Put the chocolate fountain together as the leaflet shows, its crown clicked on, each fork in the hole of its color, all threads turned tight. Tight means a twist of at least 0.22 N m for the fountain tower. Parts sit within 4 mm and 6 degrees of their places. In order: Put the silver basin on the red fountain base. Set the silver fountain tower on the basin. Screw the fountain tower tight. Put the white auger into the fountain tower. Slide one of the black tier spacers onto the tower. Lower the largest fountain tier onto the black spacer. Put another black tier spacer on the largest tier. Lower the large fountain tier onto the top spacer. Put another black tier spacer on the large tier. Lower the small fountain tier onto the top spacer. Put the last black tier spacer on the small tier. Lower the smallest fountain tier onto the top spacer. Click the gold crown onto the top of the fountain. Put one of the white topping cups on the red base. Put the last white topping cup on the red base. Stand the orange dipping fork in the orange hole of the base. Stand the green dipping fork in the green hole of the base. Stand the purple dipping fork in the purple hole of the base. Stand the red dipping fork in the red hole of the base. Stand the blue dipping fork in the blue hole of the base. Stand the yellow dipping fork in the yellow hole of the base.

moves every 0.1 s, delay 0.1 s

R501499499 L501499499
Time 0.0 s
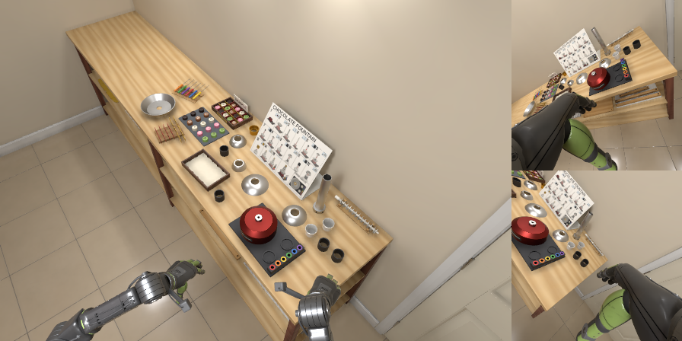C550 R547753339501600500552500586096t515488623i521606624m504606625r487607622l472604602e551752260 L449769354500600500447500415096t515512623i521394624m504394625r487393622l472396602e372752306

R501498499 L501497499
R501494499e500495500 L501494499e500495500
R500488498e501489499 L501489498e499489500
R500483498e502483499 L501483498e499483500
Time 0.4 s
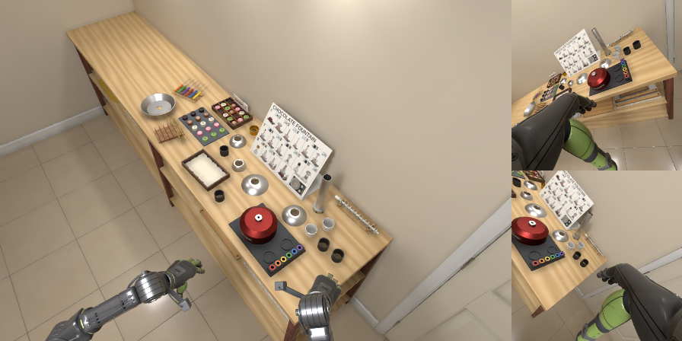C550 R547751339501600500552500586096t515488623i521606624m504606625r487607622l472604602e551751260 L450768354500600500447500415096t515512623i521394624m504394625r487393622l472396602e372751306

R501479498e501480500 L500479499e500480500
R502475499e497477501 L500474499e501478500
R501473499e494477502 L501472499e502477499
R500475499e497478501 L501475499e502478499
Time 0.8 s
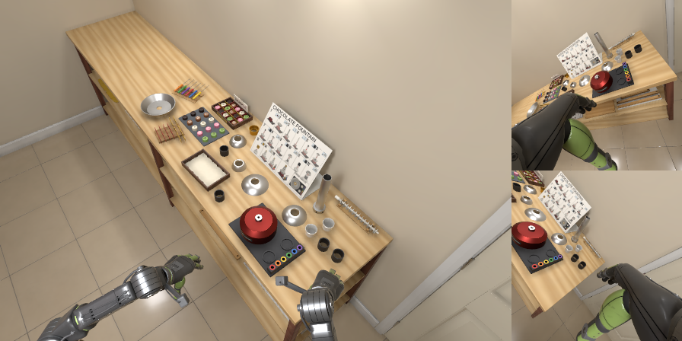C550 R547742339501600500552500585096t515488623i521606624m504606625r487607622l472604602e551743260 L449758354501600500447500415096t515512623i521394624m504394625r487393622l472396602e372742306

R500478499e500479500 L501479498e500479500
R501479499e501479499 L501479498e499480500
R501479498e501480499 L501478499e500480500
R501478498e500480500 L500478499e500480500
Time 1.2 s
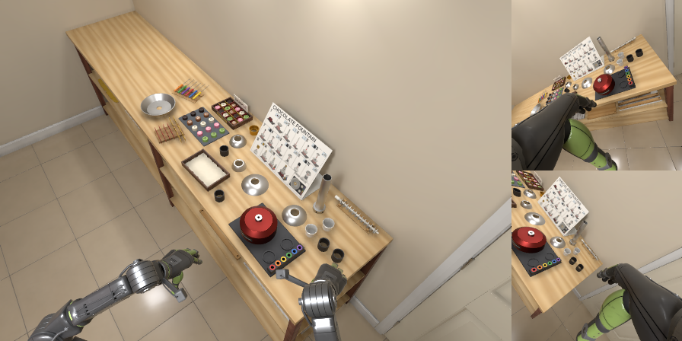C550 R547732339501600500552500586096t515488623i521606624m504606625r487607622l472604602e550733260 L450748354501600500447500415096t515512623i521394624m504394625r487393622l472396602e372733306

R501480498e501480500 L500479498e500480500
R500480499e500480500 L501479498e500480500
R501478499e499479500 L501478498e500479500
R501477498e500479500 L501477499e500479500
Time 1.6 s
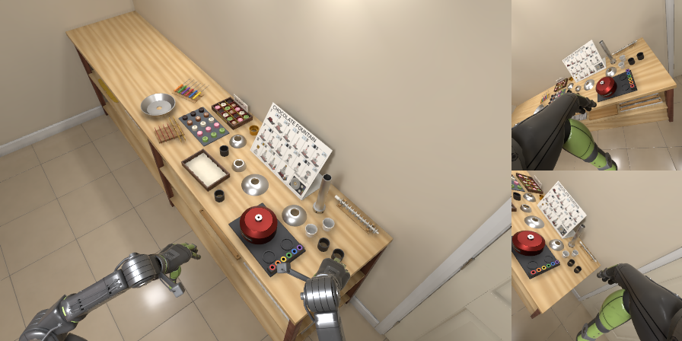C550 R547722339501600500552500586096t515488623i521606624m504606625r487607622l472604602e550722260 L450738354500600500447500415096t515512623i521394624m504394625r487393622l472396602e372721306

R501478498e501479500 L500478499e500479500
R500479498e501480500 L500479498e499479500
R500479498e501479500 L501478498e500479500
R501479498e501479499 L501478498e500479500
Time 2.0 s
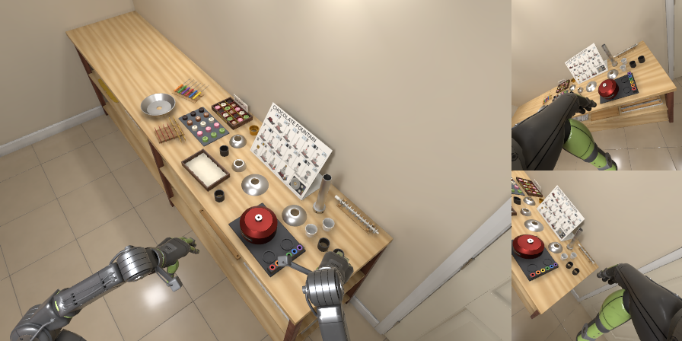C550 R547714339501600500552500586096t515488623i521606624m504606625r487607622l472604602e550715261 L449730354500600500447500415096t515512623i521394624m504394625r487393622l472396602e372714306

R501478498e501479499 L500479498e500479500
R500477498e500479500 L500478498e499479500
R500479498e502480500 L500479498e499480500
R500484498e506481498 L501483498e498481501
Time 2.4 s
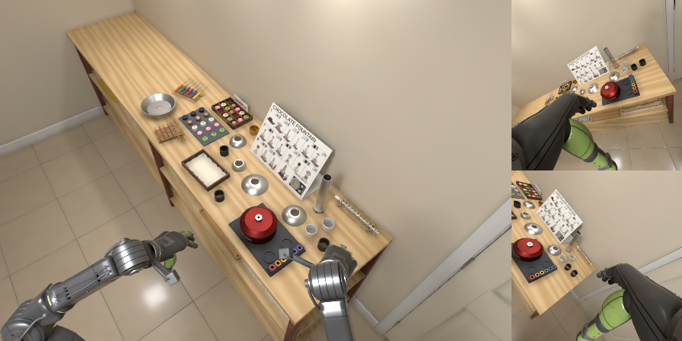C550 R547703339501600500552500586096t515488623i521606624m504606625r487607622l472604602e550703260 L449720355500600500447500415096t515512623i521394624m504394625r487393622l472396602e372703306

R501489498e505487498 L501489498e498487501
hold
hold
hold
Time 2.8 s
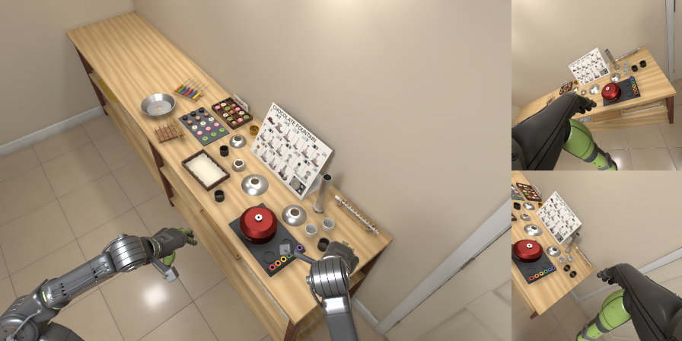C550 R547701339501600500552500586096t515488623i521606624m504606625r487607622l472604602e552700260 L450718355500600500447500415096t515512623i521394624m504394625r487393622l472396602e371699306

hold
hold
hold
L500498499
L496498500500499500500
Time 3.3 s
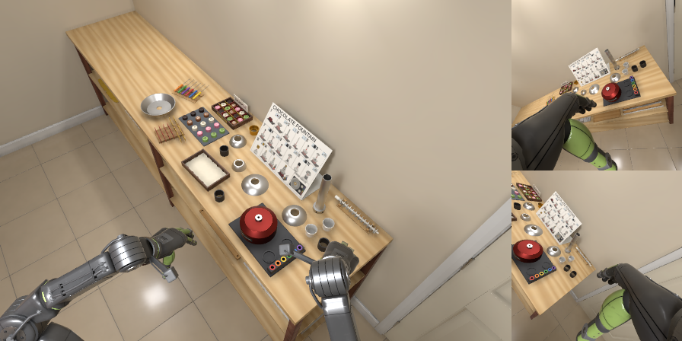C550 R547701339501600500552500586096t515488623i521606624m504606625r487607622l472604602e552700260 L450717354500600500447500415096t515512623i521394624m504394625r487393622l472396602e372700306

L491500502500497499500
L485501504501495498500e491506495
L479502506501494498500e488507493
L475503508501493498500e486510493
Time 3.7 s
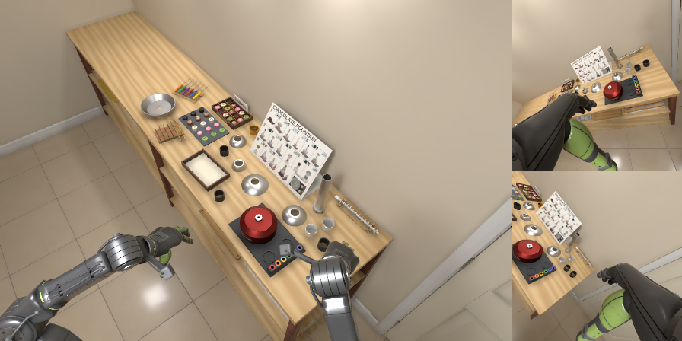C550 R547701339501600500552500586096t515488623i521606624m504606625r487607622l472604602e551700260 L446718356502600500451501413096t515512623i521394624m504394625r487393622l472396602e369701305

L471506510500492497500e484513494
L468509510500491497500e482517493
L466512510499491497500e481519493
L466516510499491496500e481522494
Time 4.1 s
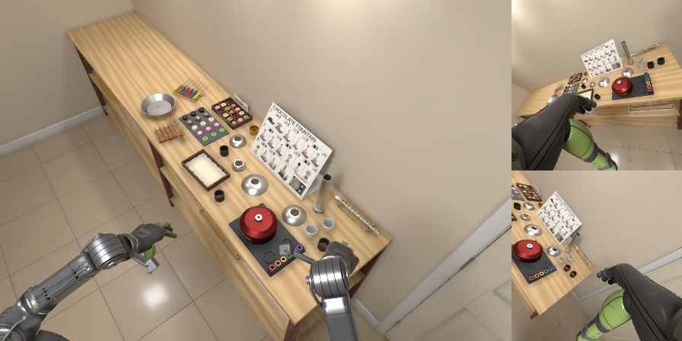C550 R547701339501600500552500586096t515488623i521606624m504606625r487607622l472604602e551700260 L431722362507600501463504407096t515512623i521394624m504394625r487393622l472396602e360710302

L467520510498492495500e480526496
L470525509497493496500e482529498
L474529509497493496500e484531500
L480532508496494496500e486532503
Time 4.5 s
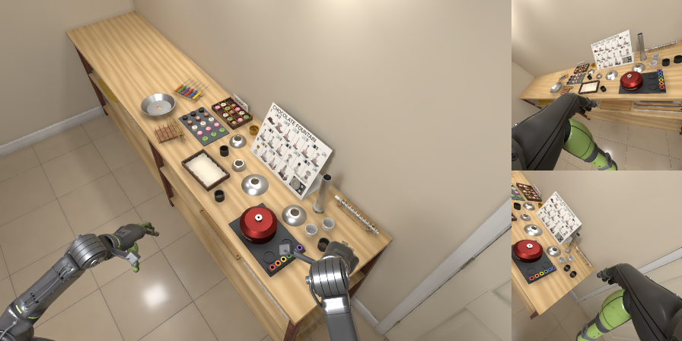C550 R547701339501600500552500586096t515488623i521606624m504606625r487607622l472604602e551700260 L417732367514599498475502403096t515512623i521394624m504394625r487393622l472396602e351723301

L486534508496496496500
L494535507496498497500e492533510
L502535506496500497500e495534513
L510535505497502498500e499532516
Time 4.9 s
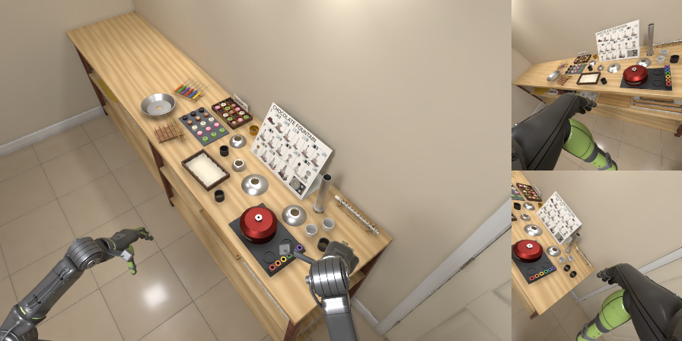C550 R547701339501600500552500586096t515488623i521606624m504606625r487607622l472604602e552700260 L412746370520598494480498402096t515512623i521394624m504394625r487393622l472396602e348734303

L517532504498503499500e502529518
L523529502498505500500e506526522
L527525500499506501500e509522524
L530522499500507502500e511517524
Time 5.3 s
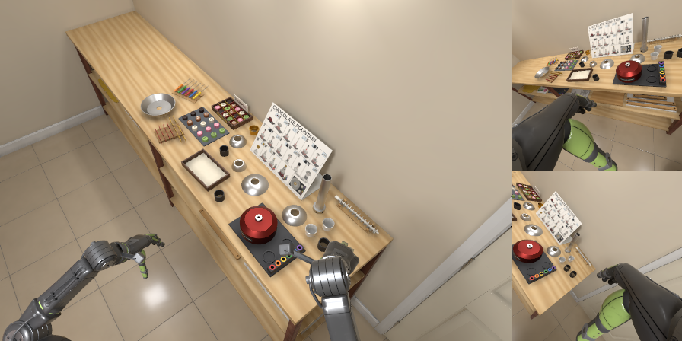C550 R547701339501600500552500586096t515488623i521606624m504606625r487607622l472604602e552700260 L420762373522597488474494404096t515512623i521394624m504394625r487393622l472396602e350749314

L532518498501508503500
L533514496502508504500
Re499499501 L532511495503508504500e515505522
L530508494504508505500e515500519
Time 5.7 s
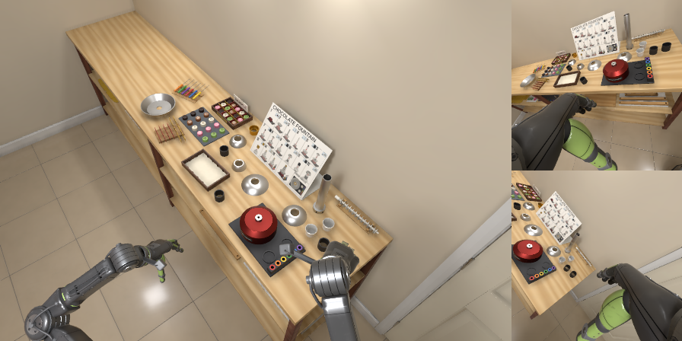C550 R547701339501600500552500586096t515488623i521606624m504606625r487607622l472604602e552700260 L432770372517598487465494407096t515512623i521394624m504394625r487393622l472396602e355754322

L529506494505508505500e516497518
Re500499501 L526505493505507505500e514495516
L521503494505506505500e512495512
L517501494505505504500e511494510
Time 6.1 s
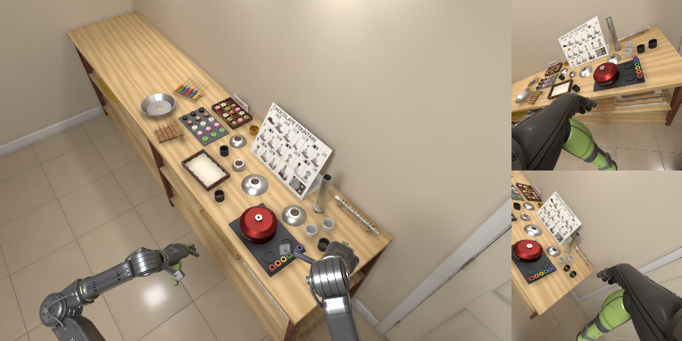C550 R547701339501600500552500585096t515488623i521606624m504606625r487607622l472604602e552699259 L444773371508599492455496411096t515512623i521394624m504394625r487393622l472396602e361753330

L514500495504504504500e509494509
L511499496504503503500e510494508
L509499496503502503500e506496506
L507499496502502502500e505496504
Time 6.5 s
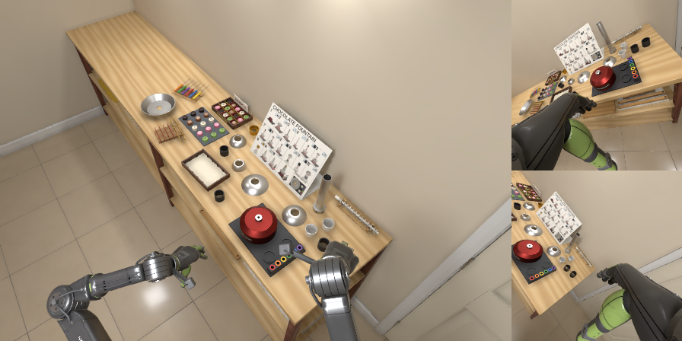C550 R547701339501600500552500586096t515488623i521606624m504606625r487607622l472604602e552700260 L450774369502600498449499414096t515512623i521394624m504394625r487393622l472396602e366750334

hold
hold
hold
hold
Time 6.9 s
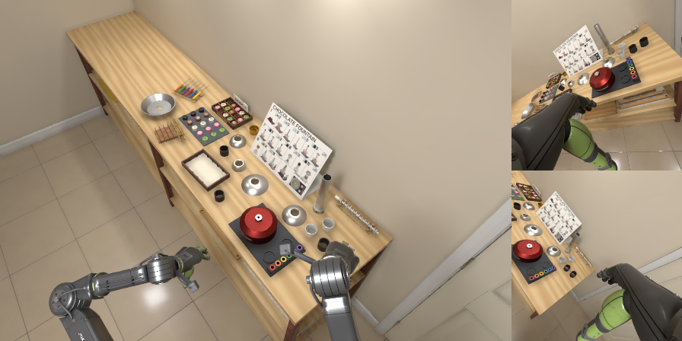C550 R547701339501600500552500586096t515488623i521606624m504606625r487607622l472604602e551700260 L452774369500600500448500415096t515512623i521394624m504394625r487393622l472396602e367749335

hold
L501498497
hold
hold
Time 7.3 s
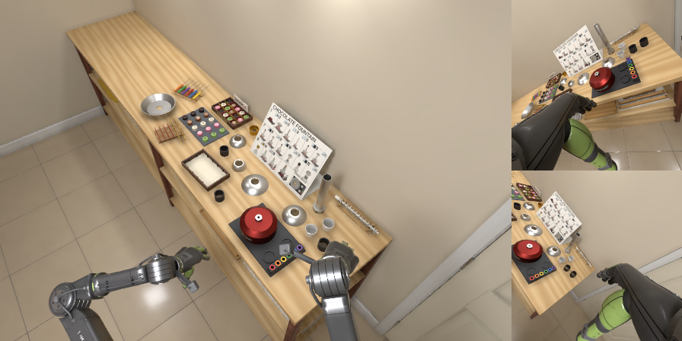C550 R547701339501600500552500586096t515488623i521606624m504606625r487607622l472604602e551700260 L452774368500600500448500415096t515512623i521394624m504394625r487393622l472396602e367749335

hold
R500499498
R499500499501500502500
R496501501502500504500
R494502503503500506500
R491503505504500509500
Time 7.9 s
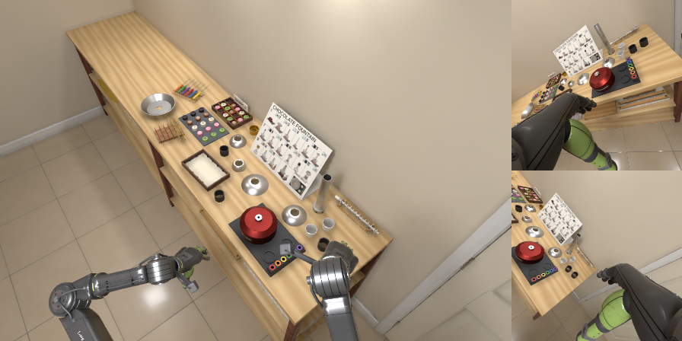C550 R546701340498600501552500586096t515488623i521606624m504606625r487607622l472604602e552700260 L452774368500600500448500415096t515512623i521394624m504394625r487393622l472396602e367749335

R489503506505500513500e507504499
R485503508506501516500e508504497
R482502508507501519500e509505498
R480502508507501522500e511508498
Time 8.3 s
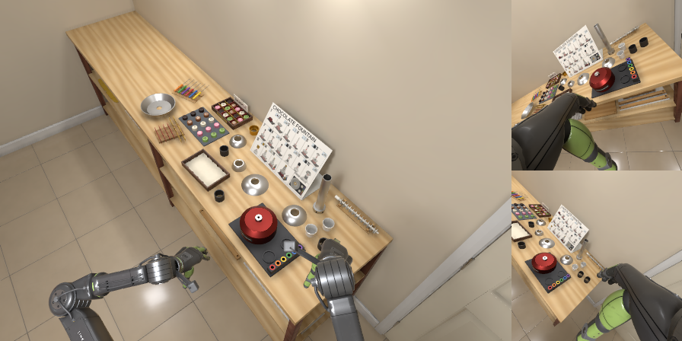C550 R539703344477597510552504585096t515488623i521606624m504606625r487607622l472604602e556703259 L452774368500600500448500415096t515512623i521394624m504394625r487393622l472396602e367749335

R477500507506502526500e512509498
R475497506505503530500e513510498
R474494504503504533500e513511498
R475491502501505537500e514512497
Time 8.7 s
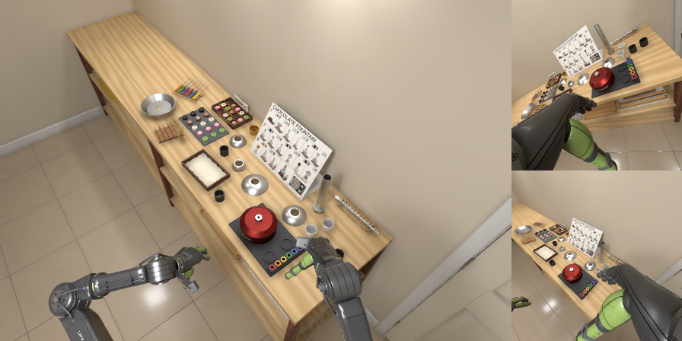C550 R527702348441579518550518584096t515488623i521606624m504606625r487607622l472604602e561707258 L452774368500600500448500415096t515512623i521394624m504394625r487393622l472396602e367749335

R475486499499505541500e516514496
R478481497496505544500e516515495
R483477495493506547500e517516494
R489474493489506550500e517517493
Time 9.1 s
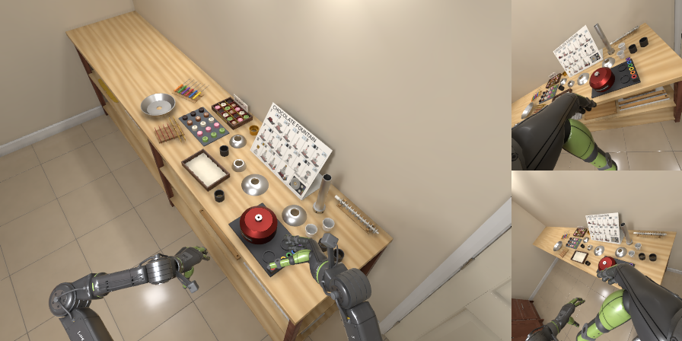C550 R516696349410538522539545581096t515488623i521606624m504606625r487607622l472604602e566711256 L452774368500600500448500415096t515512623i521394624m504394625r487393622l472396602e367749335

R496472492485505552500e517517493
R504471493481504555500e517519492
R513472494477503557500e516519491
R522477495474501557500e516519490
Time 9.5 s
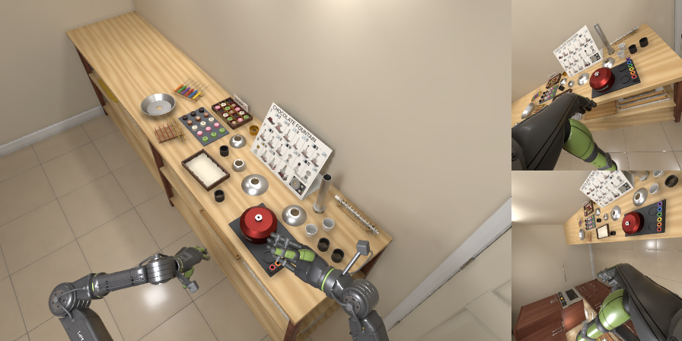C550 R513681347410469530495576564096t515488623i521606624m504606625r487607622l472604602e574718252 L452774368500600500448500415096t515512623i521394624m504394625r487393622l472396602e367749335

R529482496471499558500e516520488
R535489499469497560500e515520488
R540498501467496561500
R543507503465494561500
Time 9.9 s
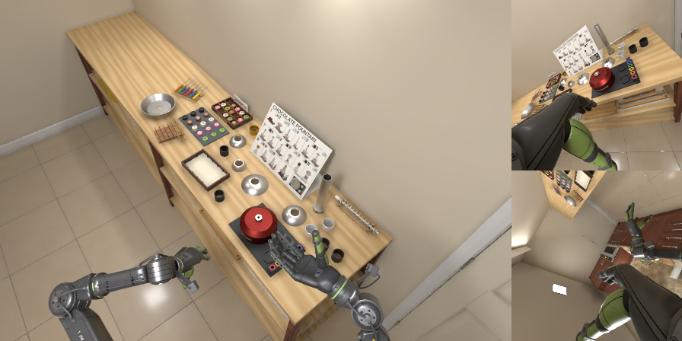C550 R529671348468426560421556526096t515488623i521606624m504606625r487607622l472604602e582728245 L452774368500600500448500415096t515512623i521394624m504394625r487393622l472396602e367749335

R543518504465492561500
R541528504464492562500
R537537502464491562500
R531544500465492562500
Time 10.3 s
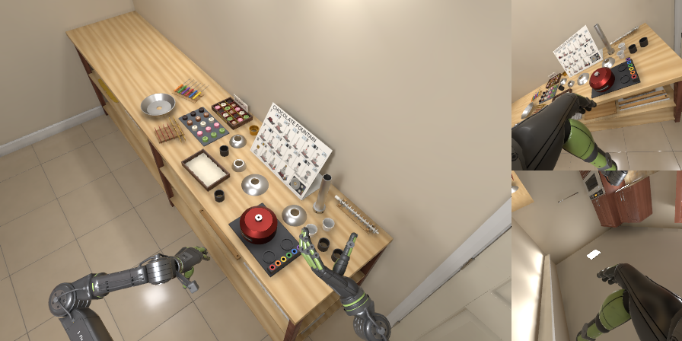C550 R548680351512456589401486506096t515488623i521606624m504606625r487607622l472604602e586734240 L452774368500600500448500415096t515512623i521394624m504394625r487393622l472396602e367749335

R525551498465493562500
R519556494465494561500
R516561489466498558500e506515480
R516561483468505548500
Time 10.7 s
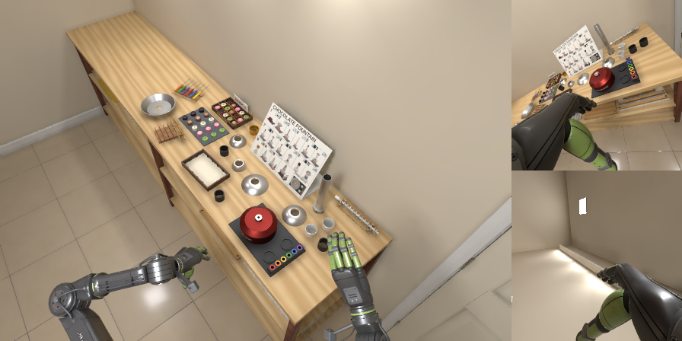C550 R560708350507530595459414531096t515488623i521606624m504606625r487607622l472604602e590744230 L452774368500600500448500415096t515512623i521394624m504394625r487393622l472396602e367749335

R520556478470511532500
R522549473473514517500
R521546468475514511500
R519544465476514509500
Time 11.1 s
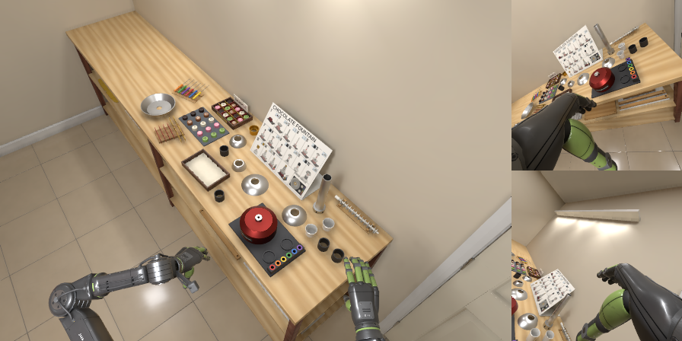C550 R568731342499565576502424565096t515488623i521606624m504606625r487607622l472604602e591746222 L452774368500600500448500415096t515512623i521394624m504394625r487393622l472396602e367749335

R516542463477513508500
R513539462478512507500
R510536461479512506500
R508532460480511506500
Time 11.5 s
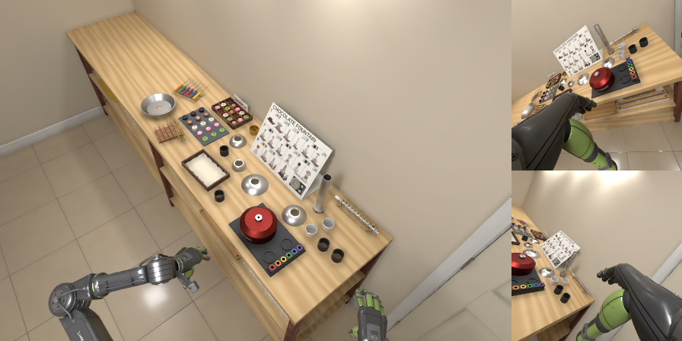C550 R576753323502589546528456585096t515488623i521606624m504606625r487607622l472604602e591747210 L452774368500600500448500415096t515512623i521394624m504394625r487393622l472396602e367749335

R506528461482510505500
R503525463483509504500
R502521466485508503500
R502517469487507502500
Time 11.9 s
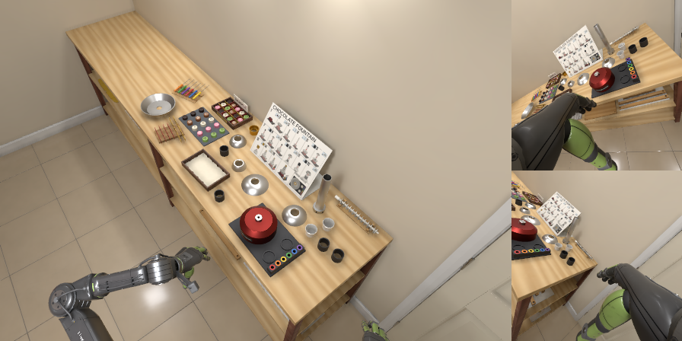C550 R578765308500597524542478588096t515488623i521606624m504606625r487607622l472604602e590748204 L452774368500600500448500415096t515512623i521394624m504394625r487393622l472396602e367749335

R502514472488505501500
R502510476490504500500
R501507480492503500500
R501505485494502500500
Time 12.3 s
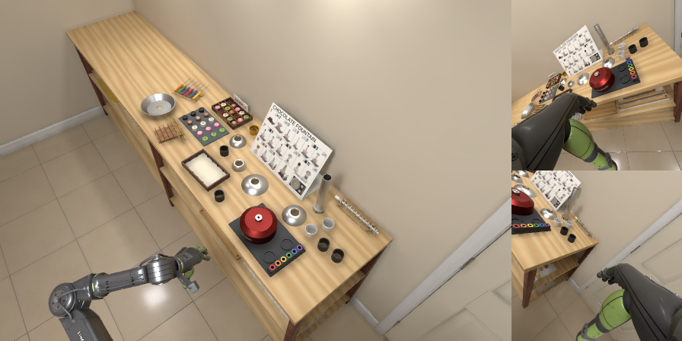C550 R579772294499600505551496586096t515488623i521606624m504606625r487607622l472604602e589748199 L452774368500600500448500415096t515512623i521394624m504394625r487393622l472396602e367749335

R501503490496501499500
R500501495
R499500498499500500500
hold
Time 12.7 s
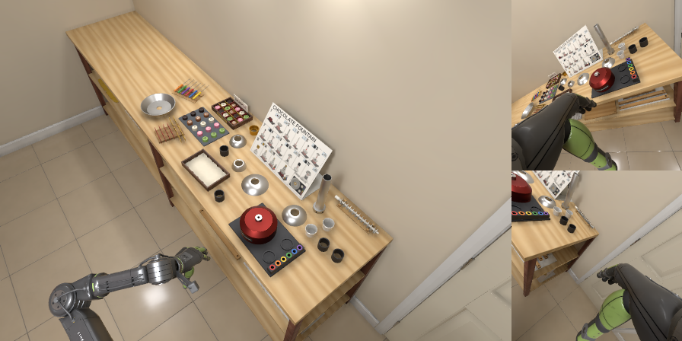C550 R580774290500600500552500585096t515488623i521606624m504606625r487607622l472604602e589749198 L452774368500600500448500415096t515512623i521394624m504394625r487393622l472396602e367749335

hold
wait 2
R500498499
R499498498
R499498498
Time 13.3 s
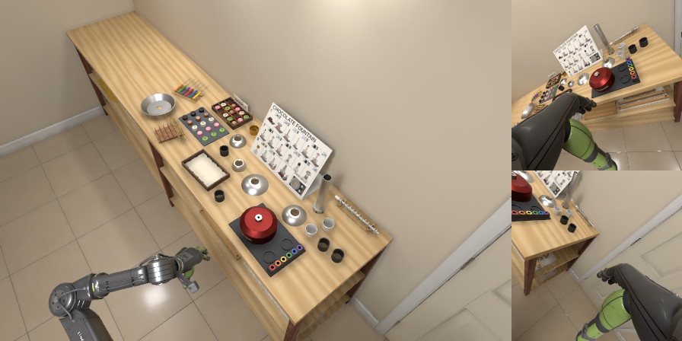C550 R580774290500600500552500585096t515488623i521606624m504606625r487607622l472604602e589749199 L452774368500600500448500415096t515512623i521394624m504394625r487393622l472396602e367749335

hold
hold
hold
B502503499
B506511495
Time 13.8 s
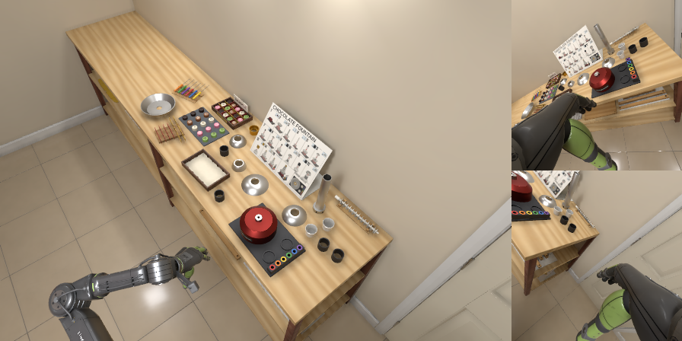C550 R580774290500600500552500585096t515488623i521606624m504606625r487607622l472604602e589749199 L452774368500600500448500415096t515512623i521394624m504394625r487393622l472396602e367749335

B511520491
B517530486
B522538483
B526545480
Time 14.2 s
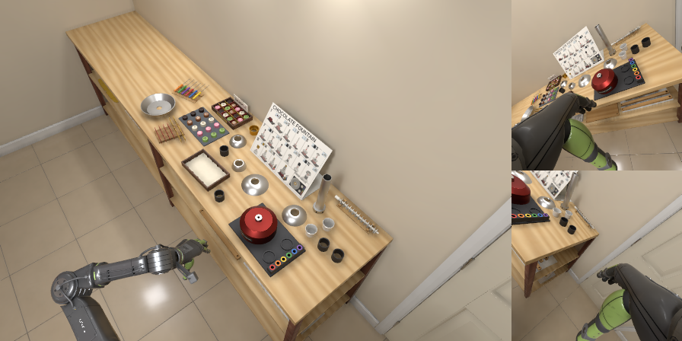C550 R575774297500600500555500583096t515488623i521606624m504606625r487607622l472604602e581748207 L450773380500600500445500417096t515512623i521394624m504394625r487393622l472396602e364749351

B529550478
B531554475
B533556474
B533557474
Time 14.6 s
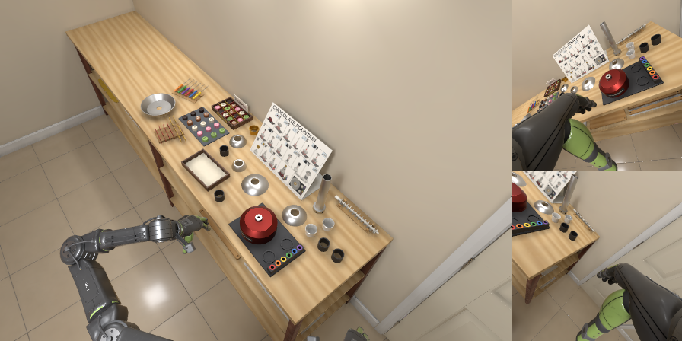C550 R568774311500600500561500580096t515488623i521606624m504606625r487607622l472604602e570749217 L449774402500600500439500420096t515512623i521394624m504394625r487393622l472396602e361749373

B533556475
B531554476
B528549478
B525543480
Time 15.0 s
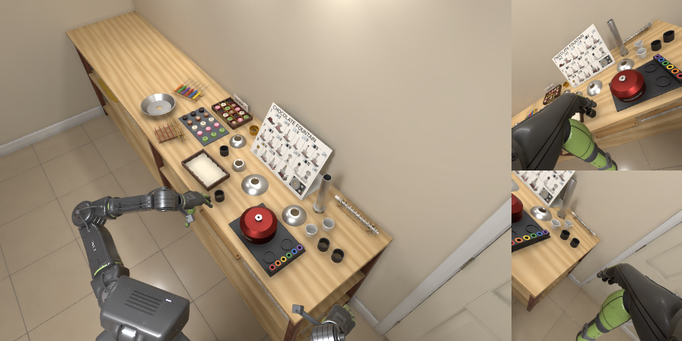C550 R560774328500600500566500575096t515488623i521606624m504606625r487607622l472604602e555749234 L448774428500600500434500425096t515512623i521394624m504394625r487393622l472396602e359749406

B521536483
B516527487
B510518492
B505509496
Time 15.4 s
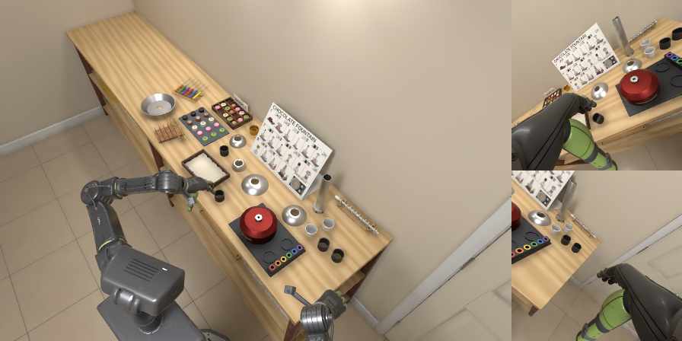C550 R556774339500600500570500571096t515488623i521606624m504606625r487607622l472604602e544749246 L449774444500600499430500429096t515512623i521394624m504394625r487393622l472396602e359749430

B502505498
B503510496
B505520492
B509530488
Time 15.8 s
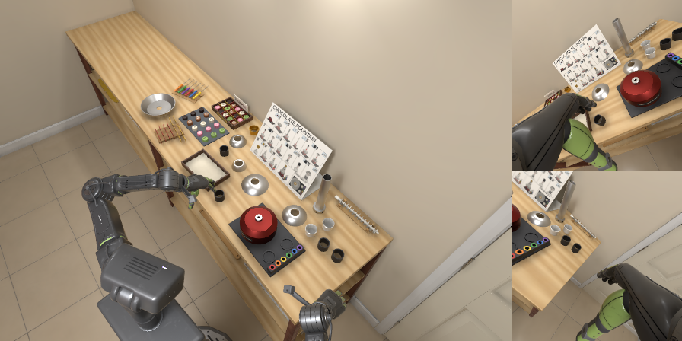C550 R555774339499600501571500570096t515488623i521606624m504606625r487607622l472604602e541749249 L450773445500600501429500430096t515512623i521394624m504394625r487393622l472396602e358749435

B512539485
B514547482
B515551479
B517555477
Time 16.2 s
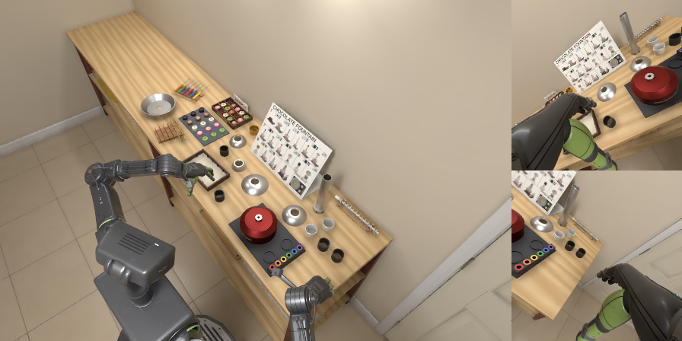C550 R545774352500600500575500567096t515488623i521606624m504606625r487607622l472604602e528748262 L446774464500600499425500433096t515512623i521394624m504394625r487393622l472396602e355749456

B518558476
B519559476
B519560476
B518559477
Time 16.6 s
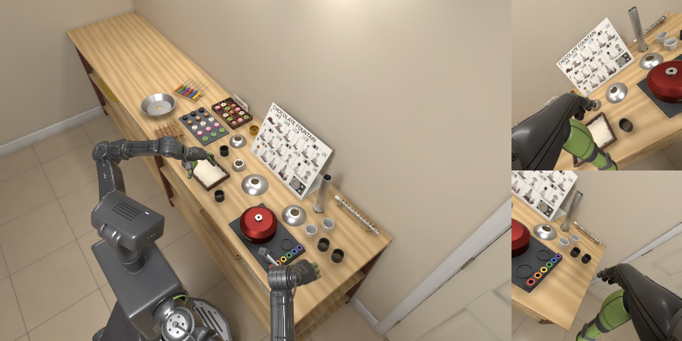C550 R537774365500600500579500562096t515488623i521606624m504606625r487607622l472604602e516749274 L445774483500600500421500438096t515512623i521394624m504394625r487393622l472396602e354749478

B516554478
B515549480
B513543482
B511536485
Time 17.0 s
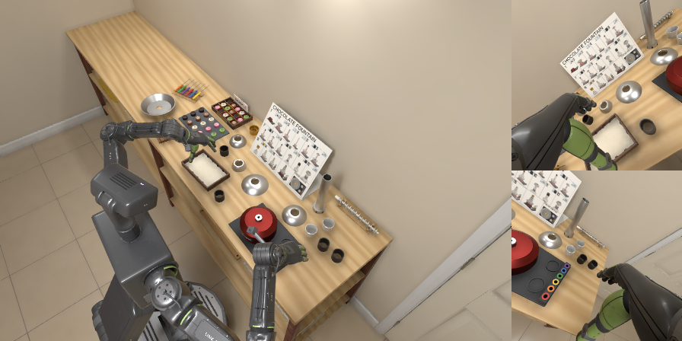C550 R528774380500600500583500556096t515488623i521606624m504606625r487607622l472604602e501749290 L444774504500600499417500444096t515512623i521394624m504394625r487393622l472396602e353749505

B508527489
B505517493
B503508497
B501506498
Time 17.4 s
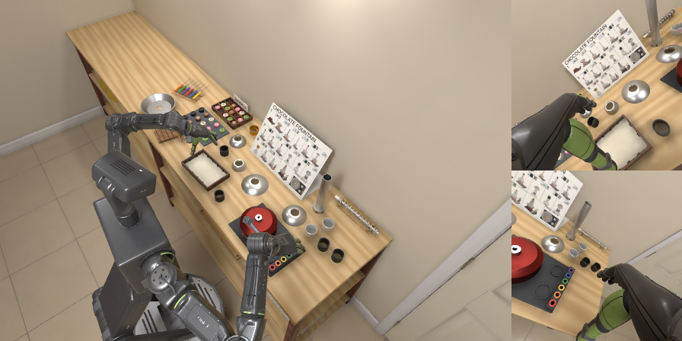C550 R525774386500600500584500554096t515488623i521606624m504606625r487607622l472604602e494749299 L445774513500600499416500446096t515512623i521394624m504394625r487393622l472396602e354749519

B500511496
B501520492
B502530489
B502539485
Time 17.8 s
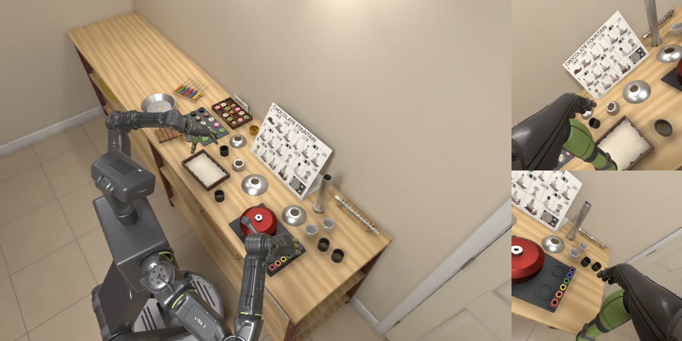C550 R522774389500600501585500552096t515488623i521606624m504606625r487607622l472604602e488748305 L444773517500600500415500448096t515512623i521394624m504394625r487393622l472396602e352749527

B503546482
B504551480
B504556478
B504559477
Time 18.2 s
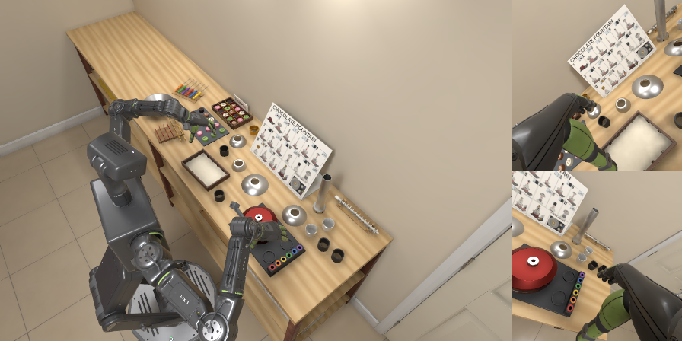C550 R511774402500600500588500547096t515488623i521606624m504606625r487607622l472604602e472749318 L441774534500600500412500453096t515512623i521394624m504394625r487393622l472396602e350749549

B504561476
B504560477
B504559477
B504556478
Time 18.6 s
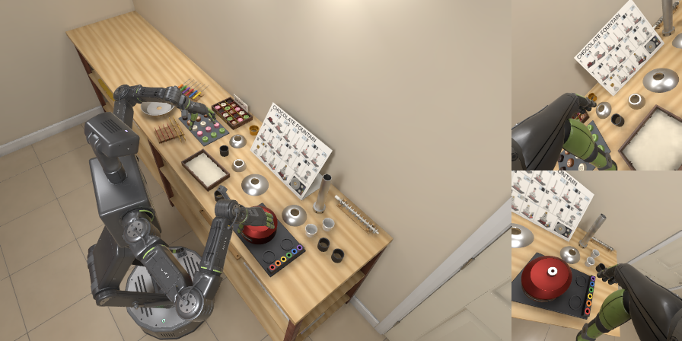C550 R500774415500600500591500541096t515488623i521606624m504606625r487607622l472604602e458749332 L438774552500600500409500459096t515512623i521394624m504394625r487393622l472396602e350749569

B504553479
B503546482
B502539485
B502531488
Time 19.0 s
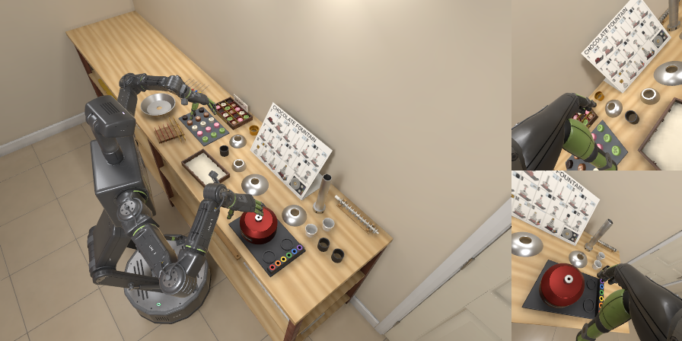C550 R491774429500600500593500536096t515488623i521606624m504606625r487607622l472604602e444749349 L438774569500600499407500464096t515512623i521394624m504394625r487393622l472396602e350749592

B502523491
B501514495
hold
hold
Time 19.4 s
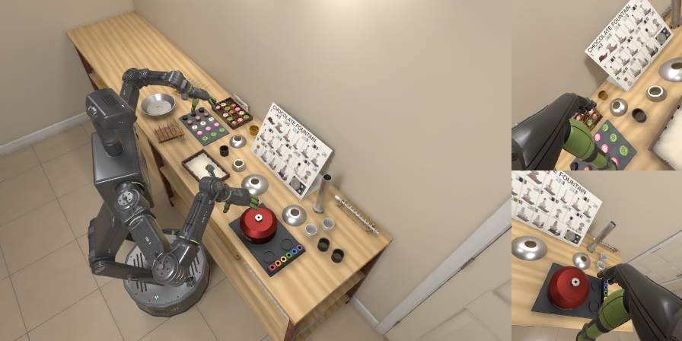C550 R488774434500600500594500533096t515488623i521606624m504606625r487607622l472604602e437749356 L438774576500600500406500466096t515512623i521394624m504394625r487393622l472396602e351749603

hold
hold
hold
L497501504t500498501i500502501m500502500r500502500l500502501
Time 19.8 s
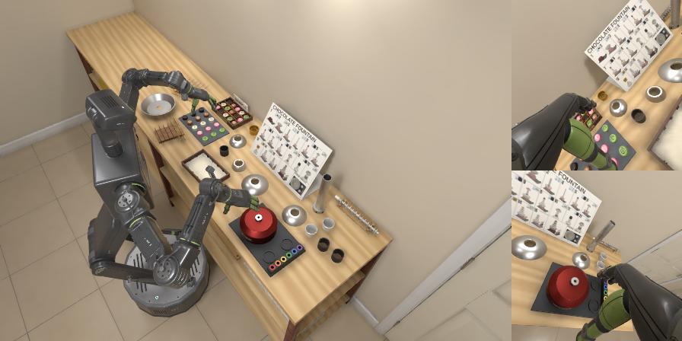C550 R488774433500600500594500534096t515488623i521606624m504606625r487607622l472604602e438749357 L438774575500600500406500466096t515512623i521394624m504394625r487393622l472396602e351749603

L495502507500501501500t500489501i500512501m500512500r500512500l500509505
L489504514499503504500m500512500r500512500l500508504
L484506522499504506500t500487500i500511500m500512500r500512500l501507503
L479510531499505508500t500488500i500511500m500512500r500512500l501511503
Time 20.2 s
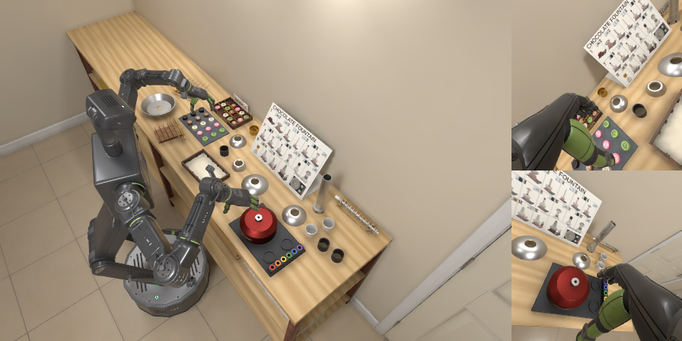C550 R488774434500600500594500534096t515488623i521606624m504606625r487607622l472604602e438749357 L434776581495600499405495470077t515500624i521408625m504407625r488406622l473406608e345750602

L475512536499506509500t500487500i500512500m500512500r500512500l500513502
L473514540498506510500t500486500i500511500m500512500r500512500l499510500
L473514541498506511500t500488500i500511500m500512500r500512500l499506499
L473514540499506511500t500490500i500512500m500512500r500512500l500508499
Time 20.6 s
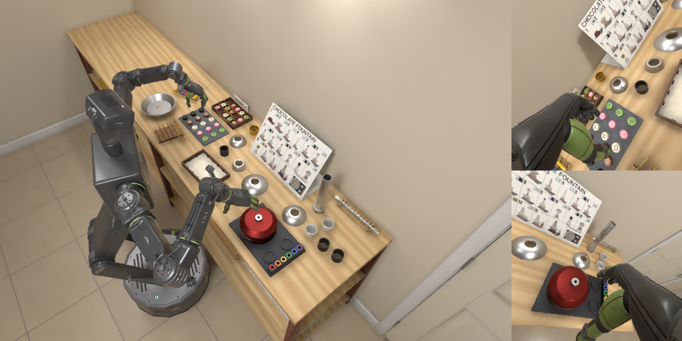C550 R488774434500600500594500533096t515488623i521606624m504606625r487607622l472604602e438749357 L424781596482598498404482478049t515485624i521421626m504421625r488420622l473421610e338752601

L473513539499507510500t500491500i500512500m500512500r500512500l500511500
L473514540499507510500t500492500i500506500m500505500r500505500l500505500
L473514540499506510500t500497500i500504500m500504500r500504500l500504500
L473516540499506511500m500501500
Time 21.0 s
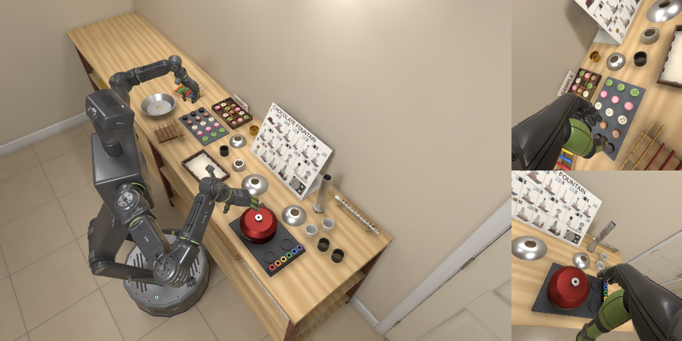C550 R488774434500600500594500534096t515488623i521606624m504606625r487607622l472604602e438749357 L411788614466594498407466488026t515474624i521433626m504433625r488432622l472430609e334753600

L474517539499507511500t500495499i500505499m500503499
L475519537499507511500t500499500i500501500m500501500
L476522536500507511500t500499500i500499500
L476526535500507511500
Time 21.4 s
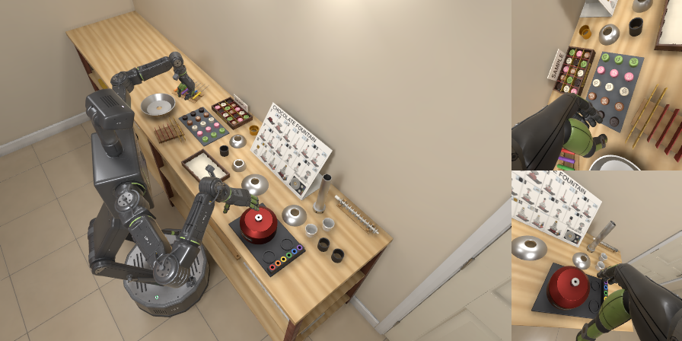C550 R488774434500600500594500534096t515488623i521606624m504606625r487607622l472604602e438749357 L398798633449586500414449499021t515472624i521436625m504435625r488434622l472432609e337754601

L478529533500507511500
L479532530501507511500
L482533527501507510500e516502503
L486529521501506508500
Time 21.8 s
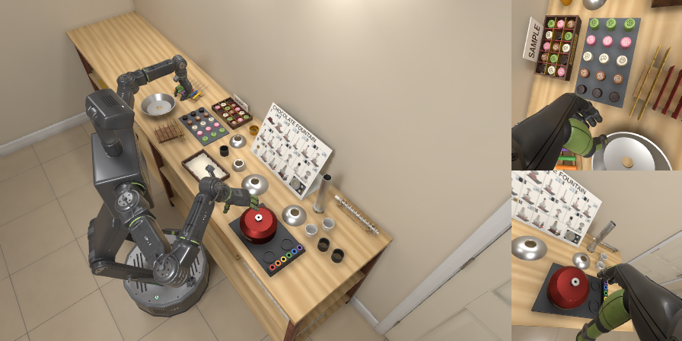C550 R488774434500600500594500534096t515488623i521606624m504606625r487607622l472604602e438749357 L390810646437578505422437506022t515472624i521435625m504435625r488434622l472432609e342756602

L490523514501505506500
L493516507501503504500
L496507503
R499499498 L498501501
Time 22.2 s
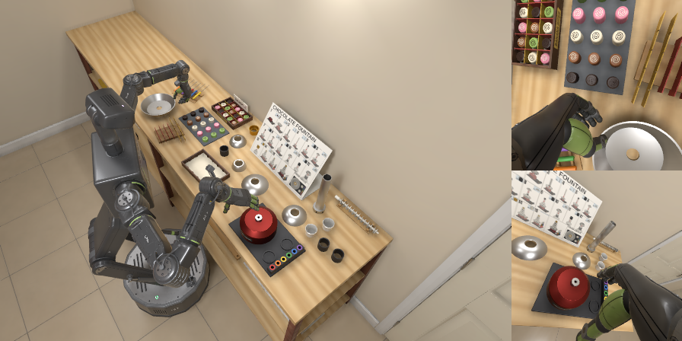C550 R488774434500600500594500534096t515488623i521606624m504606625r487607622l472604602e437748356 L385819652431572509429431511022t515472624i521435625m504435625r488434622l472432609e348757603

hold
hold
hold
hold
L497504497
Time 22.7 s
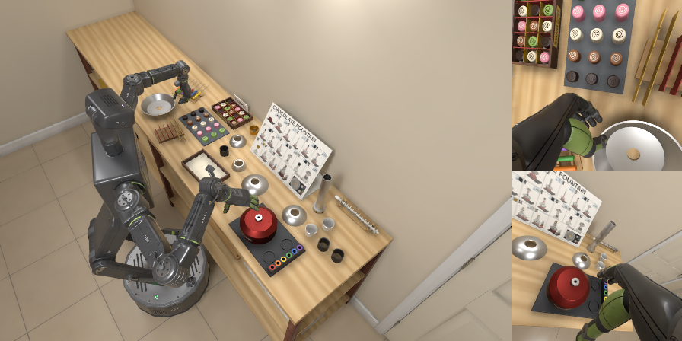C550 R488774434500600500594500534096t515488623i521606624m504606625r487607622l472604602e437748356 L385819652432572509428431510022t515472624i521435625m504435625r488434622l472432609e348757603

L493509496
L489515496501500501500
L487519497
L486520498
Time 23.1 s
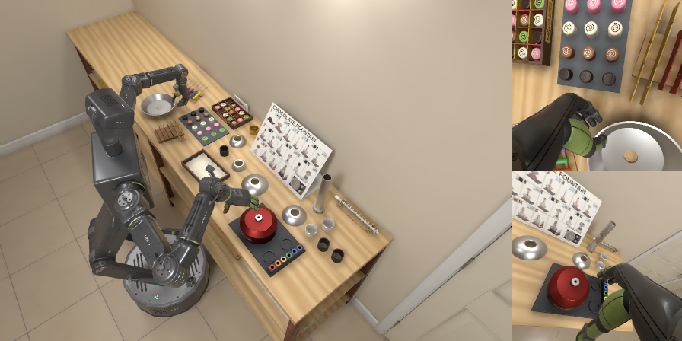C550 R488774434500600500594500534096t515488623i521606624m504606625r487607622l472604602e437748356 L381826651431571510429430510022t515472624i521435625m504435625r488434622l472432609e345758602

L487517500
L489513500
L492509500
hold
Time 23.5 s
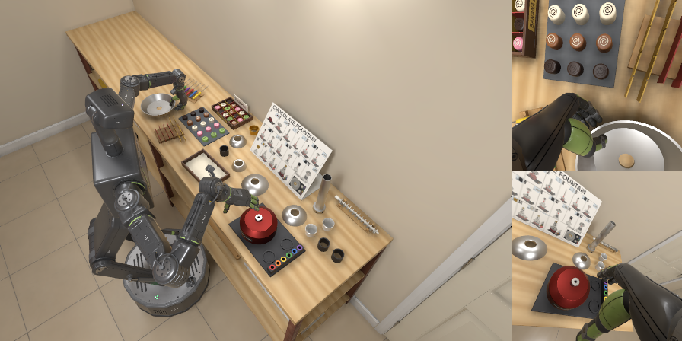C550 R488774434500600500594500534096t515488623i521606624m504606625r487607622l472604602e437748356 L377833652431571510429430510022t515472624i521435625m504435625r488434622l472432609e343759602

hold
hold
Lt500495500i500505500m500505500r500505500l500505500
hold
Li500506500m500505500r500506500l500506500
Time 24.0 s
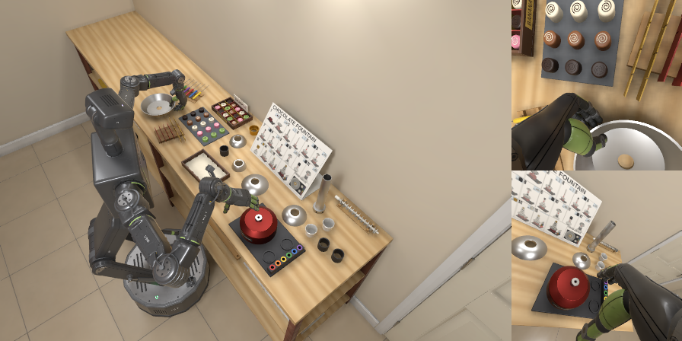C550 R488774434500600500594500534096t515488623i521606624m504606625r487607622l472604602e437748356 L377833652431572510429430510017t515469624i521437626m504438626r488437622l472435609e343759602

Lt500496500i500506500m500505500r500505500l500506500
Lt500496500i500506500m500505500r500505500l500506500
Lt500496500i500506500m500506500r500506500l500506500
Lt500496500i500506500m500506500r500506500l500506500
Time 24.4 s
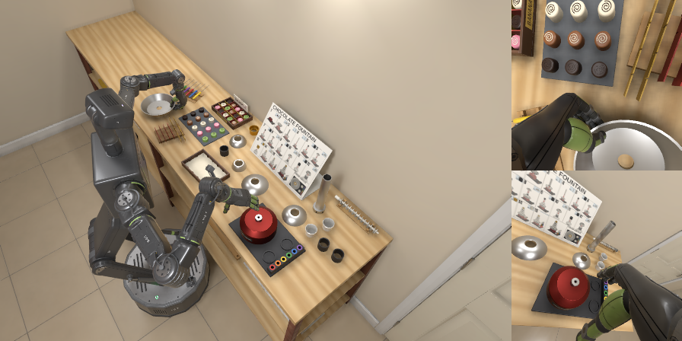C550 R488774434500600500594500534096t515488623i521606624m504606625r487607622l472604602e437748356 L377833652431572510429430510003t515464624i521445626m504445626r487445622l472443609e343759602

Lt500496500
L499498499500501501500t500499500m500501499r500506500l501505500
L499497499500500503500t502483493i499510496m500505497l501505500
L500493499500499506500t504467483i498518491m501510494
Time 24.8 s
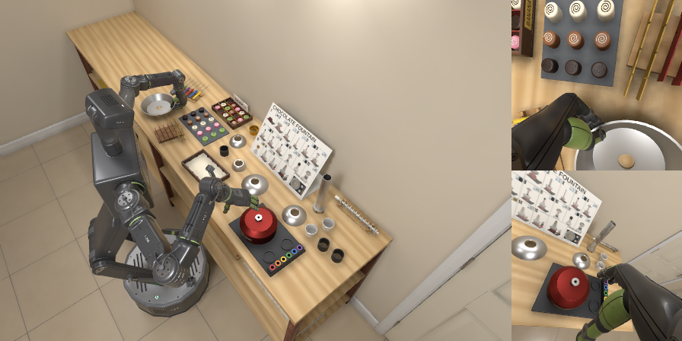C550 R488774434500600500594500534096t515488623i521606624m504606625r487607622l472604602e437748356 L377833652430571511430429510001t515463625i521448626m504447626r487450622l472449610e343759602

L501486499501499509500t506458474i498524487m501513493r502508496
L501478498499497511500t506460475
L502470497497493511500t506459475i497525487m500513493
L507468490496490509500r500503498
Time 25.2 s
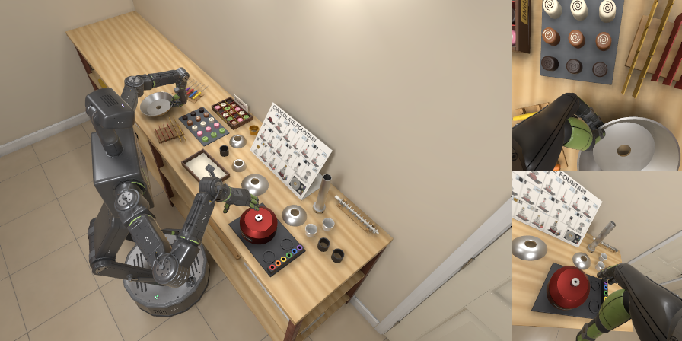C550 R488774434500600500594500534096t515488623i521606624m504606625r487607622l472604602e437748357 L377826652421561506440421509000t516461624i521448626m504448625r488455621l473452610e348760603

L514473476497488506500i498527486r499500500e511493502
L520480464498487504500e504493501
L522487458499487503500e499496500
L524490454500488502500
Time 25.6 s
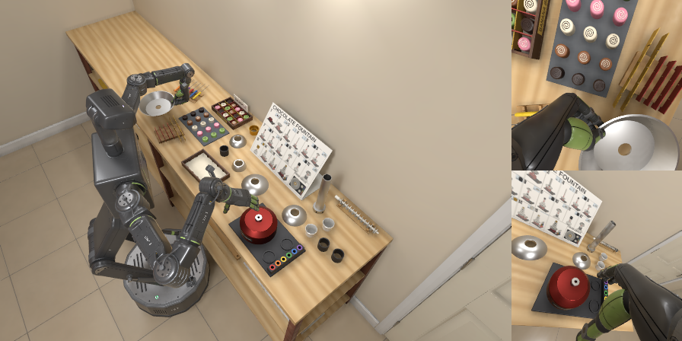C550 R488774434500600500594500533096t515488623i521606624m504606625r487607622l472604602e437749357 L384816640418556489444417502000t516461624i521448626m502450624r488455620l473452610e352757603

L525492454500488501500
L525492454499487501500
L526491453499487501500
L525491453500487501500
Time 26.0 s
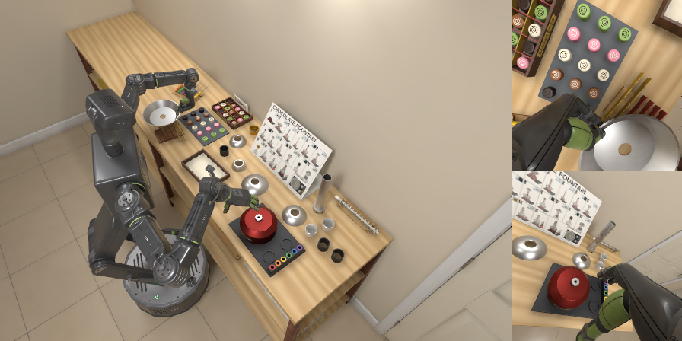C550 R488774434500600500594500533096t515488623i521606624m504606625r487607622l472604602e437749357 L395813620421555474445417492000t516461624i521448626m502450624r487455620l473452610e351757603

L525491454500487501500
L525491454499487501500
L525491454499488500500t504459474i498527485e514497501
L525491454499488500500
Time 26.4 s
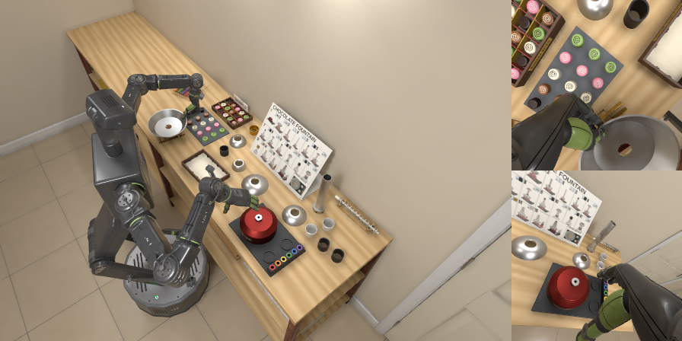C550 R488774434500600500594500534096t515488623i521606624m504606625r487607622l472604602e438749357 L406810599427555460448417481000t516461624i521448626m502450624r487455620l473452610e354757603

L525491454499487501500
L525492454499487501500
L524491454500487501500
L524491454500487501500
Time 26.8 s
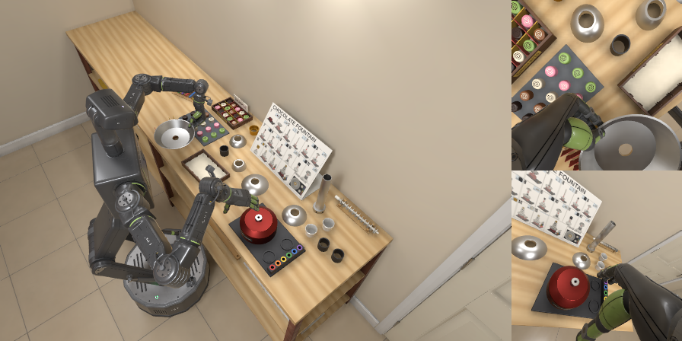C550 R488774434500600500594500534096t515488623i521606624m504606625r487607622l472604602e437749357 L418807579435555447452417472000t516461624i521448626m502449624r487455621l473452610e360756603

L524491454499487500500
L524491455499487500500e523496497
L524491455499487501500e526495495
L524491455499487501500e528497494
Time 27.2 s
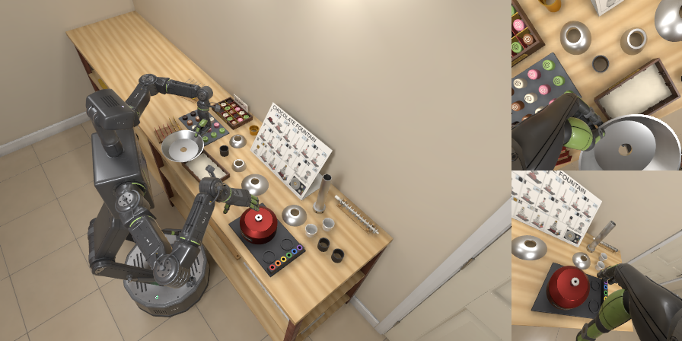C550 R488774434500600500594500534096t515488623i521606624m504606625r487607622l472604602e437749357 L431803556448555435459417462000t516461624i521448626m502449624r487455621l473452610e372755601

L524492455499488500500t504459475i498528485m504512494r500500501e528498492
L524491455499488500500
L523491455499487500500
L523492455499487500500
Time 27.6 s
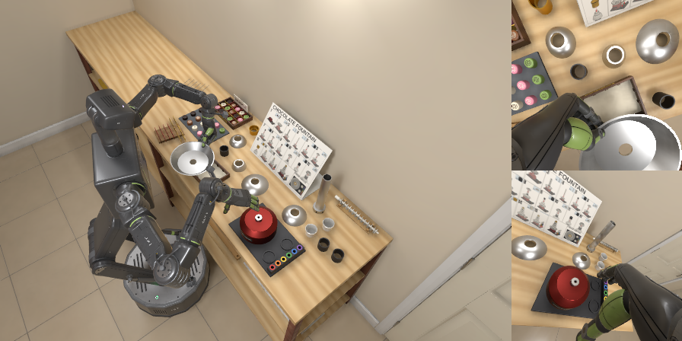C550 R488774434500600500594500534096t515488623i521606624m504606625r487607622l472604602e437749357 L441801538459555427465417456000t515461624i521448626m501450625r487454622l473452610e381754598

L523492455499487500500
L524491455499488500500e533494482
L524491455499488500500e534493479
L523491456499487500500e533494477
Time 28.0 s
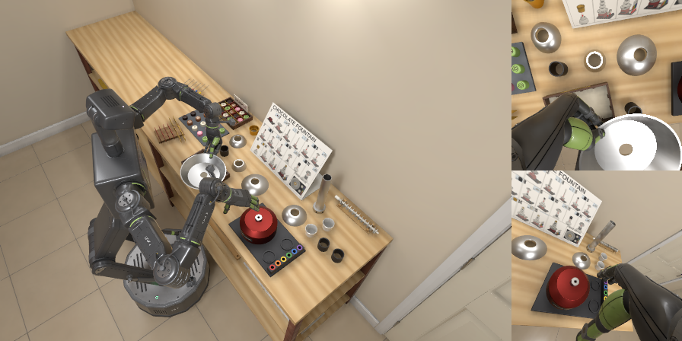C550 R488774434500600500594500534096t515488623i521606624m504606625r487607622l472604602e437748357 L454797515475555420475417450000t515461624i521448626m501450625r487454622l473452610e399752589

L522492456499487500500e531493475
L521492460499489500500t503459474i498528484
L517493467499491500500
L512492477498493499500
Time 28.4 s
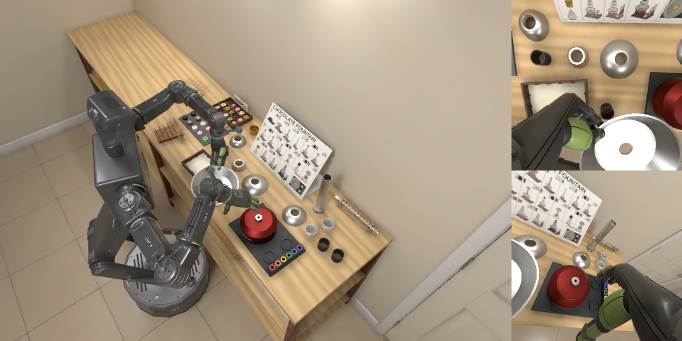C550 R488774433500600500594500533096t515488623i521606624m504606625r487607622l472604602e437750357 L463795499487556418483417446000t515461624i521448626m501450625r487454622l473452610e409750580

L505497488498496500500
L501498496499498500500
hold
Lt503459475m504513493
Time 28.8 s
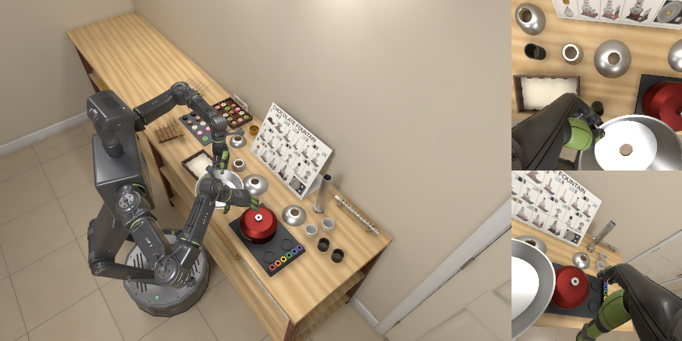C550 R488774434500600500594500533096t515488623i521606624m504606625r487607622l472604602e438749357 L466794493492555417486417446000t515461624i521448626m501450625r487454622l473452610e413748576

L499498500498500500500
hold
B500497502
B502489509
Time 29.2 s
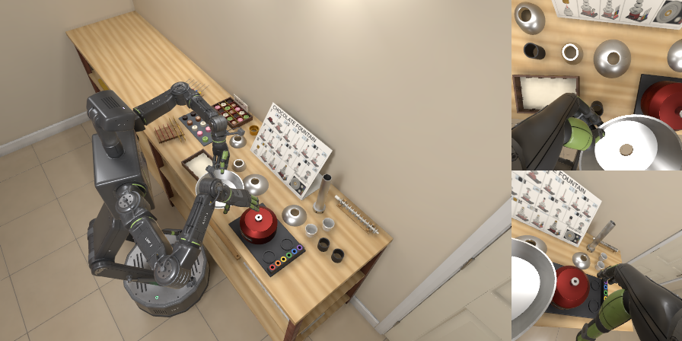C550 R488774433500600500594500534096t515488623i521606624m504606625r487607622l472604602e438749357 L466794493492555417486417446000t515461624i521448626m501450625r487454622l473452610e413748576

B504478519
B506468529
B507459536
B509452541
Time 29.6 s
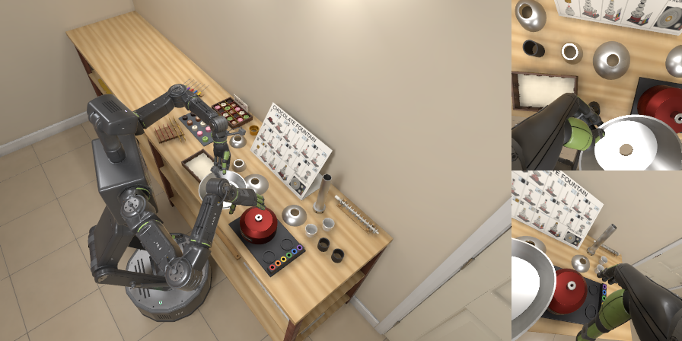C550 R495774433500600500592500540096t515488623i521606624m504606625r487607622l472604602e448749353 L469794491498555416490417446000t515461624i521448626m501450625r487454622l473452610e412749570

L499499499 B510448545
B510446547
B510448546
B509452542
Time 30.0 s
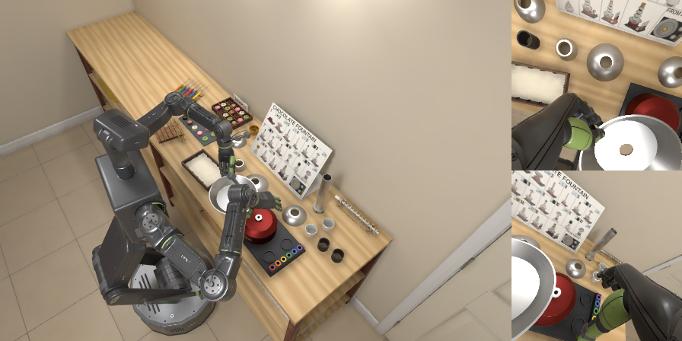C550 R513774431500600500585500553096t515488623i521606624m504606625r487607622l472604602e481749345 L479794484511555417498417445000t515461624i521448626m501450625r487454622l473452610e409749554

B508459536
B506468528
B504478520
B501489510
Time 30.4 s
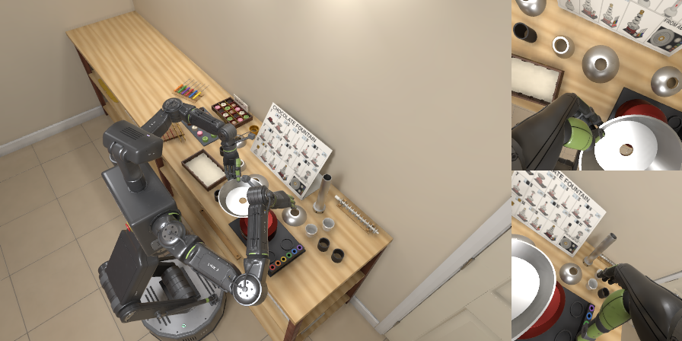C550 R524774432499600500579500561096t515488623i521606624m504606625r487607622l472604602e500749344 L485794482518555418503417445000t515461624i521448626m501450625r487454622l473452610e408749545

B499494506
B498489510
B497477520
B495466530
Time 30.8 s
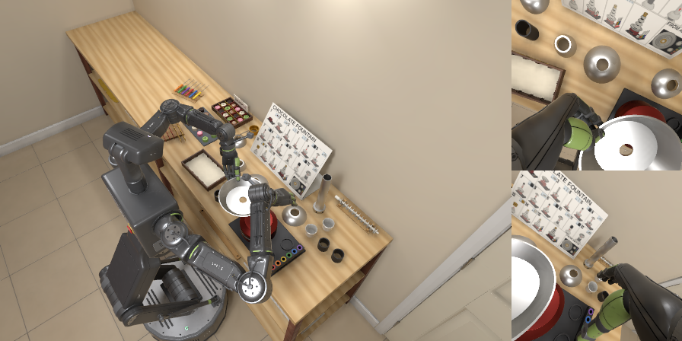C550 R524773434500600499578500563096t515488623i521606624m504606625r487607622l472604602e502749344 L483794483521554419504416445000t515461624i521448626m501450625r487454622l473452610e408749543

B494457537
B493450542
B493448546
B493448547
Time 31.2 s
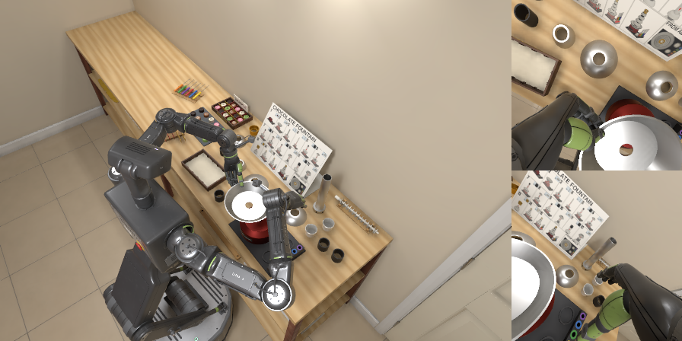C550 R536774430499600500569500573096t515488623i521606624m504606625r487607622l472604602e525749339 L489794473531555423512417446000t515461624i521448626m501450625r487454622l473452610e404749523

B494449545
Lt502459475i498528484m504513492 B494454541
B495461535
B495469528
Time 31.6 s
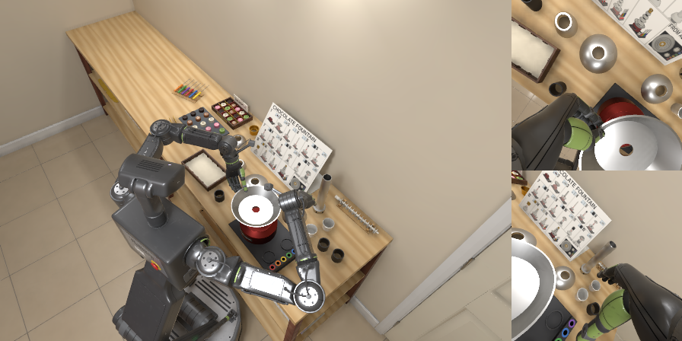C550 R545774431499600500559500581096t515488623i521606624m504606625r487607622l472604602e546749340 L493794468541555427519417448000t515461624i521448626m502449625r487454622l473452610e402749506

B497479518
B499490508
hold
hold
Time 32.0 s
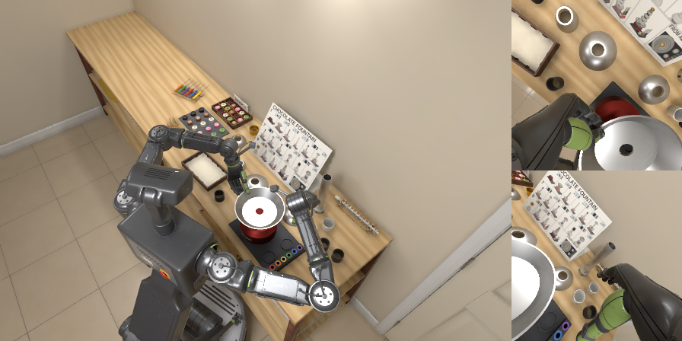C550 R547774431500600500556500583096t515488623i521606624m504606625r487607622l472604602e552749340 L494794466543555428521417449000t515461624i521448626m502449625r487454622l473452610e402749502

hold
hold
hold
hold
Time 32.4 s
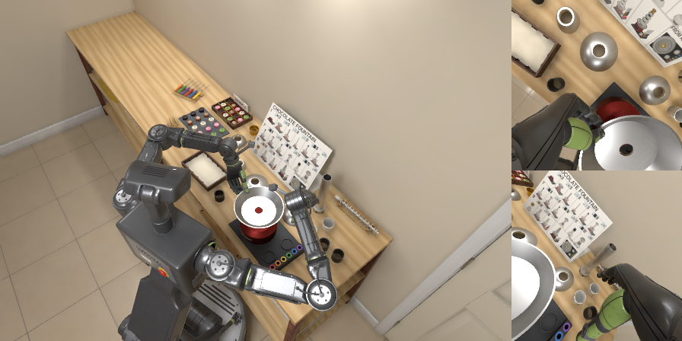C550 R547774431500600500556500583096t515488623i521606624m504606625r487607622l472604602e552749340 L494794466543555428521417449000t515461624i521448626m502449625r487454622l473452610e402749502

hold
hold
hold
L496499499500499498500
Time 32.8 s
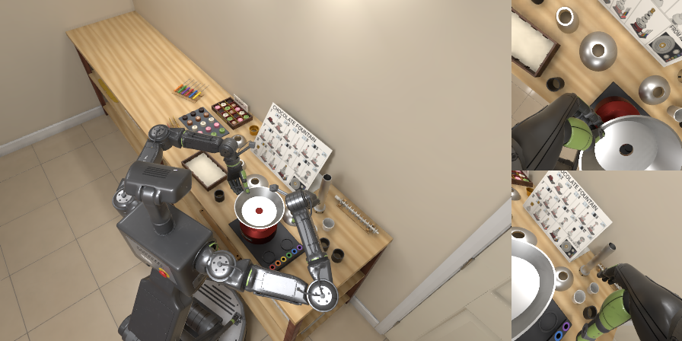C550 R547774431500600500556500583096t515488623i521606624m504606625r487607622l472604602e552749339 L494794466543555428521417449000t515461624i521448626m502449625r487454622l473452610e403749502

L494502498500497498500
L492509498500496498500
L492516499500497497500
L495517500
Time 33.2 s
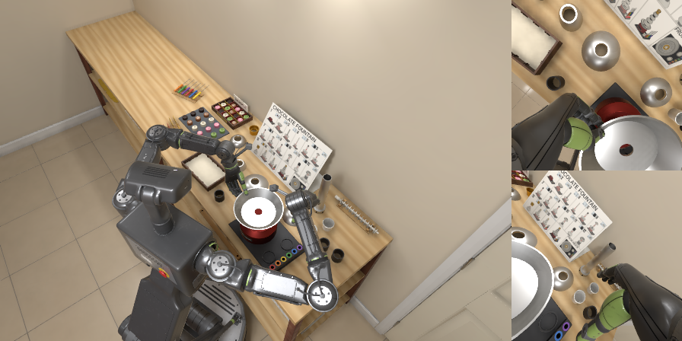C550 R547774431500600500556500583096t515488623i521606624m504606625r487607622l472604602e552749339 L492797466547555431521417449000t515461624i521448626m502449625r487454622l473452610e400749502

L497515500
L498511500
L499506500
hold
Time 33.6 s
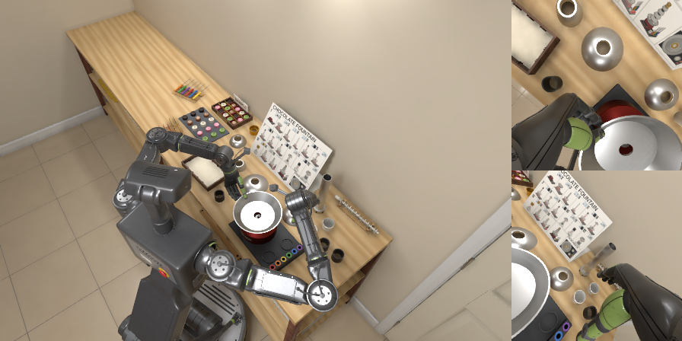C550 R547774431500600500556500583096t515488623i521606624m504606625r487607622l472604602e552749339 L491804466548554431520417448000t515461624i521448626m502449625r487454622l473452610e399753503

hold
hold
hold
hold
L497498501
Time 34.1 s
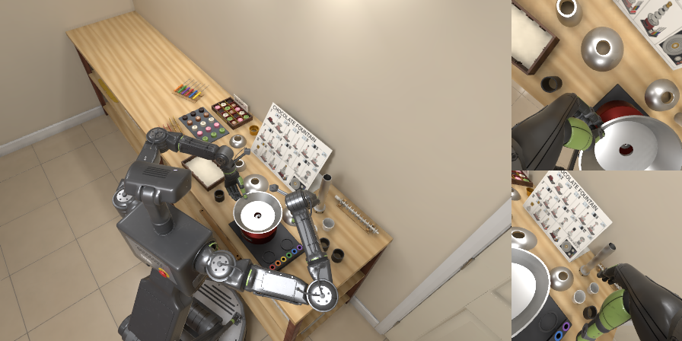C550 R547774431500600500556500583096t515488623i521606624m504606625r487607622l472604602e552749339 L491804466548554431520417448000t515461624i521448626m502449625r487454622l473452610e399754503

hold
hold
hold
L499500499
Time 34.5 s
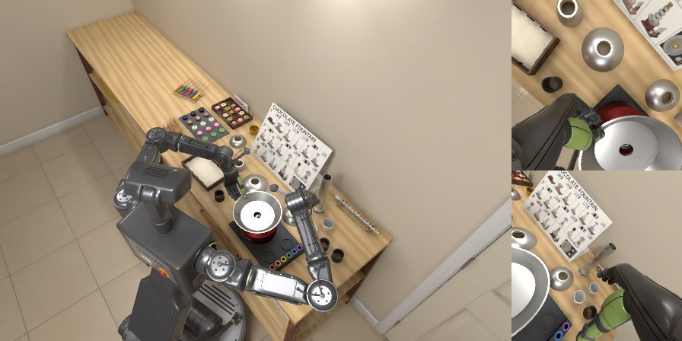C550 R547774431500600500556500583096t515488623i521606624m504606625r487607622l472604602e552749339 L491804466548554431520417448000t515461624i521448626m502449625r487454622l473452610e398754503

L501501499499500500500
L502502500499501500500
L502503500499501500500
L502503500499501500500
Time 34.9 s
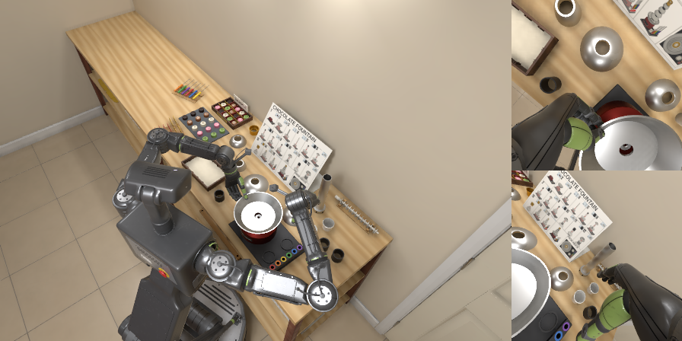C550 R547774431500600500556500583096t515488623i521606624m504606625r487607622l472604602e552749339 L492806466547555431521417448000t515461624i521448626m502449625r487454622l473452610e400755503

L501503500
L500503500
L499503500
L499503500
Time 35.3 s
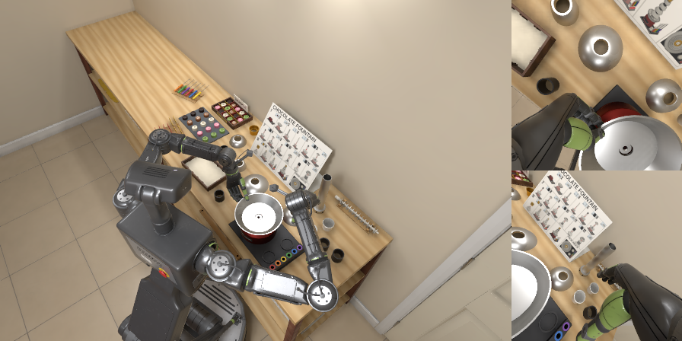C550 R547774431500600500556500583096t515488623i521606624m504606625r487607622l472604602e552749339 L493808466546555430521417448000t515461624i521448626m502449625r487454622l473452610e401756502

L499504500
L498504499
L498504499499500500500
L499505499
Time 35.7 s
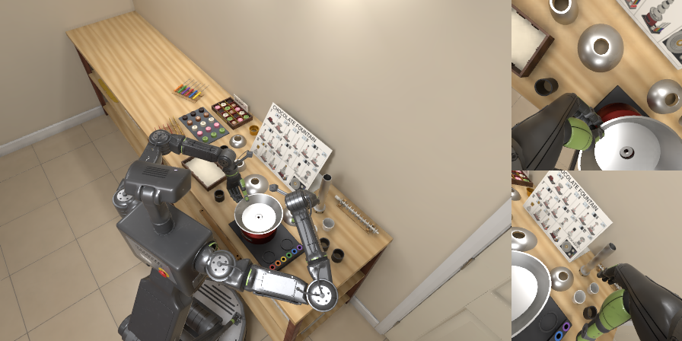C550 R547774431500600500556500583096t515488623i521606624m504606625r487607622l472604602e552749339 L493810467546554430521417449000t514461624i521448626m502450625r487454622l473452610e401757502

R499499499 L499505498
L499505498
L499497499i498528484r501502498
L500495498
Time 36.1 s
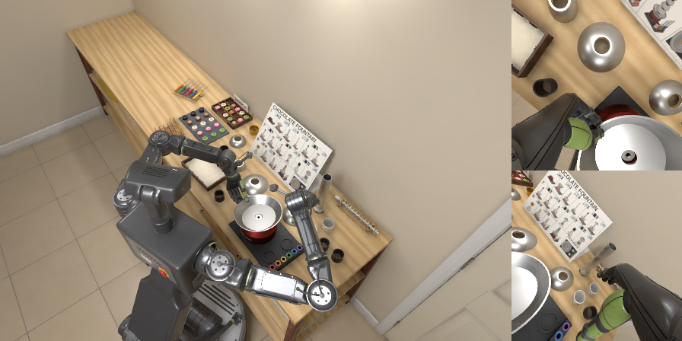C550 R547774431500600500556500583096t515488623i521606624m504606625r487607622l472604602e552749339 L493811467546554430521416449000t514460624i521448626m502450625r487454622l473452610e401758502

hold
hold
L498498500
hold
hold
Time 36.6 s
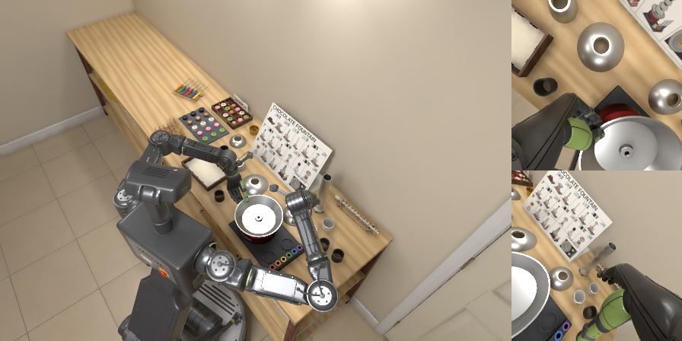C550 R547774431500600500556500583096t515488623i521606624m504606625r487607622l472604602e552749339 L493811466546555430521417449000t514461624i521448626m502449625r488454621l473452610e401758502

L499500499499501499500
L499502499
L499503499
L498503499t503459475r500501500
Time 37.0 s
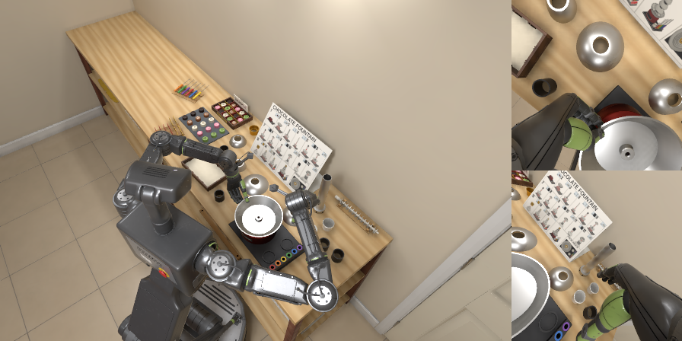C550 R547774431500600500556500583096t515488623i521606624m504606625r487607622l472604602e552749339 L493812466546555430521417448000t514461624i521448626m502449625r488454621l473452610e401758502

hold
L498500499499501499500
hold
hold
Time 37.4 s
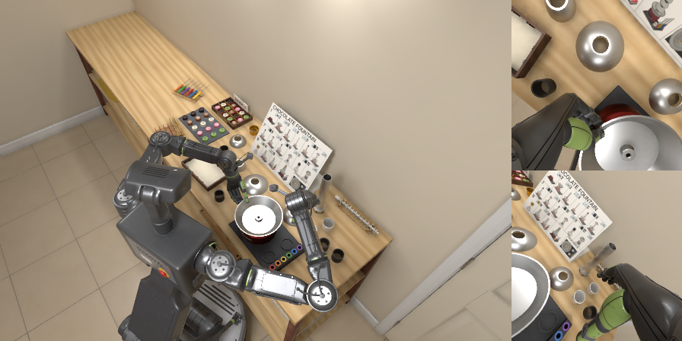C550 R547774431500600500556500583096t515488623i521606624m504606625r487607622l472604602e552749339 L493812467545554429520416449000t514461624i521448626m502450625r487454621l473452610e401759502

L498498500
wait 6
Lt504459475i498529483m503513493r500499500
L498499500500500500500t503462479i498526486
Lt500481493i499512495m501506497r500501500
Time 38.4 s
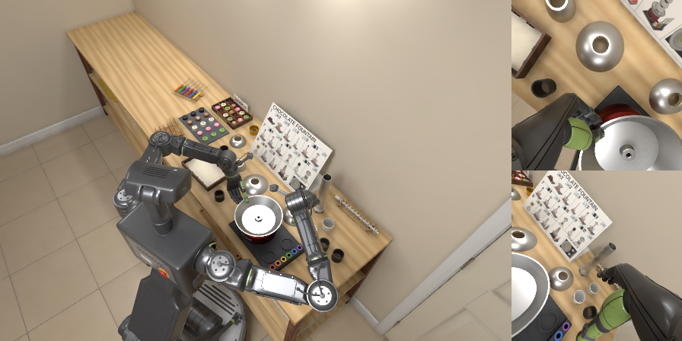C550 R547774431500600500556500583096t515488623i521606624m504606625r487607622l472604602e552749339 L493812467545554429520417449000t515461624i521449626m504449625r487454621l473452610e401759502

Lt499500500i500499500m498501499r500501500
L499499499t500502500i500497500m498498500r500498500l500497500
Lt500503500i500496500m499495500r500495500l499495500
Lt500511499i500487499m499486500r499484501l500482500
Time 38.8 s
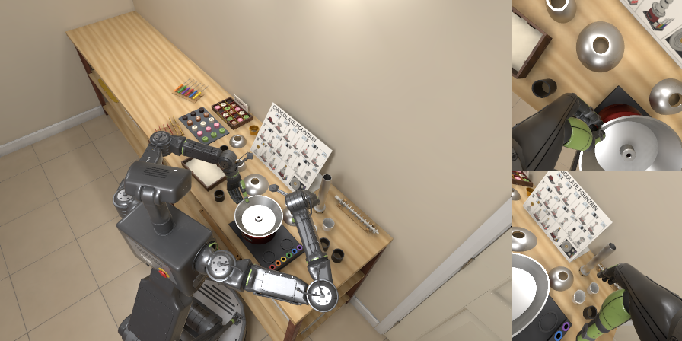C550 R547774431500600500556500583096t515488623i521606624m504606625r487607622l472604602e552749339 L493812467545555429520417448001t514464625i521447626m502448625r487454621l473451609e401759502

Lt500511500i500487500m500487500r500487500l500484500
Lt500505500i500492500m501492500
Lm502498500r501493500l500496500
Li500501500
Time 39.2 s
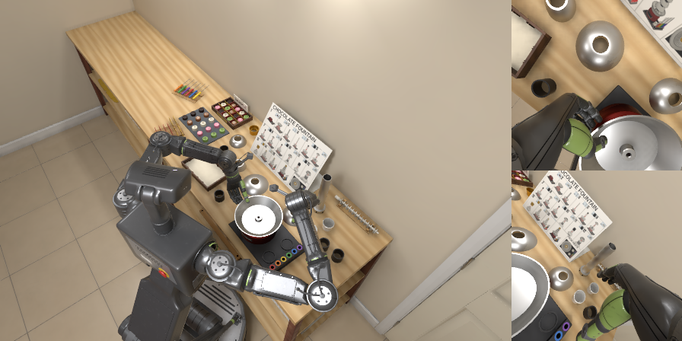C550 R547774431500600500556500583096t515488623i521606624m504606625r487607622l472604602e552749339 L493812466545554429520416449024t514473624i521434625m502435625r487439621l473434609e401759502

Ll500499500
hold
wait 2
Rr500497501
Ri501500500m501500500r500476499l501488505
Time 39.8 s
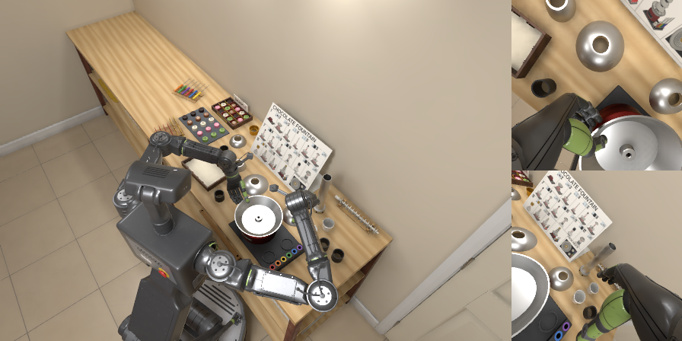C550 R547774431500600500556500583096t515488623i521606624m504606625r487606622l472604602e552749339 L493812467545554429520416449022t514472624i521435625m504434625r488434622l472432610e401759502

Ri502500500m502500500r501442481l505457504
Ri502500500r502442455l507438480
Rr503466451l505453456
Rr501491470l502482460
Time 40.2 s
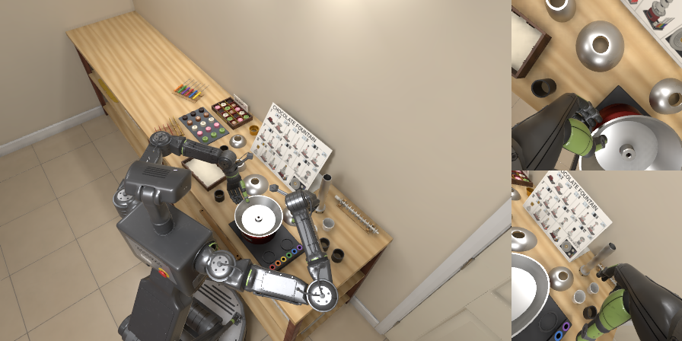C550 R547774431500600500556500583096t515488623i523606624m506606625r489542588l478546594e552749339 L493812467545554429520416449022t514472624i521435625m504434625r488434622l472432610e401759502

Rl501499478
Rr500500498l501500495
R499498501t500508501i500489501m500492500r500501496l500500496 L498499500
R500498503500499500500t500512501i500485501m500488500 L497497502
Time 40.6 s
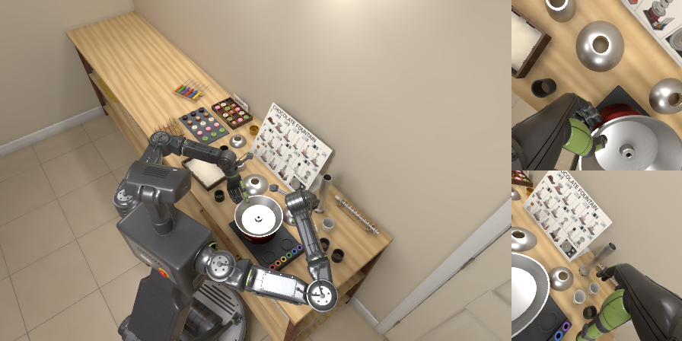C550 R547774431500600500556500583096t515490624i523602625m506604625r490540569l479538562e552749340 L493812467545554429520416449022t514472624i521435625m504434625r488434622l472432610e401759502

R503497507500496500500t500514501i501487500m500488500 L495494505
R509496514500493500500t500512500i501489500m500488500 L491487512
R515494521500490500500t500512500i500495500m500488500 L489478517
R520493528501486500500t500506500i500495500m500495500 L491466517
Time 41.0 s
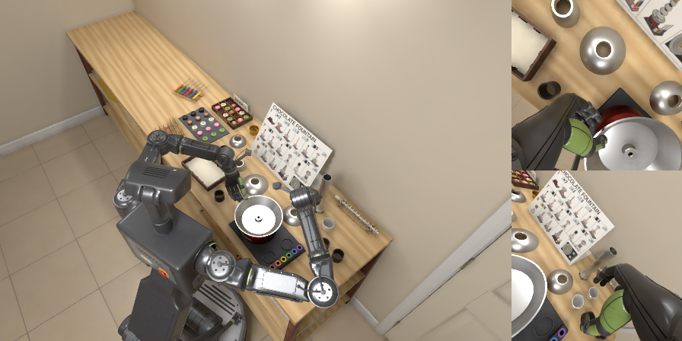C550 R551772437499600499548501588064t515507624i524585625m506587625r490540567l478539560e553749344 L490807471545554429520416449022t514472624i521435625m504434625r488434622l472432610e397757503

R523493533501484500500t500504500i500497500m500495500 L490459516502500500500
R525492534501483500500t500506500i500496500r500500499 L477463517505501501500
R525492535501483499500t500501500i500499500m500499500 L464471520508503502500
R524492536501483499500m501499500e502495539 L455479522509504503500e463484499
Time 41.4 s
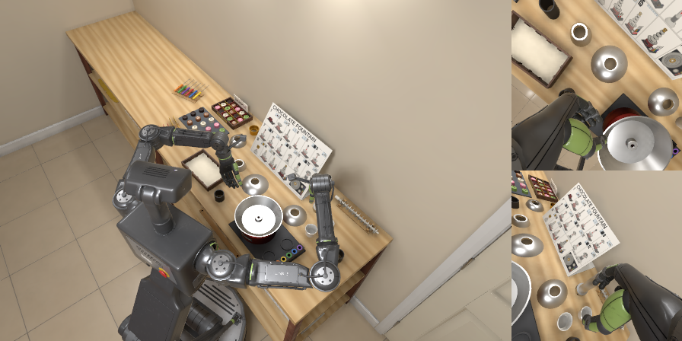C550 R563770452499600500524501597054t515513624i524582625m506583625r490540566l478539560e555748357 L481792480543560433520421443022t514472624i521435625m504434625r488434622l472432610e388749504

R524493536501483499500e499494542 L451483523510504503500e461484497
R525493535501483499500e496494545 L451484523510504503500
R523494532501484499500 L452485522510504503500
R520495528501487499500 L453485522511504503500
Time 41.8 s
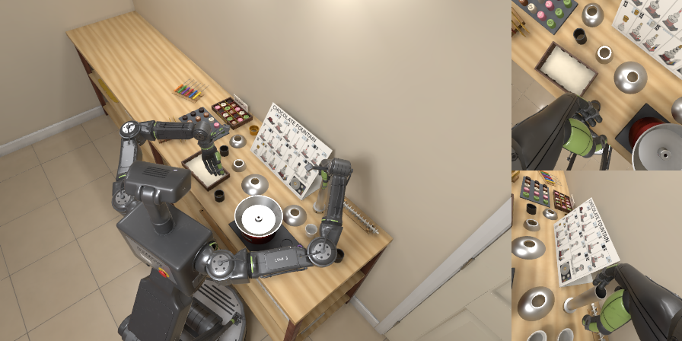C550 R573768466499600499502501600056t515511624i524582625m507582625r490540566l478539559e554746371 L462786489538570439520430432022t514472624i521435625m504434625r488434622l472432610e375744502

R515497521501490499500 L453485522511503503500
R509498512501494499500 L452485522510503504500
R503498504500497499500 L452486521510504504500
L453485521510504503500
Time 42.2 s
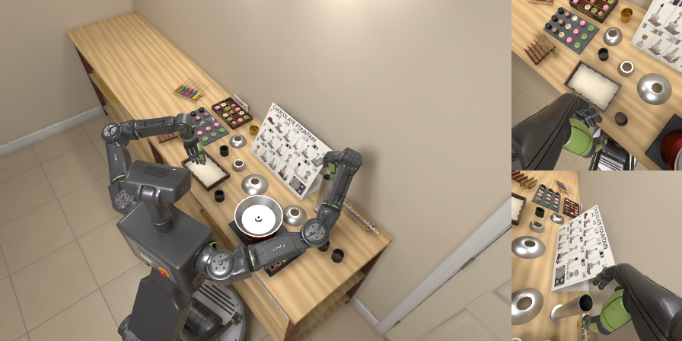C550 R578767474500600500488500599056t515511624i524582625m507582625r490540566l478539559e550744388 L439780501531582451519444419022t514472624i521435625m504434625r488434622l472432610e354743496

L456486520510504503500e468500484
L463488517509503503500
L471491513507502502500
L482494508504501501500
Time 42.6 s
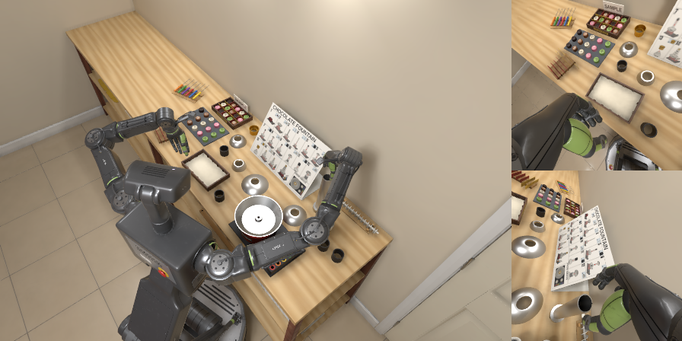C550 R578767474500600500488500599056t515511624i524582625m507582625r490540566l478539559e550744388 L423775509526588460517455412022t514472624i521435625m504434625r488434622l472432610e344744491

L491496503502501501500
L497498501
R500499499
hold
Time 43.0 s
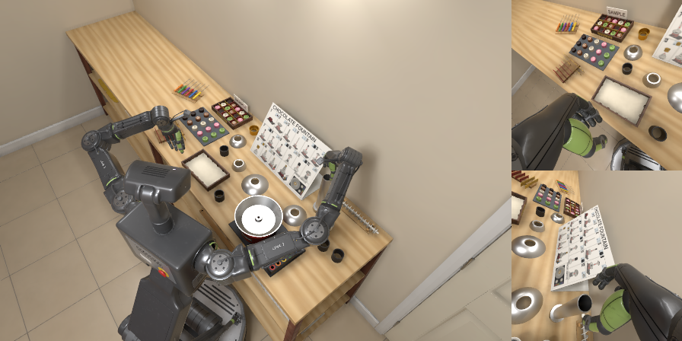C550 R578767474500600500488500599056t515511624i524582625m507582625r490540566l478539559e550744388 L420774511525589462516458411022t514472624i521435625m504434625r488434622l472432610e340745489

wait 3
L500499498
L501499498
hold
hold
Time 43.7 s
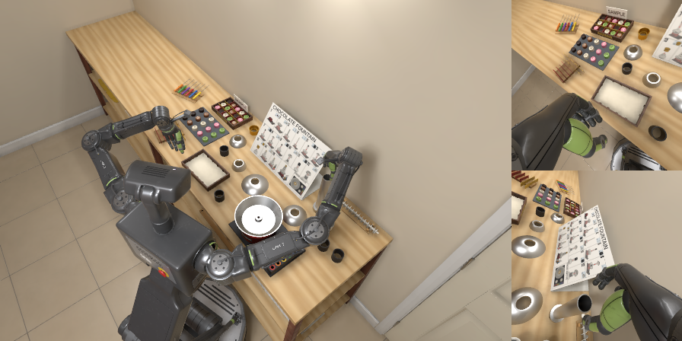C550 R578767474500600500488500599056t515511624i524582625m507582625r490540566l478539559e550744389 L420774511525589462516458411022t514472624i521435625m504434625r488434622l472432610e341745489

R499507499
R499517498501500501500
R499526498
R500530498 L500499498
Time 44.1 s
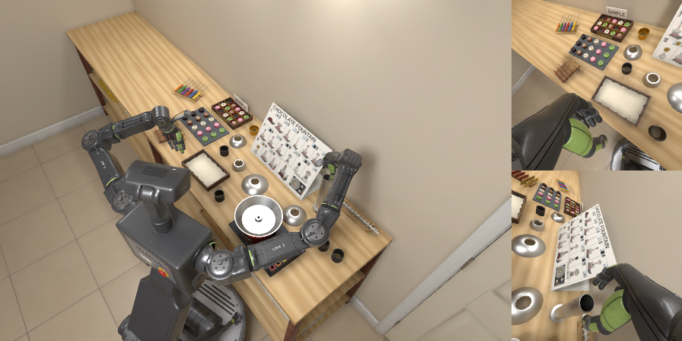C550 R578771475500600500488500599056t515511624i524582625m507582625r490540566l478539559e551746387 L420774511525589462516458411022t514472624i521435625m504434625r488434622l472432610e341745489

R499526498
R499518498
R499509499
hold
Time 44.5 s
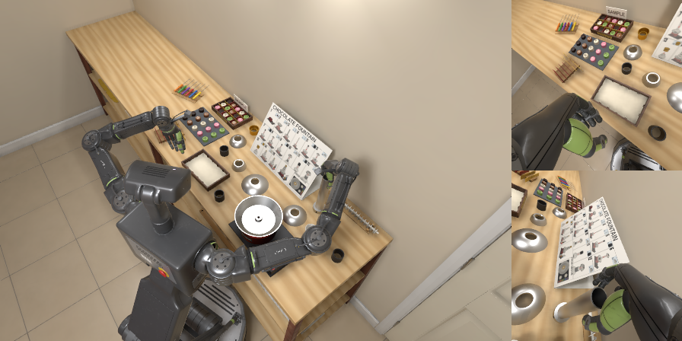C550 R578782474499600500488499599056t515511624i524582625m507582625r490540566l478539559e552752384 L420774510525589462516458411022t514472624i521435625m504434625r488434622l472432610e341745489

hold
hold
Rt500512500i500488500m500488500
hold
Rt500511500i500488500m500488500
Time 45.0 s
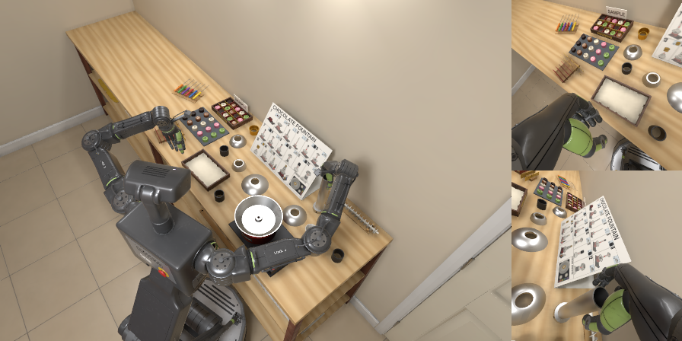C550 R578783474499600501488499599043t515517625i524576626m507575626r490540566l478539559e552752384 L420774510525589462516458411022t514472624i521435625m504434625r488434622l472432610e341745489

Rt500503500
Rt500504499i499498500m499497499
Rt501518496i499493498m499492497r500500498l501501498
Rt503531490i498487496m499487494r500500497
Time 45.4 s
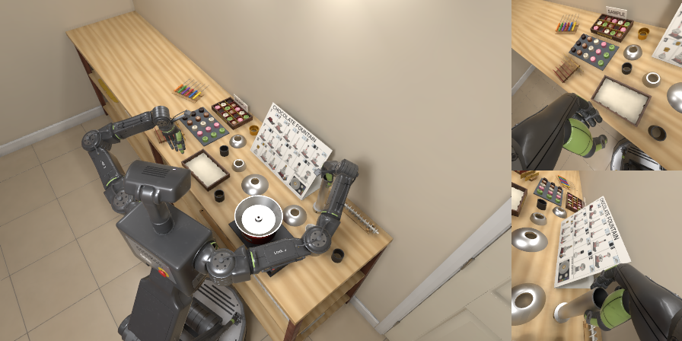C550 R578783474499600501488499599035t515520625i524569626m507570626r490540566l478539559e552752384 L420774510525589462516458411022t514472624i521435625m504434625r488434622l472432610e341745489

Rt503533488i498485495m500484493r500500497l501501497
Rt503534488i498483495m500482493r500500497
Ri498482495r500500497l500500498 L499499499
R500497499r500500497l500500498
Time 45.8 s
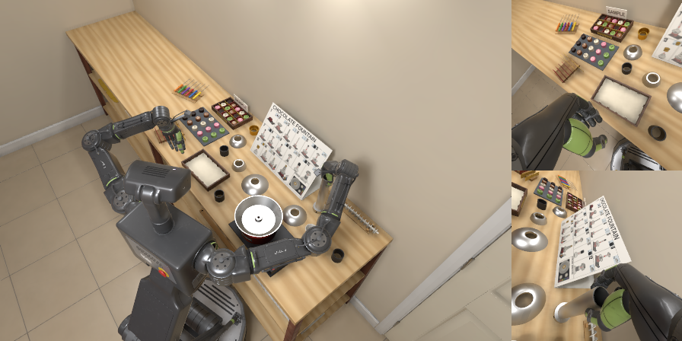C550 R578783474499600501488499599032t515523624i524569625m507570625r490540562l479540556e552753384 L420774510525589462516458411022t514472624i521435625m504434625r488434622l472432610e341745489

R500493499t503532489i498483495r500500497l500500498
R499485498t503531489i498485495m499483494r500501497l500501498
R497474498500499499500t503529491i497486496m499484495l500501498
R492465495500495499500t503528491m499485495r500501498l500501498e497482505
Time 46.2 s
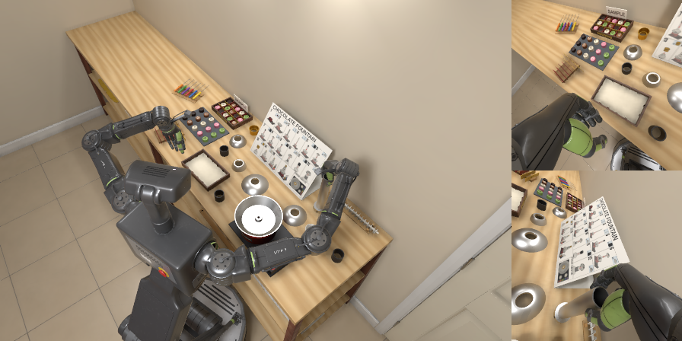C550 R578780474499600500488500599031t515523624i525568625m507570625r490540559l478540553e552751385 L420775510525589462516458411022t514472624i521435625m504434625r488434622l472432610e341745489

R483462489499490500500t503527492i498487497m499486495r500501498l500501498e497481500
R476465484499486500500t502526493
R472471481500483500500t502525493r500501499
R470474480500482501500t502524493i498488496m500487495r500502499
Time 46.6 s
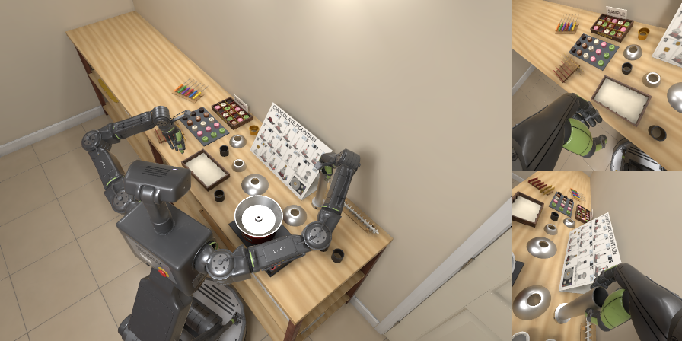C550 R572766470501600499475501597032t515523624i524569626m506570626r490542556l478542551e552745384 L420775510525589462516458411022t514472624i521435625m504434625r488434622l472432610e341745489

R469475480500482501500t502523494i498489497m500488496
R468477481500482501500t502522494
R467478482500481501500t502525493i498488497m500487496
R467480483500481500500e499493498
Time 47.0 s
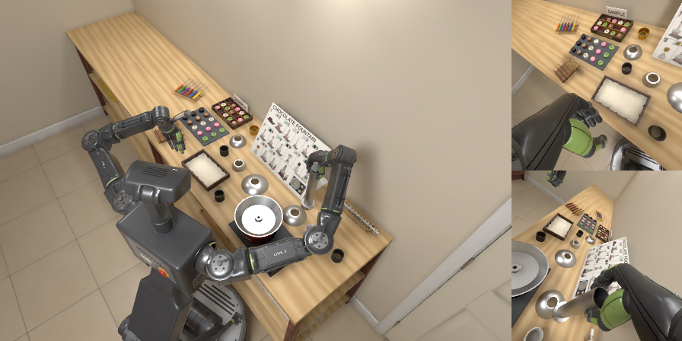C550 R559756462500600500450500587032t515522624i524569625m506570626r490543555l478542551e552743380 L420774510525589462516458411022t514472624i521435625m504434625r488434622l472432610e341745489

R466482483500481500500t502527492i498487496m500486495e499493499
R465484484500482501500e499496501
R463486485499482501500e498497503
R462488487499481501500
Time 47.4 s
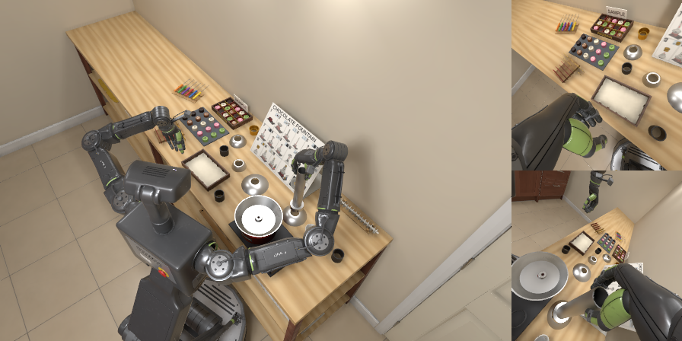C550 R545749455501600500428501569032t515522624i524569625m507570626r490543555l478542551e552740379 L420775510525589462516458411022t514472624i521435625m504434625r488434622l472432610e341745489

R461491488500481501500
R460493489500482501500
R460495490500482501500
R460496491500482501500
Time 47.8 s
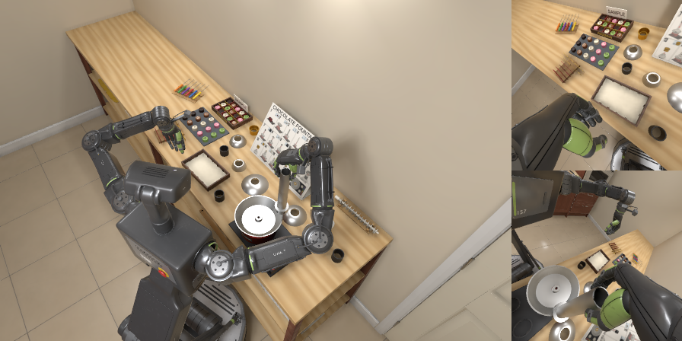C550 R528745450501600500411501546032t515522624i524569625m507570626r490543555l478542551e551740381 L420774510525589462516458411022t514472624i521435625m504434625r488434622l472432610e341745489

R459496491500482500500
R464502491499484500500e497500510
R472511493499487501500e499504506
R482517495500492501500
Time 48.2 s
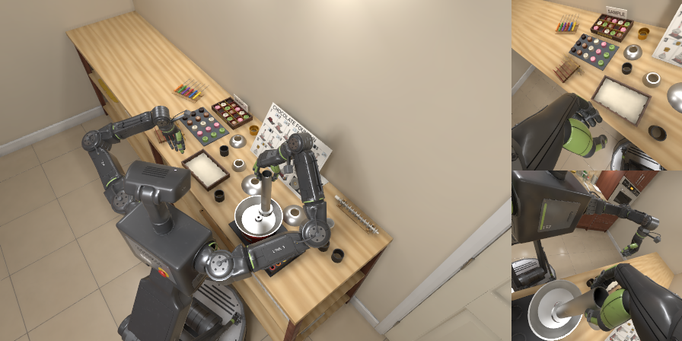C550 R509746447501600500402501519032t515522624i524569625m507570626r490543555l478542551e550740387 L420774511525589462516458411022t514472624i521435625m504434625r488434622l472432610e341744489

R492518497
R498513497500499500500
R500508498
R500504498
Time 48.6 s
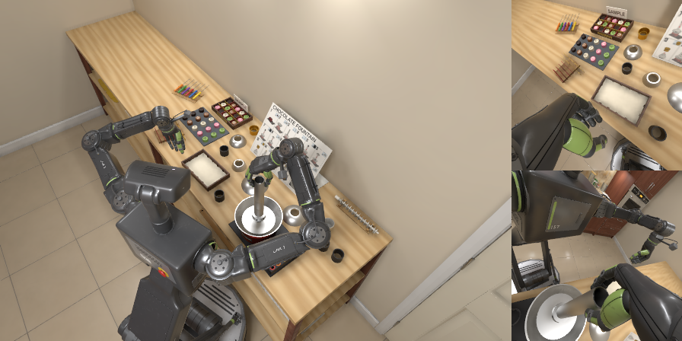C550 R506753446501600500401501514032t515522624i524569625m507570626r490543555l478542551e551744387 L420775510525589462516458411022t514472624i521435625m504434625r488434622l472432610e341745489

hold
hold
R500498499
hold
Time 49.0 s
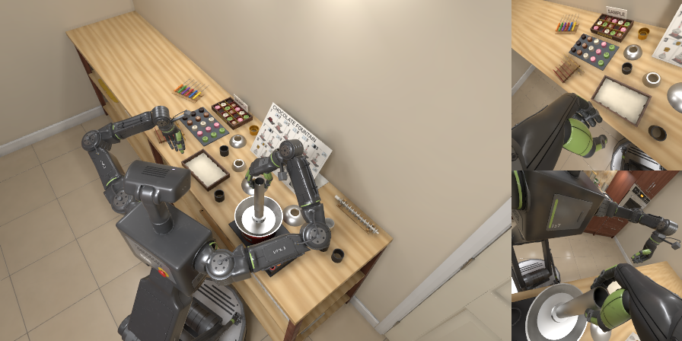C550 R506754446501600499401501514032t515522624i524569625m507570626r490543555l478542551e551744386 L420775510525589462516458411022t514472624i521435625m504434625r488434622l472432610e341745489

hold
hold
R500498498
hold
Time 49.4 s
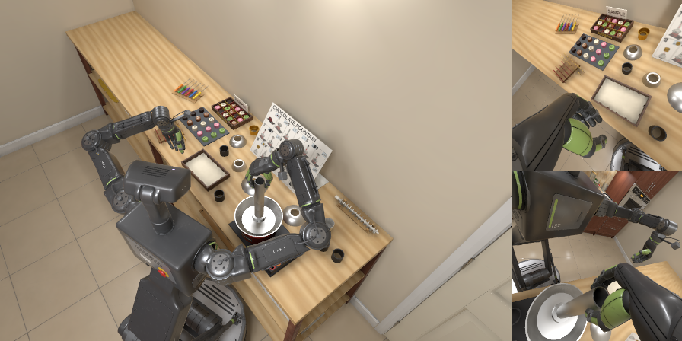C550 R506754446501600499401501514032t515522624i524569625m507570626r490543555l478542551e551744386 L420775510525589462516458411022t514472624i521435625m504434625r488434622l472432610e341745489

hold
R501501500
R501503501500500501500
R500504502
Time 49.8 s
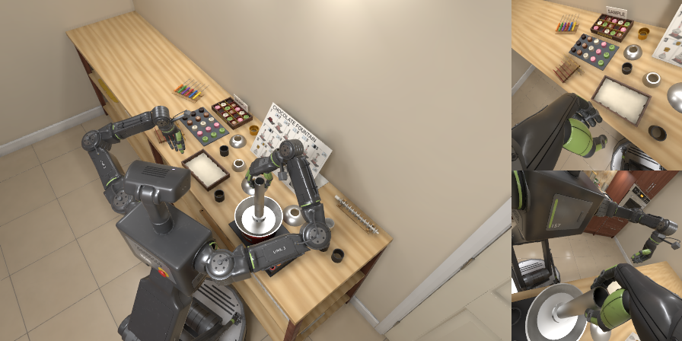C550 R506754446500600499401501514032t515522624i524569625m507570626r490543555l478542551e551745386 L420775510525589462516458411022t514472624i521435625m504434625r488434622l472432610e341745489

R500503502
R500501501501500500500
Rm499485494
hold
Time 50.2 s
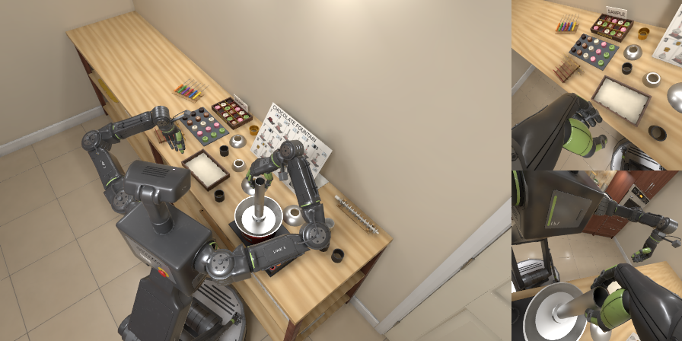C550 R506756448500600500401500514032t515522624i524569625m507570626r490543555l478542551e551746387 L420775511525589462516458411022t514472624i521435625m504434625r488434622l472432610e341745489

hold
R499500498t501528491i498486496
R499502497500501500500
R499503497
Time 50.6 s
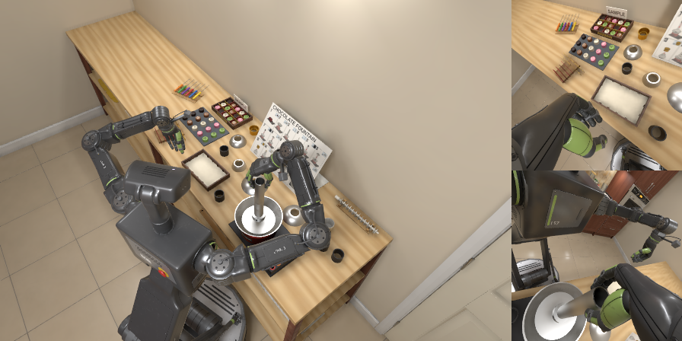C550 R506756447500600500401500514032t515522624i524569625m506569626r490543555l478542551e551746387 L420775510525589462516458411022t514472624i521435625m504434625r488434622l472432610e341745489

R499503498
R499503498
R500504498
R500504499
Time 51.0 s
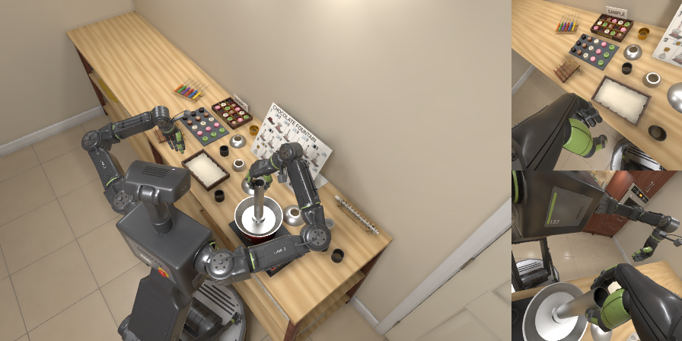C550 R505758447500600500401500515032t514522624i524568625m506570626r490543555l478542551e552747386 L420775510525589462516458411022t514472624i521435625m504434625r488434622l472432610e341745489

R500498500500500500500
hold
hold
hold
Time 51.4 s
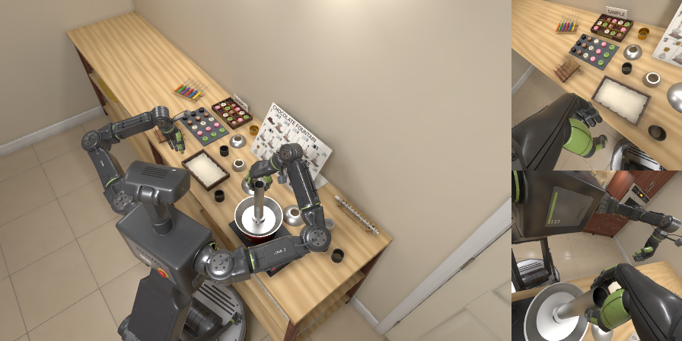C550 R505758446500600500401500515032t516522624i524569625m506569625r490543555l478542551e552747386 L420775510525589462516458411022t514472624i521435625m504434625r488434622l472432610e341745489

hold
hold
R500498501500506500500
R500499501500524499500
R500499500500540499500
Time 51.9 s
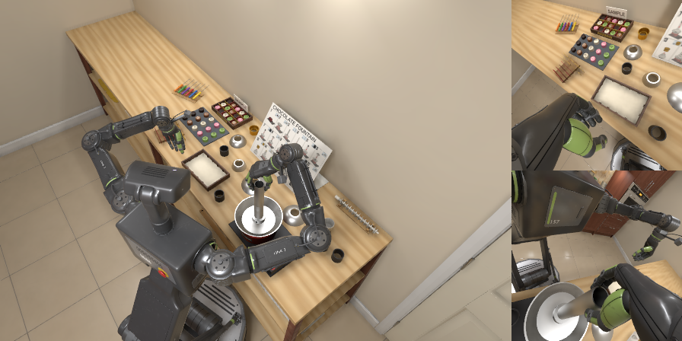C550 R505758446500600499402500518032t516522624i524569625m506569625r490543555l478542551e552747385 L420775510525589462516458411022t514472624i521435625m504434625r488434622l472432610e341745489

R500499500500547499500
R500499500500548500500
R500500500501547500500
R500500500500547499500
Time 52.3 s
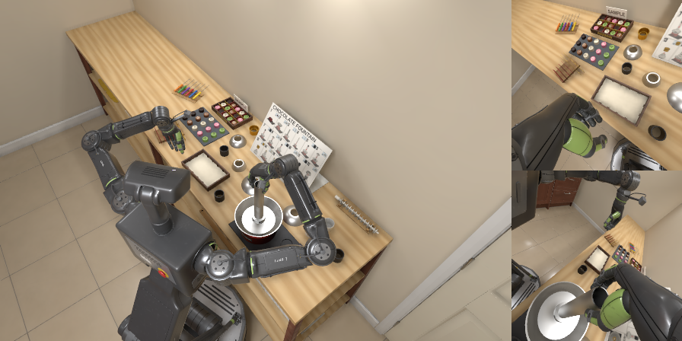C550 R505758447500600499432501573032t515522624i524568625m506569625r490543555l478542551e554745372 L420774510525589462516458411022t514472624i521435625m504434625r488434622l472432610e341745489

R500500500499547499500
R500500500500547499500
R500500500500547499500
R500500500500548499500
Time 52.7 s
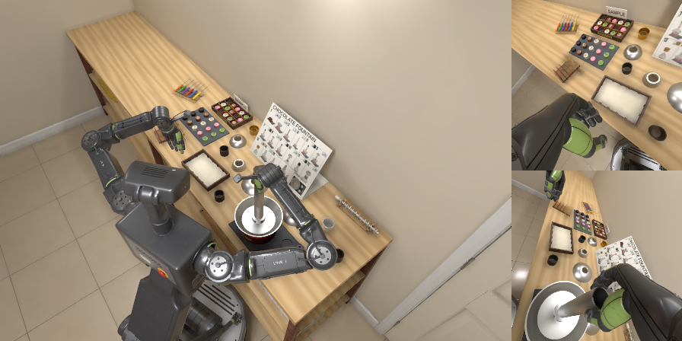C550 R505758447500600500504500600032t514522624i524568625m506568625r490543555l478542551e553736370 L420774510525589462516458411022t514472624i521435625m504434625r488434622l472432610e341745489

R500500499499548499500
R501499499499547500500
R501499499499548499500
R500499499500539499500
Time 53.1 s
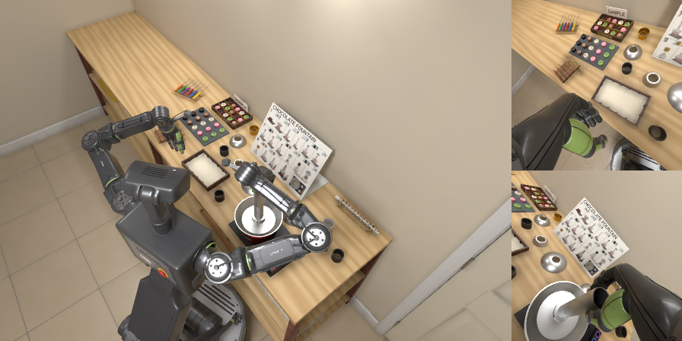C550 R505758447499600500561500579032t513521624i524567625m506568625r490543555l478542551e549728379 L420775510525589462516458411022t514472624i521435625m504434625r488434622l472432610e341745489

R500499499500520499500
R500499498499506500500
Rt506528492i498488497m500487495
hold
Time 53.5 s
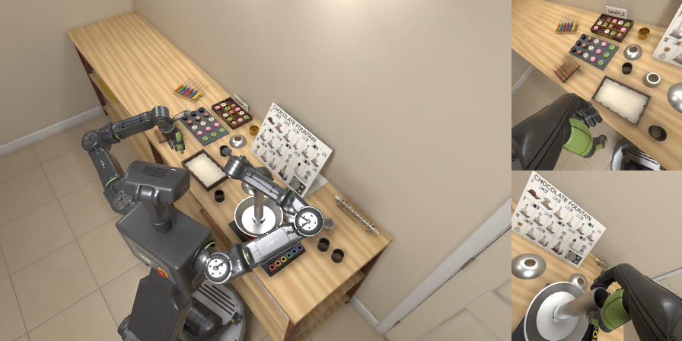C550 R505759447500600501585500552032t512522624i524567625m506569625r490543555l478542551e544723386 L420775511525589462516458411022t514472624i521435625m504434625r488434622l472432610e341745489

Rt502516497i499493499m500493498e499497498
R500499499500499500500t499502500i500499500m500499500
R500499499500498500500t499498500i500502500m500502500e499494495
Rt499497500i500504500m500504500e499493494
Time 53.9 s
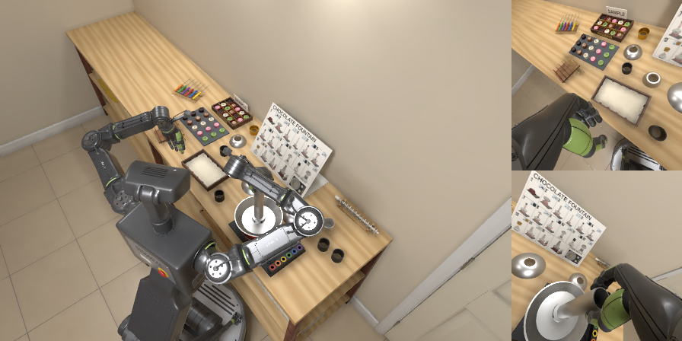C550 R505758447500600501585500552033t513520625i524568626m506569625r490543555l478542551e544722386 L420775510525589462516458411022t514472624i521435625m504434625r488434622l472432610e341745489

R500500498500498500500t500494500i500508500m500508500r500499502l500499501e499494493
R500500498500496500500t501495500i500507500r500498504l500498504e501496492
R500499498500486501500t502498500r500496505l501497504e505499484
R500499498500467501500t502501500m501501500r500498506l501499505
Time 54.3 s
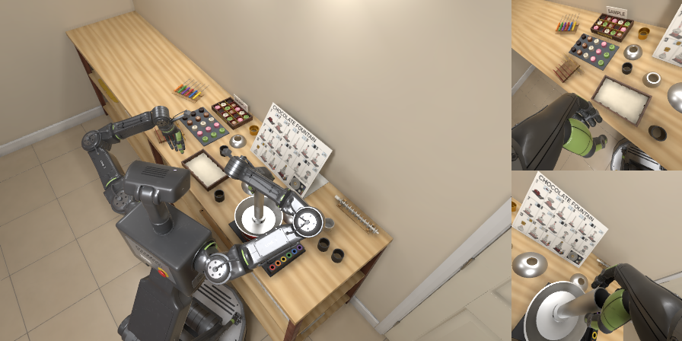C550 R505759447500600500583500556047t513515625i524576626m506577626r490542558l478541552e543719383 L420775511525589462516457411022t514472624i521435625m504434625r488434622l472432610e341745489

R501500498501453501500r500500504
R501500498501448501500r500501503l500500503
R501499498501448501500t501501500r500500502
R500499499501448501500r500500502l500500502
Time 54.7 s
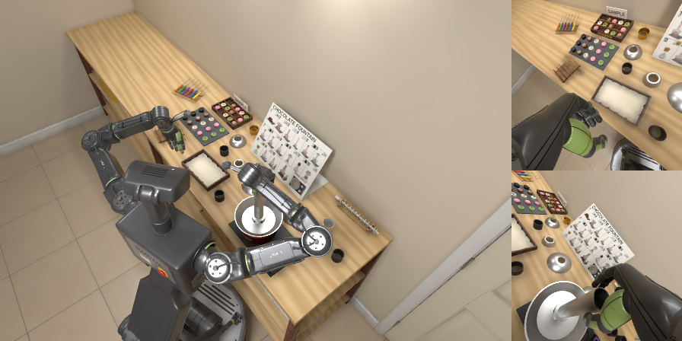C550 R505759447500600500536500593047t514515625i524577626m507578626r490541563l478539558e550729371 L420775510525589462516458411022t514472624i521435625m504434625r488434622l472432610e341745489

R499498499501448501500r500500502
R499498499501448501500
R500499499501448501500
R500499499501448501500e500512522
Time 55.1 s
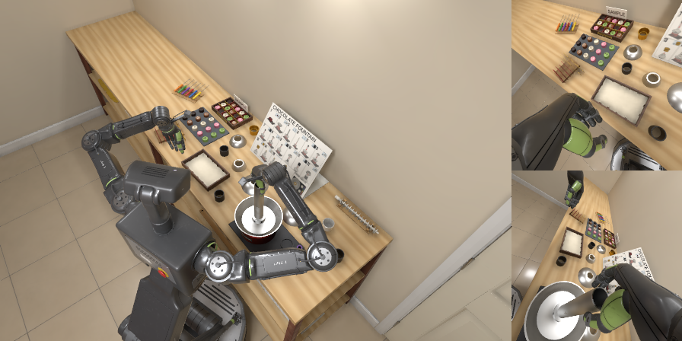C550 R505758447500600500451500587046t515516625i524577626m507578626r490540566l478539559e554742368 L420775510525589462516458411022t514472624i521435625m504434625r488434622l472432610e341745489

R500499499501448501500
R500498499501448501500
R500499499500448500500e491501541
R500499499500448500500
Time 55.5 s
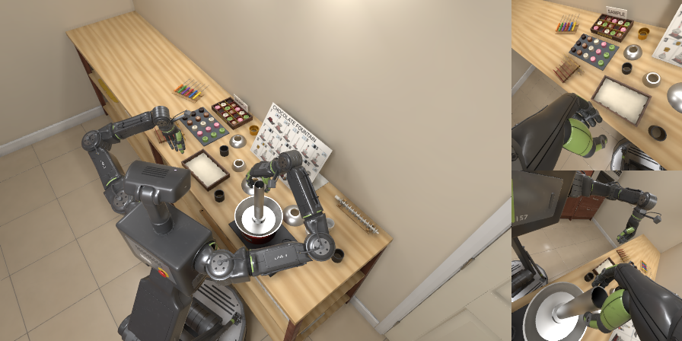C550 R506758447499600501407499537046t515516625i524577626m507578626r490540566l478539560e553745379 L420775510525589462516458411022t514472624i521435625m504434625r488434622l472432610e341745489

R499498499500458500500
R499499499500479500500
R500500498500494499500
hold
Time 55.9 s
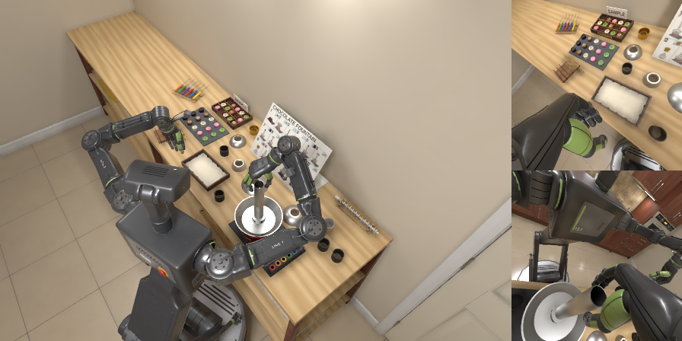C550 R505758447499600500402499480046t515516625i524577626m507578626r490540566l478539560e549745393 L420775511525589462516457411022t514472624i521435625m504434625r488434622l472432610e341744489

hold
hold
R501499497500501500500t500505500i500495500m500495500
R502499495500502500500t500510500m500489500e502497494
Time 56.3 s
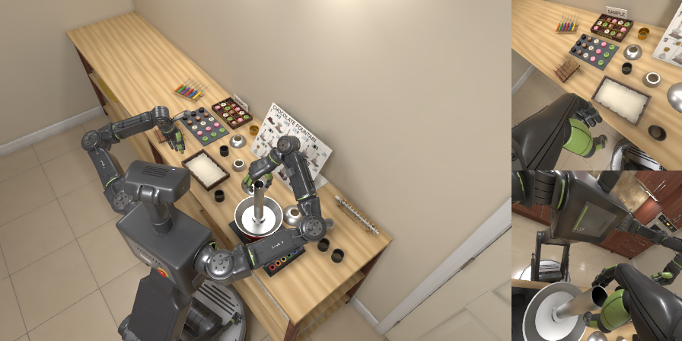C550 R505758447500600500402500480046t515516625i524577626m507578626r490540566l478539560e549745393 L420774510525589462516458411022t514472624i521435625m504434625r488434622l472432610e341744489

R501499495500503500500t500505500i500494500m500494500
R501499497500508500500t500505500i500494500
R501499498500525500500t501507498i499497499m500495498
R501500498500542499500t503520495i499492498m499489496r500500497l501500498
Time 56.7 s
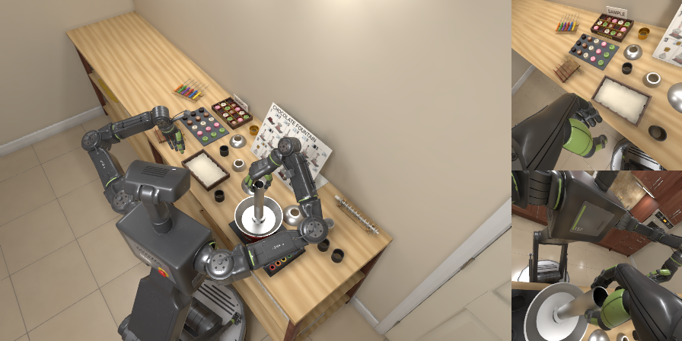C550 R506758446500600500400500491035t514521625i524571626m507572626r490540566l478539560e551745387 L420775511525589462516457411022t514472624i521435625m504434625r488434622l472432610e341745489

R501500498500550499500t504530490i498486496m499484494e511497455
R500500498500552500500t504533488i498483495m499482493r500500497l501500497
R500500498500552500500r500500497
R500500498500553499500l501500498
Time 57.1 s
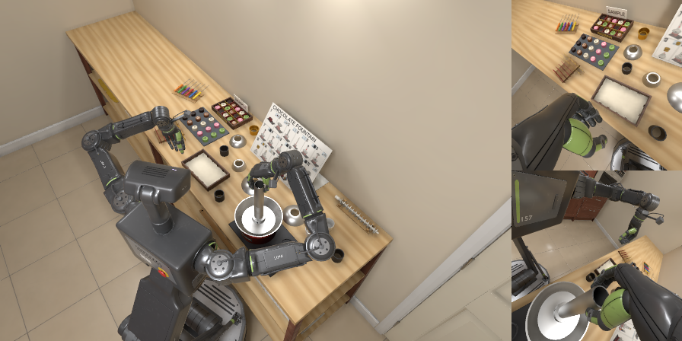C550 R506759446500600500415500552032t515524624i524570625m506571625r490540563l479539557e554743374 L420775510525589462516458411022t514472624i521435625m504434625r488434622l472432610e341745489

R500500499500552499500t504531489r500500497l500500498e498483476
R501500499500553499500t504530490i497484496l500500498
R501500498500553499500t503529490i498485496m500484494r500500497l500500498
R501500498499553499500t502527491i498486496m500485495l500501498
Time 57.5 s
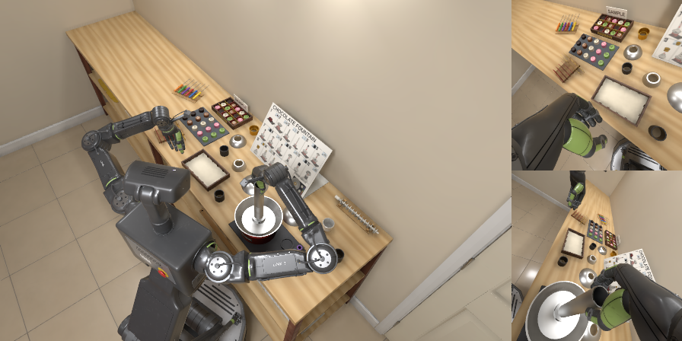C550 R506758446500600500487500599031t516524624i524571625m506571625r491540560l479539554e552734364 L420774510525589462516458411022t514472624i521435625m504434625r488434622l472432610e341745489

R501500498499552499500t502526491r499501498l500501498
R502500498500552499500t501525492m500486495e484466528
R502500498500552499500i498487497r500501499l500501499
R502500498499549499500m500487496r500501499l500501499e474461530
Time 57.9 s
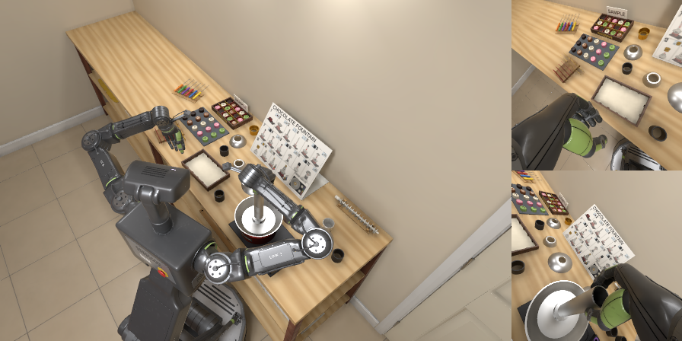C550 R505759446499600501560500580032t516523624i524570625m506570625r490541557l479540552e546721375 L420775511525589462516457411022t514472624i521435625m504434625r488434622l472432610e341745489

R502499498499531499500
R502499497
Ri498488497r500501499
R502499497500500501500t501525492
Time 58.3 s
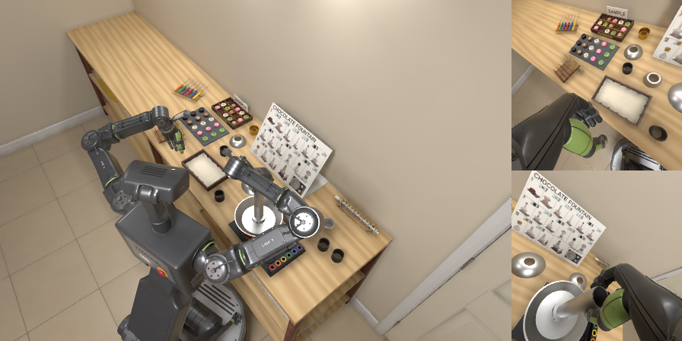C550 R505759446500600500585499552032t516523624i525570625m506570625r490542556l478541551e541714380 L420775511525589462516457411022t514472624i521435625m504434625r488434622l472432610e341745489

Ri498489497m499489496
R501499498500500500500t499524493
Rm500489496
hold
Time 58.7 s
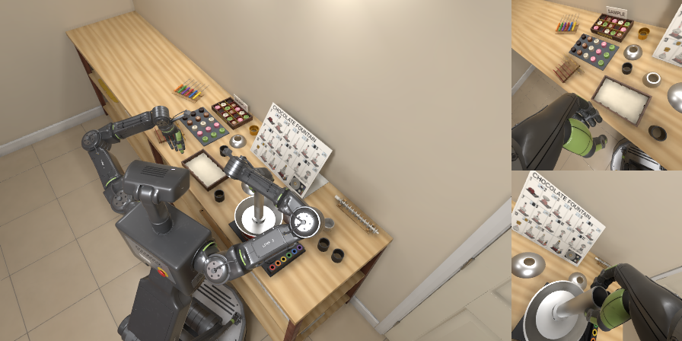C550 R505759446501600500585499552032t516523624i525570625m506570625r490542556l478541551e541714380 L420775511525589462516458411022t514472624i521435625m504434625r488434622l472432610e341745489

hold
R501499498500498501500t499521494i498491498m500491497
Rt499509498i499496499m500496499e499496495
R502500497500498501500t500499500i500501500m500501500
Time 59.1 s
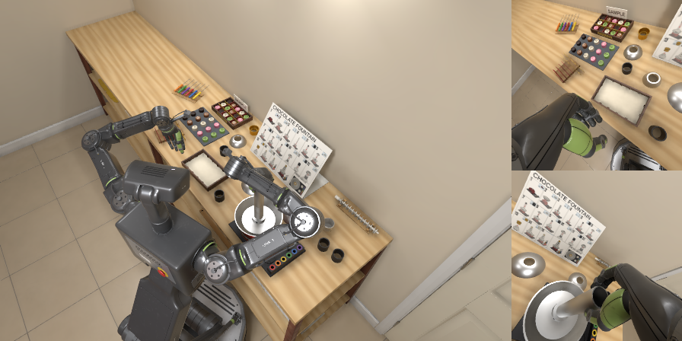C550 R506759446500600500585500553033t517522624i524570625m507570625r490542556l478541551e541713379 L420775511525589462516457411022t514472624i521435625m504434625r488434622l472432610e341745489

R501500497500494501500t500498500i500503500m500503500e500497492
R501500498500476501500t499496500i500505500m500505500
R500500498500457501500t499495500i500506500m500505500r500500503l500500502
R500500498501449501500t498497500i500503500r500499504l500499503
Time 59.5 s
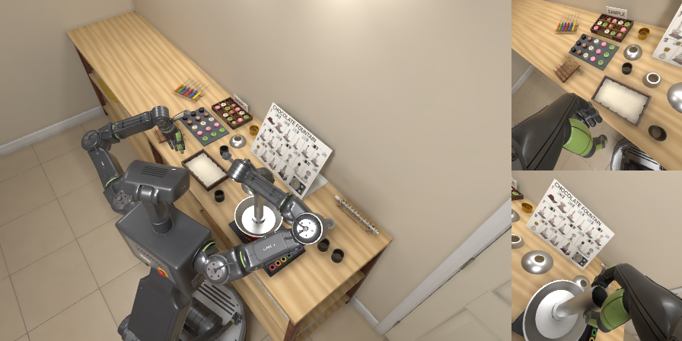C550 R506759446500600499570500572041t517518624i525574625m507574625r490542556l478541551e543714375 L420775511525589462516457411022t514472624i521435625m504434625r488434622l472432610e341744489

R500499499501447501500t499499500i499501500r500498507l501498506
R499499499501447502500t499501500
R499498499501446502500r500500503l500500503
R500498499502447501500r500500502l500500502
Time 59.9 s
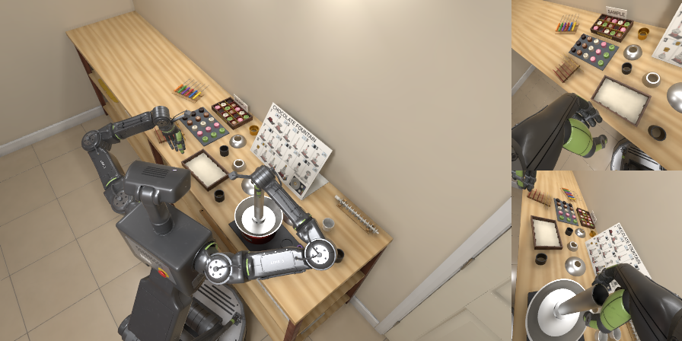C550 R506759445500600499499501600045t515517624i524577625m507576625r490540563l479539557e551729363 L420774510525589462516458411022t514472624i521435625m504434625r488434622l472432610e341745489

R500498499502447502500r500500502
R500499499501448502500e503515518
R500499499501448501500r500500501l500500501
R500499499501447501500m499500500
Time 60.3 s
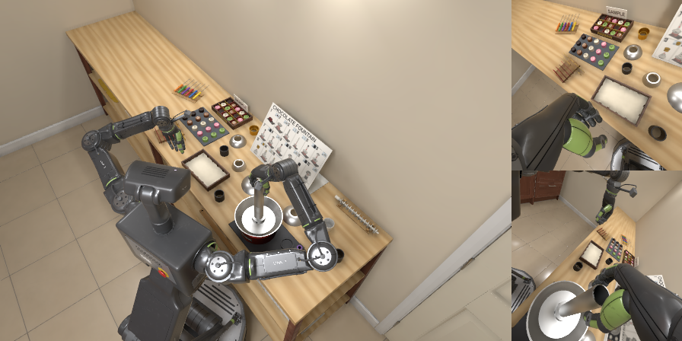C550 R506759446500600500421500562044t515517624i524577625m507576625r490541565l479539559e554740369 L420775510525589462516458411022t514472624i521435625m504434625r488434622l472432610e341745489

R500499499501447501500e495506541
R500499499501447500500
R500499499501451500500e488496541
R500499499500470500500
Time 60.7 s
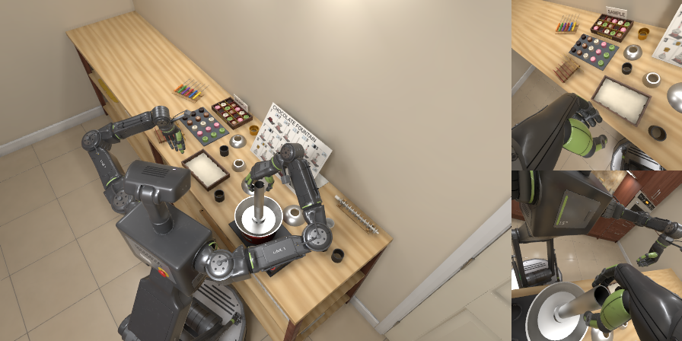C550 R506759446499600500401499489044t515517624i524577625m506577625r490541566l478539559e550741387 L420775511525589462516458411022t514472624i521435625m504434625r488434622l472432610e341744489

R500498498500489500500
hold
hold
hold
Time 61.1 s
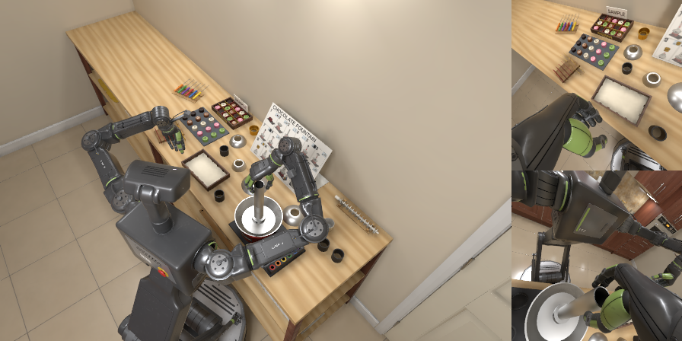C550 R506759445499600500402499479044t515517624i524577625m506577625r490541566l478539559e549741389 L420775510525589462516458411022t514472624i521435625m504434625r488434622l472432610e341745489

hold
R500500500
hold
hold
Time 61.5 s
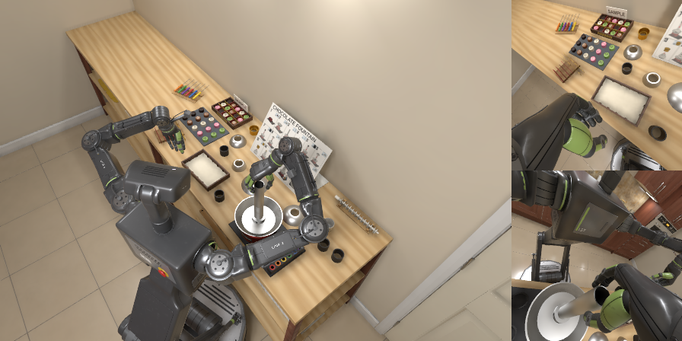C550 R506759446499600500402499479044t515517624i524577625m506577625r490541566l478539559e549741389 L420775511525589462516458411022t514472624i521435625m504434625r488434622l472432610e341744489

hold
R499499498500501499500t500505500i500490500m500495500
R499498499500502499500
R499498499501503500500t500505500i500496500m501495500
R500499499501508500500t500504500i500502500m501501500
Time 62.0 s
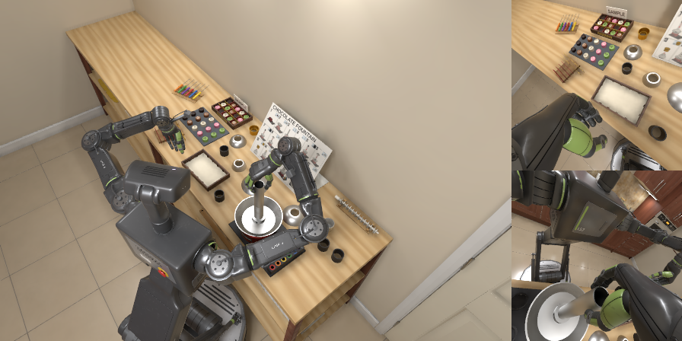C550 R506759446500600500402500482036t515521625i524570626m506573626r490541566l478539559e549740389 L420775510525589462516458411022t514472624i521435625m504434625r488434622l472432610e341744489

R501500498500525500500t500505499i499496499m500497499
R500500498499542500500t501518496i499488498m499491497r500500498l501500498e510498462
R500500498500550500500t503529491i498482496m499484495r500500497
R500500498500552500500t504532488i497481494m499484494l501500497
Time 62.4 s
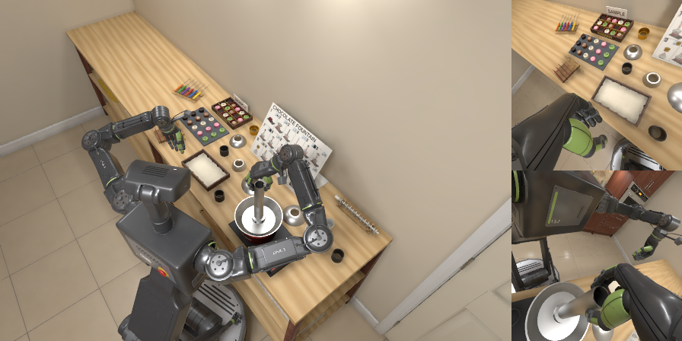C550 R506759446500600500406500535032t514523624i525570626m506571625r490541564l479539558e553740376 L420775510525589462516457411022t514472624i521435625m504434625r488434622l472432610e341745489

R500500498500553500500t505533488i497480494m500483494r500500497e502491461
R501500499500553499500r500500497l500500498
R501500499500551499500l500500498
R501500499500551500500t505529490i497482495m499485495r500500497l500500498
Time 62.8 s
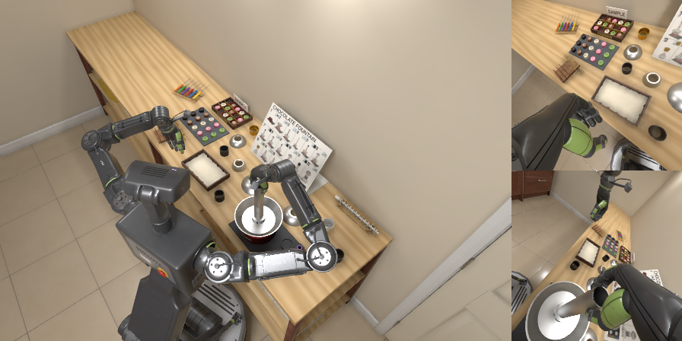C550 R506759446500600500449500586031t514524624i525570626m506571625r490540561l479540555e553736364 L420774510525589462516458411022t514472624i521435625m504434625r488434622l472432610e341744489

R501501498499551499500t504527491i497483495m499486495l500501498e492476497
R501501498499552499500t503525492i497484496m500487496r500501497l500501498
R501501498499553499500t502524493m500488497l500501498
R501500498499553499500t502523493i497485496m500489497r499501498l500501498e482464528
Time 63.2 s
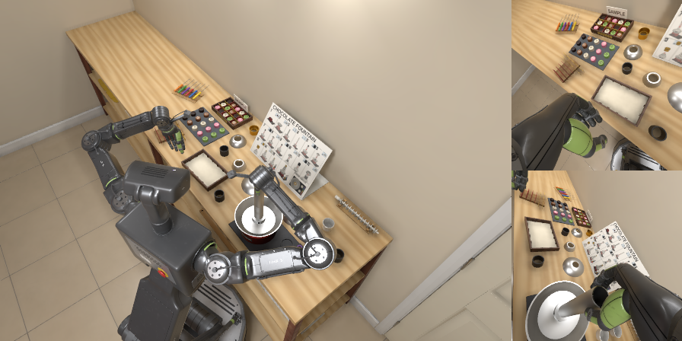C550 R505759446499600500523500597032t516523624i525570626m506571625r491541558l479541553e550727362 L420775511525589462516457411022t514472624i521435625m504434625r488434622l472432610e341745489

R501500498499552499500r499501499
R501500498499550499500t502522494m500490497l500501499
R501500498499533499500t501522494r500502499
R501500497500513499500
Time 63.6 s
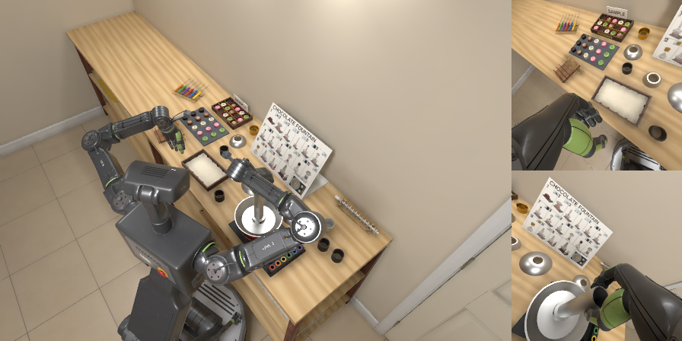C550 R505759446500600501582500557032t516523624i524570626m506570625r490542556l478542551e541713375 L420775511525589462516457411022t514472624i521435625m504434625r488434622l472432610e341745489

R501500497500502500500t501524493e497496501
hold
Rt501527492i498485496m500489496
R500499498500500500500
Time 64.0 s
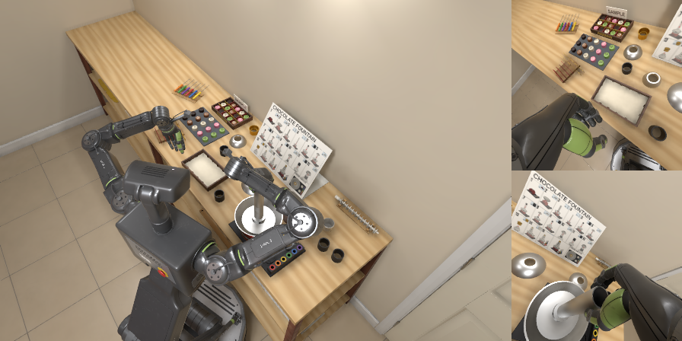C550 R505759446500600501585500552032t516523624i524569625m506570625r490543556l478542551e539710378 L420775510525589462516458411022t514472624i521435625m504434625r488434622l472432610e341745489

hold
hold
hold
R500499498500500500500
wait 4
R501500498500499500500t500514497i499492498m500494498
R501500497499498501500t500499500i500499500m500499500
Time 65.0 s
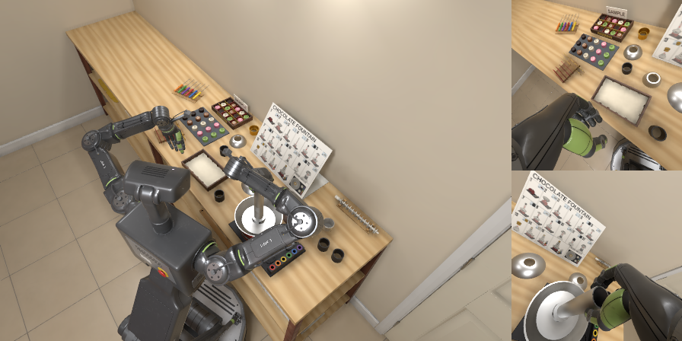C550 R505759446500600501585499552032t516523624i524569626m507570625r490543556l478542551e539710378 L420775511525589462516457411022t514472624i521435625m504434625r488434622l472432610e341745489

R501500497499498501500t500498500i500502500m500502500
R501500498500494500500t499496500i500504500m500504500
R500500498500477500500t499495500i499506500m500506500r500499502l500499501
R500500498501458501500m500504500r500496504l501497503
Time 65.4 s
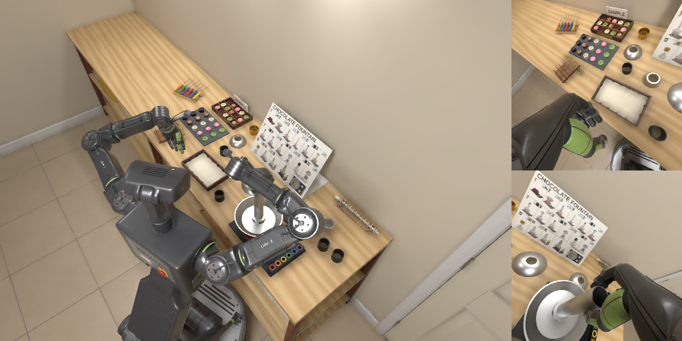C550 R505759446500600500580500560039t516519625i524573626m507573625r490543556l478542551e542713375 L420775511525589462516457411022t514472624i521435625m504434625r488434622l472432610e341745489

R501500498501449502500t499499500r500499505l500499504e524535465
R501499498501447501500r500499503l500499503
R500498499501448501500r500501504l500501504
R500499499501449501500i500499500l501499504
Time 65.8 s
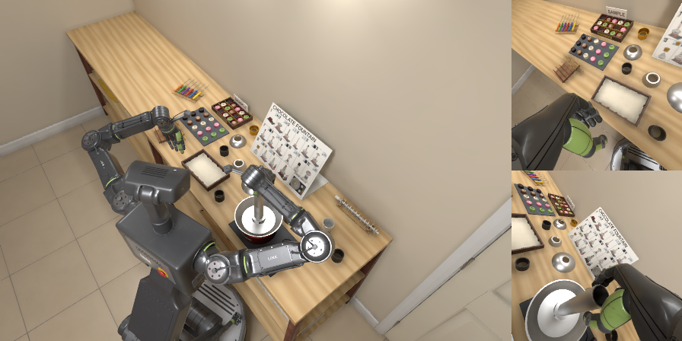C550 R506759446500600499527501596045t515517625i524577626m507576625r490541561l478540555e549724364 L420774510525589462516458411022t514472624i521435625m504434625r488434622l472432610e341745489

R500499499502449501500r500501503l501499504
R500498499502449501500r500500502e505518504
R500498499501449501500
R500498499501448501500r500499501
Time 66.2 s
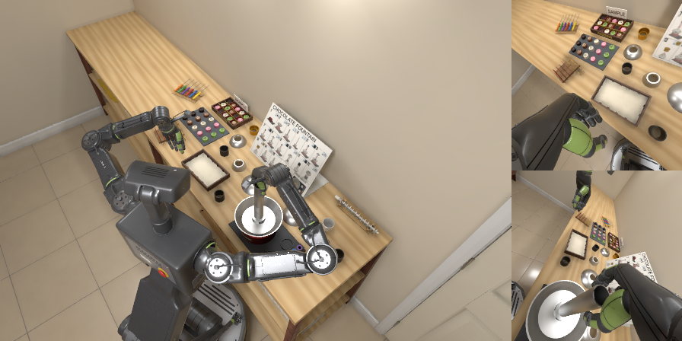C550 R506759446500600500453500588044t515517625i524576626m507576625r490542564l479539559e553735362 L420775510525589462516458411022t514472624i521435625m504434625r488434622l472432610e341745489

R500499499501447501500
R500499499501447501500r500499501e496506541
R500499499500447500500
R500499499501449500500
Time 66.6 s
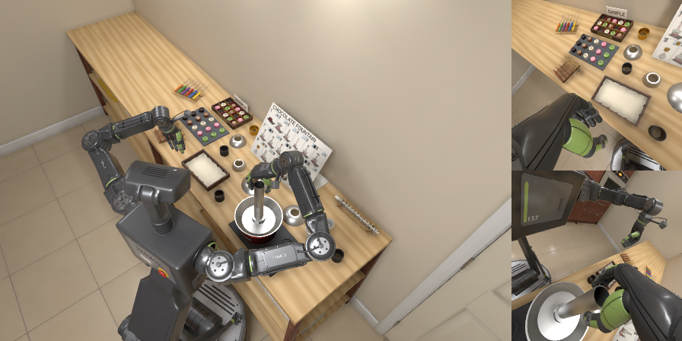C550 R506759446499600500402499520044t515517625i524576626m507576625r490540566l479539560e552740381 L420774511525589462516458411022t514472624i521435625m504434625r488434622l472432610e341745489

R500500498500465500500e490499532
R500499498500486499500
hold
hold
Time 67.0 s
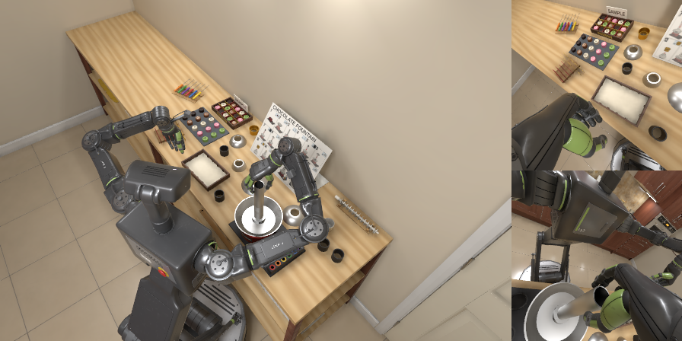C550 R506759446499600500402499479044t515517625i524576626m507576625r490540566l479539560e549740389 L420775511525589462516457411022t514472624i521435625m504434625r488434622l472432610e341745489

hold
hold
R500500500500501500500t500505500i500494500m500495500
R500500500500502500500
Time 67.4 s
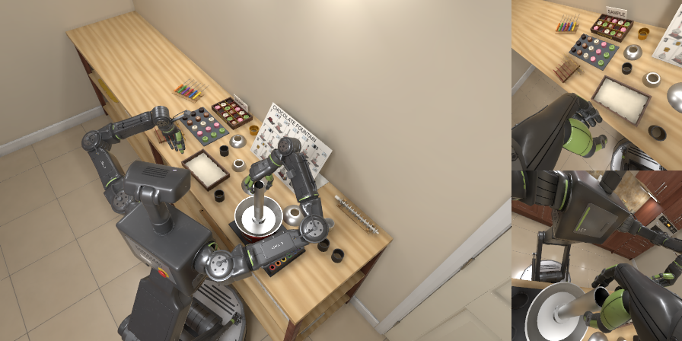C550 R506759446500600500402500479044t515517625i524576626m507576625r490540566l479539560e549740389 L420775510525589462516458411022t514472624i521435625m504434625r488434622l472432610e341745489

R500499499500503500500t500505500i500494500m500495500
R500499499500508500500t500505500i500499500m500501500
R501500499500525500500t500501500i500498500m500499500
R501500499500542499500t501513497i499492498m499493498r500500499l500500499
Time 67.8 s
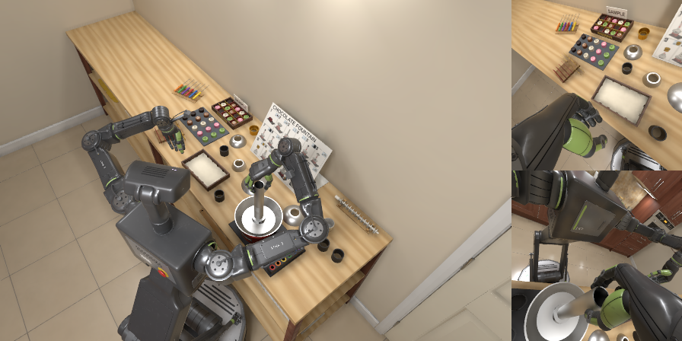C550 R506759446500600500401500485036t515521625i524571626m507573626r490540566l479539560e550740388 L420775510525589462516458411022t514472624i521435625m504434625r488434622l472432610e341745489

R500500498500550499500t503525493i498484496m499486496r500500497l500500497e509496456
R500500498500552500500t504532489i497480494m499483494l501500497
R500499499500552500500t504531489r500500497l501501497
R500500499500553500500t504532488i497479494m500483494r500500497l501501497e499488467
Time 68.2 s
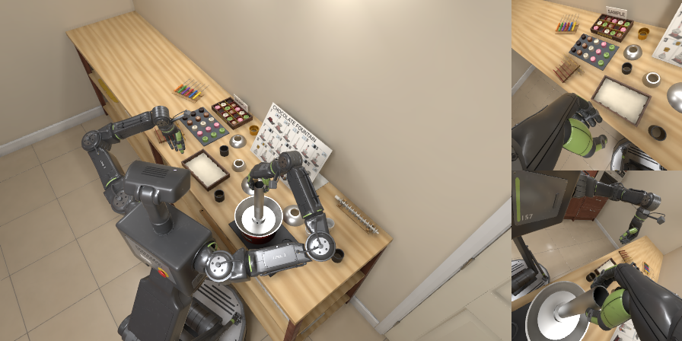C550 R506759446500600500414500552032t514524624i524570626m506571625r490540563l479539557e553739371 L420774510525589462516458411022t514472624i521435625m504434625r488434622l472432610e341745489

R500500499500551500500i497480494r500500497
R500500499500550499500t504530490i497481495m500485495r500500497l500500498
R500500500500550499500t504528491i497482495m500486495r500500497l500500498
R501500500499550500500t503525492i497484495m500488496l500500498e490472507
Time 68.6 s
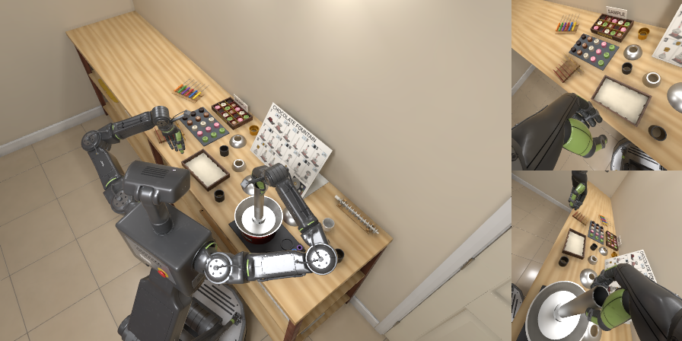C550 R506759446500600500474500597031t515524624i525570626m506571625r490540560l479540554e552733361 L420774510525589462516458411022t514472624i521435625m504434625r488434622l472432610e341745489

R501500499499551500500t503523494i498486497m500489497r500501498l500501498
R501500499499552499500t503521494i498487497m500490497
R501500499500553499500m500491497l500501499e477463533
R501500499500551499500t502520495r499501499l500501499
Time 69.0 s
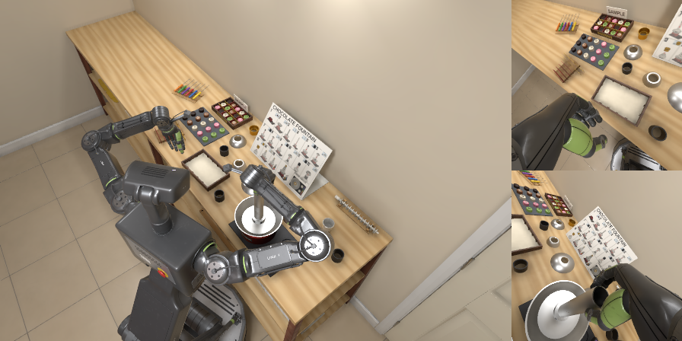C550 R505759446499600500548500588032t515523624i525570626m506570625r491541557l479541552e547720368 L420775510525589462516458411022t514472624i521435625m504434625r488434622l472432610e341745489

R500499498500534499500t502522494
R500499498500514500500t503524493i497487496m500491497r499502499
Rm500490497
R501499498t504526493i498486496
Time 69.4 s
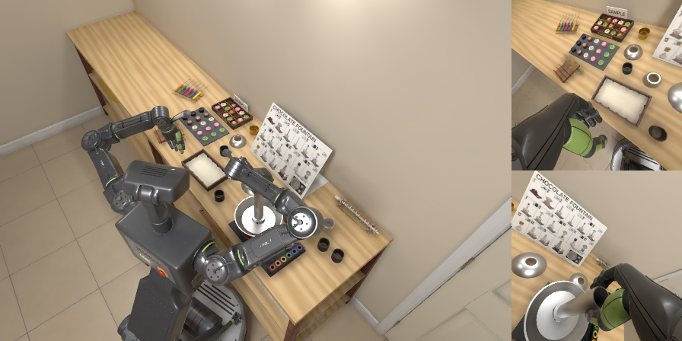C550 R505760447500600501585500553032t515522624i524569626m506570625r490542556l478542551e539710377 L420775511525589462516457411022t514472624i521435625m504434625r488434622l472432610e341745489

Rt503523494i498488497m500491497
R500499498499499500500t501510498i499495499m500496499
Rt499499500i500501500m500501500
R500500498500498500500t499497500i500503500m500503500
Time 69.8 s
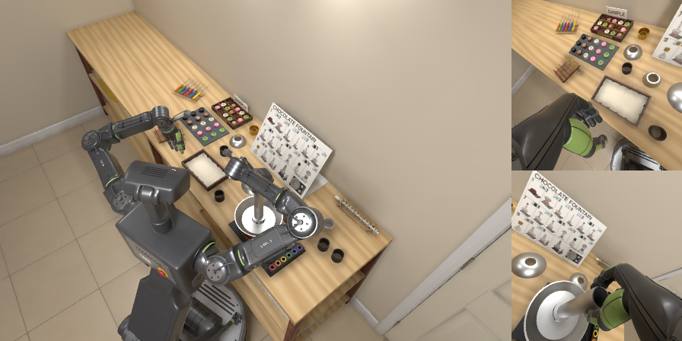C550 R505759446500600500584500554033t516522624i524570626m507571625r490543556l478542551e539710378 L420775510525589462516458411022t514472624i521435625m504434625r488434622l472432610e341745489

R500500498500497500500t499496500i500504500m500505500
R500499498500481501500t500496500i499507500m500506500r500498503l500499503
R500499499500460501500i499504500m500503500r501497504e521525471
R501500498501450501500t500499500r500500505l501498506
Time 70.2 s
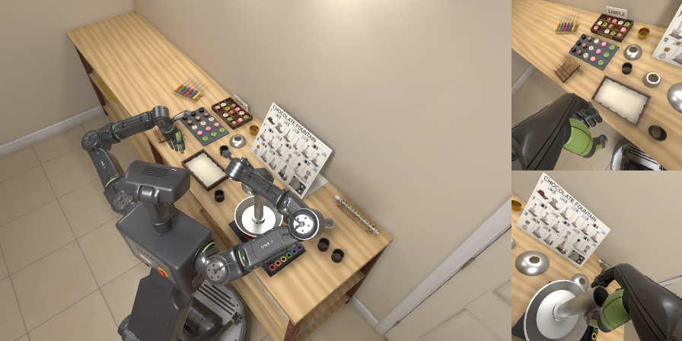C550 R505759447500600500572501570044t515517625i524576626m507577625r490541558l478541552e544715372 L420775511525589462516457411022t514472624i521435625m504434625r488434622l472432610e341745489

R501500497501447501500r500500503l500499504
R501499498501447501500l500500503e517534474
R500499499501448501500t500501500r500500502l500500502
R499498499501450502500r500500502
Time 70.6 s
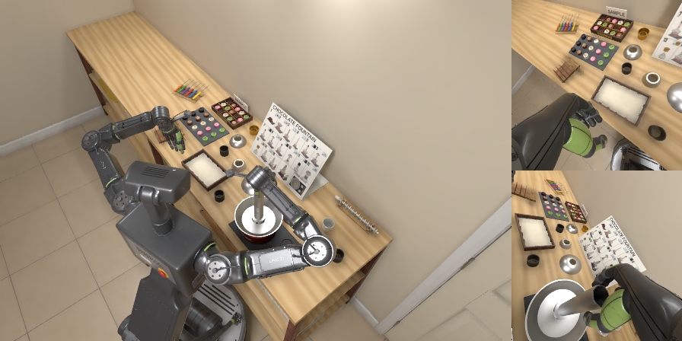C550 R506760446501600499502501600045t515517625i523577626m507577625r490541562l478540557e551730361 L420774510525589462516458411022t514472624i521435625m504434625r488434622l472432610e341744489

R500498499501450502500r500500502
R501498499502449501500r500500502l501500501
R500499498501448501500r500500502e502512524
R500499498501447501500
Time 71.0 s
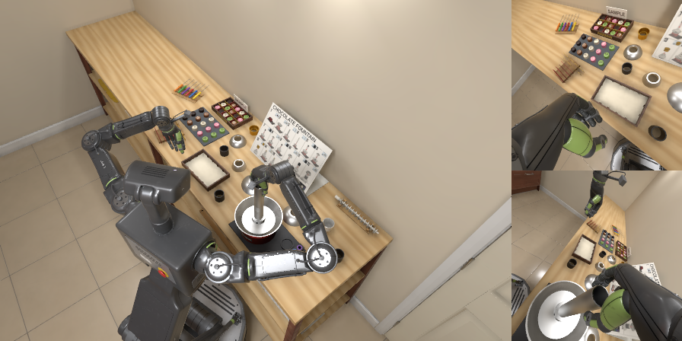C550 R506759446500600500440500580044t515517625i523577626m507577625r490541564l478540559e553737364 L420775510525589462516458411022t514472624i521435625m504434625r488434622l472432610e341745489

R500499499501447501500r500499501
R500499499501447500500e493504544
R500499498501448500500
R500499498500461500500
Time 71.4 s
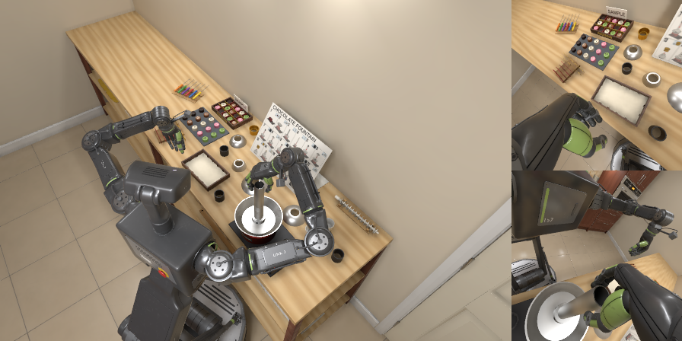C550 R506759446499600501400499504044t515517625i523577626m507577625r490540566l479540559e551740385 L420775511525589462516458411022t514472624i521435625m504434625r488434622l472432610e341745489

R500499499500482500500
R500499498500495499500
hold
hold
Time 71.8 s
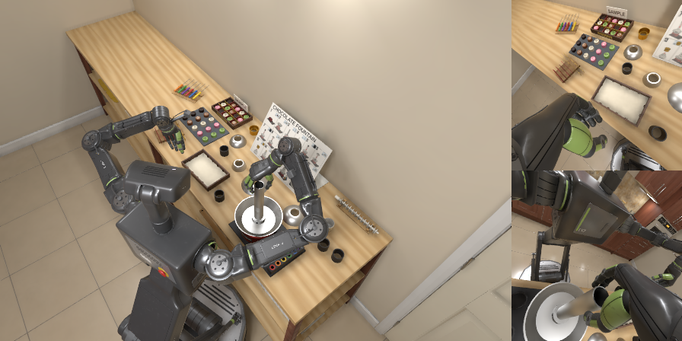C550 R506759446499600500402499478044t515517625i523577626m507577625r490540566l479540559e549741389 L420775511525589462516457411022t514472624i521435625m504434625r488434622l472432610e341745489

hold
R500500500500501500500t500505500i500494500m500495500
R499500500500502500500
R500499499500504500500t500505500i500494500m500495500
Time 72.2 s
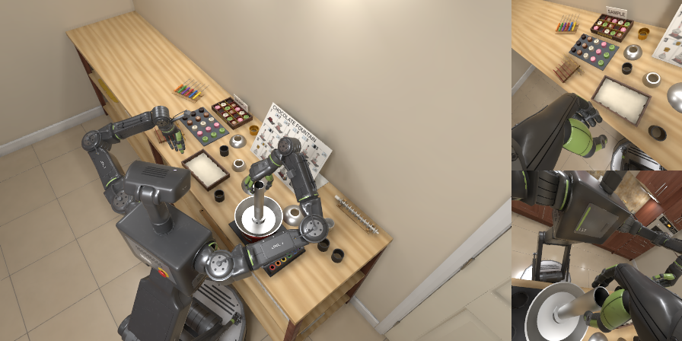C550 R506760446499600500402500479039t515520625i523573626m507574625r490540566l479540559e549741389 L420775511525589462516458411022t514472624i521435625m504434625r488434622l472432610e341745489

R500499499500508500500t500505500i500495500m499500500e502497493
R500499499500525499500t501511497i499493498m500494498r500500499
R500500498500542499500t502524493i499488496m500488496r500500497l500500498
R500500498500550500500t504533488i498483495m500484495e509496456
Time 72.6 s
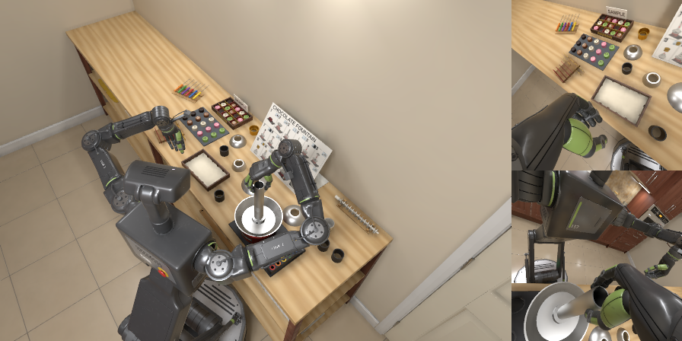C550 R506760446500600500400500497034t514522625i524571626m506572625r490540566l479540559e551740385 L420775511525589462516458411022t514472624i521435625m504434625r488434622l472432610e341745489

R500499498500552500500m499485495r500500497l501500497
R500499499500553500500t505533488i497482495m499484494r500500497
R499500499500553500500r500500497l501501498
R499500500500551499500t505531489m500484495r500500497l500500498e496484477
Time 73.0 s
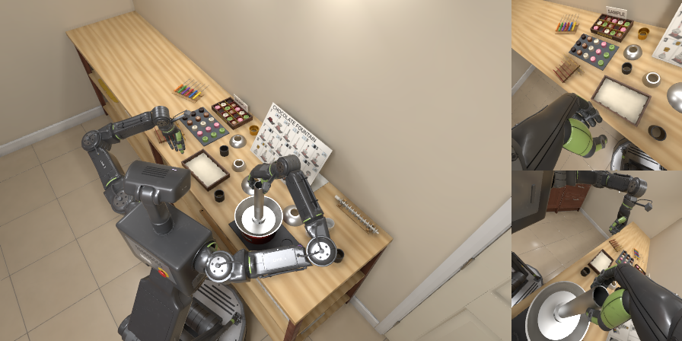C550 R506760446500600500426500568031t514524624i525570625m506571625r490540562l479540556e553737367 L420774510525589462516458411022t514472624i521435625m504434625r488434622l472432610e341745489

R499500500500550499500t505530490i497483495m500486495l500500498
R500500500499550500500t505529491i497484496m500487496r500501497l500500498
R500500499499550500500t504527491i498485496m499488496l500501498e490472507
R500500499499551499500t504526492i498486496l500501498
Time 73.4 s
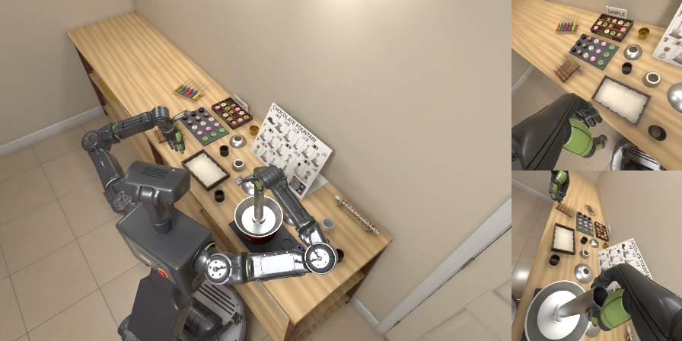C550 R506759446500600500492500600032t515524624i524570625m506571625r490540559l479540553e551730361 L420774510525589462516458411022t514472624i521435625m504434625r488434622l472432610e341745489

R499500499499552499500t503525493m500489497r500501499
R499500500500553499500l500501499e477463533
R500500499500551499500
R500499499500534500500i498487497m500490497r499501499
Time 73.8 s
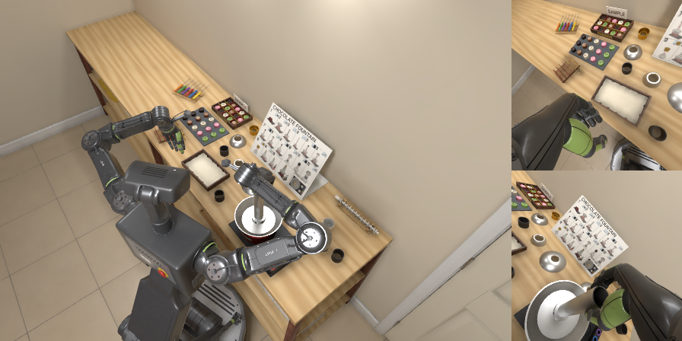C550 R505760447500600501571500570032t515523624i524569625m506570625r490541557l478542551e541711375 L420775510525589462516458411022t514472624i521435625m504434625r488434622l472432610e341745489

R500499499500514500500
hold
R500500498
Rt504522494i498489497m500492497r500501500
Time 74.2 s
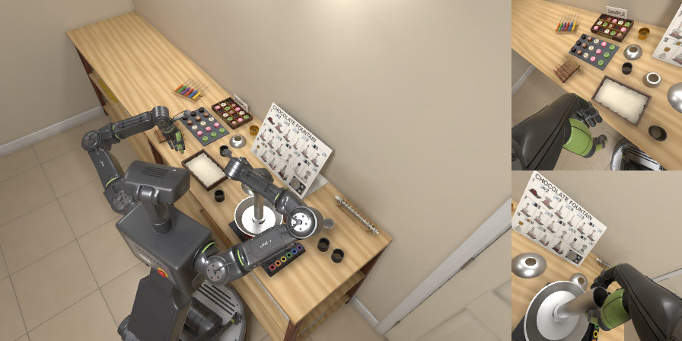C550 R505760447500600501585499553032t515523624i524569625m506570625r490542556l478542551e539709377 L420775510525589462516458411022t514472624i521435625m504434625r488434622l472432610e341745489

Rt501509498i499495499m500496499
R500500499499499500500t500499500i500501500m500501500r500499500
R500500499499498500500t500497500i500503500m500503500r500499500
R500500498500497501500t500496500i500504500m500505500
R500500498501481501500t500494500i500506500m500506500r500500503l501498502
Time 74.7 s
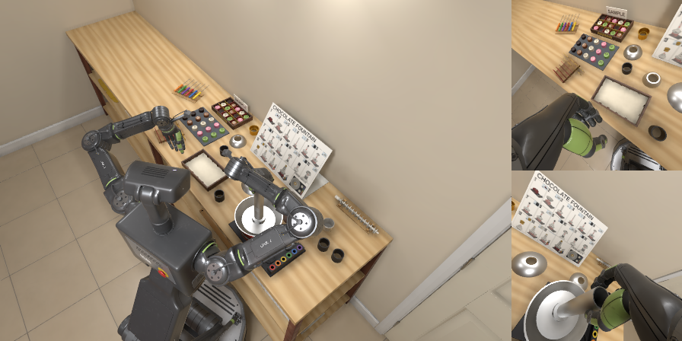C550 R505760447500600500583500555037t515520624i524572625m506573625r490542556l478542551e539710377 L420775511525589462516458411022t514472624i521435625m504434625r488434622l472432610e341745489

R500499498501460501500t500496500i500504500m500503500r500499504l501497503e521524471
R501499497501450501500t500499500r500501505l500498505
R501499497501448501500r500499505
R501499498501448501500r500499505
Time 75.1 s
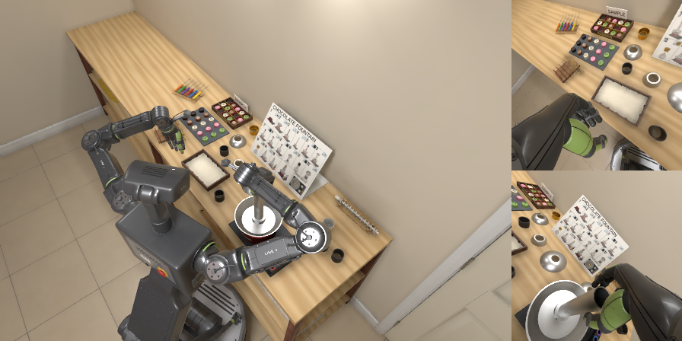C550 R505760446500600500548500588046t514516624i524577625m506577625r490541560l479539554e546719367 L420774510525589462516458411022t514472624i521435625m504434625r488434622l472432610e341744489

R500498499501449501500l501500502
R500499499501449501500r500500502
R500499499501449501500t500501500l501500502
R500498499501449501500l500500502
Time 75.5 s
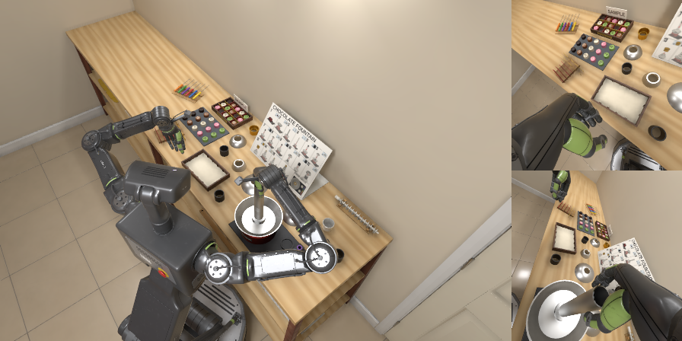C550 R506760446500600499465501594045t515517624i524577625m506577625r490540565l479539558e553735362 L420775510525589462516458411022t514472624i521435625m504434625r488434622l472432610e341745489

R500498499501448501500
R500499498501447501500
R500499498501447501500
R500499499501447500500e492505545
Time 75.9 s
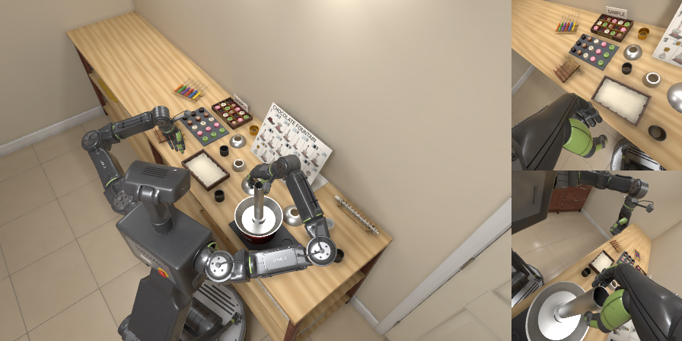C550 R506760446500600500409500541045t515517625i524577625m506577625r490540566l479539559e553741376 L420775510525589462516458411022t514472624i521435625m504434625r488434622l472432610e341745489

R500499499501447500500e488497544
R500499498500461500500
R500499498500483500500
hold
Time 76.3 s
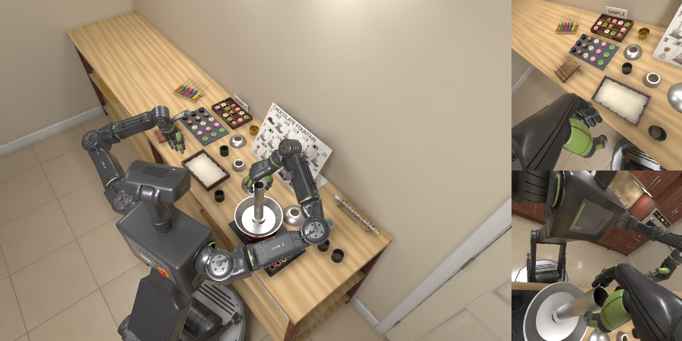C550 R506760446499600500402499481045t515517625i524577625m506577625r490540566l479539559e550740388 L420775511525589462516458411022t514472624i521435625m504434625r488434622l472432610e341745489

hold
hold
hold
R500499500t500505500i500495500m500493500
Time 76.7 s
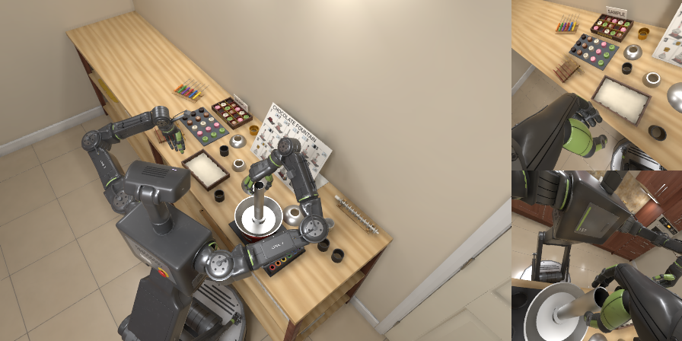C550 R506760446499600500403499478045t515517625i524577625m506577625r490540566l479539559e549741389 L420774510525589462516458411022t514472624i521435625m504434625r488434622l472432610e341745489

R500499500500502499500m500490500
R500499499500503499500t500505500i500495500m500495500
R501499498500508500500t500505500i500495500m500501500
R501500498500525500500t501506499i499497500m500496499e507498477
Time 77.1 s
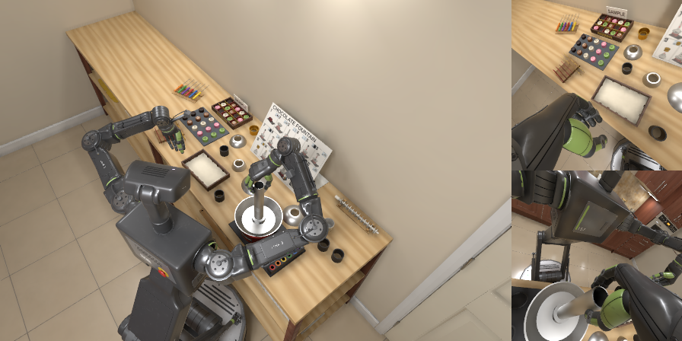C550 R506760446500600500402500481036t515521625i524571626m506572626r490540566l479539559e550740388 L420775511525589462516457411022t514472624i521435625m504434625r488434622l472432610e341745489

R500500498500542500500t502518496i499492498m500489497r500500498l500500498
R500500498500551500500t504525492i498488496m500485495r500500497l501500497
R500500498500552500500t504528491i498486496m500485495r500500497e505494458
R499500499500552499500t504530490i498485496m499484494r500500497l501501497
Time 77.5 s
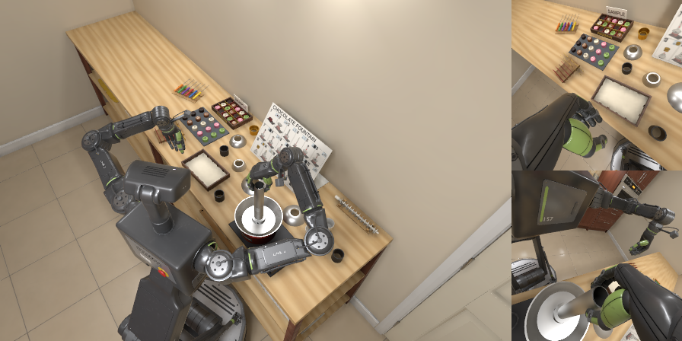C550 R506760446500600500409500542032t514524624i524570625m506571625r490540563l479539557e553739371 L420775510525589462516458411022t514472624i521435625m504434625r488434622l472432610e341745489

R499500499500553499500t504531489i498484496m499483494r500500497
R499500499500552500500r500500497l500500498
R499500499500550500500t504529490i498485496m500485494r500500497l500500498e495481486
R499500500499549500500
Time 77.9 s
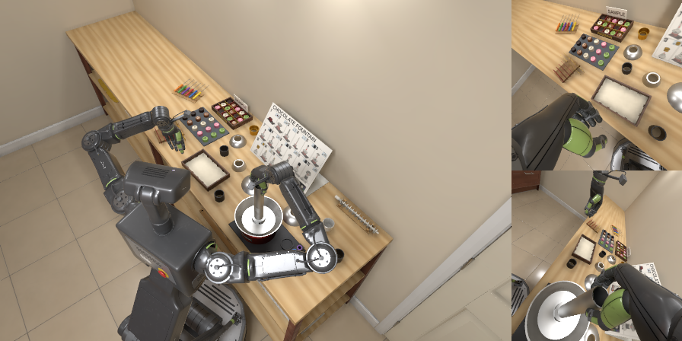C550 R506760446500600500465500594031t514524624i524570625m505570625r490540560l479540554e552733361 L420774510525589462516458411022t514472624i521435625m504434625r488434622l472432610e341745489

R499500500499549499500t504526492i498487497m500486495r500501498l500501498
R499500499499551499500t504525492i498488497m500487496r500501498e486467517
R499500499499552499500m500488496
R499500499499553499500t503524492i498489497r499501499l500501499
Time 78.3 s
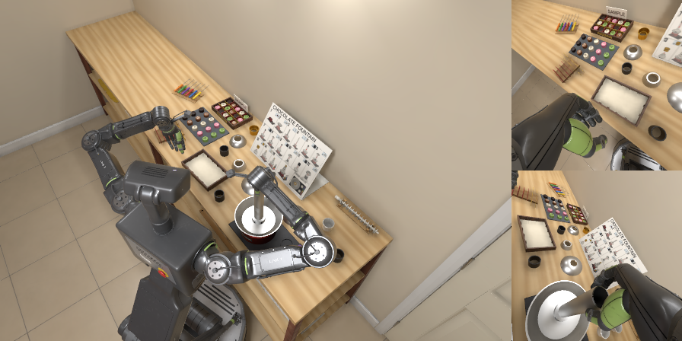C550 R505760446499600500538500592032t515523624i524570625m505570625r490541557l478541552e546719367 L420775510525589462516458411022t514472624i521435625m504434625r488434622l472432610e341745489

R499500499499551499500t503524493e473464537
R499499499499535499500t503525492i498488497r500501499
R499499499499515499500t504527492m500487496r500501499
Rt504528491i498487496m500486495r500501499
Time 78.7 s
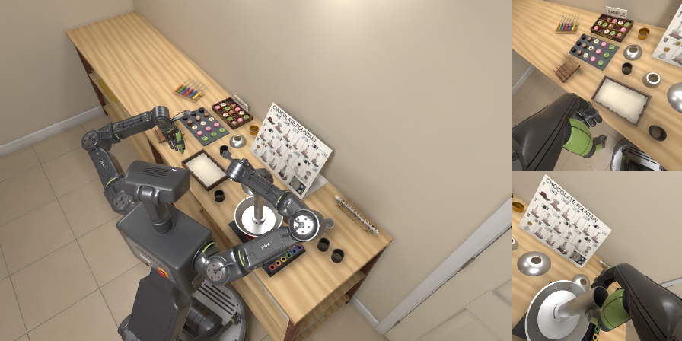C550 R505760447499600501583500556032t514523624i524570625m505570625r490542557l478542551e539710376 L420775511525589462516458411022t514472624i521435625m504434625r488434622l472432610e341745489

hold
Rt504526492i499488497m501487496
Rt503519495i499491498m501490497
Rt503520495
R499499498t503523493i498489497m500489496r500501500
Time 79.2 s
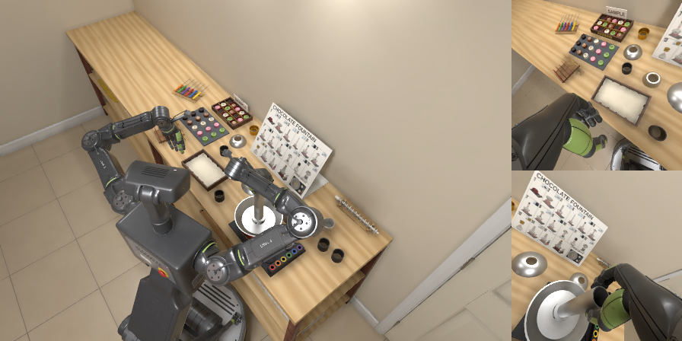C550 R505760446500600500584500554032t515523624i524570625m506570625r490543556l478542551e539709378 L420775510525589462516458411022t514472624i521435625m504434625r488434622l472432610e341745489

Rt503526492i498488497m500487495
Rt504530490i498486496m500485494
Rt504531489i498485496m499484494
Rt504532489i498484496
Rt502520495i499490498m500490497
R499499499500499500500t500503500i500498500m501498500
R499499499500498500500t500498500i500502500m501502500
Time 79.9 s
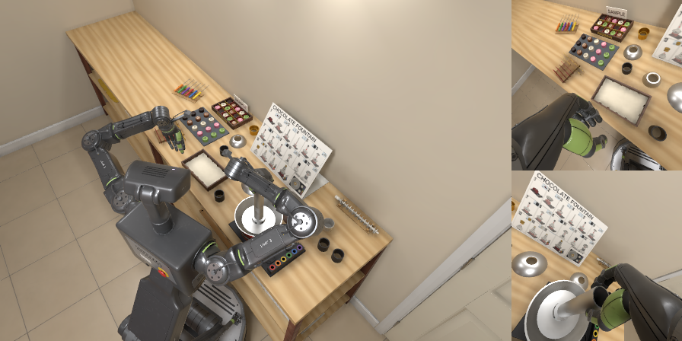C550 R505760446500600500584500555033t514523624i524571625m506571625r490543556l478542551e539709377 L420775510525589462516458411022t514472624i521435625m504434625r488434622l472432610e341745489

Rt500496500i500504500m501504500
R499500499500491500500t500496500i500504500m500504500
R500500499500470501500
R501500498500454501500i500501500
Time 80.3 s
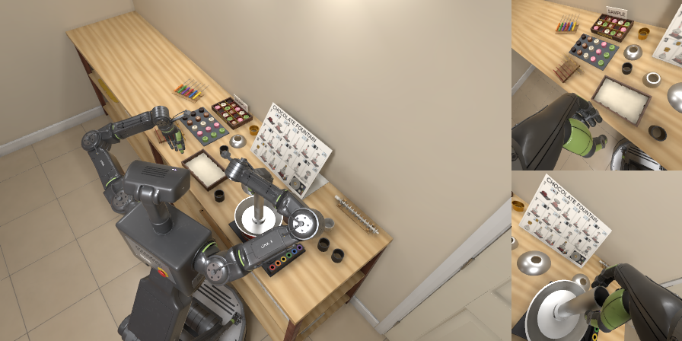C550 R504760447500600500570500571042t514519624i524575625m506576626r490543556l478542551e542713374 L419775511525589462516457411022t514472624i521435625m504434625r488434622l472432610e341745489

R502499496501449501500t500498500r500499502l500499501e523536465
R502499497501447501500r500498503e518535469
R501499499501448501500t501499500i500501500r500497504l501498505
R500498500502449501500m500501500r500499506l501499504e513535492
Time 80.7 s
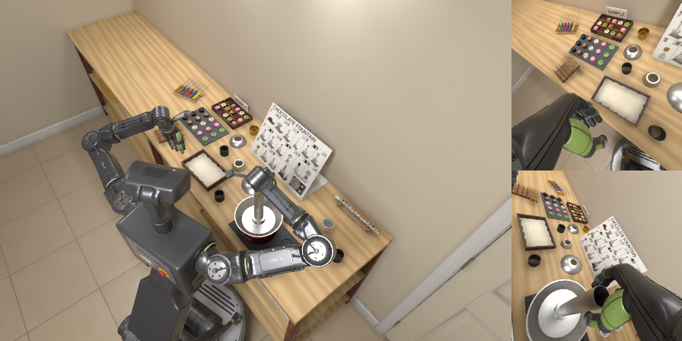C550 R505760446500600499510501599044t514517624i524575625m506576626r490542558l478540552e549725363 L420774510525589462516458411022t514472624i521435625m504434625r488434622l472432610e341745489

R500498500501450502500r500499505
R500499499501449501500r500500504l500500502
R500499498501448501500
R500499498501448501500r500500502l500500502
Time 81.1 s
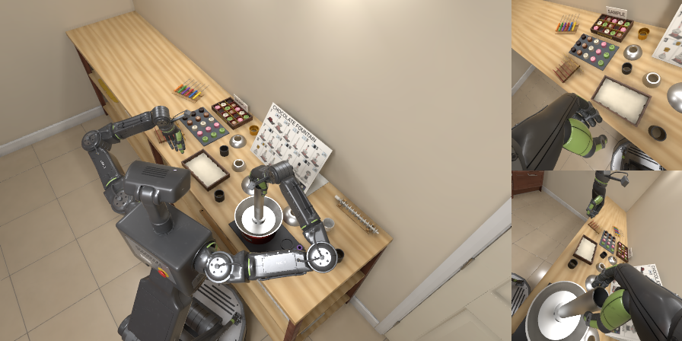C550 R505760446500600500439500579044t515517624i524576625m506577626r490540564l478539557e553737364 L420775511525589462516458411022t514472624i521435625m504434625r488434622l472432610e341745489

R500499499501448501500
R500499499501447500500l500500502e494504541
R500499499501447500500
R500498499500452500500e488497539
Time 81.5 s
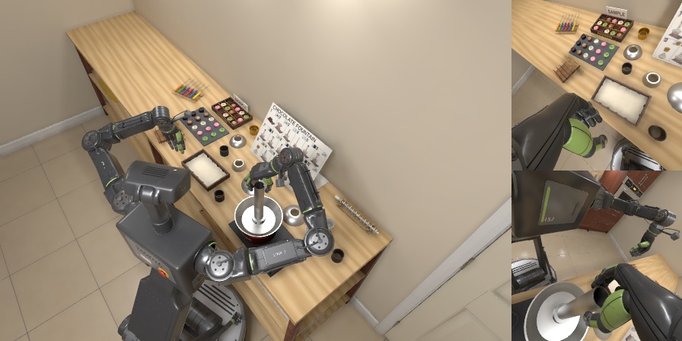C550 R506760446500600501401500512044t515517624i524576625m506577626r490540566l478539559e552741379 L420775510525589462516458411022t514472624i521435625m504434625r488434622l472432610e341745489

R500499499500471500500
R500499498l501500500
hold
hold
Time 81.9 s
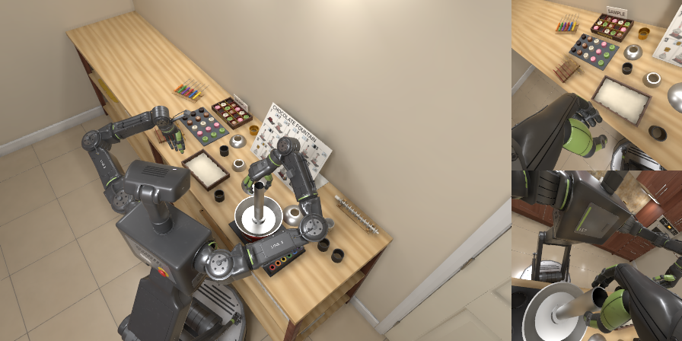C550 R505760446499600500403499477044t515517624i524576625m506577626r490540566l479539559e549741390 L420775511525589462516457411022t514472624i521435625m504434625r488434622l472432610e341745489

hold
hold
R501499499
R501499499
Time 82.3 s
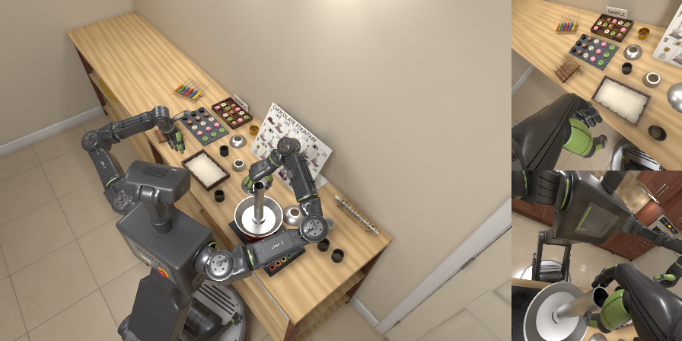C550 R506760446499600500403500477044t515517624i524576625m506577626r490540566l479539559e549741390 L420775511525589462516458411022t514472624i521435625m504434625r488434622l472432610e341745489

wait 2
R500500498t500507500i500493500m500492500
R500500498500501500500t500503500i500498500m500498500
R500500498500503500500t501514498i499494499m500493498r500500498l500500499
R501499498500508500500t502524494i499490498m500489496r500500497l500500497
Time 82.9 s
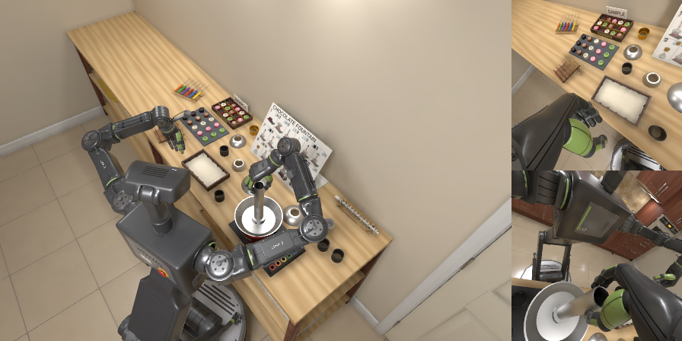C550 R506760446500600500402500478037t515521624i524572625m506573626r490540566l479539559e549741389 L420775510525589462516458411022t514472624i521435625m504434625r488434622l472432610e341745489

R500499498500525500500t501519495i499491498m500491497r500500497
R499500498500543499500t502519495i499491498m500490497r500500497l501500497e510497462
R499500498500550499500t502521494i498491498m500489497r500500497
R500500498500552500500t502524493i498488497m500487496r500500497l500501498
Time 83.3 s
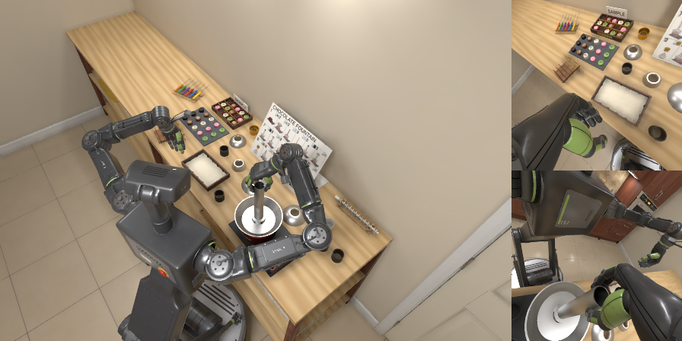C550 R506760446500600500401500514032t515524624i524571625m506572625r490540562l479540556e552740380 L420775511525589462516457411022t514472624i521435625m504434625r488434622l472432610e341745489

R500500499500552500500t503527492i498487497m499485496r500500497l500500498e502491461
R500500499499552500500t504530490i498485496m499483494l500500498
R500500499499551500500t504532488i498484496r500501497l500501498
R500501499500550499500m500483494l500501498
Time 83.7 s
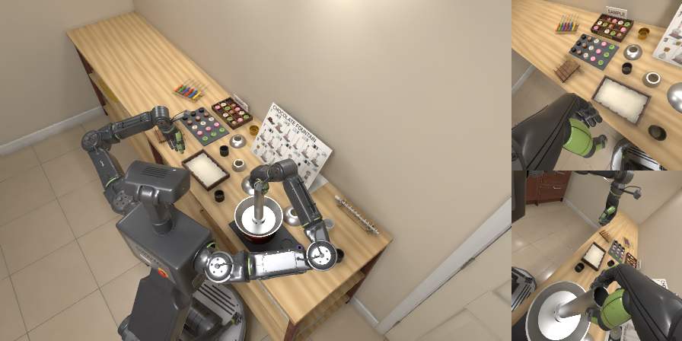C550 R506760446500600500440500580032t515524624i523570625m506571625r491540559l479540553e553737364 L420774510525589462516458411022t514472624i521435625m504434625r488434622l472432610e341745489

R500501499500550499500e493477495
R500501499499550499500r499501499l500501499
R501501499499551499500
R501501499499552499500
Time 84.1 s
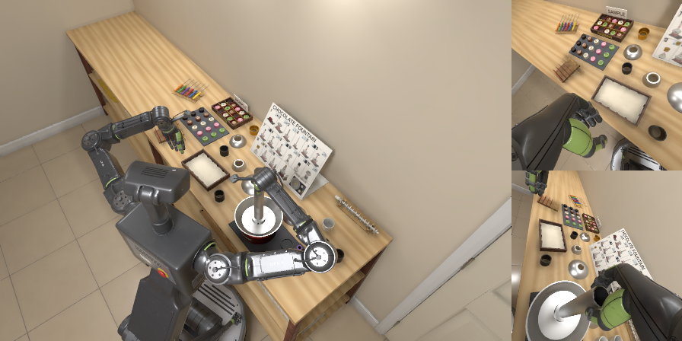C550 R505760446500600501510500600031t515525624i524571625m506572625r490541557l478541551e550727362 L420774510525589462516458411022t514472624i521435625m504434625r488434622l472432610e341745489

R501500499499552500500r500502499e477463534
R501500499499551499500
R501500498499536499500
hold
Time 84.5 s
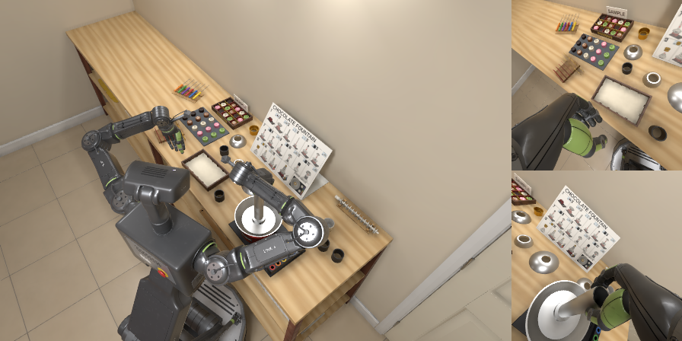C550 R505760447500600501580499560031t515524624i524570625m506571625r490543556l478542551e540711377 L420775511525589462516457411022t514472624i521435625m504434625r488434622l472432610e341745489

hold
hold
R501499498500500500500
hold
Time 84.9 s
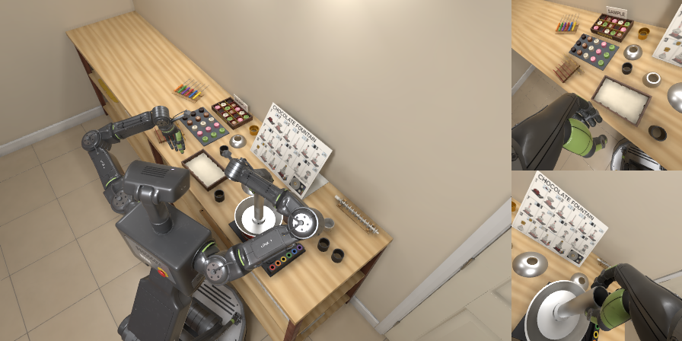C550 R505760446500600501584499555031t516524624i524570625m506571625r490543556l478542551e540711378 L420775510525589462516458411022t514472624i521435625m504434625r488434622l472432610e341745489

hold
hold
R501499498500500500500
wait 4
R501500498t500519495i499491498m500491497
R501500498499498501500t500502500i500499500m500499500
Rt500498500i500502500m500502500
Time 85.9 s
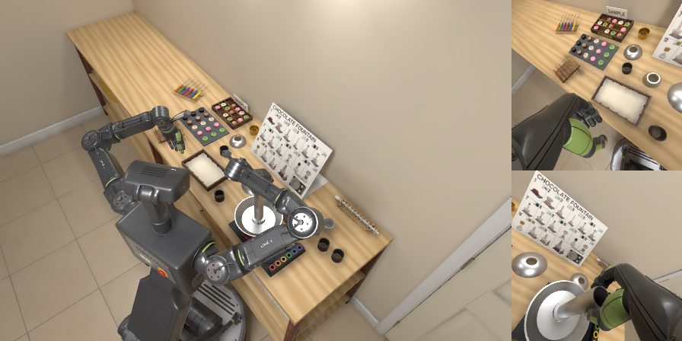C550 R505760446500600501584499554032t516524624i524570625m506571625r490543556l478542551e539711378 L420775511525589462516457411022t514472624i521435625m504434625r488434622l472432610e341745489

R501500498500498500500t500497500i500504500m500504500
R500500498500496500500t499494500i500506500m500506500r500499502l500499501
R500499498500491500500m500503500r500498504l501498503
R500499498500475501500t499497500i500501500r500497505l501498505
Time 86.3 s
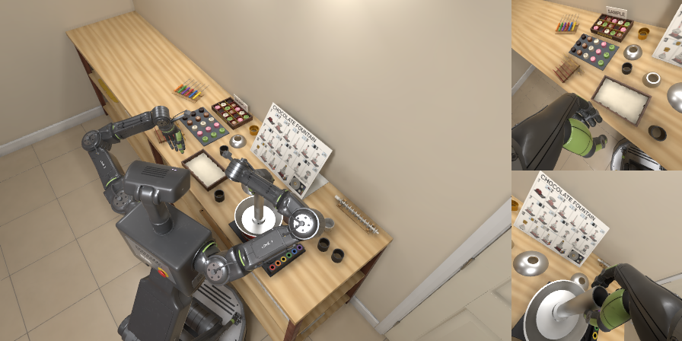C550 R505761446500600500582500558041t516519624i524575625m506575625r490543556l478542551e540711377 L420775510525589462516458411022t514472624i521435625m504434625r488434622l472432610e341745489

R500500498500458501500t499500500r500499506l500500504
R501500498501449501500l500499503e522535465
R501499498501448501500r500501503l500500502
R500498498502449501500r500500502l500500502
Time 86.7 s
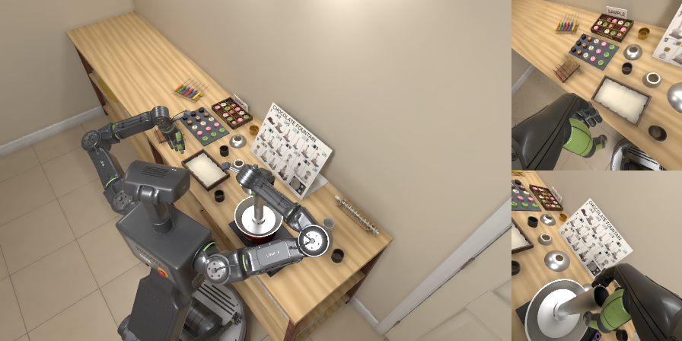C550 R505761446500600499541501591044t515517625i524576625m506576625r490540563l478540556e548722367 L420775510525589462516457411022t514472624i521435625m504434625r488434622l472432610e341745489

R500498499501450502500r500500502
R500499499501450501500l500500501e507521496
R500499499501451501500
R500498499501450501500
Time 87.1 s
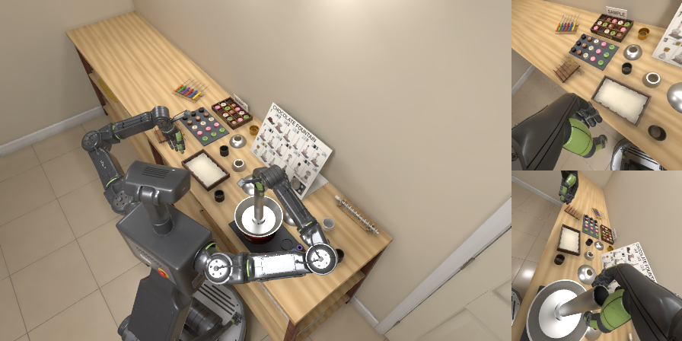C550 R506761446500600499467501594044t515517625i524576625m506576625r490541565l478540558e552734361 L420774510525589462516458411022t514472624i521435625m504434625r488434622l472432610e341745489

R501499499501449501500l501500501
R501499498501448501500e499508534
R500499498501448501500l501499501
R500499499501449500500
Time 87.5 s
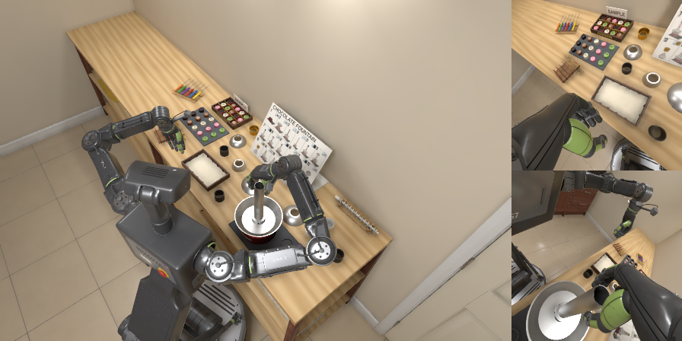C550 R506761446500600500407500537044t515517625i524576625m506576625r490541566l479540559e553740376 L420775510525589462516458411022t514472624i521435625m504434625r488434622l472432610e341745489

R500499499501449500500e489502545
R500499499500465500500
hold
R500500497500498499500
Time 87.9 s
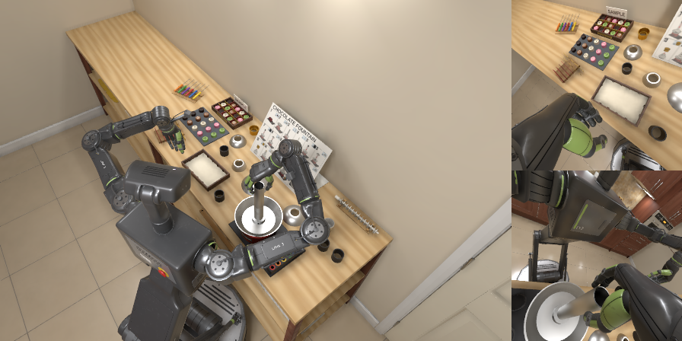C550 R506760446499600500402499480044t515517625i524576625m506576625r490541566l479539560e550741388 L420775511525589462516458411022t514472624i521435625m504434625r488434622l472432610e341745489

R501499497
R501499498t500504500i500497500m500497500
Rt500512500i500488500m500488500
R500499499500501500500t500503500i500499500m500499500
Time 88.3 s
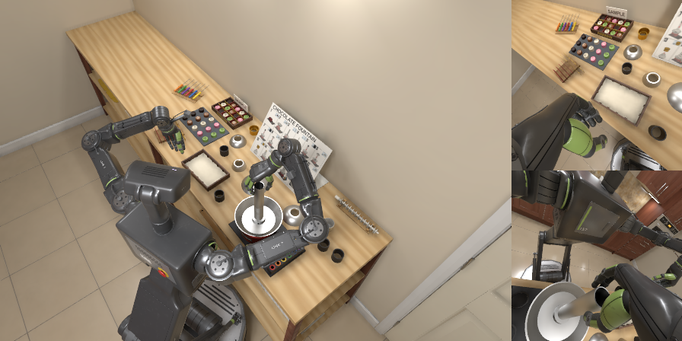C550 R506760445500600500402500478040t515519625i524574625m506574625r490541566l479539560e550740389 L420774510525589462516458411022t514472624i521435625m504434625r488434622l472432610e341745489

R500499499500503500500t501509498i499498499m500496498r500500499l500501498
R501499499500506500500t502522494i498493498m500491496r500500497l500500497
R500499498500521500500t503531489i498486497m500485495
R499499498500540499500r500500497l501500497
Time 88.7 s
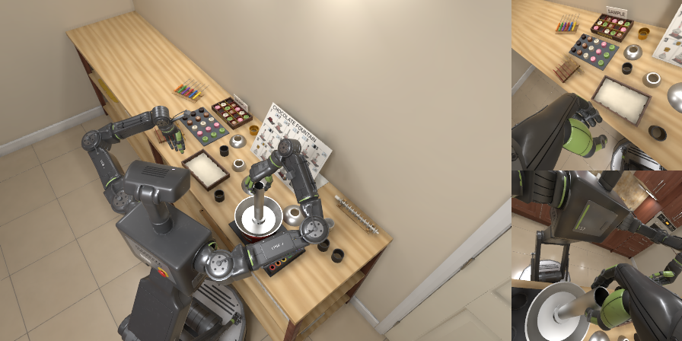C550 R506761446500600500401500486033t516524624i523571625m506573625r490541564l479539558e551741385 L420775511525589462516457411022t514472624i521435625m504434625r488434622l472432610e341745489

R499499498500549499500t502531489i498483496m499482494r500500497e509496456
R499499499500552500500i498483495m499481494r500500497l501501498
R500500500500552500500r500500497l500500498
R501500501500551500500t508531489i498485496l500500498e499488467
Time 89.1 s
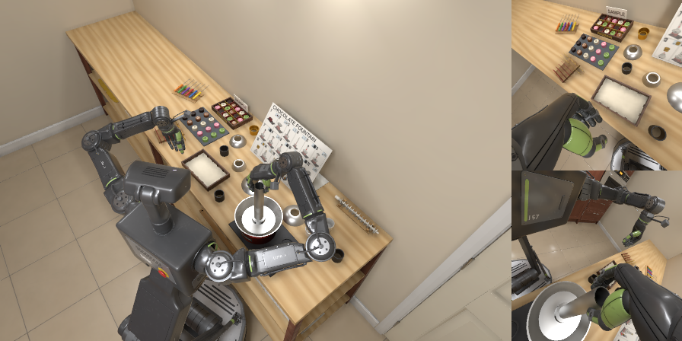C550 R506760445500600500417500556031t511525624i524569625m506573625r490541560l479540555e553739367 L420774510525589462516458411022t514472624i521435625m504434625r488434622l472432610e341745489

R501500501500541500500t510532488r500501497l500500498
R503500502500527499500
R502500501500495500500t511531489i497490497m498479493l500501499
Rm498479492r499501499l500501499
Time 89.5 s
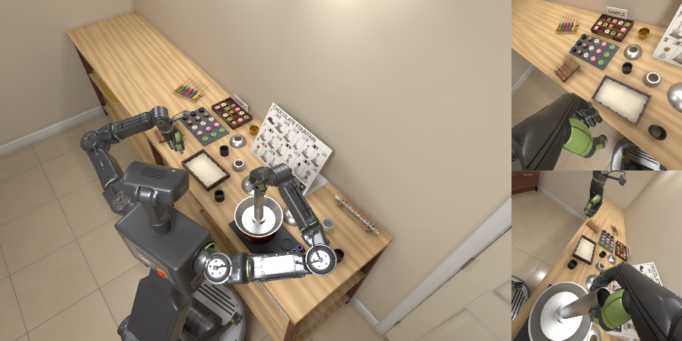C550 R504760445499600500452499588027t512527624i525564624m507574625r490541558l479540552e553735361 L419774510525589462516458411022t514472624i521435625m504434625r488434622l472432610e341745489

hold
hold
Rt501529489m500481493r500501499l500501499
R504500500500502500500
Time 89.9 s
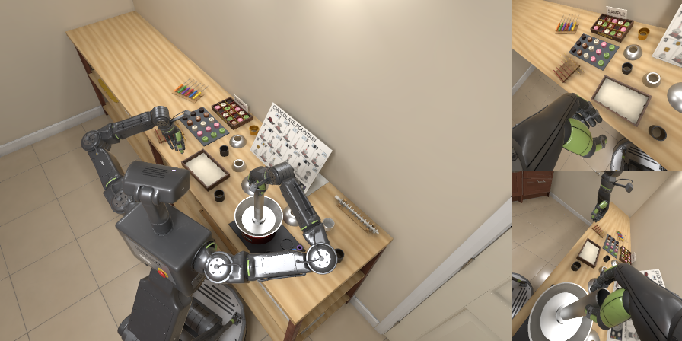C550 R504760445499600500442499581026t518527624i524565624m506572625r490542557l479541552e553737363 L420774510525589462516458411022t514472624i521435625m504434625r488434622l472432610e341745489

R504500500500507500500
R504500501500511499500
R504500501499514499500
R504500501499514500500
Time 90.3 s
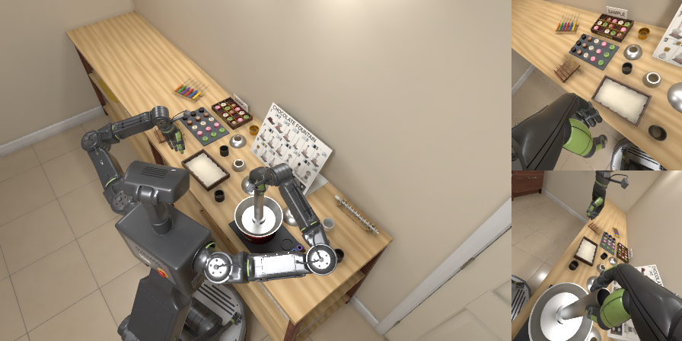C550 R504760445499600500449499586027t517527624i524564624m507573625r490543556l478542551e553736361 L420774510525589462516458411022t514472624i521435625m504434625r488434622l472432610e341745489

R505500501500509500500t499526490m498479492
hold
hold
hold
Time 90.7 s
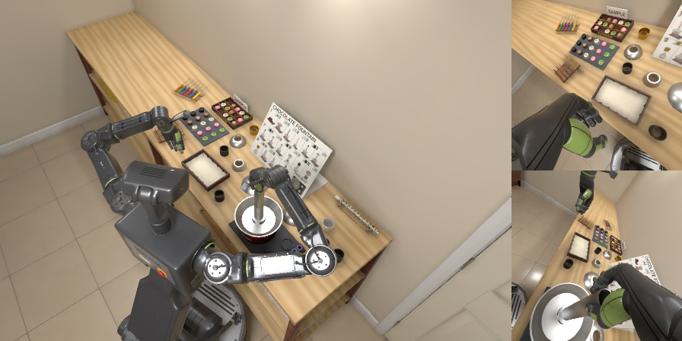C550 R503760445498600501460499591022t519531623i523562624m506573625r490543556l478542551e553735360 L419774510525589462516458411022t514472624i521435625m504434625r488434622l472432610e341745489

R507500501499507499500t498524491i499495498
R507500501499513499500e498492497
R506500500499515499500
R507501499499514499500t498525490i499492498m499474490
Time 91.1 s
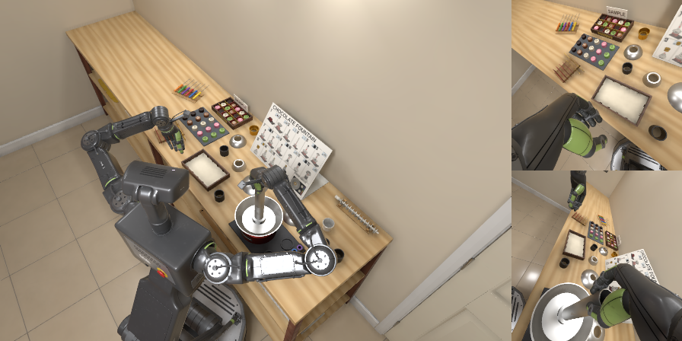C550 R503760445498600500473499596016t519535622i523560623m506573625r490543556l478542551e552733360 L419774510525589462516458411022t514472624i521435625m504434625r488434622l472432610e341744489

R508501499500509499500t496522491
Rt496520492i500496500m499476492
R509501498499502499500t496518493i500499500m500479493
Rt495516493i500501500m500480493
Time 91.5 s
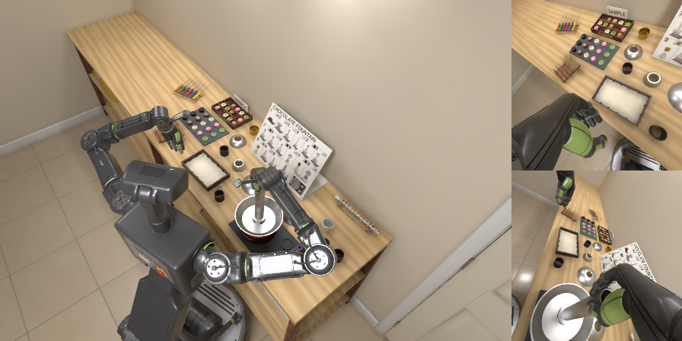C550 R503760445498600501479498598014t518536622i523557623m506573626r490543556l478542551e552732359 L419775510525589462516458411022t514472624i521435625m504434625r488434622l472432610e341744489

R508501499499502499500t494511496i500502501m499481494
R508501499499505499500t493509497i500502501m498482495
R508502499498508499500t493508497i500502501m498483495
R508502499498509499500t493508497i500502500
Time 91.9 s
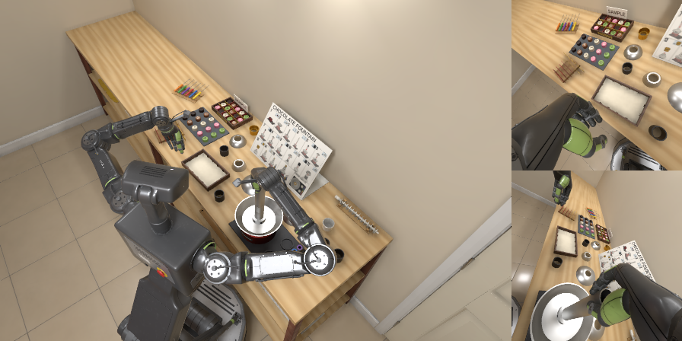C550 R503760445498600501483498599017t517535623i523559624m508574626r490543556l478542551e552732359 L419775510525589462516458411022t514472624i521435625m504434625r488434622l472432610e341744489

R508502498499509499500t493507497
R508502498499507499500
Rt495510497m497482494
Rt496514495i500497499m497476490
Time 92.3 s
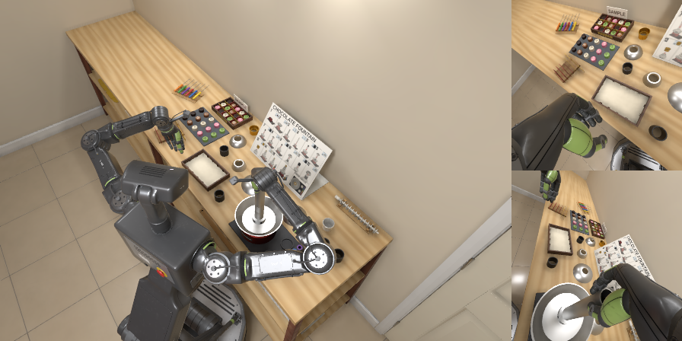C550 R503760446498600501492498600019t516533623i523561624m508574626r490543556l478542551e551731360 L419775510525589462516457411022t514472624i521435625m504434625r488434622l472432610e341744489

Rt497516494m497475490
R503500499500500500500t502519492i499494498m497481494
Rt502519493
hold
Rt496514495i499497500m498481494
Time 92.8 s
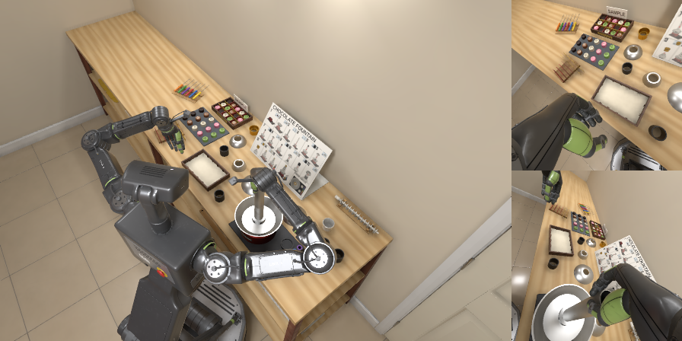C550 R502760446497600502491498600009t520539621i523556622m507572626r490543556l478542551e551730360 L420774510525589462516458411022t514472624i521435625m504434625r488434622l472432610e341744489

Rt496510496i500498500m499483495
Rt498504498i500500499m500493498
Rt500499500i500502500m500501500
Rt499498500i500504500m499504500
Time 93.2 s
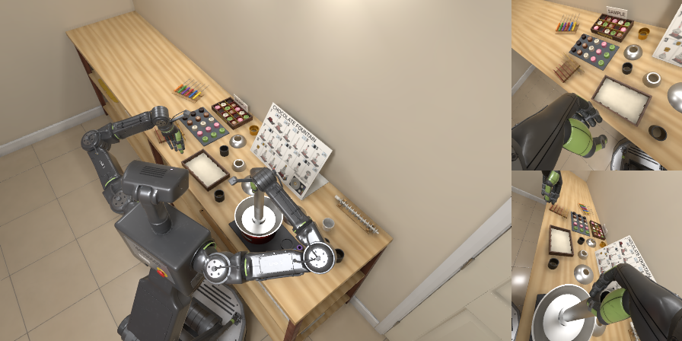C550 R501760446497600502492498600009t521538622i522555622m508571626r490543556l478542551e551730360 L419775510525589462516458411022t514472624i521435625m504434625r488434622l472432610e341744489

Rt499496500i500505501m499505500
Rt495482502i501518502m499511499r500500503l500499503
Rt493477502i501522502m499510498r500499504
Rt492477501i500521501m499503499r500498507l501498506
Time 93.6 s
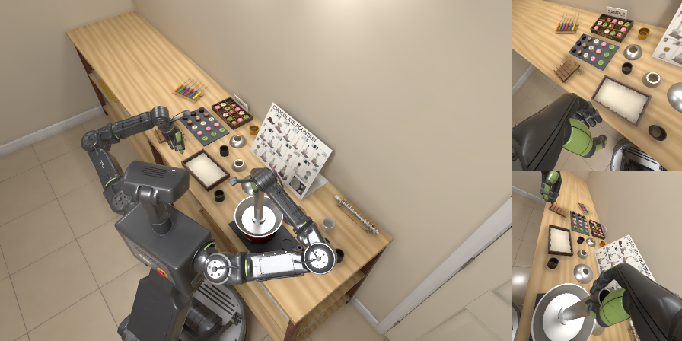C550 R502760445498600502492498600025t521531622i523564623m507579626r490543557l478541552e551730360 L420774510525589462516458411022t514472624i521435625m504434625r488434622l472432610e341744489

Rt497491501i500507501m499495500
R498499498t500500501i500499501r500501503l500500503
Rm500497500r500500502l500500502
R503499498499498499500t500503500r500500502l500500502
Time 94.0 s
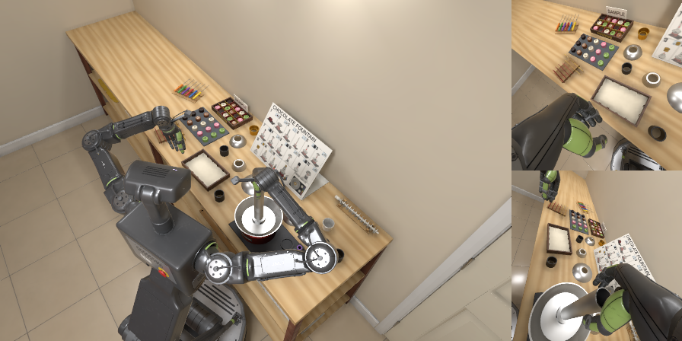C550 R503760446498600501493498600051t515513625i524580625m506579625r490541564l478540558e551730360 L420775510525589462516458411022t514472624i521435625m504434625r488434622l472432610e341745489

R510501499499495498500i500499500
R512501500499491499500r500499501
R509500501499488499500r500499501
R506499501499489499500
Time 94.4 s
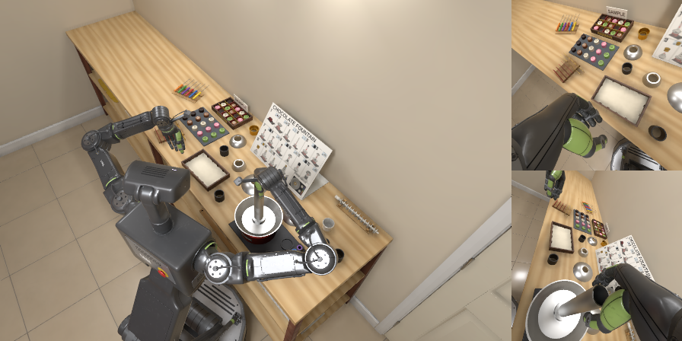C550 R507760446500600500483500599048t515516624i524578625m506579625r490540566l478539559e552733360 L420775510525589462516458411022t514472624i521435625m504434625r488434622l472432610e341745489

R504499500500492499500
R502499499500496500500
hold
hold
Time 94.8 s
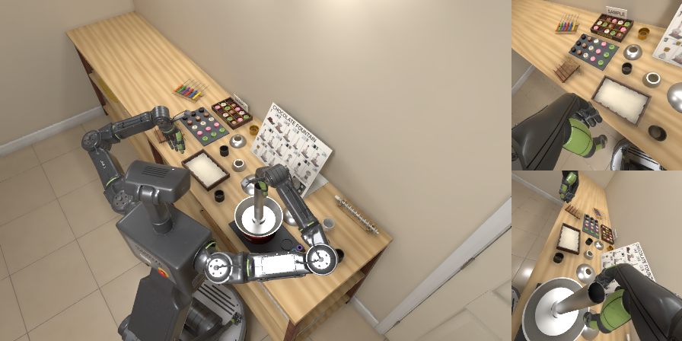C550 R509760446501600499473501596048t515516624i524578625m506579625r490540566l478539559e552734360 L420775510525589462516458411022t514472624i521435625m504434625r488434622l472432610e341745489

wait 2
R496498499
R493498498
R492498498501500500500
R494498498
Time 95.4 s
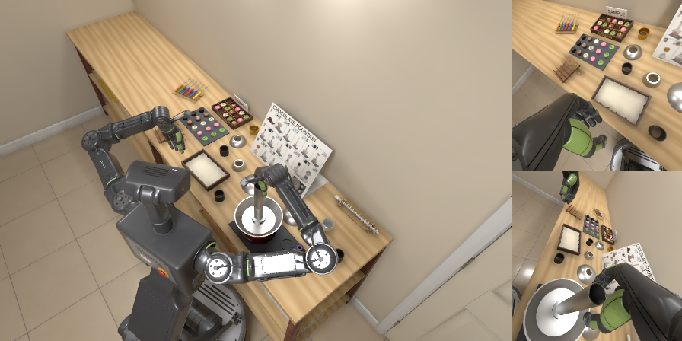C550 R507760446501600499473501596048t515516624i524578625m506579625r490540566l478539559e552733361 L420775510525589462516458411022t514472624i521435625m504434625r488434622l472432610e341745489

R497498498
hold
hold
R500499499t500506500i500494500m500494500
R500499499500500501500t500512500i500488500m500488500
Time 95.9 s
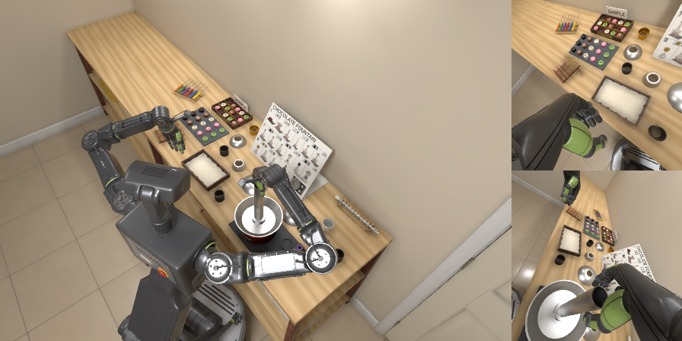C550 R506760446501600500473501596048t515516624i524578625m506579625r490540566l478539559e552733361 L420775510525589462516458411022t514472624i521435625m504434625r488434622l472432610e341745489

Rt500512500i500488500m500488500
Rt500502499i500499499m500499499
Rt502519494i499492497m500493496r500500498l501500499
Rt504535487i498484495m499485493r500500497l501500497
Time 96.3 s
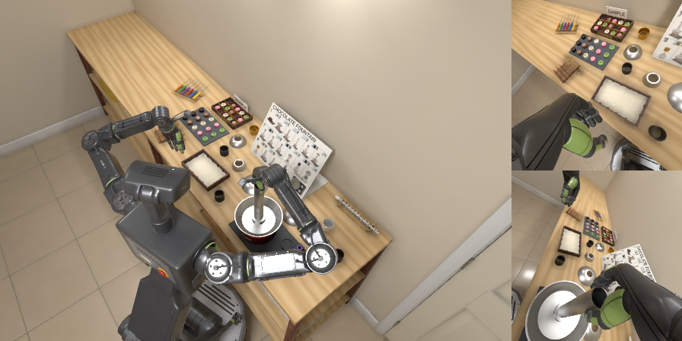C550 R506760446500600499473501596035t515522625i524571625m506571625r490540566l478539559e552733361 L420775511525589462516458411022t514472624i521435625m504434625r488434622l472432610e341745489

R500498498501500500500t505542482i497479494m499480492r500500497
R499498499t504540483r500500497l501500497
Rt504541482i497477493m500478492r500500497
R500498500500503500500r500500497l500500498
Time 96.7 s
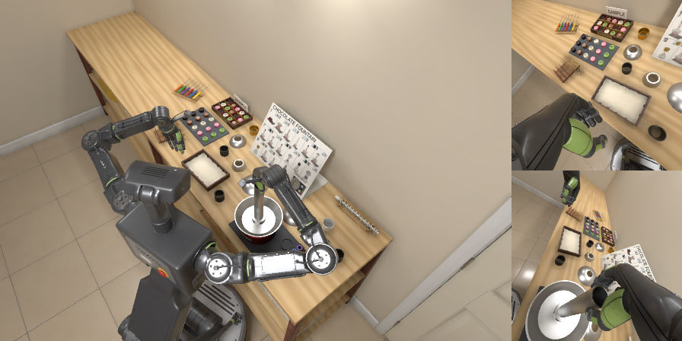C550 R506760446500600500473500596031t515524624i524570625m505571625r490540562l479539556e552733361 L420774510525589462516458411022t514472624i521435625m504434625r488434622l472432610e341745489

R500498499500506500500r500500497l500500498
R500499499500506499500
R500499499500507500500t506542481m499479491r500501497l500501498
R501499499500507500500
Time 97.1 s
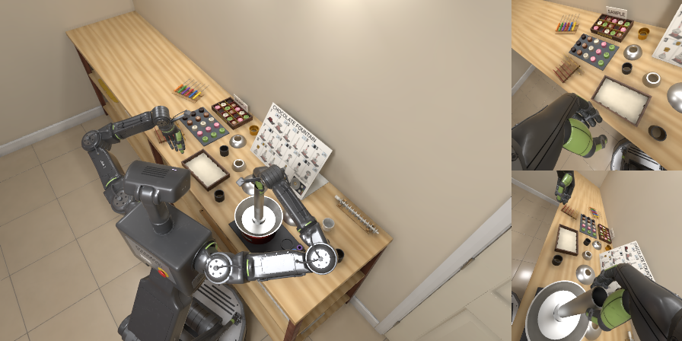C550 R506760446500600500480500598031t513524624i525569625m507570625r490540559l479540553e552732361 L420774510525589462516458411022t514472624i521435625m504434625r488434622l472432610e341745489

R501499499500507500500e498494499
R502499499500507500500t509542481r499501499l500501499
R502499499500507499500
R502499499500506499500
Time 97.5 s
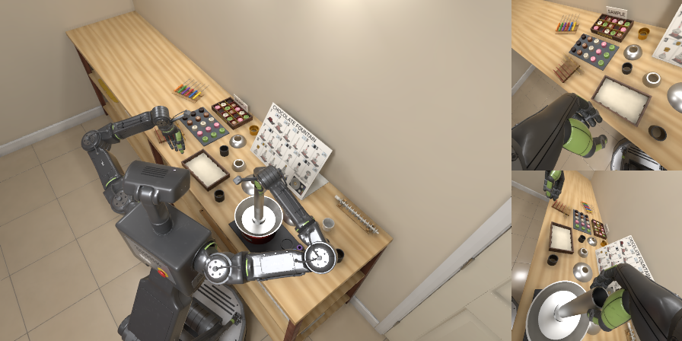C550 R505760446500600500490500600031t511524624i525569625m507571625r490541557l478541552e551730361 L420775510525589462516458411022t514472624i521435625m504434625r488434622l472432610e341745489

R502499499500504500500t512541482r500502499
R503499499500504500500i496481493
hold
R503499499500503500500t513540483i496481494m498480492
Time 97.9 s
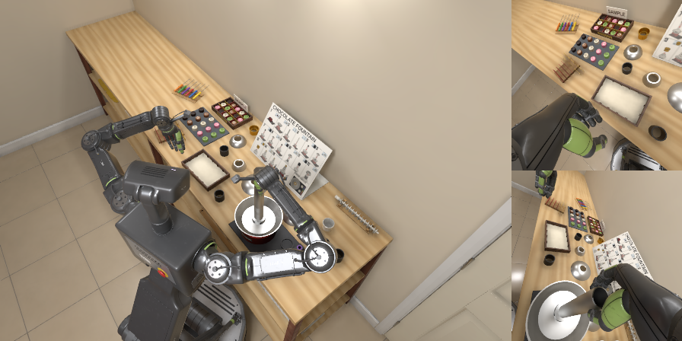C550 R505760446500600500495500600030t510524624i525568625m507571625r490543556l478541551e551730361 L420775510525589462516458411022t514472624i521435625m504434625r488434622l472432610e341745489

R501499498500500500500
Rt514540483
R501499499
Rt515540483
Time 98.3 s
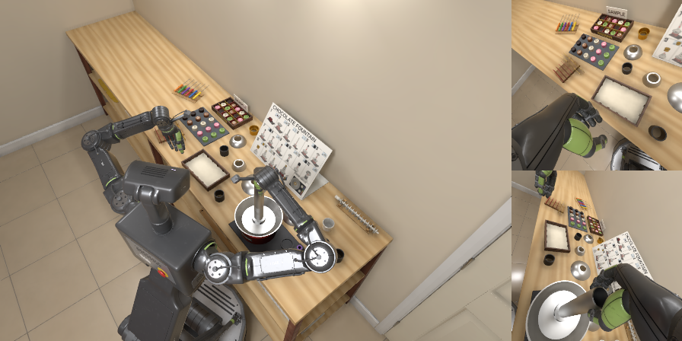C550 R505760446500600500494500600030t510524624i525568625m506571625r490543556l478541551e551730361 L420775511525589462516458411022t514472624i521435625m504434625r488434622l472432610e341745489

hold
Rt509524493i497489497m500488496
Rt501502500i500499500m500499500
Rt500498500i500502500m500502500
Rt500497500i500504500m500504500
Rt501491500i499509500m500509500r500499502l500499502
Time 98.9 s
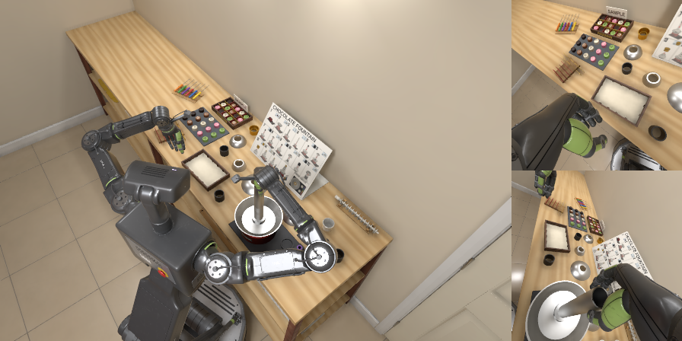C550 R505760446500600500495500600034t510522624i526570625m506572626r490543556l478541551e551730361 L420775510525589462516458411022t514472624i521435625m504434625r488434622l472432610e341745489

Rt504491500i499509500m500507500r500498504
Rt504496500i499504500m500501500r500499503l501498505
Rt503501500i499499500r500499506l501499503
Ri499498500
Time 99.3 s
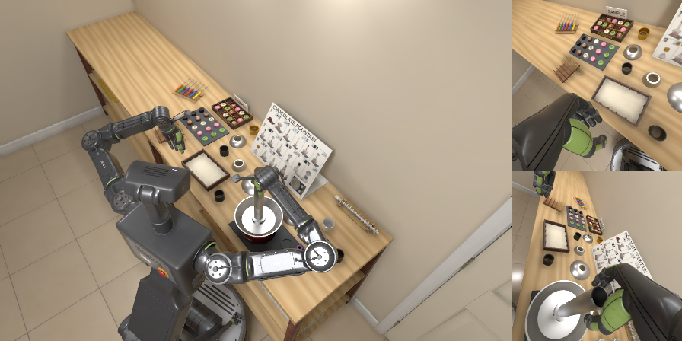C550 R506760446500600500495500600051t513514624i525579625m506579626r490541559l478540554e551730361 L420775510525589462516458411022t514472624i521435625m504434625r488434622l472432610e341745489

Rr500499505l500500502
Rm501500500r500500502
Rr500500502l500500502
Rl500500502
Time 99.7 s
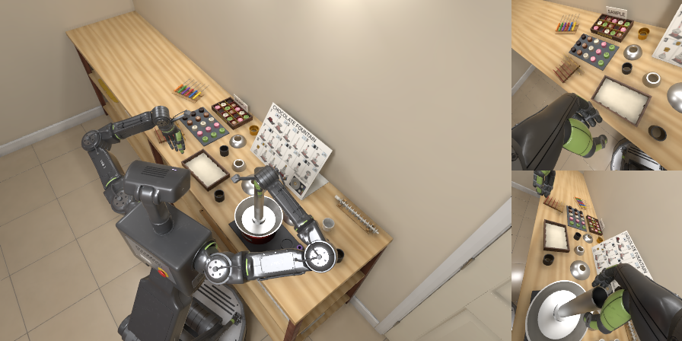C550 R506760446500600500495500600047t515516624i524577625m506577626r490540565l478539558e551730361 L420775510525589462516458411022t514472624i521435625m504434625r488434622l472432610e341745489

hold
hold
R499499498
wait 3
R500495499
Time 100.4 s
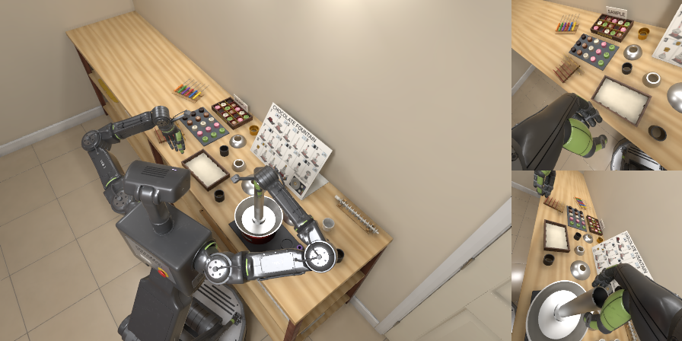C550 R505760446500600500495500600047t515516624i524577625m507577626r490540566l478539559e551729361 L420775510525589462516458411022t514472624i521435625m504434625r488434622l472432610e341745489

R500490499
R501478499
R505466500
R514457502501502500500
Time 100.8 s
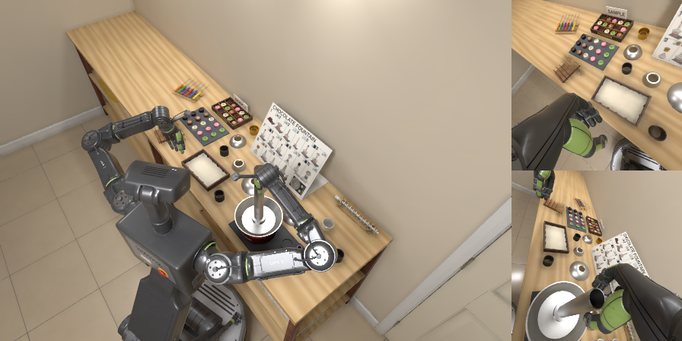C550 R506755446500600500495500600047t515516624i524577625m507577626r490540566l478539559e550728361 L420775510525589462516458411022t514472624i521435625m504434625r488434622l472432610e341745489

R524454503502504500500e494487500
R530455504503506500500e494487499
R534456505503508500500e494487502
R536456505503508499500
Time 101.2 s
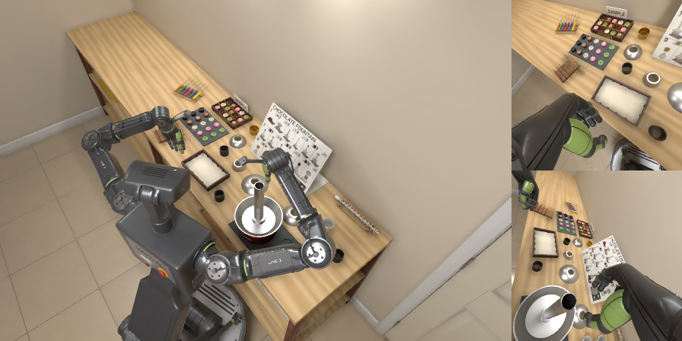C550 R517734448499600503503497600047t515516624i524577625m507577626r490540566l478539559e547721362 L420775510525589462516458411022t514472624i521435625m504434625r488434622l472432610e341745489

R537459505503508499500
R541465506503509499500
R545472507503510499500
R548489508504512498500
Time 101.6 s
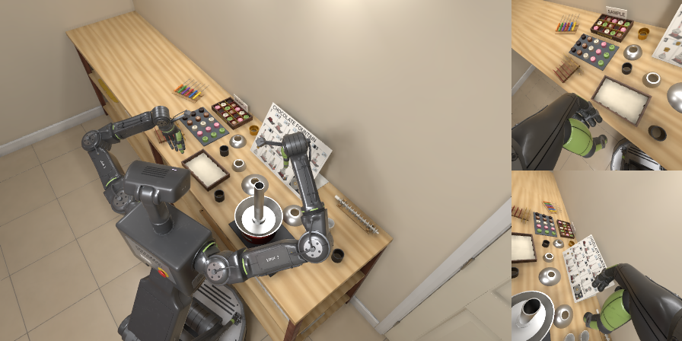C550 R532719451500600506514494599047t515516624i524577625m507577626r490540566l478539559e546717365 L420775510525589462516458411022t514472624i521435625m504434625r488434622l472432610e341745489

R549507508504513498500e503505497
R544525507504512498500
R538536505503510498500
R533544504503509498500
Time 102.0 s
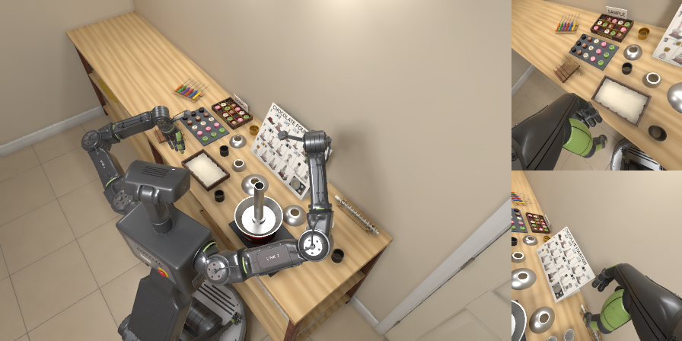C550 R552720455504599511531488594047t515516624i524577625m507577626r490540566l478539559e547720364 L420775510525589462516458411022t514472624i521435625m504434625r488434622l472432610e341745489

R529546504503508498500
R527547504502508498500
R527547505502508498500e506519491
R527548505503508498500e505518492
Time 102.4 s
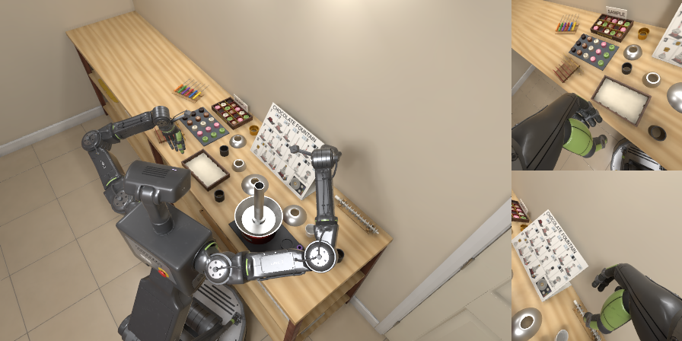C550 R566740458508599514542484589047t515516624i524577625m507577626r490540566l478539559e551730360 L420774510525589462516458411022t514472624i521435625m504434625r488434622l472432610e341745489

R527547504503508498500e505518495
R527547503502508499500
R527547504502508498500
R528548504503509498500
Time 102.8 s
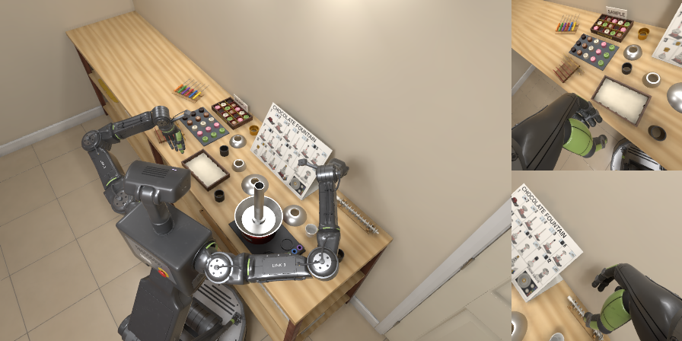C550 R580764461512598516553480582047t515516624i524577625m507577626r490540566l478539559e554740358 L420774510525589462516458411022t514472624i521435625m504434625r488434622l472432610e341745489

R527546504503508498500
R527546504502508498500e502513507
R528546504502508498500
R528546504503508498500
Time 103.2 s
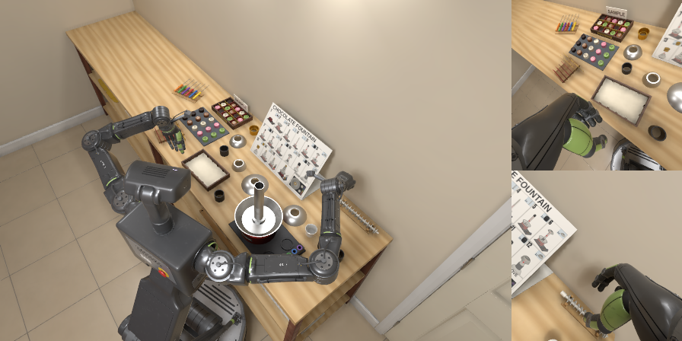C550 R593785463517597518562476574047t515516624i524577625m507577626r490540566l478539559e555747361 L420775510525589462516458411022t514472624i521435625m504434625r488434622l472432610e341745489

R528546504503508498500
R527546505502508498500
R526544505502508498500
R523538504503507498500e499517522
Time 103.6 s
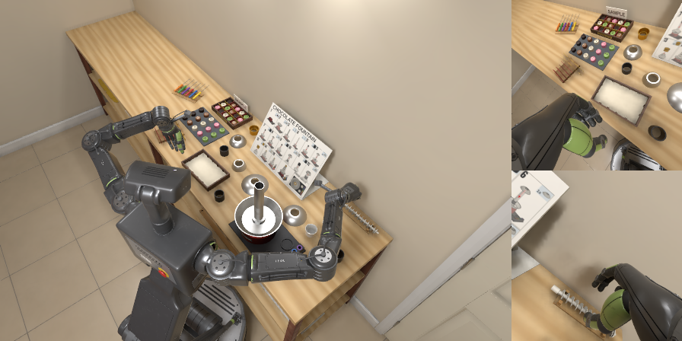C550 R605806466520596519570472566047t515516624i524577625m507577626r490540566l478539559e555755368 L420774510525589462516458411022t514472624i521435625m504434625r488434622l472432610e341745489

R519530503502506498500
R512518502501504498500
R506508500501502499500
R502501499
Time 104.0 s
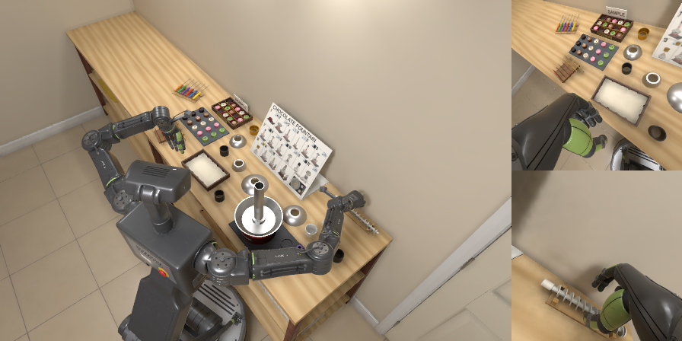C550 R612818467523595519574470560047t515516624i524577625m507577626r490540566l478539559e555760374 L420775510525589462516458411022t514472624i521435625m504434625r488434622l472432610e341745489

R500499499
hold
hold
hold
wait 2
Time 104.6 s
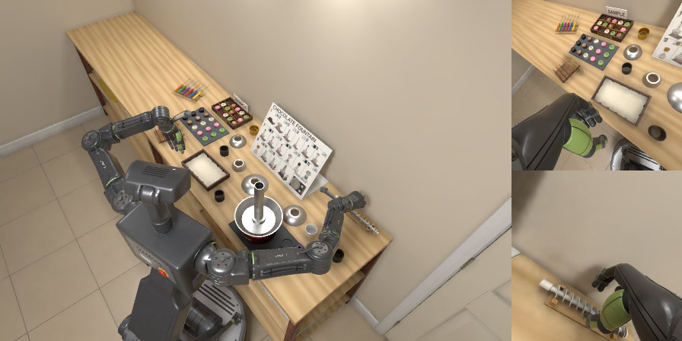C550 R613818467524595519574469560047t515516624i524577625m507577626r490540566l478539559e555760374 L420774510525589462516458411022t514472624i521435625m504434625r488434622l472432610e341745489

R499498500
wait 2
R499499499
hold
Lt501501500i500498500
Lt500509502i501488503m500494502r500505497l500501499
Lt500523502i502474502m501480503r501519485l503513494
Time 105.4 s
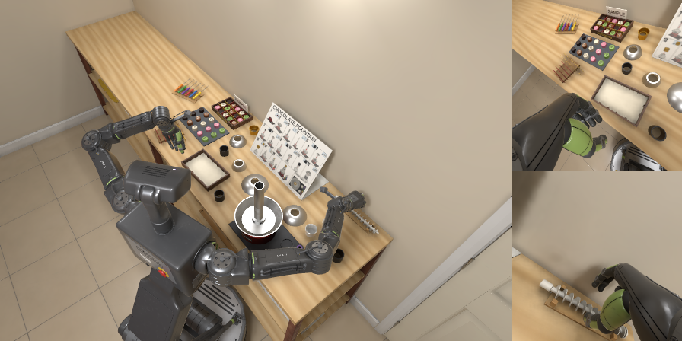C550 R613818467524595519574469560047t515516624i524577625m507577626r490540566l478539559e555760374 L420774510525589462516458411024t515473624i521433626m504434625r488434622l472432609e341745489

Lt500533499i503467498m502468501r502526465l506525480
Lt501530497i502475496m502468498r502519457l506525463
Li501486497r501504468l502514460
Lm501491498r500499482
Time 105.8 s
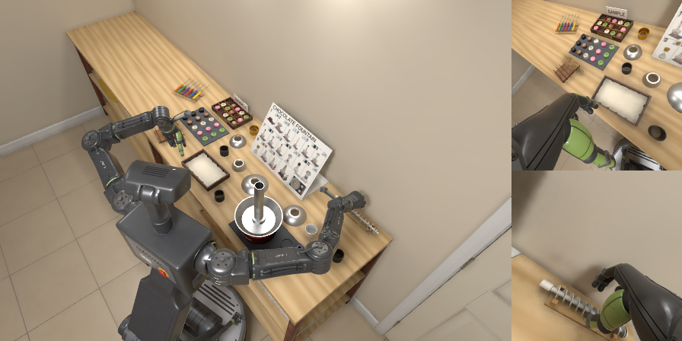C550 R613818467524595519574469560047t515516624i524577625m507577626r490540566l478539559e555760374 L420774510525589462516458411095t515508624i524398625m506399626r490462579l478461578e341745489

Lr500498494l500499490
Lr500499496l500499497
Lr500500498
R499503500
R500510502
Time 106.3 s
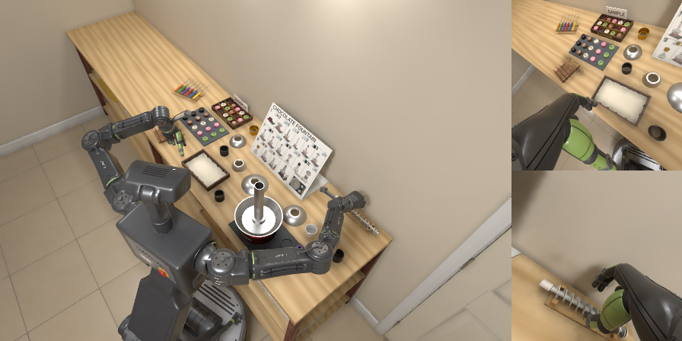C550 R613818467524595519574469560047t515516624i524577625m507577626r490540566l478539559e555760374 L420774510525589462516458411096t516512623i524395624m506394625r490460567l478461560e341745489

R501518504500500499500 Lr500500499
R503523505
R504524505
R504518504
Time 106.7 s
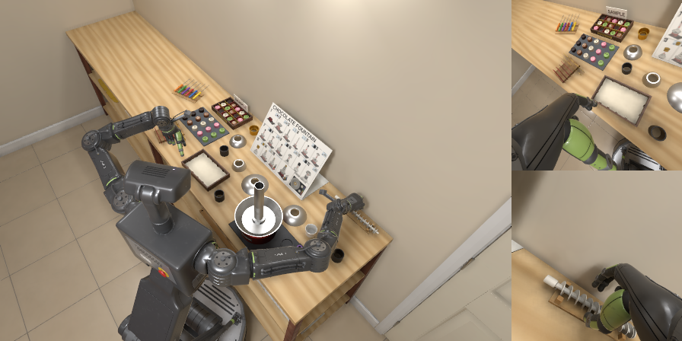C550 R614826469524595519574469560047t515516624i524577625m507577626r490540566l478539559e554764378 L420774510525589462516458411096t516512623i524395624m506394625r490460566l478461560e341745489

R503510502
hold
R499499499
hold
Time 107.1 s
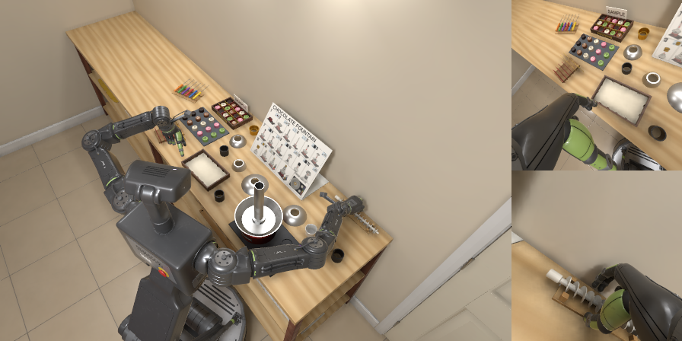C550 R615832471524595519574469560047t515516624i524577625m507577626r490540566l478539559e552768381 L420775510525589462516458411096t516512623i524395624m506394625r490460566l478461560e341745489

hold
Rt500512500i500488500m500488500
hold
Rt500511500i500487500m500487500
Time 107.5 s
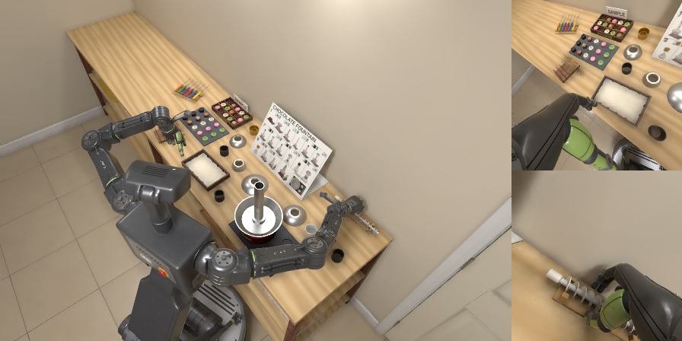C550 R615832470524595519574469560034t515522624i524570626m507571626r490540566l478539559e552768381 L420774510525589462516458411096t516512623i524395624m506394625r490460566l478461560e341745489

Rt500510500i500494500m500494500
Rt501503499i499498499m499498498
Rt502512497i499495498m499495497r500500498l501500498
Rt502519493i498491496m499491495r500500497
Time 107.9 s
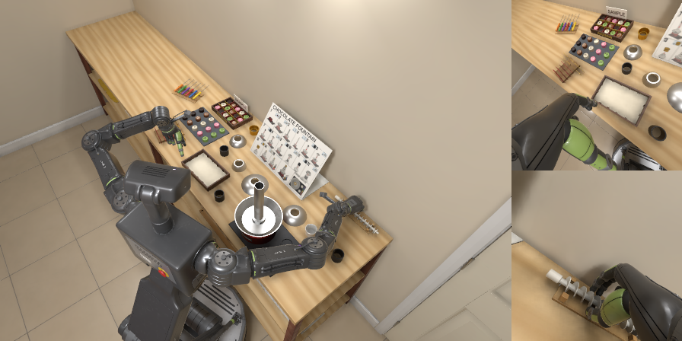C550 R615832470524595519574469560025t515525625i524565626m506566626r490540566l478539559e552768381 L420774510525589462516458411096t516512623i524395624m506394625r490460566l478461560e341745489

Rt502521493i499490497m500490496r500500497l501501497
R499497499t502522493i498488497m500488496r500500497
R499493499r500500497l500500498
R499484499501499500500r500500497l500500498
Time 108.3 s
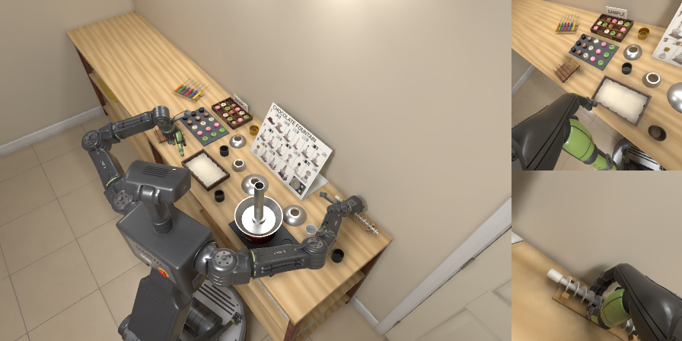C550 R615831470524595519574469560023t515527624i523565625m507565625r490540562l479540555e553767381 L420775510525589462516458411096t516512623i524395624m506394625r490460566l478461560e341745489

R498472499r500500497l500500498e503483493
R492463497502499502500
R481459495504498505500r500501497l500501498
R471458493506497508500
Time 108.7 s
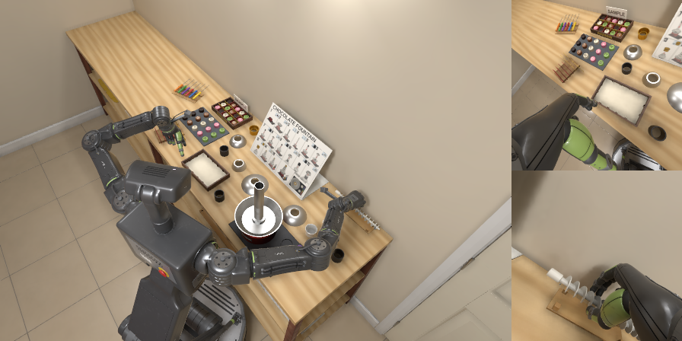C550 R611817470521595523574469560023t515527624i523564626m507564626r490540559l479540553e555760374 L420775510525589462516458411096t516512623i524395624m506394625r490460566l478461560e341745489

R465459491507496510500
R463460492508495511500r499501499l500501499
R462460495508495511500e500487475
R461460500509495512500e499487480
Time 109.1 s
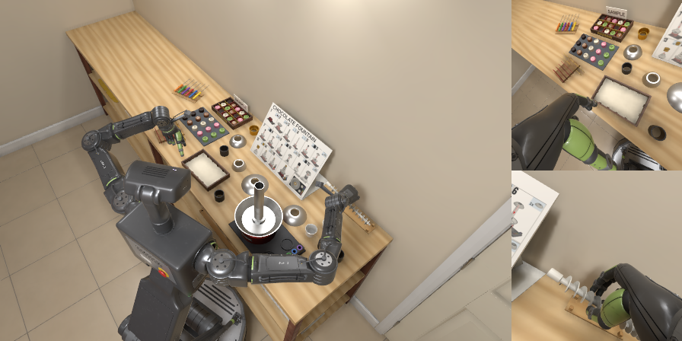C550 R595799467505593535574473562023t515527624i523564626m507564626r490542557l478542551e555754360 L420774510525589462516458411096t516512623i524395624m506394625r490460566l478461560e341745489

R461460504509496512500r500501499e499489487
R462461508508496512500
R463461511508496511500
R463461514509496511500
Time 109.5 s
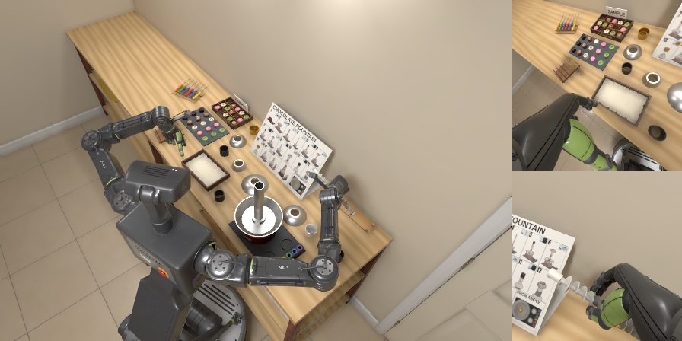C550 R580784470489589545574477563023t515527624i523564626m507564626r490542556l478542551e555750356 L420774510525589462516458411096t516512623i524395624m506394625r490460566l478461560e341744489

R464462516509496511500
R465464518508496511500
R465464519508497511500e499489512
R468467518508497510500
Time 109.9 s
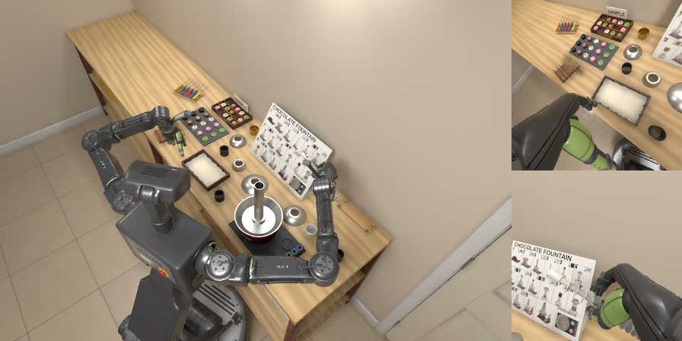C550 R564768478473579555574481564023t515527624i523564626m507564626r490542556l478542551e555748358 L420775510525589462516458411096t516512623i524395624m506394625r490460566l478461560e341744489

R473472515507497508500
R481479510505498506500
R489488506503499504500
R495494502
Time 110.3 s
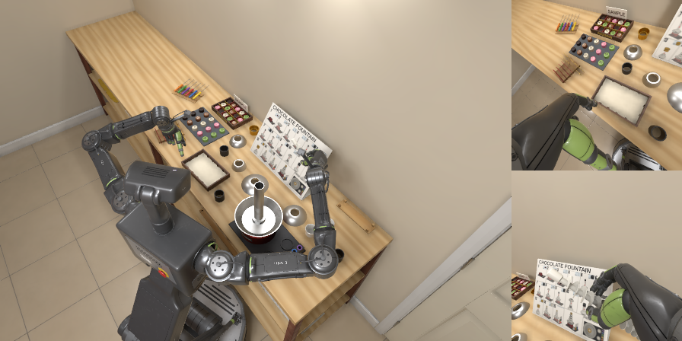C550 R553757484462570561574484565023t515527624i523564626m507564626r490542556l478542551e555744363 L420774510525589462516458411096t516512623i524395624m506394625r490460566l478461560e341745489

hold
hold
hold
B499502496
B496506483
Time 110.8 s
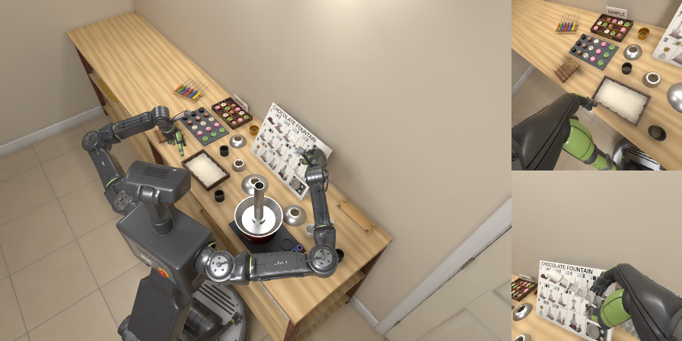C550 R553757485462570561574484565023t515527624i523564626m507564626r490542556l478542551e554744363 L420774510525589462516458411096t516512623i524395624m506394625r490460566l478461560e341745489

B491513466
B487519450
B485522441
Rt501522494i499489497 B485524437
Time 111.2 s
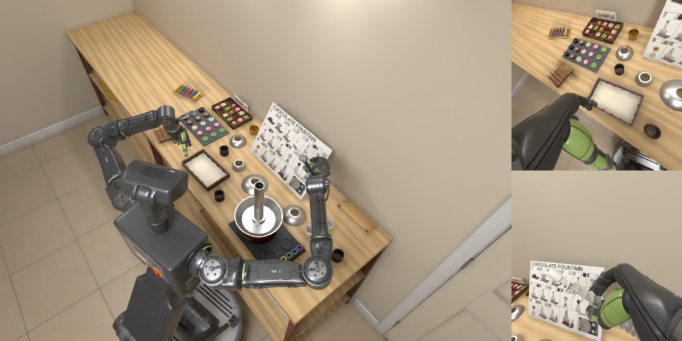C550 R557757472467570564580484558023t515527624i523564626m507564626r490542556l478542551e546744351 L426774510521589460508458410096t516512623i524395624m506394625r490460566l478461560e345745496

B485524439
B487520447
B490515459
B494508477
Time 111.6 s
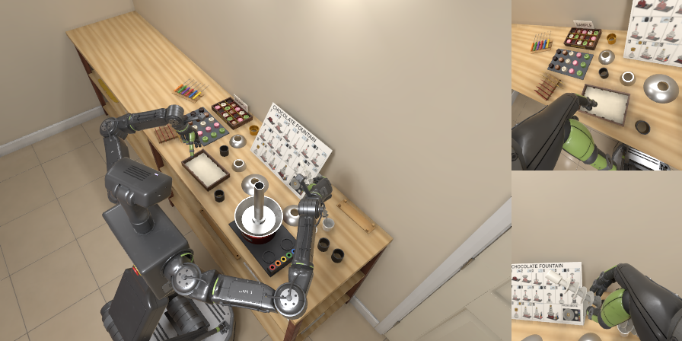C550 R557757448480570569589484543023t514527625i524564626m507564626r490542556l478542551e526744331 L436774509514589457492458410096t516512623i524395624m506394625r490460566l478461560e354745510

B497503489
B495504485
B489509468
B483514452
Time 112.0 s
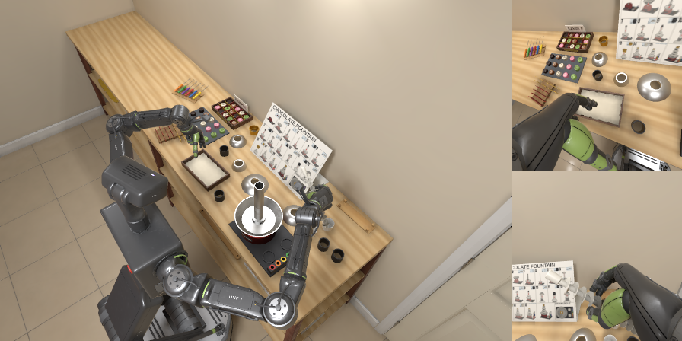C550 R558757440484570570591484537023t514527625i524564626m507564626r490542556l478542551e519744325 L441775508511589456486457411096t516512623i524395624m506394625r490460566l478461560e358745514

B479517442
B477518437
B478518439
B481515447
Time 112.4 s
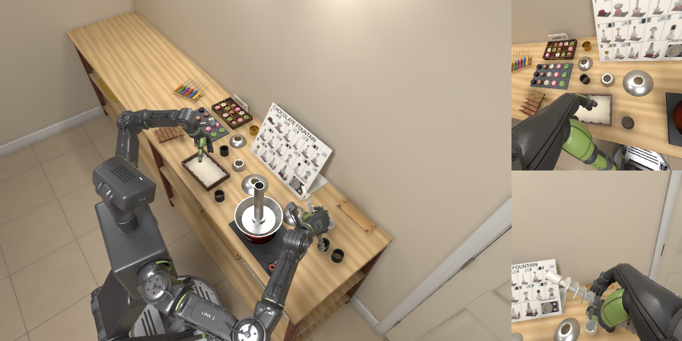C550 R552756414496570572596484522023t514527625i524564626m507564626r490542556l478542551e496744307 L448774500504589455472458414096t516512623i524395624m506394625r490460566l478461560e368745520

Rt503522493i499490497m499489496 B486511460
B492506477
hold
hold
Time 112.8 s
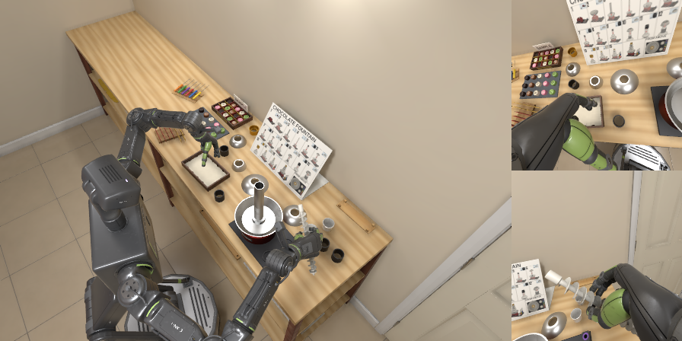C550 R546757396505570572598484509023t514527624i524564626m507565626r490542556l478542551e477744297 L454774495498589455461458418096t516512623i524395624m506394625r490460566l478461560e378745524

hold
hold
hold
hold
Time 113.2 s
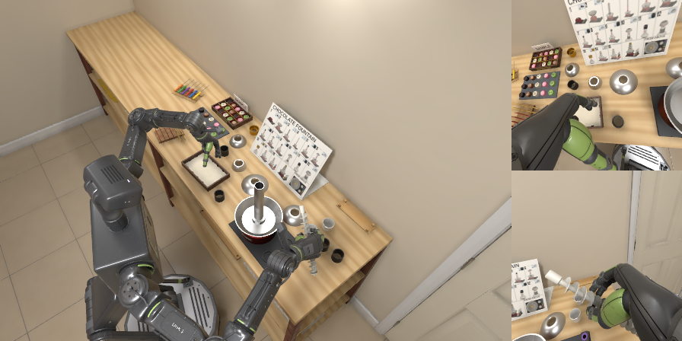C550 R547757396504570572598484510023t514527624i524564626m507565626r490542556l478542551e477744297 L454775495498589455461458418096t516512623i524395624m506394625r490460566l478461560e377745524

hold
hold
hold
R498497501501500500500 L501497498500500499500t499484501i500510501m500511500
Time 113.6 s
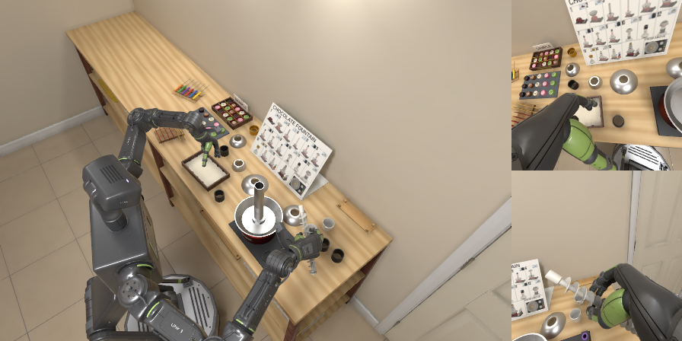C550 R547757396505570572598484510023t514527624i524564626m507565626r490542556l478542551e477744297 L454774495498589455461458418096t516512623i524395624m506394625r490460566l478461560e377745524

R495493503502500500500 L502493496500501498500t499483501i500511501m500512500
R490485508504499501500t504522493 L507485493501503496500t500486500i500512500m500512500
R486478514507499502500 L512477489502505494500t500487500i500511500m500512500
R482471520510499503500 L518469485502506492500t500485500i500511500m500512500
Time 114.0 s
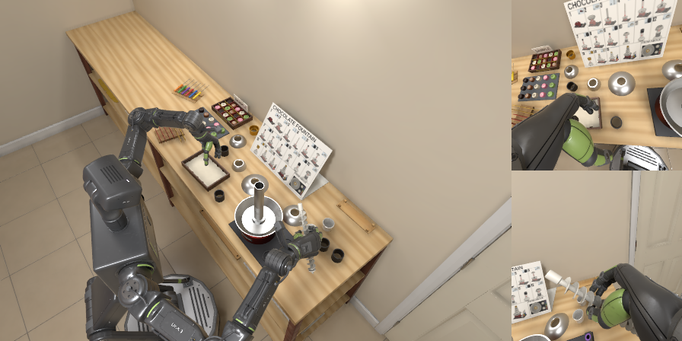C550 R544753399503566575598485510023t515527625i524564626m507564626r490542556l478542551e477743297 L457770493500590456457460419071t515495624i524409625m506407625r490460566l478461560e380743523

R480467523511499504500 L522464482502507490500t500485500i500511500m500512500
R478465525512499504500 L523462481503508489500t500494500i500511500m500512500
R477464526512498504500e504490510 L523461480503508488500t500498500i500511500m500511500
R476463526513498503500e504488512 L524460480502508488500t500499500i500505500m500505500
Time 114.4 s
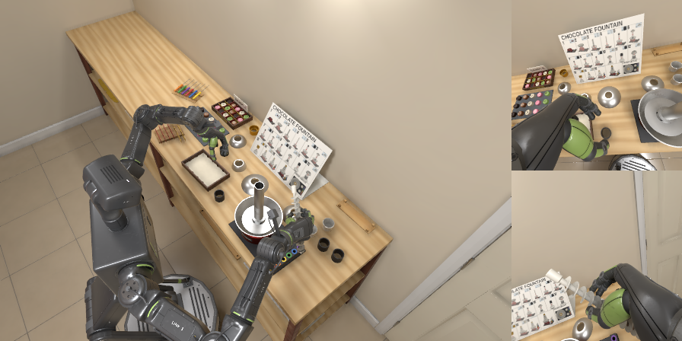C550 R537740408499555584599488509023t515527625i524564626m507564626r490542556l478542551e479741300 L465757486508590458445469423043t515480624i524422626m506422625r490460566l478461560e387738522

R476463526513499503500 L524460480502508488500t500498500i500503500m500503500e519481490
R477464527513499504500 L524460480503508488500i500503500
R477464527513498504500 L524460480503508488500t501489498i500507498m500506498r500500498l500500498
R476466528513498504500 L523462481502508489500t500496500i500502500m500502500r500500499l500500499
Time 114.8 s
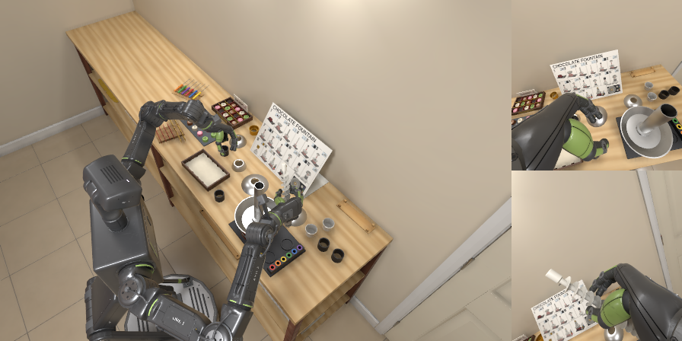C550 R525722422493535593599493510023t515527625i524564626m507564626r490542556l478542551e481735307 L478738477520590460430485430034t515478624i524429626m506429625r490460566l478461560e398729516

R475468529513499504500 L522464482502508490500t500502500i500498500m500499500r500500501l501500500
R473473531514499504500 L518469484502506491500m500497501
R472481532514499504500 L513476488501505492500r500500501
R475493528513499504500 L508484492501503495500
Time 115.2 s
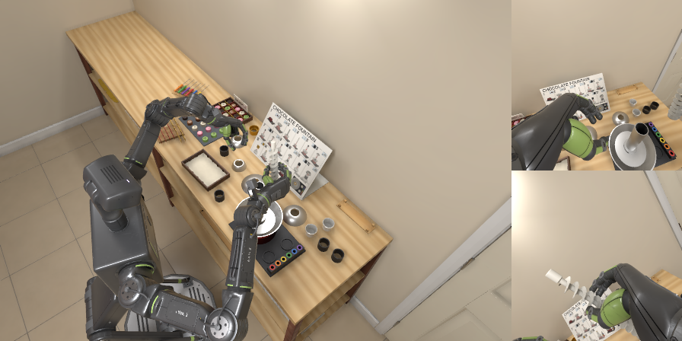C550 R516710434490518598599496511023t515527625i524564626m507564626r490542556l478542551e484734315 L487725470527588460422495437032t515477624i524430625m506429625r490460566l479461559e404724512

R480503522510499503500e509512519 L504491496500501497500
R488505513507499502500e506510512
R493503506
hold
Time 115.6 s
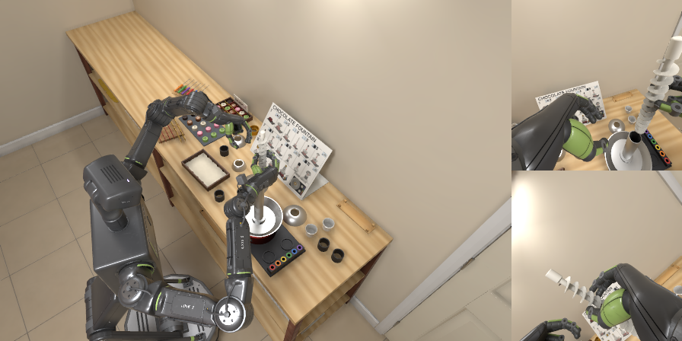C550 R507709444488502599599499512023t515527625i524564626m507564626r490542556l478542551e488737323 L490720468530586460420500440034t515478624i524429625m506429625r490460566l479461559e406723511

R498500499
hold
hold
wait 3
R500499498
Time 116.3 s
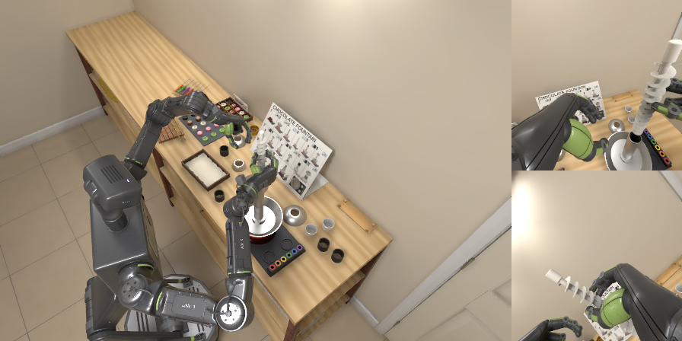C550 R507710445488502599599499512023t515527625i524564626m507564626r490542556l478542551e488738323 L490721468530586460420500440034t515478624i524429625m506429625r490460566l479461559e405723511

hold
hold
hold
R496505498501501500500
R495512497502501501500
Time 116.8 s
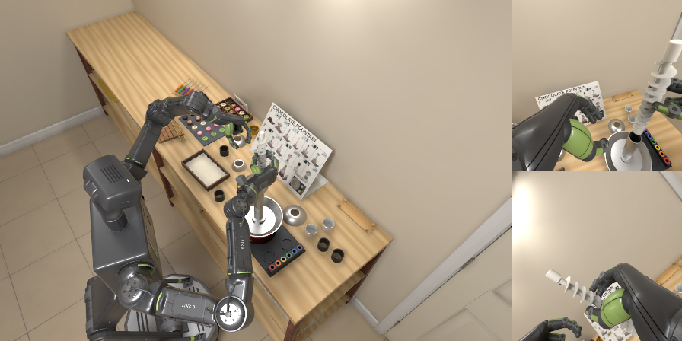C550 R507710444488501599599499512023t515527625i524564626m507564626r490542556l478542551e488739323 L490720468530586460420500440034t515478624i524429625m506429625r490460566l479461559e405723511

R496514497
R498512498
R498506499
hold
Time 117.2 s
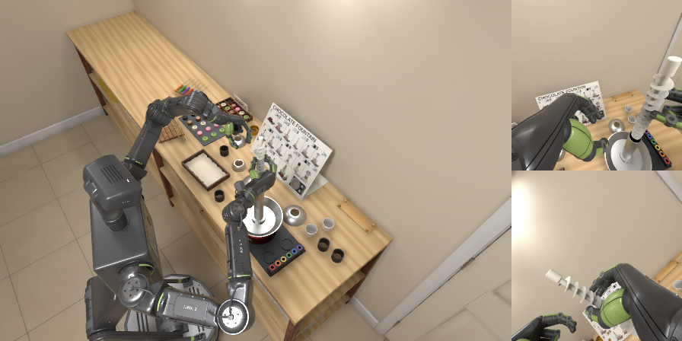C550 R506716444488500599599500512023t515527625i524564626m507564626r490542556l478542551e489744322 L490720468530586460420500440034t515478624i524429625m506429625r490460566l479461559e405723511

hold
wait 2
R499500499
R500502499
R500504499500499500500
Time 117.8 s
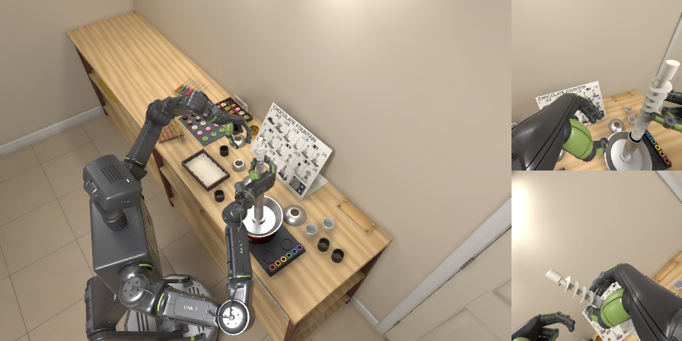C550 R506716444488500599599500512023t515527625i524564626m507564626r490542556l478542551e489744322 L490720468530586460420500440034t515478624i524429625m506429625r490460566l479461559e405723511

R499505499
R499505499
R499504499
R499504499i498489496m499490496
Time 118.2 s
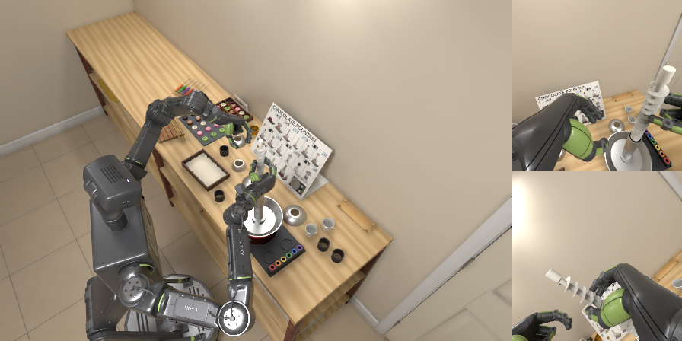C550 R506718444488500599599500512023t515527625i524564626m507564626r490542556l478542551e489746322 L490720468530586460420500440034t515478624i524429625m506429625r490460566l479461559e405723511

R499505499
R499505499
R498504499e502512502
R498504499
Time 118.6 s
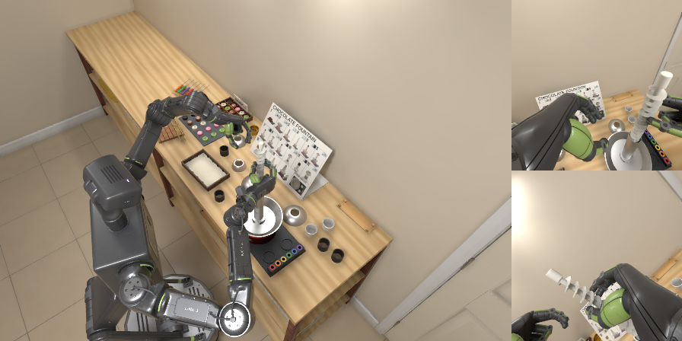C550 R506721444488500599599500512023t515527625i524564625m506564626r490542556l478542551e490749322 L490720468530586460420500440034t515478624i524429625m506429625r490460566l479461559e405723511

R499504499
R499502499
hold
hold
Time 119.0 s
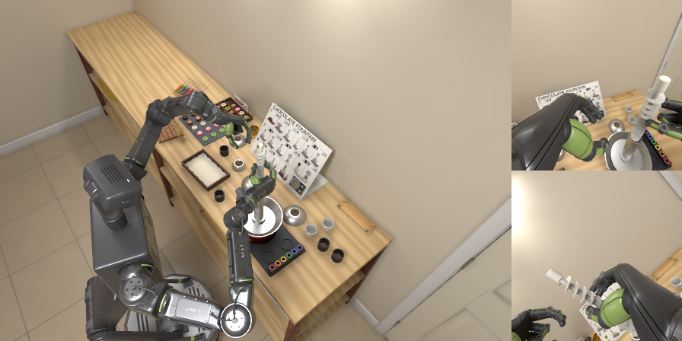C550 R506723444488500599599500512023t515527625i524564625m506564626r490542556l478542551e490751322 L490721468530586460420500440034t515478624i524429625m506429625r490460566l479461559e405723511

hold
R499507499
R499515499
R499521499
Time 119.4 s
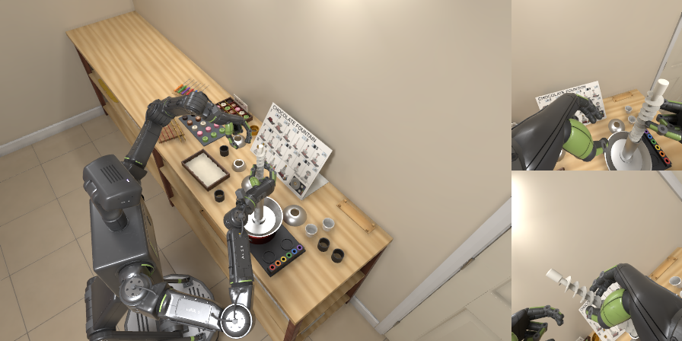C550 R506725444488500599599500512023t515527625i524564625m506564626r490542556l478542551e490752322 L490720468530586460420500440034t515478624i524429625m506429625r490460566l479461559e405723511

R498525499e500528502
R498527499
R498527499
R499525499e497525500
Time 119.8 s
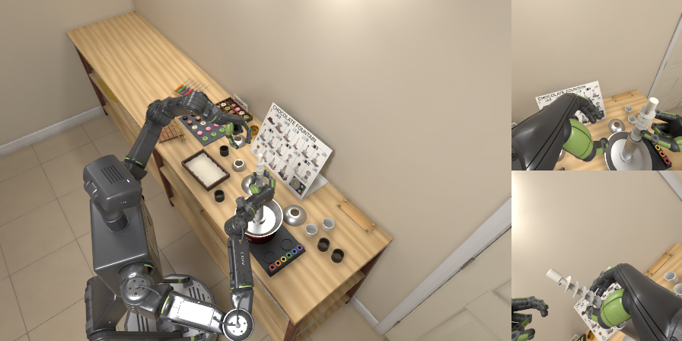C550 R506737444488500599599500512023t515527625i524564625m506564626r490542556l478542551e490763322 L490721468530586460420500440034t515478624i524429625m506429625r490460566l479461559e405723511

R499525500e496530502 Le499497500
R498522500
R498515499
R499508499
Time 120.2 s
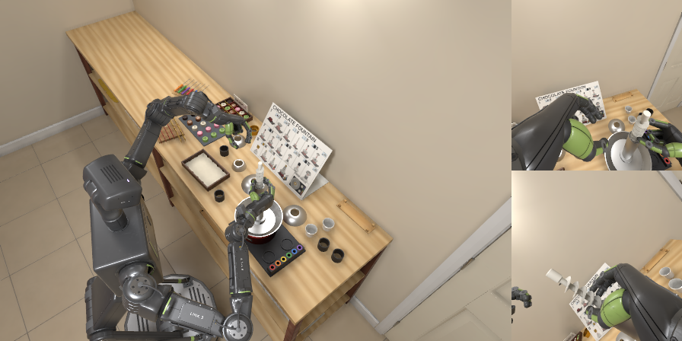C550 R506748444488500599599500512023t515527625i524564625m506564626r490542556l478542551e488775322 L490720468530586460420500440034t515478624i524429625m506429625r490460566l479461559e405723511

hold
Rt502522493
hold
hold
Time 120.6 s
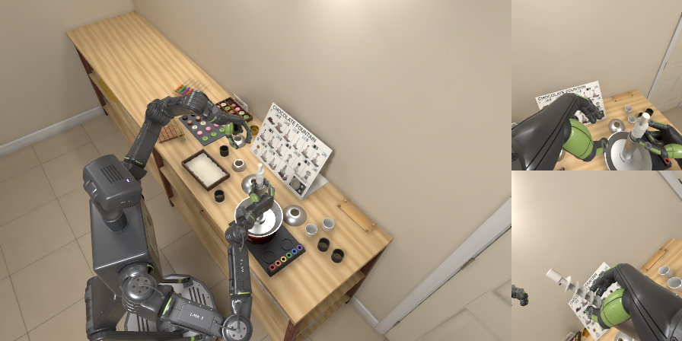C550 R506748444488500599599500512023t515527624i524564625m506564626r490542556l478542551e487776322 L490720468530586460420500440034t515478624i524429625m506429625r490460566l479461559e405723511

hold
L503499493502500501500
L507500487503500502500
L512502479504500503500
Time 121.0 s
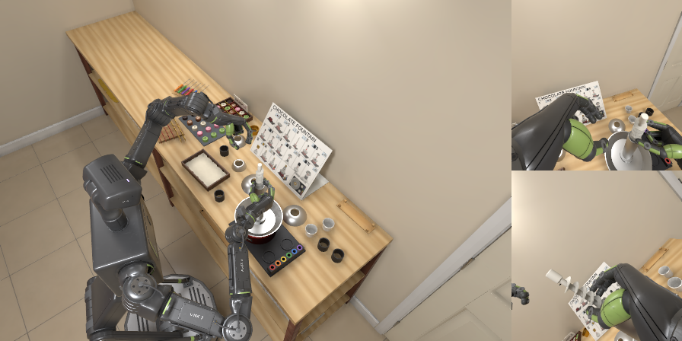C550 R506748444488500599599500512023t514527624i524564625m506564626r490542556l478542551e487776322 L491721467529587461420500440034t515478624i524429625m506429625r490460566l479461559e406722510

L517503473506500504500
L521503468507501504500
L522503466507500504500
L519504470506500504500e523487471
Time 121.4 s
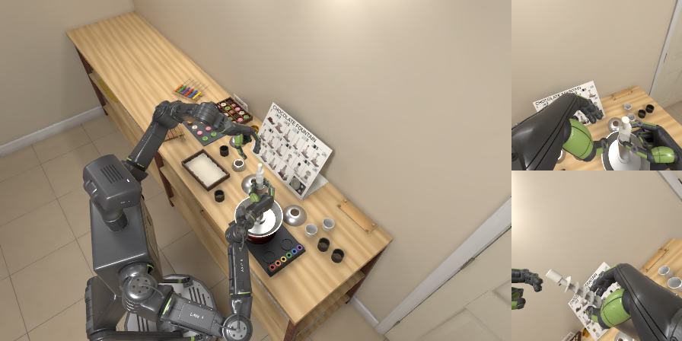C550 R506748444488500599599500512023t514527624i524564625m506564626r490542556l478542551e487776322 L499723456523592469420500440034t515478624i524429625m506429625r490460566l479461559e416717502

L514504476504500502500
L509503485
L506502491
L502501497
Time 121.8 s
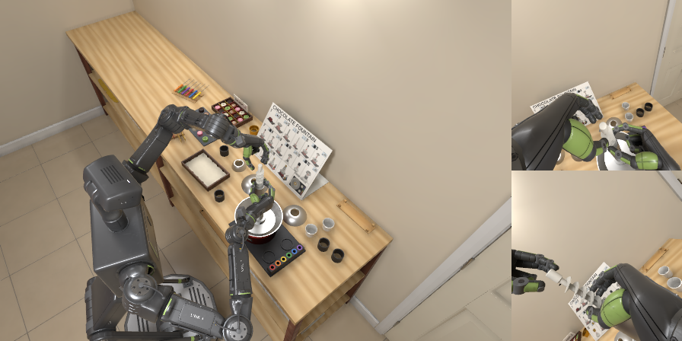C550 R506748443488499599599500512023t514527624i524564625m506564626r490542556l478542551e487776322 L505725446521594473420501440034t515478624i524429625m506429625r490460566l479461559e424713492

hold
hold
hold
hold
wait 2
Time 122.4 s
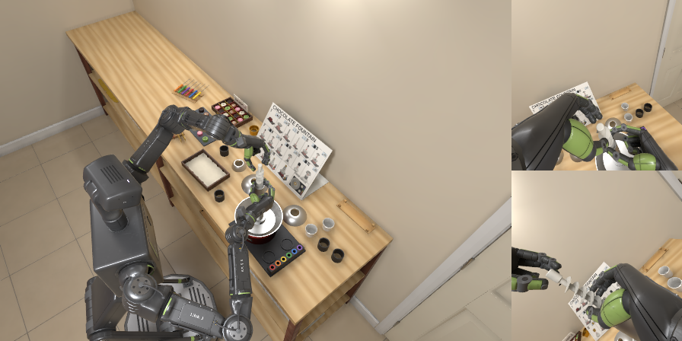C550 R506748443488500599599500512023t514527624i524564625m506564626r490542556l478542551e487776322 L506725446521594473420501440034t515478624i524429625m506429625r490460566l479461559e424713491

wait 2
Lt500496500i500504500m500505500
hold
Lt500496500i500504500m500505500
Lt500497500i500504500m500505500
Lt500497500i500504500m500505500
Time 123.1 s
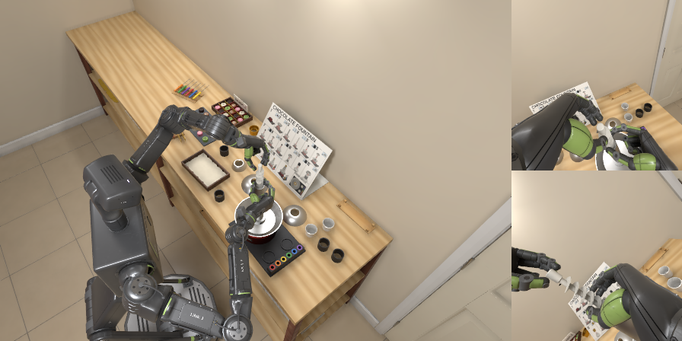C550 R506748443488500599599500512023t514527624i524564625m506564626r490542556l478542551e487776322 L506725446521594473420501440024t515473624i524434625m506435625r490460566l479461559e424713491

Lt500497500i500504500m500505500
Lt500497500i500504500m500505500
Lt500497500i500504500m500505500
Lt500497500i500504500m500505500
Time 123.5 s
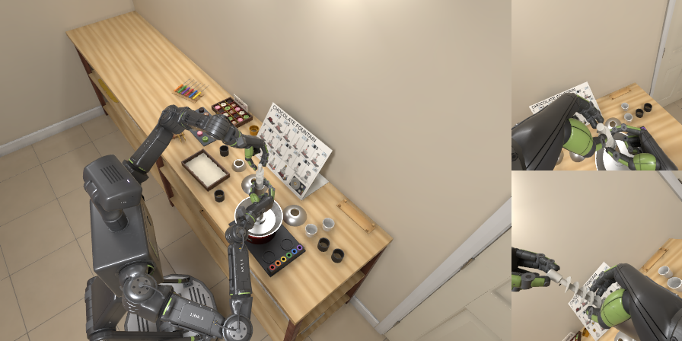C550 R506748443488500599599500512023t514527624i524564625m506564626r490542556l478542551e487776322 L506725446521594473420501440016t515470624i524439625m506441625r490460566l479461559e424713491

Lt500502500i500505500m500505500
Li500505500m500501500
Lt500496499i500501499m500502498r500500499
Lt501489498i499503498m500504498r500500497l500500498
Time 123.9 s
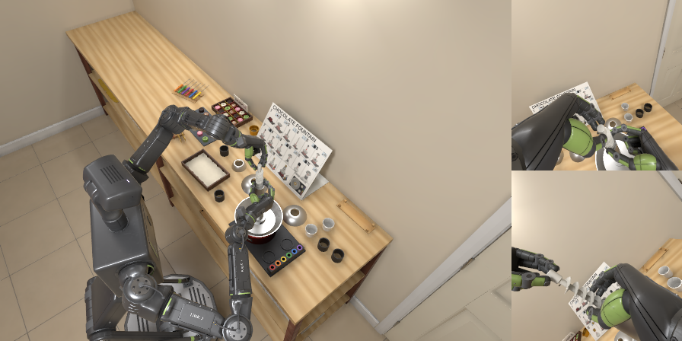C550 R506748443488500599599500512023t514526624i524564625m506564626r490542556l478542551e487776322 L506725446521594473420501440012t515470624i524442626m506445625r490460566l479461559e424713491

Lt501484496i498506497m500506497l500500497
Lt501485495i498507497m499507496r500500497
Li498509497m499509496r500500497l501499497
Lr500500497
Lr500500497l500499498
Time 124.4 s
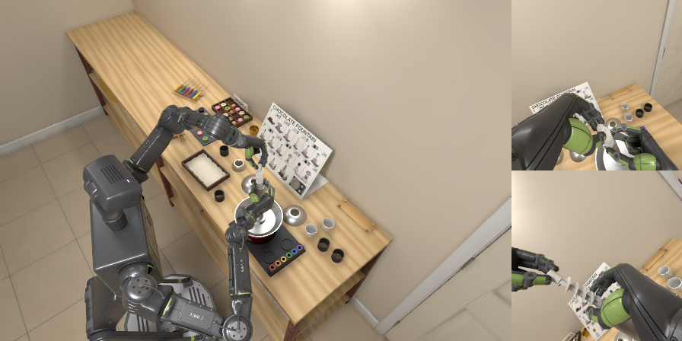C550 R506748443488500599599500512023t514526624i524564625m506564626r490542556l478542551e487776322 L506725446521594473420501440008t515466623i523442625m506444625r490460562l479460556e424713491

Li499508497r500500497l500500498
hold
L498499500r500499498l500499498
Rt501512497i499495498m500495498
Rt500501500i500500501m500499500
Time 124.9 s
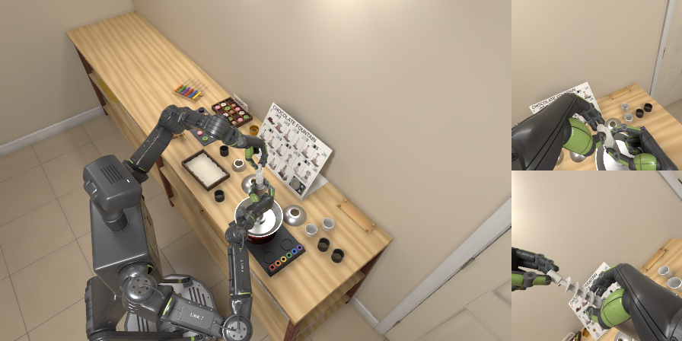C550 R506748443488500599599500512023t514526624i524564625m506564626r490542556l478542551e487776322 L506725446521594473420501440008t515467623i524443625m506445625r490459558l478459552e424713491

Rt500498500i500502500m500502500 Lr500499499l500499499
Rt500497500i500504500m500504500
Rt501492499i500510499m500511499r500499502l500499501
Rm500509500r500497503l501498505 Lt502485496r499499499
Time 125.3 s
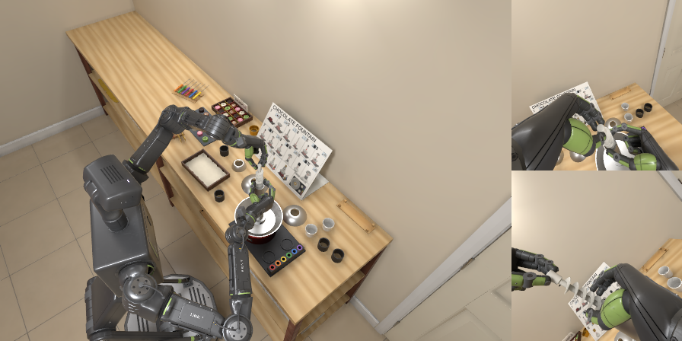C550 R506748443488500599599500512033t514521625i524569625m506570626r490542557l478542551e487776322 L506725446521594473420501440008t515467623i524443625m506445625r490458557l478458551e424713491

Rt501497500i500505500m500505500r500499506l500499503
Rt500501500r500499504l501498503
R499499496l501498503
R500499489r500500502
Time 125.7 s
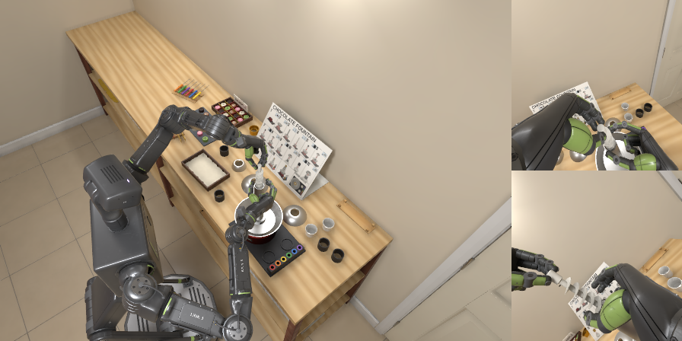C550 R506748443488500599599500512041t515518624i524574625m506575626r490540562l479539556e487776321 L506725446521594473420501440008t515467624i524443625m506445625r490458556l478458551e424713491

R501499479t500501500r500500502
R502499469r500500502l500500501
R503499464r500500502l500500501 L499502499
R503499464r500500502e485490464 L499509499
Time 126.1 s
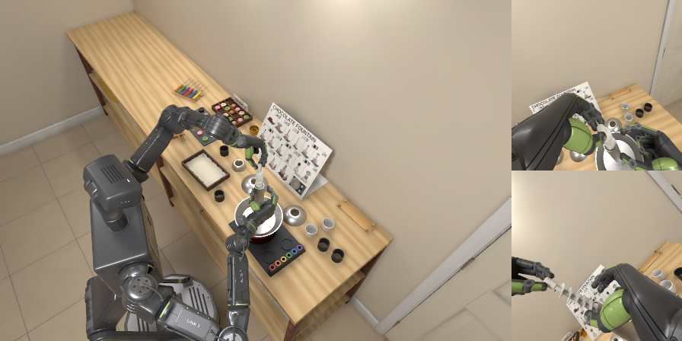C550 R507748433488500599599500512040t515519624i524574625m506575626r490540564l479538558e485775313 L506725446521594473420501440008t515467624i524442625m506445625r490458556l478458551e424713491

R503498470l500501501e486489470 L499516500
R501498480e490492480 L499521501
R500499489 L499524502499500500500
L498526502
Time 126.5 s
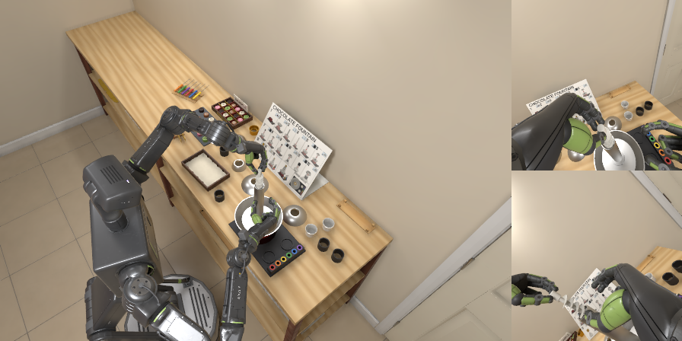C550 R509748421488500599599500512040t515519624i524574625m506575626r490540566l478539559e479771300 L506733446521594473420501440008t515467624i524442625m506445625r490458556l478458551e425716494

L498524501
L499524500
L499522500
L499517500t501485495i499507498m500509495r500499500e500505504
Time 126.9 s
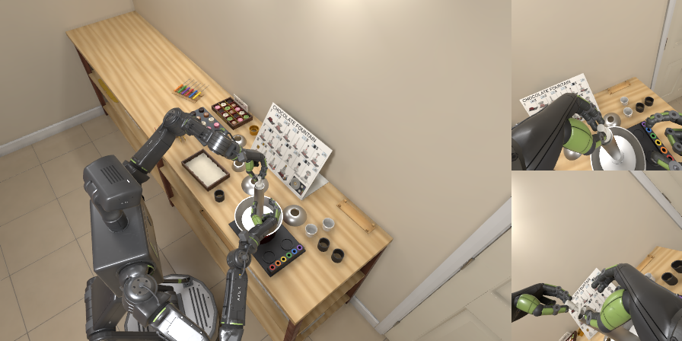C550 R509748421488500599599500512040t515519624i524574625m506575626r490540566l478539559e478771299 L506744446521594473420500440008t515467624i524442625m506445625r490458556l478458551e425722497

L498510500
hold
hold
hold
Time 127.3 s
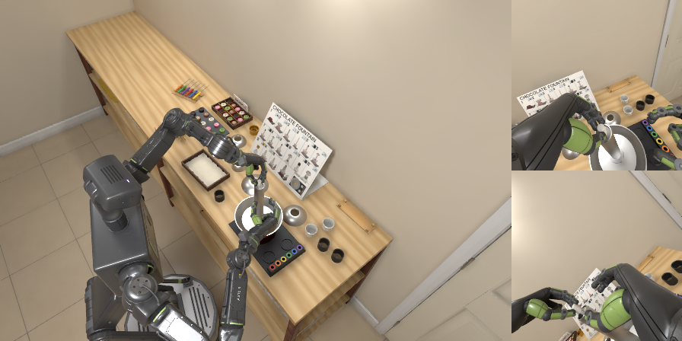C550 R509748421488500599599500512040t515519624i524574625m506575626r490540566l478539559e478771299 L506748446521594473420500440008t515466624i524442625m507445625r490457556l478458551e424724499

L499500498
L500501498
L500503498
L500505498
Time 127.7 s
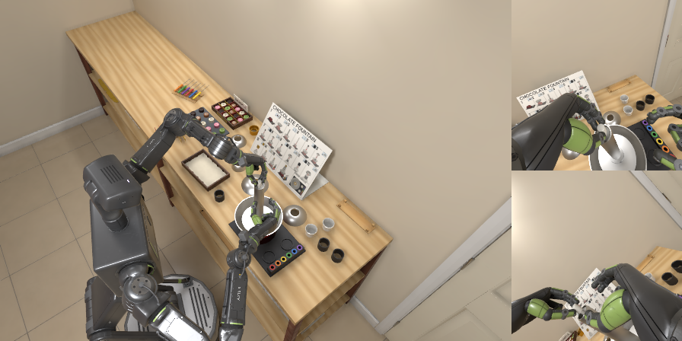C550 R509748421488500599599500512040t515519624i524574625m506575626r490540566l478539559e478771299 L506749446521594473420500440008t515466624i524442625m507444625r490457556l478458551e425724499

L499505498
L499505498t503486495i498507497m499511494
L499505498
L499504498
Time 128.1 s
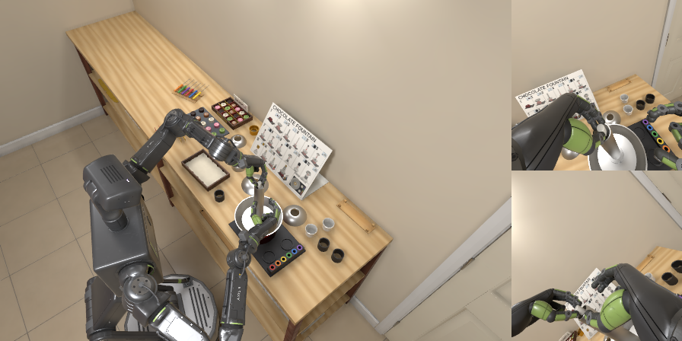C550 R509748421488500599599500512040t515519624i524574625m506575626r490540566l478539559e478771299 L506751446521594473420500440008t514466624i524443625m507444625r490457556l478458551e425725499

L499498499
L499496498
L499497498
hold
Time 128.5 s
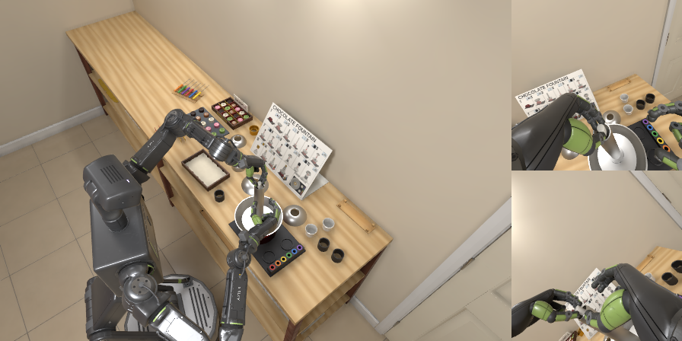C550 R509748421488500599599500512040t515519624i524574625m506575626r490540566l478539559e478771299 L506751446521594473420500440008t514466624i524443625m507444625r490457556l478458551e425725499

Lt504486496
hold
Lt503490497i499504498m499507496
Lt500498499i500501499m500502499
L499498498499500500500t500501500i500499500m500498500
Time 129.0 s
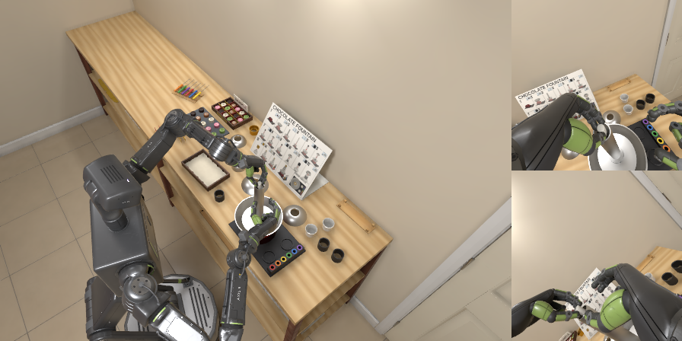C550 R509748421488500599599500512040t515519624i524574625m506575626r490540566l478539559e478771299 L506751446521594473420500440008t515467624i524442625m507444625r490457556l478458551e425725499

Lt500504500i500497500m500496500
L499499498t500507500i500493500m500491500r500500501l500500501
Lt500508500i500491500m500487500r500502503l501502503
Lt501504500m500491500r500503504l501503504
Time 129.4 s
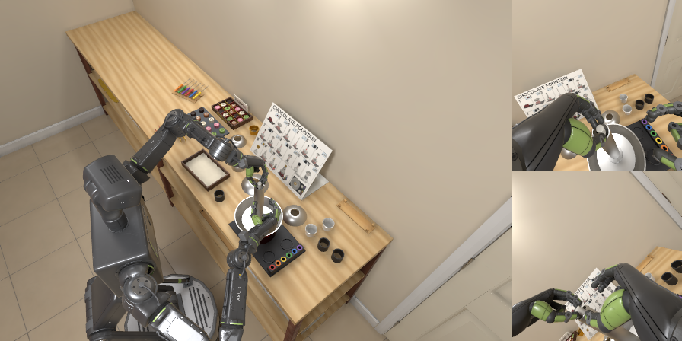C550 R509748421488500599599500512040t515519624i524574625m506575626r490540566l478539559e478771299 L506751445521594472420500440020t514472624i524437625m507437625r490457557l478458552e425725499

Lm499497500r500503504l500501504
Li499499500r500501506l500500503
Lr500499504l500500503
Lr500499503
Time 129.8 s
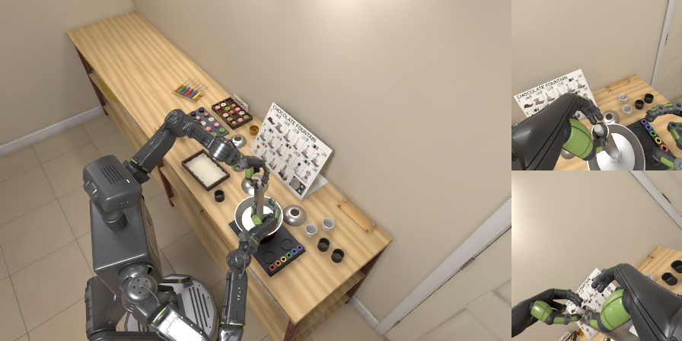C550 R509748421488500599599500512040t515519624i524574625m506575626r490540566l478539559e478771299 L506751445521594472420500440028t515475624i524432625m506431625r490461562l478460556e425725499

Lr500500502l500500502
hold
R498499499 L499498501t500510500i500490500m500490500l501500501
R498500497499500500500 L499494501t500520500i500480500m500480500l501501501
R498502491497500500500 L498488500t500518501
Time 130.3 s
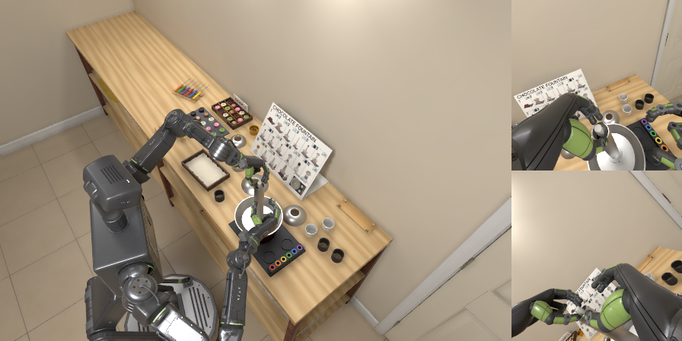C550 R509748421488500599599500512040t515519624i524574625m506575626r490540566l478539559e478771299 L506751446520594472420500440033t515477624i523429625m506429625r490460566l478460559e425725499

R498505481493500499500 L496477501500501500500
R497508470489500498500 L492475507500503499500t500503500
R496510461486500498500 L482493520498509499500
R495512456484500498500 L474517530496514499500
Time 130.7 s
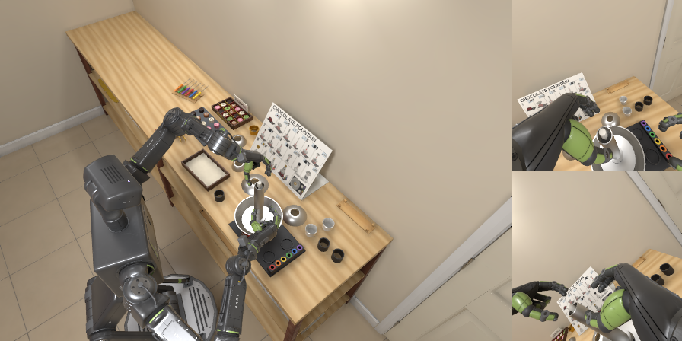C550 R509752413488510599599500512040t515519624i524574625m506575626r490540566l478539559e473765290 L505743447520594472419500442068t515495625i523412625m506412625r490460566l479461560e424723499

R495514455482499498500 L473532535494516499500
R495514455482499498500 L475538533494516499500e461537534
R496515454482499498500 L477542529494516500500e460535528
R495515453482499498500 L478542526494515500500
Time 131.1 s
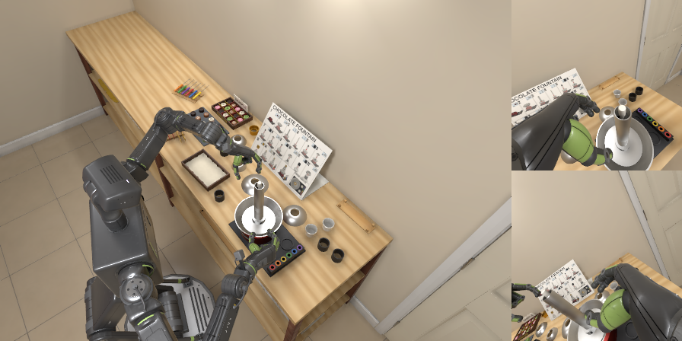C550 R507760390490538592599500511040t515519624i524574625m506575626r490540566l478539559e453755274 L493757462513591460407498464068t515495624i523412625m506412625r490460566l479461560e404741518

R495515453482499498500 L479541526494515500500
R495515454482498498500 L479542526495516500500
R495515456482498498500 L479541526495515499500
R496514459483499498500 L479541527494515499500
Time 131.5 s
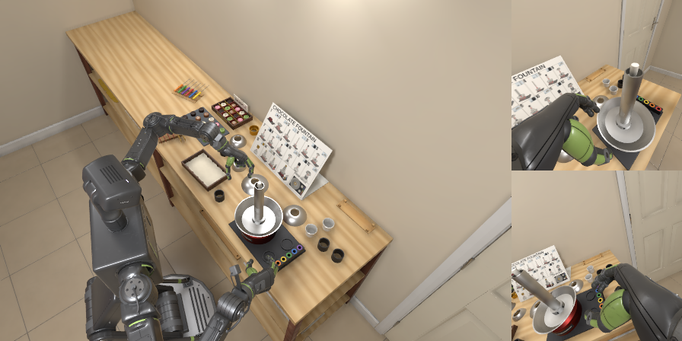C550 R506768369490561578599500512040t515519624i524574625m506575626r490540566l478539559e439755267 L484776473503587451401496487068t515495624i523412625m506412625r490460566l479461560e388754524

R497512465486500498500e482503493 L479542527494516500500
R497508474489500498500e487503495 L480542526495516500500
R498505484493499499500e493502497 L480541526495515500500
R499502492e497500498 L479542527495515499500
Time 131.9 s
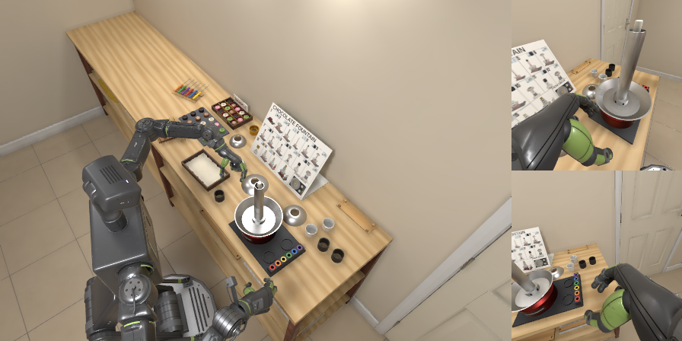C550 R505773356492575566599500512040t515519624i524574625m506575626r490540566l478539559e433756265 L476792483493583445400496507068t515495624i523412625m506412625r490460566l479461560e381760525

R499501498499500500500e500500499 L480542525495516499500
Re501500500 L481539524495515500500
R500499500 L484533520496513500500
L487525515497510499500
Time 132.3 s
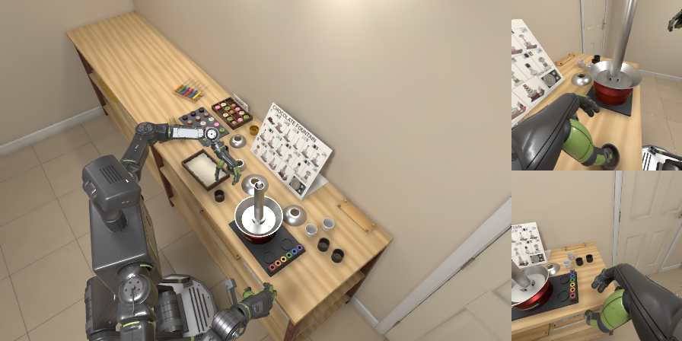C550 R505774354492577564599500512040t515519624i524574625m506575626r490540566l478539559e432756265 L467810494481578441404498529068t515495624i523412625m506412625r490460566l479461560e379766524

L491515509499506500500
L495507504500503500500
L498501501500501500500
hold
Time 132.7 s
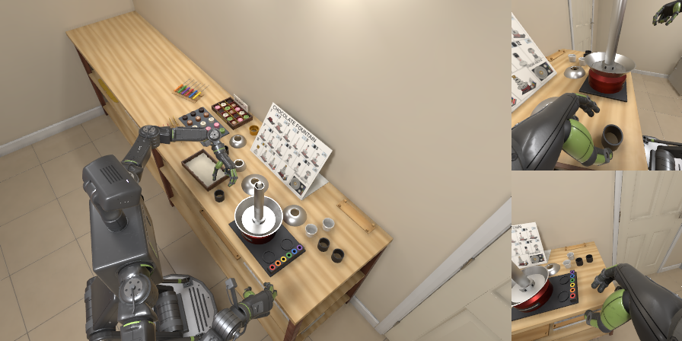C550 R505774354492577564599500512040t515519624i524574625m506575626r490540566l478539559e433756265 L463818499475577441408500539068t515495624i523412625m506412625r490460566l479461560e382770523

hold
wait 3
R498499500 L499499500
hold
hold
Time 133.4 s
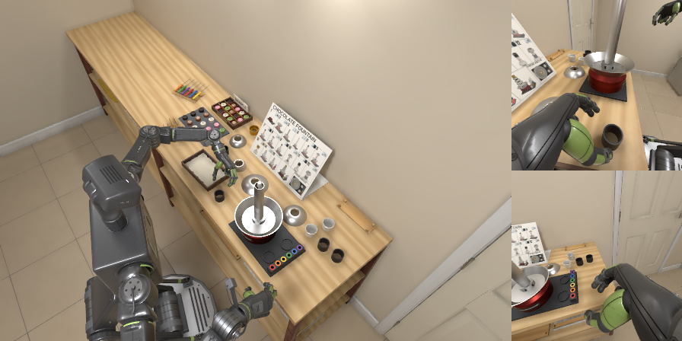C550 R505774354492576564599500512040t515519624i524574625m506575626r490540566l478539559e433756265 L463818499475577441408500539068t515495624i523412625m506412625r490460566l479461560e382770523

L498504497
L496509494
L494515490
L493519487e496502500
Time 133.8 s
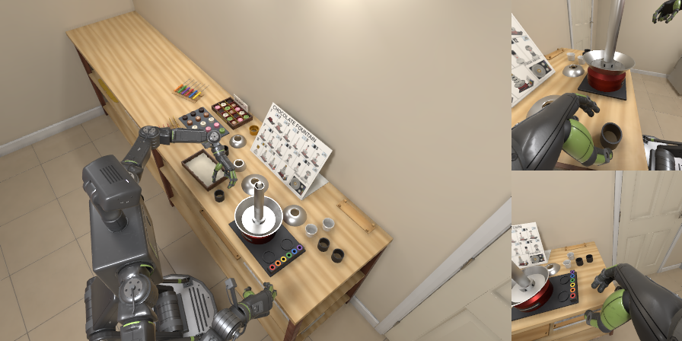C550 R505774354492576564599500512040t515519624i524574625m506575626r490540566l478539559e432756265 L462821497475577441408500539068t515495624i523412625m506412625r490460566l479461560e381770523

L493520486
L494517487
L495514489
L497509493
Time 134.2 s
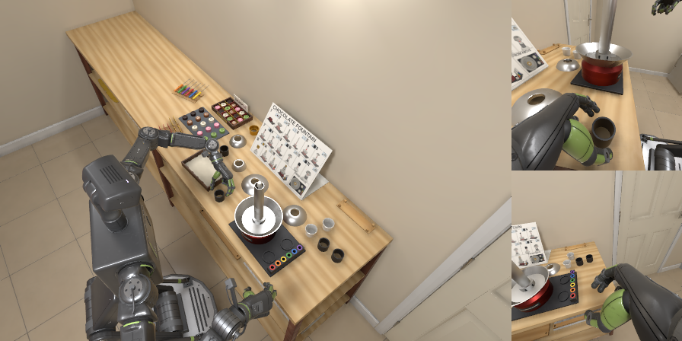C550 R505774354492576564599500512040t515519624i524574625m506575626r490540566l478539559e432756265 L459830491475577441408499539068t515495624i523412625m506412625r490460566l479461560e379772523

L498504496
hold
hold
hold
Lt500487500i500513500m500512500
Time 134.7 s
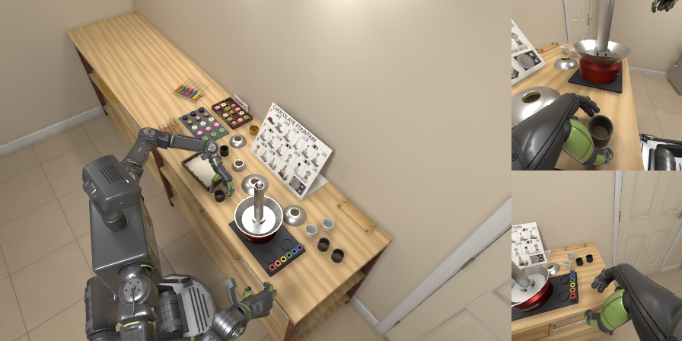C550 R505774354492576564599500512040t515519624i524574625m506575626r490540566l478539559e433756265 L459832490475577441408500539068t515495624i523412625m506412625r490460566l479461560e379773523

hold
Lt500488500i500512500m500512500
Lt500491500i500505500m500507500
Lt500502500i500499500m501500500
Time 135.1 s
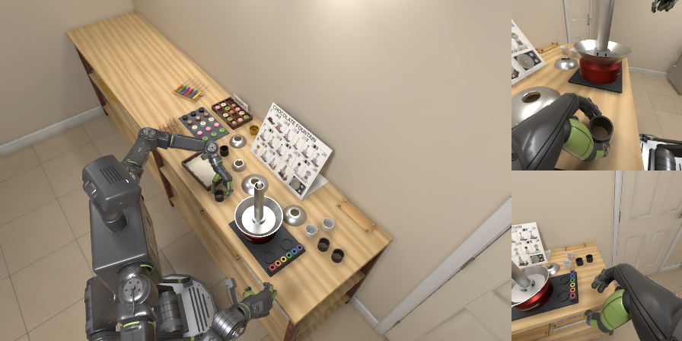C550 R505774354492576564599500512040t515519624i524574625m506575626r490540566l478539559e433756265 L459832490475577441408500539044t515483625i524424625m506424626r490460566l479461560e379773523

Lt500497499i500501499m500501499r500499499l500500499
Lt501492499i500504500m500503499r500500497l500500498
Lt501489499i499506500m500505499l501500497
L499497500m500505499r500500497
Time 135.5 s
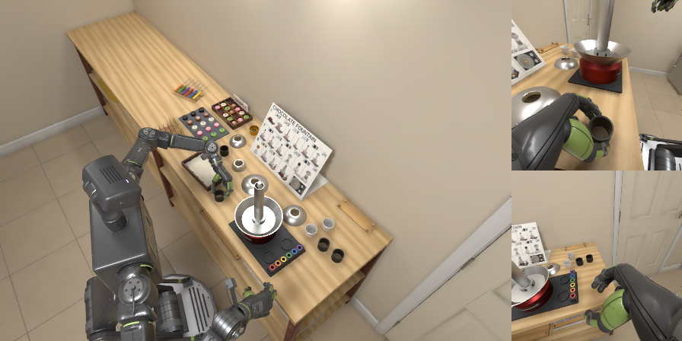C550 R505774354492576564599500512040t515519624i524574625m506575626r490540566l478539559e433756265 L459832490475577441408500539044t515483624i524424625m506424625r490460564l479461558e379773523

L499494500t501489498i499508499m500507499r500500497l501499497
L499487499t501488498r500500497
L500477499500499499500r500500497l500500498
L503466498500498499500r500500497l500500498
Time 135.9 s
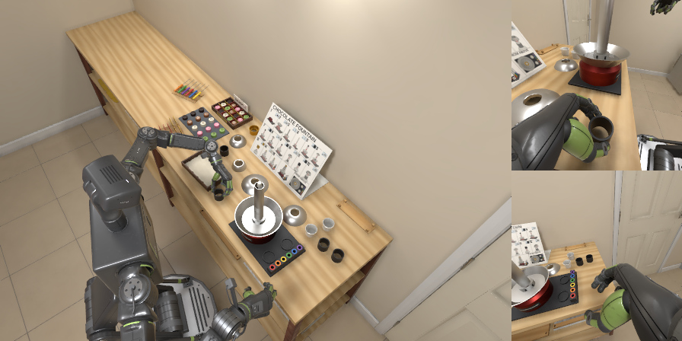C550 R505774354492576564599500512040t515519624i524574625m506575626r490540566l478539559e433756265 L459828490475577441408500539043t515483624i523425626m506425625r490460561l479460555e379772523

L507459494499496500500
L512456489499492500500r500499498l500499498
L517455486500489500500e498485502
L520456484500488500500
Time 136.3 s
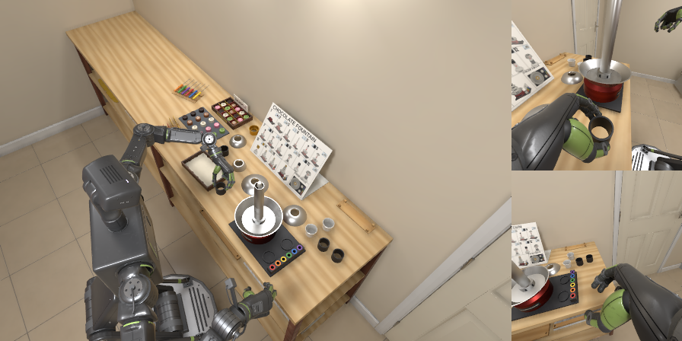C550 R505774354492576564599500512040t515519624i524574625m506575626r490540566l478539559e433756265 L464810487481577438405501530043t515483624i524425626m506425625r490460558l479460552e376767524

L521457483500488500500r500499499l500499499
L521456483500488500500
L521455483500487500500
L521455483500487500500r499499499
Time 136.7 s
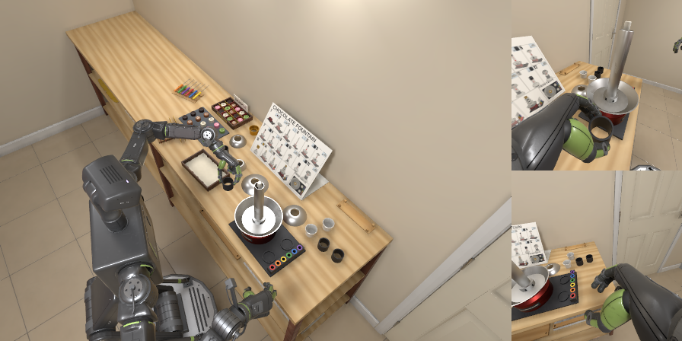C550 R505774354492576564599500512040t515519624i524574625m506575626r490540566l478539559e433756265 L474791480492577436401500512043t515483624i524425626m506425625r490459557l478459551e378762525

L521456483500487500500
L520457483500487500500e518483498
L521456483499487500500e521481497
L521456483499488499500e522480496
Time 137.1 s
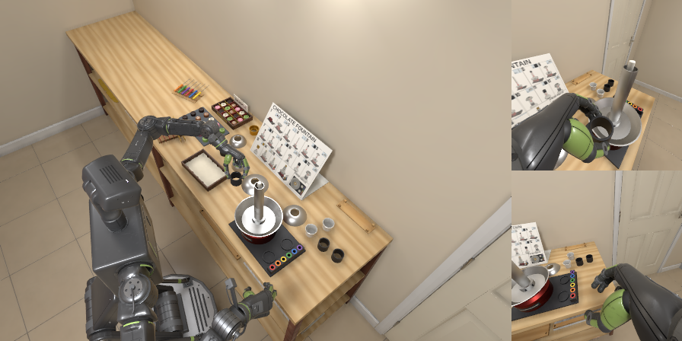C550 R505774354492576564599500512040t515519624i524574625m506575626r490540566l478539559e432756265 L485770471506576436400500491043t515483624i524425626m506425625r490458556l478458551e388754524

L520457483500488500500e524479494
L520455484500487500500e527475491
L520457484500487500500
L518461485500489499500
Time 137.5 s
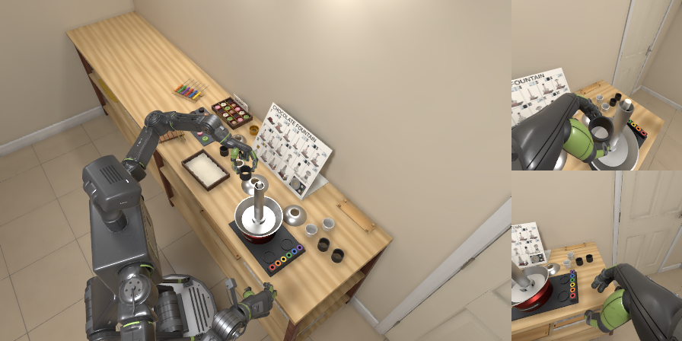C550 R505774354492576564599500512040t515519624i524574625m506575626r490540566l478539559e432756265 L494753465516576438403500475043t515483624i524425626m506425625r490458556l478458551e396746521

L514468487500491499500
L509477492500493500500
L505486496500496500500
L501494499
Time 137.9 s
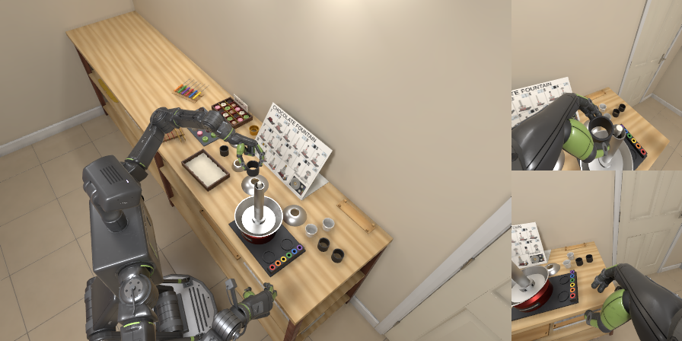C550 R505774353492576564599500512040t515519624i524574625m506575626r490540566l478539559e432756265 L501741460524576440407500463043t515483624i524425626m506425625r490458556l478458551e406737516

hold
hold
hold
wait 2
L501499495
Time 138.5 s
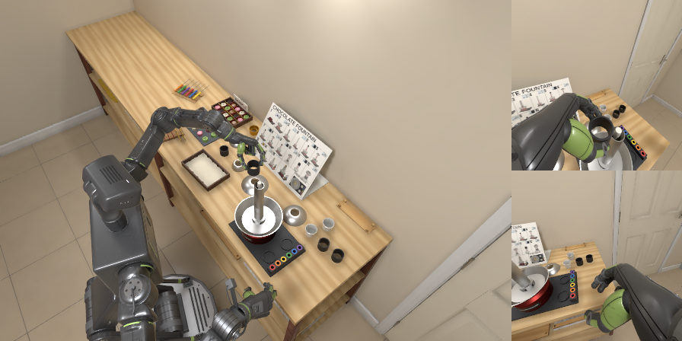C550 R505774354492576564599500512040t515519624i524574625m506575626r490540566l478539559e432756265 L501741460524576440407500463043t515483624i524425626m506425625r490458556l478458551e406737516

L504499489
L508499482
L511500477501499500500e516490489
L510505478
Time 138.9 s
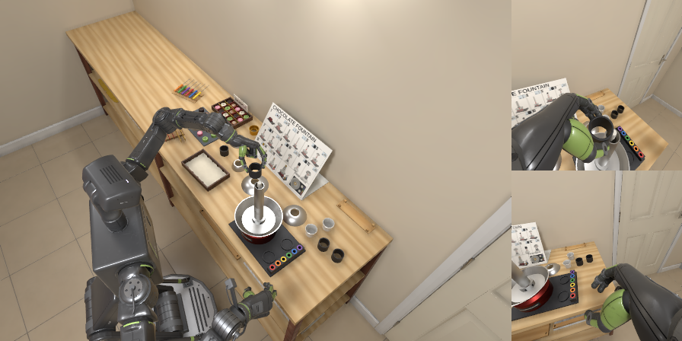C550 R505774354492576564599500512040t515519624i524574625m506575626r490540566l478539559e432756265 L503741455524576440407500463043t515483624i524425626m506425625r490458556l478458551e410736514

L506511483
L502513491
L499510499
L498505501
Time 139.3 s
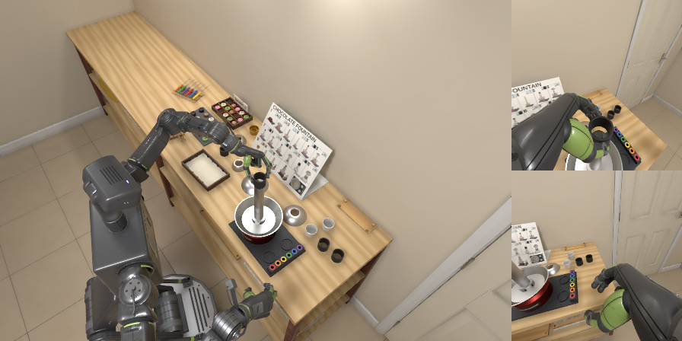C550 R505774353492576564599500512040t515519624i524574625m506575626r490540566l478539559e432756265 L507745447524577441408500462043t515483624i524425626m506425625r490458556l478458551e414735511

L498501501
hold
hold
hold
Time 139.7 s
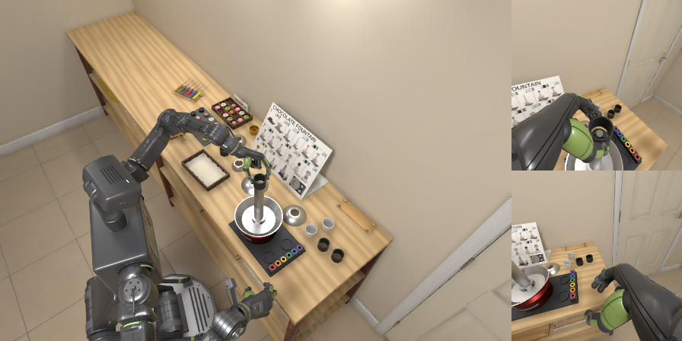C550 R505774354492576564599500512040t515519624i524574625m506575626r490540566l478539559e432756265 L507746447525577441408500462043t515483624i524425626m506425625r490458556l478458551e414735512

L499501501499500500500
L499503501499501500500
L498504501
L498503501
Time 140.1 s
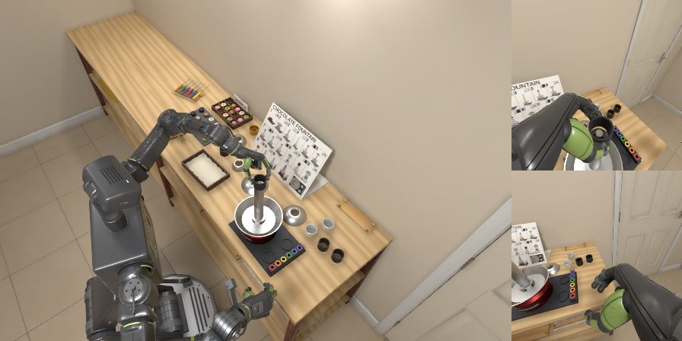C550 R505774353492576564599500512040t515519624i524574625m506575626r490540566l478539559e432756265 L507748447524576440407500463043t515483624i524425626m506425625r490458556l478458551e414737512

L498503501
L499503501
L499502501
hold
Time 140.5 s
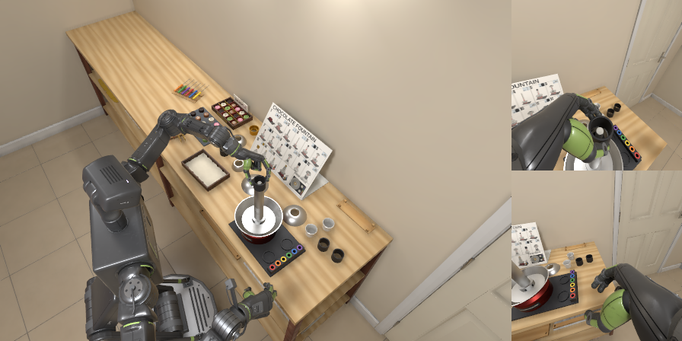C550 R505774353492576564599500512040t515519624i524574625m506575626r490540566l478539559e432756265 L507749447524576440407500463043t515483624i523425626m506425625r490458556l478458551e414737512

hold
hold
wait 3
L499498502
hold
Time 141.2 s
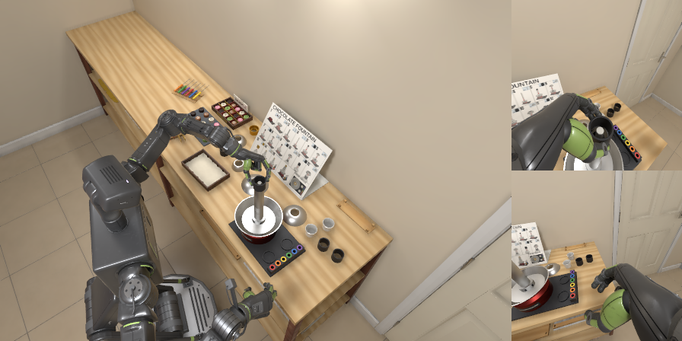C550 R505774353492576564599500512040t515519624i524574625m506575626r490540566l478539559e432756265 L507750448524576440407500463043t515483624i523425626m506426625r490458556l478458551e414737512

L499499501
hold
L499500501
L498506501
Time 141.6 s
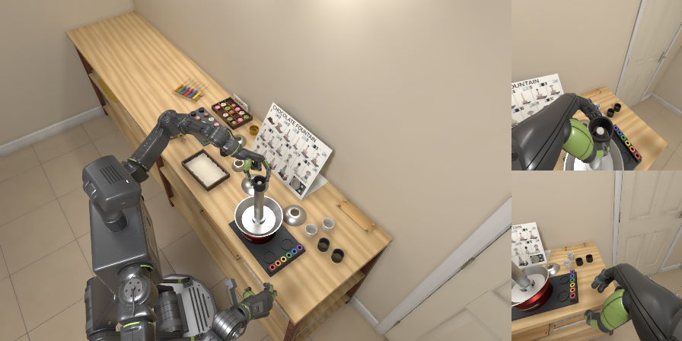C550 R505774353492576564599500512040t515519624i524574625m506575626r490540566l478539559e432756265 L507749448524576440407500463043t515484624i523425626m506426625r490458556l478458551e414737512

L498514501
L499524501
L499532501
L499537501e496513505
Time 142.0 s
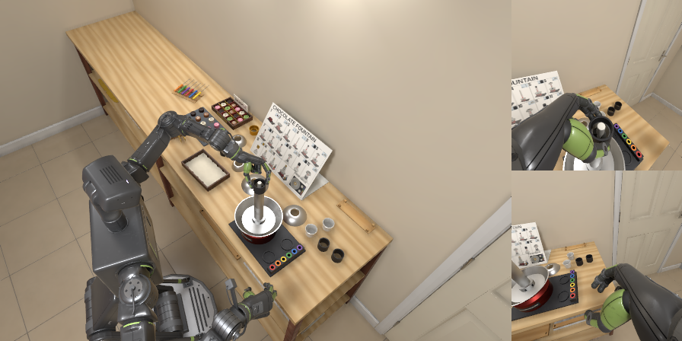C550 R505774353492576564599500512040t515519624i524574625m506575626r490540566l478539559e432756265 L507758448524576440407500463043t516484624i523425625m506426625r490458556l478458551e413742514

L499538501
L499539501i500505499m499505498r500499499
L499540501
L499539501
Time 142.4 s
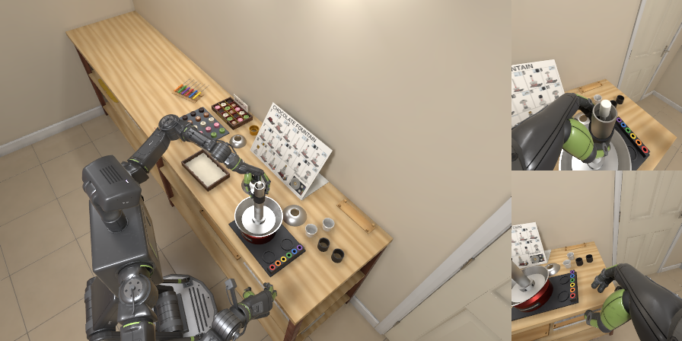C550 R505774353492576564599500512040t515519624i524574625m506575626r490540566l478539559e432756265 L507773448524577440407500463043t515484624i524426625m506426625r490458556l478458551e412747515

L499539501
L499538501e500517501
L499537501e501516499
L499531500e500514500
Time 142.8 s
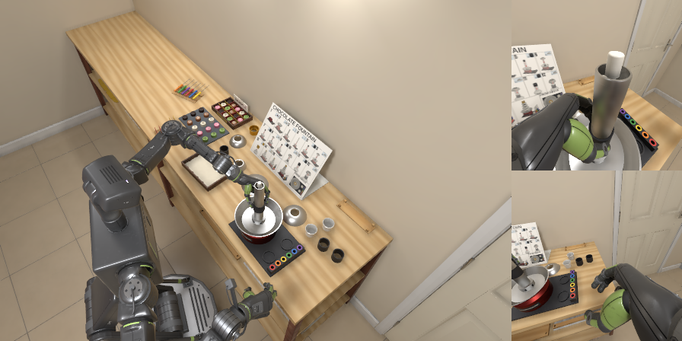C550 R505774353492576564599500512040t515519624i524574625m506575626r490540566l478539559e432756265 L507792448524577440407500463043t515484624i524426625m506427625r490457556l478458551e412757516

L499526500
L499517501
L499511501t500487498m500504499
L499505501
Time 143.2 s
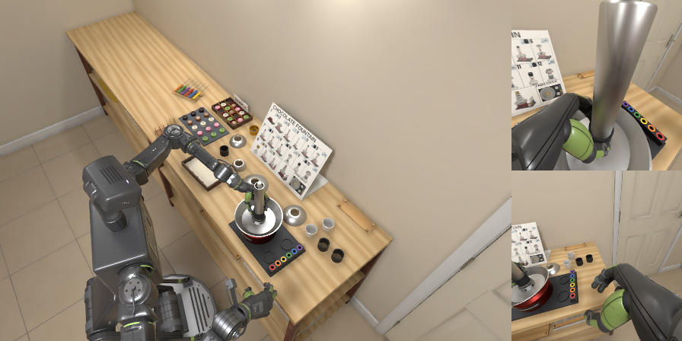C550 R505774354492576564599500512040t515519624i524574625m506575626r490540566l478539559e433756265 L507802448524577440407500463043t515484624i524426625m506427625r490457556l478458551e412761516

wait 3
Lt500494500i500503500m500502500
Lt499500500i500501500m500501500
Lt500502500i500498500m500498500
Lt500504500i500495500m500496500
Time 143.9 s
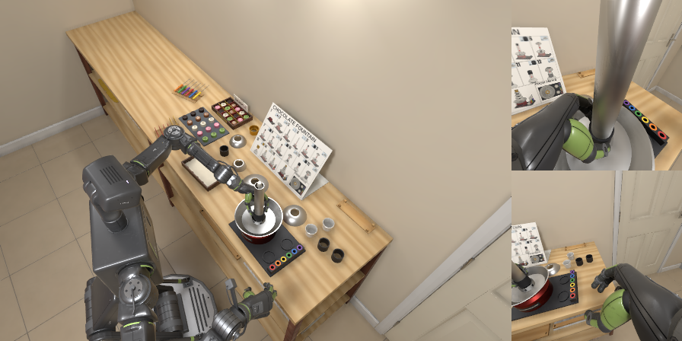C550 R505774353492576564599500512040t515519624i524574625m506575626r490540566l478539559e433756265 L507804448524577441407500463045t515486625i524425626m506426625r490457556l478458551e412762516

L498499500t500508500i500489500m500489500r500501502l500501502
Li500491500r500502506l500501504
Lt500503500i500495500r500502506l500501503
Lr500500502l501501505
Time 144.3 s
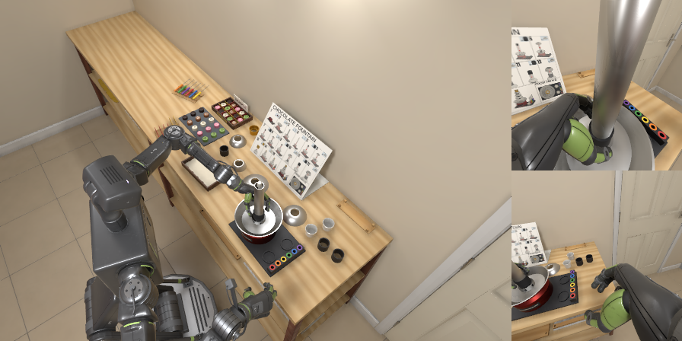C550 R505774353492576564599500512040t515519624i524574625m506575626r490540566l478539559e432756265 L507804448524577441407500463063t515493625i524415626m506416625r490459560l478460554e412762516

Lt500499500m501499500r500501503
Lt500499500r500501503l501501504
Lr500501503l500500502
Lr500500502l500500501
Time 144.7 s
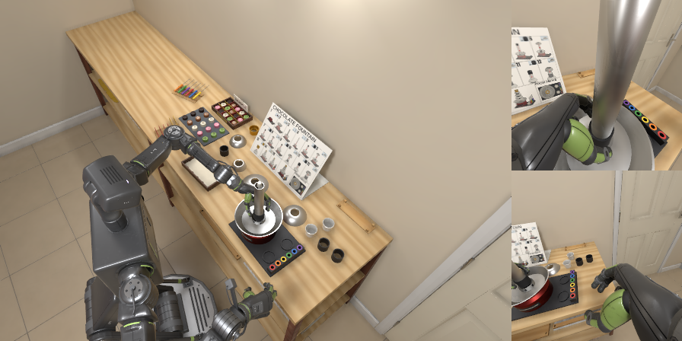C550 R505774353492576564599500512040t515519624i524574625m506575626r490540566l478539559e432756265 L507804448524577441407500463062t515492625i524414626m507415625r490460564l479461559e412762516

hold
Re499494500 L498498503r500499501
L496495508
L493492516
L489490522
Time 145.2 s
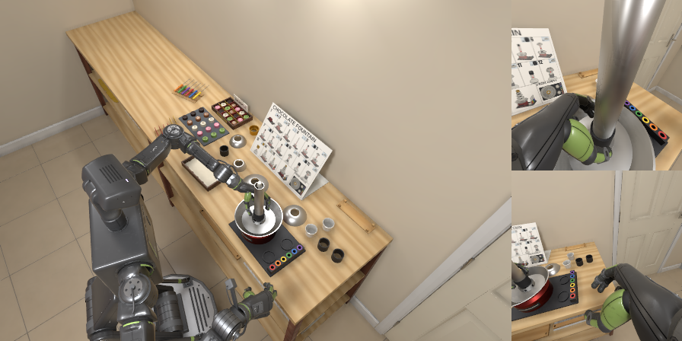C550 R505774353492576564599500512040t515519624i524574625m506575626r490540566l478539559e432755265 L506803449524577441407500462062t515492625i524414626m507415625r490460566l479461559e411761516

L488487526
L488487526
L490489522
L493492515
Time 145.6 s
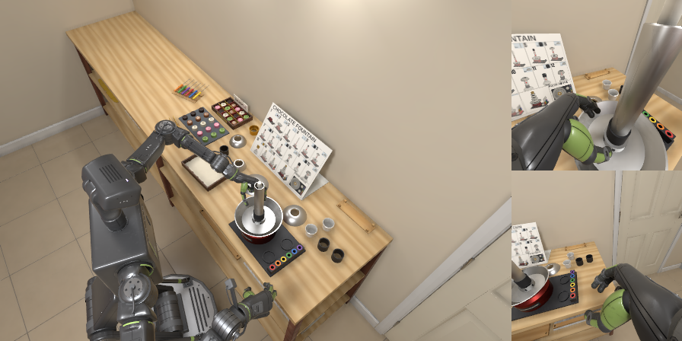C550 R505774354492576564599500512040t515519624i524574625m506575626r490540566l478539559e432755265 L501798461524577441407500462062t515492625i524414626m507415625r490460566l479461559e400757521

L496495508
L498497503
hold
hold
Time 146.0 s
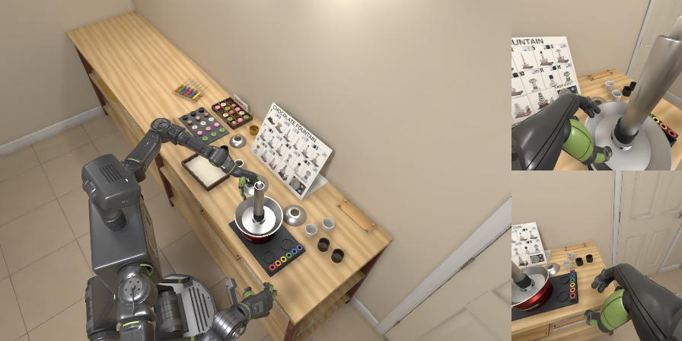C550 R505774354492576564599500512040t515519624i524574625m506575626r490540566l478539559e432755265 L500796464524577441407500463062t515492625i524414626m507415625r490460566l479461559e399757521

hold
Lt502485500i496497501m497484500
Lt503479500i498481497m498481500
Lt502483500i499481497m498481499
Li500483496m499483497
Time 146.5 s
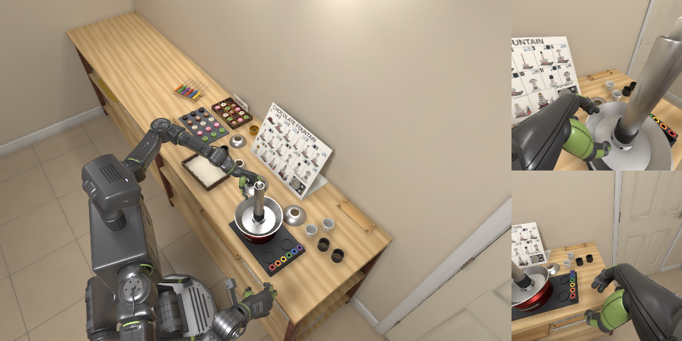C550 R505774354492576564599500512040t515519624i524574625m506575626r490540566l478539559e432755265 L500796464524577441407500463061t517476625i522402625m505398625r490460566l479461559e399757521

Li500490498m500487498
Li500492498m500490499
Li501492497m500493499
Li501494497
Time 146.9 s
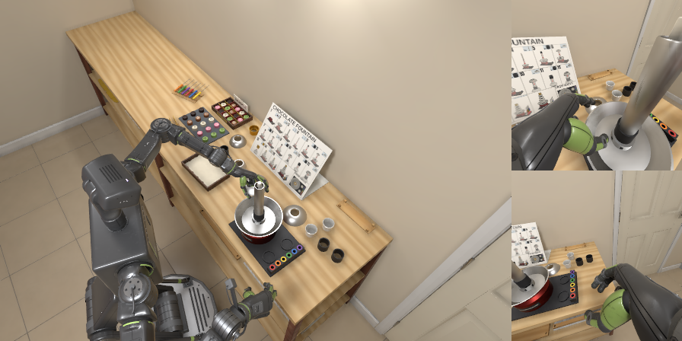C550 R505774354492576564599500512040t515519624i524574625m506575626r490540566l478539559e432755265 L500796464524577441407500463072t517472625i522388621m504382623r490460566l479461559e399757521

hold
Li500498499
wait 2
L498500504501500501500
L496502509503500502500e497494502
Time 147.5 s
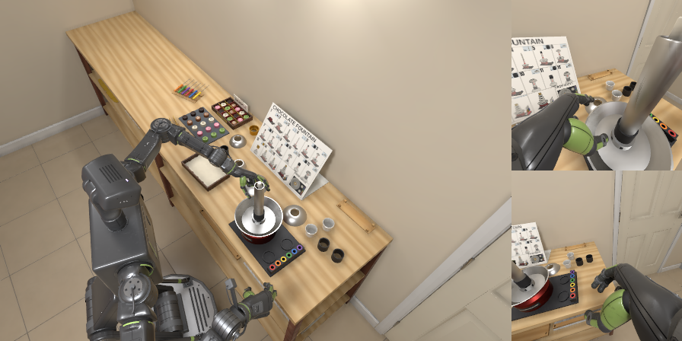C550 R505774354492576564599500512040t515519624i524574625m506575626r490540566l478539559e432755265 L500796464524577441407500463076t517471625i523382618m504378622r490460566l479461559e399757521

L493505518507500503500
L490508527511500505500
L488513533514500507500
L487518537517501508500
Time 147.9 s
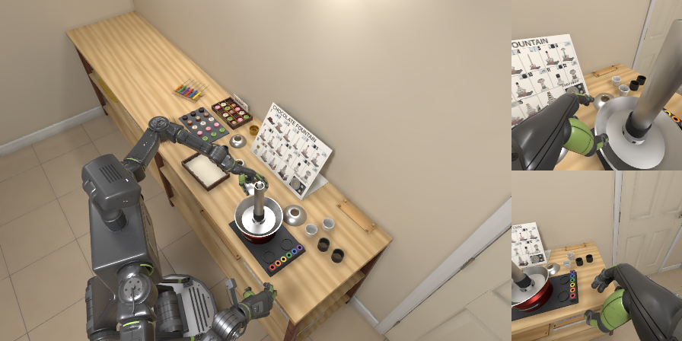C550 R505774354492576564599500512040t515519624i524574625m506575626r490540566l478539559e432755265 L498799471520583449407499463076t517471625i523381618m504378622r490460566l479461559e396755522

L487522537518501509500
L488524536518500508500
L489527534517500508500e502498499
L489528531517501508500
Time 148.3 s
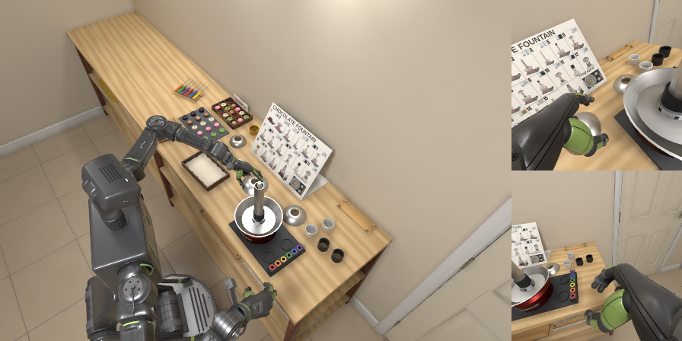C550 R505774354492576564599500512040t515519624i524574625m506575626r490540566l478539559e432755265 L491811490507597475407497463076t517471625i523381618m504378622r490460566l479461559e394754523

L490525527515501507500
L491522521513500506500
L495515514509500504500
L497508507505500502500
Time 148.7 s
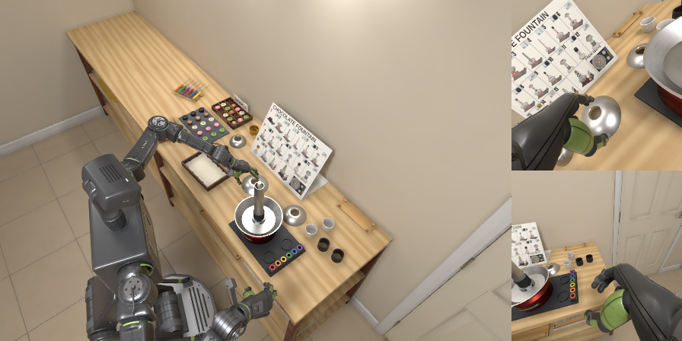C550 R505774354492576564599500512040t515519624i524574625m506575626r490540566l478539559e432755265 L488821501498600494407495463076t517471625i523381618m504378622r490460566l479461559e395755522

L498502503
hold
hold
hold
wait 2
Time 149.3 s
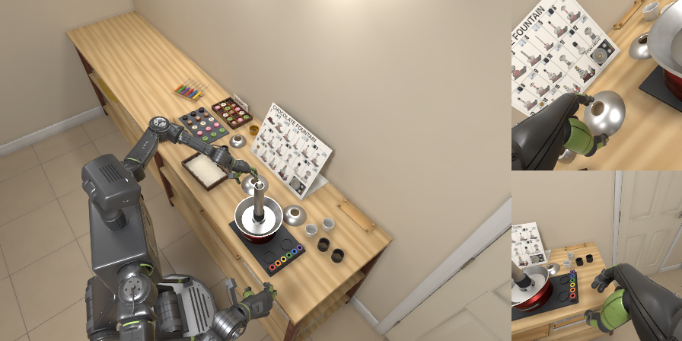C550 R505774354492576564599500512040t515519624i524574625m506575626r490540566l478539559e432755265 L487823503496600498407495462076t517471625i523381618m504378622r490460566l479461559e396755522

L499499499
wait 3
Rt505502501i500504501
Rt529516498i501520500m500512502r500499504l500500501
Rt548537486i502541492m500534502r498509534l500499513
Rt545555468i502556477m499557491r494550554l493521540
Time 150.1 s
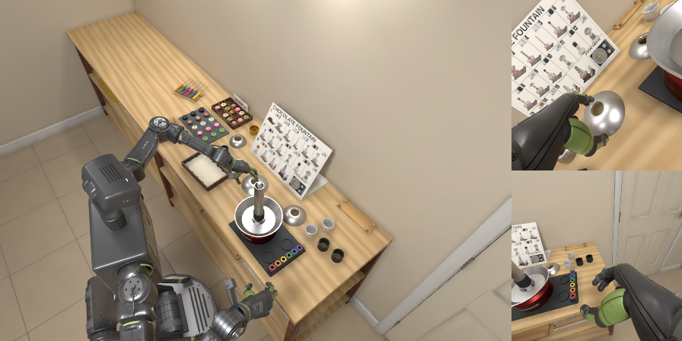C550 R505774354492576564599500512042t535528624i525588626m506583627r490539570l478539560e432755265 L487823503496600498407495462076t517471625i523381618m504378622r490460566l479461559e396755522

Rt518562457i501544475m498557479r492594530l483565536
Rt492549463m498535481r493592493l479576511
Rt485526481i500509491r499553477l488557486
Rt489509495i500504495m500509492r501515489l497524485
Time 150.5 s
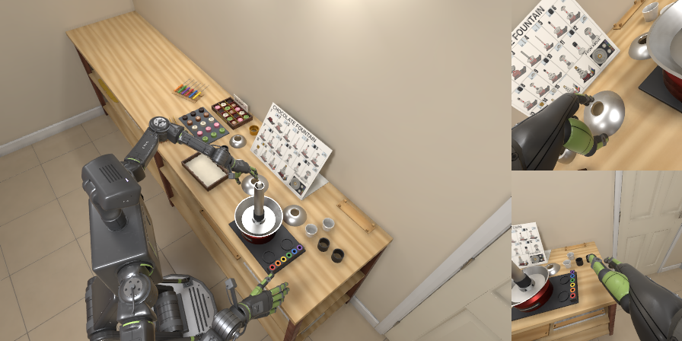C550 R505774354492576564599500512030t564598577i526640600m505646609r481636606l460608597e432755265 L487823503496600498407495462076t517471625i523381618m504378622r490460566l479461559e396755522

Rt494503499m500507493r501504496l501508492
Ri500501499m500499501
Rm500498501
Rm500497503
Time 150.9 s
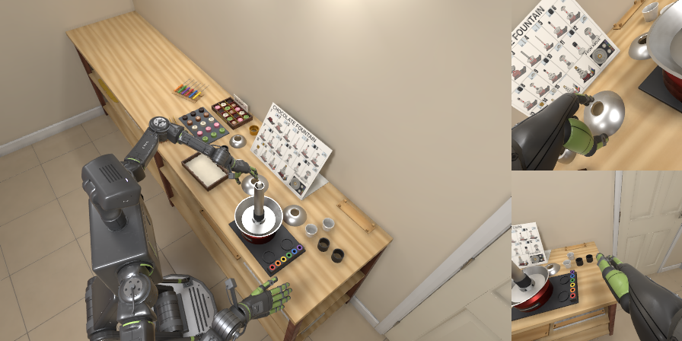C550 R505774354492576564599500512028t555604575i527644597m504650606r482645598l460620588e432755265 L487823503496600498407495462076t517471625i523381618m504378622r490460566l479461559e396755522

Rm500497502
Rm500497503l500502497
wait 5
L498506500
L498513500500500501500
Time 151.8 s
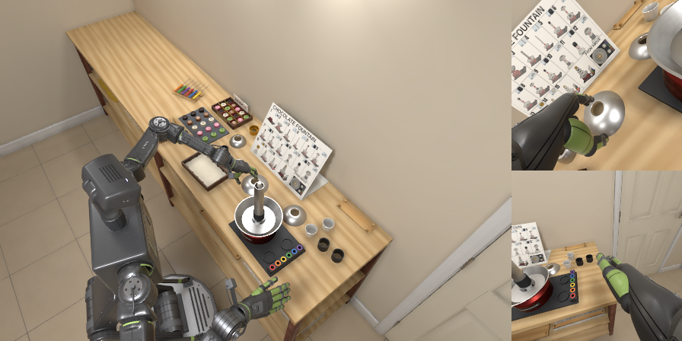C550 R505774354492576564599500512027t555604575i527644597m504647609r482645598l461620589e432755265 L487823503496600498407495462076t517471625i523381618m504378622r490460566l479461559e396756522

L498520500
L498524500
L498521500
L498514499
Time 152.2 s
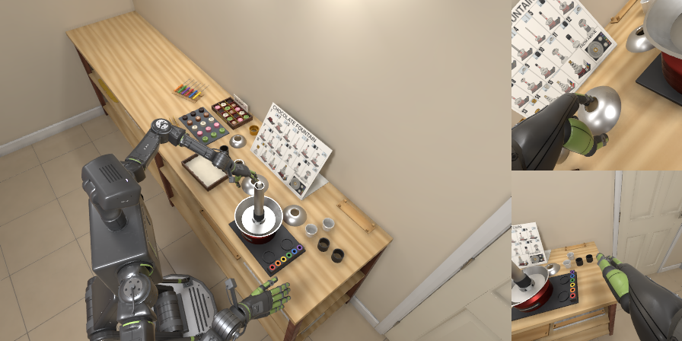C550 R505774354492576564599500512027t555604575i527644597m504647609r482645598l461620589e432755265 L486833503494600498408494462076t517471625i523381618m504378622r490460566l479461559e398760522

L498507500
L499501500
hold
hold
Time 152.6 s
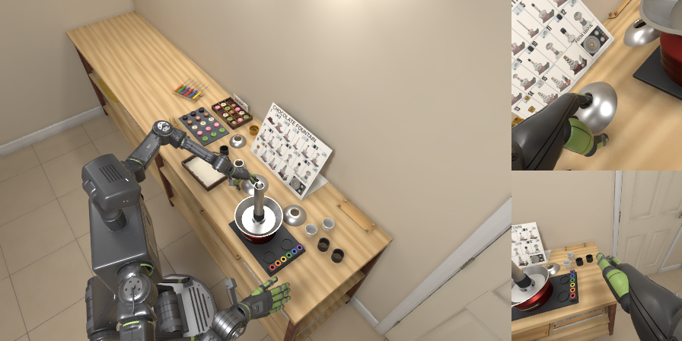C550 R505774354492576564599500512027t555604575i527644597m504647609r482645598l461620589e432755265 L486836503495600498407494462076t517471625i523381618m504378622r490460566l479461559e398761521

Li498514506
Li499515506
Li500519507
Li502519505
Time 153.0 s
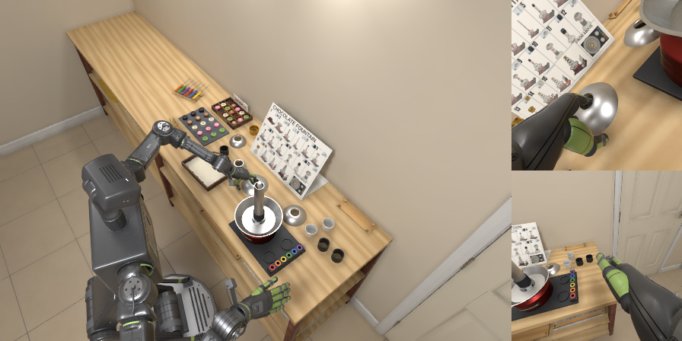C550 R505774354492576564599500512027t555604575i527644597m504647609r482645598l461620588e432755265 L486836503495600498407494462069t517471625i521395624m505379623r490460566l479461559e398761521

Li502520504
Li502517503m497495498
Lm495489495
Li502512502m492484492
Lm489483491
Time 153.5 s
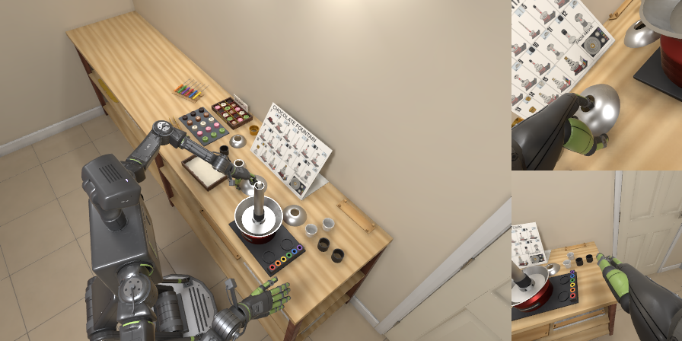C550 R505774354492576564599500512027t555604575i527644597m504647609r482645598l461621588e432755265 L486835503495600498407495462063t517472625i522403627m506383624r490460566l479461559e398761521

Lm487482491
Lm486482490
Lm486483490
Lm487485491
Lm487486491
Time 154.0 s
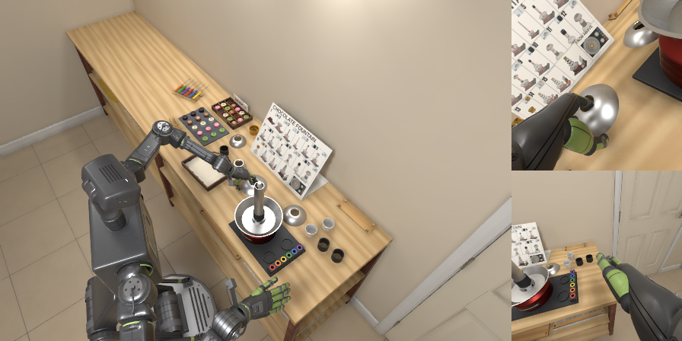C550 R505774354492576564599500512027t555604575i527644597m504647609r482645598l461621588e432755265 L486835503495600498407495463065t517472625i521401626m504380624r490460566l479461559e398761521

R499498503499498499500 L499497502m488487491
R500498505499496498500 L499493502m488488492e501494500
R502499509498492497500 L500480501m490486492
R503499513497488496500 L500467498m492484492
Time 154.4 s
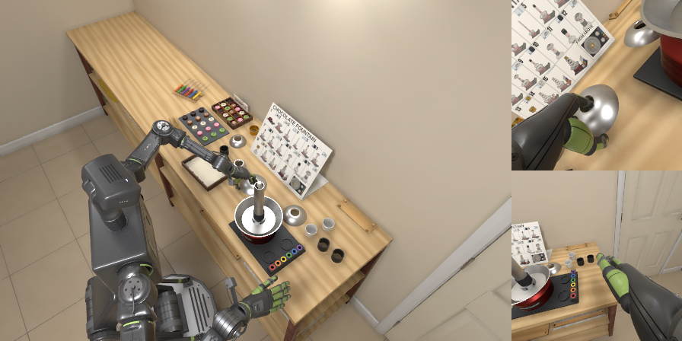C550 R505774355491577563599499515027t555604575i527644597m504647609r482645598l461621588e433755265 L486835503494600498408494462064t517472625i520402626m502383624r490460566l479461559e398760522

R504499516497485494500 L501457494500503500500m494483491
R504498517497483493500 L504451490500507500500m496483491
R504499518497483493500 L506448485500510500500m496483491e501479499
R504499518497483493500 L507448482500512500500m496483491
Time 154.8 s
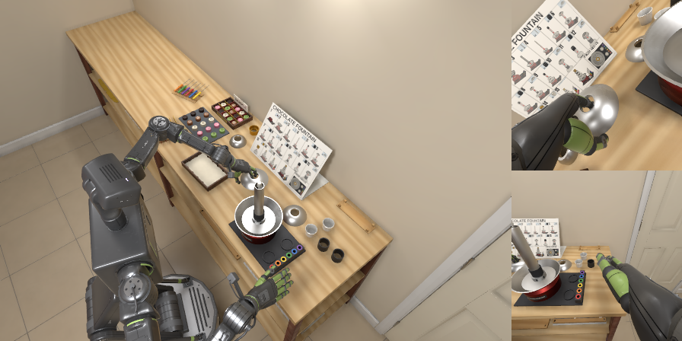C550 R507774361484581556593493536027t555604575i527644597m504647609r482645598l461621588e442754268 L487818501494600498406494467065t517472625i521402626m504381624r490460566l479461559e396754522

R504499518497483493500 L507448481500513500500m494483491
R505498519497483492500 L508447481500513499500m492484491
R505499519498483492500 L507448481500512499500m490486491
R504499518498483493500 L507449481500512500500m488487492e512479493
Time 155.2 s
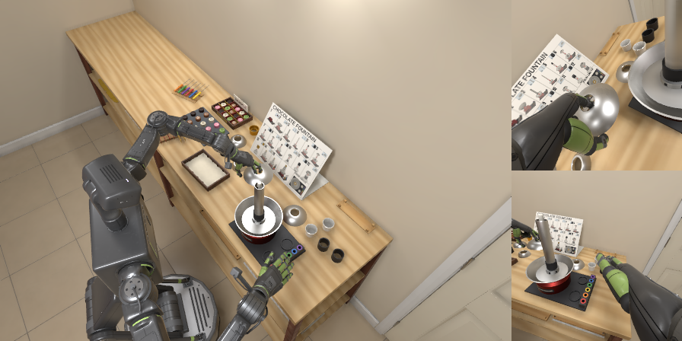C550 R509774369480586547579486559027t555604575i527644597m504647609r482645598l461621588e453754273 L491795493495600499401494485066t517472625i521402626m506380624r490460566l479461559e399745521

R504499518498484492500 L507448481500513500500m487488492e514477491
R504498519499484492500 L508448481500513500500m487487492
R503499518499483492500 L507449480500512500500m488486491
R503499518500483492500 L507448480500512499500m489484491
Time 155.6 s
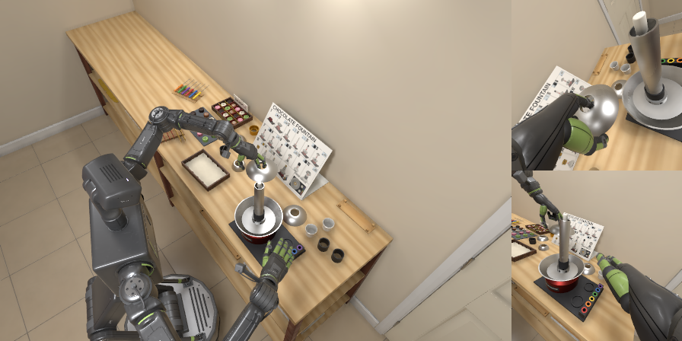C550 R512774378478590539557479580027t555604575i527644597m504647609r482645598l461621587e465754282 L495771484494600500400494507065t517472625i520401626m503382624r490460566l479461559e406735516

R504499519500483492500e521499520 L508449479500512499500m491482491e510490491
R504499519500483492500 L508453479500512500500m493482491e521478481
R504498519500483492500 L508459480500511501500m494482490
R504499518501484492500 L506468483500508500500m495483491
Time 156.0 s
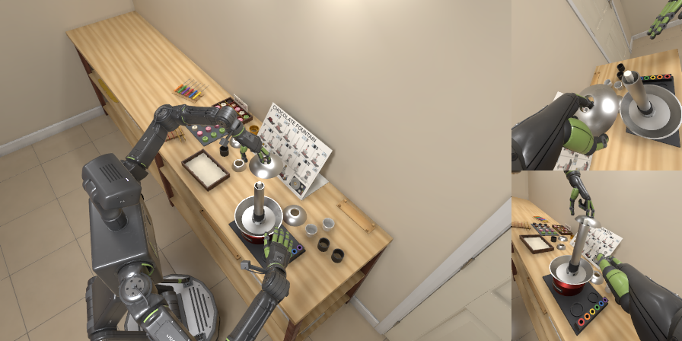C550 R514774385480592533534475590027t555604575i527644597m504647609r482645598l461622587e472754288 L499752475495600501403494523066t517472625i520401626m503381624r490460566l479461559e412728510

R503498519501483492500 L504480488500505499500m494484491
R503499519501483492500 L502490493500503499500
R503499520501483492500 L499496498m492487492
R503499519502483492500e516500527 Lm491488492
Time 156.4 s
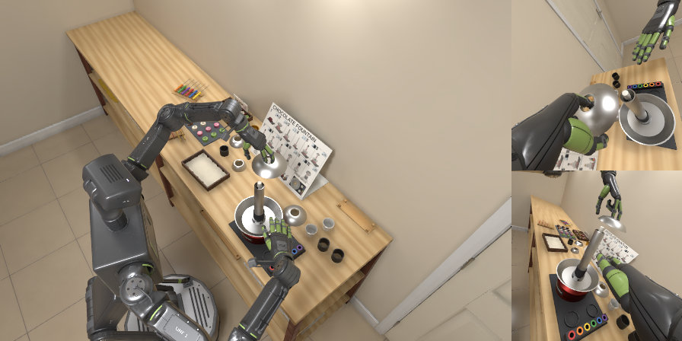C550 R516775393483594529507471596027t555604575i527644597m504647609r482645598l460622587e480756299 L501743470494600502405494532066t517472625i521401626m505380624r490460566l479461559e417724505

R503499519502484493500e514498526 Lm490489492
R503499518502484493500 Lm489488492
R503499516503485493500 Lm489486492
R503499514503487494500 Lm490482491
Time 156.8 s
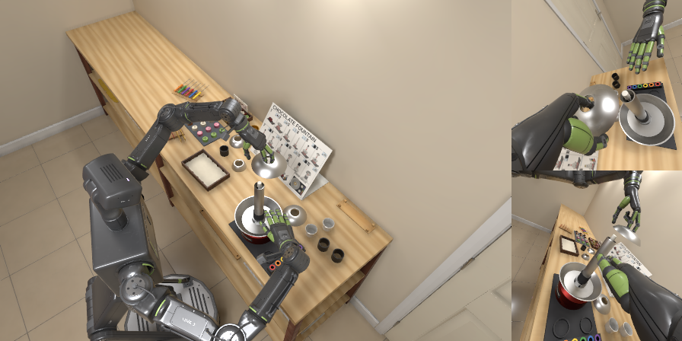C550 R518775401486595528479470593027t555604575i527644597m504647609r482645598l460622587e486755310 L501743470495600502405494532064t517472625i521401626m504383624r490460566l479461559e417724505

R501499509501491496500 Lm491482491
R500499505500495497500 Lm492482491
Lm492482490
Lm493482490
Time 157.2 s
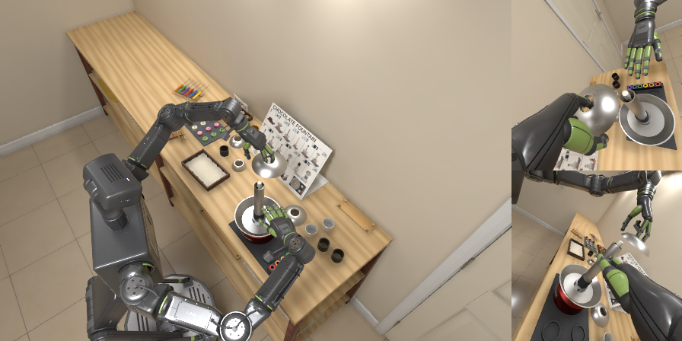C550 R520775406488595528464470588027t555604575i527644597m504647609r482645598l460622587e489756318 L501743470495600501405494532065t517472625i520401626m504381624r490460566l479461559e417724505

hold
hold
hold
R497499504 L497499494501500501500m491484491
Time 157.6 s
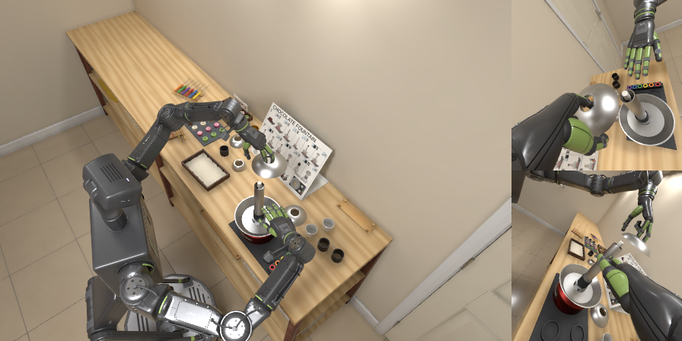C550 R520775406488595528464470588027t555604575i527644597m504647609r482645598l460622587e489756318 L501743470495600502405494532066t517472625i521401626m505380623r490460566l479461559e417724505

R495500509501500500500 L494498486502500501500m490485491
R493500513 L490497476504500502500
R492500514 L487497469505500503500m490487491
R492500512500500500500 L486498463506500504500e509485484
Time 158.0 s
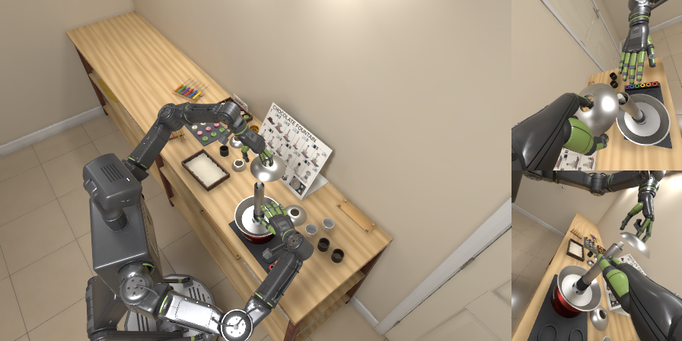C550 R518775409488595529464469588027t555604575i527644597m504647609r482645598l460622587e489756319 L499743464492600505406491532066t517472625i521401626m504380624r490460566l479461559e418722503

R494500508 L486500462506499505500m489486492e510484481
R497499504 L488507470504499504500m490484491e508491487
L492515482503500502500m490482490
L496516493m491482490
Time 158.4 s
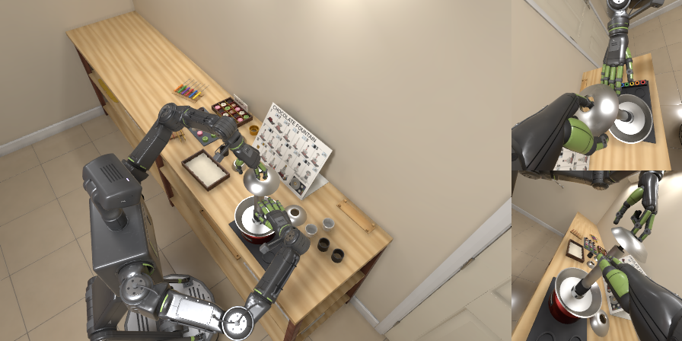C550 R516776413488595529464469588027t555604575i527644597m504647609r482645598l460622587e490757322 L493744449486598513406482530065t517472625i521401626m504381624r490460566l479461559e422716497

L498512499m491482490
L498505501m491482490
Lm492482490
Rm500500499 Lm492483490
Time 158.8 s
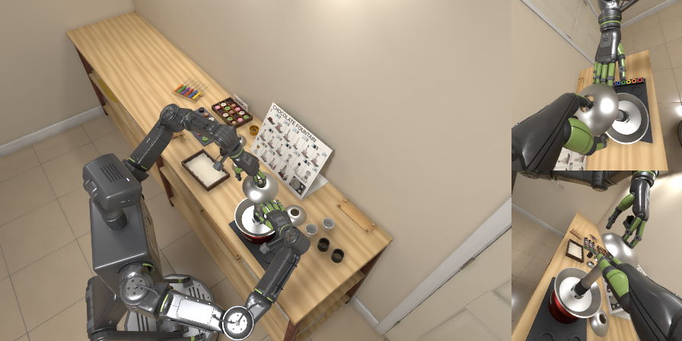C550 R516776413488595529464469588026t555604575i527644597m504647609r482645598l460622587e490756322 L493749448485598514406481530067t517472625i520400626m504379623r490460566l479461559e422718498

Lm492485491
L499499500m491487491
Rm499501499 Lm491488492
Rm499500501 Lt500504500i502497500m497493496
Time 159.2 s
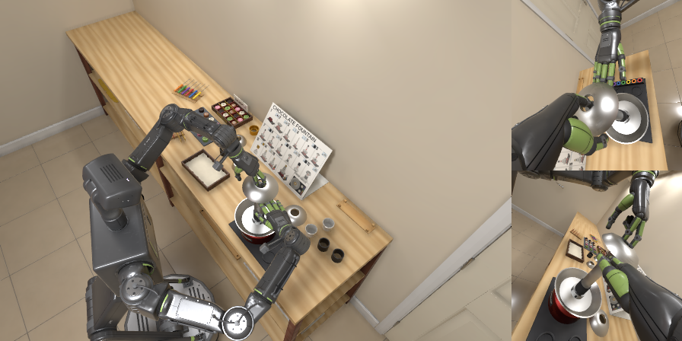C550 R516776413488595529464469588026t555604575i527644597m504646608r482645598l460622587e490756322 L492749448485598514406481530066t517472625i521400626m504379623r490460566l479461559e422718498

R498499500m499498503 Lt500500499i502493498m498499499
Rm500499502 Lt500499500i502490496m498500499
Rm501500500 Li502490495m497502499
Rm501501498 Lm499502500
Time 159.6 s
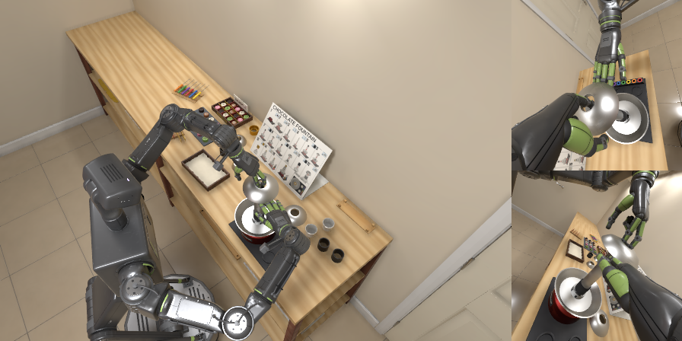C550 R516776413488595529464469588026t555604575i527643597m503645610r482645598l460622587e490757321 L493749448485598514406481530070t518472624i522394624m503380623r490460566l479461559e422718498

Li499497499m501501501
Rm500502498 Li499500500m502500501
Rm500503497
Rm500503497 Li500501500
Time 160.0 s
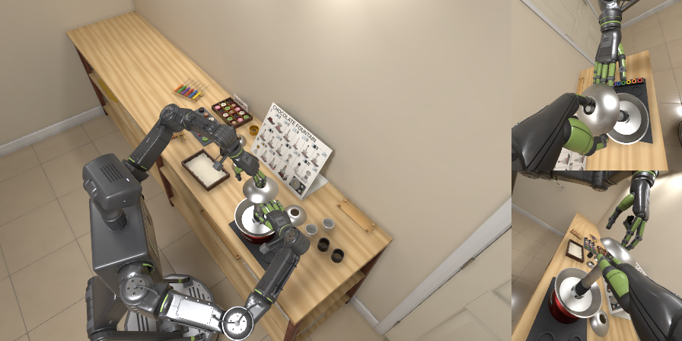C550 R516776413488595529464469588026t555604575i527643597m504647608r482645598l460622587e490757321 L493749448485598514406482530071t517472625i521389622m503382623r490460566l479461559e422718498

Rm500502498
Rm500500501
Rm500497503
Rm500496504 Li500501501
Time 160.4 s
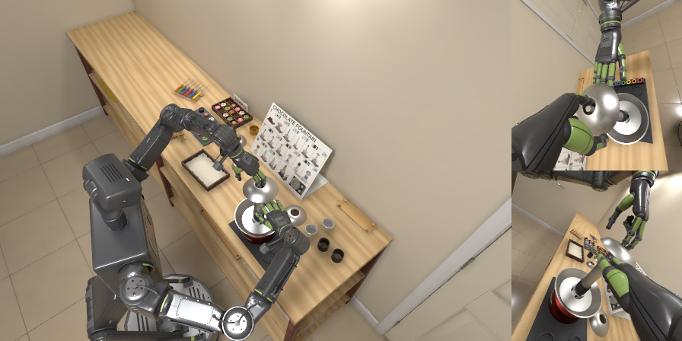C550 R516776413488595529464469588027t555604575i527643597m504649607r482645598l460622587e490757321 L493749448485598514406482530070t517471625i521390622m504382623r490460566l479461559e422718498

Rm499495504
Rm499498502 L499495500i500499500
Rm500501499 L499490500i500499500
Rm500503498 L498483500
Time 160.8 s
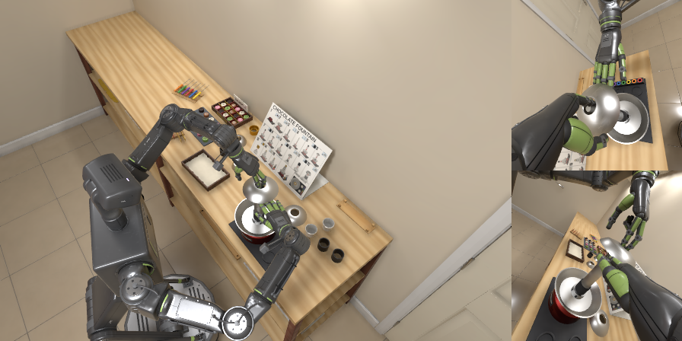C550 R516776413488595529464469588025t555604575i527643597m504644611r482645598l460622587e490757321 L493748448485598514406482530070t517471625i521390623m504382623r490460566l479461559e422717497

Rm501503498 L498476500
Rm501503497 L498476500
L498481500500501500500
L498489500
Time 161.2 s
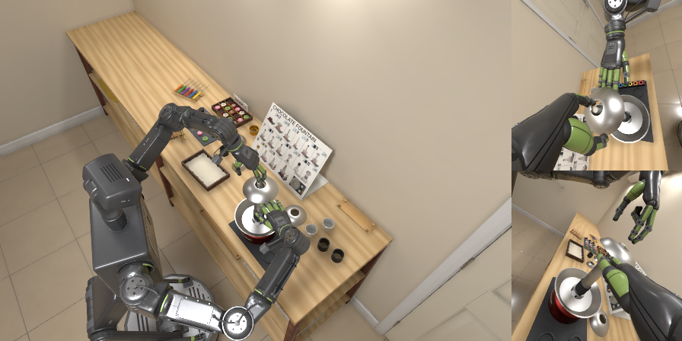C550 R516776413488595529464469588027t555604575i527643597m505647609r482645598l460622587e490757321 L492739448485598514406482530071t517471625i521390622m504382623r490460566l479461559e422714495

Rm499500499 L498495501
hold
Rm499499500
L499499500
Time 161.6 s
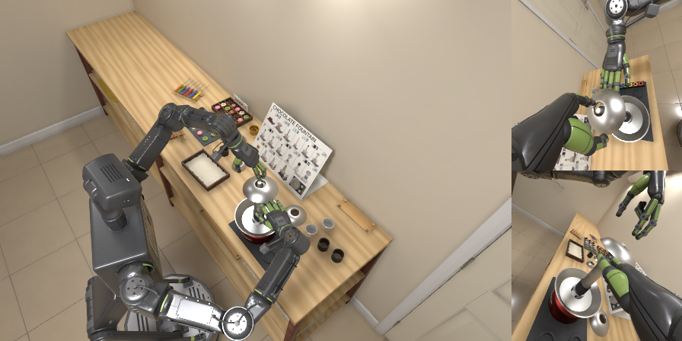C550 R516776413488595529464469588027t555604575i527643597m504647608r482645598l460622587e490757321 L492738448485598514407482531071t517471625i521390622m504382623r490460566l479461559e422713494

Rm500499502
Rm501497504
Lt504498500i500498499
Rm502500501 Lt527487496i501489494m500493498r500501507l500500501
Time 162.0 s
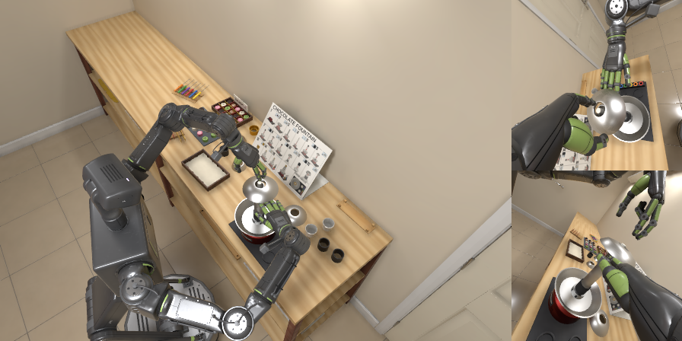C550 R516776413488595529464469588025t555604575i527643597m504644611r482645598l460622587e490757321 L492738448485598514407482531071t518471625i521390622m504382623r490460566l479461559e423713494

Rm500502498 Lt545467484i503480487m500483493r499493532l499500516
Rm500502497 Lt542451468i504474481m501476489r494453553l492479540
Rm499502498 L498499500t516444458i504478481m501475483r494408531l483435535
Rm499502498 Lt496458465m500486489r494411499l480421507
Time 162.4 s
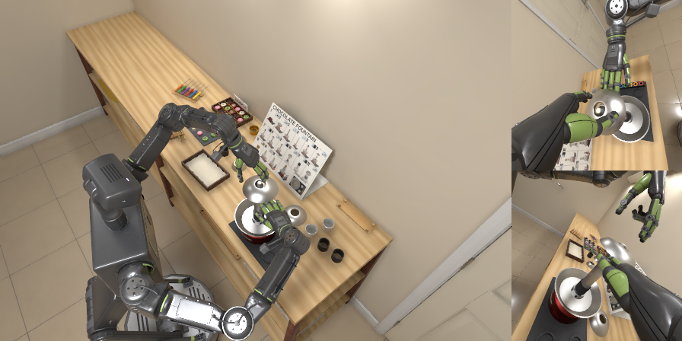C550 R516776413488595529464469588026t555604575i527643597m505645610r482645598l460622587e490757321 L492738448485598514407481531054t569431602i525364605m504359614r488432616l476450593e423713494

Rm499502498 Lt486475480i501494493m500492491r497450481l489447488
Rm499502498 Lt490491495m500496496l498479485
Lt493497500r499493492l501493492
Rm500501499 Lt496499500i500499498r499494494
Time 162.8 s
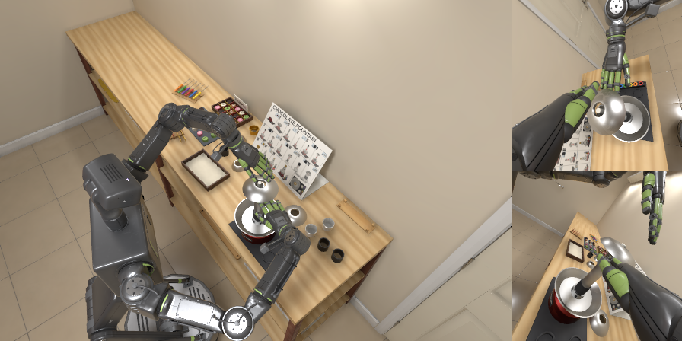C550 R516776413488595529464469588027t555604575i527643597m504648608r482645598l460622587e490757321 L492738448485598514407481531031t559397574i527356596m504347603r483361604l460382590e422713494

Rm501499501 Li500501501m500506506
Lm500505505
Lt499499500m500505504
Lm500502502
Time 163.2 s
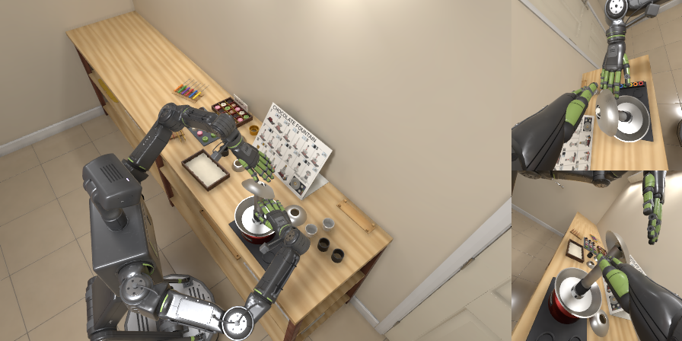C550 R516776413488595529464469588027t555604575i527643597m504648608r482645598l460622587e490757321 L492738448485598514407482531027t556396574i526358599m504351607r482355598l460378585e422713494

hold
hold
hold
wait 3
L497504506498503498500
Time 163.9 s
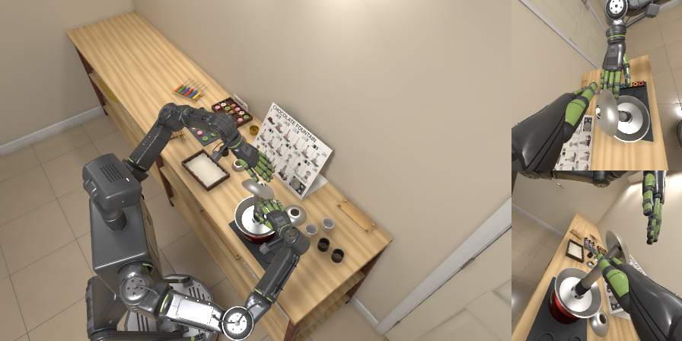C550 R516776413488595529464469588027t555604575i527643597m504647608r482645598l460622587e490757321 L492738448485598514407481531025t555396574i526358599m504353609r482355598l460378585e422713494

L496510513496508497500
L495515521494512496500e486521526
L495518525492515495500
L494519527492516494500
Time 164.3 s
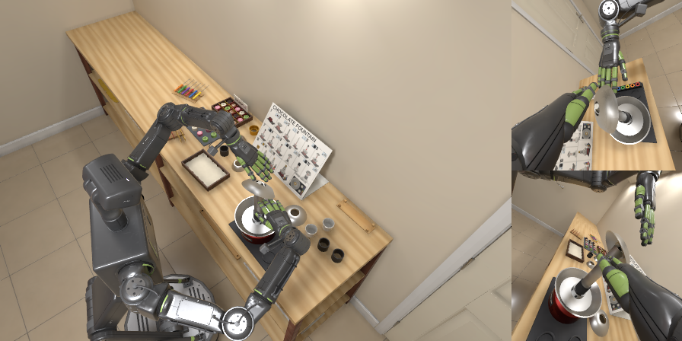C550 R516776413488595529464469588027t555604575i527643597m504647608r482645598l460622587e490757321 L492743454492599509411489544025t556396574i526358599m504353609r482355598l460378585e419719501

L494520527492516494500
L494520526492516494500
L495520525492516494500
L495520526492516494500
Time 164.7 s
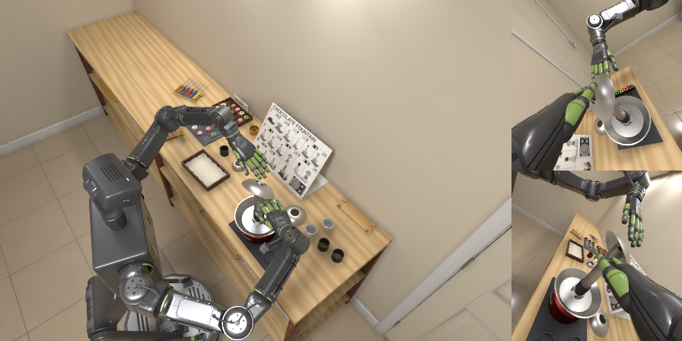C550 R516776413488595529464469588027t555604575i527643597m504647608r482645598l460622587e490757321 L490753467503600496426505567025t556396574i526358599m504353609r482355598l460378585e409736515

L495520526492516494500
L495519526492516495500
L495520526493516495500e494520505
L496521525493516494500e497518503
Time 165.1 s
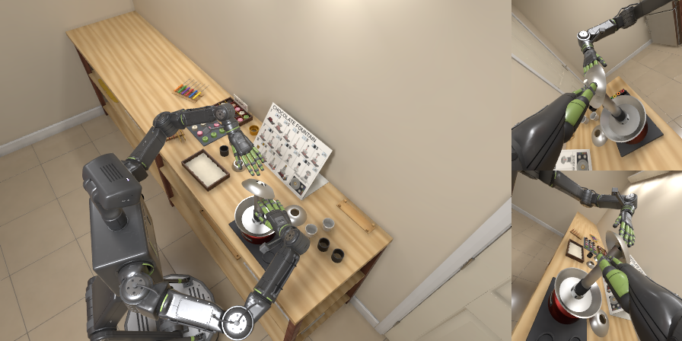C550 R516776413488595529464469588027t555604575i527643597m504647608r482645598l460622587e490757321 L489761477509598484443518580025t556396574i526358599m504353609r482355598l460378585e406745518

L496523524493515494500
L497527518494512496500
L498532511496508497500
L500534503498504499500
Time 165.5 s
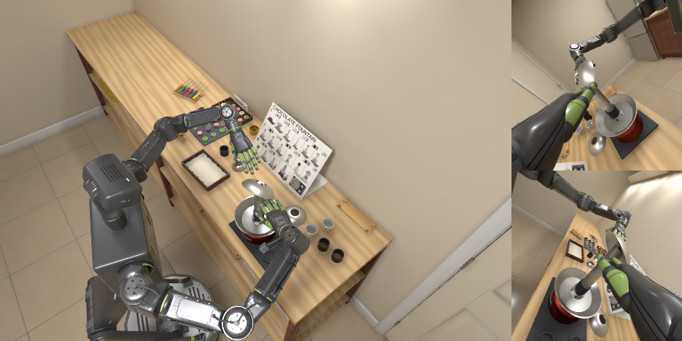C550 R516776413488595529464469588027t555604575i527643597m504647608r482645598l460622587e490757322 L487775486512595472463531587025t556396574i526358599m504353609r482355598l460378585e404756520

L501531496
L504523486
L507514479e507503497
L509505474
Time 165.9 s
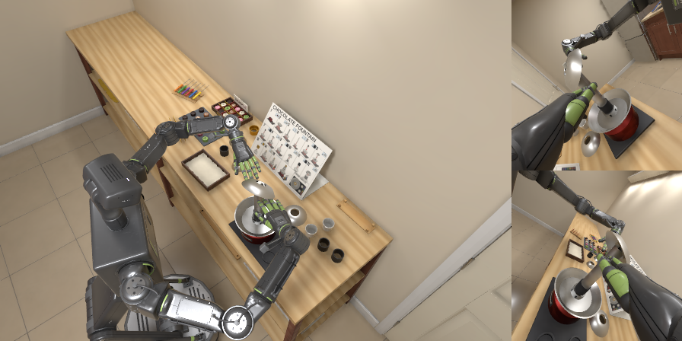C550 R516775413488595529464469588027t555604575i527643597m504647608r482645598l460622587e490757321 L489786482511595471463531588025t556396574i526358599m504353609r482355598l460378585e405760519

L509498474
L506491481
L503484491500500499500
L500482497
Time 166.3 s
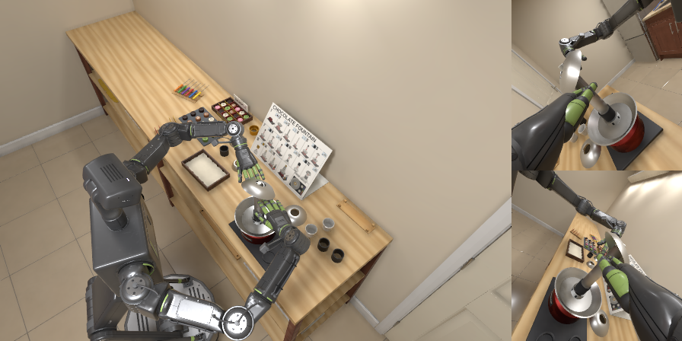C550 R516776413488595529464469588027t555604575i527643597m504647608r482645598l460622587e490757321 L493784475511595472463531588025t556396574i526358599m504353609r481357599l460378585e408760518

L498482498500501499500m500500499
R498499499 L498483498m500500499
R499500499 L498484499
R499502500 L499487500
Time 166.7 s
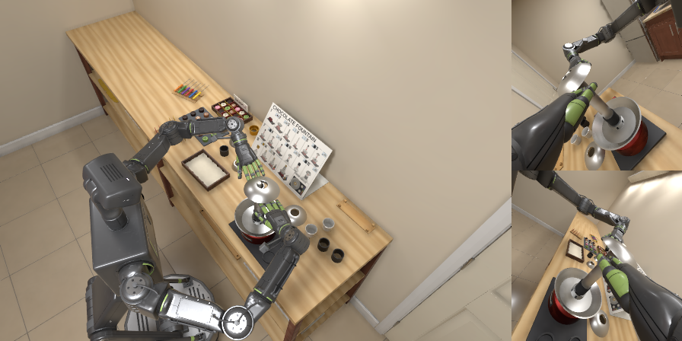C550 R516776413488595529464469588027t555604575i527643597m504647608r482645598l460622587e490757321 L492776474512595471464531588025t556396574i526358599m504354609r482355598l460378585e409757517

R498503502m500499500 L499488501m500498499
R496504503 L497490502
R494505503 L495491502
R495503502m499501499e500502501 L496494500e499495500
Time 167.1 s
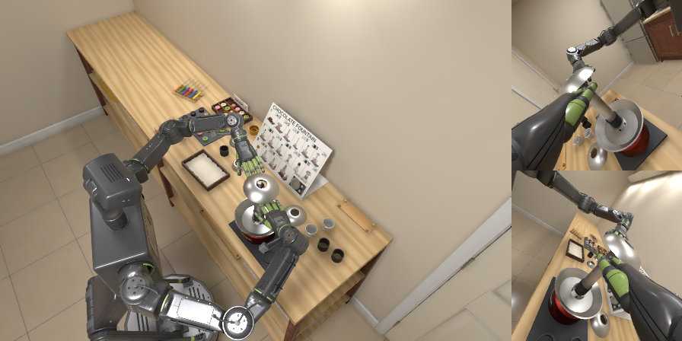C550 R515778415488595529464469588026t555604575i527643597m504646609r482645598l460622587e490757322 L492773475512595471464531588026t556396574i526358599m504352608r482356598l460378585e409755517

Re500500501 Lm500501500
Rm499500500 Lm500502501
Rm500499501 L499499499m500502500
R499499499m501498502
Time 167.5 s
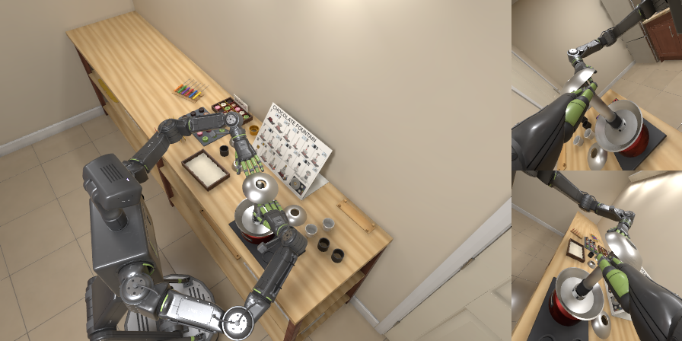C550 R515778415488595529464469588026t555604575i527643597m503646609r482645598l460622587e490758321 L492772475512595471464531588025t556396574i526358599m504354609r482355598l460378585e409754518

Rm502498503 Lm499499498
Lm499496498
Rm501502499 Lm500499501
Rm500504496 Lm501502503
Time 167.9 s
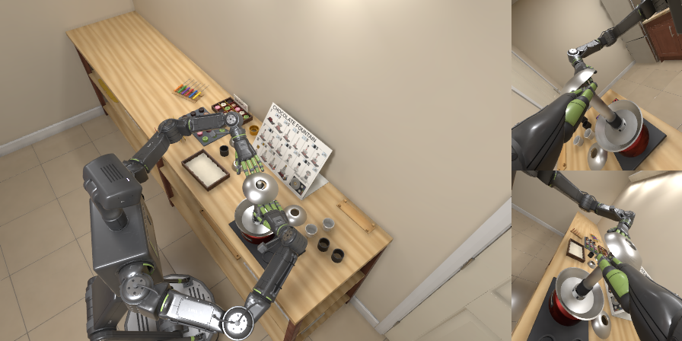C550 R515778415488595529464469588025t555604575i527643597m505644612r482645598l460622587e490758321 L492772475512595471464531588025t556396574i526358599m504353608r482355598l460378585e409754518

Rm499503496 Lm501501502
Rm497503496 Lm501499499
R498501499m497503496 L498498499m501497497
R497505500 L497498499m500498498
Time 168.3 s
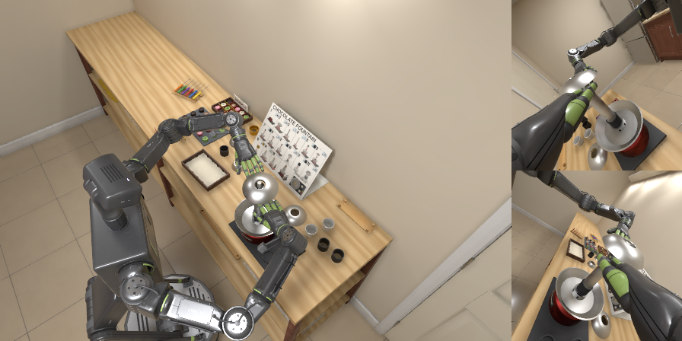C550 R515779415488595529464469588027t555604575i527643597m503648607r482645598l460622587e490758321 L491772475512595471464531588025t555396574i526358599m505354609r482355598l460378585e409754518

R497508500m500501499 L497499498m499498497
R498509500m502499502 L498502499m498498496
R498506502m503497504 L498503501m498497496
R497502505m504497504 L497502504m499499498
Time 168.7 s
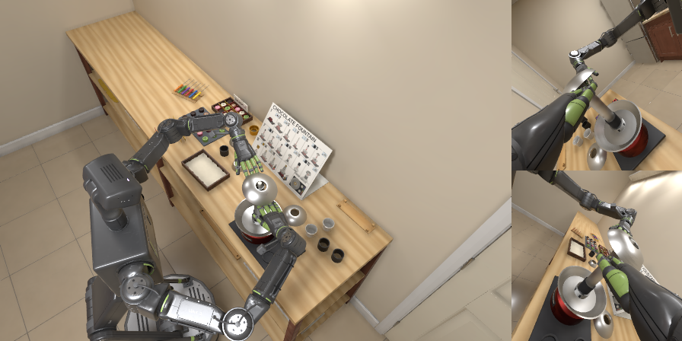C550 R514782415488595529464469588027t555604575i527643597m504648607r482645598l460622587e490760321 L491773475512595471464531588026t555396574i526358599m504352606r482355598l460378585e408755518

Rm503497503 L497503504m500502502
R498497500m501499501 L498506502m502504505
R499495497m498503497r500500499 L499507499m503505506
R500495496m497503496 L500507498m501502502
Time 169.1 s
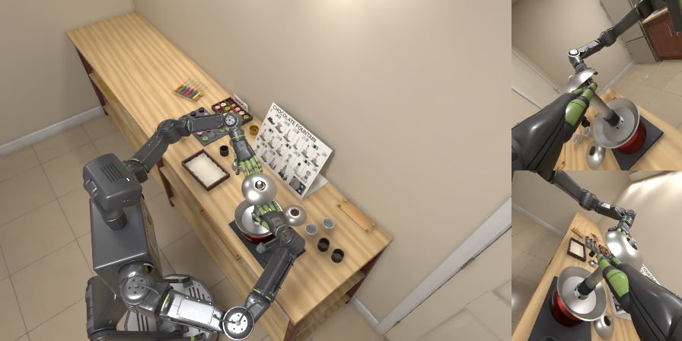C550 R514782417488595529464469588025t555604575i527643597m507645611r482645598l460622587e490760322 L490775477512595471464531588025t555396574i526358599m504354609r482355598l460378585e407756518

R500498496m498501498 L500507497m500499499
R500501497 L500507497
R499502498 L499507498m499496497
R499503498m500501500 L499507498m498496496
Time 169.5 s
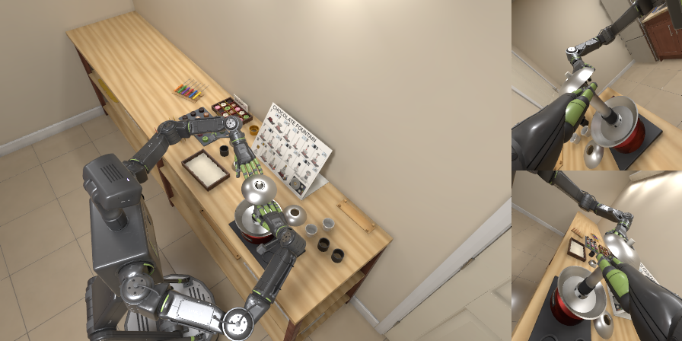C550 R514782416488595529464469588026t555604575i527643597m504646609r482645597l460622587e490760321 L491779476512595471464531588025t555396574i526357598m505353609r482355598l460378585e407758518

R500503498m500500501 L499507497m498496496
R500503497m500501500 L500507497
Rm500499500 L500505498m500500499
Rm500500499 Lm501503502
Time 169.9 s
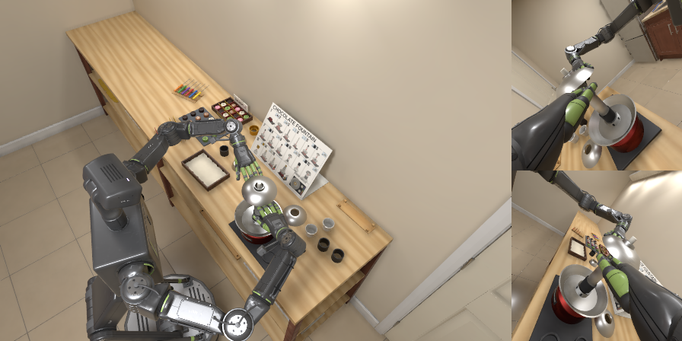C550 R514784415488595529464469588027t555604575i527643597m504647609r482644597l460622587e489761321 L491782476512595471464531588027t555396574i526357598m503350606r482355598l460378585e407759518

R499499499 Lm503506505
Lm503506505
Lm503504504
Rm500500501 Lm501499501
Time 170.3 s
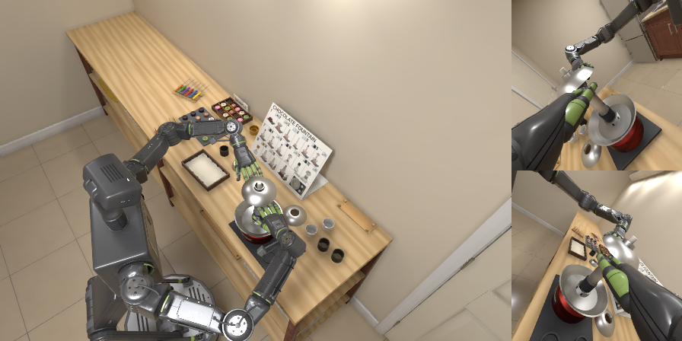C550 R514784415488595529464469588026t555604575i527643597m504647608r482644597l460622587e489761321 L491783476512595471464531588023t555396574i526357598m506358611r482355598l460378585e407760518

Rm500499501 Lm499497498
Rm500500501 Lm498496496
Lm498497497
R499502499m500501499 L499502499m498496496
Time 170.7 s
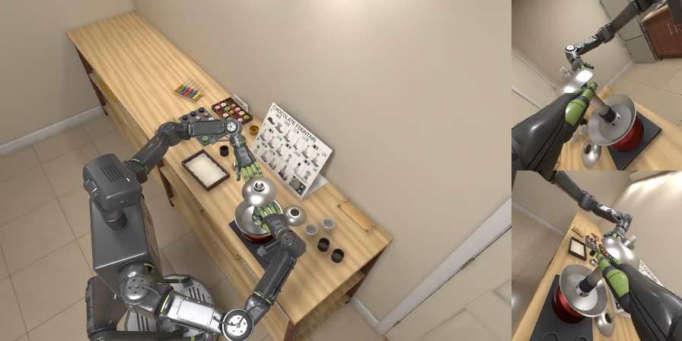C550 R514784415488595529464469588027t555604575i527643597m504647609r482644598l460622587e489761321 L491783476512595471464531588025t555396574i526357598m505355610r482355598l460378585e407759518

R499507499m500501498e501500502 L499507499m497495495
R499514499m500501499 L499515499m497496495
R500521499m500499500 L499523499m498498497e499507500
R500531499m500499501 L500532500m501501501e501510499
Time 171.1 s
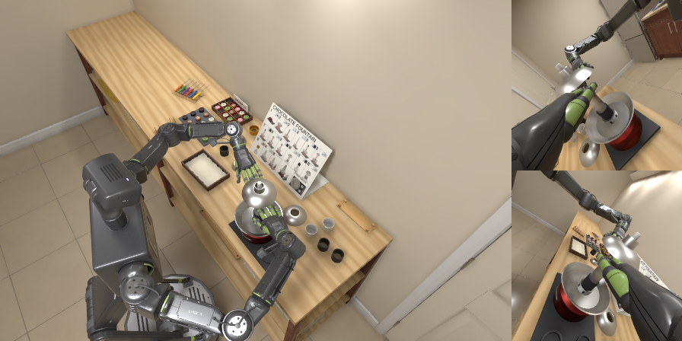C550 R514790415488595529464469588027t555604575i527643597m504647608r482644598l460622587e489763320 L491789476512595471464531588027t555396574i526357598m502350605r482355598l460378585e406762519

R500537499 L500539500m503504504
R500541499 L500543500m505507507
R501543498 L499546500m505507507
R501538498 L499540500
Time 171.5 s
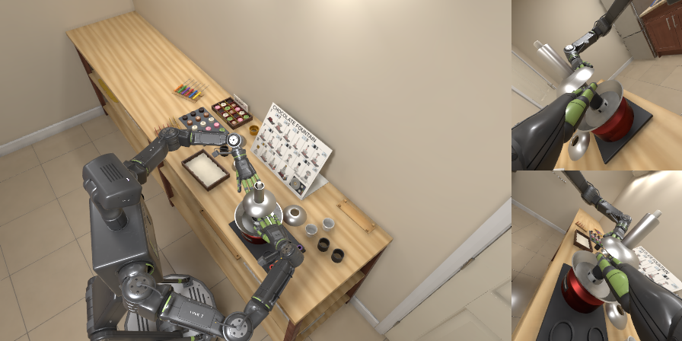C550 R515806415488595529464469588026t555604575i527643597m504647609r482644598l460622587e488769320 L491806476512595472464531588024t555396574i526357598m506356611r482355598l460378585e406767518

R500531499m500500499e498513504 L499533500m500499500e503512496
R499522499e499508504 L499523500500500500500m497496496
R499515499m500501499e499506503 L499516499m497496496
R499510499 L499511499m498497497
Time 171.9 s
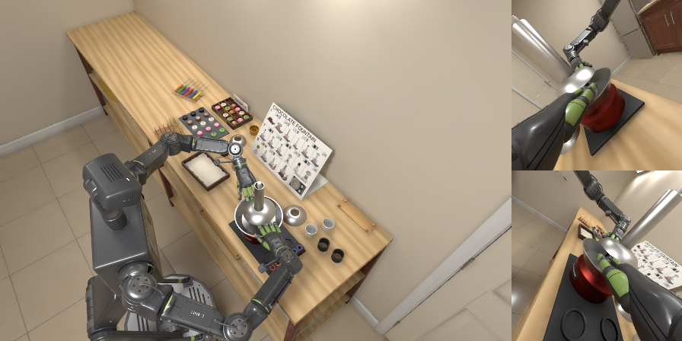C550 R516819415488595529464469588026t555604575i527643597m504646608r482644597l460622587e487776321 L491820476511595471464531588025t555396574i526357598m505355611r482355598l460378585e406774516

R499507499m500501500 L499507499m498496496
R499505499 L499505499m497495495
R499505499 L500504499m497495494
R499504499 L500503499m499497496
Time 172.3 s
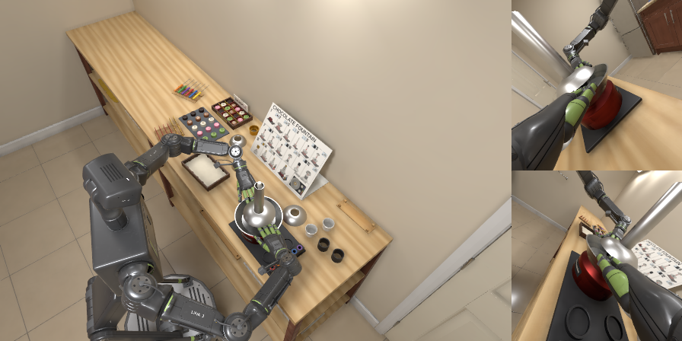C550 R516823415488595529464469588027t555604574i527643597m504647608r482644597l460622587e486778322 L491823476511595471464531588027t555396574i526357598m502351606r482355598l460378585e406775516

Lm501500500
R499501499 Lm504504504
Lm505507507
Lm505508508
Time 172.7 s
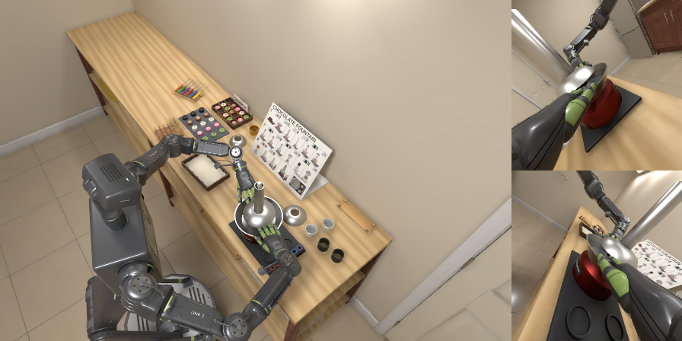C550 R516823415488595529464468588026t555604574i527643597m504647608r482644597l461622586e486778322 L491824476511595471464531588026t556396574i526357598m505353608r482355598l460378585e406776516

R501500495 L497498503
R503498489 L495496509m499499500
R506492482 L492490516m497496496
R508484478499500500500 L491482519m497495495
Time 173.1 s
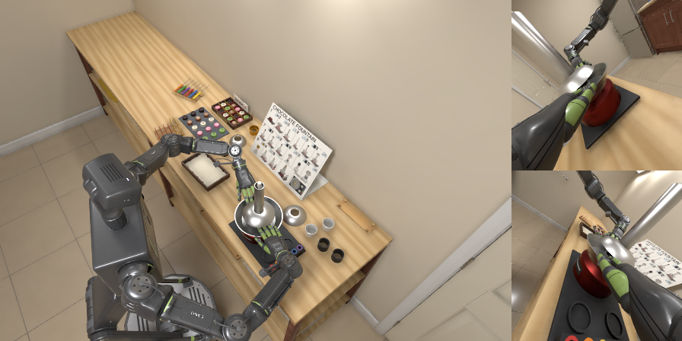C550 R517822411488595529464469588027t555604574i527643597m504647608r482644597l461623586e486777320 L490822480511595471464531588024t556396574i526357598m506356612r482355598l460377585e404775517

R508475479 L491474518m498497497
R503480488 L495480510
hold
R499499500
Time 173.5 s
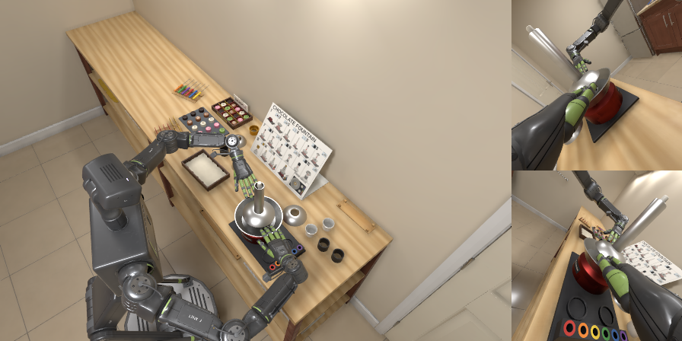C550 R519815405488595528464469588027t555604574i527643597m504647608r482644597l461622587e486774316 L487815485512595471464531588026t556396574i526357598m505353609r482355598l460377585e402772518

hold
L499499499
hold
R499496498 L498496500
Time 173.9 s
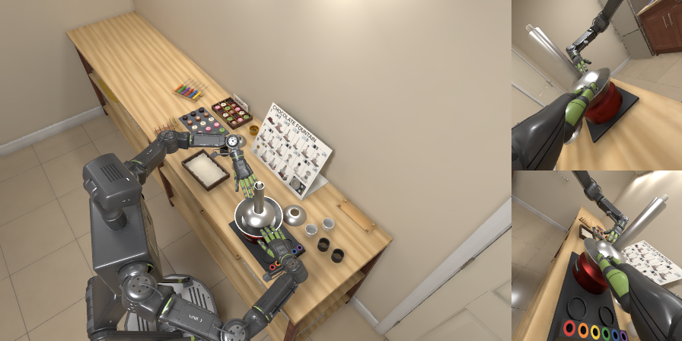C550 R520815405488595528464469588027t555604574i527643597m504647608r482644597l461622587e486774317 L488815485511595471464531588026t556396574i526357598m504353609r482355598l460377585e402772518

R500490496 L498490502
R501483494 L497483505
R502474492 L495475507
R503470490 L495472508
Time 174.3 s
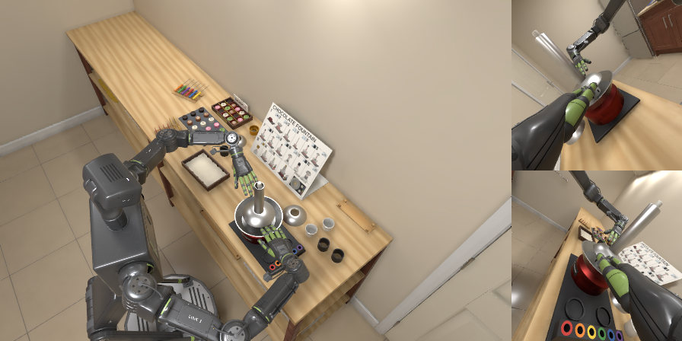C550 R520810404488595528464469588027t555604574i527643597m504647608r482644597l461622587e486773316 L487810487511595471464531588026t556396574i526357598m504353609r482355598l460377585e402771519

R503472490 L495472508
R502477492 L496478507
R501483494 L497483505
R501489495 L497489503
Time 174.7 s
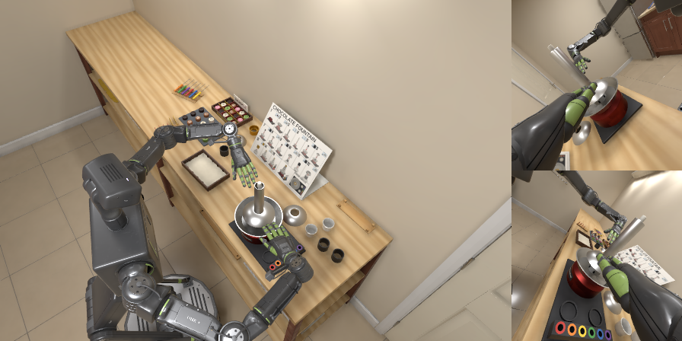C550 R521799400488595528464469588027t555604574i527643597m504647608r482644597l461622587e486768314 L485800491512595471464531588026t556396574i526357598m504353609r482355598l460377585e400767520

L499494501
hold
R499499500
hold
hold
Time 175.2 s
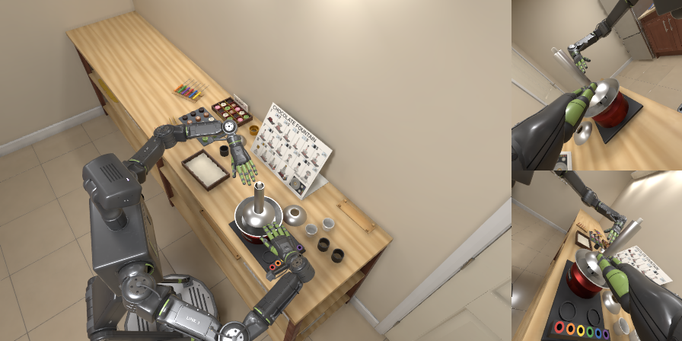C550 R522797399488595528464469588027t555604574i527643597m504647608r482644597l461622587e486767313 L485798491512595471464531588026t556396574i526357598m504353609r482355598l460377585e400766520

hold
L499499498
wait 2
Ll500500501
Lt507505503i500502503m500501501
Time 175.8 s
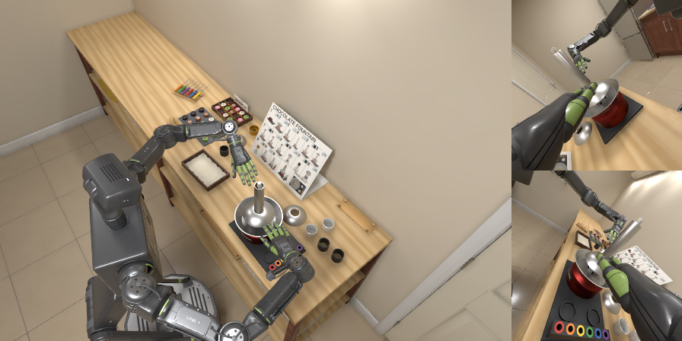C550 R522797399488595528464469588027t555604574i527643597m504647608r482644597l461622587e486767314 L485798491511595471464531588026t556396574i526357598m504353609r482355598l460377585e400766520

Lt522527517i499512512m500509506r501517513l500505505
Lt517557535i498524520m501522513r503562522l504533519
Lt487581545i498531521m502533514r506595492l514570506
Lt442588531m502526509r507579457l517573474
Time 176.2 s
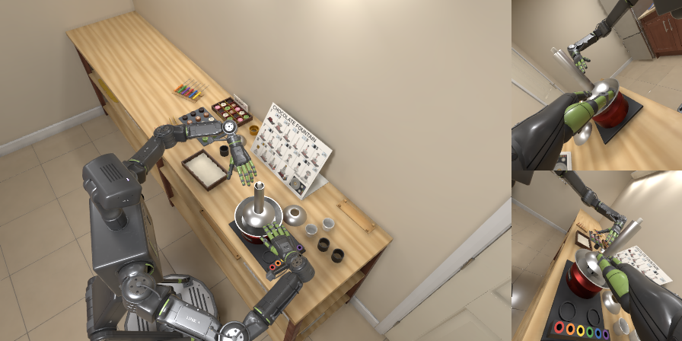C550 R522797399488595528464469588027t555604574i527643597m504647608r482644597l461622587e486767314 L485798491512595471464531588048t576436601i525375615m505370619r485401620l464401601e400766520

Lt449559513i499513506m501517503r501537449l508544459
Lt465531499r501507476l507511472
Lr501501493l504501491
Lt493504499r500499497l502500495
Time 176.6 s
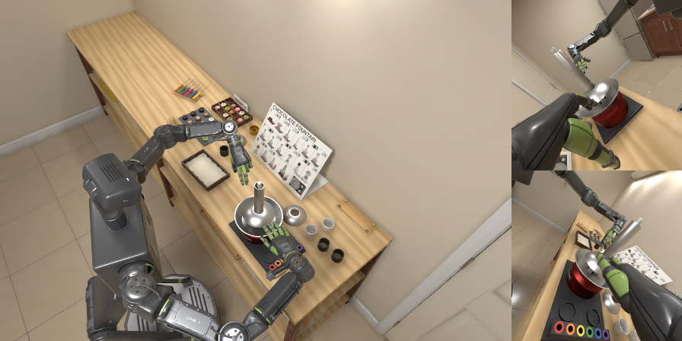C550 R522797399488595528464469588027t555604574i527643597m504647608r482644597l461622587e486767314 L485798491511595471464531588096t519510624i524394624m507393625r490460569l478461564e400766520

Lr500499497
Lt499498501i500502501m500502501
R498498497500501500500 L498499500500499500500t500489501i500515501m500513500l500500499
R497496494500503500500 L497500502500497500500t500489501
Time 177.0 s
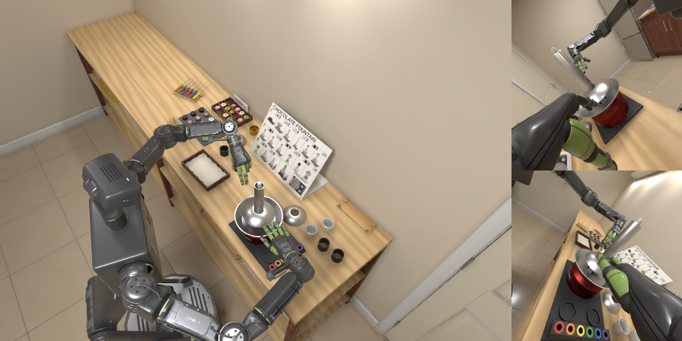C550 R522797399488595528464470588027t555604574i527643597m504647608r482644597l461622587e486767313 L485798491512595471463531588093t515508624i524400626m506398626r490460566l479461560e400766520

R494493487501506500500e493493481 L495501506499493502500t500487500i500511500m500511500
R490488479501510500500e486493469 L493502511498489503500t500494501i500500501m500503500
R488484470500515500500e479492460 L491503515498485504500t501478499i499509500m500512499r500500498l500499498
R486483465500518500500 L490504517498483505500t500491500i500504500m500504500r500500499l501500500
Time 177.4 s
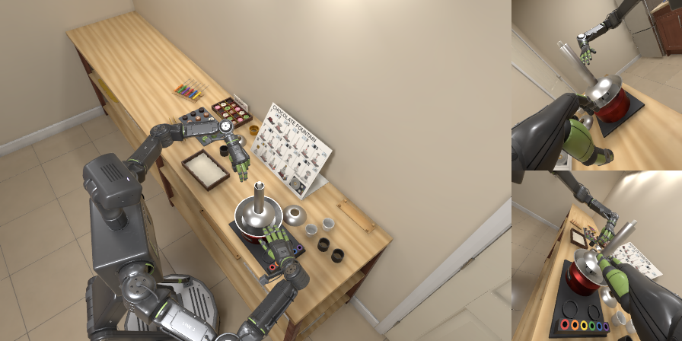C550 R519793391493595530478469593027t555604574i527643597m504647608r482644597l461622587e480764300 L483799496512595471449531580066t516492625i523411626m506411625r490460566l478461559e393766522

R485482464500518500500 L490504518498482505500t501480497i500510499m500509499r500500498l501500498
R485481464500518500500 L491504518497482504500t499510500i501497500m500497501r500500501l500500501e477494504
R485481465500518500500 L491505519497482504500l500500501
R485481465500518501500 L490505519497482505500i500495500
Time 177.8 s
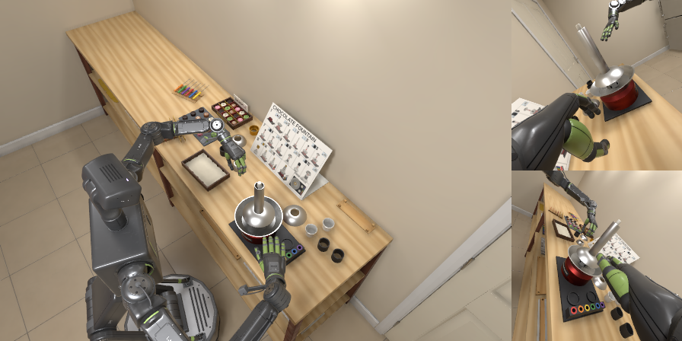C550 R514786377501595531501469595027t555604574i527643597m504647608r482644597l461622587e468760285 L479801503513595471429530564056t515486624i524415626m506414625r490460565l479461559e386764524

R486481465500518501500 L490505519497482505500m500499500
R485481464500519500500 L490504519497482504500
R486483467500517500500 L490504518497482504500
R488484471500515500500 L490504518496482504500
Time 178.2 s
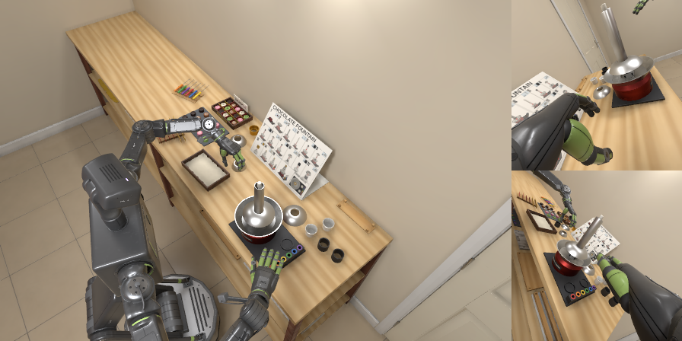C550 R507777360510595530530469590027t555604574i527643597m504647608r482644597l461622587e446754270 L475804513515594470411526538067t515494625i524412626m506412626r490460566l479461560e374762524

R492488479500511501500 L490505519496482504500
R495493488500506501500 L490505519496482504500
R498497495 L490505519496482504500
R499499498 L491505519496482503500
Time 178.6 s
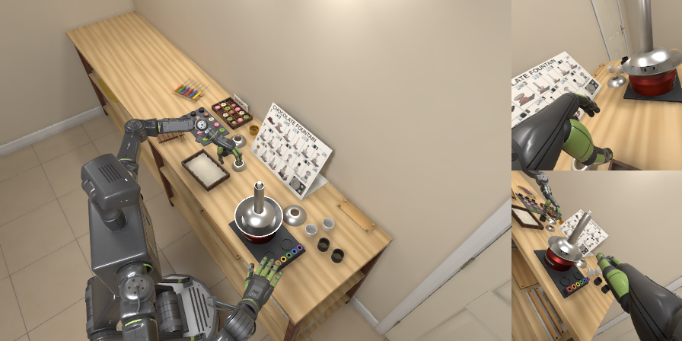C550 R505774354513595529540469586027t555604574i527643597m504647608r482644597l461622587e439753267 L471806520517593468404522514067t515494625i524412626m506412626r490460566l479461560e369761524

R499499499499500500500 L491505519495482502500
L489504519495482502500
L489504518495482502500
L490504518495482501500
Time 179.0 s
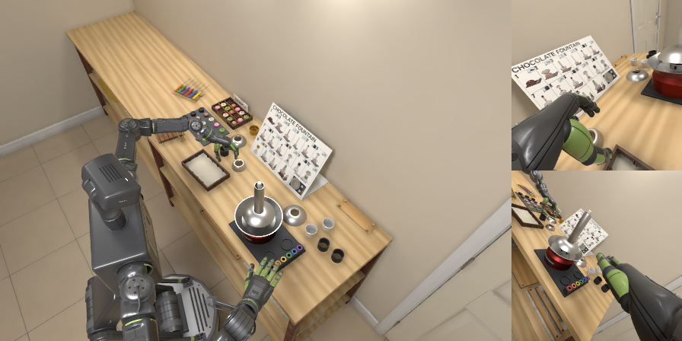C550 R505774353513595528541469586027t555604574i527643597m504647608r482644597l461622587e438753267 L467808529522592467403519486067t515495625i524412626m506412626r490460566l479461560e362759523

L490505518495482501500
L490505518495482500500
L490505518494482500500
L489504518494482499500
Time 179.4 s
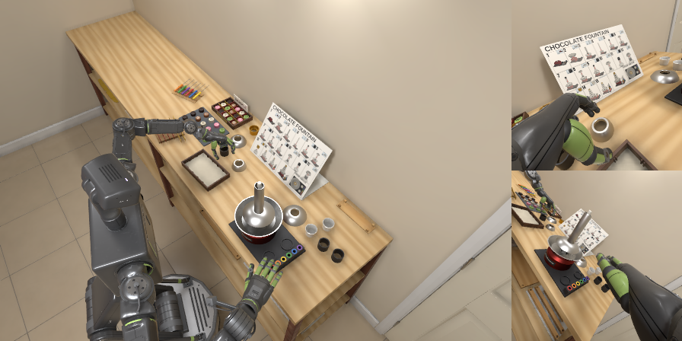C550 R505774353513595528540469586027t555604574i527643597m504647608r482644597l461622587e438753267 L463811538532589467412515455067t515495625i524412626m506412626r490460566l479461560e355757522

L490504517495482499500
L490505518495482499500
L490505518495482498500
L489505518495482498500
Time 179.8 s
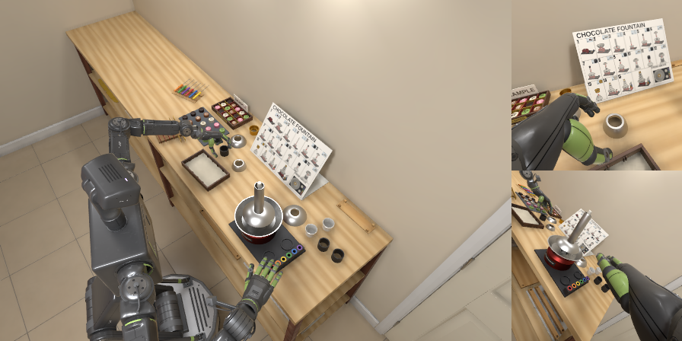C550 R505774353513595528540469586027t555604574i527643597m504647608r482644597l461622587e438753267 L459813546543585470427512432067t515495625i524412626m506412626r490460566l479461560e351755521

L490504517495482498500
L490504517495482498500
L490505517494482498500
L490504518494481497500
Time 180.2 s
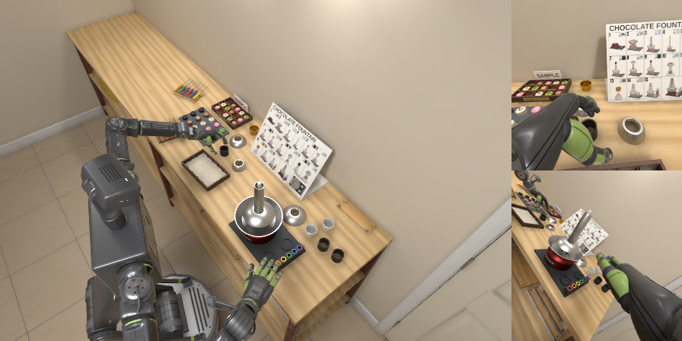C550 R505774353513595528540469586027t555604574i527643597m504647608r482644597l461622587e438753267 L455815553551582475445509417067t515495625i524412626m506412626r490460566l479461560e349755520

L490504518495481497500
L491504517495481498500
L492504516496482498500
L492504514496484497500
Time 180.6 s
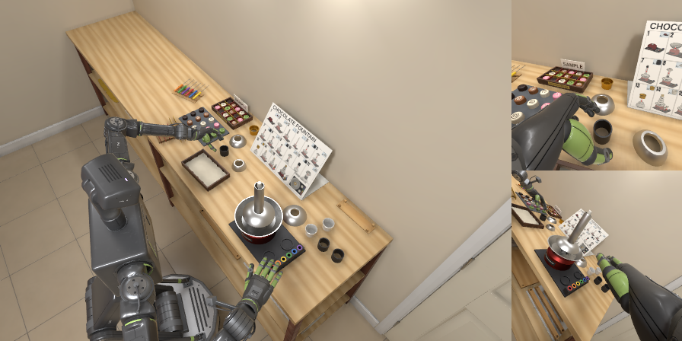C550 R505774353513595528540469586027t555604574i527643597m504647608r482644597l461622587e438753267 L452817561560578484471503404067t515495625i524412626m506412626r490460566l479461560e349754520

L494502510497488498500
L496501506498493499500
L498500503
L499500501500499500500
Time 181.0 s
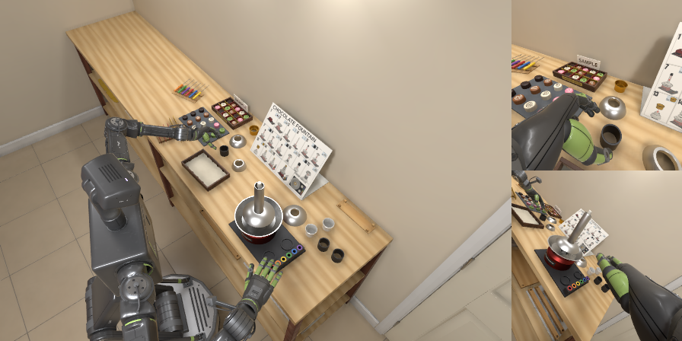C550 R505774353513595528540469586027t555604574i527643597m504647608r482644597l461622587e438753267 L450819565564576491485500401067t515495625i524412626m506412626r490460566l479461560e349755520

hold
hold
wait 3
R501500499
hold
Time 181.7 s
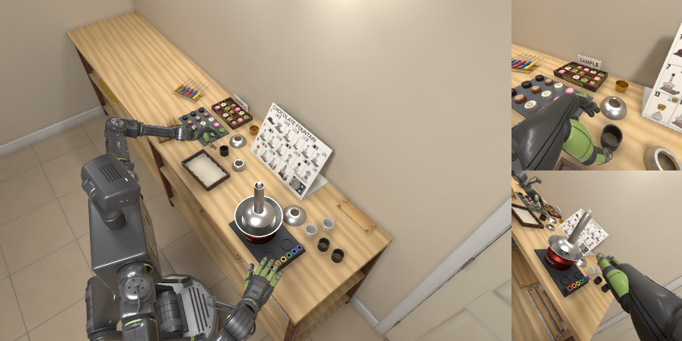C550 R505774353513595528540469586027t555604574i527643597m504647608r482644597l461622587e439753267 L450819566564576491486500401067t515495625i524412626m506412626r490460566l479461560e349755520

hold
L500500499
L504506498
L509513497
L514520496
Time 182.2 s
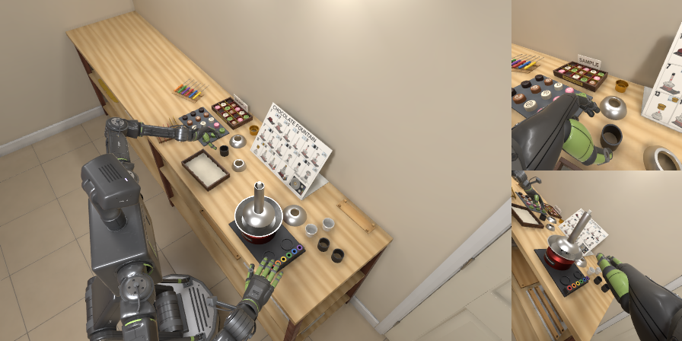C550 R505774353513595528540469586027t555604574i527643597m504647608r482644597l461622587e439753267 L451821565564576491486500401067t515495625i524412626m506412626r490460566l479461560e351756521

L517523496500499500500
L515520497
L511515498
L505507499
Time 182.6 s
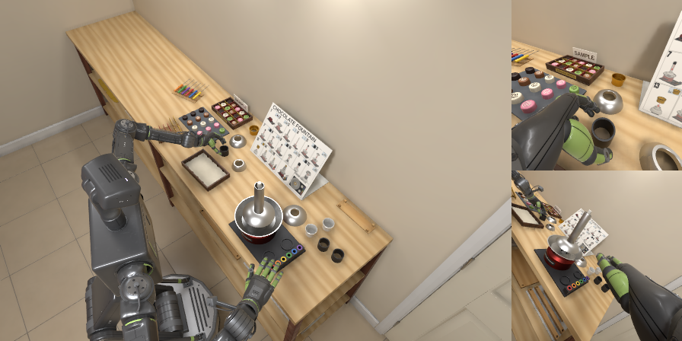C550 R505774353513595528540470586027t555604574i527643597m504647608r482644597l461622587e439753267 L457829564564576491487500401067t515495625i524412626m506412626r490460566l479461560e357760522

hold
hold
hold
Lt500495500i500504500m500506500
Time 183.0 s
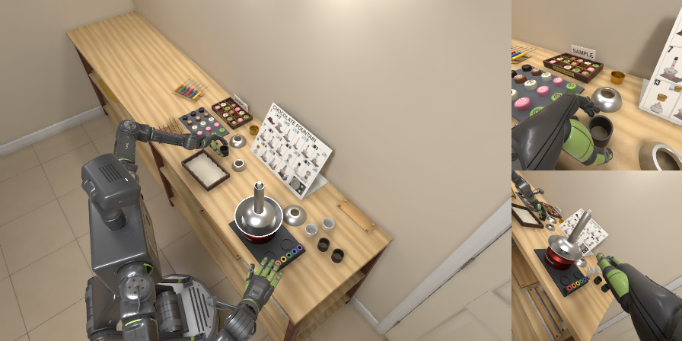C550 R505774353513595528540469586027t555604574i527643597m504647608r482644597l461622587e439753267 L458831564564576491487500401067t515495625i524412626m506412626r490460566l479461560e359761523

L500499499t500489500i500510500m500512500
Lt500489500i500510500m500512500
R499499499 Lt500490500i500511500m500513500
Lt500490500i500505500m500506500
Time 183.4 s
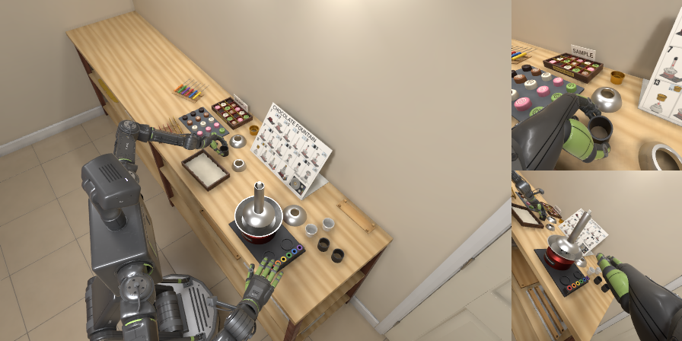C550 R505774353513595528540469586027t555604574i527643597m504647608r482644597l461622587e439753267 L458831564564576491487500401047t515485625i523422626m506424626r490460566l479461560e359761523

Lt500503499i500506499m500500499
Lt500498499i500502499m500504498
Lt501492499i500504499m500506498r500500498l500500498
Lt501486498i500504499m500507498r500500497l501500497
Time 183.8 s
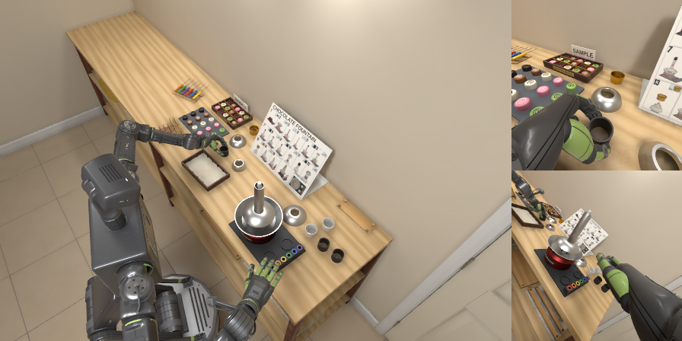C550 R505774353513595528540469586027t555604574i527643597m504647608r482644597l461622587e438753267 L458832564564576491487500401044t515486624i524426625m507426625r490460565l479461559e359761523

Lr500500497
Li499505500r500500497l501499497
L499495499m499507499r500500497
L500490499r500500497l500500498
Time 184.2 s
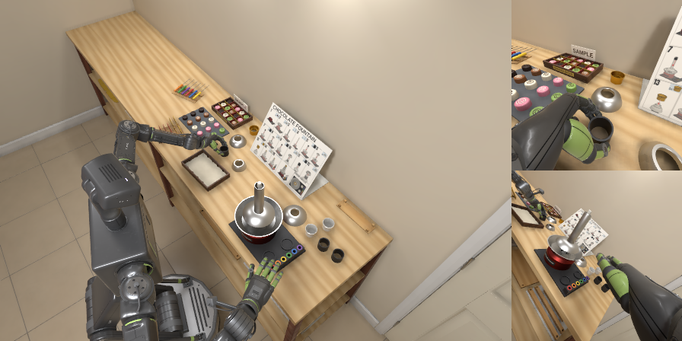C550 R505774353513595528540469586027t555604574i527643597m504647608r482644597l461622587e438753267 L458831564564576491487500401043t515484624i524426626m506426625r490460561l479460555e359761523

L500479498500501500500r500500497l500500498
L501469495500502500500
L505462486500505500500r500499497l500499498
L510461475500508500500
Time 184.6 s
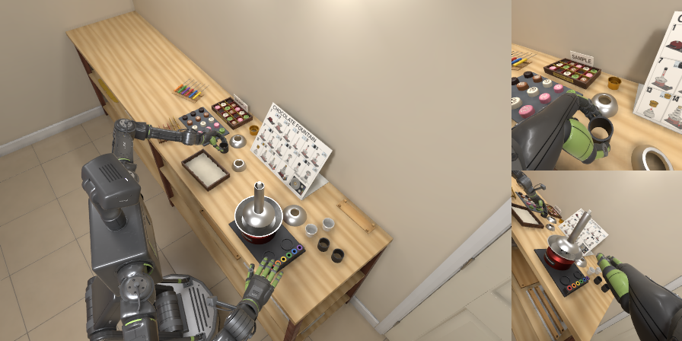C550 R505774353513595528540470586027t555604574i527643597m504647608r482644597l461622587e438753267 L459822562564576490485500401043t515484624i523426626m506426626r490460559l479460553e356759522

L513463466500510500500
L515466461500511500500r500499499l500499499
L517468460500512500500
L517469460500513500500
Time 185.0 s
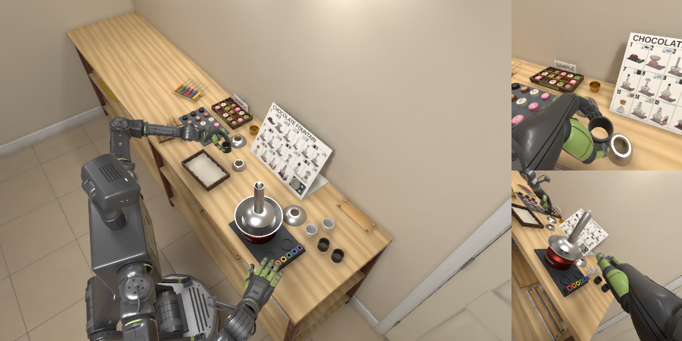C550 R505774353513595528540469586027t555604574i527643597m504647608r482644597l461622587e439753267 L465806547561577481470500405043t515484624i523426626m506426626r490459557l478459551e353756522

L517468460500513500500t500488499r499498499
L517468460500512500500
L517468459500512500500
Re500501500 L517468459500512500500e516498504
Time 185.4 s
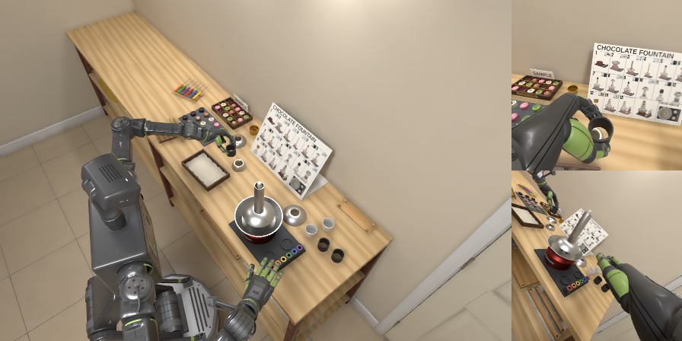C550 R505774353513595528540469586027t555604574i527643597m504647608r482644597l461622587e439753267 L474791527556577469451500413043t515485624i523426626m506427626r490457556l478458551e357756523

L516468460500512500500
L517467459500512500500
L517469459500512500500
Re500501500 L517468459500512500500e528495503
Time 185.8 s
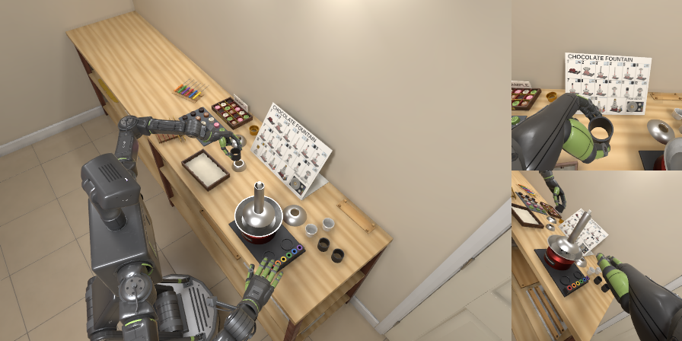C550 R505774353513595528540470586027t555604574i527643597m504647608r482644597l461622587e439753267 L481777508549577459436500423043t515485624i523426626m506427626r490457556l478458551e367756524

L516469460500512500500e529492501
L516468460500512500500
L517468460499512500500
L517467460499512499500
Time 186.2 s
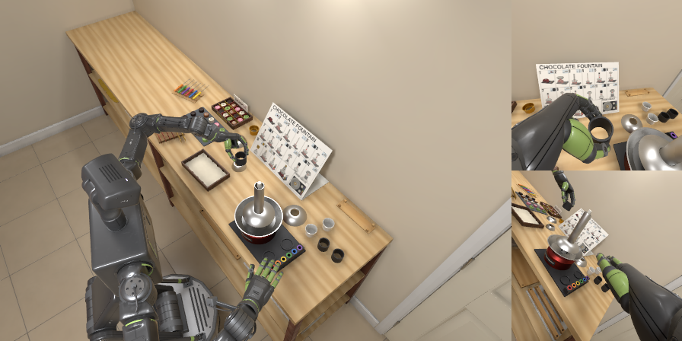C550 R505774353513595528540470586027t555604574i527643597m504647608r482644597l461622587e439754267 L487766493542577452425500434043t515485624i523426626m506427626r490457556l478458551e377753525

L517468460500512499500
L516468460500512500500
L516469460500512500500e536483490
L515469461500511499500
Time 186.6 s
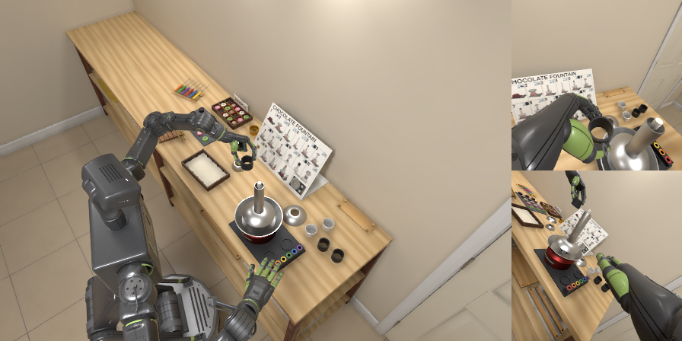C550 R505774353513595528540470586027t555604574i527643597m504647608r482644597l461622587e439754267 L495752474532577444414499449043t515485624i523426626m506427626r490457556l478458551e394749522

L513473467500509499500
L510479474500508500500
L506486484500505500500
L502492492500502499500t499488499i500505499m501507498
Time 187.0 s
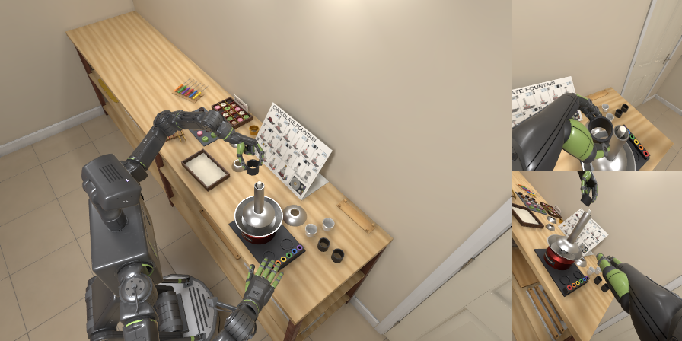C550 R505774353513595528540469586027t555604574i527643597m504647608r482644597l461622587e439754267 L501742461524577441408499461043t515485624i523426626m506427626r490457556l478458551e407742517

hold
hold
L499499501
hold
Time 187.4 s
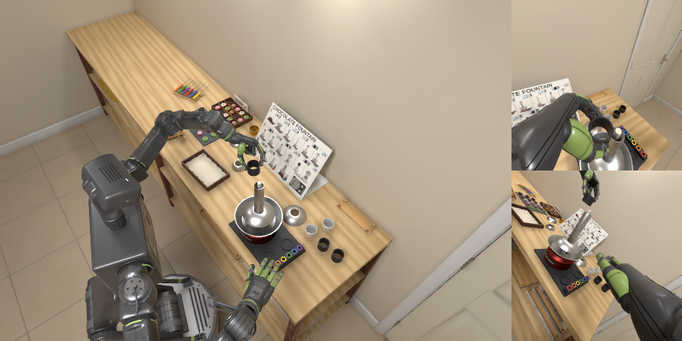C550 R505774353513595528540469586027t555604574i527643597m504647608r482644597l461622587e439754267 L501740459525577440407500462043t514485625i524427626m507427626r490457556l478458551e409741516

Lt501487498m499507498
L501499495500500501500
L504499489
L508499482500500501500
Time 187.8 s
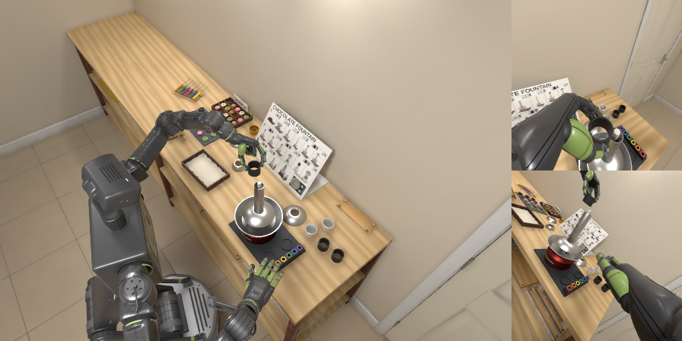C550 R505774353513595528540470586027t555604574i527643597m504647608r482644597l461622587e439754267 L502741458524577440407499462043t514485625i524427626m506427626r490457556l478458551e410741515

L510500478500500502500
L509506479500500502500t502488499i499505499
L507512484
L503513492
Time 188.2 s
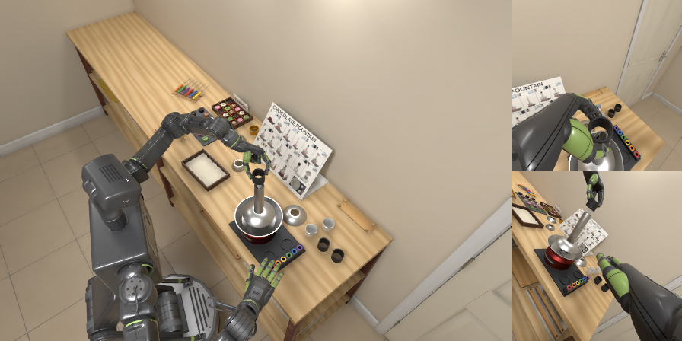C550 R505774353513595528541469586027t555604574i527643597m504647608r482644597l461622587e439754267 L506743449522577440407497463043t514485625i524427626m506427626r490457556l478458551e417739511

L499510498
L498505501500500500500
hold
hold
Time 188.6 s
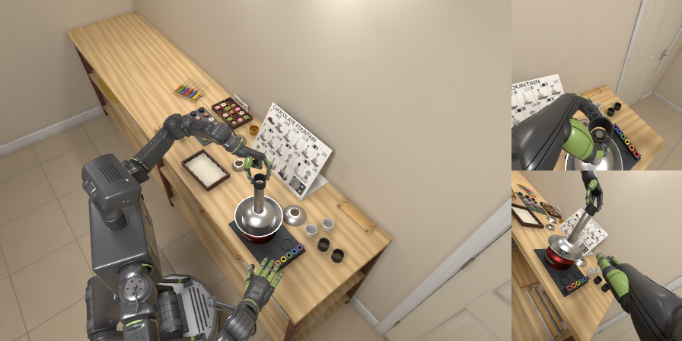C550 R505774353513595528540470586027t555604574i527643597m504647608r482644597l461622587e439754267 L507747448521577440407497462043t515485625i523427625m506427626r490457556l478458551e419741511

hold
hold
hold
L498499503
hold
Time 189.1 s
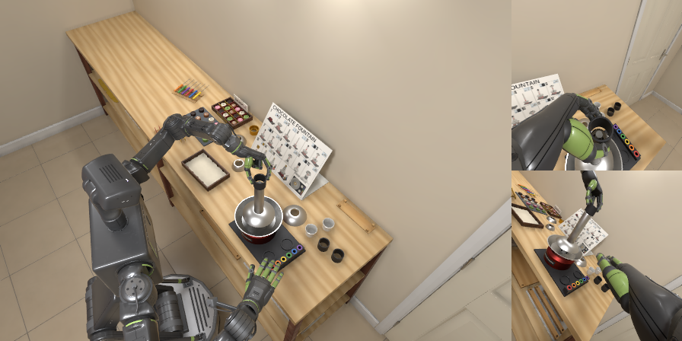C550 R505774353513595528541469586027t555604574i527643597m504647608r482644597l461622587e439754267 L507747447521578441407497463043t515485625i523427625m506427626r490457556l478458551e419741511

hold
hold
L498500500
L498501499500500499500e498499501
L498503499e498499501
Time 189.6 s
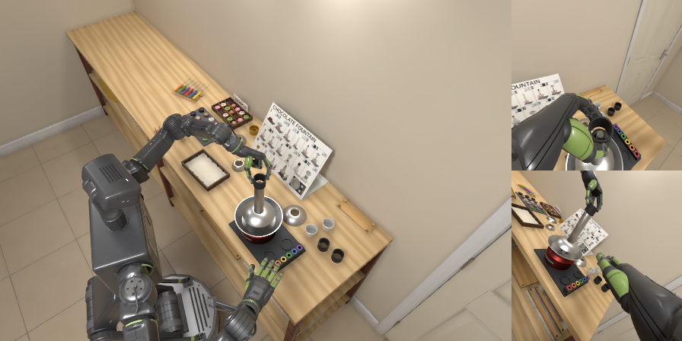C550 R505774353513595528540469586027t555604574i527643597m504647608r482644597l461622587e439754267 L507747448521577441407497463043t515485625i523427625m506427626r490457556l478458551e418741511

L498503500500500499500
L498504501
L498504501
L499503501
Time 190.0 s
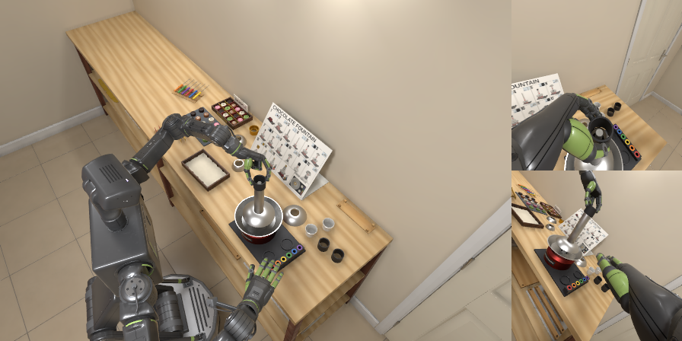C550 R505774353513595528540469586027t555604574i527643597m504647608r482644597l461622587e439754267 L507749447522577441407498463043t515485625i523427625m506427626r490457556l478458551e418742511

hold
L498499501
hold
hold
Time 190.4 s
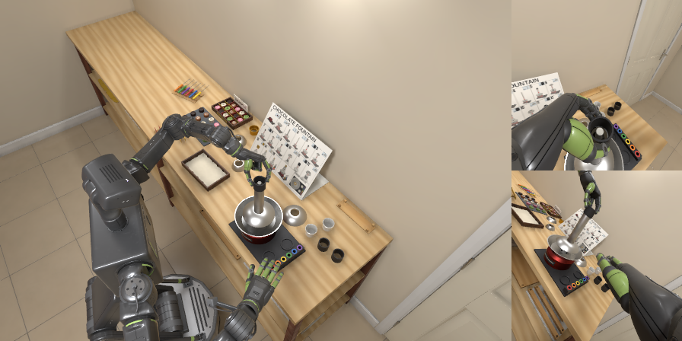C550 R505774353513595528540469586027t555604574i527643597m504647608r482644597l461622587e439754267 L507750447522577441407498463043t515485625i523427625m506427626r490457556l478458551e418742512

L499507501
L499516501
L498527501
L498536500
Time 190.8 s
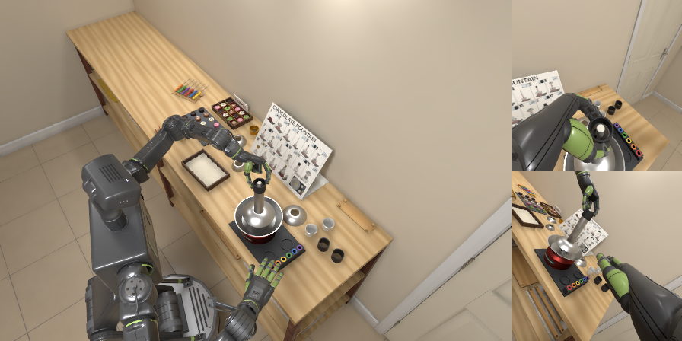C550 R505774353513595528540469586027t555604574i527643597m504647608r482644597l461622587e439754267 L507755447522577441407498462043t515485625i523427625m506427626r490457556l478458551e417744512

L498541500
L499542501t500487498e494519505
L499542501e495517504
L498541500
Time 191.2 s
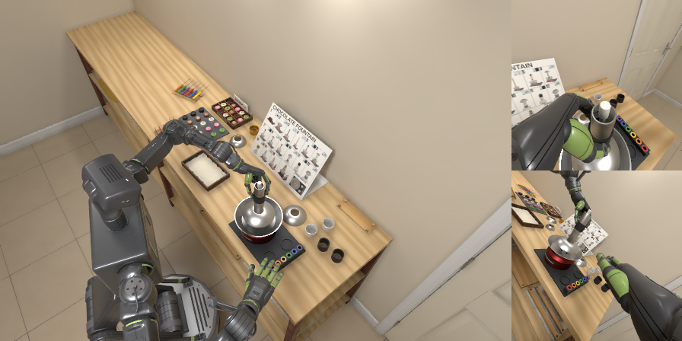C550 R505774353513595528540469586027t555604574i527643597m504647608r482644597l461622587e439754267 L507773448522577441407498462043t515485625i523427625m506427626r490457556l478458551e415752514

L498536501
L499529501
L499521500
L498514500
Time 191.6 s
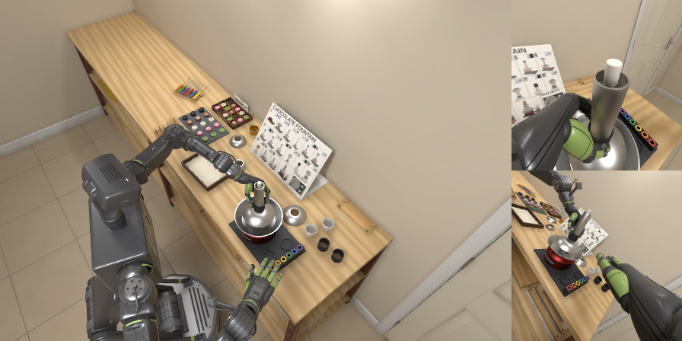C550 R505774353513595528540469586027t555604574i527643597m504647608r482644597l461622587e439753267 L507788448522577441407498462043t515485625i523427625m506427626r490457556l478458551e414760515

L498506500
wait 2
Lt500494500i500502500m500504499
Lt500501500i500501500m500501500
Lt500502500i500498500m500498500
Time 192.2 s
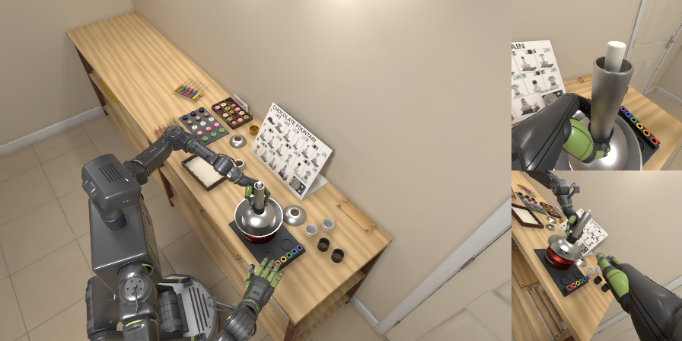C550 R505774353513595528541469586027t555604574i527643597m504647608r482644597l461622587e438753267 L507791447522578441407498462045t514487625i524426626m506427626r490457556l478458551e413762515

Lt500503500i500496500m500495500
Lt500508500i500488500m500487500r500501502l500501501
Lt500507500i500490500m500490500r501504503l500500503
Lt500502500r500501505l500501503
Lr500501503l501503504
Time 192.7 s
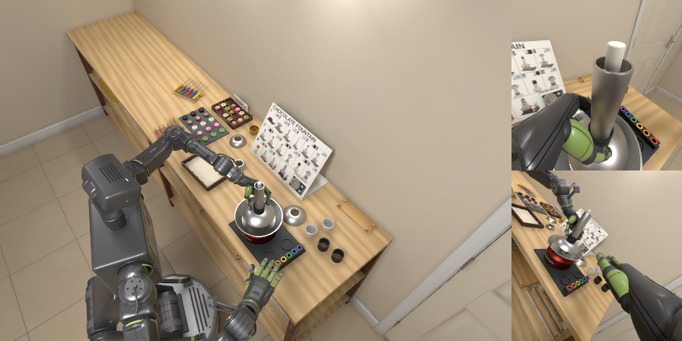C550 R505774353513595528540469586027t555604574i527643597m504647608r482644597l461622587e439753267 L507791447522578441407498462062t514493625i524416626m506416626r490459558l478459552e413762515

Lr500500502l501502504
Lr500499504l501501503
Lr500499504
Lr500500502l501500502
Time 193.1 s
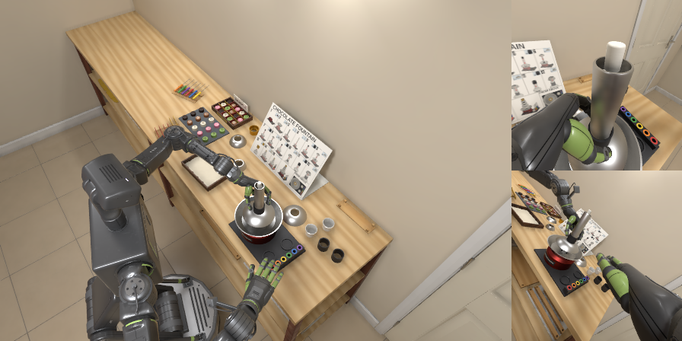C550 R505774353513595528540469586027t555604574i527643597m504647608r482644597l461622587e439753267 L507791447522578441407498462062t514492625i524415626m506415626r490459562l478461557e413762515

Lr500500502
L498498502r500501501l500500501
L497497505r500501501
L494494513
L490489522
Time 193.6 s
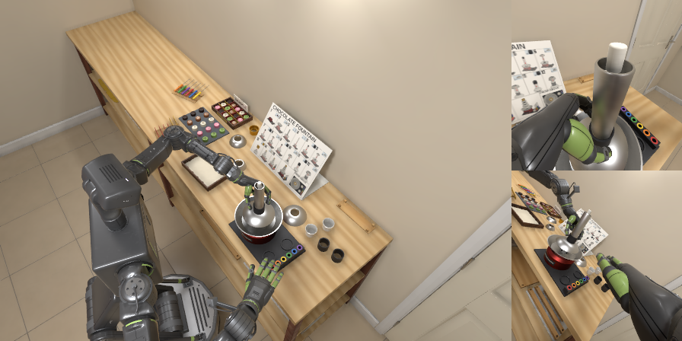C550 R505774353513595528540469586027t555604574i527643597m504647608r482644597l461622587e439753267 L507790448522578441407498462062t514492625i524415626m506415626r490460566l479461559e413762515

L484485531
L478483538e466489514
L471484539
L464487535
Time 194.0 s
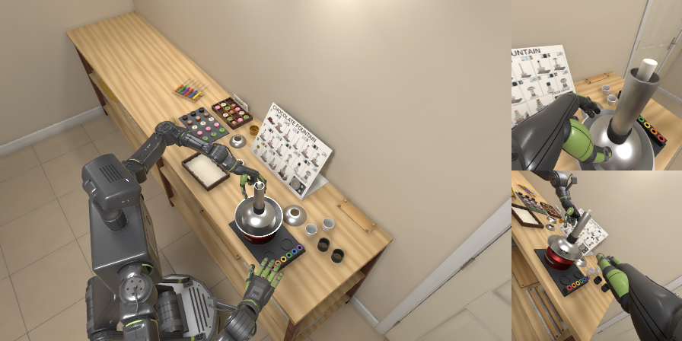C550 R505774353513595528540469586027t555604574i527643597m504647608r482644597l461622587e439754267 L499784463523577441407498462062t514492625i524415626m506414626r490460566l479461559e397758522

L459489531
L456491530
L456491530
L456491529
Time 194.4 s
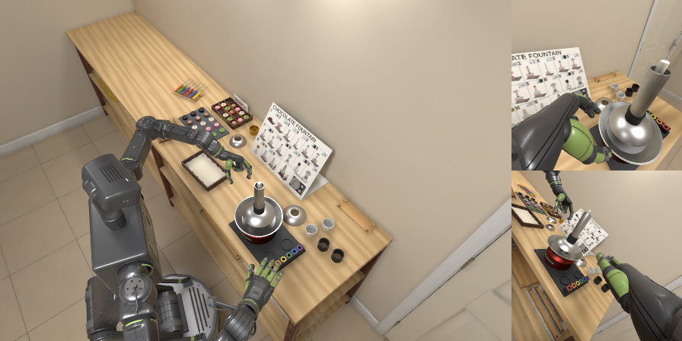C550 R505774353513595528540469586027t555604574i527643597m504647608r482644597l461622587e439754267 L484780475523577441408499462062t514492625i524415626m506414626r490460566l479461559e380757525

L457491529
L457492529
L461492526
L467493521499501500500
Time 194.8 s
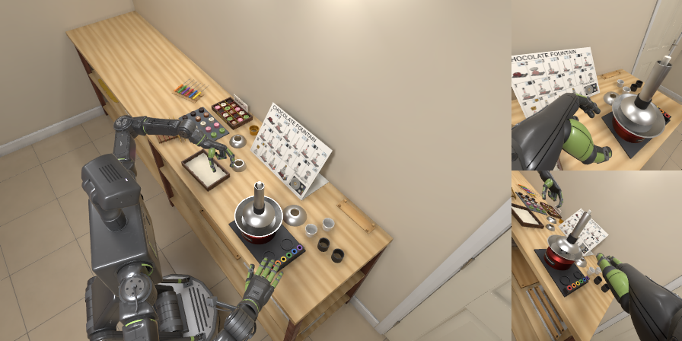C550 R505774353513595528540469586027t555604574i527643597m504647608r482644597l461622587e439754267 L465776488523578441408499462062t514492625i524415626m506414626r490460566l479461559e357755523

L478495515
L488497509
L495498504500500501500
hold
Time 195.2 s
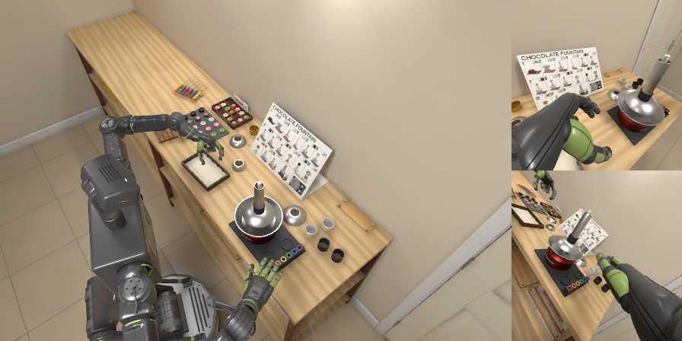C550 R505774353513595528540469586027t555604574i527643597m504647608r482644597l461622587e439754267 L454774495523577441407499463062t514492625i524415626m506414626r490460566l479461559e346753519

hold
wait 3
L500500499
hold
hold
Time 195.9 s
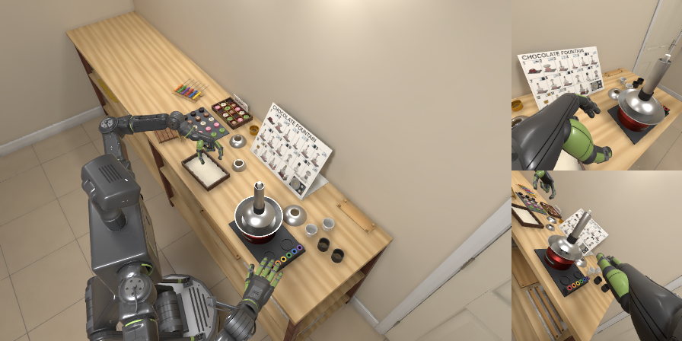C550 R505774353513595528540469586027t555604574i527643597m504647608r482644597l461622587e439754267 L454774496522577441407498462062t514492625i524415626m506414626r490460566l479461559e346753519

hold
Rt503498501i500499502m500499500
Rt519481511i499491510m500494504r500492507l500499501
Rt521453530i499482517m501482511r502452522l501483514
Rt499426542i498473520m502473514r506409503l510443516
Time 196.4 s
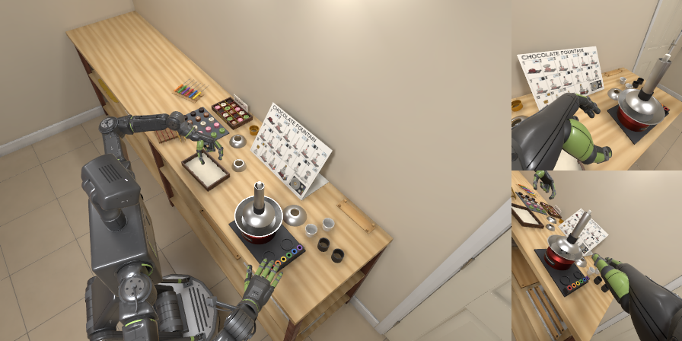C550 R505774353513595528540469586037t573584587i526634607m504639614r483627610l461616593e439754267 L454774496522577441407498463062t514492625i524415626m506414626r490460566l479461559e346753519

Rt455412538i498474516m502472511r507413463l517424487
Rt442431519i499481510m501478506r505451452l514442456
Rt462461503m500488502r502488471l513480460
Rt486483497
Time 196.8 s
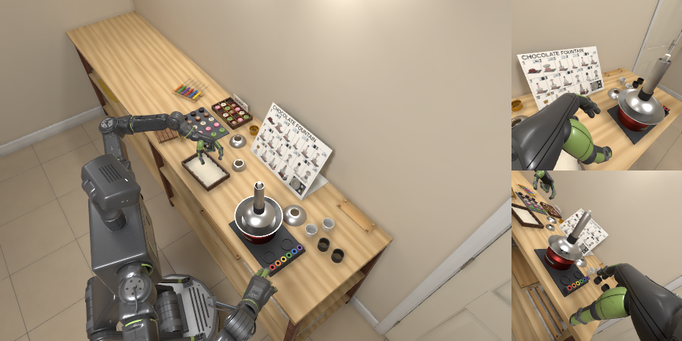C550 R505774353513595528540469586096t527498626i524608623m506609625r490540574l478538570e439754267 L454774496522577441407498463062t514492625i524415626m506414626r490460566l479461559e346753519

Rt492494498r500500494l501500495
Rt495502500i498505498m498510498
Rt498514503
Rt501522504i498505498m498509498
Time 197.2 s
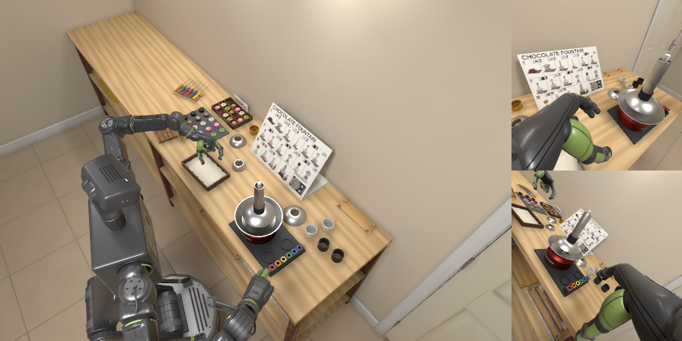C550 R505774353513595528540469586096t517494625i523610623m505615624r490540567l479538561e439754267 L454774496522577441407498463062t514492625i524415626m506414626r490460566l479461559e346753519

Rt501520503i500504498m499506499
Rt501520501i500504498m500505499
Rt502520500i500504498
Rt502519498
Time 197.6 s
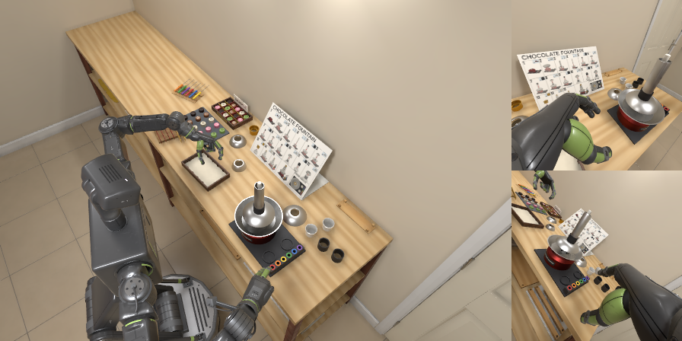C550 R505774353513595528540469586084t518517628i522612622m504621623r490540566l479538561e439754267 L454774496522577441407498463062t514492625i524415626m506414626r490460566l479461559e346753519

Rt502515498i500504498
Rt501510498i500504498
hold
Ri501504498
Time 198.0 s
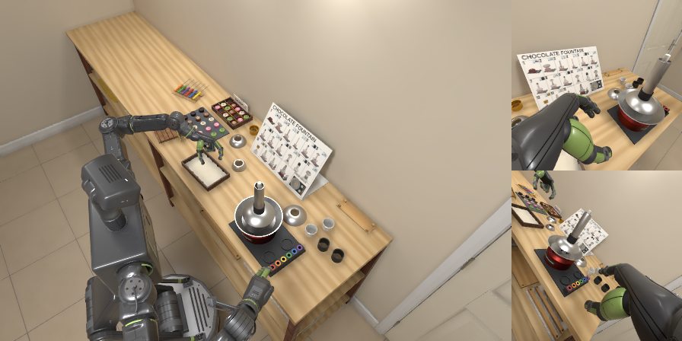C550 R505774353513595528540469586068t521536625i522616620m504621623r490540566l479538561e439754267 L454774496522577441407498463062t514492625i524415626m506414626r490460566l479461559e346753519

hold
hold
Rt500501500 B503503500
B511512500
B521523499
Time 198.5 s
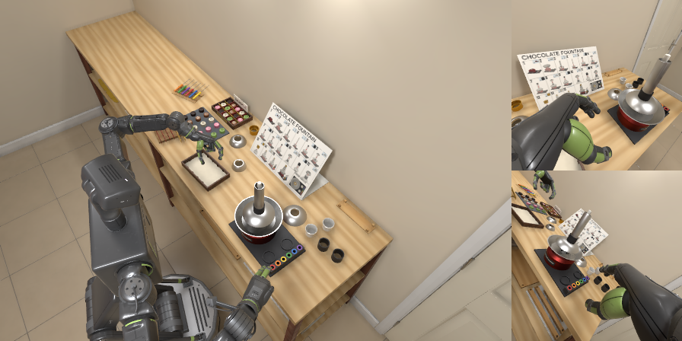C550 R505774353513595528540469586068t521537625i523619618m504621623r490540566l479538561e439754268 L454774496522577441407498463062t514492625i524415626m506414626r490460566l479461559e346753519

B530533499
B534538499
B534539499
B530533499
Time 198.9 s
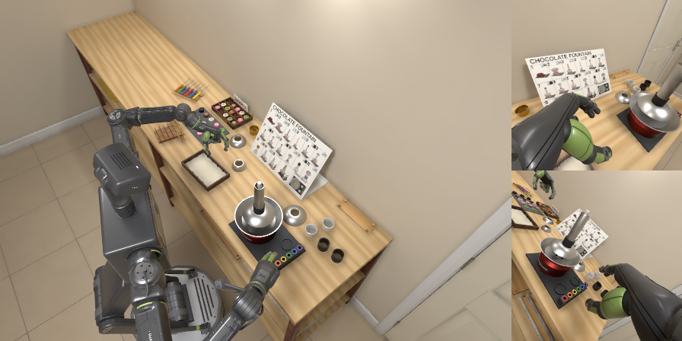C550 R512774369513595528541469586068t521537625i523619618m504621623r490540566l479538561e446754284 L461774512522577441407498463062t514492625i524415626m506414626r490460566l479461559e353753536

B521523499
B510511500
hold
hold
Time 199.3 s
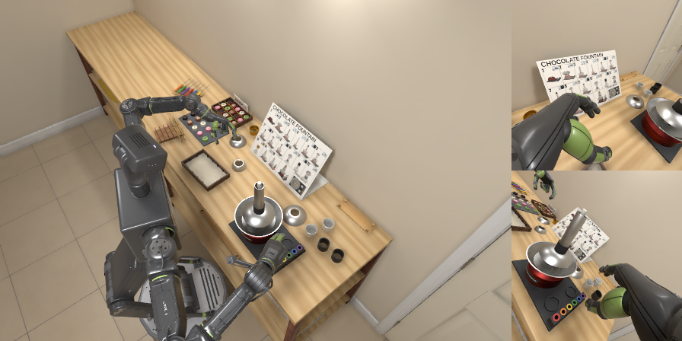C550 R517774384513595527541470586068t521538625i523619618m504621623r490540566l479538561e449754296 L467775526522577440407498463062t514492625i524415626m506414626r490460566l479461559e358753549

hold
R502499505500500500500 L502502504
hold
hold
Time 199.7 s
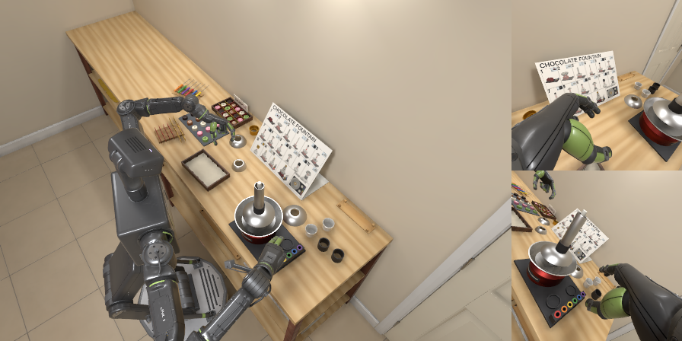C550 R516774381513595528541469586068t521537625i523619618m504621623r490540566l479538561e450754296 L466774524522577441407498463062t514492625i524415626m506414626r490460566l479461559e358753548

R499500499
hold
hold
R501501502500499500500
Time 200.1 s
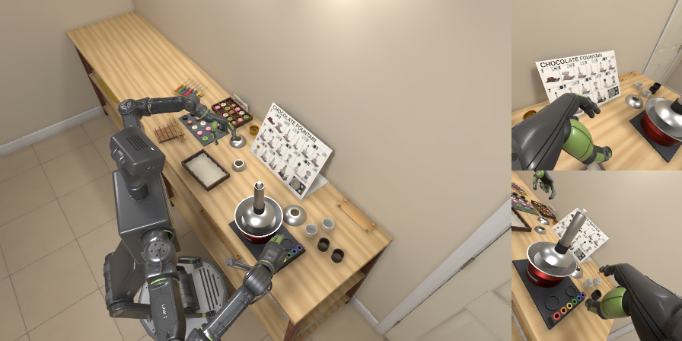C550 R517774382513595528541469586068t521537625i523619618m504621623r490540566l479538561e450754296 L467774525522577440407498463062t514492625i524415626m506414626r490460566l479461559e359753549

R503504507499498500500
R508510515497496501500
R512516524495493502500
R516523532494491502500
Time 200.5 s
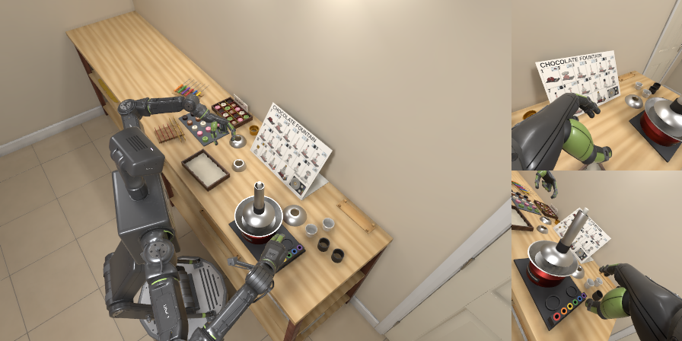C550 R518776385511596526538471588068t521537625i523619618m504621623r490540566l479538561e455754298 L467774525522577441407498463062t514492625i524415626m506414626r490460566l479461559e359753549

R519527537494490501500
R520528539494490501500
R520529540494491501500
R519528540495491500500
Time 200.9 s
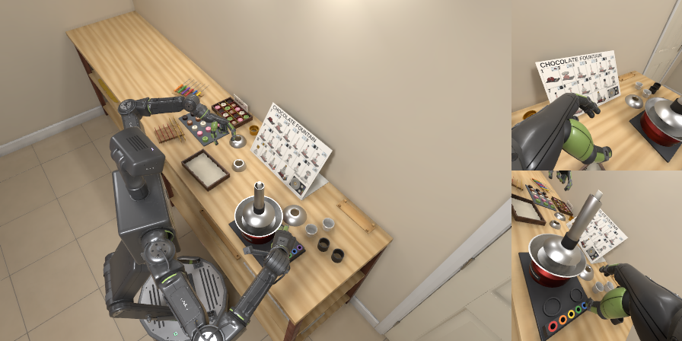C550 R526788400505598519526481595068t521537625i523619618m504621623r490540566l479538561e474757309 L467774525522577441407498463062t514492625i524415626m506414626r490460566l479461559e359753549

R519528540495491500500e536506540
R519528539495492500500
R519527539495492500500
R519528539494491500500
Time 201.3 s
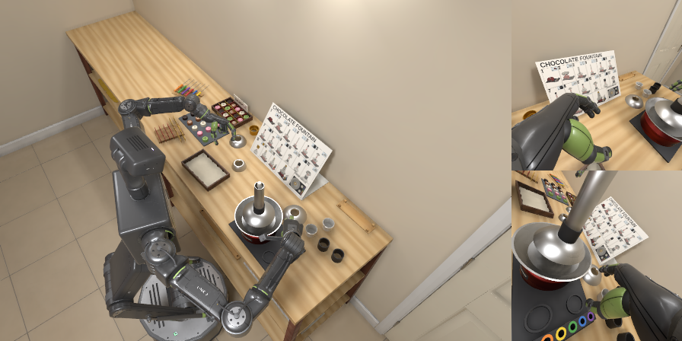C550 R536802420501599510511490599068t521537625i523619618m504621623r490540566l479538561e494762332 L467774525522577440407498463062t514492625i524415626m506414626r490460566l479461559e359753549

R520528540494491499500
R519528540495491499500
R518526537495491499500
R516522532495491499500
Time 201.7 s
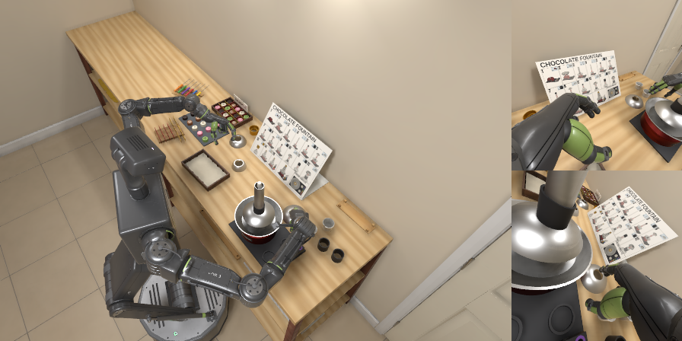C550 R544814436500600502499498600068t521537625i523619618m504621623r490540566l479538561e501765351 L467774525522577440407498463062t514492625i524415626m506414626r490460566l479461559e358753549

R513517524495492499500
R508510515497495499500
R503504507499498499500
R501501501
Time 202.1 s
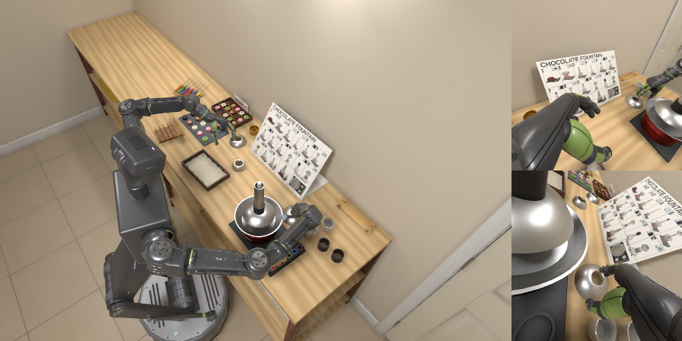C550 R549822447500600495488505599068t521537625i523619618m504621623r490540566l479538561e503768372 L467775525522577440407498463062t514492625i524415626m506414626r490460566l479461559e358753548

hold
hold
hold
Lt501500500
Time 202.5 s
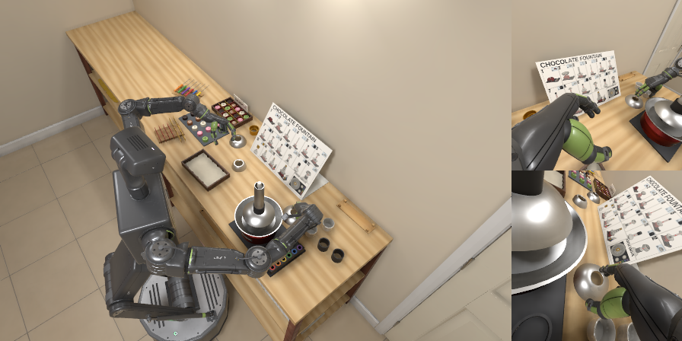C550 R550823448501600495488505599068t521537625i523619618m504621623r490540566l479538561e503768373 L467774525522577440407498463062t514492625i524415626m506414626r490460566l479461559e358753548

Lt517492501i501490499m500496500r500500502
Lt543470494i501477495m500484501r500500517l500501504
Lt553447478i502458483m499460496r496473548l497492529
Lt535431461i502458478m498445481r493422545l487457544
Lt497432455i501472482m498454476r493404512l478427525
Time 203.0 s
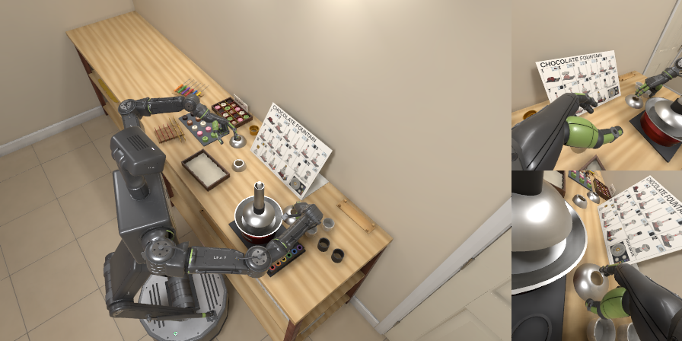C550 R550823448501600495488505599068t521537625i523619618m504621623r490540566l479538561e503768373 L467774525522577440407498463058t559464619i525388619m506393627r489458591l480462570e358753548

Lt482457471r497428482l484431497
Lt484482489i501493493m500491492l495463485
Lt492495498r500490492l500485488
Lt496499500m500508507r500496496l506503504
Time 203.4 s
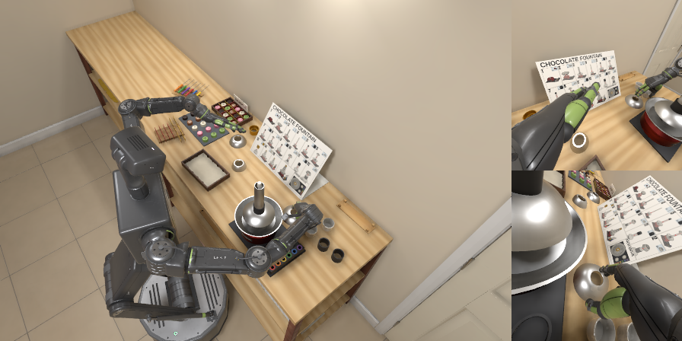C550 R550823448501600495488505599068t521537625i523619618m504621623r490540566l479538561e503768373 L467774525522577440407498463029t559398575i526359600m504347603r483359601l459384592e358753549

Lm499515514l506504505
Lm499517514l502506506
Lm499518512l496515510
Lm499519510l493516509
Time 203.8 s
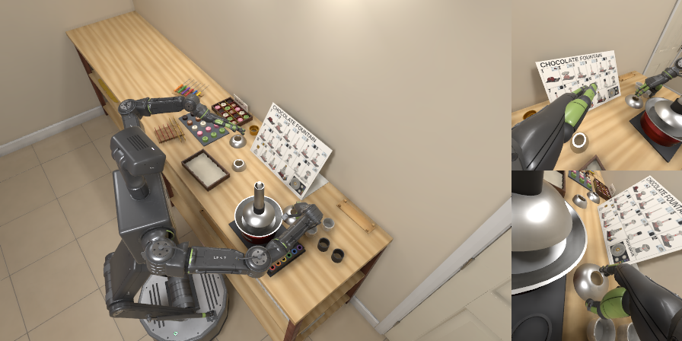C550 R550823448501600495488505599068t521537625i523619618m504621623r490540566l479538561e503768373 L467774525522577440407498463023t555397575i527356597m504361615r483357600l464386595e358753548

Lm498519509l494517508
Lm499520507l496517506
Lm501520505l500517505
Lm502520504l503516503
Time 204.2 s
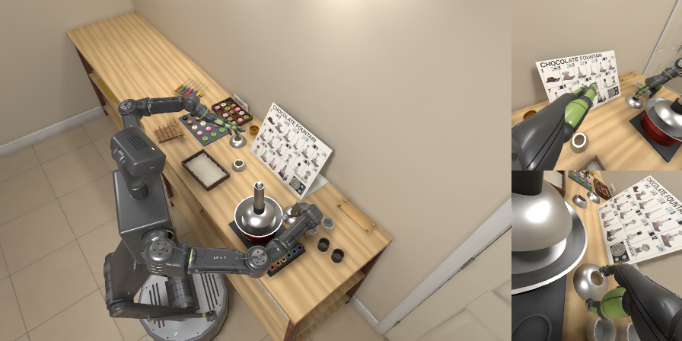C550 R550823448501600495488505599068t521537625i523619618m504621623r490540566l479538561e503768373 L467774525522577440407498463009t555397575i527356597m502390629r483357601l456411607e358753548

Lm501520502l505516502
Lm501520500l505516501
Lm500520499l505515499
Lm500520497l505515498
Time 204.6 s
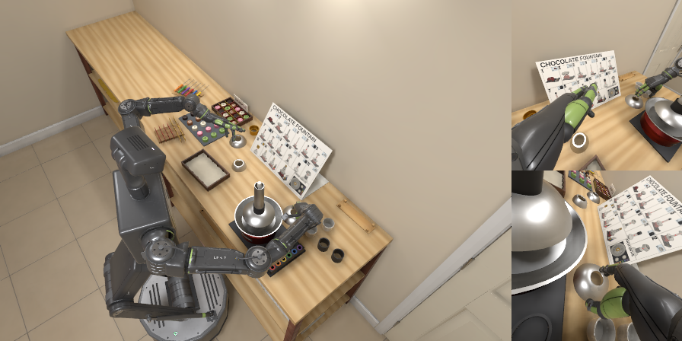C550 R550823448501600495488505599068t521537625i523619618m504621623r490540566l479538561e503768373 L467774525522577440407498463000t555397575i527356597m504413631r483357601l461430610e358753548

Lm500519495l506515496
Lm501519494l506514495
Lm501518492l505513494
L499498497m501517491l506512493
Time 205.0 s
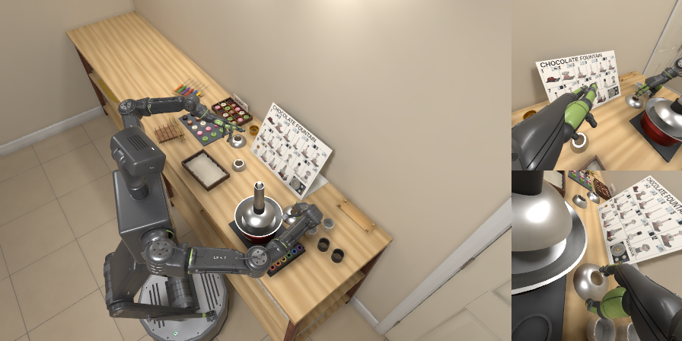C550 R550823448501600495488505599068t521537625i523619618m504621623r490540566l479538561e503768373 L467774525522577440407498463000t555397575i527356597m505442625r483357601l468452605e358753548

Lm500516490l506510492
Lm500515489l504510492
Lm500513488l502510491
Lm501510489l499510490
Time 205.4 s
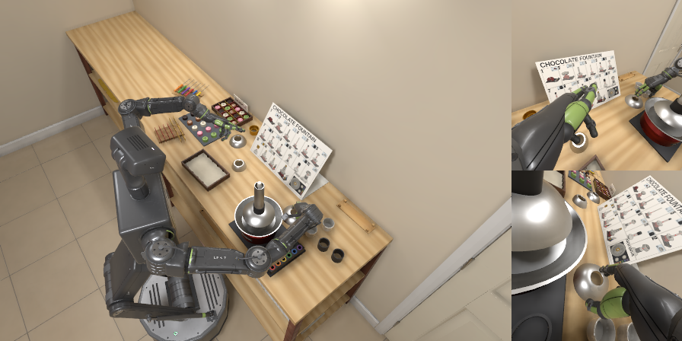C550 R550823448501600495488505599068t521537625i523619618m504621623r490540566l479538561e503768373 L467774525522577440407498463000t555397575i527356597m505464611r483357601l480463595e358753548

R499502499 Lm500506491l497507492
R500509499 Lm500503493l498504493
R500516499 Lm500501494l500501495
R500522499 Lm500500494l501500495
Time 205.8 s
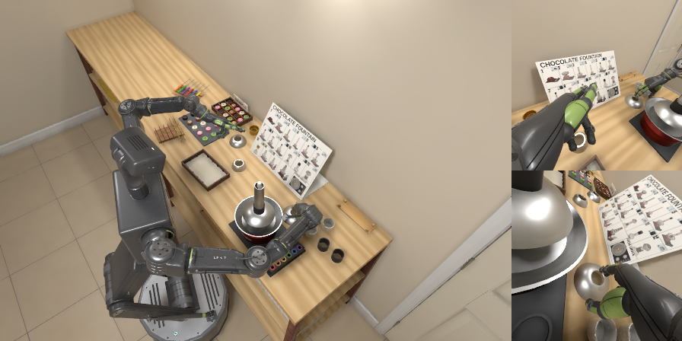C550 R550826448500600495488505599068t521537625i523619618m504621623r490540566l479538561e503771374 L467774525522577440407498463000t555397575i527356597m505472599r483357600l477472584e358753548

R500522499e498508508 Lm500500495l501500495
R499518499 Lm500500495l501500495
R499509499 Lm500499494l500500495
R499504499 Lm500499495l500499495
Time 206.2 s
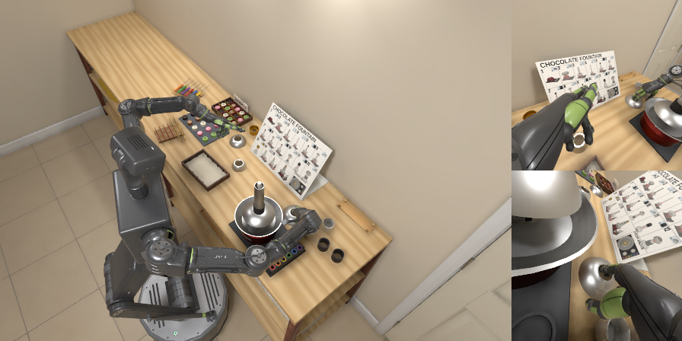C550 R550834448500600495488505599068t521537625i523619618m504621623r490540566l479538561e502773376 L467774525522577440407498463000t555397575i527356597m505472593r483357600l478472578e358753548

Lm500499495l500499496
Lm500499495l500499496
Lm500499495l500499495
Lm500498495l500499495
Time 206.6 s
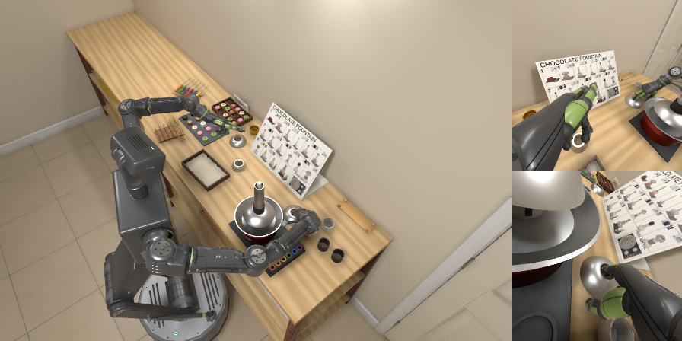C550 R550835448500600495488505599068t521537625i523619618m504621623r490540566l479538561e502774376 L467774525522577440407498463000t555397575i527356597m505470583r483357600l478471570e358753548

Lm500498495l500499496
R499498498 Lm500498495l499498496
Lm500498495l499498496
Lm500497495l499498497
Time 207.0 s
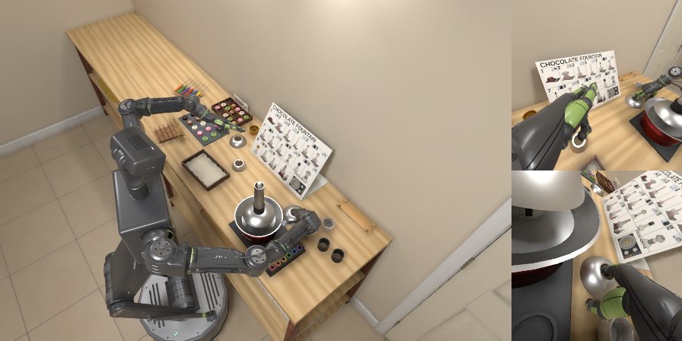C550 R550835448500600495488505599068t521537625i523619618m504621623r490540566l479538561e502774376 L467774525522577440407498463000t555397575i527356597m505468577r483357600l478469565e358753548

Lm500497496l500499498
hold
Ri499493504
Ri498487506
Ri499481507
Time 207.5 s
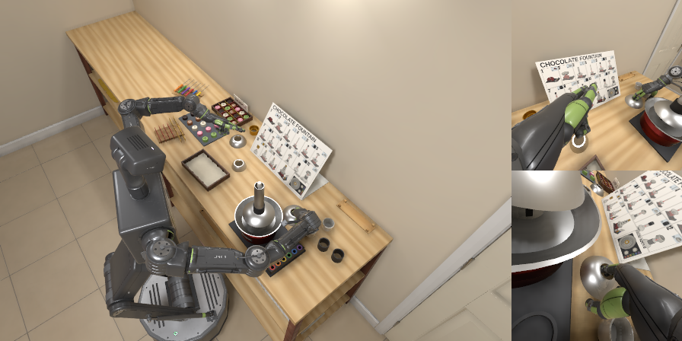C550 R550835448501600495488505599067t521537625i523617619m504621623r490540566l479538561e502774376 L467774525522577440407498463000t555397575i527356597m505464573r483357600l478467562e358753548

Ri500481506
Ri502481505
Ri503480503m498504498
Ri503480503m495508496
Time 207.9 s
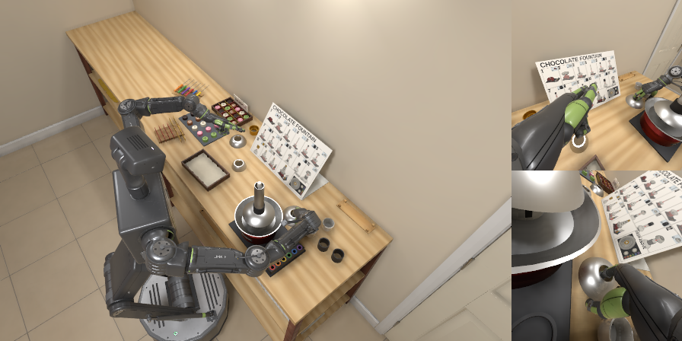C550 R550834448501600495488505599056t521537625i521600626m506618624r490540566l479538561e502774376 L467774525522577440407498463000t555397575i527356597m505464573r483357600l478467562e358753548

Rm492514493
R499501498499499500500m488517492
Rm487518491
R499500498499500500500m487518491
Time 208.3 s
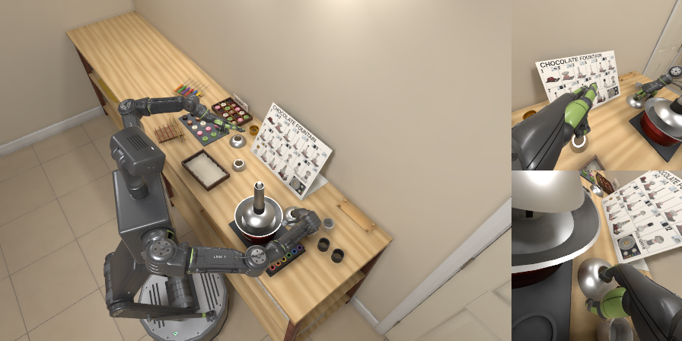C550 R550834448501600495487505599054t521537625i522596627m506617625r490540566l479538561e502774376 L467774525522577440407498463000t555397575i527356597m505464573r483357600l478467562e358753548

Rm486518490
hold
hold
R500498499m486516491 L500499497501502499500
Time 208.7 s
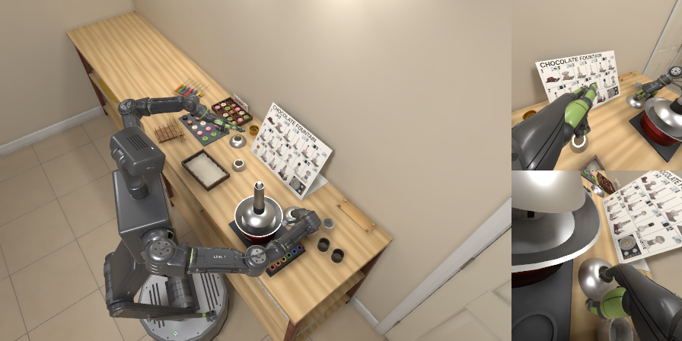C550 R550834448501600495487505599055t521538625i521597627m505618624r490540566l479538561e502774376 L467774525522577440407498463000t555397575i527356597m505464573r483357600l478467562e358753548

R500493499499501500500m486515491 L502499495502504499500
R499480499m487515491 L505499490504508498500
R498466499500502500500m488514492 L506499486506512496500
R497454498500504500500m489514492 L507499483507514494500
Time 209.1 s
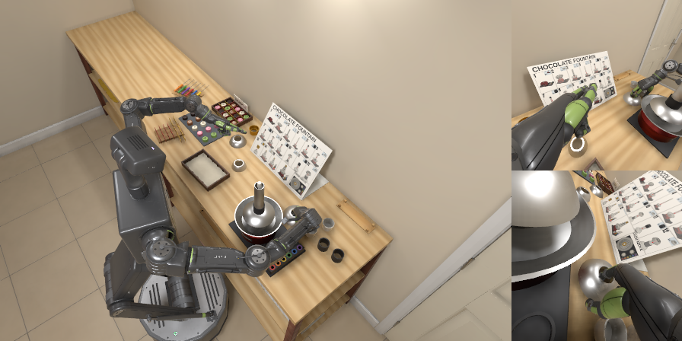C550 R550829448501600494488506599054t521538625i520597627m503617625r490540566l479538561e503772375 L468775522519579442404502472000t555397575i527356597m505464573r483357600l478467562e360753549

R495448496500506500500m490513492e504473484 L508499481507516494500
R493445495501508500500m491513492e503471481 L508499481507517494500
R491444495500510500500m492514492e501472482 L509499481507516494500
R488445493500510500500m493517492e500472483 L509500481507516493500
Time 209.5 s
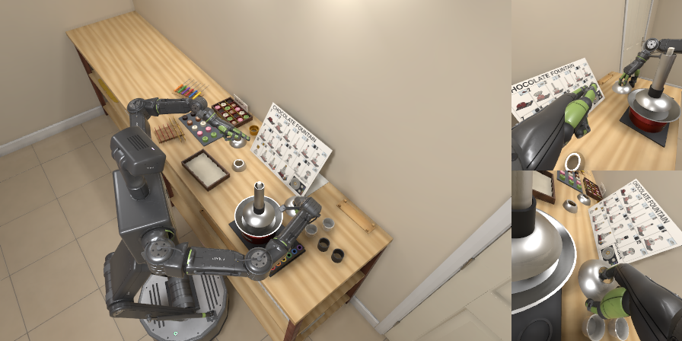C550 R548807447500600494498506600053t521538625i521596627m503614625r490540566l479538561e504761368 L472775515512584447401512496000t555397575i527356597m505464573r483357600l478467562e367754552

R485446491500510500500m493519491e497472480 L508500481507516493500
R481447488500511501500m494519491e495473478 L508500480506516493500
R478448486500511501500m493519491e494474479 L508499480506517492500
R476450485500510500500e493475480 L508500480506517492500
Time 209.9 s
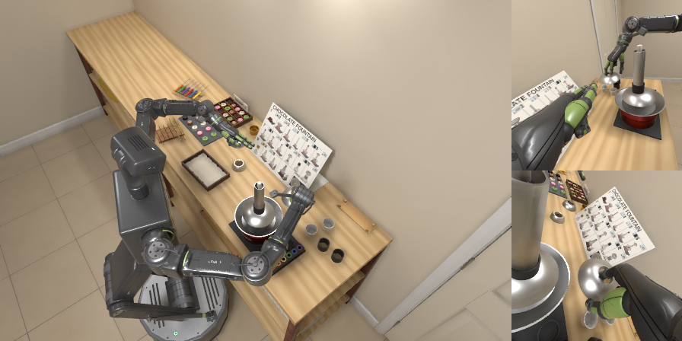C550 R540781442499600494516506598054t521538625i521596627m505617625r490540566l479538561e502746356 L477776506509588454406523526000t555397575i527356597m505464573r483356600l478467562e378756554

R474452484500510500500m491518491e491477479 L508500480506516492500
R472454483500510500500m490516491e490478480 L509500481505516492500
R471454482500510501500m488514491e488476481 L509499481504516491500
R471455482500510501500m487512492 L508500481504516491500
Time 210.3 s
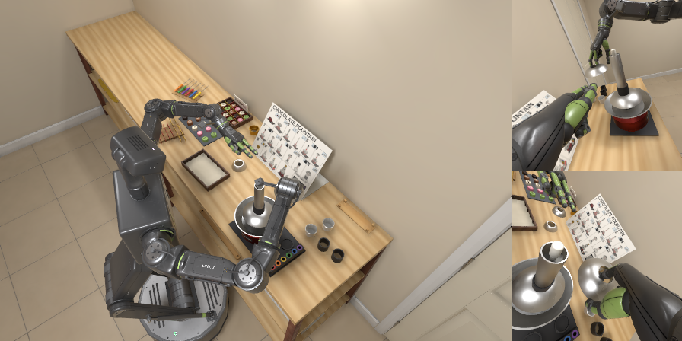C550 R528761435499600494531506595054t521538625i521596627m505617625r490540566l479538561e498735347 L481776498509590458419531550000t555397575i527356597m505464573r483356599l478467562e388757554

R470456482500510500500m487512492 L508500480504516491500
R474462484500508500500m488514492 L508500480504516491500
R480469487500507501500m489516492 L509500481504516491500
R487480491500504501500m491518491 L509501481503516490500
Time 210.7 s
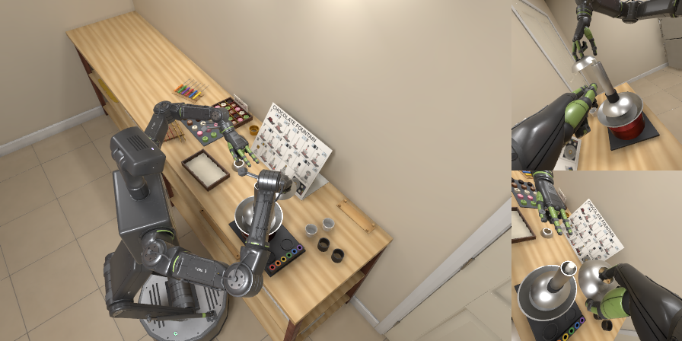C550 R517745429498600495544506590052t521538625i521596627m503614625r490540566l479538561e493727342 L485777490512591461439537570000t555397575i527356597m505464573r483356599l478467562e399760553

R493489495500502500500m493519491 L508501481502516491500r500499498
R497495498m494519491 L507500483502515491500
Rm494519491 L506500485502513492500e520502495
Rm494519491 L504500489501508495500
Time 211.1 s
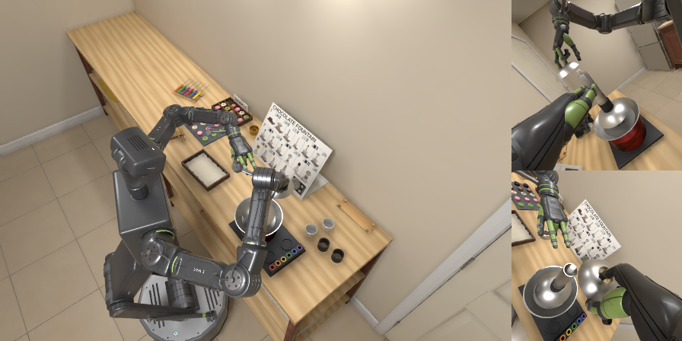C550 R516742427498600495545506589053t521538625i521596627m505616625r490540566l479538561e492726341 L488777484515591461459541581000t555397575i527356597m505464573r483358601l478467562e406763552

Rm493518491 L501499494500504497500
Rm491516491 L499499497500502499500
Rm489514492
Rm488513492
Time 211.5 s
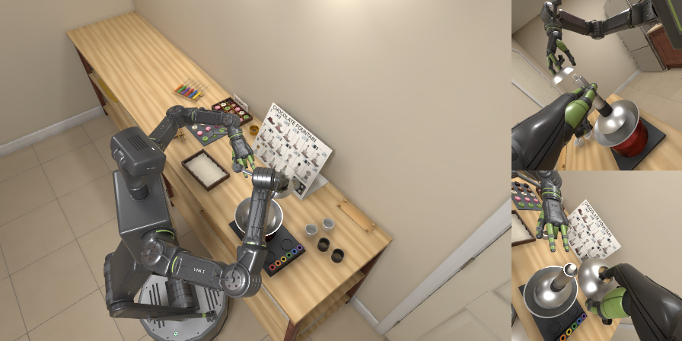C550 R515742427498600494545506589054t521538625i521596627m505617625r490540566l479538561e492726341 L489777481516591461466542584000t555397575i527356597m505464573r483358601l478467562e410763551

Rm487512492
Rm487512492
Rm488514492
R498499500m490518491 L499499500
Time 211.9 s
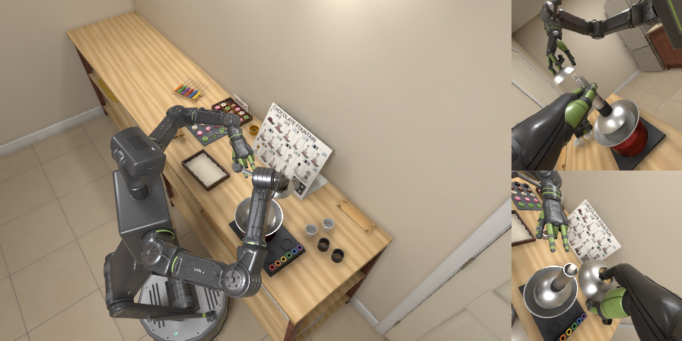C550 R516742427498600494545506589052t521538625i521596627m503613625r490540566l479538561e492726341 L489777481516591461465542584000t555397575i527356597m505464573r483358601l478467562e410763551

Rm492519491 L499499501
Rm493519491
Rm494519491
Rm495519491
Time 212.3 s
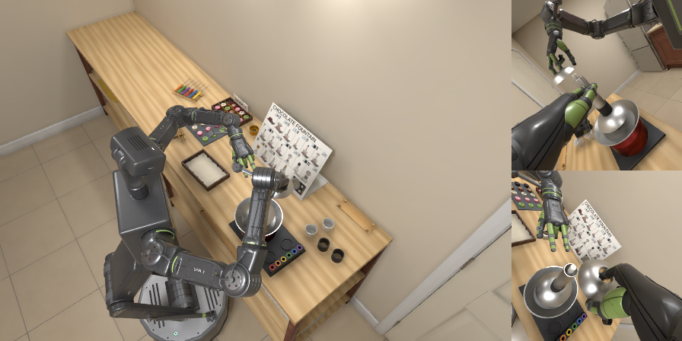C550 R515742428498600494545506589053t521538625i521596627m504616625r490540566l479538561e492726341 L489777482516591461465542584000t555397575i527356597m505464573r483358601l478467562e410763551

Rm494519491
hold
Rm491517491
R497498500m489515491 L499499498
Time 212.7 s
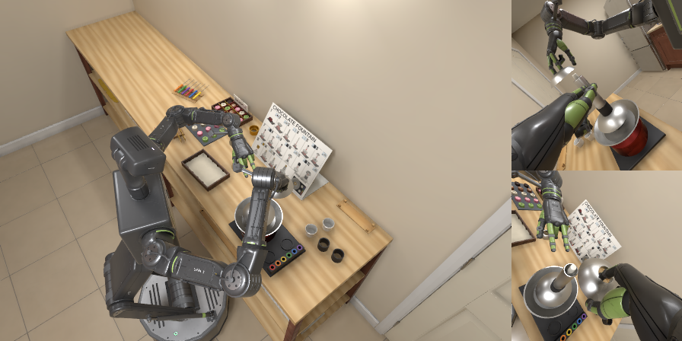C550 R515742428498600494545506589054t521538625i521596627m506618625r490540566l479538561e492726341 L489777482516591461465542584000t555397575i527356597m505464573r483358601l478467562e410763551

R491498503499500499500m487513492 L501499494
R483498507497500499500m487512492 L503499490500500499500
R472498512495500498500m487513492 L504499487
R464499517494500498500m488515492e498482517 L505499485
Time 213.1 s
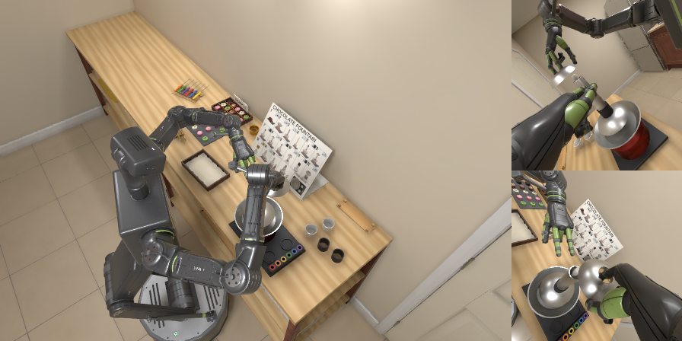C550 R510742430498600491545508589053t521538625i521596627m503615625r490540566l479538561e492724343 L491778479516591461466542584000t555397575i527356597m505464573r483358601l478467562e412763550

R466505516494500498500m489518491e498484516 L505498486
R474512511496500499500m491518491 L503498490
R486515505498500500500m492519491 L501499494
R495514500m493519491
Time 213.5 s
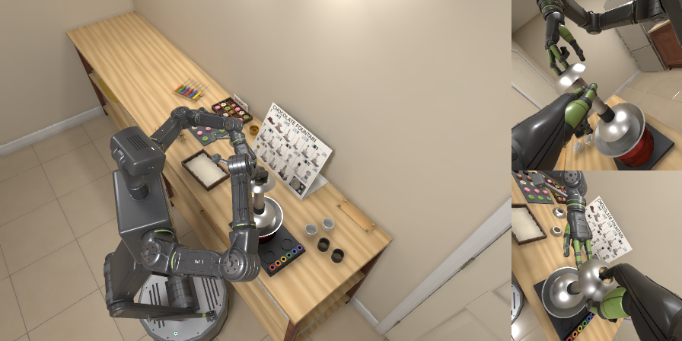C550 R498746436501599484545514588053t521538625i521596627m503615625r490540566l479538561e492719349 L493777474516591461466542584000t555397575i527356597m505464573r483358601l478467562e416763549

R499508498m494519491
hold
Rm492516491
R499499500m490513492
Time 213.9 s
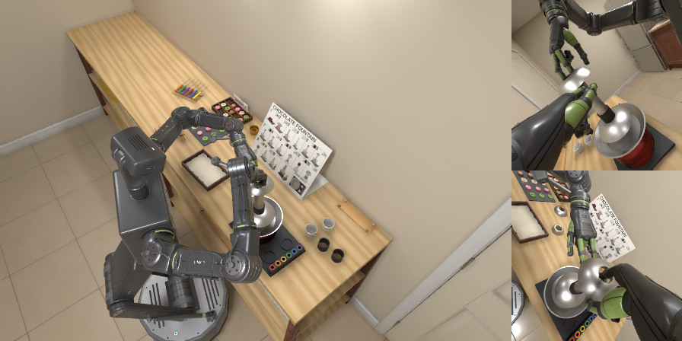C550 R498749436500599484545514588055t521538625i521596627m505618625r490540566l479538561e492720349 L493777474516591461466543584000t555397575i527356597m505464573r483358601l478467562e416763549

Rm489512492
Rm488512492
Ri502497501m489508493
Rm489507493
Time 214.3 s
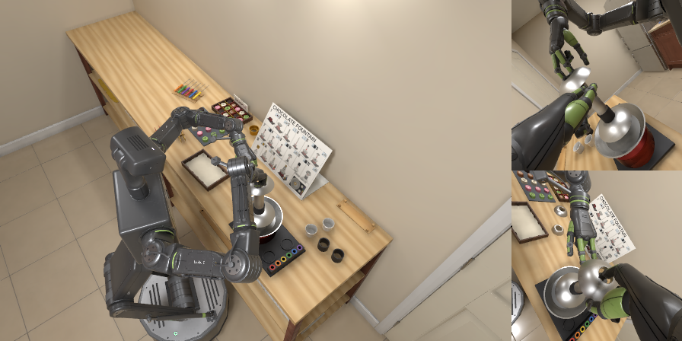C550 R498749436500599484545514588052t521538625i521596627m503614625r490540566l479538561e492720349 L493777474516590461466543584000t555397575i527356597m505464573r483358601l478467562e416763549

Ri502496501m491509493
Rm499507498
Ri502497501m505505501
Ri503500500m509499503
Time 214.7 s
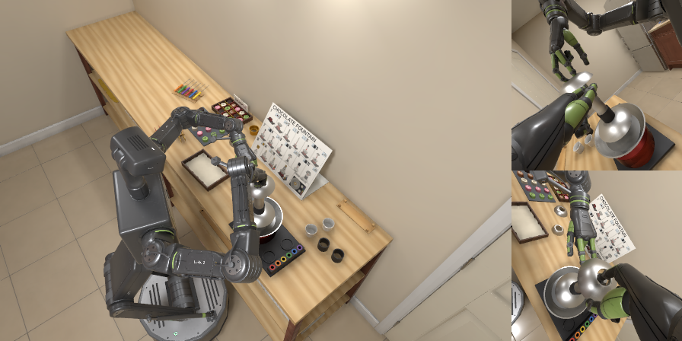C550 R498749436500599484545514588054t521538625i521597627m502616622r490540566l479538561e492720349 L493777474516590461466543584000t555397575i527356597m505464573r483358601l478467562e416763549

Ri503504499m510496504
Ri501508498m507495504
Ri499509497m499499501
Ri498505499m492501499
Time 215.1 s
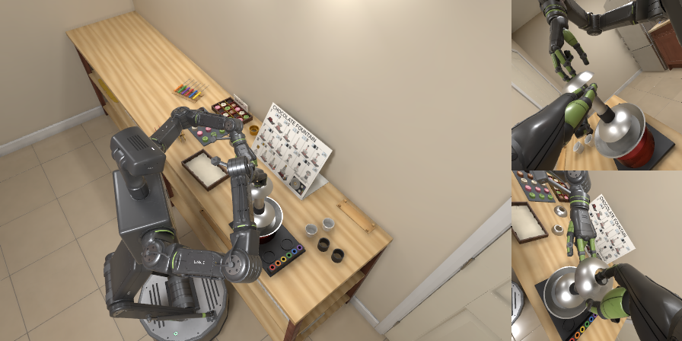C550 R498749436501599484545514588056t521538625i523603625m510613626r490540566l479538561e492720349 L493777474516591461466543584000t555397575i527356597m505464573r483358601l478467562e416763549

Ri498501500m488504496
Rm488503496
Rm497500498
Rm504499501
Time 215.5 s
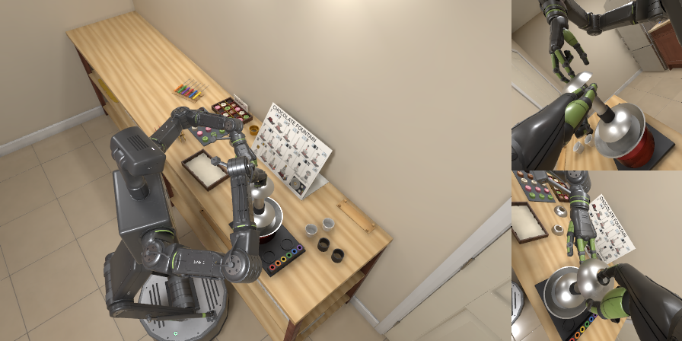C550 R498749436501599484545514588058t521538625i521604625m497616622r490540566l479538561e492720349 L493777474516591461466543584000t555397575i527356597m505464573r483358601l478467562e416763549

Rm508498502
R499495499i500503499m505499502
R499489499i500504499m501500501
R499481499500500499500i500504499
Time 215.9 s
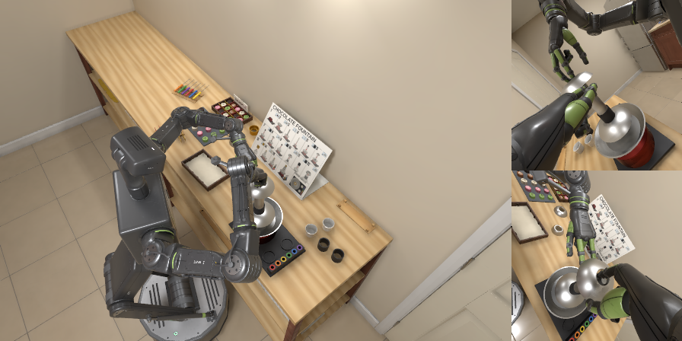C550 R498747436501599484545514588058t521537625i521606624m504615624r490540566l479538561e492719349 L493777474516591461466543584000t555397575i527356597m505464573r483358601l478467562e416763549

R499476499
R499477499
R499482499
R499490499
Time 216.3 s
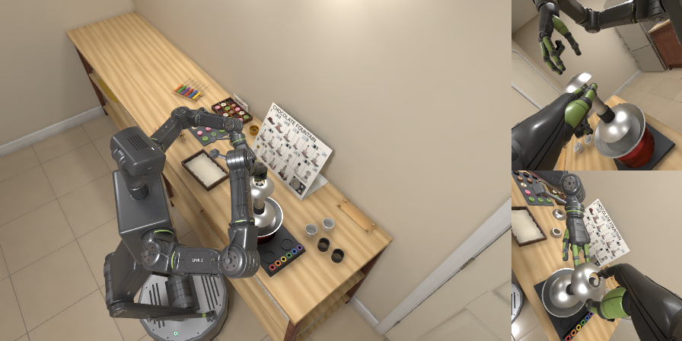C550 R498738436501599484546514588059t521537625i521608623m504615624r490540566l479538561e491716351 L493777474516591461466543584000t555397575i527356597m505464573r483358601l478467562e416763549

R499496498
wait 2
R499499499
hold
Rt501498500i500501500
Rt515507498i501508497m500503499r500500502
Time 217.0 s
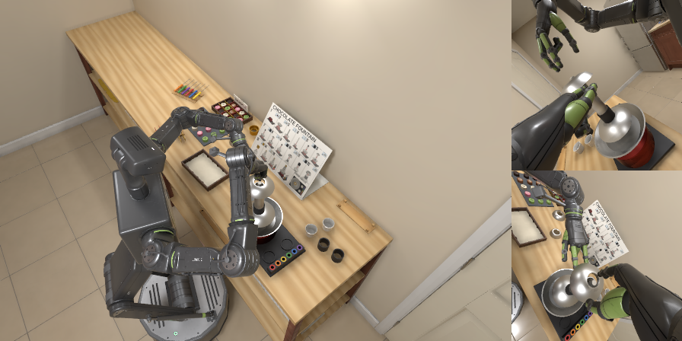C550 R498737436501599484546514588059t521537625i521608623m504615624r490540566l479538561e491715351 L493777474516590461466543584000t555397575i527356597m505464573r483358601l478467562e416763549

Rt536524487i502516491m500512496r499502521l500500507
Rt541540472i504525484m500522491r495532550l495511532
Rt524549460i505528477m501527485r493585540l485548542
Rt501544461m501520487r493599505l479576518
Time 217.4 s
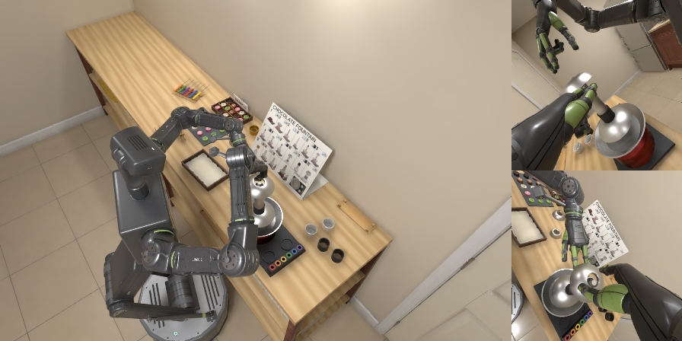C550 R498737436501599484546514588052t558559613i523623616m504629620r489544595l480539574e491715351 L493777474516591461466543584000t555397575i527356597m505464573r483358601l478467562e416763549

Ri502510490m500511491r498562484l484566493
Rt491511491m500508492r500519487l496532485
Rt493503500i500503496r500507493l501512490
Rt496501500m500491507r499507493l506496505
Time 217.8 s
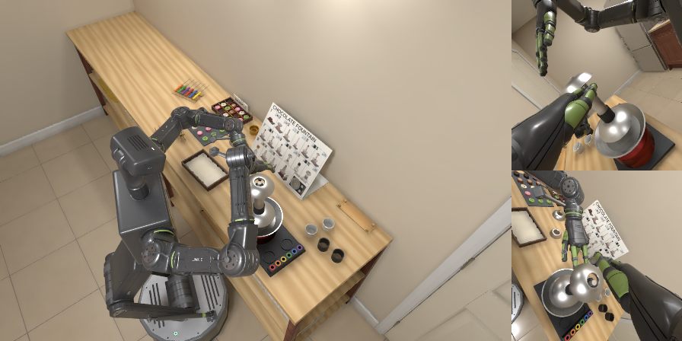C550 R498737436501599484546514588029t559603574i527642599m504652604r483639604l459617591e491715351 L493777474516591461466543584000t555397575i527356597m505464573r483358601l478467562e416763549

Rt498501500m500484514l506496505
Rm499483514l502494506
Rm499482511l497485510
Rm499481510l493484509
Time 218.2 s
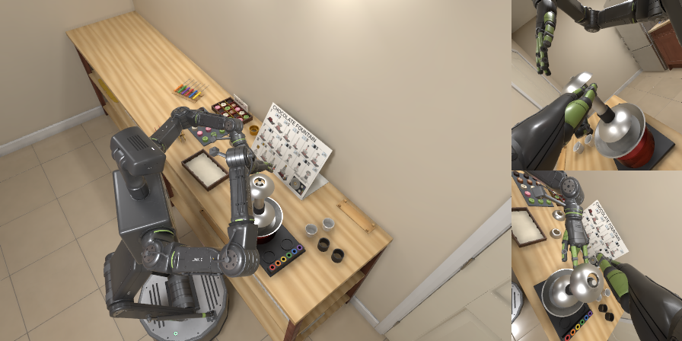C550 R498737436501599484546514588020t556604574i526641600m504638616r482645597l465613596e491715351 L493777474516591461466543584000t555397575i527356597m505464573r483358601l478467562e416763549

Rm497481508l494483508
Rm499480506l496482506
Rm501480505l499483505
Rm502480503l502483503
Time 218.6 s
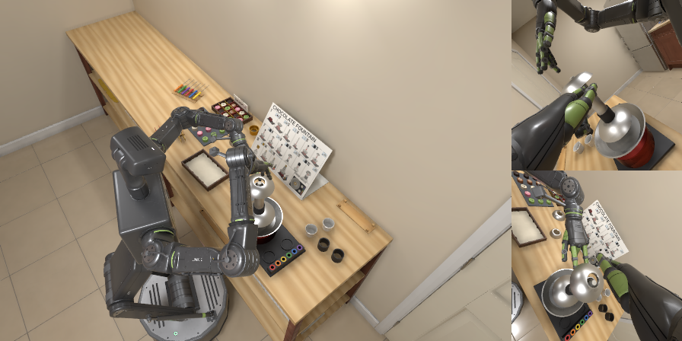C550 R498737436501599484546514588006t556604574i526641600m502609628r482645597l458584610e491715351 L493777474516591461466543584000t555397575i527356597m505464573r483357601l478467562e416763549

Rm502480501l505484502
Rm501480500l506484500
Rm501480498l506484499
Rm500481496l506484498
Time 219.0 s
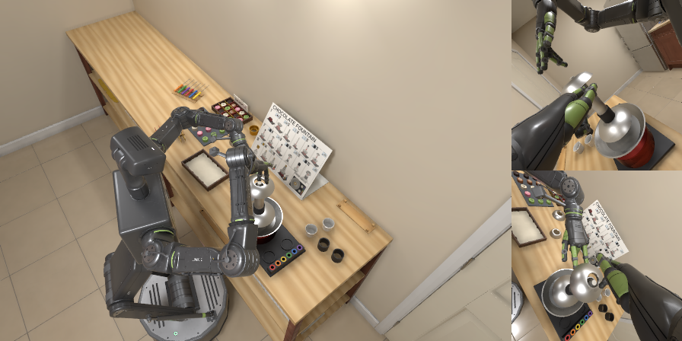C550 R498737436501599484546514588000t556604574i526641600m504585630r482645597l463565612e491715351 L493777474516591461466543584000t555397575i527356597m505464573r483357601l478467562e416763549

R499500498501499500500m500481495l506485496
R502503495503496500500m500482493l504489496
R506507490505492501500m501483492l502494497
R509512485508489501500m501484491l503494496e502523474
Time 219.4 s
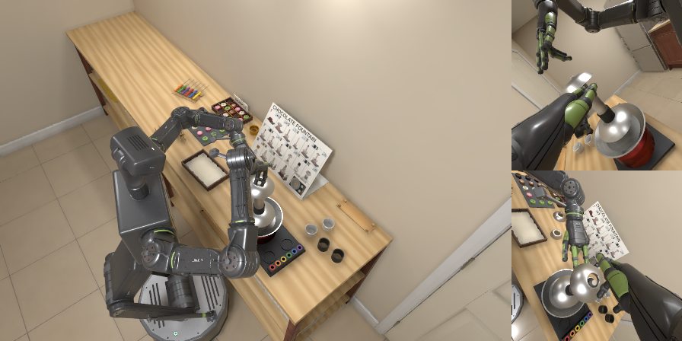C550 R498738435502599485543512589000t556604574i526641600m504560624r482645597l470545608e491717350 L493777474516590461466543584000t555397575i527356597m505464573r483357601l478467562e416763549

R511514482510486501500m500485489l503493495
R512515481511485501500m500486488l501492495
R512515482511485501500m500487488l500492494
R512516482511485502500m501489487l500492494
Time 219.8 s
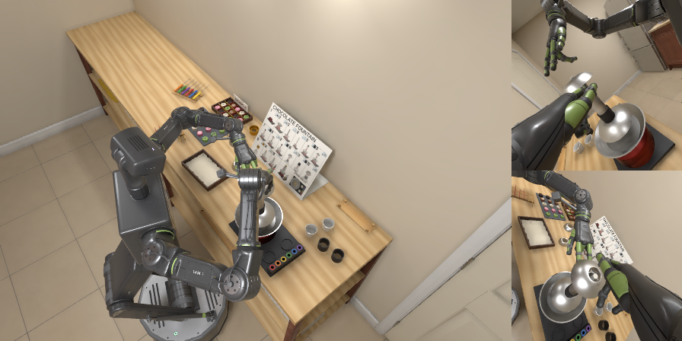C550 R503744429502600499525500597000t556604574i526641600m505539610r482645597l476541604e492729338 L493777474516590461466543584000t555397575i527356597m505464573r483357601l478467562e416763549

R512516483511485502500m500494490l500492493
R512515483511485501500m500497492l498493494
R512515482511485501500m500499494l498496495
R512515482511485501500m500500494l499497495
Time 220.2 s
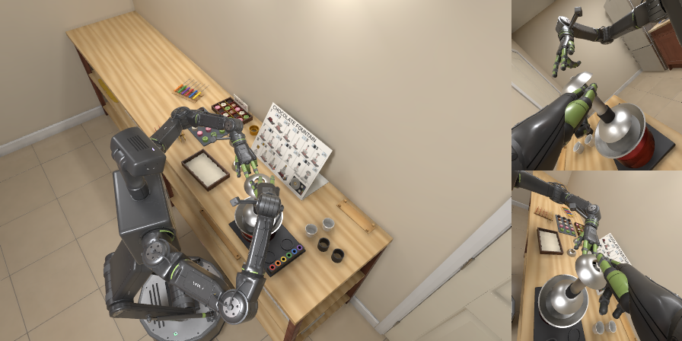C550 R509751422498599515502485599000t556604574i526641600m505529596r482645597l478533596e490742328 L493777474516591461466543584000t555397575i527356597m505464573r483357600l478467562e416763549

R512515483511485501500m500501494l500498496
R512516483511484501500m500501495l501498496
R512518484510485501500m500501495l501499496e499517497
R511523486510486501500m500501495l500499496e500515499
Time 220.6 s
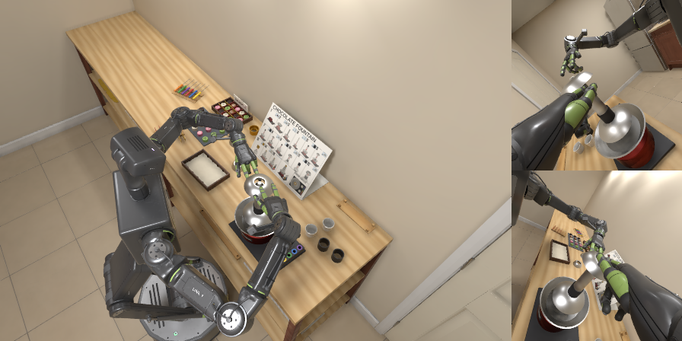C550 R515759414490594532477466591000t556604574i526641600m505529587r482645597l478529589e487754323 L493777474516591461466542584000t555397575i527356597m505464573r483357600l478467562e416763549

R509529489508488501500m500502495l500499496 L499499500
R504532495504493501500m500502495l500499496
R499530502m500502495l501500495
R495526507m500502495l501500496
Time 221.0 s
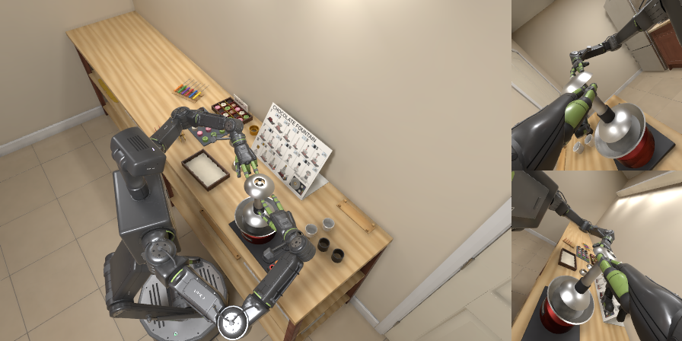C550 R519770411484591539466458584000t556604574i526641600m505531581r482645597l478528585e487759322 L493777473516591461466542584000t555397575i527356597m505464573r483357600l478467562e416763549

R493520511m500502495l500500496
R492511516m500503495l500500495
R491503519m500502496l500500495
R492499518l500501495e505497506
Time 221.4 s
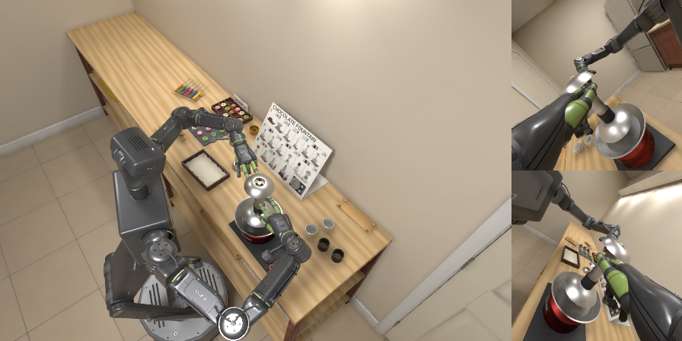C550 R516779415483591539466458584000t556604574i526641600m505534574r482645597l478528578e487763323 L493777473516591461466542584000t555397575i527356597m505464573r483357600l478467562e416763549

R493498514l500501496e504497505
R496493507l500501496 L499500499
R498490501l500501496 L499502498
R499489498l500501496
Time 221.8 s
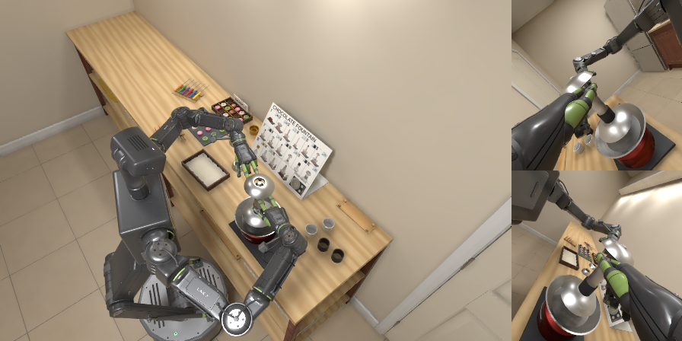C550 R514778421484591539466458584000t556604574i526641600m505535572r482645597l479529571e489762325 L493778473516591461466542584000t555397575i527357597m505464573r483357600l478467562e416764549

R499490498l499501496 L500500498
R499490496l499502496 L499501495
R498491494l499502496 L499503493
R498494495l500502496 L498502494
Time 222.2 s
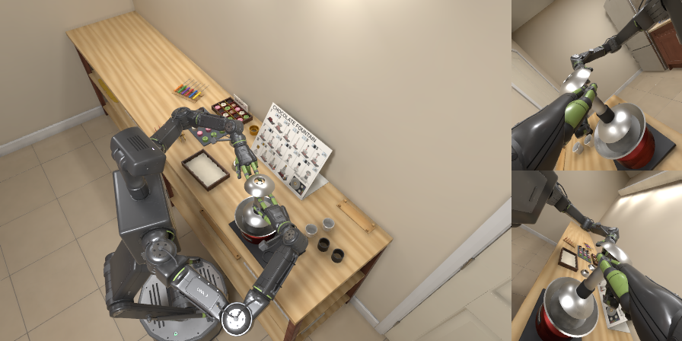C550 R514775420484591539466458584000t556604574i526641600m505535572r482645597l478531566e489761325 L493779472516591461466542584000t555397575i527357597m505464573r483357600l478467562e417764549

hold
hold
hold
hold
hold
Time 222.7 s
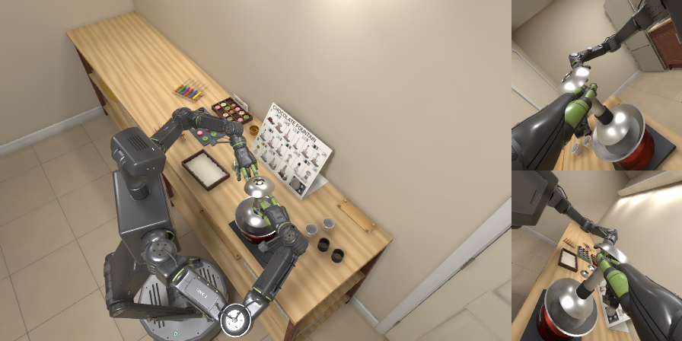C550 R514773419484591539466458584000t556604574i526641600m505535572r482645597l478533562e489760324 L493779471516591461466542584000t555397575i527357597m505464573r483357600l478467562e417764548

R499500501 L499499501
hold
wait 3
R498499500
R498501499 L498502499
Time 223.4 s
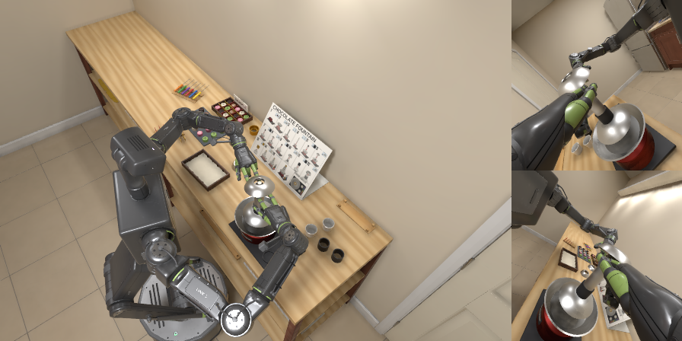C550 R514774419484591539466458584000t556604574i526641600m505535572r482645597l478533562e489760325 L493779471516591461466542584000t555397575i527357597m505464573r483357600l478467562e417764548

R498504499 L499506499
R500504497 L500505497
R501502495 L501502495
R500503496 L500499497
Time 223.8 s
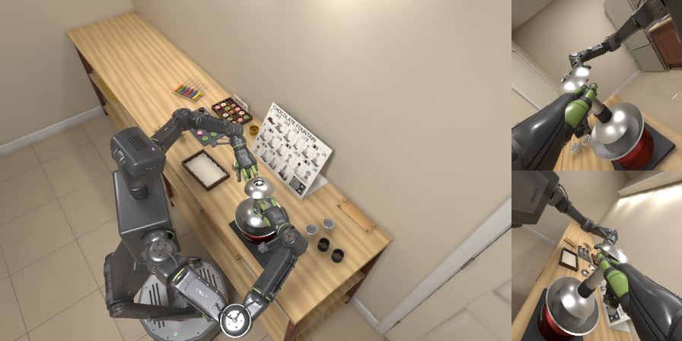C550 R514775419484591539466458584000t556604574i526641600m505535572r482645597l478533562e488761324 L493781470516591461466542584000t555397575i527357597m505464573r483357600l478467562e417765548

R499505499 L499497500
R499506500 L498496502
R498506501 L498496503
R498506501 L498499502
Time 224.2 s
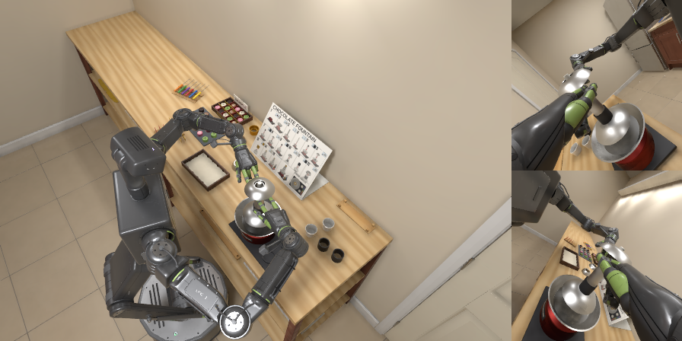C550 R514778418484591539466458584000t556604574i526641600m505535572r482645597l478533562e488762324 L493781470516591461466542584000t555397575i527357597m505464573r483356600l478467562e418765548

R498507501 L498502502
R498507501 L498504502
R498507502 L498503502
R498507502 L498503501
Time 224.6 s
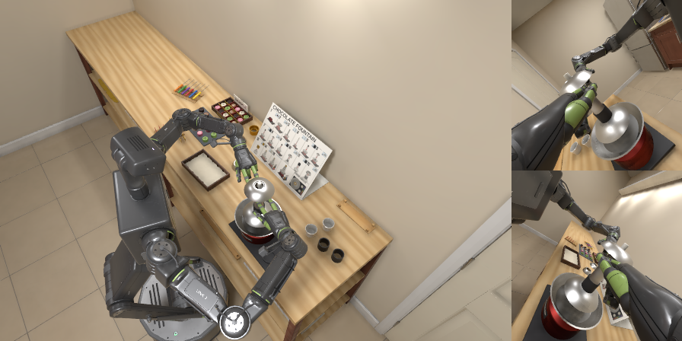C550 R514782418484591539466458584000t556604574i526641600m505535572r482645597l478533562e487764323 L493782471516591461466542584000t555397575i527357597m505464573r483356599l478467562e417766548

R498506501 L498503501
R499504501 L498502501
hold
R499499500
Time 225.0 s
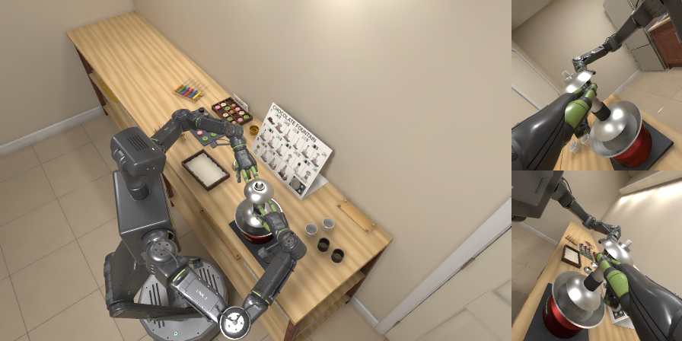C550 R514784419484591539466458584000t556604574i526641600m505535572r482645597l478533562e487765323 L493784472516591461466542584000t555397575i527357597m505464573r483356599l478467562e416766548

hold
hold
hold
R499514499e498502498 L499515500
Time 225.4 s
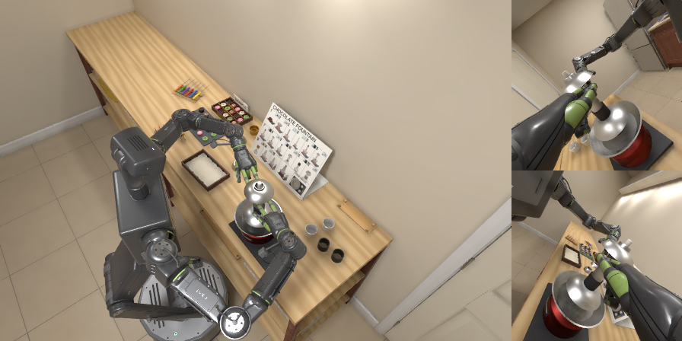C550 R514784419484591539466458584000t556604574i526641600m505535572r482645597l478533562e487765323 L493784472516591461466542584000t555397575i527357597m505464573r483356599l478467562e416766548

R499531499501500499500 L499532501
R499538499 L500540501e495516499
R499538499 L500539501e497514498
R500537499 L499538501
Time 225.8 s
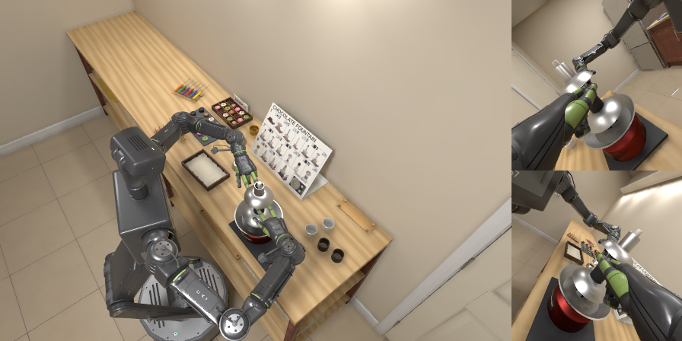C550 R514798419484590539465457584000t556604574i526641600m505535572r482645597l478533562e486769323 L493798472516591461466542584000t555397575i527357597m505464573r483356599l478467562e414772548

R500534499 L499536501
R499523499 L499524501
R499511500 L499511500
R498505500 L499505500
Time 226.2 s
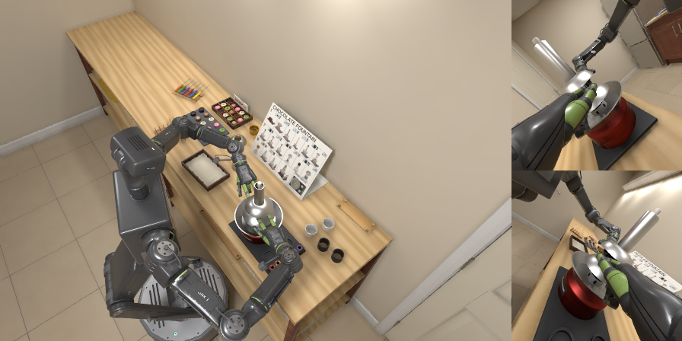C550 R515810418484590539465457584000t556604574i526642600m505535572r482645597l478533562e485773323 L493810472516591461466542584000t555397575i527357597m505464573r483356599l478467562e413777547

R498505500 L499505500
hold
R499500500 L499500500
hold
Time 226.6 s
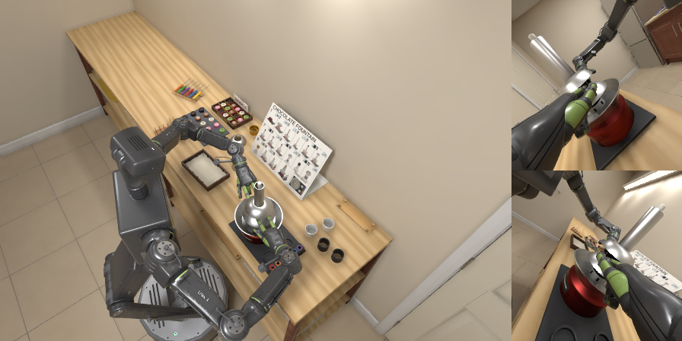C550 R514812418484590540465457584000t556604574i526642599m505535572r482645597l478533562e485774323 L493813472516591461466542584000t555397575i527356597m505464573r483356599l478467562e413778547

hold
R501499494 L496499506500501500500
R504497487499500500500 L493498513
R507493480 L491493520
R509487476e495491491 L489488524
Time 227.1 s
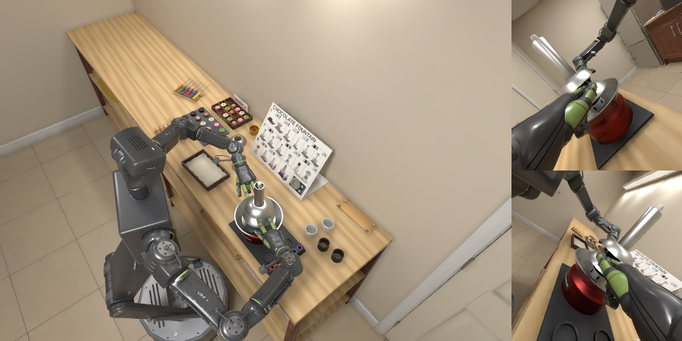C550 R515812416484591539465458584000t556604574i526642599m505535572r482645597l478533562e484774322 L492812475516591461466542584000t555397575i527356597m505464573r483356599l478467562e411778547

R508481476e497487492 L490481524
R507477480i500502497 L491477520
R505480486 L493480514e492487505
R503486491 L495487509500500501500
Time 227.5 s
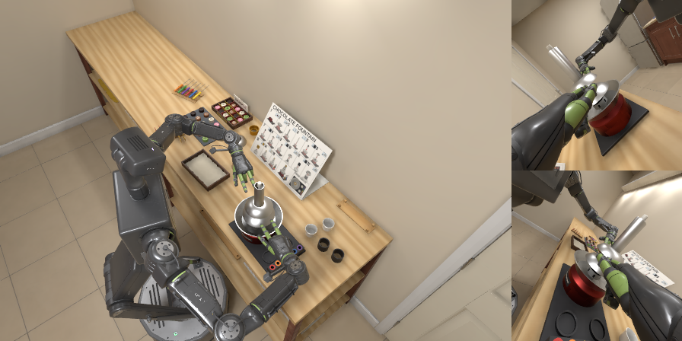C550 R520804405484591539465458584000t556604574i526642600m505535572r482645597l478533562e482769318 L488804486516591461466542584000t555397575i527356597m505464573r483356599l478467562e404773551

R501493495 L497493505
hold
hold
hold
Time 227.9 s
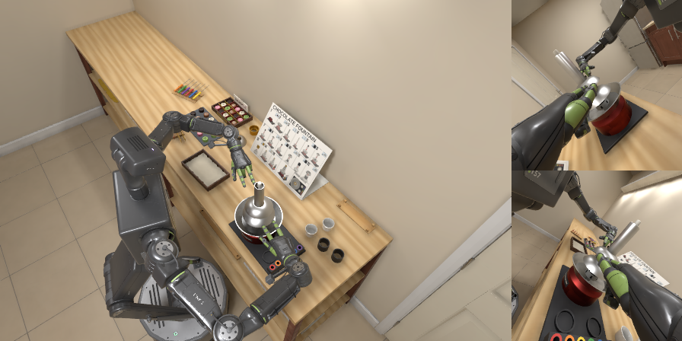C550 R520802403484591539465458584000t556604574i526641600m505535572r482645597l478533562e482768318 L487802488515591461466542584000t555397575i527356597m505464573r483356599l478467562e403772551

hold
hold
L499500499
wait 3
Rt503498501i500501499m500500501
Rt519481512i500493507m500502513r501491508
Rt521452530i499481516m500518537r502455523l500501499
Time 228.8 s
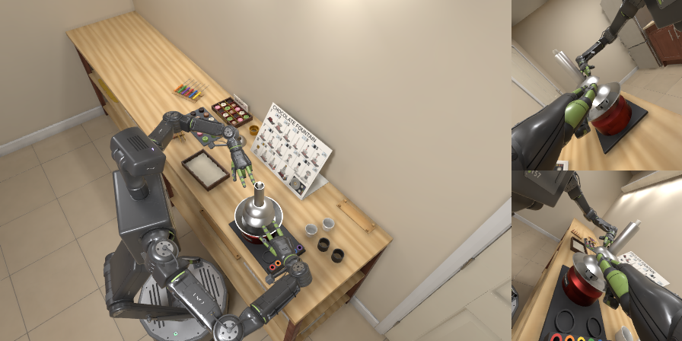C550 R520802403484591539465458584000t556604574i526641600m505535572r482645597l478533562e482768318 L487802487515591461466542584000t555397575i527356597m505464573r483356599l478467562e403772551

Rt499425543i498471520m500544548r506412506l501503499
Rt456413537i498473516m501563535r507411461l501505498
Rt442432519m501551514r505448451l501505498
Rt461461503m501528501
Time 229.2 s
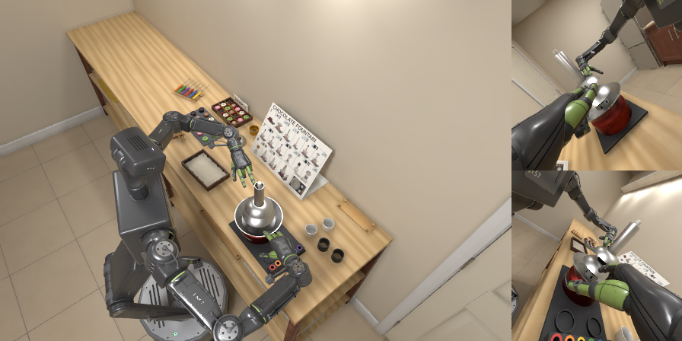C550 R520802403484591539465458584053t560527621i524613621m506578624r488553602l479536561e482768318 L487802487515591461466542584000t555397575i527356597m505464573r483356599l478467562e403772551

Rt485483497
Rt492494498r500500494
R500499500500502500500t494511500i500488501m500489499 L499498501500499500500
R503500500500503501500t496511501m500488500 L497497503500498500500
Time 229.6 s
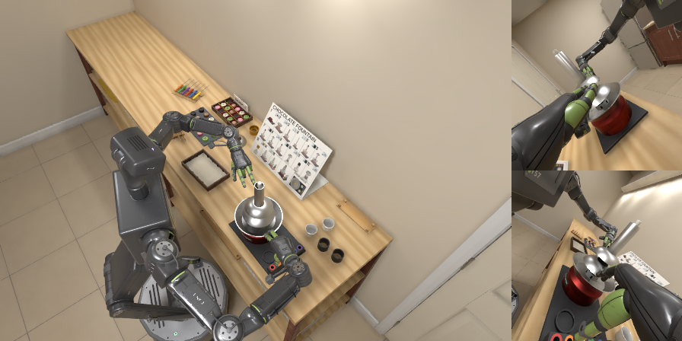C550 R520802403484591539466458584096t517489623i524605625m506605625r490540568l479539559e482768318 L487802487515591461466542584000t555397575i527356597m505464573r483356599l478467562e403772551

R507501500499506503500t499513500i500488500m500488500 L494493507500495500500
R513502500498511504500t500505500i500499500m500497500 L490488514500492500500
R518503499497515505500t500521500i499491501m500490500r500501498l500500498 L486482521500488499500
R520504499497517507500t500507500i500496500m500497500r500500499l500500501 L483479525500485500500
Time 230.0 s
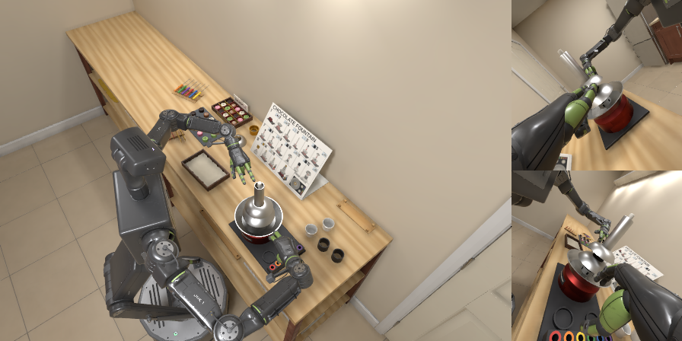C550 R524803403484591539475458588074t515503624i524592625m506592625r490540566l479539559e482768318 L485799491518591462460542581000t555397575i527356597m505464573r483356599l478467562e398770552

R521504499497517507500t501519498i500489500m500491499r500500498l500500499 L482477528500483500500
R522505499497518507500t500491500i500501500m500501500r500500501l500500501 L482476529500483500500
R522505499497518507500 L482477528499483500500
R523505498497518507500i500505499 L482477528499483500500
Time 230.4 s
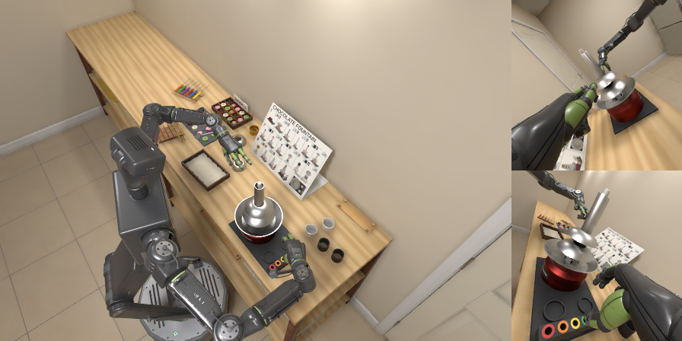C550 R535805403484591539507462592057t516513625i523585626m506586625r490540565l478539559e483769319 L477789505528591469439542567000t555397575i527356597m505464573r483356599l478467562e376760553

R523505498498518507500 L482477529500483500500
R522504499499518507500 L482477528500483500500
R521504499499518507500e504496503 L484479525500484500500
R522505498499518507500 L486482522500487500500
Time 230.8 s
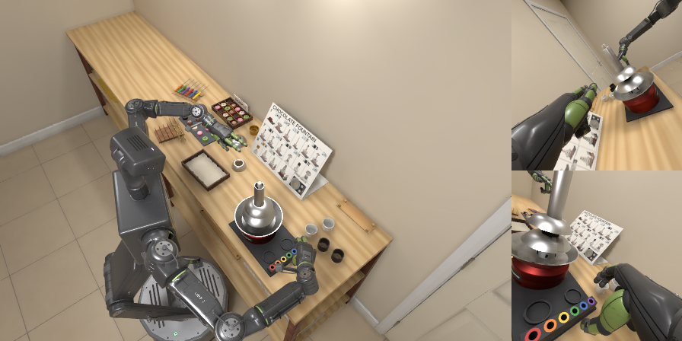C550 R545807402484590541536467587068t515505625i523589625m506588625r490540566l478539560e484768320 L470779518536591477424542549000t555397575i527356597m505464573r483356599l478467562e360752549

R522505498500518506500 L490487515500491500500
R522505498500518507500 L494491509500494500500
R522505498500518507500 L497496504
R522505498501518507500
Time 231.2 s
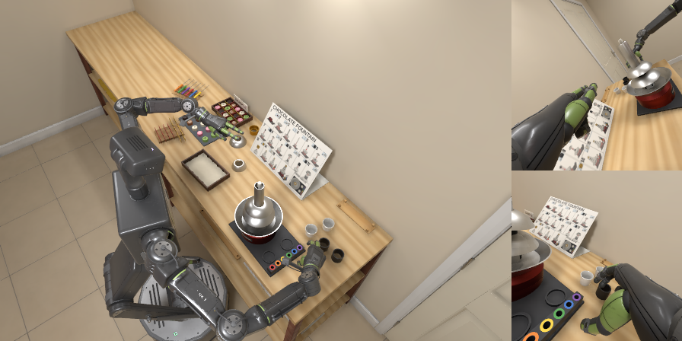C550 R554810402486588544558471576068t515505625i523589625m506588625r490540566l478539560e485768321 L466774524538590481419543539000t555397575i527356597m505464573r483356599l478467562e355750547

R521505498501518507500
R521504498501518506500
R521504498502518506500
R520504498502518507500
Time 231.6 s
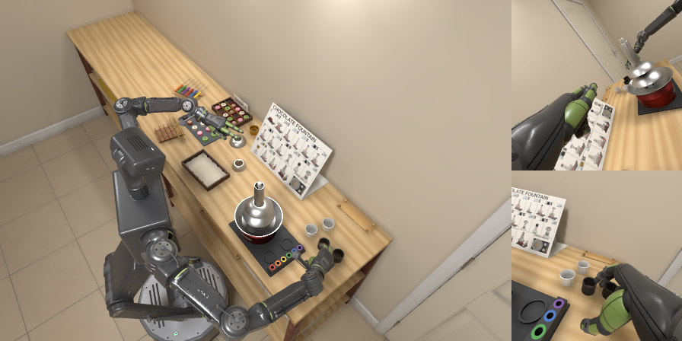C550 R565812402489586550582479554068t515505625i523589625m506588625r490540566l478539560e488767324 L466774524538591481418542539000t555397575i527356597m505464573r483356599l478467562e355749547

R520505498502518507500e507492508
R520505498503518506500
R521504497503518506500
R520504498504518506500
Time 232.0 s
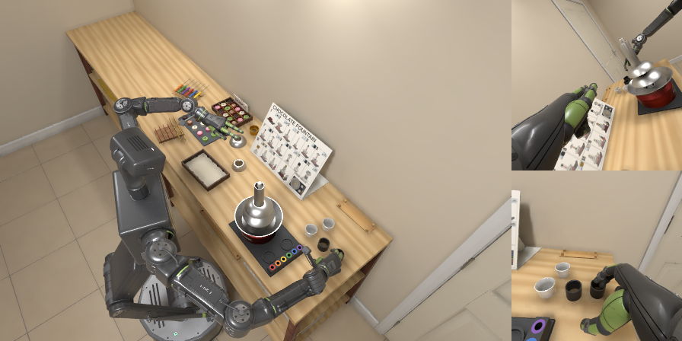C550 R574814401494583556594485532068t515505625i523589625m506588625r490540566l478539560e490765327 L466774524538591481418542539000t555397575i527356597m505464573r483356599l478467562e355750547

R520504497504518506500
R520505498504518506500
R519505498504517505500
R517504498503516505500
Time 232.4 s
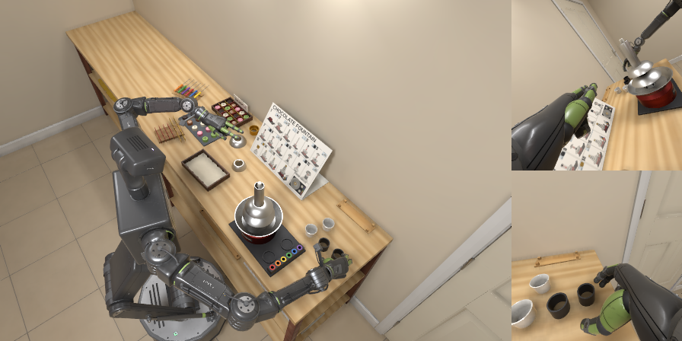C550 R584817401503579562600495502068t515505625i523589625m506588625r490540566l478539560e494762334 L466774524538591481418542539000t555397575i527356597m505464573r483356599l478467562e355750547

R513502498503513504500e508489514
R508500499502508502500e505491510
R504499499501504501500e503497506
Re500499502
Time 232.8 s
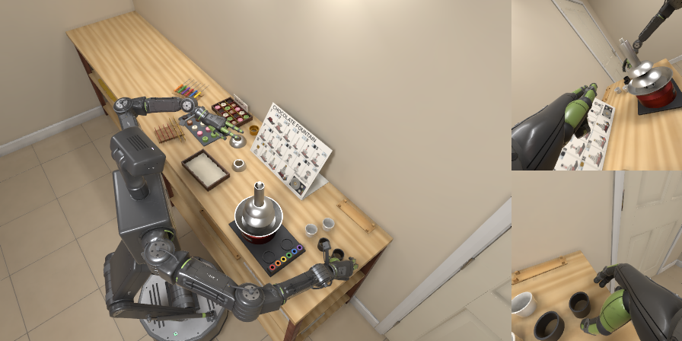C550 R590818401509576564599500487068t515505625i523589625m506588625r490540566l478539560e497759338 L466774524538591481418542539000t555397575i527356597m505464573r483356599l478467562e355749547

hold
R499499499
hold
hold
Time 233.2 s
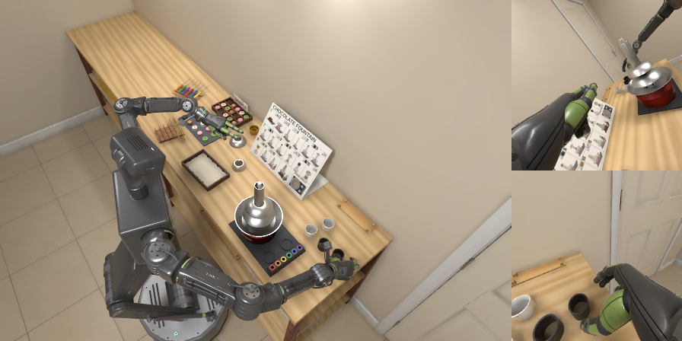C550 R590818400509576564599500486068t515505625i523589625m506588625r490540566l478539560e497759338 L466774524538591481418542539000t555397575i527356597m505464573r483356599l478467562e355749547

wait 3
R499499499
hold
hold
R499503503
R500508508
R501513514499500500500
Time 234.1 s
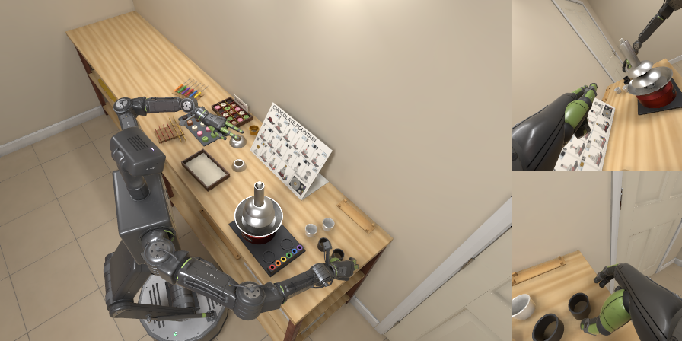C550 R590819401509576564599500486068t515505625i523589625m506588625r490540566l478539560e497759338 L466774524538591481418542539000t555397575i527356597m505464573r483356599l478467562e355749547

R502516517
R502518517
R501517514
R500514510
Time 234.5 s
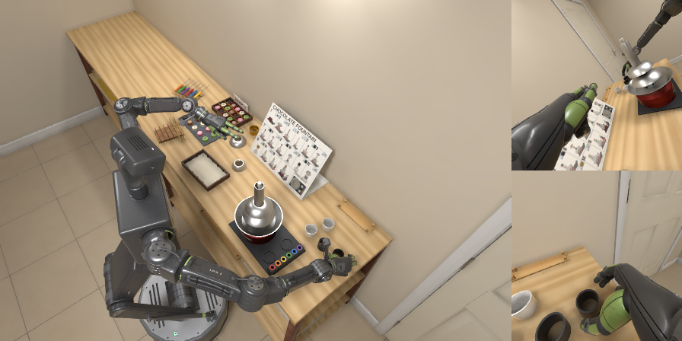C550 R591827409508577563599500486068t515505625i523589625m506588625r490540566l478539560e499763345 L466774524538591481418542539000t555397575i527356597m505464573r483356599l478467562e355749547

R500508506
R500504503
hold
hold
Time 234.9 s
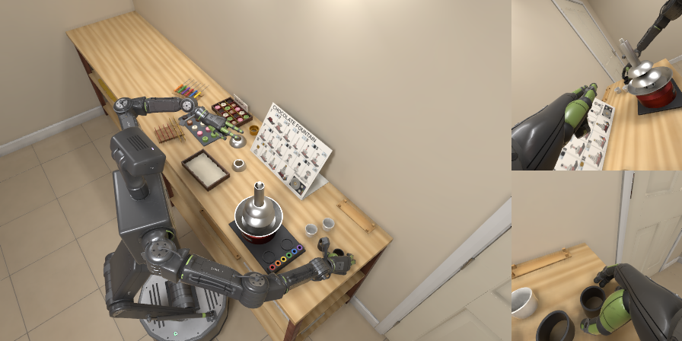C550 R591831411509577564599500486068t515505625i523589625m506588625r490540566l478539560e500767349 L466774524538591481418542539000t555397575i527356597m505464573r483356599l478467562e355749547

hold
Rt500510500i500487501m500488500
hold
Rt500510500i500488500m500488500
Rt500510500i500494500m500495500
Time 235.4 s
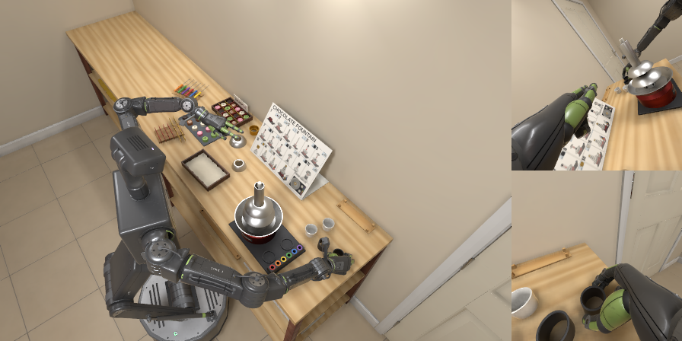C550 R591831411509577563599500486046t515515625i523576626m506576625r490540566l478539560e500767349 L466774524538591481418542539000t555397575i527356597m505464573r483356599l478467562e355749547

Rt500501500i500493500
Rt500501499i500497499m500498499
Rt500506499i500496499m500496499r500500498l501500498
Rt501512498i499496499m500495499r500500497
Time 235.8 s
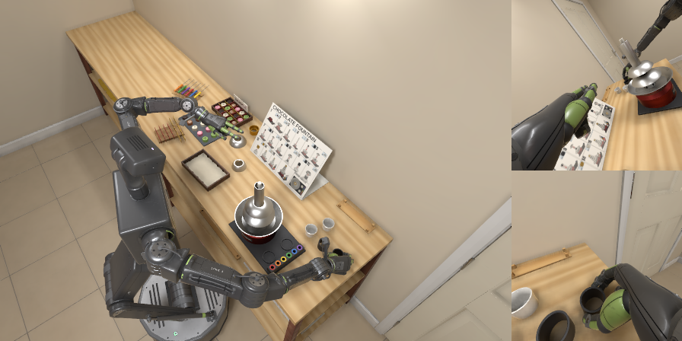C550 R591831411509577563599500486045t515514625i524573626m506574625r490540566l478539559e500767349 L466774524538591481418542539000t555397575i527356597m505464573r483356599l478467562e355749547

R499497499m500496499r500500497l501500497
R499493499t501513498i499493499m500493499r500500497
R499485500r500500497l501500497
R497474501500499499500r500500497
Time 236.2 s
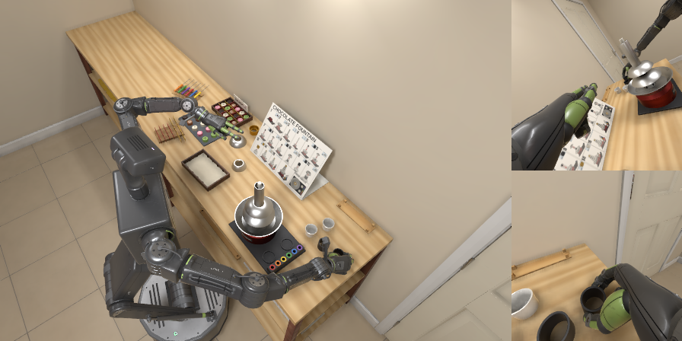C550 R591828411509577563599500486043t515516624i523573626m507574626r490540562l479539556e500765348 L466774524538591481418542539000t555397575i527356597m505464573r483356599l478467562e355749547

R492465503500496499500r500500497l500500498
R485459505500492500500r500501497l500500498
R476458509500487501500e494483481
R470459512500484501500r500501498l500501498
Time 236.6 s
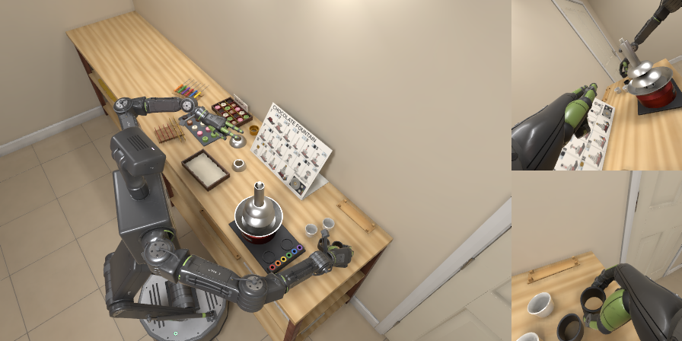C550 R587814413504577564600499494043t515515624i524573626m507574626r490540558l479539553e499758343 L466774524538591481418543539000t555397575i527356597m505464573r483356599l478467562e355749547

R466460514501482500500
R465461515501481500500
R465461515501481500500r499501499l500501499
R466461515500481501500
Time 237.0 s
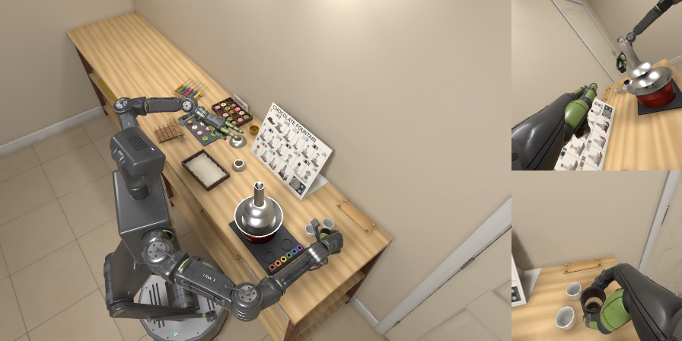C550 R570795420486577562597499524043t515515624i524573626m507574626r490541557l479540551e495753334 L466774524538591481418542539000t555397575i527356597m505464573r483356599l478467562e355749547

R465460514500480501500e498491497
R465460515501480500500m499494498r500502499l500501500e499489500 Le501503501
R465460515501481500500
R465461515500481501500
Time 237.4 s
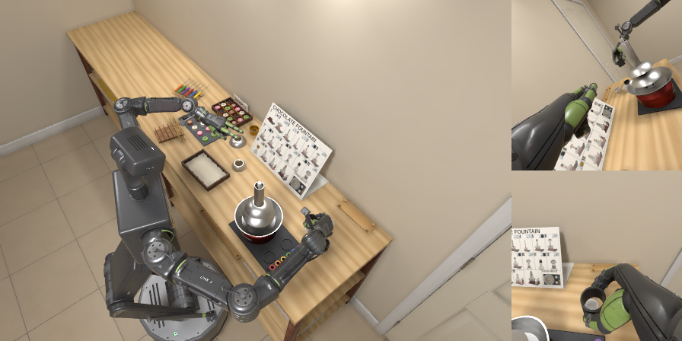C550 R557781425470577556588499547043t515515624i523573626m506573626r490543556l478542551e494749333 L466774524538591481418542539000t555397575i527356597m505464573r483356599l478467562e355749547

R466460515500481501500
R466461515501481501500
R466461515501481500500
R465461515500481500500e504484515
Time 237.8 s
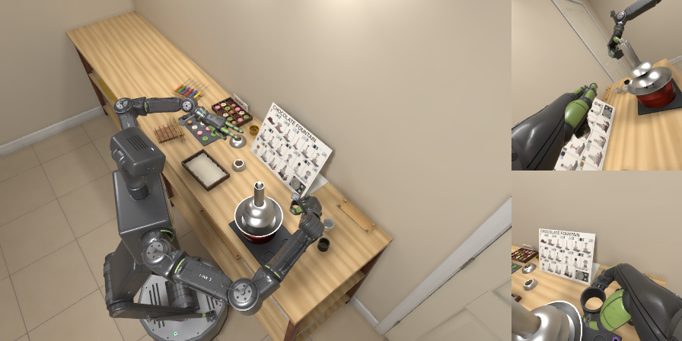C550 R540762432454577544569500572043t515515624i523573626m506573625r490543556l478542551e496744337 L466774524538591481418542539000t555397575i527356597m505464573r483356599l478467562e355750547

R465461515500482501500e505483518
R466461515500482501500e505484521
R469465513500483500500e504487520
R474470511501486500500e503488518
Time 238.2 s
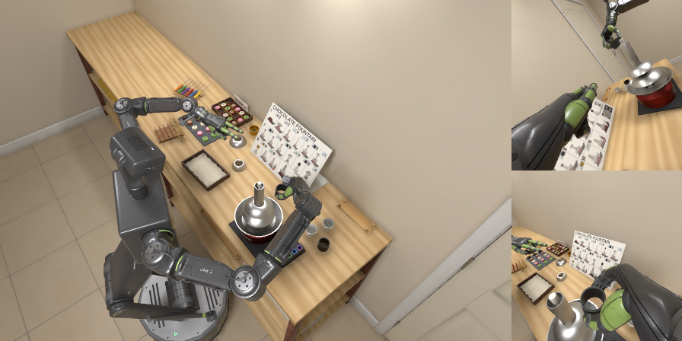C550 R526748438445577532550500586043t515515624i523573626m506573625r490543556l478542551e497738343 L466774524538591481418542539000t555397575i527356597m505464573r483356599l478467562e355750547

R482479507501490501500
R489487503500494500500
R495494500500498500500
hold
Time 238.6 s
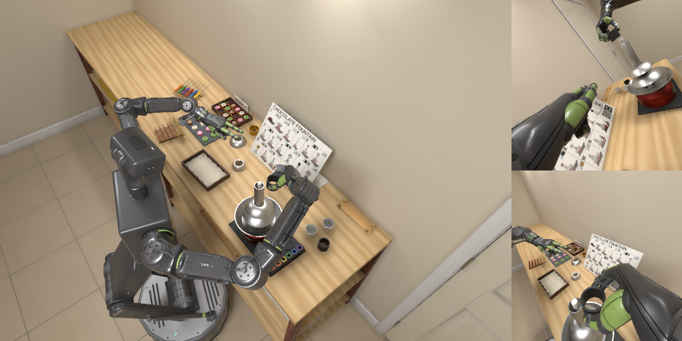C550 R519740441441577524539500592043t515515624i523573626m506573625r490543556l478542551e498734349 L466774524538591481418543539000t555397575i527356597m505464573r483356599l478467562e355750547

R499499498
hold
hold
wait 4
R494499500
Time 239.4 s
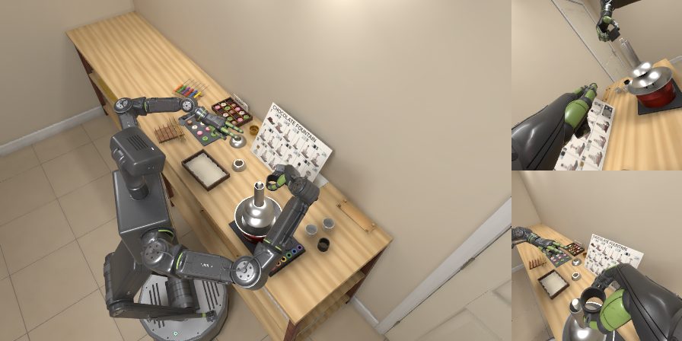C550 R519740441441577525539500592043t515515624i523573626m506573625r490543556l478542551e498734349 L466774524538591481418543539000t555397575i527356597m505464573r483356599l478467562e355750547

R488499503
R480499507500499499500t500512499
R475500510500499498500
R478506509
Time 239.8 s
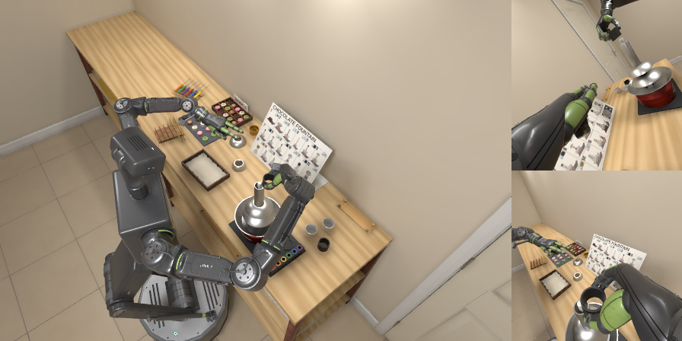C550 R513740443442577524538500592043t515515624i523573626m506573625r490543556l478542551e498734348 L466774524538591481418542539000t555397575i527356597m505464573r483356599l478467562e355750547

R484512506500500499500
R491514502
R497511499
hold
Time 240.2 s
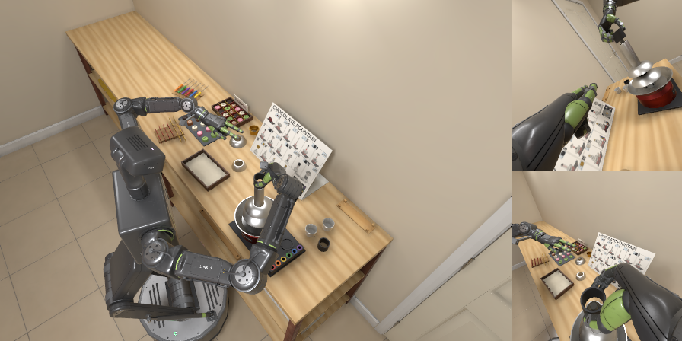C550 R507745446443578524538500592043t515515625i523572626m506573625r490543556l478542551e498736346 L466774524538591481418543539000t555397575i527356597m505464573r483356599l478467562e355750547

R499501498
Re499497499
R499499499
hold
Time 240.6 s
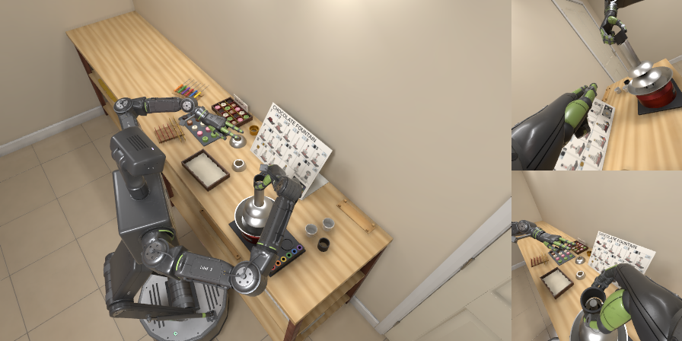C550 R507746446443578524538499592043t515515625i523572626m506573625r490543556l478542551e497735346 L466774524538591481418543539000t555397575i527356597m505464573r483356599l478467562e355750547

hold
R500501499
R499503500499501500500
R499504500
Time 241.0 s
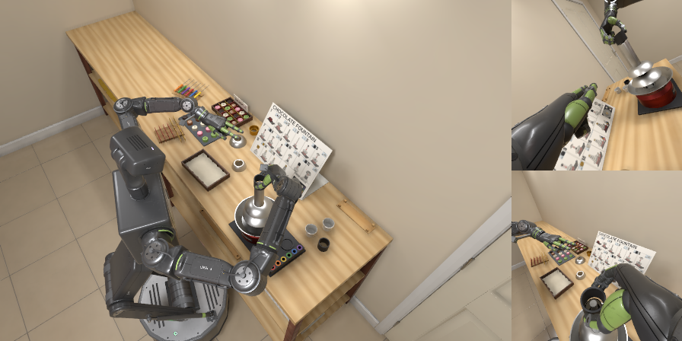C550 R507747446443578524539500592043t515515625i523572626m506573625r490543556l478542551e498735346 L466774524538591481418542539000t555397575i527356597m505464573r483356599l478467562e355750547

R499503499
R499504499
R499503499
R500502498
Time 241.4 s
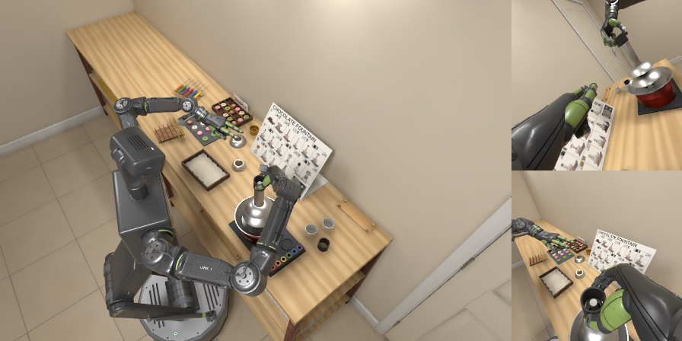C550 R507749447443578524539500592043t515515625i523572626m506573625r490543556l478542551e498736346 L466774524538591481418543539000t555397575i527356597m505464573r483356599l478467562e355750547

R500500498
hold
hold
R499506499
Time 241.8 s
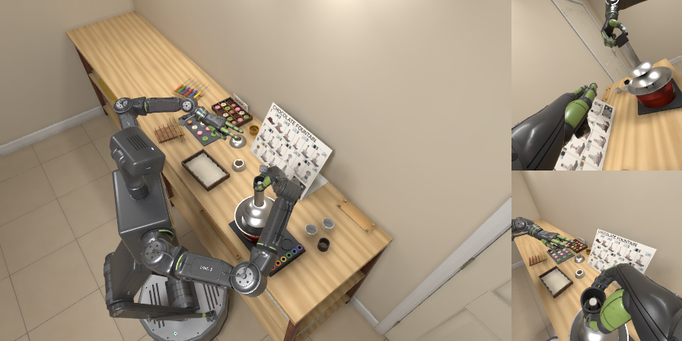C550 R507750447443578524539500592043t515515625i523572626m506573625r490543556l478542551e498736346 L466774524538591481418543539000t555397575i527356597m505464573r483356599l478467562e355750547

R500515498
R500525498
R500532498
R500537498e500515493
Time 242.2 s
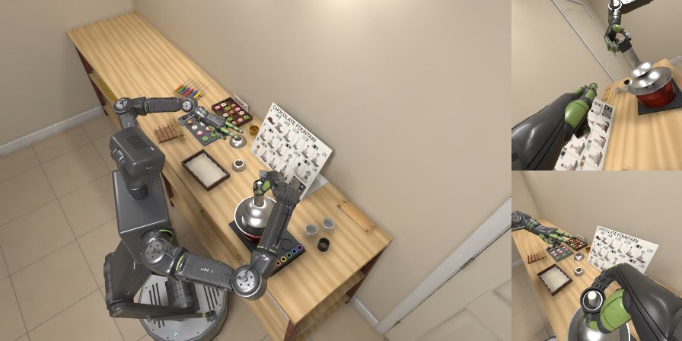C550 R507758447443578524539500592043t515515625i523572626m506573625r490543556l478542551e498740345 L466774524538590481418543539000t555397575i527356597m505464573r483356599l478467562e355750547

R500537498e500512495
R500532498
R500526498
R500518498
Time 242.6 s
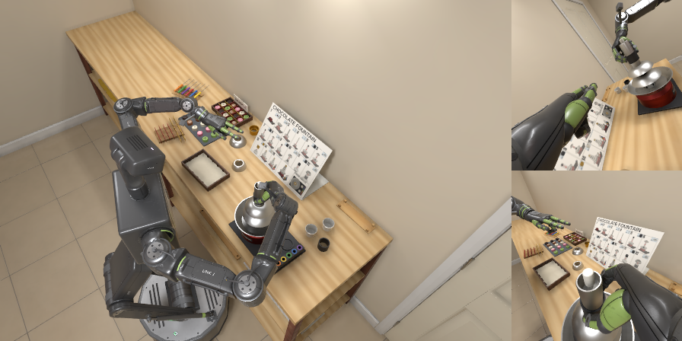C550 R507774447443578524539500592043t516515625i523572626m506573625r490543556l478542551e498747342 L466774524538591481418543539000t555397575i527356597m505464573r483356599l478467562e355750547

R500512498
hold
hold
R500499499t498513498m501494498
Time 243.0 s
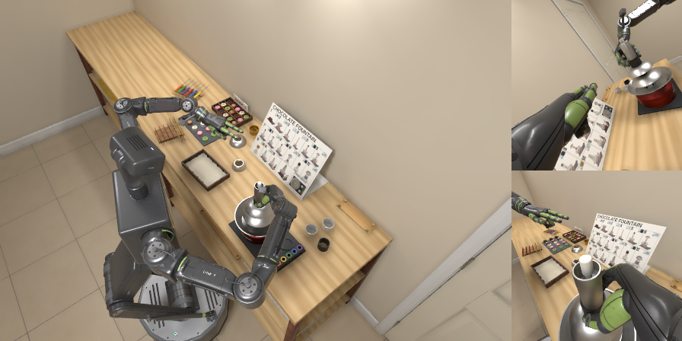C550 R507778447443578524539500592043t516515625i523572626m506573625r490543556l478542551e498749342 L466774524538590481418543539000t555397575i527356597m505464573r483356599l478467562e355750547

hold
Rt499510499i500495499m500496499
R500499498t500503500i500498500m499499500
Rt500499500i500501500m499501500
Rt500497500i499503500m499503500
Rt500495500i499505500m500505500
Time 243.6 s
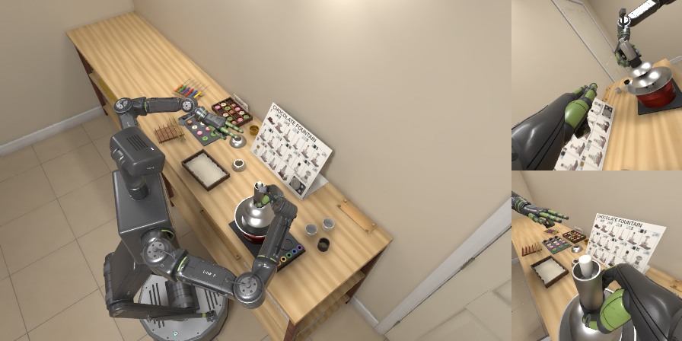C550 R507778447443578524539500592045t516513625i524573626m506574625r490543556l478542551e498749342 L466774524538591481418543539000t555397575i527356597m505464573r483356599l478467562e355750547

Rt500491500i500513500m500511500r500498504l501498502
Rt500496500i500510500r500499503l500499502
Rt499500500r500498506l501498505
Rr500499504l500499504
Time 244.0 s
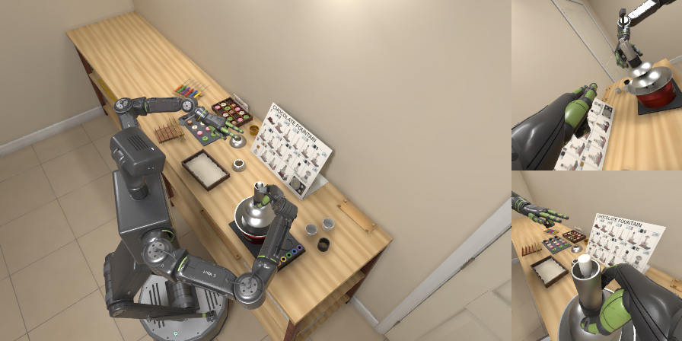C550 R508778447443578524539500592063t516506625i523585626m506584625r490542558l478541553e498749342 L466774524538591481418542539000t555397575i527356597m505464573r483356599l478467562e355750547

Rr500500504
Rr500500502l500500502
Rr500500502
Rr500500502l501500502
Rr500500502 Lr499498498
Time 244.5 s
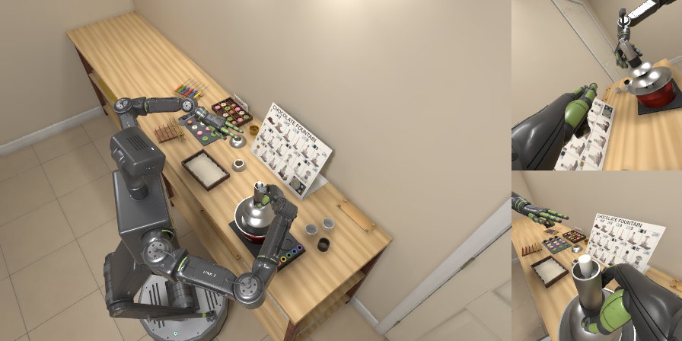C550 R508778447443578524539500592063t515508625i523586626m506585625r490541564l478539558e498749342 L466774524538591481418543539000t555397575i527356597m505464573r483356599l478467562e355750547

Rr500499501 Lt511508505i499505505m500500504
Rr500499501l500500501 Lt522533522i498516515m500493524r501525517l500499500
Lt511564539i497527521m500472544r504575518l500498499
Lt475585543i498525518m500442544r507597481l501497499
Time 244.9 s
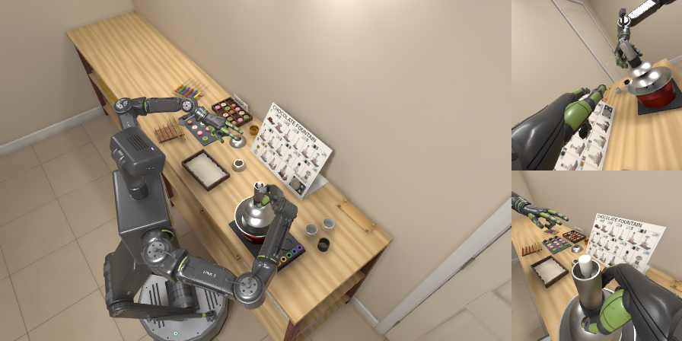C550 R508778447443578524539500592063t515508625i523586626m506585625r490540566l479539559e498749342 L466774524538591481418543539000t572417589i526368608m505461590r483373612l478467562e355750547

Lt446581526i499516510m501440525r506570452l502496500
Lt454552508i499512506r503526455l501497499
Lt475526497m501483499l500497499
Lt487509498r500500493l500498499
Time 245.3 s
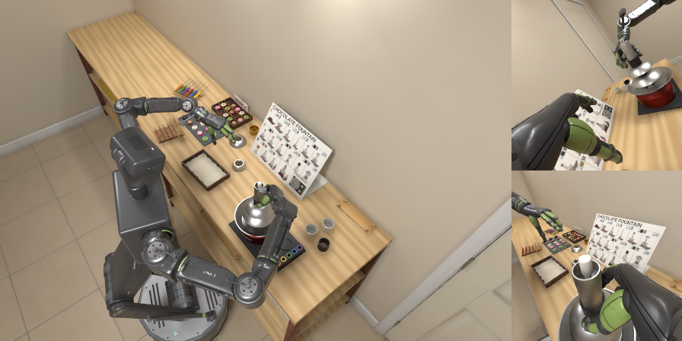C550 R508778447443578524539500592063t515508625i523586626m506586625r490540566l479539560e498749342 L466774524538591481418543539096t523509624i524393624m506396625r490460568l479462560e355750547

Lt494494500i499490495m498490499l500499499
Lt499477501i499487494m498487497
Lt504463501m498488497
Lt503465500m499492498
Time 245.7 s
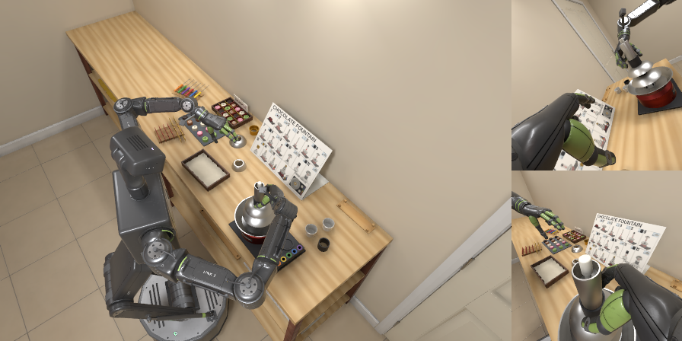C550 R508778447443578524539500592063t515508625i523586626m506586625r490540566l479539560e498749342 L466774524538591481418543539096t518495625i523383619m505384623r490460566l478461560e355750547

Lt502473499
Lt502479498m500498500
hold
hold
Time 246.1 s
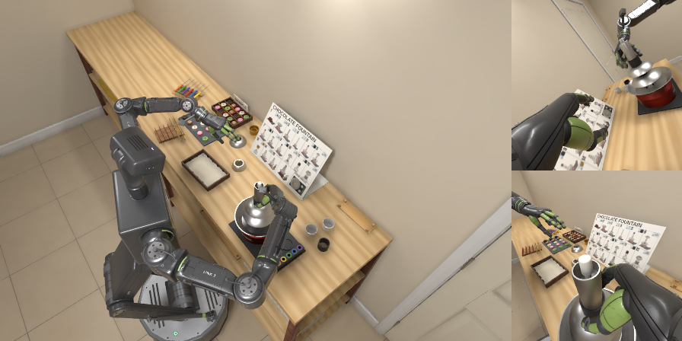C550 R508778447443578524539500592063t515508625i523586626m506585625r490540566l479539560e498749342 L466774524538591481418543539063t522458624i523381618m504378622r490460566l478461559e355750547

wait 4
L499498498
hold
hold
hold
R502498498 L499501501501499501500
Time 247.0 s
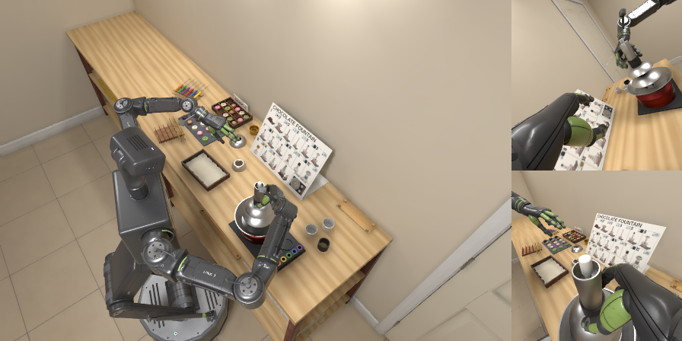C550 R508778447443578524539500592063t515508625i523586626m506586625r490540566l479539560e498749342 L466774524538591481418543539061t522455623i523381618m504378622r490460566l478461559e355750547

R506496496 L499504505501498502500
R515491492 L499511514500496503500
R524487487 L498519523501493505500
R530485478 L497526531502491508500
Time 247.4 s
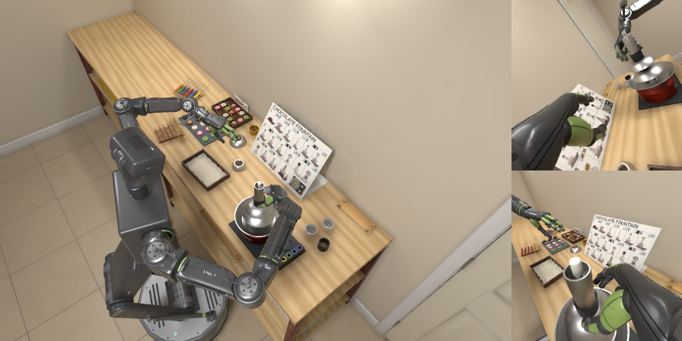C550 R513775444443578524539500592063t515508625i523586626m506586625r490540566l479539560e498749342 L466778529535592483415539535061t522455623i523381618m504378622r490460566l478461559e355750547

R529485469e497496494 L497529536502489509500
R517491458e491499480 L497531539502489510500
R502497449500501500500e484503466 L497532540502489510500
R495502446e478504460 L497532539502488510500
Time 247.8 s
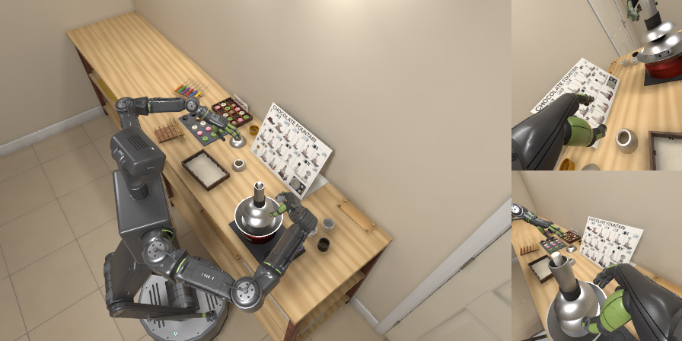C550 R522771430443578524539500592063t515508625i523586626m506586625r490540566l479539560e497748338 L464792546524597490406525522061t522455623i523381618m504378622r490460566l478461559e356750547

R493502446500501500500 L497532539502488510500
R493502447500501500500 L497532540503489510500
R493502448500501500500 L497532540503489509500
R494503448 L498532540503489509500
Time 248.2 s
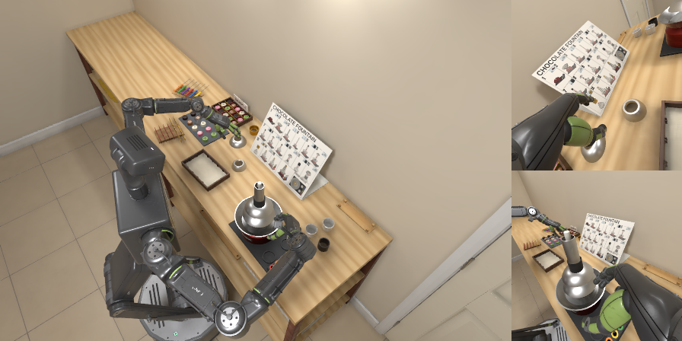C550 R519772404444579526542500591063t515508625i523586626m506586625r490540566l479539560e484751318 L463809566509600496400509504061t522455623i523381618m504378622r490460566l478461559e363753550

R494502450500500500500 L498531539502489509500
R494502457500501500500 L498526533502490508500
R495501466 L498520526502492507500
R497500478 L498512517502495504500
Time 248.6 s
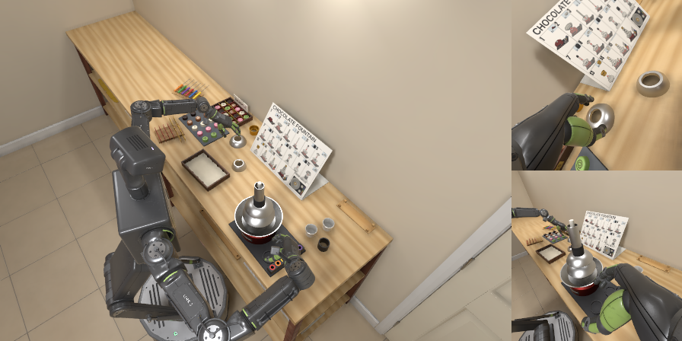C550 R517774387444579527543500590063t515508625i523586626m506586625r490540566l479539560e476753310 L461820580498600498400497490061t522455623i523381618m504378622r490460566l478461559e369758552

R498500489 L499506508501498502500
L499502503
R499499499
L500498499
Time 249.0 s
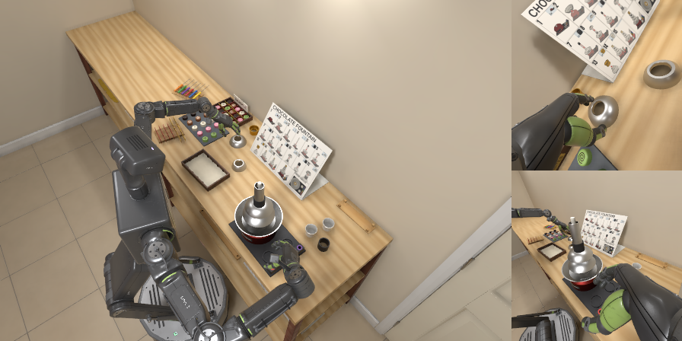C550 R517774382444579526543500590063t515508625i523586626m506586625r490540566l479539560e473753308 L461823584494600499401494487061t522455623i523381618m504378622r490460566l478461559e372760553

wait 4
R499499500
hold
hold
hold
Rt505502500i501503499
Rt529517499i502518497m500511501r500499505l500500501
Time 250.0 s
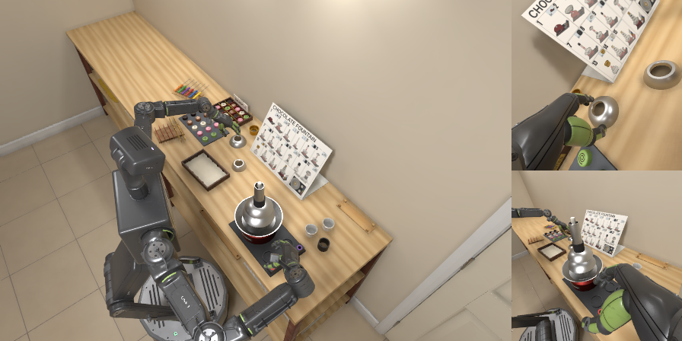C550 R517774383444579526543500590063t515508625i523586626m506586625r490540566l479539560e473753308 L461823584494600499401494487061t522455623i523381618m504378622r490460566l478461559e372760553

Rt551542487i502534490m500528501r498509535l499500516
Rt548563469i502543481m499549490r494552553l493522540
Rt518570456i501536477m499548481r493596528l483565535
Rt490555462m499534479r495586497l482579506
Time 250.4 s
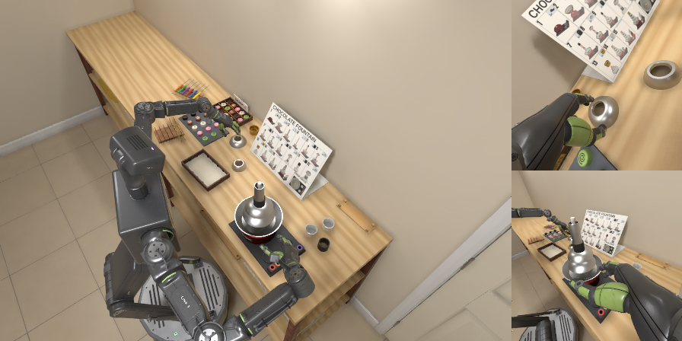C550 R517774383444579526543500590047t575573596i526634607m505636617r484594622l472565602e473753308 L461823584494600499401494487061t522455623i523381618m504378622r490460566l478461559e372760552

Rt483531478i501509491l487552488
Ri501504495m499507492l498519488
Rt493504499r500508493l500507493
Ri500501499m499488511r500506494l506496505
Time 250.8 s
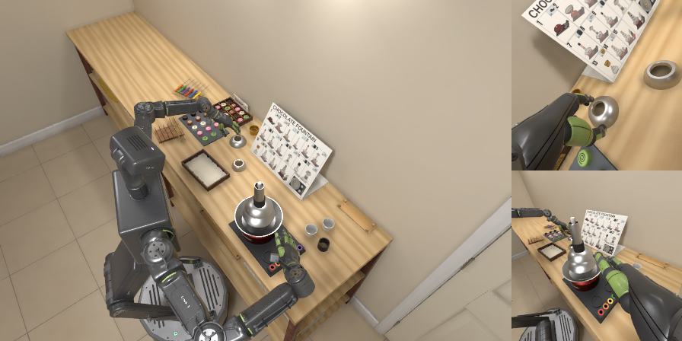C550 R517774383444579526543500590029t559603574i527643597m504652603r483639603l460618590e473753308 L461823584494600499401494487061t522455623i523381618m504378622r490460566l478461559e372760552

Rm499484514l505496505
Rm499483513l501491508
Rm499482511l494485510
Rm499481510l493484509
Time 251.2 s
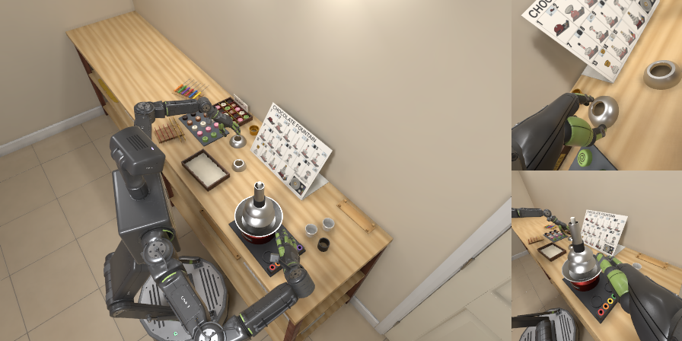C550 R517774383444579526543500590020t556604574i527643597m503634618r483644598l463612596e473753308 L461823584494600499401494487061t522455623i523381618m504378622r490460566l478461559e372760553

Rm498481508l494483508
Rm500480506l497483506
Rm502480505l500483505
Rm502480503l503484503
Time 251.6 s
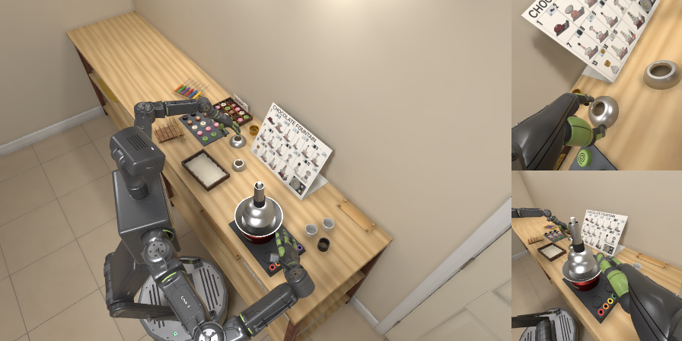C550 R517774383444579526543500590007t556604575i527643597m502608629r483644598l456589607e473753308 L461823584494600499401494487061t522455623i523381618m504378622r490460566l478461559e372760553

Rm501480501l505484502
Rm500480500l505485501
Rm500480498l505485499
Rm501481496l505485498
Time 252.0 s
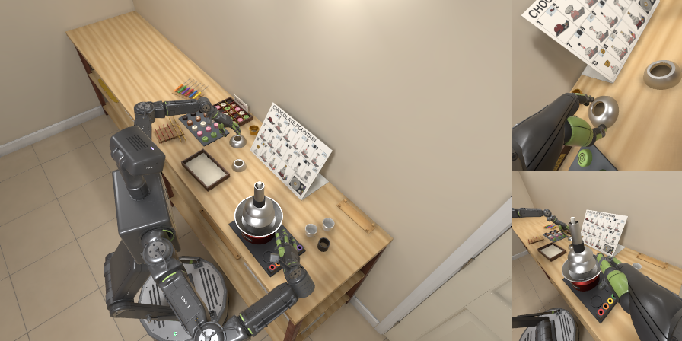C550 R517774383444579526543500590000t556604575i527643597m504581631r483644598l462568610e473753308 L461823584494600499401494487061t522455623i523381618m504378622r490460566l478461559e372760553

Rm501481495l506485497 L499502499
Rm501482493l506486495 L498509498
Rm500483492l505486494 L497517498
Rm500484491l506488493 L497524498
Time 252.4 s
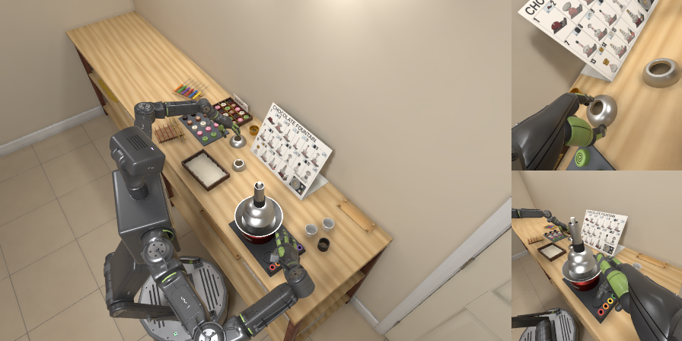C550 R517774383444579526543500590000t556604575i527643597m505553622r483644598l469546604e473753308 L461827583494600499401494487061t522455623i523381618m504378622r490460566l478461559e372761553

Rm500485489l506490492 L498524499
Rm501486488l504490492 L498518499
Rm500487487l502490491 L498510499
Rm500490488l500490490 L499504499
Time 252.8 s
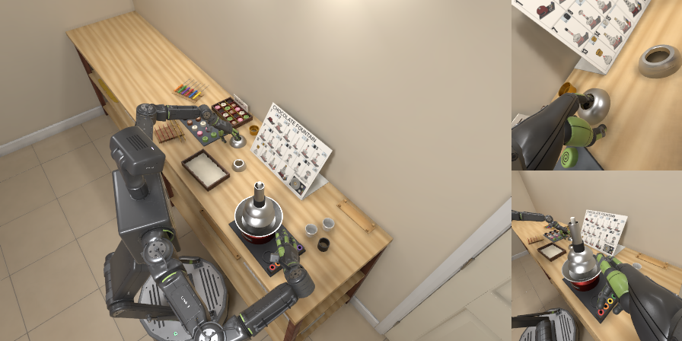C550 R517774383444579526543500590000t555604575i527643597m505534607r483644598l479535594e473753308 L460835583494600499401494487061t522455623i523381618m504378622r490460566l478461559e373763553

Rm500494490l497493492
Rm500498493l498496493
Rm500500494l500498494
Rm500500494l501499495
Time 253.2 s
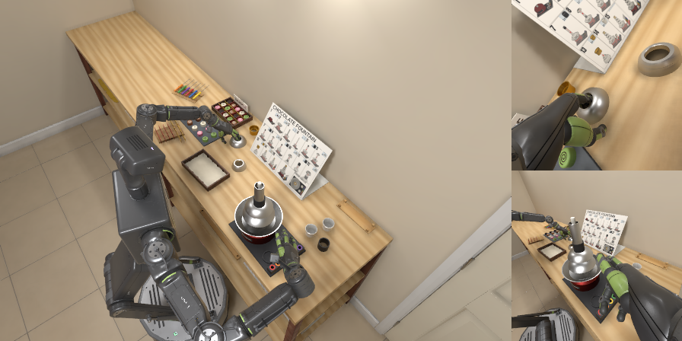C550 R517774383444579526543500590000t555604574i527643597m505528595r483644598l477528583e473753308 L460836583494600499401494487061t522455623i523381618m504378622r490460566l478461559e374763553

Rm500500494l501500495
Rm500501494l500500495 L500498500
Rm500501495l500500496
Rm500501495l500501495
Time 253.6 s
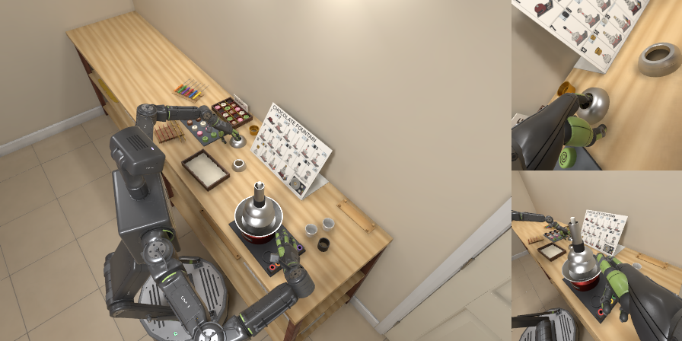C550 R517774383444579526543500590000t555604574i527643597m505529587r483644598l478528577e473753308 L460836583494600499401494487061t522455623i523381618m504378622r490460566l478461559e374763553

Rm500502495l500501496
Rm500502495l500501496
Rm500502495l500501495 Li499507504
Rm500502495 Li499513506
Rm500502495l500502496 Li499519507
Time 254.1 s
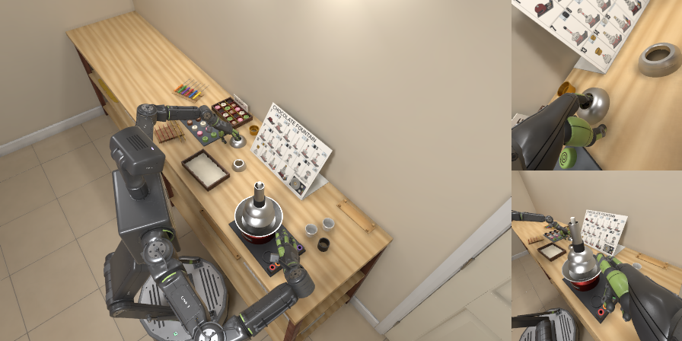C550 R517774383444579526543500590000t555604574i527643597m505532579r483644598l478529570e473753308 L460836583494600499401494487059t522455623i522385620m504378622r490460566l478461559e374763553

Rm500503495l500502496 Li500519506
Rm500502496l499502496 Li501519505
Rl499502496 Li502520504m498496499
Li503520503m496491497
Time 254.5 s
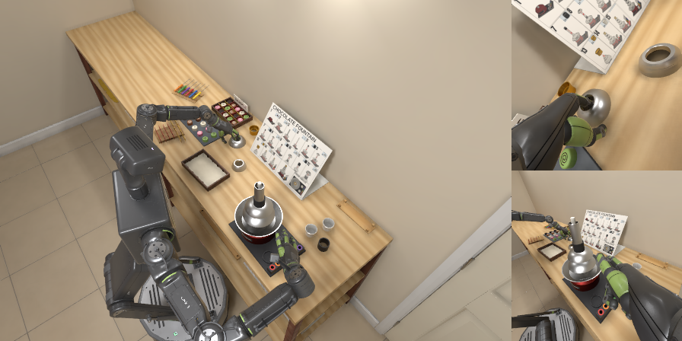C550 R517774382444579526543500590000t555604574i527643597m505535573r483644598l478532564e473753308 L460835583495600499401495487048t522455623i521401626m506383624r490460566l478461559e374763553

L499501500500500500500m492486493
L498501499m489484492
Lm487484492
Lm487483491
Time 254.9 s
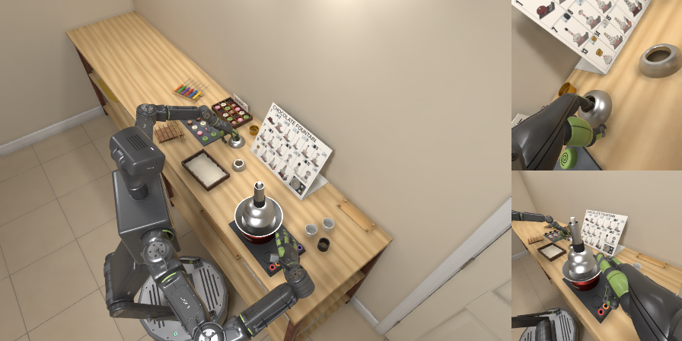C550 R517774382444579526543500590000t555604574i527643597m505535572r483644598l477533562e473753308 L460835583495600500401495487046t522455623i521405627m506384625r490460566l478461559e373763553

Lm487483491
Lm487484491
R499499500 L499500500m487484491
R498499502501499499500 L499498500500500501500m487484491
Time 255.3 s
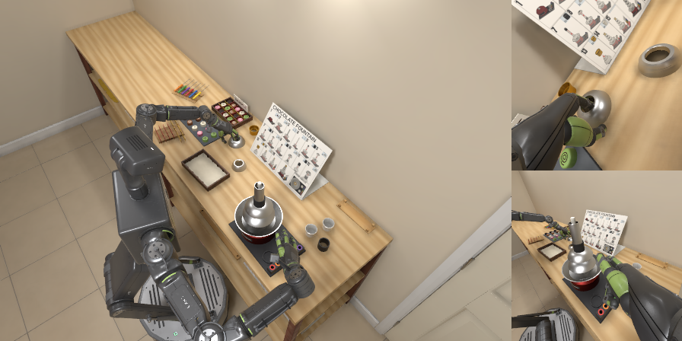C550 R517774382444579526543500590000t555604574i527643597m505535572r483644598l477533562e473753308 L460835583495600500401495487046t522455623i521404627m505383625r490460566l478461559e373763553

R497499505502498496500 L500493500m487485491
R495499509503496492500 L500481499500500501500
R493500513505494489500 L501468495500501500500
R491500516506493486500 L504462485500503500500m489483491
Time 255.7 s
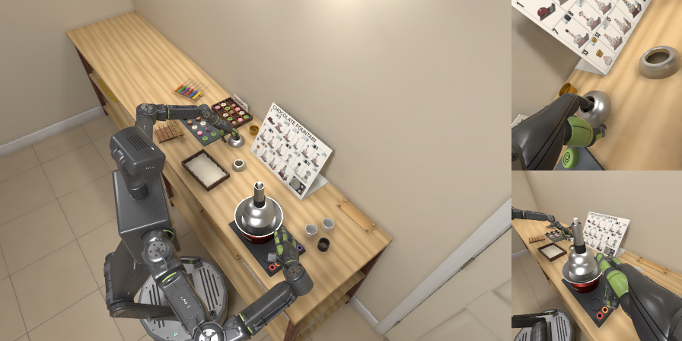C550 R516774386450582527538494592000t555604574i527643597m505535572r483644598l477533562e472753308 L460830583494600500401494488046t522455623i520404627m503385625r490460566l478461559e372761552

R490500518507492485500 L509461473500504500500m490482491
R491500518507491484500 L513464464500506500500m491482491
R492501518508491484500 L514468459500507500500m492481491
R491501519508492485500 L515469457500507500500
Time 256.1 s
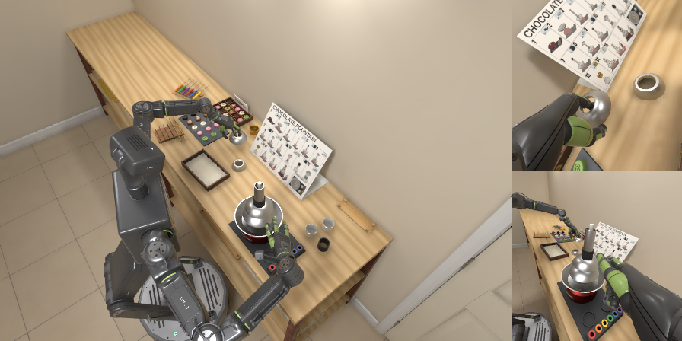C550 R513774393464589529525479595000t555604574i527643597m505535572r483644598l477533562e472754308 L464816573494600500400494494046t522455623i520404627m503384625r490460566l478461559e371759552

R490501519507492485500 L516469457500508500500m492483491
R490501518507492484500 L516469457499508500500m492485492
R491501518507492485500e500498500 L515469456499508500500m491488492e510503503
R492501516507493486500 L515469457500507500500m491489493e522502503
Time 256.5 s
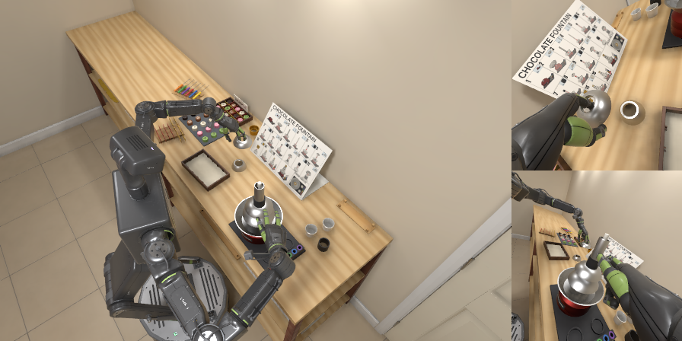C550 R510775402481592535506465594000t555604574i527643597m505535572r483644598l477533562e472755307 L471803554494600500400494505047t522455623i520404627m505383625r490460566l478461559e375760553

R493500514506493488500 L516470457500507500500m490489493e527502503
R495501509504495492500 L516470457500508500500m490486492
R496500505502497495500 L515469457500508500500m490484492
R498499502 L515469457500507500500m490481492
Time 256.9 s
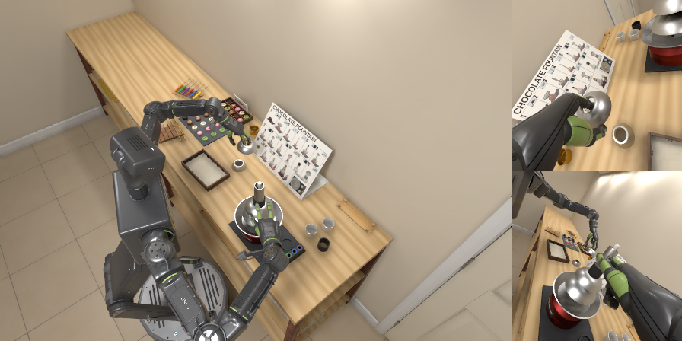C550 R508776409494591541489458590000t555604574i527643597m505535572r483644598l477533562e472755308 L479789533494600501402494518044t522455623i521405627m504387625r490460566l478461559e390760554

L515470457500507500500
R499499499 L515470457500508499500m491481491
L515470457499508499500
L515470458499507500500m491483491e541487490
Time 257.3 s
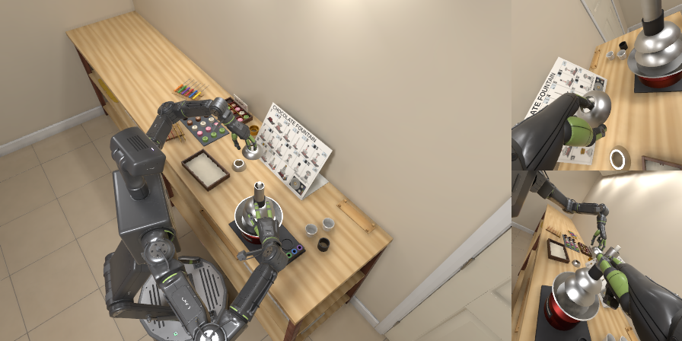C550 R508776409494591541488458590000t555604574i527643597m505535572r483644598l477533562e473755308 L486776514495600502404494529046t522455623i521404627m504384626r490460566l478461559e408758552

Re500500500 L515469458500507500500m491484492e542483486
L515469458500508500500m491485492e542483483
L515470457500508500500m491486492e541482480
L515470457500507499500m491487492
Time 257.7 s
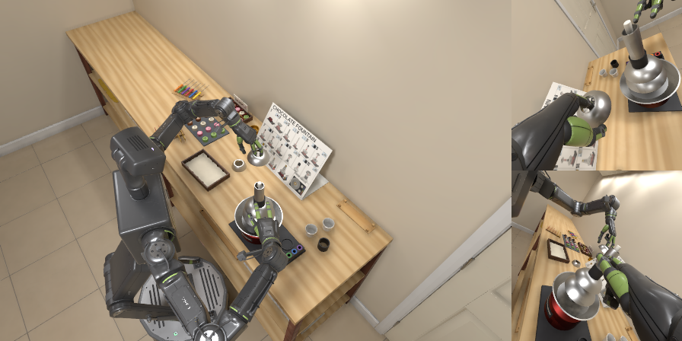C550 R508776409494591541489458590000t555604574i527643597m505535572r483644598l477533562e472755308 L493765498494600502408494538046t522455623i521405627m504384626r490460566l478461559e422753547

L515470458500507499500m491487492
L514469459500507499500m491485492
L514470460500507499500m491482492
L512475465500506500500m491481491
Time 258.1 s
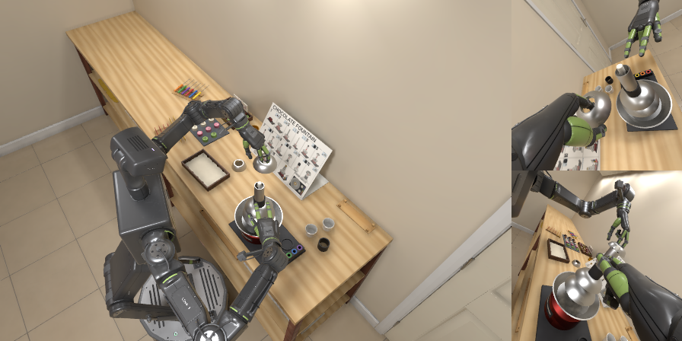C550 R508776409494591541489458590000t555604574i527643597m505535572r483644598l477533562e472755308 L501750477495600503413494549045t522455623i521405627m504386625r490460566l478461559e441741532

L509480473500505500500
L504487484499503499500m491481491
L501493493499502499500
L499496498
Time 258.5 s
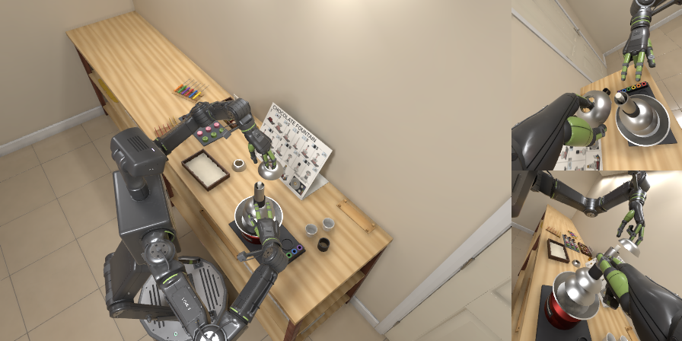C550 R508776409494591542489458590000t555604574i527643597m505535572r483644598l477533562e472755308 L505743466495600503417494555047t522455623i521404627m504383625r490460566l478461559e447737525

Lm490484491
Lm489487492
Lm489488492
Lm489489492
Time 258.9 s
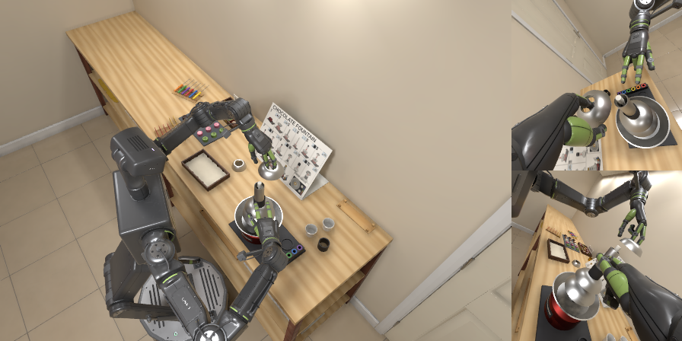C550 R508776409494591542488458590000t555604574i527643597m505535572r483644598l477533562e472755308 L505743466495600503417494556046t522455623i521404627m504383625r490460566l478461559e447737525

hold
L498499502m490483492
R498499502 L497499503m491481492
Lm492481492
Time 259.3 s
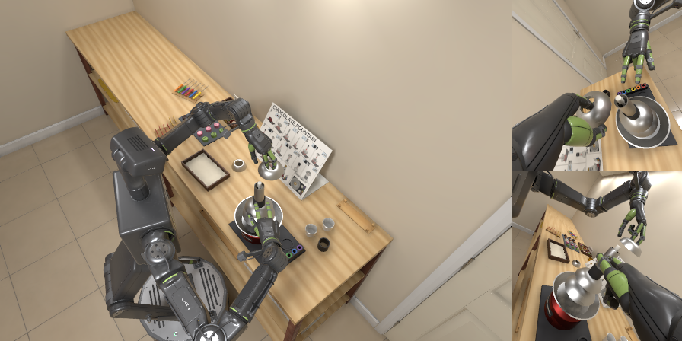C550 R508776409494591542489458590000t555604574i527643597m505535572r483644598l477533562e472755308 L505743466495600503417494556045t522455623i521404627m503386625r490460566l478461559e447737525

L498499501m493481491
Lm493481491
hold
Lm491482491
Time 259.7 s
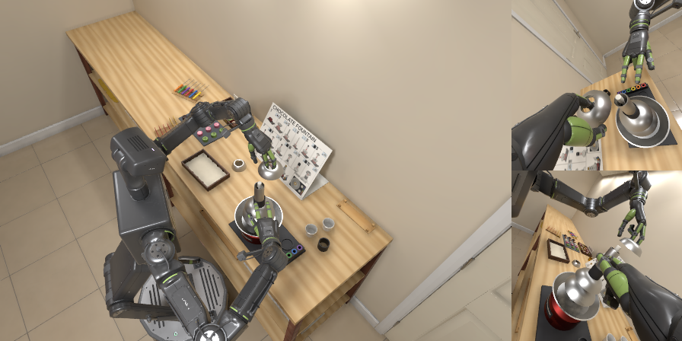C550 R508776409494591542489458590000t555604574i527643597m505535572r483644598l477533562e473755308 L505743466495600503417494556046t522455623i521404627m505383625r490460566l478461559e447737525

Lm490484491
Lm489486492
R498498501 L498499500m488488492
R498498505 L494499495501500500500m487489492
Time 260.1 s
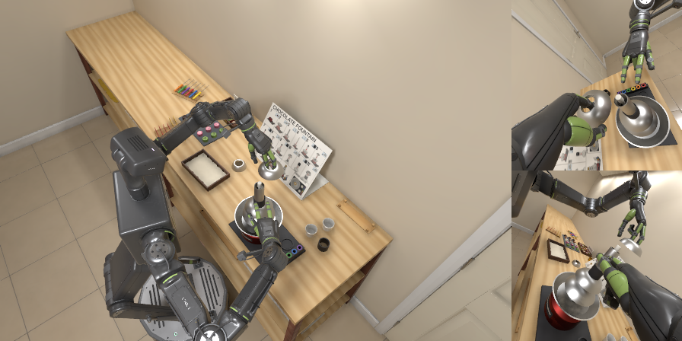C550 R508776409494591542489458590000t555604574i527643597m505535572r483644598l477533562e473755308 L505743466495600503417494556047t522455623i521404627m505383625r490460566l478461559e447737525

R497499510 L489498487503500500500m488489492
R496500514 L483498477506500500500m489485492
R496500516 L478499470508500501500m491482492
R496499515501500500500e508497506 L478505471507500501500m493481492e506487486
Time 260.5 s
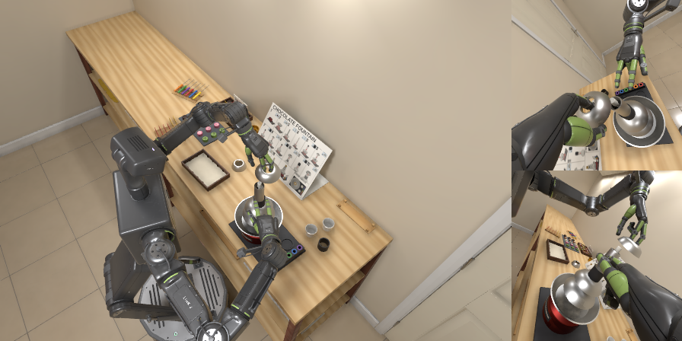C550 R507776413494591542489458590000t555604574i527643597m505535572r483644598l477533562e475755310 L501743461495600508417491555044t522455623i520404627m502387625r490460566l478461559e448734523

R496499512 L483513478505500500500m494481491
R497499507 L490516489m494481491
L496514498m494481491
L499508501500499500500
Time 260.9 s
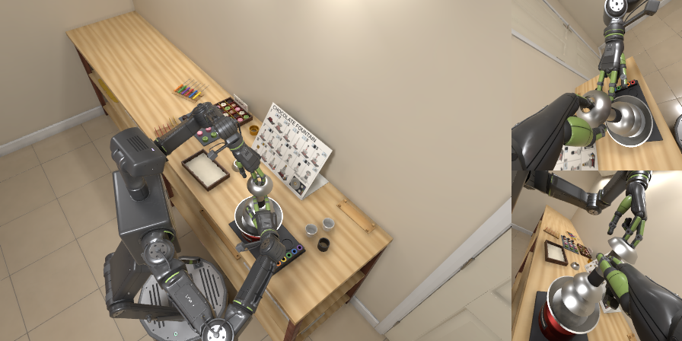C550 R506776417494590542489457590000t555604574i527643597m505535572r483644598l477533562e477755312 L494748451494599516417486554046t522455623i521404627m505384625r490460566l478461559e450732519

Lm491482491
L498499500m489483491
Lm488485491
Lm487487492
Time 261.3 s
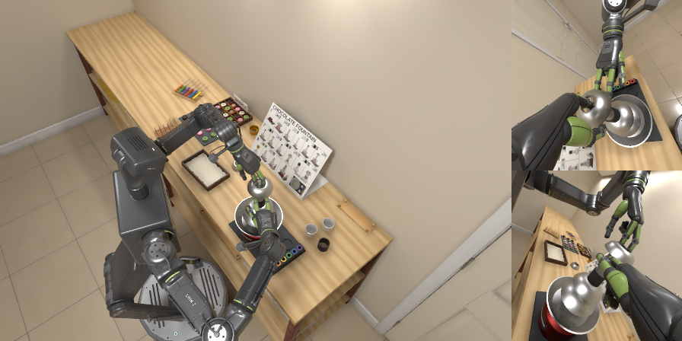C550 R507776417494590542489457590000t555604574i527643597m505535572r483644598l477533562e477755312 L494750451493598516417486554047t522455623i521404627m506382625r490460566l478461559e450733519

Lm487488492
Li502503501m489493493
Lm490494493
Lm492493493
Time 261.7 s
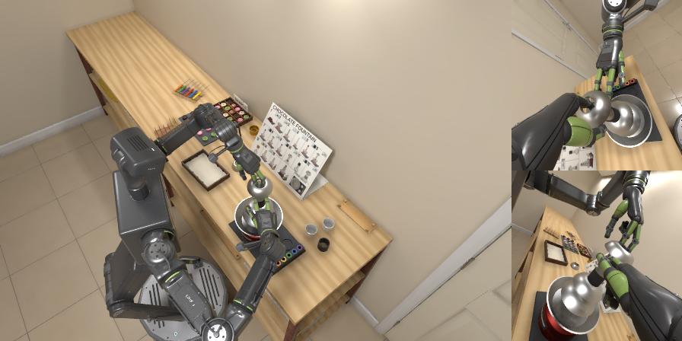C550 R507776417494590542489457590000t555604574i527643597m505535572r483644598l477533562e477755312 L494750451494598516417486554047t522455623i520400626m502386624r490460566l478461559e450733519

Li503508502m495491495
Li504510503m498489498
Li505510503m501493500
Li505511503m503496501
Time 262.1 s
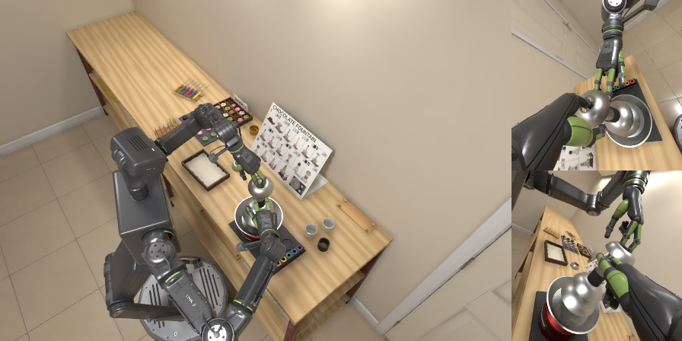C550 R507776417494590543489457590000t555604574i527643597m505535572r483644598l477533562e477755312 L494750451493598516417486554048t522455623i520399626m503386623r490460566l478461559e450733519

Li505511502m501495500
Li502509502m498494500
Li500505501m494493498
Li496505501m490493496
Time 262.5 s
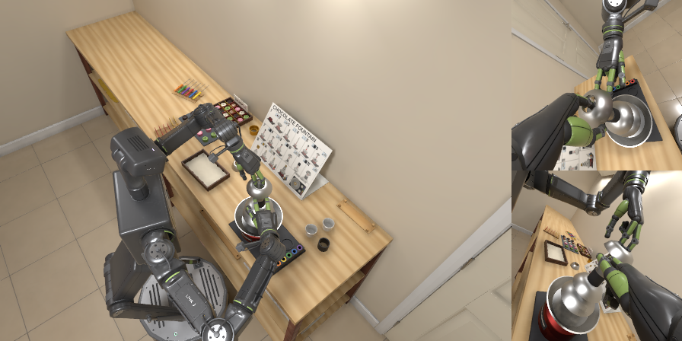C550 R507776417494590543489457590000t555604574i527643597m505535572r483644598l477533562e477755312 L494750451494598516417486554046t522455623i524403627m508385626r490460566l478461559e450733519

Li495504501m488494494
Li495504501m488494494
Li499505501m491494493
L499499502500500500500i503504501m496492494
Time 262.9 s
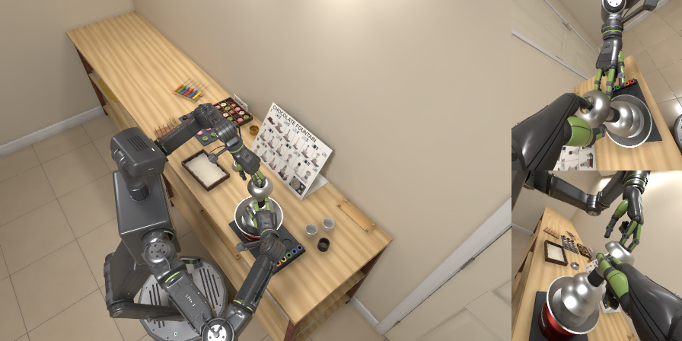C550 R507776417494590543489457590000t555604574i527643597m505535572r483644598l477533562e477755312 L494750451493598516417486554047t522455623i517400626m500386624r490460566l478461559e450733519

Li508505502m502491497
Li509509503m506493500
Li509509503m508499502
Li507512503m505501503
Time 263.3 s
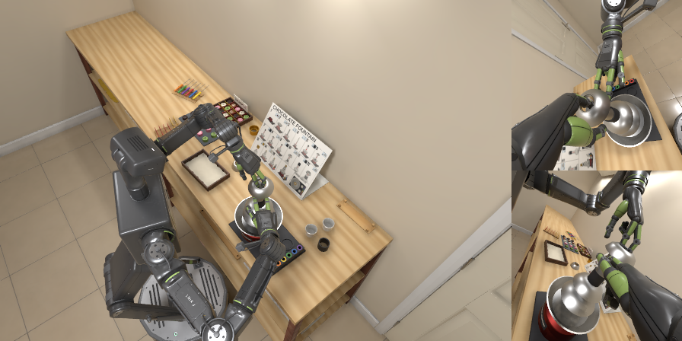C550 R507776418494590542489457590000t555604574i527643597m505535572r483644598l477533562e477755312 L494750451493598516417485554049t522455623i521398626m505385623r490460566l478461559e450733519

Li503509502m498500502
Li498505501m491498501
L496497501i493500500m488496499
L497491501i491496498m488494496
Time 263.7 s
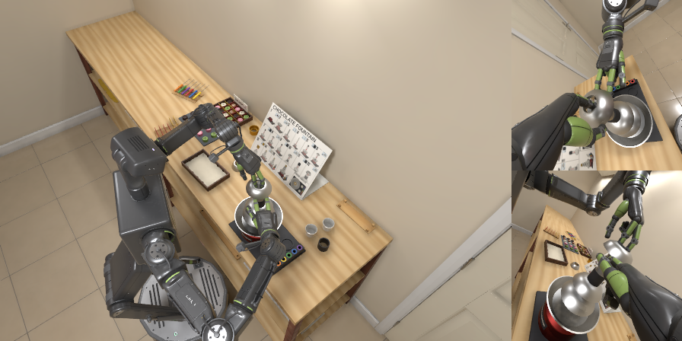C550 R507776417494590543489457590000t555604574i527643597m505535572r483644598l477533562e477755312 L494750451493598516417486554044t522455623i525404627m509388627r490460566l478461559e450733519

L497484502i491493497m488493494
L498477501i495491497m491494494
L498474502i501492498m496493494
L499478502i508499500m504496496
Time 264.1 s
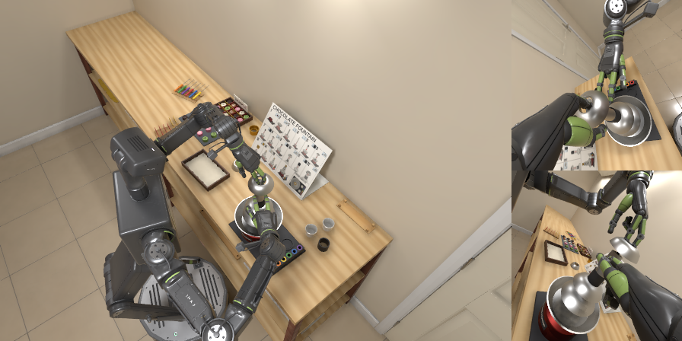C550 R506776417494590543489457590000t555604574i527643597m505535572r483644598l477533562e477755312 L494743451493598516417485554052t522455623i514393623m496382622r490460566l478461559e450728517

L499485501i509502502m509502501
Li504499500m507505504
Lm503505505
Li499497499m501503503
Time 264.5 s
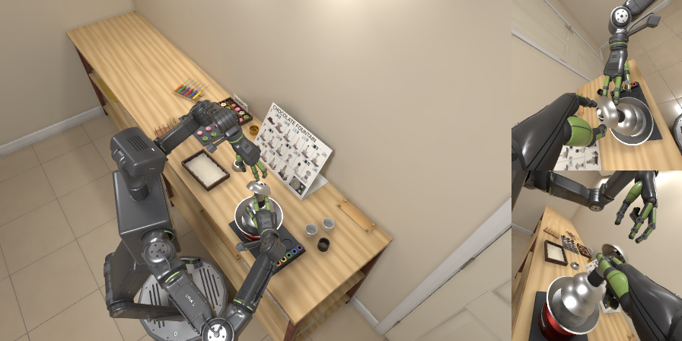C550 R507776418494590542489457590000t555604574i527643597m505535572r483644598l477533562e477755312 L494738451493598516417486554052t522455623i522394624m503382621r490460566l478461559e450726515

hold
L498499501t501501500i500499499
Lt516492496i501494497m500496499r500500502
Lt535478486i502482490m500488496r500499521l500501509
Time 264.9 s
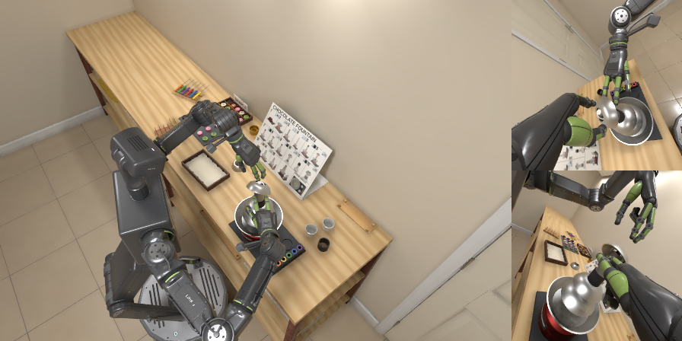C550 R507776417494590542489457590000t555604574i527643597m505535572r483644598l477533562e477755312 L494738451493598516417486554052t523456623i522393624m504385624r490460566l478461559e450726515

Lt538463472i504468478m500474488r497468550l495488534
Lt521456462i505468475m500473486r493415540l486448542
Lt498461465i503483485m500481487r493400504l481420514
Lt495479479m500490491l485437492
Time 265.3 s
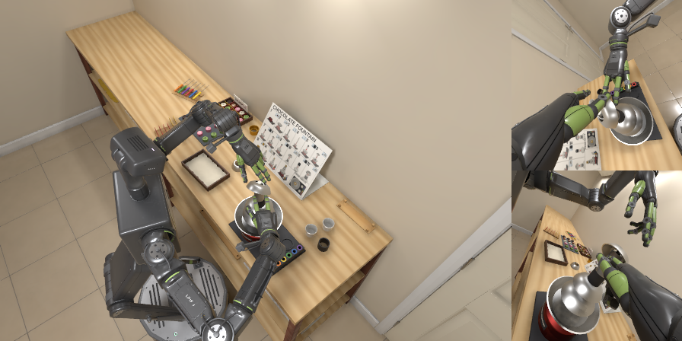C550 R507776417494590542489457590000t555604574i527643597m505535572r483644598l477533562e477755312 L494738451493598516417486554038t567412588i526361603m504355611r484400621l467429605e450726515

Lt492492494i500500499m500493493l496469483
Lt495497499i501496494r500494494l501492493
Li501495495m500509509l506504505
Lm500516515l506504505
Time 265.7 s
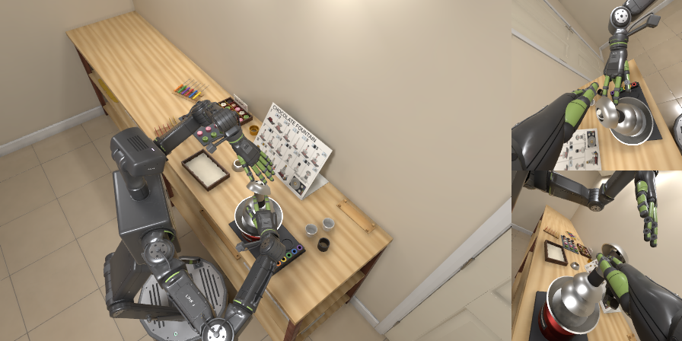C550 R507776417494590542489457590000t555604574i527643597m505535572r483644598l477533562e477755312 L494738451493598516417486554028t557397575i526361602m504347603r482355598l460380588e450726515

Li500498497m499517514l501505505
Lm499518512l496515510
Lm499519510l493516509
Lm498520509l494517508
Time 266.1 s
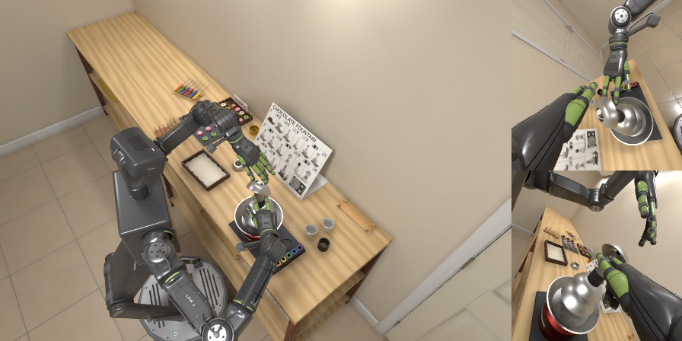C550 R507776417494590543489457590000t555604574i527643597m505535572r483644598l477533562e477755312 L494738451493598516417486554017t556396575i527358598m503371622r482355598l461393600e450726515

Lm499520507l495517506
Lm501520505l499517505
Lm502521504l502516503
Lm501521502l505515502
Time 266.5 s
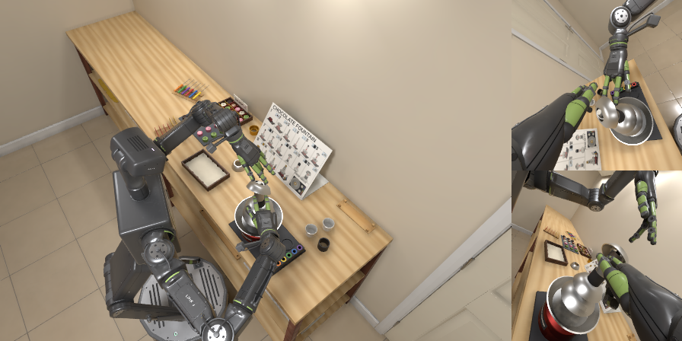C550 R507776417494590543489457590000t555604574i527643597m505535572r483644598l477533562e477755312 L494738451493598516417486554003t556396575i527357598m503398631r482355598l456416608e450726515

Lm501521500l505515501
Lm501521498l506515499
Lm501520497l505515498
R499501502 L498500502499501499500m500519495l505514497
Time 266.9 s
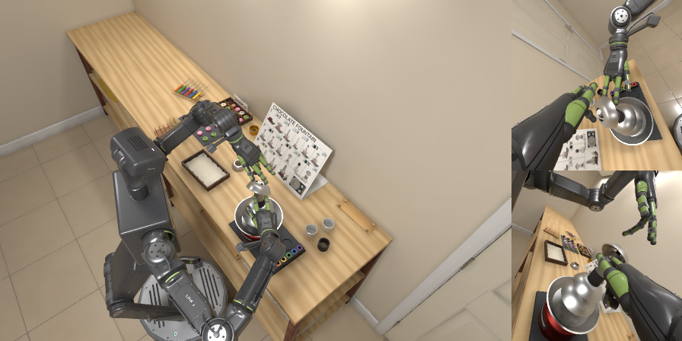C550 R507776417494590543489457590000t555604574i527643597m505535572r483644598l477533562e477755312 L494738451493598516417486554000t556396575i527357598m504426632r482355598l463436608e450726515

R499507505499501499500 L499505506497504498500m500519493l505514495
R498513507 L500510511495508498500m500518492l505513494
R498514508 L501515516492512497500m501517491l506512493
R499512507 L501518518491514496500m501516489l506510493
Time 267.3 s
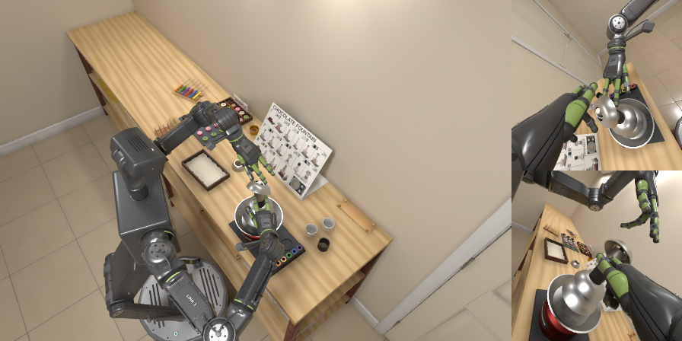C550 R507780419495591542489458590000t555604574i527643597m505535572r483644598l477533562e478755312 L494741454497599511422491562000t556396575i527357598m505451623r482355598l470453602e449731519

R499506504 L501520519490515496500m500515488l504510492
R498501501 L501520519490515497500m500511489l502510491
L501520519490515497500m500506491l500510491
L502519518490515496500m500503493l498509490
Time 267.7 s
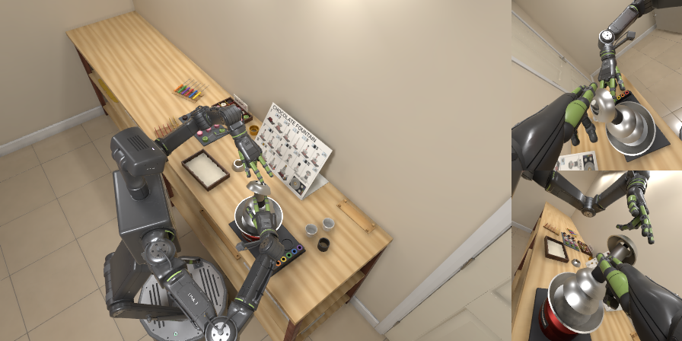C550 R507783421495591542489458590000t555604574i527643597m505535572r483644598l477533562e479756313 L496750462504600496437505578000t556396575i527357598m505469608r482355598l478465591e445746530

L502519519490515496500m500502494l498506491
L502520519491515496500m500501494l500503493
L502520519491515496500m500501494l501500495
L502520519490515496500m500500494l502499495
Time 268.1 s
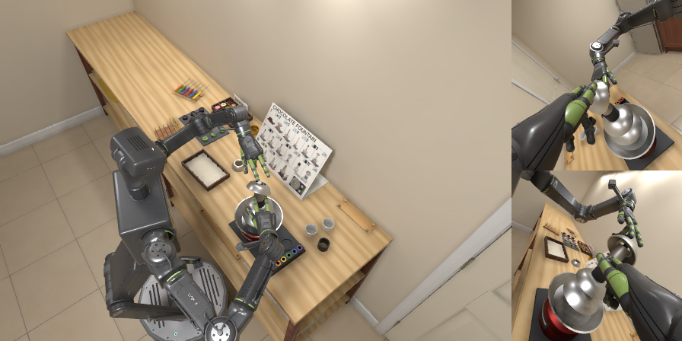C550 R507783421495591542489458590000t555604574i527643597m505535572r483644598l477533562e479756313 L498760470508597478460523589000t556396575i527357598m505471598r482355598l478472579e438764536

L503520519490515496500m500500494l501499495e491522503
L503521519491515496500m500500494l500499495e494520500
L503525518491514496500m500500494l500499495
L502529514492512497500m500499494l500499495
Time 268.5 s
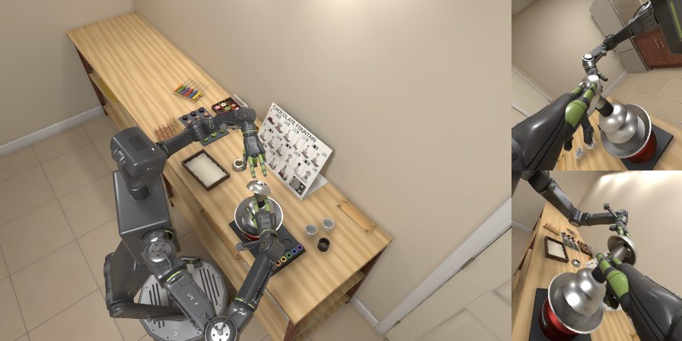C550 R507783421495591542489458590000t555604574i527643597m505535572r483644598l477533562e479756313 L499769477508593464479536591000t556396575i527357598m505471591r482355598l479471573e435772537

L501531507495508498500m500499495l500499495
L500531501498504499500m500498495l499499496
L500530496m500498495l499498496
L500525492m500498495l499498496
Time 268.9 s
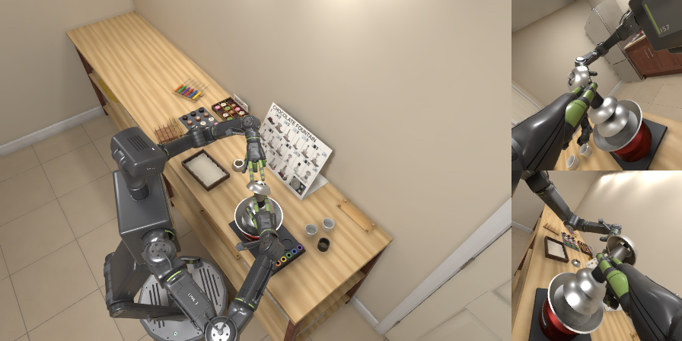C550 R507783421495591542489458590000t555604574i527643597m505535572r483644598l477533562e479756313 L500784479506590457489543590000t556396575i527357598m505469582r482355598l478469566e433783535

L500513486m500498495l500498496
L501503482m500498495
L501499482m500498495
R499498500 L501497486m500497495
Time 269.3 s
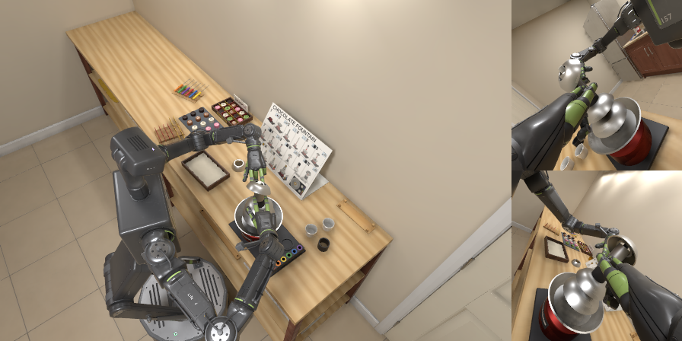C550 R507783421495591542489458590000t555604574i527643597m505535572r483644598l477533562e479756313 L501788472506590458489543590000t556396575i527357598m505467575r482355598l478467562e434786532

R499495500 L500492494
R499492501 L499488499
R498491501 L498487500
R498491501 L498487500
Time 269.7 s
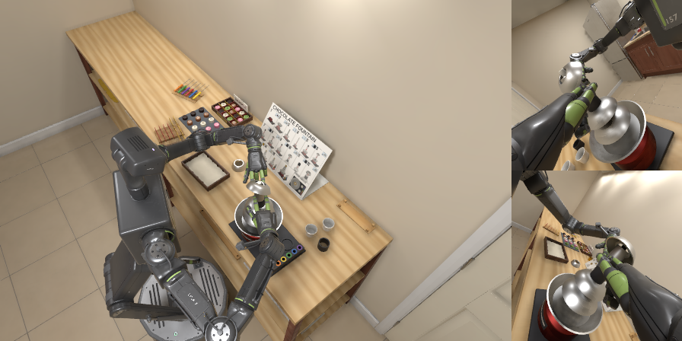C550 R507781421495591542489458590000t555604574i527643597m505535572r483644598l477533562e479756313 L501785470506591458489542590000t556396575i527357598m505464572r482356599l478467562e435784532

R498493500 L498488502e502492502
R499495500 L498489503e501492503
R499496500 L498490503
R499496499 L498490502
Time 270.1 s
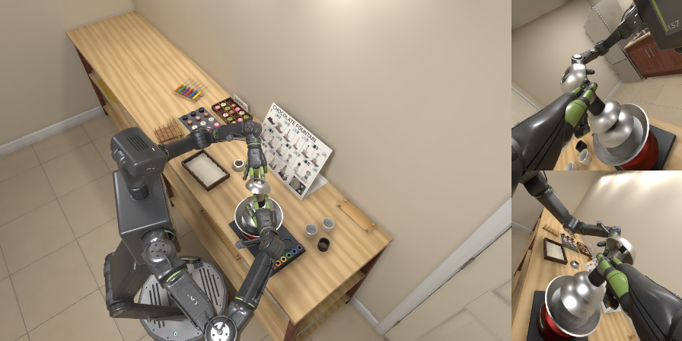C550 R507779421495591542489458590000t555604574i527643597m505535572r483644598l477533562e479755313 L501780471506590458489543590000t556396575i527357598m505464572r482356599l478467562e436781533

R498495498 L498489500
L497489499
R497500501 L497490500
R498503502 L498492501
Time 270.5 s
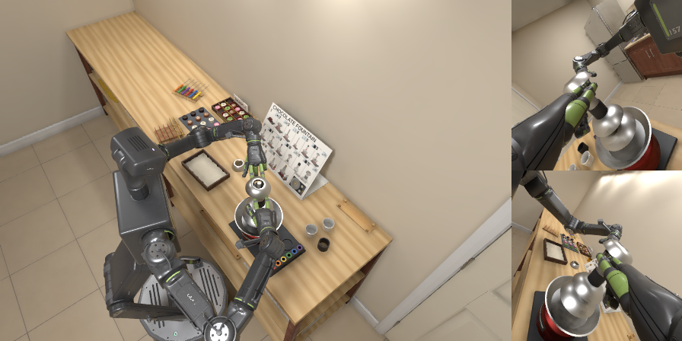C550 R506778420495591542489458590000t555604574i527643597m505535572r483644598l477533562e479755313 L501776471506590458489543590000t556396575i527358598m505464572r482355598l478467562e437779533

L499495501
R499500501
hold
hold
R501500502 L501499502
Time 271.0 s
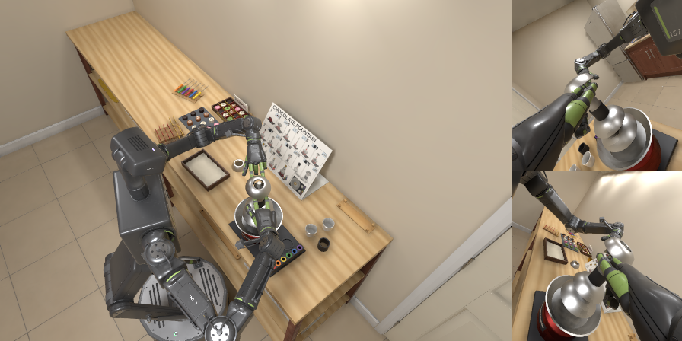C550 R506779420495591542489458590000t555604574i527643597m505535572r483644598l477533562e479756313 L501775471506590458489543590000t556396575i527358598m505464572r482355598l478467562e437778533

R503501503 L503500503
R502504503 L503503502
R500506503 L500505502
R499505504 L498504504
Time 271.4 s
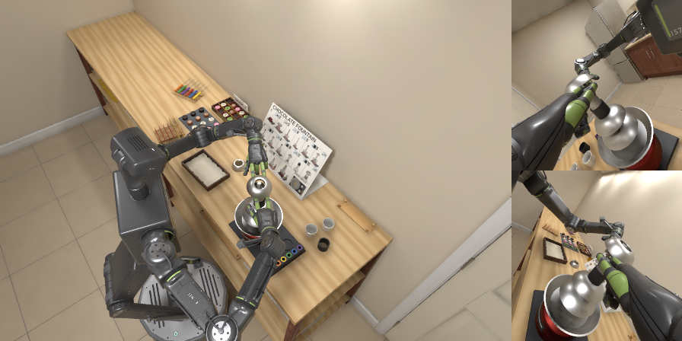C550 R508780421495591542489458590000t555604574i527643597m505535572r483644598l477533562e480756314 L502776472506590458489543590000t556396575i527358598m505464572r482355598l478467562e438779532

R498502506 L498502506
R498500505 L498503505
R499498502 L498505502
R500498499 L499506500
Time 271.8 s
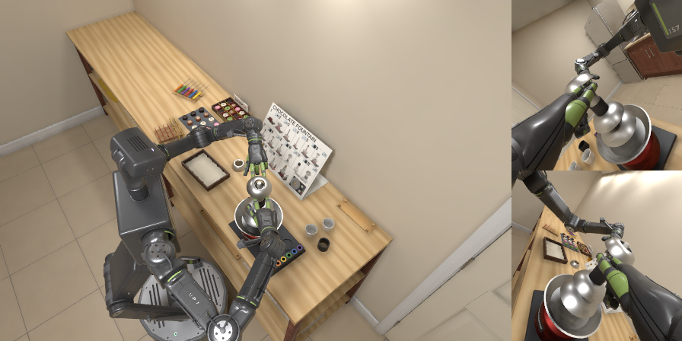C550 R507781423495590542489457590000t555604574i529643597m505535572r483644598l477533562e480757315 L502777473506590458489543590000t556396575i527358598m505464572r482355598l478467562e437779533

R500498498 L499505500
R500500498 L499505499
R499502498 L499506498
R499503498 L499507498
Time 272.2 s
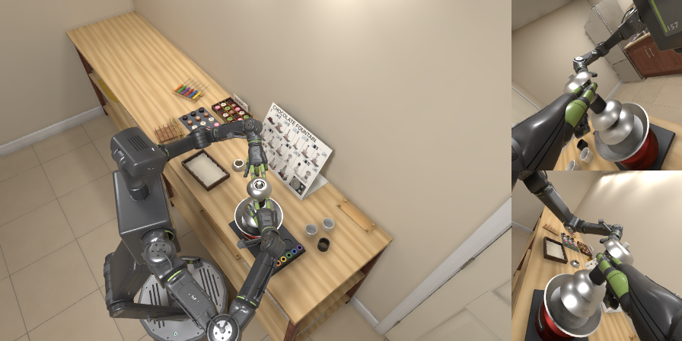C550 R508782422495591542489458590000t555604574i529644597m505535572r483644598l477533562e480757314 L502780473506590458489543590000t556396575i527358598m505464572r482355598l478467562e436781532

R499504498 L499507499
R499504499 L499507499
R499503499 L499506499
hold
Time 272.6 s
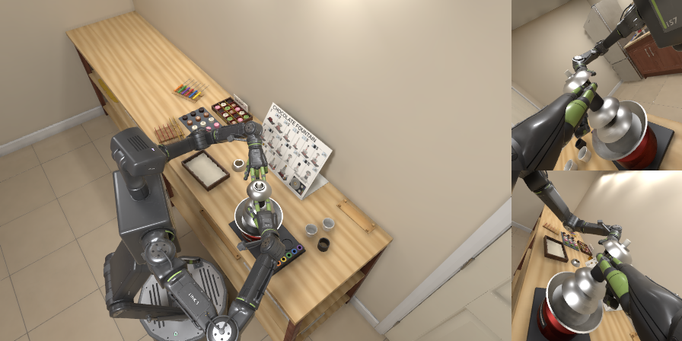C550 R508783421495591542489458590000t555604574i527643597m505535572r483644598l477533562e479757314 L502784472506590458489543590000t556396575i527358598m505464572r482355598l478467562e436783532

R498500500 L498500500
hold
hold
R498510499e499501499 L498511501
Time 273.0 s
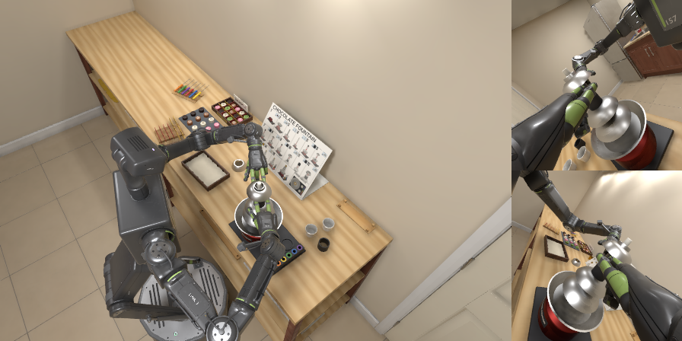C550 R508784421495591542489458590000t555604574i527643597m505535572r483644598l477533562e479757314 L502785472506590458489543590000t556396575i527358598m505464572r482355598l478467562e436784532

R496522497500499500500e497503497 L497523501500500501500
R495527497 L496528501
R496525497 L496526501
R497517498 L497518501
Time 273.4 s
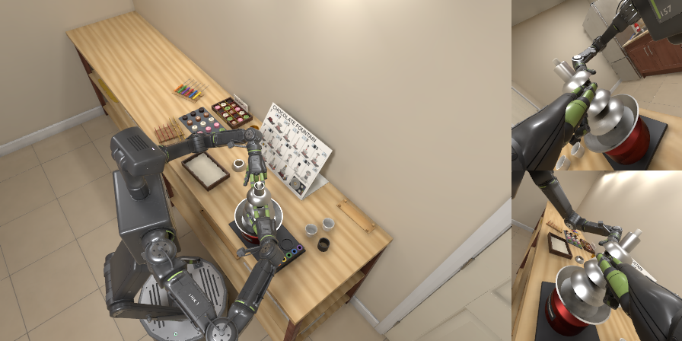C550 R507795420495591542488458590000t555604574i527643597m505535572r483644598l477533562e478760313 L501796472505591458488543590000t556396575i527358598m505464572r482355598l478467562e432789532

R498509500 L498509501
R499506501 L499506501
R499505501 L499505500
R499502500 L499503500
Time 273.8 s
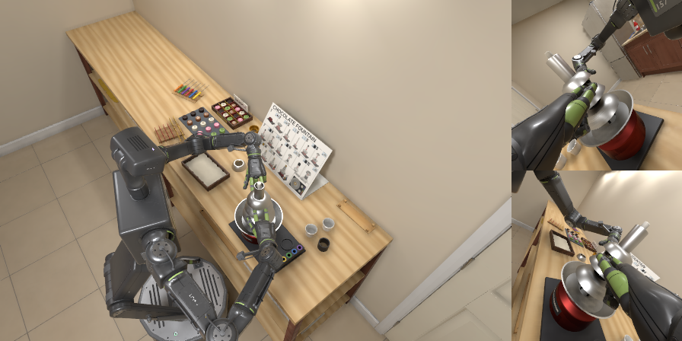C550 R506799420495591542488458590000t555604574i527643597m505535572r483644598l477533562e478761313 L501800472505591458488542590000t556396575i527358598m505464572r482355598l478467562e431791531

hold
hold
hold
R499499494 L497498507
R500498487 L496497514
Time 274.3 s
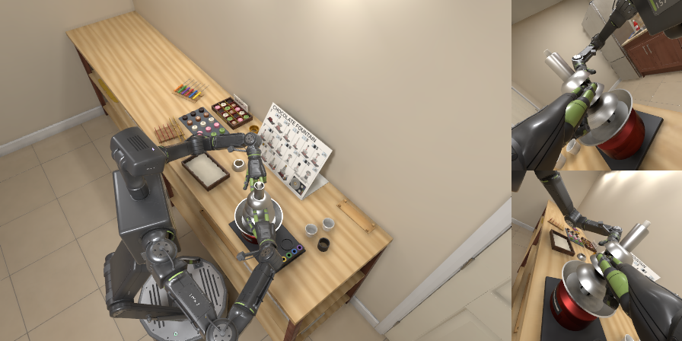C550 R506799419495591542488458590000t555604574i527643597m505535572r483644598l477533562e477761312 L501800473505591458489542590000t556396575i527358598m505464572r482355598l478467562e431791532

R501494480 L496494521
R502490475 L496490525e495490509
R502484475 L495484526
R501480479 L496480523501500500500
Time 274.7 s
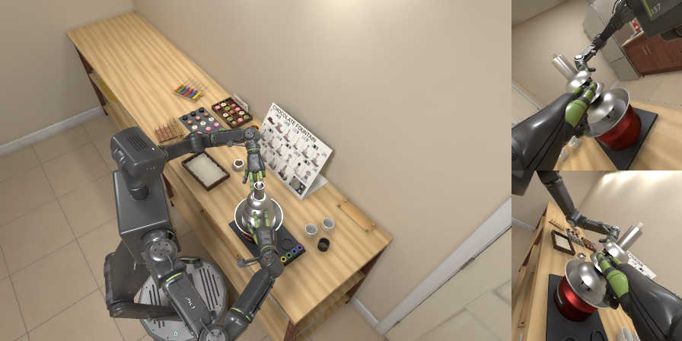C550 R508796410495591542488458590000t555604574i527643597m505535572r483644598l477533562e471759307 L500797482505591458488542590000t556396575i527358598m505464572r482355598l478467562e428787536

R501482485 L497483516
R501488490 L497488510
R500494495 L498494505
hold
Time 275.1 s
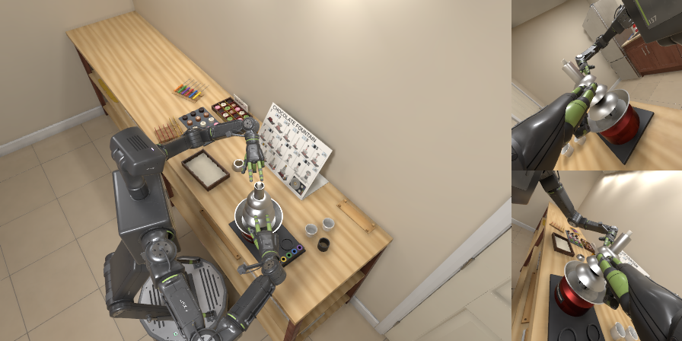C550 R508791404495591542488458590000t555604574i527643597m505535572r483644598l477533562e468758305 L499791488505591458489542590000t556396575i527358598m505464572r482355598l478467562e428784537

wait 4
L499499500
hold
hold
hold
Rt511492504i499495505m500501504r500498502
Rt523467521i498484516m500505522r500480515
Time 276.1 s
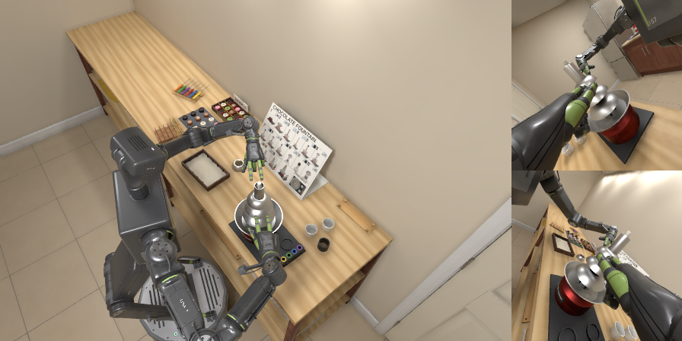C550 R508790403495591542488458590000t555604574i527643597m505535572r483644598l477533562e468758305 L499791488505591459489542590000t556396575i527358598m505464572r482355598l478467562e428784537

Rt513437539i498475521m500528544r504428518l501502499
Rt477415544i498474518m501558545r507404482l501504498
Rt444421529i499480512m501557527r506427454l501505498
Rt449451511i499487506m501536507r503472457
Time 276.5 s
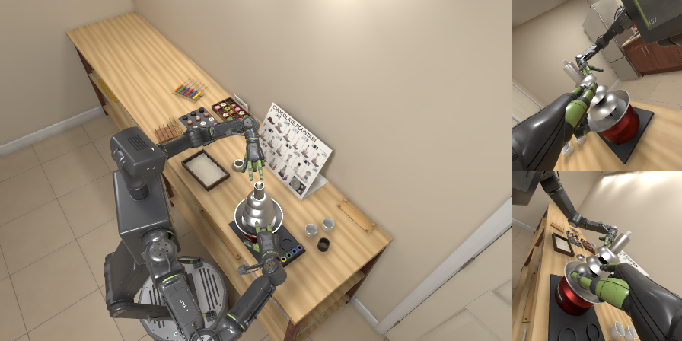C550 R508790403495591542488458590054t559527621i524615620m506578624r488551600l478536561e468758305 L499791488505591459489542590000t556396575i527358598m505464572r482355598l478467562e428784537

Rt470473498m501519499l501502499
Rt488488497r501499493
Rr500501495
Rt498508501i500495501m500494500
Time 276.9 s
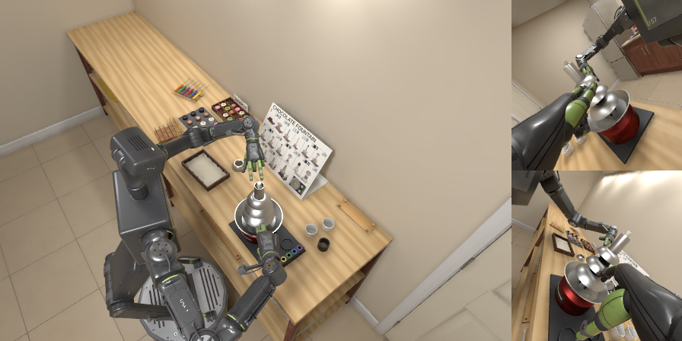C550 R508790403495591542488458590096t517490624i524606624m507605625r490539570l479539559e468758305 L499791488505591459489542590000t556396575i527358598m505464572r482355598l478467562e428784537

R501500501500502501500t499515501i500488501m500488500 L497497501500499500500
R504501501500504502500t500514500i500487500m500488500 L494494504500497500500
R510504502499508504500t500505500i500490500m500489500 L489487509500494500500
R516506503498512506500t500511500m500492500r500500499l500500499 L483479513499490499500
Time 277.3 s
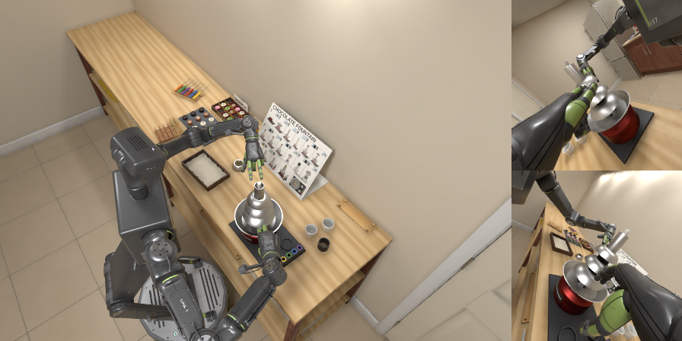C550 R510791404494591542492458590077t515502624i523593625m507595625r490540566l479539559e468758305 L498790489506591459487542590000t556396575i527358598m505464572r482355598l478467562e427784538

R520508504498514507500t500502500m500497500l500500501 L477472518499486499500
R522509504498516507500t500511500i500495500m500497500l500500499 L472468521500484500500
R523509504498517508500t500497500i500499500m500501500l500500501 L471466522500483500500
R524509503499517508500m500501500 L471465522499483500500
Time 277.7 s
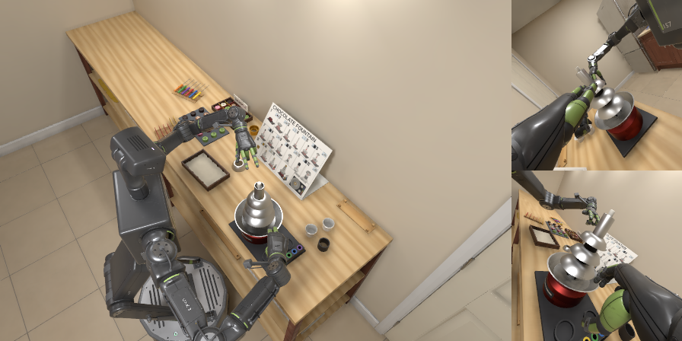C550 R520795405493591541518461590061t515511625i523586626m507587625r490540566l479539559e471759307 L488777498516591461467542585000t556396575i527358598m505464572r482355598l478467562e409779548

R523509503499517508500r500500501e509498506 L471464522499483501500e458478515
R524510503499517508500i500501500e509497507 L471464521500482501500e455473513
R523509503500516507500 L472465521500482500500e458475508
R523509503500517507500t500499500 L471464522500483500500e457475505
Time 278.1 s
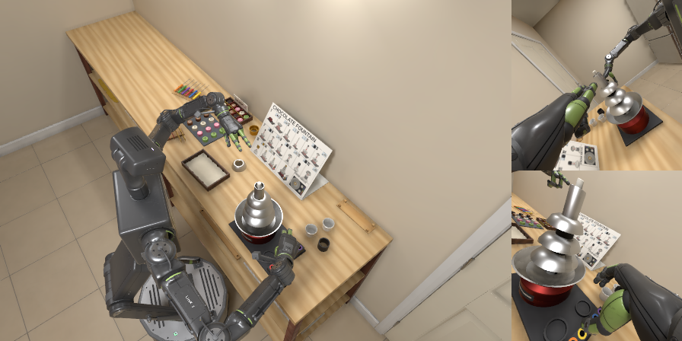C550 R529799407492591541542465584067t515506625i523588626m507589625r490540566l478539560e474759310 L478764506524591466448542574000t556396575i527358598m505464572r482355598l478467562e395771552

R523509503501517507500 L472466522500483500500
R523510502501517508500 L472465522500482500500
R523508502501517508500 L472465521500483500500
R524509502501517507500 L473466520500484500500e465476493
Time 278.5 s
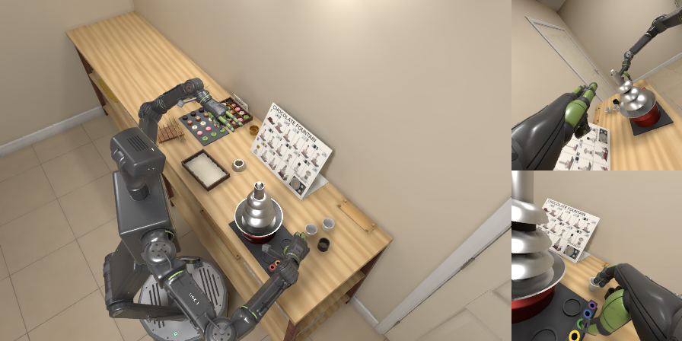C550 R540803408492589545565471570068t515505625i523588626m507589625r490540566l478539560e478759313 L466748517533591473430542558000t556396575i527358598m505464572r482355598l478467562e376760553

R523510502502517507500 L478472517500486500500e472481493
R523510502503517507500 L483478513500489500500e481487494
R523510502503517507500 L489486508500493500500
R523508502503517507500 L493492504500497500500
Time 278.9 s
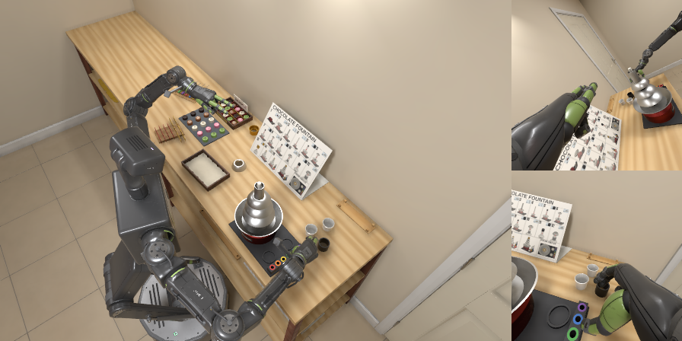C550 R550808410493587550583478550068t515505625i523588626m507589625r490540566l478539560e483758318 L456736525537591481419542542000t556396575i527358598m505464572r482355598l478467562e364751550

R523509502503517507500 L497497501
R522509502504518507500
R522509501504518507500 L499499499500500500500
R521508501504517506500
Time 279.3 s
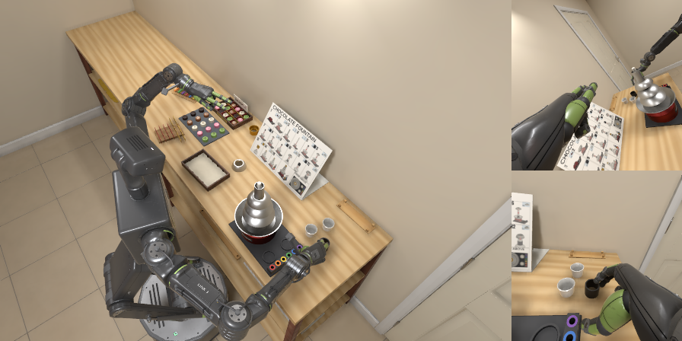C550 R562812412498583556596487523068t515505625i523588626m507589625r490540566l478539560e489757325 L455734526538591482418542539000t556396575i527358598m505464572r482355598l478467562e363750550

R521509501505517506500
R521508502505517506500
R519508502504516506500e509508515
R516507501504514504500e508506514
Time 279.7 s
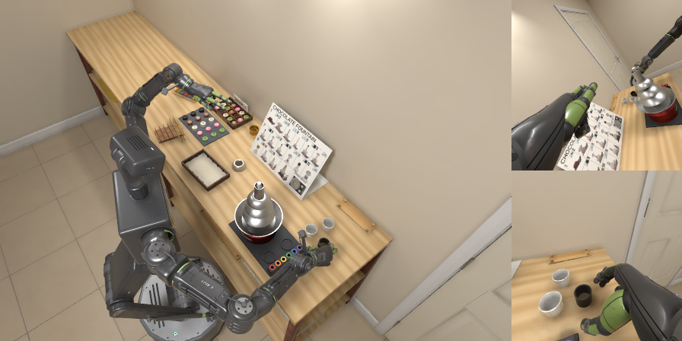C550 R570816413503579561600495501068t515505625i523588626m507589625r490540566l478539560e492760329 L455734526538591482418542539000t556396575i527358598m505464572r482355598l478467562e362750550

R511504500503509503500e505504509 Le501500500
R506501500502505502500
hold
hold
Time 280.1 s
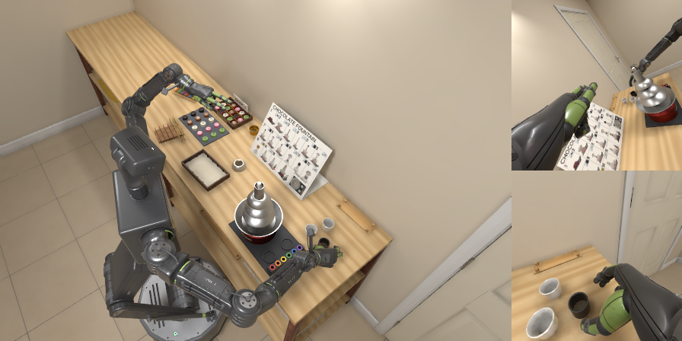C550 R576818413508577564599500487068t515505625i523588626m507589625r490540566l478539560e494762333 L455734526538591482418542539000t556396575i527358598m505464572r482355598l478467562e362750550

hold
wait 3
R500499498 L499499498
hold
hold
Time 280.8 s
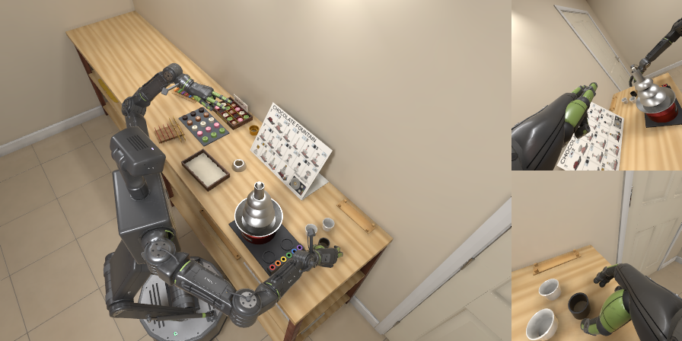C550 R576818413508576564599500486068t515505625i523588626m507589625r490540566l478539560e494762333 L455734526538591481418542539000t556396575i527358598m505464572r482355598l478467562e363750550

hold
R500503503
R500507508
R501513514
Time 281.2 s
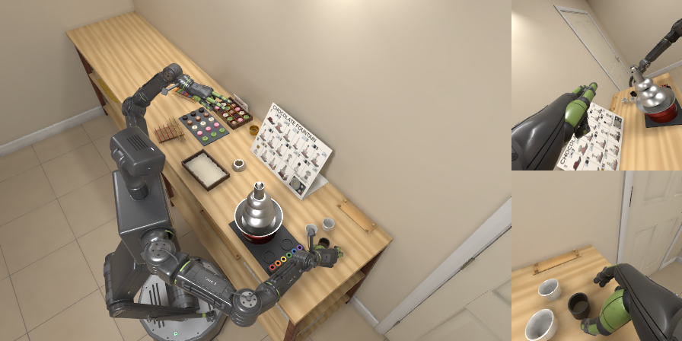C550 R576819414508576564599501486068t515505625i523588626m507589625r490540566l478539560e495762334 L455734526538591482418542539000t556396575i527358598m505464572r482355598l478467562e363750550

R502517518499500499500
R502518517
R501517514
R501513510
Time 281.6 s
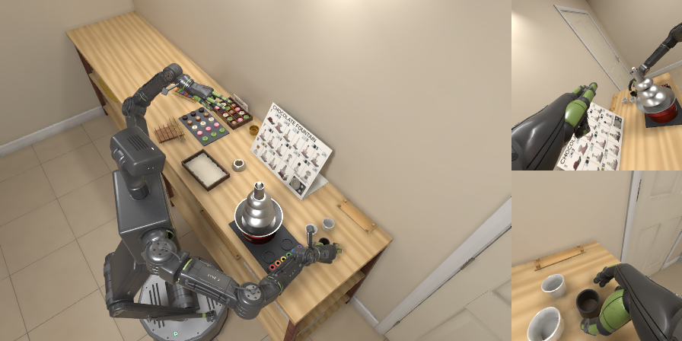C550 R577828422509577563599500487068t515505625i523588626m507589625r490540566l478539560e498768342 L455734526538591481418542539000t556396575i527358598m505464572r482355598l478467562e363750550

R500509506
R500504502
hold
hold
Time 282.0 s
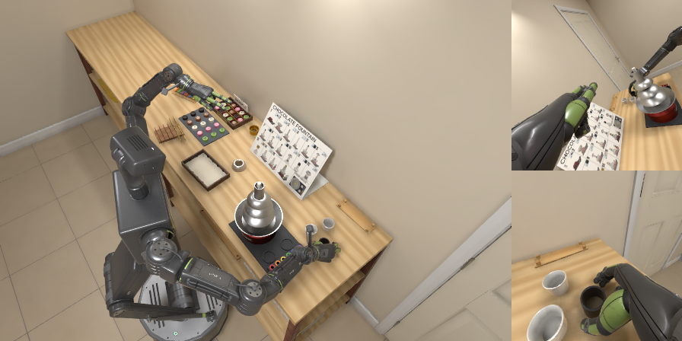C550 R578831424509577563599500486068t515505625i523588626m507589625r490540566l478539560e498770344 L455734526538591482418542539000t556396575i527358598m505464572r482355598l478467562e363750550

hold
Rt500511500i500489500m500488500
hold
Rt500510500i500490500m500488500
Rt500509500i500493500m500493500
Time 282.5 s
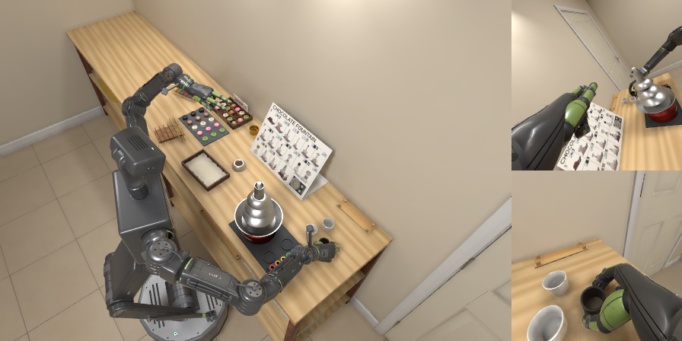C550 R578831424509577563599500486047t515515625i523577626m507577625r490540566l478539560e498770344 L455734526538591482418542539000t556396575i527358598m505464572r482355598l478467562e363750550

Rt500501500i500494500m499500500
Rt500500499i500499499m500499499
Rt500505499i500498499m500496499r500500498l501500499
Rt501511498i500496499m500494499r500500497l501500497
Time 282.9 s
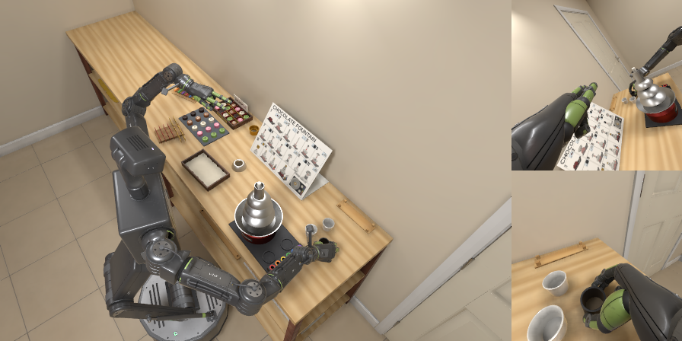C550 R578831424509577563599500486046t515515624i524575625m506576625r490540566l478539560e498770344 L455734526538591482418542539000t556396575i527358598m505464572r482355598l478467562e363750550

R499497500t501512499i499495500r500500497
R499493500t501512499i499494500m500494499r500500497l501500497
R499485499i499493499m500493498r500500497
R498474499501500500500r500500497l501500498e501484495
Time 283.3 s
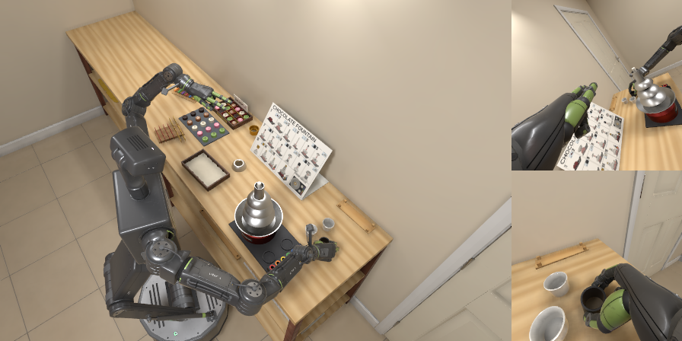C550 R578829424509577563599500486043t515516624i524574626m506575625r490540562l479539556e498770344 L455734526538591481418542539000t556396575i527358598m505464572r482355598l478467562e363750550

R493465501501497500500t500512498r500500497l500500498
R486458502500493500500
R478456504500489501500i500495499m500494499r500501497l500501498
R472455505501485501500
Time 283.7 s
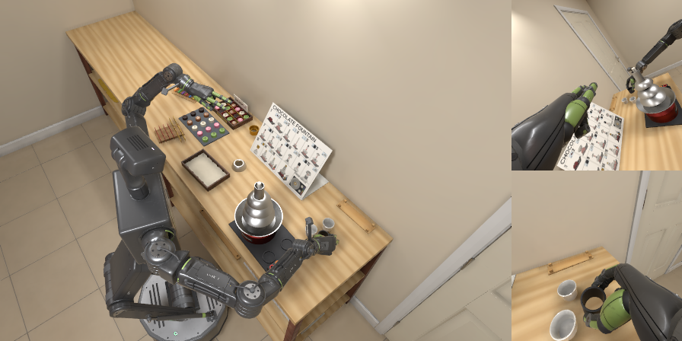C550 R572811426503577564600500495043t515516624i524574625m506574625r490540559l479539554e497759338 L455734526538591481418542539000t556396575i527358598m505464572r482355598l478467562e362750550

R468456506501483500500e492478484
R467457506500483500500t501512498r500501498l500501499e492481486
R467456507500483500500e494485490
R468457507500483500500
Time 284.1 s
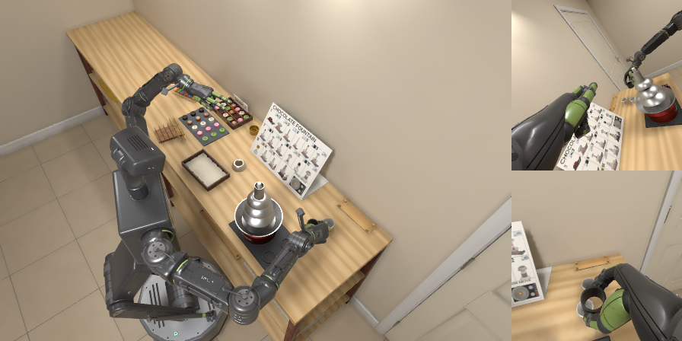C550 R560795428490577563599500517043t515516624i524574625m506575625r490541557l478541552e494752333 L455734526538591481418542539000t556396575i527358598m505464572r482355598l478467562e363750550

R468455507501483500500r499501499l500501499
R467455508501482501500
R467455507500482501500
R467455507500483500500
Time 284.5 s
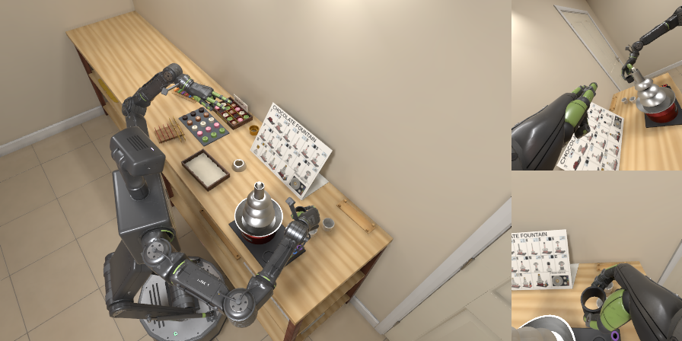C550 R545776431474577559591500541043t515516624i524574625m506575625r490542556l478542551e492748329 L455734526538591481418542539000t556396575i527358598m505464572r482355598l478467562e363751550

R468456507501483500500e500487503
R468457507501483501500
R468456507500483500500
R468456507500483500500
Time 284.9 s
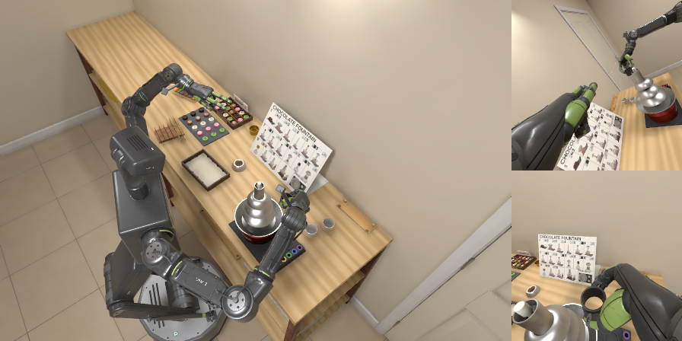C550 R529755434459577549576499564043t515516624i524574625m506575625r490542556l478542551e492741331 L455734526538591482418542539000t556396575i527358598m505464572r482355598l478467562e362750550

R471461507500485500500
R476467505501488500500
R483476503501491501500
R490485501500494501500e501491507
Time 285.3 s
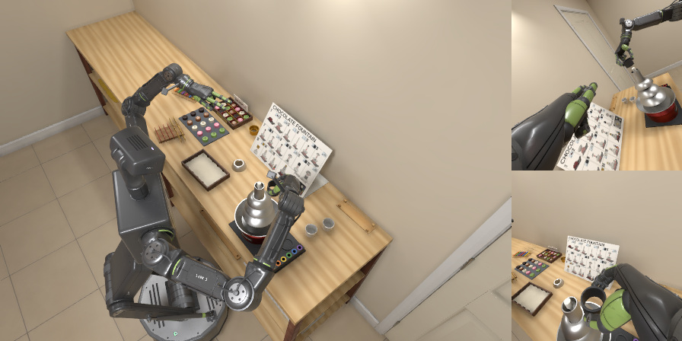C550 R518741437451577541563499577043t515516624i524574625m506575625r490542556l478542551e494737336 L455734526538591482418542539000t556396575i527358598m505464572r482355598l478467562e362750550

R495493500t502512498i499494499r500501500e500493504
hold
hold
hold
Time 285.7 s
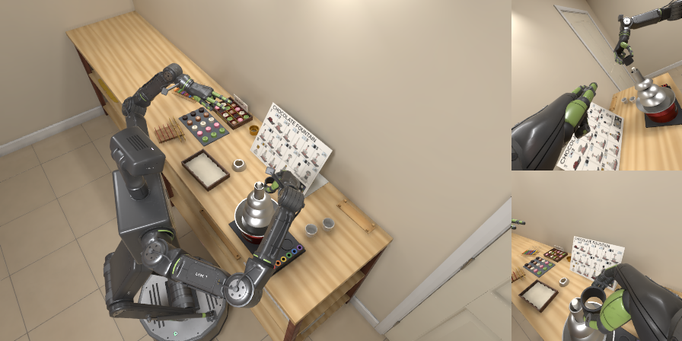C550 R517740437449576540562500579043t516516624i524574625m506574625r490543556l478542551e494735337 L455734526538591481418542539000t556396575i527358598m505464572r482355598l478467562e363751550

hold
hold
R499500498
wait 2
R500499498
hold
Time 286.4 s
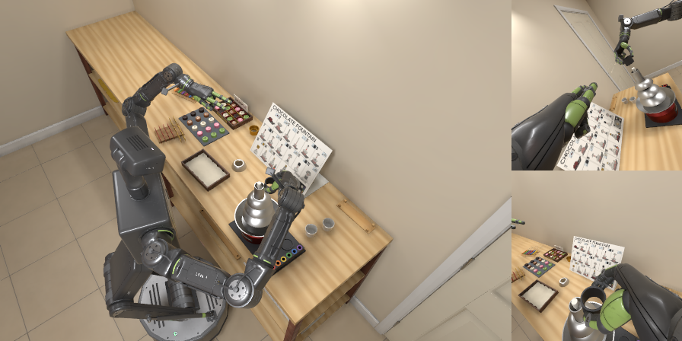C550 R517740437449576540562500579043t516516624i524574625m506574625r490543556l478542551e494736337 L455734526538591481418542539000t556396575i527358598m505464572r482355598l478467562e363751550

R498499499
R494499503500500499500
R489498507500500498500
R482498513499500497500
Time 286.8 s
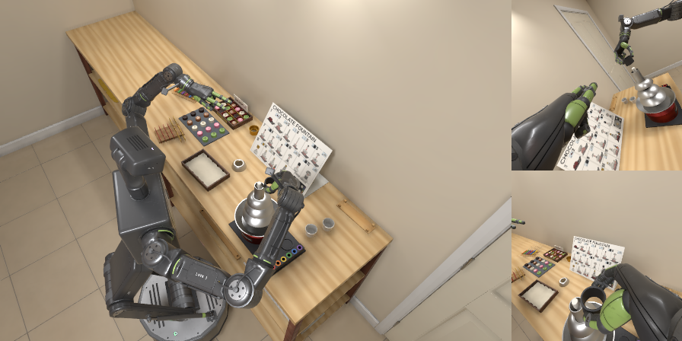C550 R517740437450577540562500579043t516516624i524574625m506574625r490543556l478542551e494736337 L455734526538591482418542539000t556396575i527358598m505464572r482355598l478467562e363751550

R479500517498500497500
R481506516499499497500t500512499m500493498
R485512511499499498500
R492513504500500499500
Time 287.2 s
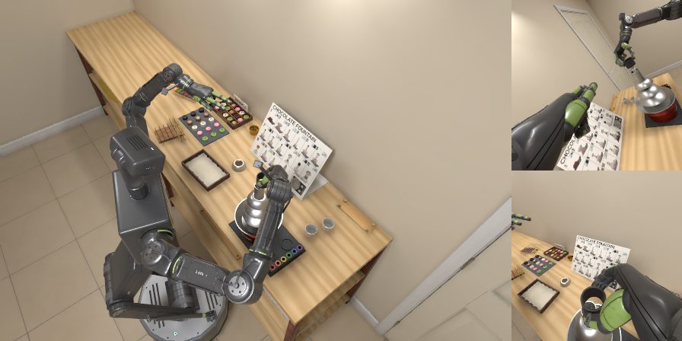C550 R509741444453580538561498579043t516516624i524574625m506574625r490543556l478542551e494734339 L455734526538591482418542539000t556396575i527358598m505464572r482355598l478467562e363751550

R497511500
R499506498
hold
hold
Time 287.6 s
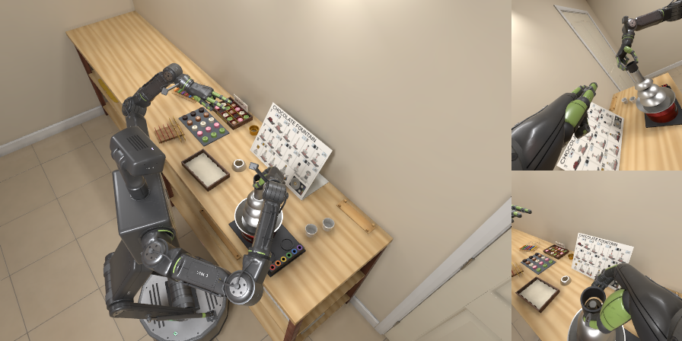C550 R507746446454580538561498579043t516516624i524574625m507574625r490543556l478542551e494735339 L455734526538591481418542539000t556396575i527358598m505464572r482355598l478467562e363751550

hold
hold
R499500499499500500500
R500502499
R500504499499500501500
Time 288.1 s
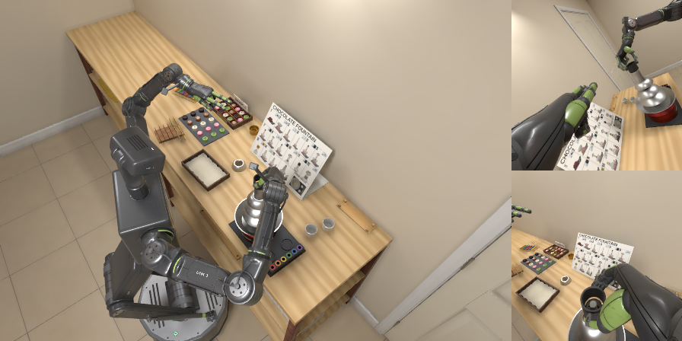C550 R507746446453580537561498579043t516516624i524574625m507574625r490543556l478542551e494735339 L455734526538591481418542539000t556396575i527358598m505464572r482355598l478467562e363751550

R500505499
R499504499
R499504498
R499503498
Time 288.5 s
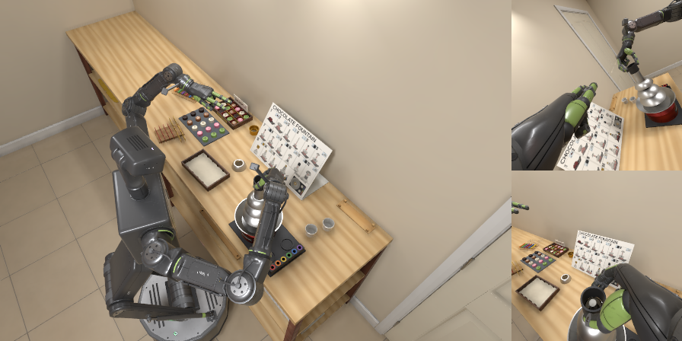C550 R507748446453580537561500579043t516516624i524574625m507574625r490543556l478542551e495736339 L455734526538591481418542539000t556396575i527358598m505464572r482355598l478467562e363751550

hold
hold
hold
R499504499e499499498
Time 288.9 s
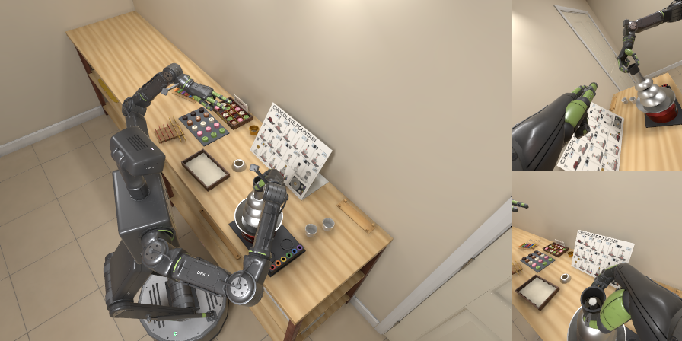C550 R507749446453580537561500579043t516516624i524574625m507574625r490543556l478542551e495736339 L455734526538591481418542539000t556396575i527358598m505464572r482355598l478467562e363751550

R499511499
R499519498
R500524498
R500523498
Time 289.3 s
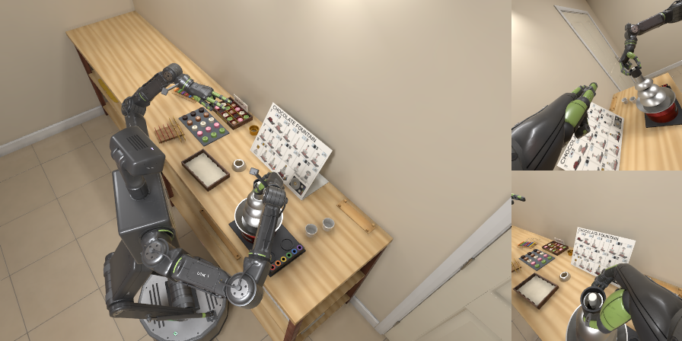C550 R507756446453580536561500579043t516516625i524574625m507574625r490543556l478542551e495738338 L455734526538591482418542539000t556396575i527358598m505464572r482355598l478467562e362750550

R500518498
R500514499
R500509499
R500504498t499512498i499495499
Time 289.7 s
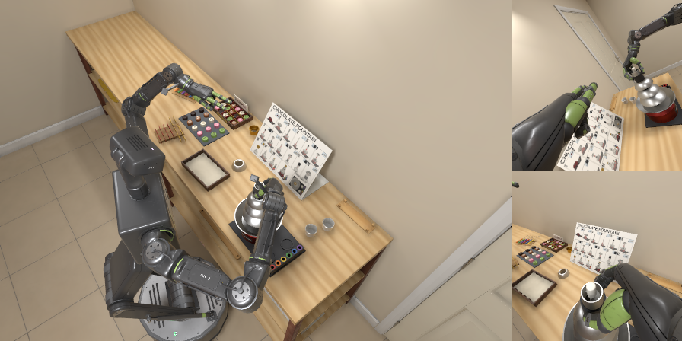C550 R507764446453580537561500579043t516516625i524573625m507574625r490543556l478542551e495742337 L455734526538591482418542539000t556396575i527358598m505464572r482355598l478467562e363750550

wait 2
Rt499509499i500496500m500495499
Rt500503500i500499500m500498500
Rt500499500i500501500m500501500
Rt500497500i500503500m500503500
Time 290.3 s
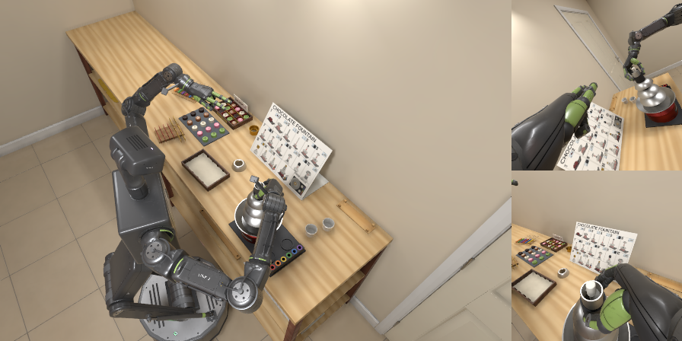C550 R507764446453580537561500579044t516515624i524574626m507574625r490543556l478542551e495743336 L455734526538591481418542539000t556396575i527358598m505464572r482355598l478467562e363750550

Rt500495500i500505500m500505500
Rt499492500i500511500m500510500r500498504l501498502
R498499499t499496500i500509500r500499503l500499503
Ri500505500r500498506l501498506
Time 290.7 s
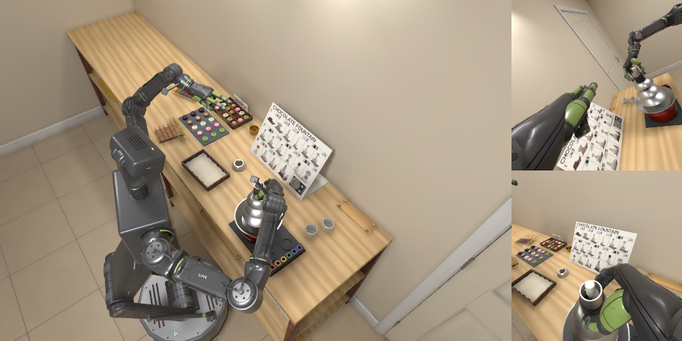C550 R507764446453580537561500579056t516509625i524580626m507580625r490542557l478541552e495743336 L455734526538591481418542539000t556396575i527358598m505464572r482355598l478467562e363750550

Rr500500504
Rr500500504l500500502
Rr500500502l500500502
Rr500500502
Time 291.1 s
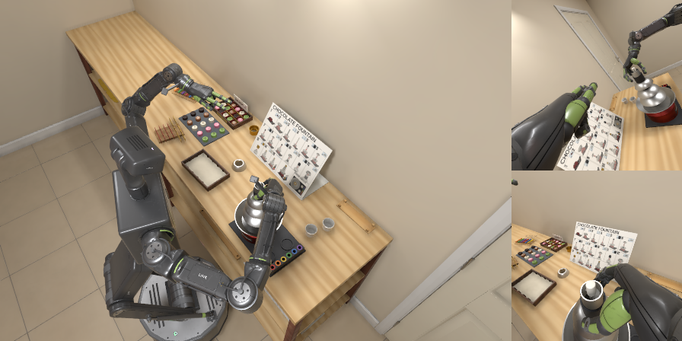C550 R507764446453580537561500579063t515508625i524585626m507585625r490541563l478540557e495743336 L455734526538591482418542539000t556396575i527358598m505464572r482355598l478467562e362750550

Rr500500502
Rl501500501 Lr500500499
Rr500499501 Lt511508504i500504505m500500504r500501500
Lt523533520i499511512m500493525r501525517
Lt513562538i498527522m500472545r504574518l500498499
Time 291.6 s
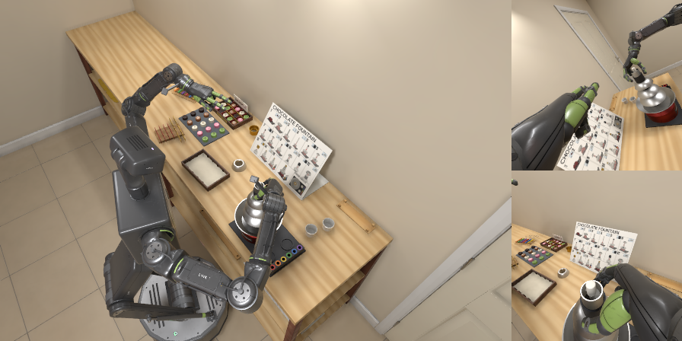C550 R507764446453580537561500579063t515508625i524585626m507585625r490540566l479539559e495743336 L455734526538591482418542539000t562401578i527360601m505464576r482357599l478467562e362750550

Lt479583543i498529520m501442544r507596481l501497499
Lt441583528i498523513m501440525r506570453l502496500
Lm501464506r503526455l501497499
Lt470527498m500483499r501504480l500497499
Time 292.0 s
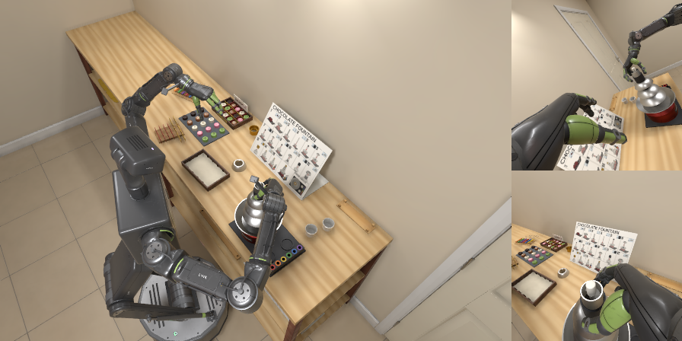C550 R507764446453580537561500579063t515508625i524585626m507585625r490540566l479539559e495743336 L455734526538591481418542539083t535496626i524392623m506404626r489459579l480463561e362750550

Lt489509497m500493499r501500493l500498498
hold
Lr500500499
R500499498 Lt499494501i500504501m500504500
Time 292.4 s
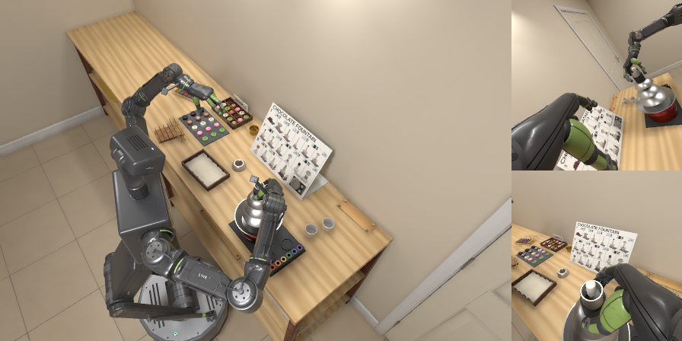C550 R507764446453580537561500579063t515508625i524585626m507585625r490540566l479539559e495743336 L455734526538591482418542539096t515512623i524395625m506394625r490460566l479461559e362750550

R501498497 L500502499t500493501i500505500m500505500
R504497495 L502506500501500501500i500504500m500506500
R511493489 L505516501501501503500i500499499m500504500
R519488483e497498495 L508528503502502504500i501497498
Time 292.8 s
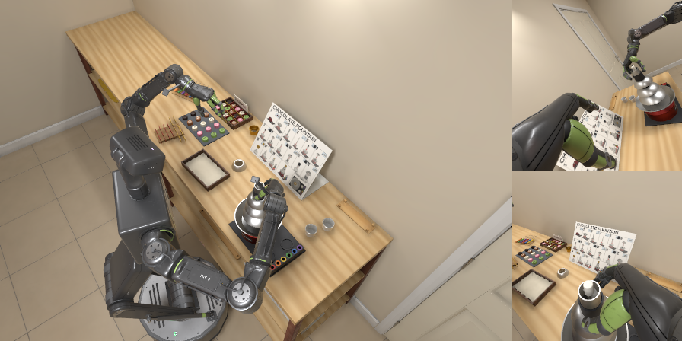C550 R510763444453580537561500579063t515508625i524585626m507585625r490540566l479539559e495743336 L456738526536592482418540540087t515505624i523405627m506400625r490460566l479461559e362750550

R525486474e495499491 L512539505503503504500i501496498
R526487465e493502487 L514546506504503505500i501494498
R517495458e489505480 L515549507504503506500
R506506452 L516550507504504506500
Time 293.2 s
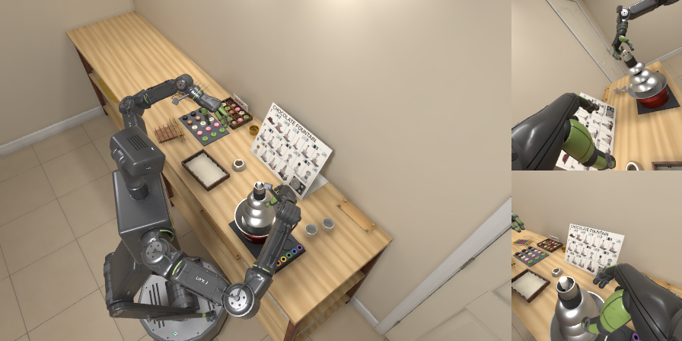C550 R519759433453580537561500579063t515508625i524585626m507585625r490540566l479539559e493743332 L461755529529595485417533545087t515505624i524404627m506401625r490460566l479461559e361749549

R498512449 L516550507504504506500
R495514449 L515550507505503506500
R495515450 L515550508505503506500
R495515451501500500500 L515550508504504506500
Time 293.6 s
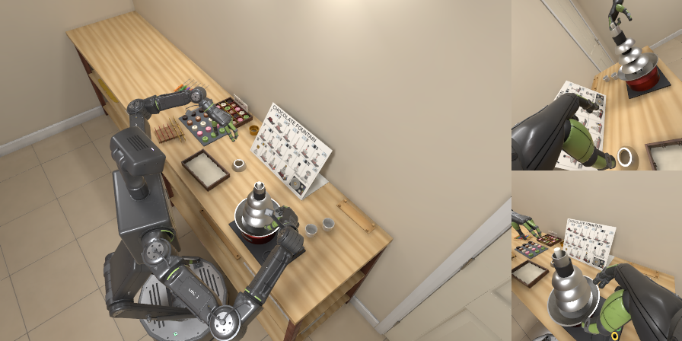C550 R519765411453580537561500579063t515508625i524585626m507585625r490540566l479539559e483748318 L468778533519598489417522551088t515505624i524403627m506401625r490460566l479461559e367755552

R495515452 L516550508504504506500
R496514453 L516550508505503506500
R496512459 L516549508505503506500
R496509467 L515548508504503506500
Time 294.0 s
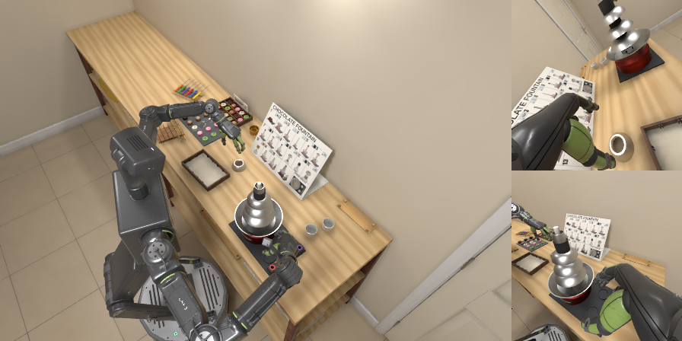C550 R518771390453580538562499579063t515508625i524585626m507585625r490540566l479539559e471753307 L475801537509599495418510557088t515505624i524403627m506401625r490460566l479461559e378766553

R497506478 L513543508504503505500
R498503488 L511536507504503504500
L507523504503502503500
R499499499 L504512502
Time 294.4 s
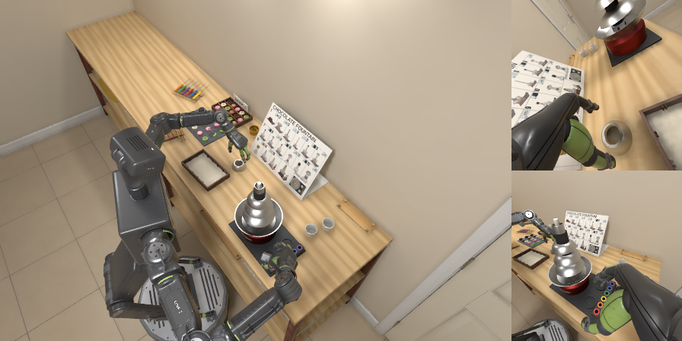C550 R517774382453580537562499579063t515508625i524585626m507585625r490540566l479539559e465754303 L480819540501600499421501561088t515505624i524403627m506401625r490460566l479461559e388776552

hold
L499500500
hold
hold
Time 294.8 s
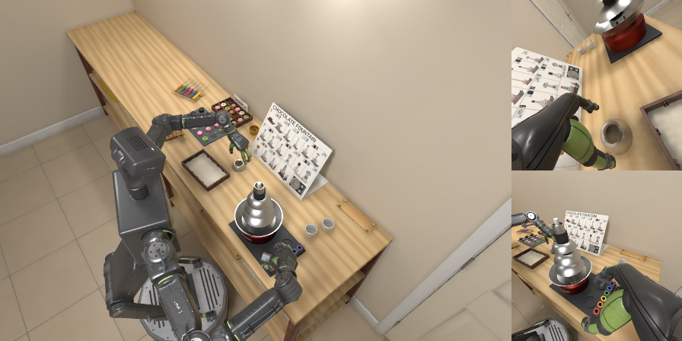C550 R517774382453580537561499579063t515508625i524585626m507585625r490540566l479539559e465754303 L481821541500600500421500561088t515505624i524403627m506401625r490460566l479461559e390778551

hold
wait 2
R498499501
hold
L499499501
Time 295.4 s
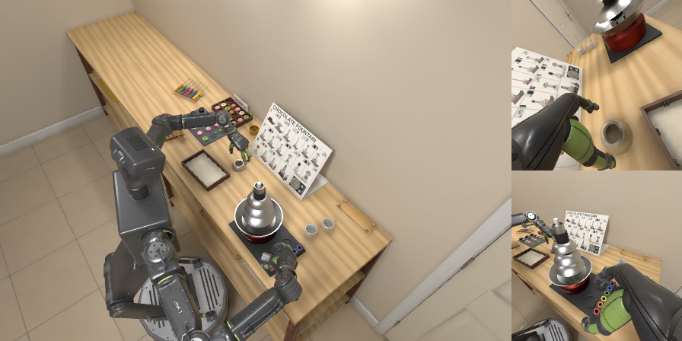C550 R517774382453580537561500579063t515508625i524585626m507585625r490540566l479539559e465754303 L481821541500600500421500561088t515505624i524403627m506401625r490460566l479461559e390778551

hold
hold
L498507498
L497516498
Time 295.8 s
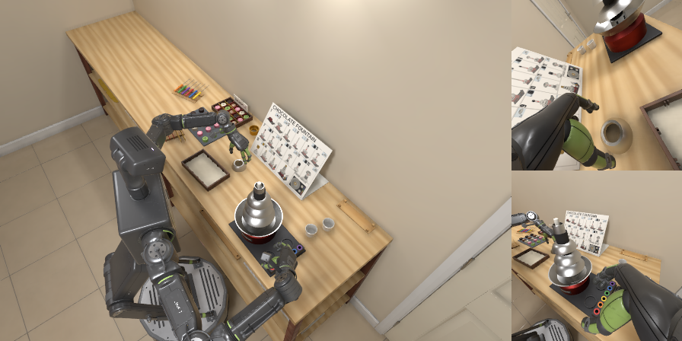C550 R517774382453580537561500579063t515508625i524585626m507585625r490540566l479539559e465754303 L481821541500600500421500561088t515505624i524403627m506401625r490460566l479461559e390778551

L497525498
L497529499e500506498
L498525499
L499517499500500500500
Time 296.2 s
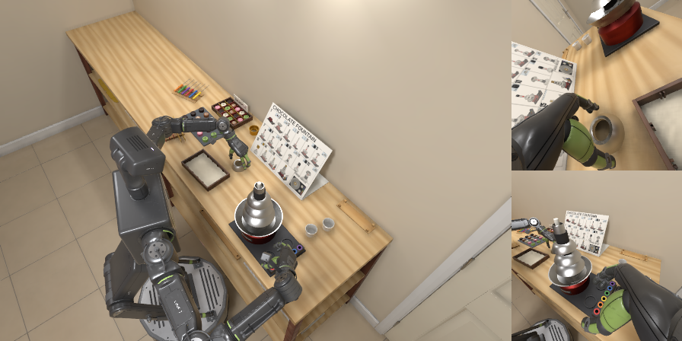C550 R517774382453580537561500579063t515508625i524585626m507585625r490540566l479539559e465754303 L480834540500600500421500561088t515505624i524403627m506401625r490460566l479461559e389781550

L499509499
hold
hold
Lt500492500i500498498m500506500
Lt500486500i500504498m500512500
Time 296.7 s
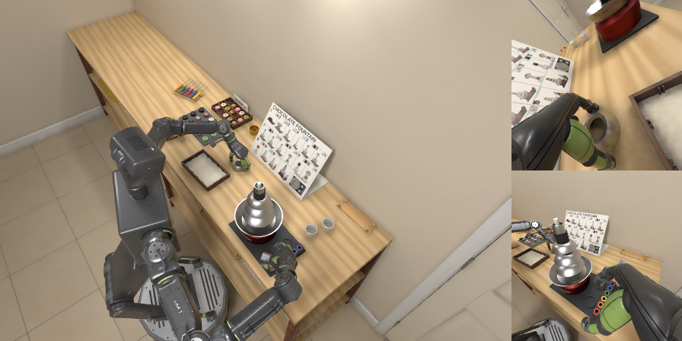C550 R517774382453580537561500579063t515508625i524585626m507585625r490540566l479539559e465754303 L480836540500600500421500561084t515503624i524404627m506403625r490460566l479461559e389782550

Lt500488500m500512500
Li500504498m500505500
Lt500499500i500508499m501500500
L499499500t500491501i500500501m500503500r500500499
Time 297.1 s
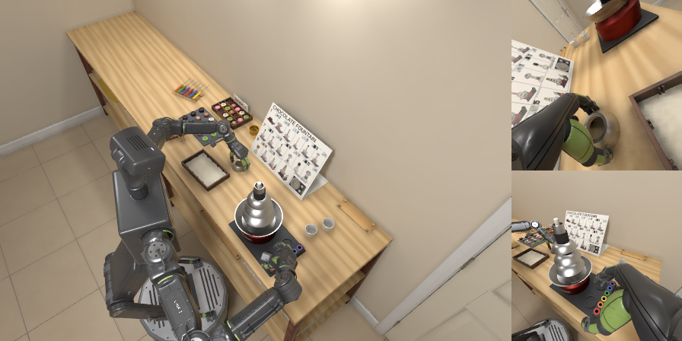C550 R517774382453580537561500579063t515508625i524585626m507585625r490540566l479539559e465754303 L480836540500600500421500561070t516495624i524410625m506410625r490460566l479461559e389782550

Lt500484500i500501501m500507500r500500497l500500498
Lt501478499i499504501m500510499
L499499500t500481499i499507501m500511499r500500497l500500497
L499496500r500500497
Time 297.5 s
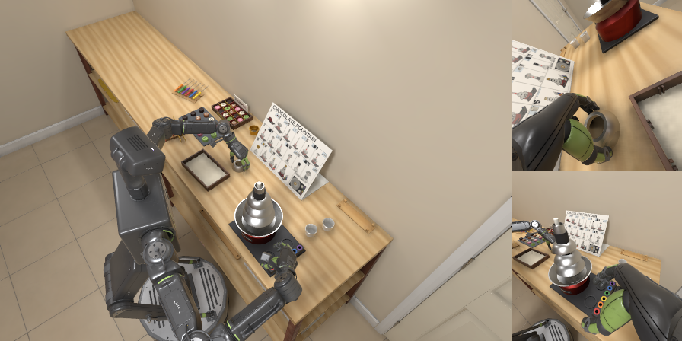C550 R517774382453580537561499579063t515508625i524585626m507585625r490540566l479539559e465754303 L480836540500600500421500561068t516492625i524409626m506409625r490460564l479461557e389782550

L499491500i500507500r500500497l501499498
L500480499r500500497l501499498
L501470496
L503462489500501500500r500499497l500500498
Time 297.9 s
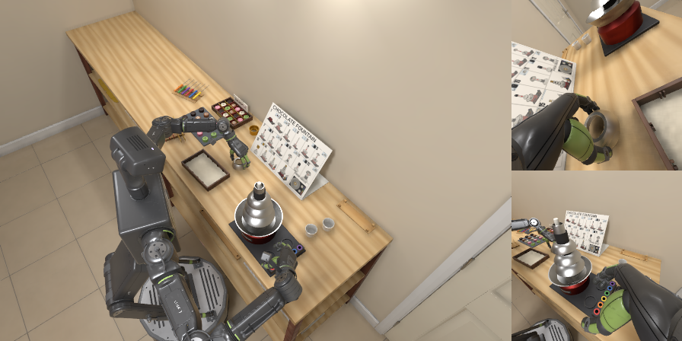C550 R517774382453580537561500579063t515508625i524585626m507585625r490540566l479539559e465754303 L481828540500600500421500561068t515492625i524409626m506409625r490460560l479460554e389779551

L507458481500502500500
L512459472500503500500t501483499r500499498l500500498
L514461466500503500500
L515463464500503500500r499499498l500499499
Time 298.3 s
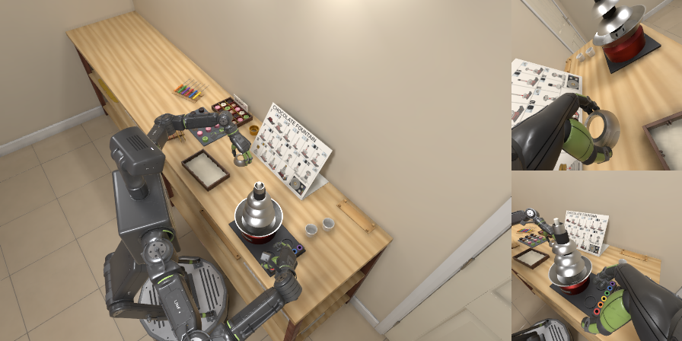C550 R517774382453580537561500579063t515508625i524585626m507585625r490540566l479539559e465754303 L485813530500600500423500564068t515492625i524409626m506409625r490459558l479460552e393777551

L515462464500504500500
L515462464500504500500
L515462464500503499500r500498499l500499499e535491494
L515462465500503499500e535488493
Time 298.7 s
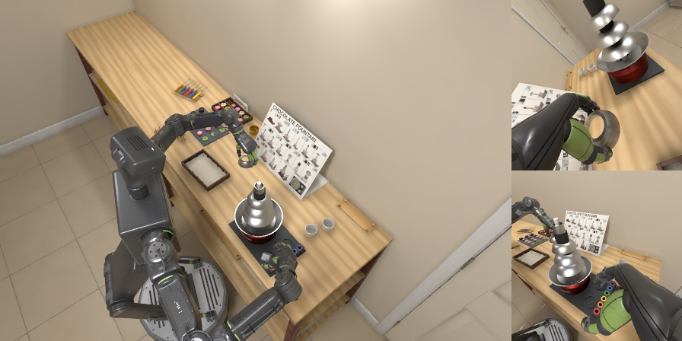C550 R517774382453580537561500579063t515508625i524585626m507585625r490540566l479539559e465754303 L493795513500600500427500568068t515492625i524409626m506409625r490458556l478459551e410775549

L514462465500503500500e537487490
L515462465499503500500e539485487
L515463465499503500500
L514463465500504500500
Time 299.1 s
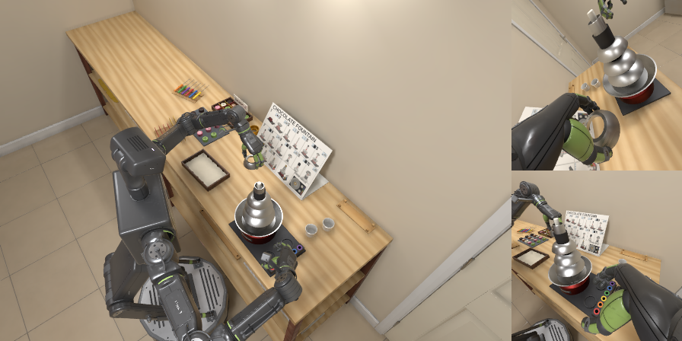C550 R517774382453580537561500579063t515508625i524585626m507585625r490540566l479539559e465754303 L500779497500600500430500572068t515492625i524409626m506409625r490457555l478458551e426768543

L514462465500503499500
L515462465500503499500
L515463464500503499500
L515464464500503500500
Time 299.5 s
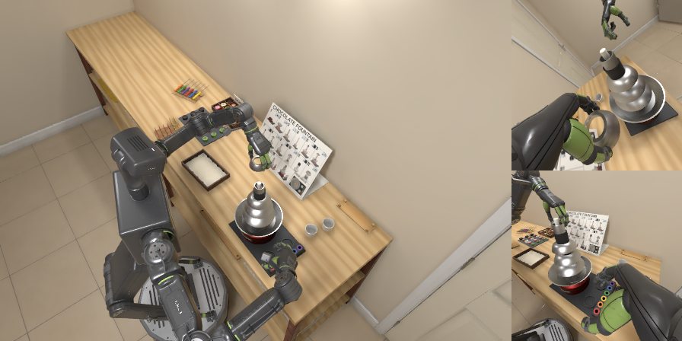C550 R517774382453580537561499579063t515508625i524585626m507585625r490540566l479539559e465754303 L507763481500600500434500575068t515492625i524409626m506409625r490457555l478458551e442758533

L515466463500503500500
L516468462500503499500
L516471463500503499500t502482499i499506501
L514477467500503499500
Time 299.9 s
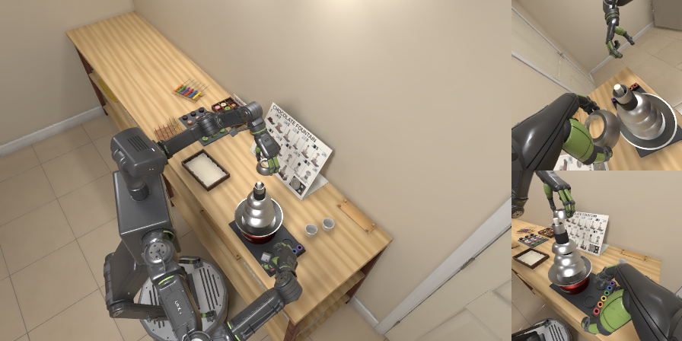C550 R517774382453580537561500579063t515508625i524585626m507585625r490540566l479539559e465754303 L514751467500600500437500578068t515492625i524409626m506409625r490457555l478458551e451750523

L511483472500502499500
L506490483500501499500
L502495492
L500498498
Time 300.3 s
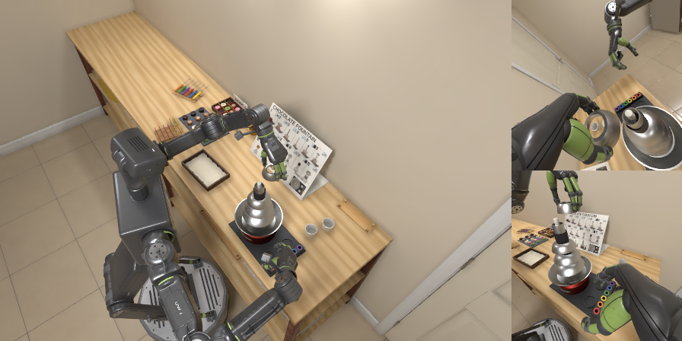C550 R517774382453580537561499579063t515508625i524585626m507585625r490540566l479539559e465754303 L518745456500600500439500579068t517492625i524409626m506409625r490457555l478458551e457742512

hold
Lt499483498i499507500
hold
hold
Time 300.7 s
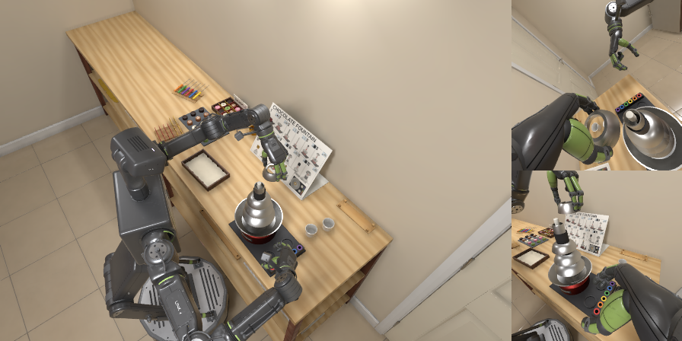C550 R517774382453580537561499579063t515508625i524585626m507585625r490540566l479539559e465754303 L519745456500600500439500579068t516492625i523409626m506409625r490457555l478458551e458742511

hold
hold
L497499502
hold
hold
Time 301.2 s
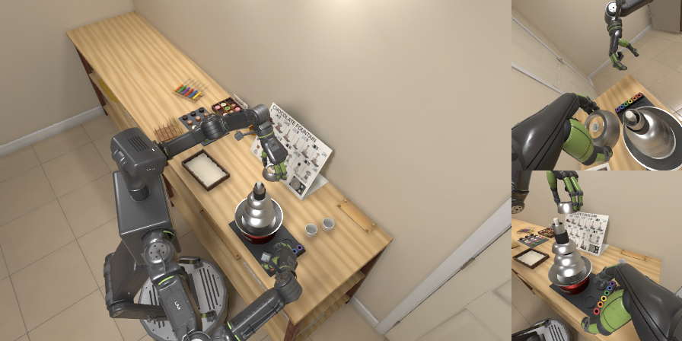C550 R517774382453580537561499579063t515508625i524585626m507585625r490540566l479539559e465754303 L518745456501600500439500579068t516492624i523409626m506409625r490457555l478458551e457742511

hold
L492499495
L483499489500501501500e498499503
L474499483
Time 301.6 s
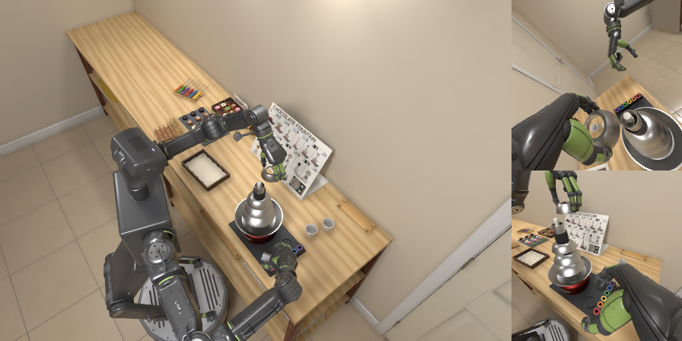C550 R517774382453580537561499579063t515508625i524585626m507585625r490540566l479539559e465754303 L515745453500600500440500580068t515492624i523409626m506409625r490457555l478458551e457742512

L470501479501500502500
L478512483505500506500e502496495
L490521489510500509500e503489490
L498520495511500509500e505490486
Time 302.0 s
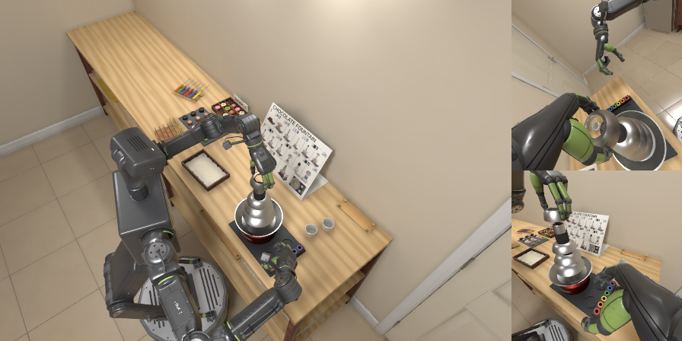C550 R517774382453580537561499579063t515508625i524585626m507585625r490540566l479539559e465754303 L506749446494600506440492580068t515492624i523409626m506409625r490457555l478458551e457742512

L499514498508500506500e505495488
L499507500504500503500
hold
hold
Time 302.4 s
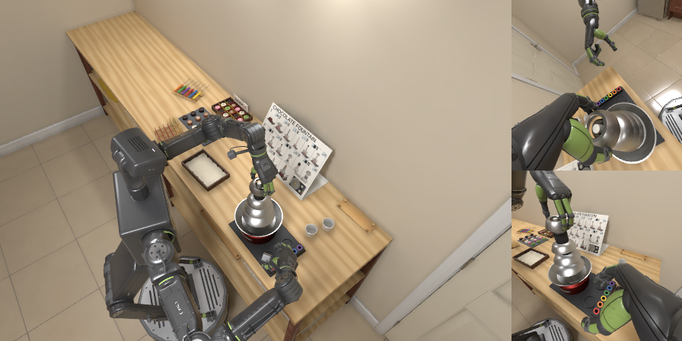C550 R517774382453580537561500579063t515508625i524585626m507585625r490540566l479539559e465754303 L507754445486598516441479578068t515492624i523409626m506409625r490457555l478458551e458739508

hold
hold
L499501501
L499503501500499499500
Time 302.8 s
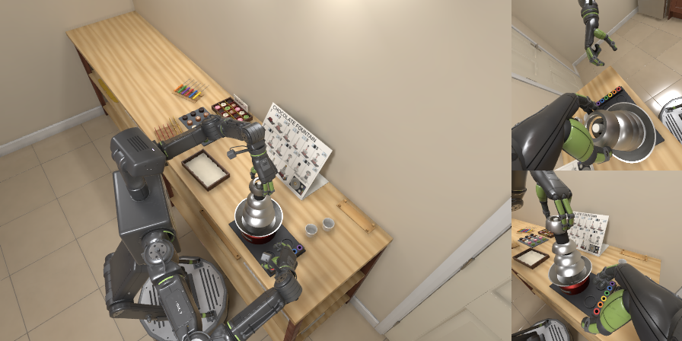C550 R517774382453580537561499579063t515508625i524585626m507585625r490540566l479539559e465754303 L506754446486598516441479578068t515492624i523409626m506409625r490457555l478458551e458739508

L498504502
L497504502
L497503502
L496502503499500499500
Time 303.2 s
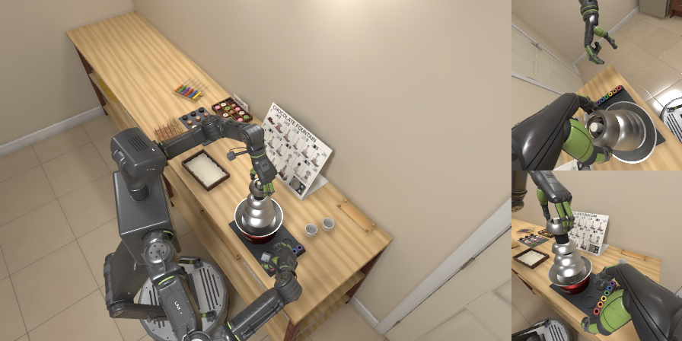C550 R517774382453580537561499579063t515508625i524585626m507585625r490540566l479539559e465754303 L506756446487598516441480578068t515492624i523409626m506409625r490457555l478458551e458740509

L497502503496500497500
L497503502493501495500
L497504502491501494500
L498503502491500493500
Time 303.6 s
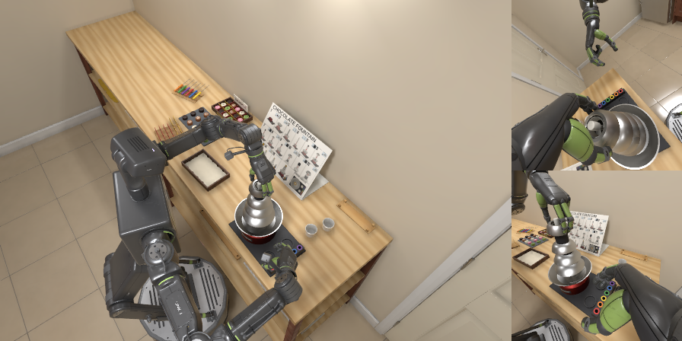C550 R517774382453580537561499579063t515508625i524585626m507585625r490540566l479539559e465754303 L506758446492599509440488579068t515492624i523409626m506409625r490457555l478458551e457744513

L498503501493500495500
L498503500496500497500
L498504500498500498500
L498504500
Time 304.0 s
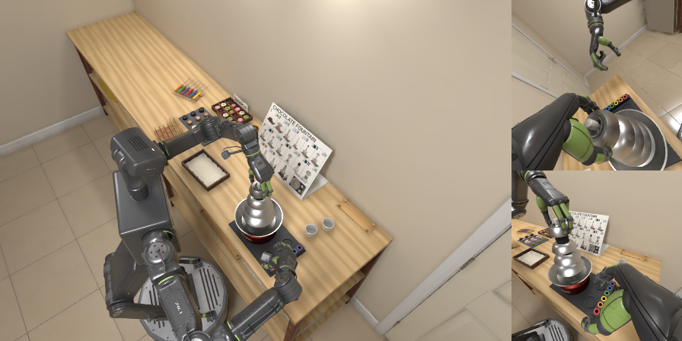C550 R517774382453580537561499579063t515508625i524585626m507585625r490540566l479539559e465754303 L506760446499600500440500580068t515492624i523409626m506409625r490457555l478458551e454751518

L499504501
L499504501
L498504501
L498503501
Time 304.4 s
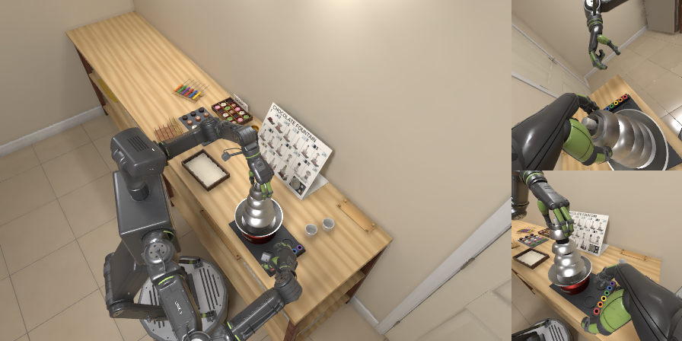C550 R517774382453580537561499579063t515508625i524585626m507585625r490540566l479539559e465754303 L506762446499600500440500580068t515492624i523409626m506409625r490457555l478458551e454752519

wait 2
Lt500487499i500505500m500509499
Lt500496500i500502500m500503500
Lt500501500i500499500m500499500
Lt500503500i500497500m500497500
Lt500504500i500495500m500495500
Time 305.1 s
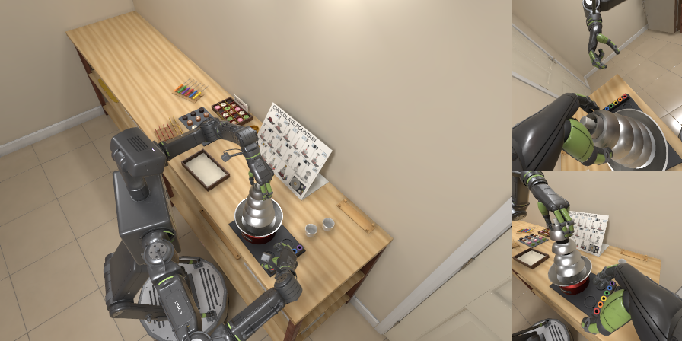C550 R517774382453580537561499579063t515508625i524585626m507585625r490540566l479539559e465754303 L506763446499600500440500580072t515494624i524407626m506407625r490457555l478458551e454752519

Lt500513500i500491500m500491500r500502504l500502504
Lt500510500i500495500m500495500l500501503
Lt500505500i500501500m500499500r500502507l501502505
Lr500501504l501501503
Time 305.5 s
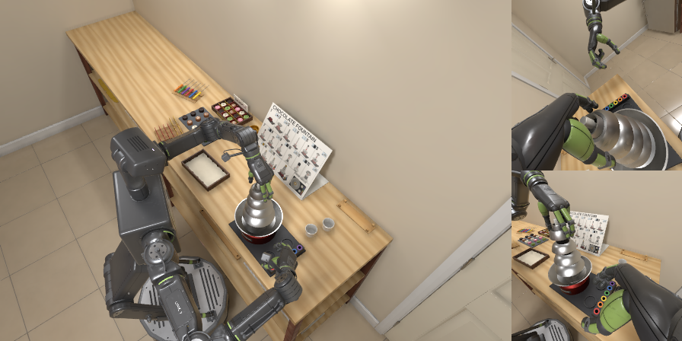C550 R517774382453580537561499579063t515508625i524585626m507585625r490540566l479539559e465754303 L506763446499600500440500580089t515505624i524401626m506401625r490459560l478460554e454752519

Li500501499r500500504
Lr500500502l500500502
Lr500500502
Li500499500r500500502l500500502
hold
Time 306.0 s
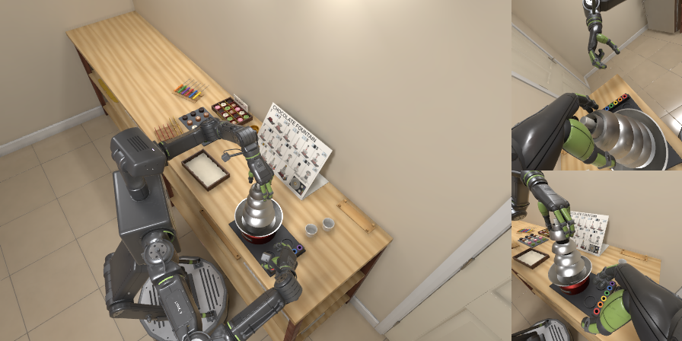C550 R517774382453580537561499579063t515508625i524585626m507585625r490540566l479539559e465754303 L506763446499600500440500580088t515505625i524402625m506401626r490459565l478461558e454752519

L498496501l501500501
L498490501l501500501
L498477500
L498464501
L497456508500498500500
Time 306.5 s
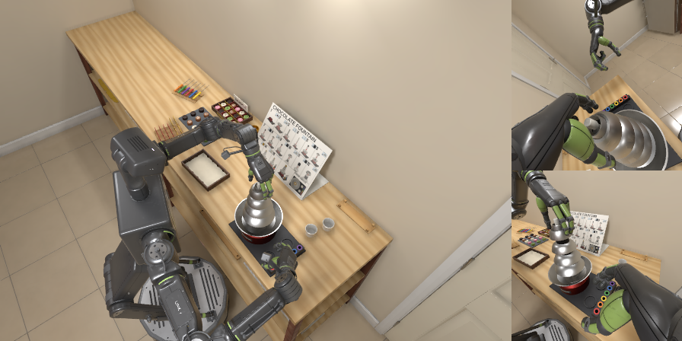C550 R517774382453580537561500579063t515508625i524585626m507585625r490540566l479539559e465754303 L506758446499600499440500580088t515505625i524402625m506402626r490459566l479461559e455750518

L495456519500495500500
L491471536499490500500e485483517
L488488550498487500500
L488496557498486501500
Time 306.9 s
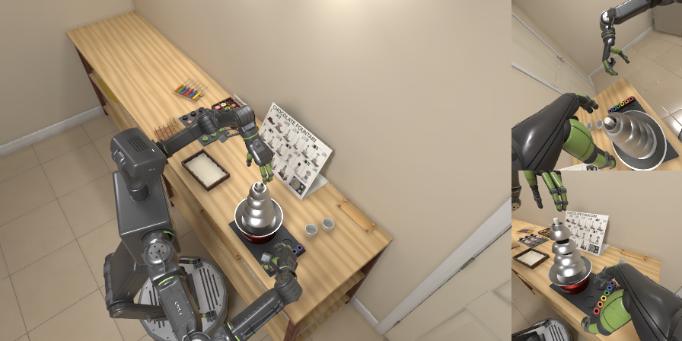C550 R517774382453580537561499579063t515508625i524585626m507585625r490540566l479539559e465754303 L504742454499600499434500575088t515505625i524402625m506401626r490459566l479461559e452740520

L488498557498486501500
L488498555499485501500
L488497554499485501500
L488497554499486501500
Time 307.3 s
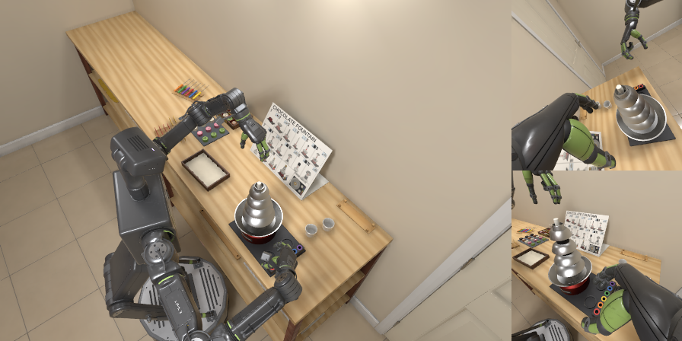C550 R517774382453580537561499579063t515508625i524585626m507585625r490540566l479539559e465754303 L499741482499600496417501556088t515505625i524402625m506402626r490459566l479461559e437743537

L488498555499486501500e470502521
L487498556499485501500
L487497557499485500500
L488498556499486500500
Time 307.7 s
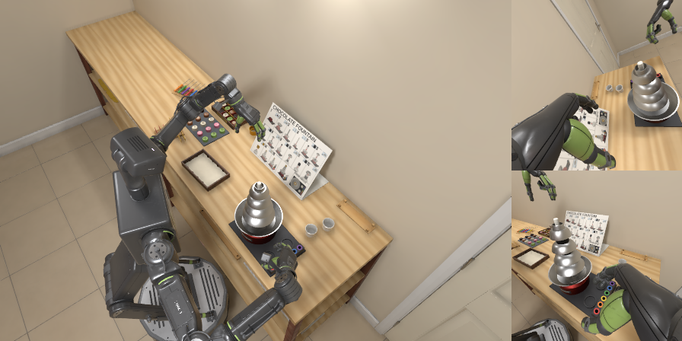C550 R517774382453580537561499579063t515508625i524585626m507585625r490540566l479539559e465754303 L495740503499600493408501539088t515505625i524402625m506402626r490459566l479461559e426744544

L489498556498486501500
L489501555498485501500
L490505554499484500500
L492510554499484500500
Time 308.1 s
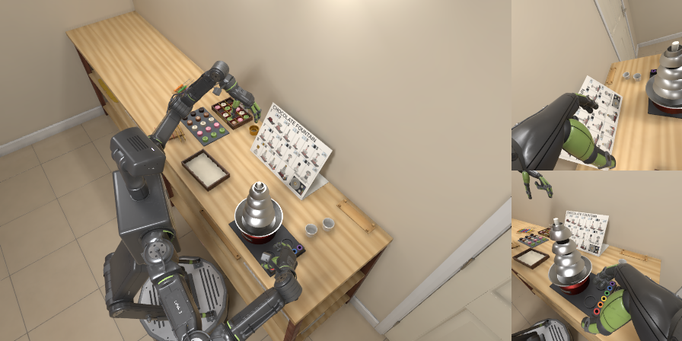C550 R517774382453580537561499579063t515508625i524585626m507585625r490540566l479539559e465754303 L490740527499600490402501518088t515505625i524402625m506402626r490459566l479461559e416746549

L494515553499484500500e478505507
L496523550499484500500
L498529547499484500500
L501534543498484500500
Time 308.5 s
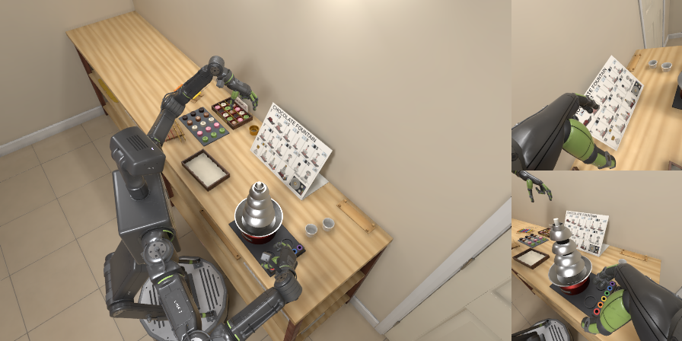C550 R517774382453580537561500579063t515508625i524585626m507585625r490540566l479539559e465754303 L488749553502599488401501490088t515505625i524402625m506402626r490459566l479461559e405750552

L503538539499484499500
L504541535499485499500
L505543533499485499500
L506543532499485499500
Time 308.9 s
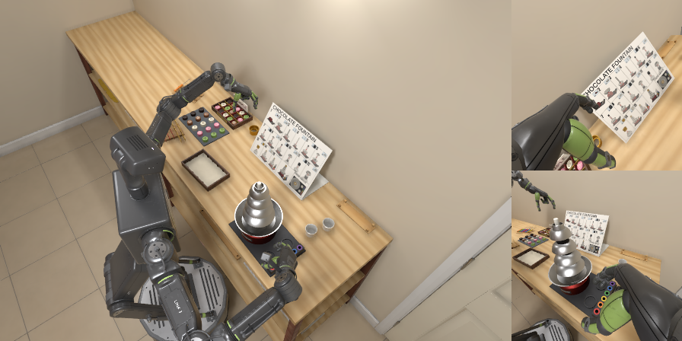C550 R517774382453580537561500579063t515508625i524585626m507585625r490540566l479539559e465754303 L490764568505599486405500470088t515505625i524402625m506402626r490459566l479461559e401755553

L506544532499486498500
L506545532499486498500
L506544532499485499500
L506544532499485499500
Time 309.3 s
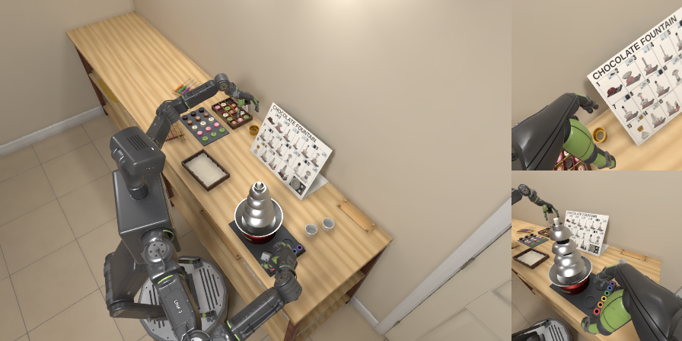C550 R517774382453580537561500579063t515508625i524585626m507585625r490540566l479539559e465754303 L492784583509599486414501450088t515505625i524402625m506402626r490459566l479461559e399761553

L506543531499485499500e510510497
L506543531499486499500
L507541530499486499500
L506537527499487499500
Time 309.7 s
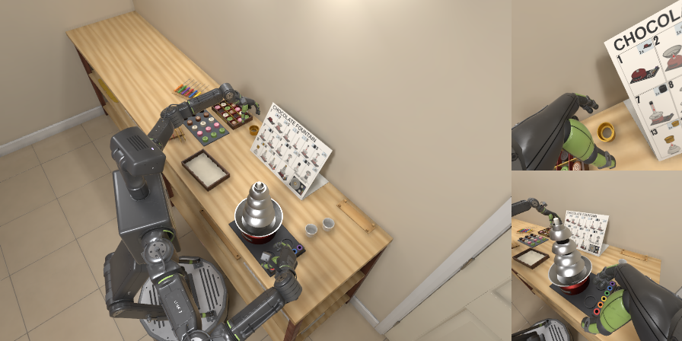C550 R517774382453580537561500579063t515508625i524585626m507585625r490540566l479539559e465754303 L495804597513598486427500432088t515505625i524402625m506402626r490459566l479461559e404766552

L505529521500490499500
L503517513501494499500
L501508506501496499500
L500501502
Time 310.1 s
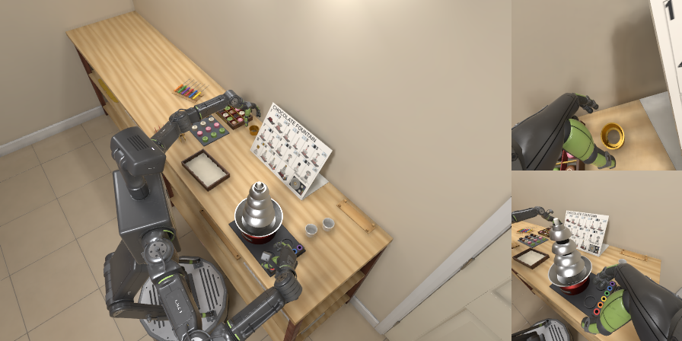C550 R517774382453580537561500579063t515508625i524585626m507585625r490540566l479539559e465754303 L498818607516598487438500421088t515505625i524402625m506402626r490459566l479461559e413771549

hold
hold
hold
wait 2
L500498498
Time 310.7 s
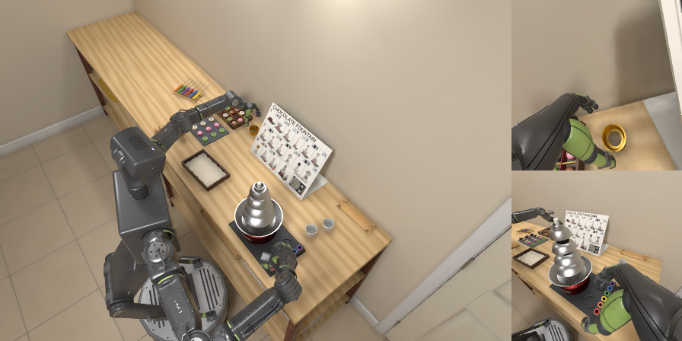C550 R517774382453580537561500579063t515508625i524585626m507585625r490540566l479539559e465754303 L498818607517598488439500421088t515505625i524402625m506402626r490459566l479461559e413771549

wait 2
L499499499
hold
L499500499t500496500i500505500m500504500
L499506497499500500500
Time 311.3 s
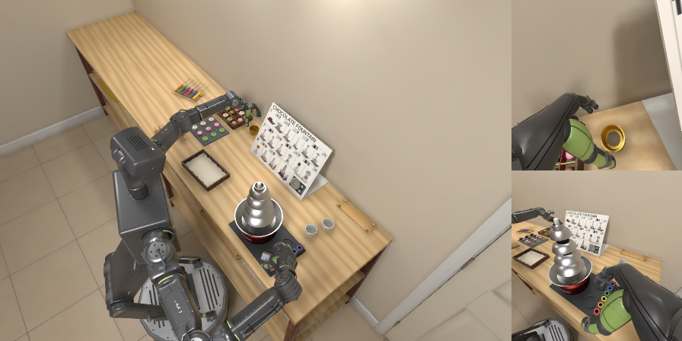C550 R517774382453580537561500579063t515508625i524585626m507585625r490540566l479539559e465754303 L498818607517598488439500421088t515505625i524402625m506402626r490459566l479461559e413771549

L498514495t500496500i500505500m500505500
L499523493t500496500i500505500m500505500
L501528493500501500500t500496500m500505500
L502525495t500496500
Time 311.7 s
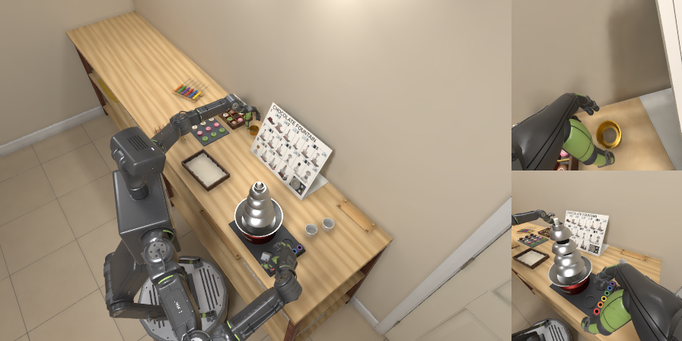C550 R517774382453580537561500579063t515508625i524585626m507585625r490540566l479539559e465754303 L498826605516598487439500421075t515499625i524410625m506408626r490459566l479461559e413775548

L502517497t500494500i500504500m500503499
L501508498t500499500i501500500m501500500
L499502498i500499500
Lm500499500
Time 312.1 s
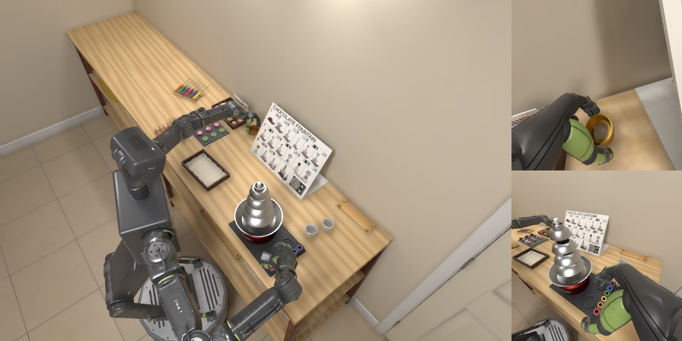C550 R517774382453580537561500579063t515508625i524585626m507585625r490540566l479539559e465754303 L499833604516598487438499421067t515494625i524413625m506411625r490459566l479461559e415777547

hold
L499499500t500497500i500505500m500505500
Lt500490500i500512500m500512500
Lt500489500i500512500m500512500
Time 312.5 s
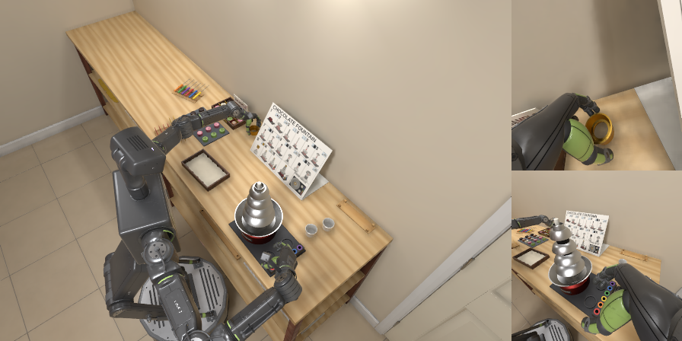C550 R517774382453580537561499579063t515508625i524585626m507585625r490540566l479539559e465754303 L499833604516598487438500421068t515495625i524412625m506412625r490459566l479461559e414777547

Lt500490500i500512500m500512500
Lt500495500i500503500m500507500
Lt500488498i499504499m500504498r500500499l500500499
Lt502472494i499511498m500510496r500500497l500500497
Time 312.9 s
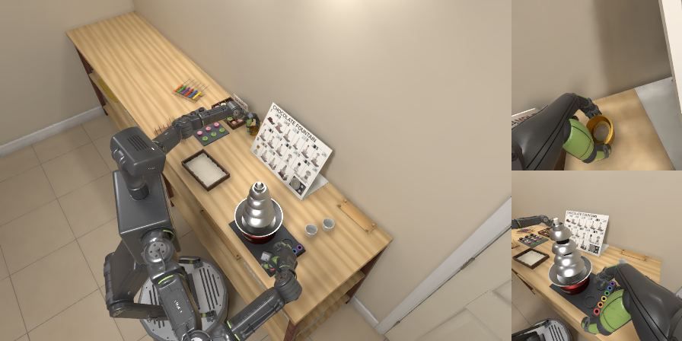C550 R517774382453580537561500579063t515508625i524585626m507585625r490540566l479539559e465754303 L499833604516598487438500421049t515488625i524424626m506424626r490459566l479461559e414777547

Lt503460489i498518496m499517494
Lt503463489i498519496r500500497l501500497
L499495499t503461488i498523495m500522494r500500497
L499491499l501499498
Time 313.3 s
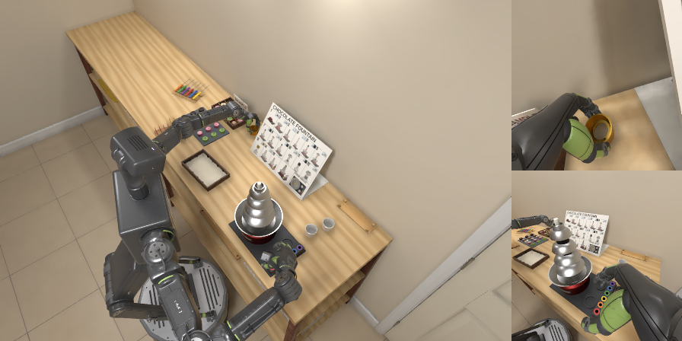C550 R517774382453580537561500579063t515508625i524585626m507585625r490540566l479539559e465754303 L499833604516598487438500421045t515484624i524423625m505423625r490459563l479461556e414777547

L498480499r500500497l500500498
L496470497
L492463488500503500500t504460487m499521493r500499497l500500498e480485510
L487462477500507500500
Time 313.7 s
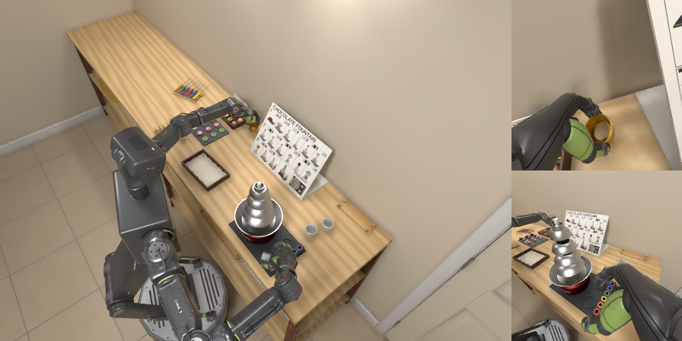C550 R517774382453580537561500579063t515508625i524585626m507585625r490540566l479539559e465754303 L498824603516598487438500422045t515484625i525425625m507424626r490459559l479461553e409773550

L481464469500510500500
L479466463500511500500r499499498l500499499
L483469458499512500500
L488470455499513501500
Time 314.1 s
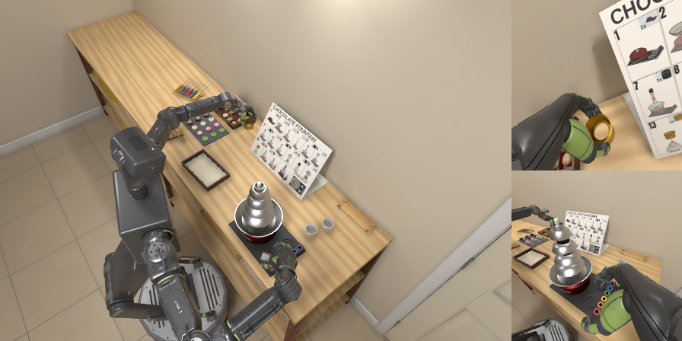C550 R517774382453580537561499579063t515508625i524585626m507585625r490540566l479539559e465754303 L491808589515598486427501431045t515484624i525424626m506424626r490458557l479459552e393767553

L494471453499513501500t505461487r500499499l500499499
L499472453499513500500
L502473452499513500500
L505474452499512500500
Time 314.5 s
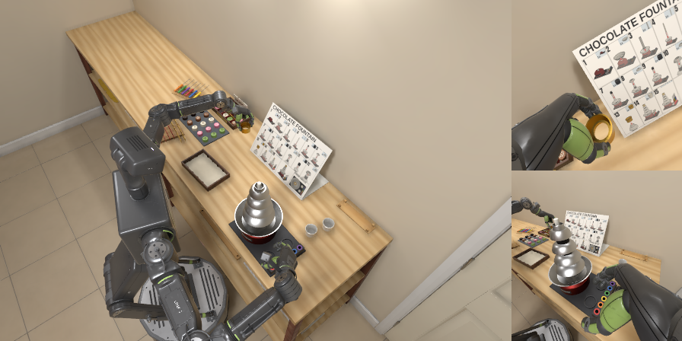C550 R517774382453580537561500579063t515508625i524585626m507585625r490540566l479539559e465754303 L489798572512598483417500444045t516484624i525424626m506424625r490457556l478458551e389765554

L507474451499512500500e512496500
L508475451500513500500e515495500
L509476452500513500500e520497499
L509476452499512500500e524499498
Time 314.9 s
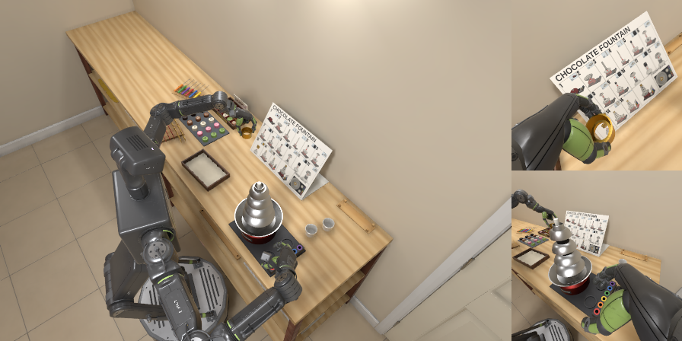C550 R517774382453580537561500579063t515508625i524585626m507585625r490540566l479539559e465754303 L492787551509598481408500460045t517484624i525424626m506424625r490457556l478458551e392763554

L510475452499512500500e527497497
L509477452500512500500e529494496
L509476452500512500500
L509476453500511500500
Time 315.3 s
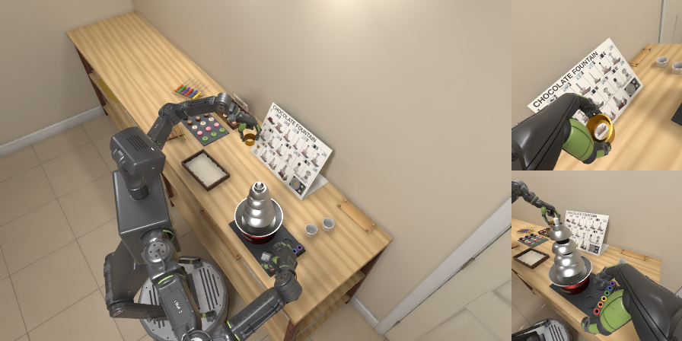C550 R517774382453580537561500579063t515508625i524585626m507585625r490540566l479539559e465754303 L497776527504598480402500480045t517484624i525424626m506424625r490457556l478458551e406761552

L509476453500511500500
L509476453500512500500
L509476452499512500500
L508476453499512500500
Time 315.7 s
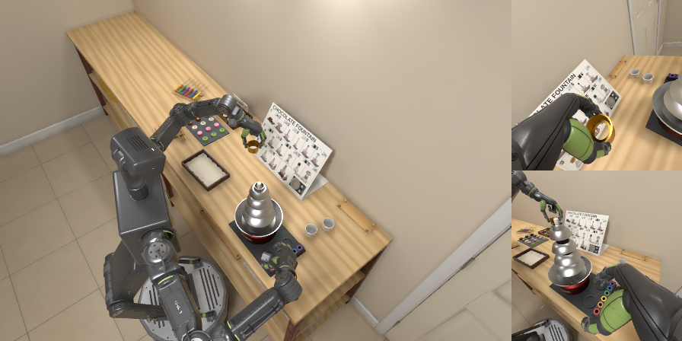C550 R517774382453580537561500579063t515508625i524585626m507585625r490540566l479539559e465754303 L501767509501598480400500495045t517484624i525424626m506424625r490457556l478458551e418758549

L508476453500512500500
L509476453500512499500
L509476453500511499500t502460487i496522494e532481477
L509476453500511500500
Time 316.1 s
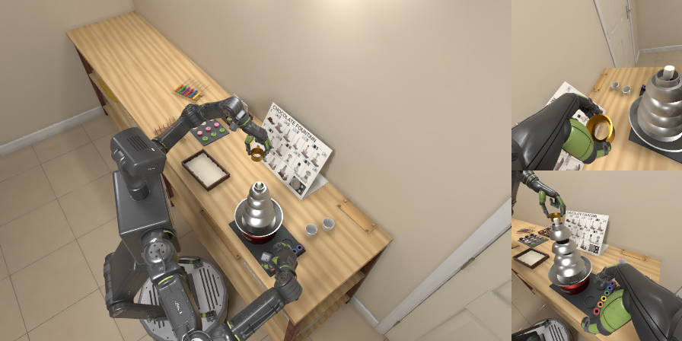C550 R517774382453580537561500579063t515508625i524585626m507585625r490540566l479539559e465754303 L506756485497598479401500516045t517484624i525424625m506424625r490457556l478458551e436750538

L508477454500512500500
L508478456500511499500
L507479461499510499500
L505483468499508500500
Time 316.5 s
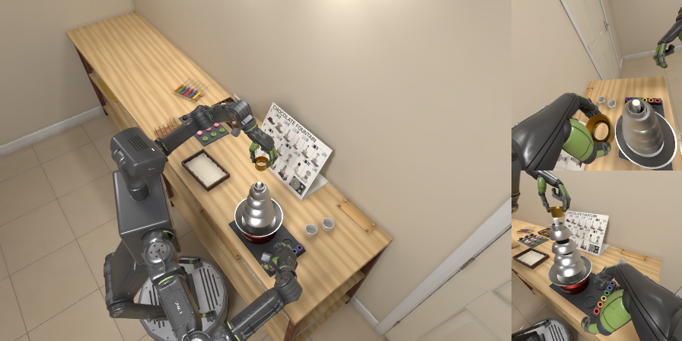C550 R517774382453580537561500579063t515508625i524585626m507585625r490540566l479539559e465754303 L509747467494598481405500530045t516484624i523424625m506424625r490457556l478458551e446745528

L502489481500505500500
L500494491
L499497497499501499500
hold
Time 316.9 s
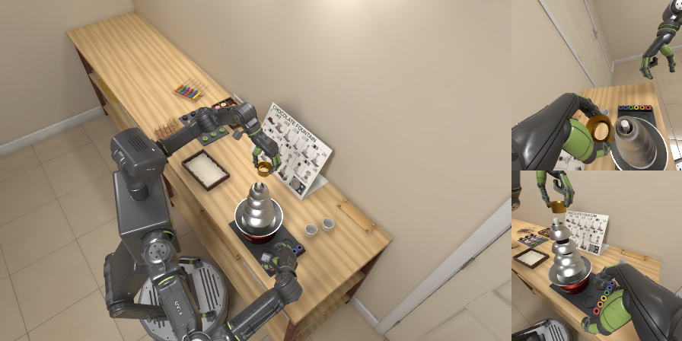C550 R517774382453580537561499579063t515508625i524585626m507585625r490540566l479539559e465754303 L511742457492598481408500538045t516484624i523424625m506424625r490457556l478458551e451741521

hold
hold
hold
hold
L498499502
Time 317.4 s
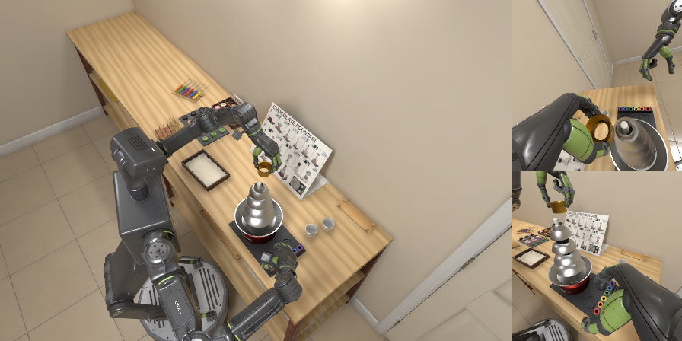C550 R517774382453580537561499579063t515508625i524585626m507585625r490540566l479539559e465754303 L512742457492598480408500539045t516484624i523424625m506424625r490457556l478458551e451741521

L497499503t502461488
hold
hold
hold
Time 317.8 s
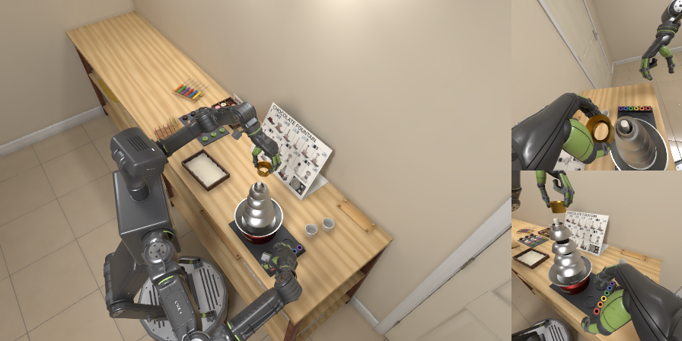C550 R517774382453580537561499579063t515508625i524585626m507585625r490540566l479539559e465754303 L511742457492598480408500539045t516484624i523424625m506424625r490457556l478458551e451741521

L497499495501500500500
L494499489501500499500
L491499482501500498500
L490500477502500498500
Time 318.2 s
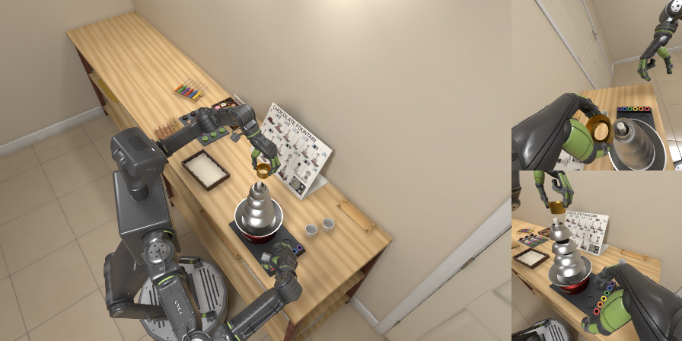C550 R517774382453580537561499579063t515508625i524585626m507585625r490540566l479539559e465754303 L510742454493598481408501539045t515484624i523424625m506424625r490457556l478458551e452741520

L490506479
L492513485501500499500
L496514494
L498510500
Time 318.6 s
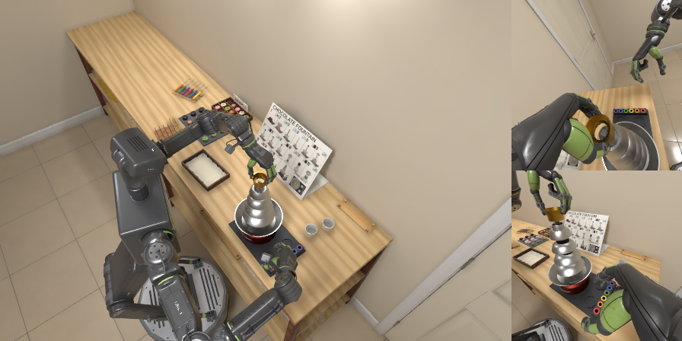C550 R517774382453580537561499579063t515508625i524585626m507585625r490540566l479539559e465754303 L507746446495599484408502539045t515484624i523424625m506424625r490457556l478458551e453741518

L498505501
hold
hold
hold
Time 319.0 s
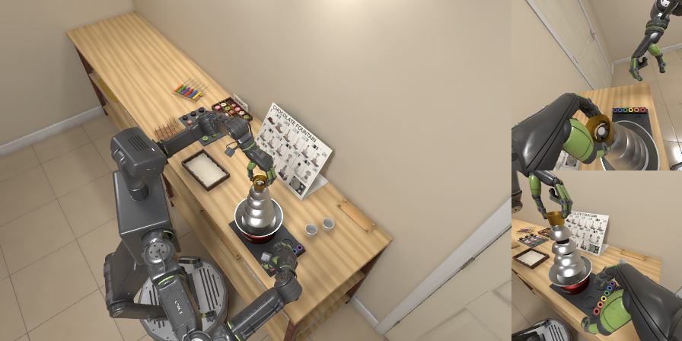C550 R517774382453580537561499579063t515508625i524585626m507585625r490540566l479539559e465754303 L507749446495598483408502539045t515484624i523424625m506424625r490457556l478458551e454743518

L499500501
L499502502499500500500
L498504502
L498504502499500499500e497502505
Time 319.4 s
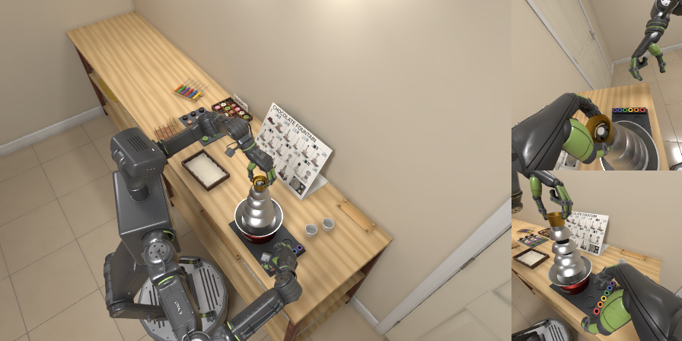C550 R517774382453580537561499579063t515508625i524585626m507585625r490540566l479539559e465754303 L507750446495598483408502539045t515484624i523424625m506424625r490457556l478458551e453744519

L498504501t501461487m500521492
L498503501
L499503500
hold
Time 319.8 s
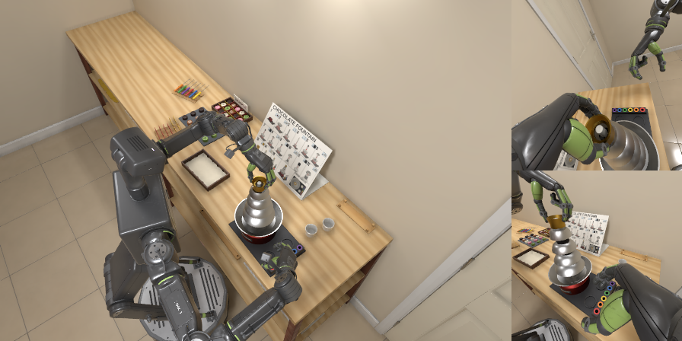C550 R517774382453580537561499579063t515508625i524585626m507585625r490540566l479539559e465754303 L507752446495598482408503539045t514485624i523425625m506425625r490457556l478458551e453745520

Lt504460488i498520495
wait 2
L498499501
L498500501
L498501501
L498502501
L499503501t505460488
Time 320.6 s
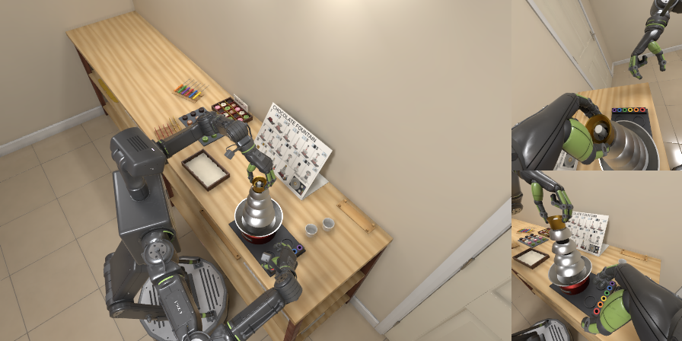C550 R517774382453580537561499579063t515508625i524585626m507585625r490540566l479539559e465754303 L507752446496598482408503539045t514485624i524425625m506425625r490457556l478458551e453745520

L499504501
L498505501
L498506501
L499506501
L498506501
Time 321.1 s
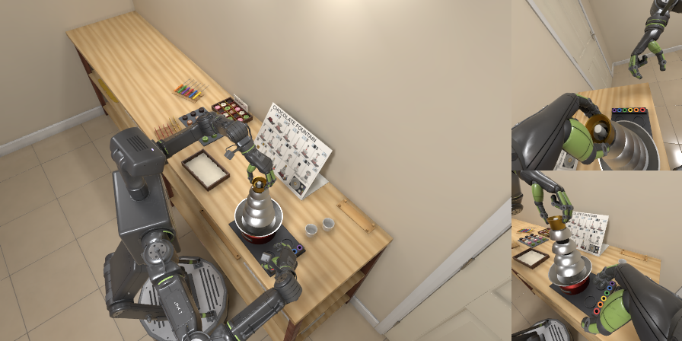C550 R517774382453580537561499579063t515508625i524585626m507585625r490540566l479539559e465754303 L507753446496598482408503539044t514485624i524426625m507425625r490457556l478458551e453746520

L498507501
L499499501500500500500t505460488m499519494
L499497501500500500500
hold
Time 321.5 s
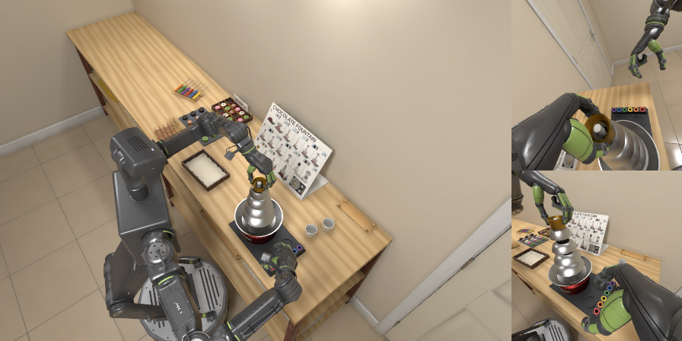C550 R517774382453580537561499579063t515508625i524585626m507585625r490540566l479539559e465754303 L507753446496598482408503539043t514484624i524427625m506426624r490457556l478458551e453746520

hold
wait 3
L498496502500500501500
L498495502t506460487i498519495
L498499501
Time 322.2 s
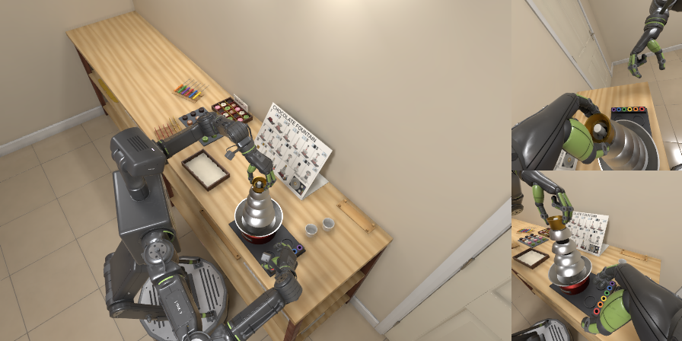C550 R517774382453580537561499579063t515508625i524585626m507585625r490540566l479539559e465754303 L507753446495598482408502539043t515484624i524426625m506426624r490457556l478458551e453746520

L498499501
hold
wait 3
Lt504468491i498516496m500515495
Lt502487498i499506499m500506499
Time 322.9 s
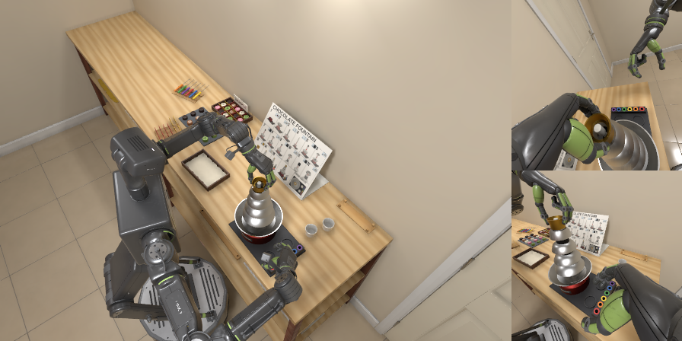C550 R517774382453580537561499579063t515508625i524585626m507585625r490540566l479539559e465754303 L507753446495598482408503539043t515484624i524426625m506426624r490457556l478458551e453746520

Lt500501500i500499500m500499500
Lt500503500i500497500m500497500
Lt500504500i500495500m500496500
Lt500511499i500488500m500487500r500501502l500501501
Lt500508500i500490500m500489500r500502506l501502505
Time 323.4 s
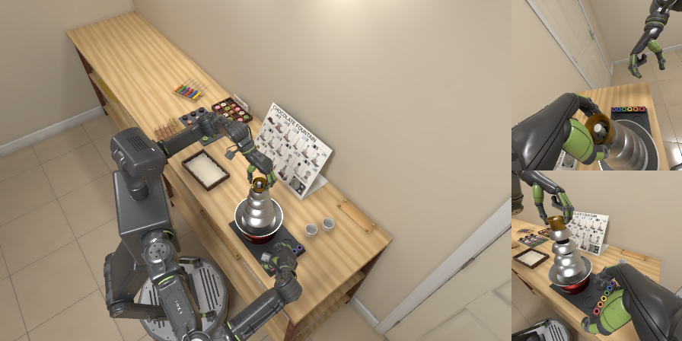C550 R517774382453580537561499579063t515508625i524585626m507585625r490540566l479539559e465754303 L507753446495598482408502539056t515491624i524419625m506419625r490458556l478459551e453746520

Lt500503500i499495500m500495500r500501505l500501504
Lr500501503l501501506
Lt500498500r500500502
Lr500500502l501501504
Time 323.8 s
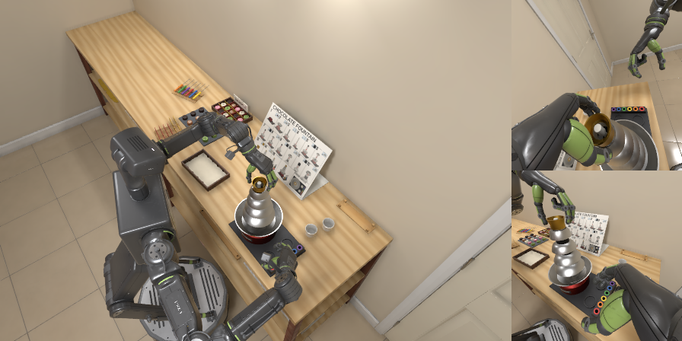C550 R517774382453580537561499579063t515508625i524585626m507585625r490540566l479539559e465754303 L507753446495598482408502539065t515494624i523414625m506414625r490459561l479461557e453746520

Lr500500502l500500502
Lr500500502l500500501
Rt500496500i500505500m500505500 Lr500500502
R500500503500501500500 L499496501r500500502
R503503506499503500500 L498491501
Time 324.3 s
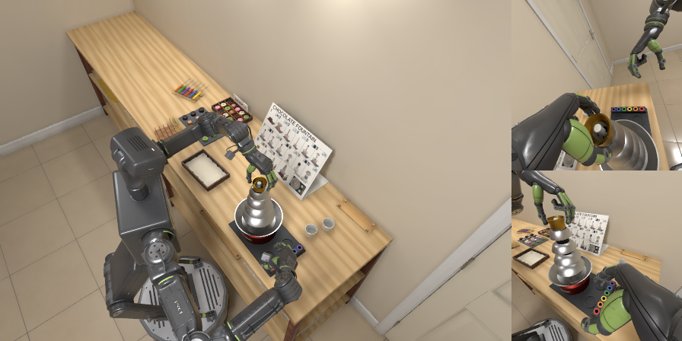C550 R517774382453580537562499579069t515505625i524589626m507589625r490540566l479539559e465754303 L507753446495598482408502539064t515493624i523414625m506414625r490459565l479461559e453746520

R508508512498507499500t500498500 L497479504500500499500
R514514519497510499500 L495470508
R520519525496514498500 L487474523
R524522530495517498500 L479485538
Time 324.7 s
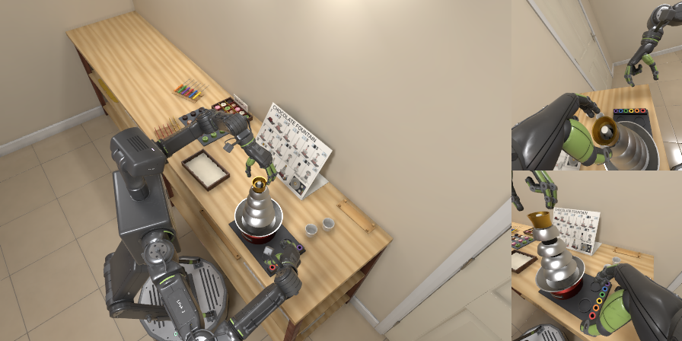C550 R523779388458582540570501571072t515503625i524590626m507590625r490540566l479539559e467754304 L506744448496598482408503539064t515493624i523414625m506414625r490459566l479461559e452741520

R525524533495518498500 L475499547
R525524533495518498500 L474511548
R526524532495519497500 L474518547
R526524531495519497500 L475520545
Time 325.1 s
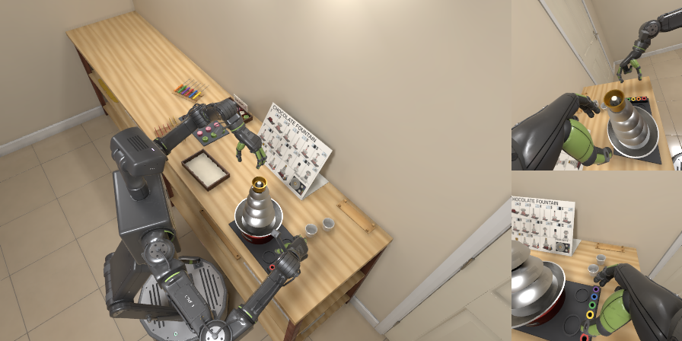C550 R535790402471585543586504550072t515503625i524590626m507590625r490540566l479539559e475755310 L495745468496598482408503539064t515493624i523414625m506414625r490459566l479461559e442745533

R526524531496519497500e526499527 L475521544e460521529
R527525531496519497500e528499531 L475522544e456519528
R527524532495519497500 L475522545
R527524532494519497500 L476522545
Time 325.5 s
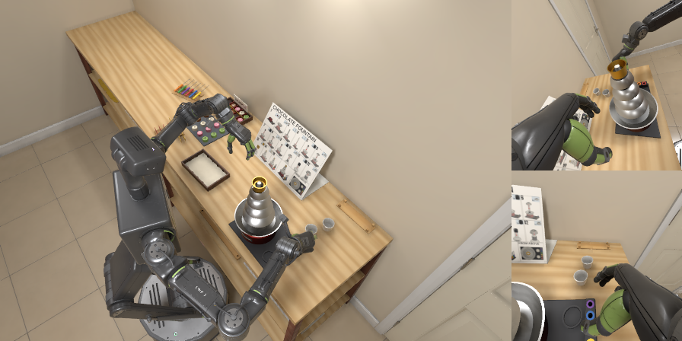C550 R547801416486589544597503525072t515503625i524590626m507590625r490540566l479539559e486755321 L485755488496598482408504539064t515493624i523414625m506414625r490459566l479461559e424755546

R527524532495519497500 L476522545
R527524531495519497500 L476523545
R523521527496516498500 L476522544
R519516522497513498500 L477521542499500501500
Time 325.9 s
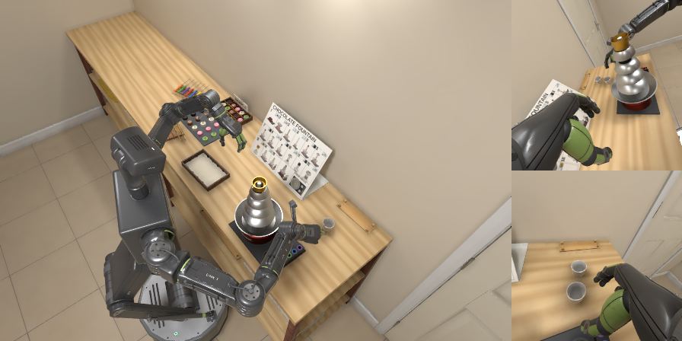C550 R560813432500592540600502496072t515503625i524590626m507590625r490540566l479539559e499760344 L474767510496598482408504539064t515493624i523414625m506414625r490459566l479461559e396762554

R512510513497509498500 L480518536
R506505506498506499500 L483515529
L489509518
L494504508
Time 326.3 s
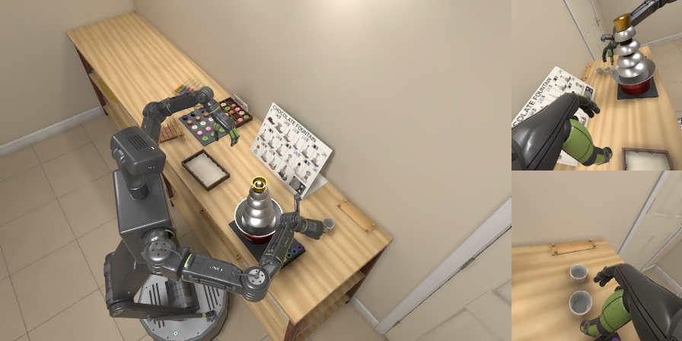C550 R564816436505593537599500486072t515503625i524590626m507590625r490540566l479539559e502762352 L467773523496598481408503539064t515493624i523414625m506414625r490459566l479461559e383761554

R501499498 L498501502
hold
hold
hold
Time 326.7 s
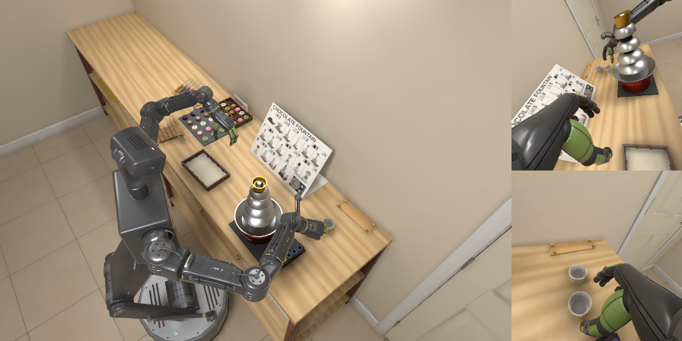C550 R564816435505593537599500486072t515503625i524590626m507590625r490540566l479539559e502762352 L467774525496598482408503539064t515493624i523414625m506414625r490459566l479461559e380761554

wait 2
R499499498
L499499496
R499499498
hold
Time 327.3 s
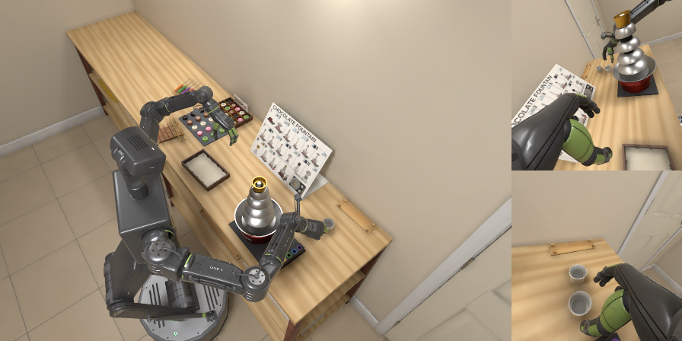C550 R564816435505593537599500486072t515503625i524590626m507590625r490540566l479539559e502762352 L466774524496598482408503539064t515493624i523414625m506414625r490459566l479461559e380761554

L500498499
hold
R500500500
R501507503e501502506
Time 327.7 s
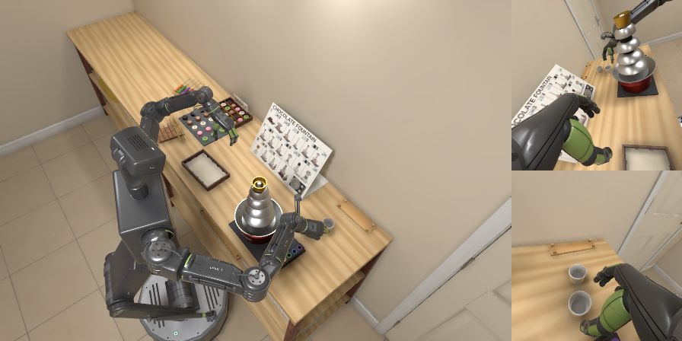C550 R564816435505593537599500486072t515503625i524590626m507590625r490540566l479539559e502762352 L467774524496598482408503539064t515493624i523414625m506414625r490459566l479461559e381761554

R501515507e502505511
R501522510500500499500e502510514
R502526511
R501523509
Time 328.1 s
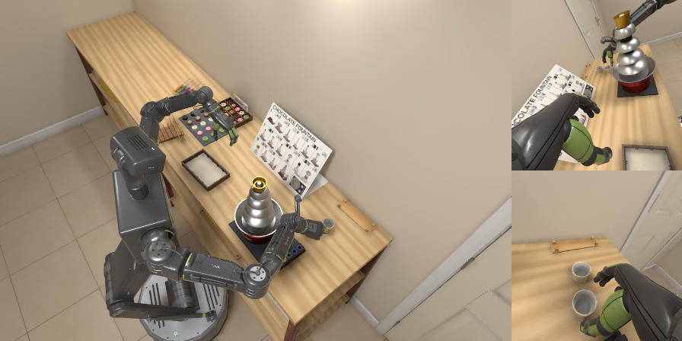C550 R565822438505593537599500486072t515503625i524590626m507590625r490540566l479539559e502764356 L467774524495598482408503539064t515493624i523414625m506414625r490459566l479461559e381761554

R500515506
R499507502
hold
hold
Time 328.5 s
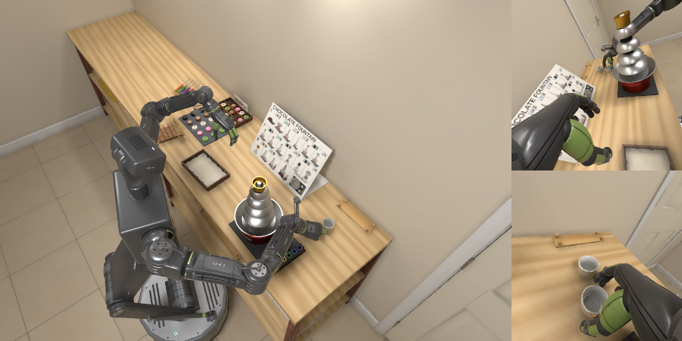C550 R565830442505593537599500486072t515503625i524590626m507590625r490540566l479539559e502769360 L467774524496598482408503539064t515493624i523414625m506414625r490459566l479461559e381761554

hold
Rt500506500i500494500m500493500
Rt500511500i500489500m500488500
Rt500511500i500489500m500488500
Rt500510500i500489500m500489500
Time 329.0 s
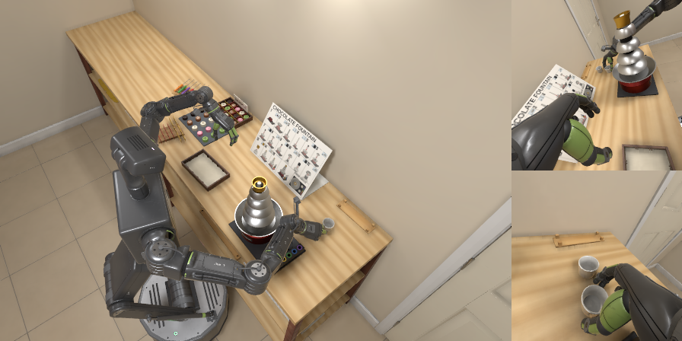C550 R565830442505593537599500486060t515509625i524584626m507583625r490540566l479539559e502769360 L467774524496598482408503539064t515493624i523414625m506414625r490459566l479461559e381761554

Rt500509500i500495500m500495500
Rt500498500m500499500
Rt501504499i499498499m499497499
Rt501510498i499495499m499494498r500500497l500500498
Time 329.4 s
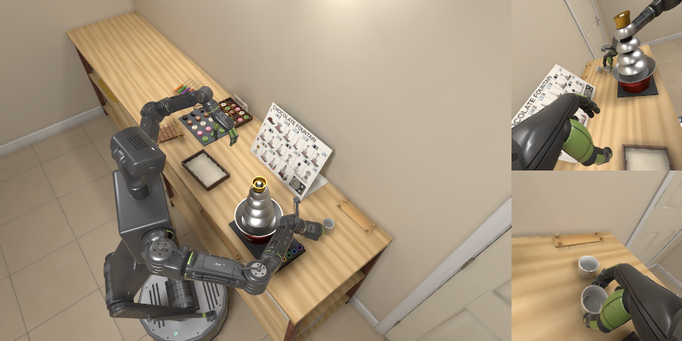C550 R565830442505593537599500486048t515514625i524576626m507577626r490540566l479539559e502769360 L467774524496598482408503539064t515493624i523414625m506414625r490459566l479461559e381761554

R500498499t501515498i499494499m500493498
R500495499r500500497l501500497
R499490498t500515498i500492499m500491498r500500497
R498481497501499500500l501501498
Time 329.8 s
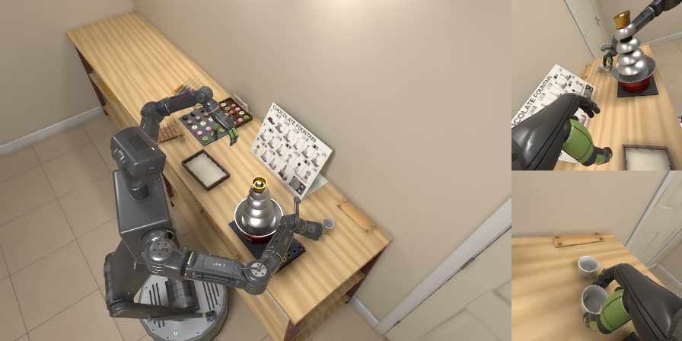C550 R565829442505593537599500486045t515516624i524575625m507576625r490540563l479539556e502768359 L467774524495598482408503539064t515493624i523414625m506414625r490459566l479461559e381761554

R497472495501497500500r500500497l500500498
R493468490500492500500e499481483
R489469484500487501500m500492498r500501497l500500498
R486475481501484501500
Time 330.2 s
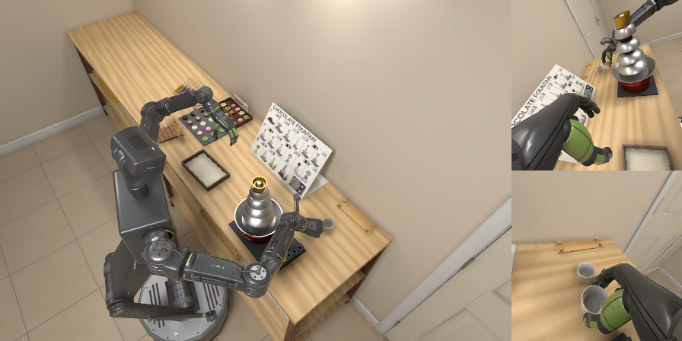C550 R564819440504593537600499492044t515515624i524574625m506575625r490540560l479539554e502763355 L467774524495598482408503539064t515493624i523414625m506414625r490459566l479461559e381761554

R484483480501482500500
R484490479500482500500r500501498l500501498
R484494479500482501500
R484497480501482501500
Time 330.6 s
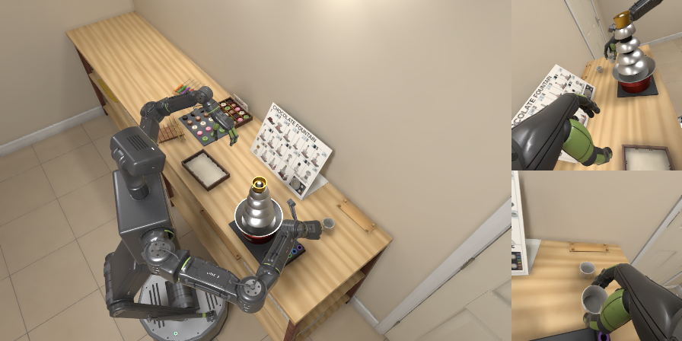C550 R556812430493593537598500521044t515515624i524574625m507575625r490541557l478540552e497759338 L467774524496598482408503539064t515493624i523414625m506414625r490459566l479461559e381761554

R484500480501482500500r499501499l500501499 L499499499
R484503479500482500500
R484504479500482500500e490501483
R486505482501484500500e492501487
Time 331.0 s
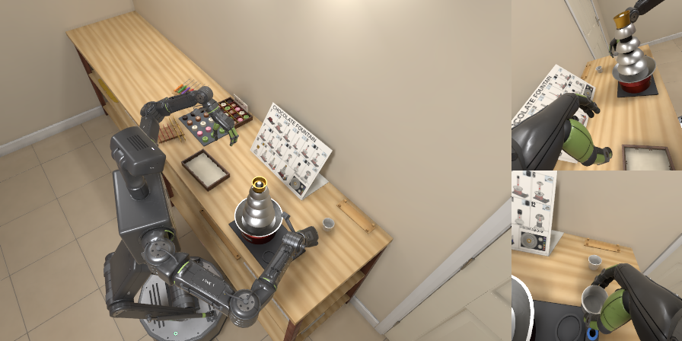C550 R549812421483593533589500546044t515515624i524574625m507575625r490542556l478542551e492759329 L467774524495598482408503539064t515493624i523414625m506414625r490459566l479461559e381761554

R488505485501487500500
R491503490500492500500
R495501494500495500500
hold
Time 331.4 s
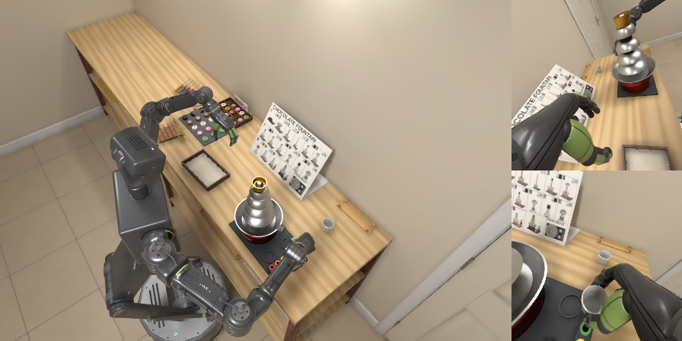C550 R545814416478593531580499560044t515515624i524574625m507575625r490542556l478542551e490760326 L467774524495598482408503539064t515493624i523414625m506414625r490459566l479461559e381761554

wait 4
R499499500
hold
hold
R498499501
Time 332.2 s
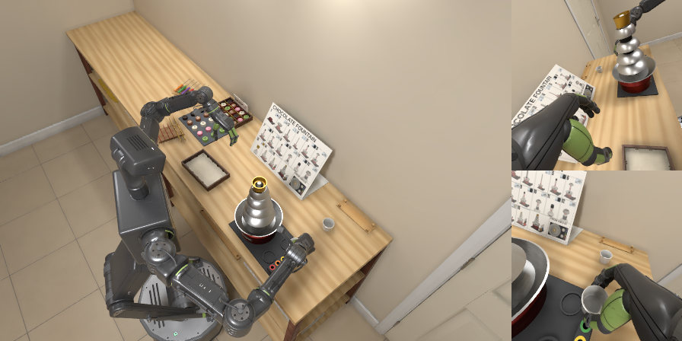C550 R545815416478593530579499561044t515515624i524574625m507575625r490542556l478542551e490760326 L467774524495598482408503539064t515493624i523414625m506414625r490459566l479461559e381761554

R495499506499500500500
R491499512498500500500
R487500519497500501500
R484502524495501503500
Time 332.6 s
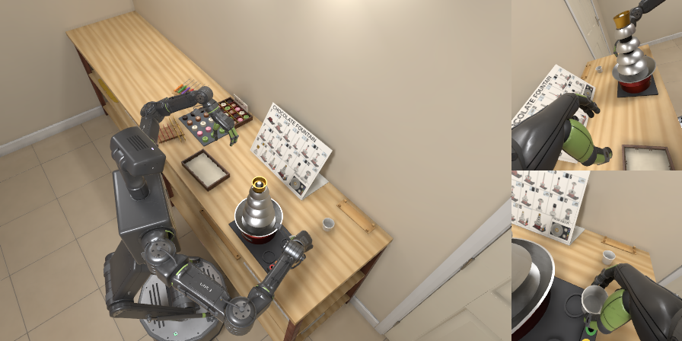C550 R542815421477593528579502561044t515515624i524574625m507575625r490542556l478542551e492760329 L467774524495598482408503539064t515493624i523414625m506414625r490459566l479461559e381761554

R489510519493500506500
R496516510491500510500
R500517503492500510500
R501514501494500508500
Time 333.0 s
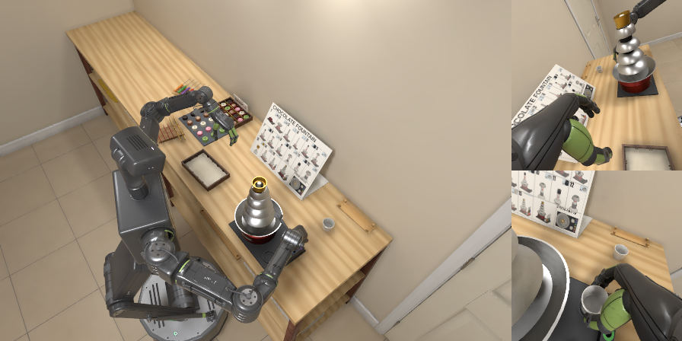C550 R539820426467593518579516559044t515515624i524574625m507575625r490542556l478542551e496760336 L467774524495598482408503539064t515493624i523414625m506414625r490459566l479461559e381761554

R500511500
R499508499
R500505499501500498500
R501503500503500495500
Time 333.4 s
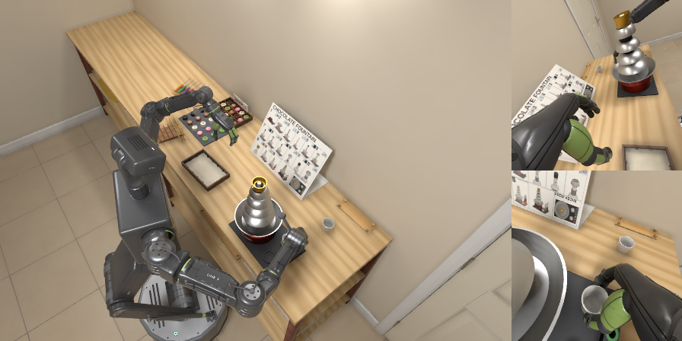C550 R539825426462591515578523559044t515515624i524574625m507575625r490542556l478542551e498762340 L467774524496598482408503539064t515493624i523414625m506414625r490459566l479461559e381761554

R499503498506500492500e495501489
R496503496508500490500
R495502495507500491500
R496501496505500494500
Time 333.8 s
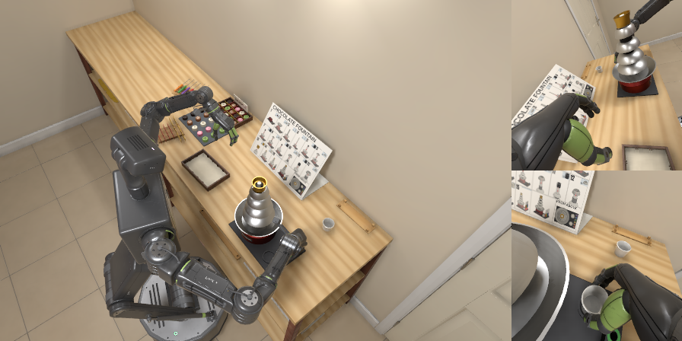C550 R539827426473594523579508560044t515515624i524574625m507575625r490542556l478542551e495763336 L467774524495598482408503539064t515493624i523414625m506414625r490459566l479461559e381761554

R498500498503500497500
R498500499501500499500
hold
R499499499
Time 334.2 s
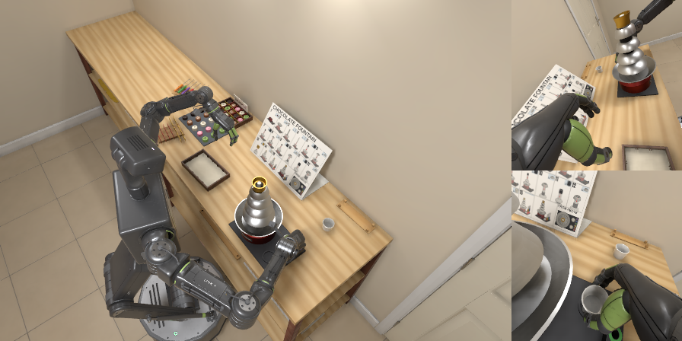C550 R538827426477594526580502561044t515515624i524574625m507575625r490542556l478542551e494764332 L467774524495598482408503539064t515493624i523414625m506414625r490459566l479461559e381761554

Rt501511499i499495500m500494499r500501500
Rt500504500i500498500m500498500r500501500
Rt500499500i500501500m500501500r500499500
Rt500497500i500503500m500503500r500499500
Rt500495500i500505500m500505500
Rt500490500i500512500m500511500r500499504l501498502
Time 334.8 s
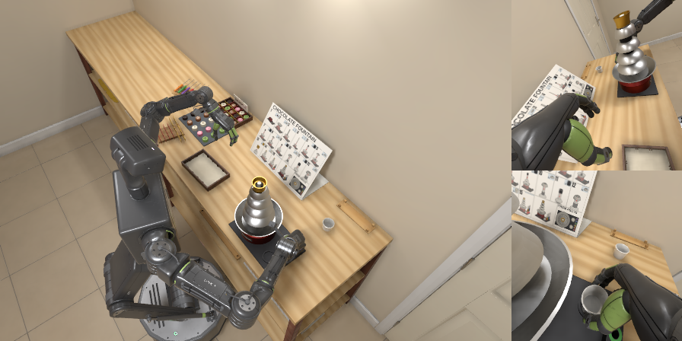C550 R538827426477594526580502560050t515513625i524577626m507578626r490542556l478542550e494764332 L467774524496598482408503539064t515493624i523414625m506414625r490459566l479461559e381761554

Rt500494500i499510500m500509500l501498505
Rr500499507l500499504
Rm499501500l500499506
Rr500500504
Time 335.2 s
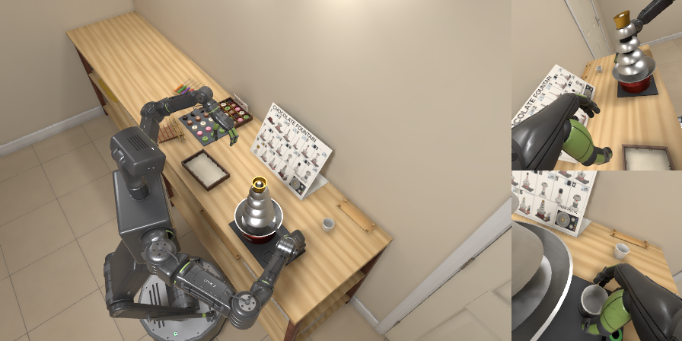C550 R538827426477594526580502560067t515506625i524587626m507588626r490540562l478540555e494764332 L467774524495598482408503539064t515493624i523414625m506414625r490459566l479461559e381761554

Rr500500502
Rr500500502
Rl501500501
Rt500497500i500503500m500503500
R500496499
R501491498t500498500
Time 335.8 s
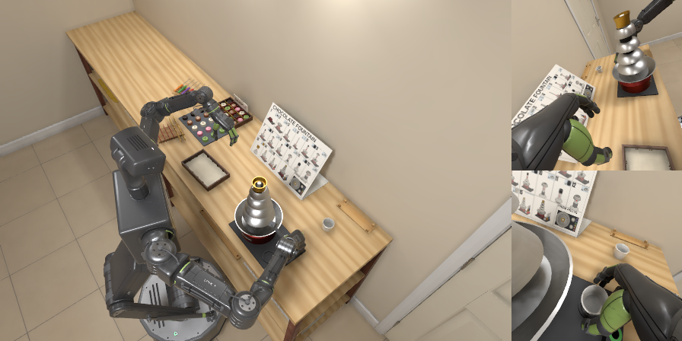C550 R538827426477594526580502560070t515504625i524589626m506589626r490540566l479539560e494764332 L467774524495598482408503539064t515493624i523414625m506414625r490459566l479461559e381761554

R503481495
R506473494500501499500
R516474499501506499500
R526480506501512500500
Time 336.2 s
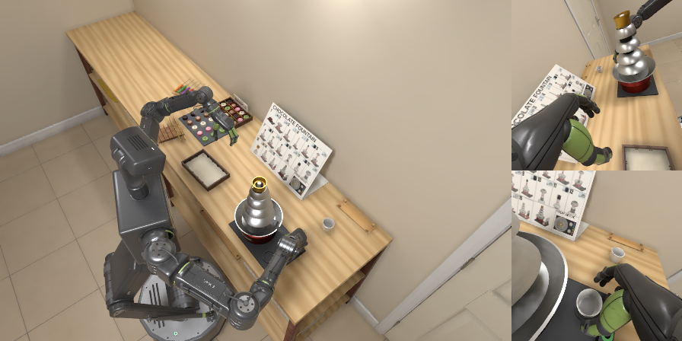C550 R540820424478594527580502560072t515503625i524590626m506590626r490540566l479539560e493761331 L467774524495598482408503539064t515493624i523414625m506414625r490459566l479461559e381761554

R532490511500516500500e511493520
R534497514500518500500e513495526 Le500498500
R535500515501518499500e513498529
R534500515501518499500e512501531
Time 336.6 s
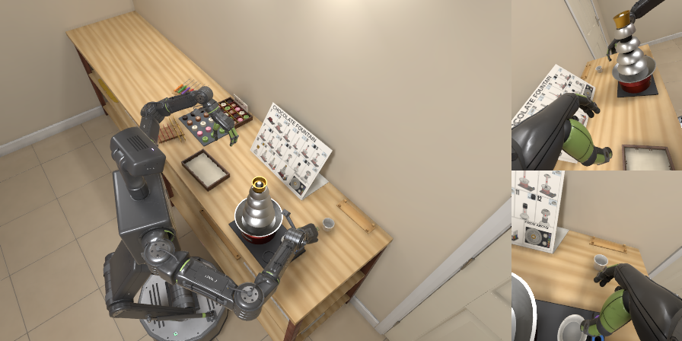C550 R553815429484593532591502541072t515503625i524590626m506590626r490540566l479539560e497759339 L467774524495598482408503539064t515493624i523414625m506414625r490459566l479461559e381761554

R534500515500519499500
R535499515500519498500
R534501515501518498500
R533501515501518499500
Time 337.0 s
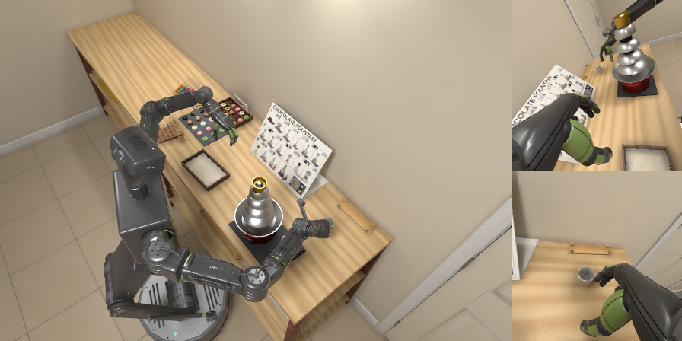C550 R571816437495593536599500511072t515503625i524590626m506590626r490540566l479539560e503760357 L467774524495598482408503539064t515493624i523414625m506414625r490459566l479461559e380760554

R530501513500516499500
R525499511500514499500
R516499507500510499500
R508499503500505499500
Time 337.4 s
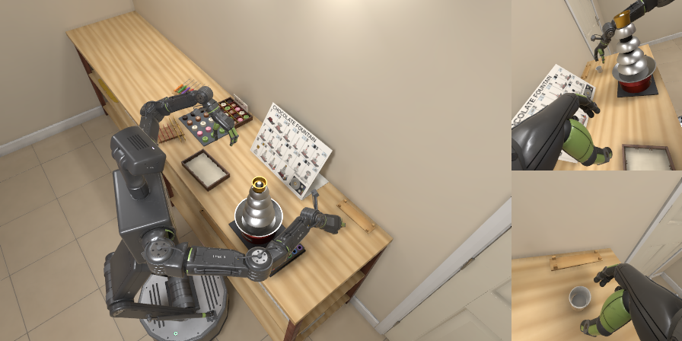C550 R583816443503593537600501491072t515503625i524590626m506590626r490540566l479539560e504761370 L467774524495598482408503539064t515493624i523414625m506414625r490459566l479461559e380760554

hold
hold
hold
hold
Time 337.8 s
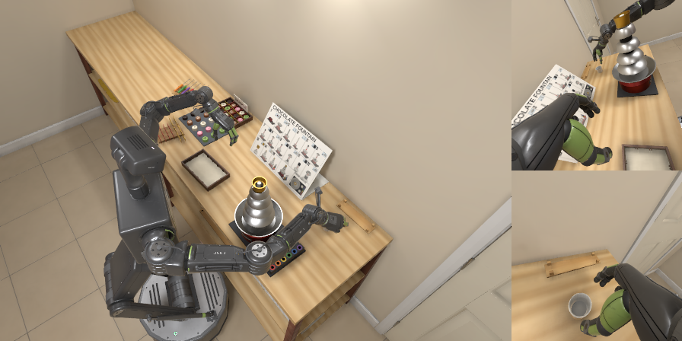C550 R585816444505593537599500487072t515503625i524590626m506590626r490540566l479539560e504762373 L466774524496598482408503539064t515493624i523414625m506414625r490459566l479461559e380760554

R499507503
R499515507501500500500
R499523510e497511517
R500526510
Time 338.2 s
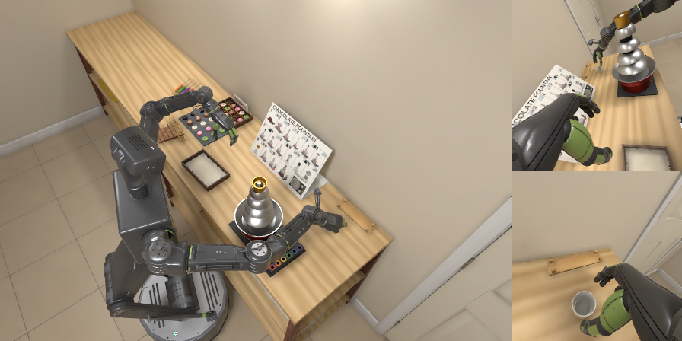C550 R585822447505593537599500487072t515503625i524590626m506590626r490540566l479539560e504765378 L467774524496598482408503539064t515493624i523414625m506414625r490459566l479461559e380760554

R499523509
R499516505
R499507501
R499501499
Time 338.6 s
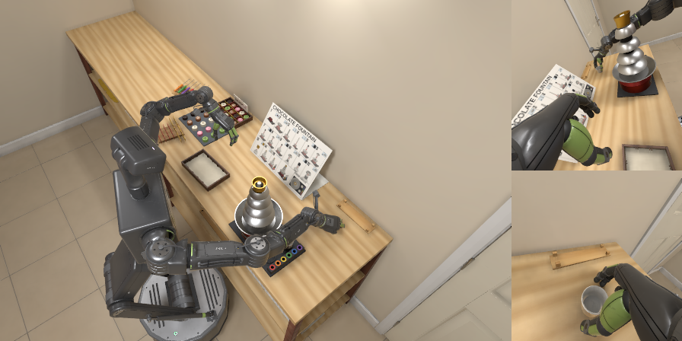C550 R585830450505593538599500487072t515503625i524590626m506590626r490540566l479539560e502769383 L467774524496598482408503539064t515493624i523414625m506414625r490459566l479461559e381760554

hold
R499499499
hold
Rt500505500i500495500m500494500
Rt500511500i500489500m500488500
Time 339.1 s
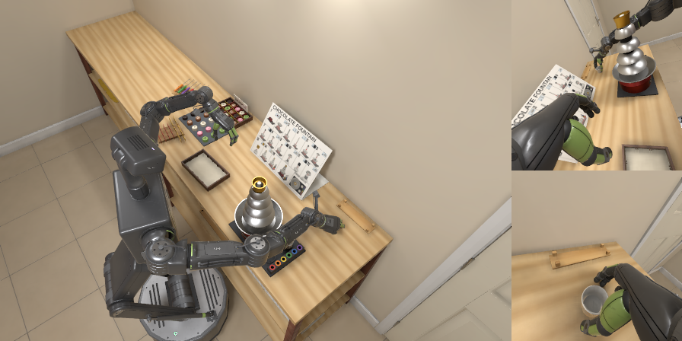C550 R586830450505593538599500487072t515503625i524590626m506590626r490540566l479539560e502769384 L467774524496598482408503539064t515493624i523414625m506414625r490459566l479461559e381760554

Rt500511500i500490500m500488500
Rt500510500i500489500m500488500
Rt500509500i500495500m500495500
Rt500497500i500494500m500499500
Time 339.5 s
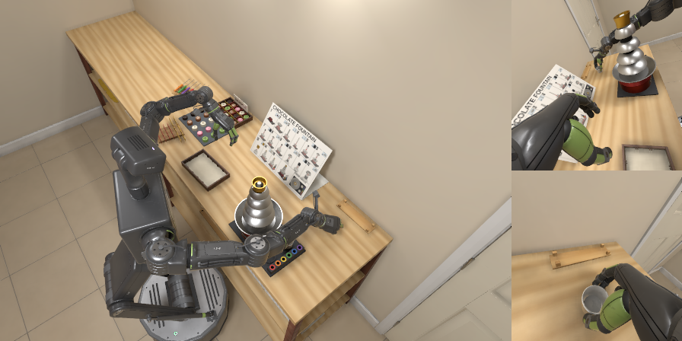C550 R585830450505593538599500487048t515515625i524578626m506577626r490540566l479539560e502769384 L467774524496598482408503539064t515493624i523414625m506414625r490459566l479461559e381760554

Rt500503499i500498499m500497498
Rt501509499i500496499m500494498r500500497l500501498
Rt501516498i499496499m500493498l501500497
R499495498r500500497l501500497
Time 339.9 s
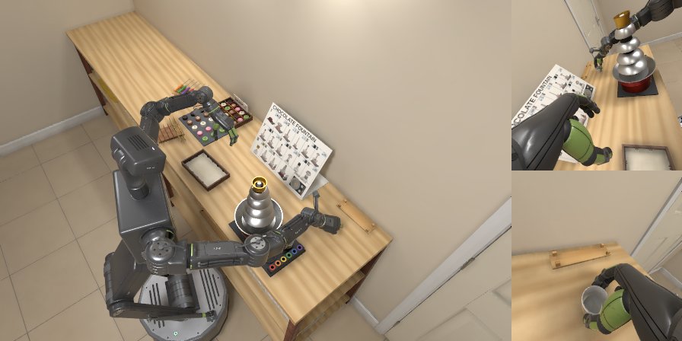C550 R586830450505593538599500487045t515515624i524575625m506575625r490540564l479539558e502769384 L467774524495598482408503539064t515493624i523414625m506414625r490459566l479461559e381760554

R498490498t501515497i499493499m500491498r500500497l501500497
R497479497t501515498r500500497
R493470494500498500500i500493499r500500497l500500498
R483469485500494500500r500501497l500500498
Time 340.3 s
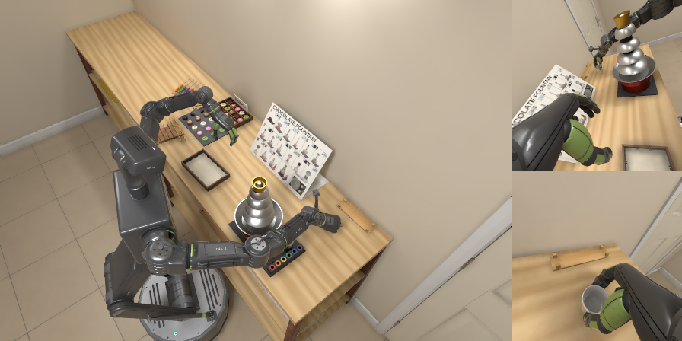C550 R585824449505593538599500487044t515516624i523575625m506575625r490540561l479539555e503765379 L467774524495598482408503539064t515493624i523414625m506414625r490459566l479461559e380760554

R471474475500490500500e502480446
R463481468500486500500r500501498l500501498e498483441
R458487466500484501500
R457490466500484501500r500501498
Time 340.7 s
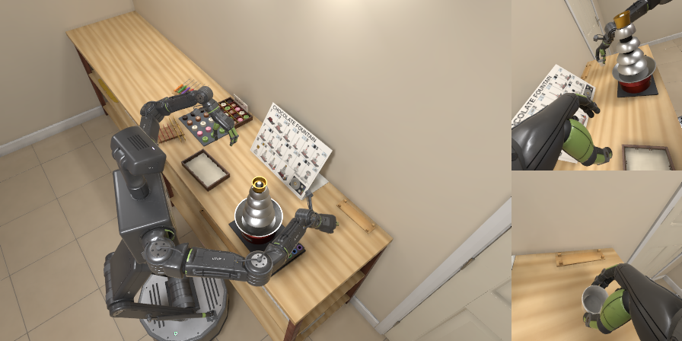C550 R574815441501593537600499500044t515516624i524574625m506575625r490541558l479539553e503759360 L467774524496598482408503539064t515493624i523414625m506414625r490459566l479461559e380760554

R458491466500484501500
R458493466501484501500r499501499l500501499
R457495466501483501500e477495453
R456499466500483501500e475494457
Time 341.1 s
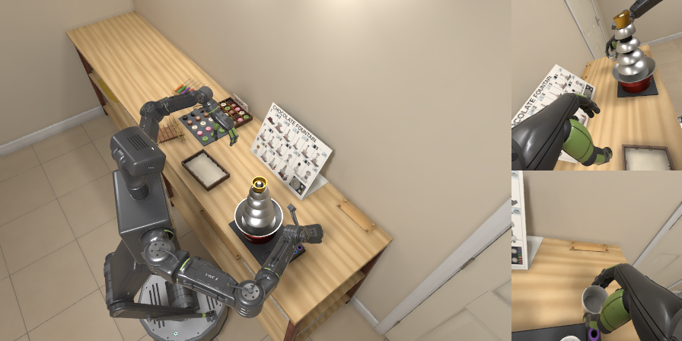C550 R554811424492593536597499526044t515516624i524574625m506575625r490542556l478541551e493756331 L467774524496598482408503539064t515493624i523414625m506414625r490459566l479461559e380760554

R456501466500483501500
R458503467500484502500
R460505468501485501500
R465507472501486501500
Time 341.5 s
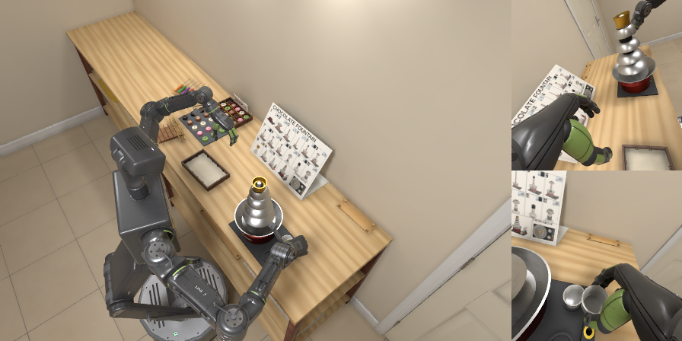C550 R536812410483593533588499548044t515516624i524574625m506575625r490542556l478541551e480757315 L467774524496598482408503539064t515493624i523414625m506414625r490459566l479461559e381760554

R472506478500489501500
R482504487500493501500
R490502493500496500500
R496501497500498500500
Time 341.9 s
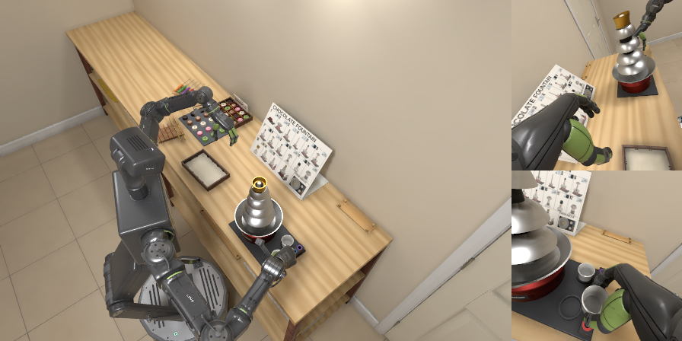C550 R525815402478593530581500559044t515516624i524574625m506575625r490542556l478541551e474757309 L467774524496598482408503539064t515493624i523414625m506414625r490459566l479461559e381761554

hold
hold
hold
R495499506
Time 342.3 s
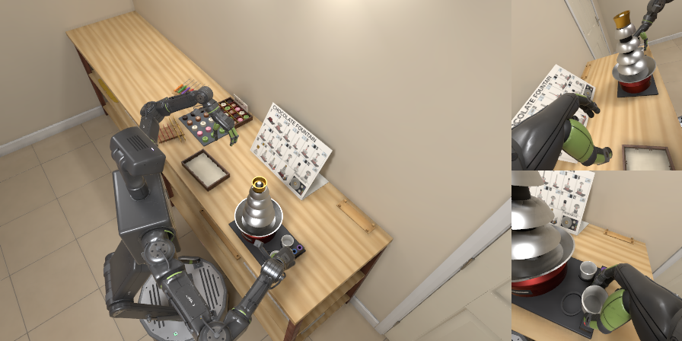C550 R525815401478593530580500560044t515516624i524574625m506575625r490542556l478541551e474757309 L467774524495598482408503539064t515493624i523414625m506414625r490459566l479461559e381761554

R490499515498500501500
R486503522496500504500
R486507524494500506500
R492514517492500509500e523497522
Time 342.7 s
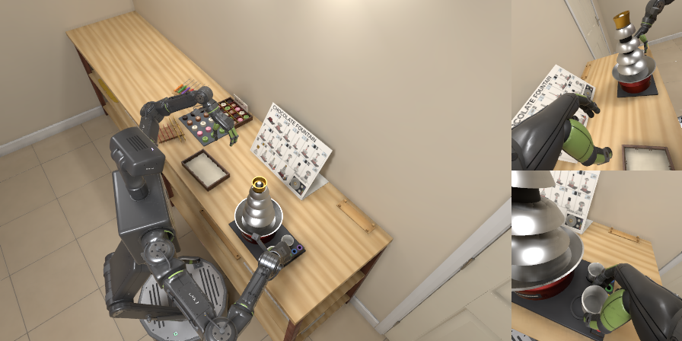C550 R520817409473593525580507560044t515516624i524574625m506575625r490542556l478541551e480758314 L467774524495598482408503539064t515493624i523414625m506414625r490459566l479461559e381761554

R498518507491500511500
R501515502493500509500
R500511500
R500508499
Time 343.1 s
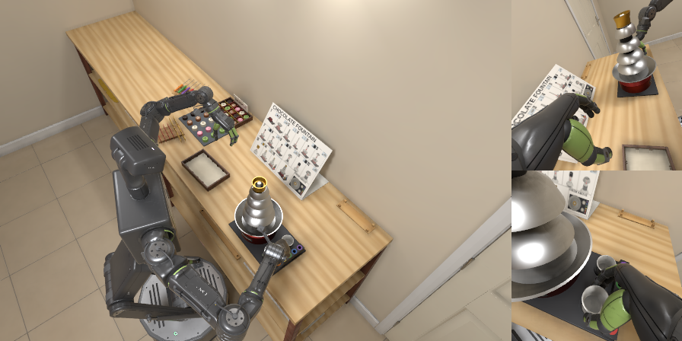C550 R519823411462591516578522559044t515516624i524574625m506575625r490542556l478541551e486757320 L467774524495598482408503539064t515493624i523414625m506414625r490459566l479461559e381760554

R500507499502500498500
R499505499505500493500
R497503497507500489500t500515497r500501499l500501500
R495502496507500490500
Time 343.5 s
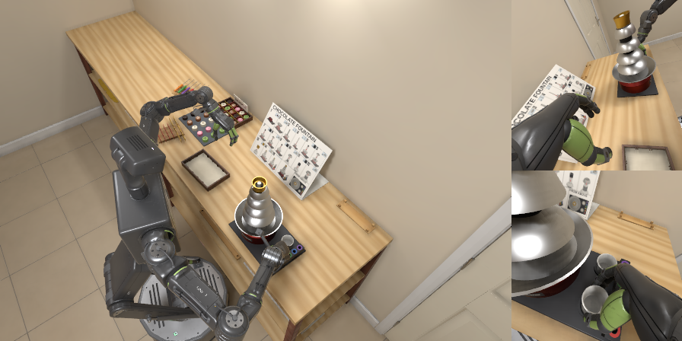C550 R519827411470593522579512560044t516515624i524574625m506575625r490543556l478541551e483759318 L467774524496598482408503539064t515493624i523414625m506414625r490459566l479461559e381760554

R496502496506500492500
R498501497504500496500
hold
hold
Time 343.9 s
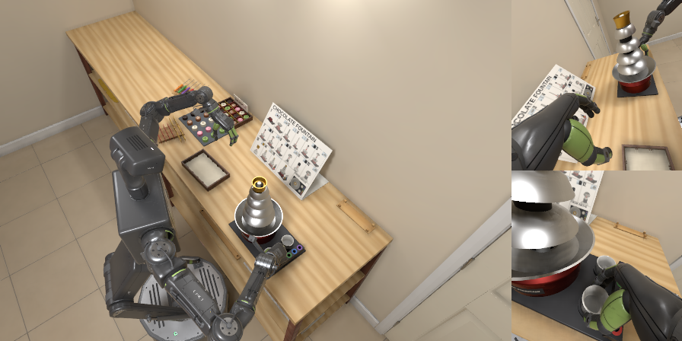C550 R518827411476593527579502561044t515516624i524574625m506575625r490543556l478542551e480761315 L466774524496598482408503539064t515493624i523414625m506414625r490459566l479461559e381760554

hold
R499499499t499511499i499495500m500494499
Rt500504500i500498500m500498500
Rt500499500i500501500m500501500
Rt500497500i500503500m500503500
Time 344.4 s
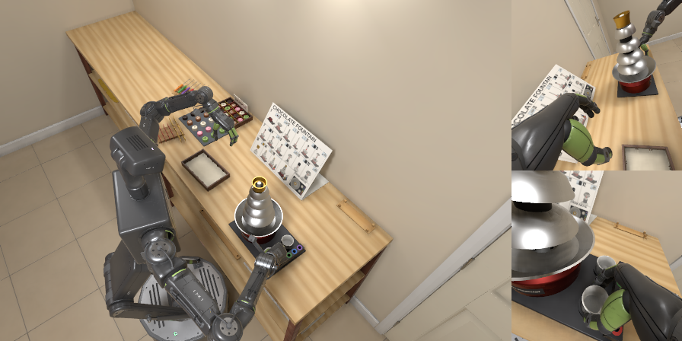C550 R518827411476593527580503561046t515515624i524575626m506576626r490543556l478542551e480761315 L467774524496598482408503539064t515493624i523414625m506414625r490459566l479461559e381760554

Rt500495500i500505500m500505500
Rt500490500i500512500m500511500r500498504l501498503
Rt500493500i500510500m500509500r500499504l500499503
R499499500t500497500r500498507l500499504
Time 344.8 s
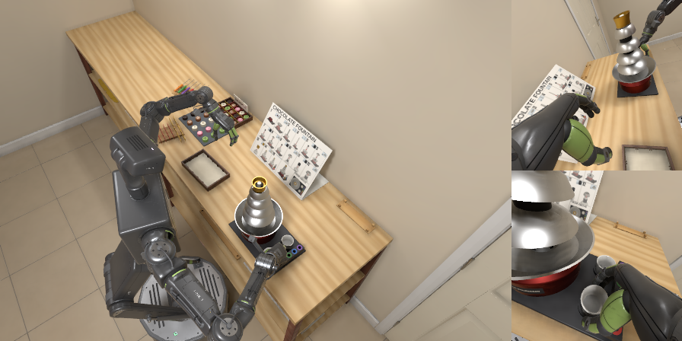C550 R518827410476593527580503561063t515507624i524585626m506585626r490542558l478541553e480761315 L467774524495598482408503539064t515493624i523414625m506414625r490459566l479461559e381760554

Rr500500504
Rr500501503
Rr500500502l501498503
Rr500500502
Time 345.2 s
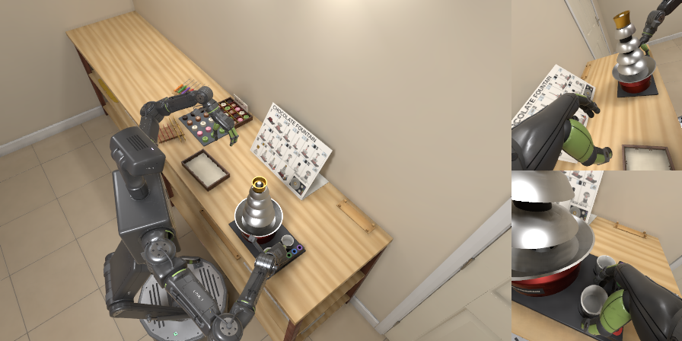C550 R518827411476593527580503561067t515506624i524588626m506588626r490542563l478540556e480761315 L467774524495598482408503539064t515493624i523414625m506414625r490459566l479461559e381760554

Rl501499503
Rr500499501
Rr500499501
hold
R500496499
R501492498
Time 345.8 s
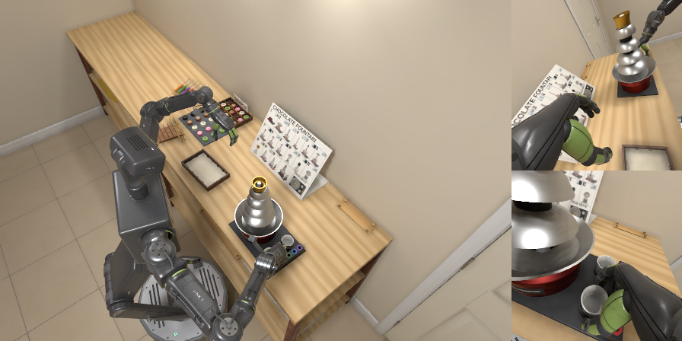C550 R518827411476593527580503561067t515506624i524588626m506588626r490540566l479539559e480760315 L467774524495598482408503539064t515493624i523414625m506414625r490459566l479461559e381760554

R502482495
R503472491500501499500
R502464483498505499500
R499461476496509499500
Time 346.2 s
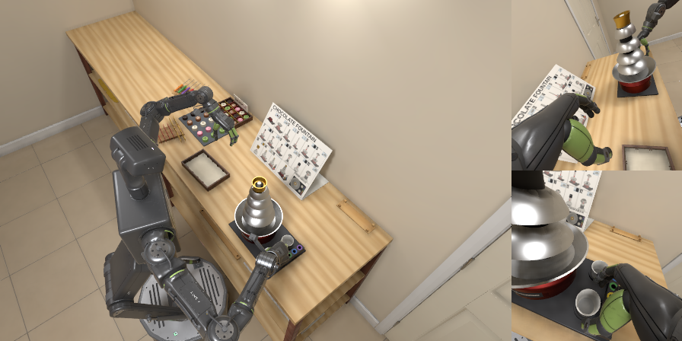C550 R520816406478594527582503558067t515506624i524588626m506588626r490540566l479539559e476757311 L467774524495598482408503539064t515493624i523414625m506414625r490459566l479461559e381760554

R495461470495512498500
R493465466493515498500
R492467465492516498500
R492467466493516497500
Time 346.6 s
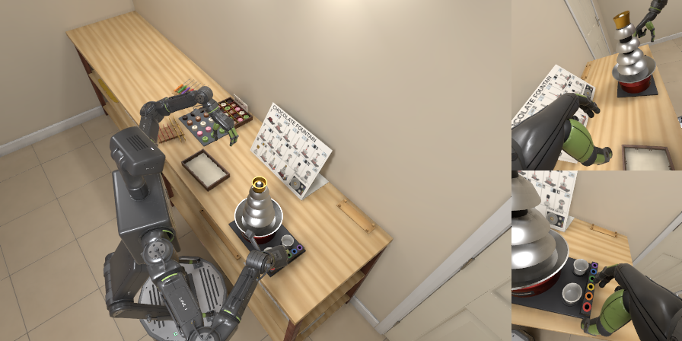C550 R518801392487597522592504539067t515506624i524588626m506588626r490540566l479539559e465754303 L466774524496598482408503539064t515493624i523414625m506414625r490459566l479461559e381760554

R493467466493516497500
R493467465492516498500
R493467465492516498500
R493467465492516498500
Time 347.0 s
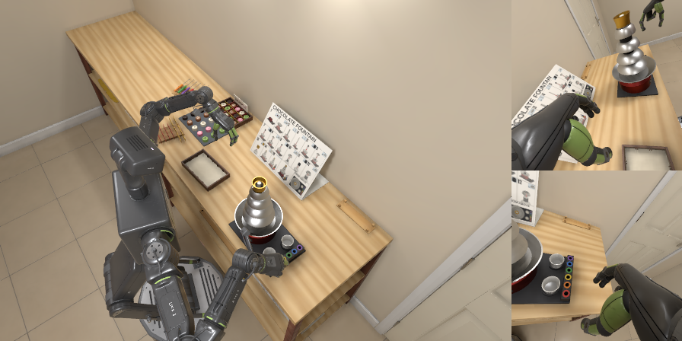C550 R516788379494599515598503518067t515506624i524588626m506588626r490540566l479539559e459754300 L467774524495598482408503539064t515493624i523414625m506414625r490459566l479461559e381760554

R493468465492516498500
R493468466492516498500
R493468466493516498500
R494468467493515498500
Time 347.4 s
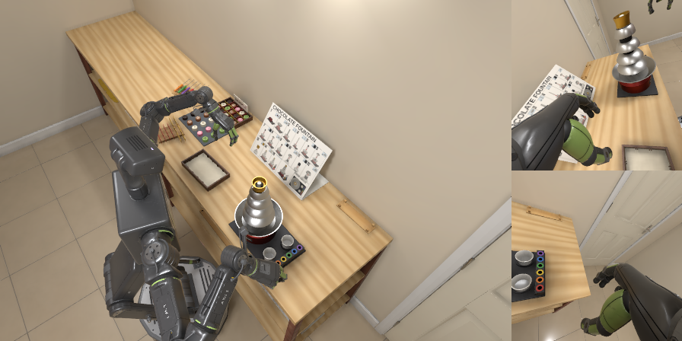C550 R513773361502600504599499490067t515506624i524588626m506588626r490540566l479539559e454753298 L467774524495598482408503539064t515493624i523414625m506414625r490459566l479461559e381760554

R495473472493513498500
R496478478494510499500
R497486486496507499500
R498492492
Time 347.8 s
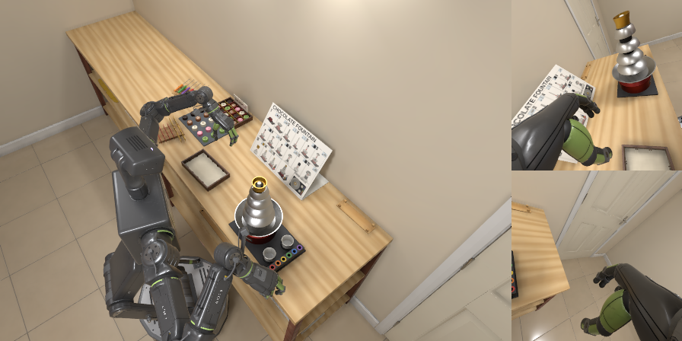C550 R511764351504600496596495474067t515506624i524588626m506588626r490540566l479539559e454752298 L467774524496598482408503539064t515493624i523414625m506414625r490459566l479461559e381760554

R499496497499501500500
hold
hold
hold
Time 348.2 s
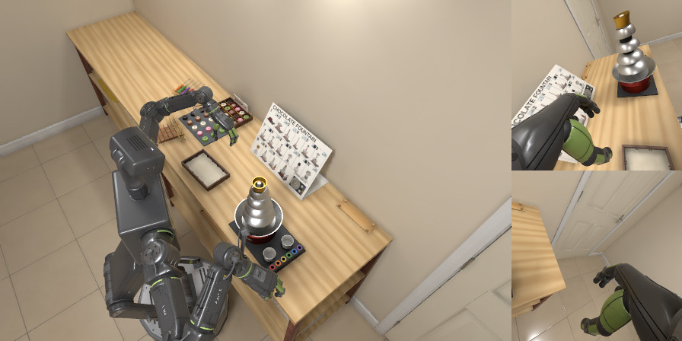C550 R511763350504600496596495473067t515506624i524588626m506588626r490540566l479539559e455752298 L467774524496598482408503539064t515493624i523414625m506414625r490459566l479461559e381760554

hold
Ri499501500m500499500
Rt500496501i498505501m499487496
Rt500489500i495512500m498466479
Rt500485499i494514498m499462462
Rt500487498i494511497m501474460
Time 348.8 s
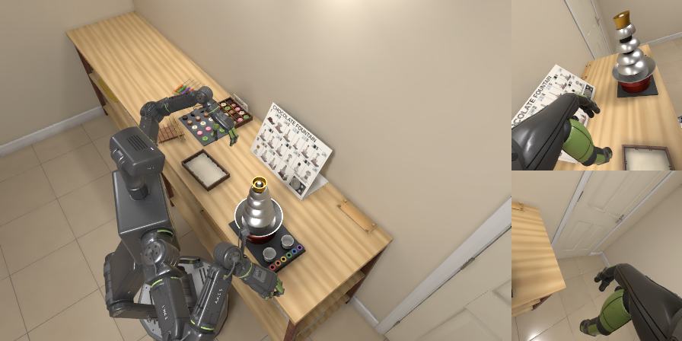C550 R511763350504600496596495473066t515501625i522595626m505569618r490540566l479539559e455752298 L467774524496598482408503539064t515493624i523414625m506414625r490459566l479461559e381760554

Rm501490476
hold
Rm501499494
hold
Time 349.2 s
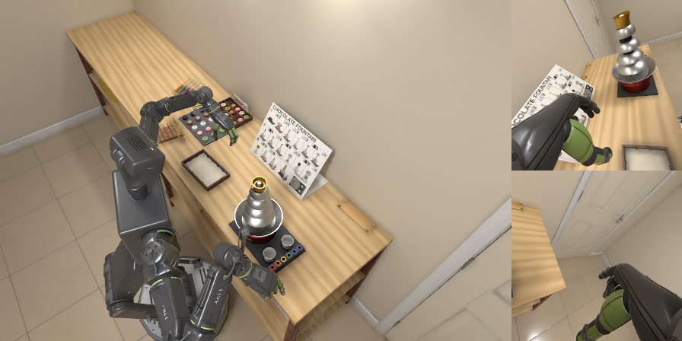C550 R511763350504600496596495473071t515488623i516605623m506543579r490540566l479539559e455752298 L467774524496598482408503539064t515493624i523414625m506414625r490459566l479461559e381760554

Rm500500497
hold
B499505501
B497513504
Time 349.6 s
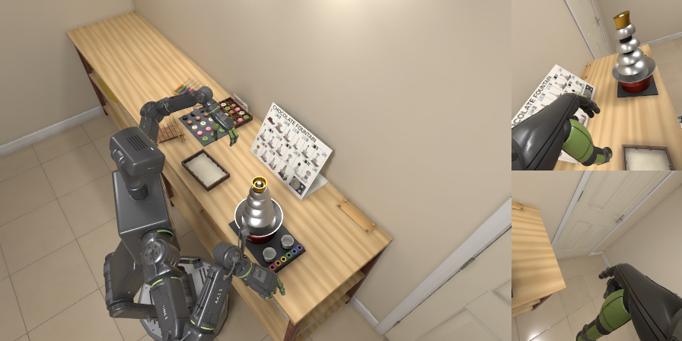C550 R511763350504600496596495473071t515488623i516606623m506543575r490540566l479539559e455752298 L467774524496598482408503539064t515493624i523414625m506414625r490459566l479461559e381760554

B494523506
B492533509
B490541511
B488547513
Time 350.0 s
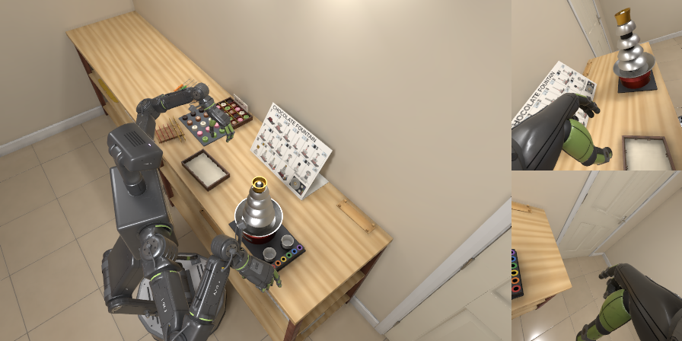C550 R507763359504600496597495475071t515488623i516606623m506543575r490540566l479539559e452752307 L460774532496598482407503537064t515493624i523414625m506414625r490459566l479461559e373760561

B486553514
B485557515
B485560516
B485561516
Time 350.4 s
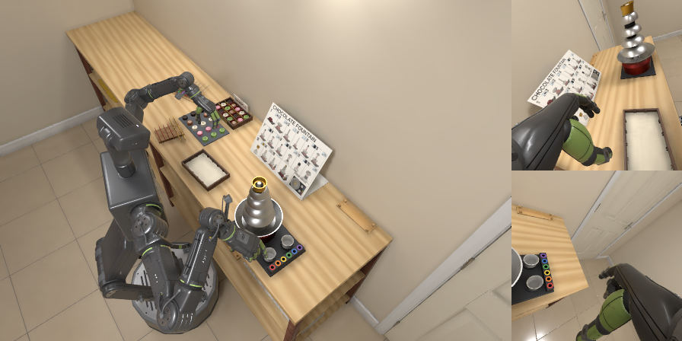C550 R494763387504600496598495480071t515488623i516606623m506543575r490540566l479539559e441752335 L439774557497598481405503532064t515493624i523414625m506414625r490459566l479461559e348760585

B484561516
B484559516
B486556516
B487552514
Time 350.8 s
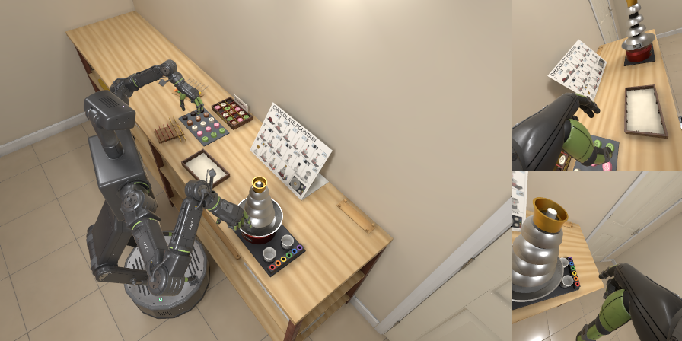C550 R482763412504600496599495484071t515488623i516606623m506543575r490540566l479539559e432752354 L419774579498598481404503528064t515493624i523414625m506414625r490459566l479461559e331760600

B488546512
B490538510
B493530508
B495521506
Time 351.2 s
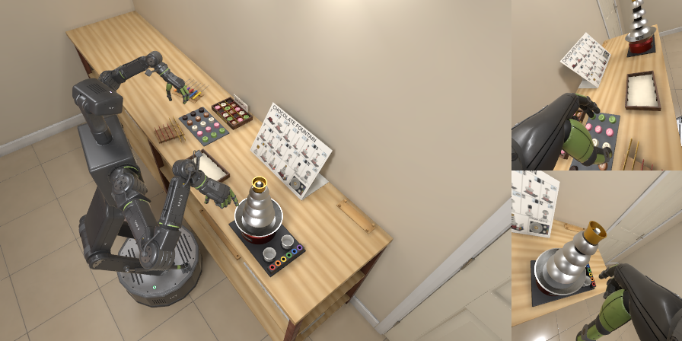C550 R469762435505600496599495488071t515488623i516606623m506543575r490540566l479539559e421752375 L399774599499598481403503524064t515493624i523414625m506414625r490459566l479461559e309760617

B497512503
B499505501
B500507502
B499516504
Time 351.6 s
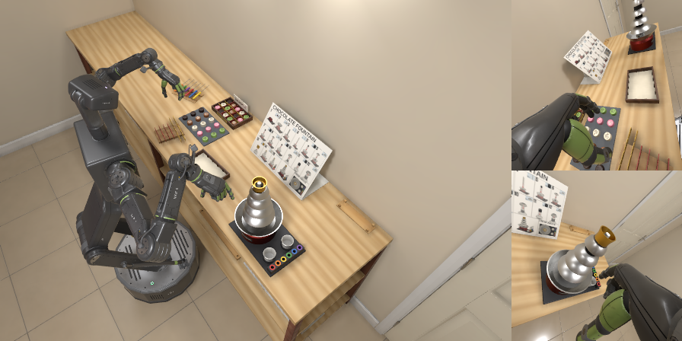C550 R467763438505600496599495489071t515488623i516606623m506543575r490540566l479539559e419752379 L395774603499598481403503524064t515493624i523414625m506414625r490459566l479461559e306760620

B498526507
B497534509
B496542511
B495549512
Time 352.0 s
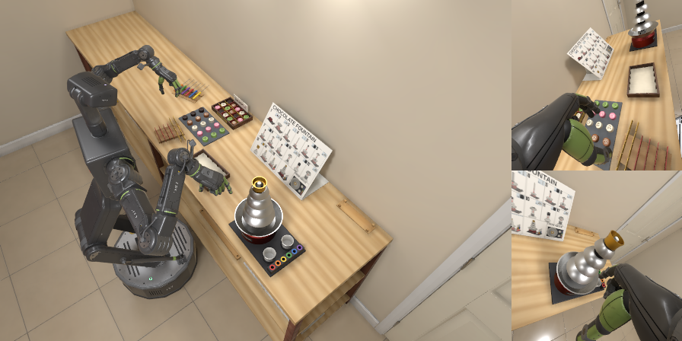C550 R461763452505600496599495491071t515488623i516606623m506543575r490540566l479539559e415752393 L386774614499598481402503521064t515493624i523414625m506414625r490459566l479461559e294760630

B495554514
B495557515
B495559515
B494561516
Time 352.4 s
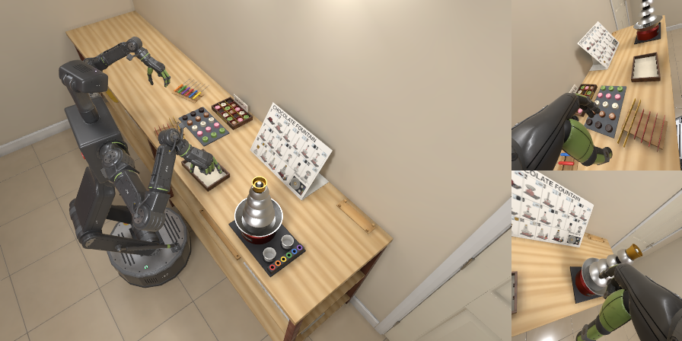C550 R449763477505600497600495496071t515488623i516606623m506543575r490540566l479539559e404752416 L367774636500598481401503517064t515493624i523414625m506414625r490459566l479461559e274760649

B494561516
B495559515
B495556514
B495552514
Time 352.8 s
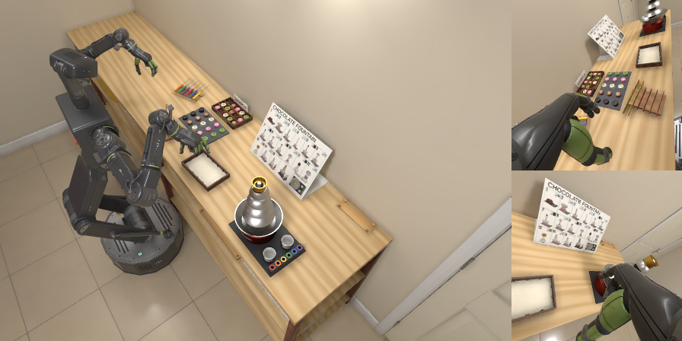C550 R436763501505600497600495500071t515488623i516606623m506543575r490540566l479539559e396752435 L347774656501598481401503513064t515493624i523414625m506414625r490459566l479461559e257760662

B496547513
B497540510
B497532508
B498523506
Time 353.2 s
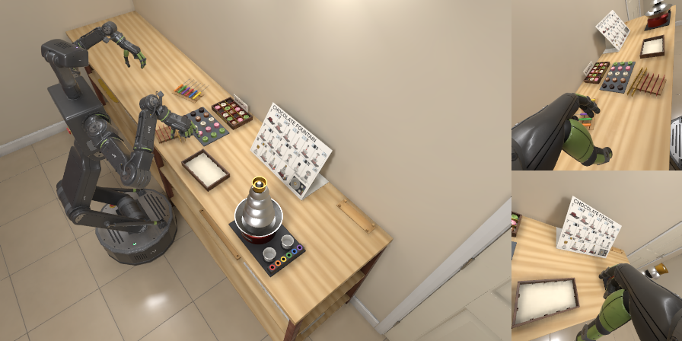C550 R422763523505600497600495504071t515488623i516606623m506543575r490540566l479539559e384752457 L328774675501598481400503509064t515493624i523414625m506414625r490459566l479461559e236760678

B499514504
B499506501
B500506501
B501512503
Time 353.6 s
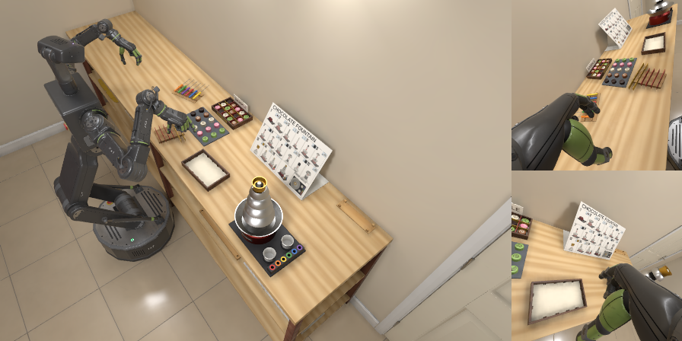C550 R419763528505600497600495505071t515488623i516606623m506543575r490540566l479539559e382752460 L323774679502598481400503508064t515493624i523414625m506414625r490459566l479461559e233760681

B502522506
B503532508
B503541510
B503547512
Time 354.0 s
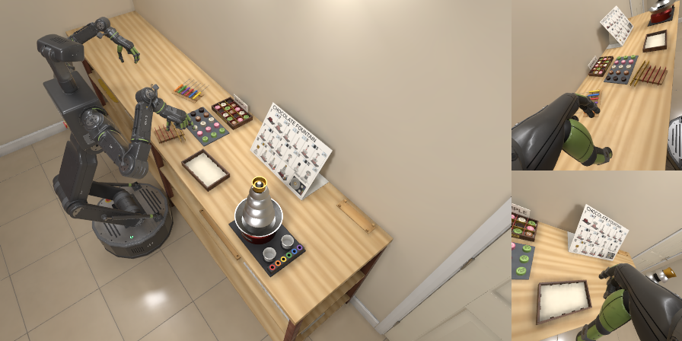C550 R416763536505600498600495506071t515488623i516606623m506543575r490540566l479539559e380752470 L317774686501598482400503507064t515493624i523414625m506414625r490459566l479461559e226760687

B503552514
B504557515
B504560515
B504561515
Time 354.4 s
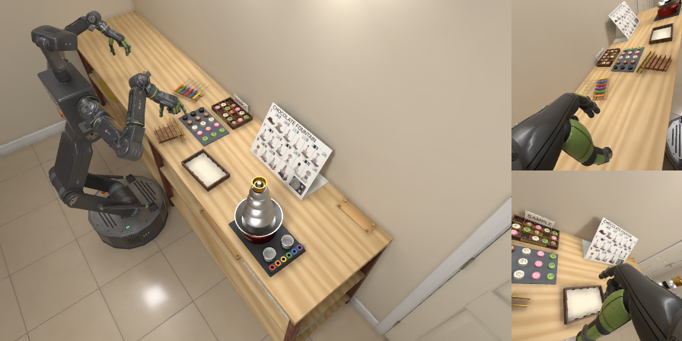C550 R403763561505600497599495510071t515488623i516606623m506543575r490540566l479539559e370752492 L299774706502598481400503502064t515493624i523414625m506414625r490459566l479461559e208760703

B504561515
B504560515
B504557515
B503554514
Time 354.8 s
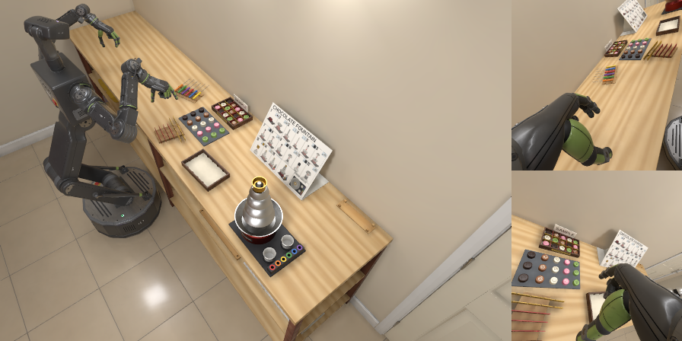C550 R386763592506600497599495515071t515488623i516606623m506543575r490540566l479539559e355752524 L274774731504598481400503497064t515493624i523414625m506414625r490459566l479461559e181760725

B503548512
B503541510
B503534509
B502526507
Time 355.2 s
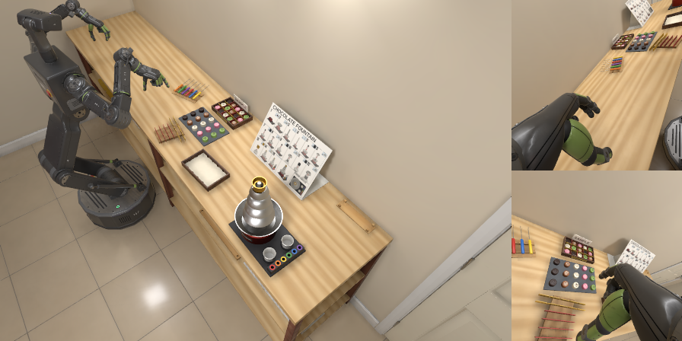C550 R374763610506600497598495519071t515488623i516606623m506543575r490540566l479539559e347752538 L258774746504598481400503494064t515493624i523414625m506414625r490459566l479461559e168760735

B501517504
B500508502
B501505501
B503510503
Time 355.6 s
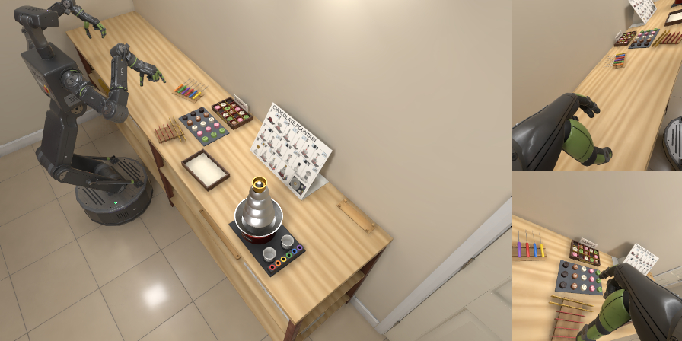C550 R369763618506600497598495520071t515488623i516606623m506543575r490540566l479539559e343752545 L251774752505598481400503492064t515493624i523414625m506414625r490459566l479461559e161760740

B505520505
B507530508
B509539510
B510546512
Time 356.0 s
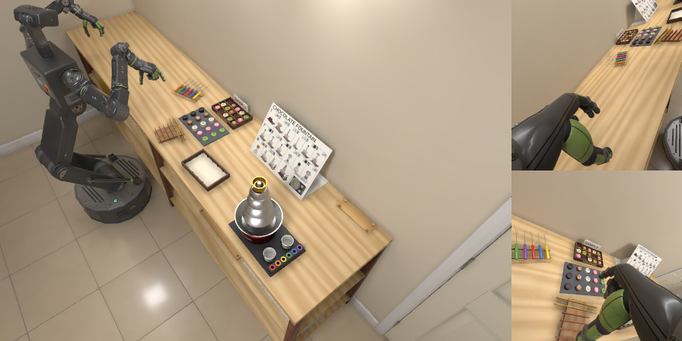C550 R364763628505600498597495522071t515488623i516606623m506543575r490540566l479539559e338752559 L244774760504598482400503491064t515493624i523414625m506414625r490459566l479461559e151760748

B511552513
B512555514
B513558515
B514561516
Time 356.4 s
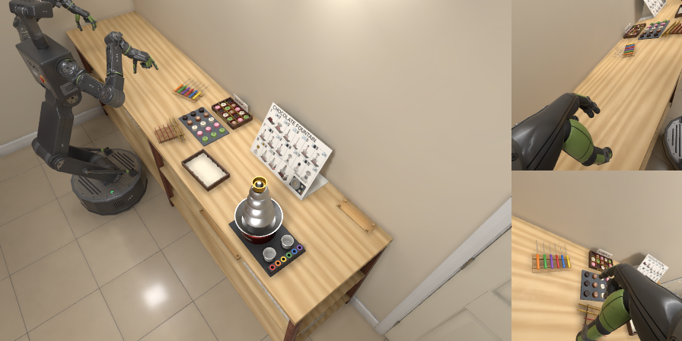C550 R352763650506600498597495525071t515488623i516606623m506543575r490540566l479539559e330752576 L227774778505598482401503487064t515493624i523414625m506414625r490459566l479461559e137760760

B514562516
B513560516
B513558515
B512554514
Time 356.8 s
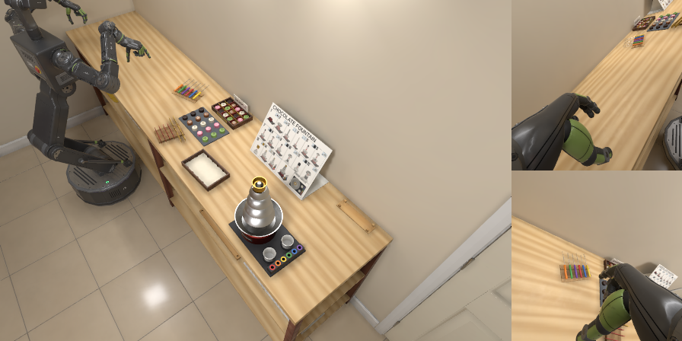C550 R335763678506600498595495530071t515488623i516606623m506543575r490540566l479539559e317752603 L204774800506598482402503482064t515493624i523414625m506414625r490459566l479461559e116760778

B511549512
B510542511
B508534509
B506526507
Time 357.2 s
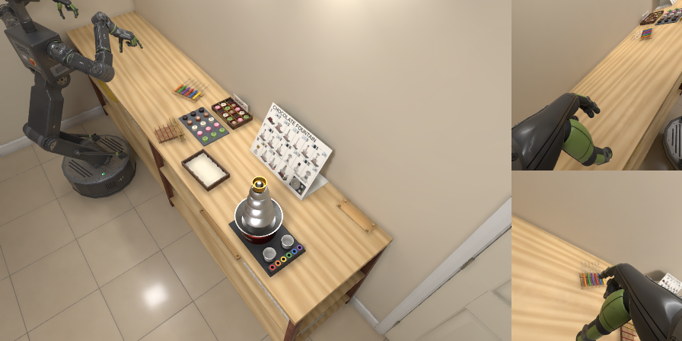C550 R319763702506600498594495534071t515488623i516606623m506543575r490540566l479539559e303752628 L183774818507598482402503478064t515493624i523414625m506414625r490459566l479461559e094760794

B504517504
B502508502
hold
hold
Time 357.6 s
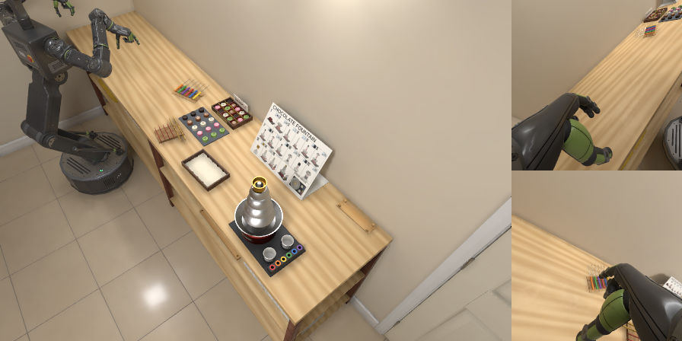C550 R315763709506600498594495535071t515488623i516606623m506543575r490540566l479539559e300752633 L177774823507598482403503477064t515493624i523414625m506414625r490459566l479461559e091760797

hold
hold
hold
hold
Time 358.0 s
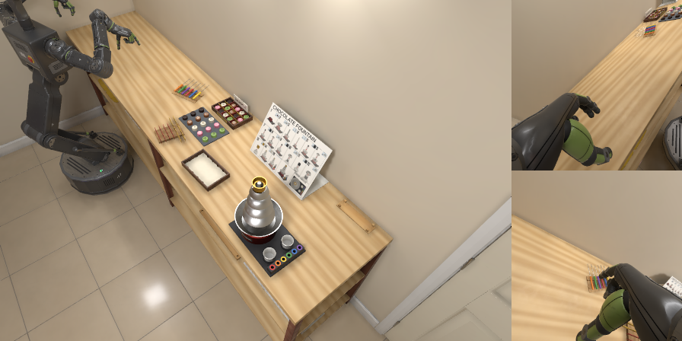C550 R316763708506600499594495535071t515488623i516606623m506543575r490540566l479539559e301752633 L178774822507598483403503477064t515493624i523414625m506414625r490459566l479461559e091760796

hold
hold
hold
hold
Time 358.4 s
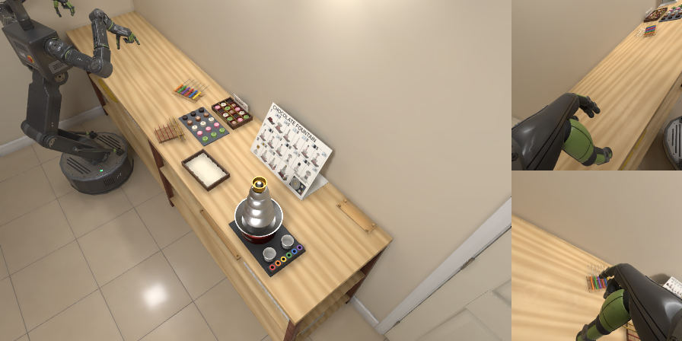C550 R315763708506600499594495535071t515488623i516606623m506543575r490540566l479539559e301752633 L178774822507598483403503477064t515493624i523414625m506414625r490459566l479461559e091760796

R502501499500501500500t500510501i499490502
R505505499499503500500t500517501i499481502
R513512499497506500500t500515501
R522518499495510499500t500513500i500488500
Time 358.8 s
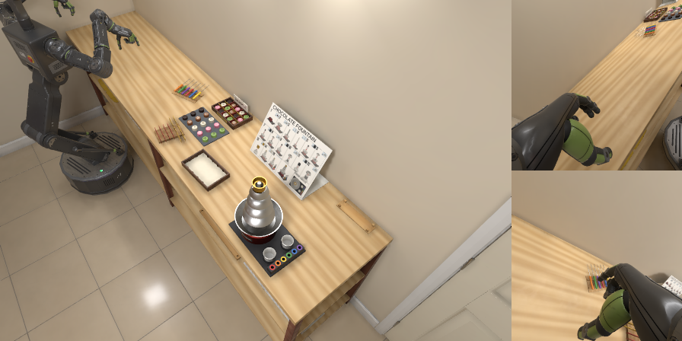C550 R316764708506600498594495533056t515498624i515595625m506543575r490540566l479539559e301752633 L178774822507598483403503477064t515493624i523414625m506414625r490459566l479461559e091760796

R530525499494513499500t500514500i501488500
R535529500493515499500t500513500i500488500
R537531499493516499500t500511500i500488500
R538532499493516499500t500509500i500488500
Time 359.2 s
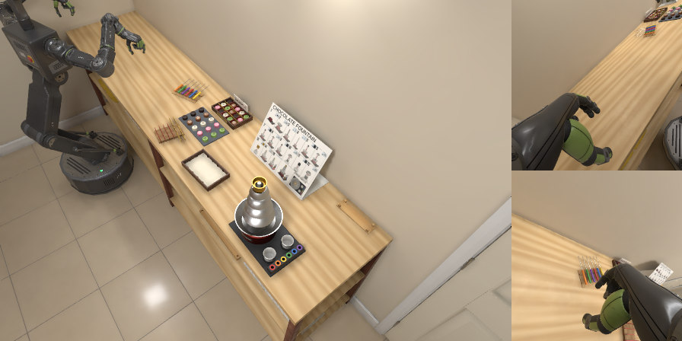C550 R329774707505599488599497516030t515515624i515577625m506543575r490540566l479539559e303752636 L178774822507598483403503477064t515493624i523414625m506414625r490459566l479461559e091760796

R538532498492517499500t500508500i500488500
R538531499492517498500t500509500i500494500
R538531499493517498500t500503500
R538532499493516498500t501510497i502487496m500500499r500500499l500501499
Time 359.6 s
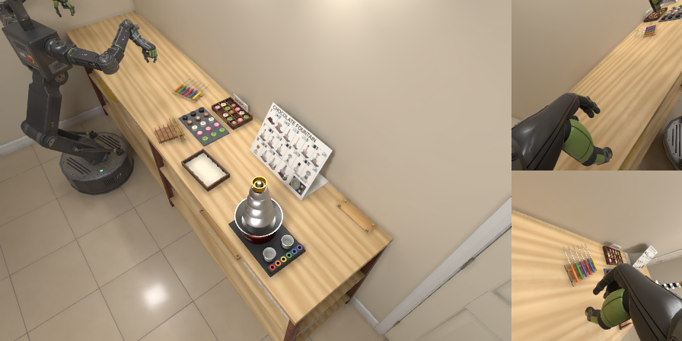C550 R346789707501597476600497491013t515526625i515564626m506543574r490540566l479539559e307753645 L178774822507598483403503477064t515493624i523414625m506414625r490459566l479461559e091760796

R538532498492516498500t500504500i500497500m500501500r500500501l500501500e511504533
R538531498492516499500t500510497i501491497m500500499r500500499l500500499e510504537
R538530499493517498500t499499501i499505501m500500501r500500501l500500501
R537529499494516498500t501506498i501494498m500500499r500500499l501500500
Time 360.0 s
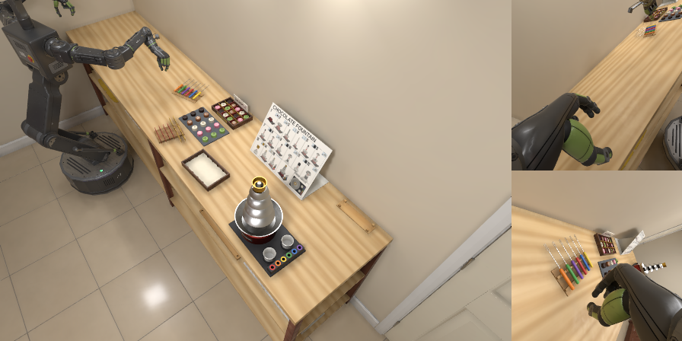C550 R364805706493593464593493464000t515536623i516556623m506543574r490540565l478539559e312756664 L178774822507598483403503477064t515493624i523414625m506414625r490459566l479461559e090760796

R531524499495513498500t500495502i499506502m500500501r500500501l501500501
R525519499495510498500t500497502
R515512500497506499500
R507505500499503499500t500499500
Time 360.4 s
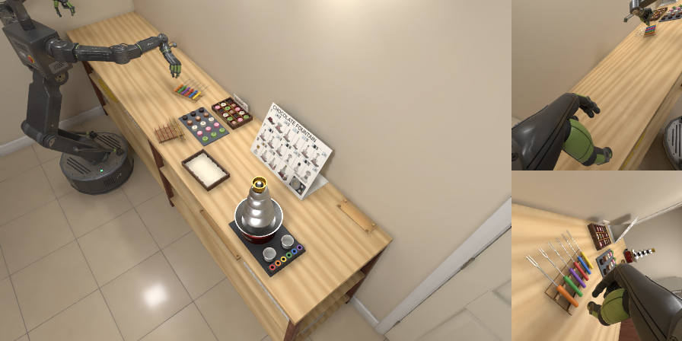C550 R376815705487590459585489449004t515533624i516560625m506543575r490540566l479539560e312760678 L178774822507598483403503477064t515493624i523414625m506414625r490459566l479461559e090760796

R502500500500501499500m500500499
hold
hold
hold
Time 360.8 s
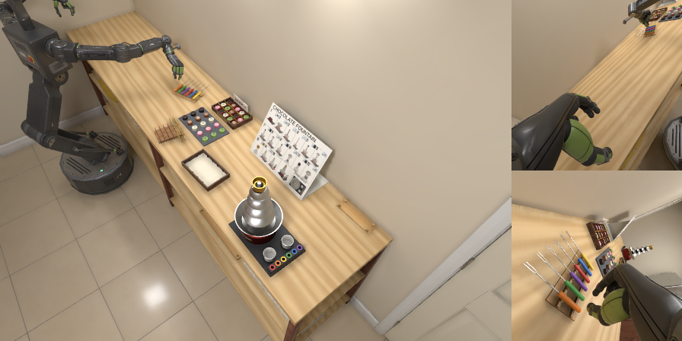C550 R378816705486590458584488447006t515532624i516561625m506544574r490540566l479539560e312762682 L178774822507598483403503477064t515493624i523414625m506414625r490459566l479461559e090760796

hold
hold
hold
R499499500
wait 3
R500504499
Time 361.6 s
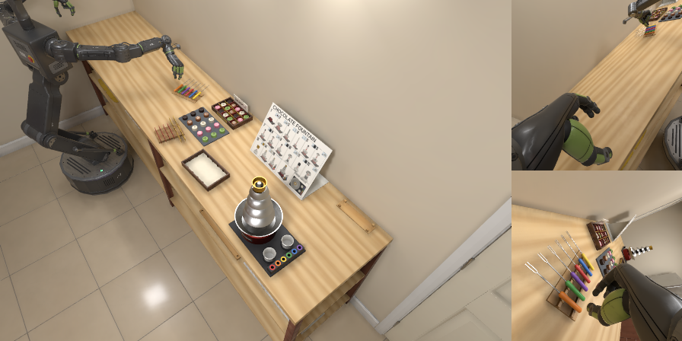C550 R378816706487590459584488447006t515532624i516561625m506544574r490540566l479539560e312762682 L178774822507598483403503477064t515493624i523414625m506414625r490459566l479461559e090760796

R500511499
R500519499
R500524498500499499500
R500524498
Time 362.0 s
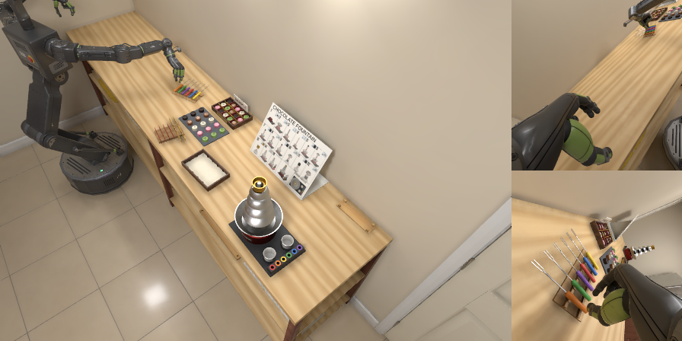C550 R378823706487590458584488447006t515532624i516561625m506544574r490540566l479539560e312764684 L178774822507598483403503477064t515493624i523414625m506414625r490459566l479461559e090760796

R499521499
R499516500
R499511499
R499505499
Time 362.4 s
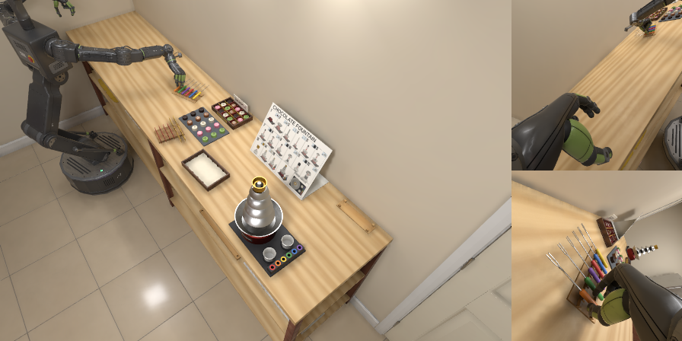C550 R379833705487590458584488448006t515532624i516561625m506544574r490540566l479539560e311769686 L178774822507598483403503477064t515493624i523414625m506414625r490459566l479461559e090760796

hold
hold
Rt500505500i501496500
hold
Ri500495500
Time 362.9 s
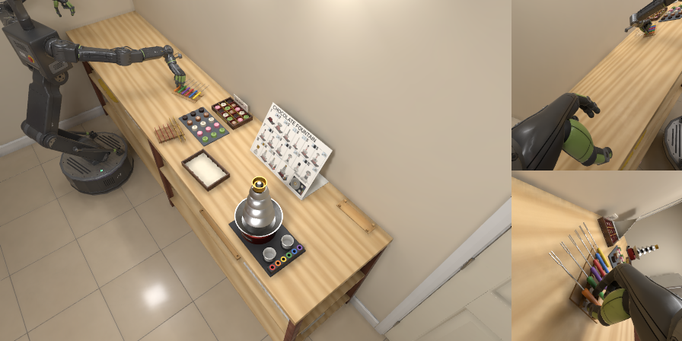C550 R378833705487590458584488448004t515533624i516561625m506544574r490540566l479539560e311770686 L178774822507598483403503477064t515493624i523414625m506414625r490459566l479461559e090760796

Rt500501499i500498499
Rt500505498i500494498m500500499r500500498l500500499
Rt501509497i502491497m500500497r500500497l500500497
Ri501492497r500500497
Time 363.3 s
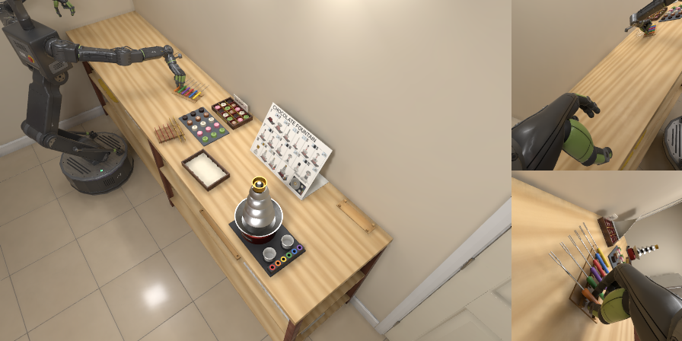C550 R379833705487590458584488448001t515535624i516558625m506544573r490540565l479539559e311770686 L178774822507598483403503477064t515493624i523414625m506414625r490459566l479461559e090760796

R499496500t501509497m500500497r500500497l501500497
R499490500m500500497r500500497
R499480500m500500497r500500497l501501498
R497470501501499501500m500500497r500500497l500500498e503483491
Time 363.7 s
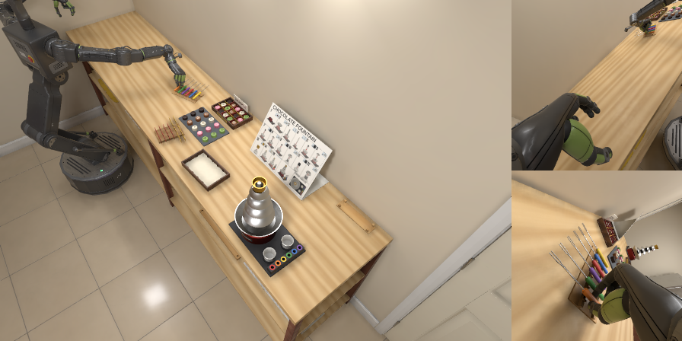C550 R379830706488590458584487448000t515536624i516558625m506544569r490540561l479539556e311768685 L178774822507598483403503477064t515493624i523414625m506414625r490459566l479461559e090760796

R488463504504496500500e505477476
R477461508507493499500m500500497r500501497l500500498
R468462510511490499500
R463463513513489499500m500500497r500501498l500501498
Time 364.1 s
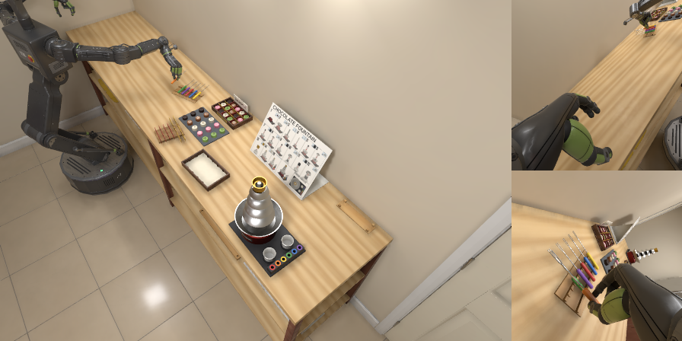C550 R372815709492593465588490454000t515536624i516558625m506544566r490541558l479540553e312759670 L178774822507598482403503477064t515493624i523414625m506414625r490459566l479461559e090760796

R461463514514488499500
R461463515515488499500
R461464515514488499500m500501498r499501499l500501499
R461465515514488499500
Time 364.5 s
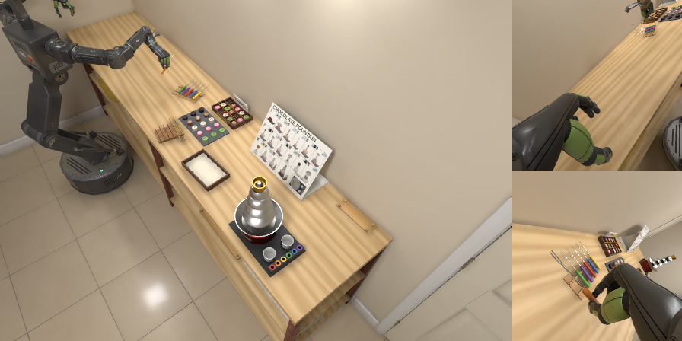C550 R356799716500599485595496469000t515536624i516558625m506544564r490541557l478541551e310755655 L178774822507598482403503477064t515493624i523414625m506414625r490459566l479461559e090760796

R462464515514488499500
R462464514515488499500
R462464514515488499500
R462465515514488499500
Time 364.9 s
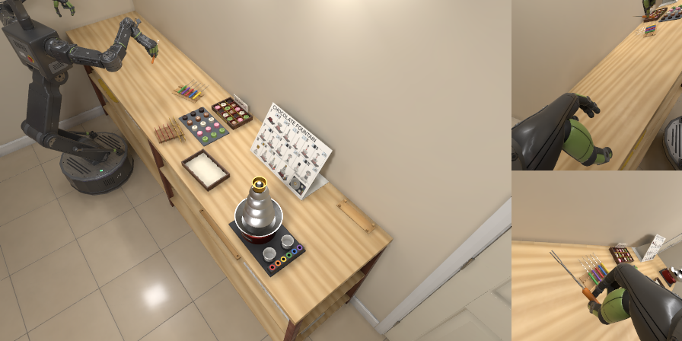C550 R340784723504600506599497487000t515536624i516558625m506545562r490542556l478541551e308753647 L178774822507598482403503477064t515493624i523414625m506414625r490459566l479461559e090760796

R463465515514488499500
R464466514514488499500
R469470512512489499500
R475476510510491499500
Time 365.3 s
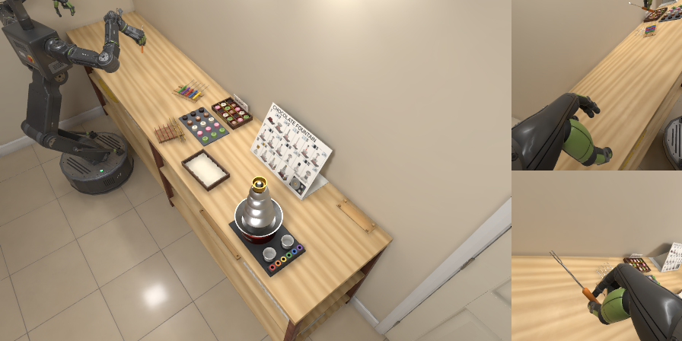C550 R324769730504596526600495504000t515536624i516558625m506545562r490542556l478541551e306751644 L178774822507598482403503477064t515493624i523414625m506414625r490459566l479461559e090760796

R485485506506495500500
R492492502503498500500
R497496501
R499498500501499501500
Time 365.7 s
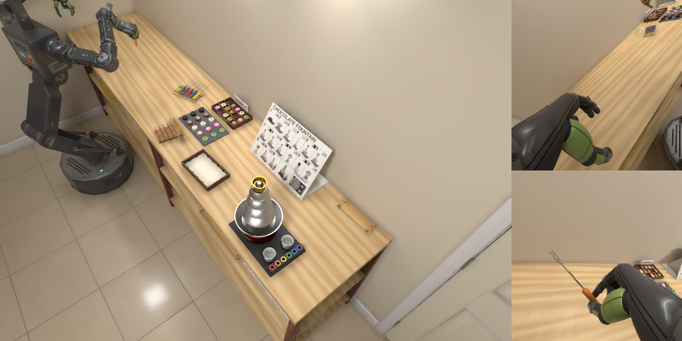C550 R318764733503594534599494510000t515536624i516558625m506545562r490542556l478541551e306751644 L178774822507598483403503477064t515493624i523414625m506414625r490459566l479461559e090760796

hold
R500499498500500500500
hold
R499499499 B499495499
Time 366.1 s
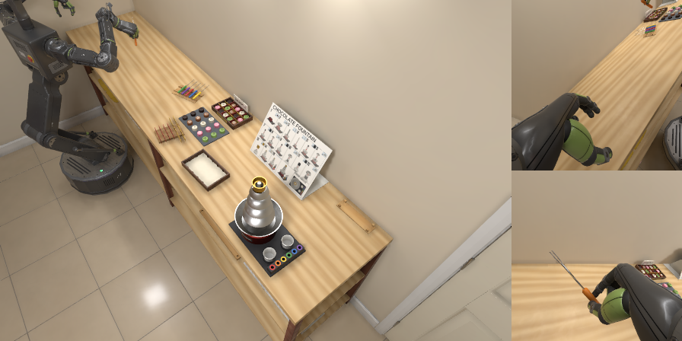C550 R318763733502594534599494511000t515536624i516558625m506545562r490542556l478541551e306751644 L178774822507598483403503477064t515493624i523414625m506414625r490459566l479461559e090760796

B496487497
B493479495
B490470493
B488462491
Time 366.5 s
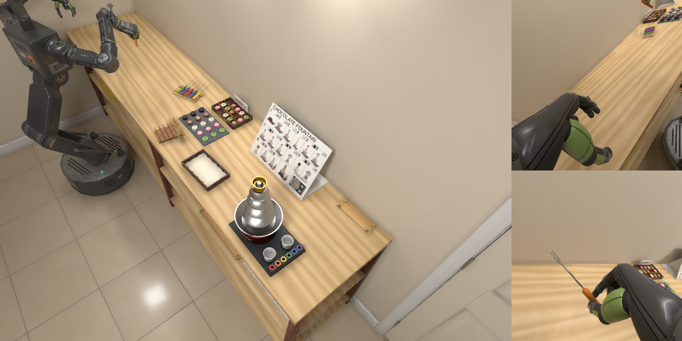C550 R321763729502594534599494510000t515536624i516558625m506545562r490542556l478541551e309751639 L181775819507598482403503478064t515493624i523414625m506414625r490459566l479461559e094760793

B485455489
B483449487
B482445486
B481442486
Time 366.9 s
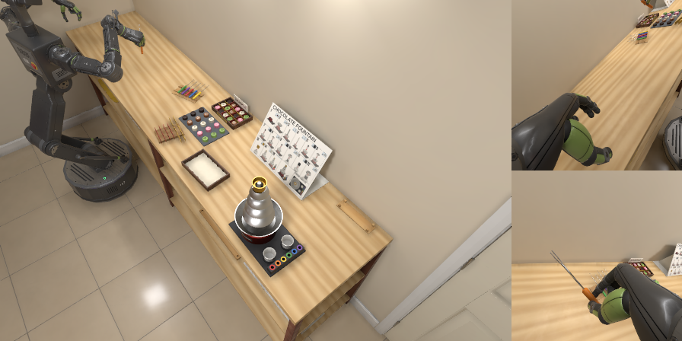C550 R334763707503594534600494506000t515536624i516558625m506545562r490542556l478541551e319751618 L198774802506598482402503481064t515493624i523414625m506414625r490459566l479461559e110760780

B480439485
B479437485
Rt500507498i501491497r500501500 B479438485
B480440485
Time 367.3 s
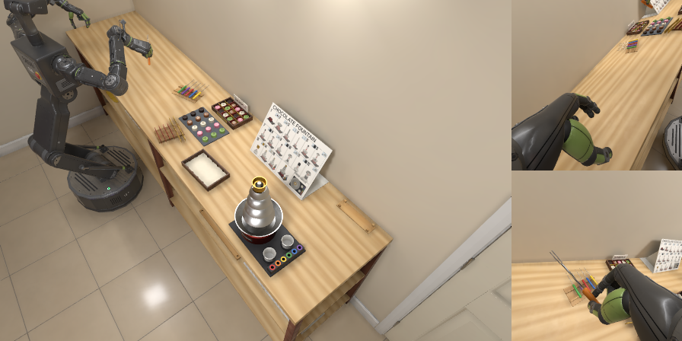C550 R354763674505594534600494501000t515536624i516558625m506545562r490542556l478541551e335751583 L222774776506598482401503486064t515493624i523414625m506414625r490459566l479461559e135760755

B481443486
B482446487
B485452489
B487459490
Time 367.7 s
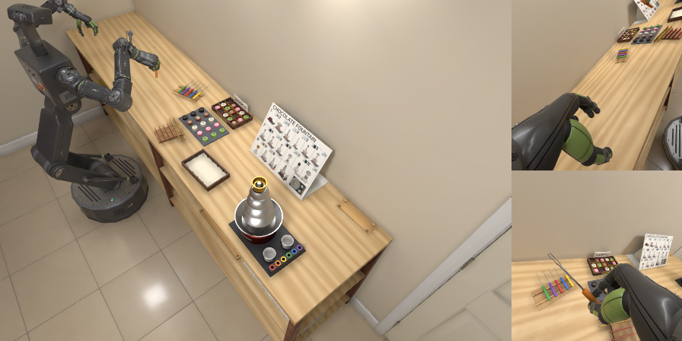C550 R367763649506594534600494498000t515536624i516557625m506545562r490543556l478541551e343751563 L239774756505598482401503490064t515493624i523414625m506414625r490459566l479461559e149760741

B489466491
B491474493
B494481496
B497491498
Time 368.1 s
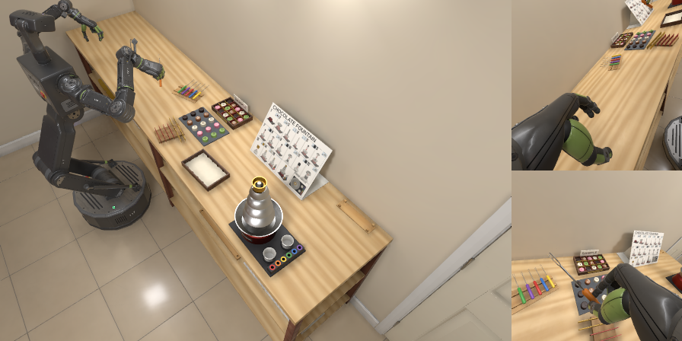C550 R376763630507594534600494495000t515536624i516557625m506545562r490543556l478541551e351751544 L251774740504598482400503493064t515493624i523414625m506414625r490459566l479461559e161760728

B499496499
B499492498
B498483496
B496474494
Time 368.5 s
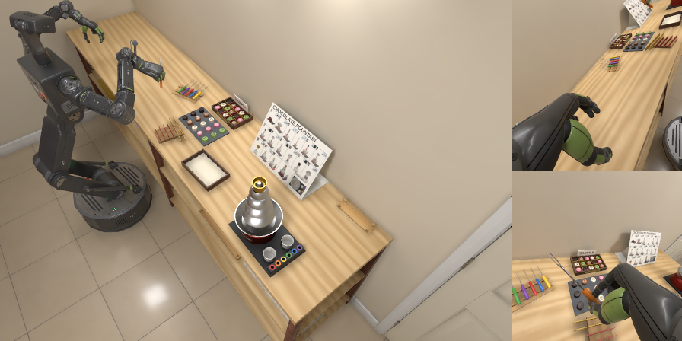C550 R377763628508594533600494494000t515536624i516557625m506545562r490543556l478541551e352751540 L253775739505598481400503493064t515493624i523414625m506414625r490459566l479461559e165760725

B495466493
B494459491
B493453490
B492448489
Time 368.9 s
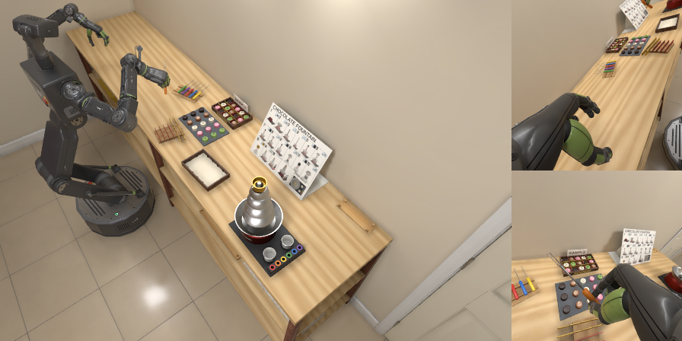C550 R388763610508594533599494491000t515536624i516557625m506545562r490543556l478541551e361751522 L267774724504598482400503496064t515493624i523414625m506414625r490459566l479461559e178760713

B491444488
B490440486
B490439486
B490437486
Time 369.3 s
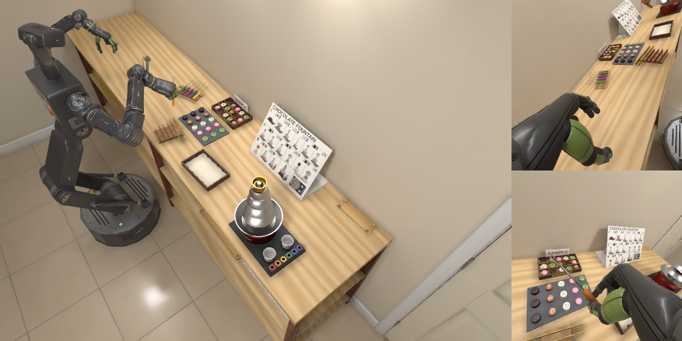C550 R401763588509594533599494488000t515536624i516557625m506545562r490543556l478541551e370751504 L283774706503598481400503499064t515493624i523414625m506414625r490459566l479461559e192760700

B491437487
B491439487
B491442487
Rt502508498 B491445488
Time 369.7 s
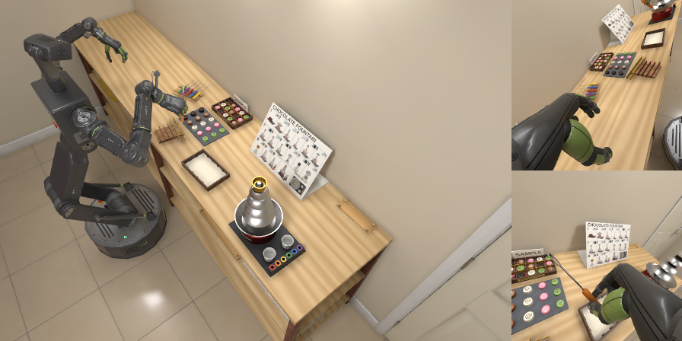C550 R416763559510594533599494484000t515536624i516557625m506545562r490543556l478541551e382751477 L304774682502598481400503503064t515493624i523414625m506414625r490459566l479461559e213760679

B492451489
B493456490
B495463492
B496471494
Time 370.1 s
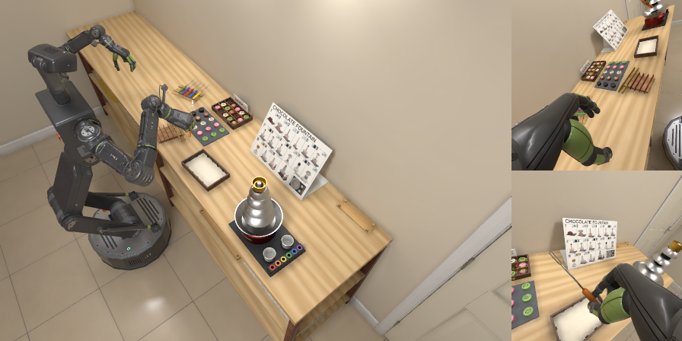C550 R428763535512594532598495481000t515536624i516557625m506545562r490543556l478541551e390751454 L320774661502598482400503507064t515493624i523414625m506414625r490459566l479461559e228760662

B497479495
B498487497
B499495499
B500495499
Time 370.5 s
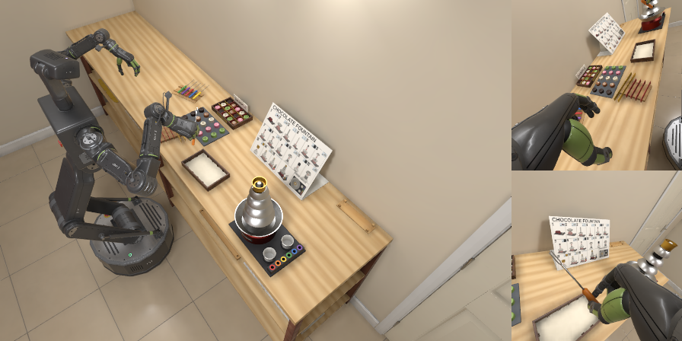C550 R433763524512594532598495479000t515536624i516557625m506545562r490543556l478541551e395750444 L327774652501598481400503508064t515493624i523414625m506414625r490459566l479461559e235760654

B500488497
B500479495
B500470493
B501463491
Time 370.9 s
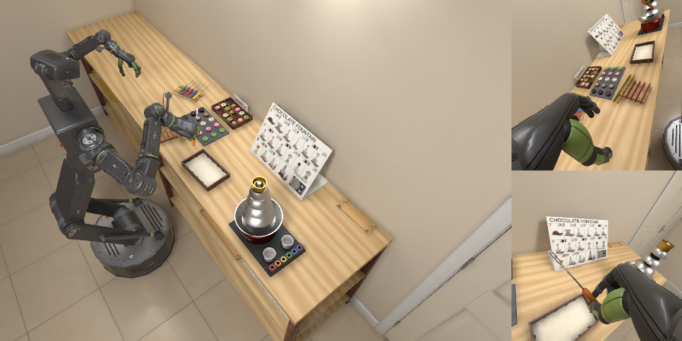C550 R436763519513594531597494479000t515536624i516557625m506545562r490543556l478541551e398751435 L331774648502598481400503509064t515493624i523414625m506414625r490459566l479461559e243760649

B501456490
B500450489
B500445488
B500442486
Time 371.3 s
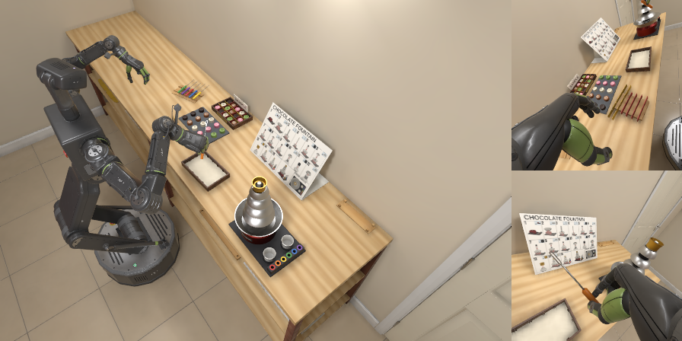C550 R448763498513594531597494475000t515536624i516557625m506545562r490543556l478541551e408751415 L348774630501598481401503512064t515493624i523414625m506414625r490459566l479461559e259760633

B500440486
B500439486
B500438486
B500438485
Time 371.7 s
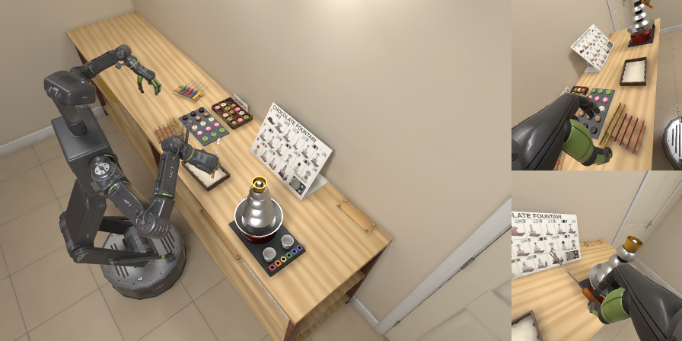C550 R461763473515594531596494472000t515536624i516557625m506545562r490543556l478541551e416751395 L365774609500598481401503516064t515493624i523414625m506414625r490459566l479461559e275760619

B500440486
B500444487
B500448488
B500454489
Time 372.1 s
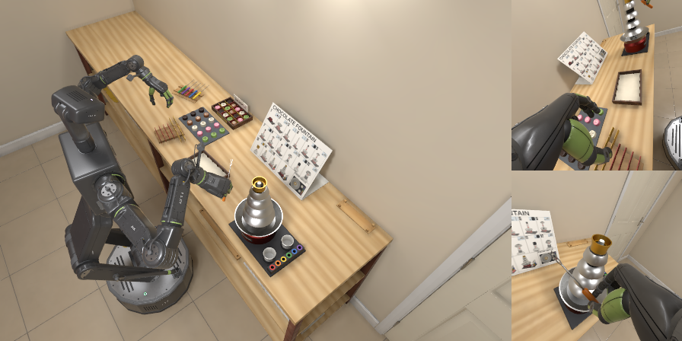C550 R476763442516594530594494467000t515536624i516557625m506545562r490543556l478541551e428751364 L387774582499598481402503521064t515493624i523414625m506414625r490459566l479461559e298760594

B500461491
B500467492
B500475494
B500483496
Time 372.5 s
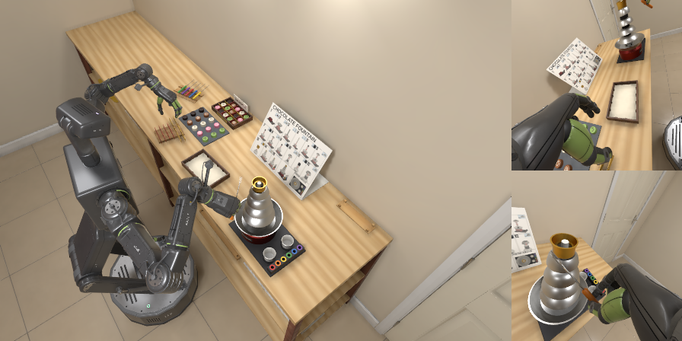C550 R483763424517594530593495465000t515536624i516557625m506545562r490543556l478541551e433751349 L398774567498598481403503523064t515493624i523414625m506414625r490459566l479461559e309760582

B500491498
B501495499
B502492498
B503484497
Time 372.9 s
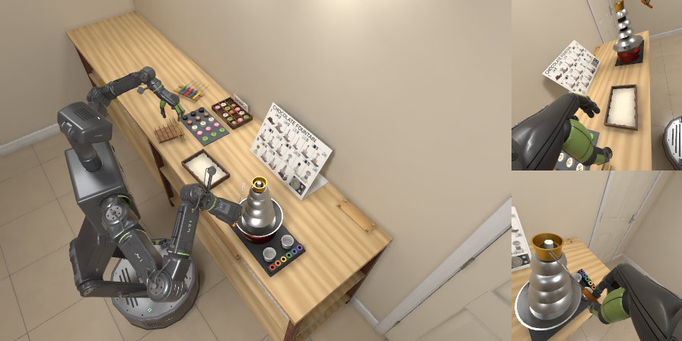C550 R485763420517594530593494464000t515536624i516557625m506545562r490543556l478541551e434751346 L400774563498598481403503524064t515493624i523414625m506414625r490459566l479461559e311760580

B504474495
B505466493
Rt500508498 B507458490
B508453489
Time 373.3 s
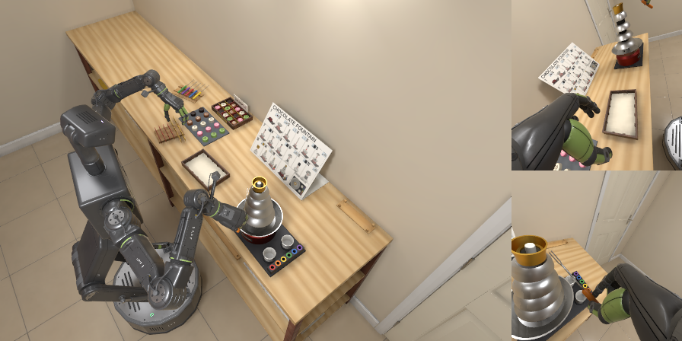C550 R490763410518594529593494463000t515536624i516557625m506545562r490543556l478541551e438751336 L408774555498598481403503525064t515493624i523414625m506414625r490459566l479461559e320760572

B508447489
B509444488
B510440487
B510438486
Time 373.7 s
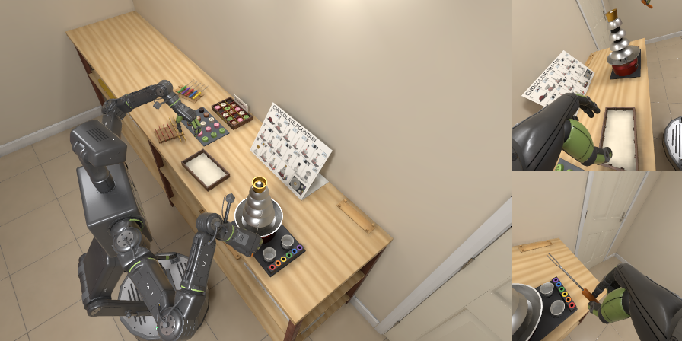C550 R505763384519594529591494459000t515536624i516557625m506545562r490543556l478541551e451751309 L428774532497598481404503529064t515493624i523414625m506414625r490459566l479461559e343760550

B510437486
B510438486
B509439486
B509442487
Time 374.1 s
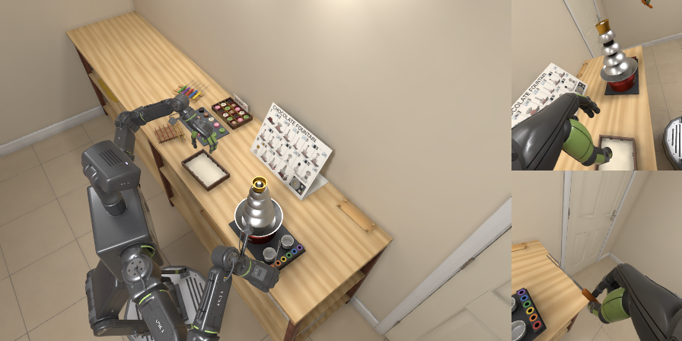C550 R517763358520594528589494456000t515536624i516557625m506545562r490543556l478541551e460751289 L446774509497598481406503533064t515493624i523414625m506414625r490459566l479461559e359760533

B509446488
B508452490
B507458491
B506464492
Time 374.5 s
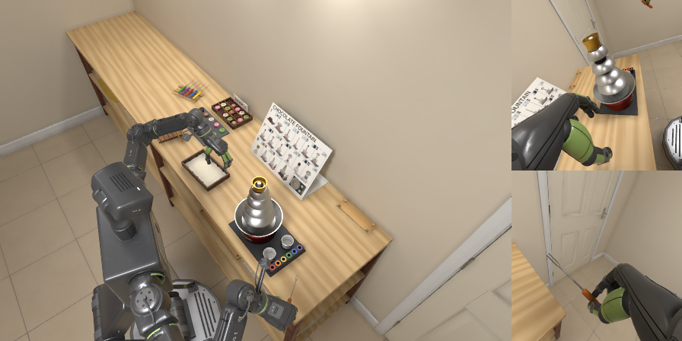C550 R530764330521594527588495452000t515536624i516557625m506545562r490543556l478541551e470751262 L465774483496598482407503537064t515493624i523414625m506414625r490459566l479461559e379760510

B504472494
B503480496
B502489497
hold
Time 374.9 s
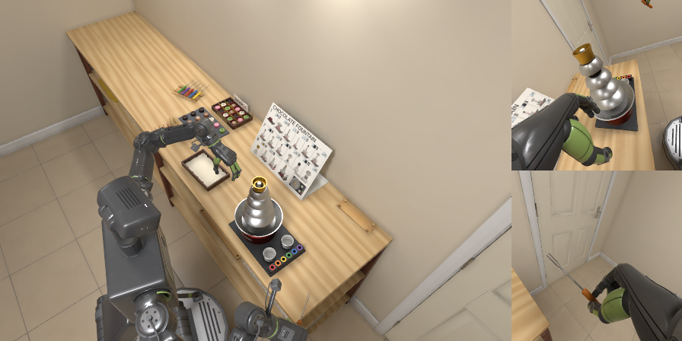C550 R534764318521594527587495451000t515536624i516557625m506545562r490543556l478541551e473751254 L472774473495598482408503538064t515493624i523414625m506414625r490459566l479461559e385760503

hold
hold
hold
hold
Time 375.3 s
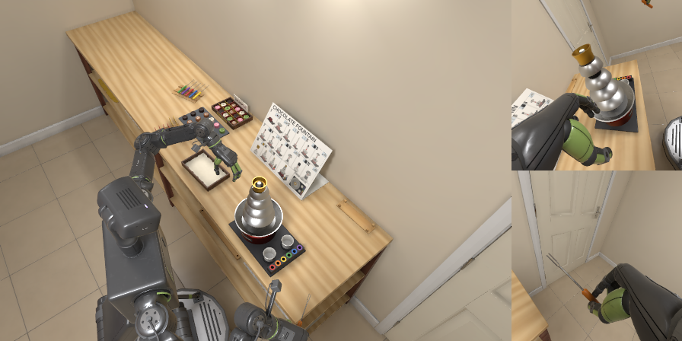C550 R534763319522594527587494451000t515536624i516557625m506545562r490543556l478541551e473751253 L472774473496598481408503538064t515493624i523414625m506414625r490459566l479461559e386760502

hold
hold
hold
hold
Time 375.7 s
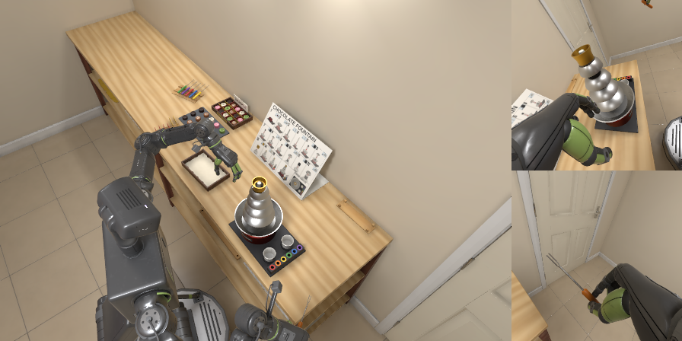C550 R534763318521594527587494451000t515536624i516557625m506545562r490543556l478541551e473751253 L472774472496598482408503538064t515493624i523414625m506414625r490459566l479461559e386760502

R498501502501499500500
R498504505502498500500
R498510513505496499500
R498516521508494499500t501509497i501493498
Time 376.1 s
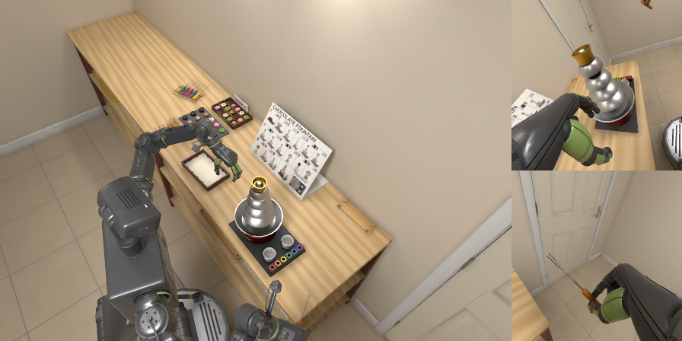C550 R534765320521593529588495452000t515536624i516557625m506545562r490543556l478541551e472751252 L472774473496598482408503538064t515493624i523414625m506414625r490459566l479461559e386760502

R497523528511492499500
R496527534513490498500
R496528537514489498500
R496529538514489498500t502507498i502491497
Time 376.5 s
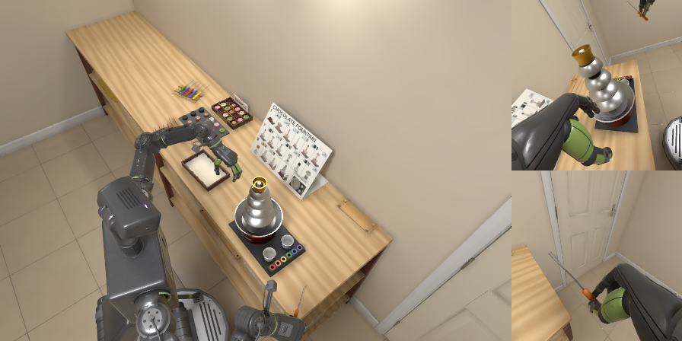C550 R533774332518588544593500462000t515537624i516558625m506545562r490543556l478541551e471753251 L472774473496598482408503538064t515493624i523414625m506414625r490459566l479461559e386760502

R497529537514489498500
R497530537515489498500
R498530538515489498500
R498530538515489498500
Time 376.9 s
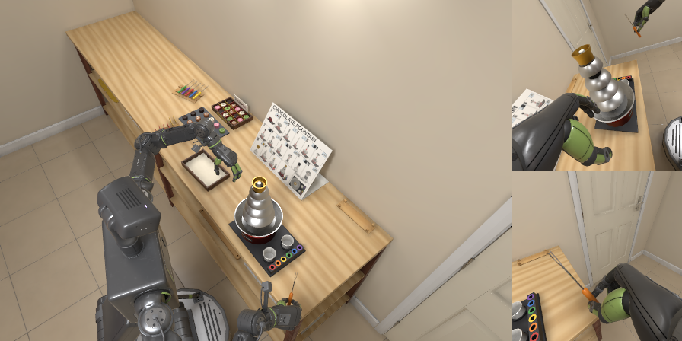C550 R532787349511576564598504479000t516536624i517558625m506545562r490543556l478541551e472756252 L472774473496598482408503538064t515493624i523414625m506414625r490459566l479461559e386760502

R497530538514489498500
R497530538514490497500
R498530538514490498500
R497529536514490498500e516527519
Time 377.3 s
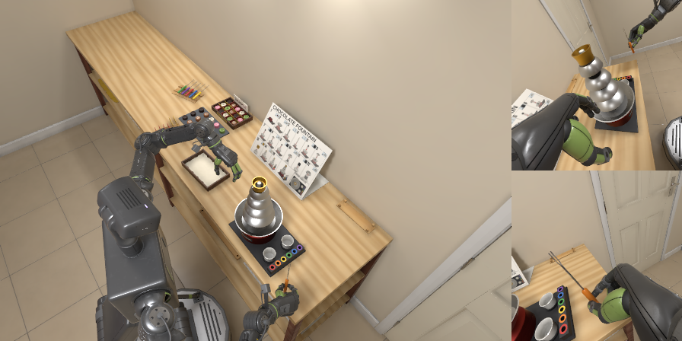C550 R530799367501561579600504496000t516536624i517558625m506545562r490543556l478541551e479764257 L472774473496598482408503538064t515493624i523414625m506414625r490459566l479461559e386760502

R497525531512491498500
R498520525509493498500
R499512516506496499500
R499505507503498500500
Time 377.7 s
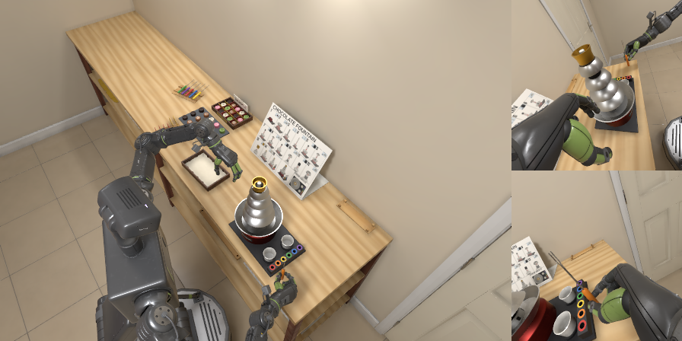C550 R529811382489545588599501511000t516536624i517558625m506545562r490543556l478541551e485777266 L472774473496598482408503538064t515493624i523414625m506414625r490459566l479461559e386760502

R499501502
hold
hold
hold
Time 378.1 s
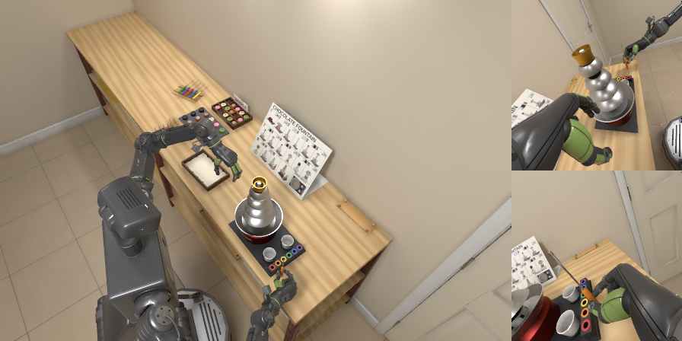C550 R529812383488544589599501513000t516536624i517558625m506545562r490543556l478541551e485778266 L472774473496598482408503538064t515493624i523414625m506414625r490459566l479461559e386760502

hold
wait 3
R498499504
R497499512501499500500
R496499521
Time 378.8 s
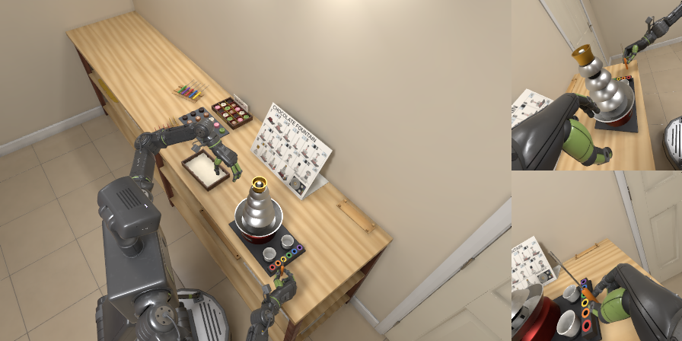C550 R528812386488544589599501513000t516536624i517558625m506545562r490543556l478541551e486779268 L472774473496598482408503538064t515493624i523414625m506414625r490459566l479461559e386760502

R495500527
R495502528
R495506525
R496508514e505510514
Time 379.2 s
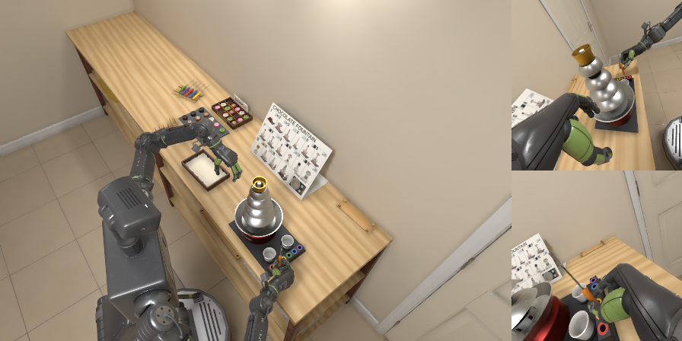C550 R527813396488543589599501513000t516536624i517558625m506545562r490543556l478541551e490784275 L472774473496598482408503538064t515493624i523414625m506414625r490459566l479461559e386760502

R498509504
R500505499501500500500
R499501499
hold
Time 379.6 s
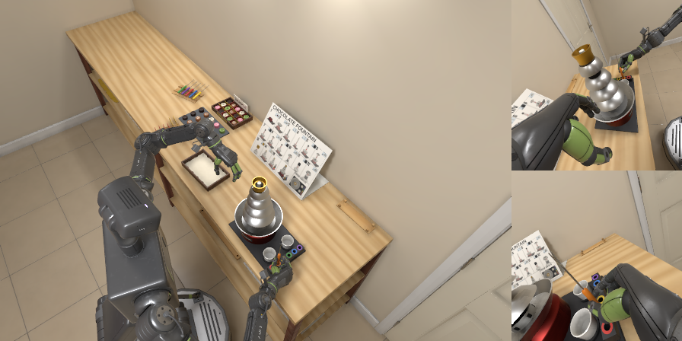C550 R527816399488543590599501513000t516536624i517558625m506545562r490543556l478541551e491787279 L472774473496598482408503538064t515493624i523414625m506414625r490459566l479461559e386760502

hold
hold
R500500499499501501500
R500501499
hold
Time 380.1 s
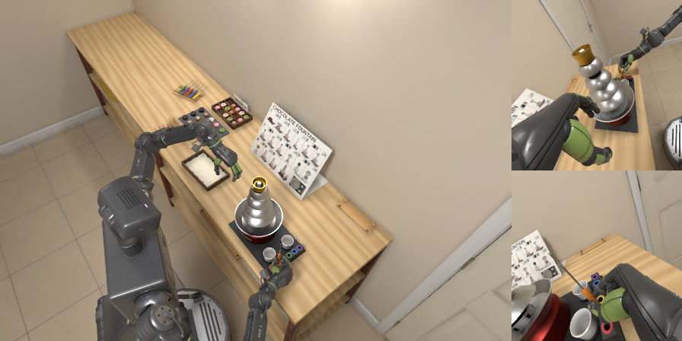C550 R527816399488543589599502512000t516536624i517558625m506545562r490543556l478541551e491787279 L472774473496598482408503538064t515493624i523414625m506414625r490459566l479461559e386760502

R499501499
hold
R499501499
hold
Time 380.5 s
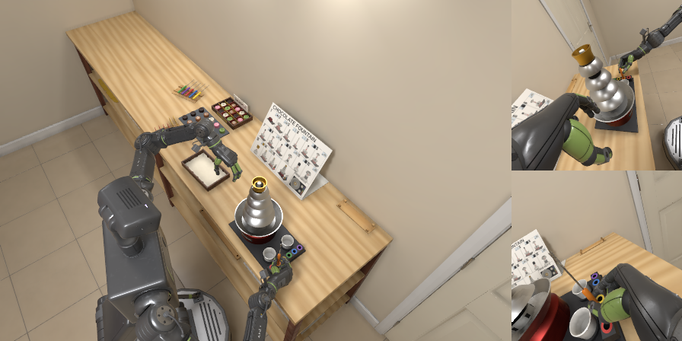C550 R527817399488543589599502512000t516536624i517558625m506545562r490543556l478541551e491788279 L472774473496598482408503538064t515493624i523414625m506414625r490459566l479461559e386760502

R500501499
R500501499
R499501499
hold
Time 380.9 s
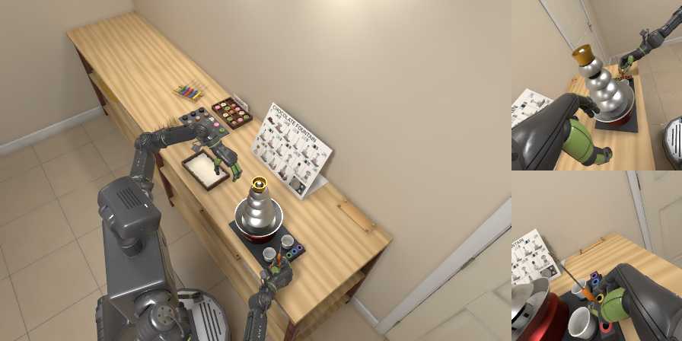C550 R527818399488543589599502512000t516536624i517558625m506545562r490543556l478541551e490788279 L472774473496598482408503538064t515493624i523414625m506414625r490459566l479461559e386760502

R499501499
R500502499
R500503499
R499504499
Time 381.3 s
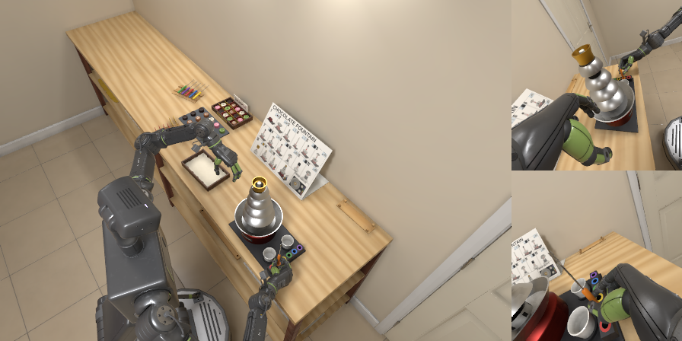C550 R527819399488543589599502513000t516536624i517558625m506545562r490543556l478541551e490789279 L472774473496598482408503538064t515493624i523414625m506414625r490459566l479461559e386760502

R499504499
R499504499
R499504499
R499504499
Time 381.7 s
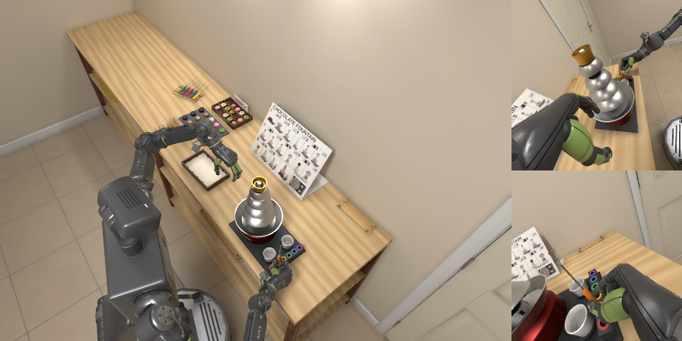C550 R527821399488543589599502512000t516536624i517558625m506545562r490543556l478541551e490790280 L472774473496598482408503538064t515493624i523414625m506414625r490459566l479461559e386760502

R500503499
R500503499
R499503499
R499502499
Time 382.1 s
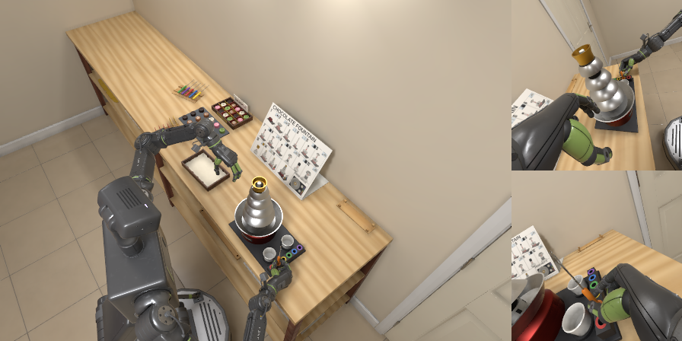C550 R527823399488543589599502512000t516536624i517558625m506545562r490543556l478541551e489792280 L472774473496598482408503538064t515493624i523414625m506414625r490459566l479461559e386760502

R499499499
hold
hold
hold
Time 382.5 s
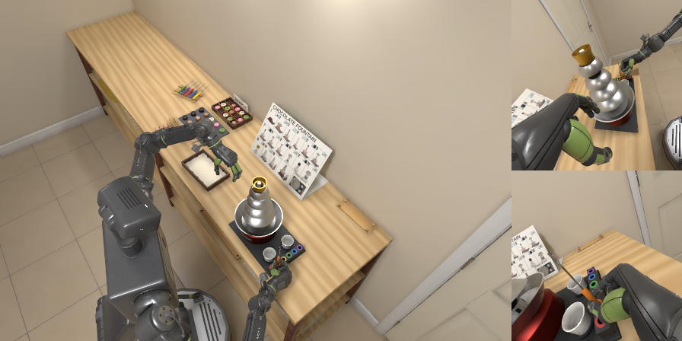C550 R526823399488543589599502512000t516536624i517558625m506545562r490543556l478541551e489792280 L472774473496598482408503538064t515493624i523414625m506414625r490459566l479461559e386760502

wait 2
Rt501507498i501492497
Rt500503499i500496499
Rt500499500i500501500
Rt500498500i500502500
Ri500502500
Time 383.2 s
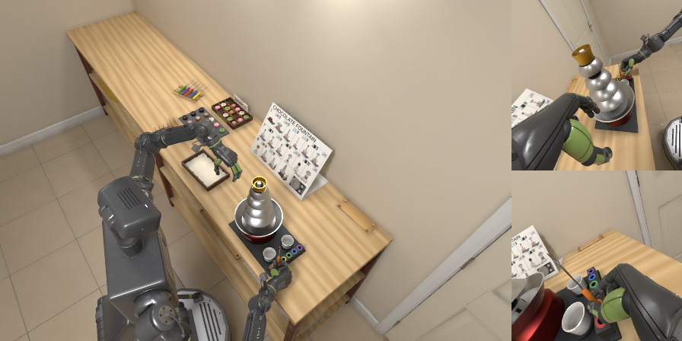C550 R526823399488543589599502512001t516535624i516559625m506545562r490543556l478541551e489792280 L472774473496598482408503538064t515493624i523414625m506414625r490459566l479461559e386760502

hold
hold
Rt500499500m500500502r500499504l501498502
Ri499501500m500499507l501498505
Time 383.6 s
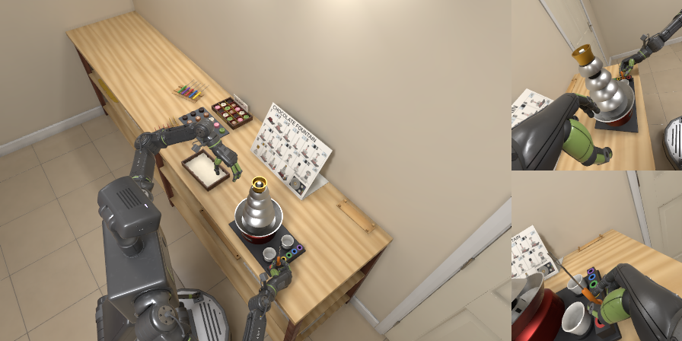C550 R526823399488543589599502512004t516534624i517560625m506545562r490543556l478541551e489792280 L472774473496598482408503538064t515493624i523414625m506414625r490459566l479461559e386760502

Rt499499500m500499505r500497504l500499504
Rm500499507r500497504l500501504
R500499499t500499500m500500505r500498503l500500504
R500498497m500500505l501499504
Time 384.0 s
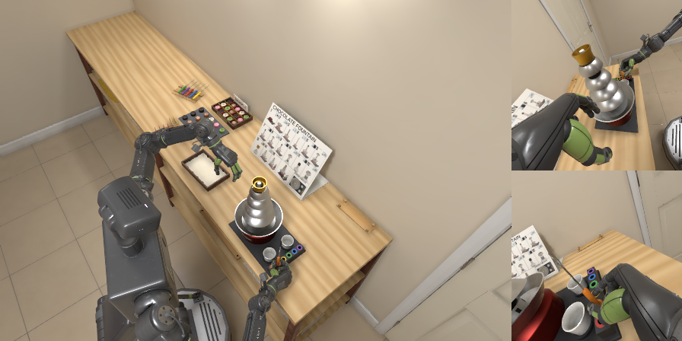C550 R526823399488543589599502512004t515533624i516562625m507544569r490539562l478540556e489792280 L472774473496598482408503538064t515493624i523414625m506414625r490459566l479461559e386760502

R500496494t500499500r500500502
R501491485
R502487475499501500500r500501501
R502482464497503501500r500501501
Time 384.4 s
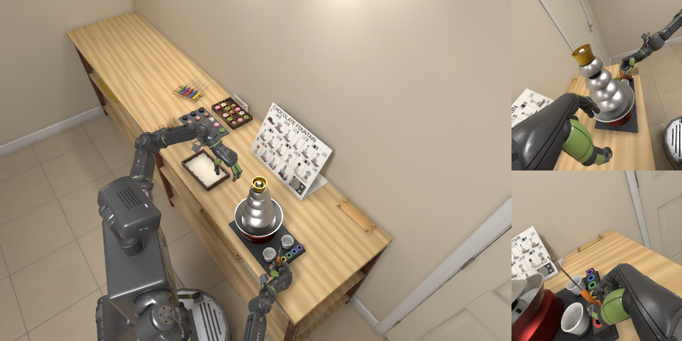C550 R527822396488543589599502512005t515532624i516561625m507544574r490539565l479539560e488790277 L472774473496598482408503538064t515493624i523414625m506414625r490459566l479461559e386760502

R500479457494506501500r500501501
R498477453491508501500
R496477453489509502500
R495477453488510503500
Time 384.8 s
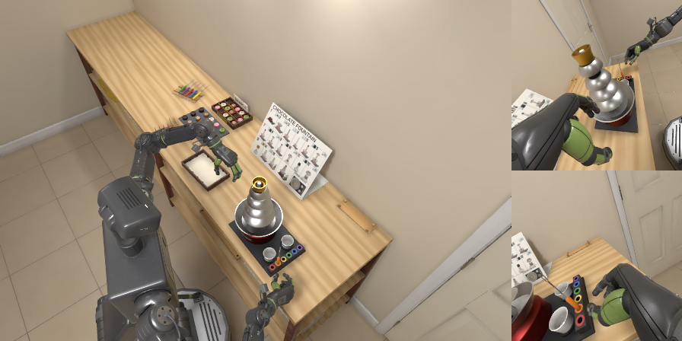C550 R528813379495551586600504504005t515532624i516561625m507544574r490540566l479539560e483777264 L472774473496598482408503538064t515493624i523414625m506414625r490459566l479461559e386760502

R495478453487510502500
R496477452487511502500
R496477453488511502500
R496477453488510502500
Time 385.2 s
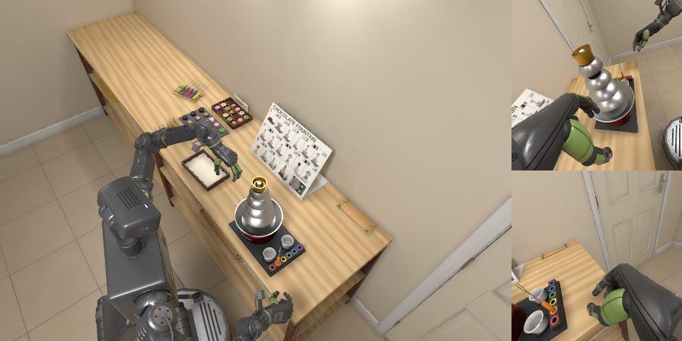C550 R526804358506566575599506486005t515532624i516561625m507544574r490540566l479539560e473763253 L472774473496598482408503538064t515493624i523414625m506414625r490459566l479461559e386760502

R496477453487510502500
R496477453487510502500
R496477453488510503500
R496477453488511503500e474491491
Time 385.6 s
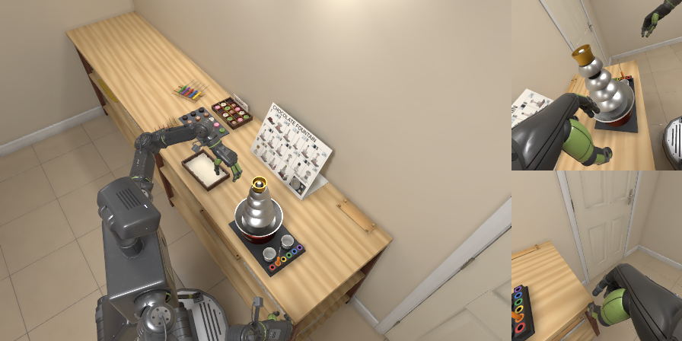C550 R525795337515579560595505470005t515532624i516561625m507544574r490540566l479539560e460754246 L472774473496598482408503538064t515493624i523414625m506414625r490459566l479461559e386760502

R496477454487511502500e477495493
R497478454487510502500e480497495
R498478454487510502500e482496496
R498481460489509502500
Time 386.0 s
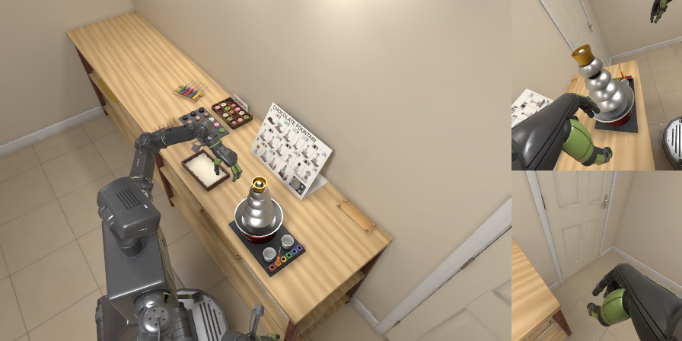C550 R524786315521589541589500454005t515532624i516561625m507544574r490540566l479539560e449751243 L472774472496598482408503538064t515493624i523414625m506414625r490459566l479461559e386760502

R498484467491508502500
R499489478494505501500
R500494488497502500500
R500497495498501500500
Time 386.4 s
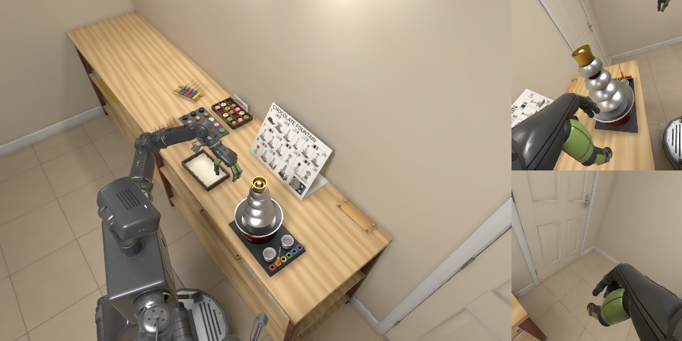C550 R523780301523594527583496444005t515532624i516561625m507544574r490540566l479539560e444749242 L472774472496598482408503538064t515493624i523414625m506414625r490459566l479461559e386760502

hold
hold
hold
hold
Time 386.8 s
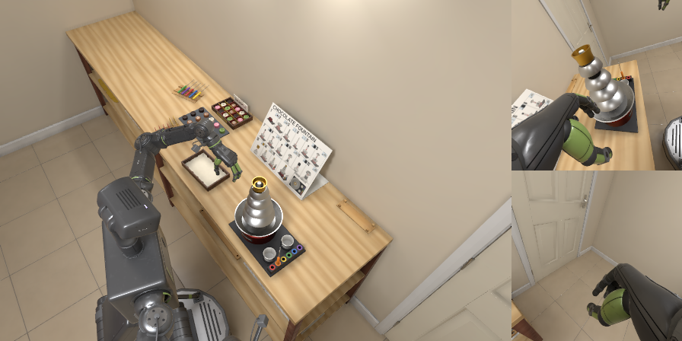C550 R524779299523594525583495444005t515532624i516561625m507544574r490540566l479539560e444749242 L472774472496598482408503538064t515493624i523414625m506414625r490459566l479461559e386760502

hold
R500500500
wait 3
B500503501
B499509503
B497518505
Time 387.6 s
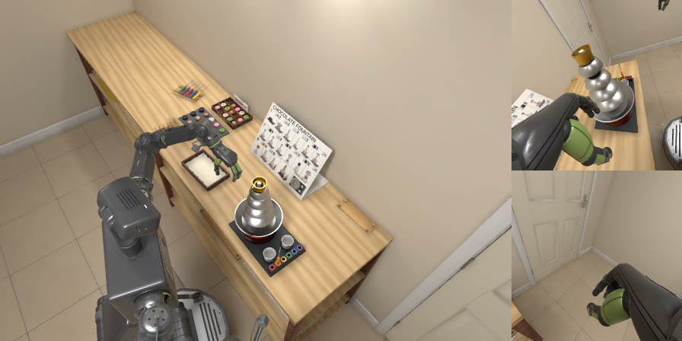C550 R524780300523594525583495444005t515532624i516561625m507544574r490540566l479539560e443749244 L472774473496598482408503538064t515493624i523414625m506414625r490459566l479461559e385760504

R498497504 B496526507
B495535509
B494542512
B492547513
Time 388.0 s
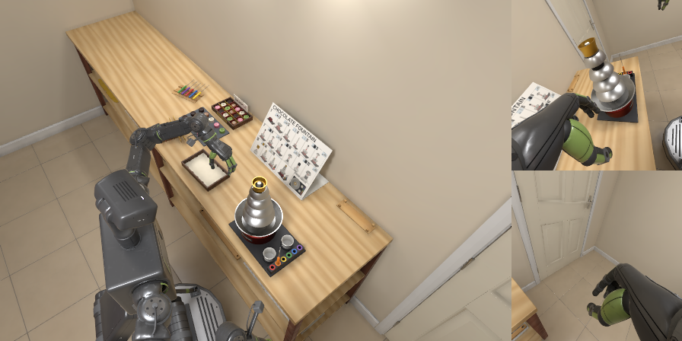C550 R519780314522594526584495446005t515532624i516561625m507544574r490540566l479539560e441749258 L463774486496598482407503536064t515493624i523414625m506414625r490459566l479461559e374760516

B491553515
B491557516
B491560517
B490562518
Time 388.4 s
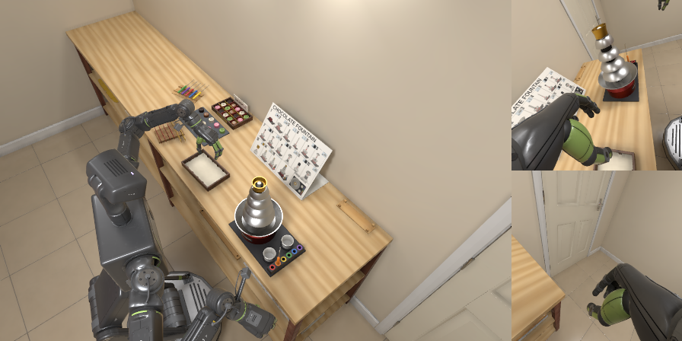C550 R511780337521594527586495449005t515532624i516561625m507544574r490540566l479539560e435749275 L448774506497598482405503532064t515493624i523414625m506414625r490459566l479461559e360760530

B490564518
B490562517
B490561517
B491559517
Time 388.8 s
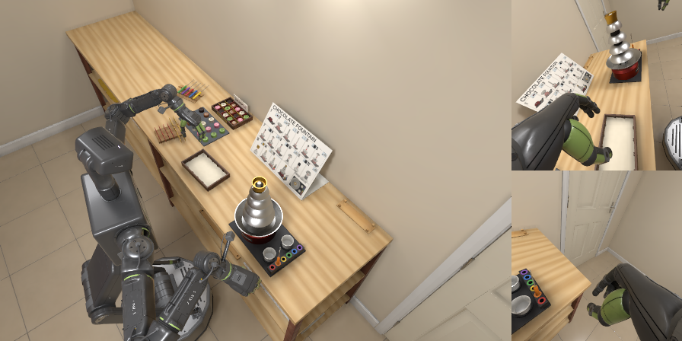C550 R497779371520594528589495455005t515532624i516561625m507544574r490540566l479539560e424749307 L424774536498598481404503526064t515493624i523414625m506414625r490459566l479461559e332760557

B491555516
B492550514
B493544512
B495537510
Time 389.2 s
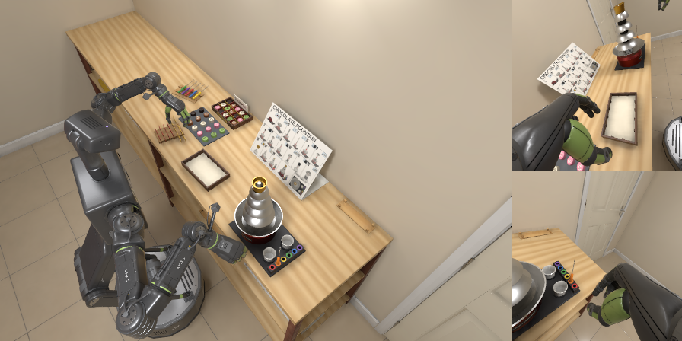C550 R486779394518594528591495458005t515532624i516561625m507544574r490540566l479539560e418749323 L406774556499598481403503522064t515493624i523414625m506414625r490459566l479461559e317760570

B495530509
B497522507
B498514504
hold
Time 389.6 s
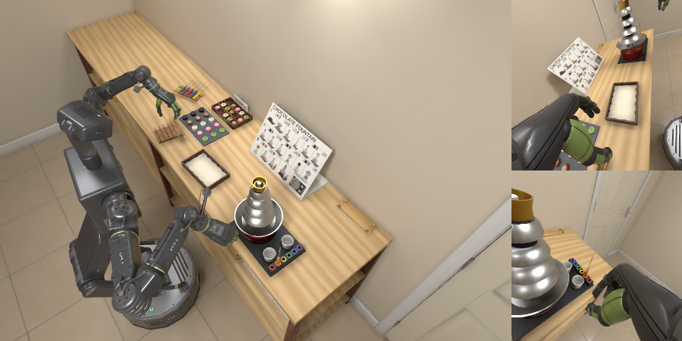C550 R479779408518594529592495461005t515532624i516561625m507544574r490540566l479539560e412749336 L395774568499598481402503519064t515493624i523414625m506414625r490459566l479461559e305760580

B500505501
B501511503
B501520505
B501528508
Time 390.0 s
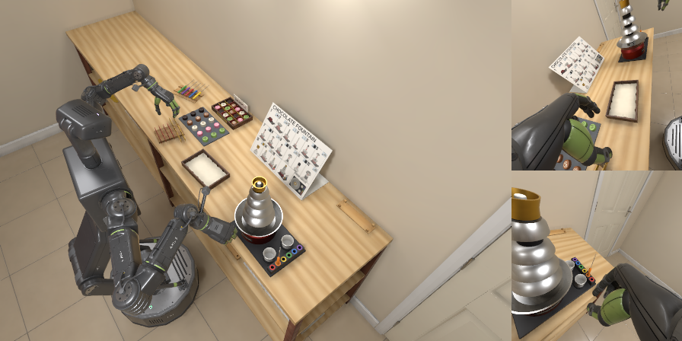C550 R478780410517594530592495461005t515532624i516561625m507544574r490540566l479539560e411749339 L393774569499598482402503519064t515493624i523414625m506414625r490459566l479461559e302760583

B501536510
B502543512
B502549513
B502554515
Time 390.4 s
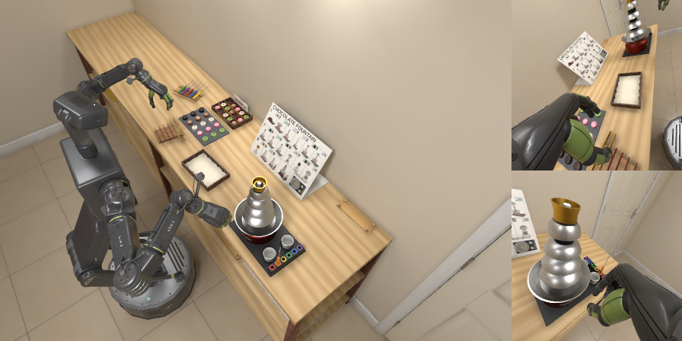C550 R471779429517594530593495464005t515532624i516561625m507544574r490540566l479539560e407749354 L381774585500598481401503516064t515493624i523414625m506414625r490459566l479461559e291760594

B502558516
B503560517
B503562517
B502563517
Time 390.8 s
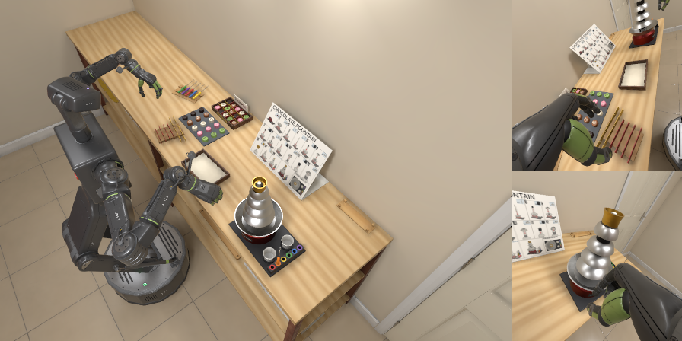C550 R459779460515594531595495469005t515532624i516561625m507544574r490540566l479539560e397749386 L360774611501598481401503511064t515493624i523414625m506414625r490459566l479461559e267760618

B502563517
B502561517
B502558516
B502554515
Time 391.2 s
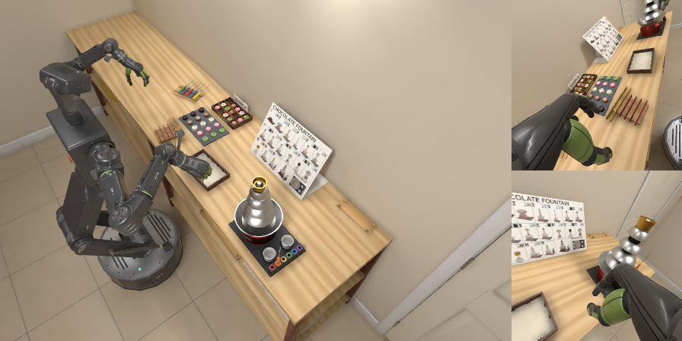C550 R446779486514594531596495474005t515532624i516561625m507544574r490540566l479539560e390749406 L341774633502598481400503506064t515493624i523414625m506414625r490459566l479461559e250760633

B502549514
B502544512
B502537510
B501530508
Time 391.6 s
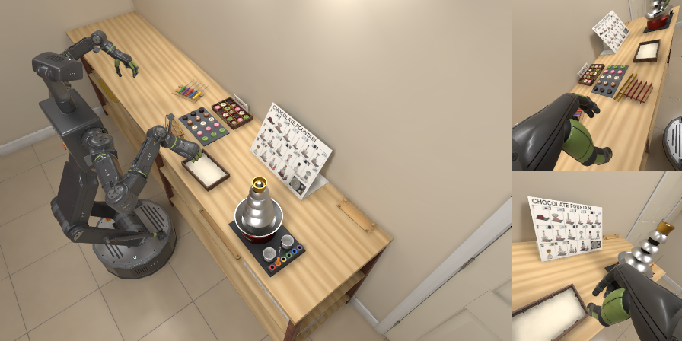C550 R433779512512594531597495478005t515532624i516561625m507544574r490540566l479539560e379749430 L321774653503598481400503501064t515493624i523414625m506414625r490459566l479461559e229760650

B501522506
B501514504
hold
B501505501
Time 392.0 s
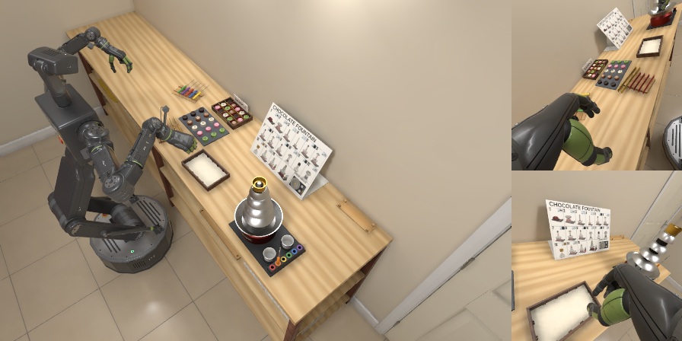C550 R428779520512594532598495480005t515532624i516561625m507544574r490540566l479539560e376749436 L314774660503598481400503500064t515493624i523414625m506414625r490459566l479461559e224760655

B503511503
B505521506
B507529509
B509537511
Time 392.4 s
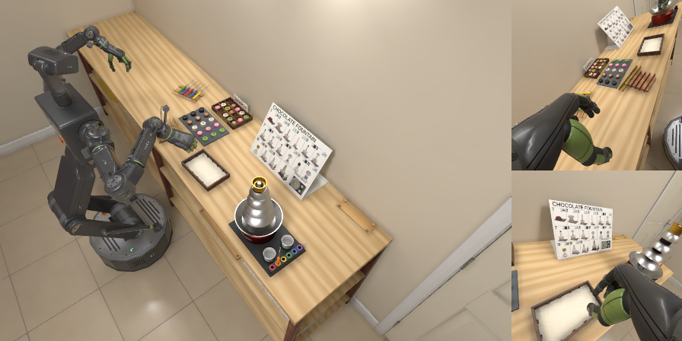C550 R426780526511594533598495481005t515532624i516561625m507544574r490540566l479539560e374749445 L310773664503598482400503499064t515493624i523414625m506414625r490459566l479461559e217760661

B511544512
B512550514
B513555516
B514558517
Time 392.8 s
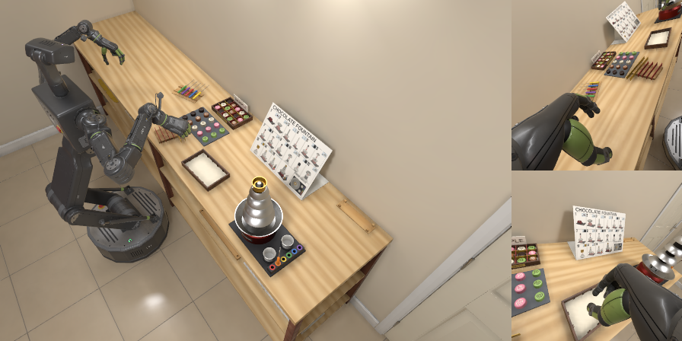C550 R417779547510594533599495484005t515532624i516561625m507544574r490540566l479539560e369749462 L296774682504598482400503495064t515493624i523414625m506414625r490459566l479461559e206760672

B514561517
B515563518
B515563518
B515563518
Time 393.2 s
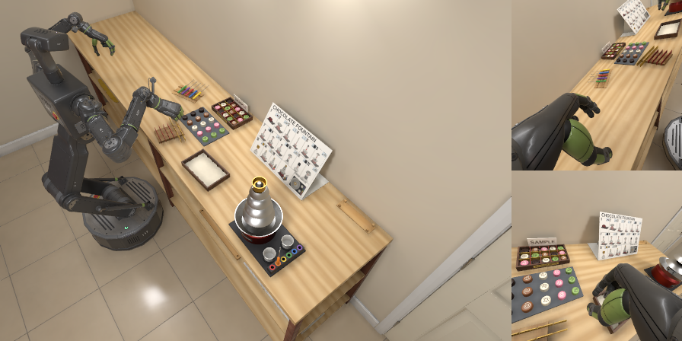C550 R401779581508594533599495490005t515532624i516561625m507544574r490540566l479539560e357749496 L272774708505598482401503489064t515493624i523414625m506414625r490459566l479461559e180760696

B514560517
B513557516
B512551515
B511547514
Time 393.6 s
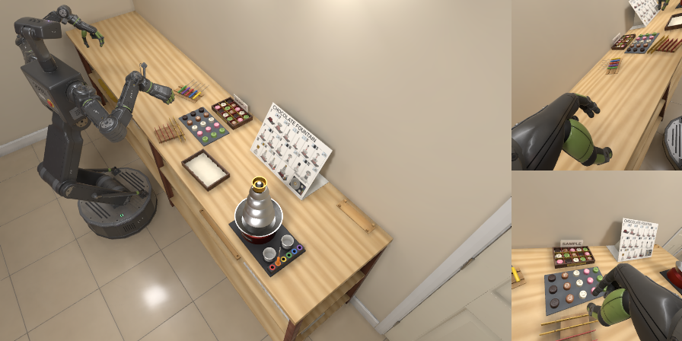C550 R387779607507594533600495495005t515532624i516561625m507544574r490540566l479539560e349749516 L253774729506598482401503485064t515493624i523414625m506414625r490459566l479461559e164760709

B510540512
B508533509
B506525507
B504516505
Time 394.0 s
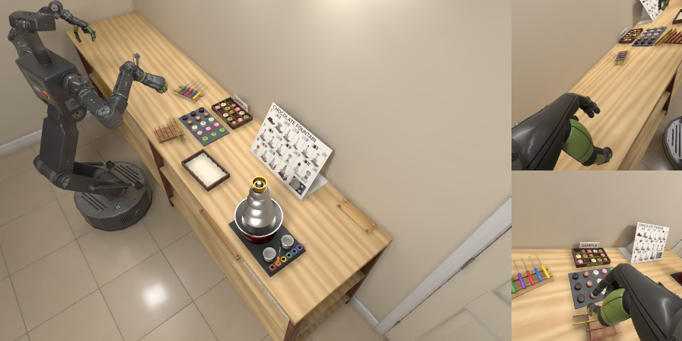C550 R374779629505594533600495499005t515532624i516561625m507544574r490540566l479539560e339749537 L236774744507598482402503481064t515493624i523414625m506414625r490459566l479461559e147760722

B502508502
B502505501
B505509503
B509518506
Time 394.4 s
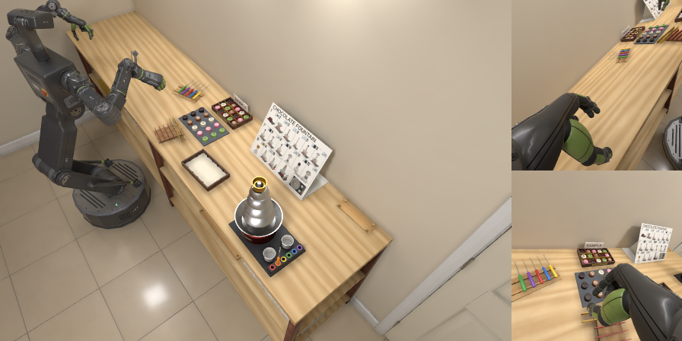C550 R372780632505594534600495499005t515532624i516561625m507544574r490540566l479539560e337749541 L233774746506598483402503480064t515493624i523414625m506414625r490459566l479461559e144760725

R497498504500500500500 B513528508
B516536510
R496498506 B519543513
B522549515
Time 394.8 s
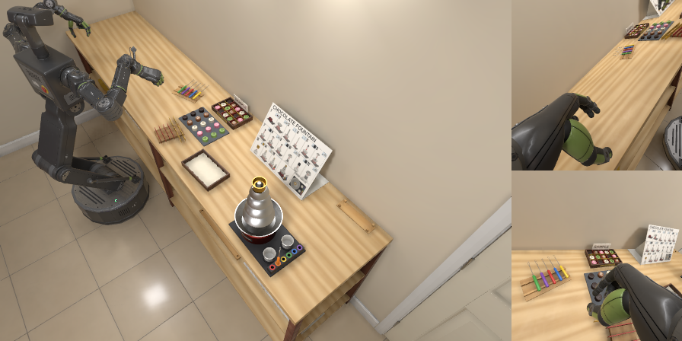C550 R364779648504594534600495502005t515532624i516561625m507544574r490540566l479539560e332749559 L222774759507598483403503478064t515493624i523414625m506414625r490459566l479461559e132760735

B525554516
B526558517
B527561519
B528562519
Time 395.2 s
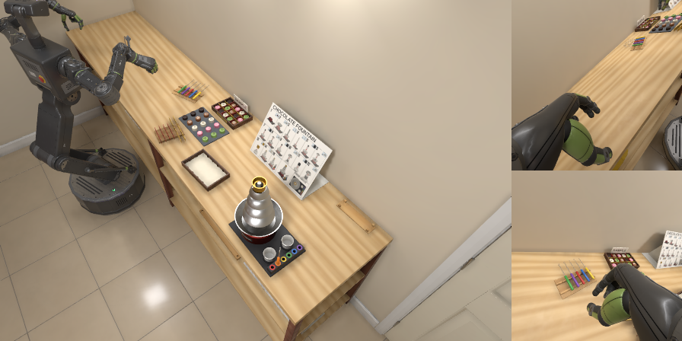C550 R352780674502594534600495506005t515532624i516561625m507544574r490540566l479539560e324749580 L205774778508598483404503473064t515493624i523414625m506414625r490459566l479461559e119760749

B529563519
B528561518
B526558517
B524554516
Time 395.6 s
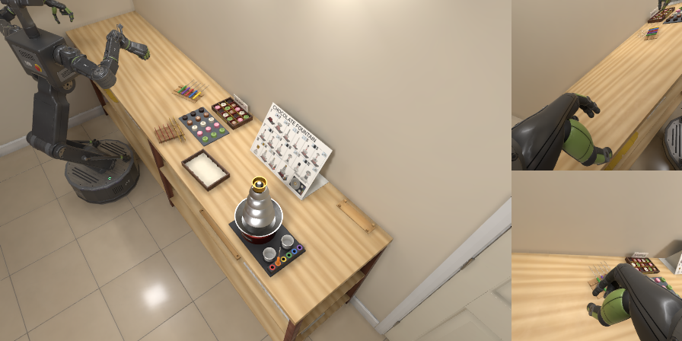C550 R333779707500594534599495512005t515532624i516561625m507544574r490540566l479539560e312749611 L181774803509598483405503468064t515493624i523414625m506414625r490459566l479461559e097760768

B522549515
B519543513
B516536511
B513528509
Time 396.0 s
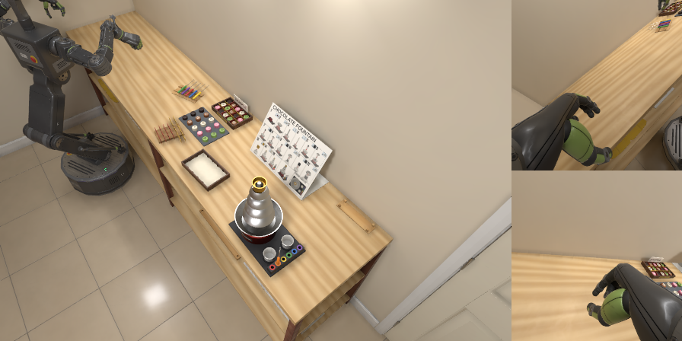C550 R316779734499594534598495517005t515532624i516561625m507544574r490540566l479539560e298749639 L158774823510598484407503463064t515493624i523414625m506414625r490459566l479461559e075760785

B510520506
B505511503
hold
hold
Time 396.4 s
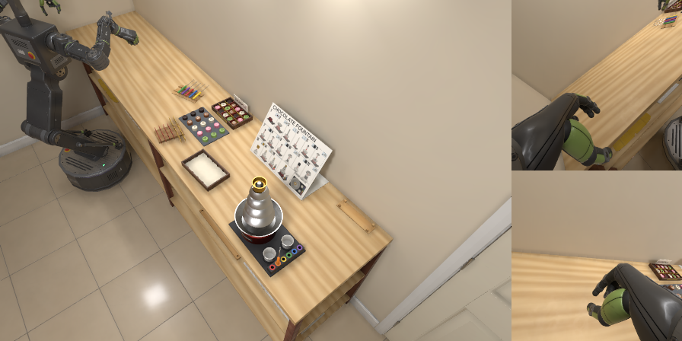C550 R310779743498594534598495518005t515532624i516561625m507544574r490540566l479539560e294749645 L151774829510598484408503462064t515493624i523414625m506414625r490459566l479461559e070760789

hold
hold
hold
hold
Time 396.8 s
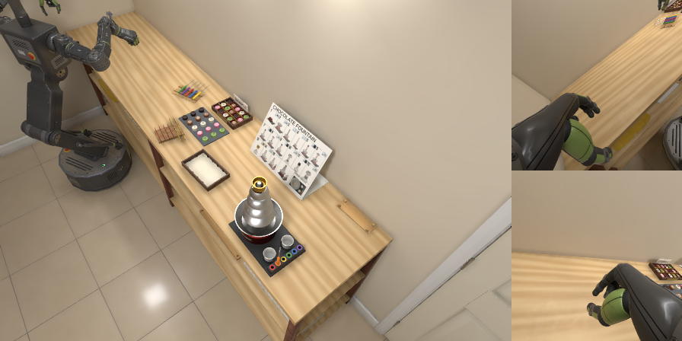C550 R311780742498594534598495518005t515532624i516561625m507544574r490540566l479539560e295749645 L152774827510598484408503462064t515493624i523414625m506414625r490459566l479461559e070760788

hold
hold
hold
R503501498499501500500
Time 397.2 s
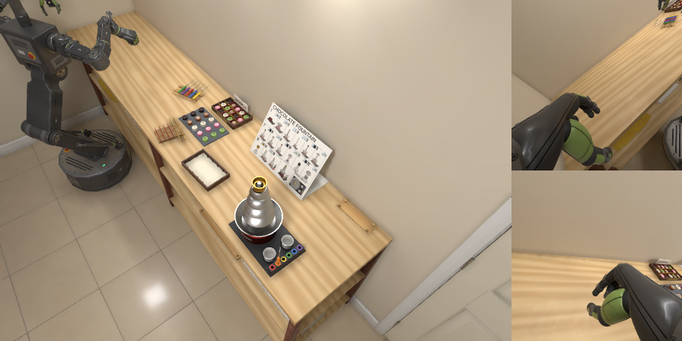C550 R310779742498594534598495518005t515532624i516561625m507544574r490540566l479539560e295749645 L152774828510598484408503462064t515493624i523414625m506414625r490459566l479461559e070760788

R507503496498502500500
R516507491495505501500
R526512485491508501500
R536517481488511501500
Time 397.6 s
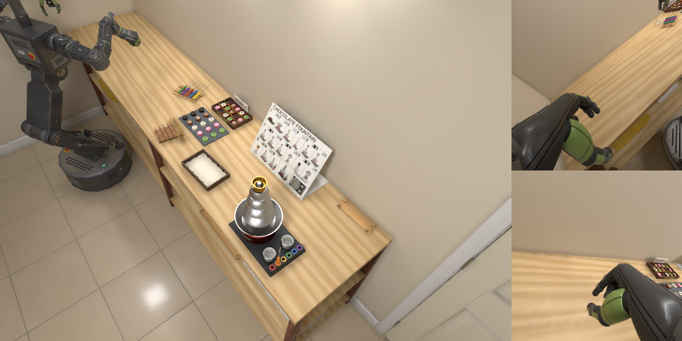C550 R316782739499596529599497513005t515532624i516561625m507544574r490540566l479539560e295749646 L152774828510598484408503462064t515493624i523414625m506414625r490459566l479461559e070760788

R541519479487512501500
R543520477487513501500
R544521477486513500500
R544520477486513500500
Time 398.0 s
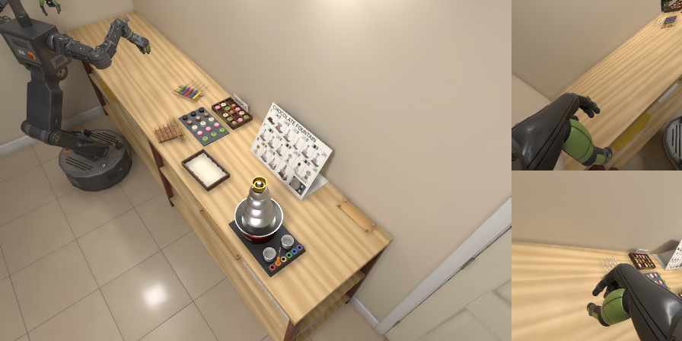C550 R332790731500599512600500497005t515532624i516561625m507544574r490540566l479539560e297749648 L152774828510598484408503462064t515493624i523414625m506414625r490459566l479461559e070760788

R544520477486513501500
R544521477486513501500
R544521477485513500500
R544520477485513500500
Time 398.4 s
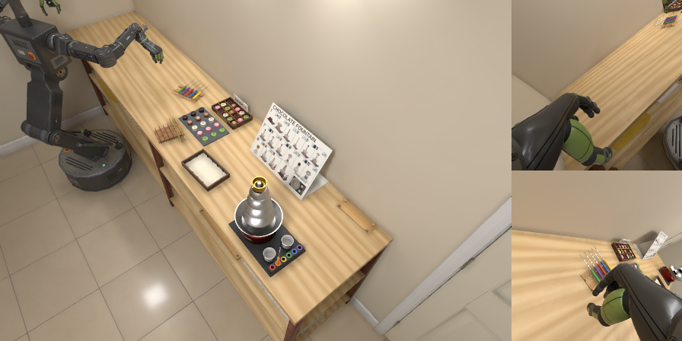C550 R351800720498600492598500478005t515532624i516561625m507544574r490540566l479539560e302752656 L152774828510598484408503462064t515493624i523414625m506414625r490459566l479461559e070760788

R545520478486513500500
R545521478486513500500
R543520478487513500500
R538517481488511499500e507514540
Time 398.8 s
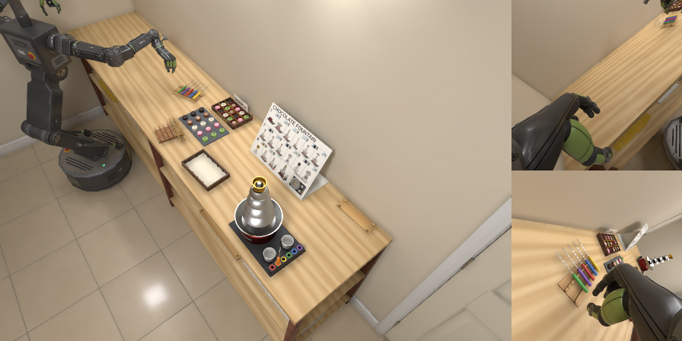C550 R373810708491595469590494457006t515532624i516561625m507544574r490540566l479539560e308762674 L152774828510598484408503462064t515493624i523414625m506414625r490459566l479461559e070760788

R530513485490508499500e505511539
R519506491494505499500
R508503495497503499500
R503500498
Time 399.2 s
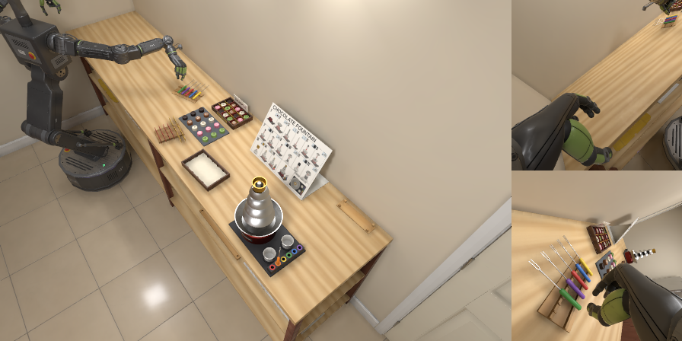C550 R384816702486590459585490449006t515532624i516561625m507544574r490540566l479539560e309765686 L152774828510598484408503462064t515493624i523414625m506414625r490459566l479461559e070760788

hold
hold
hold
hold
hold
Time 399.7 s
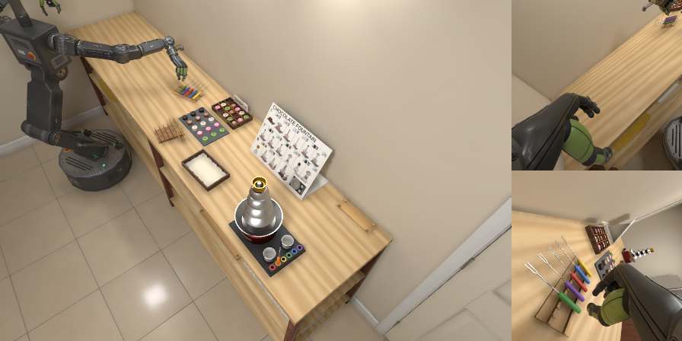C550 R385816702487590458585488448006t515532624i516561625m507544574r490540566l479539560e309766687 L152774828510598484408503462064t515493624i523414625m506414625r490459566l479461559e070760788

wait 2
R499497499
hold
R499498500
hold
R499502500
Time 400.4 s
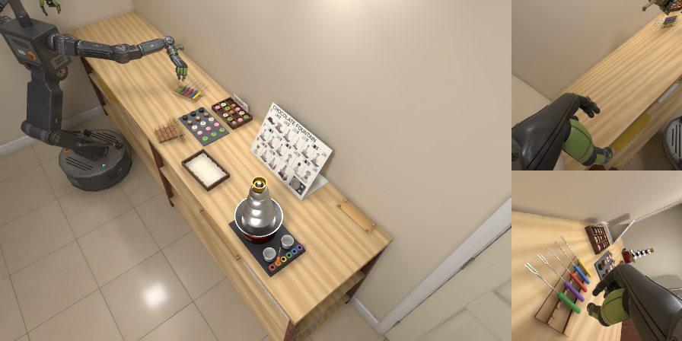C550 R385816702487590458585488448006t515532624i516561625m507544574r490540566l479539560e309766687 L152774828510598484408503462064t515493624i523414625m506414625r490459566l479461559e070760788

R499508499
R499515499
R499522500
R499525500
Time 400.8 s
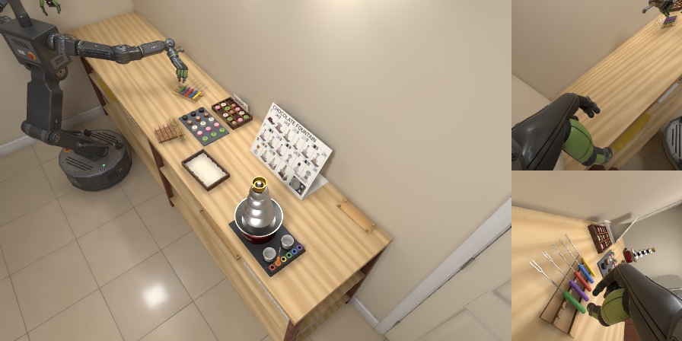C550 R385821702487590458585488448006t515532624i516561625m507544574r490540566l479539560e309767688 L152774828510598484408503462064t515493624i523414625m506414625r490459566l479461559e070760788

R499524500
R499520499
R499514499
R499508499
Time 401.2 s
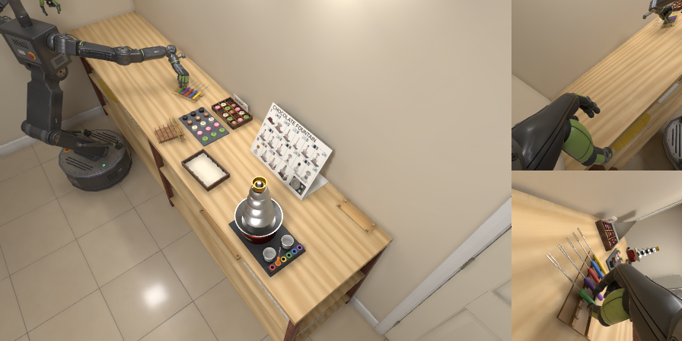C550 R385832702487590458585488448006t515532624i516561625m507544574r490540566l479539560e308772692 L152774828510598484408503462064t515493624i523414625m506414625r490459566l479461559e070760788

hold
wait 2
Rt500504500i500495500
hold
Rt500504500i501495500
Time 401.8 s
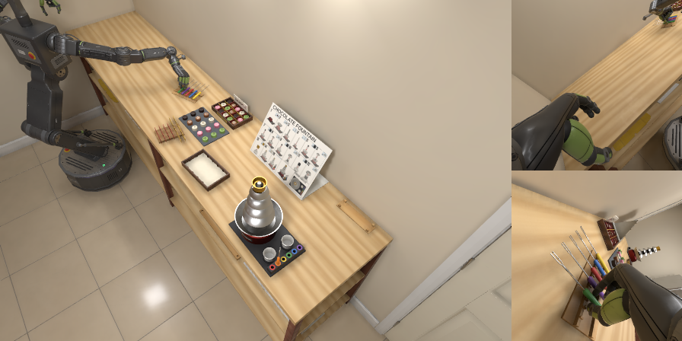C550 R385833702487590458585488448003t515534624i516559626m507544574r490540566l479539560e308773692 L152774828510598484408503462064t515493624i523414625m506414625r490459566l479461559e070760788

Rt500501500i500498499
Rt500505499i501494498m500500499r500501499l500500499
R499499500t501509497i502490496m500500497r500500497l501500497
R499497500r500500497
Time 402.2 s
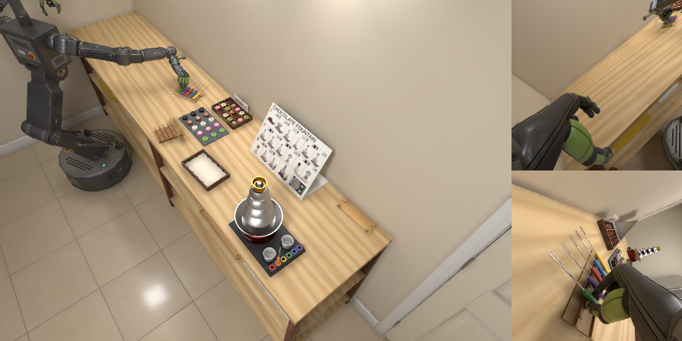C550 R385833702487590458585488448001t515535624i516558625m507544573r490540565l479539559e308773692 L152774828510598484408503462064t515493624i523414625m506414625r490459566l479461559e070760788

R499494500t501509497m500500497r500500497l501500497
R499486499i501491497m500500497r500500497l501500497
R499476499m500500497r500500497
R493471504501497499500m500500497r500500497l500500498
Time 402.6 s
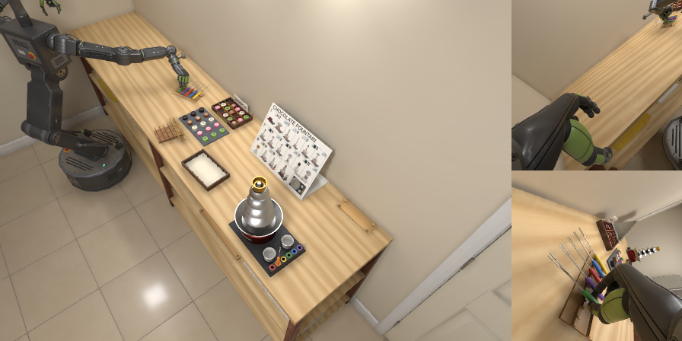C550 R385831702487590458585488448000t515535624i516557625m507544570r490540561l479539556e308771691 L152774828510598484408503462064t515493624i523414625m506414625r490459566l479461559e070760788

R483471511505493498500
R474475517508490498500m500500497r500501498l500501498
R468482520510488498500
R464487523511487499500m500500497r500501498
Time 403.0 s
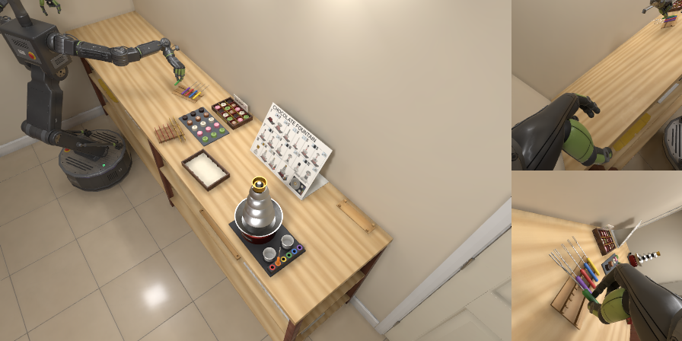C550 R378818708495593465590489457000t515536624i516557625m507544566r490540558l479540553e308763674 L152774828510598484408503462064t515493624i523414625m506414625r490459566l479461559e070760788

R463489524512486499500m500501498l500501499
R464489524512486499500
R465489524512487499500m500501499r499501499l500501499
R465489524512487499500
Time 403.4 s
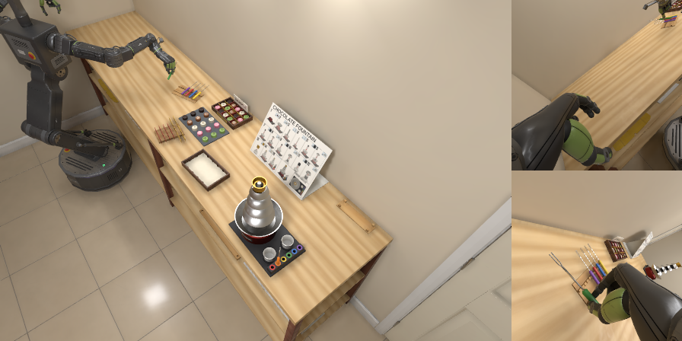C550 R363813719504598481597492476000t515536624i516557625m507545563r490541557l479541552e305756663 L152774828510598484408503462064t515493624i523414625m506414625r490459566l479461559e070760788

R465489524513486500500
R466489524513486501500r500502499l500501500
R466489524512486501500
R466489524512487502500e494494487
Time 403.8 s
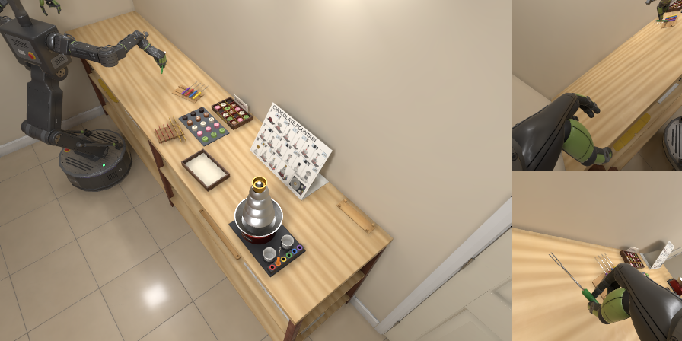C550 R350810729506600498600494492001t515536624i516557625m507545563r490542556l478541551e302752657 L152774828510598484408503462064t515493624i523414625m506414625r490459566l479461559e070760788

R466489525513487502500e494496488
R466489525512486503500e495497491
R466489524512486503500
R468489524512487503500
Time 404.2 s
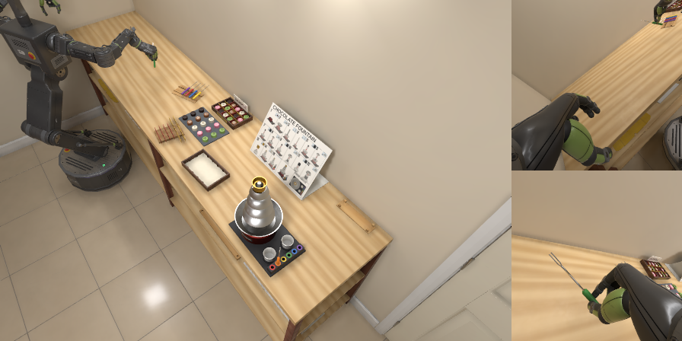C550 R335805741502599516599496512000t515536624i516557625m507545563r490543556l478542551e300750653 L152774828510598484408503462064t515493624i523414625m506414625r490459566l479461559e070760788

R468489524512487504500
R468489524512486504500
R468490524512486504500
R470491522511488504500
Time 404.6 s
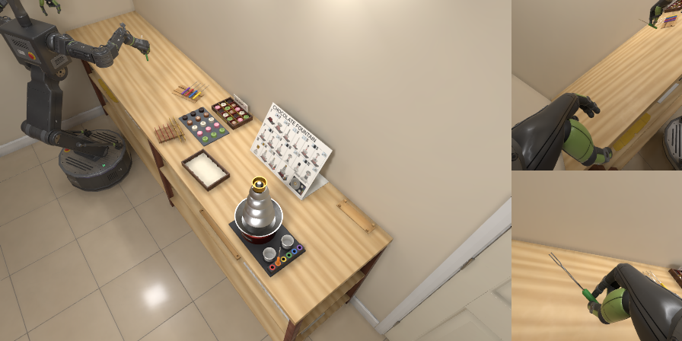C550 R320800752493594533595496532000t515536624i516557625m507545563r490543556l478542551e298749651 L152774828510598484408503462064t515493624i523414625m506414625r490459566l479461559e070760788

R474492519509490503500
R482493514507492502500
R489496508504495502500
R495498503502498501500
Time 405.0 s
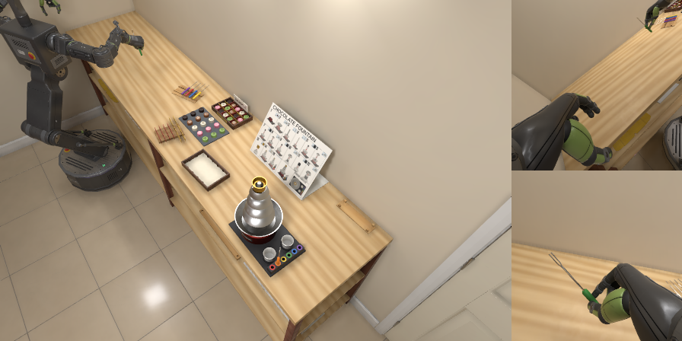C550 R309797761483588543589495546000t515536624i516557625m507545563r490543556l478542551e299749652 L152774828510598484408503462064t515493624i523414625m506414625r490459566l479461559e070760788

hold
hold
hold
hold
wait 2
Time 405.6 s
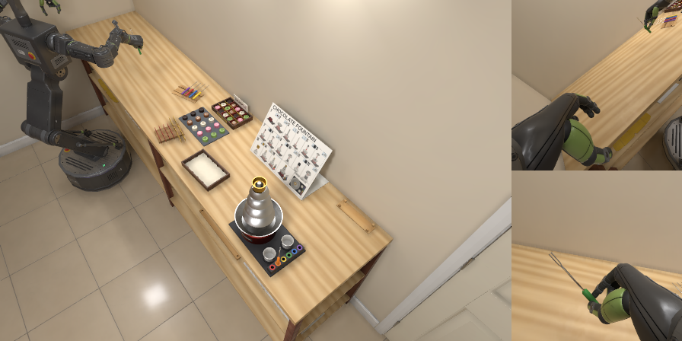C550 R307796762481588544588495547000t515536624i516557625m507545563r490543556l478542551e299749652 L152774828510598484408503462064t515493624i523414625m506414625r490459566l479461559e070760788

R501500499
hold
R500499499
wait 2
B498495498
B493487495
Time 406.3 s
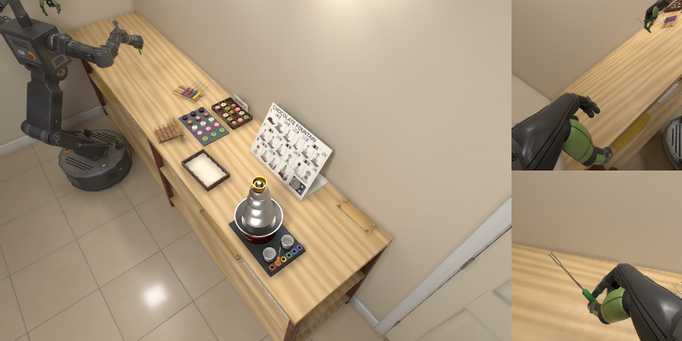C550 R308796762481588544588495547000t515536624i516557625m507545563r490543556l478542551e299749652 L152774828510598484408503462064t515493624i523414625m506414625r490459566l479461559e070760788

B488477492
B484468489
Rt502509497i501492498 B480460486
B476453484
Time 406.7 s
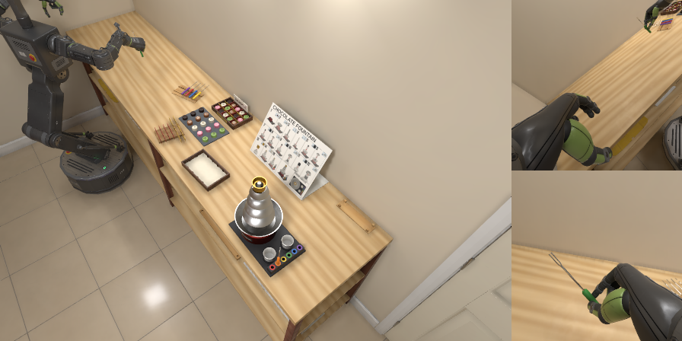C550 R314796751482588545589495545000t515536624i516557625m507545563r490543556l478542551e303749640 L160774821510598483407503464064t515493624i523414625m506414625r490459566l479461559e078760783

B473448482
B471445481
B470443480
R499499499 B470441479
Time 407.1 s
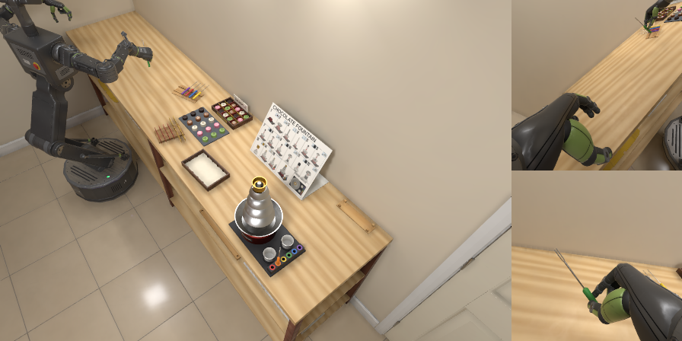C550 R332797724485588546591495540000t516537624i516558626m507545563r490543556l478542551e315749614 L182774801509598483405503469064t515493624i523414625m506414625r490459566l479461559e097760768

Ri502490497 B470442479
B470444480
B472447482
B476452483
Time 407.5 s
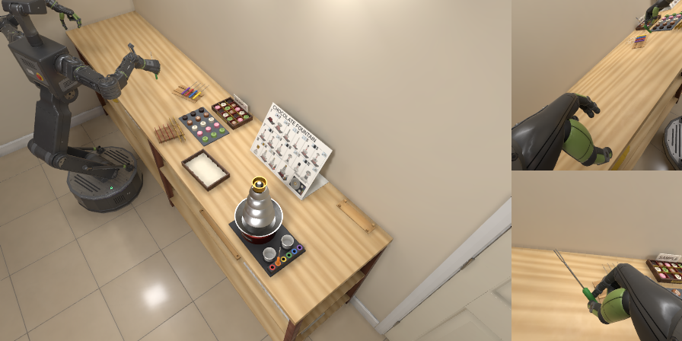C550 R353797686488587547594495534000t516536624i516557626m507545563r490543556l478542551e328749576 L208774775507598483403503476064t515493624i523414625m506414625r490459566l479461559e123760746

B479458485
B483466488
B487474491
B492484494
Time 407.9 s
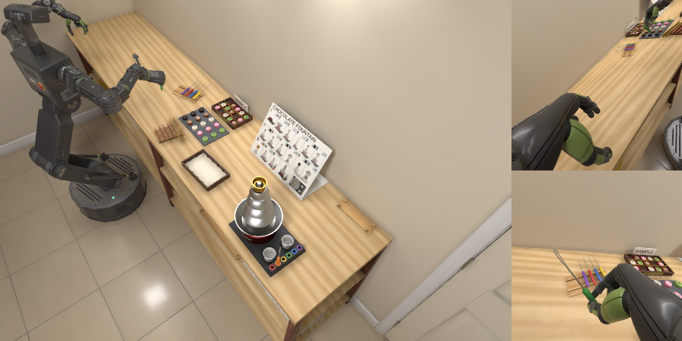C550 R362797665490587547595495530000t516536624i516557626m507545563r490543556l478542551e333749559 L221774759507598483402503479064t515493624i523414625m506414625r490459566l479461559e133760736

B496493497
B498495498
B497489497
B495479494
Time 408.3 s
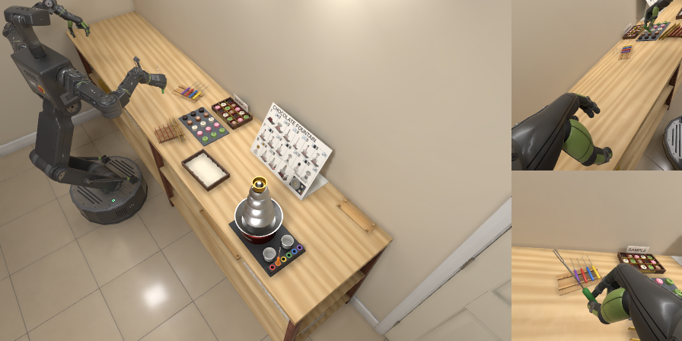C550 R365796659490588547596495529000t516536624i516557626m507545563r490543556l478542551e335749553 L225774755507598482402503481064t515493624i523414625m506414625r490459566l479461559e137760732

B492470490
B489462487
B487455485
B486449483
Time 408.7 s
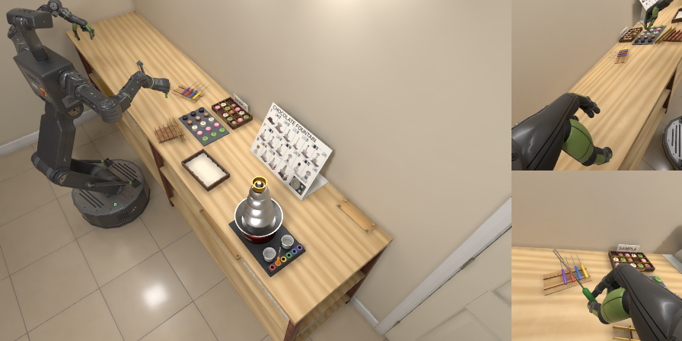C550 R374797646492588547596495526000t516536624i516557626m507545563r490543556l478542551e340749540 L237774745506598482401503483064t515493624i523414625m506414625r490459566l479461559e148761725

B484444482
B483441481
B483440480
B483439479
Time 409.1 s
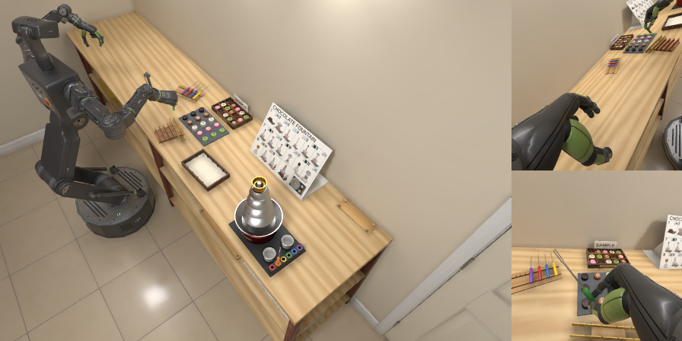C550 R391796614495588548598495520000t516536624i516557626m507545563r490543556l478542551e353749507 L260774722505598482401503489064t515493624i523414625m506414625r490459566l479461559e174760704

B483441480
B484443481
B485446482
B486451484
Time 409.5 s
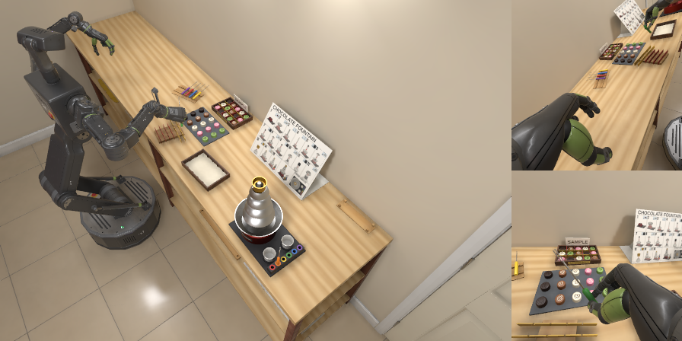C550 R405797586497587548599495515000t516536624i516557626m507545563r490543556l478542551e359749485 L280774701504598482400503495064t515493624i523414625m506414625r490459566l479461559e189760691

B488458486
B490465488
B493473491
B495481494
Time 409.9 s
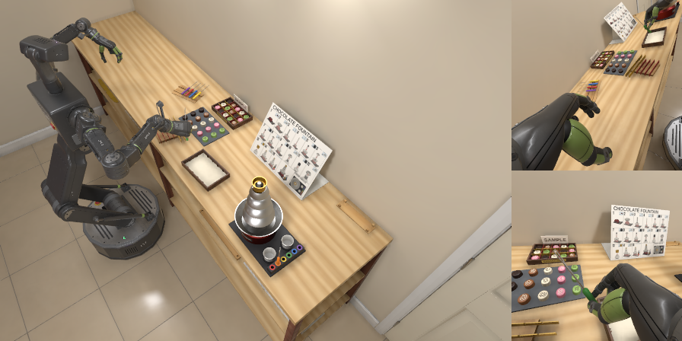C550 R415797560499587549599495510000t516536624i516557626m507545563r490543556l478542551e366749461 L296774680503598482400503500064t515493624i523414625m506414625r490459566l479461559e206760674

B498491497
B499495499
B500492497
B499483494
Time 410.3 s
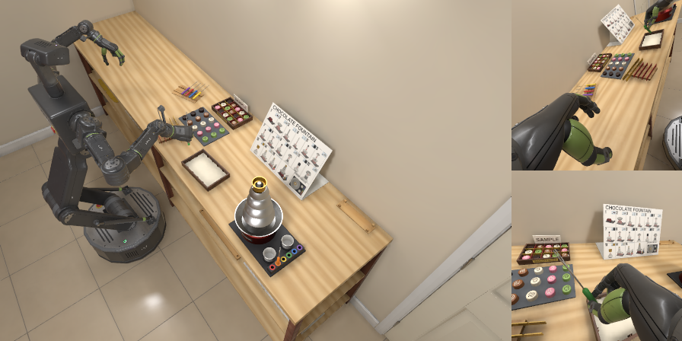C550 R417796556500587548599495509000t516536624i516557626m507545563r490543556l478542551e367749458 L299774677503598482400503500064t515493624i523414625m506414625r490459566l479461559e208760672

B498473491
B497464489
B497457487
B497451485
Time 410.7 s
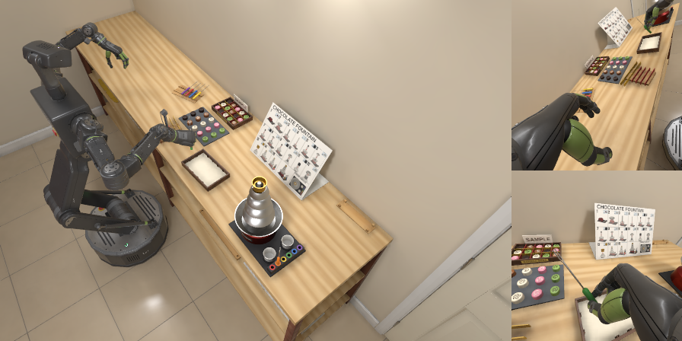C550 R425797541501588548600495506000t516536624i516557626m507545563r490543556l478542551e372749442 L311774666502598481400503504064t515493624i523414625m506414625r490459566l479461559e223761662

B497447483
B496443482
B495440481
B495439480
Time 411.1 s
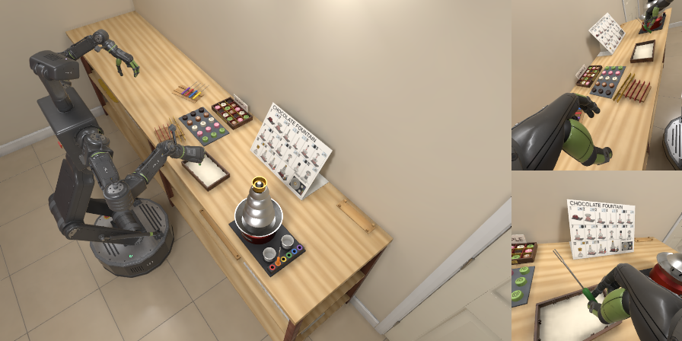C550 R437796519503588548600495502000t516536624i516557626m507545563r490543556l478542551e379749424 L328774649502598481400503508064t515493624i523414625m506414625r490459566l479461559e238760650

Rt501507498i501490496 B495438480
B496440481
B496442482
B496447483
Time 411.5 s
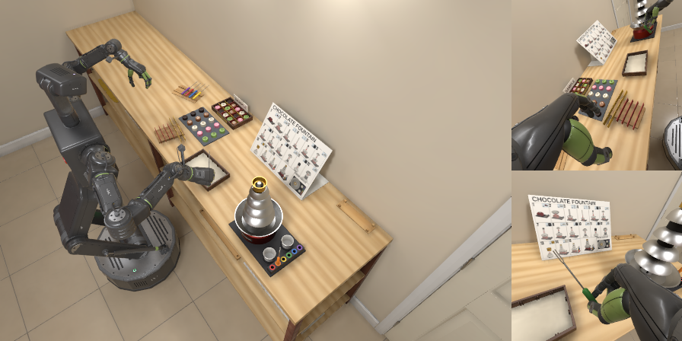C550 R451797487506587548600495496000t516536624i516557625m507545563r490543556l478542551e387749397 L350774623500598481401503514064t515493624i523414625m506414625r490459566l479461559e260760631

B497453485
B497459487
B497466489
B498474492
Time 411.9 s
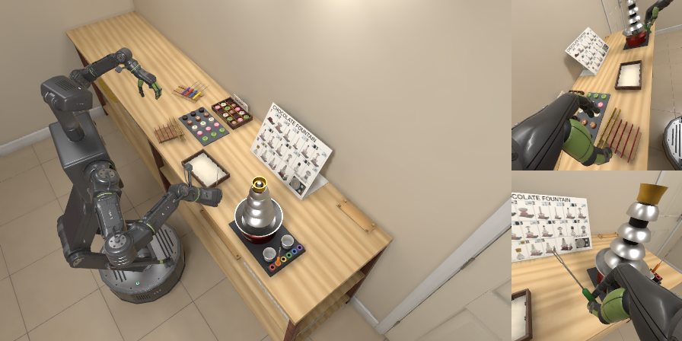C550 R461797462508587548600495491000t516535624i516556625m507545563r490543556l478542551e393749375 L367774602499598481402503519064t515493624i523414625m506414625r490459566l479461559e276760614

B499483494
B500492497
B501495498
B502491498
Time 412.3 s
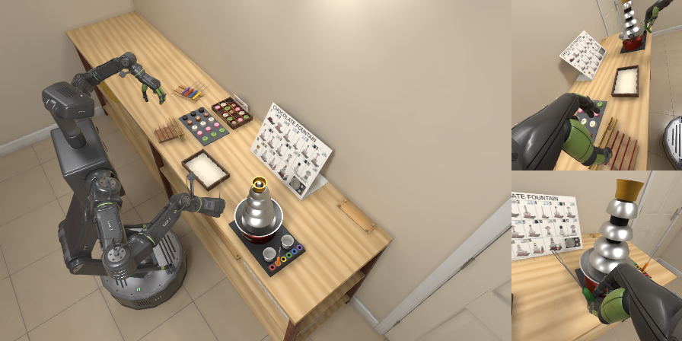C550 R464797451509587548599495489000t516535624i516556625m507545563r490543556l478542551e395749366 L373774594499598482402503520064t515493624i523414625m506414625r490459566l479461559e282760608

B502482495
B503472491
B505463488
B506456487
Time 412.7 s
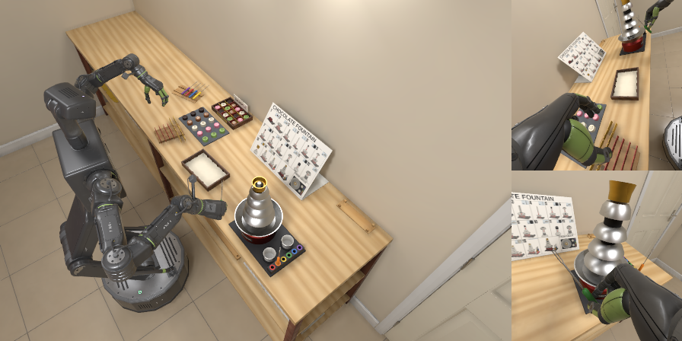C550 R468796443511588547599495487000t516535624i516556625m507545563r490543556l478542551e398749355 L380774587499598481403503522064t515493624i523414625m506414625r490459566l479461559e293761600

B507450485
B507446483
B507442482
B507440481
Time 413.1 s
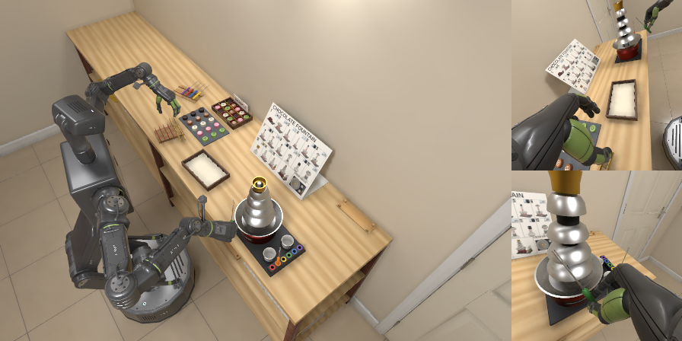C550 R481796418513588546598495483000t516535624i516556625m507545563r490543556l478542551e407749333 L399774566498598481404503527064t515493624i523414625m506414625r490459566l479461559e313760582

B508438481
B508438481
B508440481
B507443482
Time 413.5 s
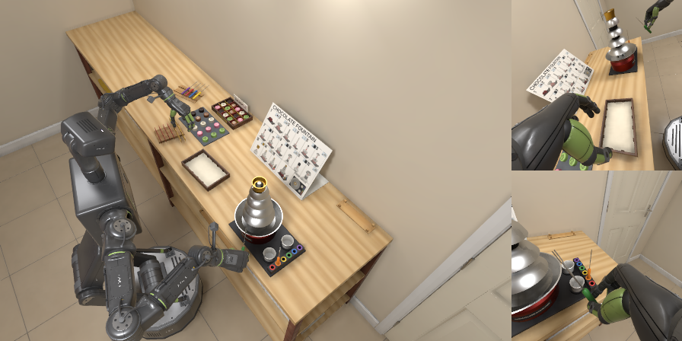C550 R494797387515588546597495477000t516535624i516556625m507545563r490543556l478542551e415749307 L421774539497598481405503532064t515493624i523414625m506414625r490459566l479461559e336760561

B506448484
B506453486
B505460487
B504467489
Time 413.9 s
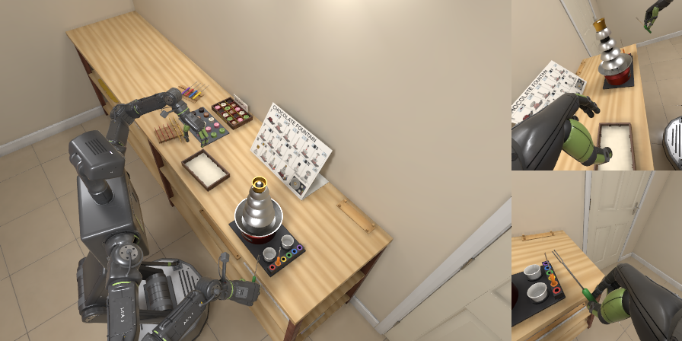C550 R502797361517587545596495472000t516535624i516556625m507545563r490543556l478542551e419749286 L437774517496598482407503537064t515493624i523414625m506414625r490459566l479461559e352760544

B504475492
B503485496
B501494498
hold
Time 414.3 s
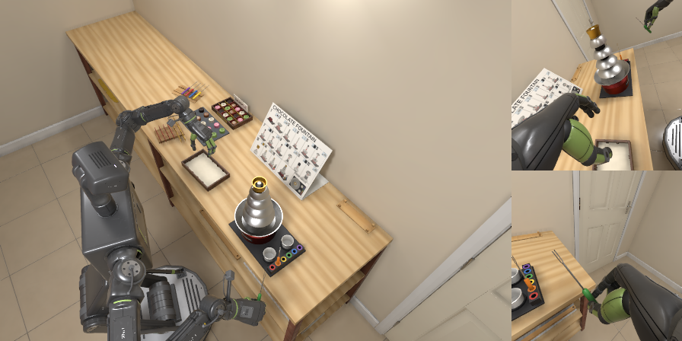C550 R506797349518587545595495470000t516535624i516556625m507545563r490543556l478542551e421749279 L444774507495598482408503539064t515493624i523414625m506414625r490459566l479461559e357760538

hold
hold
hold
hold
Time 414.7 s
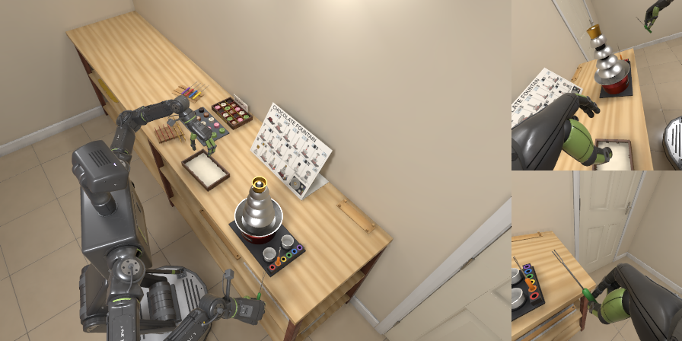C550 R505796351519588545595495470000t516535624i516556625m507545563r490543556l478542551e421749279 L443774508496598482408503539064t515493624i523414625m506414625r490459566l479461559e358760538

Rt500509497i501492497
hold
hold
R501500503501499500500
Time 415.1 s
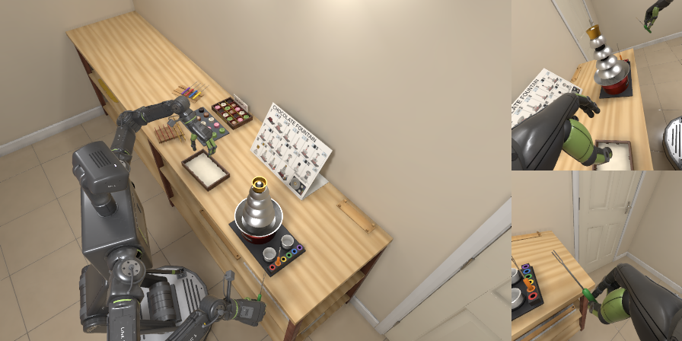C550 R506797350518588545595495470000t515536624i516557625m507545563r490543556l478542551e421749279 L443774507495598482408503539064t515493624i523414625m506414625r490459566l479461559e358760538

R505501505502498500500
R511504511505495501500
R517506518508491501500
R523508523510489501500
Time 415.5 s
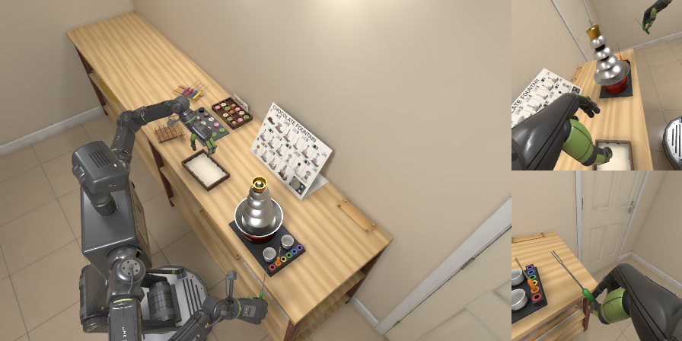C550 R508797353516586549597497474000t515536624i516557625m507545563r490543556l478542551e424751279 L443774507496598482408503539064t515493624i523414625m506414625r490459566l479461559e358760538

R527509526512488502500
R528509528512487502500
R528509529513487501500
R527509528512487501500
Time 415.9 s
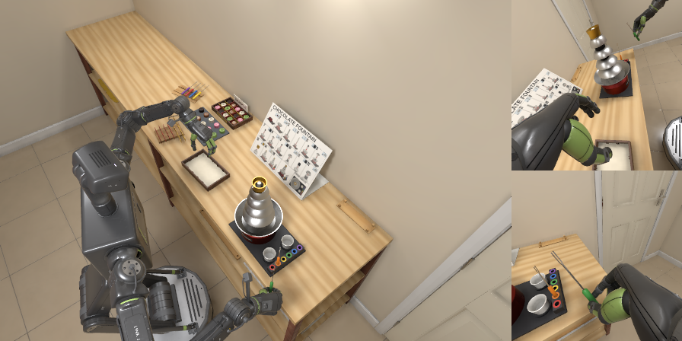C550 R519801365503577564600503492000t515536624i516557625m507545563r490543556l478542551e436758284 L443774507495598482408503539064t515493624i523414625m506414625r490459566l479461559e358760538

R527509527512487501500
R527509528512487501500
R528509529512487501500
R527509529512487501500
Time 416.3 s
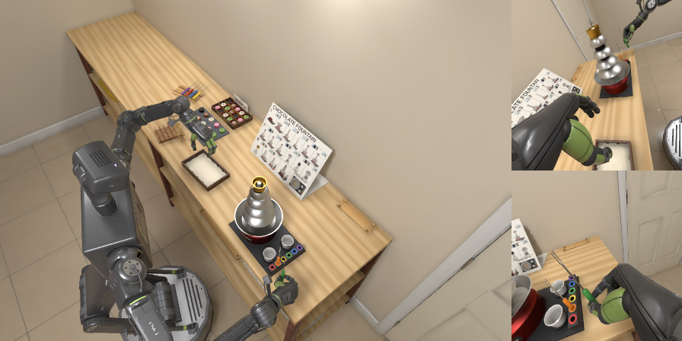C550 R532806379485562577599505515000t515536624i516557625m507545563r490543556l478542551e453772298 L443774507495598482408503539064t515493624i523414625m506414625r490459566l479461559e358760538

R527508528512487501500
R524508525511489501500
R519506520509491501500
R511503513506495500500
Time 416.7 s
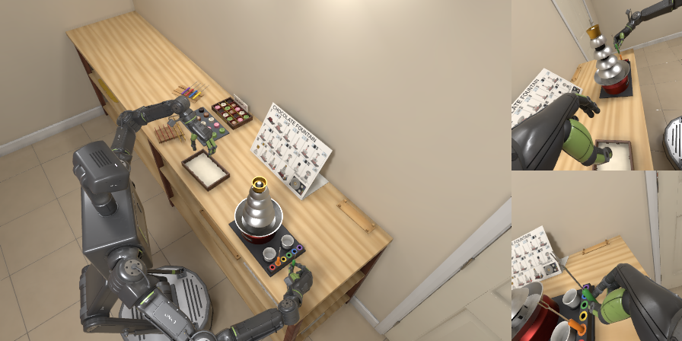C550 R542810390470549582594504533000t515536624i516557625m507545563r490543556l478542551e463782314 L444774507495598482408503539064t515493624i523414625m506414625r490459566l479461559e358760538

R505501507503498500500
hold
R500499499
hold
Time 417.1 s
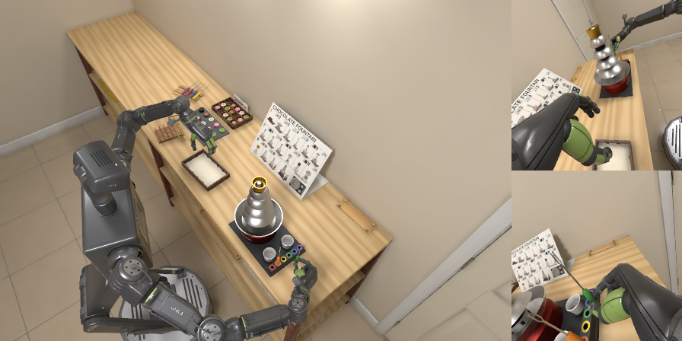C550 R545811394465544583593502538000t515536624i516557625m507545563r490543556l478542551e467784322 L443774508495598482408503539064t515493624i523414625m506414625r490459566l479461559e357760538

hold
R497499505500500499500
R494499512501499499500e500500501
R490499520e499501500
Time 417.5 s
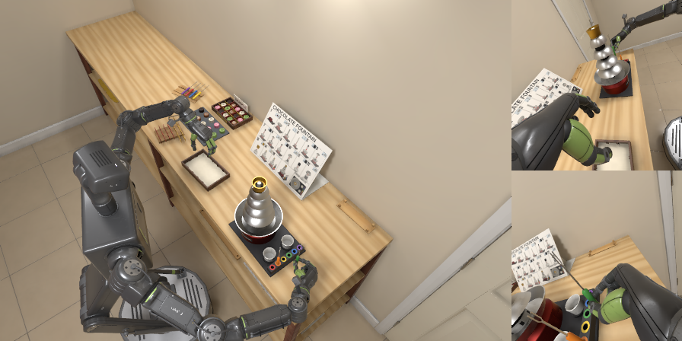C550 R545811395465545583593502538000t515536624i516557625m507545563r490543556l478542551e467785322 L443774508495598482408503539064t515493624i523414625m506414625r490459566l479461559e357760538

R488500525502500499500e499504501
R488505525
R491509521501500499500
R494512512501500499500t502508498
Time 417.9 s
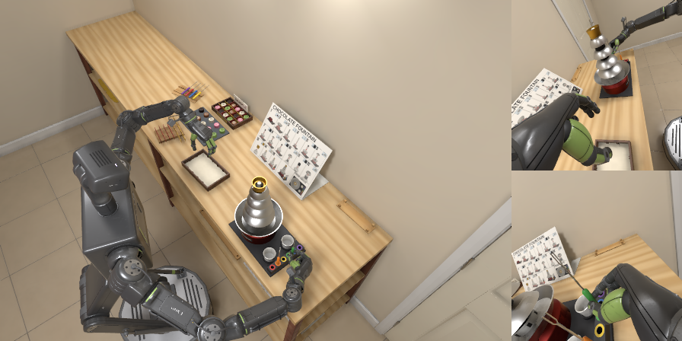C550 R540812406465543583592500538000t515536624i516557625m507545563r490543556l478542551e467787324 L443774508495598482408503539064t515493624i523414625m506414625r490459566l479461559e357760538

R498510503
R499505499
hold
R499499499
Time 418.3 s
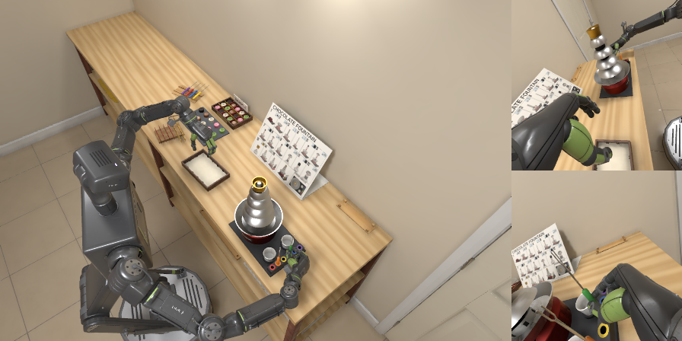C550 R540816408466543584592499538000t516536624i516557625m507545563r490543556l478542551e466789325 L443774508495598482408503539064t515493624i523414625m506414625r490459566l479461559e357760538

hold
hold
R499499499
R500500499500500501500
R500501499
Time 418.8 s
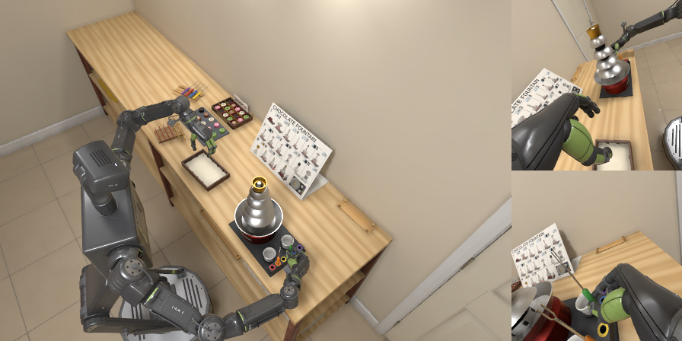C550 R540817408466543584592500538000t516536624i516557625m507545563r490543556l478542551e466789325 L443774508495598482408503539064t515493624i523414625m506414625r490459566l479461559e357760538

R499501499
R499501499
R499501499
R499501499
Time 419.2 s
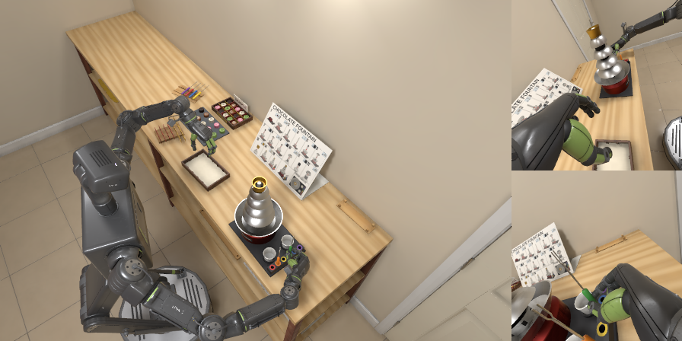C550 R540817408465542584592500538000t516536624i516557625m507545563r490543556l478542551e466789325 L443774508495598482408503539064t515493624i523414625m506414625r490459566l479461559e357760538

R499501499
hold
R499501499
R499502499
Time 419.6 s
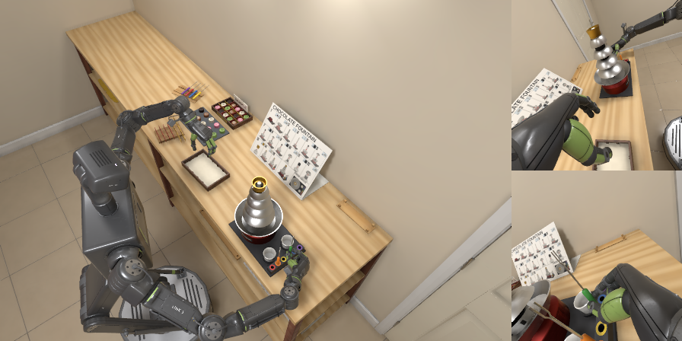C550 R540818408465542584592500538000t516536624i516557625m507545563r490543556l478542551e466790325 L443774508495598482408503539064t515493624i523414625m506414625r490459566l479461559e357760538

R499503500
R499503500
R499504499
R499504499
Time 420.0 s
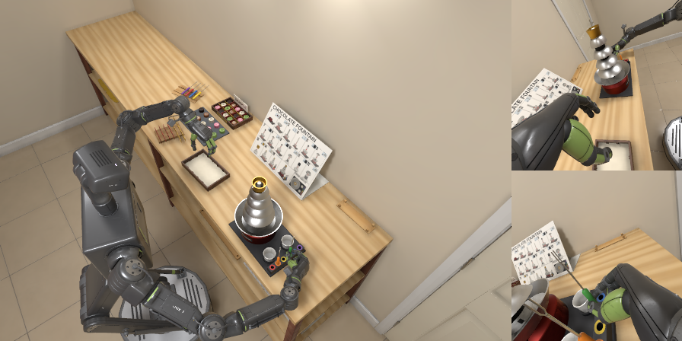C550 R540820408465542584592500538000t516536624i516557625m507545563r490543556l478542551e466790326 L443774508495598482408503539064t515493624i523414625m506414625r490459566l479461559e357760538

R499504499
R499503499
R499503499
R499504500
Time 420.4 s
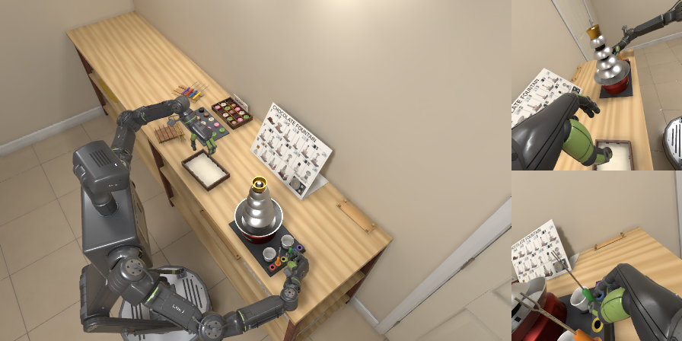C550 R540822408465542584592500538000t516536624i516557625m507545563r490543556l478542551e466791327 L443774508495598482408503539064t515493624i523414625m506414625r490459566l479461559e357760538

R499504500
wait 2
R499499499t500507498i501494498
Rt500502499i500498499
Rt500499500i500501500
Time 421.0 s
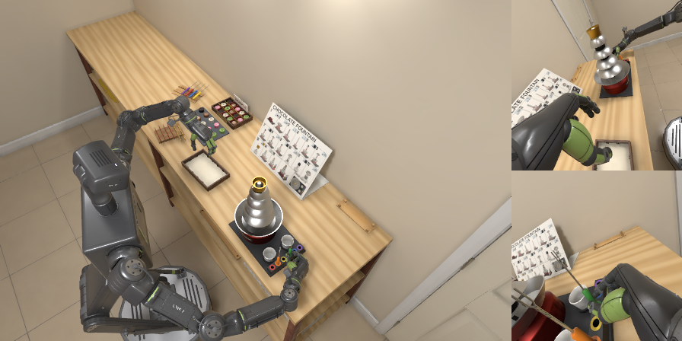C550 R540824408465542584592500538000t516536624i516557625m507545563r490543556l478542551e466792328 L443774508495598482408503539064t515493624i523414625m506414625r490459566l479461559e357760538

Rt500497500i500502500
Ri500502500
hold
Ri500502500m500499503r500498502l500499502
Rr500499504
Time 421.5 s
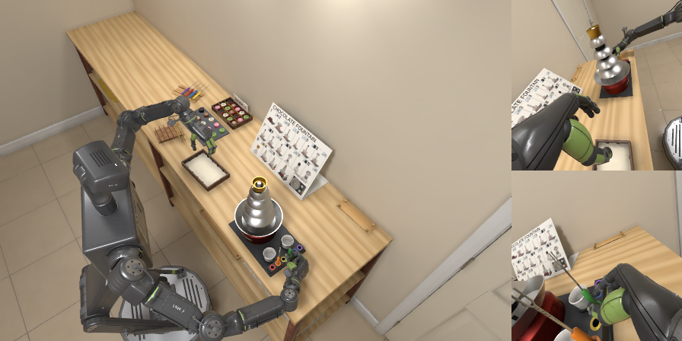C550 R540824408465542584592500538005t516533624i516559625m507545563r490543556l478542551e466792328 L443774508495598482408503539064t515493624i523414625m506414625r490459566l479461559e357760538

Rm500499507r500497504l501498505
Rt499500500i499501500m499500505r500499505l501499503
Rm499500504r500500504
Rt500499500m500500502r500500504l500500502
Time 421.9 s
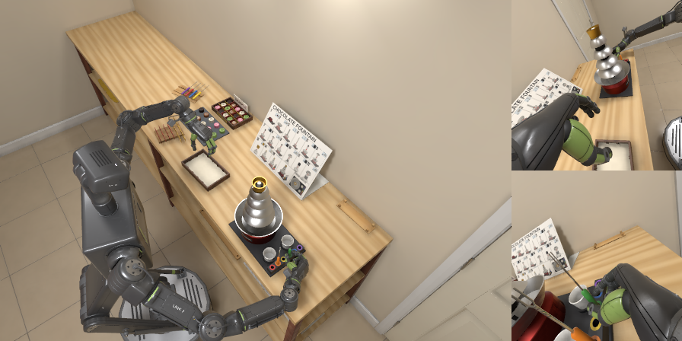C550 R540824408465542584592500538005t516533624i516561625m507544569r490540561l478540555e466792328 L443774508495598482408503539064t515493624i523414625m506414625r490459566l479461559e357760538

R500497497t500499500m500500502r500500502
R502495492m500500502r500500502
R505490482499501499500m500500502r500500502l500500502
R505485472498502499500m500500502
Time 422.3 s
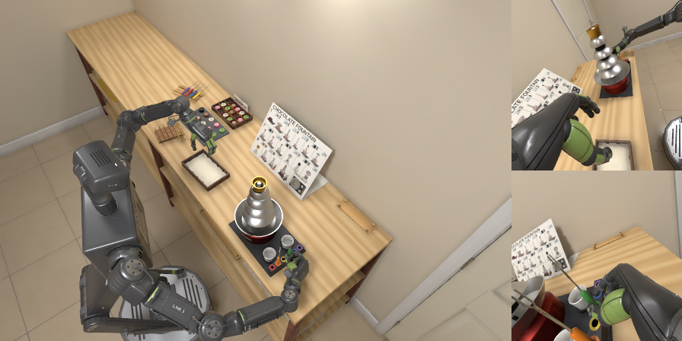C550 R540823406465542584592500538006t515532624i515562625m506544572r490541564l478540557e466792327 L443774508495598482408503539064t515493624i523414625m506414625r490459566l479461559e357760538

R498482461495506499500
R489482454492510498500l501499501e479477447
R481483453490512498500
R477484455489514498500
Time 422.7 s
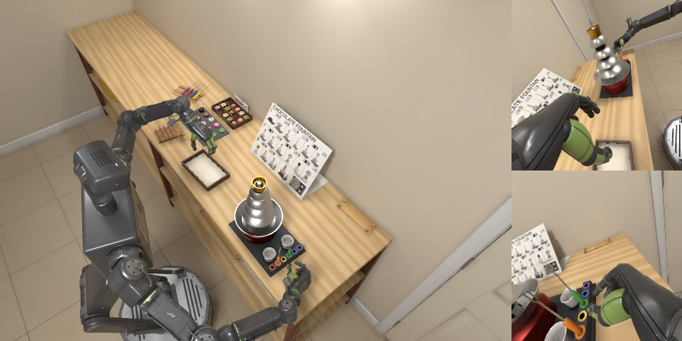C550 R539816388476551582596500527006t515532624i515562625m506544574r490540566l479539559e457781306 L443774507495598482408503539064t515493624i523414625m506414625r490459566l479461559e357760538

R476484456489514498500
R476484456489514498500
R477484457488514499500
R477484456488514499500
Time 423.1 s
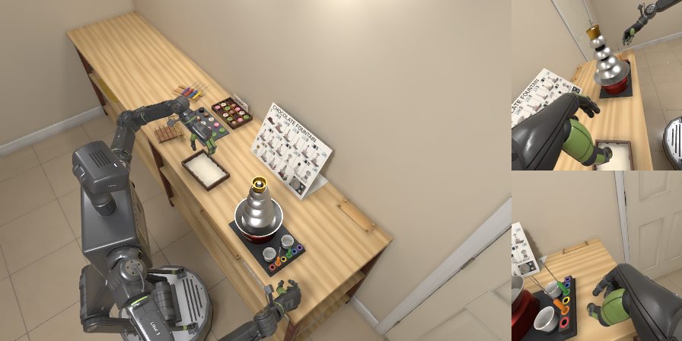C550 R531810371494564577600500508006t515532624i515562625m506544574r490540566l479539560e446768291 L443774507495598482408503539064t515493624i523414625m506414625r490459566l479461559e357760538

R477484456488514500500
R478484456488514501500
R478484456488514501500
R478484457488514501500
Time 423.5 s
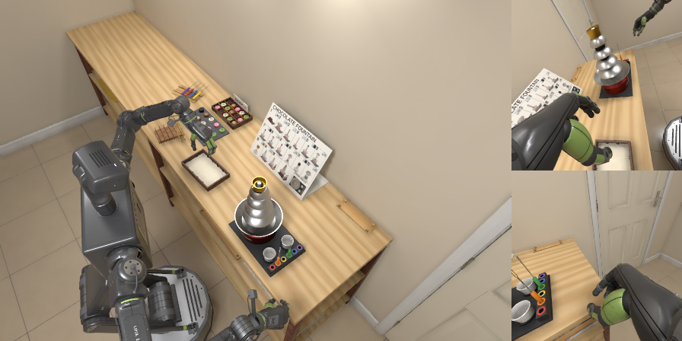C550 R521803348511578562599499484006t515532624i515562625m506544574r490540566l479539560e426752280 L443774507495598482408503539064t515493624i523414625m506414625r490459566l479461559e358760538

R478484457488514502500
R479485457489514503500e469483495
R479485458489514503500e471486497
R480486460489514503500e473487498
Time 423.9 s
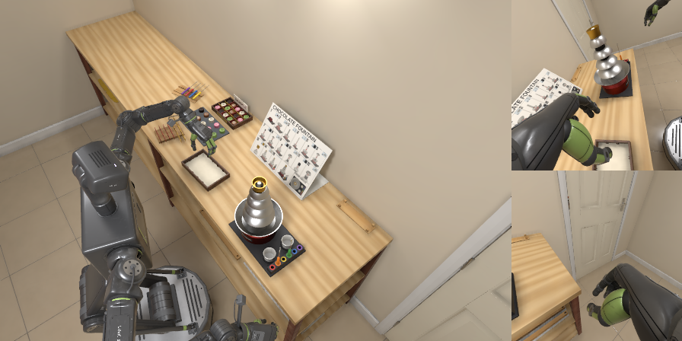C550 R512797329520588544593497464006t515532624i515562625m506544574r490540566l479539560e412743278 L443774507495598482408503539064t515493624i523414625m506414625r490459566l479461559e358761538

R483487466490512503500
R486490472492509503500
R491493481495506502500
R496497491497503501500
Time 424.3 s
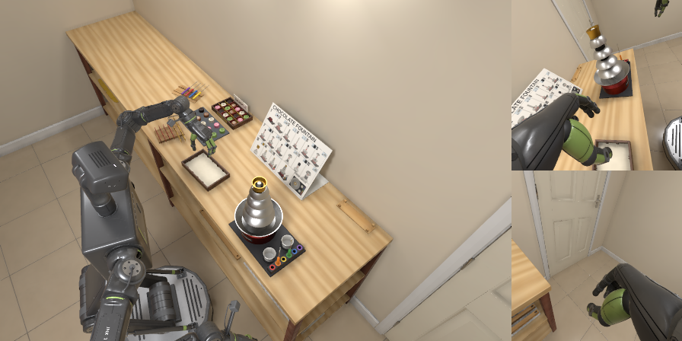C550 R505793314523593528586494449006t515532624i515562625m506544574r490540566l479539560e404739278 L443774507496598482408503539064t515493624i523414625m506414625r490459566l479461559e358761538

R499498497
hold
hold
hold
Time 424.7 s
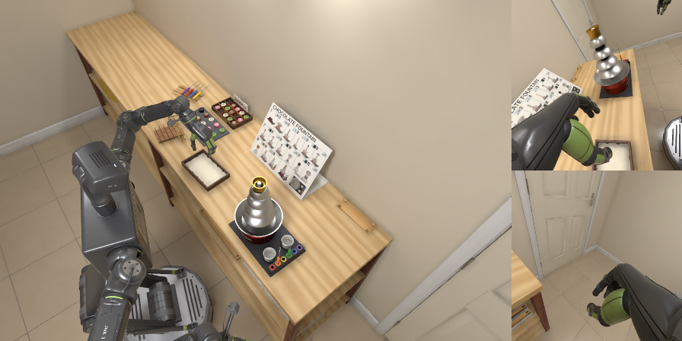C550 R505792312523594526585494448006t515532624i515562625m506544574r490540566l479539560e404739278 L443774507495598482408503539064t515493624i523414625m506414625r490459566l479461559e358761538

hold
hold
R499500501
hold
R500499501
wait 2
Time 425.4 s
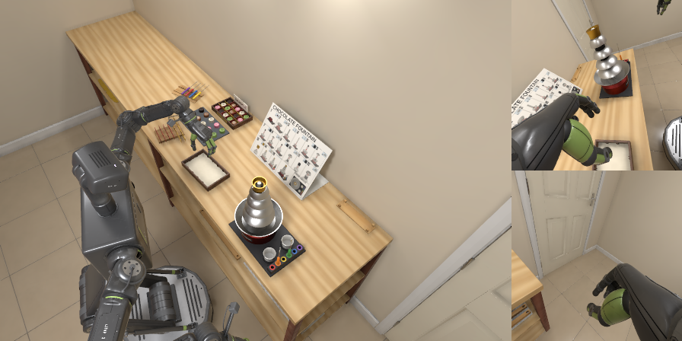C550 R505792313523594526585494448006t515532624i515562625m506544574r490540566l479539560e404739278 L443774507495598482408503539064t515493624i523414625m506414625r490459566l479461559e358761538

hold
B499505502
B498513505
B497523509
B496533512
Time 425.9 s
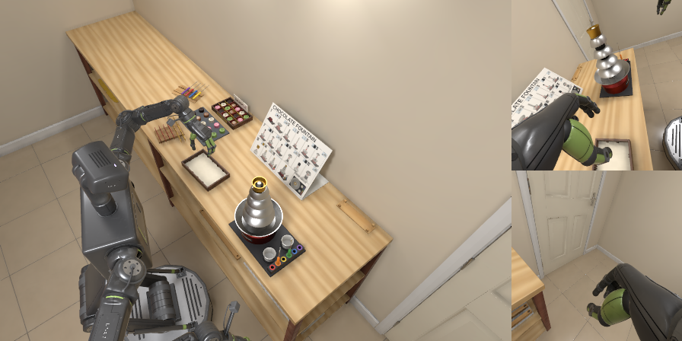C550 R505793316522594527586494449006t515532624i515562625m506544574r490540566l479539560e404739283 L441774510495598482408503538064t515493624i523414625m506414625r490459566l479461559e353761542

B495541515
B494548518
B494553520
B493558522
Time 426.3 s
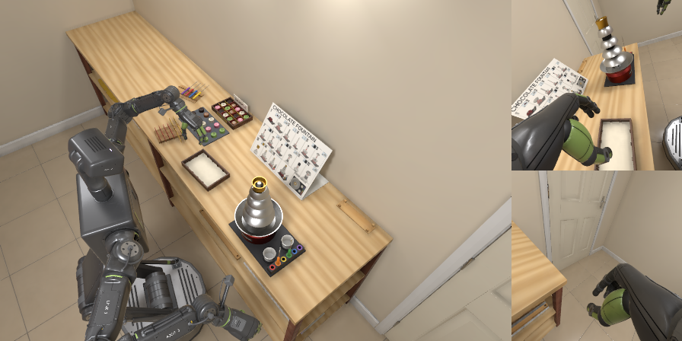C550 R500792341521594527588494453006t515532624i515562625m506544574r490540566l479539560e401739303 L427774532496598481406503533064t515493624i523414625m506414625r490459566l479461559e337761559

B492560523
B491562524
B491562524
B492562523
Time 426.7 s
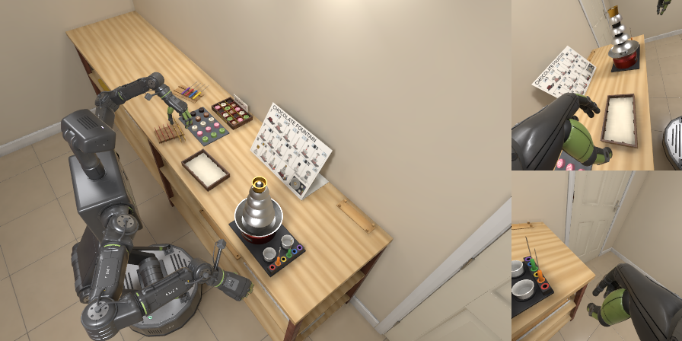C550 R493792369519594529591494459006t515532624i515562625m506544574r490540566l479539560e397739322 L408774555498598481404503528064t515493624i523414625m506414625r490459566l479461559e320761575

B493558522
B493553520
B493548518
B495540515
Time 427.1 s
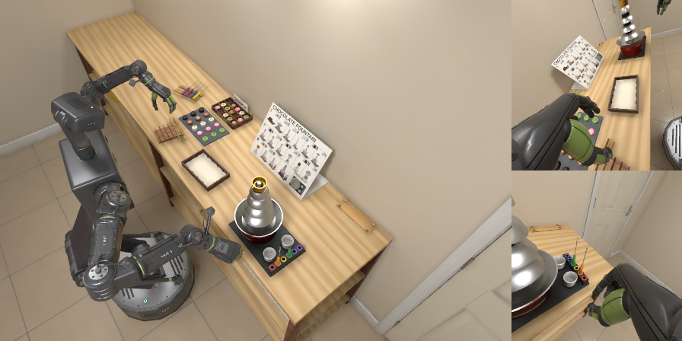C550 R483792401518594530593494465006t515532624i515562625m506544574r490540566l479539560e390739347 L385774580499598481402503521064t515493624i523414625m506414625r490459566l479461559e296761594

B496532513
B497524509
B498515505
B500506502
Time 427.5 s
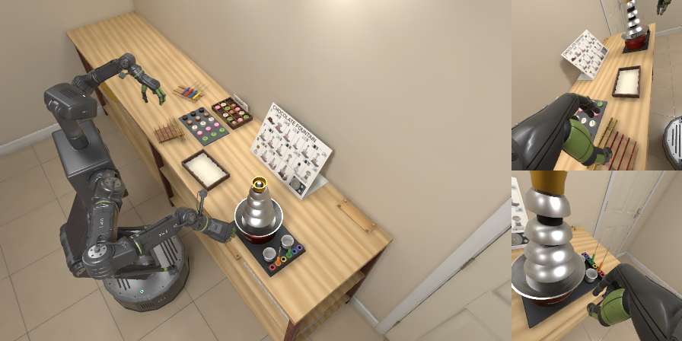C550 R476792418517594530595493468006t515532624i515562625m506544574r490540566l479539560e386739361 L371774594500598481402503517064t515493624i523414625m506414625r490459566l479461559e282761604

B501506503
B502513505
B503523509
B504533513
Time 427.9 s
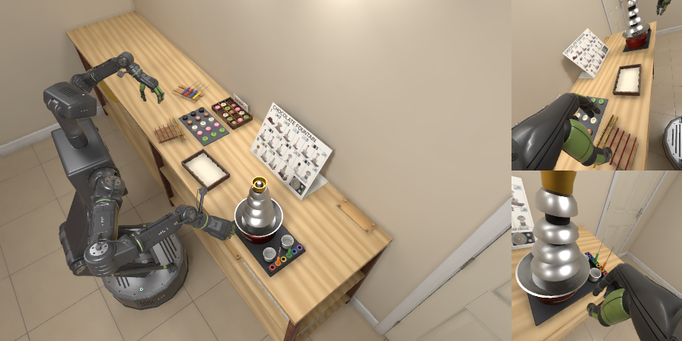C550 R475793421516594531595494469006t515532624i515562625m506544574r490540566l479539560e385739365 L369773596500598482401503516064t515493624i523414625m506414625r490459566l479461559e278761607

B504541516
B505548518
B506553520
B506557521
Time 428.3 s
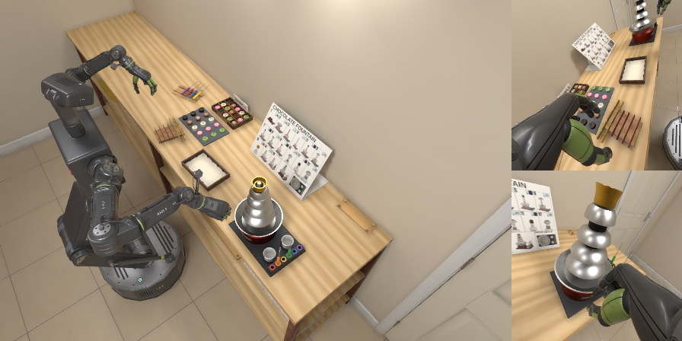C550 R468792449515594531597493475006t515532624i515562625m506544574r490540566l479539560e381739390 L353774618501598481401503511064t515493624i523414625m506414625r490459566l479461559e260761624

R500500499 B506560523
B506562524
B506562524
B506561523
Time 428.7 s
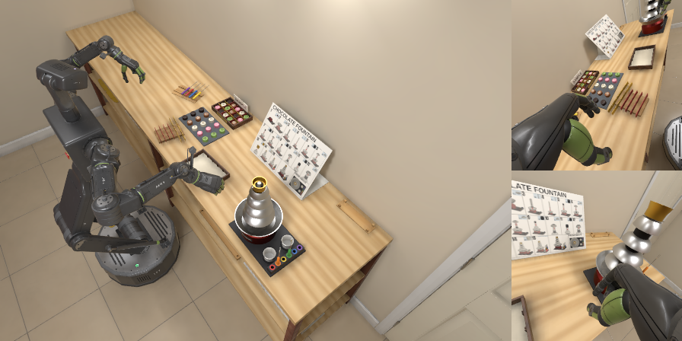C550 R458792482512594532598494482006t515532624i515562625m506544574r490540566l479539560e375739418 L331774642502598481400503504064t515493624i523414625m506414625r490459566l479461559e237761643

B506558522
B506554521
B505547518
B505541515
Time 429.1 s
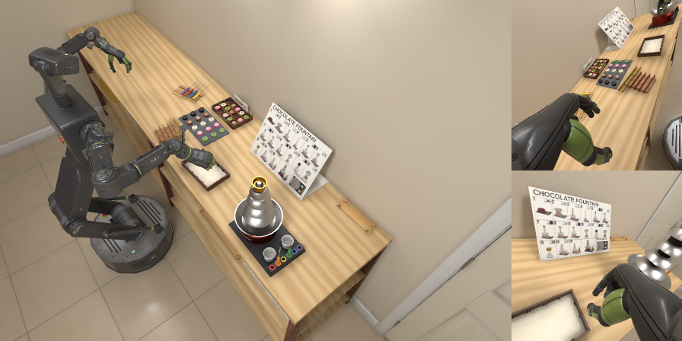C550 R447792510510594533599493487006t515532624i515562625m506544574r490540566l479539560e369739437 L311774663504598481400503498064t515493624i523414625m506414625r490459566l479461559e221761655

B504534512
B503524510
B502515506
B501507503
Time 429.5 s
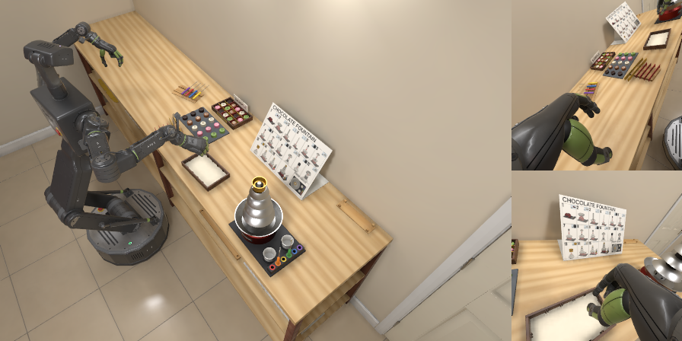C550 R438792530509594533599493492006t515532624i515562625m506544574r490540566l479539560e364739453 L295774676504598481400503494064t515493624i523414625m506414625r490459566l479461559e206761665

B502506502
B505512505
B508523510
B512533514
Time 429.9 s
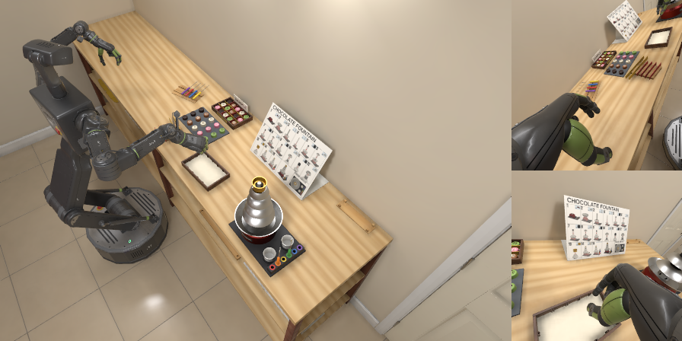C550 R437793533508594534600494493006t515532624i515562625m506544574r490540566l479539560e362739460 L293773678504598482400503493064t515493624i523414625m506414625r490459566l479461559e201761669

B515542517
B517549519
B519554522
B521557524
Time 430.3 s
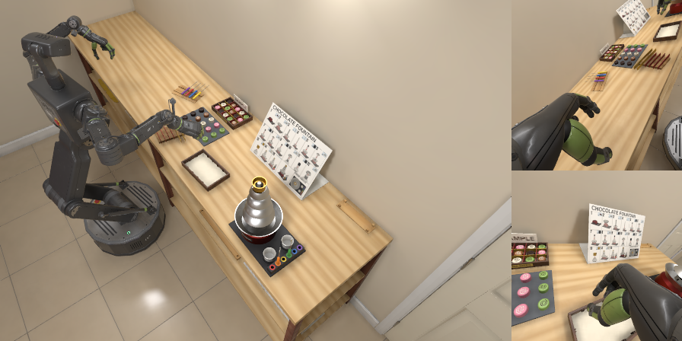C550 R429792558507594534600494497006t515532624i515562625m506544574r490540566l479539560e359739477 L278774696505598482401503488064t515493624i523414625m506414625r490459566l479461559e189760679

B521561525
B521562526
B521561525
B521559524
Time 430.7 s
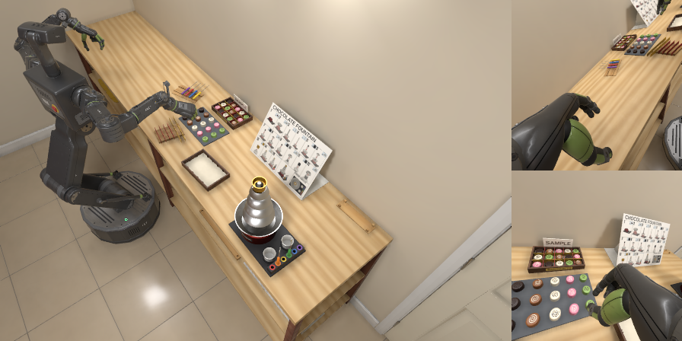C550 R416793594504594534600494505006t515532624i515562625m506544574r490540566l479539560e352739508 L255774720506598482402503480064t515493624i523414625m506414625r490459566l479461559e167761697

B520555523
B517549521
B515542518
B513535514
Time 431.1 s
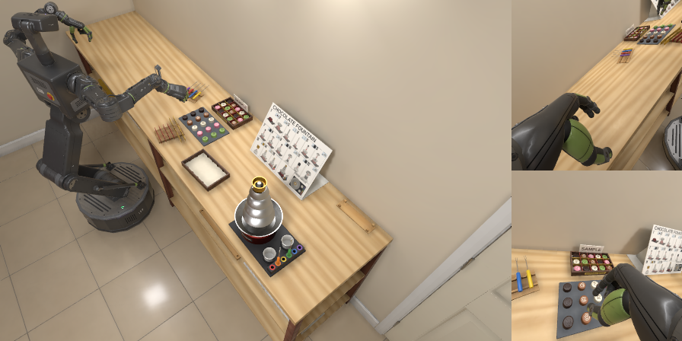C550 R398792630502594534599494513006t515532624i515562625m506544574r490540566l479539560e341739541 L229774743508598483404503473064t515493624i523414625m506414625r490459566l479461559e141761714

B510526511
B506517507
B503508503
B503505502
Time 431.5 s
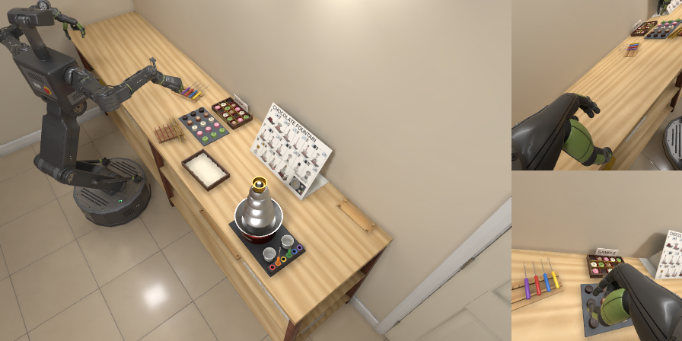C550 R392792643501594534599493515006t515532624i515562625m506544574r490540566l479539560e338739550 L218774751509598483405503470064t515493624i523414625m506414625r490459566l479461559e134761718

B507510505
B513520509
B519530513
B525538517
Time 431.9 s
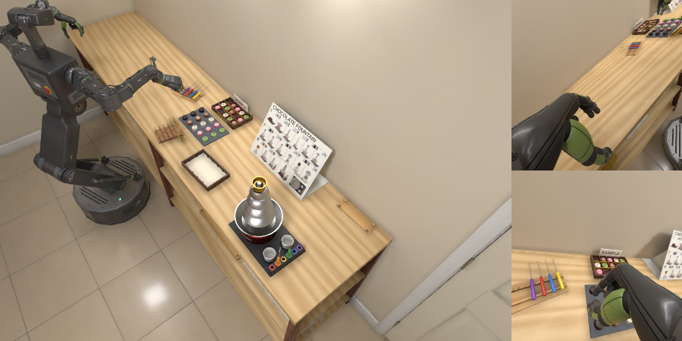C550 R390793647500594535598494517006t515532624i515562625m506544574r490540566l479539560e336739557 L216773753508598484405503469064t515493624i523414625m506414625r490459566l479461559e130761722

B529544520
B532549522
B534553523
B535555525
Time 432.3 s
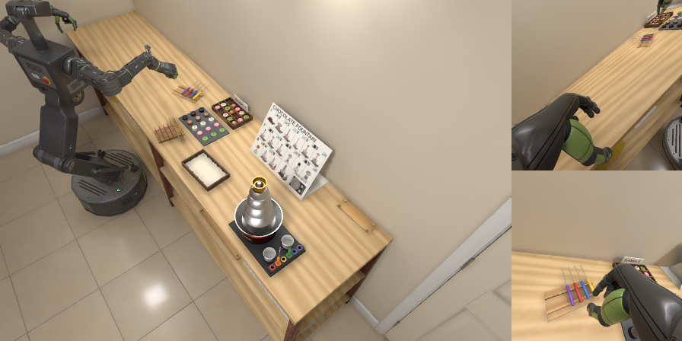C550 R375792683498594535597494524006t515532624i515562625m506544574r490540566l479539560e327739591 L194774777510598484407503462064t515493624i523414625m506414625r490459566l479461559e109761740

B535555525
B536555525
B534553524
B532550522
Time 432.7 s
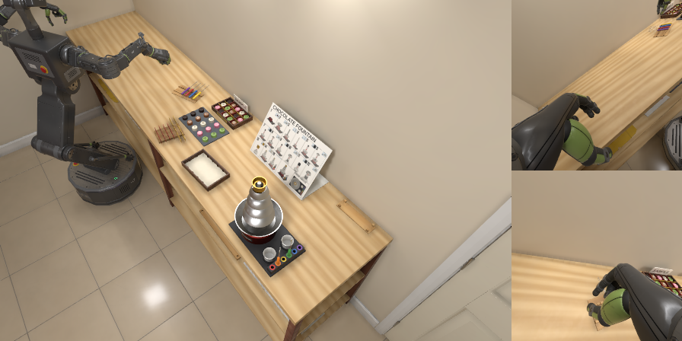C550 R360792714495594534595494530006t515532624i515562625m506544574r490540566l479539560e319739616 L172774796511598485410503456064t515493624i523414625m506414625r490459566l479461559e093761752

B529545520
B525538517
B520531514
B515523510
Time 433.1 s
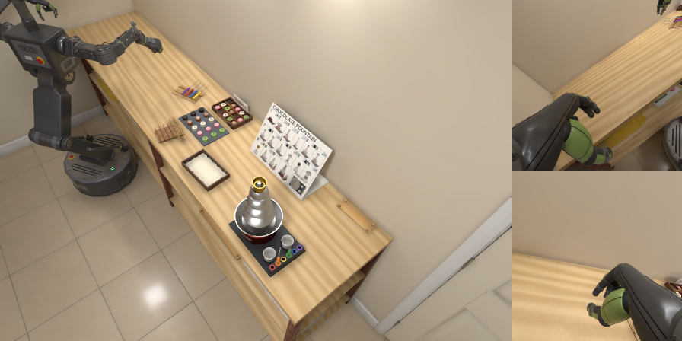C550 R342792744494594534593494536006t515532624i515562625m506544574r490540566l479539560e309739642 L150774814512598485413503451064t515493624i523414625m506414625r490459566l479461559e075761764

B509514506
hold
hold
B500500500
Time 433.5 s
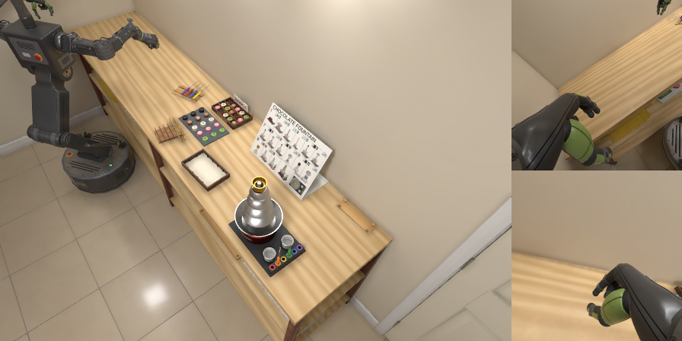C550 R336792753493594534592494538006t515532624i515562625m506544574r490540566l479539560e305739650 L143774819512598485414503449064t515493624i523414625m506414625r490459566l479461559e068761768

R502500497499501500500
R503501497497503500500
R510504490495506500500
R518507482492509500500
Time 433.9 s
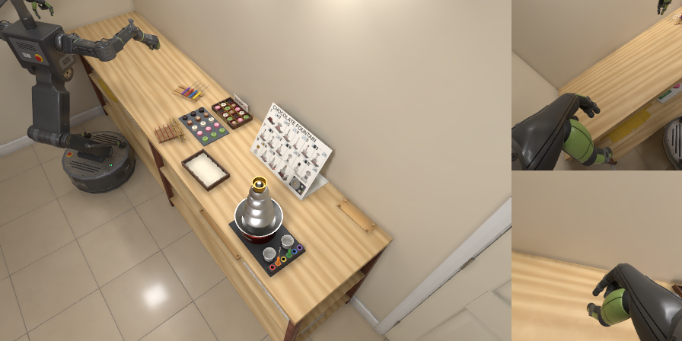C550 R338793751493594532593494536006t515532624i515562625m506544574r490540566l479539560e305739651 L144774818512598486414503449064t515493624i523414625m506414625r490459566l479461559e068761768

R524509476489512500500
R527511473488514500500
R528512472488514500500
R527511473488514500500
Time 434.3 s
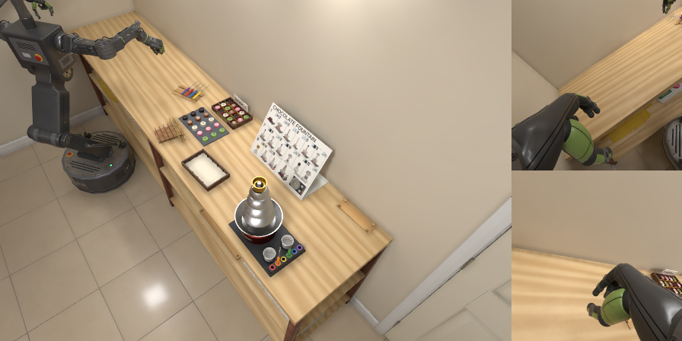C550 R348797741497598519598499520006t515532624i515562625m506544574r490540566l479539560e306738653 L143774818512598486414503449064t515493624i523414625m506414625r490459566l479461559e068761768

R527510473487514500500
R528511473487514499500
R528512473488514499500
R528511473488514500500
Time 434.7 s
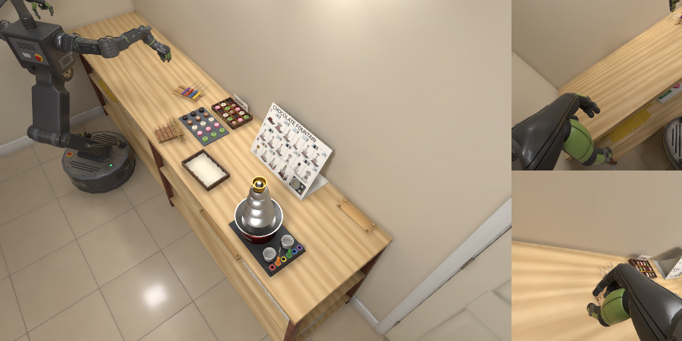C550 R362803727499600499600501496006t515532624i515562625m506544574r490540566l479539560e310739659 L143774818512598486414503449064t515493624i523414625m506414625r490459566l479461559e068761768

R528511473487514500500
R528511473487514500500
R528511474488514499500
R529511473488514499500
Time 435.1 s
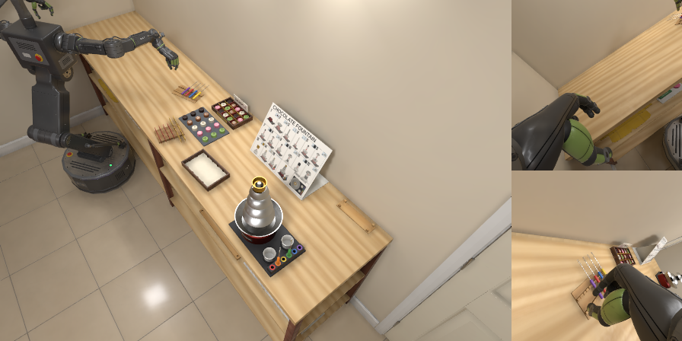C550 R373808716497598483597499477006t515532624i515562625m506544574r490540566l479539560e313743664 L143774818512598486414503449064t515493624i523414625m506414625r490459566l479461559e068761768

R528511473488514499500
R527511474488513500500
R525510477489512500500
R521509480490510499500
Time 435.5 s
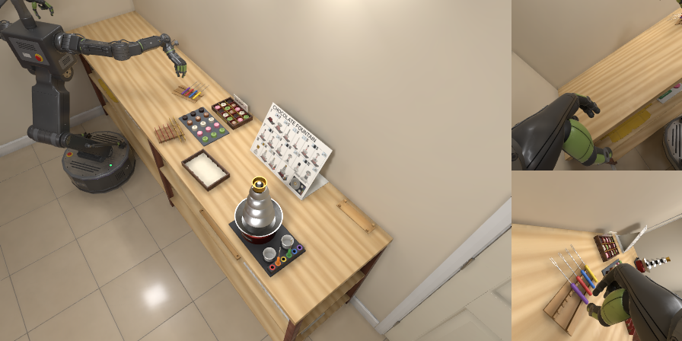C550 R386814704491594467590494457006t515532624i515562625m506544574r490540566l479539560e317753673 L144774818512598486414503449064t515493624i523414625m506414625r490459566l479461559e068761768

R513505487494507499500
R506501494497503499500
R502499497
R500498499499500499500
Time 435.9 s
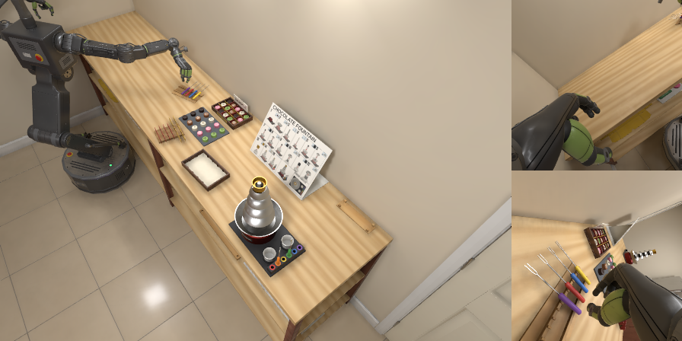C550 R392817697486590459585489448006t515532624i515562625m506544574r490540566l479539560e319761681 L144774818512598485414503449064t515493624i523414625m506414625r490459566l479461559e068761768

hold
hold
hold
hold
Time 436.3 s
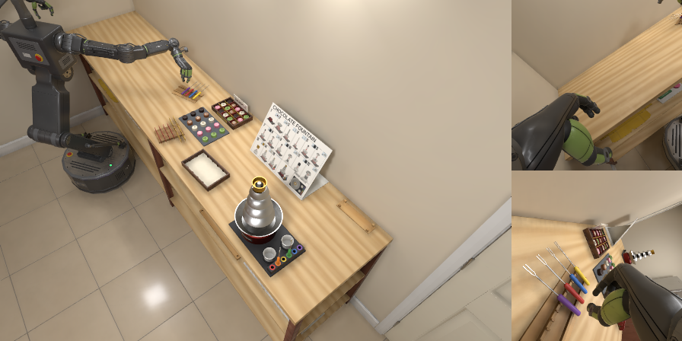C550 R392817697487590458585488448006t515532624i515562625m506544574r490540566l479539560e319762681 L144774818512598485414503449064t515493624i523414625m506414625r490459566l479461559e068761768

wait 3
R498503500
R497510501
R497518502
R497523502500500499500
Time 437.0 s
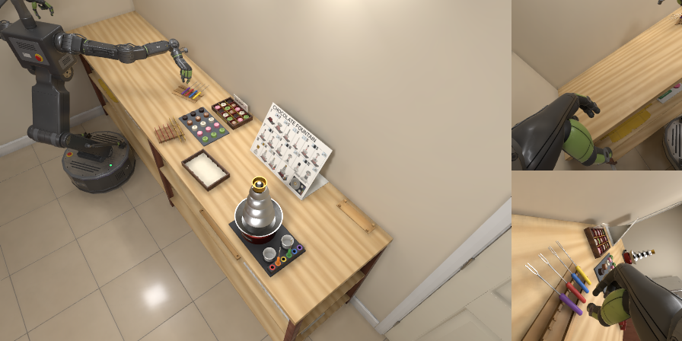C550 R392819697487590458585488448006t515532624i515562625m506544574r490540566l479539560e319762681 L144774818512598486414503449064t515493624i523414625m506414625r490459566l479461559e068761768

R498524501
R499522500
R499516499
R499510499
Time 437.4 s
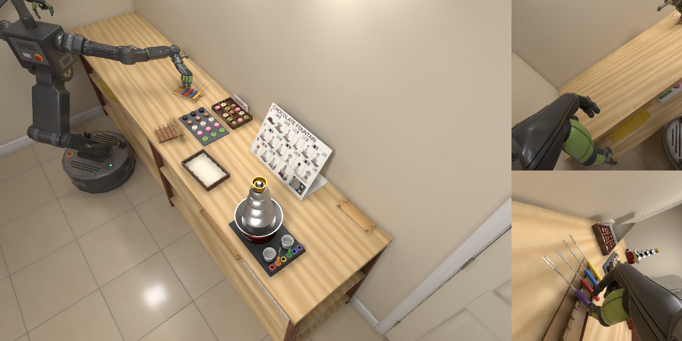C550 R391830698487590458585488448006t515532624i515562625m506544574r490540566l479539560e319766684 L144774818512598485414503449064t515493624i523414625m506414625r490459566l479461559e068761768

R499504499
hold
R499499500
hold
Rt500504500i501495500
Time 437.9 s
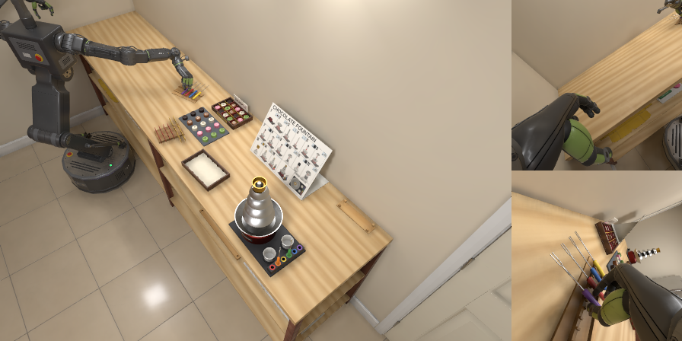C550 R391833698487590458585488448006t515532624i515562625m506544574r490540566l479539560e318768685 L144774818512598485414503449064t515493624i523414625m506414625r490459566l479461559e068761768

hold
Rt500504500i501495500
Rt500501500i499500500
Rt500503499i500496498r500500499l500500499
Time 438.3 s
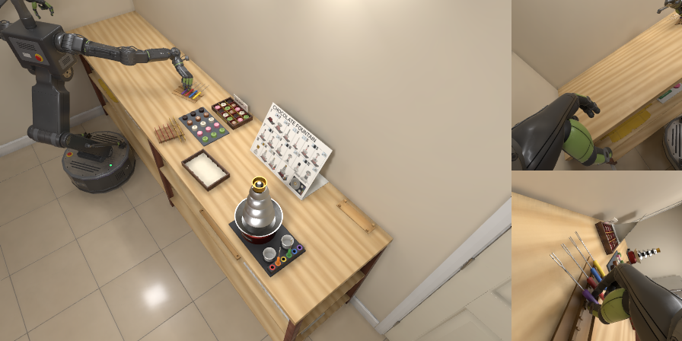C550 R391833698488590458585488448001t515535624i516558626m506544574r490540566l479539560e318768685 L144774818512598485414503449064t515493624i523414625m506414625r490459566l479461559e068761768

Rt500507498i501492497m500500497r500500497l500500497
R499498499t501507498l501500497
R499495499t501507498i501493498m500500497r500500497
R499490500m500500497r500500497l501501497
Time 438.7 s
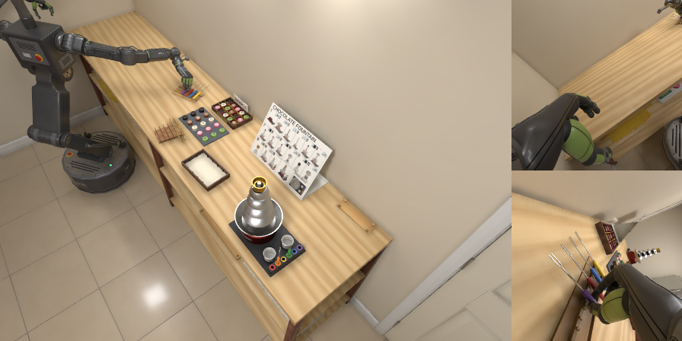C550 R391833698488590458585488448000t515536624i516556625m506544571r490540563l479539557e318768685 L144774818512598485414503449064t515493624i523414625m506414625r490459566l479461559e068761768

R499480500501500500500t501505499i501496499m500500497r500500497
R497471501501499500500i500498499m500500497r500500497l500500498
R487471506504495499500t500503499i500496499m500500497r500500497l500500498
R478476511508490498500t499501501i499500502m500499506r500500506l500499505
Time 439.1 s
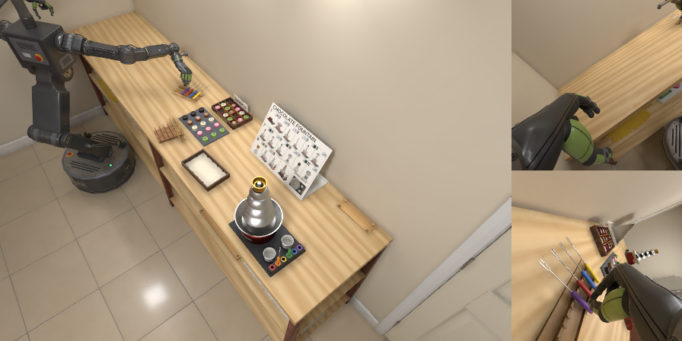C550 R390823700490591460586488451000t516540623i517552624m506544567r490540559l479540554e318761679 L144774818512598485414503449064t515493624i523414625m506414625r490459566l479461559e068761768

R482487508506492499500
Rt500502501i500498500l500500505
R498500501
R500499500t500505499i501493498m500501500r500500499
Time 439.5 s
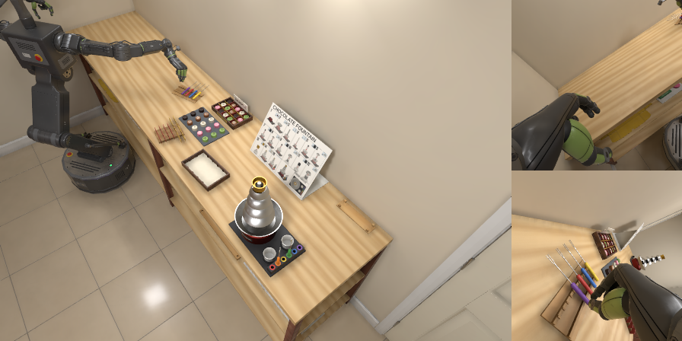C550 R385819702494593465589490457000t515540625i516552626m506543574r490540566l479539559e317754674 L143774818512598486414503449064t515493624i523414625m506414625r490459566l479461559e068761768

Rm500500497r500500497l500500498
hold
Rt501505498m500500497r500500497l500500497
Rm500500497
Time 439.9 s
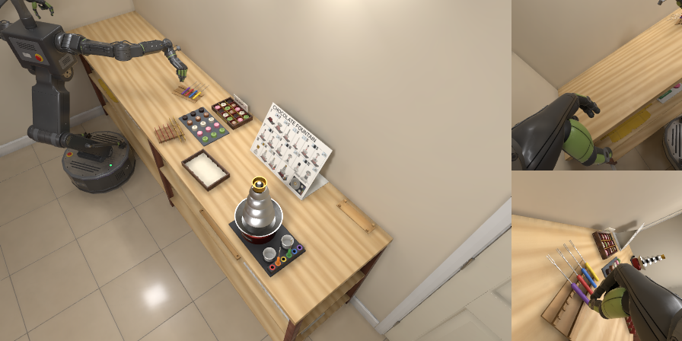C550 R385819702493593465589490456000t515540625i517551625m506543571r491540563l479539557e317754674 L144774818512598486414503449064t515493624i523414625m506414625r490459566l479461559e068761768

Rr499501498l500501498
Rt501504499i501496499m500500499
R502497498499501500500t500501499i500501500m500500501r500500501l500500501
R505495495497503500500t500495499i499507500m500500504r500500502
R509493492496505501500t500492500i499512501m500500505r500501503l500500503
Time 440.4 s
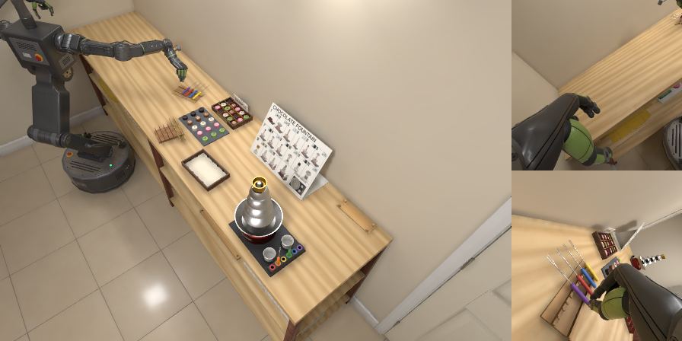C550 R386819702493593464589490456000t515539625i517551625m506543569r490541561l478540556e317754674 L144774818512598486414503449064t515493624i523414625m506414625r490459566l479461559e068761768

R512492491495506501500t500493500i499510500r500500502
R509493492496505501500r500500502
R505495495497503501500
Rr500500501l501499501
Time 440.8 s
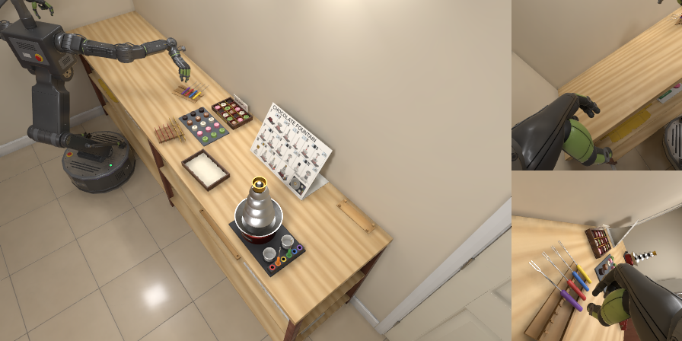C550 R390816698488590459585489449006t515531624i516562626m507543574r490541565l478540559e318760679 L144774818512598486414503449064t515493624i523414625m506414625r490459566l479461559e068761768

Rr500499501
hold
hold
R499504499
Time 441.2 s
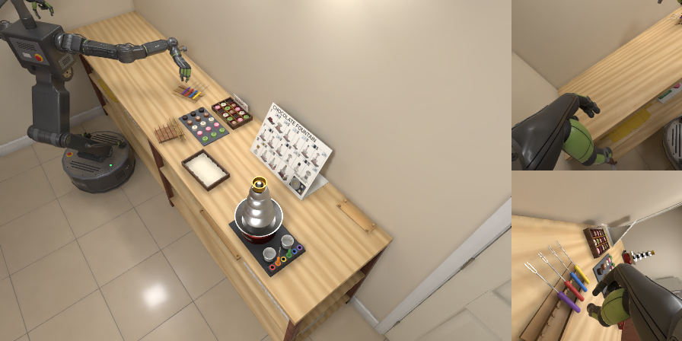C550 R391816698487590458585488449006t515531624i516562626m507543574r490540566l479539560e318761680 L144774818512598486414503449064t515493624i523414625m506414625r490459566l479461559e068761768

R500511500
R500519500500500499500
R501524500
R500526501
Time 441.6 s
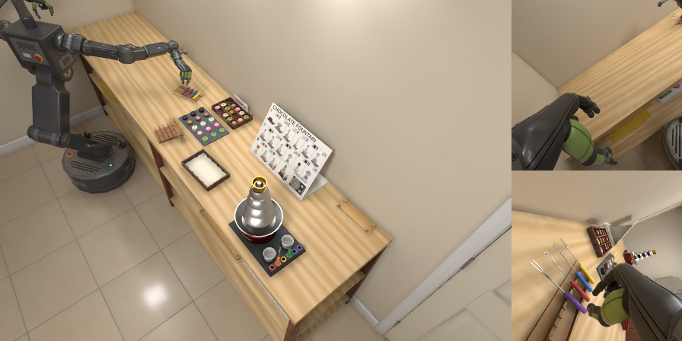C550 R391823698488590458585488449006t515531624i516562626m507543574r490540566l479539560e319763681 L144774818512598486414503449064t515493624i523414625m506414625r490459566l479461559e068761768

R500523500t500501500
R499517500
R499510499
R499504499
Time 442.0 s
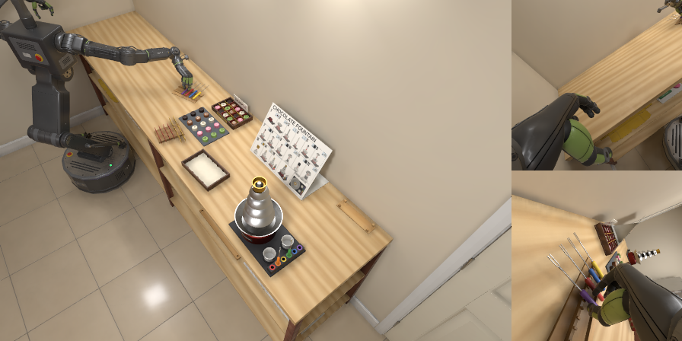C550 R391832698488590458585488449006t515532624i516562626m507543574r490540566l479539560e318768684 L144774818512598485414503449064t515493624i523414625m506414625r490459566l479461559e068761768

hold
hold
Rt500504500i500495500
hold
Ri500494500
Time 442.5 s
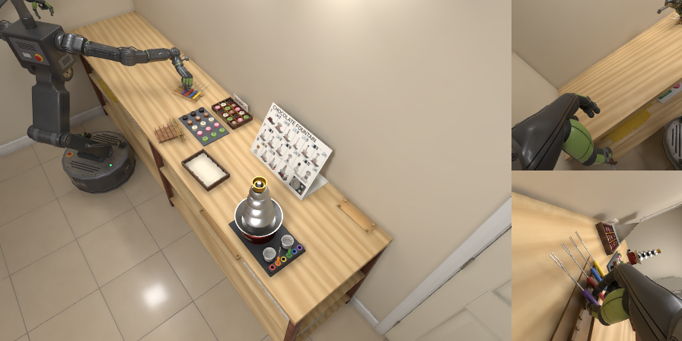C550 R391833698488590458585488449002t515534624i516559626m507543574r490540566l479539560e318768684 L144774818512598485414503449064t515493624i523414625m506414625r490459566l479461559e068761768

hold
Rt500503499i501494498
Rt501508497i502491496m500500497r500500497l500500498
Rl501500497
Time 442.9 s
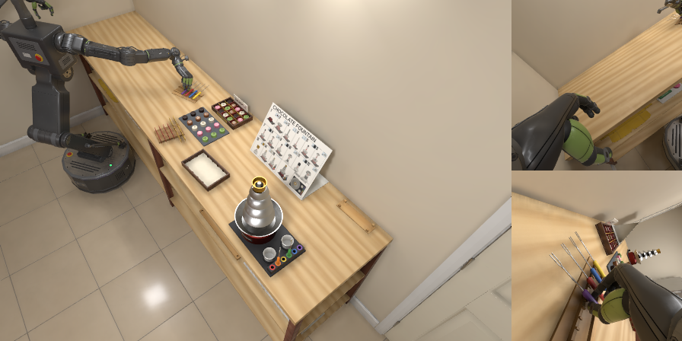C550 R391833698488590458585488449000t515535624i516556626m507543574r490540566l479539559e318768684 L144774818512598485414503449064t515493624i523414625m506414625r490459566l479461559e068761768

R499496500t501509497i501491497m500500497r500500497
R499491500t501506498i501493498m500500497r500500497l501501497
R498480500t501505499m500500497r500500497
R496472501501499500500m500500497l500500498
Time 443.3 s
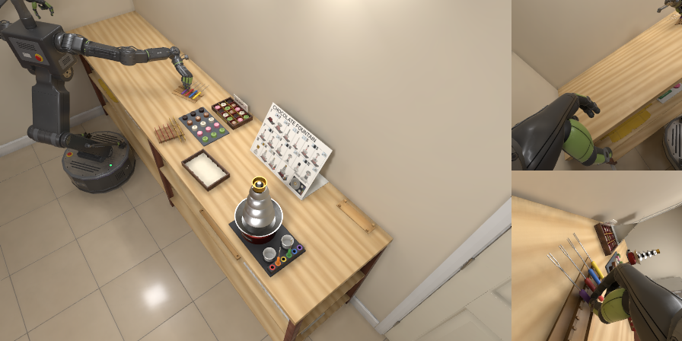C550 R391830698488590458585488449000t515540622i517552624m507544569r490540561l479540555e318767684 L144774818512598485414503449064t515493624i523414625m506414625r490459566l479461559e068761768

R488471506505494500500t500504499i500495498m500500497r500501498l500500498
R478476511508490500500t500500501i500500501m500500506r500500506l500499505
R482486508506493500500t500500502
Rt500501501i500499501
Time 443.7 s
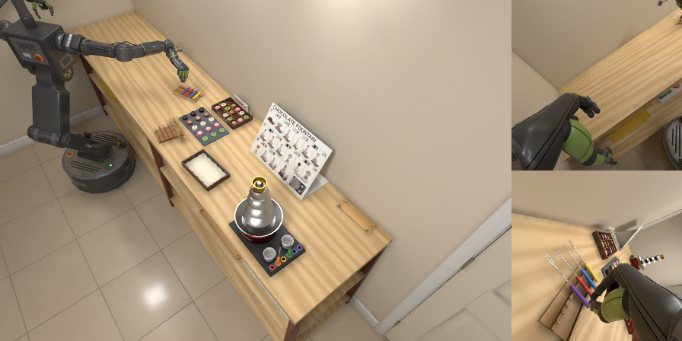C550 R385819702493593464590490457000t515539624i517552625m507543572r490540565l479539558e317754674 L143774818512598486414503449064t515493624i523414625m506414625r490459566l479461559e068761768

Rt500504500
R500500500500500500500t500502499i500498499
R501498499499501500500t500500499i500499499
R504496496498503500500t500496500i499504500
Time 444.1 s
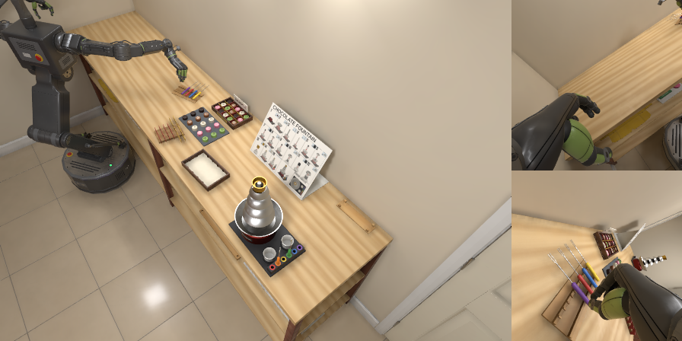C550 R385820702493593465590491457000t515540624i517552626m507544574r490540566l479539560e317754674 L144774818512598485414503449064t515493624i523414625m506414625r490459566l479461559e068761768

R508493494497505500500t500493500i499509500
R512492492495507501500t500493500i499509500
R511493493495507501500
R506496494496505500500
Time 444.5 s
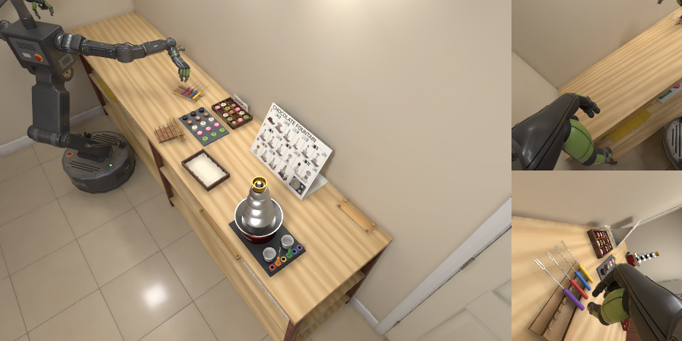C550 R390817699488591460586489450004t515533624i516560625m507544574r490540566l479539560e318759678 L143774818512598486414503449064t515493624i523414625m506414625r490459566l479461559e068761768

R502497496
hold
R499498499500500500500
hold
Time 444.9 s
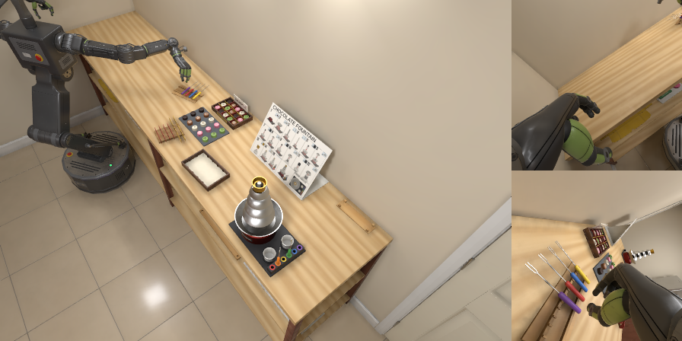C550 R391817698487590458584488448006t515532624i515562625m507544574r490540566l479539560e319762680 L144774818512598486414503449064t515493624i523414625m506414625r490459566l479461559e068761768

hold
R499503500
R499509500
R500516500
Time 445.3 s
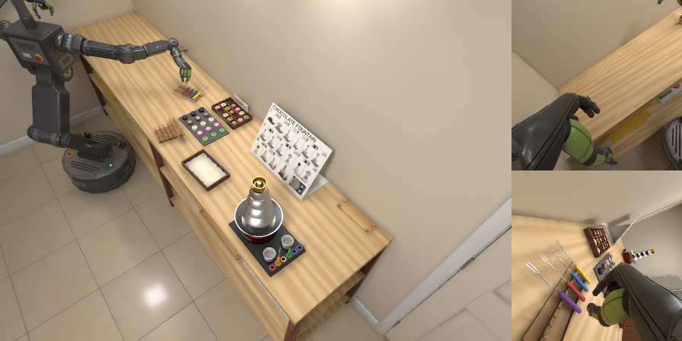C550 R391818698487590458584488448006t515532624i515562625m507544574r490540566l479539560e319762681 L144774818512598486414503449064t515493624i523414625m506414625r490459566l479461559e068761768

R500522501
R500525500
R499524500
R499518499
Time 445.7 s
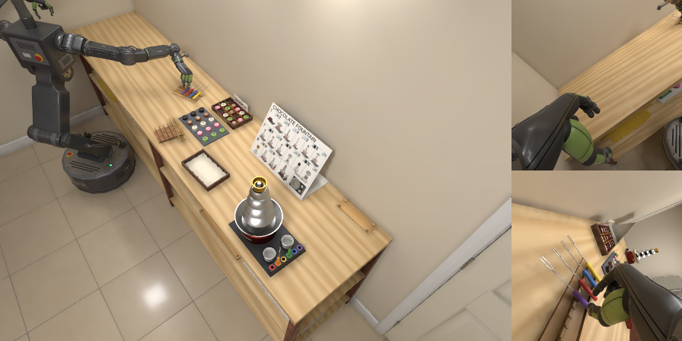C550 R391829698487590458584488448006t515532624i515562625m507544574r490540566l479539560e318768684 L144774818512598485414503449064t515493624i523414625m506414625r490459566l479461559e068761768

R499512499500501499500
R499506500
hold
R499499499
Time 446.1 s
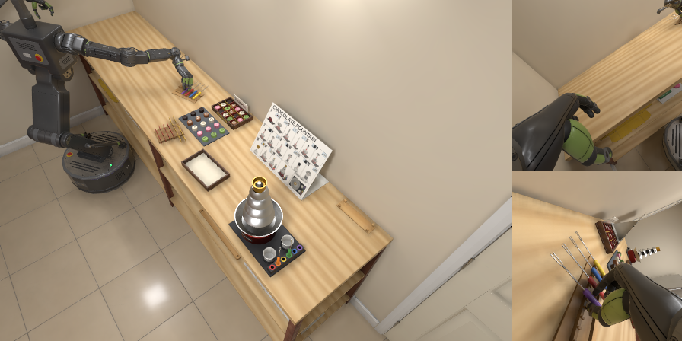C550 R391833698487590458584488447006t515532624i515562625m507544574r490540566l479539560e318770685 L144774818512598485414503449064t515493624i523414625m506414625r490459566l479461559e068761768

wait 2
R499499499
R500500497
R500501497
hold
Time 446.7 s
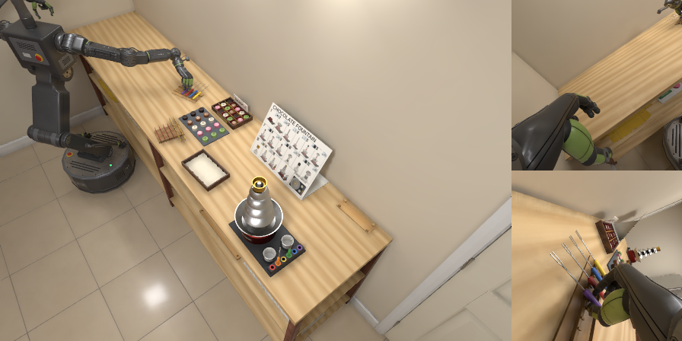C550 R391834698487590458584488447006t515532624i515562625m507544574r490540566l479539560e318770685 L144774818512598485414503449064t515493624i523414625m506414625r490459566l479461559e068761768

hold
R499498500
Rt500501500i500498500
Rt500504500i500495500
hold
Rt500504500i501495500
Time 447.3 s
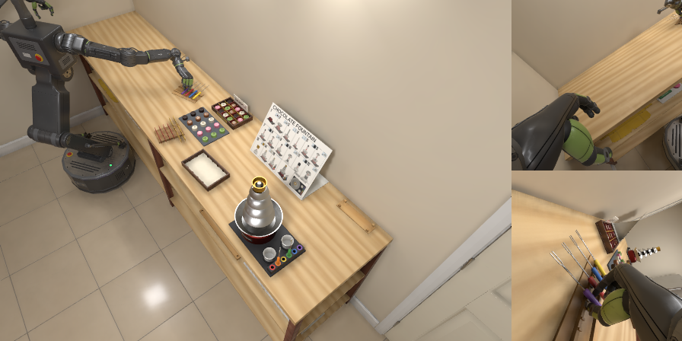C550 R391834698487590458584488447004t515533624i516560625m507544574r490540566l479539560e318770685 L144774818512598485414503449064t515493624i523414625m506414625r490459566l479461559e068761768

Rt500501500i500497499
Rt501505498i501493497m500500498r500501498l500501498
Rt501508497i502491496m500500497r500500497l501500497
Rt501509497i501492497m500500497r500500497l501500497
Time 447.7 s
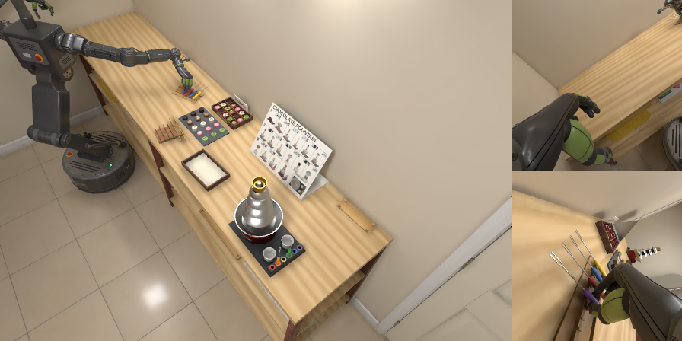C550 R391834698487590458584488447001t515534624i516557625m507544573r490540565l479539558e318770685 L144774818512598485414503449064t515493624i523414625m506414625r490459566l479461559e068761768

Rm500500497r500500497l501500497
Rm500500497r500500497
Rm500500497r500500497l500500498
Rm500500497r500500497l500500498
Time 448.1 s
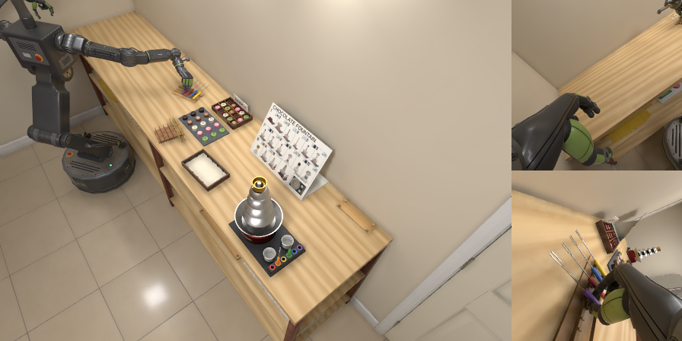C550 R391834698487590458584488447001t515535624i516557625m507544569r491540561l479539555e318770685 L144774818512598485414503449064t515493624i523414625m506414625r490459566l479461559e068761768

R499496499
R499492499m500500497r499501497l500501498
R498483500500499500500
R498473500m500500497
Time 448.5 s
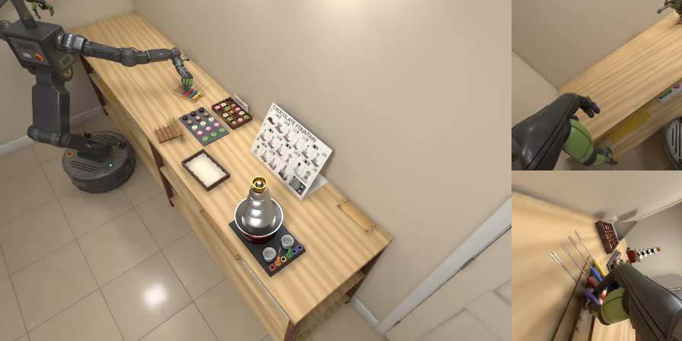C550 R391832698487590458584488447001t515535624i516557625m507544566r490540558l479540552e318768684 L144774818512598485414503449064t515493624i523414625m506414625r490459566l479461559e068761768

R492468505503496499500m500501498r500501499l500501499
R483467512507492498500
R475472518510489498500
R470478521512488498500t501509498m500500499r500502499l500501499
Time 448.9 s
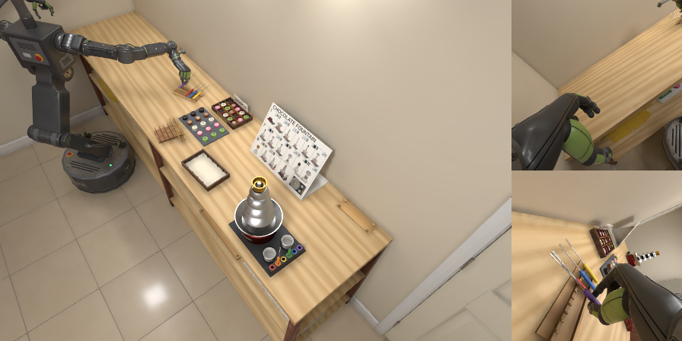C550 R389821700491592462587488452001t515535624i516557625m507545563r490541557l478541551e318759677 L144774818512598485414503449064t515493624i523414625m506414625r490459566l479461559e068761768

R468482522513487498500
R468483522513486498500
R469483522513487498500
R470483522513487499500e486477480
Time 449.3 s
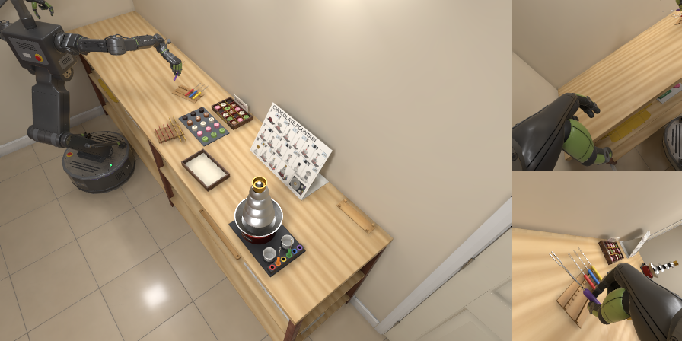C550 R376812711502598478595492469001t515535624i516557625m507545563r490543556l478542551e313740667 L143774818512598485414503449064t515493624i523414625m506414625r490459566l479461559e068761768

R470483522513487500500
R471483522513487500500
R470483523514487500500
R471483523514486501500
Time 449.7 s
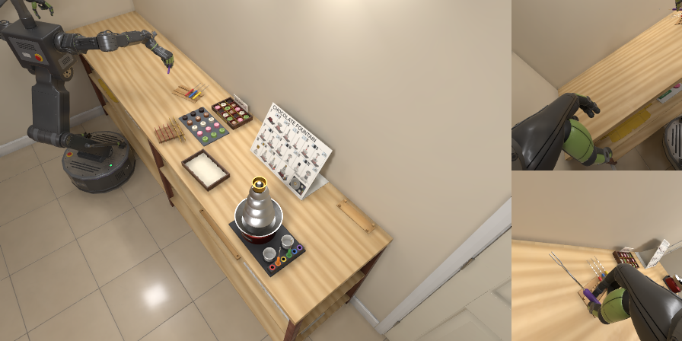C550 R363805722506600498599494487001t515535624i516557625m507545562r490543556l478542550e307731659 L143774818512598486414503449064t515493624i523414625m506414625r490459566l479461559e068760768

R471483523514486502500
R472483523513487502500
R472483523513487502500
R473484523513487503500
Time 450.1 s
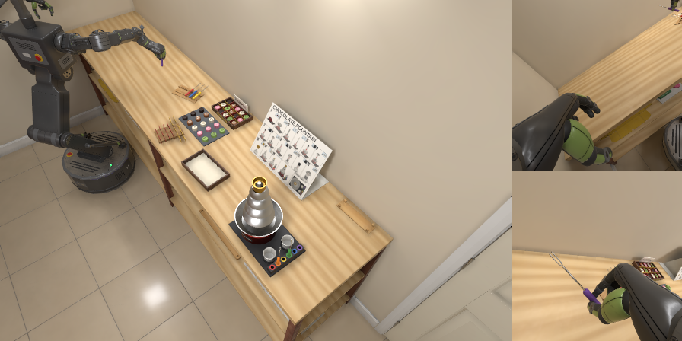C550 R351798733503598519600496507001t515535624i516557625m507545562r490543556l478542550e302727652 L143774818512598485414503449064t515493624i523414625m506414625r490459566l479461559e068760768

R473484523513487503500
R473483523513487503500
R475485522512487503500
R478487519511489503500
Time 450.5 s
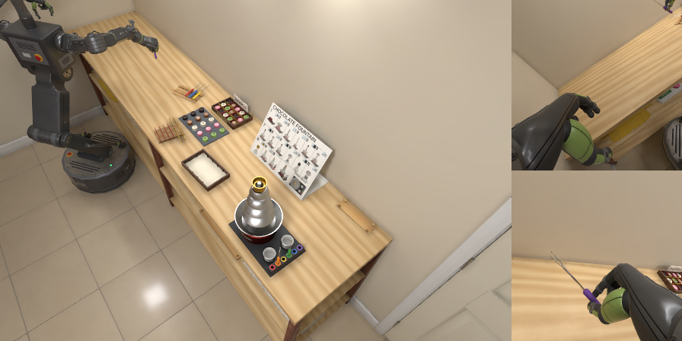C550 R337790745492592538596496528001t515535624i516557625m507545562r490543556l478542550e297727646 L143774818512598486414503449064t515493624i523414625m506414625r490459566l479461559e068760768

R485491513508493502500
R491495507504496501500
R496497503502498501500
hold
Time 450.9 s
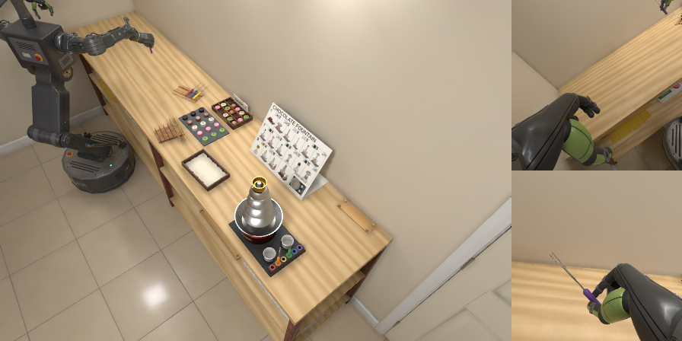C550 R331787750486588546593495537001t515535624i516557625m507545562r490543556l478542550e297728645 L143774818512598486414503449064t515493624i523414625m506414625r490459566l479461559e068760768

R500499500
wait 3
R500500500
hold
R500500500
hold
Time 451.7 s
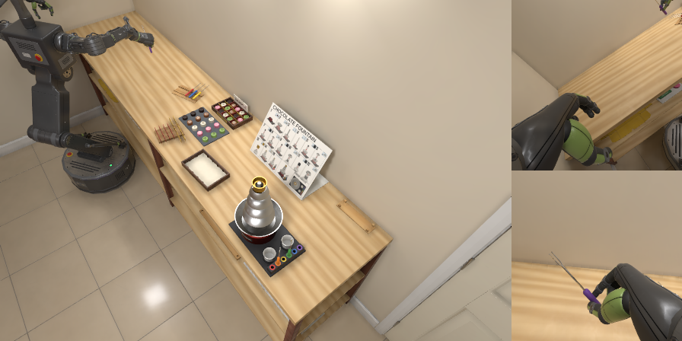C550 R331786750486587546593496537001t515535624i516557625m507545562r490543556l478542550e297728646 L143774818512598486414503449064t515493624i523414625m506414625r490459566l479461559e068760768

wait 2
B498497499
B493491497
R501500498 B486483495
B480475492
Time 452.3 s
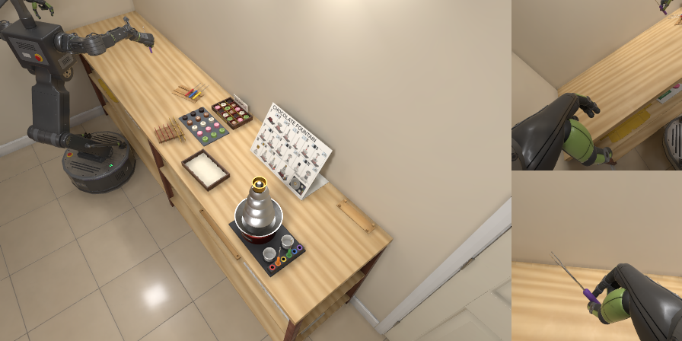C550 R332786748486588546593496537001t515535624i516557625m507545562r490543556l478542550e299728641 L145775817512598485414503449064t515493624i523414625m506414625r490459566l479461559e071760765

Rt501510497i501493498 B474467490
B469461488
B465456487
B462453485
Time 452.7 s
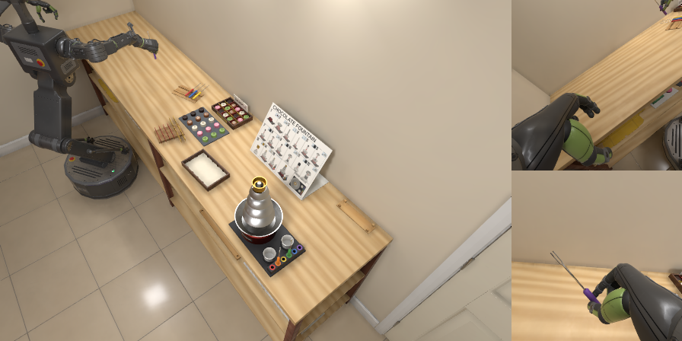C550 R345787726487588547594496533001t515536624i516558625m507545562r490543556l478542550e309728619 L160774801511598485412503452064t515493624i523414625m506414625r490459566l479461559e085760751

B459450484
B458448484
B458448484
B458449484
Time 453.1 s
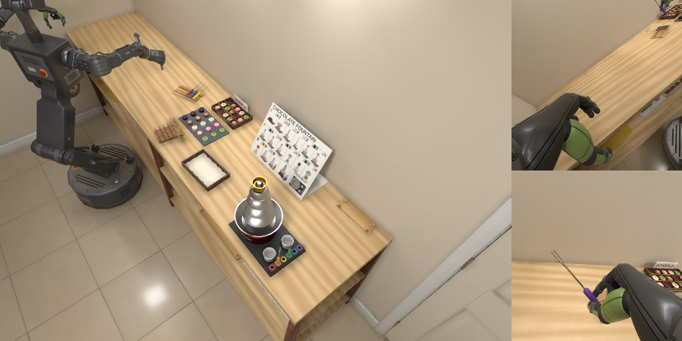C550 R362787695490588547596496529001t515536624i516558625m507545562r490543556l478542550e321728589 L181774779511598484410503457064t515493624i523414625m506414625r490459566l479461559e104760732

B460451484
B463454485
B468460487
B473466490
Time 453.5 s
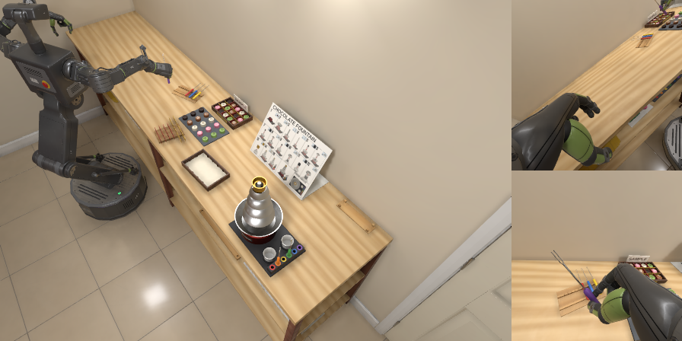C550 R377787663492587548597496524001t515536624i516558625m507545562r490543556l478542550e330728562 L200774755510598484408503461064t515493624i523414625m506414625r490459566l479461559e120760714

B479473492
B485481494
B491489496
B496495498
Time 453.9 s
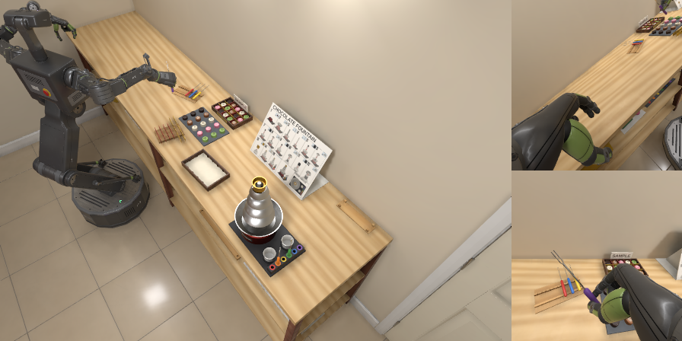C550 R383787648493587548597496522001t515536624i516558625m507545562r490543556l478542550e334728550 L209774744509598484407503463064t515493624i523414625m506414625r490459566l479461559e126760706

B496493498
B492486496
R503500497500500500500 B487477494
R504501494 B481468491
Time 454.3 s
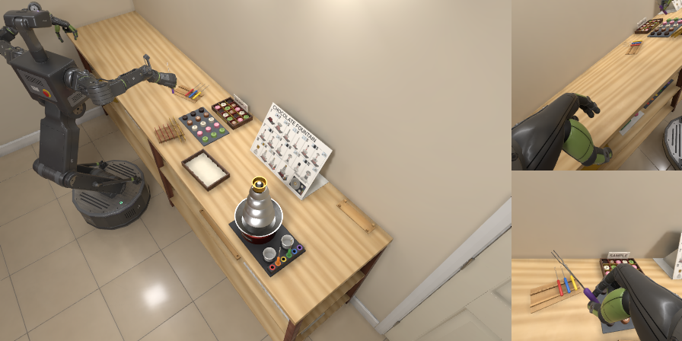C550 R384786645494588548598495522001t515536624i516558625m507545562r490543556l478542550e335728546 L210775743510598483407503464064t515493624i523414625m506414625r490459566l479461559e129760704

B476460489
B473453487
B470448486
B468445485
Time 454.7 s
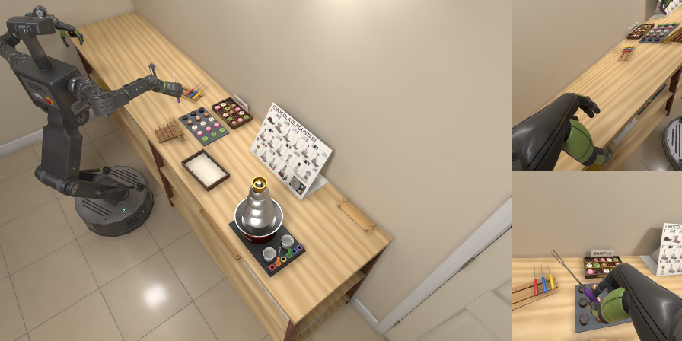C550 R398787619495588548598495518001t515536624i516558625m507545562r490543556l478542550e346728520 L228774723509598484406503467064t515493624i523414625m506414625r490459566l479461559e147760686

B467444484
B466443483
B466443484
B467444485
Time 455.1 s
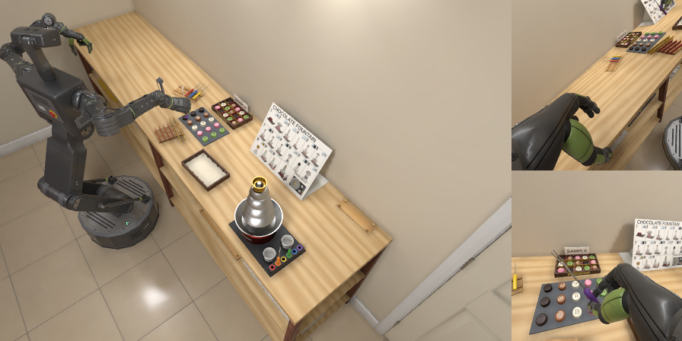C550 R414787587498588548599496513001t515536624i516558625m507545562r490543556l478542550e357728490 L249774699508598483404503472064t515493624i523414625m506414625r490459566l479461559e166760666

B469447485
B472453486
B476459489
B480466491
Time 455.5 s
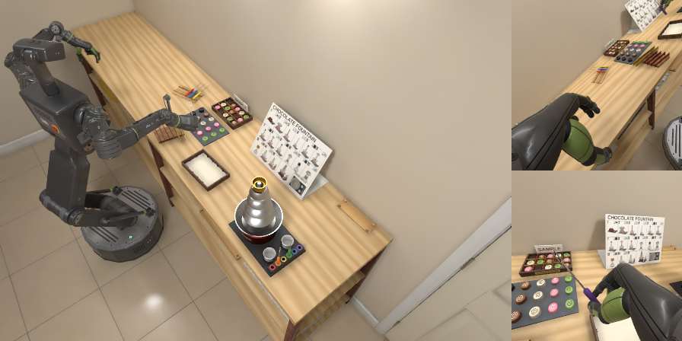C550 R427787556499587549600496509001t515536624i516558625m507545562r490543556l478542550e364728465 L267773676507598483403503476064t515493624i523414625m506414625r490459566l479461559e181760648

B485474493
B490483495
B495492497
B498495498
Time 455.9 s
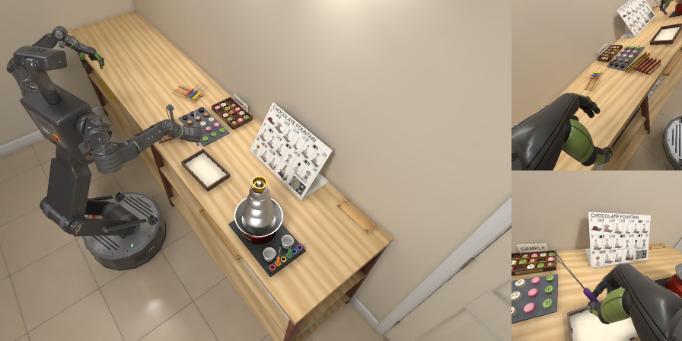C550 R431787544500587549600495507001t515536624i516558625m507545562r490543556l478542550e367728455 L274773666507598483403503478064t515493624i523414625m506414625r490459566l479461559e186760641

B497490498
B493481496
B489472493
B486464491
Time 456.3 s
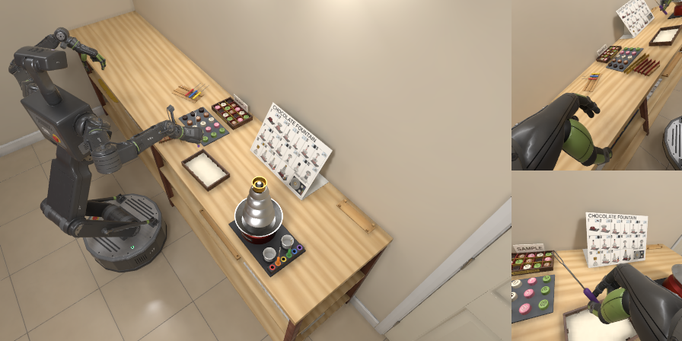C550 R433786541501588548600495506001t515536624i516558625m507545562r490543556l478542550e369728450 L276775665507598482402503478064t515493624i523414625m506414625r490459566l479461559e190760638

B483456489
B481450487
B479446486
B478443486
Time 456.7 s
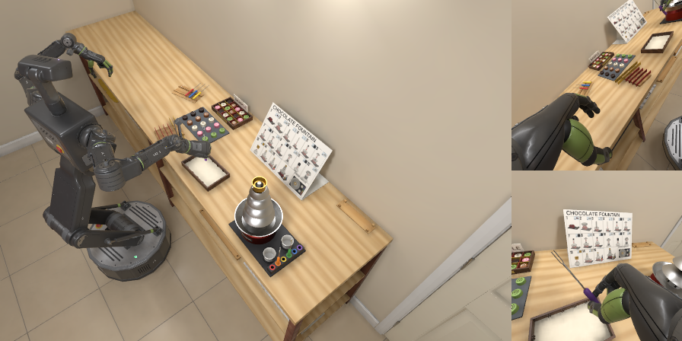C550 R445787517503588548600495503001t515536624i516558625m507545562r490543556l478542550e377728431 L292774646506598482402503482064t515493624i523414625m506414625r490459566l479461559e204760625

B476440485
B476440485
B476440485
B478442485
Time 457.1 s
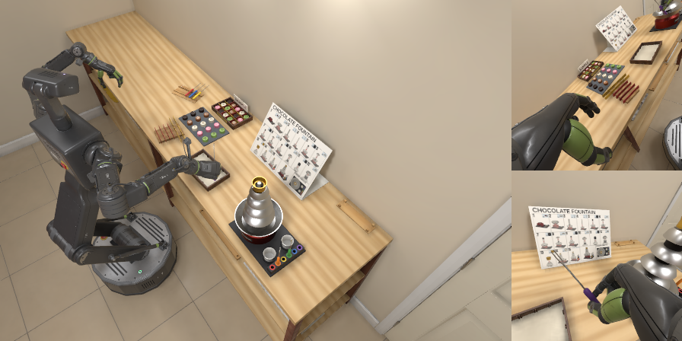C550 R458787487505588548600495499001t515536624i516558625m507545562r490543556l478542550e387728403 L312774623505598482401503486064t515493624i523414625m506414625r490459566l479461559e223760605

B479445486
B481451488
B483457489
B486463491
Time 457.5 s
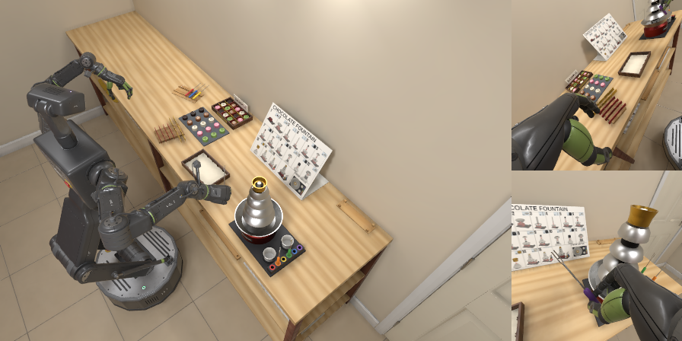C550 R472787454507587548600496494001t515536624i516558625m507545562r490543556l478542550e397728373 L332774596504598482400503491064t515493624i523414625m506414625r490459566l479461559e243760582

B489471493
B492480495
B496489497
B498495499
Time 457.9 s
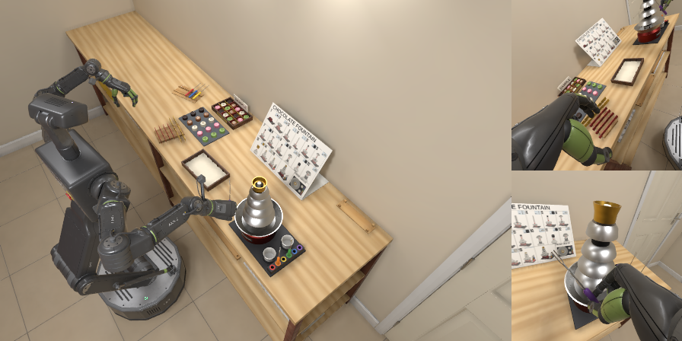C550 R476787441508587548600496492001t515536624i516558625m507545562r490543556l478542550e399728363 L339774586504598482400503493064t515493624i523414625m506414625r490459566l479461559e249760574

B498493498
B497485496
B495476494
B493468492
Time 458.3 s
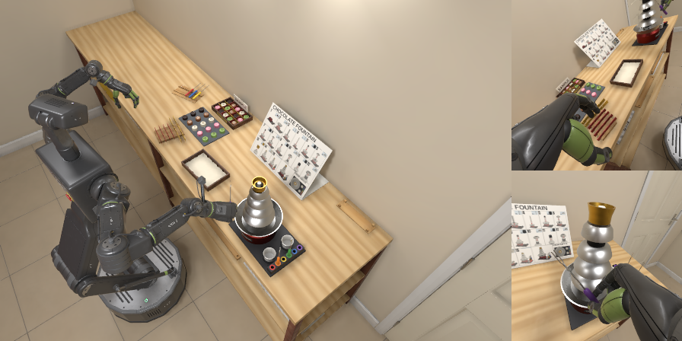C550 R477786438509588547599495491001t515536624i516558625m507545562r490543556l478542550e401728359 L341775584505598481400503493064t515493624i523414625m506414625r490459566l479461559e252760572

B492460490
B490453489
B489447488
B488444486
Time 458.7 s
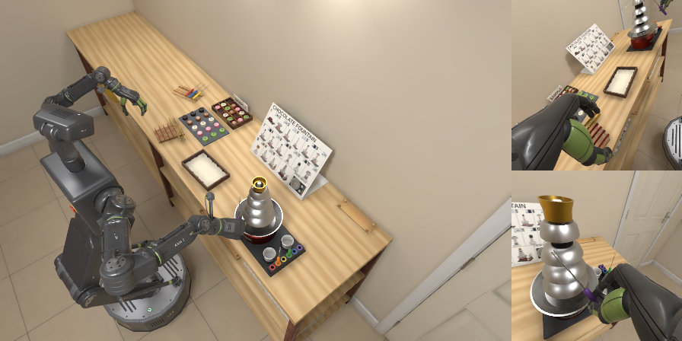C550 R487787419509588547599496488001t515536624i516558625m507545562r490543556l478542550e408728343 L355774568504598481400503496064t515493624i523414625m506414625r490459566l479461559e265761560

B487442485
B487440485
B487438485
B487439485
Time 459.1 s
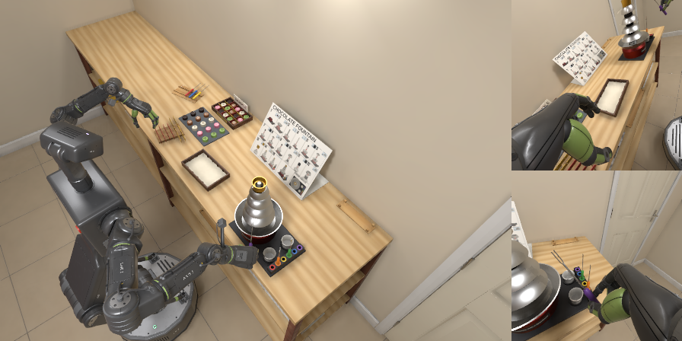C550 R501786386512588547599495484001t515536624i516558625m507545562r490543556l478542550e419728311 L376774542503598481400503501064t515493624i523414625m506414625r490459566l479461559e288760535

B487442486
B488445487
B489449488
Rt500509497 B490455489
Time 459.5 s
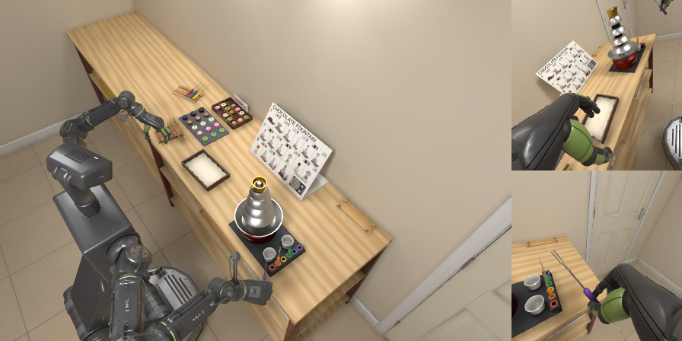C550 R511787360513587547598496480001t515536624i516558625m507545562r490543556l478542550e425728292 L393774520502598481400503505064t515493624i523414625m506414625r490459566l479461559e302760520

B491461490
B493469492
B496478495
B497486497
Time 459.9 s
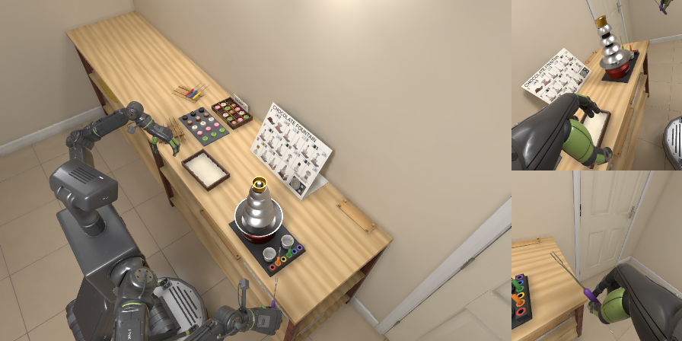C550 R518787338515587546597496477000t515536624i516558625m507545562r490543556l478542550e430728272 L405774502501598482400503508064t515493624i523414625m506414625r490459566l479461559e314760504

hold
hold
hold
hold
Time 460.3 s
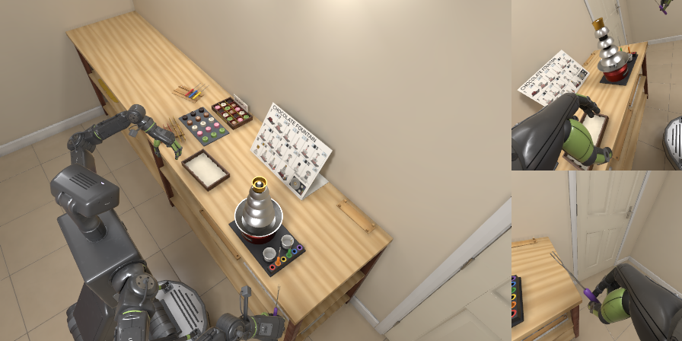C550 R518786336515588546597495476000t515536624i516558625m507545562r490543556l478542550e431728271 L406774501501598481400503508064t515493624i523414625m506414625r490459566l479461559e315760503

hold
hold
hold
hold
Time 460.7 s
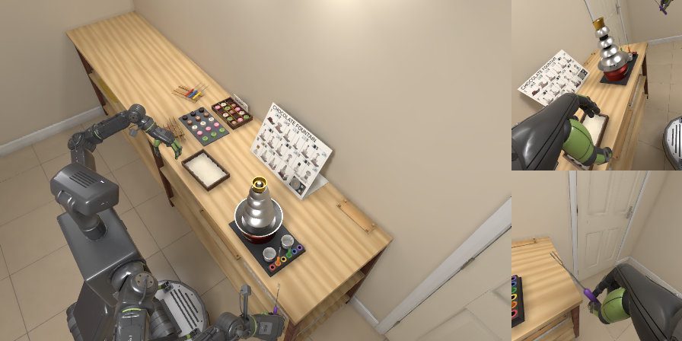C550 R519787336515588546597496476000t515536624i516558625m507545562r490543556l478542550e431728271 L406774501501598481400503508064t515493624i523414625m506414625r490459566l479461559e315760503

hold
R501500504501499500500
R504502508502498500500
R511507516505496501500
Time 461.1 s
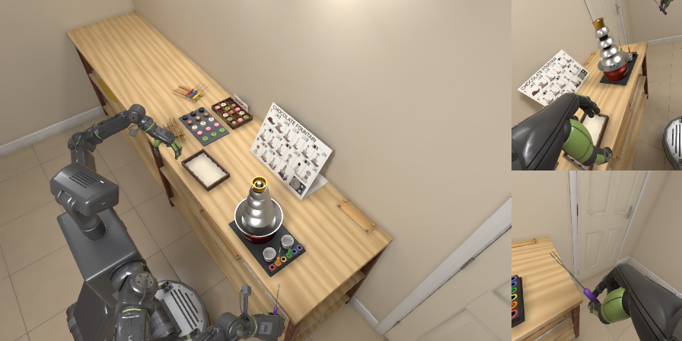C550 R519787337515587547597496477000t515536624i516558625m507545562r490543556l478542550e432729271 L406774501501598481400503509064t515493624i523414625m506414625r490459566l479461559e315760503

R517511526507493501500
R523514536510490502500
R527516542512488502500
R528517544512488502500
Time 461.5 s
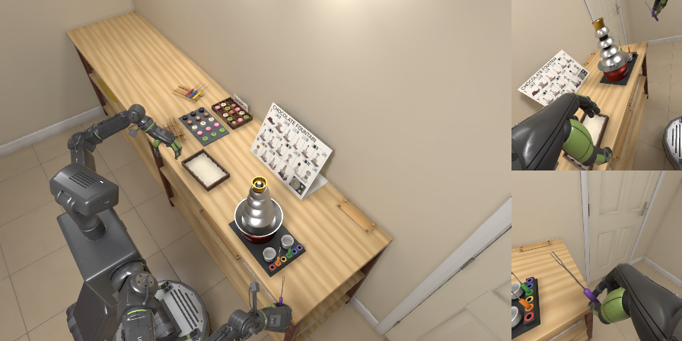C550 R525791348508582557599500487000t515536624i516558625m507545562r490543556l478542550e443735272 L406774501501598481400503509064t515493624i523414625m506414625r490459566l479461559e315760503

R527517545513488502500
R527517544513488501500
R527516545513488501500
R527516545513488502500
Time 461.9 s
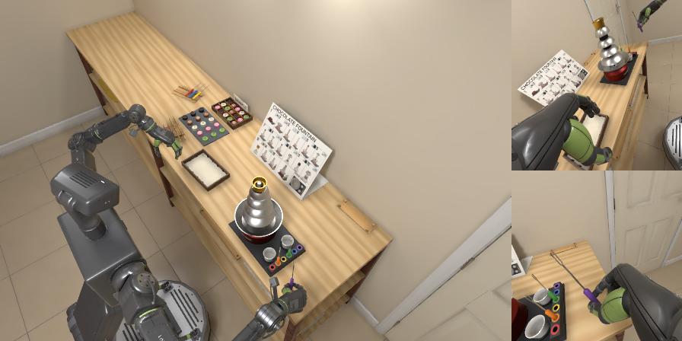C550 R537799368493570571600504506000t515536624i516558625m507545562r490543556l478542550e461752280 L406774501501598481400503509064t515493624i523414625m506414625r490459566l479461559e315760503

R528516546513488502500
R528516545512489501500
R526516544512489501500
R522513537511490501500
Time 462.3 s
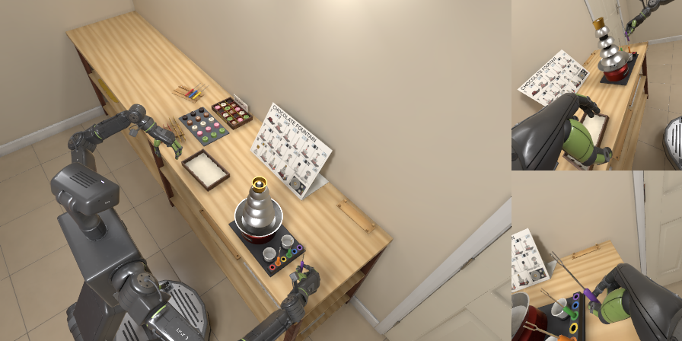C550 R551807391475554581596505527000t515536624i516558625m507545562r490543556l478542550e479776304 L406774501501598481400503508064t515493624i523414625m506414625r490459566l479461559e315760503

R518510530509492500500
R511505519506496500500
R504502510503498500500
R501500503t502508497
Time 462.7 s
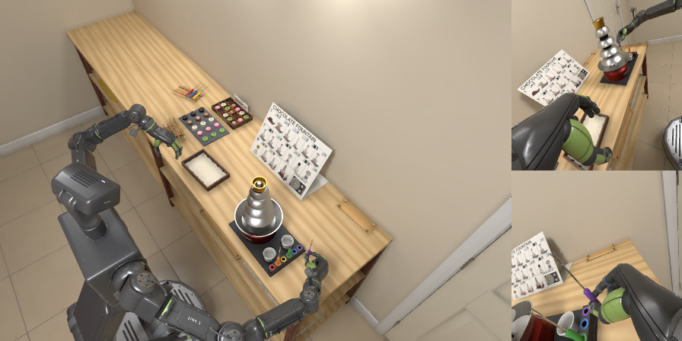C550 R557811402466544583593502537000t515536624i516558625m507545562r490543556l478542550e483784319 L406774501501598481400503509064t515493624i523414625m506414625r490459566l479461559e315760503

hold
hold
hold
hold
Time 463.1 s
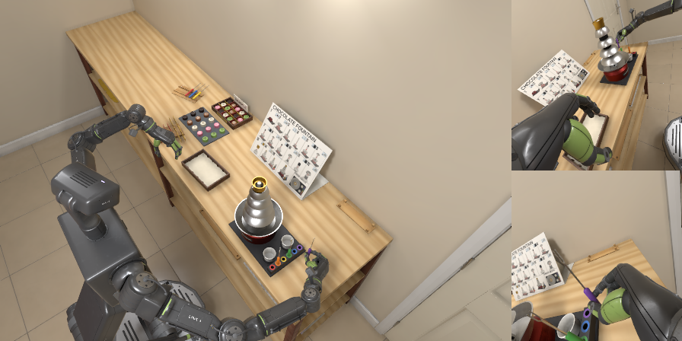C550 R557811403465543583593502538001t515536624i516558625m507545562r490543556l478542550e483784321 L406774501501598481400503509064t515493624i523414625m506414625r490459566l479461559e315760503

hold
R499498499
R498497498
hold
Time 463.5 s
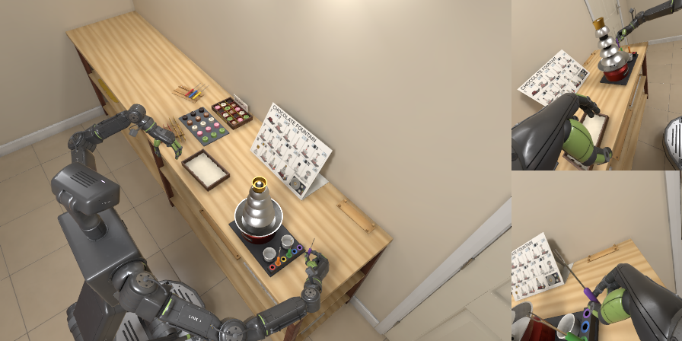C550 R557811403465543583593502538001t515536623i516558625m507545562r490543556l478542550e483784320 L406774501501598481400503509064t515493624i523414625m506414625r490459566l479461559e315760503

R499499499
hold
hold
R496498506
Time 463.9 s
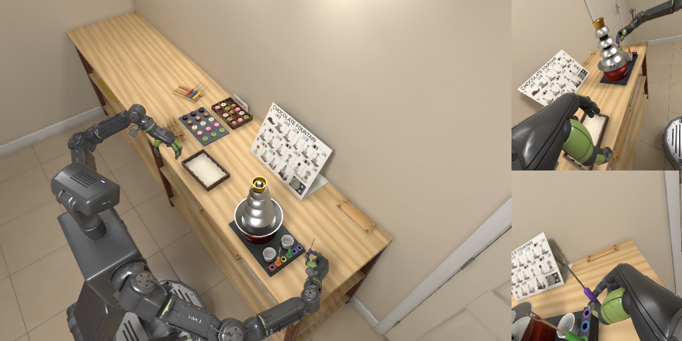C550 R557811402465543583593502538001t515536623i516558625m507545562r490543556l478542550e483784320 L406774501501598481400503509064t515493624i523414625m506414625r490459566l479461559e315760503

R493498513500500499500
R490499520500500498500
R488500526e500501504
R487505527501500498500e500503506
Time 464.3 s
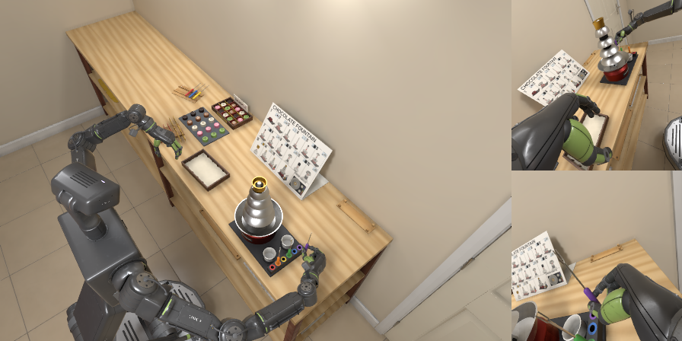C550 R554811411466544583593500538001t515536623i516558625m507545562r490543556l478542550e483785321 L406774501501598481400503509064t515493624i523414625m506414625r490459566l479461559e315760503

R489508522
R493511513500500499500
R498510503
R499506499
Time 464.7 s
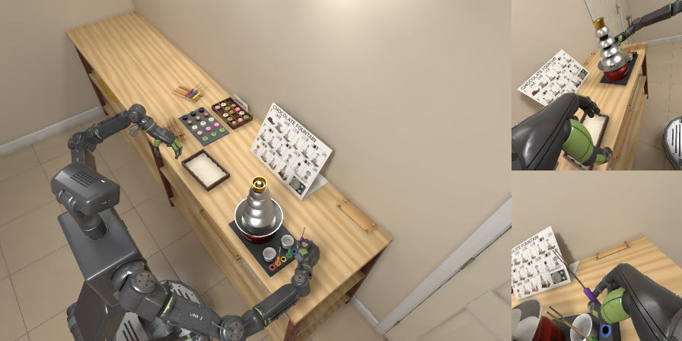C550 R551815417467544583593498538001t515536623i516558625m507545562r490543556l478542550e483787323 L406774501501598481400503509064t515493624i523414625m506414625r490459566l479461559e315760503

hold
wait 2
R500499499
R500500499
R500501500
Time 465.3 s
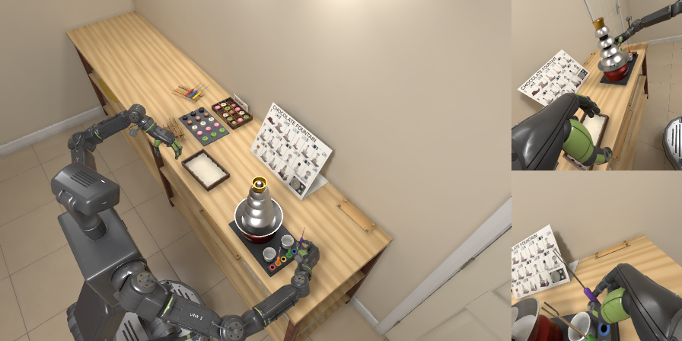C550 R551816417467544583593498538001t515536623i516558625m507545562r490543556l478542550e483788324 L406774501501598481400503509064t515493624i523414625m506414625r490459566l479461559e315760503

hold
R499500499
R499501499
R499501499
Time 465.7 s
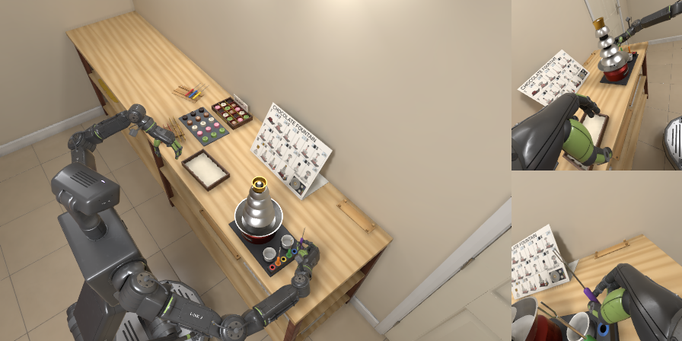C550 R551817417467544583593498538001t515536623i516558625m507545562r490543556l478542550e483788324 L406774501501598481400503509064t515493624i523414625m506414625r490459566l479461559e315760503

R499501499
hold
R499501500
R499502500
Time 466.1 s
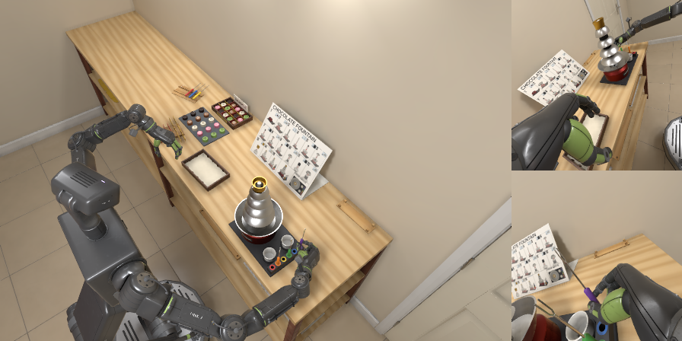C550 R551818417467544583593498538001t515536623i516558625m507545562r490543556l478542550e483788325 L406774501501598481400503509064t515493624i523414625m506414625r490459566l479461559e315760503

R499503499
R499504499
R499504499
R499504499
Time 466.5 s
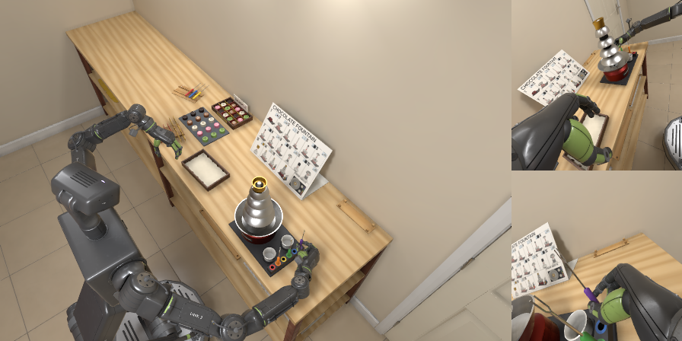C550 R551820417467544583593498538001t515536623i516558625m507545562r490543556l478542550e482789325 L406774501501598481400503509064t515493624i523414625m506414625r490459566l479461559e315760503

R499503499
R499503500
R499503500
R499504499
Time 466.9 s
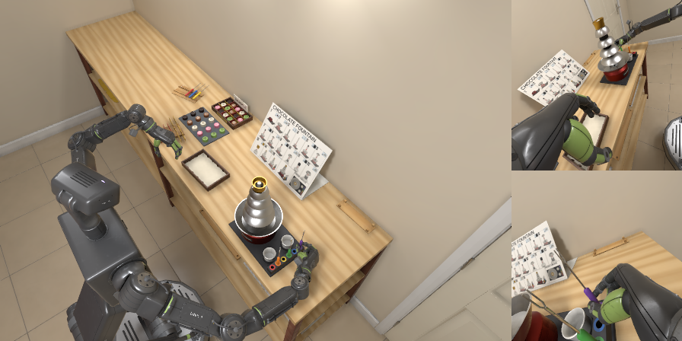C550 R551822417467544583593498538001t515536623i516558625m507545562r490543556l478542550e482791326 L406774501501598481400503509064t515493624i523414625m506414625r490459566l479461559e315760503

R499504499
hold
hold
hold
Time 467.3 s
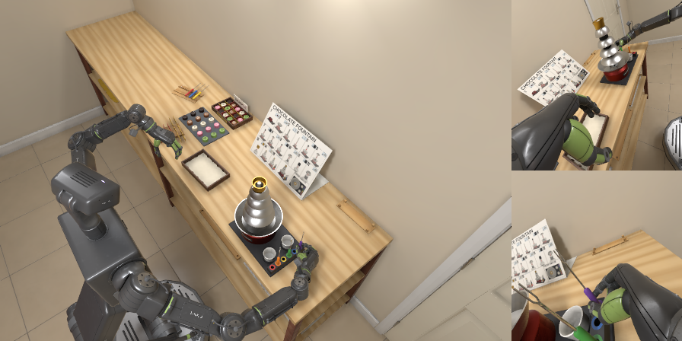C550 R551824417467544583593499538001t515536623i516558625m507545562r490543556l478542550e482791327 L406774501501598481400503509064t515493624i523414625m506414625r490459566l479461559e315760503

Rt500504499i501495499
Rt501500500i500499500
Rt500498500i500502500
hold
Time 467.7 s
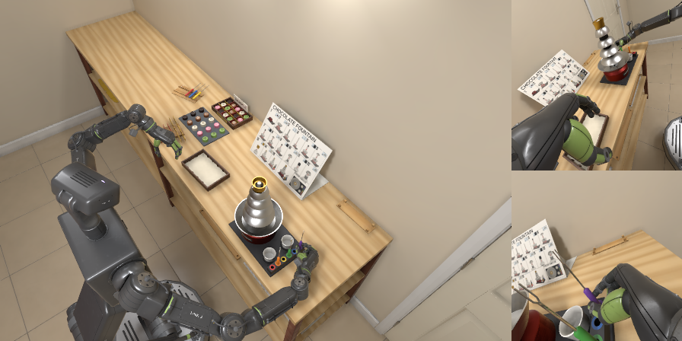C550 R551824417467544583593499538003t515534624i516559626m507545562r490543556l478542550e482791327 L406774501501598481400503509064t515493624i523414625m506414625r490459566l479461559e315760503

hold
hold
hold
hold
R501497497
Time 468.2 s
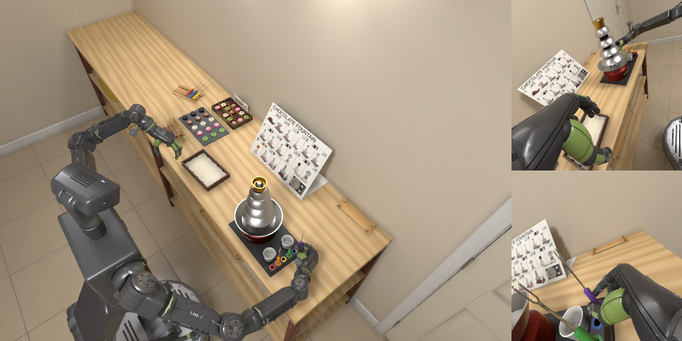C550 R551824417467544583593499538004t515534624i516560626m507545562r490543556l478542550e482791327 L406774501501598481400503509064t515493624i523414625m506414625r490459566l479461559e315760503

R502495492
R504490483500501499500
R504486473498502499500i500502500m500500502r500499502l500499501
R498482464494505499500t500499501m500499507r500498506l501498505
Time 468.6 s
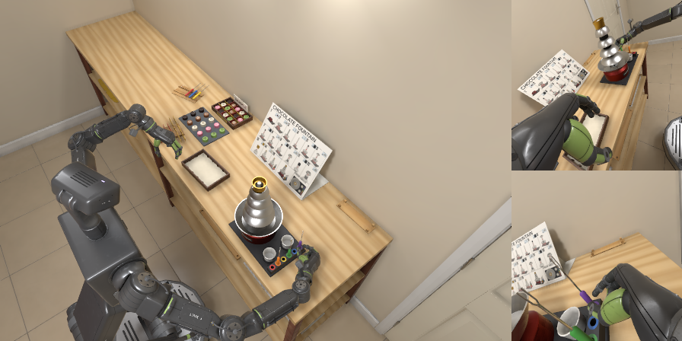C550 R552821412468545584593498537004t515534624i516560626m507545563r490543556l478542551e482790325 L406774501501598481400503509064t515493624i523414625m506414625r490459566l479461559e315760503

R488481459491508500500t500498501m500499505r500499504l500498504
R480481458488510499500m500497505r500497504l501499505
R476483460487512499500m499499504r500498504l501499504
R476484463488512499500m499499504l501499504
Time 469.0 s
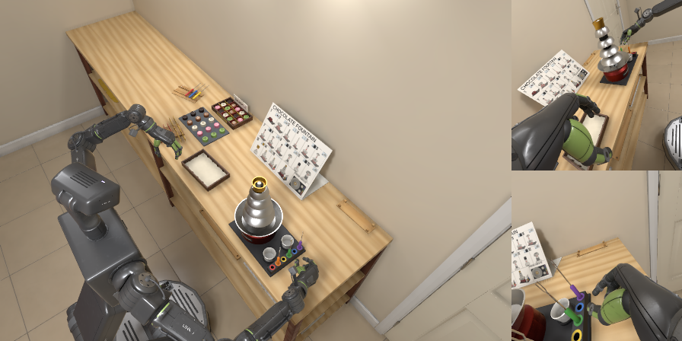C550 R548814395480558579597501524005t515532624i516562626m507542570r490540562l479539556e478778303 L406774500501598481400503509064t515493624i523414625m506414625r490459566l479461559e315760503

R477485466488510500500l500500502
R477485466488510500500m500501502r500501501l500500501
R476484463487512500500r500501501
R475483462487512499500m500501501r500501501
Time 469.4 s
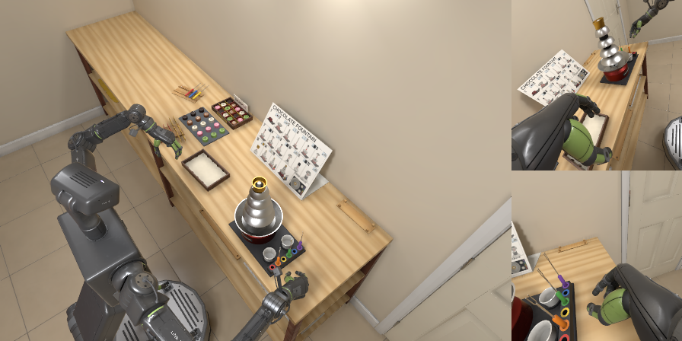C550 R537807377495573568600503505006t515532624i516562626m506543573r490540565l479539559e466757284 L406774501501598481400503509064t515493624i523414625m506414625r490459566l479461559e315760503

R476482463486512499500m500501501r500500501
R476483463486512499500e474481481
R476483462486512499500
R476484463486512499500
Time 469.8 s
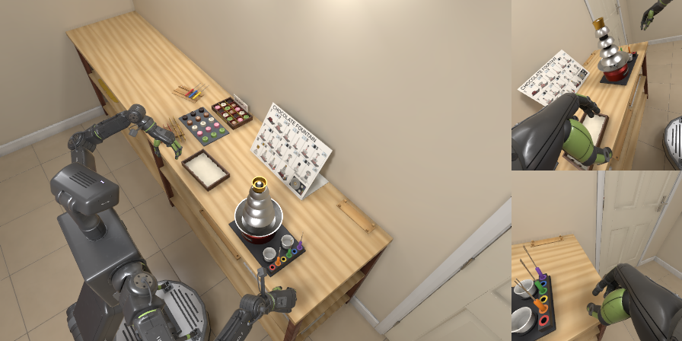C550 R528801362507584554599500488006t515532624i516562626m506544574r490540566l479539559e457750278 L406774501501598481400503509064t515493624i523414625m506414625r490459566l479461559e315760503

R476484464486512500500
R479485467488510500500
R483488473490508500500
R488492481493506500500
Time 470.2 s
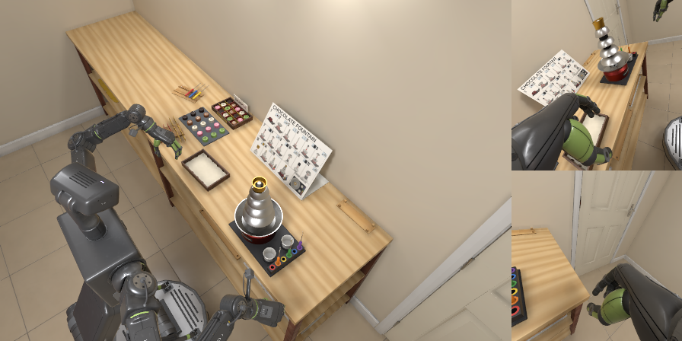C550 R519795346516592536596494472006t515532624i516562626m506544574r490540566l479539559e446743272 L406774501501598481400503509064t515493624i523414625m506414625r490459566l479461559e315760503

R494496490496503500500
R498498496498501500500
hold
hold
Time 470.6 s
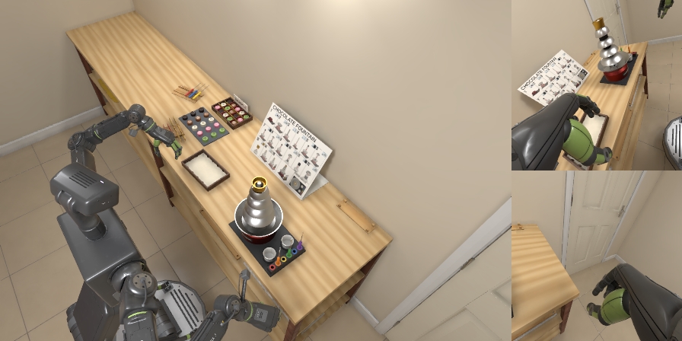C550 R517794342518594530595492468006t515532624i516562626m506544574r490540566l479539559e442740271 L406774501501598481400503509064t515493624i523414625m506414625r490459566l479461559e315760503

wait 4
R500500500
hold
hold
hold
B501503500
B502509502
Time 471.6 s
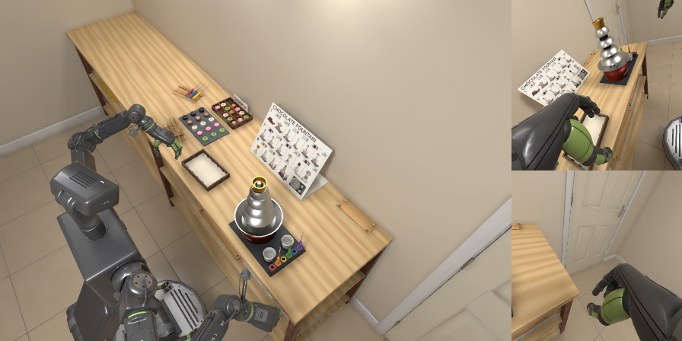C550 R517794342517594530595492468006t515532624i516562626m506544574r490540566l479539559e443740271 L406774501501598481400503509064t515493624i523414625m506414625r490459566l479461559e315760503

B503516504
B505524505
B506532506
R498498504 B507539508
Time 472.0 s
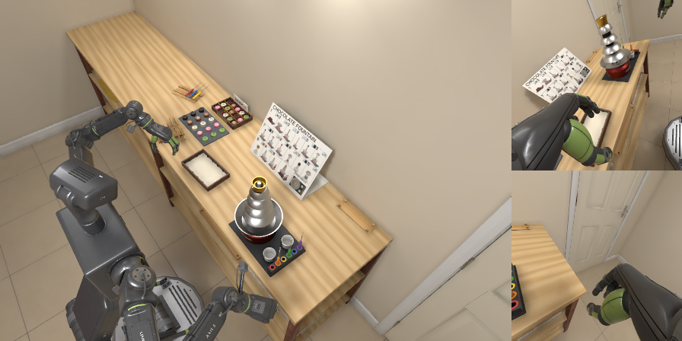C550 R514794351517594530595493469006t515532624i516562626m506544574r490540566l479539559e441741278 L401774508501598482400503507064t515493624i523414625m506414625r490459566l479461559e311760509

B509546509
B510551510
B511556511
B512559512
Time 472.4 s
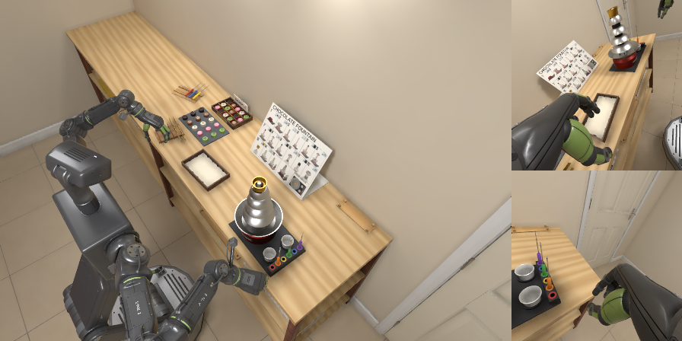C550 R505794374516594531596493472006t515532624i516562626m506544574r490540566l479539559e435741297 L388774528502598481400503504064t515493624i523414625m506414625r490459566l479461559e299760524

B512561512
B512564513
B512565513
B512566513
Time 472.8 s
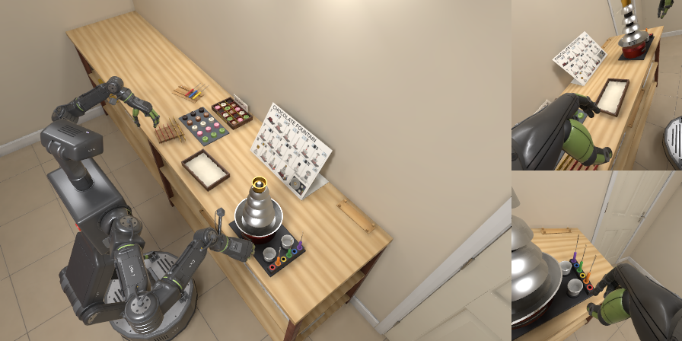C550 R492794404515594531597493476006t515532624i516562626m506544574r490540566l479539559e425741324 L370774553503598481400503501064t515493624i523414625m506414625r490459566l479461559e281760546

B512563513
B512561512
B512559512
B510555511
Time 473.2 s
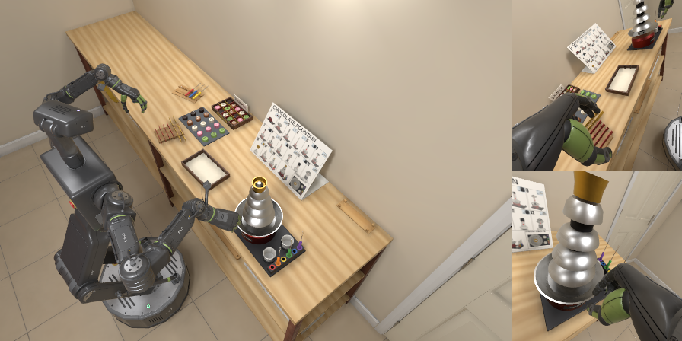C550 R478794434514594532598492480006t515532624i516562626m506544574r490540566l479539559e415741351 L350774579504598481400503497064t515493624i523414625m506414625r490459566l479461559e262760568

B509550510
B509544509
B508537508
B506531506
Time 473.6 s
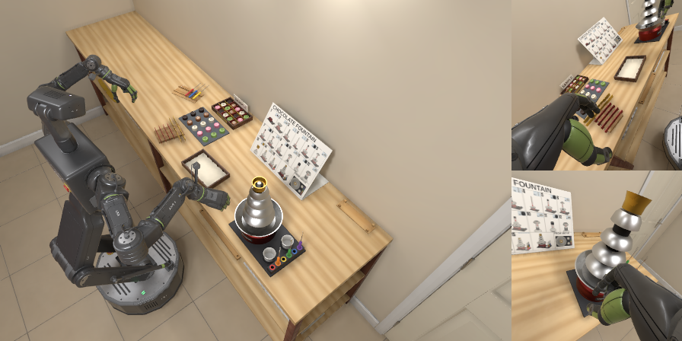C550 R467794457513594532598492483006t515532624i516562626m506544574r490540566l479539559e405741373 L334774597504598481400503494064t515493624i523414625m506414625r490459566l479461559e246760584

B505524504
B503516503
B501508502
B501504501
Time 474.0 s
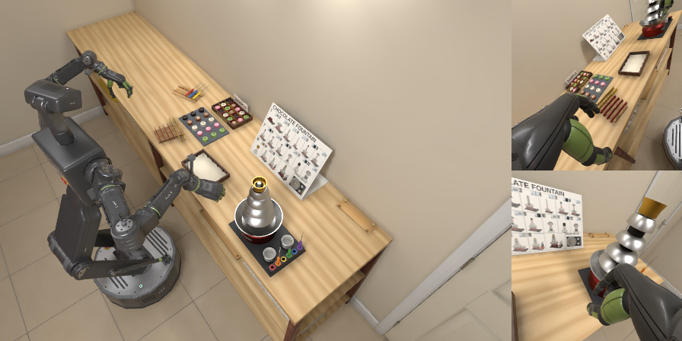C550 R462794466513594532598492484006t515532624i516562626m506544574r490540566l479539559e400740383 L327774605504598481400503493064t515493624i523414625m506414625r490459566l479461559e238760593

B503508502
B506516503
B509524505
R496497506499500500500 B512532507
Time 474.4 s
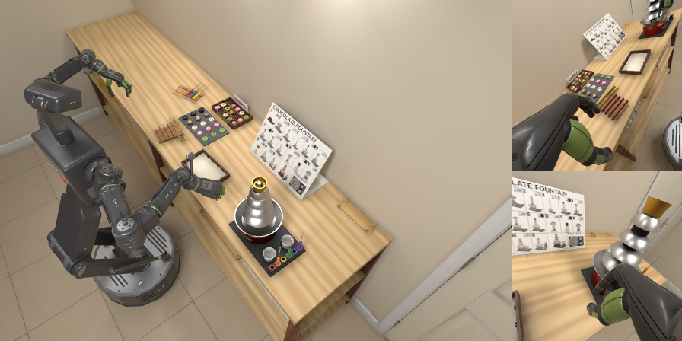C550 R460794472512594533599493485006t515532624i516562626m506544574r490540566l479539559e398741391 L324773609504598482400503492064t515493624i523414625m506414625r490459566l479461559e233760598

B515539508
B517545509
B518550510
B519555512
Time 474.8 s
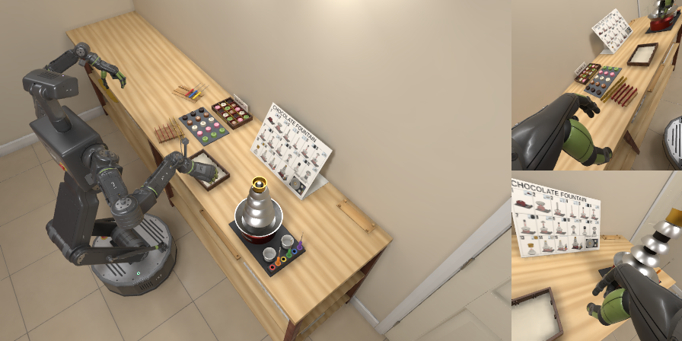C550 R450794495511594532599493488006t515532624i516562626m506544574r490540566l479539559e391741411 L311774629505598482401503489064t515493624i523414625m506414625r490459566l479461559e221760614

B521559513
B522561513
B523564513
B523565513
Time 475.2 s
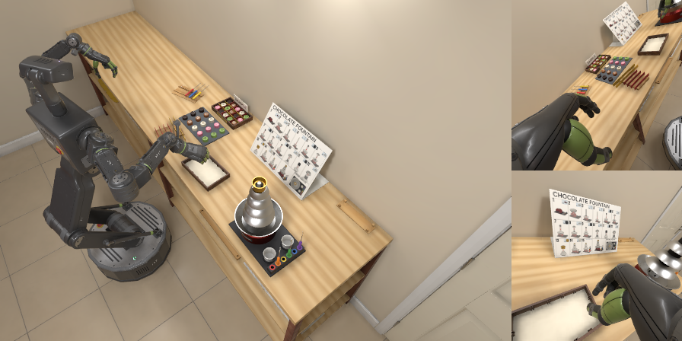C550 R438794522510594533599493491006t515532624i516562626m506544574r490540566l479539559e384741432 L294774651506598482401503485064t515493624i523414625m506414625r490459566l479461559e208760630

B523564513
R500499499 B523563514
B522559513
B520556512
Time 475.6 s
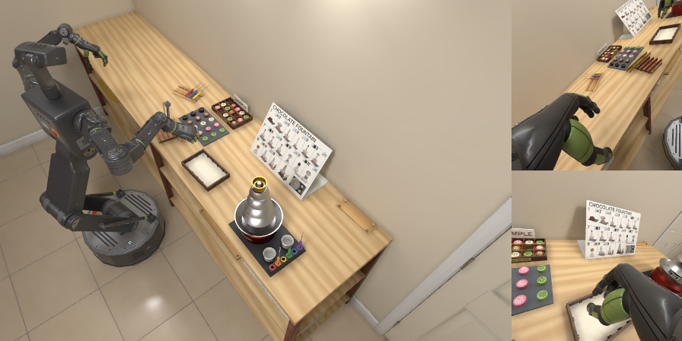C550 R421794557508594533600493495006t515532624i516562626m506544574r490540566l479539559e369741469 L271774680507598482402503481064t515493624i523414625m506414625r490459566l479461559e183760657

B519552511
B517547510
B515541508
B512534507
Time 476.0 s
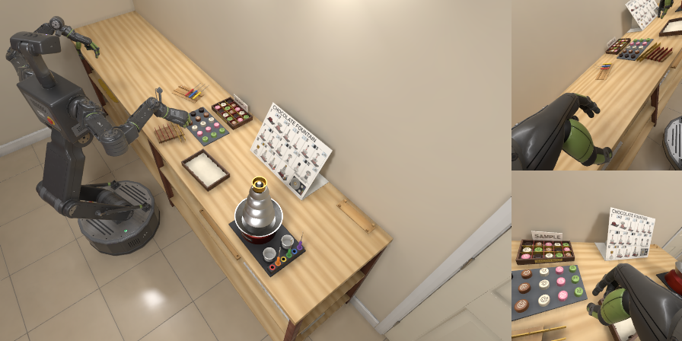C550 R409794578508594533600493498006t515532624i516562626m506544574r490540566l479539559e362741486 L256774697507598482402503478064t515493624i523414625m506414625r490459566l479461559e171760669

B510527506
B507520504
B504511502
B502505501
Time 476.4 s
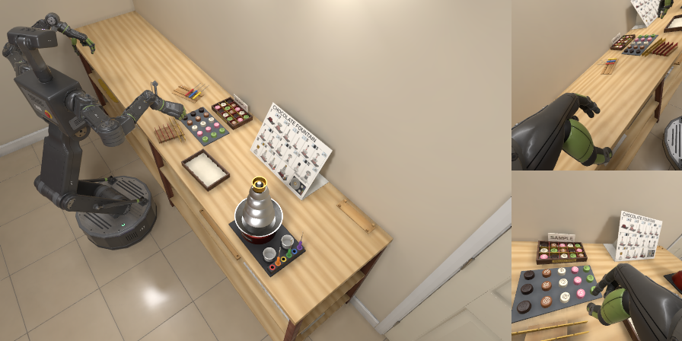C550 R403794590507594533600493500006t515532624i516562626m506544574r490540566l479539559e355741498 L248774706507598482403503477064t515493624i523414625m506414625r490459566l479461559e162760679

B503505502
B507511503
B512520504
B516528506
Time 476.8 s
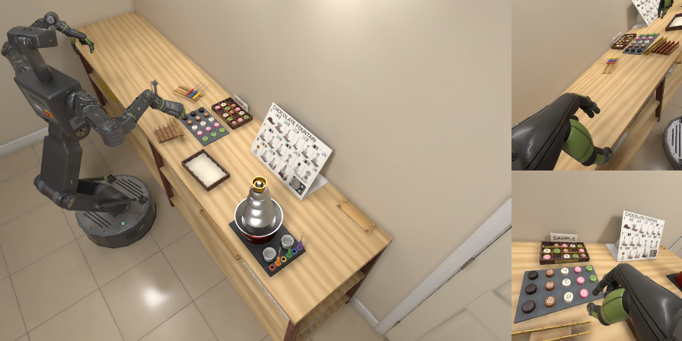C550 R402794593506594534600493500006t515532624i516562626m506544574r490540566l479539559e354741502 L246773707507598483403503476064t515493624i523414625m506414625r490459566l479461559e159760681

B519535508
B523542509
B526547510
B529551512
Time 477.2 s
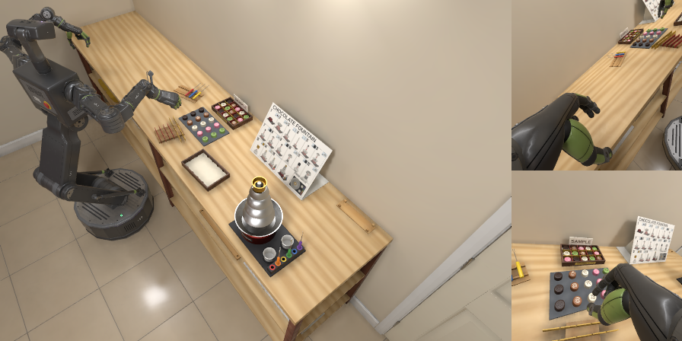C550 R392794614506594534600493503006t515532624i516562626m506544574r490540566l479539559e349741520 L234774725508598483404503474064t515493624i523414625m506414625r490459566l479461559e149760694

B531555513
B532558513
B533560513
B534561513
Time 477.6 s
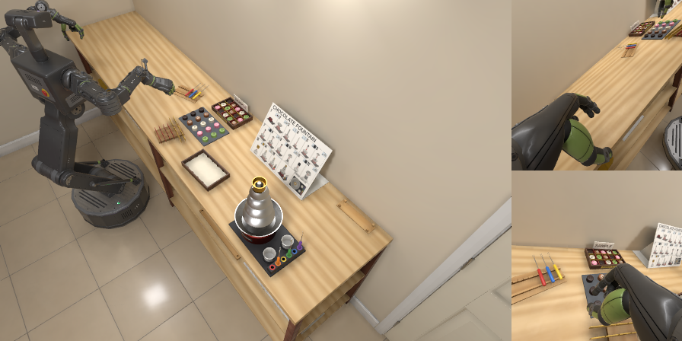C550 R376794649504594534599493507006t515532624i516562626m506544574r490540566l479539559e335741555 L213774753508598483405503470064t515493624i523414625m506414625r490459566l479461559e128760720

B534560513
B533559513
B531557513
B529554512
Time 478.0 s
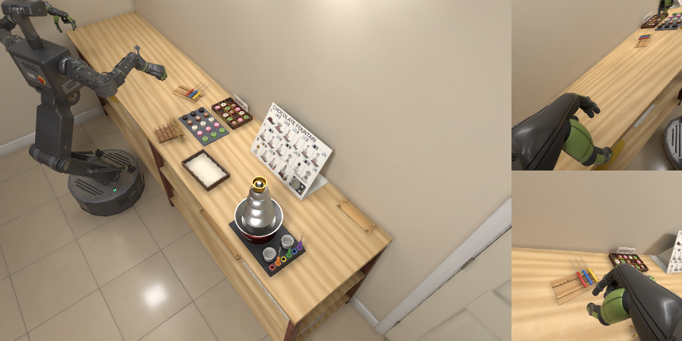C550 R361794677503594534599493511006t515532624i516562626m506544574r490540566l479539559e326741578 L195774775509598483406503466064t515493624i523414625m506414625r490459566l479461559e114760737

B528550512
B525544510
B522539509
B518533507
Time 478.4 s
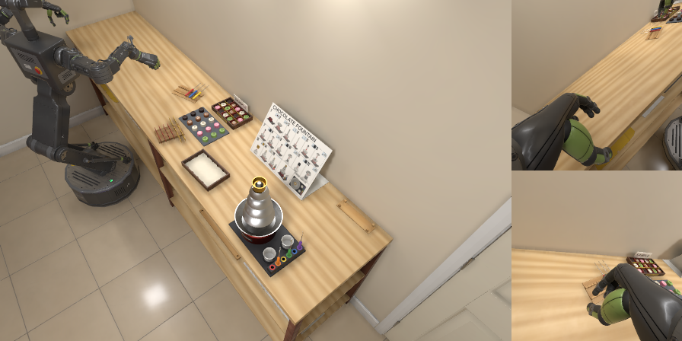C550 R346794705502594534599493514006t515532624i516562626m506544574r490540566l479539559e312741608 L175774796510598484407503463064t515493624i523414625m506414625r490459566l479461559e093760757

B514525506
B510518504
B506510502
hold
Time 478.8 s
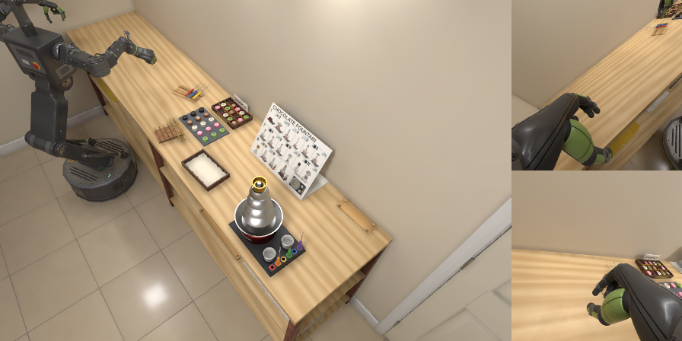C550 R339794714502594534598493516006t515532624i516562626m506544574r490540566l479539559e307740617 L168774804510598484408503462064t515493624i523414625m506414625r490459566l479461559e087760764

hold
hold
hold
hold
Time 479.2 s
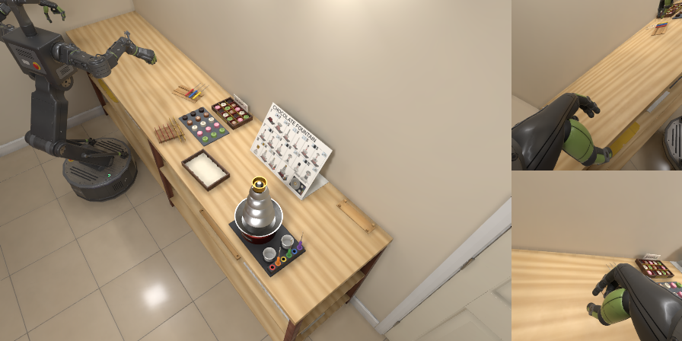C550 R340794713501594534599493516006t515532624i516562626m506544574r490540566l479539559e307741617 L169774803510598484408503462064t515493624i523414625m506414625r490459566l479461559e087760764

R501500500499501500500
R506502498497503500500
R515505495494506501500
R523507493491508501500
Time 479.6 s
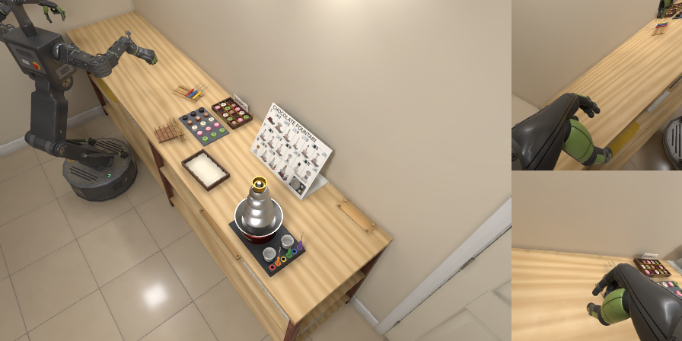C550 R343795713502595530599494511006t515532624i516562626m506544574r490540566l479539559e309742619 L168774803510598484408503462064t515493624i523414625m506414625r490459566l479461559e087760764

R528509491489510501500
R531511491487512502500
R532511491486512502500
R532512491487512501500
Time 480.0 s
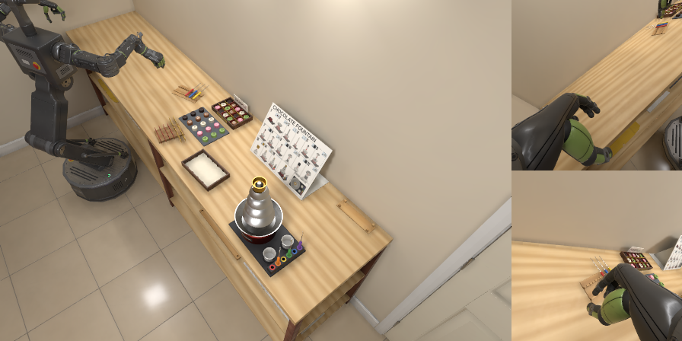C550 R357800708503599511600498495006t515532624i516562626m506544574r490540566l479539559e316747628 L169774803510598484408503462064t515493624i523414625m506414625r490459566l479461559e087760764

R533512490487513501500
R532511490486513501500
R532511490486512501500
R533511490487512501500
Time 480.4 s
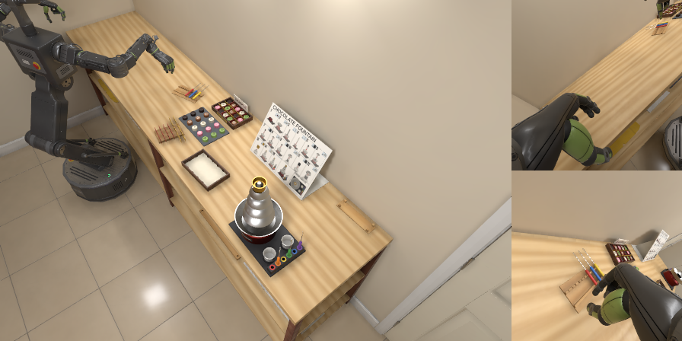C550 R370805704501600493598498478006t515532624i516562626m506544574r490540566l479539559e321754636 L169774803510598484408503462064t515493624i523414625m506414625r490459566l479461559e087760764

R533511490487512500500
R533511490487512500500
R533512490486512501500
R533511491487512501500
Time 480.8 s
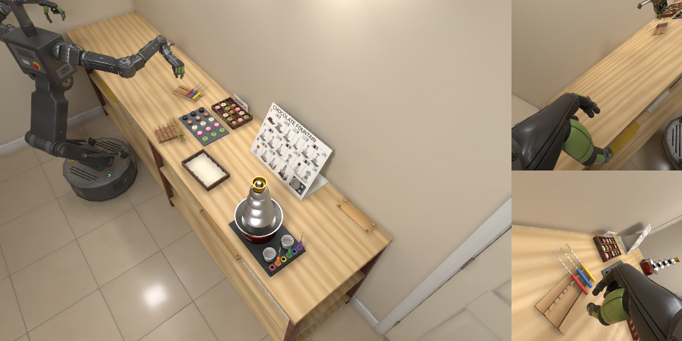C550 R386812698493596472591494459006t515532624i516562626m506544574r490540566l479539559e325766656 L169774804510598484408503462064t515493624i523414625m506414625r490459566l479461559e087760764

R530510491488511500500e501511545
R525508492490509499500e500505543
R517504494493506499500
R509500497496503499500
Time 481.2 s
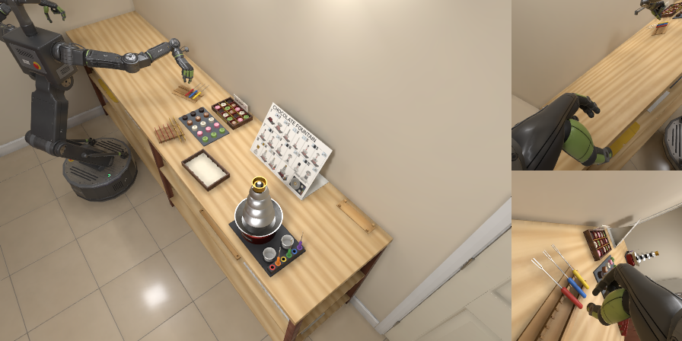C550 R396816695487591460585490448006t515532624i516562626m506544574r490540566l479539559e326770670 L169774804510598484408503462064t515493624i523414625m506414625r490459566l479461559e087760764

R503498498
hold
R500499498
hold
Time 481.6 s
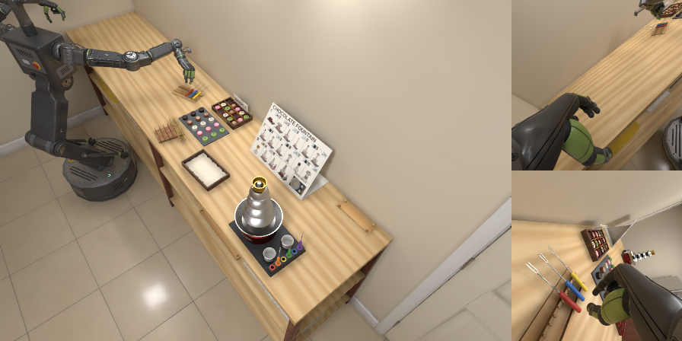C550 R397816694487590458584488448006t515532624i516562626m506544574r490540566l479539559e325770675 L169774803510598484408503462064t515493624i523414625m506414625r490459566l479461559e087760764

R499500500
R499504499
R500511498
R501519497501499499500
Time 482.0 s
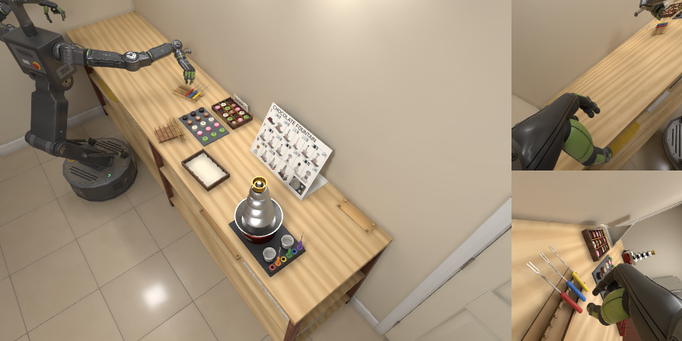C550 R397819694487590458584488448006t515532624i516562626m506544574r490540566l479539559e325771676 L169774804510598484408503462064t515493624i523414625m506414625r490459566l479461559e087760764

R501525497
R500526497
R499523499
R499517499
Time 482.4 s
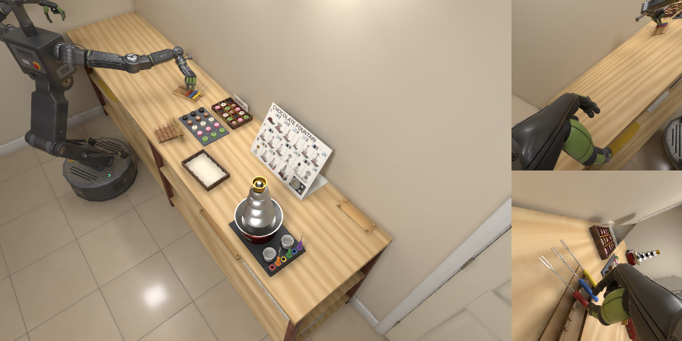C550 R398829693488590458585488448006t515532624i516562626m506544574r490540566l479539559e324774676 L169774803510598484408503462064t515493624i523414625m506414625r490459566l479461559e087760764

R499511499
R499505500
hold
hold
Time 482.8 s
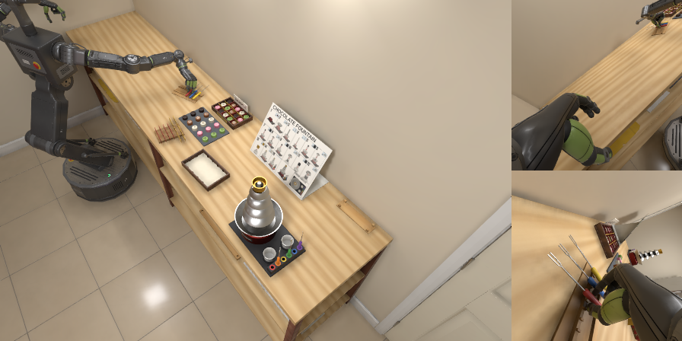C550 R398834693488590458585488448006t515532624i516562626m506544574r490540566l479539559e323777678 L169774804510598484408503462064t515493624i523414625m506414625r490459566l479461559e087760764

hold
hold
hold
R499498499
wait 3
R499500498
hold
R499500498
Ri499500500
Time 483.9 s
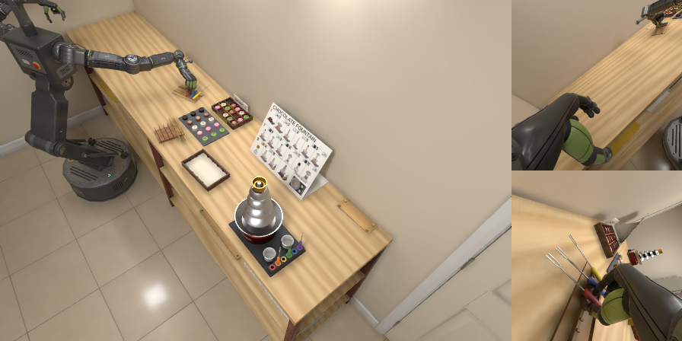C550 R398834693488590458585488448006t515532624i516562626m506544574r490540566l479539559e323777678 L169774804510598484408503462064t515493624i523414625m506414625r490459566l479461559e087760764

hold
hold
hold
Rt500505500i501495500
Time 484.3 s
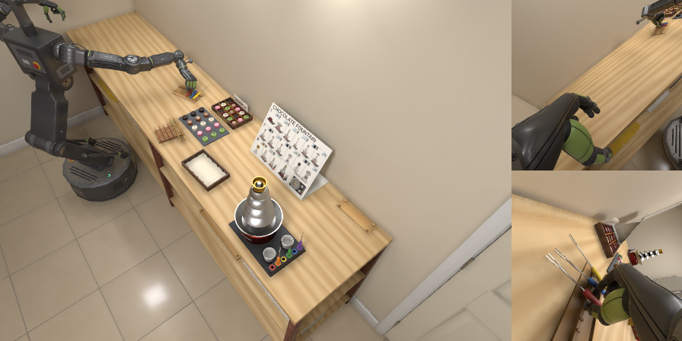C550 R398834693488590458585488448006t515532624i515562626m506544574r490540566l479539559e323777678 L169774804510598484408503462064t515493624i523414625m506414625r490459566l479461559e087760764

hold
Rt500506500i501494500
Rt500503499i500497499
Rt501507497i501493497m500500498r500501498l500500499
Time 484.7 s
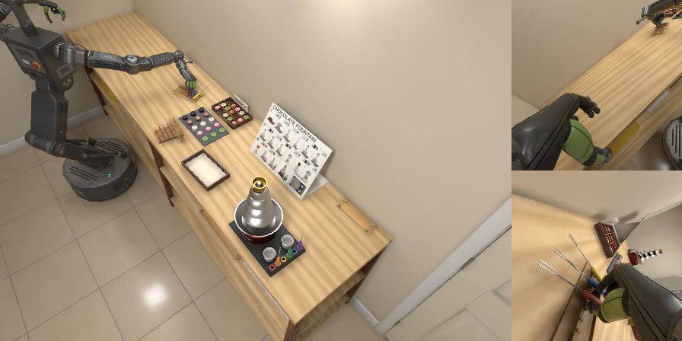C550 R398834693488590458585488448001t515535625i516559626m506544574r490540566l479539559e323777678 L169774804510598484408503462064t515493624i523414625m506414625r490459566l479461559e087760764

Rt501510496i501490496m500500497r500500497l501500497
R499497500m500500497
R499494500m500500497r500500497l501501497
R499486499m500500497r500500497
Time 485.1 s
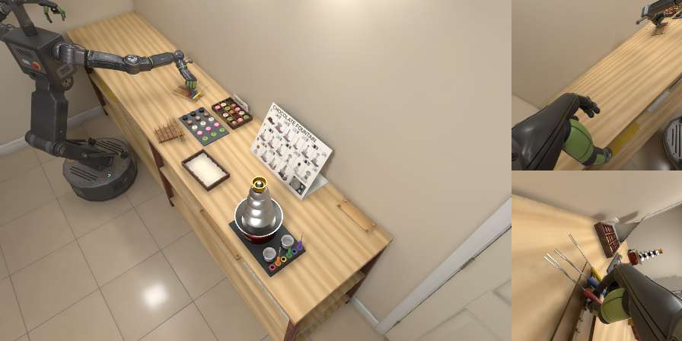C550 R398834693488590458585488448000t516536624i516557625m506544571r491540563l479539557e323777678 L169774804510598484408503462064t515493624i523414625m506414625r490459566l479461559e087760764

R499475499t500507498i501492498m500500497r500500497l500500498
R496468502502498500500t500504499i501495499m500500497r500500497l500500498
R490466506505494499500i501496499m500500497r499501498l500501499
R484469508509490498500m500500499r499502500
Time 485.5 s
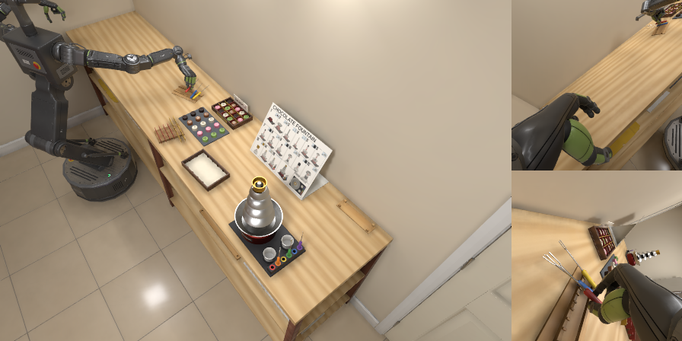C550 R397825693489591459585488449000t515536624i516557626m506544568r491540560l479539554e325773673 L169774804510598484408503462064t515493624i523414625m506414625r490459566l479461559e087760764

R480473508511488497500t500506499i501494498
R478478509512487497500r500501500
R478480511513487497500t501508498i501493498m500500499r500501499l500500499
R478484512513487498500t501509497i501492497m500500498r500501498l500501498
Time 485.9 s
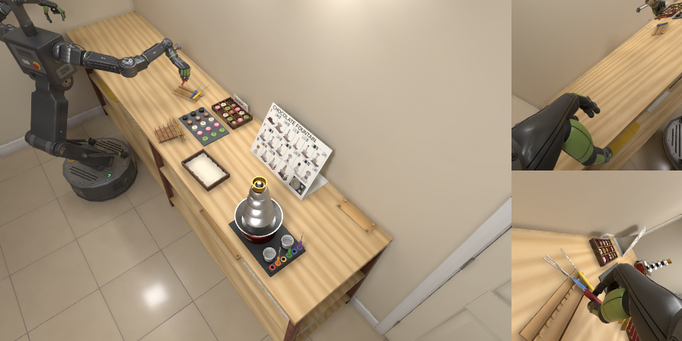C550 R389812698501597475593490465000t515536625i516557626m506544567r490542559l479541554e325765651 L169774803510598484408503462064t515493624i523414625m506414625r490459566l479461559e087760764

R477487512513487499500i501491497m500500497r500501498
R477491512513487500500r500501498
R477494512513487501500m500500498l500500499
R476496512514487501500
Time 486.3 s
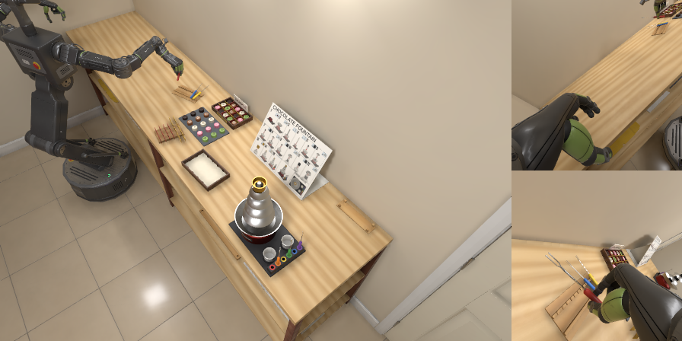C550 R381808704506599491598492481000t516536624i516557625m506545564r490543557l478542552e323758641 L169774804510598484408503462064t515493624i523414625m506414625r490459566l479461559e087760764

R476498513514487501500
R475500513514487502500
R476502513513487502500e490487481
R476503513513487502500
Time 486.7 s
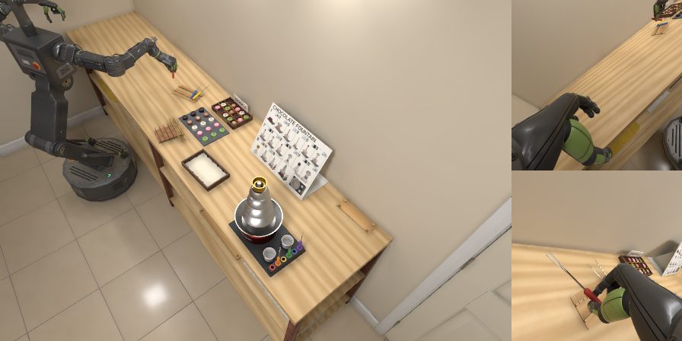C550 R371807711504599512600496499000t516536624i516557625m507545563r490543557l478541551e318749632 L169774803510598484408503462064t515493624i523414625m506414625r490459566l479461559e087760764

R476503514514488502500t500507498i501492498r500500499
R476505514513488502500t500508497i501492497
R476506514513487502500t500509497i501491497
R478506514512488502500
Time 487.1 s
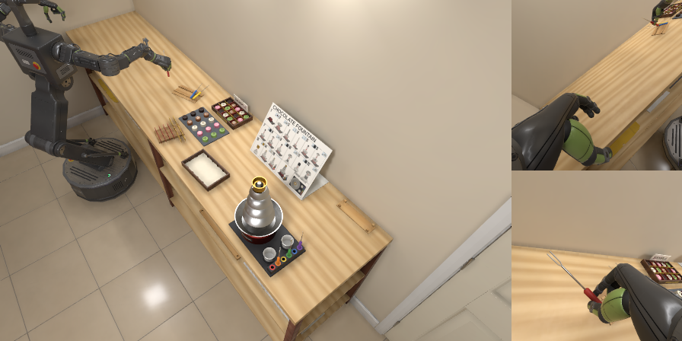C550 R360809718498595531598496518000t515536624i516557626m507545563r490543556l478541551e315745626 L169774803510598484408503462064t515493624i523414625m506414625r490459566l479461559e087760764

R481505512511489502500
R485504509509492502500t500507498i501493497
R490502505506495502500i501493498
R495500502t500504499i500496499m500500502r500499502l501500501
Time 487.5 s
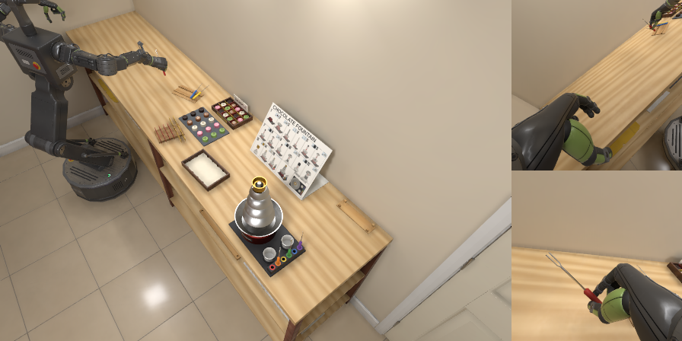C550 R351811724489589545594495533000t515536624i516557625m507545563r490543556l478541551e313744624 L169774803510598484408503462064t515493624i523414625m506414625r490459566l479461559e087760764

R498499500501499500500m500500503r500499503l501499502
R499499500m500500503l501499503
Rm500500503r500499502
hold
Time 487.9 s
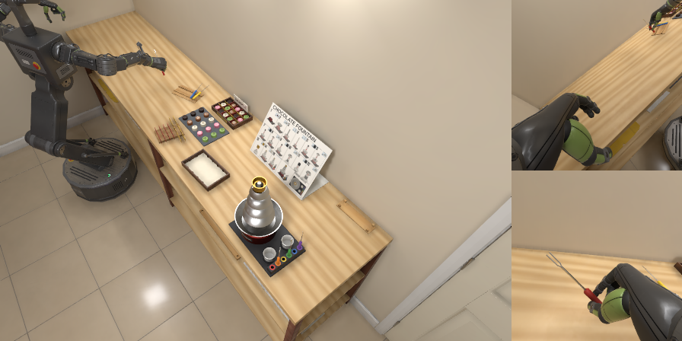C550 R350812724487587547593495535000t515536624i516558626m507544566r490542559l479540553e313743624 L169774803510598484408503462064t515493624i523414625m506414625r490459566l479461559e087760764

hold
hold
R500499500
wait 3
B499497498
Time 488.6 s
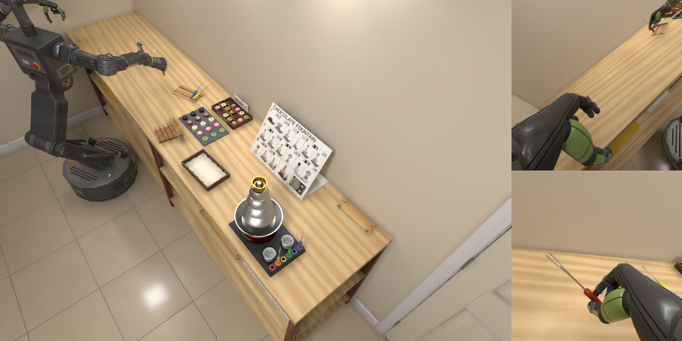C550 R350812724487587547593495535000t515536624i516558626m507544568r490541560l479540554e313744624 L169774803510598484408503462064t515493624i523414625m506414625r490459566l479461559e087760764

B496490494
B493479487
B489469481
R505502495 B485460475
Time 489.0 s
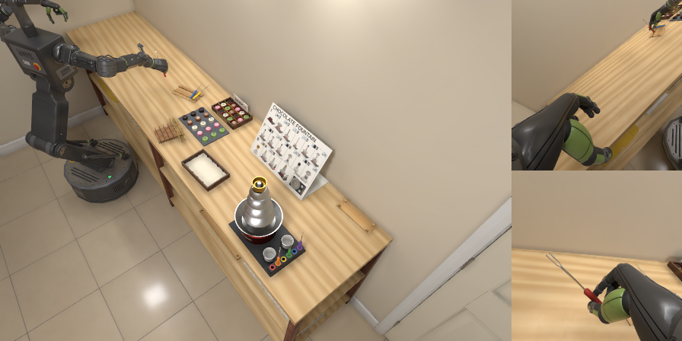C550 R355811717489588547594495533000t515536624i516558626m507544568r490541560l479540554e315744618 L175775801510598483407503464064t515493624i523414625m506414625r490459566l479461559e092760763

B482452470
B480447467
B479444465
B478443464
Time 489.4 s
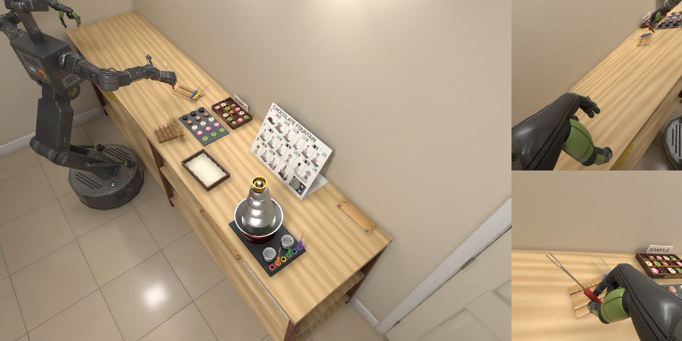C550 R374812684493587548597495524000t515536624i516558626m507544568r490541560l479540554e324743593 L204774784508598483404503473064t515493624i523414625m506414625r490459566l479461559e114760756

B478444465
B480447467
B482452470
B485459474
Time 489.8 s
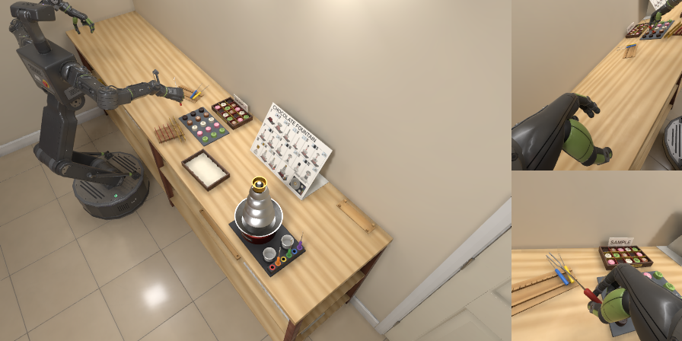C550 R393812642498587549599495513000t515536624i516558626m507544568r490541560l479540554e333744553 L235774761506598482401503484064t515493624i523414625m506414625r490459566l479461559e145760742

B488468480
B492478486
B496489493
B499494496
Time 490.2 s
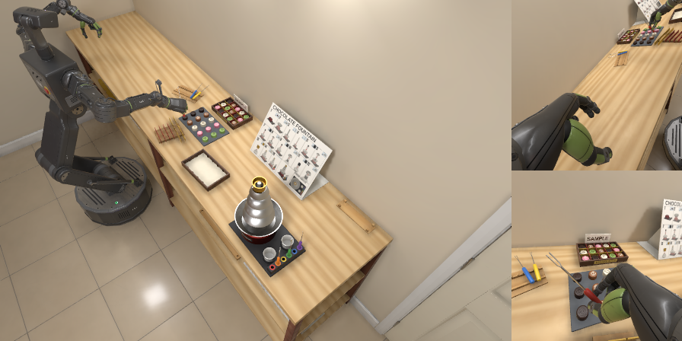C550 R398812625500587549600495508000t515536624i516558626m507544568r490541560l479540554e335744539 L246774751505598482401503489064t515493624i523414625m506414625r490459566l479461559e156760736

B499490494
B499480488
B498469482
B497459477
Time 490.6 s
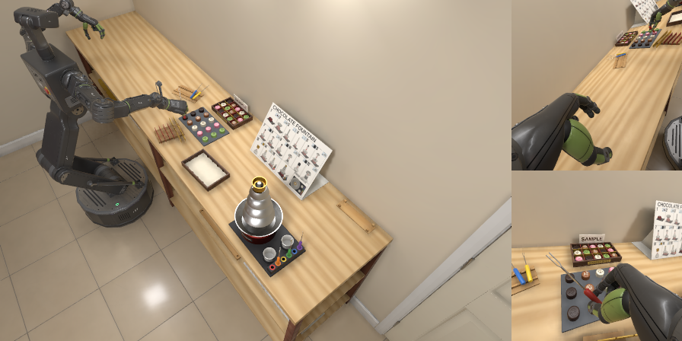C550 R401811619502588548600494506000t515536624i516558626m507544568r490541560l479540554e336744534 L252775749505598481400503491064t515493624i523414625m506414625r490459566l479461559e161760735

B496452473
B495447470
B495443467
B495442466
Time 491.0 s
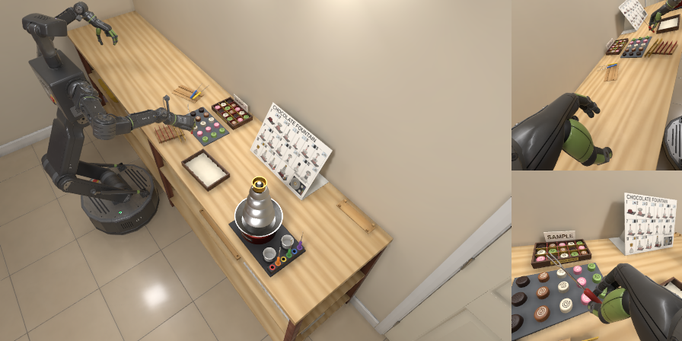C550 R416812587506587548600495497000t515536624i516558626m507544568r490541560l479540554e342744512 L278774729503598481400503500064t515493624i523414625m506414625r490459566l479461559e184760726

B495443467
B495445468
B496450471
B497456474
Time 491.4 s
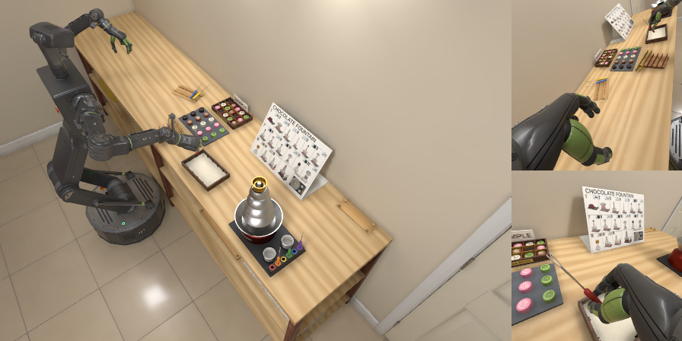C550 R428812551510587548599495487000t515536624i516558626m507544568r490541560l479540554e347744483 L305774706501598481401503510064t515493624i523414625m506414625r490459566l479461559e211760712

Rt501504499i501495498r500500501 B497463479
B498472484
B499483490
B500493495
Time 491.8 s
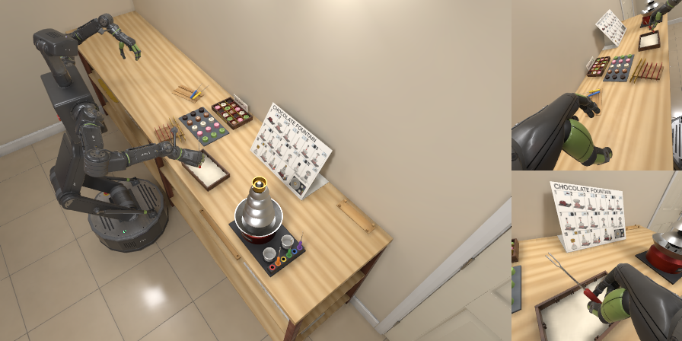C550 R433812529513587547598495481001t516535624i516557625m507544568r490541560l479540554e349744464 L320774691500598482401503516064t515493624i523414625m506414625r490459566l479461559e228760701

B501494496
B503486492
B505474485
B507464479
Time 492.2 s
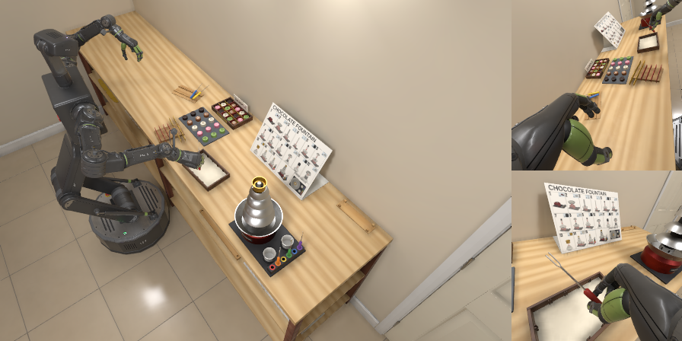C550 R434811524515588546598494479001t516535624i516557625m507544568r490541561l479540554e349744459 L324774689500598480402504517064t515493624i523414625m506414625r490459566l479461559e233760699

B509456474
B510449470
B511445468
B511442466
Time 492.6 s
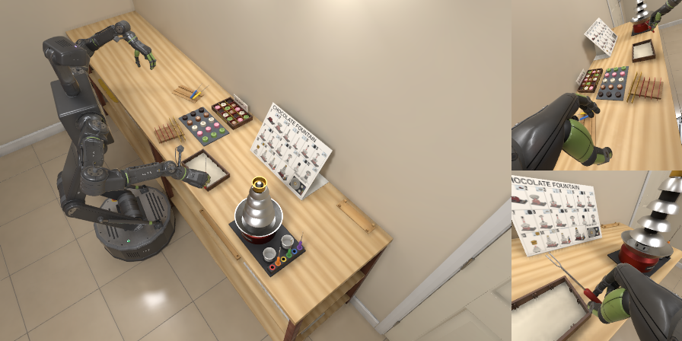C550 R445812495518587545596495471001t516535624i516557625m507544568r490541561l479540554e354744441 L349774668498598481403503526064t515493624i523414625m506414625r490459566l479461559e256761688

B511442465
B511443466
B510447469
B509453472
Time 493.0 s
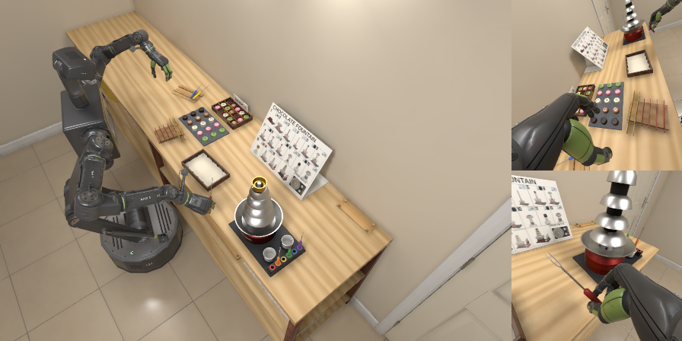C550 R453812459523587543592495462001t516535624i516557625m507544568r490541561l479540554e357744415 L376774641496598482407503536064t515493624i523414625m506414625r490459566l479461559e285760671

B508461476
B507470482
B504480488
B502490494
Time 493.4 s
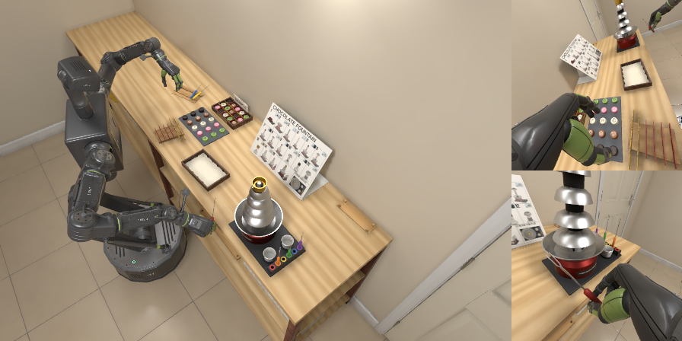C550 R456812435525587542589495455001t516535624i516557625m507544568r490541561l479540554e357744394 L392774622495598482409503542064t515493624i523414625m506414625r490459566l479461559e307760655

B503494496
B507488493
B512477485
B517466478
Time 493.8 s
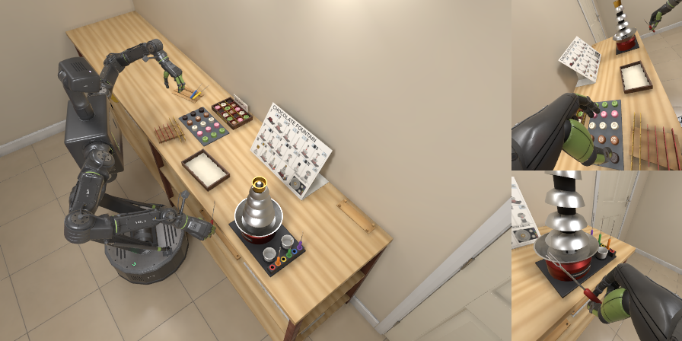C550 R457810429527588540588494453001t516535624i516557625m507544568r490541561l479540554e359744389 L397774618495598481410504544064t515493624i523414625m506414625r490459566l479461559e315760651

Rt500505499 B522457472
Rr499500499 B525449468
Ri500497499 B527444465
B528442463
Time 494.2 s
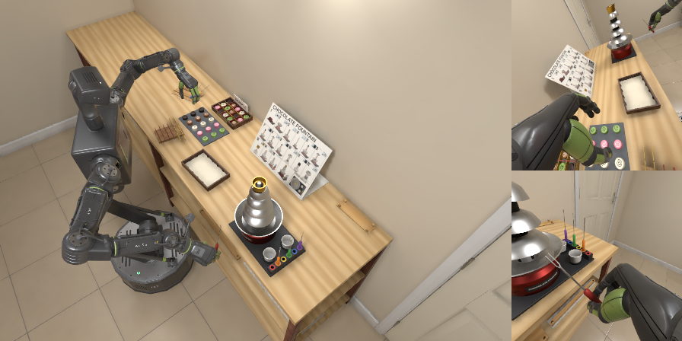C550 R464812401530587538584495446001t516535625i516557625m507544568r490541560l479540554e361744374 L420774594493598483414503551064t515493624i523414625m506414625r490459566l479461559e336761639

B528444463
Rt500504499m500499500 B527446464
B525450468
B522457472
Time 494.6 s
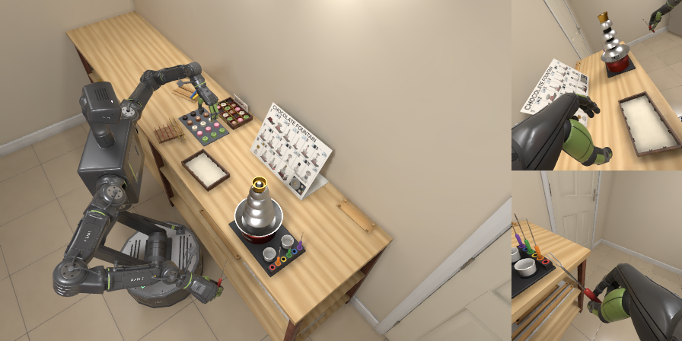C550 R469812366534587535578495437000t516536624i516558625m507544568r490541560l479540554e363744350 L446774562491598484420503560064t515493624i523414625m506414625r490459566l479461559e367760616

B517466478
B512476484
B507488492
hold
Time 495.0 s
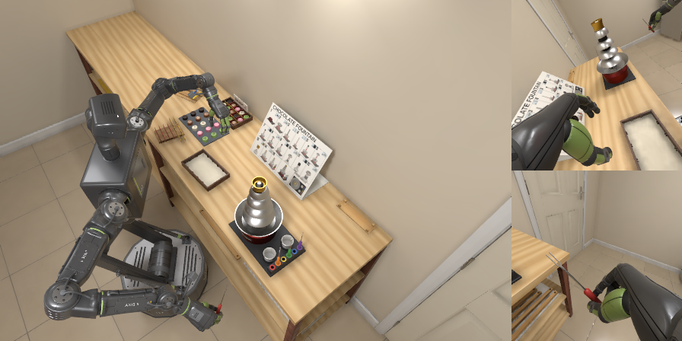C550 R469812345536587533574495432000t516536625i516558625m507544568r490541560l479540554e363743334 L459774543490598485424503565064t515493624i523414625m506414625r490459566l479461559e386760599

hold
hold
hold
hold
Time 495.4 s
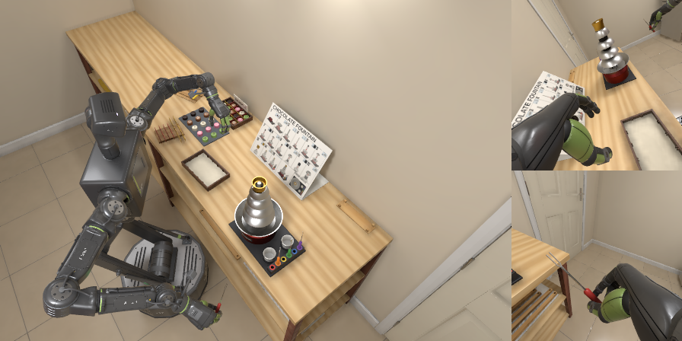C550 R469812347536587532574495432000t516536625i516558625m507544568r490541560l479540554e363744334 L458774545490598484424503565064t515493624i523414625m506414625r490459566l479461559e386760599

hold
hold
hold
hold
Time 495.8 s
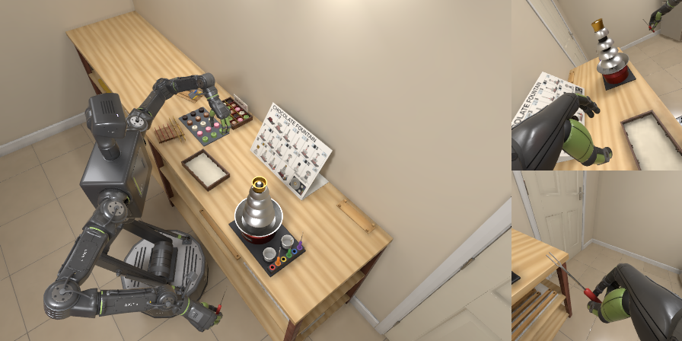C550 R470812346536587533574495432000t516536625i516558625m507544568r490541560l479540554e363744334 L459774544490598484424503565064t515493624i523414625m506414625r490459566l479461559e386760599

R502499502501499500500
R506499504502498499500
R513500508505495498500
R520500513508493498500
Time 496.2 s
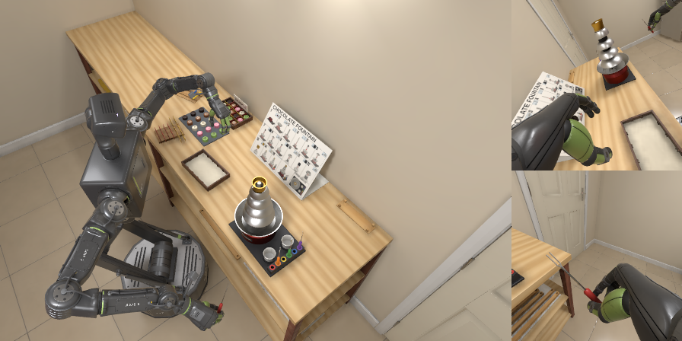C550 R471812348536586536575496434000t516536625i516558625m507544568r490541560l479540554e364744334 L459774544490598484424503565064t515493624i523414625m506414625r490459566l479461559e386760599

R526500517510491497500
R531500520512490497500
R533500521513489496500
R533499521513488496500
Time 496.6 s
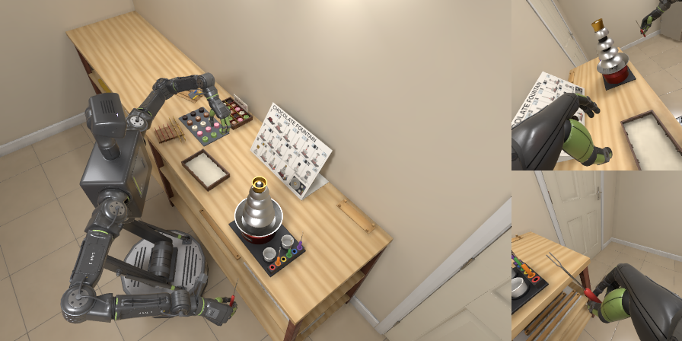C550 R485812358532576557585504447000t516536625i516558625m507544568r490541560l479540554e376754333 L459774544490598484424503565064t515493624i523414625m506414625r490459566l479461559e386760599

R533498520512489496500t500505499i501495499
R533499522513489495500t500504499i501496499
R533499522513488495500
R533499522512488496500
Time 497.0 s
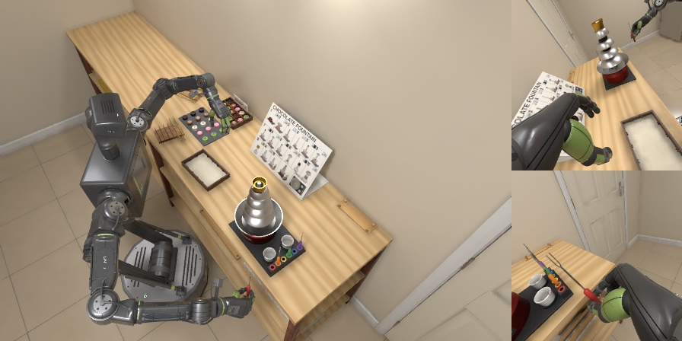C550 R498812366526563573592507462000t516536625i516558626m507544568r490541560l479540554e386763335 L459774544490598484424503565064t515493624i523414625m506414625r490459566l479461559e386760599

R533499522512489496500
R532499522512490496500
R527499519511491496500
R521499515509493497500
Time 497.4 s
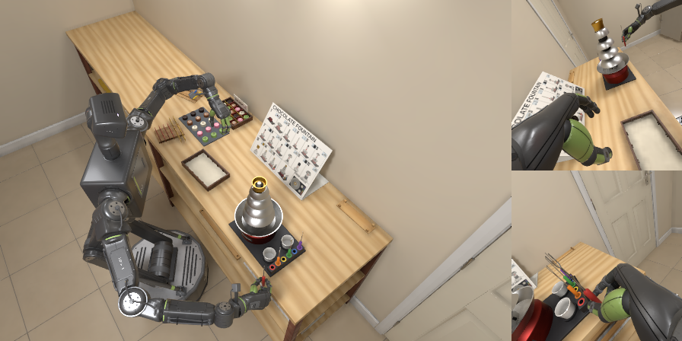C550 R512812376515547587598507479000t516536625i516558625m507544568r490541560l479540554e404778343 L459774544490598484424503565064t515493624i523414625m506414625r490459566l479461559e386760599

R514499510505495498500
R507499505502498498500
R501499502501500499500
hold
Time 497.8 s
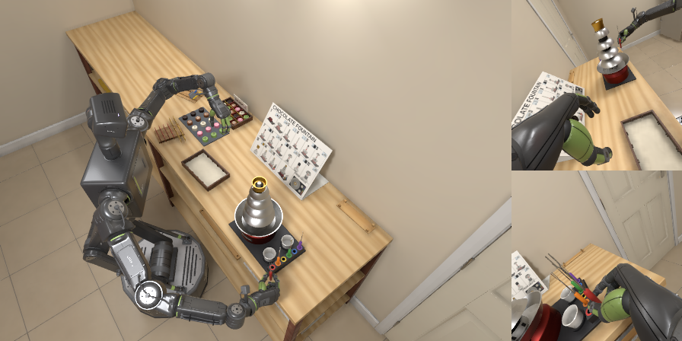C550 R518812380511540591599506486000t516536625i516558625m507544568r490541560l479540554e414783351 L459774544490598484424503565064t515493624i523414625m506414625r490459566l479461559e386760599

hold
hold
R501499506
R502499513500500501500
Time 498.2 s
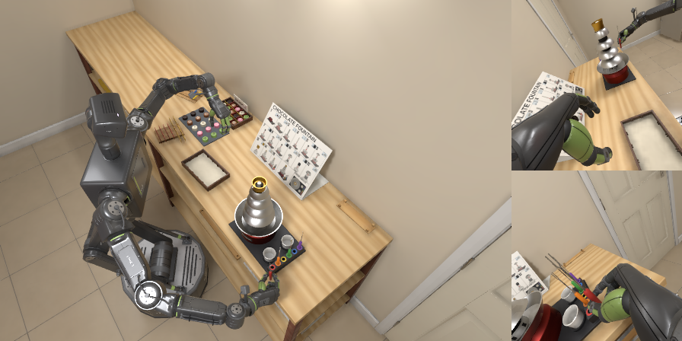C550 R518812380511540591599506485000t516536625i516558625m507544568r490541560l479540554e414784351 L459774544490598484424503565064t515493624i523414625m506414625r490459566l479461559e386760599

R503499522499499502500e504496501
R504499528499499502500
R504503528499500502500
R503508524
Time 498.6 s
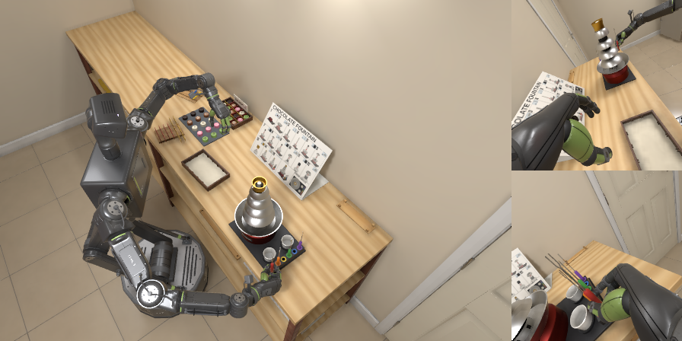C550 R520812391509542591599509486000t516536625i516558625m507544568r490541560l479540554e416783352 L459774544490598484424503565064t515493624i523414625m506414625r490459566l479461559e386761599

R501510514
R500510505
R499505500
hold
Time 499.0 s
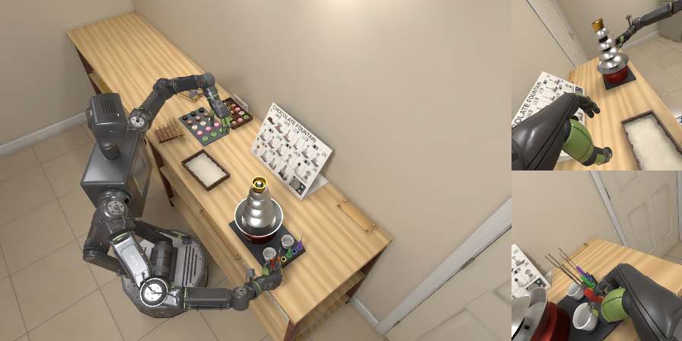C550 R521816395509542590599509486000t516536625i516558625m507544568r490541560l479540554e417785354 L459774544490598484424503565064t515493624i523414625m506414625r490459566l479461559e386761599

hold
R499499500
hold
R499500500
R499500500
R499501501
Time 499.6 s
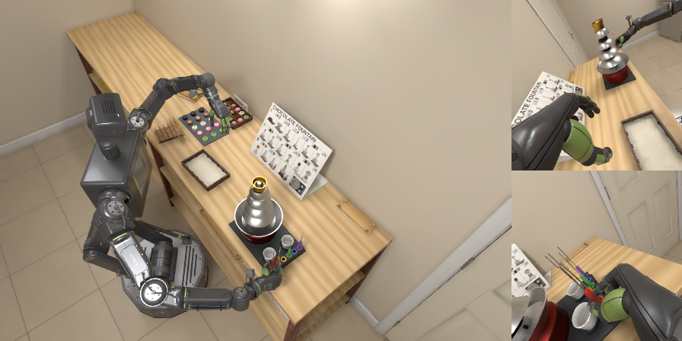C550 R521817395509542590599509486000t516536625i516558625m507544568r490541560l479540554e417785354 L459774544490598484424503565064t515493624i523414625m506414625r490459566l479461559e386761599

hold
R499501500
hold
R499501500
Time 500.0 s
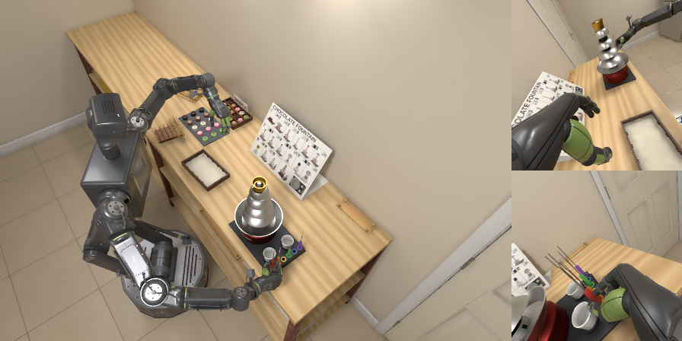C550 R521818395509542590599509486000t516536625i516558625m507544568r490541560l479540554e417786354 L459774544490598484424503565064t515493624i523414625m506414625r490459566l479461559e386761599

hold
R499501500
hold
R499502500
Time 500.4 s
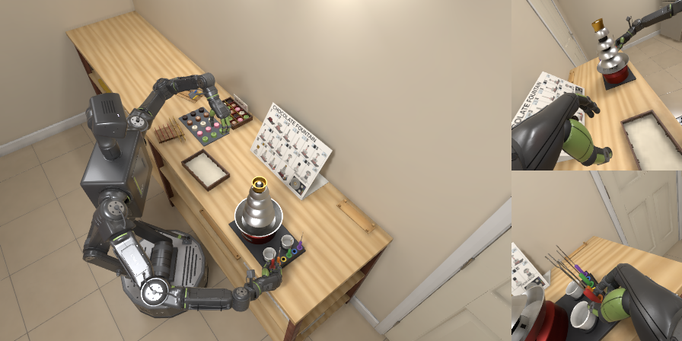C550 R521818395509542590599509486000t516536625i516558625m507544568r490541560l479540554e417786354 L459774544490598484424503565064t515493624i523414625m506414625r490459566l479461559e386761599

R499503500
R499504500
R499504500
R499504500
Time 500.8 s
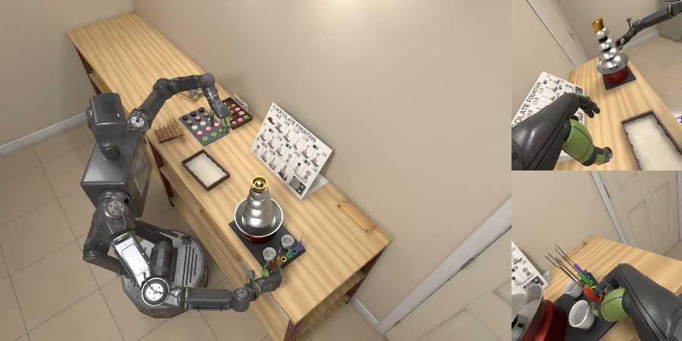C550 R521820395509542590599509486000t516536625i516558625m507544568r490541560l479540554e417787355 L459774544490598484424503565064t515493624i523414625m506414625r490459566l479461559e386761599

R499503500
R499503500
R499504500
R499504500
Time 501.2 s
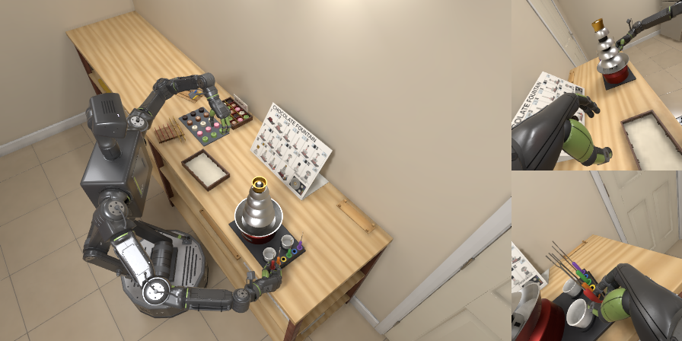C550 R521822395509542590599509486000t516536625i516558625m507544568r490541560l479540554e418788356 L459774544490598484424503565064t515493624i523414625m506414625r490459566l479461559e386761599

R499503499
R499501500499500500500
Rt501505498r500500501
hold
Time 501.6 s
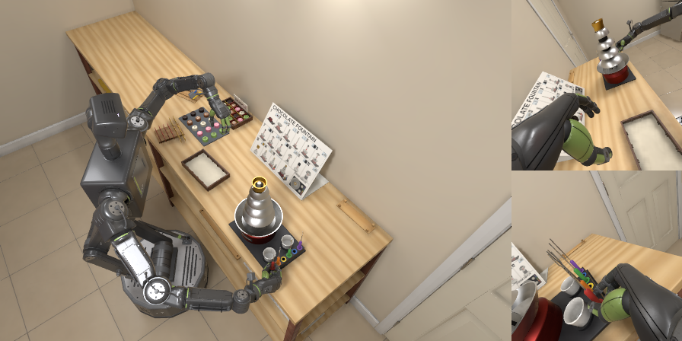C550 R521824395509542590599509486000t516536625i516558625m507544568r490541560l479540554e418789356 L459774544490598484424503565064t515493624i523414625m506414625r490459566l479461559e386761599

hold
hold
hold
hold
R498498499
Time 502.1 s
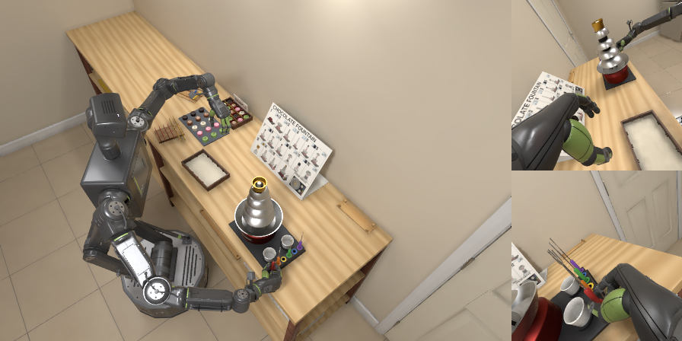C550 R521824395509543590599509486000t516536624i516558626m507544568r490541561l479540554e418789356 L459774544490598484424503565064t515493624i523414625m506414625r490459566l479461559e386761599

hold
hold
R499499500
hold
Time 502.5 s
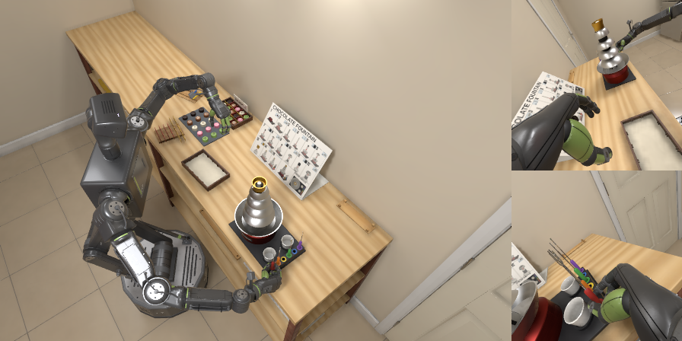C550 R521824395509542590599509486000t516536624i516558626m507544568r490541561l479540554e417789356 L459774544490598484424503565064t515493624i523414625m506414625r490459566l479461559e386761599

Rt500502500i500498500
Rt499500500i500500501
Rt500498500i500502500
Rt500498500i500502499
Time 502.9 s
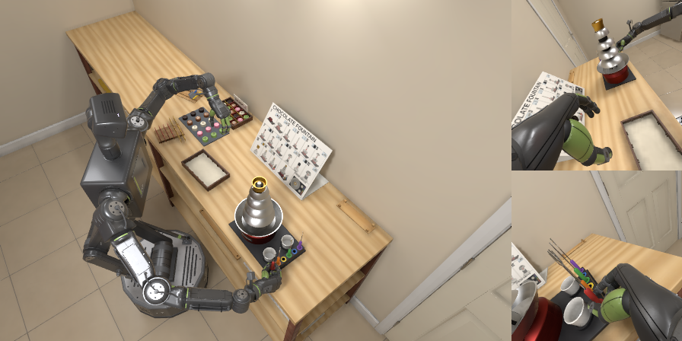C550 R521824395509543590599509486001t516536624i516559626m507544568r490541561l479540554e417789356 L459774544490598484424503565064t515493624i523414625m506414625r490459566l479461559e386761599

hold
Rm500500501l500500501
Rt500499500m500500502r500500502l500500502
Rm500501503r500499503
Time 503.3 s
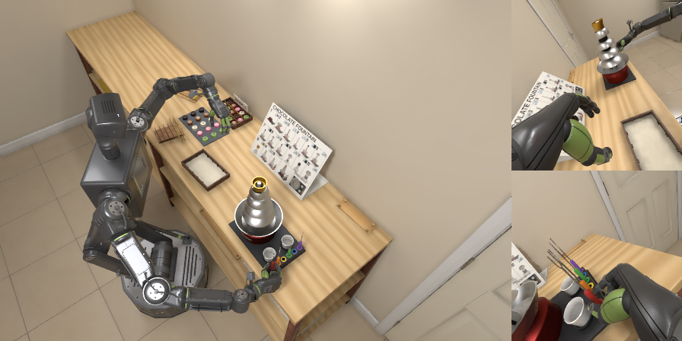C550 R521824395509543590599509486003t515534624i516561625m507544568r490541561l479540555e417789356 L459774544490598484424503565064t515493624i523414625m506414625r490459566l479461559e386761599

Rm500501503r500499503l500500502
Ri499500500m500500502r500500502
Rm499500502r500500502l500500502
R499498498t500499500i500501500r500500502
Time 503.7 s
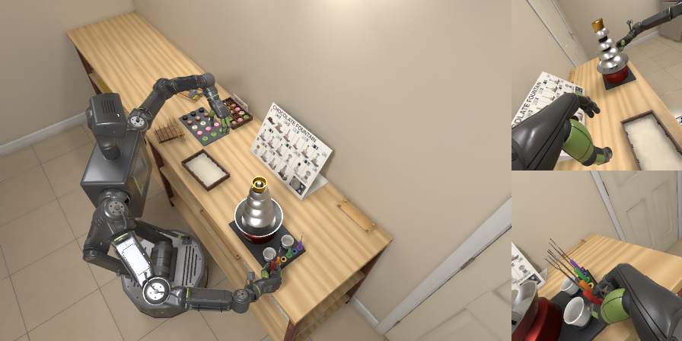C550 R521824395509543590599509486005t515533624i516561625m507544572r490540564l478540557e417789356 L459774544490598484424503565064t515493624i523414625m506414625r490459566l479461559e386761599

R498496495i500501500m500500502
R496492487l501499501
R494487475499501500500
R488484464496503501500
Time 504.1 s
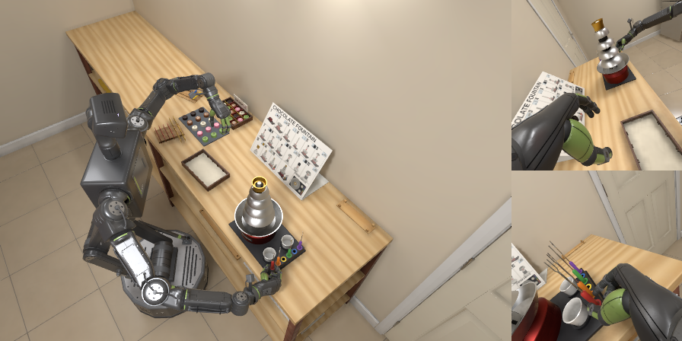C550 R520821389509543590599509485006t515532624i516562625m506544574r490540566l479539559e416787354 L459774544490598484424503565064t515493624i523414625m506414625r490459566l479461559e386761599

R480484457492507502500e475478473
R474486454489510503500e466472469
R471487453487512503500e463467470
R470489453486512504500
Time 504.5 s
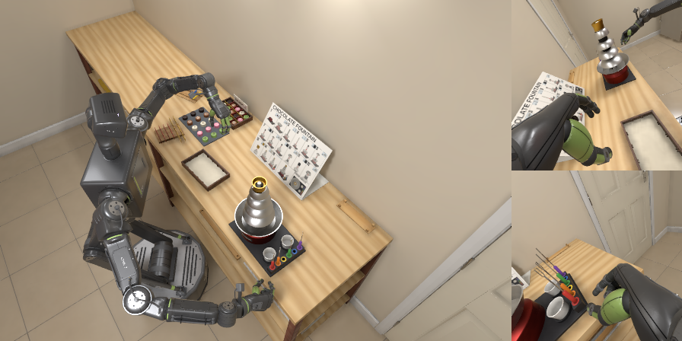C550 R510816369519557580595509470006t515532624i516562625m506544574r490540566l479539559e402775341 L459774544490598484424503565064t515493624i523414625m506414625r490459566l479461559e386760599

R470489454486512504500
R471489455486512504500
R471488455487512505500
R471488455487512506500
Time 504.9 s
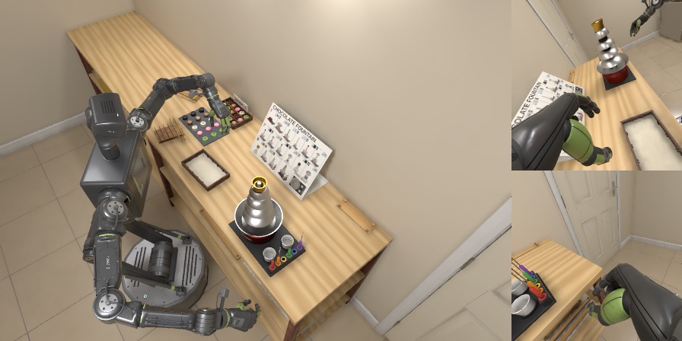C550 R498812348529573562587507451006t515532624i516562625m506544574r490540566l479539559e387762335 L459774544490598484424503565064t515493624i523414625m506414625r490459566l479461559e386760599

R471489455487513507500
R472489455487513507500
R473489456488512507500
R473488456488512508500
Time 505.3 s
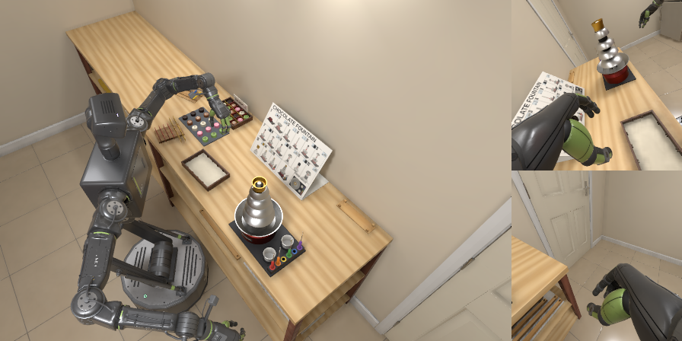C550 R486808327530586541575504435006t515532624i516562625m506544574r490540566l479539559e377754333 L459774544490598484424503565064t515493624i523414625m506414625r490459566l479461559e386761599

R472489456488513509500
R473489456488513509500
R474489457489513509500
R476490460490512508500
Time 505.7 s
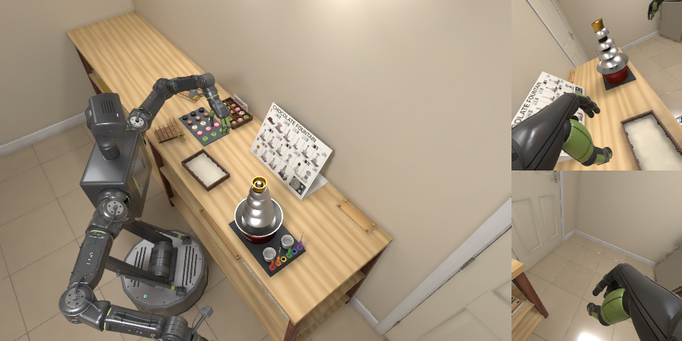C550 R474804307524595520561501420006t515532624i516562625m506544574r490540566l479539559e372750333 L459774544490598484424503565064t515493624i523414625m506414625r490459566l479461559e386761599

R479492466491510507500
R485494476493507505500
R491496486496504503500
R495498494498502502500
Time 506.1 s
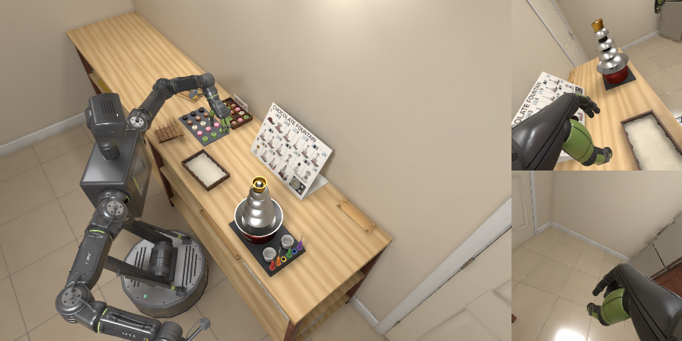C550 R468802296519598508552497414006t515532624i516562625m506544574r490540566l479539559e371749333 L459774544490598484424503565064t515493624i523414625m506414625r490459566l479461559e386761599

hold
hold
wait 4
R500498502
hold
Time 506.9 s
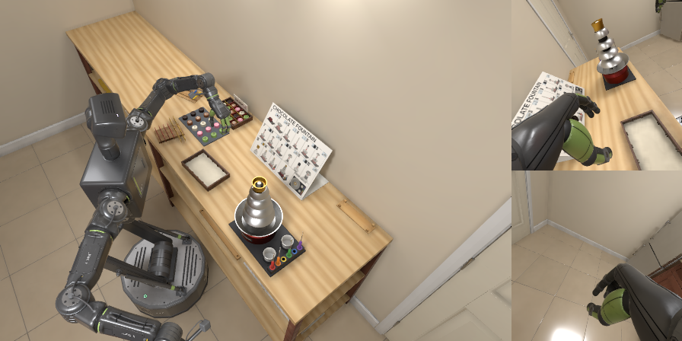C550 R467802295518598507551497414006t515532624i516562625m506544574r490540566l479539559e371749333 L459774544490598484424503565064t515493624i523414625m506414625r490459566l479461559e386761599

hold
hold
B499503502
B495510507
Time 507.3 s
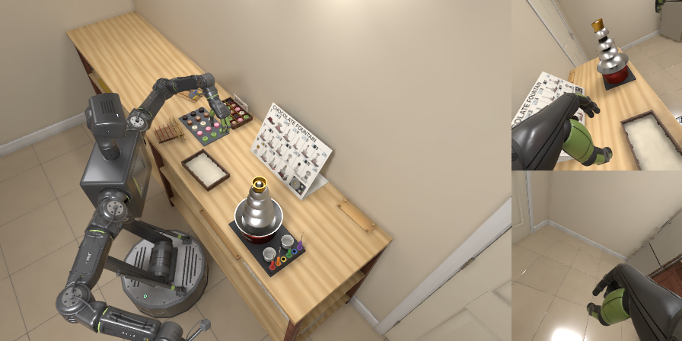C550 R467802295518598507551497414006t515532624i516562625m506544574r490540566l479539559e371750333 L459774544490598484424503565064t515493624i523414625m506414625r490459566l479461559e386761599

B488521514
B482532522
B477541529
B474548533
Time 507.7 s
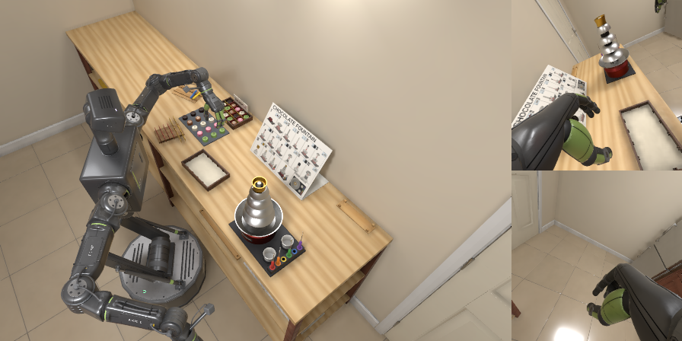C550 R470802310517598508555497417006t515532624i516562625m506544574r490540566l479539559e371749342 L449774558491598484421503561064t515493624i523414625m506414625r490459566l479461559e375760608

B471553536
B469555538
B469555539
B471551536
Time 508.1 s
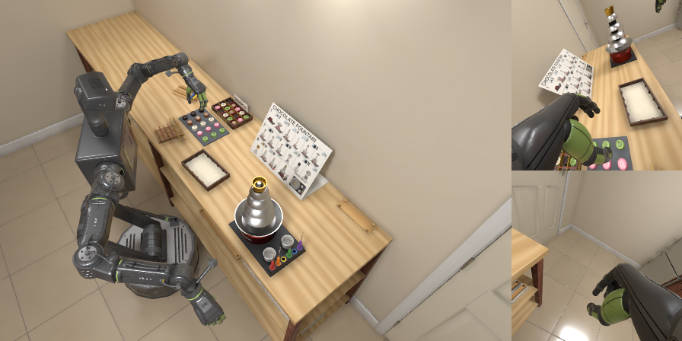C550 R473801352516598510565497424006t515532624i516562625m506544574r490540566l479539559e371749372 L420774595493598482414503551064t515493624i523414625m506414625r490459566l479461559e339760636

B474547533
B477541528
B482533522
B489522515
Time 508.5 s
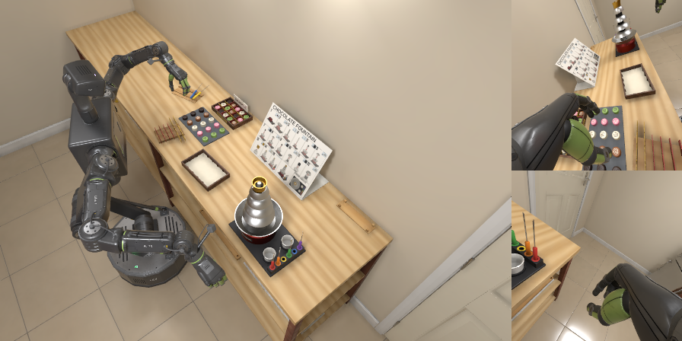C550 R471801378516598511571497430006t515532624i516562625m506544574r490540566l479539559e369750388 L399774616495598482410503544064t515493624i523414625m506414625r490459566l479461559e318761649

B495511508
B498506504
B497512507
B495524515
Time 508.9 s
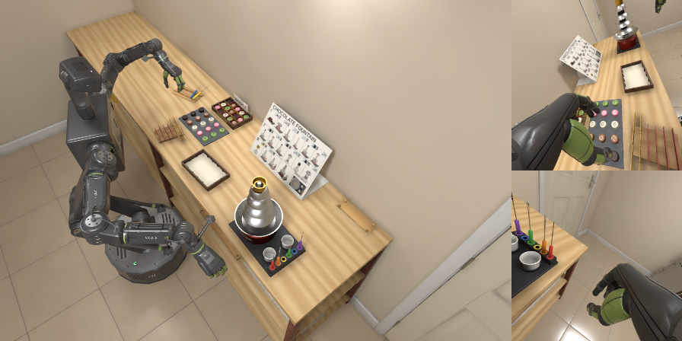C550 R472803385515598512573498432006t515532624i516562625m506544574r490540566l479539559e368750396 L393774621495598482409503541064t515493624i523414625m506414625r490459566l479461559e307761655

B492536522
B489546528
B487553532
B486558535
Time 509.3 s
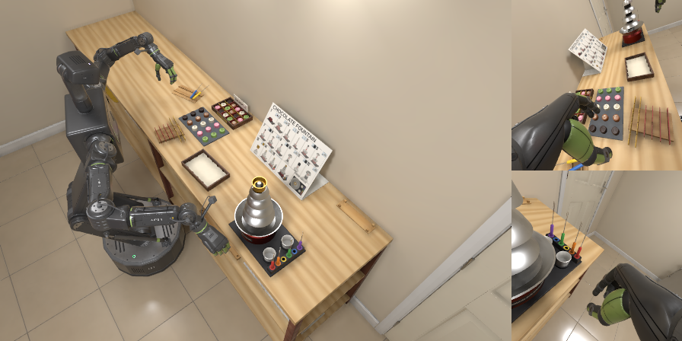C550 R471801411514598513578497437006t515532624i516562625m506544574r490540566l479539559e368749410 L377774642496598481406503535064t515493624i523414625m506414625r490459566l479461559e292760665

B485560536
B485559536
B486557535
B488551532
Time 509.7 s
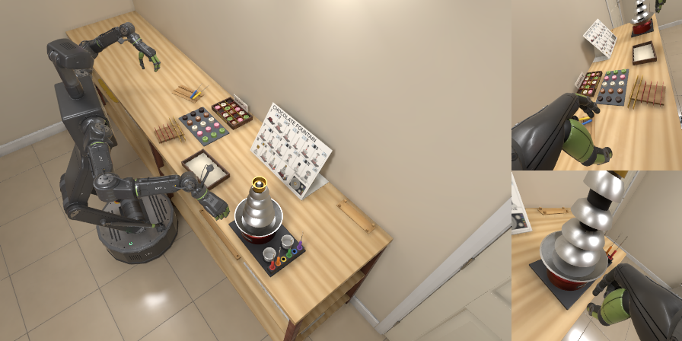C550 R467802455512598514585497447006t515532624i516562625m506544574r490540566l479539559e364750445 L345774672499598481403503523064t515493624i523414625m506414625r490459566l479461559e256761688

B489544527
R501501498 B491535521
B495524514
B498512508
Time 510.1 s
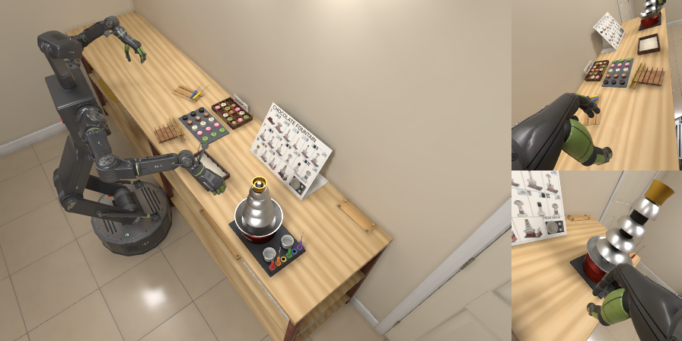C550 R462801478512598515588496452006t515532624i516562625m506544574r490540566l479539559e361750459 L326774687500598481401503517064t515493624i523414625m506414625r490459566l479461559e239761696

B500506504
B501511507
B501523513
B501535521
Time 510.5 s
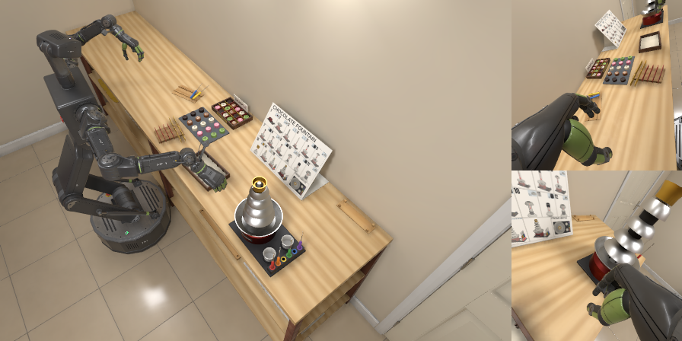C550 R463804486510598516589498455006t515532624i516562625m506544574r490540566l479539559e360750468 L322773691500598482401502514064t515493624i523414625m506414625r490459566l479461559e230761701

B502545526
B502552531
B502557534
B502560536
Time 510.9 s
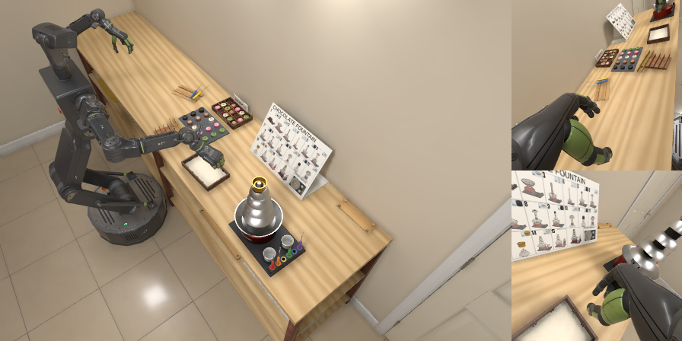C550 R458801518510598516592497462006t515532624i516562625m506544574r490540566l479539559e359749486 L301774712502598481400503506064t515493624i523414625m506414625r490459566l479461559e213760710

B502560536
B502557534
B502554532
B502547528
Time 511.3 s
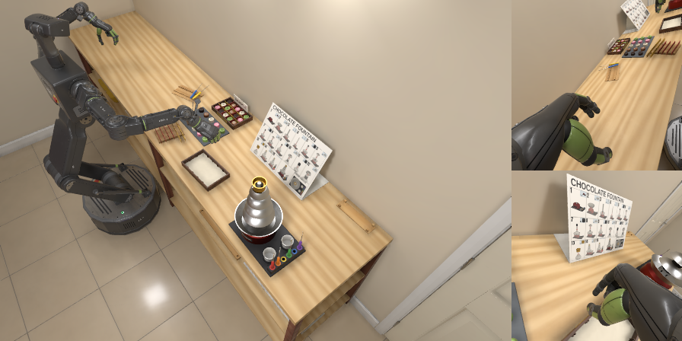C550 R449802559508598517596497472006t515532624i516562625m506544574r490540566l479539559e354750518 L272774735504598481400503496064t515493624i523414625m506414625r490459566l479461559e185760724

B502539523
B501528517
B501517510
B501507505
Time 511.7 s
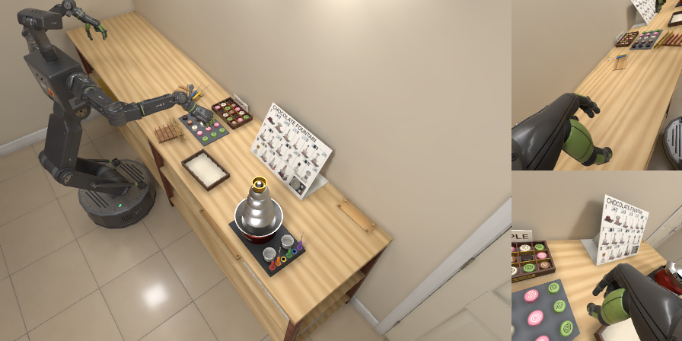C550 R441801583507598517597497478006t515532624i516562625m506544574r490540566l479539559e348750538 L253774748505598481401503489064t515493624i523414625m506414625r490459566l479461559e165761731

B503508505
B506518511
B510531519
B514541526
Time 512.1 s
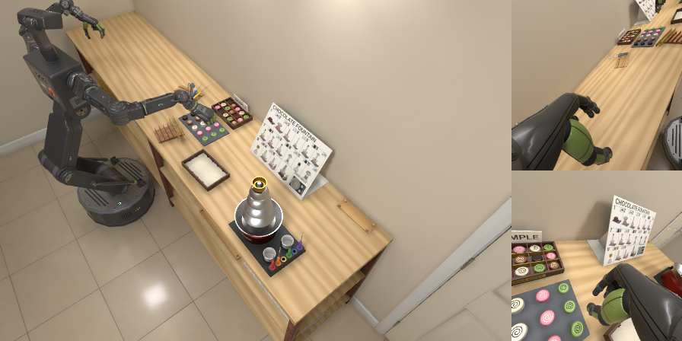C550 R439803595506598519598498481006t515532624i516562625m506544574r490540566l479539559e346749550 L246773752505598483401503486064t515493624i523414625m506414625r490459566l479461559e156760736

B517550532
B518556535
B518559537
B519560538
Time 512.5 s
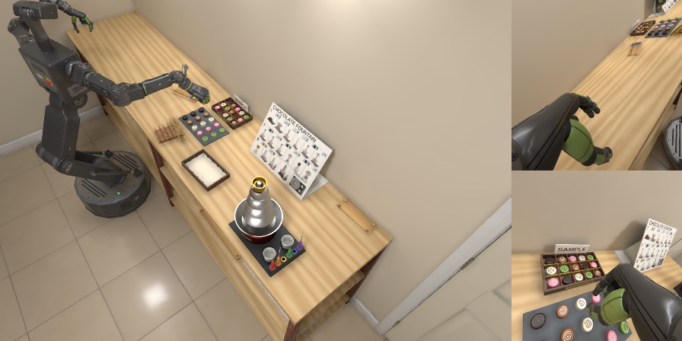C550 R428801633505598518600497491006t515532624i516562625m506544574r490540566l479539559e342749573 L222774773507598482403503477064t515493624i523414625m506414625r490459566l479461559e138760744

B518557536
B517554534
B515547530
B512538524
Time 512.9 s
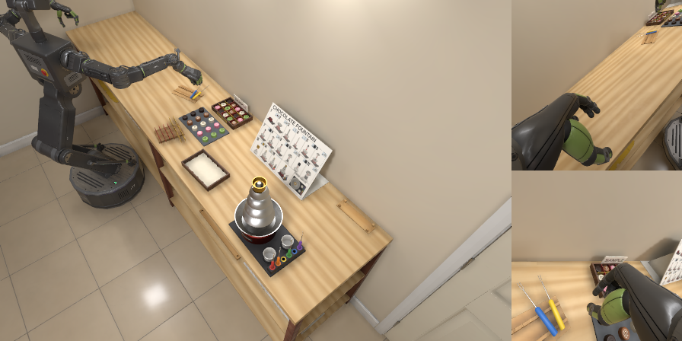C550 R413802675503598519600497501006t515532624i516562625m506544574r490540566l479539559e333750607 L192774791509598483406503467064t515493624i523414625m506414625r490459566l479461559e112760755

B509527517
B505515509
hold
hold
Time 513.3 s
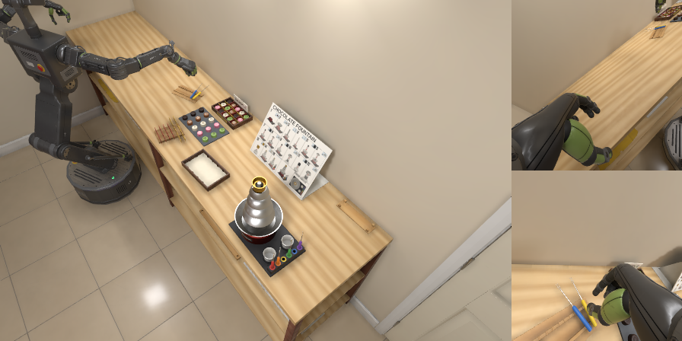C550 R404801691502598519600497505006t515532624i516562625m506544574r490540566l479539559e327750623 L179774798510598484407503463064t515493624i523414625m506414625r490459566l479461559e097760759

hold
hold
hold
hold
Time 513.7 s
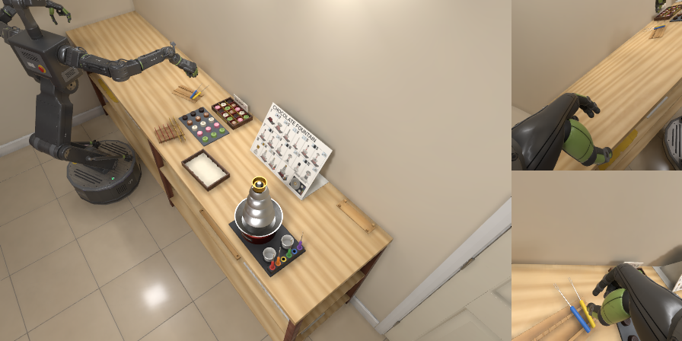C550 R405802690502598519600497505006t515532624i516562625m506544574r490540566l479539559e327750623 L180774797510598484407503463064t515493624i523414625m506414625r490459566l479461559e098761759

hold
hold
hold
R499500499499501500500
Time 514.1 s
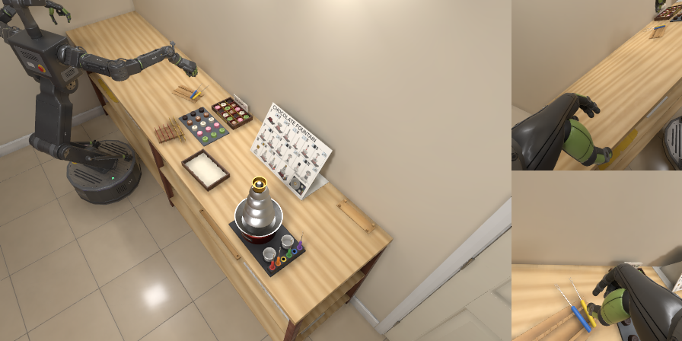C550 R405802690502598519600497505006t515532624i516562625m506544574r490540566l479539559e327750623 L180774797510598484407503463064t515493624i523414625m506414625r490459566l479461559e098761759

R499501500497503500500
R498504501493507501500
R498507501489510501500
R499508501487512501500
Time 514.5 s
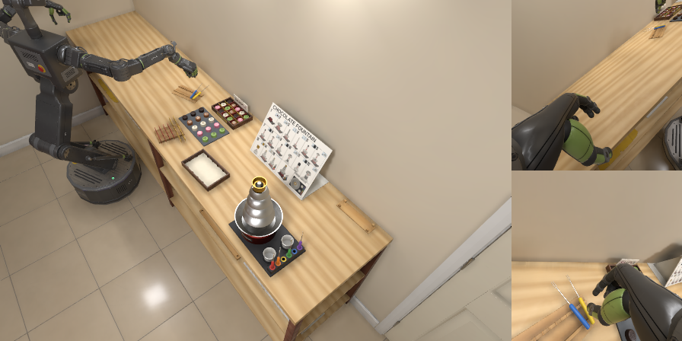C550 R405804690502599512600498498006t515532624i516562625m506544574r490540566l479539559e328751625 L180774797510598484407503463064t515493624i523414625m506414625r490459566l479461559e098761759

R499509501486513501500
R499510500486514501500
R499510500486514501500
R499510501486513501500
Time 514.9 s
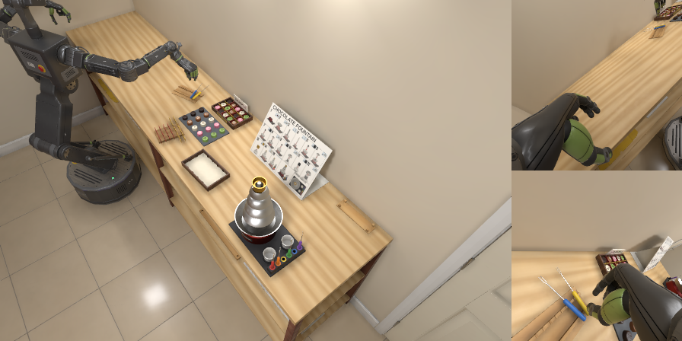C550 R405808690500600491598498478006t515532624i516562625m506544574r490540566l479539559e333759636 L180774797510598484407503463064t515493624i523414625m506414625r490459566l479461559e098761759

R499510501486513501500
R499510500486514502500
R499510500486513501500
R499509500487512501500
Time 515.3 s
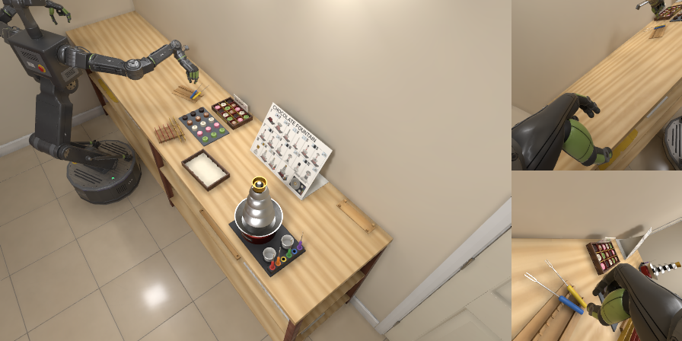C550 R405813689493596472591494459006t515532624i516562625m506544574r490540566l479539559e335767651 L180774797510598484407503463064t515493624i523414625m506414625r490459566l479461559e098761759

R500508500489511501500
R499505500492507500500
R499502499495504500500
hold
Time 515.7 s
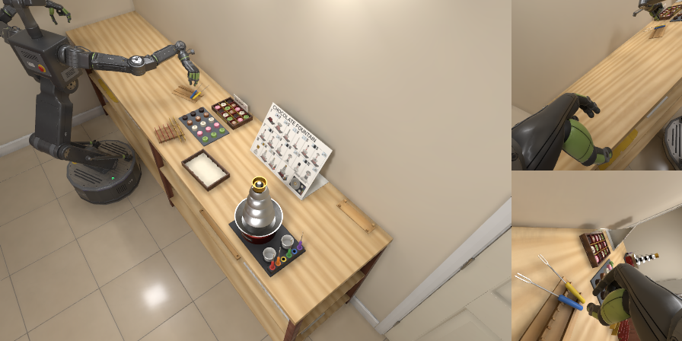C550 R405817689488590459585488449006t515532624i516562625m506544574r490540566l479539559e335771666 L180774798510598484407503463064t515493624i523414625m506414625r490459566l479461559e098760759

hold
hold
hold
R499504499501496502500
R499510498502493504500
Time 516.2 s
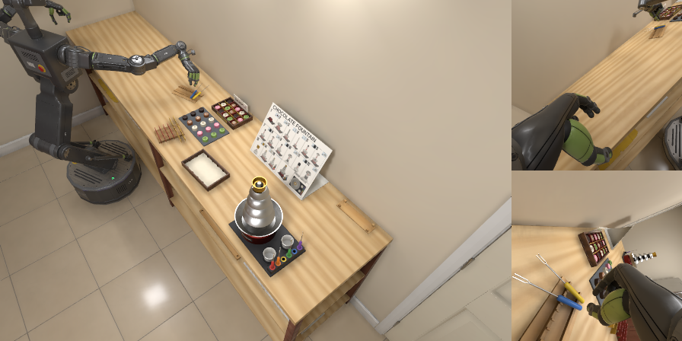C550 R405817689487590458585488448006t515532624i516562625m506544574r490540566l479539559e335771667 L180774797510598484407503463064t515493624i523414625m506414625r490459566l479461559e098760759

R499516497503490505500
R499521497503487506500 L499499499
R499525496503490505500
R499526498502494503500
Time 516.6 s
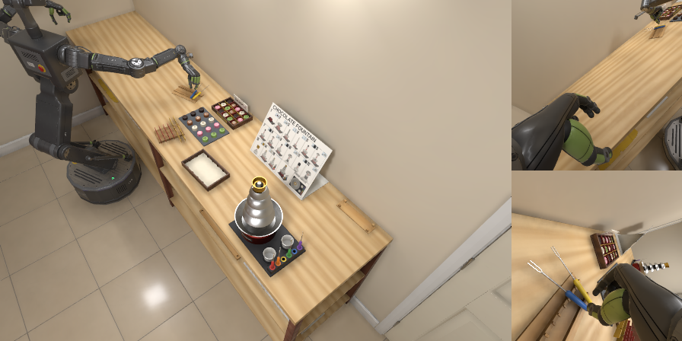C550 R404824688486590459592496461006t515532624i516562625m506544574r490540566l479539559e335773662 L180774797510598484407503463064t515493624i523414625m506414625r490459566l479461559e098760759

R500522499
R500515500
R499507500
hold
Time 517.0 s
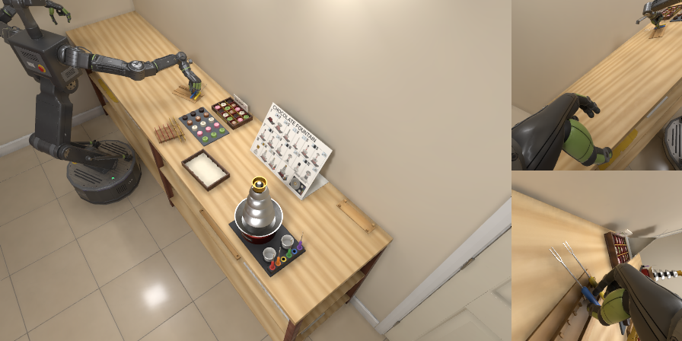C550 R405834688486590460594500466006t515532624i516561625m506544574r490540566l479539559e334776662 L180774798510598484407503463064t515493624i523414625m506414625r490459566l479461559e098760759

hold
hold
hold
Rt500505500i500496500
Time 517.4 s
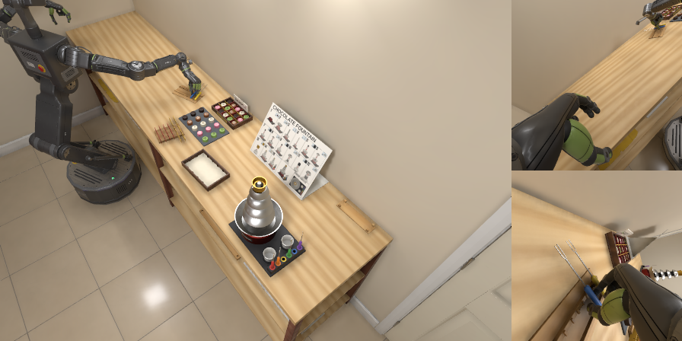C550 R404834688486591460594499466005t515532624i516561625m506544574r490540566l479539559e334776662 L180774797510598484407503463064t515493624i523414625m506414625r490459566l479461559e098760759

hold
Rt500505500i501495500
Rt500502499i500498499
Rt500506498i501494498m500500499r500500498l500500499
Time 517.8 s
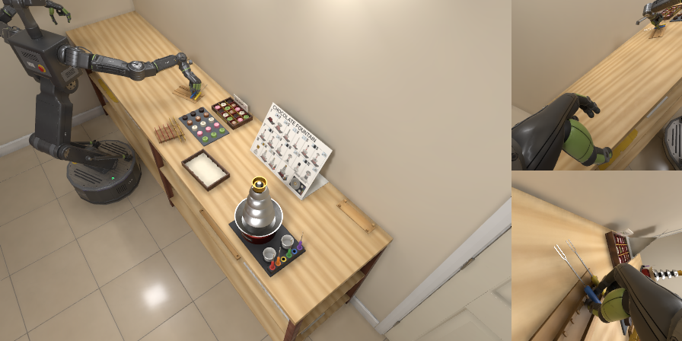C550 R405835688486591460594499466001t515535625i516558626m506544574r490540566l479539559e334776662 L180774797510598484407503463064t515493624i523414625m506414625r490459566l479461559e098760759

Rt501509497i502491497m500500497r500500497l500500497
Rr500500497
Rt501509497i501492497m500500497r500500497l501501497
Rm500500497r500500497
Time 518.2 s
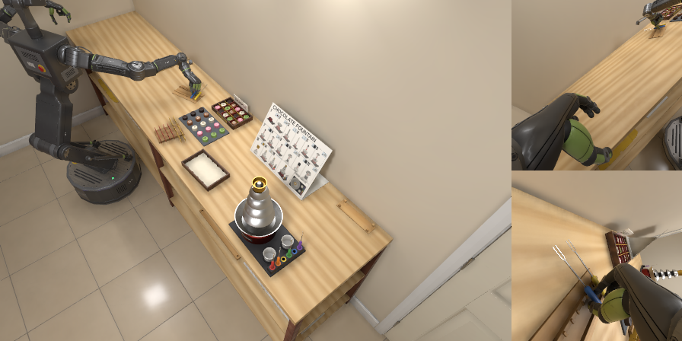C550 R405835688486591460594499466000t515536624i517557625m507544571r490540563l479540556e334776662 L180774797510598484407503463064t515493624i523414625m506414625r490459566l479461559e098760759

Rm500500497r500500497l501501498
Rm500500497r500500497l500500498
R499498499
R499495499m500500497r500501497l500500498
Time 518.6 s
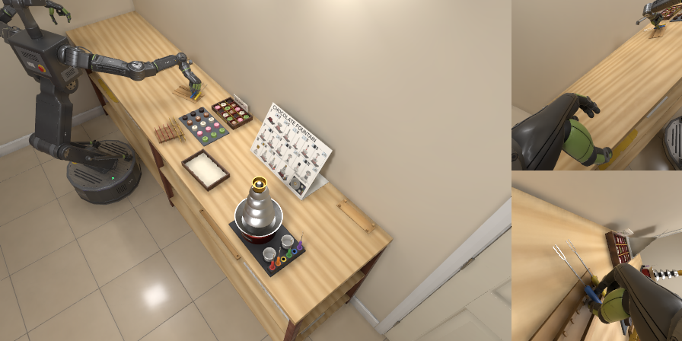C550 R405834688486591460594499466000t515537624i516557625m507544567r490540559l479540554e334776662 L180774797510598484407503463064t515493624i523414625m506414625r490459566l479461559e098760759

R499490499
R499480500m500500497l500501498e503489497
R498470500501500501500
R492465498504498501500m500501498r500501499l500501499
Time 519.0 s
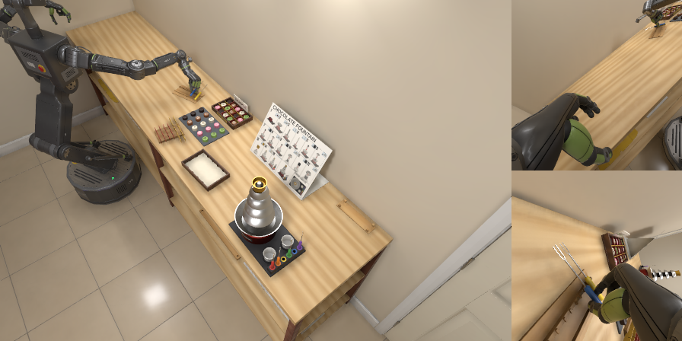C550 R404827688486591460594500466000t515537624i516557625m507544564r490541557l478541551e335772659 L180774797510598484407503463064t515493624i523414625m506414625r490459566l479461559e098761759

R485466497507494501500
R476475494510491501500
R469485493513489501500r499502499
R466491493514488501500
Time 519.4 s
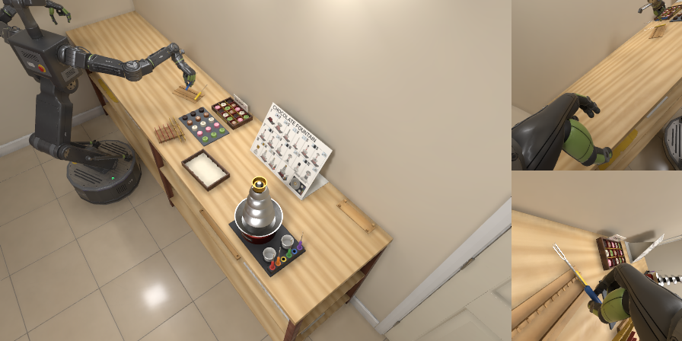C550 R395816686490595472598504478000t515537624i516557625m507545563r490542556l478542551e334763640 L180774797510598484407503463064t515493624i523414625m506414625r490459566l479461559e098760759

R466492493514488501500
R466492494515488501500
R465492494515488501500
R466492494515488502500
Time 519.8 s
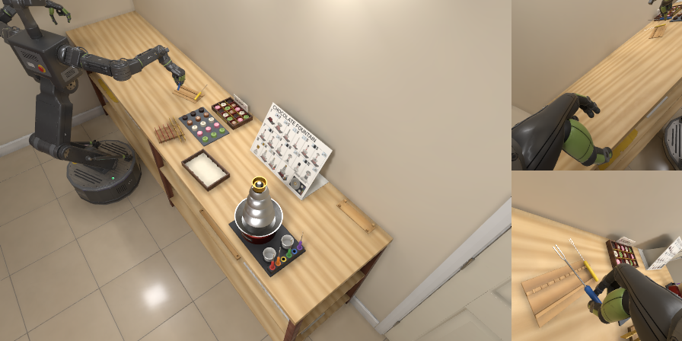C550 R381813685493599491600507498000t515537624i516557625m507545563r489543556l478542551e326747621 L180774797510598484407503463064t515493624i523414625m506414625r490459566l479461559e098761759

R466493493515487502500
R467493493515487501500
R467493494516488501500
R467493494516488501500e468483472
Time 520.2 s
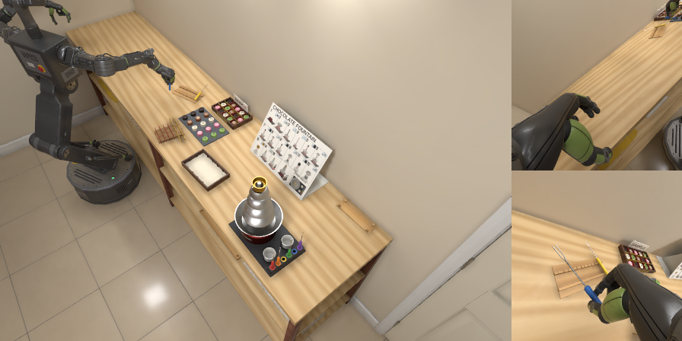C550 R367810683492599511598506519000t515537624i516557625m507545563r489543556l478542551e313733608 L180774797510598484407503463064t515493624i523414625m506414625r490459566l479461559e098761759

R468493494515488501500
R470493495514489501500
R475494496511490501500
R483496497508493501500
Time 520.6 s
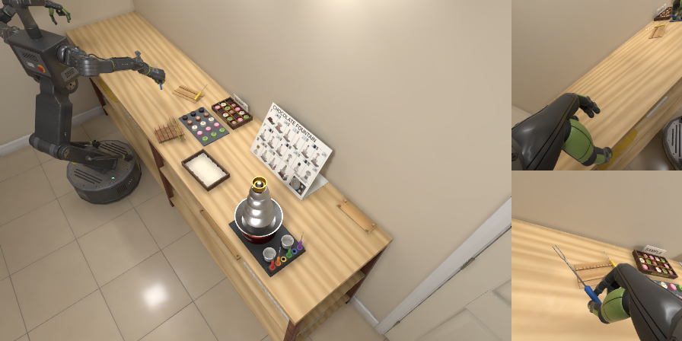C550 R355808681488596527594502535000t515537624i516557625m507545563r489543556l478542551e303729601 L180774797510598484407503463064t515493624i523414625m506414625r490459566l479461559e098760759

R491498499505496501500
R497499500
hold
hold
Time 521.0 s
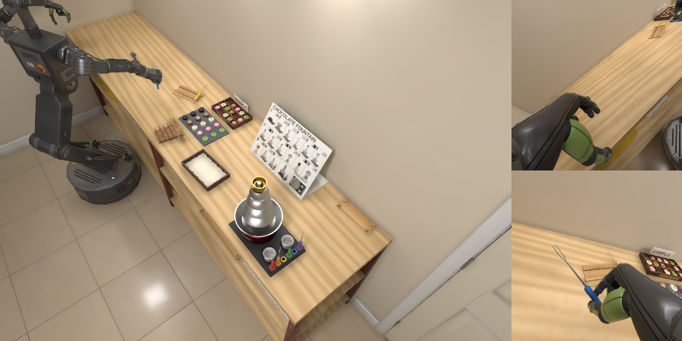C550 R351807681486594532592500540000t515537624i516557625m507545563r489543556l478542551e299727599 L180774797510598484407503463064t515493624i523414625m506414625r490459566l479461559e098760759

hold
R499499500
hold
B499498499
B496490496
B492480492
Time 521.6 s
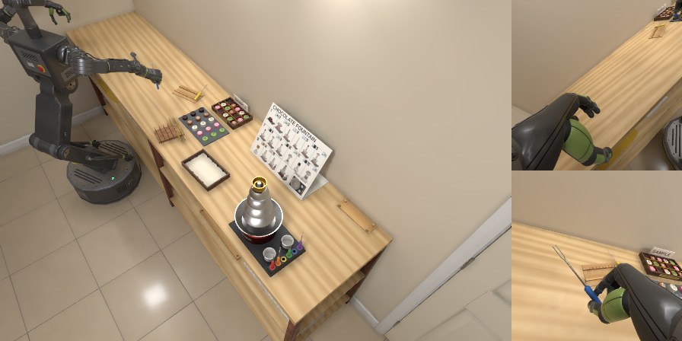C550 R351807681486594532592500540000t515537624i516557625m507545563r489543556l478542551e299727598 L180774797510598484407503463064t515493624i523414625m506414625r490459566l479461559e098760758

B488470488
B484461485
B481453482
B479447479
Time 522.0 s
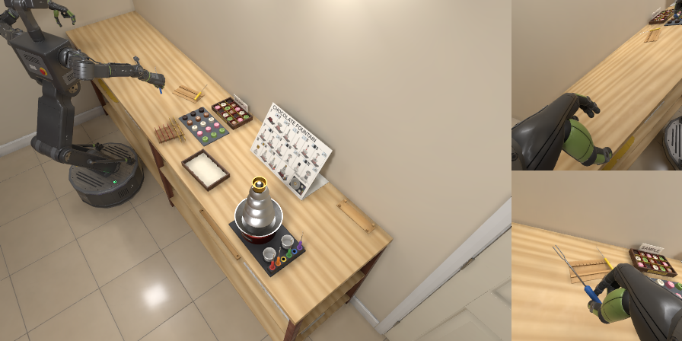C550 R360807666487594532593500536000t515537624i516557625m507545563r489543556l478542551e305727586 L193774789509598483406503466064t515493624i523414625m506414625r490459566l479461559e110760753

B477444477
B476442476
B476442476
B476443477
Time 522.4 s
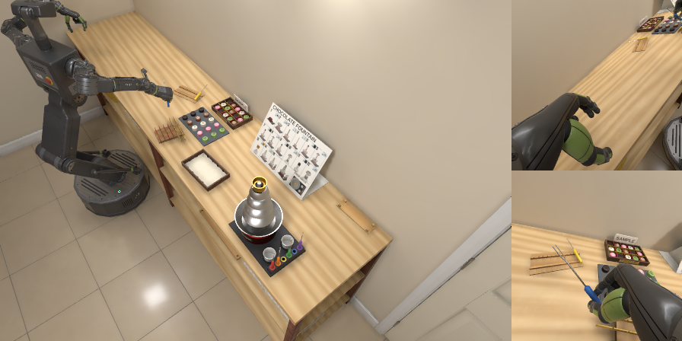C550 R379807631489594533596500529000t515537624i516557625m507545563r489543556l478542551e319727552 L221774766508598483404503473064t515493624i523414625m506414625r490459566l479461559e138760735

B478447479
B481452481
Rt502508498 B484459483
B487467486
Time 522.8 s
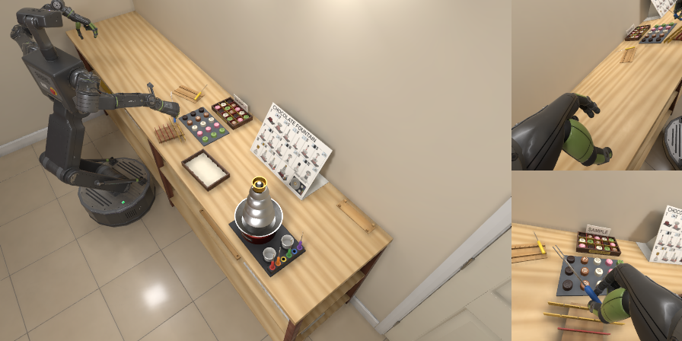C550 R391807604491594534597501524000t515537624i516557625m507545563r489543556l478542551e325727533 L241773748507598483402503479064t515493624i523414625m506414625r490459566l479461559e153760724

B490477491
B494487495
B498494498
B499492497
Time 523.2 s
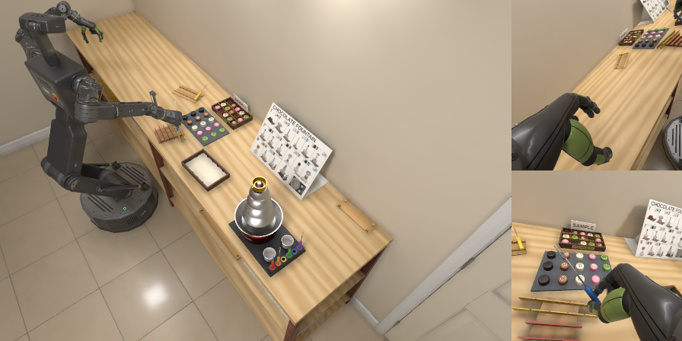C550 R396807590492594534598500521000t516536624i516557625m507545563r489543556l478542551e328727520 L251774738506598483402503482064t515493624i523414625m506414625r490459566l479461559e162760717

B497483494
R503502498500500500500 B495473489
B493463486
B492455483
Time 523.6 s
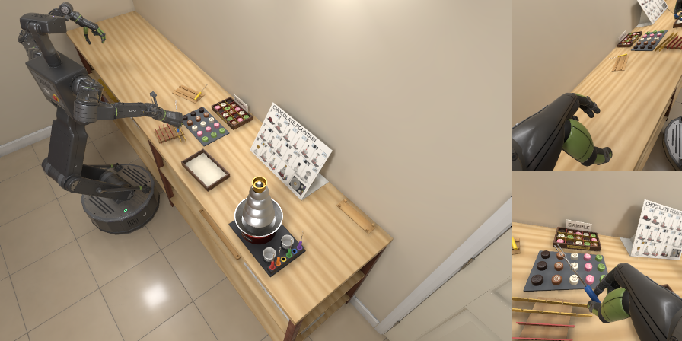C550 R401806581494594533598500518000t516536624i516557625m507545563r489543556l478542551e333727510 L259774733506598482401503484064t515493624i523414625m506414625r490459566l479461559e174761712

B490449482
B489445480
B489442478
B488440477
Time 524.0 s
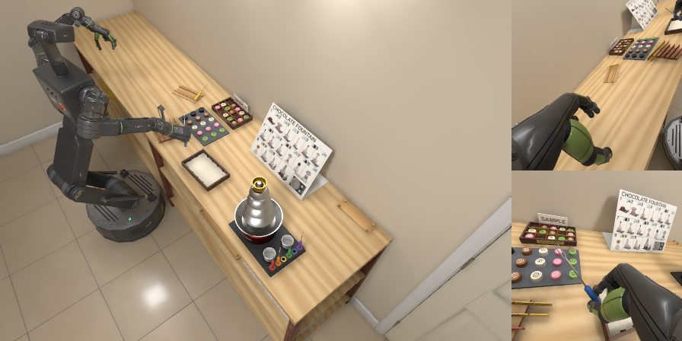C550 R415807554496594534599500513000t516536624i516557625m507545563r489543556l478542551e342727486 L282774714505598482401503490064t515493624i523414625m506414625r490459566l479461559e196760697

B488441478
B489443479
B490448481
B491454483
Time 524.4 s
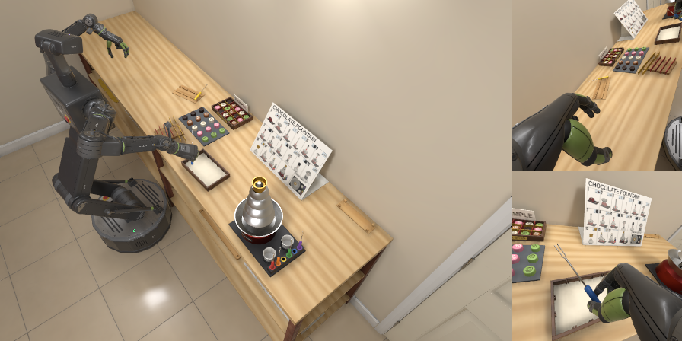C550 R426807527498594535600500507000t516536624i516557625m507545563r489543556l478542551e349727467 L303774694504598482400503496064t515493624i523414625m506414625r490459566l479461559e213760685

B492460485
B494468488
B496478491
B498488495
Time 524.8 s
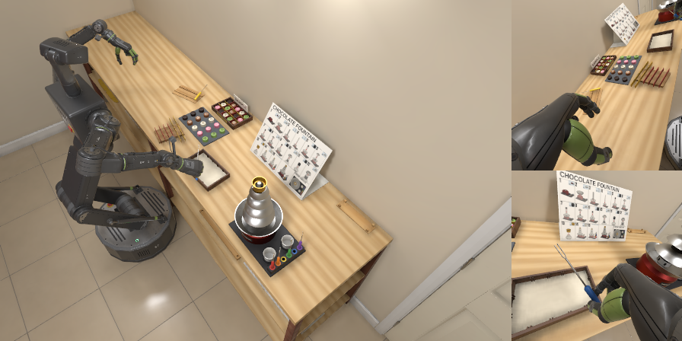C550 R434807505499594535600500502000t516536624i516557625m507545563r489543556l478542551e354727449 L319774678503598482400503501064t515493624i523414625m506414625r490459566l479461559e228760673

B499494498
B500492498
B500483494
B500473490
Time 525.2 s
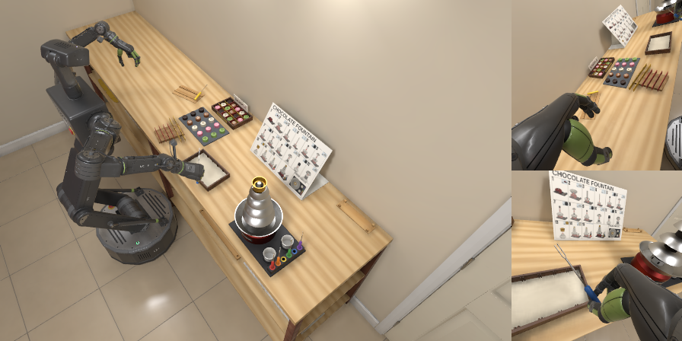C550 R435806500500594534600500501000t516536624i516557625m507545563r489543556l478542551e356727443 L322774675503598481400503502064t515493624i523414625m506414625r490459566l479461559e234760669

B501463487
B501456485
B500449483
B500445481
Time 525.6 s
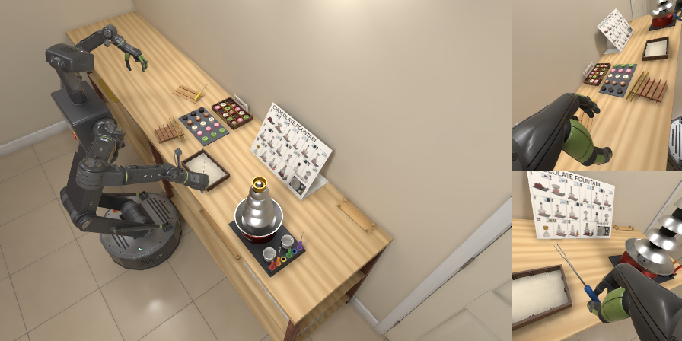C550 R445807481501594535600500497000t516536624i516557625m507545563r489543556l478542551e364727427 L340774659502598481400503506064t515493624i523414625m506414625r490459566l479461559e252760658

B500442480
B500441479
B500440479
B500442480
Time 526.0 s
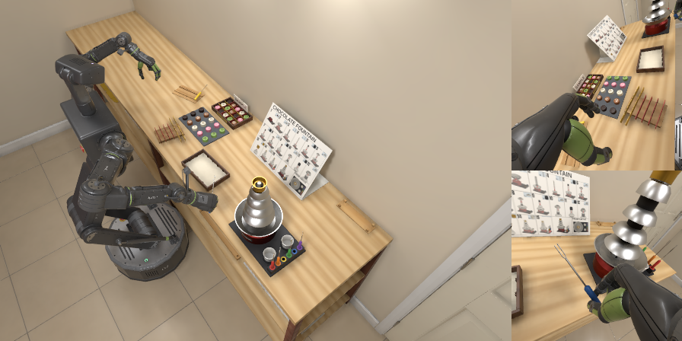C550 R455807457503594534600500491000t516536624i516557625m507545563r489543556l478542551e370727409 L360774641501598481401503511064t515493624i523414625m506414625r490459566l479461559e269760646

B500446482
Rt500509497 B500451483
B500458485
B501466488
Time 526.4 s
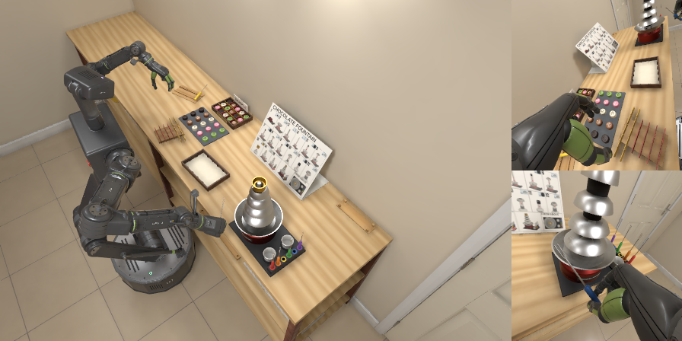C550 R467807426505594534599500485000t516537624i516557625m507545563r489543556l478542551e378727383 L383774616499598482402503518064t515493624i523414625m506414625r490459566l479461559e294760626

B501475491
R499498503 B500484494
B500493497
B501494498
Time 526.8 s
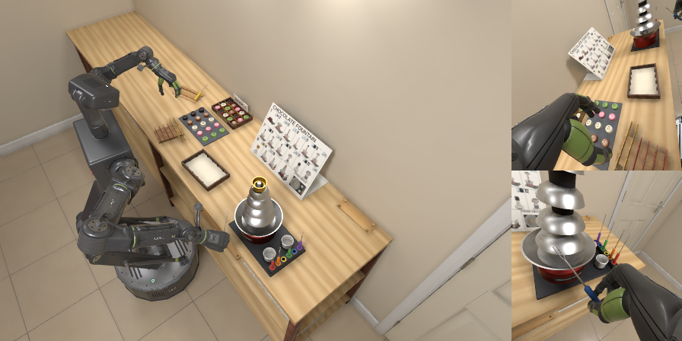C550 R470807415506594534598500483000t515537624i516557625m507545563r489543556l478542551e380727376 L391774607499598481402503520064t515493624i523414625m506414625r490459566l479461559e301760620

B503487495
B505476491
B507467488
B509458485
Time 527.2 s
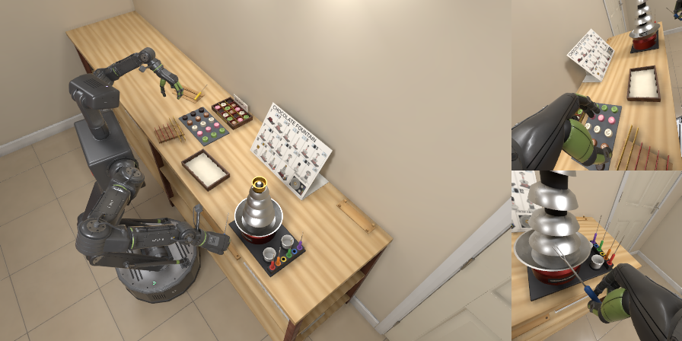C550 R471806411507594533598499481000t515537624i516557625m507545563r489543556l478542551e382727371 L395774604499598481402504521064t515493624i523414625m506414625r490459566l479461559e306760617

B510451482
B511446480
B511443479
B511441478
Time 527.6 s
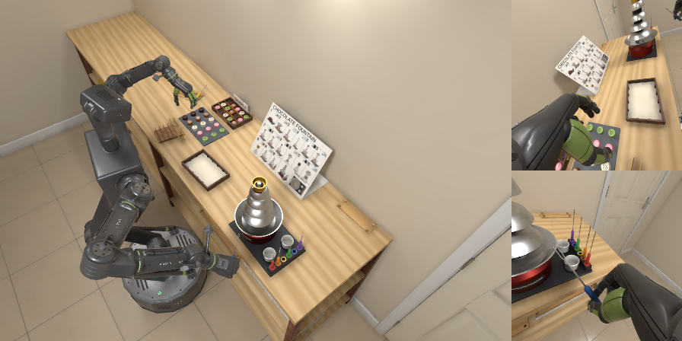C550 R483807384508594533597500475000t515537624i516557625m507545563r489543556l478542551e392727348 L419774581498598481404503527064t515493624i523414625m506414625r490459566l479461559e333760598

B511441478
B511443478
B511446479
B510450481
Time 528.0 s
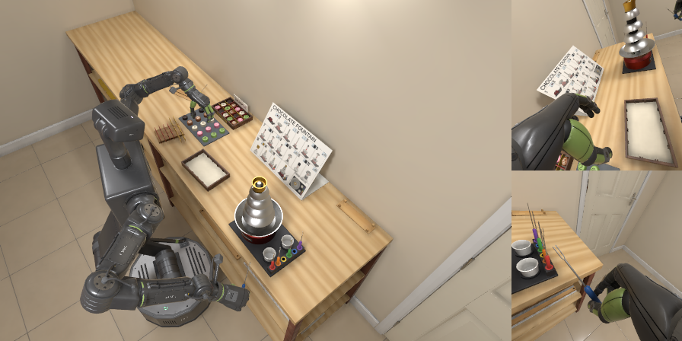C550 R493807355511594533595500469000t515537624i516557625m507545563r489543556l478542551e399727326 L442774556496598482406503534064t515493624i523414625m506414625r490459566l479461559e357760579

B509457484
B507465487
B506474491
B504484494
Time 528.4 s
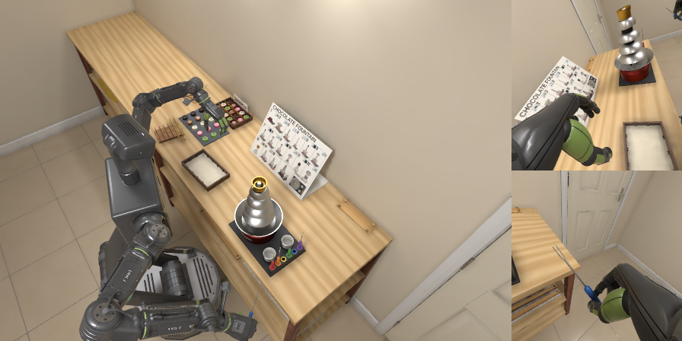C550 R498807336512594533594500465000t515537624i516557625m507545563r489543556l478542551e403727314 L456774539495598482407503538064t515493624i523414625m506414625r490459566l479461559e369760569

hold
hold
hold
hold
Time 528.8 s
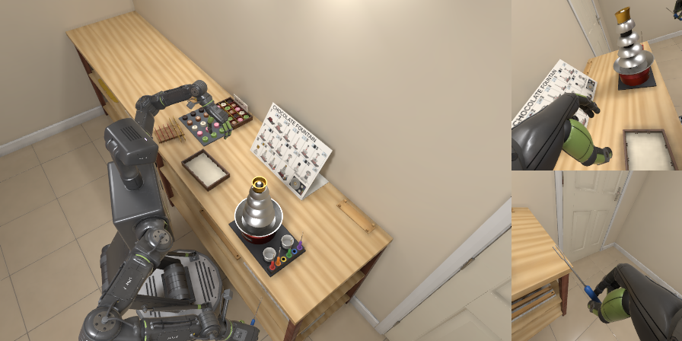C550 R499807332512594532593500464000t515537624i516557625m507545563r489543556l478542551e404727310 L459774536496598482408503539064t515493624i523414625m506414625r490459566l479461559e373760565

hold
hold
hold
hold
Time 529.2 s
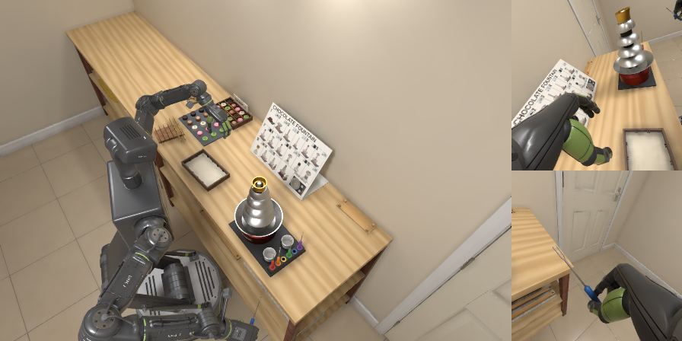C550 R499807332512594532593500464000t515537624i516557625m507545563r489543556l478542551e404727310 L459774535496598482408503539064t515493624i523414625m506414625r490459566l479461559e373760565

hold
R502497503501499500500
R505495507502498499500
R512490515504495499500
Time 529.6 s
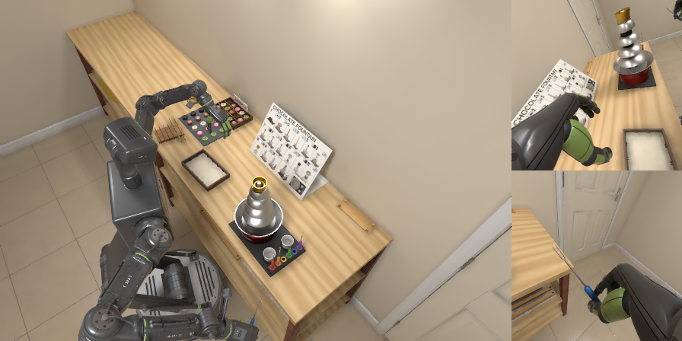C550 R499807332512594533593500464000t515537624i516557625m507545563r489543556l478542551e404726310 L459774535496598482408503539064t515493624i523414625m506414625r490459566l479461559e373760565

R519484523507492499500
R525479530510490498500
R529477535512489497500
R532479539513487497500
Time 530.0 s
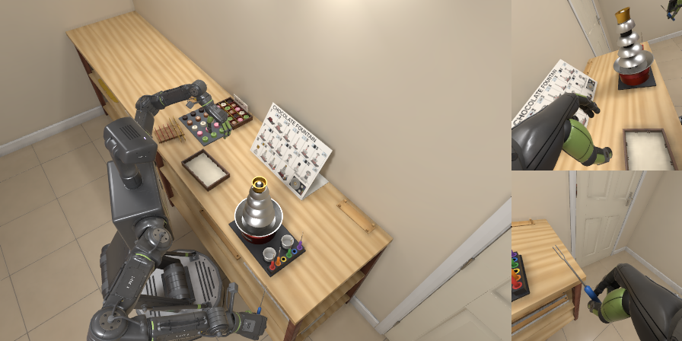C550 R508799344510589545597501477000t515537624i516557625m507545563r489543556l478542551e412732307 L459774535496598482408503539064t515493624i523414625m506414625r490459566l479461559e373760565

R533483540514487498500
R533489541514487498500
R534496542514486499500
R534504542514486499500
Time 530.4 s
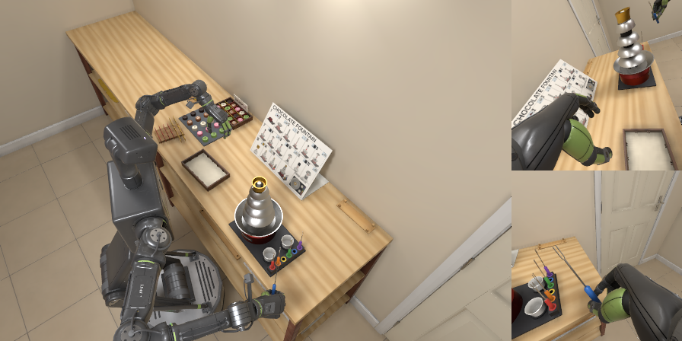C550 R522793362501577563600501497000t515537624i516557625m507545563r489543556l478542551e430746305 L459774535496598482408503539064t515493624i523414625m506414625r490459566l479461559e373760565

R533510540514487500500
R532517539513488500500
R532523539513488500500
R530527537513488501500
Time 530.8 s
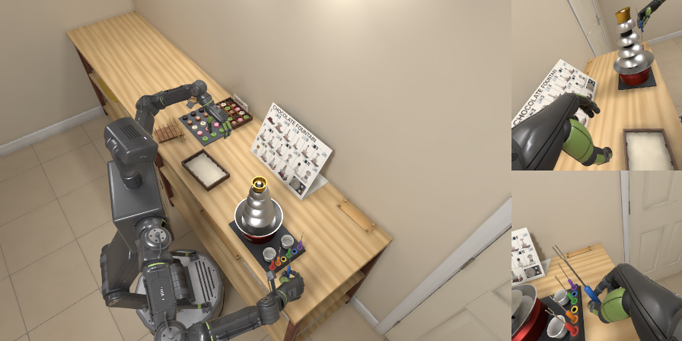C550 R537798380486563577598500518000t515537624i516557625m507545563r489543556l478542551e453758312 L459774535496598482408503539064t515493624i523414625m506414625r490459566l479461559e373760565

R528529535512488501500
R524525530510490501500e537538534
R519520525508492501500t502509497i501493498e530538534
R511514515505496501500e517526524
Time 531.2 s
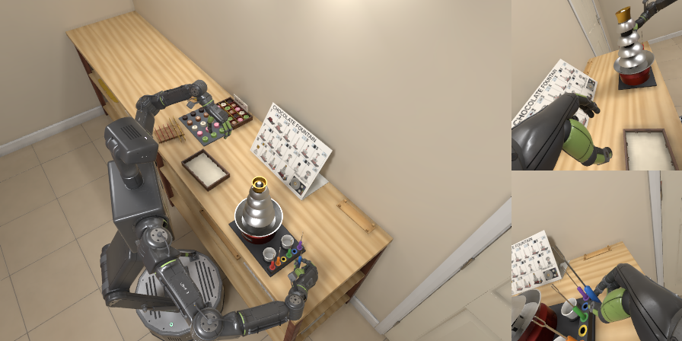C550 R547808394472550582594499533000t515537624i516557625m507545563r489543556l478542551e468770323 L459774535495598482408503539064t515493624i523414625m506414625r490459566l479461559e373760565

R505506508503498500500e509513514
R501501502e502505505
hold
hold
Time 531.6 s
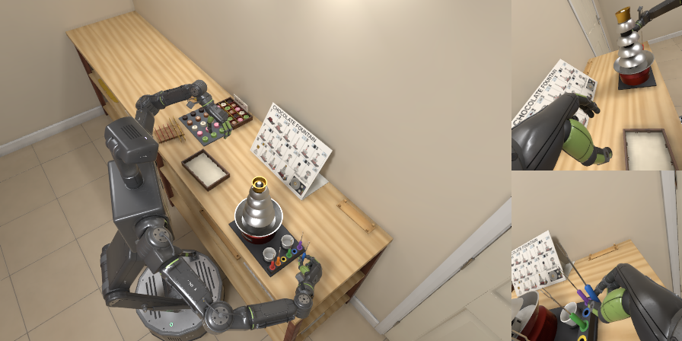C550 R551812398468545583593498537000t516537624i516558625m507545563r489543556l478542551e472777330 L459774535495598482408503539064t515493624i523414625m506414625r490459566l479461559e373760565

hold
hold
hold
R499499499
hold
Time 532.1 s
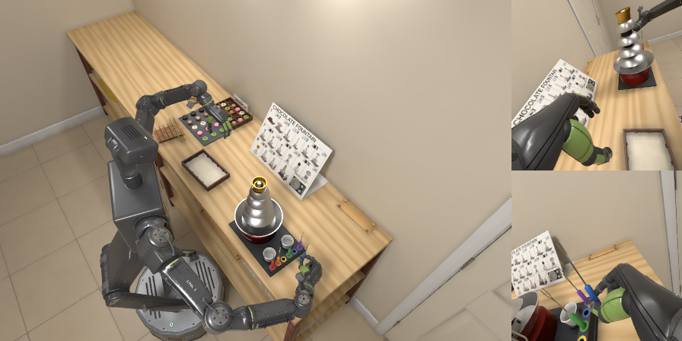C550 R551812398468545583593498537000t516537624i516558625m507545563r489543556l478542551e472777330 L459774535495598482408503539064t515493624i523414625m506414625r490459566l479461559e373760565

hold
hold
R497499506
R494499513500500499500e497507500
R490499521500500498500e494510499
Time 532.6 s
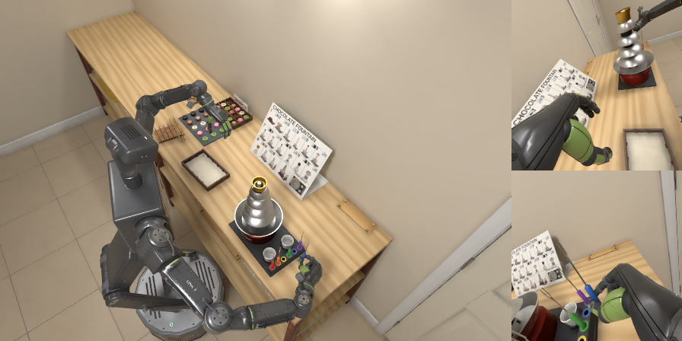C550 R550812399468545583593498537000t516537624i516558625m507545563r489543556l478542551e472777330 L459774535495598482408503539064t515493624i523414625m506414625r490459566l479461559e373760565

R487500527500500497500e494511499
R487503527500500497500e495512501
R489508522500500498500e497511503
R493510513t500508497i501491497
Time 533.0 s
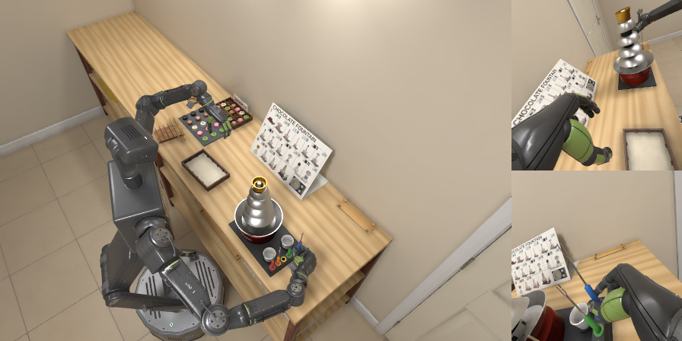C550 R546813410469546583593494537000t516537624i516558625m507545563r489543556l478542551e470782330 L459774535495598482408503539064t515493624i523414625m506414625r490459566l479461559e373760565

R497510505
R499506500
hold
hold
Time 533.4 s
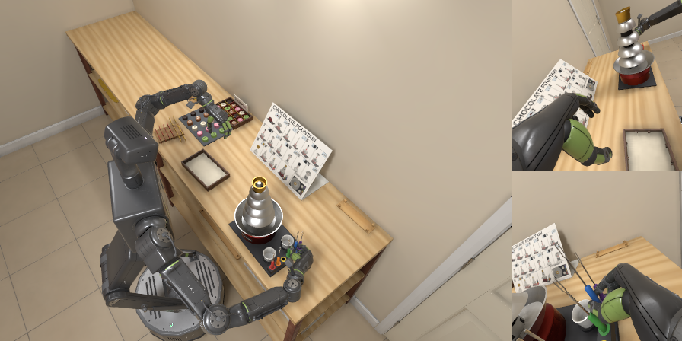C550 R544817413470546583593494537000t515537624i516558625m507545563r489543556l478542551e470785331 L459774535495598482408503539064t515493624i523414625m506414625r490459566l479461559e373760565

hold
hold
R499500500
hold
R498501500
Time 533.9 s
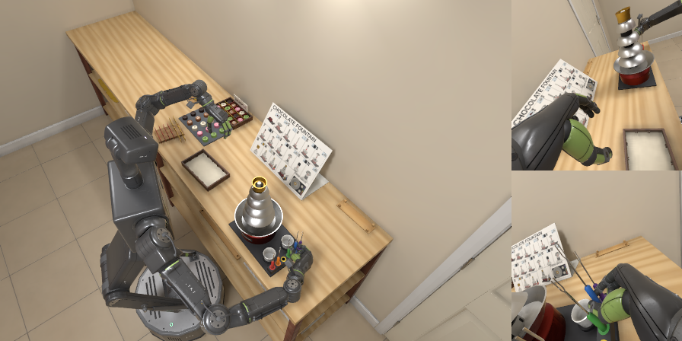C550 R544818413470546583593494537000t515537624i516558625m507545563r489543556l478542551e470785331 L459774535495598482408503539064t515493624i523414625m506414625r490459566l479461559e373760565

R498501499500500499500
hold
R499500500
R499501500
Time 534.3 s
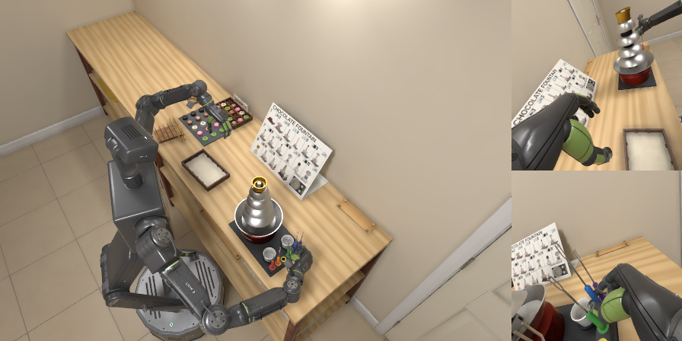C550 R544818413470547583593493537000t515537624i516558625m507545563r489543556l478542551e469785331 L459774535495598482408503539064t515493624i523414625m506414625r490459566l479461559e373760565

R499501500
R499499500
hold
hold
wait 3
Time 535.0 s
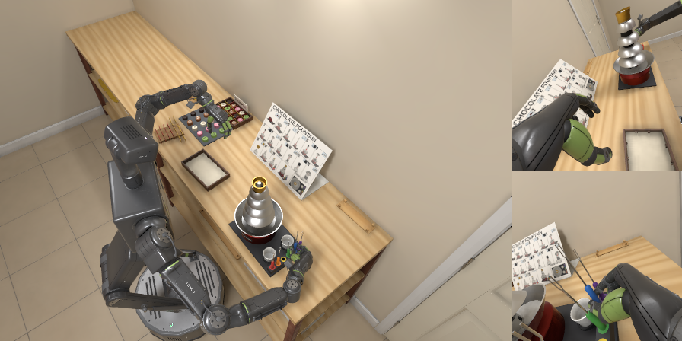C550 R544819413470547583593493537000t516537623i516558625m507545563r489543556l478542551e469785331 L459774535495598482408503539064t515493624i523414625m506414625r490459566l479461559e373760565

R499494499
R499491499t501507498
R499492500
hold
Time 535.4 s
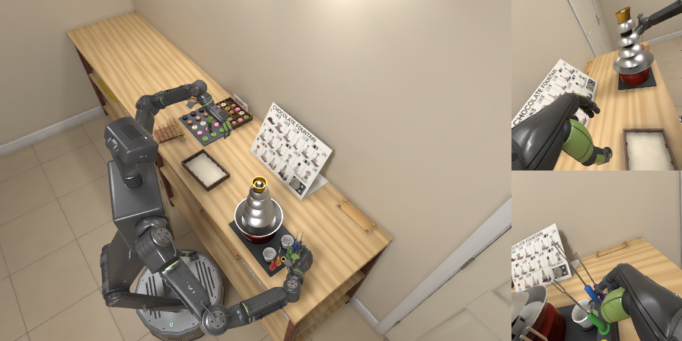C550 R544817413470547583593493537000t515537624i516558625m507545563r489543556l478542551e469785331 L459774535495598482408503539064t515493624i523414625m506414625r490459566l479461559e373760565

hold
hold
R500500500500500501500
R500500500501500503500
R500501501502500503500
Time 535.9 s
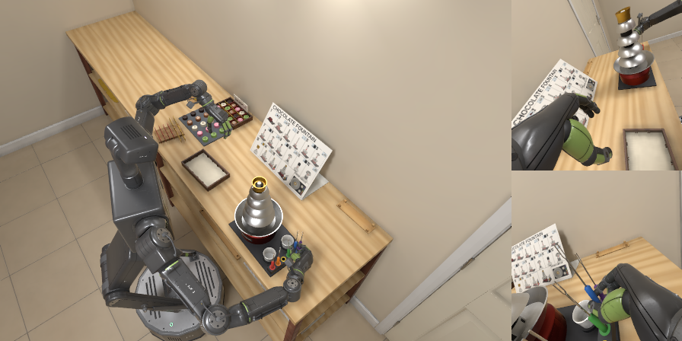C550 R544817413469546583593494537000t515537624i516557625m507545563r489543556l478542551e469784331 L459774535495598482408503539064t515493624i523414625m506414625r490459566l479461559e373760565

R500501501
R500501500
R500501500
R499501500
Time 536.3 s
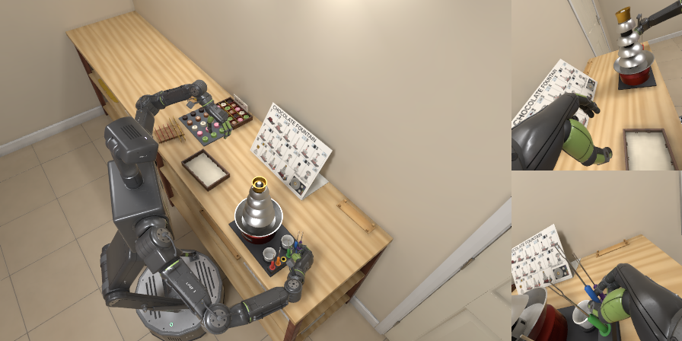C550 R545817414468544584593496537000t515537624i516557625m507545563r489543556l478542551e470785332 L459774535495598482408503539064t515493624i523414625m506414625r490459566l479461559e373760565

R499501500
R499501499
R499501499
R499501500
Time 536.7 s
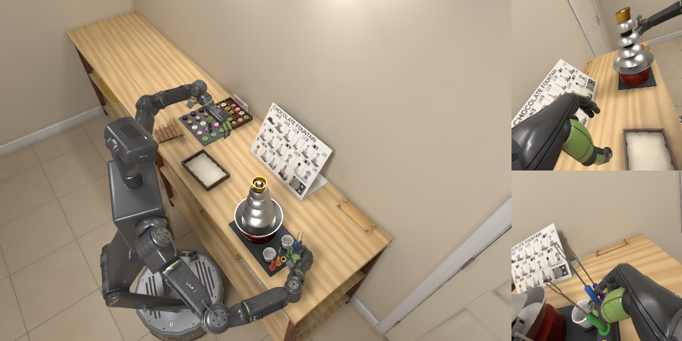C550 R545818414468544584593496537000t515537624i516557625m507545563r489543556l478542551e470786332 L459774535495598482408503539064t515493624i523414625m506414625r490459566l479461559e373760565

R499501500
hold
R499501499
R499502500
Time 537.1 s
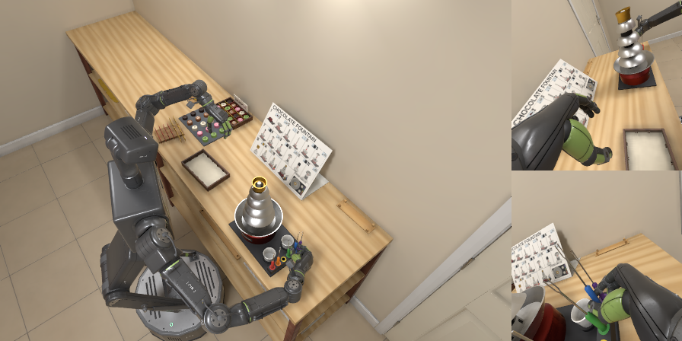C550 R545819414469544584593496537000t515537624i516557625m507545563r489543556l478542551e470786333 L459774535495598482408503539064t515493624i523414625m506414625r490459566l479461559e373760565

R499503500
R499503499
R499504499
R499504500
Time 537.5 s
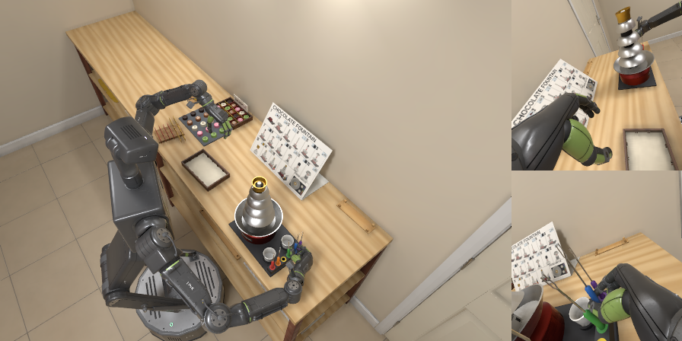C550 R545821413469544584593495537000t515537624i516557625m507545563r489543556l478542551e470787333 L459774535495598482408503539064t515493624i523414625m506414625r490459566l479461559e373760565

R499504500
R499504500
R499504500e499506503
R499503500e500507504
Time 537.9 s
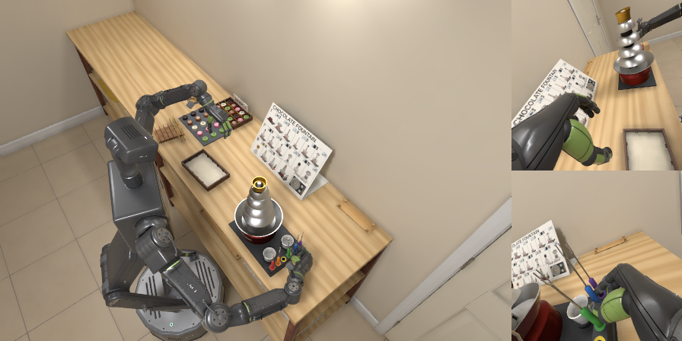C550 R545823414469544584593496537000t515537624i516557625m507545563r489543556l478542551e470788334 L459774535495598482408503539064t515493624i523414625m506414625r490459566l479461559e373760565

R499503500
R498503500
hold
R499497500
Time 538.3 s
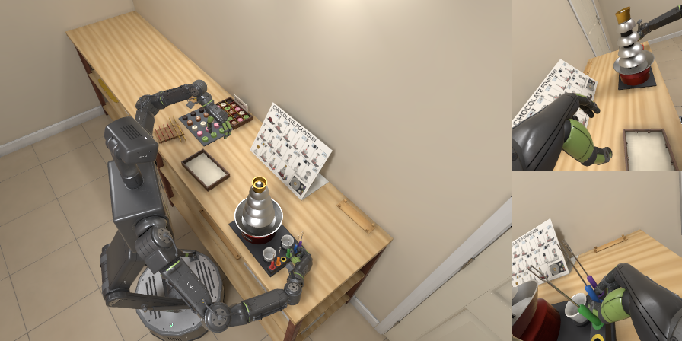C550 R545825414468544584593496537000t516537624i516558625m507545563r489543556l478542551e469790335 L459774535495598482408503539064t515493624i523414625m506414625r490459566l479461559e373760565

hold
hold
hold
hold
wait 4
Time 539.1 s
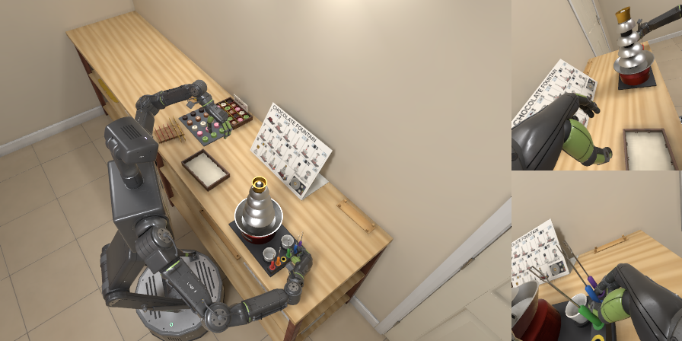C550 R545824414468544584593496537000t515537624i516558625m507545563r489543556l478542551e470790335 L459774535495598482408503539064t515493624i523414625m506414625r490459566l479461559e373760565

Rt502507498
Rt501503499i501496499
Rt500499500i500501500
Rt500498500i500502500
Rt500498500
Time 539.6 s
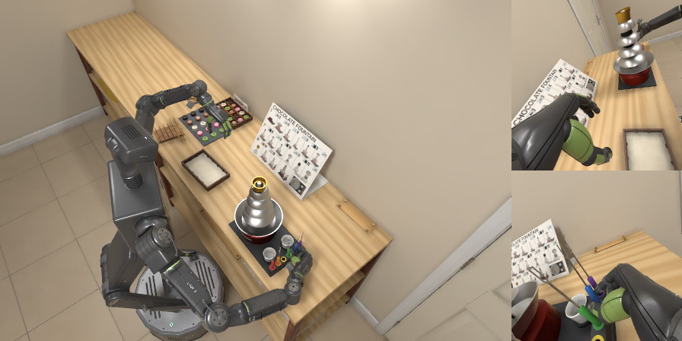C550 R545824414469544584593496537001t515536624i516560625m507545563r489543556l478542551e470790335 L459774535495598482408503539064t515493624i523414625m506414625r490459566l479461559e373760565

hold
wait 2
R499498497t500497501i499500500
R501495492
R505487482499501500500t500496500
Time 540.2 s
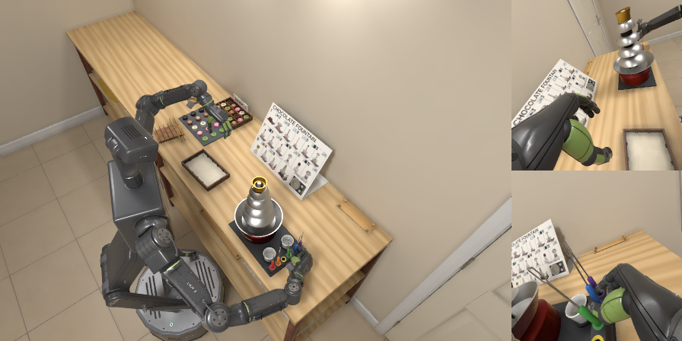C550 R545824413468544584593496537002t515536624i516560625m507545563r489543556l478542551e470790335 L459774535495598482408503539064t515493624i523414625m506414625r490459566l479461559e373760565

R508479475497503500500t500499500
R509470473494507500500t500499500i500501500m500498503r500498504l500498504
R507461476490511501500m500499504l500499503
R504457480488513501500i500501500m500499507r500498506l501498505
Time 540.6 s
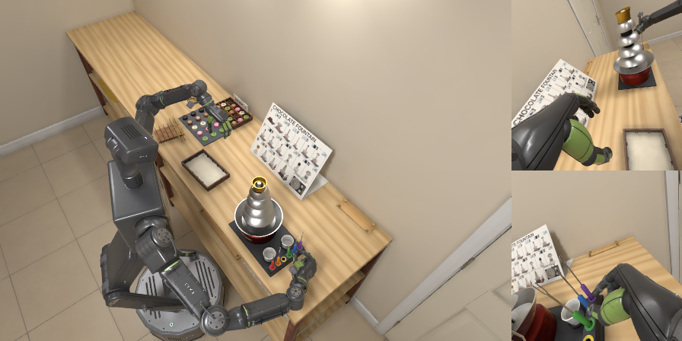C550 R548816404473548583595497532005t515533624i515560625m507545564r490542557l478541552e468784330 L459774535495598482408503539064t515493624i523414625m506414625r490459566l479461559e373760565

R503457483487513501500m500500504r500500504l501500503
R503458485486513501500r500500504l500500503
R503458485487514501500m499500502l500500502
R503459485487514501500m499501503r500500502
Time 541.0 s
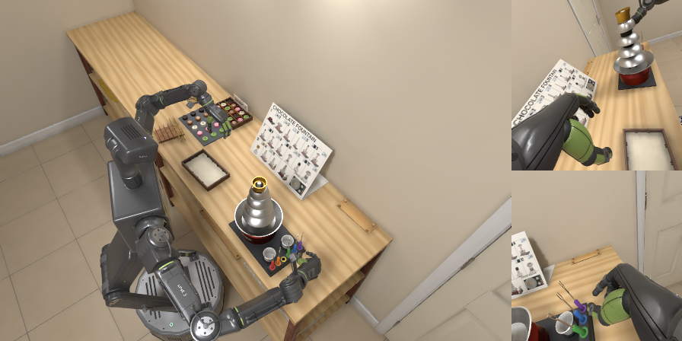C550 R551796395490565575599503511005t515532624i516562625m507544569r490541564l478540557e464765320 L459774535495598482408503539064t515493624i523414625m506414625r490459566l479461559e373760565

R504458485487514501500m500500502r500500502l501500501
R504458485487514501500m500500502l501500501
R504457485486514501500m500500502r500499501
R504457486486514501500m500500502l500499501e515485510
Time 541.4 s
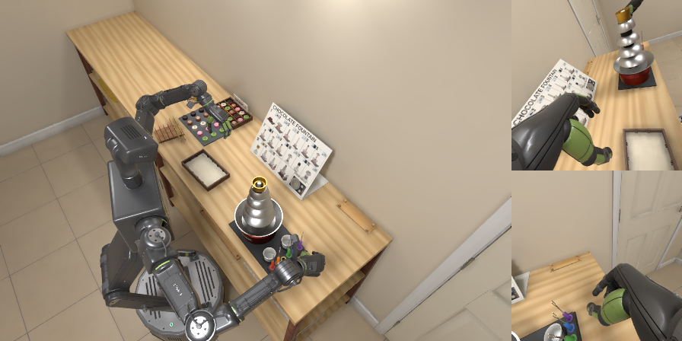C550 R554778388504579562599505488005t515532624i516562625m506544572r490541566l479540559e465759320 L459774535495598482408503539064t515493624i523414625m506414625r490459566l479461559e373760565

R504457487487514501500
R504458487487514501500
R504460487487513502500
R503463488488511502500
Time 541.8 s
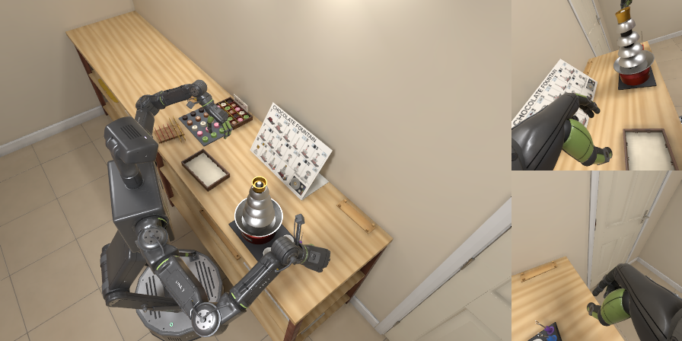C550 R556763382513588546595502469005t515532624i516562625m506544574r490540566l478539559e471754325 L459774535495598482408503539064t515493624i523414625m506414625r490459566l479461559e373760565

R502469491489510501500
R501479494492507501500
R501488497
R500496498499501500500
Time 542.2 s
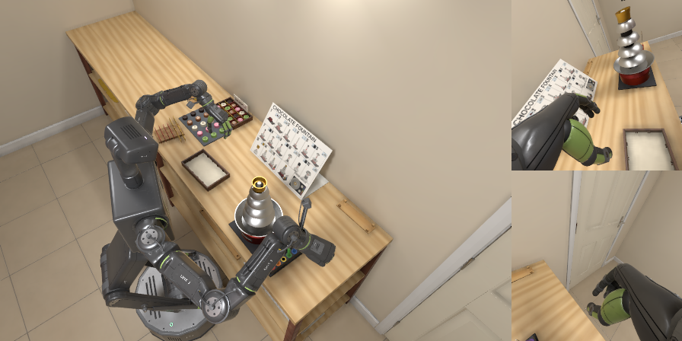C550 R558750377517594530589498455005t515532624i516562625m506544574r490540566l478539560e478748332 L459774535495598482408503539064t515493624i523414625m506414625r490459566l479461559e373760565

R499499499
hold
hold
hold
B499506502
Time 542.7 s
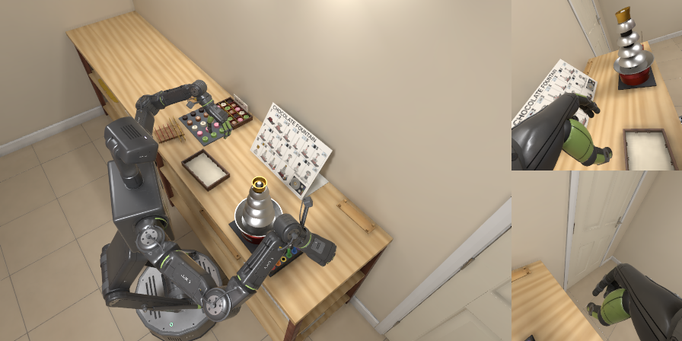C550 R558749376517594529589498454005t515532624i516562625m506544574r490540566l478539560e478747333 L459774535495598482408503539064t515493624i523414625m506414625r490459566l479461559e373760565

B497515506
B494526511
B491535515
B489544518
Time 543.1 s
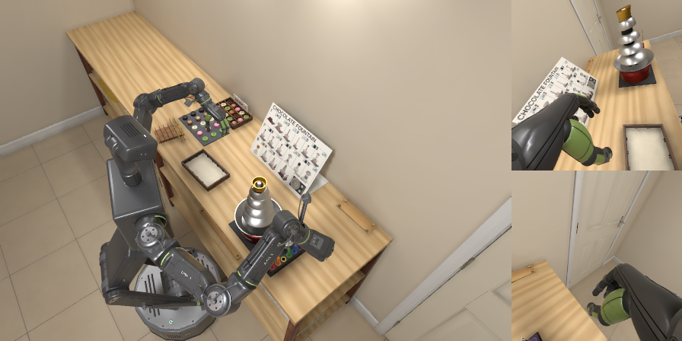C550 R556750386516594530590498456005t515532624i516562625m506544574r490540566l478539560e475747344 L453774543496598482407502537064t515493624i523414625m506414625r490459566l479461559e363760573

B488551520
B487556523
B486558524
B485560524
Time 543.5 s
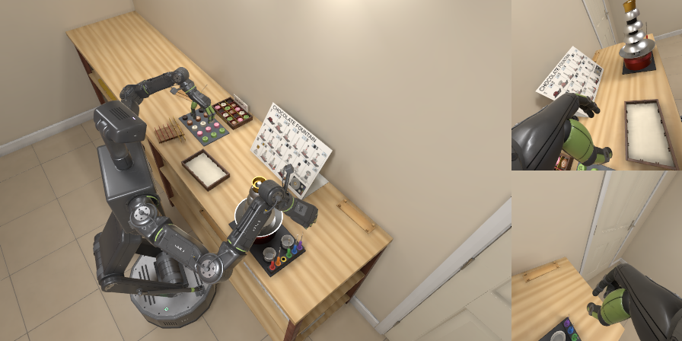C550 R546749413515594530592498461005t515532624i516562625m506544574r490540566l478539560e470747363 L435774564497598481405503531064t515493624i523414625m506414625r490459566l479461559e346760587

B486558523
B487554523
B488550521
B490543518
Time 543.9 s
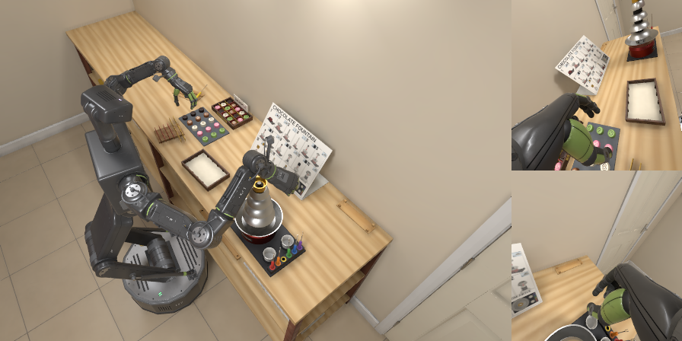C550 R532749446513594531595498468005t515532624i516562625m506544574r490540566l478539560e460747390 L410774589498598481403503524064t515493624i523414625m506414625r490459566l479461559e321760605

R501500497500500500500 B492534514
B494525510
B497514506
B499506503
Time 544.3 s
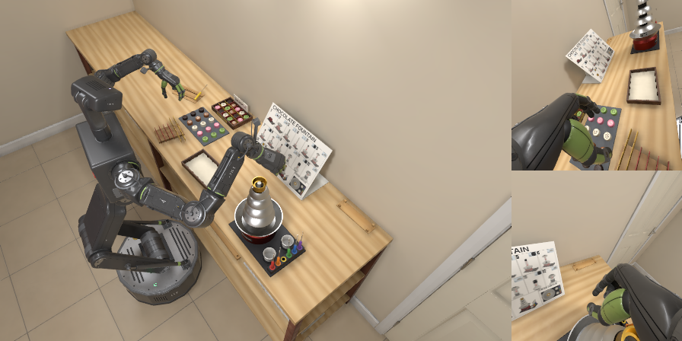C550 R522748466512594531596497472005t515532624i516562625m506544574r490540566l478539560e453747407 L394774603499598481402503520064t515493624i523414625m506414625r490459566l479461559e305760615

B500508503
B500517506
B499528511
B498537515
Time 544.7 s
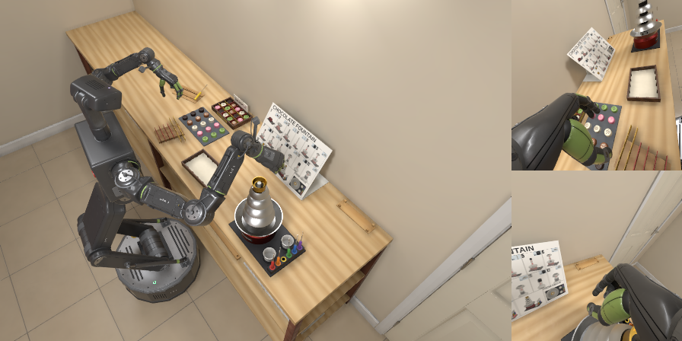C550 R521750472510594532596498474005t515532624i516562625m506544574r490540566l478539560e450747416 L391773606499598482402502518064t515493624i523414625m506414625r490459566l479461559e297760621

B498546518
B498552520
B498556522
B498558523
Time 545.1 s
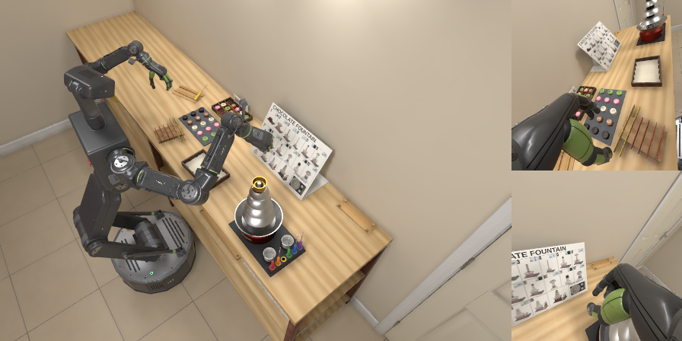C550 R508748501509594532598497479005t515532624i516562625m506544574r490540566l478539560e442747441 L370774628501598481401503513064t515493624i523414625m506414625r490459566l479461559e277760636

B498559523
B498557522
B498554521
B498550520
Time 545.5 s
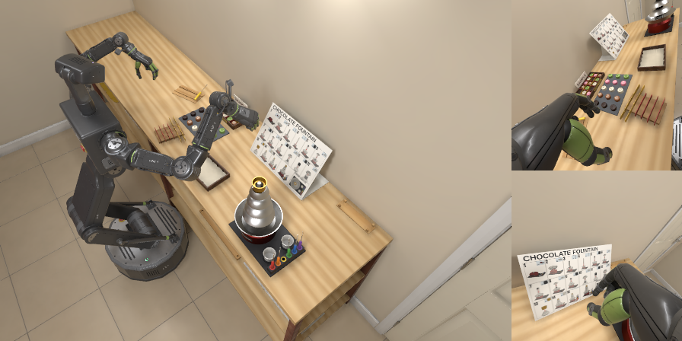C550 R495749529507594532599498485005t515532624i516562625m506544574r490540566l478539560e434747462 L350774648502598481400503507064t515493624i523414625m506414625r490459566l479461559e259760648

B498543517
B499535514
B499525510
B499515506
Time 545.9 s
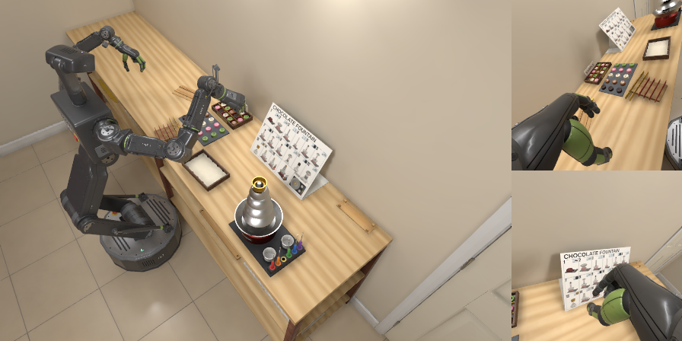C550 R481748554506594533600497490005t515532624i516562625m506544574r490540566l478539560e424747482 L330774664503598481400503501064t515493624i523414625m506414625r490459566l479461559e240760659

B500506502
B502507503
B503516506
B504527511
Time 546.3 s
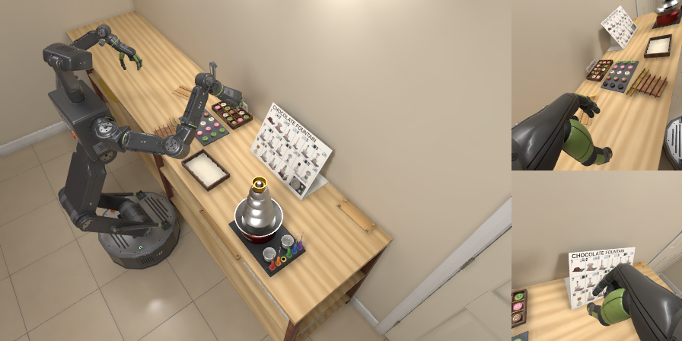C550 R479749559505594533600498492005t515532624i516562625m506544574r490540566l478539560e421747490 L326773667503598482400503500064t515493624i523414625m506414625r490459566l479461559e233760664

B506536515
B507545518
B508552520
B509556522
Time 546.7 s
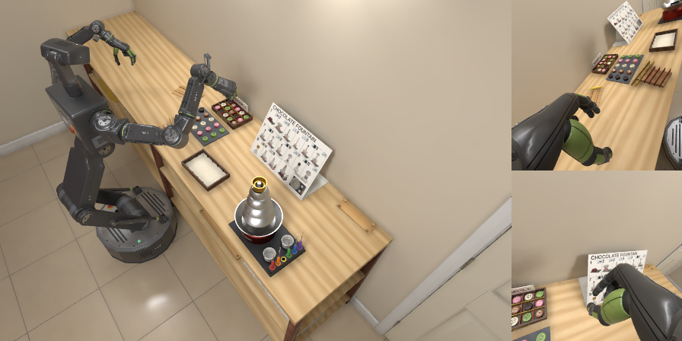C550 R469749579504594533600498496005t515532624i516562625m506544574r490540566l478539560e416747506 L312774681504598482400503496064t515493624i523414625m506414625r490459566l479461559e221760671

B509559524
B509559524
B509558523
B509555522
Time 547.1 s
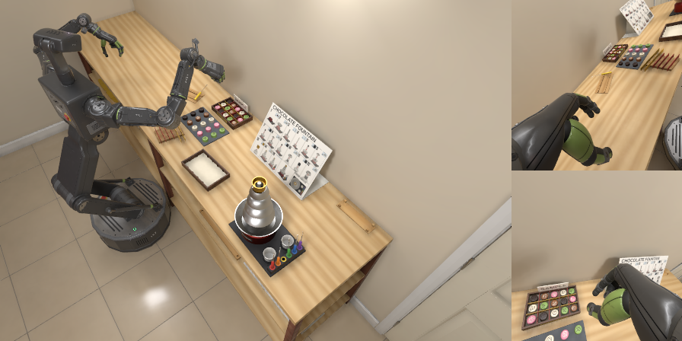C550 R450749616501594533600498504005t515532624i516562625m506544574r490540566l478539560e400747542 L285774705505598482401503488064t515493624i523414625m506414625r490459566l479461559e192760690

B507549520
B506543518
B506535514
B505525510
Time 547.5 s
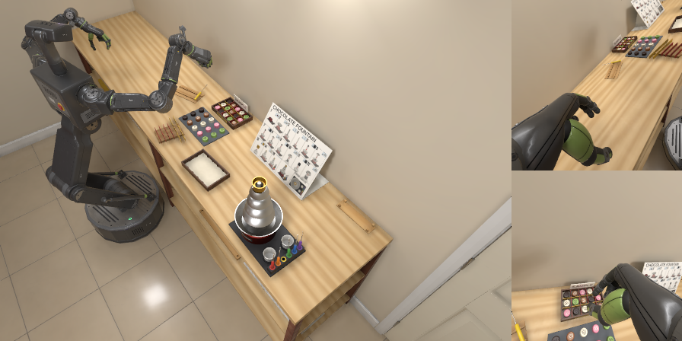C550 R433748642499594533599497510005t515532624i516562625m506544574r490540566l478539560e390747563 L263774722506598482402503482064t515493624i523414625m506414625r490459566l479461559e174760700

B502515506
B501507503
B503507503
B507516507
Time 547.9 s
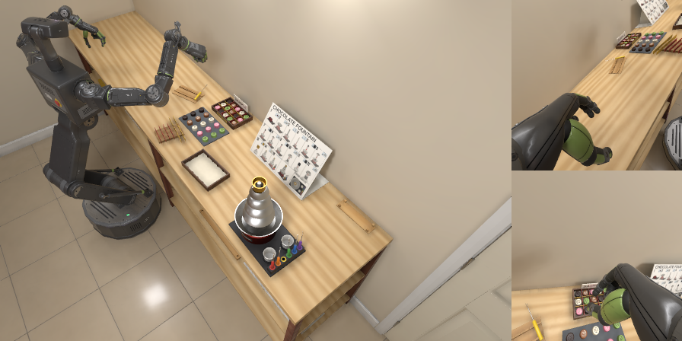C550 R428749649499594533599498511005t515532624i516562625m506544574r490540566l478539560e387748568 L258774726507598482402503481064t515493624i523414625m506414625r490459566l479461559e170760702

B510528512
B514538516
B517546519
B519553522
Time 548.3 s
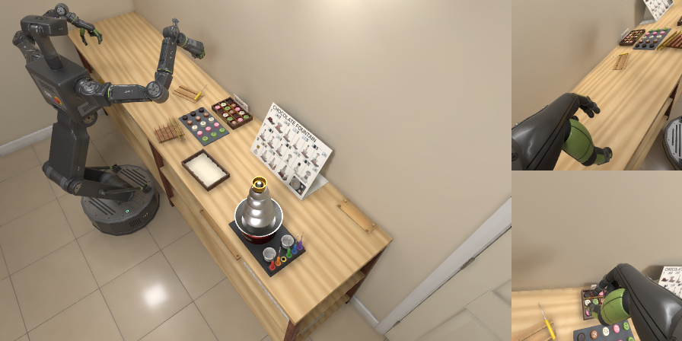C550 R419749667497594533599498515005t515532624i516562625m506544574r490540566l478539560e379747589 L246774737507598483403503477064t515493624i523414625m506414625r490459566l479461559e155760712

B520558524
B521559525
B521558524
B521556524
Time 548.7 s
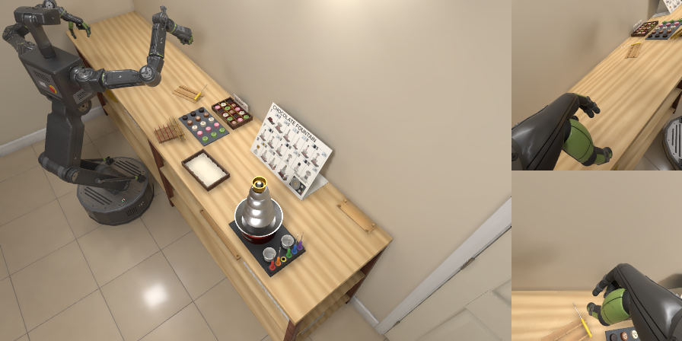C550 R398749701495594533597498522005t515532624i516562625m506544574r490540566l478539560e364747619 L220774758508598483405503470064t515493624i523414625m506414625r490459566l479461559e132760727

B519552522
B517547520
B514539516
B511529512
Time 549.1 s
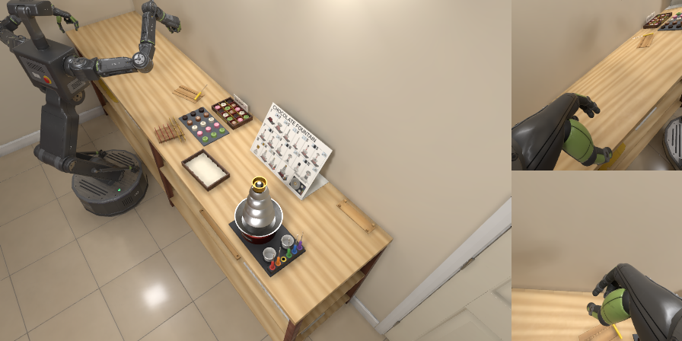C550 R380749727493594532596498528005t515532624i516562625m506544574r490540566l478539560e353747639 L199774773510598483407503464064t515493624i523414625m506414625r490459566l479461559e116760735

B507518508
B503508504
hold
hold
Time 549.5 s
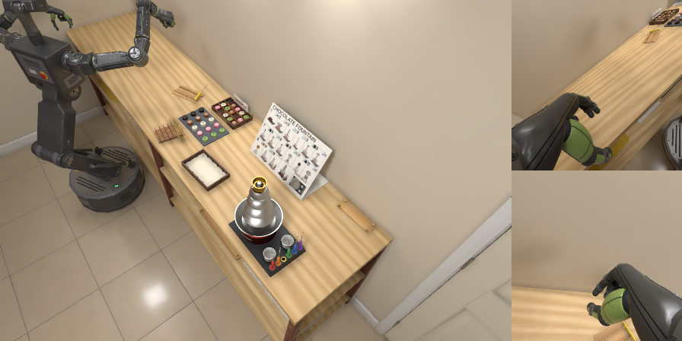C550 R372749738492594532595497531005t515532624i516562625m506544574r490540566l478539560e347748649 L189774779510598484408503462064t515493624i523414625m506414625r490459566l479461559e108760739

hold
hold
hold
hold
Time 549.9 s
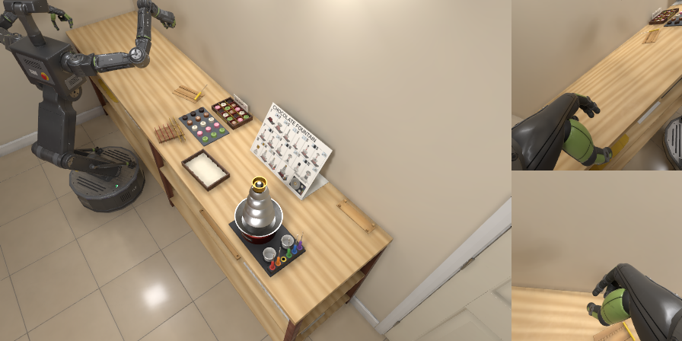C550 R372749737492594532595498531005t515532624i516562625m506544574r490540566l478539560e347747650 L190774779510598484408503462064t515493624i523414625m506414625r490459566l479461559e108760739

hold
hold
hold
R501501497499501500500
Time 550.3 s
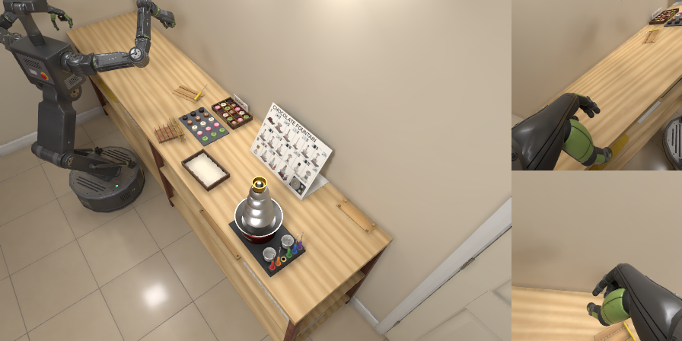C550 R372749737492594532595498531005t515532624i516562625m506544574r490540566l478539560e347747650 L190774779510598484408503462064t515493624i523414625m506414625r490459566l479461559e108760739

R502505495498502500500
R506512489496505501500
R511519483493507501500
R516526478491509501500
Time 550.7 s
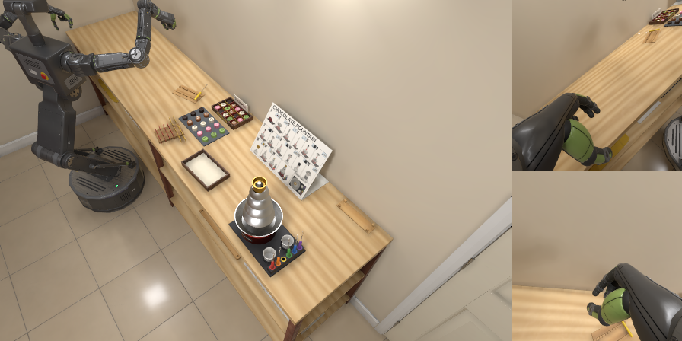C550 R373752735493595529596499527005t515532624i516562625m506544574r490540566l478539560e347748649 L190774779510598484408503462064t515493624i523414625m506414625r490459566l479461559e108760739

R519532474489512502500
R520534472488513502500
R519535472487513501500
R520535471487513501500
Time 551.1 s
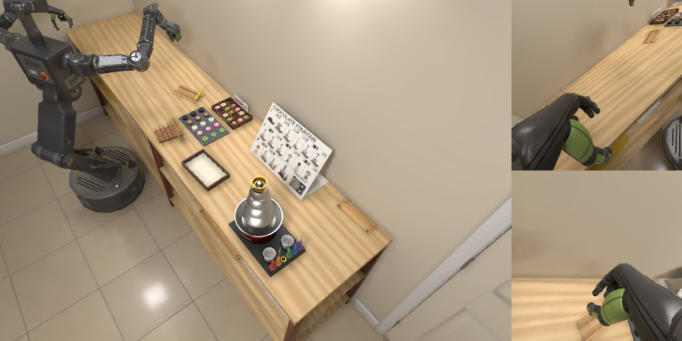C550 R383767723494599513600505508005t515532624i516562625m506544574r490540566l478539560e348752645 L190774779510598484408503462064t515493624i523414625m506414625r490459566l479461559e108760739

R520536471487513502500
R520535471488513502500
R520535472488513501500
R521535472487513501500e500505503
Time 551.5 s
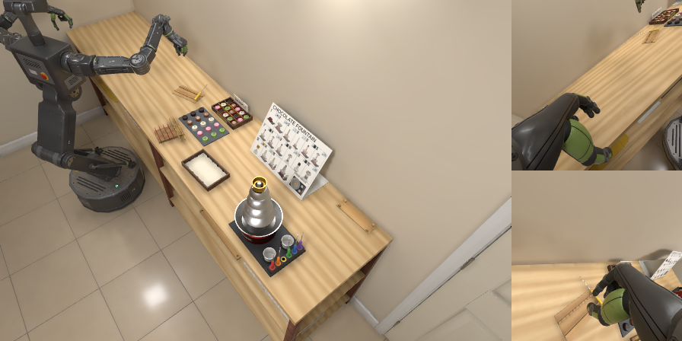C550 R392784710492600496599508487005t515532624i516562625m506544574r490540566l478539560e348755644 L190774779510598484408503462064t515493624i523414625m506414625r490459566l479461559e108760739

R521535472487513502500
R521534472488513502500
R520535472488512501500
R520535472488512501500
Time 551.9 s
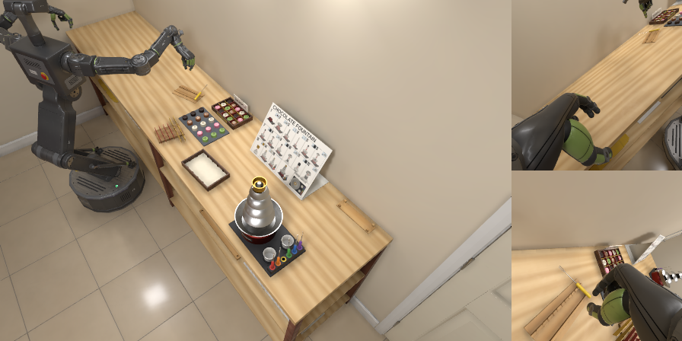C550 R401800697486597479594506466005t515532624i516562625m506544574r490540566l478539560e348759648 L190774779510598484408503462064t515493624i523414625m506414625r490459566l479461559e108760739

R519533474488512501500
R516527478490510500500
R512521482492508500500
R507513488495505500500
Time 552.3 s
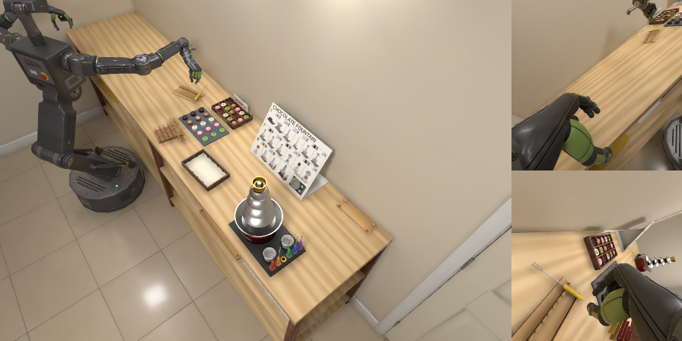C550 R409814686479592466587501450005t515532624i516562625m506544574r490540566l478539560e346763657 L190774779510598484408503462064t515493624i523414625m506414625r490459566l479461559e108760739

R503505494498502500500
R501501497
hold
hold
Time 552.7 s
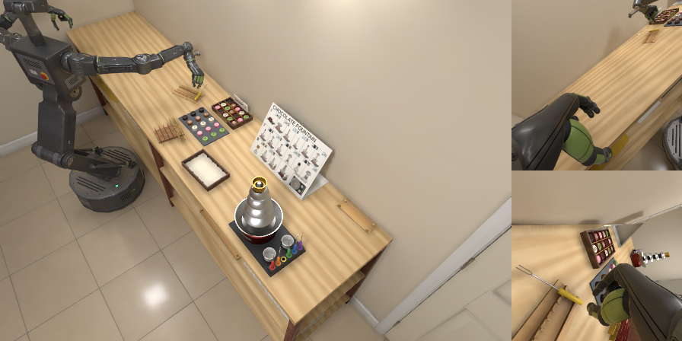C550 R411817684478591464585500447005t515532624i516562625m506544574r490540566l478539560e345764659 L190774779510598484408503462064t515493624i523414625m506414625r490459566l479461559e108760739

hold
hold
R500504500500497500500
R501511500500493500500
R501519499500489500500
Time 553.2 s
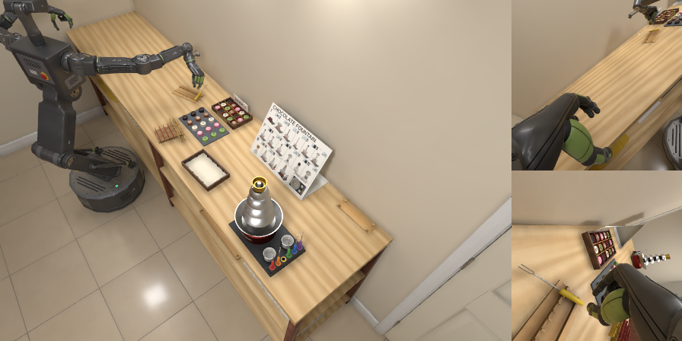C550 R411818684479591463587500450005t515532624i516562625m506544574r490540566l478539560e345765659 L190774779510598484408503462064t515493624i523414625m506414625r490459566l479461559e108760739

R501525499500488500500
R501526498500492500500
R500524499500496499500
R499518500
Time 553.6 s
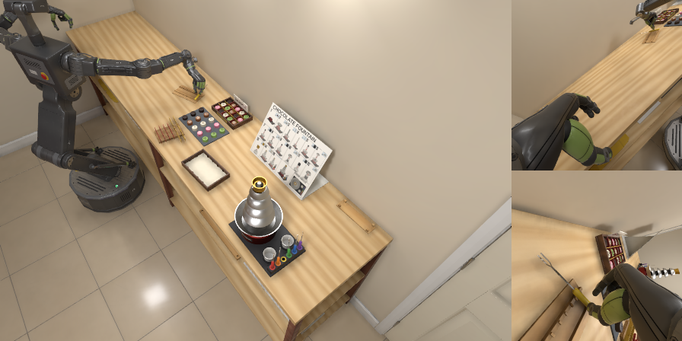C550 R412831684485590460593500463005t515532624i516562625m506544574r490540566l478539560e345770655 L190774779510598484408503462064t515493624i523414625m506414625r490459566l479461559e108760739

R499512500e498502504
R500505499501500500500
hold
hold
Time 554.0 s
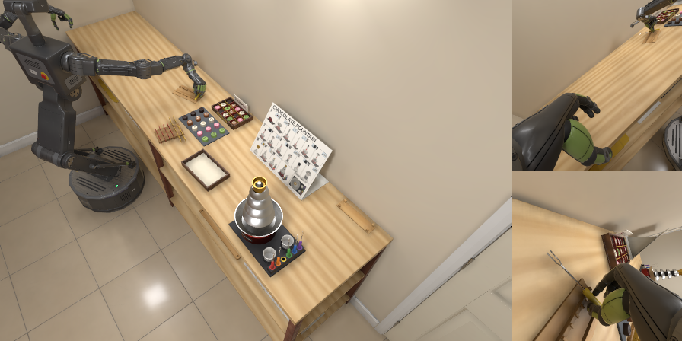C550 R412834684485591460593500464006t515532624i516562625m506544574r490540566l478539560e345770656 L190774779510598484408503462064t515493624i523414625m506414625r490459566l479461559e108760739

R499499499
Rt500504500i501495500
hold
Rt499500500i500495500
Rt499500500
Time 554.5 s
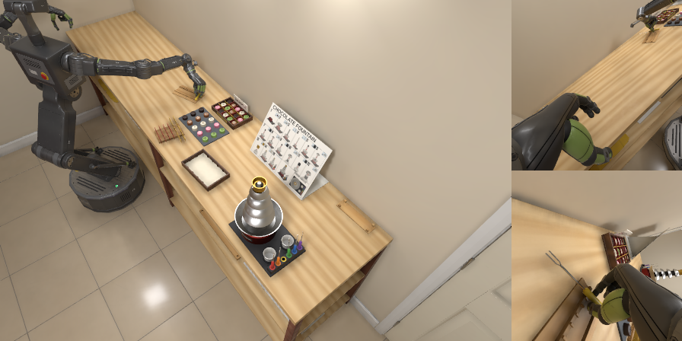C550 R412834684485591461593500464002t515534624i516558626m506544574r490540566l478539560e345771656 L190774779510598484408503462064t515493624i523414625m506414625r490459566l479461559e108760739

Rt500505498i500495498r500500499
Rt501510497i501493497m500500497r500500497l501500497
R499498499t501508498i501495498
R499495499i501494498m500500497r500500497
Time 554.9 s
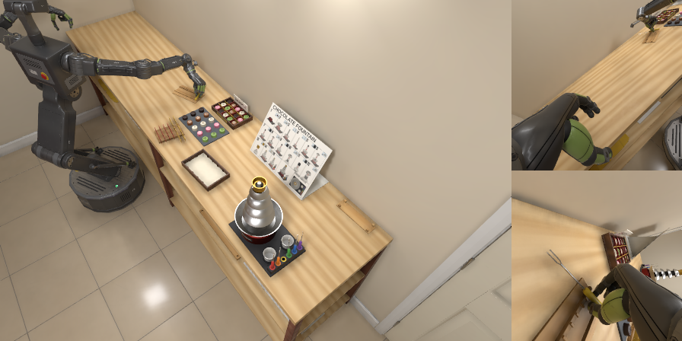C550 R412834684485591461593500464000t515535624i516556625m506544573r490540565l479539559e345771656 L190774779510598484408503462064t515493624i523414625m506414625r490459566l479461559e108760739

R499490499m500500497r500500497l501501497
R499480500m500500497
R498470499501500500500t501507498m500500497r500500497l500501498
R497460496504498500500m500500497r500501497l500501498
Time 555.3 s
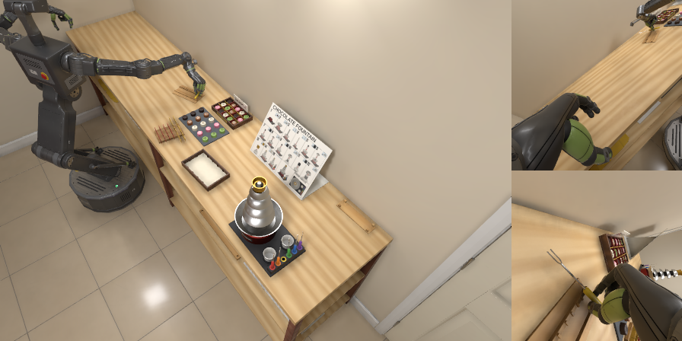C550 R412830684485591461593500464000t515535624i516557625m506544569r490540561l479540555e346769655 L190774779510598484408503462064t515493624i523414625m506414625r490459566l479461559e108760739

R496454492508495500500i501493498m500500497
R495450489513493499500t501508498m500500497r500501498l500501498
R494449487515492498500i501492497m500500497r500501498
R493449487516491498500t501509498m500501498
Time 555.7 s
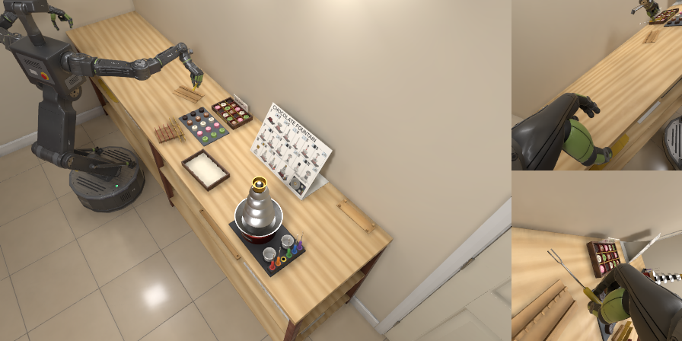C550 R411808681490596473596503472000t515536624i516557625m507544565r490541558l478541552e347759634 L190774779510598484408503462064t515493624i523414625m506414625r490459566l479461559e108760739

R493449488517491498500r500501499l500501499
R494449489517491499500t501509497m500500499r500501499
R495450488516491499500
R495450488516491498500
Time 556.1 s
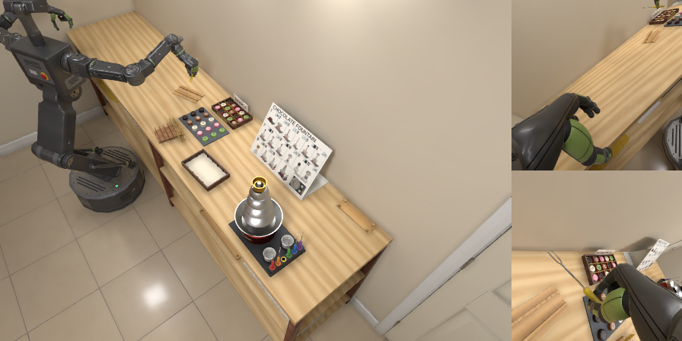C550 R408786677495600496599505486000t515536624i516557625m507545563r490542556l478542551e344754617 L190774779510598484408503462064t515493624i523414625m506414625r490459566l479461559e108760739

R494449488517491498500
R494450488516492498500
R495451488516492498500
R495458490514492498500
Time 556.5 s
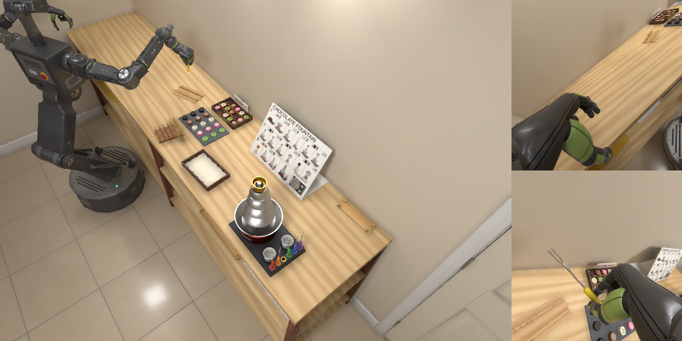C550 R407767673497598517600503498000t515536624i516557625m507545563r490542556l478542551e341752609 L190774779510598484408503462064t515493624i523414625m506414625r490459566l479461559e108760739

R496467491511494499500
R498478495507496499500
R499488497504498500500
hold
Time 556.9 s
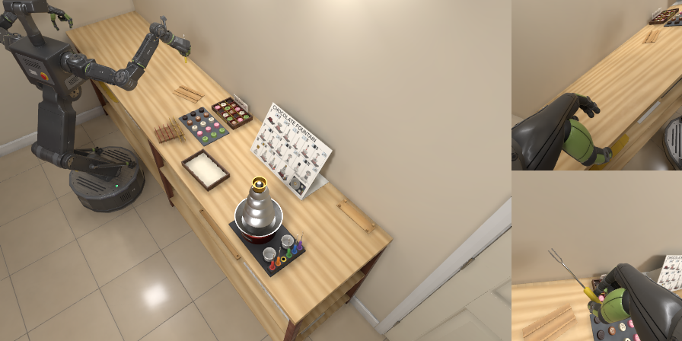C550 R405752670497594533600500509000t515536624i516557625m507545563r490542556l478542551e339752606 L190774779510598484408503462064t515493624i523414625m506414625r490459566l479461559e108760739

R499498500
hold
hold
hold
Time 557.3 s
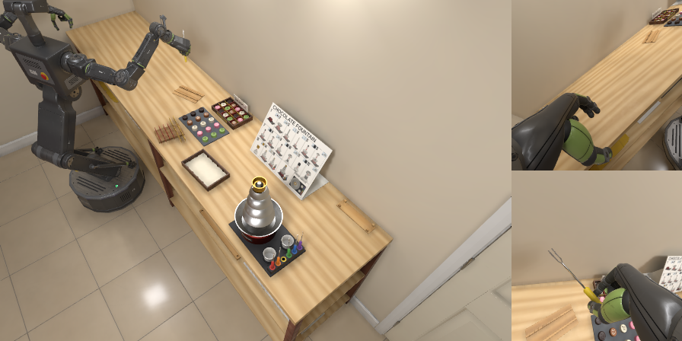C550 R405752670496594534600501509000t515536624i516557625m507545563r490542556l478542551e339752606 L190774779510598484408503462064t515493624i523414625m506414625r490459566l479461559e108760739

hold
R498499500
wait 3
B499498500
B497494499
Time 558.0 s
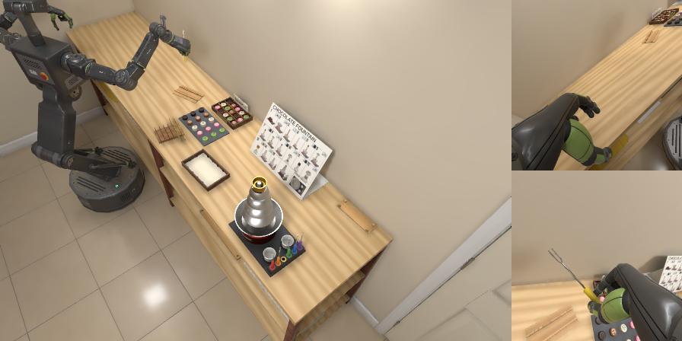C550 R405752670496594534600501509000t515536624i516557625m507545563r490542556l478542551e339752606 L190774779510598484408503462064t515493624i523414625m506414625r490459566l479461559e108760739

B493487499
B489480498
B486472497
B483466497
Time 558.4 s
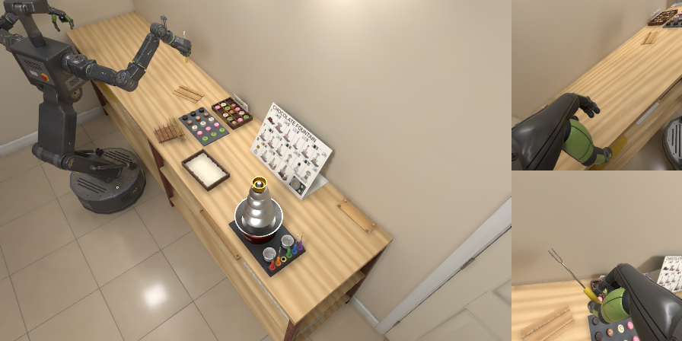C550 R409751664497594534600500508000t515536624i516557625m507545563r490542556l478542551e344752598 L194774774510598484407503462064t515493624i523414625m506414625r490459566l479461559e114760732

B480461496
B477456496
B474451495
B472446495
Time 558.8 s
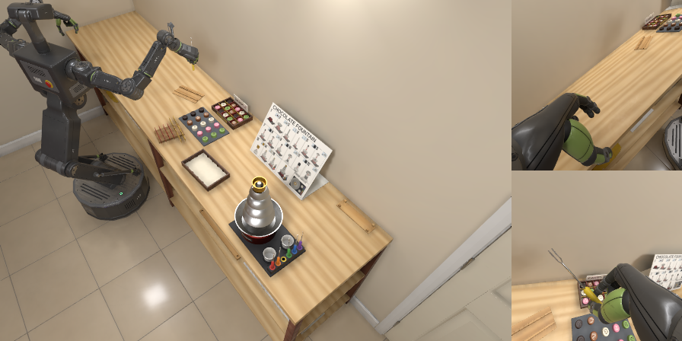C550 R422752645497594534600501507000t515536624i516557625m507545563r490542556l478542551e357752579 L208774758510598484407503463064t515493624i523414625m506414625r490459566l479461559e128760716

B471443494
B469440494
B468439494
B468438494
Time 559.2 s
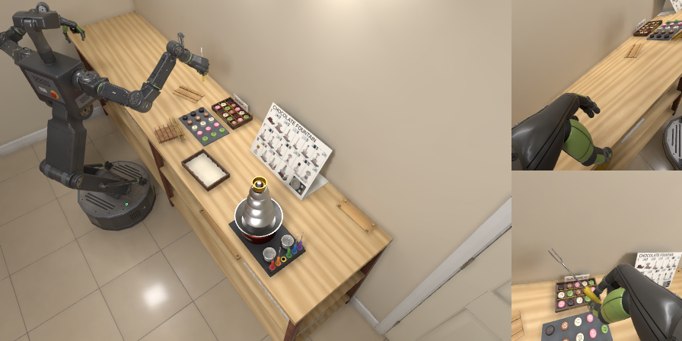C550 R437752622498594534600501505000t515536624i516557625m507545563r490542556l478542551e369752560 L225774738509598484406503465064t515493624i523414625m506414625r490459566l479461559e142760701

B468437494
B468438494
B468439494
R498498500 B469441494
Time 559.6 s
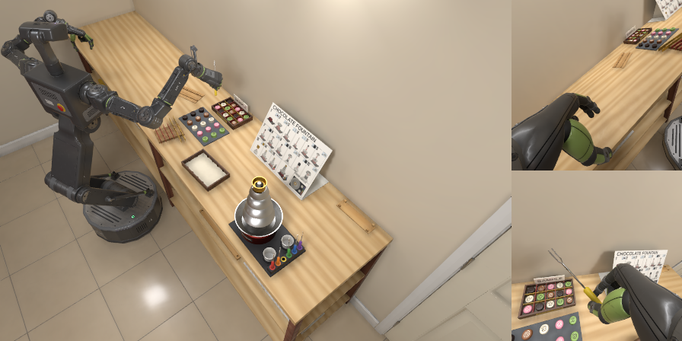C550 R455752593498594534600501504000t515536624i516557625m507545563r490542556l478542551e386752533 L245774713509598483406503466064t515493624i523414625m506414625r490459566l479461559e161760678

B472445495
B473448495
B476453495
B478458496
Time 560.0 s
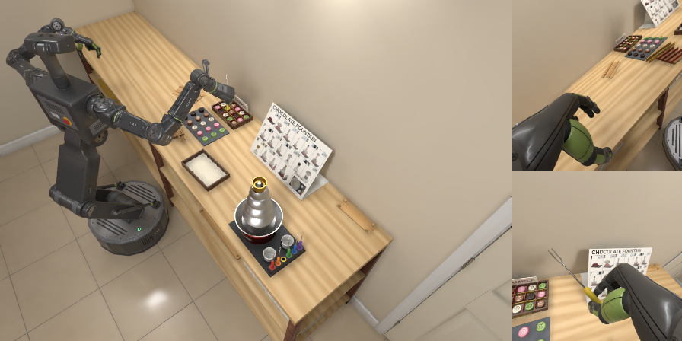C550 R471752567499594534600501502000t515536624i516557625m507545563r490542556l478542551e400752508 L263774690509598484405503468064t515493624i523414625m506414625r490459566l479461559e178760656

B480463496
B484469497
B487474497
B491482498
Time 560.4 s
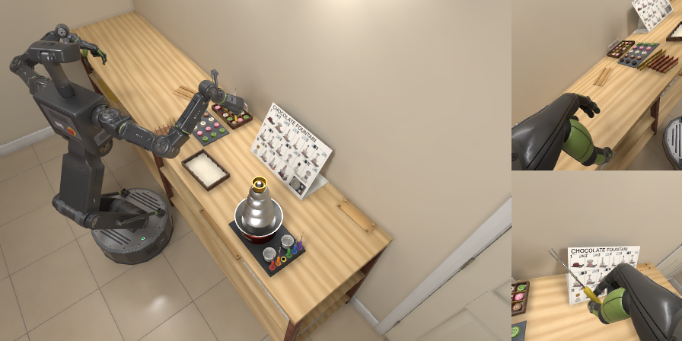C550 R481752549499594534600501501000t515536624i516557625m507545563r490542556l478542551e410752491 L275774675508598483405503469064t515493624i523414625m506414625r490459566l479461559e190760642

B494489499
hold
B498496500
B497491499
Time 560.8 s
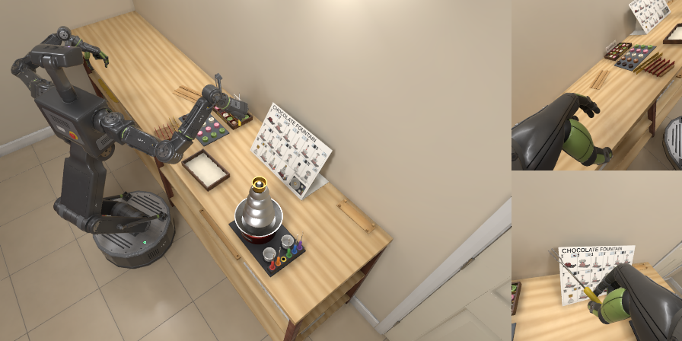C550 R484752543499594534600501500000t515536624i516557625m507545563r490542556l478542551e413752485 L279774670508598483405503469064t515493624i523414625m506414625r490459566l479461559e194760636

B494484499
B490477498
B487470497
B485465496
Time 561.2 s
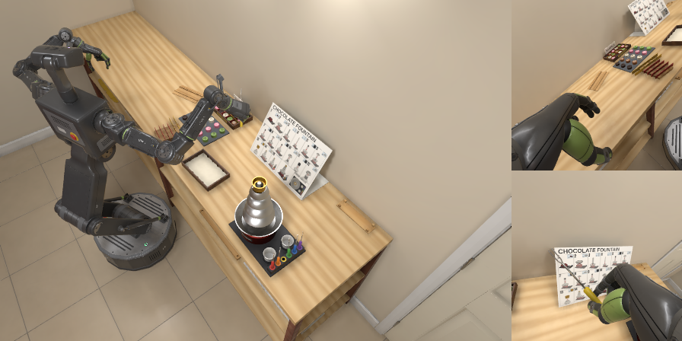C550 R489752536500594534600500500000t515536624i516557625m507545563r490542556l478542551e419752476 L284774664509598483405503470064t515493624i523414625m506414625r490459566l479461559e201760629

B483460496
B481454496
B479450496
Rt500508498i502491497r499501499 B477446495
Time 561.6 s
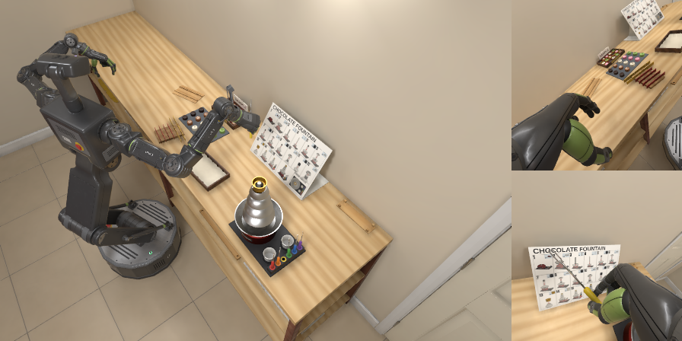C550 R499751520500594534600500499000t515536624i516557625m507545563r490542556l478542551e428752463 L296774650508598483404503471064t515493624i523414625m506414625r490459566l479461559e211760618

B476443495
B475440495
B474438494
B474438494
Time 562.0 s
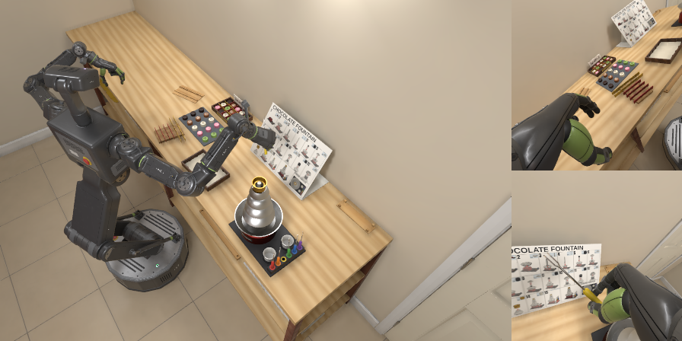C550 R515752496500594534600501497000t515536624i517557625m507545563r489543556l478542551e443752440 L313774628508598483404503472064t515493624i523414625m506414625r490459566l479461559e228760598

B474438494
B474438494
B475440494
B475441495
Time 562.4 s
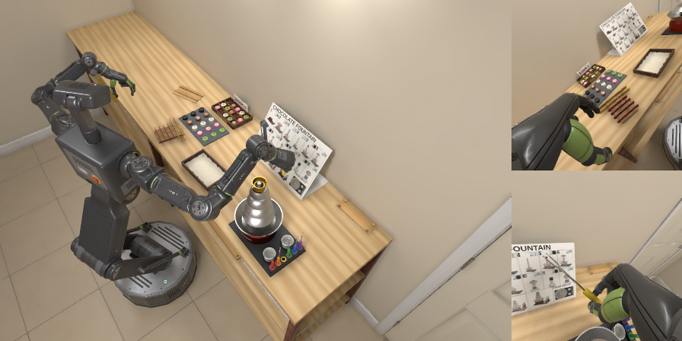C550 R533752468501594534600501496000t514536624i517557625m507545563r489543556l478542551e458752414 L333774604507598483403503474064t515493624i523414625m506414625r490459566l479461559e247760576

B476444495
B477447495
B479451495
B482456496
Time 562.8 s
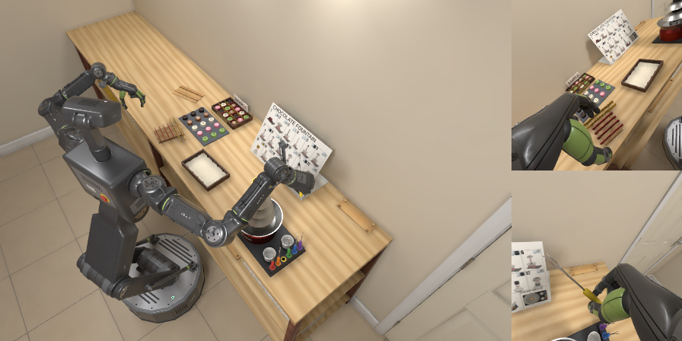C550 R549752439501594534600501494000t514536624i517557625m507545563r489543556l478542551e475752384 L352774579507598483403503476064t515493624i523414625m506414625r490459566l479461559e267760550

Rt502508497 B484460497
B486466497
B488473497
B491479498
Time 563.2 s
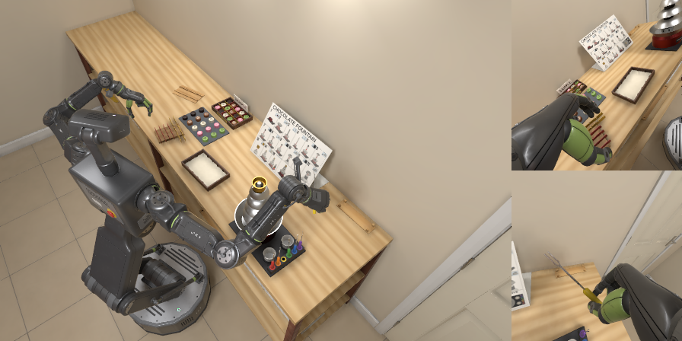C550 R558752424502594534600501493000t515536624i517557625m507545563r489543556l478542551e482752372 L362774566507598483403503477064t515493624i523414625m506414625r490459566l479461559e275760540

B494485499
B497492499
hold
hold
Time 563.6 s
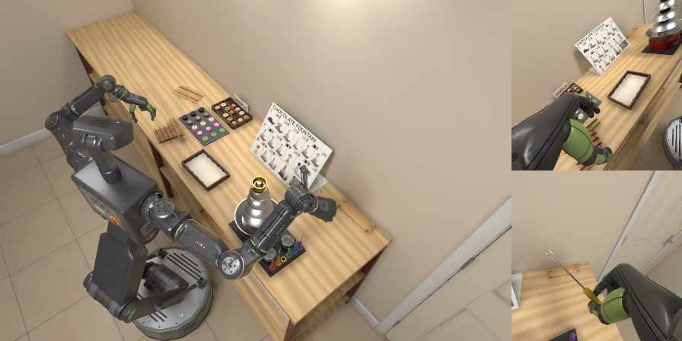C550 R562752417502594534600501492000t515536624i517557625m507545563r489543556l478542551e486752365 L367774560507598483403503477064t515493624i523414625m506414625r490459566l479461559e279760534

hold
hold
hold
hold
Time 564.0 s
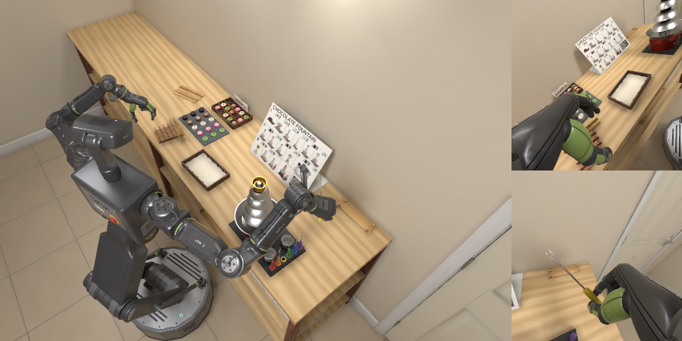C550 R562752418502594534600501492000t515536624i517557625m507545563r489543556l478542551e486752366 L367774560507598482403503477064t515493624i523414625m506414625r490459566l479461559e280760534

hold
hold
hold
R498501499501499500500
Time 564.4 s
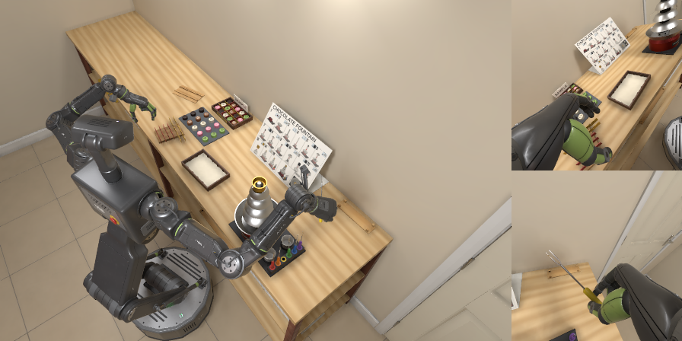C550 R562752417502594534600501492000t515536624i517557625m507545563r489543556l478542551e486752366 L367774560507598483403503477064t515493624i523414625m506414625r490459566l479461559e280760534

R496506496503499500500
R493515491506497501500
R489524486510495502500
R486533481513493502500
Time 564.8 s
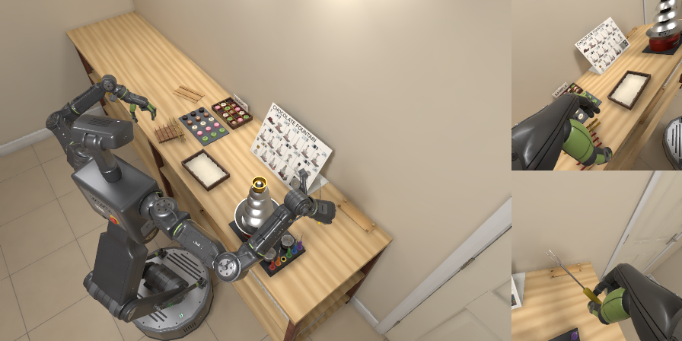C550 R560755416500592538600502495000t515536624i517557625m507545563r489543556l478542551e482752361 L367774560507598483403503477064t515493624i523414625m506414625r490459566l479461559e280760534

R485538478515492502500
R484541478517492503500
R484542479517492503500e470522480
R484543479517492502500
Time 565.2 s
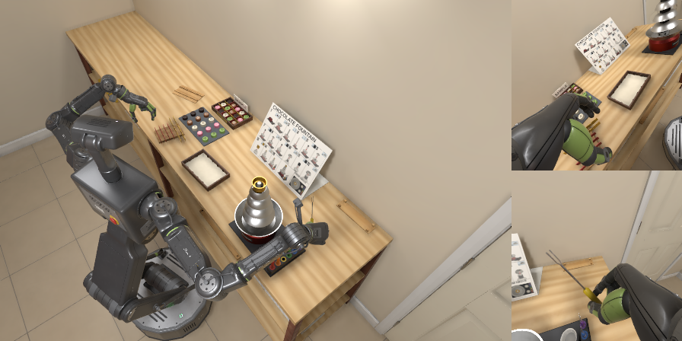C550 R553774407490581558599506509000t515536624i517557625m507545563r489543556l478542551e465758346 L367774560507598483403503477064t515493624i523414625m506414625r490459566l479461559e280760534

R485543479517491502500
R485543479516491503500
R484543480516491503500
R484542481516492502500t502508498i500492497
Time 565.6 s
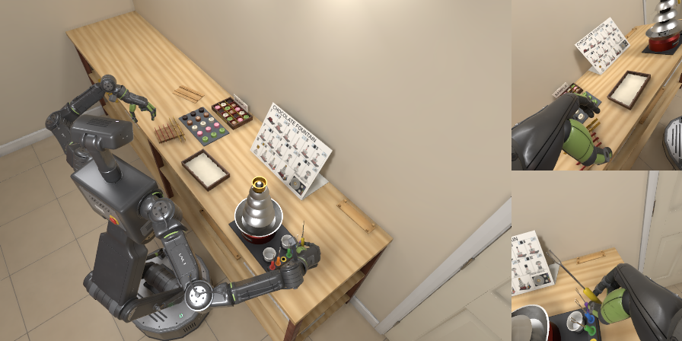C550 R547790399480566573598505521000t515536624i517557625m507545563r489543556l478542551e459768343 L367774560507598483403503477064t515493624i523414625m506414625r490459566l479461559e280760534

R485541482515492502500
R488534485512493502500
R490527488510494501500
R493518492507496501500
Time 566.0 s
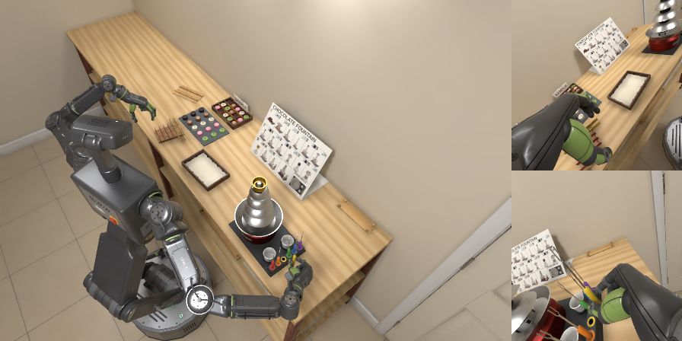C550 R540808391468546583594502535000t516535624i516556625m507545563r489543556l478542551e459783348 L367774560507598483403503477064t515493624i523414625m506414625r490459566l479461559e280760534

R496509496503498501500
hold
hold
hold
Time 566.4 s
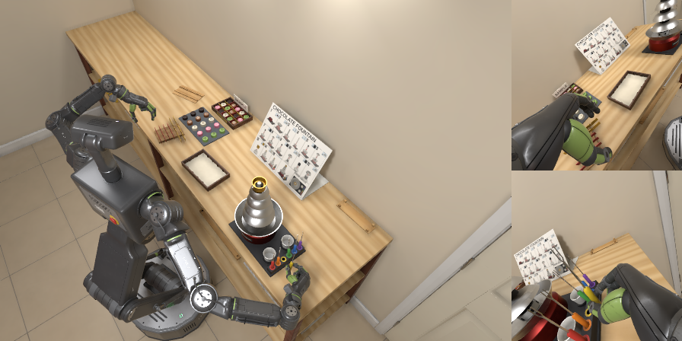C550 R539812389465542584593501537000t516535624i516556625m507545563r489543556l478542551e460784349 L367774560507598483403503477064t515493624i523414625m506414625r490459566l479461559e280760534

hold
hold
R500499501
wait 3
R498499506
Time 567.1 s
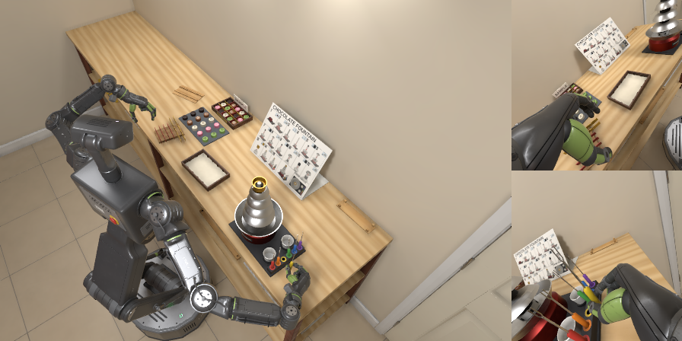C550 R539812389465542584593502537000t516535624i516556625m507545563r489543556l478542551e460784349 L367774560507598483403503477064t515493624i523414625m506414625r490459566l479461559e280760534

R495499513500500499500
R491499521499500499500
R489500527499500499500
R490503527499500498500
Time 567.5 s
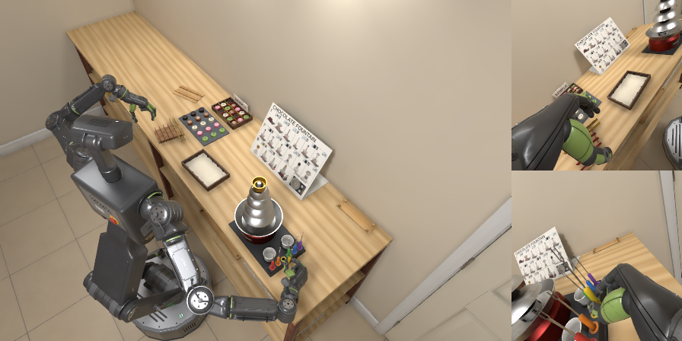C550 R536812398466543584593501538000t516535624i516556625m507545563r489543556l478542551e455786348 L367774560507598483403503477064t515493624i523414625m506414625r490459566l479461559e280760534

R491508523
R495510514
R498510505t500509497
R500506500
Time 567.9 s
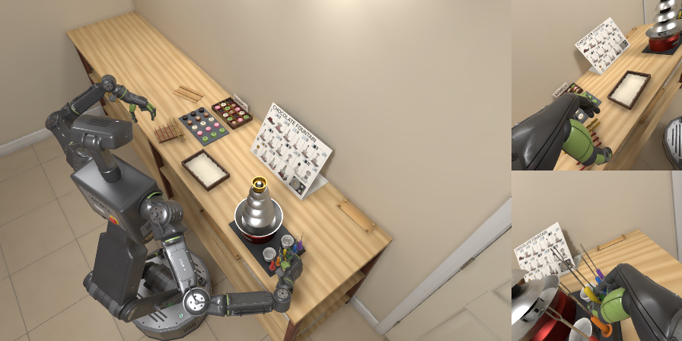C550 R534817404467544583593500538000t516536624i516556625m507545563r489543556l478542551e453789348 L367774560507598483403503477064t515493624i523414625m506414625r490459566l479461559e280760534

R500502500
hold
hold
hold
R499500500499500500500
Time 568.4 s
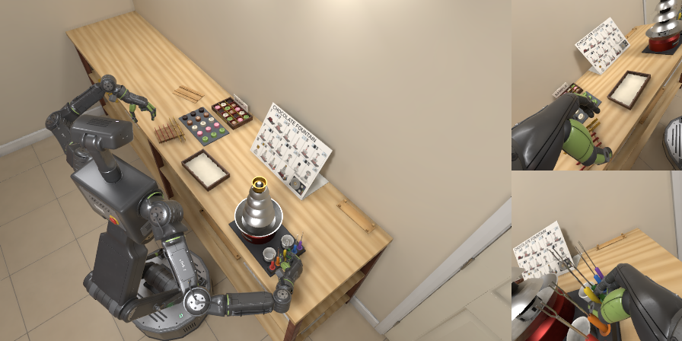C550 R534817404467544583593499537000t515536624i516557625m507545563r489543556l478542551e453789348 L367774560507598483403503477064t515493624i523414625m506414625r490459566l479461559e280760534

hold
R498501500
hold
R499501500
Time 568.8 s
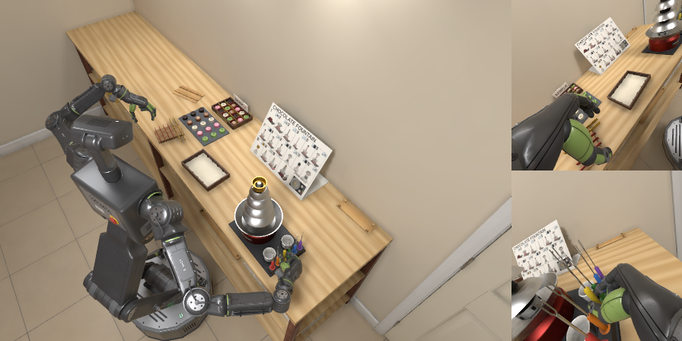C550 R533818404467545583593500537000t515536624i516557625m507545563r489543556l478542551e453789348 L367774560507598483403503477064t515493624i523414625m506414625r490459566l479461559e280760534

R500501501
R500501501
R499501500
R499501500
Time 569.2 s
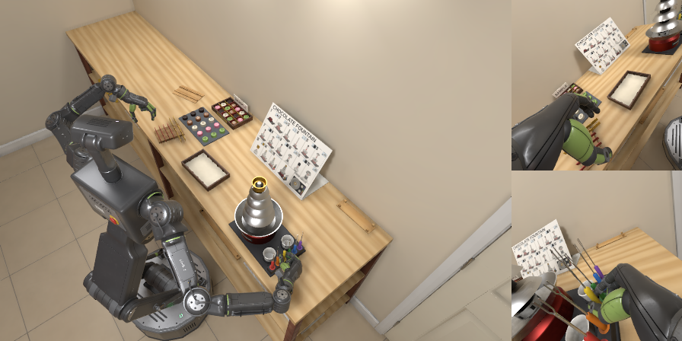C550 R533819404466545583593500538000t515536624i516557625m507545563r489543556l478542551e453789348 L367774560507598483403503477064t515493624i523414625m506414625r490459566l479461559e280760534

R499502500
R499498501
hold
R500498500
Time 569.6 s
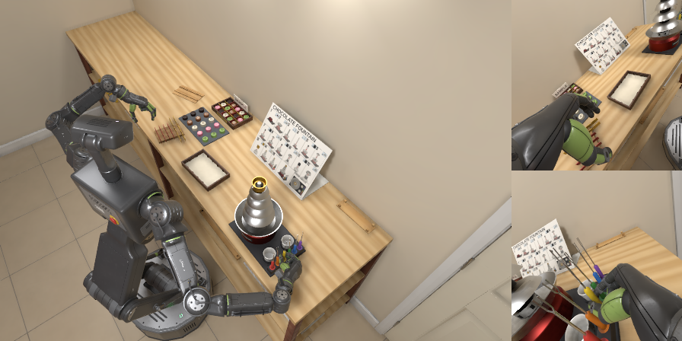C550 R533819404466545583593500537000t515536624i516557625m507545563r489543556l478542551e453790348 L367774560507598483403503477064t515493624i523414625m506414625r490459566l479461559e280760534

hold
hold
hold
hold
R500500501
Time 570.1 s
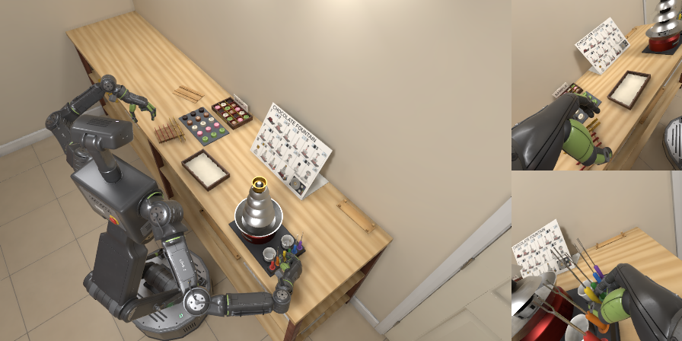C550 R533819404467545583593500537000t515536624i516557625m507545563r489543556l478542551e453790348 L367774560507598483403503477064t515493624i523414625m506414625r490459566l479461559e280760534

hold
R500500501
R499501501
R499503501
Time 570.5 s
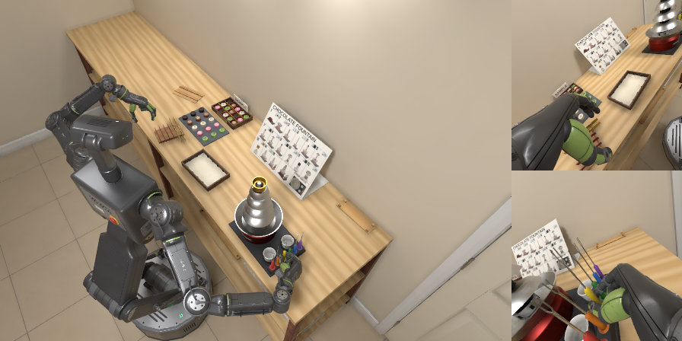C550 R533819404467545583593500537000t515536624i516557625m507545563r489543556l478542551e453790348 L367774560507598483403503477064t515493624i523414625m506414625r490459566l479461559e280760534

R499504501
R499498500
hold
hold
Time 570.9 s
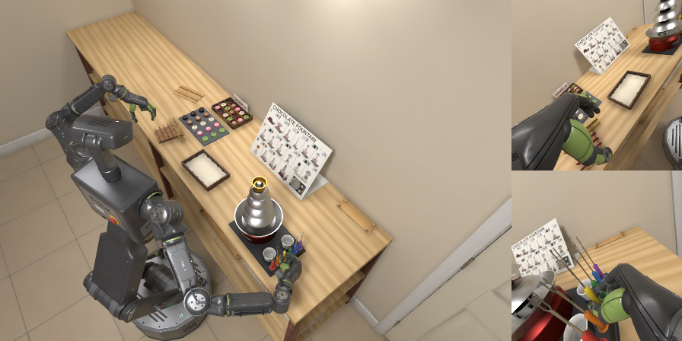C550 R533820404466545583593500538000t515536624i516557625m507545563r489543556l478542551e453790348 L367774560507598483403503477064t515493624i523414625m506414625r490459566l479461559e280760534

R500499501
hold
hold
hold
R499501500
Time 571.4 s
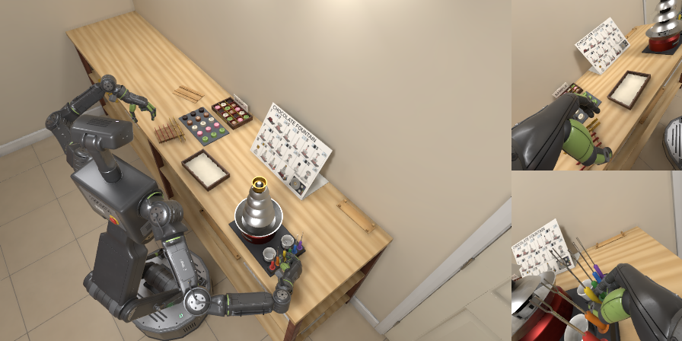C550 R533820404467545583593500537000t515536624i516557625m507545563r489543556l478542551e453790348 L367774560507598483403503477064t515493624i523414625m506414625r490459566l479461559e280760534

R499503500501501500500
R499504500
R499498501500500500500
hold
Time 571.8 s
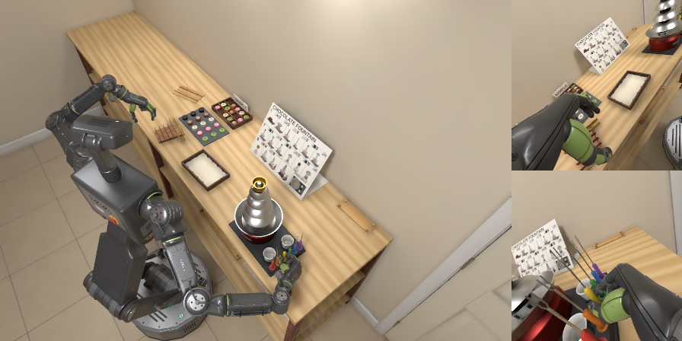C550 R533821404467544584593500537000t515536624i516557625m507545563r489543556l478542551e453791349 L367774560507598483403503477064t515493624i523414625m506414625r490459566l479461559e280760534

hold
hold
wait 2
R500495500
R500491500
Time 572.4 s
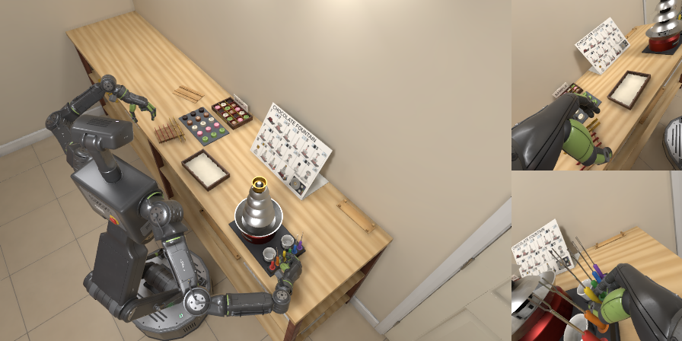C550 R533820404467544583593500537000t515536624i516557625m507545563r489543556l478542551e453791349 L367774560507598483403503477064t515493624i523414625m506414625r490459566l479461559e280760534

R499489501
R499491501
R499495500
R500497500
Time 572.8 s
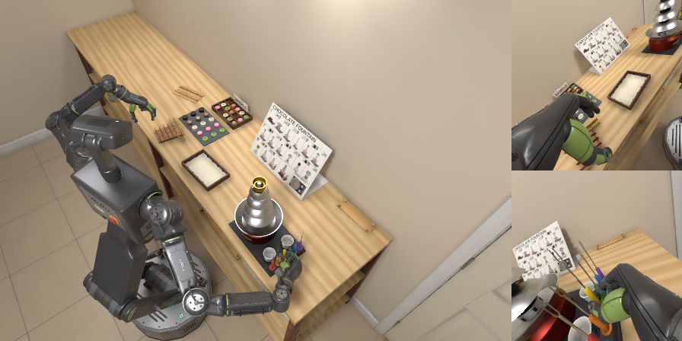C550 R533816404467544583593500537000t515536624i516557625m507545563r489543556l478542551e452789348 L367774560507598483403503477064t515493624i523414625m506414625r490459566l479461559e280760534

hold
hold
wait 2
R500500501500500501500
R501501502501500503500
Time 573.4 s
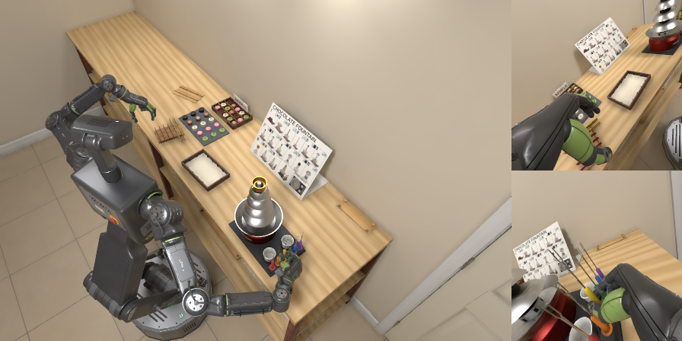C550 R533816404467544583593500537000t515536624i516557625m507545563r489543556l478542551e453789348 L367774560507598483403503477064t515493624i523414625m506414625r490459566l479461559e280760534

R501502502
hold
R500501501
R500501501
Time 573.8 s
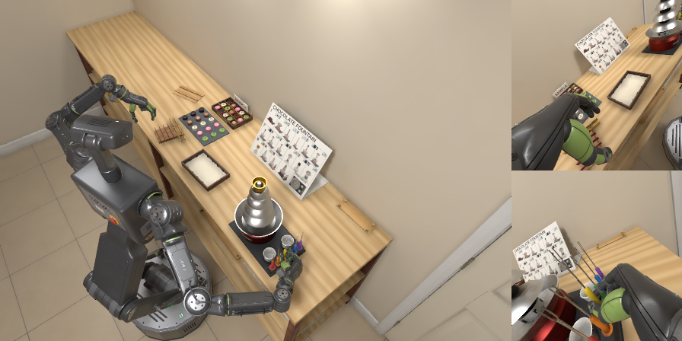C550 R534817404466542584593502537000t515536624i516557625m507545563r489543556l478542551e453789348 L367774560507598483403503477064t515493624i523414625m506414625r490459566l479461559e280760534

R500501501
R500501501
R499501500
R499501500
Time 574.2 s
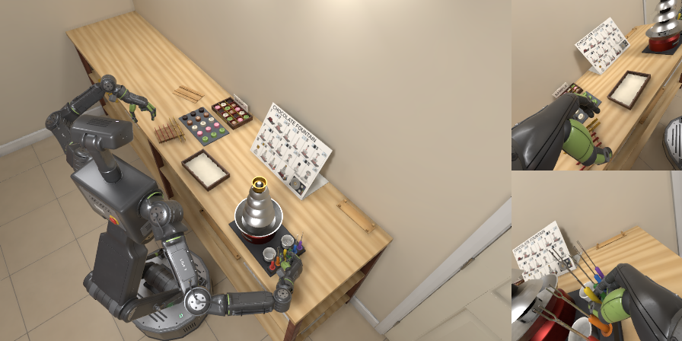C550 R534818405466542584593502537000t515536624i516557625m507545563r489543556l478542551e454789348 L367774560507598483403503477064t515493624i523414625m506414625r490459566l479461559e280760534

R499501500
R500501500
R500499500
hold
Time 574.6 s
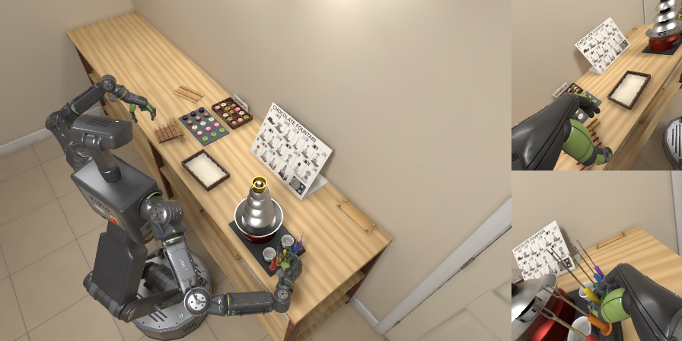C550 R534818405466542584593502537000t515536624i516557625m507545563r489543556l478542551e453790348 L367774560507598483403503477064t515493624i523414625m506414625r490459566l479461559e280760534

hold
Rt501507498i502491497
hold
hold
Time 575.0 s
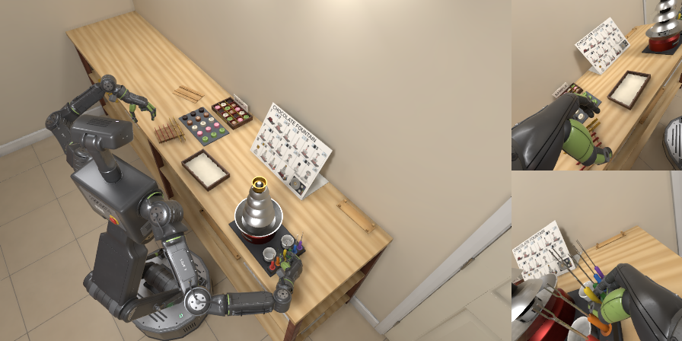C550 R534818405466542584593502537000t515536624i516557625m507545563r489543556l478542551e453790348 L367774560507598483403503477064t515493624i523414625m506414625r490459566l479461559e280760534

hold
R499500501
R499501501500499500500
hold
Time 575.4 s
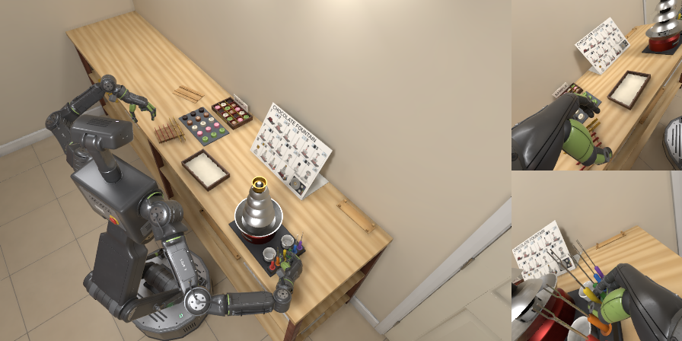C550 R533818405466542584593502537000t516536624i517557625m507545563r489543556l478542551e454790349 L367774560507598483403503477064t515493624i523414625m506414625r490459566l479461559e280760534

R500499500500500500500
hold
hold
hold
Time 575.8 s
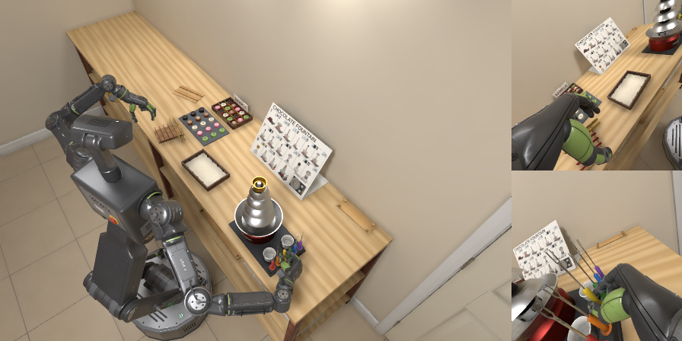C550 R533818405465542584593502538000t516536624i517557625m507545563r489543556l478542551e454790349 L367774560507598483403503477064t515493624i523414625m506414625r490459566l479461559e280760534

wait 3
R500500501500500501500
R500501501
R500499500500500500500
hold
hold
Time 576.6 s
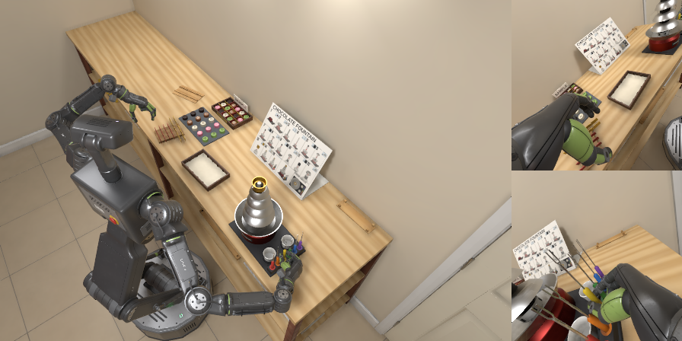C550 R534818405465542584593502537000t516536624i517556625m507545563r489543556l478542551e454790349 L367774560507598483403503477064t515493624i523414625m506414625r490459566l479461559e280760534

hold
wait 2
R499495501
R499492501
R500494501
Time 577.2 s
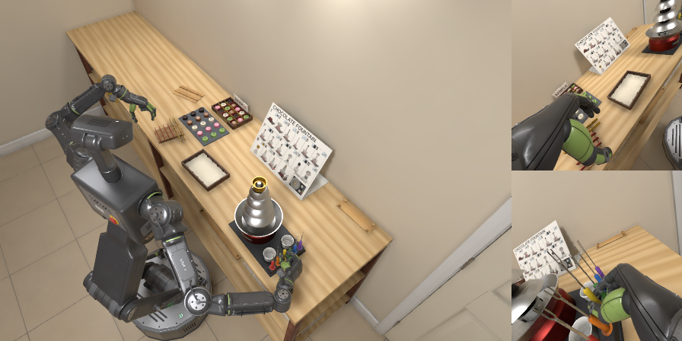C550 R533817405465542584593502538000t516536624i517556625m507545563r489543556l478542551e454789348 L367774560507598483403503477064t515493624i523414625m506414625r490459566l479461559e280760534

R500497501
hold
hold
R500499500
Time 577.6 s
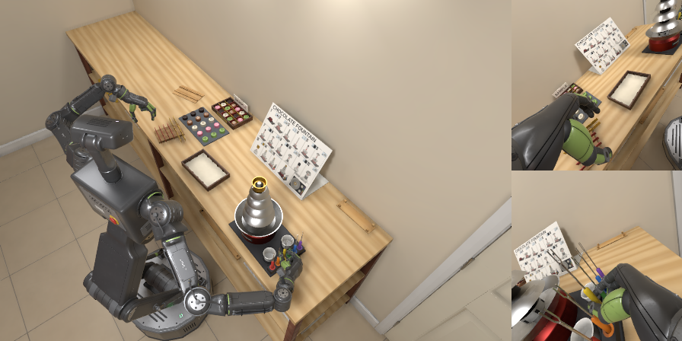C550 R533816405465542584593502537000t516536624i517556625m507545563r489543556l478542551e454789348 L367774560507598483403503477064t515493624i523414625m506414625r490459566l479461559e280760534

R500500498500500501500
R500500497
R499501497
R499501498
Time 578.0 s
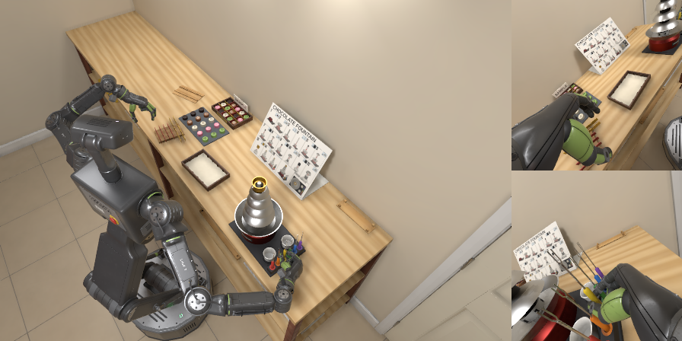C550 R534817404465542584593503537000t516536624i517556625m507545563r489543556l478542551e454789348 L367774560507598483403503477064t515493624i523414625m506414625r490459566l479461559e280760534

R499501499
R500501500
R500501501
R500501501
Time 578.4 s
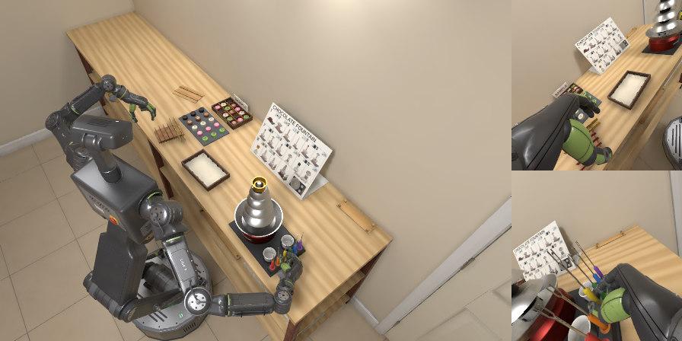C550 R534818403465542584593503537000t516536624i517556625m507545563r489543556l478542551e454789348 L367774560507598483403503477064t515493624i523414625m506414625r490459566l479461559e280760534

R499501500
R499501500
R500501500
R500501500
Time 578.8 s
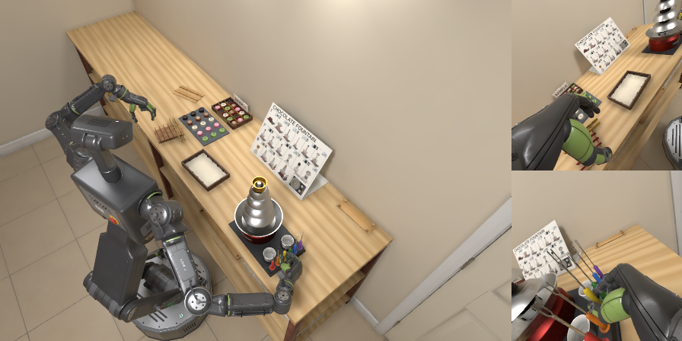C550 R533818403465542584593503537000t516536624i517556625m507545563r489543556l478542551e454789349 L367774560507598483403503477064t515493624i523414625m506414625r490459566l479461559e280760534

R500501501
R500501501
R499502500
R499503500
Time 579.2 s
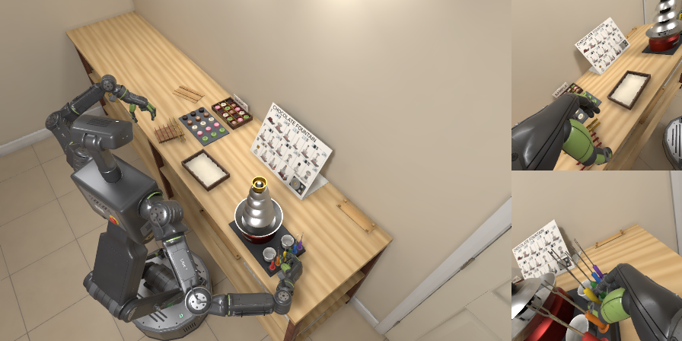C550 R534819403465542584593503537000t516536624i517556625m507545563r489543556l478542551e454790349 L367774560507598483403503477064t515493624i523414625m506414625r490459566l479461559e280760534

R499504501
R500504501
R500504500
R500504500
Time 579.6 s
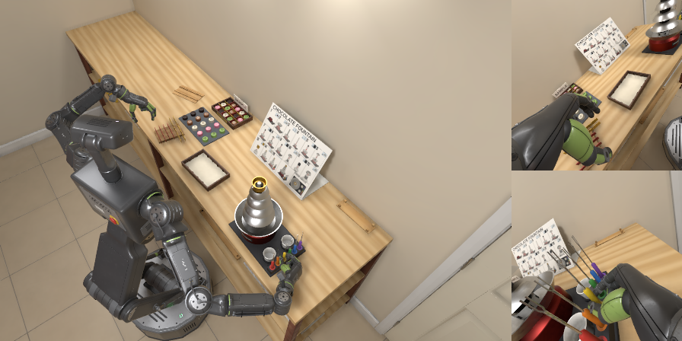C550 R533822403465542584593503538000t515536624i517556625m507545563r489543556l478542551e454791349 L367774560507598483403503477064t515493624i523414625m506414625r490459566l479461559e280760534

R499504500
R499504501
R500505501
R500504500
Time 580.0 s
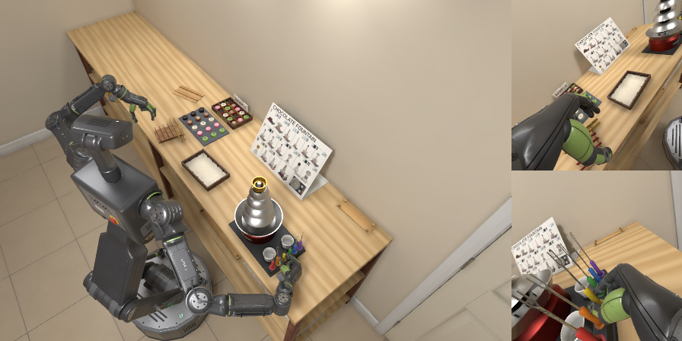C550 R533823403465542584593503537000t515536624i517557625m507545563r489543556l478542551e454792350 L367774560507598483403503477064t515493624i523414625m506414625r490459566l479461559e280760534

hold
R499500500
R500499500
hold
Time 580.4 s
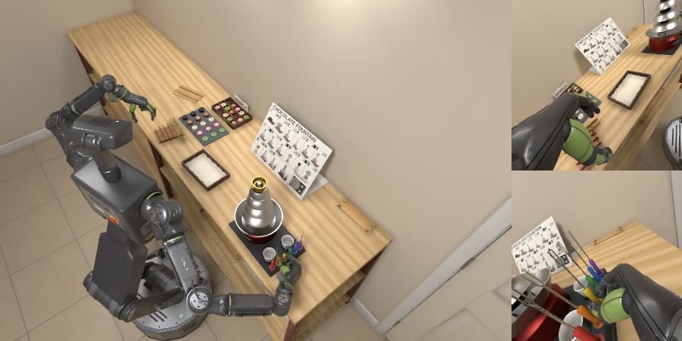C550 R533824403465542584593503537000t516536624i517557625m507545563r489543556l478542551e454792350 L367774560507598483403503477064t515493624i523414625m506414625r490459566l479461559e280760534

Rt502508498
hold
hold
hold
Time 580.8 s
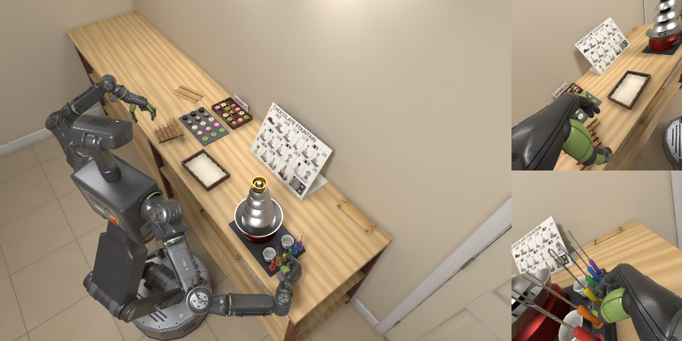C550 R534824403465542584593503537000t516536624i517556625m507545563r489543556l478542551e455792350 L367774560507598483403503477064t515493624i523414625m506414625r490459566l479461559e280760534

R499499500t500504499i500496499
Rt499500500i500499500
Rt500498500i500502500
Rt500498500
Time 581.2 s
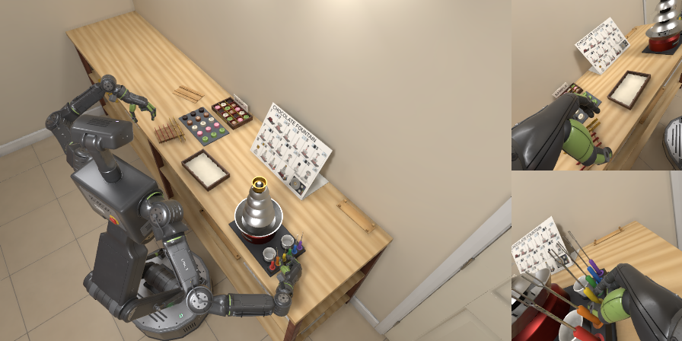C550 R534824403465542584593503537002t516535624i517558626m507545563r489543556l478542551e454792350 L367774560507598483403503477064t515493624i523414625m506414625r490459566l479461559e280760534

hold
Rt500498500
hold
Rt500497500
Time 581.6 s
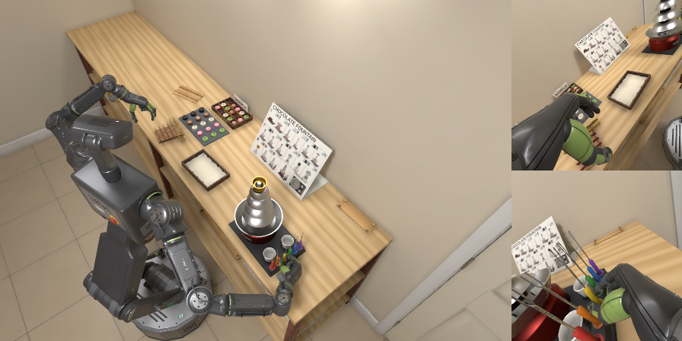C550 R534824403465542584593503537002t516535624i517559625m507545563r489543556l478542551e454792350 L367774560507598483403503477064t515493624i523414625m506414625r490459566l479461559e280760534

hold
Rt500496501
hold
R499498499t500496501
R500496496t500496501
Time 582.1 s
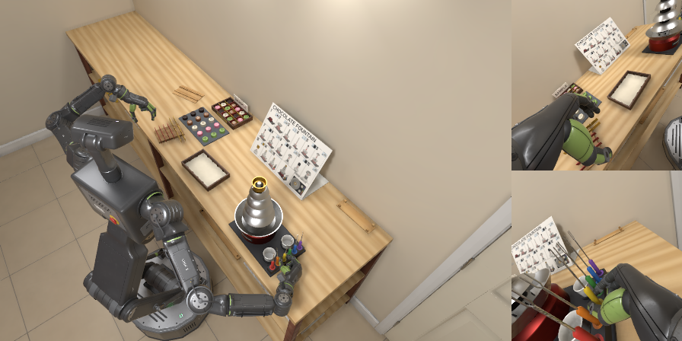C550 R534824403465542584593503538003t516534624i517559625m507545563r489543556l478542551e455792350 L367774560507598483403503477064t515493624i523414625m506414625r490459566l479461559e280760534

R503491489t500496501
R507484481t501496501
R508472480t500499500i499501500m500500502r500499502l500499501
R507459484t499502500i499502500m500500504r500499504l501497503
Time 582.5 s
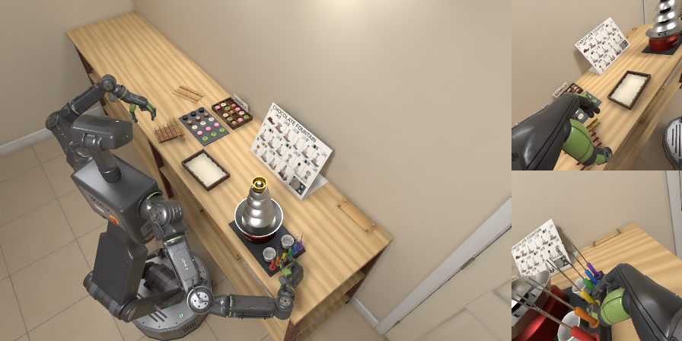C550 R535821399465542584593503537006t516530625i517559625m507545563r489543556l478542551e456790350 L367774560507598483403503477064t515493624i523414625m506414625r490459566l479461559e280760534

R504450492m500499504l500499503
R501446498m500499507r500499506l501499505
R499445500r500500504
R499444500m499501504r500501503l500500503
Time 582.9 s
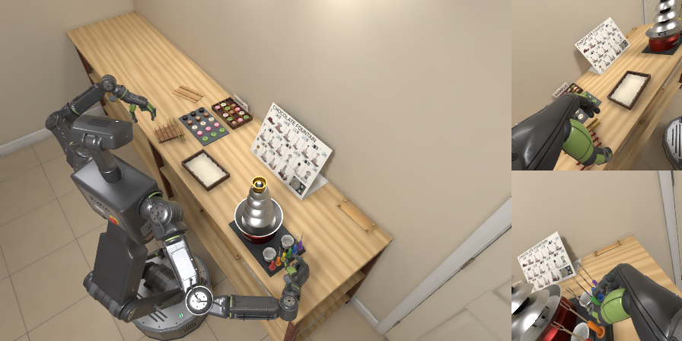C550 R537801394465542584593503537005t515532625i516561625m507544568r490541561l478540555e457781346 L367774560507598483403503477064t515493624i523414625m506414625r490459566l479461559e280760534

R500444501m499500502r500500502l500500502
R500446501m500500502
R499446503500500500500m500500502
R497445506499500500500r500499501l501500501
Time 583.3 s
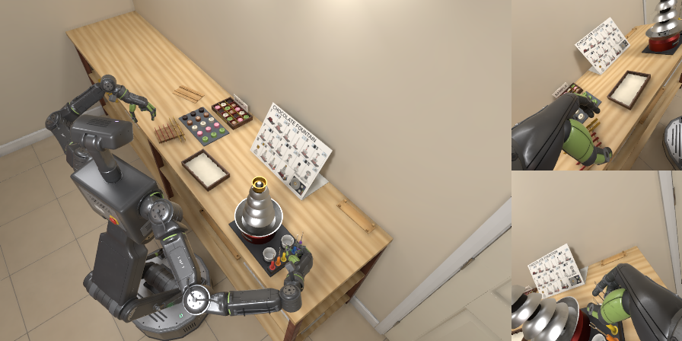C550 R537777394465542584593503537005t515532625i516561625m506544573r490541564l478540558e458772344 L367774560507598483403503477064t515493624i523414625m506414625r490459566l479461559e280760534

R493447511498500500500m500500501
R487450518498500499500r500499501
R482455526497499498500
R477462533495499498500
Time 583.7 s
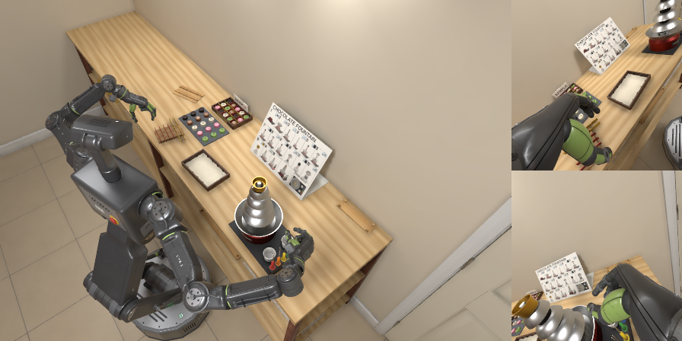C550 R534755399466544583593504537005t515532625i516561625m506544574r490540565l479540559e459764343 L367774560507598483403503477064t515493624i523414625m506414625r490459566l479461559e280760534

R474471538494500498500
R471479541493500497500
R470485543493499497500
R469489544493499497500e503492501
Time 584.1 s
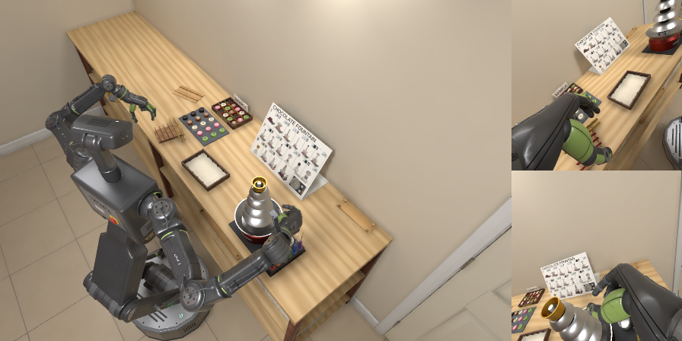C550 R522741416467555577593503537005t515532625i516561625m506544574r490540566l479540559e459758342 L367774560507598483403503477064t515493624i523414625m506414625r490459566l479461559e280760534

R469492545493500497500e509491505
R469492545493500497500
R469492545493499498500
R469492545492499498500
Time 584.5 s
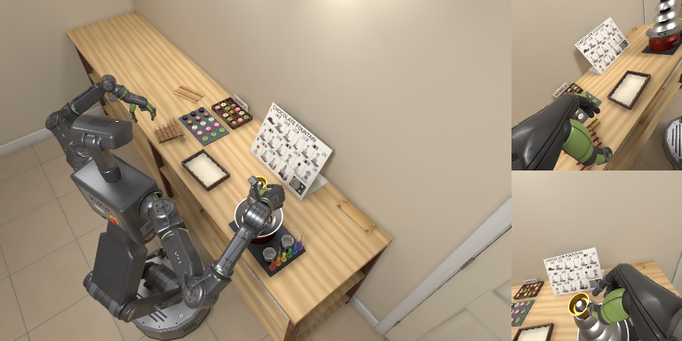C550 R510738433470563571593503537005t515532625i516561625m506544574r490540566l479540559e462754344 L367774560507598483403503477064t515493624i523414625m506414625r490459566l479461559e280760534

R469492545492500497500
R470493544493500497500e542493536
R473493540494500497500
R477493534495499497500
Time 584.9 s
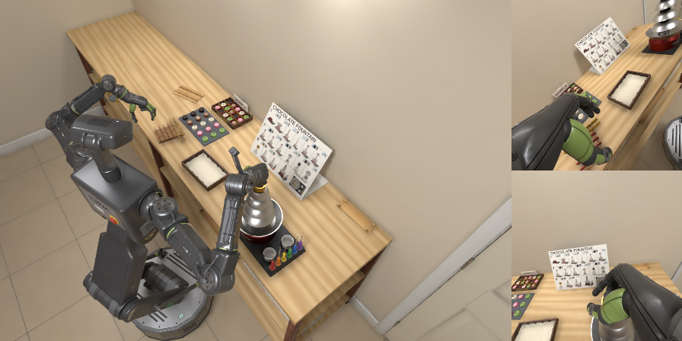C550 R496736453472572563593504537005t515532625i516561625m506544574r490540566l479540559e476749354 L367774560507598483403503477064t515493624i523414625m506414625r490459566l479461559e280760534

R484496524496499499500
R490497513497500500500
R495498505
hold
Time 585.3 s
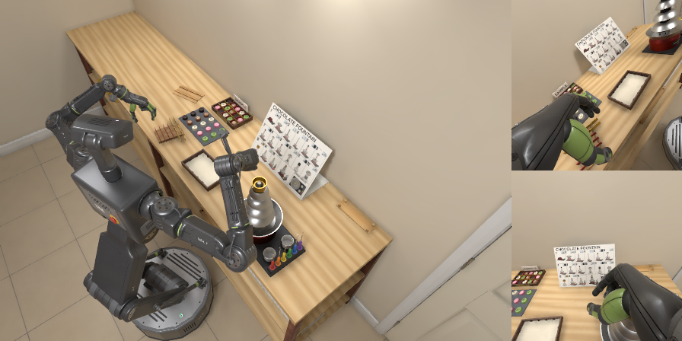C550 R489734464473576559593504537005t515532625i516561625m506544574r490540566l479540559e491751373 L367774560507598482403503477064t515493624i523414625m506414625r490459566l479461559e280760534

hold
R499499498
hold
hold
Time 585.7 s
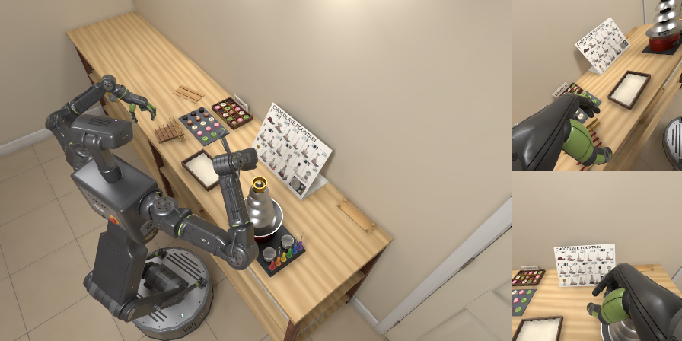C550 R489734464473576559593504537005t515532625i516561625m506544574r490540566l479540559e491751374 L367774560507598483403503477064t515493624i523414625m506414625r490459566l479461559e280760534

hold
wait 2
R493498498t500488500i499512500
R485496497500500499500t500484500i499516500
R475493497
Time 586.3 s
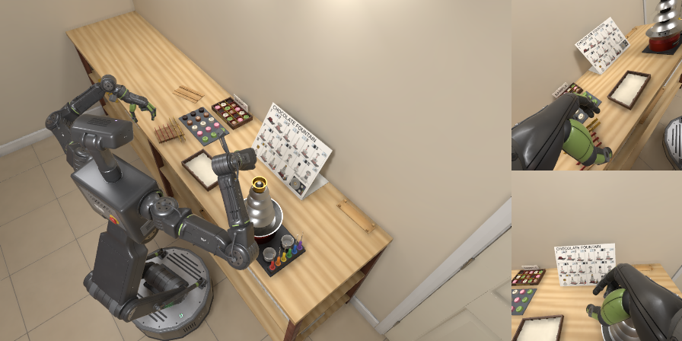C550 R487733464474576559593504537015t515526625i515568625m506544574r490540566l479540559e491751374 L367774560507598483403503477064t515493624i523414625m506414625r490459566l479461559e280760534

R468491497
R465490496
R463489496e510485530
R462489496e506477526
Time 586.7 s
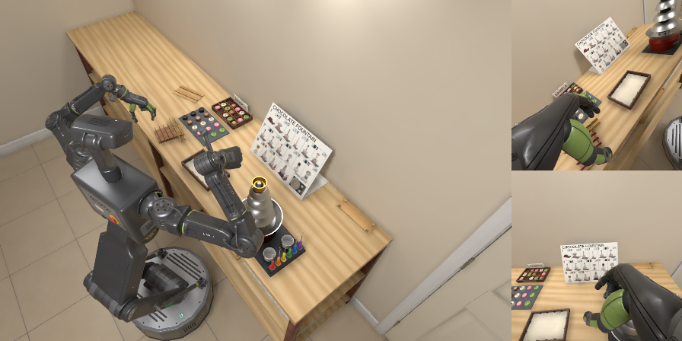C550 R471729462474576559593503537029t515517625i515577625m506544574r490540566l479540559e497747386 L367774560507598483403503477064t515493624i523414625m506414625r490459566l479461559e280760534

R462489495e503473522
R463489495e499469518
R468491496e496471511
R476493497e496478506
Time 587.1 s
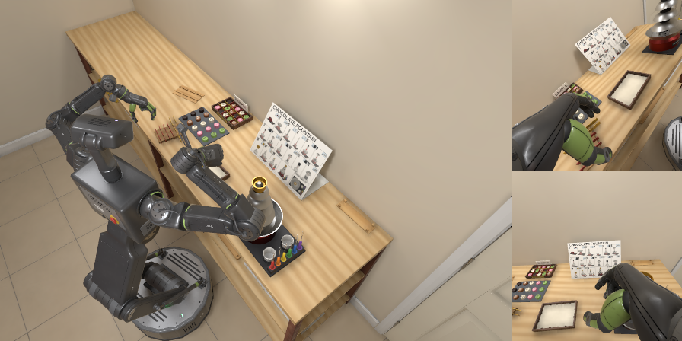C550 R455725461474576559593503537029t515517625i515577625m506544574r490540566l479540559e497735394 L367774560507598483403503477064t515493624i523414625m506414625r490459566l479461559e280760534

R485495497e496485505
R493497498e498493502
hold
hold
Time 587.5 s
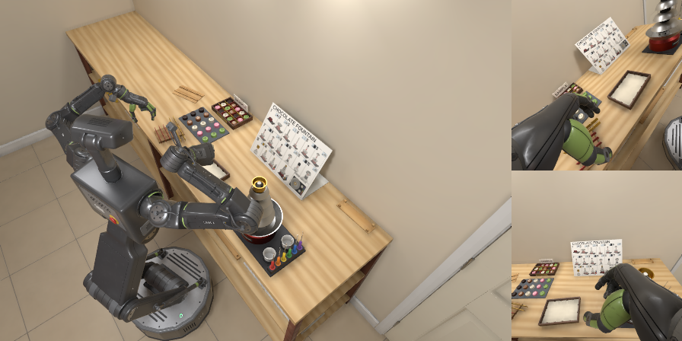C550 R451724460474577559593503537029t515517625i515577625m506544574r490540566l479540559e496731395 L367774560507598483403503477064t515493624i523414625m506414625r490459566l479461559e280760534

hold
hold
hold
hold
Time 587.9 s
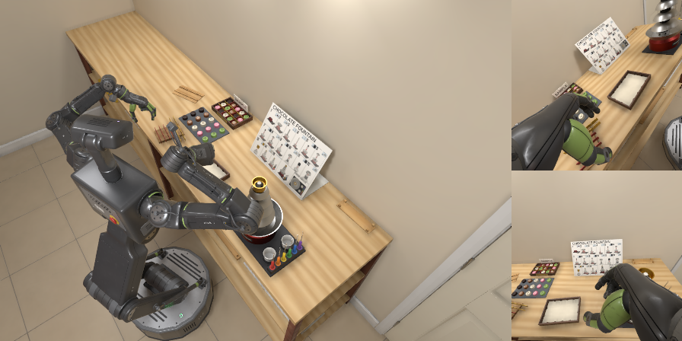C550 R451724460474576559593503537029t515517625i515577625m506544574r490540566l479540559e496731395 L367774560507598483403503477064t515493624i523414625m506414625r490459566l479461559e280760534

hold
hold
hold
hold
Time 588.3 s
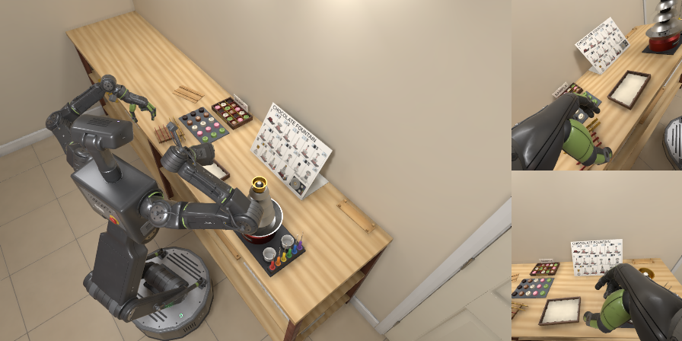C550 R451724460474576559593503537029t515517625i515577625m506544574r490540566l479540559e496731395 L367774560507598483403503477064t515493624i523414625m506414625r490459566l479461559e280760534

done
